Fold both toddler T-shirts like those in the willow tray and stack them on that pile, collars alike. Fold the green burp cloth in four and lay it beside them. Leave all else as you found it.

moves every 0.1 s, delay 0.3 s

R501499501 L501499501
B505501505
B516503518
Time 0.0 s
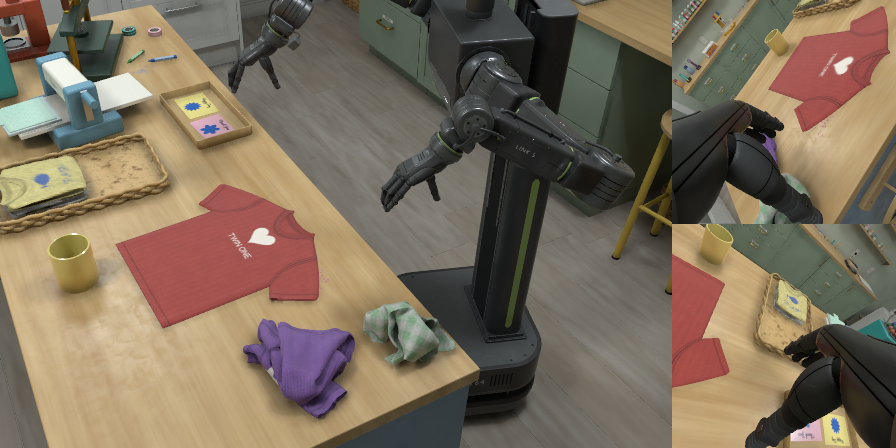C539 R451702635500600500401500487080t513490603i518589604m503590605r489590602l476588586e500650710 L532710536500600500599500513080t513510603i518411604m503410605r489410602l476412586e622701539

B530507532
B538509541
B539509542
B531507534
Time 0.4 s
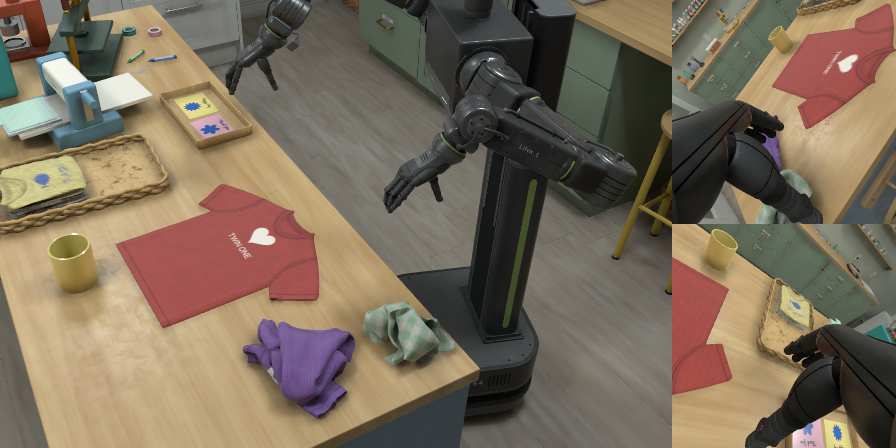C539 R449701629500600500401500483080t513490603i518589604m503590605r489590602l476588586e496650707 L534710534499600500599501517080t513510603i518411604m503410605r489410602l476412586e622701538

B517504519
hold
B500500501
B501500501
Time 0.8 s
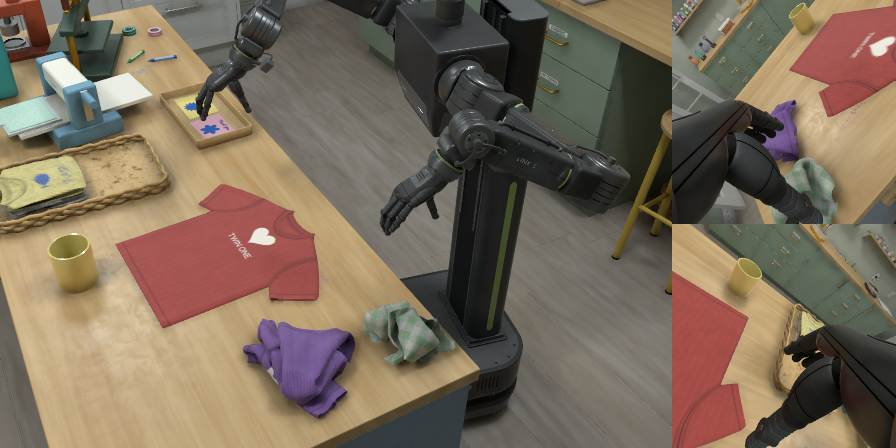C539 R436703606501600501404501473080t513490603i518589604m503590605r489590602l476588586e476650689 L531711521500600501596500527080t513510603i518411604m503410605r489410602l476412586e621701537

B503500503
B504501504
B505501505
B506501506
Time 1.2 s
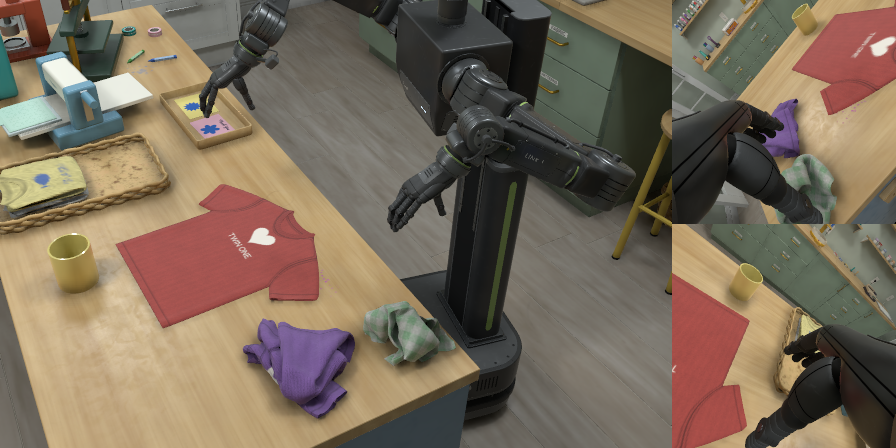C539 R438701607500600500404500472080t513490603i518589604m503590605r489590602l476588586e475650688 L534710522499600500596501528080t513510603i518411604m503410605r489410602l476412586e621701537

L503498503 B506501507
B507501507
B508502508
B508502509
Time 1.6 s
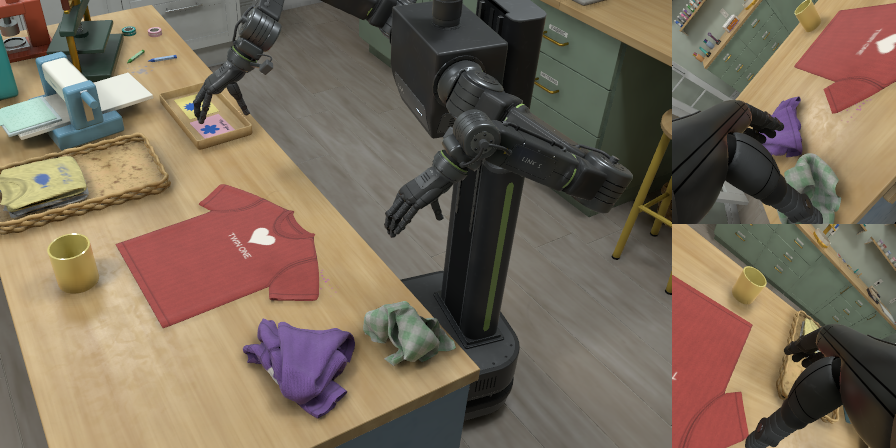C539 R436702603500600500404500470080t513490603i518589604m503590605r489590602l476588586e472650685 L533710519500600500596500529080t513510603i518411604m503410605r489410602l476412586e620701536

B509502510
B509502510
B510502511
B510502511
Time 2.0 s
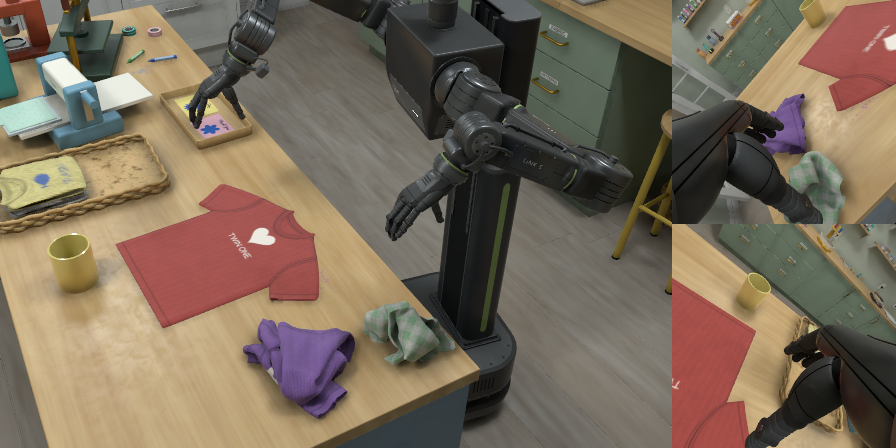C539 R434702597500600500405500468080t513490603i518589604m503590605r489590602l476588586e468650681 L533711517500600500595500532080t513510603i518411604m503410605r489410602l476412586e620701536

B511502511
B511502511
B511502512
B510502512
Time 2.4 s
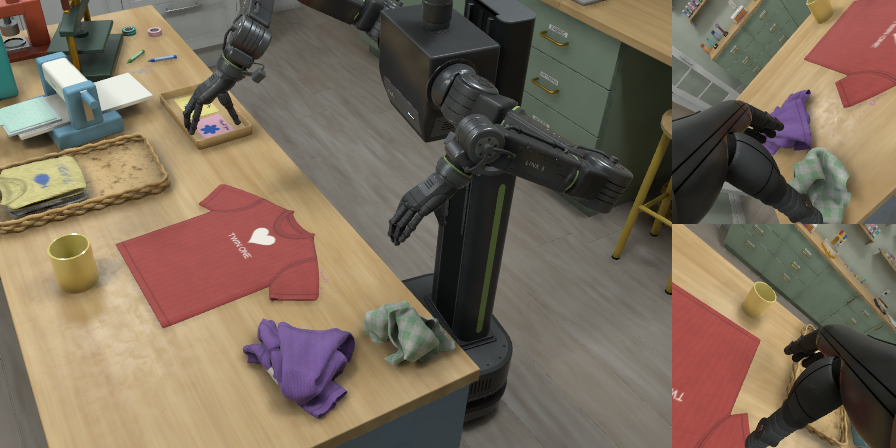C539 R432702591500600500406500465080t513490603i518589604m503590605r489590602l476588586e464650676 L533710514500600500594500535080t513510603i518411604m503410605r489410602l476412586e620701536

B510502512
R501499502 B511503511
B511503511
B510502511
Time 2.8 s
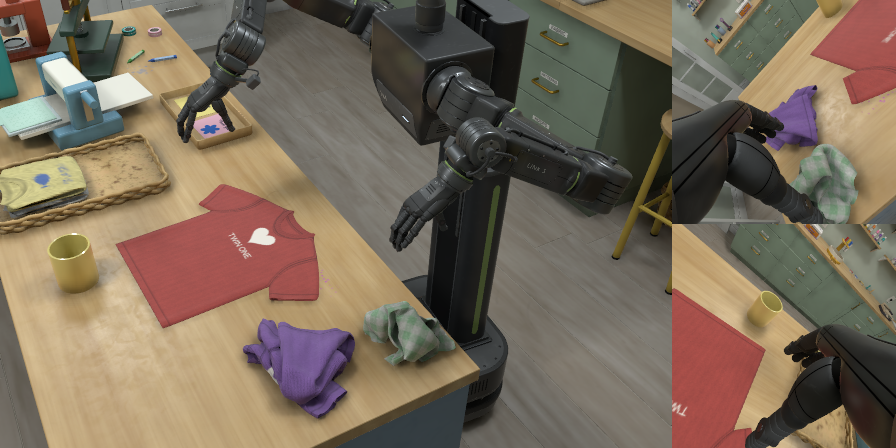C539 R430702584500600500408500462080t513490603i518589604m503590605r489590602l476588586e459650670 L534710510500600500592500538080t513510603i518411604m503410605r489410602l476412586e620701535

B509501511
B509502510
B509502509
B508502509
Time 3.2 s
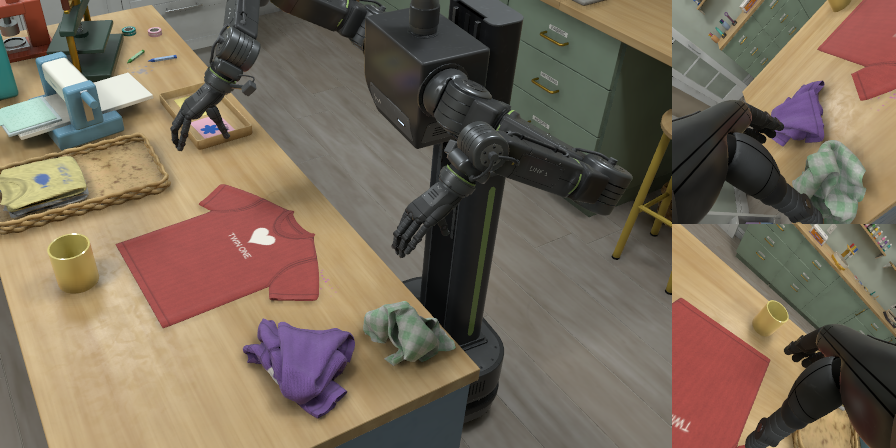C539 R428702577500600500409500459080t513490603i518589604m503590605r489590602l476588586e454650664 L534711506500600500591500541080t513510603i518411604m503410605r489410602l476412586e620701535

B507501508
B507501507
B506501506
B505501506
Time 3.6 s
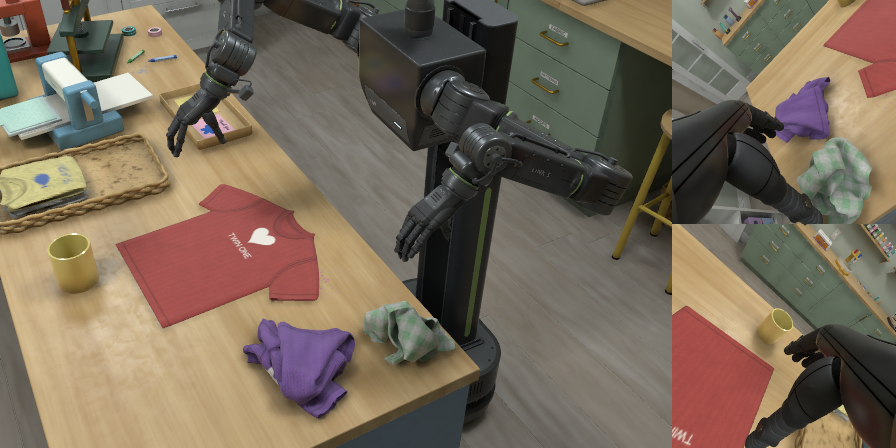C539 R427702571500600500410500456080t513490603i518589604m503590605r489590602l476588586e450650659 L535710504500600500590500544080t513510603i518411604m503410605r489410602l476412586e620701534

B504501505
B503501503
B502501502
hold
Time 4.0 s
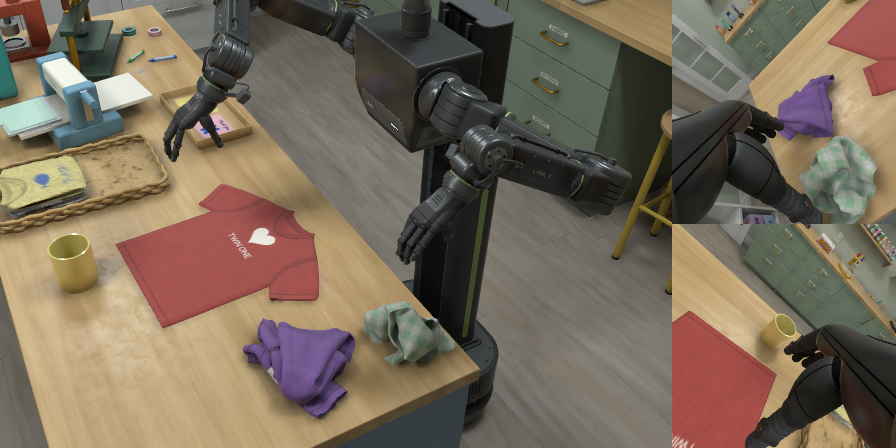C539 R426702568500600500411500455080t513490603i518589604m503590605r489590602l476588586e448650655 L536710502500600500589500545080t513510603i518411604m503410605r489410602l476412586e619701534

hold
hold
hold
hold
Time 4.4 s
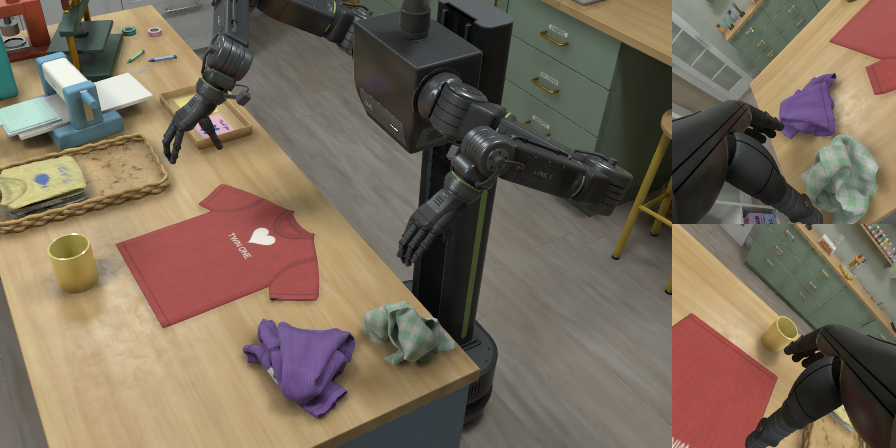C539 R426702567500600500411500454080t513490603i518589604m503590605r489590602l476588586e447650654 L536710502500600500589500546080t513510603i518411604m503410605r489410602l476412586e620701534

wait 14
L500500501
L498501501501500501500
L496504501502501502500e496507497
L493506500504502504500e494512496
L489509500505503505500e491516494
L485512499506503507500e489519494
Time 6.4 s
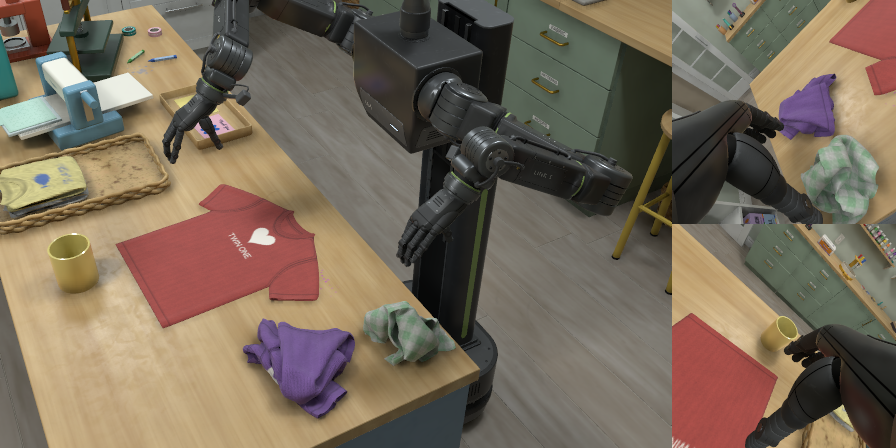C539 R426702567500600500411500454080t513490603i518589604m503590605r489590602l476588586e447650654 L536711502499600501589500546080t513510603i518411604m503410605r489410602l476412586e619701534

L480514500507504508500e486522492
L475516501508506509500e482525490
L470517502509507509500e478527488
L464517504510509510500e474528486
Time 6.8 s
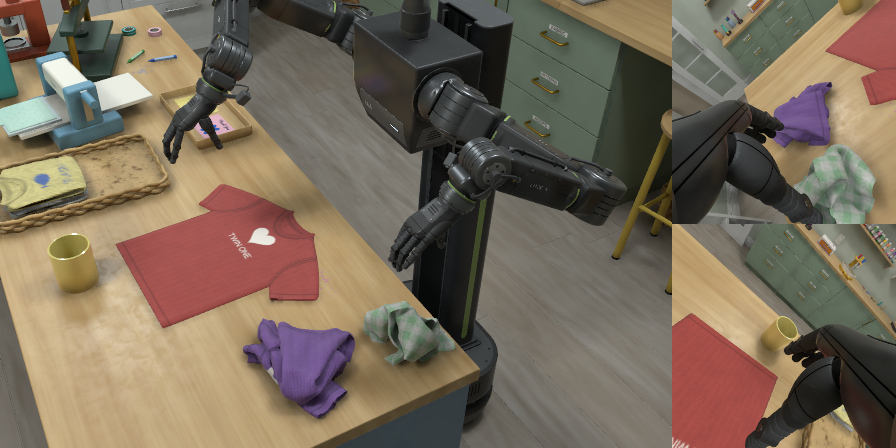C539 R426702567500600500411500454080t513490603i518589604m503590605r489590602l476588586e447650654 L532714501494600507590503543080t513510603i518411604m503410605r489410602l476412586e617705532

L458517506510510510500e469527484
L453517508509511510500e465526483
L447515511508512510500e461523481
L443513514507514510500e457521480
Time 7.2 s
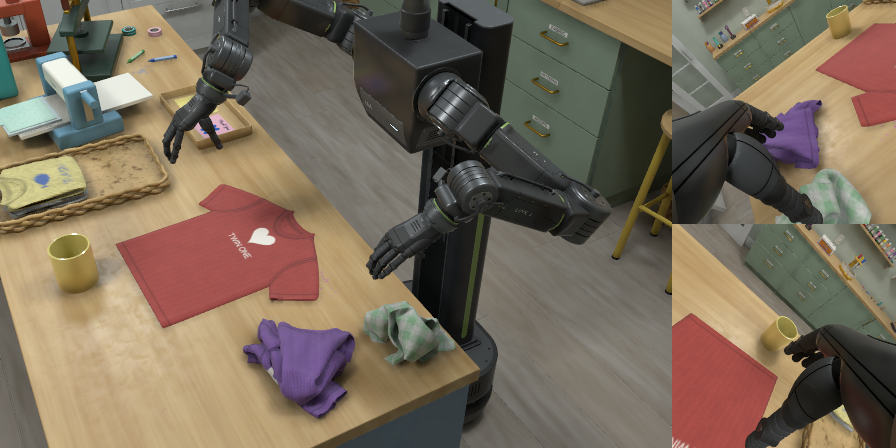C539 R426702567500600500411500454080t513490603i518589604m503590605r489590602l476588586e447650654 L522720502485597518593508536080t513510603i518411604m503410605r489410602l476412586e611713529

L440511517506515509500e454517479
L438509520504516507500e451513479
L438506522502516506500e449507478
L438504524500516505500e449500478
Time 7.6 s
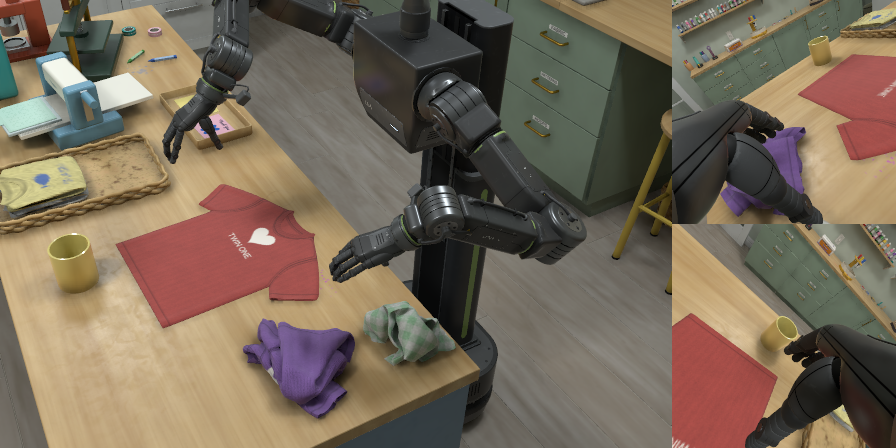C539 R426702567500600500411500454080t513490603i518589604m503590605r489590602l476588586e447650654 L505725505479593530596514524080t513510603i518411604m503410605r489410602l476412586e599721523

L440502524498515504500e450494479
L444501523496514502500e451488480
L448500520493513501500e453482481
L453500516491512500500e457476482
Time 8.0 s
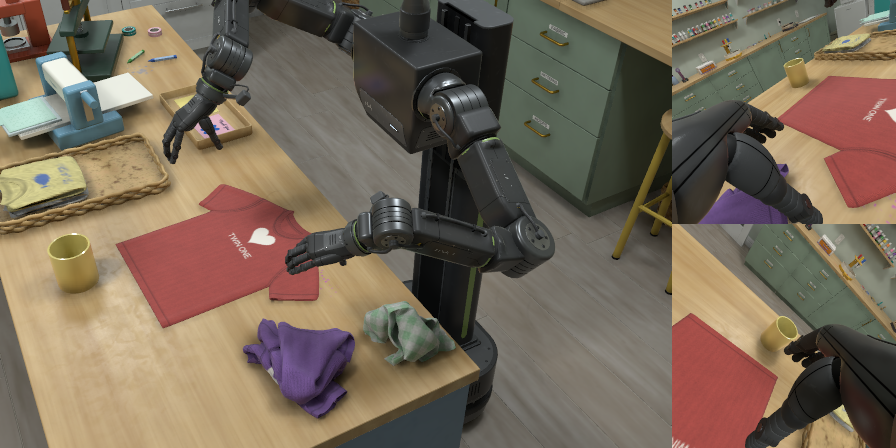C539 R426702567500600500411500454080t513490603i518589604m503590605r489590602l476588586e447650654 L485727512480591537598519507080t513510603i518411604m503410605r489410602l476412586e583723516

L459499511489511499500e461471484
L465500505488509498500e466468486
L470499499486507498500e471467488
L475499493485505497500e475464489
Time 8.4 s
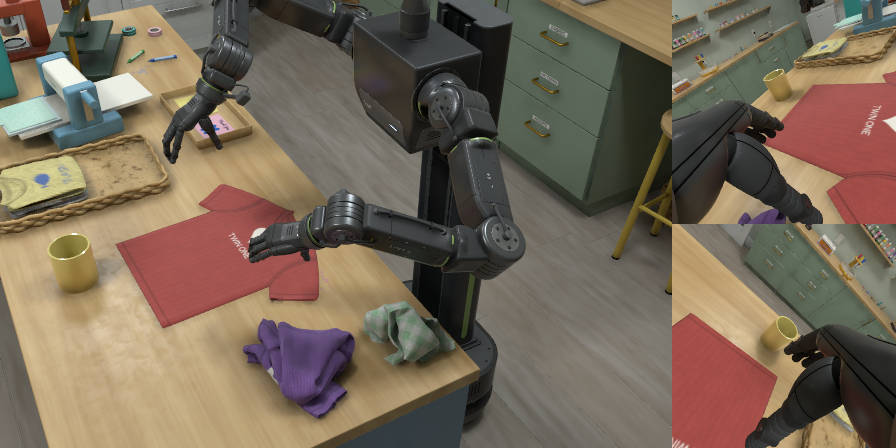C539 R426702567500600500411500454080t513490603i518589604m503590605r489590602l476588586e447650654 L468728518486593533598518490080t513510603i518411604m503410605r489410602l476412586e568718510

L480498487485503497500e480464491
L486497482485501497500e484465493
L490496478485500497500e489467495
L494495475486499497500e491468496
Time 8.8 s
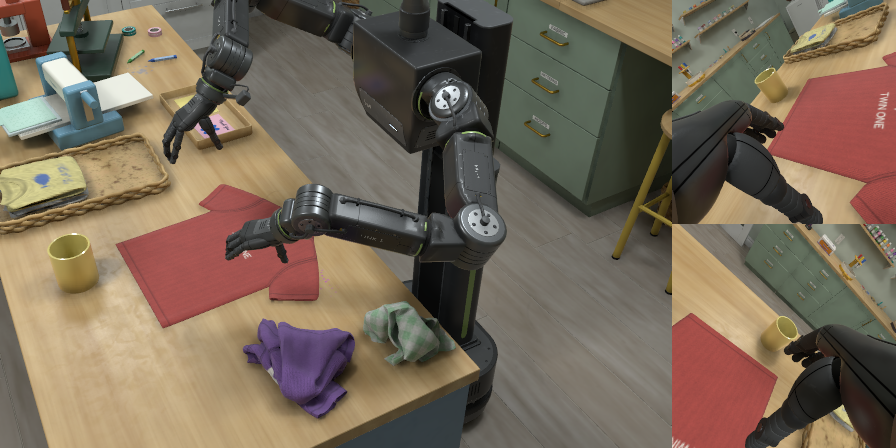C539 R426702567500600500411500454080t513490603i518589604m503590605r489590602l476588586e447650654 L459728518491598520597513480080t513510603i518411604m503410605r489410602l476412586e558708506

L497494474487498497500e493470497
L500494474488498497500e497474498
Re500501499 L501493476490497498500e497477499
L502494479491498498500e498481499
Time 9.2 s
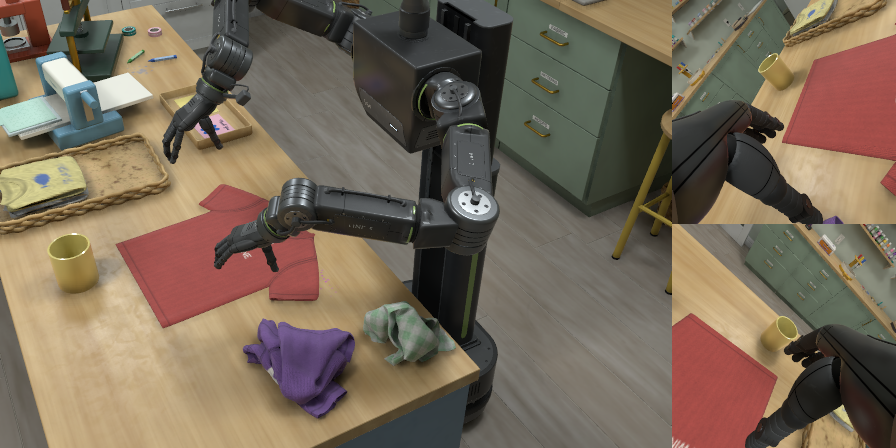C539 R426702567500600500411500454080t513490603i518589604m503590605r489590602l476588586e447649654 L455728510495600505597506478080t513510603i518411604m503410605r489410602l476412586e554697504

L502494483493498499500e498486499
Re500501498 L502495487495498499500e498489500
L502496492
L502497496498499499500
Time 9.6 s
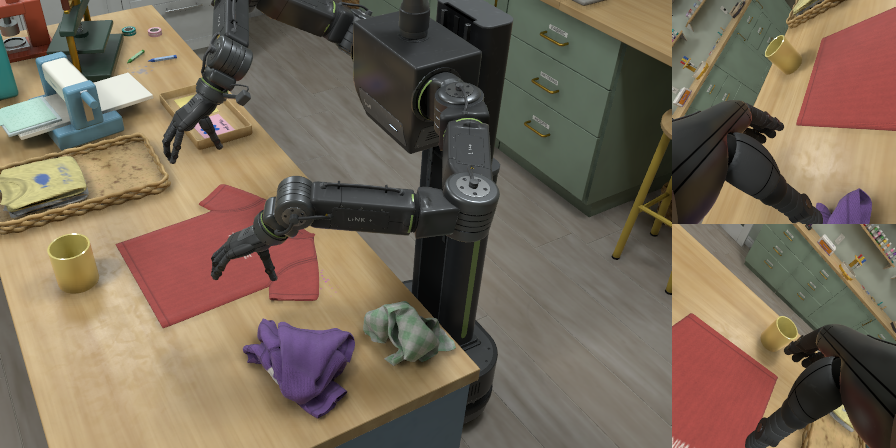C539 R426702567500600500411500454080t513490603i518589604m503590605r489590602l476588586e447649654 L455726502497600494598501480080t513510603i518411604m503410605r489410602l476412586e553689503

hold
L501499501499500500500
hold
hold
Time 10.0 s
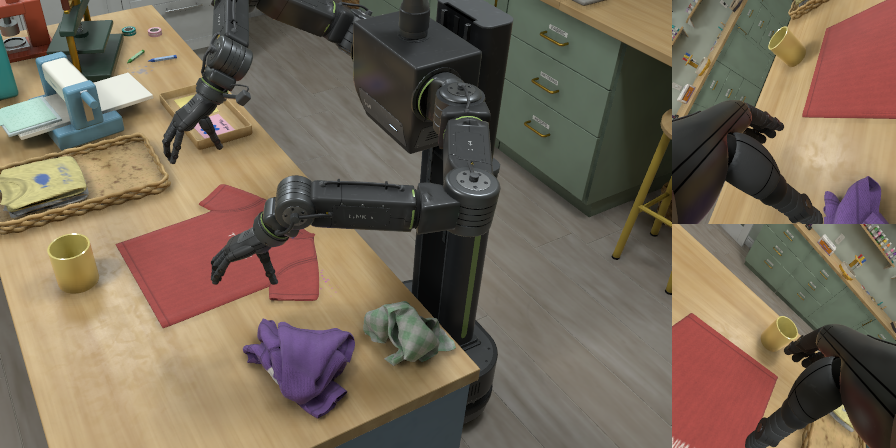C539 R426702567500600500411500454080t513490603i518589604m503590605r489590602l476588586e447649654 L456725498498600490598500482080t513510603i518411604m503410605r489410602l476412586e553687503

hold
hold
hold
L501498503
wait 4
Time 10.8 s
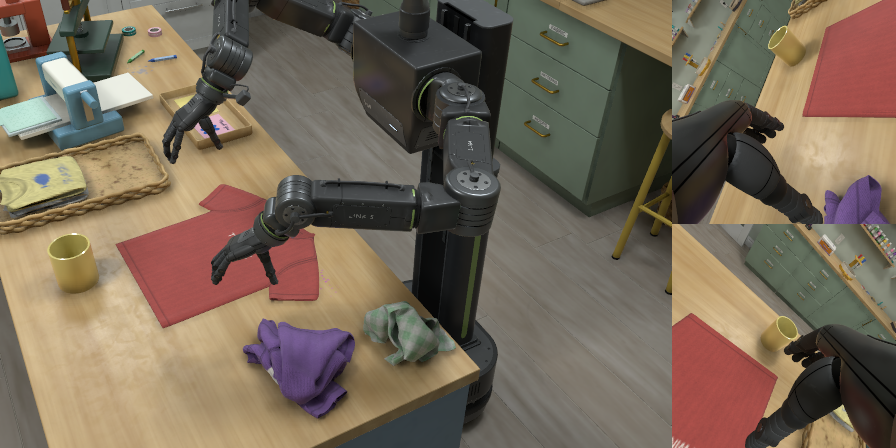C539 R426702567500600500411500454080t513490603i518589604m503590605r489590602l476588586e447649654 L456725499498599490598500481080t513510603i518411604m503410605r489410602l476412586e553686503

R503501502500498500500t500505501i500495501m500494500r500495500l500496502 L499499502500501500500t500495501i500505501m500506500r500506500l500504502
R505502503500495500500t500511501i500489501m500489500r500489500l500492504 L497499503t500489501i500511501m500511500r500511500l500508504
R509505505500492500500i500488501m500488500r500488500l500492504 L494499505499503500500i500512501m500512500r500512500l500508504
R512507506500489500500t500512500i500488500m500488500r500488500l500494503 L491500507499504500500t500488500i500512500m500512500r500512500l500506503
R515509506500486500500t500504500i500499500m500499500r500494500l501495502 L488500509499505500500t500496500i500501500m500501500r500506500l501505502
R517511506500484500500t501520499i500491500m500495499r500494500l501493502 L487501509499505501500t501480499i500509500m500505499r500506500l501507502
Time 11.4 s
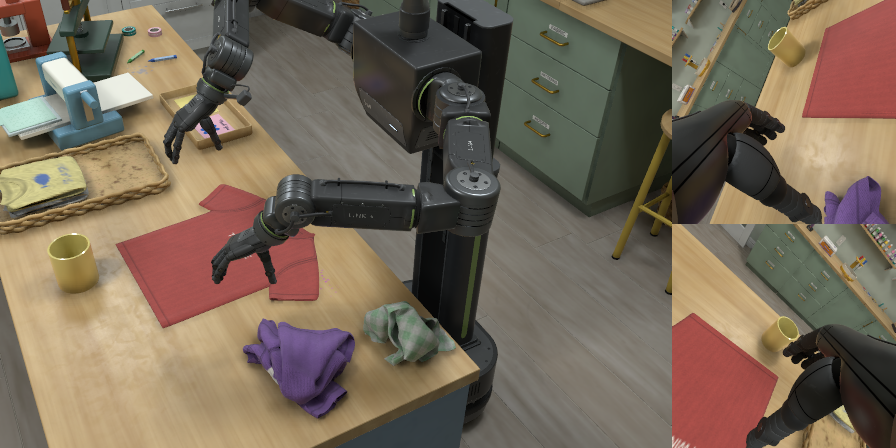C539 R427702567500600500412500453077t513494604i518584605m503584605r490585602l476584588e447650654 L456725499498599490598500481077t513506604i518416605m503416605r490415602l476416588e553686503

R519512506500483500500t500504500i500497500m500496500r500497500l500498501 L486502509499505501500t500496500i500503500m500504500r500503500l500502501
R519513505499482499500t500512500i500495500m500496500r500497500l500497501 L486503509499506501500t500488500i500506500m500504500r500503500l500503501
R520514505500482499500t499495500i500500499m500497501l500498500 L485504509499506500500t499505500i500500499m500503501l500502500
R519515505500482500500t500496500l500499500 L485504510499506500500l500501500
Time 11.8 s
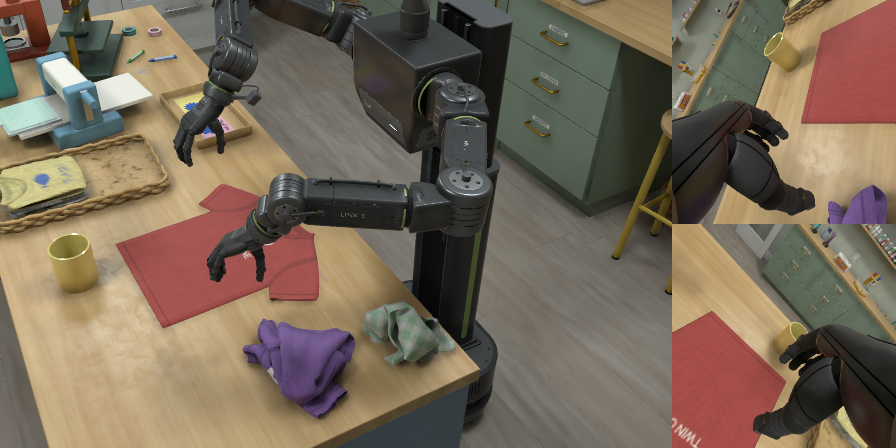C539 R431705568500600501419500441057t513506605i518575606m503576605r490574602l477576591e445651658 L452725501498599489597500476057t513494605i518425606m503424605r490426602l477424591e549687504

R519516504500482500500i500501500m500499500l500499500 L484505510499506500500i500499500m500501500l500501500
R519517504500482500500e495509506 L484505510499506501500
R520517503500483499500t500499500 L484506510499506501500
R520518503500483499500 L484507510499505501500
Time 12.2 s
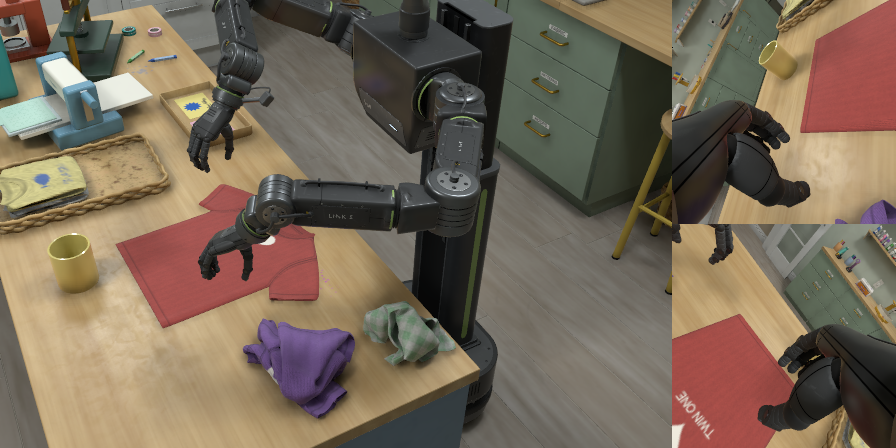C539 R437710569500600500432500426047t512511605i518570605m503571606r490571602l477573592e443654661 L447727503497599489595500470047t512489605i518430605m503429606r490429602l477427592e545687504

R520518502499483499500 L484507510499506500500
R520519502499482500500 L484508510499505500500
R520519502499482500500 L483508510499506500500
R521520502500482500500 L483509510499506501500
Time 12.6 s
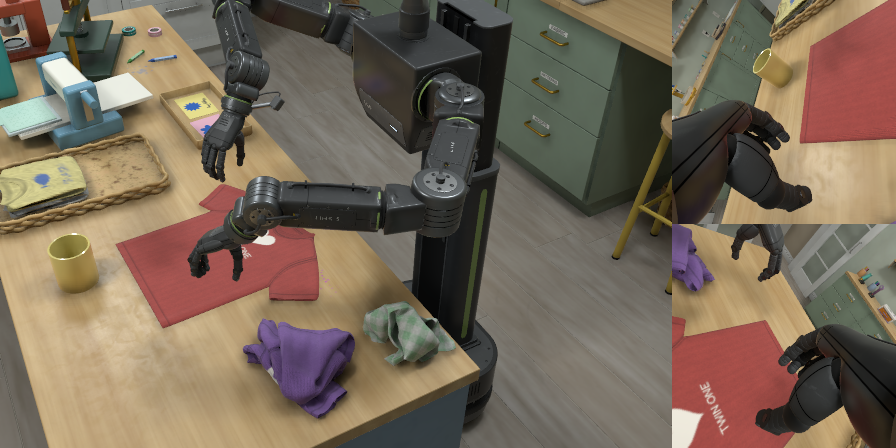C539 R443715569500600501448500415050t513508605i518571605m503571605r490571602l477573592e442656663 L442729506495599488593500464050t512492604i518429605m503429605r490429602l477427592e539689506

R521521501500482500500 L483509510499506501500e480502507
R521521501500482499500e496513496 L483510511499506501500
R521521500500483499500 L482510510499505501500
R520521500500483500500 L482510510499505501500
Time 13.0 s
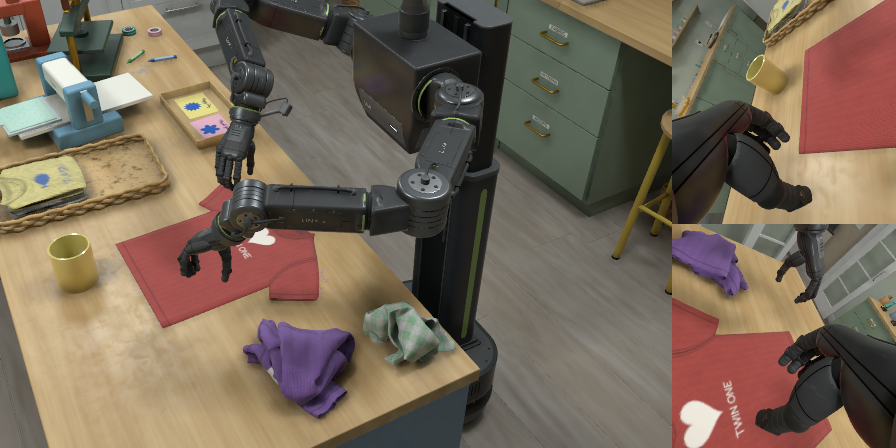C539 R449722570500600500466500406050t513508605i518571605m503571605r490571602l477573592e440661664 L437732509495599488591500458050t512492604i518429605m503429605r490429602l477427592e533690507

R520522500500483500500 L482511511499506501500
R520523500500482500500 L482511511499506500500
R521523500500482500500 L482512511499506500500
R521523500499482500500 L482512511499506501500
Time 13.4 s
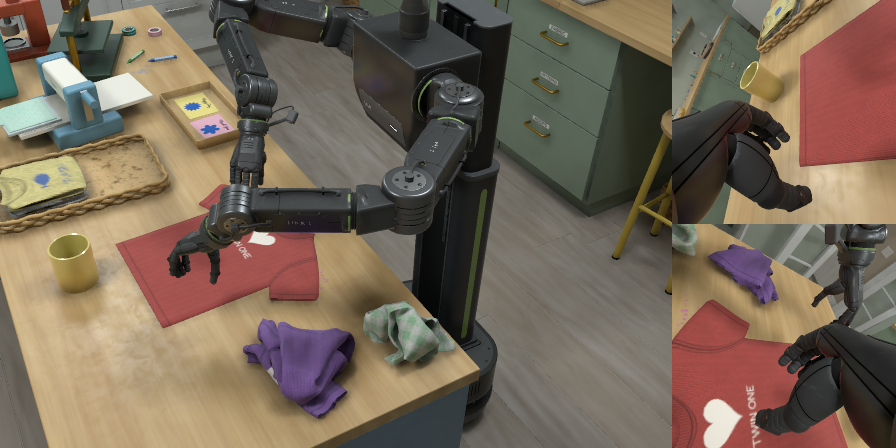C539 R455729569500600500484500401050t513508605i518571605m503571605r490571602l477573592e439665662 L431735512493599488588500453050t512492604i518429605m503429605r490429602l477427592e527691510

R521524499499482500500 L482514511499506501500
R521525498500483499500 L482516511499507501500
R521526497500483499500e500517485 L481519510499507501500
R522527496500483499500 L481523511499507501500
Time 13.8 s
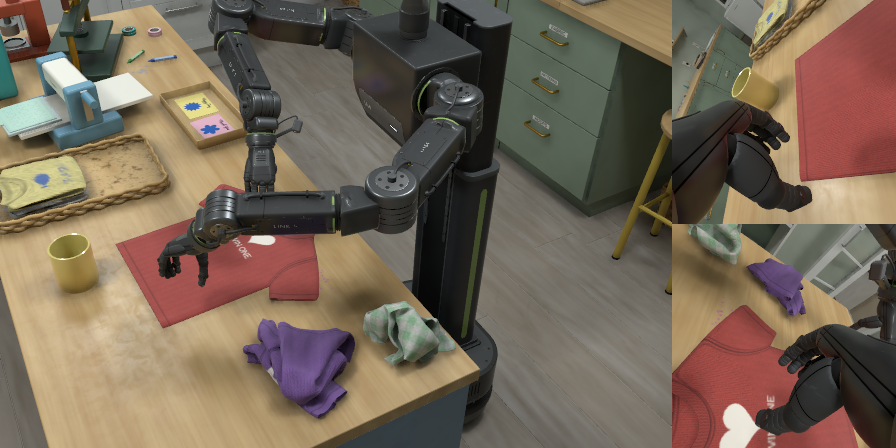C539 R462736569499600500504500400050t513508605i518571605m503571605r490571602l477573592e438669660 L425739515492599487585500447050t512492604i518429605m503429605r490429602l477427592e521693514

R523529495500482500500 L480525511499507501500
R522529495499482500500 L480527511499507501500
R521529495499483500500 L481527511499506501500
R520526495499485500500 L482525510499506501500
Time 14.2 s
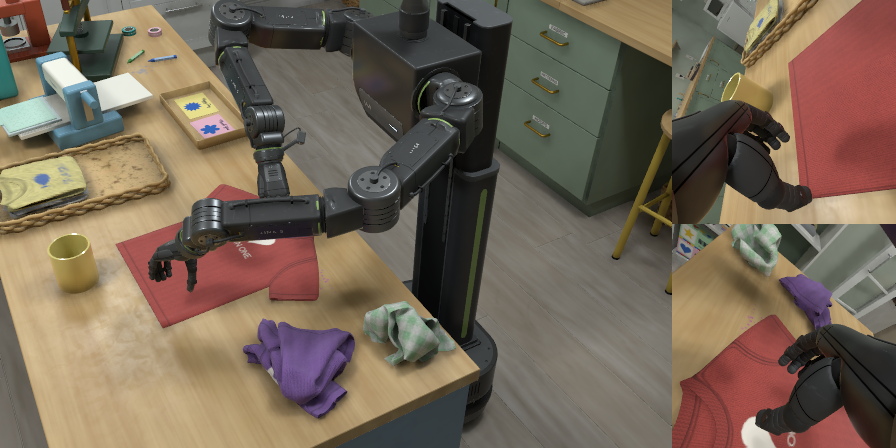C539 R468744567500600500523500403050t513508605i518571605m503571605r490571602l477573592e437675655 L419745518490599488580500440050t512492604i518429605m503429605r490429602l477427592e513697519

R516522496500488500500 L485521509
R513516497500491500500 L490516508499504500500
R509510499500494500500 L495510506
hold
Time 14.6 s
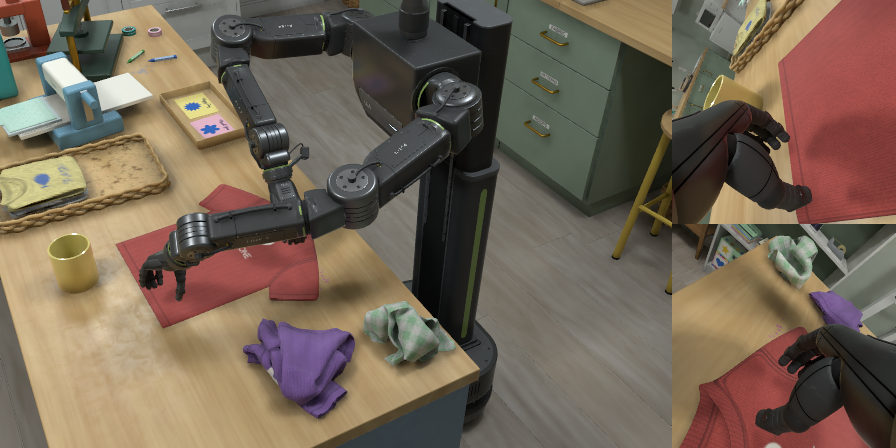C539 R475754565500600500541500409050t513508605i518571605m503571605r490571602l477573592e438682650 L412754521489599488576501435050t512492604i518429605m503429605r490429602l477427592e504701528

hold
hold
hold
hold
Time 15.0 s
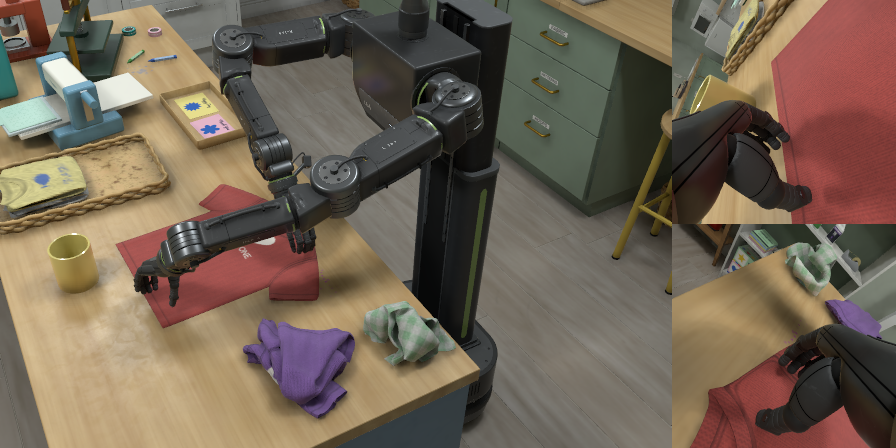C539 R478758564500600500549500413050t513508605i518571605m503571605r490571602l477573592e439686647 L409758522488599488573500432050t512492604i518429605m503429605r490429602l477427592e497703537

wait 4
R501501502 L503500501
R501504502 L503504501
R501507501 L502507502
R501509501 L502509502
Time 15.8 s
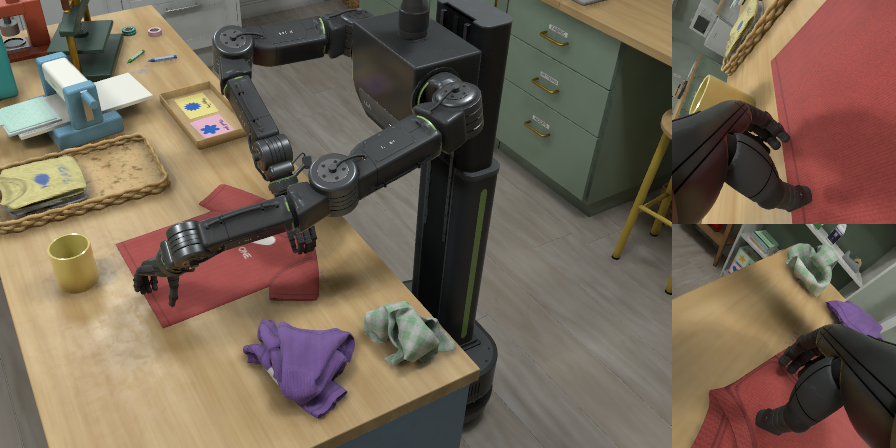C539 R478758564500600500549500413050t513508605i518571605m503571605r490571602l477573592e439686647 L409758522488599487573500432050t512492604i518429605m503429605r490429602l477427592e496702538

R501508501 L503508503
R501507501 L503505503
R501505501
L503500502
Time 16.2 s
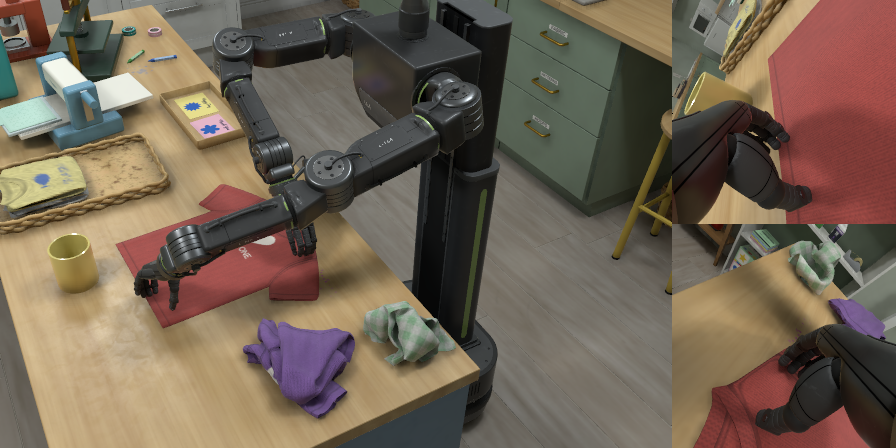C539 R478760564500600500549500413050t513508605i518571605m503571605r490571602l477573592e439687647 L408761522488599488573500432050t512492604i518429605m503429605r490429602l477427592e494703541

hold
hold
hold
Rt500505500i500495500m500495500r500495500l500496500 Lt500495500i500505500m500505500r500505500l500504500
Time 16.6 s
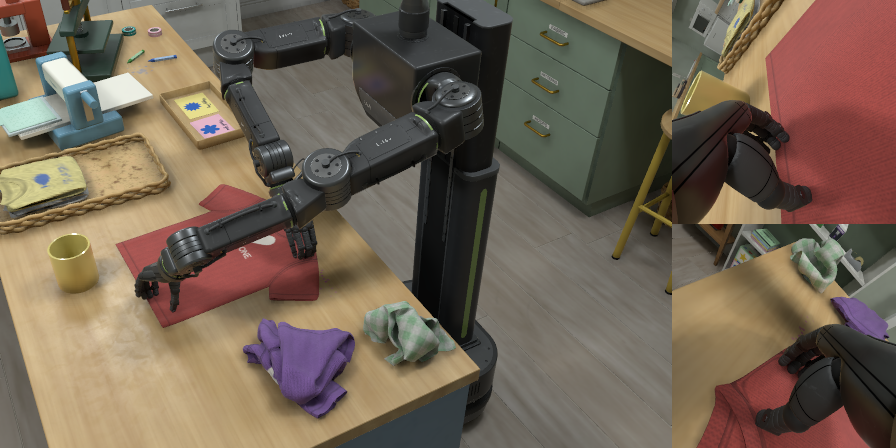C539 R478762564500600500549500413050t513508605i518571605m503571605r490571602l477573592e439689647 L409762522488598487573500432050t512492604i517429605m503429605r490429602l477427592e493703543

R501501501 L503501502
R501502501r500495500l500496500 Lm500505500r500505500l500504500
Rt500504500i500495500m500495500r500495500l500496500 L503502502t500496500i500505500m500505500r500505500l500504500
Rt500504500i500495500m500495500r500495500 Lt500496500m500505500r500505500
Rt500504500i500495500r500495500l500496500 Lt500496500i501505500m500505500r500505500l500504500
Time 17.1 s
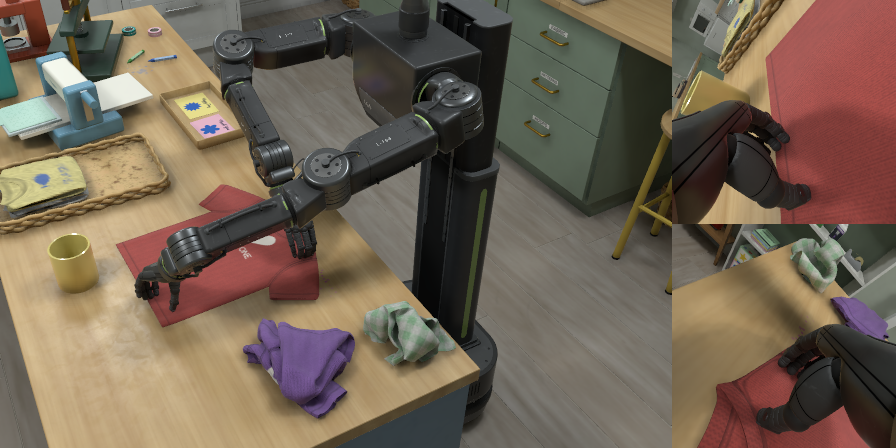C539 R478762564500600500549500413045t513511605i518568606m503568605r490568602l477570592e439689647 L409762522488598488573500432044t512489604i517431605m503432605r490432602l477430592e493703544

R500503501t500505500i500494500m500495500r500495500l500497500 L503502501t500496500i501505500m500505500r500505500l500503500
Ri500494500m500495500r500495500l500496500 L503503501t500496500i501505500m500505500r500505500l500504500
Rt500505500i500494500r500495500l500496500 Lt500496500i500505500m500505500r500505500l500504500
Rt500505500i500494500m500496501r500495500l500496500 Lt500495500i500505500m500505500r500505500l500504500
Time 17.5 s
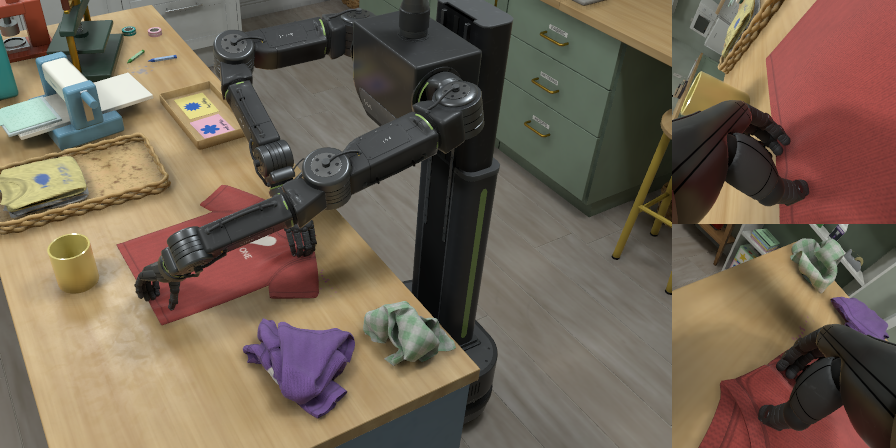C539 R478762564500600500549500413037t512513605i518563606m503563605r490562602l477565592e439689647 L409762522488598488573501432037t512486605i517434605m504438605r490438602l477435592e493703544

R500502500t500506500i500494500m500496501r500495500l500496500 L503502500t500495500i500505500m500505500r500505500l500504500
Rt501506500i500494500m500495500r500495500l500495500 Lt500495500i501506500m500505500r500505500l500505500
Rt501506500i500493500m500494500r500495500l500495500 L503503500t500495500i501506500m500505500r500505500l500505500
R501503501t501507500i500493500m500495500r500495500l500494500 Lt500495500i501506500m500505500r500505500l500506500
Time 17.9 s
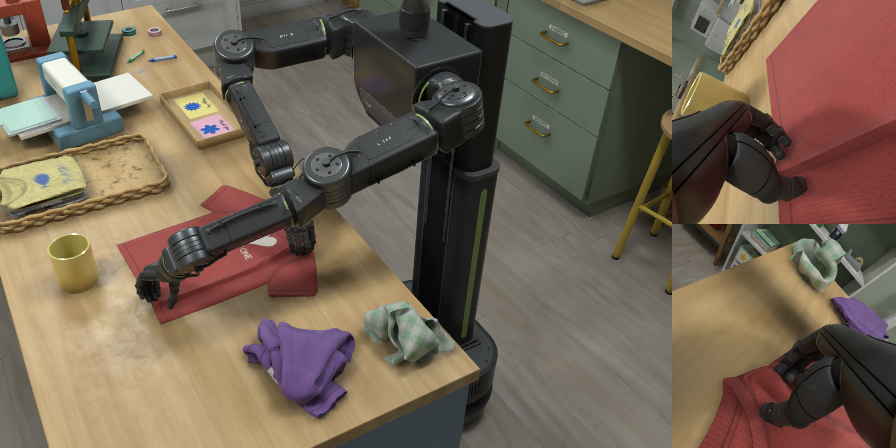C539 R478762565500600500549500413029t512516605i518557606m503558605r490556602l477561592e439689647 L409762523488598488573501432029t512482605i517436606m504444605r490444602l477439592e493703544

Rt500507499i500493499m500495500r500494500l500494500 Lt500495500i500506500m500505500r500505500l500506500
R501503501t500507499i500492499m500495500r500494500l500494500 L503502500t500494500i500507500m500506500r500505500l500506500
Rt500507499i500493499m500495500r500494500l500494500 Lt500494500i500507500m500506500r500505500l500506500
R500502500m500495500r500494500l500494500 Lt500494499i500508499m500506499r500506500l500506500
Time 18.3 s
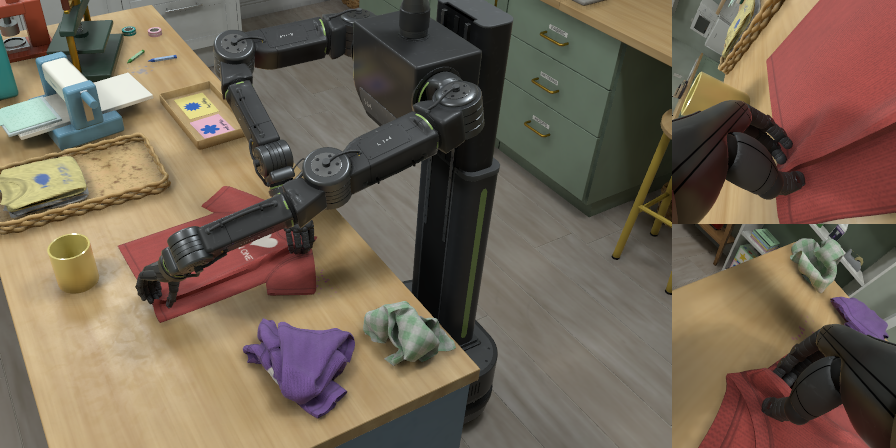C539 R478762564500600500549500413018t512521605i518551606m503552605r490550602l477555592e439689647 L409762523488598488573501432020t513477605i517439606m504450606r490450602l477445592e493703544

Rt501505500i500495499m500495500r500494500l500494500 L503503500t500494499i500508499m500506499r500506500l500506500
Rt501505500i500495499m500495500l501494500 Lt500494499i500507499m500506499r500506500l501506500
Rt500506500m500495500r500497499l501494499 Li501506500m500505500l501506499
R501503500t500502500m500495500 Lt500495500i501505500
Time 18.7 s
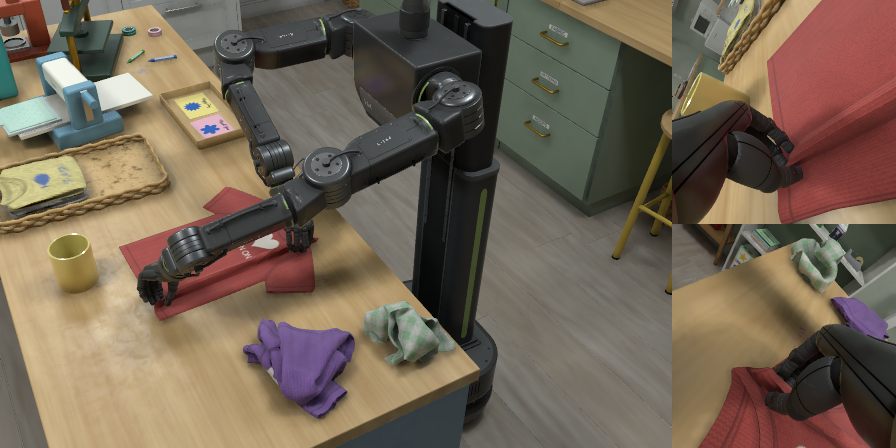C539 R478762565500600500549500413005t512526604i518543605m503545605r490543603l476547592e439689647 L409762523488599488573501432008t513472605i517445606m504456606r490456603l476452592e493703544

Rt502519493i499491496m500496497 Lt500494500i500505500
Rt504535483i497482491m501491495 Lt500493500i500506500
R500503501t507546470i496475485m502488492 Lt500495499
Rt507544472i496476486 Lt502478492i499511496m501507496
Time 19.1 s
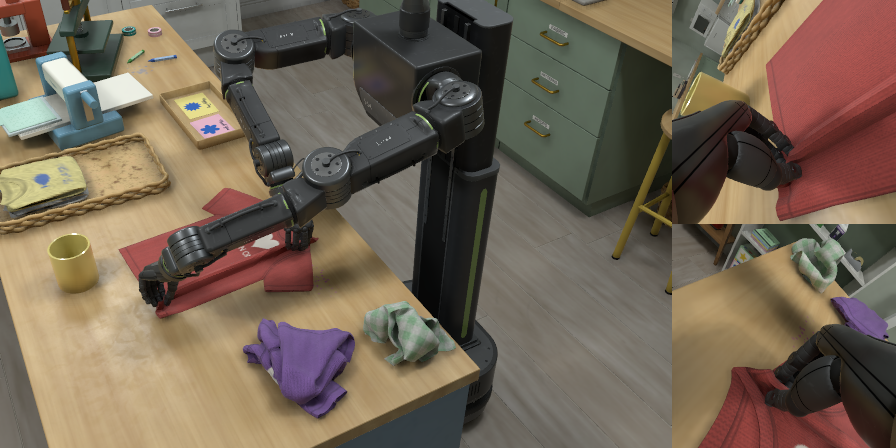C539 R478762564500600500549500413001t512527605i518541605m503540606r489539602l477540591e439689647 L409762523488598488573500432001t513470605i518452606m503460607r490462603l477460591e493703544

R501502500 L502502500t504462480i498519490m501512493
Ri496475485 L502502500t507453468i498524485m502515490
Rt507543471
R501503500m502486492 L503503501i497525486
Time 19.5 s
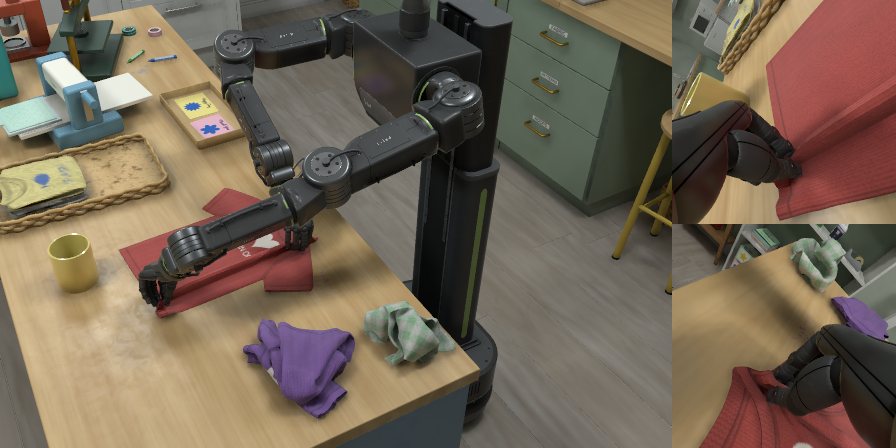C539 R478762565500600500549500413000t512530605i518541605m503542605r489539602l477540591e439689647 L409762523488598488573500432000t513468606i518455606m503459607r490462603l477460591e493703544

hold
L502502501
hold
R501502501
L502503501
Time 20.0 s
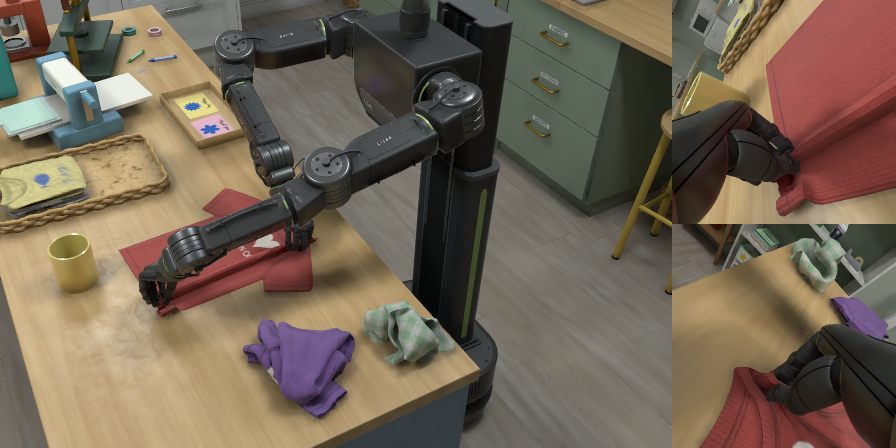C539 R478762564500600500549500413000t513530605i518541605m503542605r489539602l477540591e439689647 L409762522488598487573500432000t514465605i518454606m503460606r490462603l477460591e493703544

hold
R501503501 L502502501
hold
hold
hold
L502503501
hold
R501502501 L502502501
hold
R500503501
L502503501
hold
L502502501
R501502501t507542472
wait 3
R501498501 L502498501e507502492
R502494502 L503493501
R504487502 L504486502t506457469
R505480503 L506479503
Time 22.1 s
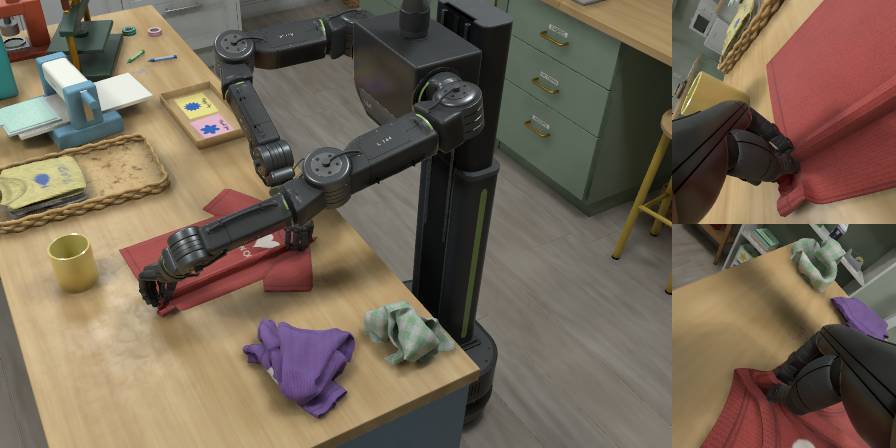C539 R478762564500600500549500413000t513531604i518541605m503542606r489539602l477540591e439689647 L409762522488599488573500432000t514465605i518454606m503460606r490462603l477460591e493703544

R507473504 L508473505
R507470504 L509469506
R507468504 L509467505499500500500
R507468503e500481504 L509468504
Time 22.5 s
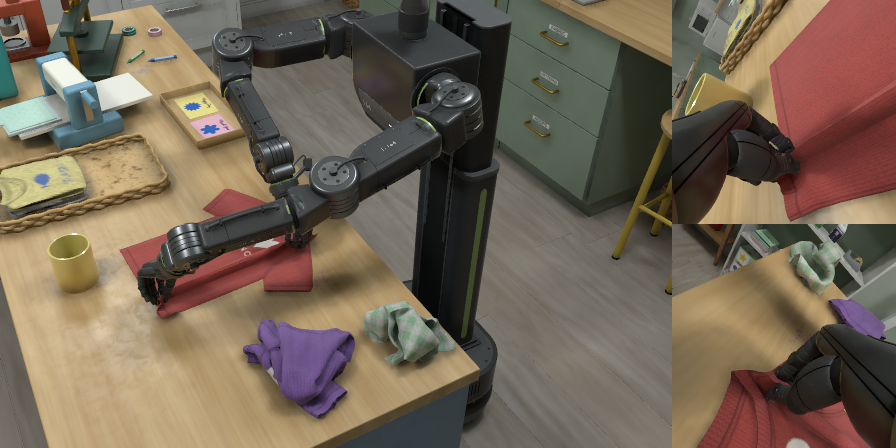C539 R478759565500600500549500413000t513531604i518541605m503542606r489539602l477540591e439687647 L409759522489599487573500432000t514465605i518454606m503460606r490462603l477460591e498703536

R507468503e501480503 L509468503
R508468502 L509467502
R509468501 L509467501
R509468500 L509467500
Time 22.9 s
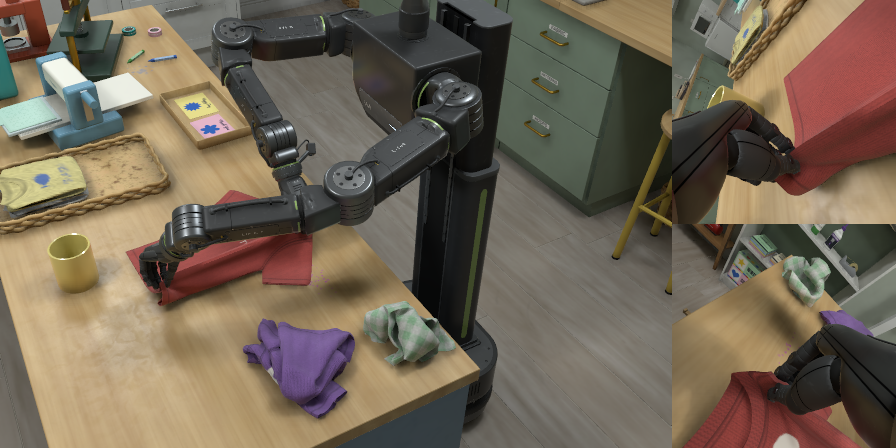C539 R480749566500600500549500413000t513531604i518541605m503542606r489539602l477540591e438681649 L411749523488598486573499432000t514465605i518454606m503460606r490462603l477460591e504700528

R510468499 L510468500e508485492
R510468499 L510467499e509482492
R511468498 L511468498
R511469498 L511468497
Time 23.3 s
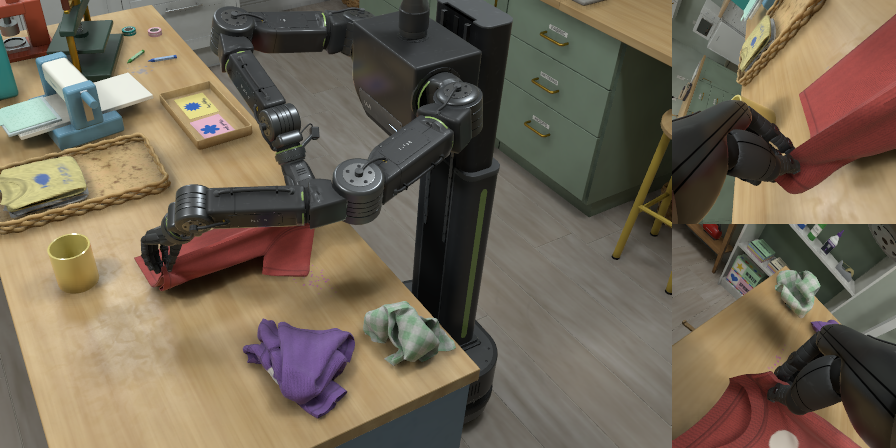C539 R483739566500600500549500413000t513531604i518541605m503542606r489539602l477540591e439675650 L414739523488598486573499432000t514465605i518454606m503460606r490462603l477460591e507696524

R510470497 L511470497
R509473497e505486497 L510472498e506485495
R508478498 L508477498
R507482498 L507482499
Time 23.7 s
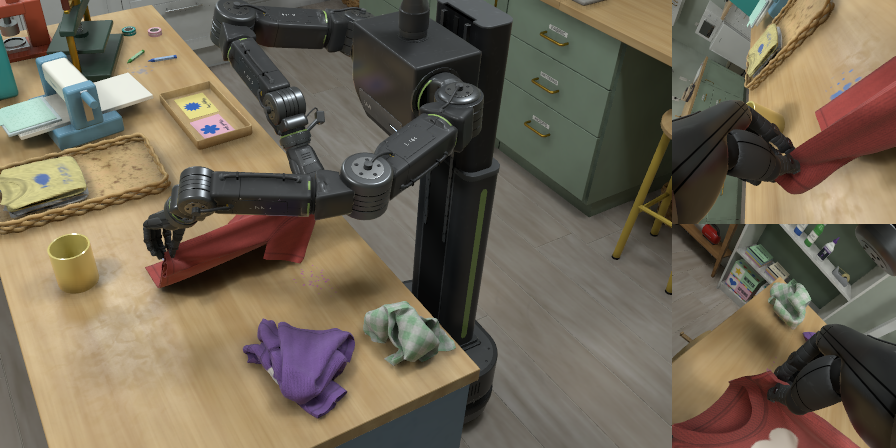C539 R486729565500600500549500413000t513531604i518541605m503542606r489539602l477540591e440670649 L417729522488598486573499432000t514465605i518454606m503460606r490462603l477460591e511690520

hold
L503494501
hold
hold
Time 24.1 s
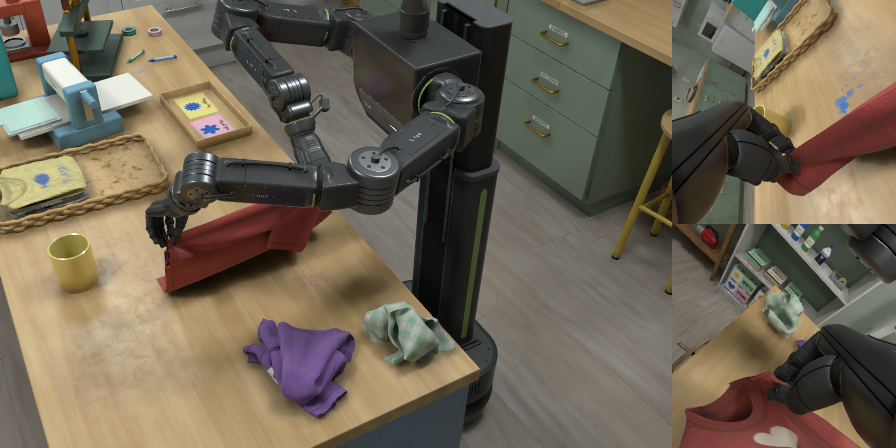C539 R488722563500600500549500413000t513531604i518541605m503542606r489539602l477540591e442666648 L419721521488598486573499432000t514465605i518454606m503460606r490462603l477460591e513686519

L501499501
R501499502
hold
hold
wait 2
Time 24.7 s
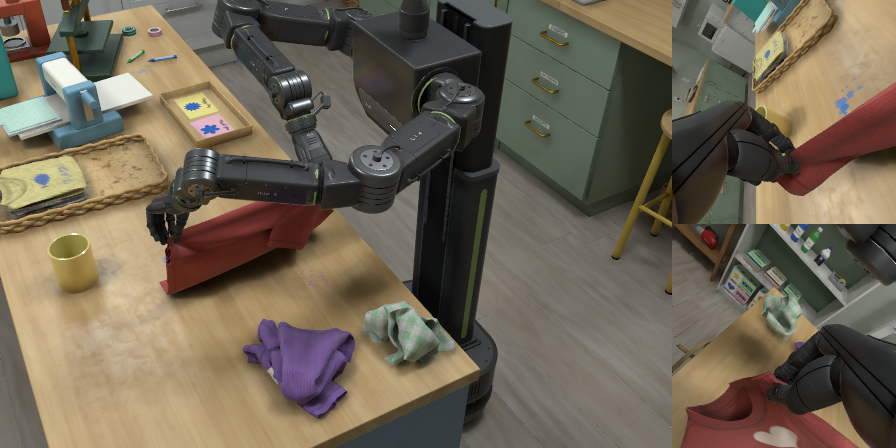C539 R489720563500600500549500413000t513531604i518541605m503542606r489539602l477540591e442665648 L420720521489598487573499432000t514465605i518454606m503460606r490462603l477460591e513685518

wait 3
R502495500 L502495501
R504491499 L504490499
R507484497 L507484497
R509479495 L509479495
R511474493 L511474494
R513471492 L512471492501500500500
R514470491 L513469491
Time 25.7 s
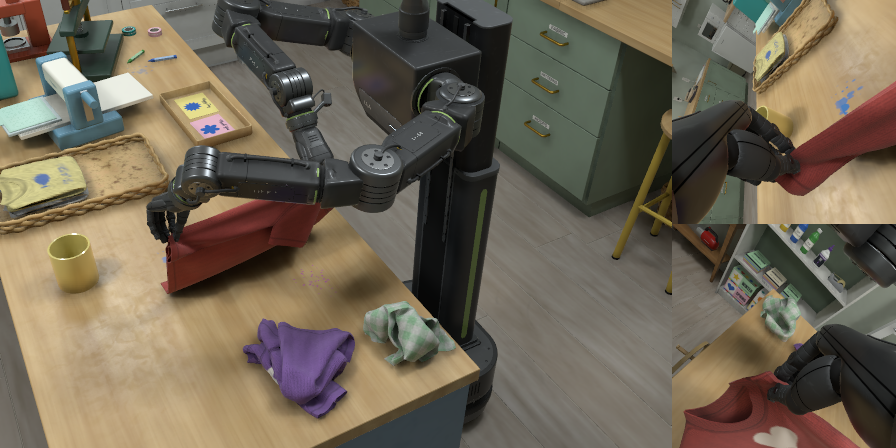C539 R489718563500600500549500413000t513531604i518541605m503542606r489539602l477540591e443664647 L420718520489598486573499432000t514465605i518454606m503460606r490462603l477460591e514684518

R514470490e511485489 L514470490
R515471489499500500500 L515471489
R514471488 L514471488e507482499
R515472487 L514472487e506480500
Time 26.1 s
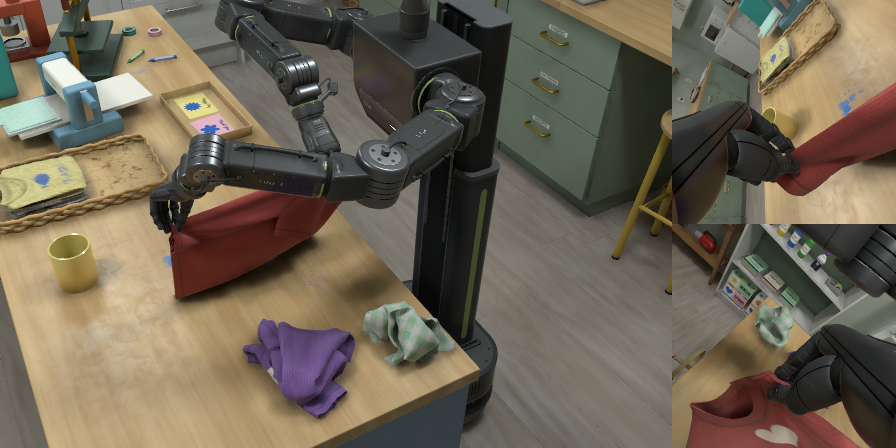C539 R493710560500600500549500413000t513531604i518541605m503542606r489539602l477540591e445660645 L424709518488598487573500432000t514465605i518454606m503460606r490462603l477460591e516681517

R514473486 L514472486e505478501
R514474485 L515472485e507479502
R515474484 L515473484500499500500e506480502
R515474483 L515474484e505480503
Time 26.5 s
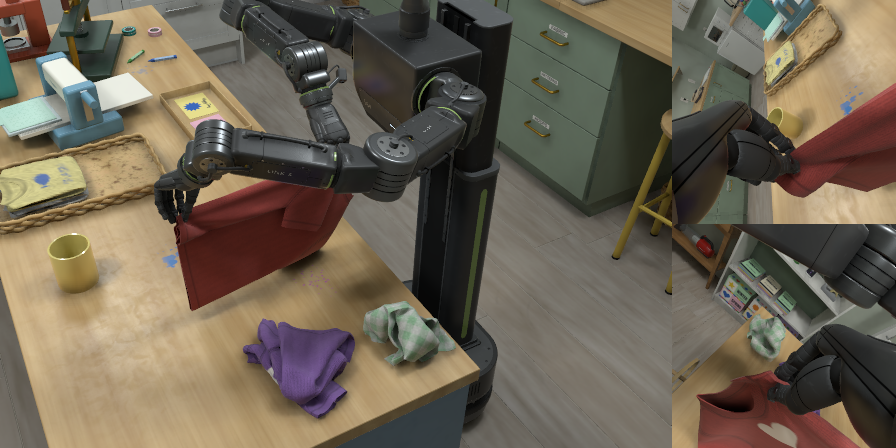C539 R497700555500600500549500413000t513532604i518541605m503542606r489539602l477540591e449656640 L428701513488599487573500432000t514465605i518454606m503460606r490462603l477460591e519676516

R516475483 L515475483e503481504
R515477483 L515476483e501482505
R514480484e520490484 L514478484e500485505
R511483486e519489488 L512483486e499486506
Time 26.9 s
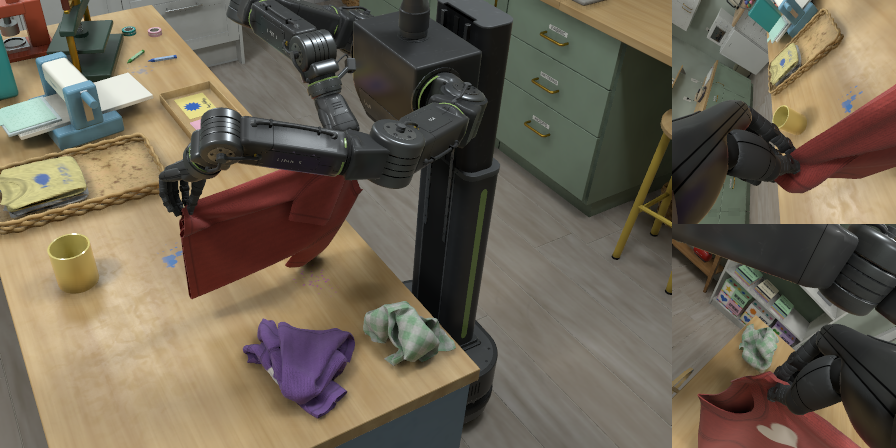C539 R502692550500600500549500413000t513532604i518541605m503542606r489539602l477540591e454653635 L432692508488599488574500433000t514465605i518454606m503460606r490462603l477460591e521669516

R509487490e516489491 L509487490e498488506
R506492494 L506491494e498491505
hold
hold
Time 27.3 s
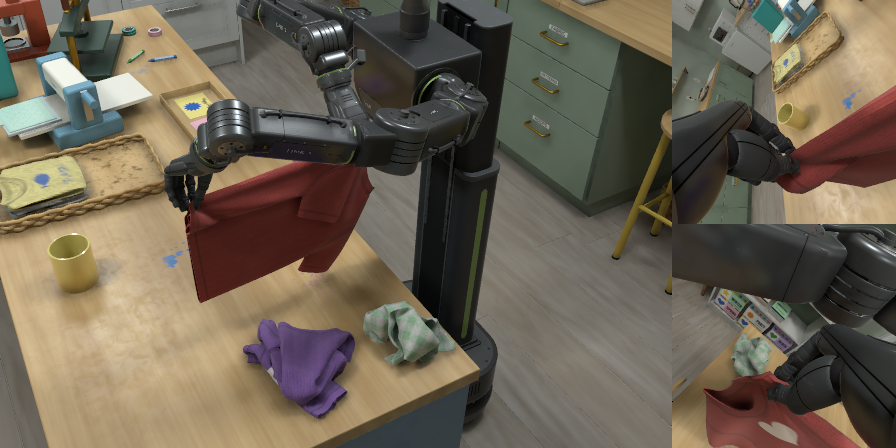C539 R506686544500600500549500413000t513532604i518541605m503542606r489539602l477540591e460649630 L437686502488599488574500433000t514465605i518454606m503460606r490462603l477460591e522664517

hold
hold
hold
hold
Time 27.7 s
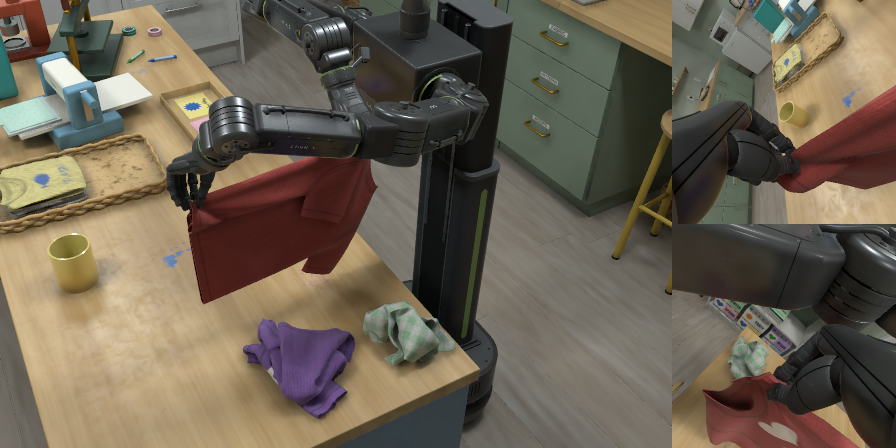C539 R507684542500600500549500413000t513532604i518541605m503542606r489539602l477540591e463648629 L438684500488599488574500433000t514465605i518454606m503460606r490462603l477460591e523662518

hold
hold
hold
hold
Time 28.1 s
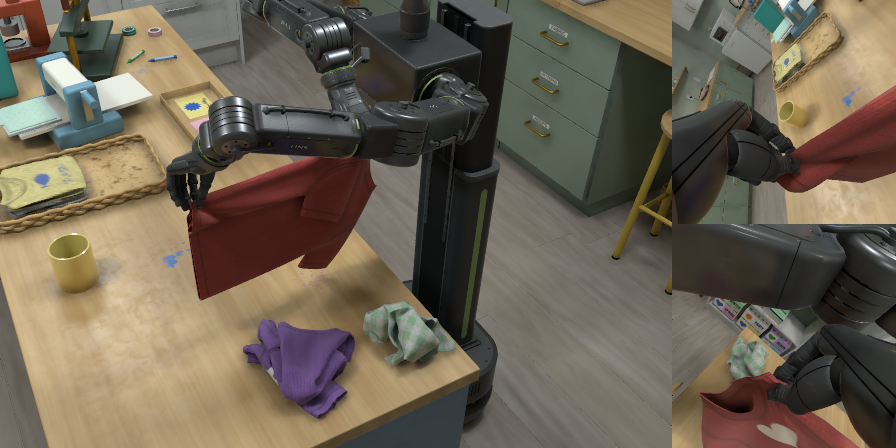C539 R507684542500600500549500413000t513532604i518541605m503542606r489539602l477540591e463647629 L438684500488599488574500433000t514465605i518454606m503460606r490462603l477460591e523662518

hold
hold
hold
hold
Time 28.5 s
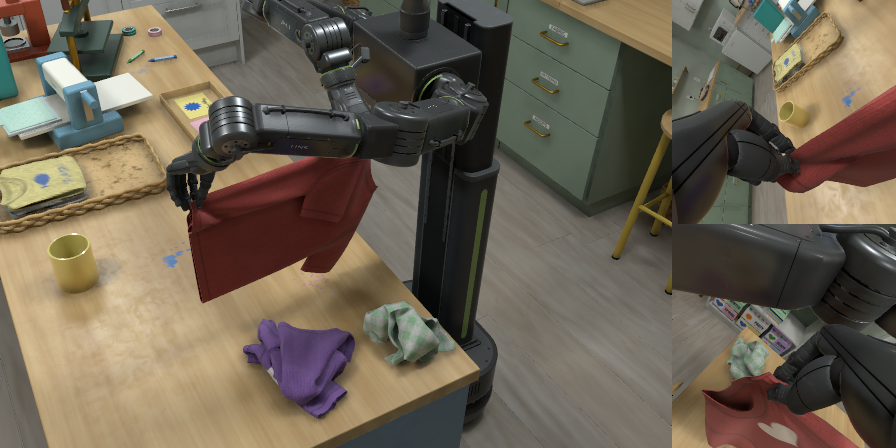C539 R507684542500600500549500413000t513532604i518541605m503542606r489539602l477540591e463647629 L438684500488599488574500433000t514465605i518454606m503460606r490462603l477460591e523662518

hold
hold
hold
R499502504 L499502505
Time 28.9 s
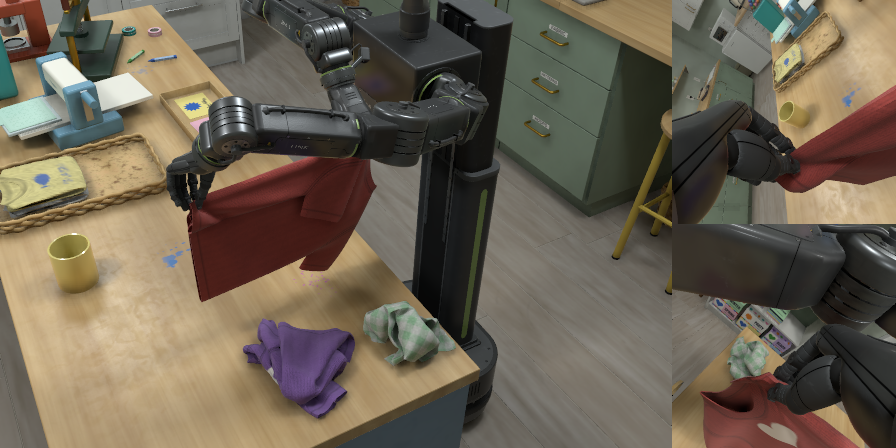C539 R507684542500600500549500413000t513532604i518541605m503542606r489539602l477540591e463647629 L438684500488599488574500433000t514465605i518454606m503460606r490462603l477460591e523662518

R497506508 L498506508
R495512512 L495512512
R493516516 L493517516
R490520519 L491520520500501500500
R489523522501500501500 L490523522
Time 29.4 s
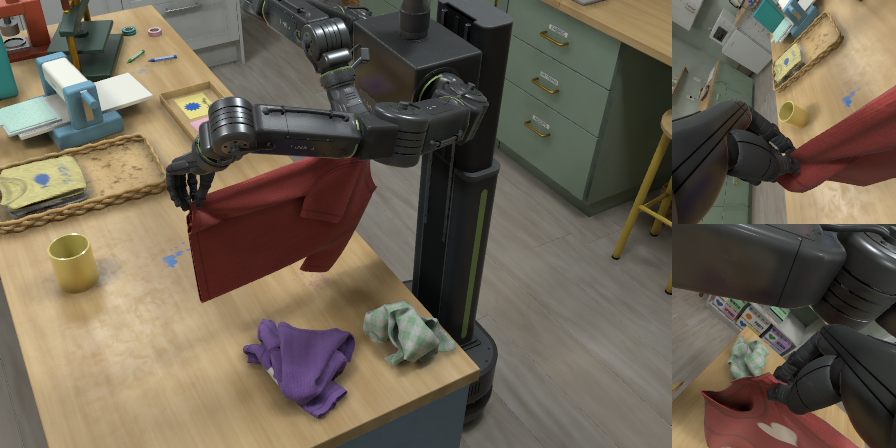C539 R507685543500600500549500413000t513532604i518541605m503542606r489539602l477540591e462648629 L438684500488599488574500433000t514465605i518454606m503460606r490462603l477460591e523662517

R488524523 L489524523
R488525524e484505518 L489525524
R488525524500500500500 L488525524
R488525524 L488525525500500501500e495507500
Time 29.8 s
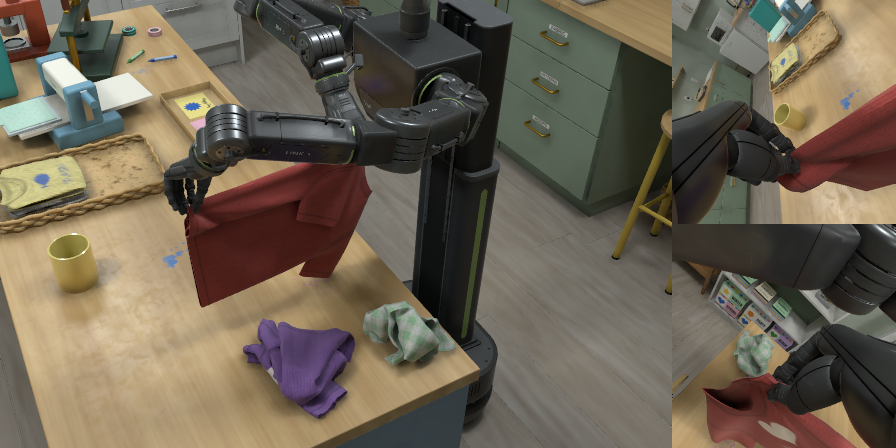C539 R504691548500600500549500413000t513532604i518541605m503542606r489539602l477540591e457649634 L435691506489599487574500432000t514465605i518454606m503460606r490462603l477460591e523664516

R488525524 L488525524e494507501
R487525524 L488524524e493506502
R488525524 L488524524
R488525524 L488524524
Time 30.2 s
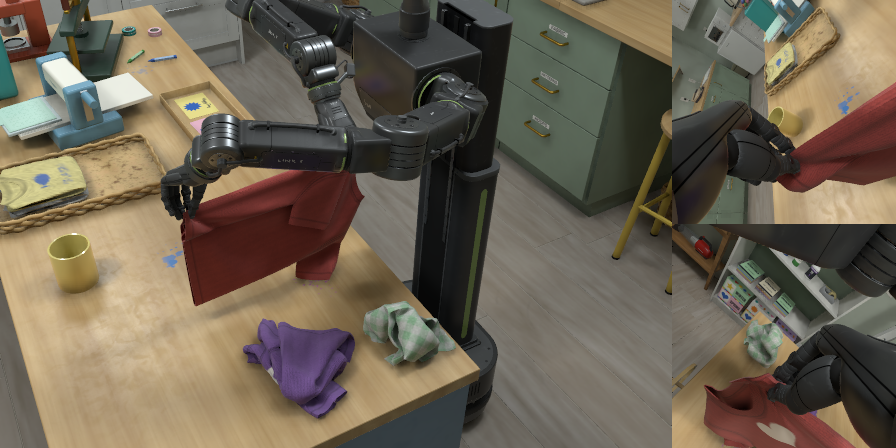C539 R500699555499600500549500413000t513532604i518541605m503543606r489539602l477540591e452651640 L431699513489599487573500432000t514465605i518454606m503460606r490462603l477460591e523667515

R488525525 L488525525
R488524525 L488524525
R487524525 L488524525
R488524524e489509520 L488524525
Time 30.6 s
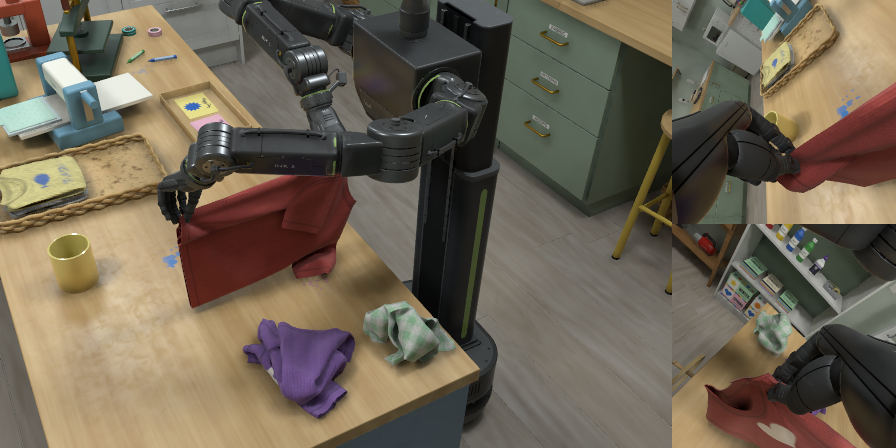C539 R496707562499600500549500413000t513532604i518541605m503543606r489539602l477540591e448653646 L427707520488599487574500432000t514465605i518454606m503460606r490462603l477460591e521669516

R487524524e490509520 L487524525
R488524524 L487524525
R487524525 L488524524
R487524525 L488523525e484507510
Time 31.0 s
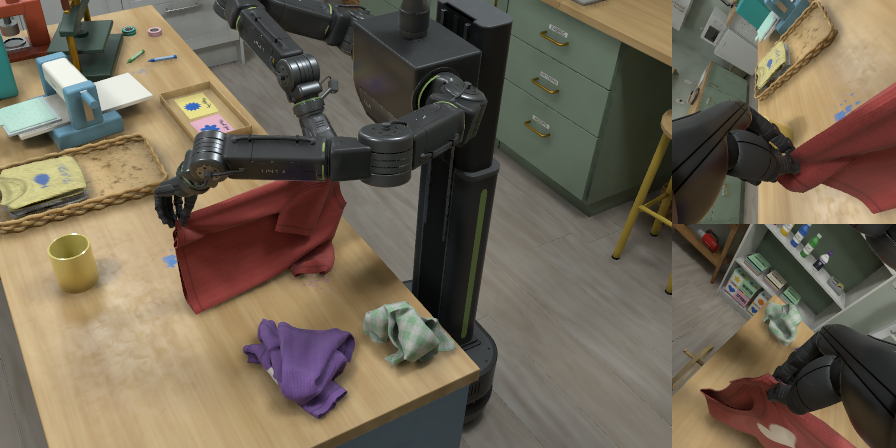C539 R492715569500600500549500413000t513532604i518541605m503543606r489539602l477540591e444656653 L423715527488598487573500432000t514465605i518454606m503460606r490462603l477460591e518672517

R487524525 L488524525
R488524525 L487523525
R488524525 L487523525
R488523525 L487523525
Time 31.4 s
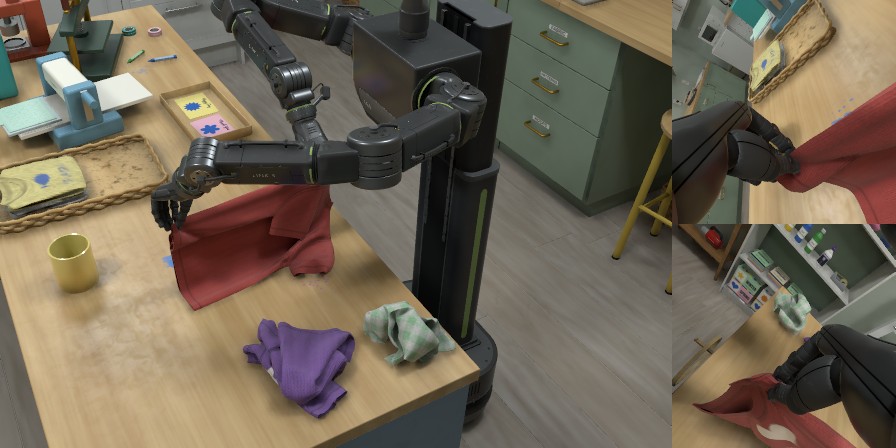C539 R487724578500600500549500413000t513532604i518541605m503543606r489539602l477540591e440660661 L418724536488599487573500432000t514465605i518454606m503460606r490462603l477460591e512675520

R487523525e494512523 L487523525
R487523525 L488523524
R487523525 L488523525
R488523525 L488522525
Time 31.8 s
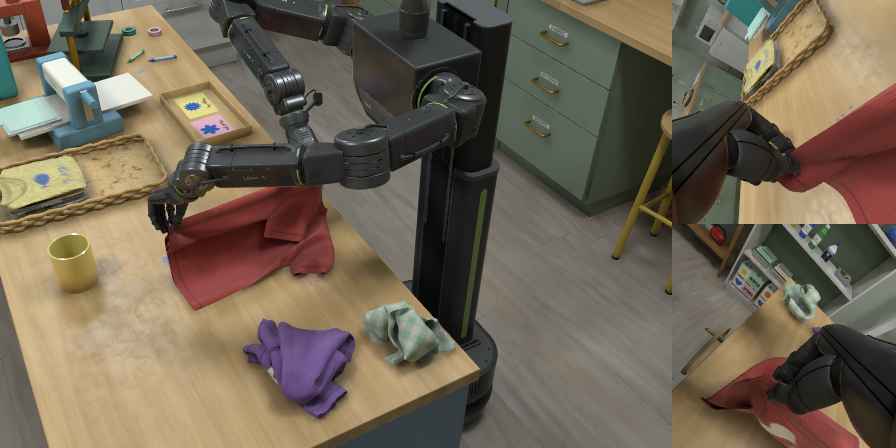C539 R483732585500600500549500413000t513532604i518541605m503543606r489539602l477540591e438665669 L414731543488599488573500432000t514465605i518454606m503460606r490462603l477460591e507678524

R487523525 L487522525
R487523525 L487522525e481512520
R487523525 L487523526
R487522525 L487522525
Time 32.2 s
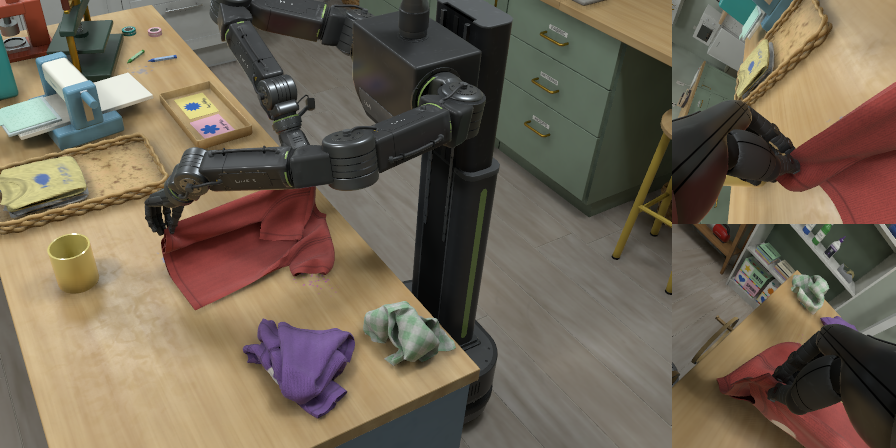C539 R479738592500600500549500413000t513532604i518541605m503543606r489539602l477540591e437668674 L410738550488599488573500432000t514465605i518454606m503460606r490462603l477460591e503681528

R488522525 L487522525
R488522525 L488522525
R488521523 L488520524
R489519522e503510521 L490518522
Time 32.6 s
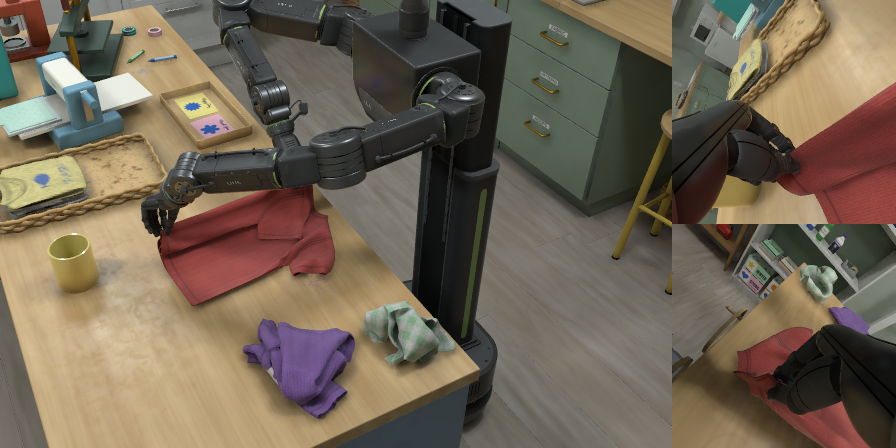C539 R474745600500600499549500413000t513532604i518541605m503543606r489539602l477540591e436673683 L406745558488599488573500432000t514465605i518454606m503460606r490462603l477460591e498685534

R491515518e503507516 L491515518
R494512514 L494511514
R497507508 L497507508
L499503504
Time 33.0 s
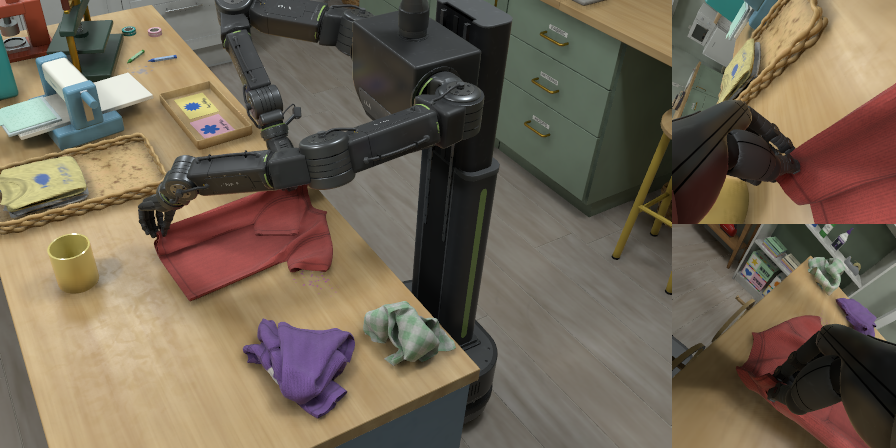C539 R470752608500600500549500413000t513532604i518541605m503543606r489539602l477540591e437678691 L401752566488599488573500432000t514465605i518454606m503460606r490462603l477460591e493690541

hold
hold
hold
hold
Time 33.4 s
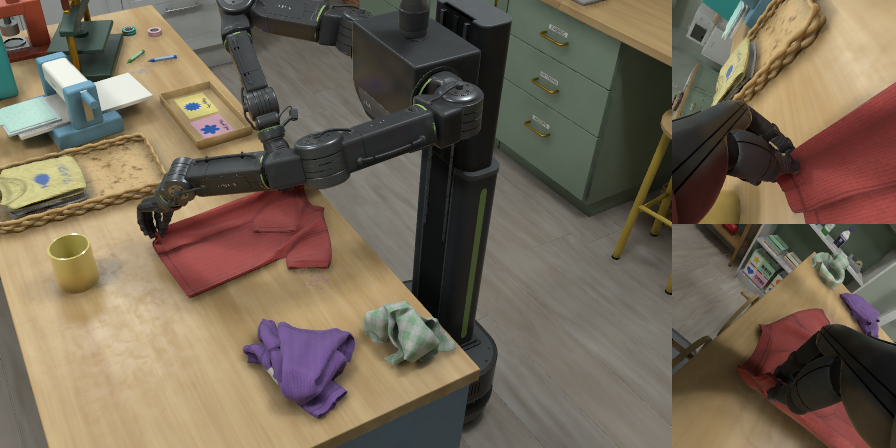C539 R468755611500600500549500413000t513532604i518541605m503543606r489539602l477540591e437679694 L399756569488599487573500432000t514465605i518454606m503460606r490462603l477460591e491693545

hold
L502499499
R502500499 L503499498
hold
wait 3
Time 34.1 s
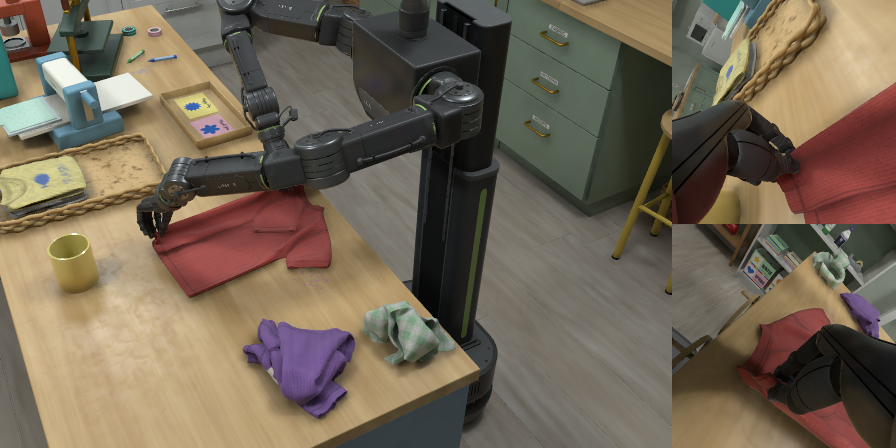C539 R468756611500600500549500413000t513532604i518541605m503543606r489539602l477540591e437679694 L399756569488598487573500432000t514465605i518454606m503460606r490462603l477460591e491693545

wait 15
R500502502 L500501503
R498505505 L498504505
R497507507 L497506508
R496508509e502509510 L497508509
R496509509e503514511 L497508509499500500500
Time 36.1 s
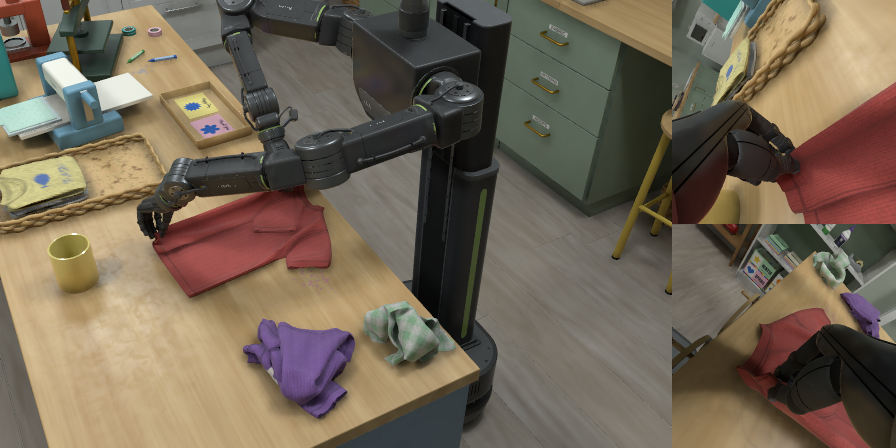C539 R468756611500600500549500413000t513532604i518541605m503543606r489539602l477540591e437679694 L399756569488598487573500432000t514465605i518454606m503460606r490462603l477460591e491693545

R497508508e503514511 L497508509e492507516
R498506506 L498505506
hold
hold
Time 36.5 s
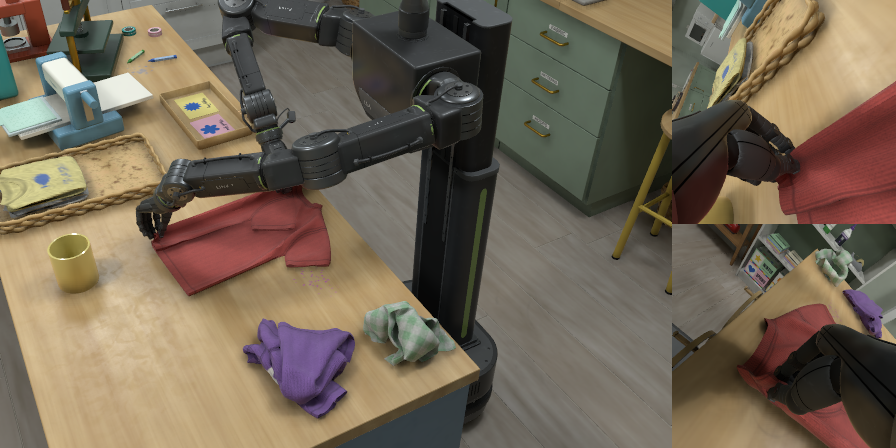C539 R467759614500600500549500413000t513532604i518541605m503543606r489539602l477540591e438682697 L398759572488598487573500432000t514465605i518454606m503460606r490462603l477460591e490695548

hold
hold
R501500501t506537476i497478487m501487492r500502501l499502501 L501499501t505461474i497523488m502512492r500498500l499498501
R500500502t503519491i499494496m500500497r499510502l498509502 L501499502t502482490i499508495m501498498r500493500l498491502
Rt500495499i500513500m500515500r499519501l498517501 L500499503t499509499i499490500m500482501r499480500l498483501
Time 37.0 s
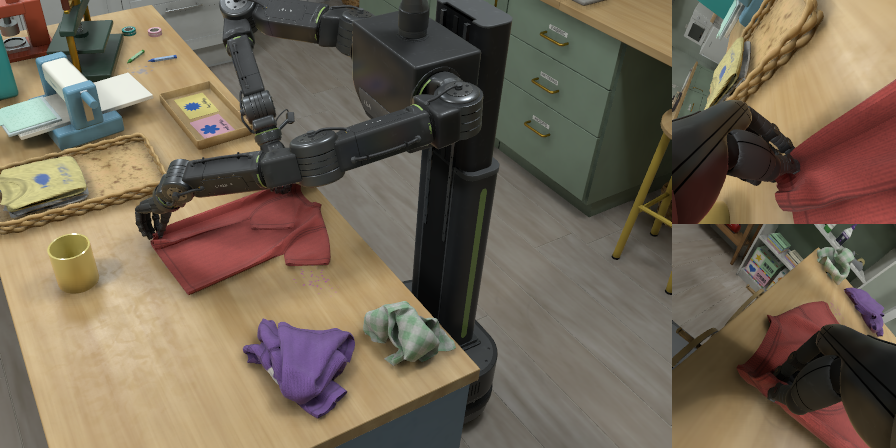C539 R466760615500600500549500413000t513532604i518541605m503543606r489539602l477540591e439684700 L397760573488598487573500432000t514465605i518454606m503460606r490462603l477460591e489696551

R500499503t500485500i500519500m500517499r500519500l501521500 L500499503t499519500i499485500m501483500r500480501l501479500
R500499503t500481501i499520499m500517499l501516499 L500499503t499522500i499484499m501485499r500486500
R500499503t500485501i499513499m500509499r501508499l502507499 L500499503i499490499m500490498r501492499l502493499
R500500503t500495501i500504500m500503500l501503499 L500499503501500500500t500506500i500497499m500495499r500496499l501497499
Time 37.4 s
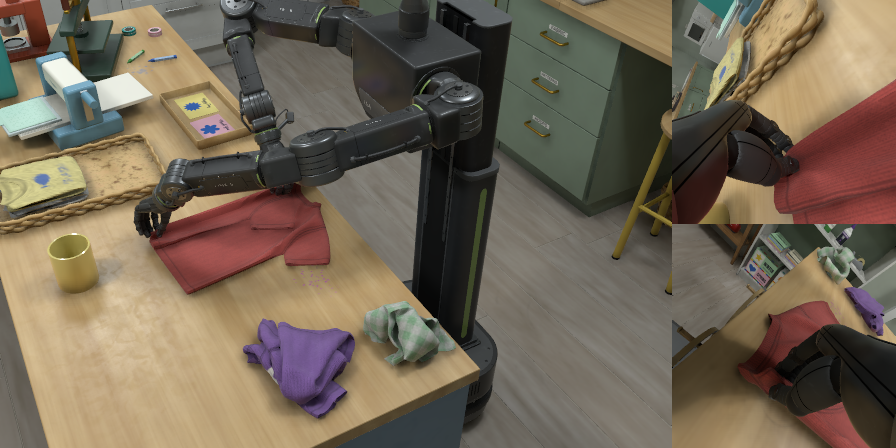C539 R466760616500600500549500413004t512532603i518548605m503550606r489551603l475551593e439684700 L397760574488598487573500432003t513465603i518450606m503451606r489450603l475449593e488696551

R500500503501500500500 Lt500500501
R499500503i500498501 L500499503t500498500l500498500
R499499503t500501500 L500499503i500501500e499507506
L500499503e499508506
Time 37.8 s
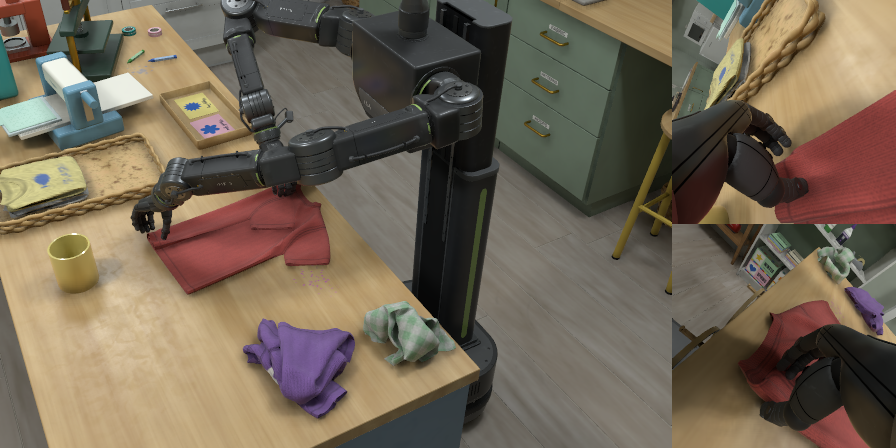C539 R465760617500600500549500413034t512516604i518563605m503562605r489562602l477562592e439684701 L396760575488598487573500432034t513485604i517437605m503438605r490439602l477438592e488696553

R500499502 L501500503e499508505
L501499502
hold
hold
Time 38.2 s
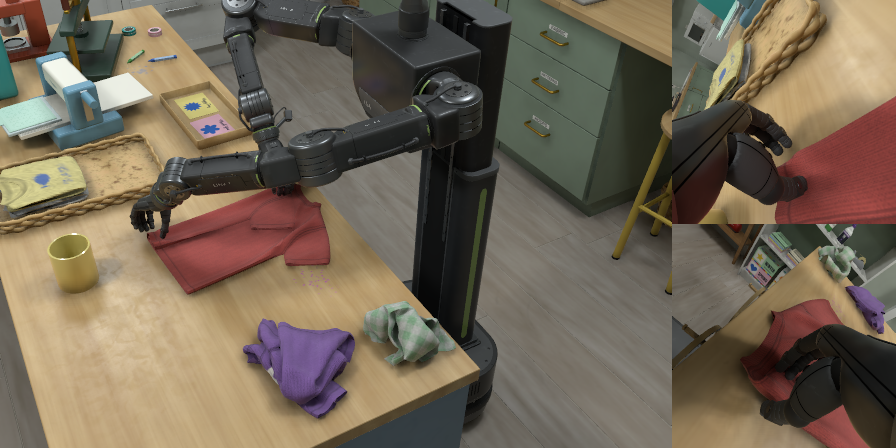C539 R465760618500600501549501413032t513517605i517562606m503562605r490562602l477563592e440684702 L395760576489599488573500432032t513483604i518438605m504438605r489438602l477436592e488698554

hold
R497496507 L498496507
R493493514499500500500 L495492513
R492489517 L494488516e494502520
R494486515 L495484514e495501516
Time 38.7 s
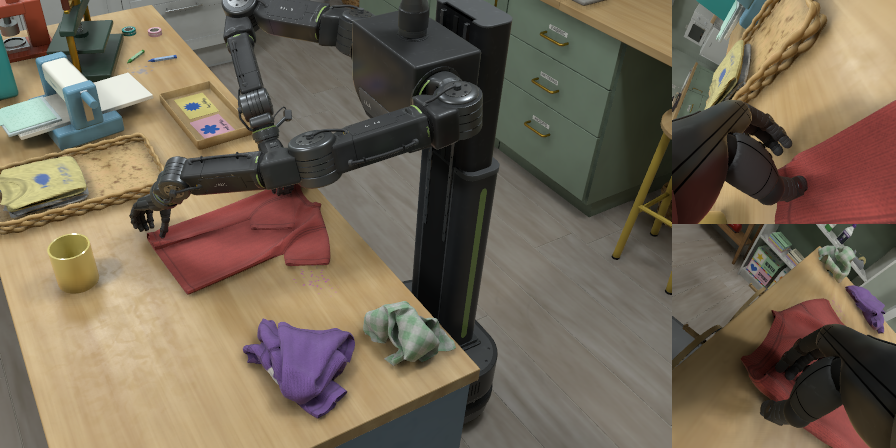C539 R464760618500600501549501413032t513517605i517562606m503562605r490562602l477563592e440684703 L395760576488599488573500432032t513483604i518438605m504438605r489438602l477436592e488699554

R496482510 L497481510e497498510
R498478505 L498478505
R499474503 L500474503
R500473502 L501473503
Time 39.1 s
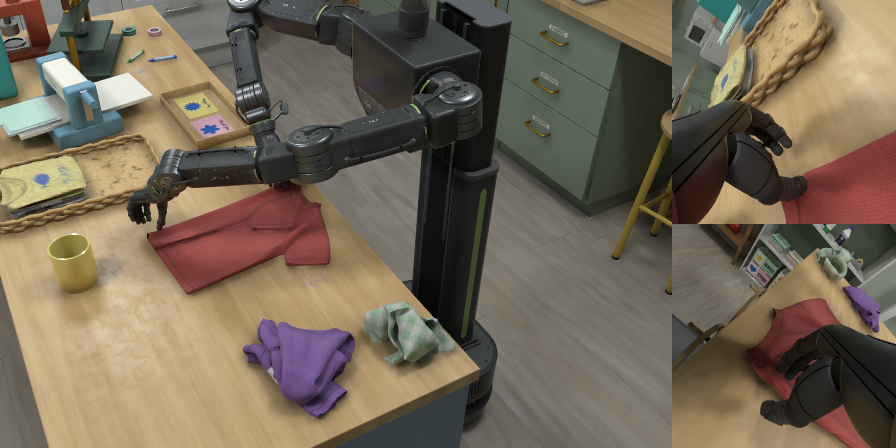C539 R462757623500600499549499413032t513517605i517562606m503562605r490562602l477563592e444683711 L393756581489599487573500432032t513483604i518438605m504438605r489438602l477436592e486699560

R501480502 L502479502
R501488500
hold
R501498499
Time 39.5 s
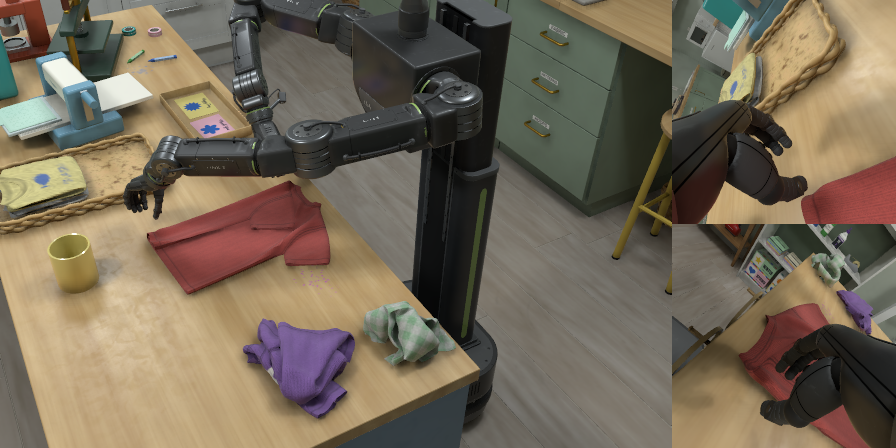C539 R461750624500600500549500413032t513517605i517562606m503562605r490562602l477563592e445682713 L392750582488599488573500432032t513483604i518438605m504438605r489438602l477436592e486696559

hold
hold
hold
hold
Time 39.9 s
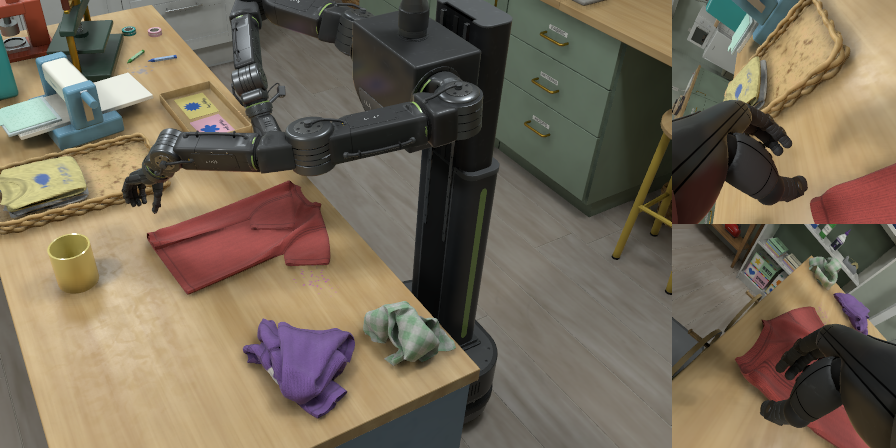C539 R461747624500600500549500413032t513517605i517562606m503562605r490562602l477563592e446681714 L392747582488599487573500432032t513483604i518438605m504438605r489438602l477436592e486694559

R504500494t500501500i500499500m500499500r500499500l500499500 L504499496t500499500r500501500l500501500
R507500487 L507499492500501500500t500492499i500503500m500502500
R511500478500499500500e486493473 L510499486500502500500t500499500i500500501m500501500
R514499470e483490465 L514499482501503500500t500491499i500504500m500503500
R517499464e482490456 L517499477501503499500t500504501i500500501m500501500
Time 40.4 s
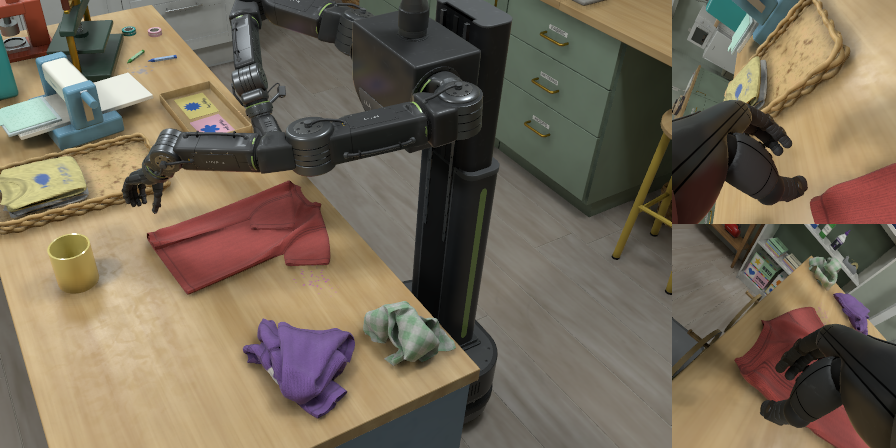C539 R462747623500600500549500413031t513517605i517561605m503561605r490562602l477563592e445681712 L392747581488599487573500432030t513481604i518439605m504438605r489439602l477437592e486694557

R519500459e483492449 L519500474502504499500
R520500457500499500500e485493445 L520499472502504498500i500499500m500499500
R520500456e487494446 L520499471502504498500
R520500456e490495446 L520499471501504498500
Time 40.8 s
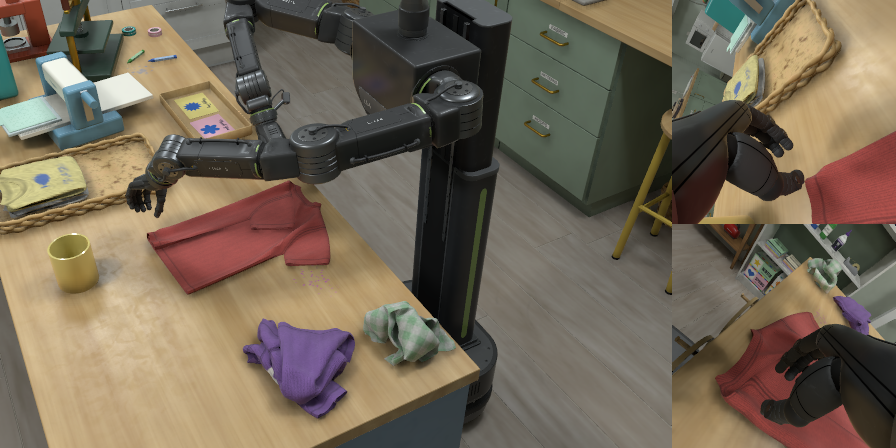C539 R465747614500600500550500413030t513518605i517561605m503561605r490561602l477563592e441678704 L396747576488599488571500430025t513478604i518440606m504440605r489439602l477437592e488694552

R520500456e493497447 L521500471501504498500
R519501457499499500500e496498449 L521501471501504498500
R519501457 L521501471502504499500
R518501458 L520501471502504499500
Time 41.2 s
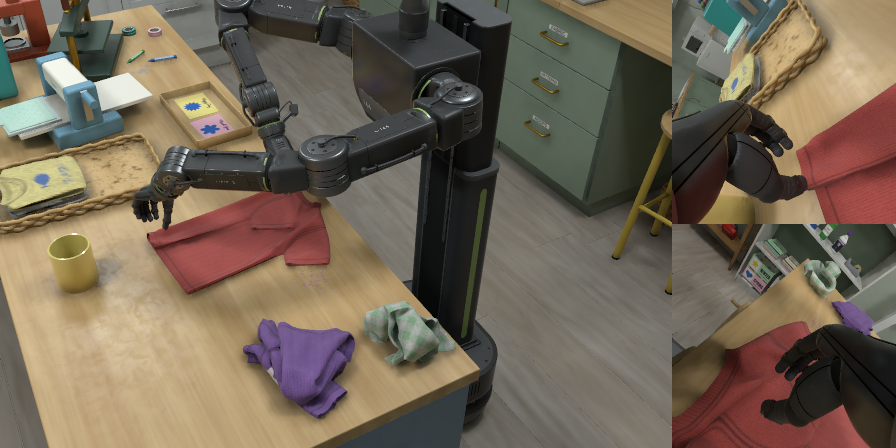C539 R471747600500600501550501414030t513518605i517561605m503561605r490561602l477563592e436676687 L401747567490599490568500427030t513482605i518440605m504439605r489439602l477437592e492694542

R518501458 L521501470502504498500
R518501458499499500500 L521501470501504498500
R517502459e508505454 L521502470501504498500
R517503459e509506457 L521503471501504499500
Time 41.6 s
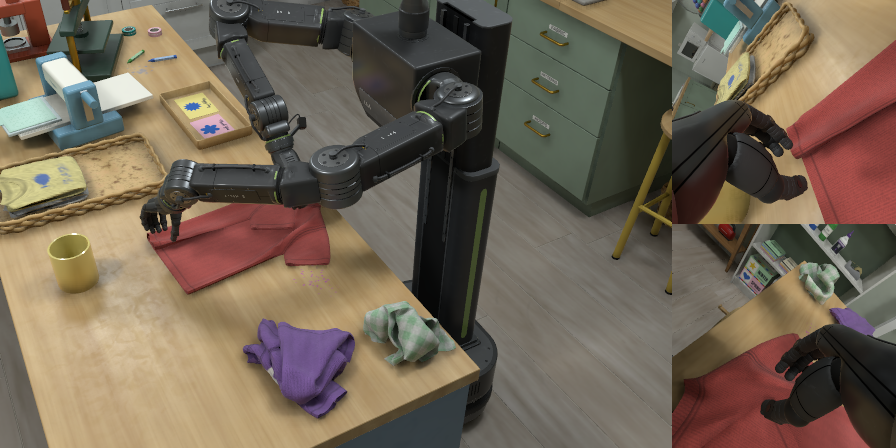C539 R477748585500600501551500414030t513518605i517561605m503561605r490561602l477563592e435675666 L408748556491599493564501424030t513482605i518440605m504439605r489439602l477437592e499696533

R516505460e511507458 L521505471501503499500
R516509460e512512459 L521510470
R515514461e513515461 L521514470
R513518463e514517463 L520518472
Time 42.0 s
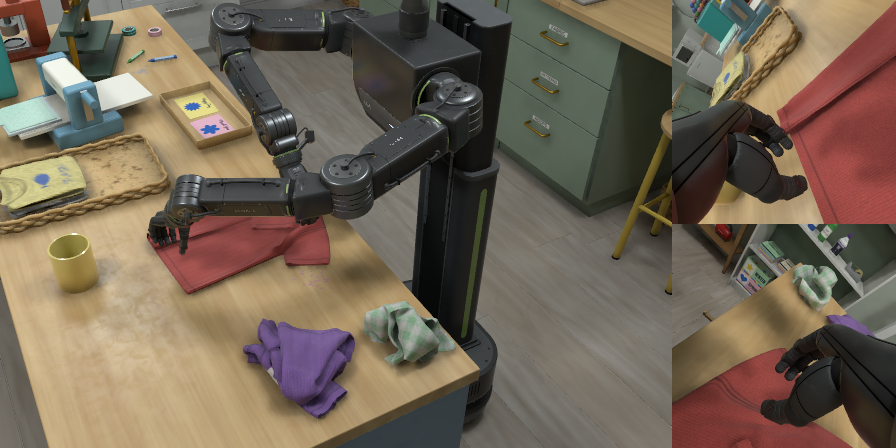C539 R481749573500600500552500415030t513518605i517561605m503561605r490561602l477563592e437676655 L414748548492600494561501421030t513482605i518440605m504439605r489439602l477437592e503697529

R512519467 L519519475
R509517474 L516517479
R507514481 L513513484
R504509489 L508508491
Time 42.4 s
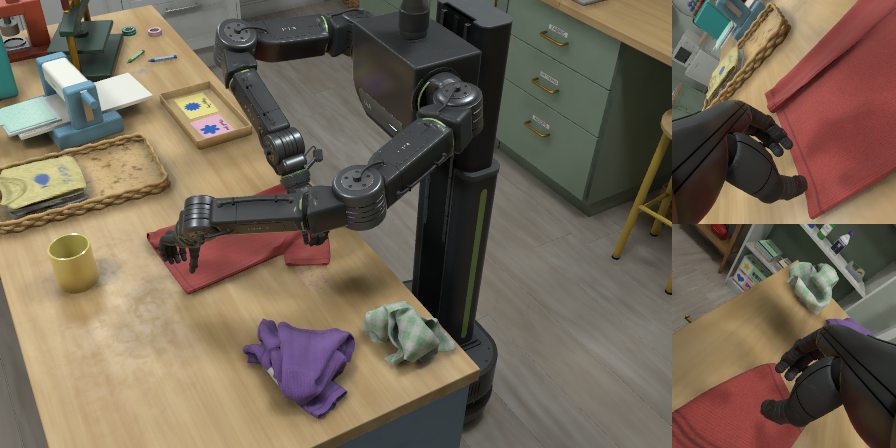C539 R485753561501600501552500415030t513518605i517561605m503561605r490561602l477563592e441680642 L420753538492600495561501421030t513482605i518440605m504439605r489439602l477437592e508699524

R503504495
R501501499500500500500
hold
hold
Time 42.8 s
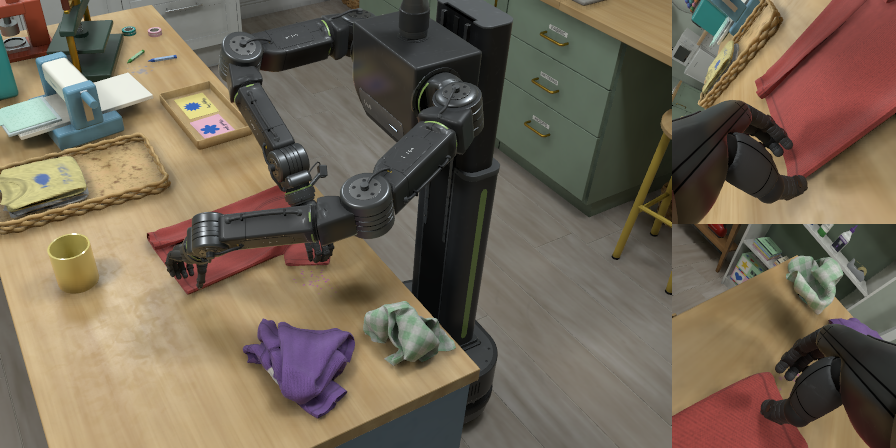C539 R488758554500600500552500415030t513518605i517561605m503561605r490561602l477563592e444685635 L423757533492600495561501421030t513482605i518440605m504439605r489439602l477437592e512702521

hold
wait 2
R500499502 L500499503
R499499503
L500499503
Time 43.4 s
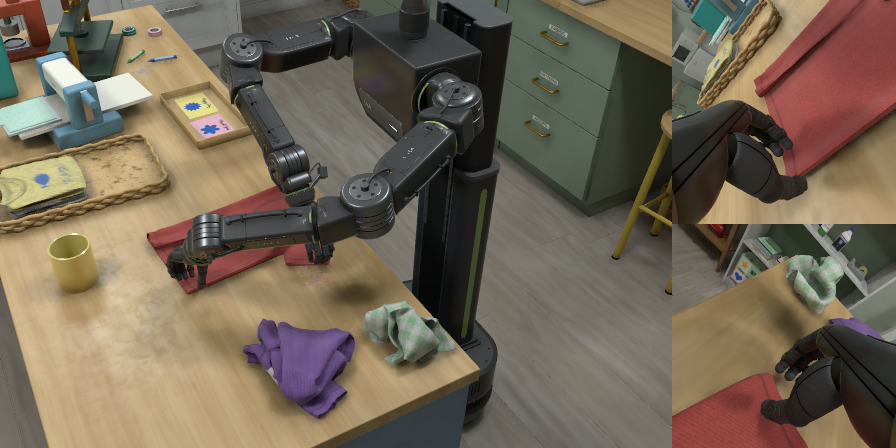C539 R488758554501600500552500415030t513518605i517561605m503561605r490561602l477563592e445685635 L423758532492600495561500421030t513482605i518440605m504439605r489439602l477437592e512702521

hold
hold
hold
R501502501 L501501501
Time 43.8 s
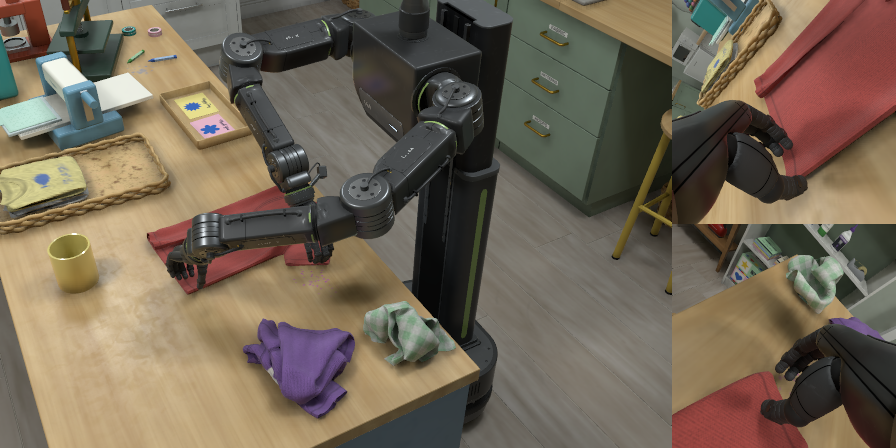C539 R487758554501600500552500415030t513518605i517561605m503561605r490561602l477563592e444685635 L423758533492600495561500421030t513482605i518440605m504439605r489439602l477437592e512702521

R501506501 L501505501
R501509501 L500509501
R501511502 L500512501
R501510502 L500511501
R501508502 L501508502
R501506501 L501506502
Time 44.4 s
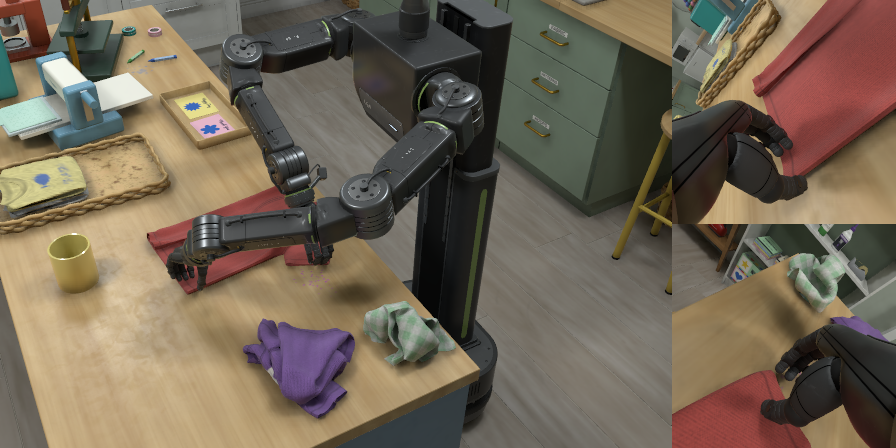C539 R487759554501600500552500415030t513518605i517561605m503561605r490561602l477563592e445686635 L423759533493600495561500421030t513482605i518440605m504439605r489439602l477437592e511703522

R501504501 L501504502i500499500
L501504501
hold
R500502501
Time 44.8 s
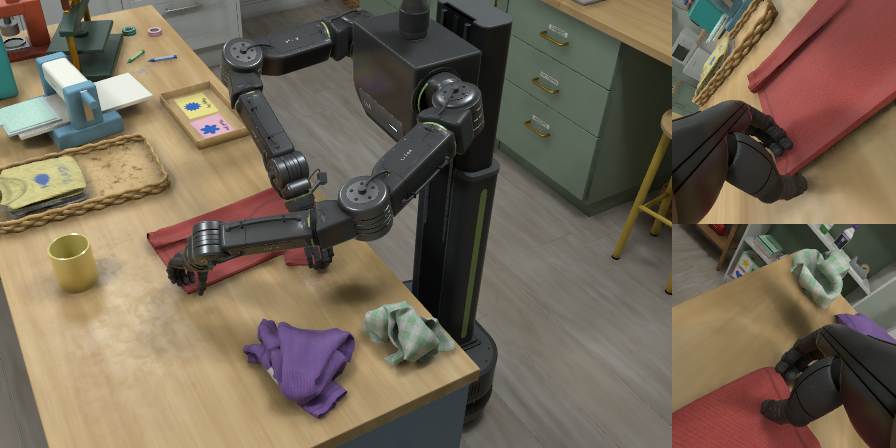C539 R487762554500600500552500415030t512518605i517560605m503561605r490561602l477563592e445688634 L423762533492600495561501421030t513482605i517440605m504439605r489439602l477437592e511705523

L501503501i501498501
hold
Li501497501
Rt501501500
L501503501
Ri501501500
Li501496501
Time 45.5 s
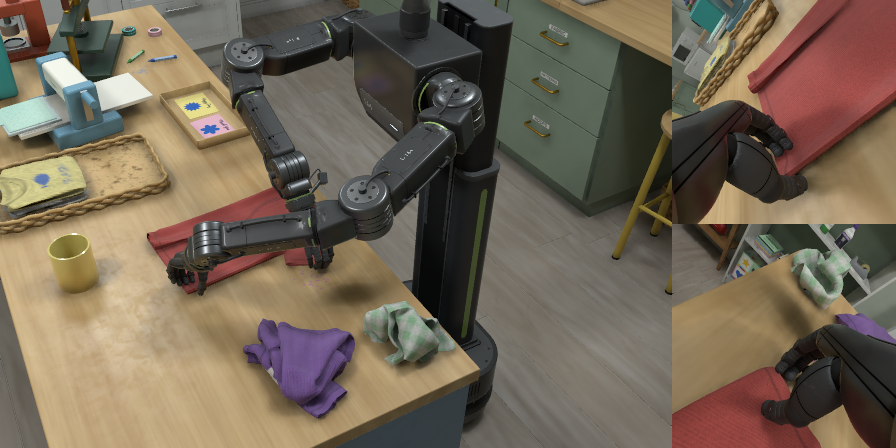C539 R487762554500600501552500415030t512518605i518561605m503561605r490561602l477563592e445688634 L423762533492600495561501421030t513482605i518441605m504439605r489439602l477437592e511705523

Rt501501500
Rt501505500i500495500m500495500r500495500l500495500 Lt500494500i500503501m500504501r500505500l500504500
Rt500505500 L501502501i500504500m500504500
Ri499495500m500495500r500495500l500495500 Li500505500m500505500r500505500l500504500
Rt500505500i500495500m500495500r500495500l500495500 Lt500495500i500506500m500506500r500505500l500505500
Rt500506500i500495500m500495500r500495500l500495500 Lt500496500r500505500l500505500
Ri500495500m500495500r500495500l500495500 Lt500495500i500506500m500505500r500505500l500505500
Rt500506500i500494500m500495500r500495500l500495500 Lt500495500i500507500m500506500r500505500l500506500
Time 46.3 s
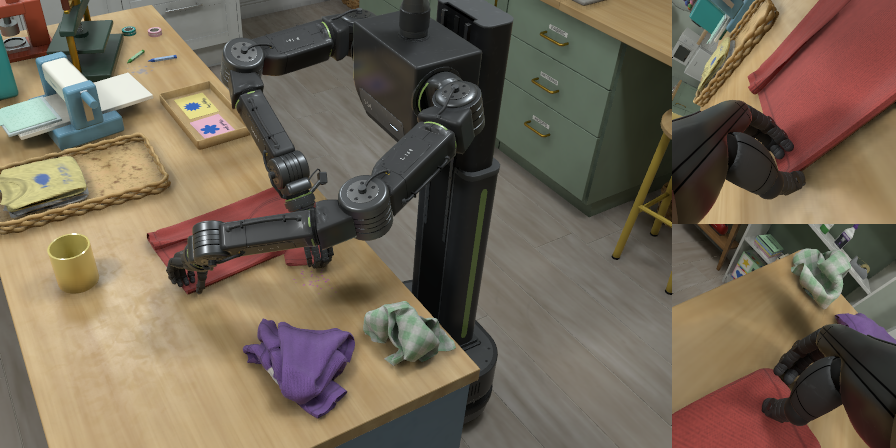C539 R487762554500600501552500415024t512520605i518556605m503556605r490557602l477558592e445688634 L423762533492600495561501421022t513477605i517443605m504443605r489444602l477441592e511705523

Rt501507500i500494500m500495500r500495500l500495500 Lt500495500i500507500m500506500r500505500l500506500
Rt501508500i500494500m500495500r500495500l500495500 Lt499495500i500508500m500506500r500505500l500506500
R500502500t501509499i500494500m500495500r500495500l500495500 Lt500494499i500505499m500506499r500505500l500506500
Rt501509499i500494499m500495500r500495500l500495500 Lt500494500i500503499m500506500r500505500l500506500
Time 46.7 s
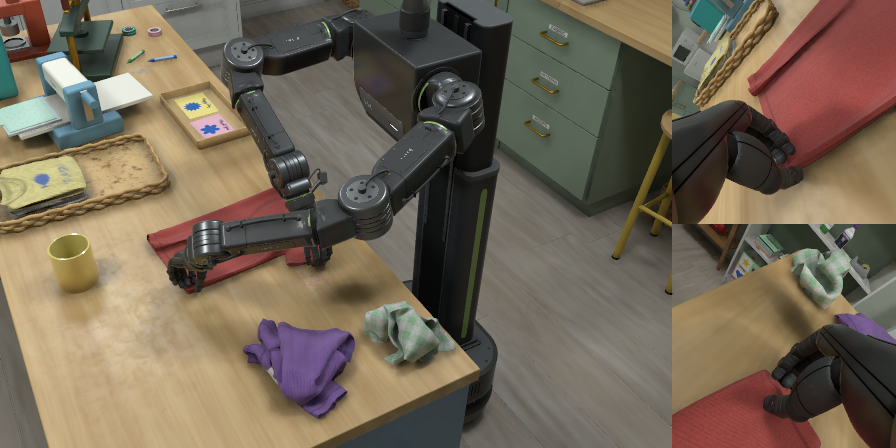C539 R487762554500600501552500415015t512523605i518551606m503551605r490551602l477552592e445688634 L423762533492600495561501421011t513472605i517448606m504449606r489449602l477447592e511705523

R501502500t500509499i500493499m500494500r500495500l500495500 Lt500494500m500506500r500505500l500506500
Rt500508499i500494498m500494499r500495500l500495500 Lt500494500m500506500r500506500l501506500
Rt500504499i500496499m500496499r500495500l500495500 Lt500492499i500503499m500504499
Rt502522492i498490496m501494497 Lt502479491i500513495m500507496
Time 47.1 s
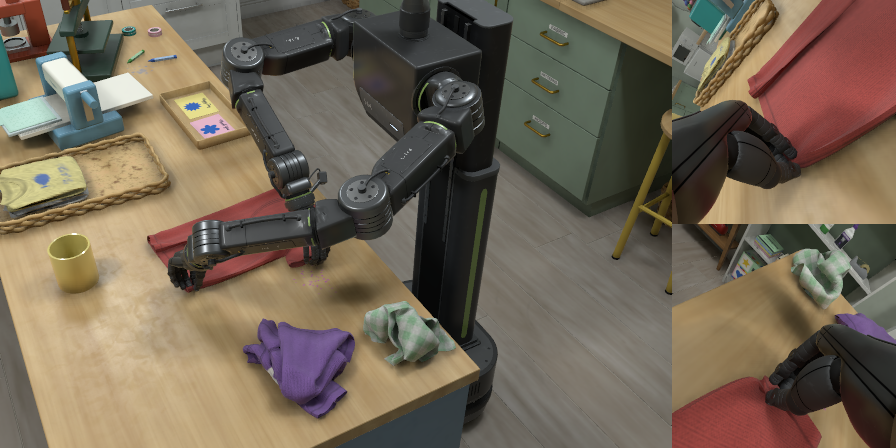C539 R487762554500600501552500415003t513529605i518544606m503545606r489545602l476546592e445688634 L423762533492600495561501421001t513468605i517452606m504456606r489455602l476454592e510705523

Rt505537480i497482491m501490494 Lt505462480i499523491m501512493
Rt508546469i497476486m502487492 Lt507453468i498528486m502516490
R500502501
Ri497476486 L501502500m502515491
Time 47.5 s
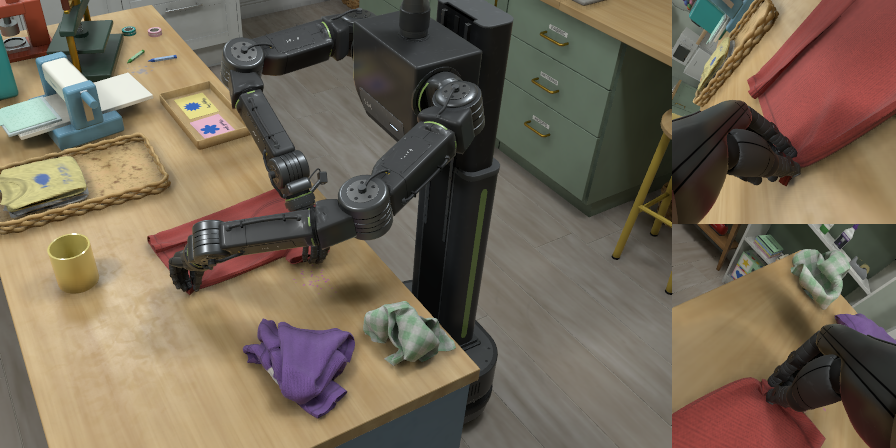C539 R487762554500600500552500415000t512530606i518541605m503542606r489539603l476540592e445688634 L423762533492600495561501421000t512466606i517453606m503458607r489461602l477460592e511705523

hold
Rm503486492 L501503501
Rm503486492
R500502501
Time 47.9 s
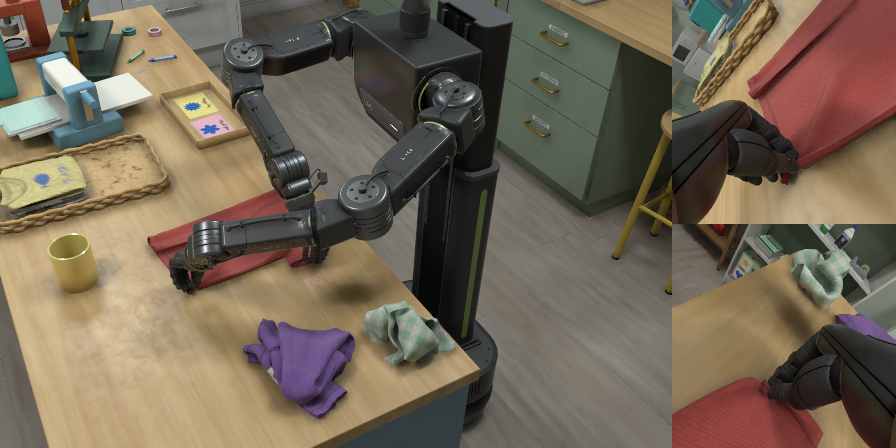C539 R487762554500600500552500415000t512534605i518542605m502542606r489538602l476540592e445688634 L423762533492600495561501421000t512463605i518455606m503458606r489461602l477460592e511705523

hold
hold
hold
R501503501
hold
R501502501
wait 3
R500502501
Lt508457470
R500501501 L501502501
R500498501 L501501501
R500493502 L501499501
R499487503 L500497501
R498482505 L500494502499500499500
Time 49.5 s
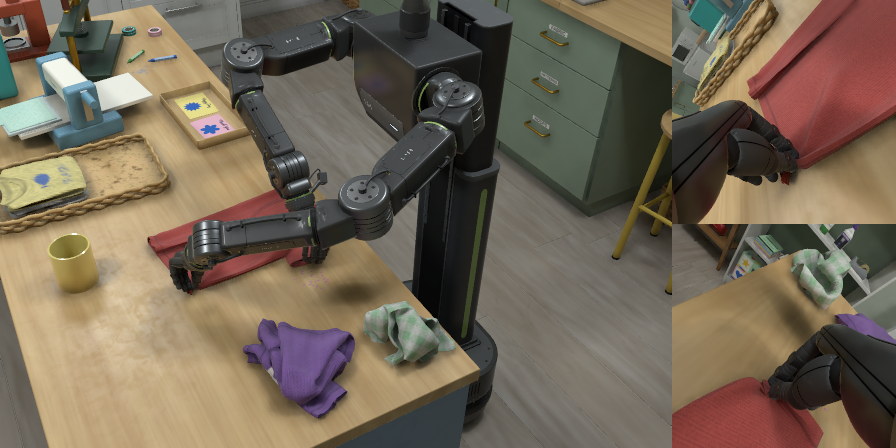C539 R487762554500600500552500415000t512534605i518542605m502542606r489538602l476540592e445688634 L423762533492600495561501421000t512462605i518455606m502458606r489461602l477460592e511705523

R497478506 L500492503
R496477508499500501500 L499490504
R496477510 L499490505
R494477512 L498490505
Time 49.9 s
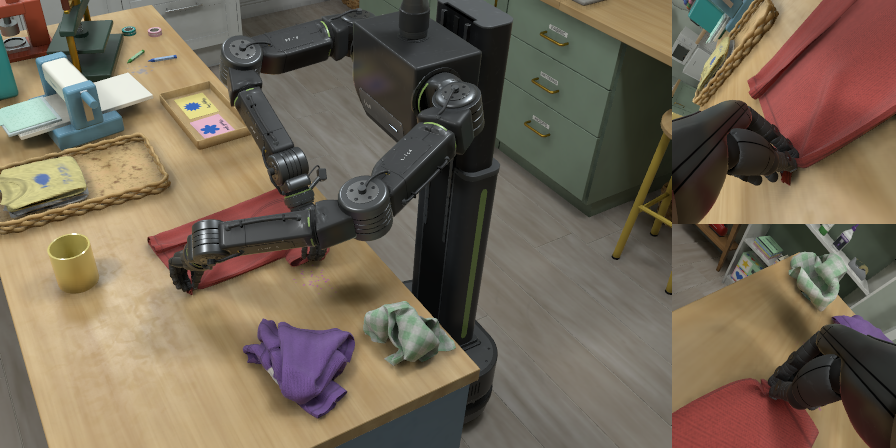C539 R487759555500600500552500415000t512535604i518542605m503542606r489538602l476540592e444687636 L423761533493600495561500421000t512461605i518454606m502458606r489461602l477460592e511704523

R492478514 L498490506
R491479515e493486518 L498491506
R490481517 L498492507
R490483518 L497492507i497527485
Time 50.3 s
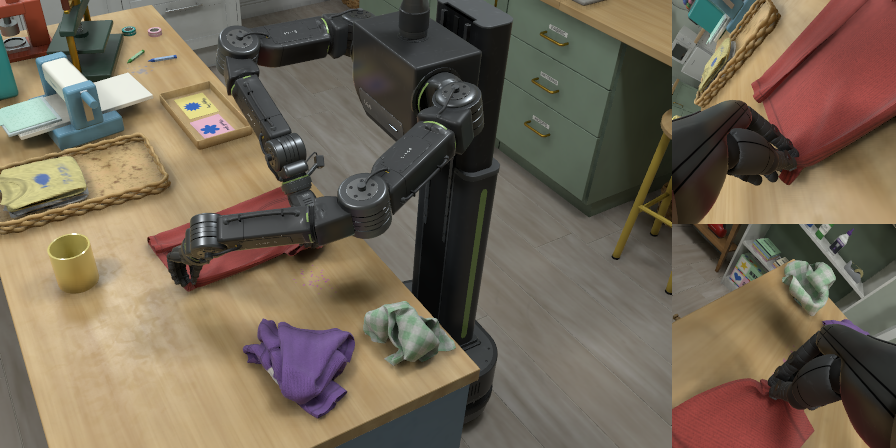C539 R485752557500600500552500415000t512535604i518542605m503542606r489538602l476540592e442682639 L422759534493600494561499421000t512460604i518454606m502458606r489461602l477460592e510703523

R489484518 L497493507t507465474i497523487
R489485519 L497493507
R488486520 L497494507m503515491
R488488521 L497494508t508476481m501507496
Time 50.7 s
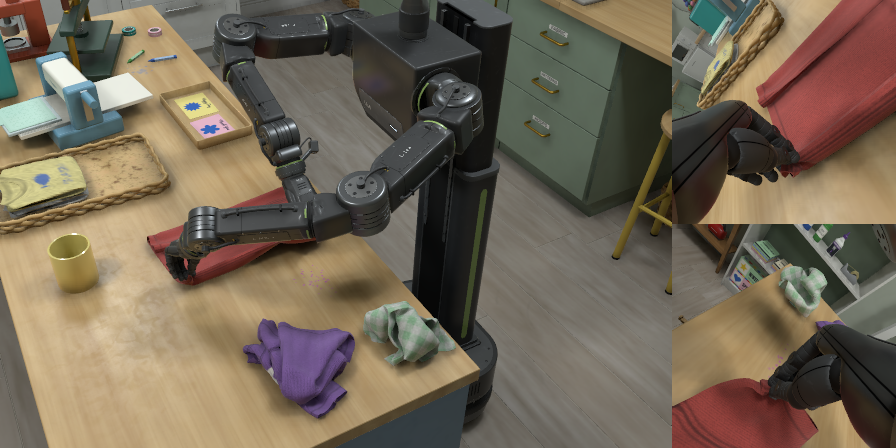C539 R482746562499600499552500415000t512535604i518542605m503542606r489538602l476540592e440678645 L421756535493600494561500421000t512454602i518458605m502459606r489461602l477460592e510702523

R488491522 L497495508t508477481
R487493522 L496495508
R487494522 L496496508
R487494521e495498525 L496497508
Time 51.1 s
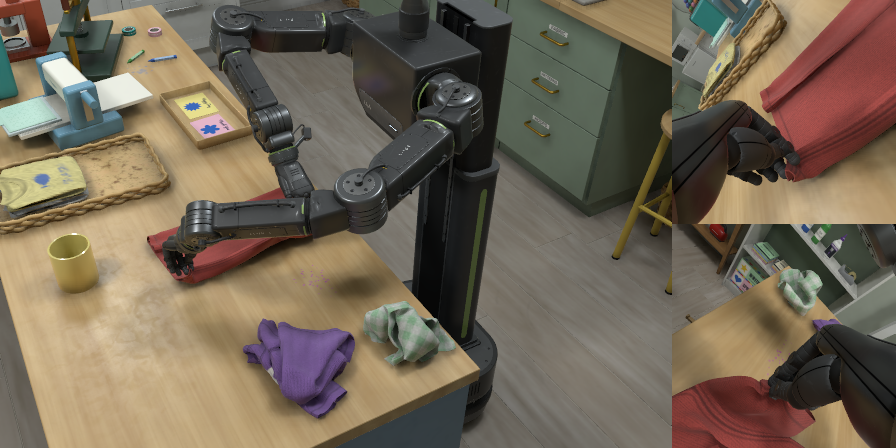C539 R478741568500600499552500415000t512535604i518542605m503542606r489538602l476540592e438676653 L420754537493600494561499421000t511444597i518461604m504466602r489461602l477460592e509701524

R487496521 L497497508
R489497519 L497498507
R491498516 L498498506
R494499511 L499499505
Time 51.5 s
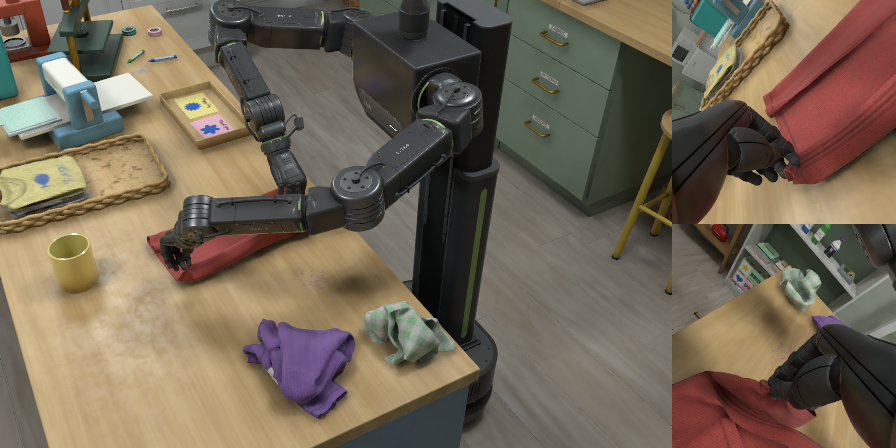C539 R474739575500600499552500415000t512535604i518542605m503542606r489538602l476540592e436675661 L419753540493600494561499421000t511444597i518461604m504466602r489461602l477460592e507701525

R496499507
hold
hold
hold
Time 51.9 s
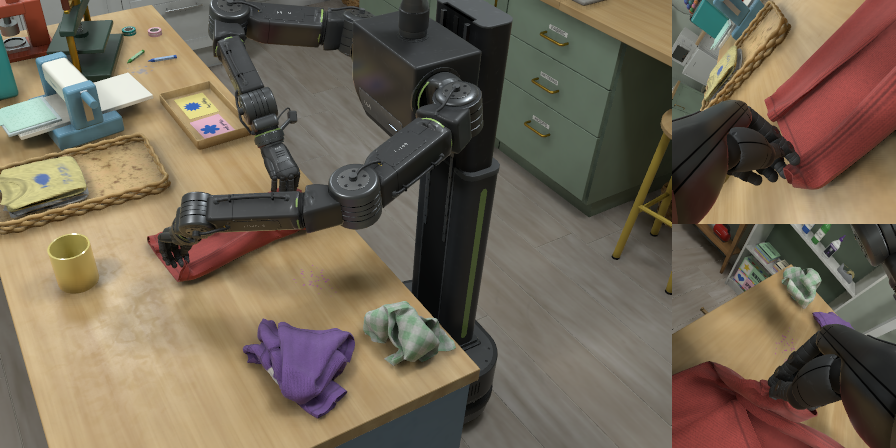C539 R471738580500600499552500415000t512535604i518542605m503542606r489538602l476540592e435675667 L417753541493600494561499421000t511444597i518461604m504466602r489461602l477460592e506700526

hold
hold
R502500500
L502499500
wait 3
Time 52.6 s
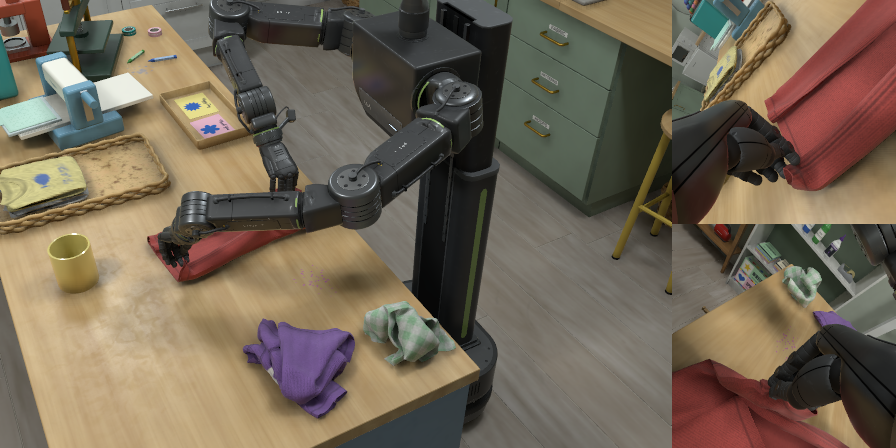C539 R470738580500600500552500415000t512535604i518542605m502542606r489538602l476540592e435675668 L417753542493600494561499421000t511444597i518461604m504466602r489461602l477460592e506700526

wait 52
R499499504 L500499503
R497499507 L498499505
R494500512500501500500 L496498508
R491501515 L495497511500501500500
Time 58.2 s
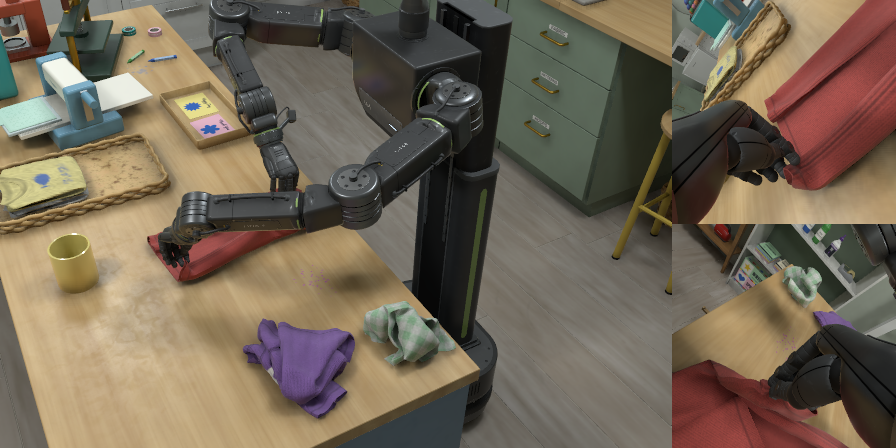C539 R470739580500600500552500415000t512535604i518542605m502542606r489538602l476540592e435675668 L418753541493600494561499421000t511444597i518461604m504466602r489461602l477460592e506700526

R489503519 L494498512
R488504521 L494498512
R488506521501500499500 L494499512
R488508521e500506521 L495500511
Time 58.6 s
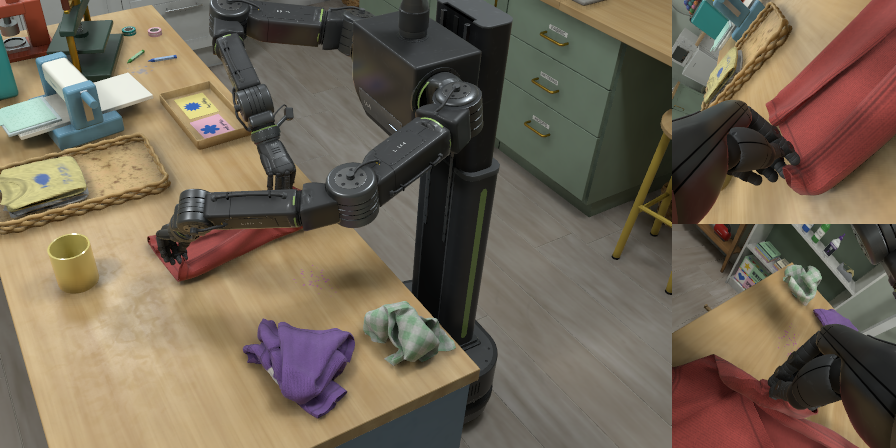C539 R468739584500600500552500414000t512535604i518542605m502542606r489538602l476540592e435676671 L416752544493600494560499420000t511444597i518461604m504466602r489461602l477460592e505700527

R488511520 L495502510
R488513519 L496504508
R489516518 L497505507
R491518515 L498506506
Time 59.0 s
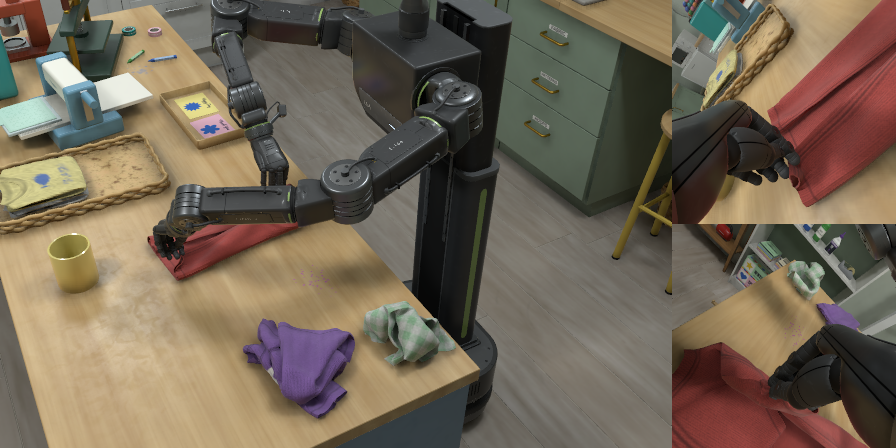C539 R464741590501600500552500414000t512535604i518542605m502542606r489538602l476540592e435678678 L414752547493600494560499420000t511444597i518461604m504466602r489461602l477460592e503700529

R493520513 L498506506
R494522511 L499507504
R496522509 L499507503
R497521507500500501500 L500507503
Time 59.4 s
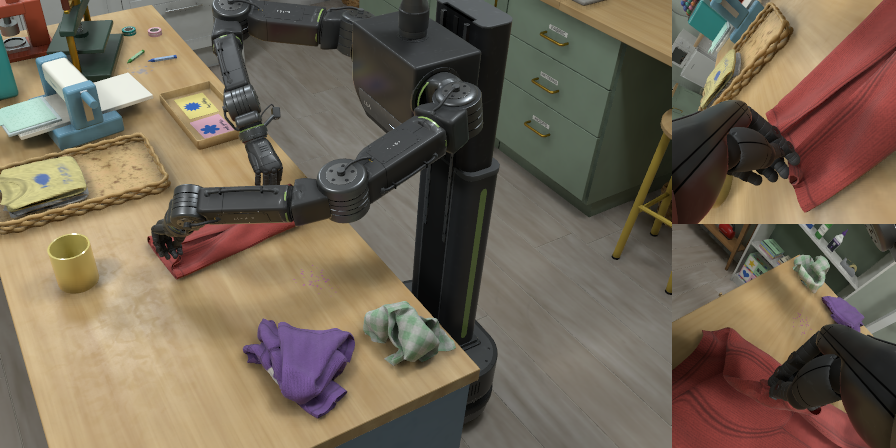C539 R460746596501600500552500414000t512535604i518542605m502542606r489538602l476540592e435681684 L412754550493600494560499420000t511444597i518461604m504466602r489461602l477460592e501701531

R498518504 L500506502
R499515503 L501505502
hold
R501505501
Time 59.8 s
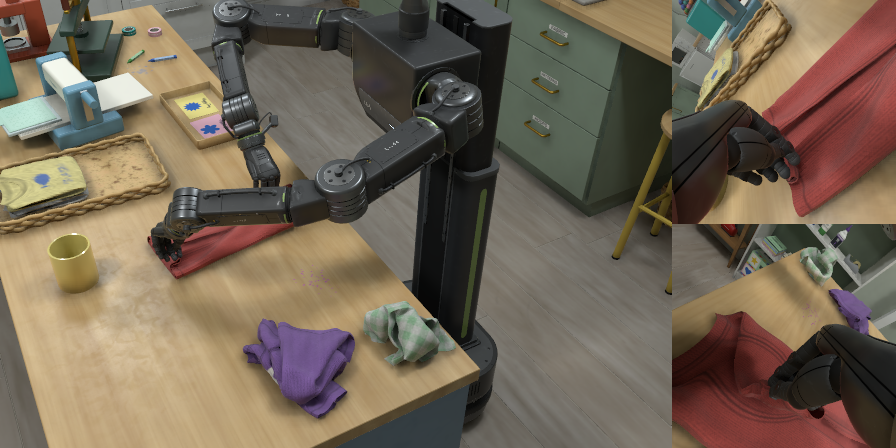C539 R459753598501600500552500414000t512535604i518542605m502542606r489538602l476540592e435685687 L412757550493600494560499420000t511444597i518461604m504466602r489461602l477460592e500703533

hold
hold
hold
hold
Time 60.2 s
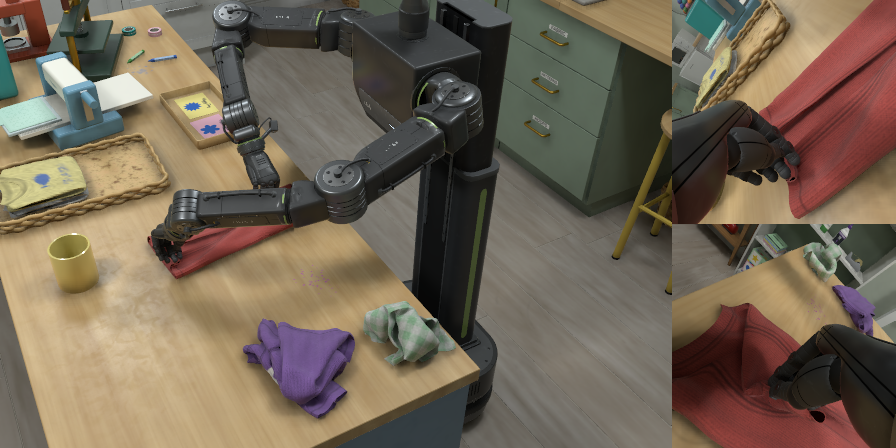C539 R458756599500600500552500414000t512535604i518542605m502542606r489538602l476540592e435687687 L412758551493600494560499420000t511444597i518461604m504466602r489461602l477460592e500703533

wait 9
R500500502 L500499502501500500500e498497504
R500501503 L499500504
R499502504 L499500505
R499502505 L499500506500499501500
hold
hold
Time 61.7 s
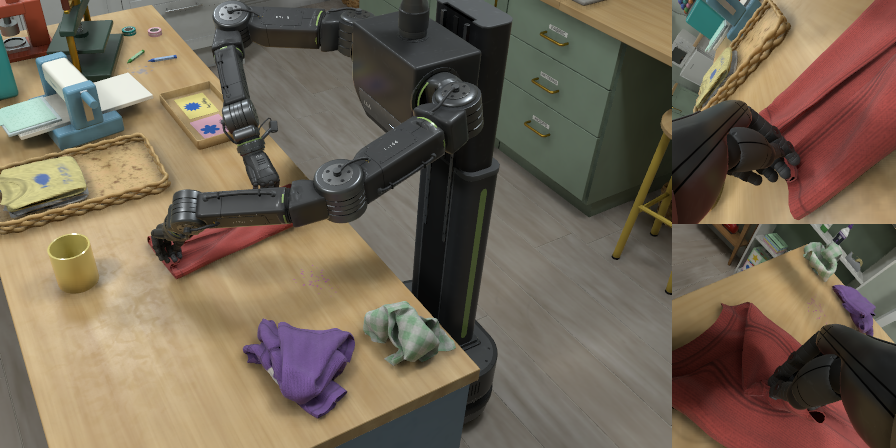C539 R458756599500600500552500414000t512535604i518542605m502542606r489538602l476540592e435687687 L411758551493600495560500420000t511444597i518461604m504466602r489461602l477460592e499703534

R501500501500499500500 L501499501
hold
hold
hold
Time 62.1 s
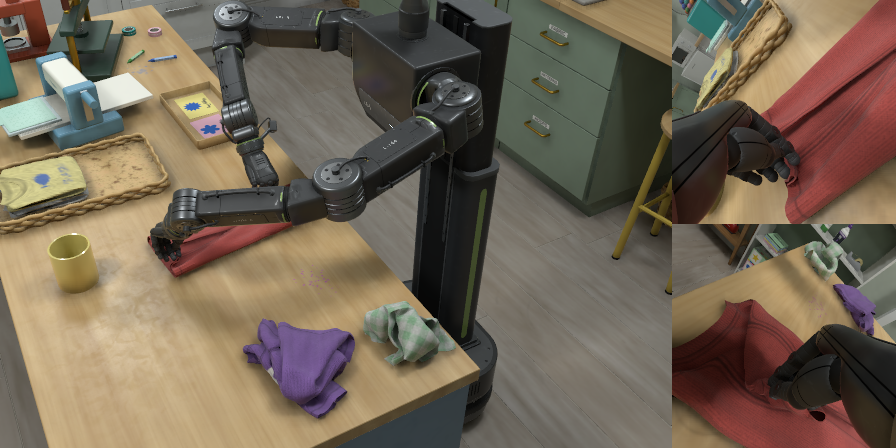C539 R457757600500600500551500414000t512535604i518542605m502542606r489538602l476540592e435688688 L411758553493600495561500421000t511444597i518461604m504466602r489461602l477460592e499703534

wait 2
R501499501t507540472i497476486m502486492l500501500 L501499501t508478482i497519489
R500499502t505528484i498486493m501494495r499506501l498505501 L500499502t505492494i498509495m500498500r500494501l498494501
R500499503t502503497i499505499m501509499r499514501l499515501 L500499503t502517505i500492501m499483504r499488501l498485501
R499499503t501485500i500516500m501516499r499522501l500519500e499498502 L500499503t501533507i499481502m498477503r500481500l499481500
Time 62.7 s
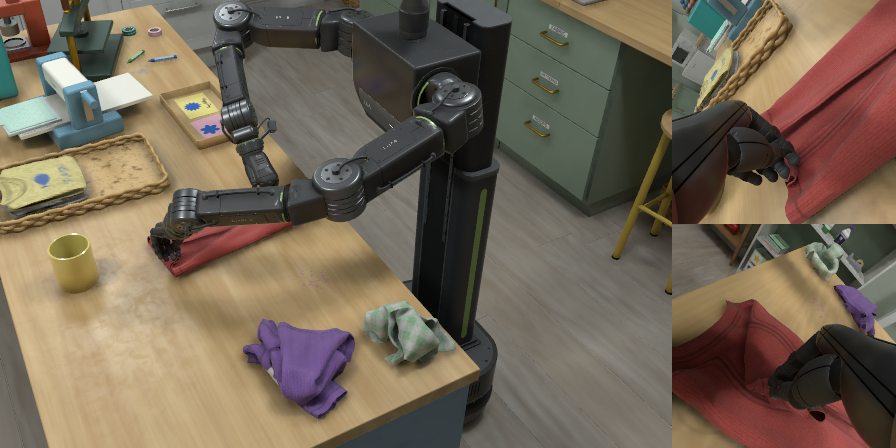C539 R457757600500600500552500415000t512535604i518542605m503542606r489538602l476540592e435688688 L411758553493600495561500421000t511444597i518461604m504466602r489461602l477460592e499703534

R499499503t501482500i499518500m501516499r500515499l501516500e500497502 L500499503t500532507i498481502m499480503r500487499l501483499
R499499503t501481501i500516499m501512500r501509499l501508499 L500498503t500530507i499484502m500489501r501492499l501491499
R499499503t500492500i500507499m500505500r501503499l501505499 L500498503t501522504i499489501m501492500r501495500l501496499
R499499503t500499500i500501500m500501500 L500498503
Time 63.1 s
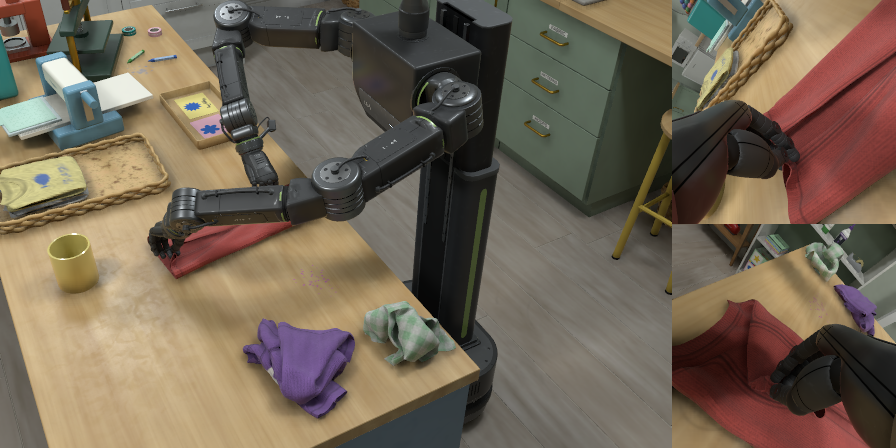C539 R457757601500600500552500415009t513530604i518550605m503553605r488554604l475555593e436688689 L410758553493600495561500421000t512452598i519456603m503452604r489448603l475445593e499703535

R499499503i500498501l501502500 L500499503r500497500
R499499503 L500499503
R500499503i500499500 L500499503
R500499503499501501500 L501499503
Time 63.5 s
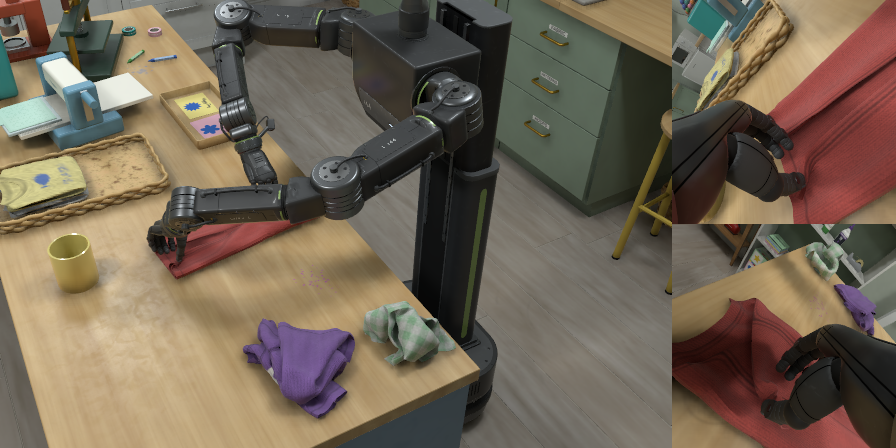C539 R456757602500600500552500415030t513518604i518561605m504561605r489560602l477562592e436687690 L410758554493600495561500421026t512480604i518441605m503441605r490441602l477439592e498703535

hold
hold
R500500501500500500500
hold
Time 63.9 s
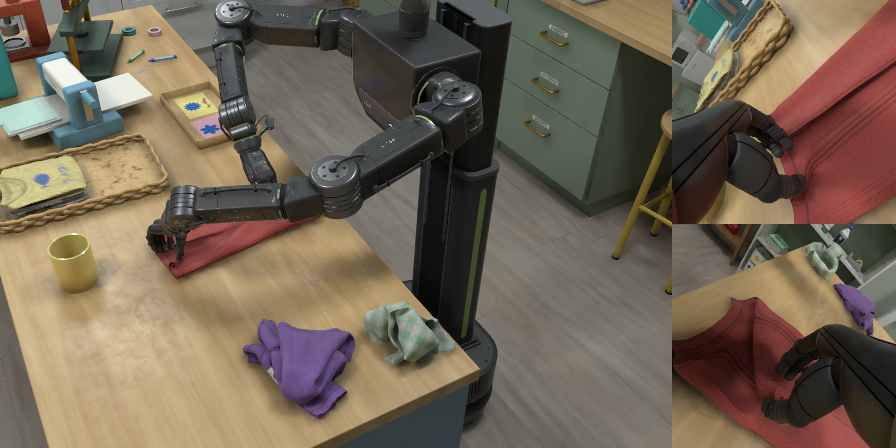C539 R456757603500600500552500414028t513519604i518560605m504560605r489560602l477562592e436687691 L409758555493600495561500421027t512481604i518441605m503441605r490440602l477439592e498703536

L501499500
R501499500
hold
hold
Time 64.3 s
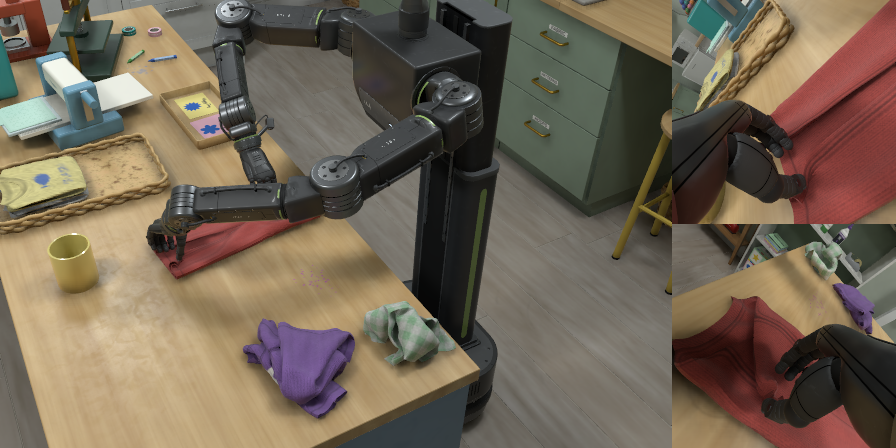C539 R456757603500600499552500414028t513519604i518560605m504560605r489560602l477562592e436687692 L409758555493600495561500421027t512481604i518441605m503441605r490440602l477439592e498703536

hold
hold
R502499499
hold
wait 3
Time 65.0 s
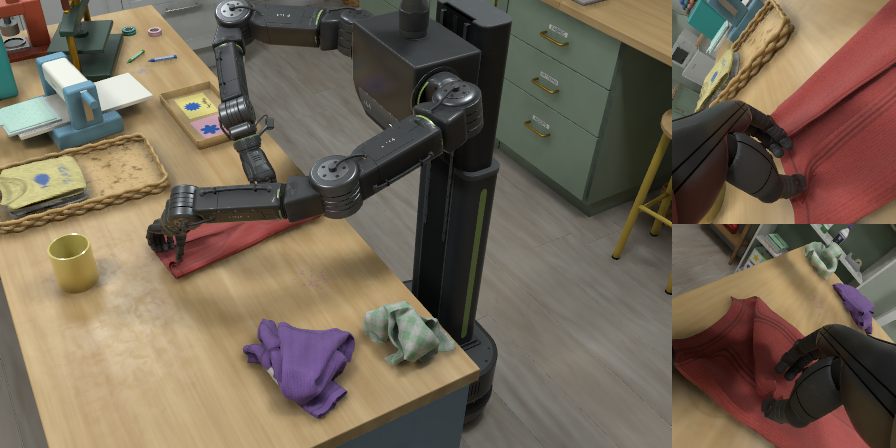C539 R456757603500600500552500414028t513519604i518560605m504560605r489560602l477562592e436687691 L409758555493600495561500421027t512481604i518441605m503441605r490440602l477439592e498703536

R498498506 L499496506500501499500
R495495511 L497492510500500499500
R493490516500502500500 L496486513500499499500
R492486519501504500500 L498481511500496500500
R492480519501508500500 L504474507501492500500
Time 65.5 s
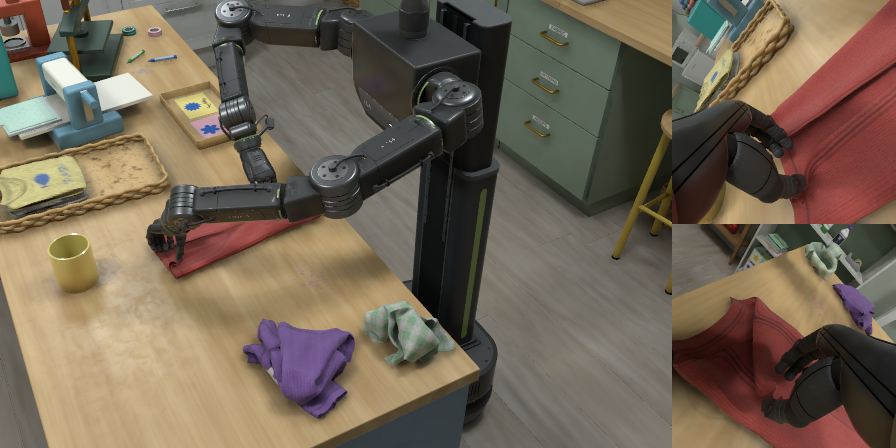C539 R456757603500600500552500414028t513519604i518560605m504560605r489560602l477562592e436687692 L409758555493600495561500421027t512481604i518441605m503441605r490440602l477439592e497702537

R494475518501512500500 L511468502501488499500
R495471516500515500500 L517464499501485499500
R497470515500516500500e511483524 L522463497501484499500e523473470
R497472514500516500500 L525466497502484499500e523473472
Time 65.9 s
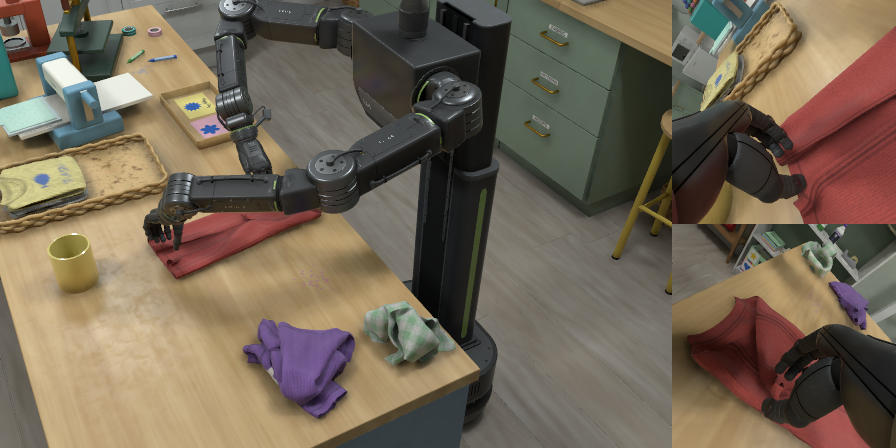C539 R453753609500600500548500413028t513519604i518560605m504560605r489560602l477562592e438686698 L408753559494600495563500423027t512481604i518441605m503441605r490440602l477439592e497700536

R497475514500515500500 L527470496502484499500e524474474
R496478514500514500500 L529476495502485498500e525478477
R496482515500514500500 L530480493502486499500e526481478
R495484515501513500500 L531483492502487499500e528484479
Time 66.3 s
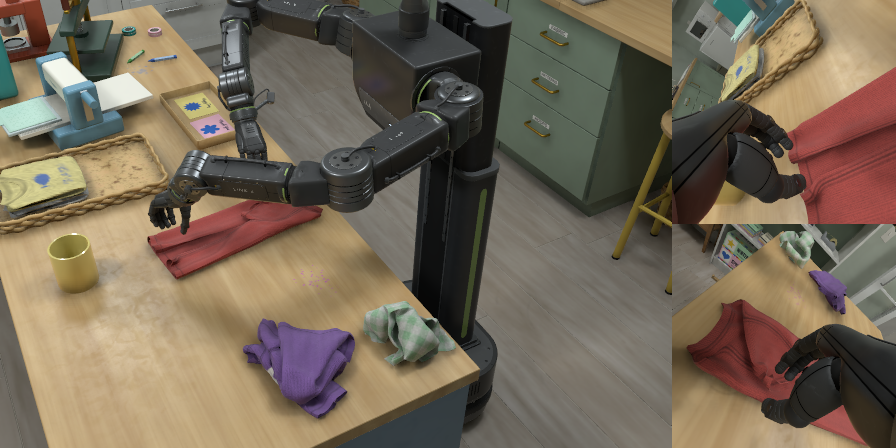C539 R451744614500600500533500406028t513519604i518560605m504560605r489560602l477562592e442681707 L413742558496600495575500434027t512481604i518441605m503441605r490440602l477439592e504692527

R495485516501513500500 L533485490502488499500e529485480
R495486516500512500500 L536486488502488499500
R495486516500512500500 L539487486502488499500
R495487516500512500500 L541487484502488499500
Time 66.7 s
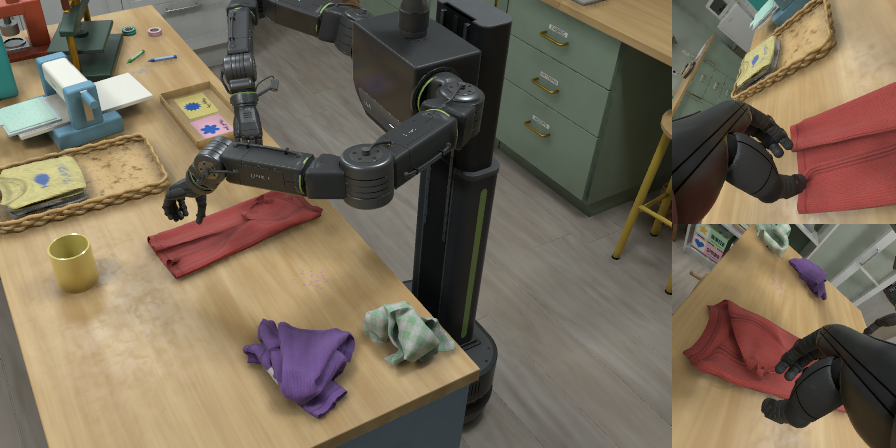C539 R450738619500600500518500402028t513519604i518560605m504560605r489560602l477562592e446679714 L422735556497600496585500447027t512481604i518441605m503441605r490440602l477439592e512685519

R495489516500513500500 L543489483502488499500
R494491516501513500500 L545491481502488498500
R494492516500513500500 L547492480502488498500
R495493516500512500500 L546494480501488498500
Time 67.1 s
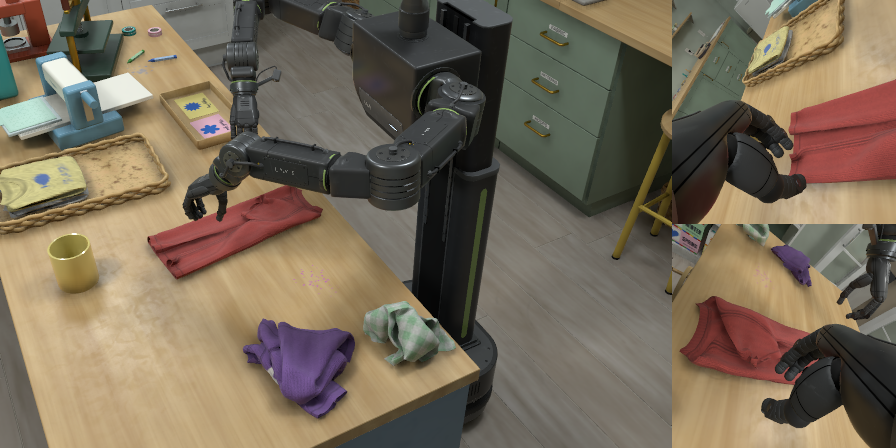C539 R447733624500600500503500400028t513519604i518560605m504560605r489560602l477562592e452679722 L435730551498600498592501461027t512481604i518441605m503441605r490440602l477439592e527680511

R495495515500511500500 L544496480501489499500e544498489
R496497512501508500500 L537497483501491499500
R497498509501506500500 L530498487501494499500
R498499506500504500500 L519499492
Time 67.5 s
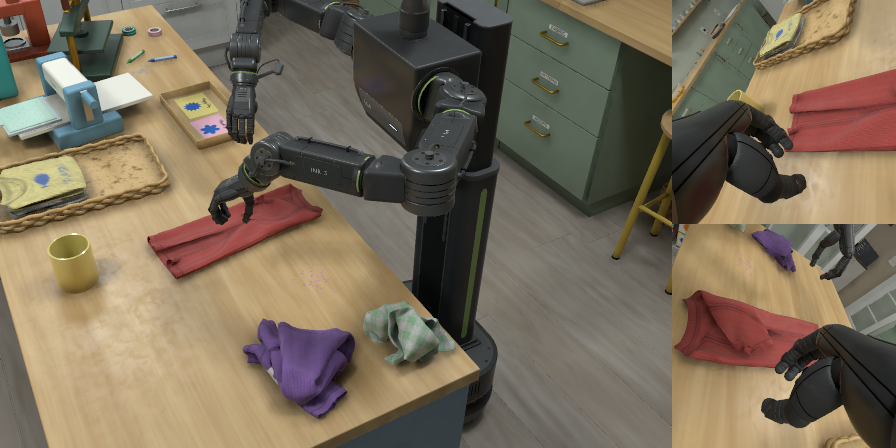C539 R446731629500600500490500400028t513519604i518560605m504560605r489560602l477562592e455680726 L448728546499600499596501472027t512481604i518441605m503441605r490440602l477439592e538679506

L510500496500498499500
hold
hold
hold
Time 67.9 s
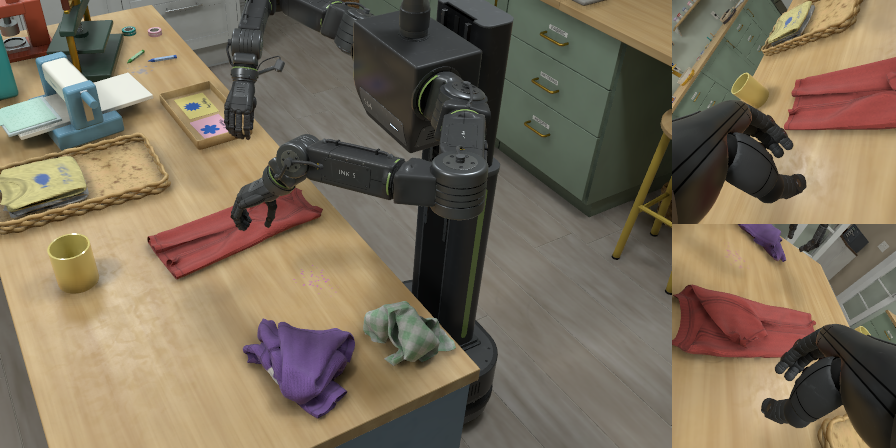C539 R444730632500600500482500402028t513519604i518560605m504560605r489560602l477562592e458681729 L458727541500600500598500480027t512481604i518441605m503441605r490440602l477439592e549679504

L501499500
hold
hold
L501499500
hold
L501499499
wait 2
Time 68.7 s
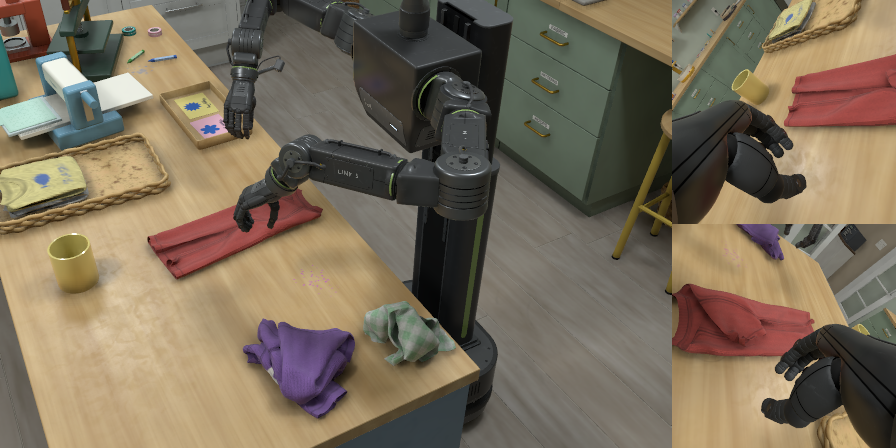C539 R444730632500600500482500402028t513519604i518560605m504560605r489560602l477562592e458681729 L459727540500600500598500481027t512481604i518441605m503441605r490440602l477439592e549679504

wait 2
R501500500 L501500501
Re498495498 Le499497500
hold
R501500500e498489498 L501500500e498491500
Re497486498 Le498489500
Re497483497 Le497486500
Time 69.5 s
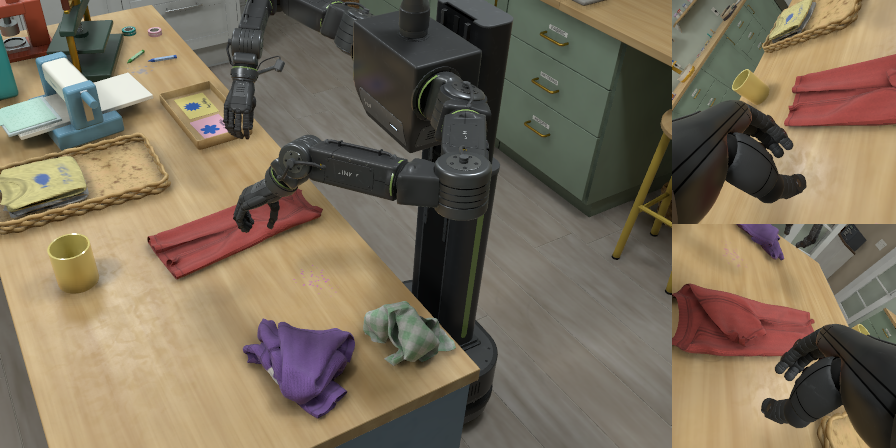C539 R444730632500600500482500402028t513519604i518560605m504560605r489560602l477562592e458681729 L459727540500600500598500481027t512481604i518441605m503441605r490440602l477439592e550679504

Re496481497 Le497485500
Re496480496 L501501501e497484500
Re496480496 Le496484500
Re496480496 Le496485500
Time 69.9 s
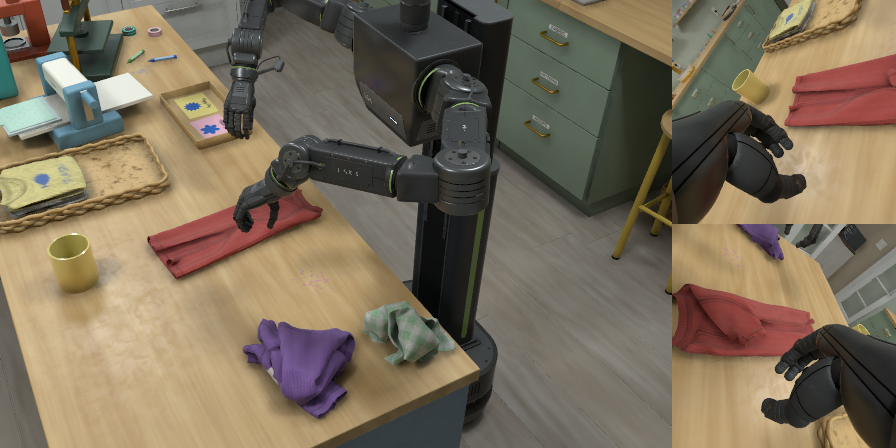C539 R444730632500600500482500402028t513519604i518560605m504560605r489560602l477562592e458677729 L459727540500600500598500481027t512481604i518441605m503441605r490440602l477439592e549676504

Re496482496 Le496485500
Re495483496 L501499500e497487500
Re495481495 Le496485500
Re494480494 Le496484500
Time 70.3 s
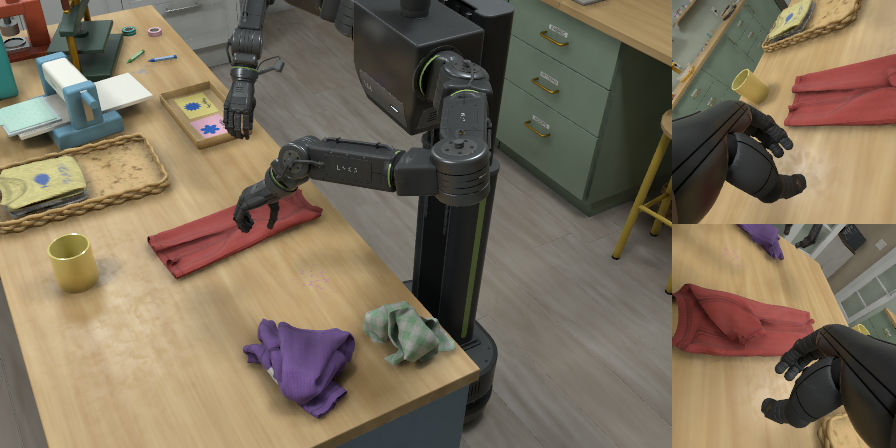C539 R444730632500600500481500402028t513519604i518560605m504560605r489560602l477562592e457671728 L459727540500600500598500481027t512481604i518441605m503441605r490440602l477439592e548671504

Re494479493 Le495483501
Re494481493 Le496484501
Re494483494 Le496486501
R501498501e495486495 Le496489501
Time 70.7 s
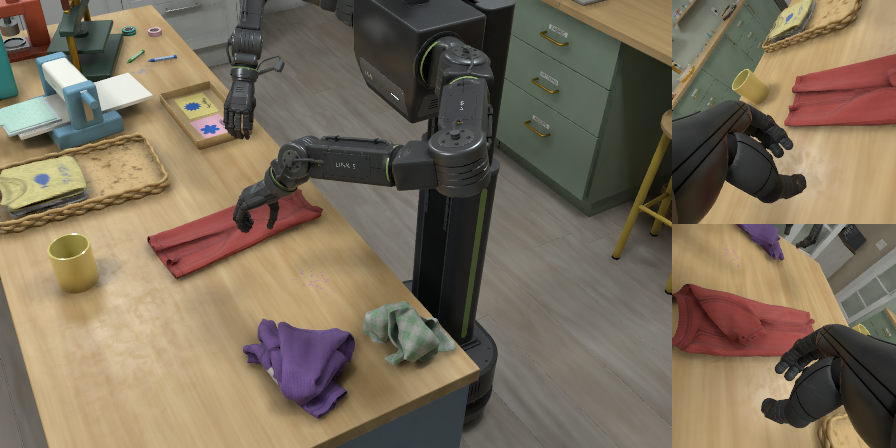C539 R444730632500600500482500402028t513519604i518560605m504560605r489560602l477562592e455665727 L458727540500600500598500481027t512481604i518441605m503441605r490440602l477439592e547666504

Re497490496 L501498501
L501498501
hold
hold
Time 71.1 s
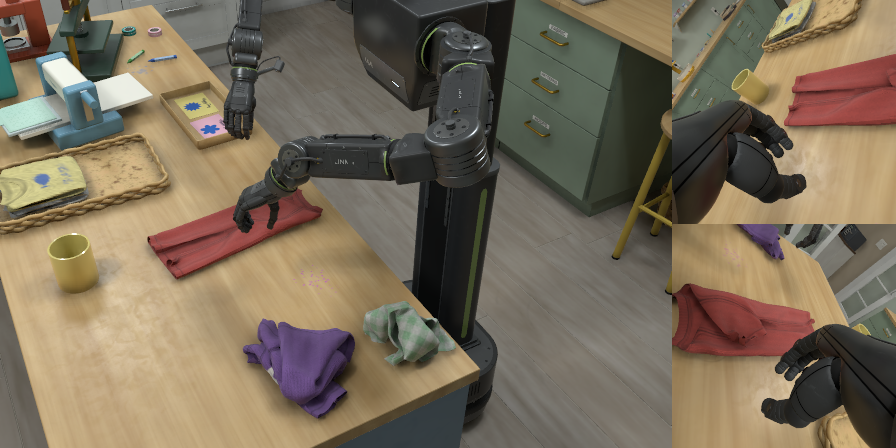C539 R444730632500600500481500402028t513519604i518560605m504560605r489560602l477562592e454660725 L459727540501600500598500481027t512481604i518441605m503441605r490440602l477439592e546662504

R501499499t500498500i500502500m500501500r500502500l500502500
R498499495500501500500m500502500r500503500 L498500500500499500500t500503500i500497500m500497500r500498500l500497500
R493500489500502500500i500502500l500502500 L494500500500498500500
R487500481500504500500 L488502499500497500500r500498500
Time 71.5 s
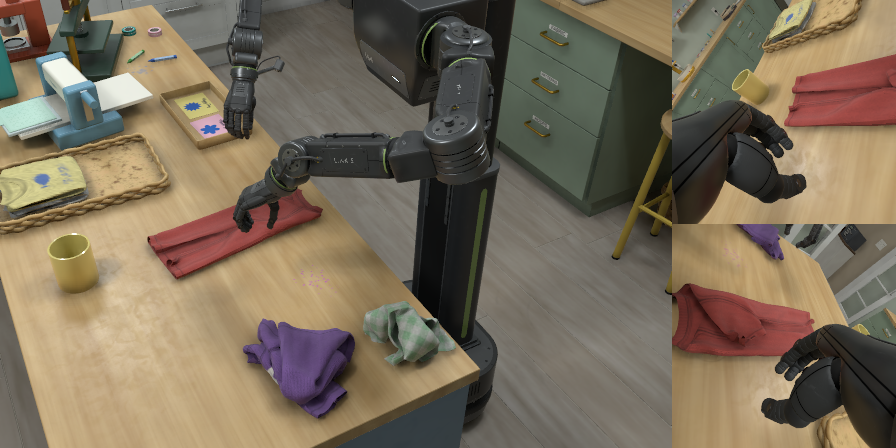C539 R444730632500600500482500402028t513519604i518560605m504560605r489560602l477562592e453658724 L459727540500600500598500481027t512481604i518441605m503441605r490440602l477439592e546661504

R482501474500505500500 L484503499500495500500
R477502468500507501500 L480505499500494501500
R475503464500507501500 L477506499500493501500
R474504462500508501500 L476507499500493501500
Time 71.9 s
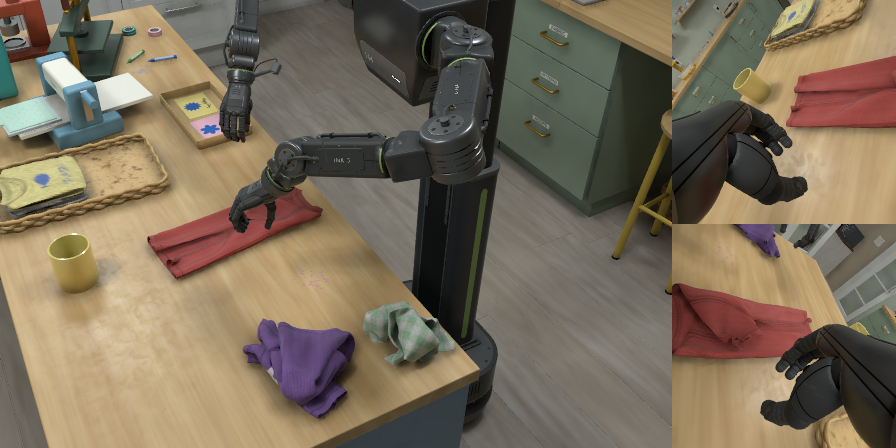C539 R441730629500600500479500402032t513517604i518562605m504562605r489563602l477564592e451658721 L456728540501600500599499483033t512483604i518438605m503438605r489438602l477436592e544661505

R473505461500508501500 L475508500500493500500
R473506462499508501500e481502456 L475510500499493500500
R473507462499508501500e484504457 L475512501499492501500e482508507
R473508463499509501500 L475512501499492501500e474508511
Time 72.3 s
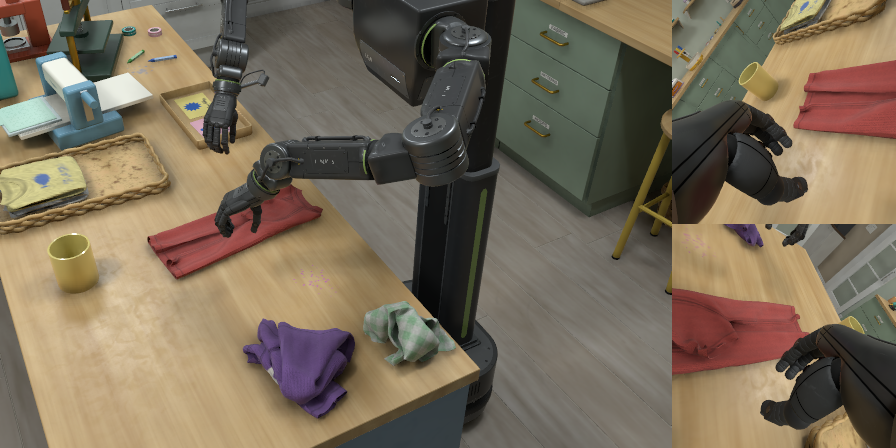C539 R433732617500600501471501404032t513517604i518562605m504562605r489563602l477564592e444659710 L449730539500600501600500491033t512483604i518438605m503438605r489438602l477436592e538663506

R473509463500509501500 L475513502500492501500
R474511464500509501500 L475514502500493500500
R474512465499508501500 L475514502500493501500
R474512466499508501500 L476515503499493501500
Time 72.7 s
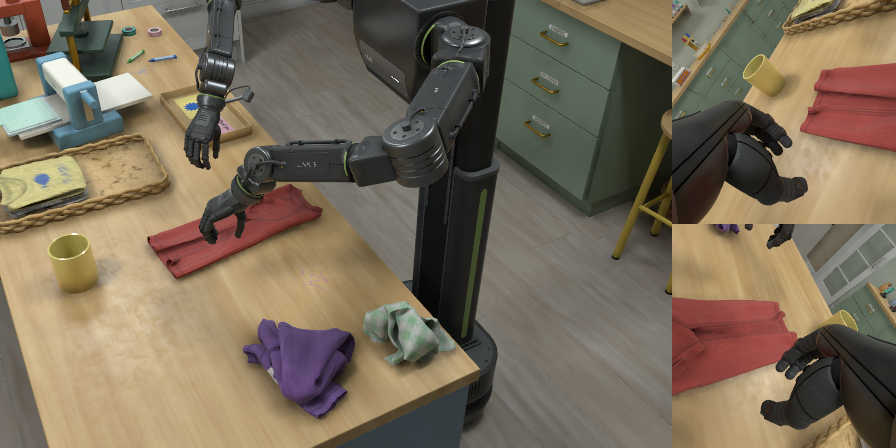C539 R424734605500600501463501407032t513517604i518562605m504562605r489563602l477564592e438660697 L440734540500600500600500499033t512483604i518438605m503438605r489438602l477436592e530665509

R474512466499508501500 L476515503499492501500
R475513466499508501500 L476516503499492500500
R475514467500508501500e500511456 L476517504500492500500
R476517468500508501500 L476518504500493501500
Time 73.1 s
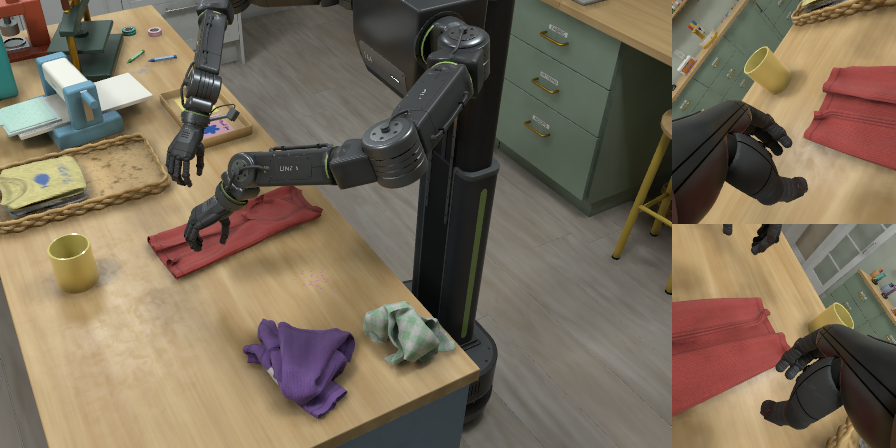C539 R415738594500600501455501411032t513517604i518562605m504562605r489563602l477564592e435663685 L432739540500600500600500507033t512483604i518438605m503438605r489438602l477436592e522669513

R476520469500508501500 L476520505500493501500
R476524470499507501500 L476522505499493501500
R477526471499507501500 L477524506499493501500
R478527473499507501500 L478524506499494501500
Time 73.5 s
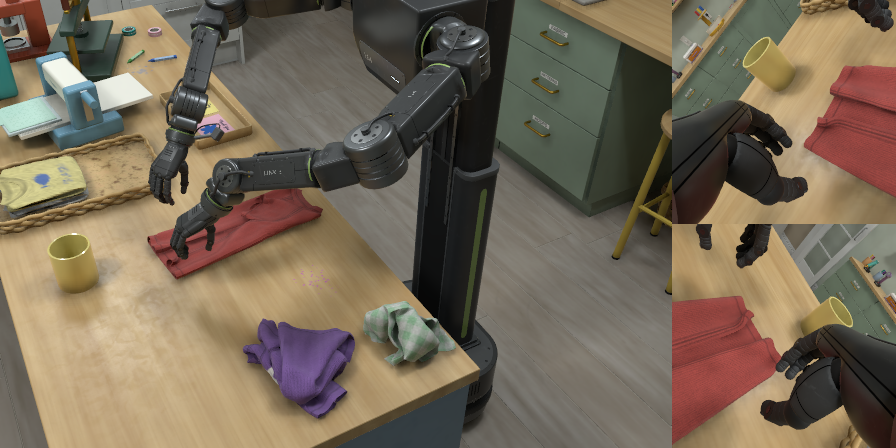C539 R407743584500600501447501415032t513517604i518562605m504562605r489563602l477564592e435667672 L424745541500600500599499515033t512484604i518438605m503438605r489438602l477436592e515673519

R480526476500506501500 L480523506499494500500e477515530
R484522481500505501500 L484519505500495500500e480512527
R489517486500504501500 L488515504
R493510492 L493509503500498501500
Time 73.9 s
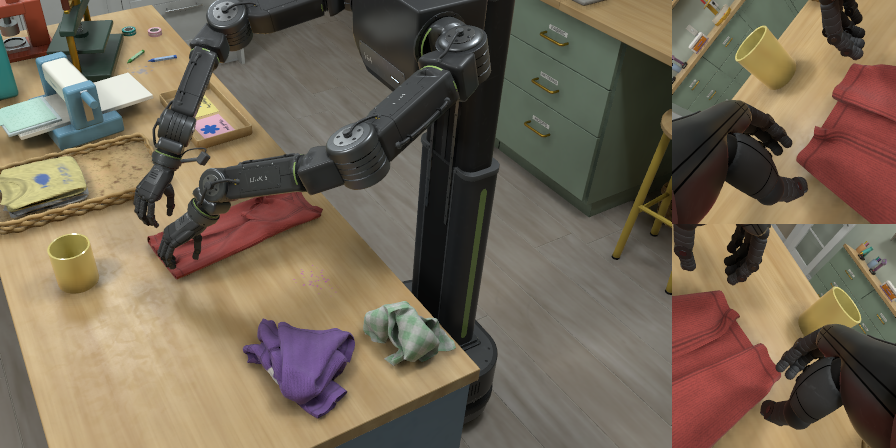C539 R399752574501600501441501419032t513517604i518562605m504562605r489563602l477564592e437674658 L416752543500600500598500522033t512484604i518438605m503438605r489438602l477436592e507679527

hold
hold
hold
hold
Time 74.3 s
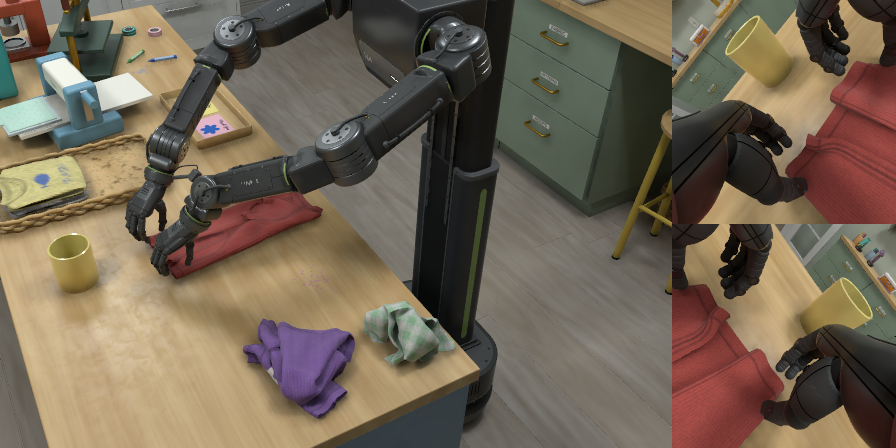C539 R395757570501600501438501422032t513517604i518562605m504562605r489563602l477564592e442680647 L412757544500600500597500526033t512484604i518438605m503438605r489438602l477436592e503682534

hold
hold
hold
R502499502
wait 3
R503500501 L502501501
R503504500 L502505501
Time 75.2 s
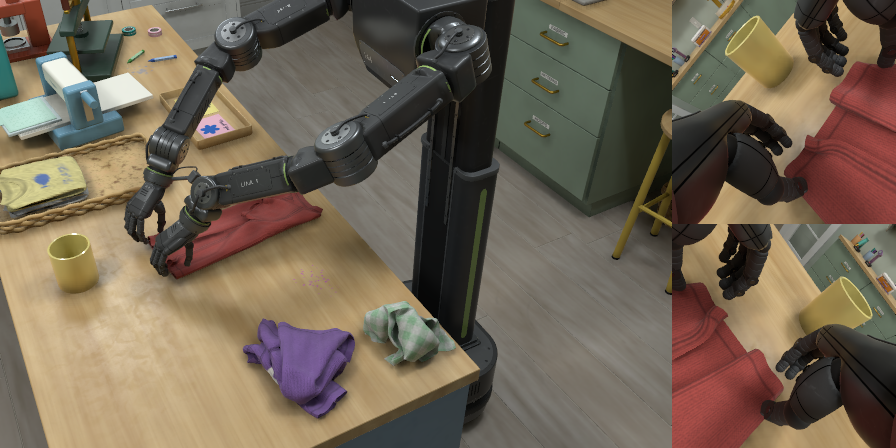C539 R395757569500600501438501422032t513517604i518562605m504562605r489563602l477564592e443681646 L412757544500600500597500526033t512484604i518438605m503438605r489438602l477436592e502682534

R504508500 L502509501
R504511499 L502511501
R504510500 L502510501
R503505500 L502508501
L502506501
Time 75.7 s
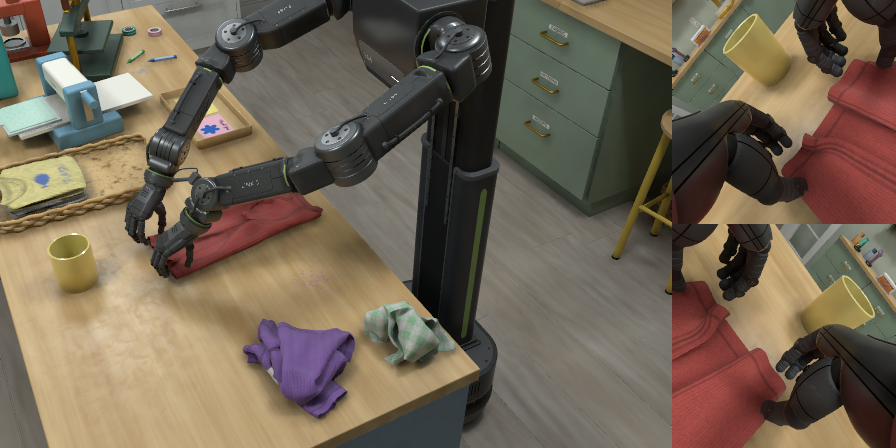C539 R395759569500600501438501422032t513517604i518562605m504562605r489563602l477564592e443682646 L412759544500600500597500526033t512484604i518438605m503438605r489438602l477436592e502683535

L502504501
R502499501t500499500 L501504501
R502500501 L501503501
R501502501 L501502501
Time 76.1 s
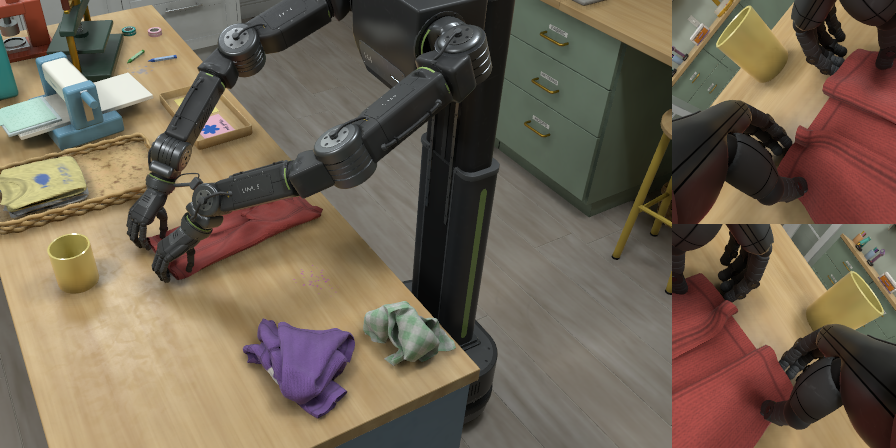C539 R395761569500600501438501422032t513517604i518562605m504562605r489563602l477564592e445684645 L412762544500600500597500526033t512484604i518438605m503438605r489438602l477436592e502685536

R501503501
hold
Lt502500500
Rt500500501 Lt502500501
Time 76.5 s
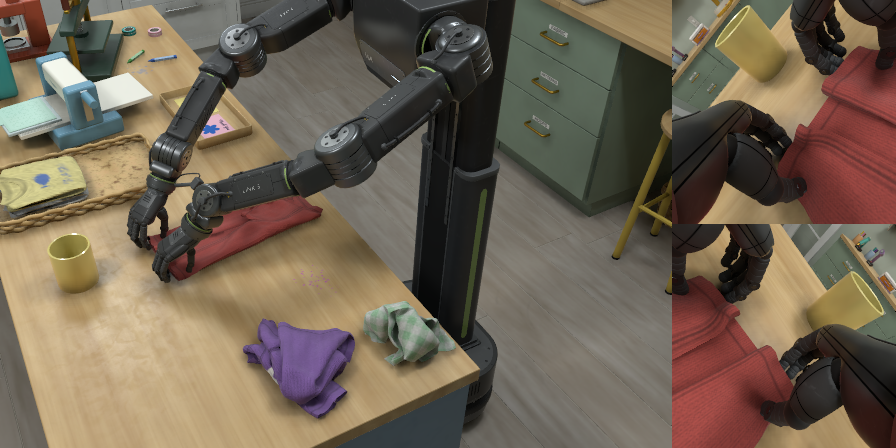C539 R396762569500600501438501422033t513517604i518562605m504562605r489563602l477564592e445684644 L412762544500600500597500526033t512483604i518438605m503438605r489438602l477436592e502685537

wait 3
Rt500504500i500496500m500496500r500495500l500496500 Lt501495500i500504500m500504500r500505500l500505500
Rt500506500i500495500 Lt501494500i500505500
Rr500494500l500496500 Li500505500m500504500r500505500l500505500
Rt501506500i500495500m500496501r500494500l500495500 Lt501494499i500505500m500504500r500505500l500505500
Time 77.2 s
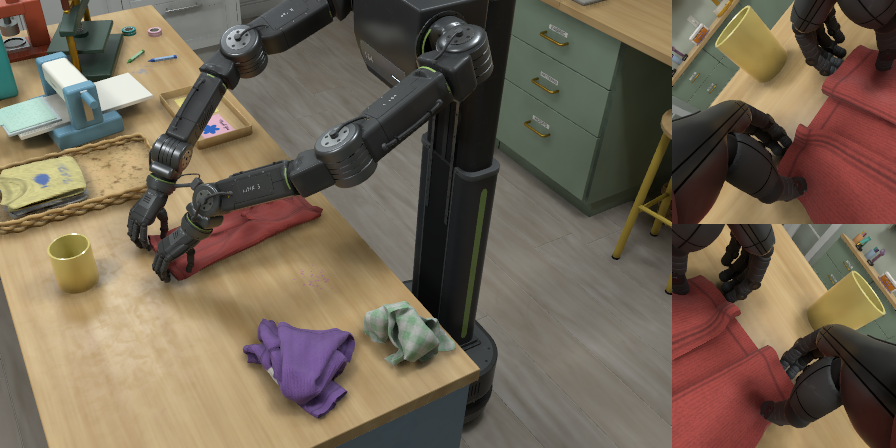C539 R396762569500600501438501422033t512517605i518562605m504562605r489563602l477564592e445685644 L412762544500600500597500526032t512483605i518438605m503438605r489438602l477436592e502685537

Rt501506499i500495500m500496500r500494500l500495500 Lt501494499i500505500m500504500r500505500l500505500
Rt501506499i500495500m500496500r500494500l500495500 Li500505500m500504500r500505500l500505500
Rt500506500i500495500m500495500r500494500l500495500 Li500505500m500504500r500505500l501505500
Rt500505500i500495500m500495500r500494500l500494500 Lt501496500i500505500m500504500r500505500l501505500
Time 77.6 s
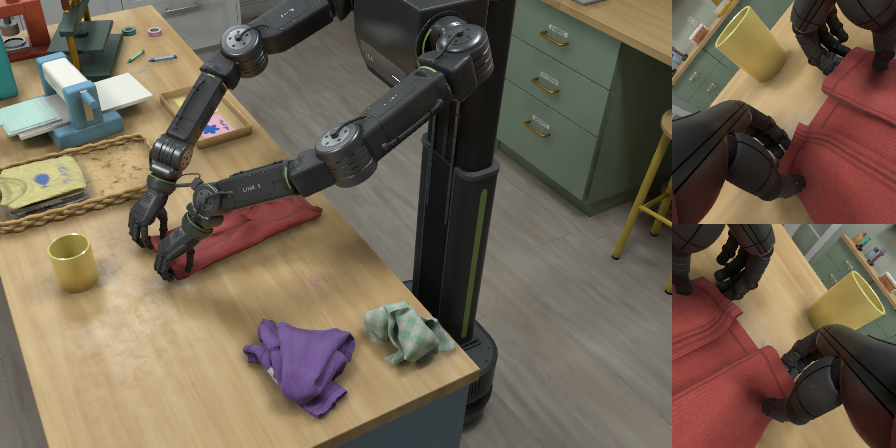C539 R396762569500600501438501422025t512520605i518557605m504558605r489556602l477559592e445685644 L412762544500600500597500526025t512480605i518443605m503442605r489443602l476441592e502685537

R501502501t500505500i500495500m500495500r500494500l500494500 Li500506500m500504500r500505500l500505500
Rt500507500i500494500m500495500r500494500l500494500 Lt501496500i500506500m500504500r500505500l500505500
R500502501t500507500i500494500m500495500r500494500l500494500 Lt500495500i500506500m500505500r500505500l500505500
Rt500504499i500494500m500495500r500494500l500494500 Lt500494500i500507499m500505500r500505500l500505500
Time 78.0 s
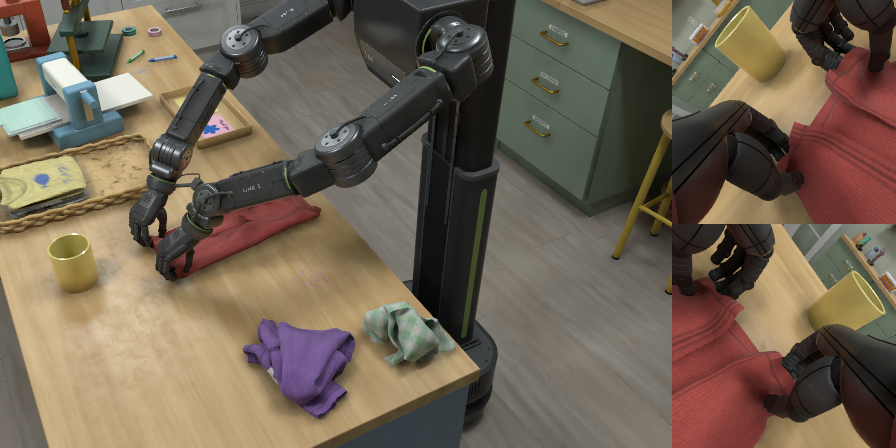C539 R396762569500600501438501422016t512523605i518551606m504553605r489549603l477553592e445685644 L412762544500600500597500526016t512477604i518449606m503447605r489450602l477448592e502685537

R500502501t501502499i500494499m500494500r500494499l500494500 Li500507499m500505500r500506500l500505500
Ri500493498m500494500l501495500 Lt501497500i500507498m500505500r500506500l500505500
Rm500494499 Lt501499499m500505500l500505500
Rm500494499 Lm500505500
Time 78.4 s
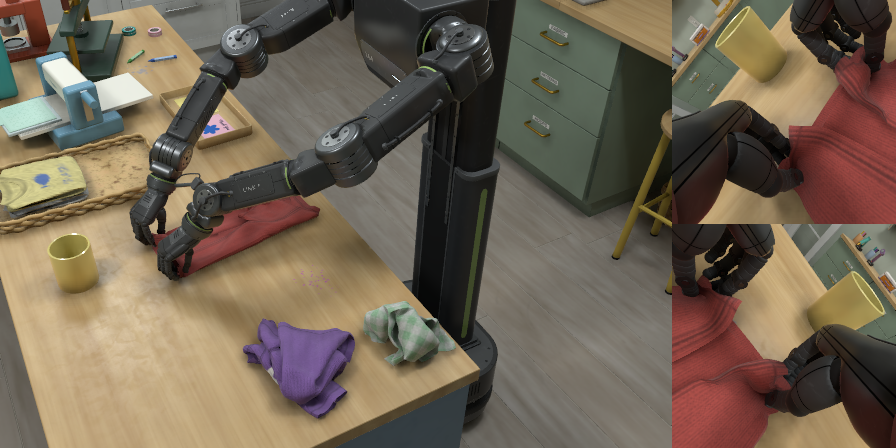C539 R396762569500600501438501422006t512526605i518544606m504546606r489541603l476544592e445685644 L412762545500600500597500526007t512474605i518456606m503453605r489456602l477455592e502685537

Rt501510498m500498499 Lm500505500
Rt502517495i499494497m500498498 Lt501493499i499500500m500500499
Rt502523492i498491496m500496497 Lt501486497i499503499m500501498
R501502501i498490496 Lt502480494i499506497m500502497
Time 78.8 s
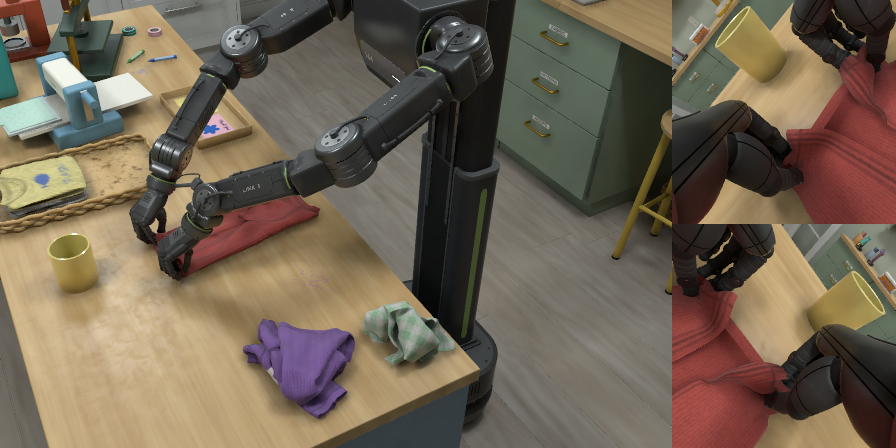C539 R396762569500600501438501422003t512525605i518541605m503541606r489538602l477540592e445685644 L412762544500600500597500526004t512475605i518460605m503458606r489461603l476460592e502685537

Lt502480493i499509496m500504498
hold
hold
Lm501504498
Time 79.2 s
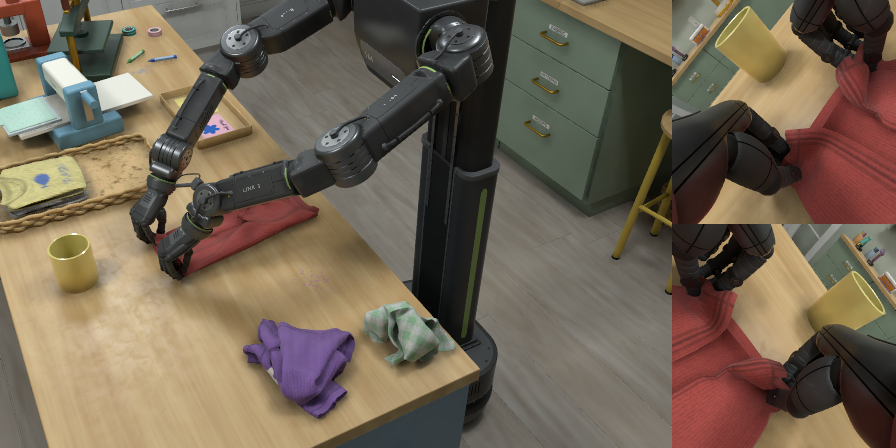C539 R396762569500600501438501422000t512529604i516542605m503542605r489538602l477540592e445685644 L412762545500600500597500526000t512471604i518459605m503458605r489461602l476460592e502685537

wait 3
R500503502
hold
R500502501
hold
hold
L501503500
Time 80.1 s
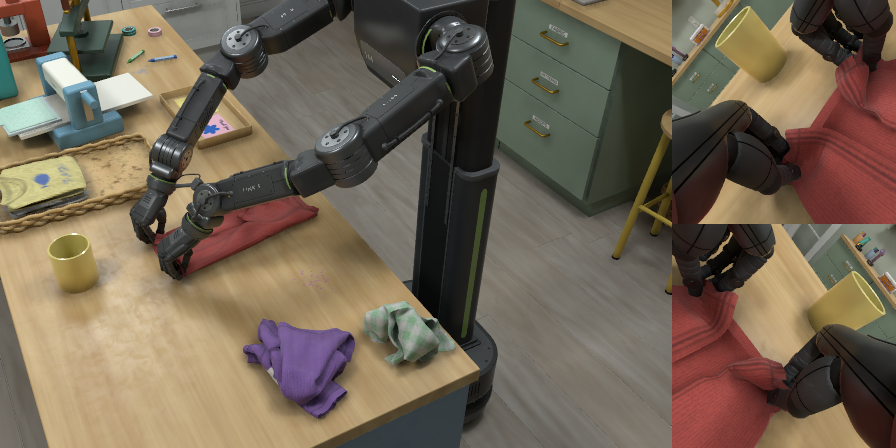C539 R396762569500600501438501422000t511529604i515541605m502542605r489538602l477540592e445685644 L412762544500600500597500526000t512470604i518459605m503459605r489461602l476460592e502685537

R501502502
hold
hold
hold
R501498502 L501498500
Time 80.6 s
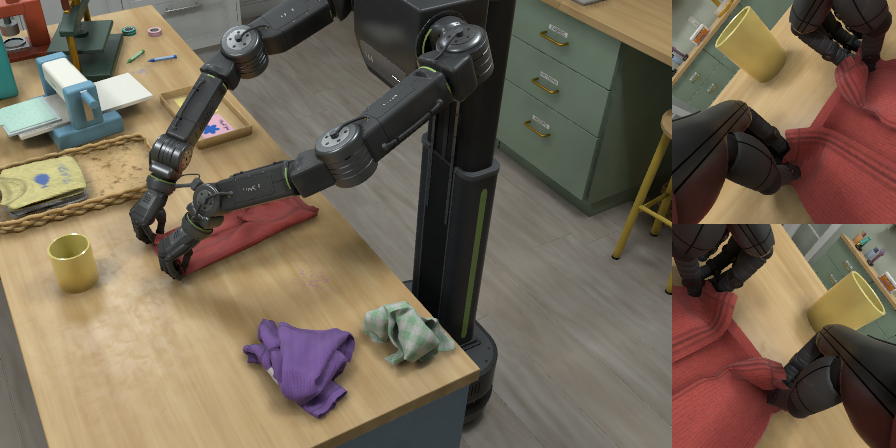C539 R396762569500600501438501422000t511529604i515541605m502542605r489538602l477540592e446685643 L412762544500600500597500526000t512470604i518459605m503459605r489461602l476460592e502685537

R501493502499500501500 L502493500499500500500
R502486503t503520493 L503486501499501500500
R504478504 L504479502499502501500
R508472505498499501500 L507473504
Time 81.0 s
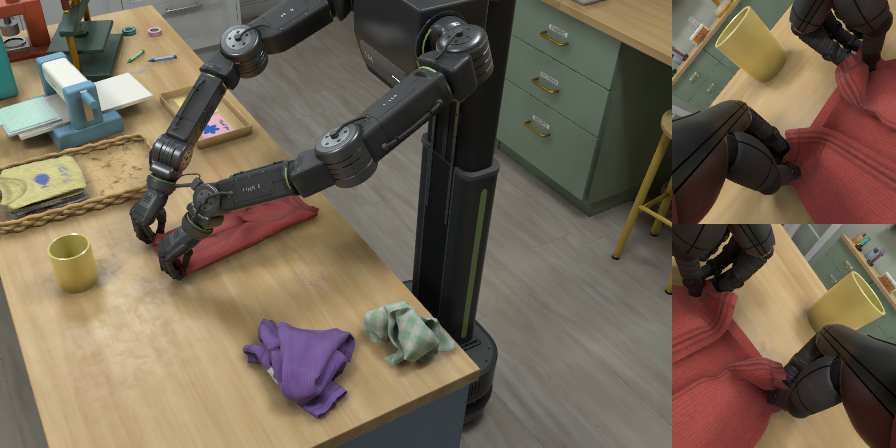C539 R396762569500600501438501422000t511529604i515541605m502542605r489538602l477540592e445685644 L412762544500600500597500526000t512470604i518459605m503459605r489461602l476460592e502685537

R509469506i502489495 L509470505499502501500
R511469507498499501500m501494497 L510469506499502501500
R512469508i500488495 L511469508500503501500
R514470510499499501500t501521492m502493497e489478521 L513470509500503502500e509482484
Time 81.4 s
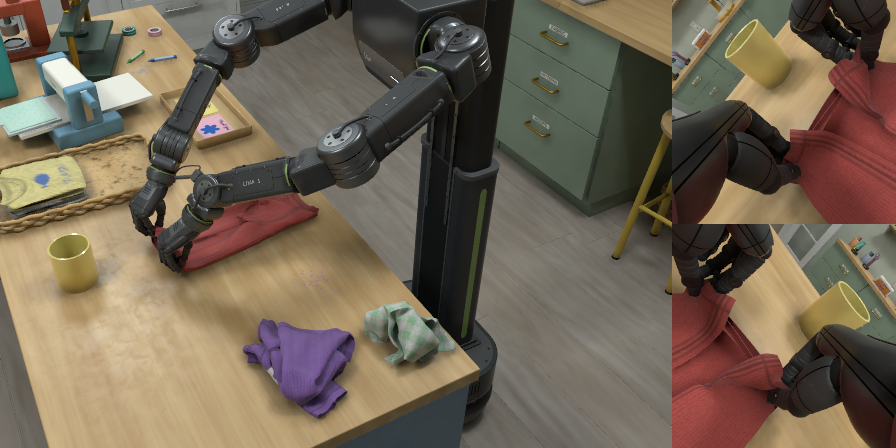C539 R396755569499600499438499422000t511529605i515542605m502542605r489538602l477540592e442680649 L413756545499600499597501525000t512470604i518459605m503459605r489461602l476460592e503682533

R516471512499499501500 L516471510
R518472513499499501500t502521492 L518472512500502501500
R520474514499499500500 L520474513500503501500
R521475514499499500500 L521476514
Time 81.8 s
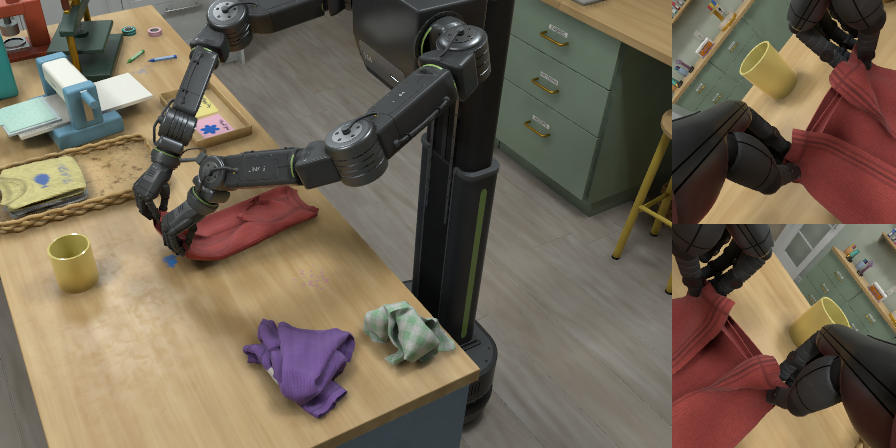C539 R400746572497600498439497421000t513529605i520541605m503542606r489538602l477540592e438673656 L416746547497600499598503522000t512470604i518459605m503459605r489461602l476460592e507677527

R522478514499499500500 L521477514500503501500
R522479515 L522479515500502501500
R523480516499499500500 L523480515500502501500
R524482517499499500500e498489521 L524482516500502501500t502483494
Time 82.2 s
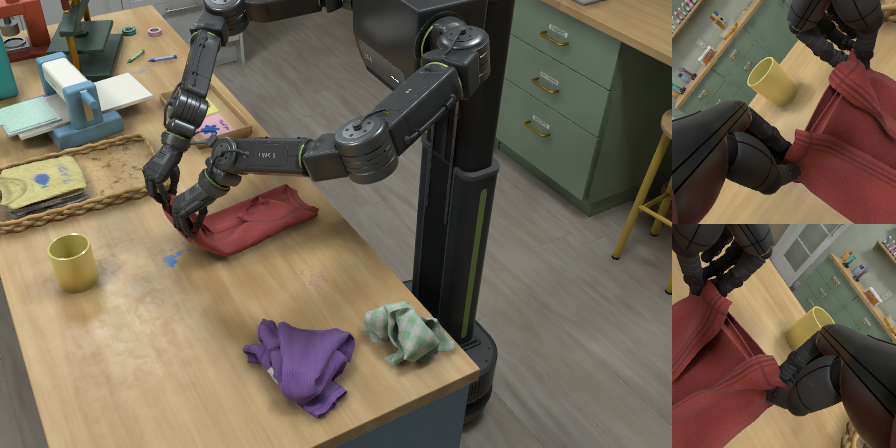C539 R406738576496600496439495421000t513530605i519541605m504542606r489538602l477540592e435668664 L422738551496600498598505519000t512470604i518458605m503459605r489461602l476460592e511672522

R525483517499499501500 L525483517500503501500
R526485518 L526485517
R527487518499499500500 L526487518500503501500t502482493m500505498
R527489518499499500500 L526489518e508495494
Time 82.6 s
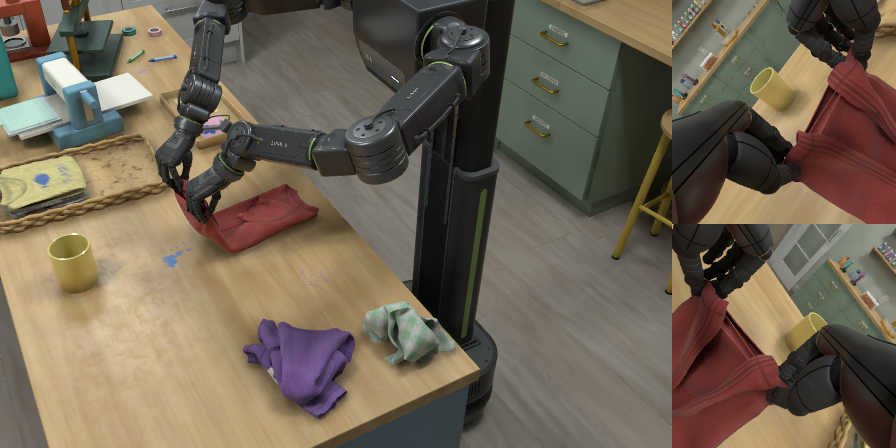C539 R413731580496600495440493420000t513530605i519541605m504542606r489538602l477540592e434664672 L429732555494600498598506517000t512470604i518458605m503459605r489461602l476460592e515670518

R526490518 L526490518500502501500i499511495e508494494
R526492518499499500500 L525492517500502501500
R524493516 L524494516
R520496514 L520495513500502500500t502482493i495509496m501506498
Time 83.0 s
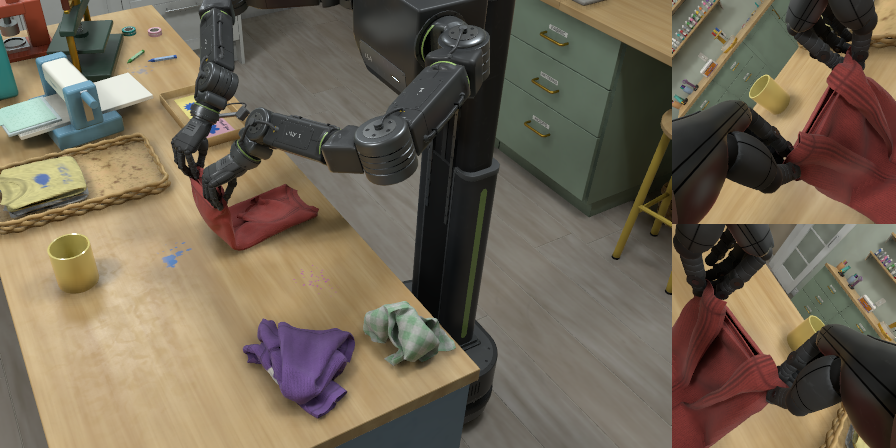C539 R421727586495600494441492420000t513530605i519541605m504542606r489538602l477540592e434662679 L437728561493600498599508514000t512470604i518458605m503459605r489461602l476460592e519669515

R516497511500499500500 L516497510
R510498507 L510498507500501500500
L506499504i496510495
Li496511495
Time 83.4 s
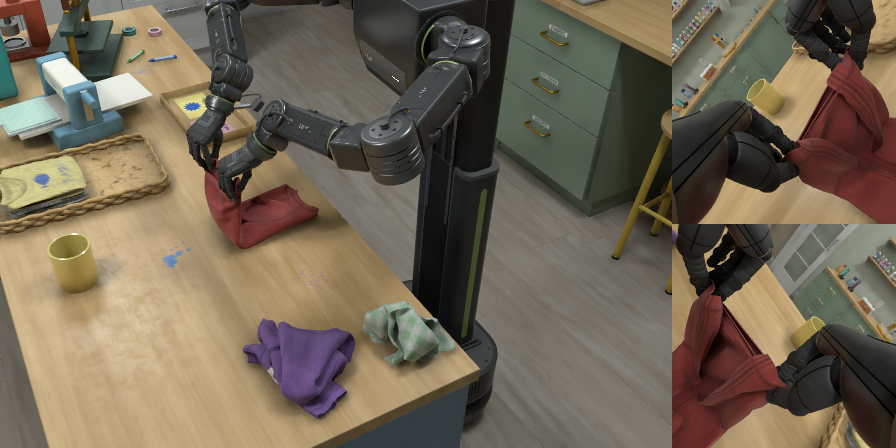C539 R428725590495600493441491420000t513530605i519541605m504542606r489538602l477540592e435662685 L444726565492600498599509513000t512468604i521460605m502460605r489461602l476460592e521668514

hold
Lt503482493i495510496
Lm502506497
hold
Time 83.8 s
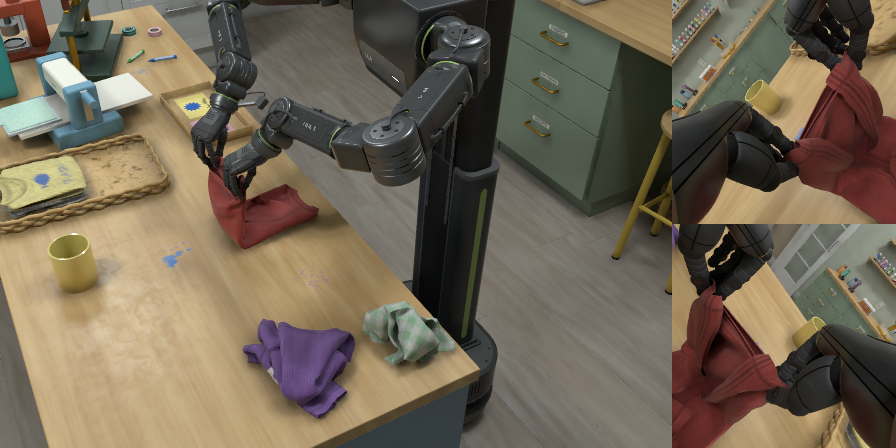C539 R430725592495600493442491419000t513530605i519541605m504542606r489538602l477540592e435663686 L446725567492600498599509512000t511467604i521461605m502460606r489461602l476460592e522668514

hold
R501500500
hold
hold
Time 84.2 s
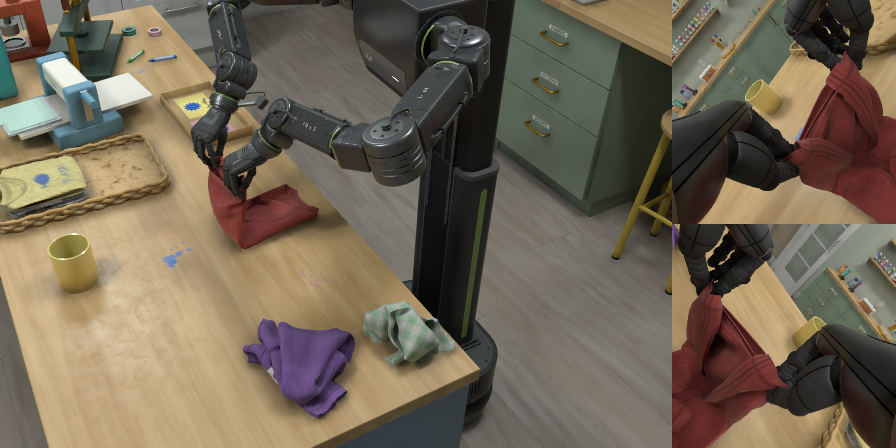C539 R430725592495600493442491419000t513530605i519541605m504542606r489538602l477540592e435662686 L446725567492600498599508512000t512468604i521461604m504459606r489461602l476460592e522668514

R504500503 L504499503
R509500506 L509500506500501501500
R515500510499500501500e501499506 L515500510
R520500513e502502508 L520500513500502501500
R524501515499499501500e502502512 L524500516500502501500
R527501517 L526501518500502501500
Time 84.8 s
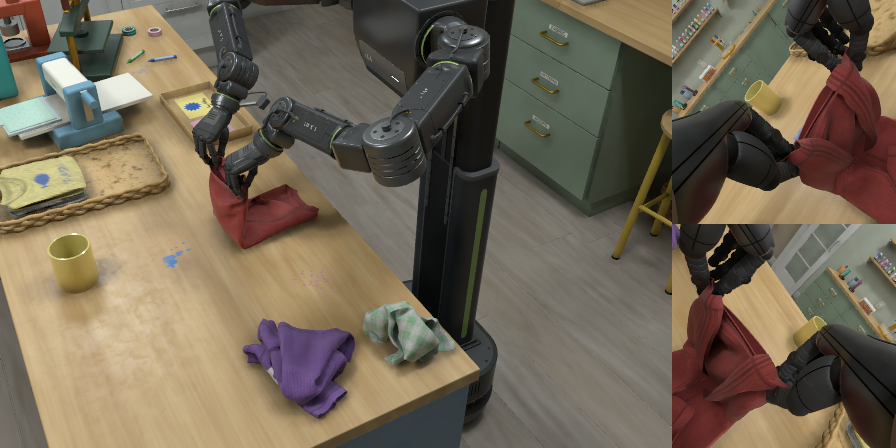C539 R431725592495600493442491419000t513530605i519541605m504542606r489538602l477540592e435663687 L447725568491600499599509512000t512468604i521461604m504459606r489461602l476460592e522668513

R528502518 L527502519500502501500
R528503518499499500500 L527502519500503501500
R527505518499499501500 L527504519500503501500
R527507518 L527506518500503501500e502508501
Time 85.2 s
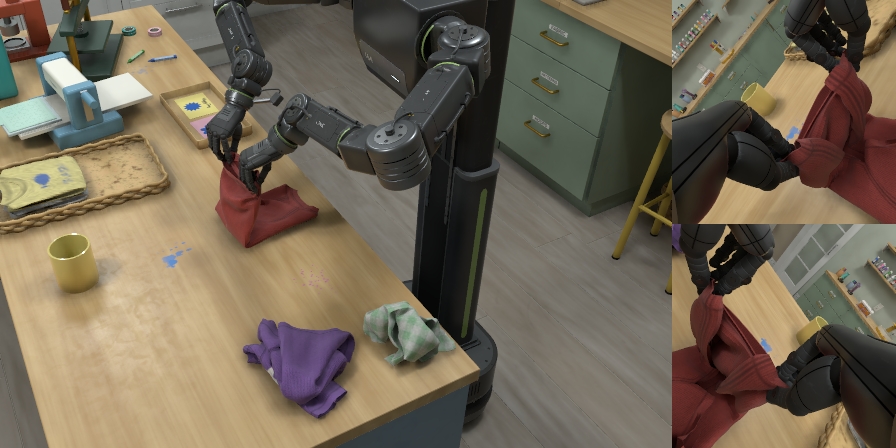C539 R438726597494599491443489419000t513530605i519541605m504542606r489538602l477540592e436663690 L454726572490599499599510510000t512468604i521461604m504459606r489461602l476460592e524669513

R527511518499499501500 L527510518500502501500e501511502
R527514518 L526514518500502501500e501514502
R526517517499499500500 L525517517500502502500e501517504
R525519516499499500500 L524519516500503502500
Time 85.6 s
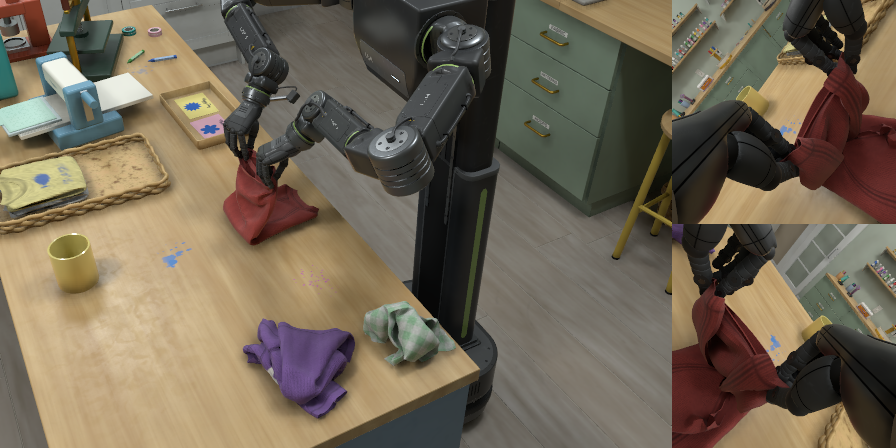C539 R447728603493599490443488419000t513530605i519541605m504542606r489538602l477540592e438667695 L464728579488599499599512506000t512468604i521461604m504459606r489461602l476460592e525673513

R523521515499499501500 L523521515
R521523515499499501500 L522523514500503501500
R520525513499499501500e506519506 L520525513500503501500
R518527512498499501500e506518505 L518527512500503501500
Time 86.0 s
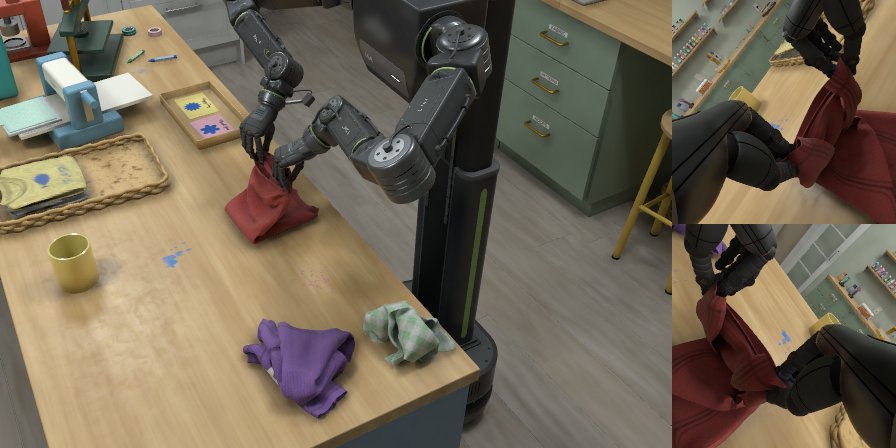C539 R454733608492599489444487418000t513530605i519541605m504542606r489538602l477540592e439671698 L470733583486599499599514504000t512468604i521461604m504459606r489461602l476460592e525677514

R515528510 L515529510500503501500
R513529509 L512529508500503502500
R510528507499499500500 L510529506e506516505
R508527505499499500500 L508527505501502502500e505513504
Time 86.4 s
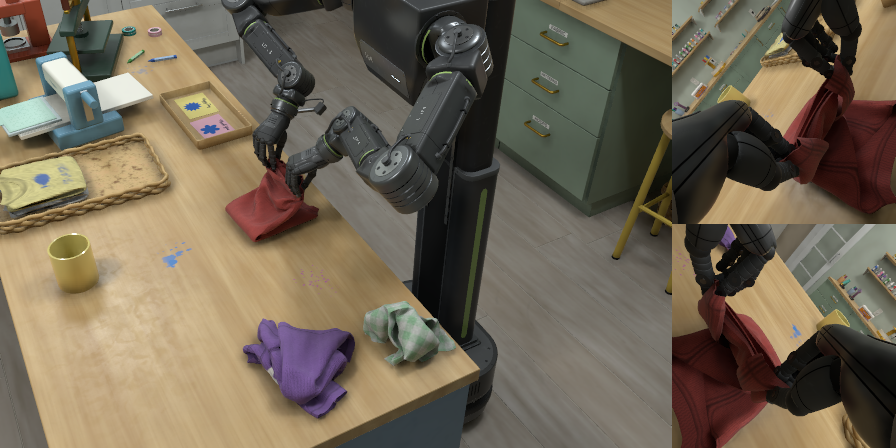C539 R460741612491599488445485418000t513530605i519541605m504542606r489538602l477540592e441678700 L476741587485599499599515501000t512468604i521461604m504459606r489461602l476460592e526684516

R506523503499499501500 L506523503501502501500
R504518502499499501500 L504518502500502501500
R503511501 L503511501
hold
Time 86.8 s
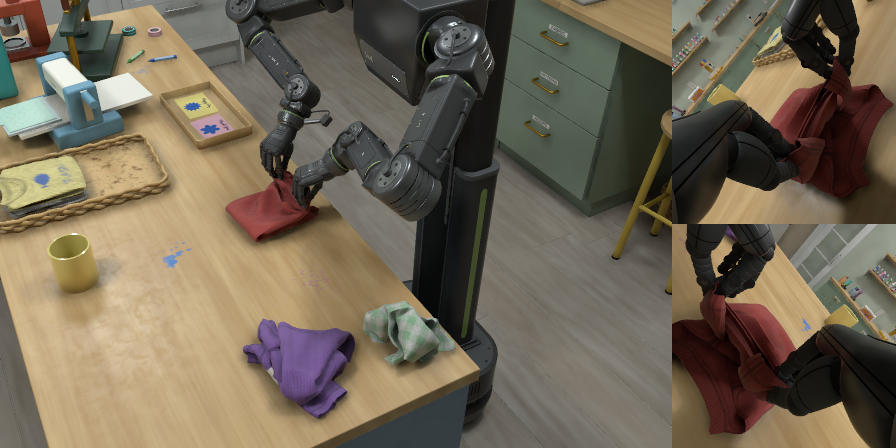C539 R463750613491599486446484417000t513530605i519541605m504542606r489538602l477540592e444683700 L479750589484599500599516499000t512468604i521461604m504459606r489461602l476460592e528690517

R501502501
hold
hold
hold
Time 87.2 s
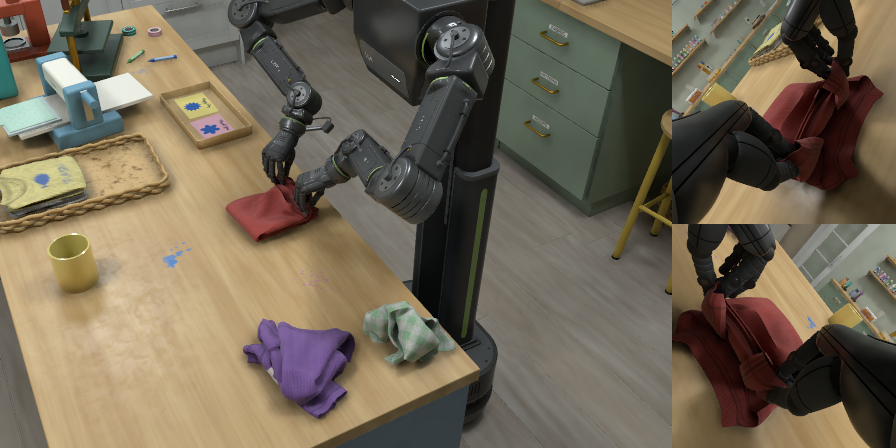C539 R464754614490598486447483417000t513530605i519541605m504542606r489538602l477540592e445686700 L480754589483599500598517497000t512468604i521461604m504459606r489461602l476460592e529692518

hold
R502501501 L501501501
R503503501 L502503501
R503505502 L503505502
R503505502 L503506502500500501500
L503504502
R502502501
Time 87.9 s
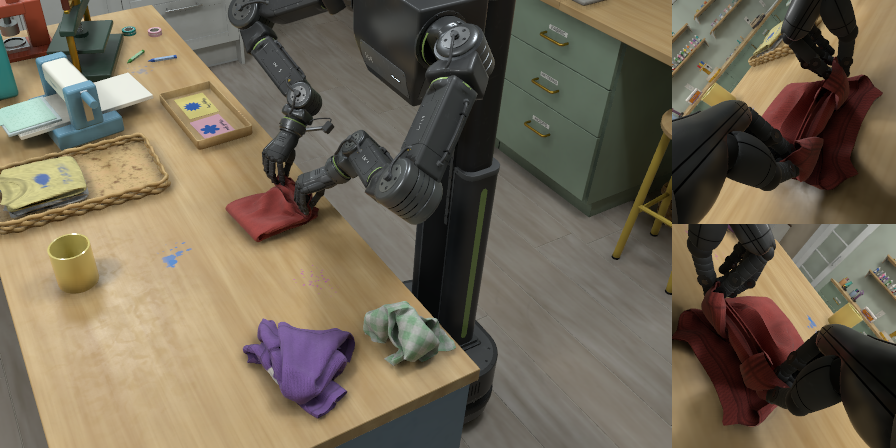C539 R464754614490598486447483417000t513530605i519541605m504542606r489538602l477540592e445687701 L480754589483599500599517497000t512468604i521461604m504459606r489461602l476460592e529693518

hold
L501500500
hold
hold
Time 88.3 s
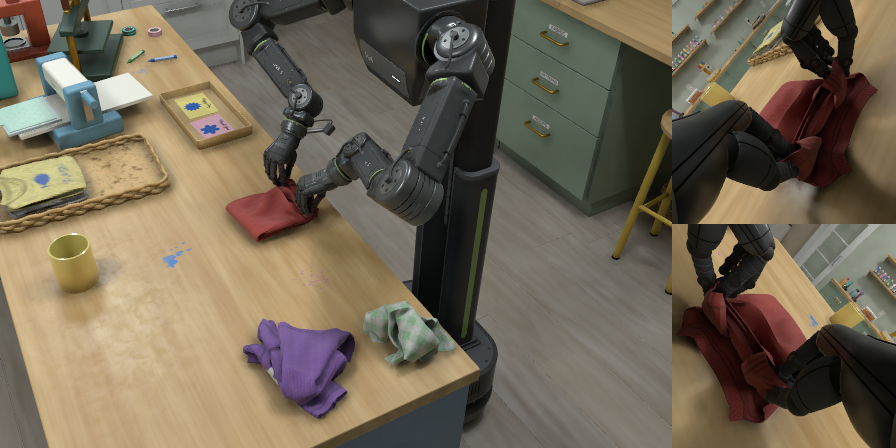C539 R464756614490598486447483417000t513530605i519541605m504542606r489538602l477540592e445687701 L481756590482598500598518497000t512468604i521461604m504459606r489461602l476460592e530694519

R501499501t502518493i497491496m499495497r500502501l499501500 L502500500t503485494i496507497m500505497r500499500l500498500
R502500502t501507497i498501499m499504499r499508501l498508501 L503500501t502495498i497499500m499496499r500493500l498492501
R503500503t500495499i500513500m499515500r500515501l499516500 L504500501t501508500i497485501m500489499r499484500l499484501
R503500503t501490500i500516500m500513500r499517500l500516500 L504500501t502512501i498482501m500485500r500484500l500483500
R503500503t500487501i500516500m501515500r500513500 L504500501t502514501i499481500m500484500
R503500503t500492501i499508500m500507500r501508499l501506499 L504500501t501509500i499488499m500490500r501492500
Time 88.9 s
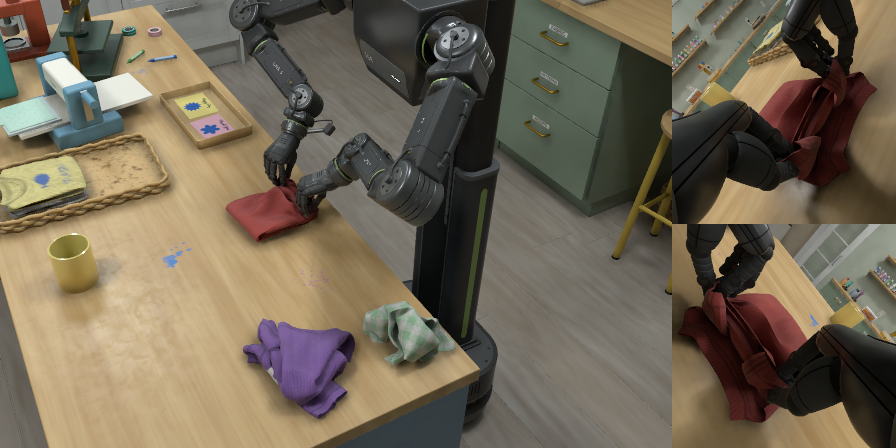C539 R465756615490598486447483417000t512530604i518543606m503542606r489540602l476542592e446688701 L481756590482598500598518497000t511467604i520460605m503459606r489460602l476458592e530694519

R503500503t500497500l501504499 L504500501t500503500i499496500m500496500l501496499
R503500503r501502500 L504500501
R503500503i500499500l500502500 L504500501i500501500l501498500
R503500503 L504501501
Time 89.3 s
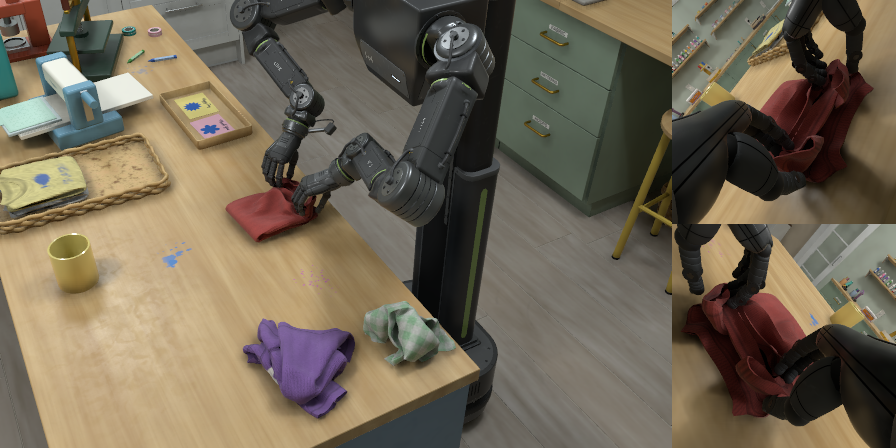C539 R465756616490598486447483417027t512520605i517559605m503559605r489558602l477558592e446688702 L482756590482598500598518497027t513481604i518440605m503441605r490443602l476441592e531695519

R503500502
L502500501
hold
hold
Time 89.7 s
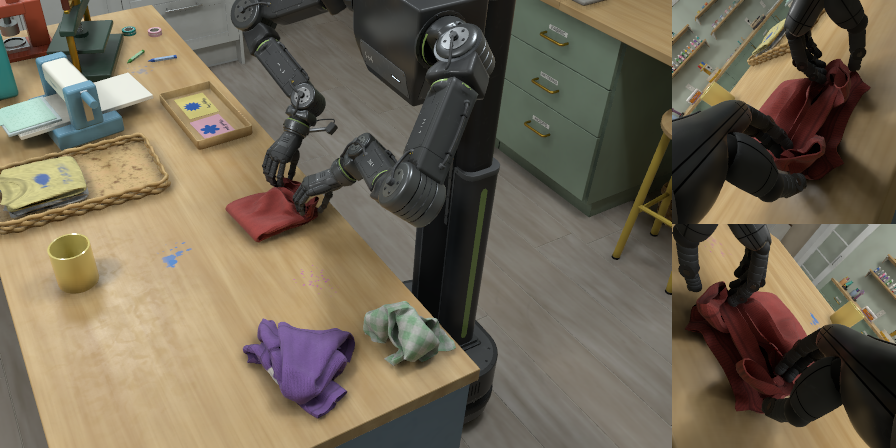C539 R466756616490598486447483417026t513520604i517559605m503559605r490559602l477561592e446688702 L483756590482598500598518497026t513480605i518441605m503441605r490441602l477439592e531695519

R505499503501498499500 L505499503500502499500
R509499505502496499500 L510499505500503497500
R512497508504494498500m500499500e497492502 L514497506500506495500
R512495510506492497500e495487502 L516495505500508493500
R507487511507492496500e493479504 L512487500500508492500e495479491
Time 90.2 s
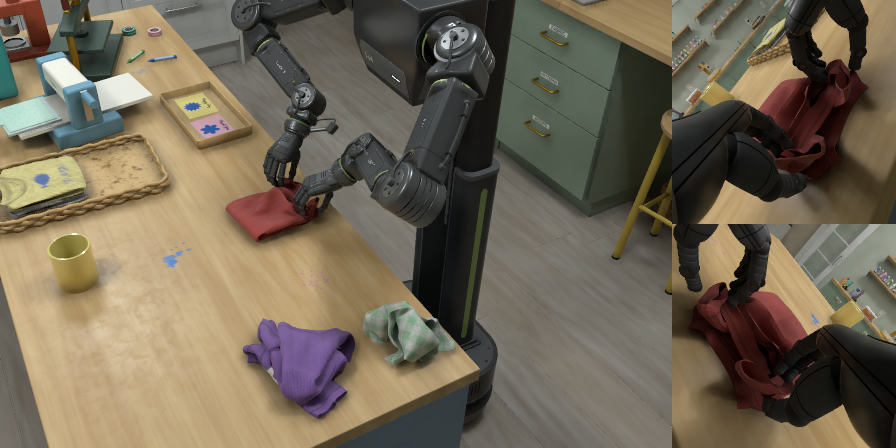C539 R466756617491599486447483417026t513520604i517558605m503559605r490559602l477561592e447688703 L483756591482598500598518497026t513480605i518441605m503441605r490441602l477439592e531695519

R500478510508492496500e492471506 L509478495499508491500
R494469510508492496500e492463510 L505469490499507491500
R489465511508492496500e494458512 L504464486499506491500
R486466511508495496500 L502466483499503492500
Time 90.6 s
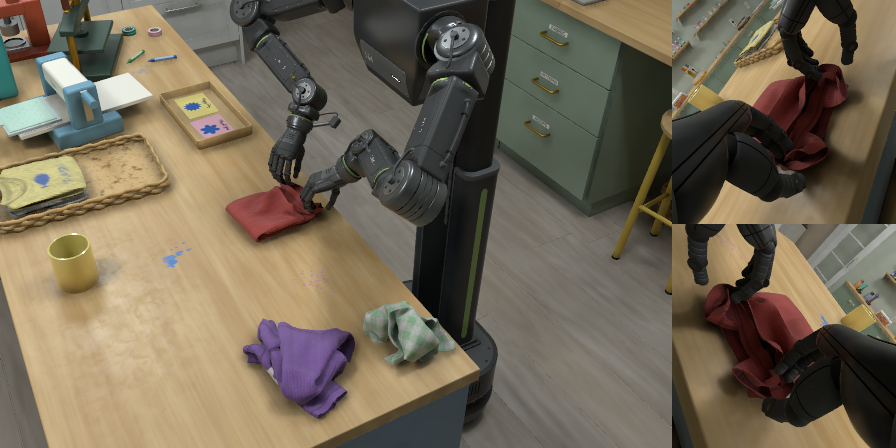C539 R470755620494599490453489412026t513520604i517558605m503558605r490559602l477561592e446685703 L488755592489599501599511490026t513480605i518441605m503441605r490441602l477439592e531693517

R483471512507498497500 L501471480499500492500
R479475511506500497500 L498476476499498493500
R475478510506501498500 L495478473499497493500
R471480509506502498500 L491480469499497494500
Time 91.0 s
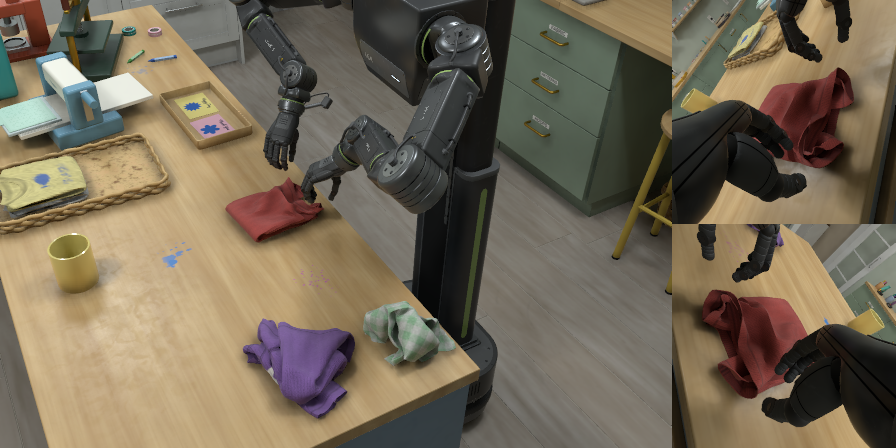C539 R467745623499600499460499408026t513520604i517558605m503558605r490559602l477561592e443673707 L489745588498600500599502483026t513480605i518441605m503441605r490441602l477439592e530681512

R468483508506503498500 L489483466499496494500
R467486507505502498500 L487486465499496495500
R467489507505502498500e504488507 L487489466499497495500
R472492505504502498500e503493507 L488492470499497496500
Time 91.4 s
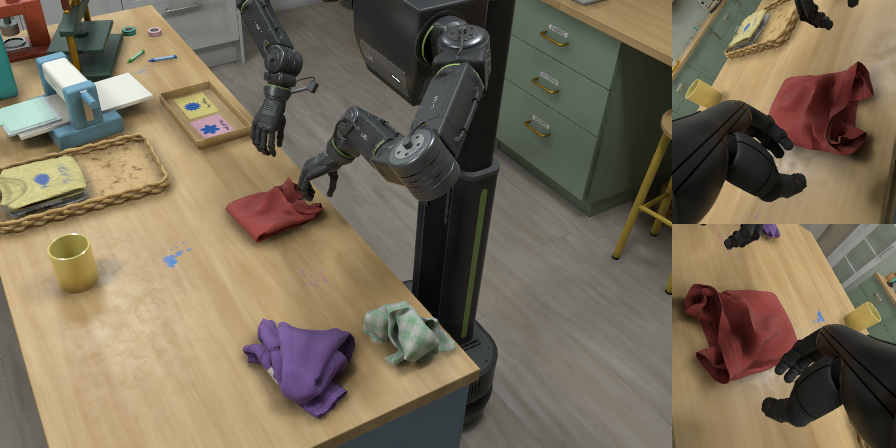C539 R459738627502600506460506409026t513520604i517558605m503558605r490559602l477561592e445663712 L488738580506600499599494485026t513480605i518441605m503441605r490441602l477439592e534671508

R477495505 L491495476500498497500
R486497503 L494497485
hold
R498499501
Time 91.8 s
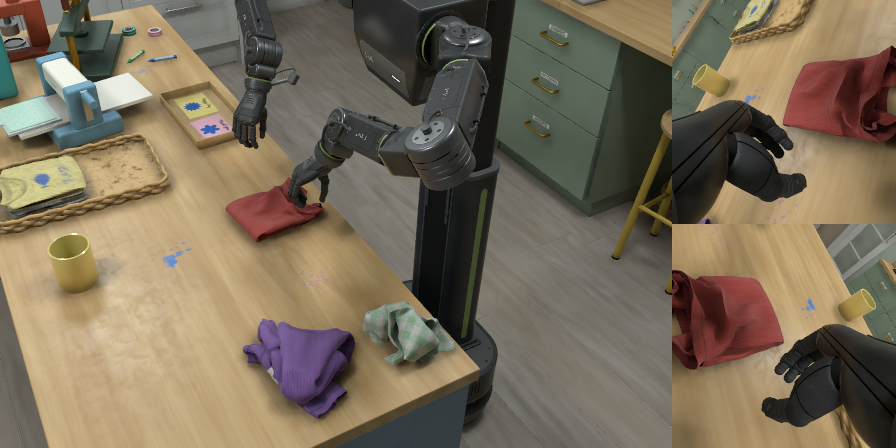C539 R449734629505599511458512410026t513520604i517558605m503558605r490559602l477561592e446659715 L483734569512599499599488489026t513480605i518441605m503441605r490441602l477439592e540664506

L501500499499500500500
hold
hold
R500500493501502500500t500497500i500503500m500503500r500503500l500503500 L501498497
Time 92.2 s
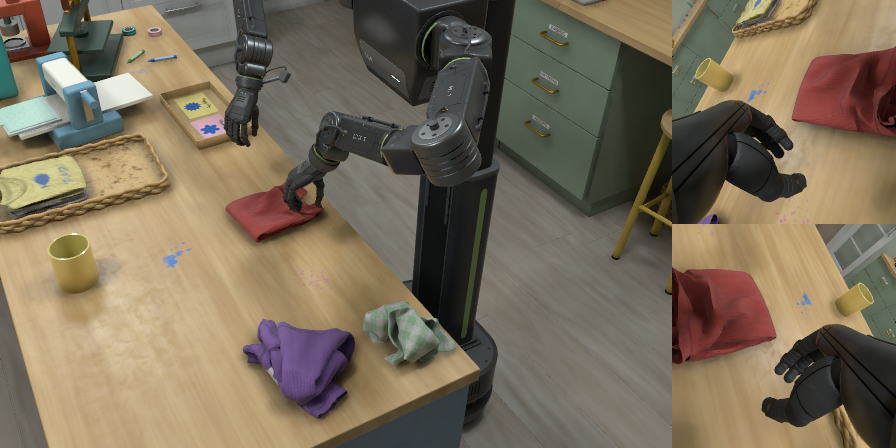C539 R445733630506599512457513411026t513520604i517558605m503558605r490559602l477561592e446658715 L482733565513599499599487490026t513480605i518441605m503441605r490441602l477439592e542662505

R499500486501504500500t500492500i500509500m500509500r500509500l500509500 L501496494500500501500
R498501476501506500500t500491500i500509500m500510500r500509500l500509500 L502492488500500502500
R497502468501508500500 L503490483500500503500
R497504461501511499500 L504488479500500504500e527490495
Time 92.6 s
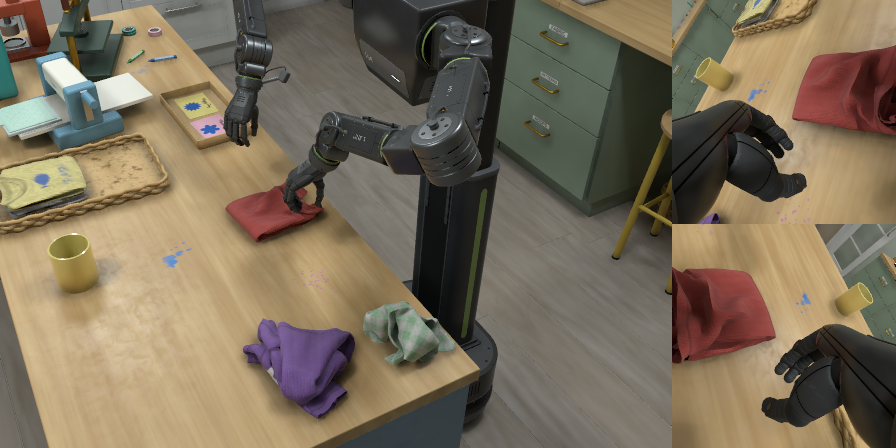C539 R445734630506599512457513411026t513519604i517559605m503559605r490559602l477561592e446658715 L482733565513599499599487490026t513480605i518441605m503441605r490441602l477439592e542662505

R497505456501512499500 L505486476501500505500
R497507455501513499500 L506486475501500505500
R498509456501513500500 L506485474500500505500
R500511458500514500500e490511449 L507486473500499505500
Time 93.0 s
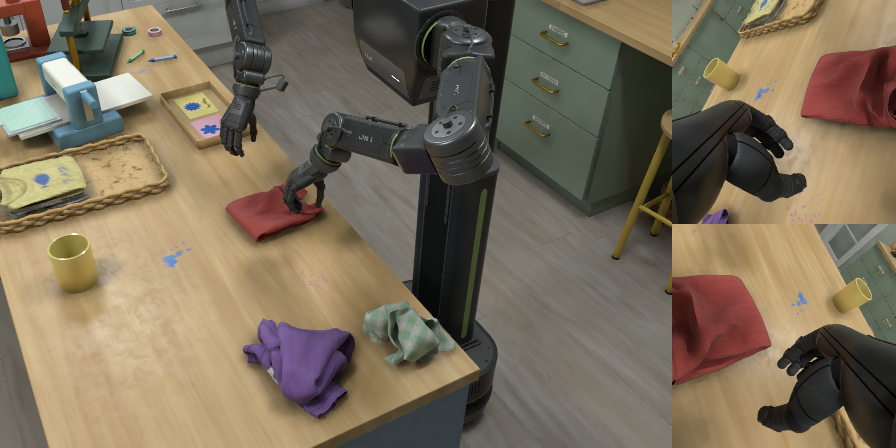C539 R444734621508599513450515415044t513511604i517567605m503568606r490568602l477570592e441659705 L482731560511599499599489490026t513480605i518441605m503441605r490441602l477439592e548660504

R501512460500514500500 L507485473500499505500
R502514462500514500500 L508486473500499505500
R503515464501513500500 L509486473500500504500
R504519466500513500500 L509486472
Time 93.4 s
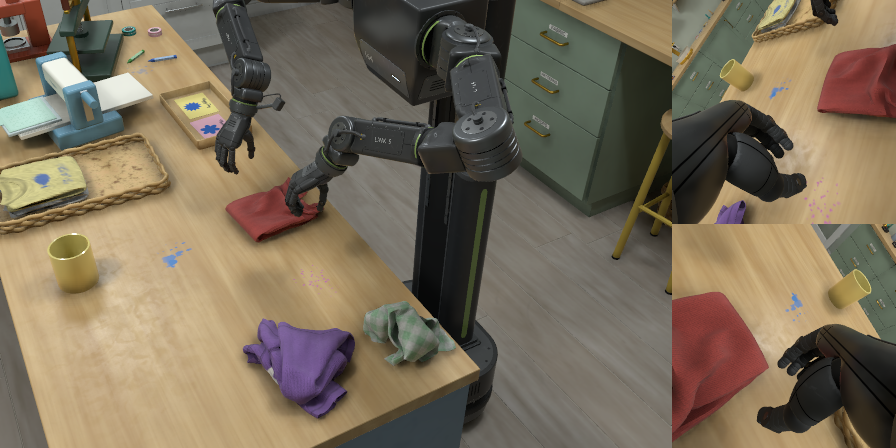C539 R443737607511598514438517423045t513511604i517568605m503569606r490568602l477570592e436662688 L483726552505600499599495490026t513480605i518441605m503441605r490441602l477439592e559658503

R505524469500513500500 L510486472
R505528473499512501500 L510487473
R505529476499511501500e508522466 L509489475
R505525482499509501500 L508491479
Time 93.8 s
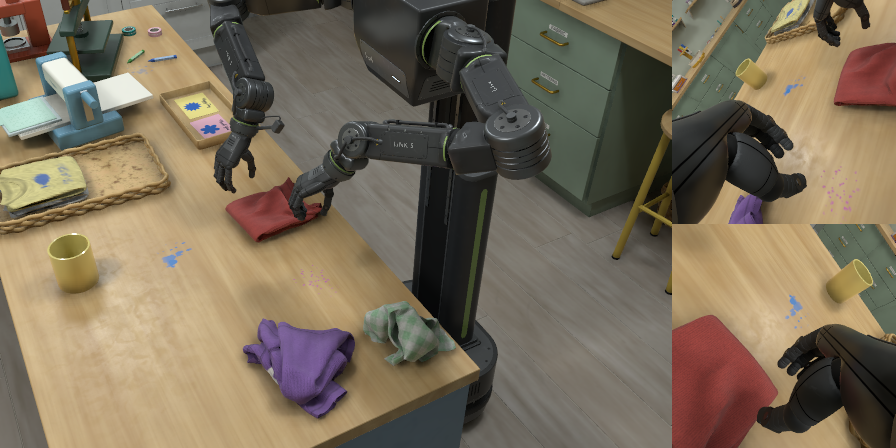C539 R443742595513598513427519434045t513511604i517568605m503569606r490568602l477570592e435667673 L486722543501600500600499491026t513480605i518441605m503441605r490441602l477439592e571658504

R504521487500507500500 L506493484
R503513493 L504495491
hold
hold
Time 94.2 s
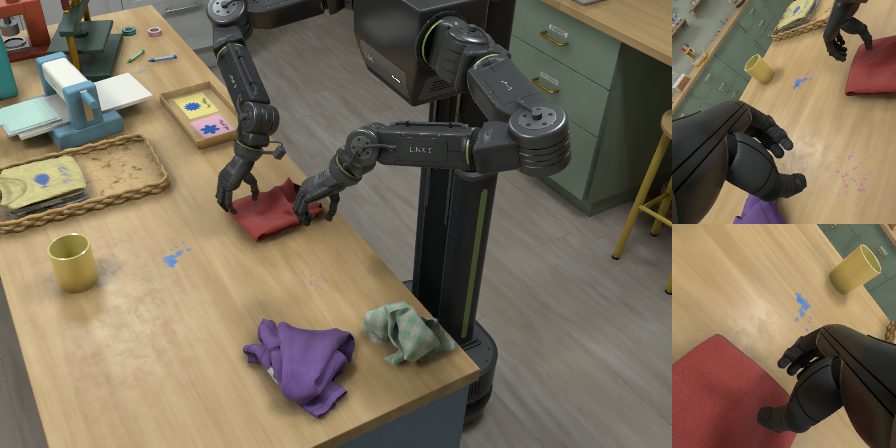C539 R445752585515598511419518444045t513511604i517568605m503569606r490568602l477570592e437675661 L489718533500600500600500490026t513480605i518441605m503441605r490441602l477439592e581658506

L501499501
hold
hold
hold
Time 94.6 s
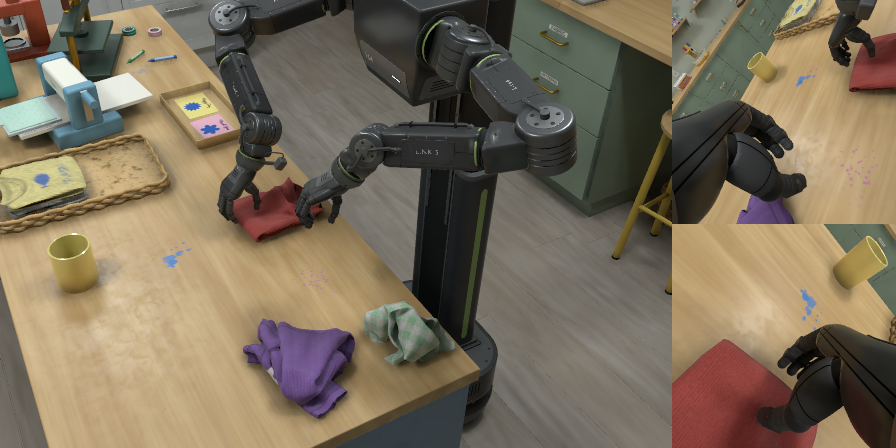C539 R445754584515598511418519446045t513511604i517568605m503569606r490568602l477570592e438676659 L489718531500600500600500491026t513480605i518441605m503441605r490441602l477439592e582658506

hold
L500499502
R499500502 L500499503
hold
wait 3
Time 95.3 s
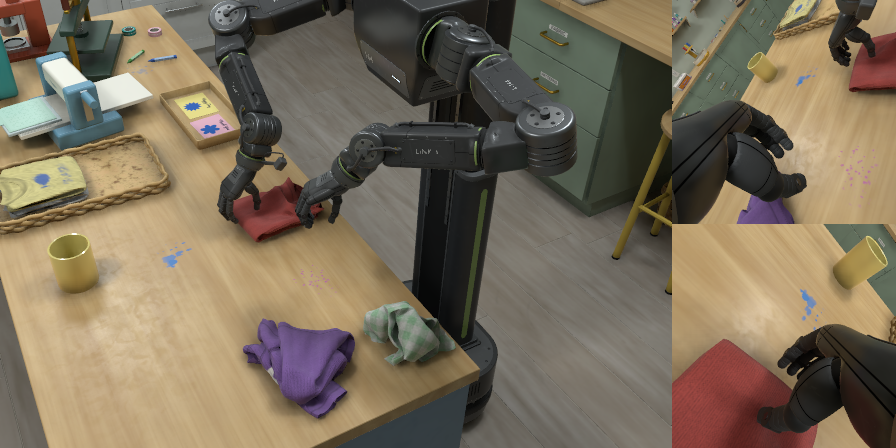C539 R445754584515598511418519446045t513511604i517568605m503569606r490568602l477570592e438676659 L489717531500600500600499491026t513480605i518441605m503441605r490441602l477439592e582658506

R500502501
R499507502
R498510502
R497509502
R497505502
hold
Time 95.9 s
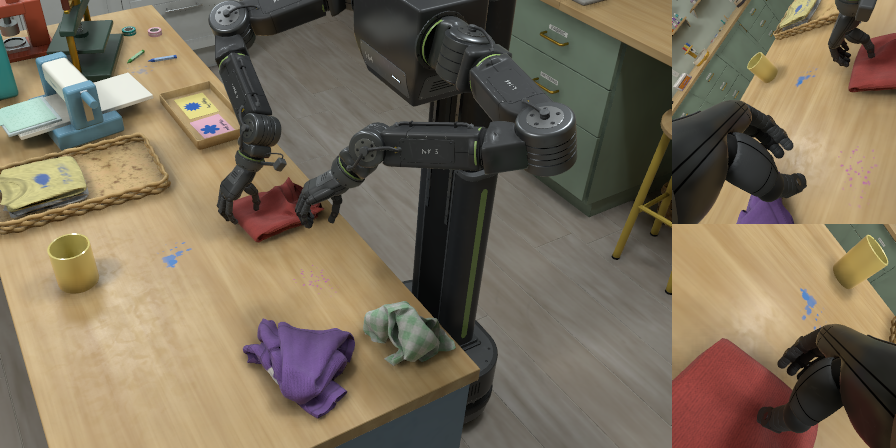C539 R445755584515598511418519446045t513511604i517568605m503569606r490568602l477570592e438677659 L489717532500600500600499491026t513480605i518441605m503441605r490441602l477439592e582658506

R499501502
hold
R500501501
R500501501
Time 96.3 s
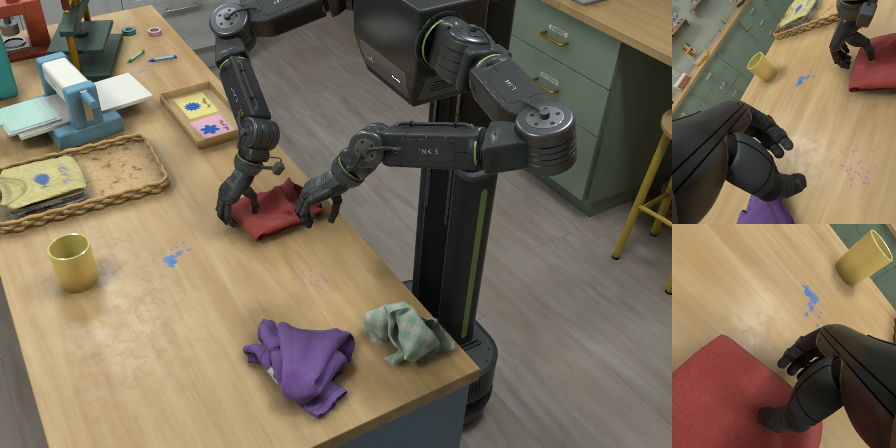C539 R444758584515598511418519446045t513511604i517568605m503569606r490568602l477570592e438678660 L489718532500600500600499491026t513480605i518441605m503441605r490441602l477439592e582658506

hold
R501501502
hold
hold
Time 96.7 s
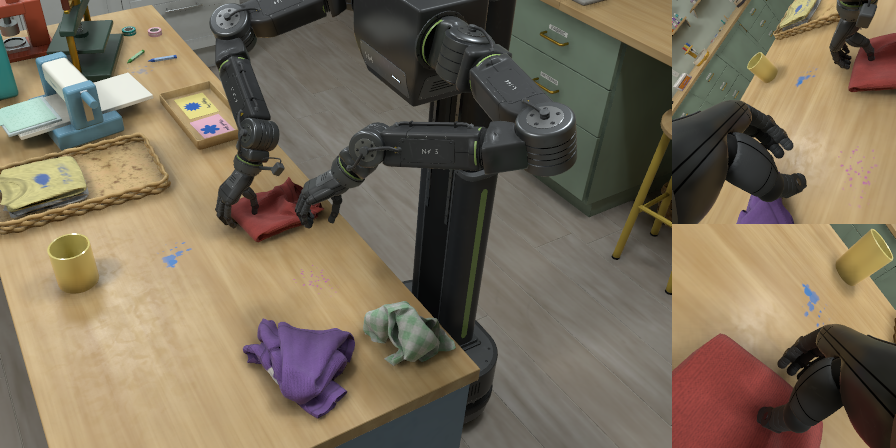C539 R443758584515598511418519446045t513511604i517568605m503569606r490568602l477570592e438679660 L489718532500600500600499491026t513480605i518441605m503441605r490441602l477439592e582658506

hold
Rt500504500i500497500m500497500r500497500l500497500
Rt500506500i500495500m500495500r500495500l500495500
Rm500495500r500495500
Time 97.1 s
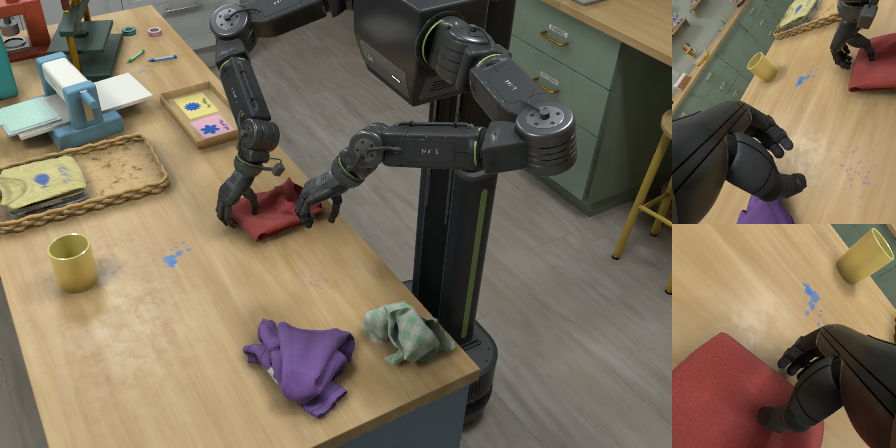C539 R444758585515598511418519446045t513511604i517568605m503569606r490568602l477570592e438679660 L489717532500600500600499491026t513480605i518441605m503441605r490441602l477439592e582658506

Rt500505500i500495500m500495500r500495500l500495500
Rt500504500i500495500m500495500r500495500l500495500
Ri500495500m500494500r500495500l500495500
Rt500503500i500495500m500494500r500494500l500495500
Rt500504500i500495500m500494500r500494500l500495500
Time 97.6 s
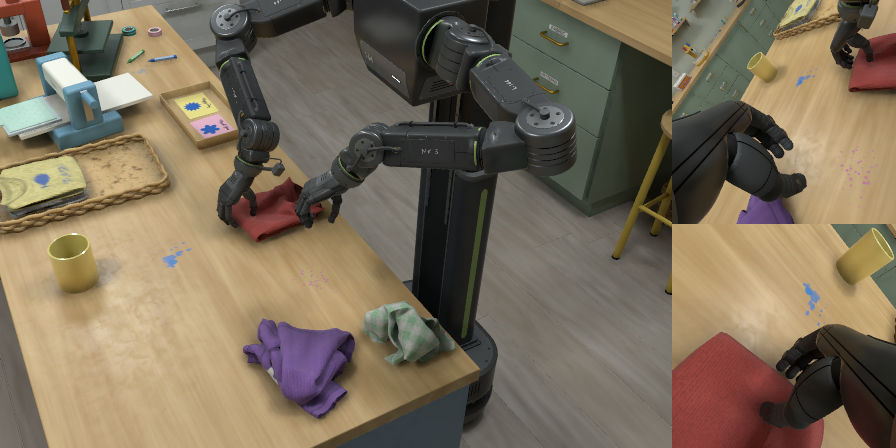C539 R444758585515598511418519446034t513516604i517563605m503563605r490563602l477565592e438679660 L489718532500600500600499491026t513480605i518441605m503441605r490441602l477439592e582658506

R500501501i500494500m500494500r500494500l500495500
Rt500504500i500494500m500494500r500494500l500495500
R501502501t500504500i500494500m500494500r500494500l500495500
R501502501t500504500i500494500m500494500r500494500l500495500
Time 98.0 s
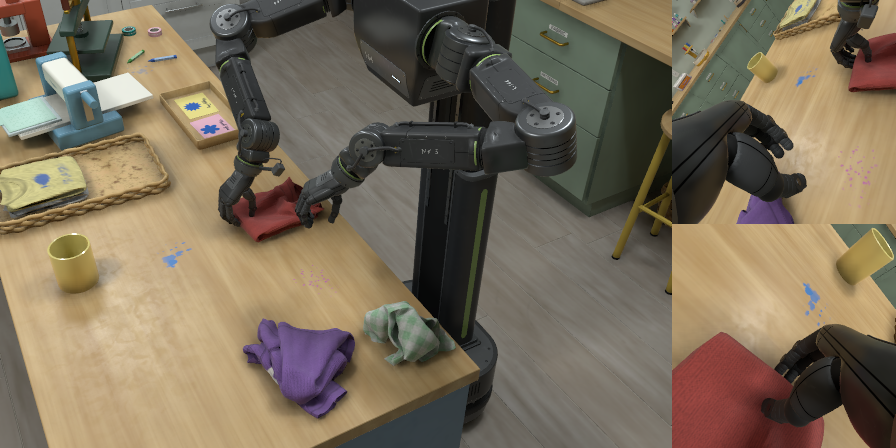C539 R444758585515598511418519446024t513520604i517556605m503556606r490556602l476558592e438679660 L489718532500600500600499491026t513480605i518441605m503441605r490441602l477439592e582658506

Rt500505500i500494500m500494500r500494500l501495500
R501501502t500505500i500494500m500494500r500494500l501494500
Rt500505500i500493500m500494500r500494500l500495500
R501501502t500506500i500493499m500493499r500494499l500495500
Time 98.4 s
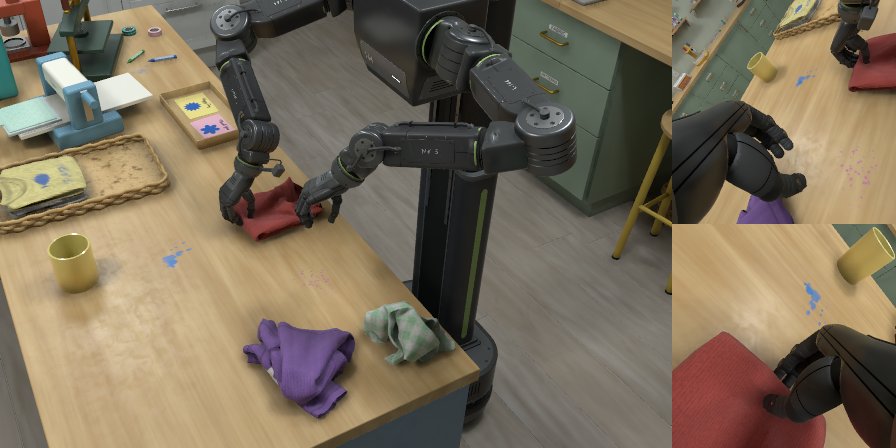C539 R444759584515598511418519446013t513524605i517550606m503549606r490549603l476552592e438679660 L489718532500600500600499491026t513480605i518441605m503441605r490441602l477439592e582658506

Rt500507500i500493498m500493499r500494499l500495500
Rt500508499l500494500
R501501501t500510497i500495498m501497498
Rt501519494i499490496m501494497
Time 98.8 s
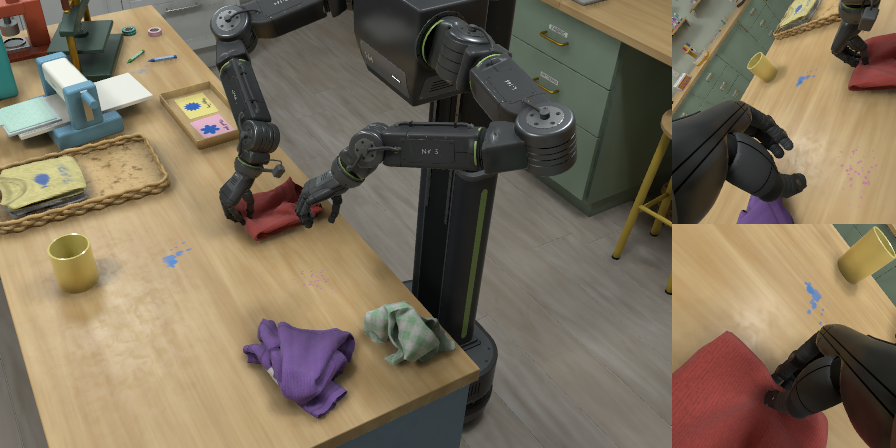C539 R444759585515598511418519446004t513526605i518544606m503543606r490542603l477546592e439679660 L489718532500600500600499491026t513480605i518441605m503441605r490441602l477439592e582658506

Rt502526490i498486494m502492496
R500501502t502527489i498485493
hold
R500501502
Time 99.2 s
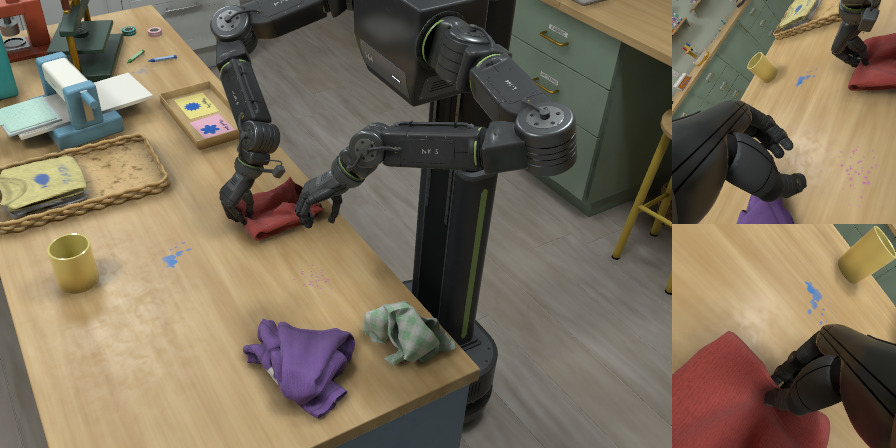C539 R444760585515598511418519446001t513527606i518542605m503541606r489539602l476540592e439680659 L489717532500600500600500491026t513480605i518441605m503441605r490441602l477439592e582658506

R501501501
R501501501
hold
hold
R501501502
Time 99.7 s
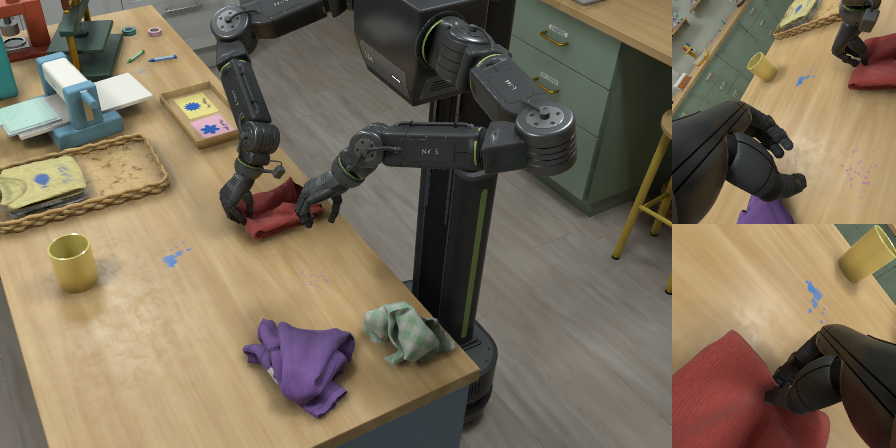C539 R444760585515598511418519446000t513528605i517541605m507541607r489539602l477540592e439680660 L489717532500600500600499491026t513480605i518441605m503441605r490441602l477439592e582658506

hold
hold
R500501501
hold
R501501501
hold
R501502502
hold
R500501502
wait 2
R501501501
hold
R501502501
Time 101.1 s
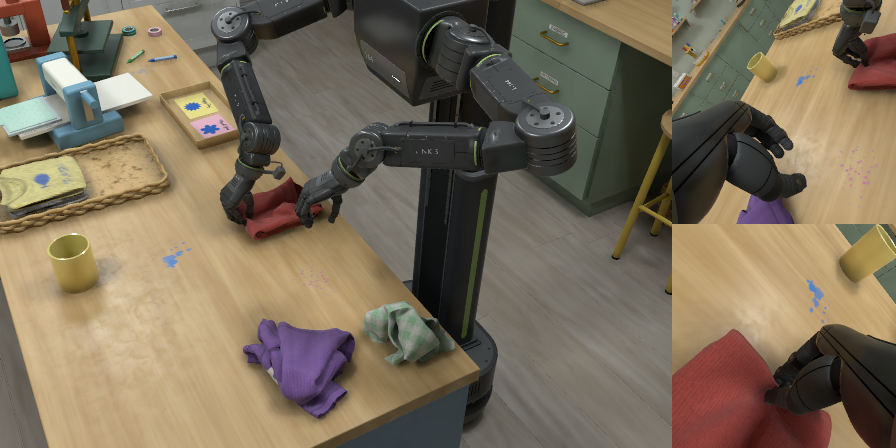C539 R444761585515598511418519446000t513528605i517541605m507541607r489539602l477540592e439680660 L489717532500600500600499491026t513480605i518441605m503441605r490441602l477439592e582658506

hold
R500501502
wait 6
R501502501
hold
hold
hold
hold
R500497502
R501495502499500501500
R501490502
R501486502
R501482502499500501500
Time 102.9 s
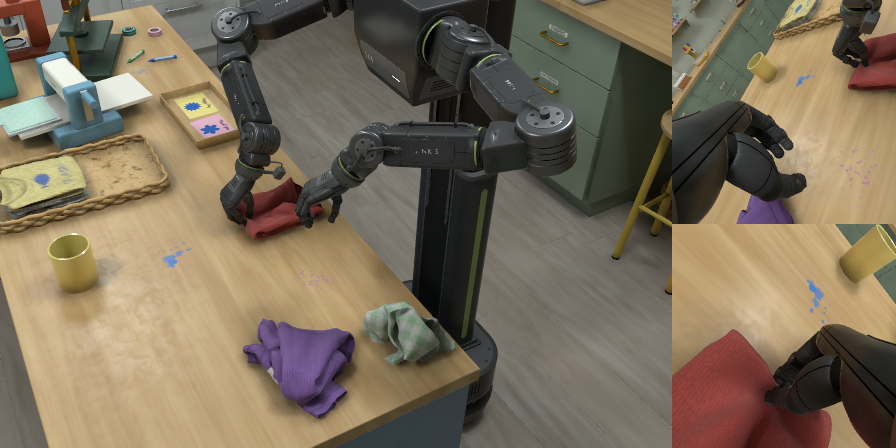C539 R444761585515598511418519446000t513528605i517541605m507541607r489539602l477540592e439680659 L489718532500600500600500491026t513480605i518441605m503441605r490441602l477439592e582658506

R501479502498500501500
R502478502497500502500
R503477503497500503500
R503477504497500504500e496487505
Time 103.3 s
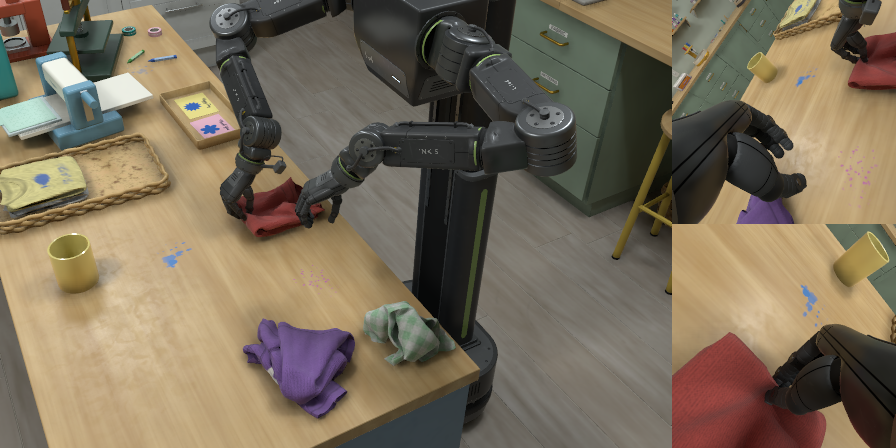C539 R444756585514599510418517446000t513528605i517541605m507541607r489539602l477540592e438679661 L489717532500600500600499491026t513480605i518441605m503441605r490441602l477439592e582658506

R504477504497500505500
R505478504497500505500
R505478504497500505500
R505478505497500505500e497484501
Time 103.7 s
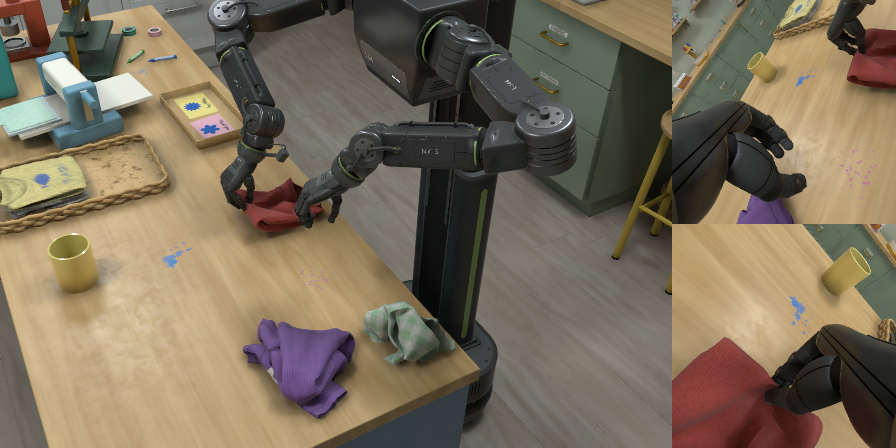C539 R445749585511599506417512446000t513528605i517541605m507541607r489539602l477540592e437676663 L489717532500600500600499491026t513480605i518441605m503441605r490441602l477439592e582658506

R506478505497500504500e496478500
R506478505497500504500e497476497
R506480504497500504500e498478496
R505484504e498481498
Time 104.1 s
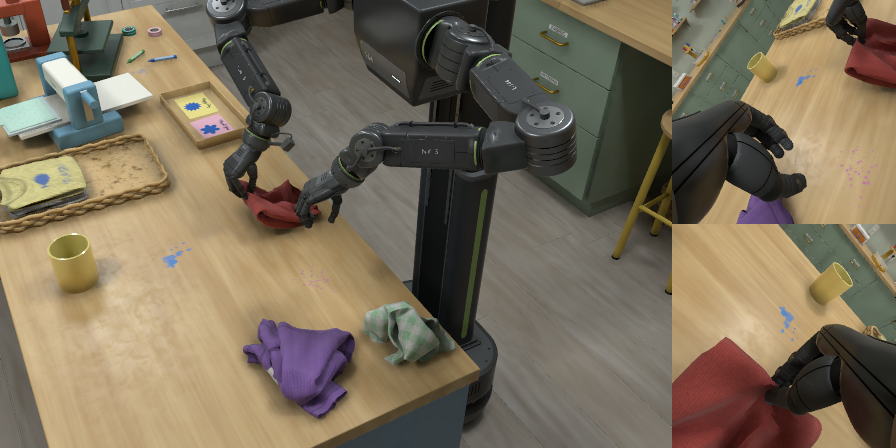C539 R446742586505600503416506445000t513528605i517541605m507541607r489538602l477540592e436672664 L489717532500600500600499491026t513480605i518441605m503441605r490441602l477439592e582658506

R504488504498500503500e499484497
hold
R501495502
hold
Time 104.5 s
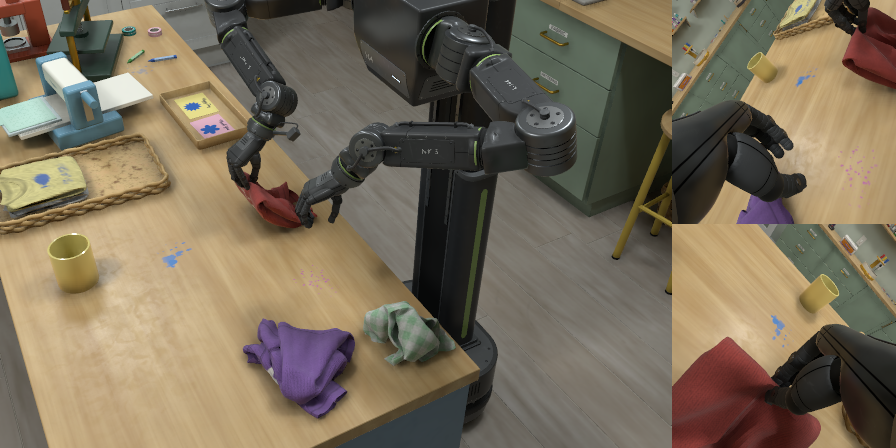C539 R447737587501600500416501445000t513529605i517541605m507541607r489538602l477540592e435665664 L489718532501600500600499491026t513480605i518441605m503441605r490441602l477439592e582658506

hold
hold
hold
R500495501e500493498
R499489501499500501500e500485497
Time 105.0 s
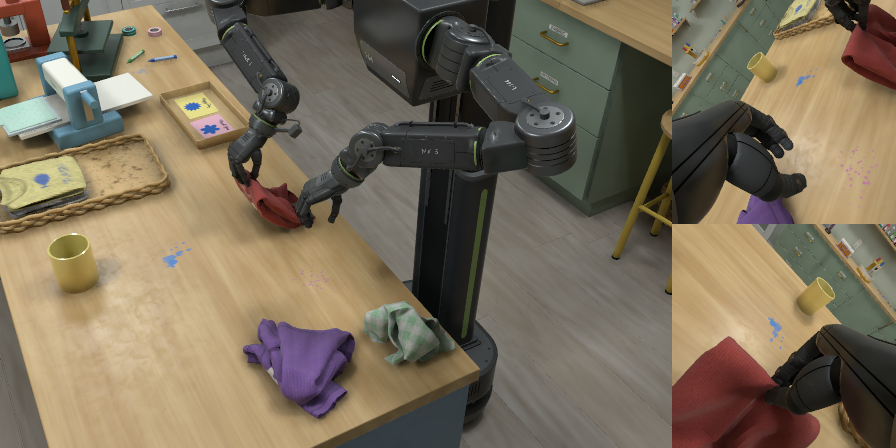C539 R448735587500600499416499445000t513529605i517541605m507541607r489538602l477540592e435662663 L489718532500600500600499491026t513480605i518441605m503441605r490441602l477439592e582658506

R497481500498500503500e500478498
R495475500498500504500e500477500
R492470501497499505500e500476505
R489468502497500505500
R488468503496500506500
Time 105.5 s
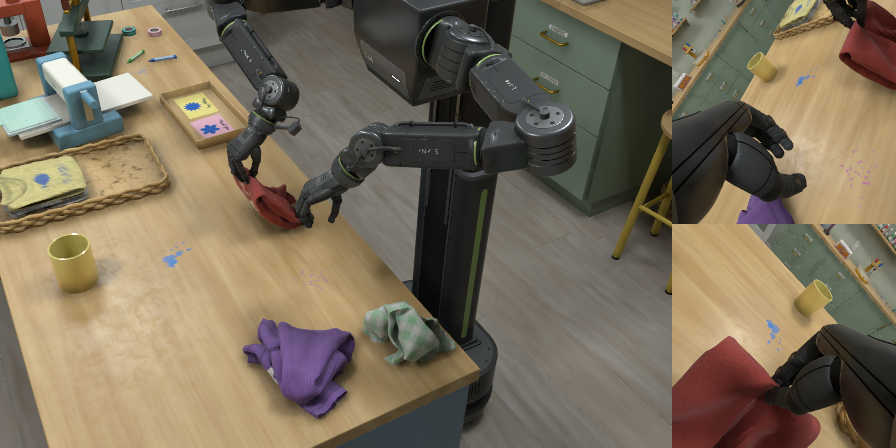C539 R447733587499600498416498445000t513529605i517541605m507542607r489538602l477540592e435658663 L489717532500600500600499491026t513480605i518441605m503441605r490441602l477439592e582658506

R486470503496500506500
R485474503496500507500
R483478504495500508500
R482481506495500508500
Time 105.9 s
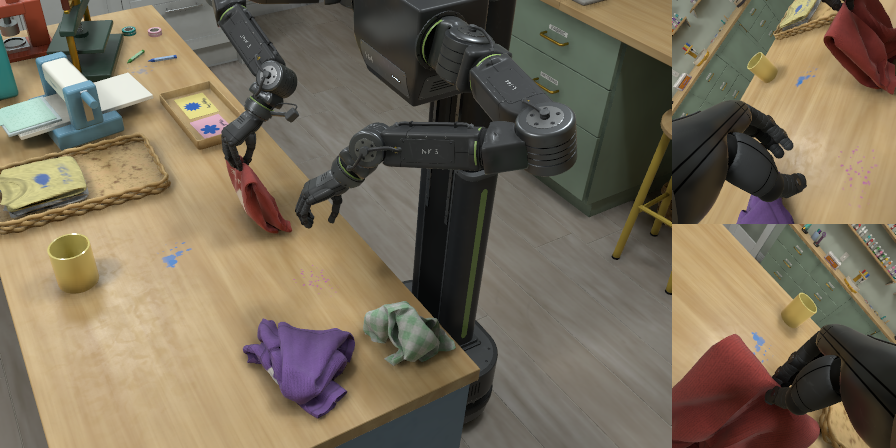C539 R444723587493600495417492445000t513529605i517541605m507542607r489538602l477540592e435651665 L489717532500600500600500491026t513480605i518441605m503441605r490441602l477439592e582658506

R479482508494501509500e500493517
R477483510494501509500e500493519
R474484512493501510500e501495520
R472485513493501510500
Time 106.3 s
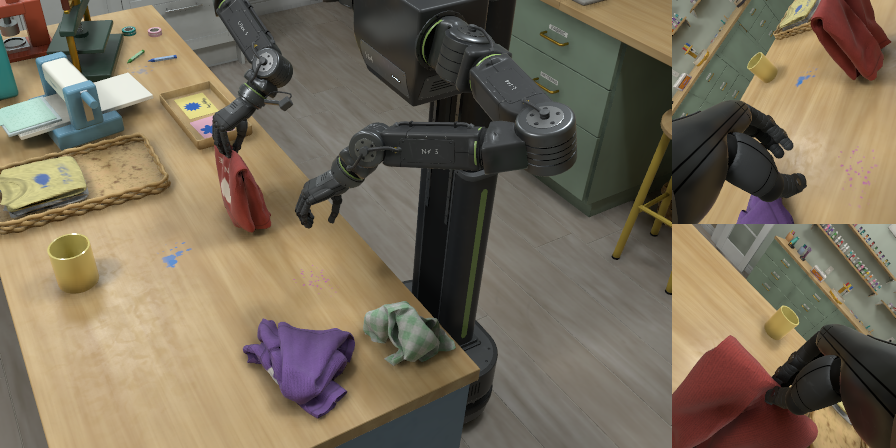C539 R438716588485598491418482446000t513529605i517542605m507542607r489538602l477540592e435648669 L489718532500600500600500491026t513480605i518441605m503441605r490441602l477439592e582658506

R470486514494501510500
R469487515494501510500
R468488516494501510500e501509531
R467489517493501510500e502510531
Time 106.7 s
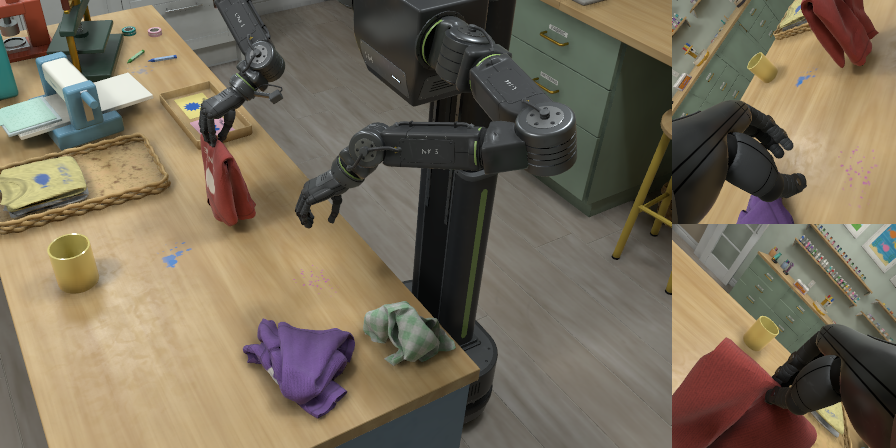C539 R430710591475595484420470448000t513529605i517542605m507542607r489538602l477540592e435646676 L489718532500600500600500491026t513480605i518441605m503441605r490441602l477439592e582658506

R466490517493501510500e503510528
R466492517494501510500e504508524
R467494517494501510500e504509522
R468495516494501510500e504509520
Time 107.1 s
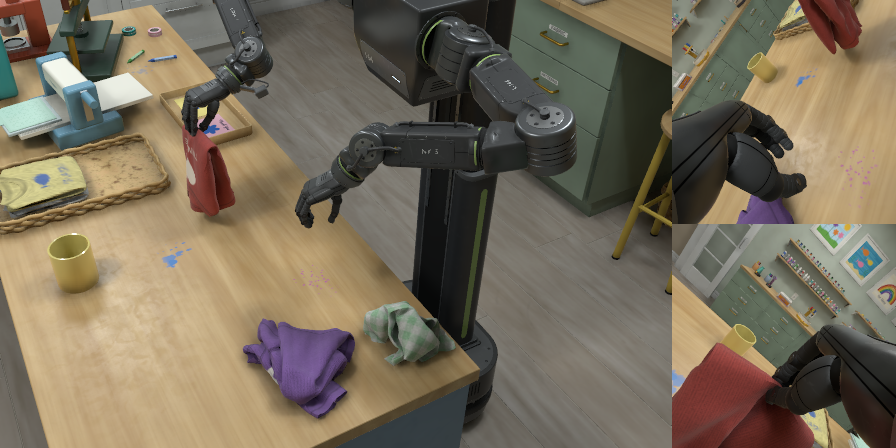C539 R420706595465591478423459451000t513529605i517542605m507542607r490538602l477540592e436648685 L489717532500600500600500491026t513480605i518441605m503441605r490441602l477439592e582658506

R468496514494501509500e503507516
R469498514495501507500
R469498513496501506500
R469499513497501505500
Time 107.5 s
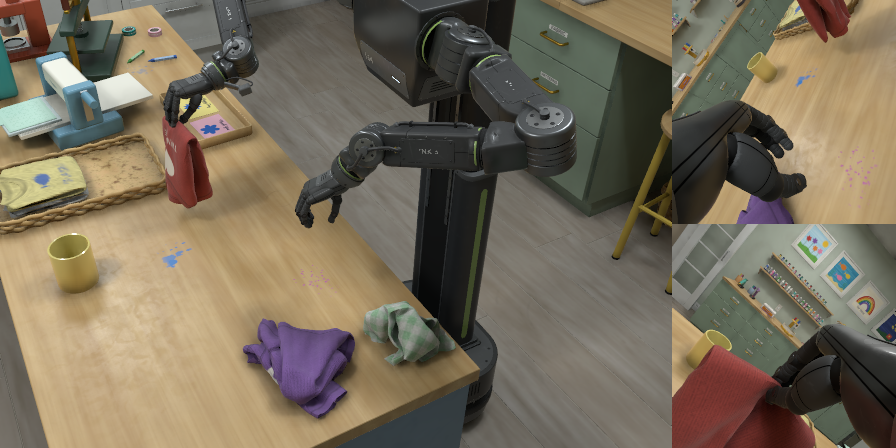C539 R409704600455585473428447455000t513529605i517542605m507542607r490538602l477540592e437650693 L489717532500600500600499491026t513480605i518441605m503441605r490441602l477439592e582658506

R469498513497501505500
R469498513497501505500
R469498513497501505500
R469498513498501505500
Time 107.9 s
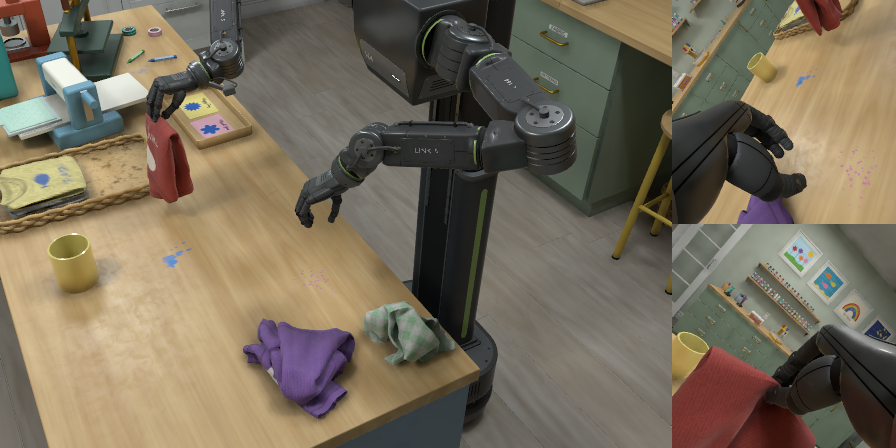C539 R398704604449580469431440458000t513529605i517542605m507542607r490538602l477540592e438652697 L489717532500600500600499491026t513480605i518441605m503441605r490441602l477439592e582658506

R469499513498501504500e501504503
R469499513498501504500e501502503
R468499513497501504500
R468498512497501505500
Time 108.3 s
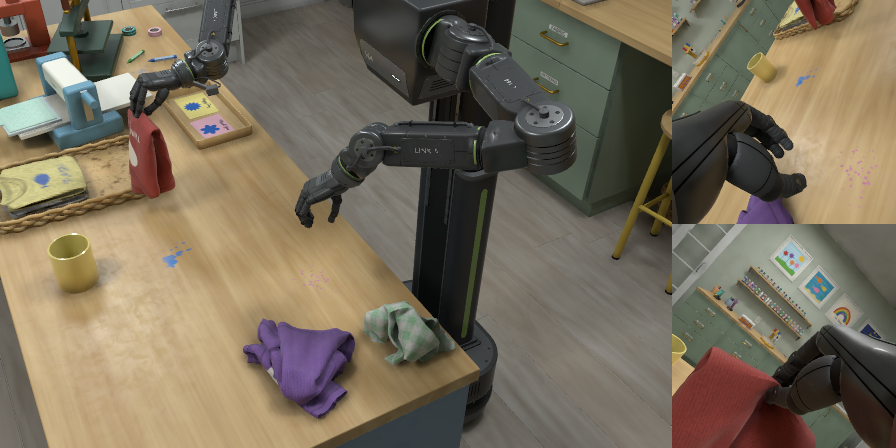C539 R388703608445577468434436461000t513529605i517542605m507542607r490538602l477540592e439655700 L489717532500600500600499491026t513480605i518441605m503441605r490441602l477439592e582658506

R468498512497501505500
R468499513497501505500
R468500513497501505500
R468499513497502505500
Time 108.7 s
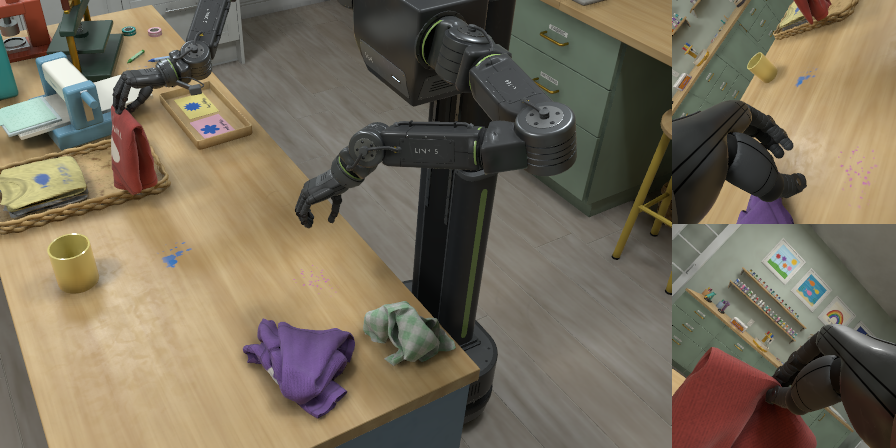C539 R377703611441573466437432463000t513529605i517542605m507542607r490538602l477540592e439656701 L489717532501600500600499491026t513480605i518441605m503441605r490441602l477439592e582658506

R469500512498502504500e497507492
R470499512498501504500e497505491
R473499511498501504500e498508493
R478499509e498506493
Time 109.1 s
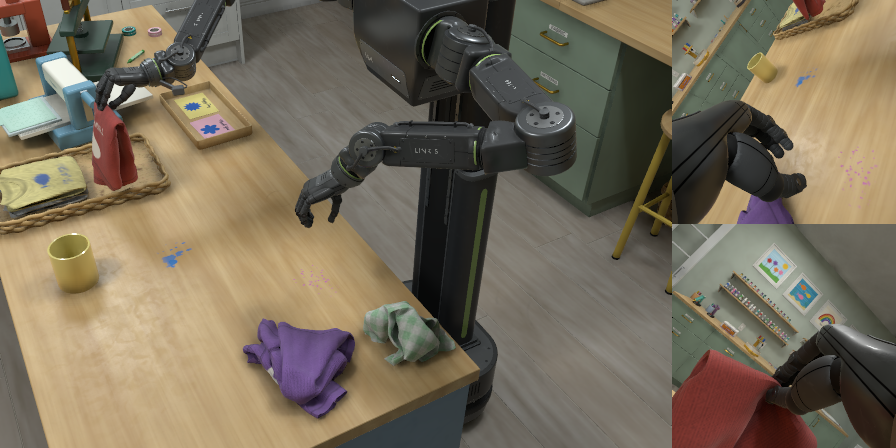C539 R367703615437569465440428466000t513529605i517542605m507542607r490538602l477540592e439659701 L489717532500600500600499491026t513480605i518441605m503441605r490441602l477439592e582658506

R483499507498501503500
R490499505
hold
hold
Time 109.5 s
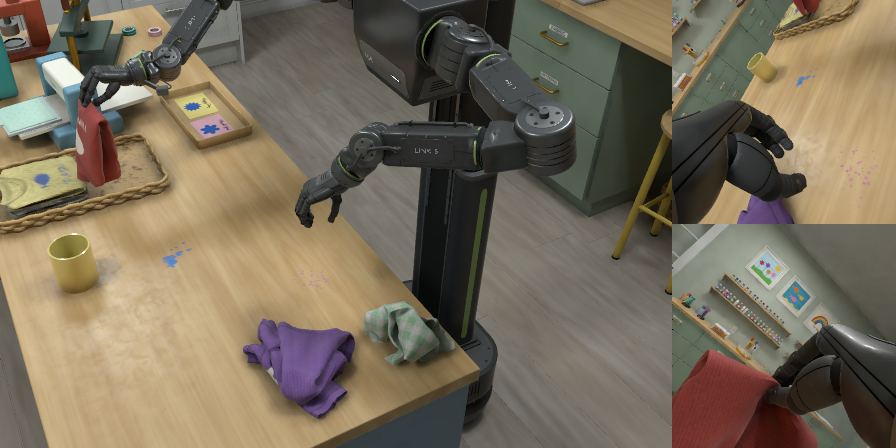C539 R357703618434566464442425468000t513530605i517542605m507542607r490538602l477540592e438661699 L489717532500600500600499491026t513480605i518441605m503441605r490441602l477439592e582658506

hold
hold
hold
hold
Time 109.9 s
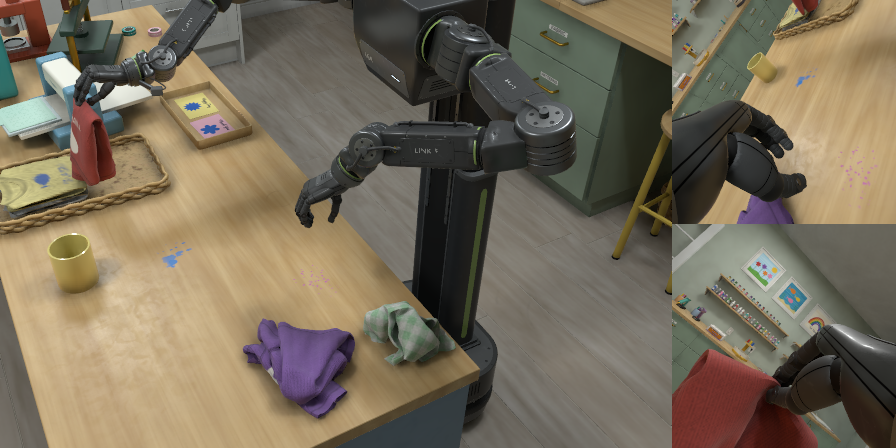C539 R354703619433565464443424469000t513530605i517542605m507542607r490538602l477540592e438662698 L489717532501600500600499491026t513480605i518441605m503441605r490441602l477439592e582658506

R501499500
hold
hold
hold
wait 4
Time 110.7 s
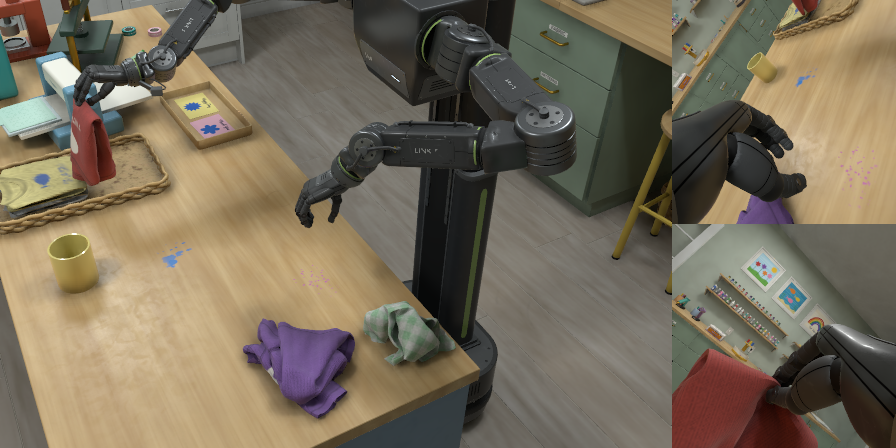C539 R354703619433564464443424469000t513530605i517542605m507542607r490538602l477540592e438662698 L489717532501600500600499491026t513480605i518441605m503441605r490441602l477439592e582658506

hold
R502498500e500501500 Le500503500
Re500503500 Le501506500
R501498501e500505501 Le501509500
Re500506502 Le502512501
Re500508502 L501498501e502515501
Re501509503 Le502518501
Re501511503 Le502520501
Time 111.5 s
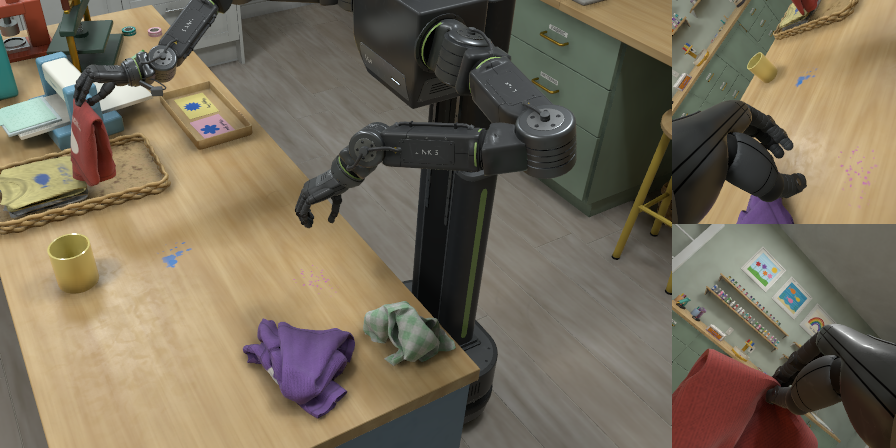C539 R355703619433565464443424469000t513530605i517542605m507542607r490538602l477540592e438663698 L489718532501600500600499490026t513480605i518441605m503441605r490441602l477439592e582659506

Re501512503 Le501522501
Re501513503 Le501523500
Re502513503 Le500523500
Re502513502 Le499523500
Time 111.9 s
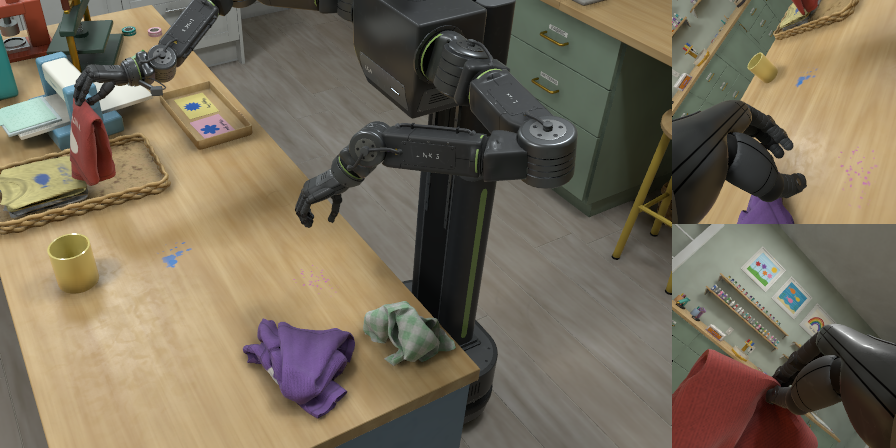C539 R354702619433564464443424469000t513530605i517542605m507542607r490538602l477540592e439665699 L489717532500600500600500491026t513480605i518441605m503441605r490441602l477439592e583665507

Re502513502 Le499524500
Re502513502 Le498524500
Re502513502 L501500500e498524499
Re502513501 Le497522499
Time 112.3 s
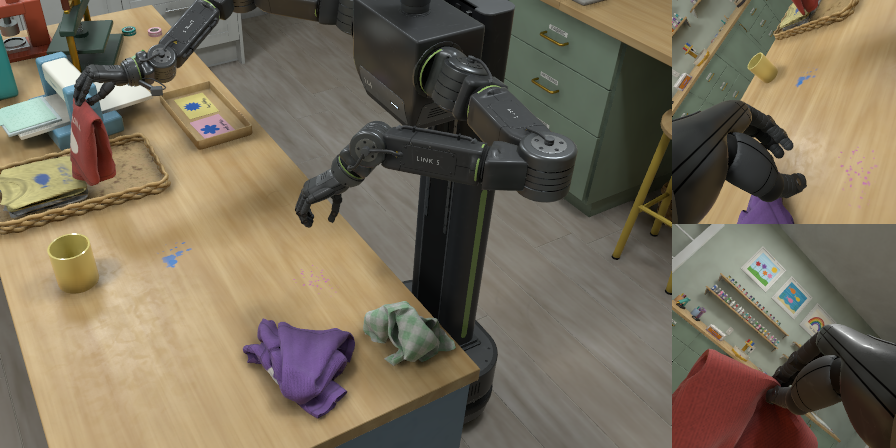C539 R354702619433564464443424469000t513530605i517542605m507542607r490538602l477540592e439669701 L489717532500600500600500491026t513480605i518441605m503441605r490441602l477439592e584672507

Re502512500 Le497520499
Re502511500 Le496519499
Re502510499 L501500501e496516499
Re502508499 Le497513499
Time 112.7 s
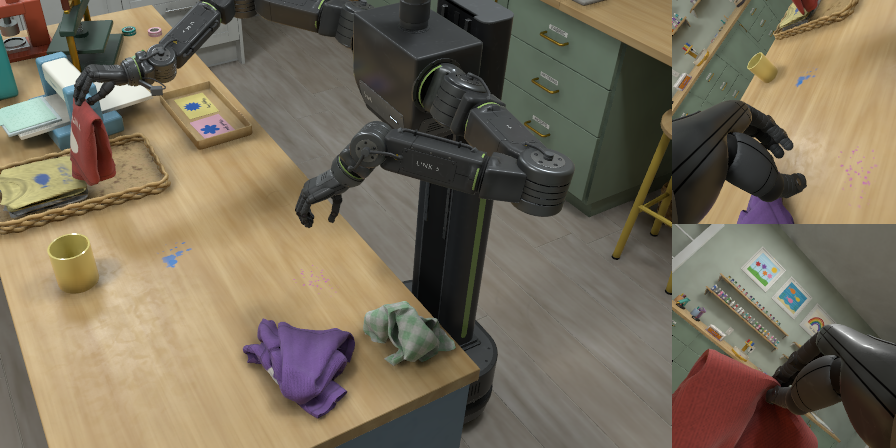C539 R354702619433564464443424469000t513530605i517542605m507542607r490538602l477540592e440673702 L489717532501600500600499491026t513480605i518441605m503441605r490441602l477439592e583680507

R502500500
Re500505499 Le498507499
hold
hold
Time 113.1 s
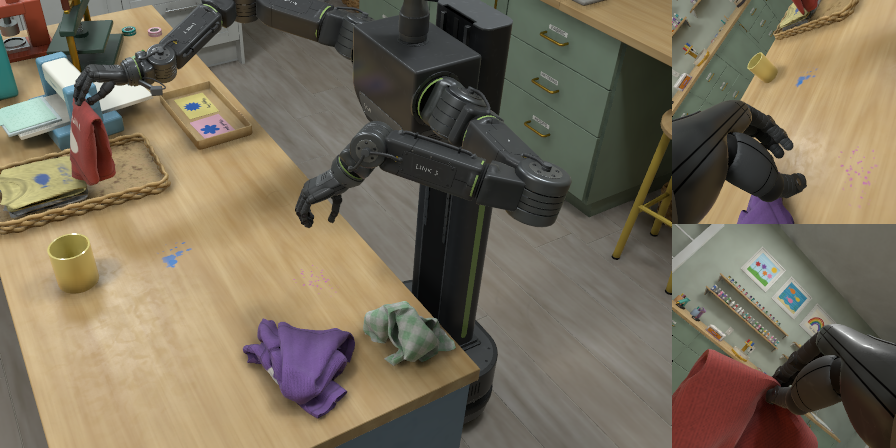C539 R354702619433564464443424469000t513530605i517542605m507542607r490538602l477540592e441676702 L489717532500600500600500491026t513480605i518441605m503441605r490441602l477439592e583685507

hold
hold
hold
hold
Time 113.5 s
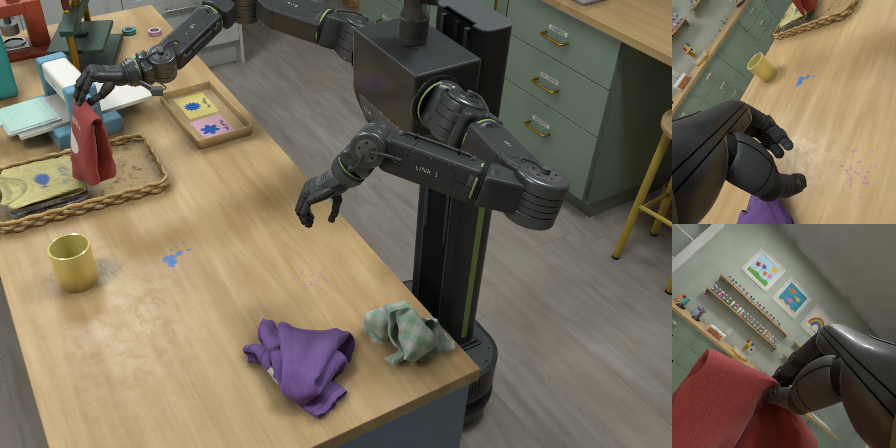C539 R355702619433564464443424469000t513530605i517542605m507542607r490538602l477540592e441677702 L489717532501600500600499491026t513480605i518441605m503441605r490441602l477439592e582687507

hold
R500499502
B500500501
R500499503 B499499502
R500499504500501500500 B499499503
R500499506 B499499504
R500499506 B499498504
R500500506500501500500 B498498505
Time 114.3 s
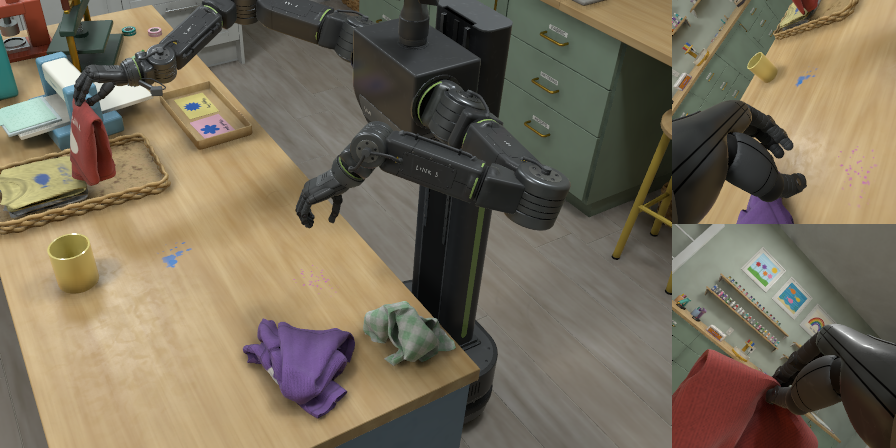C539 R354703619433565464444424469000t513530605i517542605m507542607r490538602l477540592e441677702 L489717532501600500600499491026t513480605i518441605m503441605r490441602l477439592e583687507

R500499507500502500500 B498498506
R500499508 B498498507
R499499508500502500500 B498497507
R498500510500502500500 B497497508
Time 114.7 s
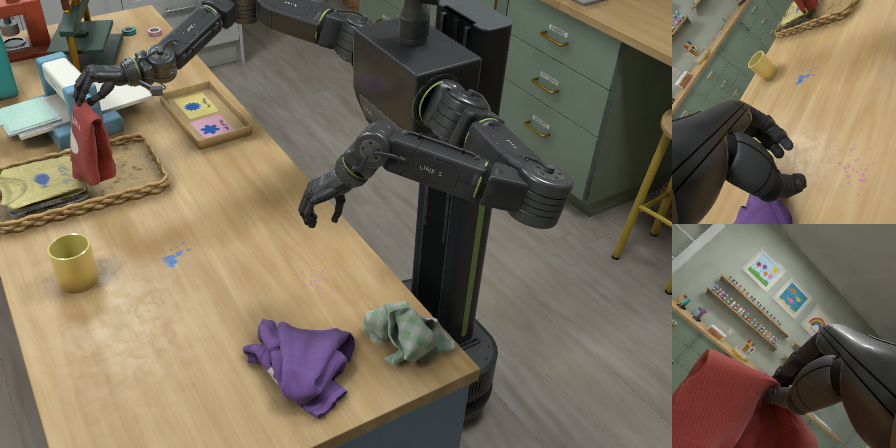C539 R354703619433565464443424469000t513530605i517542605m507542607r490538602l477540592e441678702 L491717532501600500600499492026t513480605i518441605m503441605r490441602l477439592e584687508

R498499511500502500500 B497497508
R499499512500503500500 B497497509
R498499512 B497497510
R498499513500503500500 B497496511
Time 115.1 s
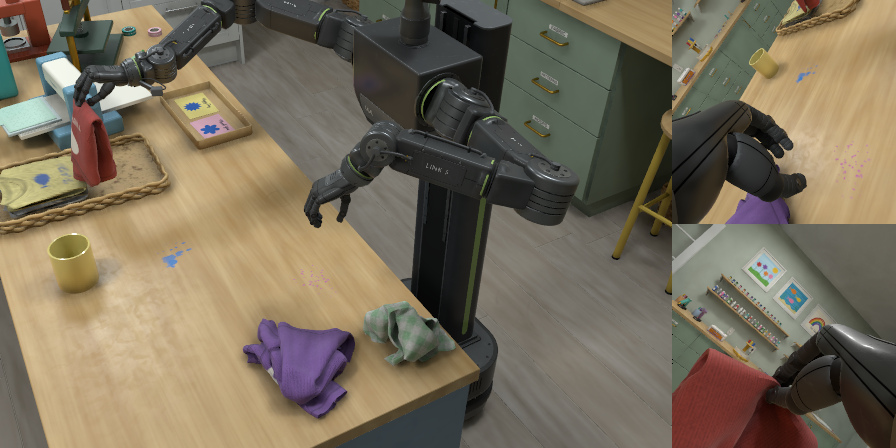C539 R355703619433565464443424469000t513530605i517542605m507542607r490538602l477540592e440678703 L494717532501600500600499494026t513480605i518441605m503441605r490441602l477439592e588687510

R497499514500503500500 B496496511
R497499515500503500500 B496496512
R497499517500504501500 B496495513
R497499516500504501500 B496495514
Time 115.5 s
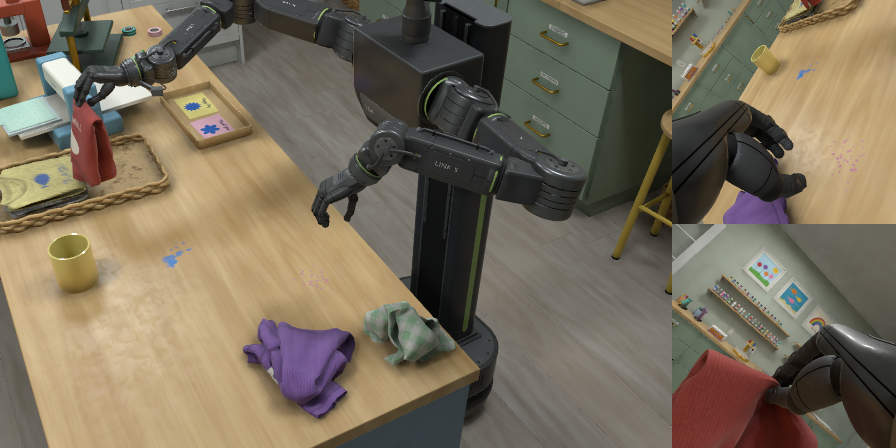C539 R355703618433565464443424468000t513530605i517542605m507542607r490538602l477540592e439678703 L497717532500600500600499497026t513480605i518441605m503441605r490441602l477439592e592687513

R497500517500504500500 B495495514
R497500518500504500500e503498506 B495495515
R497499519500504500500 B495495515
R496498519500504500500 B495494516
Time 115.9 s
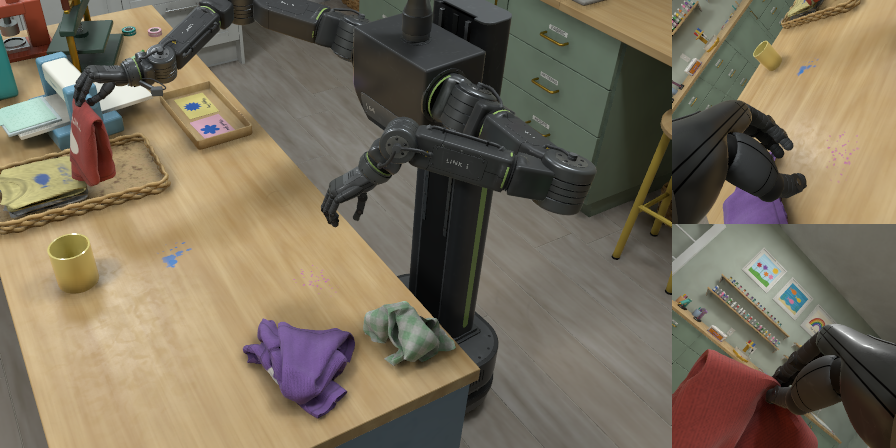C539 R355703618433564464444424468000t513530605i517542605m507542607r490538602l477540592e438679704 L502717533501600500600499501026t513480605i518441605m503441605r490441602l477439592e598687519

R496499520500504500500 B495494516
R495499521500505500500 B495494517
R495499522500505500500 B495494518
R496499522500505500500 B494493519
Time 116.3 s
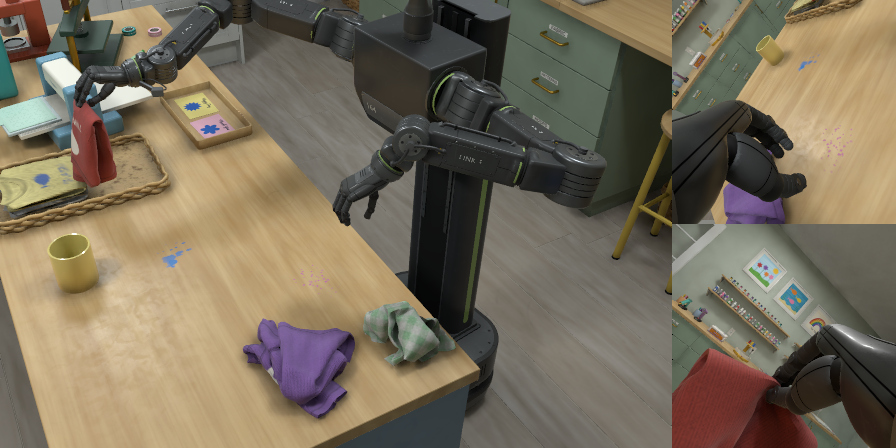C539 R355703618433565464444424468000t513530605i517542605m507542607r490538602l477540592e437678705 L507717534501600500600500505026t513480605i518441605m503441605r490441602l477439592e603687523

R496499523500505500500 B494493519
R496499524500505500500 B494493519
R495499524500506500500 B494493519
R494499524500506500500 B493493520
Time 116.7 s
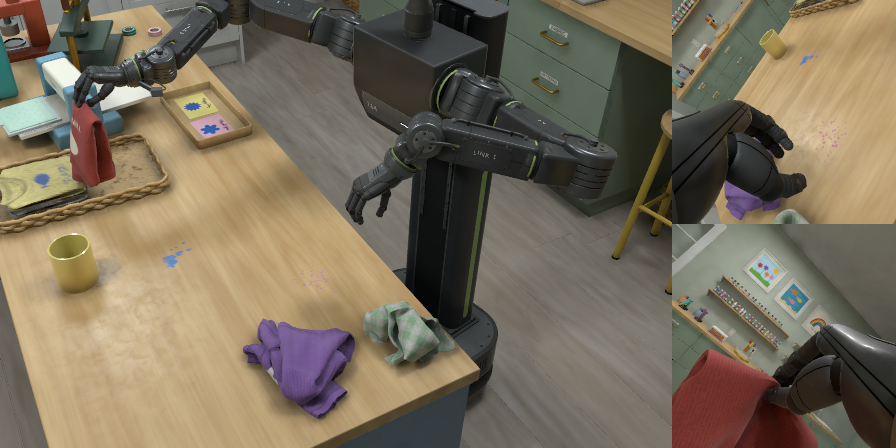C539 R355703618433565463444424468000t513530605i517542605m507542607r490538602l477540592e436679705 L513717535501600500599499511026t513480605i518441605m503441605r490441602l477439592e610687529

R494499525500506500500 B493493521
R495499526500506501500e505501513 B494493521
R495499526500506501500 B494492522
R494500526500506500500 L500500500 B493492522
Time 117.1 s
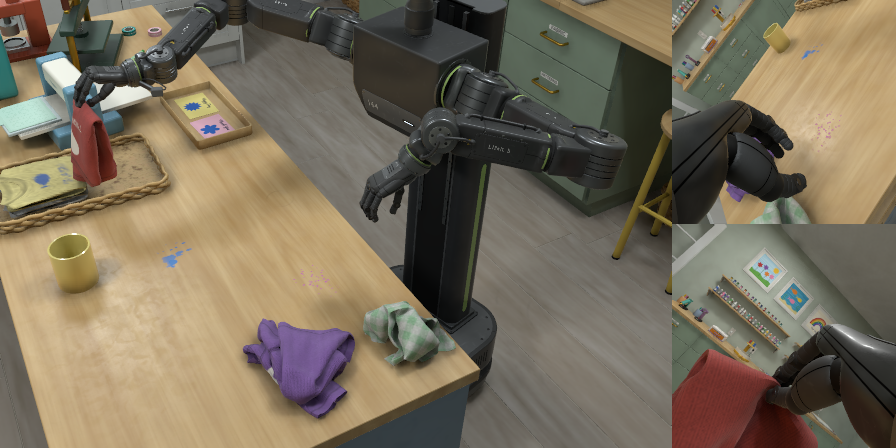C539 R355703618433565464443424468000t513530605i517542605m507542607r490538602l477540592e433680707 L521717537501600500598499517026t513480605i518441605m503441605r490441602l477439592e618687539

R494499527500506500500 B493492522
R494499529499506500500 B493492523
R494499528500506500500 B492492524
R494499528500506500500 B492492523
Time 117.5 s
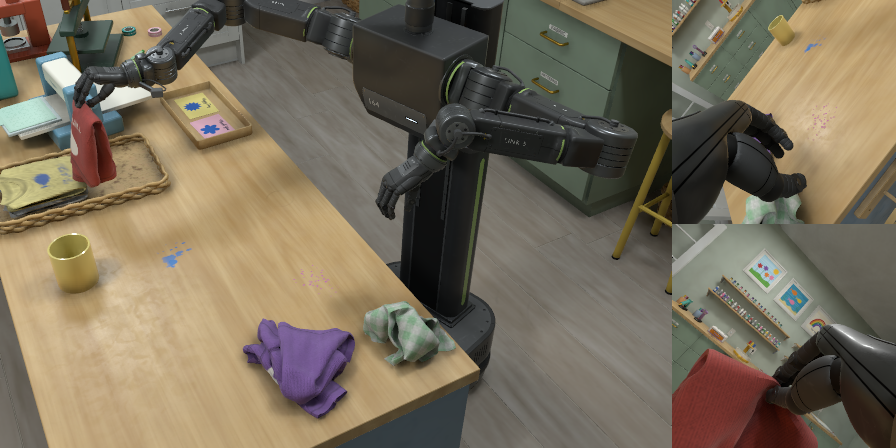C539 R355703617433565464444424468000t513530605i517542605m507542607r490538602l477540592e432681707 L527718539501600500597499523026t513480605i518441605m503441605r490441602l477439592e624687545

R494499529500506500500 B493491523
R494499529500506500500 B493491524
R493500530500507500500 B492491525
R494499530500507500500 B492492525
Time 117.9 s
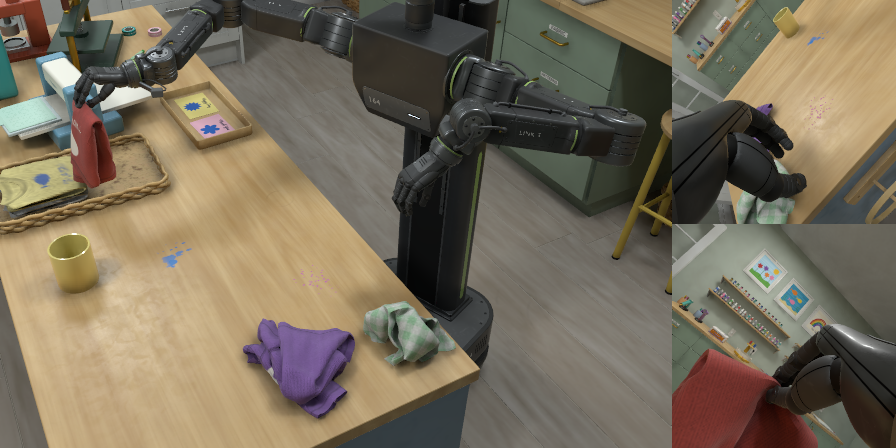C539 R355703617433565463444424468000t513530605i517542605m507542607r490538602l477540592e430683709 L535718543501600500596499530026t513480605i518441605m503441605r490441602l477439592e631687555

R494498531500507500500 B492491525
R494499530500507500500 B492491525
R493499531500507500500 B492491525
R493499531500507500500 B492491525
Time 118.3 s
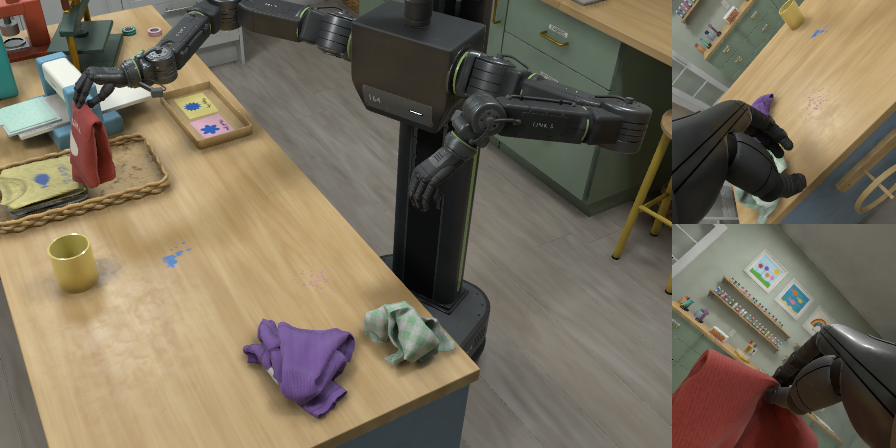C539 R355703617433565463444424468000t513530605i517542605m507542607r490538602l477540592e427685710 L543718547501600500593499536026t513480605i518441605m503441605r490441602l477439592e638687566

R493499531500507501500 B492491525
R493499531500507501500 B492491526
R493499531500507500500 B492491526
R493499531500507500500 B492491526
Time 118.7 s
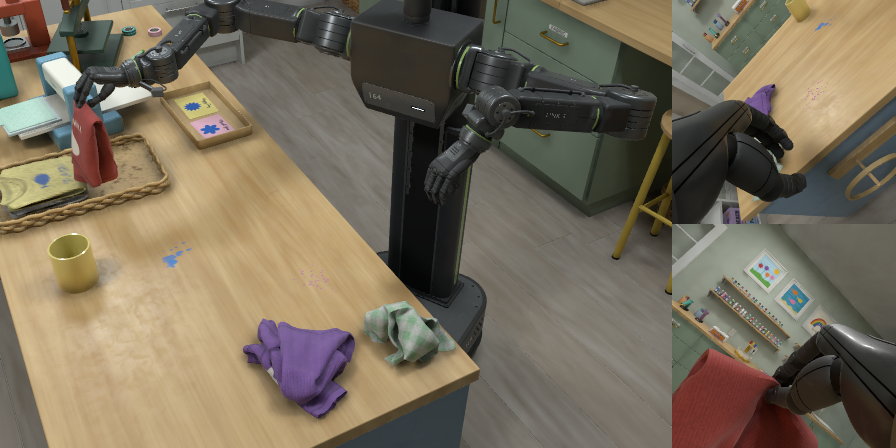C539 R355702617433565463444424468000t513530605i517542605m507542607r490538602l477540592e425689712 L551717551501600500590499543026t513480605i518441605m503441605r490441602l477439592e644687578

R493500532500507500500 B492491526
R493500532500507500500 B492490526
R493499532500507500500 B492490526
R493499532500507500500e508516515 B492491526
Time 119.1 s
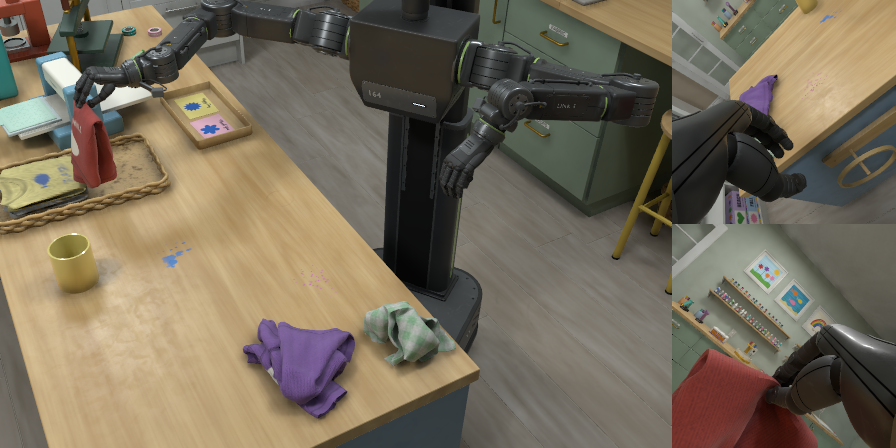C539 R355702617433565463444424468000t513530605i517542605m507542607r490538602l477540592e422692712 L559717557501600500587499550026t513480605i518441605m503441605r490441602l477439592e649687590

R493499532500507500500 B492491526
R494499531500507500500 B492491526
R494499531500507500500 B492491526
R493500531500507500500 B492491525
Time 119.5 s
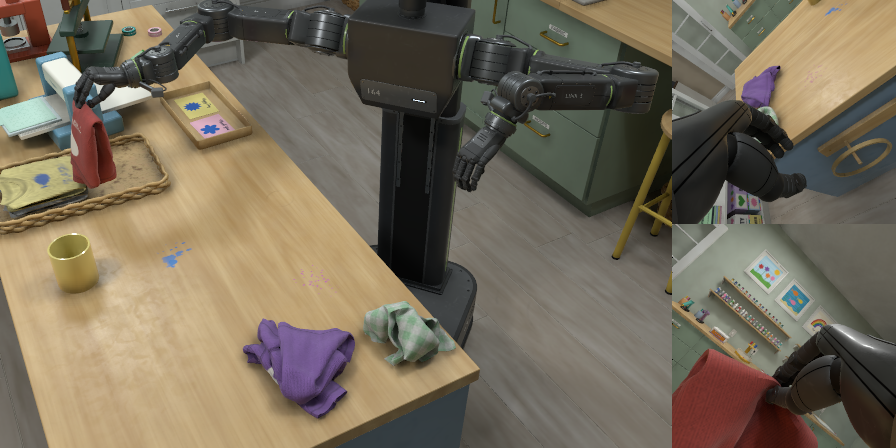C539 R355703617433565463444424468000t513530605i517542605m507542607r490538602l477540592e420696713 L566717563501600500582499557026t513480605i518441605m503441605r490441602l477439592e653687603

R493499531499507500500 B492491525
R493500531500507500500 B492491526
R493499531500507500500 B492491526
R493499531500507501500e508514513 B492491525
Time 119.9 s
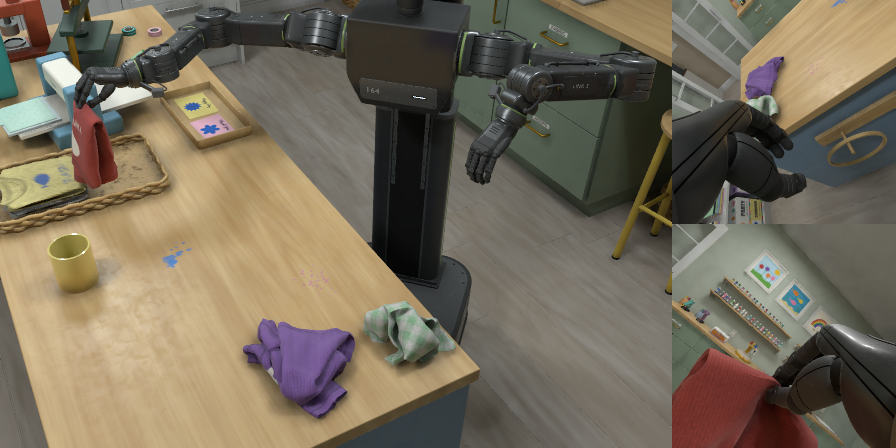C539 R356703617433565463444424468000t513530605i517542605m507542607r490538602l477540592e417702713 L573717570501600500577499564026t513480605i518441605m503441605r490441602l477439592e657688619

R493499530500507501500e509516515 B492491524
R493499530500507500500 B492491524
R493500530500507500500 B492491525
R493499530500507500500 B493491525
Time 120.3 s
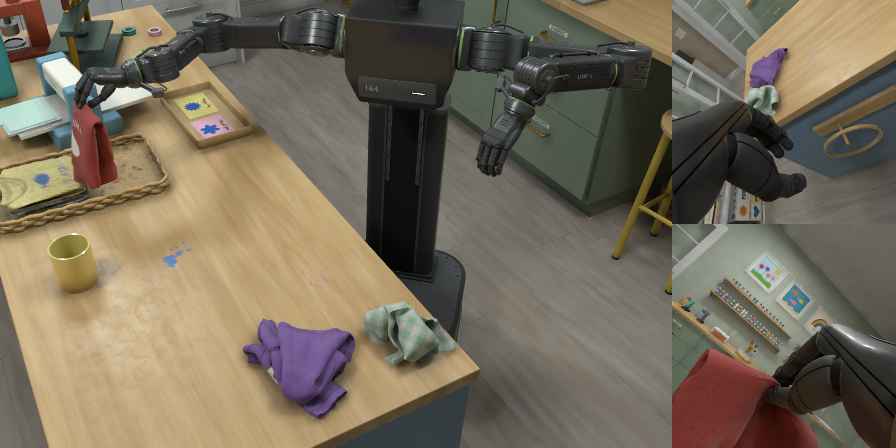C539 R356703616434565463444424468000t513530605i517542605m507542607r490538602l477540592e416705713 L579717576501600500573499569026t513480605i518441605m503441605r490441602l477439592e659688629

R493499529500507500500 B493492524
R493499529500507500500 B493492523
R494499529500506500500 B492492523
R494499529500506500500 B493492523
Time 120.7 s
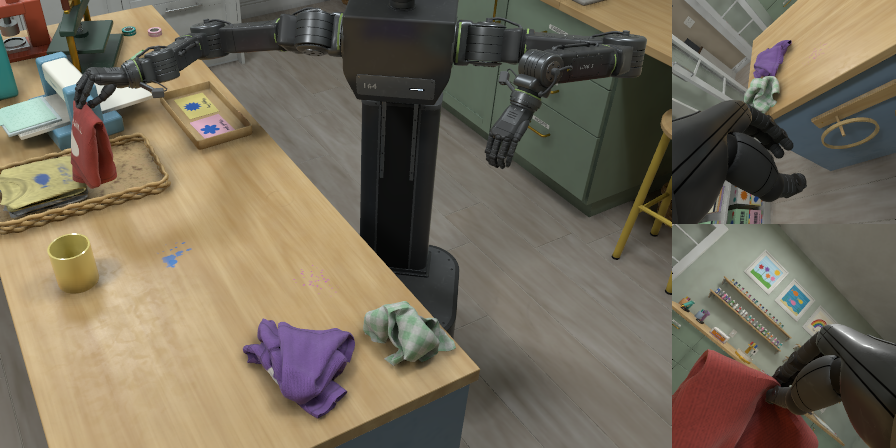C539 R356703616433565463444424468000t513529605i517542605m507542607r490538602l477540592e414709713 L584717583501600500567499574026t513480605i518441605m503441605r490441602l477439592e660687642

R493499529500506500500 B493492522
R493499527500506500500e508511512 B493492522
R494500526500506500500 B493492522
R494499527499506500500 B493492521
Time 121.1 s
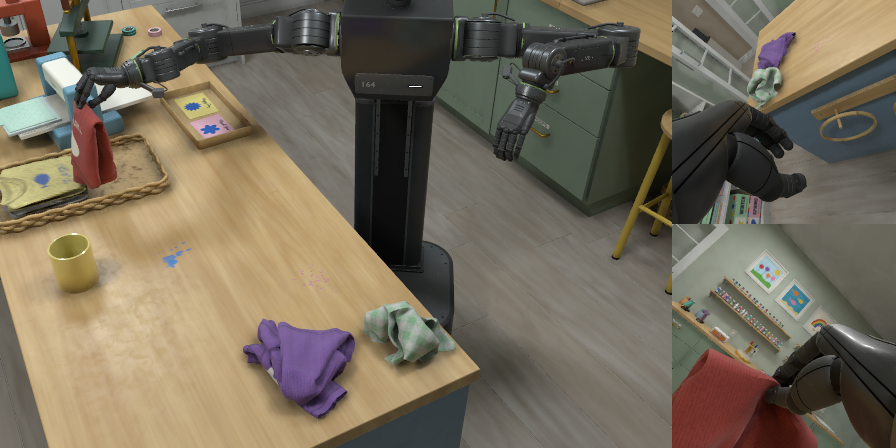C539 R356702616434565463444424468000t513529605i517542605m507542607r490538602l477540592e412713712 L589717591501600500562500579026t513480605i518441605m503441605r490441602l477439592e660687657

R494499526500506501500 B493492521
R494499526500506500500 B494493520
R494499525500506500500 B494493520
R495499524500506500500 B494493519
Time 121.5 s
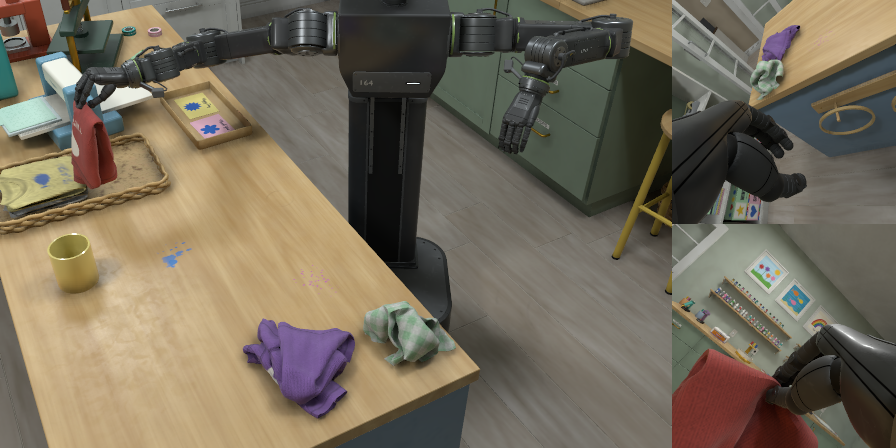C539 R356703616434565463444424468000t513529605i517542605m507542607r490538602l477540592e411715712 L592718597501600500557499582026t513480605i518441605m503441605r490441602l477439592e660687665

R495499523500505500500 B494493519
R495499523500505500500 B494494518
R495499522500505500500e507508510 B494494518
R495499522500505501500 B495494517
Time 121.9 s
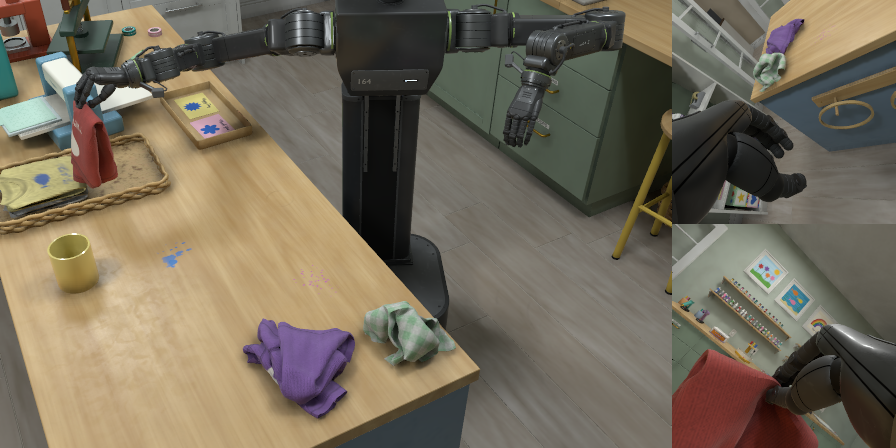C539 R356703616433565463444424468000t513529605i517542605m507542607r490538602l477540592e410717711 L596718603501600500552499585026t513480605i518441605m503441605r490441602l477439592e659687676

R495499521500505501500 B495494517
R495500520500505500500 B495494516
R496500519500504500500 B495494516
R496499519500504500500 B495495515
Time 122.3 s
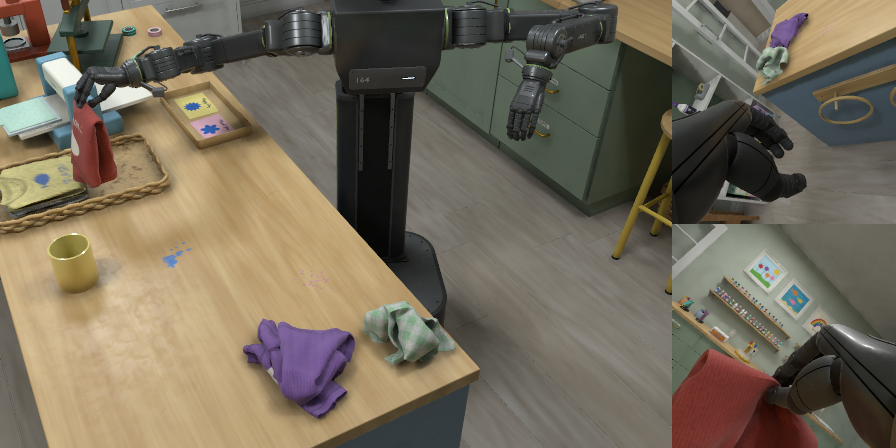C539 R356702617433565463444424468000t513529605i517542605m507542607r490538602l477540592e409719711 L598717609500600500547500588026t513480605i518441605m503441605r490441602l477439592e657687685

R496499518500504500500 B496495514
R496499518500504500500 B496495513
R496500516500504500500 B496496513
R496500515500503500500 B496496512
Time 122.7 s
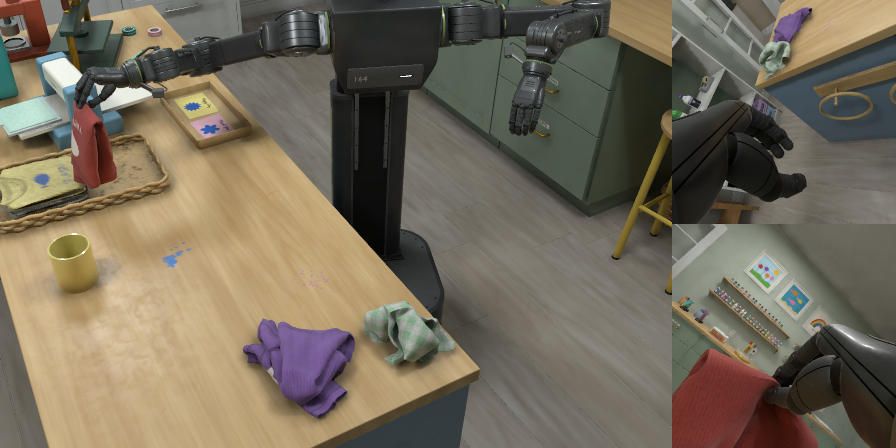C539 R356703616433565463444424468000t513529605i517542605m507542607r490538602l477540592e408721710 L600717615501600500543499590026t513480605i518441605m503441605r490441602l477439592e656687693

R497499515500503500500 B496496511
R497499514500503500500 B496496511
R497499513500503500500 B497496511
R497499513500503500500 B497497510
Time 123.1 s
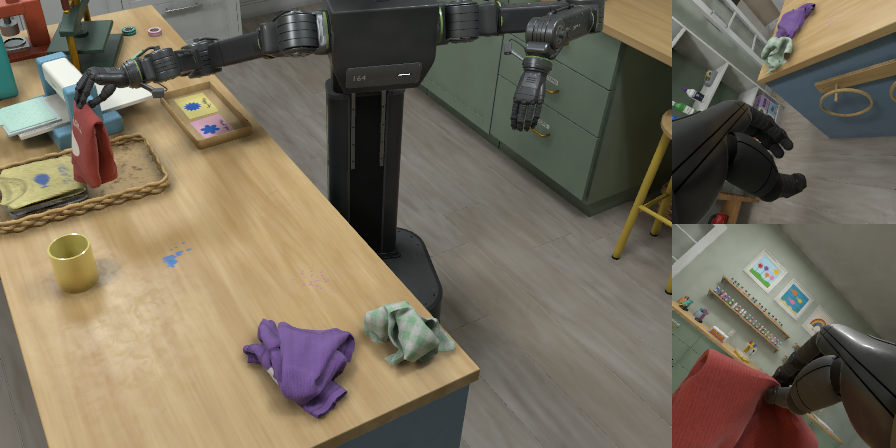C539 R356703617433565463444424468000t513529605i517542605m507542607r490538602l477540592e407721710 L601717619501600500540499592026t513480605i518441605m503441605r490441602l477439592e654687700

R497500512 B497497508
R498499511500502500500 B498497508
R498499510500502500500e503504503 B498497507
R498500508500502500500 B498498507
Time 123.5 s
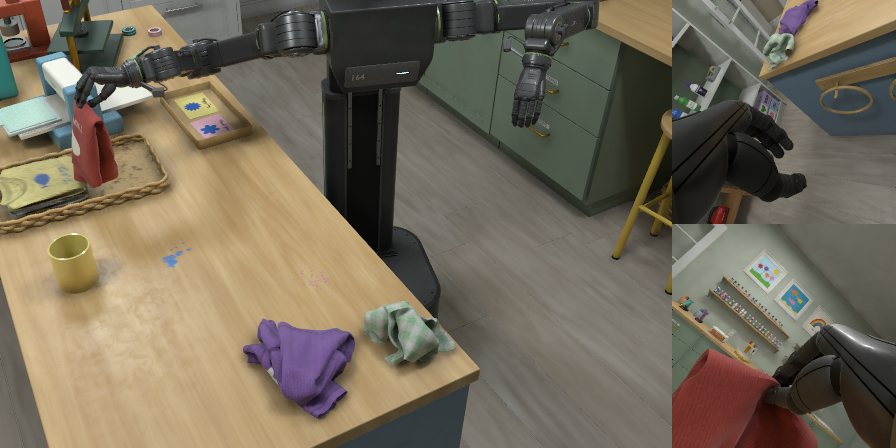C539 R356703617433565463444424468000t513529605i517542605m507542607r490538602l477540592e406722710 L602717623501600500537499593026t513480605i518441605m503441605r490441602l477439592e653687705

R498500508499502500500 B498498506
R499499507 B498498505
R499499506 B498499504
R499499506500501500500 B499499504
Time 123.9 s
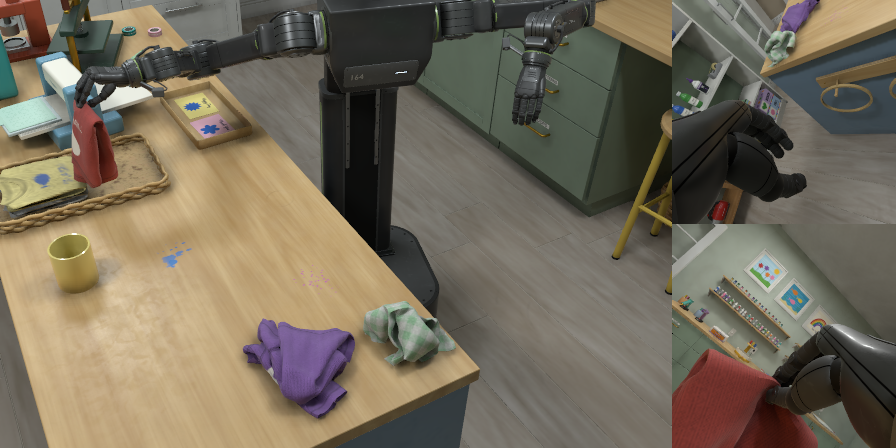C539 R356703617433565463444424468000t513529605i517542605m507542607r490538602l477540592e406723710 L603717625501600500535499594026t513480605i518441605m503441605r490441602l477439592e651687709

R499499505
B500499502
R499500502500501500500
hold
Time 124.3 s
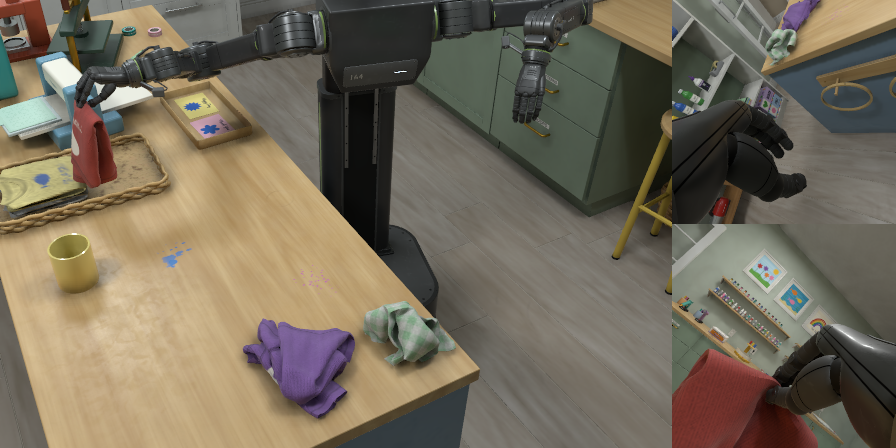C539 R356703617433565463444424468000t513529605i517542605m507542607r490538602l477540592e406724710 L603717627501600500533499594026t513480605i518441605m503441605r490441602l477439592e651687711

hold
hold
hold
hold
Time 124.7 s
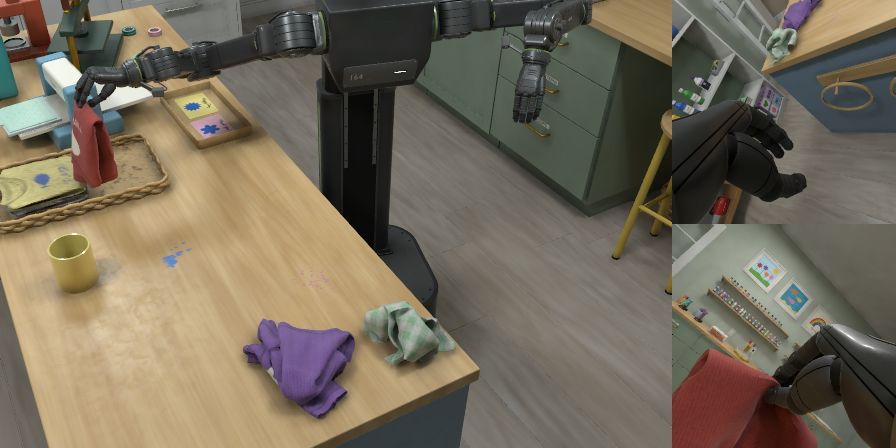C539 R356703617433565463443424469000t513529605i517542605m507542607r490538602l477540592e406724710 L603717627501600500533499594026t513480605i518441605m503441605r490441602l477439592e650687711

hold
hold
hold
hold
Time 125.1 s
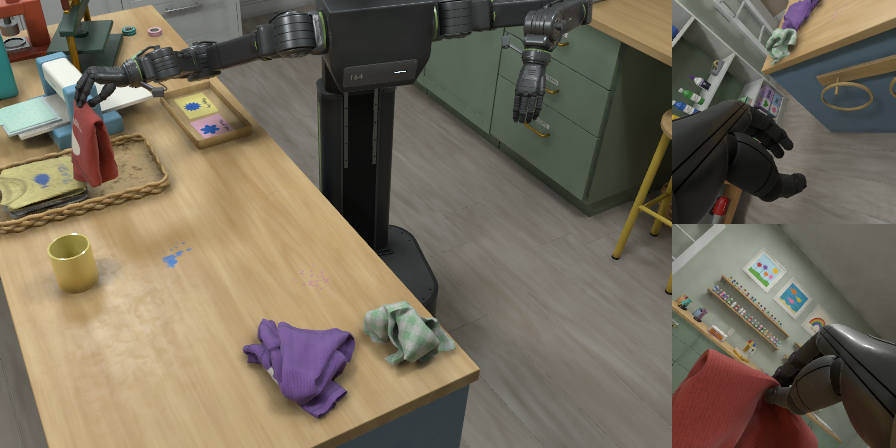C539 R356703617433565463443424469000t513529605i517542605m507542607r490538602l477540592e406724710 L603717627500600500533499594026t513480605i518441605m503441605r490441602l477439592e650687711

hold
hold
hold
hold
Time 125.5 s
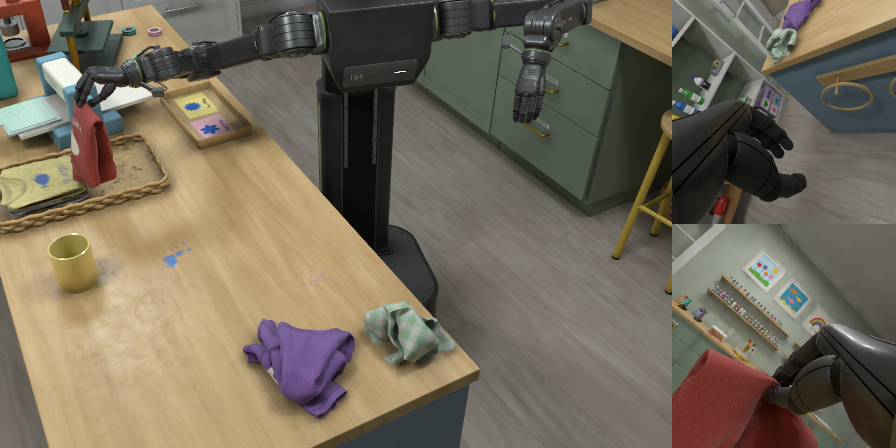C539 R356703617433565463443424469000t513529605i517542605m507542607r490538602l477540592e406724710 L603717627500600500533499594026t513480605i518441605m503441605r490441602l477439592e650687711

hold
hold
hold
hold
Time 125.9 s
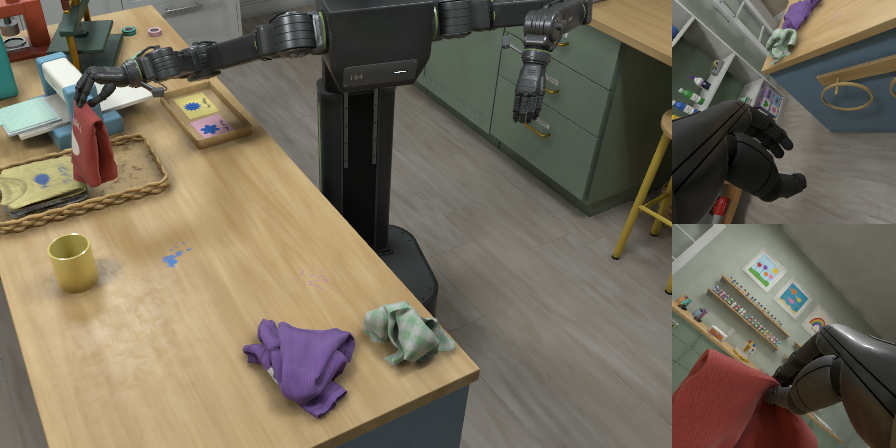C539 R356703617433565463443424469000t513529605i517542605m507542607r490538602l477540592e406724710 L603717627500600500533499594026t513480605i518441605m503441605r490441602l477439592e650687711

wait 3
R496499502
R491498503499500501500
R484497504
R479496504499500502500
R474495505499500503500
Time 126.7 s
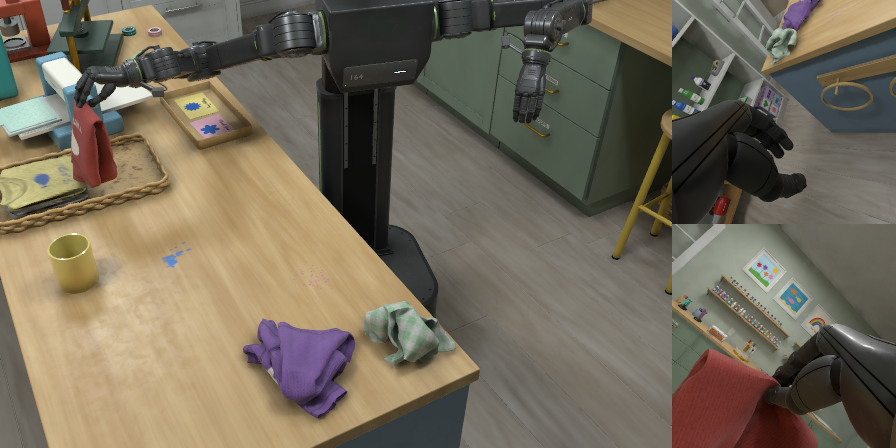C539 R355703617433565463443424469000t513529605i517542605m507542607r490538602l477540592e406724710 L603717627500600500533499594026t513480605i518441605m503441605r490441602l477439592e650687711

R471494505498501503500
R469495504498501503500
R468495502498501503500
R468496500498500503500
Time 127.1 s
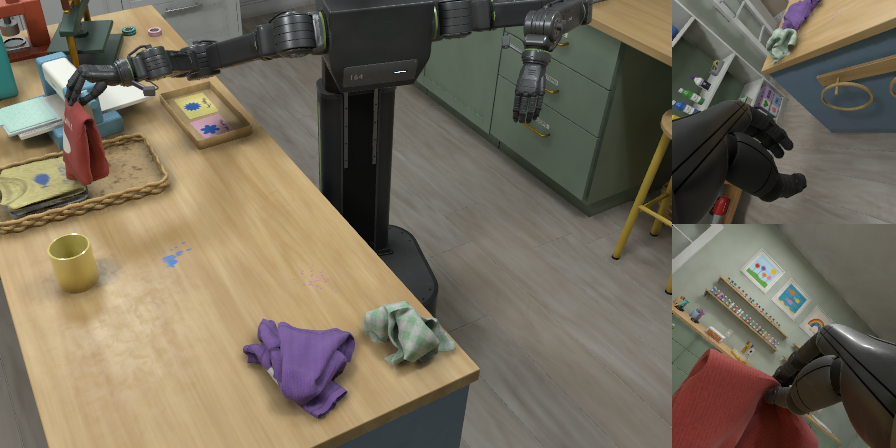C539 R348701619432563463445422469000t513529605i517542605m507542607r490538602l477540592e406723710 L603717627500600500533499594026t513480605i518441605m503441605r490441602l477439592e650687711

R469496499498500503500
R470497497498500503500
R471498495498500503500
R472499492498501503500
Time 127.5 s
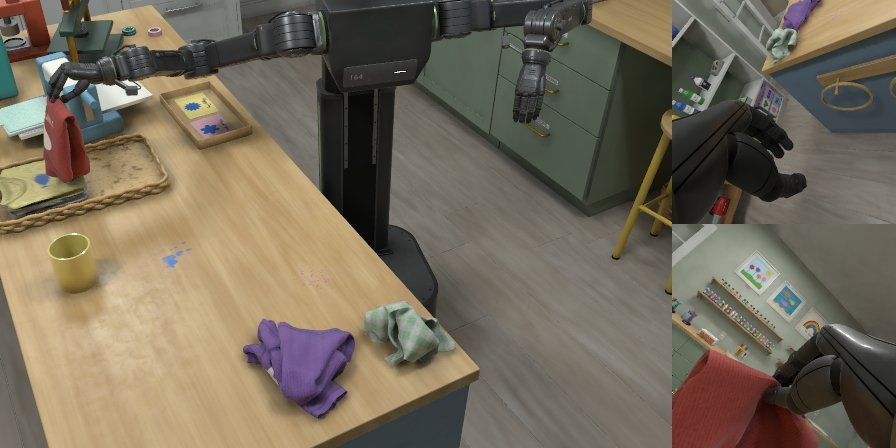C539 R339700619430561462447420471000t513530605i517542605m507542607r490538602l477540592e405722709 L603717627500600500533499594026t513480605i518441605m503441605r490441602l477439592e650687711

R472499491498501503500
R472499489499500503500
R472500488499500503500
R471500488499500503500
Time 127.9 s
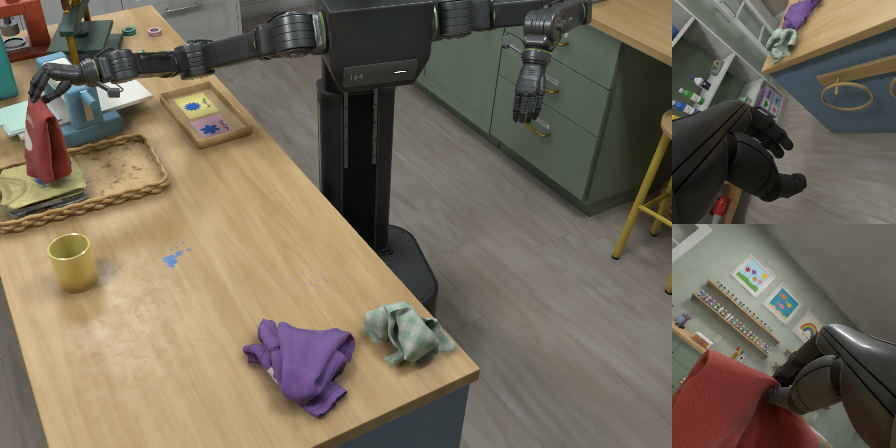C539 R329700618428558461449418473000t513530605i517542605m507542607r490538602l477540592e403720705 L603717627500600500533499594026t513480605i518441605m503441605r490441602l477439592e650687711

R471500487498500503500
R471499487498500503500
R472500486498500503500
R472499486
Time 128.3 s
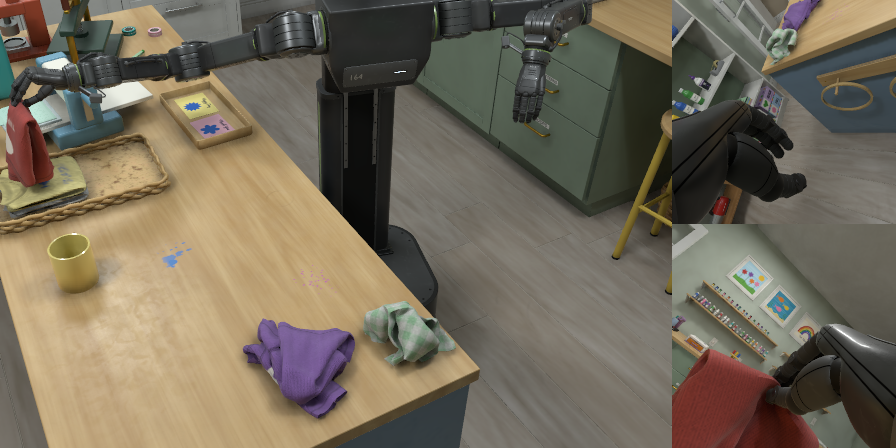C539 R320700614427555461451417474000t513530605i517542605m507542607r490538602l477540592e401719699 L603717627500600500533499594026t513480605i518441605m503441605r490441602l477439592e650687711

R473500486499500503500
R473500486
R474501486499500502500
R474503486
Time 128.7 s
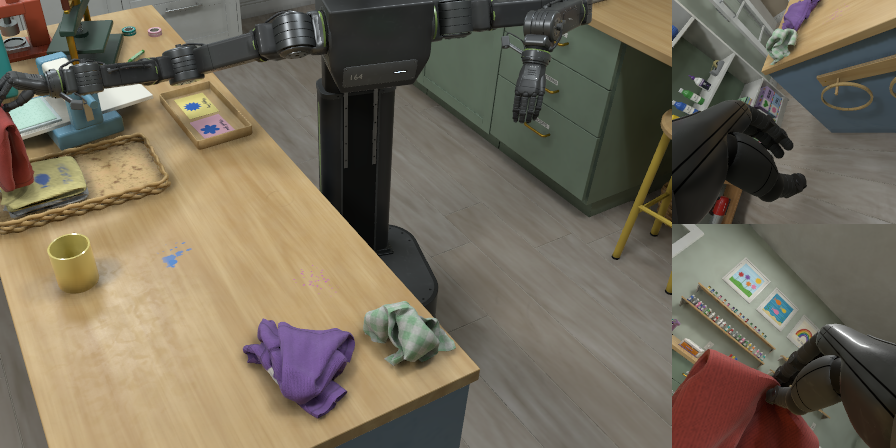C539 R309700609425552459454415475000t513530605i517542605m507542607r490538602l477540592e398715688 L603717627500600500533499594026t513480605i518441605m503441605r490441602l477439592e650687711

R475506486499501501500
R477509487
R480510489
R484510491e504487464
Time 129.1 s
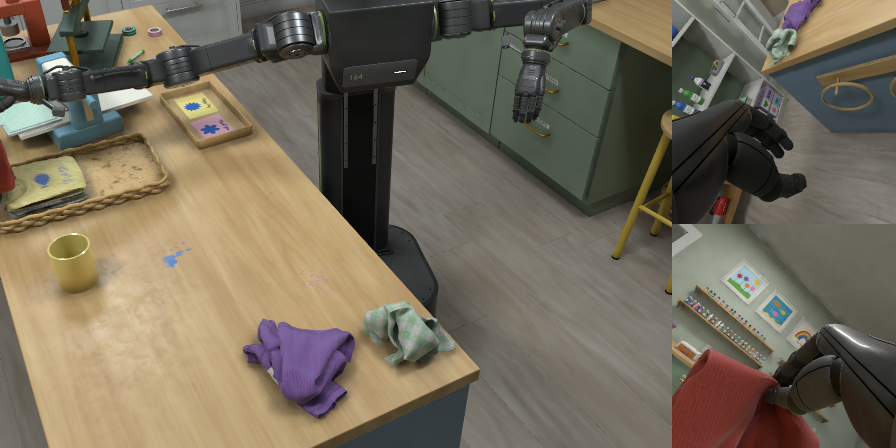C539 R301701605424551459456414476000t513530605i517542605m507542607r490538602l477540592e397713680 L603717627501600500533499594026t513480605i518441605m503441605r490441602l477439592e650687711

R488507494e504485472
R493504497e502487482
Re500491491
hold
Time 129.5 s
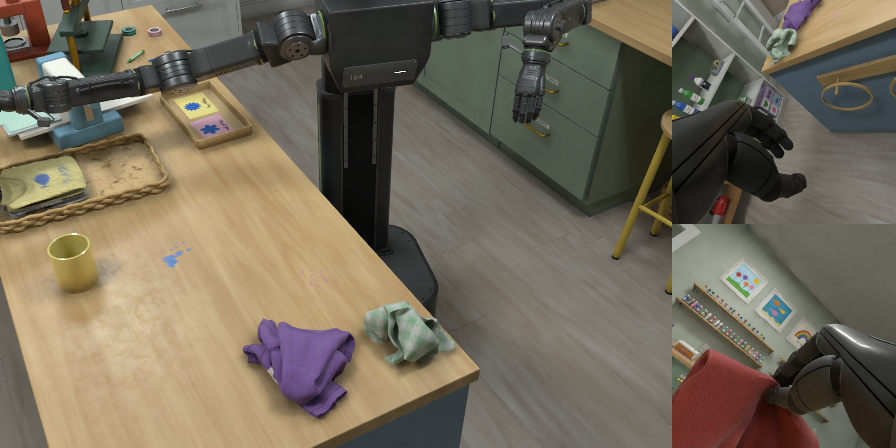C539 R294704600424550459456413477000t513530605i517542605m507542607r490538602l477540592e398710667 L603717627501600500533499594026t513480605i518441605m503441605r490441602l477439592e650687711

hold
hold
hold
hold
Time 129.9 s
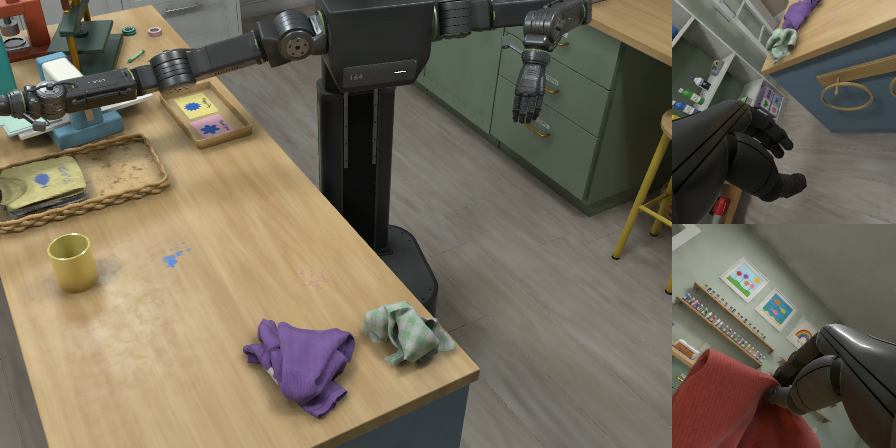C539 R292706599424550459456413476000t513530605i517542605m507542607r490538602l477540592e398707663 L603717627501600500533499594026t513480605i518441605m503441605r490441602l477439592e650687711

hold
hold
hold
R501501502
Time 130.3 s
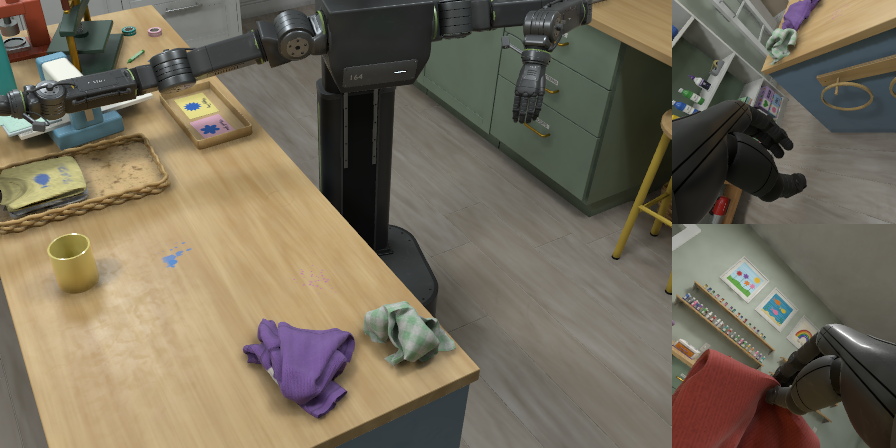C539 R292706599424550459456413476000t513530605i517542605m507542607r490538602l477540592e398706663 L603717627501600500533499594026t513480605i518441605m503441605r490441602l477439592e650687711

R501505502
R501510502
R502513502
R503515502
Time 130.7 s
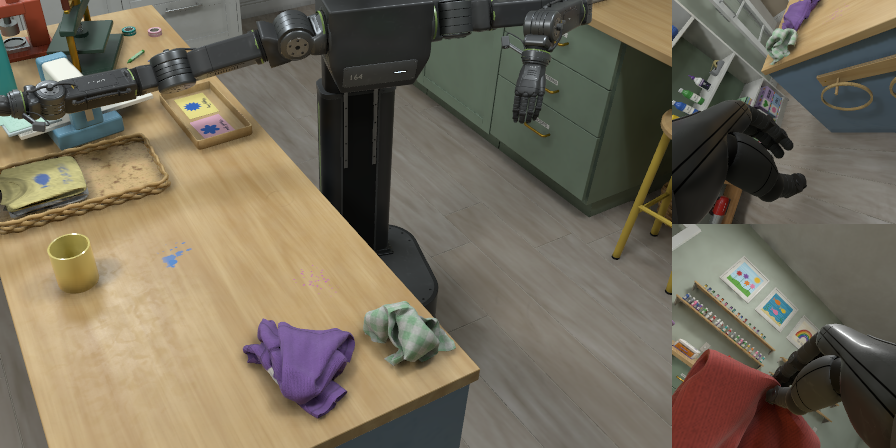C539 R292706599424550459456413476000t513530605i517542605m507542607r490538602l477540592e398706663 L603717627501600500533499594026t513480605i518441605m503441605r490441602l477439592e650687711

R504514503e500508507
R506512503
R509508505
R513506508
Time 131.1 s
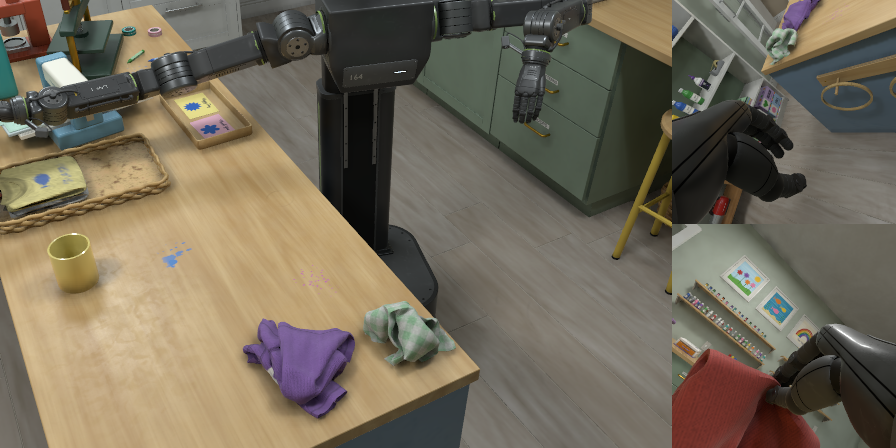C539 R292711600424550460456413476000t513530605i517542605m507542607r490538602l477540592e399709663 L603717627501600500533499594026t513480605i518441605m503441605r490441602l477439592e650687711

R516505511
R519504513
R520504514
R520504514
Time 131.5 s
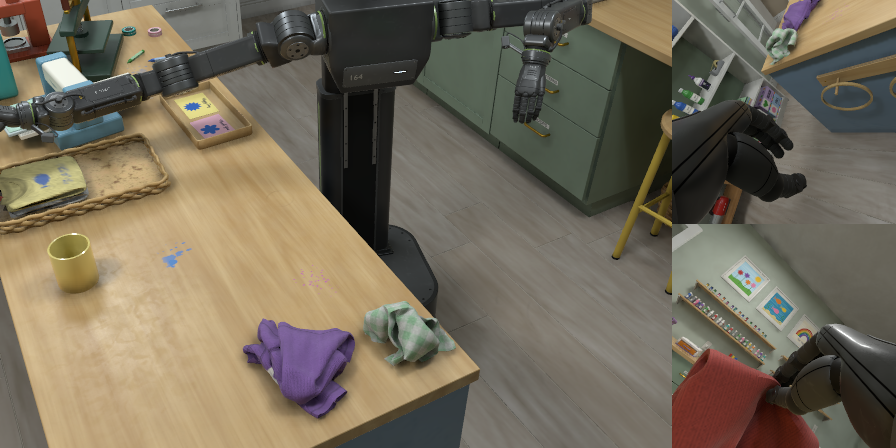C539 R295714601423550459456413477000t513530605i517542605m507542607r490538602l477540592e398712668 L603717627501600500533499594026t513480605i518441605m503441605r490441602l477439592e650687711

R519504513
R517505512500500499500
R517506511
R516506510501499499500
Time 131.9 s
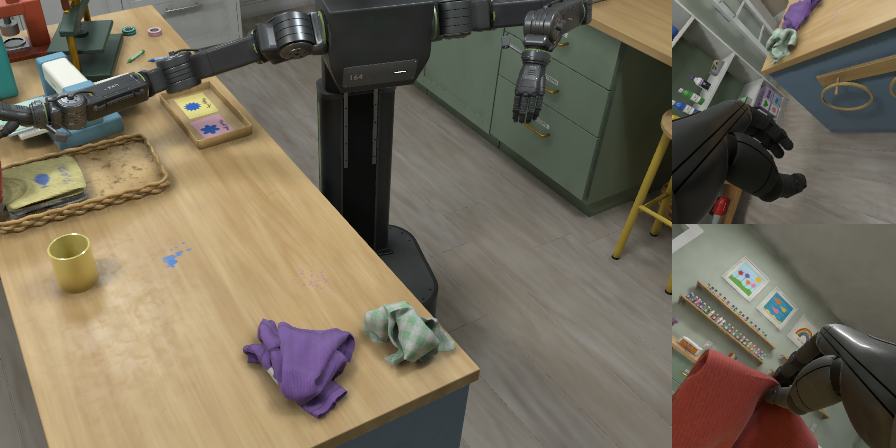C539 R301716604423550460456413476000t513530605i517542605m507542607r490538602l477540592e398716679 L603717627501600501533499594026t513480605i518441605m503441605r490441602l477439592e650687711

R516507510501499499500
R516508510
R516508510500500499500
R516508510500500499500
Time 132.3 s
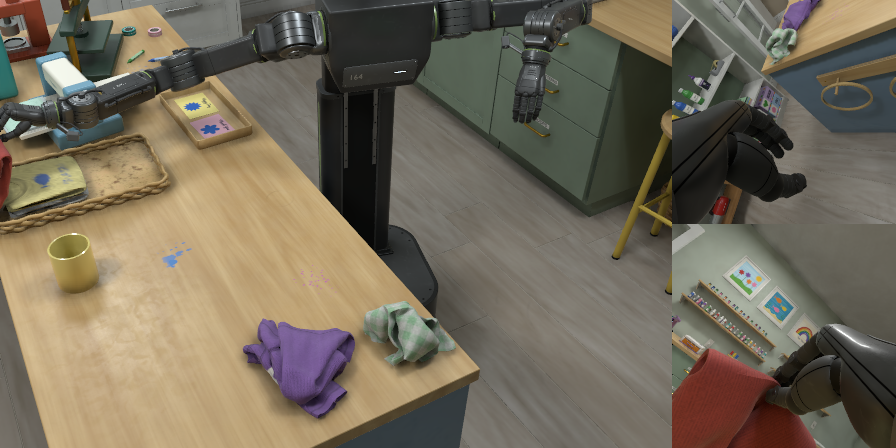C539 R307718607424551460455414476000t513530605i517542605m507542607r490538602l477540592e399718687 L603717627501600500533499594026t513480605i518441605m503441605r490441602l477439592e650687711

R515508510501500498500
R515509509
R515509509501500498500
R515510509501500498500
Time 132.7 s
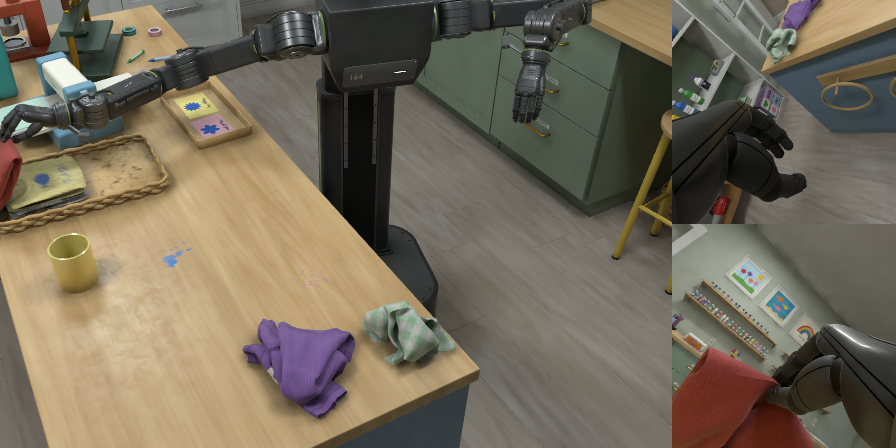C539 R312721610425552460454415475000t513530605i517542605m507542607r490538602l477540592e400720693 L603717627501600500533499594026t513480605i518441605m503441605r490441602l477439592e650687711

R515510509501500498500
R515510509501500498500
R514511509501500498500
R514511509501500498500
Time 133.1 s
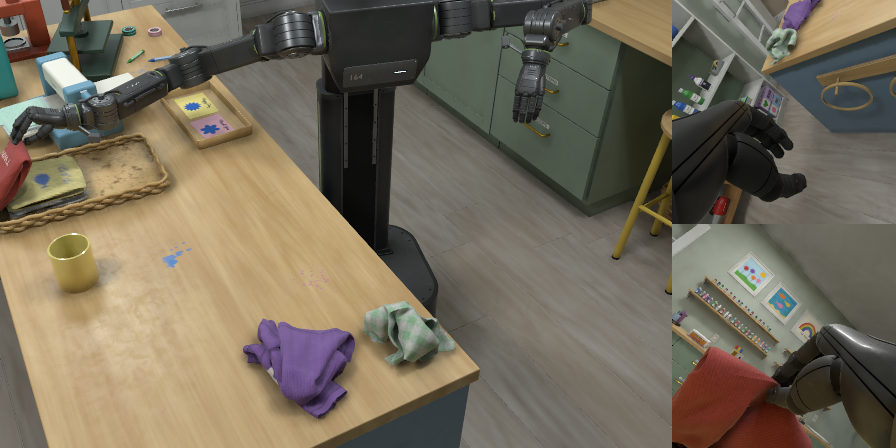C539 R316724613426554461452416474000t513530605i517542605m507542607r490538602l477540592e402722698 L603717627501600500533499594026t513480605i518441605m503441605r490441602l477439592e650687711

R513512508501499498500
R513511508501499498500
R512510507501500498500
R510508506501500498500
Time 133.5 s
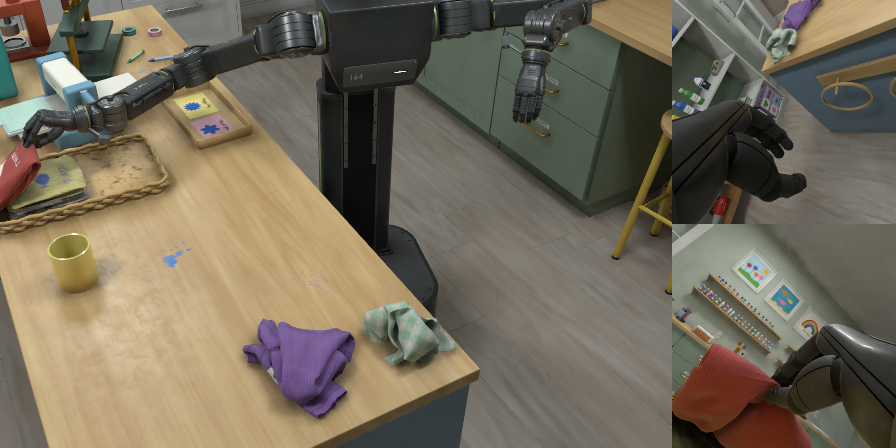C539 R321728615427556461450417473000t513530605i517542605m507542607r490538602l477540592e403723702 L603717627501600500533499594026t513480605i518441605m503441605r490441602l477439592e650687711

R507507505
R504504503
hold
hold
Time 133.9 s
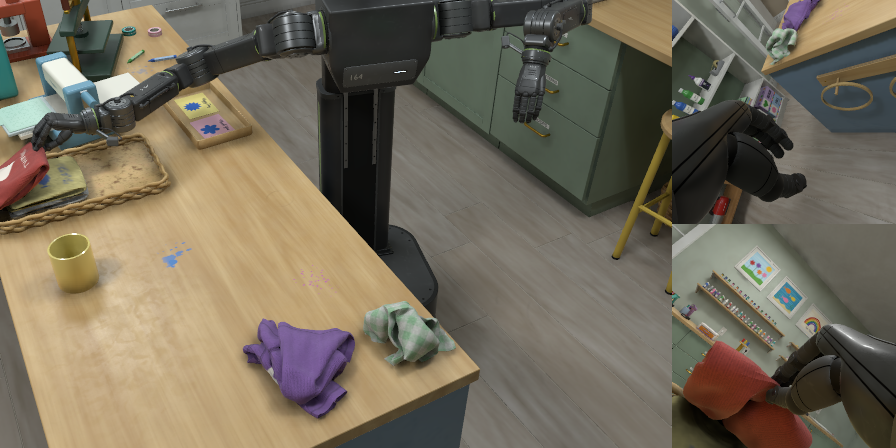C539 R324731617428558462449419472000t513529605i517542605m507542607r490538602l477540592e405724706 L603717627501600500533499594026t513480605i518441605m503441605r490441602l477439592e650687711

hold
hold
hold
R501499501
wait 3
R502501502
R504503503500500499500
R506505505
R508507507501500498500
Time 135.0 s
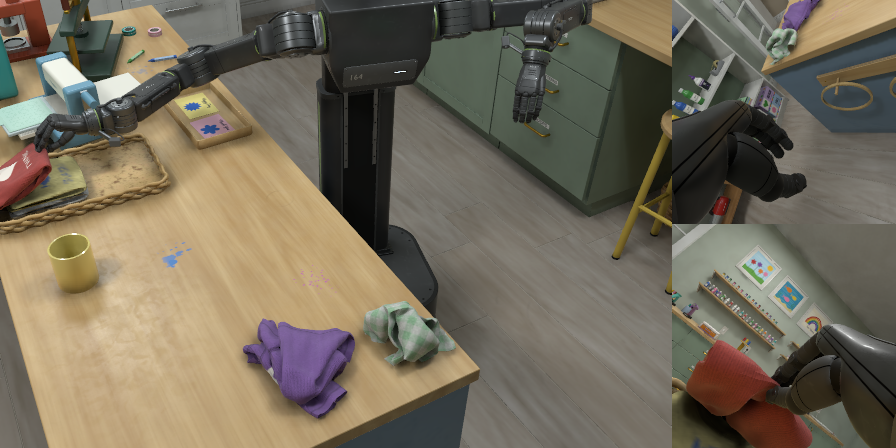C539 R325732618429559462448419472000t513529605i517542605m507542607r490538602l477540592e406725707 L603717627501600500533499594026t513480605i518441605m503441605r490441602l477439592e650687711

R509509508501500498500
R511510509501500497500
R511511509501500497500
R511511509501500497500
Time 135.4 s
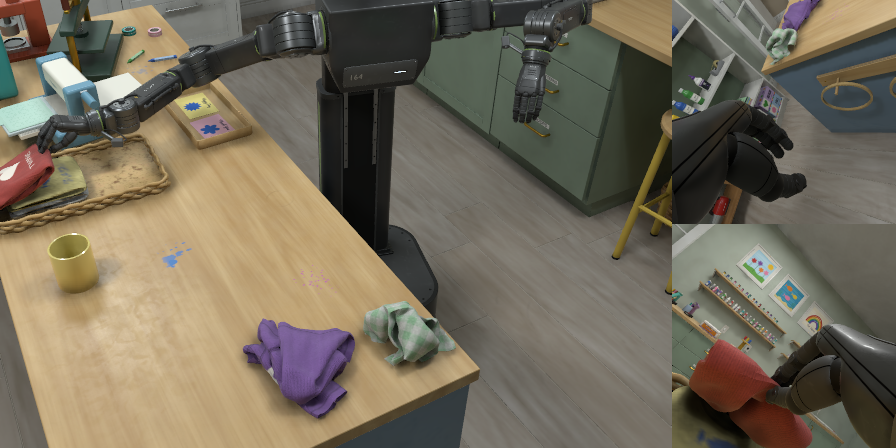C539 R326734619429560462447420472000t513529605i517542605m507542607r490538602l477540592e406725708 L603717627501600500533499594026t513480605i518441605m503441605r490441602l477439592e650687711

R511511509502500497500e503497511
R511512509502500497500e502494511
R511512508502500497500e501491511
R511512508502500496500e500489510
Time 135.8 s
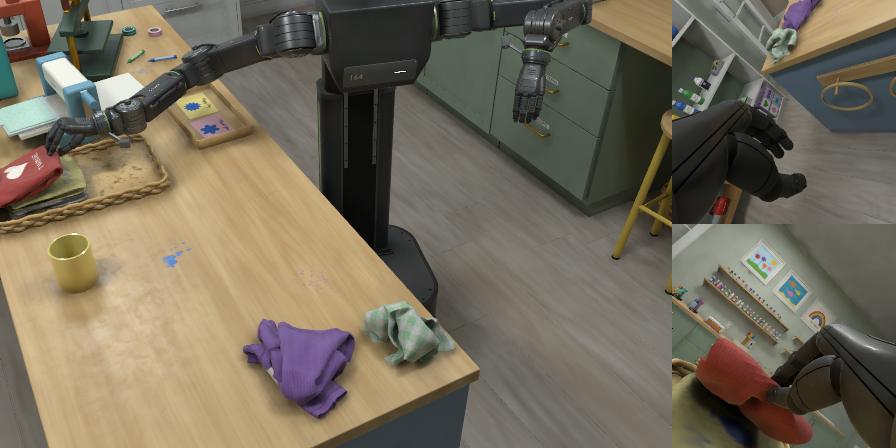C539 R330737621431562463445422471000t513529605i517542605m507542607r490538602l477540592e408726711 L603717627501600500533499594026t513480605i518441605m503441605r490441602l477439592e650687711

R511512508502500496500e499488510
R511513508502500496500e499488509
R511512507502500496500e498487508
R510511506502500496500e498487507
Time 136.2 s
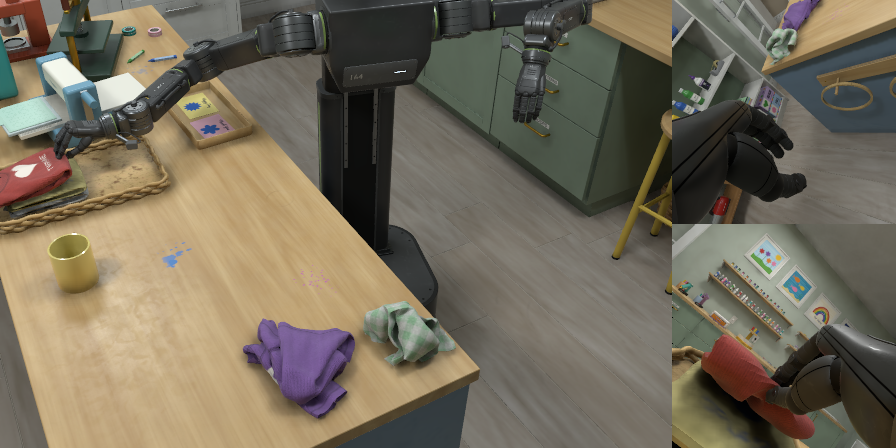C539 R334742624433566464442425469000t513529605i517542605m507542607r490538602l477540592e409723715 L603717627500600500533499594026t513480605i518441605m503441605r490441602l477439592e650687711

R508509505502500496500e497487505
R506507504e497489503
hold
hold
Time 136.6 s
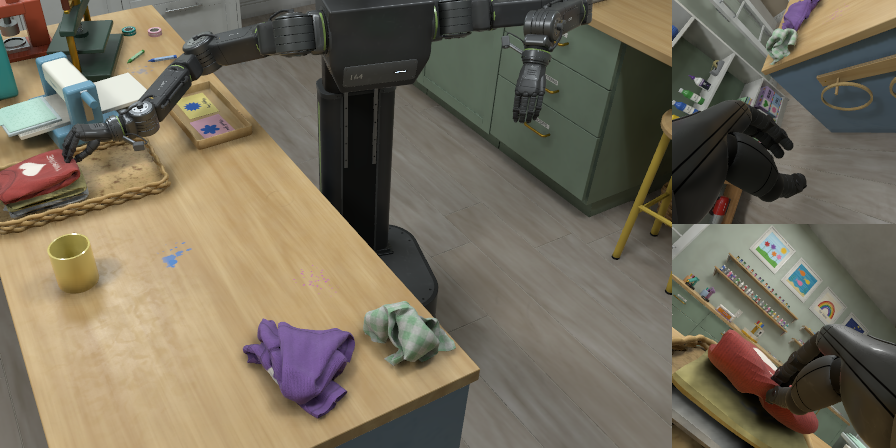C539 R337745626436569466439427468000t513529605i517542605m507542607r490538602l477540592e408720717 L603717627500600500533499594026t513480605i518441605m503441605r490441602l477439592e650687711

hold
hold
R501500501t502524490i499486494
Rt501516494i500493497m497497497r499506501l499505501e497492500
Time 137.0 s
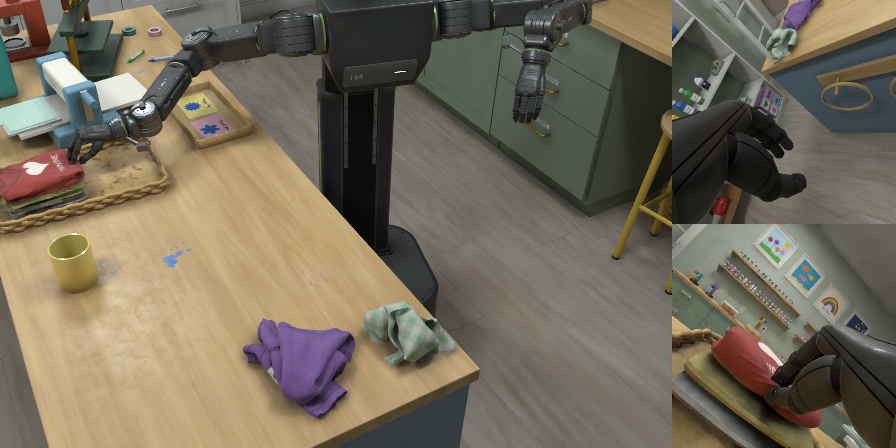C539 R338747627437571467438429467000t513529605i517542605m507542607r490538602l477540592e408718718 L603717627500600500533499594026t513480605i518441605m503441605r490441602l477439592e650687711

R502500501t500501498i501508501m497508499r499512501l498515501
R502499501t500490499i500517501m498517499r499518501l500520500e495487499
Rt500488499i500520500m499516499r500517500e496488500
R502499501t500487500i499513497m499514498r501511499l501508499
Rt500494500i500508498m499506499r501507499l501505499e496488499
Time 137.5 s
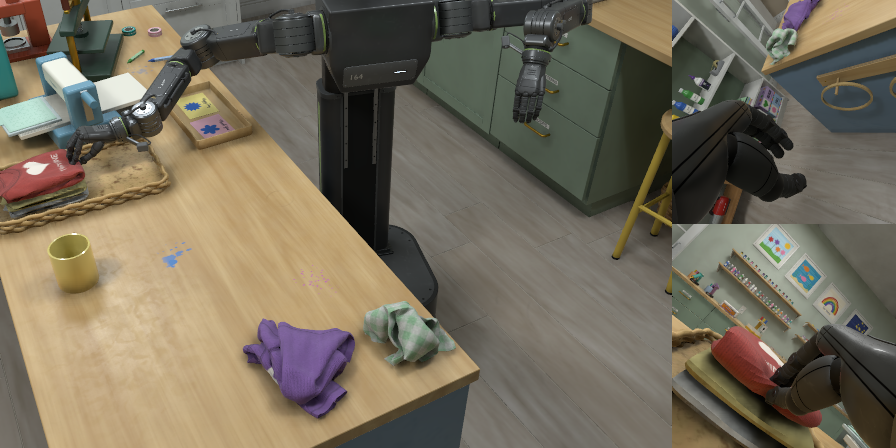C539 R339747627438571466438429467001t513529605i518542605m505544606r489543602l475545593e407716718 L603717627500600500533499594026t513480605i518441605m503441605r490441602l477439592e650687711

R502500501t500499500i500503500m500502500
R501499501501499500500
R501499501
R501499501i500499500
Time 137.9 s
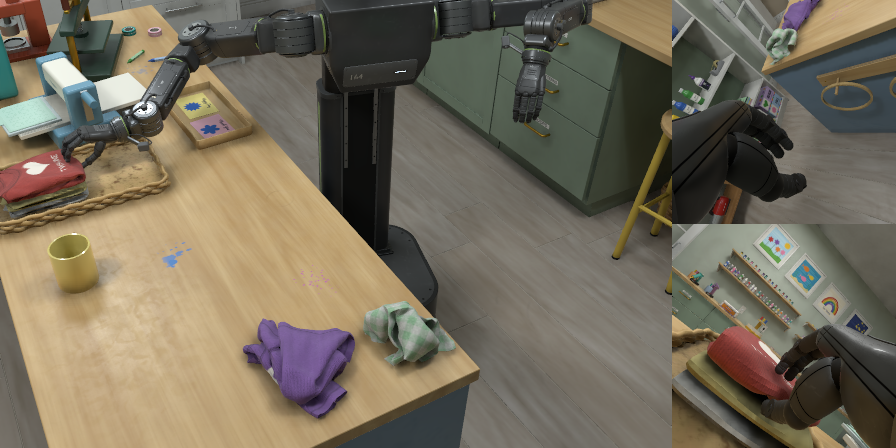C539 R339747627438571467438429467031t513517604i517559604m503561605r489559602l476560592e406713718 L603717627500600500533499594026t513480605i518441605m503441605r490441602l477439592e650687711

hold
hold
hold
R504498503500500499500
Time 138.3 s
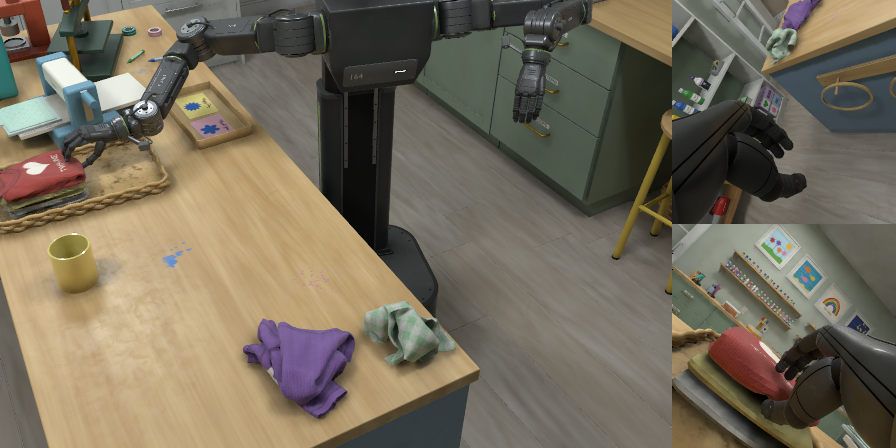C539 R340747627438571467438429466031t513518604i518561605m504561605r489561602l477563592e405711718 L603717627500600500533499594026t513480605i518441605m503441605r490441602l477439592e650687711

R508495505501500498500e500490505
R513491508502500497500e499478508
R516486510503500495500e498466509
R517482511504500492500e499460510
R516479511506500490500
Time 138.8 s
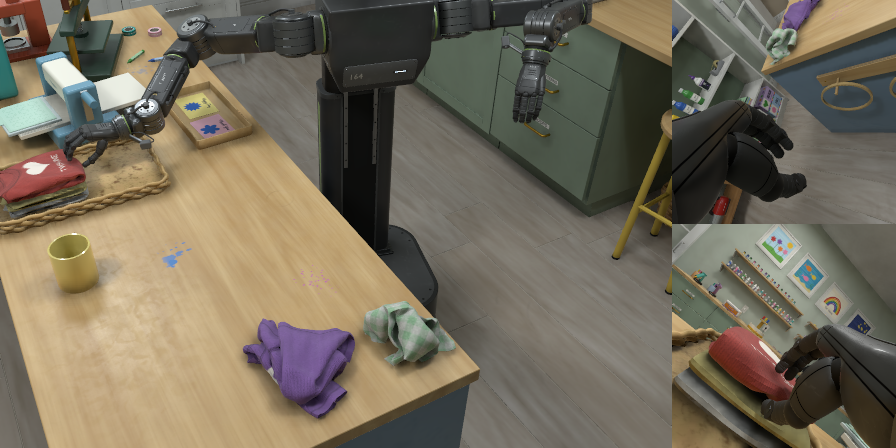C539 R341747628439572467437430466030t513518604i518560605m504561605r489561602l477563592e406710719 L603717627501600500533499594026t513480605i518441605m503441605r490441602l477439592e650687711

R515476510507500488500
R513474509508500486500
R512472508508500486500
R511471508508500486500
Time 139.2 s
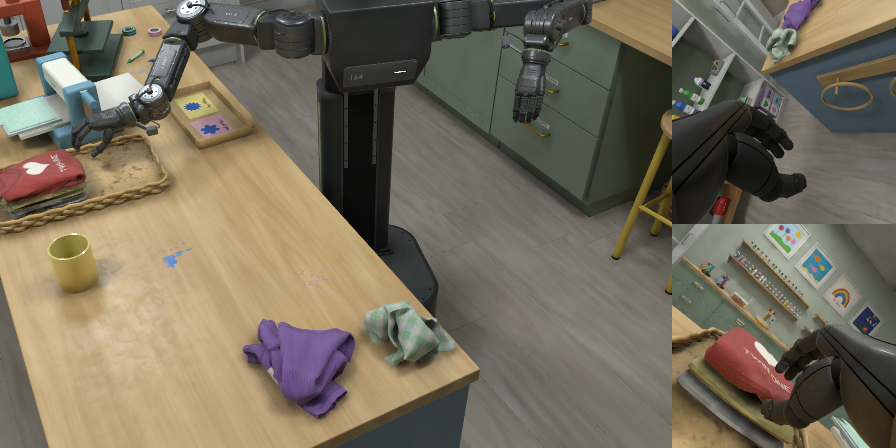C539 R346741632445578471431438463030t513518604i518560605m504561605r489561602l477563591e405699722 L603717627501600500533499594026t513480605i518441605m503441605r490441602l477439592e650687711

R509471507508500486500
R508471507508500485500
R507471506508500485500e510453493
R506470505508499486500
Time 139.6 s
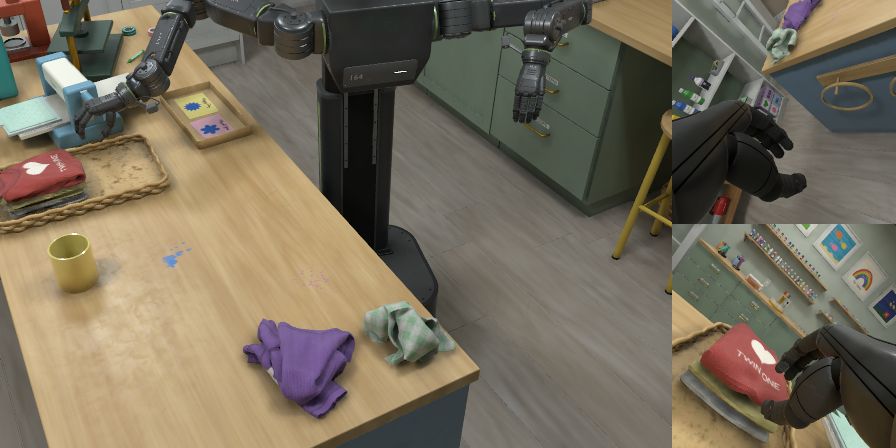C539 R350733635458588478423452458030t513518604i518560605m504561605r489561602l477563591e406683723 L603717627501600500533499594026t513480605i518441605m503441605r490441602l477439592e650687711

R505470505507499486500
R504470505507499486500
R504472504507499487500
R503474503506499488500e508476490
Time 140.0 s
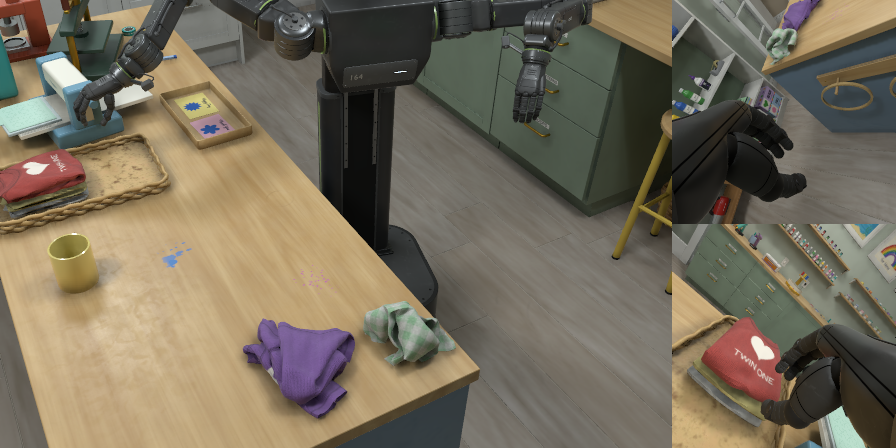C539 R353724637473595486416469454030t513518604i518560605m504561605r489561602l477563591e409668721 L603717627501600500533499594026t513480605i518441605m503441605r490441602l477439592e650687711

R502478502505499490500e503491495
R501483502504499492500e500500500
Re498503500
R501495501501500497500
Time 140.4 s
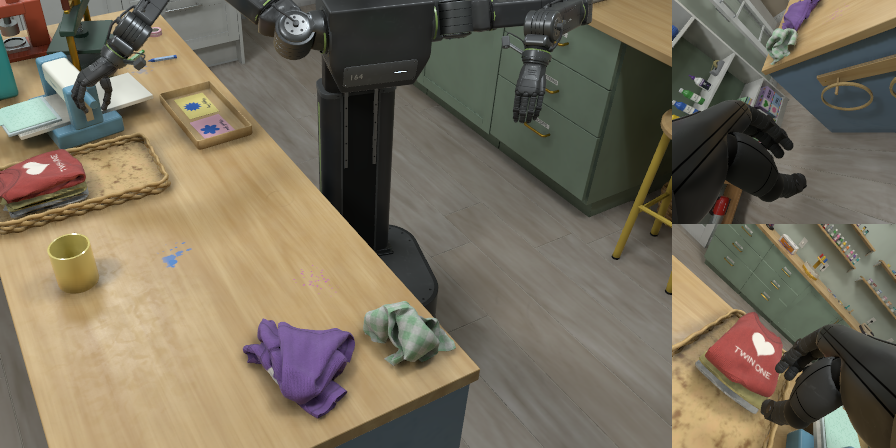C539 R354716638486599493414485452030t513518604i518560605m504561605r489561602l477563591e413655717 L604717627500600500533499594026t513480605i518441605m503441605r490441602l477439592e650687711

hold
hold
R500499500
hold
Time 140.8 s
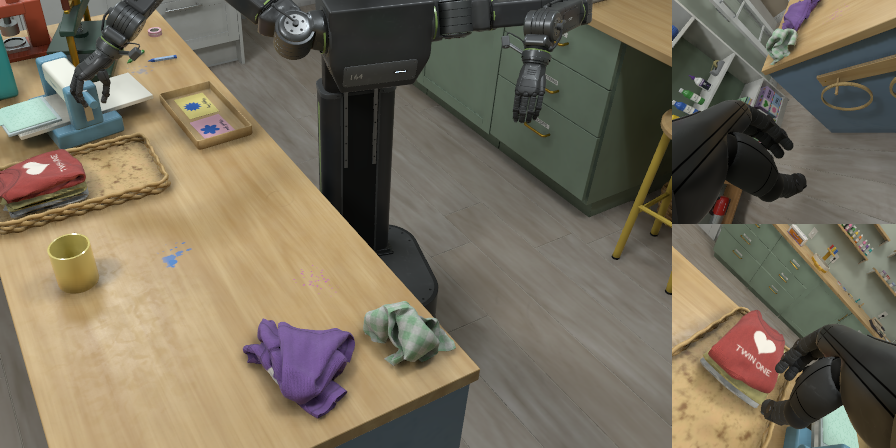C539 R355713639492600496413491451030t513518604i518560605m504561605r489561602l477563591e413655717 L603717627500600500533499594026t513480605i518441605m503441605r490441602l477439592e650687711

R501499500
R505499495500498500500e496508501
R511498487501495500500e493513500
R519497477501491499500e491512496
R527496469501487499500
R534495462501484499500
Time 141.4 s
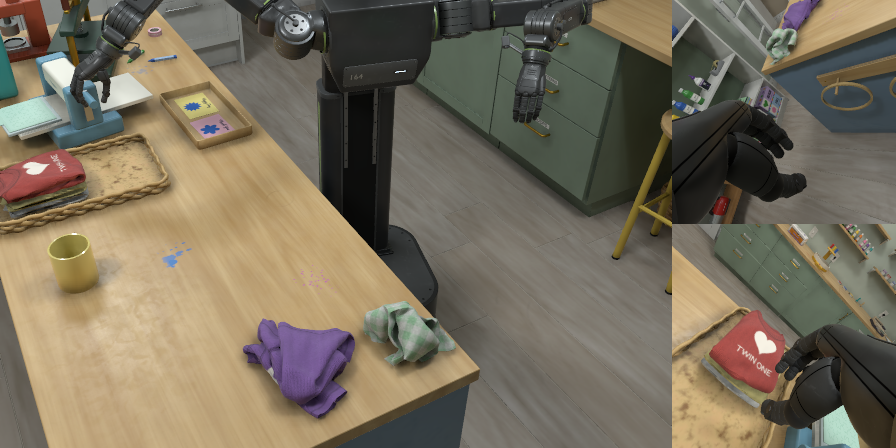C539 R355712638492600496413491451030t513518604i518560605m504561605r489561602l477563591e413656717 L603717627500600500533499594026t513480605i518441605m503441605r490441602l477439592e650687711

R540494458501482499500
R544494457501482499500
R546494458501481499500
R547495459502481498500
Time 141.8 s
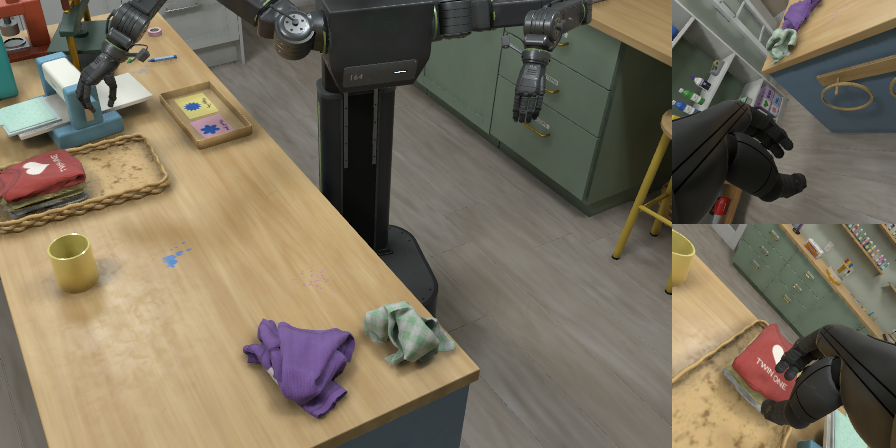C539 R362711630494600496420493441030t513518604i518560605m504561605r489561602l477563591e410659715 L603717627501600500533500594026t513480605i518441605m503441605r490441602l477439592e650687711

R547495461502480498500
R547495463501480498500
R548496465501481498500
R549496467501481498500
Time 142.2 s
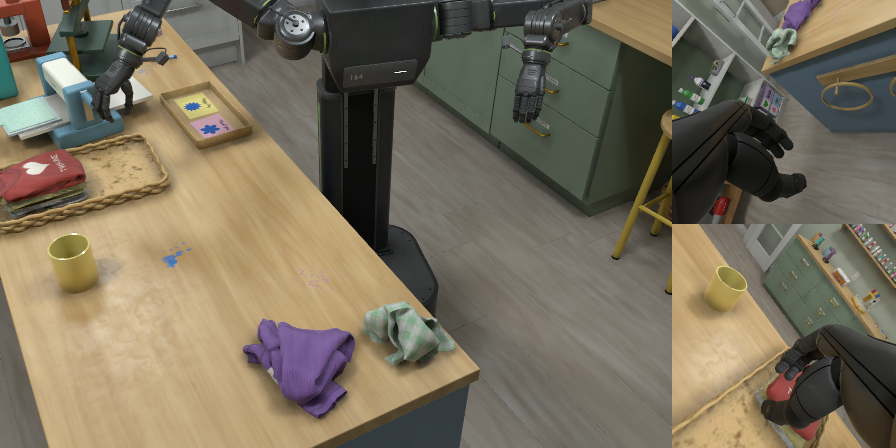C539 R376710616495600497433495426030t513518604i518560605m504561605r489561602l477563591e407659708 L603717627501600500533499594026t513480605i518441605m503441605r490441602l477439592e650687711

R550497468501481498500
R549497470501480499500
R549497471501480499500
R549498473501480499500
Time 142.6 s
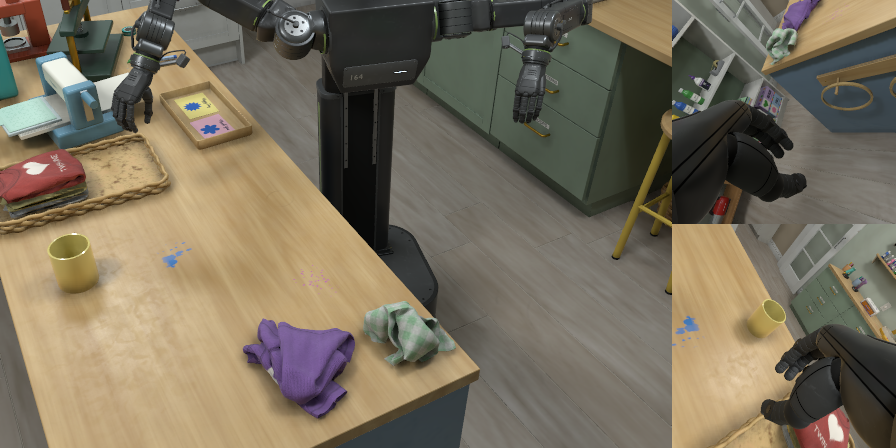C539 R391708604497600498451497413030t513518604i518560605m504561605r489561602l477563591e404660700 L603717627501600500533499594026t513480605i518441605m503441605r490441602l477439592e650687711

R549498475501481498500
R550499477500480498500
R550499479500479499500
R552500481500479499500
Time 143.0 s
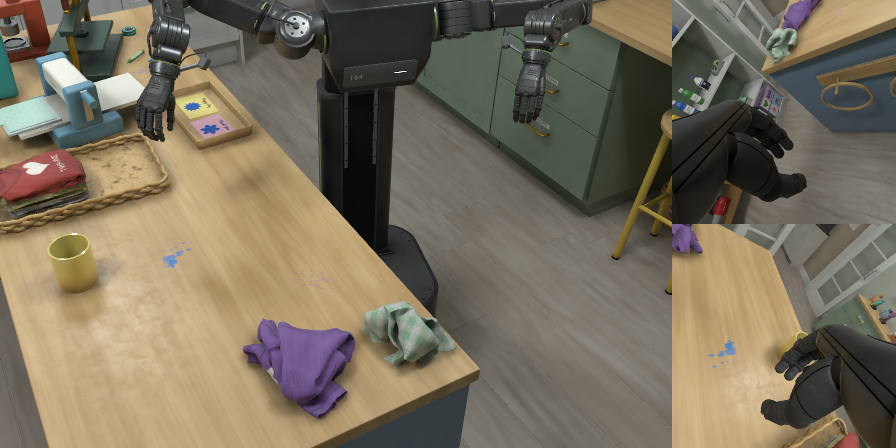C539 R407707594499600500470499404030t513518604i518560605m504561605r489561602l477563591e401663690 L603717627501600500533499594026t513480605i518441605m503441605r490441602l477439592e650687711

R553499483500479499500e496520464
R555499485500479499500e497524463
R556499487499479499500
R553500490499480500500e501534459
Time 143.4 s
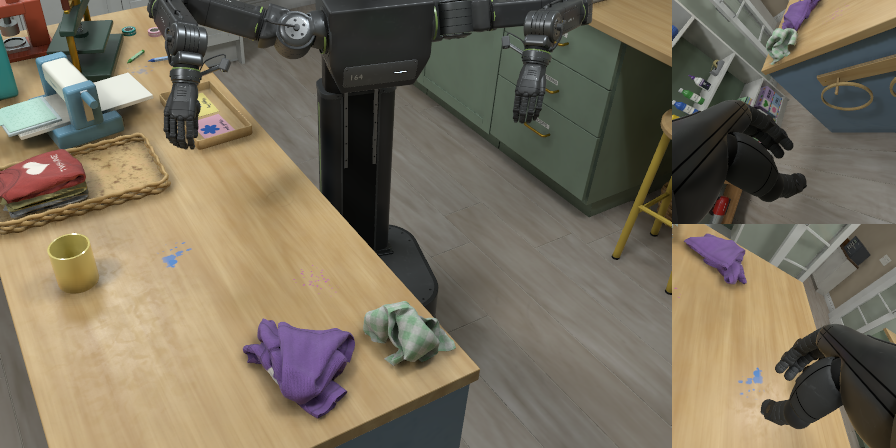C539 R423707586499600501493501400030t513518604i518560605m504561605r489561602l477563591e398669680 L603717627501600500533499594026t513480605i518441605m503441605r490441602l477439592e650687711

R548500493499482499500e504523465
R544500495500484499500e509494474
R548499496500483499500
R555499496500481499500
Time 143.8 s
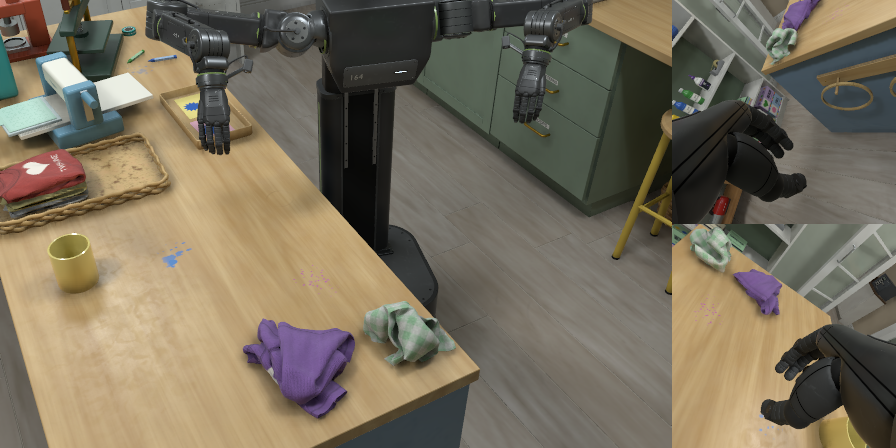C539 R440707581499600501516501401030t513518604i518560605m504561605r489561602l477563591e398677667 L604718627501600500533499594026t513480605i518441605m503441605r490441602l477439592e650687711

R563499497499479499500
R565500498499479499500
R563500499499480499500
R557500501500481498500
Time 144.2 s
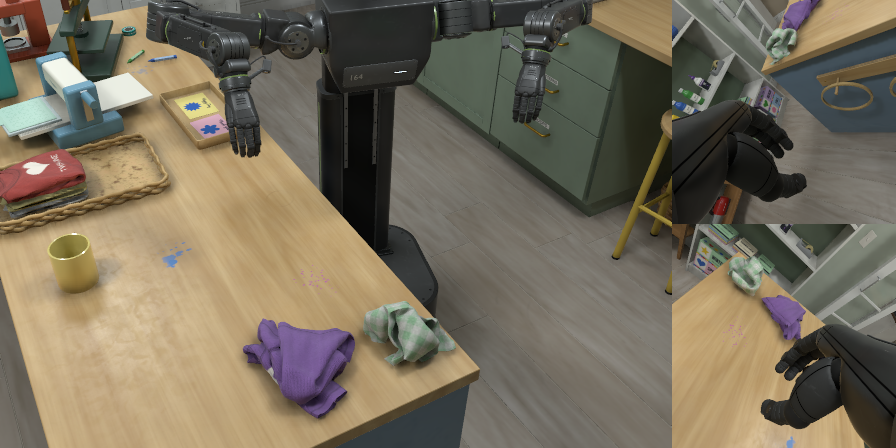C539 R455707579499600501534501406030t513518604i518560605m504561605r489561602l477563591e401671659 L603717627501600500533499594026t513480605i518441605m503441605r490441602l477439592e650687711

R546500502500484498500
R535499503500488498500
R521499502
hold
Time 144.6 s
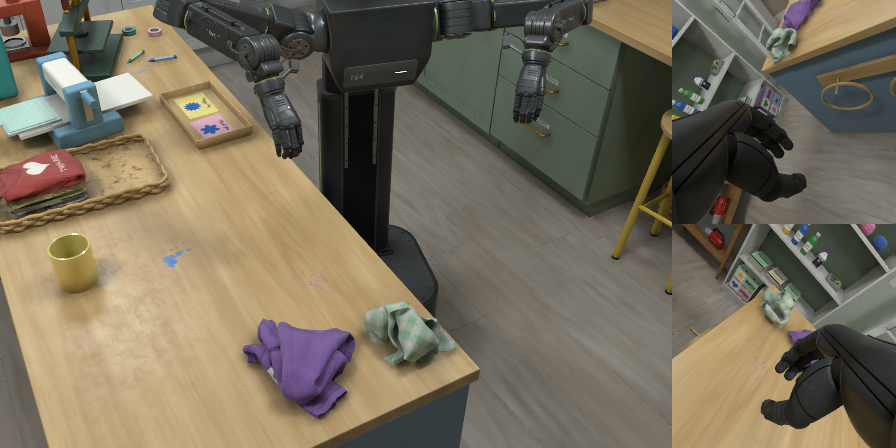C539 R475707578498600500554501416030t513518604i518560605m504561605r489561602l477563591e410658651 L604718627501600500533499594026t513480605i518441605m503441605r490441602l477439592e650687711

hold
hold
R500500501
hold
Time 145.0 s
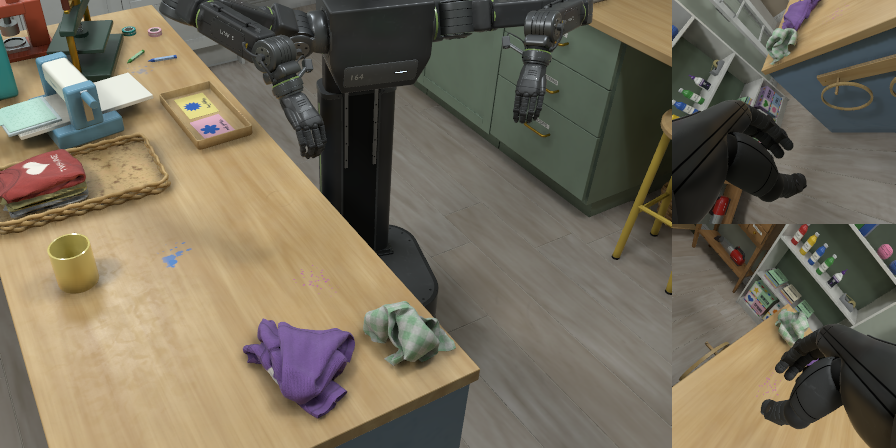C539 R484707578500600500562500422030t513518604i518560605m504561605r489561602l477563591e414655647 L604718627500600500533499594026t513480605i518441605m503441605r490441602l477439592e650687711

hold
B502502495
B504505488
B507508480
B511511472
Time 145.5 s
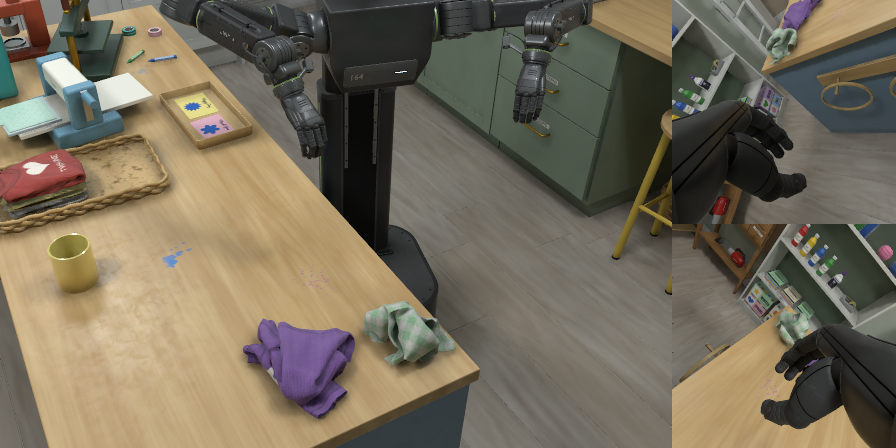C539 R484707578500600500562500422030t513518604i518560605m504561605r489561602l477563591e414655647 L604718627500600500533499594026t513480605i518441605m503441605r490441602l477439592e650687712

B514514464
B517517457
B519520450
B522523443
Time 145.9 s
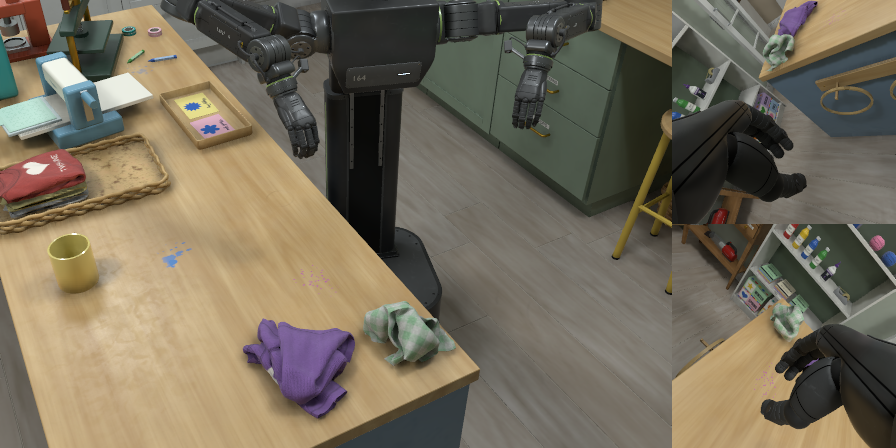C539 R479707578500600500557500418030t513518604i518560605m504561605r489561602l477563591e415655650 L602717619501600500540500592026t513480605i518441605m503441605r490441602l477439592e654687702

B524525437
B526526432
B528527428
B530529424
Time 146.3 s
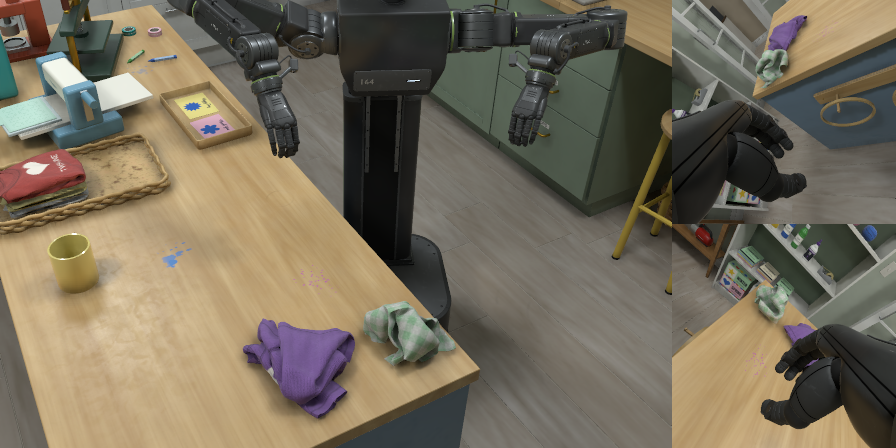C539 R469707579500600500543500410030t513518604i518560605m504561605r489561602l477563591e417655660 L597717601501600500553499585026t513480605i518441605m503441605r490441602l477439592e661687676

B532531420
B533531418
B533532417
B533532416
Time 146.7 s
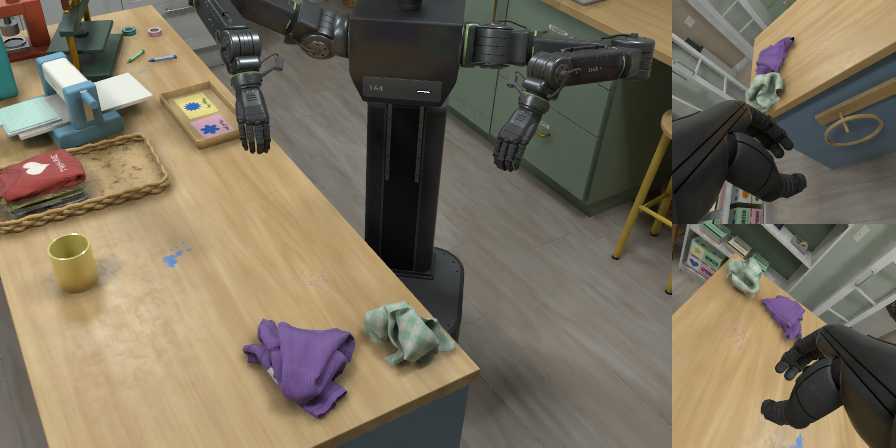C539 R456707583500600500522500403030t513518604i518560605m504561605r489561602l477563591e422655673 L585718576501600500570499571026t513480605i518441605m503441605r490441602l477439592e664687637

B533532415
B533532416
B533531418
B532530420
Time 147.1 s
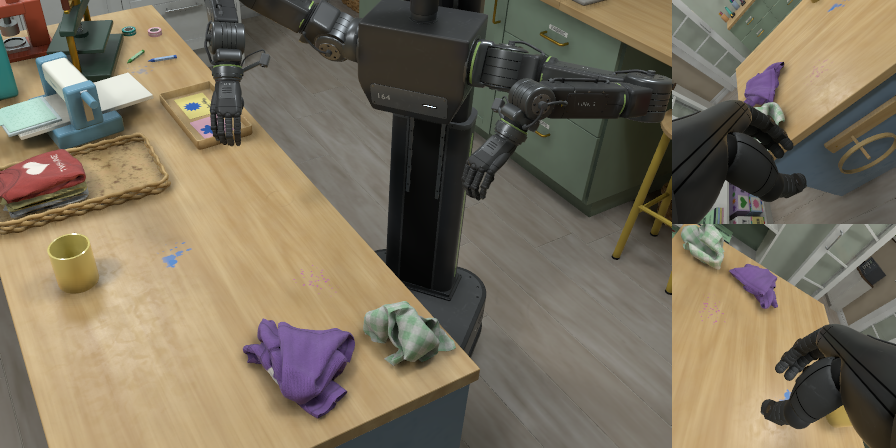C539 R442707591500600500498500400030t513518604i518560605m504561605r489561602l477563591e431655687 L566718552501600500586499551026t513480605i518441605m503441605r490441602l477439592e657687593

B530529423
B528528427
B526526432
B524525437
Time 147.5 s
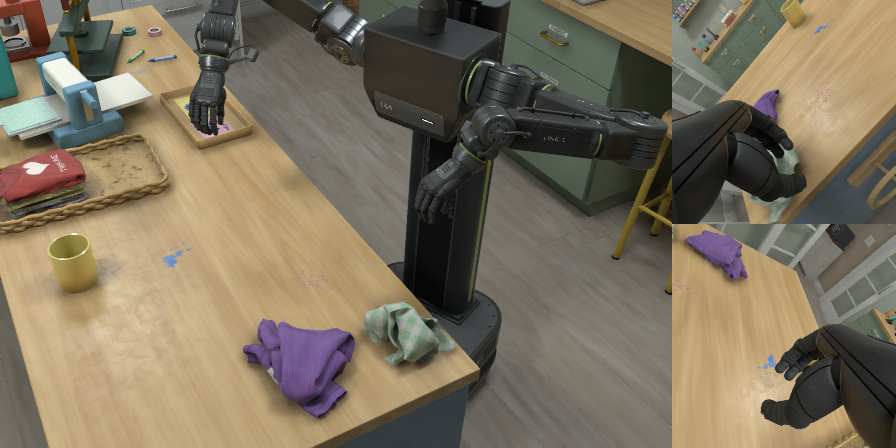C539 R431707602500600500473500404030t513518604i518560605m504561605r489561602l477563591e443655698 L541718534501600500596499529026t513480605i518441605m503441605r490441602l477439592e639687551

B522523443
B520520450
B517517457
B514514464
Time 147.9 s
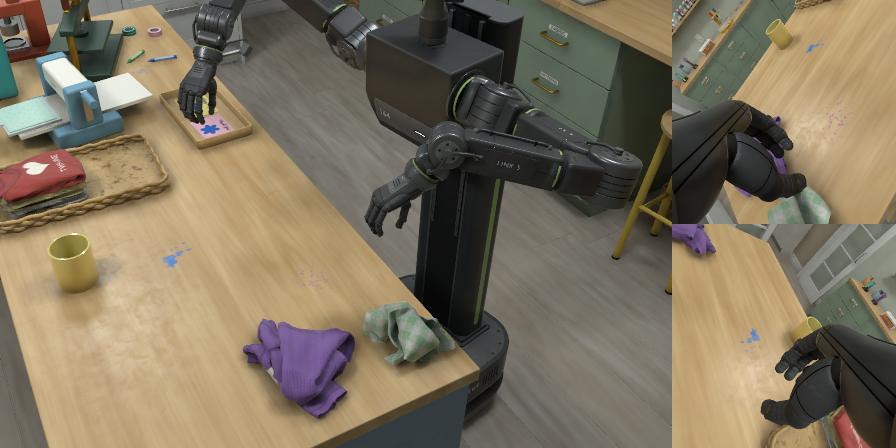C539 R424707613500600500455500411030t513518604i518560605m504561605r489561602l477563591e456655705 L519718525501600500600499510026t513480605i518441605m503441605r490441602l477439592e617687521

B511511471
B508508479
B504505487
hold
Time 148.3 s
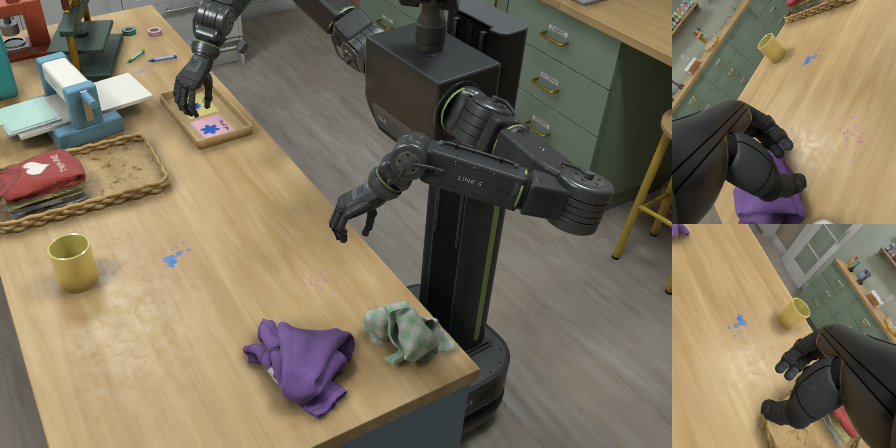C539 R420707620500600500444500417030t513518604i518560605m504561605r489561602l477563591e464655707 L504718521501600500600499497026t513480605i518441605m503441605r490441602l477439592e600687504

hold
hold
hold
hold
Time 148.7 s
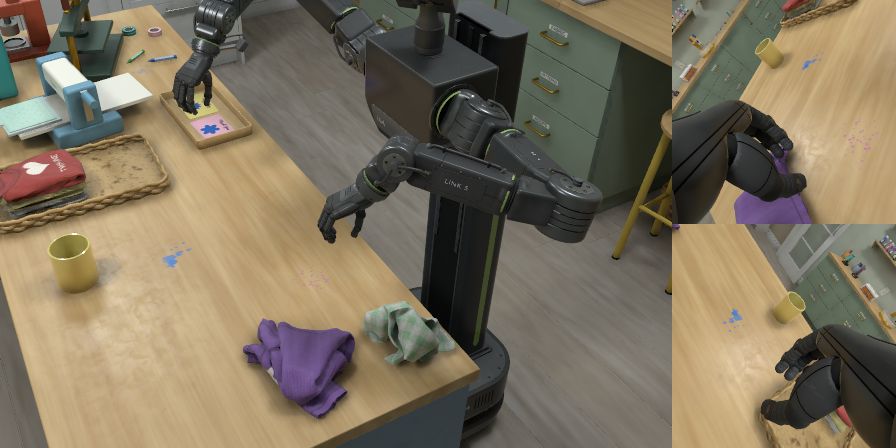C539 R420707622500600500442500419030t513518604i518560605m504561605r489561602l477563591e467655708 L500718521501600500600499494026t513480605i518441605m503441605r490441602l477439592e594687499

hold
hold
L501500500
L502502495t500502500i500498500m500498500r500498500l500498500
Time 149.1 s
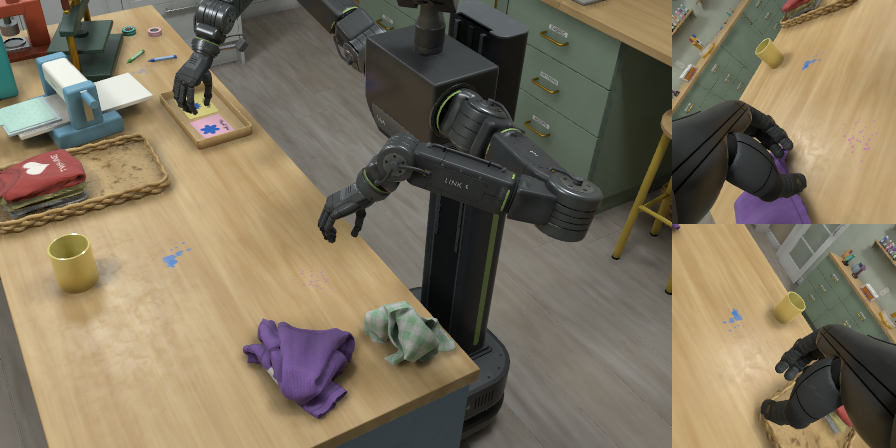C539 R420707622500600500442500419030t513518604i518560605m504561605r489561602l477563591e467655708 L500718521501600500600499494026t513480605i518441605m503441605r490441602l477439592e594687499

L504505488
L506509479
L508513472
L509518465500499500500
L510522462
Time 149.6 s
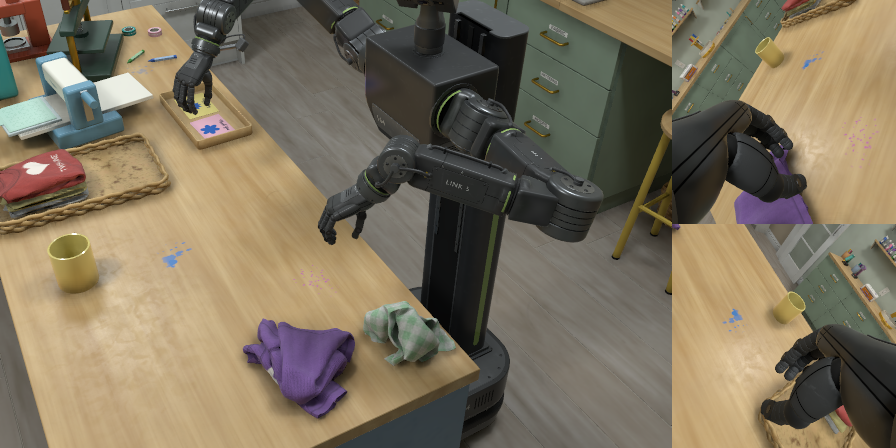C539 R420707622500600500442500419030t513518604i518560605m504561605r489561602l477563591e467655708 L500718519501600500600499494029t513481605i518440605m503440605r490440602l477438592e594688499

L509525461
L508528462499499500500
L506530464499499501500
L505531465499498501500
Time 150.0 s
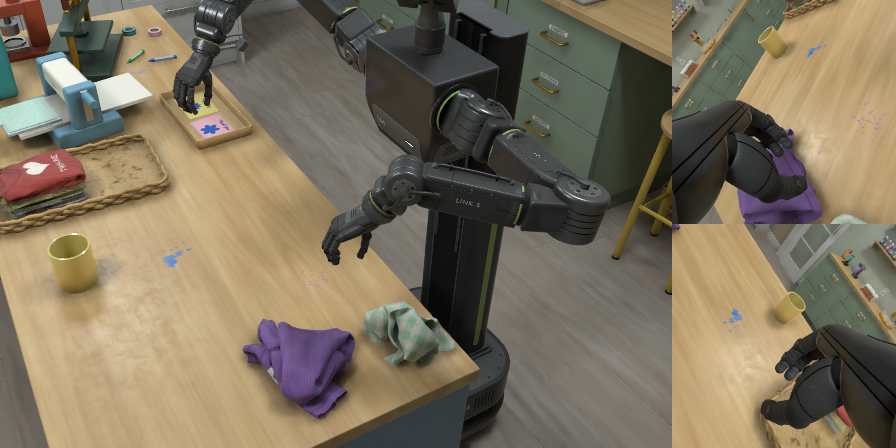C539 R420707622500600500442500419030t513518604i518560605m504561605r489561602l477563591e467655708 L502723509500600500600500495030t513482605i518439605m503439605r490439602l477437592e599691501

L504533467
L503534470500498500500
L501534473
L500533477
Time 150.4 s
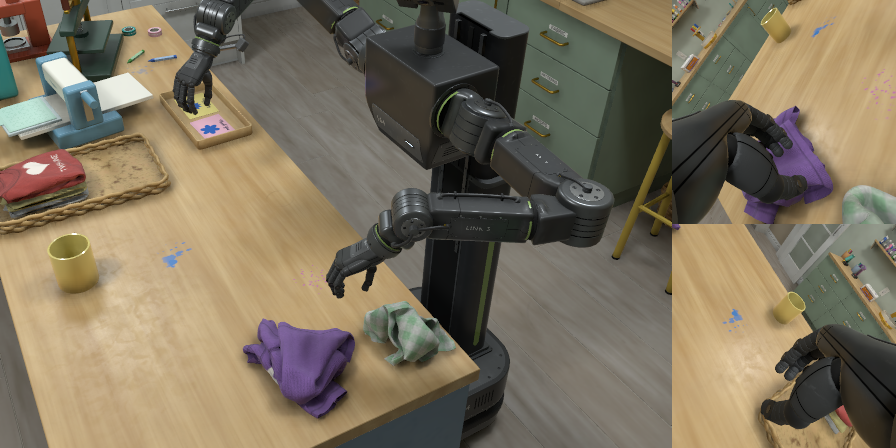C539 R420707622500600500442500419030t513518604i518560605m504561605r489561602l477563591e467655708 L504733497500600500600500495030t513482605i518439605m503439605r490439602l477437592e601693502

L499528482499499500500
L499522488
L500514493
hold
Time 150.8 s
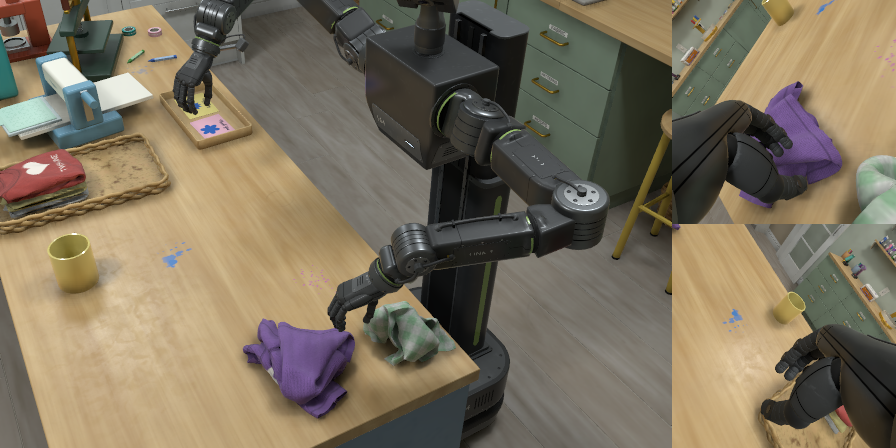C539 R420707622500600500442500419030t513518604i518560605m504561605r489561602l477563591e467655708 L504744488500600501600500497030t513482605i518439605m503439605r490439602l477437592e600693501

hold
hold
hold
L502501501500501500500t500497500i500502500m500503500r500503500l500502500
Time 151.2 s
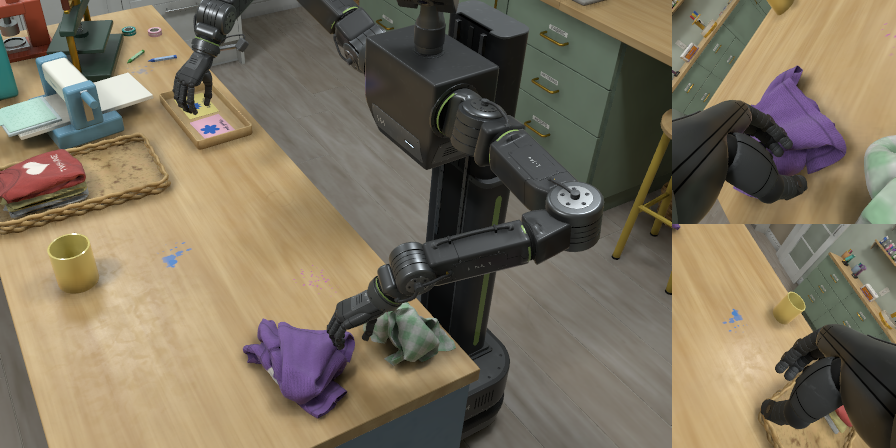C539 R420707622500600500442500419030t513518604i518560605m504561605r489561602l477563591e467655708 L504750485500600500600500498030t513482605i518439605m503439605r490439602l477437592e598693500

L503503502500503500500t500496499i500501500m500501500l500503500
L505507502500505500500t501490498i500504499m500502499
L507509503500507501500t500499500i500501500m500501500
L507512503500509501500t500494499i500503500m500502500
L507514503500510501500t499504501i500500501
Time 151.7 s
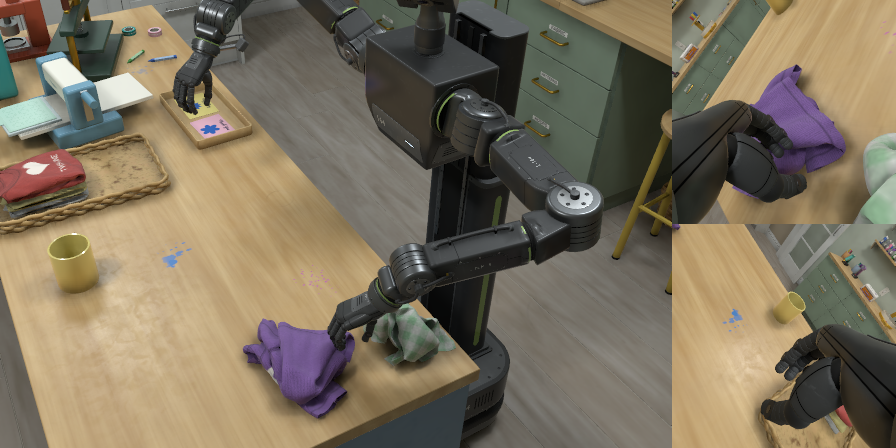C539 R420707622500600500442500419030t513518604i518560605m504561605r489561602l477563591e467655708 L504750485500600500600500497027t513480605i518440605m503441605r490441602l477439592e598694501

L506516502500509500500
L505517501500507500500
L503516501
L500513501500503500500m500499500
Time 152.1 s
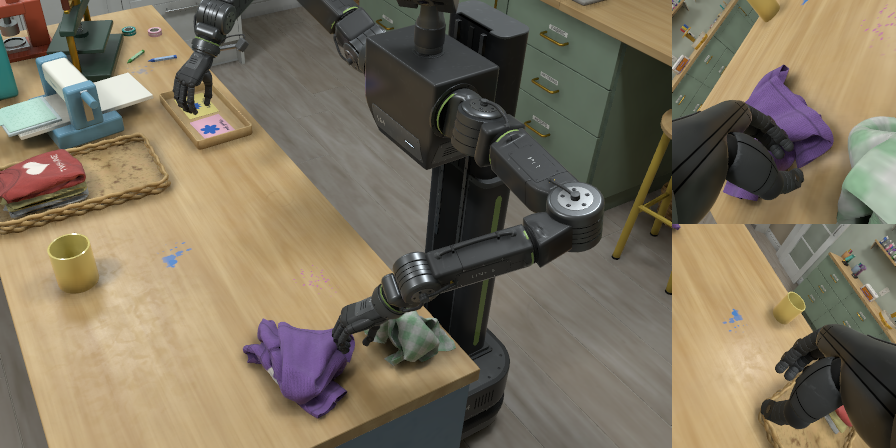C539 R420707622500600500442500419030t513518604i518560605m504561605r489561602l477563591e467655708 L506754485499600500599501488020t513475604i518443605m503443605r490442602l477440592e599694501

L495508502
L490504503
L488501503
L488500503
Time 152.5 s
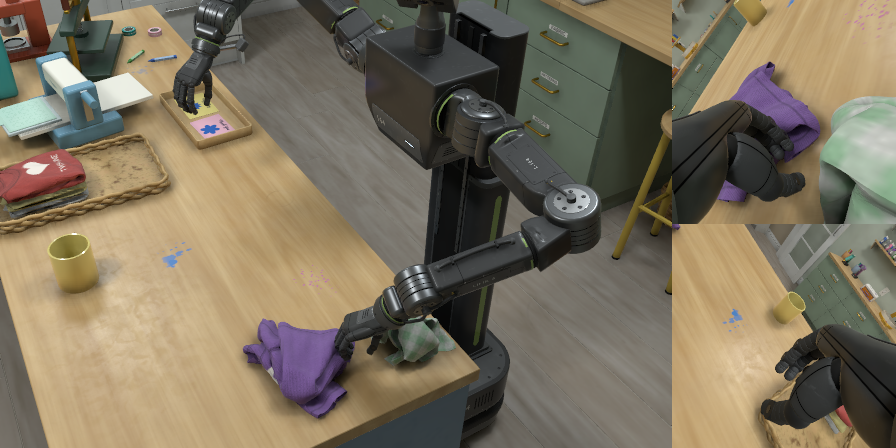C539 R420707622500600500442500419030t513518604i518560605m504561605r489561602l477563591e467655708 L507759485499600500598501482024t512479604i518442606m503443605r490442602l477440592e597694500

hold
L496499502
hold
hold
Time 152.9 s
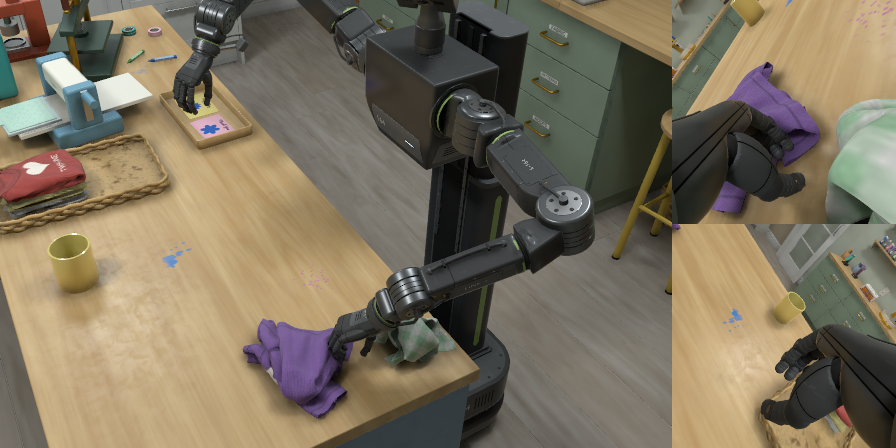C539 R420707622500600500442500419030t513518604i518560605m504561605r489561602l477563591e467655708 L504761486500600500598500481024t512479604i518442606m503442605r490442602l477440592e594694499

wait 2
L500501501
L501503501
L501505501
L501506500
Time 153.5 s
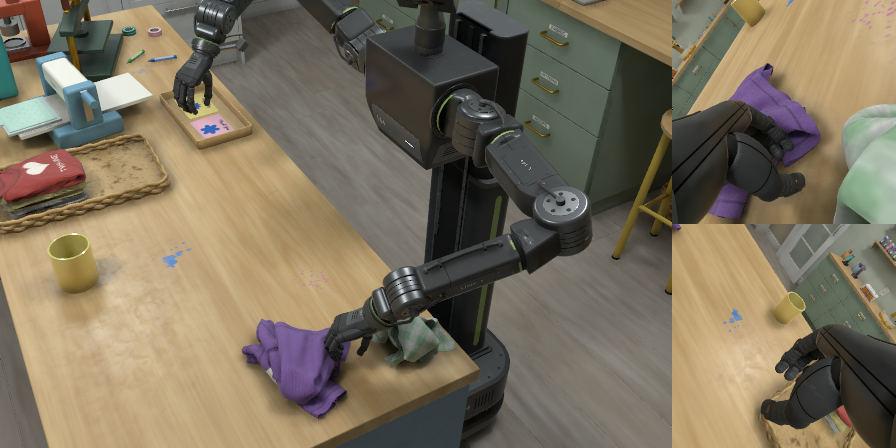C539 R420707622500600500442500419030t513518604i518560605m504561605r489561602l477563591e467655708 L503760486500600500598500481024t512479604i518442606m503442605r490442602l477440592e593694499

L501505500
L500504500
L501504501
L501503500
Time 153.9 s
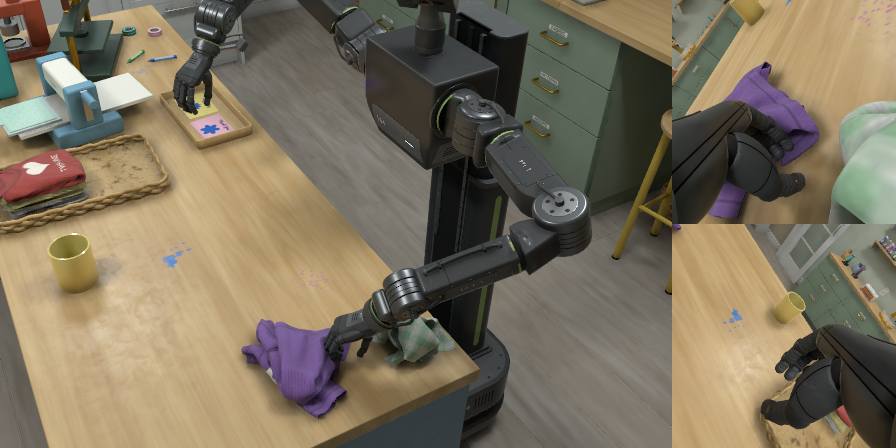C539 R420707622500600500442500419030t513518604i518560605m504561605r489561602l477563591e467655708 L503762486499600500598501481024t512479604i518442606m503442605r490442602l477440592e593695499

hold
L501502500
hold
Lm500500501
hold
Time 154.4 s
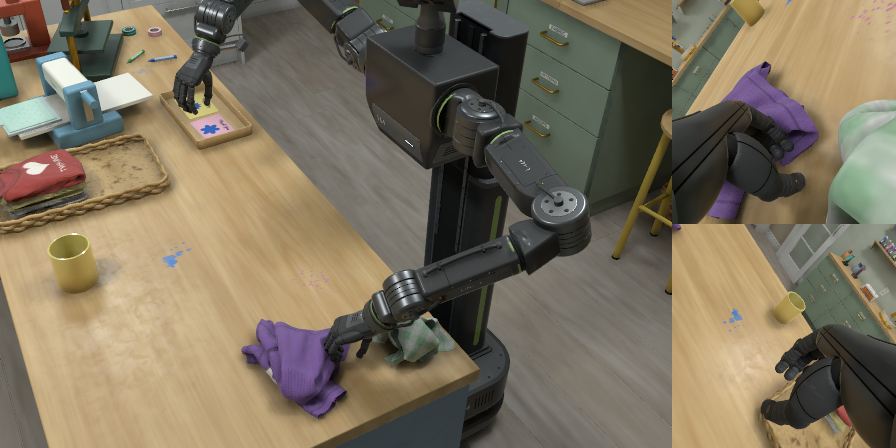C539 R420707622500600500442500419030t513518604i518560605m504561605r489561602l477563591e467655708 L502762486499600500598501481023t512479604i518443605m503443605r490442602l477440592e593695499

Li500499500
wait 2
Lm500499500
Lt500495500i500504500m500505500r500506500l500505500
hold
Lt500495500i500504500r500506500l500505500
Lt500495500i500504500m500505500r500506500l500505500
Lt500496500i500504500m500505500r500506500l500505500
Lt500496500i500504500m500505500r500506500l500506500
Lt500495500i500504500m500505500r500506500l500506500
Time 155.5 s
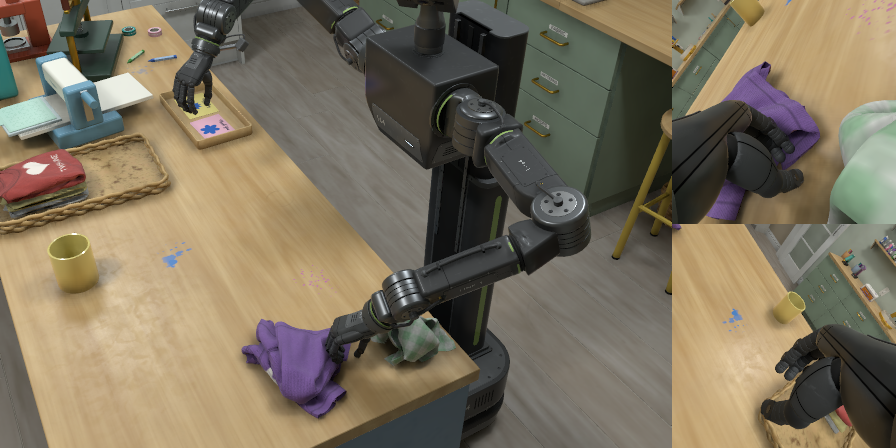C539 R420707623500600500442500419030t513518604i518560605m504561605r489561602l477563591e467655708 L502762486499600500598501481015t512475604i517446605m503447605r490448602l477445592e592695498

L502502500t500495500i500504500m500505500r500506500l500506500
Lt500495500i500504500m500505500r500506499l500506500
Lt500495500i500504500m500505500r500506499l500506500
Lt500494500i500504500m500505500l501505500
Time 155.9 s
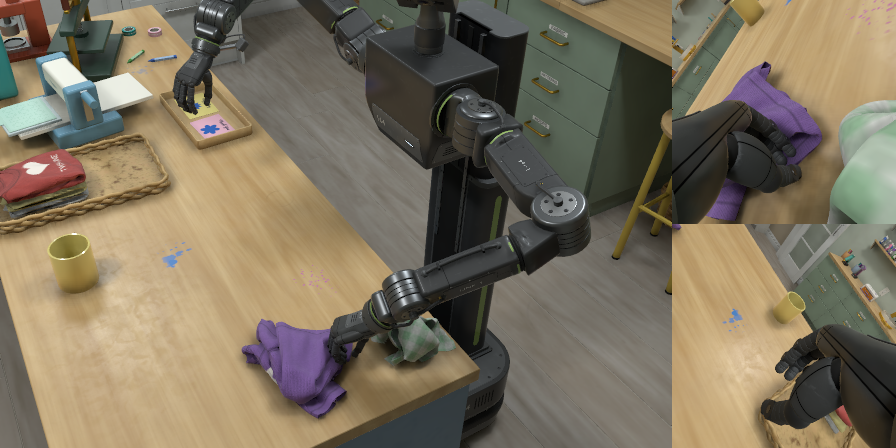C539 R420707623500600500442500419030t513518604i518560605m504561605r489561602l477563591e467655708 L502762486499600500598501481006t512470605i517450605m503453605r490454603l477451592e592695498

Lt500493500i500505500m500505500
Lt500492499i500506500m500505500
Lt501496498i500507498m500501499
Lt501493498i500504499m500502499
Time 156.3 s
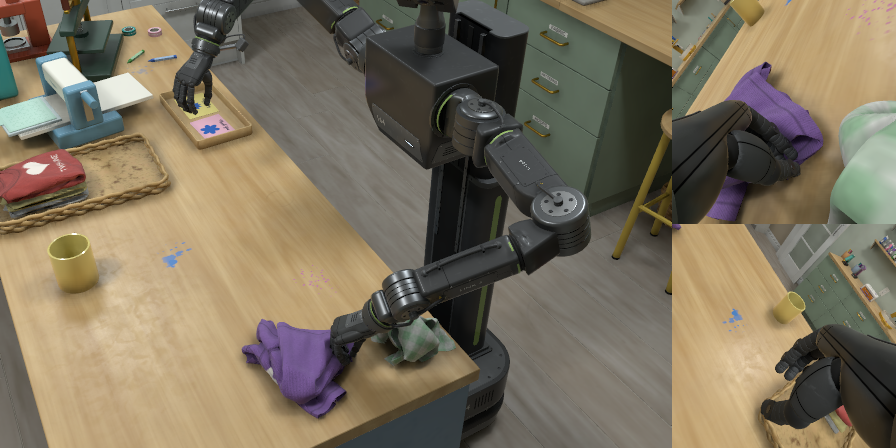C539 R420707623500600500442500419030t513518604i518560605m504561605r489561602l477563591e467655708 L502762486499600500598501481000t512467606i517454606m503457606r490461602l476458592e593695498

L502502500t502485495i500505498m500504498
Lt503477492i499508497m501506498
Lt504473489i499511495m501507497
Li498512495
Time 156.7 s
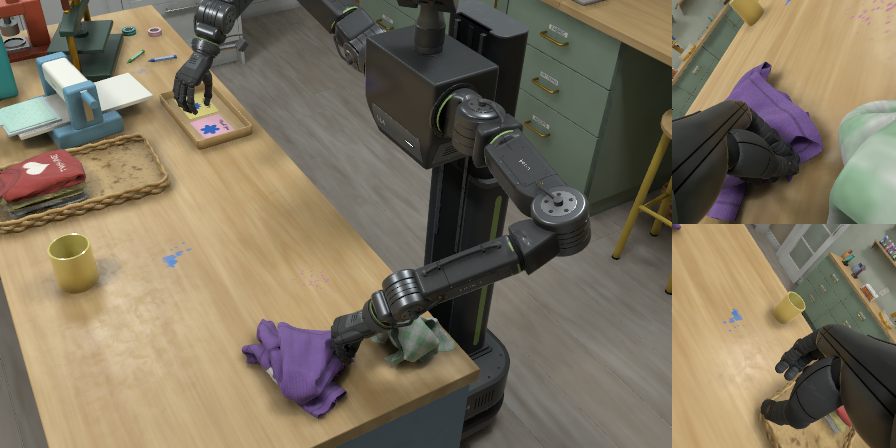C539 R420707623500600500442500419030t513518604i518560605m504561605r489561602l477563591e467655708 L502762486499600500598501481000t511465605i518459605m503459605r490462602l477460592e593695498

hold
hold
L501502500
hold
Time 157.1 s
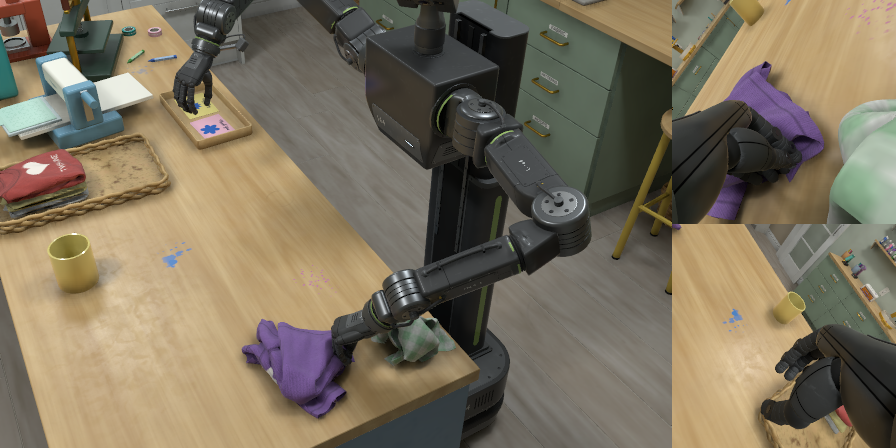C539 R420707622500600500442500419030t513518604i518560605m504561605r489561602l477563591e467655708 L502762486499600500598501481000t512458604i521460605m503461605r490462602l477460592e593695499

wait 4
L501503500
hold
hold
L501498500
L501496500
L501491500
L501486501
L501481501
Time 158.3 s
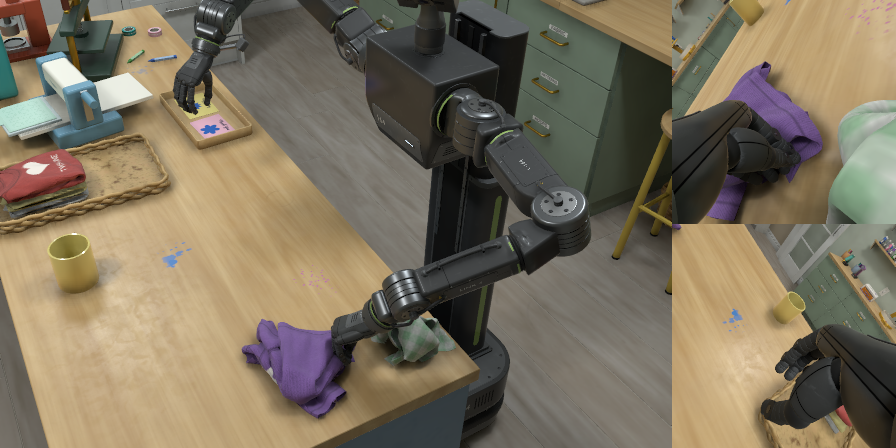C539 R420707623500600500442500419030t513518604i518560605m504561605r489561602l477563591e467655708 L502762487499600500598501481000t512457604i519459605m503461605r490462602l477460592e592695498

L500479502
L499477501
L499477501500500499500
L500478501t501503501i499500500m500498500r500497500l499499500
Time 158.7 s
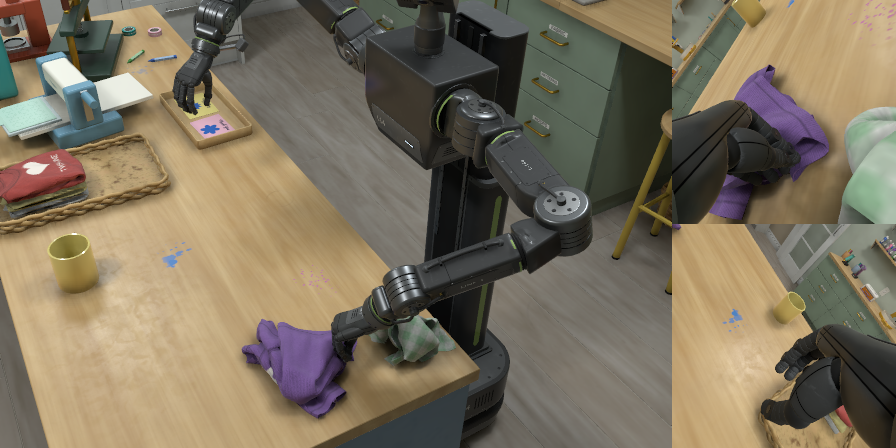C539 R420707622500600500442500419030t513518604i518560605m504561605r489561602l477563591e467655708 L502759486500600500598500481000t512457604i519459605m503460606r490462602l477460592e594694499

L500480501t501506501r500496500l500496500
L501483501i499500500
L500487501
L500491501t501504500i500501500
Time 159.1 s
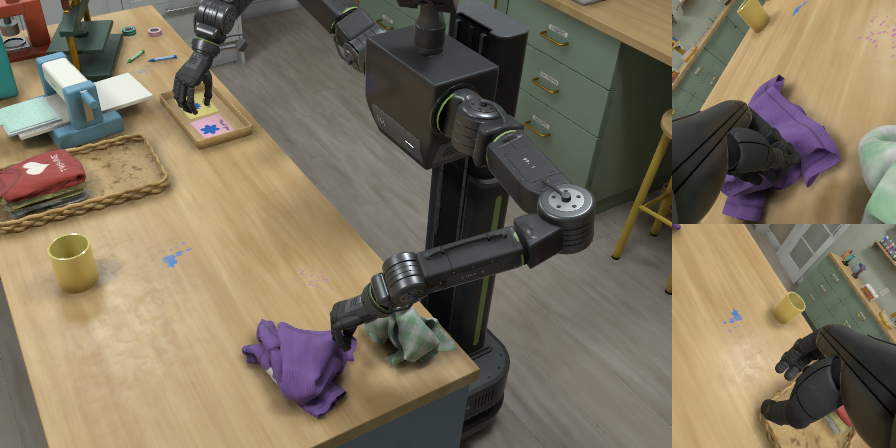C539 R420707622500600500442500419030t513518604i518560605m504561605r489561602l477563591e467655708 L502752486500600500598500481000t511458604i519458605m503460606r490462602l477460592e595693499

Lm500499500
hold
L501499501t500502500
Lt500501500
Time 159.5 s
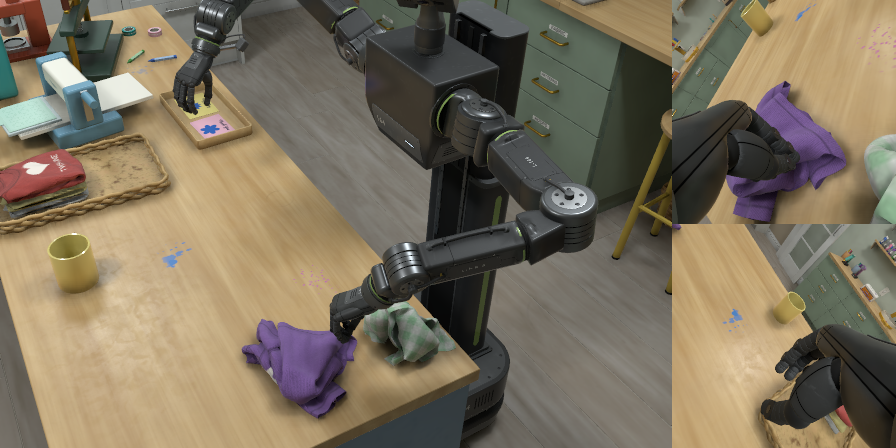C539 R420707622500600500442500419030t513518604i518560605m504561605r489561602l477563591e467655708 L502747487500600500598500481000t511460603i518457606m503459605r490458602l477456592e595693499

Li501500500
Lt500501500m499499501
hold
Lt499502500
Li500498501m500498501
hold
Lt499502500
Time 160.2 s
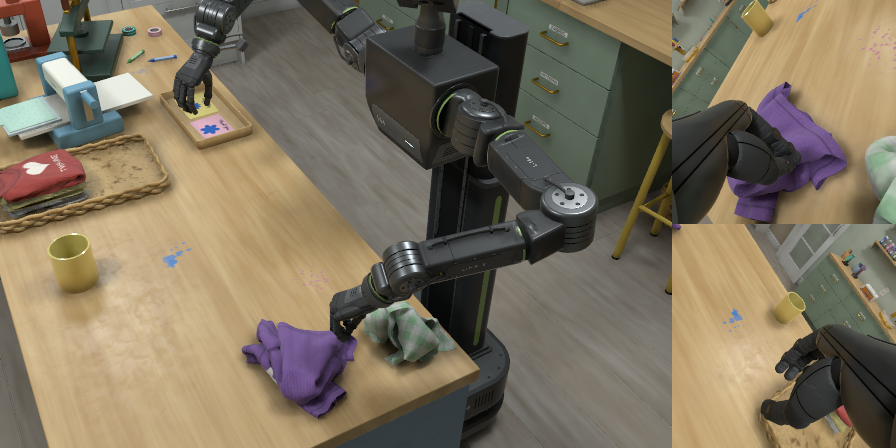C539 R420707622500600500442500419030t513518604i518560605m504561605r489561602l477563591e467655708 L502747487500600500598500481000t511460602i519459605m502459605r490458602l477456592e595693499

Li501499500
Lt499501499i501500500m499499500
L501500501t499503500i501499501m499497501r500498501l499499500
L503501501500499500500t499511501i501492502m499490501r499491501l500495500
L506503501t499520502i500483502m499484502r499483502l499486500
L509505501500498500500t500521501i500481501m500486500r500482501l500486500
L511507501499497500500t500514501i499486500m500488500r501490499l500490500
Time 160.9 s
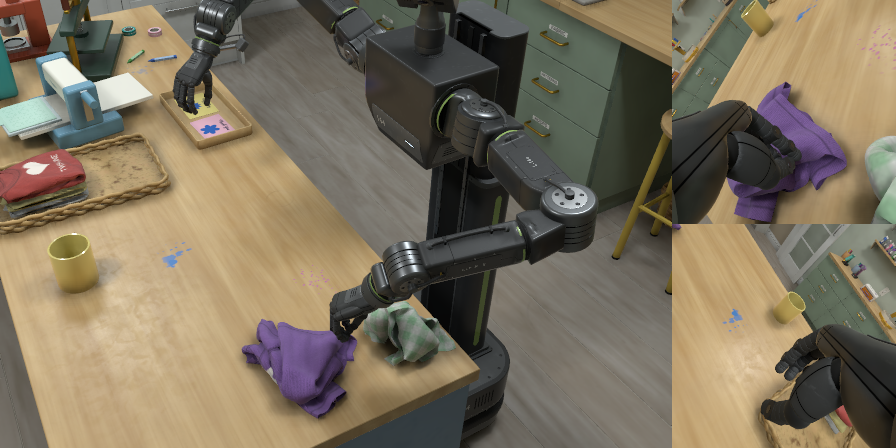C539 R420707622500600500442500419030t513518604i518560605m504561605r489561602l477563591e467655708 L502747487500600500598500481000t511463602i521456606m502456606r490456602l477455592e595693499

L513509501t501507501i499492498m501493499r501495499l501492499
L512510501500497500500t501502501i498498498
L510511501500497500500r500499500
L507512500500497501500t501499500
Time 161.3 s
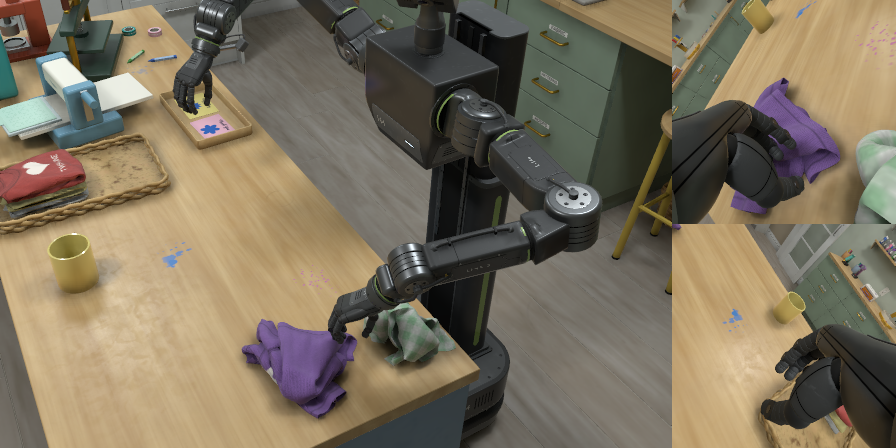C539 R420707622500600500442500419030t513518604i518560605m504561605r489561602l477563591e467655708 L505749487500600500599500483029t511482603i520440607m502441606r490440603l477442592e597693500

L505513501500497500500m501500500
L503515501t501499500i499501499m501501499
L502517501
L501516501
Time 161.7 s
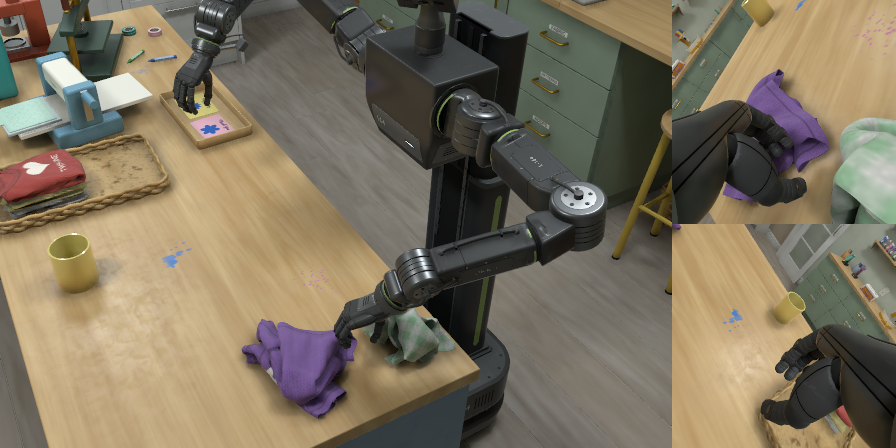C539 R420707622500600500442500419030t513518604i518560605m504561605r489561602l477563591e467655708 L508753486500600500599500486032t512483604i518439606m502438606r490439603l477437591e600694501

L501514501
L499510501
L497505501
L494503501
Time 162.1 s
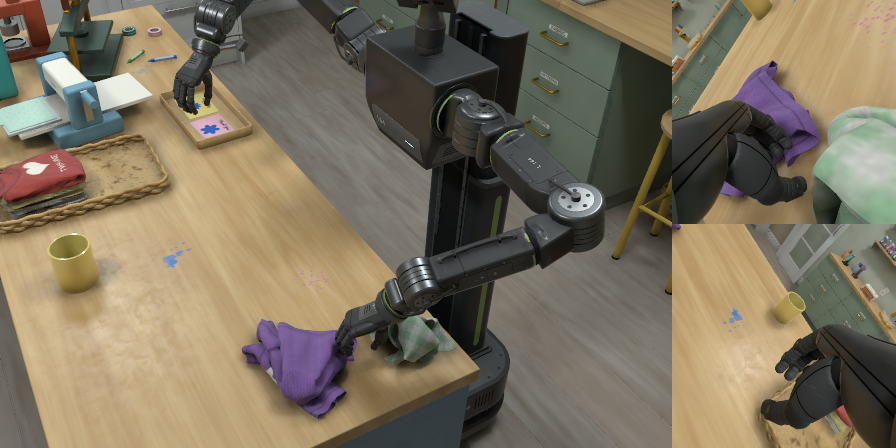C539 R420707622500600500442500419030t513518604i518560605m504561605r489561602l477563591e467655708 L508759487501600500599499488030t512483604i517440605m503439605r490439602l477437591e599695501

L490501502
L486500503
L484500503
L484500503
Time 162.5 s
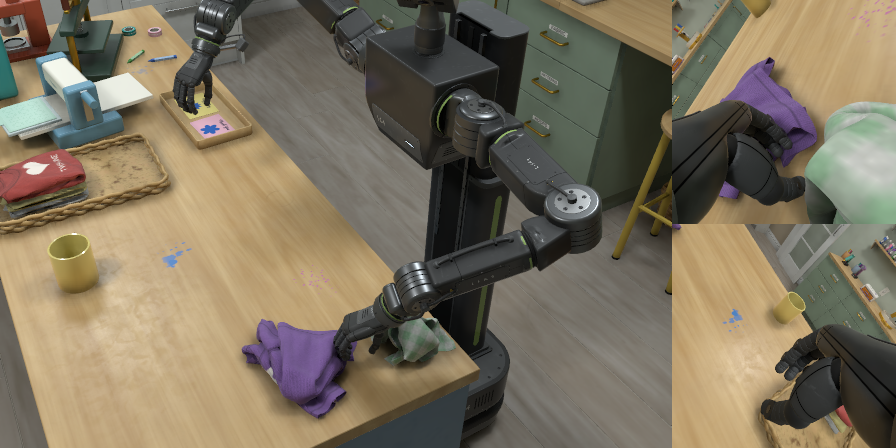C539 R420707622500600500442500419030t513518604i518560605m504561605r489561602l477563591e467655708 L507760487501600500599499488030t512483604i517440605m503439605r490439602l477437591e598695501

L487499502
L491499502
L495499501
L498499501
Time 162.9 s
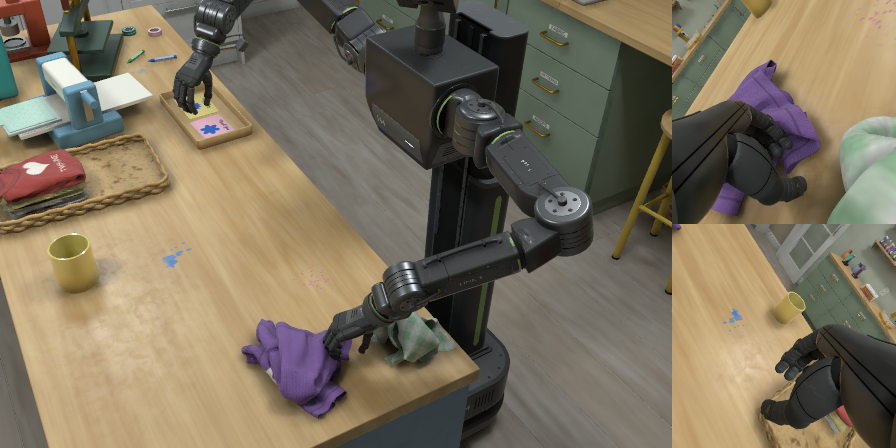C539 R420707622500600500442500419030t513518604i518560605m504561605r489561602l477563591e467655708 L502760487501600500599499488030t512483604i517440605m503440605r490439602l477437591e594695499

hold
hold
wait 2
L500502501
L500504501
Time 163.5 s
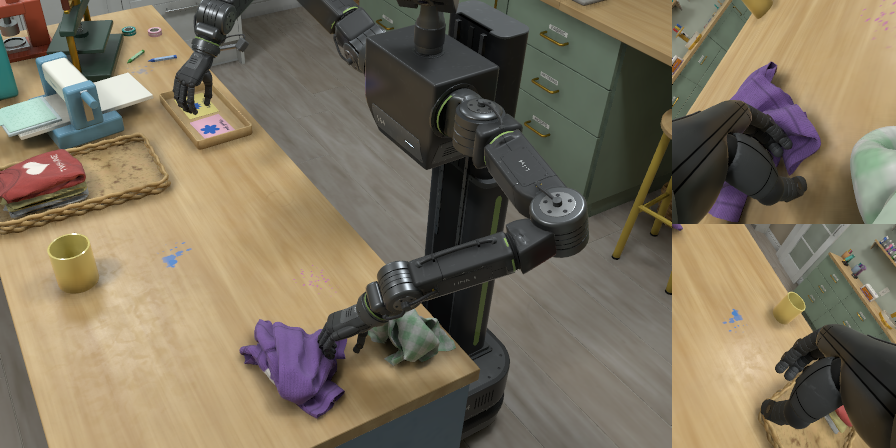C539 R420707622500600500442500419030t513518604i518560605m504561605r489561602l477563591e467655708 L500760488501600500599499488030t512483604i517440605m503440605r490439602l477437591e592695498

L501506501
L501506501
L501506501
L500505501
L501505500
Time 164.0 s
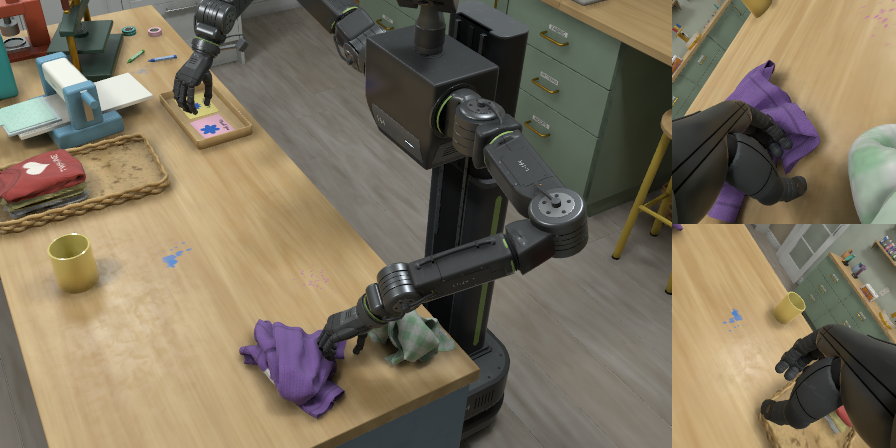C539 R420707622500600500442500419030t513518604i518560605m504561605r489561602l477563591e467655708 L500762488501600500599499488030t512483604i517440605m503440605r490439602l477437591e591695498

L501504500500500500500i501499501m500499501
L501503500
Li501498501
hold
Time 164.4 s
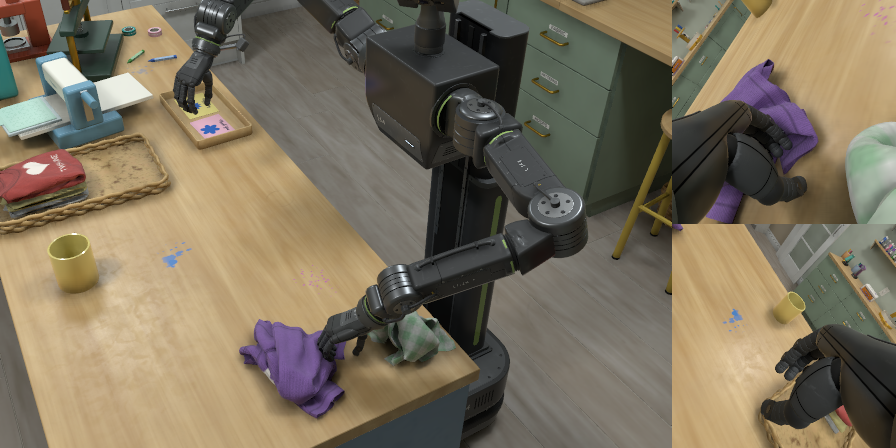C539 R420707623500600500442500419030t513518604i518560605m504561605r489561602l477563591e467655708 L500762488500600500599500488029t512483604i517440605m503440604r490439602l477437591e591695498

hold
Li500497501m500498501
Lt500496501i500504501m500504501r500506500l500506500
Lt500496500i500504500m500504500
L501503501t500496500i500505500m500505500r500506500
L502503500t500495500i500507500m500506500r500506500l500504500
Li500505500m500505500r500506500l500504500
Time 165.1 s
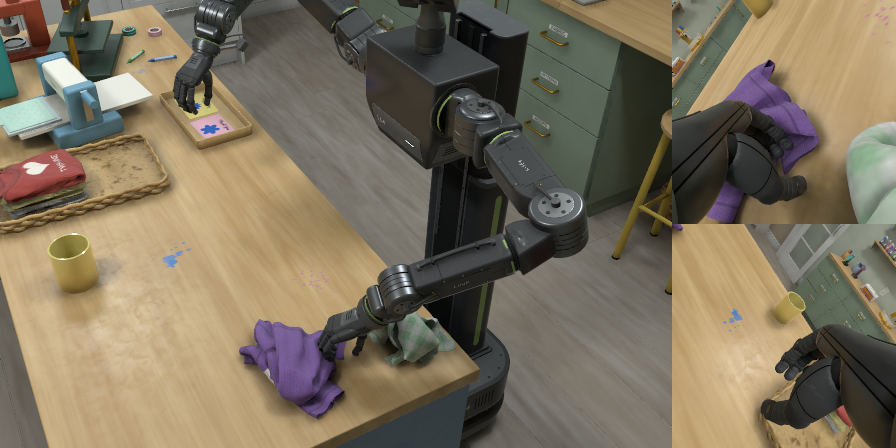C539 R420707623500600500442500419030t513518604i518560605m504561605r489561602l477563591e467655708 L499762488499600500599501488027t512481605i518442606m503441606r490442603l477440591e591695498

L503502500t500496500i500506500m500505500r500506500l500504500
Lt500495500i500507500m500506500r500506500l500504500
Lt500495500i500506500m500505500r500506500l500504500
Lt500495500i500507500m500506500r500506500l500504500
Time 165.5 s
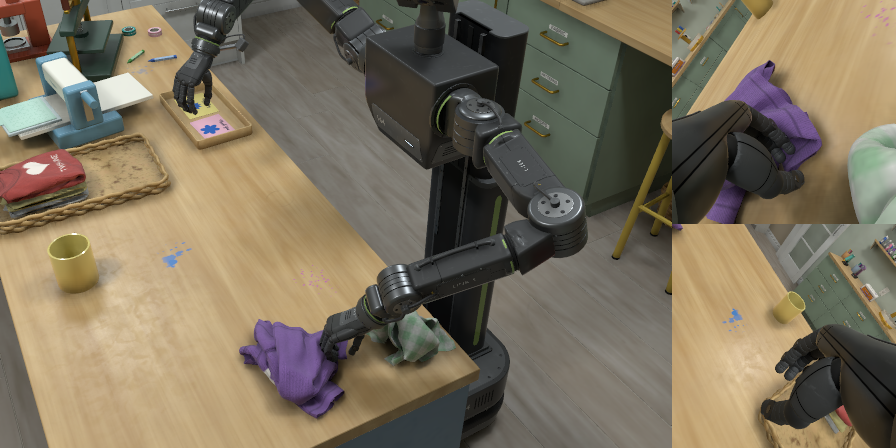C539 R420707623500600500442500419030t513518604i518560605m504561605r489561602l477563591e467655708 L499762488499600500599501488016t512476605i517447606m503448605r490449603l477446591e591695498

Lt500495500i500508499m500506500r500506499l500504500
Lt500495500i500508499m500506500r500506499l500504500
Lt500495500i500508498m500506500l500504500
Lt500494499m500506499r500503500l500504500
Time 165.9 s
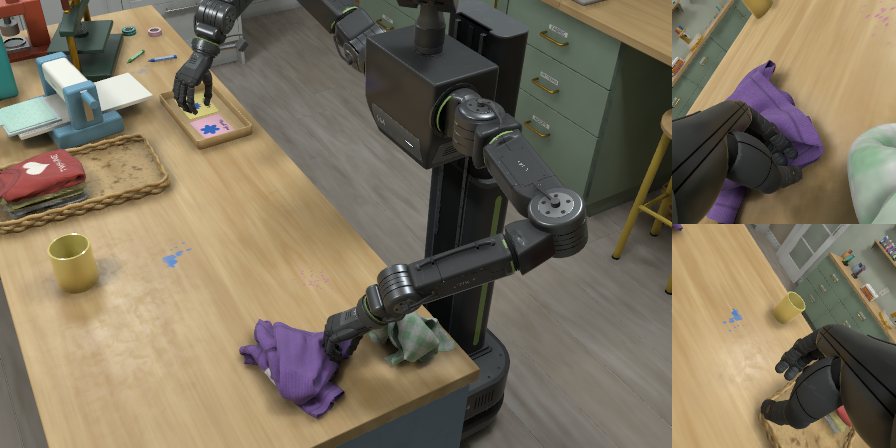C539 R420707623500600500442500419030t513518604i518560605m504561605r489561602l477563591e467655708 L499762488499600500599501488005t512471605i518453606m503454606r490456603l477450591e591695498

Lt500493500l500504500
L502503500t501490497i499504498m500503498l500506500
Lt503473488i498514494m501507496
L501503500t506460475i497521488m502511494
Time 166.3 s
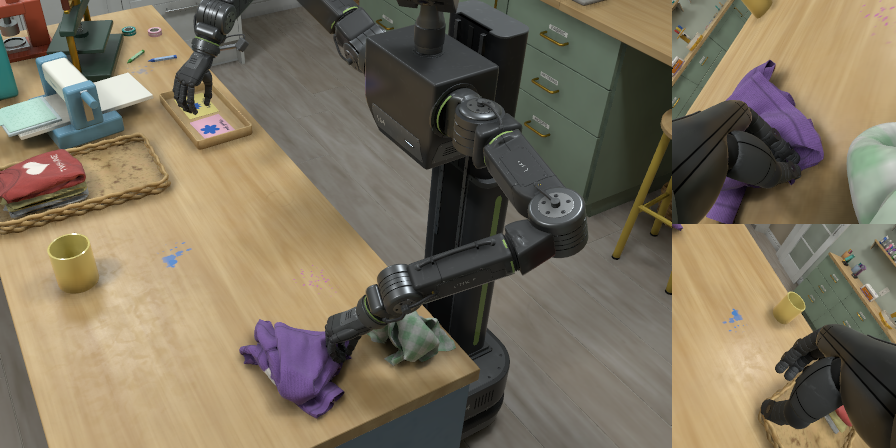C539 R420707623500600500442500419030t513518604i518560605m504561605r489561602l477563591e467655708 L500762488500600500599500488000t512469605i518459605m503460606r490461602l477455591e591695498

Lt508459470i496524485m502512493
Lt509464473
Li496521486
Lt508469476i496520487
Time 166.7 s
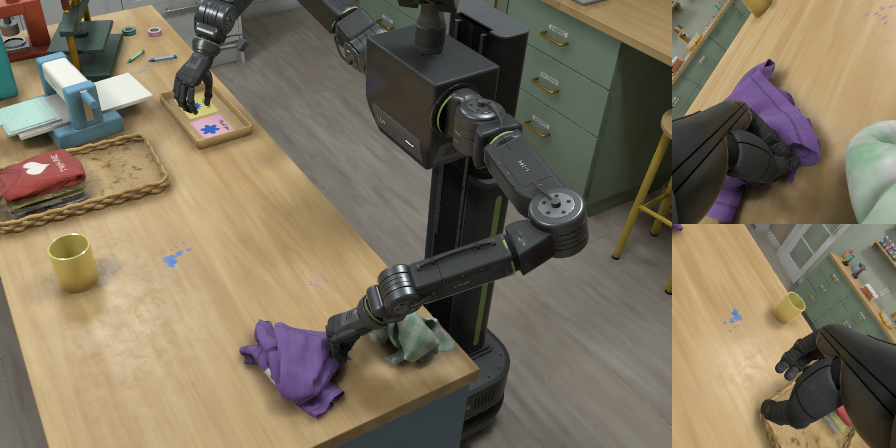C539 R420707622500600500442500419030t513518604i518560605m504561605r489561602l477563591e467655708 L500762488500600500599500488000t511458602i518463604m503462605r490462602l477460591e591695498

L501503501
hold
L501502501
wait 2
L502503501
hold
L501502501
hold
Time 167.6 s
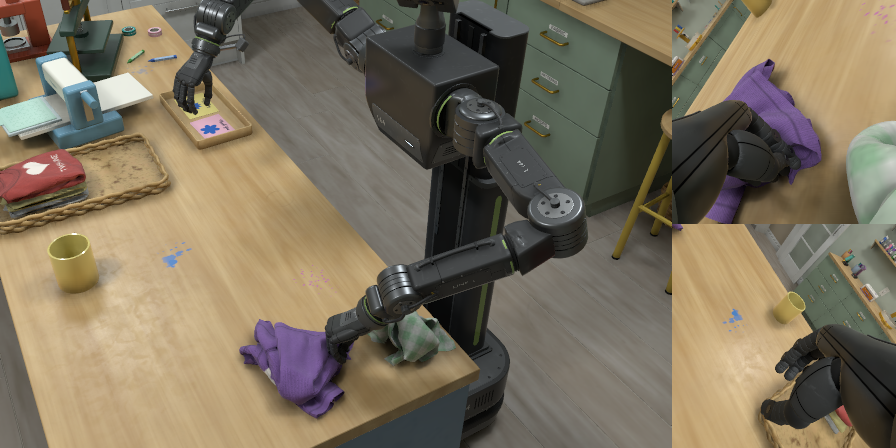C539 R420707622500600500442500419030t513518604i518560605m504561605r489561602l477563591e467655708 L500762488500600499599500488000t511454600i517465603m503462604r490462602l477460591e591695498

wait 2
L501499501
L501498501
L502495501
L501491501
L501487501t507471478
L501485501
L501484501
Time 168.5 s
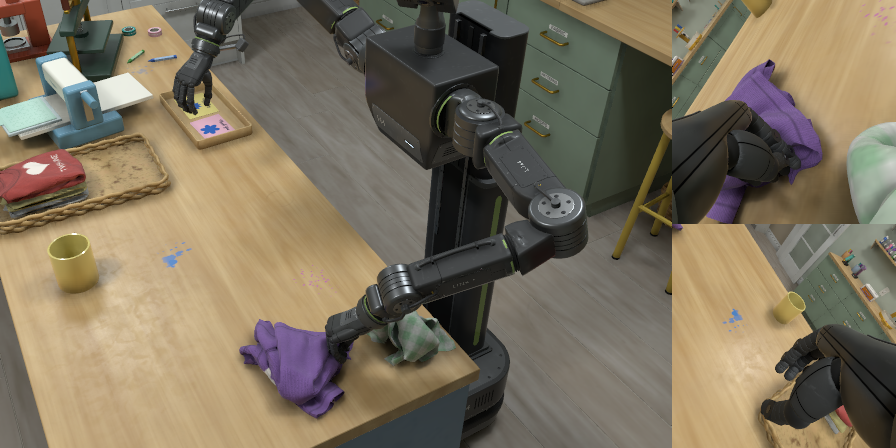C539 R420707622500600500442500419030t513518604i518560605m504561605r489561602l477563591e467655708 L500762488500600500599500488000t511454600i517465603m503462605r490462602l477460591e591695498

L501483500
L500484500
L501486500t501511504i500494502m500497500r500496500l500496500
L500488501t501511505i500493502
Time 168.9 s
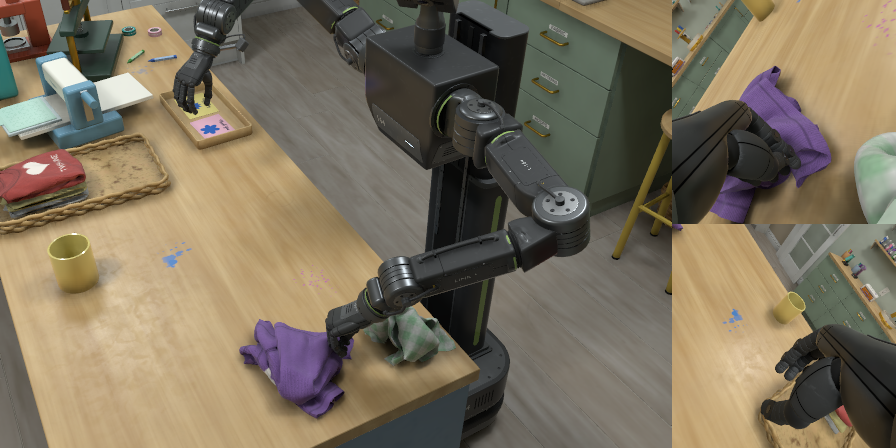C539 R420707622500600500442500419030t513518604i518560605m504561605r489561602l477563591e467655708 L500757488500600500599500488000t511453600i518465603m503462605r490462602l477460591e593695498

L501490501t501510505i501494501
Lt502493498i500505497m501503498
Lt501503501i501501499m501501499
Lt499508502i501499501m500501499
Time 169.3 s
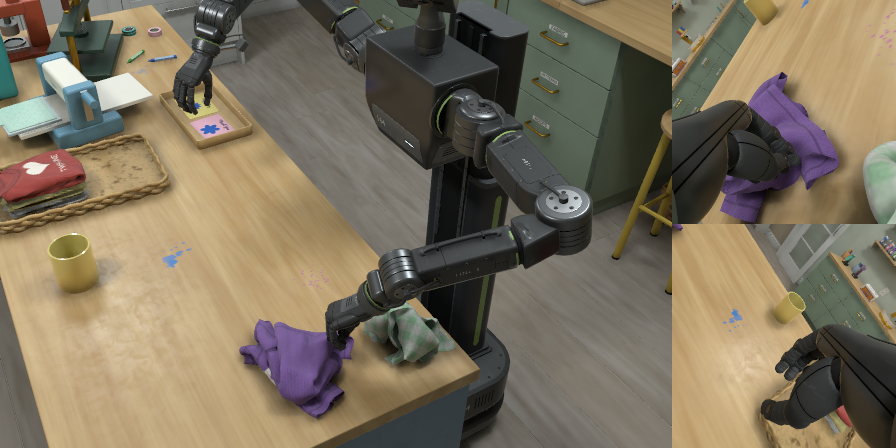C539 R420707622500600500442500419030t513518604i518560605m504561605r489561602l477563591e467655708 L500753487500600500599500488000t511455601i518461604m503459605r490459602l477457591e593694499

hold
Lt498507502
hold
Li501499501
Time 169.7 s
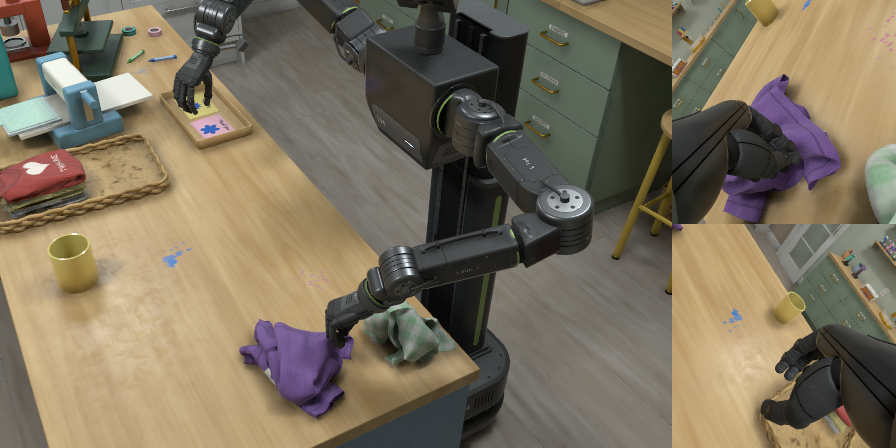C539 R420707622500600500442500419030t513518604i518560605m504561605r489561602l477563591e467655708 L500752488500600500599500488000t512455601i520460604m503459605r490458602l477457591e594694499

hold
L500499501
Lt497508502i501498501m501500500
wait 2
Lt497506501
Li501499500
hold
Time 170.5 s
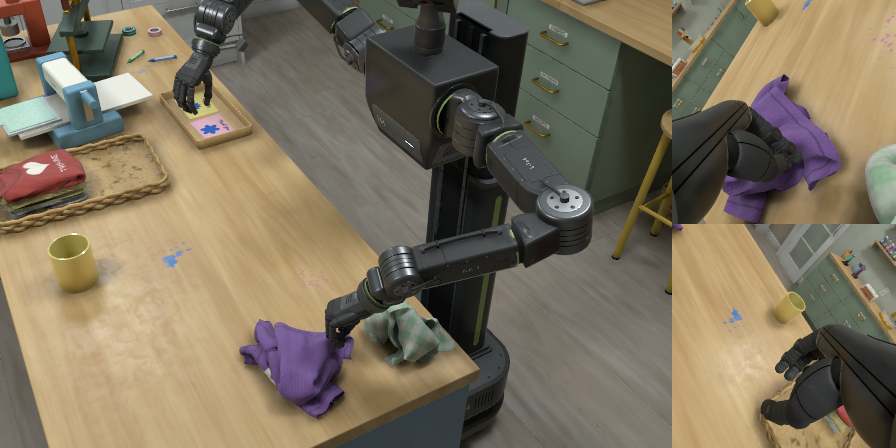C539 R420707622500600500442500419030t513518604i518560605m504561605r489561602l477563591e467655708 L500752488500600500599500488000t512457601i521461605m503459605r490458602l477457591e594694499

Lt496504501i502499500
L501499501500498500500t496507502i502495502m500497501r500497501l500497501
L501497501500495500500t496517503i503487504m499487502r500492500l499489501
L502495501500491500500t495526502i502478503m499478502r500482501l500482501
L502494501500488500500t495527502i503479502m499483501r500486500l500485500
L503493500500484500500t499516500i500485500m501488499
L503492500500481500500t501507501i500491499r500493499l501494499
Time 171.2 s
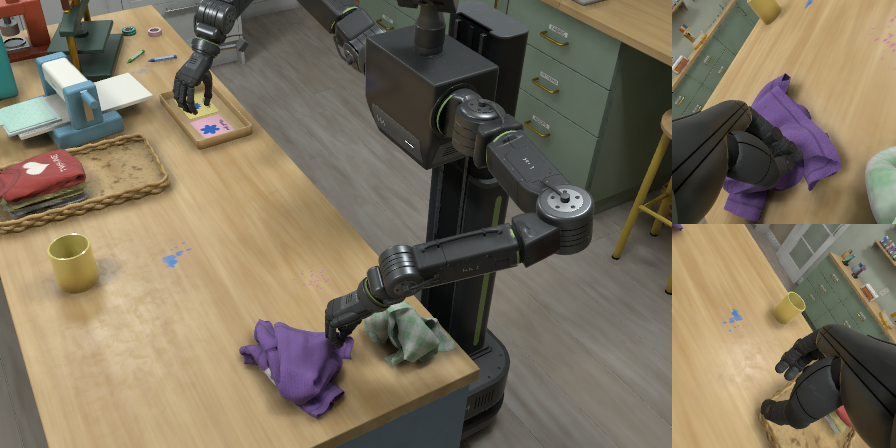C539 R420707622500600500442500419030t513518604i518560605m504561605r489561602l477563591e467655708 L500752488500600500600500491000t511464602i522455606m503454606r490453602l476450592e594694499

L503492500500479500500t503502500i498493498
L503492501500479500500t503500501i498497498
L503493501500479501500i498500499
L502494501500478501500i497501499
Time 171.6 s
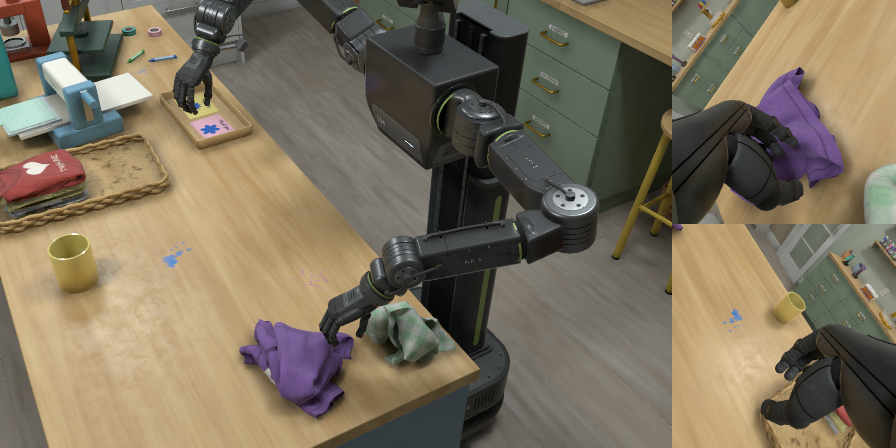C539 R420707622500600500442500419030t513518604i518560605m504561605r489561602l477563591e467655708 L501750487500600500600500508034t508485603i523438608m503438606r490440602l477437592e596694500

L502495501500478500500
L502495501500478500500t501500500
L502495500500478500500
L502496500500478500500i499500500
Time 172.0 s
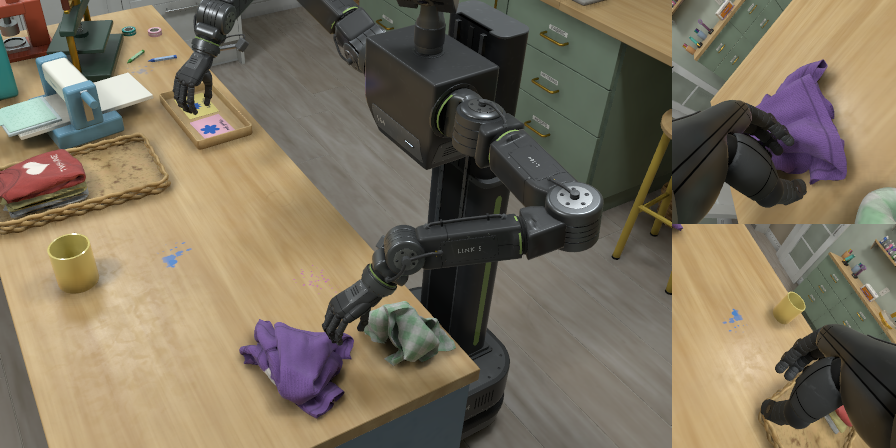C539 R420707622500600500442500419030t513518604i518560605m504561605r489561602l477563591e467655708 L501748487500600500595500531035t511485604i520437606m503437606r490437602l477435592e598694500

L502497501500478500500t501499501
L502497500500479500500
L501498501500479500500
L501498500500479500500t501500500
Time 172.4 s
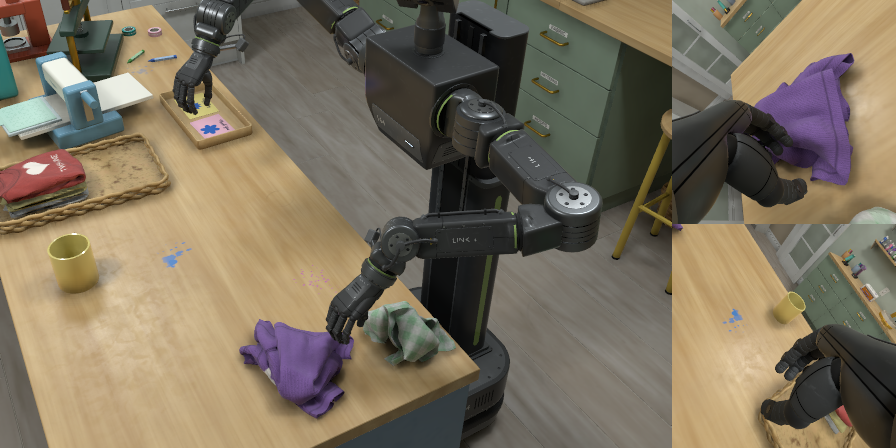C539 R420707622500600500442500419030t513518604i518560605m504561605r489561602l477563591e467655708 L502747487500600501585500553035t512485604i518437606m503437606r490437602l477435592e597693500

L501499501500478500500
L501499500499478500500
L501500501499478500500
L500501501499478500500
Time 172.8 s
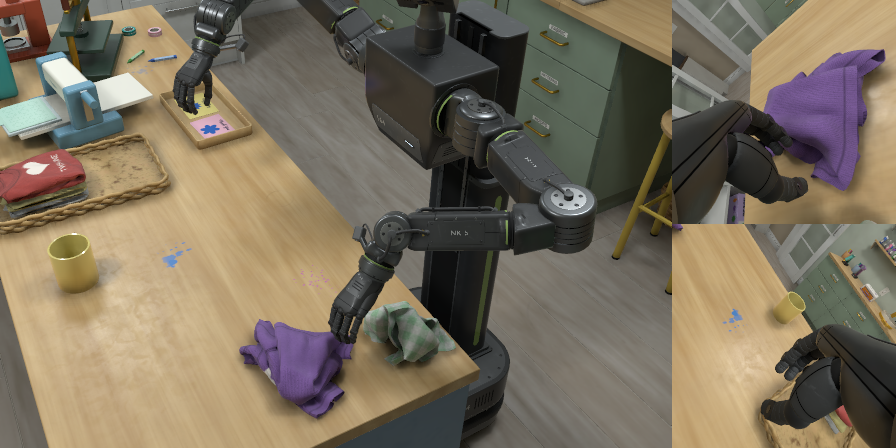C539 R420707622500600500442500419030t513518604i518560605m504561605r489561602l477563591e467655708 L502746487500600501570499572034t512484605i518437606m503437606r490437602l477435592e595693499

Re499500499 L500502501500478500500e482497495
L500503500500479500500
Re499500499 L500504501500479500500e478486495
L500505501500479500500e474474496
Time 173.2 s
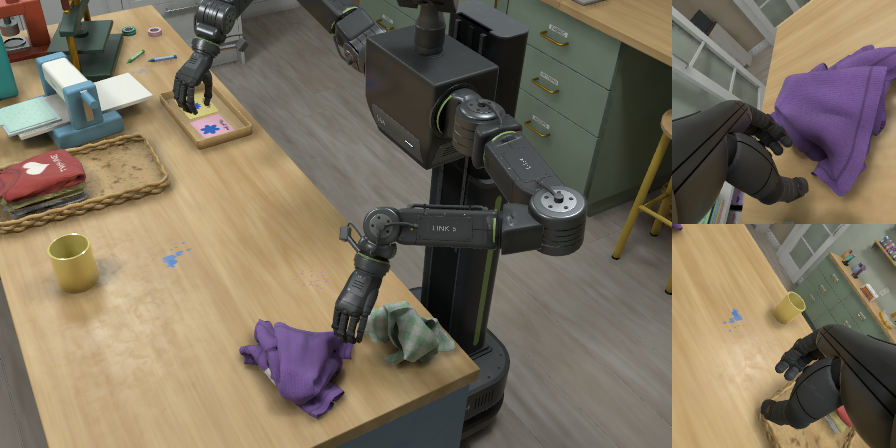C539 R420707622500600500442500419030t513518604i518560605m504561605r489561602l477563591e467655708 L502746487500600500550500586034t513484605i518437606m503437606r490437602l477435592e590694498

L500504501500479500500e470465497
L502504499499478499500e470463498
L503505498499478499500e468465500
L503507498499478499500e467470501
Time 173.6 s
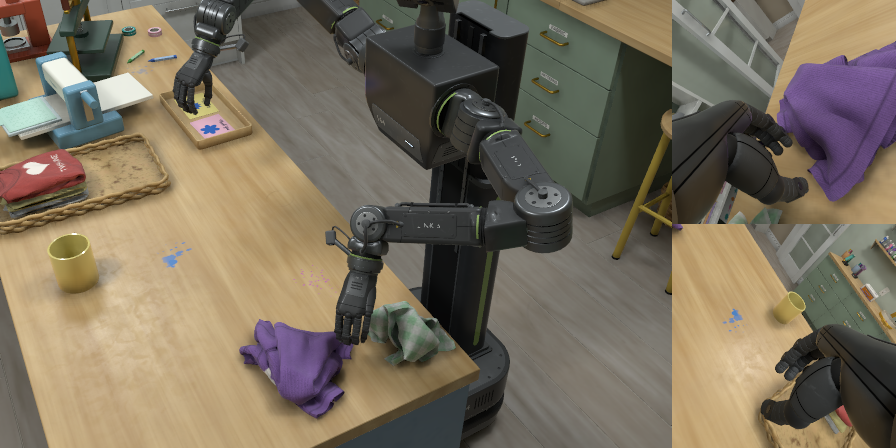C539 R420707622500600500442500419030t513518604i518560605m504561605r489561602l477563591e467655708 L501748488499600501529499596034t513484605i518437606m503437606r490437602l477435592e584690496

L501511499500479500500e466477502
L501516499500480500500e467486502
L500519499500483500500e471494501
L501519500500487500500
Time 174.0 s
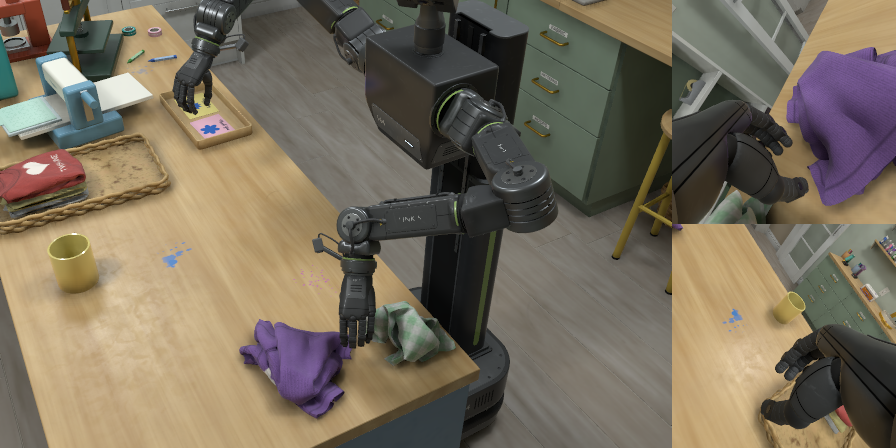C539 R420707622500600500442500419030t513518604i518560605m504561605r489561602l477563591e467655708 L502750487499600500506500600034t513484605i518437606m503437606r490437602l477435592e574679496

L501515500500492500500
L501509501
L501503501500498500500
hold
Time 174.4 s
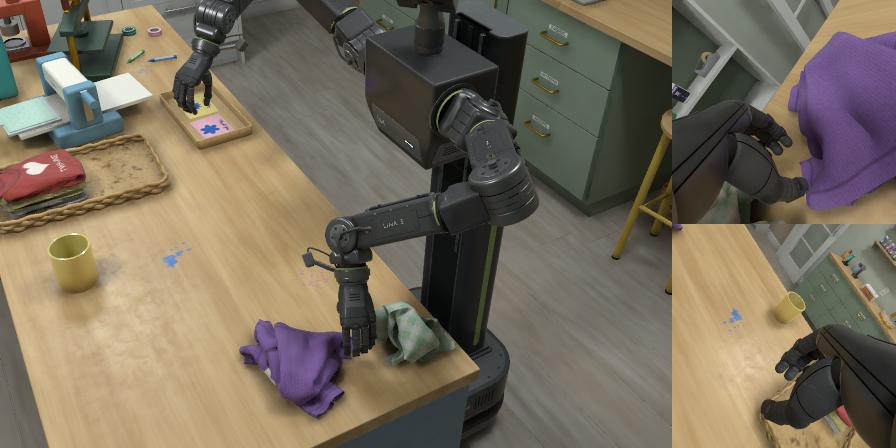C539 R420707622500600500442500419030t513518604i518560605m504561605r489561602l477563591e467655708 L502756487499600500487499599034t513484605i518437606m503437606r490437602l477435592e566676496

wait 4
L501499499
hold
hold
hold
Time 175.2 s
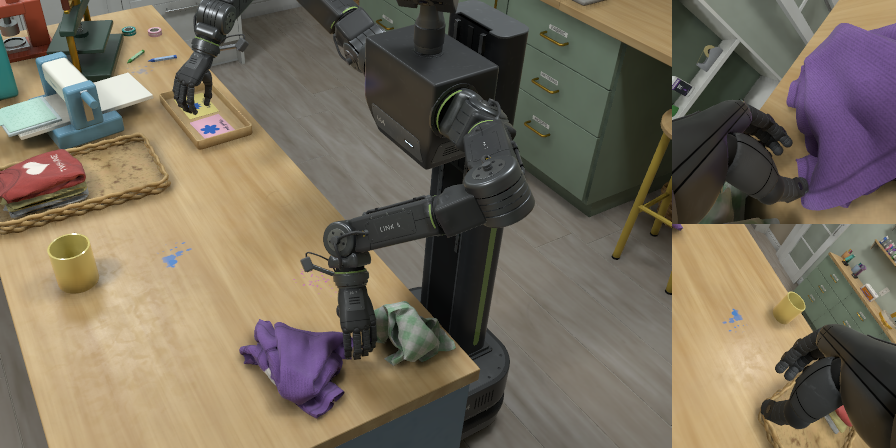C539 R420707622500600500442500419030t513518604i518560605m504561605r489561602l477563591e467655708 L502758487499600501485499599034t513484605i518437606m503437606r490437602l477435592e564677496

hold
L500503501
L500508501
L500512500
L500513500
L500511500
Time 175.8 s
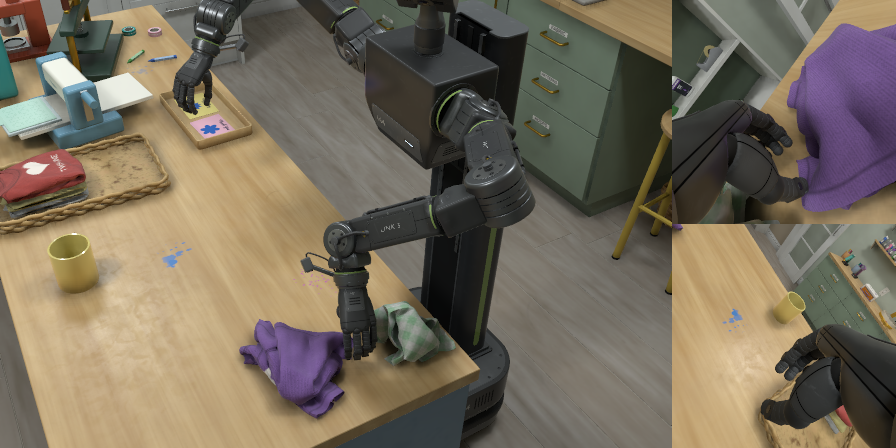C539 R420707622500600500442500419030t513518604i518560605m504561605r489561602l477563591e467655708 L502758486499600501485499599034t513484605i518437606m503437606r490437602l477435592e564677496

L501508500
L501506501
L501505501
L501504500
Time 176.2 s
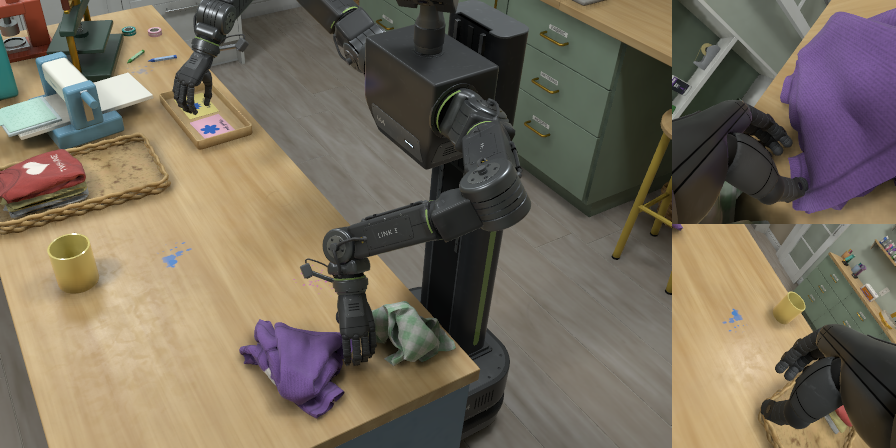C539 R420707622500600500442500419030t513518604i518560605m504561605r489561602l477563591e467655708 L502762486499600501485499599034t513484605i518437606m503437606r490437602l477435592e562679496

L501503500t500501500
hold
hold
L501502500
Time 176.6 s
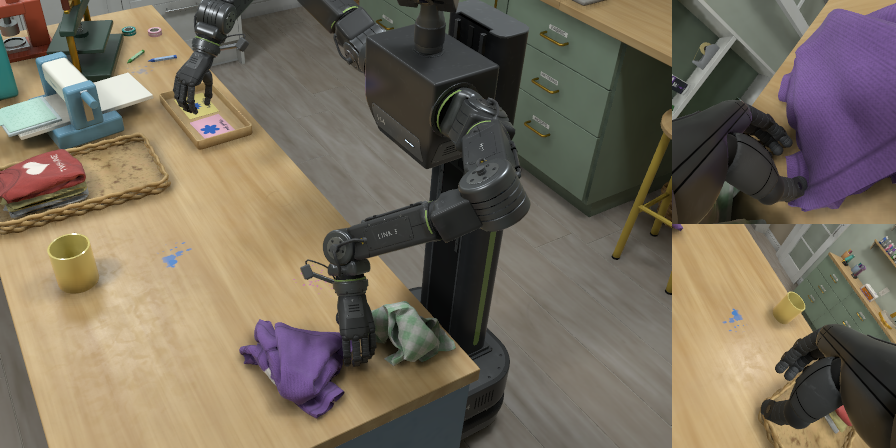C539 R420707623500600500442500419030t513518604i518560605m504561605r489561602l477563591e467655708 L501762487499600501485499599033t513483604i518437606m503437605r490437602l477435592e562679496

Lt500501501
Lt500502501i500501500
Li500501499
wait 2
Li500499500
hold
Lt501500500m500502499r500501500l500501500
Lt500495500i500504501m500506500r500505500l500505500
hold
Li500504500m500505500r500505500l500505500
Lt500495500i500507500m500505500r500505500l500505500
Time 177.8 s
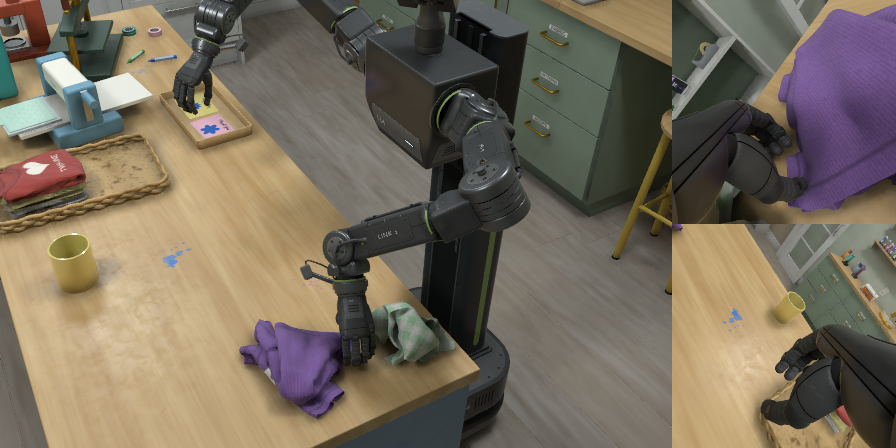C539 R420707623500600500442500419030t513518604i518560605m504561605r489561602l477563591e467655708 L501762486499600501485499599033t512483605i518438605m503438605r490437602l477436592e562679496

Lt500494500i500507500m500505500r500505500l500505500
Lm500505500r500505500l500505500
Lt500493500i500507500m500505500r500505500l500505500
Lt501493500i500507500m500505500r500505500l500505500
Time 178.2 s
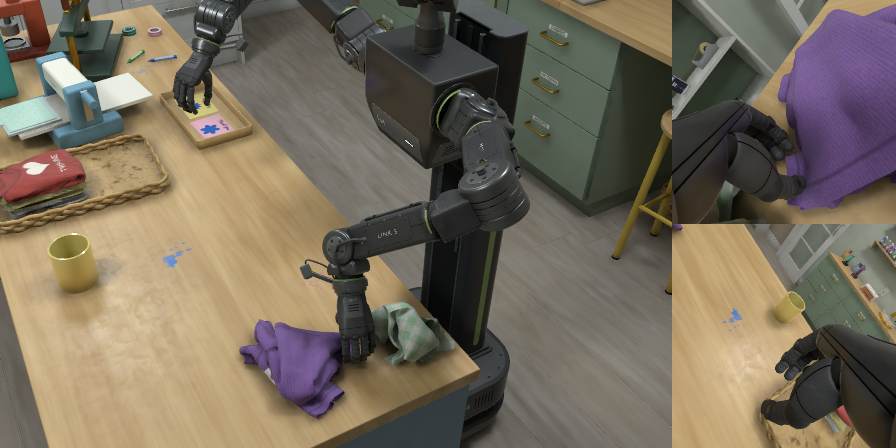C539 R420707623500600500442500419030t513518604i518560605m504561605r489561602l477563591e467655708 L501762487499600501485499599024t512481605i518444606m503445605r490444602l477442592e562679496

Lt501496500i500507500m500505500r500505500l500505500
Lt501498499i500507499m500506500r500505500l500505500
Li500507499m500506500r500505500l500505500
Li500507498m500506499r500505500l500505500
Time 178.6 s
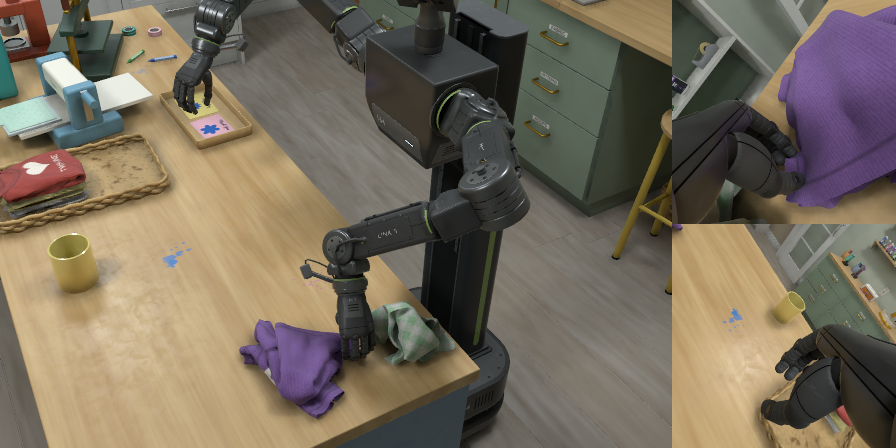C539 R420707623500600500442500419030t513518604i518560605m504561605r489561602l477563591e467655708 L501762487499600501485499599013t512478606i518453606m503452606r490451602l477449592e562679496

L502502499m500506500r500505500l500505500
Lt501495499i499501499m500502499r500506500l500506500
Lt502477493i498508496m500504497r500505500l500505500
L501503500t505462483i498516492m501508494r500504500
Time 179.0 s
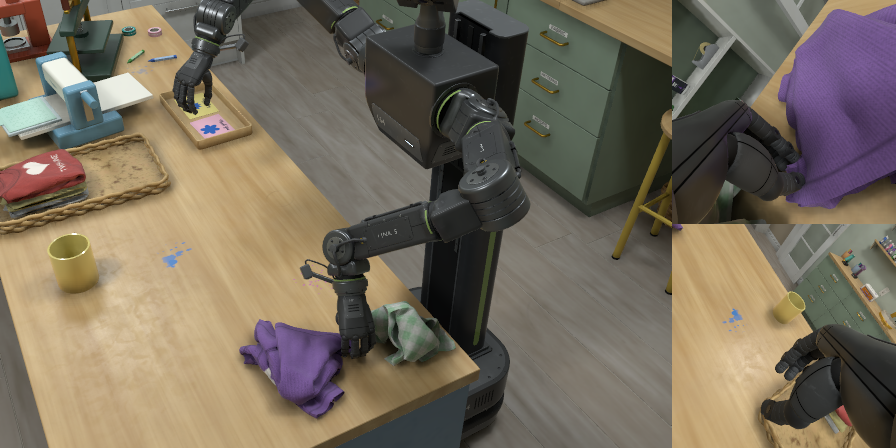C539 R420707623500600500442500419030t513518604i518560605m504561605r489561602l477563591e467655708 L501762487499600501485499599007t512479605i518460605m503458605r489456602l477454592e562679496

Lt506458476i498521488m501510494
Lt507460476i499523487
Lt507460475i498524485m502511494
Lt507459475i497525485m502513494
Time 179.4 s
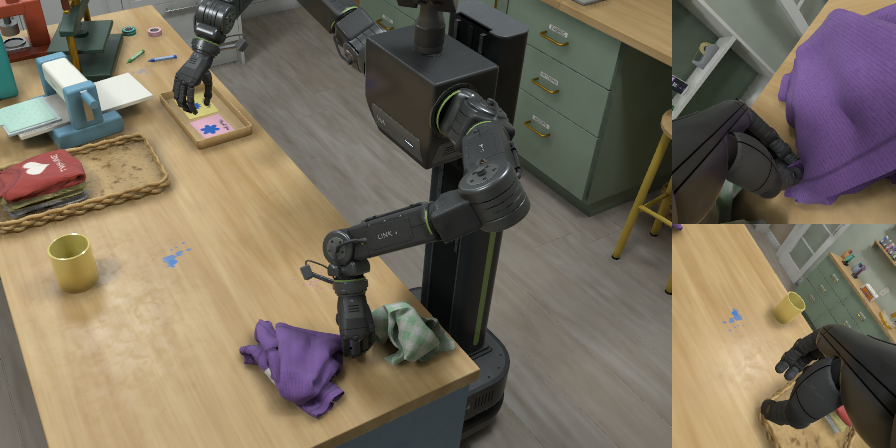C539 R420707623500600500442500419030t513518604i518560605m504561605r489561602l477563591e467655708 L501762487499600501485499599000t512473604i516460605m502460604r489461602l476460592e562679496

hold
Lt506459474i496525485m501513493
Lt506458474m502513493
Lm502513492
L501503500
Lt507457473
hold
L501502500
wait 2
L501503500
hold
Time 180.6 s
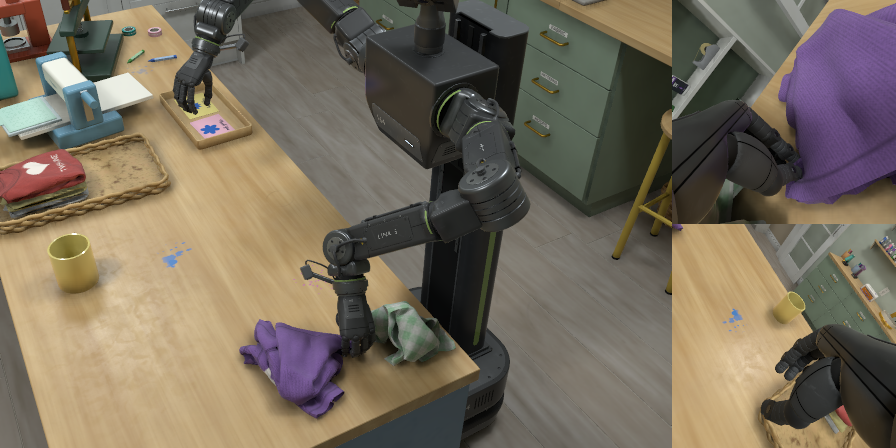C539 R420707623500600500442500419030t513518604i518560605m504561605r489561602l477563591e467655708 L501762486499600500485499599000t513472604i518460605m503461605r489462602l476460592e562679496

hold
L501499500500501500500
L501497501500502500500
L501493501500503500500
L501489501499504500500
L501484501499506500500
L501482502499507499500
L500480502500507499500
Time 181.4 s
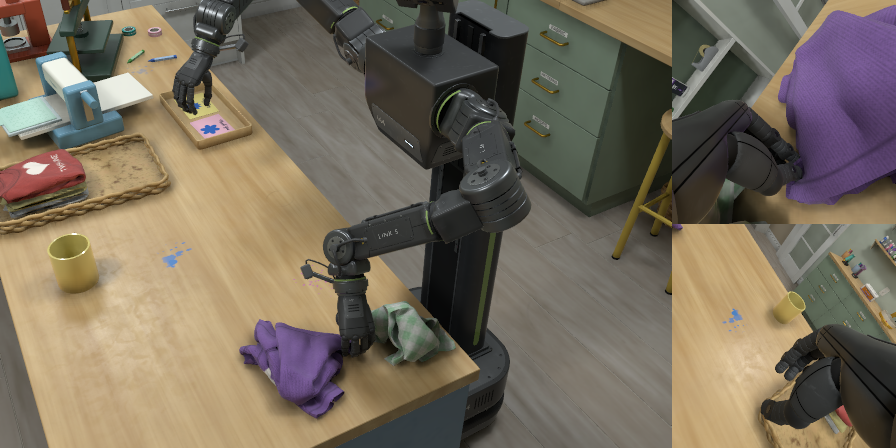C539 R420707622500600500442500419030t513518604i518560605m504561605r489561602l477563591e467655708 L501762486499600501486499599000t513472604i518460605m503461605r489462602l476460592e562679496

L500480501500507499500
L500481501500506500500
L500483501500506500500
L501486501500505500500
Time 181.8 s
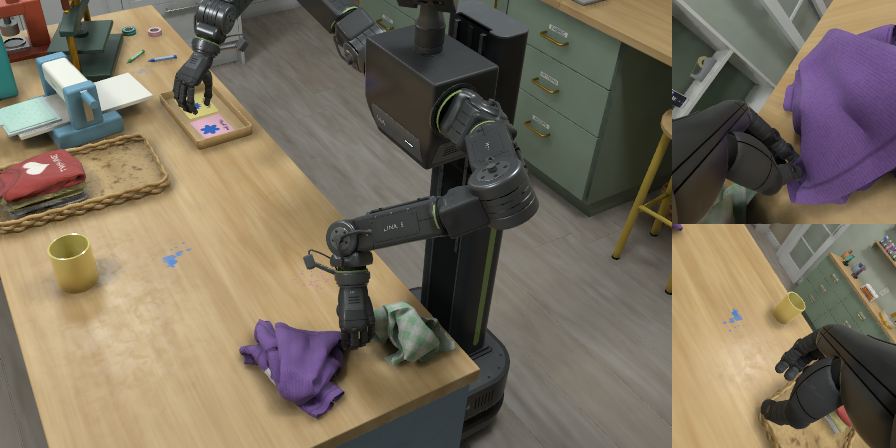C539 R420707622500600500442500419030t513518604i518560605m504561605r489561602l477563591e467655708 L501757487500600500493500600000t513472604i518460605m503461605r489462602l476460592e566677496

L501489501500504500500
hold
L500496501
hold
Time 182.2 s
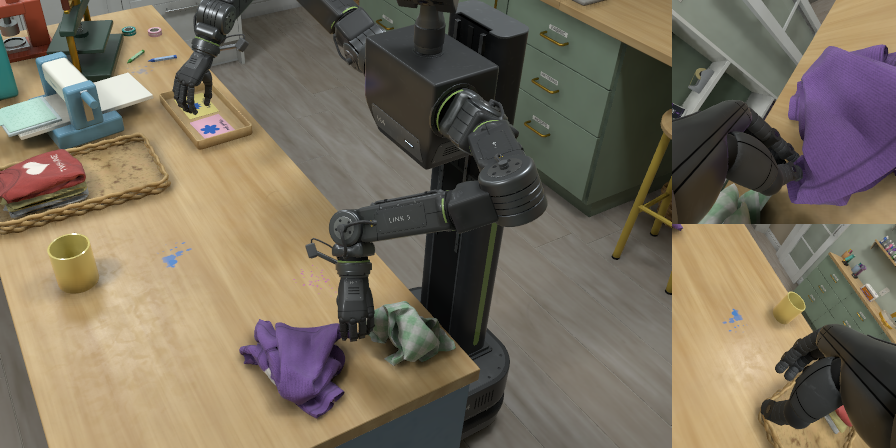C539 R420707622500600500442500419030t513518604i518560605m504561605r489561602l477563591e467655708 L501751487500600500500500600000t513472604i518460605m503461605r489462602l476460592e569676496

hold
hold
hold
hold
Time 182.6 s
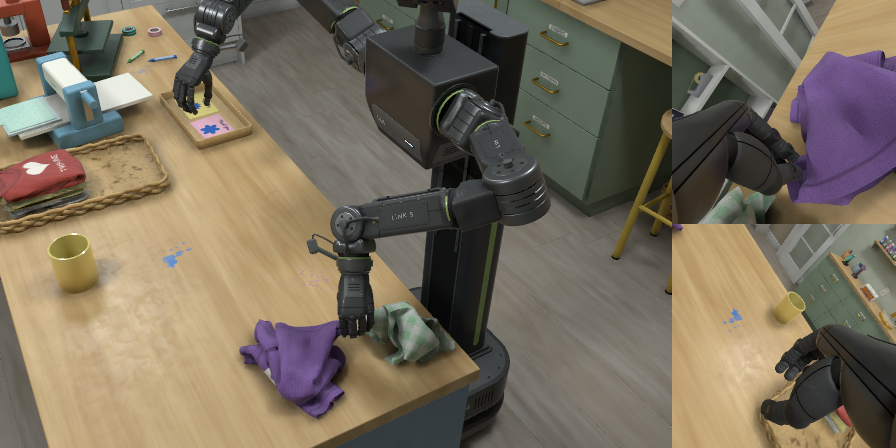C539 R420707622500600500442500419030t513518604i518560605m504561605r489561602l477563591e467655708 L501749487500600500502500600000t513472604i518460605m503461605r489462602l476460592e571676496

L500497500499503500500e500496501
L499494500499506500500
L498490499499510500500
L496486499499514501500
L495482498499517501500
L494480498498519501500
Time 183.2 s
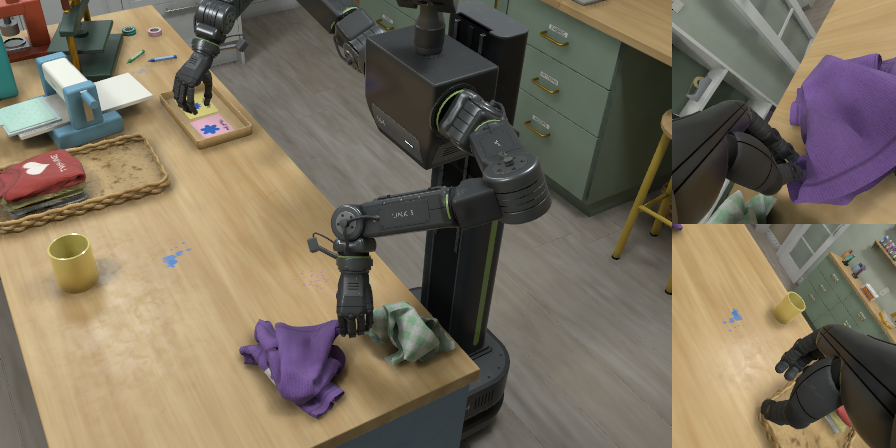C539 R420707622500600500442500419030t513518604i518560605m504561605r489561602l477563591e467655708 L501748487500600499505501600000t513472604i518460605m503461605r489462602l476460592e571675497

L494478498498520501500e522510500
L493477499498521501500e521513500
L493475499498521502500e522516500
L493475499498521502500e519514501
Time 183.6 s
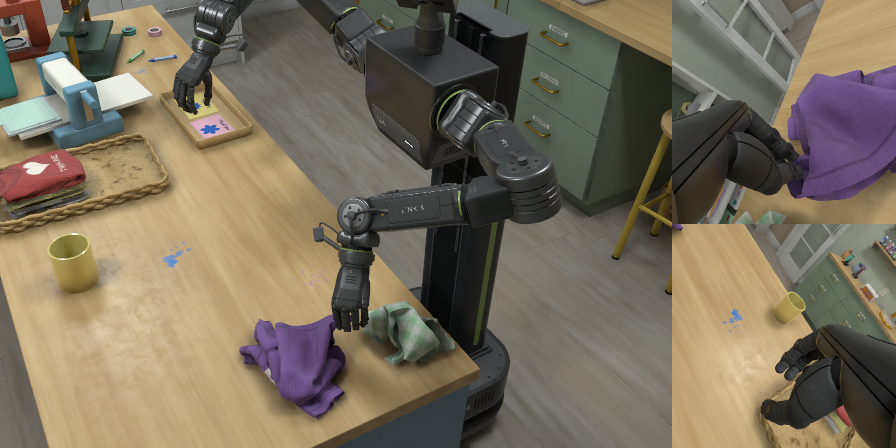C539 R420707622500600500442500419030t513518604i518560605m504561605r489561602l477563591e467655708 L499743486499600498523502597000t514472604i518459605m503461605r489462602l476460592e576676497

L494474499498521502500e517512502
L494474499498521501500
L493472500498522501500
L493472501498522501500
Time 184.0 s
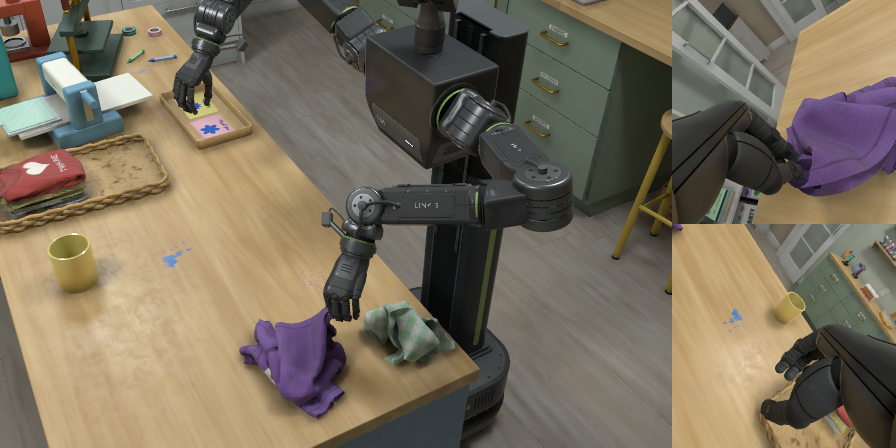C539 R420707622500600500442500419030t513518604i518560605m504561605r489561602l477563591e467655708 L496735486497600497545504589000t514471604i518459605m503461605r489462602l476460592e582680497

L493471501498522502500
L493471501498521502500
L493470501497521503500
L493470502497520505500
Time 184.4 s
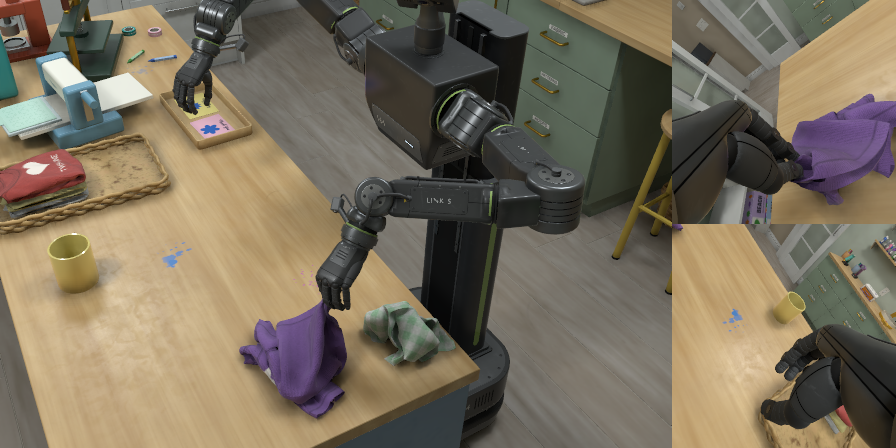C539 R420707622500600500442500419030t513518604i518560605m504561605r489561602l477563591e467655708 L494727485496600495565506576000t515471604i518459605m503462605r489462602l476460592e587682498

L493468503498520506500
L493467503498520507500
L492465504498520507500
L491464505498520508500
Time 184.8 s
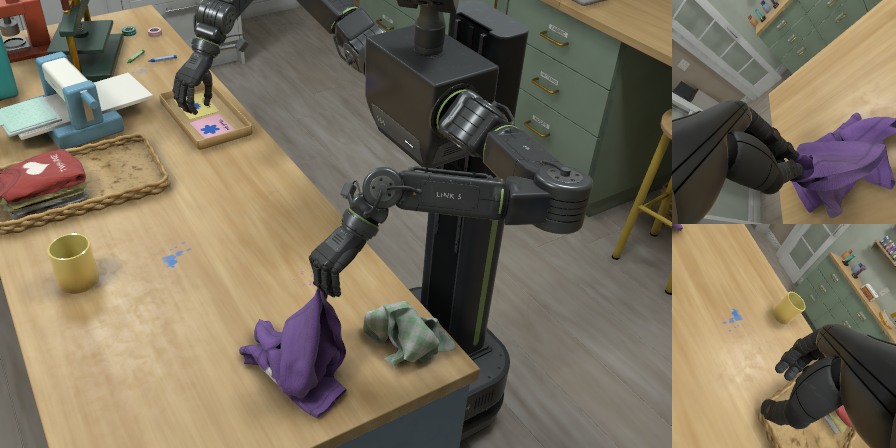C539 R420707622500600500442500419030t513518604i518560605m504561605r489561602l477563591e467655708 L491718486491599494580511559000t515471604i518458605m503462605r489462602l476460592e589682498

L490463506498520508500
L490463507498520508500
L490462508497520508500
L490462509497520508500
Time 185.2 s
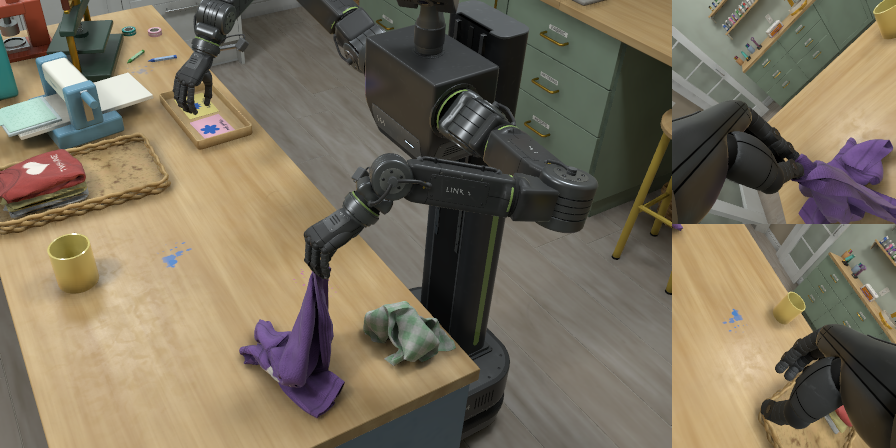C539 R420707622500600500442500419030t513518604i518560605m504561605r489561602l477563591e467655708 L488707487482598495590518539000t516471604i518458605m503462605r489462602l476460592e591682499

L490462510498520508500e494488500
L490462511498520508500
L491463512498520508500
L492463513498519508500
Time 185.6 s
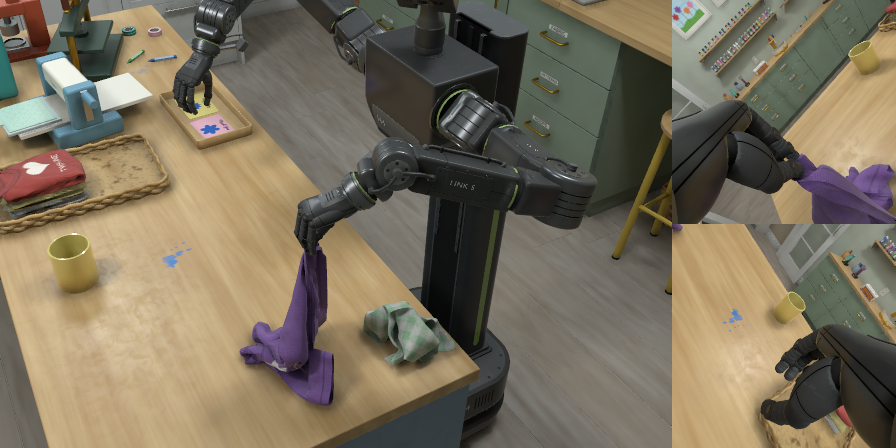C539 R420707622500600500442500419030t513518604i518560605m504561605r489561602l477563591e467655708 L484694490472596498595528516000t516470604i518458606m503463605r489462602l476460592e589680499

L492465514499518508500
L492465515500516508500
L492466517501515508500
L492467518502513508500
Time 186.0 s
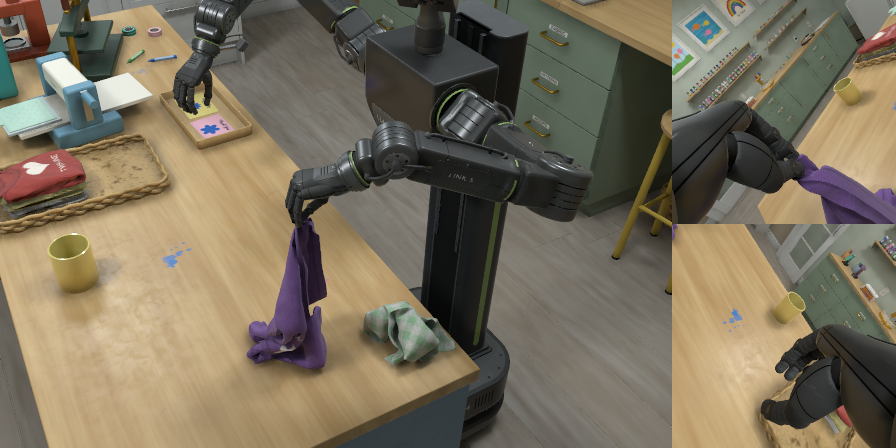C539 R420707622500600500442500419030t513518604i518560605m504561605r489561602l477563591e467655708 L481683493465594502594535497000t516470604i518458606m503463605r489462602l476460592e587677499

L491468520502512507500
L490468521503512507500e485487501
L489468522503512507500e484486501
L488468523503512507500
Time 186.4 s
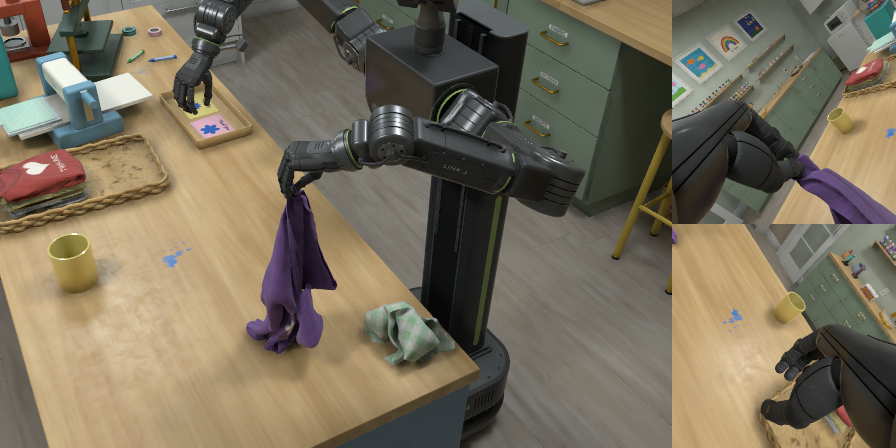C539 R420707622500600500442500419030t513518604i518560605m504561605r489561602l477563591e467655708 L478673498459591509589542483000t517470604i518458606m503463604r489462602l476460592e584674498

L487468525502512507500
L486469526502512507500
L486469528502512507500
L485470529503512507500
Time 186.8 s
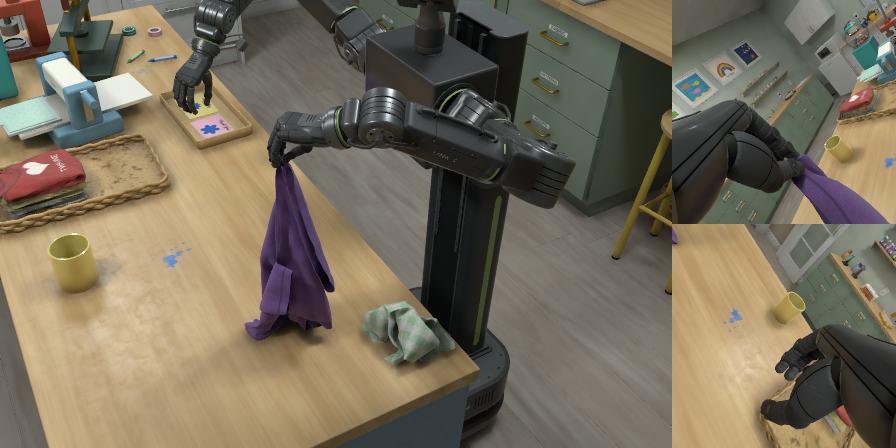C539 R420707622500600500442500419030t513518604i518560605m504561605r489561602l477563591e467655708 L474663505454587518583549473000t517470604i518458606m503464604r489462602l476460592e579670499

L485470530503512508500
L484471530503512508500m501505497
L485473530503511507500t503461474e471497502
L486475528503510506500e470499502
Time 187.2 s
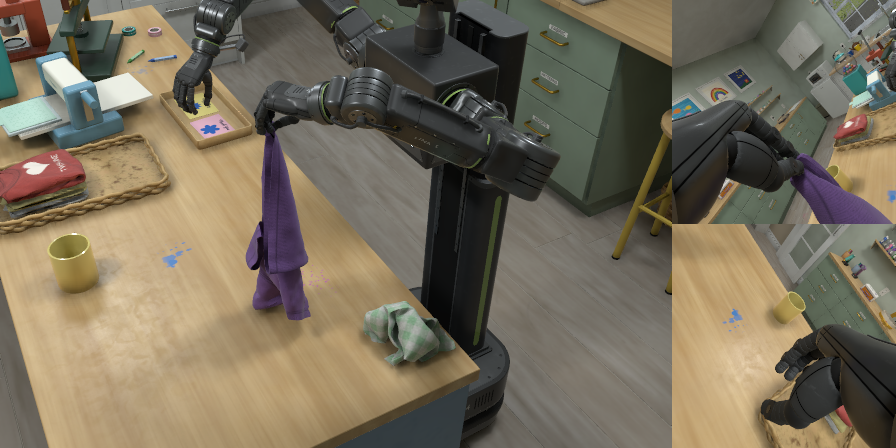C539 R420707622500600500442500419030t513518604i518560605m504561605r489561602l477563591e467655708 L469653514451583526575556464000t517468604i519457606m505471600r489462602l476460592e572666499

L488479523502508505500e473501502
L491484518502507504500e479500502
L495490511501504503500e486501501
Li495529483
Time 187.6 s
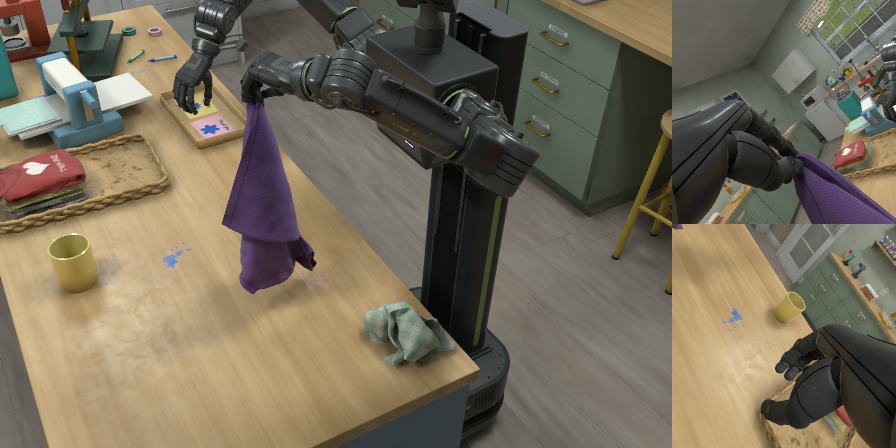C539 R420707622500600500442500419030t513518604i518560605m504561605r489561602l477563591e467655708 L464644523449579535566562457000t517468604i519456606m505473599r489462602l476460592e564664500

hold
L501499501
hold
hold
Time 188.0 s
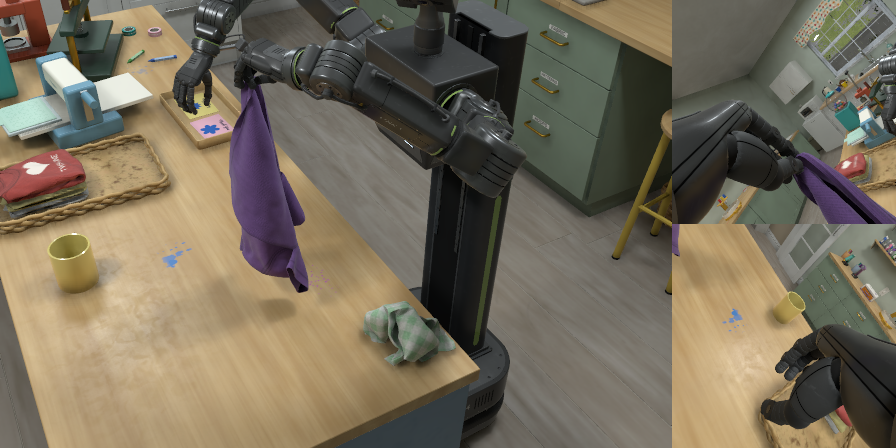C539 R420707622500600500442500419030t513518604i518560605m504561605r489561602l477563591e467655708 L462641527448577538562564455000t517467604i519456606m505473599r489462602l476460592e558664501

hold
hold
hold
hold
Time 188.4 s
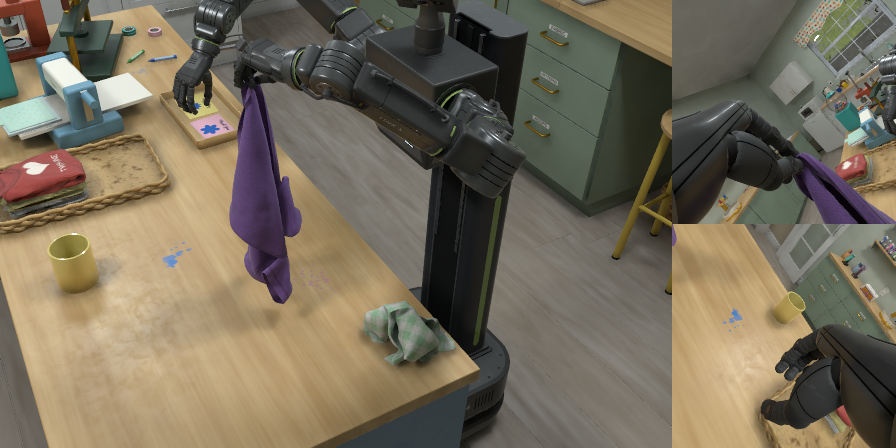C539 R420707622500600500442500419030t513518604i518560605m504561605r489561602l477563591e467655708 L462641527448577538562564455000t517467604i519456606m505473599r489462602l476460592e558665501

hold
hold
hold
hold
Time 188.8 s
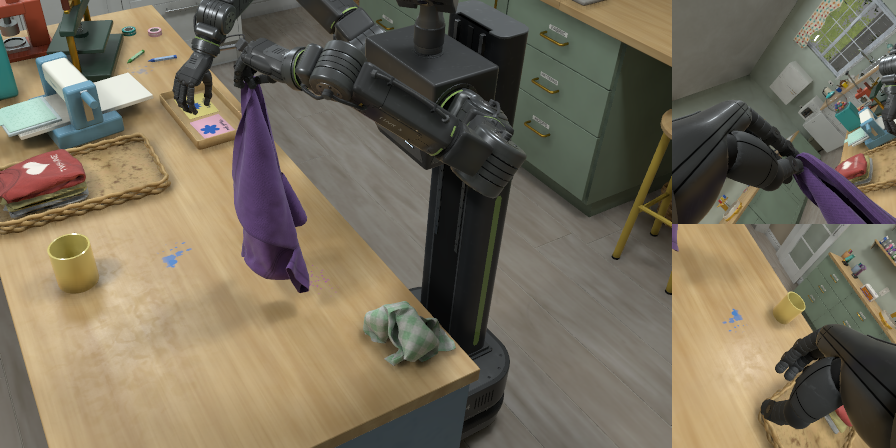C539 R420707622500600500442500419030t513518604i518560605m504561605r489561602l477563591e467655708 L462641527448577538562564455000t517467604i519456606m505473599r489462602l476460592e558665501

hold
hold
hold
hold
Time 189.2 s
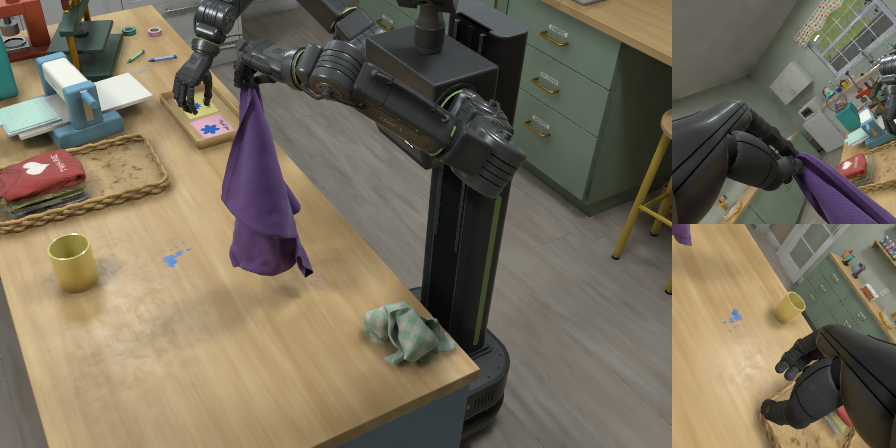C539 R420707622500600500442500419030t513518604i518560605m504561605r489561602l477563591e467655708 L462641527448577538562564455000t517467604i519456606m505473599r489462602l476460592e558665501

hold
hold
hold
hold
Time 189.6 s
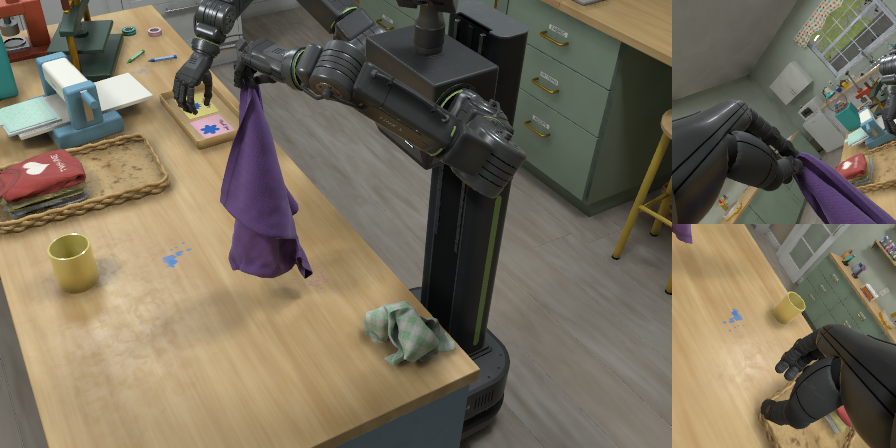C539 R420707622500600500442500419030t513518604i518560605m504561605r489561602l477563591e467655708 L462641527448577538562564455000t517467604i519456606m505473599r489462602l476460592e558665501

hold
hold
hold
hold
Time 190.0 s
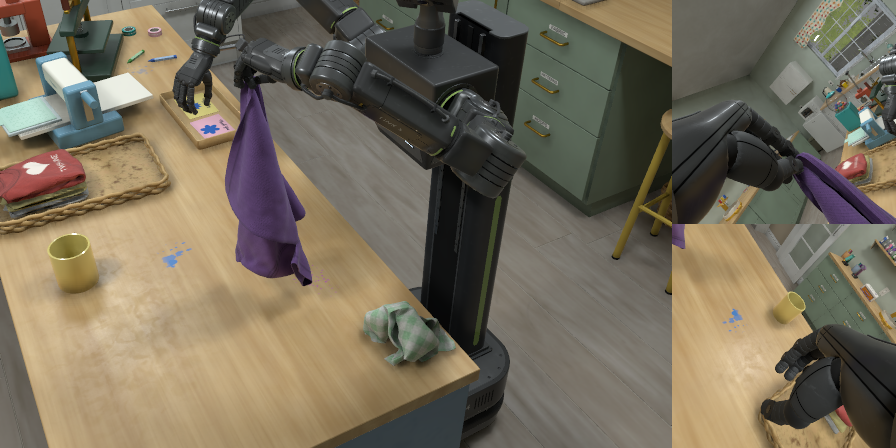C539 R420707622500600500442500419030t513518604i518560605m504561605r489561602l477563591e467655708 L462641527448577538562564455000t517467604i519456606m505473599r489462602l476460592e558665501

hold
hold
hold
hold
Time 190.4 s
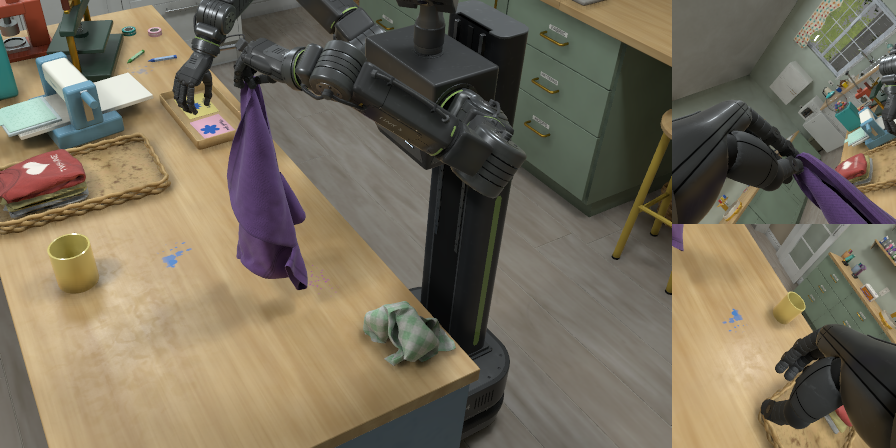C539 R420707622500600500442500419030t513518604i518560605m504561605r489561602l477563591e467655708 L462641527448577538562564455000t517467604i519456606m505473599r489462602l476460592e558665501

hold
hold
hold
hold
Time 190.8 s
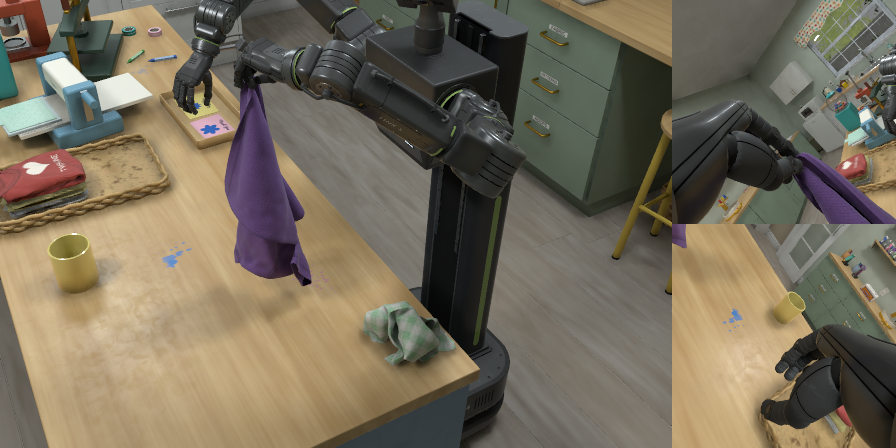C539 R420707622500600500442500419030t513518604i518560605m504561605r489561602l477563591e467655708 L462641527448577538562564455000t517467604i519456606m505473599r489462602l476460592e558665501

hold
hold
hold
hold
hold
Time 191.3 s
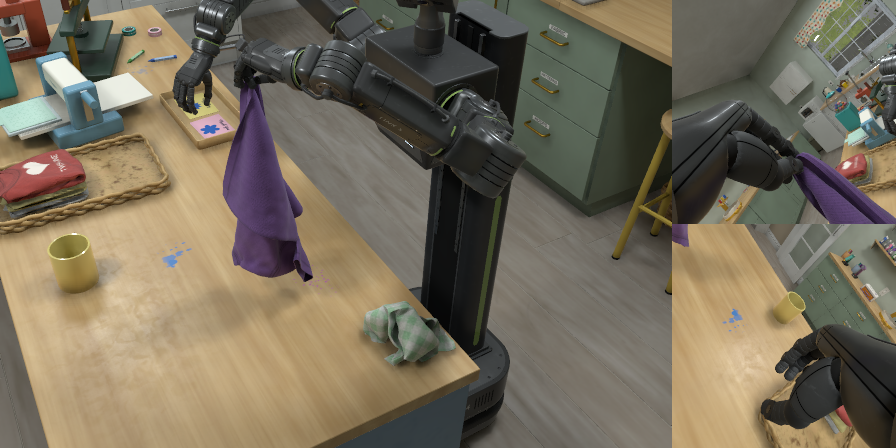C539 R420707622500600500442500419030t513518604i518560605m504561605r489561602l477563591e467655708 L462641527448577538562564455000t517467604i519456606m505473599r489462602l476460592e558665501

hold
hold
hold
hold
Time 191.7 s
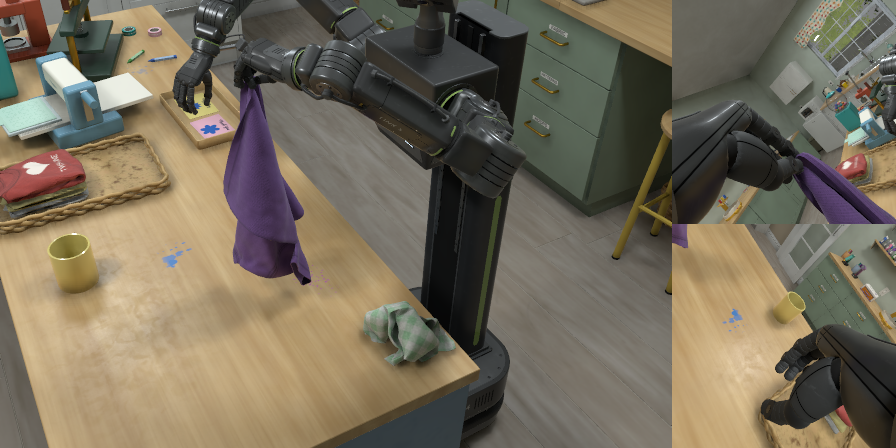C539 R420707622500600500442500419030t513518604i518560605m504561605r489561602l477563591e467655708 L462641527448577538562564455000t517467604i519456606m505473599r489462602l476460592e558665501

hold
hold
hold
hold
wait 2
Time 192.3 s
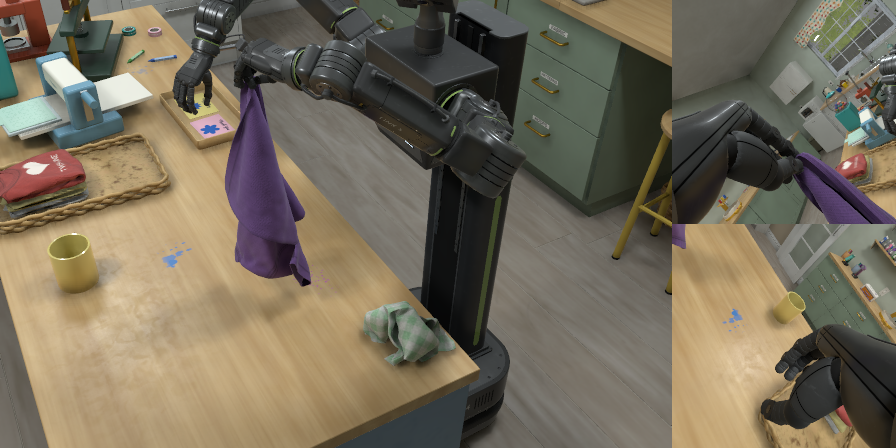C539 R420707622500600500442500419030t513518604i518560605m504561605r489561602l477563591e467655708 L462641527448577538562564455000t517467604i519456606m505473599r489462602l476460592e558665501

hold
hold
hold
hold
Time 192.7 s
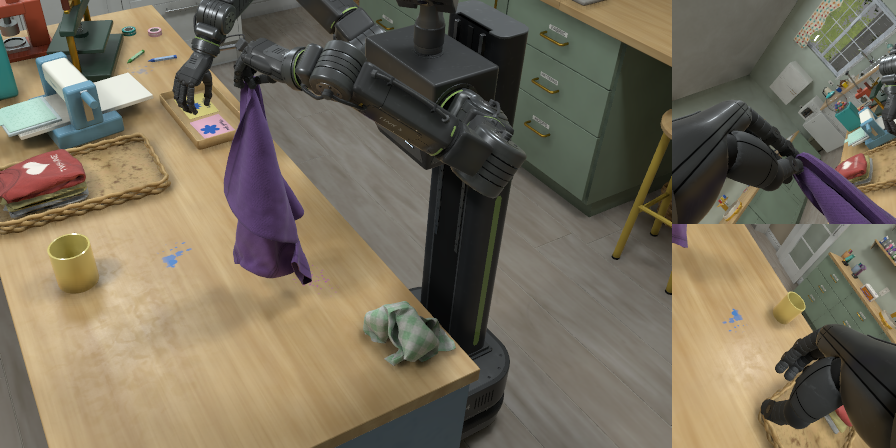C539 R420707622500600500442500419030t513518604i518560605m504561605r489561602l477563591e467655708 L462641527448577538562564455000t517467604i519456606m505473599r489462602l476460592e558665501

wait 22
R500499502499501500500
R497498507498504500500
R492496513496508500500
R487494521493513499500e509507515
R483492528489518499500e513511521
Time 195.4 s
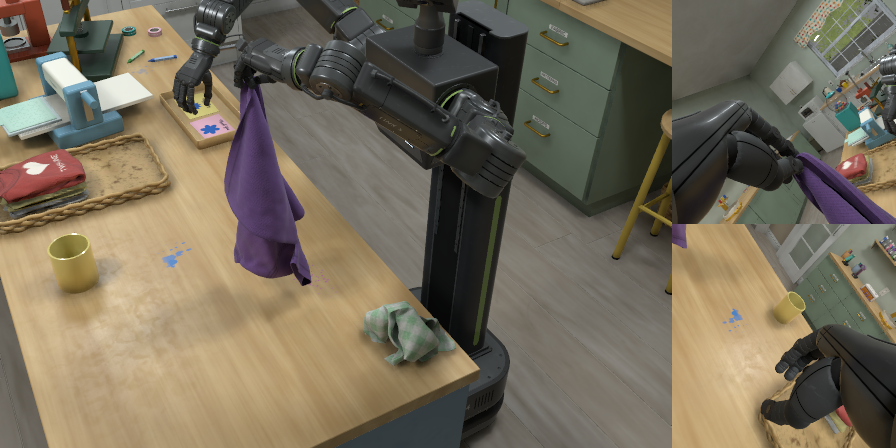C539 R420707622500600500442500419030t513518604i518560605m504561605r489561602l477563591e467655708 L462641527448577538562564455000t517467604i519456606m505473599r489462602l476460592e558665501

R480493534486522497500e516516526
R479494537482525496500e517523529
R478498538479526494500e516531530
R479502534475527492500e515539530
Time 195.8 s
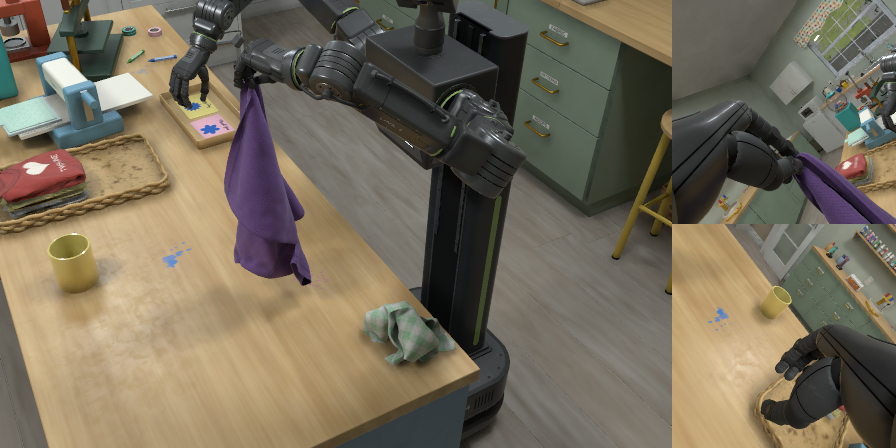C539 R416706628501600493432495427030t513518604i518560605m504561605r489561602l477563591e469658713 L462641527448576538562564455000t517467604i519456606m505473599r489462602l476460592e558665501

R481506527472527490500
R484510514469525488500e505554520
R487513499467521486500e497558511
R490514480466516485500e489560502
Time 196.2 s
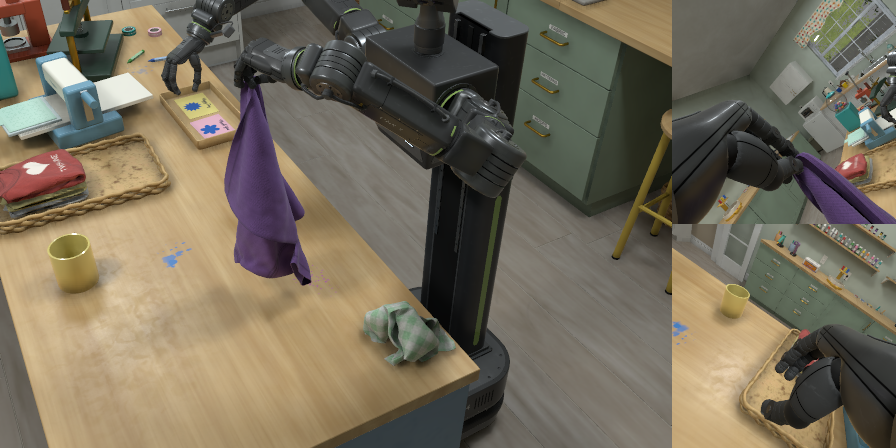C539 R409705639501596471414486450030t513518604i518560605m504561605r489561602l477563591e475667723 L462641527448576538562564455000t517467604i519456606m505473599r489462602l476460592e558665501

R494513461466511484500e478562491
R498509442467505484500e469559478
R503503424469499484500e461551465
R511496409472494486500e455538454
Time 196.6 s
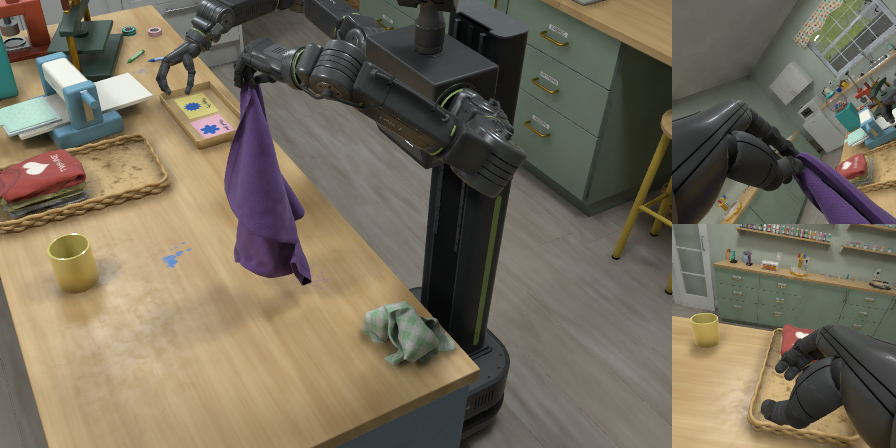C539 R404708640502579439403486478030t513518604i518560605m504561605r489561602l477563591e475684728 L462641527448577538562564455000t517467604i519456606m505473599r489462602l476460592e558665501

R520489400477489488500e452523445
R529483397482486490500e453508441
R537479400487485493500e456495438
R543477406492485496500e461483439
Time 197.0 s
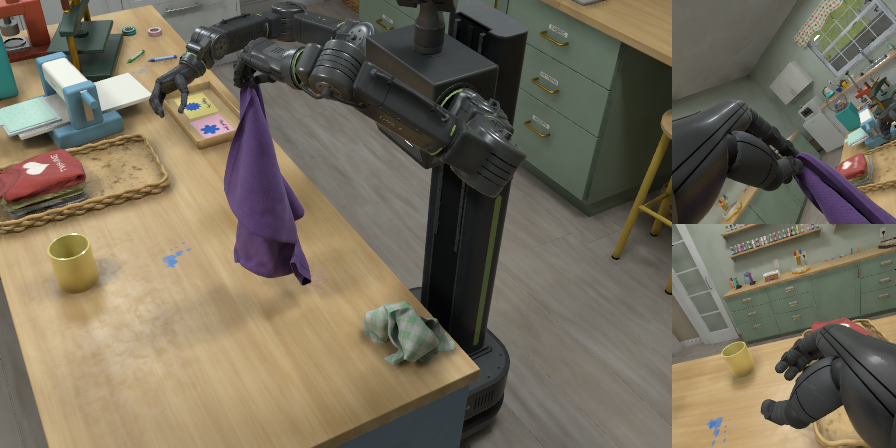C539 R403709618512552415401497484030t513518604i518560605m504561605r489561602l477563591e465702719 L462641527448577538562564455000t517467604i519456606m505473599r489462602l476460592e558665501

R546478417495486499500e468475443
R545480428498487501500e474469446
R541484441501488502500e480468453
R536487453502490503500e487469460
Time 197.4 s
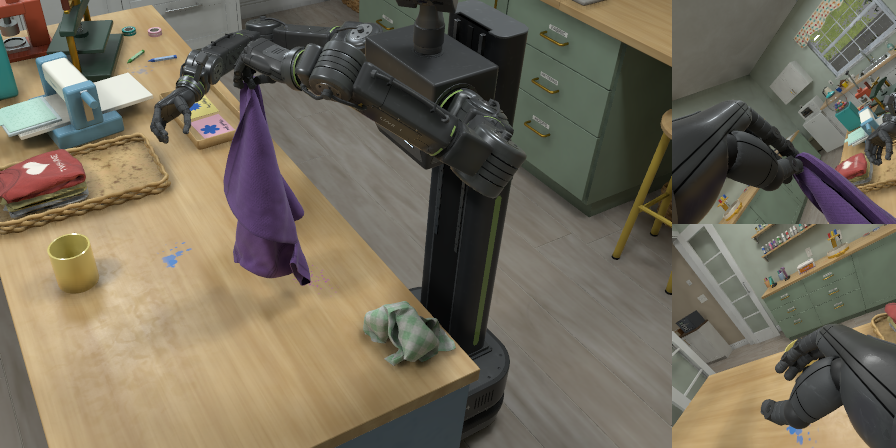C539 R413703586530535411405503469030t513518604i518560605m504561605r489561602l477563591e450703701 L462641527448577538562564455000t517467604i519456606m505473599r489462602l476460592e558665500

R529491465503492503500e492471469
R522493475502495503500e495477477
R515496484502497502500e497485483
Re498492489
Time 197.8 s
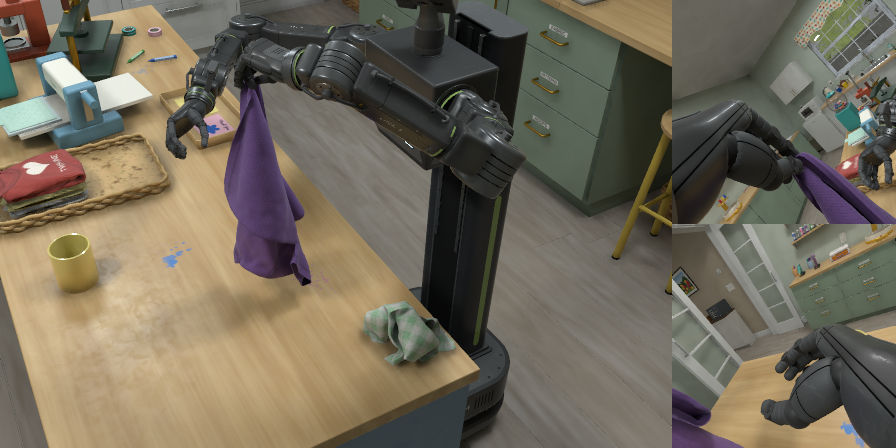C539 R427698564542534416410502456030t513518604i518560605m504561605r489561602l477563591e443693685 L462641527448577538562564455000t517467604i519456606m505473599r489462602l476460592e558665501

hold
hold
hold
hold
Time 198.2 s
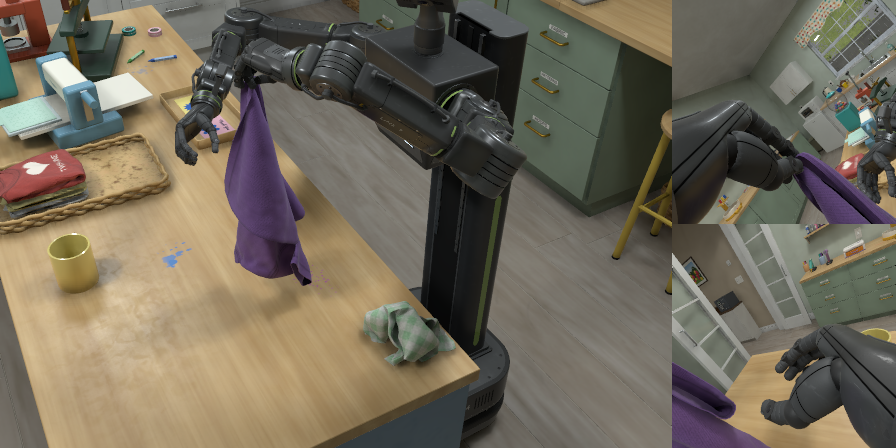C539 R432696558545537419412501452030t513518604i518560605m504561605r489561602l477563591e442687679 L462641527448576538562564455000t517467604i519456606m505473599r489462602l476460592e559664500

hold
hold
R501499502
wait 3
R503500500t500498500i500502500m500502500r500502500l500502500
R504501497t500493500i500507500m500507500r500507500l500507500
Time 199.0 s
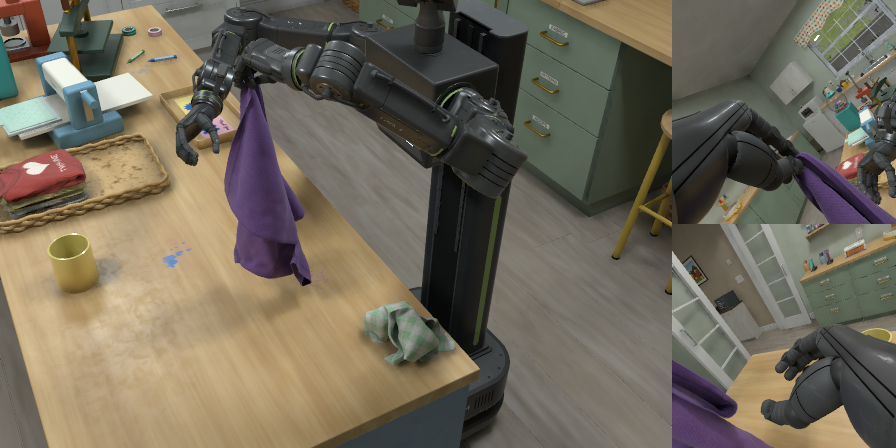C539 R432696558545538419412501452030t513518604i518560605m504561605r489561602l477563591e442687679 L462641527448576538562564455000t517467604i519456606m505473599r489462602l476460592e559664500

R506503494
R507504491
R508505489 Li495529483
R510506487
R511506486499500501500
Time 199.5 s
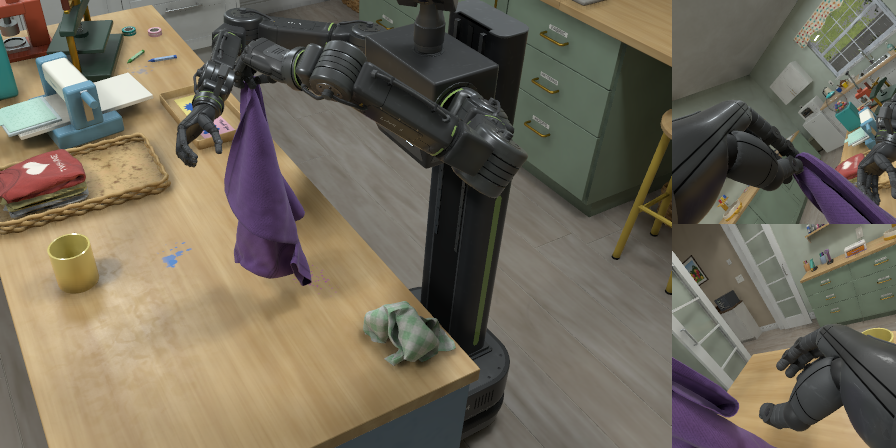C539 R433697557545538419412500452040t513513604i518566605m504566605r489567602l477568592e441687678 L462641527448577538562564455000t517467604i519456606m505473599r489462602l476460592e559664500

R510506486
R510506485
R510506485e498506483
R511506485
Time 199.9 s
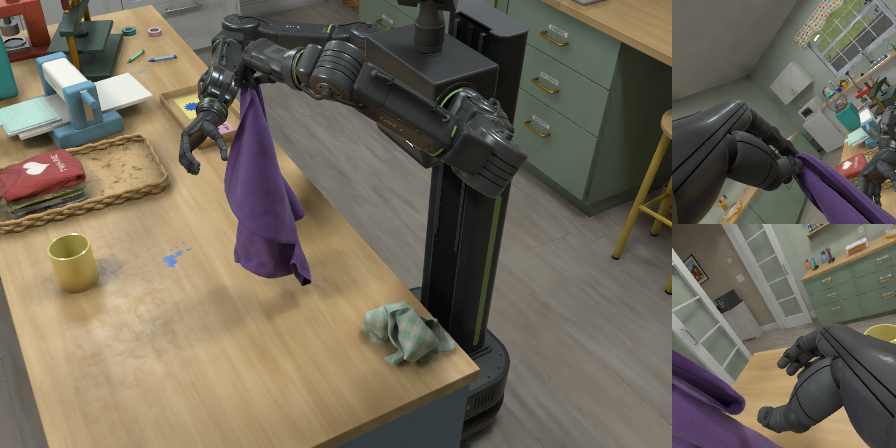C539 R436699553545538419412500452044t513511604i518567605m504568605r489568602l477570592e441690674 L462641527448577538562564455000t517467604i519456606m505473599r489462602l476460592e559664500

R510506486
R510505486
R510505486
R510506485
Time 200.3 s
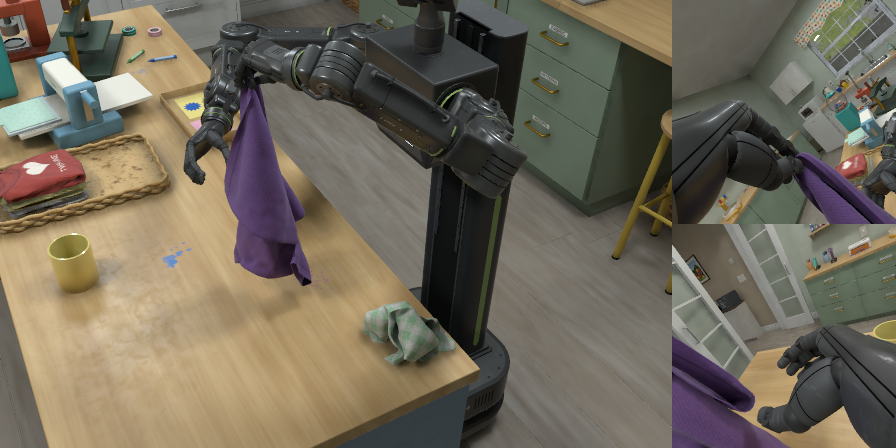C539 R439701547545537419412499452044t513511604i518567605m504568605r489568602l477570592e440692669 L462641527448577538562564455000t517467604i519456606m505473599r489462602l476460592e559664500

R510506485
R510505484
R510505485
R510505485
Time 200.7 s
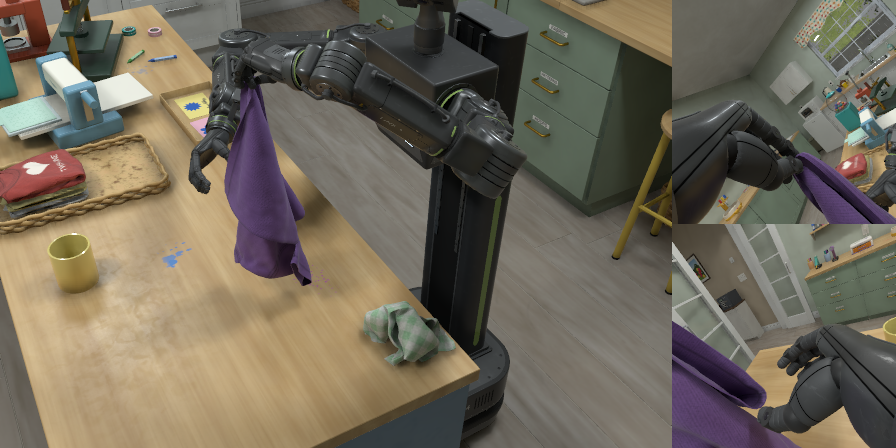C539 R441703542545537419412500452044t513511604i518567605m504568605r489568602l477570592e440695664 L462641527448577538562564455000t517467604i519456606m505473599r489462602l476460592e559664500

R510505486
R507504486
R504503487e502501484
R501502489e501497488
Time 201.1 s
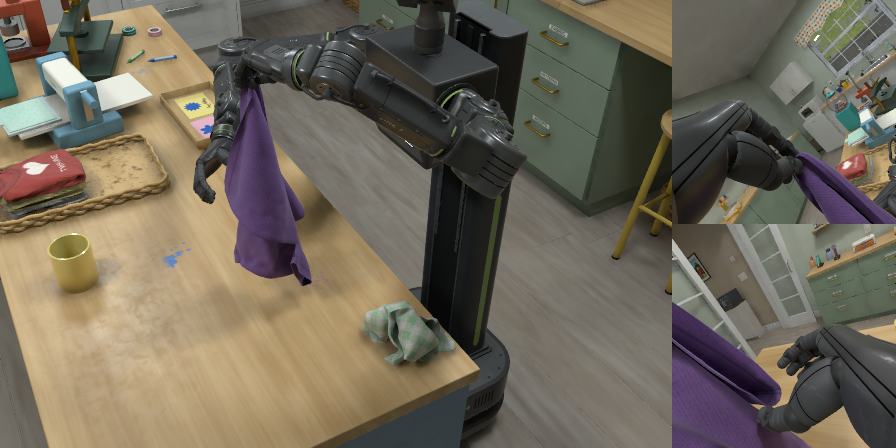C539 R444705537545537419412499452044t513511604i518567605m504568605r489568602l477570592e440697659 L462641527448576538562564455000t517467604i519456606m505473599r489462602l476460592e559664500

R500501491e501496490
Re501499492
hold
hold
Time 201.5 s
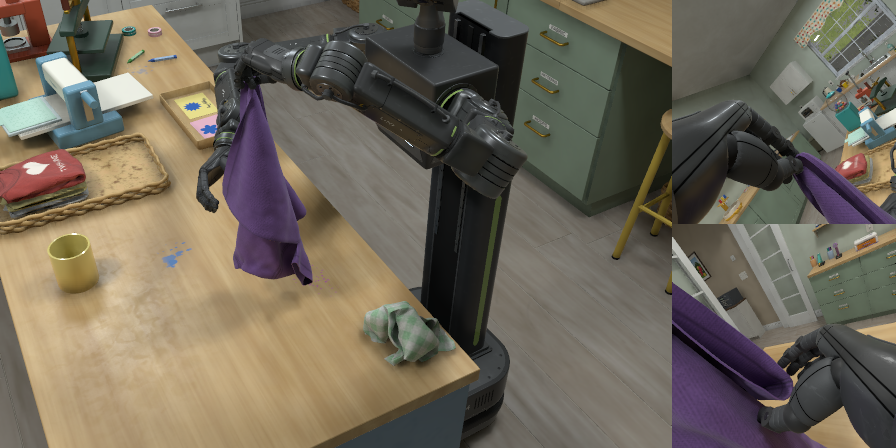C539 R446706532545537419412500452044t513511604i518567605m504568605r489568602l477570592e441698654 L462641527448576538562564455000t517467604i519456606m505473599r489462602l476460592e559664500

R500500501
hold
hold
hold
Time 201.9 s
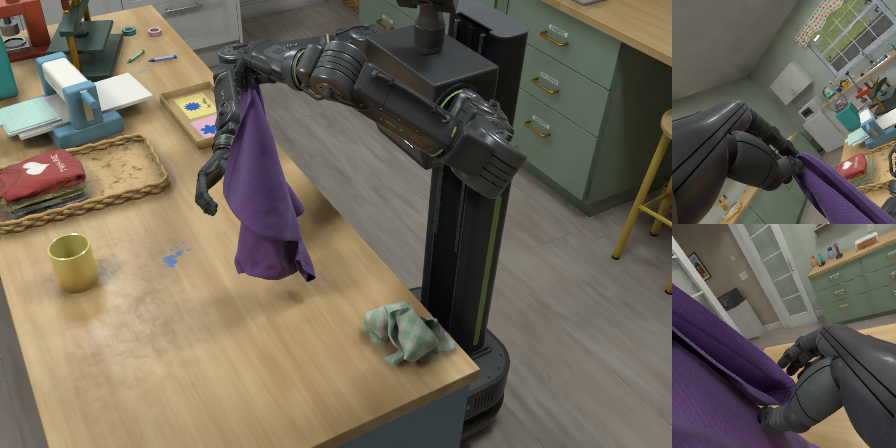C539 R445706531545537419412500452044t513511604i518567605m504568605r489568602l477570592e441698652 L462641527448576538562564455000t517467604i519456606m505473599r489462602l476460592e559665500

hold
hold
hold
hold
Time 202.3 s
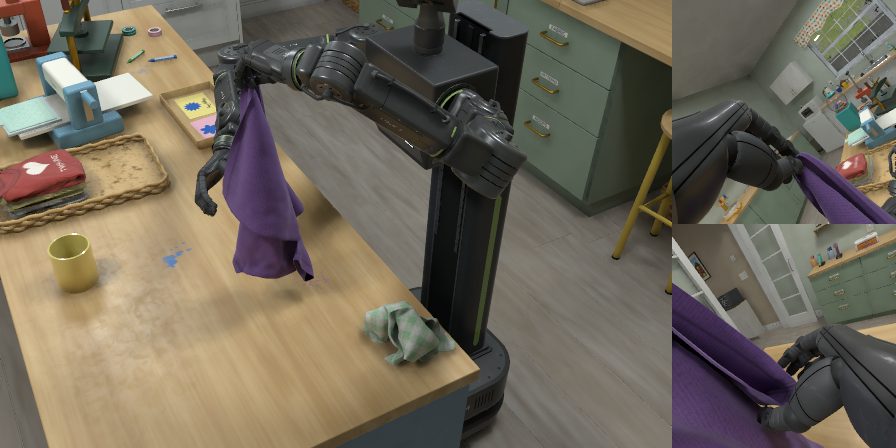C539 R445706531545537419412500452044t513511604i518567605m504568605r489568602l477570592e441698652 L462641527448576538562564455000t517467604i519456606m505473599r489462602l476460592e559665500

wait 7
Rt500503500i500498500m500498500r500498500l500497500
Rt500505500i500495500m500495500r500495500l500494500
Rt500505500
Rt500505500i500495500m500495500r500495500l500494500
Ri500495500m500495500r500495500l500494500
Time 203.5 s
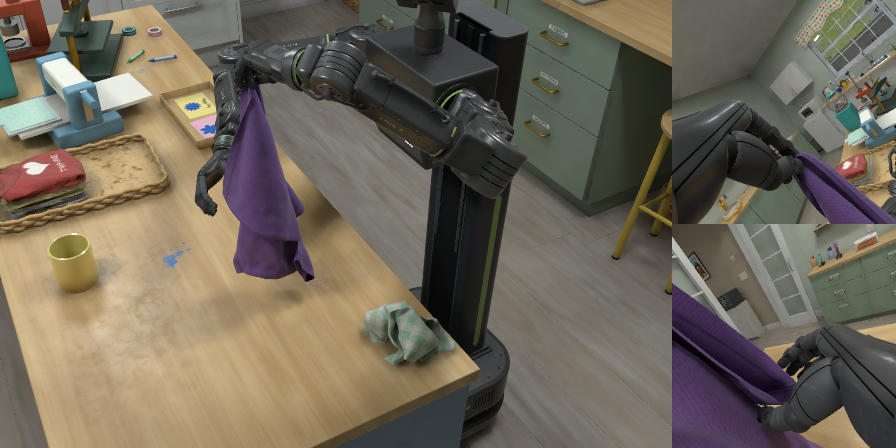C539 R445706531544537419412499452042t513512604i518566605m504567605r489567602l477568592e441698652 L462641527448576538562564455000t517467604i519456606m505473599r489462602l476460592e559665500

Rt500503500i500495500m500495500r500495500l500494500
Rt500503500i500495500m500495500r500495500l500495500
Rt500503500i500495500m500495500r500495500l500495500
Rt500504500i500495500m500495500r500495500l500495500
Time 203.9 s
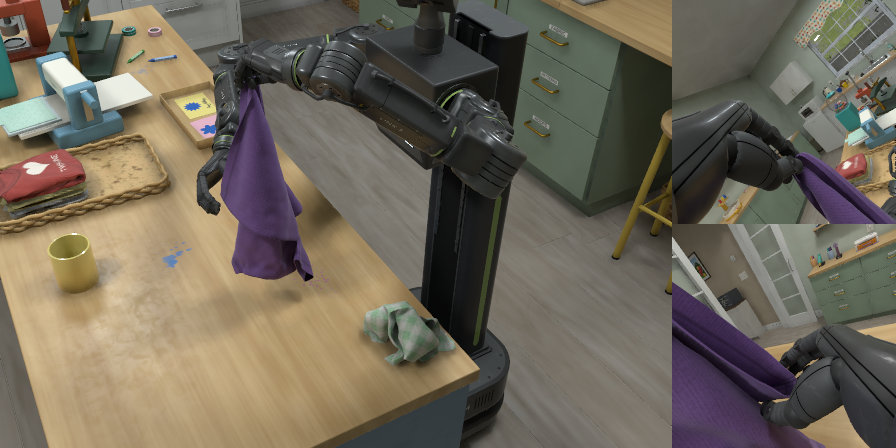C539 R445706531544537419412499452030t513517604i518560605m504561605r489561602l476560592e441698652 L462641527448576538562564455000t517467604i519456606m505473599r489462602l476460592e559665500

Rt500504500i500495500m500495500r500495500l500495500
Rt500504500i500495500m500495500r500495500l501495500
Rt500504500i500495500m500495500r500495500l501495500
Rt500504500i500495500m500495500r500495500l500495500
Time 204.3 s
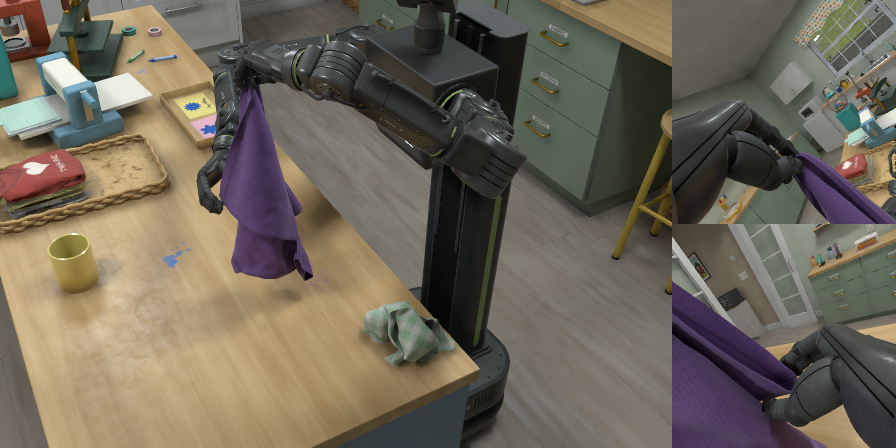C539 R445706531544537419412499452021t513521604i518554605m504555605r489555602l476554592e441698652 L462641527448576538562564455000t517467604i519456606m505473599r489462602l476460592e559665500

Rt500504500i500495500m500495500r500495500l500495500
Rt500504500i500495500m500495500r500495500l500495500
Rt500504500i500495500m500494500r500495500l500495500
Rt500504500i500494499m500494499r500495500l500495500
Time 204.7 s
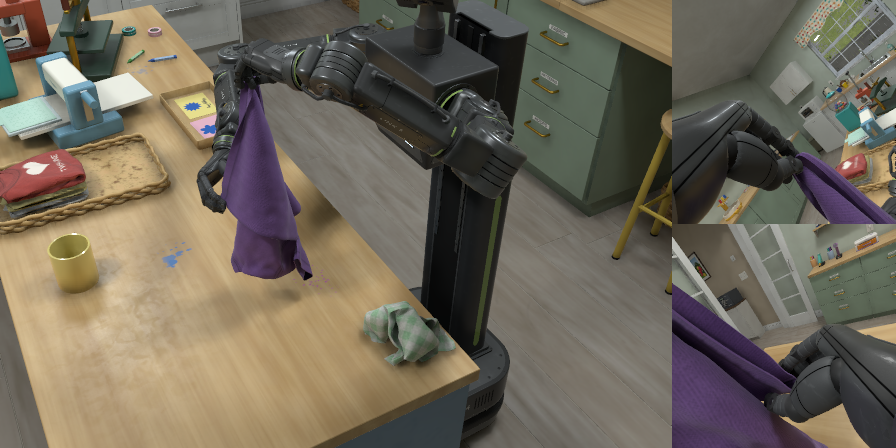C539 R445706531544537419412499452011t513525604i518548605m504549606r489549602l477548592e441698652 L462641527448576538562564455000t517467604i519456606m505473599r489462602l476460592e559665500

Rt500505500i500494499m500494500r500495500l500495500
Rt500505500i500495499m500495500r500495500
Rt500506500r500496500
Rt500507499
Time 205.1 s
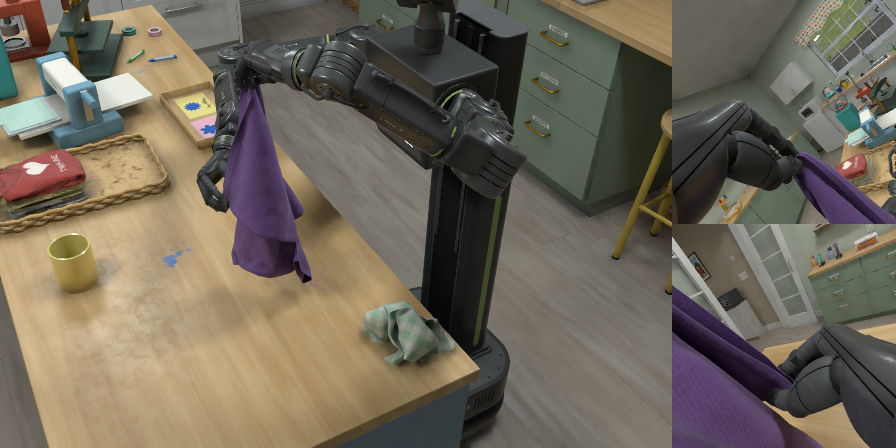C539 R445706531544537419412499452000t513529604i518543605m504542605r489543602l476542592e441698652 L462641527448576538562564455000t517467604i519456606m505473599r489462602l476460592e559665500

Rt500510497i499495498m500496498
Rt503527488i498485493m501491495
Rt506540475i497477487m501487492
Rt507544470i496475485m502486491
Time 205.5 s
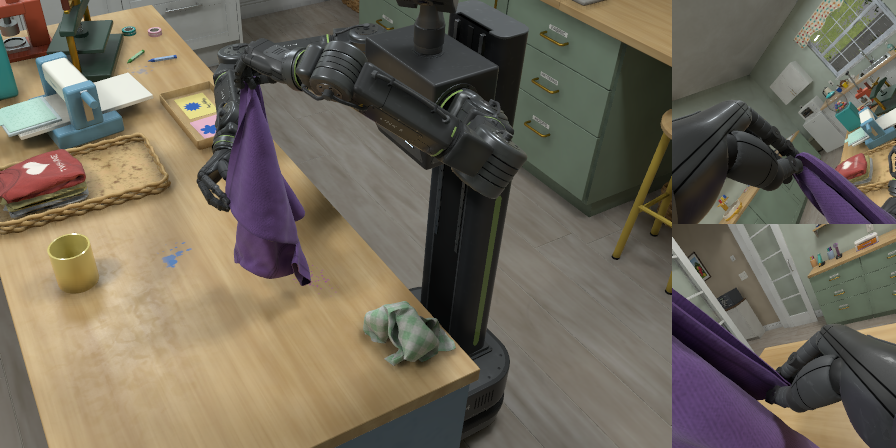C539 R445706531544537419412499452000t513530606i518541605m504540607r489539602l477540592e441698652 L462641527448576538562564455000t517467604i519456606m505473599r489462602l476460592e559665500

Rm503488492
Ri496475485
Rt507542471
Rt507542471
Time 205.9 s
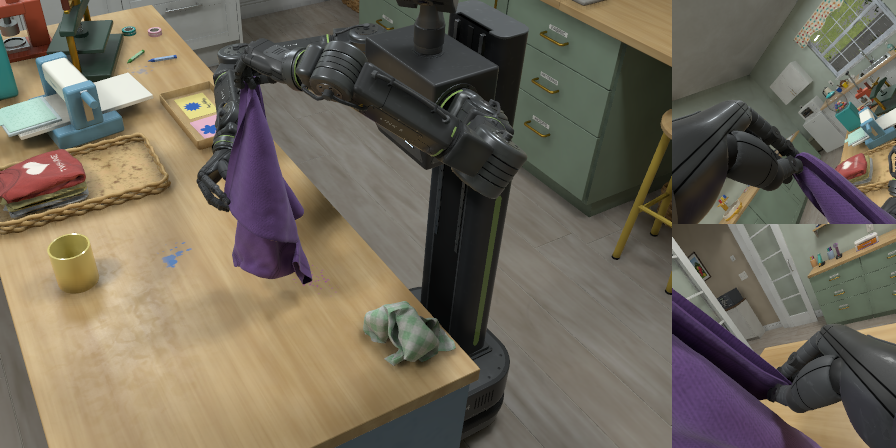C539 R445706531544537419412499452000t512532605i518541605m503538606r489538602l477540592e441698652 L462641527448576538562564455000t517467604i519455606m505473599r489462602l476460592e559665500

hold
hold
hold
hold
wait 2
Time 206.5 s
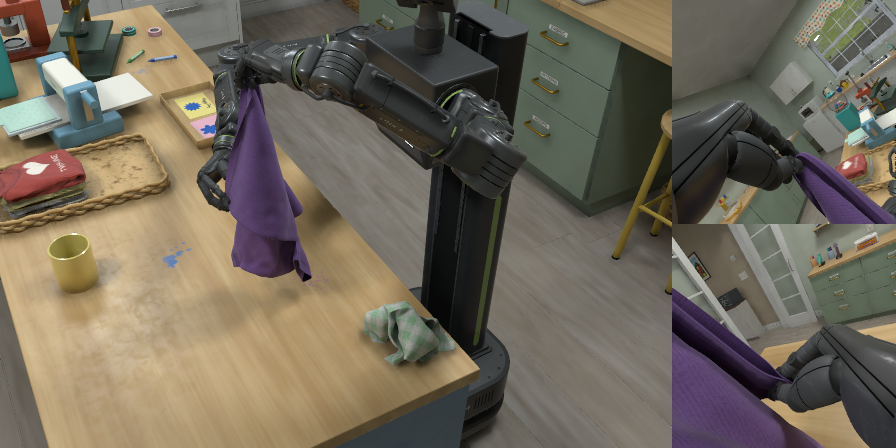C539 R445706531545537419412499452000t512533604i518541605m503538606r489538602l477540592e441698652 L462641527448576538562564455000t517467604i519455606m505473599r489462602l476460592e559665500

hold
hold
hold
hold
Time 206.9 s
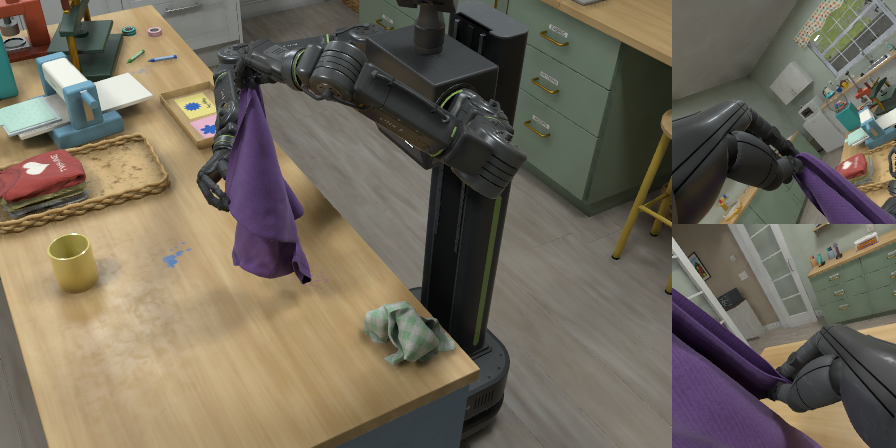C539 R445706531545537419412499452000t512533604i518541605m503538606r489538602l477540592e441698652 L462641527448576538562564455000t517467604i519455606m505473599r489462602l476460592e559665500

hold
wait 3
R500497504501500501500
R498495507
R497492511503499503500 L501500502
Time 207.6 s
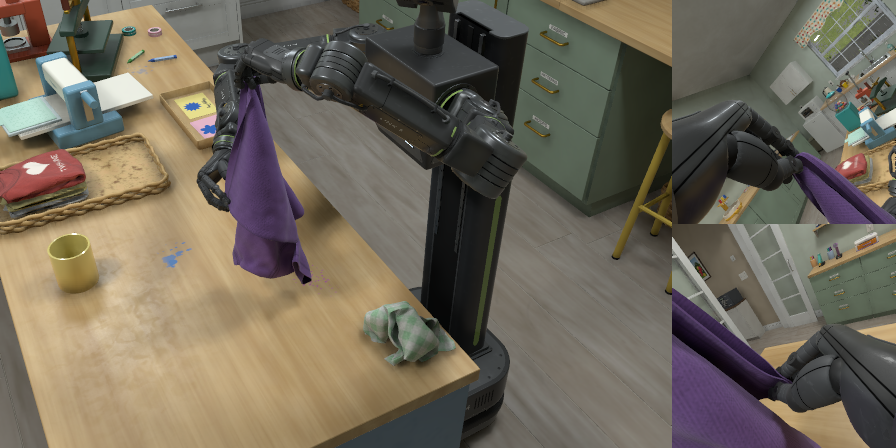C539 R445706531545537419412499452000t512533604i518541605m503538606r489538602l477540592e441698652 L462641527448576538562564455000t517467604i519455606m505473599r489462602l476460592e559665500

R495490515504499503500 L501501503500499499500
R494487518505499504500
R493486520505499505500 L500501503499498499500
R493485521506498505500 L500501502
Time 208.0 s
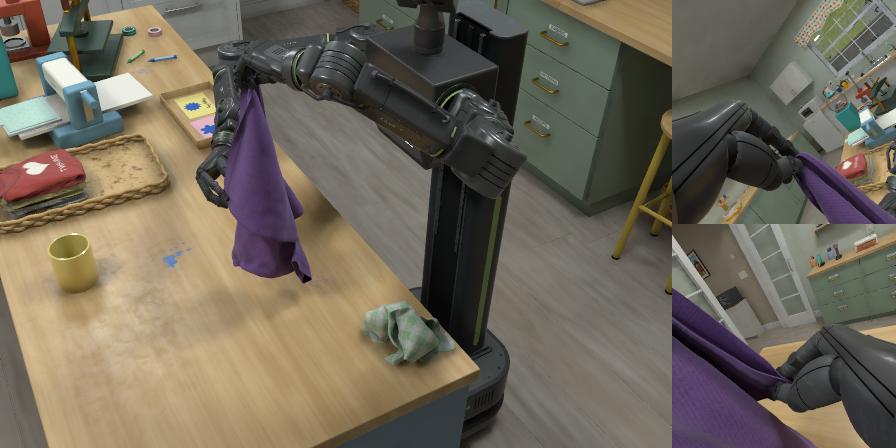C539 R445705532544540420413499452000t512533604i518541605m503538606r489538602l477540592e441697654 L462641527448576538562564455000t517467604i519455606m505473599r489462602l476460592e559665500

R492484521506498505500 L501502502499498499500
R493485521506498505500 L501502502
R493484521506499505500e502475516 L501502502499499499500
R493485521506499506500 L501501502499499499500
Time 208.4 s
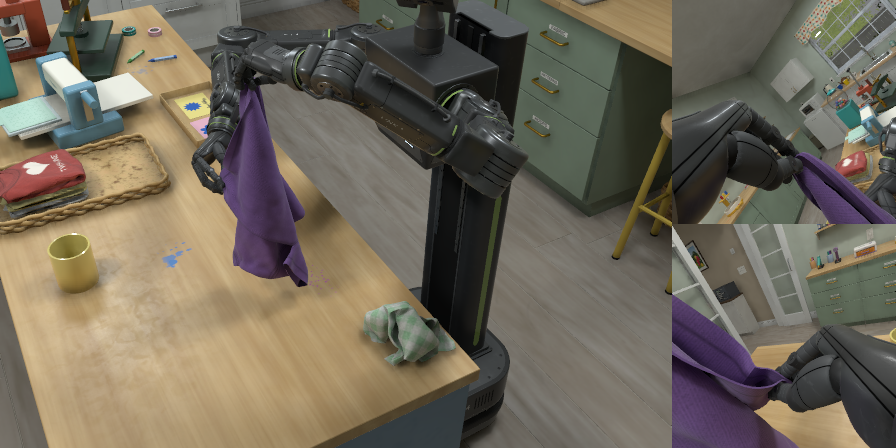C539 R442701538543547423413498450000t512533604i518541605m503538606r489538602l477540592e440690658 L462642527448577537563564456000t517467604i519455606m505473599r489462602l476460592e559664500

R492485521506499506500 L500501502499498499500
R493486520506498505500 L500501502
R494487518506498504500 L501501502
R495489515505499503500 L501501502499499499500
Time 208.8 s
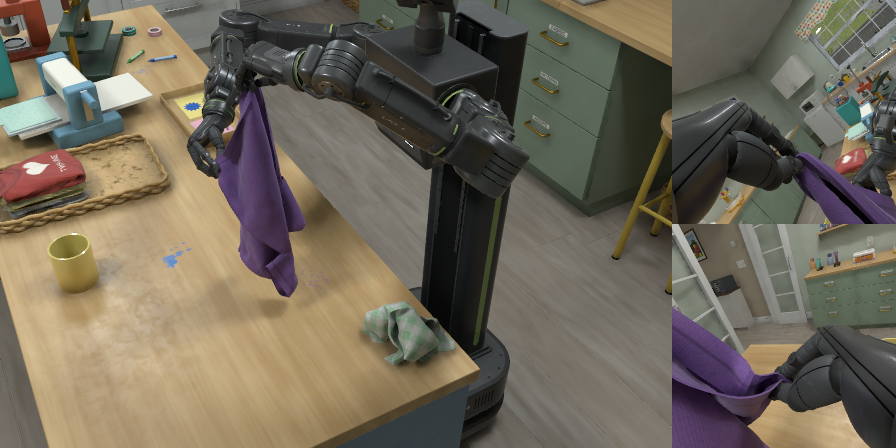C539 R439696546541555427414496449000t512533604i518541605m503538606r489538602l477540592e441681665 L462643527448578535565562456000t517467604i519455606m505473599r489462602l476460592e560664500

R496491512504499503500
R498494508
hold
hold
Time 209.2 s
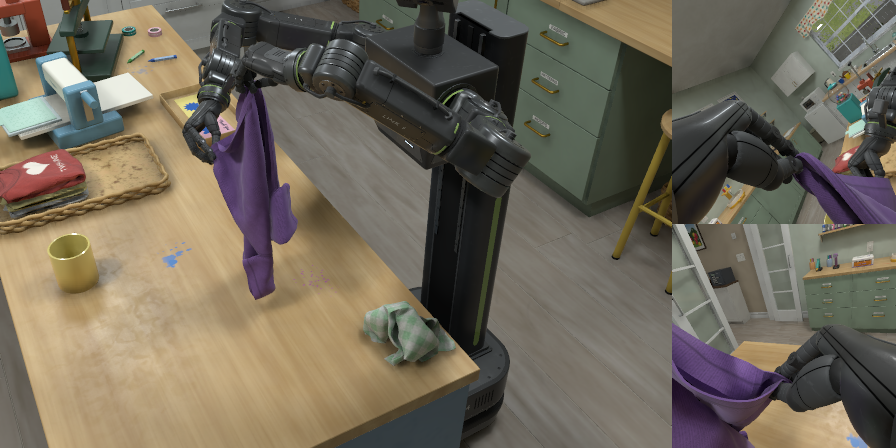C539 R437693550540560431415495448000t512533604i518541605m503539606r489538602l477540592e441677668 L462643527449579534566562457000t517467604i519455606m505473599r489462602l476460592e560664500

hold
hold
hold
L501499502
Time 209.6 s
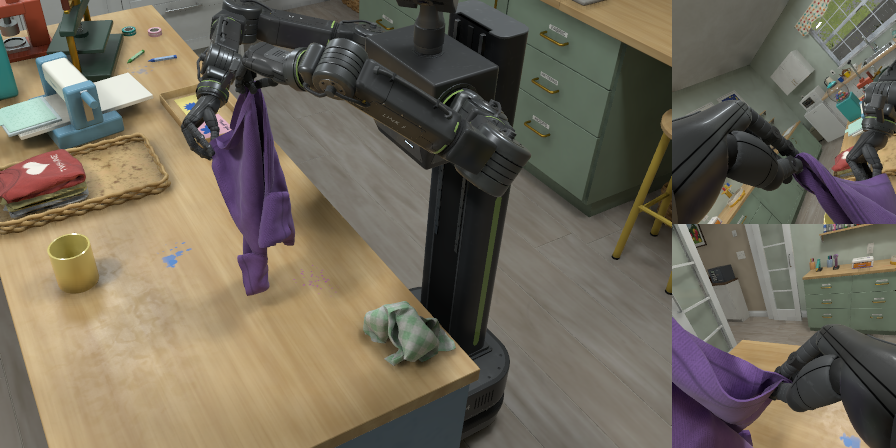C539 R437692552539562432415495447000t512534604i519541605m503539606r489538602l477540592e442676669 L462644527449579534566561457000t517467604i519455606m505473599r489462602l476460592e560664501

L501499503
hold
hold
hold
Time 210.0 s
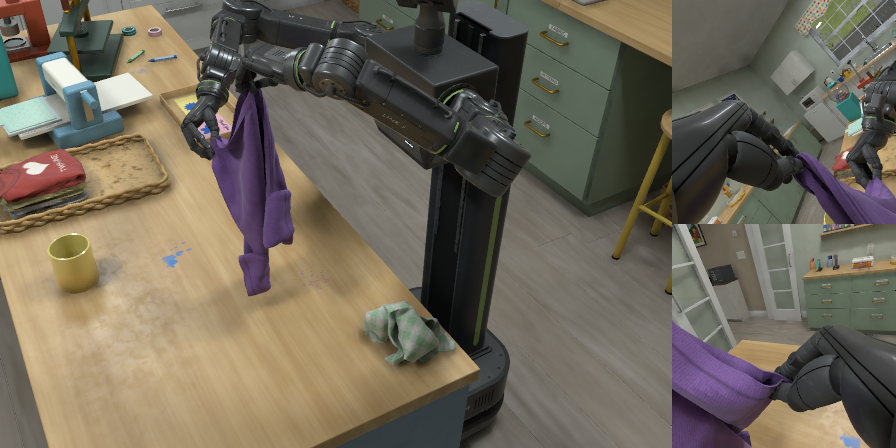C539 R437692552539562432415495447000t512534604i519541605m503539606r489538602l477540592e442676669 L462644527449579534566561457000t517467604i519455606m505473599r489462602l476460592e560664501

Ri495474484
hold
hold
hold
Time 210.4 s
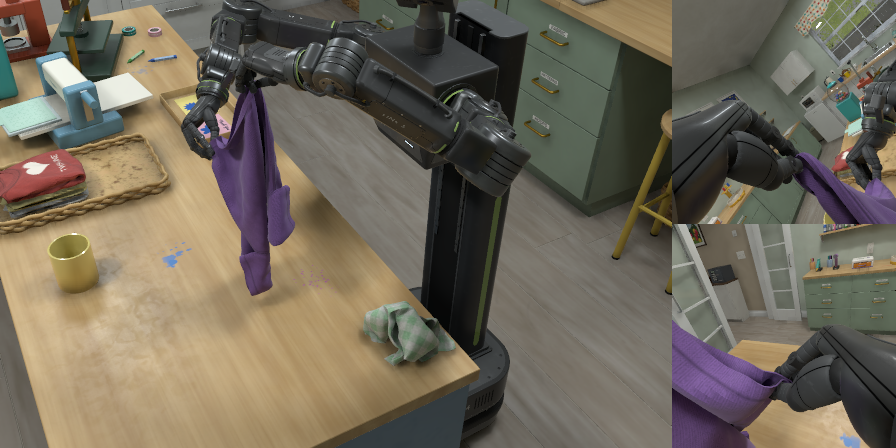C539 R437692552539562432415495447000t512534604i519541605m503539606r489538602l477540592e442676669 L462644528449579534566561457000t517467604i519455606m505473599r489462602l476460592e560664501

hold
hold
hold
hold
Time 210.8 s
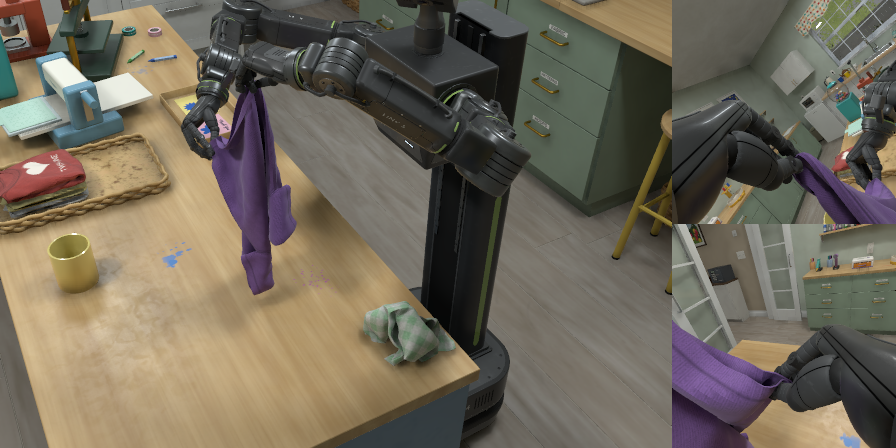C539 R437692552539562432415495447000t512534604i519541605m503539606r489538602l477540592e442676669 L462644528449579534566561457000t517467604i519455606m505473599r489462602l476460592e560664501

hold
hold
hold
hold
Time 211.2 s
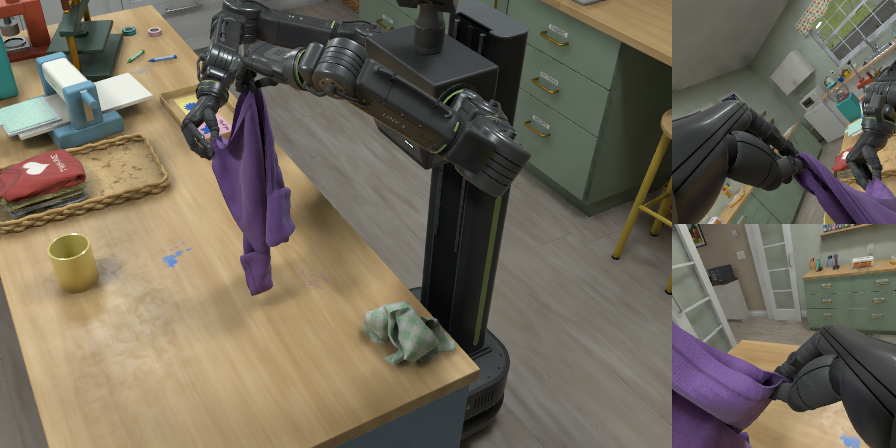C539 R437692552539562432415495447000t512534604i519541605m503539606r489538602l477540592e442676669 L462644528449579534566561457000t517467604i519455606m505473599r489462602l476460592e560664501

hold
R501499502
R500497505501500502500 L501500502
R498494509502500503500 L501501502
R497491515503499505500 L502502502
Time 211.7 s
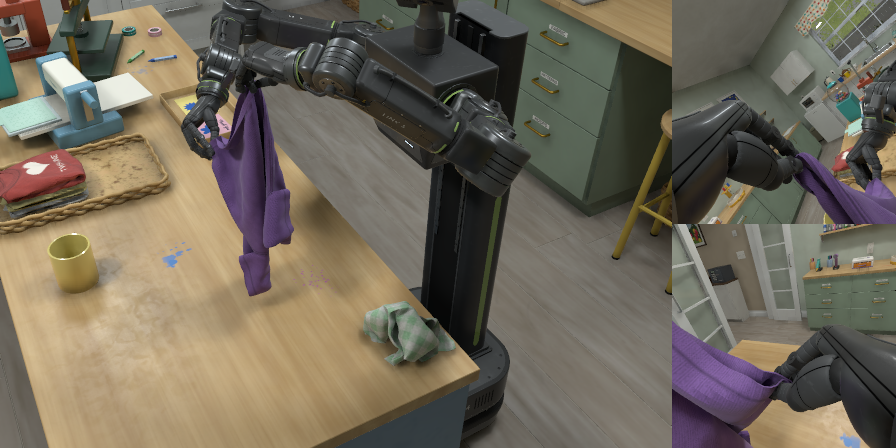C539 R437692552539562432415495447000t512534604i519541605m503539606r489538602l477540592e442676669 L462644528449579534566561457000t517467604i519455606m505473599r489462602l476460592e560664501

R495487520505499507500 L502502502500501499500
R494484524506498508500 L503503502
R494481526507498509500 L503504502499502499500
R495480527508498510500e506487516 L503504502499502499500
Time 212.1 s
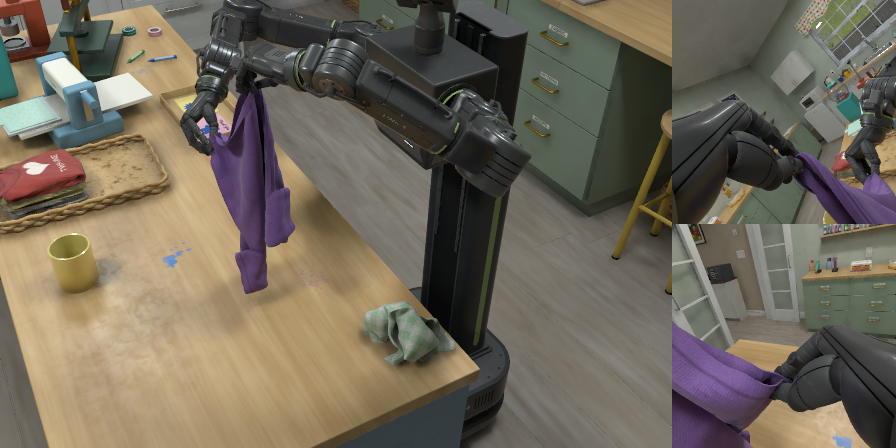C539 R436691554537564433416493447000t512534604i519541605m503539606r489538602l477540592e442675671 L462644528449579534566561457000t517467604i519455606m505473599r489462602l476460592e560664500

R496479528508498510500e507485516 L504504502499502499500
R497479527508498510500 L504504503
R498479526508497510500 L505505503499501499500
R499479524508497511500 L505505503499502498500
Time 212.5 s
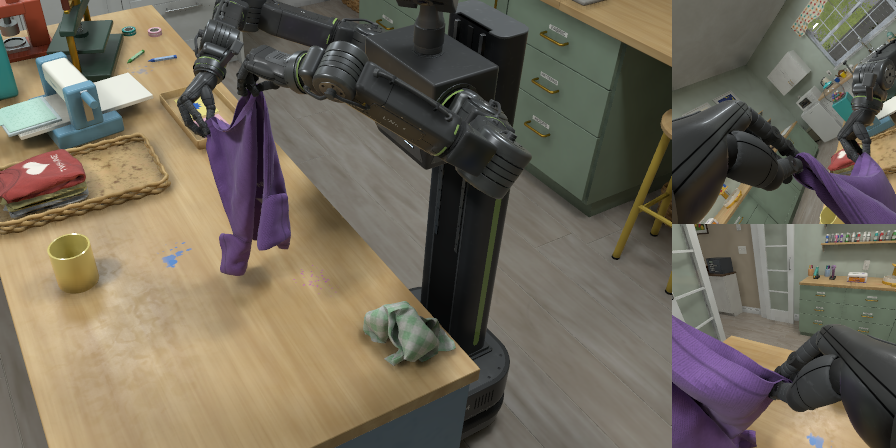C539 R434686562531573439418489444000t512534604i519541605m503539606r489538602l477540592e444672676 L463645528450580534566560455000t517467604i519455606m505473599r489462602l476460592e560665500

R500478523508498511500 L505505503
R501478522508498511500 L505504503499502498500
R503478520508498510500 L505504504
R505477519508498511500i495474484 L506504504499502499500
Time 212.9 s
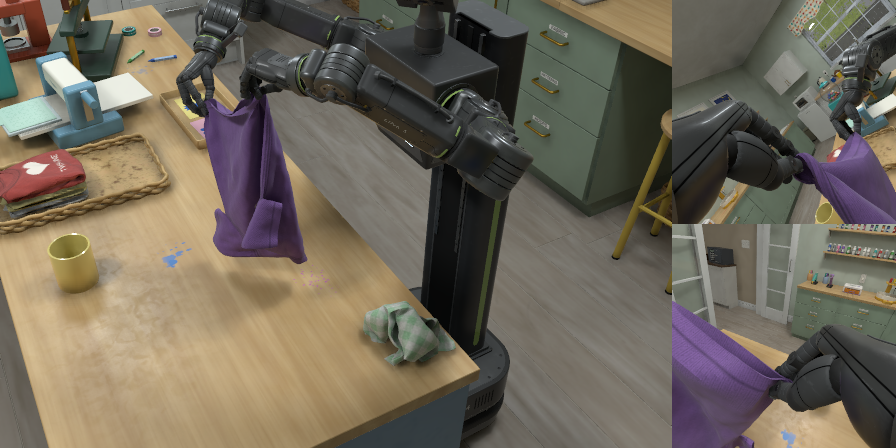C539 R432678571523582448421484441000t512534604i519541605m503539606r489538602l477540592e446667682 L464648529453581534566559453000t517467603i519455606m505473599r489462602l476460592e561666500

R505477518507498512500 L506505504499503499500
R507477518507498512500 L507505504499503499500
R507476518506499512500 L507505505499503499500
R509476518506499512500e510484506 L508505505499503498500
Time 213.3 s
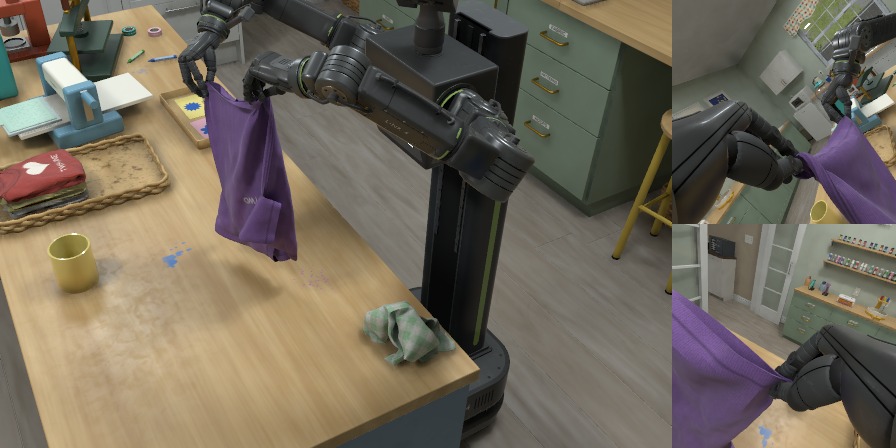C539 R433673577515588454424481438000t512535604i519542605m503539606r489538602l477540592e448664683 L465649529454582534566557452000t517467603i519455606m505473599r489462602l476460592e562666500

R510475518506499513500 L508505505499503498500
R511475517507498513500 L509505505499503498500
R512476517507498512500 L509505506499503499500
R512477515506499512500 L509505506499503499500
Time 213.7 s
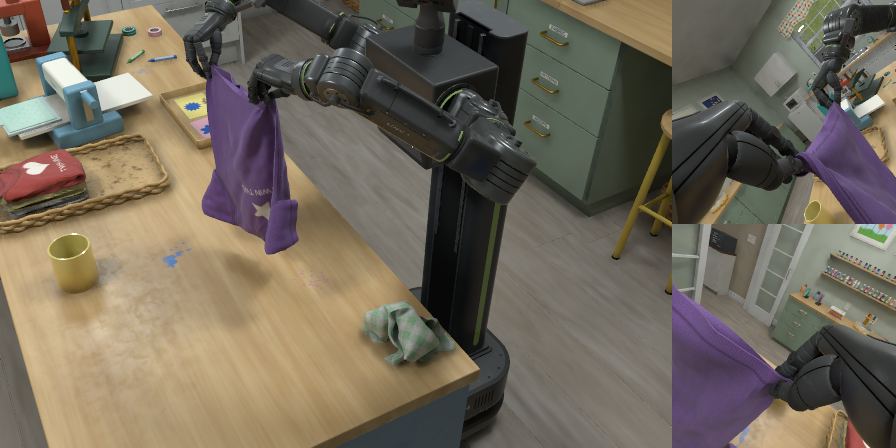C539 R435665583504592461428476436000t512535604i519542605m503539606r489538602l477540592e451660685 L467651530456583535565556449000t517467603i519455606m505473599r489462602l476460592e563667499

R512478513505499511500 L508505505499503499500
R510482510505499509500e508487501 L507503505
R509486508504499507500e508488501 L506502504499502499500
R506491505t507539472e507490501 L504501503
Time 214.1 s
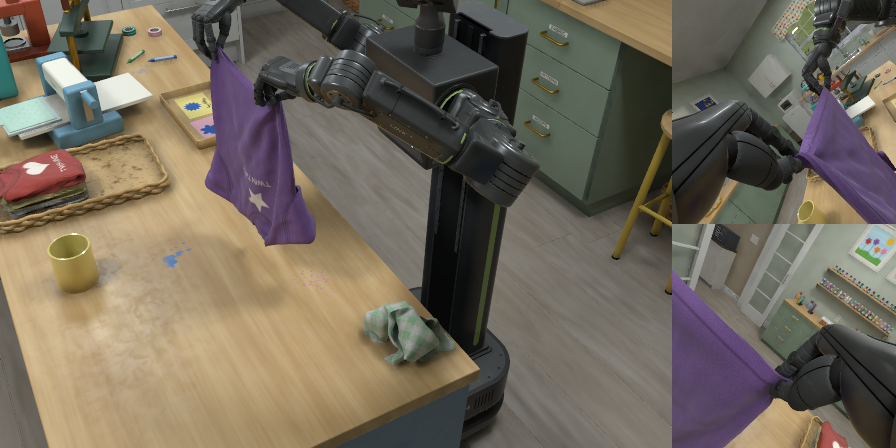C539 R438658588492594467432471432000t512535604i519542606m503539606r489538602l477540592e454655687 L470653532458584535564555446000t517466603i519455606m505473599r489462602l476460592e564668499

Re504495501
hold
hold
hold
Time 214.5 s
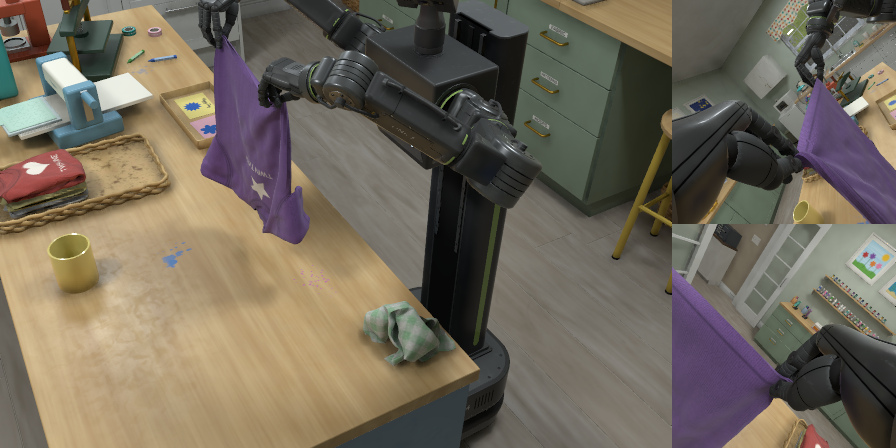C539 R440654590485595471435469431000t512535604i519542606m503539606r489538602l477540592e456652688 L471654533460584536564554444000t517466603i519455606m505473599r489462602l476460592e565668499

hold
hold
hold
hold
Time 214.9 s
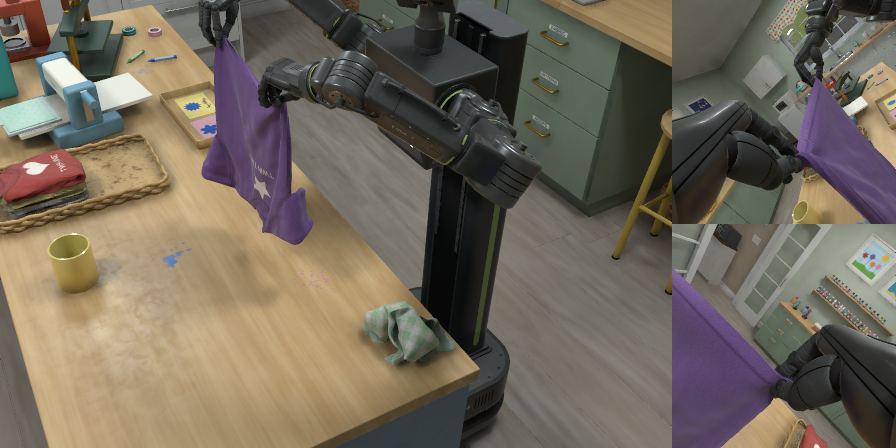C539 R440654590485595471435469431000t512536604i519542606m503539606r489538602l477540592e457651688 L471654533460585536564553444000t517466603i519455606m505473599r489462602l476460592e565669499

hold
hold
hold
hold
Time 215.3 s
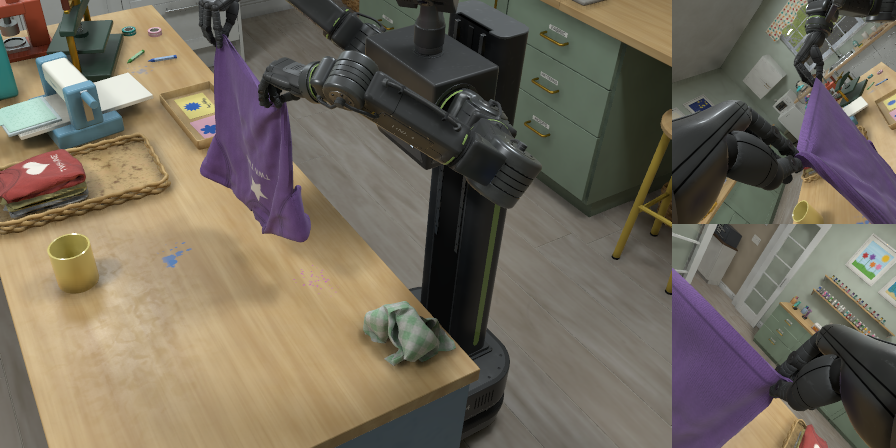C539 R440654590485595471435469431000t512536604i519542606m503539606r489538602l477540592e457651688 L472654533460585536564553444000t517466603i519455606m505473599r489462602l476460592e565669499

hold
hold
hold
hold
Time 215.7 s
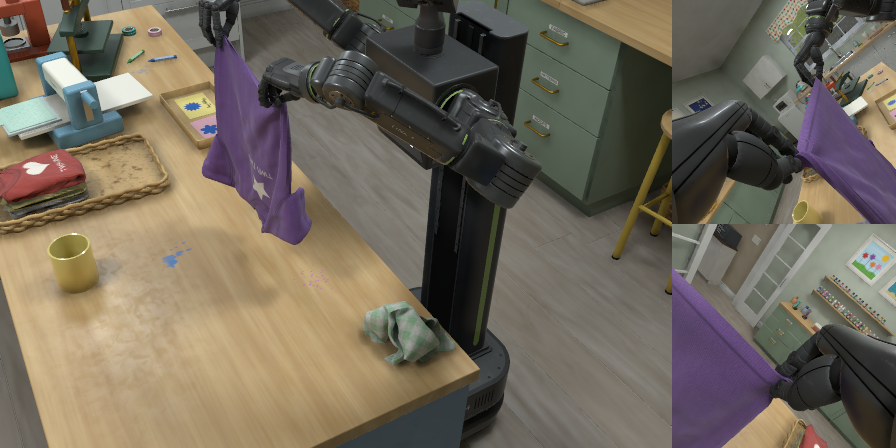C539 R440654590485595471435469431000t512536604i519542606m503539606r489538602l477540592e457651688 L471654533460585536564553444000t517466603i519455606m505473599r489462602l476460592e565669499

hold
hold
hold
hold
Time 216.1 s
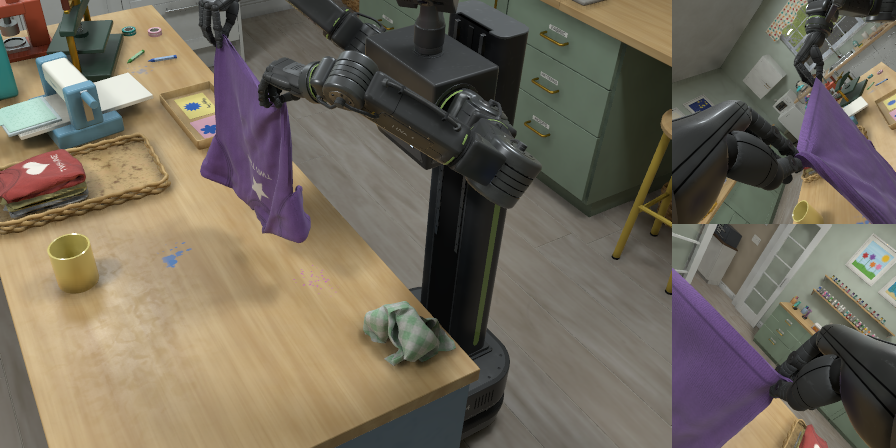C539 R440654590485595471435469431000t513536604i519542606m503539606r489538602l477540592e457651688 L471654533460585536564553444000t517466603i519455606m505473599r489462602l476460592e565669499

hold
hold
hold
hold
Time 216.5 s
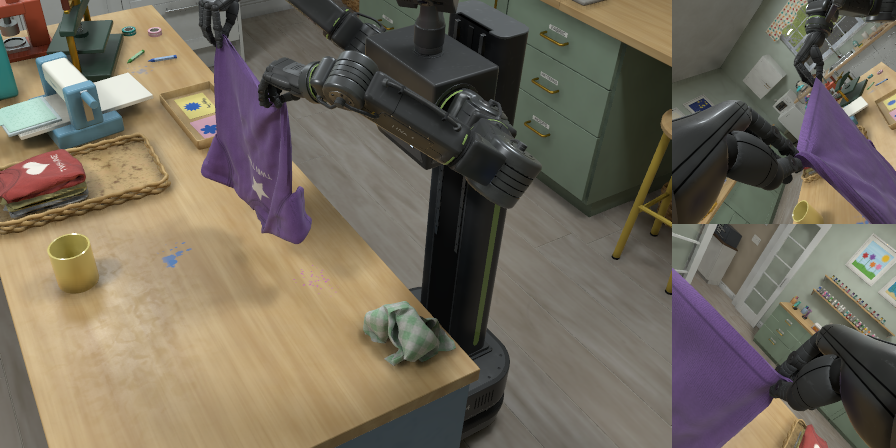C539 R440654590485595471435469431000t513536604i519542606m503539606r489538602l477540592e457651688 L471654533460585536564553444000t517466603i519455606m505473599r489462602l476460592e565669499

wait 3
R501499502
R504499503 L504500503
R507500505501499500500e504497504 L508501505
R513501508501498500500e507495508 L513501508499500499500
R517502510502497500500e508495510 L517502510
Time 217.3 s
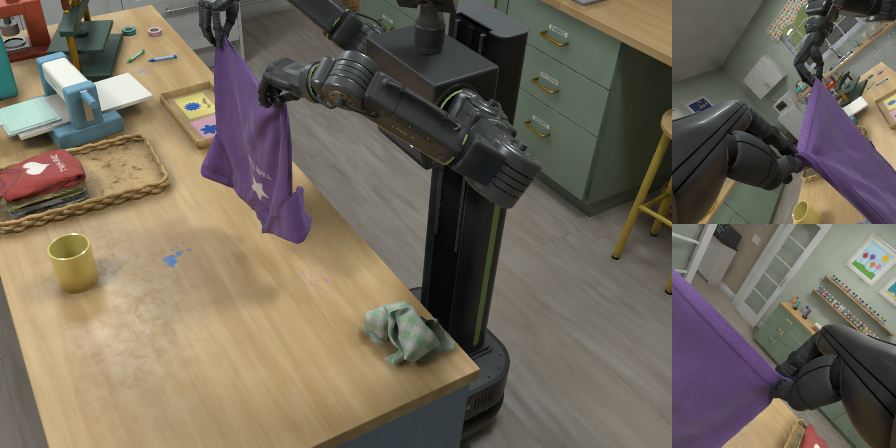C539 R440654590485595471435469431000t513536604i519542606m503539606r489538602l477540592e457651688 L472654533460585536564553444000t517466603i519455606m505473599r489462602l476460592e565669499

R521503512502496500500 L521503512498500499500
R523504514503495500500 L523504514498500498500e519501500
R524504514503495500500 L525504515
R525504515503495500500e507499512 L526504515499500498500
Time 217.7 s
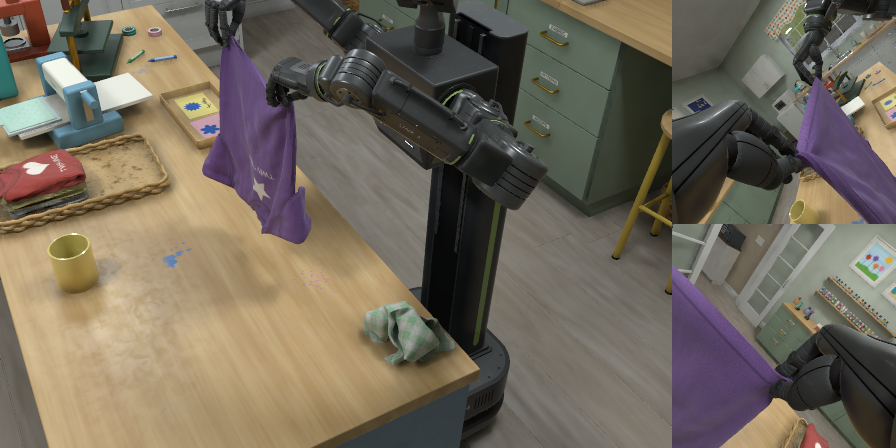C539 R444654592486595472437470429000t513536604i519542606m503539606r489538602l477540592e459650690 L475654535461585535564553444000t517466603i519455606m505473599r489462602l476460592e567669498

R525504515503495500500e511496514 L526504515499500498500
R526504515503495499500 L526504515498500498500
R526504515503495499500 L526504515
R526504515503495499500 L525504515498500498500
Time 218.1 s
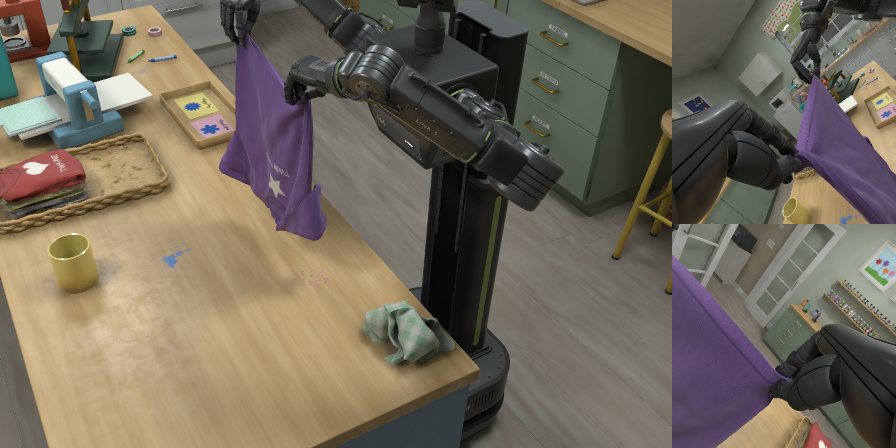C539 R451656596487596474441472425000t513536604i519542606m503539606r489538602l477540592e460650694 L483656539462586533565551443000t517466603i519455606m505473599r489462602l476460592e574670498

R525504515503495500500 L525505515
R525505515504495500500 L525504515499500498500
R525504515504496500500 L526504515499501498500
R526504515504495499500 L526504515498501498500
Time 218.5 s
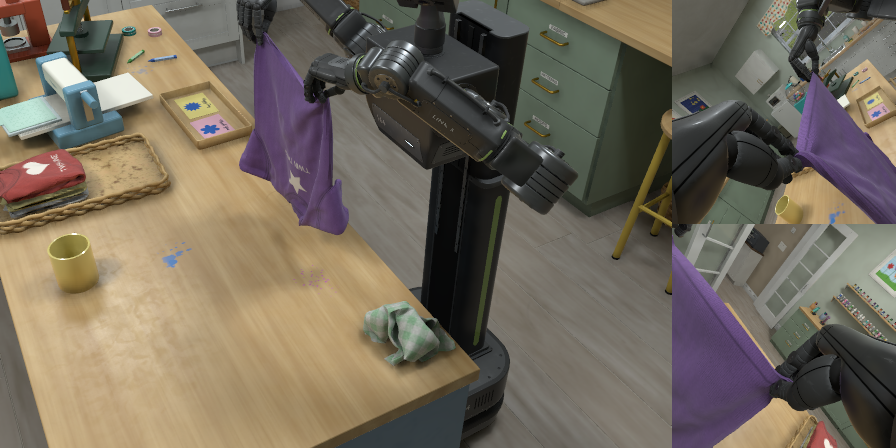C539 R460657601489597476445474421000t512536604i519542606m503539606r489538602l477540592e463649698 L491657543463588531566548443000t517466603i519455606m505473599r489462602l476460592e579672498

R526504515503495499500e507500509 L526504515498500498500
R526504515503495499500 L525504515498500498500
R525505515503495500500 L526504515499500498500
R525504515503495500500 L525504515499500498500
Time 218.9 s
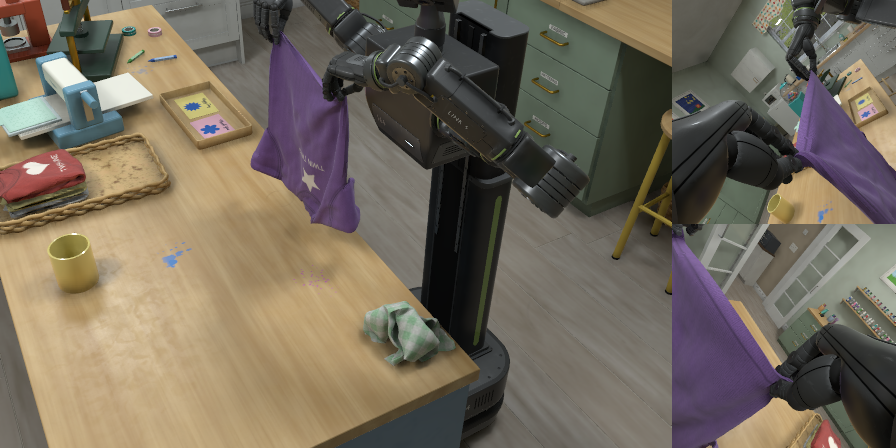C539 R468659605490597480449477417000t512536604i519542606m503539606r489538602l477540592e465650701 L499659548465589530567546442000t517466603i519455606m505473599r489462602l476460592e584674499

R524504514503496500500 L524504514499500498500
R522503513503496500500 L522504513499500498500
R518503511 L518503511
R514502508502497499500 L514503509499501499500
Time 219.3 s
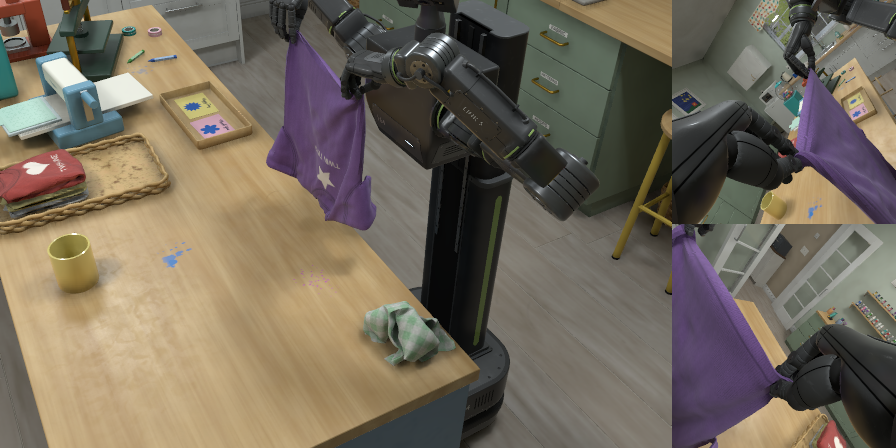C539 R475661609491598482453480414000t512536604i519542606m503539606r489538602l477540592e467650704 L507661552466590529568544442000t517466603i519455606m505473599r489462602l476460592e589676499

R509501505 L509501506
R505501503
hold
hold
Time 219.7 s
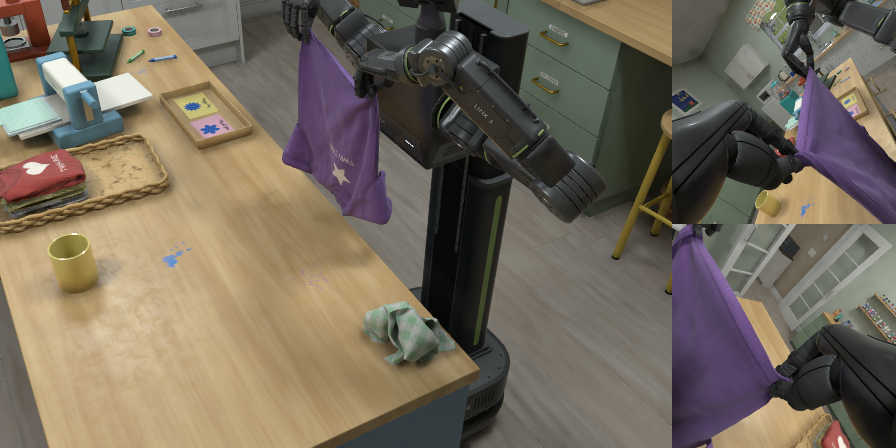C539 R481661612492598484456482412000t512536604i519542606m503539606r489538602l477540592e468650705 L513662555467590528568543441000t517466603i519455606m505473599r489462602l476460592e592678500

hold
hold
hold
R498503500500501500500 L498504499499499500500
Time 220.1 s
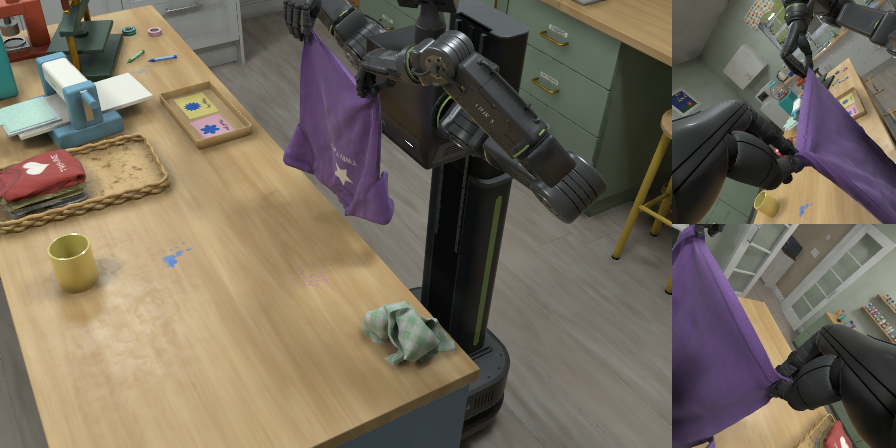C539 R482662613493599484456483412000t512536604i519542606m503539606r489538602l477540592e468651705 L513662556468591528568542440000t517466603i519455606m505473599r489462602l476460592e593678500

R495508498501502500500 L495508498
R491514495502504500500 L491514495498498500500
R487519493502505499500 L488519493498497500500
R483523491503506499500e495501495 L484524491497496500500
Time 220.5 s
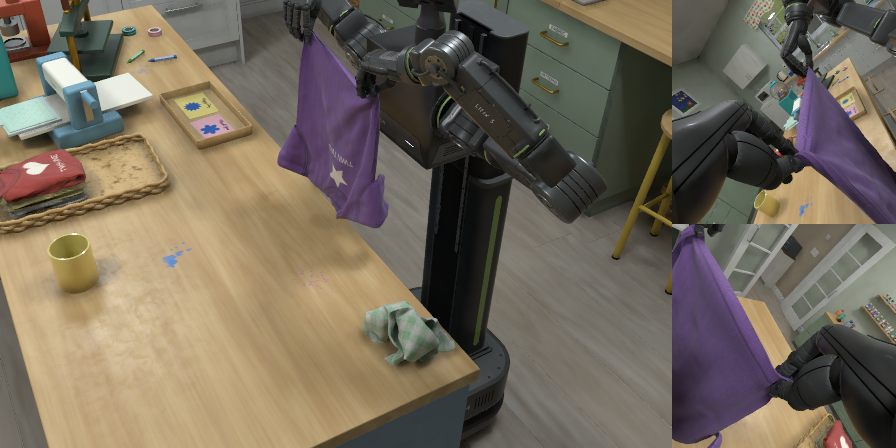C539 R481662613492599485456483412000t512536604i519542606m503539606r489538602l477540592e468651705 L513662555468591527568542441000t517466603i519455606m505473599r489462602l476460592e593678500

R480526489503506499500e494501494 L481526490497496500500e501502499
R479528488502505499500 L479527489497497500500
R477527488501504499500 L478527488
R476527487501503500500 L477527488498498500500
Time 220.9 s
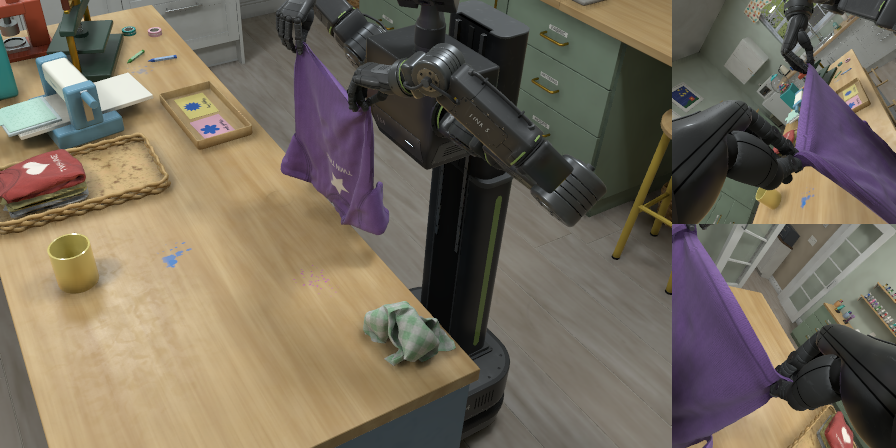C539 R477668610493599488451486414000t512536604i519543606m503539606r489538602l477540592e466651704 L508669553467591524570541442000t516466603i519455606m505473599r489462602l476460592e593679500

R475526487501503500500 L476526487
R475526486 L475525487498498500500
R475525486501502500500 L475525486
R474525486501502500500 L474525486498498500500
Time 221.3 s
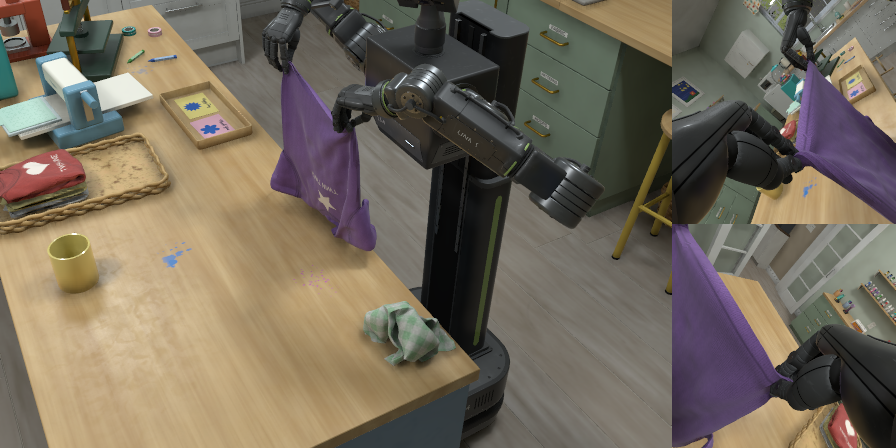C539 R469677606494599490447488416000t513536604i519543606m503539606r489538602l477540592e463652702 L501677549467592522572540443000t516466603i519455606m505473599r489462602l476460592e592680499

R474524486501503500500 L474524486
R474525486e490506488 L474524486
R474525486500503500500e491505488 L474524486499498501500
R474525486500503500500 L474525486
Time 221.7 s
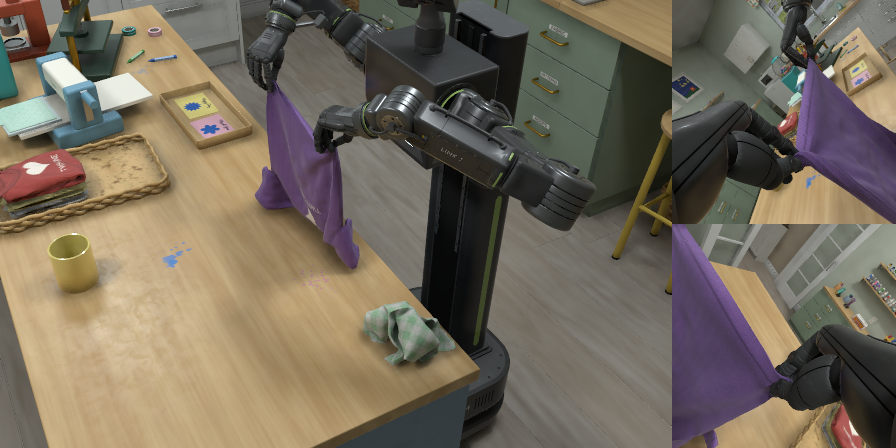C539 R461686601494599492445490417000t513536603i519543606m503539606r489538602l477540592e459655698 L492686544467592520573539443000t516466603i519455606m505473599r489462602l476460592e588681498

R474524486501503499500 L475525486498498501500
R474525486 L475525486
R474525486501502500500 L475525486498498500500
R475526487500502500500 L475526486t503464475
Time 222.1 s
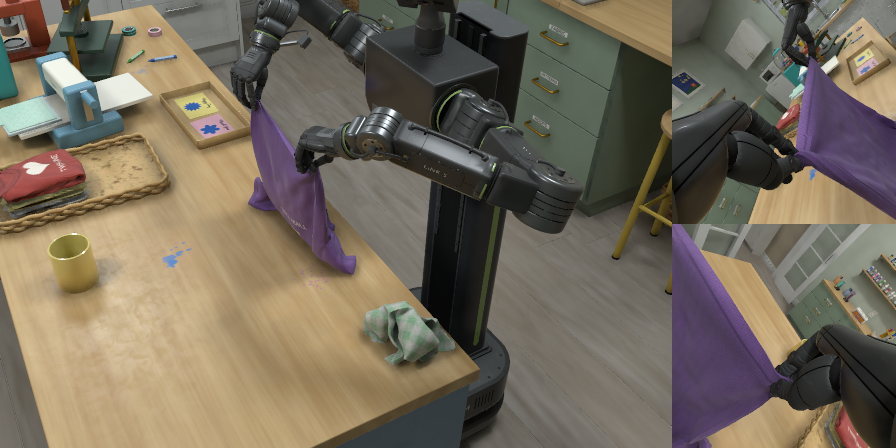C539 R452694596494600493442491419000t513536603i519543606m503539606r489538602l477540592e456657694 L484694539466592519573539444000t516466603i519455606m505473599r489462602l476460592e584681497

R475526487500503500500 L475526487e481501497
R475526487 L476526487499498500500e481500498
R475526487500502500500 L476525486
R475526486500502500500 L476526486498498501500
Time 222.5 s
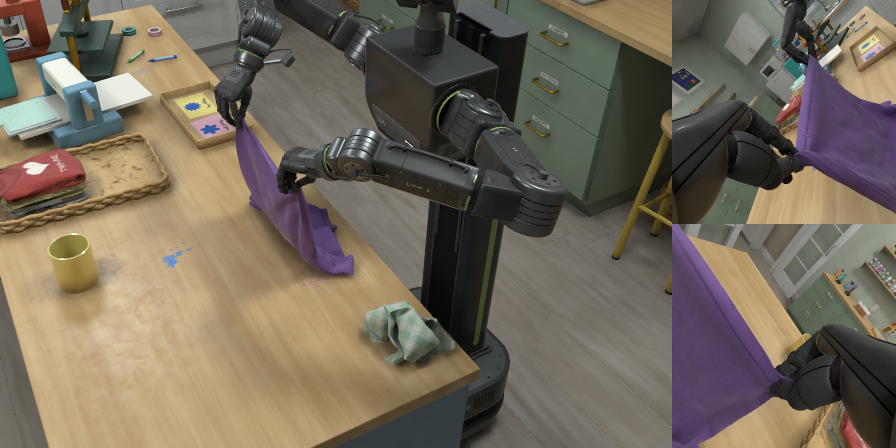C539 R444702592495600494441492420000t513537603i519543606m503539606r489538602l477540592e452660690 L475702535466593517574537445000t516466603i519455606m505473599r489462602l476460592e578682496

R475526486501502500500e491508481 L476526486
R475526486501502500500 L475526487
R475526487501503500500 L476526487499499500500
R475525487 L476526487499498500500
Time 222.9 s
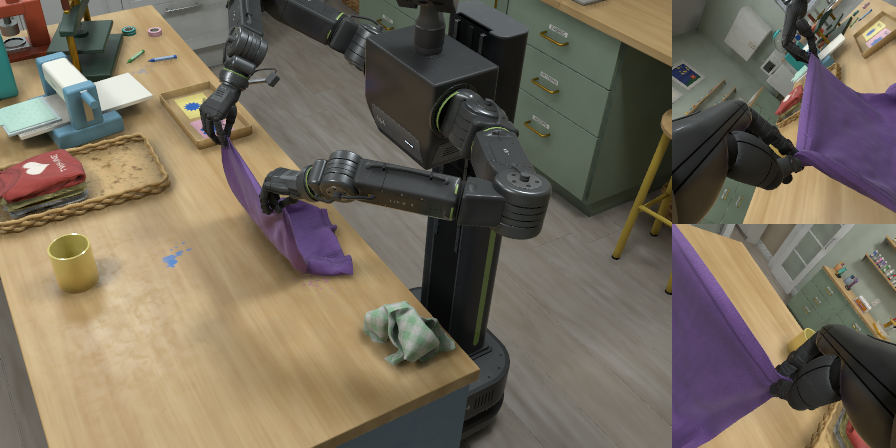C539 R436710587496600495439493421000t513537603i519543606m503539606r489538602l477540592e449663685 L467710530466593516575537445000t516466603i519455606m505473599r489462602l476460592e572682495

R475526487500503500500 L476526487498498500500
R475526487 L476526487
R475526486500502500500 L475526487
R475526486500502500500 L475526487499498501500
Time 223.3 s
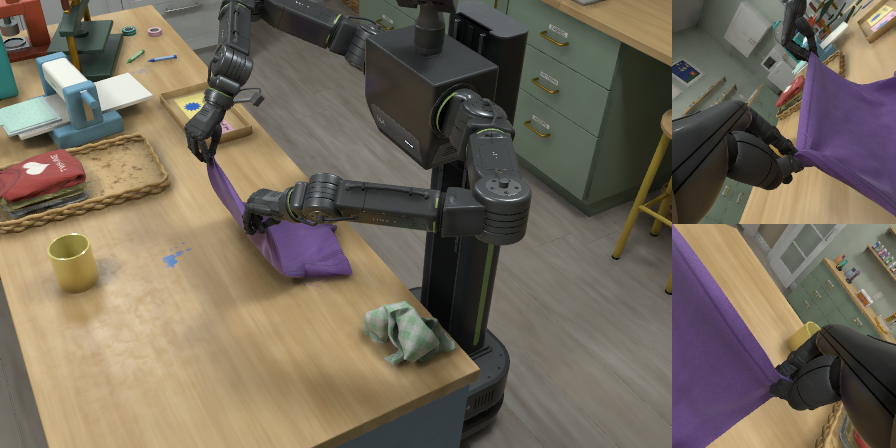C539 R427719583496600496437495423000t513537603i519543606m503539606r489538602l477540592e446666679 L459719526466593515576537446000t516466603i519455606m505473599r489462602l476460592e565685495

R475526486501502500500e494512477 L475526487
R475526487500503500500e495512477 L476526487498498501500
R475525487500503500500 L476526487e474512505
R475525486500503500500 L476526487498498500500
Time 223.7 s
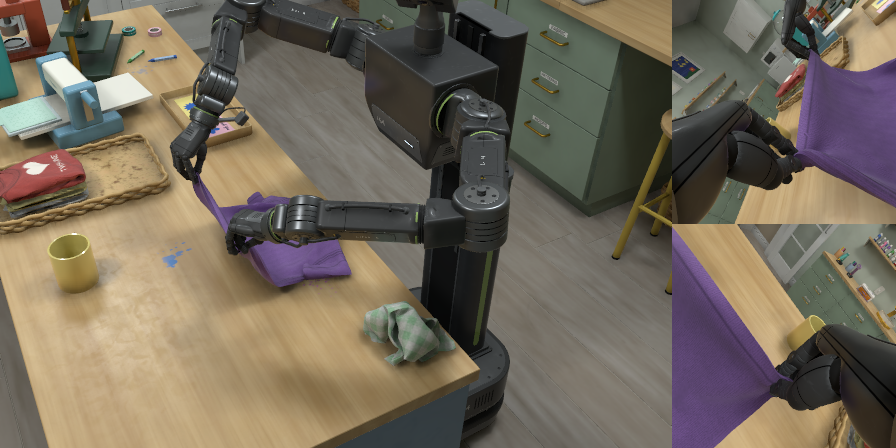C539 R419728578497600497435496424000t513537603i519543606m503539606r489538602l477540592e444670673 L451728521465593513576536446000t516466603i519455606m505473599r489462602l476460592e557689496

R475525486 L476526487
R475526486501502500500 L476526487498498500500
R475526487500503499500 L476526487
R475526487 L476526487
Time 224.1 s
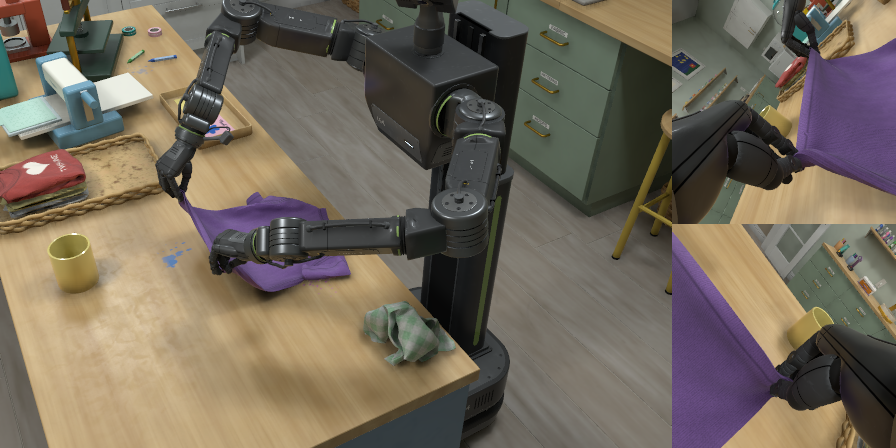C539 R411736574498600498433497426000t513537603i519543606m503539606r489538602l477540592e442674666 L443736517465593511577536447000t516466603i519455606m505473599r489462602l476460592e549693497

R475526487500503500500 L476526487498498500500
R476526486501503500500 L476526487
R476526486 L476526487
R477524487500502500500 L478525488
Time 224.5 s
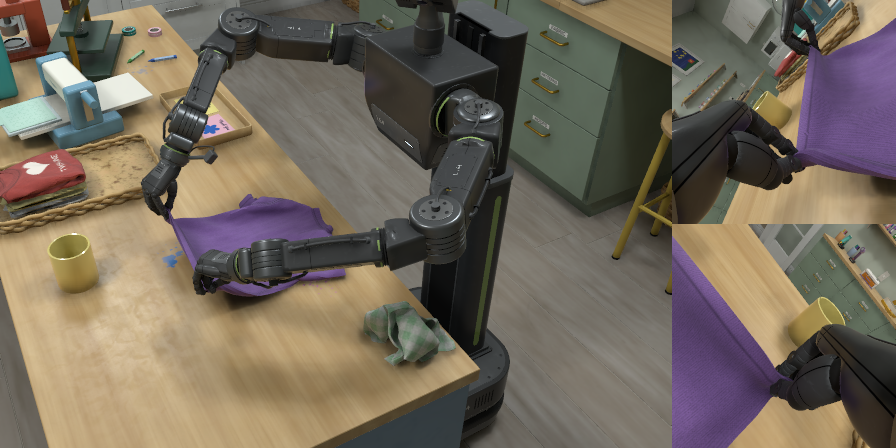C539 R403745570499600499431498428000t513537603i519543606m503539606r489538602l477540592e441680658 L435745512465593510578535447000t516466603i519455606m505473599r489462602l476460592e541699500

R479522489500502500500 L479522489499498501500
R483518491500502500500 L483518492
R487513493 L488514494
R493508496 L493508497498499500500
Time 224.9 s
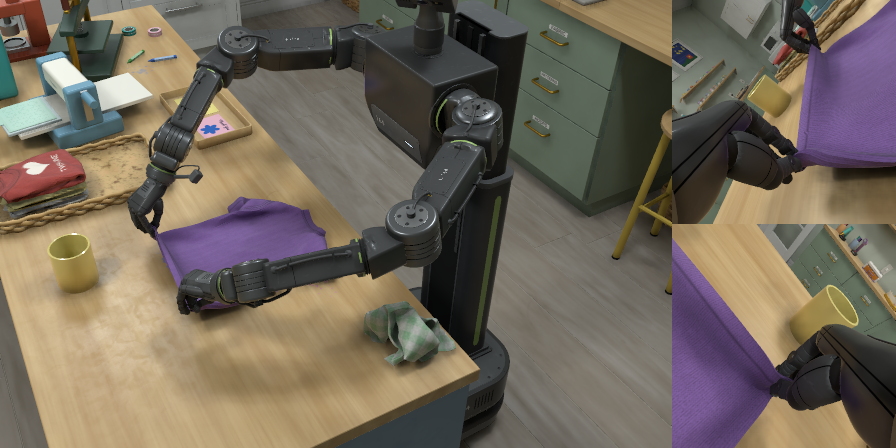C539 R395753565500600500429500429000t513537603i519543606m503539606r489538602l477540592e441688650 L427753508465593509578534448000t516465603i519454606m505473599r489462602l476460592e531705505

hold
hold
hold
hold
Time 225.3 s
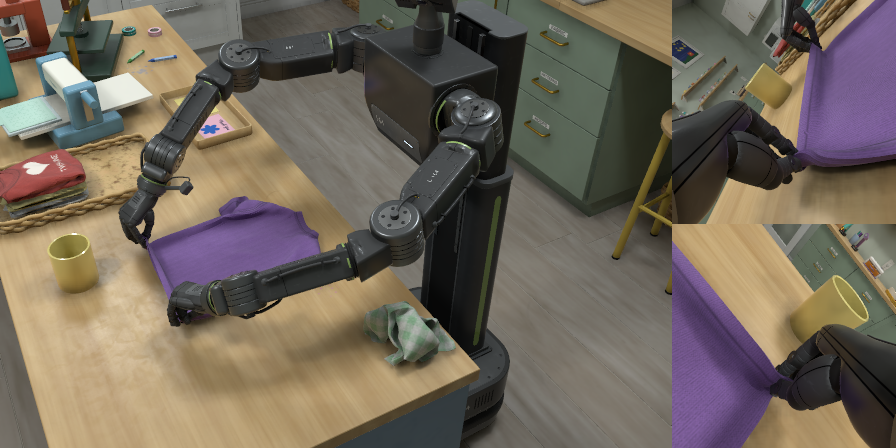C539 R391758563500600500428500430000t513537603i519543606m503539606r489538602l477540592e442693643 L422758506465593507579534449000t516465603i519454607m505473599r489462602l476460592e524710511

R500500501500501500500 L501501500
R499502501 L501503500
R499504500 L501504500
R499504500 L501504500
R500503501 L501503500
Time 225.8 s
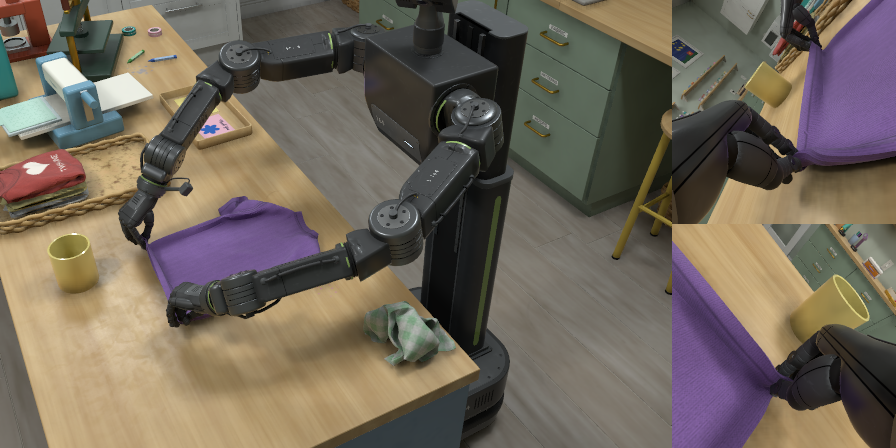C539 R391758563500600500428500430000t513537603i519543606m503539606r489538602l477540592e443694643 L422758506465593506579534449000t516465603i519454607m505473599r489462602l476460592e524710511

hold
hold
hold
R500500501t506537474i495473484 L502499500t503465476i495530483m500499500
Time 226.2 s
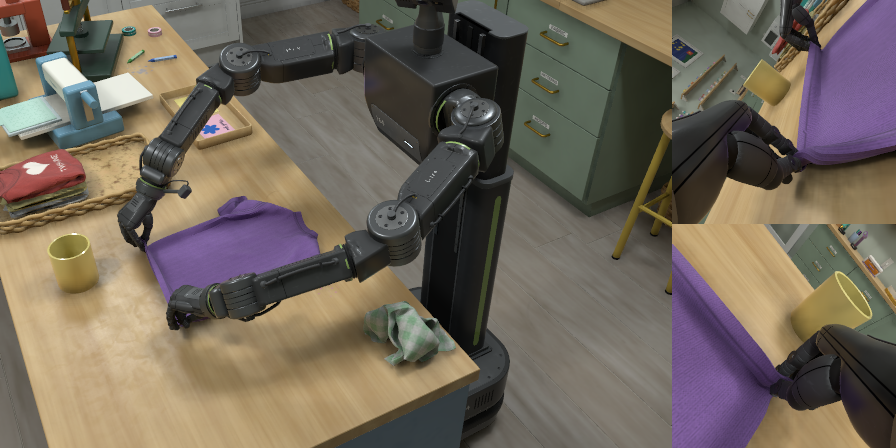C539 R390759562500600500428500431000t513537603i519543606m503539606r489538602l477540592e443695642 L422760505465593506579534449000t516465603i519454607m505473599r489462602l476460592e523711512

R499500500t504527484i497482490m501494495r500505501l499505501 L502499499t501473485i497521490m499493503r499495501l499496501
Rt501503497i499502499m500510500r499515502l498512501 L502499498t498495497i499503497m498483505r499488501l499488501
R499499500t500485501i499510499m500520501r499516500l501516500 L502499498t497513501i499489499m498475506r500482500l500483500
R499499500t500481501i499515499m502518500r500514500l500515500 L502499498t497518502i499485499m499476505r500487500l501484499
R499499501t501479502i499515499m502514499r501507499l501508499 L502499498t497519502i499486498m500484502r501493499
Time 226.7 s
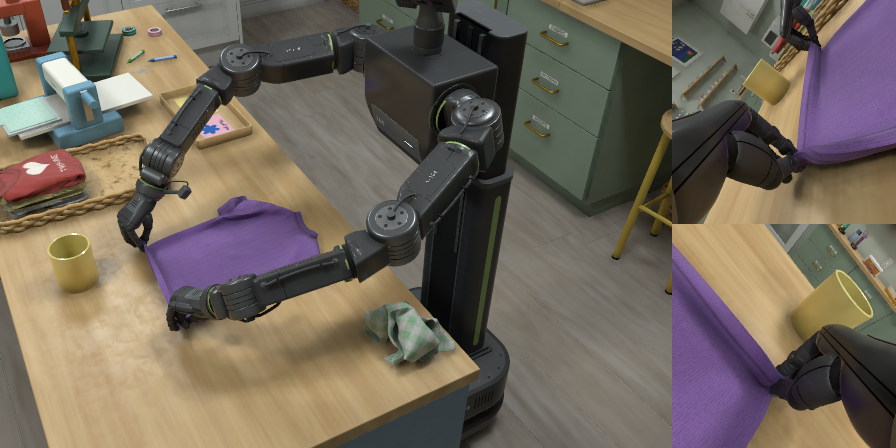C539 R390760563500600500428500431000t513537603i519543606m502539606r489539602l476540592e443695642 L422760505464593506579534449000t516465603i519454607m505472599r489461602l476459592e523711512

R499499501t500491501i500508500m501504499r501505499l501506499 L502499498t499509501i500493500m500491501r501494499l501494499
R498499501500499500500t500498500 L502499498t500501500i500500499
R498499500t500502500i500498500 L502499498i500502501
Rr500501500
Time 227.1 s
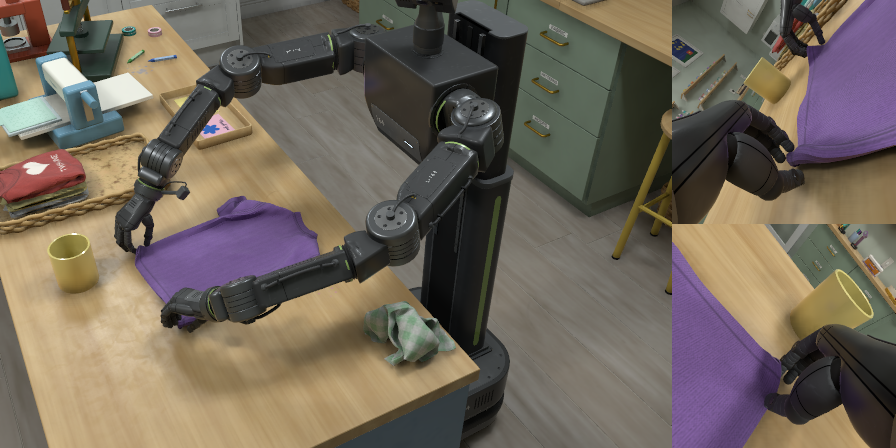C539 R389760562500600500428500431024t513521604i518557605m503558605r489556603l476557592e443696641 L422760504465593506579534449023t513479604i517441605m503445605r489445603l476442592e523711512

L502499500
hold
hold
hold
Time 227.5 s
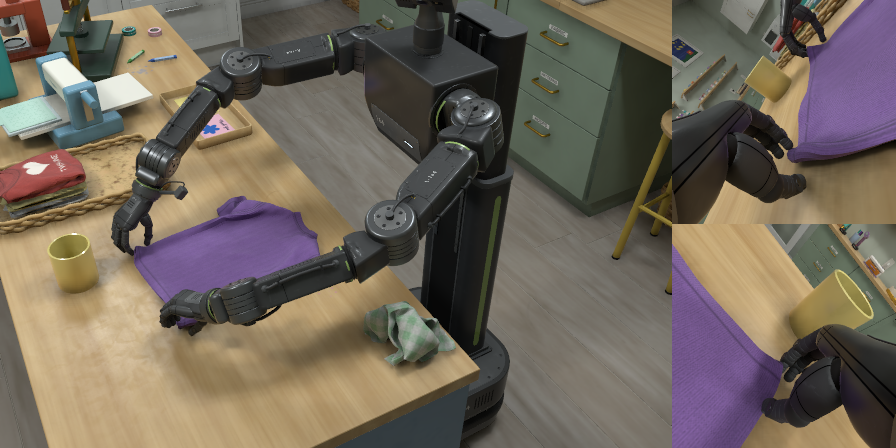C539 R388760562500600500428500430027t513519604i518559605m503559605r489559602l477560591e443696640 L422760502464593506579534449027t513481604i517441605m503441605r490441602l477439591e523711513

hold
R497497501 L504497495
R493495501 L506495489
R490490504499499501500 L509490484500500499500
R491484507499497501500 L511485482499500498500
R495475514500494501500e496488512 L513476484497500495500e503480494
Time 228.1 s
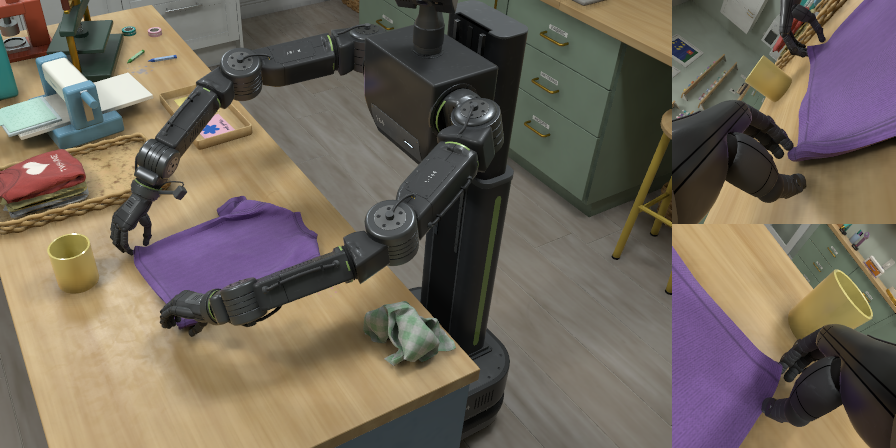C539 R387760562500600500429500430026t513520604i518558605m503559605r489559602l477560591e444697640 L423760502465593506579534449026t513480604i517441606m503441605r490441602l477439591e523711513

R501466519500491500500e493481522 L515468487495500493500e505473489
R506461524500489500500 L516462491494500491500e507467488
R510460528500488500500 L517461493493500490500
R511464530500489499500 L516463494494500491500
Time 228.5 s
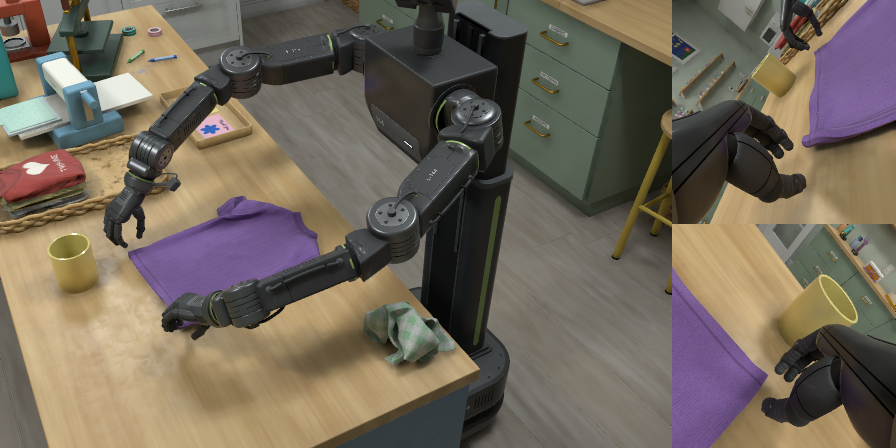C539 R384755564499600500431500427026t513520604i518558605m503559605r489559602l477560591e443696641 L426755496467594505580530448026t513480604i517441606m503441605r490441602l477439591e523708511

R511469532500490499500 L516468493496500493500
R511473533500490499500 L515471492497500494500
R511476535500490499500 L516473491497499495500
R511476536500491500500 L515474492497499496500
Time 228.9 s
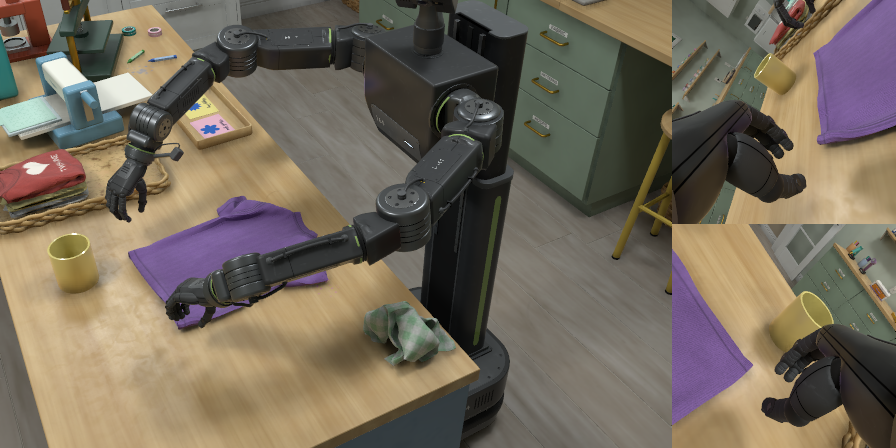C539 R387743572499600500441499420026t513520604i518558605m503559605r489559602l477560591e441688653 L431744493477597498582519447026t513480604i517441606m503441605r490441602l477439591e527698507

R511478538500491500500 L515475492498499496500
R512479540500491500500 L515476492498499496500
R512480541500491499500e506494539 L514477491498499496500
R513482544500491499500 L514479491498499496500
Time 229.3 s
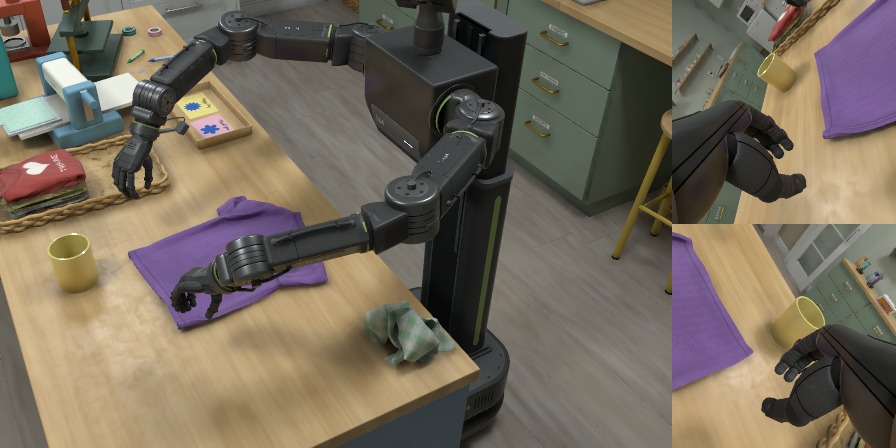C539 R390735583499600500449499414026t513520604i518558605m503559605r489559602l477560591e440685666 L435735489482598495584513447026t513480604i517441606m503441605r490441602l477439591e530692505

R514484545500491499500 L514481492498499496500
R514486547500491499500 L514482492498499496500
R514488548501491499500 L513484492497499496500
R514491547501491499500 L512487492
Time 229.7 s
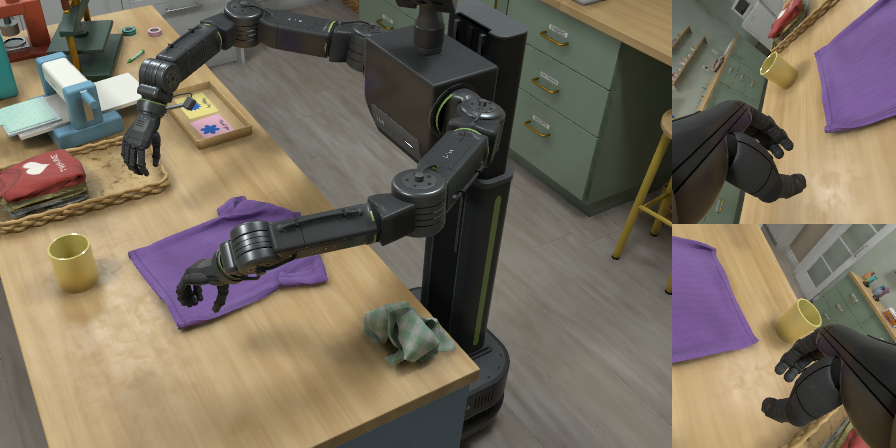C539 R394729596499600499458499409026t513520604i518558605m503559605r489559602l477560591e442683679 L440728486486599493585508447026t513480604i517441606m503441605r490441602l477439591e532688504

R513494544501492499500 L511490493498500497500
R511496538500493499500 L510493494498500497500
R509498530500495499500 L507494495
R506499519
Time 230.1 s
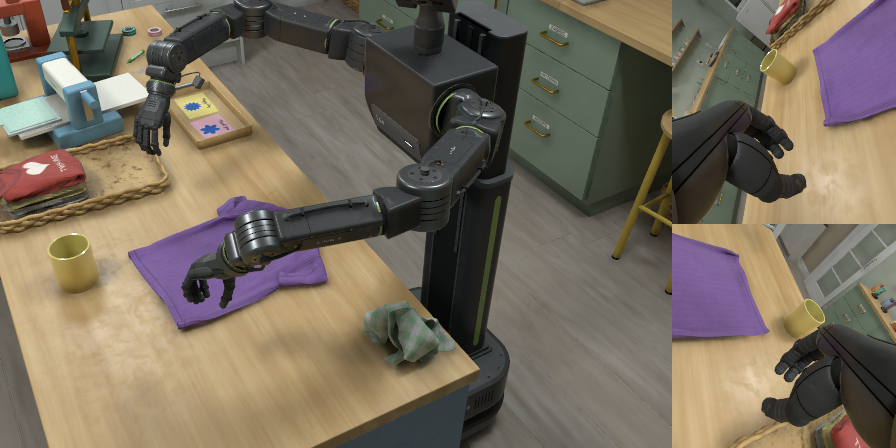C539 R398726610499600499467499406026t513520604i518558605m503559605r489559602l477560591e446683693 L443724483490599490585503448026t513480604i517441606m503441605r490441602l477439591e534684503

R504499510 L503498499
hold
hold
hold
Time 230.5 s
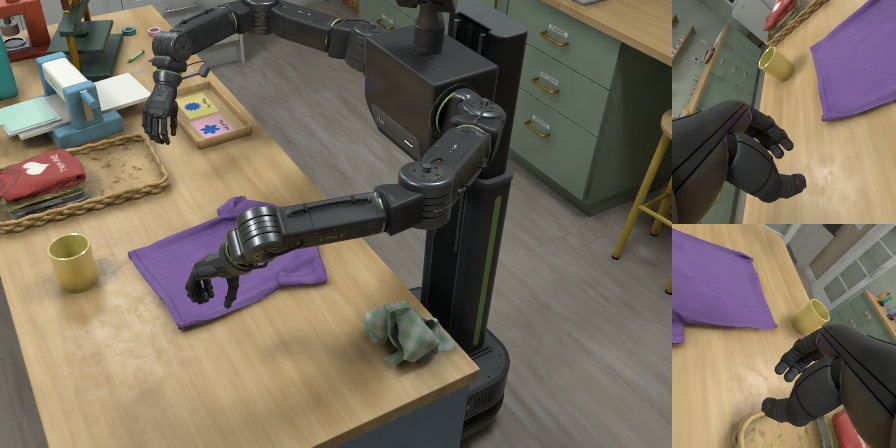C539 R401725619500600499472499404026t513520604i518558605m503559605r489559602l477560591e450685701 L445722482492599489585501448026t513480604i517441606m503441605r490441602l477439591e534683503

hold
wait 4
R500501496500499501500t500498500i500502500m500502500r500502500l500502500 L503500507t500503500i500497500m500496500r500497500l500497500e502496499
R499503492500498501500 L504500515
R497505486500497502500r500502500 L506500527501501499500
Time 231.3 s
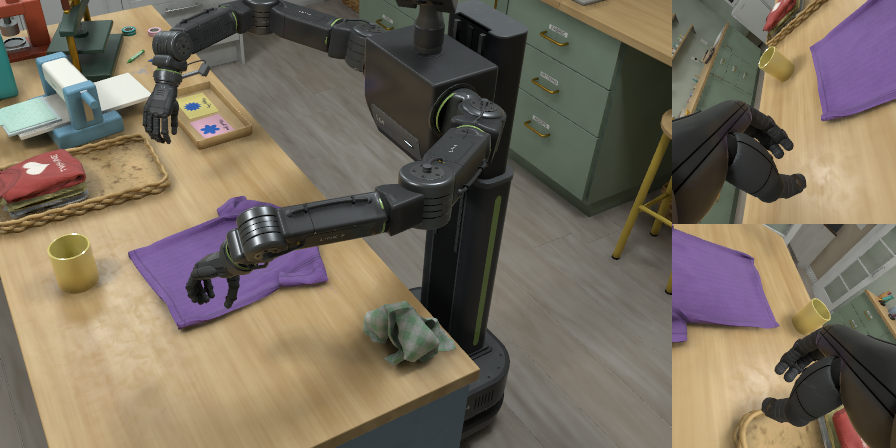C539 R401725620500600499472500404026t513520604i518558605m503559605r489559602l477560591e451685702 L445722482492599489585501448026t513480604i517441606m503441605r490441602l477439591e535683503

R496507481500496502500e490497480 L507500536501502499500
R494510476501495502500e489498476 L508501545501503499500
R493511473501495502500 L508501550502503499500
R494512472500495503500 L507502554502503499500
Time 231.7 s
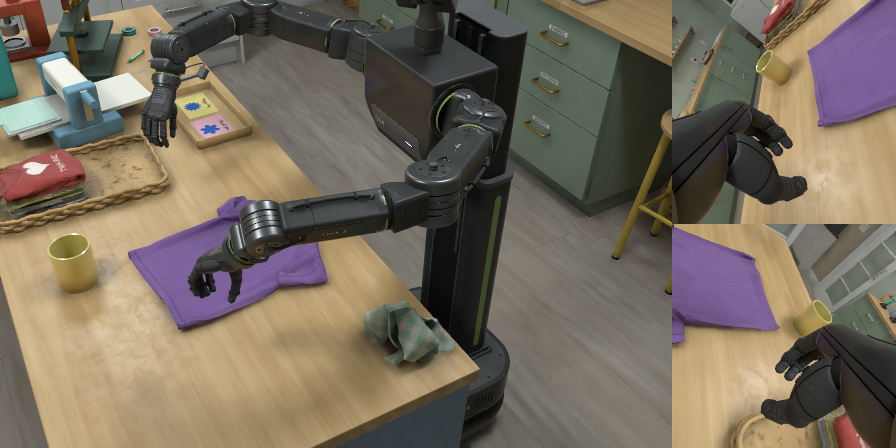C539 R400726617499600499474499403030t513518604i518560605m503561605r489561602l477562591e450685700 L446722487493599489585500448032t512483604i517438606m503438605r490438602l477436591e537682502

R494513471500494503500 L507503556502503499500
R494512472500494503500 L506503556502503499500
R495513472500494503500 L505503556502503499500e499492502
R495512472500494503500 L504504556503503498500
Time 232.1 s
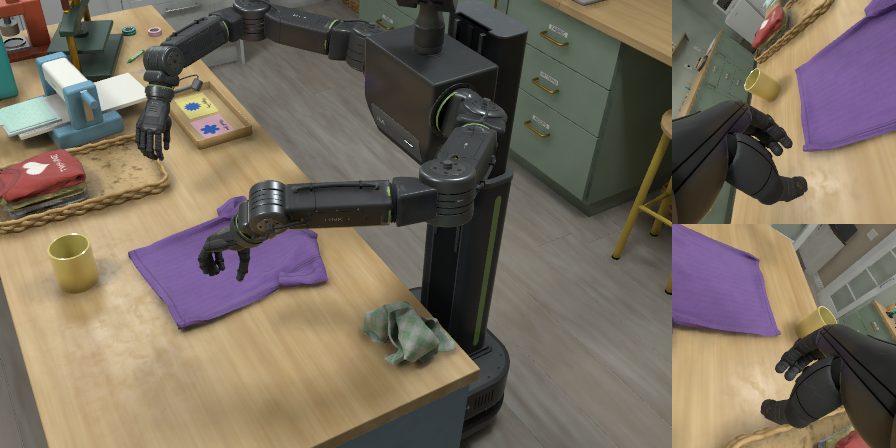C539 R397730608497600500480500402030t513518604i518560605m503561605r489561602l477562591e446685692 L448723502494599490584500445032t512483604i517438606m503437605r490438602l477436591e543680500

R496513472500494503500 L503505556502503498500
R496512473500494503500 L503506555502503499500
R497513473500495503500 L502506554502503499500
R497513474500495503500 L501506554502504499500e483493508
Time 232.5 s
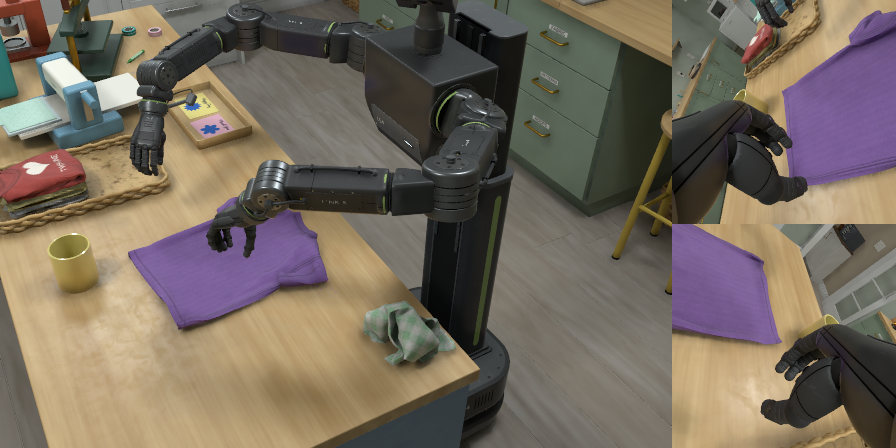C539 R395734599495600500486500401030t513518604i518560605m503561605r489561602l477562591e443687684 L450724520495600492582500442032t512483604i517438606m503437605r490438602l477436591e544677500

R497513474500495503500 L499506553502504499500
R498513474500494503500 L498507553502504499500
R498513475500494503500 L497507553502503499500
R499513475500494503500 L496508552502503499500
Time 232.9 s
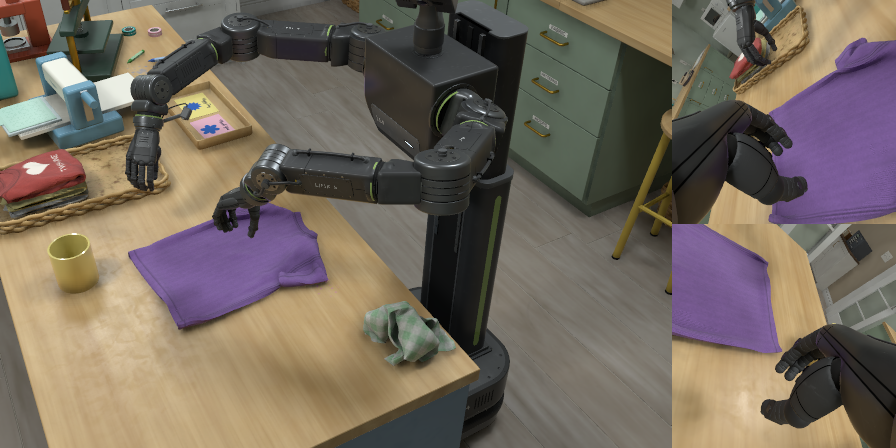C539 R393738591492600500492500400030t513518604i518560605m503561605r489561602l477562591e441689675 L450726537496600494580499440032t512483604i517438606m503437605r490438602l477436591e541675502

R499513476500494503500 L496509552502503499500e473495516
R500513476500494503500 L495510552502503499500e470495519
R500514476500494503500 L495512552502504499500e469496521
R501513477500494502500 L494514552
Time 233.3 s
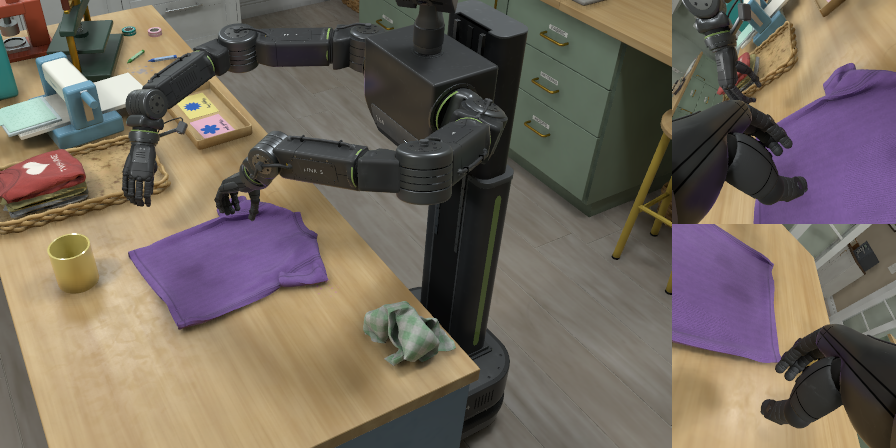C539 R392743583489599500499500400030t513518604i518560605m503561605r489561602l477562591e440692666 L449729553497600495578499437033t512483604i517438606m503437605r490438602l477436591e534673506

R501514477500494502500 L493515552501504499500
R501514477500494502500 L492517551501504499500
R502514477499494503500 L492518551502504499500
R502514478499494503500 L491519551502504500500e467508530
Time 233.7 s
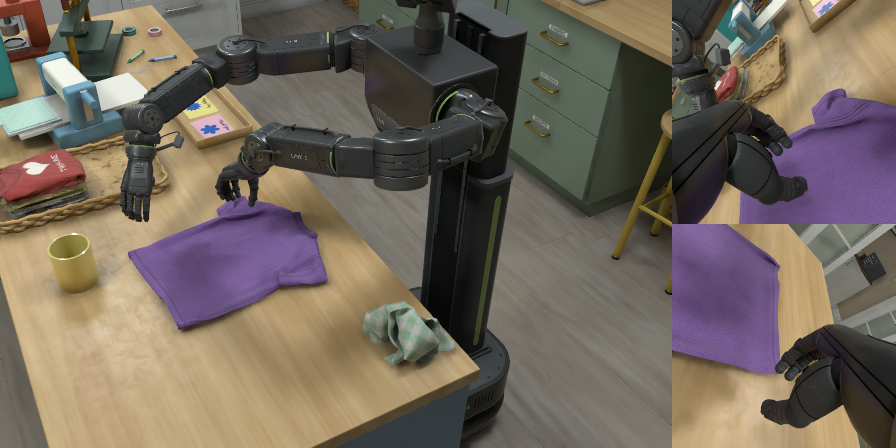C539 R391747575487599499506500400030t513518604i518560605m503561605r489561602l477562591e440696657 L447733570498600497575499434033t512483604i517438606m503437605r490438602l477436591e525671512

R503514479499494503500 L490520551502503500500
R503513480500495502500 L490519548501503500500
R503512482500495502500 L491518543501503500500
R503509485500496502500 L492515535
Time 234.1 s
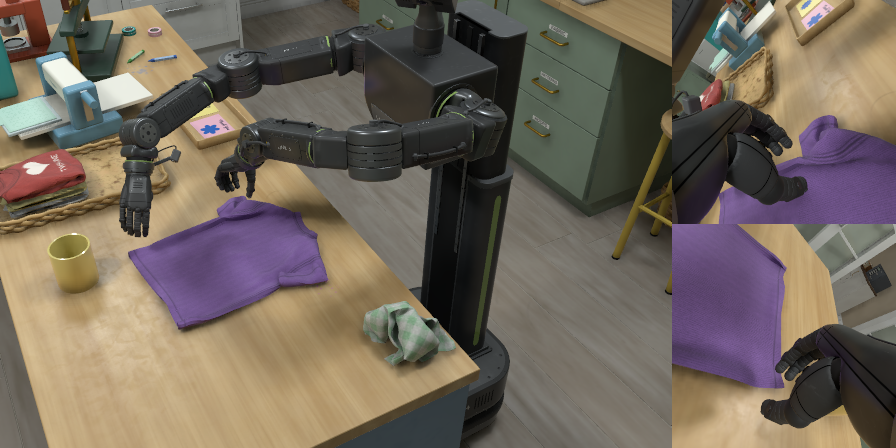C539 R391753567485599498514500401030t513518604i518560605m503561605r489561602l477562591e443700644 L444740588500600499572499430033t512483604i517438606m503437605r490438602l477436591e512673523

R503507489500497502500 L494511527501502500500
L497507517
R503501497500499501500 L499503509
hold
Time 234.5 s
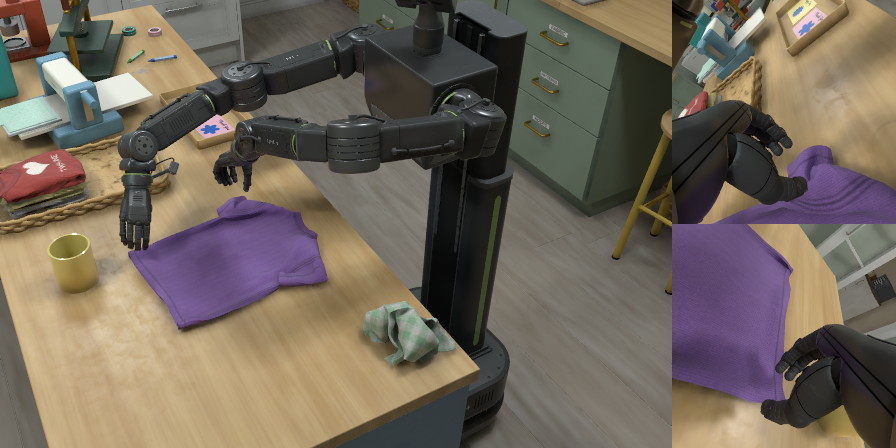C539 R391756562483599497518500402030t513518604i518560605m503561605r489561602l477562591e445703637 L441745599500600499570499429033t512483604i517438606m503437605r490438602l477436591e506676530

L501500501
hold
hold
hold
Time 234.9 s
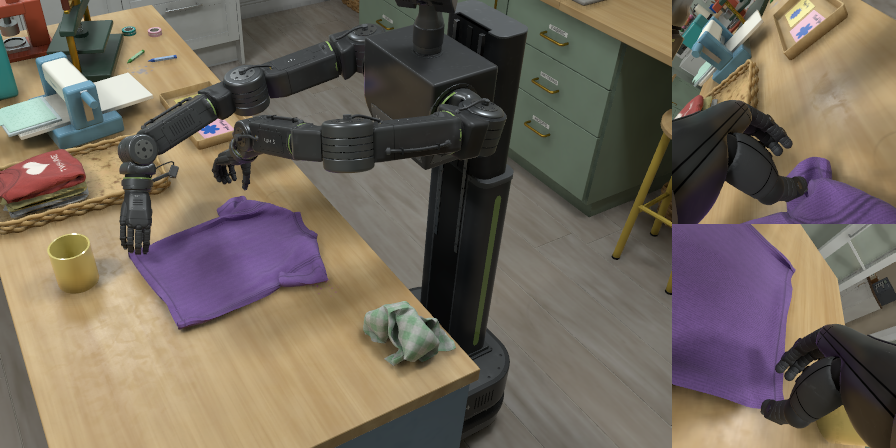C539 R391757560483598497519500402030t513518604i518560605m503561605r489561602l477562591e447703633 L440746603501600500570499428033t512483604i517438606m503437605r490438602l477436591e503677534

hold
hold
R504498501
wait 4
L501501502500502500500
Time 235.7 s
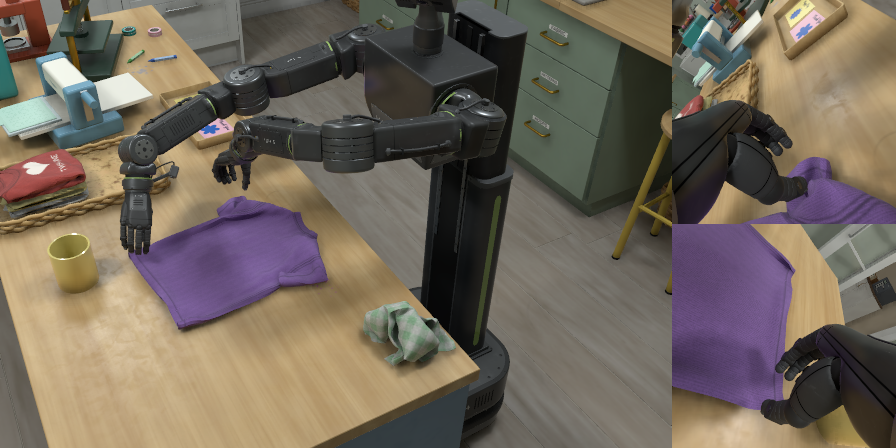C539 R392757560483598497519500402030t513518604i518560605m503561605r489561602l477562591e447703634 L440746603500600500570500428033t512483604i517438606m503437605r490438602l477436591e503678534

L500504504500504500500
R502500501 L499507506500506500500
L498510507500508501500
R503501500 L497513508500510501500
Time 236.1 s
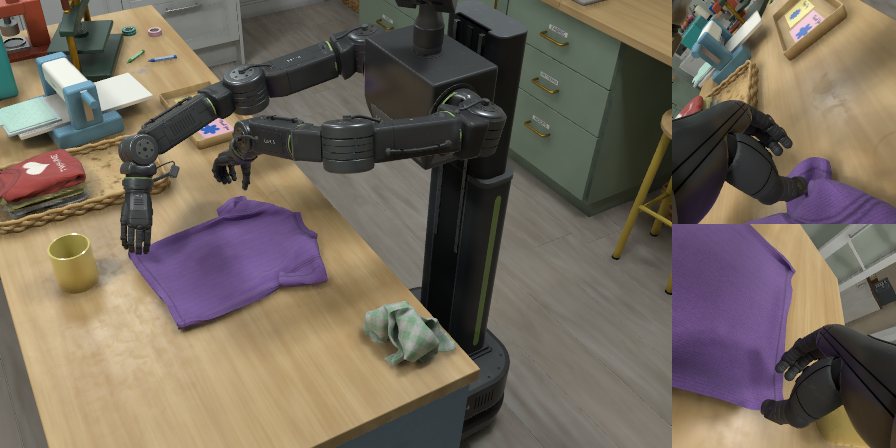C539 R392757560483598497519500402030t513518604i518560605m503561605r489561602l477562591e446703634 L440746603500600500569500427033t512483604i517438606m503437605r490438602l477436591e503678534

R503501500500501500500 L498515508500512501500
R503502500 L498517507500513500500e494526506
R503502500 L499517506501512500500e495524506
R503503500 L500517504501509500500e496521505
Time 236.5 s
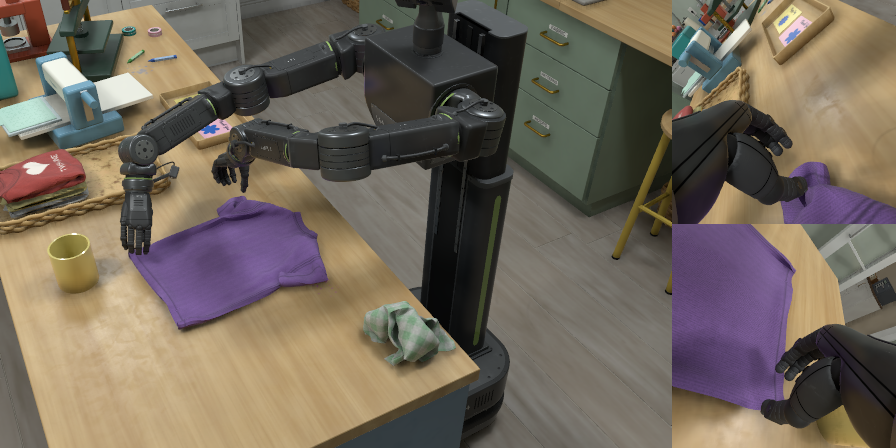C539 R392757560483598497519500402030t513518604i518560605m503561605r489561602l477562591e447703633 L439751605500600500561500420033t512483604i517438606m503437605r490438602l477436591e501684535

R503503500 L500516502
R503502500 L501513501
R503502501 L501510500
R503501501
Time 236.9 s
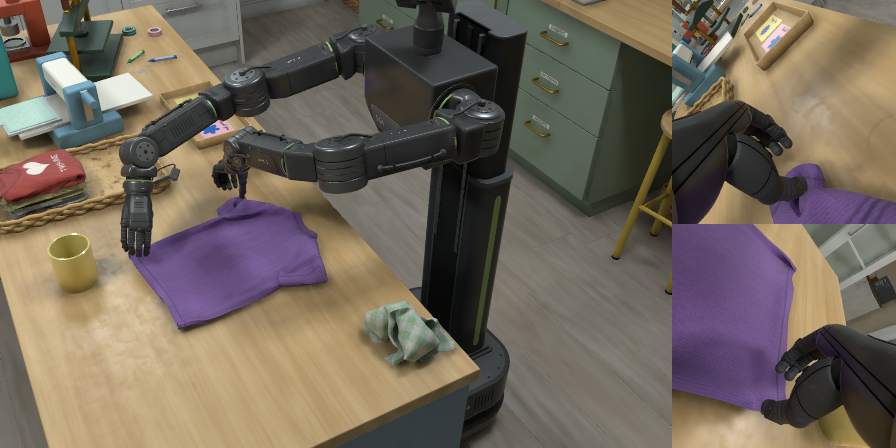C539 R392758560483598497519500402030t513518604i518560605m503561605r489561602l477562591e447704633 L438755607500600500552500414033t512483604i517438606m503437605r490438602l477436591e500690536

hold
hold
hold
hold
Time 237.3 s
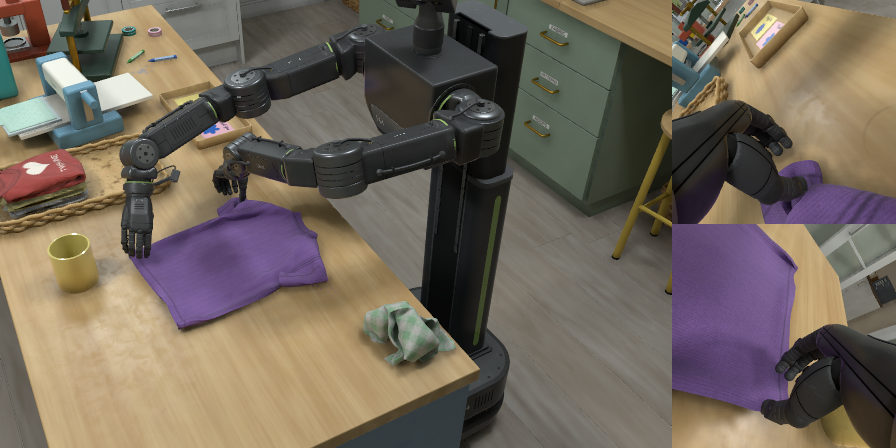C539 R392759560483598497519500402030t513518604i518560605m503561605r489561602l477562591e447704632 L438759607500600500551500414033t512483604i517438606m503437605r490438602l477436591e500693537

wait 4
R503500501 L501501500
R503503501 L501504500
R502506501 L501507500
R502508501 L501509500
R502508501 L502509500
R502506501 L502507500
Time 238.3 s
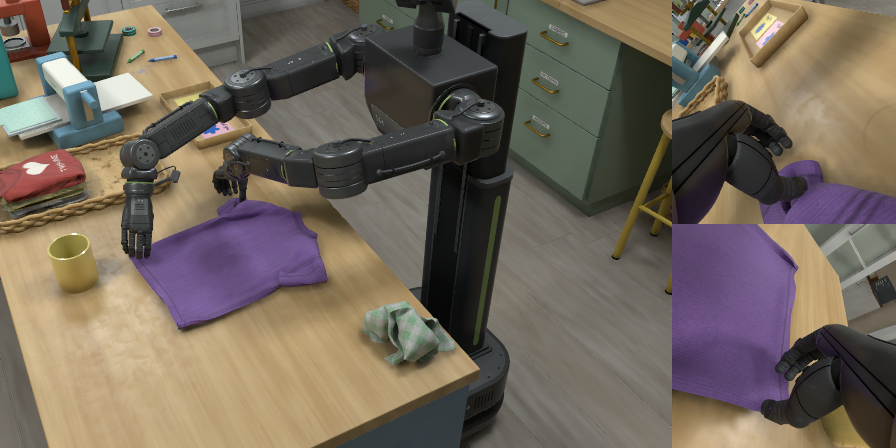C539 R392760560483598497519500402030t513518604i518560605m503561605r489561602l477562591e447705632 L438759607500600500551500414033t512483604i517438606m503437605r490438602l477436591e500693537

R502504501 L502505500
L501504500
Ri500501501
hold
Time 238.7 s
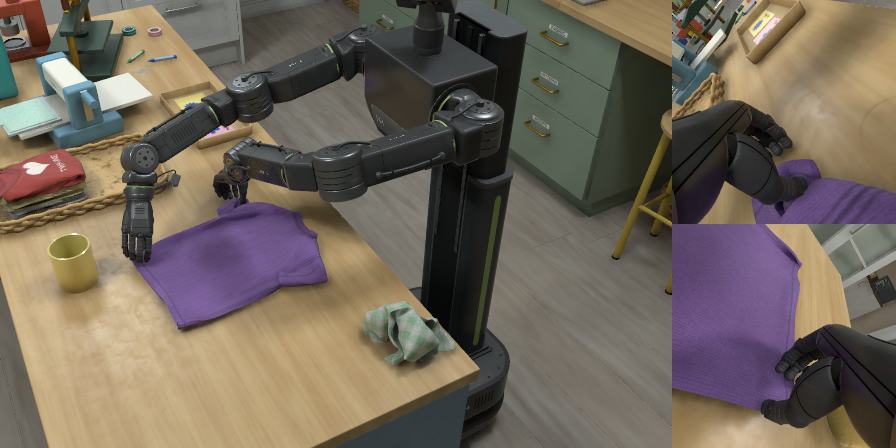C539 R392762560483598497519500402030t513518604i518560605m503561605r489561602l477562591e449706630 L438762607500600500551500414032t512483604i517438606m503437605r490438602l477436591e500695537

R502502501
L500502500t502501501
Ri501502501
Lt502502501
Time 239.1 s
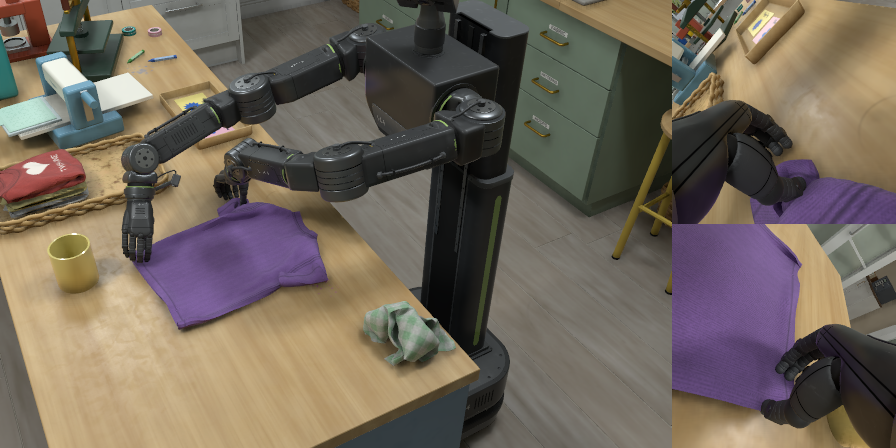C539 R392762560483598496519499402030t513518604i517560605m503561605r489561602l477562591e450706628 L438762607500600500551500414032t512483604i517438606m503437605r490438602l477436591e499695538

R502503502
hold
hold
Lt502501500
Ri501503500
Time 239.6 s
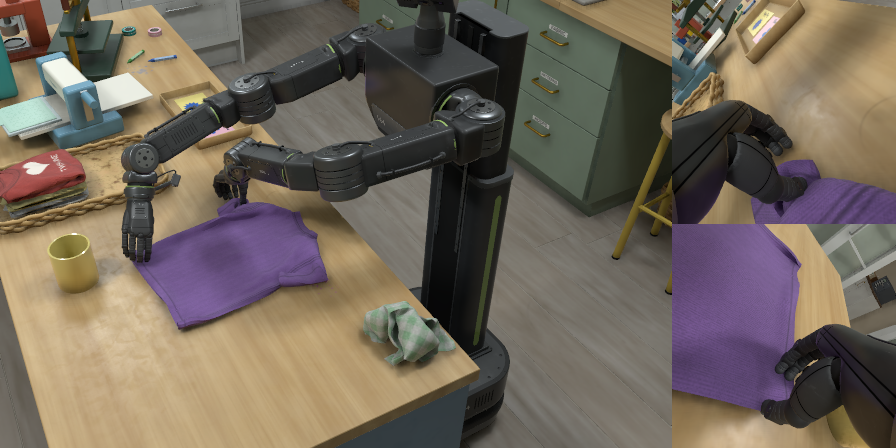C539 R392762559483598496519499402030t513518604i518560605m503561605r489561602l477562591e450706628 L438762607500600500551500414033t512483605i517438606m503437605r490438602l477436591e499695538

Rt500505500i500495500m500495500r500495500l500495500 Lt501495500i500506500m500505500r500504500l500506500
R502502501
Rm500495500r500495500l500495500 Lt500495500i500507500m500505500r500504500l500506500
Rt500504500i500494500m500495500r500495500l500495500 L501503500t500494500i500507500m500506500r500504500l500505500
Rt500504500i500494500m500495500r500495500l500495500 Lt500494500i500507500m500506500r500504500l500505500
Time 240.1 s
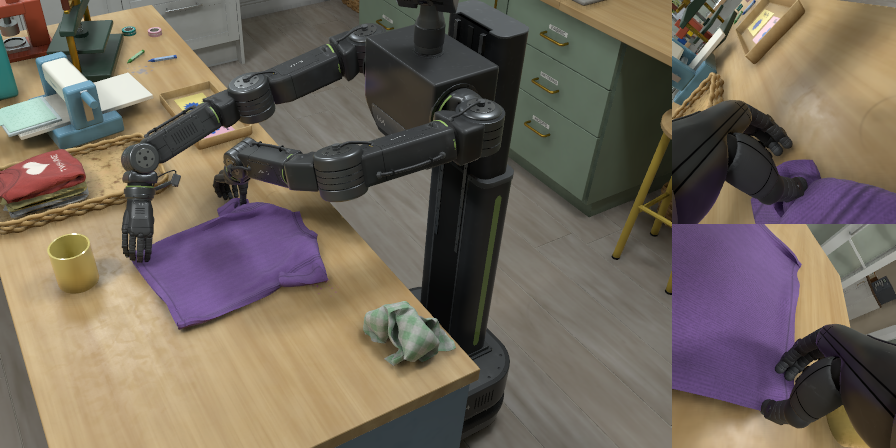C539 R392762559483598496519499402029t513518604i518560605m503560605r489560602l477562591e449706629 L438762607500600500551500414032t512483605i517439606m503438605r490438602l477437591e499695538

Ri500493500m500495500r500495500 Li500507500m500506500r500504500l500505500
Rt500504500i500493499m500495500r500495500l500496500 L500502501t501493500i500507500m500506500r500504500l500505500
Rt500504500i500493499m500495500r500495500l500496500 Lt501492500i500507500m500506500r500504500l500505500
Rt500504500i501493499m500495500r500495500l500496500 Lt501492499i500507499m500506500r500504500l500504500
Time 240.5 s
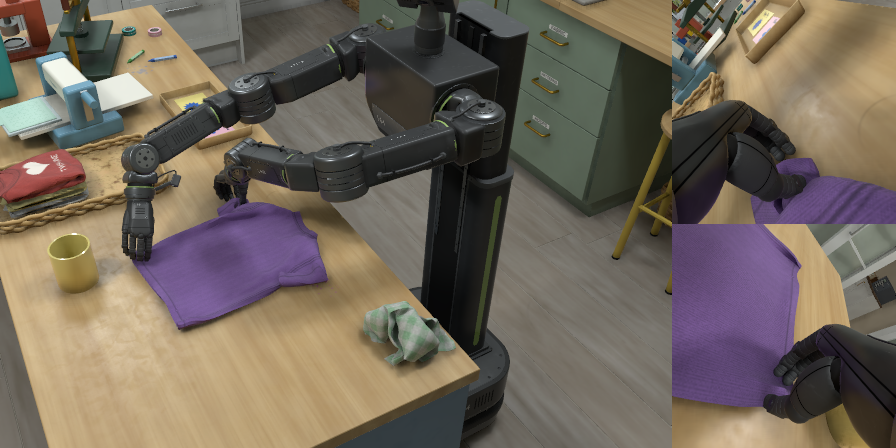C539 R392762559483598496519499402017t513524604i517555606m503553605r489553602l477555591e449706628 L438762607500600500551500414021t512481605i517448606m503446606r490444602l477445591e499695537

R502502503t500505500m500495500r500495500l500496500 Lt501491499i500508498m500506500r500504500l500505500
Rt500505500i500495500m500495500r500495500l500496500 Lt500491499m500506499r500504500l500505500
Rt500505500i500496500m500495500r500495500l500496500 Lm500506500r500504500l500505500
Rt500505500i500496500m500494500r500495500l500495500 L501502500t500498499m500506499r500504500l501505500
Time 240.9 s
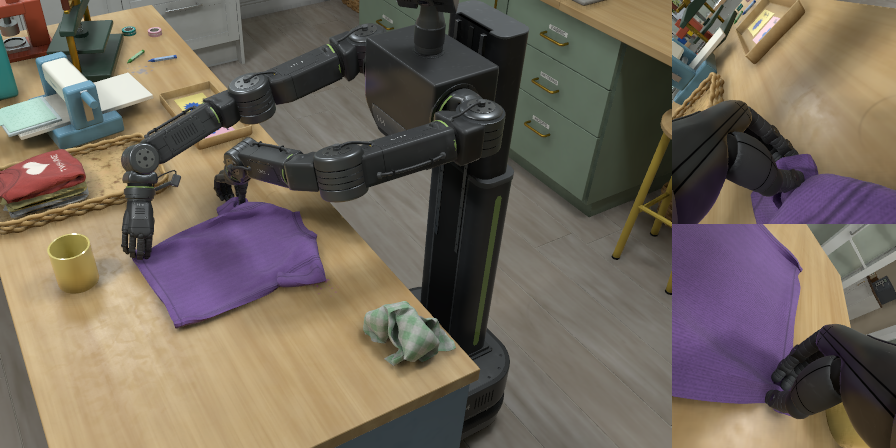C539 R392762559483598496519500402007t513528605i517548605m503547605r489547602l477550591e450706628 L438762607500600500551500414009t512476605i518456606m503453606r490449602l476451591e499695538

Rt500507500i500494499m500494500r500495500l500495500 Lt502488497i499506498m501503499r500508500l501505500
Rt500508499i500499499m500495499l500495500 Lt504471488i498515493m501507496r500509500
Rt500512496i499494498m500495497 Lt507458475i497522487m501510493
Rt503530486i498484493m501490494 Lt508456471i496525485m501511493
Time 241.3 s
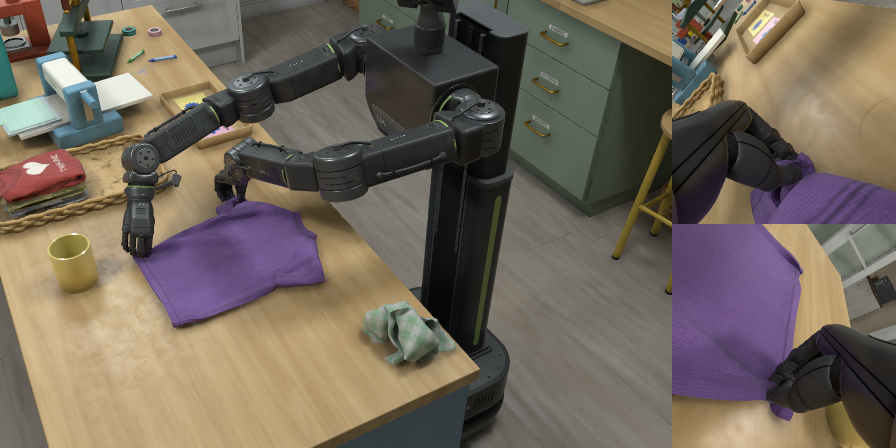C539 R392762559483598496519500402000t513531605i518544606m503542606r489542602l477545592e449706630 L438762607500600500551500414000t512472605i518459605m503459606r490453602l476456592e499695537

Rt506543474i497476488m502486492 Lm501511493
Rt507547468i497474485m502485491 L500502500
Lm501514492
Lt509463474
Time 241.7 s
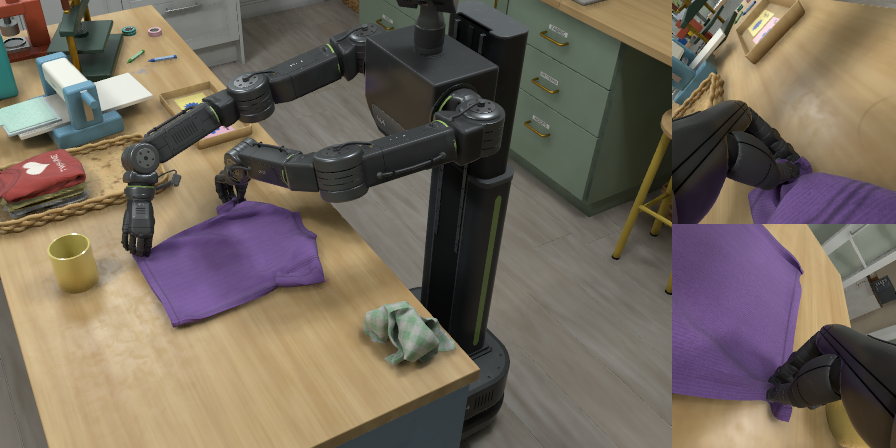C539 R392762559483598497519500402000t513532606i518543606m503540606r489538602l476540592e449706630 L438762607500600500551500414000t511466604i518460605m504459605r490462602l477460592e500695537

L501503500
hold
R502502501
L500502500
Rt507544469
hold
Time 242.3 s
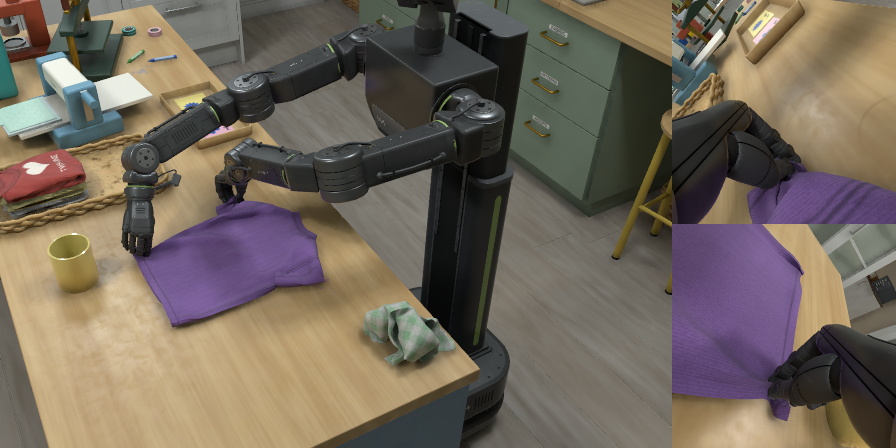C539 R392762560483598497519500402000t513534605i518543606m503539606r489538602l477540592e449706630 L438762607500600501551500414000t509464603i518462604m503457606r490462602l477460592e500695537

hold
L501503500
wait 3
R502501501 L500500501499500500500
R502500501 L499496503
R502499501 L497491506
R502497502 L497485507
R503495501500500499500 L497481507
R503493501 L498478506m502516491
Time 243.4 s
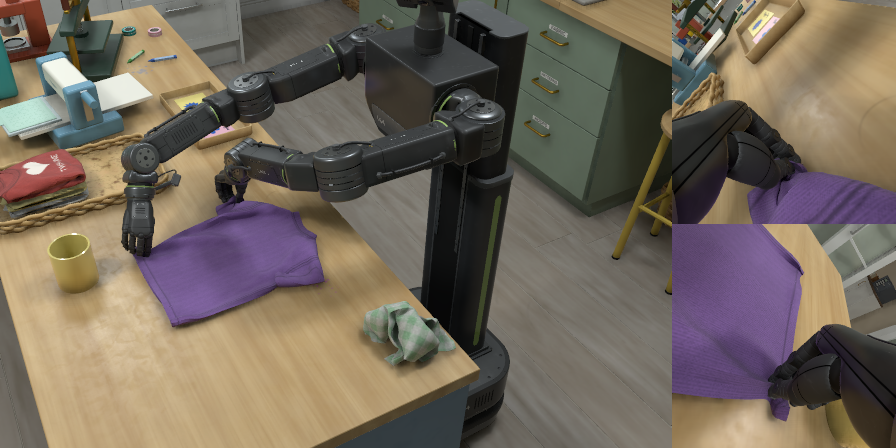C539 R392762559483598497519500402000t513535605i518543606m503539606r489538602l477540592e449706629 L438762607500600500551500414000t509464603i518462604m503457606r490462602l477460592e499695538

R504492500 L500477504
R504491500 L501476502
R504491500 L503476499
R504491499 L505475496500499500500e504484494
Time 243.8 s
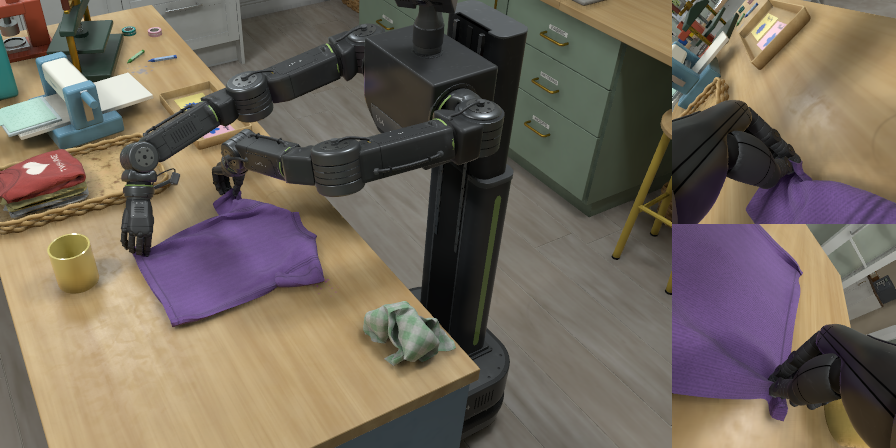C539 R392761560483599497519500402000t513537605i518544606m503539606r489538602l477540592e449705630 L437757609500600500551500414000t509463603i518462604m503456607r490462602l477460592e499693539

R505492498 L507475492e506482491
R506492498 L509476490m502517490
R506493497 L509478488
R506493497 L509480487
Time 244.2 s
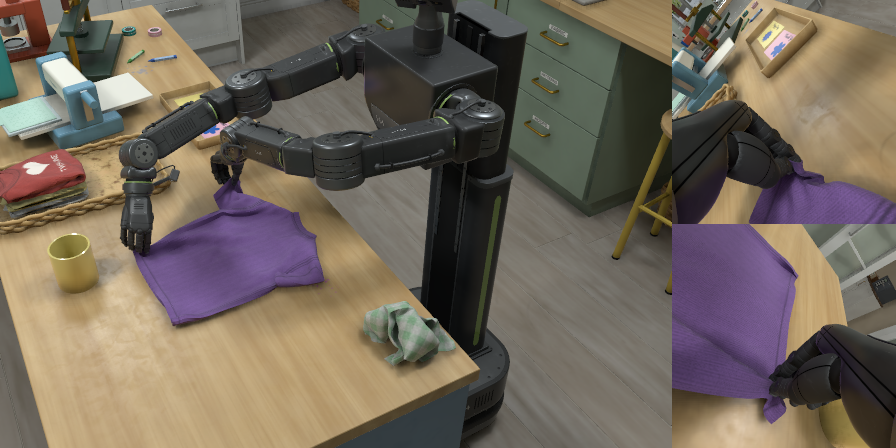C539 R392758559484599497519500402000t513537605i518544606m503539606r489538602l477540592e448704631 L437750609500600500551500414000t510463603i518462604m503456607r490462602l477460592e499688538

R505494497 L510484486
R505494497 L511485485
R506495497 L512487485
R506495496 L512488484
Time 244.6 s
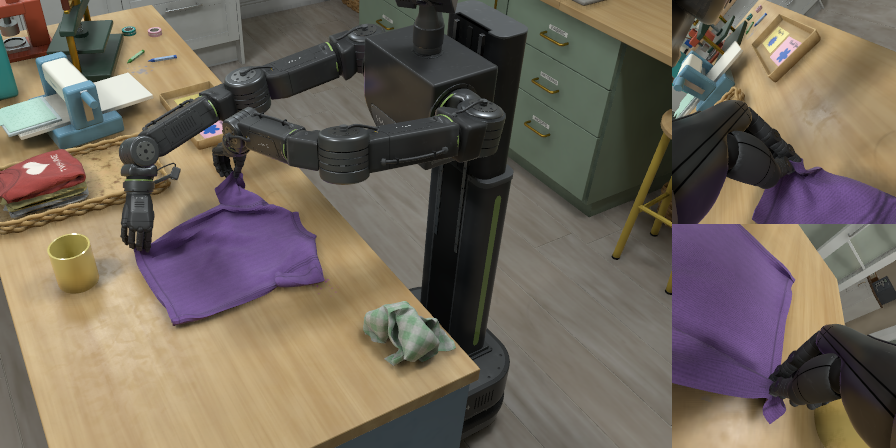C539 R393756558484599497519500402000t513537605i518544606m503539606r489538602l477540592e448703631 L439743606500600500552500414000t509463603i518462604m502456607r490462602l477460592e502683534

R506495496 L513489482
R506496496 L514490481
R506496496 L514492480
R506497496 L513494481
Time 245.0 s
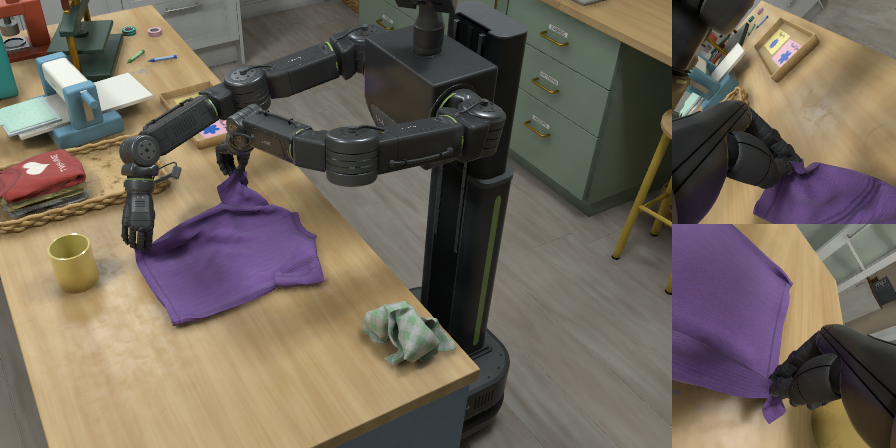C539 R394755556484599497519500402000t513537605i518544606m503539606r489538602l477540592e448702631 L442738601500600500552500414000t509463603i518462604m502456607r490462602l477460592e505681529

L511496484e511496488
R504498498 L509497488e508498491
L506499493
hold
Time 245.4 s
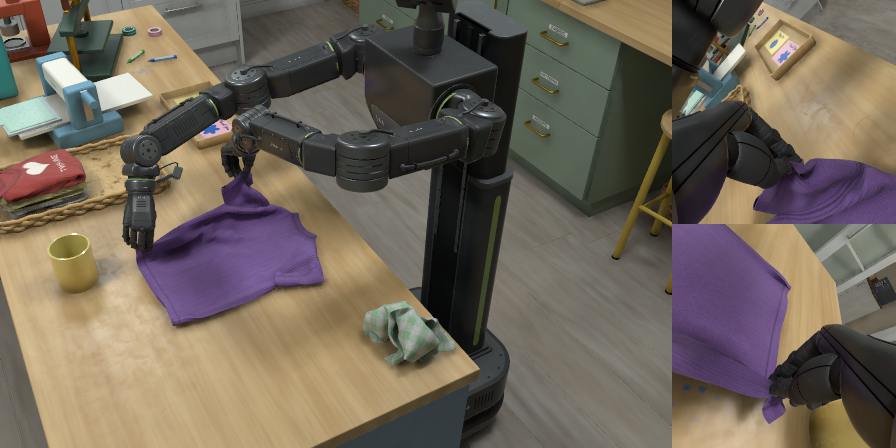C539 R395754555484599497519500402000t513537605i518544606m503539606r489538602l477540592e448702630 L446736595500600500552500414000t509463602i518462604m502456607r490462602l477460592e510680523

L502500499
hold
hold
hold
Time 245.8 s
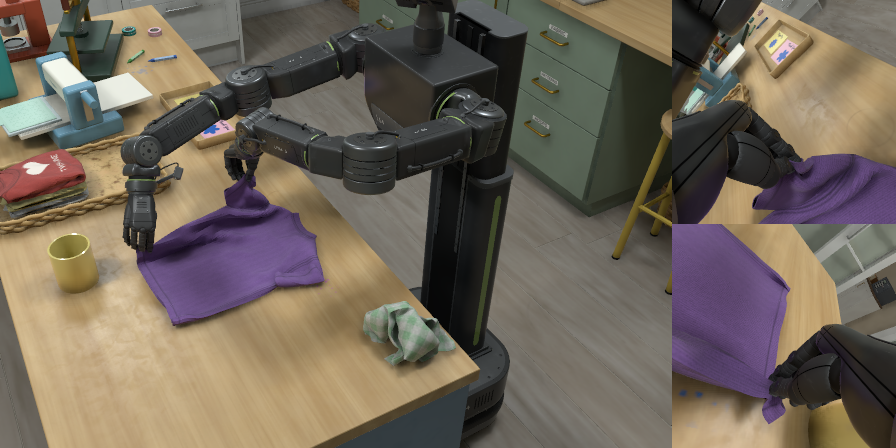C539 R395754554484599497519500402000t513537605i518544606m503539606r489538602l477540592e448702630 L448735591500600500552500414000t509463602i518462604m502456607r490462602l477460592e512679521

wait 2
R503499501 L503500498
R504499500 L505500495
R505499499 L508501490
R505499497 L511502486
R506499496500500501500 L513504483
R506499496 L515506482500501500500
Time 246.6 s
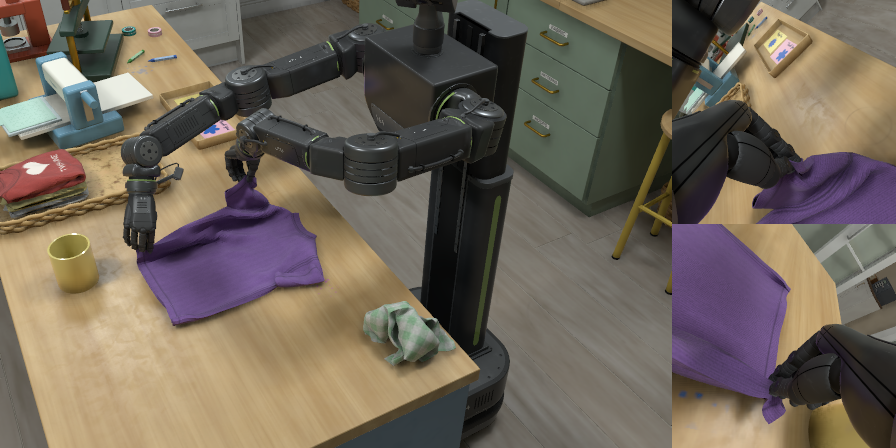C539 R396754554484599497519500402000t513537605i518544606m503539606r489538602l477540592e448702630 L449735590500600500552500414000t509463602i518462604m502456607r490462602l477460592e513679520

R506499496 L515507481
R506499496 L515508482
R506500496 L514509482e515505487
R506500496 L514510483e515503488
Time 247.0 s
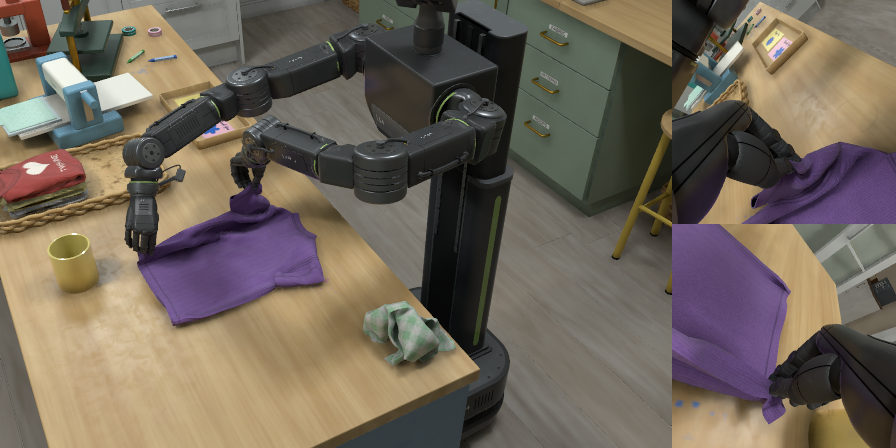C539 R397754552483598497519500402000t513537605i518544606m503539606r489538602l477540592e448702629 L453737585500600500551500414000t509463602i518462604m502456607r490462602l477460592e517680516

R506501496 L513511483
R506501496 L513512484
R506502496 L513514484
R506502497 L513515485
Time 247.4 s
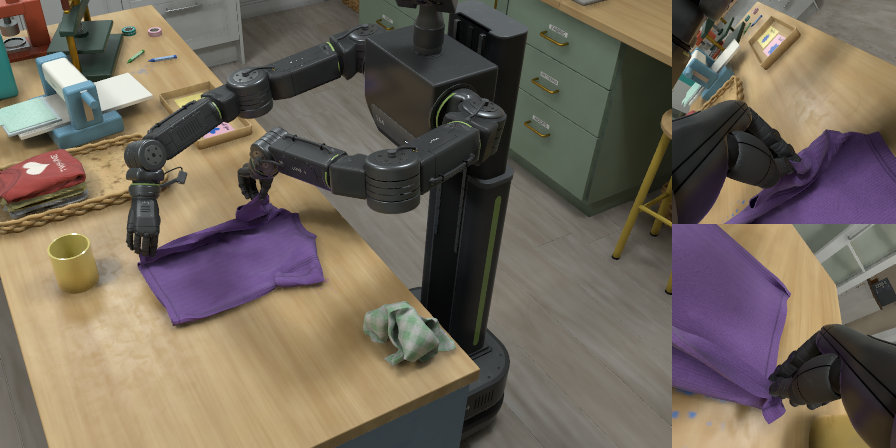C539 R398754550483598497519500402000t513537605i518544606m503539606r489538602l477540592e449702628 L457740579500600500551500414000t509463602i518462604m502456607r490462602l477460592e522681511

R506503497 L512517486
R505503497 L511518487
R505504497 L510519488
R504504497 L510520489
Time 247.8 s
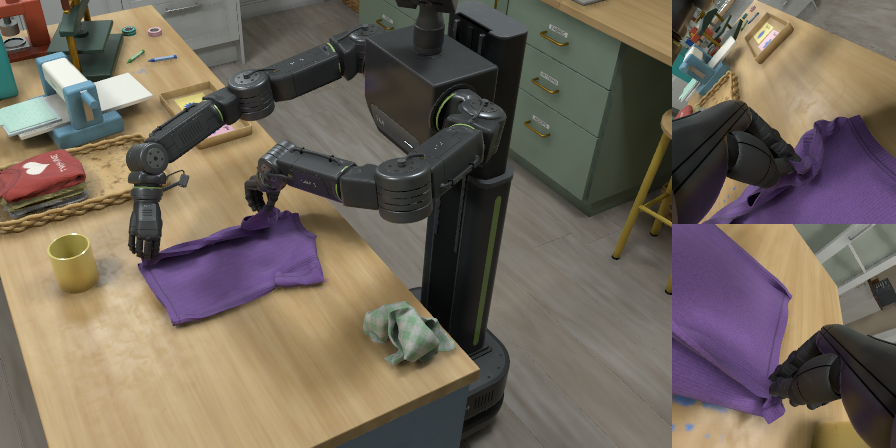C539 R399755549483598497519500402000t513537605i518544606m503539606r489538602l477540592e450702626 L461744574500600500551500414000t510462602i518462604m502456607r490462602l477460592e526684508

R504505498 L509520491
R504505499 L507518492
R504504499 L505515495
L504512496
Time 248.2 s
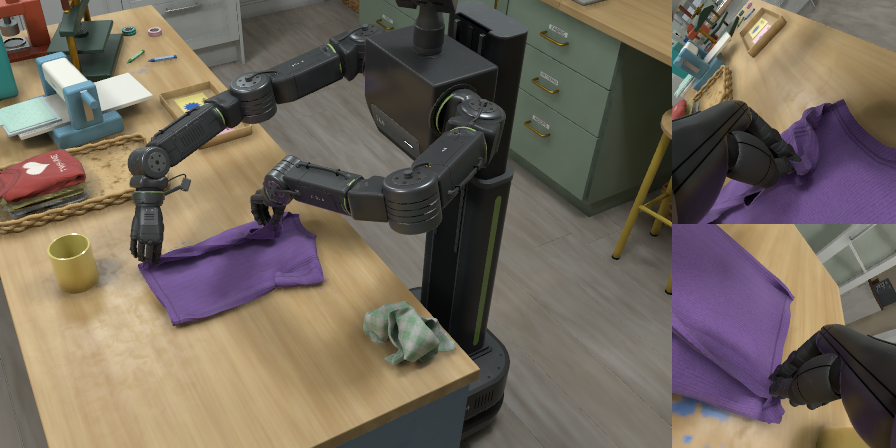C539 R400756547483599497519500402000t513537605i518544606m503539606r489538602l477540592e451703625 L463751570500600500551500414000t510462602i518462604m502456607r490462602l477460592e530687505

R503501501 L503508498
hold
hold
hold
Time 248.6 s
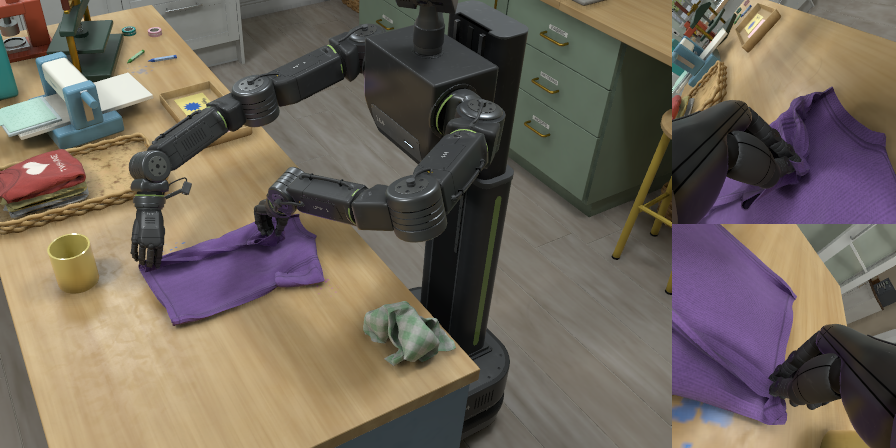C539 R400758546483598497519500402000t513537605i518544606m503539606r489538602l477540592e453704622 L465756568500600500551500414000t510462602i518462604m502456607r490462602l477460592e532690504

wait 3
R502499503 L500499502
hold
hold
R502499503
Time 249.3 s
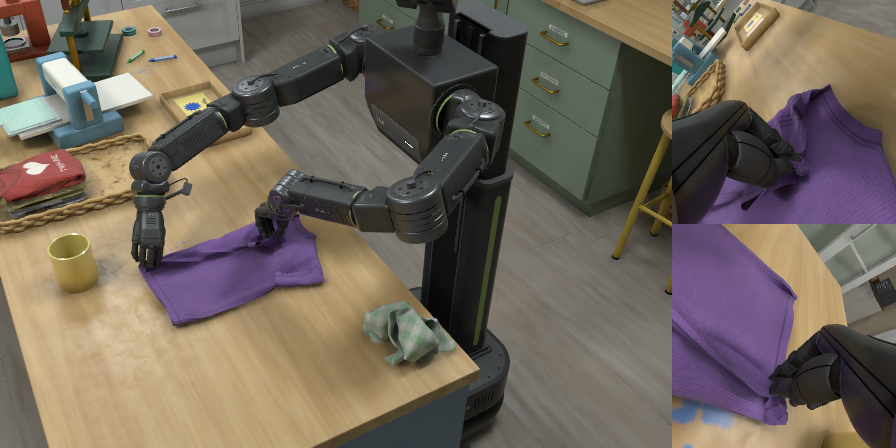C539 R401758546483598497519500402000t513537605i518544606m503539606r489538602l477540592e453704622 L465756567500600500551500414000t510462602i518462604m502456607r490462602l477460592e532691504

hold
hold
hold
L500499500
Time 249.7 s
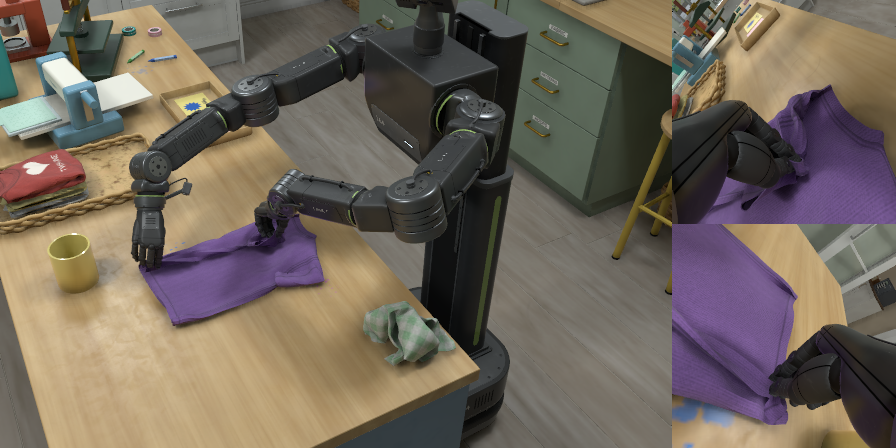C539 R400758546483598497519500402000t513537605i518544606m503539606r489538602l477540592e452704623 L465756568500600500551500414000t510462602i518462604m502456607r490462602l477460592e532691504

R502499502 L500498498
R502499501 L499496495
L499495493e502498499
R502499500 L499495491e502497499
L498496490
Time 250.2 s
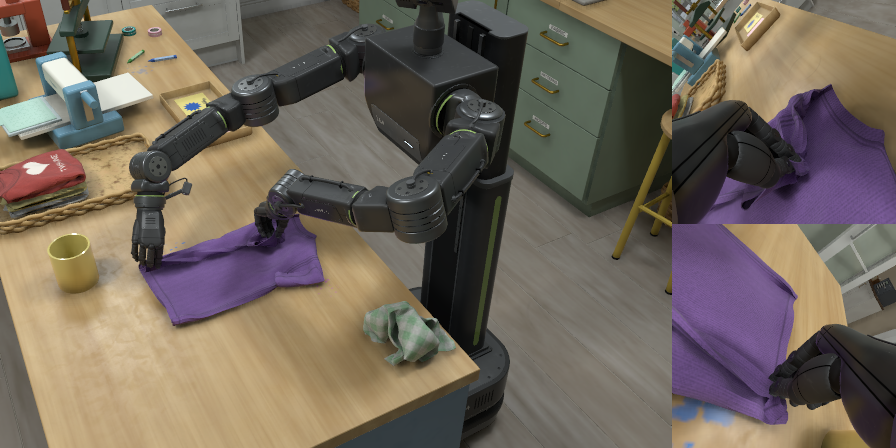C539 R400758546483598497519500402000t513537605i518544606m503539606r489538602l477540592e452704623 L465756567500600500551500414000t510462602i518462604m502456607r490462602l477460592e532691504

R503499500 L498497489500502500500
L498498489500504500500
R503499500 L498500489500508500500
L498502489500511500500
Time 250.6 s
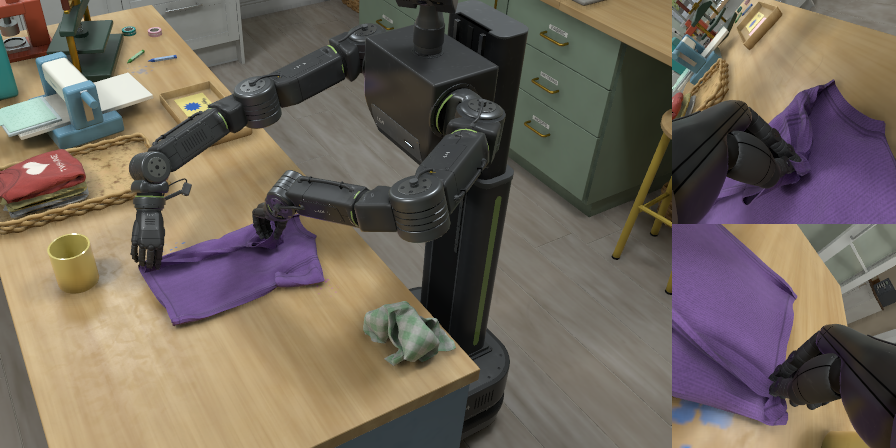C539 R400758546483598497519500402000t513537605i518544606m503539606r489538602l477540592e454704621 L464755564500600500551500414000t510462602i518462604m502456607r490462602l477460592e533690503

R503499500 L498504489500512500500
R503500501 L499505490500512500500
L499505493500510500500
L500504495500507500500
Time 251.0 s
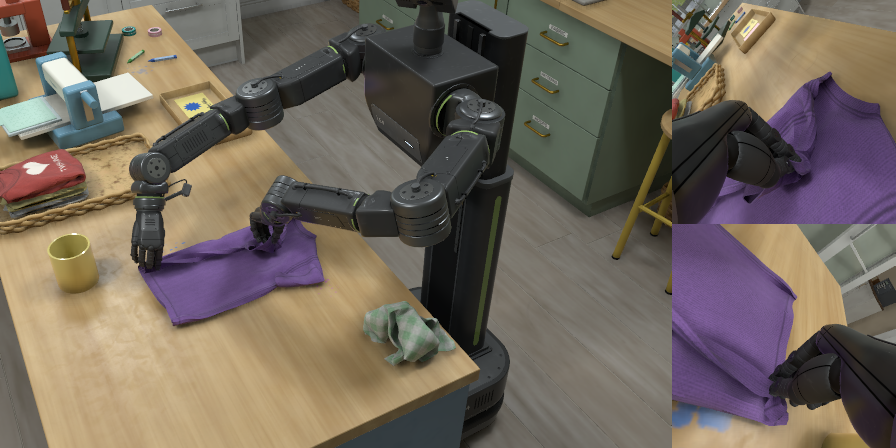C539 R400758545483598497519500402000t513537605i518544606m503539606r489538602l477540592e455704619 L463755560500600500543500410000t510462602i518462604m502456607r490462602l477460592e534692503

R503500503 L500503497500504500500
hold
hold
hold
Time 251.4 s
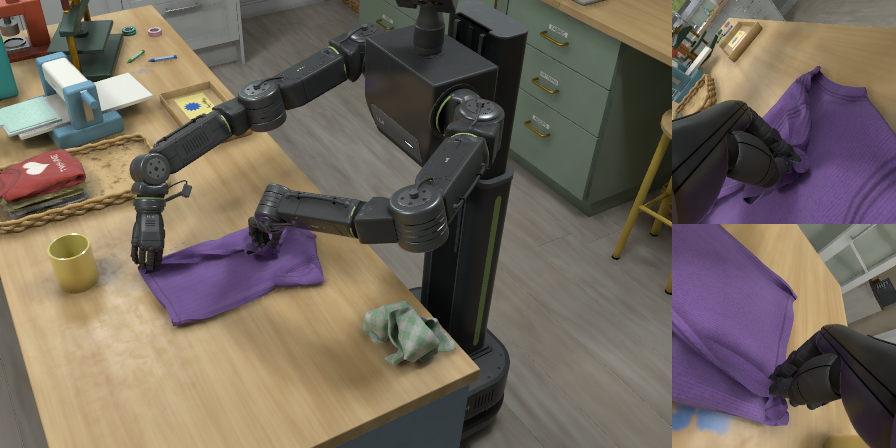C539 R400759545483598497519500402000t513537605i518544606m503539606r489538602l477540592e457704616 L463757557500600500534500406000t510462602i518462604m502456607r490462602l477460592e533695503

hold
R503498502t506537475i497476487m502489493r500502500l500502501 L501499500t508469479i497518489m502514492r499498501l499498501
R504498500t502517490i498491495m500502497r499510501l498509501e505499494 L502499499t505487493i499503497m501502496r499489501l498491501
R505498500t500491499i499510500m500516499r499518501l499517501e501501499 L502499498500501500500t503511501i500484501m501489498r499482501l498482501
R506499499t500481500i500514499m500518500r500517500l500518500e497500505 L502499497t503520503i500480502m501485499r500483500l500480500
R506499499t500477500i500516498m501515499e498501503 L502499497t504525503i499479501m501486499l501487499
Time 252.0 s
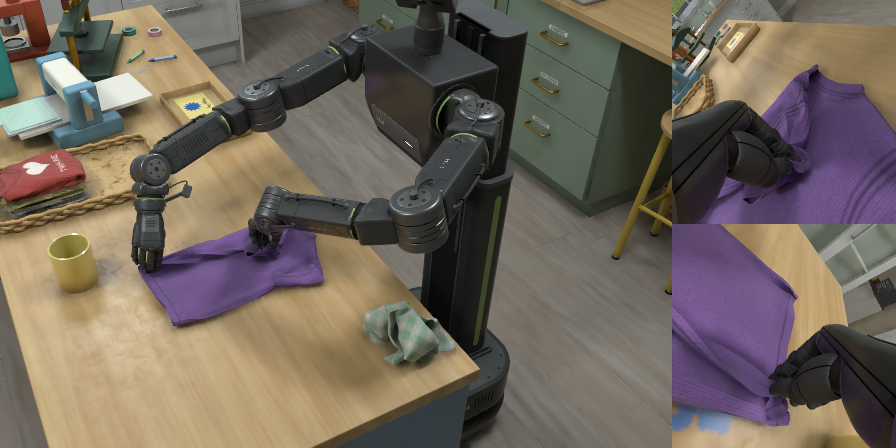C539 R401759545483598497519500402000t513537604i518545606m503539606r489539602l476541592e457704617 L463757557500600500533500406000t510462602i518462604m503456607r489461602l477459592e533696503

R505499500t500483501i500511499m501511500r501508499e504500495 L502499497t502517502i499486500m500491500r501492499l501494499
R505499500t500494501i500504500m501505500l501504499e505500494 L503499497t500506500i500495500m500497500l501497499
R505498499t500500501e503500498 L503499497499500501500t499500500
R506498499e499501503 L503499497t500498500m500501500
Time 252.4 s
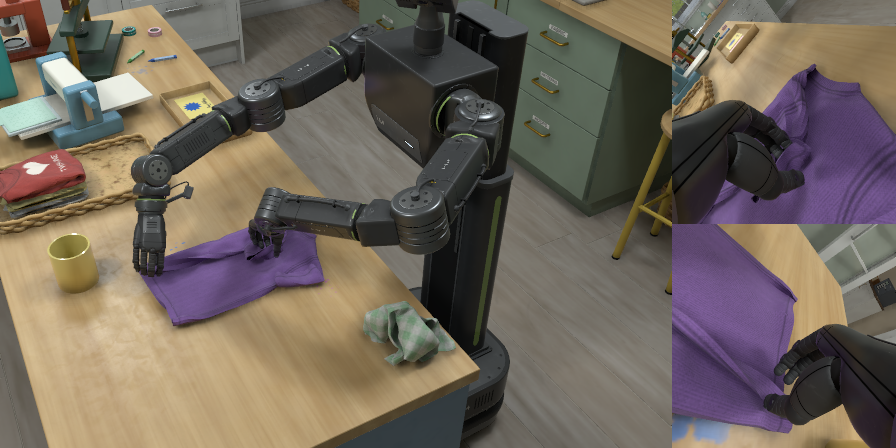C539 R402759543483598497519500402026t512520604i518559605m503557605r489557602l476559592e456704617 L463757556500600500532500405027t513480605i518442606m504440606r489443603l476440592e533696503

R506497499i500499500m500499500e499501503 L502498496i500501500
R507491496 L503492492t500499500
R511484494 L505485487
R513478496500499500500 L506479483500499500500
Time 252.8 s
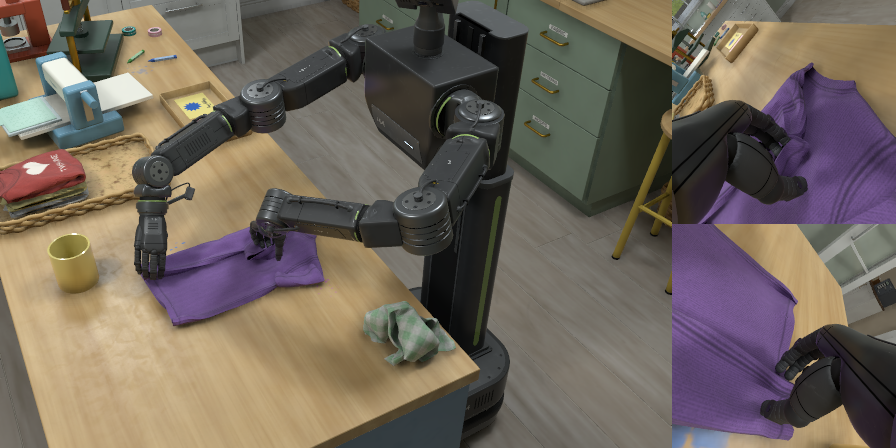C539 R402759542483598497519500402031t512517605i518561605m504561605r489561602l477562592e457704616 L464757554500600500532500405031t513483605i518439606m503439606r490439602l477437592e535696502

R514475501500498499500 L506476480500497500500
R514475506 L504476480500496500500
R515476509500498498500 L503476479500495500500
R516476510500498498500 L501476478500495499500
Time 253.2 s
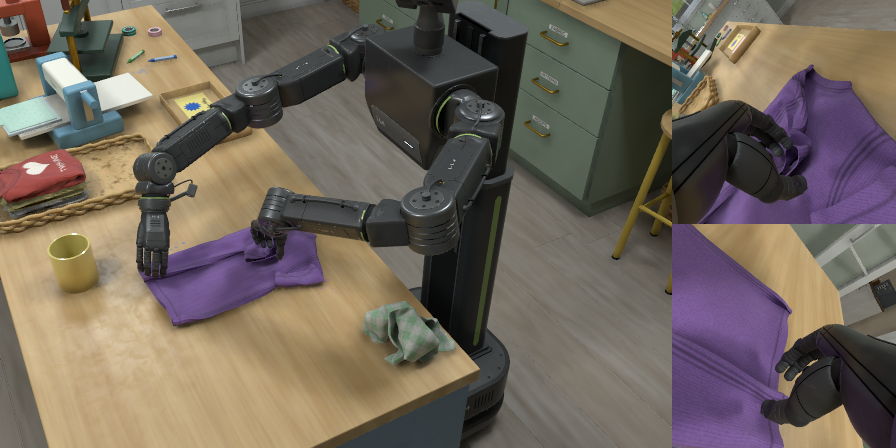C539 R405754540483598497519501402030t512518605i518561605m504560605r489561602l477562592e455702618 L465752550499600500532500405030t513482605i518439606m503439605r490439602l477437591e537695501

R516478511500498497500 L500477478500495499500e507488498
R512483509 L500483484
hold
R504496503500499499500
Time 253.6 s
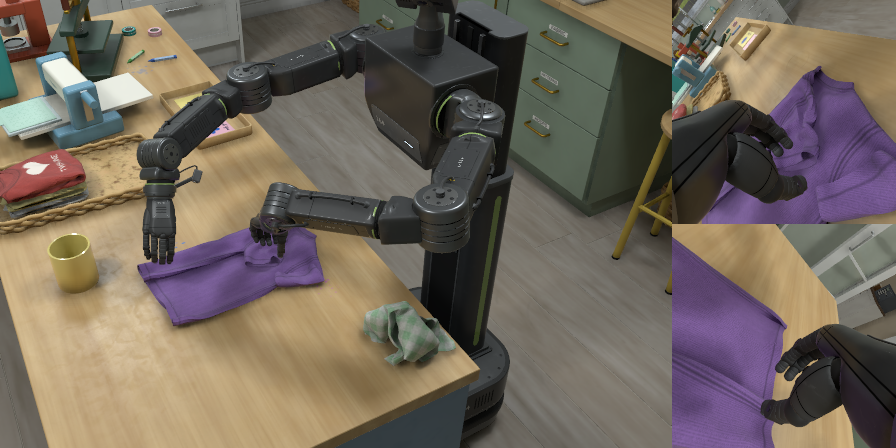C539 R410746542485599497521500402030t512518605i518561605m504560605r489561602l477562592e448697629 L465744542500600500538500408030t513482605i518439606m503439605r490439602l477437591e543691499

L500499500
hold
hold
R501499502
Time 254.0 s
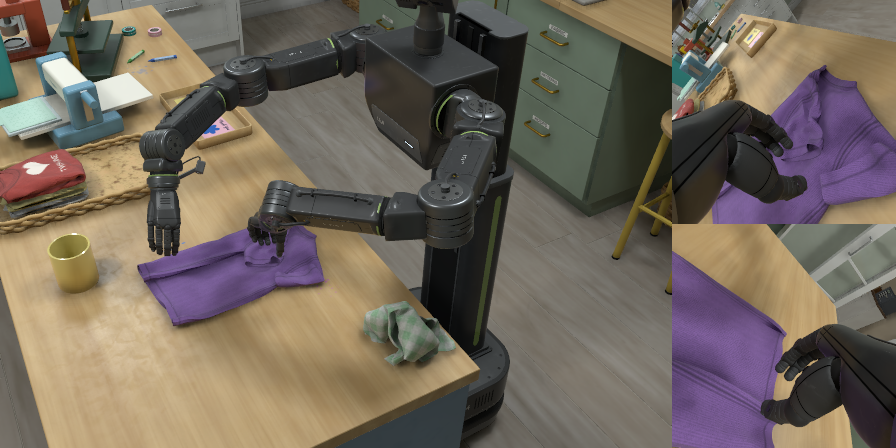C539 R412743543486599497522500403030t512518605i518561605m504560605r489561602l477562592e447696632 L465742540500600500539500408030t513482605i518439606m503439605r490439602l477437591e543689499

hold
R500499502
R499499501
hold
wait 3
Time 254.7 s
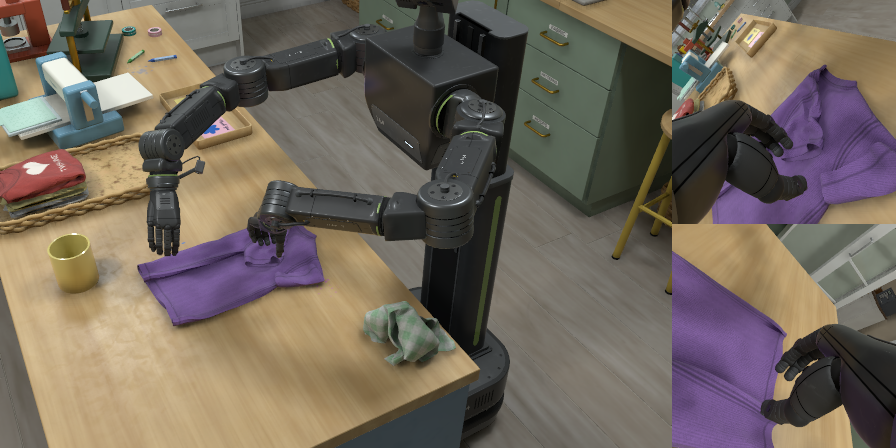C539 R411743543486599497523500403030t512518605i518561605m504560605r489561602l477562592e447696631 L465742540500600500539500408030t513482605i518439606m503439605r490439602l477437591e543689499

R506498508t500498500i500502500m500502500r500502500l500502500 L498498495499498501500r500499500
R511497514500500499500 L495497489499496501500
R518496522501499498500 L490496480499494502500
R525494528501499497500 L486496474498493503500
R532494531501498496500 L482496468498491504500
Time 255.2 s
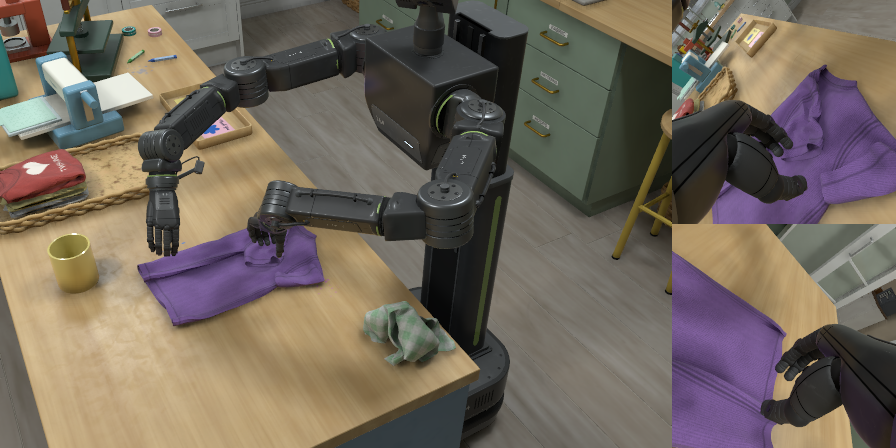C539 R412743543486599497523500403030t512518605i518561605m504561605r489561602l477563592e447696631 L465742539500600500540500408030t513482605i518439606m503439605r490439602l477437591e543689499

R538494532501498495500 L478496467498490504500
R541496530501498495500 L474497470498490504500e486498505
R544497527501498495500 L471499474497491504500e480499507
R547499521501498495500 L468501478497492504500
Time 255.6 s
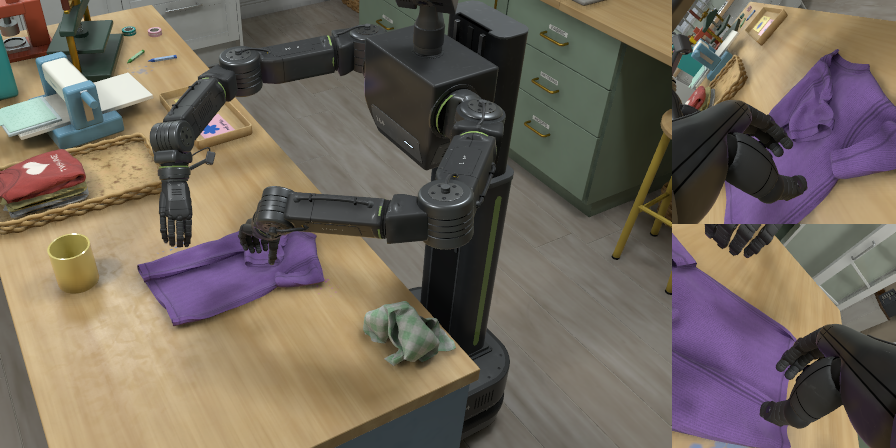C539 R418742550488599497523500403034t512516605i518563605m504562605r489563602l477564592e443695643 L461741532497600498546500411030t513482605i518439606m503439605r490438602l477437591e543690499

R551500515501498496500 L466503481497492504500
R555501508502498496500 L465505483497493504500
R558501502502498496500 L465507485497494503500
R559501496 L466509486497494503500
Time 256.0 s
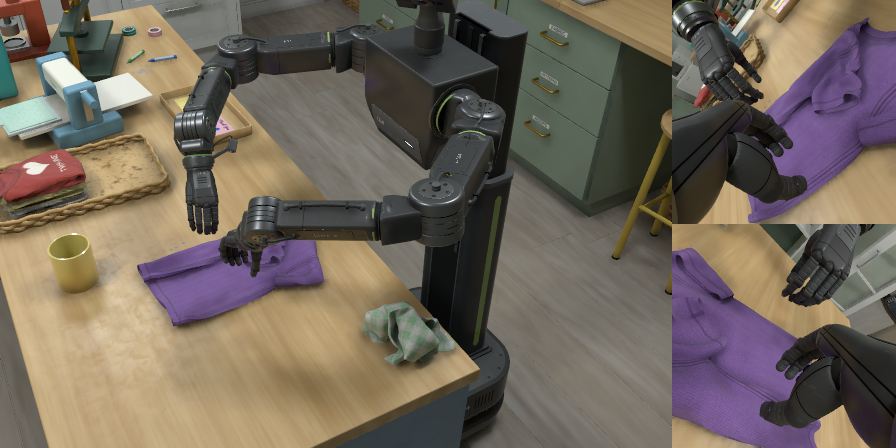C539 R432741559493600498525500403034t512516605i518563605m504562605r489563602l477564592e440694655 L452741522494600496555500416030t513482605i518439606m503439605r490438602l477437591e539690501

R558501491501498496500 L467510488497494503500
R554502487 L469510489497494504500
R550503484501499497500 L471511490497494504500
R545506481500499498500 L474512491497495503500
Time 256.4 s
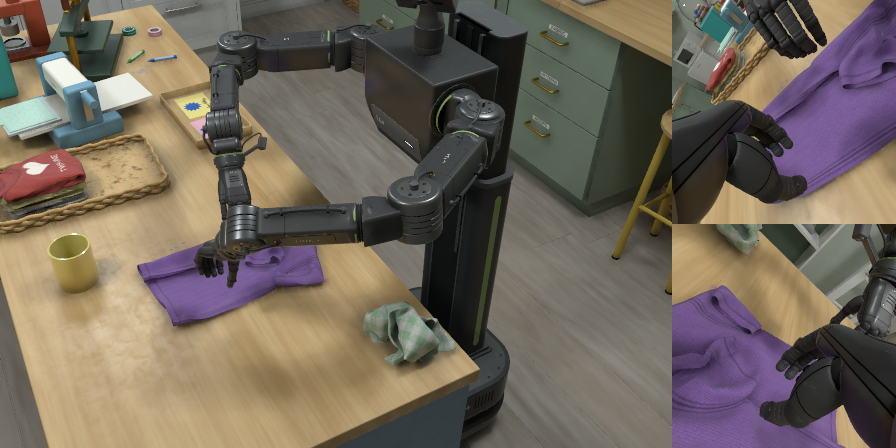C539 R449742560496600499527500404034t512516605i518563605m504562605r489563602l477564592e440693656 L440743517491599493561500421030t513482605i518439606m503439605r490438602l477437591e530692505

R542510479 L476513493498495502500
R541515476 L478514494498496501500
R540520474e512508462 L479515495498496501500
R537523472e514508461 L482516497499496501500
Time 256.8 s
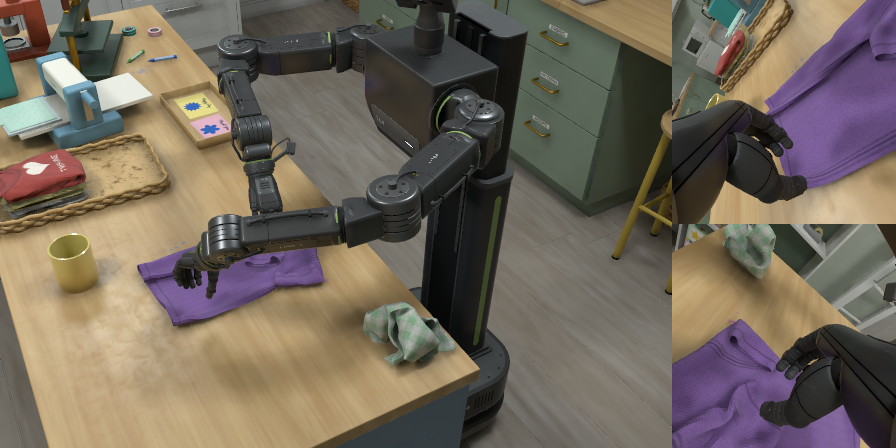C539 R465743555499600500528501404034t512516605i518563605m504562605r489563602l477564592e441692649 L431746513489599490566500425030t513482605i518439606m503439605r490438602l477437591e522695511

R532523472e515512464 L485515498
R526520475e514513470 L489513499499497501500
R519516481e512511476 L493510500
R512510488 L496506502
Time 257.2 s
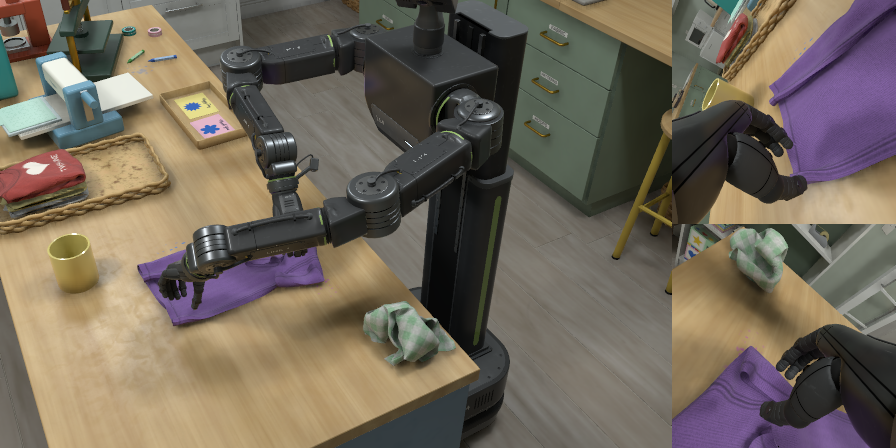C539 R478749546500600500529500404034t512516605i518563605m504562605r489563602l477564592e444695637 L423751511488599489569500428030t513482605i518439606m503439605r490438602l477437591e513699518

hold
hold
hold
hold
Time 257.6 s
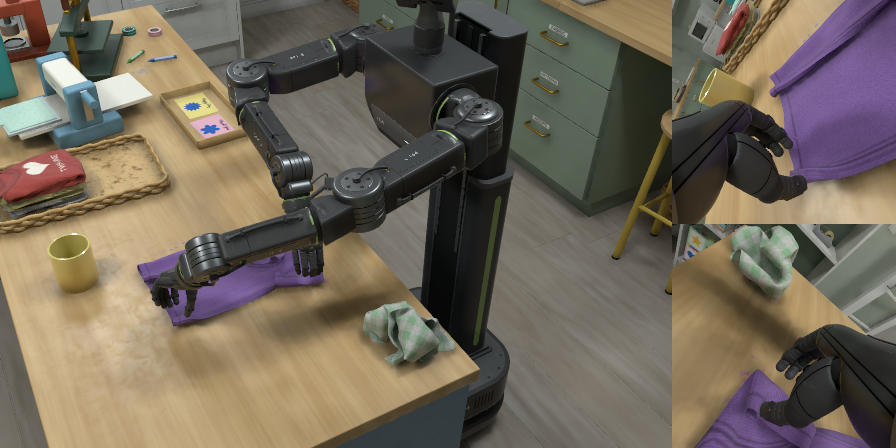C539 R484754539500600500529500404034t512516605i518563605m504562605r489563602l477564592e448698629 L420755510488599488571500429030t513482605i518439606m503439605r490438602l477437591e508702525

hold
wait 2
L503498503
L504498503
hold
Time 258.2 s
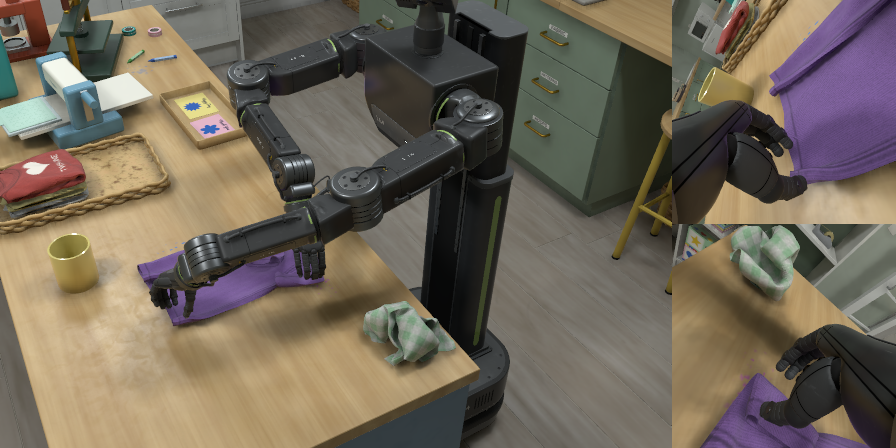C539 R485755538500600500529500404034t512516605i518563605m504562605r489563602l477564592e449698628 L420756510488599488571500429030t513482605i518439606m503439605r490438602l477437591e507702526

hold
hold
hold
R501500501 L502500502
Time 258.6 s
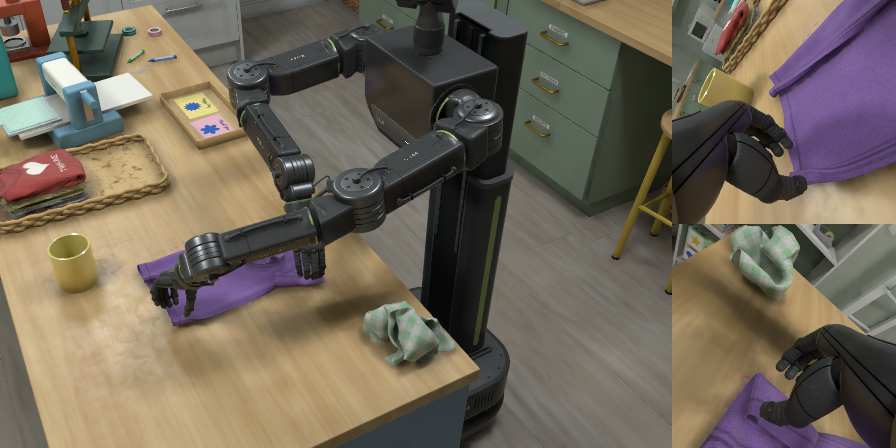C539 R485755538500600500529500404034t512516605i518563605m504562605r489563602l477564592e449698628 L420755510488599488571500429030t513482605i518439606m503439605r490438602l477437591e508702525

R501505500 L502505501
R501511498 L501511501
R500516497 L501515501
R500514497 L501516501
R500506498 L502513502
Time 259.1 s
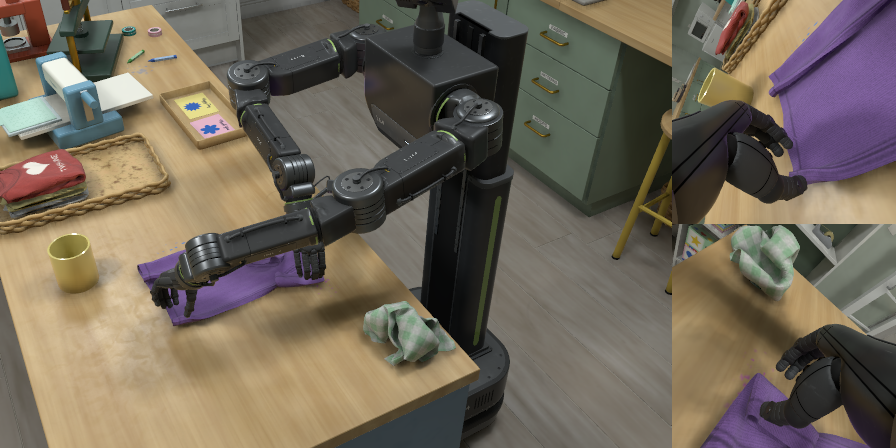C539 R485755538500600500529500404034t512516605i518563605m504562605r489563602l477564592e449698628 L420756510488599488571500429030t513482605i518439606m503439605r490438602l477437591e508702525

R500500499 L503509502
R501498500
R501500501
L503501502i500499500
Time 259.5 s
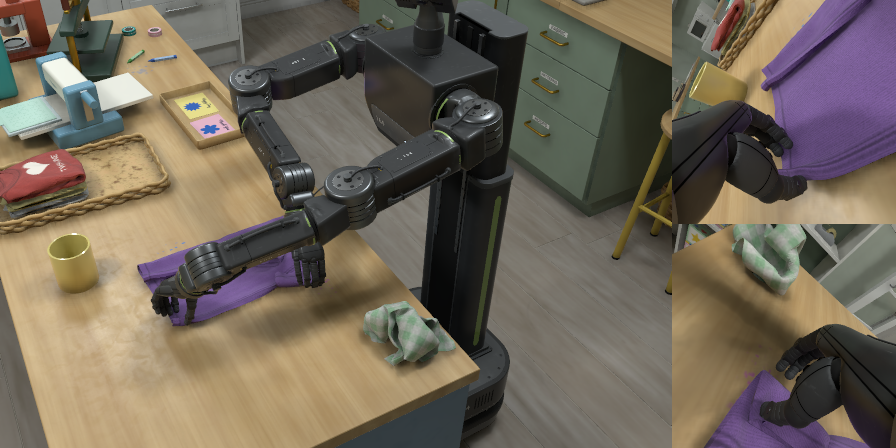C539 R485760537500600500529500404034t512516605i518563605m504562605r489563602l477564592e450701627 L419761510488599488571500429030t513482605i518439606m503439605r490438602l477437591e504705531

L503501502
hold
hold
Rt500507500i500495500m500495500r500495500l500494500 Lt500495500i501504500m500505500r500505500l500506500
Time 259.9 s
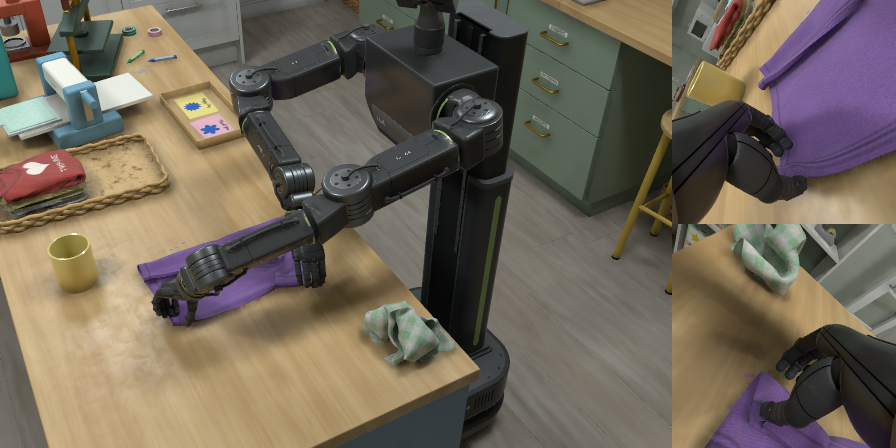C539 R485759537500600500529500404034t512516605i518563605m504562605r489563602l477564592e450701627 L420762510487598488571500430030t513482605i517439605m503439605r490438602l477437591e503705533

L503501502
Ri500495500m500495500r500495500 L503502502t500495500i500505500m500505500
Rt500506500i500495500m500495500r500495500l500495500 Lt500495500i500505500m500506500r500505500l500505500
Rt500505500i500495500m500495500r500495500l500495500 Lt500496500m500505500r500505500l500505500
Rt500505500i500495500m500495500r500495500l500495500 Lt500496500i500505500m500506500l500505500
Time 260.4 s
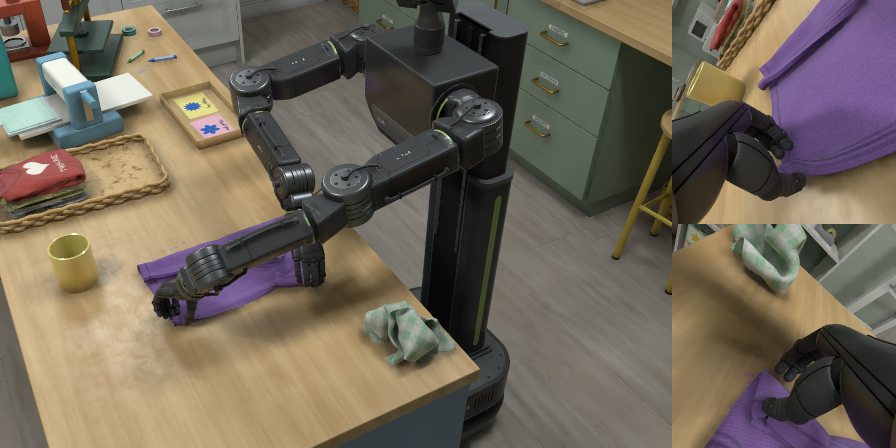C539 R485760537500600500529500404023t512522605i518558605m504558605r489558602l477559592e450701627 L419762510487598488571500429022t513478605i518442605m503444605r490443602l477443592e503705533

Rt500506500i500495500m500495500r500495500l500495500 Lt500495500i500505500m500506500r500505500l500505500
Rt500505500i500495500m500495500r500495500l500495500 Lt500495500i500505500m500506500r500505500l500505500
Rt500506500i500495500m500495500r500495500l500495500 Lt500495500i500505500m500506500r500505500l500505500
Rt500506500i500495500m500495500r500495500l501495500 Lt500495500i500505500m500506500r500505500l500505500
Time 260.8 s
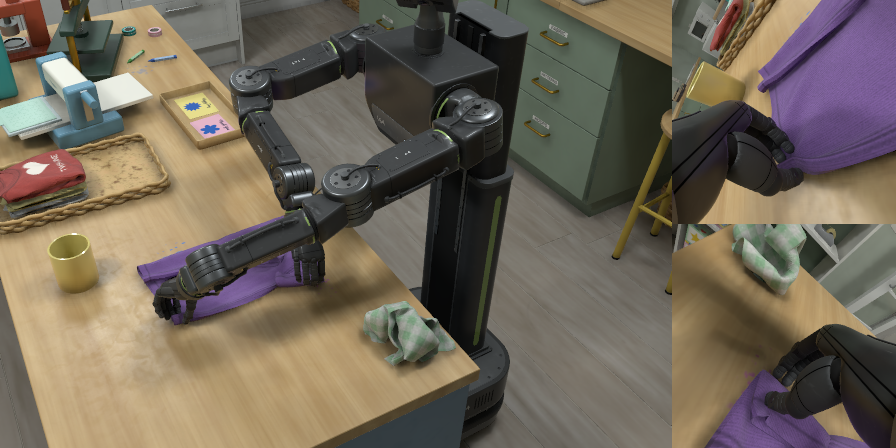C539 R485760537500600500529500404013t513527605i518553605m504553605r489553602l476554592e450701627 L419762510487598488571501429014t513474605i517446605m503449606r490447602l477448592e503705533

R500500500t500506500i500494500m500494500r500495500l501495500 Lt500495500i501505500m500506500r500505500l501505500
R500502500t500506500i500494500m500494500r500495500l500495500 Lt500494500i501506500m500507499r500505500l501505500
R500503500t500507499i500494499m500494499r500495500l500495500 Lt500492500i500506500m500507499r500505500l501505500
R501503500i500493498m500494499r500495500l500495500 Li500503499m500504498r500506500l500504500
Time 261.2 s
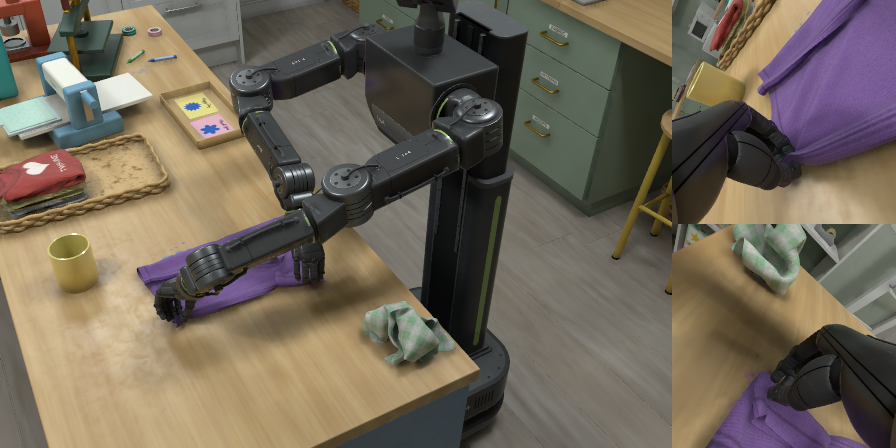C539 R485760537500600500529500404001t513533605i518547606m504547606r489547602l477548592e450701627 L419762510487598488571501429003t513469605i517451606m503455606r490453602l476454592e503705533

R501503500t501512496i499492497m500496498r500495500l500496500 Lt502477491i499512495m501509495
R501503501t504529487i498484493m501492496 Lt505459479i498522490m502514492
R500504501t507542473i497476487m501489493 L503502500t507450468i497528486m503518490
R500504501t508544469i497474485m501488492
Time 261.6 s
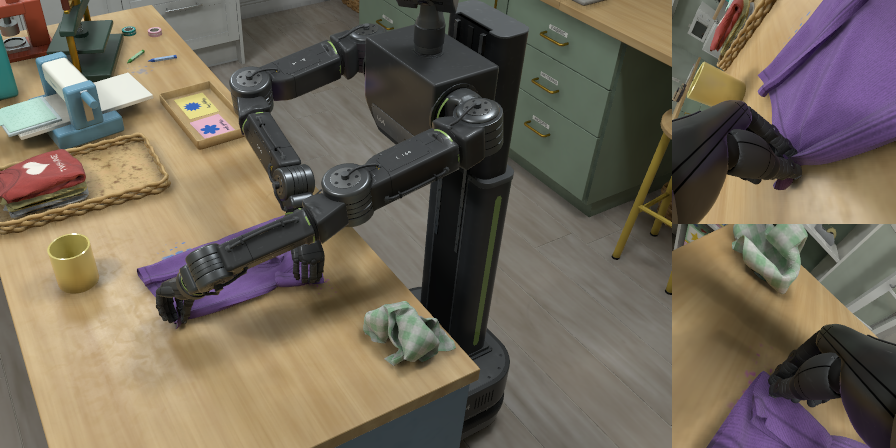C539 R485760537500600500529500404000t512536606i518543606m503541606r489541602l477542592e450702627 L420762510487598488571501429001t513469607i518453606m503457607r490460602l477459592e503705533

hold
Rt508538472
Lm503518489
hold
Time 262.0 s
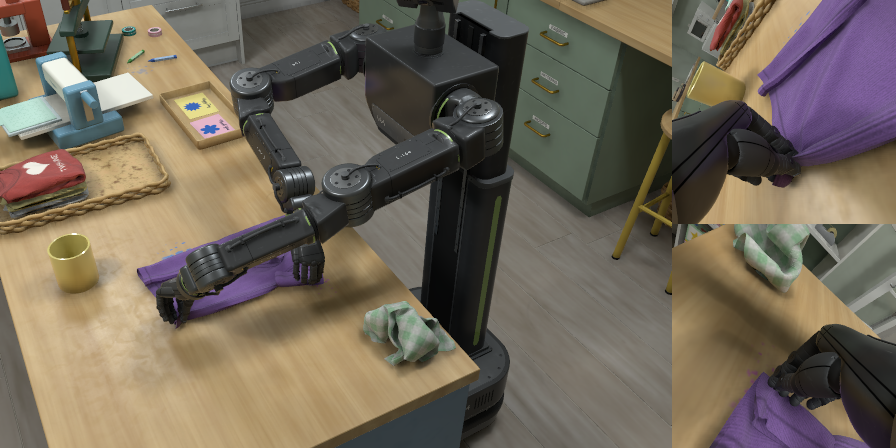C539 R485761537500600500529500404000t512544603i518542605m503541605r489538602l476540592e450702627 L420762510487598488571500429000t513467606i518456606m502457608r490461602l477460592e503705533

Rm502489494
Lt507452468
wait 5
Rt509533474i497477486
hold
hold
Rt509531476i497478487
hold
Rm502490494
hold
hold
Rt508529477
hold
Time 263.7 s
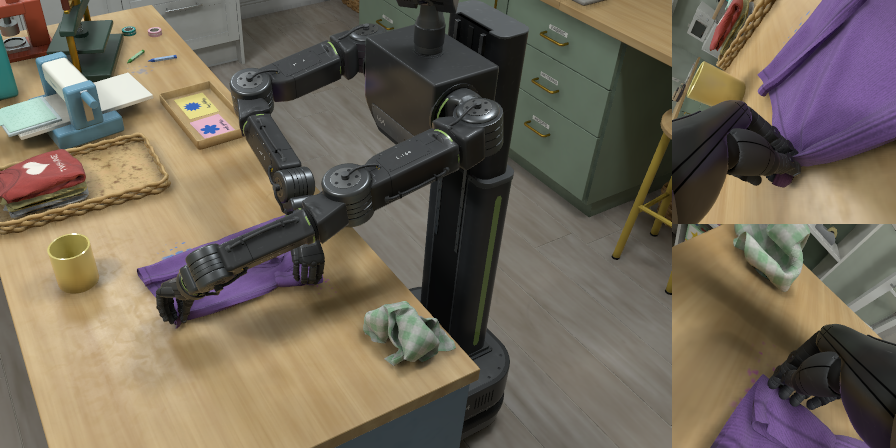C539 R485762537500600500529500404000t511550600i518540604m503538604r489538602l476540592e450703627 L420762510487598488571500429000t513466606i518456606m503456608r490462602l477460592e503705533

Rm501495497
hold
hold
Rt508526479
hold
hold
hold
hold
hold
hold
Rt509524481
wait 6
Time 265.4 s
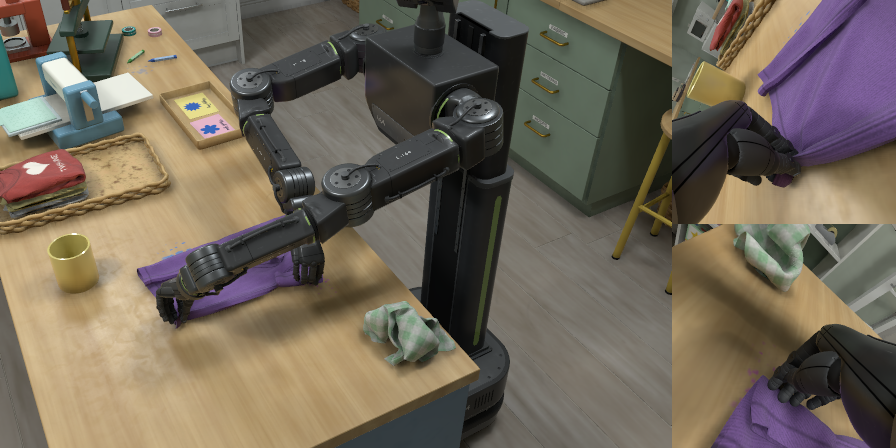C539 R485762537500600500529500404000t510555598i518538604m504533601r489538602l476540592e450703627 L420762510487598488571500429000t513466606i518456606m503456608r490462602l477460592e503705533

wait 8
Le498500505
Le495499510
L503502502
hold
hold
hold
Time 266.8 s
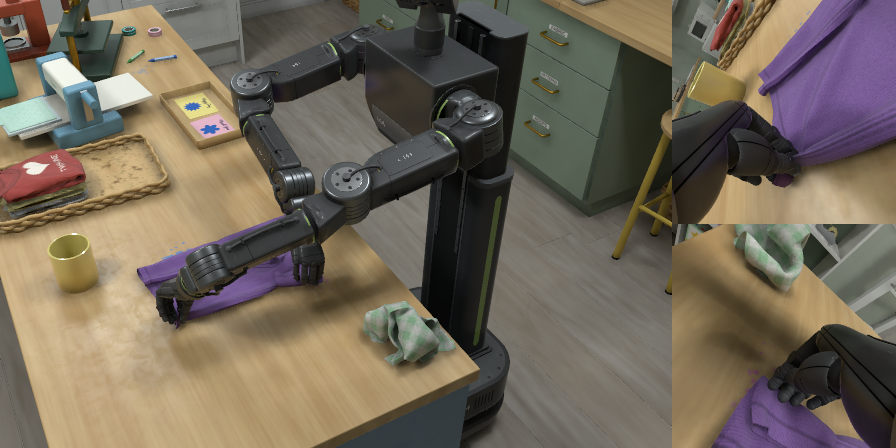C539 R485762537500600500529500404000t510555598i518538604m504533601r489538602l476540592e450703627 L420761510487598488571501429000t513466606i518456606m503457608r490462602l477460592e502705534

hold
hold
hold
hold
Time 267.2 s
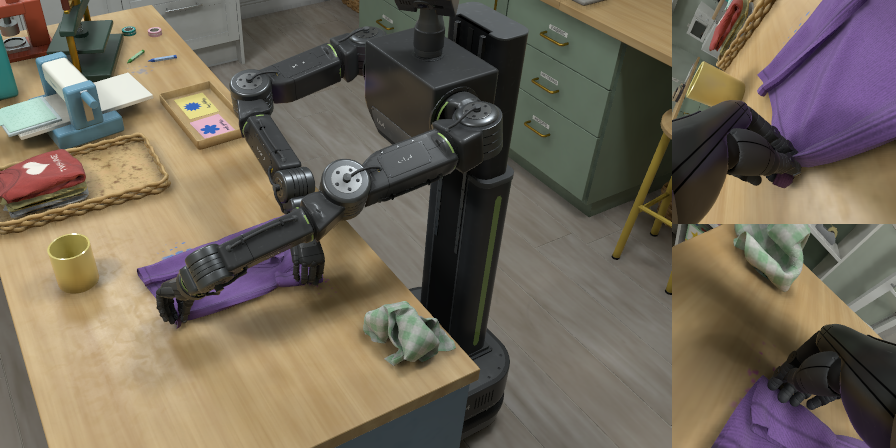C539 R485762537500600500529500404000t510555598i518538604m504533601r489538602l476540592e450703627 L420762510488598488571500429000t513466606i518456606m503457608r490462602l477460592e501704536

R500498501t508519485i498483490m500499498r500502500l500502500
R500497501t504499499i499499498m499509502r500507500l498509501
R500496501t502472506i500518502m498527506r499521501l498518501
R501496501t501460508i500523502m500529506r500520501l501522500
R501496501t501461508i500521502m499528506r500515500
R501496500i500522503r501509499l502508499
R500496500t500465509m499523508l501504499
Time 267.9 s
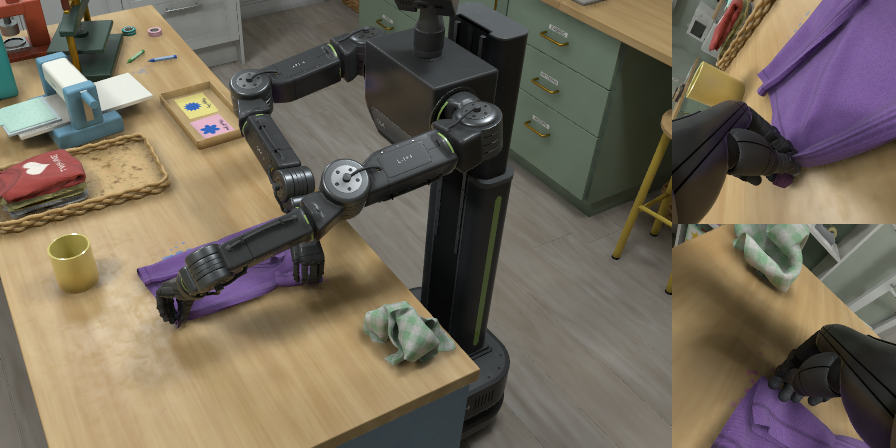C539 R485761537500600500529500404000t512556596i518540603m504534599r489545602l475548593e450703627 L420762510488598488571500429000t513466606i518456606m503457608r490462602l477460592e501704536

R500496501
R500496501i501524507
Ri501524508
R500497501t499466508i502524508
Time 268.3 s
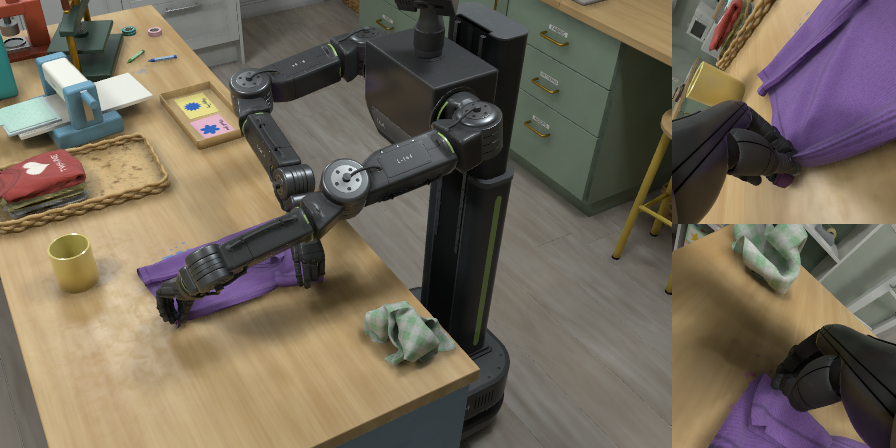C539 R485760537500600500529500404000t512549595i517538598m504539595r490562602l477564592e450703627 L420762510488598488571500429000t513466606i518456606m503457608r490462602l477460592e501704536

R500496501501500500500i502524509
R500496501t498467508
R501496501t498467507i503524509
Rt497468507i504527510m498523511
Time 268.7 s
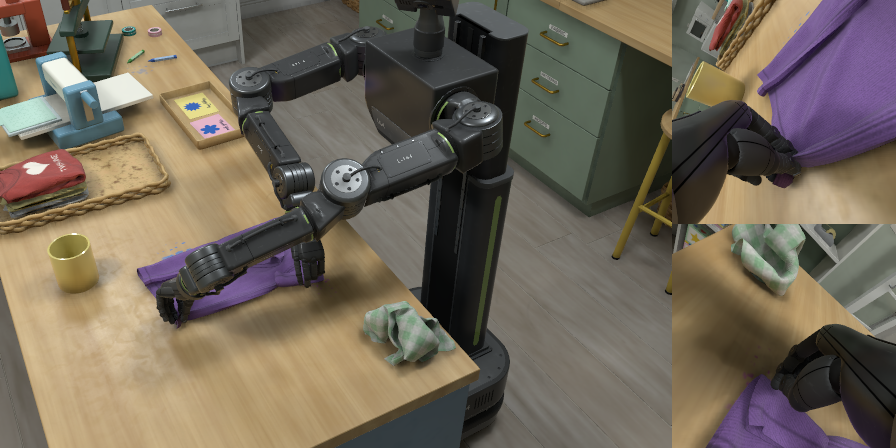C539 R485759537500600500529500404000t512548595i517538598m504539595r490563602l477566591e449702627 L420762510488598488571500429000t513466606i518456606m503457608r490462602l477460592e501704536

hold
Rt496469506i505528510
R500499500i505529508m497524511
Rt496468507i505530507
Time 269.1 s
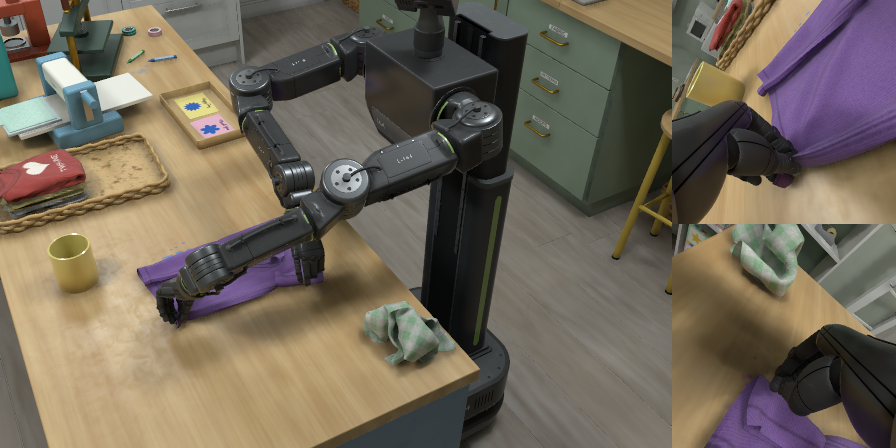C539 R485758537500600501529501404000t512546595i517535599m504538594r490563602l477566591e449701627 L420762510488598488571500429000t513466606i518456606m503457608r490462602l477460592e501704536

Ri506527507
Rt495468508i507527506
Rm496524512
Rt495467509i507528507m497524512
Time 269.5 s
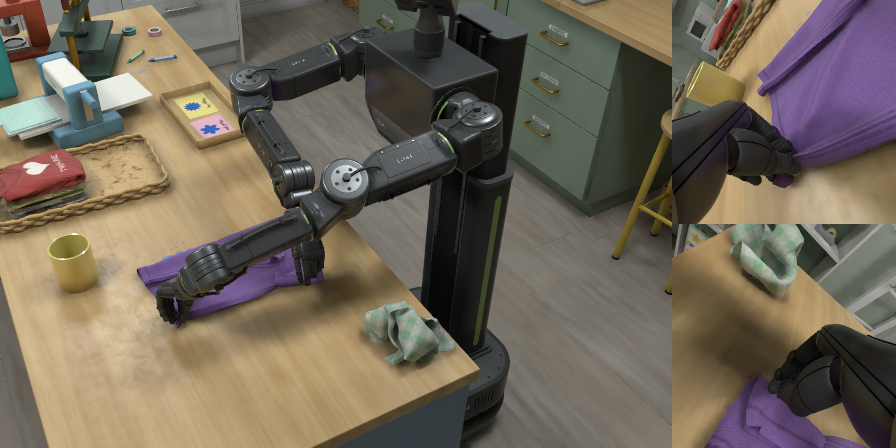C539 R485758537500600501529501404000t512545594i517534601m504538594r490563602l477566591e450701627 L420762510488598488571500429000t513466606i518456606m503457608r490462602l477460592e501704536

R500500500t494471507i505521504
Rt499491501i500509500m499508501
Rt501498500i499504499
Rt502501501i498501499
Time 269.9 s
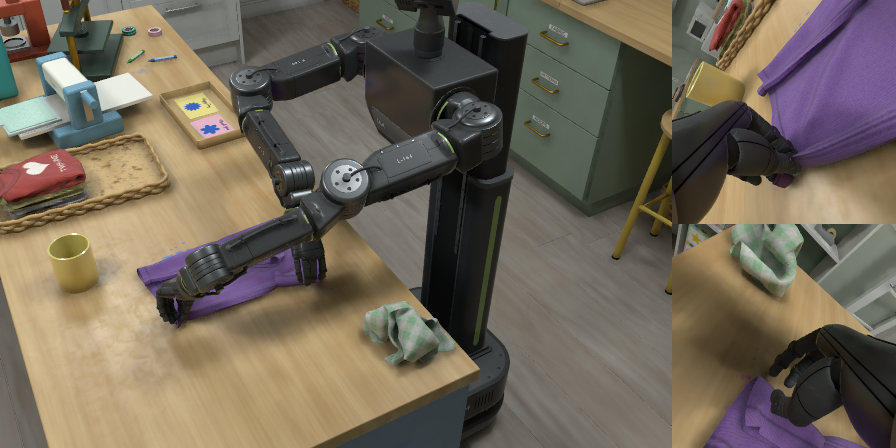C539 R485758537500600501529501404023t509521602i523557607m501557605r490564602l477566591e450701626 L420762510488598488571500429000t513466606i518456606m503457608r490462602l477460592e501704536

Rt503501501i498499499
Ri497499499
Rt502501500
R500502501i497500500
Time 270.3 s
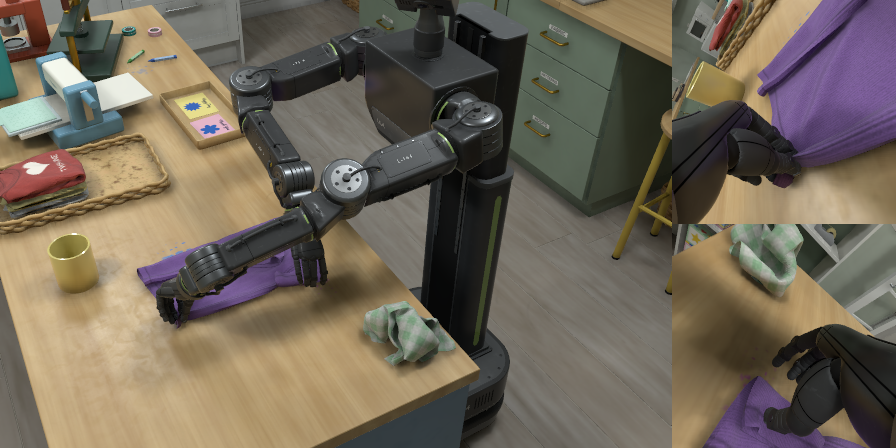C539 R485758536500600501529501404039t508513603i523565606m500565606r489564602l477566591e450701626 L420762510488598488571500429000t513466606i518456606m503457608r490462602l477460592e501704536

R500506501t501501500
R500509501t501501501
R501512501i499499500
R501511501
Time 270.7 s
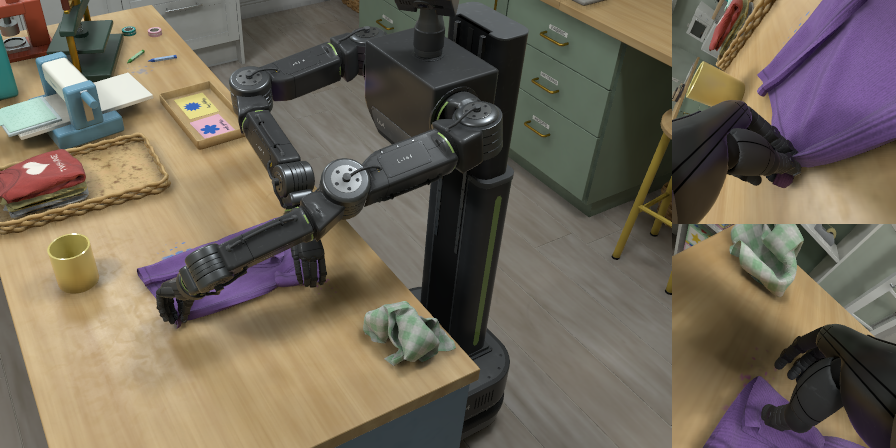C539 R485758537500600501529501404038t511514604i520564606m500565606r489564602l477566591e450701626 L420762510488598488571500429000t513466606i518455606m503457608r490462602l477460592e501704536

R501509501t501500500m501500500
R500506501t501500500m501499500
Rm501499500
R500503501t502501500
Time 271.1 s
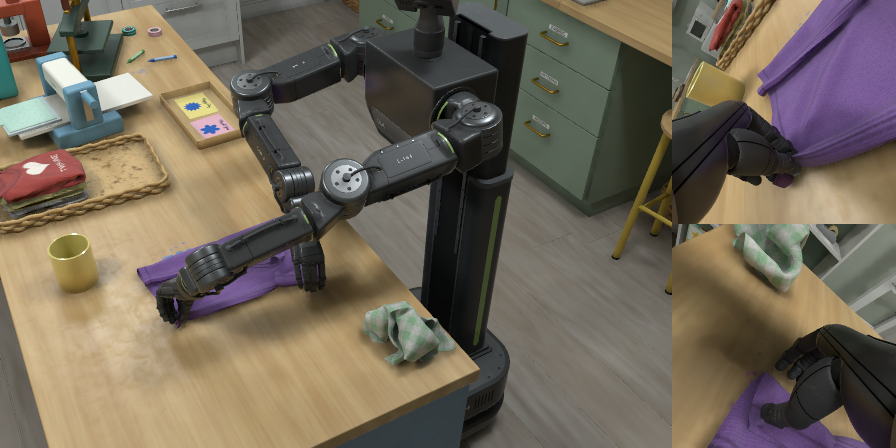C539 R485762537500600501529501404036t511515604i518564606m500565606r489564602l477566591e450703626 L420762510488598488571500429000t513466606i518455606m503457608r490462602l477460592e501704536

Rm501499499
R500502500
Rt503500501
Rm501500500
hold
R501502501t503501500
Rt503501500
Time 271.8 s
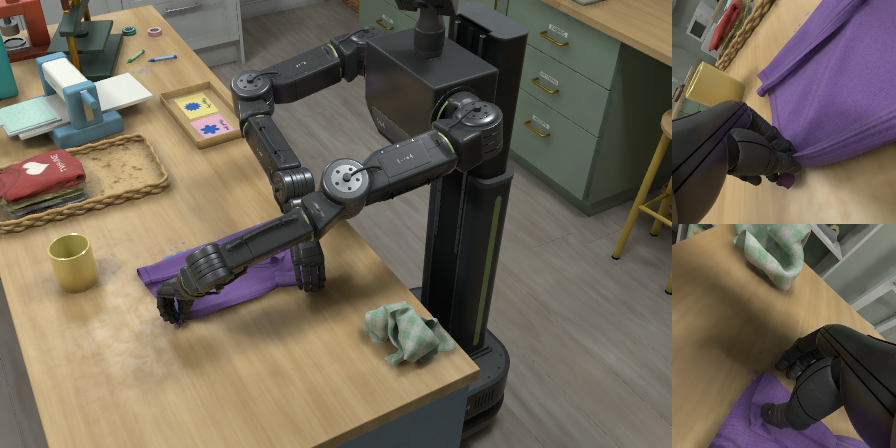C539 R485762536499600501529501404036t512515604i518563606m503563605r490564602l477566591e450704626 L420762510488598488571500429000t514466606i518455606m503458607r490462602l477460592e501704536

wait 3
Rt504501500
hold
Rt503502500i499496499m500498500r500498500l500498500
Rt501505500i499493499m500495500r500495500l500494500
Rt500504500
Rt500504500i500496500m500495500r500495500l500495500
Rt500505500i500496500m500495500r500495500l500495500
Ri500496500m500495500r500495500l500495500
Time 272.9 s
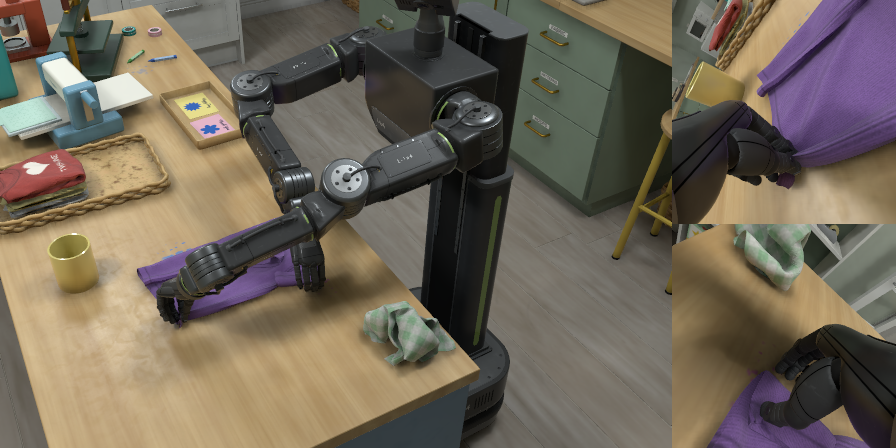C539 R485762537499600501529501404031t512516604i517559605m503561605r490561602l477562591e450704626 L420762510488599488571500429000t514466606i518455606m503459607r490462602l477460592e501704536

Rt501505500i500496500m500495500r500495500l500495500
R500502500t501506500i500496500m500495500r500495500l500495500
Rt501506500i500496500m500495500r500495500l500495500
Rt501507500i500496500m500495500r500495500l500495500
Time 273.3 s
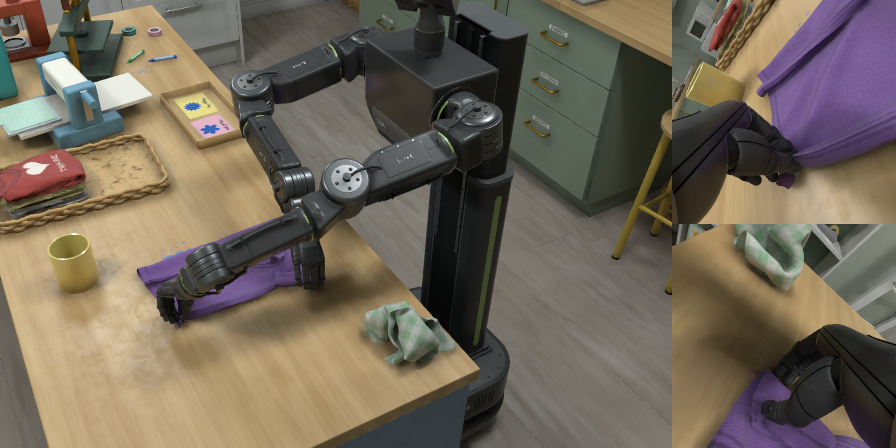C539 R485762537500600501529501404024t512518605i517554605m503555605r490555602l477556592e450704626 L420762510488598488571500429000t514466606i518455606m503459607r490462602l477460592e501704536

Rt500507500i500496500m500495500r500495500l500495500
Rt500508499i500496500m500495500r500495500l500495500
R500502500t500503499i500495500m500495500r500495500l500495500
Ri500495500m500494500r500495500l500495500
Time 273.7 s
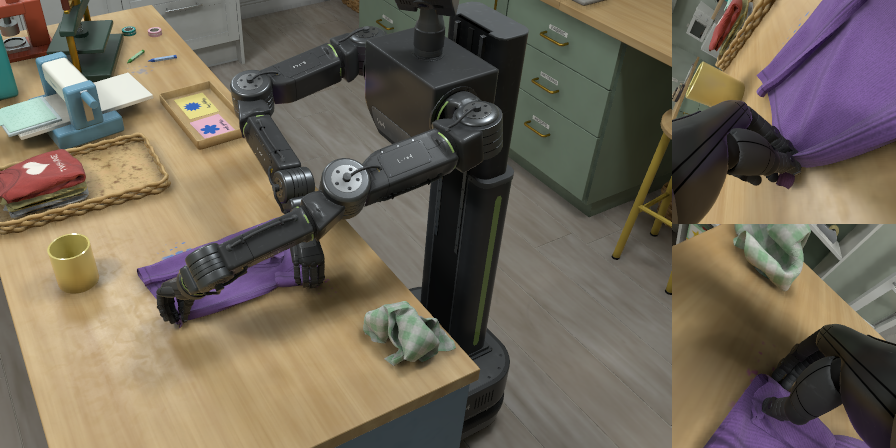C539 R485762537500600501529501404016t512520605i517549605m503549605r490549602l477550592e450704626 L420762510488598488571500429000t514466606i518455606m503459607r490462602l477460592e501704536

Ri500495500m500494500r500495500l500495500
Ri500495499m500494500r500495500l500495500
Ri500494498r500496500
Rt502515496i500493497m501496497
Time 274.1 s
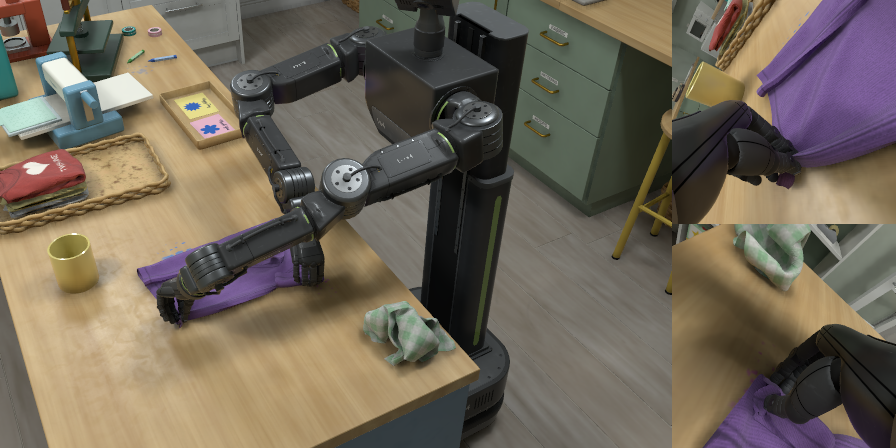C539 R485762537500600501529501404008t512523604i517545606m503543606r490543602l476544592e450704626 L420762510488598488571500429000t514466606i518455606m503459607r490462602l477460592e501704536

Rt504531488i499486493m501492494
Rt506542476i498480488m502489492
R501502501t506540476i497479487m501488492
Ri498478487
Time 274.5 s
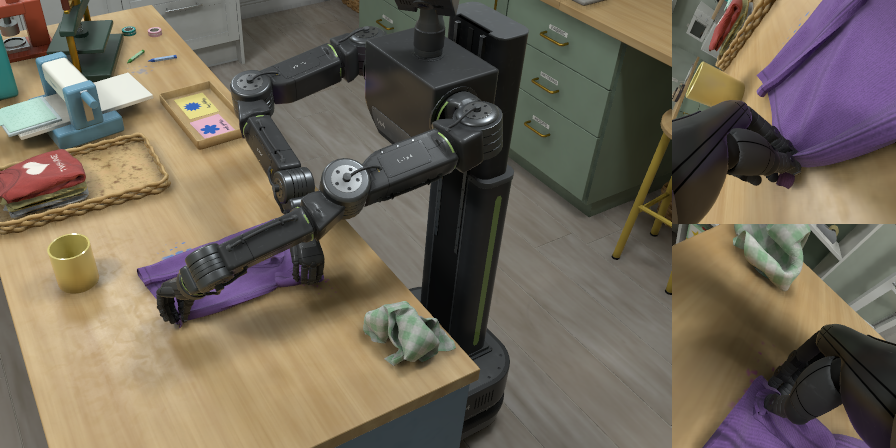C539 R485762536500600501529501404001t513526604i518540604m504539605r490539603l476540592e450704626 L420762510488599488571500429000t514466606i518455606m503459607r490462602l477460592e501704536

Rt506539476i497477486m502486492
hold
Ri496476486
hold
R500502501
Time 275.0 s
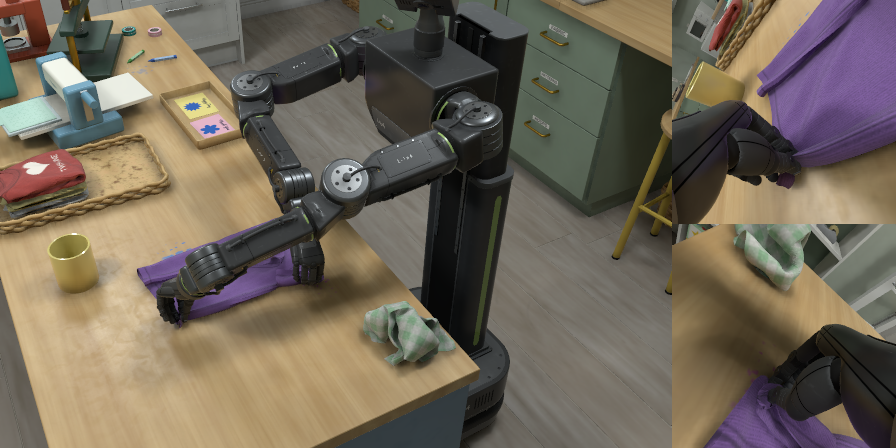C539 R485762537500600501529501404000t512530603i518540605m503539605r490538603l476540592e450704626 L420762510488599488571500429000t514466606i518455606m503459607r490462602l477460592e501704536

Rt507540475i496476485
hold
hold
Rt507540474
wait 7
R500500501 L502500501
R500496501 L501498501
R500492502 L501496501499500501500
R499487503499500499500 L500494501
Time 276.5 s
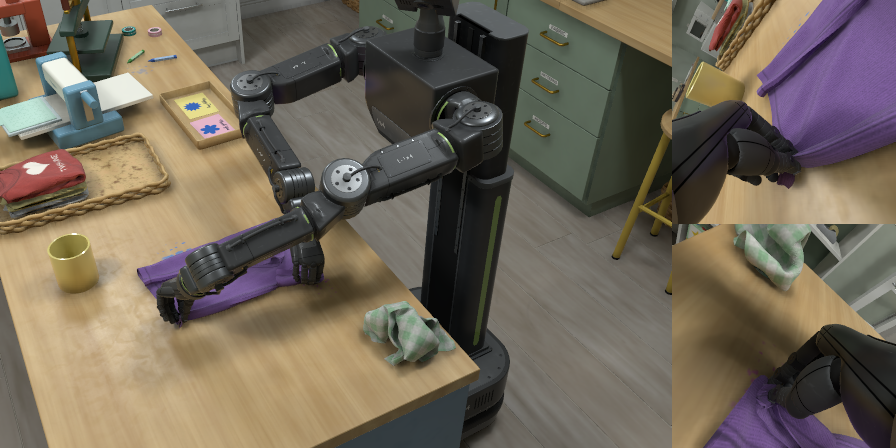C539 R485762537500600501529501404000t512530604i518540605m503539606r490538603l476540592e450704626 L420762510488599488571500429000t514465606i518455606m503459607r490462602l477460592e501704536

R499483505 L501494502
R498482506
R499486504
Lm502514491
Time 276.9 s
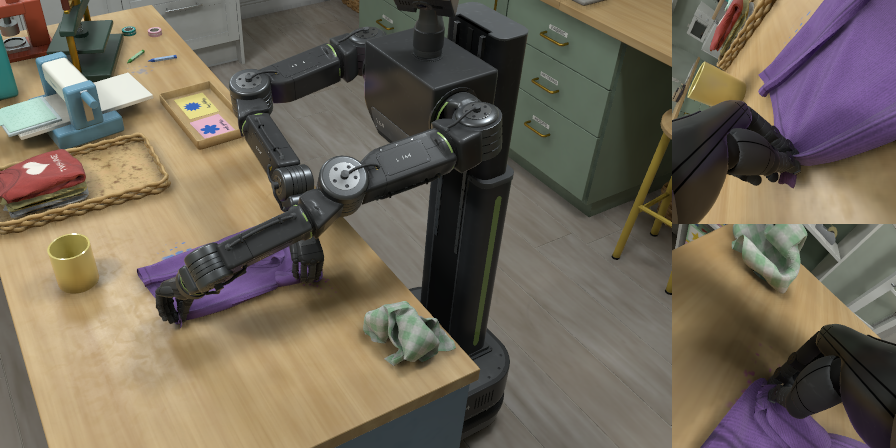C539 R484760537500600500529500404000t512531604i518540605m503539606r490538603l476540592e450703627 L419761510487598487571500429000t514464605i519454607m503459607r490462602l477460592e500703538

Lt505458470
Li495532484
Lt504461471m501509494
R501499502 Lm501507495
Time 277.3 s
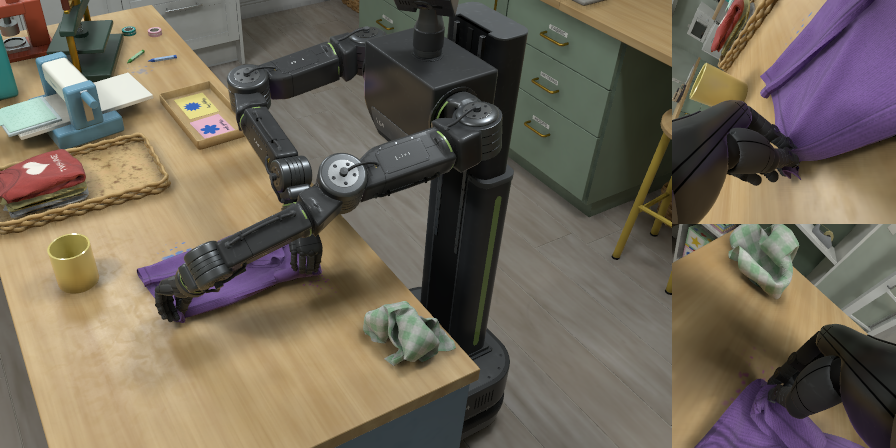C539 R484756538501600500529500404000t512531604i518540605m503539606r490538603l476540592e449701628 L419760510487598487571500429000t516458604i519450608m504465604r490462602l477460592e499702538

hold
hold
hold
hold
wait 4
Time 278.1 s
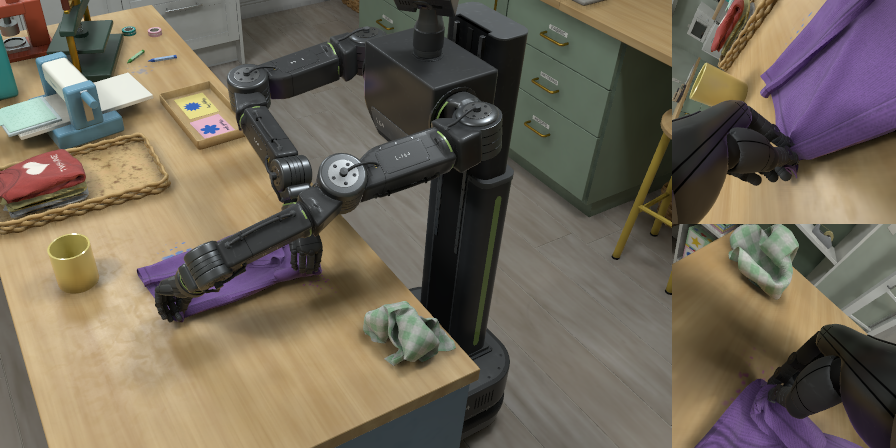C539 R484755538501600500529500404000t512531603i518540605m503539606r490538603l476540592e448701629 L419760510487598487571500429000t516457604i520449608m504469601r490462602l477460592e499702538

hold
hold
hold
L503499502
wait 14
L502498502
L500495501
L497491499499499501500
L496487499498499502500e514509477
L497485501498499503500e518509472
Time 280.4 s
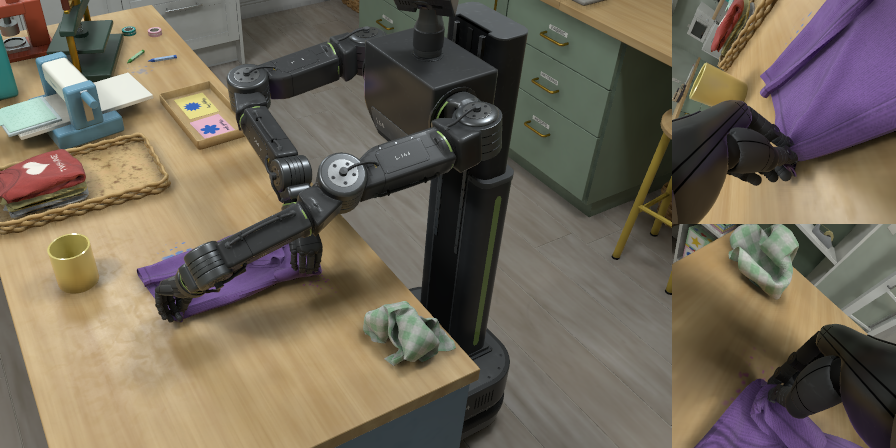C539 R484755538501600500529500404000t512531603i518540605m503539606r490538603l476540592e448701629 L419760510487598487571500429000t516456603i520449608m504469601r490462602l477460592e499702539

L500487507498500502500
L506492512499501501500
L509497515500501500500t504463472
L509499513501501500500
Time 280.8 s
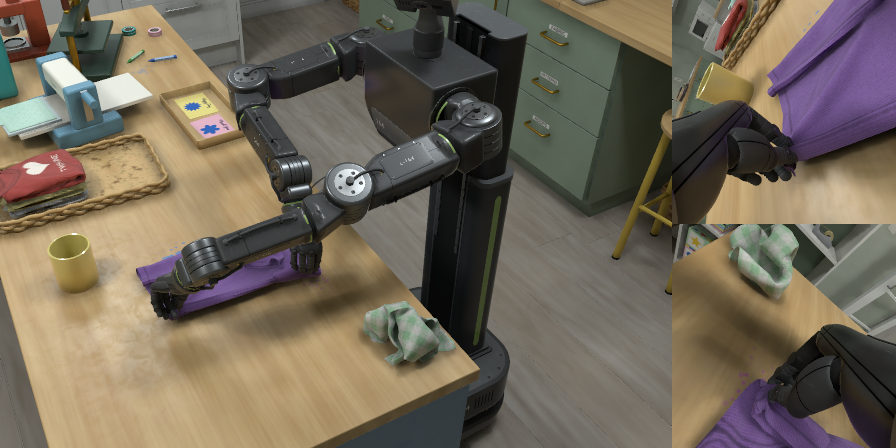C539 R484755538501600500529500404000t512531603i518540605m503539606r490538603l476540592e448701629 L417757509486598485571500430000t516457603i520449608m504469601r490462602l477460592e503704532

hold
hold
L502500504
hold
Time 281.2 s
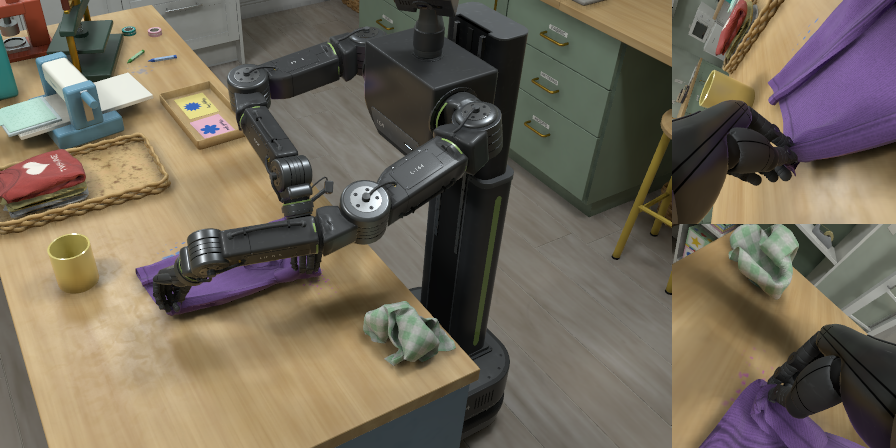C539 R484755538501600500529500404000t512531603i518540605m503539606r490538603l476540592e448701629 L419755512485598484571499429000t516456603i520450608m504469601r490462602l477460592e511708523

L502499502
hold
hold
hold
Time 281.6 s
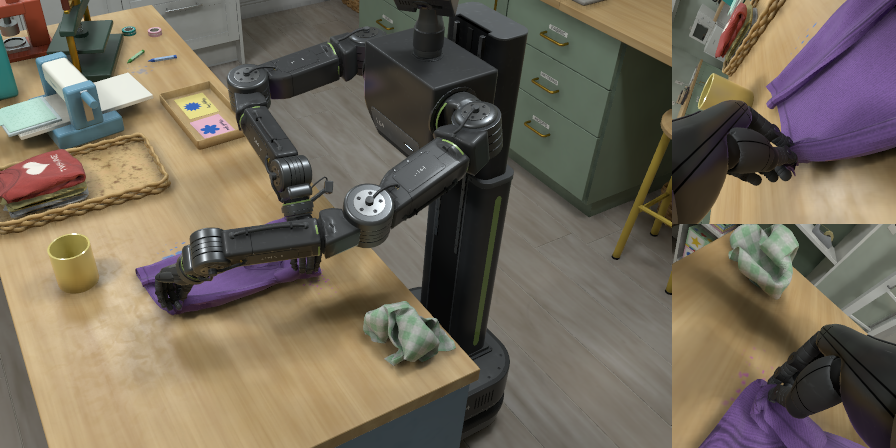C539 R484755538501600500529500404000t512531603i518540605m503539606r490538603l476540592e448701629 L419756513485598485571500429000t516456603i520450608m504469601r490462602l477460592e512708522

hold
R500497502 Le495496505
R499494504500499500500 L501498502
R498490506 L501498503
R497488508500498501500 L500498504
R496485510500497501500 L500497505
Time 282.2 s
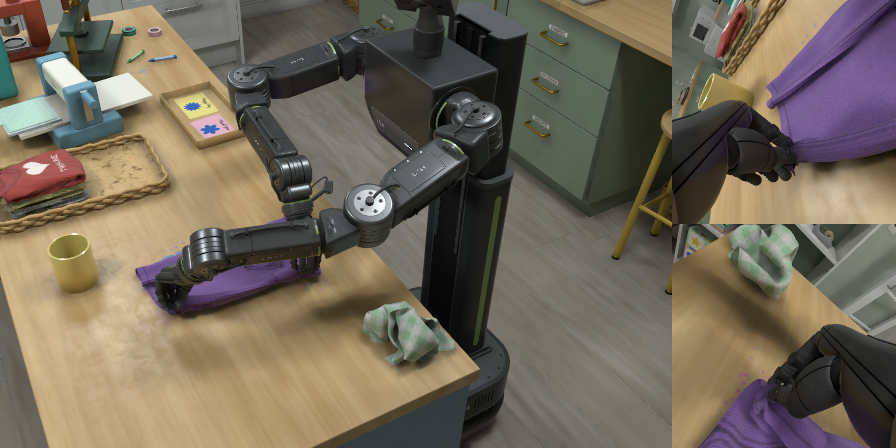C539 R484755538501600500529500404000t512531603i518540605m503539606r490538603l476540592e448701629 L419755513485598485571500429000t516456603i520450608m504469601r490462602l477460592e512708522

R496483511 L499496505
R495483513500497500500 L500496505499501501500
R494484513500497500500 L500496505
R494486514500496500500 L500497505
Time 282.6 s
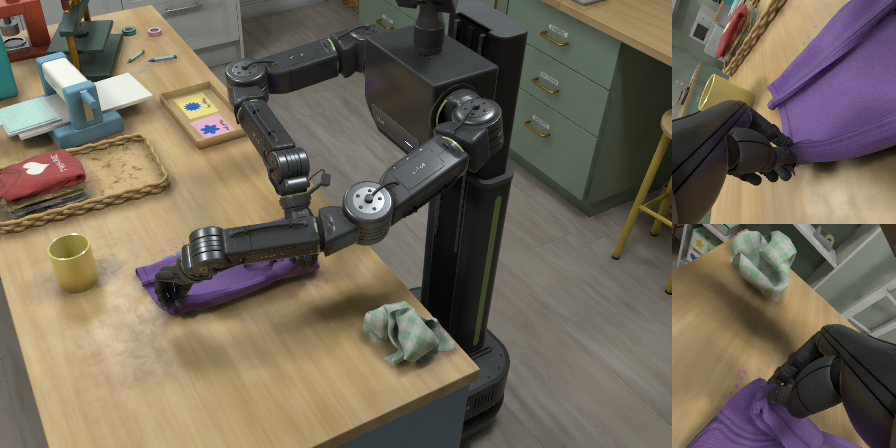C539 R483751540500600500531500405000t512531603i518540605m503539606r490538603l476540592e447698630 L419755514485598485571500429000t516456603i520450608m504469601r490462602l477460592e511707522

R493488514 L499498505
R494489515500497500500 L499498506499499501500
R493490516500496500500 L499498506
R493491517500496500500 L499498506
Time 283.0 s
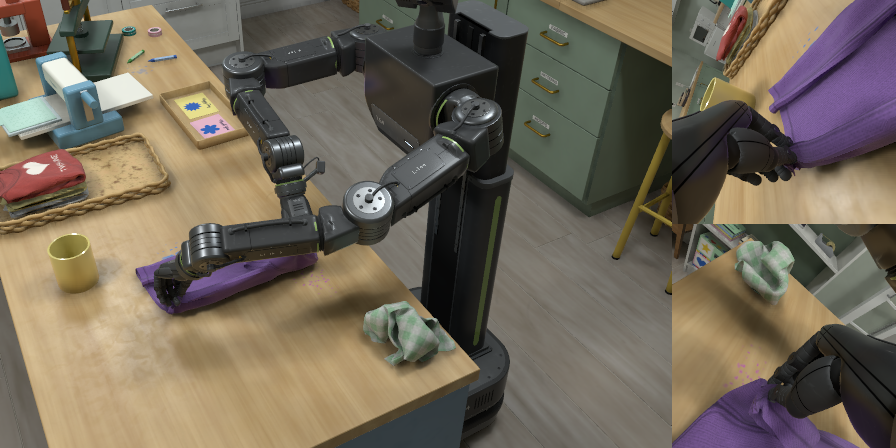C539 R481747544500600500534500406000t512531603i518540605m503539606r490538603l476540592e446696634 L418754515484598485570500429000t516456603i520450608m504469601r490462602l477460592e511707522

R492492518501496500500 L499498506
R492493518501497500500 L499499506499499501500
R492494517500497500500 L499499506
R493496514500497500500 L500499505
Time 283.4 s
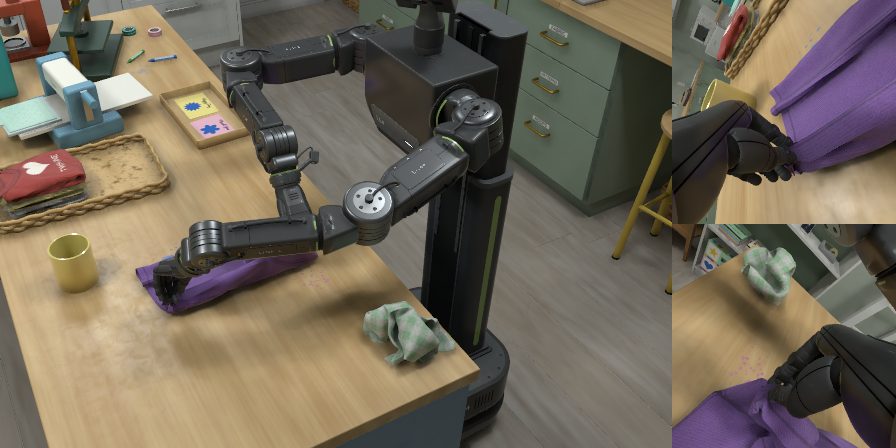C539 R479744549500600500538500408000t512531603i518540605m503539606r490538603l476540592e444695639 L417754516484597484571500429000t516456603i520450608m504469601r490462602l477460592e511707522

R495497511 L500499504
hold
hold
hold
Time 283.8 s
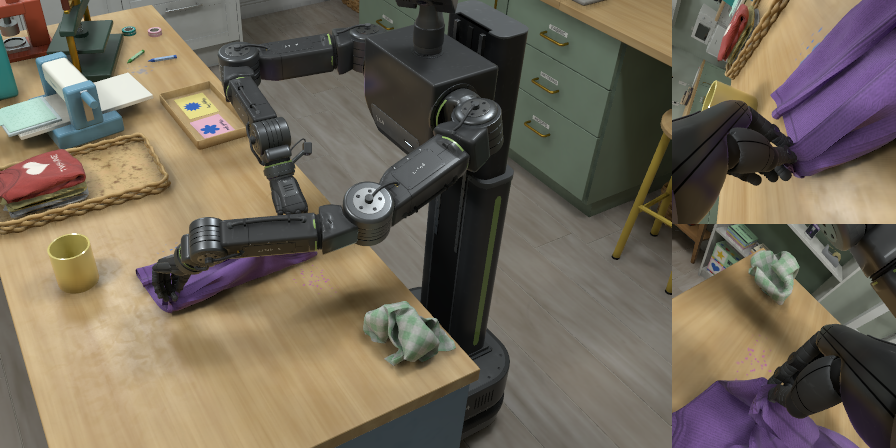C539 R476742554500600500541500409000t512531603i518540605m503539606r490538603l476540592e442694645 L417754518483597483571500430000t516456603i520450608m504469601r490462602l477460592e512707522

hold
hold
hold
L501499501
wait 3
L501499501
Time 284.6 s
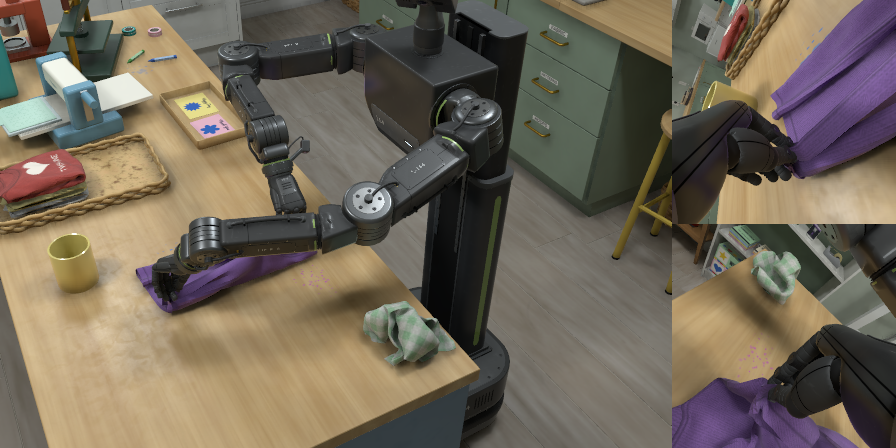C539 R475742555500600500542500409000t512531603i518540605m503539606r490538603l476540592e442694646 L417754518483597483571500430000t516455603i520450608m504469601r490462602l477460592e511707522

hold
hold
hold
hold
hold
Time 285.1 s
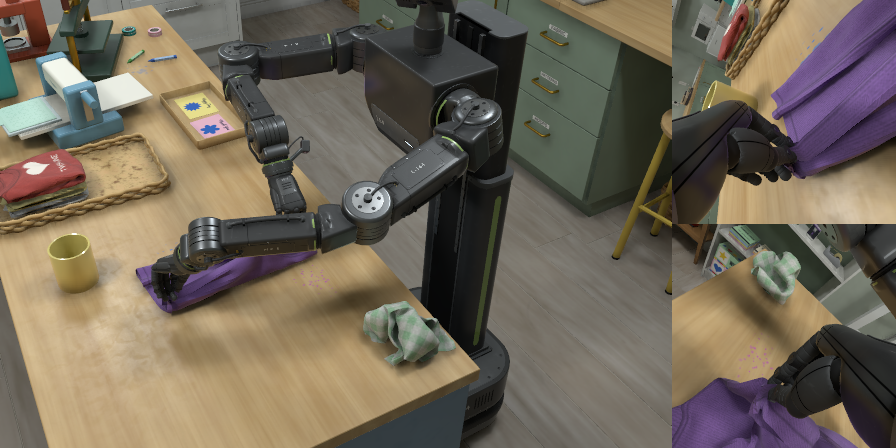C539 R475742555500600500542500409000t512531603i518540605m503539606r490538603l476540592e442694646 L416754518483597483571500430000t515455603i520450608m504469601r490462602l477460592e511707522

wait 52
R499500504499499500500 L501499502
R498501507498499499500 L500499503
R496503510496498498500e497507515 L500500504
R494505513494497497500e496508522 L499500505
R493507516493497496500e497514524 L499501506500499500500
R493509517492496495500e497517529 L498501507
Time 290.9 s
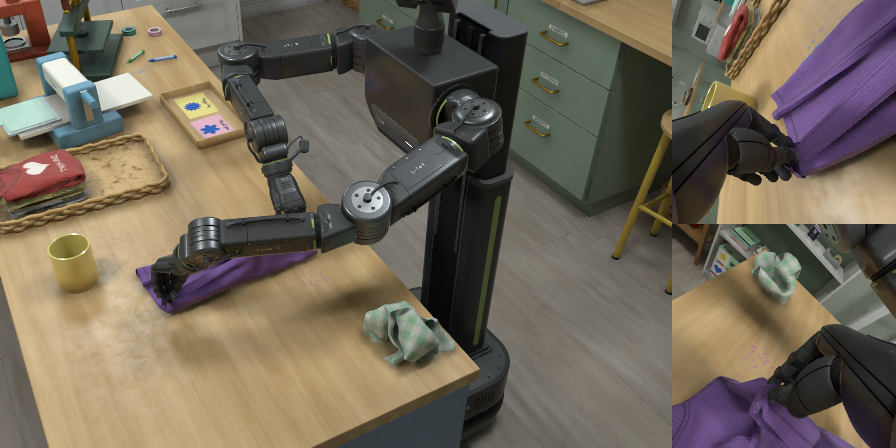C539 R475742556500600499543499409000t512531603i518540605m503539606r490538603l476540592e442695647 L416754518483597483571500430000t515455603i520450608m504469601r490462602l477460592e511707523

R493510517491496495500 L498502507
R493511516491496495500 L498503507
R493512515492497496500 L498503507
R494513514493498496500 L498503506
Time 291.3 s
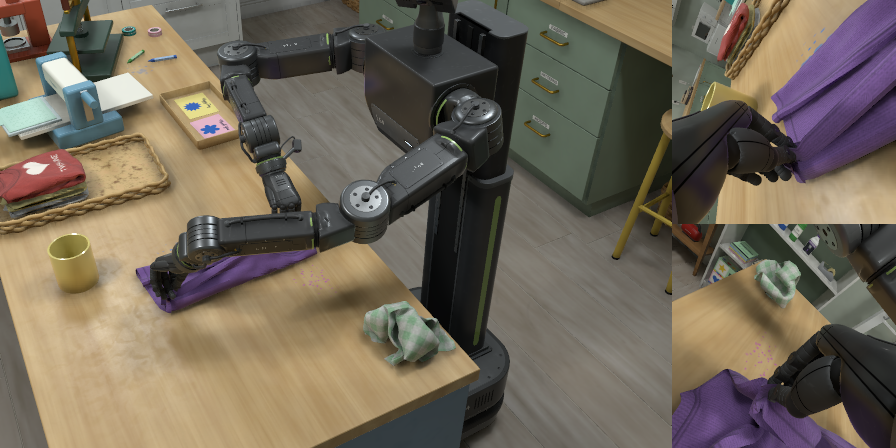C539 R473744560505599491546490412000t512531603i518540605m503539606r490538603l476540592e441698655 L415755520483597483572500430000t515455603i520450608m504469601r490462602l477460592e510707523

R494515513493498496500 L499504506
R495516512493498496500 L499504505
R495517511494498496500 L499504505
R497516509495498497500 L499504504
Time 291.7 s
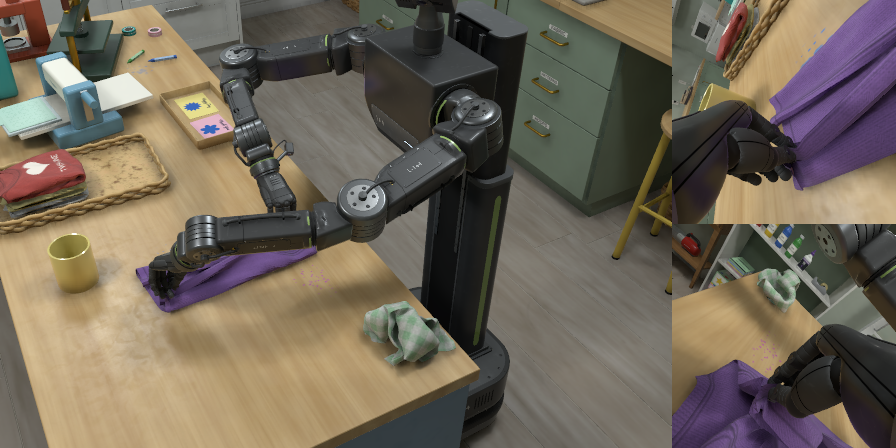C539 R470748565510598482548480415000t512531603i518540605m503539606r490538603l476540592e441704663 L414756522483597483572500431000t515455603i520450608m504469601r490462602l477460592e509708525

R498514507496499497500 L500503504
R499510505496499498500 L500502503
R499506503 L501501502
R500503502
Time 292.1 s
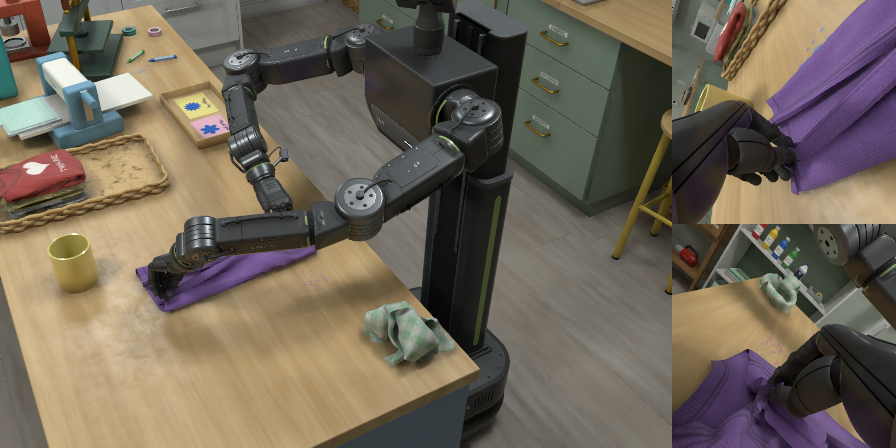C539 R469754568514596476549472417000t512531603i518540605m503539606r490538603l476540592e442711669 L413758523483597483572500430000t515455603i520450608m504469601r490462602l477460592e508709527

hold
hold
hold
hold
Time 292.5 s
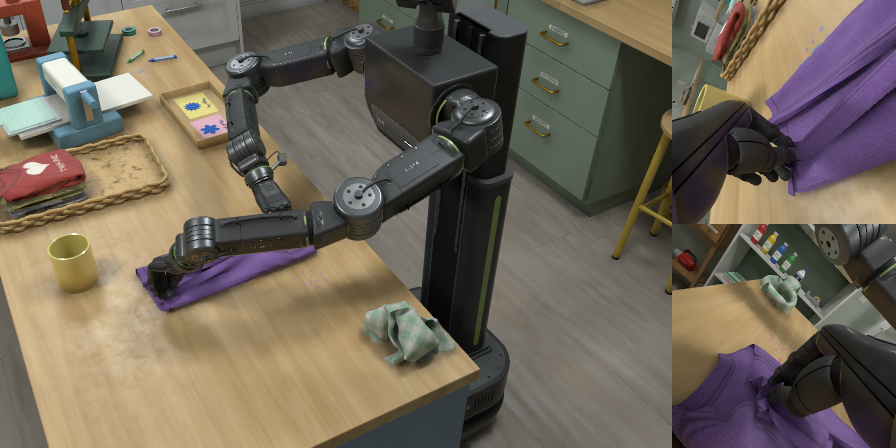C539 R468756568516595473549469418000t512531603i518540605m503539606r490538603l476540592e443714671 L413758523483597483572500431000t515455603i520449608m504469601r490462602l477460592e508709527

hold
hold
R502499500
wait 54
R501499502t507538475i496476485m502487491 L501499502t505465474i495530486m501504498
R500499503t504529485i498485492m501495495r499506501l499505501 L501499503t502477485i496521491m500496501r499494501l498495501
R499499504t501506498i500507501m500512501r499514501l498514501 L500499504t499503498i498504497m499482504r499488501l498484501
R499500504t500486501i500519500m500522501r500519500l500520501 L500499505t498523502i497491498m499474504r499480501l500478500
R499500504t501482502i500519501m501519500r500518499l500517500 L500499505t496531501i497487498m499470504r500482499
R499500504t501480501i499518498m501514498r501511499l501510499 L500499505t495535502i496489497m500472503r501488499l501491499
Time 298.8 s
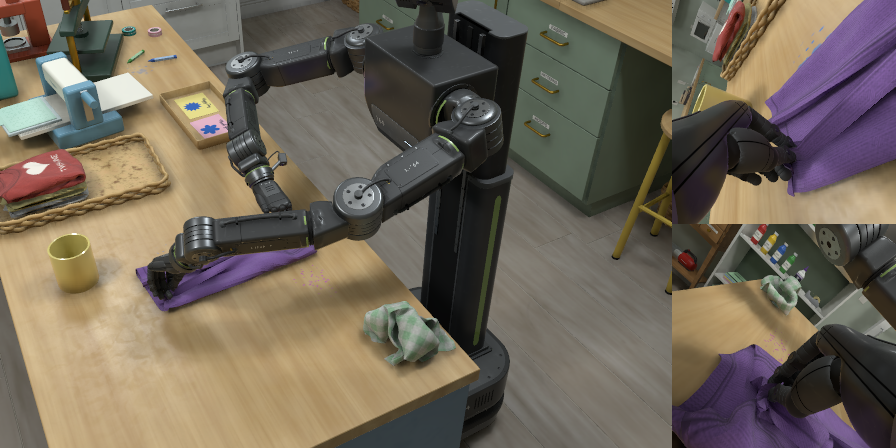C539 R469756569516595473549469418000t512532603i518541605m503540606r490539603l476541592e443714672 L413758524483597483572500431000t515455603i521449608m504469601r489461602l476459592e507709528

R498499504t500491500i500508499m501505498r500507499l501507499 L500499505t497518500i498494499m500487500r501493499l501495499
R498499504t500498500i500502500 L500499505t499504500i499499500m500498500
R498499504t500501500r500502500 L500499505t500497501i500502501l501498500
R498498505i500499500l501501500 L500497505m500503501
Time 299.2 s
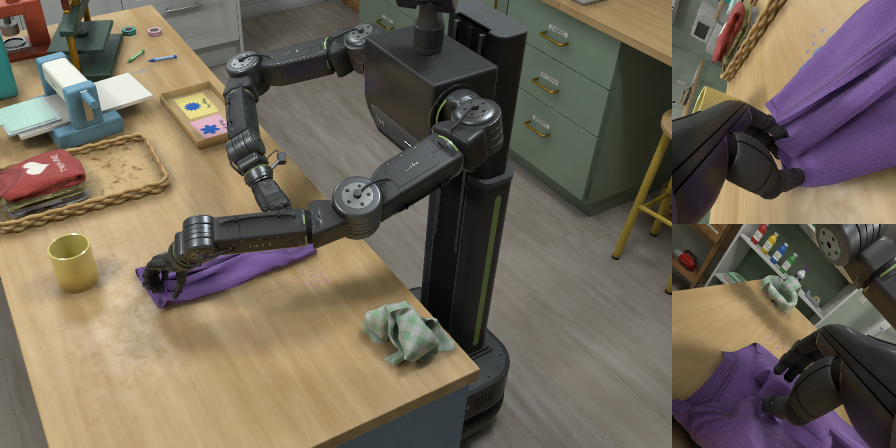C539 R468756570516595473549469418030t513518605i518560606m503561606r489559602l476560593e443714673 L412758525483597483572500431029t513481604i519438605m503439605r489441602l476438592e507709528

R497492508501502501500 L499492507t501498500m500503500
R494486510503503502500 L499486509t501495500i500502500m500501500r500505500l500505500
R492481511504506502500e497481510 L499482508500497500500t500499500i500500499r500501500l500501500
R490480510504509502500e497479509 L501481505501493499500r500499500l500499500
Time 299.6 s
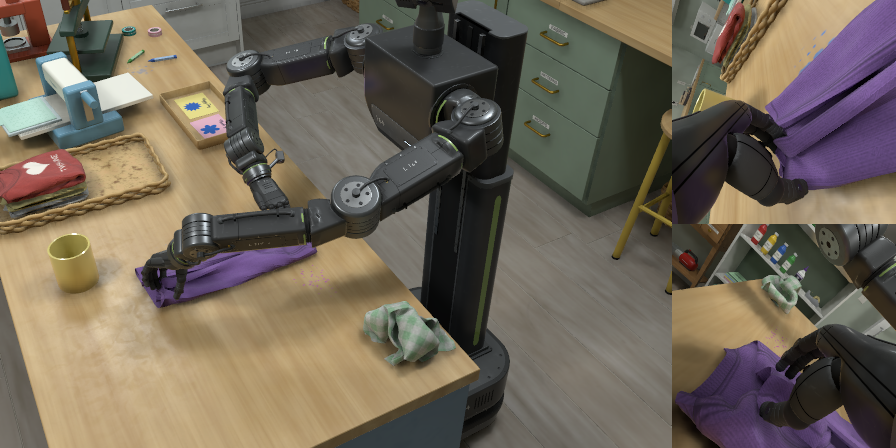C539 R467756571516595473549469418034t513516604i518563606m504563605r489563602l476565592e444714674 L411758526483597483572500431035t512485605i518438606m503437605r489437602l477435592e506709529

R489480508505511502500e497478508 L502481502503489499500i500499500
R487481505505512502500e497479506 L502483500504487498500t500501500
R486481502505513502500 L503484498504486498500
R483482500505513502500 L504486496504485497500
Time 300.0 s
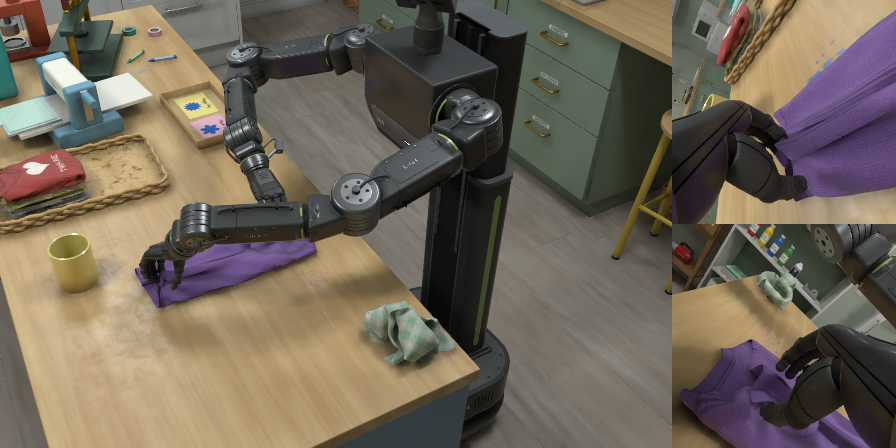C539 R464751574513596476545473415034t513516604i518562605m504563605r489563602l477565592e443709677 L411754528484597483574500432031t513482605i518439605m503438605r489439602l477437592e507707528

R482483498505514502500 L506487493504485497500e504491493
R482484496504513502500 L507489492504486497500e505491493
R487488496 L506492493503489498500
R493493497501505501500 L504495496502494499500
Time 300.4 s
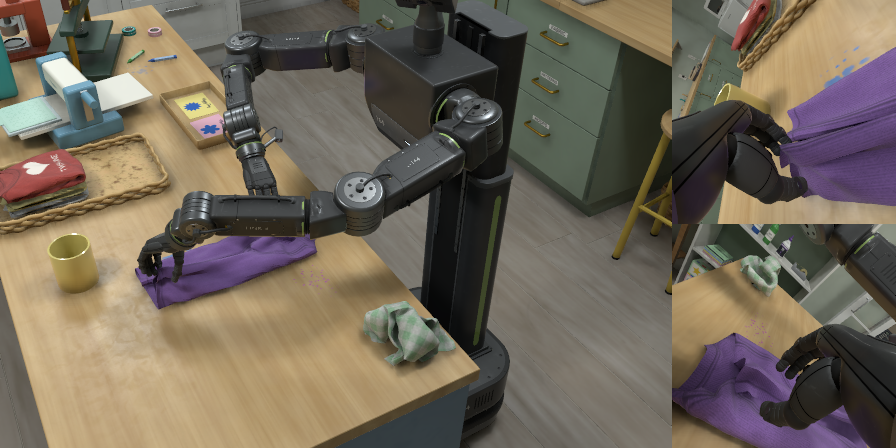C539 R459745576508598480533478408034t513516604i518562605m504563605r489563602l477565592e442702679 L411749528489598484583500444033t512483605i518438605m503438605r489437602l477436592e508705525

hold
hold
L502499500
hold
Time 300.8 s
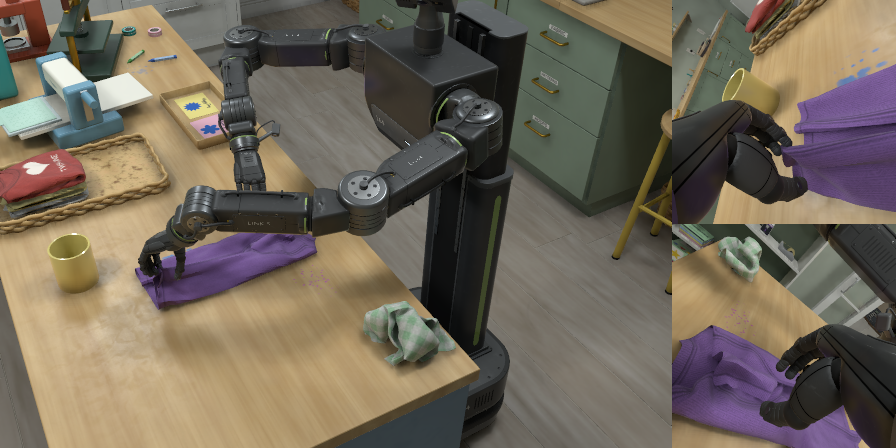C539 R454741575504598483523482404034t513516604i518562605m504563605r489563602l477565592e442699678 L413746526494599487590500456033t512483605i518438605m503438605r489437602l477436592e509702523

hold
hold
L502500500
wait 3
L502499500
L501500500500499500500
L501501500500498500500
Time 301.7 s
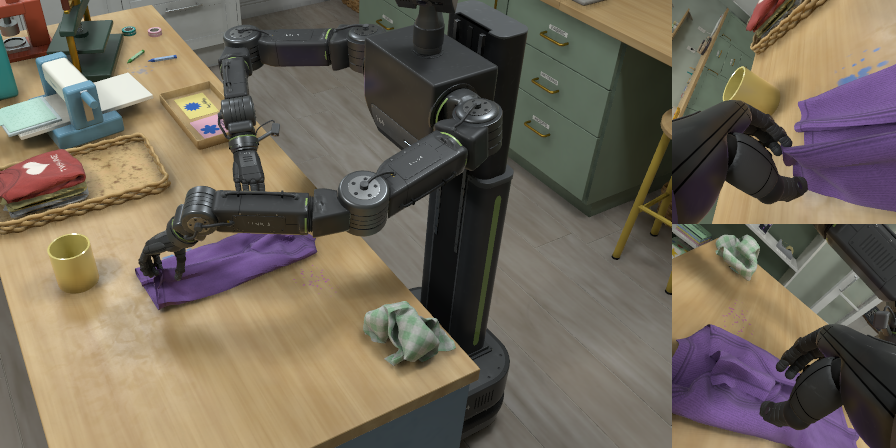C539 R454741575504598483522482404034t513516604i518562605m504563605r489563602l477565592e442699678 L413746525494599487590500456033t512483605i518438605m503438605r489437602l477436592e510702523

L500504501501497500500
L499506502501495500500
L498509502502493500500
L497510502502492499500
L496511502503492499500
L496511502502492499500
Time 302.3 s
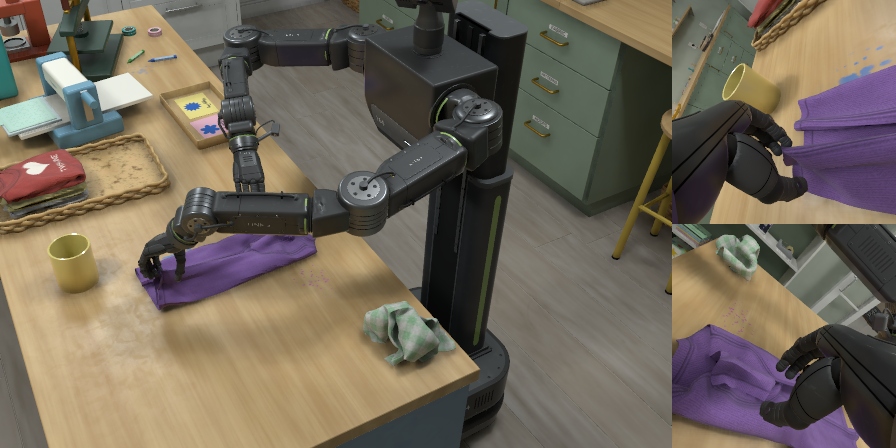C539 R454741575504598483522482404034t513516604i518562605m504563605r489563602l477565592e442699678 L412747525495599488591500458033t512483605i518438605m503438605r489437602l477436592e509703523

L497509502502493500500
L498507501502494500500
R501499500 L499505501501496500500
hold
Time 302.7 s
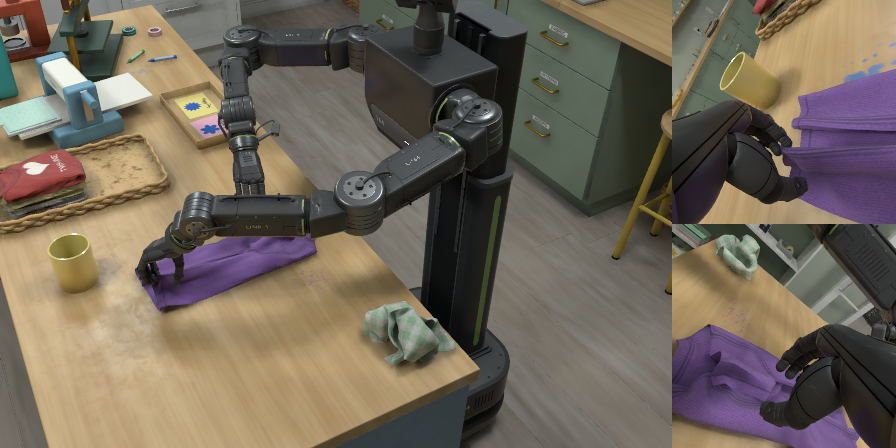C539 R454741575504598483522482404034t513516604i518562605m504563605r489563602l477565592e442699678 L411751526497599490594500466033t512483605i518438605m503438605r489437602l477436592e508704525

hold
L502500500500499500500
hold
hold
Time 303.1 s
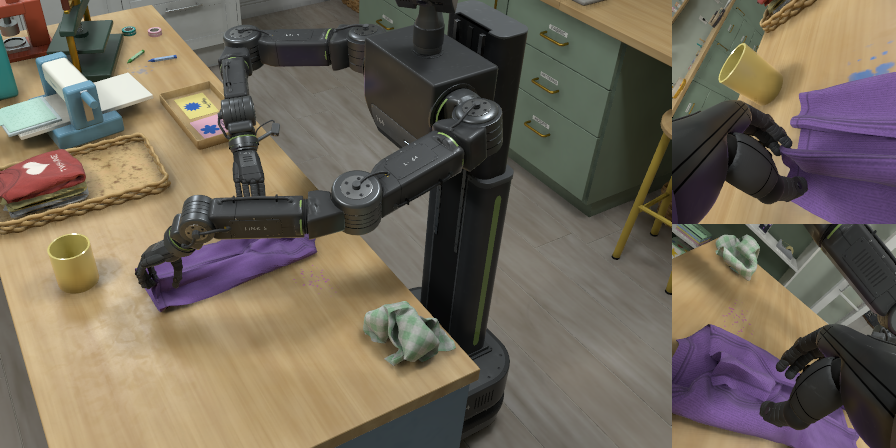C539 R454741575504598483522482404034t513516604i518562605m504563605r489563602l477565592e442699678 L410753526497600491596500472033t512483605i518438605m503438605r489437602l477436592e507705527

L502499501
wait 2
Li500486500
Li500487501
hold
Li500494500
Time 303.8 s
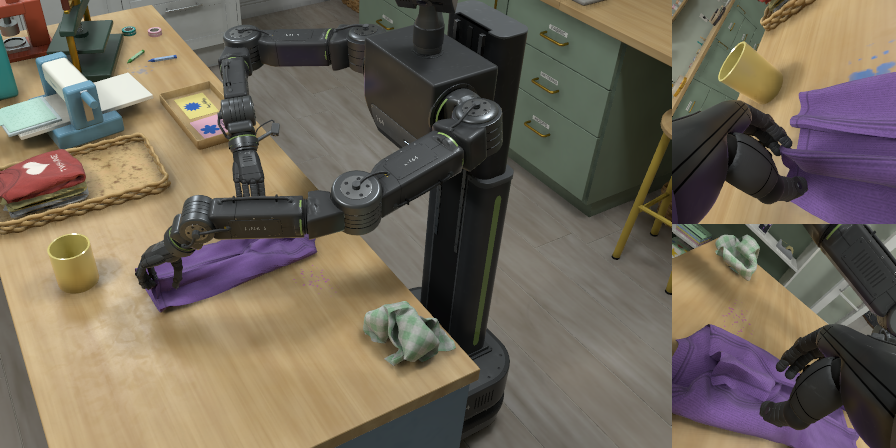C539 R454741575504598483522482404034t513516604i518562605m504563605r489563602l477565592e442699678 L410753526498600491596500472033t512483605i518438605m503438605r489437602l477436592e507705527

Li500494500
Li500494500
Li500495500
Li500494499
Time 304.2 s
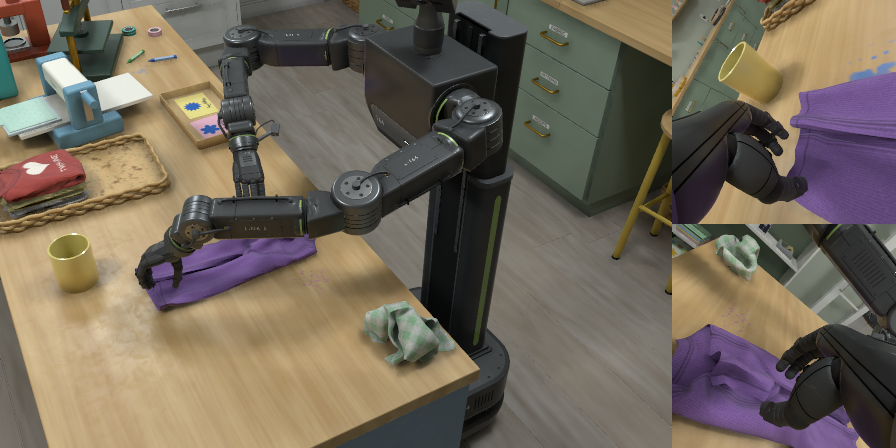C539 R454741575504598483522482404034t513516604i518562605m504563605r489563602l477565592e442699678 L410753526498600491596500472040t512483605i518424606m503438605r489437602l477436592e507705527

Li500493498
Li500494498
hold
hold
R496500499501502500500 L502498500500499500500t500501500i500509501
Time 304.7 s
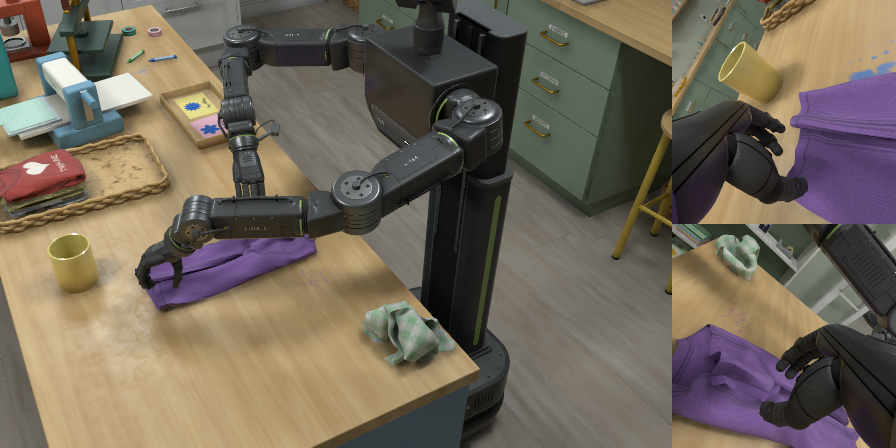C539 R454741575504598483522482404034t513516604i518562605m504563605r489563602l477565592e442699678 L410753526498600491596500472045t512483605i518413605m503438605r489437602l477436592e507705527

R491500497501505500500 L503498499500498500500i500515501
R483500493501509500500 L503497497501497500500i500515501
R477499490501512500500 L504497496501496500500i500512500
R471500488502514500500 L504497496501495500500i500512500
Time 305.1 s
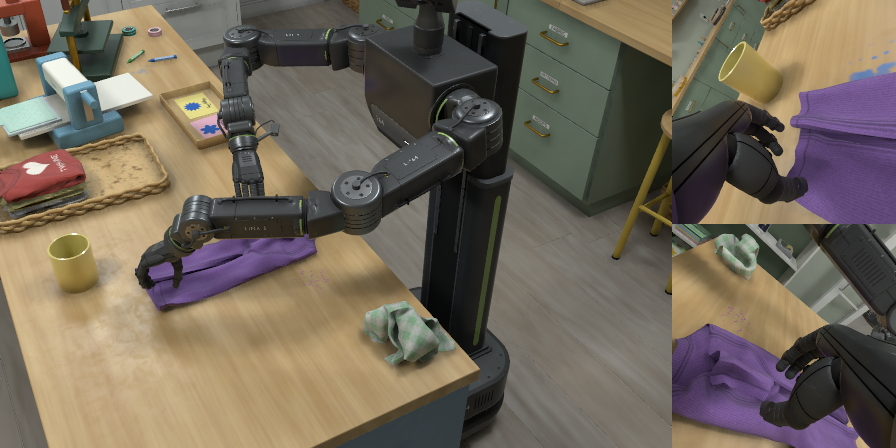C539 R453741575504598483521483404034t513516604i518562605m504563605r489563602l477565592e442699678 L410753526498600491596500473044t512484605i518416605m503438605r489437602l477436592e507705527

R467500486502516500500 L504497496501494500500t500496499i500501500m500501500
R465500484502517500500 L504497495501493500500t501487497i500503500m500503499
R464501483502518501500 L503497495502493500500t500501500i500504500m500499500
R464501482502518501500e498496479 L503497495502493500500t500497500m500501500
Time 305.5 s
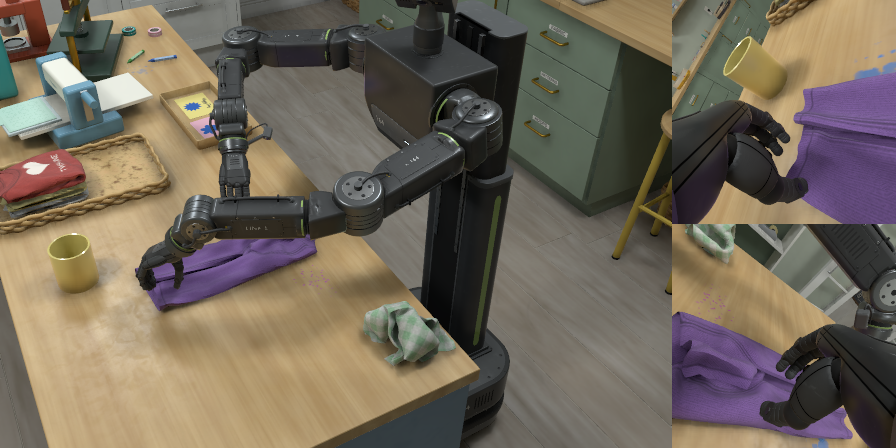C539 R445741572502599484509484402034t513516604i518562605m504563605r489563602l477565592e441698676 L410753525498600492597500477036t512484605i518433605m503438605r489437602l477436592e508705526

R465502482502518501500e498495476 L502497496502493500500t500507502m500498501
R465502481501519501500 L502498496501493500500t500504501m500499500
R465502481501519501500 L502498497501493500500
R465502480501518501500 L502498497501493500500t500502500e499496501
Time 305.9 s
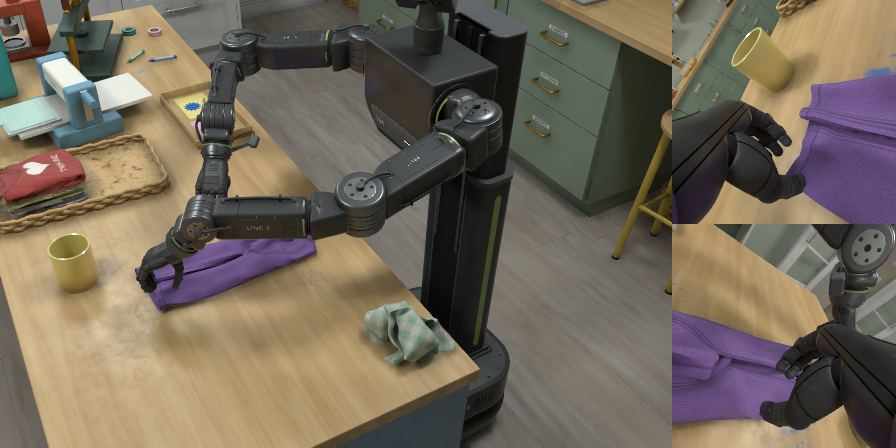C539 R434742566500599487490487401034t513516604i518562605m504563605r489563602l477565592e440698670 L411752523499600494599500485029t513480604i518436605m503439605r489437602l477436592e509704524

R465502480502518500500 L501499498501493500500
R466503480502518500500 L501499498501493500500
R466505480502519500500 L500500499502493501500
R466508479502519500500 L499501499502493501500
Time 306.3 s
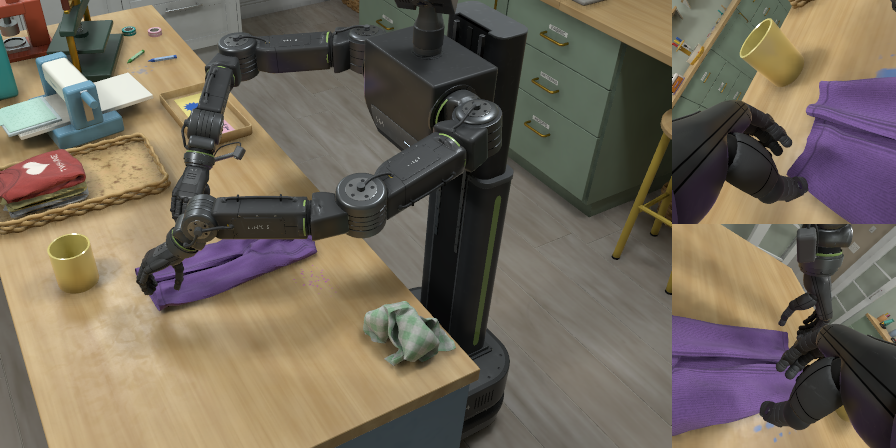C539 R422743560498599489470489405034t513516604i518562605m504563605r489563602l477565592e440697663 L411752522500600495600500493034t513484605i518437605m503438605r489437602l477436592e509704524

R467511477502518500500 L499502499502492501500
R468516476502518500500 L498504498501492501500
R470520474502518500500 L498506498501491501500
R472522475502517500500 L497507498501492501500
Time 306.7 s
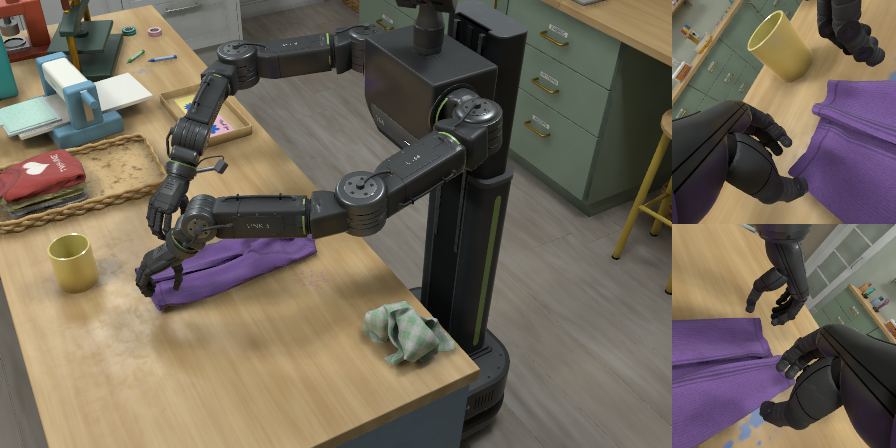C539 R411745554497600492452492413034t513516604i518562605m504563605r489563602l477565592e441697652 L410752521499600497600501500034t513484605i518437605m503438605r489437602l477436592e509703524

R475522476502516500500 L497507498501492501500
R480519480501513500500 L498505499501494501500
R485515485501510501500 L499504499501495501500
R492509491
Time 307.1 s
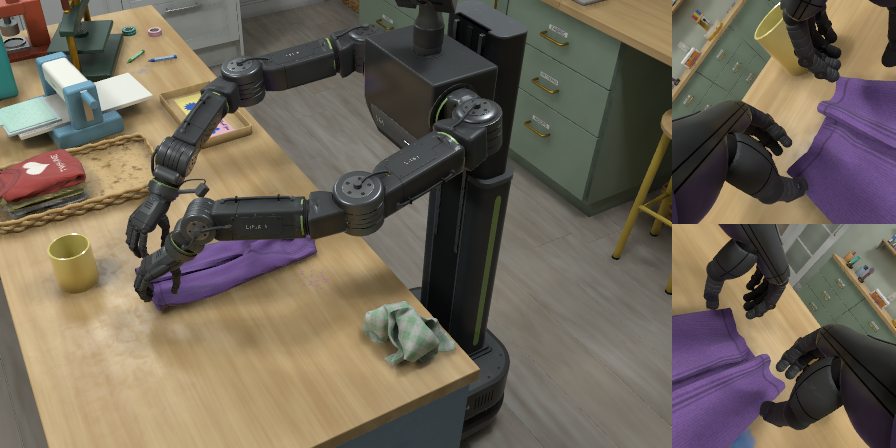C539 R400751546497600495436495423034t513516604i518562605m504563605r489563602l477565592e445700638 L409754521499600499600501510034t513484605i518437605m503438605r489437602l477436592e508704525

hold
R500501500500502501500
hold
hold
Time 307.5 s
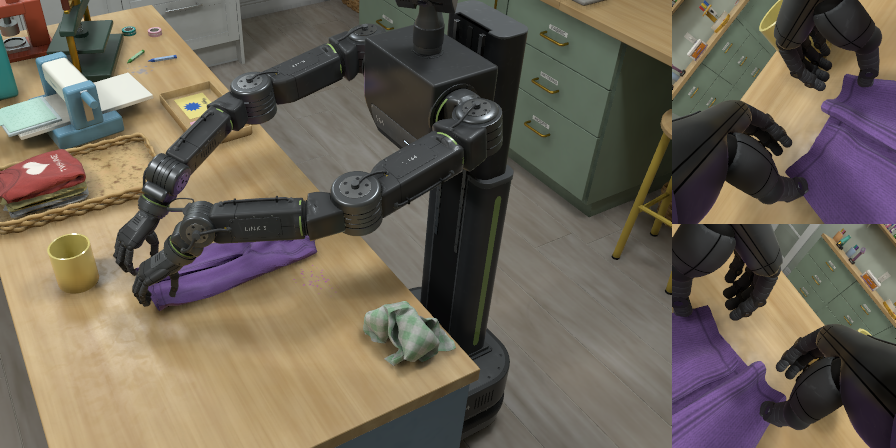C539 R395756541497600497429496430034t513516604i518562605m504563605r489563602l477565592e452703624 L408756520498600500599502515034t513484605i518437605m503438605r489437602l477436592e507705527

hold
R502499501
hold
hold
L502499502
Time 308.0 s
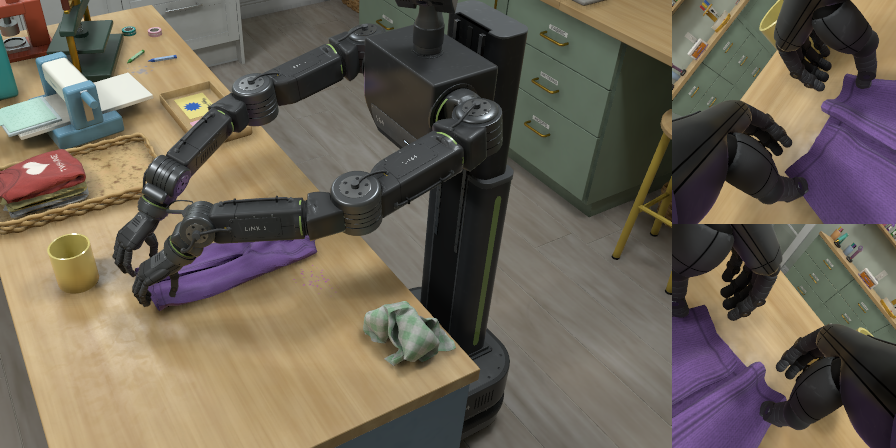C539 R395756541497600497428495431034t513516604i518562605m504563605r489563602l477565592e453703622 L408756520498600500599502515034t513484605i518437605m503438605r489437602l477436592e507705527

hold
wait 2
R502502502 L501502501
R502508502 L501508501
R502514503 L501514501
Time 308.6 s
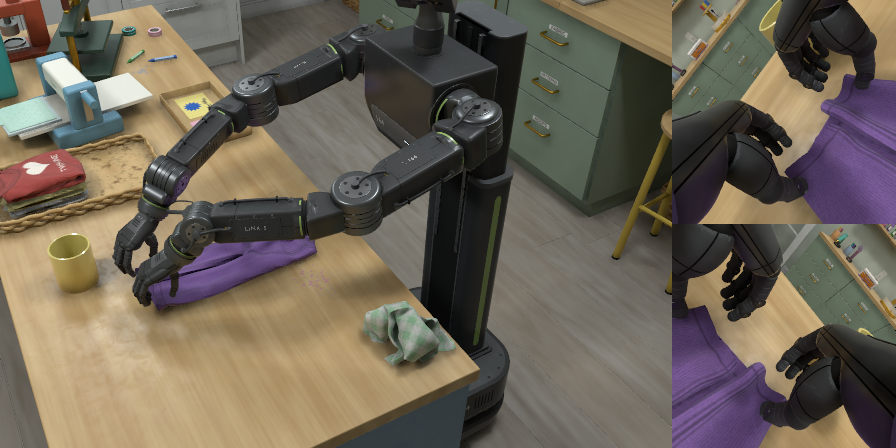C539 R395756541497600497428495431034t513516604i518562605m504563605r489563602l477565592e453703622 L408756520498600500599502515034t513484605i518437605m503438605r489437602l477436592e507705527

R502518503 L502518501
R502517503 L502517502
R502512502 L502512502
R502507502 L502507502
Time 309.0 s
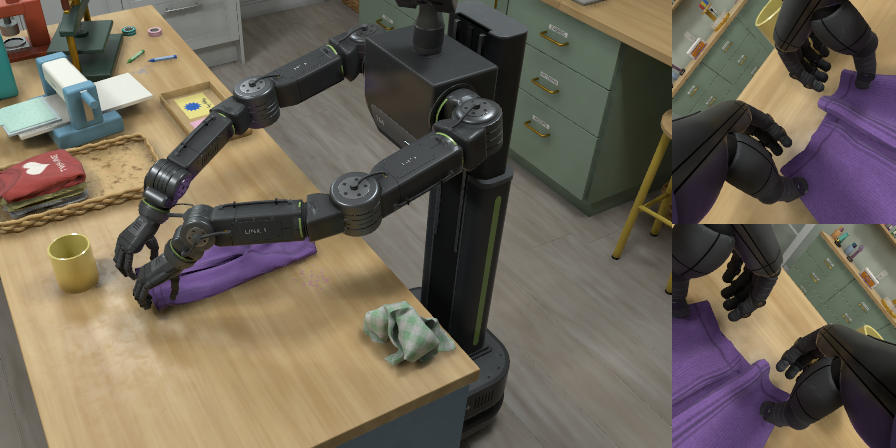C539 R395759541497600497428495431034t513516604i518562605m504563605r489563602l477565592e453704621 L408759520498600500599502515034t513484605i518437605m503438605r489437602l477436592e507706527

R502505502 L501505501
R501503502t500499501
L500504500t501502500
hold
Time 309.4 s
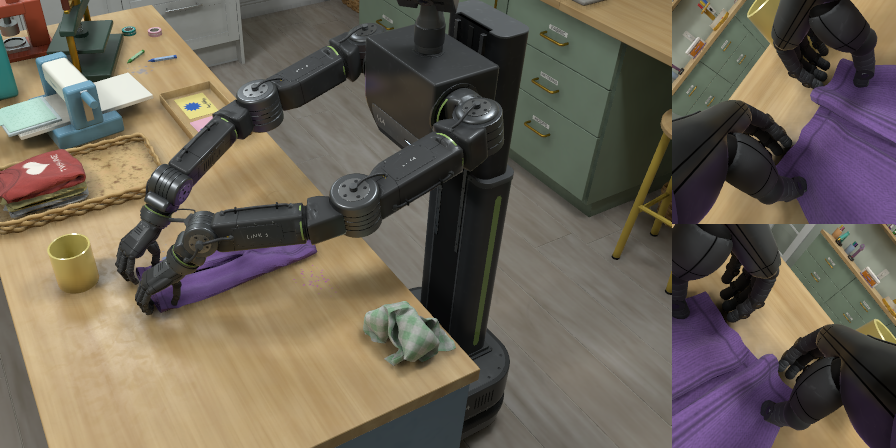C539 R395762541497600497428495431033t512517604i518562605m504563605r489563602l477565592e455706620 L408762520498600500599502515033t512483604i518437605m503438605r489437602l477436592e506708529

Rt500497501 L501503500
Lt502502500
Rt500496501
Lt502502501
L501502501
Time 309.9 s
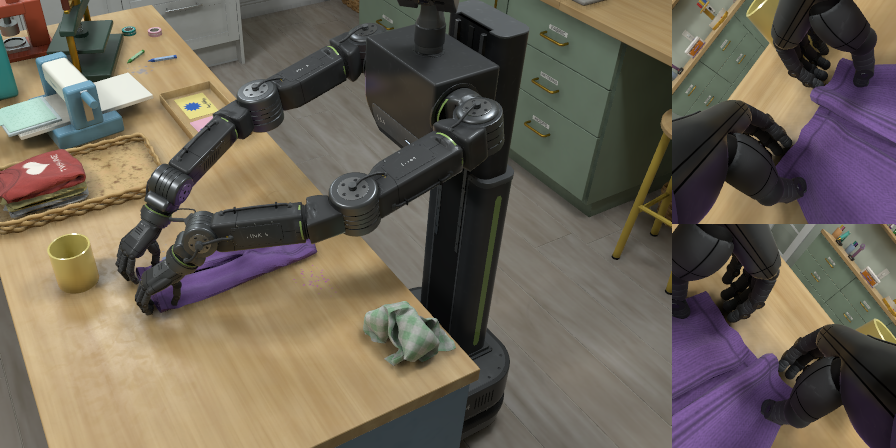C539 R395761541497600497428495431032t513518604i518562605m504563605r489563602l477565592e455706620 L408762520498600500599502515033t512483604i518437605m503438605r489437602l477436592e506708530

Rt500496500
hold
Rt500495500
Rt500503500i500496500m500496500r500495500l500496500 Lt501496500i500505500m500505500r500505500l500505500
R501502502
Rt500504500r500495500 Lt500495500i500505500m500505500r500505500
Rt500504500i500496500m500496500r500495500l500496500 Li500506500m500505500r500505500l500505500
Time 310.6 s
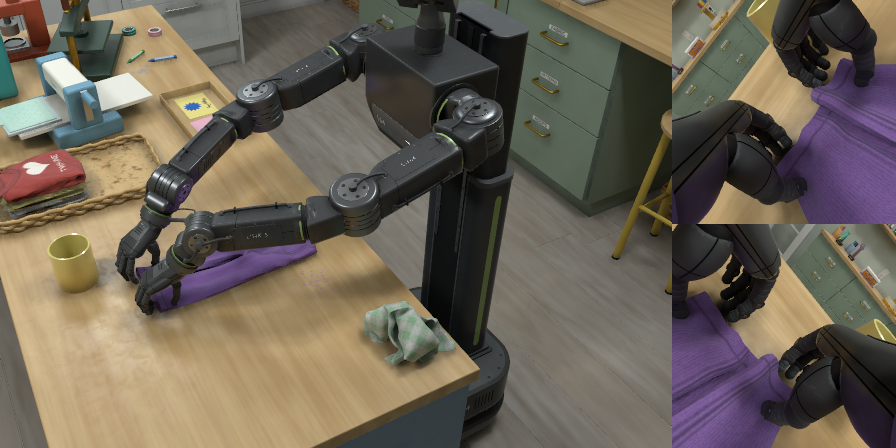C539 R395761541497600497428496431033t512517604i518562605m504563605r489563602l477565592e455706620 L408762520498600500599502515033t512483604i518437605m503438605r489437602l477436592e506708529

Rt500504500i500496500m500496500r500495500l500495500 Lt501495500i500506500m500505500r500505500l500505500
R500503501r500495500 Lt501495500i500506500m500505500r500505500l500505500
Rt500504500i500496500m500496500r500495500l500495500 Lt501494500i500506500m500505500r500505500l500505500
Rt500504500i500496500m500496500r500495500l500495500 Lt501494500i500506500m500505500r500505500l500506500
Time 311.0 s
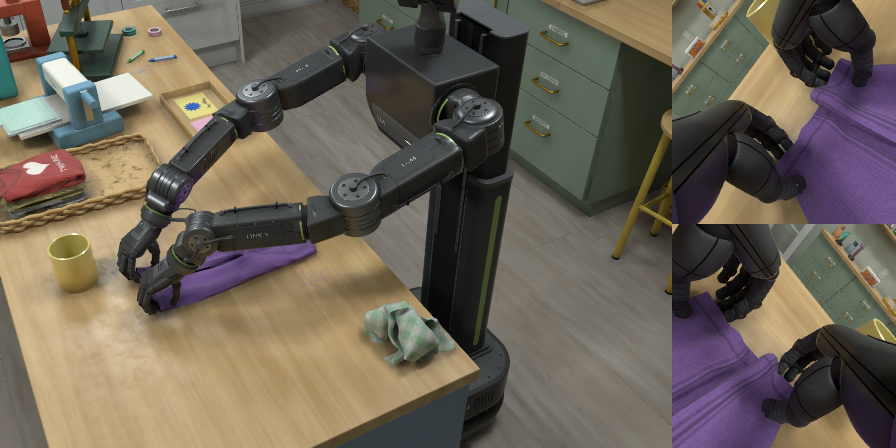C539 R395761541497600497428496431026t512519604i518558605m504558605r489557602l477560592e454706620 L408762520498600500599502515025t512481605i518443606m503443605r489443602l477441592e506708529

Rt500505500i500496500r500495500l500494500 Lt501494500i500506500m500505500r500505500l500506500
R500502501t500505500i500496500m500496500r500495500l500494500 L500502500t501494500i500506500m500505500r500505500l500506500
Rt500506500i500496500m500496500r500495500l500494500 Lt501493500i500507500m500505500r500505500l500506500
Rt500506500i500496500m500496500r500494500l500494500 Lt500493500i500507499m500505500r500505500l500506500
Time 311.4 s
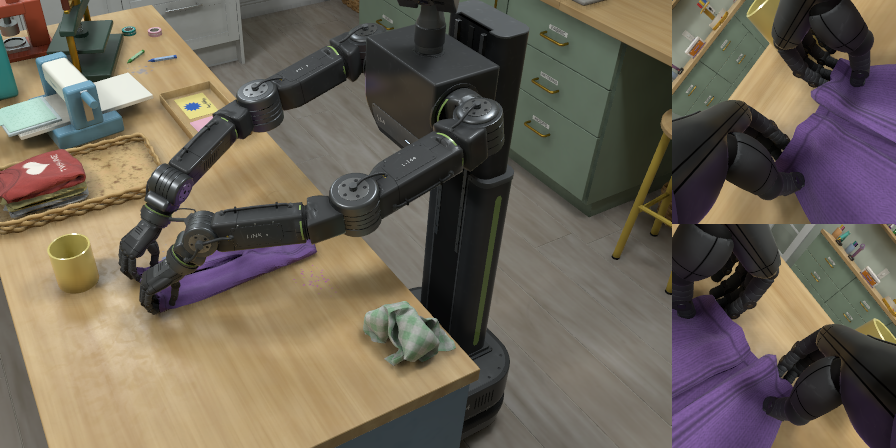C539 R395761541497600497428495431019t512522604i518553605m504553605r489551602l477554592e455706620 L408762520498600500599502515015t512478605i518450606m503449605r489449602l477448592e506708529

R501503501t500506499i500496500m500496500r500494500l500494500 Lt500492499i500507498m500505500r500506500l501506500
Rt500507499i500495500m500496500r500494500l500494500 L501503500t500491499m500505500r500506500l501505500
Rt501507499i500495500m500496500r500495499l500495500 Lt500496499m500506500r500506500
R501502501t501504500i500495500m500496500 Lt502480492i498511495m501504497
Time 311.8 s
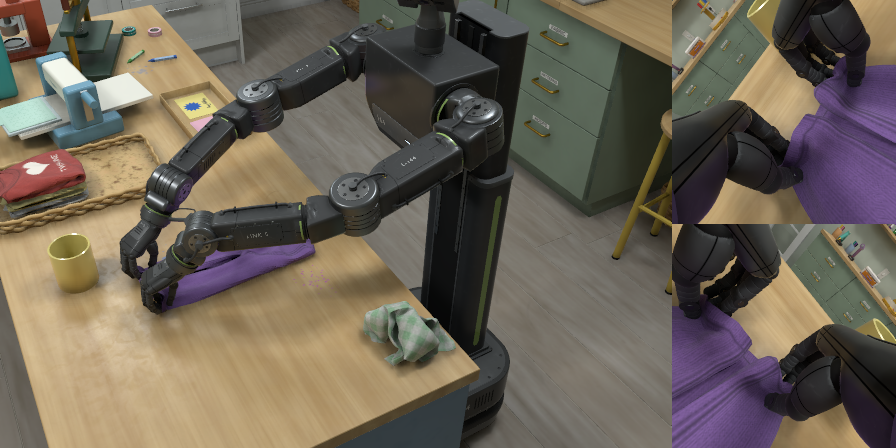C539 R395761541497600497428495431011t512525605i518549605m504549605r489545603l477547592e455706620 L408762520498600500599502515005t512473605i518456606m503455605r489455602l476455592e506708529

Rt501500500i500494499m500495500 Lt505464481i497520490m501509494
Ri500494498m500495500 Lt508454470i496526485m502512492
Ri500494498m500495500 L501502500i497526484
R501503501t501511497i499496498m500498498 Lt508456471
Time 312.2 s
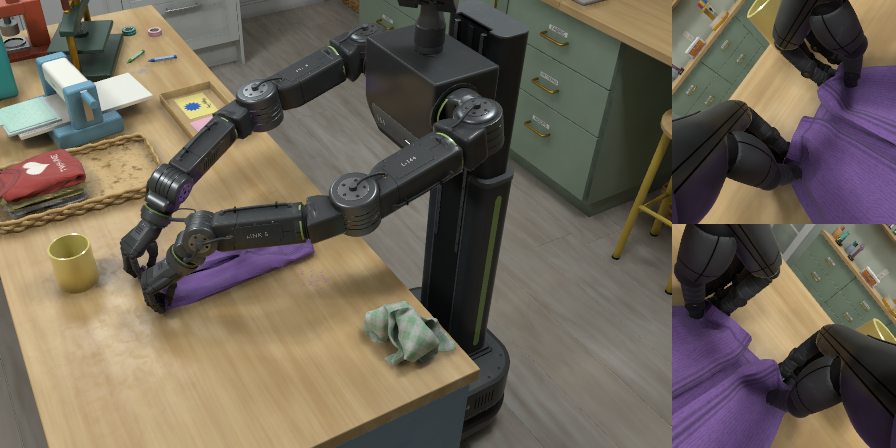C539 R395761541497600497428495431004t512528605i518545606m504545605r489539602l476541592e454706620 L408762520498600500599502515000t512471605i518458605m503460606r489462603l477460592e506708529

Rt503527489i498488495m500495496
R501502501t506540477i497481489m501491493 L501502501
Rt507542472i497477486m501489493
Rt508542472m502488493 L501503501
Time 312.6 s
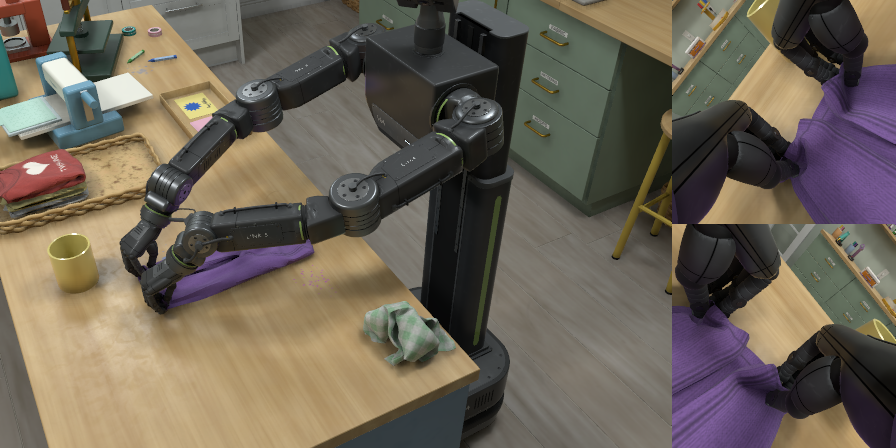C539 R395761541497600497428495431000t512527605i518540605m504541606r489539602l476540592e454706620 L408762520498600500599502515000t512467604i519457606m503461604r489462603l477460592e506708529

hold
R501502502
R501503502i497476486
Rm502487493 L501502500
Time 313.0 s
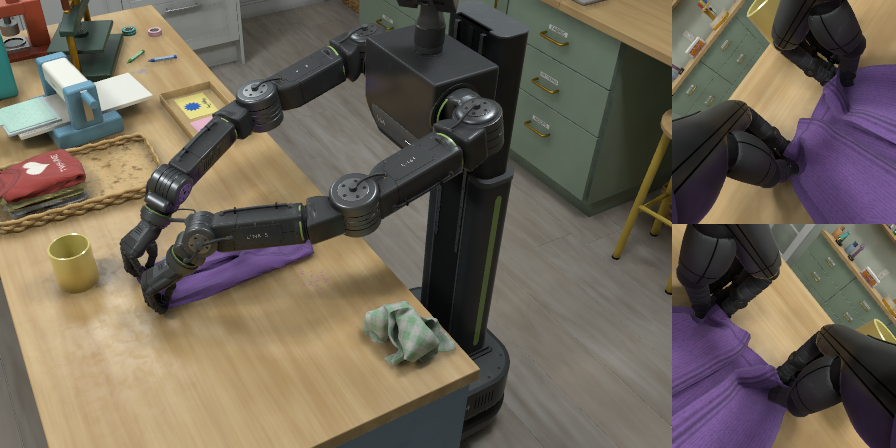C539 R395762541497600497428495431000t512531604i518541605m503542605r489538602l476540592e455706620 L408762520498600500599502515000t512467604i519457606m503461604r489462603l477460592e506708529

hold
hold
L501503501
R501502501
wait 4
R501498502500499500500 L502498501
R502492502 L502492501
R503484503 L504483502
R505475505499499501500 L506475503500501501500
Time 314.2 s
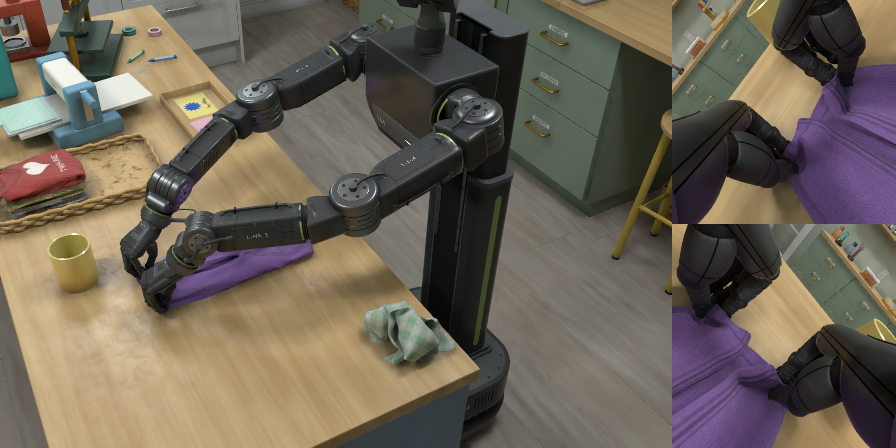C539 R395762541496600497428495431000t512531604i518541605m503543606r489538602l476540592e455706620 L408762520498600500599502515000t512467604i519457606m503461604r489462603l477460592e506708529

R509468506499498501500 L509468505
R511465508499497501500 L511465506500502502500
R513465509499497501500 L513465507500502501500
R514466510 L515466508500502501500
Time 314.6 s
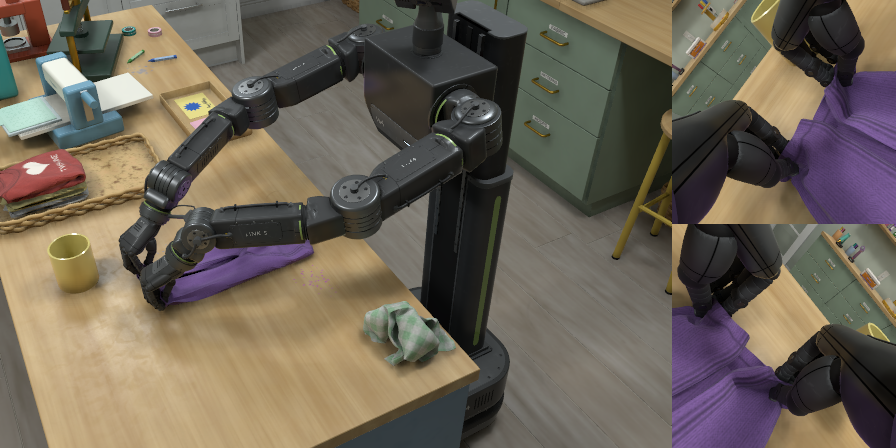C539 R395758541496600497428495430000t512533604i518541605m503543606r489538602l476540592e452705624 L409759521498600500599502515000t512466604i519457606m503461604r489462603l477460592e508707526

R517467511499498500500 L517467510500502501500
R520468513499498500500e489483524 L520468511500502501500
R523469515499498500500e489482525 L523469513500502501500
R526471516499498500500 L525472514500502501500e520486482
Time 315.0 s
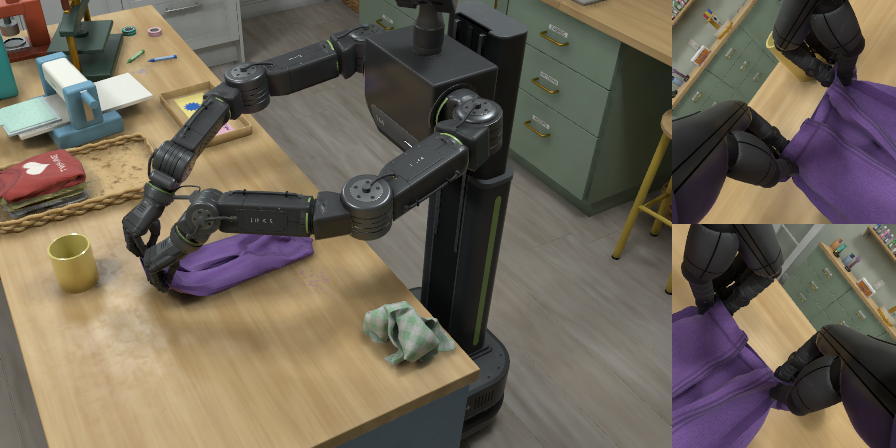C539 R399747543495600495430493428000t512533603i518541605m503543606r489538602l476540592e447699632 L412748522496600499599504513000t512466604i519457606m503461604r489462603l477460592e512702520

R527475517499498500500 L527475515500502501500
R528477517499498500500 L527477516500502501500
R529481517500498500500 L529480517
R529481517500497500500 L529481517500502501500
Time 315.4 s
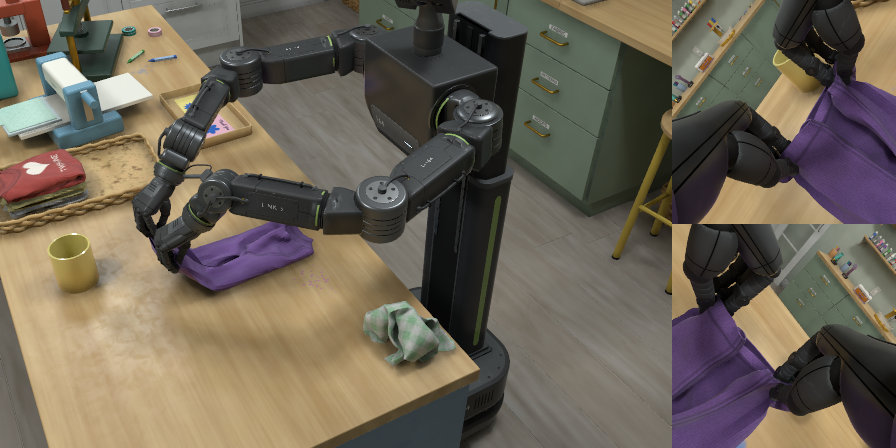C539 R405738547494600494432492427000t512533603i518541605m503543606r489538602l476540592e443694640 L418738526494600499599506511000t512466604i519457606m503461604r489462603l477460592e518699514

R530482518 L531483518
R532483519499498500500 L531484518501502501500
R533485520499498500500 L532485519
R533488520 L533487519500502501500
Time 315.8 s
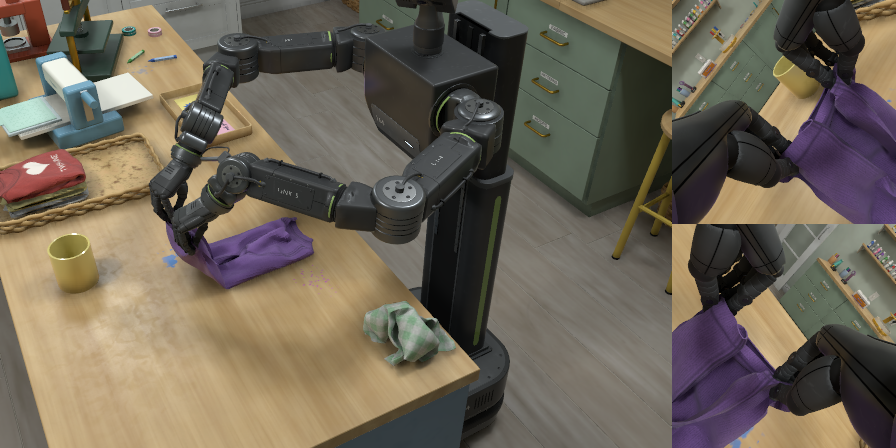C539 R414731552493600493434490426000t512533603i518541605m503543606r489538602l476540592e441690648 L427731531493600499599507509000t512466604i519457606m503461604r489462603l477460592e525695508

R533491520500498500500 L533491519500502501500e518494490
R533494520500498500500 L533494519
R533498520500497500500 L533498519500502500500
R534500520 L533500520500502500500
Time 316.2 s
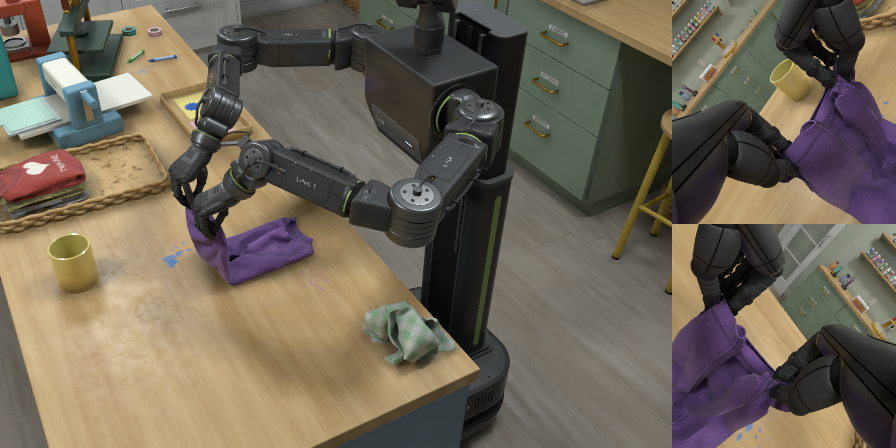C539 R424726558493599492435489425000t512533603i518541605m503543606r489538602l476540592e440688655 L437727536491600499599509508000t512466604i519457606m503461604r489462603l477460592e531694504

R534503520499498500500 L533503520500502501500
R535504520499498500500e500499513 L534504520500502501500
R534506520499498500500e500502512 L534506520501502501500
R534507520500498500500e500500511 L533507520501502501500
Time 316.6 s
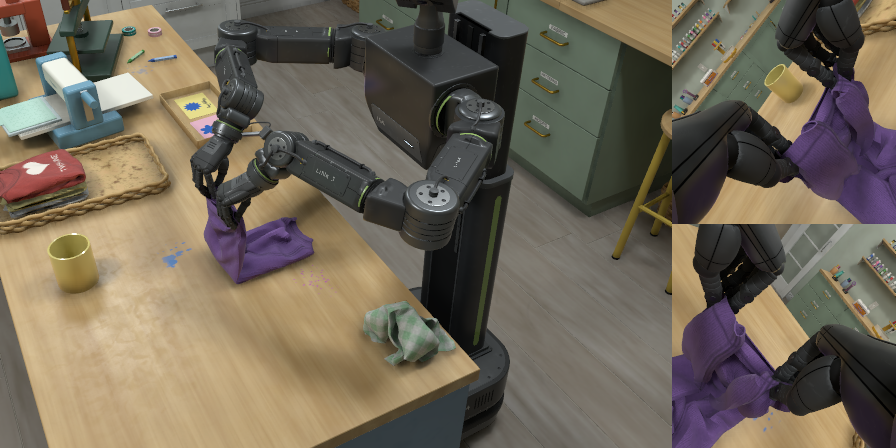C539 R434725564492599491437488423000t512533603i518541605m503543606r489538602l476540592e440687661 L447725542490599499599510506000t512466604i519457606m503461604r489462603l477460592e537693501

R532508520500498500500m502486492e500498511 L532508519500502501500
R532510519500498500500e501494507 L531510518500502500500
R530513518499498501500t508539474e501495506 L530513518500502500500
R530517518499497501500i496475485e501496505 L529516518500502501500
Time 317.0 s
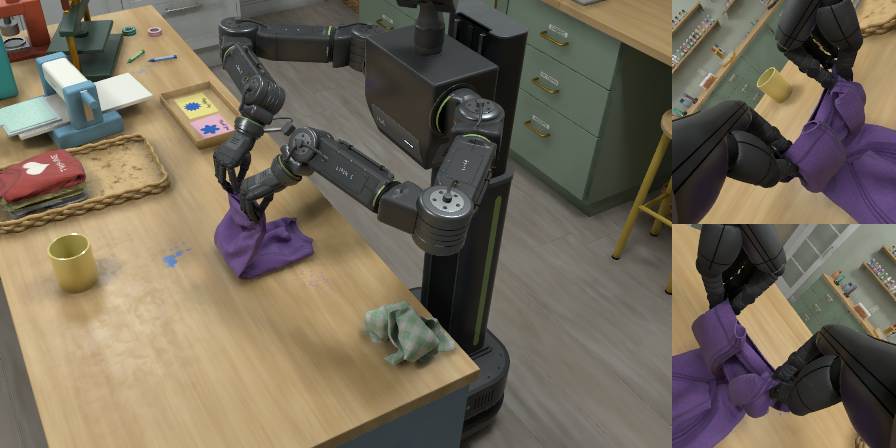C539 R445727570492599489439487422000t512533603i518541605m503543606r489538602l476540592e440687666 L457727548488599499599512504000t512466604i519457606m503461604r489462603l477460592e543694499

R529521517e500496504 L528520517500502501500
R527524516500497500500e500502501 L526524516500502501500
R523526514500498500500t508537474m503486492e499508500 L523527514500503501500
R520528512499498500500 L520529512
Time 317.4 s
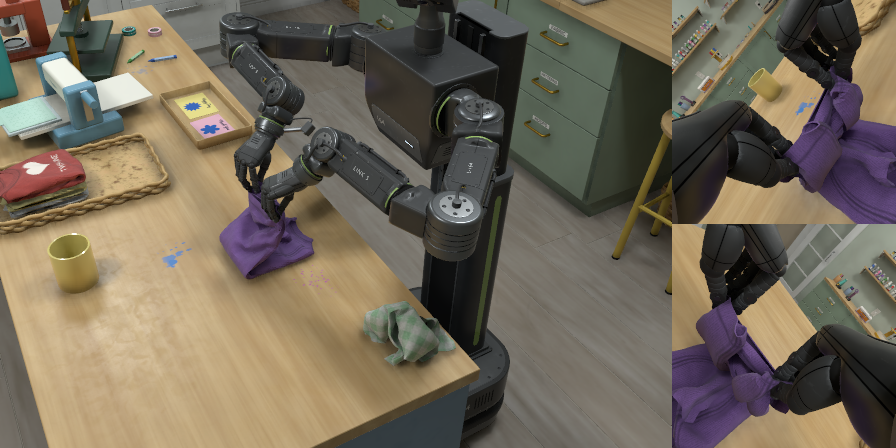C539 R455731575491599488441485421000t511535603i518541605m502543606r489538602l476540592e440686668 L467731553487599499599513502000t512466604i519456606m503461604r489462603l477460592e547696498

R517531510499498500500 L517531510500503501500
R515533509499497500500 L515532509501502501500
R512533508m502485492 L512532507501502501500
R509531506499498500500 L510531506500502501500
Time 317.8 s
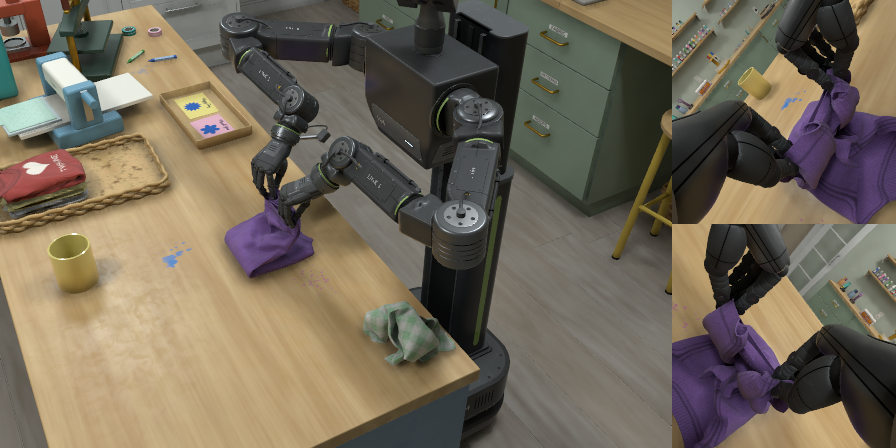C539 R462739579491599487443484419000t512536603i519541605m502543606r489538602l476540592e440688668 L474739558485599500599515499000t512466604i519456606m503461605r489462603l477460592e550701497

R507527505 L507527504
R505521503499499501500e500513500 L505521503500501501500
R503513502 L503513501500501501500
L502507501
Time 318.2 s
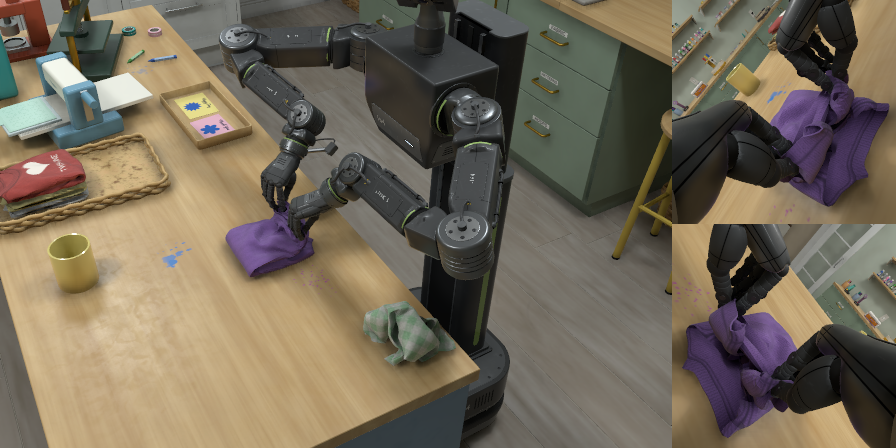C539 R466749582491599486445484418000t512536603i519541605m503543606r489538602l476540592e440696669 L478749560484599501599516497000t512466604i519456606m503461605r489462603l477460592e553707498

R501502501
hold
hold
hold
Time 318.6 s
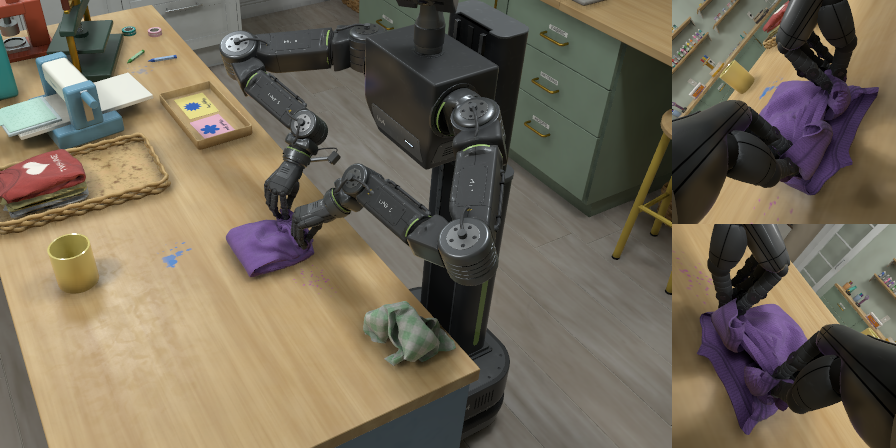C539 R467755582491598485446483418000t512536603i519541605m503543606r489538602l476540592e440699668 L479755560483599501599517496000t512466604i519456606m503461605r489462603l477460592e555710498

hold
L500499500
R499500501 L499499500
hold
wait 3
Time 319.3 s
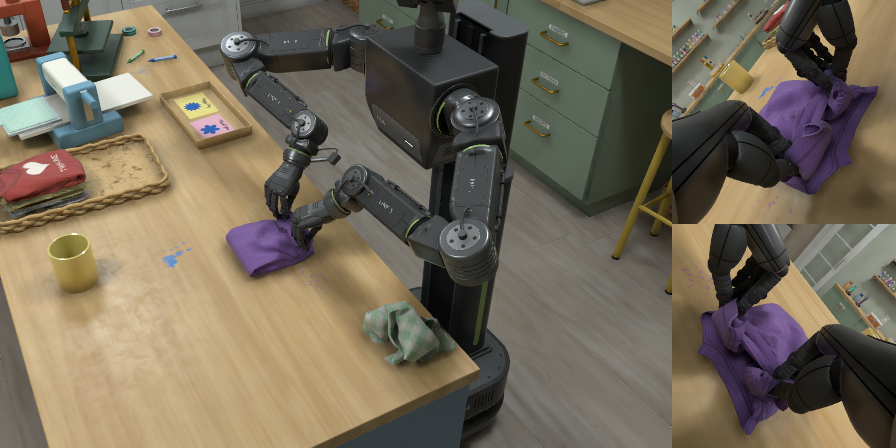C539 R467755582490598485446483418000t512536603i519541605m503543606r489538602l476540592e440699668 L479755560483599501598517496000t512466604i519456606m503461605r489462603l477460592e555711498

R502499501501500500500t506533479i496479488m501488493r500503501l499502500 L501500501t507464476i495524487m501507495r500497500l499498500
R503499502501500499500t503512494i499499499m500502498r499514502l498510501 L502500501500500499500t503484491i498506497m500494499r499488501l497489501e497496500
R503499502502500499500t501485501i500519501m500516499r498525502l499524501 L503499502500500498500t501511500i500486500m500483501r499476501l498479501
R503499503502500499500t501474502i500523501m500520500r500526500l500525500 L504499502t500522500i499483499m499479501r500478500l500478500
R503499503502500499500t502469502i499523499m501519499 L504499502500500497500t500527501i498479498m499481501r501486499
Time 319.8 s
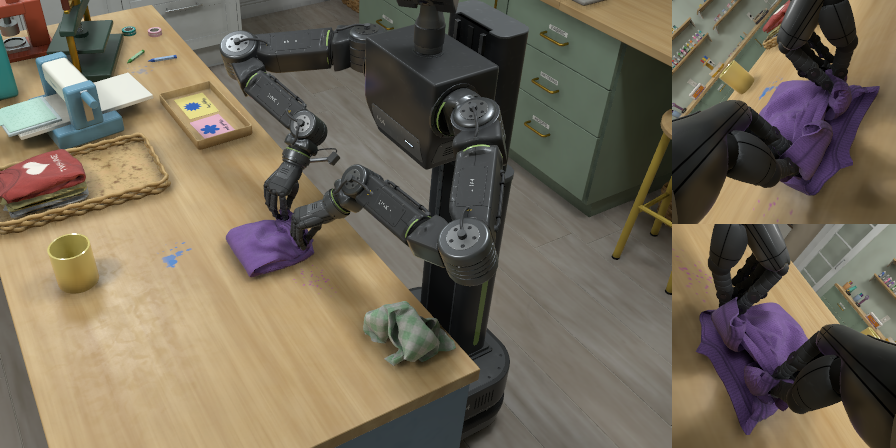C539 R467755583490599486446483418000t512536603i519541605m503543606r489539602l476540592e440699669 L479755560483599501598517496000t512466604i519456606m504461605r489462602l477460592e555711498

R504499503502499498500t500482501i498521497m500514499r502509498l501509499 L504499502t500518501m499485500r501491499l501492499
R504499502502499498500t500494500i497516496m500507499l502505499 L504499502500500497500t500506501i499493500m499493500l501495499
R504499503502500498500 L504499502i500499500
R503498503502500499500t500501500i500501500 L504499502500500497500t500498500
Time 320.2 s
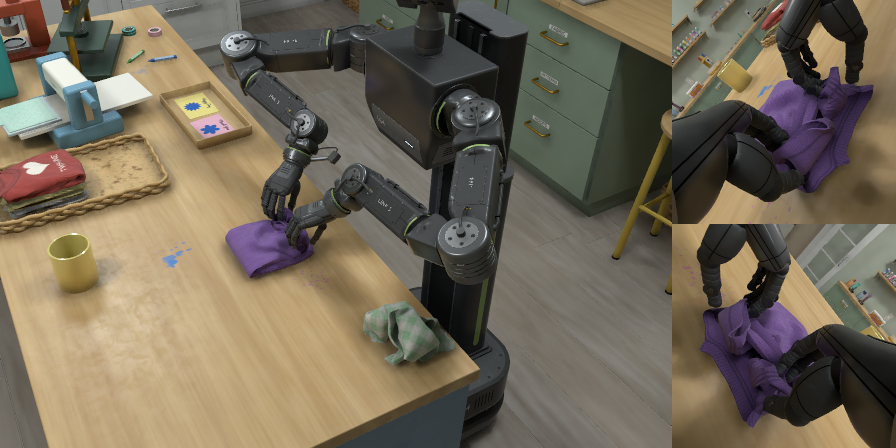C539 R468755583492599488446485417033t513516605i519561606m503562606r489565603l475565593e440699668 L480755561485599501599515496028t512482604i518440605m504441605r489439603l476438593e554709498

R503498503502500499500i501494502 L504499502i500501500
R503498503503500499500i502492503 L504499502500500497500
R504498503503500498500m500499500 L504498502500500497500
R508497506505500497500 L508496503499500494500
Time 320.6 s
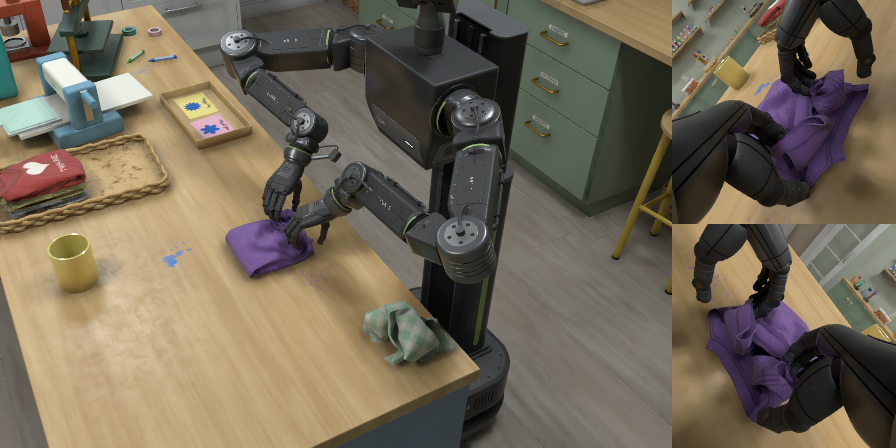C539 R469755584494599490446488417050t513510605i516576603m503569605r490568602l477570592e440698668 L481755561488599501599512496041t512488605i517434605m503434605r489434602l477433592e553709498

R511495509508500495500i500499500e499483493 L513494504499500491500
R510492510509500495500e499476493 L513492504499500490500e494493500
R507489509508500495500e500472495 L511490502500500490500e494488499
R503487507e501476499 L508488500
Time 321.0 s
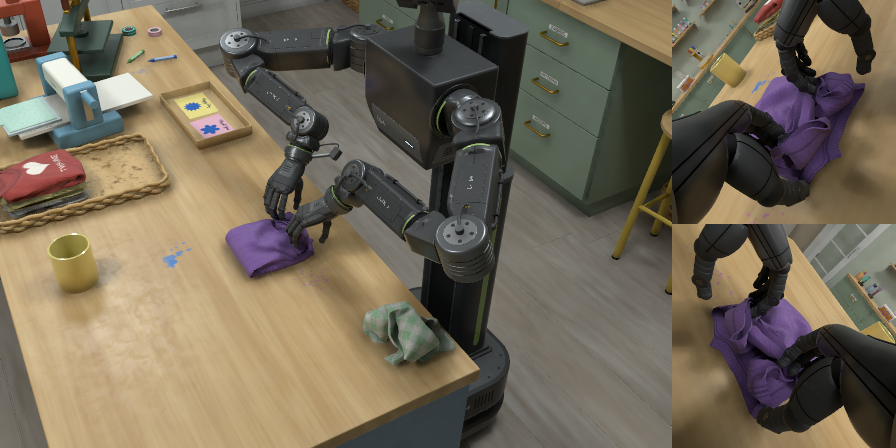C539 R470754585496600493446492416045t512510604i518568605m503568605r490569602l477570592e440697668 L482755561492600501600508496040t512487604i517434605m503434605r489434602l477433592e553708498

R500486505503500498500e501482503 L505485497
R498484505 L504483496
R498482504 L504481495
R497479504 L503480495e505481497
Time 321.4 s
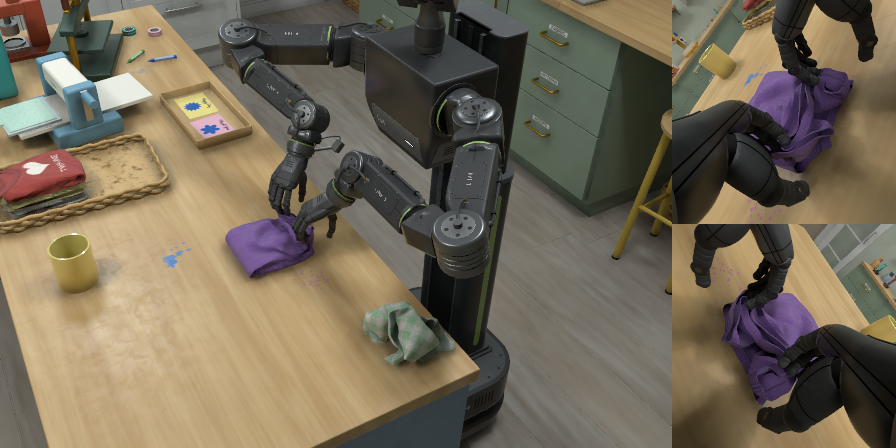C539 R473752588501600502446502416045t512510604i518568605m503568605r490569602l477570592e440689666 L486752562502600500600498496040t512487604i517434605m503434605r489434602l477433592e551705498

R497479503 L503479494e506478497
R498484503 L502484496e504482498
R499491502 Le502488499
hold
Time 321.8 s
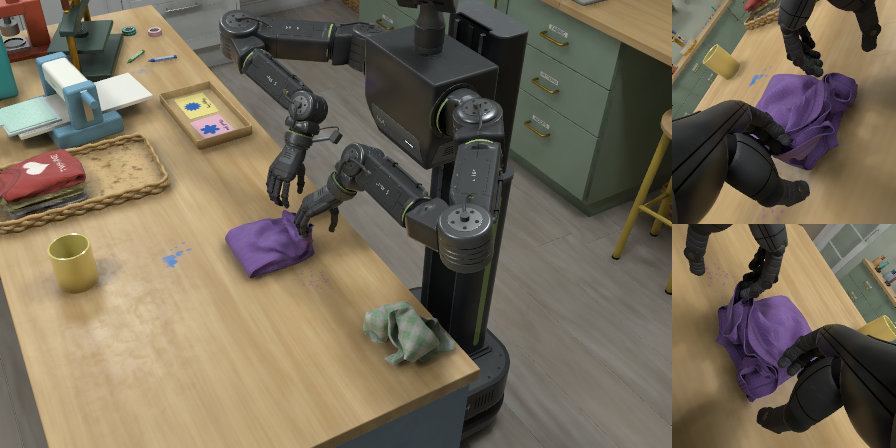C539 R472746589502600503446503416045t512510604i518568605m503568605r490569602l477570592e440685668 L487746560503600500600497496040t512487604i517434605m503434605r489434602l477433592e553701497

hold
hold
hold
hold
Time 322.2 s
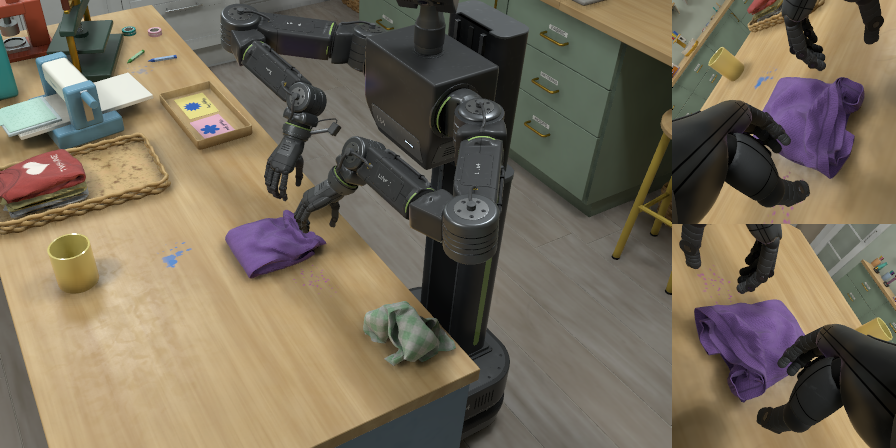C539 R471742590502600503446503416045t512510604i518568605m503568605r490569602l477570592e441683670 L488743559503600500600497496040t512487604i517434605m503434605r489434602l477433592e554696496

R498499496500502500500e500494495 L501497497499499500500
R495498491501503499500e501490489 L501495492499498500500
R490497483501506499500e501484483 L502491485500496501500
R486497477501508499500e502486477 L502488480500495501500
R482497472502511499500 L503484476500493501500
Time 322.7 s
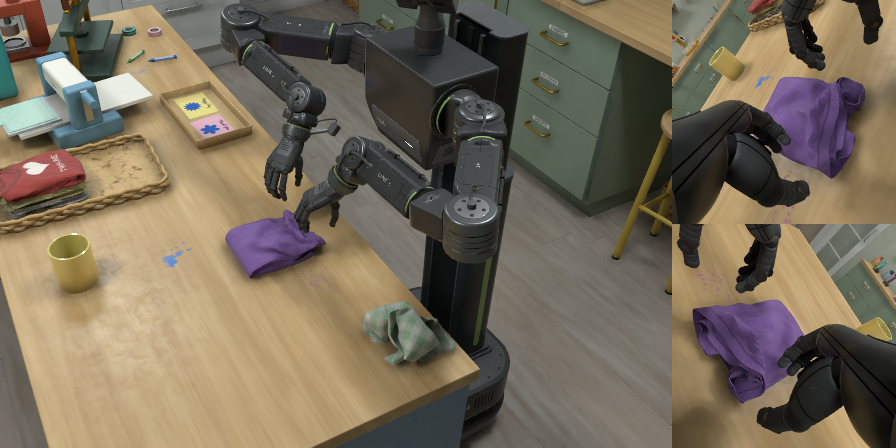C539 R470742589502600503445504417045t512510604i518568605m503568605r490569602l477570592e441682670 L488742559503600500600497497040t512487604i517434605m503434605r489434602l477433592e554696496

R480497469502512498500e503488471 L503482473500493501500
R479497468502513498500e505486468 L504480472500492501500
R479498469502513499500e506488468 L504479472499492502500
R480498470502513499500e506493469 L505479473499492502500
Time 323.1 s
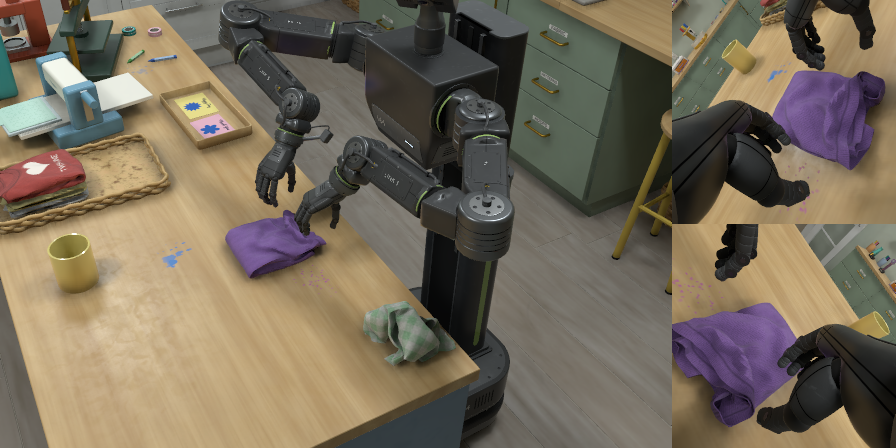C539 R465742580505600505436507423045t512510604i518568605m503568605r490569602l477570592e441677661 L488738551502600500600498503040t512487604i517434605m503434605r489434602l477433592e561693495

R480499471501513499500 L505479473499492501500
R480501471501512498500 L505478474500490501500
R480504472502511498500 L505477475500488500500
R480509474502510497500 L505477476500486500500
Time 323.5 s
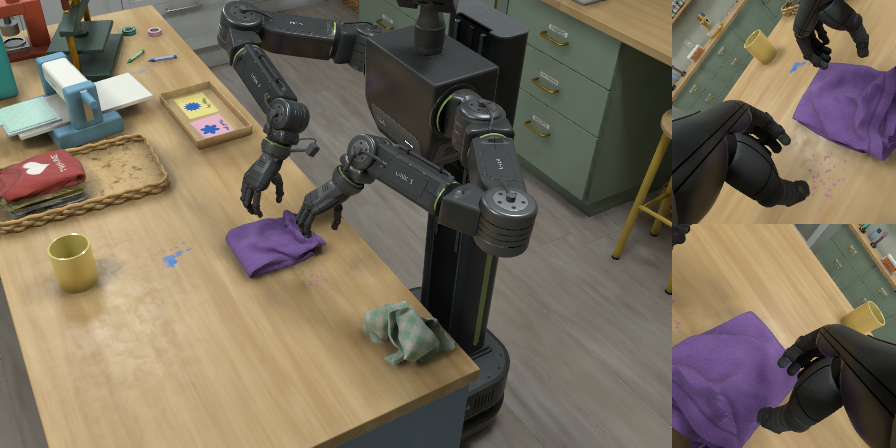C539 R458741570507599507426510433045t512510604i518568605m503568605r490569602l477570592e443674651 L489731542500600500599500512040t512487604i517434605m503434605r489434602l477433592e569691495

R481514475502510498500 L505477477500485500500
R483518478501509498500 L504478479499486500500e508488501
R484520480501508498500 L504479481499487500500e506485502
R487518485501507498500 L504482485499489500500e505485502
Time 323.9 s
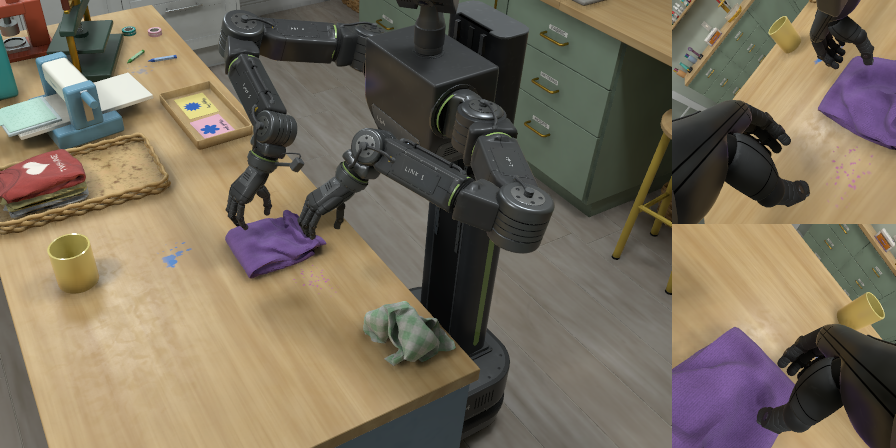C539 R452743562511599508420514442045t512510604i518568605m503568605r490569602l477570592e444676644 L490725534500600500597500524040t512487604i517434605m503434605r489434602l477433592e573689495

R491515489501505499500 L503486489500491500500e505489501
R495509494 L502491494
hold
hold
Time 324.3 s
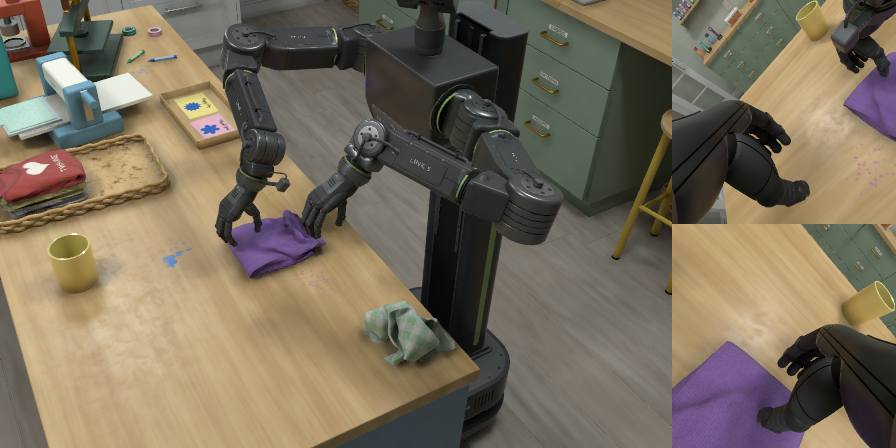C539 R447749556515598509416517449045t512510604i518568605m503568605r490569602l477570592e445681637 L491719528500600500593500537040t512487604i517434605m503434605r489434602l477433592e576685495

R500500501
hold
hold
R500503501
R500507501
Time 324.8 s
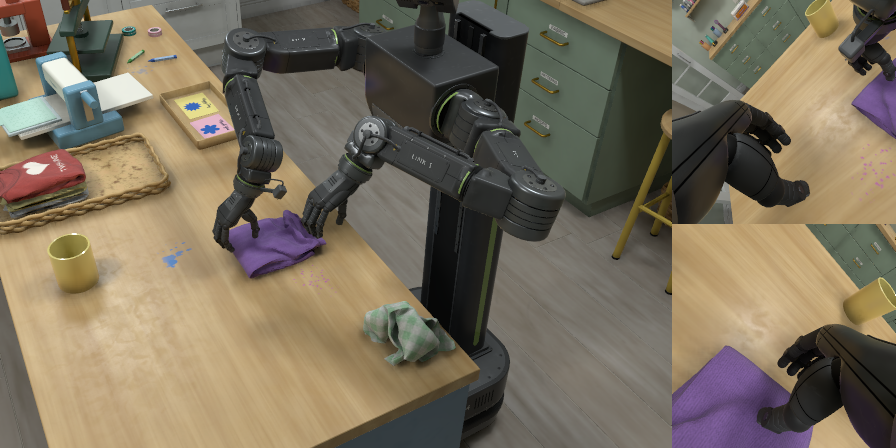C539 R446751555515598509415517451045t512510604i518568605m503568605r490569602l477570592e446682635 L492717527500600500591500541040t512487604i517434605m503434605r489434602l477433592e577683496

R500510501
R499510501
R499510501499501500500
R499510501
R500511502e501503497
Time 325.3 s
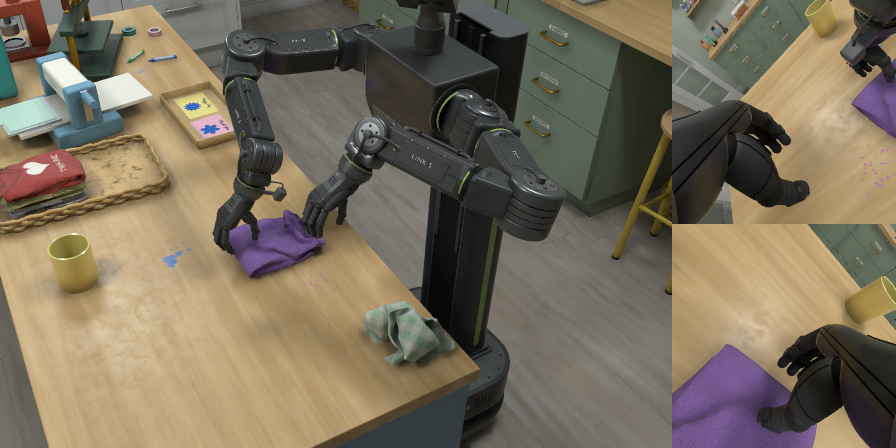C539 R446752555515598509415518451045t512510604i518568605m503568605r490569602l477570592e446684635 L492717527500600500591500541040t512487604i517434605m503434605r489434602l477433592e577683496

R500511502e501503497
Re501502497
hold
hold
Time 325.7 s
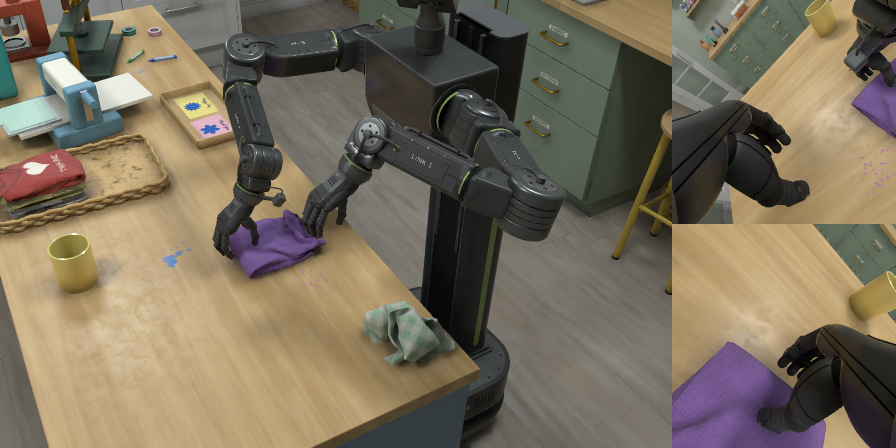C539 R446756554515598508414517451045t512510604i518568605m503568605r490569602l477570592e446686634 L492717527500600500591500541040t512487604i517434605m503434605r489434602l477433592e577683496

hold
hold
hold
hold
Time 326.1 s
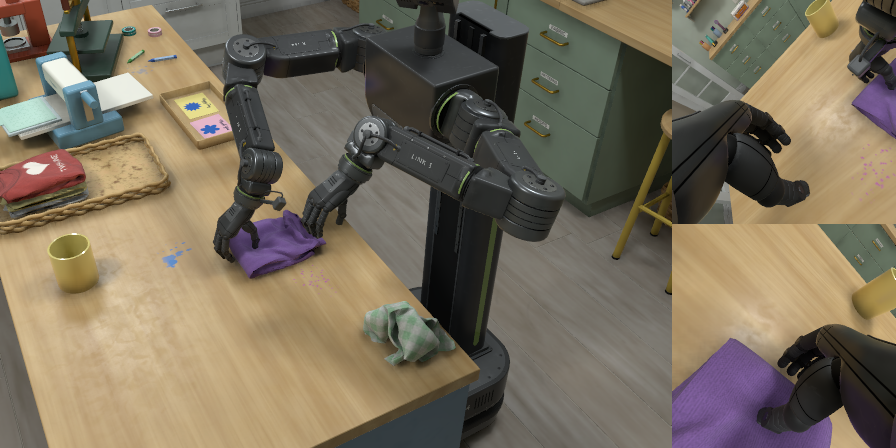C539 R446758555515599508414517451045t512510604i518568605m503568605r490569602l477570592e446686634 L492717527500600500591500541040t512487604i517434605m503434605r489434602l477433592e577683496

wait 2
R500501502
R500504502
R500506502
R500506501
R500503501
R500500501
hold
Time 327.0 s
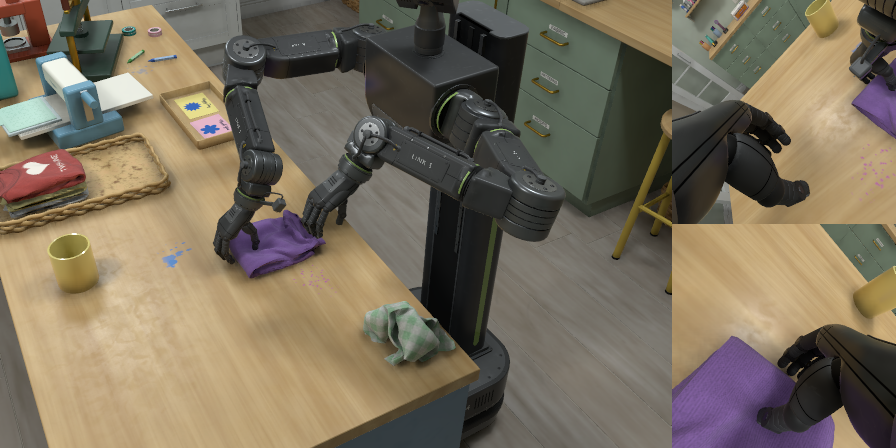C539 R446759555515599508414517451045t513510604i518568605m503568605r490569602l477570592e446686634 L492717527500600500591500541040t512487604i517434605m503434605r489434602l477433592e577683496

R500500501
hold
R501501502t500501500
R501501502
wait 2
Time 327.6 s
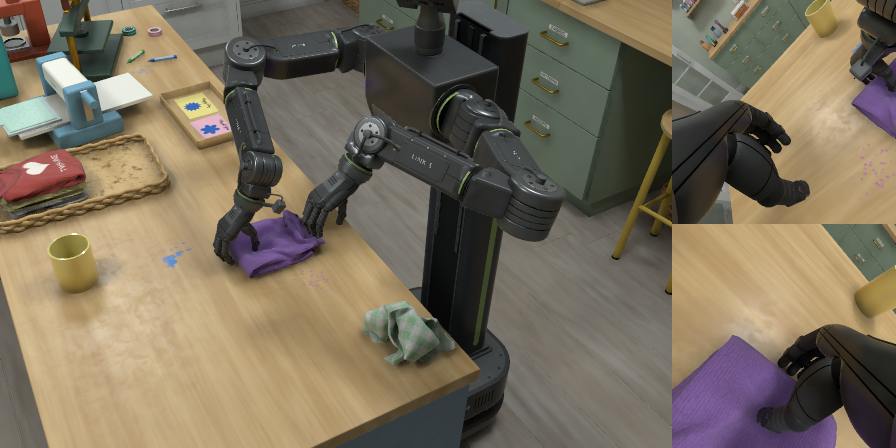C539 R446760555515599508414517451045t513510604i518568605m503568605r490569602l477570592e446687634 L492717527500600500591500541040t512487604i517434605m503434605r489434602l477433592e577683496

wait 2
R500500501
R500502501
hold
R501502501
hold
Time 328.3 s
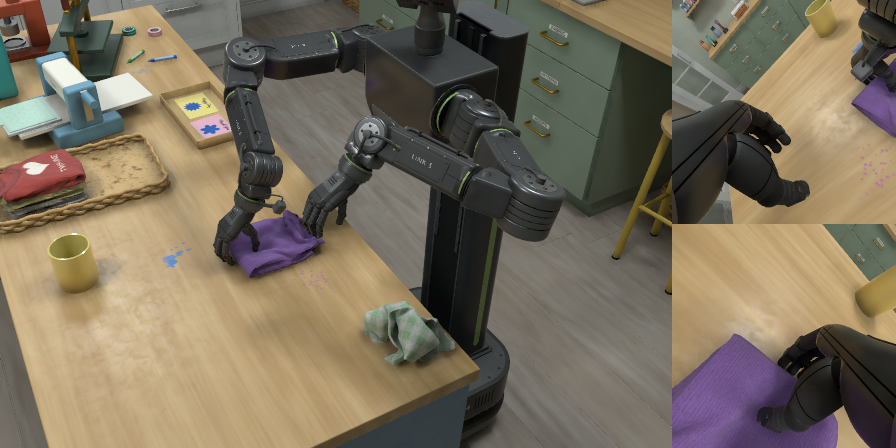C539 R446760555515599508414517451045t513511604i518568605m503568605r490569602l477570592e446687634 L492717527500600500591500541040t512487604i517434605m503434605r489434602l477433592e577683496

hold
R500501502
hold
hold
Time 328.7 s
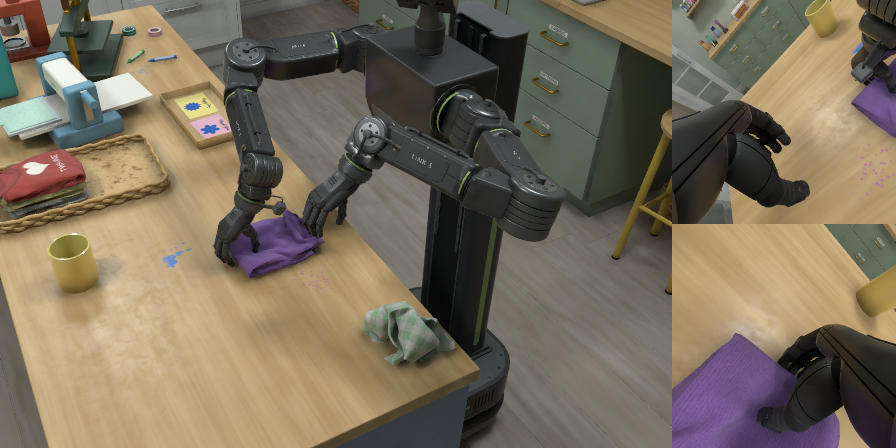C539 R446761555515598508414517451045t513510604i518568605m503568605r490569602l477570592e446688633 L492717527500600500591500541040t512487604i517434605m503434605r489434602l477433592e577683496

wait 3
Rt500505500i500495500m500495500r500495500l500496500
hold
Ri500495500r500495500l500496500
Rt500505500i500495500m500496500r500495500l500496500
R500501501i500495500m500496500r500495500l500496500
Ri500495500m500496500r500495500l500496500
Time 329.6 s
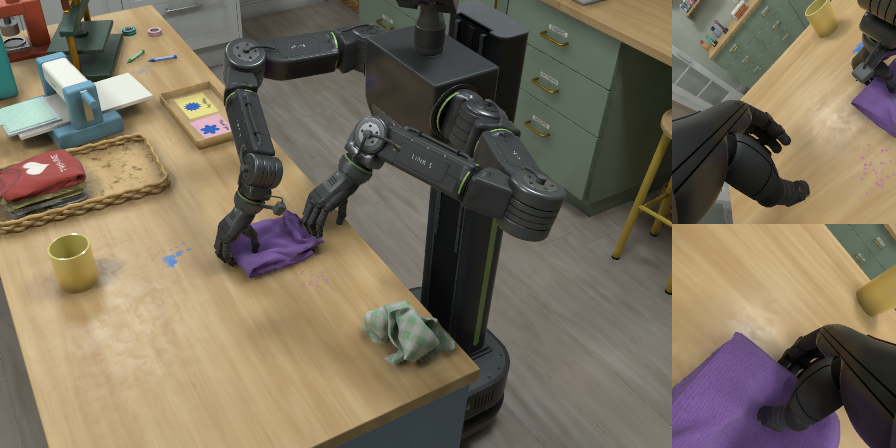C539 R446761555515598508414517451040t513512605i518565605m503564605r490565602l477567592e446688634 L492717527500600500591500541040t512487604i517434605m503434605r489434602l477433592e577683496

Rt500505500i500495500m500496500r500496500l500496500
R501501501i500495500m500496500r500496500l500496500
Rt500506500i500495500m500496500r500496500l500496500
Rt500507499i500495500m500496500r500496500l500495500
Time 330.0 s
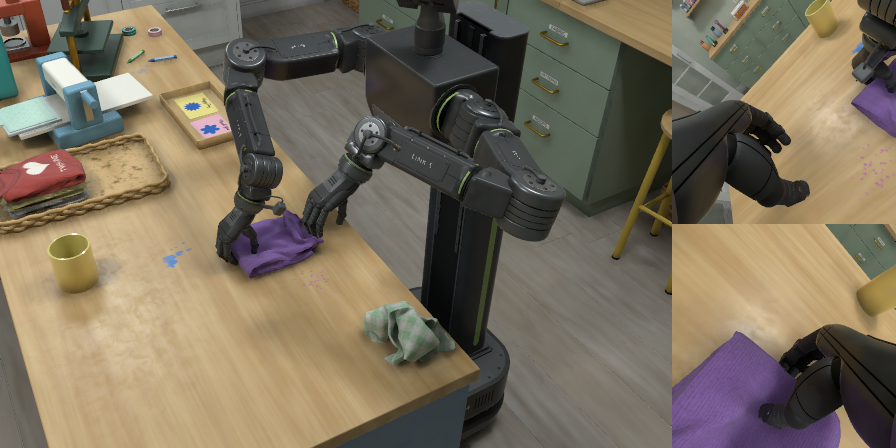C539 R446761555515598508414517451033t513514605i518559605m503560605r490559602l477563592e446688634 L492717527500600500591500541040t512487604i517434605m503434605r489434602l477433592e577683496

R500501501t500508499i500495500m500496500r500496500l500495500
Ri500495500m500496501r500496500l500495500
Ri500494500m500496500r500495500l500495500
Rt501502500i500494500m500495500r500495500l500495500
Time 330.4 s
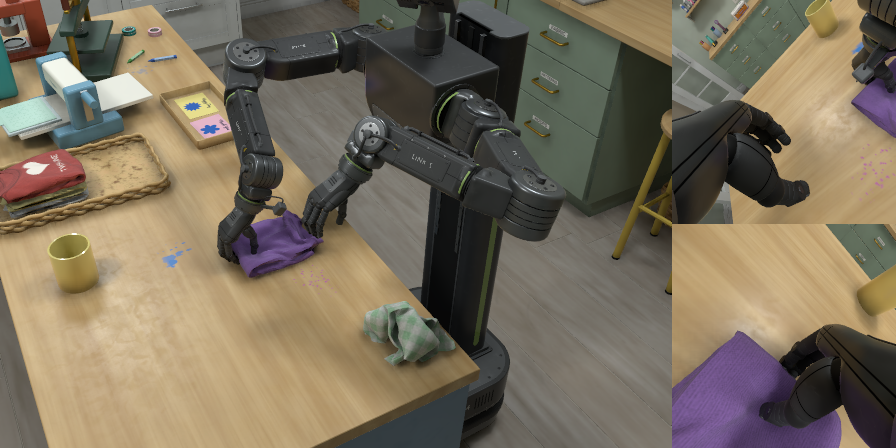C539 R446761555515598508414517451026t512515605i518554605m503555605r490555602l477558592e446688633 L492717527500600500591500541040t512487604i517434605m503434605r489434602l477433592e577683496

Ri500494500m500494500r500495500l500495500
R500502501i500493499m500495500r500495500l500494500
Ri500493499m500495500r500495500l500494500
R501501501i500493498m500494500r500495500l500494500
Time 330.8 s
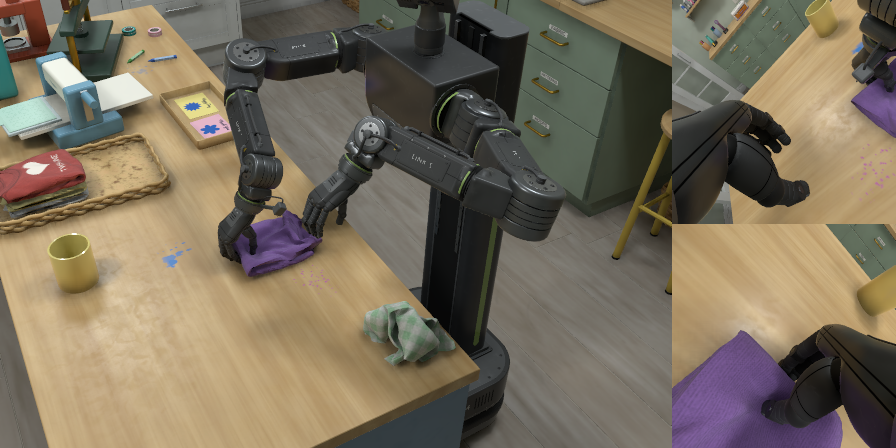C539 R446761555515598508414517451018t512517605i518547606m503550605r490549602l477551592e446688633 L492717527500600500591500541040t512487604i517434605m503434605r489434602l477433592e577683496

Rm500494500r500495500l500494500
Rm500494500r500495500l500495500
Rt501511499i499497499m500498499r500495500
R501501502t502520496i499493497m501496497
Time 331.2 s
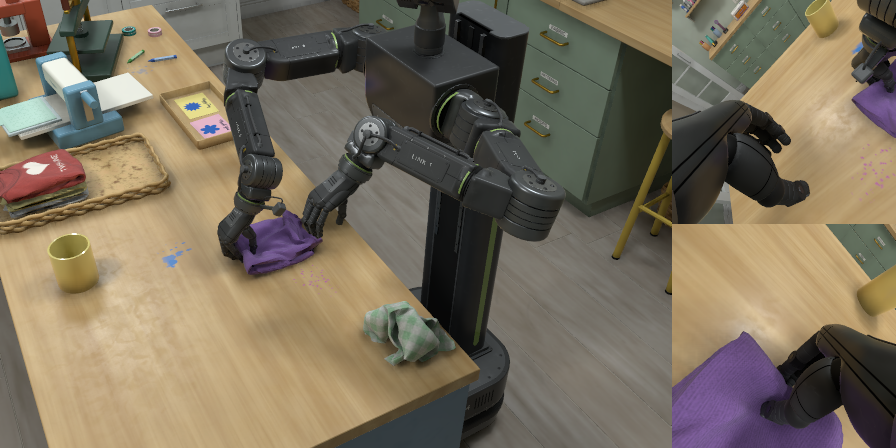C539 R446761555515598508414517452014t512516605i518542605m503545606r490544602l476545592e446688633 L492717527500600500591500541040t512487604i517434605m503434605r489434602l477433592e577683496

Rt503527493i498490495m501495496
Rt503527492i498489495m501494497
L500499501
Rt502524492
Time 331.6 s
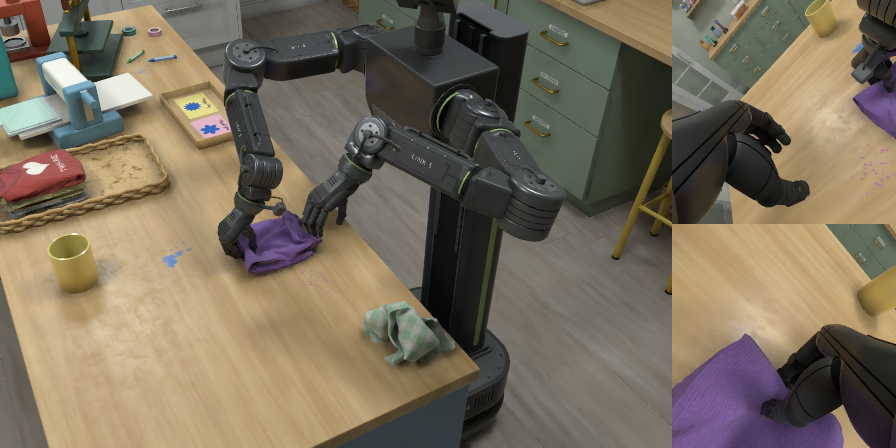C539 R446761555515598508414517451008t512518605i518538604m503541605r489539603l476540592e446688633 L492717527500600500591500541040t512487604i517434605m503434605r489434602l477433592e577683496

Rt502525492m500494497
hold
R500501501
Rm500493497
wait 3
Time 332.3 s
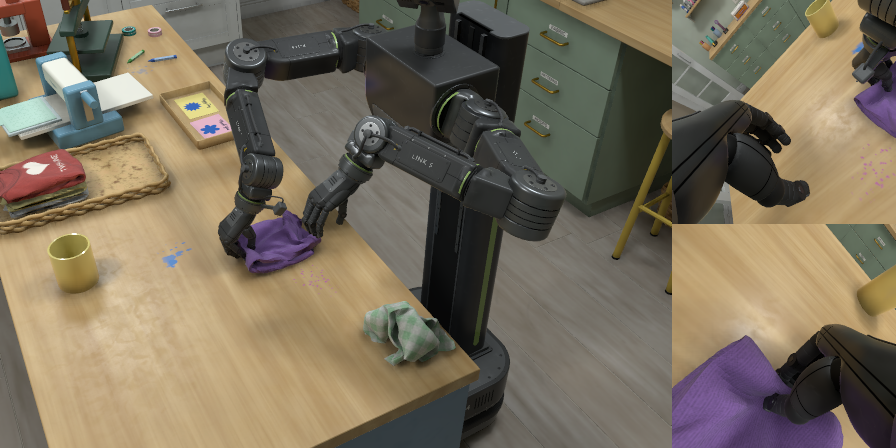C539 R446761555515598508414517451004t512522605i518538604m504540605r490538603l476540592e446688633 L492717527500600500591500541040t512487604i517434605m503434605r489434602l477433592e577683496

hold
R500501501
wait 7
R500496501
R500491502499500501500
R501484502499500502500
R502477503498500503500
R504471504498499503500t502525492
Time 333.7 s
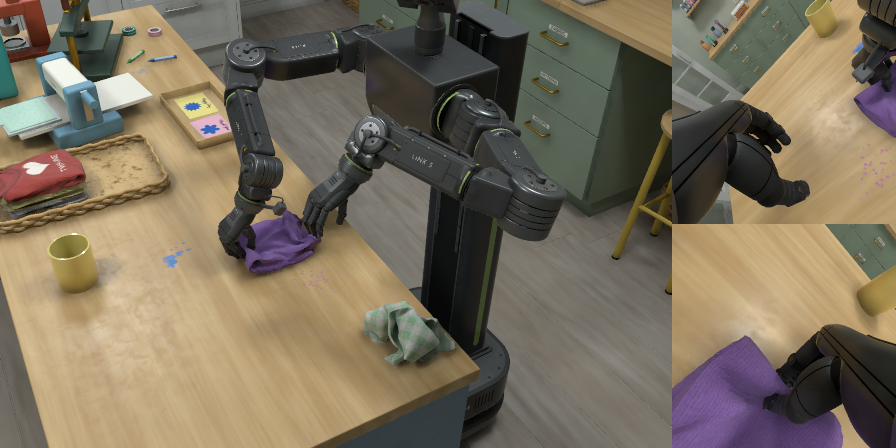C539 R446761555515598508414517451003t512522605i518538604m506539605r490538603l476540592e446688633 L492717527500600500591500541040t512487604i517434605m503434605r489434602l477433592e577683496

R505467505498499504500
R506466506498499504500e501476507
R507465507497500504500e503471506
R508465509497500505500t502525491e505465507
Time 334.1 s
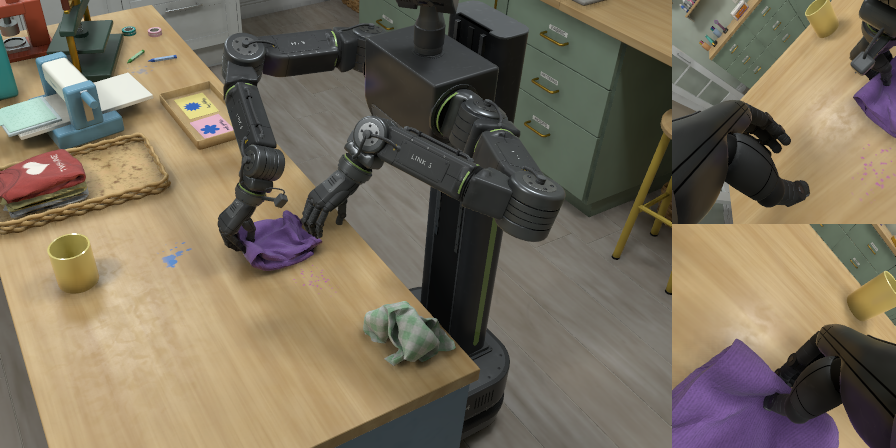C539 R446755555513599507414514451003t512523605i518538604m506539606r490538603l476540592e446685635 L492717527500600500591500541040t512487604i517434605m503434605r489434602l477433592e577683496

R509466511497500505500e508461507
R510466514497500505500e509460509
R511467516497500505500e509464512
R510467518497500505500e507469515
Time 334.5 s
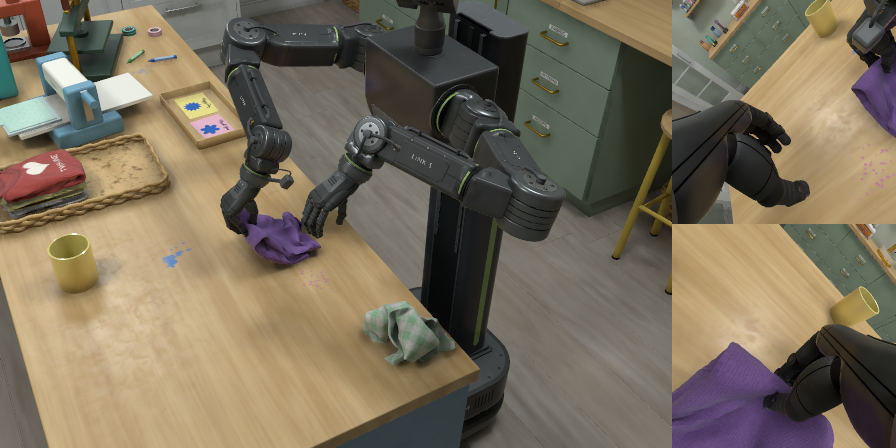C539 R448744557508600504414509450003t513523605i519538604m506540606r490538603l476540592e446676638 L492717527500600500591500541040t512487604i517434605m503434605r489434602l477433592e577683496

R508468518498500505500e508470516
R504468517498500505500e510469516
R501470516497500505500e510472517
R497470516497500505500e508477519
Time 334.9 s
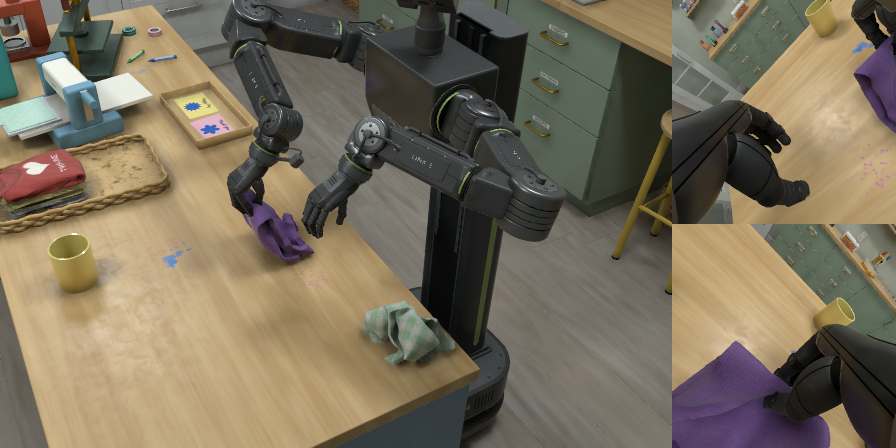C539 R451734561502600500413502450003t513524605i519538604m506540606r490538603l476540592e449664641 L492717527500600500591500541040t512487604i517434605m503434605r489434602l477433592e577684496

R494471516497500505500
R492472518497500506500
R490473520497500506500
R489473522497500506500
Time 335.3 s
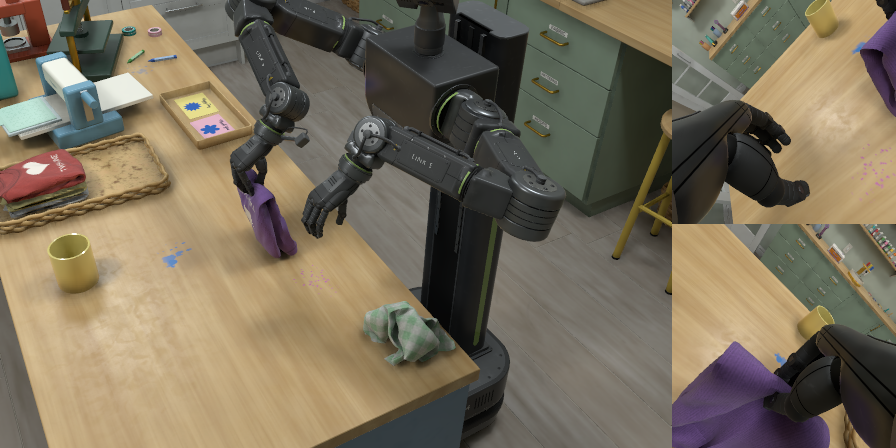C539 R452724566496600497413495450003t513524605i519538604m506540606r490538603l476540592e452655647 L492717527500600500591500541040t512487604i517434605m503434605r489434602l477433592e577684496

R488474523497500506500
R487476523497500506500
R487478522497500505500
R488482519497500504500e503496525
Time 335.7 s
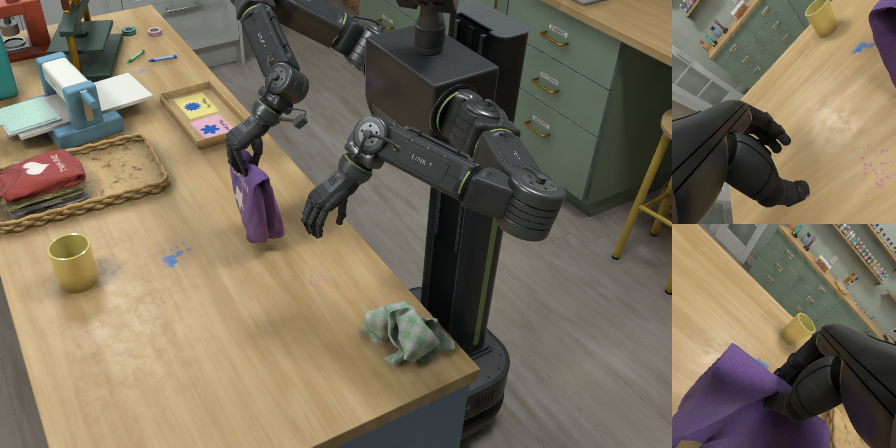C539 R448716571490599494414488450003t513524605i519538604m506540606r490538603l476540592e453651655 L492717527500600500591500541040t512487604i517434605m503434605r489434602l477433592e577684496

R491487515498500503500
R494492510
hold
hold
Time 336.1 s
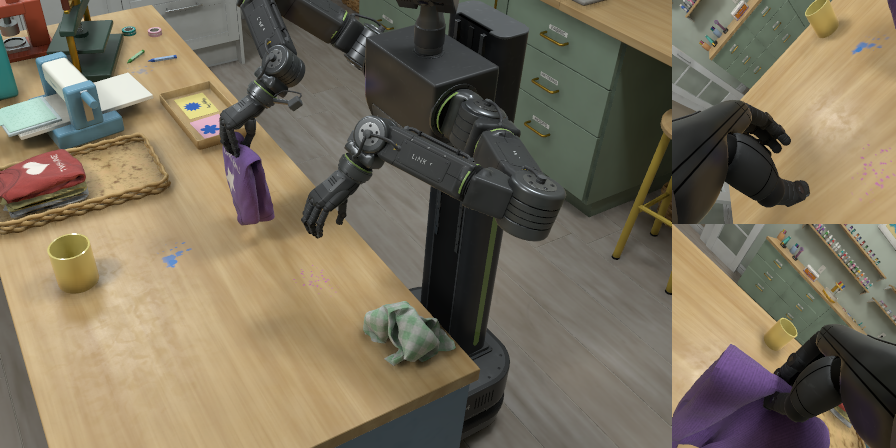C539 R444708578484598490415481451003t513524605i519538604m506540606r490538603l476540592e453649665 L492717527500600500591500541040t512487604i517434605m503434605r489434602l477433592e577684496

hold
R501499501
hold
hold
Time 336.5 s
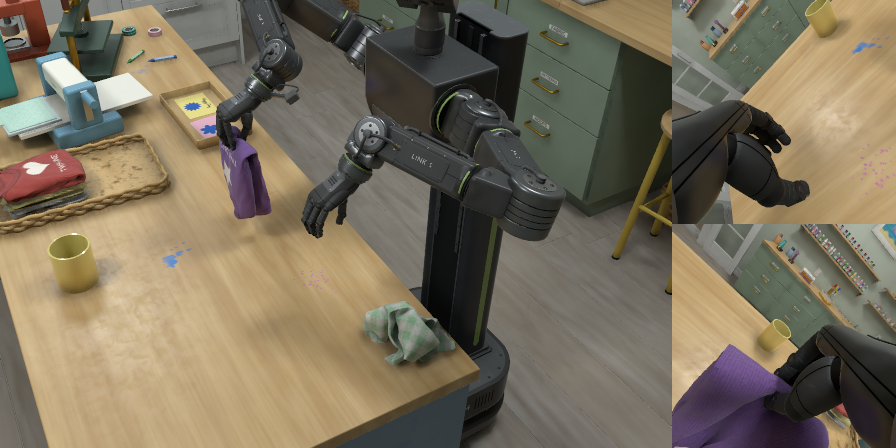C539 R442707580482598490415480451003t513524605i519538604m506540606r490538603l476540592e454649668 L492717527500600500591500541040t512487604i517434605m503434605r489434602l477433592e577684496

hold
hold
hold
hold
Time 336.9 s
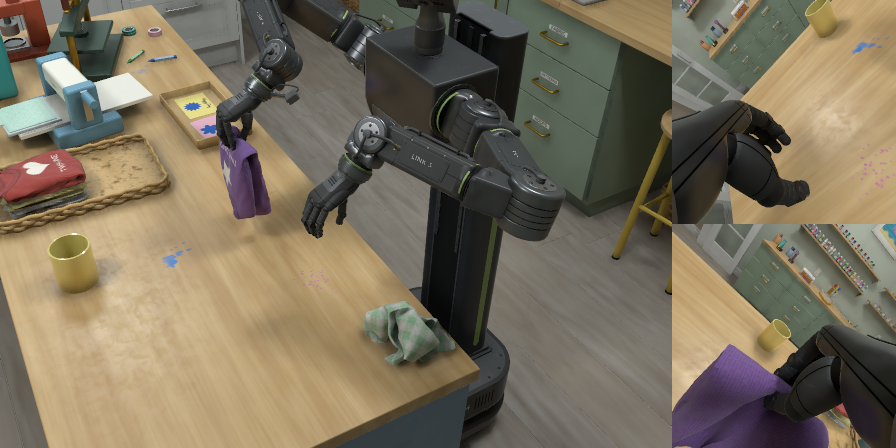C539 R443707580482598490415480451003t513524605i519538604m506540606r490538603l476540592e454649668 L492717527500600500591500541040t512487604i517434605m503434605r489434602l477433592e577684496

hold
hold
hold
hold
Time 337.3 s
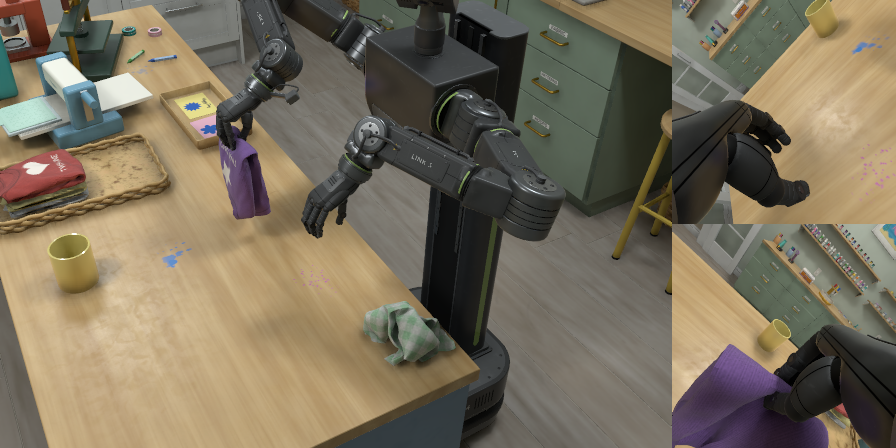C539 R443707580482598490415480451003t513524605i519538604m506540606r490538603l476540592e454649668 L492717527500600500591500541040t512487604i517434605m503434605r489434602l477433592e577684496

hold
hold
hold
hold
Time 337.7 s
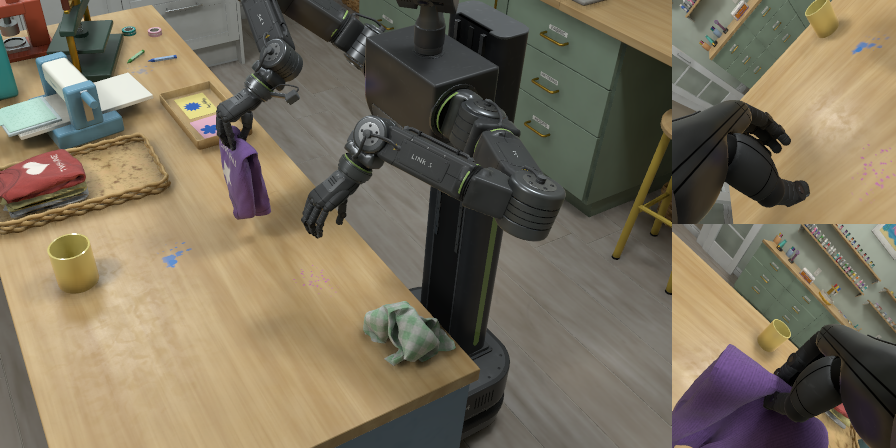C539 R443707580482598490415480451003t513524605i519538604m506540606r490538603l476540592e454649668 L492717527500600500591500541040t512487604i517434605m503434605r489434602l477433592e577684496

hold
hold
R496497505499500502500
R491495508498500503500
R484492514497500505500
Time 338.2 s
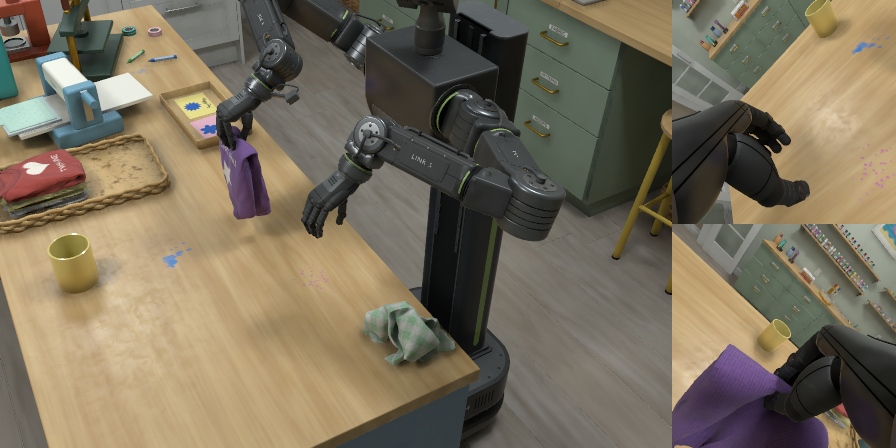C539 R443707580482598490415480451003t513524605i519538604m506540606r490538603l476540592e454649668 L492717527500600500591500541040t512487604i517434605m503434605r489434602l477433592e577684496

R478489518496500507500
R472487521495500508500
R468486524494500509500e500511534
R465486525494500510500e501513535
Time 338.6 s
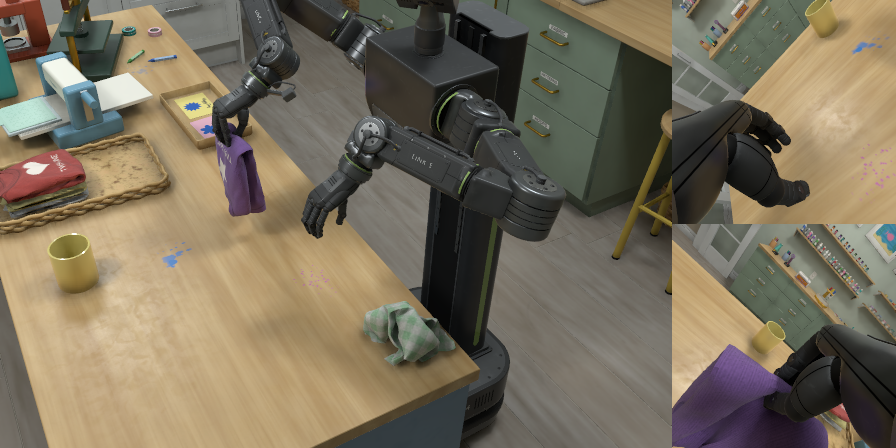C539 R439705582479597488416476451003t513524605i519538604m506540606r490538603l476540592e454649671 L492717527500600500591500541040t512487604i517434605m503434605r489434602l477433592e577684496

R464487525494499511500e501514535
R463487524494499511500e501517533
R463488524494500511500e501518531
R463490523494500510500e501520529
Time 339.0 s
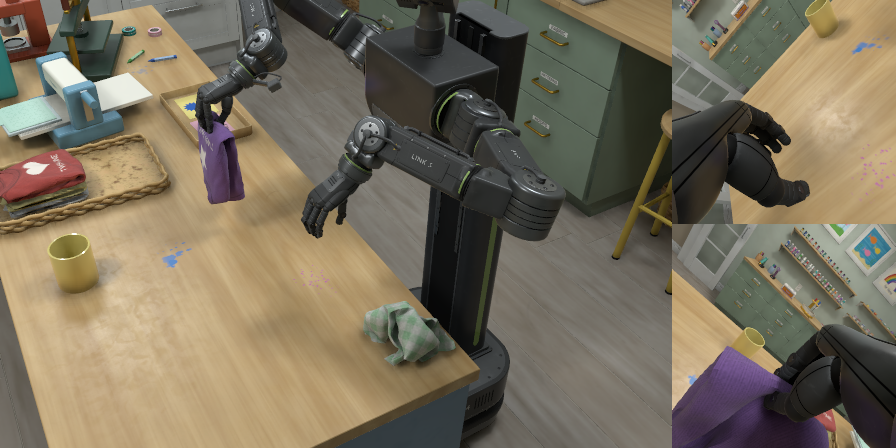C539 R429701589470594482419465453003t513524605i519539604m506540606r490538603l476540592e454652681 L492717527500600500591500541040t512487604i517434605m503434605r489434602l477433592e577684496

R463491523494500510500e501521527
R462493522494500510500e501522525
R462494522494500511500e501522523
R462496521494500510500e500525520
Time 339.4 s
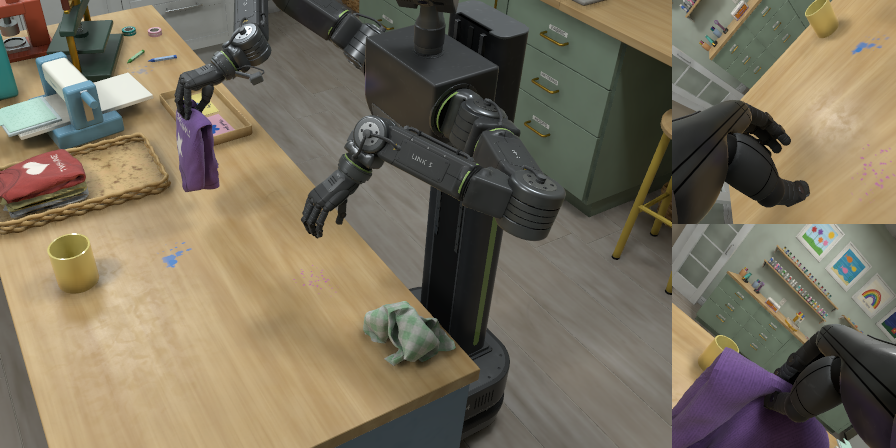C539 R416697596460588476424453455002t513524605i519539604m506540606r490538603l476540592e454658692 L492717527500600500591500541040t512487604i517434605m503434605r489434602l477433592e577683496

R461497520495501508500e499524516
R461498520496501507500e499522512
R460497519496502506500
R460498519497502506500
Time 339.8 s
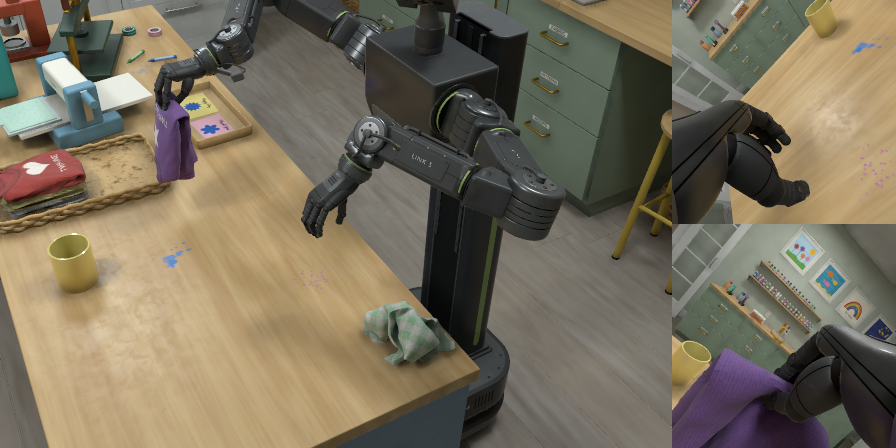C539 R404695603450582470430442458002t513524605i519539604m506540606r490538603l476540592e455665700 L492717527500600500591500541040t512487604i517434605m503434605r489434602l477433592e577683496

R459497518496502506500
R459498517497501506500
R459498517496501506500
R459498516497501506500
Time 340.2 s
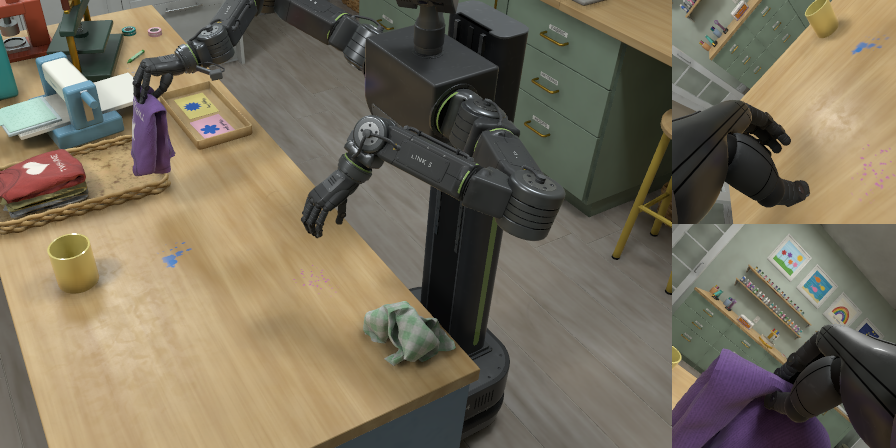C539 R391695609445577468433437462002t513525605i519539604m506540606r490538603l476540592e455671703 L492717527500600500591500541040t512487604i517434605m503434605r489434602l477433592e577684496

R458499516497502507500
R458498515497502507500e493507492
R458498514496502507500e492508490
R460499513496501506500e491508488
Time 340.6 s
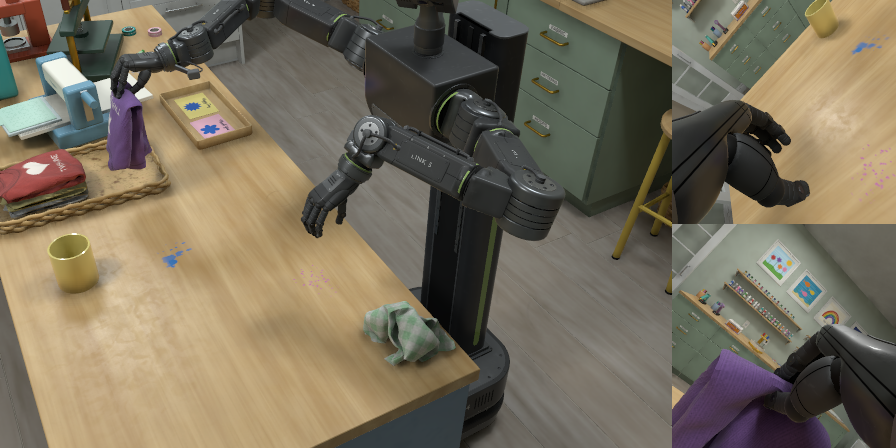C539 R377694614440573466437431465002t512525605i519539604m506540606r490538603l476540592e454675704 L492717527500600500591500541040t512487604i517434605m503434605r489434602l477433592e577684496

R463500512497501505500
R470499509498501504500
R477499507498501503500
R487498504
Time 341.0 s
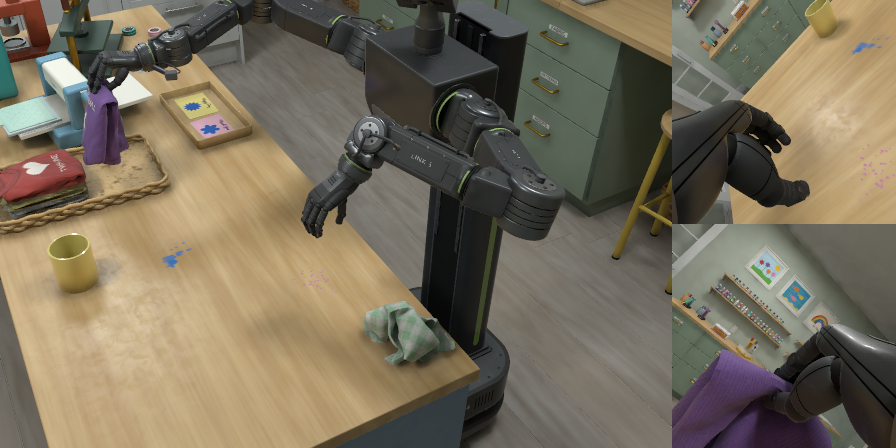C539 R363694618435567465441426468002t512525605i519539604m506541606r490538603l476540592e452677701 L492717527500600500591500541040t512487604i517434605m503434605r489434602l477433592e577683496

hold
hold
R501499501
hold
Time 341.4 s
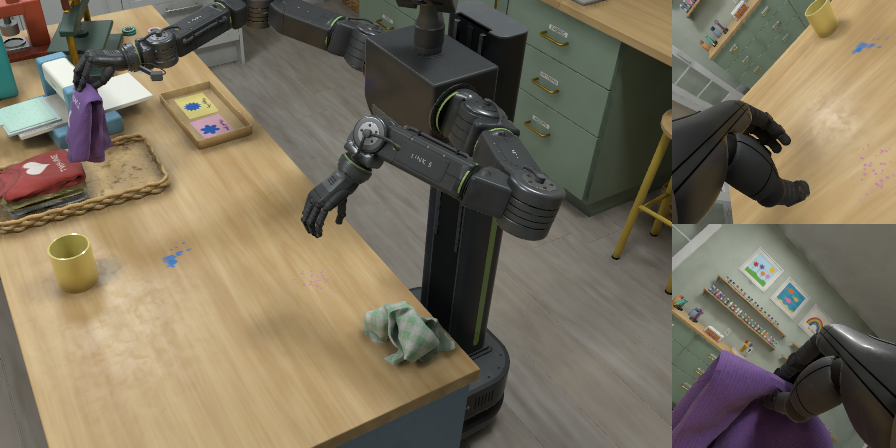C539 R355694620433565464443424470002t512525605i519539604m506541606r490538603l476540592e450679698 L491717527500600500591500541040t512487604i517434605m503434605r489434602l477433592e577683496

R501499501500500501500
hold
hold
R501499500
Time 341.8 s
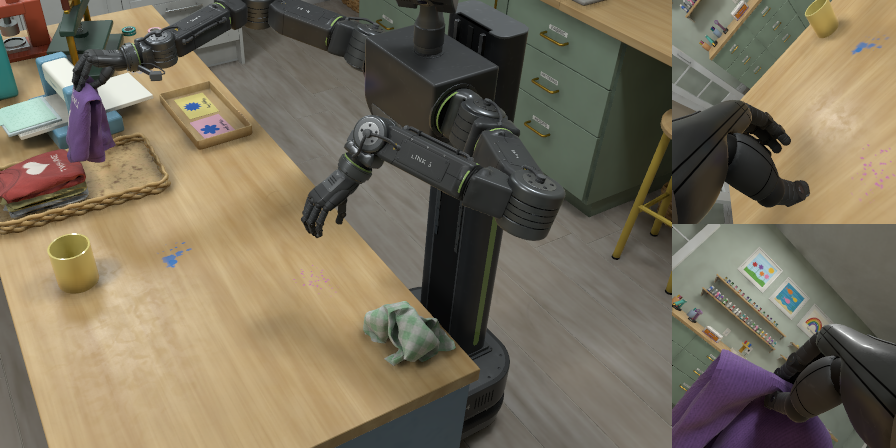C539 R355694620432564464443424470002t512525605i519539604m506541606r490538603l476540592e450679698 L492717527500600500591500541040t512487604i517434605m503434605r489434602l477433592e577683496

hold
hold
R501499501
B500500501
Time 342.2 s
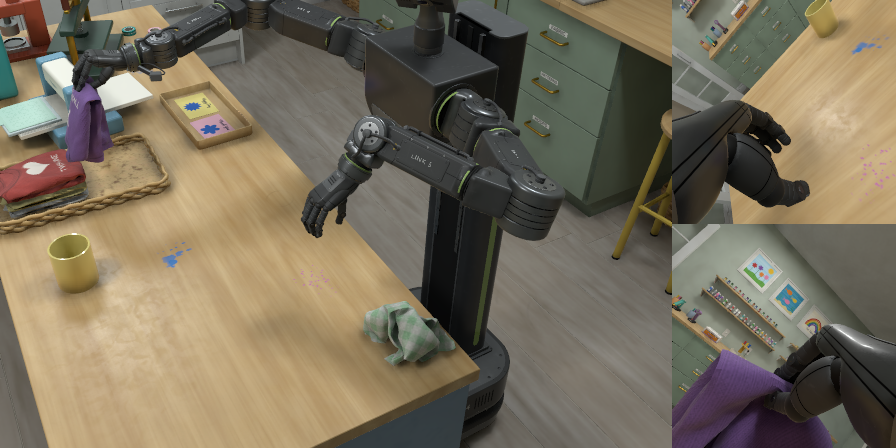C539 R355694620432564464443423470002t512525605i519539604m506541606r490538603l476540592e449680698 L492717527500600500591500541040t512487604i517434605m503434605r489434602l477433592e577683496

R501499502 B499499502
R501499503500501500500 B499499503
R501498505 B499499503
R501498505 B499498504
R500499505500501500500 B498498505
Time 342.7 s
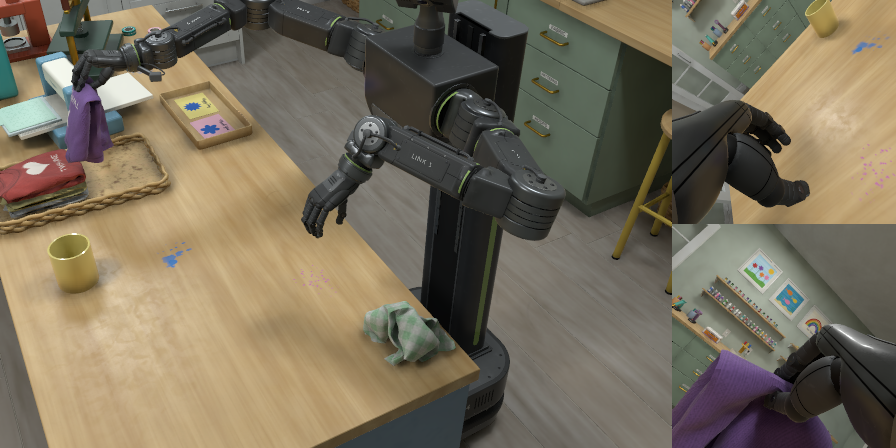C539 R355694620432564464444423470002t512525605i519539604m506541606r490538603l476540592e449680698 L492717527500600500591500541040t512487604i517434605m503434605r489434602l477433592e577683496

R500499506500502500500 B498498505
R500499507 B498497506
R500499508500502500500 B497497507
R500499509500502500500 B497497508
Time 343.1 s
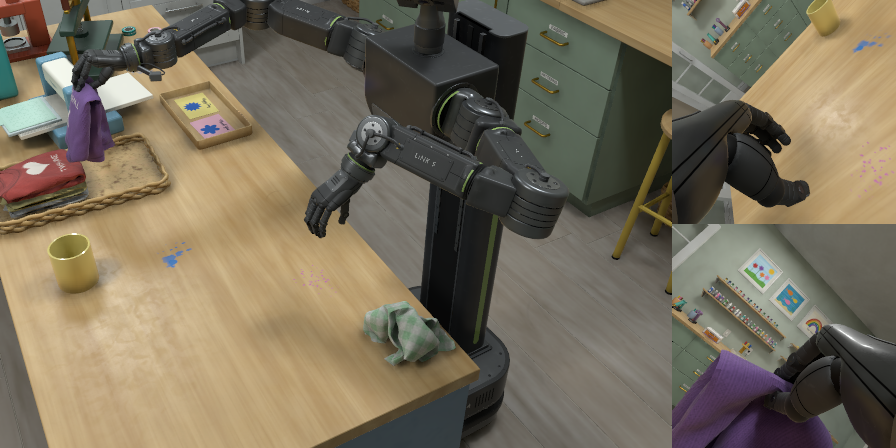C539 R355694620432564464443423470002t512525605i519539604m506541606r490538603l476540592e449680698 L493717527500600500591500542040t512487604i517434605m503434605r489434602l477433592e579683497

R500499510 B497496508
R500499510500502501500 B497496509
R499500512500503500500 B496496510
R499499513500503500500 B496496511
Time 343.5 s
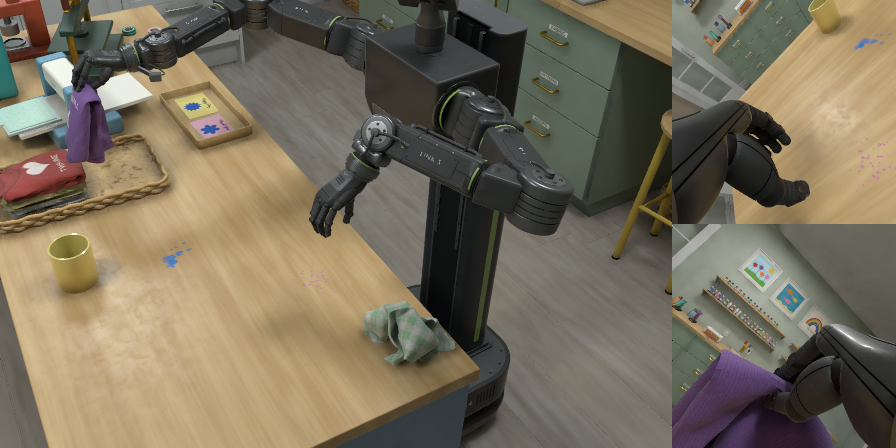C539 R355694620432564464443423470002t512525605i519539604m506541606r490538603l476540592e448680699 L496717527500600500590500544040t512487604i517434605m503434605r489434602l477433592e583683500

R499498513500503500500 B496495512
R499498514500503500500 B496495512
R498499515500504500500 B495495513
R498499516500504500500 B495494513
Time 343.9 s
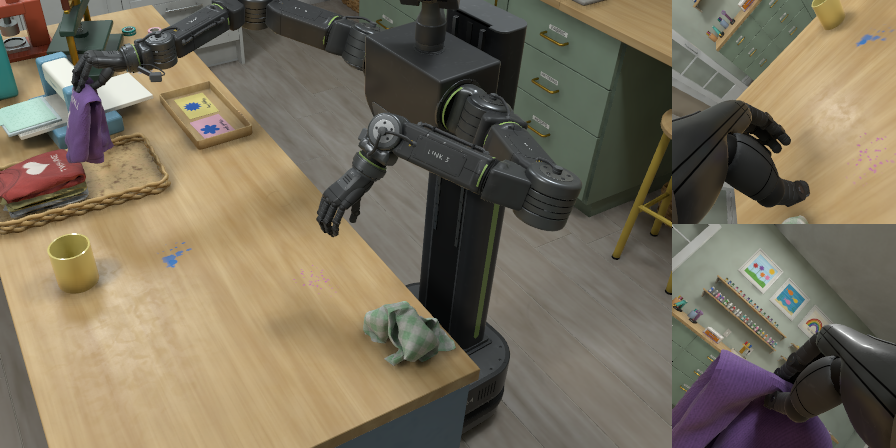C539 R355694620432564464443423470002t512525605i519539604m506541606r490538603l476540592e448680700 L499717528500600500589500546040t512487604i517434605m503434605r489434602l477433592e586683502

R499498516500504501500 B495494514
R499499517500504501500 B495494515
R498499517500504500500 B494494516
R498499518500504500500e504498507 B494493516
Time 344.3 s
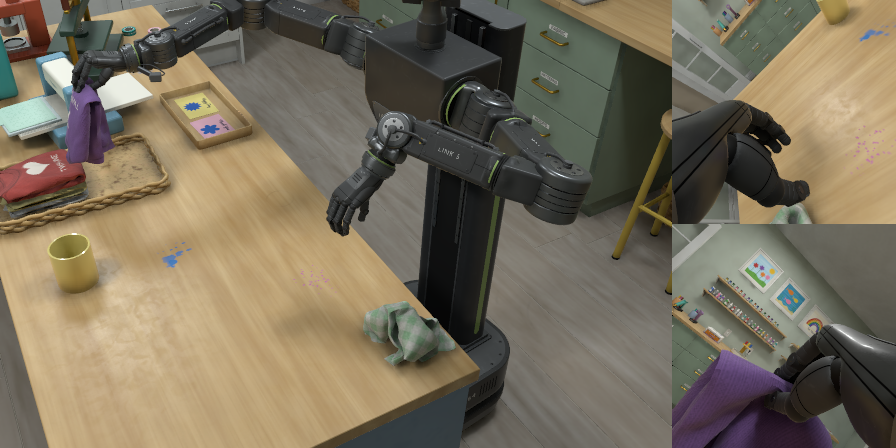C539 R355694619433564464443423470002t512525605i519539604m506541606r490538603l476540592e446681700 L503717529500600500587500550040t512487604i517434605m503434605r489434602l477433592e591683506

R498498519500504500500 B494493516
R498499520500504500500 B494493517
R497499521500505500500 B494493518
R498499521500505500500 B493492518
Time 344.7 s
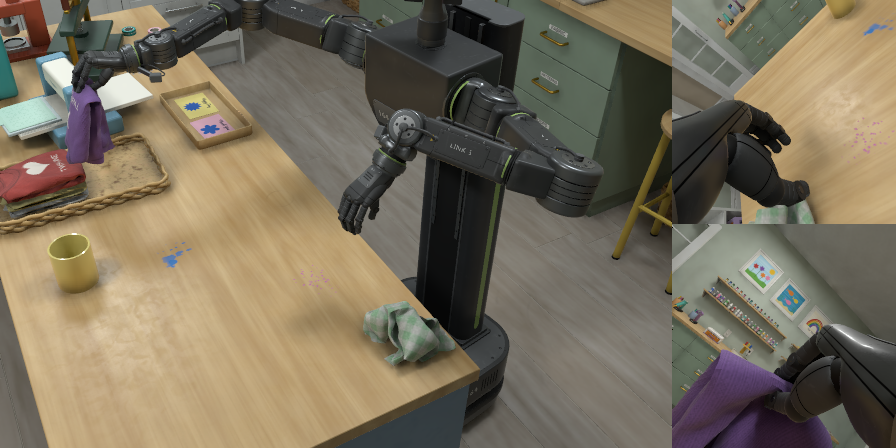C539 R355694619433564464444423470002t512525605i519539604m506541606r490538603l476540592e445681701 L509717530500600500584500554040t512487604i517434605m503434605r489434602l477433592e598684511

R497499521500505500500 B493492519
R498499523500505500500 B493492519
R497499523500505500500 B493492520
R497499523500506500500 B493491520
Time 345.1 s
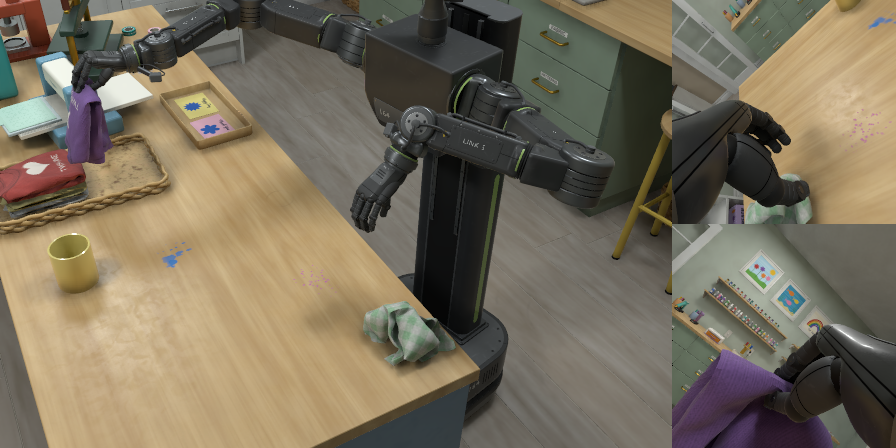C539 R355694619433564463443423469002t512525605i519539604m506541606r490538603l476540592e443681703 L514717531500600500582500558040t512487604i517434605m503434605r489434602l477433592e604684518

R497499524500506501500 B493491521
R497499525500506501500 B492491521
R497499525500506500500 B492491522
R497498526500506500500 B492491522
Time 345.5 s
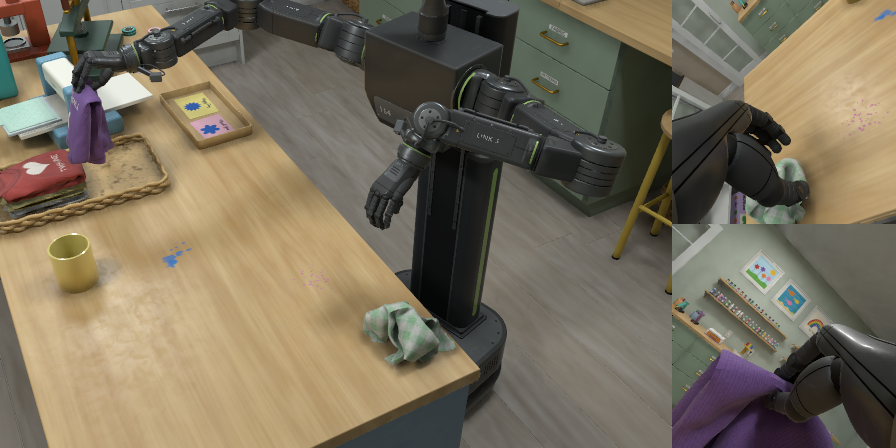C539 R355694618433564463444423469002t512525605i519539604m506541606r490538603l476540592e441683704 L521717534500600500578500563040t512487604i517434605m503434605r489434602l477433592e611684525

R497499526500506500500 B492491523
R496499526500506500500 B492490523
R497499526500506500500 B492490523
R496499527500506500500 B491490524
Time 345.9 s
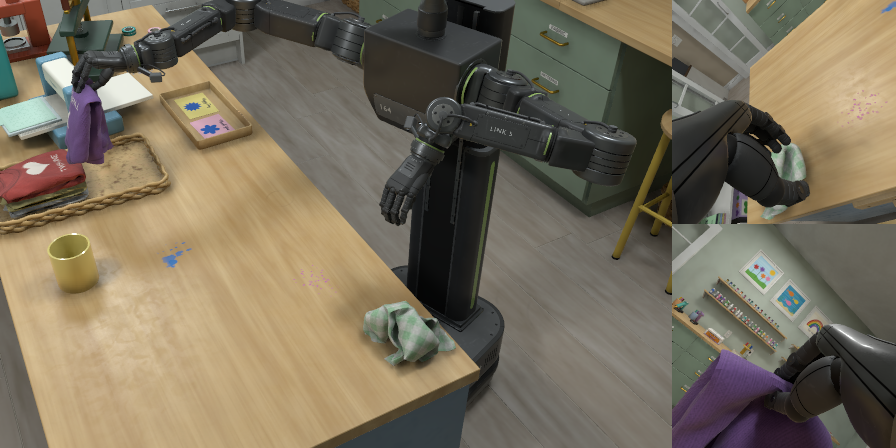C539 R356694618433564463444423469002t512525605i519539604m506541606r490538603l476540592e439684706 L528717537500600500574500568040t512487604i517434605m503434605r489434602l477433592e619684534

R496499527500506500500 B491490524
R497499528500507500500 B491490524
R496499528500507500500 B492490524
R496499528500507500500 B491490525
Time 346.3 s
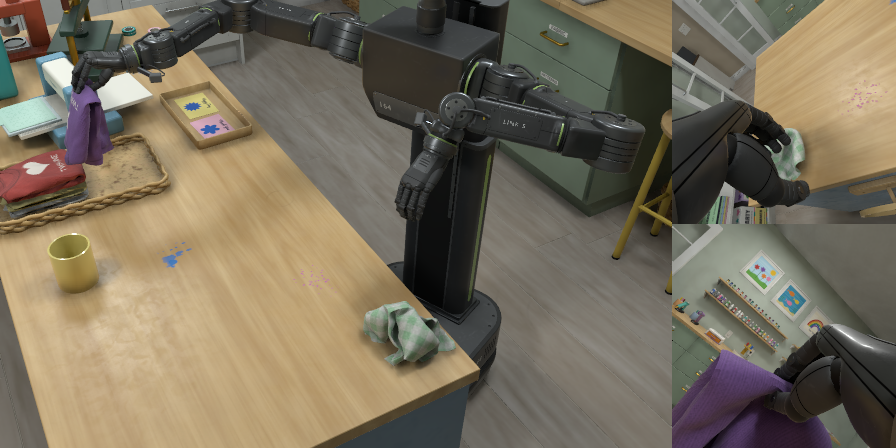C539 R356694618433564463444423469002t512525605i519539604m506541606r490538603l476540592e436686707 L535717540500600500569500573040t512487604i517434605m503434605r489434602l477433592e626684544

R496499529500507501500 B491489525
R496499529500506501500 B491489525
R496499530500507500500 B491489525
R495499529500507500500 B491490526
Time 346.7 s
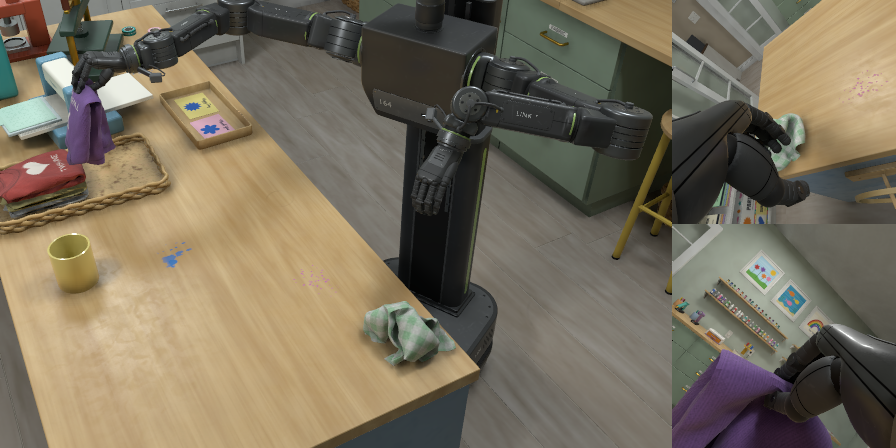C539 R356694618433564463444423469002t512525605i519539604m506541606r490538603l476540592e433689708 L543717544500600500563500577040t512487604i517434605m503434605r489434602l477433592e633684555

R496499529500507500500 B491489526
R497499529500507500500 B491489526
R496499530500507500500 B491489526
R495499531500507500500 B491489526
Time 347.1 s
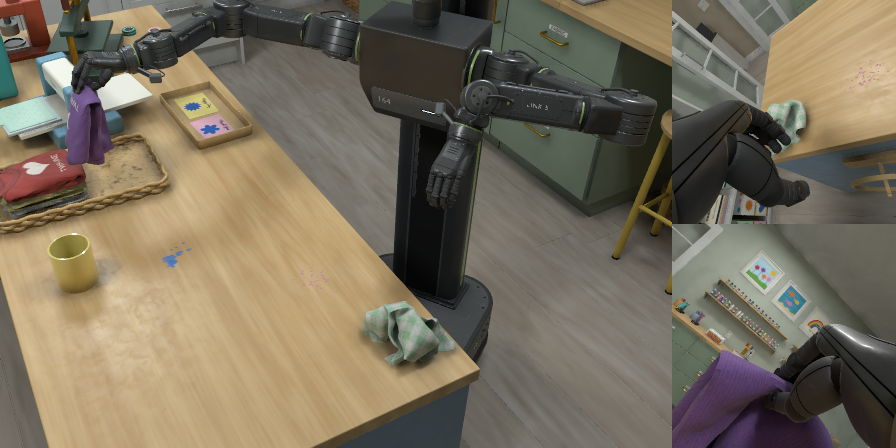C539 R356694617433564463444423469002t512525605i519539604m506541606r490538603l476540592e430691709 L550717549500600500557500582040t512487604i517434605m503434605r489434602l477433592e639684566

R496498530500507500500 B491489526
R496499530500507500500 B491489526
R496499530500507500500e508513515 B491489526
R496499530500507501500 B490489526
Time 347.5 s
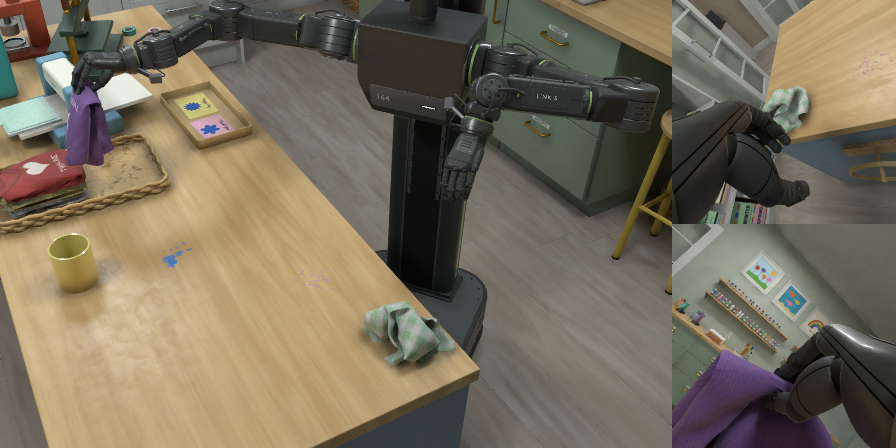C539 R356694617433564463444423469002t512525605i519539604m506541606r490538603l476540592e427694710 L557717555500600500551500586040t512487604i517434605m503434605r489434602l477433592e644684579

R495499530500507500500 B490490526
R496499530500507500500 B491490525
R496499530500507500500 B491489525
R496500529500507500500 B491489526
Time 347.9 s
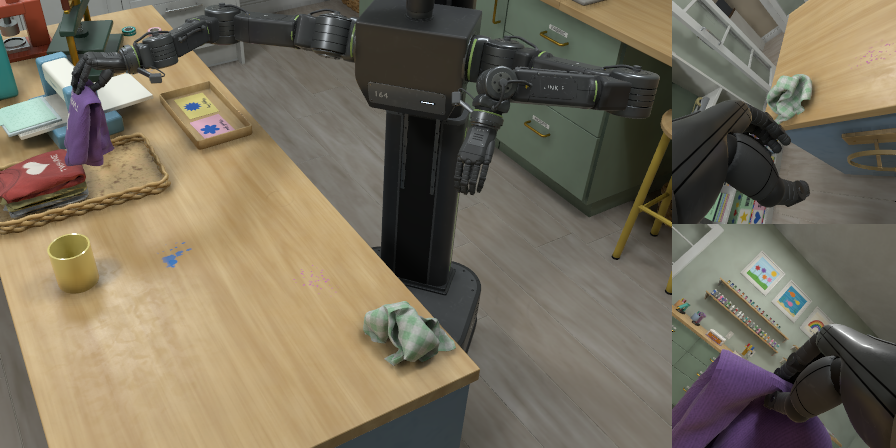C539 R356694617433564463444423469002t512525605i519539604m506541606r490538603l476540592e424698711 L563717561500600500544500590040t512487604i517434605m503434605r489434602l477433592e649684592

R495500530500507500500 B491489526
R496499530500507501500 B491489525
R496498529500507501500 B491490525
R495498529500507500500e507513512 B491490525
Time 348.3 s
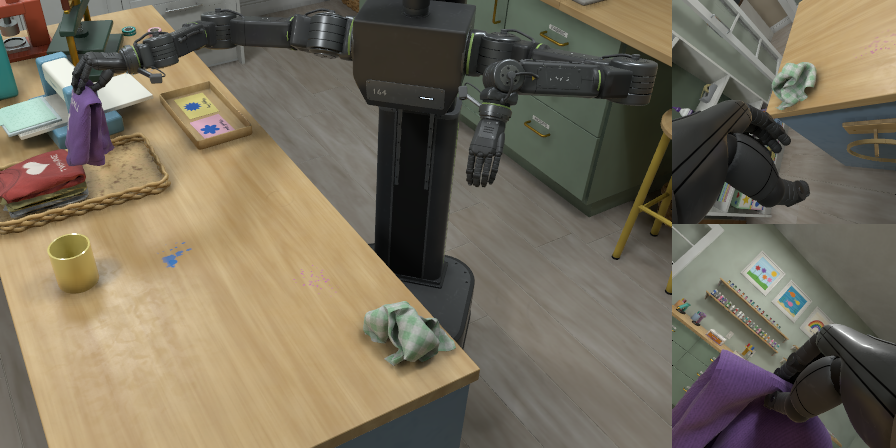C539 R356694617433564463444423469002t512525605i519539604m506541606r490538603l476540592e421701711 L570717568500600500537500593040t512487604i517434605m503434605r489434602l477433592e652684605

R496498528500506500500e507513512 B491490525
R496499528500506500500 B491489524
R495500529500506500500 B492490524
R495499528500506500500 B492490524
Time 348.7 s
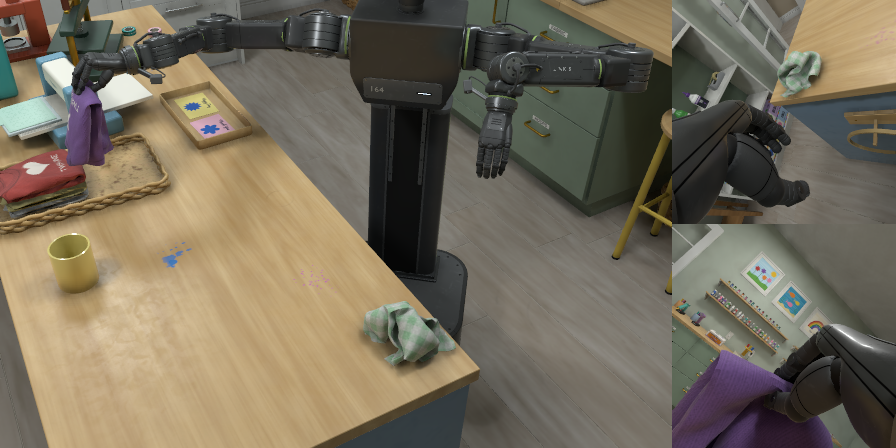C539 R356694616433564463444423469002t512525605i519539604m506541606r490538603l476540592e418704711 L575717575500600500530500595040t512487604i517434605m503434605r489434602l477433592e655684618

R496499528500507500500 B492490523
R497499527500507500500 B491490523
R496499527500507500500 B492491523
R496499527500506500500 B492491522
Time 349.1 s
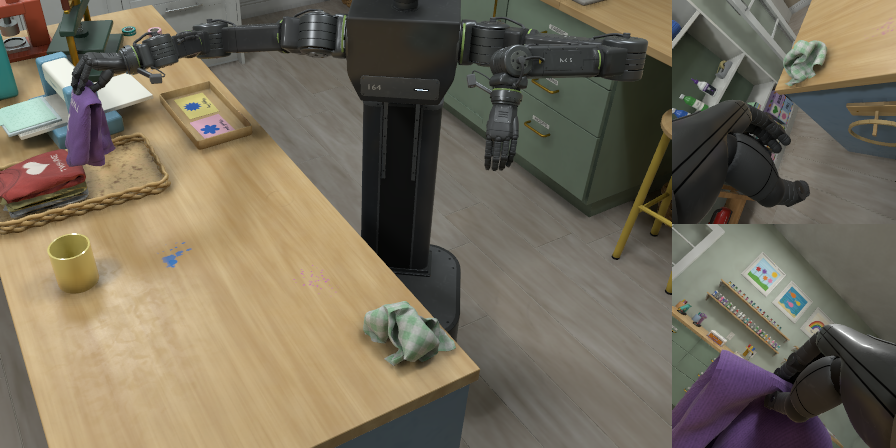C539 R356694616433564462444423468002t512525605i519539604m506541606r490538603l476540592e416708710 L580717581500600500523500597040t512487604i517434605m503434605r489434602l477433592e656684630

R496499525500506501500 B492491522
R496499525500506500500e507510511 B492491522
R496499525500506500500 B493491521
R496499525500506500500 B493491520
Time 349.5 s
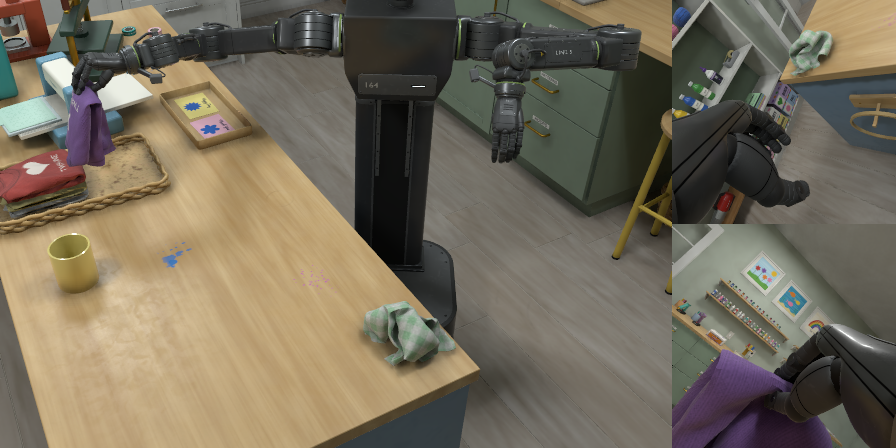C539 R356694616433564462444423469002t512525605i519539604m506541606r490538603l476540592e413710710 L584717588500600500516500599040t512487604i517434605m503434605r489434602l477433592e657684642

R496499524500505500500 B493491520
R496499524500505500500 B493492520
R497499523500505500500 B493492519
R497499522500505501500 B493492519
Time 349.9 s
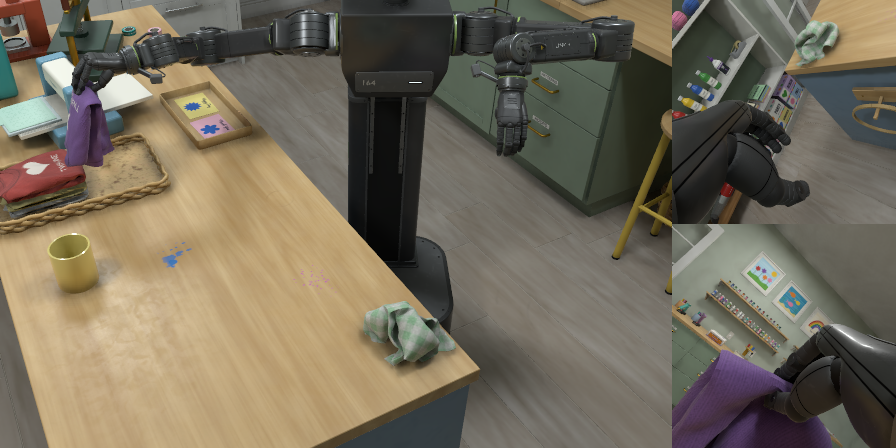C539 R356694616433564462444423469002t512525605i519539604m506541606r490538603l476540592e411713709 L587717595500600500510500600040t512487604i517434605m503434605r489434602l477433592e656683653

R497499522500505501500 B493492518
R496500521500505500500 B494493517
R497499521500505500500 B494493517
R498499520500505500500e505507508 B494493517
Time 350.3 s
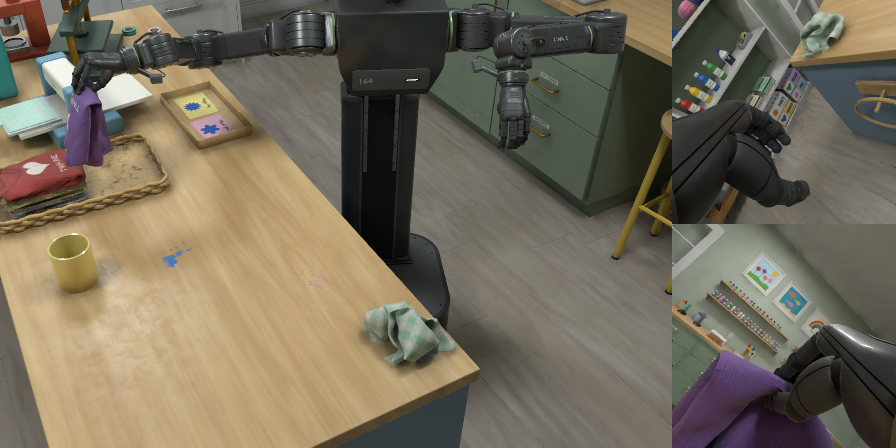C539 R356694616433564462444423469002t512525605i519539604m506541606r490538603l476540592e409715709 L589717601500600500504500600040t512487604i517434605m503434605r489434602l477433592e655683664

R497499519500504500500 B494494516
R497499519500504500500 B495494515
R497499518500504500500 B495494514
R498499517500504500500 B495494514
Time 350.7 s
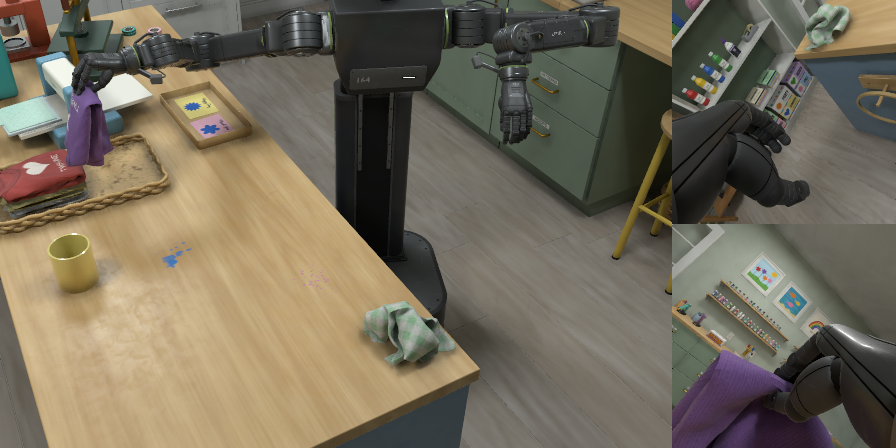C539 R356694616433564462444423469002t512525605i519539604m506541606r490538603l476540592e407716708 L591717607500600500499500600040t512487604i517434605m503434605r489434602l477433592e654683672

R497499516500504500500 B495495513
R498499516500504500500 B495495512
R498499515 B496495512
R498499514500503500500 B496495511
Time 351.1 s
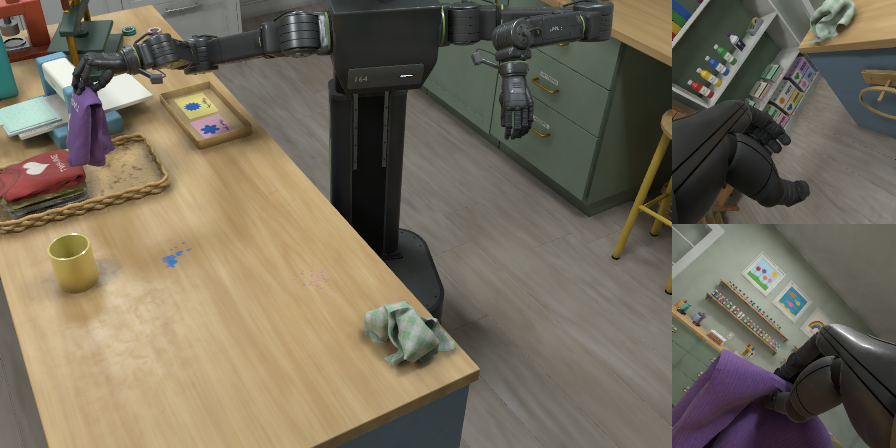C539 R356694616433564462444423469002t512525605i519539604m506541606r490538603l476540592e406718708 L593717612500600500495500600040t512487604i517434605m503434605r489434602l477433592e653684680

R498499512500503500500 B496496510
R498499512 B496496510
R499499512500503500500 B497496509
R499499511 B497496508
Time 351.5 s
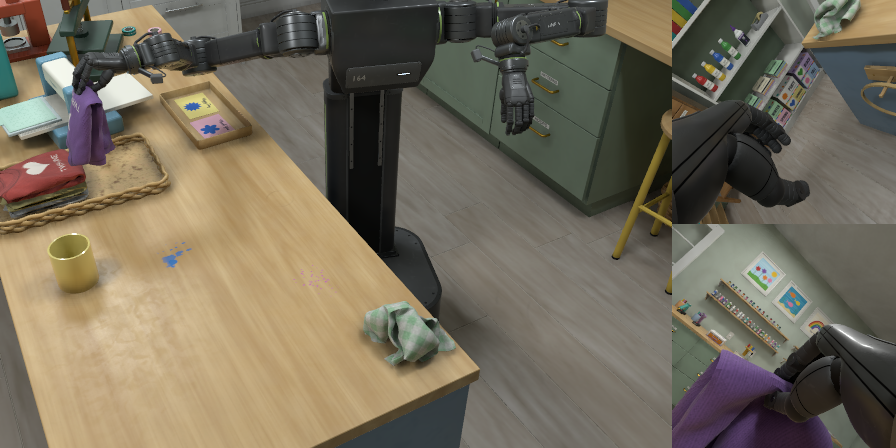C539 R356694616433564463444423469002t512525605i519539604m506541606r490538603l476540592e405719707 L594717616500600500491500600040t512487604i517434605m503434605r489434602l477433592e651684686

R498499509500502500500 B497497507
R499499509500502500500 B498497507
R499499508 B498498506
R500499507 B498498505
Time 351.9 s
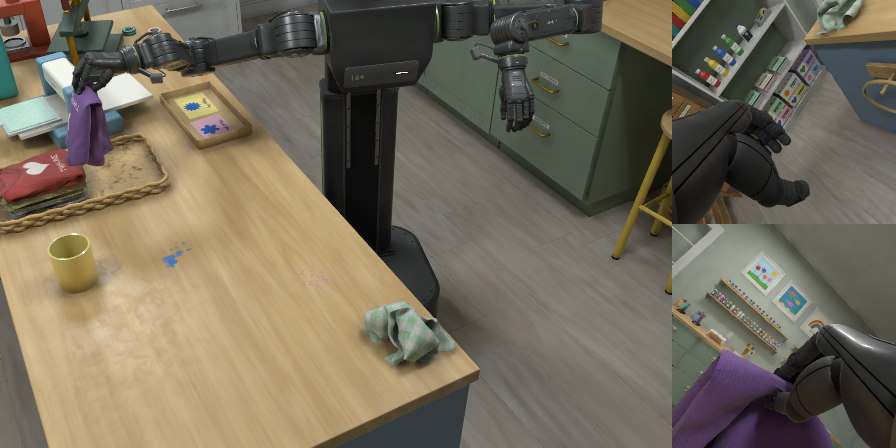C539 R356694617433564463444423469002t512525605i519539604m506541606r490538603l476540592e404719707 L594717619500600500488500599040t512487604i517434605m503434605r489434602l477433592e650684691

R500499506499501501500 B498498505
R500499506 B499498504
R499500505500501500500e502504500 B499499503
R499500504500501500500
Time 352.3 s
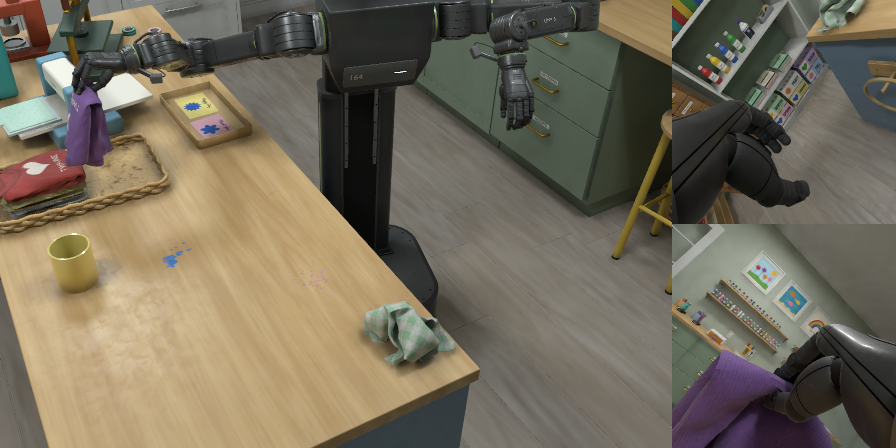C539 R356694617433564463444424469002t512525605i519539604m506541606r490538603l476540592e403720707 L595717621500600500487500599040t512487604i517434605m503434605r489434602l477433592e649684694

R500499503 B500500501
hold
hold
hold
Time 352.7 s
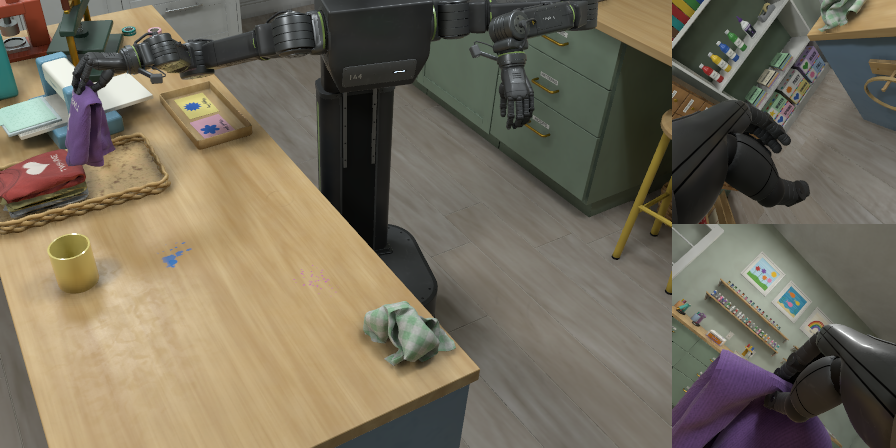C539 R356694617433564463444423469002t512525605i519539604m506541606r490538603l476540592e403721707 L595717622500600500486500599040t512487604i517434605m503434605r489434602l477433592e648683695

hold
hold
hold
hold
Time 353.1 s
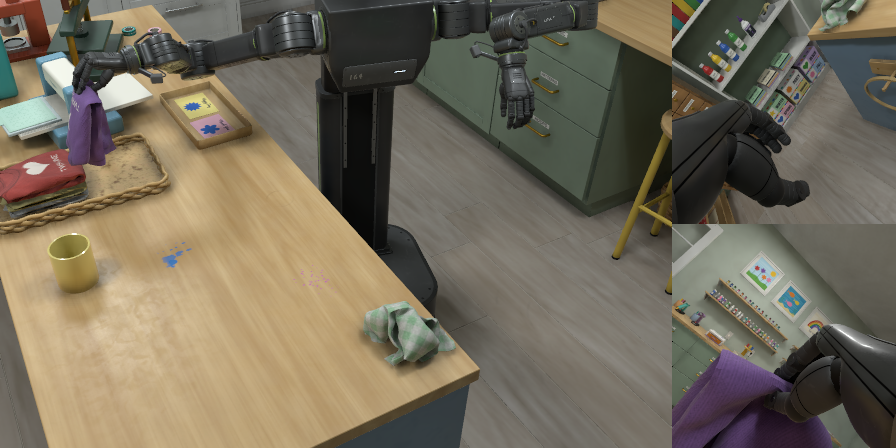C539 R356694617433564463444423469002t512525605i519539604m506541606r490538603l476540592e403721707 L595717622500600500486500599040t512487604i517434605m503434605r489434602l477433592e649683695

hold
hold
hold
hold
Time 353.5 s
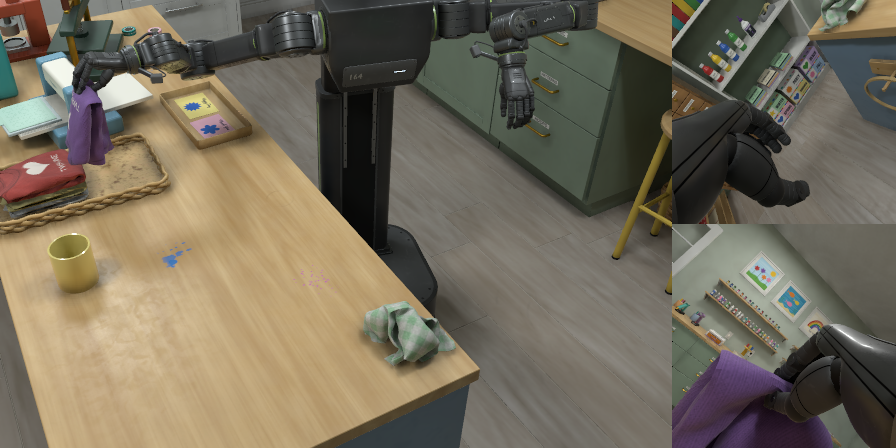C539 R356694617433564463444423469002t512525605i519539604m506541606r490538603l476540592e403721707 L595717622500600500486500599040t512487604i517434605m503434605r489434602l477433592e649683695

hold
hold
hold
hold
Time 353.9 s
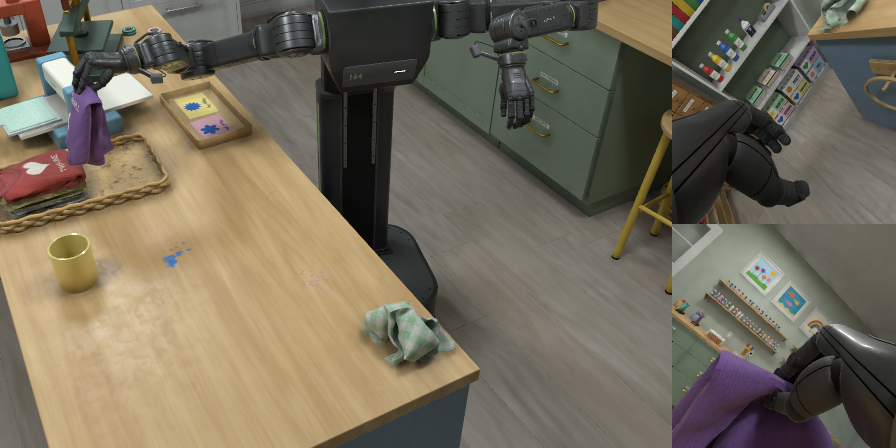C539 R356694617433564463444423469002t512525605i519539604m506541606r490538603l476540592e403721707 L595717622500600500486500599040t512487604i517434605m503434605r489434602l477433592e649683695

hold
hold
hold
hold
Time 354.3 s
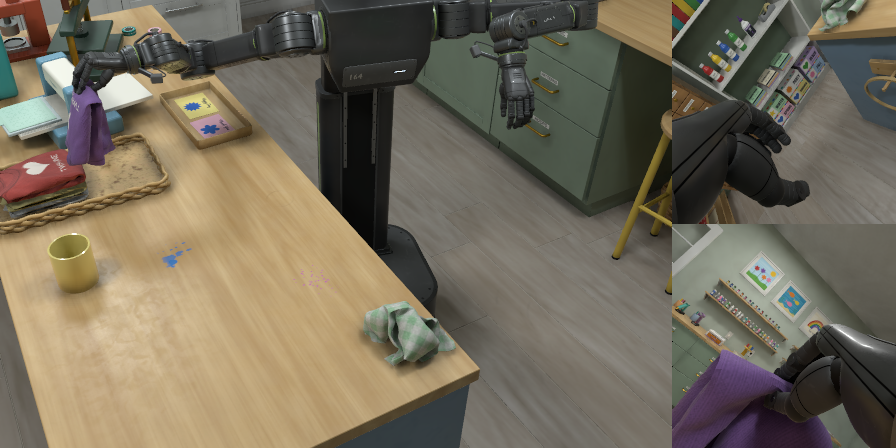C539 R356694617433564463444423469002t512525605i519539604m506541606r490538603l476540592e403721707 L595717622500600500486500599040t512487604i517434605m503434605r489434602l477433592e649683695

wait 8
R496499502
R492499503
R485499505499500501500
R480499506
R475498507499501502500
R471498507499501502500
R469498506499501502500
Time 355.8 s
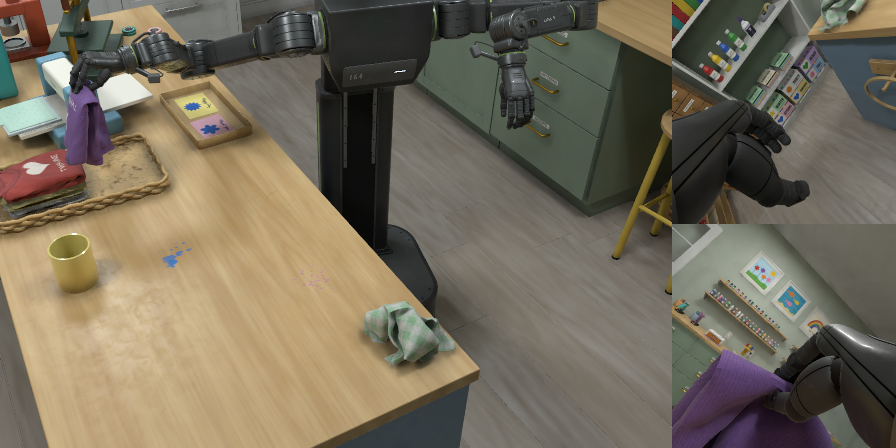C539 R354694617433564463444423469002t512525605i519539604m506541606r490538603l476540592e404721707 L595717622500600500486500599040t512487604i517434605m503434605r489434602l477433592e649683695

R469499504499501502500
R469499503499501502500
R470499502499501503500
R470499500498501503500
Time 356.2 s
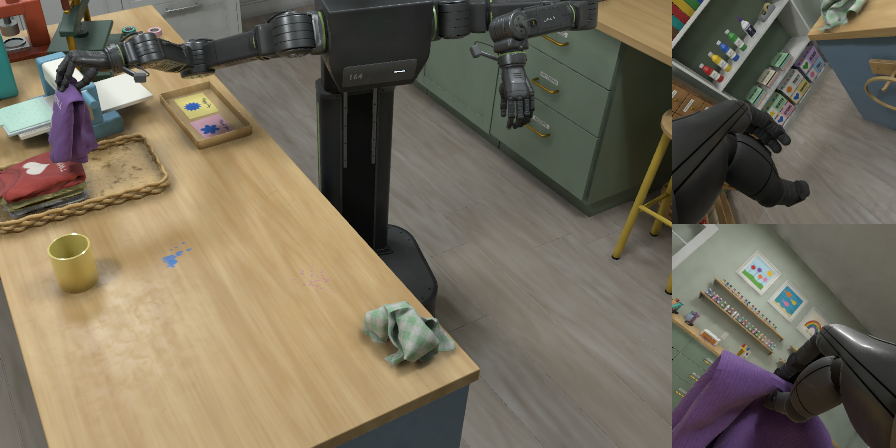C539 R345693619431562463445422470002t512525605i519539604m506541606r490538603l476540592e404721708 L595717622500600500486500599040t512487604i517434605m503434605r489434602l477433592e649683695

R471499498
R472499496498501502500
R472499494499501503500e495498484
R472499492499501503500
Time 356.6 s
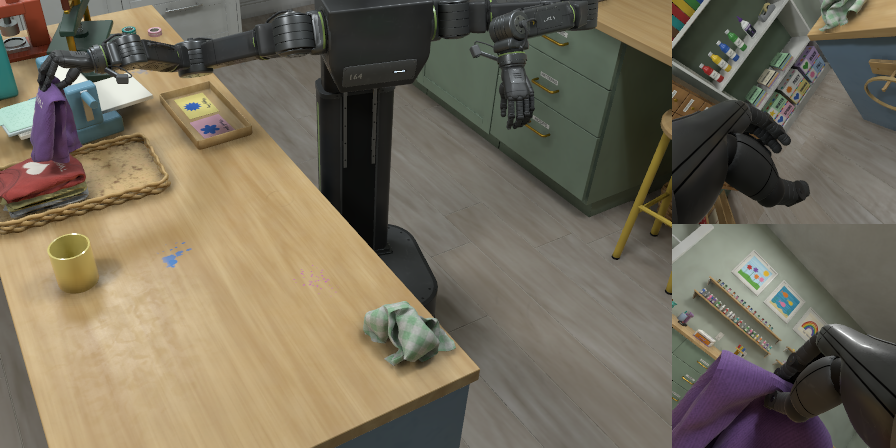C539 R335693620430560463447420472002t512525605i519539604m506541606r490538603l476540592e403719706 L595717622500600500486500599040t512487604i517434605m503434605r489434602l477433592e649683695

R472500491499501503500
R472500491498500503500
R472500490498500503500
R472500489498500503500
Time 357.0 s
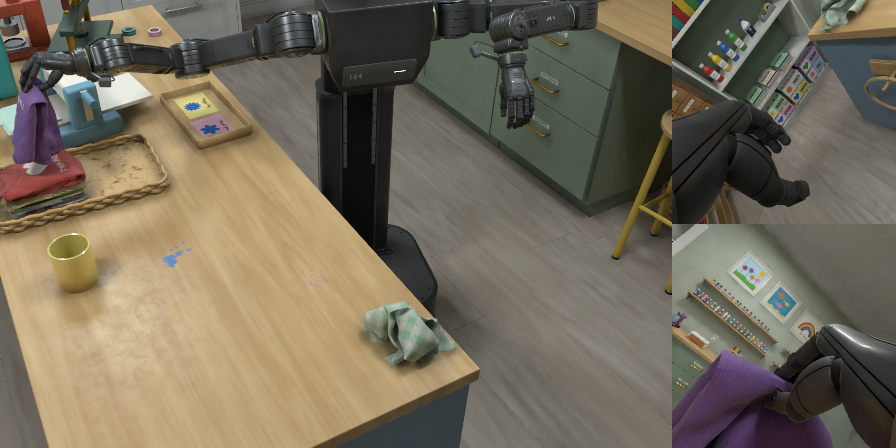C539 R326693618428558462448419473002t512525605i519539604m506541607r490538603l476540592e401718702 L595717622500600500486500599040t512487604i517434605m503434605r489434602l477433592e649683695

R471501489
R472501489498500503500
R473501488
R474501488498500503500
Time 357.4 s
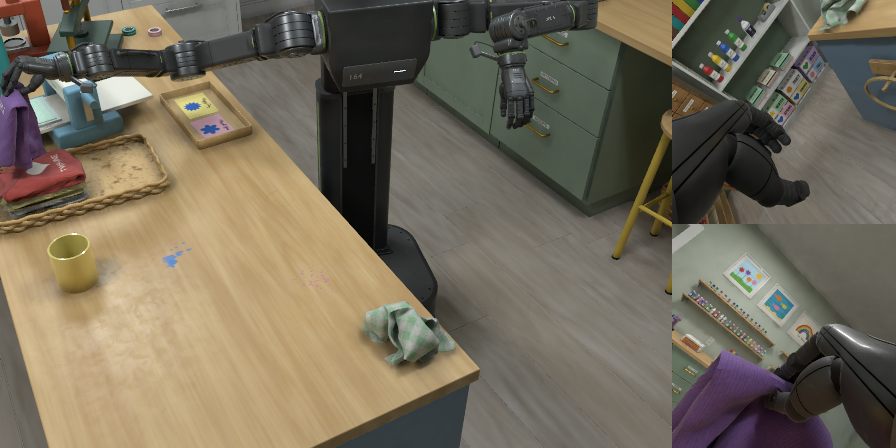C539 R316694614426556462451417474002t512525605i519539604m506541607r490538603l476540592e399716696 L595717622500600500486500599040t512487604i517434605m503434605r489434602l477433592e649683695

R474502488499500503500
R474505487
R473507486499500502500
R474511486
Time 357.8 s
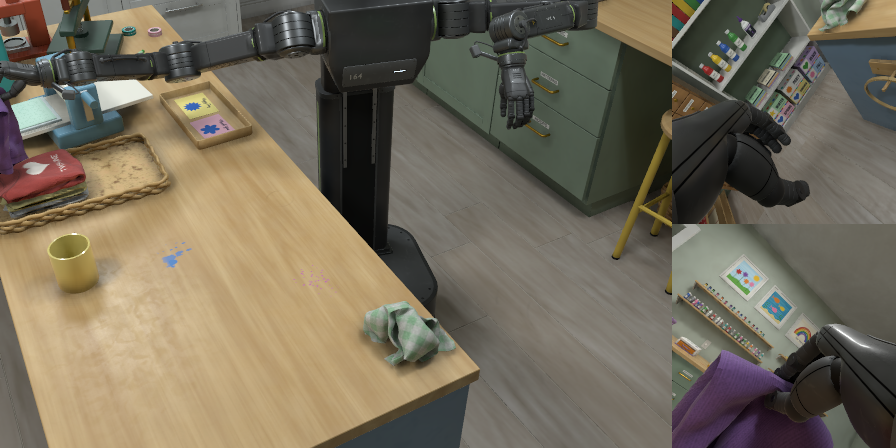C539 R307694610425553461453415476002t512525605i519539604m506541607r490538603l476540592e397713688 L595717622500600500486500599040t512487604i517434605m503434605r489434602l477433592e649683695

R476513487
R484510492499501501500
hold
R498501500
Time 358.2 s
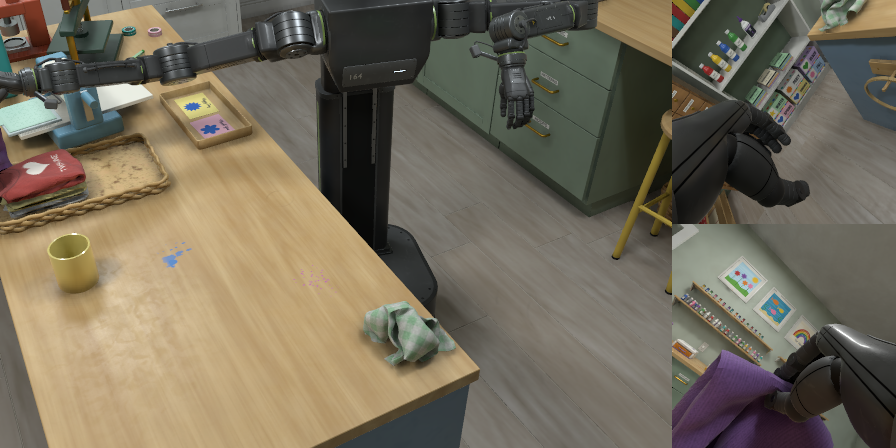C539 R298697605424551460455414476002t512525605i519539604m506541607r490538603l476540592e396710678 L595717622500600500486500599040t512487604i517434605m503434605r489434602l477433592e649683695

R500499501
hold
hold
hold
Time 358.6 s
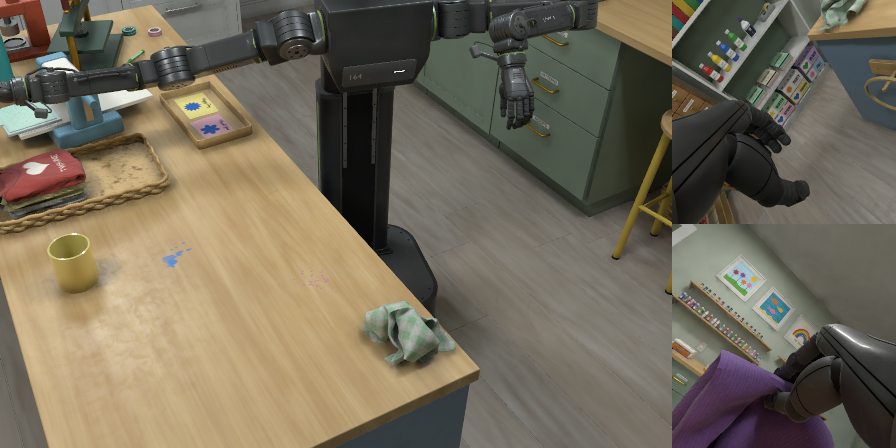C539 R294700603423550460455414477002t512525605i519539604m506541607r490538603l476540592e397708671 L595717622500600500486500599040t512487604i517434605m503434605r489434602l477433592e649683695

hold
hold
R502498502
R503498503
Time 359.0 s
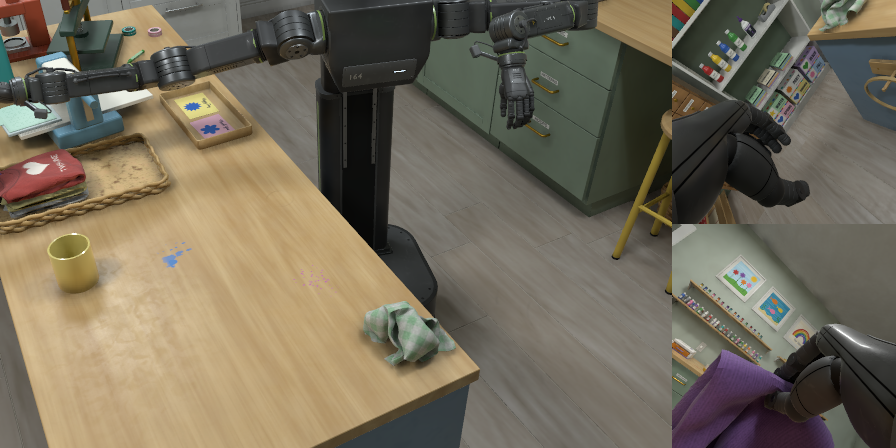C539 R294700603423550460455414477002t512525605i519539604m506541607r490538603l476540592e397708670 L595717622500600500486500599040t512487604i517434605m503434605r489434602l477433592e649683695

hold
hold
hold
hold
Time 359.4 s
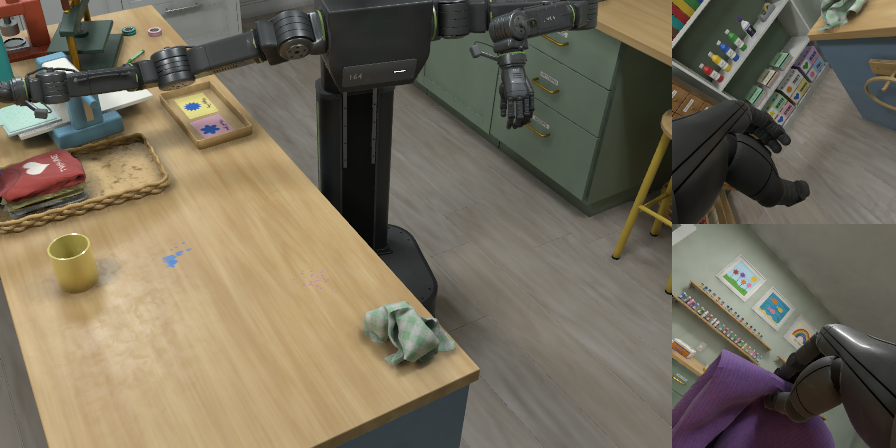C539 R294700603423550460455414477002t512525605i519539604m506541607r490538603l476540592e397708671 L595717622500600500486500599040t512487604i517434605m503434605r489434602l477433592e649683695

hold
hold
R499506501
R498514500
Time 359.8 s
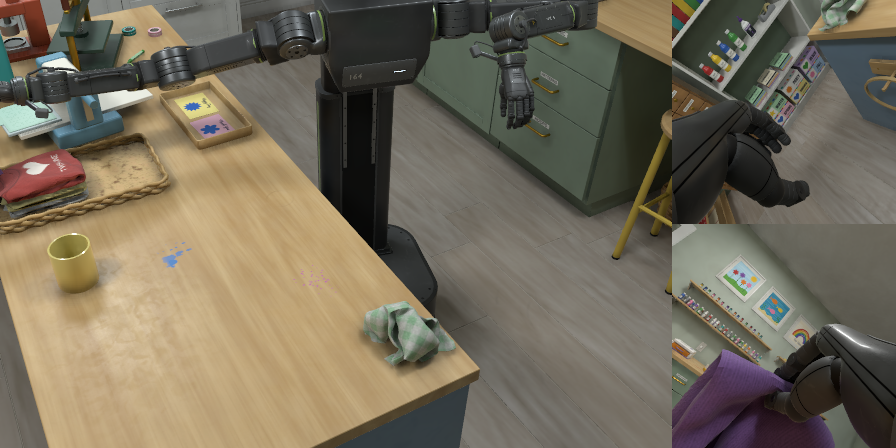C539 R294700603423550460455414477002t512525605i519539604m506541607r490538603l476540592e397709671 L595717622500600500486500599040t512487604i517434605m503434605r489434602l477433592e649683695

R498523500
R501527500e505516494
R506526503e503516506
R511520506501500499500e501514518
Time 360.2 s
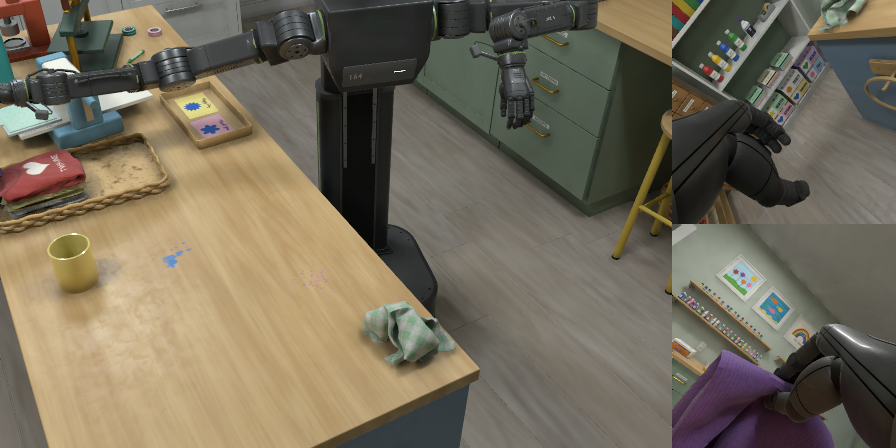C539 R294702603423550460455414477002t512525605i519539604m506541607r490538603l476540592e397710670 L595717622500600500486500599040t512487604i517434605m503434605r489434602l477433592e649683695

R518513511501499498500e500514532
R525509515501499498500e500514542
R528509517501499497500
R528508518502500497500
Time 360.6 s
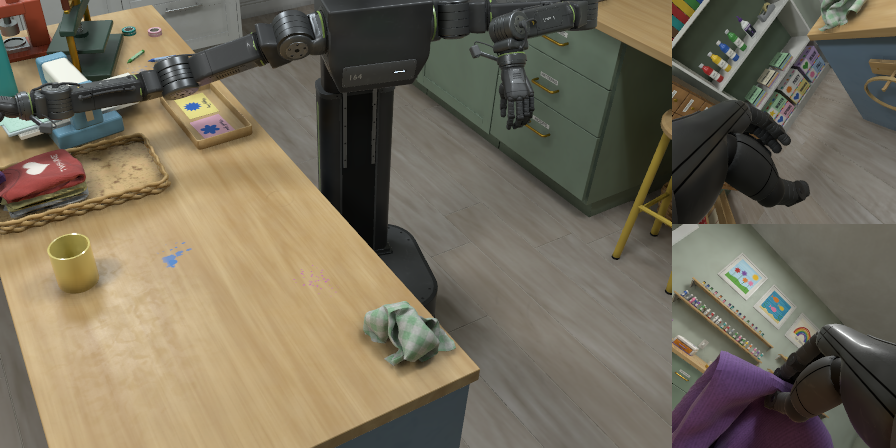C539 R294710603423550461455414477002t512525605i519539604m506541607r490538603l476540592e398714671 L595717622500600500486500599040t512487604i517434605m503434605r489434602l477433592e649683695

R527509517502500497500
R526510517502500497500
R526510516502500497500
R526511516502500496500
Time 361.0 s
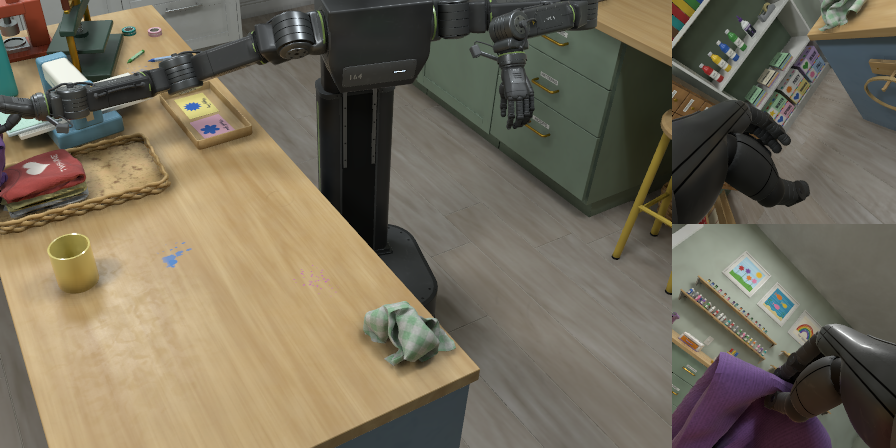C539 R303714608425554461452416476002t512525605i519539604m506541607r490538603l476540592e399719687 L595717622500600500486500599040t512487604i517434605m503434605r489434602l477433592e649683695

R525512515502500496500
R525513515502499496500
R524514514502499496500
R524515514
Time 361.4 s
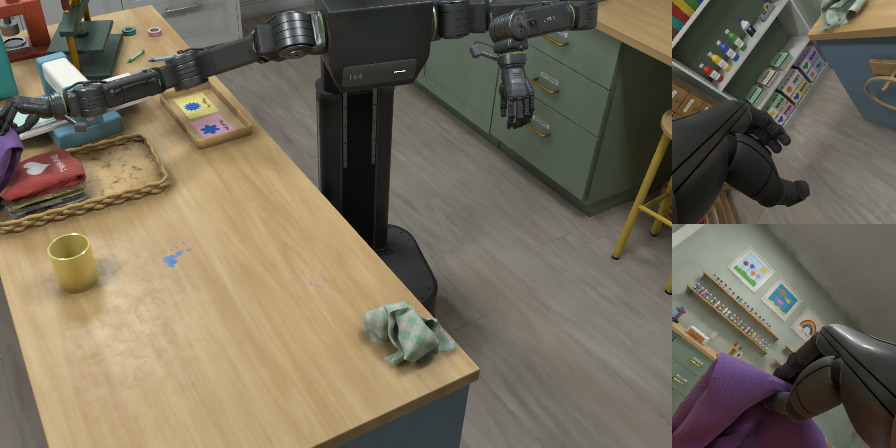C539 R312718613427557463449418474002t512525605i519539604m506541607r490538603l476540592e401722696 L595717622500600500486500599040t512487604i517434605m503434605r489434602l477433592e649683695

R523516514502500496500
R523517514502500496500
R523517513502500496500
R522517513502500496500
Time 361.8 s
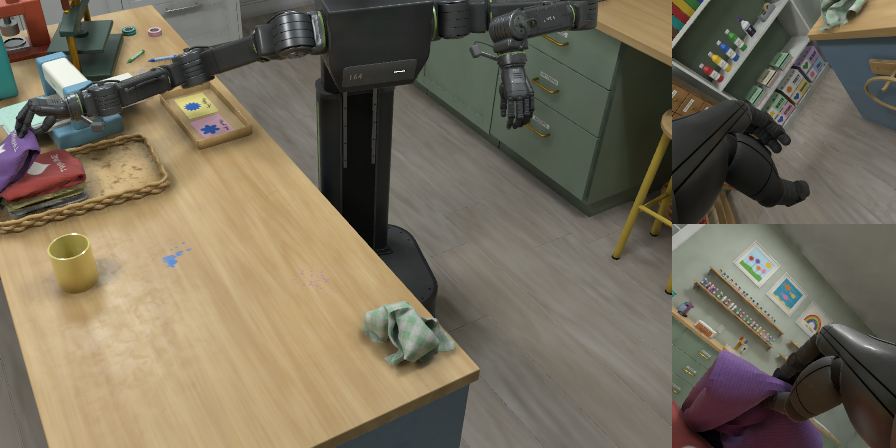C539 R318722617429560463447420472002t512525605i519539604m506541607r490538603l476540592e403724702 L595717622500600500486500599040t512487604i517434605m503434605r489434602l477433592e649683695

R521516512
R519515511501500497500
R515513509501500497500
R512510507
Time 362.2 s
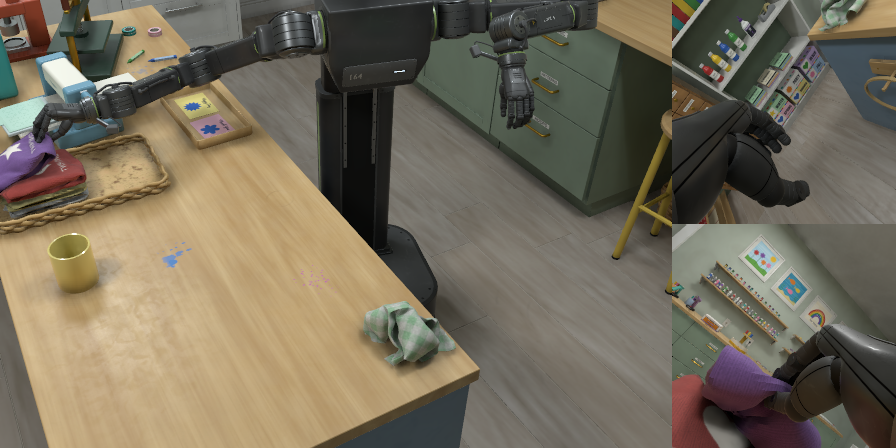C539 R326727621432564465443423471002t512525605i519539604m506541606r490538603l476540592e406726708 L595717622500600500486500599040t512487604i517434605m503434605r489434602l477433592e649683695

R507506505
R504503503
hold
hold
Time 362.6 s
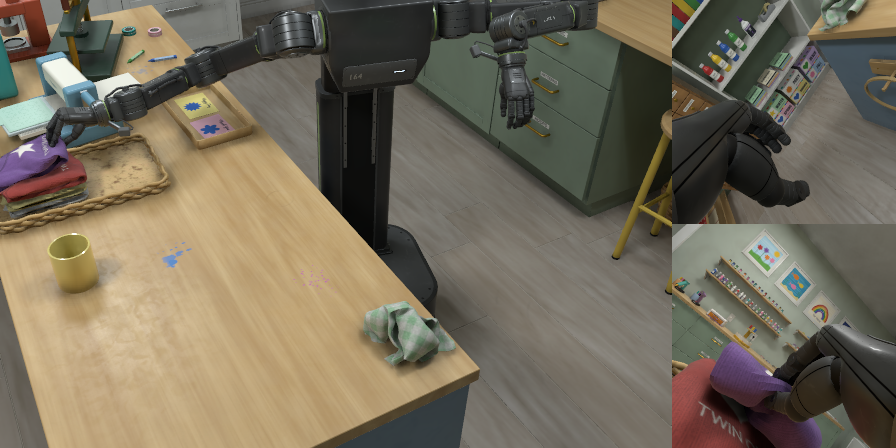C539 R331732624433566466441425470002t512525605i519539604m506541606r490538603l476540592e409729712 L595717622500600500486500599040t512487604i517434605m503434605r489434602l477433592e649683695

hold
hold
hold
R500499500
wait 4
R502501501
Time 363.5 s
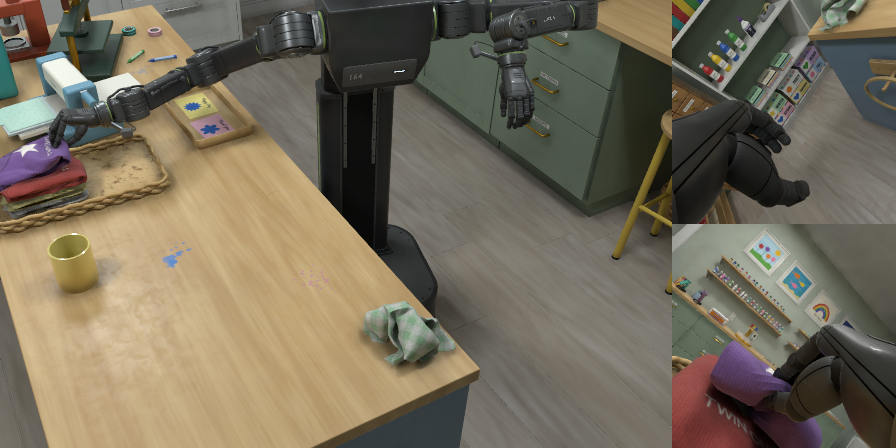C539 R332733624434567466441425470002t512525605i519539604m506541606r490538603l476540592e410729713 L595717622500600500486500599040t512487604i517434605m503434605r489434602l477433592e649683695

R503502501501499499500
R505504501
R506505502
R508506502501499498500
R509507502e500495506
R509507502501499498500e499492507
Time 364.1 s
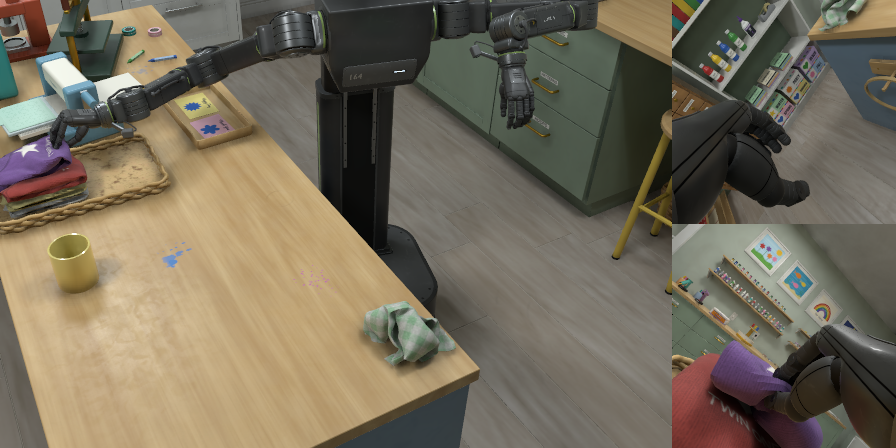C539 R332734624434567466440426469002t512525605i519539604m506541606r490538603l476540592e410729713 L595717622500600500486500599040t512487604i517434605m503434605r489434602l477433592e649683695

R509508503501499498500e498491507
R508507503501499498500e498490507
R508507502502499498500e498490506
R507505502e497489505
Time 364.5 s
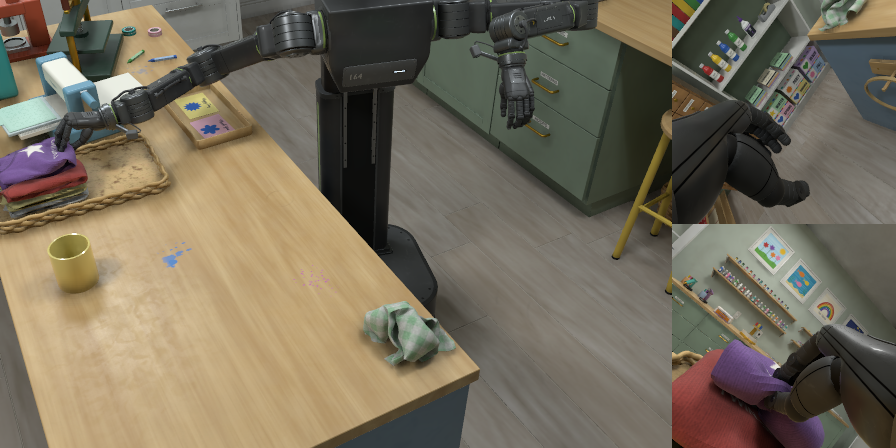C539 R335736624436569466439427468002t512525605i519539604m506541606r490538603l476540592e410728715 L595717622500600500486500599040t512487604i517434605m503434605r489434602l477433592e649683695

R506504501e497491504
R504502501500500499500e498493503
R502501501
hold
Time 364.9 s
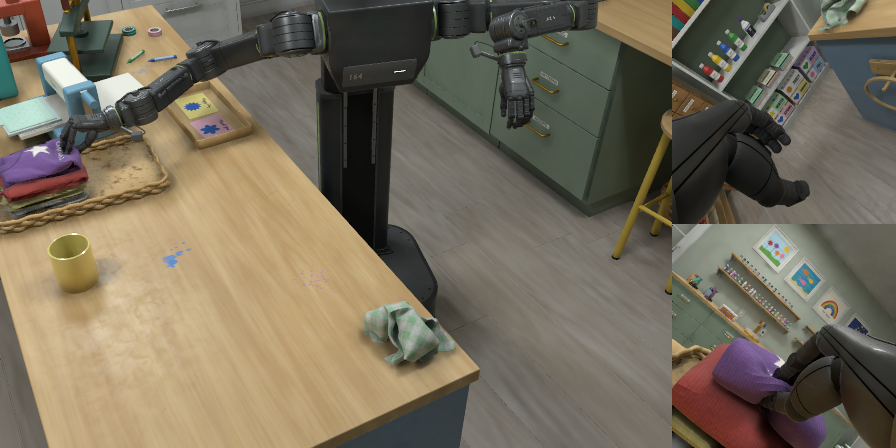C539 R337739625437570466438429466002t512525605i519539604m506541606r490538603l476540592e410725717 L595717622500600500486500599040t512487604i517434605m503434605r489434602l477433592e649683695

hold
hold
hold
R501499501t502523492r500500499
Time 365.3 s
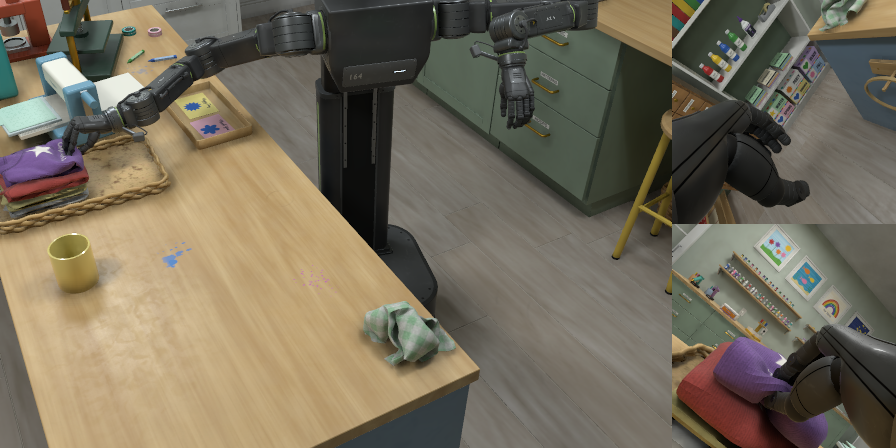C539 R338739625438571466438430466002t512525605i519539604m506541606r490538603l476540592e409724717 L595717622500600500486500599040t512487604i517434605m503434605r489434602l477433592e649683695

R501498501t502516495i498497498m498498498r499506500l499504500e498493503
Rt501503498i500513502m498511499r499514501l498515501
R502498501t500493500i500520501m499517500r500521501l500523500
R502498502t500490500i499519500m499518499r500515500l501519500
Rt500489501i499515499m499514499r501508499l502510499
R501498502t500495500i499507499m499507499r501506499l501504499
R501498501t500499500i500502500m500502500
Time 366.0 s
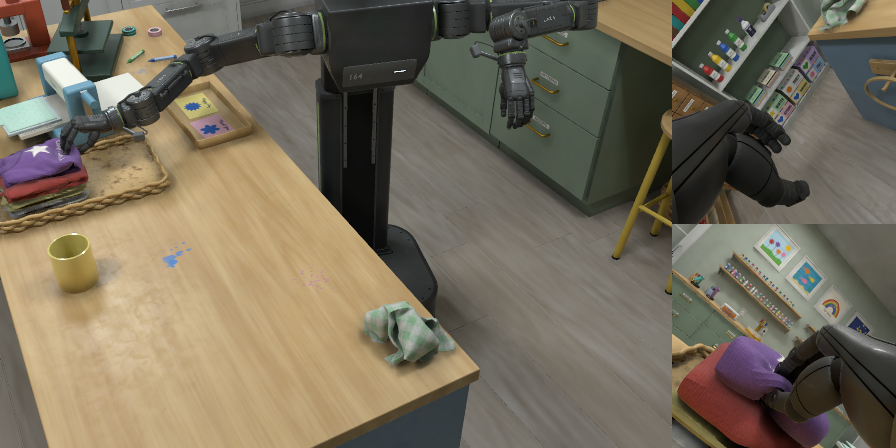C539 R338739625438571466438430466010t513526604i518549606m504549606r489550603l475552593e409722718 L595717622500600500486500599040t512487604i517434605m503434605r489434602l477433592e649683695

R502498501
R502498502r500501500
R505497504
R508496506501500499500
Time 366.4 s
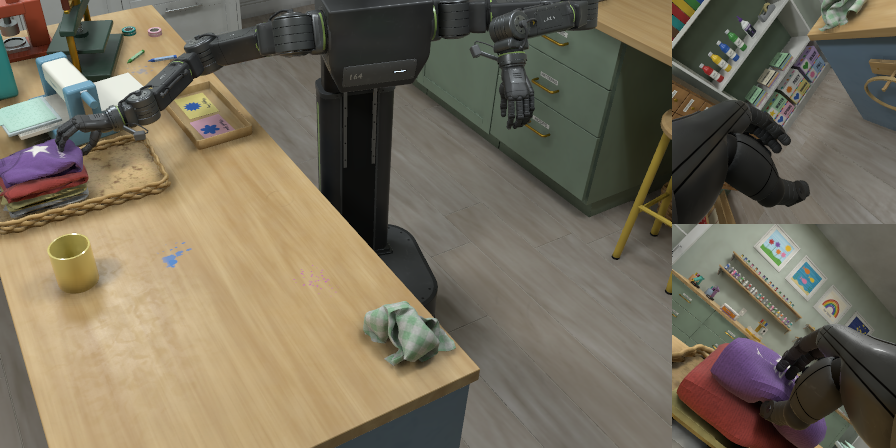C539 R339739625438571466438430466033t513516604i517562605m503562605r490562602l477563592e409722718 L595717622500600500486500599040t512487604i517434605m503434605r489434602l477433592e649683695

R514494508501500498500
R517491511502500497500
R519486512503500495500
R518481513504500492500
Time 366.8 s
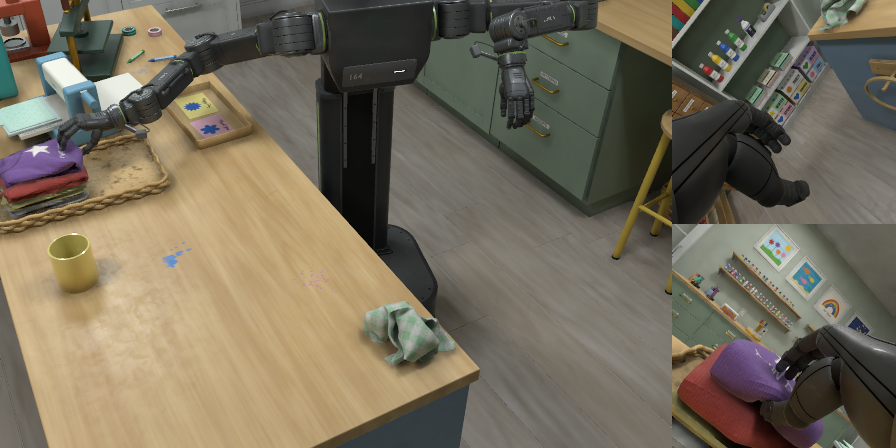C539 R340738626438571466438430466032t512517604i517562605m504562605r490562602l477563592e409721719 L595717622500600500486500599040t512487604i517434605m503434605r489434602l477433592e649683695

R516477513506500490500
R515473513507500488500
R513469512507500487500
R511468511507500487500
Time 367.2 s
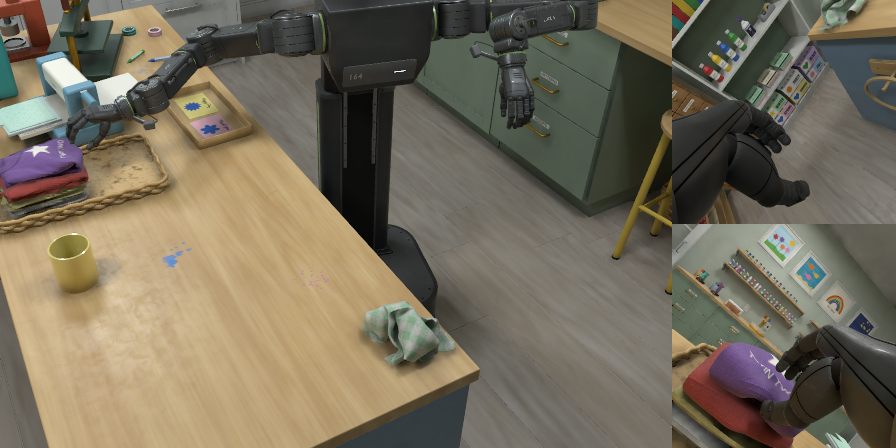C539 R345734629442575469434434464032t512517604i517562605m504562605r490562602l477563592e410716724 L595717622500600500486500599040t512487604i517434605m503434605r489434602l477433592e649683695

R508468509508500486500
R506469508508500486500
R505470507508500486500
R504471507508499486500
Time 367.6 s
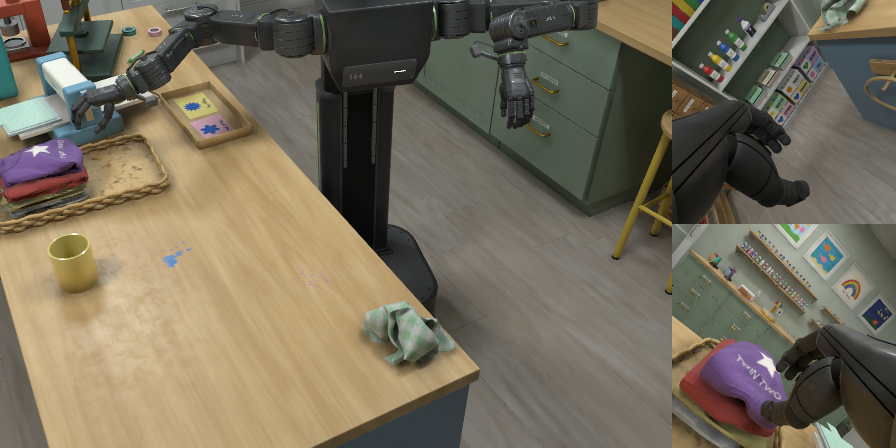C539 R350726633453584474426446460032t512517604i517562605m504562605r490562602l477563592e409703727 L595717622500600500486500599040t512487604i517434605m503434605r489434602l477433592e649683695

R503472507508499486500
R502472506508499486500
R501474506507500486500
R500476505506500488500
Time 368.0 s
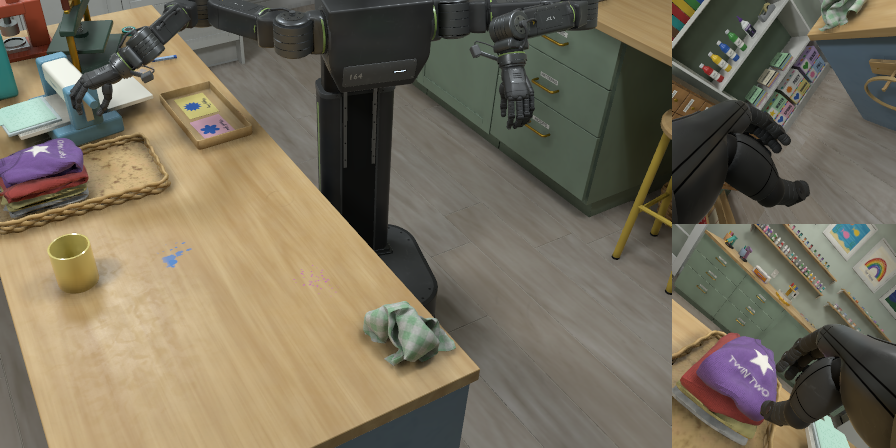C539 R352717636466592482419462456032t512517604i517562605m504562605r490562602l477563592e408690727 L595717622500600500486500599040t512487604i517434605m503434605r489434602l477433592e649683695

R499480504505500490500
R499485503504500492500
R500491502503500495500
hold
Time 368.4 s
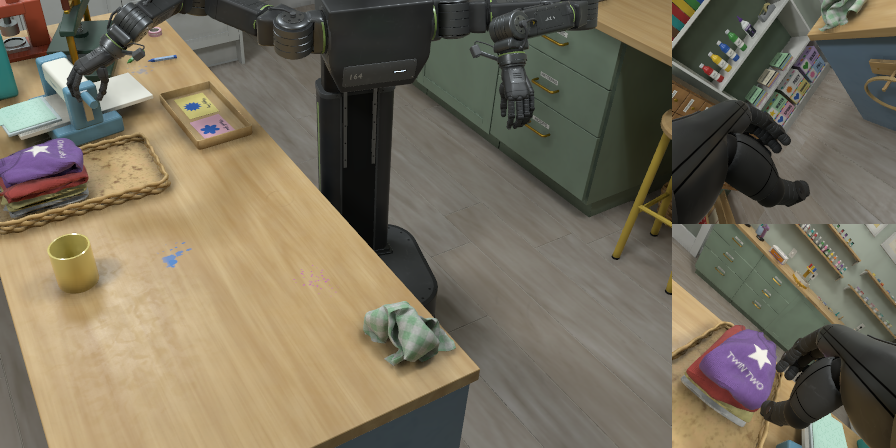C539 R353709638481598490414478453032t512517604i517562605m504562605r490562602l477563592e407682724 L595717622500600500486500599040t512487604i517434605m503434605r489434602l477433592e649683695

hold
R500499501
hold
hold
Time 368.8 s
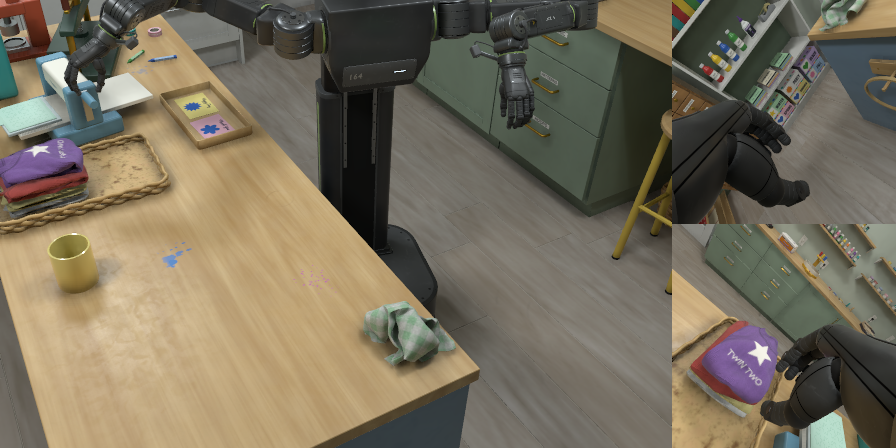C539 R353705639488599493413486453032t512517604i517562605m504562605r490562602l477563592e406679722 L595717622500600500486500599040t512487604i517434605m503434605r489434602l477433592e649683695

Rt504502501i500503500m500501500
Rt524514498i501516500m500510502r499504501l500501500
Rt541531488i503535494m500527502r498521501l498508499
Rt541547473i504549481m500554490r497538495l494519495
Rt519554463i504541478m500554481r497549483l492529489
Rt496545467i502523485m500534484r497539480l492530483
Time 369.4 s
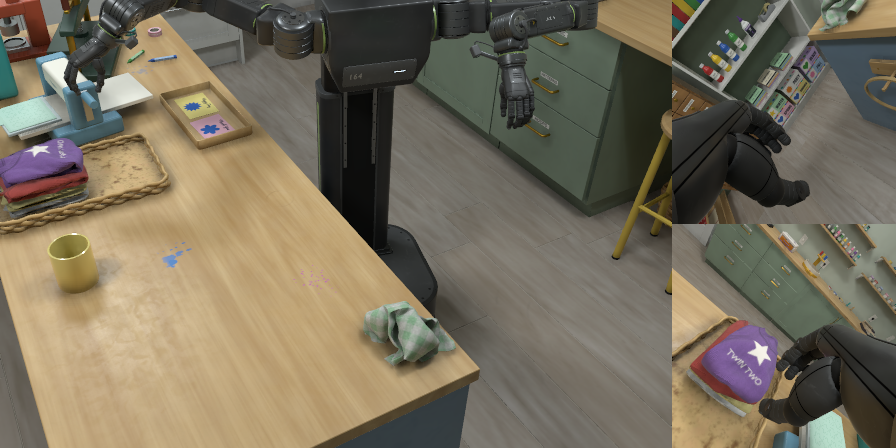C539 R353705639488599494413487453033t526523605i518571606m504567607r489564603l477564592e406679722 L595717622500600500486500599040t512487604i517434605m503434605r489434602l477433592e649683695

Rt488527480i501508493m500517487l496519488
Rt493510492i501504495m500507493r499509492l498509492
Rt494503499i500501498m500505495r500504496l499504496
R499501499499500501500t496502500i500503496r500502498l499504495
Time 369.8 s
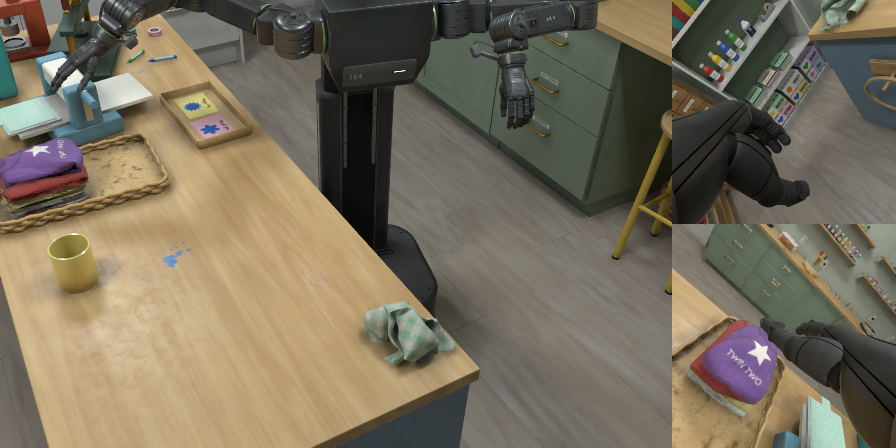C539 R353705639488599494413487453030t559575570i522616586m503621593r486612591l469592582e406679722 L595717622500600500486500599040t512487604i517434605m503434605r489434602l477433592e649683695

R496504497499500502500i500503496l499503496
R492510493498500504500
R488515489497500505500l500499500
R484521486496500507500
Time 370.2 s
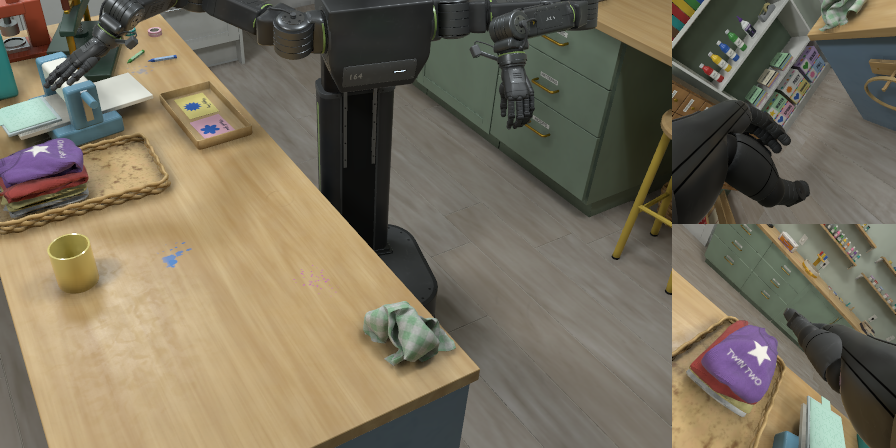C539 R352705639488599494413486453024t548587563i522617586m503629586r485622582l467602574e406679722 L595717622500600500486500599040t512487604i517434605m503434605r489434602l477433592e649683695

R481525484495500509500t501500500l500502497
R479528483494500510500
R479529482494500510500
R479530482494500510500t498501500
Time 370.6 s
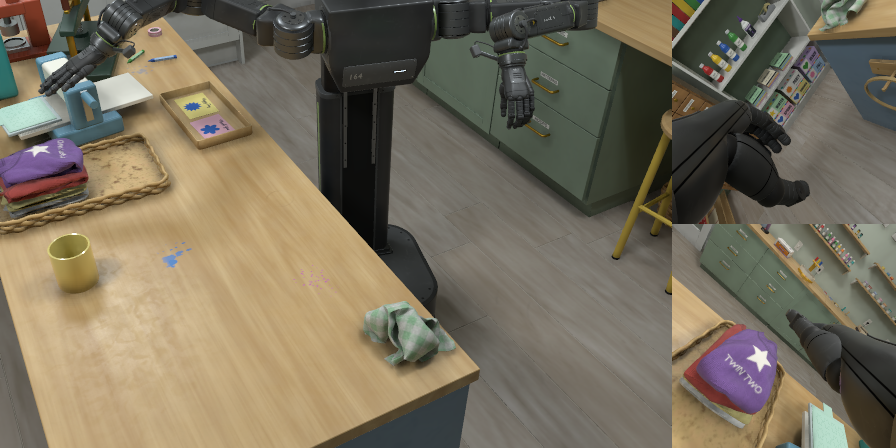C539 R349709636483598491414481453023t547587562i522618585m503629586r485622582l467601575e405681721 L595717622500600500486500599040t512487604i517434605m503434605r489434602l477433592e649683695

R479531482494500510500t497501500
R479531482495500509500
R480532482496500507500t499500500
R480532483497500506500t501499500
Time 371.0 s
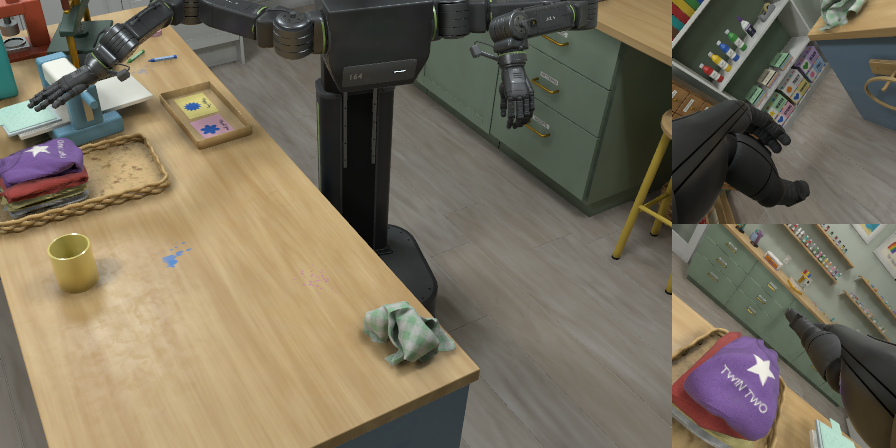C539 R342718630473595485416469455024t548587562i522618585m503629586r485622582l467601574e402686717 L595717622500600500486500599040t512487604i517434605m503434605r489434602l477433592e649683695

R480533484497500505500
R481532485497500505500
R482530486497500505500t501500500e495523481
R485526488498500505500
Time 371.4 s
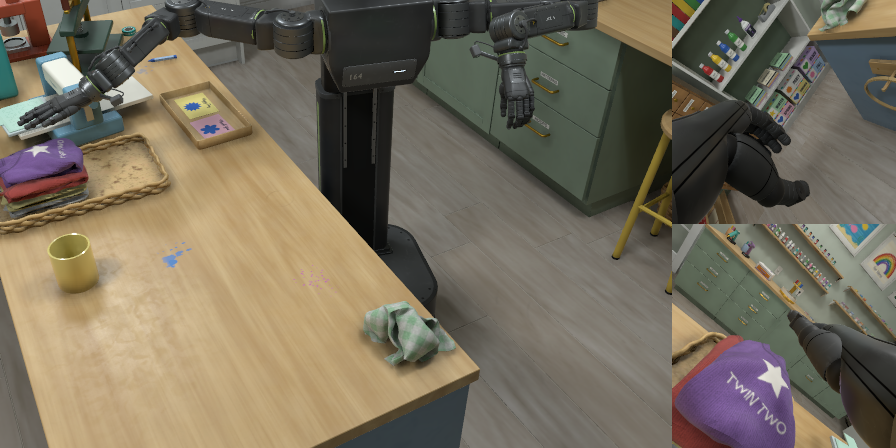C539 R335729624465592481419461456023t545588562i522618585m503629586r485622582l467602574e399692712 L595717622500600500486500599040t512487604i517434605m503434605r489434602l477433592e649683695

R488521490498500504500
R492514494
R496508497
hold
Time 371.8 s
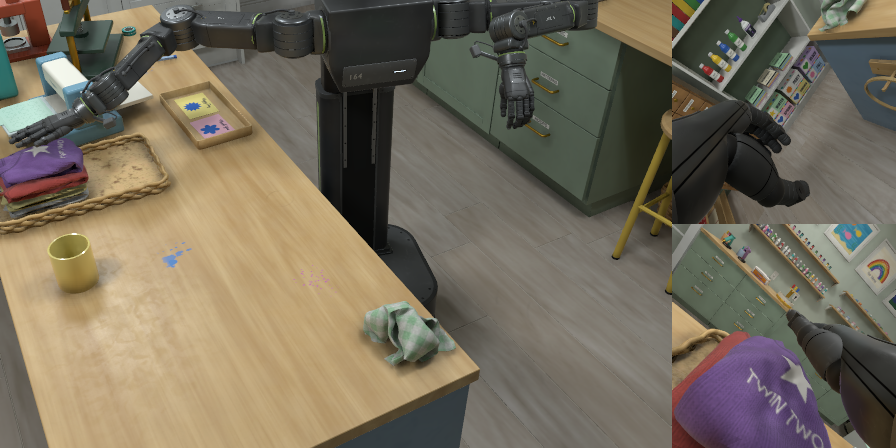C539 R328738619461589478421455457024t547587562i522618585m503629586r485622582l467602574e398698706 L595717622500600500486500599040t512487604i517434605m503434605r489434602l477433592e649683695

R500500501l500499500
hold
hold
R500500501l499503496
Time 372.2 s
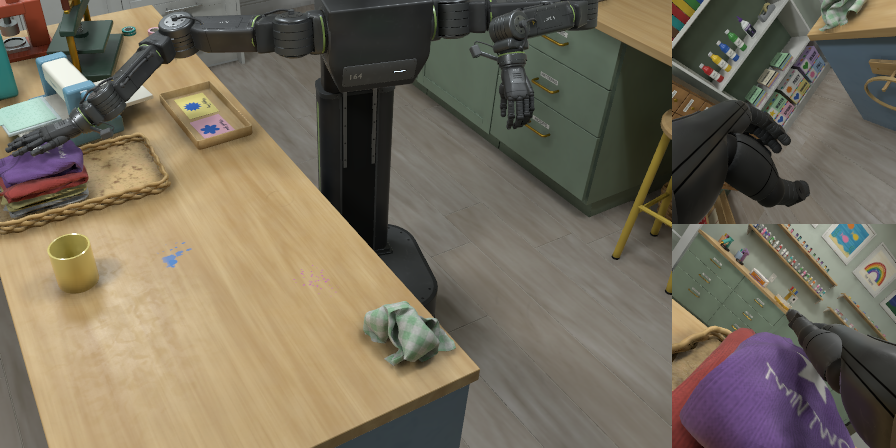C539 R326742617459588478422453458023t547587562i522618585m503629586r485622582l467602574e397701703 L595717622500600500486500599040t512487604i517434605m503434605r489434602l477433592e649683695

R500503501
R500505501
R501506501
R501506501
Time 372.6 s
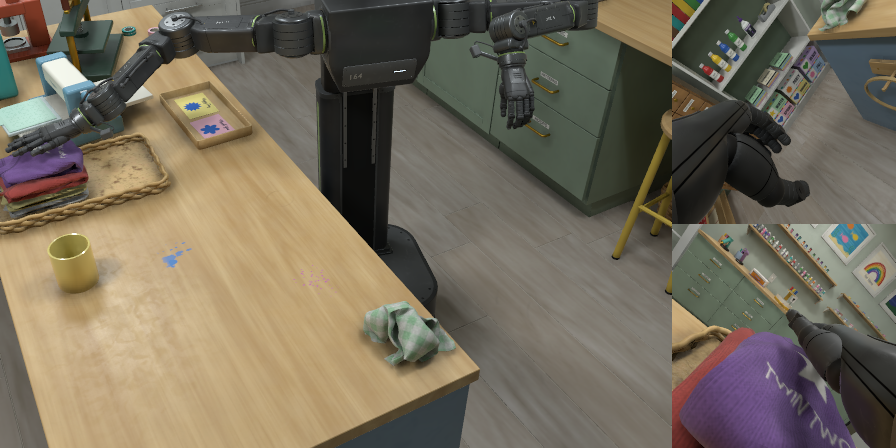C539 R326743617459588478422453458023t547587562i522618584m503629586r485622582l467600575e397701703 L595717622500600500486500599040t512487604i517434605m503434605r489434602l477433592e649683695

R501506501
R501507501
R501507501
R501507501
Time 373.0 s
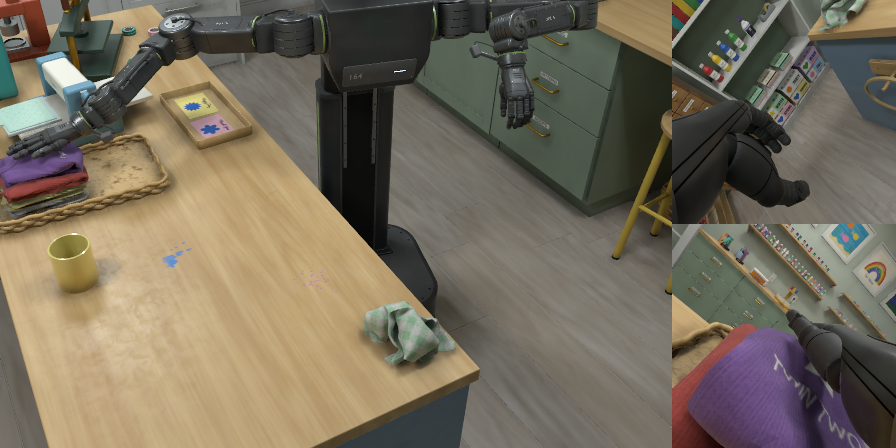C539 R326745617459588478422453458023t547587562i522618584m503629586r485622582l467601574e397702703 L595717622500600500486500599040t512487604i517434605m503434605r489434602l477433592e649683695

R500507501
R500507501
R500507501
R501506501
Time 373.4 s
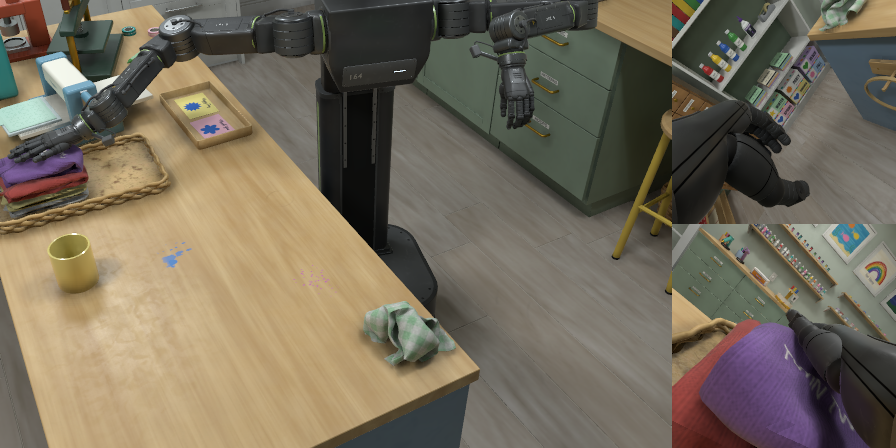C539 R326747617459588478422453458023t547587562i522618584m503629586r485622582l467601574e397703702 L595717622500600500486500599040t512487604i517434605m503434605r489434602l477433592e649683695

R501507501
R501507501
R500507501
R501507501
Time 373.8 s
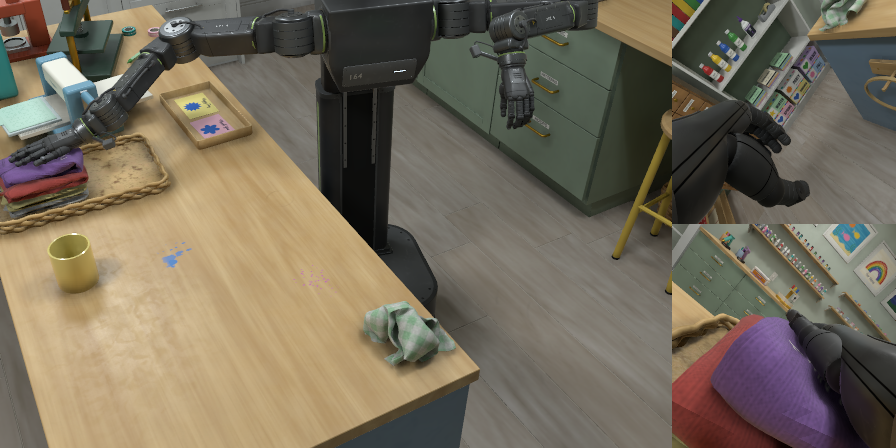C539 R326750617459588478422453458023t547587562i522618584m503629586r485622582l467601574e397704702 L595717622500600500486500599040t512487604i517434605m503434605r489434602l477433592e649683695

R501507501
R501507501
R500507501
R500507500i501502496
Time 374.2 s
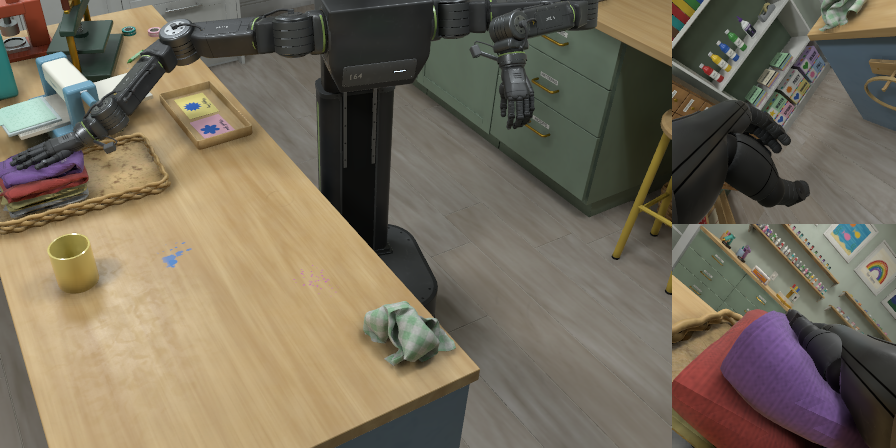C539 R326752618459588478422453458023t547587562i522618584m503629586r485622582l467601574e397705701 L595717622500600500486500599040t512487604i517434605m503434605r489434602l477433592e649683695

R500507500i500500499l500502497
R500507501i501501498l499503496
R500508501i501501497l499503495
R500508501i501504493l499503495
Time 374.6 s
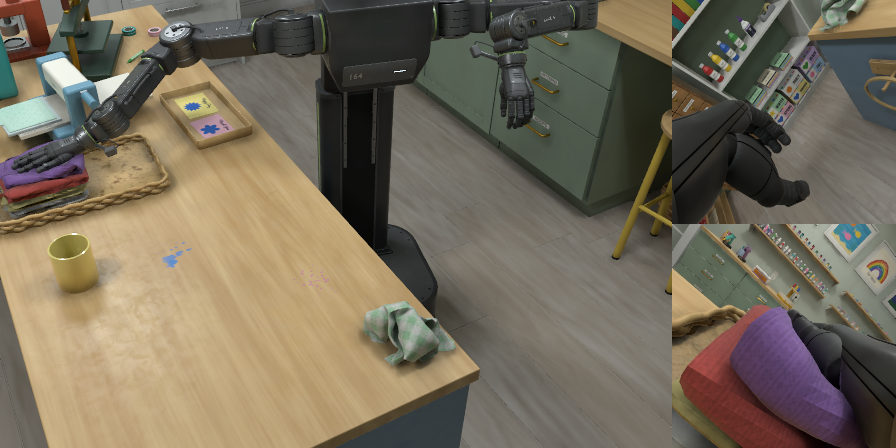C539 R326754617459588478422453458024t546587562i522619584m503629586r485622582l467601574e397706701 L595717622500600500486500599040t512487604i517434605m503434605r489434602l477433592e649683695

R500508501i501504492l500501497
R500509501i501502495l499502496
R500509501500500500500i501502495l499501496
R500507501i500500499
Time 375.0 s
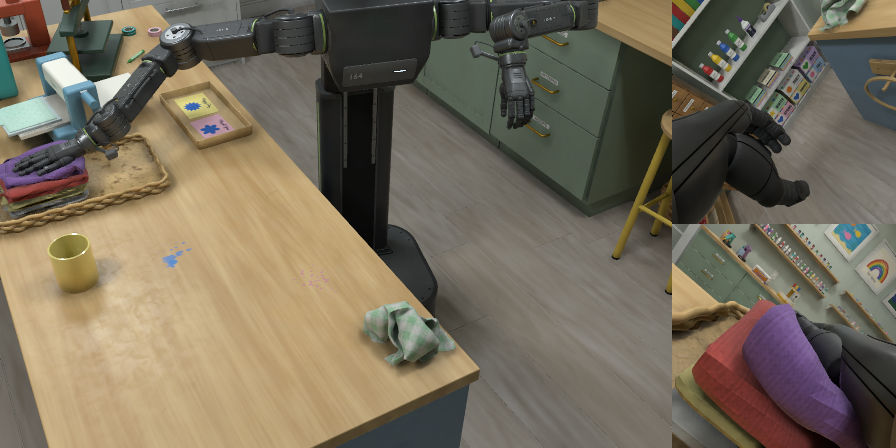C539 R326757617459588477422453458024t546588562i522620583m503629586r485622582l467603572e397708700 L595717622500600500486500599040t512487604i517434605m503434605r489434602l477433592e649683695

Ri500500501l500499499
R499504501t501499501i500501500m501499500l500498502
Ri500500501
R499500500i500498504m501499501
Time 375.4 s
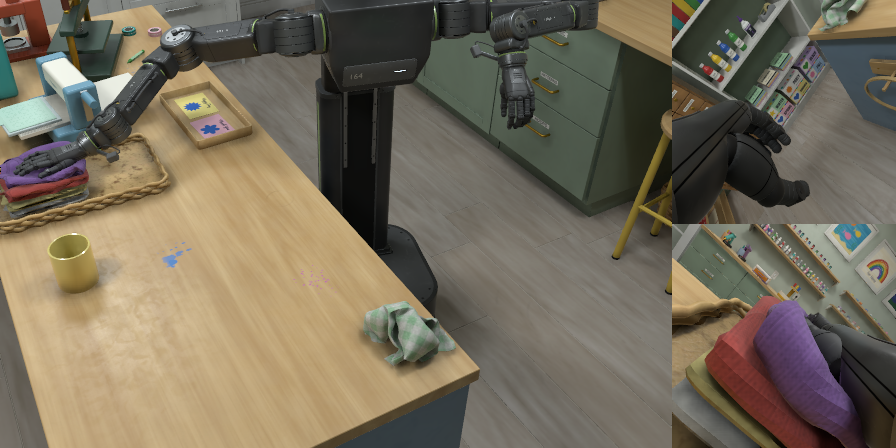C539 R326758617458588477422453458025t546588562i523622578m503629585r485622582l466605567e398709700 L596717622500600500486500599040t512487604i517434605m503434605r489434602l477433592e649683695

Rl500499502
Rl501499503
hold
Rr500499501l501498503
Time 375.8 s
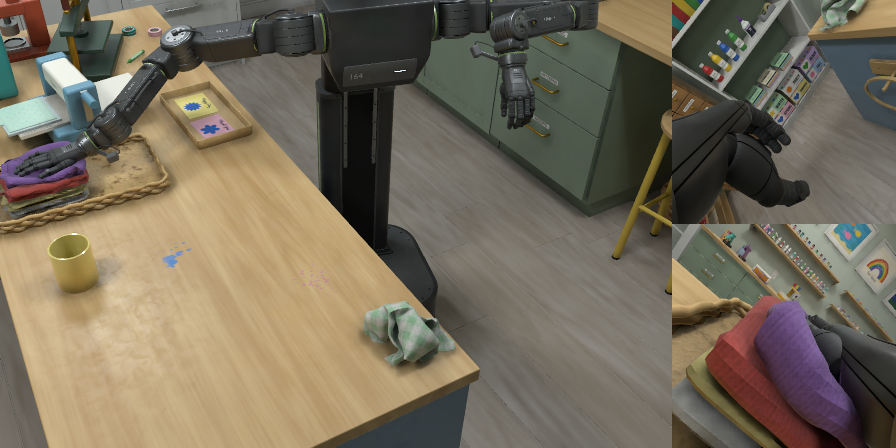C539 R326758617459588477422453458026t547587562i523622579m504629585r485622582l466603569e398709700 L596717622500600500486500599040t512487604i517434605m503434605r489434602l477433592e649683695

Rl500499502
Ri499499501
Rm500499501
Ri499498501l500500501
hold
R499499501
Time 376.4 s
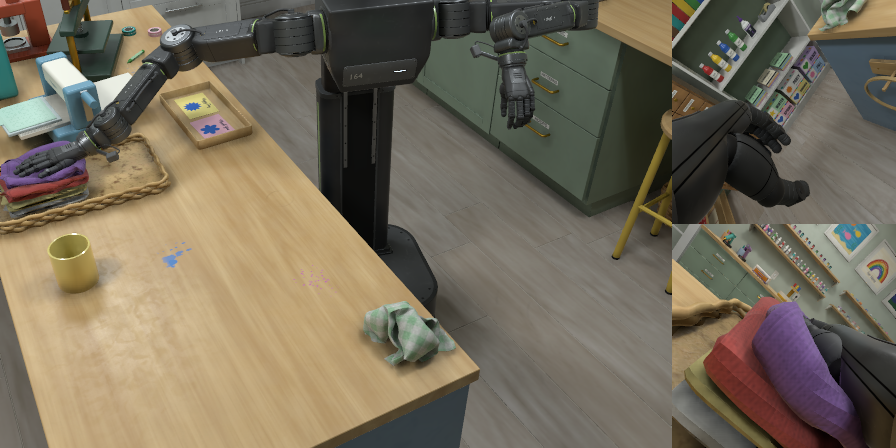C539 R326758617458588477422453458025t547587562i522621581m504629585r485621582l467603572e398709700 L595717622500600500486500599040t512487604i517434605m503434605r489434602l477433592e649683695

R499494501r500500499
R499487501i500500501
R499479501l500500499
R500472502i501501500r500501500
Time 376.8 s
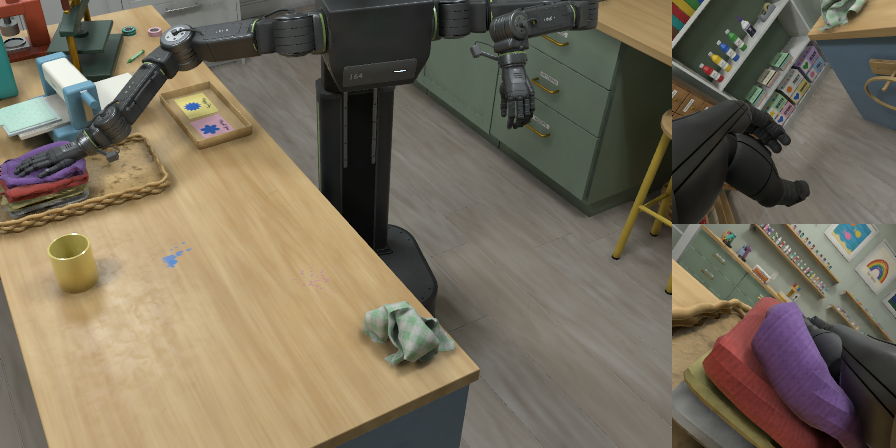C539 R326758617459588477422453458024t547587562i522619582m504628586r485621582l467603572e398708700 L595717622500600500486500599040t512487604i517434605m503434605r489434602l477433592e649683695

R500466502m500501500r500500501l500500499
R501464503500500499500r500500501l500499500
R503463504501500498500l500499501
R506463506502500497500m500500499l500502497
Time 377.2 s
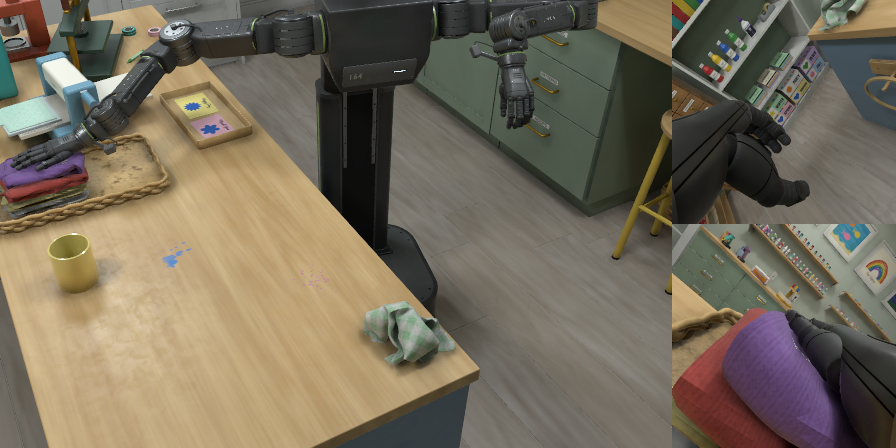C539 R326751618459588478422453458025t547587563i522620582m504628586r485622581l467602574e397705701 L595717622500600500486500599040t512487604i517434605m503434605r489434602l477433592e649683695

R511464509502500497500m500501498
R515465512502500496500
R519466515502500496500m500501498
R521467517502500496500l499502497
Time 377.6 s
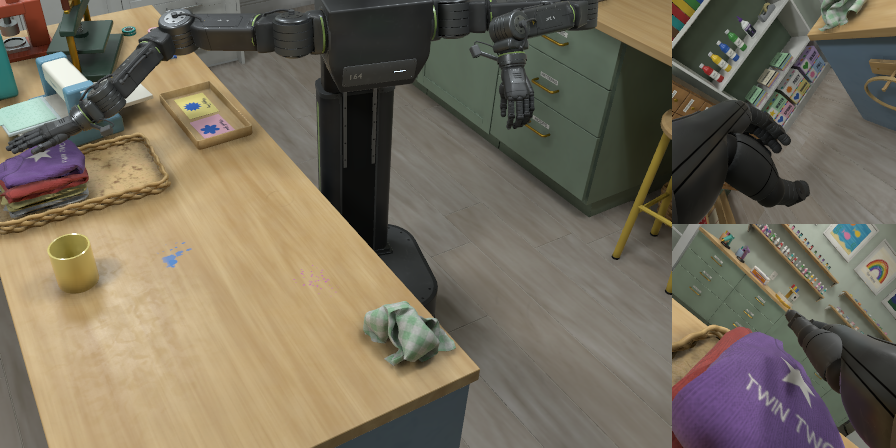C539 R327740619461590479421455458025t547587563i523621582m504629586r485622582l467600575e397699704 L595717622500600500486500599040t512487604i517434605m503434605r489434602l477433592e649683695

R522468518502500496500
R522469518503500495500
R521470517504500493500
R521471517504500492500e507484514
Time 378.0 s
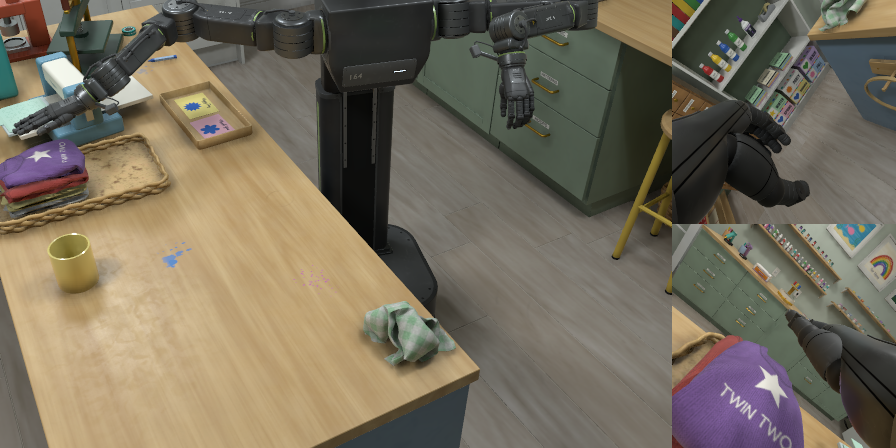C539 R333730623464591481419460457024t547587563i523621582m504627588r485622582l467601574e399693709 L595717622500600500486500599040t512487604i517434605m503434605r489434602l477433592e649683695

R522471516505500492500
R523472517505499491500
R523473517505499491500
R522474518505500491500
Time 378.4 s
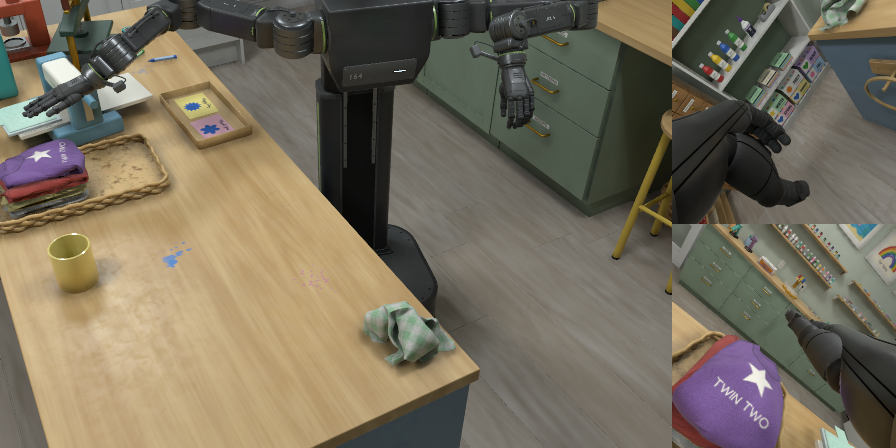C539 R340720628471594484417467456024t547587563i523621582m504627589r485622582l467601574e401687715 L595717622500600500486500599040t512487604i517434605m503434605r489434602l477433592e649683695

R522476517504500492500t500501500
R519480515504500493500
R516484512503500494500
R511489509t497501500
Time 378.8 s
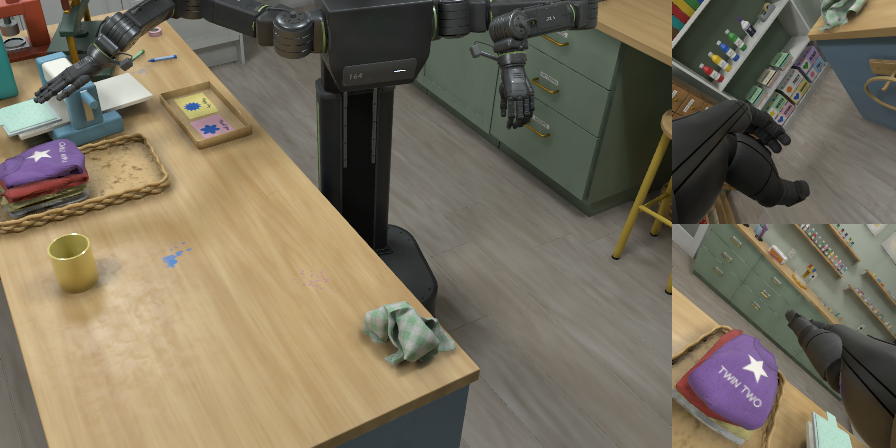C539 R347712634480597489414477454024t547587563i523621582m504627589r485622582l467601574e404682719 L595717622500600500486500599040t512487604i517434605m503434605r489434602l477433592e649683695

Rt495502500
R503497502501500499500t497501500
R501499501t501500500
Rt503499500
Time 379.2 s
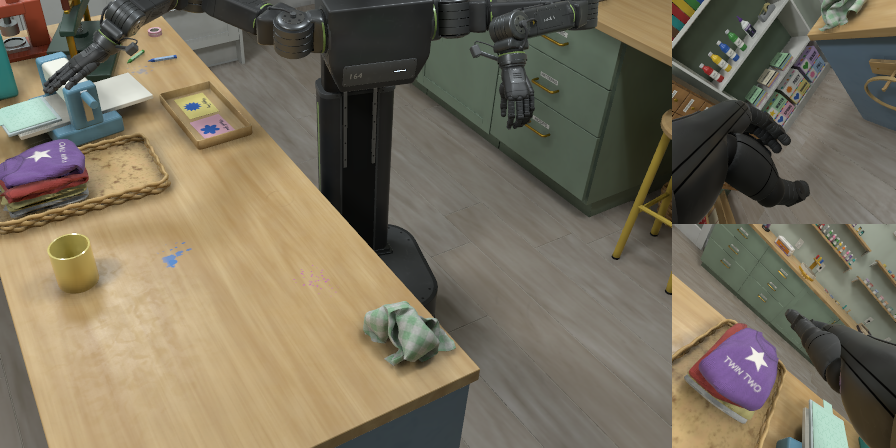C539 R352707637486599492413484453024t546587563i523621582m504627589r485622582l467601574e406679722 L595717622500600500486500599040t512487604i517434605m503434605r489434602l477433592e649683695

hold
hold
R502500499500499500500t501500500
R508503489500496499500
R522509471500491497500l500499500e490509484
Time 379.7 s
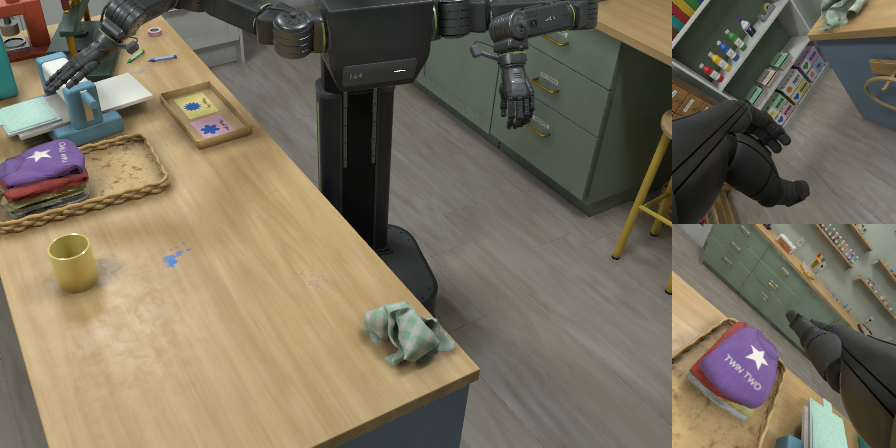C539 R352707637486599493413484453024t547587563i523621582m504627589r485622582l467601574e406678722 L595717622500600500486500599040t512487604i517434605m503434605r489434602l477433592e649683695

R541516448501484495500t498501500l500502498e483513470
R563522426502476493500e478517457
R588524411502468492500t499500500e475520439
R614523404503462491500l500500499e476522426
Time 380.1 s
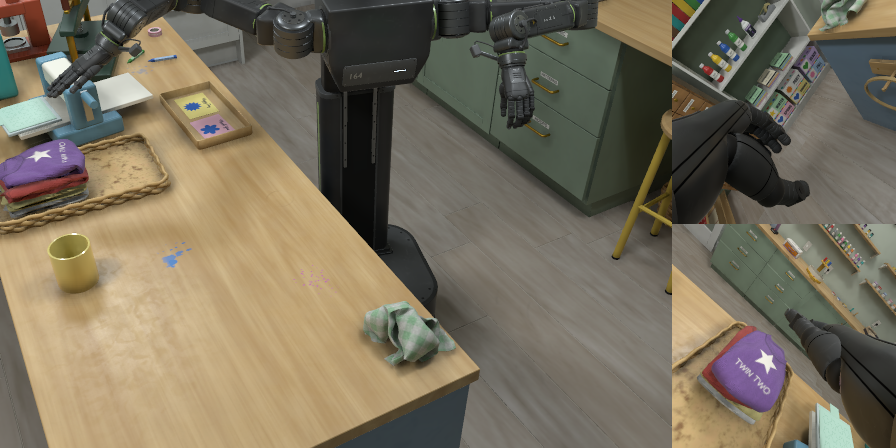C539 R356708633488599492415486448024t548587563i523621582m504627589r485622582l467601575e405679720 L595717622500600500486500599040t512487604i517434605m503434605r489434602l477433592e649683695

R638518407503456492500t501500500l500500499e481521414
R656511418503452494500e489518404
R668504436502449496500e499514400
R670497458502449498500e509510401
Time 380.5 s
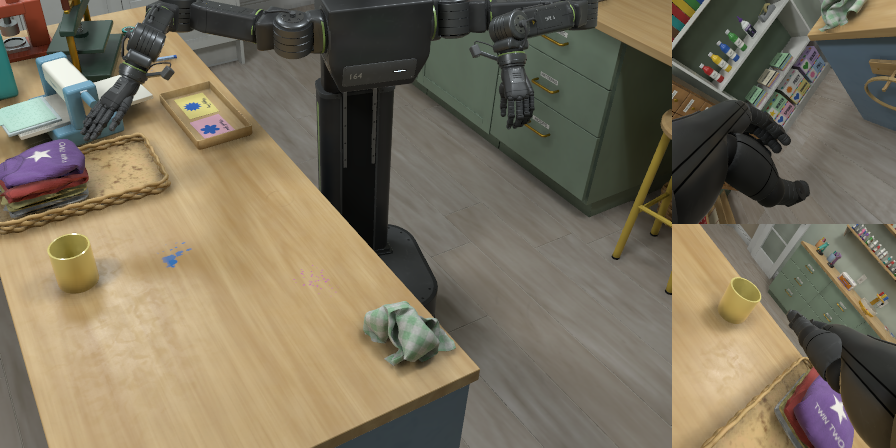C539 R384716604499600493437495423024t546587563i523621582m504627588r485622582l467602573e397685704 L595717622500600500486500599040t512487604i517434605m503434605r489434602l477433592e649683695

R663493481501451500500e519505405
R648491500500454502500e526502414
R627491513500459503500e530498426
R603492521499466503500e529493441
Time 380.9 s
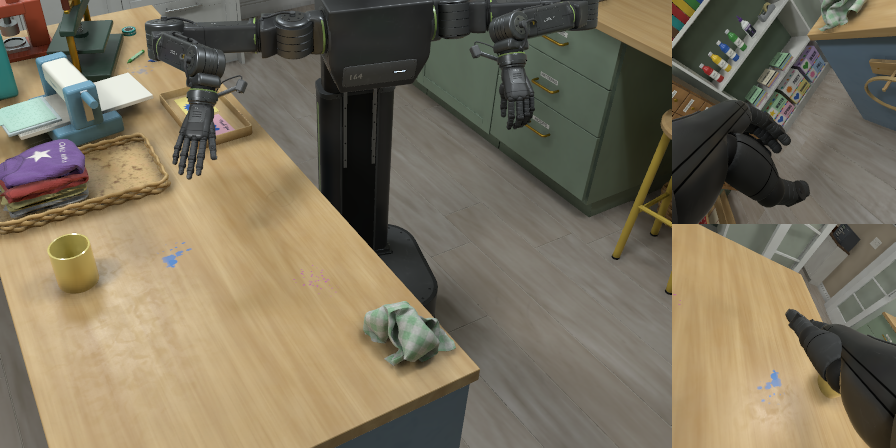C539 R435718583505600499486500401024t547587562i523621582m504627588r485622582l467603571e395690673 L595717622500600500486500599040t512487604i517434605m503434605r489434602l477433592e649683695

R577494522499473503500e525494455
R550495517499482502500e519495470
R527498511
hold
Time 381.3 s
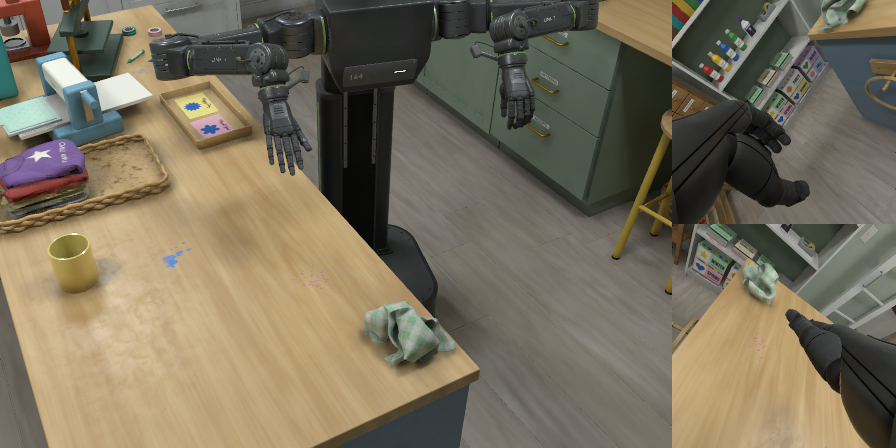C539 R475716585501600500529500404024t547587562i523621582m504627588r485622582l467603571e403690648 L595717622500600500486500599040t512487604i517434605m503434605r489434602l477433592e649683695

hold
hold
hold
hold
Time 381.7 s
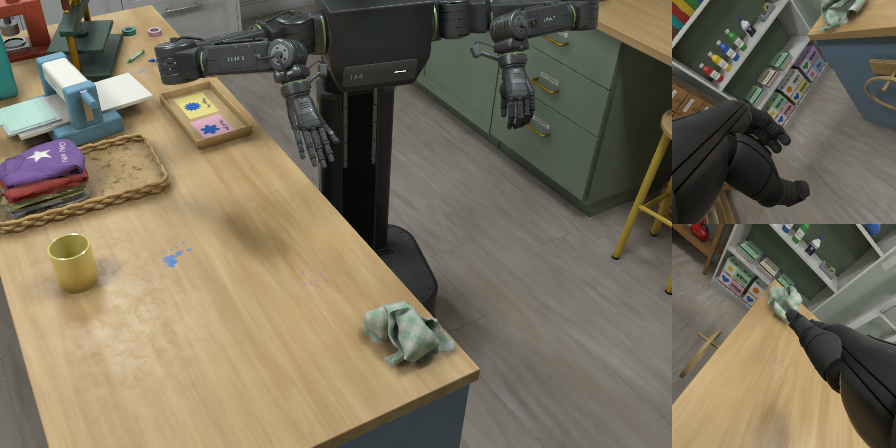C539 R484715588500600500540500408024t547587562i523621582m504627588r485622582l467603571e407689640 L595717622500600500486500599040t512487604i517434605m503434605r489434602l477433592e649683695

Rt507495502i499497503m500501498
Rt518475516i497488512m500493506r501496504l500499501
Rt514450531i496477518m500481513r502487512l502497505
Rt488428539i496476517m500470514r503482514l506491510
Rt455424529i497482511m500471509r503475515l508488512
Ri499488506r502483509l507491508
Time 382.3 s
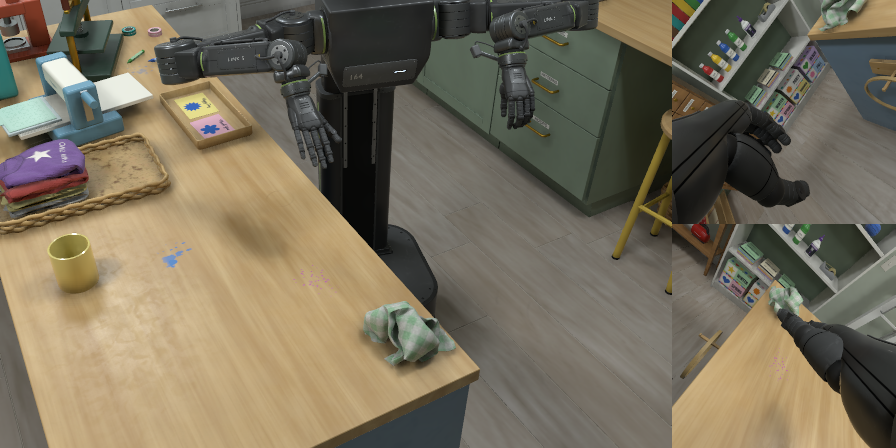C539 R484715588500600500540500408034t563568575i520610592m504619596r486617587l467602572e407689640 L595717622500600500486500599040t512487604i517434605m503434605r489434602l477433592e649683695

Rt470469501m500492501r502487505l504495504
Rr501494502l502496503
Rt492495498
B501501497
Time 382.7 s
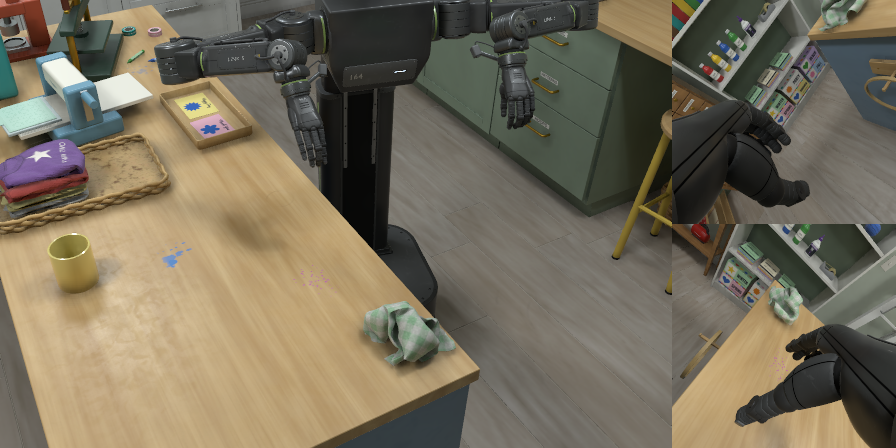C539 R484715588500600500540500408080t523498606i518591603m504591605r489595601l475592583e407689640 L595717622500600500486500599040t512487604i517434605m503434605r489434602l477433592e649683695

B504504490
R500499501 B507508481
B510511473
B514514466
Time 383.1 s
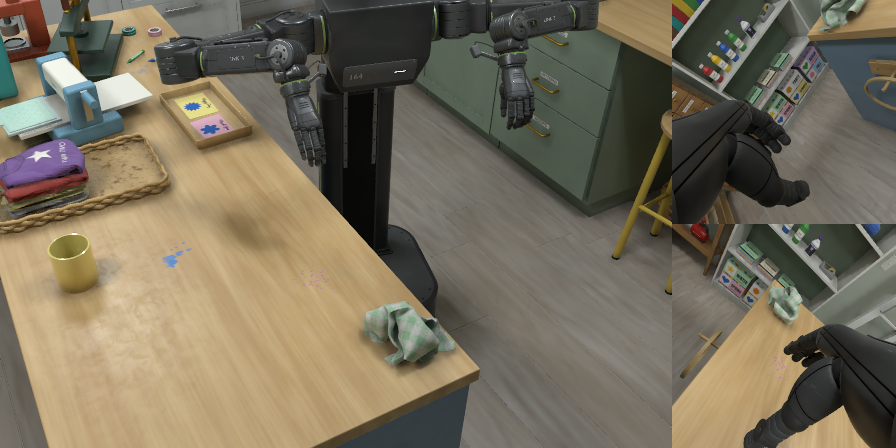C539 R483715589500600500539500408080t514490603i518589604m504590605r490590602l476588586e407689640 L595717621500600500486500599040t512487604i517434605m503434605r489434602l477433592e649683695

B517517459
B519520451
B522523445
B525525439
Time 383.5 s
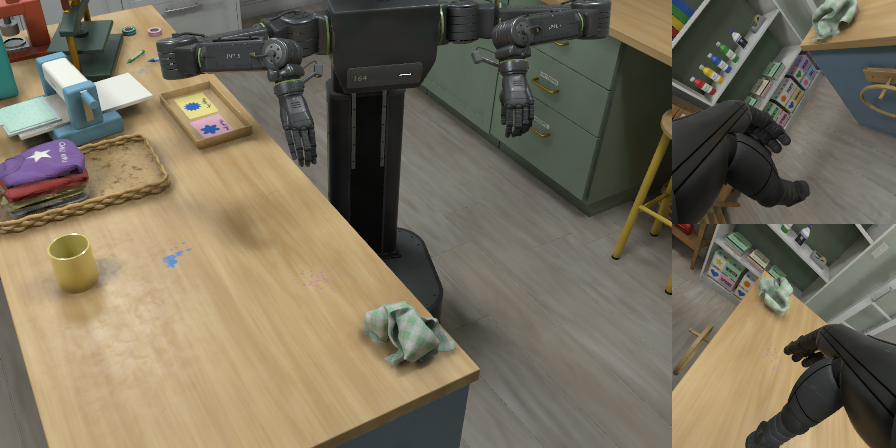C539 R479715588500600500531500405080t513490603i518589604m504590605r490590602l476588586e407689646 L593717611500600500495500600040t512487604i517434605m503434605r489434602l477433592e652683682

B527526433
B529528428
B531530425
B532531421
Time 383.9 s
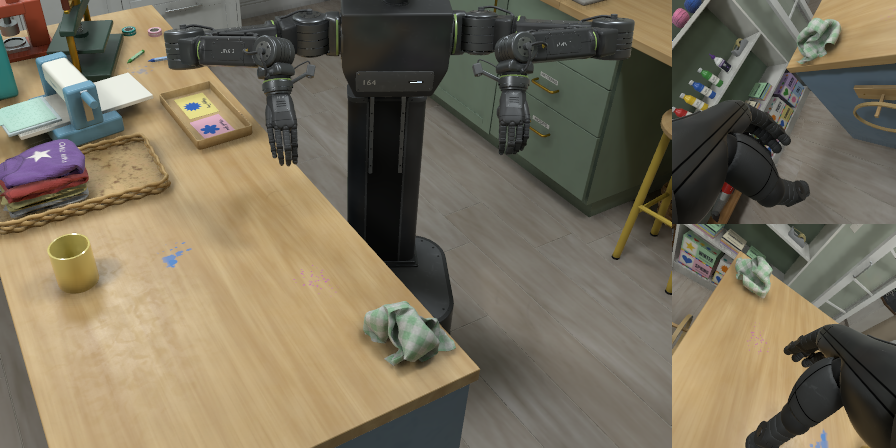C539 R470715589500600500515500401080t513490603i518589604m504590605r490590602l476588586e409689657 L587717592500600500512500599040t512487604i517434605m503434605r489434602l477433592e657683654

B533532419
B534533417
B535533416
B535533415
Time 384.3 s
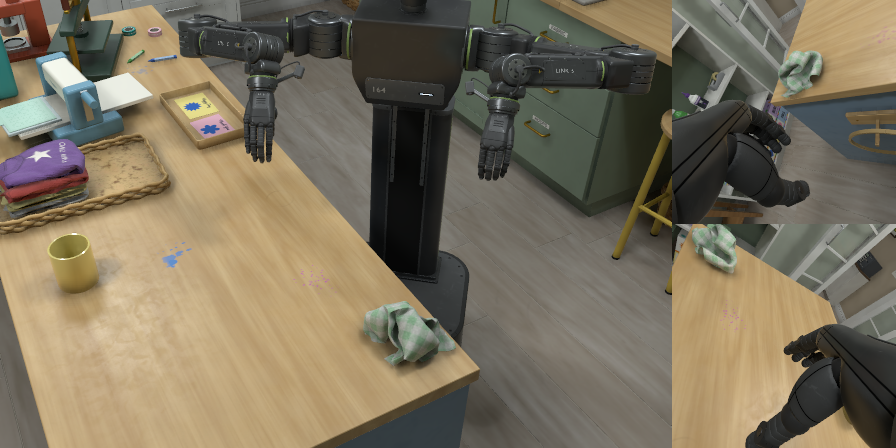C539 R459715593500600500492500400080t513490603i518589604m504590605r490590602l476588586e414689672 L573717569500600500534500594040t512487604i517434605m503434605r489434602l477433592e655683614

B534533416
B534532417
B533531420
B531530423
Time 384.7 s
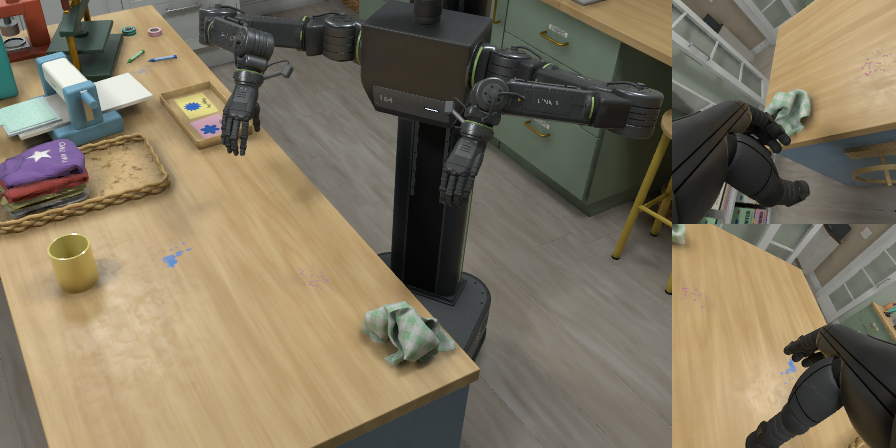C539 R446715600500600500464500407080t513490603i518589604m504590605r490590602l476588586e427689691 L549717546500600500559500581040t512487604i517434605m503434605r489434602l477433592e639683561

B530529426
B528528430
B526526436
B524524442
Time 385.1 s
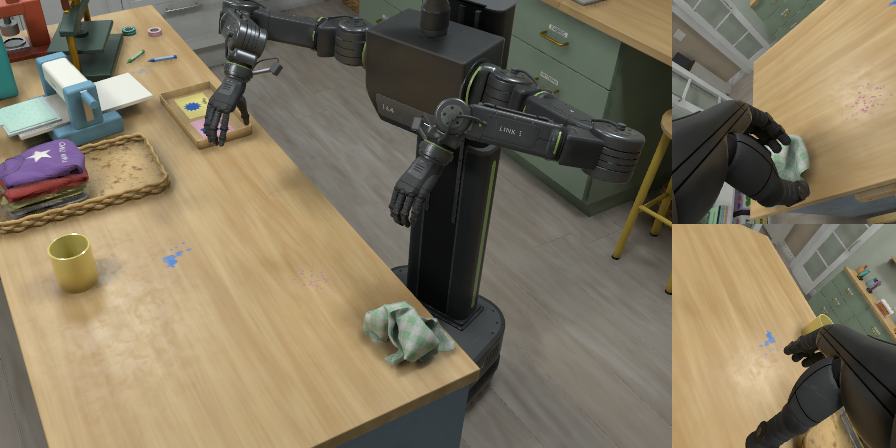C539 R438715609500600500444500417080t513490603i518589604m504590605r490590602l476588586e440689702 L525717533500600500576500565040t512487604i517434605m503434605r489434602l477433592e616683527

B521521448
B518518454
B515515461
B512513469
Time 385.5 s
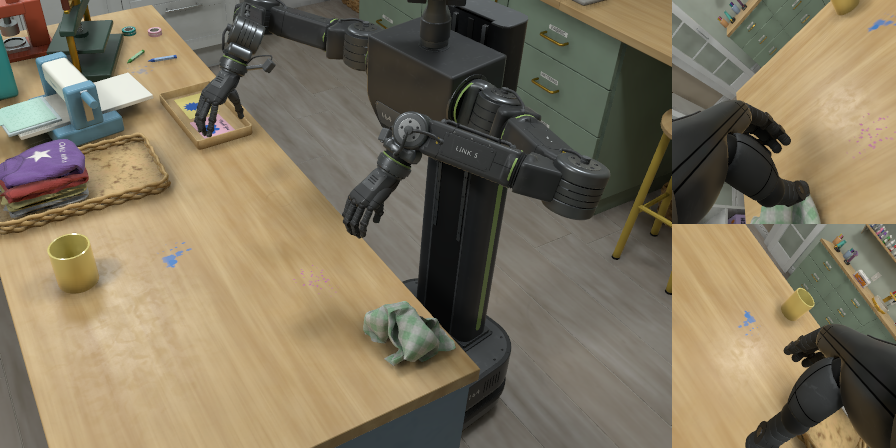C539 R433715616500600500431500427080t513490603i518589604m504590605r490590602l476588586e449689706 L508717526500600500585500552040t512487604i517434605m503434605r489434602l477433592e599683509

B509510477
B506506485
B503503493
hold
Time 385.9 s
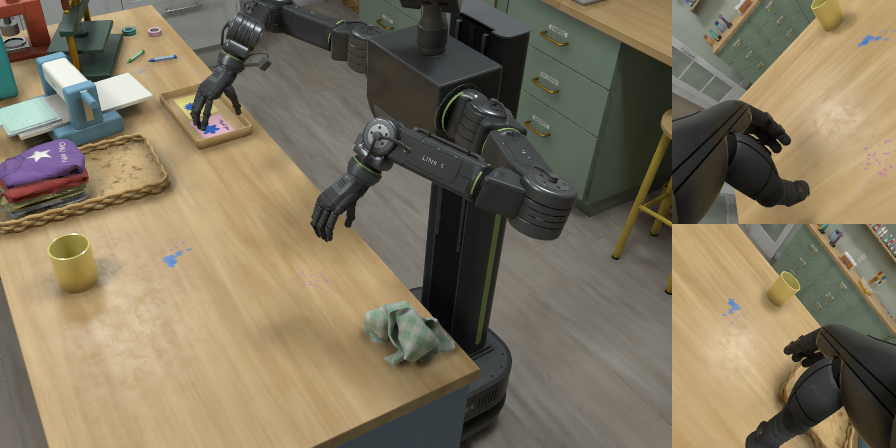C539 R431715621500600500424500435080t513490603i518589604m504590605r490590602l476588586e457689710 L495717524500600500591500543040t512487604i517434605m503434605r489434602l477433592e582683496

hold
hold
hold
hold
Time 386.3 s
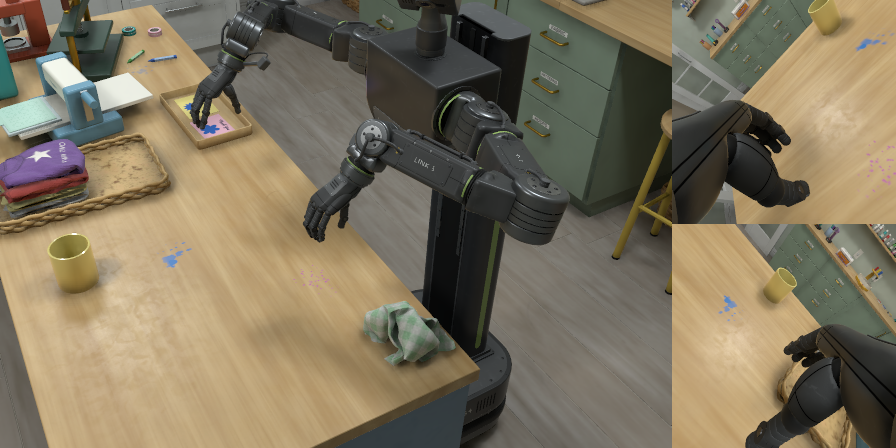C539 R430715622500600500422500437080t513490603i518589604m504590605r490590602l476588586e459689710 L493717524500600500591500541040t512487604i517434605m503434605r489434602l477433592e578683493

hold
hold
hold
hold
hold
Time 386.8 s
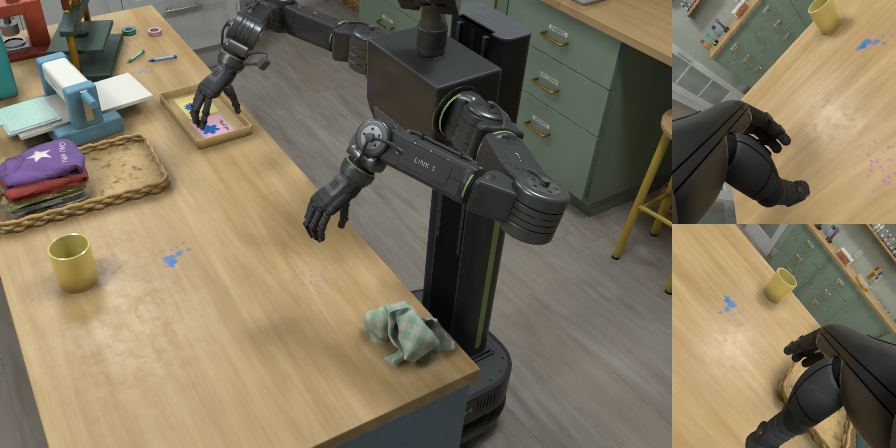C539 R430715622500600500423500437080t513490603i518589604m504590605r490590602l476588586e459689710 L493717524500600500591500541040t512487604i517434605m503434605r489434602l477433592e578683493

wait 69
L505501497500499500500
L509502492
L514504485500497500500
L519505480500496500500
L523507475500495500500
L526508471500495500500
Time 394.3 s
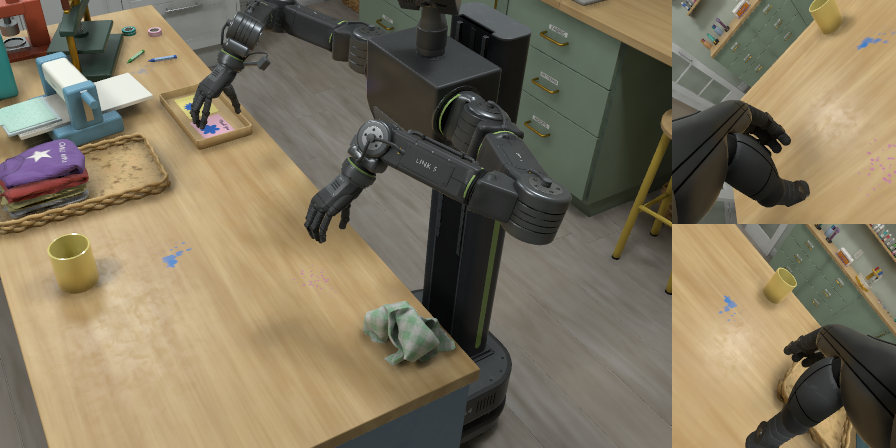C539 R430715622500600500423500437080t513490603i518589604m504590605r490590602l476588586e459689710 L494718523500600500591500541040t512487604i517434605m503434605r489434602l477433592e579684493

L528509469500495500500
L529509468499495500500
L529509468499494500500
L528509469499494500500
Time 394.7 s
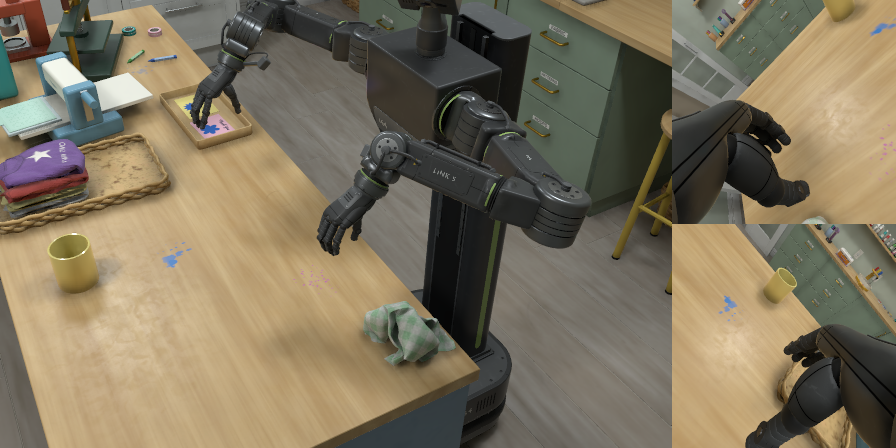C539 R430715622500600500423500437080t513490603i518589604m504590605r490590602l476588586e459689710 L501720514500600500589500546040t512487604i517434605m503434605r489434602l477433592e592688495

L528509469500494500500
L529509469500494500500
L529509468500495500500
L529509468499495500500
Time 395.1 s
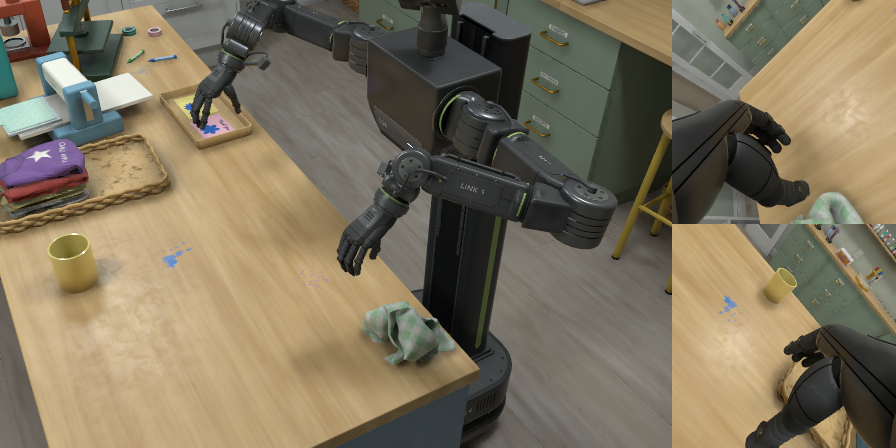C539 R430715622500600500423500437080t513490603i518589604m504590605r490590602l476588586e459689710 L508723505500600500586500551040t512487604i517434605m503434605r489434602l477433592e602691499

L527509470499495500500e523509517
L525508473499495500500
L520506478500495500500
L516505484
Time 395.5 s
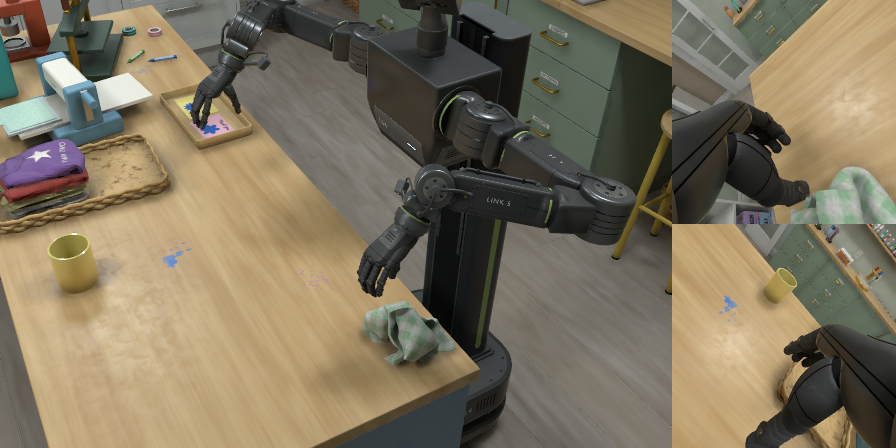C539 R430715622500600500423500437080t513490603i518589604m504590605r490590602l476588586e459689710 L517726495500600500583500556040t512487604i517434605m503434605r489434602l477433592e612693504

L510503490
hold
hold
hold
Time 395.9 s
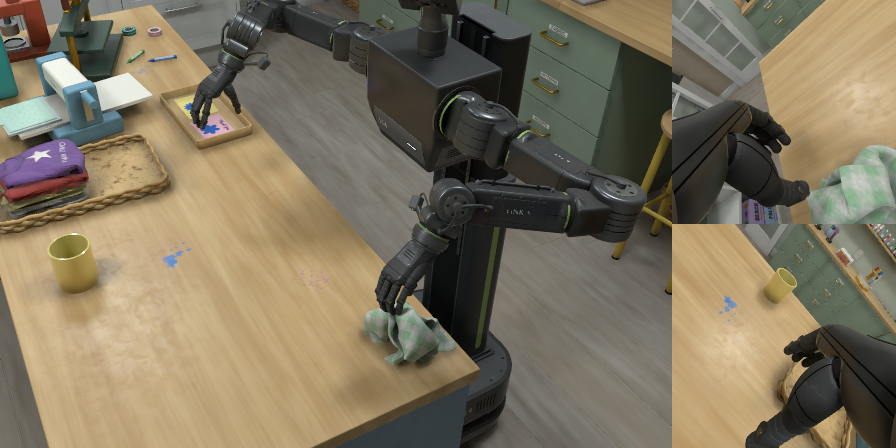C539 R430715622500600500423500437080t513490603i518589604m504590605r490590602l476588586e459689710 L524728487499600500580500560040t512487604i517434605m503434605r489434602l477433592e617696509

hold
L501499501
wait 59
L500499500500502500500t500495500i500505500m500505500r500505500l500505500
L499499498500505500500
L497500497500510500500m500505500r500505500l500505500
L496500496501514500500t500496500m500501500
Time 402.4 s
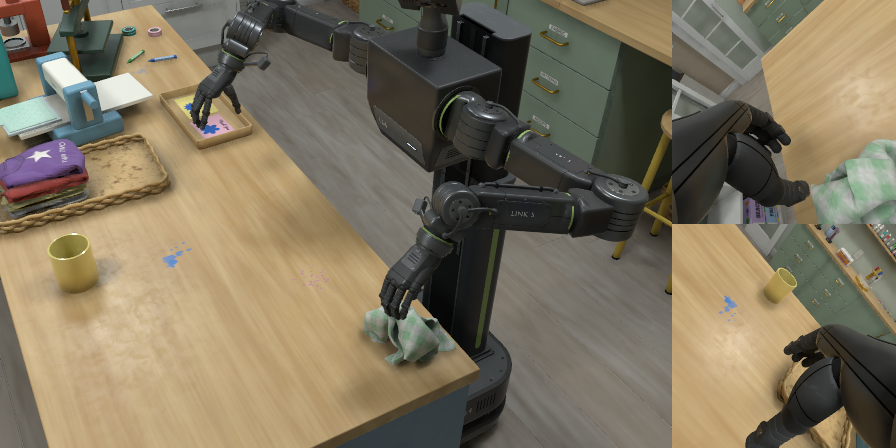C539 R430715622500600500423500437080t513490603i518589604m504590605r490590602l476588586e459689710 L525729486500600500580500560040t512487604i517434605m503434605r489434602l477433592e618696509

L495501495501517500500t501485497i500507499m500504499
L495501494501519500500t500498500i500501500m500501500
L494502495501520500500t501488497i500507499m500505499
L494503495501521501500t500507502i500498501m500499501
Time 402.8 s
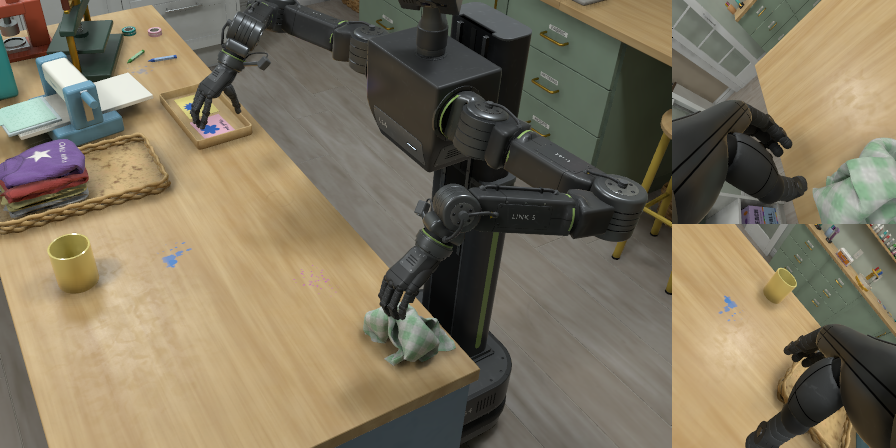C539 R430715622500600500423500437080t513490603i518589604m504590605r490590602l476588586e459689710 L524729485500600501585500553030t513482604i517439605m503439605r489439602l476438592e618696509

L495504495501521501500t500506501
L495505495501522501500
L495505496501522500500
L495505496501521500500
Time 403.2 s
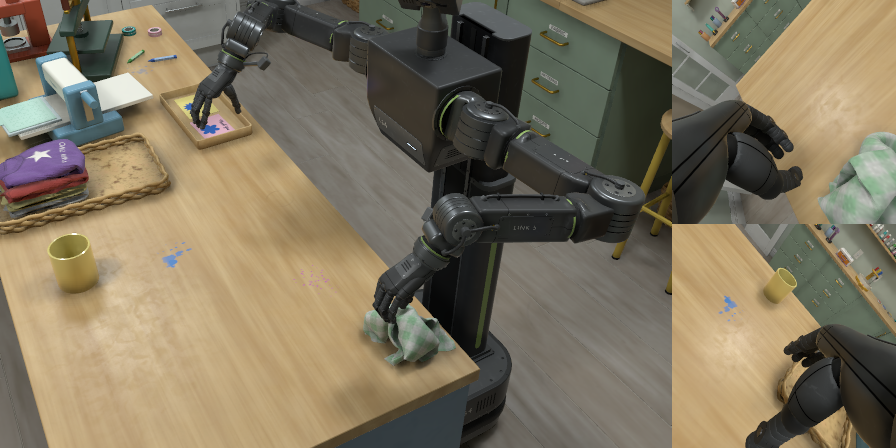C539 R430715622500600500423500437080t513490603i518589604m504590605r490590602l476588586e459689710 L522730483500600502594499534017t513473603i517444605m503442605r489439602l476438592e616695507

L496506497501521500500
L496506497501521501500
L497507498501521501500
L497507498501521500500
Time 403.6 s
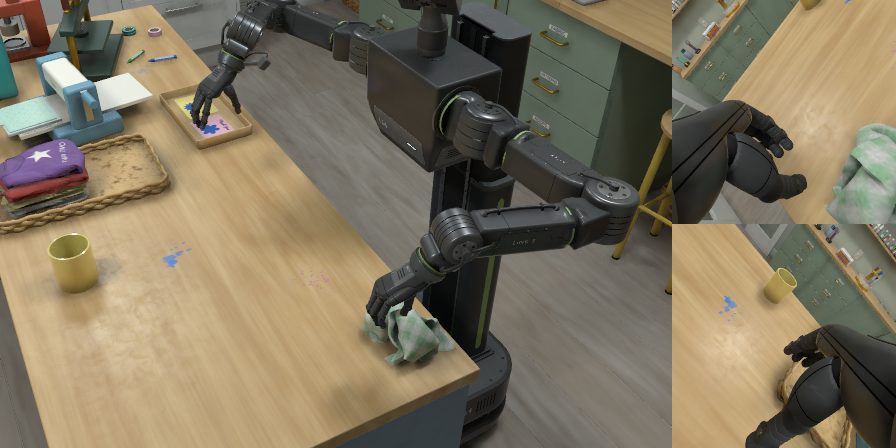C539 R430715622500600500423500437080t513490603i518589604m504590605r490590602l476588586e459689710 L520732481501600503599499510028t513481605i517441606m503440606r489440602l476438592e613694505

L498508498501521500500
L498508499501521500500
L499508500502522500500
L499508500501522500500
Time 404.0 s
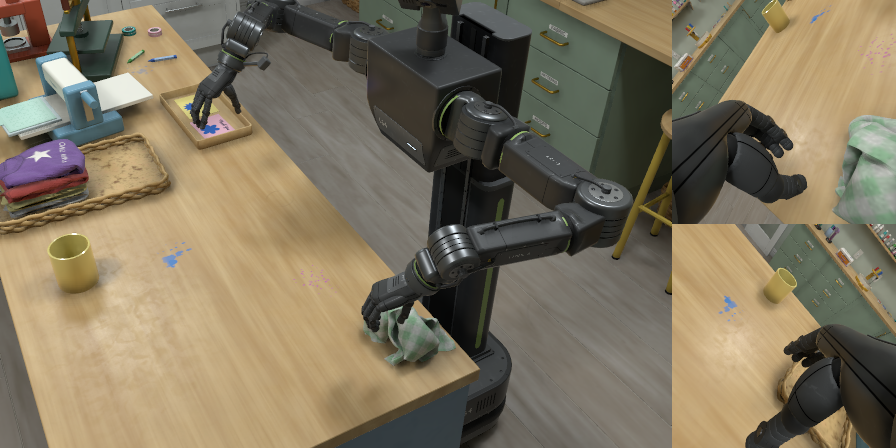C539 R430715622500600500423500437080t513490603i518589604m504590605r490590602l476588586e459689710 L519734480501600504599499487028t513481605i517441606m503440606r489440602l476438592e609694503

L500509500501521500500
L500510500501521500500
L500512501501521499500
L500514502501521499500
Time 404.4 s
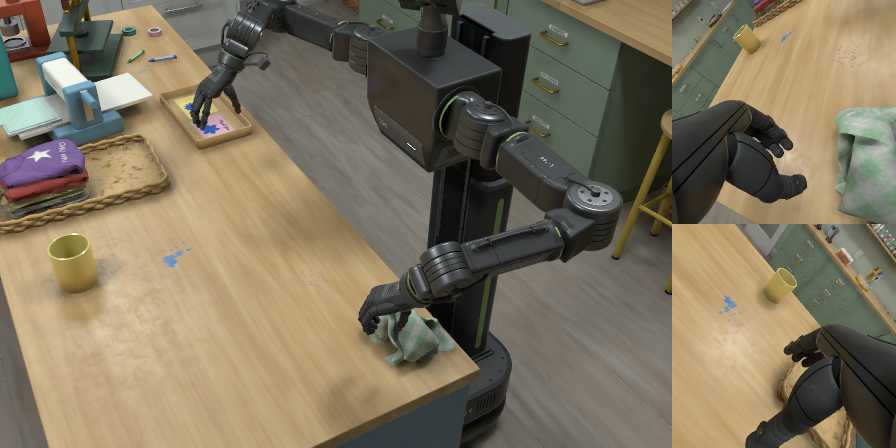C539 R430715622500600500423500437080t513490603i518589604m504590605r490590602l476588586e459689710 L518737480503600506593500464028t513481605i517441606m503440606r489440602l476438592e604693500

L500516502501521499500
L500517502501521499500
L500518502501522499500
Re501500499 L501519503500521499500e478498493
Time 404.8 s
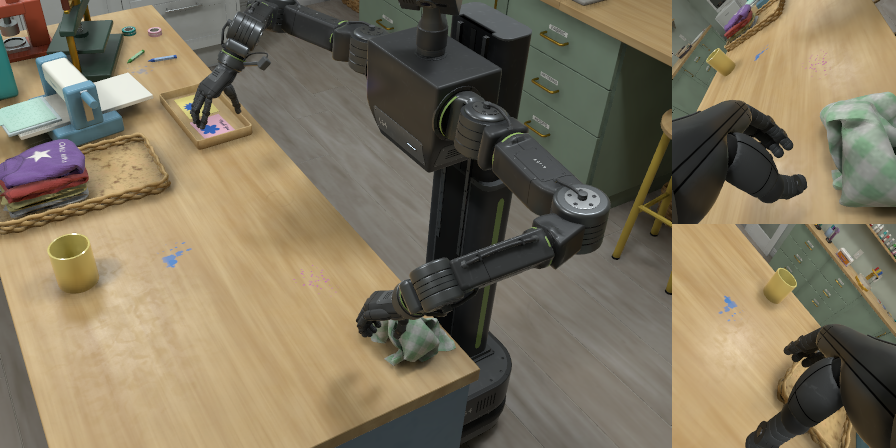C539 R430715622500600500423500437080t513490603i518589604m504590605r490590602l476588586e459689710 L518741480505600506582500443028t513481605i517441606m503440606r489440602l476438592e598693497

L501519503500520499500
L501517503500518500500
L501515503501515500500
Re500500499 L501511503501512500500e485497496
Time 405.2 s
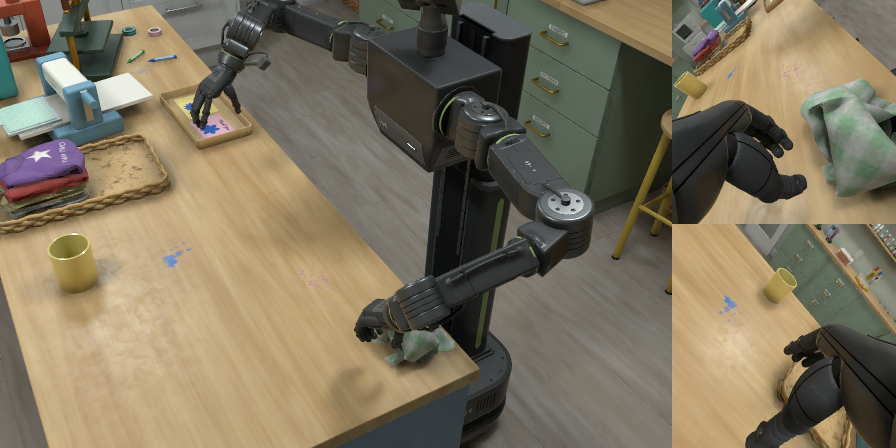C539 R430715622500600500423500437080t513490603i518589604m504590605r490590602l476588586e459689710 L518747480507600506566500425028t513481605i517441606m503440606r489440602l476438592e592693495

L501507502
hold
hold
hold
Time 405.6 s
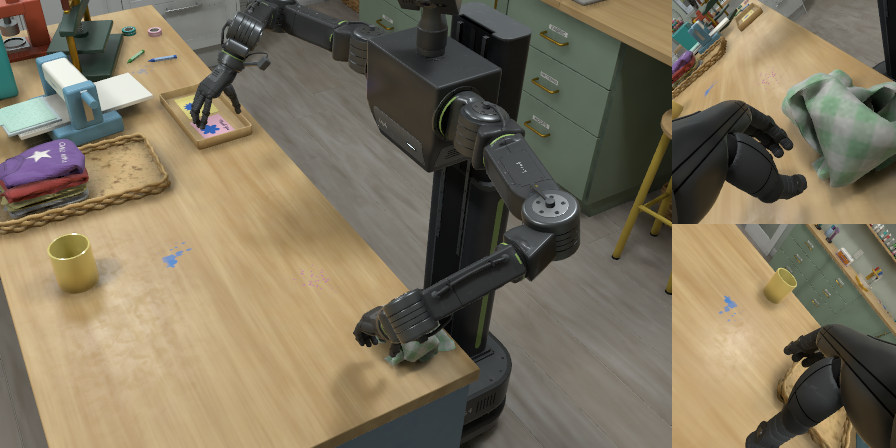C539 R430715622500600500423500437080t513490603i518589604m504590605r490590602l476588586e459689710 L518752481508600506552501415028t513481605i517441606m503440606r489440602l476438592e586693494

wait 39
L501501501499500500500
L501504501
L501508500
L502511500499501501500
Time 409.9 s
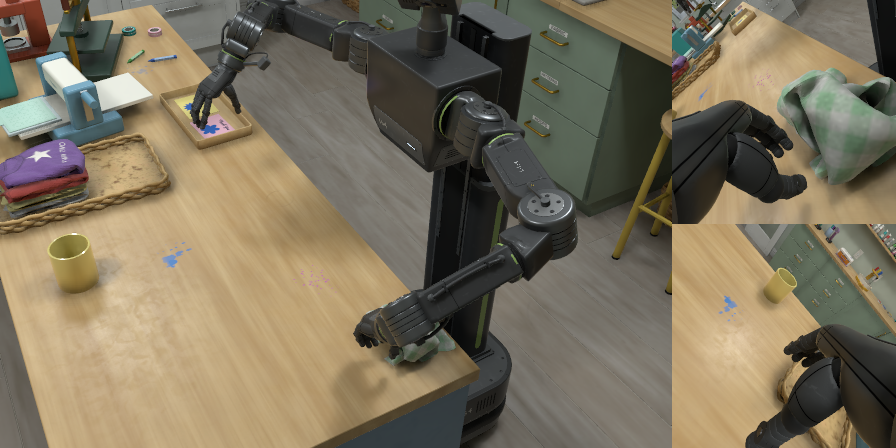C539 R430715622500600500423500437080t513490603i518589604m504590605r490590602l476588586e459689710 L519753481508600505549500413028t513481605i517441606m503440606r489440602l476438592e585692493

L502512500
L503512501499501502500
L503511502
L505510503499500501500
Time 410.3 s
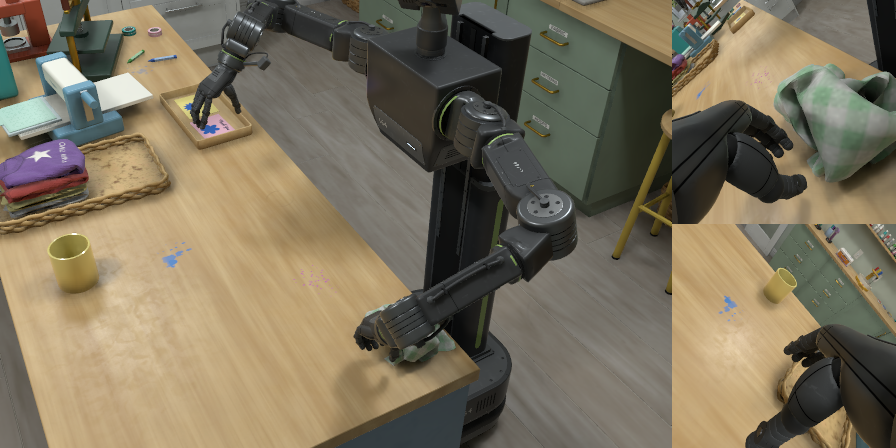C539 R430715622500600500423500437080t513490603i518589604m504590605r490590602l476588586e459689710 L519755481508600504549500413028t513481605i517441606m503440606r489440602l476438592e585692493

L507508504
L508505505
L509503506
L508502505
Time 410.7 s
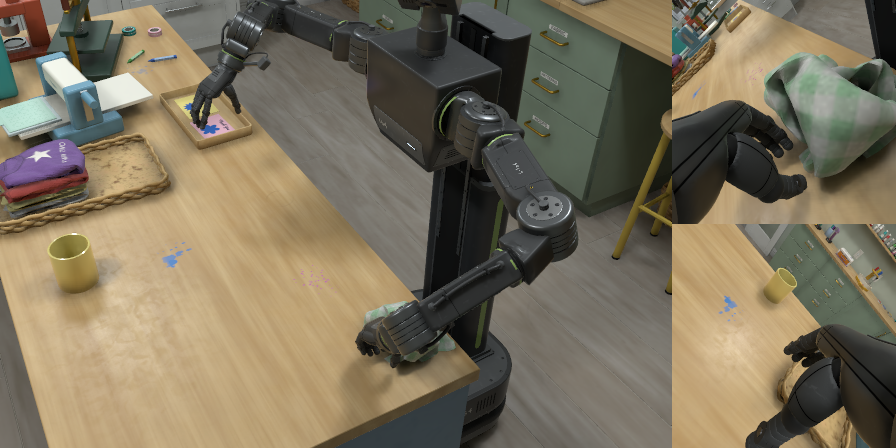C539 R430715622500600500423500437080t513490603i518589604m504590605r490590602l476588586e459689710 L519759481507600504549500413028t513481605i517441606m503440606r489440602l476438592e585693493

L506501504
hold
hold
hold
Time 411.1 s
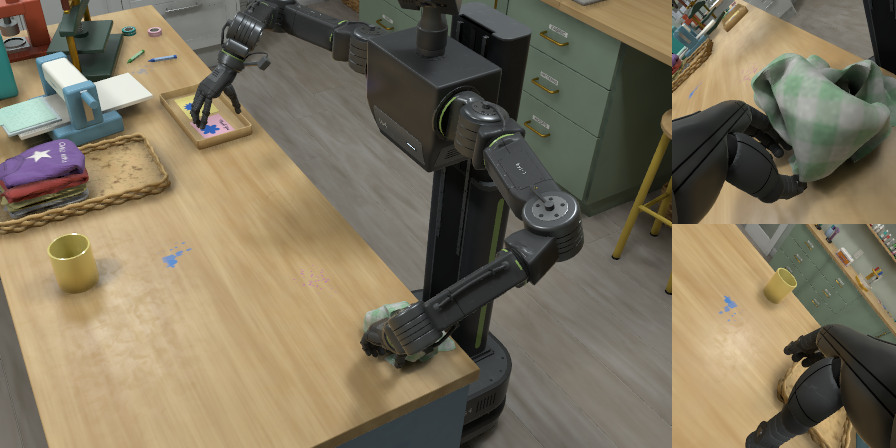C539 R430715622500600500423500437080t513490603i518589604m504590605r490590602l476588586e459689710 L522760482507600503549499413028t513481605i517441606m503440606r489440602l476438592e588694494

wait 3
L500502500
L500504501
L501505501
L501505501
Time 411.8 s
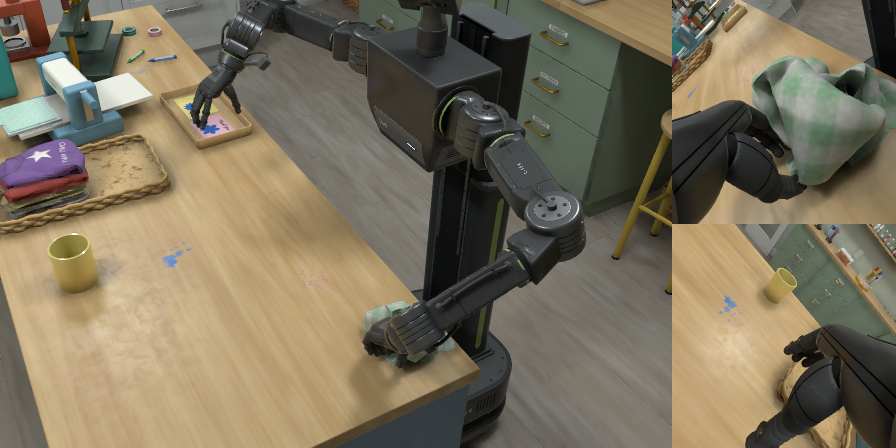C539 R430715622500600500423500437080t513490603i518589604m504590605r490590602l476588586e459689710 L523761483507600503549499413028t513481605i517441606m503440606r489440602l476438592e589694494

L501504501
L501504501
L501503500
L501502500
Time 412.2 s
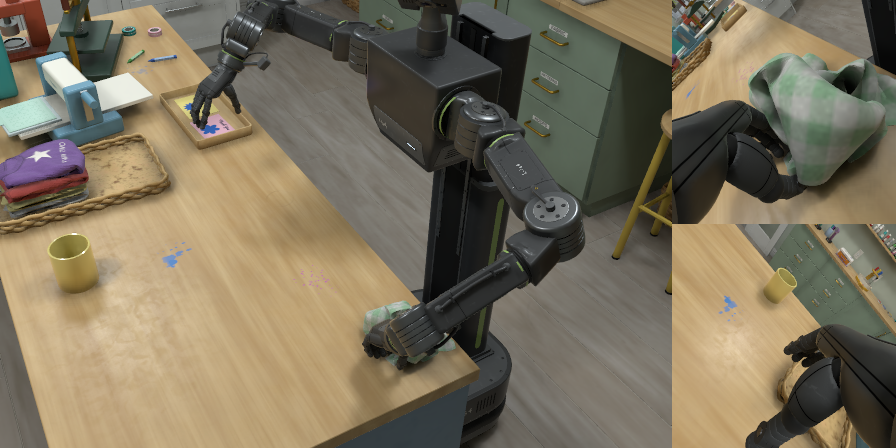C539 R430715622500600500423500437080t513490603i518589604m504590605r490590602l476588586e459689710 L523762483507600503549500413028t513481605i517441606m503440605r489440602l476438592e588694494

L501501500
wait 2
Lm501499501
Lt500496500i500504500m500502501r500504500l500504500
Lt500495500i500506500m500504501r500506500l500505500
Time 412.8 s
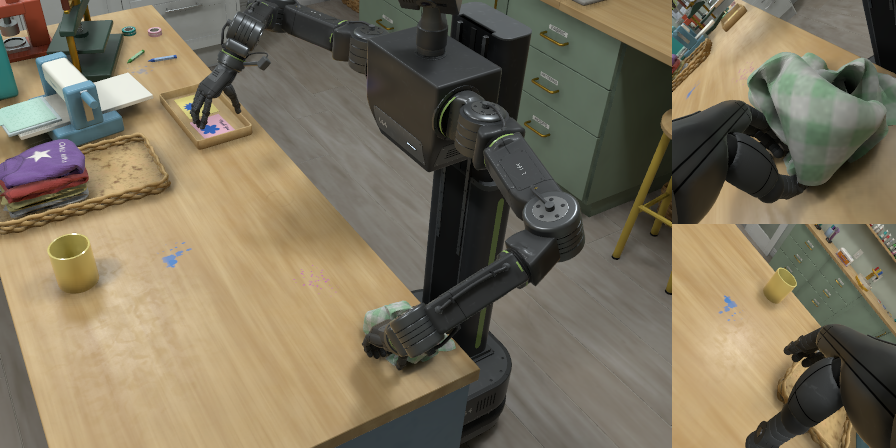C539 R430715622500600500423500437080t513490603i518589604m504590605r490590602l476588586e459689710 L522762483506600503549500413028t513481605i517441606m503441605r489440602l476438592e588694494

Lt500495500l500505500
Lt500495500i500506500m500505500r500506500l501505500
Lt500496500i500506500m500505500r500506500l501505500
Lt500496500i500506500m500505500r500506500l500505500
Lt500496500i500506500m500505500r500506500l500505500
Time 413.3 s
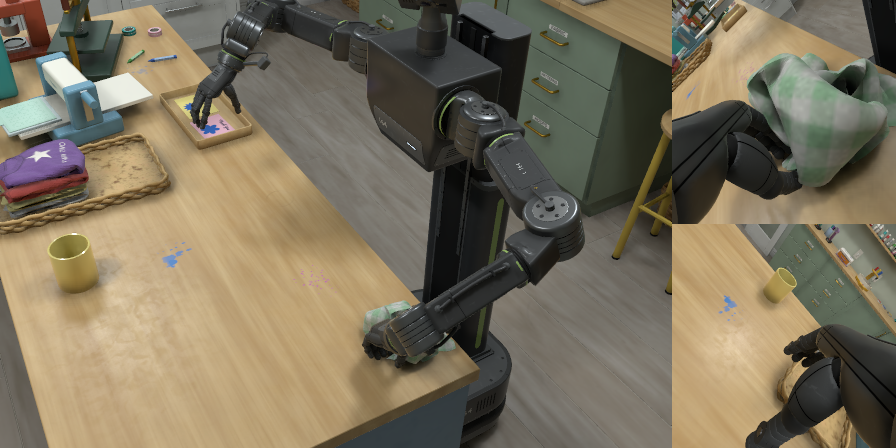C539 R430715622500600500423500437080t513490603i518589604m504590605r490590602l476588586e459689710 L522762483506600503549500413019t513477605i517446606m503443605r489445602l476443592e588694494

Lt500495500i500507500r500506500l500505500
Lt500495500i500507499m500504500r500506500l500505500
Lt500495500i500508498m500504500r500506499l500505500
Lt500495500i500507498m500504501r500506499l500505500
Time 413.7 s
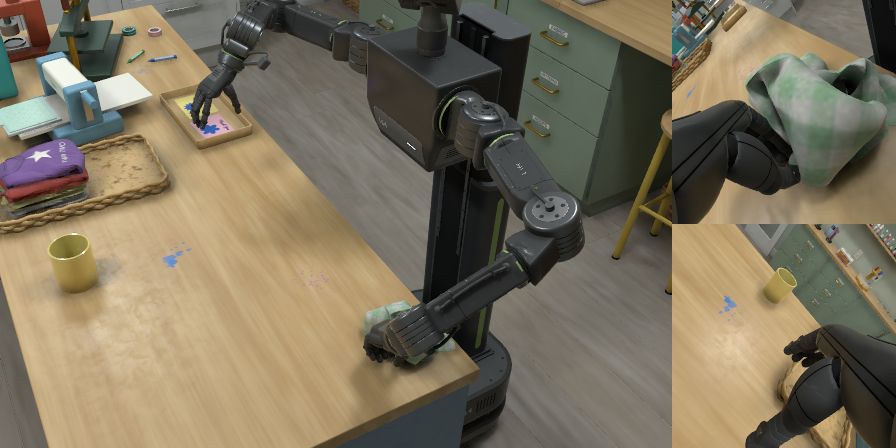C539 R430715622500600500423500437080t513490603i518589604m504590605r490590602l476588586e459689710 L522762483506600503549500413009t513472605i517452606m503448605r489452603l477449592e588694494

Lt500494500m500504501r500505500l500505500
Lt500493499m500504500l500505500
Lt500491499i500504499m500505500l500504500
Lt500496499i500503499m500505500
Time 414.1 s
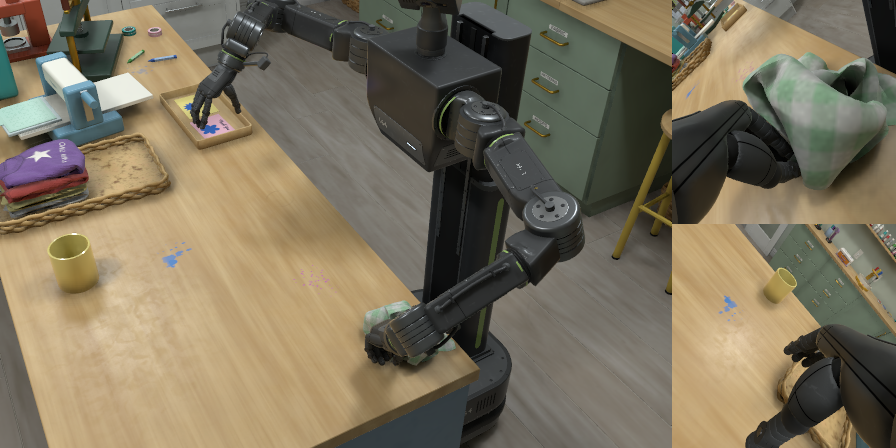C539 R430715622500600500423500437080t513490603i518589604m504590605r490590602l476588586e459689710 L522762483507600503549500413001t513468605i518456606m503453605r489459602l477455592e588694494

L501502500m500505500
Lt500494498i499506498m500502500
Lt502474490i498515493m500505497
Lt505459479i496523489m501508495
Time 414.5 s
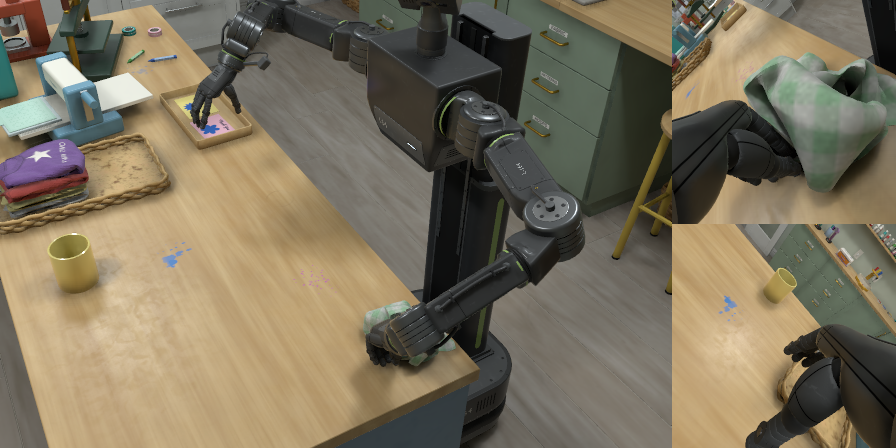C539 R430715622500600500423500437080t513490603i518589604m504590605r490590602l476588586e459689710 L523762483507600503549499413000t513467606i519456606m503459605r489462603l476460592e588694494

Lt508451468i496528484m501511493
Lt509452468m502509494
hold
Lt509457470
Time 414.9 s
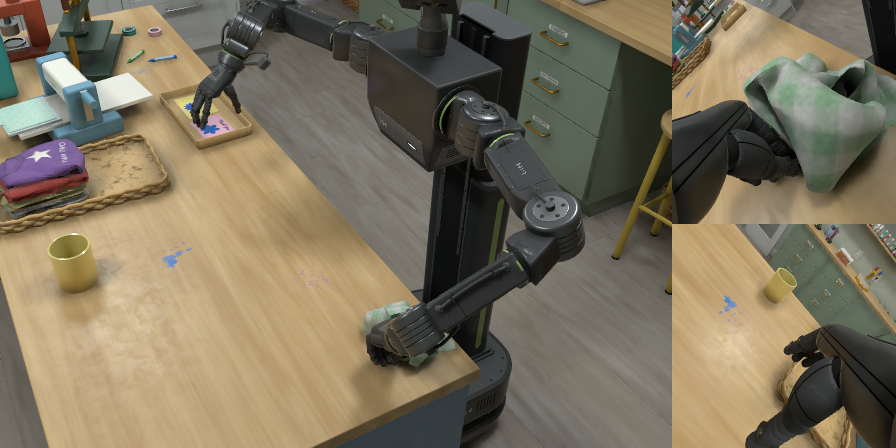C539 R430715622500600500423500437080t513490603i518589604m504590605r490590602l476588586e459689710 L523762483507600503549499413000t511464605i517456606m503462604r489462603l476460592e588694494

hold
hold
Lm502511494
hold
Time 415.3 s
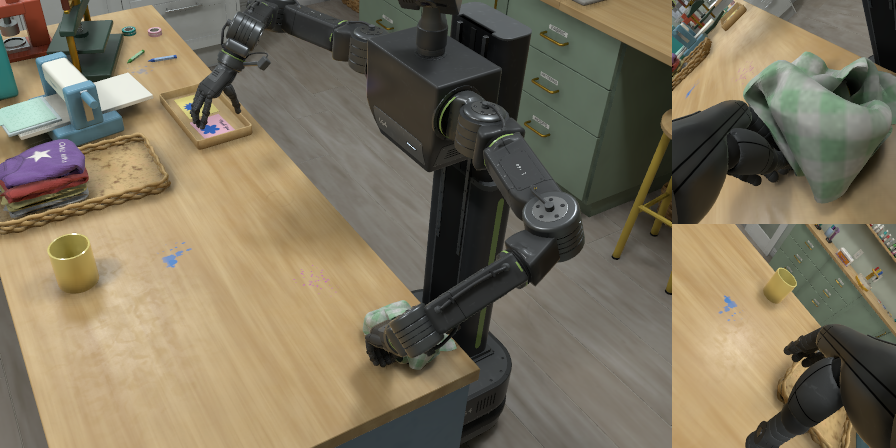C539 R430715622500600500423500437080t513490603i518589604m504590605r490590602l476588586e459689710 L522762483507600503549499413000t510458604i519457606m503460604r489462603l476460592e588694494

hold
hold
L501502501
hold
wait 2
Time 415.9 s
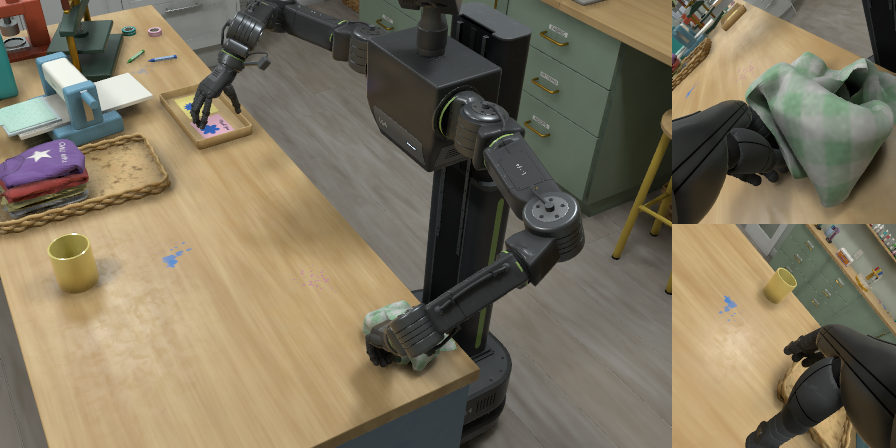C539 R430715622500600500423500437080t513490603i518589604m504590605r490590602l476588586e459689710 L522762483507600503549499413000t510457603i520457606m503460604r489462603l476460592e588694494

hold
hold
hold
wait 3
Lt509463472
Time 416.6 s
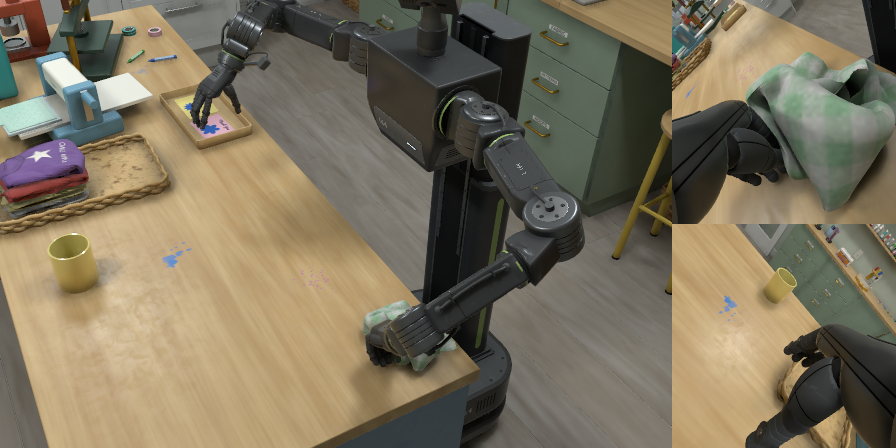C539 R430715622500600500423500437080t513490603i518589604m504590605r490590602l476588586e459689710 L522763483507600503549499413000t510456603i520458606m503460604r489462603l476460592e588694494

hold
Lt509465473
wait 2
Lt509466474
Lt508472478
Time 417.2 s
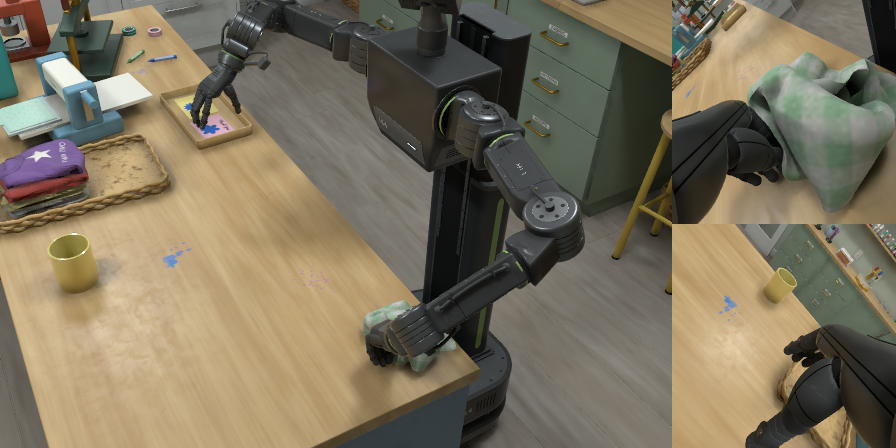C539 R430715622500600500423500437080t513490603i518589604m504590605r490590602l476588586e459689710 L522763483506600503549499413000t511454602i520458606m503460604r489462603l476460592e588694494

Li496521487
hold
Lt508474479
Li496522486
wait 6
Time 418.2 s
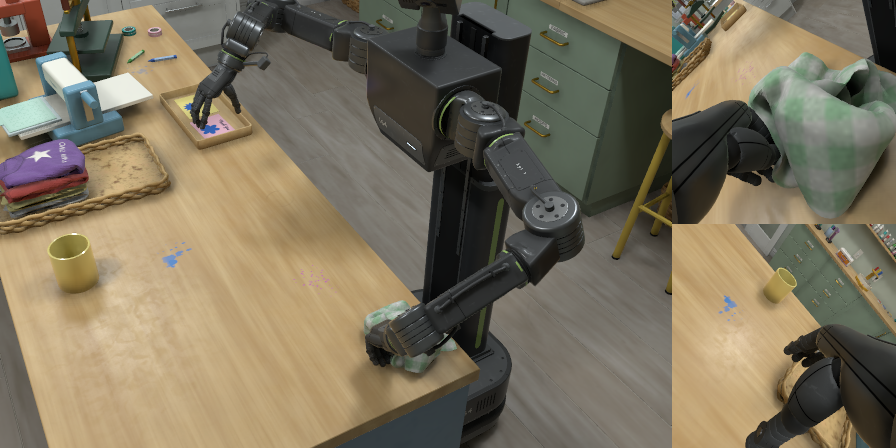C539 R430715622500600500423500437080t513490603i518589604m504590605r490590602l476588586e459689710 L522763483506600503549499413000t511446598i518463604m503460604r489462603l476460592e588694494

Lt508476481
hold
hold
Li496520487
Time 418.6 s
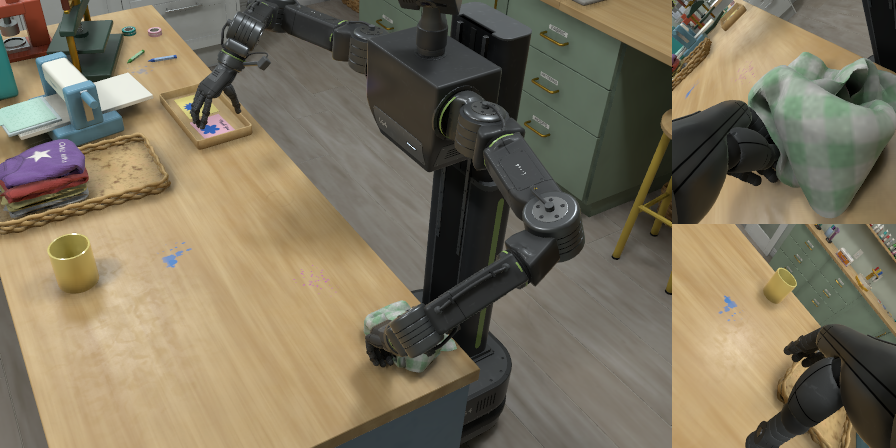C539 R430715622500600500423500437080t513490603i518589604m504590605r490590602l476588586e459689710 L522763483506600503549499413000t511444597i518463603m504466602r489462602l476460592e588694494

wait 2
L498497499499499501500
L495494498499498502500
L490488497498496504500
L486483498497494505500
L483478498497491505500
L482476499498489504500
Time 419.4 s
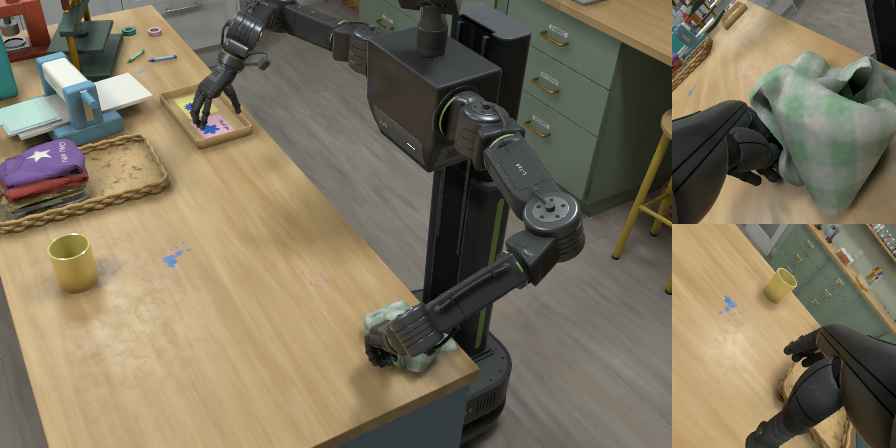C539 R430715622500600500423500437080t513490603i518589604m504590605r490590602l476588586e459689710 L522762482505600502550499413000t510444597i518464603m504466602r489462602l476460592e588694494

L480474500499487502500
L480473501500486501500
L479472502500485500500
L479472504500485501500
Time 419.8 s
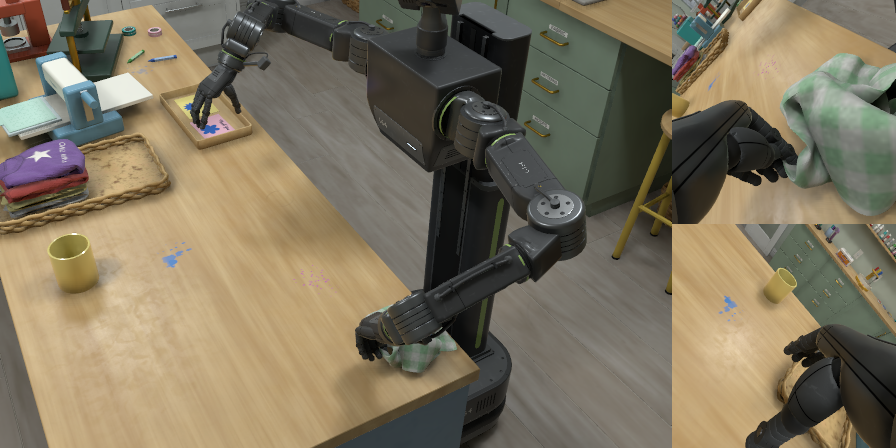C539 R430715622500600500423500437080t513490603i518589604m504590605r490590602l476588586e459689710 L516756481500600500558500419000t510444597i518464603m504466602r489462603l476460592e589693494

L480471505500485501500
L480472506500485501500
L482472507500485500500
L484475508500487500500
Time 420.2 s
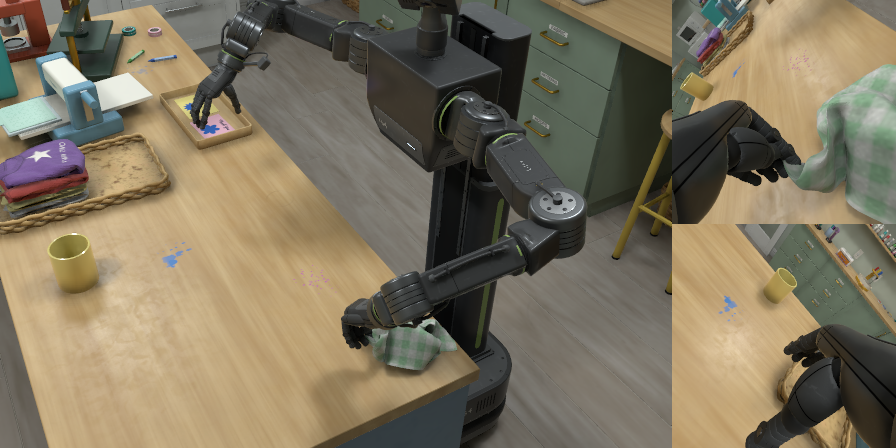C539 R430715622500600500423500437080t513490603i518589604m504590605r490590602l476588586e459689710 L509747482500600500570500429000t510444597i518464603m504466602r489462603l476460592e589692494

L487479508500489500500
L490484507500492500500
L494489505500495501500
hold
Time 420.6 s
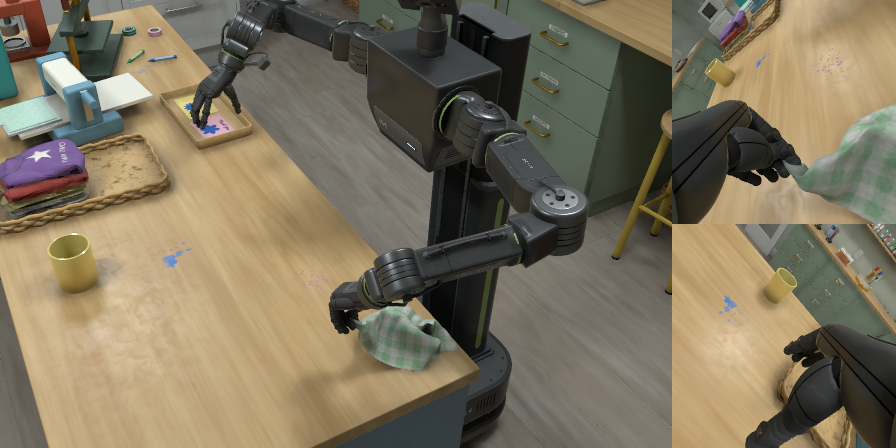C539 R430715622500600500423500437080t513490603i518589604m504590605r490590602l476588586e459689710 L503739484500600500581500441000t510444597i518464603m504466602r489462603l476460592e589690494

hold
hold
hold
hold
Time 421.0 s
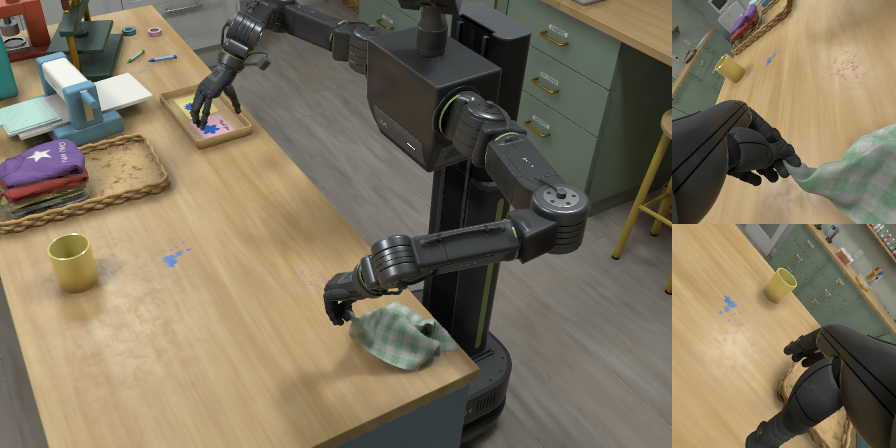C539 R430715622500600500423500437080t513490603i518589604m504590605r490590602l476588586e459689710 L501735485500600500584500445000t510444597i518464603m504466602r489462603l476460592e589690494

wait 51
L499495502500498501500
L498491504501497502500
L495484508502495504500
L493478511503493506500
L491473513503491508500
L490469515504490510500
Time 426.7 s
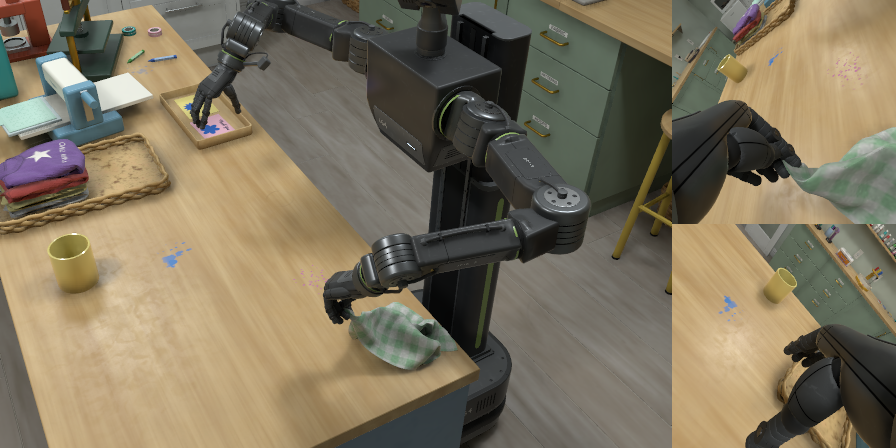C539 R430715622500600500423500437080t513490603i518589604m504590605r490590602l476588586e459689710 L501734485499600500585501447000t510444598i518464603m504466601r489462603l476460592e589690494

L490468516504490510500
L490468517505490510500
L489468518504489510500
L489468518505489511500
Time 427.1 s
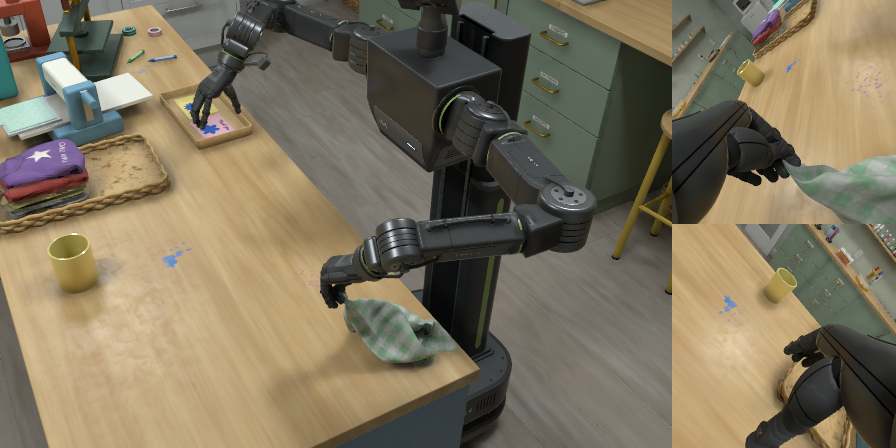C539 R430715622500600500423500437080t513490603i518589604m504590605r490590602l476588586e459689710 L498727489491600503589509454000t510444598i518464603m504466601r489462603l476460592e592689495

L489468519505489511500
L489469520505489511500
L489469520504490511500
L488470521503490511500
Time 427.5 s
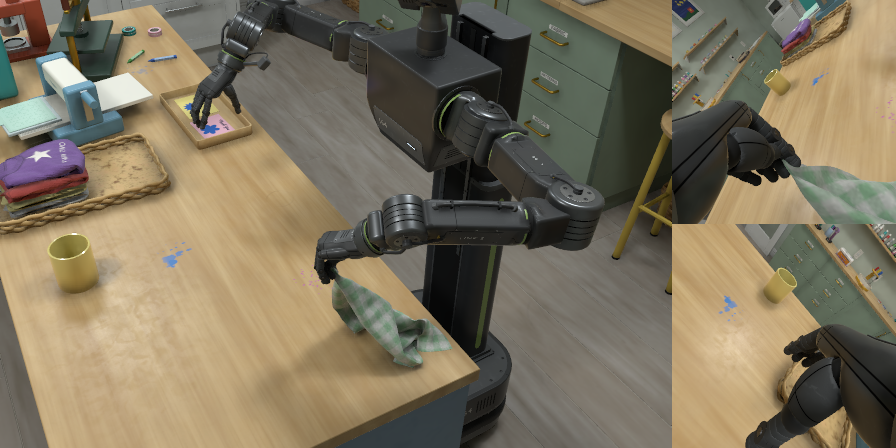C539 R430715622500600500423500437080t513490603i518589604m504590605r490590602l476588586e459689710 L494717494480598506592521466000t510444597i518464603m504466601r489462603l476460592e595689496

L488471521502491511500
L488471522502492511500
L489471523501492511500
L488471523501492511500
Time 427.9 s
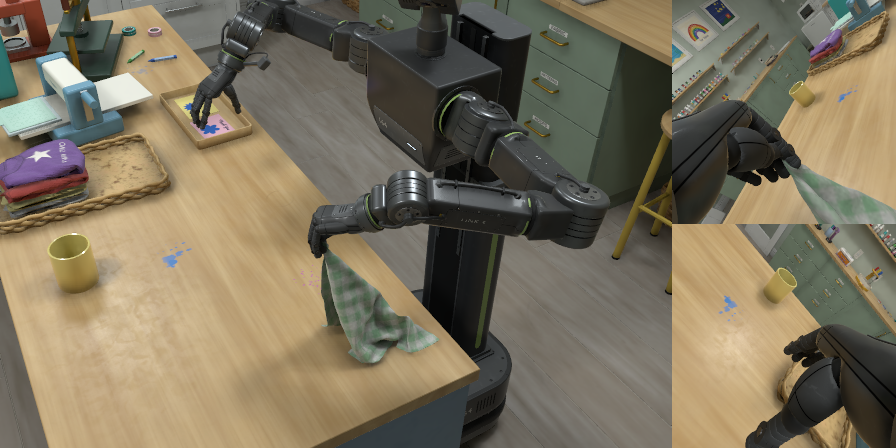C539 R430715622500600500423500437080t513490603i518589604m504590605r490590602l476588586e459689710 L490707501468594507592533478000t510444597i518465603m504466601r489462603l476460592e597689497

L488471523501492511500
L488472524501492510500e492492498
L488473524501492511500t509478482e491488499
L487473525501492511500e488489497
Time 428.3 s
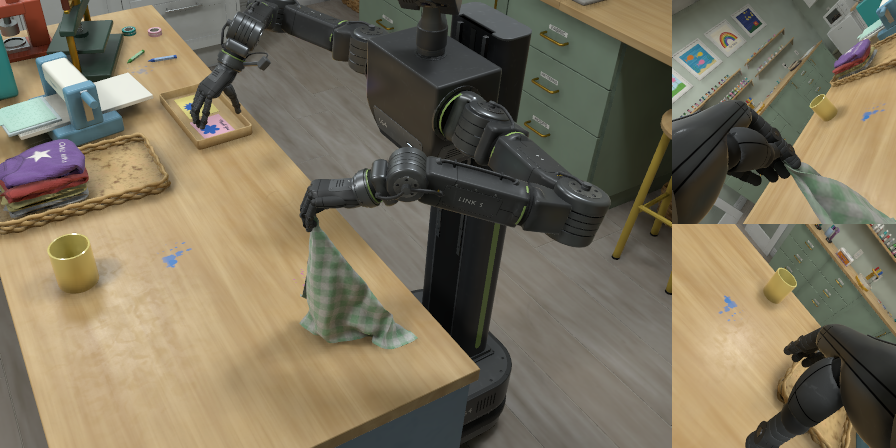C539 R430715622500600500423500437080t513490603i518589604m504590605r490590602l476588586e459689710 L485698507457590505589543487000t510443597i518465603m504466601r489462603l476460592e596688497

L487473525501492511500e488487497
L487474526501493511500e485489496
L488475525500493511500
L489478524500494510500
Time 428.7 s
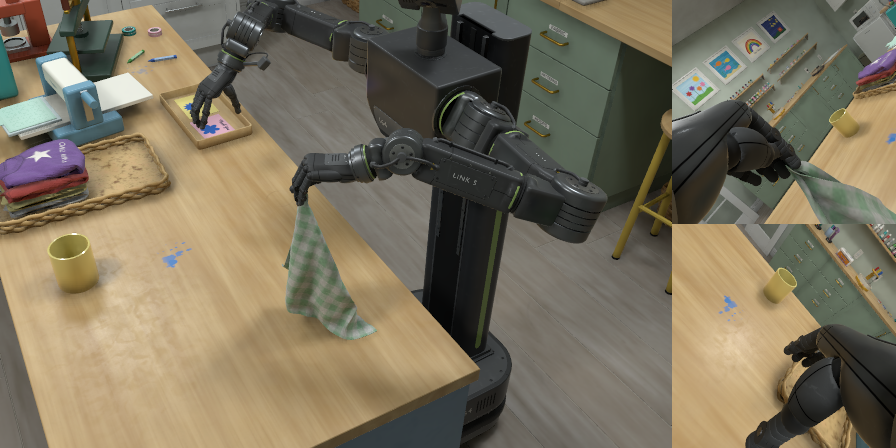C539 R430715622500600500423500437080t513490603i518589604m504590605r490590602l476588586e459689710 L481689514447585501584553496000t510443597i518465603m504467601r489462603l476460592e594685496

L491481519501495508500
L493486515501496506500
L496491510
L499495505500498503500
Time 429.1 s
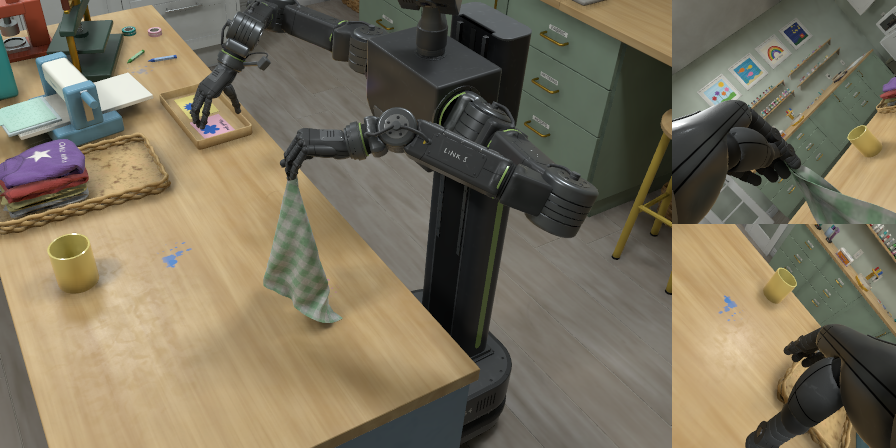C539 R430715622500600500423500437080t513490603i518589604m504590605r490590602l476588586e459689710 L476681522438578497578562502000t510443597i518465602m504467601r489462603l476460592e589682495

hold
hold
hold
hold
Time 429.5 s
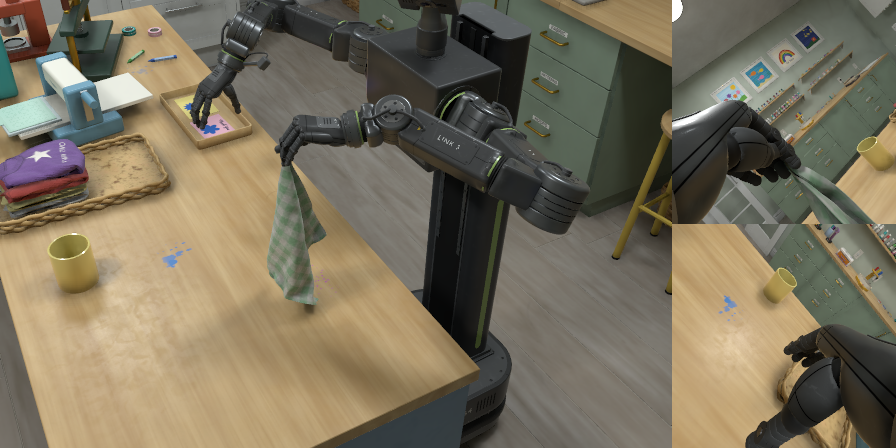C539 R430715622500600500423500437080t513490603i518589604m504590605r490590602l476588586e459689710 L474678526434575495575566506000t510443597i518465602m504467601r489462603l476460592e585680495

hold
hold
hold
hold
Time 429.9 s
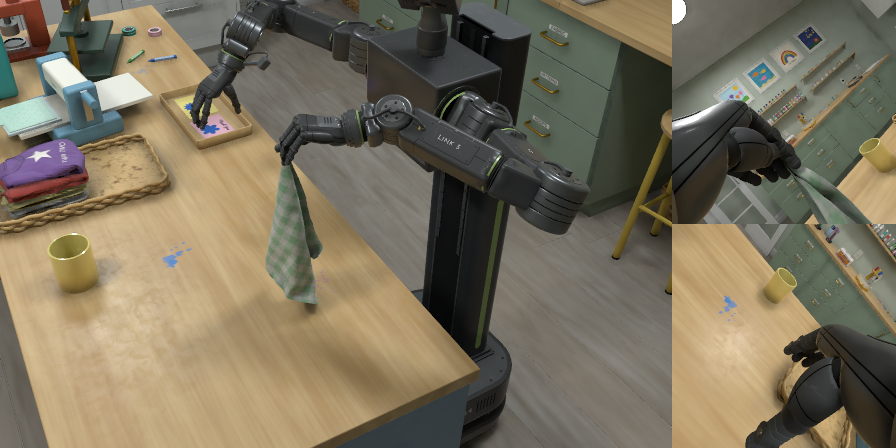C539 R430715622500600500423500437080t513490603i518589604m504590605r490590602l476588586e459689710 L474677526433574495574567506000t510443597i518465602m504467601r489462603l476460592e585680494

hold
hold
hold
hold
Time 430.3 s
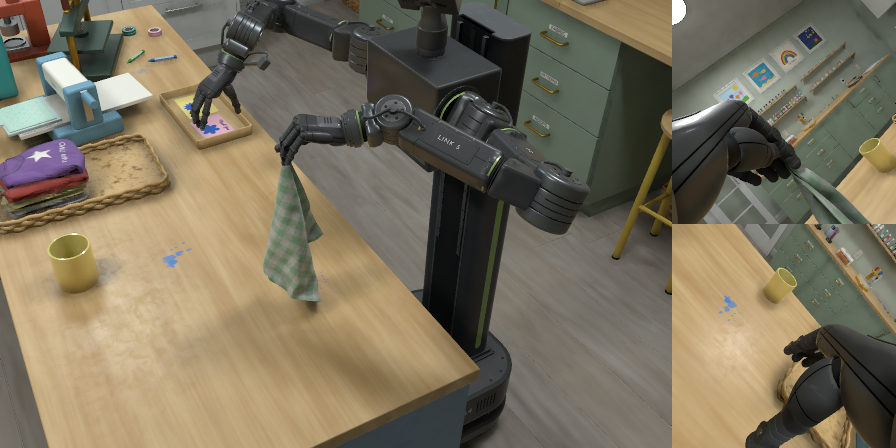C539 R430715622500600500423500437080t513490603i518589604m504590605r490590602l476588586e459689710 L474677526433574495574567506000t510443597i518465602m504467601r489462603l476460592e585680494

hold
hold
hold
hold
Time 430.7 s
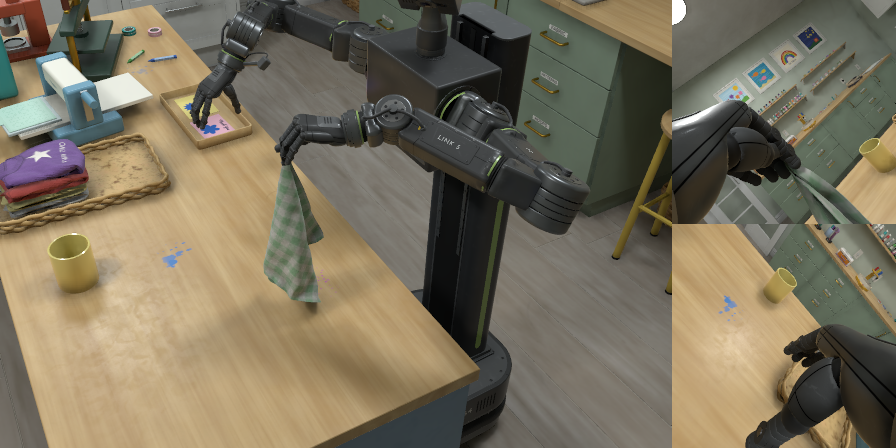C539 R430715622500600500423500437080t513490603i518589604m504590605r490590602l476588586e459689710 L474677526433574495574567506000t510443597i518465602m504467601r489462603l476460592e585680494

hold
hold
hold
hold
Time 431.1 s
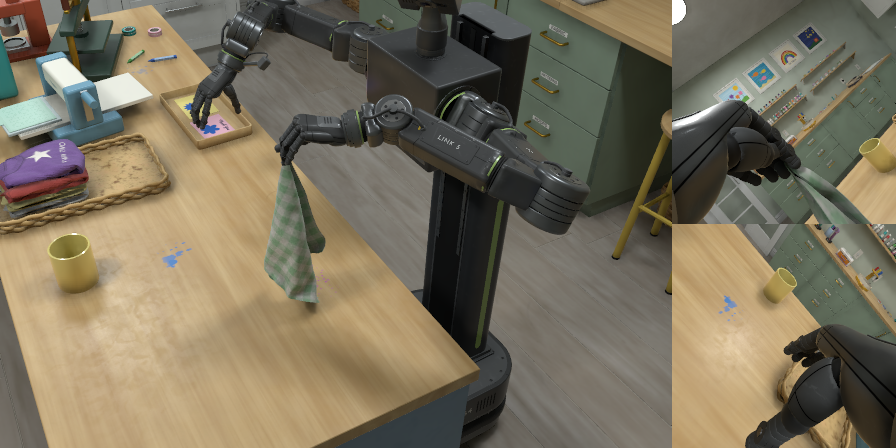C539 R430715622500600500423500437080t513490603i518589604m504590605r490590602l476588586e459689710 L474677526433574495574567506000t510443597i518465602m504467601r489462603l476460592e585680494

hold
hold
hold
hold
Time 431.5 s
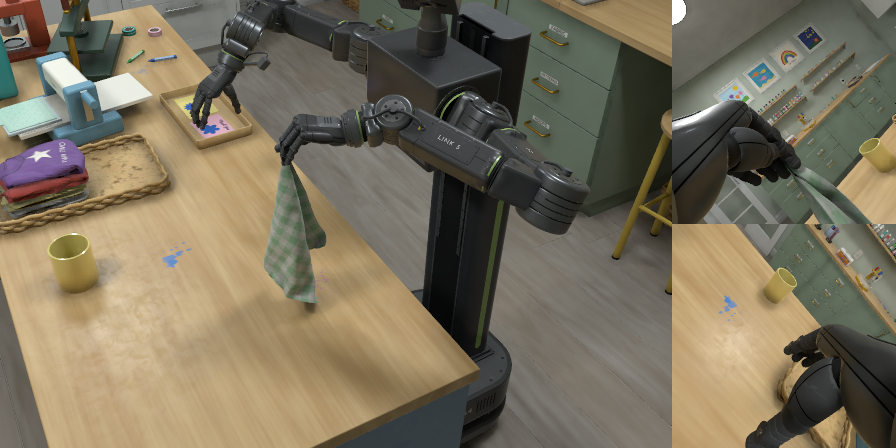C539 R430715622500600500423500437080t513490603i518589604m504590605r490590602l476588586e459689710 L474677526433574495574567506000t510443597i518465602m504467601r489462603l476460592e585680494

hold
hold
hold
hold
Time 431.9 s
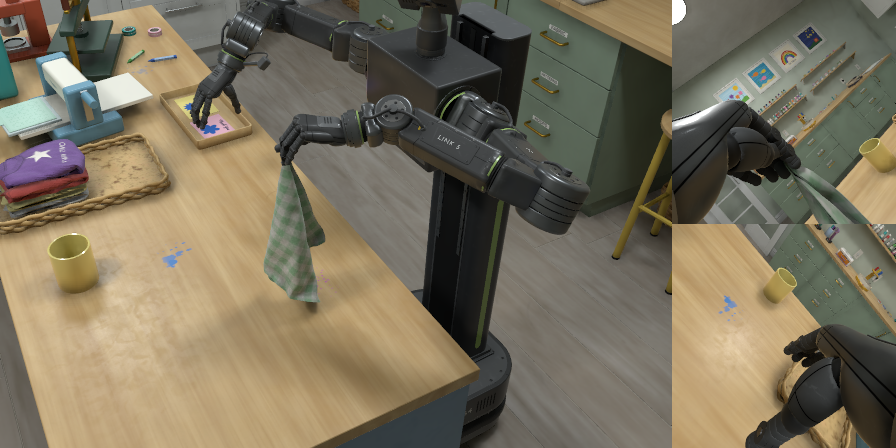C539 R430715622500600500423500437080t513490603i518589604m504590605r490590602l476588586e459689710 L474677526433574495574567506000t510443597i518465602m504467601r489462603l476460592e585680494

hold
hold
hold
hold
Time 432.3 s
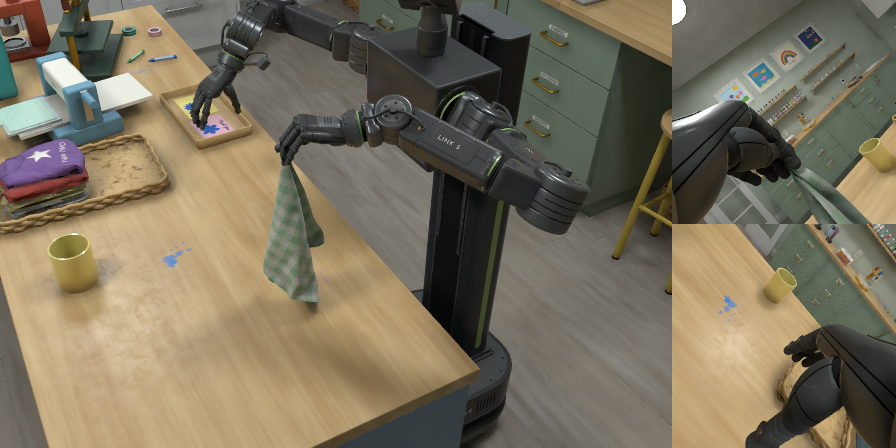C539 R430715622500600500423500437080t513490603i518589604m504590605r490590602l476588586e459689710 L474677526433574495574567506000t510443597i518465602m504467601r489462603l476460592e585680494

hold
hold
hold
hold
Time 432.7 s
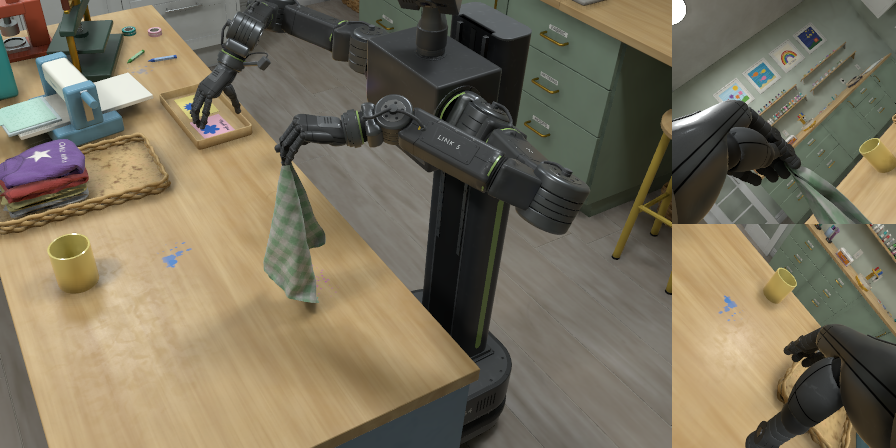C539 R430715622500600500423500437080t513490603i518589604m504590605r490590602l476588586e459689710 L474677526433574495574567506000t510443597i518465602m504467601r489462603l476460592e585680494

hold
hold
hold
hold
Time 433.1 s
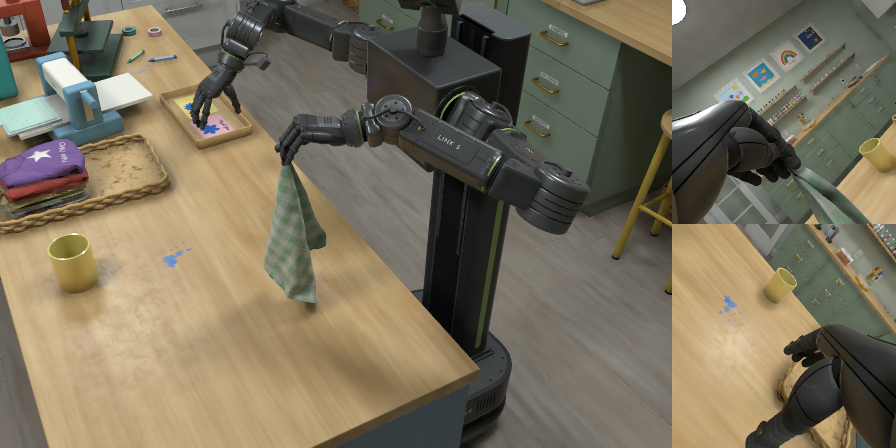C539 R430715622500600500423500437080t513490603i518589604m504590605r490590602l476588586e459689710 L474677526433574495574567506000t510443597i518465602m504467601r489462603l476460592e585680494

hold
Li497518488
hold
hold
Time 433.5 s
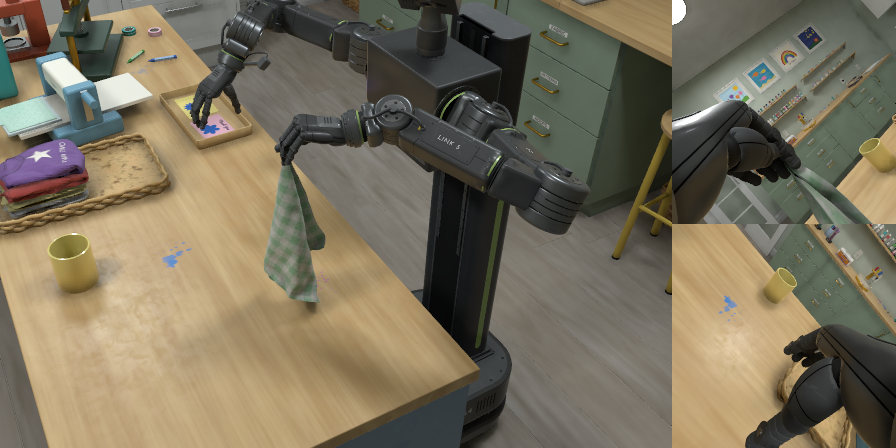C539 R430715622500600500423500437080t513490603i518589604m504590605r490590602l476588586e459689710 L474677526433574495574567506000t510443597i518465602m504467601r489462603l476460592e585680494

hold
Li497518488
hold
hold
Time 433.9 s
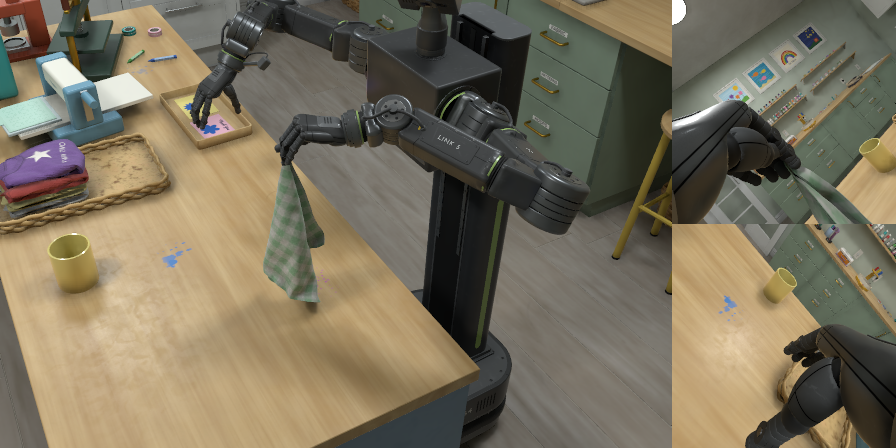C539 R430715622500600500423500437080t513490603i518589604m504590605r490590602l476588586e459689710 L474677526433574495574567506000t510443597i517465602m504467601r489462603l476460592e585680494

hold
hold
hold
hold
hold
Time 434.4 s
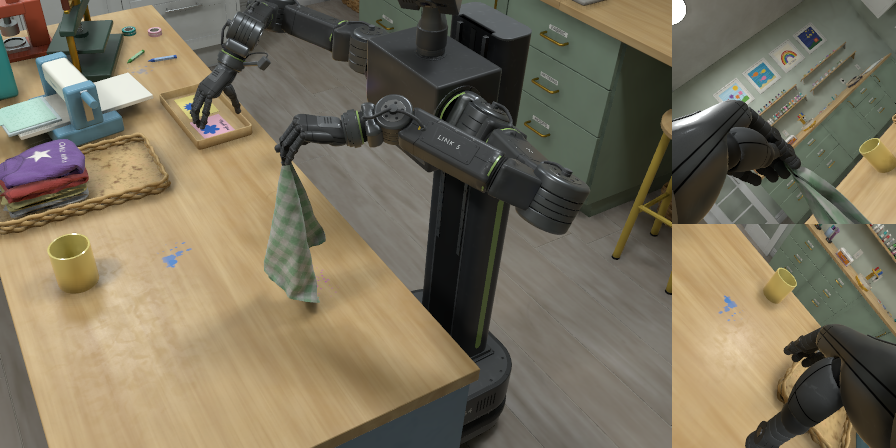C539 R430715622500600500423500437080t513490603i518589604m504590605r490590602l476588586e459689710 L474677526433574495574567506000t510443597i517465602m504467601r489462603l476460592e585680494

hold
hold
hold
hold
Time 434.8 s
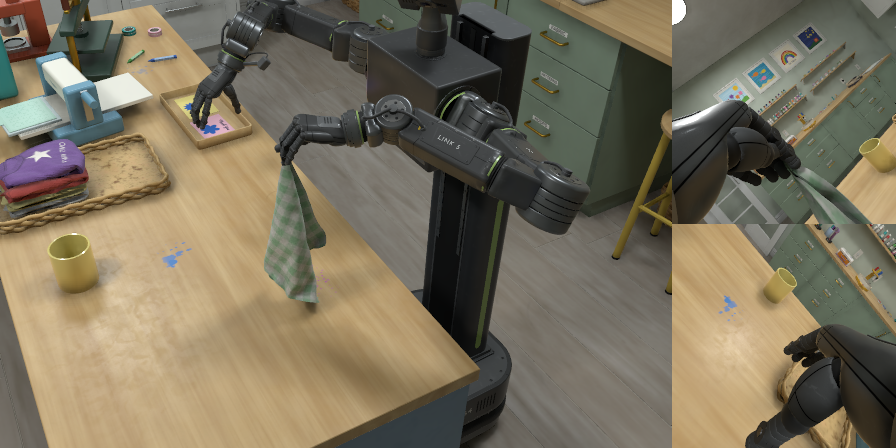C539 R430715622500600500423500437080t513490603i518589604m504590605r490590602l476588586e459689710 L474677526433574495574567506000t510443597i517465602m504467601r489462603l476460592e585680494

hold
hold
hold
hold
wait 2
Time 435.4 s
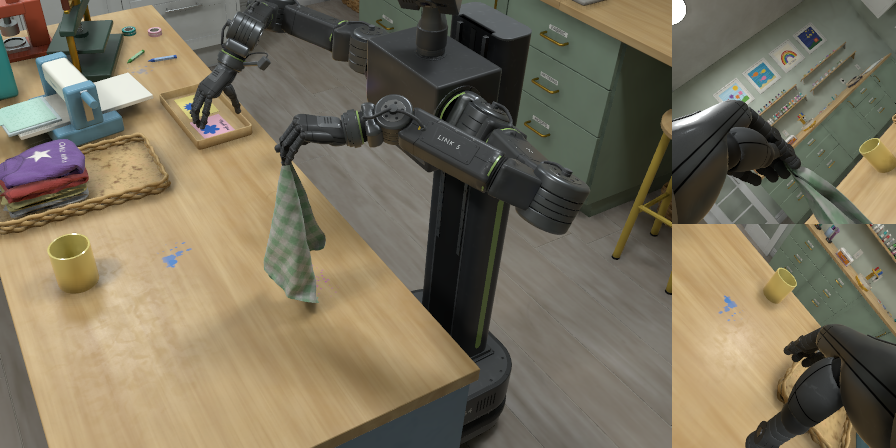C539 R430715622500600500423500437080t513490603i518589604m504590605r490590602l476588586e459689710 L474677526433574495574567506000t510443597i517465602m504467601r489462603l476460592e585680494

hold
hold
hold
hold
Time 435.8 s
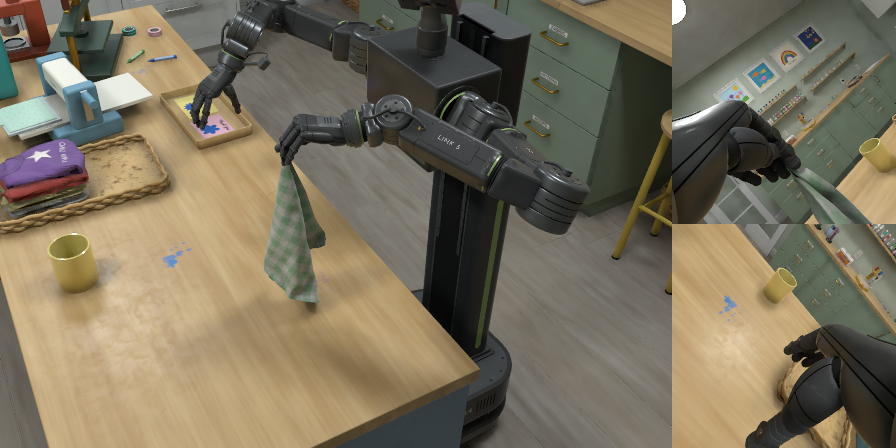C539 R430715622500600500423500437080t513490603i518589604m504590605r490590602l476588586e459689710 L474677526433574495574567506000t510443597i517465602m504467601r489462603l476460592e585680494

hold
hold
hold
hold
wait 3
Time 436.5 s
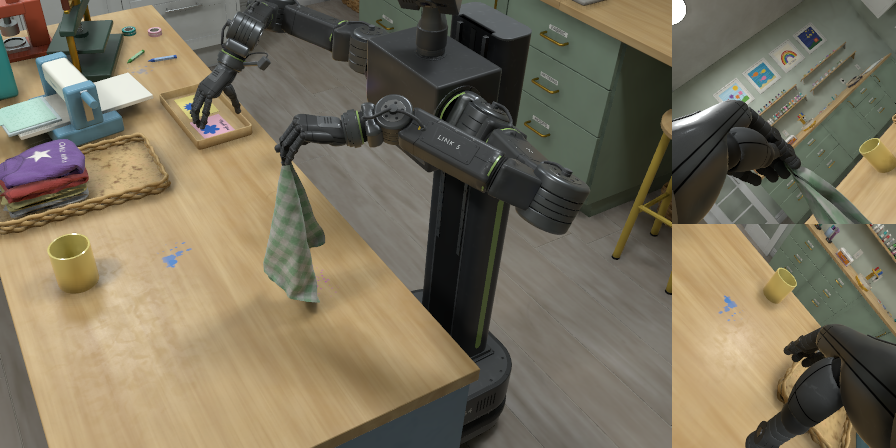C539 R430715622500600500423500437080t513490603i518589604m504590605r490590602l476588586e459689710 L474677526433574495574567506000t510443597i517465602m504467601r489462603l476460592e585680494

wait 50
R502500498498501500500t500510502i500495501m500495500r500495500l500497502 L500499501500499500500
R502500496497502499500t500516502i500490501m500489500r500489500l501492504 L499499502500498500500
R503501492494503498500t500516501i500488501m500488500r500488500l501491504 L498499502500496499500
R504501489492504497500t500512500i500488500m500488500r500489500l501491504 L496498502500495499500
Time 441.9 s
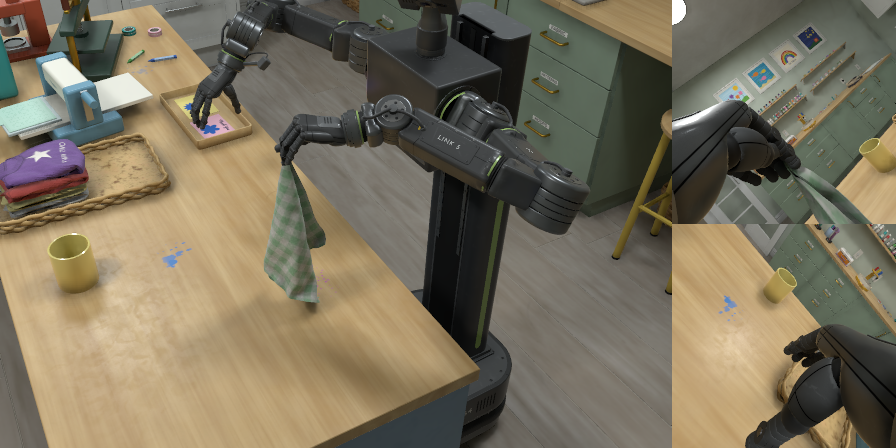C539 R430715622500600500423500437080t513490603i518589604m504590605r490590602l476588586e459689710 L474677526433574495574567506000t510443597i517465602m504467601r489462603l476460592e585680494

R505502486490505496500t500510500i500489500m500488500r500488500l500493503 L495497503500494500500
R505502485489505495500t500506500i500490500m500488500r500488500l500490502 L494497503500493500500
R505502484488506495500t500507500i499500500m499500500r500494500l500493501 L494497503500492500500
R505503483488506495500t501512499i500498500m500500499r500497500l500495500 L494497504500492500500
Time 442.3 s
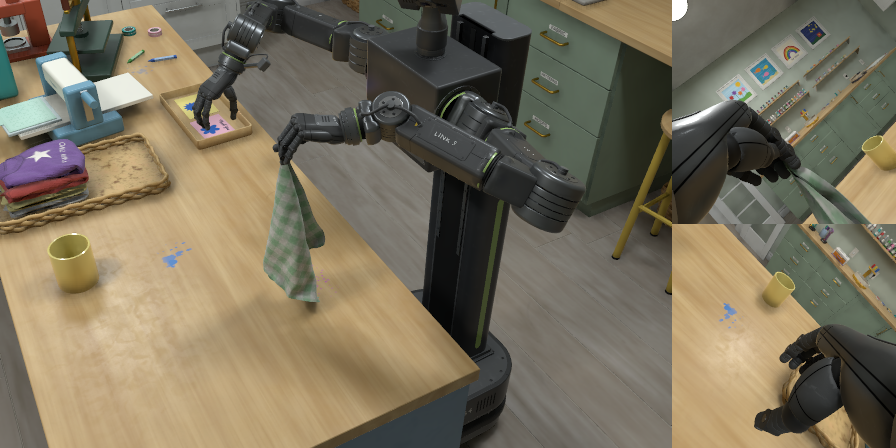C539 R431715619502600493420498439055t513507605i518574606m504576605r490576602l477578590e459689710 L473677526434575492574566509000t510443597i517465602m504467601r489462603l476460592e583679494

R506503482487506495500t500500499m500499500r500498500l500500499 L494497504500491500500
R506503482487506496500t500505499i500493499m500494499l500498500 L494497504499491500500
R506503483487506496500t499495500i500497499m500496500 L494496503499491500500
R506503483487506495500i500499500 L494496503499492501500
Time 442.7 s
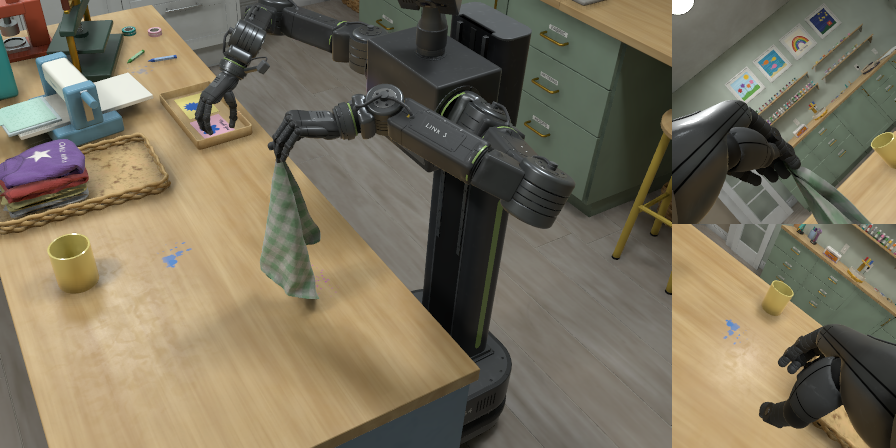C539 R432716613507598481416495445040t513518604i518569606m503571605r490568602l477569592e458690709 L471676527435575487573566515000t510443597i517465602m504467601r489462603l476460592e578676494

R506503483487506495500 L494496504500492501500
R506503482487507495500 L494497504500492501500
R506503482488507495500t500499500 L494496503500492500500e481487504
R506503482488506495500 L494496503500492500500e481486505
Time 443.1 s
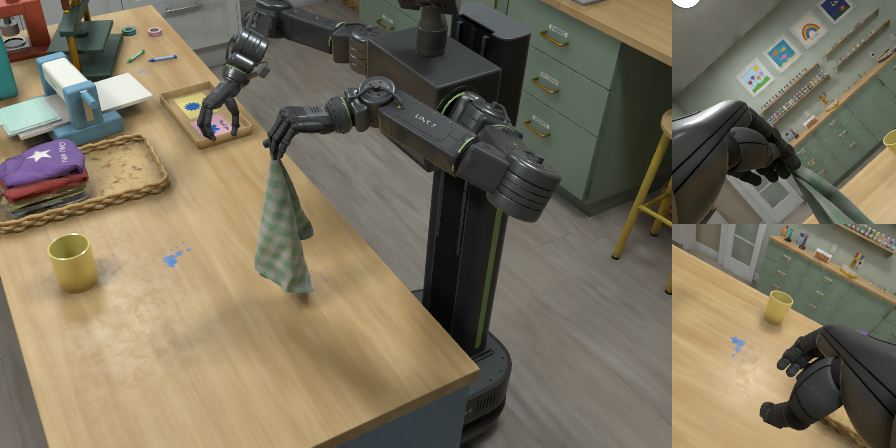C539 R434717607510594466413492452038t512515604i518565605m504566605r490566602l477568592e457691708 L469675527436575481571567522000t510443597i517465602m504467601r489462603l476460592e573673494

R507503483487506496500 L493496503500492500500e481484506
R506503483487506496500 L493497503500491500500e482484506
R506503483487506496500 L494497504499491500500e482483507
R506503482488506495500 L494497504499492500500e483482509
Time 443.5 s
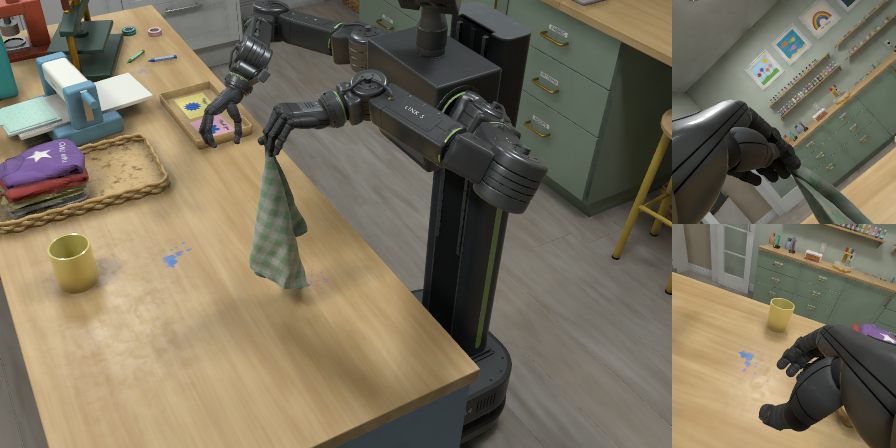C539 R436718600512587452409491461040t512513604i518566605m504566605r490566602l477568592e455694706 L466674528438575475569567529000t510443597i517465602m504467601r489462603l476460592e565668496

R507503482488506495500 L494497504500492500500e483481510
R507504482487507495500 L493497503500492500500e484481511
R507504482487507495500 L493497504500492500500e486475514
R507504482487506495500 L494496503500492500500e488472517
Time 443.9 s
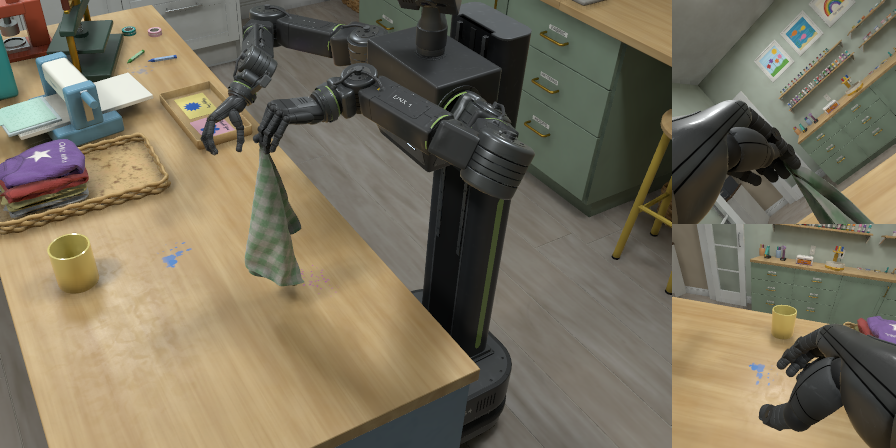C539 R437719595512580441406490467040t512513604i518566605m504566605r490566602l477568592e454696704 L464674529441574469566567534000t510443597i517465602m504467601r489462603l476460592e561664498

R506503482487506495500 L494496504500492500500e490466521
R506503482487506496500 L494496503500491500500e491465523
R507503482488506496500 L494497503500491500500e491465526
R507504482488506495500 L494496502499491500500e491467527
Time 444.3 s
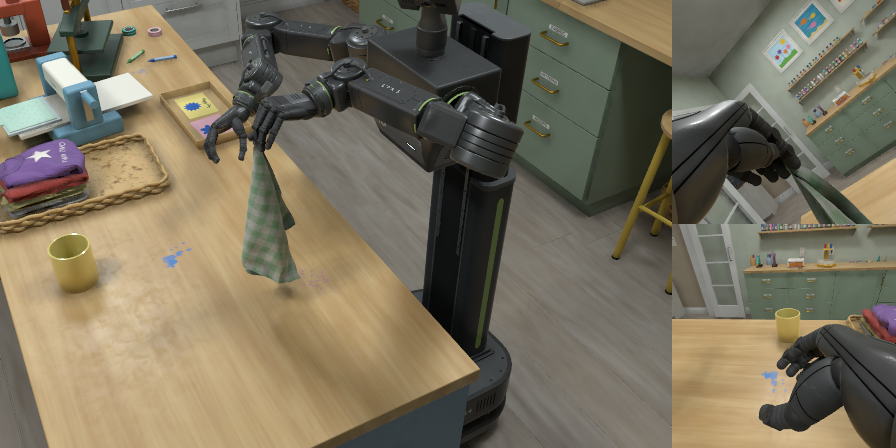C539 R439720588512570430403491475040t512513604i518566605m504566605r490566602l477568592e452699701 L461673530444575465563567540000t510443597i517465602m504467601r489462603l476460592e557657502

R507504482488507495500 L494496503499492500500e491469527
R507504482487507495500 L494496503500492500500e490471528
R507504482487507495500 L494496503500492500500e489474528
R507504482487506496500 L494496502500491500500e489476528
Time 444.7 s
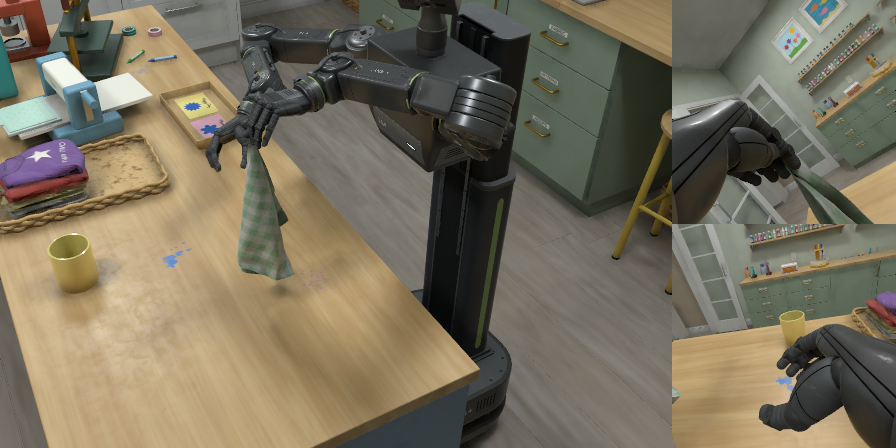C539 R440721582510560420402493483040t512513604i518566605m504566605r490566602l477568592e451704696 L459672530447575459559567546000t510443597i517465602m504467601r489462603l476460592e554646509

R506503483488506496500 L494496502500492500500e489480527
R505503484489505496500 L495497502500493500500e489483525
R505502487491505497500 L496497503500494500500e491486521
R505502490493503497500 L498498502499495500500e493489517
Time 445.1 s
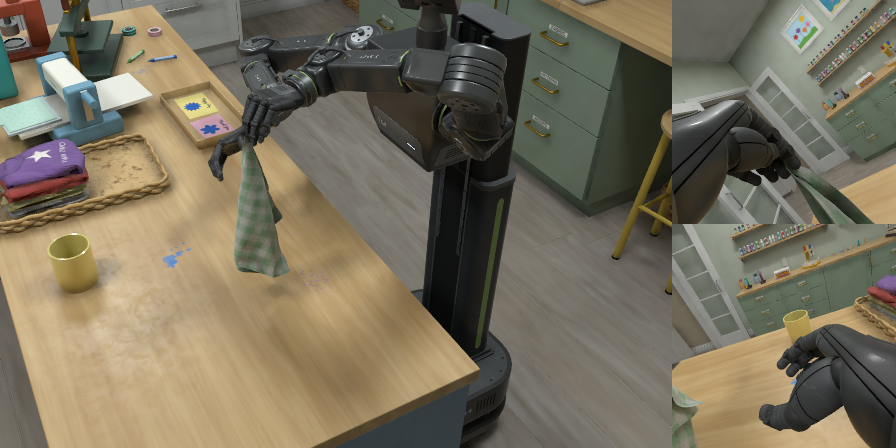C539 R442722576506547412400497491040t512513604i518566605m504566605r490566602l477568592e449711691 L457671531451575455555567551000t510443597i517465602m504467601r489462603l476460592e552637518

R504501494
R502500497498501499500
hold
hold
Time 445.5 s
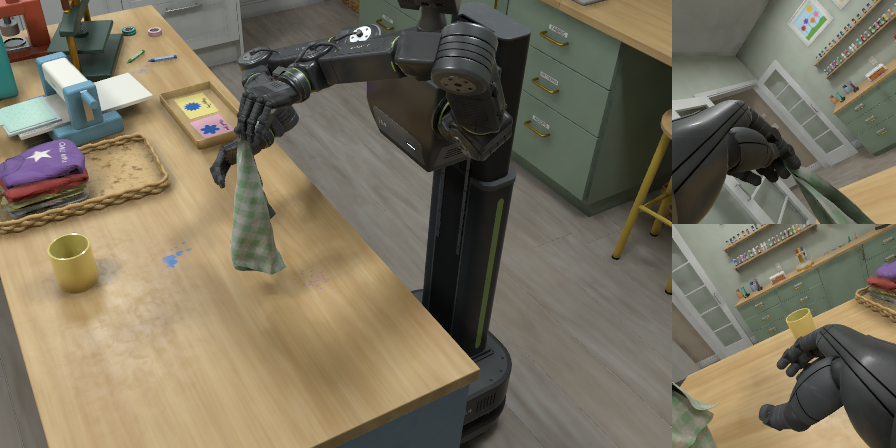C539 R443723571504538408400500496040t512513604i518566605m504566605r490566602l477568592e449717685 L455671532455575451551567554000t510443597i517465602m504467601r489462603l476460592e549632526

L501499500
hold
hold
hold
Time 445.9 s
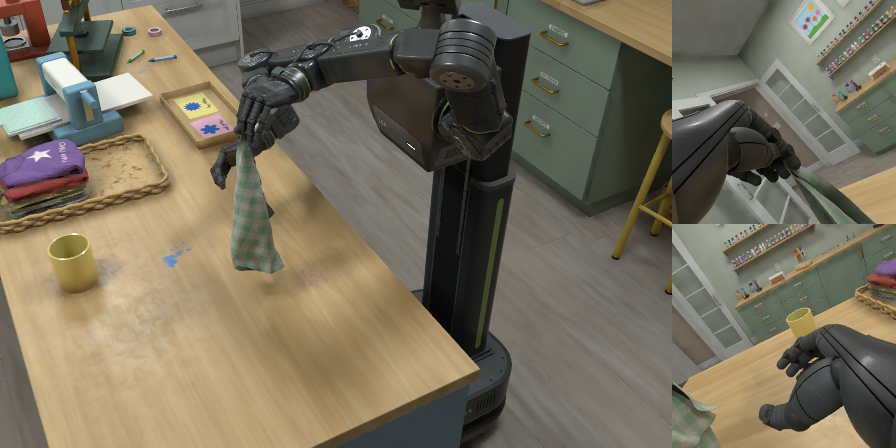C539 R443723571503537407400500496040t512513604i518566605m504566605r490566602l477568592e449718685 L455671532455574451551567554000t510443597i517465602m504467601r489462603l476460592e549631526

hold
hold
hold
hold
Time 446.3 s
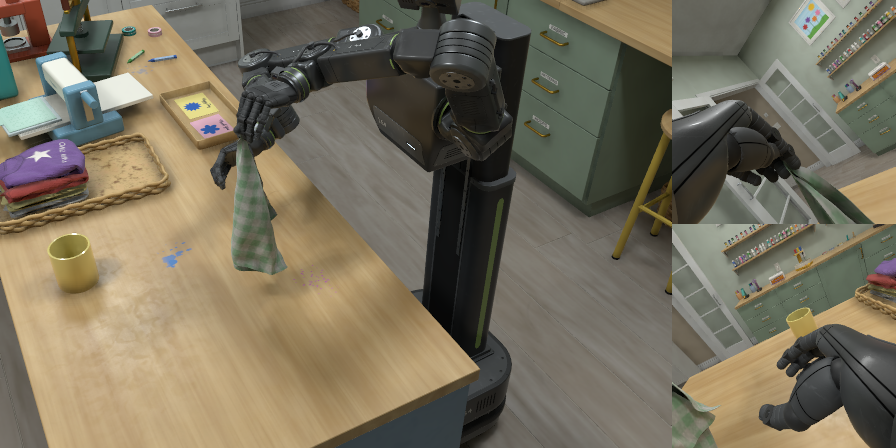C539 R443723571503537407400500496040t512513604i518566605m504566605r490566602l477568592e449718685 L455671532455574451551567554000t510443597i517465602m504467601r489462603l476460592e549631526

hold
hold
hold
hold
hold
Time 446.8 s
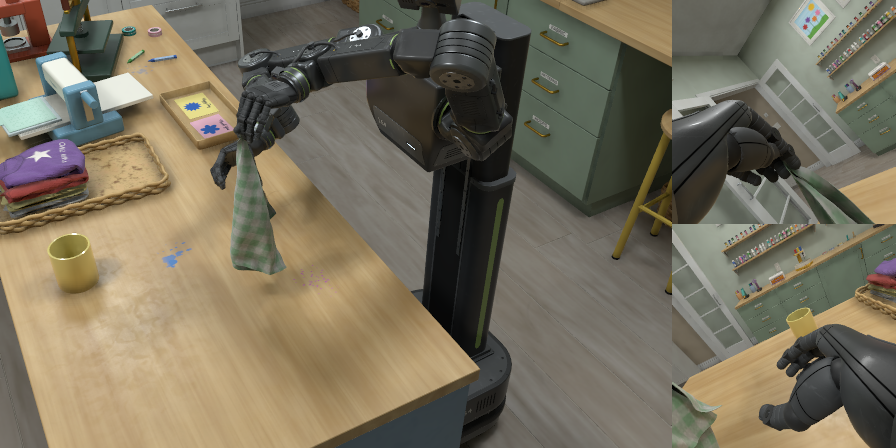C539 R443723571503537407400500496040t512513604i518566605m504566605r490566602l477568592e449718685 L455671532455574451551567554000t510443597i517465602m504467601r489462603l476460592e549632526

Li497518489
hold
hold
Li496521486
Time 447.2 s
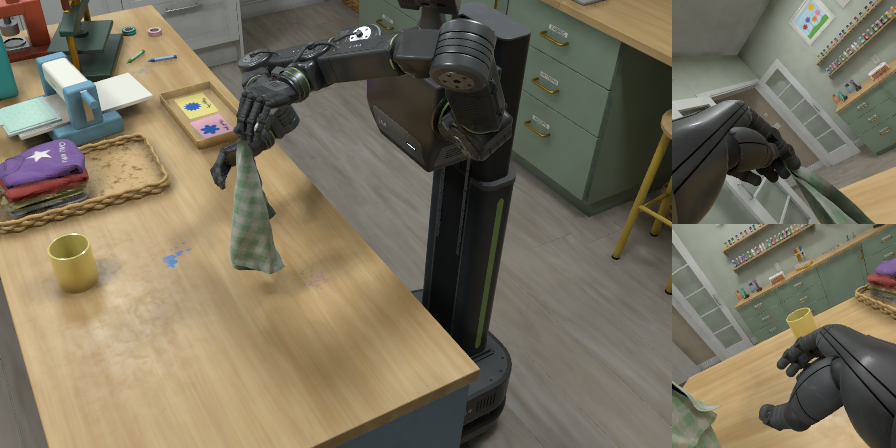C539 R443723571503537407400500496040t512513604i518566605m504566605r490566602l477568592e449718685 L455671532455574451551567554000t510443597i517465602m504467601r489462603l476460592e549632526

hold
Li496520487
Lt503519507i501493503m499491504r500497500l500499500
Lt502521507i501492503m498491504r500496500l500496500
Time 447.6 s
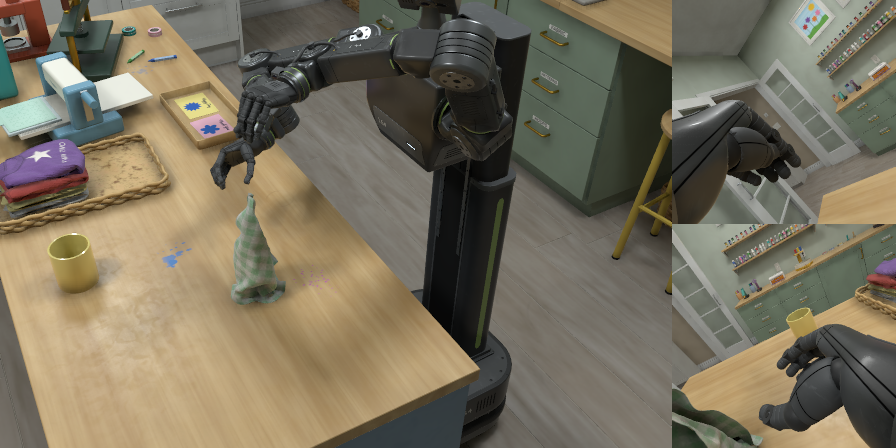C539 R443723571503537407400500496040t512513604i518566605m504566605r490566602l477568592e449718685 L455671532455574451551567554000t510443597i518463603m504467601r489462603l476460592e549631526

Lt502521506i501494502
Lt500518506m498491504
Lt500514506i501500500m497491504
Lt500513507
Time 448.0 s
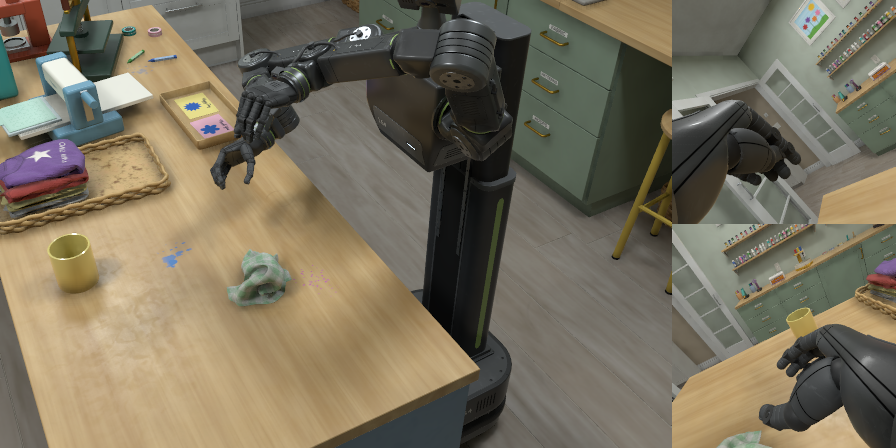C539 R443723571503537407400500496040t512513604i518566605m504566605r490566602l477568592e449718685 L455671532455574451551567554000t511446597i519459605m504467601r489460602l477459592e549631526

Lt499513507i501499500m497490504
Lt499512507i501498500
Lt499513507i501497499
Lt499514507i501497499m497493503
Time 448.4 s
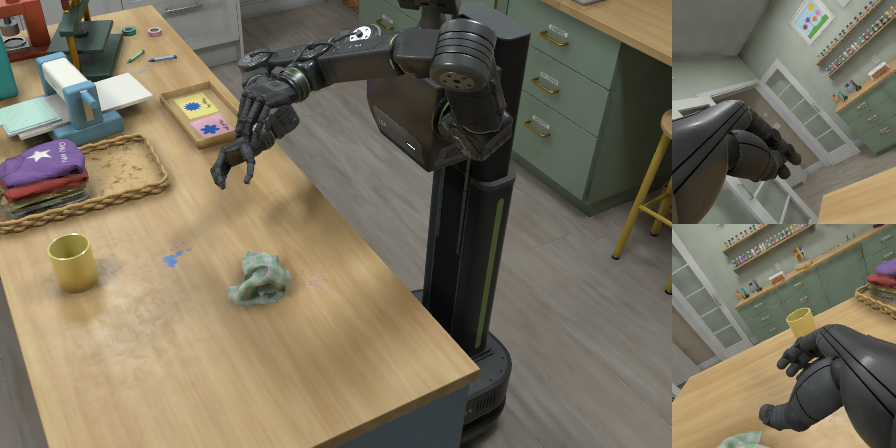C539 R443723571503537407400500496040t512513604i518566605m504566605r490566602l477568592e449718685 L455671532455574451551567554000t511449597i519461604m504466600r489458603l476456592e549631526

Lt498515506i501497499m497493503
Lt498511505i502497500m498495503
R502500500501500500500t500503500i500497500m500497500r500497500l500497500 L502500500501501500500t498510504m498495502r500499500l500499500
R501500501503499501500t501505500m500499500 L504503499501503499500t497518505i502492502m498488503r500495500l499493501e505499499
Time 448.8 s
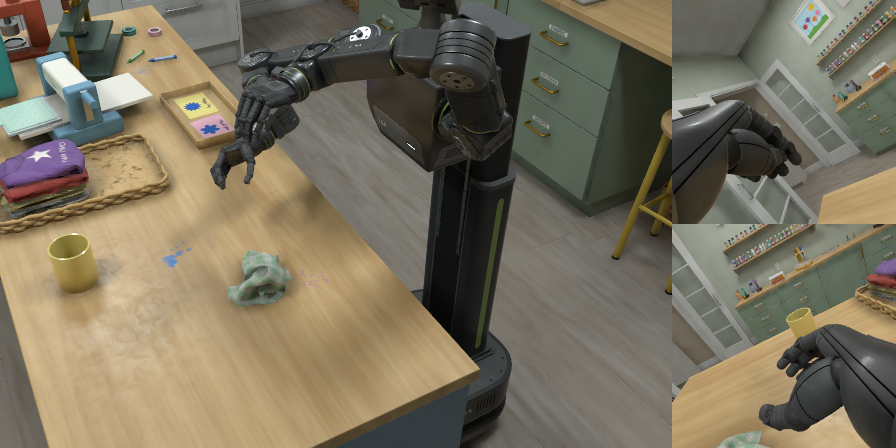C539 R443723571503537407400500496040t512513604i518566605m504566605r490566602l477568592e449718685 L455671532455574451551567554000t511450600i519462603m503463601r489458603l476456592e549632526

R501500502505498501500t500501500i500499500r500499500l500501500 L506507497502505497500t497527505i502482502m498481503r499487501l499485501e510500496
R500500503508496502500t500503500i500498500m500499500r500499500l500499500e495485501 L509512495503508495500t497530504i502479501m498479502r499483501l500483500e515503490
R501500503512495502500t501509499i500494499m500497500 L511517493504510494500t499523501i500483500m499484500r500488500
R500500504514494503500t500499500i500499500m500501500 L513521492505513492500m500490500r501492499l501493499
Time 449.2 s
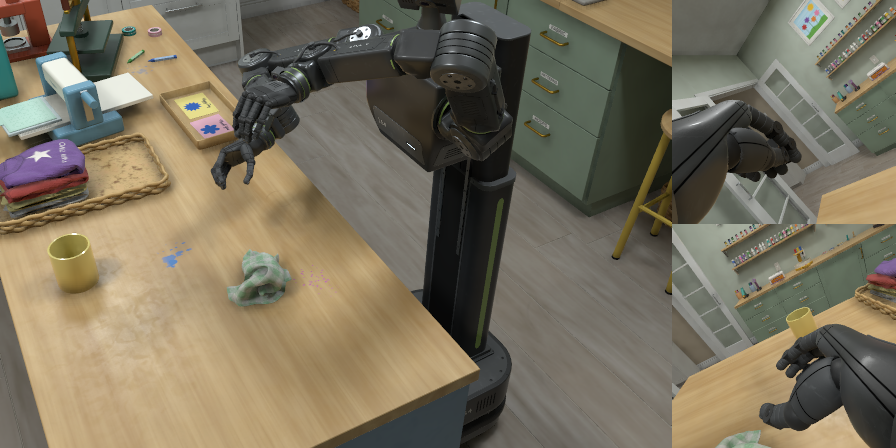C539 R443723571504538408400500496036t512515604i518564605m504564605r490564602l477565592e449718685 L455671532455575452552566554000t512454602i521459603m502460601r489456603l476455592e549632526

R500501504516494503500t500498500m500499500 L514524491505514492500t501505499i498496501m501495501r501495499l501496499e521524467
R500502504517493503500 L514525491506515491500t502502499i498499501m502498501e521532462
R501503503517493503500 L514526492506515491500i497500501e520537461
R501503503517493503500 L513526492506515491500e520539463
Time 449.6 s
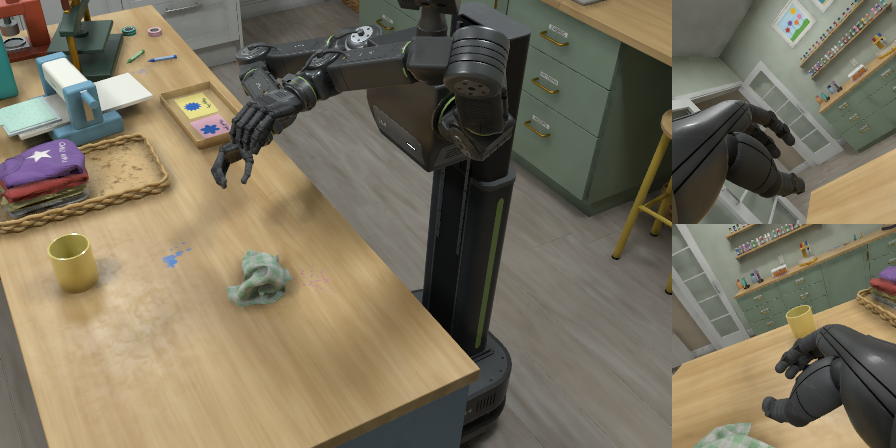C539 R443723572507548413400499491028t513521604i518560605m504563605r490563602l477565592e448713685 L458676530455579459561561551032t509483606i522438604m500439603r489441603l476438592e555633522

R501504503517493503500 L512526493506516491500t501500500e519538468
R501504503517493503500 L511527494506516492500m501501501
R502505502517493504500 L510527496506516492500
R502505502517493504500 L510527497506515492500t501499499i499501500e515530482
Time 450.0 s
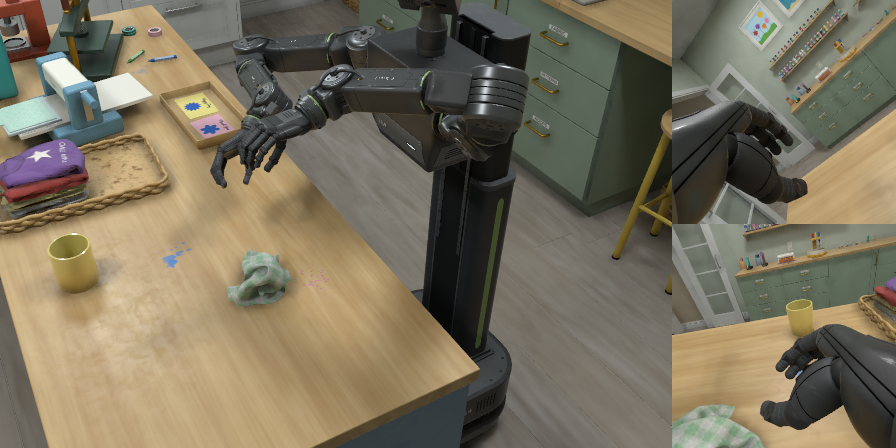C539 R443725574511564424401498484033t513517604i518562605m504563605r490563602l477565592e446707684 L462684528457586471574551543035t511485605i519437605m502436604r489437602l477436591e561644510

R502505501517493504500 L509527499505515491500e512528484
R502505501517493504500 L507528500505515490500
R503506500517493505500 L506528501504515490500
R503506500517493506500e495482481 L505528502502515490500
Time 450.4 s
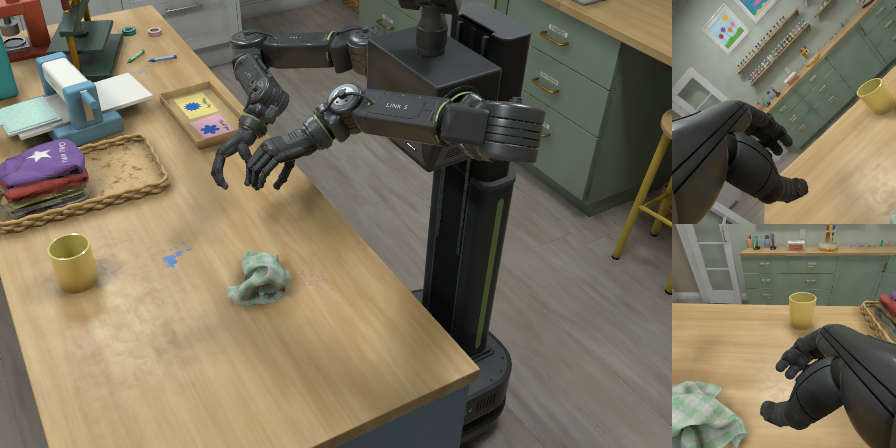C539 R443727575514577438403498476033t513516604i518563605m504563605r490563602l477565592e444702682 L465693526462591484585542532035t512484605i518437605m503437605r489437602l477436591e567654502

R504508500516493506500e495476481 L505528503501515490500e499514494
R504508500516494507500e496472480 L505529503501515489500e496516494
R504509500516494507500e497471479 L505530503501515489500
R504510499516494507500e498473476 L504530503501515489500
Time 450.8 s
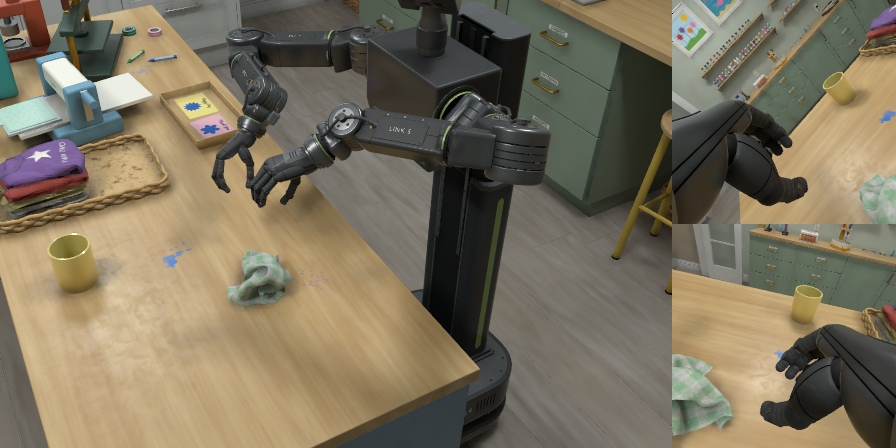C539 R444730575514588454405499468033t513516604i518563605m504563605r490563602l477565592e443699677 L467703526470595493593530519033t512484604i518438605m503437605r489437602l477436591e569660499

R504510499516494507500e499471476 L504530503500515489500
R504512499516494507500e500472475 L504531504500514489500
R505512499516493507500e502472472 L504530504500514489500e487512496
R505511499515494507500e503473472 L504529504500513490500e487514496
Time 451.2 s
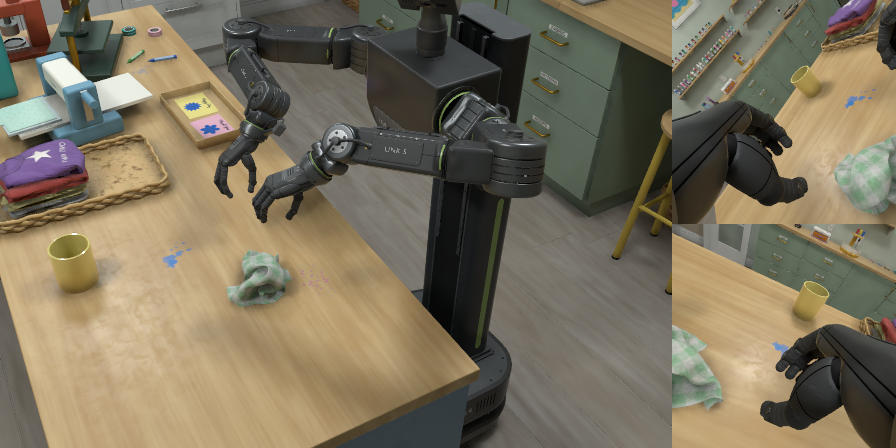C539 R445734575510596473408498461033t513516604i518563605m504563605r490563602l477565592e441688669 L469714527483598498598517501033t512484604i518438605m503437605r489437602l477436591e567665497

R504510499514495506500e504475473 L503525503500512491500e488514496
R504508499511496505500e505479476 L503521502500510493500
R503506499508497504500e504485482 L502515502500507495500
R502503500e503491488
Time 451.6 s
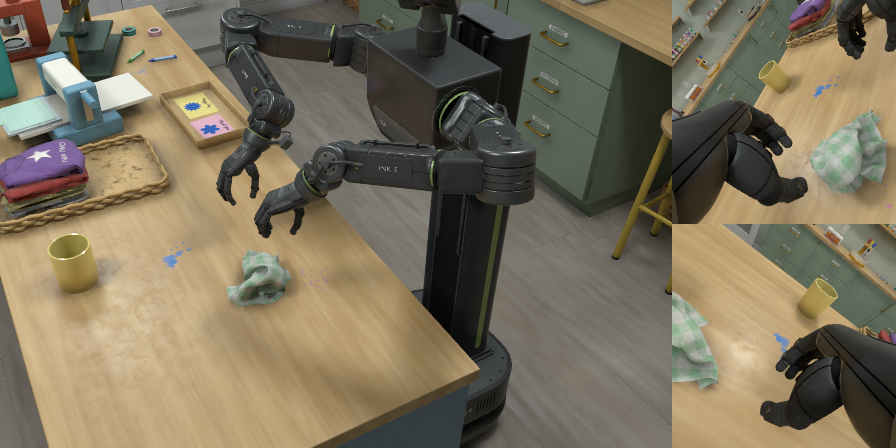C539 R446738575504599491411499454033t513516604i518563605m504563605r490563602l477565592e442679660 L470723528495600500599505486033t512484604i518438605m503437605r489437602l477436591e564669496

R501501501
hold
hold
hold
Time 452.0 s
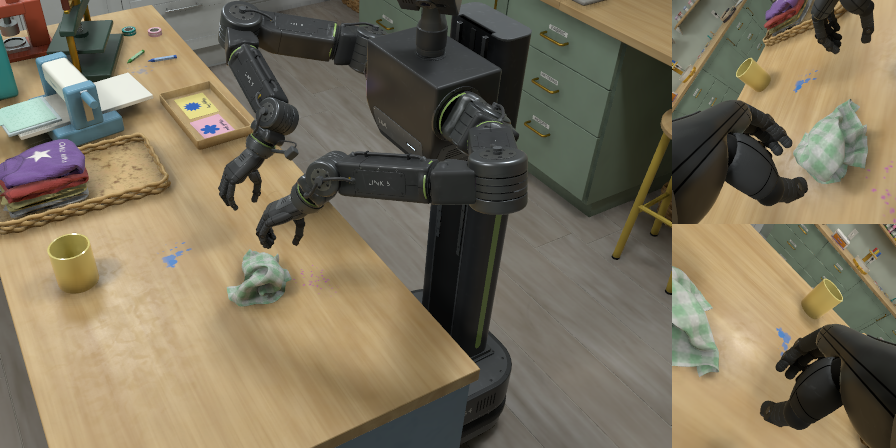C539 R447740575500600499413499451033t513516604i518563605m504563605r490563602l477565592e443675656 L471728528500600500598500478033t512484604i518438605m503437605r489437602l477436591e562670495

hold
hold
hold
R501500502
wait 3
L501500502500503500500t500496500i500504500m500504500r500504500l500504500
L502502504500505500500t501490498i500505499m500503499
L503504507499508500500t500499500i500502500m500502500r500502500l500502500
L504506509499511501500t500494499i500503499m500502499r500501500l500501500
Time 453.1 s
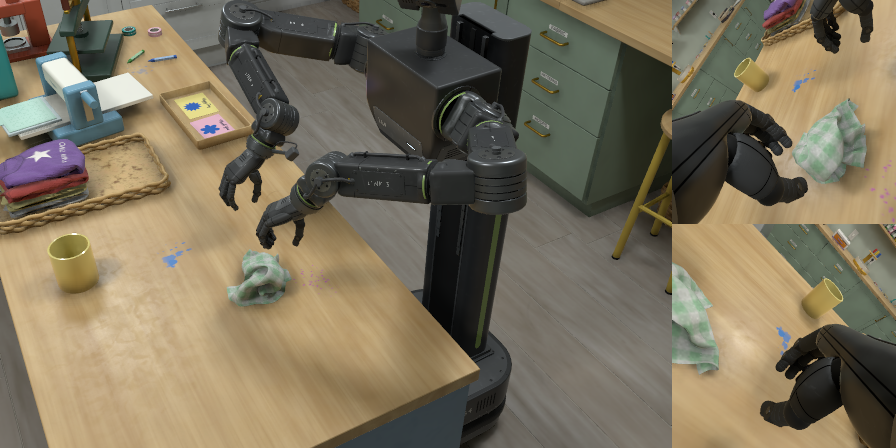C539 R447740575500600500413499451033t513516604i518563605m504563605r490563602l477565592e443675656 L471728528500600500598500478033t512484604i518438605m503437605r489437602l477436591e562670495

L505509511499514501500t501484496i500510498m500505499
L505511512499516501500t500498500i500501500m500501500
L504514513498517501500t501491498i500505499m500503500
L504516513498517501500t499511503i500494502m500498501
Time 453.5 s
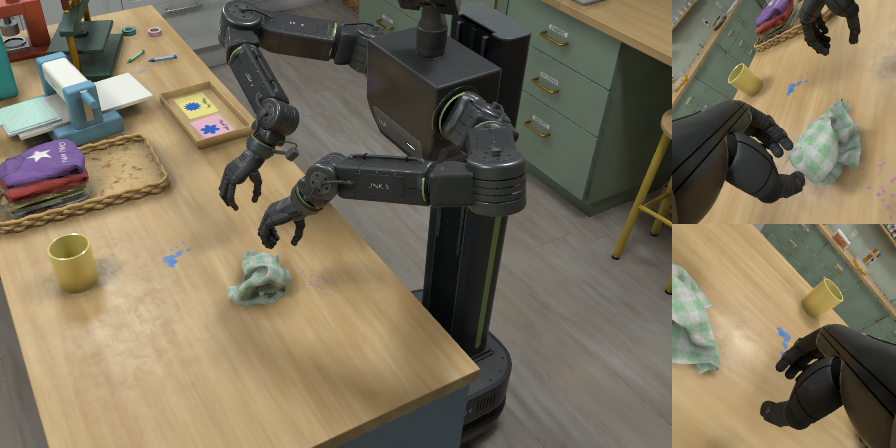C539 R447740575500600500413499451033t513516604i518563605m504563605r490563602l477565592e443675656 L472730530500600499596500471025t513479604i518441605m503440605r489440602l477439591e562671495

L503518514498517501500i500496501
L502519514499517501500
L502520514499517501500
L501521513498517501500e487509500
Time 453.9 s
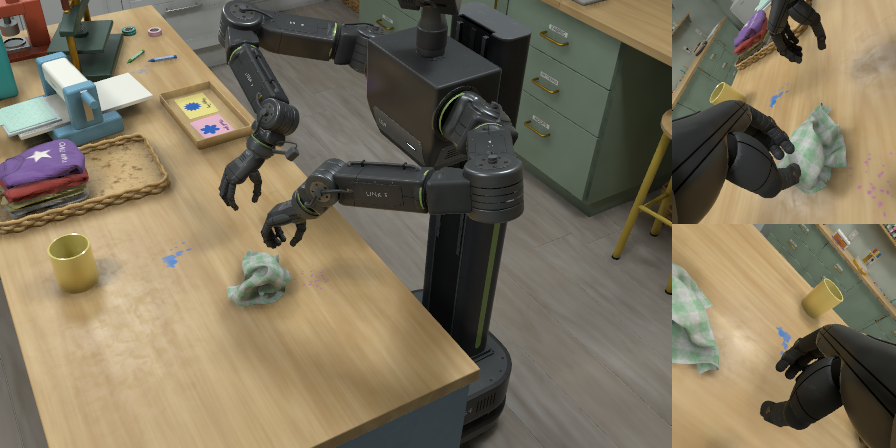C539 R447740575500600500413499451033t513516604i518563605m504563605r490563602l477565592e443675656 L473734533499600498589500454013t513470602i518446604m503443605r489441602l477439591e561674494

L501522513498518501500e484510501
L500523513498518501500
L499525513499517501500
L498527513500517501500
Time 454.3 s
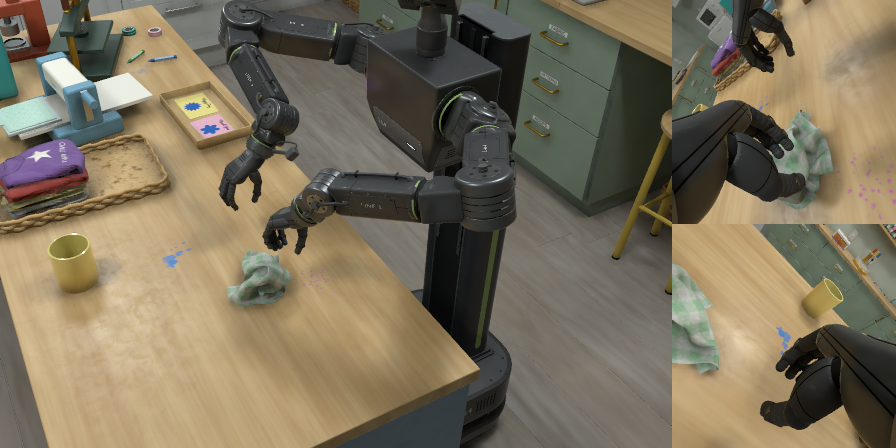C539 R447740575500600500413499451033t513516604i518563605m504563605r490563602l477565592e443675656 L473740537497600496579500438025t512480605i518442605m503442605r489441602l477439591e557678494

L498528513500516501500
L498527512500514500500
L498523510500512500500
L498518508500509500500
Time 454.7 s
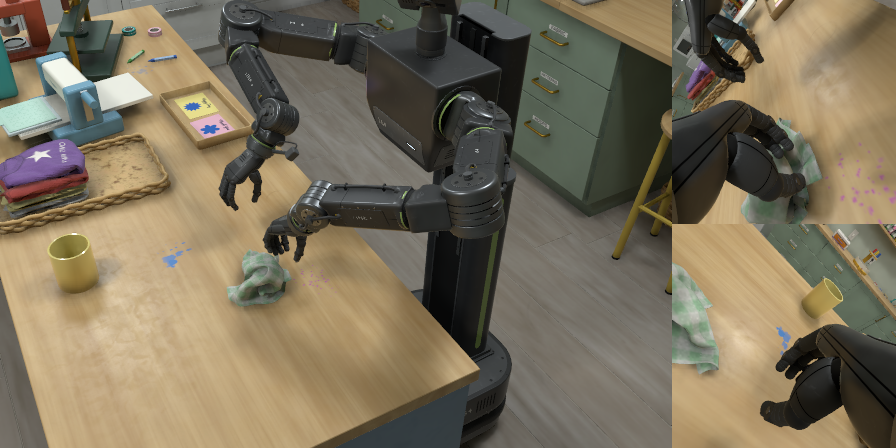C539 R447740575500600500413499451033t513516604i518563605m504563605r490563602l477565592e443675656 L473748541495600496565500424025t512480605i518442605m503442605r489441602l477439591e552682494

L499512505
hold
hold
hold
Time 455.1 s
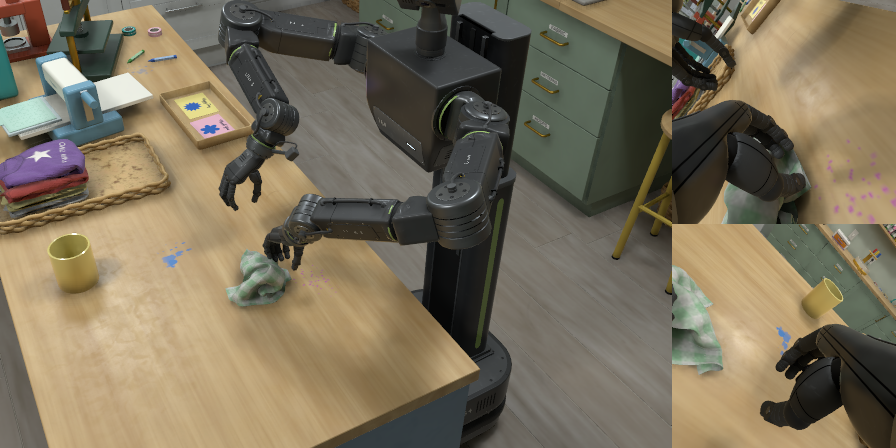C539 R447740575500600500413499451033t513516604i518563605m504563605r490563602l477565592e443675656 L472756544495600497554500416025t512480605i518442605m503442605r489441602l477439591e548687495

hold
L498500499
L495501498
L493501496
L493502496499501501500
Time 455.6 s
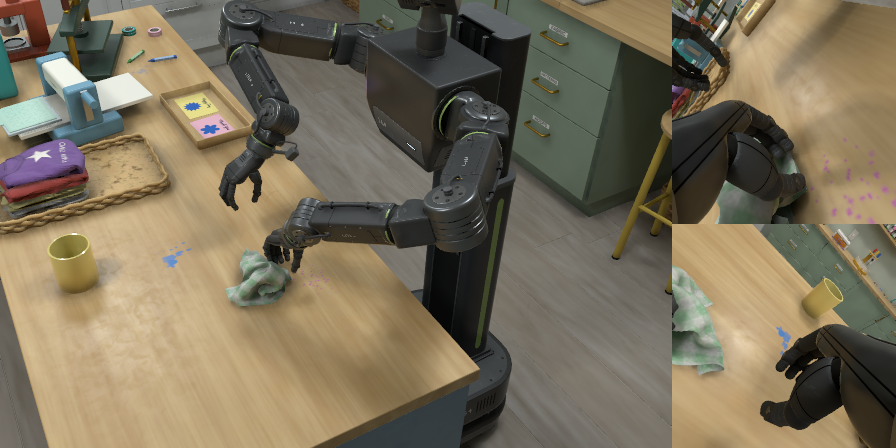C539 R447740575500600500413499451033t513516604i518563605m504563605r490563602l477565592e443675656 L472758545495600497552500415025t512480605i518442605m503442605r489441602l477439591e547689495

L493502496e494500502
L493502496
L495501498
R500499501 L497500499
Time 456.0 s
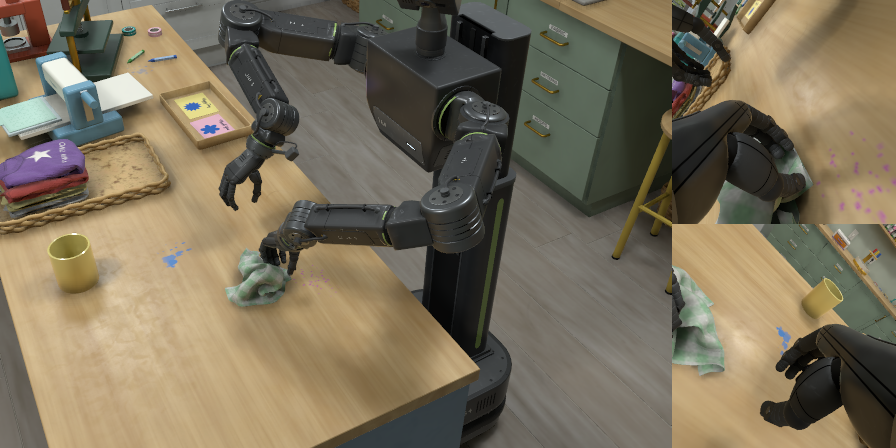C539 R447740575500600500413499451033t513516604i518563605m504563605r490563602l477565592e443675656 L469759543494600496552500414025t512480605i518442605m503442605r489441602l477439591e546689496

hold
hold
hold
L501501501
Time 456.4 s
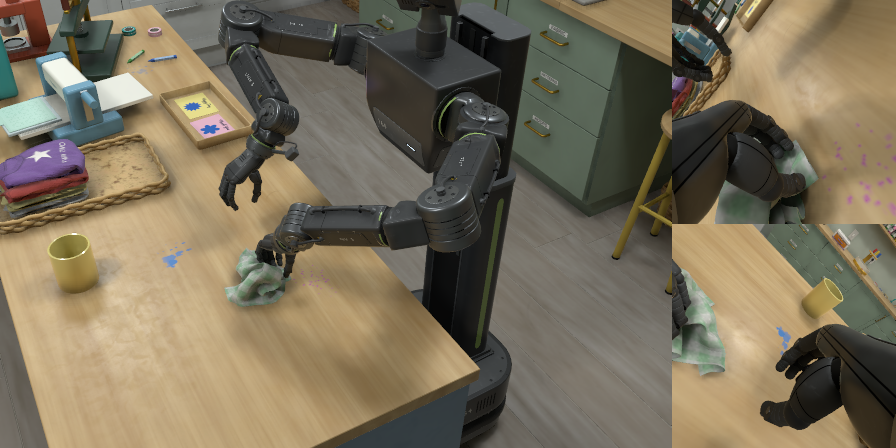C539 R447740575500600500413499451033t513516604i518563605m504563605r490563602l477565592e443675656 L468759542494600496551500414025t512480605i518442605m503442605r489441602l477439591e544689496

L500505501
L500509501
L500511501
L501510501
L501508500
L501506500
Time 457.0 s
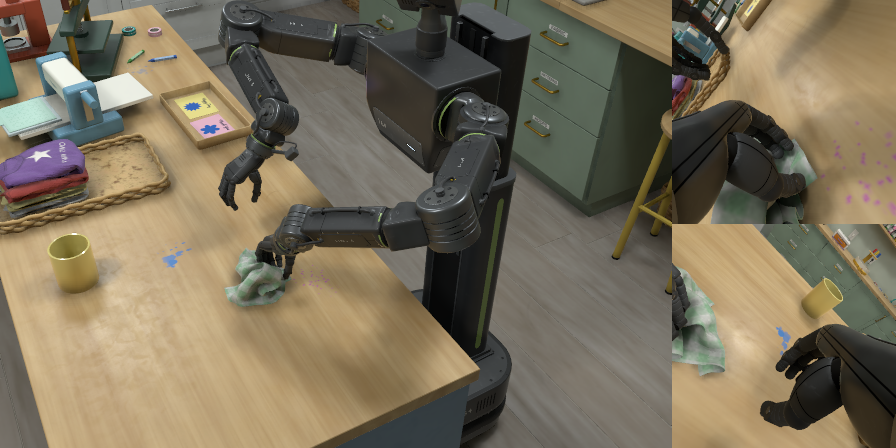C539 R447740575500600500413499451033t513516604i518563605m504563605r490563602l477565592e443675656 L468761542494600496551500414025t512480605i518442605m503442605r489441602l477439591e544690496

L501505500
L501503500t501500500i500499501
hold
hold
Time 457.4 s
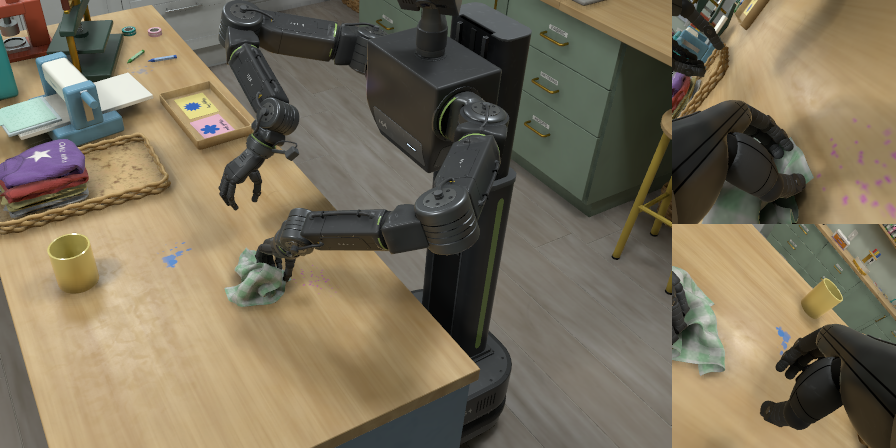C539 R447740575499600500413499451033t513516604i518563605m504563605r490563602l477565592e443675656 L467762543493600496551500414025t512480605i517442605m503442605r489441602l477439591e543691496

L501502500i500498500
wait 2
Lt500495500i500503501m500505500r500506500l500505500
hold
Lt500495500i500504500r500506500l500505500
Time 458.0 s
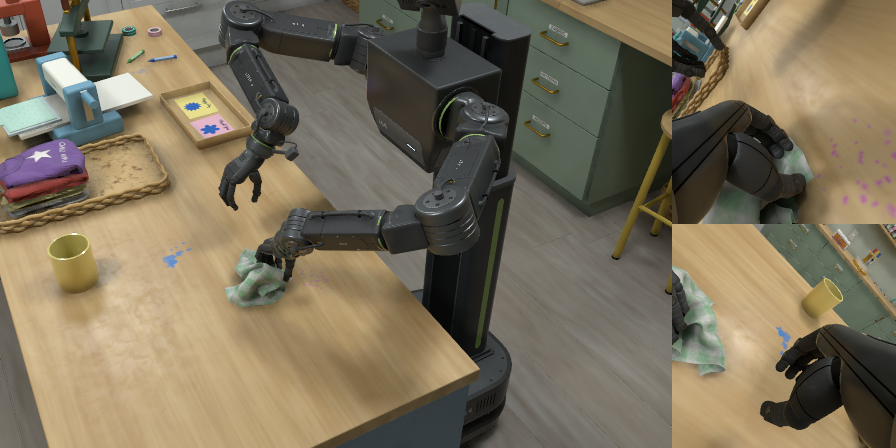C539 R447740575500600500413499451033t513516604i518563605m504563605r490563602l477565592e443675656 L467762543494600496551500414025t513480605i517442605m503442605r489441602l477439591e544691496

Lt500495500i500506500m500505500r500506500l500505500
Lt500495500i500507500m500505500r500506500l500505500
L502502499t500495500m500505500r500506500l500505500
Lt500494500i500507500m500505500r500506499l500505500
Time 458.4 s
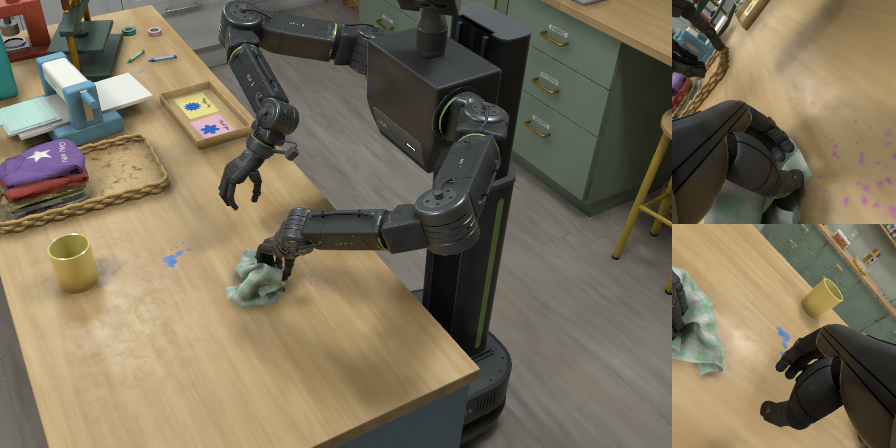C539 R447740575500600500413499451033t513516604i518563605m504563605r490563602l477565592e443675656 L467762543494600496551500414017t513475605i517444606m503446605r489446603l477444592e543691496

Lt500495500i500508499m500505500r500506499l500505500
Lt500494499i500508499m500505500r500506500l501505500
L501502500t500493499i500503499m500505500r500505500l501505500
Lt500493499m500505500r500505500l500505500
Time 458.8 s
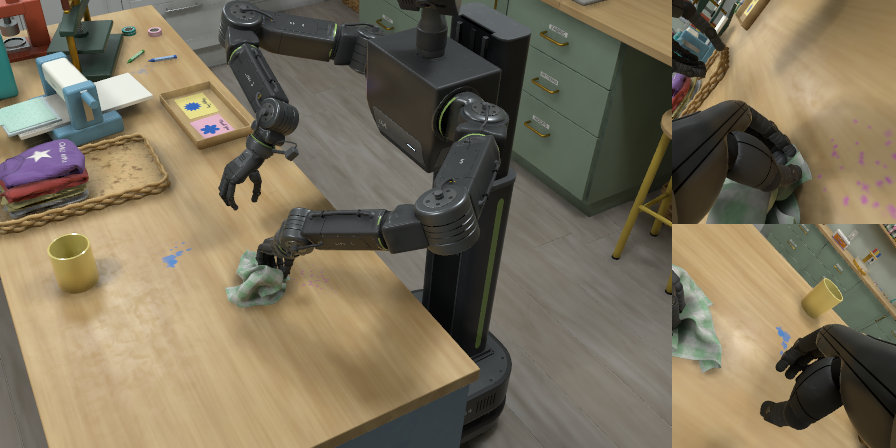C539 R447740575500600500413499451033t513516604i518563605m504563605r490563602l477565592e443675656 L467762543493600496551500414007t513471605i517450606m503452605r489454602l476450592e544691496

L501502500t500493500m500505500r500504500l500505500
Lt500494498i500504499m500501499l500505500
Lt501485494i500510497m501504497
Lt502477489i499516495m501507496
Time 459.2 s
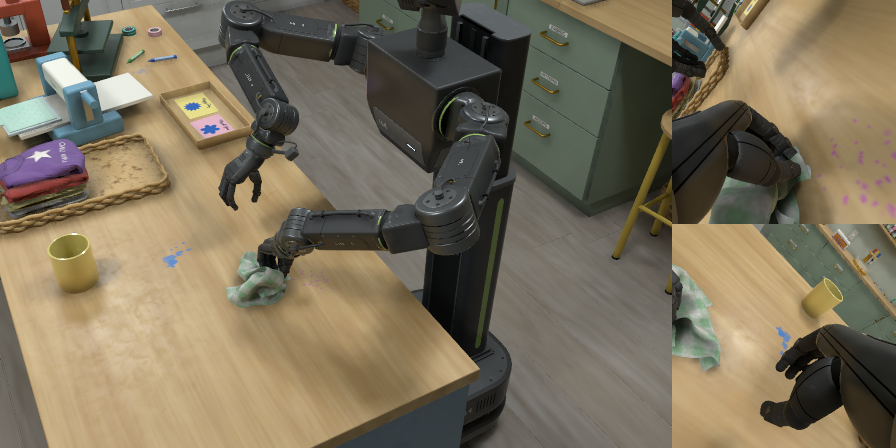C539 R447740575500600500413499451033t513516604i518563605m504563605r490563602l477565592e443675656 L468762543494600496551500414000t513468605i517453606m503458606r489460602l477456592e544691496

Lt503474488i499516494m501508496
hold
hold
hold
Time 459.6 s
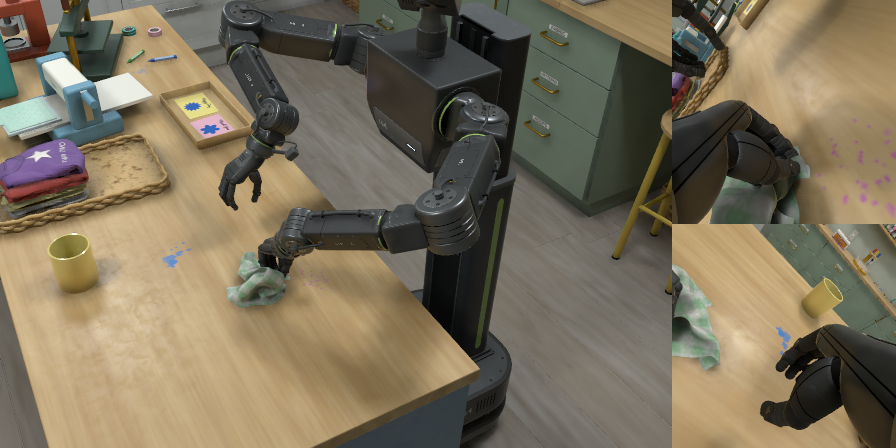C539 R447740575500600500413499451033t513516604i518563605m504563605r490563602l477565592e443675656 L467762543494600496551500414000t513466605i517456606m504458605r489461603l477460592e544691496

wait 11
R501502499i500499500r500497500l500497500e501496495 L503500500500499499500
R501505497500501500500t500506499i500496499m500499500e501496492 L505498499
R501508494500503500500t500501500i500497500l500500499e502496486 L507494498501498498500
R501511492500504500500t500503500i500498500l500499500e503497482 L509490497501498498500
R501512490500505500500t501510498i500495499m500497499e503498480 L511487495502497498500
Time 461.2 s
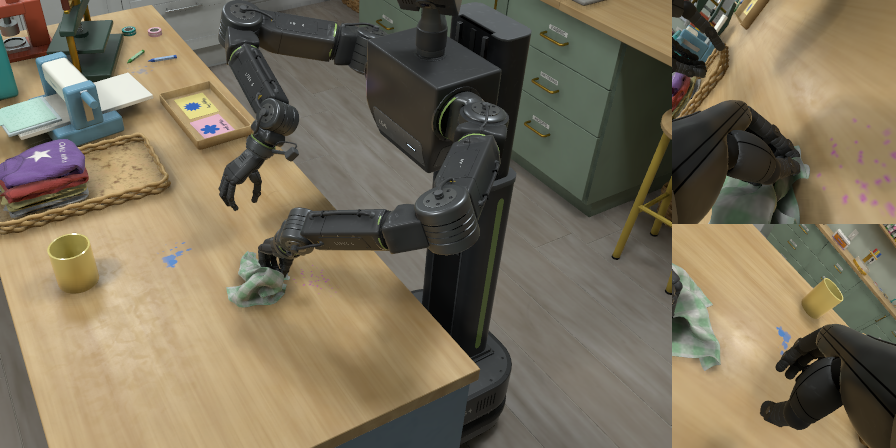C539 R447740575500600500413500451033t513517604i518562605m504563605r490562602l477563592e443675656 L468762542494600496552500414000t513466605i519456606m504458606r489462603l477460592e544691496

R502512489500505500500t500501500i500499500m500500501l500499500e504498478 L512486494502497498500
R502512489500505500500t501507499i500496499m500498500e504498478 L513486492502495498500
R502511490500504500500t499495502i500503501m500499501e505498479 L514487492501494498500
R501511491500504500500e505497481 L514488490501492498500
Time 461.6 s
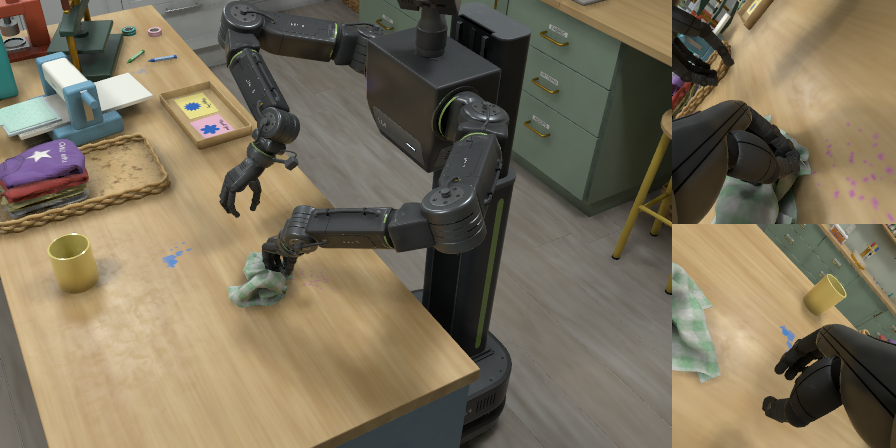C539 R447744572500600500411500455023t513523603i518557605m504561604r490560602l477562592e444673651 L470759541496600497554500416000t513465605i519456606m504457606r489462603l477460592e546689495

R502510491500503500500e505497482 L515490490501492498500
R502509491500503500500t500497500e506496481 L515490488501492499500
R502507491500503500500e505497484 L515491488501492499500
R502506492e505498485 L514492487500493499500
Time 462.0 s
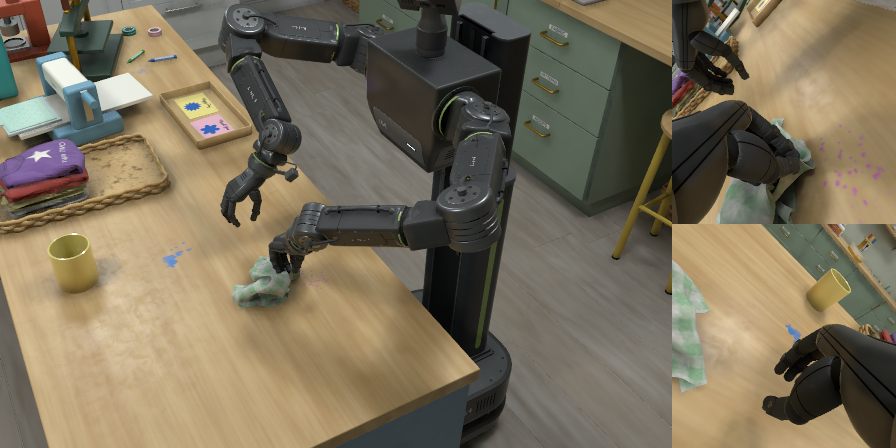C539 R447748568500600500408500460026t512520605i518559606m504559605r490560602l477562592e445672643 L475755537498600499561500420000t513465605i519456606m504457606r489462603l477460592e554687494

R502504494500502500500e503501489 L513494488500494499500
R501503496499502500500 L511496490500495499500
R501502497 L509497492501496499500
hold
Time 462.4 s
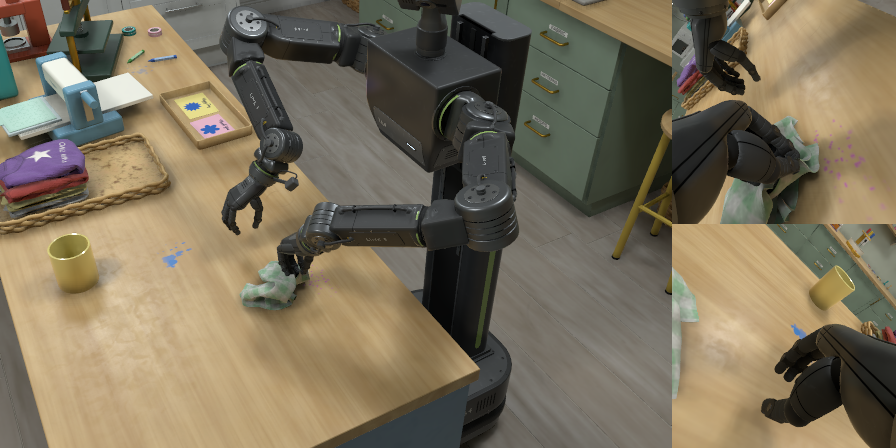C539 R448750565500600500407501462028t512519605i518560606m504559605r490560602l477562592e447671638 L480752533500600500567500426000t513465605i519456606m504457606r489462603l477460592e561686493

R501500500500501500500
hold
hold
hold
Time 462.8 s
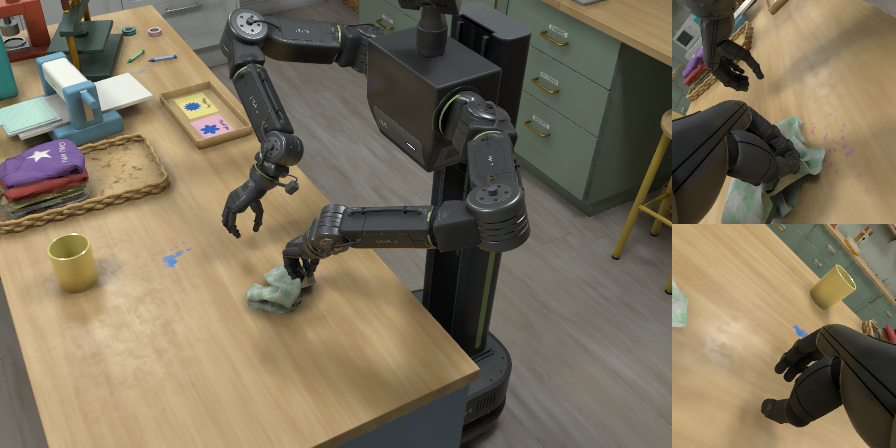C539 R448751564500600500407500463028t512519605i518560606m504559605r490560602l477562592e447672637 L482752531500600500569500428000t513465605i519456606m504457606r489462603l477460592e564686492

R499497503498500500500t500498500i500502500m500503500r500502500l500502500 L501495501500498501500
R499495504496501499500t500494500i500506500m500506500r500506500l500506500 L500490501500497502500
R498491506492502498500 L499483500501495503500
R498488507489503497500 L498478500502494504500
R496484509487504496500 L497472499503492504500
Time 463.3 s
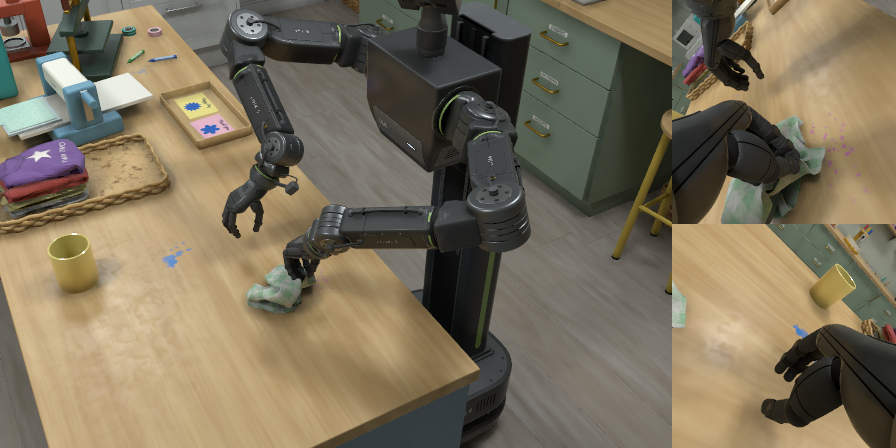C539 R447751564500600499407500464030t512518605i518561606m504561606r490561602l477563592e447672638 L482751531500600501570500429000t513465605i519456606m504457606r489462603l477460592e565686492

R496483509485504495500 L497469499504491505500
R496483510484505495500 L496466498504490505500
R496483510484505495500e495502531 L496466498504490506500
R496483509484505495500e496503530 L495465499504490506500
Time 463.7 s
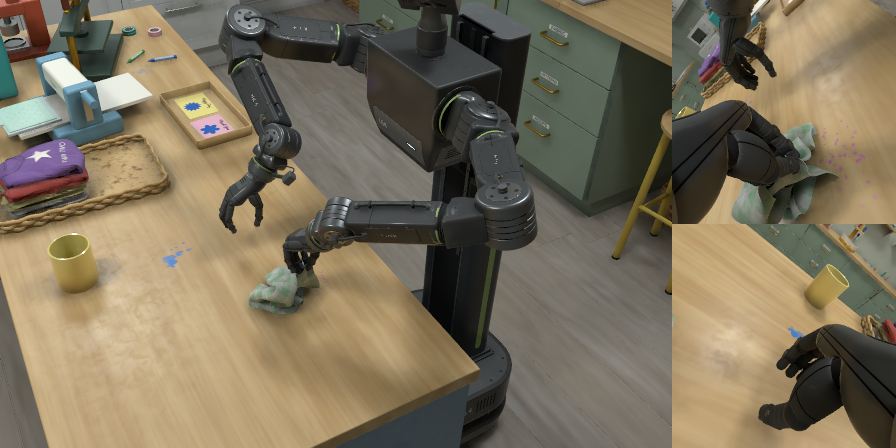C539 R447748565503599490406499467039t512513605i518565606m504565606r490566602l477568592e445672643 L481746530496600502574504433000t513465605i519456606m504457606r489462603l477460592e567685492

R496484509484505495500e496504531 L495465498504490506500
R496485508483505495500e497507529 L494465498504490506500
R496486508483505495500e497509530 L494465498504490506500
R497487507483505495500 L494465498504490506500
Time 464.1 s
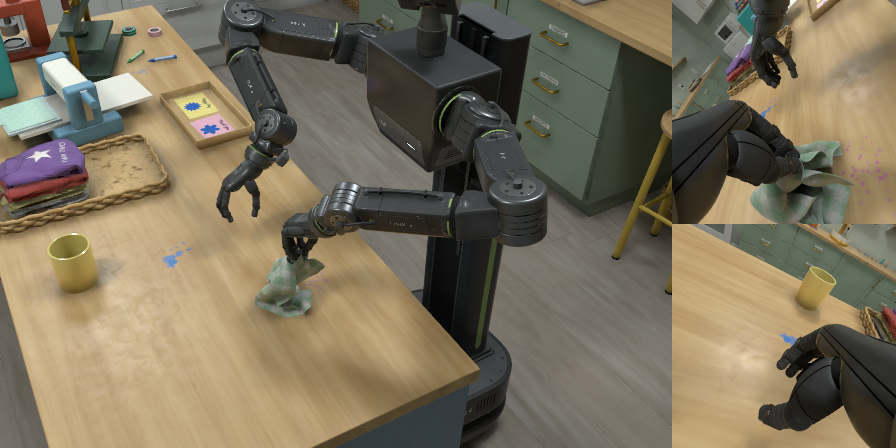C539 R446742567507596473404499472040t512513605i518566606m504565606r490566602l477568592e444672654 L479735530490599506580512442000t513465605i519456606m504457606r489462603l477460592e572683492

R498487507484504496500 L494465498503490506500e507490502
R498488506485504496500 L493465499503490507500e506489502
R498489506486504497500 L493465499503489508500
R498489505486504497500 L492464499502489509500
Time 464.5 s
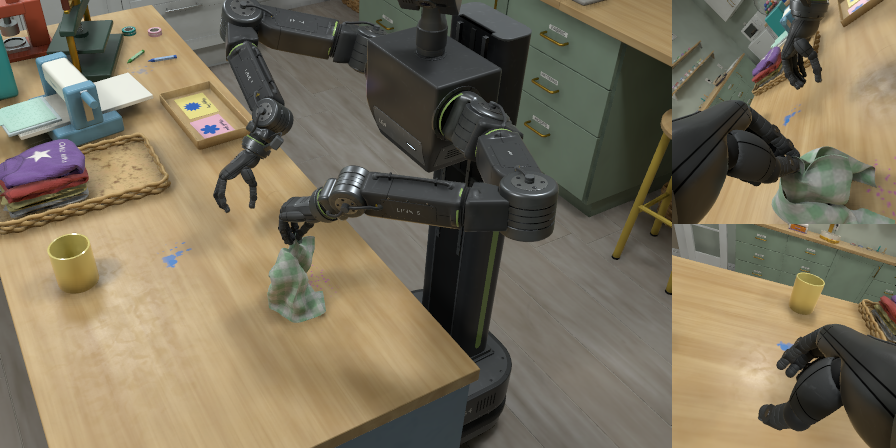C539 R444737569510589455403499477040t512513605i518566606m504565606r490566602l477568592e443675663 L477724529483598509585519452000t513464605i519456606m504457606r489462603l477460592e575681493

R499490505486504498500 L492464499502489510500
R498490505486503498500 L492464500502489510500
R498491505486503499500 L491464501502488511500
R498491504486503499500 L490464502502488510500
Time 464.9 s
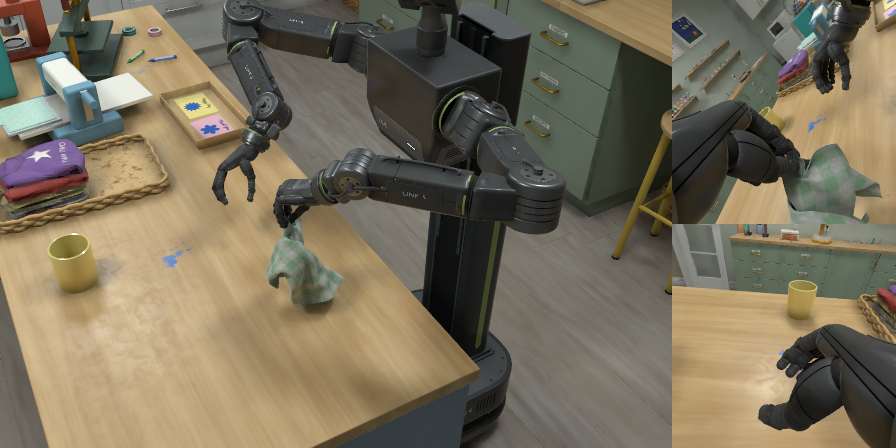C539 R444734570511580441402499482040t512513605i518566606m504565606r490566602l477568592e442678670 L474713528474596510589528463000t513464605i519456606m504457606r489462603l477460592e577678493

R499491504487504498500 L488464502501488511500
R499491503487504498500 L487464502501489510500e494486503
R499492503487503498500 L487464502501489511500
R499492503486503498500 L486464503502489511500
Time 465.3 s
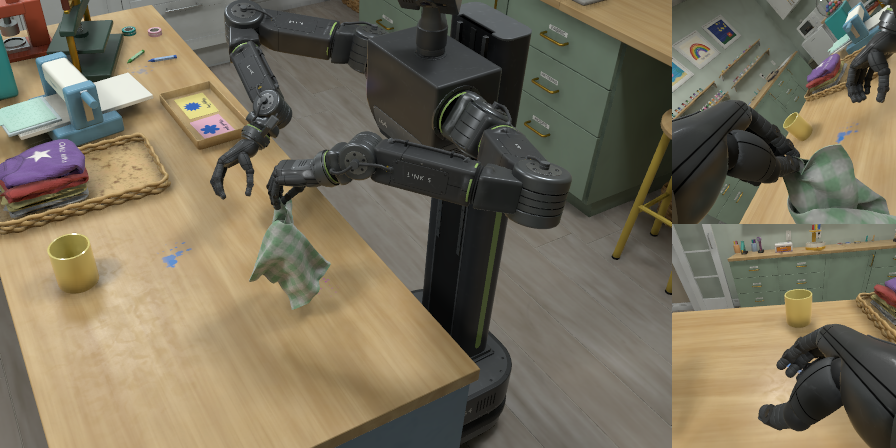C539 R443730571509569428401498486040t512513605i518566606m504565606r490566602l477568592e443684677 L470700528461592507589539476000t514464605i519456606m504457606r489462603l477460592e578675494

R499493503486503498500e502524512 L486464503502488511500
R499494503486504498500 L485464504502488510500
R499494502487504499500e503530510 L484464504502488510500
R499495502487503499500e504529508 L485465504501489510500
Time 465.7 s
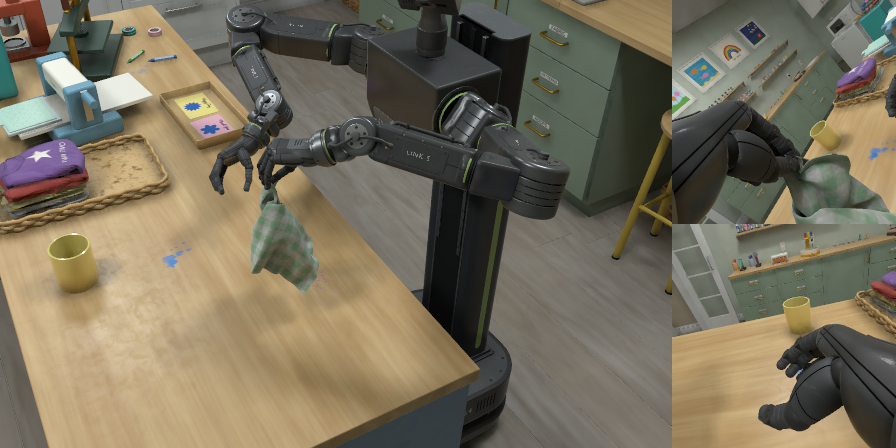C539 R442727571508559420401499489040t512513605i518566606m504565606r490566602l477568592e443688680 L466690528452587504586548487000t514464605i519456606m504457606r489462603l477460592e577672495

R499495502488503499500e504527509 L486468503501490510500
R500497502490502499500e504522506 L489474503501492508500
R500497501492502499500 L491479503501494506500
L495487502501496504500
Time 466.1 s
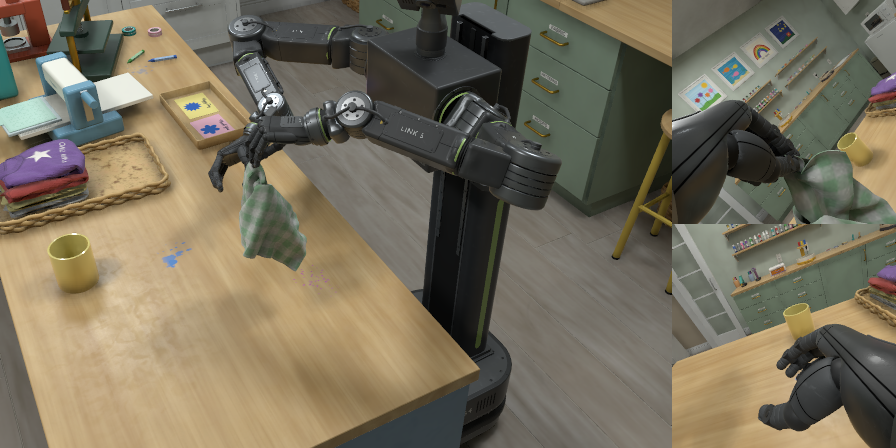C539 R442725571505547412400499494040t512513605i518566606m504565606r490566602l477568592e444696683 L461679529443582499582557499000t514464605i519456606m504457606r489462603l477460592e572668496

hold
hold
hold
hold
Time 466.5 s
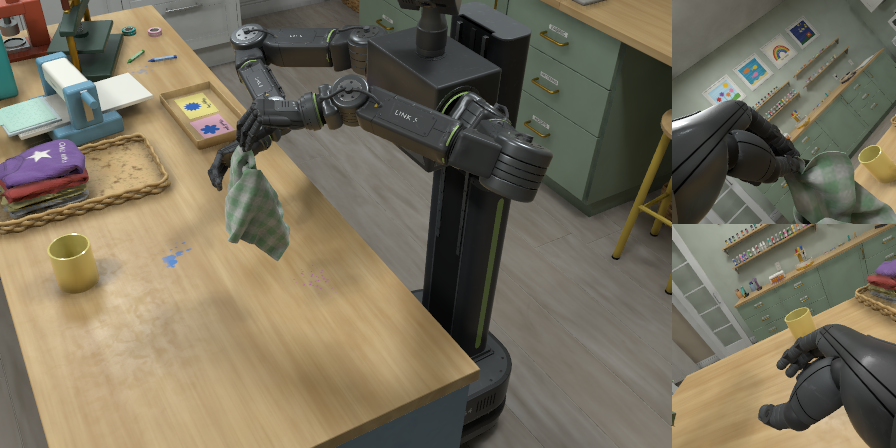C539 R441724572504538408400500496040t512513605i518566606m504565606r490566602l477568592e445702685 L457672529437578495577563506000t514464605i519456606m504457606r489462603l477460592e568665497

hold
hold
hold
hold
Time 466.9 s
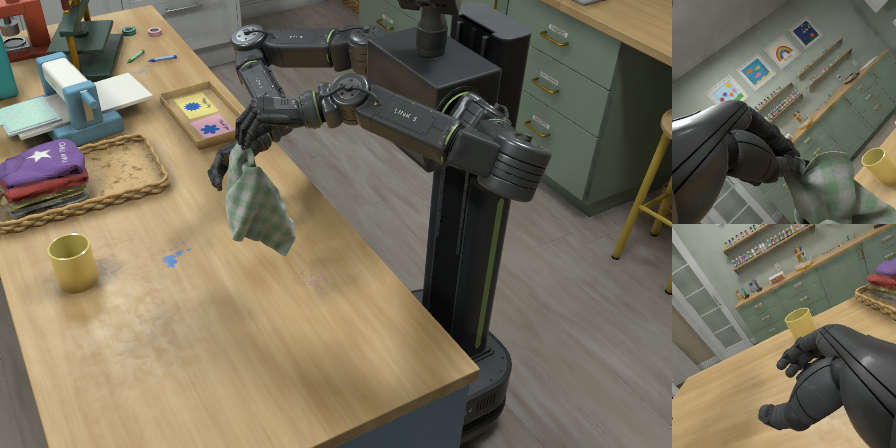C539 R441724572504538407400500496040t512513605i518566606m504565606r490566602l477568592e445702685 L457671529436577495577564506000t514464605i519456606m504457606r489462603l477460592e568665497

hold
hold
hold
hold
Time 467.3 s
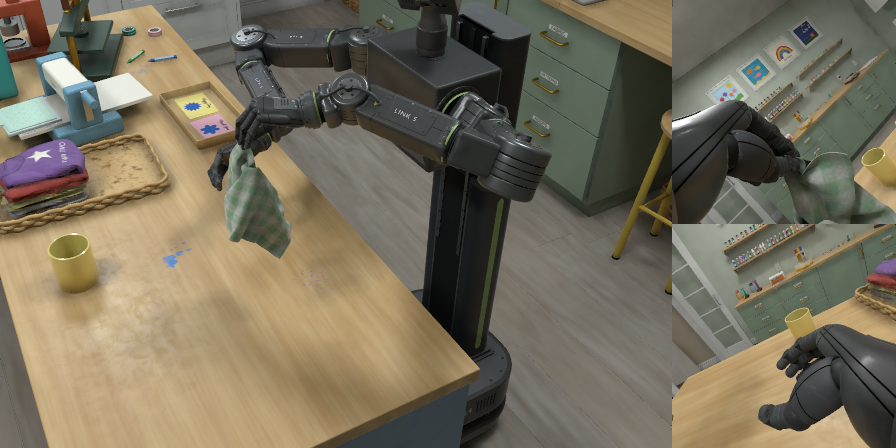C539 R441724572504538407400500496040t512513605i518566606m504565606r490566602l477568592e445702685 L457671529436577495577564506000t514464605i519456606m504457606r489462603l477460592e568665497

hold
hold
hold
hold
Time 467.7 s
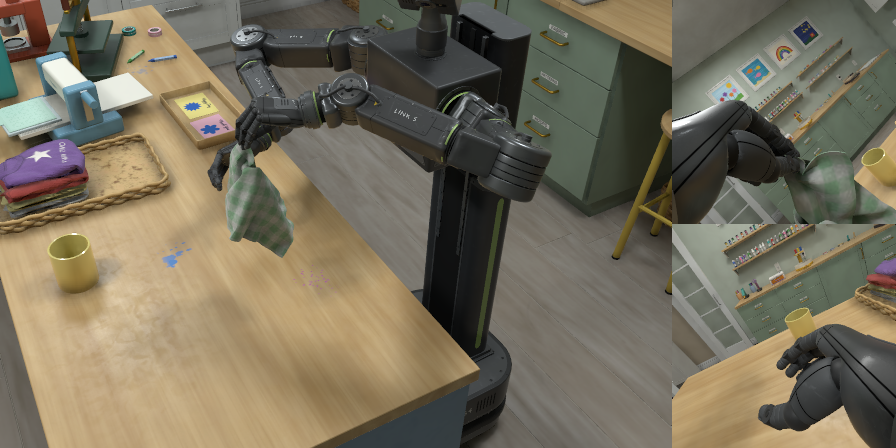C539 R441724572504538407400500496040t512513605i518566606m504565606r490566602l477568592e445702685 L457671529436577495577564506000t514464605i519456606m504457606r489462603l477460592e568665497

hold
hold
hold
hold
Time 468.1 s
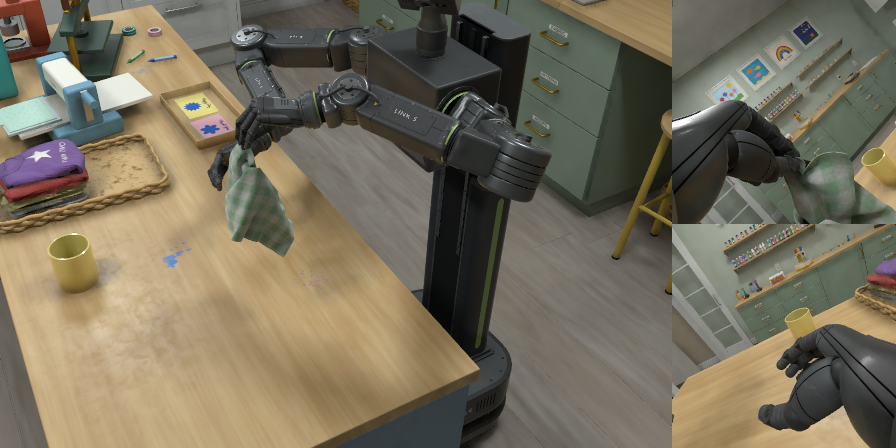C539 R441724572504538407400500496040t512513605i518566606m504565606r490566602l477568592e445702685 L457671529436577495577564506000t514464605i519456606m504457606r489462603l477460592e568665497

hold
hold
hold
hold
hold
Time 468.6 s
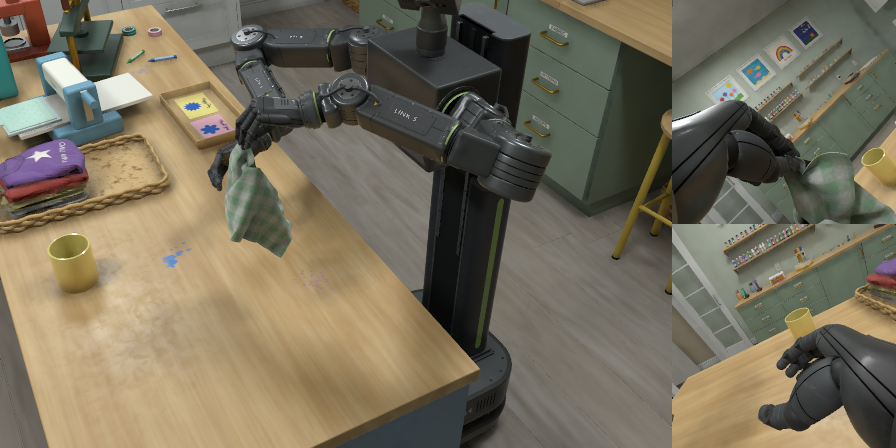C539 R441724572504538407400500496040t512513605i518566606m504565606r490566602l477568592e445702685 L457671529436577495577564506000t514464605i519456606m504457606r489462603l477460592e568665497

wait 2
R503498498e500506497
R504496496e500509494
R506493491e498510491
R508490488e498512484
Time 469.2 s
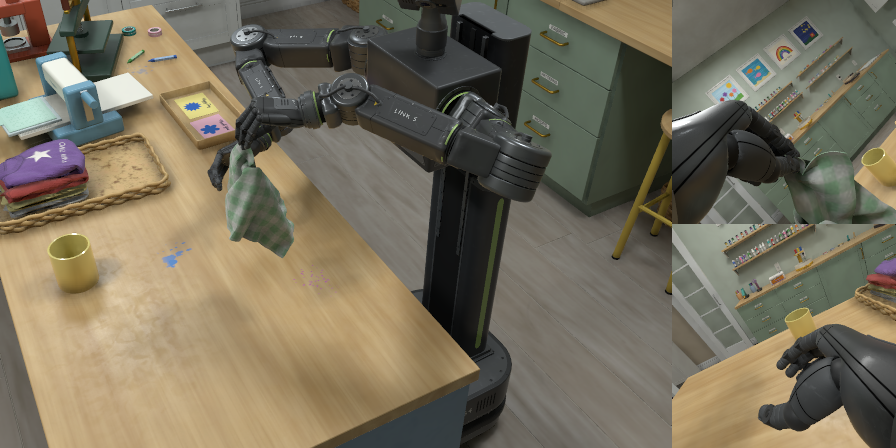C539 R441724572504538407400500496040t512513605i518566606m504565606r490566602l477568592e445702685 L457671529436577495577564506000t514464605i519456606m504457606r489462603l477460592e568665497

R510488485e497512481
R511486483
R511486482
R511485481
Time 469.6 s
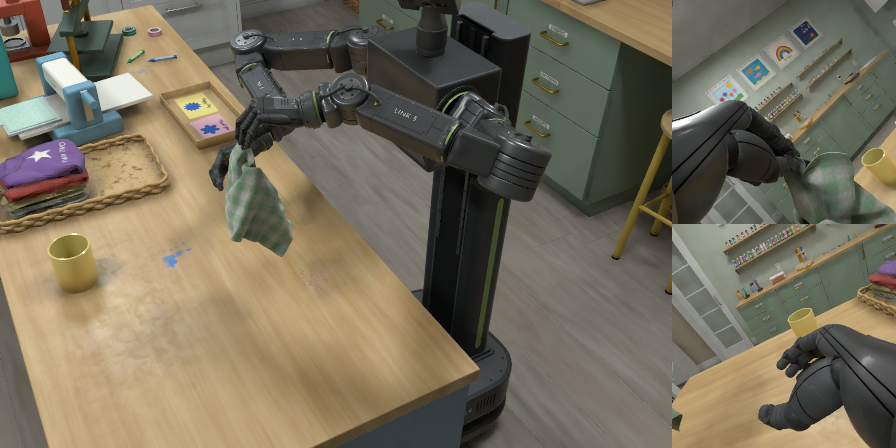C539 R443722569504538407400500496040t512513605i518566606m504565606r490566602l477568592e445705682 L457671529436577495577564506000t514464605i519456606m504457606r489462603l477460592e568665497

R511486482
R510487484
R509489487
R507491490
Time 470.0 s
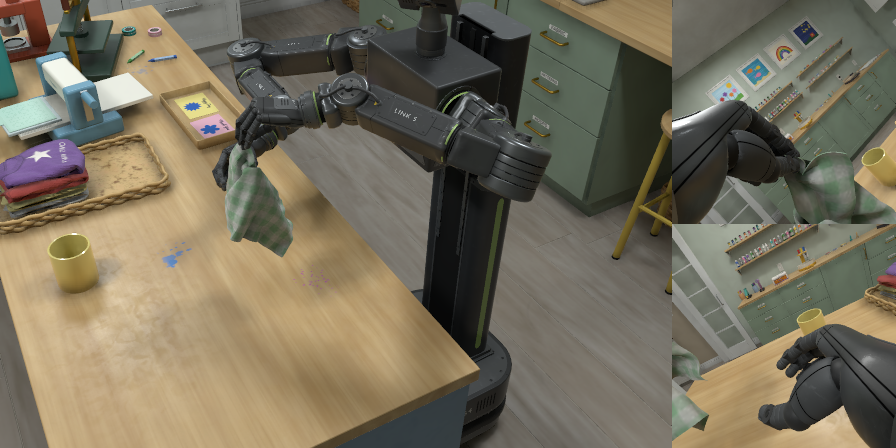C539 R446718563504538407400500496040t512513605i518566606m504565606r490566602l477568592e443706675 L457671529436577495577564506000t514464605i519456606m504457606r489462603l477460592e568665497

hold
hold
hold
R501499501
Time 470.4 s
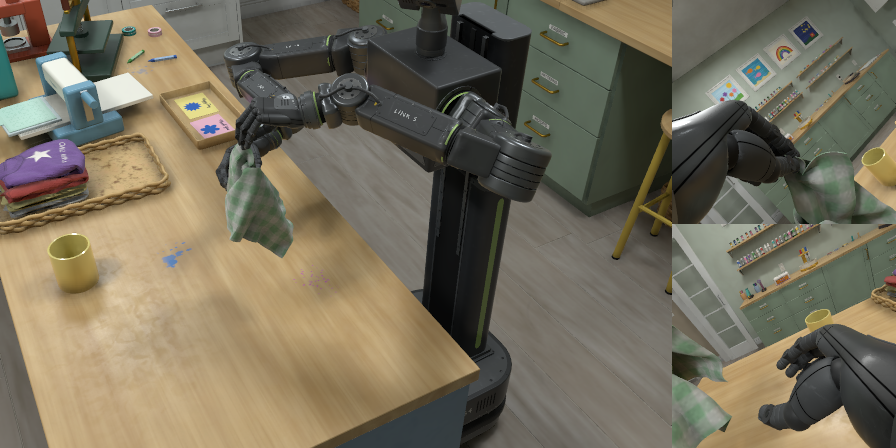C539 R448715558504538407400500496040t512513605i518566606m504565606r490566602l477568592e442706669 L457671529436577495577564506000t514464605i519456606m504457606r489462603l477460592e568665497

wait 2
R500497498t500506500i500494500m500495500r500495500l500494500
R499494496
R498490492t500506500i500494500m500495500r500495500
R497488489t500504499i500498499m500499499r500496500l500497500
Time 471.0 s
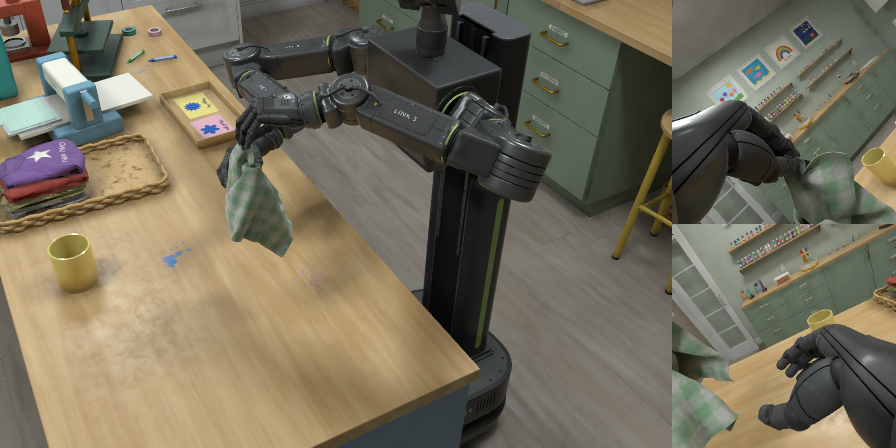C539 R449714558504538407400500496040t512513605i518565606m504565606r490566602l477568592e442706667 L457671529436577495577564506000t514464605i519456606m504457606r489462603l477460592e568665497

R497487487t501510498i500495499m500497499e498490486
R497486485t500502500i500498500m500499500l500499500
R497487483t501507499i500495500m500497500
R497489482t500496501i500502500m500500501
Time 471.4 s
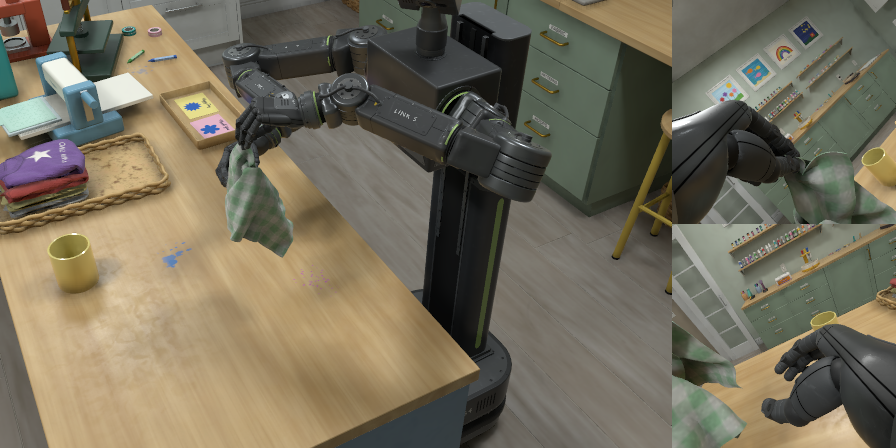C539 R448711555504538407400500496027t513520604i518559605m504560605r490560602l477561592e442705665 L457671529436577495577564506000t514464605i519456606m504457606r489462603l477460592e568665497

R498492482i500502500
R499495482t499495501
R499498482
R500500482
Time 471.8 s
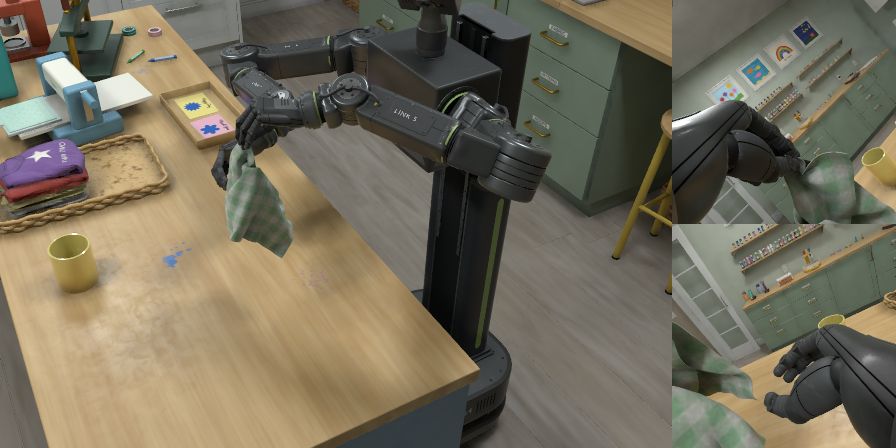C539 R446708549504538407400500496021t513524604i518556605m504558605r490559602l477561592e441702660 L457671529436577495577564506000t514464605i519456606m504457606r489462603l477460592e568665497

R500503482e502500482
R501505482
R502506482
R502507484
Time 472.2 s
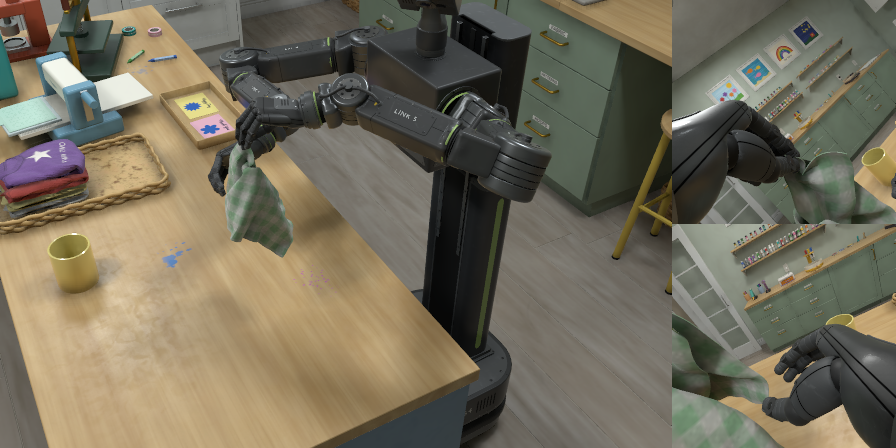C539 R446707543504538407400500496026t512520605i518558605m504559606r490559602l477561592e441702654 L457671529436577495577564506000t514464605i519456606m504457606r489462603l477460592e568665497

R502508487
R502507490
hold
R501502498
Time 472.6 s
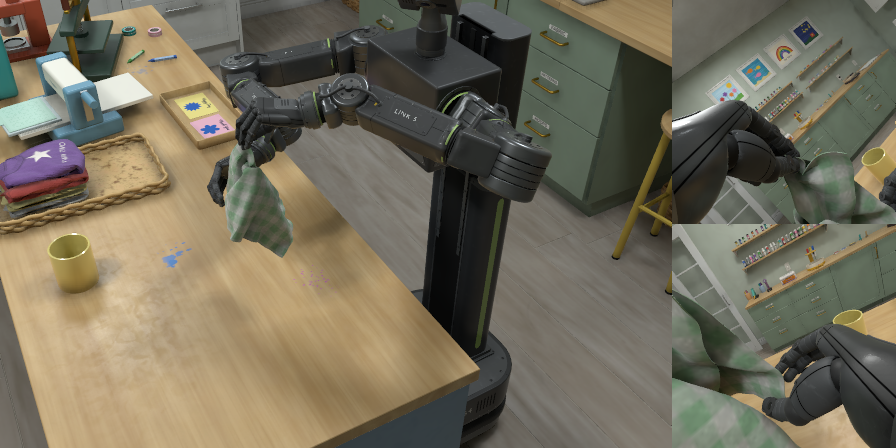C539 R446709537504538407400500496026t512520605i518558605m504559606r490559602l477561592e442702648 L457671529436577495577564506000t514464605i519456606m504457606r489462603l477460592e568665497

hold
hold
hold
L500499501
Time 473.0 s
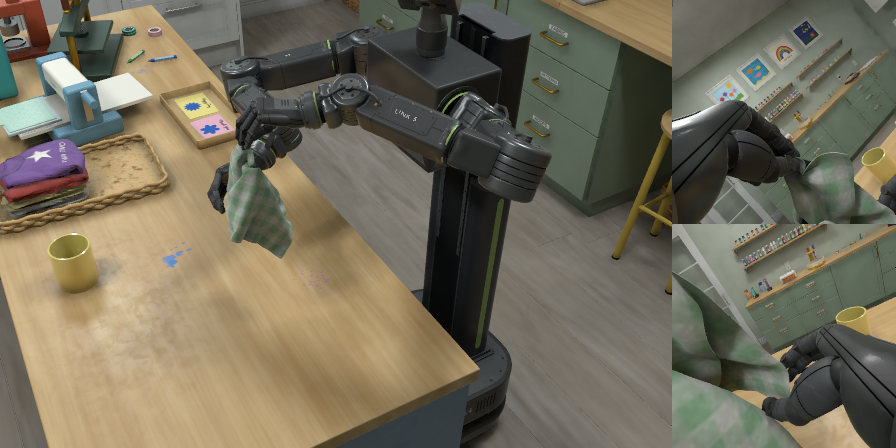C539 R446711535503538407400500496026t512520605i518558605m504559606r490559602l477561592e443704646 L457671529436577495577564506000t514464605i519456606m504457606r489462603l477460592e568665497

hold
hold
hold
hold
hold
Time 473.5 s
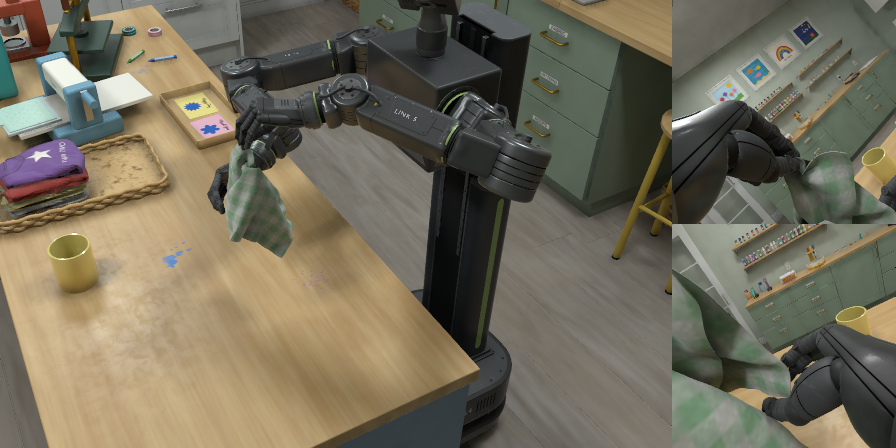C539 R446711535504538407400500496026t512520605i518558605m504559606r490559602l477561592e443704646 L457671529436577495577564506000t514464605i519456606m504457606r489462603l477460592e568665497

hold
hold
hold
hold
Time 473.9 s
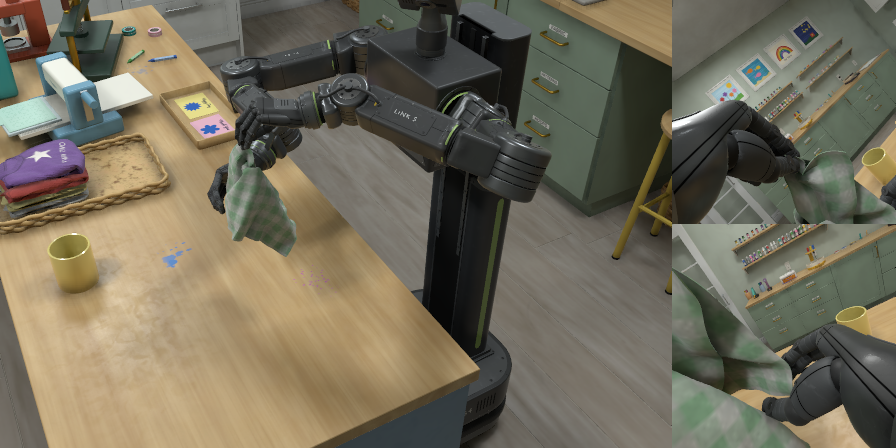C539 R446711535504538407400500496026t512520605i518558605m504559606r490559602l477561592e443704646 L457671529436577495577564506000t514464605i519456606m504457606r489462603l477460592e568665497

hold
hold
hold
hold
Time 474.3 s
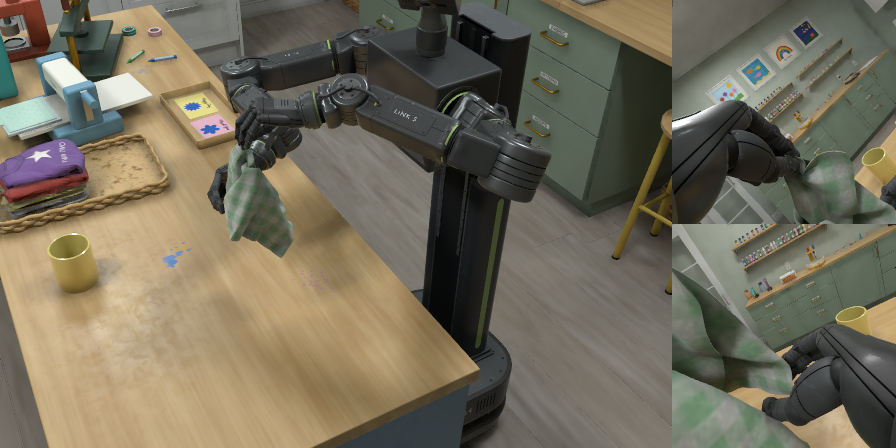C539 R446711535504538407400500496026t512520605i518558605m504559606r490559602l477561592e443704646 L457671529436577495577564506000t514464605i519456606m504457606r489462603l477460592e568665497

hold
hold
hold
hold
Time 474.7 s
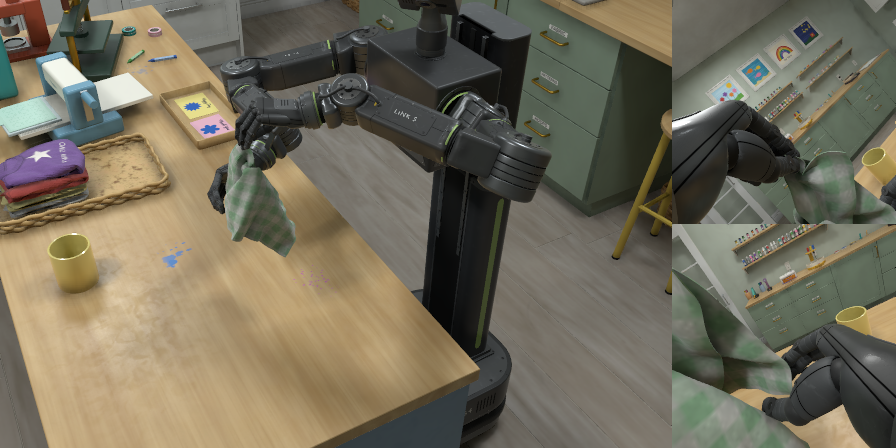C539 R446711535504538407400500496026t512520605i518558605m504559606r490559602l477561592e443704646 L457671529436577495577564506000t514464605i519456606m504457606r489462603l477460592e568665497

hold
hold
hold
hold
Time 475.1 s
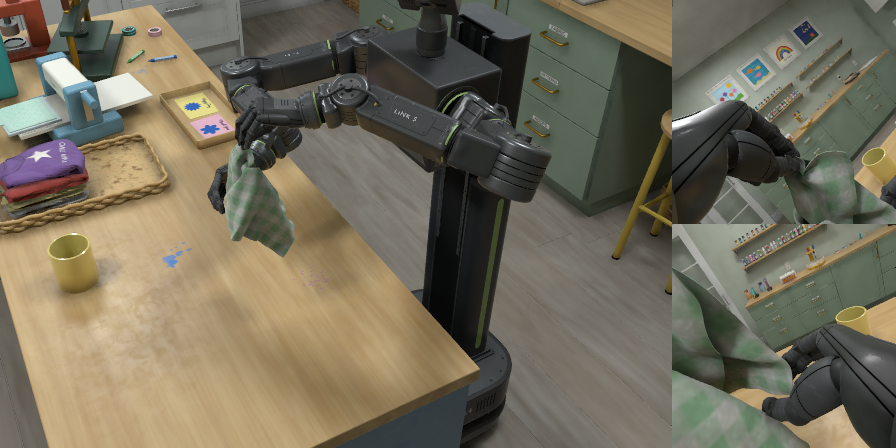C539 R446711535504538407400500496026t512520605i518558605m504559606r490559602l477561592e443704646 L457671529436577495577564506000t514464605i519456606m504457606r489462603l477460592e568665497

Rt500503500i500498500m500496499r500497500l500497500
Rt500506500i500496500m500494499r500495500l500495500
Ri500496500m500494500r500494500l500495500
Rt500505500i500496500m500495500r500494500l500495500
Rt500504500i500495500m500495500r500494500l500495500
Rt500504500m500495500r500494500l500495500
Rt500505500i500495500m500495500r500494500l500495500
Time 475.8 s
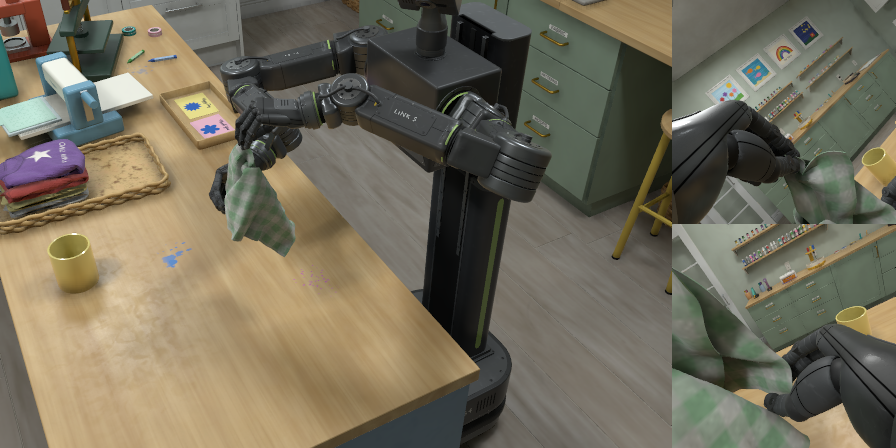C539 R446711535504538407400500496016t513525605i518555605m504553605r490554602l477556592e443704646 L457671529436577495577564506000t514464605i519456606m504457606r489462603l477460592e568665497

Rt500505500i500495500m500495500r500494500l500495500
Rt500505500i500495500m500495500r500494500l501495500
Rt500505500i500495500m500495500r500494500l501495500
Rt500505500i500495500m500495500r500494499l500495500
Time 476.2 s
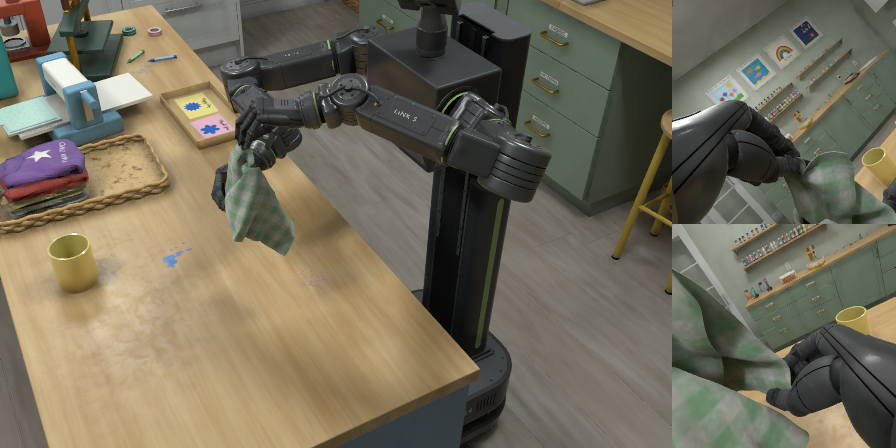C539 R446711535504538407400500496006t513530605i518549605m504547605r490547603l476550592e443704646 L457671529436577495577564506000t514464605i519456606m504457606r489462603l477460592e568665497

Rt500505500i500495500m500495500l500495500
Rt500507499i500493498m500495499l500495500
Rt500509498i499495499m500498499
Rt501517494i499491497m500495497
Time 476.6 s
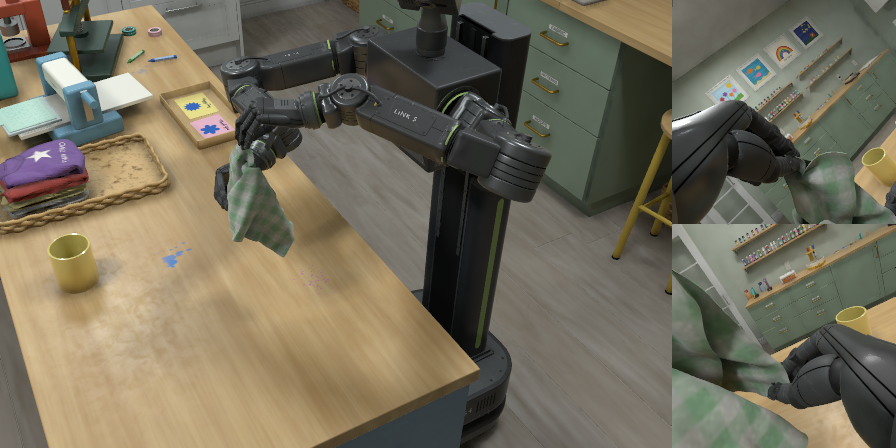C539 R446711535504538407400500496000t513533605i518545606m504542606r490539602l477544592e443704646 L457671529436577495577564506000t514464605i519456606m504457606r489462603l477460592e568665497

Rt503526490i498488495m500493496
Rt503528488i498485494m501492496
hold
hold
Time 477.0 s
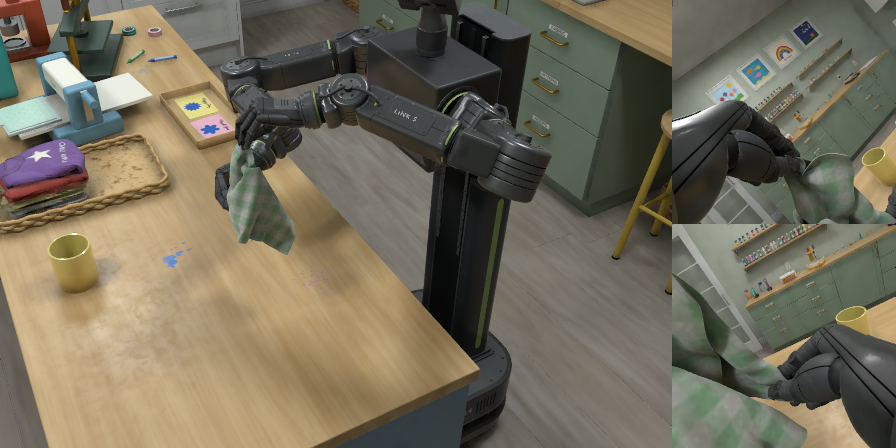C539 R446711535504538407400500496000t512535606i518544606m503541606r490538602l477540592e443704646 L457671529436577495577564506000t514464605i519456606m504457606r489462603l477460592e568665497

Rm500492495
hold
hold
Rm501491496
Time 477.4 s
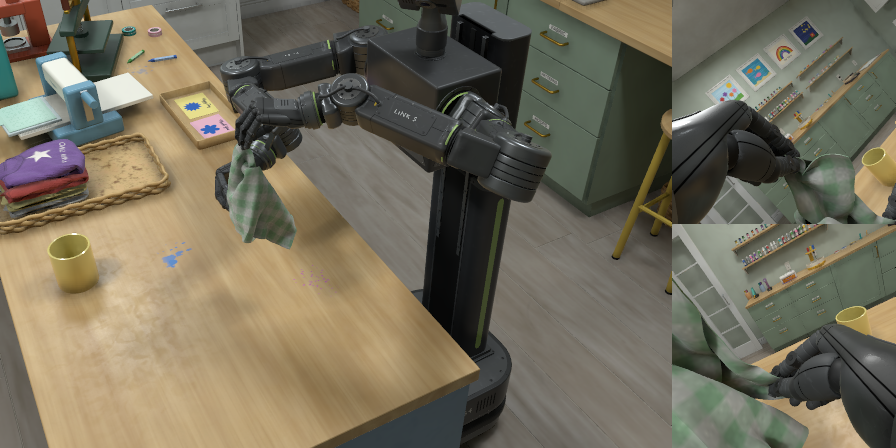C539 R446711535504538407400500496000t513536605i522541605m505541606r490538602l477540592e443704646 L457671529436577495577564506000t514464605i519456606m504457606r489462603l477460592e568665497

hold
Rt503526489
hold
Rt504527488i494488494
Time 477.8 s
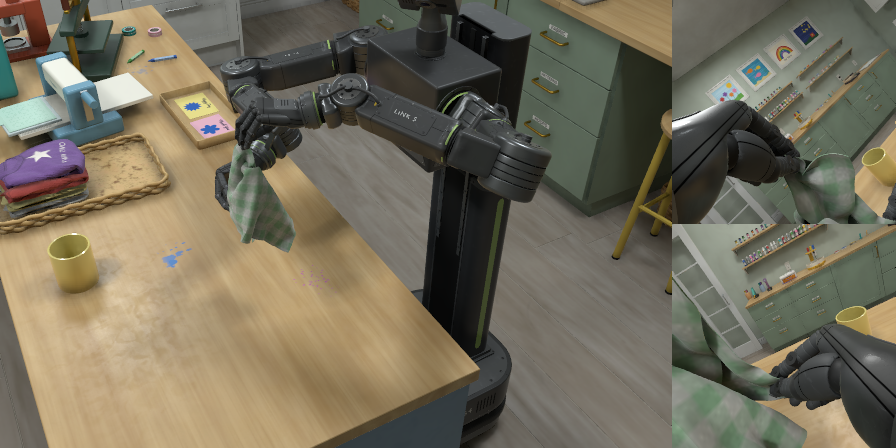C539 R446711535504538407400500496000t512537605i522541605m501541606r490538602l477540592e443704646 L457671529436577495577564506000t514464605i519456606m504457606r489462603l477460592e568665497

hold
hold
Ri496486493
Rm503491495
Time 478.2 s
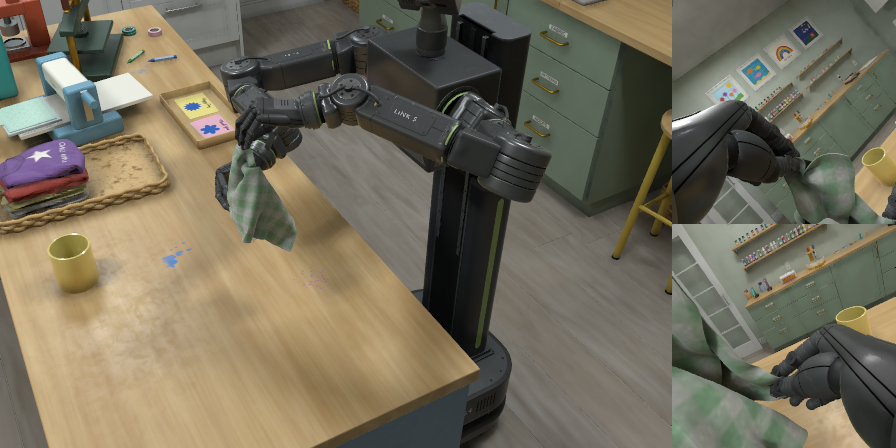C539 R446711535504538407400500496000t512537605i521541605m501541606r490538602l477540592e443704646 L457671529436577495577564506000t514464605i519456606m504457606r489462603l477460592e568665497

hold
Ri498485493
hold
hold
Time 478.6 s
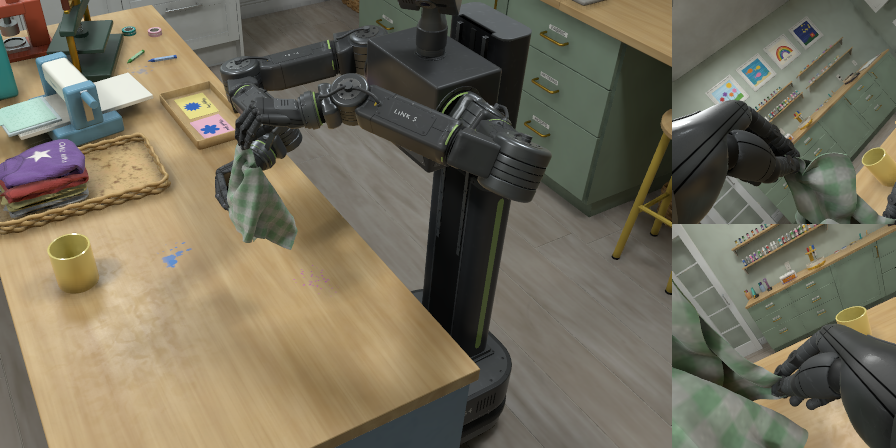C539 R446711535504538407400500496000t511538605i518543606m501541606r490538602l477540592e443704646 L457671529436577495577564506000t514464605i519456606m504457606r489462603l477460592e568665497

hold
hold
hold
hold
hold
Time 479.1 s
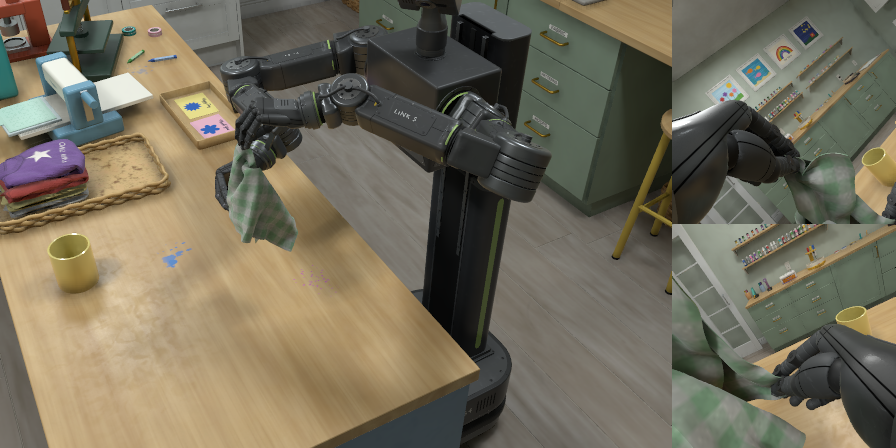C539 R446711535504538407400500496000t511538605i519542606m501541606r490538602l477540592e443704646 L457671529436577495577564506000t514464605i519456606m504457606r489462603l477460592e568665497

hold
hold
hold
hold
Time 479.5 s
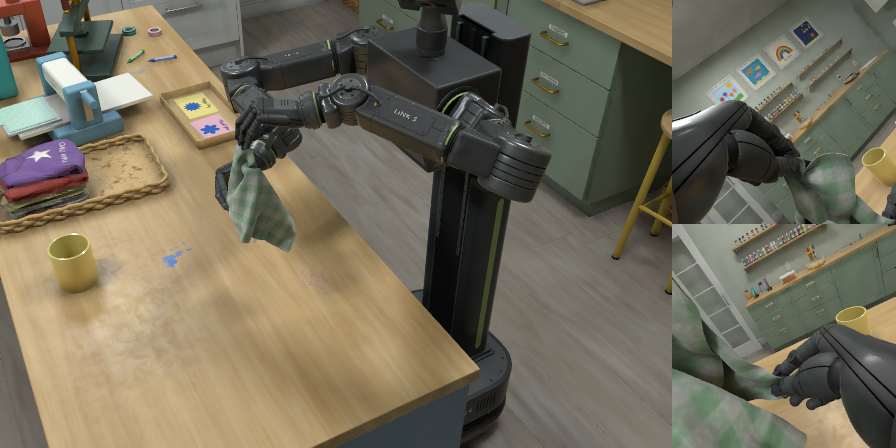C539 R446711535504538407400500496000t511538605i519542606m501541606r490538602l477540592e443704646 L457671529436577495577564506000t514464605i519456606m504457606r489462603l477460592e568665497

hold
hold
hold
hold
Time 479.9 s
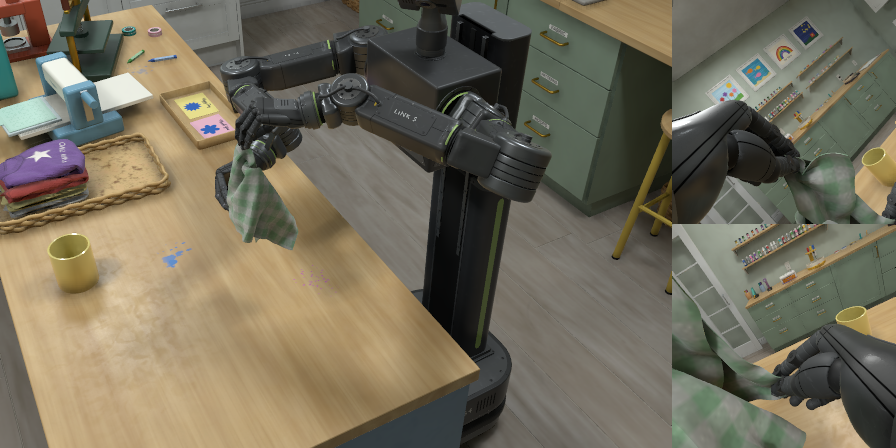C539 R446711535504538407400500496000t511538605i519542606m501541606r490538602l477540592e443704646 L457671529436577495577564506000t514464605i519456606m504457606r489462603l477460592e568665497

hold
hold
hold
hold
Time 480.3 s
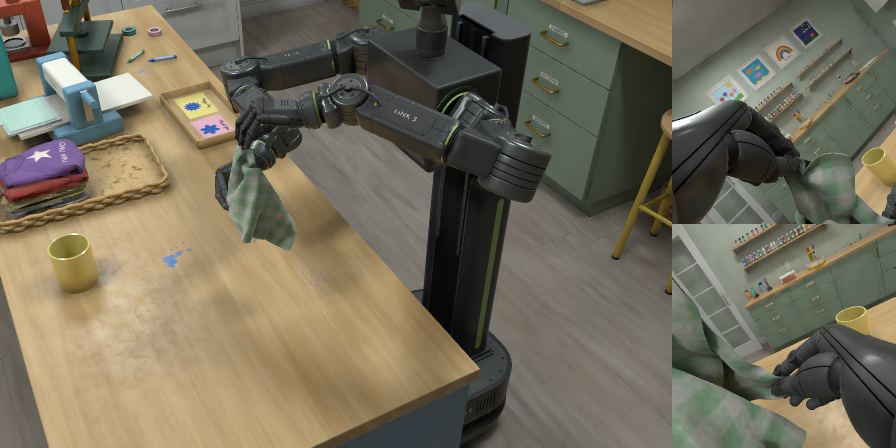C539 R446711535504538407400500496000t511538605i519542606m501541606r490538602l477540592e443704646 L457671529436577495577564506000t514464605i519456606m504457606r489462603l477460592e568665497

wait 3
R499498504501500501500
R498497507503499502500 L501500501
R496495511505497504500
R494493514507496506500e495483516 L501501501499500499500
R492491517509495507500 L501501501
R491489518511494508500 L501502501
R491489519512494509500 L501502501500500499500
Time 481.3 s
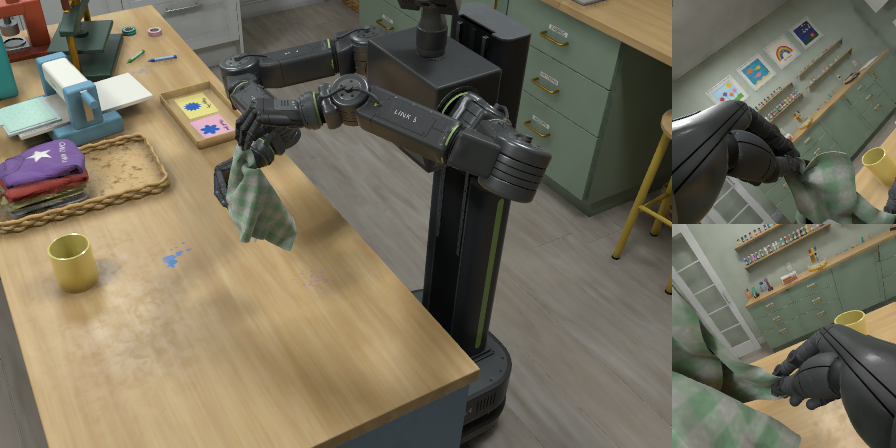C539 R446710536504541409400497495000t511538605i519542606m501541606r490538602l477540592e442702647 L457671529436577495577564506000t514464605i519456606m504457606r489462603l477460592e568665497

R491488519512493509500 L501502500
R492487518512493510500
R493486518512493510500 L501501500
R493486517512493510500 L502501501500500499500
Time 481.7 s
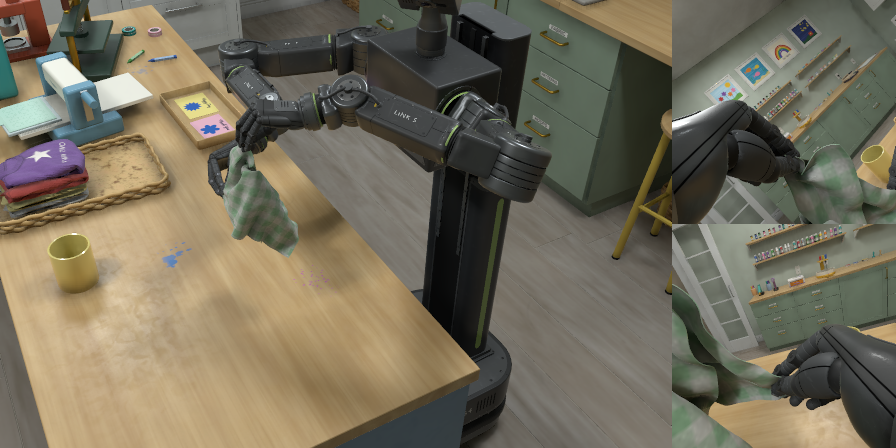C539 R443708542505552415401490487000t511538605i519543606m501541606r490538602l477540592e441696653 L457672529437578495577563506000t514464605i519456606m504457606r489462603l477460592e568665497

R494486516512494509500e501475515 L502502501
R494486514512494509500
R496485513512494509500 L501502500
R496485512512495510500 L501501500500500499500
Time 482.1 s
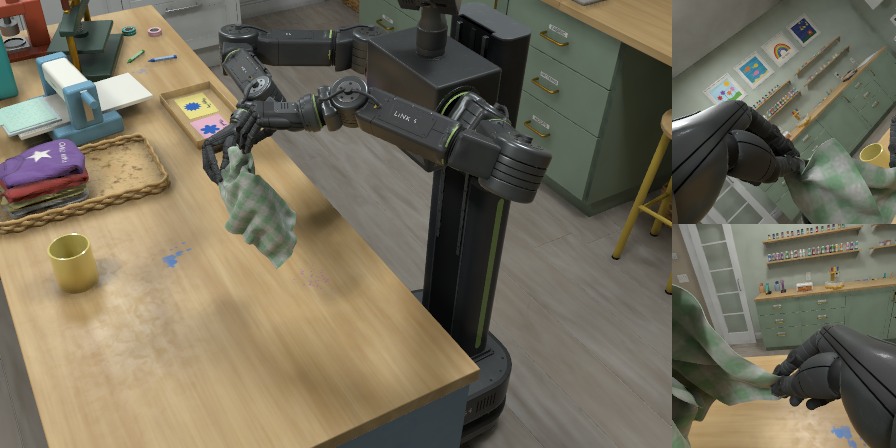C539 R440704548505563423404482478000t511538605i519542605m501541606r490538602l477540592e441689659 L457673528438578495578562506000t514464605i519456606m504457606r489462603l477460592e569665497

R497485512511495512500 L501501500
R498485512510496513500 L501501500
R499484511508497514500 L501501500500500499500
R499483511508497514500 L501502500
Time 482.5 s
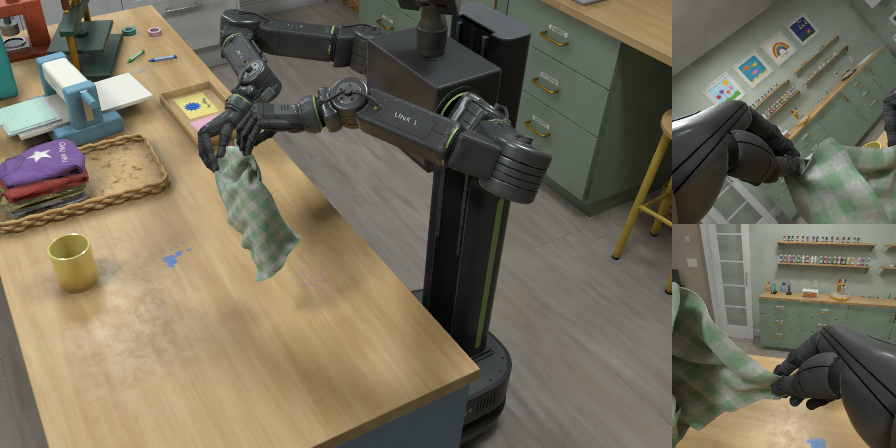C539 R438699552502574433409474469000t511539605i519542606m501541606r490538602l477540592e442680663 L457674528439579495579562506000t514464605i519456606m504457606r489462603l477460592e569666497

R499482511508498514500 L501502500500500498500
R499482511508498514500e505481504
R500481510508498515500 L501501501
R500481510508497515500 L502501501500500499500
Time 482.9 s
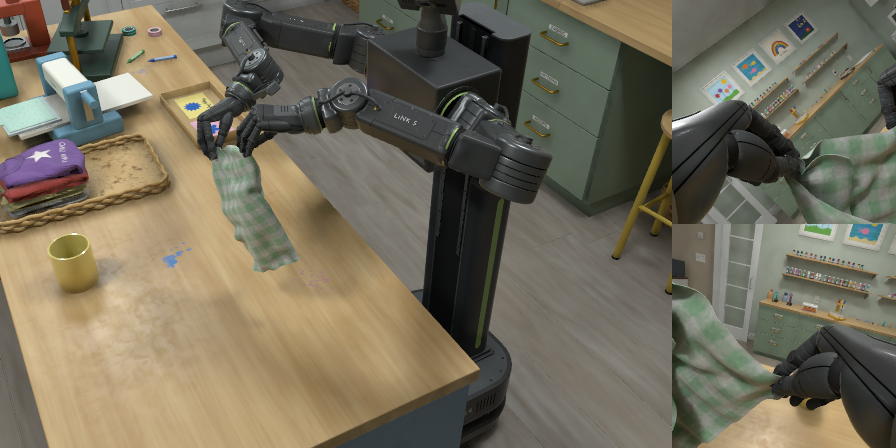C539 R438695555494579439414465463000t511539605i519542606m501541606r490538602l477540592e442676664 L457674528439579495579561506000t514464605i519456606m504457606r489462603l477460592e569666497

R501480509508497514500 L502501501
R501480509508497514500 L501501500500500499500
R501480509508498514500 L501501500
R501479508508498515500 L501501500500500499500
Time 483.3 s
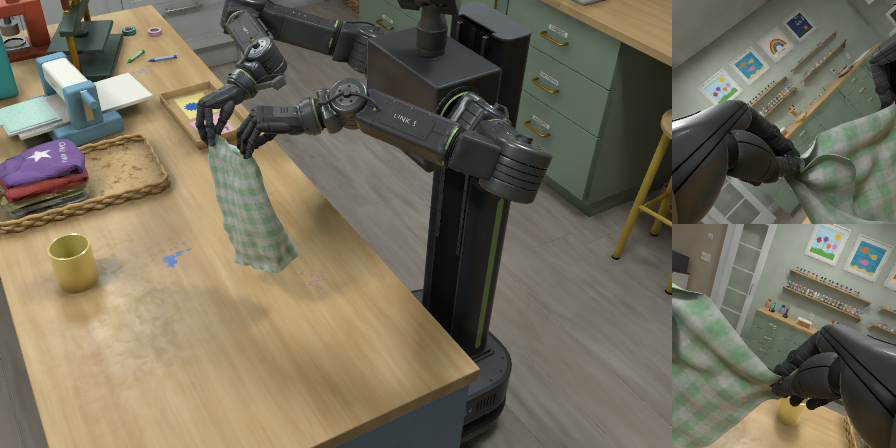C539 R437690558482583447421456458000t511539605i519542606m501542607r490538602l477540592e444670665 L458675528441580495580560506000t514464605i519456606m504457606r489462603l477460592e569666497

R502479507508498514500 L501501500500500498500
R503479506508498514500 L501501500
R503481506507498512500
R503483505506498510500e506486501
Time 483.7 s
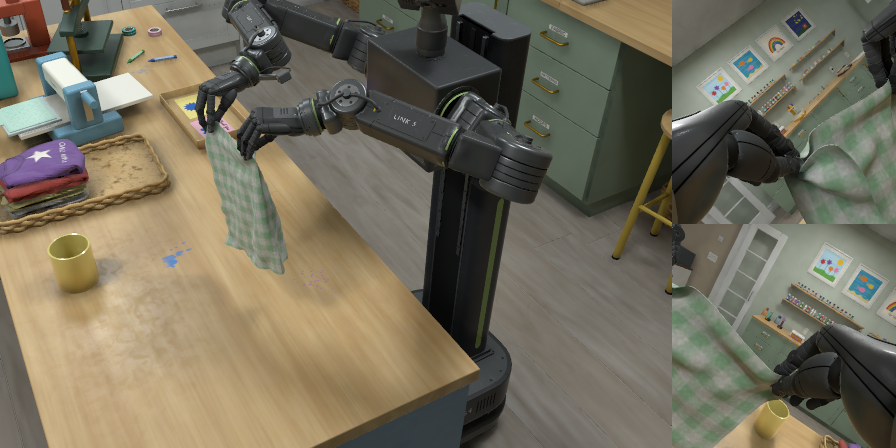C539 R437683561471584453430448451000t511539605i519542606m501542607r490538602l477540592e446665667 L458676527441581495581559506000t514464605i519456606m504457606r489462603l477460592e569666497

R502487504504498508500 L501500501
hold
R501496502
hold
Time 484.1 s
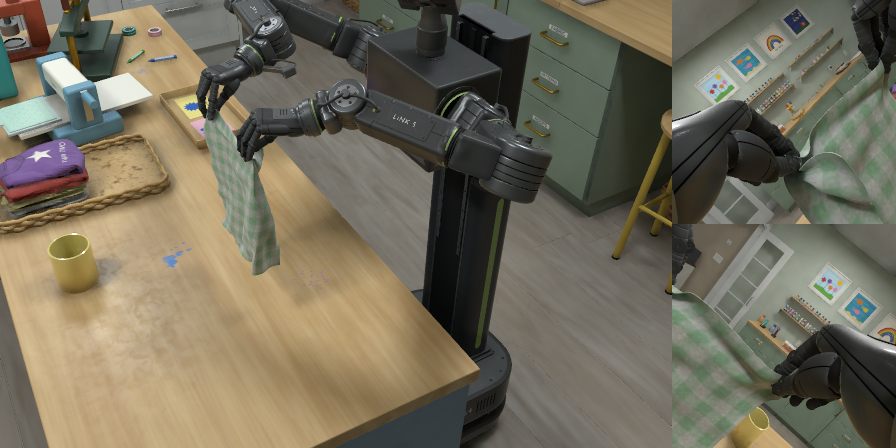C539 R437678563461583459438444446000t511539604i519542606m501542607r490538602l477540592e448661667 L458676527442582495581558506000t514464605i519456606m504457606r489462603l477460592e569666497

hold
hold
hold
hold
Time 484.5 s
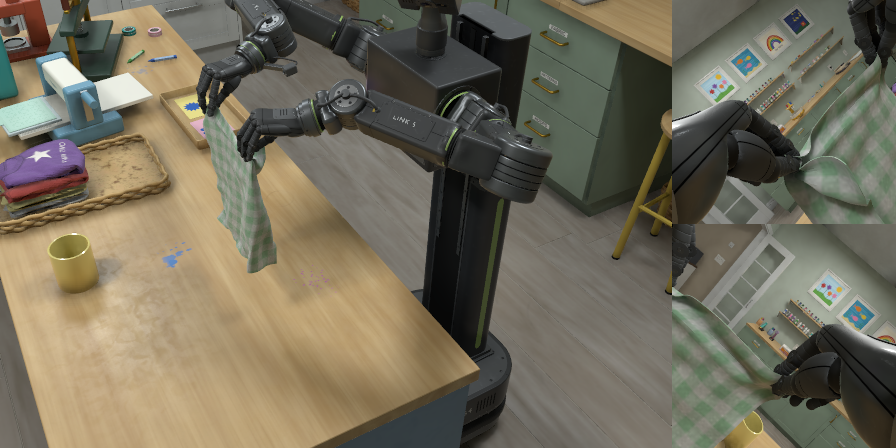C539 R437676563459582460440443444000t511539604i519542606m501542607r490538602l477540592e448659667 L458676527442582495581558506000t514464605i519456606m504457606r489462603l477460592e569666497

hold
hold
hold
hold
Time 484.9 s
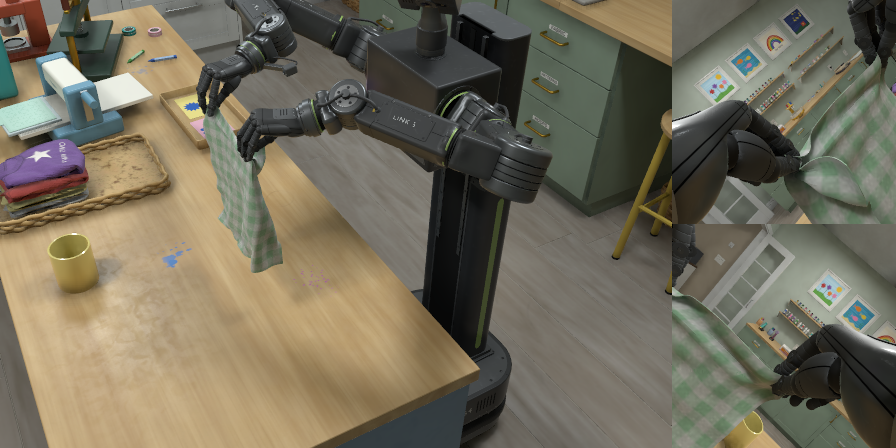C539 R437676563459582460440443444000t511539604i519542606m501542607r490538602l477540592e448659667 L458676527442582495581558506000t514464605i519456606m504457606r489462603l477460592e569666497

hold
hold
hold
hold
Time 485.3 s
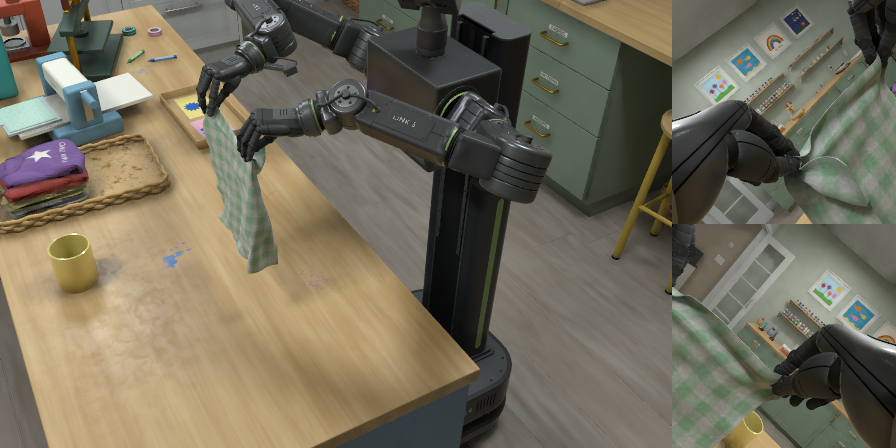C539 R437676563459582460440443444000t511539604i519542606m501542607r490538602l477540592e448659667 L458676527442582495581558506000t514464605i519456606m504457606r489462603l477460592e569666497

hold
hold
hold
hold
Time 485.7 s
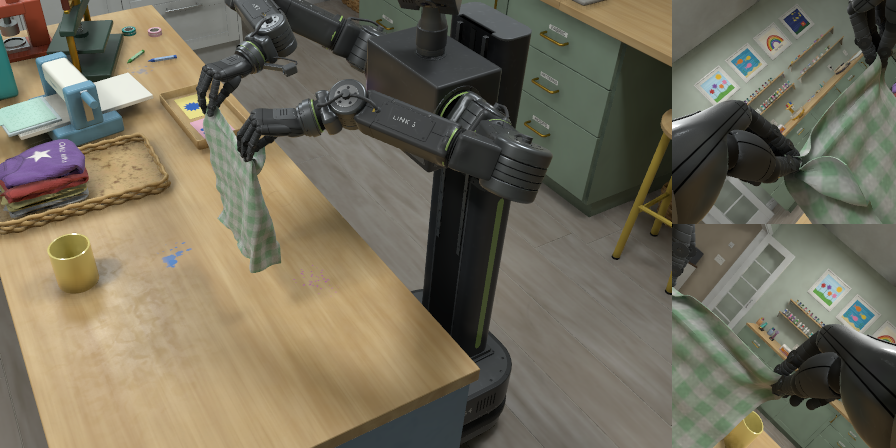C539 R437676563459582460440443444000t511539604i519542606m501542607r490538602l477540592e448659667 L458676527442582495581558506000t514464605i519456606m504457606r489462603l477460592e569666497

hold
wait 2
R501498500 L501502501501500499500t502477489
R502496499 L501504501502500499500t501486493i498507497m499502498r500495500l498495501
R503494497 L501508500504500498500t499504499i499493500m499490500r499488501l498485502
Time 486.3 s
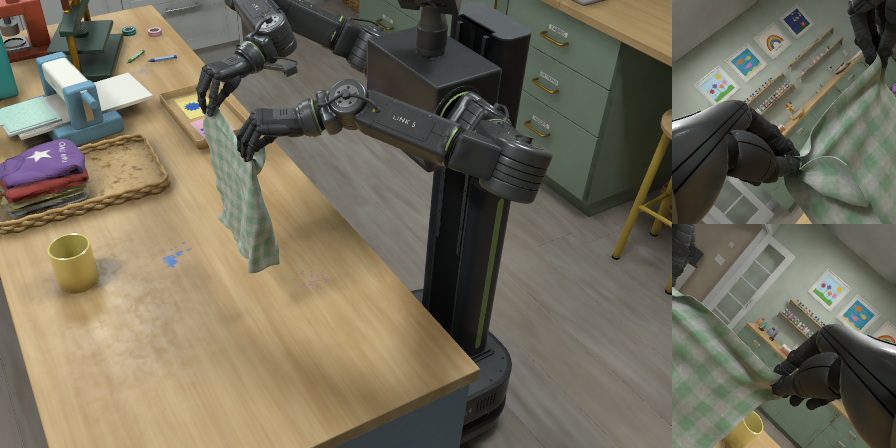C539 R437676563459582460440443444000t511539604i519542606m501542607r490538602l477540592e448659667 L458676527442582495581558506000t514464605i519456606m504457606r489462603l477460592e569666497

R504493496 L501511500506500497500t499518500i499483500m499482499r499478500l499479501
R505492494501500501500 L501514501507499497500t499521501i500482500m500482500r500480500l501480499
R506491493 L501515501508499497500t500518501i500486499m500487500r501487499
R506489493 L501516501509499497500t500508500i500495499m500495500r501494499l502494499e499504499
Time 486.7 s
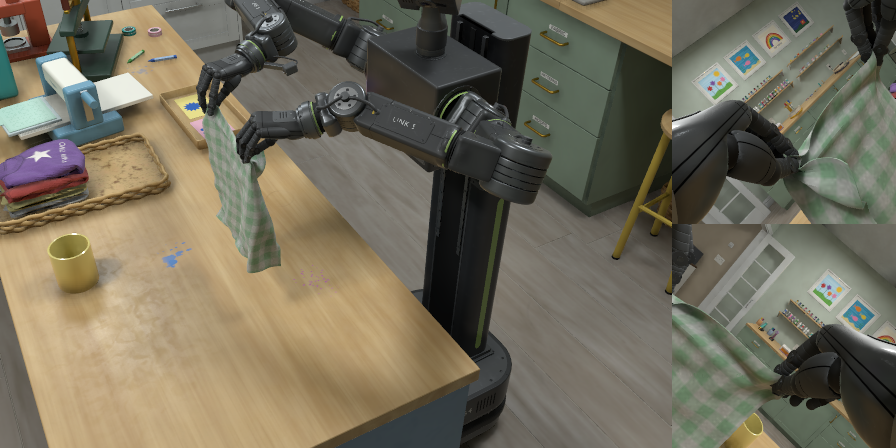C539 R437675562459582460440443444000t511539604i519543606m501542607r490538602l477540592e449659666 L458678527444583498582556508000t513465604i518453606m503453605r489454603l475452593e569666496

R506489493 L500517501509499496500e499503499
R506490493 L500516501509499496500e499503499
R505491494 L500514501508499497500
R504492495 L500512501507499497500
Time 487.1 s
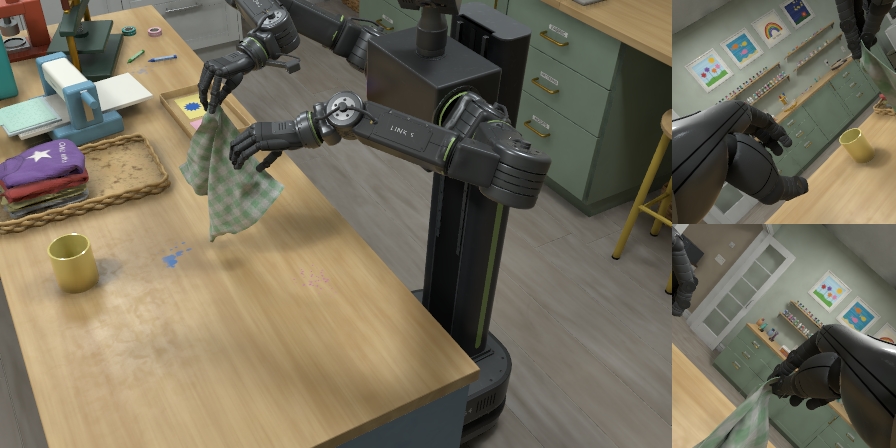C539 R439673560458582461440443444000t511539605i519543606m501542607r490538602l477540592e449657663 L458683527447585505584552513034t513484605i518437605m503437605r489438602l477436592e569668496

R504494497 L501509501
L501505501503500499500
R502498500 L501502502
hold
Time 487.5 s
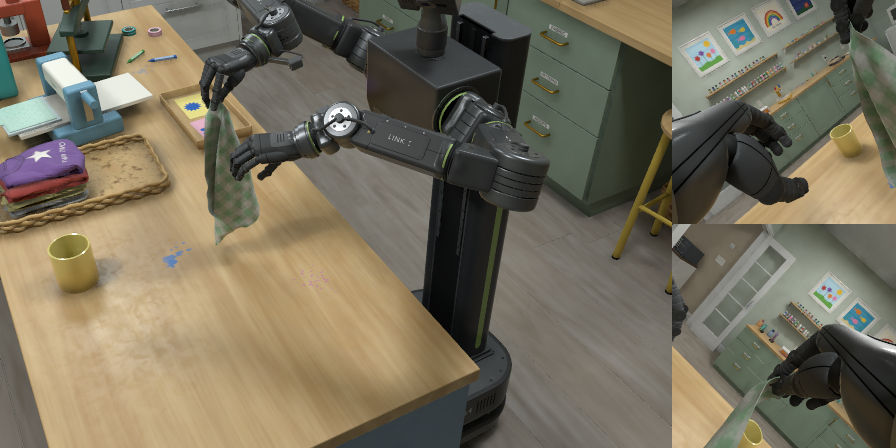C539 R440670557458582461440443444000t511539605i519543606m501542607r490538602l477540592e450655660 L458688527450586512586547519034t513484605i518437605m503438605r489437602l477435592e568669495

hold
hold
hold
hold
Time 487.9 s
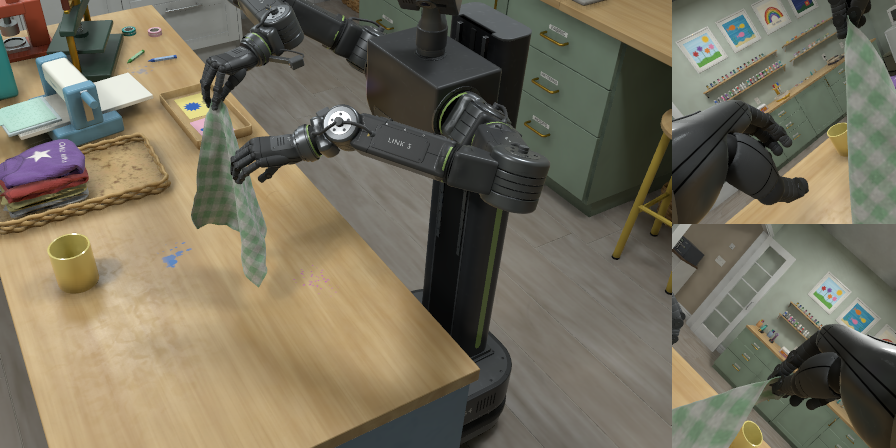C539 R441669557458582461440443444000t511539605i519543606m501542607r490538602l477540592e451655660 L458689527450586513586547520034t513484605i518437605m503438605r489437602l477435592e569670495

hold
L501499502
hold
hold
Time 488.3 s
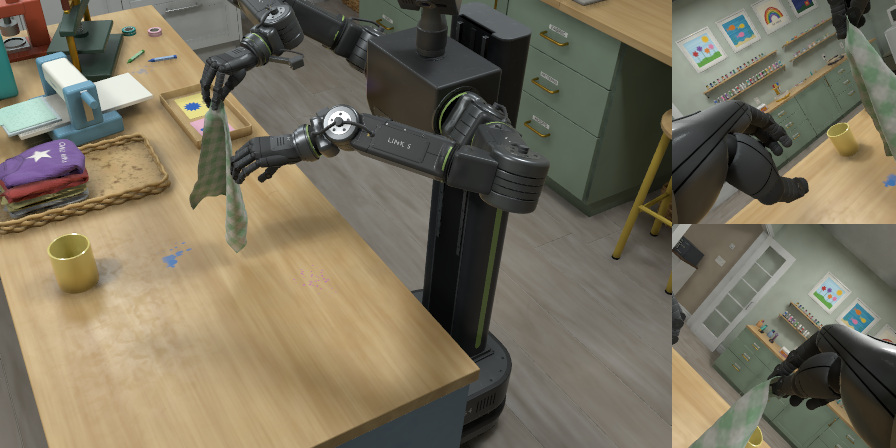C539 R441669557458582461440443444000t511539605i519543606m501542607r490538602l477540592e450655660 L458689527450586513586547520034t513484605i518437605m503438605r489437602l477435592e568670495

hold
hold
hold
hold
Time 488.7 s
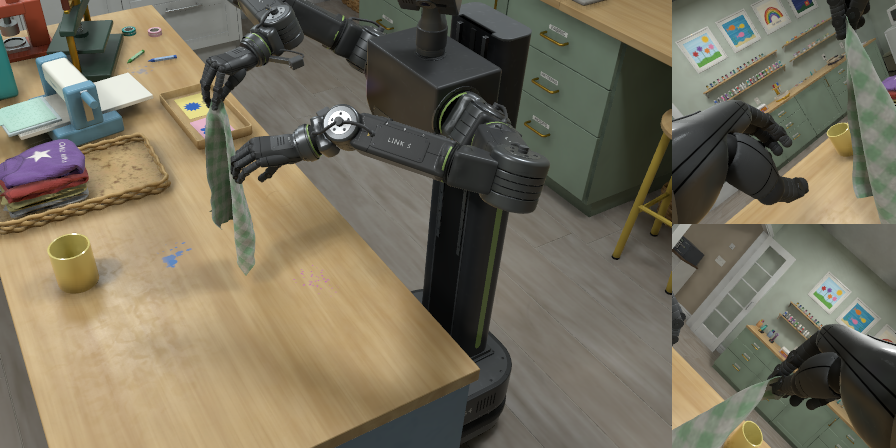C539 R441669557458582461440443444000t511539605i519543606m501542607r490538602l477540592e450655660 L458689528450586513586547520034t513484605i518437605m503438605r489437602l477435592e569670495

hold
hold
hold
hold
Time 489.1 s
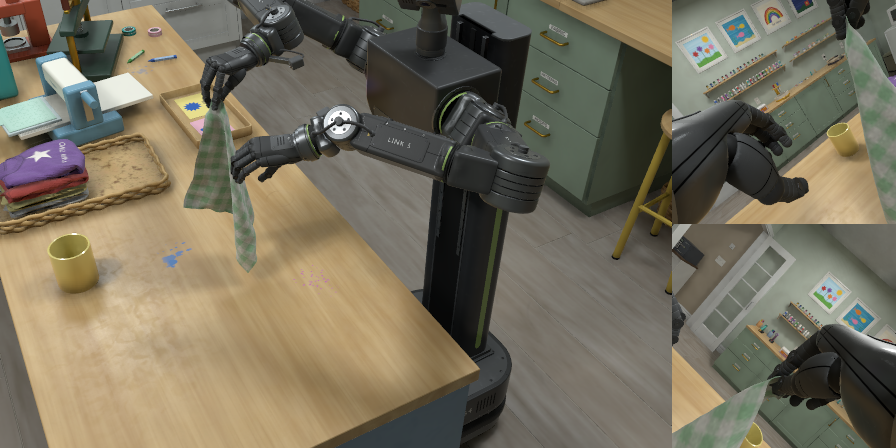C539 R441669557458582461440443444000t511539605i519543606m501542607r490538602l477540592e450655660 L458689528450586513586547520034t513484605i518437605m503438605r489437602l477435592e569670495

hold
hold
hold
hold
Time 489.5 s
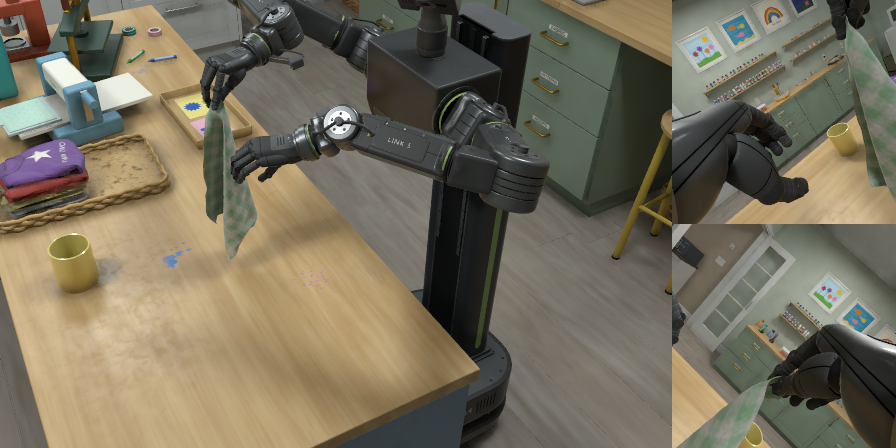C539 R441669557458582461440443444000t511539605i519543606m501542607r490538602l477540592e450655660 L458689528450586513586547520034t513484605i518437605m503438605r489437602l477435592e569670495

hold
hold
hold
hold
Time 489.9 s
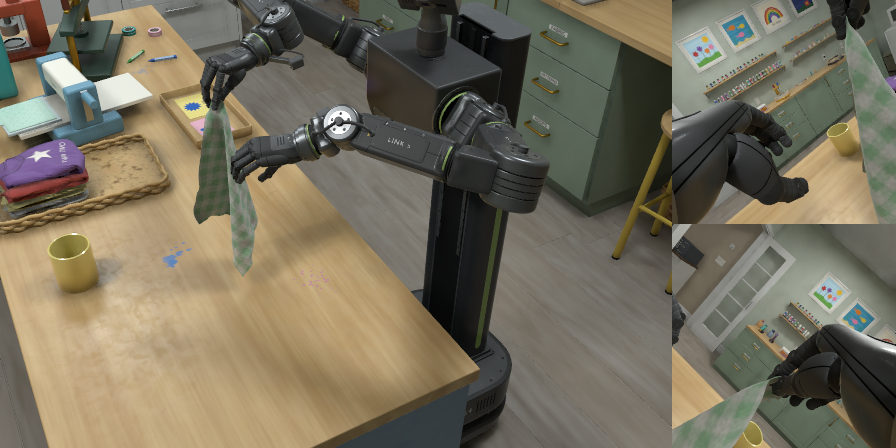C539 R441669557458582461440443444000t511539605i519543606m501542607r490538602l477540592e451655660 L458689528450586513586547520034t513484605i518437605m503438605r489437602l477435592e569670495

hold
hold
hold
hold
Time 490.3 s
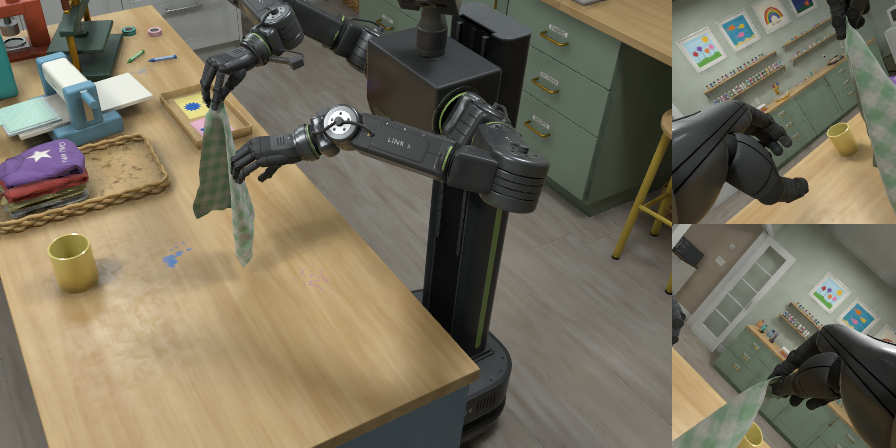C539 R441669557458582461440443444000t511539605i519543606m501542607r490538602l477540592e450655660 L458689528450586513586547520034t513484605i518437605m503438605r489437602l477435592e569670495

hold
hold
hold
hold
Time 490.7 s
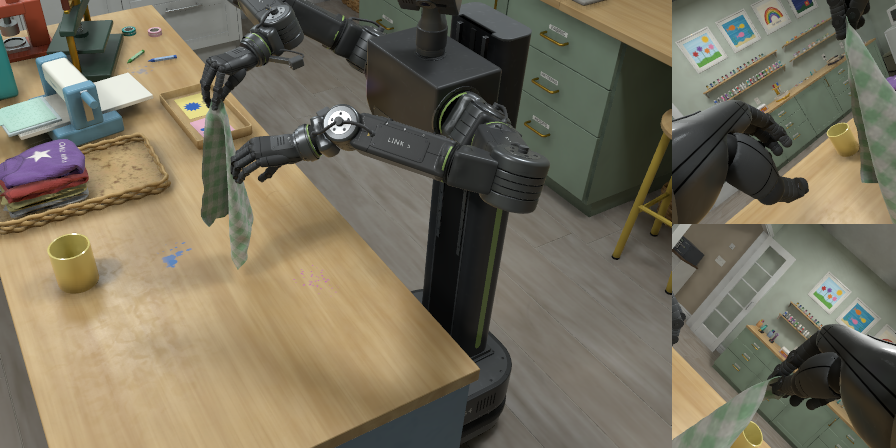C539 R441669557458582461440443444000t511539605i519543606m501542607r490538602l477540592e450655660 L458689528450586513586547520034t513484605i518437605m503438605r489437602l477435592e569670495

hold
hold
hold
hold
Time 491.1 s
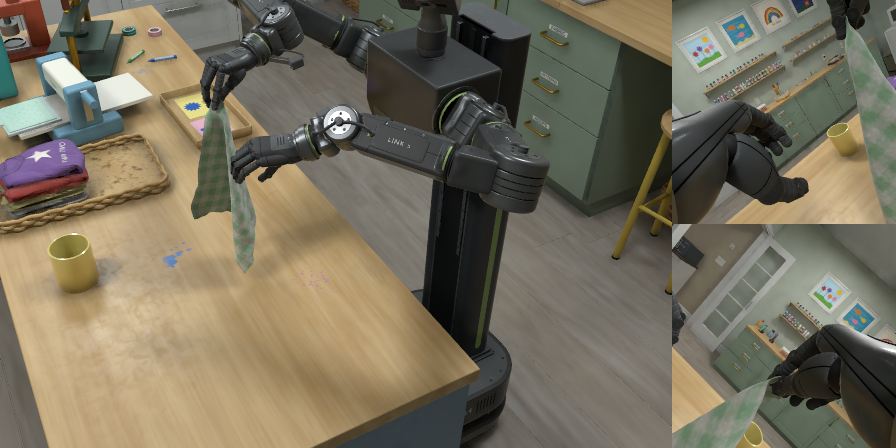C539 R441669557458582461440443444000t511539605i519543606m501542607r490538602l477540592e450655660 L458689528450586513586547520034t513484605i518437605m503438605r489437602l477435592e569670495

hold
hold
hold
hold
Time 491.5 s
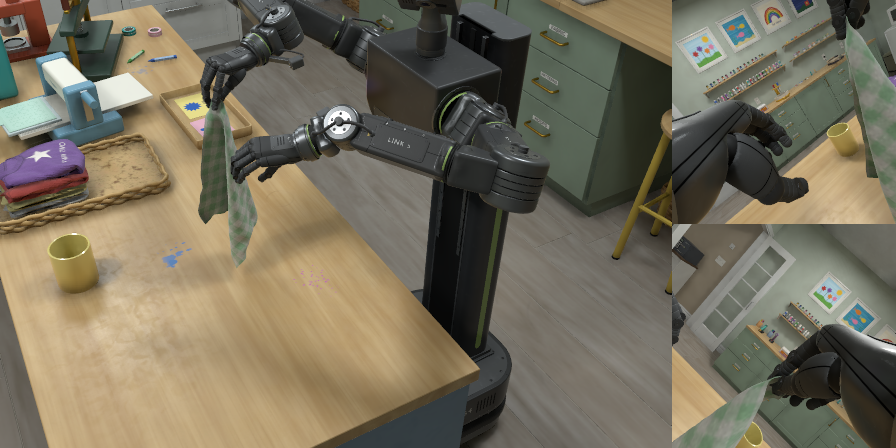C539 R441669557458582461440443444000t511539605i519543606m501542607r490538602l477540592e450655660 L458689528450586513586547520034t513484605i518437605m503438605r489437602l477435592e569670495

hold
hold
hold
hold
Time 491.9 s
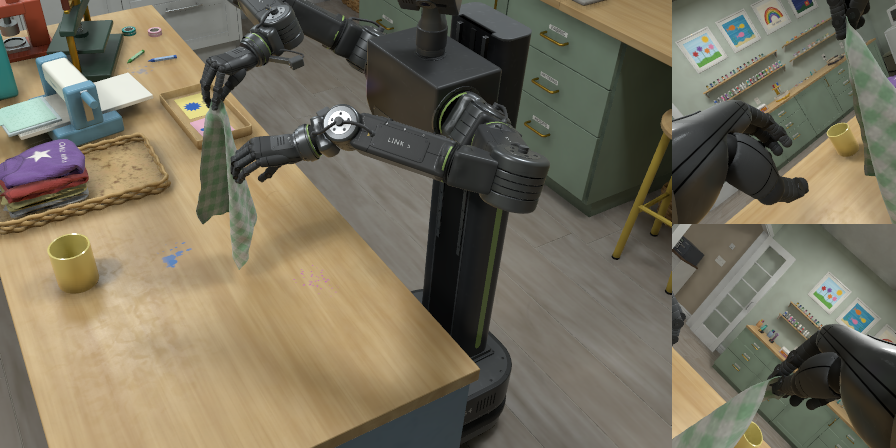C539 R441669557458582461440443444000t511539605i519543606m501542607r490538602l477540592e450655660 L458689528450586513586547520034t513484605i518437605m503438605r489437602l477435592e569670495

hold
hold
hold
hold
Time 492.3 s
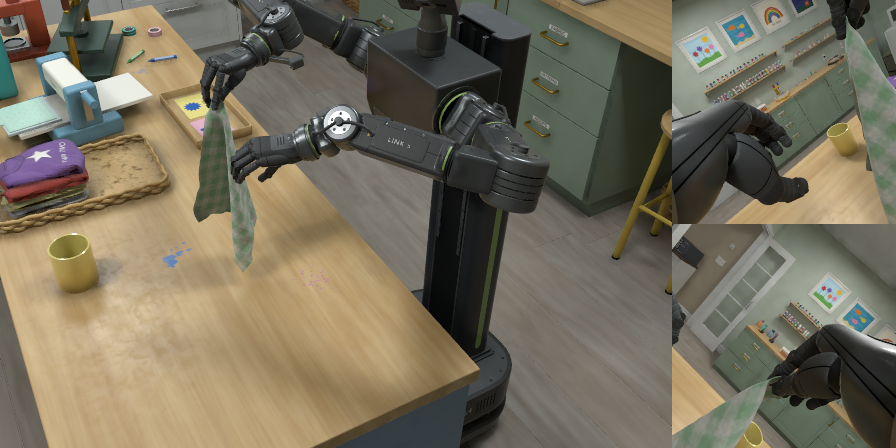C539 R441669557458582461440443444000t511539605i519543606m501542607r490538602l477540592e450655660 L458689528450586513586547520034t513484605i518437605m503438605r489437602l477435592e569670495

hold
hold
hold
hold
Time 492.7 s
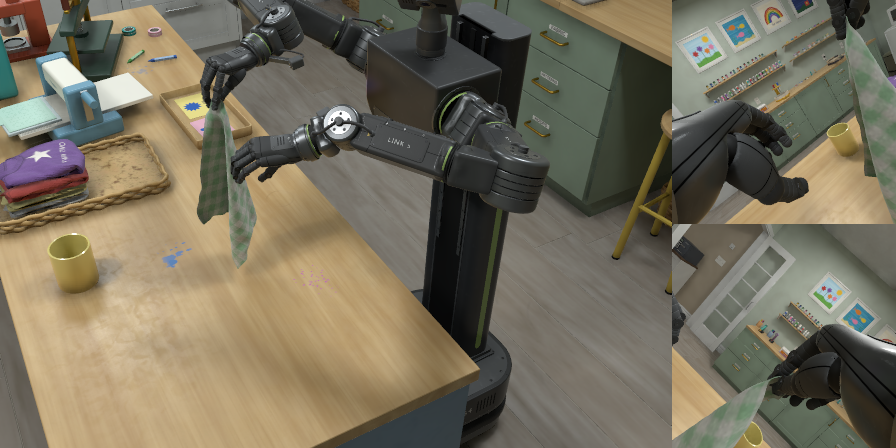C539 R441669557458582461440443444000t511539605i519543606m501542607r490538602l477540592e450655660 L458689528450586513586547520034t513484605i518437605m503438605r489437602l477435592e569670495

hold
hold
hold
hold
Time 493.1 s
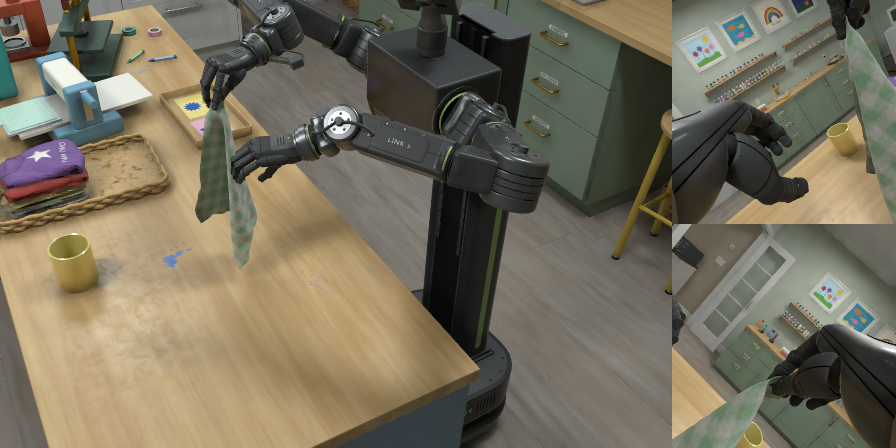C539 R441669557458582461440443444000t511539605i519543606m501542607r490538602l477540592e450655660 L458689528450586513586547520034t513484605i518437605m503438605r489437602l477435592e569670495

hold
hold
hold
hold
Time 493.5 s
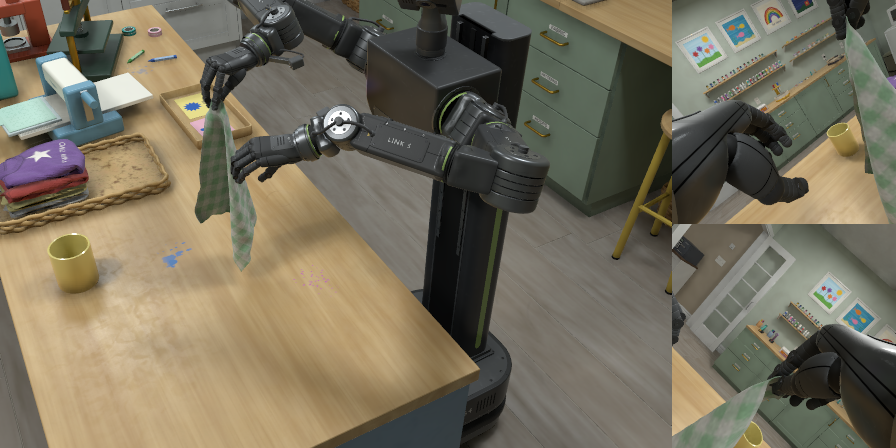C539 R441669557458582461440443444000t511539605i519543606m501542607r490538602l477540592e450655660 L458689528450586513586547520034t513484605i518437605m503438605r489437602l477435592e569670495

hold
hold
hold
hold
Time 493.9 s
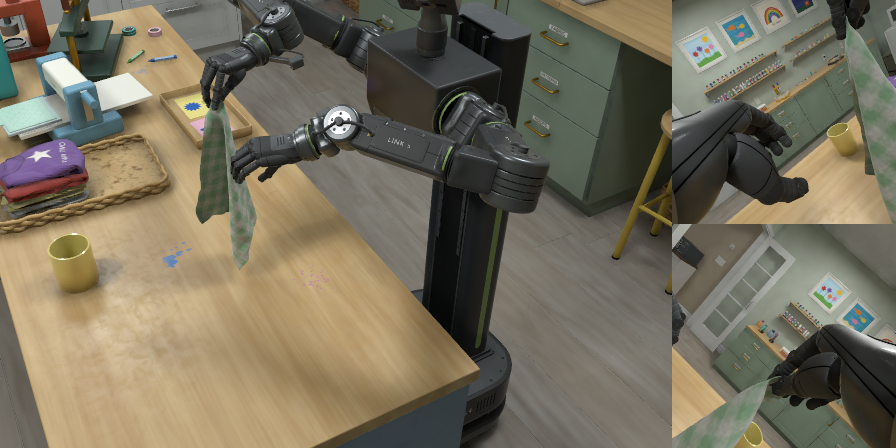C539 R441669557458582461440443444000t511539605i519543606m501542607r490538602l477540592e450655660 L458689528450586513586547520034t513484605i518437605m503438605r489437602l477435592e569670495

R500499502500499500500 L501501500502499500500t500498500i500501500m500502500r500501500
R500499502500497500500 L502502498503499500500t500496499m500501500r500502500l500502500
R500499502500494500500 L504504496506498499500t501489498i500504499m500502499
R500499502500491500500 L505506494508497499500t500498500i500501500m500501500
R500499502500489500500 L506508493510496499500t500494499i500503500m500502500
R499499503500487500500 L507510492512496499500t499505501i500500501m500500501
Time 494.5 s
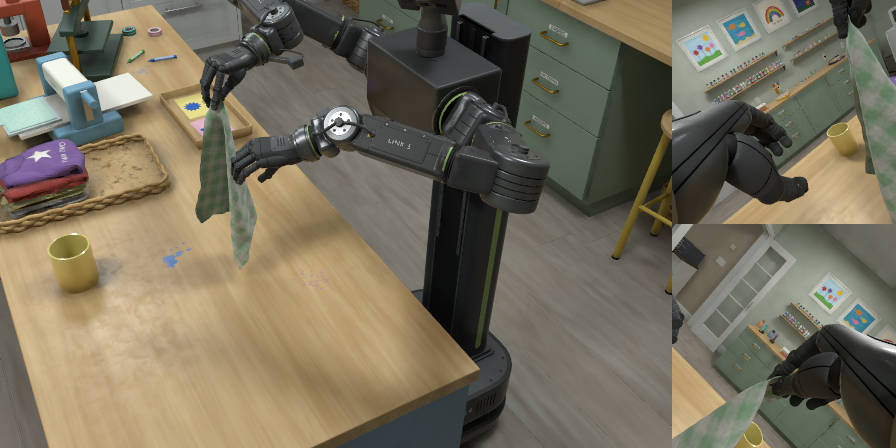C539 R441669557459582461441443443000t511539605i519543606m501542607r490538602l477540592e450655660 L458689527450586514586546521032t513483605i518438605m503439605r489438602l477436592e569670495

R499499503500486500500e497508515 L507511493512496499500
R499499503500486500500 L507511493513496499500i500499500m500499500
R499499502500486500500 L506511494513496499500
R500499502500486500500 L506511494513496499500
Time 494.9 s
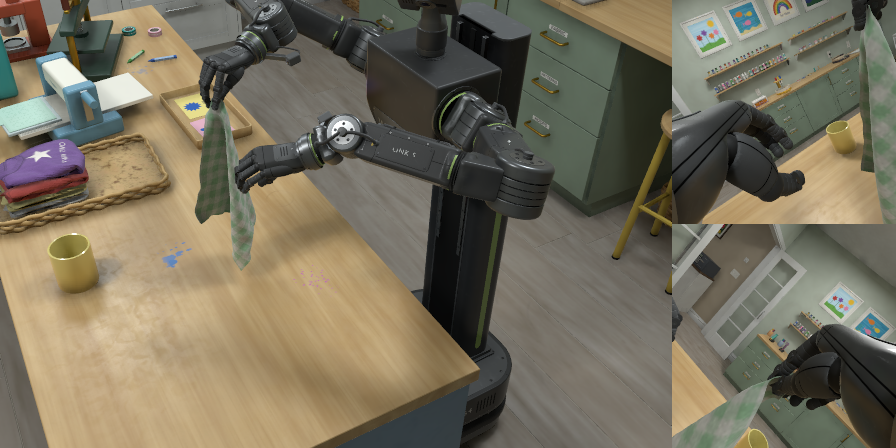C539 R441669557463582457447443437000t511539604i519542606m501542607r490538602l477540592e449657664 L460691525451584521586543528024t513477604i518440605m503440605r489439602l477437592e571673494

R500499502500486500500 L505512494513496499500
R499499503500486500500 L505512495512495500500
R499499503500486499500 L505513496512495499500
R499499503500486499500 L504513498513495499500
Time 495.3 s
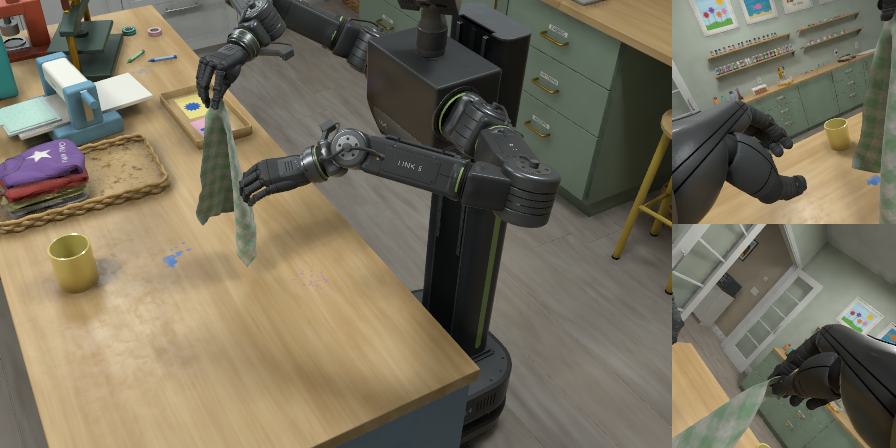C539 R440669557470582452458443429000t511539604i519542606m501542607r490538602l477540592e448660668 L461695523451581531585537538030t512482604i518439605m503439605r489439602l477437592e574676494

R500499502500485499500 L504512499513496499500
R499499502499486500500 L503513499513496500500
R499499502499486500500 L503513500513496501500
R499499502500486500500e497507502 L503514501512495502500
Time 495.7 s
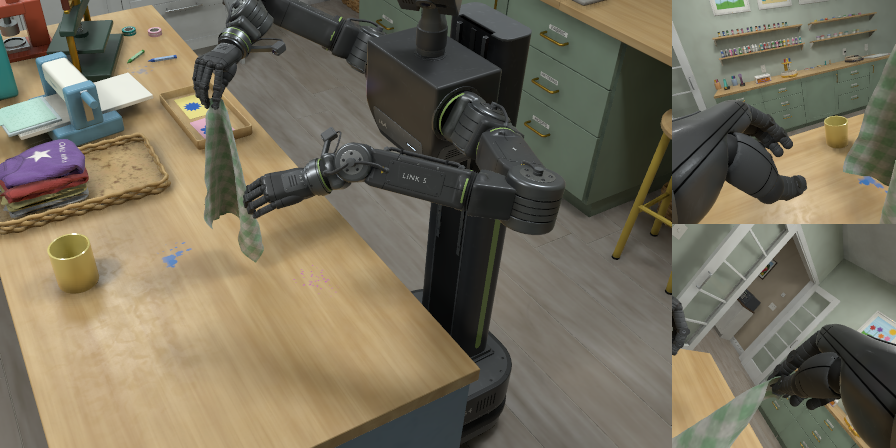C539 R440669557480583448470444423000t511539604i519542605m501542607r490538602l477540592e447663672 L463700521449576541583529548030t512482604i518439605m503439605r489439602l477437592e577680493

R500500502500486500500 L503514502512495502500
R500499502500486500500 L502514502512495503500
R500500502500486500500 L502514503513495503500
R499499502500486500500 L502514503513494503500
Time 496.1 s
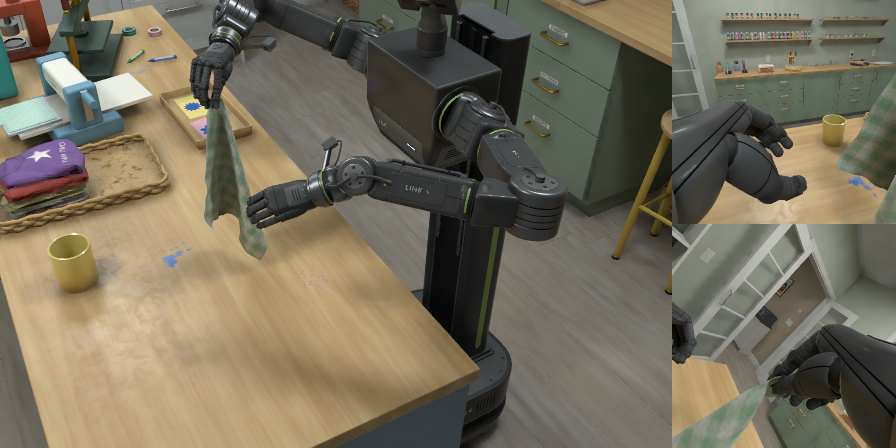C539 R440669557487583446481444419000t511539604i519542605m501542607r490538602l477540592e447665673 L463703521447570548580523555030t512482604i518439605m503439605r489439602l477437592e578682493

R499500501500485500500 L502515504512494503500
R499499501500485500500 L501515504512494503500
R500499501500485500500 L501515505512495503500
R500499502500486500500 L500515506512495503500
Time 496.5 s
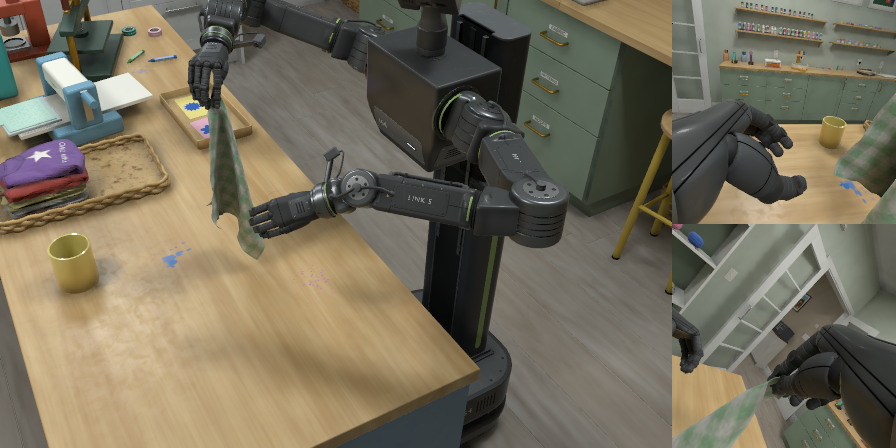C539 R440669558495583445494444417000t511539604i519542605m501542607r490538602l477540592e445669672 L464708522442562554576517562030t512482604i518439605m503439605r489439602l477437592e579685493

R500500502500486500500 L500516507513495503500
R499500502500486500500 L500516508512495503500
R499500501501487500500 L499515508512495503500
R500500501501488500500 L499514507511495503500
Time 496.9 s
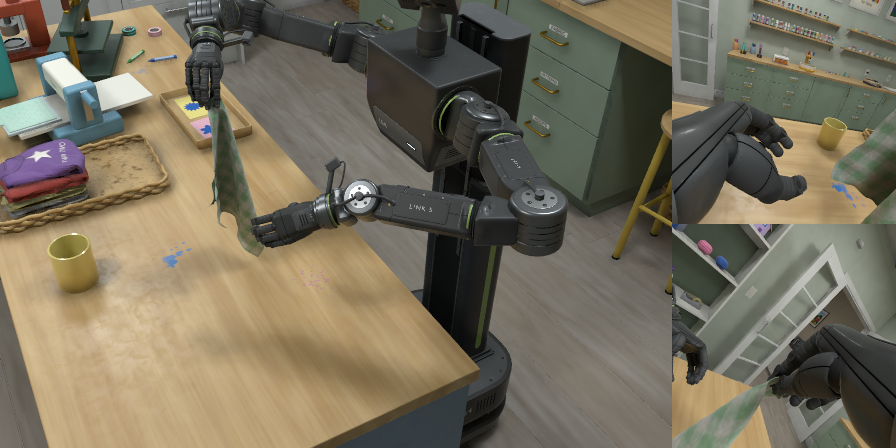C539 R440669558504583445507445417000t510539604i519542605m501542607r490538602l477540592e443674669 L464713523437552557572511569030t512482604i518439605m503439605r489439602l477437592e580689493

R500499501500490500500 L499512506509496502500
R501499501500492500500 L500509506507497502500
hold
hold
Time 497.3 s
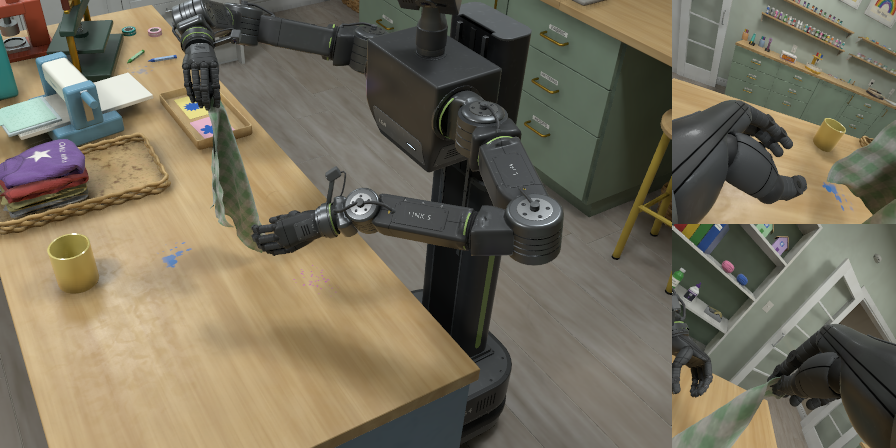C539 R440669558512584447519445418000t510539604i519542605m501542607r490538602l477540592e442678665 L463717525432543560568503574030t512482604i518439605m503439605r489439602l477437592e579694492

hold
hold
hold
hold
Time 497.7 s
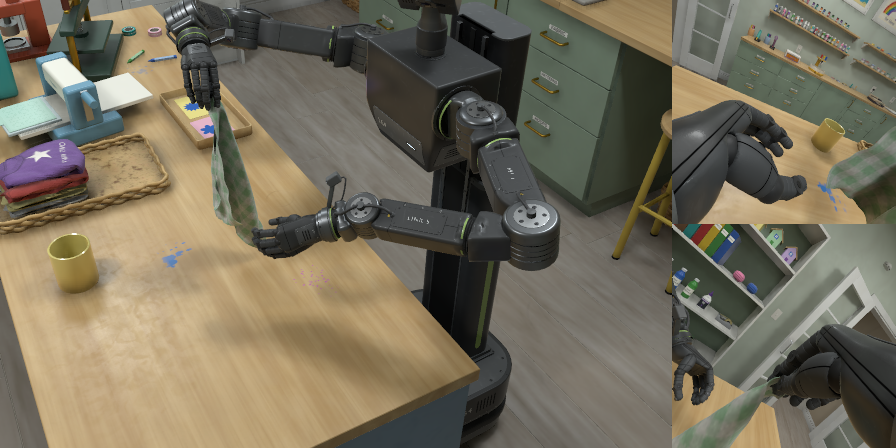C539 R440669558515584448525446420000t510539604i519542605m501542607r490538602l477540592e442679662 L463719526430538561566500575030t512482604i518439605m503439605r489439602l477437592e579697492

hold
hold
hold
hold
hold
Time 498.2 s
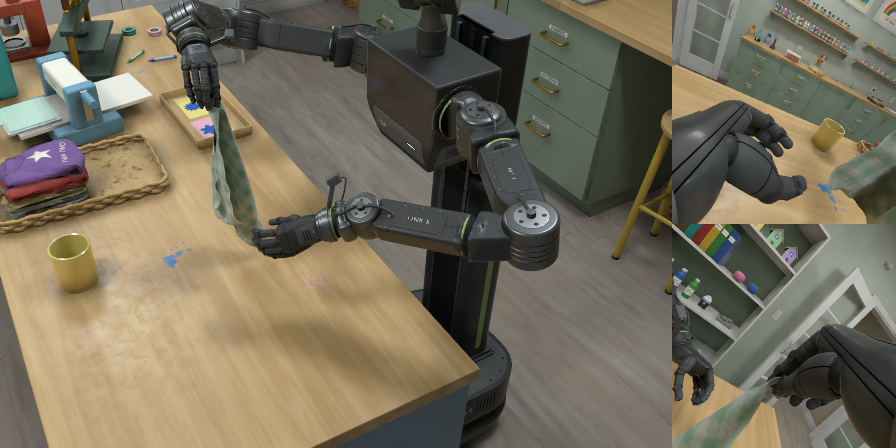C539 R440669558516584448525446420000t510539604i519542605m501542607r490538602l477540592e442679662 L463720526430538561566500575030t512482604i518439605m503439605r489439602l477437592e579697493

hold
hold
hold
hold
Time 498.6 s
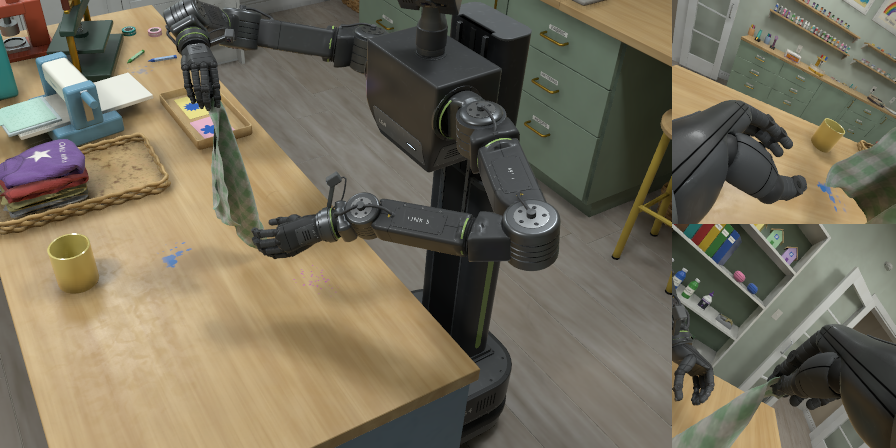C539 R440669558516584448525446420000t510539604i519542605m501542607r490538602l477540592e442679662 L463720526430538561566500575030t512482604i518439605m503439605r489439602l477437592e579697493

hold
hold
hold
hold
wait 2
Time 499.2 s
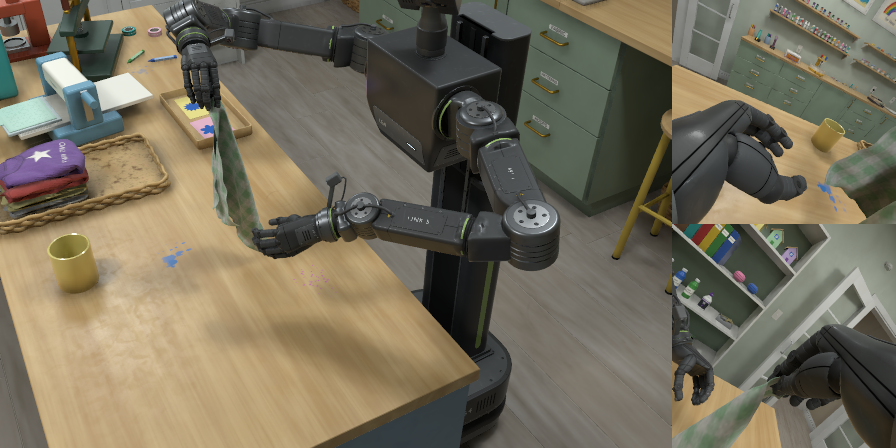C539 R440669558516584448525446420000t510539604i519542605m501542607r490538602l477540592e442679662 L463720526430538561566500575030t512482604i518439605m503439605r489439602l477437592e579697493

hold
hold
hold
hold
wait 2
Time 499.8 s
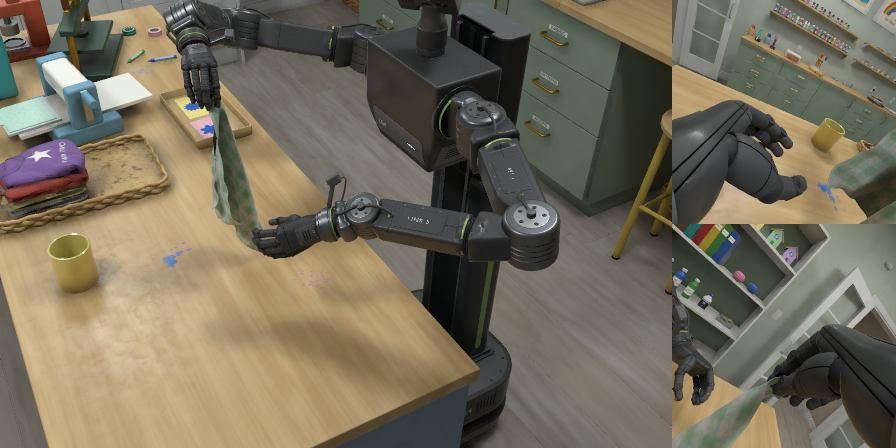C539 R440669558516584448525446420000t510539604i519542605m501542607r490538602l477540592e442679662 L463720526430538561566500575030t512482604i518439605m503439605r489439602l477437592e579697493

hold
hold
hold
hold
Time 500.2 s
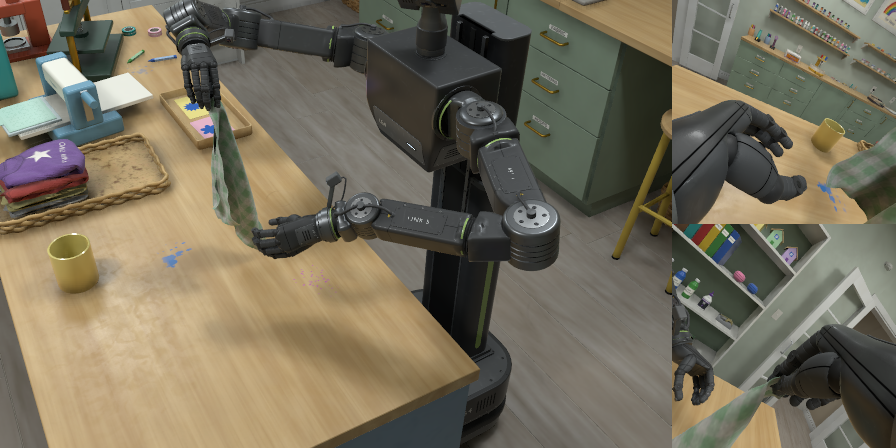C539 R440669558516584448525446420000t510539604i519542605m501542607r490538602l477540592e442679662 L463720526430538561566500575030t512482604i518439605m503439605r489439602l477437592e579697493

hold
hold
hold
hold
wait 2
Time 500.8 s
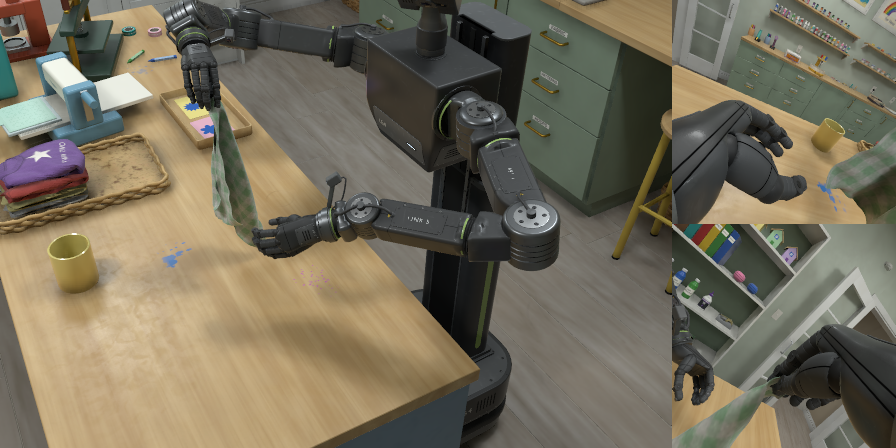C539 R440669558516584448525446420000t510539604i519542605m501542607r490538602l477540592e442679662 L463720526430538561566500575030t512482604i518439605m503439605r489439602l477437592e579697493

hold
hold
hold
hold
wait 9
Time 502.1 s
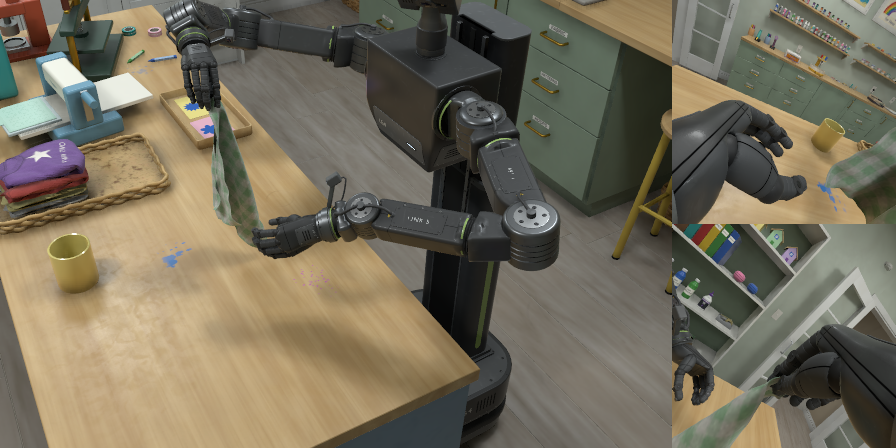C539 R440669558516584448525446420000t510539604i519542605m501542607r490538602l477540592e442679662 L463720526430538561566500575030t512482604i518439605m503439605r489439602l477437592e579697493

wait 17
L498500503
L496501506e491500499
Re500498500 L492503509e486500497
L490504512
L487504514
L485505516500499500500
L484506517
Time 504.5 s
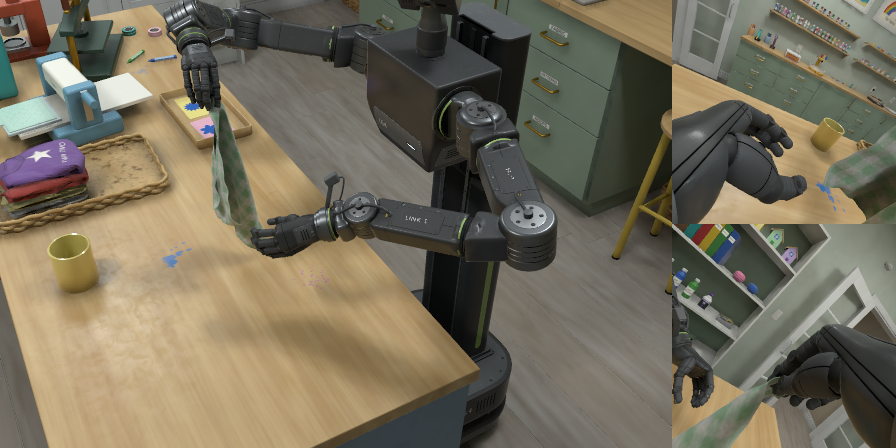C539 R440669558516584448525446420000t510539604i519542605m501542607r490538602l477540592e442679662 L462720528430538561566500575030t512482604i518439605m503439605r489439602l477437592e577697492

L483506518
L483507518
L483507517
L484508516
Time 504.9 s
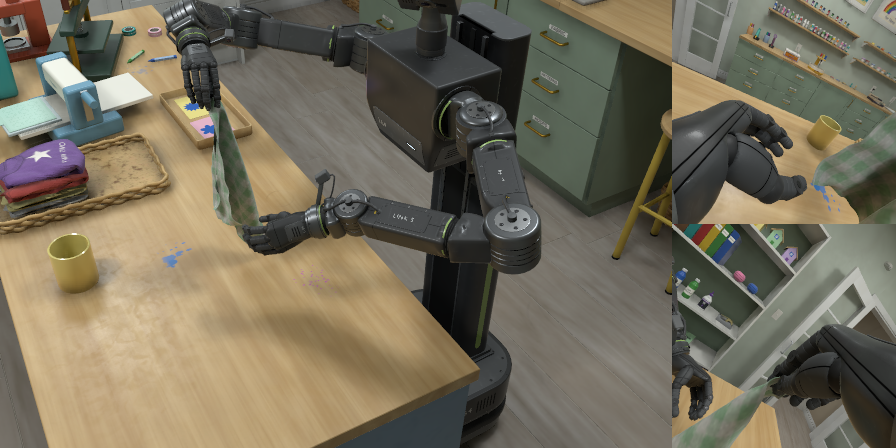C539 R440669558516584448525446420000t510539604i519542605m501542607r490538602l477540592e442678663 L457722532430538561565500576030t512482604i518439605m503439605r489439602l477437592e570698492

L484507516
L485508515
L486507514
L488506512
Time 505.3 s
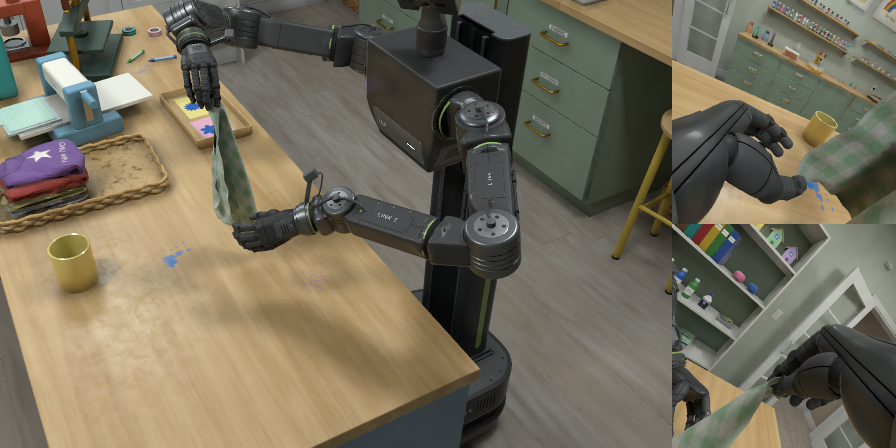C539 R440669558516584448525446420000t510539604i519542605m501542607r490538602l477540592e442678663 L451724537430538560565500576030t512482604i518439605m503439605r489439602l477437592e562702493

L491505509
Le492508503
L498501503
hold
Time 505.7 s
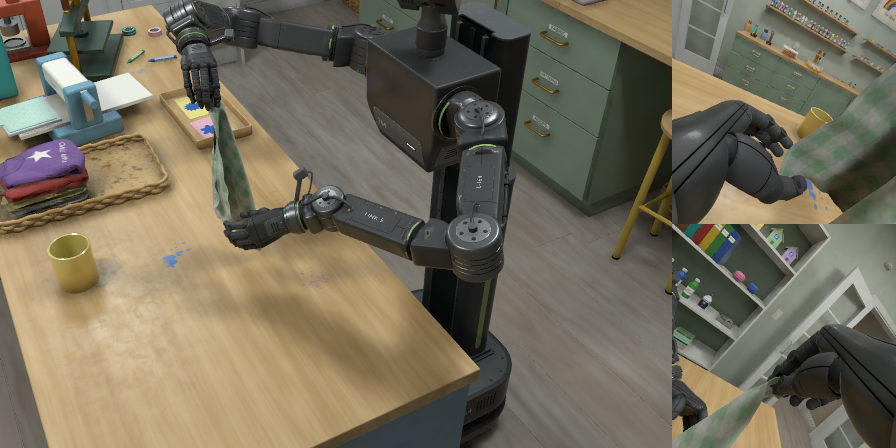C539 R440669558516584448525446420000t510539604i519542605m501542607r490538602l477540592e442678663 L446727542430538560565500576030t512482604i518439605m503439605r489439602l477437592e556705494

hold
hold
Lt500497500i500502500m500503500r500502500l500501500
Lt500495500i500504500m500505500r500505500l500503500
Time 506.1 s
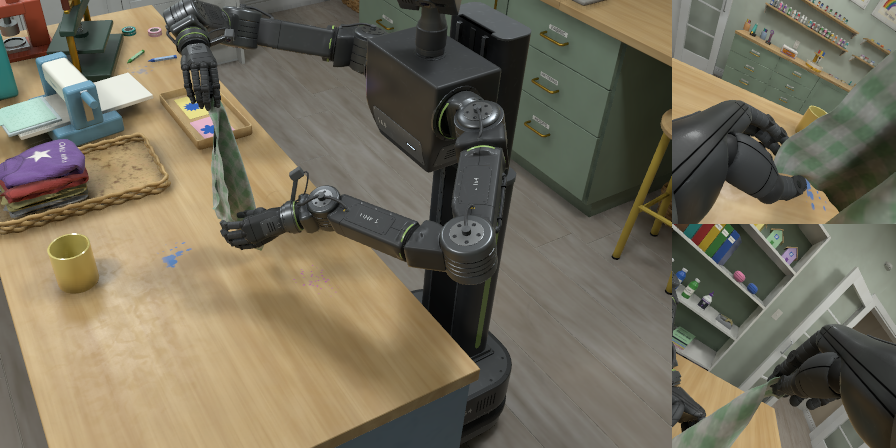C539 R440669558516584448525446420000t510539604i519542605m501542607r490538602l477540592e442678663 L445728543430538560565500576030t512482604i518439605m503439605r489439602l477437592e554706495

Lt500495500i500504500
Lt500495500i500504500m500505500r500505500l500504500
Lt500496500i500504500m500505500r500505500l500504500
Lt500496500i500504500m500505500l500504500
Lt500496500i500504500m500505500r500505500l500505500
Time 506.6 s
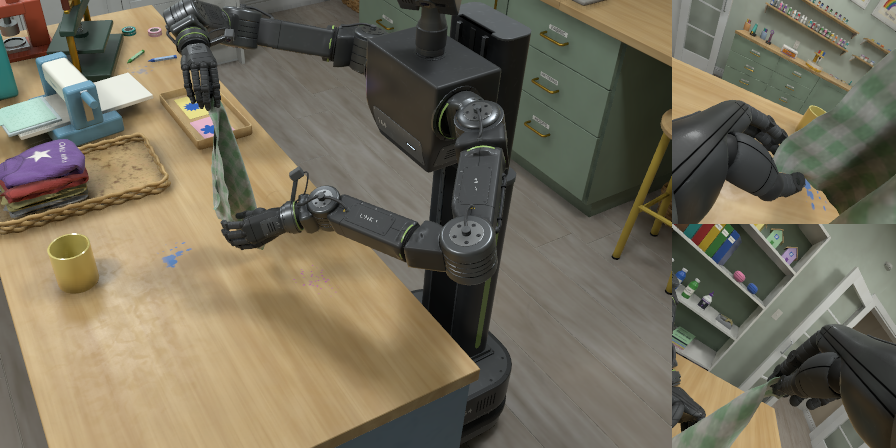C539 R440669558516584448525446420000t510539604i519542605m501542607r490538602l477540592e442678663 L445728543430538560565500576022t512478604i518443605m503443605r489443602l477440592e554707495

Lt500496500i500504500m500505500r500505500l500506500
Lt500496500i500505500m500505500r500505500l500506500
Lt500496500i500505500m500505500r500505500l500506500
Lt500495500i500505500m500505500r500505500l500506500
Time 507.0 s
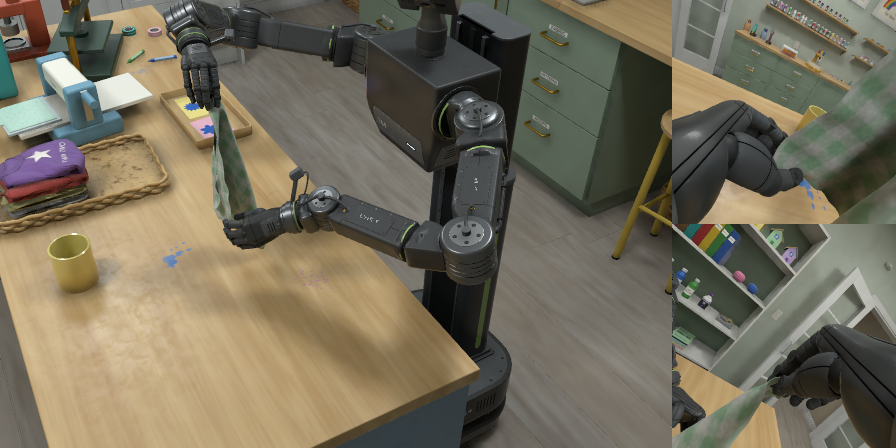C539 R440669558516584448525446420000t510539604i519542605m501542607r490538602l477540592e442678663 L445728543430538560565500576013t513473604i518447605m503449605r489448602l477444592e554707495

Lt500495500i500505500m500505500r500505500l500506500
Lt500495500i500505500m500505500r500505500l500506499
Lt500495500i500505500m500506500r500505500l500506499
Lt500494500i500506499r500505500l500505500
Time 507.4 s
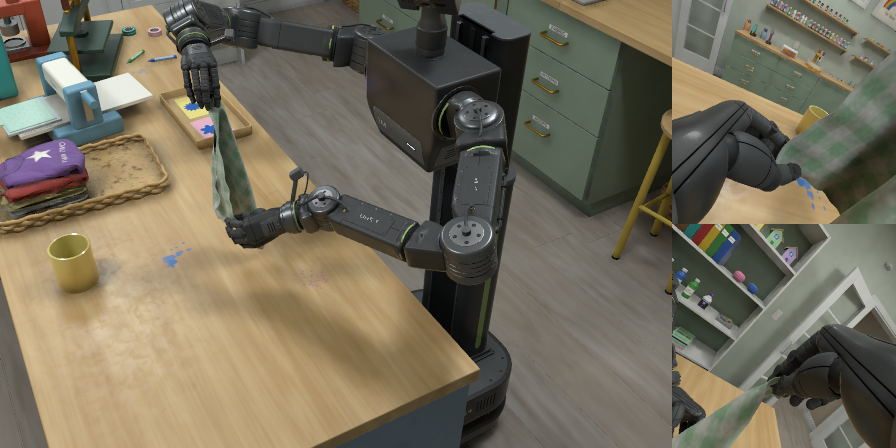C539 R440669558516584448525446420000t510539604i519542605m501542607r490538602l477540592e442678663 L445728543430538560565500576002t513469605i518453605m503455605r489454602l477452592e554707495

Lt500492499i500507498
Lt501489497i499506498m501504498
Lt502479493i498511496m501507497
Lt502473489i497515494m501508495
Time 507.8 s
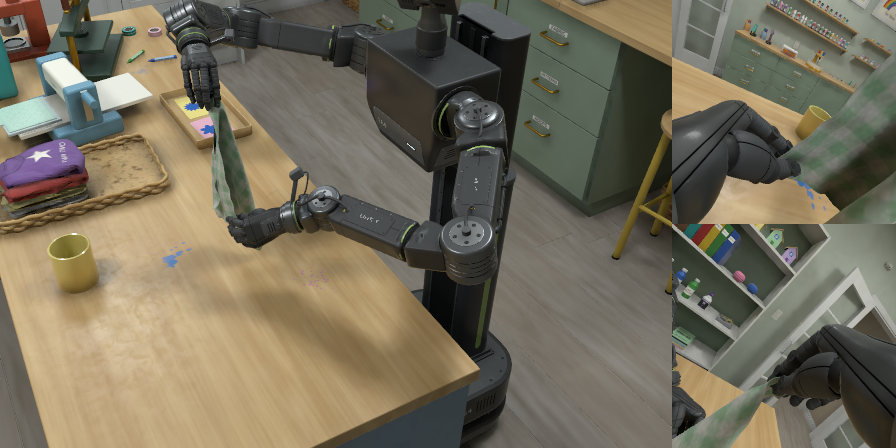C539 R440669558516584448525446420000t510539604i519542605m501542607r490538602l477540592e442678663 L445728543430538560565500576000t513467606i518456606m503459607r489460602l476459592e554707495

hold
hold
hold
Li494513494
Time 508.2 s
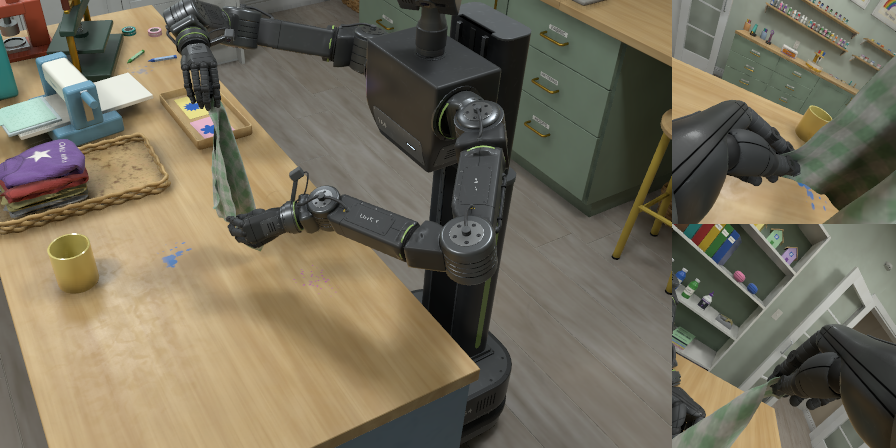C539 R440669558516584448525446420000t510539604i519542605m501542607r490538602l477540592e442678663 L445728543430538560565500576000t513466606i519457606m503460607r489462602l477460592e554707495

hold
hold
hold
hold
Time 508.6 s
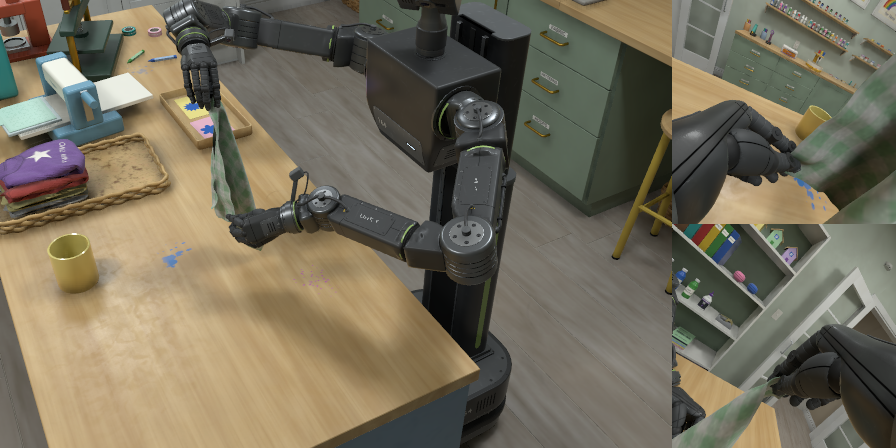C539 R440669558516584448525446420000t510539604i519542605m501542607r490538602l477540592e442678663 L445728543430538560565500576000t515464606i523458606m503463605r489462602l477460592e554707495

hold
R499499502 L501497499498501500500
R497498503501500501500 L501494498497502499500
R494497505501501502500 L501491495494503498500
R492496507502501503500 L502489494492504497500
R490496508502501503500 L502485492490504496500
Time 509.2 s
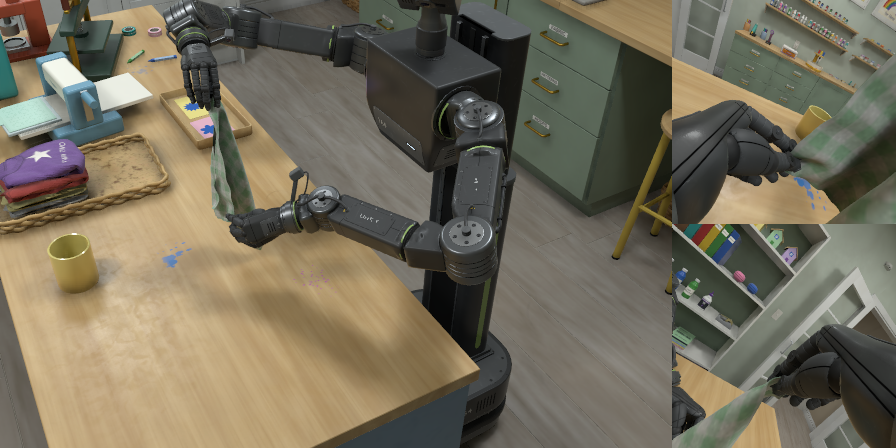C539 R440669558516584448525446420000t510539604i519542605m501542607r490538602l477540592e442678663 L445728543430538560565500576000t515463605i523458606m503463604r489462602l477460592e554706495

R489496509503501504500 L501483491489505495500
R488496509503501504500 L501482490489505495500
R488497509503502504500 L501483489488506495500
R488497509503502504500 L501482489488506495500
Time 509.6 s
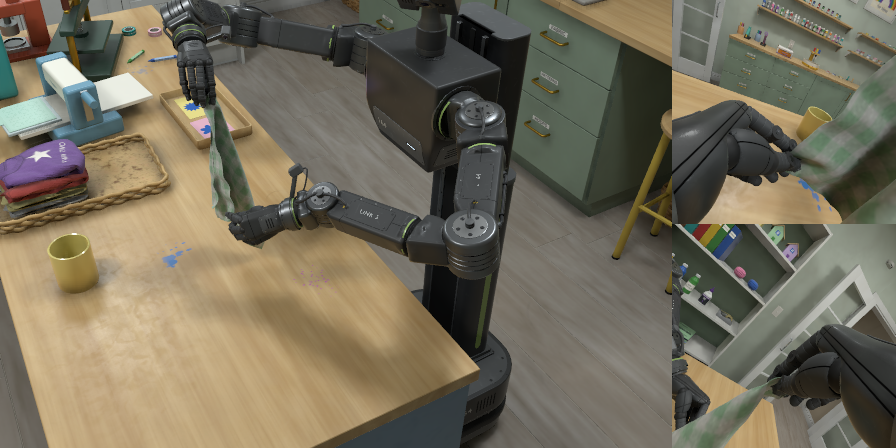C539 R437668559513585449525448419000t510540604i519542605m501542607r490538602l477540592e442677663 L445725541433544560568504573000t515463605i523458606m503463604r489462602l477460592e555701494

R488498509503502505500 L500482490488506495500
R488498509503502505500 L500482491488506495500
R488499508503502505500 L500483491488506495500e497470503
R488499508503501504500 L500483491488506495500m501504498
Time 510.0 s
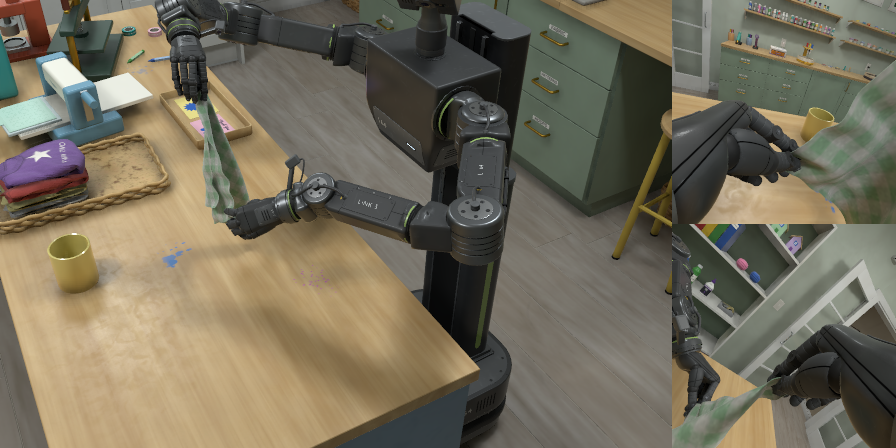C539 R433668562509587452526451417000t510540604i519542605m501542607r490538602l477540592e442676663 L445720537439555557573509568000t515463605i523458606m503463604r489462602l477460592e556693493

R489499508503501504500 L499483491487506495500
R489500508503501505500 L499483491487505495500
R489501508503502505500 L499484492487505496500
R489503508503502505500 L499484492487504497500
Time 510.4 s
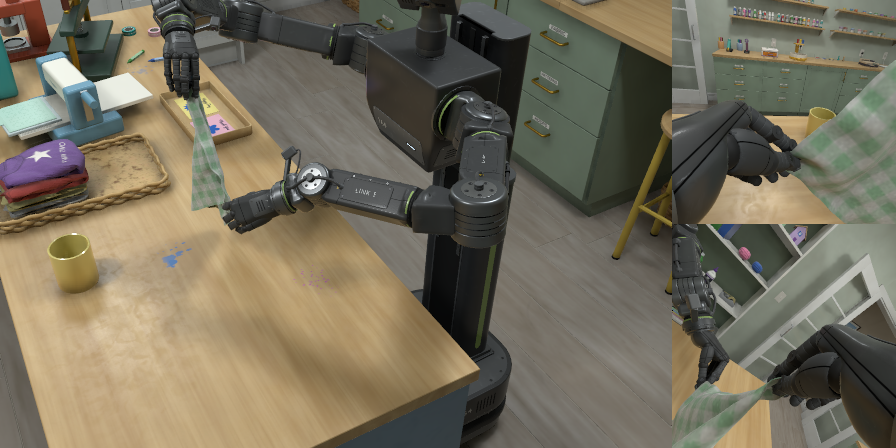C539 R428667565503589455526456414000t510540604i519542605m501542607r490538602l477540592e443675664 L445715534446565553578514561000t515463605i523457606m503463604r489462602l477460592e556684494

R490505508503502505500 L499485492486504498500
R490507508503501505500 L499484491486504498500
R490509507503501505500e501498503 L499485492486504498500
R490510507504501505500 L498485492486504497500
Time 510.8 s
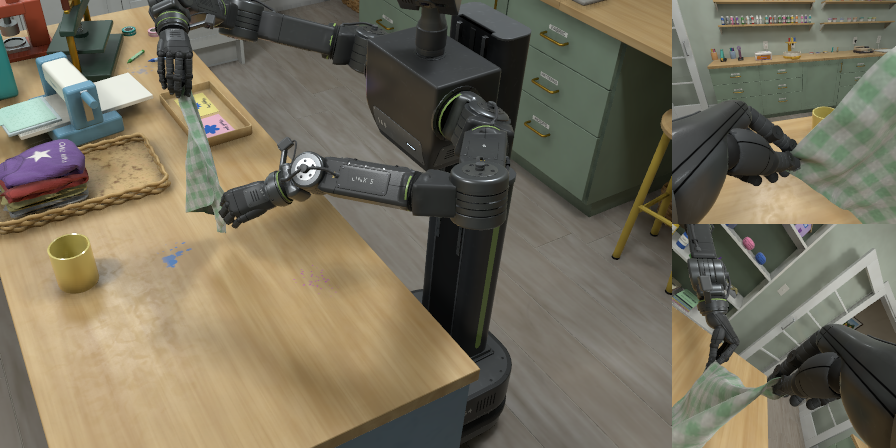C539 R424668567498591458527460413000t510540604i519542605m501543607r490538602l477540592e443674664 L445711531452575546582518555000t515463605i523457606m503463604r489462602l477460592e555676495

R490511507503502505500 L497485493486504497500e495482506
R490512506503502505500 L497485493486504498500e494482507
R491512506503502505500 L497485494487504498500
R491513505504501505500 L497486495487504498500
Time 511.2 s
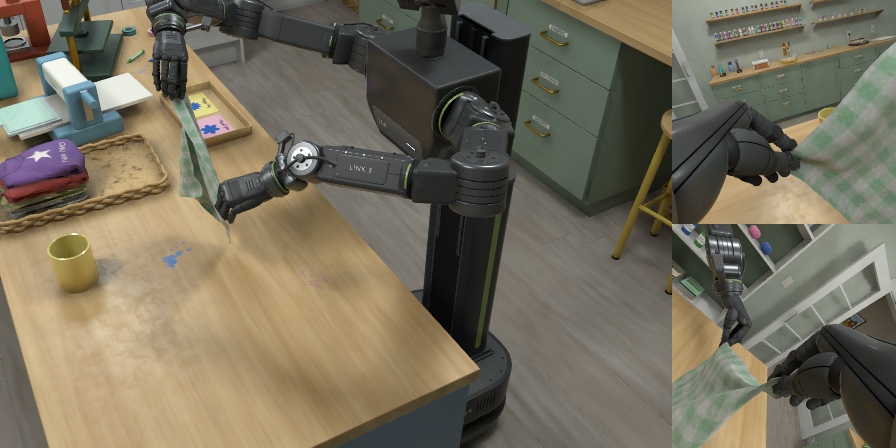C539 R421671569493592461528464411000t510540604i519542605m501543607r490538602l477540592e443673665 L444706527456582536584525548000t515462605i523457606m503463604r489462602l477460592e555671496

R492513504504501505500 L496486496486504499500
R492514504503501506500 L496487496486503499500
R492516503503501506500 L496487497486503500500
R492518503503501506500 L496487497486503501500
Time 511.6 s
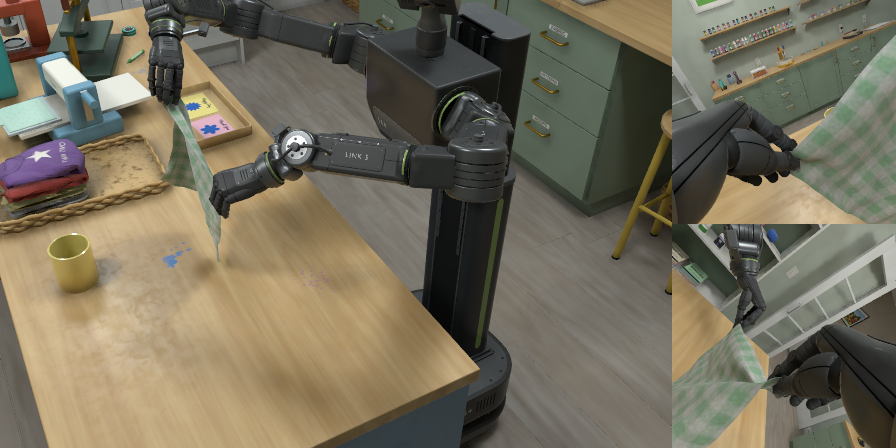C539 R417675571488593465528469409000t510540604i519542605m501543607r490538602l477540592e443674667 L443702525459588526587529540000t515462605i524457606m503463604r489462602l477460592e553666498

R492520503503501505500 L495488497486503501500
R492521502503501505500 L495488497486503501500
R493521502503501505500 L495488498486502501500
R493521501503501505500 L496489498487502501500
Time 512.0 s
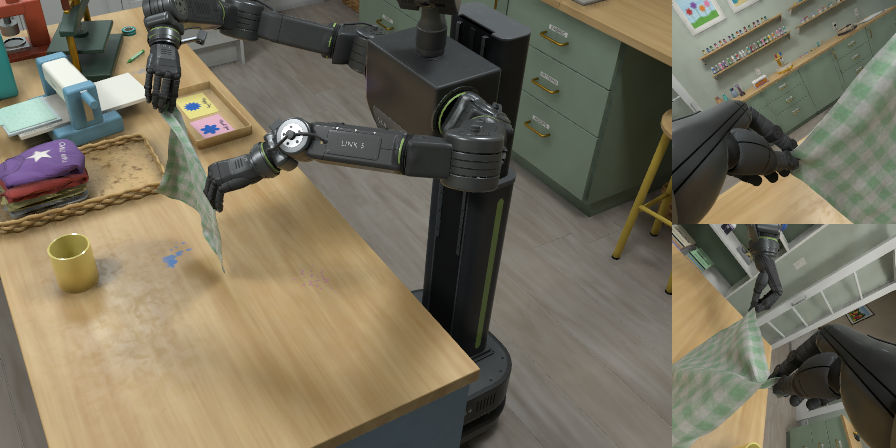C539 R414681572481593468529475408000t510540604i519542605m501543607r490538602l477540592e443676668 L441698523460591512589535531000t514461605i524458606m502463605r489462602l477460592e551662500

R494520501503501505500 L496490498487502501500
R495517501503501504500 L497492498490502501500
R497514501502501503500 L498493499492502501500
L499496500495501501500
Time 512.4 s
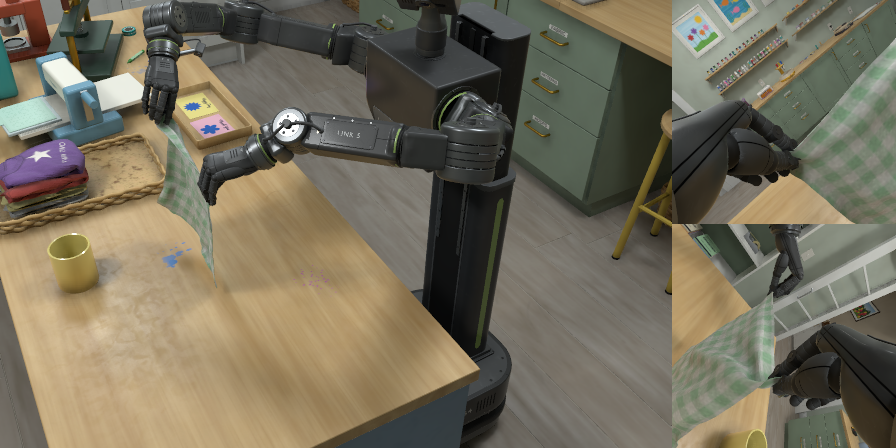C539 R411687572476593471529479407000t510540604i519542606m501543607r490538602l477540592e442678668 L440695522460591501589539523000t514461605i524458606m502463605r489462602l477460592e550660502

R500504501501500501500
hold
hold
hold
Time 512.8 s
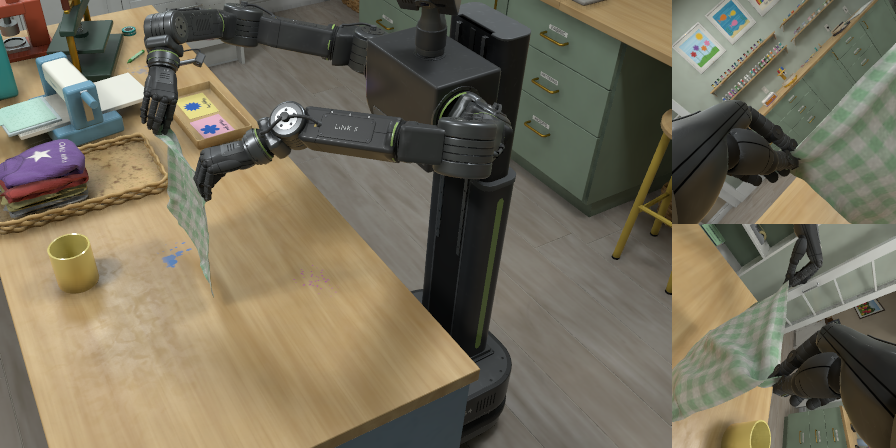C539 R409692572473593474529482406000t510540604i519543606m501543607r490538602l477540592e442679668 L438692521459591493589542518000t514460605i524457606m502462605r489462602l477460592e549659502

hold
hold
hold
hold
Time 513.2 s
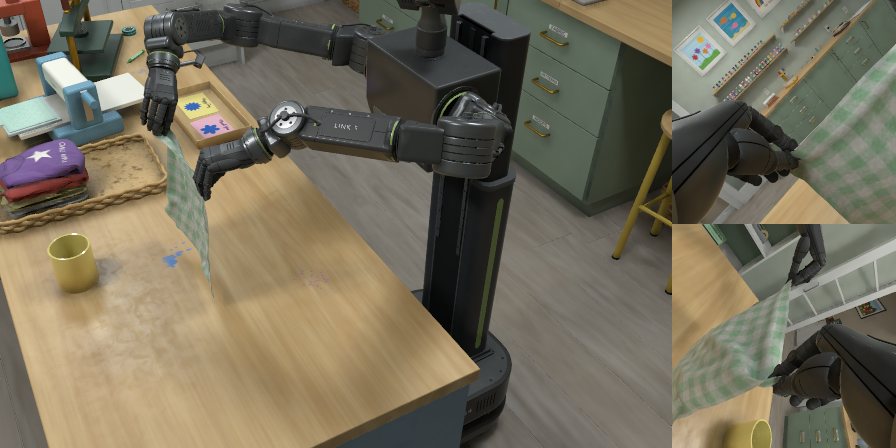C539 R409692572473593474529483406000t510540604i519543606m501543607r490538602l477540592e442679668 L438692521458590492589543517000t514460605i524457606m502462605r489462602l477460592e549659503

hold
hold
hold
hold
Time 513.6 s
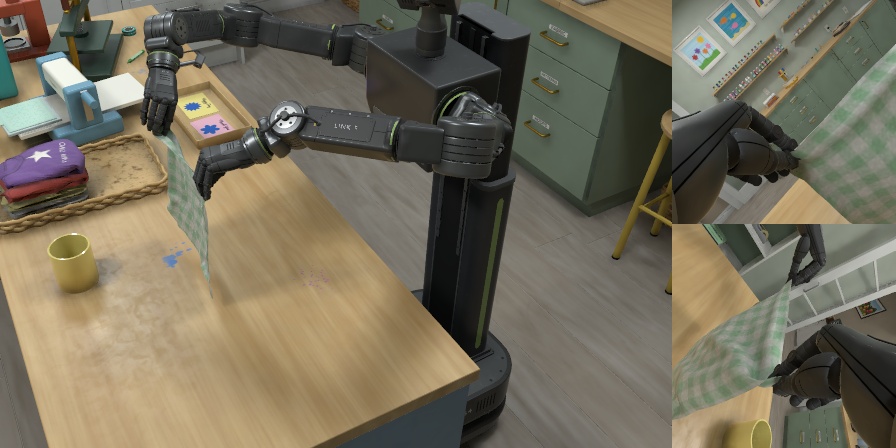C539 R409692572473593474529483406000t510540604i519543606m501543607r490538602l477540592e442679668 L438692521458590492589543517000t514460605i524457606m502462605r489462602l477460592e549659503

hold
hold
hold
hold
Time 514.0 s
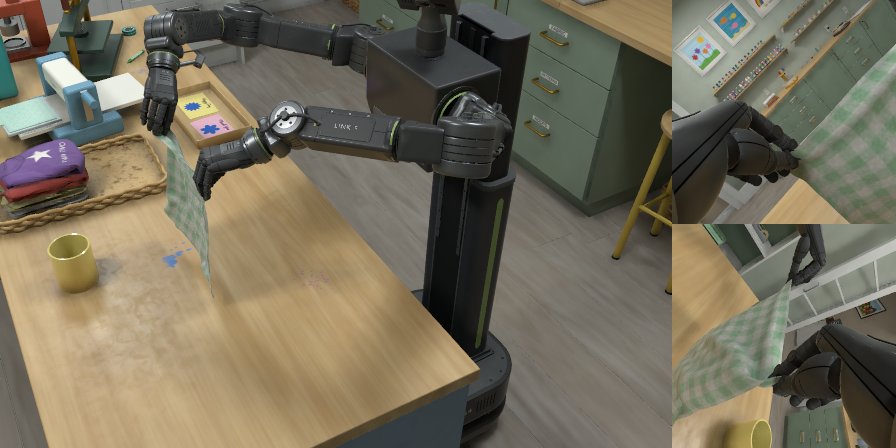C539 R409692572473593474529483406000t510540604i519543606m501543607r490538602l477540592e442679668 L438692521458590492589543517000t514460605i524457606m502462605r489462602l477460592e549659503

hold
hold
R496501498500500501500 L497501497
R491502495500500502500 L492502495e491499503
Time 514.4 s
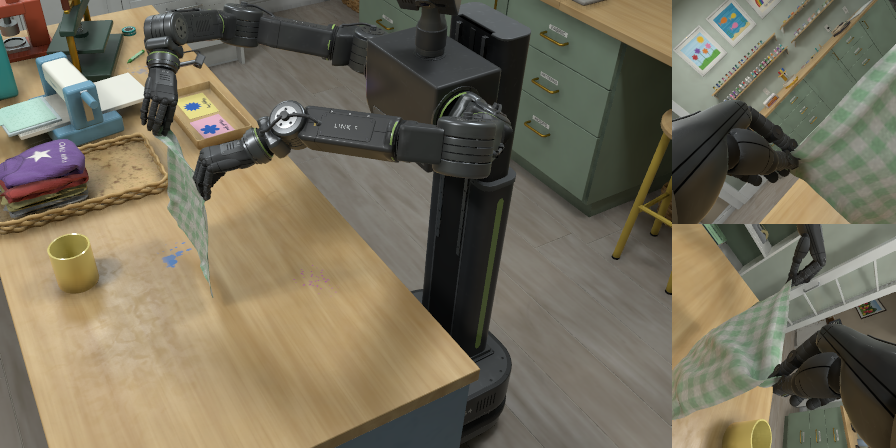C539 R409692572473593474529483406000t510540604i519543606m501543607r490538602l477540592e442679668 L438692521458590492589543517000t514460605i524457606m502462605r489462602l477460592e549659503

R486505491500499503500 L486505492
R483507489500499504500 L482508490
R483511489501499505500 L482512491500500501500
R486513491501499506500e500503488 L485514492
R494517496e499505495 L493517496
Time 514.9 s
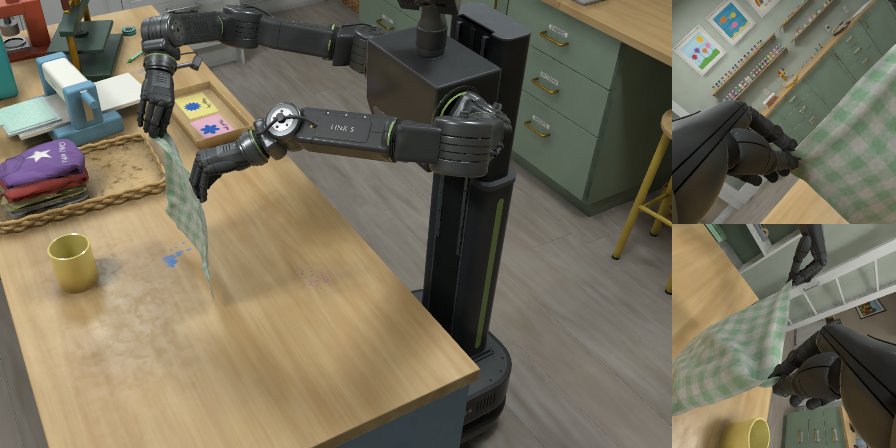C539 R407693571471592474530483406000t510540604i519543606m501543607r490538602l477540592e442680666 L436693520458590492589543517000t514460605i524457606m502462605r489462602l477460592e547659503

R502518500501499502500e500506503 L501519501
R509521505501499500500 L509521506
R514521508501499498500 L515522509
R517520511 L518521510
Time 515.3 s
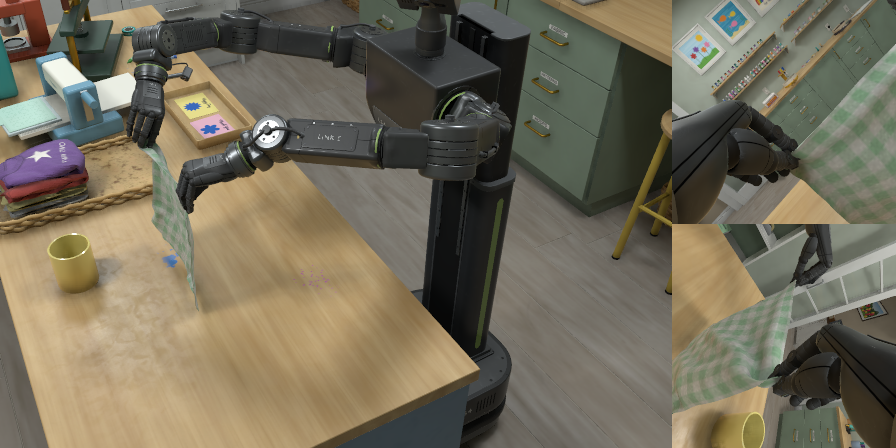C539 R402697568467591475532486406000t510540604i519543606m501543607r490538602l477540592e442681662 L430697517458590492589543517000t514460605i524457606m502462605r489462602l477460592e542661504

R519519512501500498500 L519519511
R521517512501500498500 L520517512500500499500
R522515513 L522515513e510505495
R523514513 L523514513501500498500
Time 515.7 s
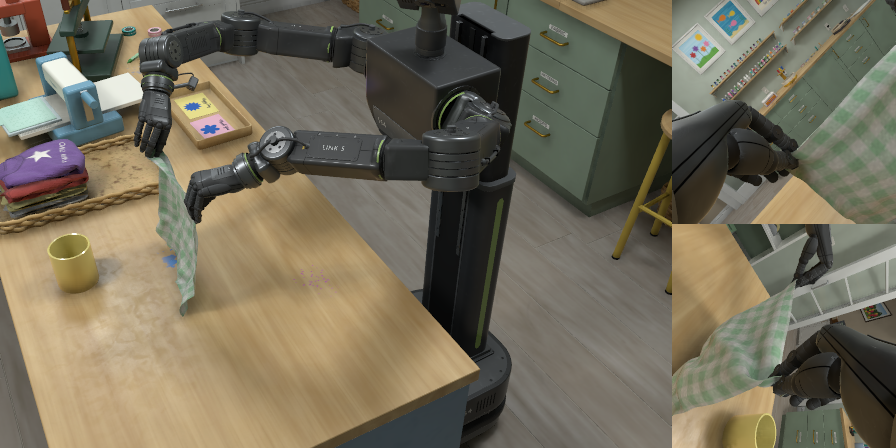C539 R406705570468592475533486406000t510540604i519543606m501543607r490538602l477540592e441684668 L434705519457590492588543517000t514460605i524457606m502462605r489462602l477460592e545666501

R523513514500499498500 L524513513
R523513514 L523512513
R523513514501499498500 L523513513500500498500
R523513513501500498500e504502518 L523514513500500498500
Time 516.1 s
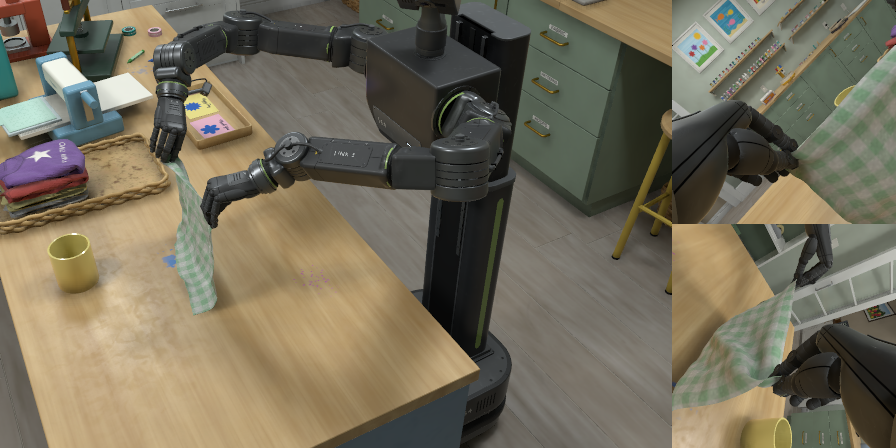C539 R412709573469592476532486406000t510540604i519543606m501543607r490538602l477540592e442686673 L440710523458590492589543518000t514460605i524457606m502462605r489462602l477460592e548667499

R522514513501500498500 L523514513500500497500
R522515513501500498500 L522515513501500497500
R521515513501499498500 L521515513501500496500
R522516513501499497500 L521516512501500496500e505502498
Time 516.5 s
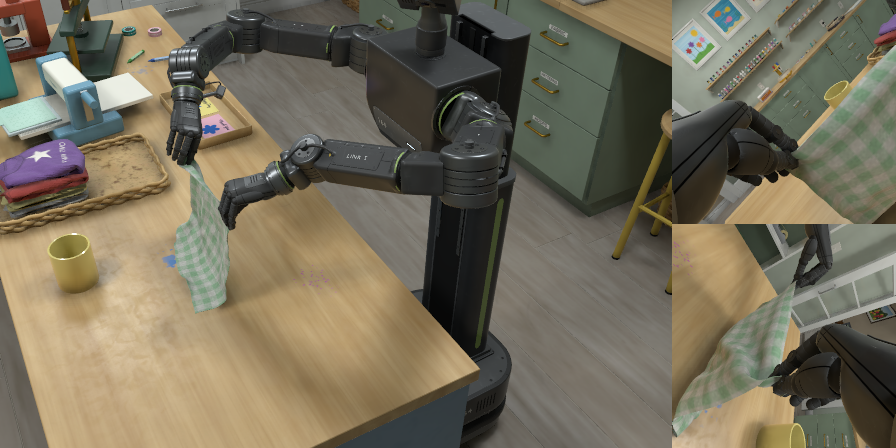C539 R419714577471593476533486406000t510540604i519543606m501543607r490538602l477540592e443688679 L447714526460591492589541518000t514460605i524457606m502462605r489462602l477460592e551670497

R521516512 L521516512501500496500
R521516512501500497500 L521516512501500496500
R521516512 L521516512
R521516512501500497500 L521516512501500497500
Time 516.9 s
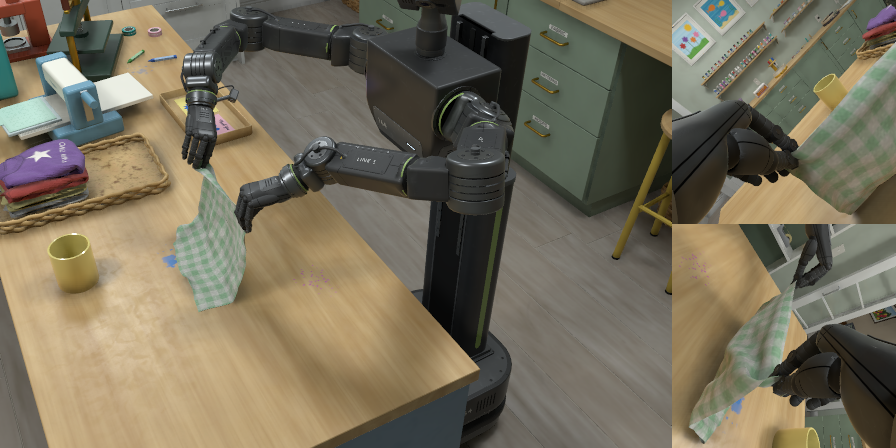C539 R425719581473593477533486407000t510540604i519543606m501543607r490538602l477540592e444689684 L454719530463593493591538518000t514460605i524457606m502462605r489462602l477460592e554671496

R521517512 L521517512501500496500
R521517512501499497500 L520517512501500496500
R520517512 L520517511500500496500
R520517512501499497500 L520517512500500496500
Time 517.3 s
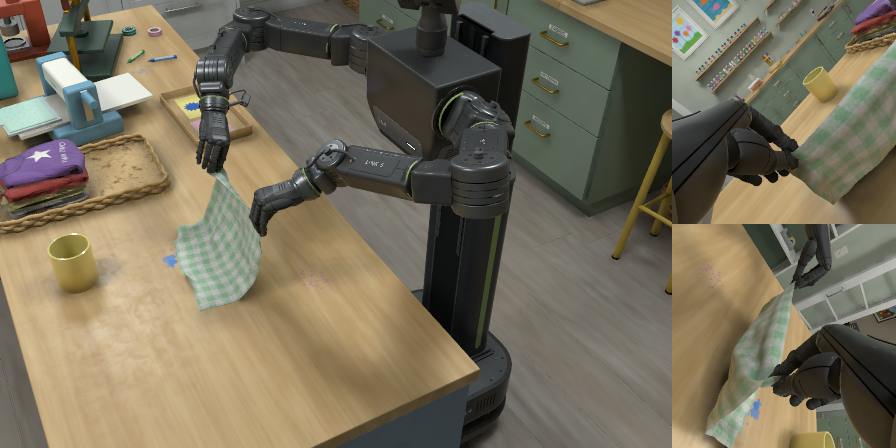C539 R432724585475594477532486406000t510540604i519543606m501543607r490538602l477540592e446690689 L461724534466594493592535519000t514460605i524457606m502462605r489462602l477460592e555673496

R520518512 L520518511501500496500e501504499
R520518511502499497500 L520518511501500496500
R520518511 L520518511501500495500
R520518511502499497500e504504509 L519518512501500495500
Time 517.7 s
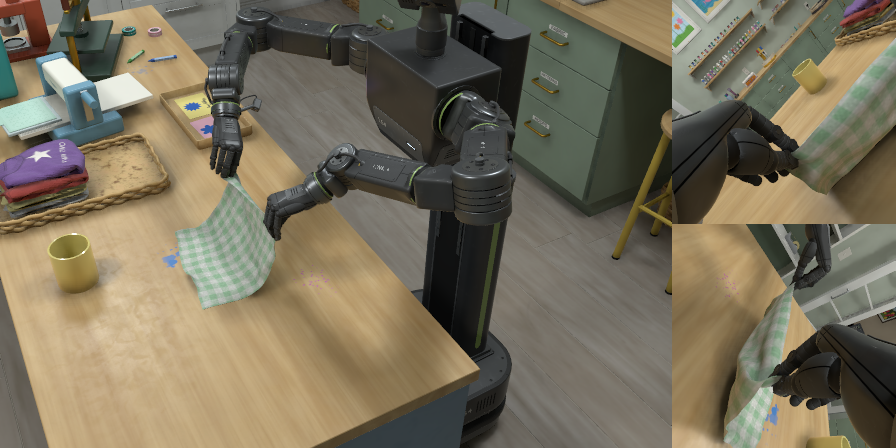C539 R438730588478595478532486406000t510540604i519543606m501543607r490538602l477540592e448693693 L467730537470595494593531519000t514460605i524457606m502462605r489462602l477460592e556675495

R519518511501500497500e505504510 L519518511
R518517511501500497500e504502507 L518517511501501496500
R517516510 L516516509501500496500
R514513508501500498500 L514513508
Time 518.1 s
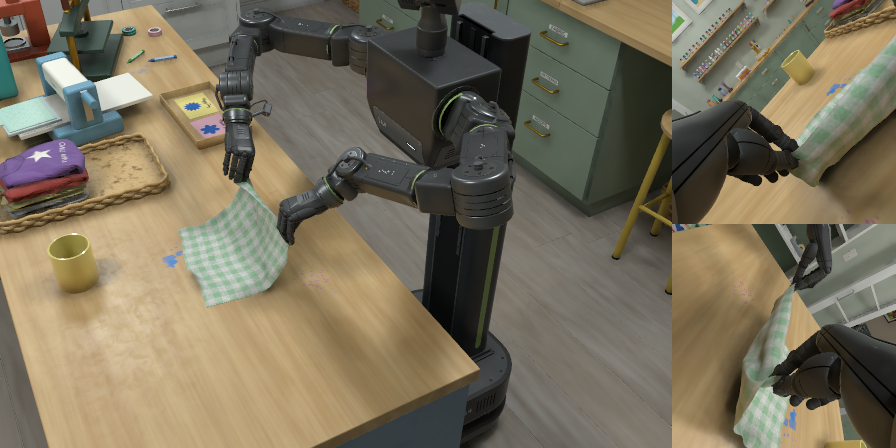C539 R445736592481596479533486407000t510540604i519543606m501543607r490538602l477540592e449695696 L473736541474597495595526519000t514460605i524457606m502462605r489462602l477460592e556677494

R511510506 L511510506500500497500
R507506504 L507506504
hold
hold
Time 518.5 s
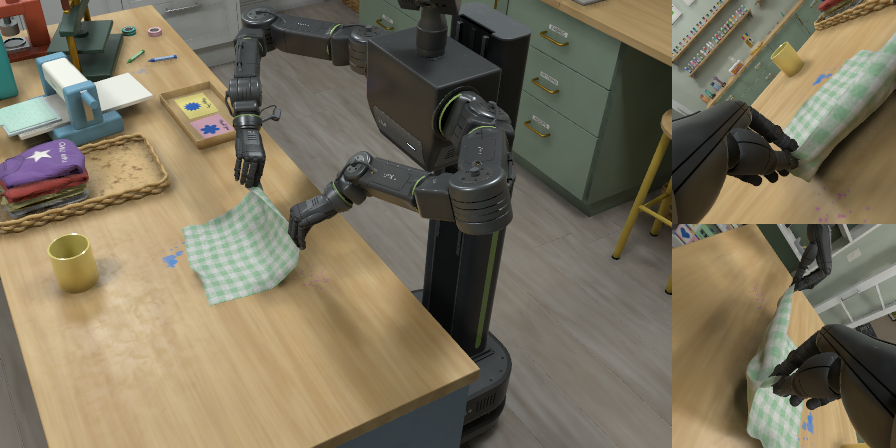C539 R450741595483596480532486406000t510540604i519543606m501543607r490538602l477540592e451695698 L478741544478598496596522520000t514460605i524457606m502462605r489462602l477460592e556679494

hold
hold
hold
hold
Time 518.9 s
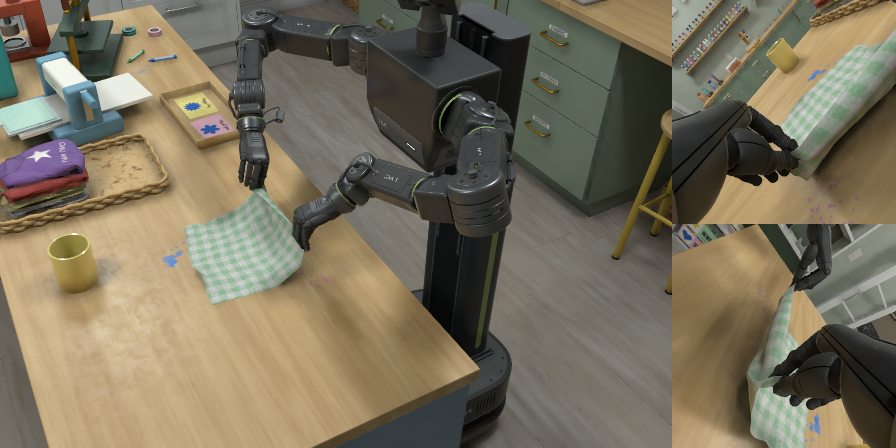C539 R451743596484597480532486406000t510540604i519542606m501543607r490538602l477540592e451696699 L480743545480598496596520519000t514460605i524457606m502462605r489462602l477460592e556680494

hold
L501500499
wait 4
R499498500500499499500 L499497499
R497496498 L496495498
R494493497501499498500 L492492496501500499500
R491491495501499498500 L488490495501500498500
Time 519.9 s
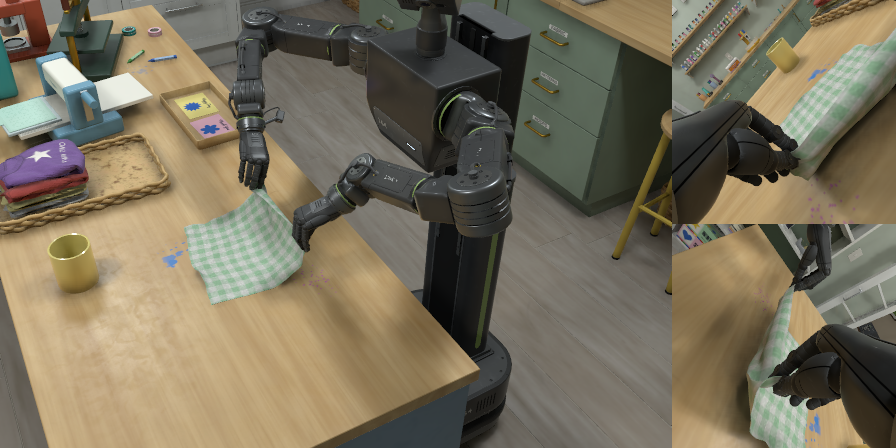C539 R451743596484597480532486406000t510540604i519543606m501543607r490538602l477540592e451696699 L480743544480598496596520519000t514460605i524457606m502462605r489462602l477460592e556680494

R489489494501499497500 L484489493501499497500
R487489493501498496500 L482489492501499497500e490485505
R486491493501498496500 L480490491501499497500
R485493493501498496500 L480492491501499497500
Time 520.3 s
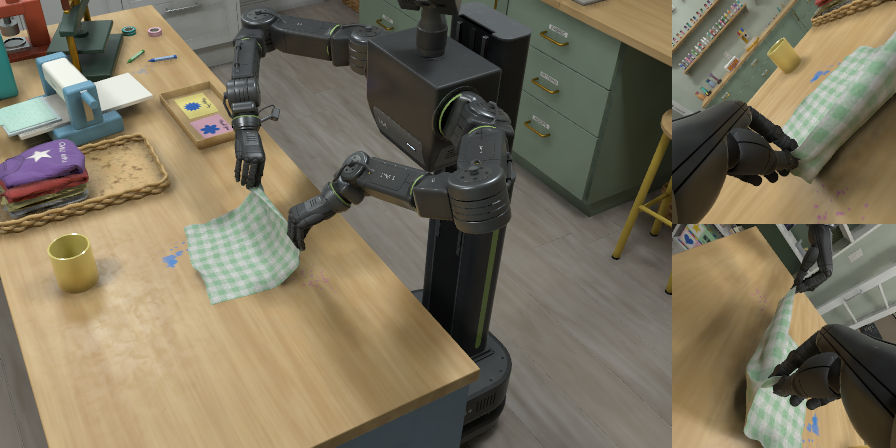C539 R449740594487597481533486407000t510540604i519542606m501543607r490538602l477540592e450695697 L476740543482598497596518520000t514460605i524457606m502462605r489462602l477460592e555678495

R484496493501499496500 L479495491501499496500
R483498492501499496500 L479497491500499496500
R482500492500499496500 L478499490500499496500
R481501492500499496500 L478501490500500497500
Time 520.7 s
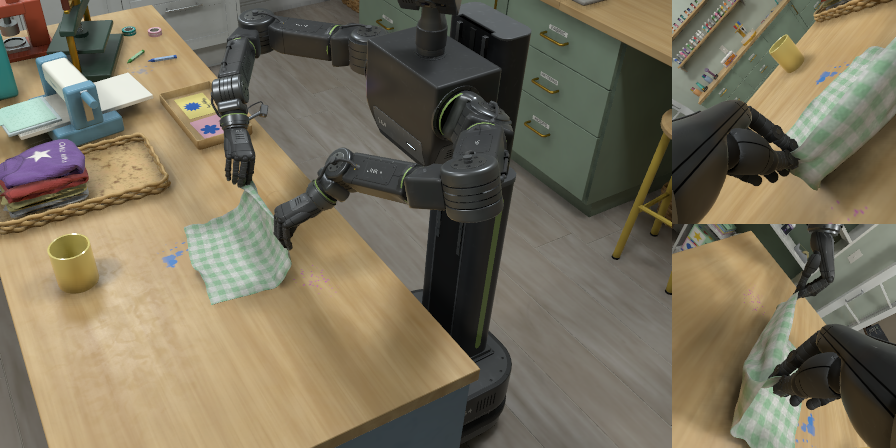C539 R445738592491598482534486407000t510540604i519542606m501543607r490538602l477540592e449695695 L471738540485599498597515521000t514460605i524457606m502462605r489462602l477460592e552675496

R481502492500498496500 L478502490501500497500
R481503492500498496500 L478503490501499497500
R481503492500499496500 L478503490501499496500e481496508
R481504492500499496500 L478503491501499496500
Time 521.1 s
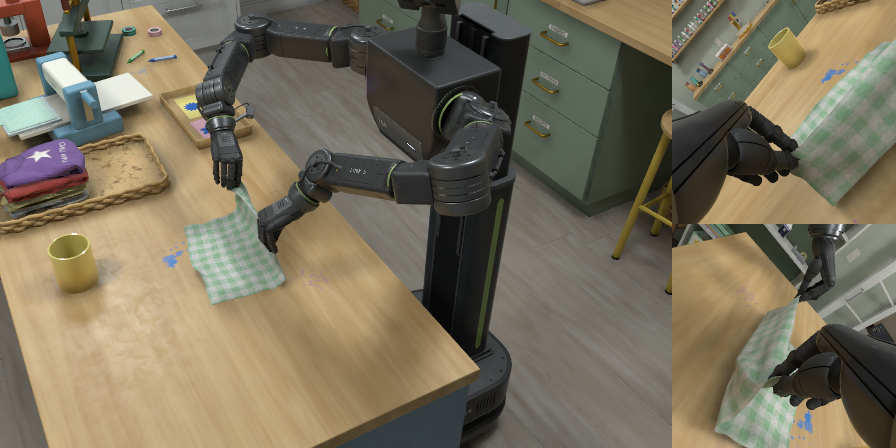C539 R439738590496598482535485408000t510540604i519542606m501543607r490538602l477540592e447696691 L463738537490599498597510521000t514460605i524457606m502462605r489462602l477460592e547673498

R481504492500499496500 L479504491501499496500
R482505493500499496500 L480505491501499497500
R483507493500499496500 L481507491501499497500
R484509493500499497500 L481509492501499496500
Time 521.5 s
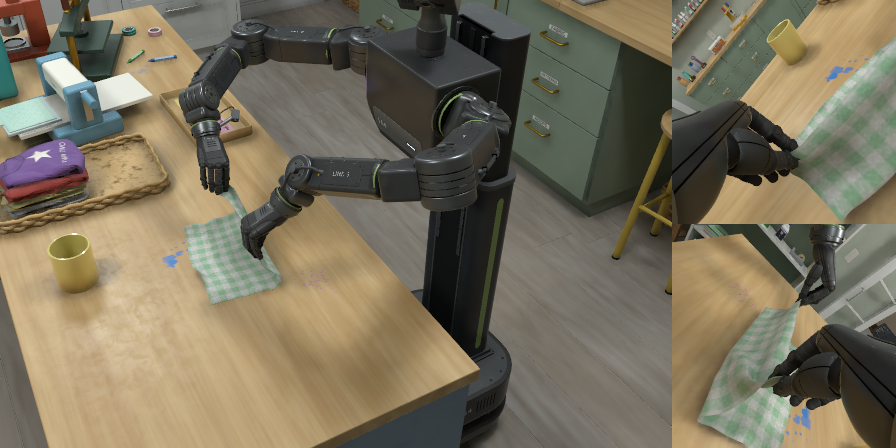C539 R432740587501598483536483408000t510540604i519542606m501543607r490538602l477540592e445698686 L456740534495600499597505522000t514460605i524457606m502462605r489462602l477460592e542672500

R484513493500499497500 L482512492501499496500
R484514493500499497500e496506480 L482514493500500496500
R484516493500499496500 L483516493500500496500
R485517494500499496500 L484517493501499496500
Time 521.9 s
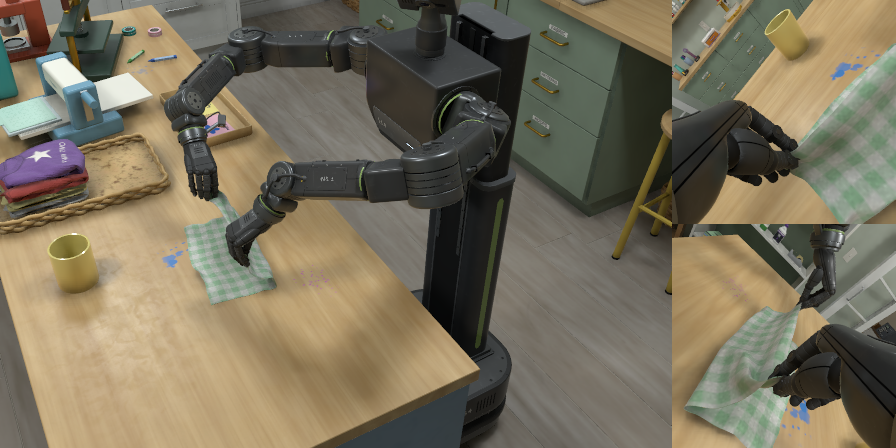C539 R427742585506598483536482409000t510540604i519542606m501543607r490538602l477540592e444700681 L450742532499600501597501523000t514460605i524457606m502462605r489462602l477460592e537673502

R486518494500498496500 L485518493501499496500e480508510
R487519495500498497500 L485518494501499496500e481509510
R488519494499499497500 L486518494501499496500
R489519495499499496500 L487519494501499496500
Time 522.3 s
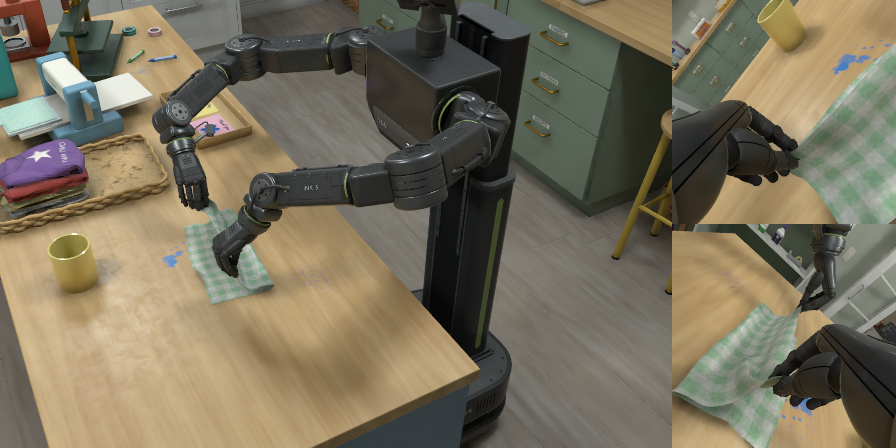C539 R421748582512598483537480409000t510540604i519542605m501543607r490538602l477540592e443704673 L443748529505600502597495524000t514460605i524457606m502462605r489462602l477460592e529676505

R490518496499499496500 L488518495501499496500
R491517496 L490517496501499496500
R493514497499500497500 L492514497
R495511498 L495511498500499498500
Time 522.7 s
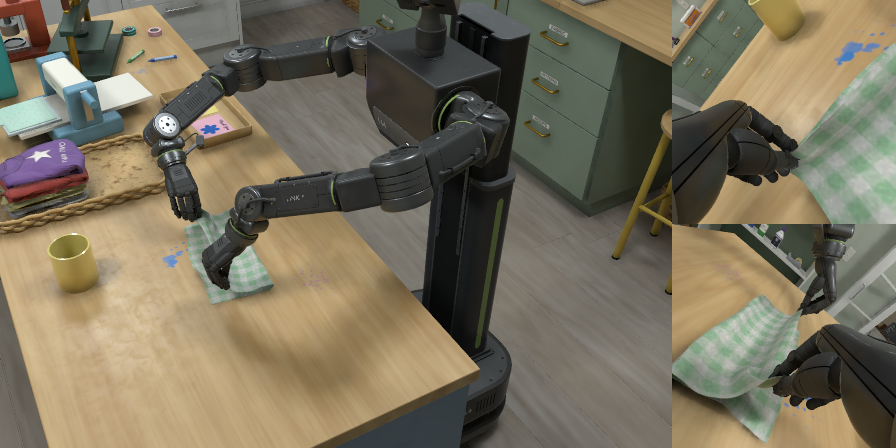C539 R417754581516597482537478410000t510540604i519542605m501543607r490538602l477540592e442707669 L439754527509600503596490525000t514460605i524457606m502462605r489462602l477460592e525678507

L498506498500499499500
hold
hold
L501500500
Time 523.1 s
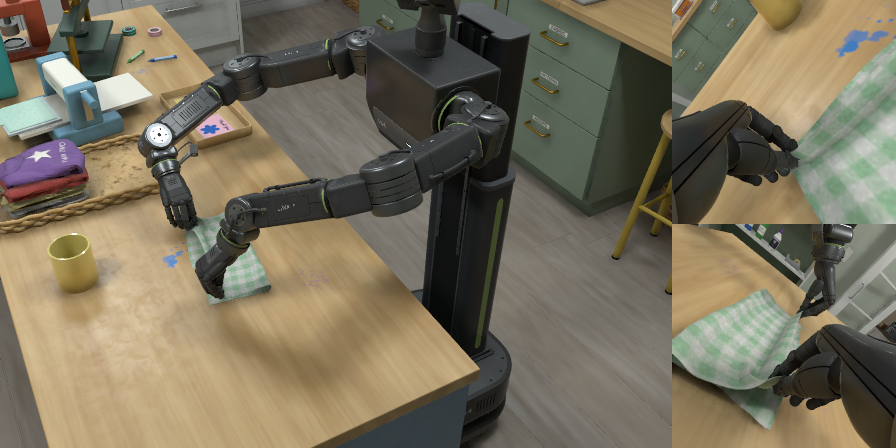C539 R415758580519596481537475410000t510540604i519542605m501543607r490538602l477540592e443710664 L437758526513599504596487526000t514460605i524457606m502462605r489462602l477460592e521682510

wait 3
R500499501t505522490i497487494m503490494r500501501l500501500 L500499500t501482492i493512495m501504498r500499500l500499500
R499499502t504507497i498498498m502499497r499509502l498506501 L499499499t500495497i494504498m501495500r499492501l498494501
R499499503501499500500t503486500i499512500m501512498r498521502l498519501 L498500499t499514500i495489500m500483501r500481501l498481501
R499500503t503479500i499518500m502518498r499521501l499521501 L498500499t499523501i497483500m500476502r499477501l500476500
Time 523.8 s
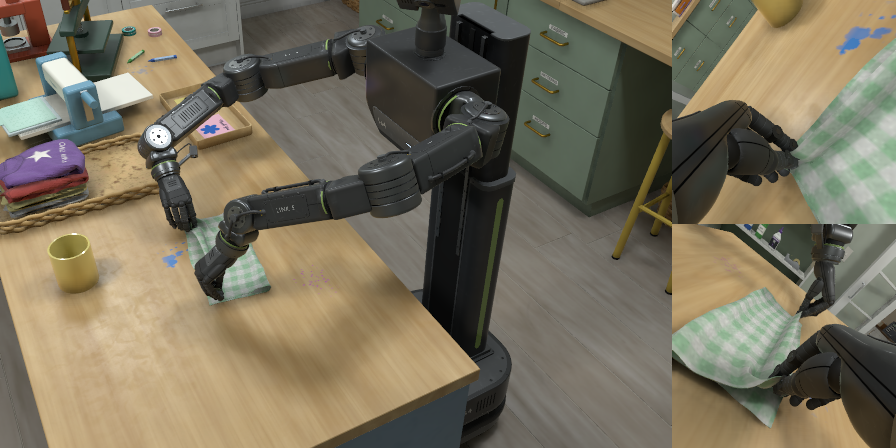C539 R415759580519596481537475410000t510540604i519542605m501543607r490538602l477540592e443711663 L436759526513599504596486526000t514460605i524457606m502462605r489462602l477460592e521683510

R499500503t503473500i499519499m502517498r500518500l502519499 L498500499t500526500i498482499m501480500r500485499l501482499
R499500503500500500500t501482500r501508498l502509499 L498500499t500516500i498488499r501492499l502492499
R498499503t500492500i499505500m501504500l502504499 L498500498t500506499i499496499r501497499l501498499
R498499504r501501499 Lm500499500
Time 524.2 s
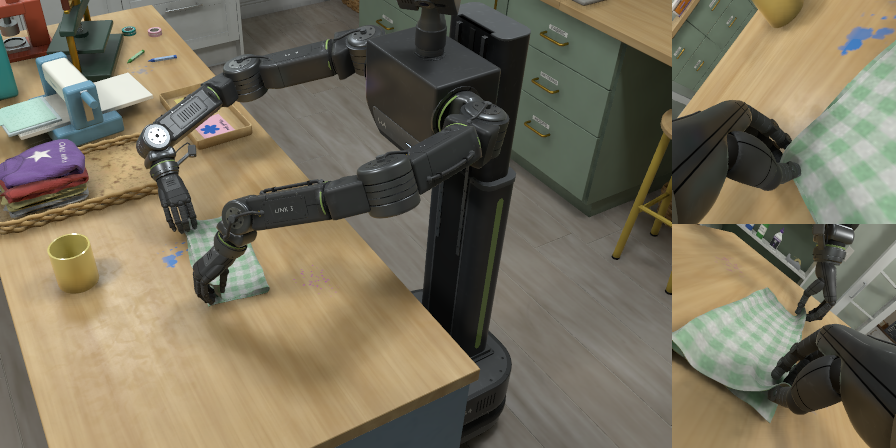C539 R414759580519596482537476410015t513527604i519555605m502556605r488557604l475558593e443711663 L435759526513599504596486526016t513474605i519445606m502444606r488443603l475441593e520683510

R498499503t499501500 L498500499t500499500i500501500
R498499504l500501500 L497500498499501499500
R494496508t500501500 L492498495
R490493513 L487495491500500500500
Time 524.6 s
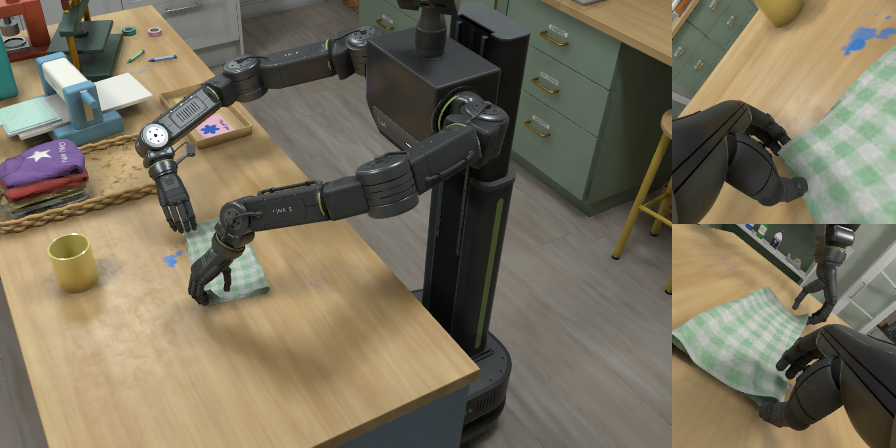C539 R413759581519596482537476410035t513515604i518563605m503563605r489563602l477564592e443711663 L435759525513599504596486526033t513484604i518438605m503438605r489438602l477437592e519684511

R491489513501500501500 L487491491500500501500
R494487509502500502500 L491488492499499503500
R499485505503500504500 L497485492499499504500
R502483502503501504500 L502482492498498505500e505488497
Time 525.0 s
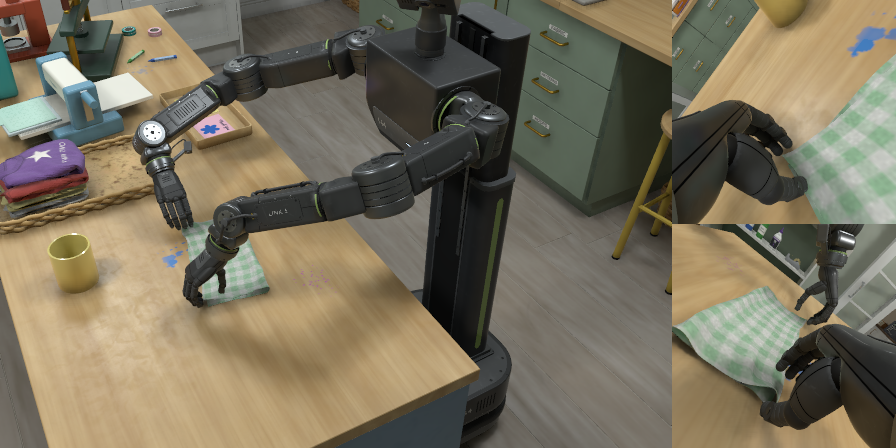C539 R411758584519596482537476410034t513516604i518563605m503563605r490563602l477565592e443711663 L431759523514599504596486526032t513483604i518438605m503438605r489438602l477436592e518685512

R504480501503501505500 L505479490498498505500
R506478500503501505500e497483506 L507478489498498505500
R508477500503500505500 L508475488499498505500
R509476501503500505500 L509475487499498505500
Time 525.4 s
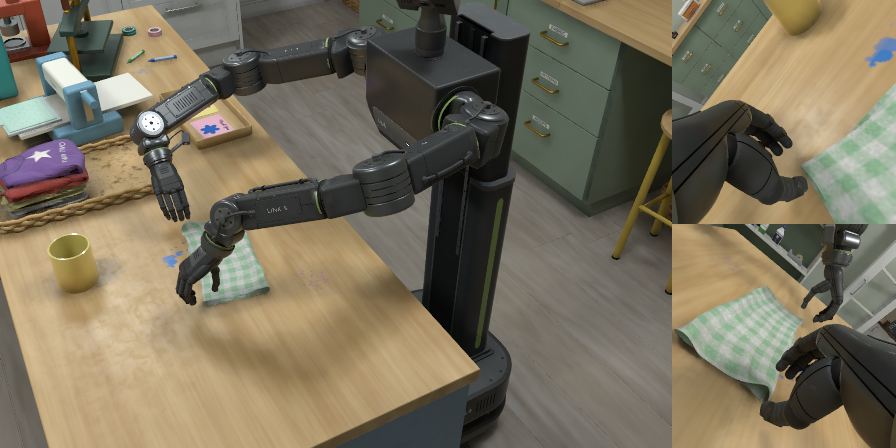C539 R409754586516598485537480409034t513516604i518563605m503563605r490563602l477565592e442708665 L430754521510599502596490527032t513483604i518438605m503438605r489438602l477436592e518684512

R507482500 L507480490
R505489501502500502500
R502495500501500501500
hold
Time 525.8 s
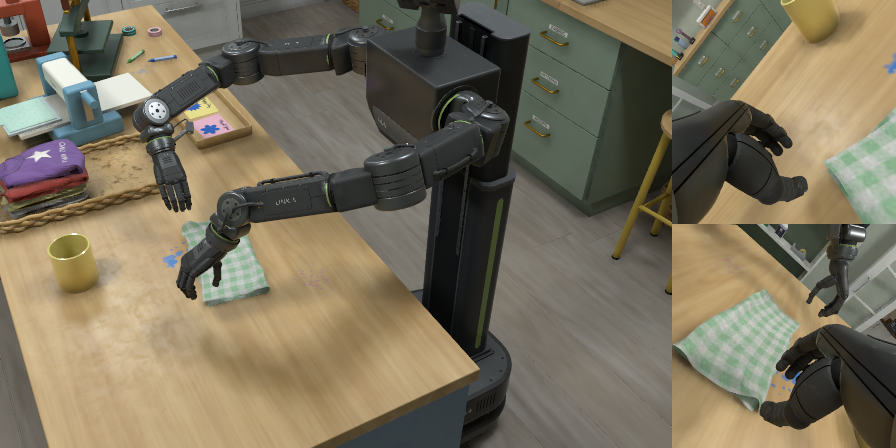C539 R411747586510599488538485409034t513516604i518563605m503563605r490563602l477565592e442703668 L432747517504600501596495529032t513483604i518438605m503438605r489438602l477436592e523679509

R501499500
hold
hold
hold
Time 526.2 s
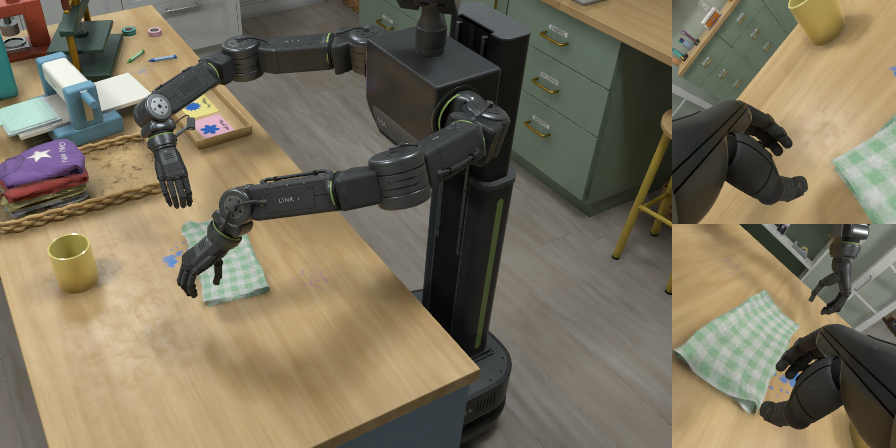C539 R411745586509599489538487409034t513516604i518563605m503563605r490563602l477565592e442701669 L432745516504600501595496530032t513483604i518438605m503438605r489438602l477436592e524678508

R502499500
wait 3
R506499495t500497500i500503500m500503500r500503500l500503500 L505497500500501500500
R511500490501501501500 L509494499500503501500
R518501482 L515489498500504501500
R523502476502501502500 L520486497500505501500
R527503471503501502500 L525483496500506501500
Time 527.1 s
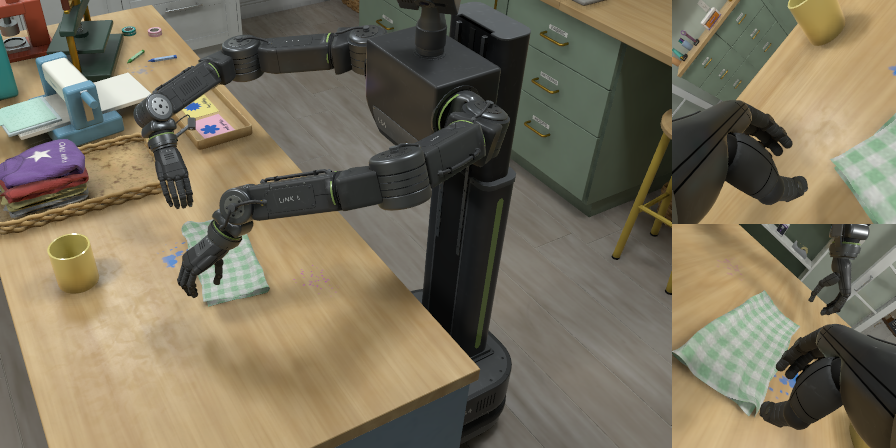C539 R413745584509599489538487408038t513514604i518565605m503565605r490565602l477567592e442701669 L433744516504600501596496529032t513483604i518438605m503438605r489438602l477436592e525677507

R528504468503501502500e499497480 L528482496500508502500
R529505468503501503500e499495479 L531481497500508502500
R527505471502501503500e499494480 L533481497500508502500
R524506475502501503500e499497479 L534482498500508501500
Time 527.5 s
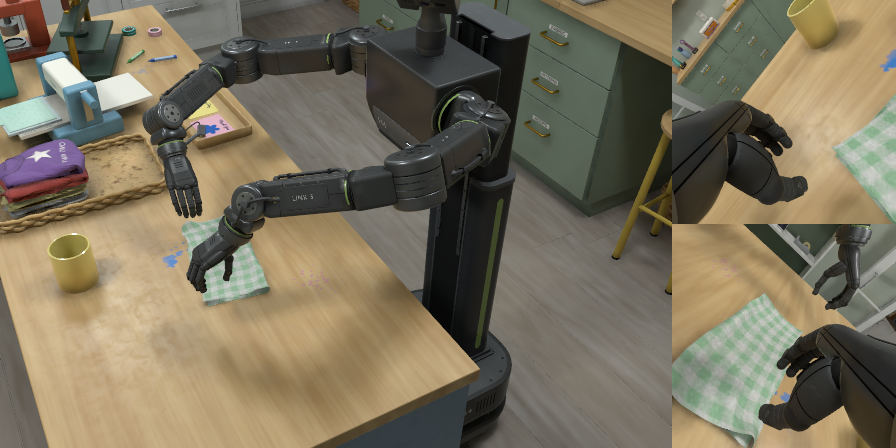C539 R419746577507599492537490408040t513513604i518566605m503566605r490566602l477568592e441701667 L439740515502600500597498524032t513483604i518438605m503438605r489438602l477436592e531676504

R521507478502501502500 L535484498500509500500
R518507481502501502500 L536485498500509500500e535496490
R517508482502501502500 L537485499500509500500
R515509484 L538485499500509500500
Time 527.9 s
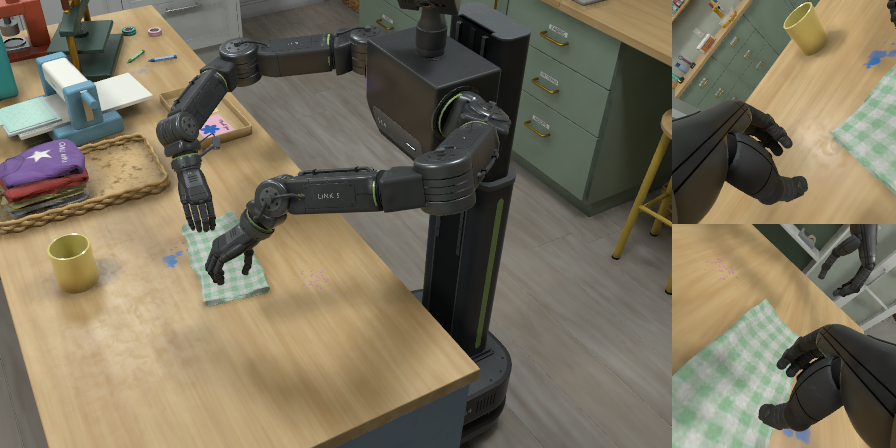C539 R427748567504600495536494407040t513513604i518566605m503566605r490566602l477568592e441699659 L450734513500600500599500514032t513483604i518438605m503438605r489438602l477436592e545673498

R515510486502501501500 L539486500500509499500
R513511487 L541487500500509499500
R512511489501501501500 L541488500500509499500
R509511492501501502500 L540489501500509499500
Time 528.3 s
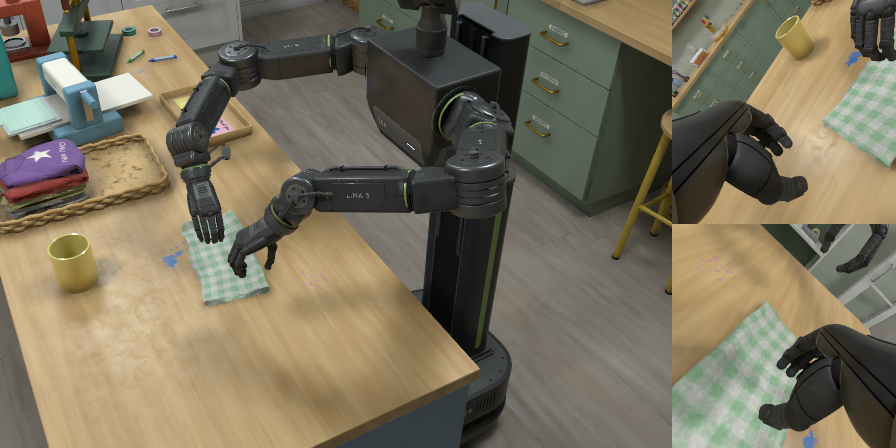C539 R432751562502600497536497407040t513513604i518566605m503566605r490566602l477568592e441699655 L460730512499600500600501505032t513483604i518438605m503438605r489438602l477436592e554673496

R507510494 L537490502500508499500
R505508496501500502500 L532492502501507499500
R503506498501500501500 L525494502501505499500
L516496502
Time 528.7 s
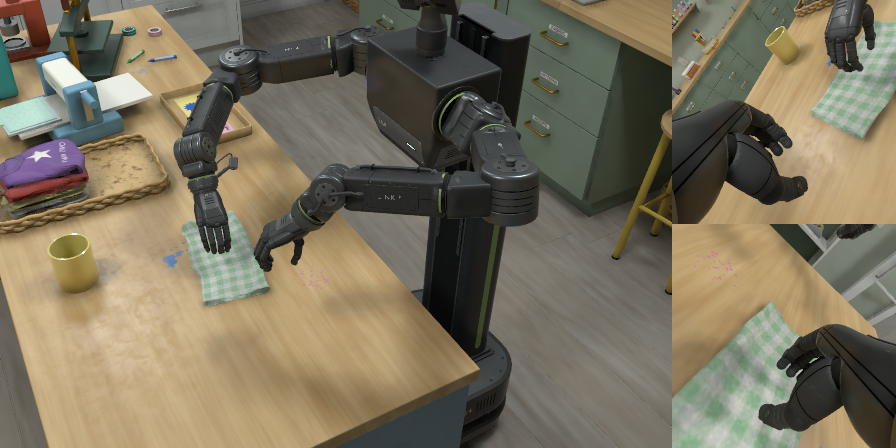C539 R435754558501600499535499406040t513513604i518566605m503566605r490566602l477568592e442700652 L472727512499600499600501495032t513483604i518438605m503438605r489438602l477436592e567675494

R501502501 L508498501500502500500
hold
hold
hold
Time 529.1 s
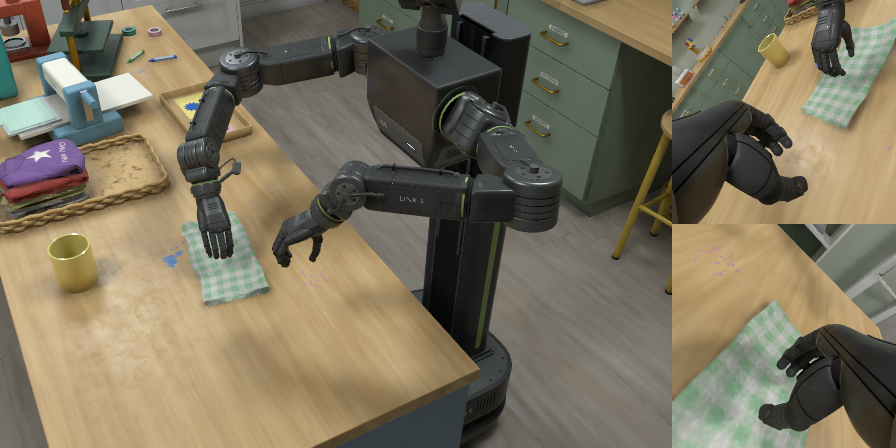C539 R436756557500600500535500406040t513513604i518566605m503566605r490566602l477568592e442701650 L480725512500600500600500490032t513483604i518438605m503438605r489438602l477436592e576677494

R501499501
hold
hold
L501499502
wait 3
R500502501
R500507502
R500509502
R500509502
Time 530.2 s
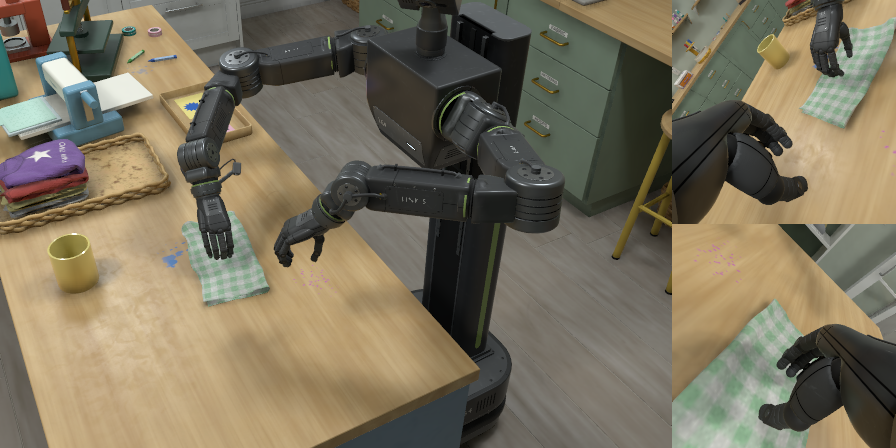C539 R436757557500600500535500406040t513513604i518566605m503566605r490566602l477568592e442701650 L480725512500600500599500489032t513483604i518438605m503438605r489438602l477436592e577678494

R500506502
R500502502
R500499502
R500499501
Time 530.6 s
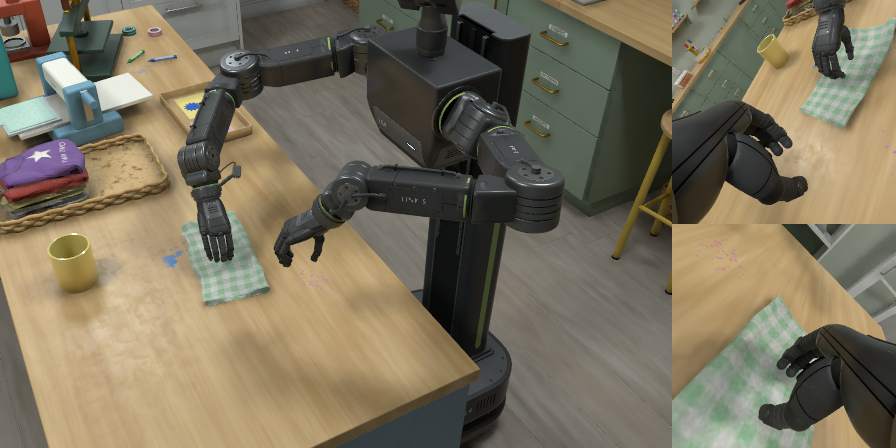C539 R436759557500600500535500406040t513513604i518566605m503566605r490566602l477568592e442702650 L480725512500600500599500489032t513483604i518438605m503438605r489438602l477436592e577678494

R501500501
R501501501
R501501501
R500501501
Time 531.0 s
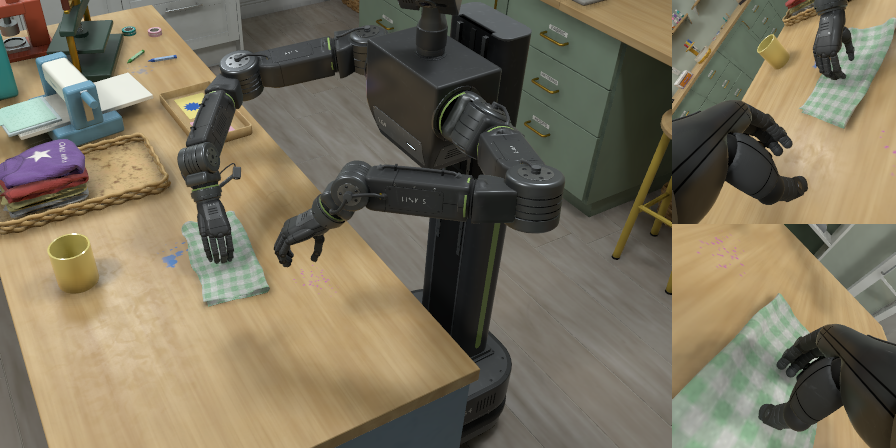C539 R436760558500600500535500406040t513513604i518566605m503566605r490566602l477568592e442703650 L480725512500600500599500489032t513483604i518438605m503438605r489438602l477436592e577678494

R500501501
hold
hold
hold
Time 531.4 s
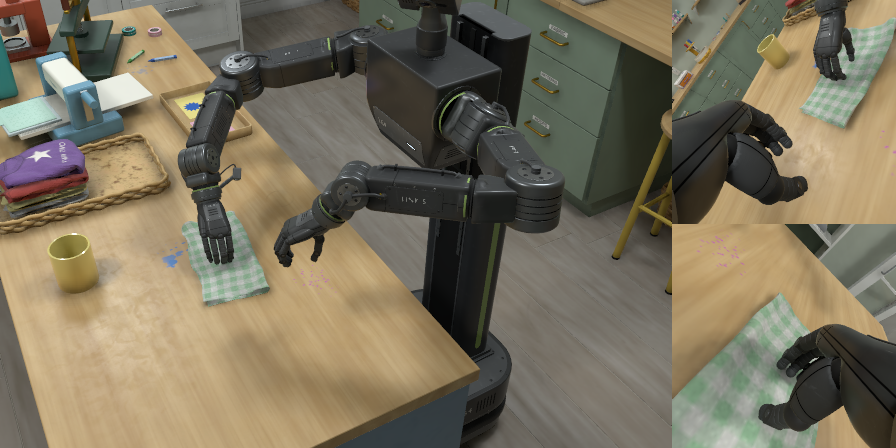C539 R436760558500600500535500406040t513513604i518566605m503566605r490566602l477568592e442703650 L480725512500600500599500489032t513483604i518438605m503438605r489438602l477436592e577678494

hold
R501501501
R501502501
R501503501
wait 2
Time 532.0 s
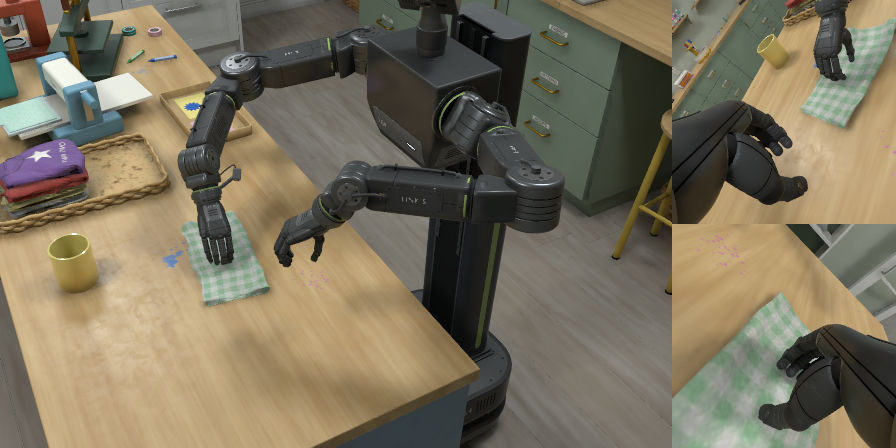C539 R436761557500600500535500406040t513513604i518566605m503566605r490566602l477568592e442703650 L480725512500600500599500489032t513483604i518438605m503438605r489438602l477436592e577678494

R501501502
hold
hold
R500501501
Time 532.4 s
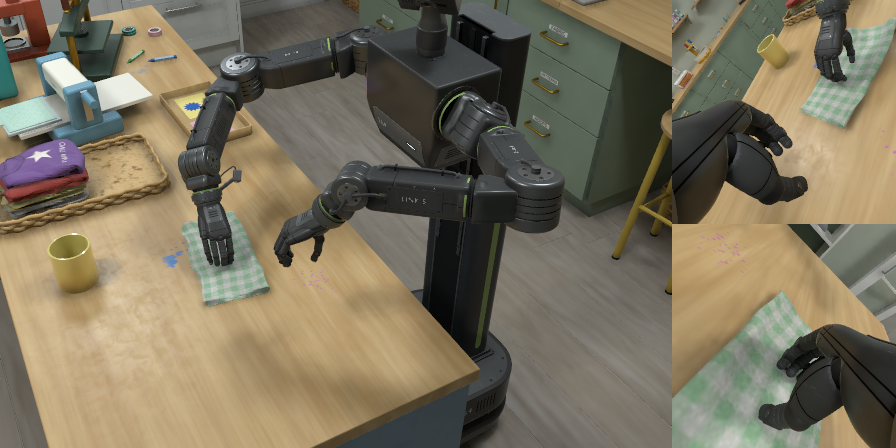C539 R436762557500600500535500406040t513513604i518566605m503566605r490566602l477568592e442704649 L480725512500600500599500489032t513483604i518438605m503438605r489438602l477436592e577678494

R500501501
hold
hold
hold
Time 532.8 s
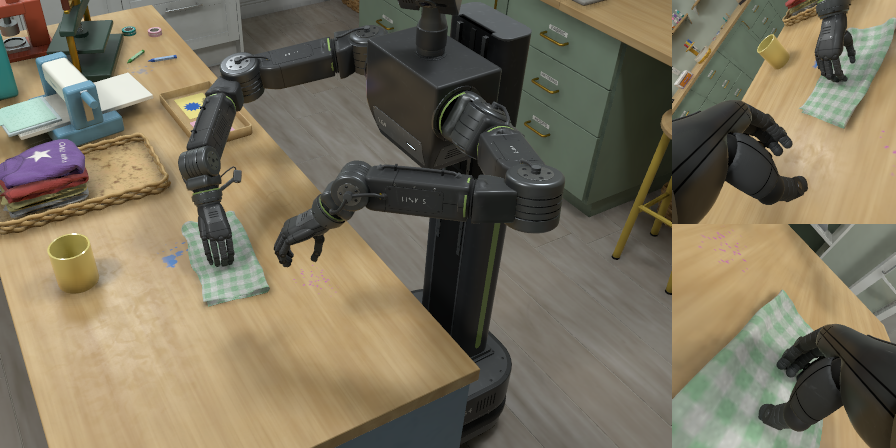C539 R436762558500600500535500406040t513513604i518566605m503566605r490566602l477568592e442704650 L480725512500600500599500489032t513483604i518438605m503438605r489438602l477436592e577678494

R501501501
R501502501
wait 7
Rt500506500i500495500m500495500r500495500l500496500
hold
Rr500495500
Rt500505500i500495500m500495500r500495500l500497500
R500501502i500495500m500495500r500495500l500496500
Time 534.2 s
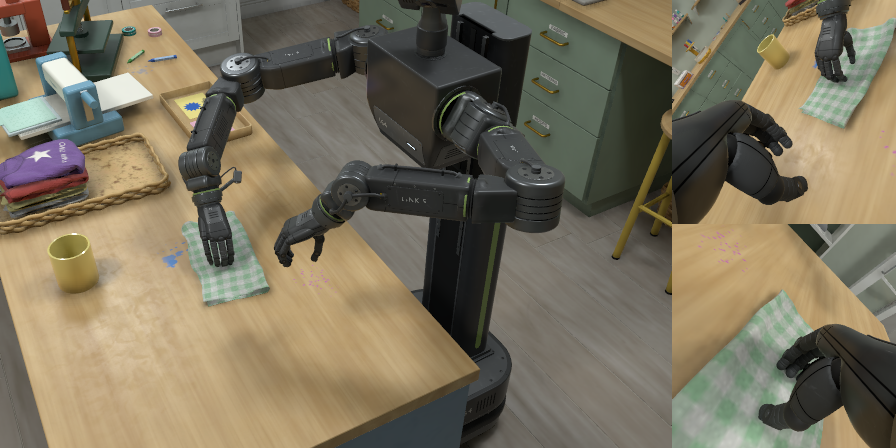C539 R436762557500600500535500406037t512514604i518564605m503564605r490564602l477566592e442704649 L480725512500600500599500489032t513483604i518438605m503438605r489438602l477436592e577678494

Rt500504500i500495500r500495500
R500502502t500504500i500495500m500495500r500495500l500496500
Rt500505500i500495500m500495500r500495500l500495500
Rt500505500i500495500r500495500
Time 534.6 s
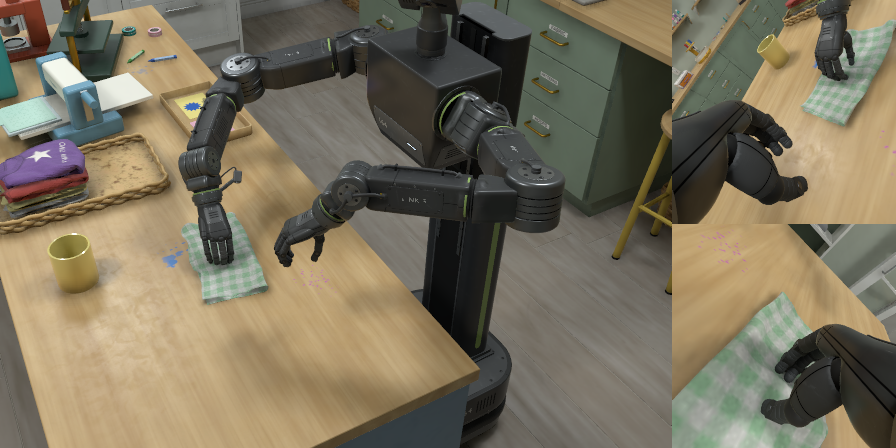C539 R436762557500600500535500406027t512519605i518559605m503558605r490557602l477561592e442704649 L480725512500600500599500489032t513483604i518438605m503438605r489438602l477436592e577678494

Rt500505500i500494500m500495500r500495500l500495500
R500501501t500505500i500494500m500495500r500495500l500494500
Rt500506500i500494500m500495500r500495500l500494500
R500502501t500506500i500494500m500495500r500495500l500494500
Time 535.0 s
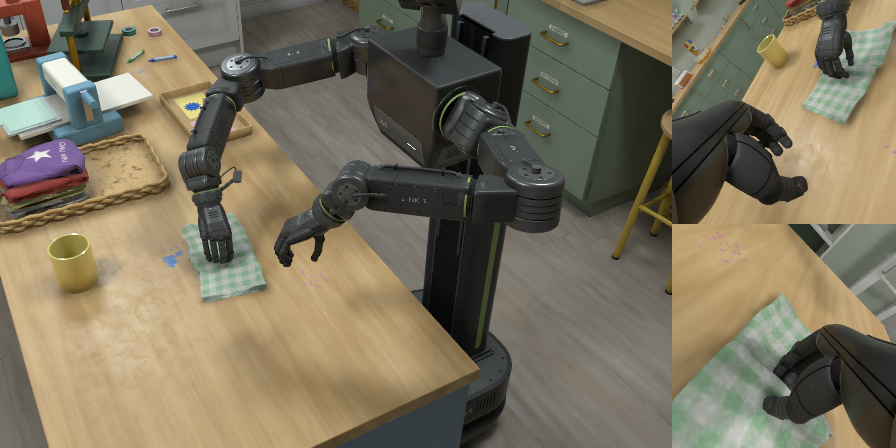C539 R436762558500600500535500406018t512522605i518554606m503552605r490552602l477556592e442704649 L480725512500600500599500489032t513483604i518438605m503438605r489438602l477436592e577678494

Rt500506500i500493500m500495500r500495500l500494500
Rt500507499i500493499m500495500r500494500l500494500
R501502502t500508499i500492498m500495500r500494500l500494500
Rt500504499i500497499m500494500r500495500l500494500
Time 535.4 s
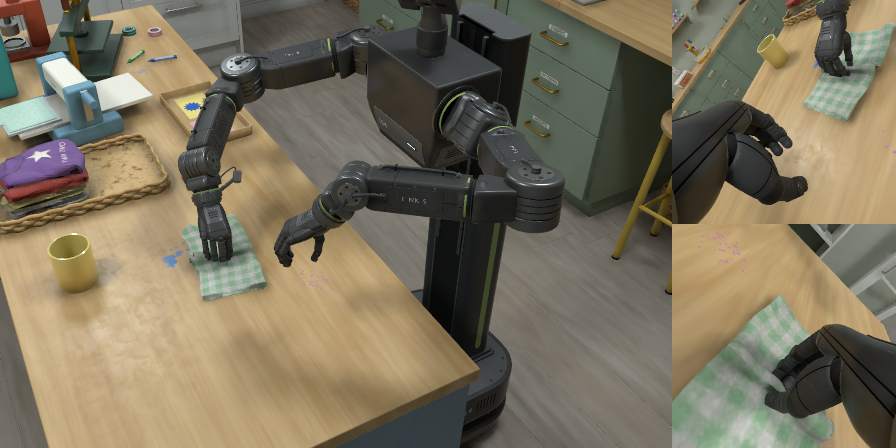C539 R436762557500600500535500406008t512527605i518549606m503547605r490546602l477549592e442704649 L480725512500600500599500489032t513483604i518438605m503438605r489438602l477436592e577678494

Rm500494500l501495499
R500501502t501513496i499492497m500498498
Rt502521493i499488496m501497497
R500502502t503527489i498485494m501495496
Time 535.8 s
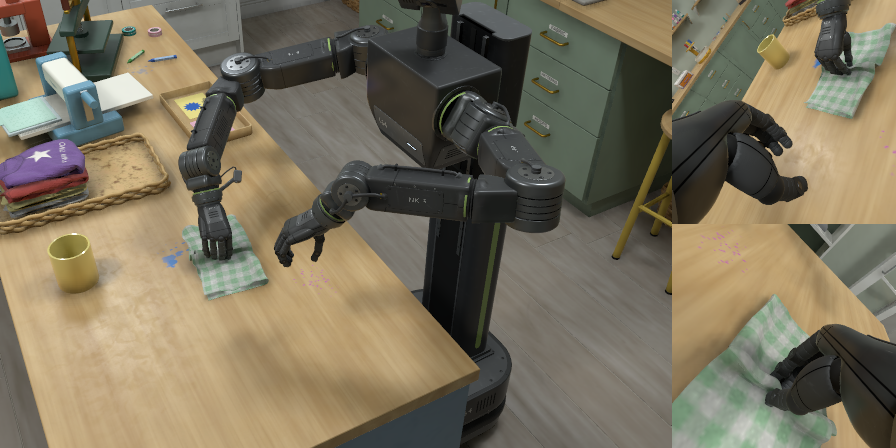C539 R436762557500600500535500406004t512527606i518547606m503542606r490539603l476542592e442704649 L480725512500600500599500489032t513483604i518438605m503438605r489438602l477436592e577678494

hold
Rt504524490
hold
Rm500494497
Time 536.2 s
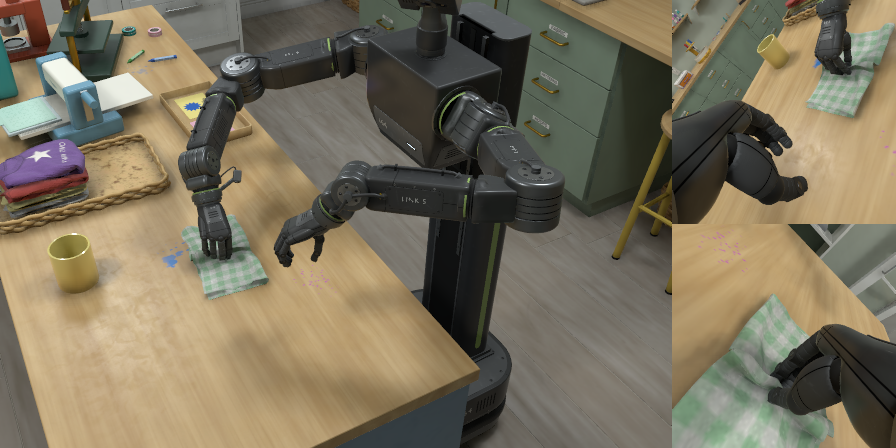C539 R436762558500600500535500406001t511530605i517546606m504543605r490539603l477540591e442704649 L480725512500600500599500489032t513483604i518438605m503438605r489438602l477436592e577678494

R500501501
hold
hold
R500502501
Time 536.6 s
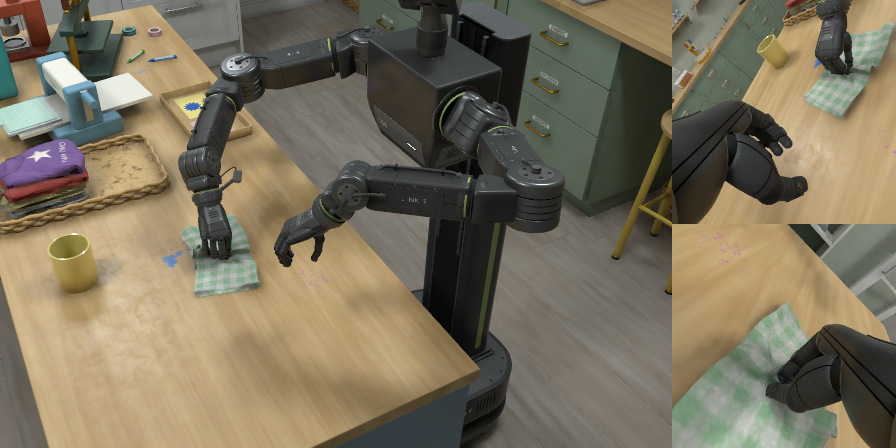C539 R436762558500600500535500406000t515533604i514546606m503541605r490538603l477540591e442704649 L480725512500600500599500489032t513483604i518438605m503438605r489438602l477436592e577678494

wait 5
R500501501
hold
hold
hold
R500499501
R500497501
R500494501
R501490501
R501487501
R501485501
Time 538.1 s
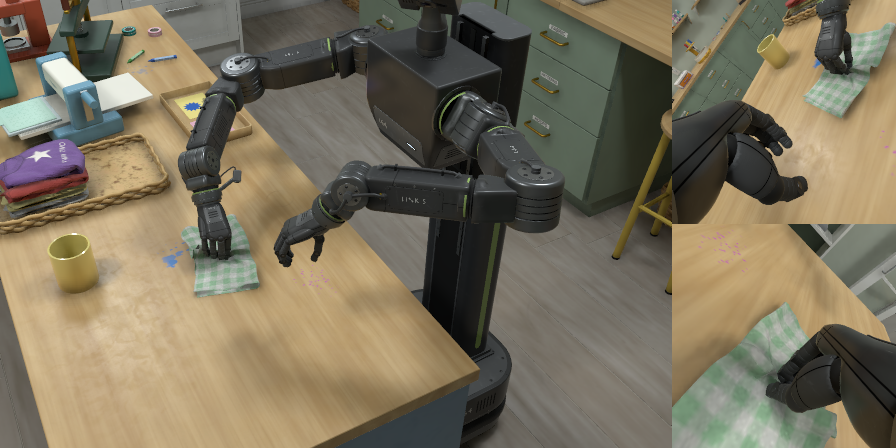C539 R435762558500600500535500406000t515534604i514546606m503541605r490538603l477540591e442704649 L480725512500600500599500489032t513483604i518438605m503438605r489438602l477436592e577678494

R500484501
R500483501
R500484502
R501484502
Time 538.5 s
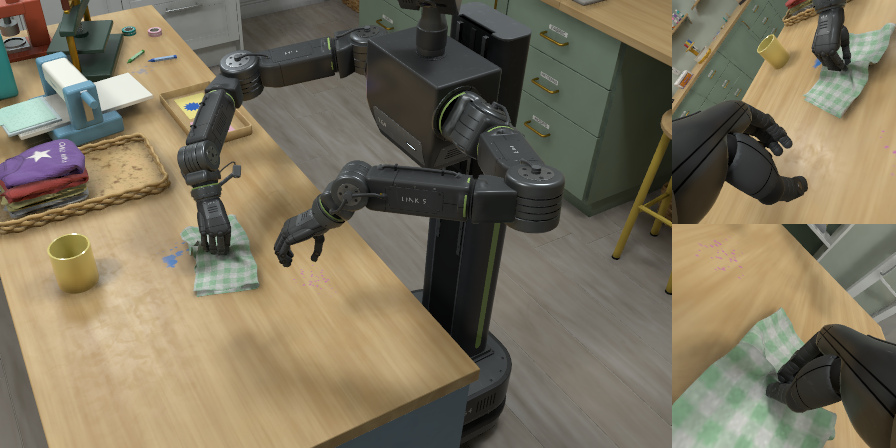C539 R436758557500600500535500406000t515534604i514546606m503541605r490538603l477540591e442702650 L480725512500600500599500489032t513483604i518438605m503438605r489438602l477436592e577678494

R501484501
R501483501
R500484501
R500486501
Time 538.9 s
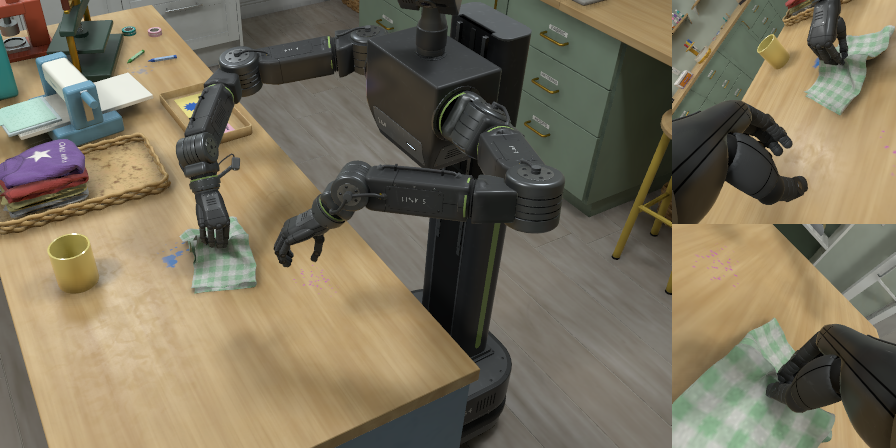C539 R435753558500600500535500406000t515534604i514546606m503541605r490538603l477540591e442700650 L480725512500600500599500489032t513483604i518438605m503438605r489438602l477436592e577678494

R500488501
R500491501
hold
hold
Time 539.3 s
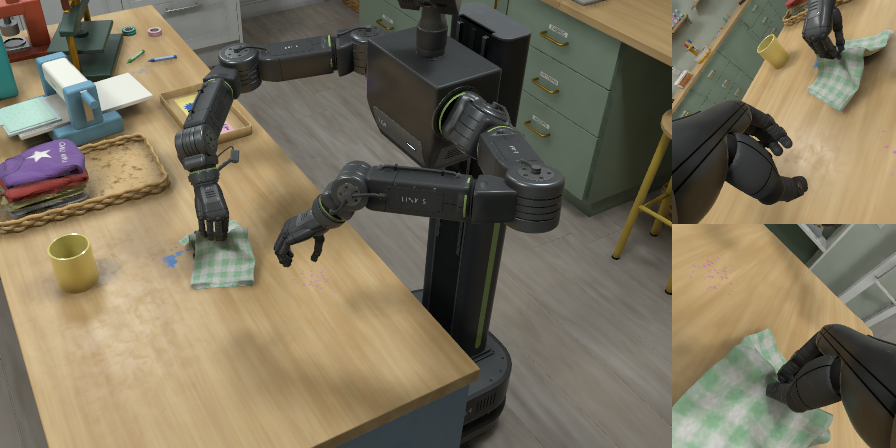C539 R435748557500600500535500406000t515534604i514546606m503541605r490538603l477540591e441698651 L480725512500600500599500489032t513483604i518438605m503438605r489438602l477436592e577678494

R501498502
hold
hold
hold
hold
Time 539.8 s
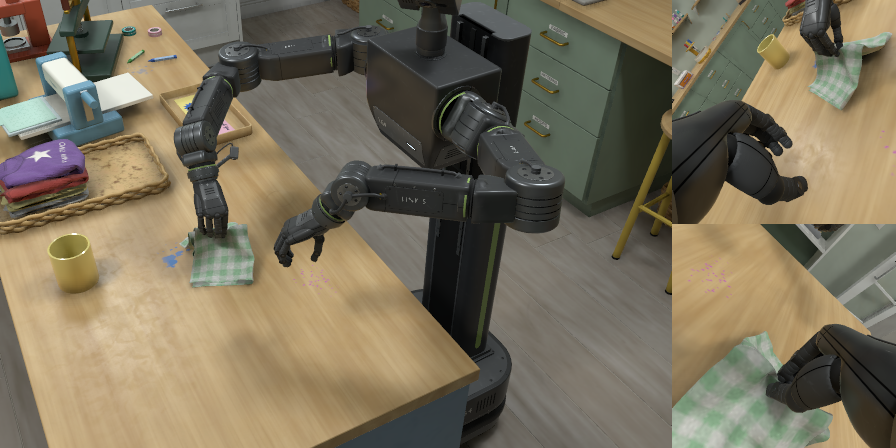C539 R435747557500600500535500406000t515534604i514546606m503541605r490538603l477540591e441697651 L480725512500600500599500489032t513483604i518438605m503438605r489438602l477436592e577678494

hold
R500500501
R500500502
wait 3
R500497501
R500494501
R500490501500501500500e500493500
R501486501e500491500
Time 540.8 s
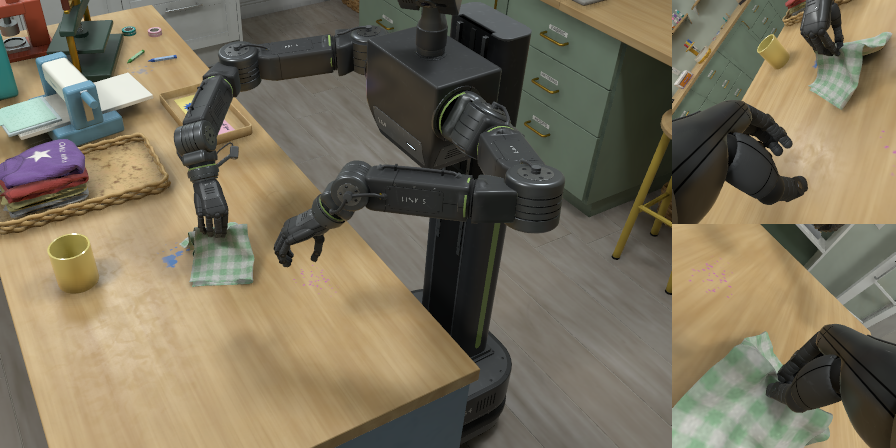C539 R435747558500600500535500406000t515534604i514546606m503541605r490538603l477540591e441697651 L480725512500600500599500489032t513483604i518438605m503438605r489438602l477436592e577678494

R501483501e500490500
R501481501e500490500
R501481501500501500500
R501480502
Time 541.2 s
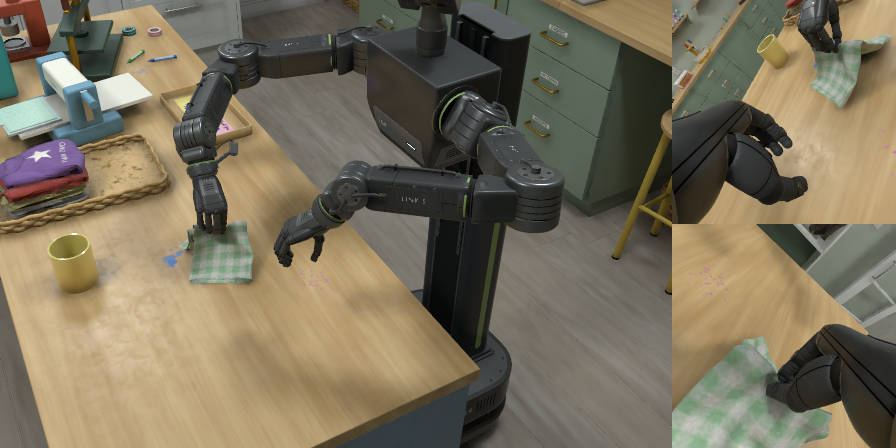C539 R435744558500600500534500406000t515534604i514546606m503541605r490538603l477540591e441695651 L480725512500600500599500489032t513483604i518438605m503438605r489438602l477436592e577678493

R500480502
R500480502
R500480501500501500500
R501479501
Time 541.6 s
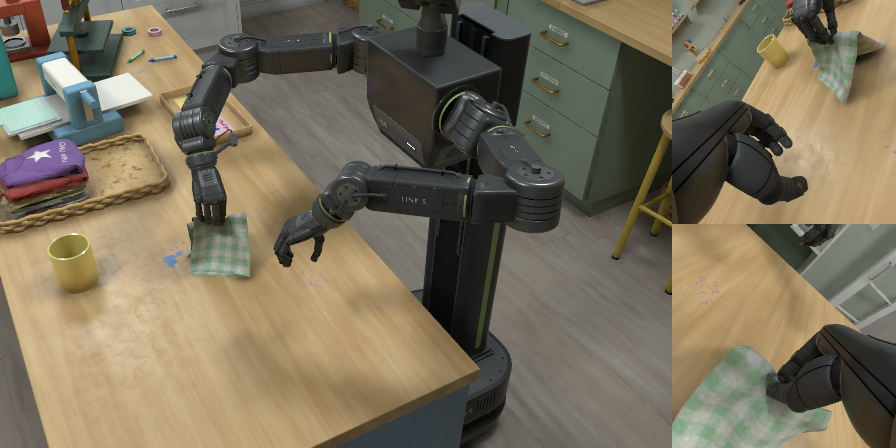C539 R435738558500600500533500406000t515534604i514546606m503541605r490538603l477540591e441692651 L480725512500600500599500489032t513483604i518438605m503438605r489438602l477436592e577678494

R501479501
R501480501500501500500
R501481501
R501482501
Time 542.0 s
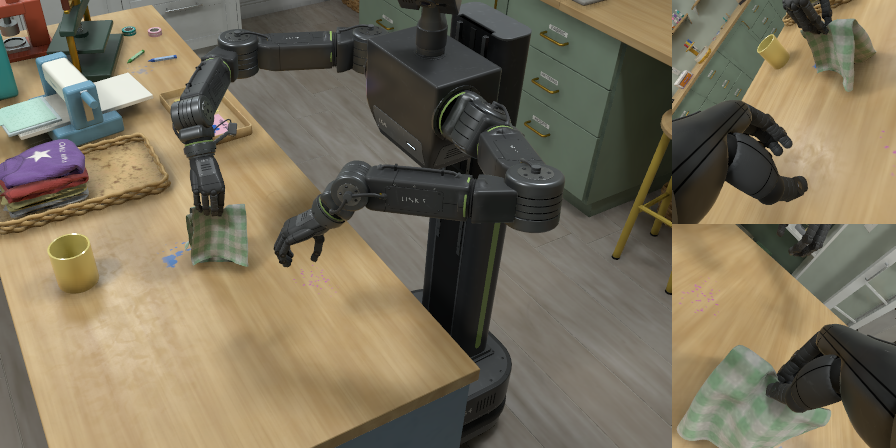C539 R435732558500600500532500405000t515534604i514546606m503541605r490538603l477540591e441689652 L480725512500600500599500489032t513483604i518438605m503438605r489438602l477436592e577678493

R501485501
R500489501
R500493502
hold
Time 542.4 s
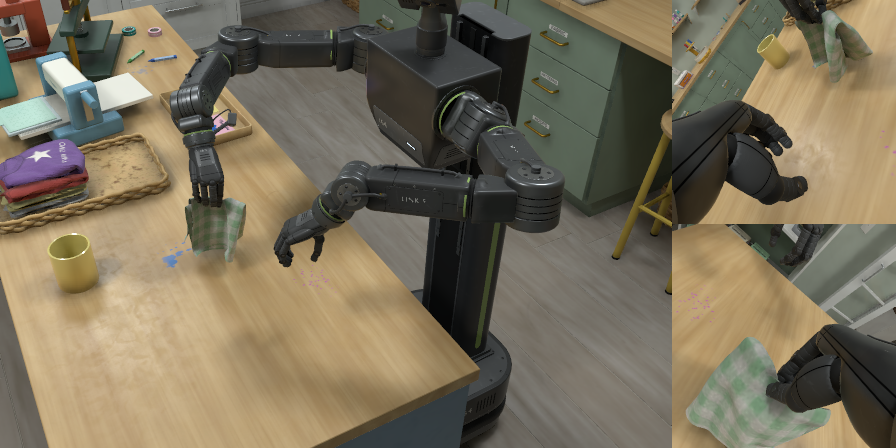C539 R435726558500600500532500405000t515534604i514546606m503541605r490538603l477540591e441687652 L480725512500600500599500489032t513483604i518438605m503438605r489438602l477436592e577678493

hold
hold
R501499501
hold
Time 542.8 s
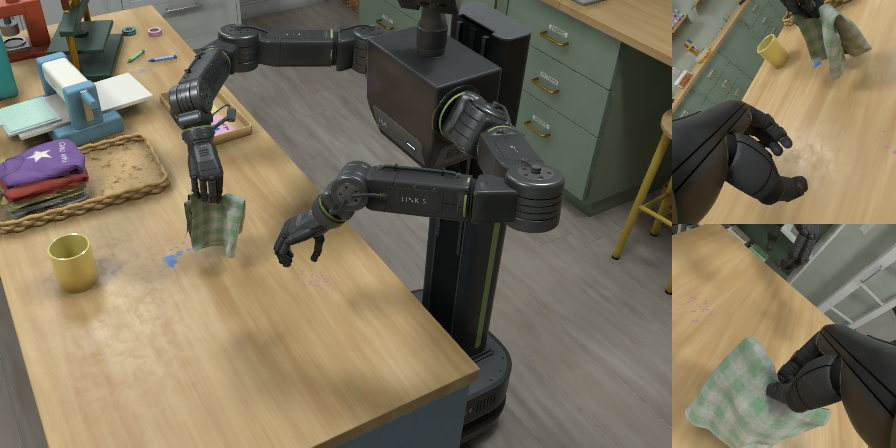C539 R435724558500600500532500405000t515534604i514546606m503541605r490538603l477540591e441686651 L480725512500600500599500489032t513483604i518438605m503438605r489438602l477436592e577678493

hold
hold
hold
R497498505499502500500e500496504
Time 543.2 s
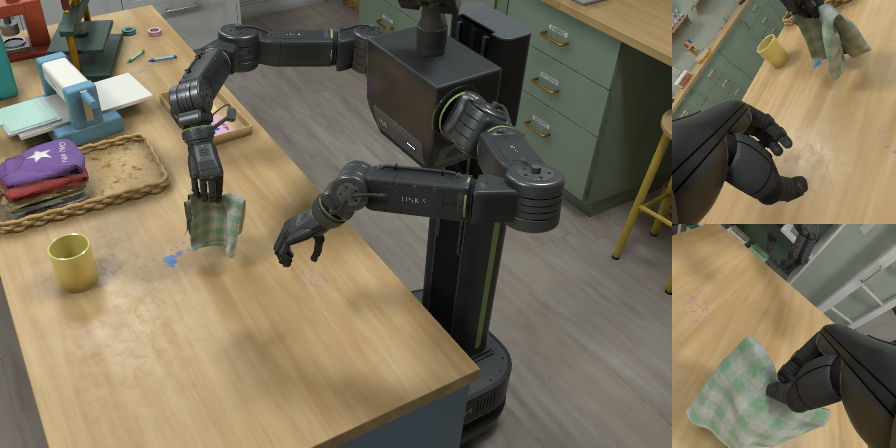C539 R435724558500600500532500405000t515534604i514546606m503541605r490538603l477540591e441686651 L480725512500600500599500489032t513483604i518438605m503438605r489438602l477436592e577678493

R494496510499504500500
R489493517498507500500
R485491522497509500500 L500499502
R480489526496512500500
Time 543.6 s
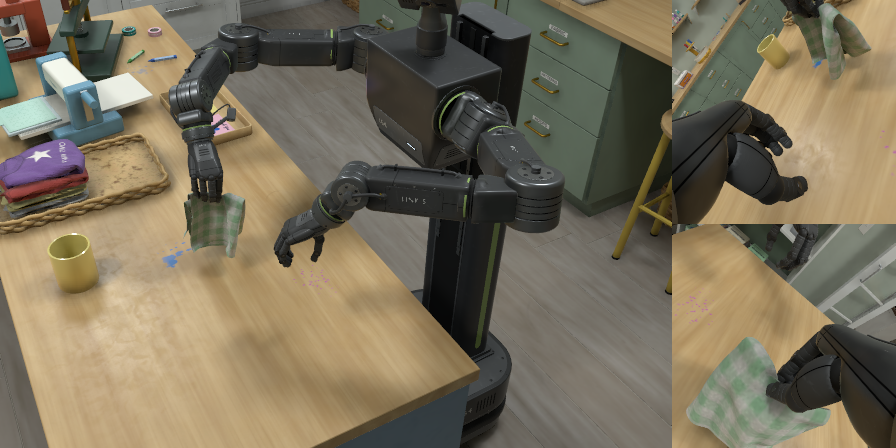C539 R435723558500600500531500405000t515534604i514546606m503541605r490538603l477540591e441685652 L480725512500600500599500489032t513483604i518438605m503438605r489438602l477436592e577678494

R478487529496513500500
R476487531496514499500
R476487531495514499500
R476489531495514499500
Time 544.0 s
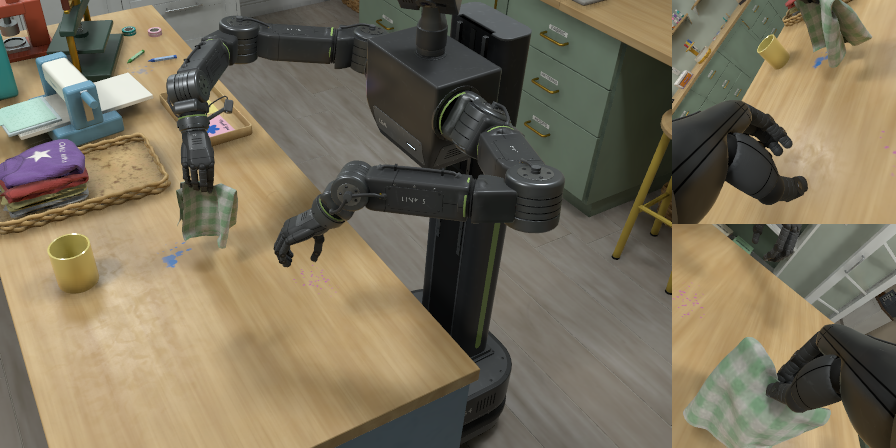C539 R430721565500600497521497402000t515534604i514546606m503541605r490538603l477540591e441684659 L480725512500600500599500489032t513483604i518438605m503438605r489438602l477436592e577678494

R476490531495514500500e504496530
R476492530496514500500
R477493530496514500500t500520491
R477495529495514500500
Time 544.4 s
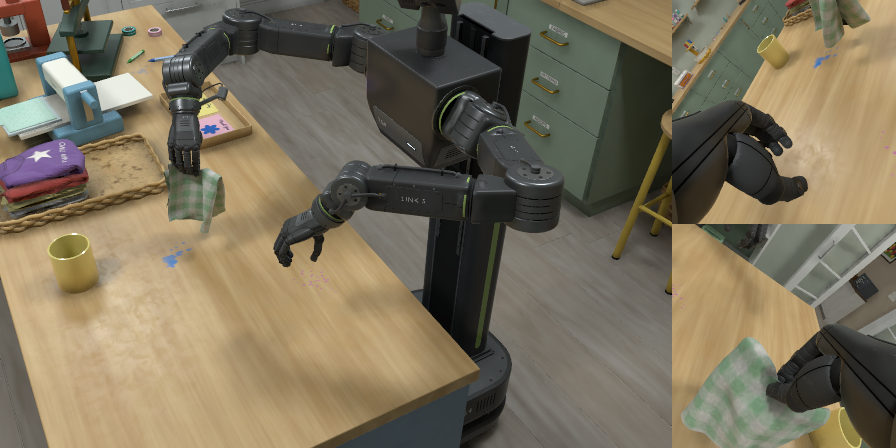C539 R422717574500600491505491401000t515534604i514546606m503541605r490538603l477540591e442684670 L480725512500600500599500489032t513483604i518438605m503438605r489438602l477436592e577678493

R477496529495514501500
R477497528494513502500
R477498527494513502500
R478498526493513503500
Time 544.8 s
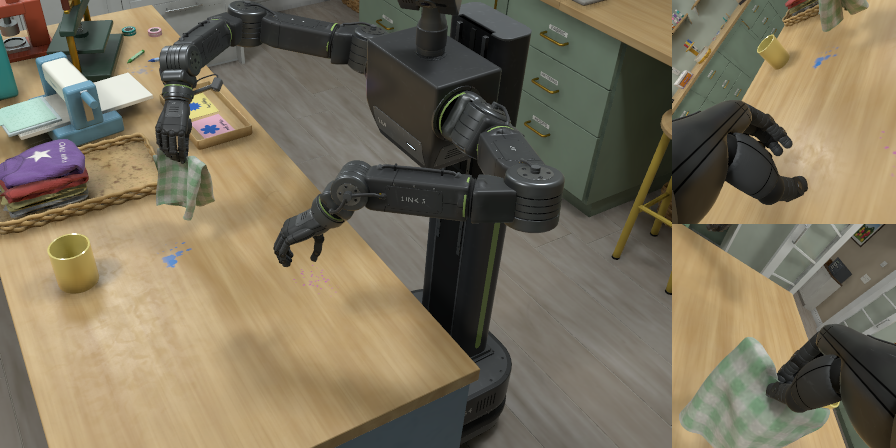C539 R414715583498599487490486401000t515534604i514546606m503541605r490538603l477540591e444683679 L480725512500600500599500489032t513483604i518438605m503438605r489438602l477436592e577678493

R478498526493513503500
R478498526493513503500
R478498526493513503500
R478499525493513503500
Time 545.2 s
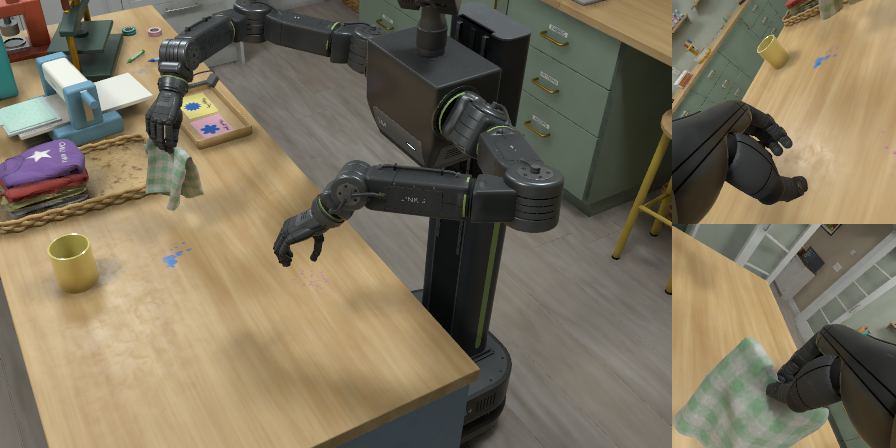C539 R407714591493598480476479405000t515534604i514546606m503541605r490538603l477540591e446685688 L480725512500600500599500489032t513483604i518438605m503438605r489438602l477436592e577678494

R478499525494513504500e509501518
R478499524494513504500
R478499524493513504500
R478498524493513503500
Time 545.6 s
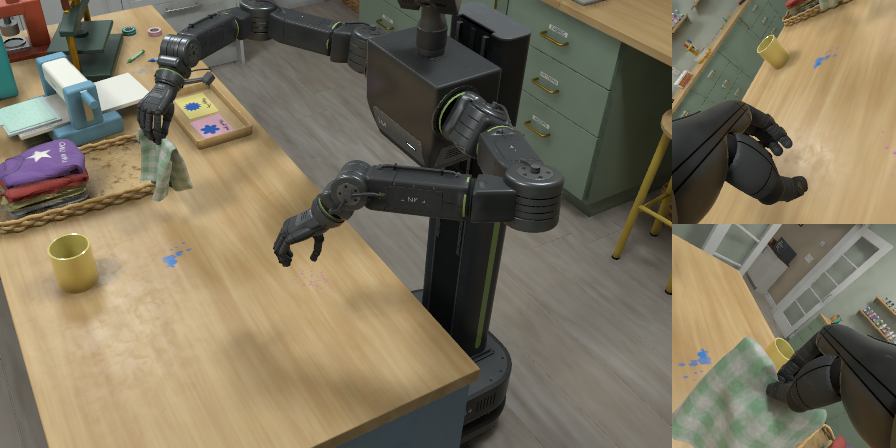C539 R399714599487596474464471411000t515534604i514546606m503541605r490538603l477540591e449687695 L480725512500600500599500489032t513483604i518438605m503438605r489438602l477436592e577678494

R478499524493513503500
R478499524493513503500
R478499524493513503500
R477499524493514503500
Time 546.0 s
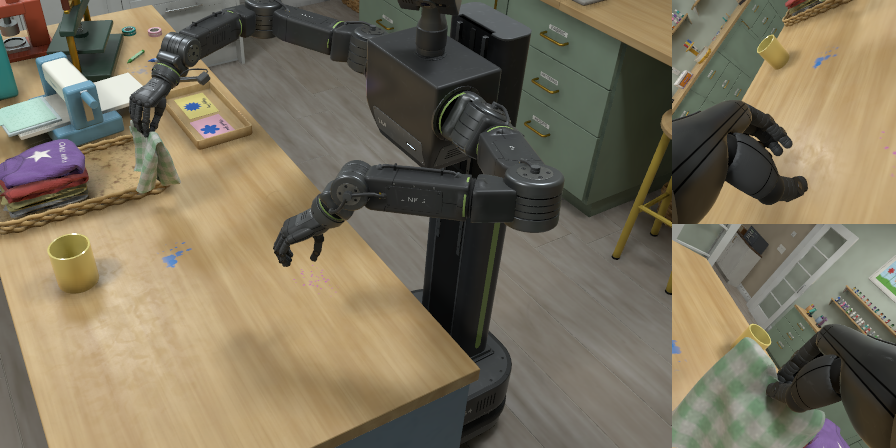C539 R392714607479593470453464420000t515534604i514546606m503541605r490538603l477540591e452687700 L480725512500600500599500489032t513483604i518438605m503438605r489438602l477436592e577678493

R477500524494513504500
R477501525494513505500
R477501525494512507500
R477503525493512508500
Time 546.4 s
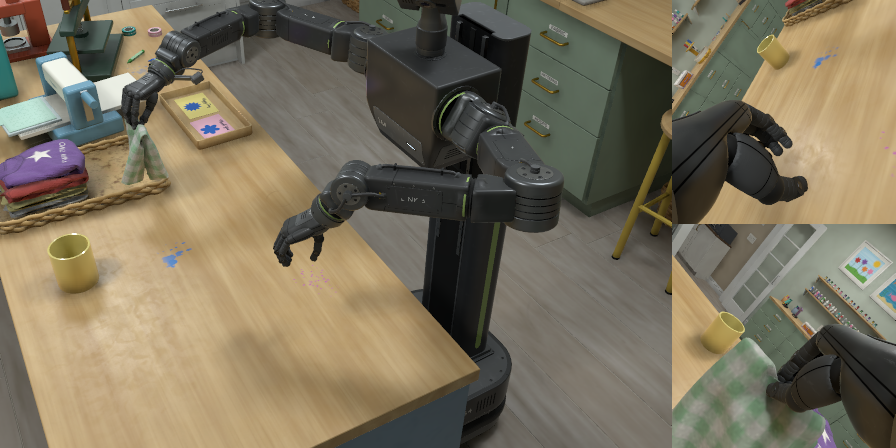C539 R384714614472590467443456430000t515534604i514546606m503541605r490538603l477540591e454689704 L480725512500600500599500489032t513483604i518438605m503438605r489438602l477436592e577678494

R476504525493511508500
R476506525493511508500
R476507525494511508500
R476508525494511509500
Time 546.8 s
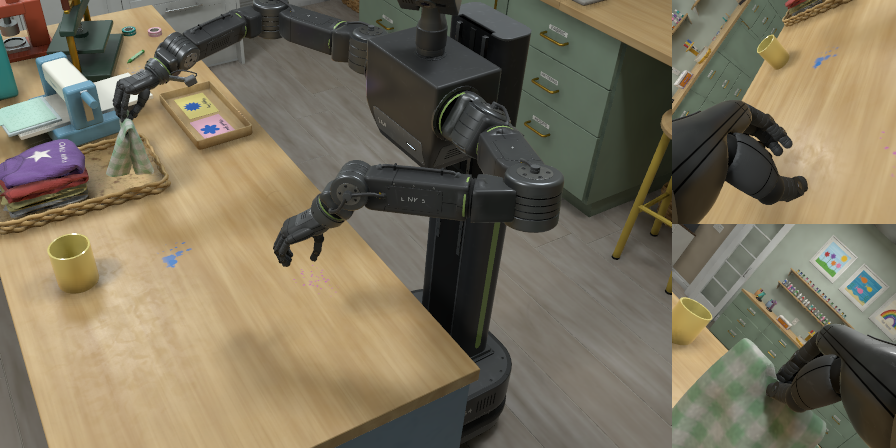C539 R375715623460584465438446443000t515534604i514546606m503541605r490538603l477540591e457691708 L480725512500600500599500489032t513483604i518438605m503438605r489438602l477436592e577678494

R477509524494510509500
R478510523494510508500
R479509521494509507500
R483507518495508506500
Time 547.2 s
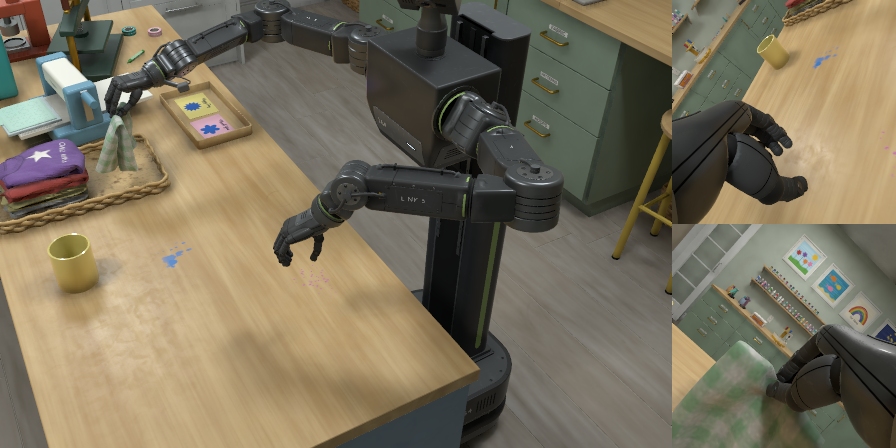C539 R368717630450579465437438453000t515534604i514546606m503541605r490538603l477540591e458694709 L480725512500600500599500489032t513483604i518438605m503438605r489438602l477436592e577678494

R487505514496506505500
R492503509
hold
hold
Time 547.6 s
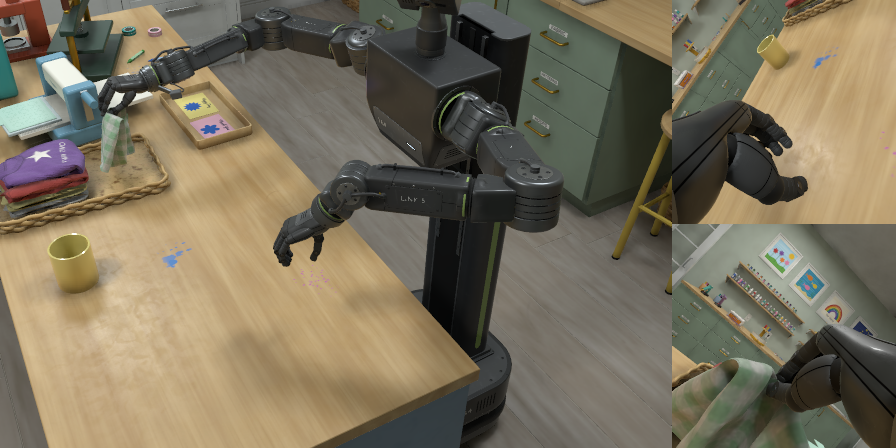C539 R361719636441573465437431463000t515534604i514546606m503541605r490538603l477540591e458699709 L480725512500600500599500489032t513483604i518438605m503438605r489438602l477436592e577678494

R501499501500501501500
hold
hold
hold
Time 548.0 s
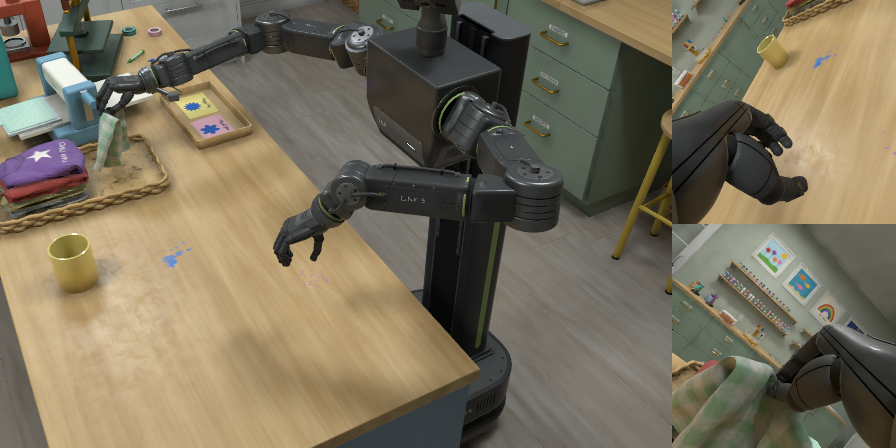C539 R359720638438571465438429466000t515534604i514546606m503541605r490538603l477540591e458702709 L480725512500600500599500489032t513483604i518438605m503438605r489438602l477436592e577678494

hold
hold
hold
hold
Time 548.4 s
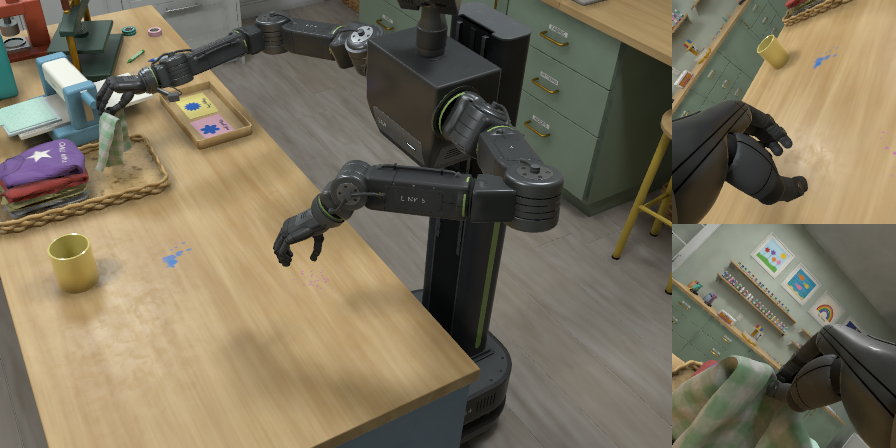C539 R359720638438571466438429466000t515534604i514546606m503541605r490538603l477540591e459702709 L480725512500600500599500489032t513483604i518438605m503438605r489438602l477436592e577678494

hold
hold
hold
hold
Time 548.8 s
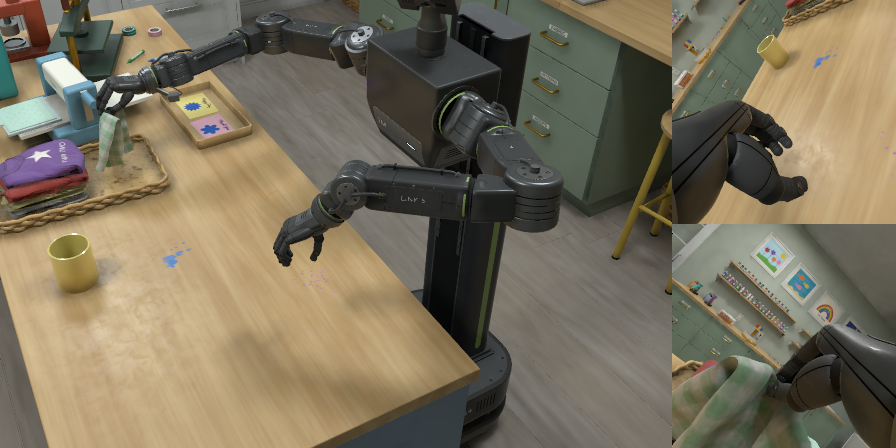C539 R359720638438571466438429466000t515534604i514546606m503541605r490538603l477540591e459702709 L480725512500600500599500489032t513483604i518438605m503438605r489438602l477436592e577678494

hold
hold
hold
hold
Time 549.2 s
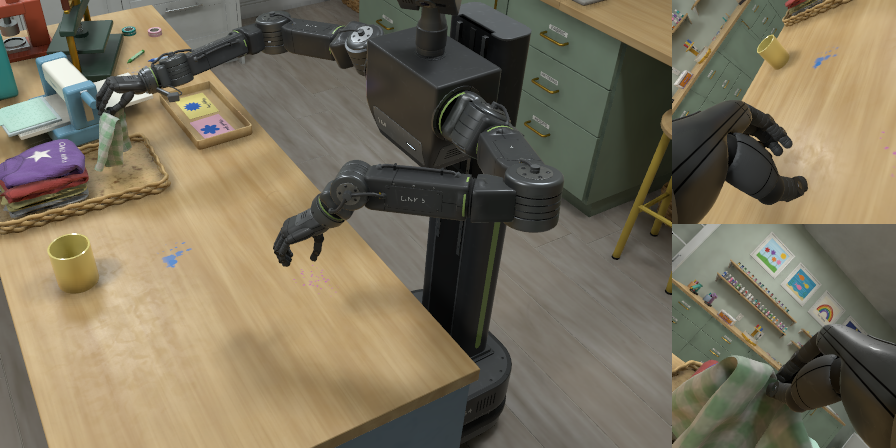C539 R359720638438571466438429466000t515534604i514546606m503541605r490538603l477540591e459702709 L480725512500600500599500489032t513483604i518438605m503438605r489438602l477436592e577678494

hold
hold
hold
hold
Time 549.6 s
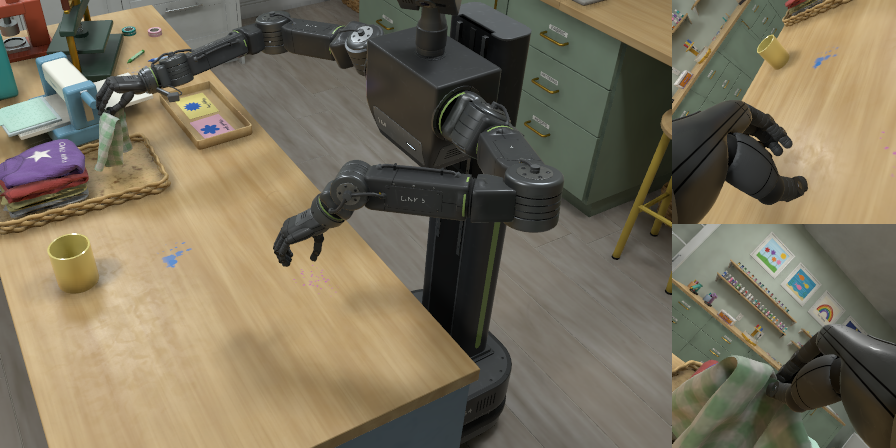C539 R359720638438571466438429466000t515534604i514546606m503541605r490538603l477540591e459702709 L480725512500600500599500489032t513483604i518438605m503438605r489438602l477436592e577678494

hold
hold
hold
R500500500500500498500
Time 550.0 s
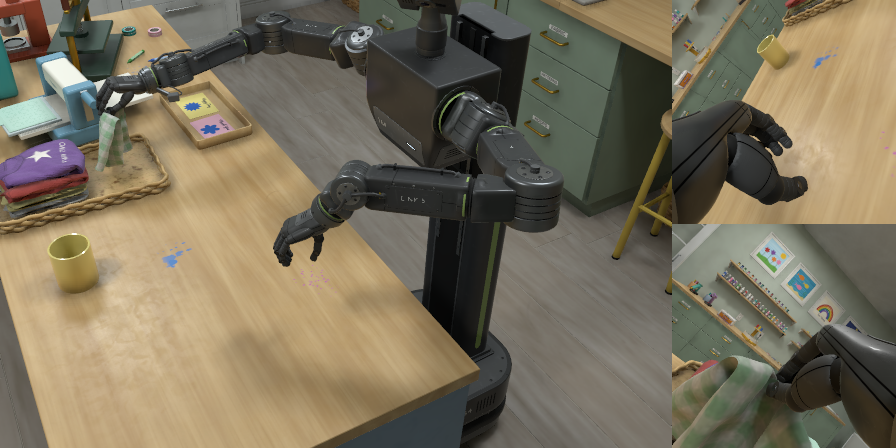C539 R359720638438571466438429466000t515534604i514546606m503541605r490538603l477540591e459702709 L480725512500600500599500489032t513483604i518438605m503438605r489438602l477436592e577678494

R500501499501500497500
R499501499503500495500
R498502498504500494500e494486494
R497503497504500493500
R496503496505500492500
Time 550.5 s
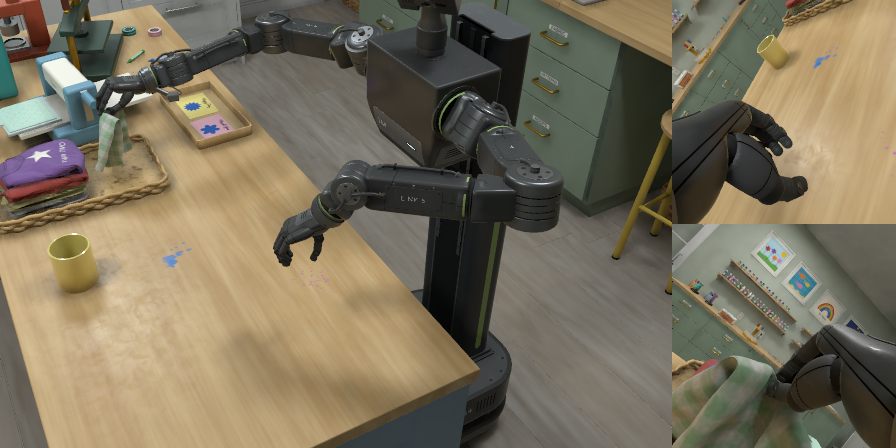C539 R359720638439572466437430466000t515534604i514546606m503541605r490538603l477540591e458702708 L480725512500600500599500489032t513483604i518438605m503438605r489438602l477436592e577678494

R495503496505500491500
R494503496506500490500
R493503496506500490500e489481484 Le500500500
R493502495506499490500
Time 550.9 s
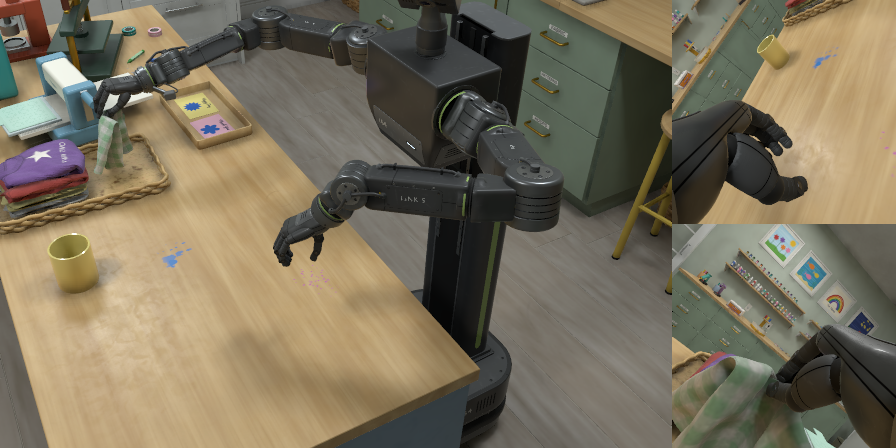C539 R358722637444577469432436463000t515534604i514546606m503541605r490538603l477540591e456697706 L480725512500600500599500489032t513483604i518438605m503438605r489438602l477436592e577678493

R493502496505500490500
R492501495505500491500
R492502495506500491500
R491502494506500491500
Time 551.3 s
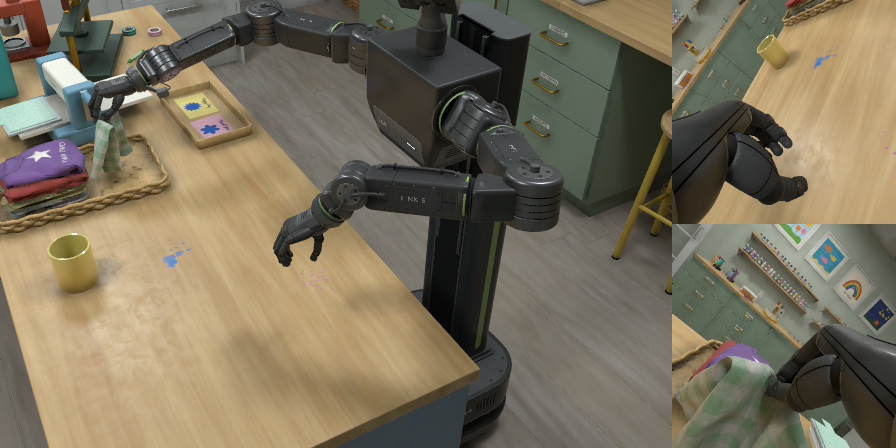C539 R356724636453585474426447459000t515534604i514546606m503541605r490538603l477540591e453692702 L480725512500600500599500489032t513483604i518438605m503438605r489438602l477436592e577678494

R490502494506500490500
R489502493506500490500
R488502492506500490500e486495465
R487502491505500491500
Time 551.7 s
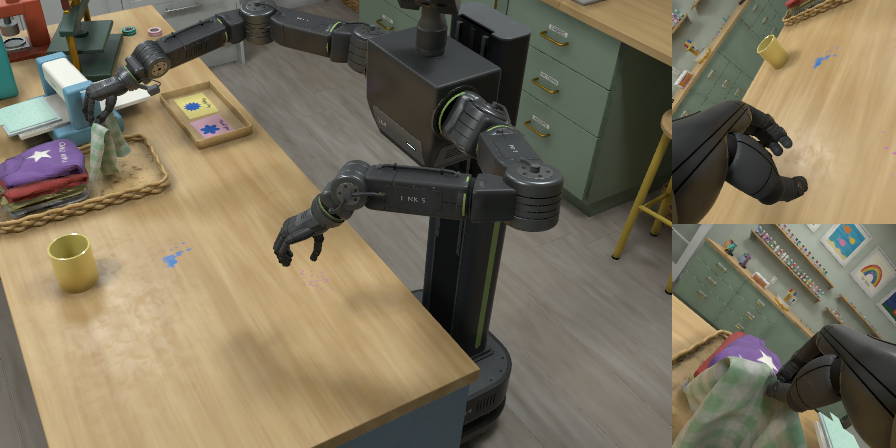C539 R353725635463590479421457456000t515534604i514546606m503541605r490538603l477540591e449689696 L480725512500600500599500489032t513483604i518438605m503438605r489438602l477436592e577678494

R487501491505500492500
R489502492505500492500
R491501494504500494500
R494501495503500495500
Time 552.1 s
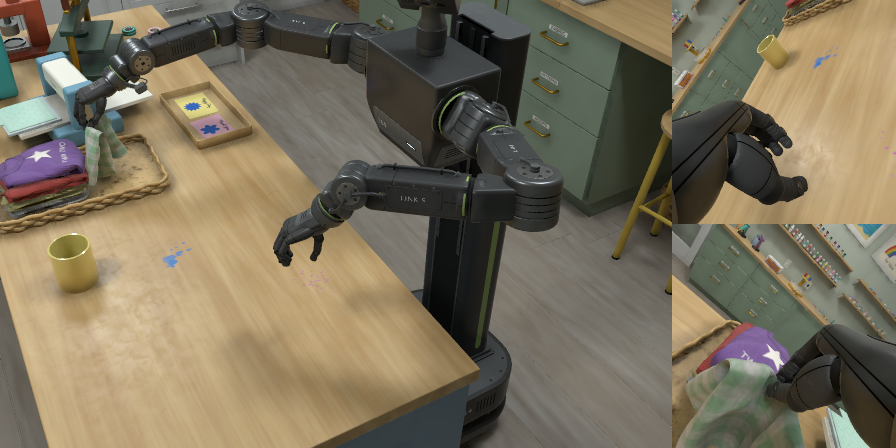C539 R349726632473595485417469454000t515534604i514546606m503541605r490538603l477540591e445687686 L480725512500600500599500489032t513483604i518438605m503438605r489438602l477436592e577678494

R497500497
R499500498
hold
hold
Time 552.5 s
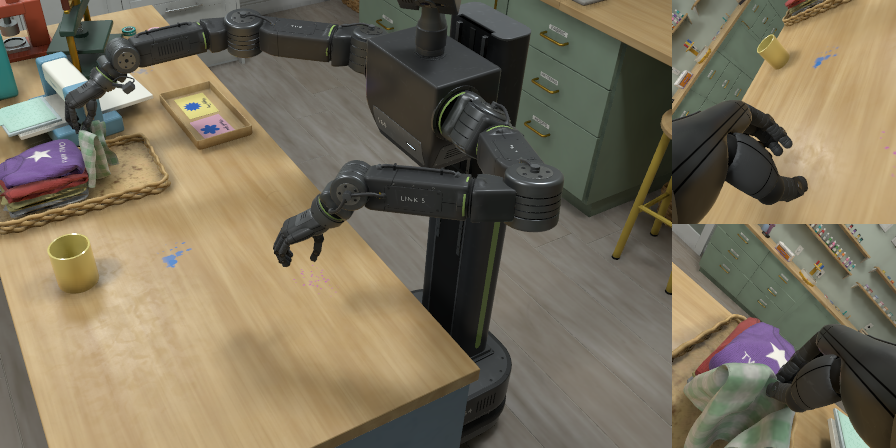C539 R346727630481598489415478452000t515534604i514546606m503541605r490538603l477540591e442688676 L480725512500600500599500489032t513483604i518438605m503438605r489438602l477436592e577678494

hold
hold
hold
hold
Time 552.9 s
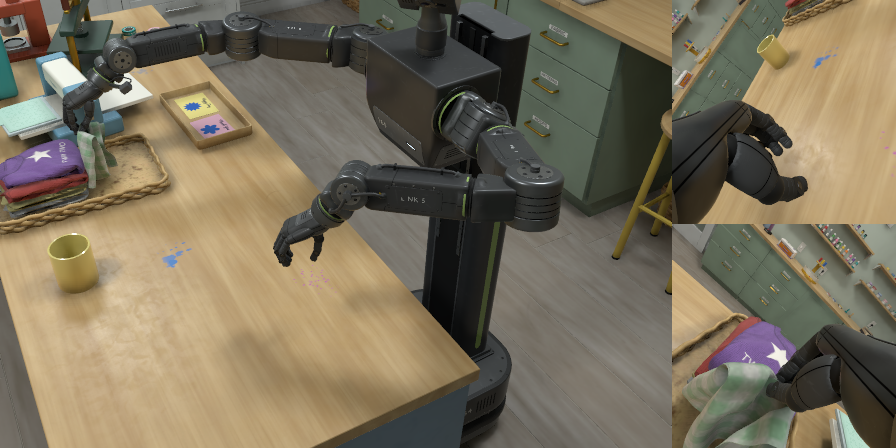C539 R345727630482598490415479452000t515534604i514546606m503541605r490538603l477540591e442688673 L480725512500600500599500489032t513483604i518438605m503438605r489438602l477436592e577678494

R503498500
hold
hold
hold
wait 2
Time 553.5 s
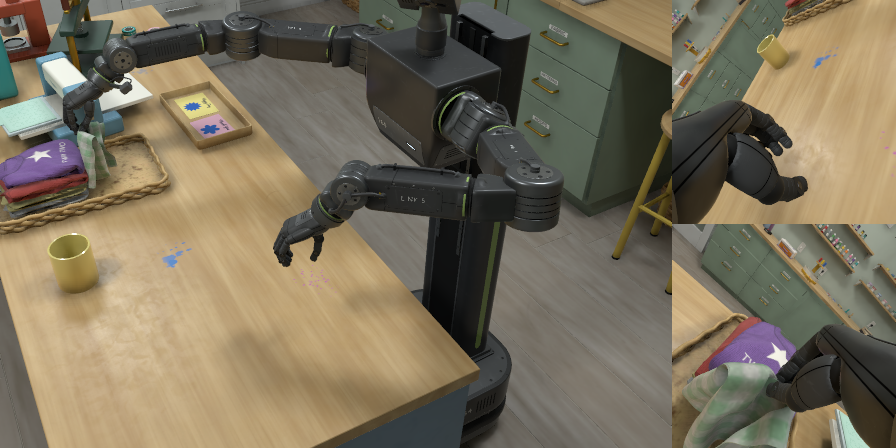C539 R345727630482598490415479452000t515534604i514546606m503541605r490538603l477540591e442688673 L480725512500600500599500489032t513483604i518438605m503438605r489438602l477436592e577678494

R504497502
R508493504
R513489507
R518486510
R522484512
R525485514
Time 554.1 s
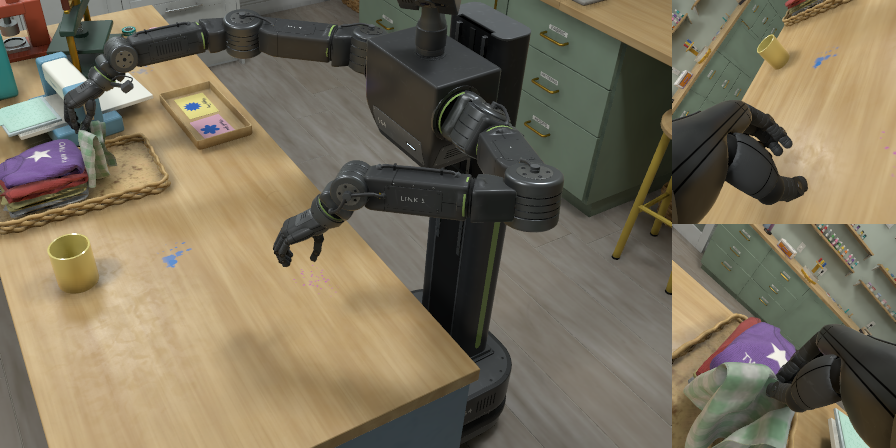C539 R346726630482598490415479452000t515534604i514546606m503541605r490538603l477540591e442688675 L480725512500600500599500489032t513483604i518438605m503438605r489438602l477436592e577678494

R527486515e512489533
R528489515
R529491516
R530493516
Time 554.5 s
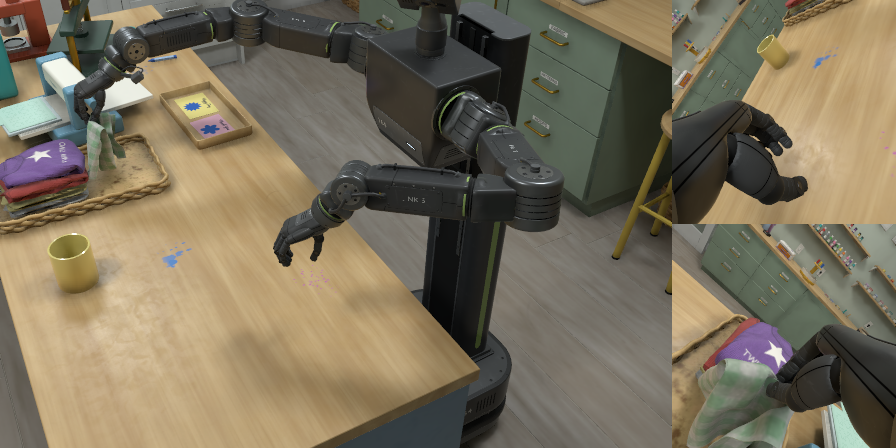C539 R353721634481598490415479452000t515534604i514546606m503541605r490538603l477540591e445685685 L480725512500600500599500489032t513483604i518438605m503438605r489438602l477436592e577678494

R530494517
R530494517
R531495517
R531495517
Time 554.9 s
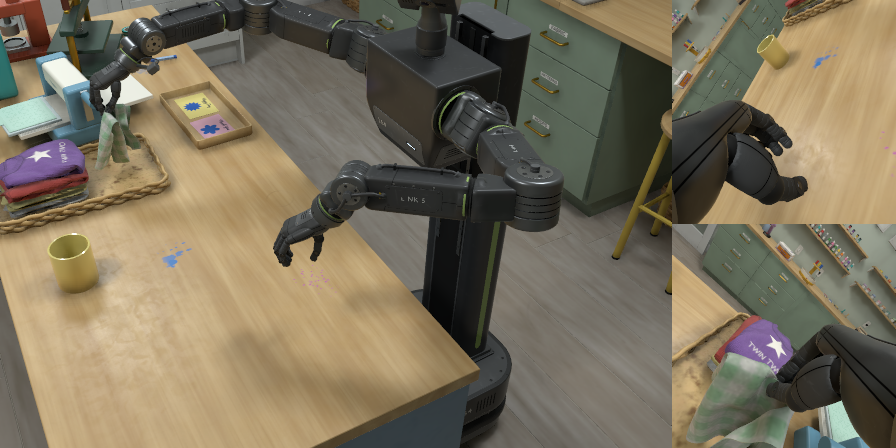C539 R361719638481598490415479452000t515534604i514546606m503541605r490538603l477540591e450682696 L480725512500600500599500489032t513483604i518438605m503438605r489438602l477436592e577678494

R531497517
R530497517
R530499516
R530500516
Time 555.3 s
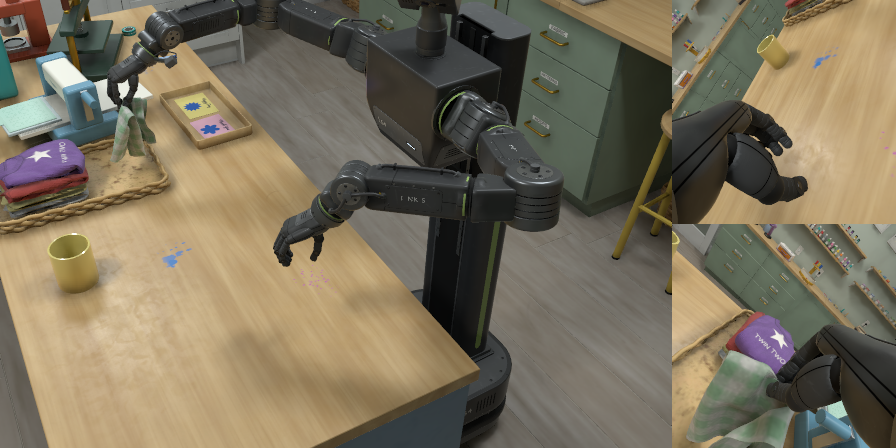C539 R371717644481598490415479453000t515534604i514546606m503541605r490538603l477540591e456683706 L480725512500600500599500489032t513483604i518438605m503438605r489438602l477436592e577678494

R530502516
R530504516
R530506516
R530507516
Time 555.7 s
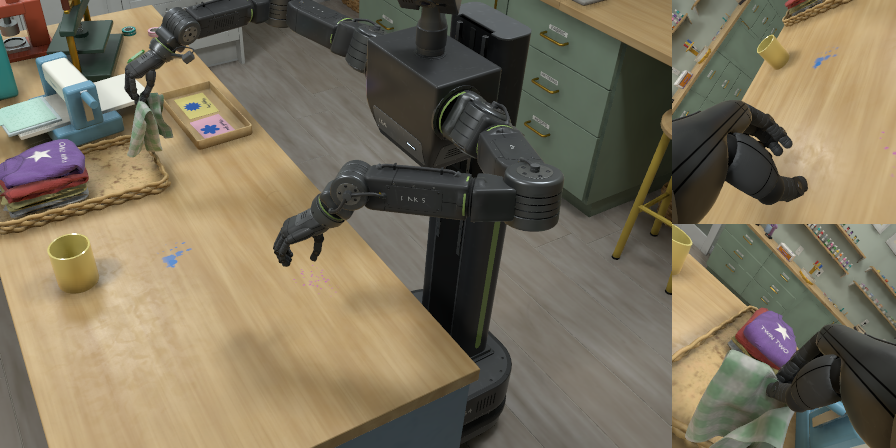C539 R380717649481598490415479452000t515534604i514546606m503541605r490538603l477540591e463686714 L480725512500600500599500489032t513483604i518438605m503438605r489438602l477436592e577678494

R528508515
R525508514
R521507511
R517506509
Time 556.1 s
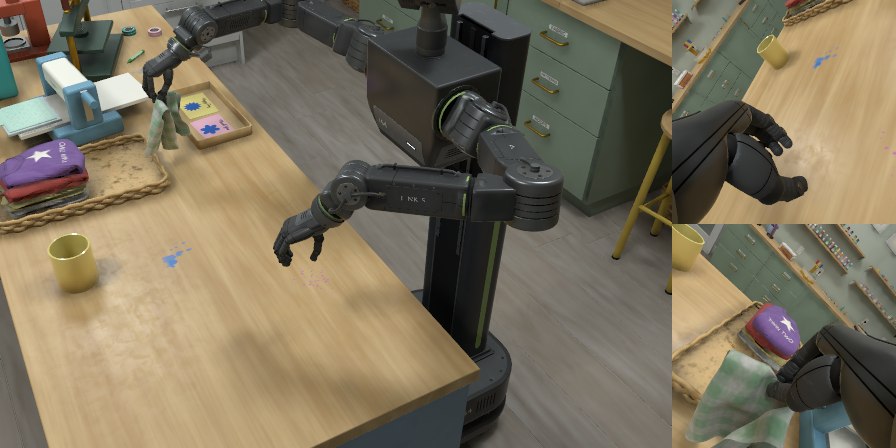C539 R389719653481598490415479452000t515534604i514546606m503541605r490538603l477540591e470689721 L480725512500600500599500489032t513483604i518438605m503438605r489438602l477436592e576678494

hold
hold
R503500501
hold
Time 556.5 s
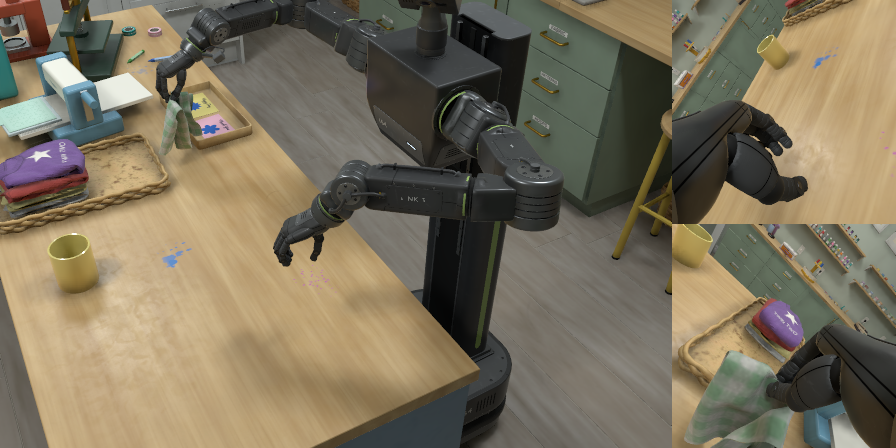C539 R396722657482598490415479452000t515534604i514546606m503541605r490538603l477540591e476692725 L480725512500600500599500489032t513483604i518438605m503438605r489438602l477436592e576677494

hold
hold
hold
hold
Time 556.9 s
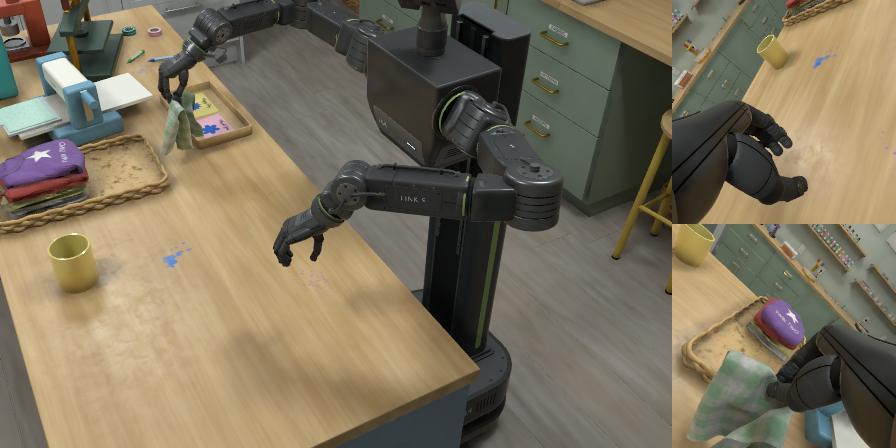C539 R396722657482598490415479452000t515534604i514546606m503541605r490538603l477540591e477693726 L480725512500600500599500489032t513483604i518438605m503438605r489438602l477436592e576677494

hold
hold
hold
hold
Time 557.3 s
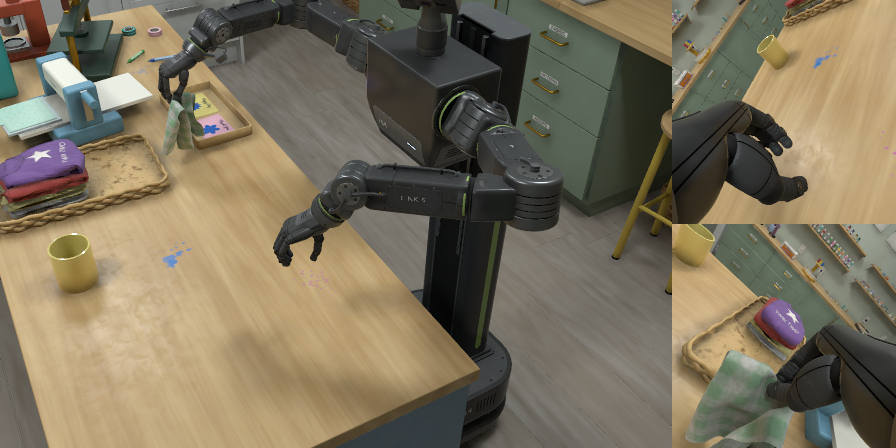C539 R396722657482598490415479452000t515534604i514546606m503541605r490538603l477540591e477693726 L480725512500600500599500489032t513483604i518438605m503438605r489438602l477436592e576677494

R501500500501500499500
R501500500502500497500
R500501500503500495500
R500501500503500494500
R499502500504500492500
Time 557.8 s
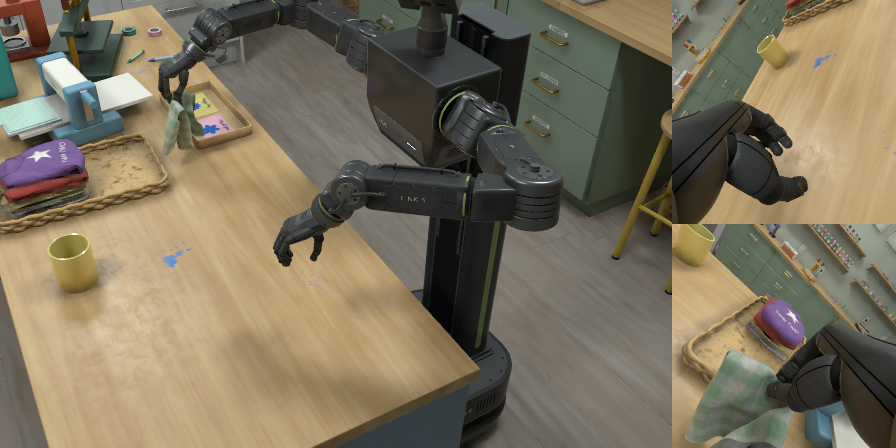C539 R396722657482598490415480452000t515534604i514546606m503541605r490538603l477540591e477693726 L480725512500600500599500489032t513483604i518438605m503438605r489438602l477436592e576677494

R499502500505500492500
R499502499506500491500
R499502499506500491500
R499503499506500490500
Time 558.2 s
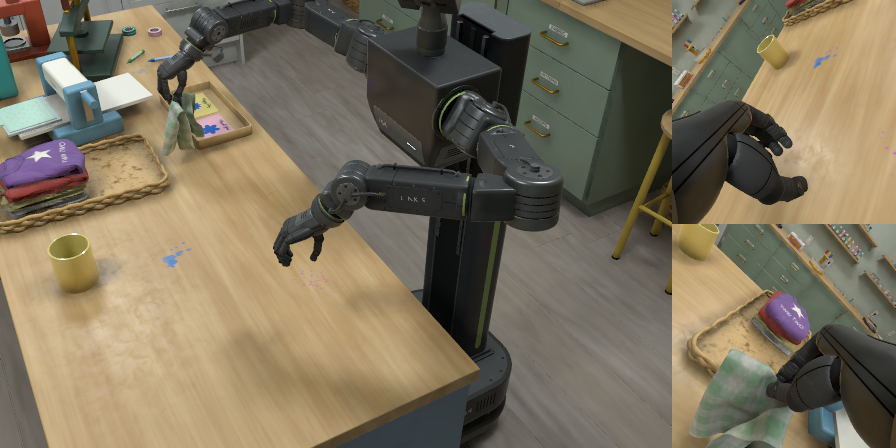C539 R396723657488599493413486452000t515534604i514546606m503541605r490538603l477540591e475692724 L480725512500600500599500489032t513483604i518438605m503438605r489438602l477436592e576677494

R500503499506500490500
R500503500506500490500
R500502500506500491500
R499502499506500491500e488489487
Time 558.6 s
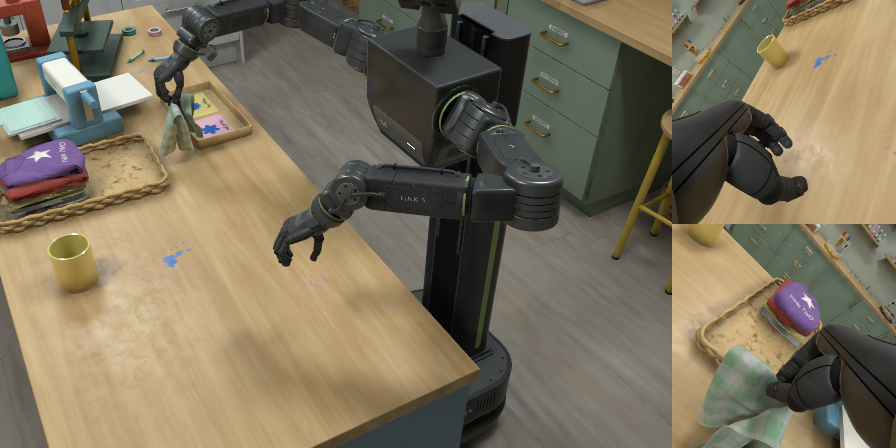C539 R396724657499600499413499451000t515534604i514546606m503541605r490538603l477540591e470690721 L480725512500600500599500489032t513483604i518438605m503438605r489438602l477436592e576677494

R499503499506500491500
R499503499506500490500
R499503500506500490500
R500502500505500491500
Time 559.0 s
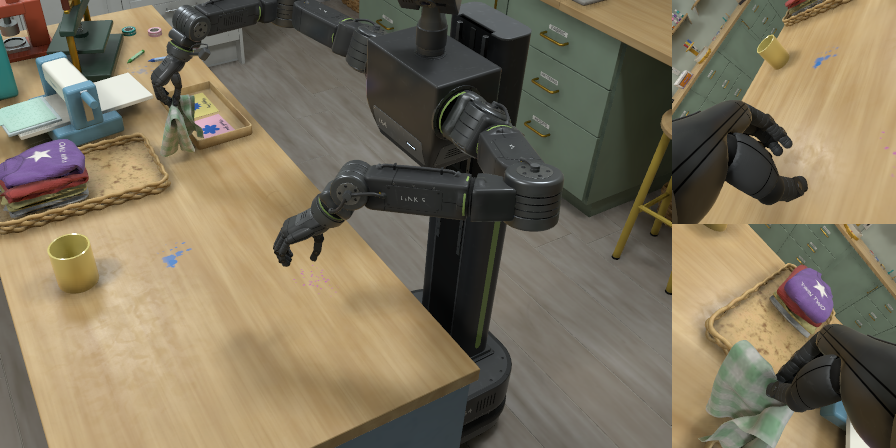C539 R396725657510599505413511451000t515534604i514546606m503541605r490538603l477540591e466688718 L480725512500600500599500489032t513483604i518438605m503438605r489438602l477436592e576678494

R500502499505500492500
R500502499504500494500
R500501500503500495500
hold
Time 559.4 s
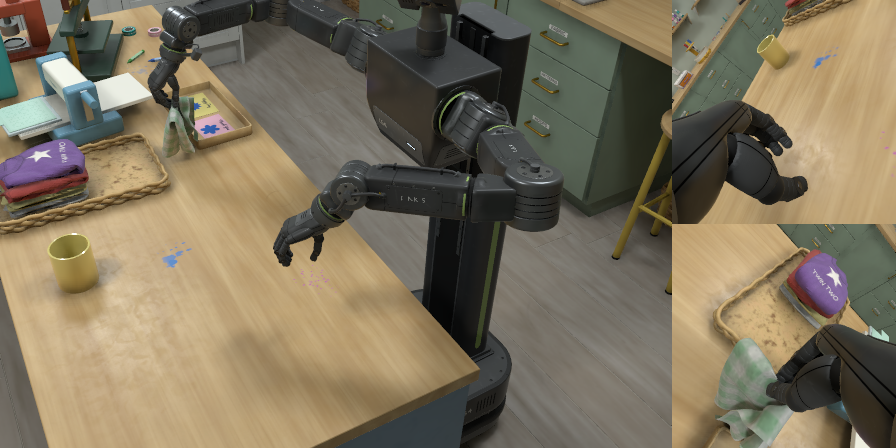C539 R395726657521597511415524453000t515534604i514546606m503541605r490538603l477540591e462685713 L480725512500600500599500489032t513483604i518438605m503438605r489438602l477436592e576678494

hold
hold
hold
hold
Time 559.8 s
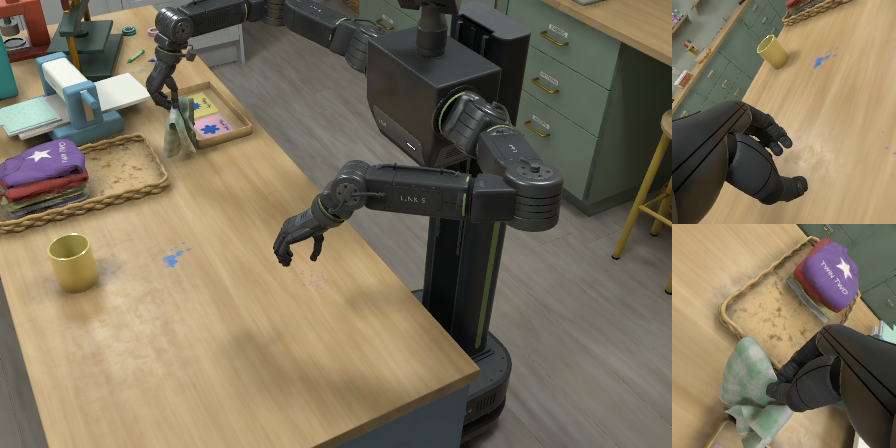C539 R395727657527595515417530453000t515534604i514546606m503541605r490538603l477540591e460683711 L480725512500600500599500489032t513483604i518438605m503438605r489438602l477436592e577678494

hold
hold
hold
R501500500500499500500
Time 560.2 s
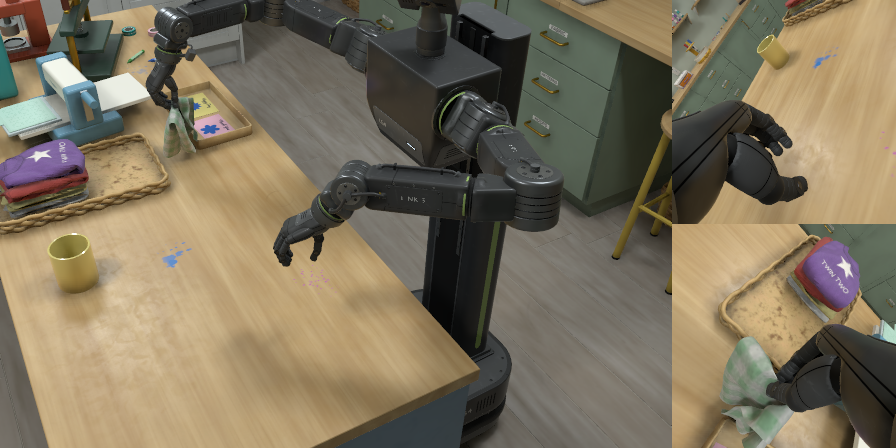C539 R395727657527595515417531454000t515534604i514546606m503541605r490538603l477540591e460683710 L480725512500600500599500489032t513483604i518438605m503438605r489438602l477436592e577678494

R501499500499497500500
R500499500498494500500
R500499500497492501500
R500499500497490501500
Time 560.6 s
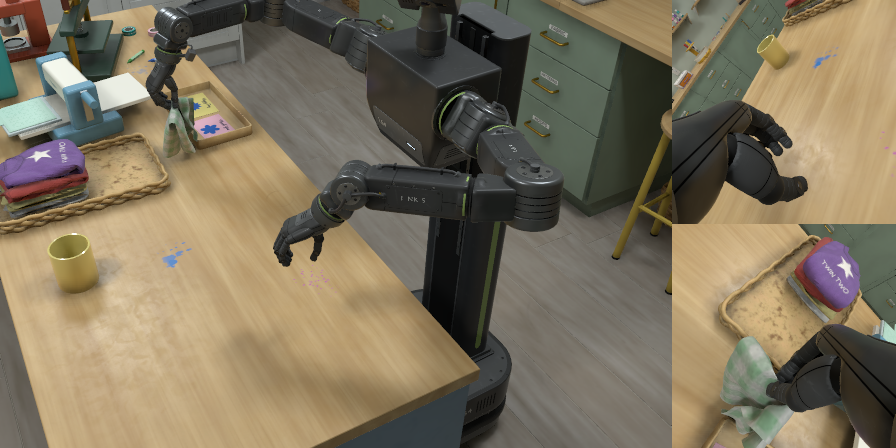C539 R395727657527595515417531453000t515534604i514546606m503541605r490538603l477540591e460683710 L480725512500600500599500489032t513483604i518438605m503438605r489438602l477436592e577678494

R499500500496489501500
R499499499496488501500
R499499499496488502500
R499499499496488502500
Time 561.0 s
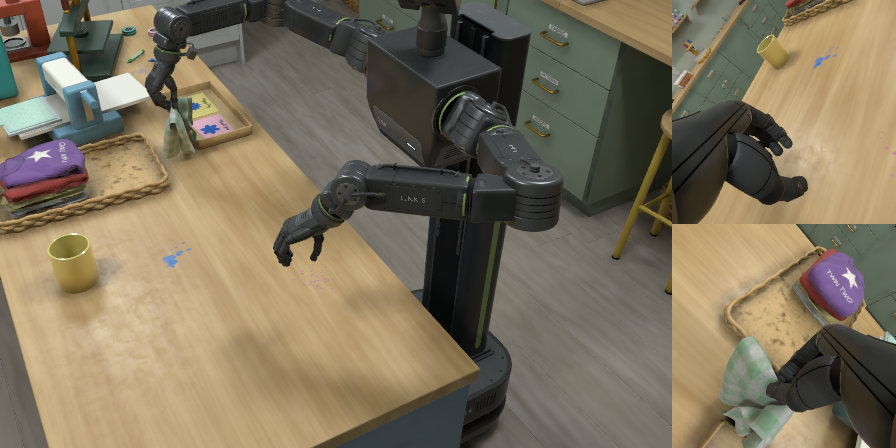C539 R395727657525596515422529445000t515534604i514546606m503541605r490538603l477540591e460684711 L480725512500600500599500489032t513483604i518438605m503438605r489438602l477436592e577678494

R499499499496488502500
R499499499496488501500
R499499499496488501500
R499499499496487501500
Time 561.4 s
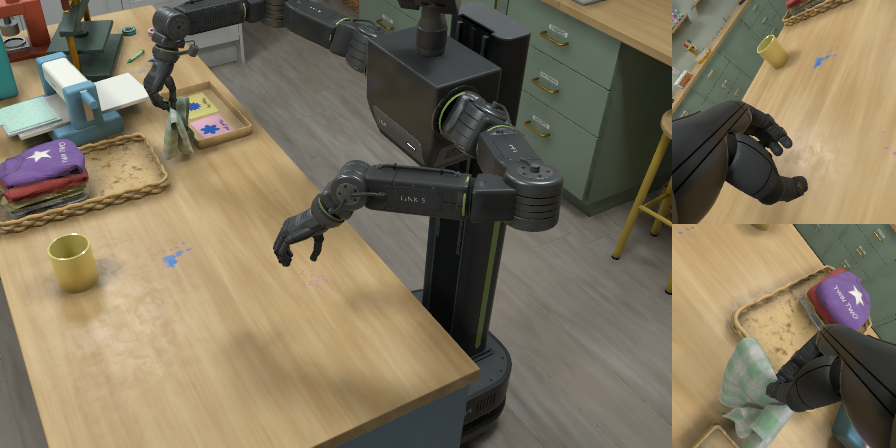C539 R394727657521597514429525434000t516534604i514546606m503541605r490538603l477540591e460684711 L480725512500600500599500489032t513483604i518438605m503438605r489438602l477436592e577678494

R499499499495487502500
R499499499495487502500
R499499500496488502500
R499499500496488502500
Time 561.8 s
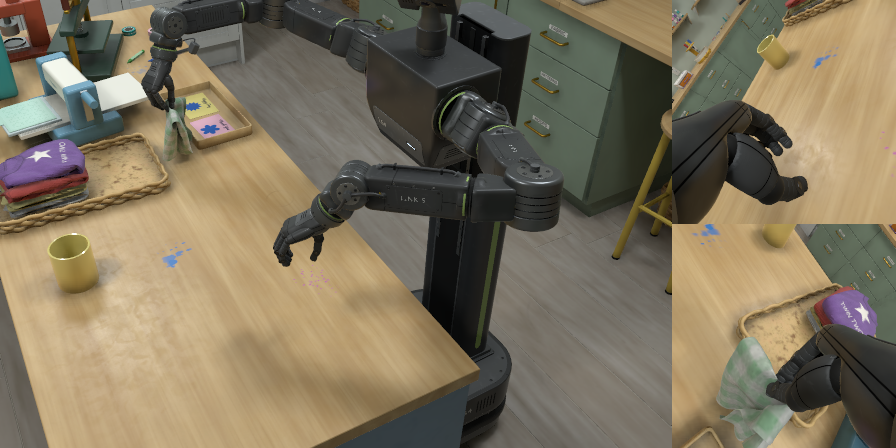C539 R393727656519598512439521424000t516534604i514546606m503541605r490538603l477540591e460685711 L480725512500600500599500489032t513483604i518438605m503438605r489438602l477436592e577678494

R499499500496488501500
R499499499496489501500
R499499499496489501500
R500499500497491501500
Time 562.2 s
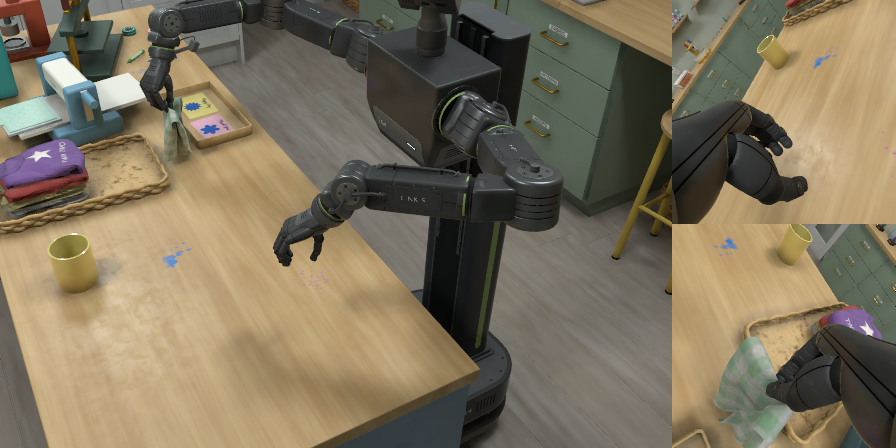C539 R392727656515598510450516415000t516534604i514546606m503541605r490538603l477540591e460686710 L480725512500600500599500489032t513483604i518438605m503438605r489438602l477436592e577678494

R500500500498493501500
hold
R501499500
hold
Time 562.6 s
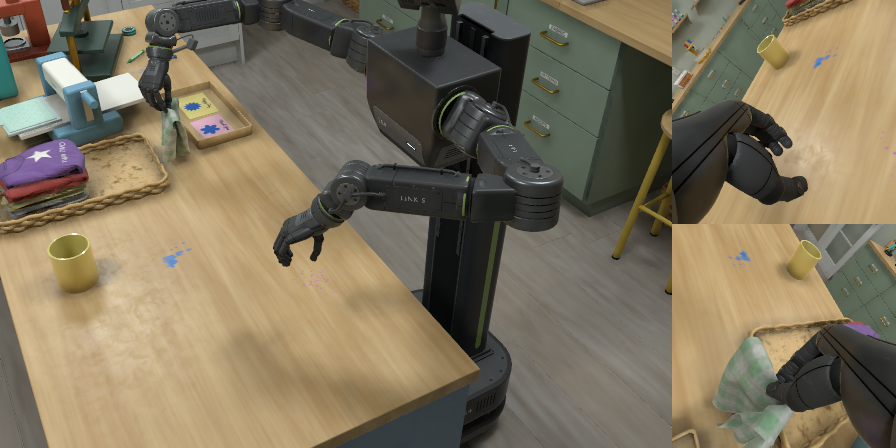C539 R392727656513599507459512409000t516534604i514546606m503541605r490538603l477540591e459686709 L480725512500600500599500489032t513483604i518438605m503438605r489438602l477436592e577678494

hold
hold
hold
hold
hold
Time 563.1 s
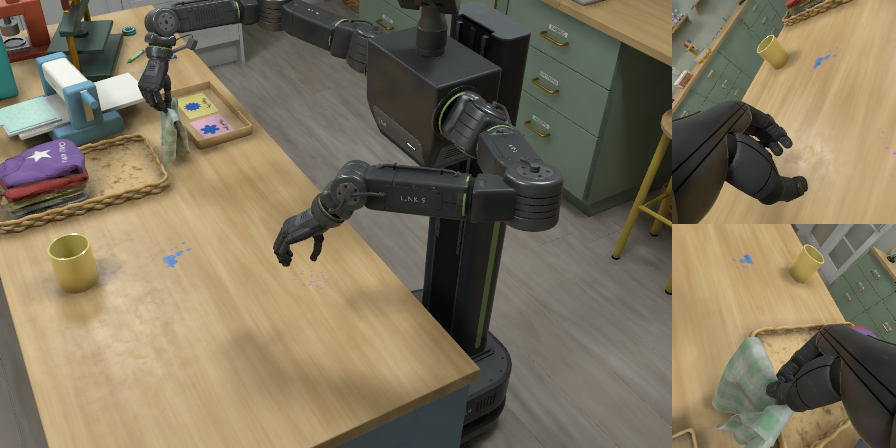C539 R392727656513599507462512408000t516534604i514546606m503541605r490538603l477540591e458686709 L480725512500600500599500489032t513483604i518438605m503438605r489438602l477436592e577678494

hold
R500500499
R498502498499500501500
R496504497
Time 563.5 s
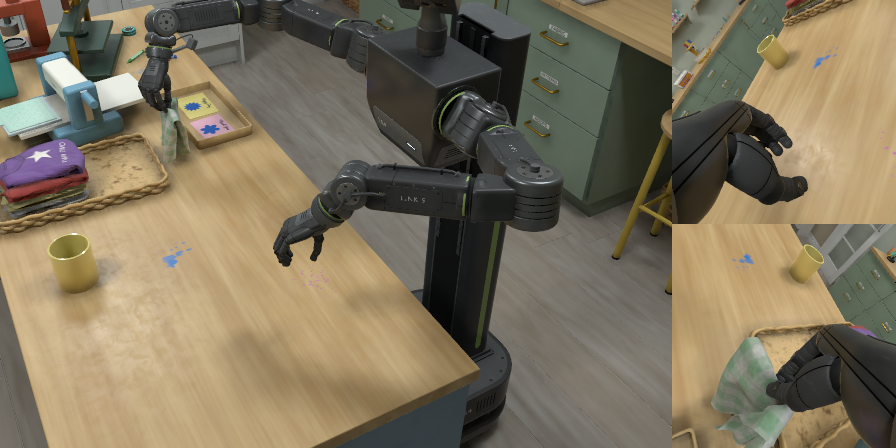C539 R392727656513599507462512408000t516534604i514546606m503541605r490538603l477540591e458686709 L480725512500600500599500489032t513483604i518438605m503438605r489438602l477436592e577678494

R494506496499499502500
R492508495499499502500
R491509494499500503500
R490509494498500503500
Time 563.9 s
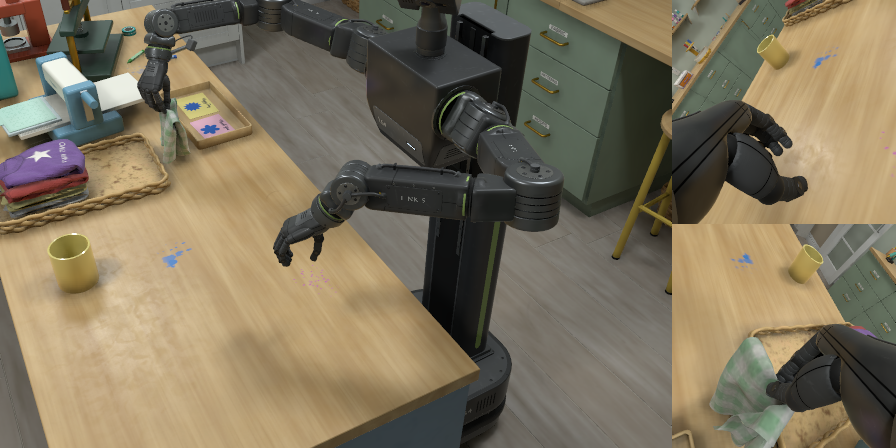C539 R391727655512599507462511408000t516534604i514546606m503541605r490538603l477540591e458686709 L480725512500600500599500489032t513483604i518438605m503438605r489438602l477436592e577678494

R490509494498500503500
R491510494498500503500
R490510494498500503500
R491510494498500503500e495499492
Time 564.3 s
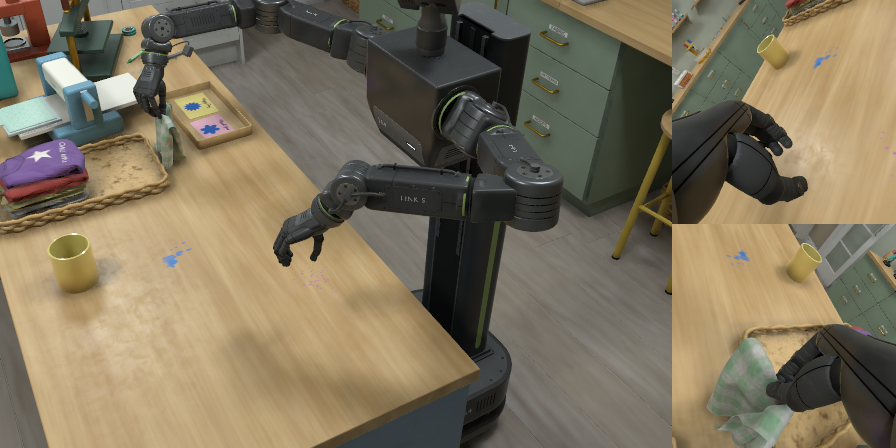C539 R388730654510599505462509408000t516534604i514546606m503541605r490538603l477540591e456687707 L480725512500600500599500489032t513483604i518438605m503438605r489438602l477436592e577678494

R490510494498501503500e495500492
R490509494499501504500
R490510494499501504500
R490510494499501504500
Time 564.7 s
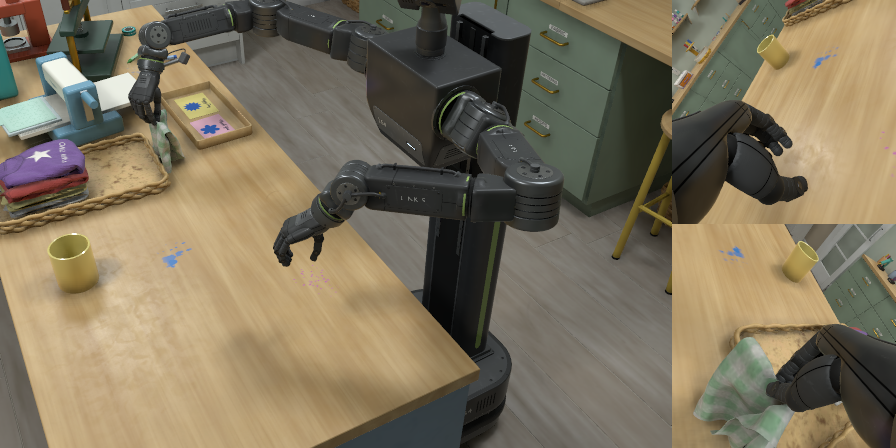C539 R384734651507600503462506408000t516534604i514546606m503541605r490538603l477540591e455688704 L480725512500600500599500489032t513483604i518438605m503438605r489438602l477436592e577678494

R491510494498501503500
R491509494498501503500
R490509494498501503500
R490509493498501503500
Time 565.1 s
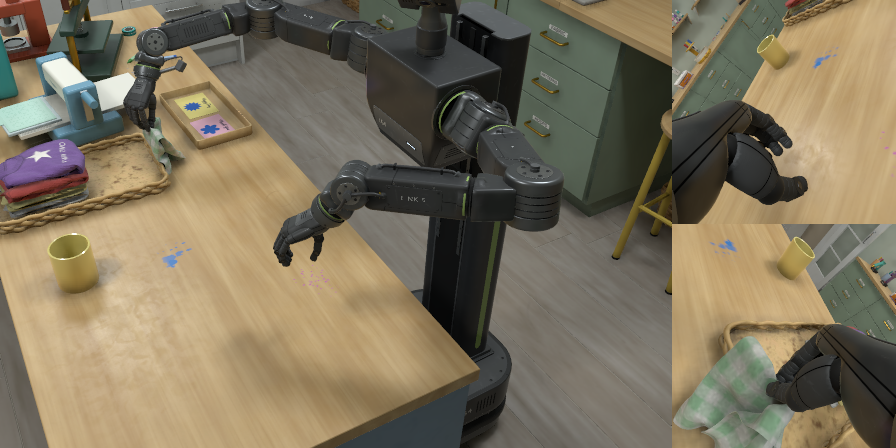C539 R380737650503600502461503408000t516534604i514546606m503541605r490538603l477540591e453688702 L480725512500600500599500489032t513483604i518438605m503438605r489438602l477436592e577677494

R489509493498501503500
R490509494499501503500
R490508494499501503500
R490508494499501503500
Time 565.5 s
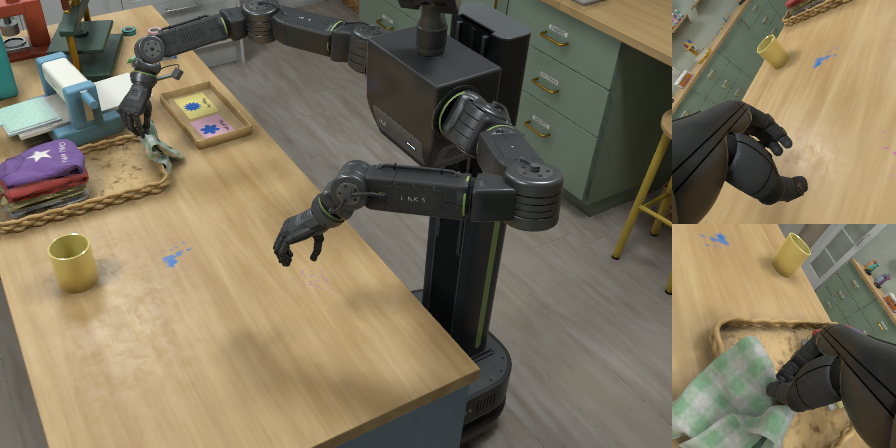C539 R377740647500600500460500409000t516534604i514546606m503541605r490538603l477540591e451690700 L480725512500600500599500489032t513483604i518438605m503438605r489438602l477436592e577677494

R489508493498502503500
R490508493498502503500
R491507494
R492505495499501502500
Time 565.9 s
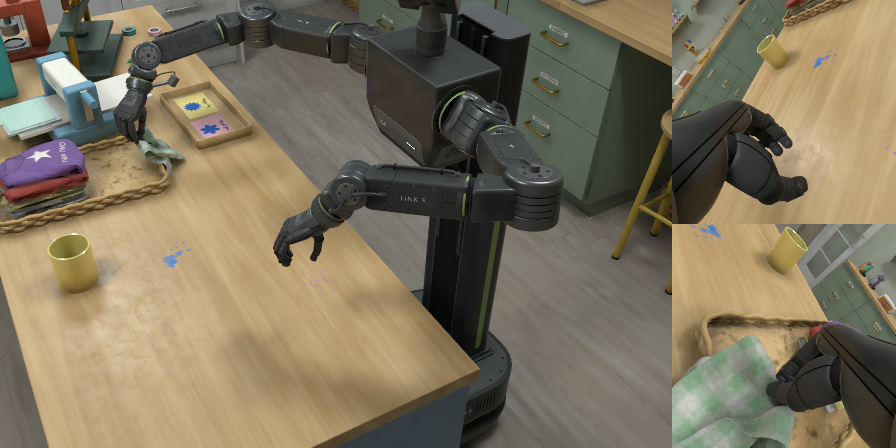C539 R373743646498600498459498409000t516534604i514546606m503541605r490538603l477540591e450692696 L480725512500600500599500489032t513483604i518438605m503438605r489438602l477436592e577677494

R494504496499501502500
hold
hold
hold
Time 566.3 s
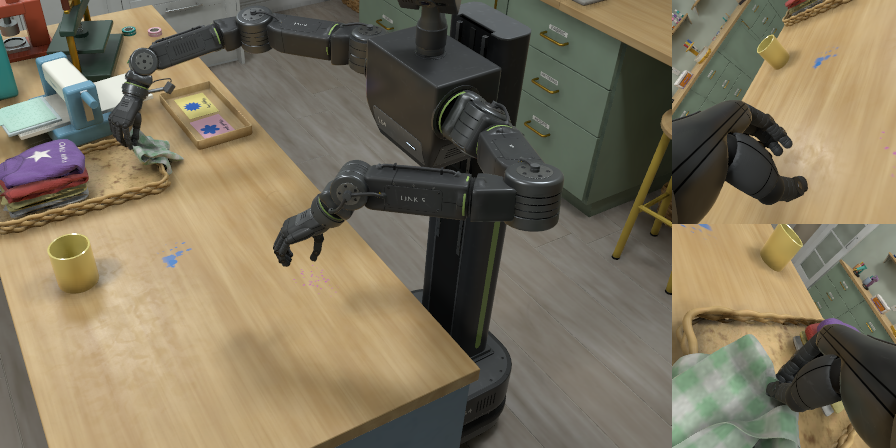C539 R370746643495600497457495410000t516534604i514546606m503541605r490538603l477540591e448693693 L480725512500600500599500489032t513483604i518438605m503438605r489438602l477436592e577677494

hold
hold
R500500499500500501500
R498501498
R496502497499501502500
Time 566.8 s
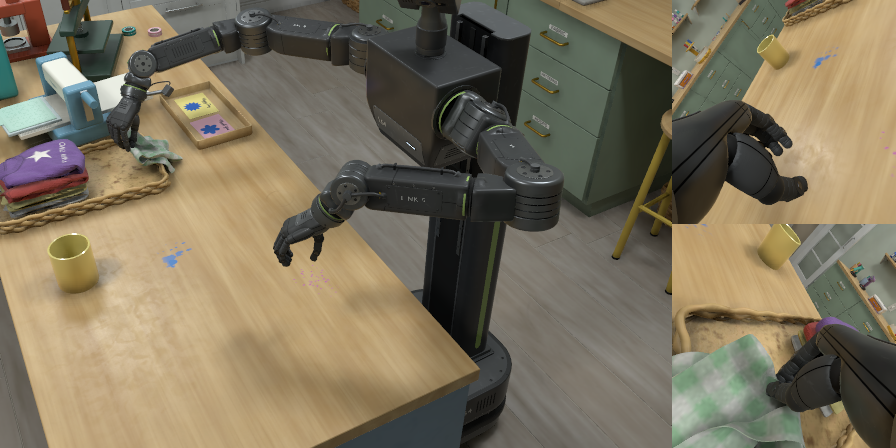C539 R368747643494600496457494410000t516534604i514546606m503541605r490538603l477540591e448694692 L480725512500600500599500489032t513483604i518438605m503438605r489438602l477436592e577677494

R494503496499502502500
R493504496498502503500
R492505495498502503500
R491505494498502504500
R490506494498503504500
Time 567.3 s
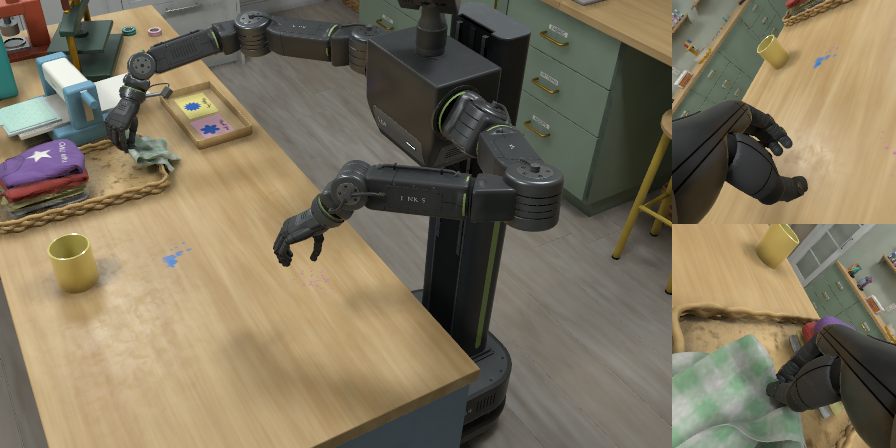C539 R367748642492600496456493410000t516534604i514546606m503541605r490538603l477540591e447695691 L480725512500600500599500489032t513483604i518438605m503438605r489438602l477436592e577677494

R491507494498503504500
R491507494498503504500
R491507494498502503500
R491507495498503503500
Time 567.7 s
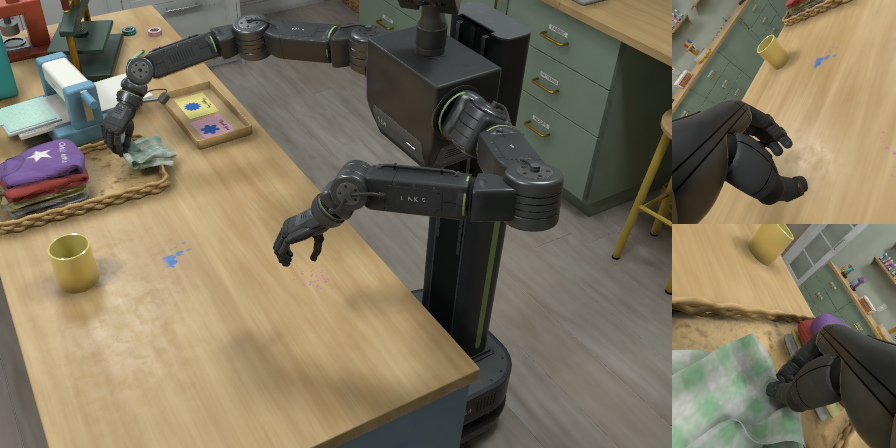C539 R364750640489599494455490412000t516534604i514546606m503541605r490538603l477540591e446696689 L480725512500600500599500489032t513483604i518438605m503438605r489438602l477436592e577677494

R491507495498503503500
R492508494498503503500
R491508494498503503500
R491508494498503502500
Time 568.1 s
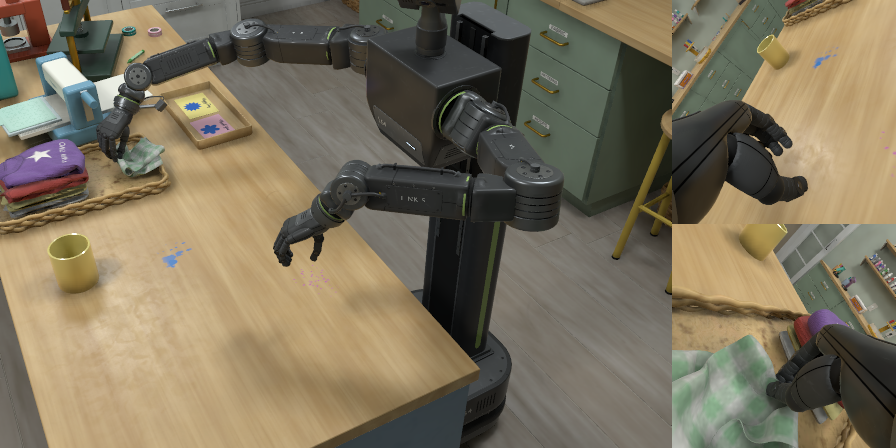C539 R360752638485599492452486414000t516534604i514546606m503541605r490538603l477540591e445699685 L480725512500600500599500489032t513483604i518438605m503438605r489438602l477436592e577677494

R491508494498503502500
R491507494498503502500
R492507495498503503500
R493506495
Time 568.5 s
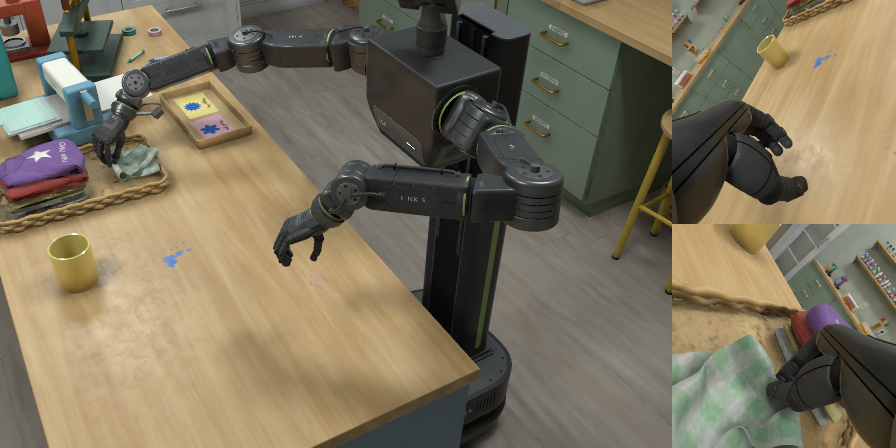C539 R357755636482598490450483415000t516534604i514546606m503541605r490538603l477540591e444701681 L480725512500600500599500489032t513483604i518438605m503438605r489438602l477436592e577677494

R494505497499502502500
R496503497
hold
R500500499500501501500
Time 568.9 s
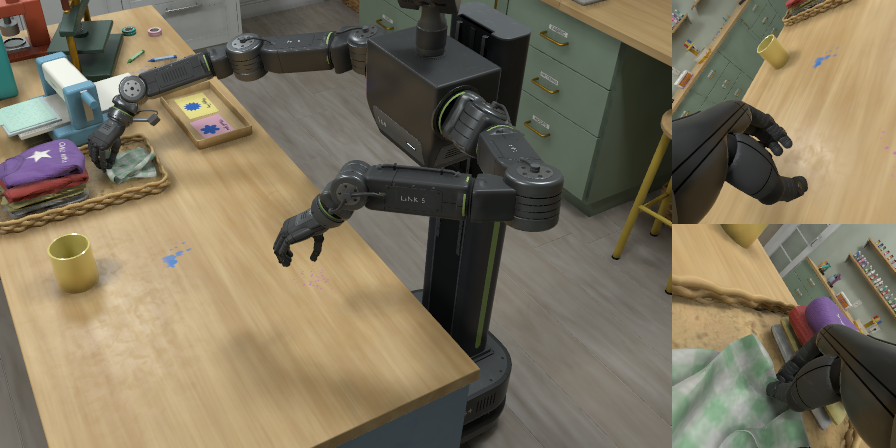C539 R353757634480597489448480417000t516534604i514546606m503541605r490538603l477540591e443705675 L480725512500600500599500489032t513483604i518438605m503438605r489438602l477436592e577677494

hold
hold
hold
hold
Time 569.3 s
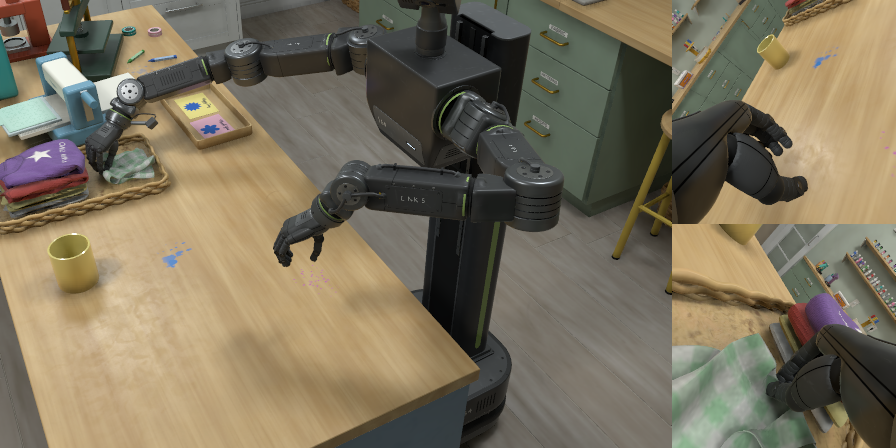C539 R352758634479597489447479418000t516534604i514546606m503541605r490538603l477540591e443705673 L480725512500600500599500489032t513483604i518438605m503438605r489438602l477436592e577677494

Rt499517493i502486495m501497498r500501500l499502501
Rt498505497i503495498m500505500r499507500l498507501
Rt497491500i504507499m500511500r499515500l498515501
Rt497486501i502511499m500513500r500519501l500516500
Rt496485501i502513499m500513500r500512500
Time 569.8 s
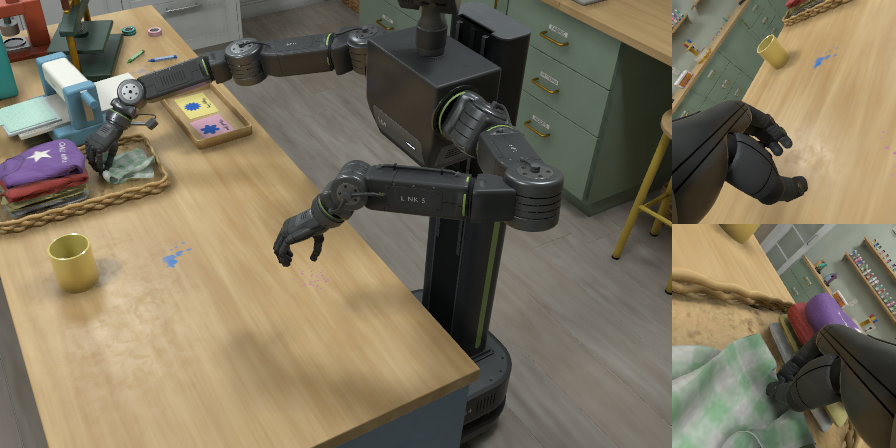C539 R352758634479597489447479418000t516535604i514547606m504542605r490539603l477541592e443705673 L480725512500600500599500489032t513483604i518438605m503438605r489438602l477436592e577677494

Rt498491501i501508500r501507499l500506499
Rt500497500i501502500m500504500l501504500
Ri500499500
Rr500501500l501502500
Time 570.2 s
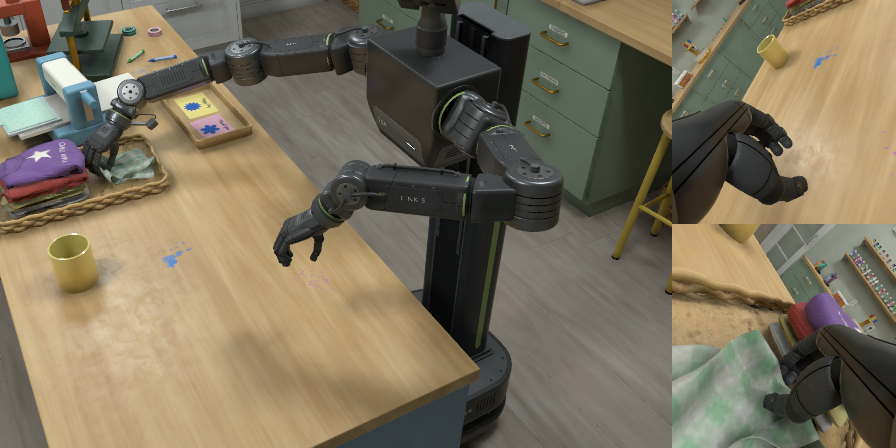C539 R352758634479597489447479418022t513522605i518557605m503556605r489556603l476557592e443705673 L480725512500600500599500489032t513483604i518438605m503438605r489438602l477436592e577677494

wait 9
R501498500
R501496500
R500493499
R500490499499500500500
R500488500
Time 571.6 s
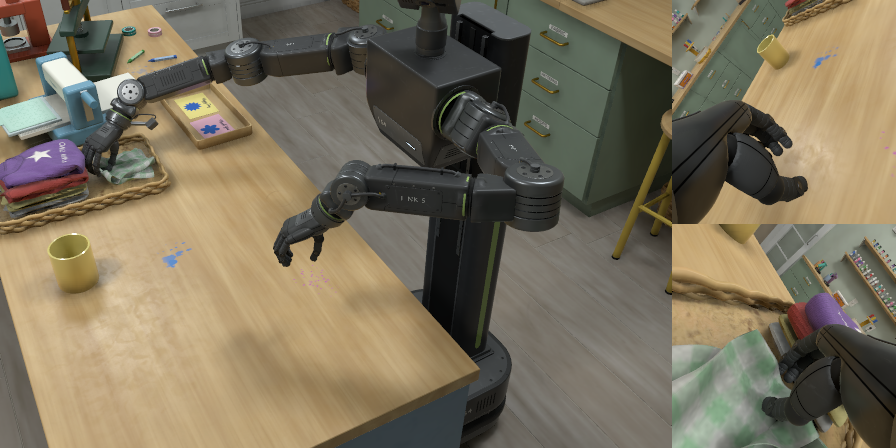C539 R352758634479597489447479418025t513520604i518558605m503558605r490558602l477560592e443705673 L480725512500600500599500489032t513483604i518438605m503438605r489438602l477436592e577677494

R501487500
R502486501499501500500
R502486501
R503485501500502499500e499488506
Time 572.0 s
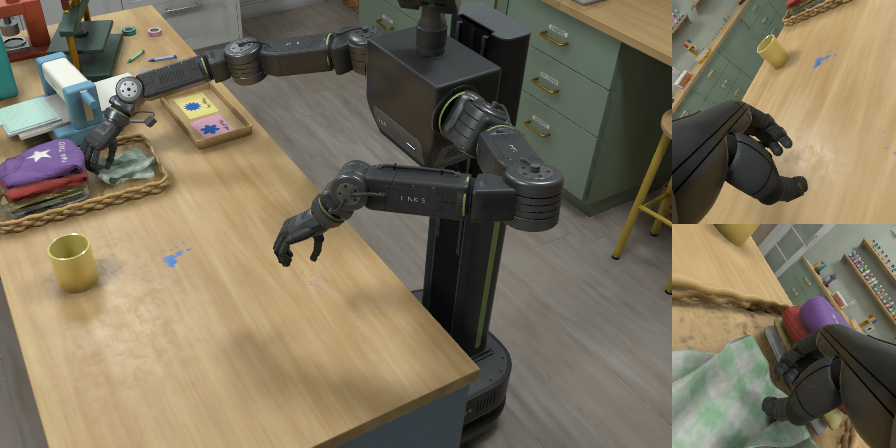C539 R351756633479597488447478418025t513520604i518558605m503558605r490558602l477560592e443704673 L480725512500600500599500489032t513483604i518438605m503438605r489438602l477436592e577677494

R503486501500502499500
R504486501
R505488502
R505490502499501500500
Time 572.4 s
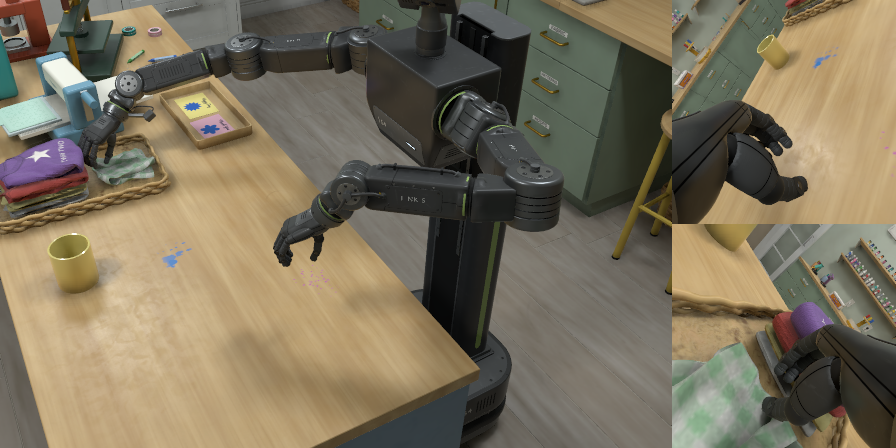C539 R351752633479597488446478419025t513520604i518558605m503558605r490558602l477560592e443702675 L480725512500600500599500489032t513483604i518438605m503438605r489438602l477436592e577677494

R504491502
hold
hold
hold
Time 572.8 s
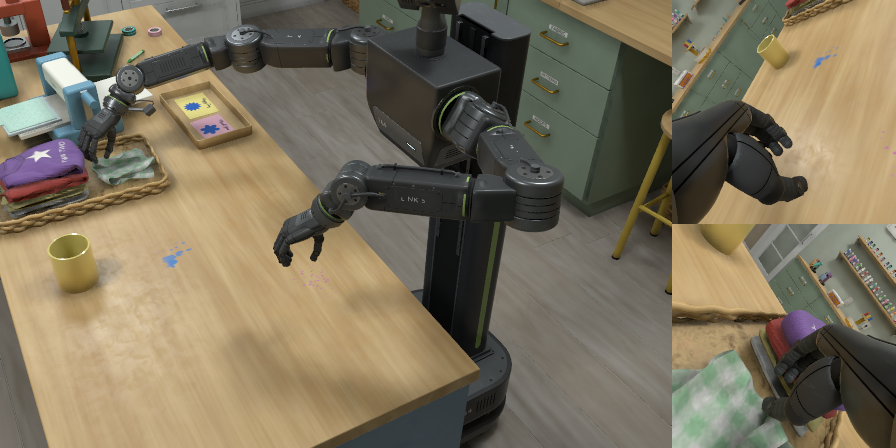C539 R352748634479597488445478420025t513520604i518558605m503558605r490558602l477560592e443699678 L480725512500600500599500489032t513483604i518438605m503438605r489438602l477436592e577678494

hold
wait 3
R503495502501501499500t500497500i500503500m500503500r500503500l500503500
R504491504501502498500
R507486507502503497500t500498500
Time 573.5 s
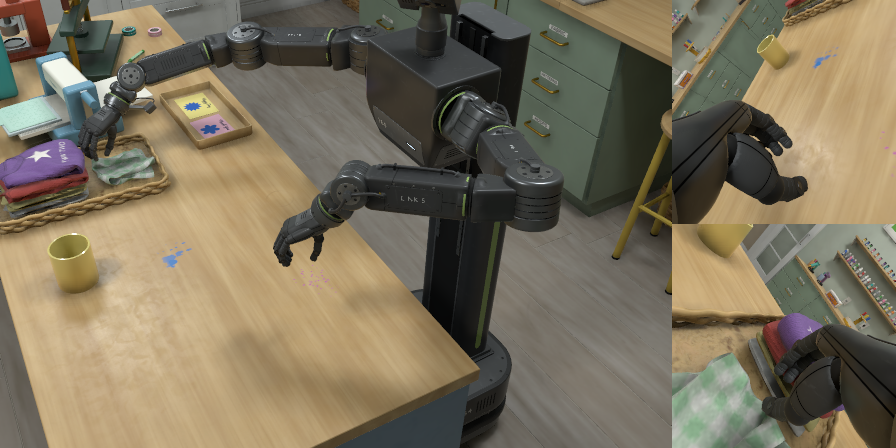C539 R353747634479597488444478420025t513520604i518558605m503558605r490558602l477560592e443698680 L480725512500600500599500489032t513483604i518438605m503438605r489438602l477436592e577678494

R509481509502504496500
R511478511502505495500
R513477513502505495500
R514478515503505494500
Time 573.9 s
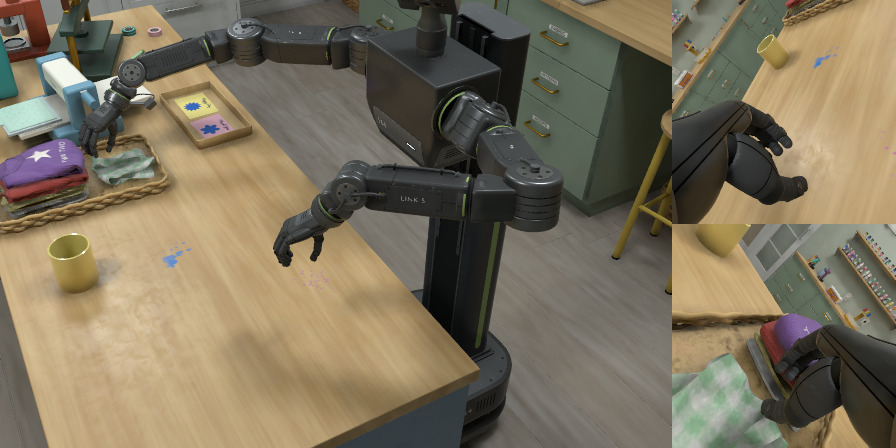C539 R354744635481598489442480421030t513518604i518560605m503561605r490561602l477563592e444696681 L480725512500600500599500489032t513483604i518438605m503438605r489438602l477436592e577678494

R514479516504506493500
R514481517504506492500
R515482517505507491500
R515484518505507490500e504482506
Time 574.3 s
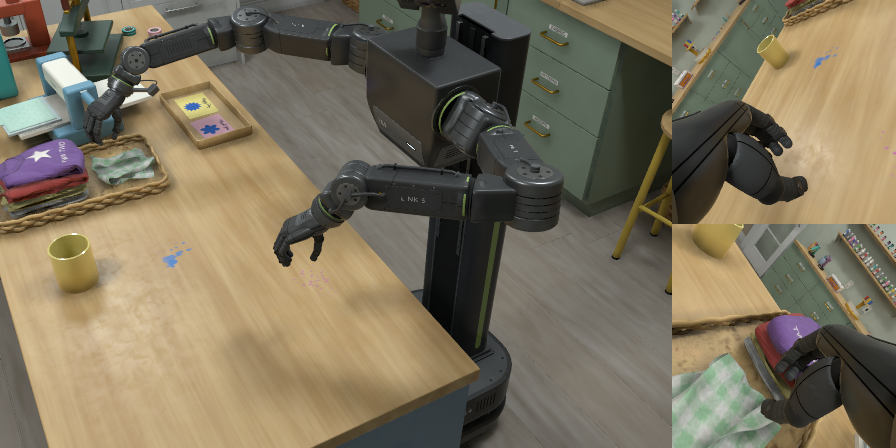C539 R357738639486599493437486424030t513518604i518561605m503561605r490561602l477563592e445691687 L480725512500600500599500489032t513483604i518438605m503438605r489438602l477436592e577678494

R515484519505507490500e503483505
R515485520506507490500
R515487521506507491500
R515489520505506491500
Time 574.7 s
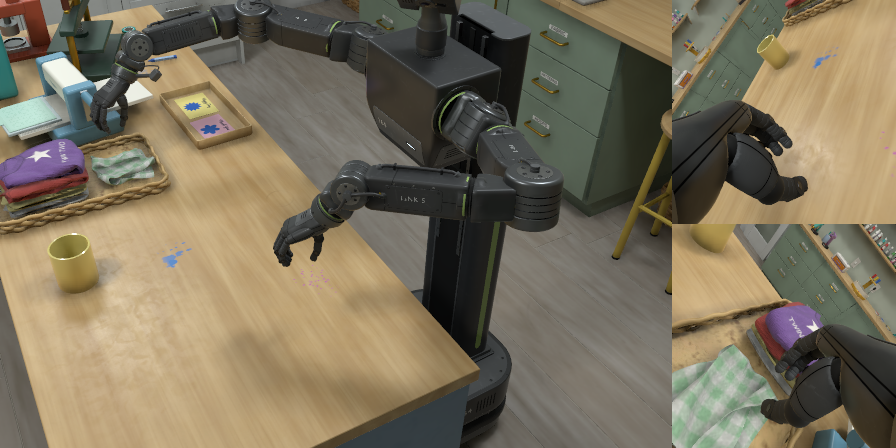C539 R362732645495600498430496429030t513518604i518561605m503561605r490561602l477563592e447685691 L480725512500600500599500489032t513483604i518438605m503438605r489438602l477436592e577678494

R514491519505505492500
R512493516504504493500
R510495513503504494500
hold
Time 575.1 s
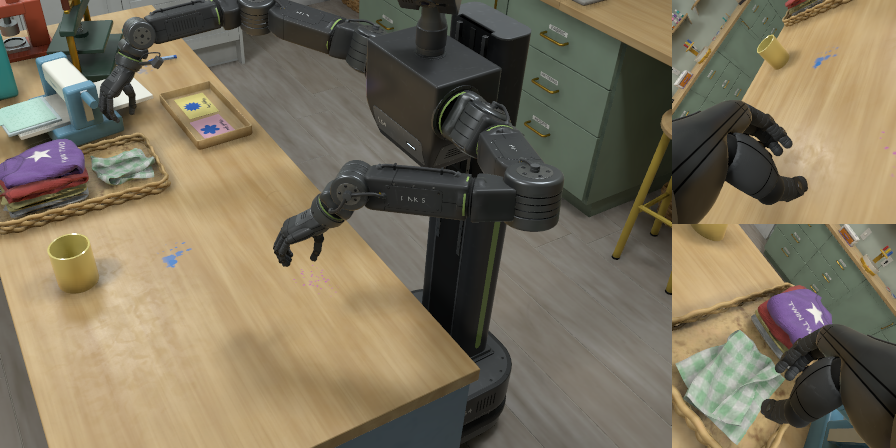C539 R367729651506600504425507434030t513518604i518561605m503561605r490561602l477563592e449681694 L480725512500600500599500489032t513483604i518438605m503438605r489438602l477436592e577677494

hold
hold
R502499500501500500500
hold
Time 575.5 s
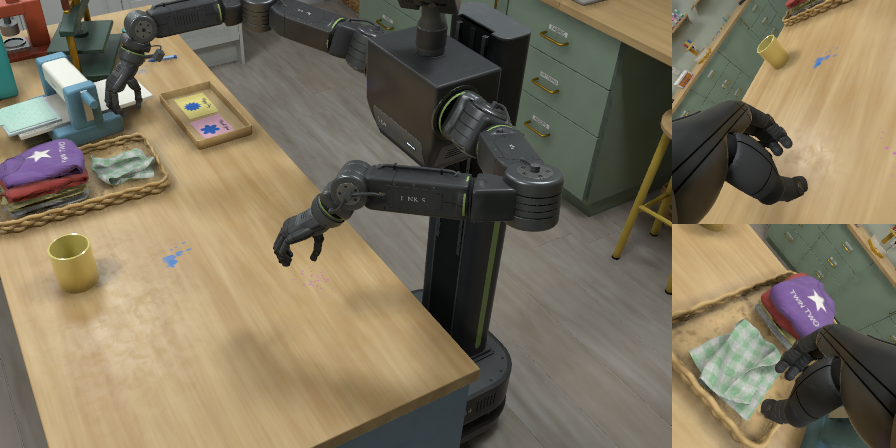C539 R370727655512599507423514437030t513518604i518561605m503561605r490561602l477563592e450680696 L480725512500600500599500489032t513483604i518438605m503438605r489438602l477436592e577677494

hold
hold
R501500499500502501500
R502501498499504501500
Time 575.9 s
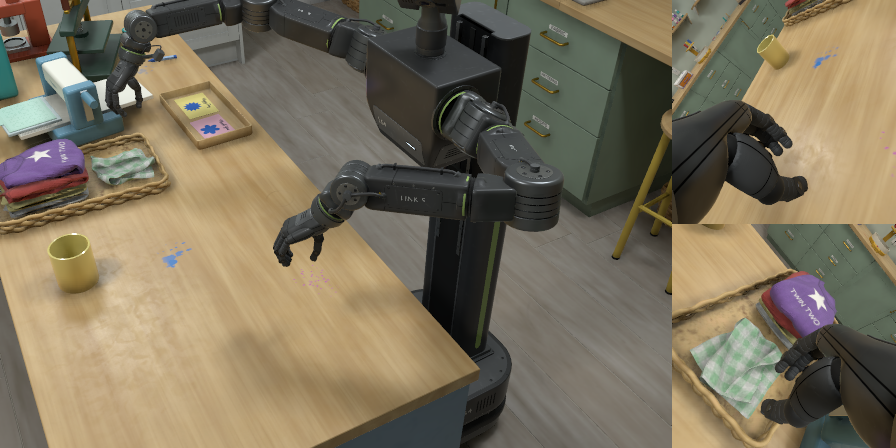C539 R370727655512599507423514438030t513518604i518561605m503561605r490561602l477563592e450680696 L480725512500600500599500489032t513483604i518438605m503438605r489438602l477436592e577677494

R502503495499508502500
R503504493499511502500
R503505491500514503500
R504507491500515503500
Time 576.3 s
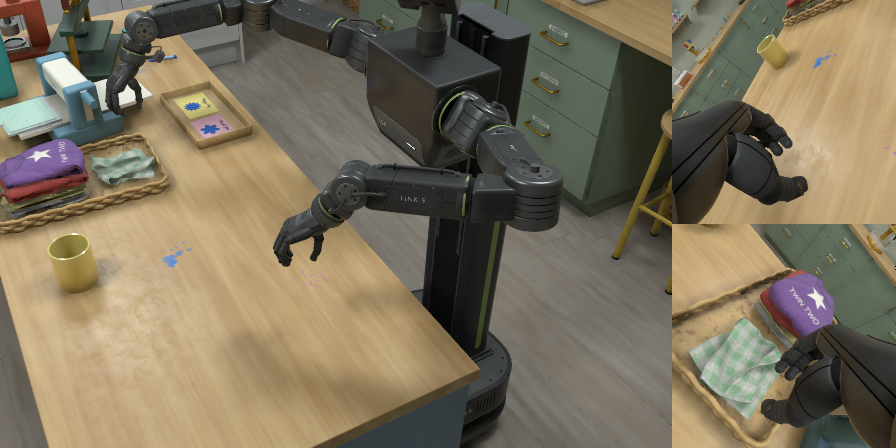C539 R370728655512599507422514440030t513518604i518561605m503561605r490561602l477563592e451680696 L480725512500600500599500489032t513483604i518438605m503438605r489438602l477436592e577677494

R504507490499516503500
R504507490499517504500
R504508490499517504500
R504508490499517504500
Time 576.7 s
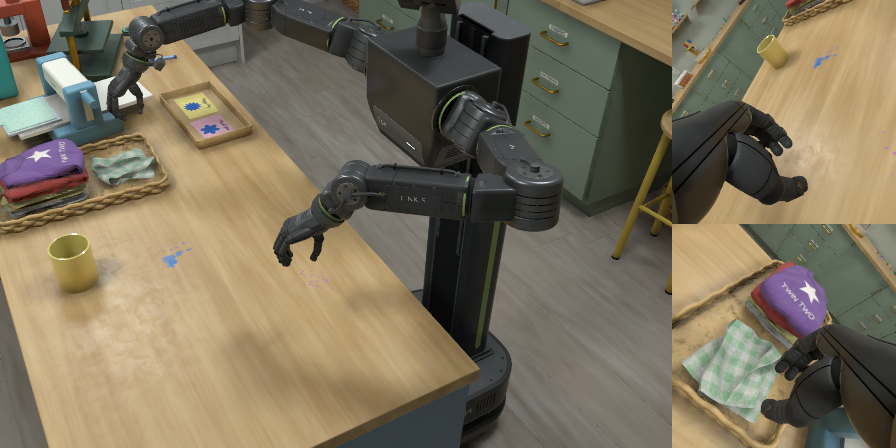C539 R370730652510599505413511452030t513518604i518561605m503561605r490561602l477563592e451679698 L480725512500600500599500489032t513483604i518438605m503438605r489438602l477436592e577677494

R504508490499517503500
R503508490499517504500
R504509491499517503500
R504509491499517504500e496506495
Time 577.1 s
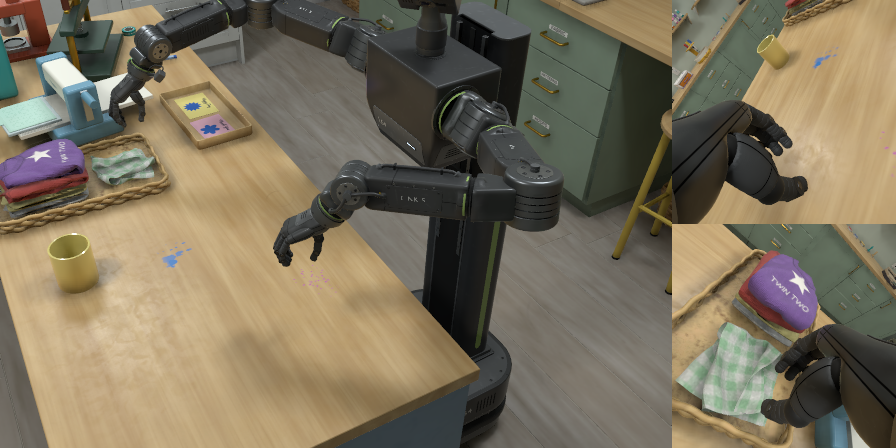C539 R371732649507600503405507469030t513518604i518561605m503561605r490561602l477563592e452679698 L480725512500600500599500489032t513483604i518438605m503438605r489438602l477436592e577677494

R504509492499517504500e496507495
R503509492500517504500e495506492
R503510492500517504500
R503510492500517503500
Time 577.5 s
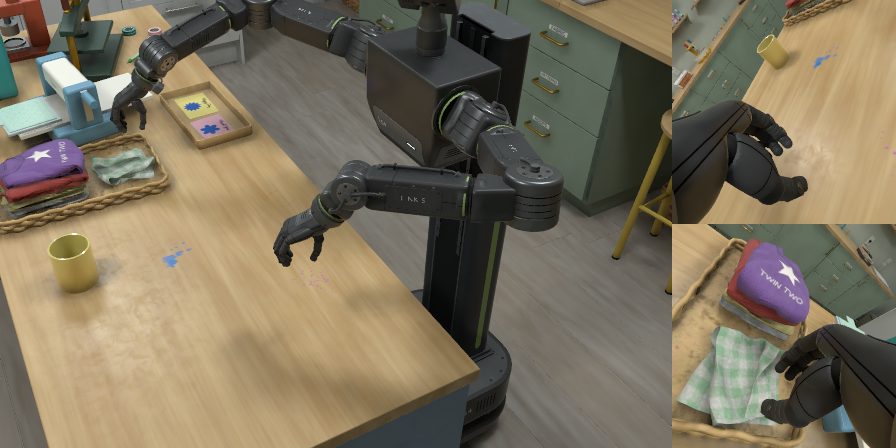C539 R372735646503600501401503487030t513518604i518561605m503561605r490561602l477563592e451679697 L480725512500600500599500489032t513483604i518438605m503438605r489438602l477436592e577677494

R504510492500516503500
R504510493501516504500
R504510493501517504500
R503511493501517504500
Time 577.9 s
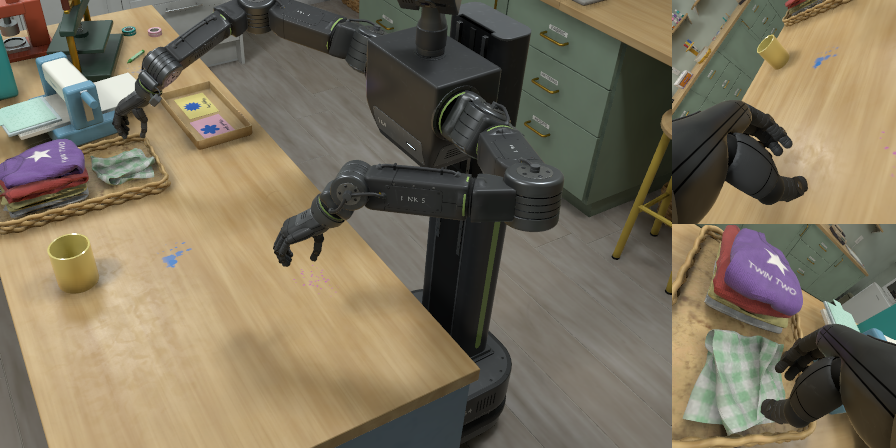C539 R372739643499600500400499508030t513518604i518561605m503561605r490561602l477563592e449680694 L480725512500600500599500489032t513483604i518438605m503438605r489438602l477436592e577678494

R503511493501517504500
R503511493502517504500
R503512494502517504500
R503512494502517504500
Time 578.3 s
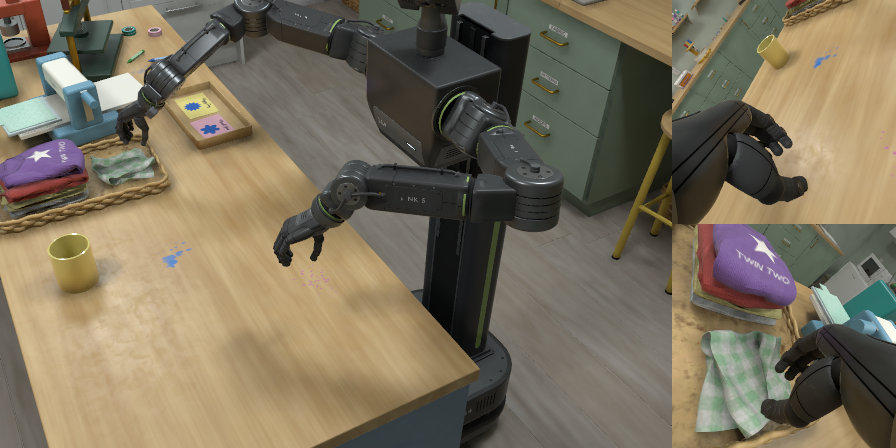C539 R373742641496600502403496524030t513518604i518561605m503561605r490561602l477563592e448681691 L480725512500600500599500489032t513483604i518438605m503438605r489438602l477436592e577678494

R503512494501517504500e492500474
R503512494501517503500e493499473
R503512495501516503500
R503511496501514503500
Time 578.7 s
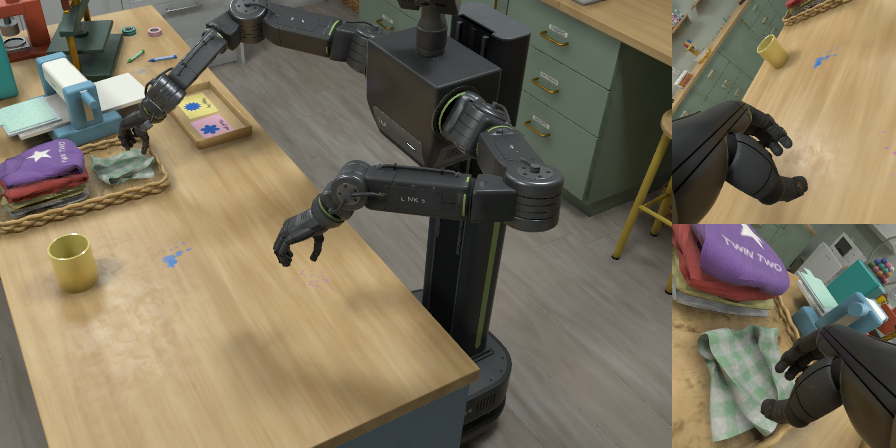C539 R373746639492600505410491542030t513518604i518561605m503561605r490561602l477563592e445682685 L480725512500600500599500489032t513483604i518438605m503438605r489438602l477436592e577678494

R503509497501512503500
R502506497501509502500
hold
R501502499
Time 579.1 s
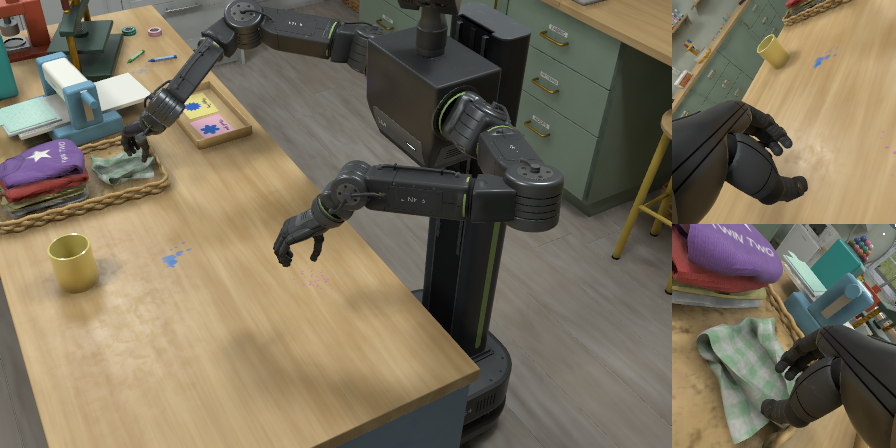C539 R374750637490599507418488557030t513518604i518561605m503561605r490561602l477563592e443682677 L480725512500600500599500489032t513483604i518438605m503438605r489438602l477436592e577678494

hold
R501500501
hold
hold
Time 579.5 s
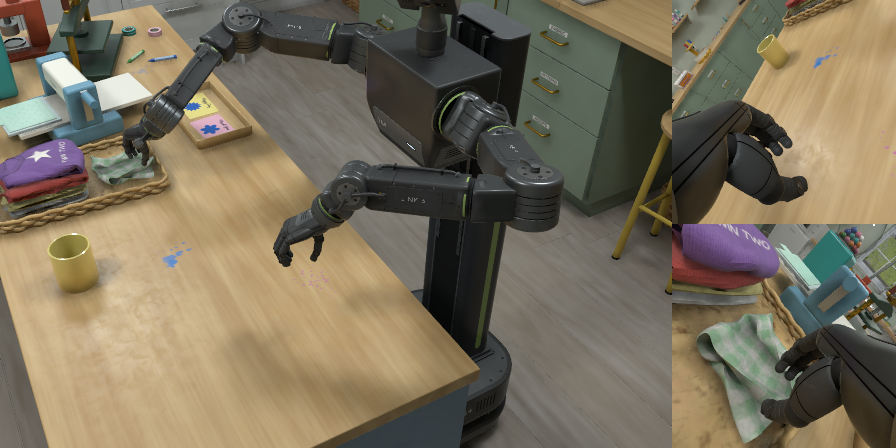C539 R374752636489599509422486562030t513518604i518561605m503561605r490561602l477563592e442684674 L480725512500600500599500489032t513483604i518438605m503438605r489438602l477436592e577678494

hold
hold
hold
R500499501
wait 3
R501501500
R501503500
R501505501
R501506501499501499500
R501508501
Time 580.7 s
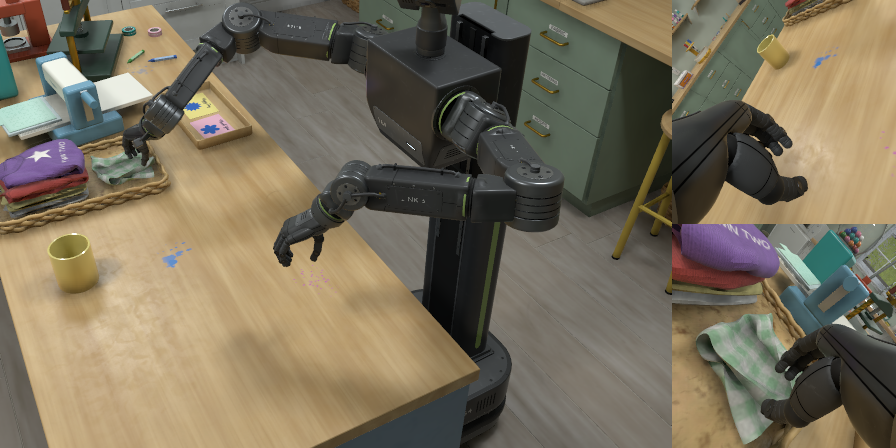C539 R374752637489599509422486561030t513518604i518561605m503561605r490561602l477563592e442684674 L480725512500600500599500489032t513483604i518438605m503438605r489438602l477436592e577678494

R501509500
R501510501499500499500
R501509501499500499500
R501507501499500499500
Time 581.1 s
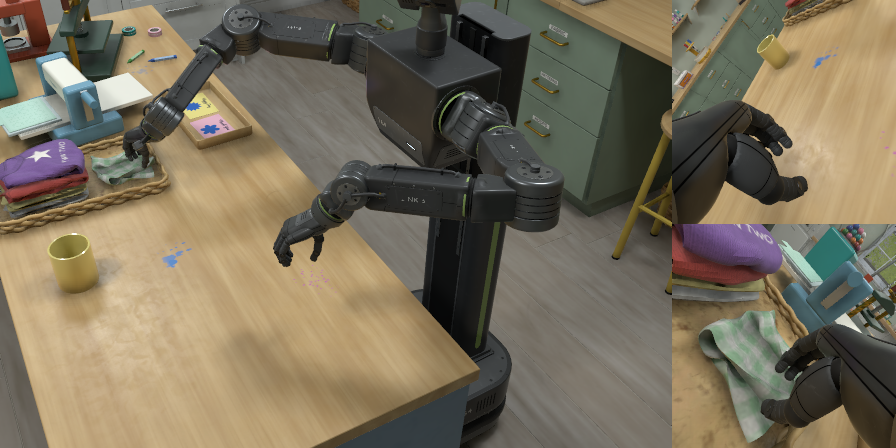C539 R374754637490599508423487562030t513518604i518561605m503561605r490561602l477563592e442685673 L480725512500600500599500489032t513483604i518438605m503438605r489438602l477436592e577678494

R501505500
R501503500
hold
hold
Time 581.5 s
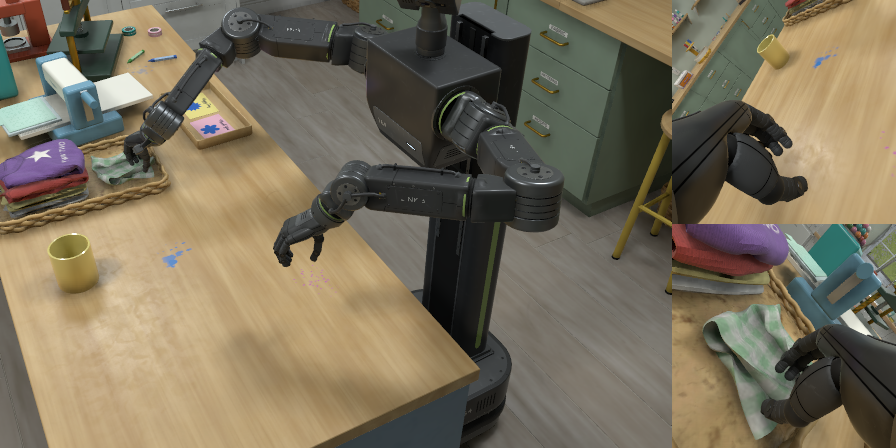C539 R374757637491599507423489562030t513518604i518561605m503561605r490561602l477563592e442686673 L480725512500600500599500489032t513483604i518438605m503438605r489438602l477436592e577678494

hold
Rt500503500i500498500m500498500r500498500l500497500
Rt500506500i500495500m500496500r500495500l500495500
hold
Rt500505500i500495500m500496500r500495500l500495500
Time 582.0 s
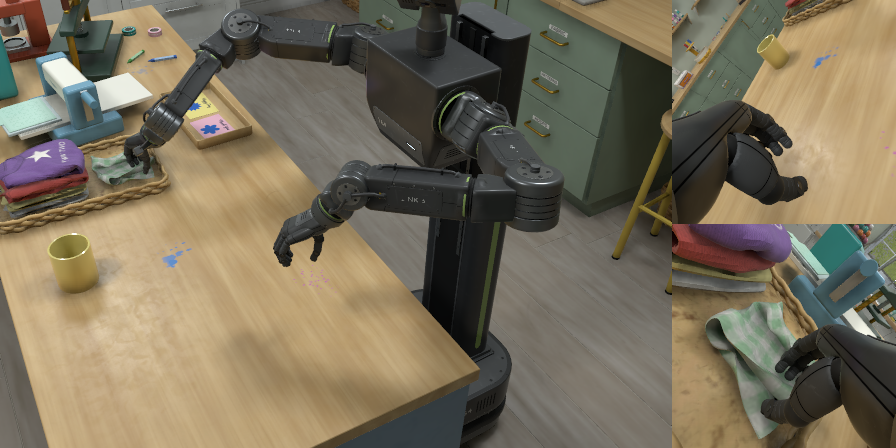C539 R374758636491599507423489562030t513518604i518561605m503561605r490561602l477563592e442687673 L480725512500600500599500489032t513483604i518438605m503438605r489438602l477436592e577678494

Rt500504500i500495500m500496500r500495500l500495500
Rt500504500i500495500m500496500l500495500
Rt500504500i500495500m500496500r500495500l500495500
Rt500504500i500495500m500496500r500495500l500495500
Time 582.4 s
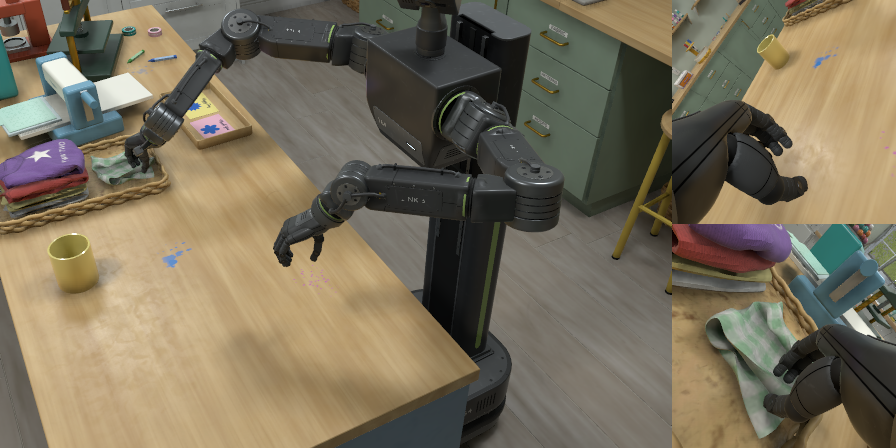C539 R374758636491599507423489562019t513524605i518555605m503556605r490556602l477557592e442687673 L480725512500600500599500489032t513483604i518438605m503438605r489438602l477436592e577678494

Rt500504500i500495500m500496500r500495500l500495500
Rt500504500i500495500m500496500r500495500l500494500
Rt500505500i500495500m500496500r500495500l501494500
Rt500505500i500494500m500496500r500495500l501494500
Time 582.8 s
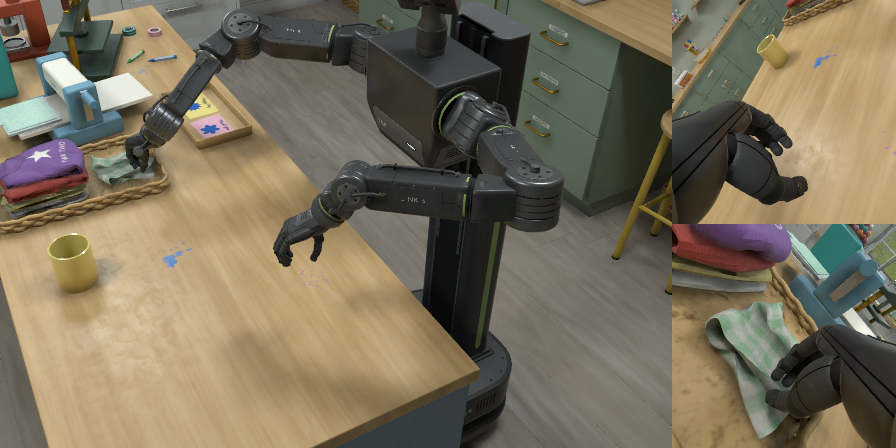C539 R374758636491599507423489562009t513529605i518549605m504552605r490550602l476551592e442687673 L480725512500600500599500489032t513483604i518438605m503438605r489438602l477436592e577678494

Rt500505500i500494499m500495500r500495500l501494500
Rt499506500i500494498m500495500r500495500l500495500
Rt499507499i499494498m500495500r500495500
Rt500504498m500494499
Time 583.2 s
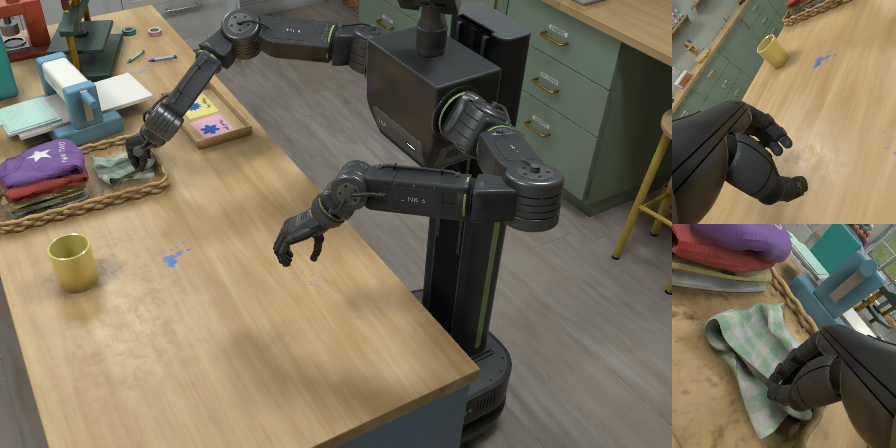C539 R374758636491599507423489562001t513533605i518544606m504547605r489544602l477544592e442687673 L480725512500600500599500489032t513483604i518438605m503438605r489438602l477436592e577678494

Rt500504498i499499499m500493499
Rt500510498i499497499m500497499
Rt501517495i499494498m500498498
Rt502523492i499490496m501497497
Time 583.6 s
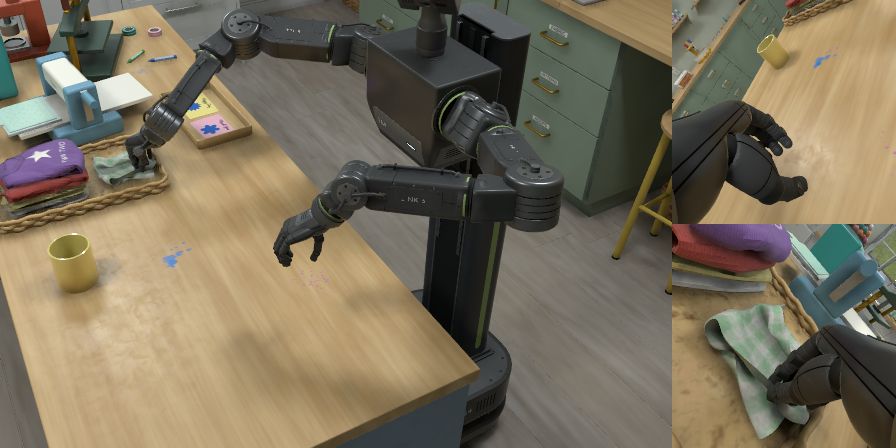C539 R374758636491599507423489562000t512531606i518543606m503543606r489539602l477540592e442687673 L480725512500600500599500489032t513483604i518438605m503438605r489438602l477436592e577678494

Rt502525491i499487495m501493496
hold
hold
hold
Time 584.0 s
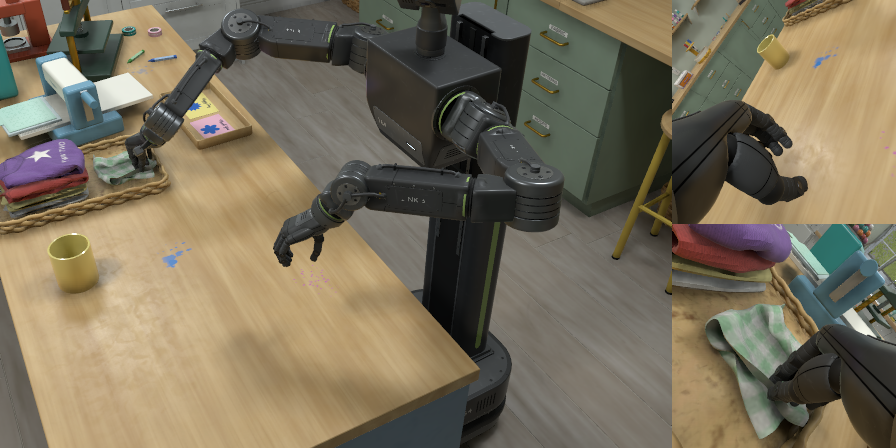C539 R374758636491599507423489562000t512533606i518544606m503544606r489538602l477540592e442687673 L480725512500600500599500489032t513483604i518438605m503438605r489438602l477436592e577678494

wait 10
R501498500500501500500
R501497500499502500500
R501495499499503500500
R502493498499504500500
R502492497500505500500
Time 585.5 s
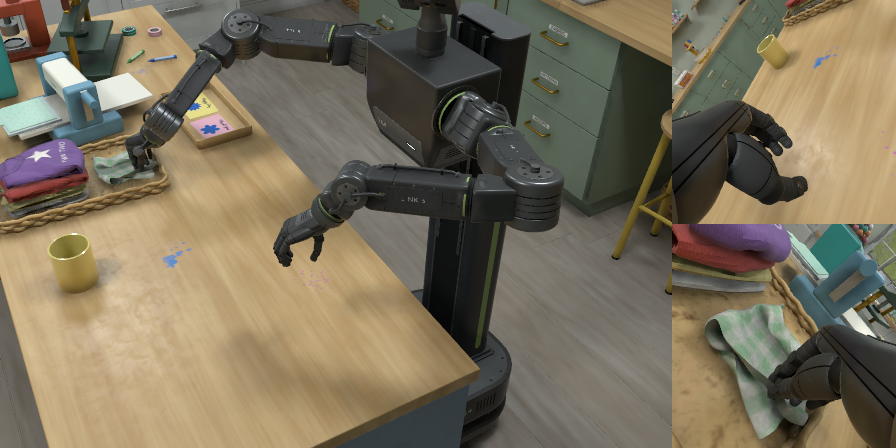C539 R374758636492599507423489563000t513534606i519544606m504544606r489538602l477540592e442687673 L480725512500600500599500489032t513483604i518438605m503438605r489438602l477436592e577678494

R503492496500505499500
R503494496500506499500e499496488
R503496496500507500500e499496486
R503498495500508500500e499496483
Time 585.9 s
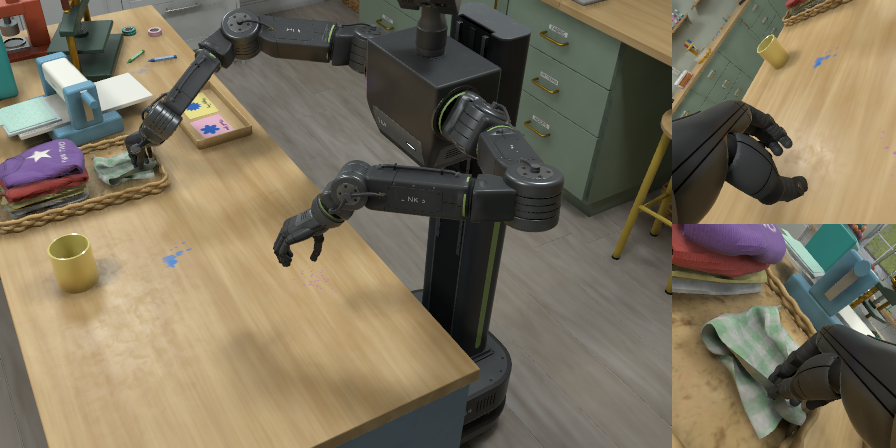C539 R374756636492599507426489566000t513534606i519544606m504544606r489538602l477540592e442686672 L480725512500600500599500489032t513483604i518438605m503438605r489438602l477436592e577678494

R503499495500508500500e499497482
R503499494500508500500e500497483
R503499495500508500500e499499482
R504499494500509500500e500498481
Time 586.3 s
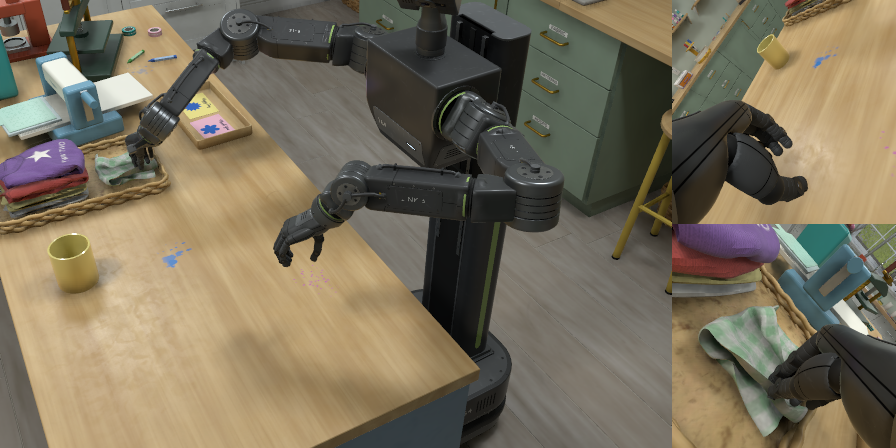C539 R375755634493600507431490572000t513534606i519544606m504544606r489538602l477540592e441685668 L480725512500600500599500489032t513483604i518438605m503438605r489438602l477436592e577678494

R504499495500509500500e500497480
R504499494500508500500e501494478
R503499495500507500500e501496481
R503499495500506500500e501498483
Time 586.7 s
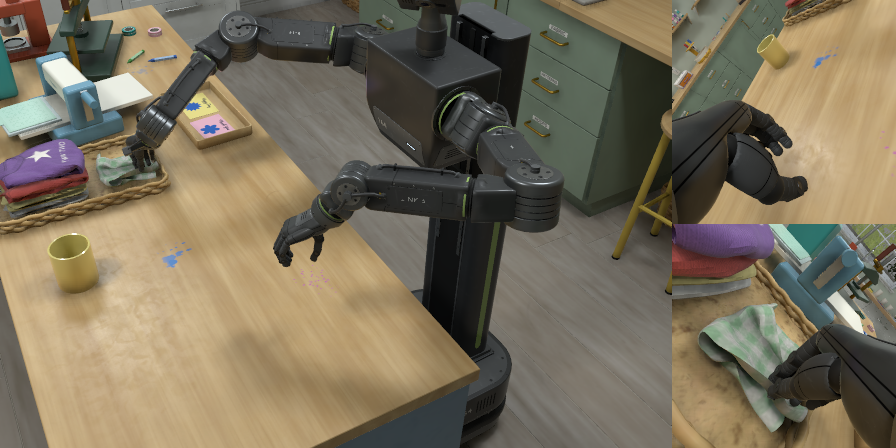C539 R376755632494600508438490578000t513534606i519544606m504544606r489538602l477540592e441684663 L480725512500600500599500489032t513483604i518438605m503438605r489438602l477436592e577678494

R503499497500505500500e501499487
R502499499
hold
hold
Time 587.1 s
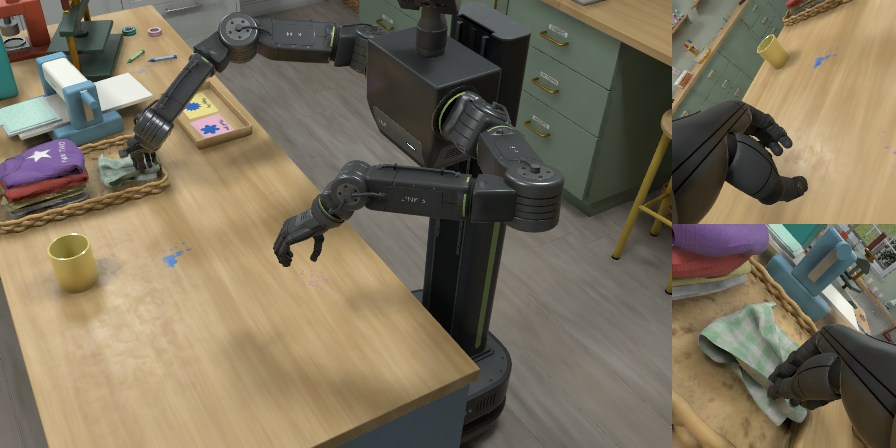C539 R377755630495600508444490582000t513534606i519544606m504544606r489538602l477540592e441682658 L480725512500600500599500489032t513483604i518438605m503438605r489438602l477436592e577678494

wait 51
R501500500
R500501500
R499502499
R499503498
R498503497500500501500
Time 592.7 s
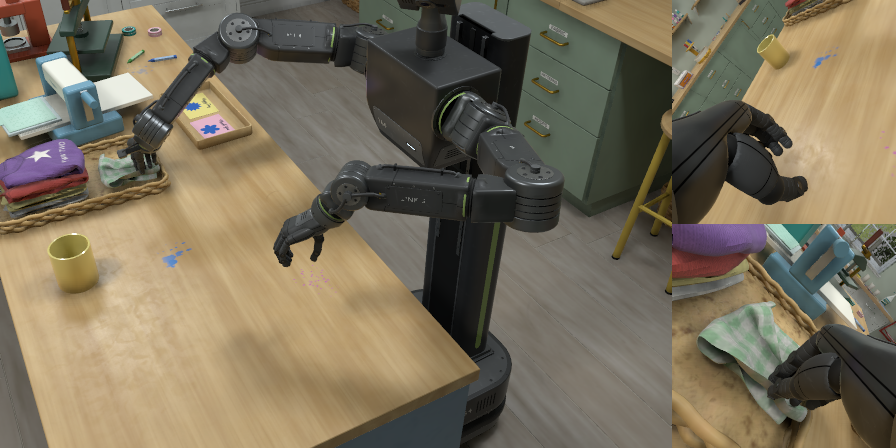C539 R377755630495600508446490583000t513534606i519544606m504544606r489538602l477540592e441682656 L480725512500600500599500489032t513483604i518438605m503438605r489438602l477436592e577678494

R498504497
R497504497
R498504498
R498503498
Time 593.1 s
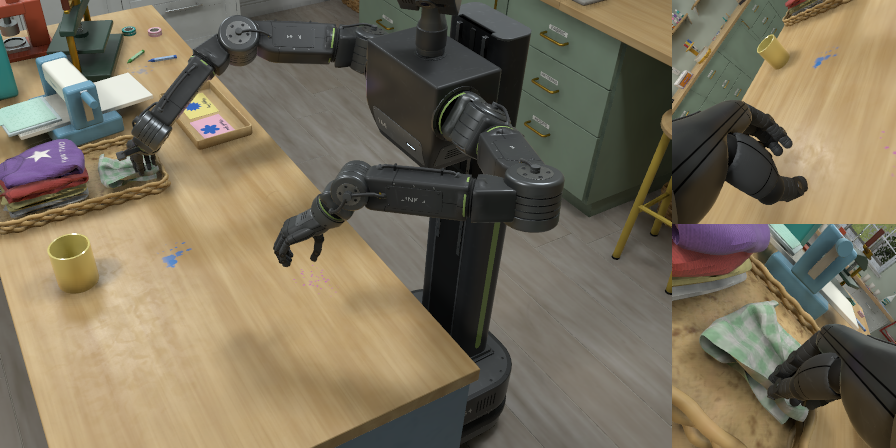C539 R376756629495600508446490583000t513534606i519544606m504544606r489538602l477540592e441683655 L480725512500600500599500489032t513483604i518438605m503438605r489438602l477436592e577678494

R499502499
hold
hold
hold
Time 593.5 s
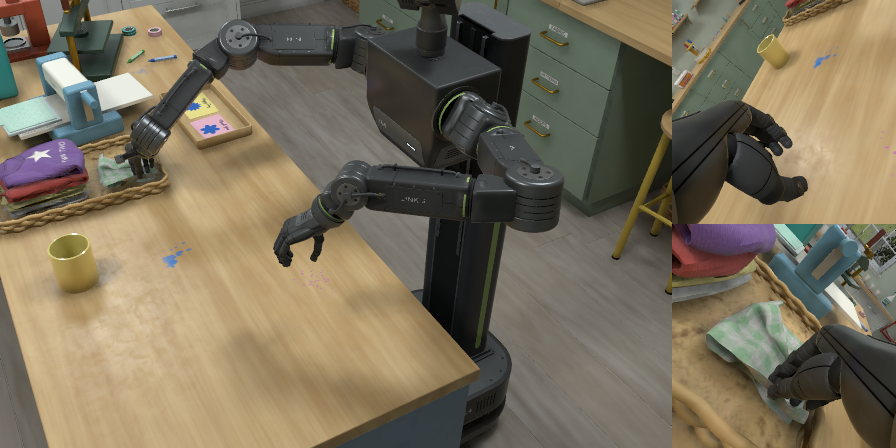C539 R375757628494599509446490583000t513534606i519544606m504544606r489538602l477540592e441685653 L480725512500600500599500489032t513483604i518438605m503438605r489438602l477436592e577678494

hold
Rt501515495i499493497m500497498r499505501l499504500
Rt500500498i499504499m500506499r500510501l498511501
Rt500489499i499512500m500512500r500516500l500518500
Rt500487498i499515500m500511499r500512500
Rt500487499i499510499m500508499r501507499
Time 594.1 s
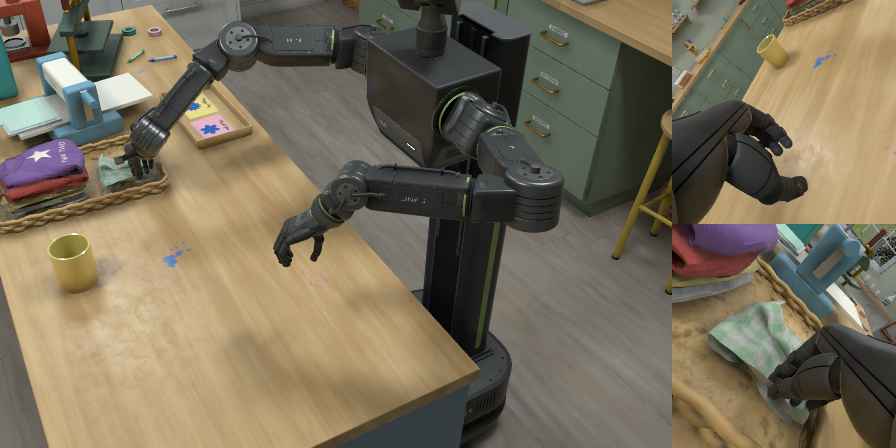C539 R375758628494599508446490583000t513534606i519545606m503545607r489540603l476541592e441685652 L480725512500600500599500489032t513483604i518438605m503438605r489438602l477436592e577678494

Rt500494499i500503499m500503499r500505500l501504499
Rt500498500
Rr500503500l500501500
hold
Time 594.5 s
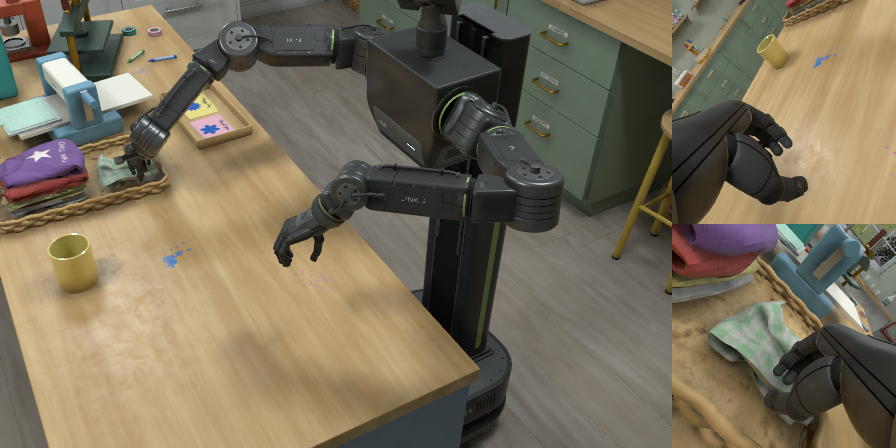C539 R375758628494599508446490583020t513524604i518558606m503556605r489553603l476557592e441685652 L480725512500600500599500489032t513483604i518438605m503438605r489438602l477436592e577678494

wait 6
R501498501
R501496501
R501493501
R501491501
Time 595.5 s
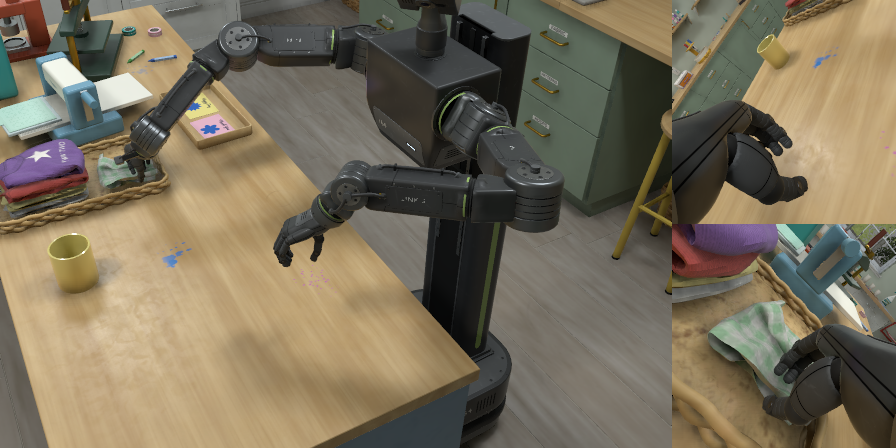C539 R375758628494599508446490583023t513522604i518557605m503557605r490557602l477559592e441685652 L480725512500600500599500489032t513483604i518438605m503438605r489438602l477436592e577678494

R501489501500499500500
R501488501500499499500
R500487502
R500487503499499499500
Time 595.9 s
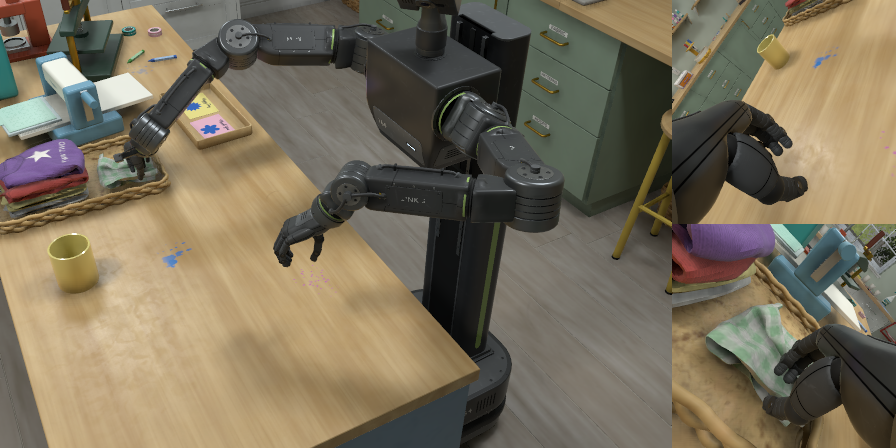C539 R375756628494599508446490583023t513522604i518557605m503557605r490557602l477559592e441684653 L480725512500600500599500489032t513483604i518438605m503438605r489438602l477436592e577678494

R499487503499498499500
R499487504499498499500
R499488504499498499500
R499489504e502492502
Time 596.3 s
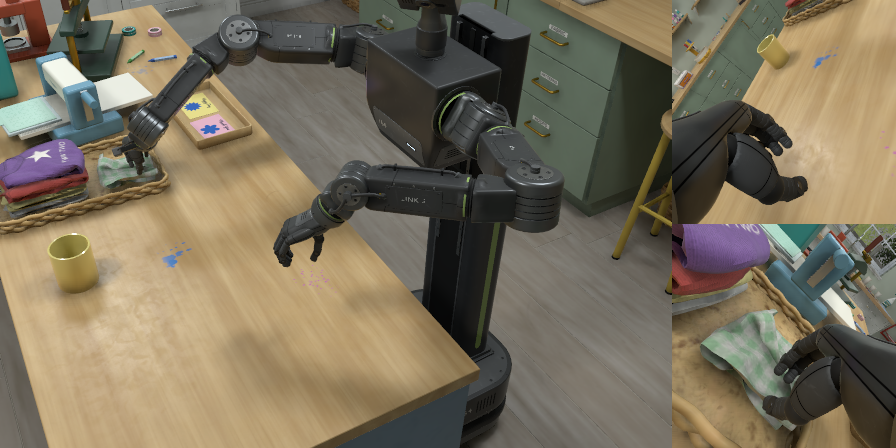C539 R375752628495600508445490583023t513522604i518557605m503557605r490557602l477559592e442682654 L480725512500600500599500489032t513483604i518438605m503438605r489438602l477436592e577678494

R500490504499499499500
R500492503499499500500
hold
hold
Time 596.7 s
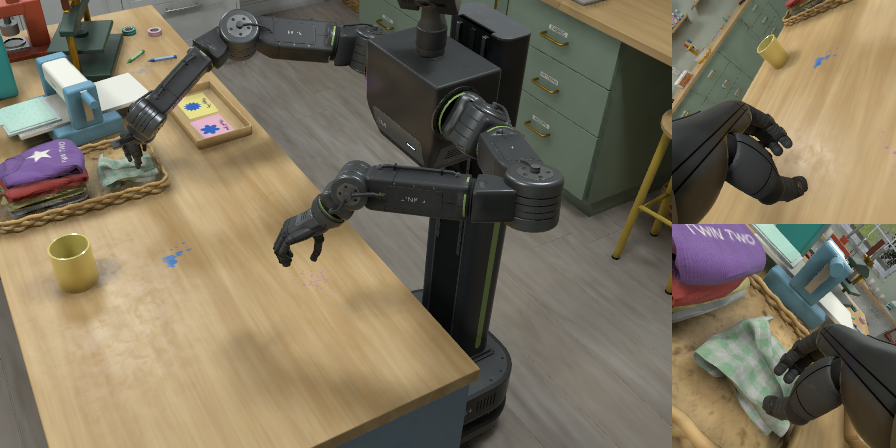C539 R374748629496600507443492582023t513522604i518557605m503557605r490557602l477559592e442680656 L480725512500600500599500489032t513483604i518438605m503438605r489438602l477436592e577678494

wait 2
R500499503t500494500i500506500m500506500r500506500l500506500
R500499506501500501500t500488500i500512500m500512500r500511500l500511500
R499500509502499502500t500483500i500516500m500517500r500513500l500514500
R498501512503499502500t500486500i500514500m500514500r500513500l501511499
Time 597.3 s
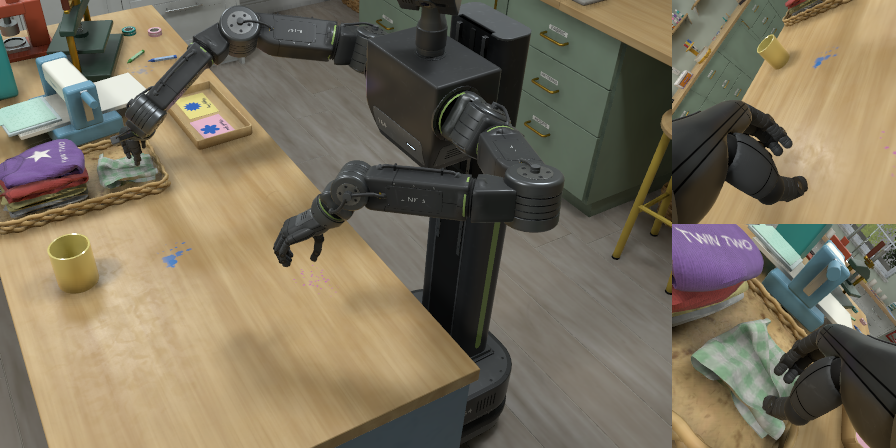C539 R374747629496600506442492581023t513522604i518557605m503557605r490557602l477559592e442678657 L480725512500600500599500489032t513483604i518438605m503438605r489438602l477436592e577678494

R497501514504499503500i500508500r500510500
R496501515505499503500
R497502515505499504500l500501500
R497503515505499504500
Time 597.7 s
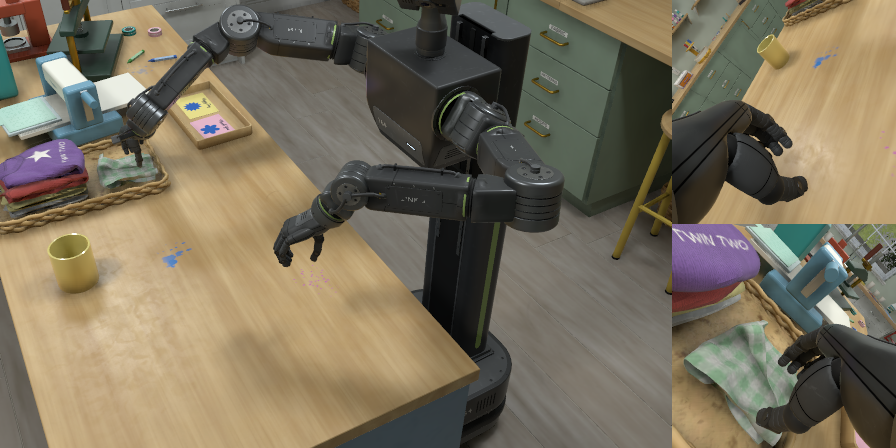C539 R373747631494600508442490581053t513507604i518572605m503573605r490570602l477573592e442678658 L480725512500600500599500489032t513483604i518438605m503438605r489438602l477436592e577678494

R498504513505499504500
R497504512505499504500l500501500
R498504510505498504500
R498504509506498505500l500502500
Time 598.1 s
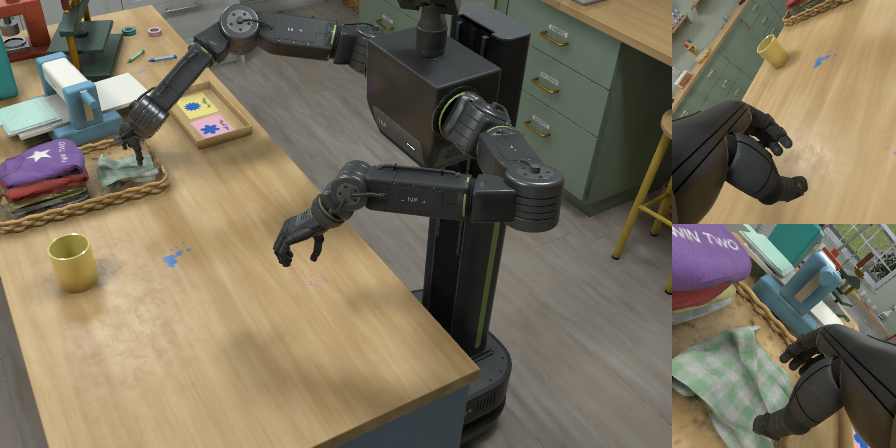C539 R372748636490599513441484579060t513503604i518575605m503576605r490576602l477575591e442678660 L480725512500600500599500489032t513483604i518438605m503438605r489438602l477436592e577678494

R499505507506498505500
R499507506507498506500
R500508505507498506500
R500508504506498505500
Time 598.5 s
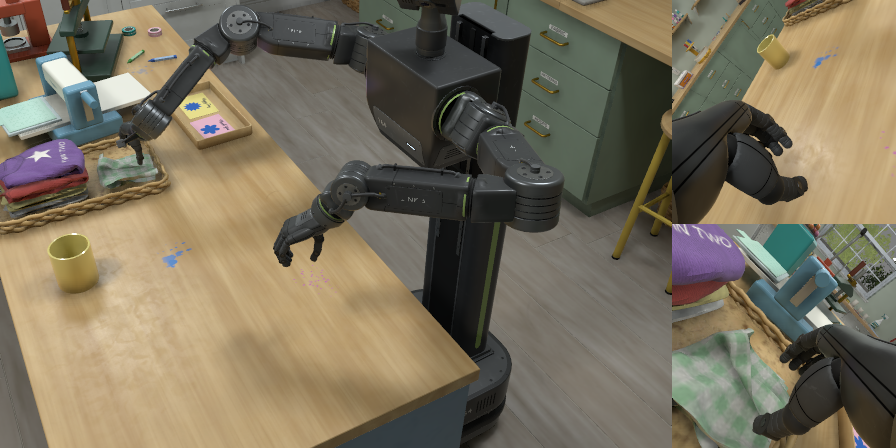C539 R371749640486597519441477577060t513503604i518575605m503576605r490576602l477577591e442679660 L480725512500600500599500489032t513483604i518438605m503438605r489438602l477436592e577678494

R500507503505498504500
R500505502504499503500
R501504502
hold
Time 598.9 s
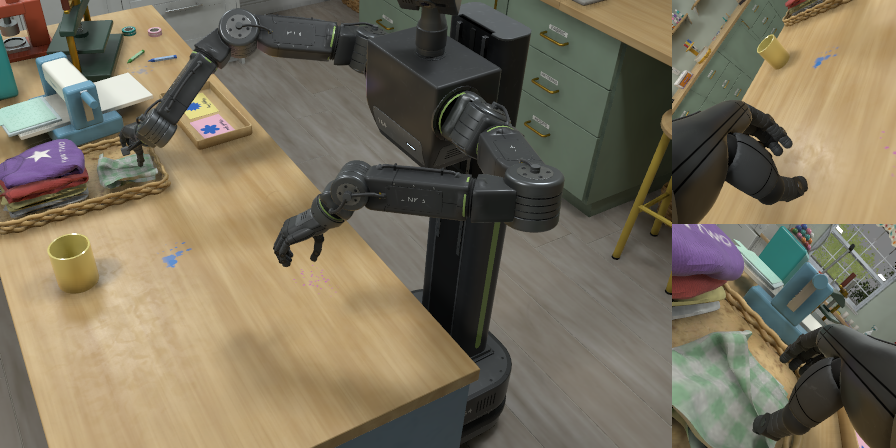C539 R370751641480595525441468574060t513503604i518575605m503576605r490576602l477576591e442681659 L480725512500600500599500489032t513483604i518438605m503438605r489438602l477436592e577678494

R501500501
hold
hold
hold
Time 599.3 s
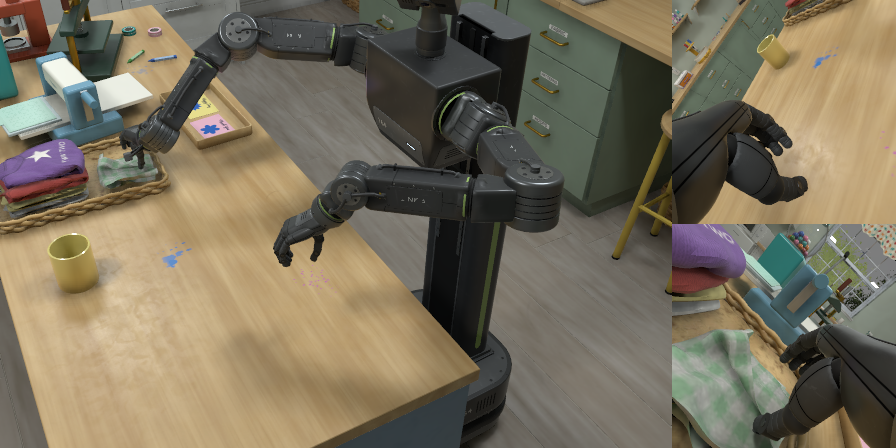C539 R370753642477593528441464572060t513503604i518575605m503576605r490576602l477576591e441682658 L480725512500600500599500489032t513483604i518438605m503438605r489438602l477436592e577678494

R499501501500500501500
R498502501
R498503501
R498503501
R498503500
R498503500
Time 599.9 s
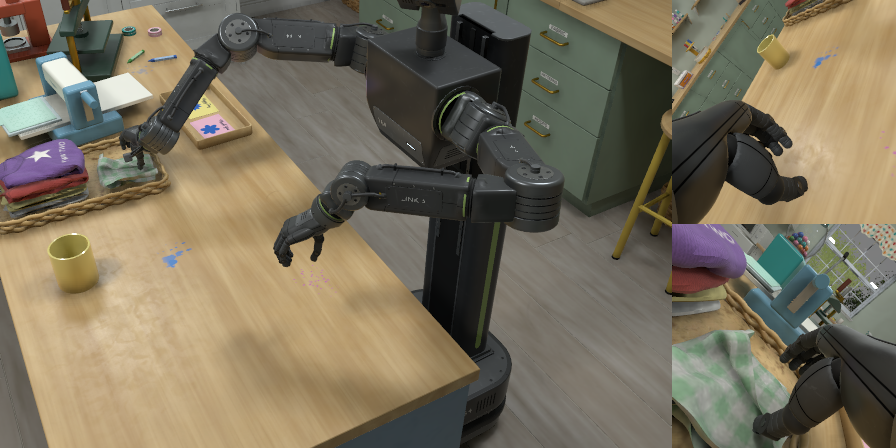C539 R369754642476593529442463572060t513503604i518575605m503576605r490576602l477576591e441682658 L480725512500600500599500489032t513483604i518438605m503438605r489438602l477436592e577678494

R499503501
R499503501501500501500
R499503501
R499503501
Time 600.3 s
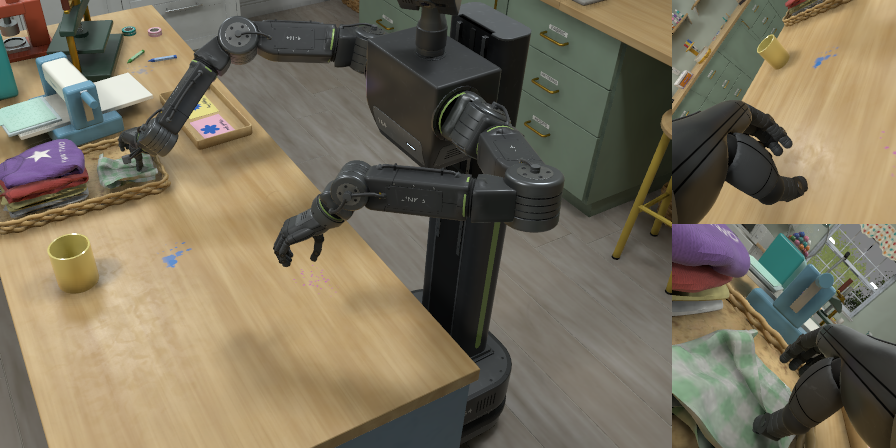C539 R368755642476593529442463572060t513503604i518575605m503576605r490576602l477576591e441684657 L480725512500600500599500489032t513483604i518438605m503438605r489438602l477436592e577678494

R500503501
R500503501e501502496
R500503501e501502496
R500504501e501502494
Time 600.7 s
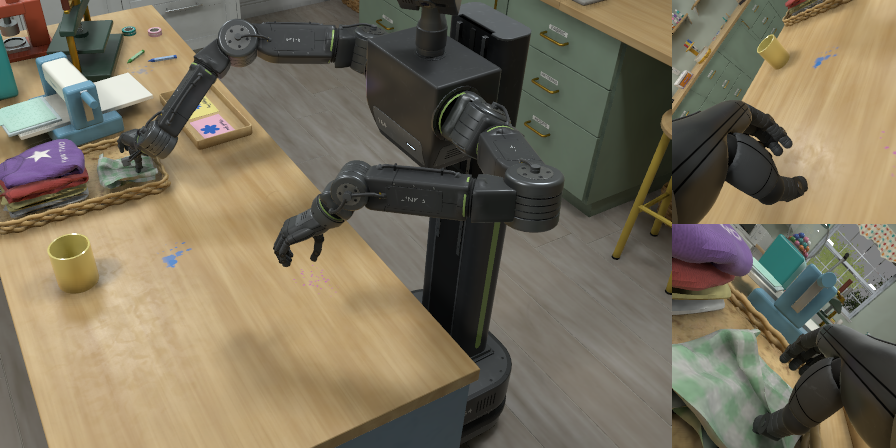C539 R368756642476592530442462572060t513503604i518575605m503576605r490576602l477576591e441685656 L480725512500600500599500489032t513483604i518438605m503438605r489438602l477436592e577678494

R500504501e500505496
R501500501
hold
Rt500499500
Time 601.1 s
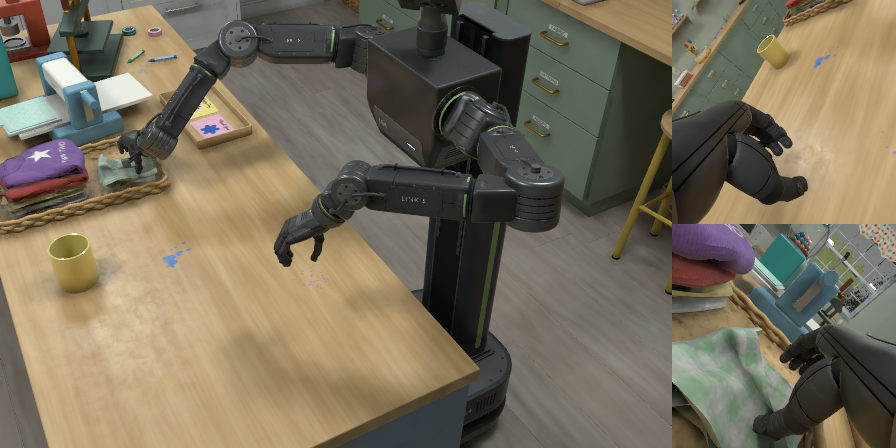C539 R368757642476592529442462572059t513504604i518575605m503576605r490576602l477576591e441685655 L480725512499600500599501489032t513483604i518438605m503438605r489438602l477436592e577678494

hold
Rt500499500
hold
R500500501
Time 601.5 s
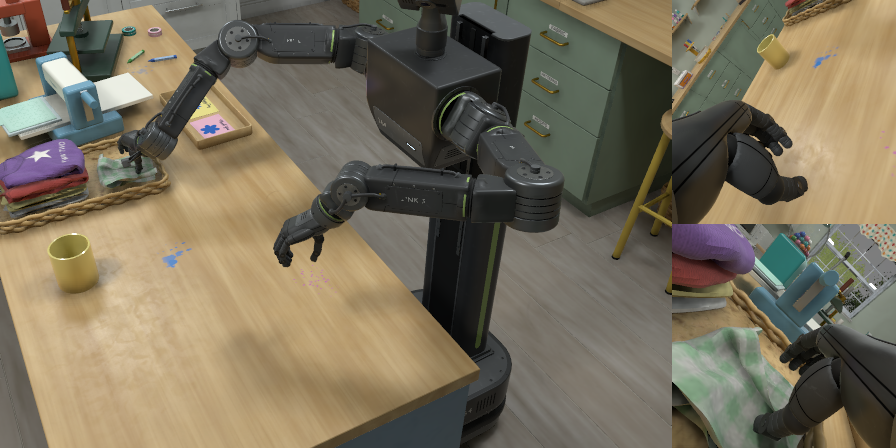C539 R368757642476593529442462572059t513504604i518575605m503576605r490576602l477576591e441685655 L480725512500600500599500489032t513483604i518438605m503438605r489438602l477436592e577678494

R499498502500499500500t500498500
R498497504500499499500t500498501
R498497506
R498498507
R497499508t500501500
R497499509t500502499
R497499509
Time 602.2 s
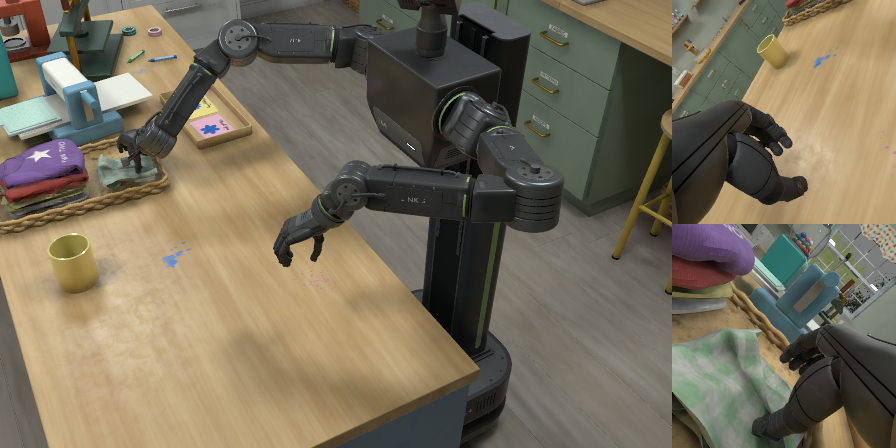C539 R367756642476593529441462571062t513501605i518575605m503576605r490576602l477576591e441685656 L480725512500600500599500489032t513483604i518438605m503438605r489438602l477436592e577678494

R497499509
R497499509
R497499509
R497500509e500505506
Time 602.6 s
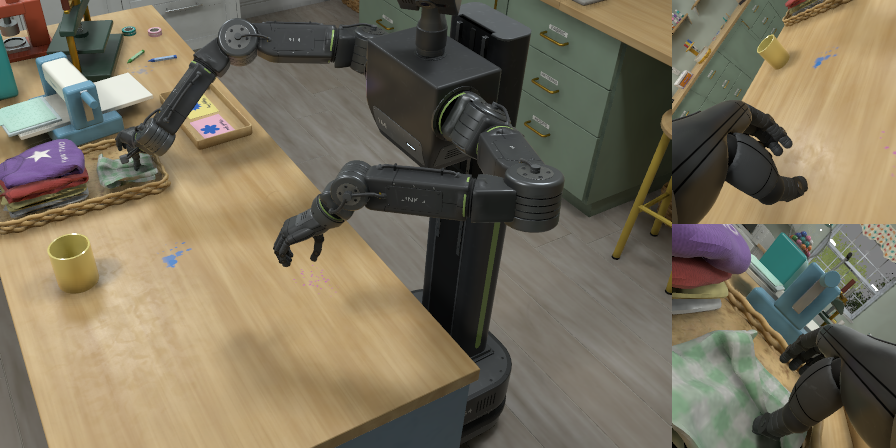C539 R366756645477593529441463571060t513503604i518575605m503576605r490576602l477576591e441685657 L480725512500600500599500489032t513483604i518438605m503438605r489438602l477436592e577678494

R497499509e499507507
R497499509
R497498509
hold
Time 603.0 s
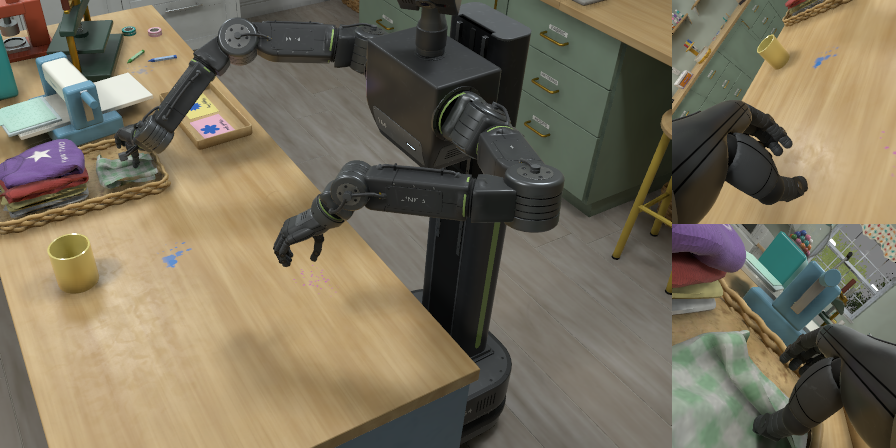C539 R365756647477593529441463571060t513503604i518575605m503576605r490576602l477576591e441685659 L480725512500600500599500489032t513483604i518438605m503438605r489438602l477436592e577678494

R499499504
hold
hold
hold
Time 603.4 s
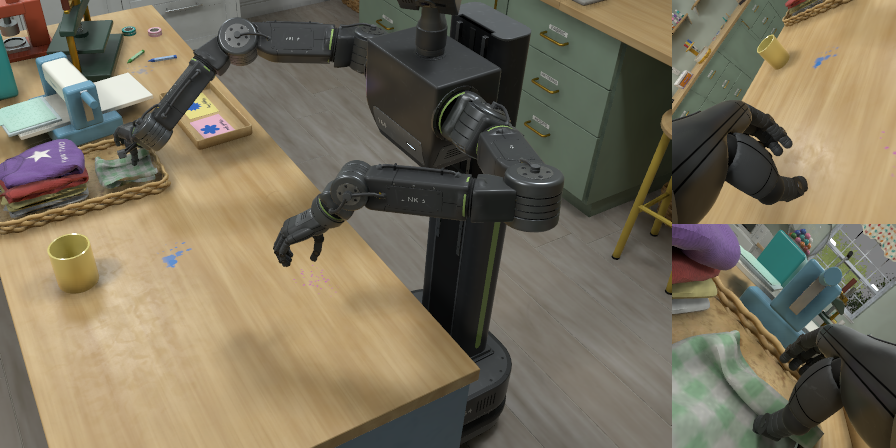C539 R364756650477593529441463571060t513503604i518575605m503576605r490576602l477576591e441686661 L480725512500600500599500489032t513483604i518438605m503438605r489438602l477436592e577678494

R501494501499499500500t500496500i500504500m500503500r500503500l499504498
R501488501498498499500t500491500i500509500m500509500r500509500l499508496
R502480501497497498500t500487499i500513499m500513500r500511500l500509496
R503474500496495497500m500511500
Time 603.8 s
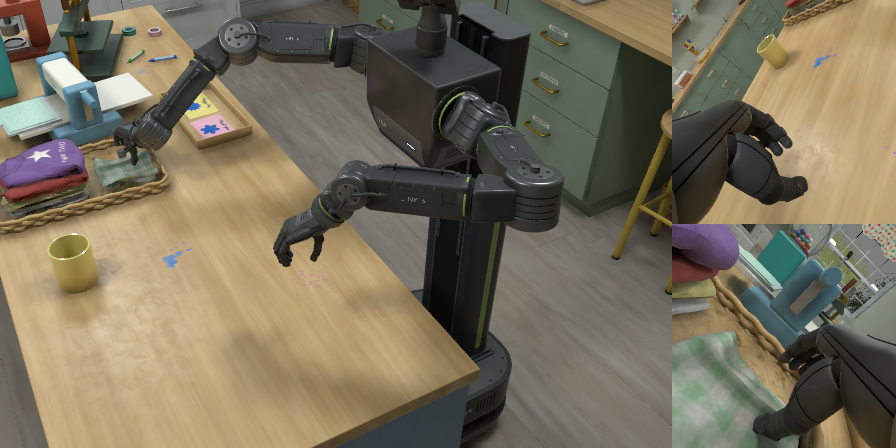C539 R363756650476593529441463571060t513503604i518575605m503576605r490576602l477576591e441687661 L480725512500600500599500489032t513483604i518438605m503438605r489438602l477436592e577678494

R504472501495493496500t500494499r500506500l500506497
R504472501495489495500l499505497
R505475502495486494500l499503498
R506477503496484493500e508488534
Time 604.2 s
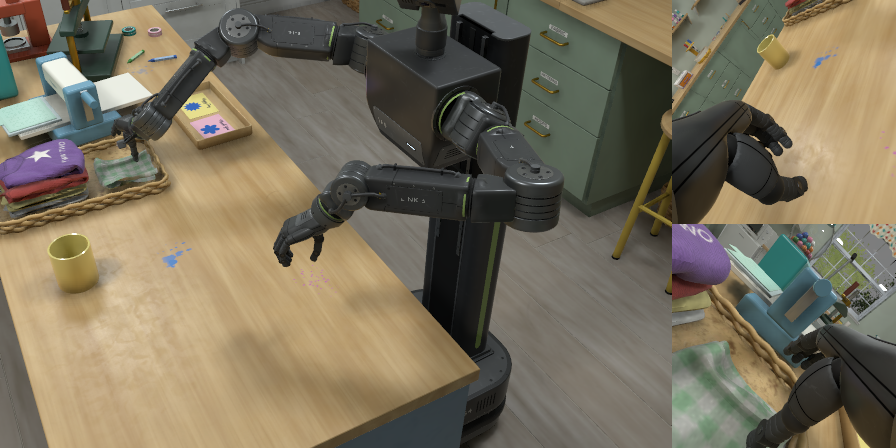C539 R364750650477594525437466570080t513491603i518589604m503589605r489587602l477584588e441683665 L480725512500600500599500489032t513483604i518438605m503438605r489438602l477436592e577678494

R507480504496483493500e509494537
R508481505497482493500e510500539
R508483506497481494500e511501538
R509484506496481494500e511504536
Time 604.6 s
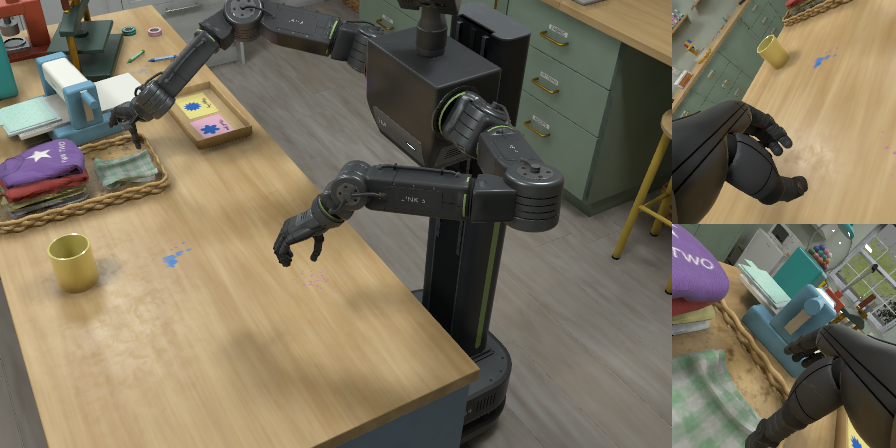C539 R365741650481597516424475560080t512489603i518589604m503590605r489590603l477585587e444676678 L480725512500600500599500489032t513483604i518438605m503438605r489438602l477436592e577678494

R509485506496481494500e512504534
R510485506496482494500e512507532
R510486507496482494500e512509530
R510486507496482493500e513508528
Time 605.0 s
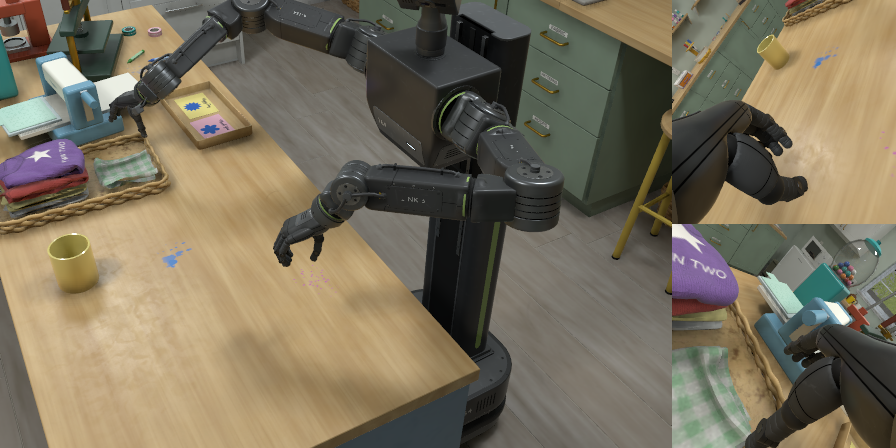C539 R368737651485598510413482545080t512489603i518589604m503590605r489590603l477585587e447677687 L480725512500600500599500489032t513483604i518438605m503438605r489438602l477436592e577678494

R510487507497481493500e512507524
R510487507498481493500
R510487506499481494500
R510486506500482494500
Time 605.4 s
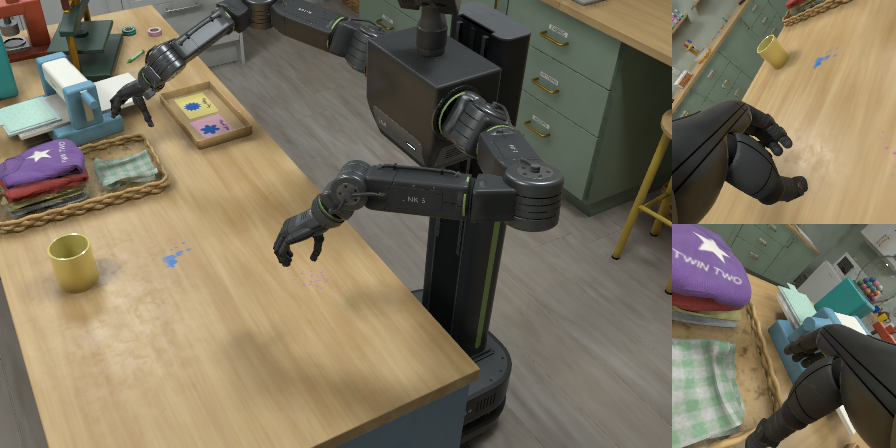C539 R371733653490599504404490528080t512489603i518589604m503590605r489590603l477585587e451679697 L480725512500600500599500489032t513483604i518438605m503438605r489438602l477436592e577678494

R510487507500482493500
R510487507501481493500
R510487507501481493500
R511488507501481493500
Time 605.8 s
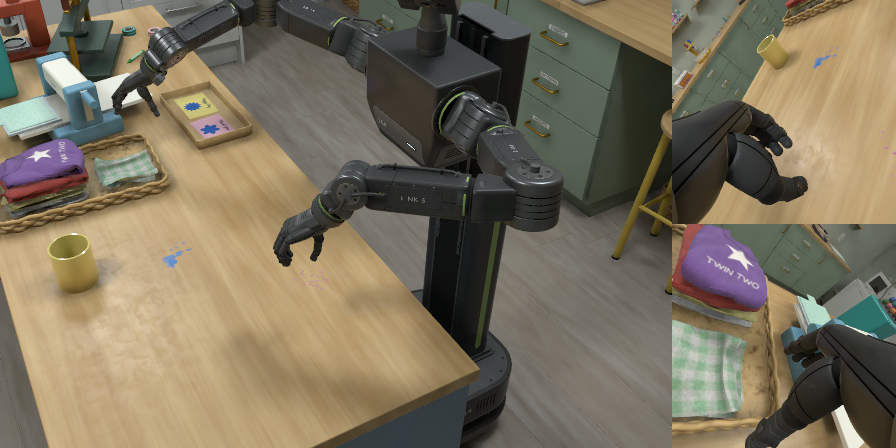C539 R374729655497600501400497507080t512489603i518589604m503590605r489590603l477585587e455680703 L480725512500600500599500489032t513483604i518438605m503438605r489438602l477436592e577678494

R511489507501481493500
R511489507501481494500
R511489508501481494500
R511489508501482494500
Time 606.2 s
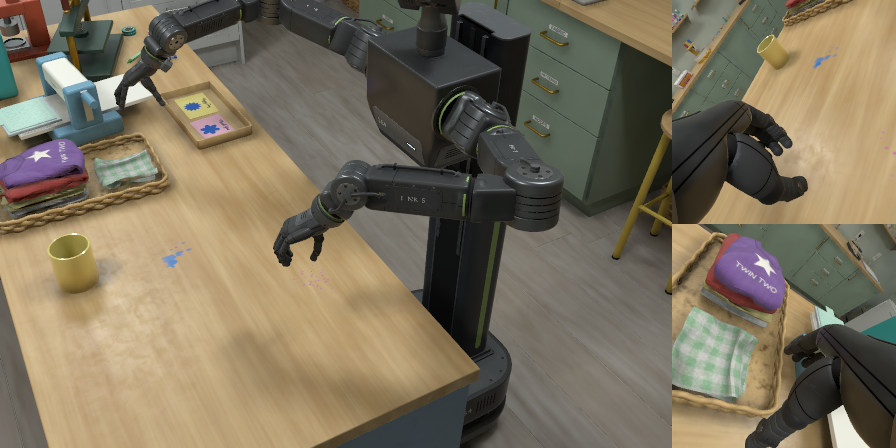C539 R377725657504600503401505487080t512489603i518589604m503590605r489590603l477585587e457680707 L480725512500600500599500489032t513483604i518438605m503438605r489438602l477436592e577678494

R511490508501483493500
R510492507501484494500
R509493506501487495500
R507495505500490496500
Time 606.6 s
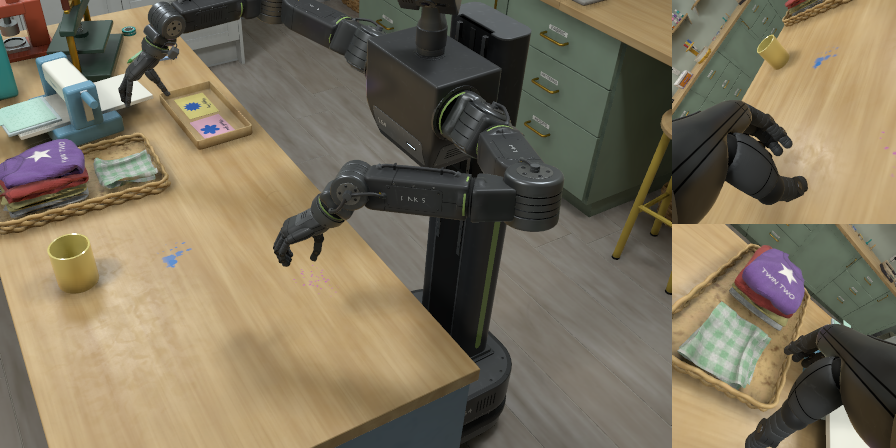C539 R381722660510599505406512467080t512489603i518589604m503590605r489590603l477585587e459681709 L480725512500600500599500489032t513483604i518438605m503438605r489438602l477436592e577678494

R505496504500494497500
hold
hold
hold
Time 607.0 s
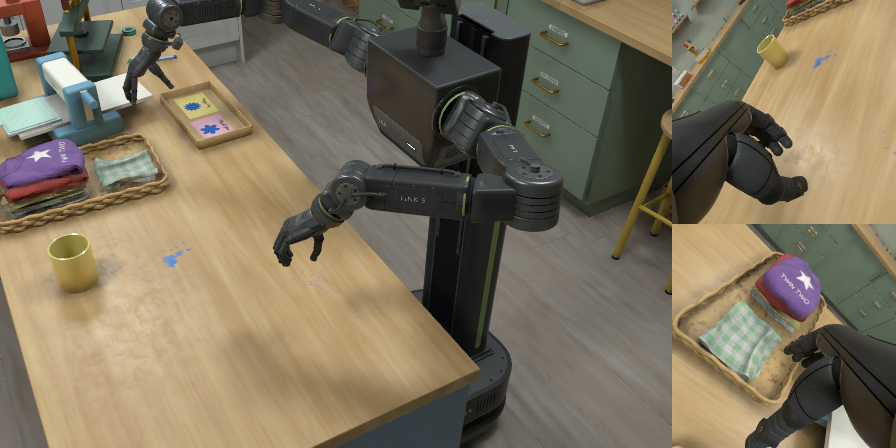C539 R383720661515599508413517454080t512489603i518589604m503590605r489590603l477585587e459681709 L480725512500600500599500489032t513483604i518438605m503438605r489438602l477436592e577678494

hold
hold
hold
hold
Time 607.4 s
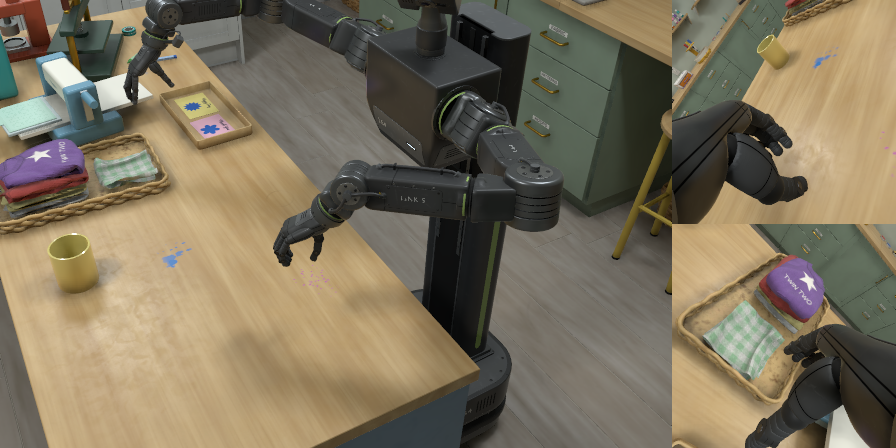C539 R383720662516598508414518452080t512489603i518589604m503590605r489590603l477585587e459681709 L480725512500600500599500489032t513483604i518438605m503438605r489438602l477436592e577678494

hold
hold
hold
hold
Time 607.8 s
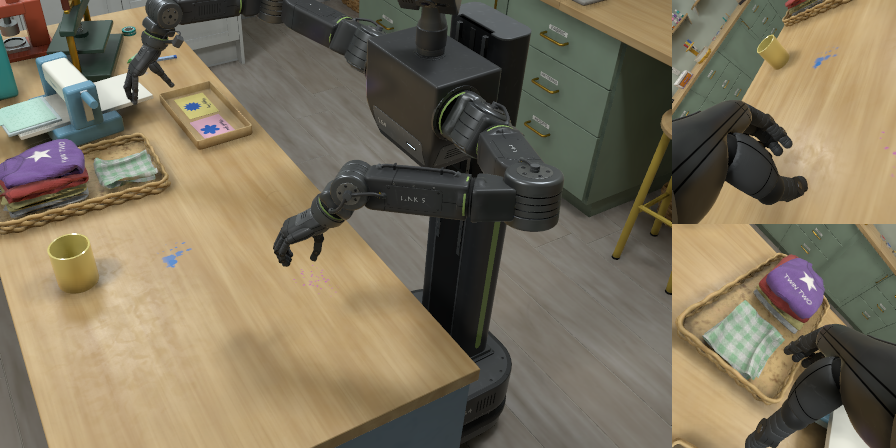C539 R383720662516598508414518452080t512489603i518589604m503590605r489590603l477585587e459681709 L480725512500600500599500489032t513483604i518438605m503438605r489438602l477436592e577678494

hold
hold
hold
hold
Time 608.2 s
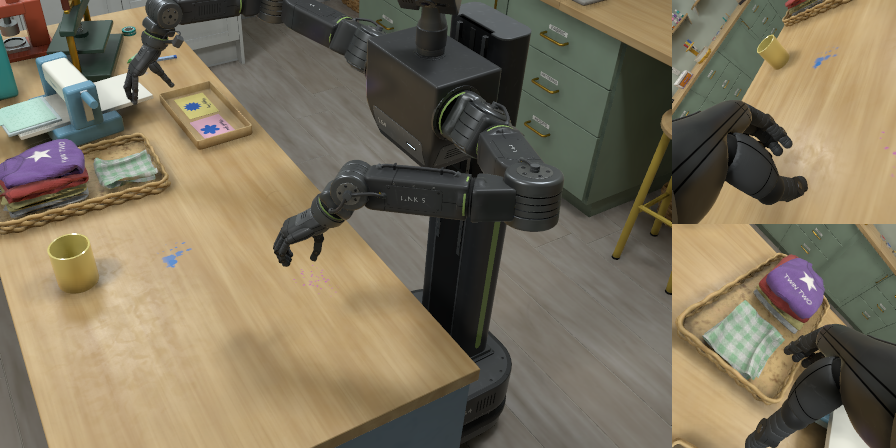C539 R383720662516598508414518452080t512489603i518589604m503590605r489590603l477585587e459681709 L480725512500600500599500489032t513483604i518438605m503438605r489438602l477436592e577678494

done
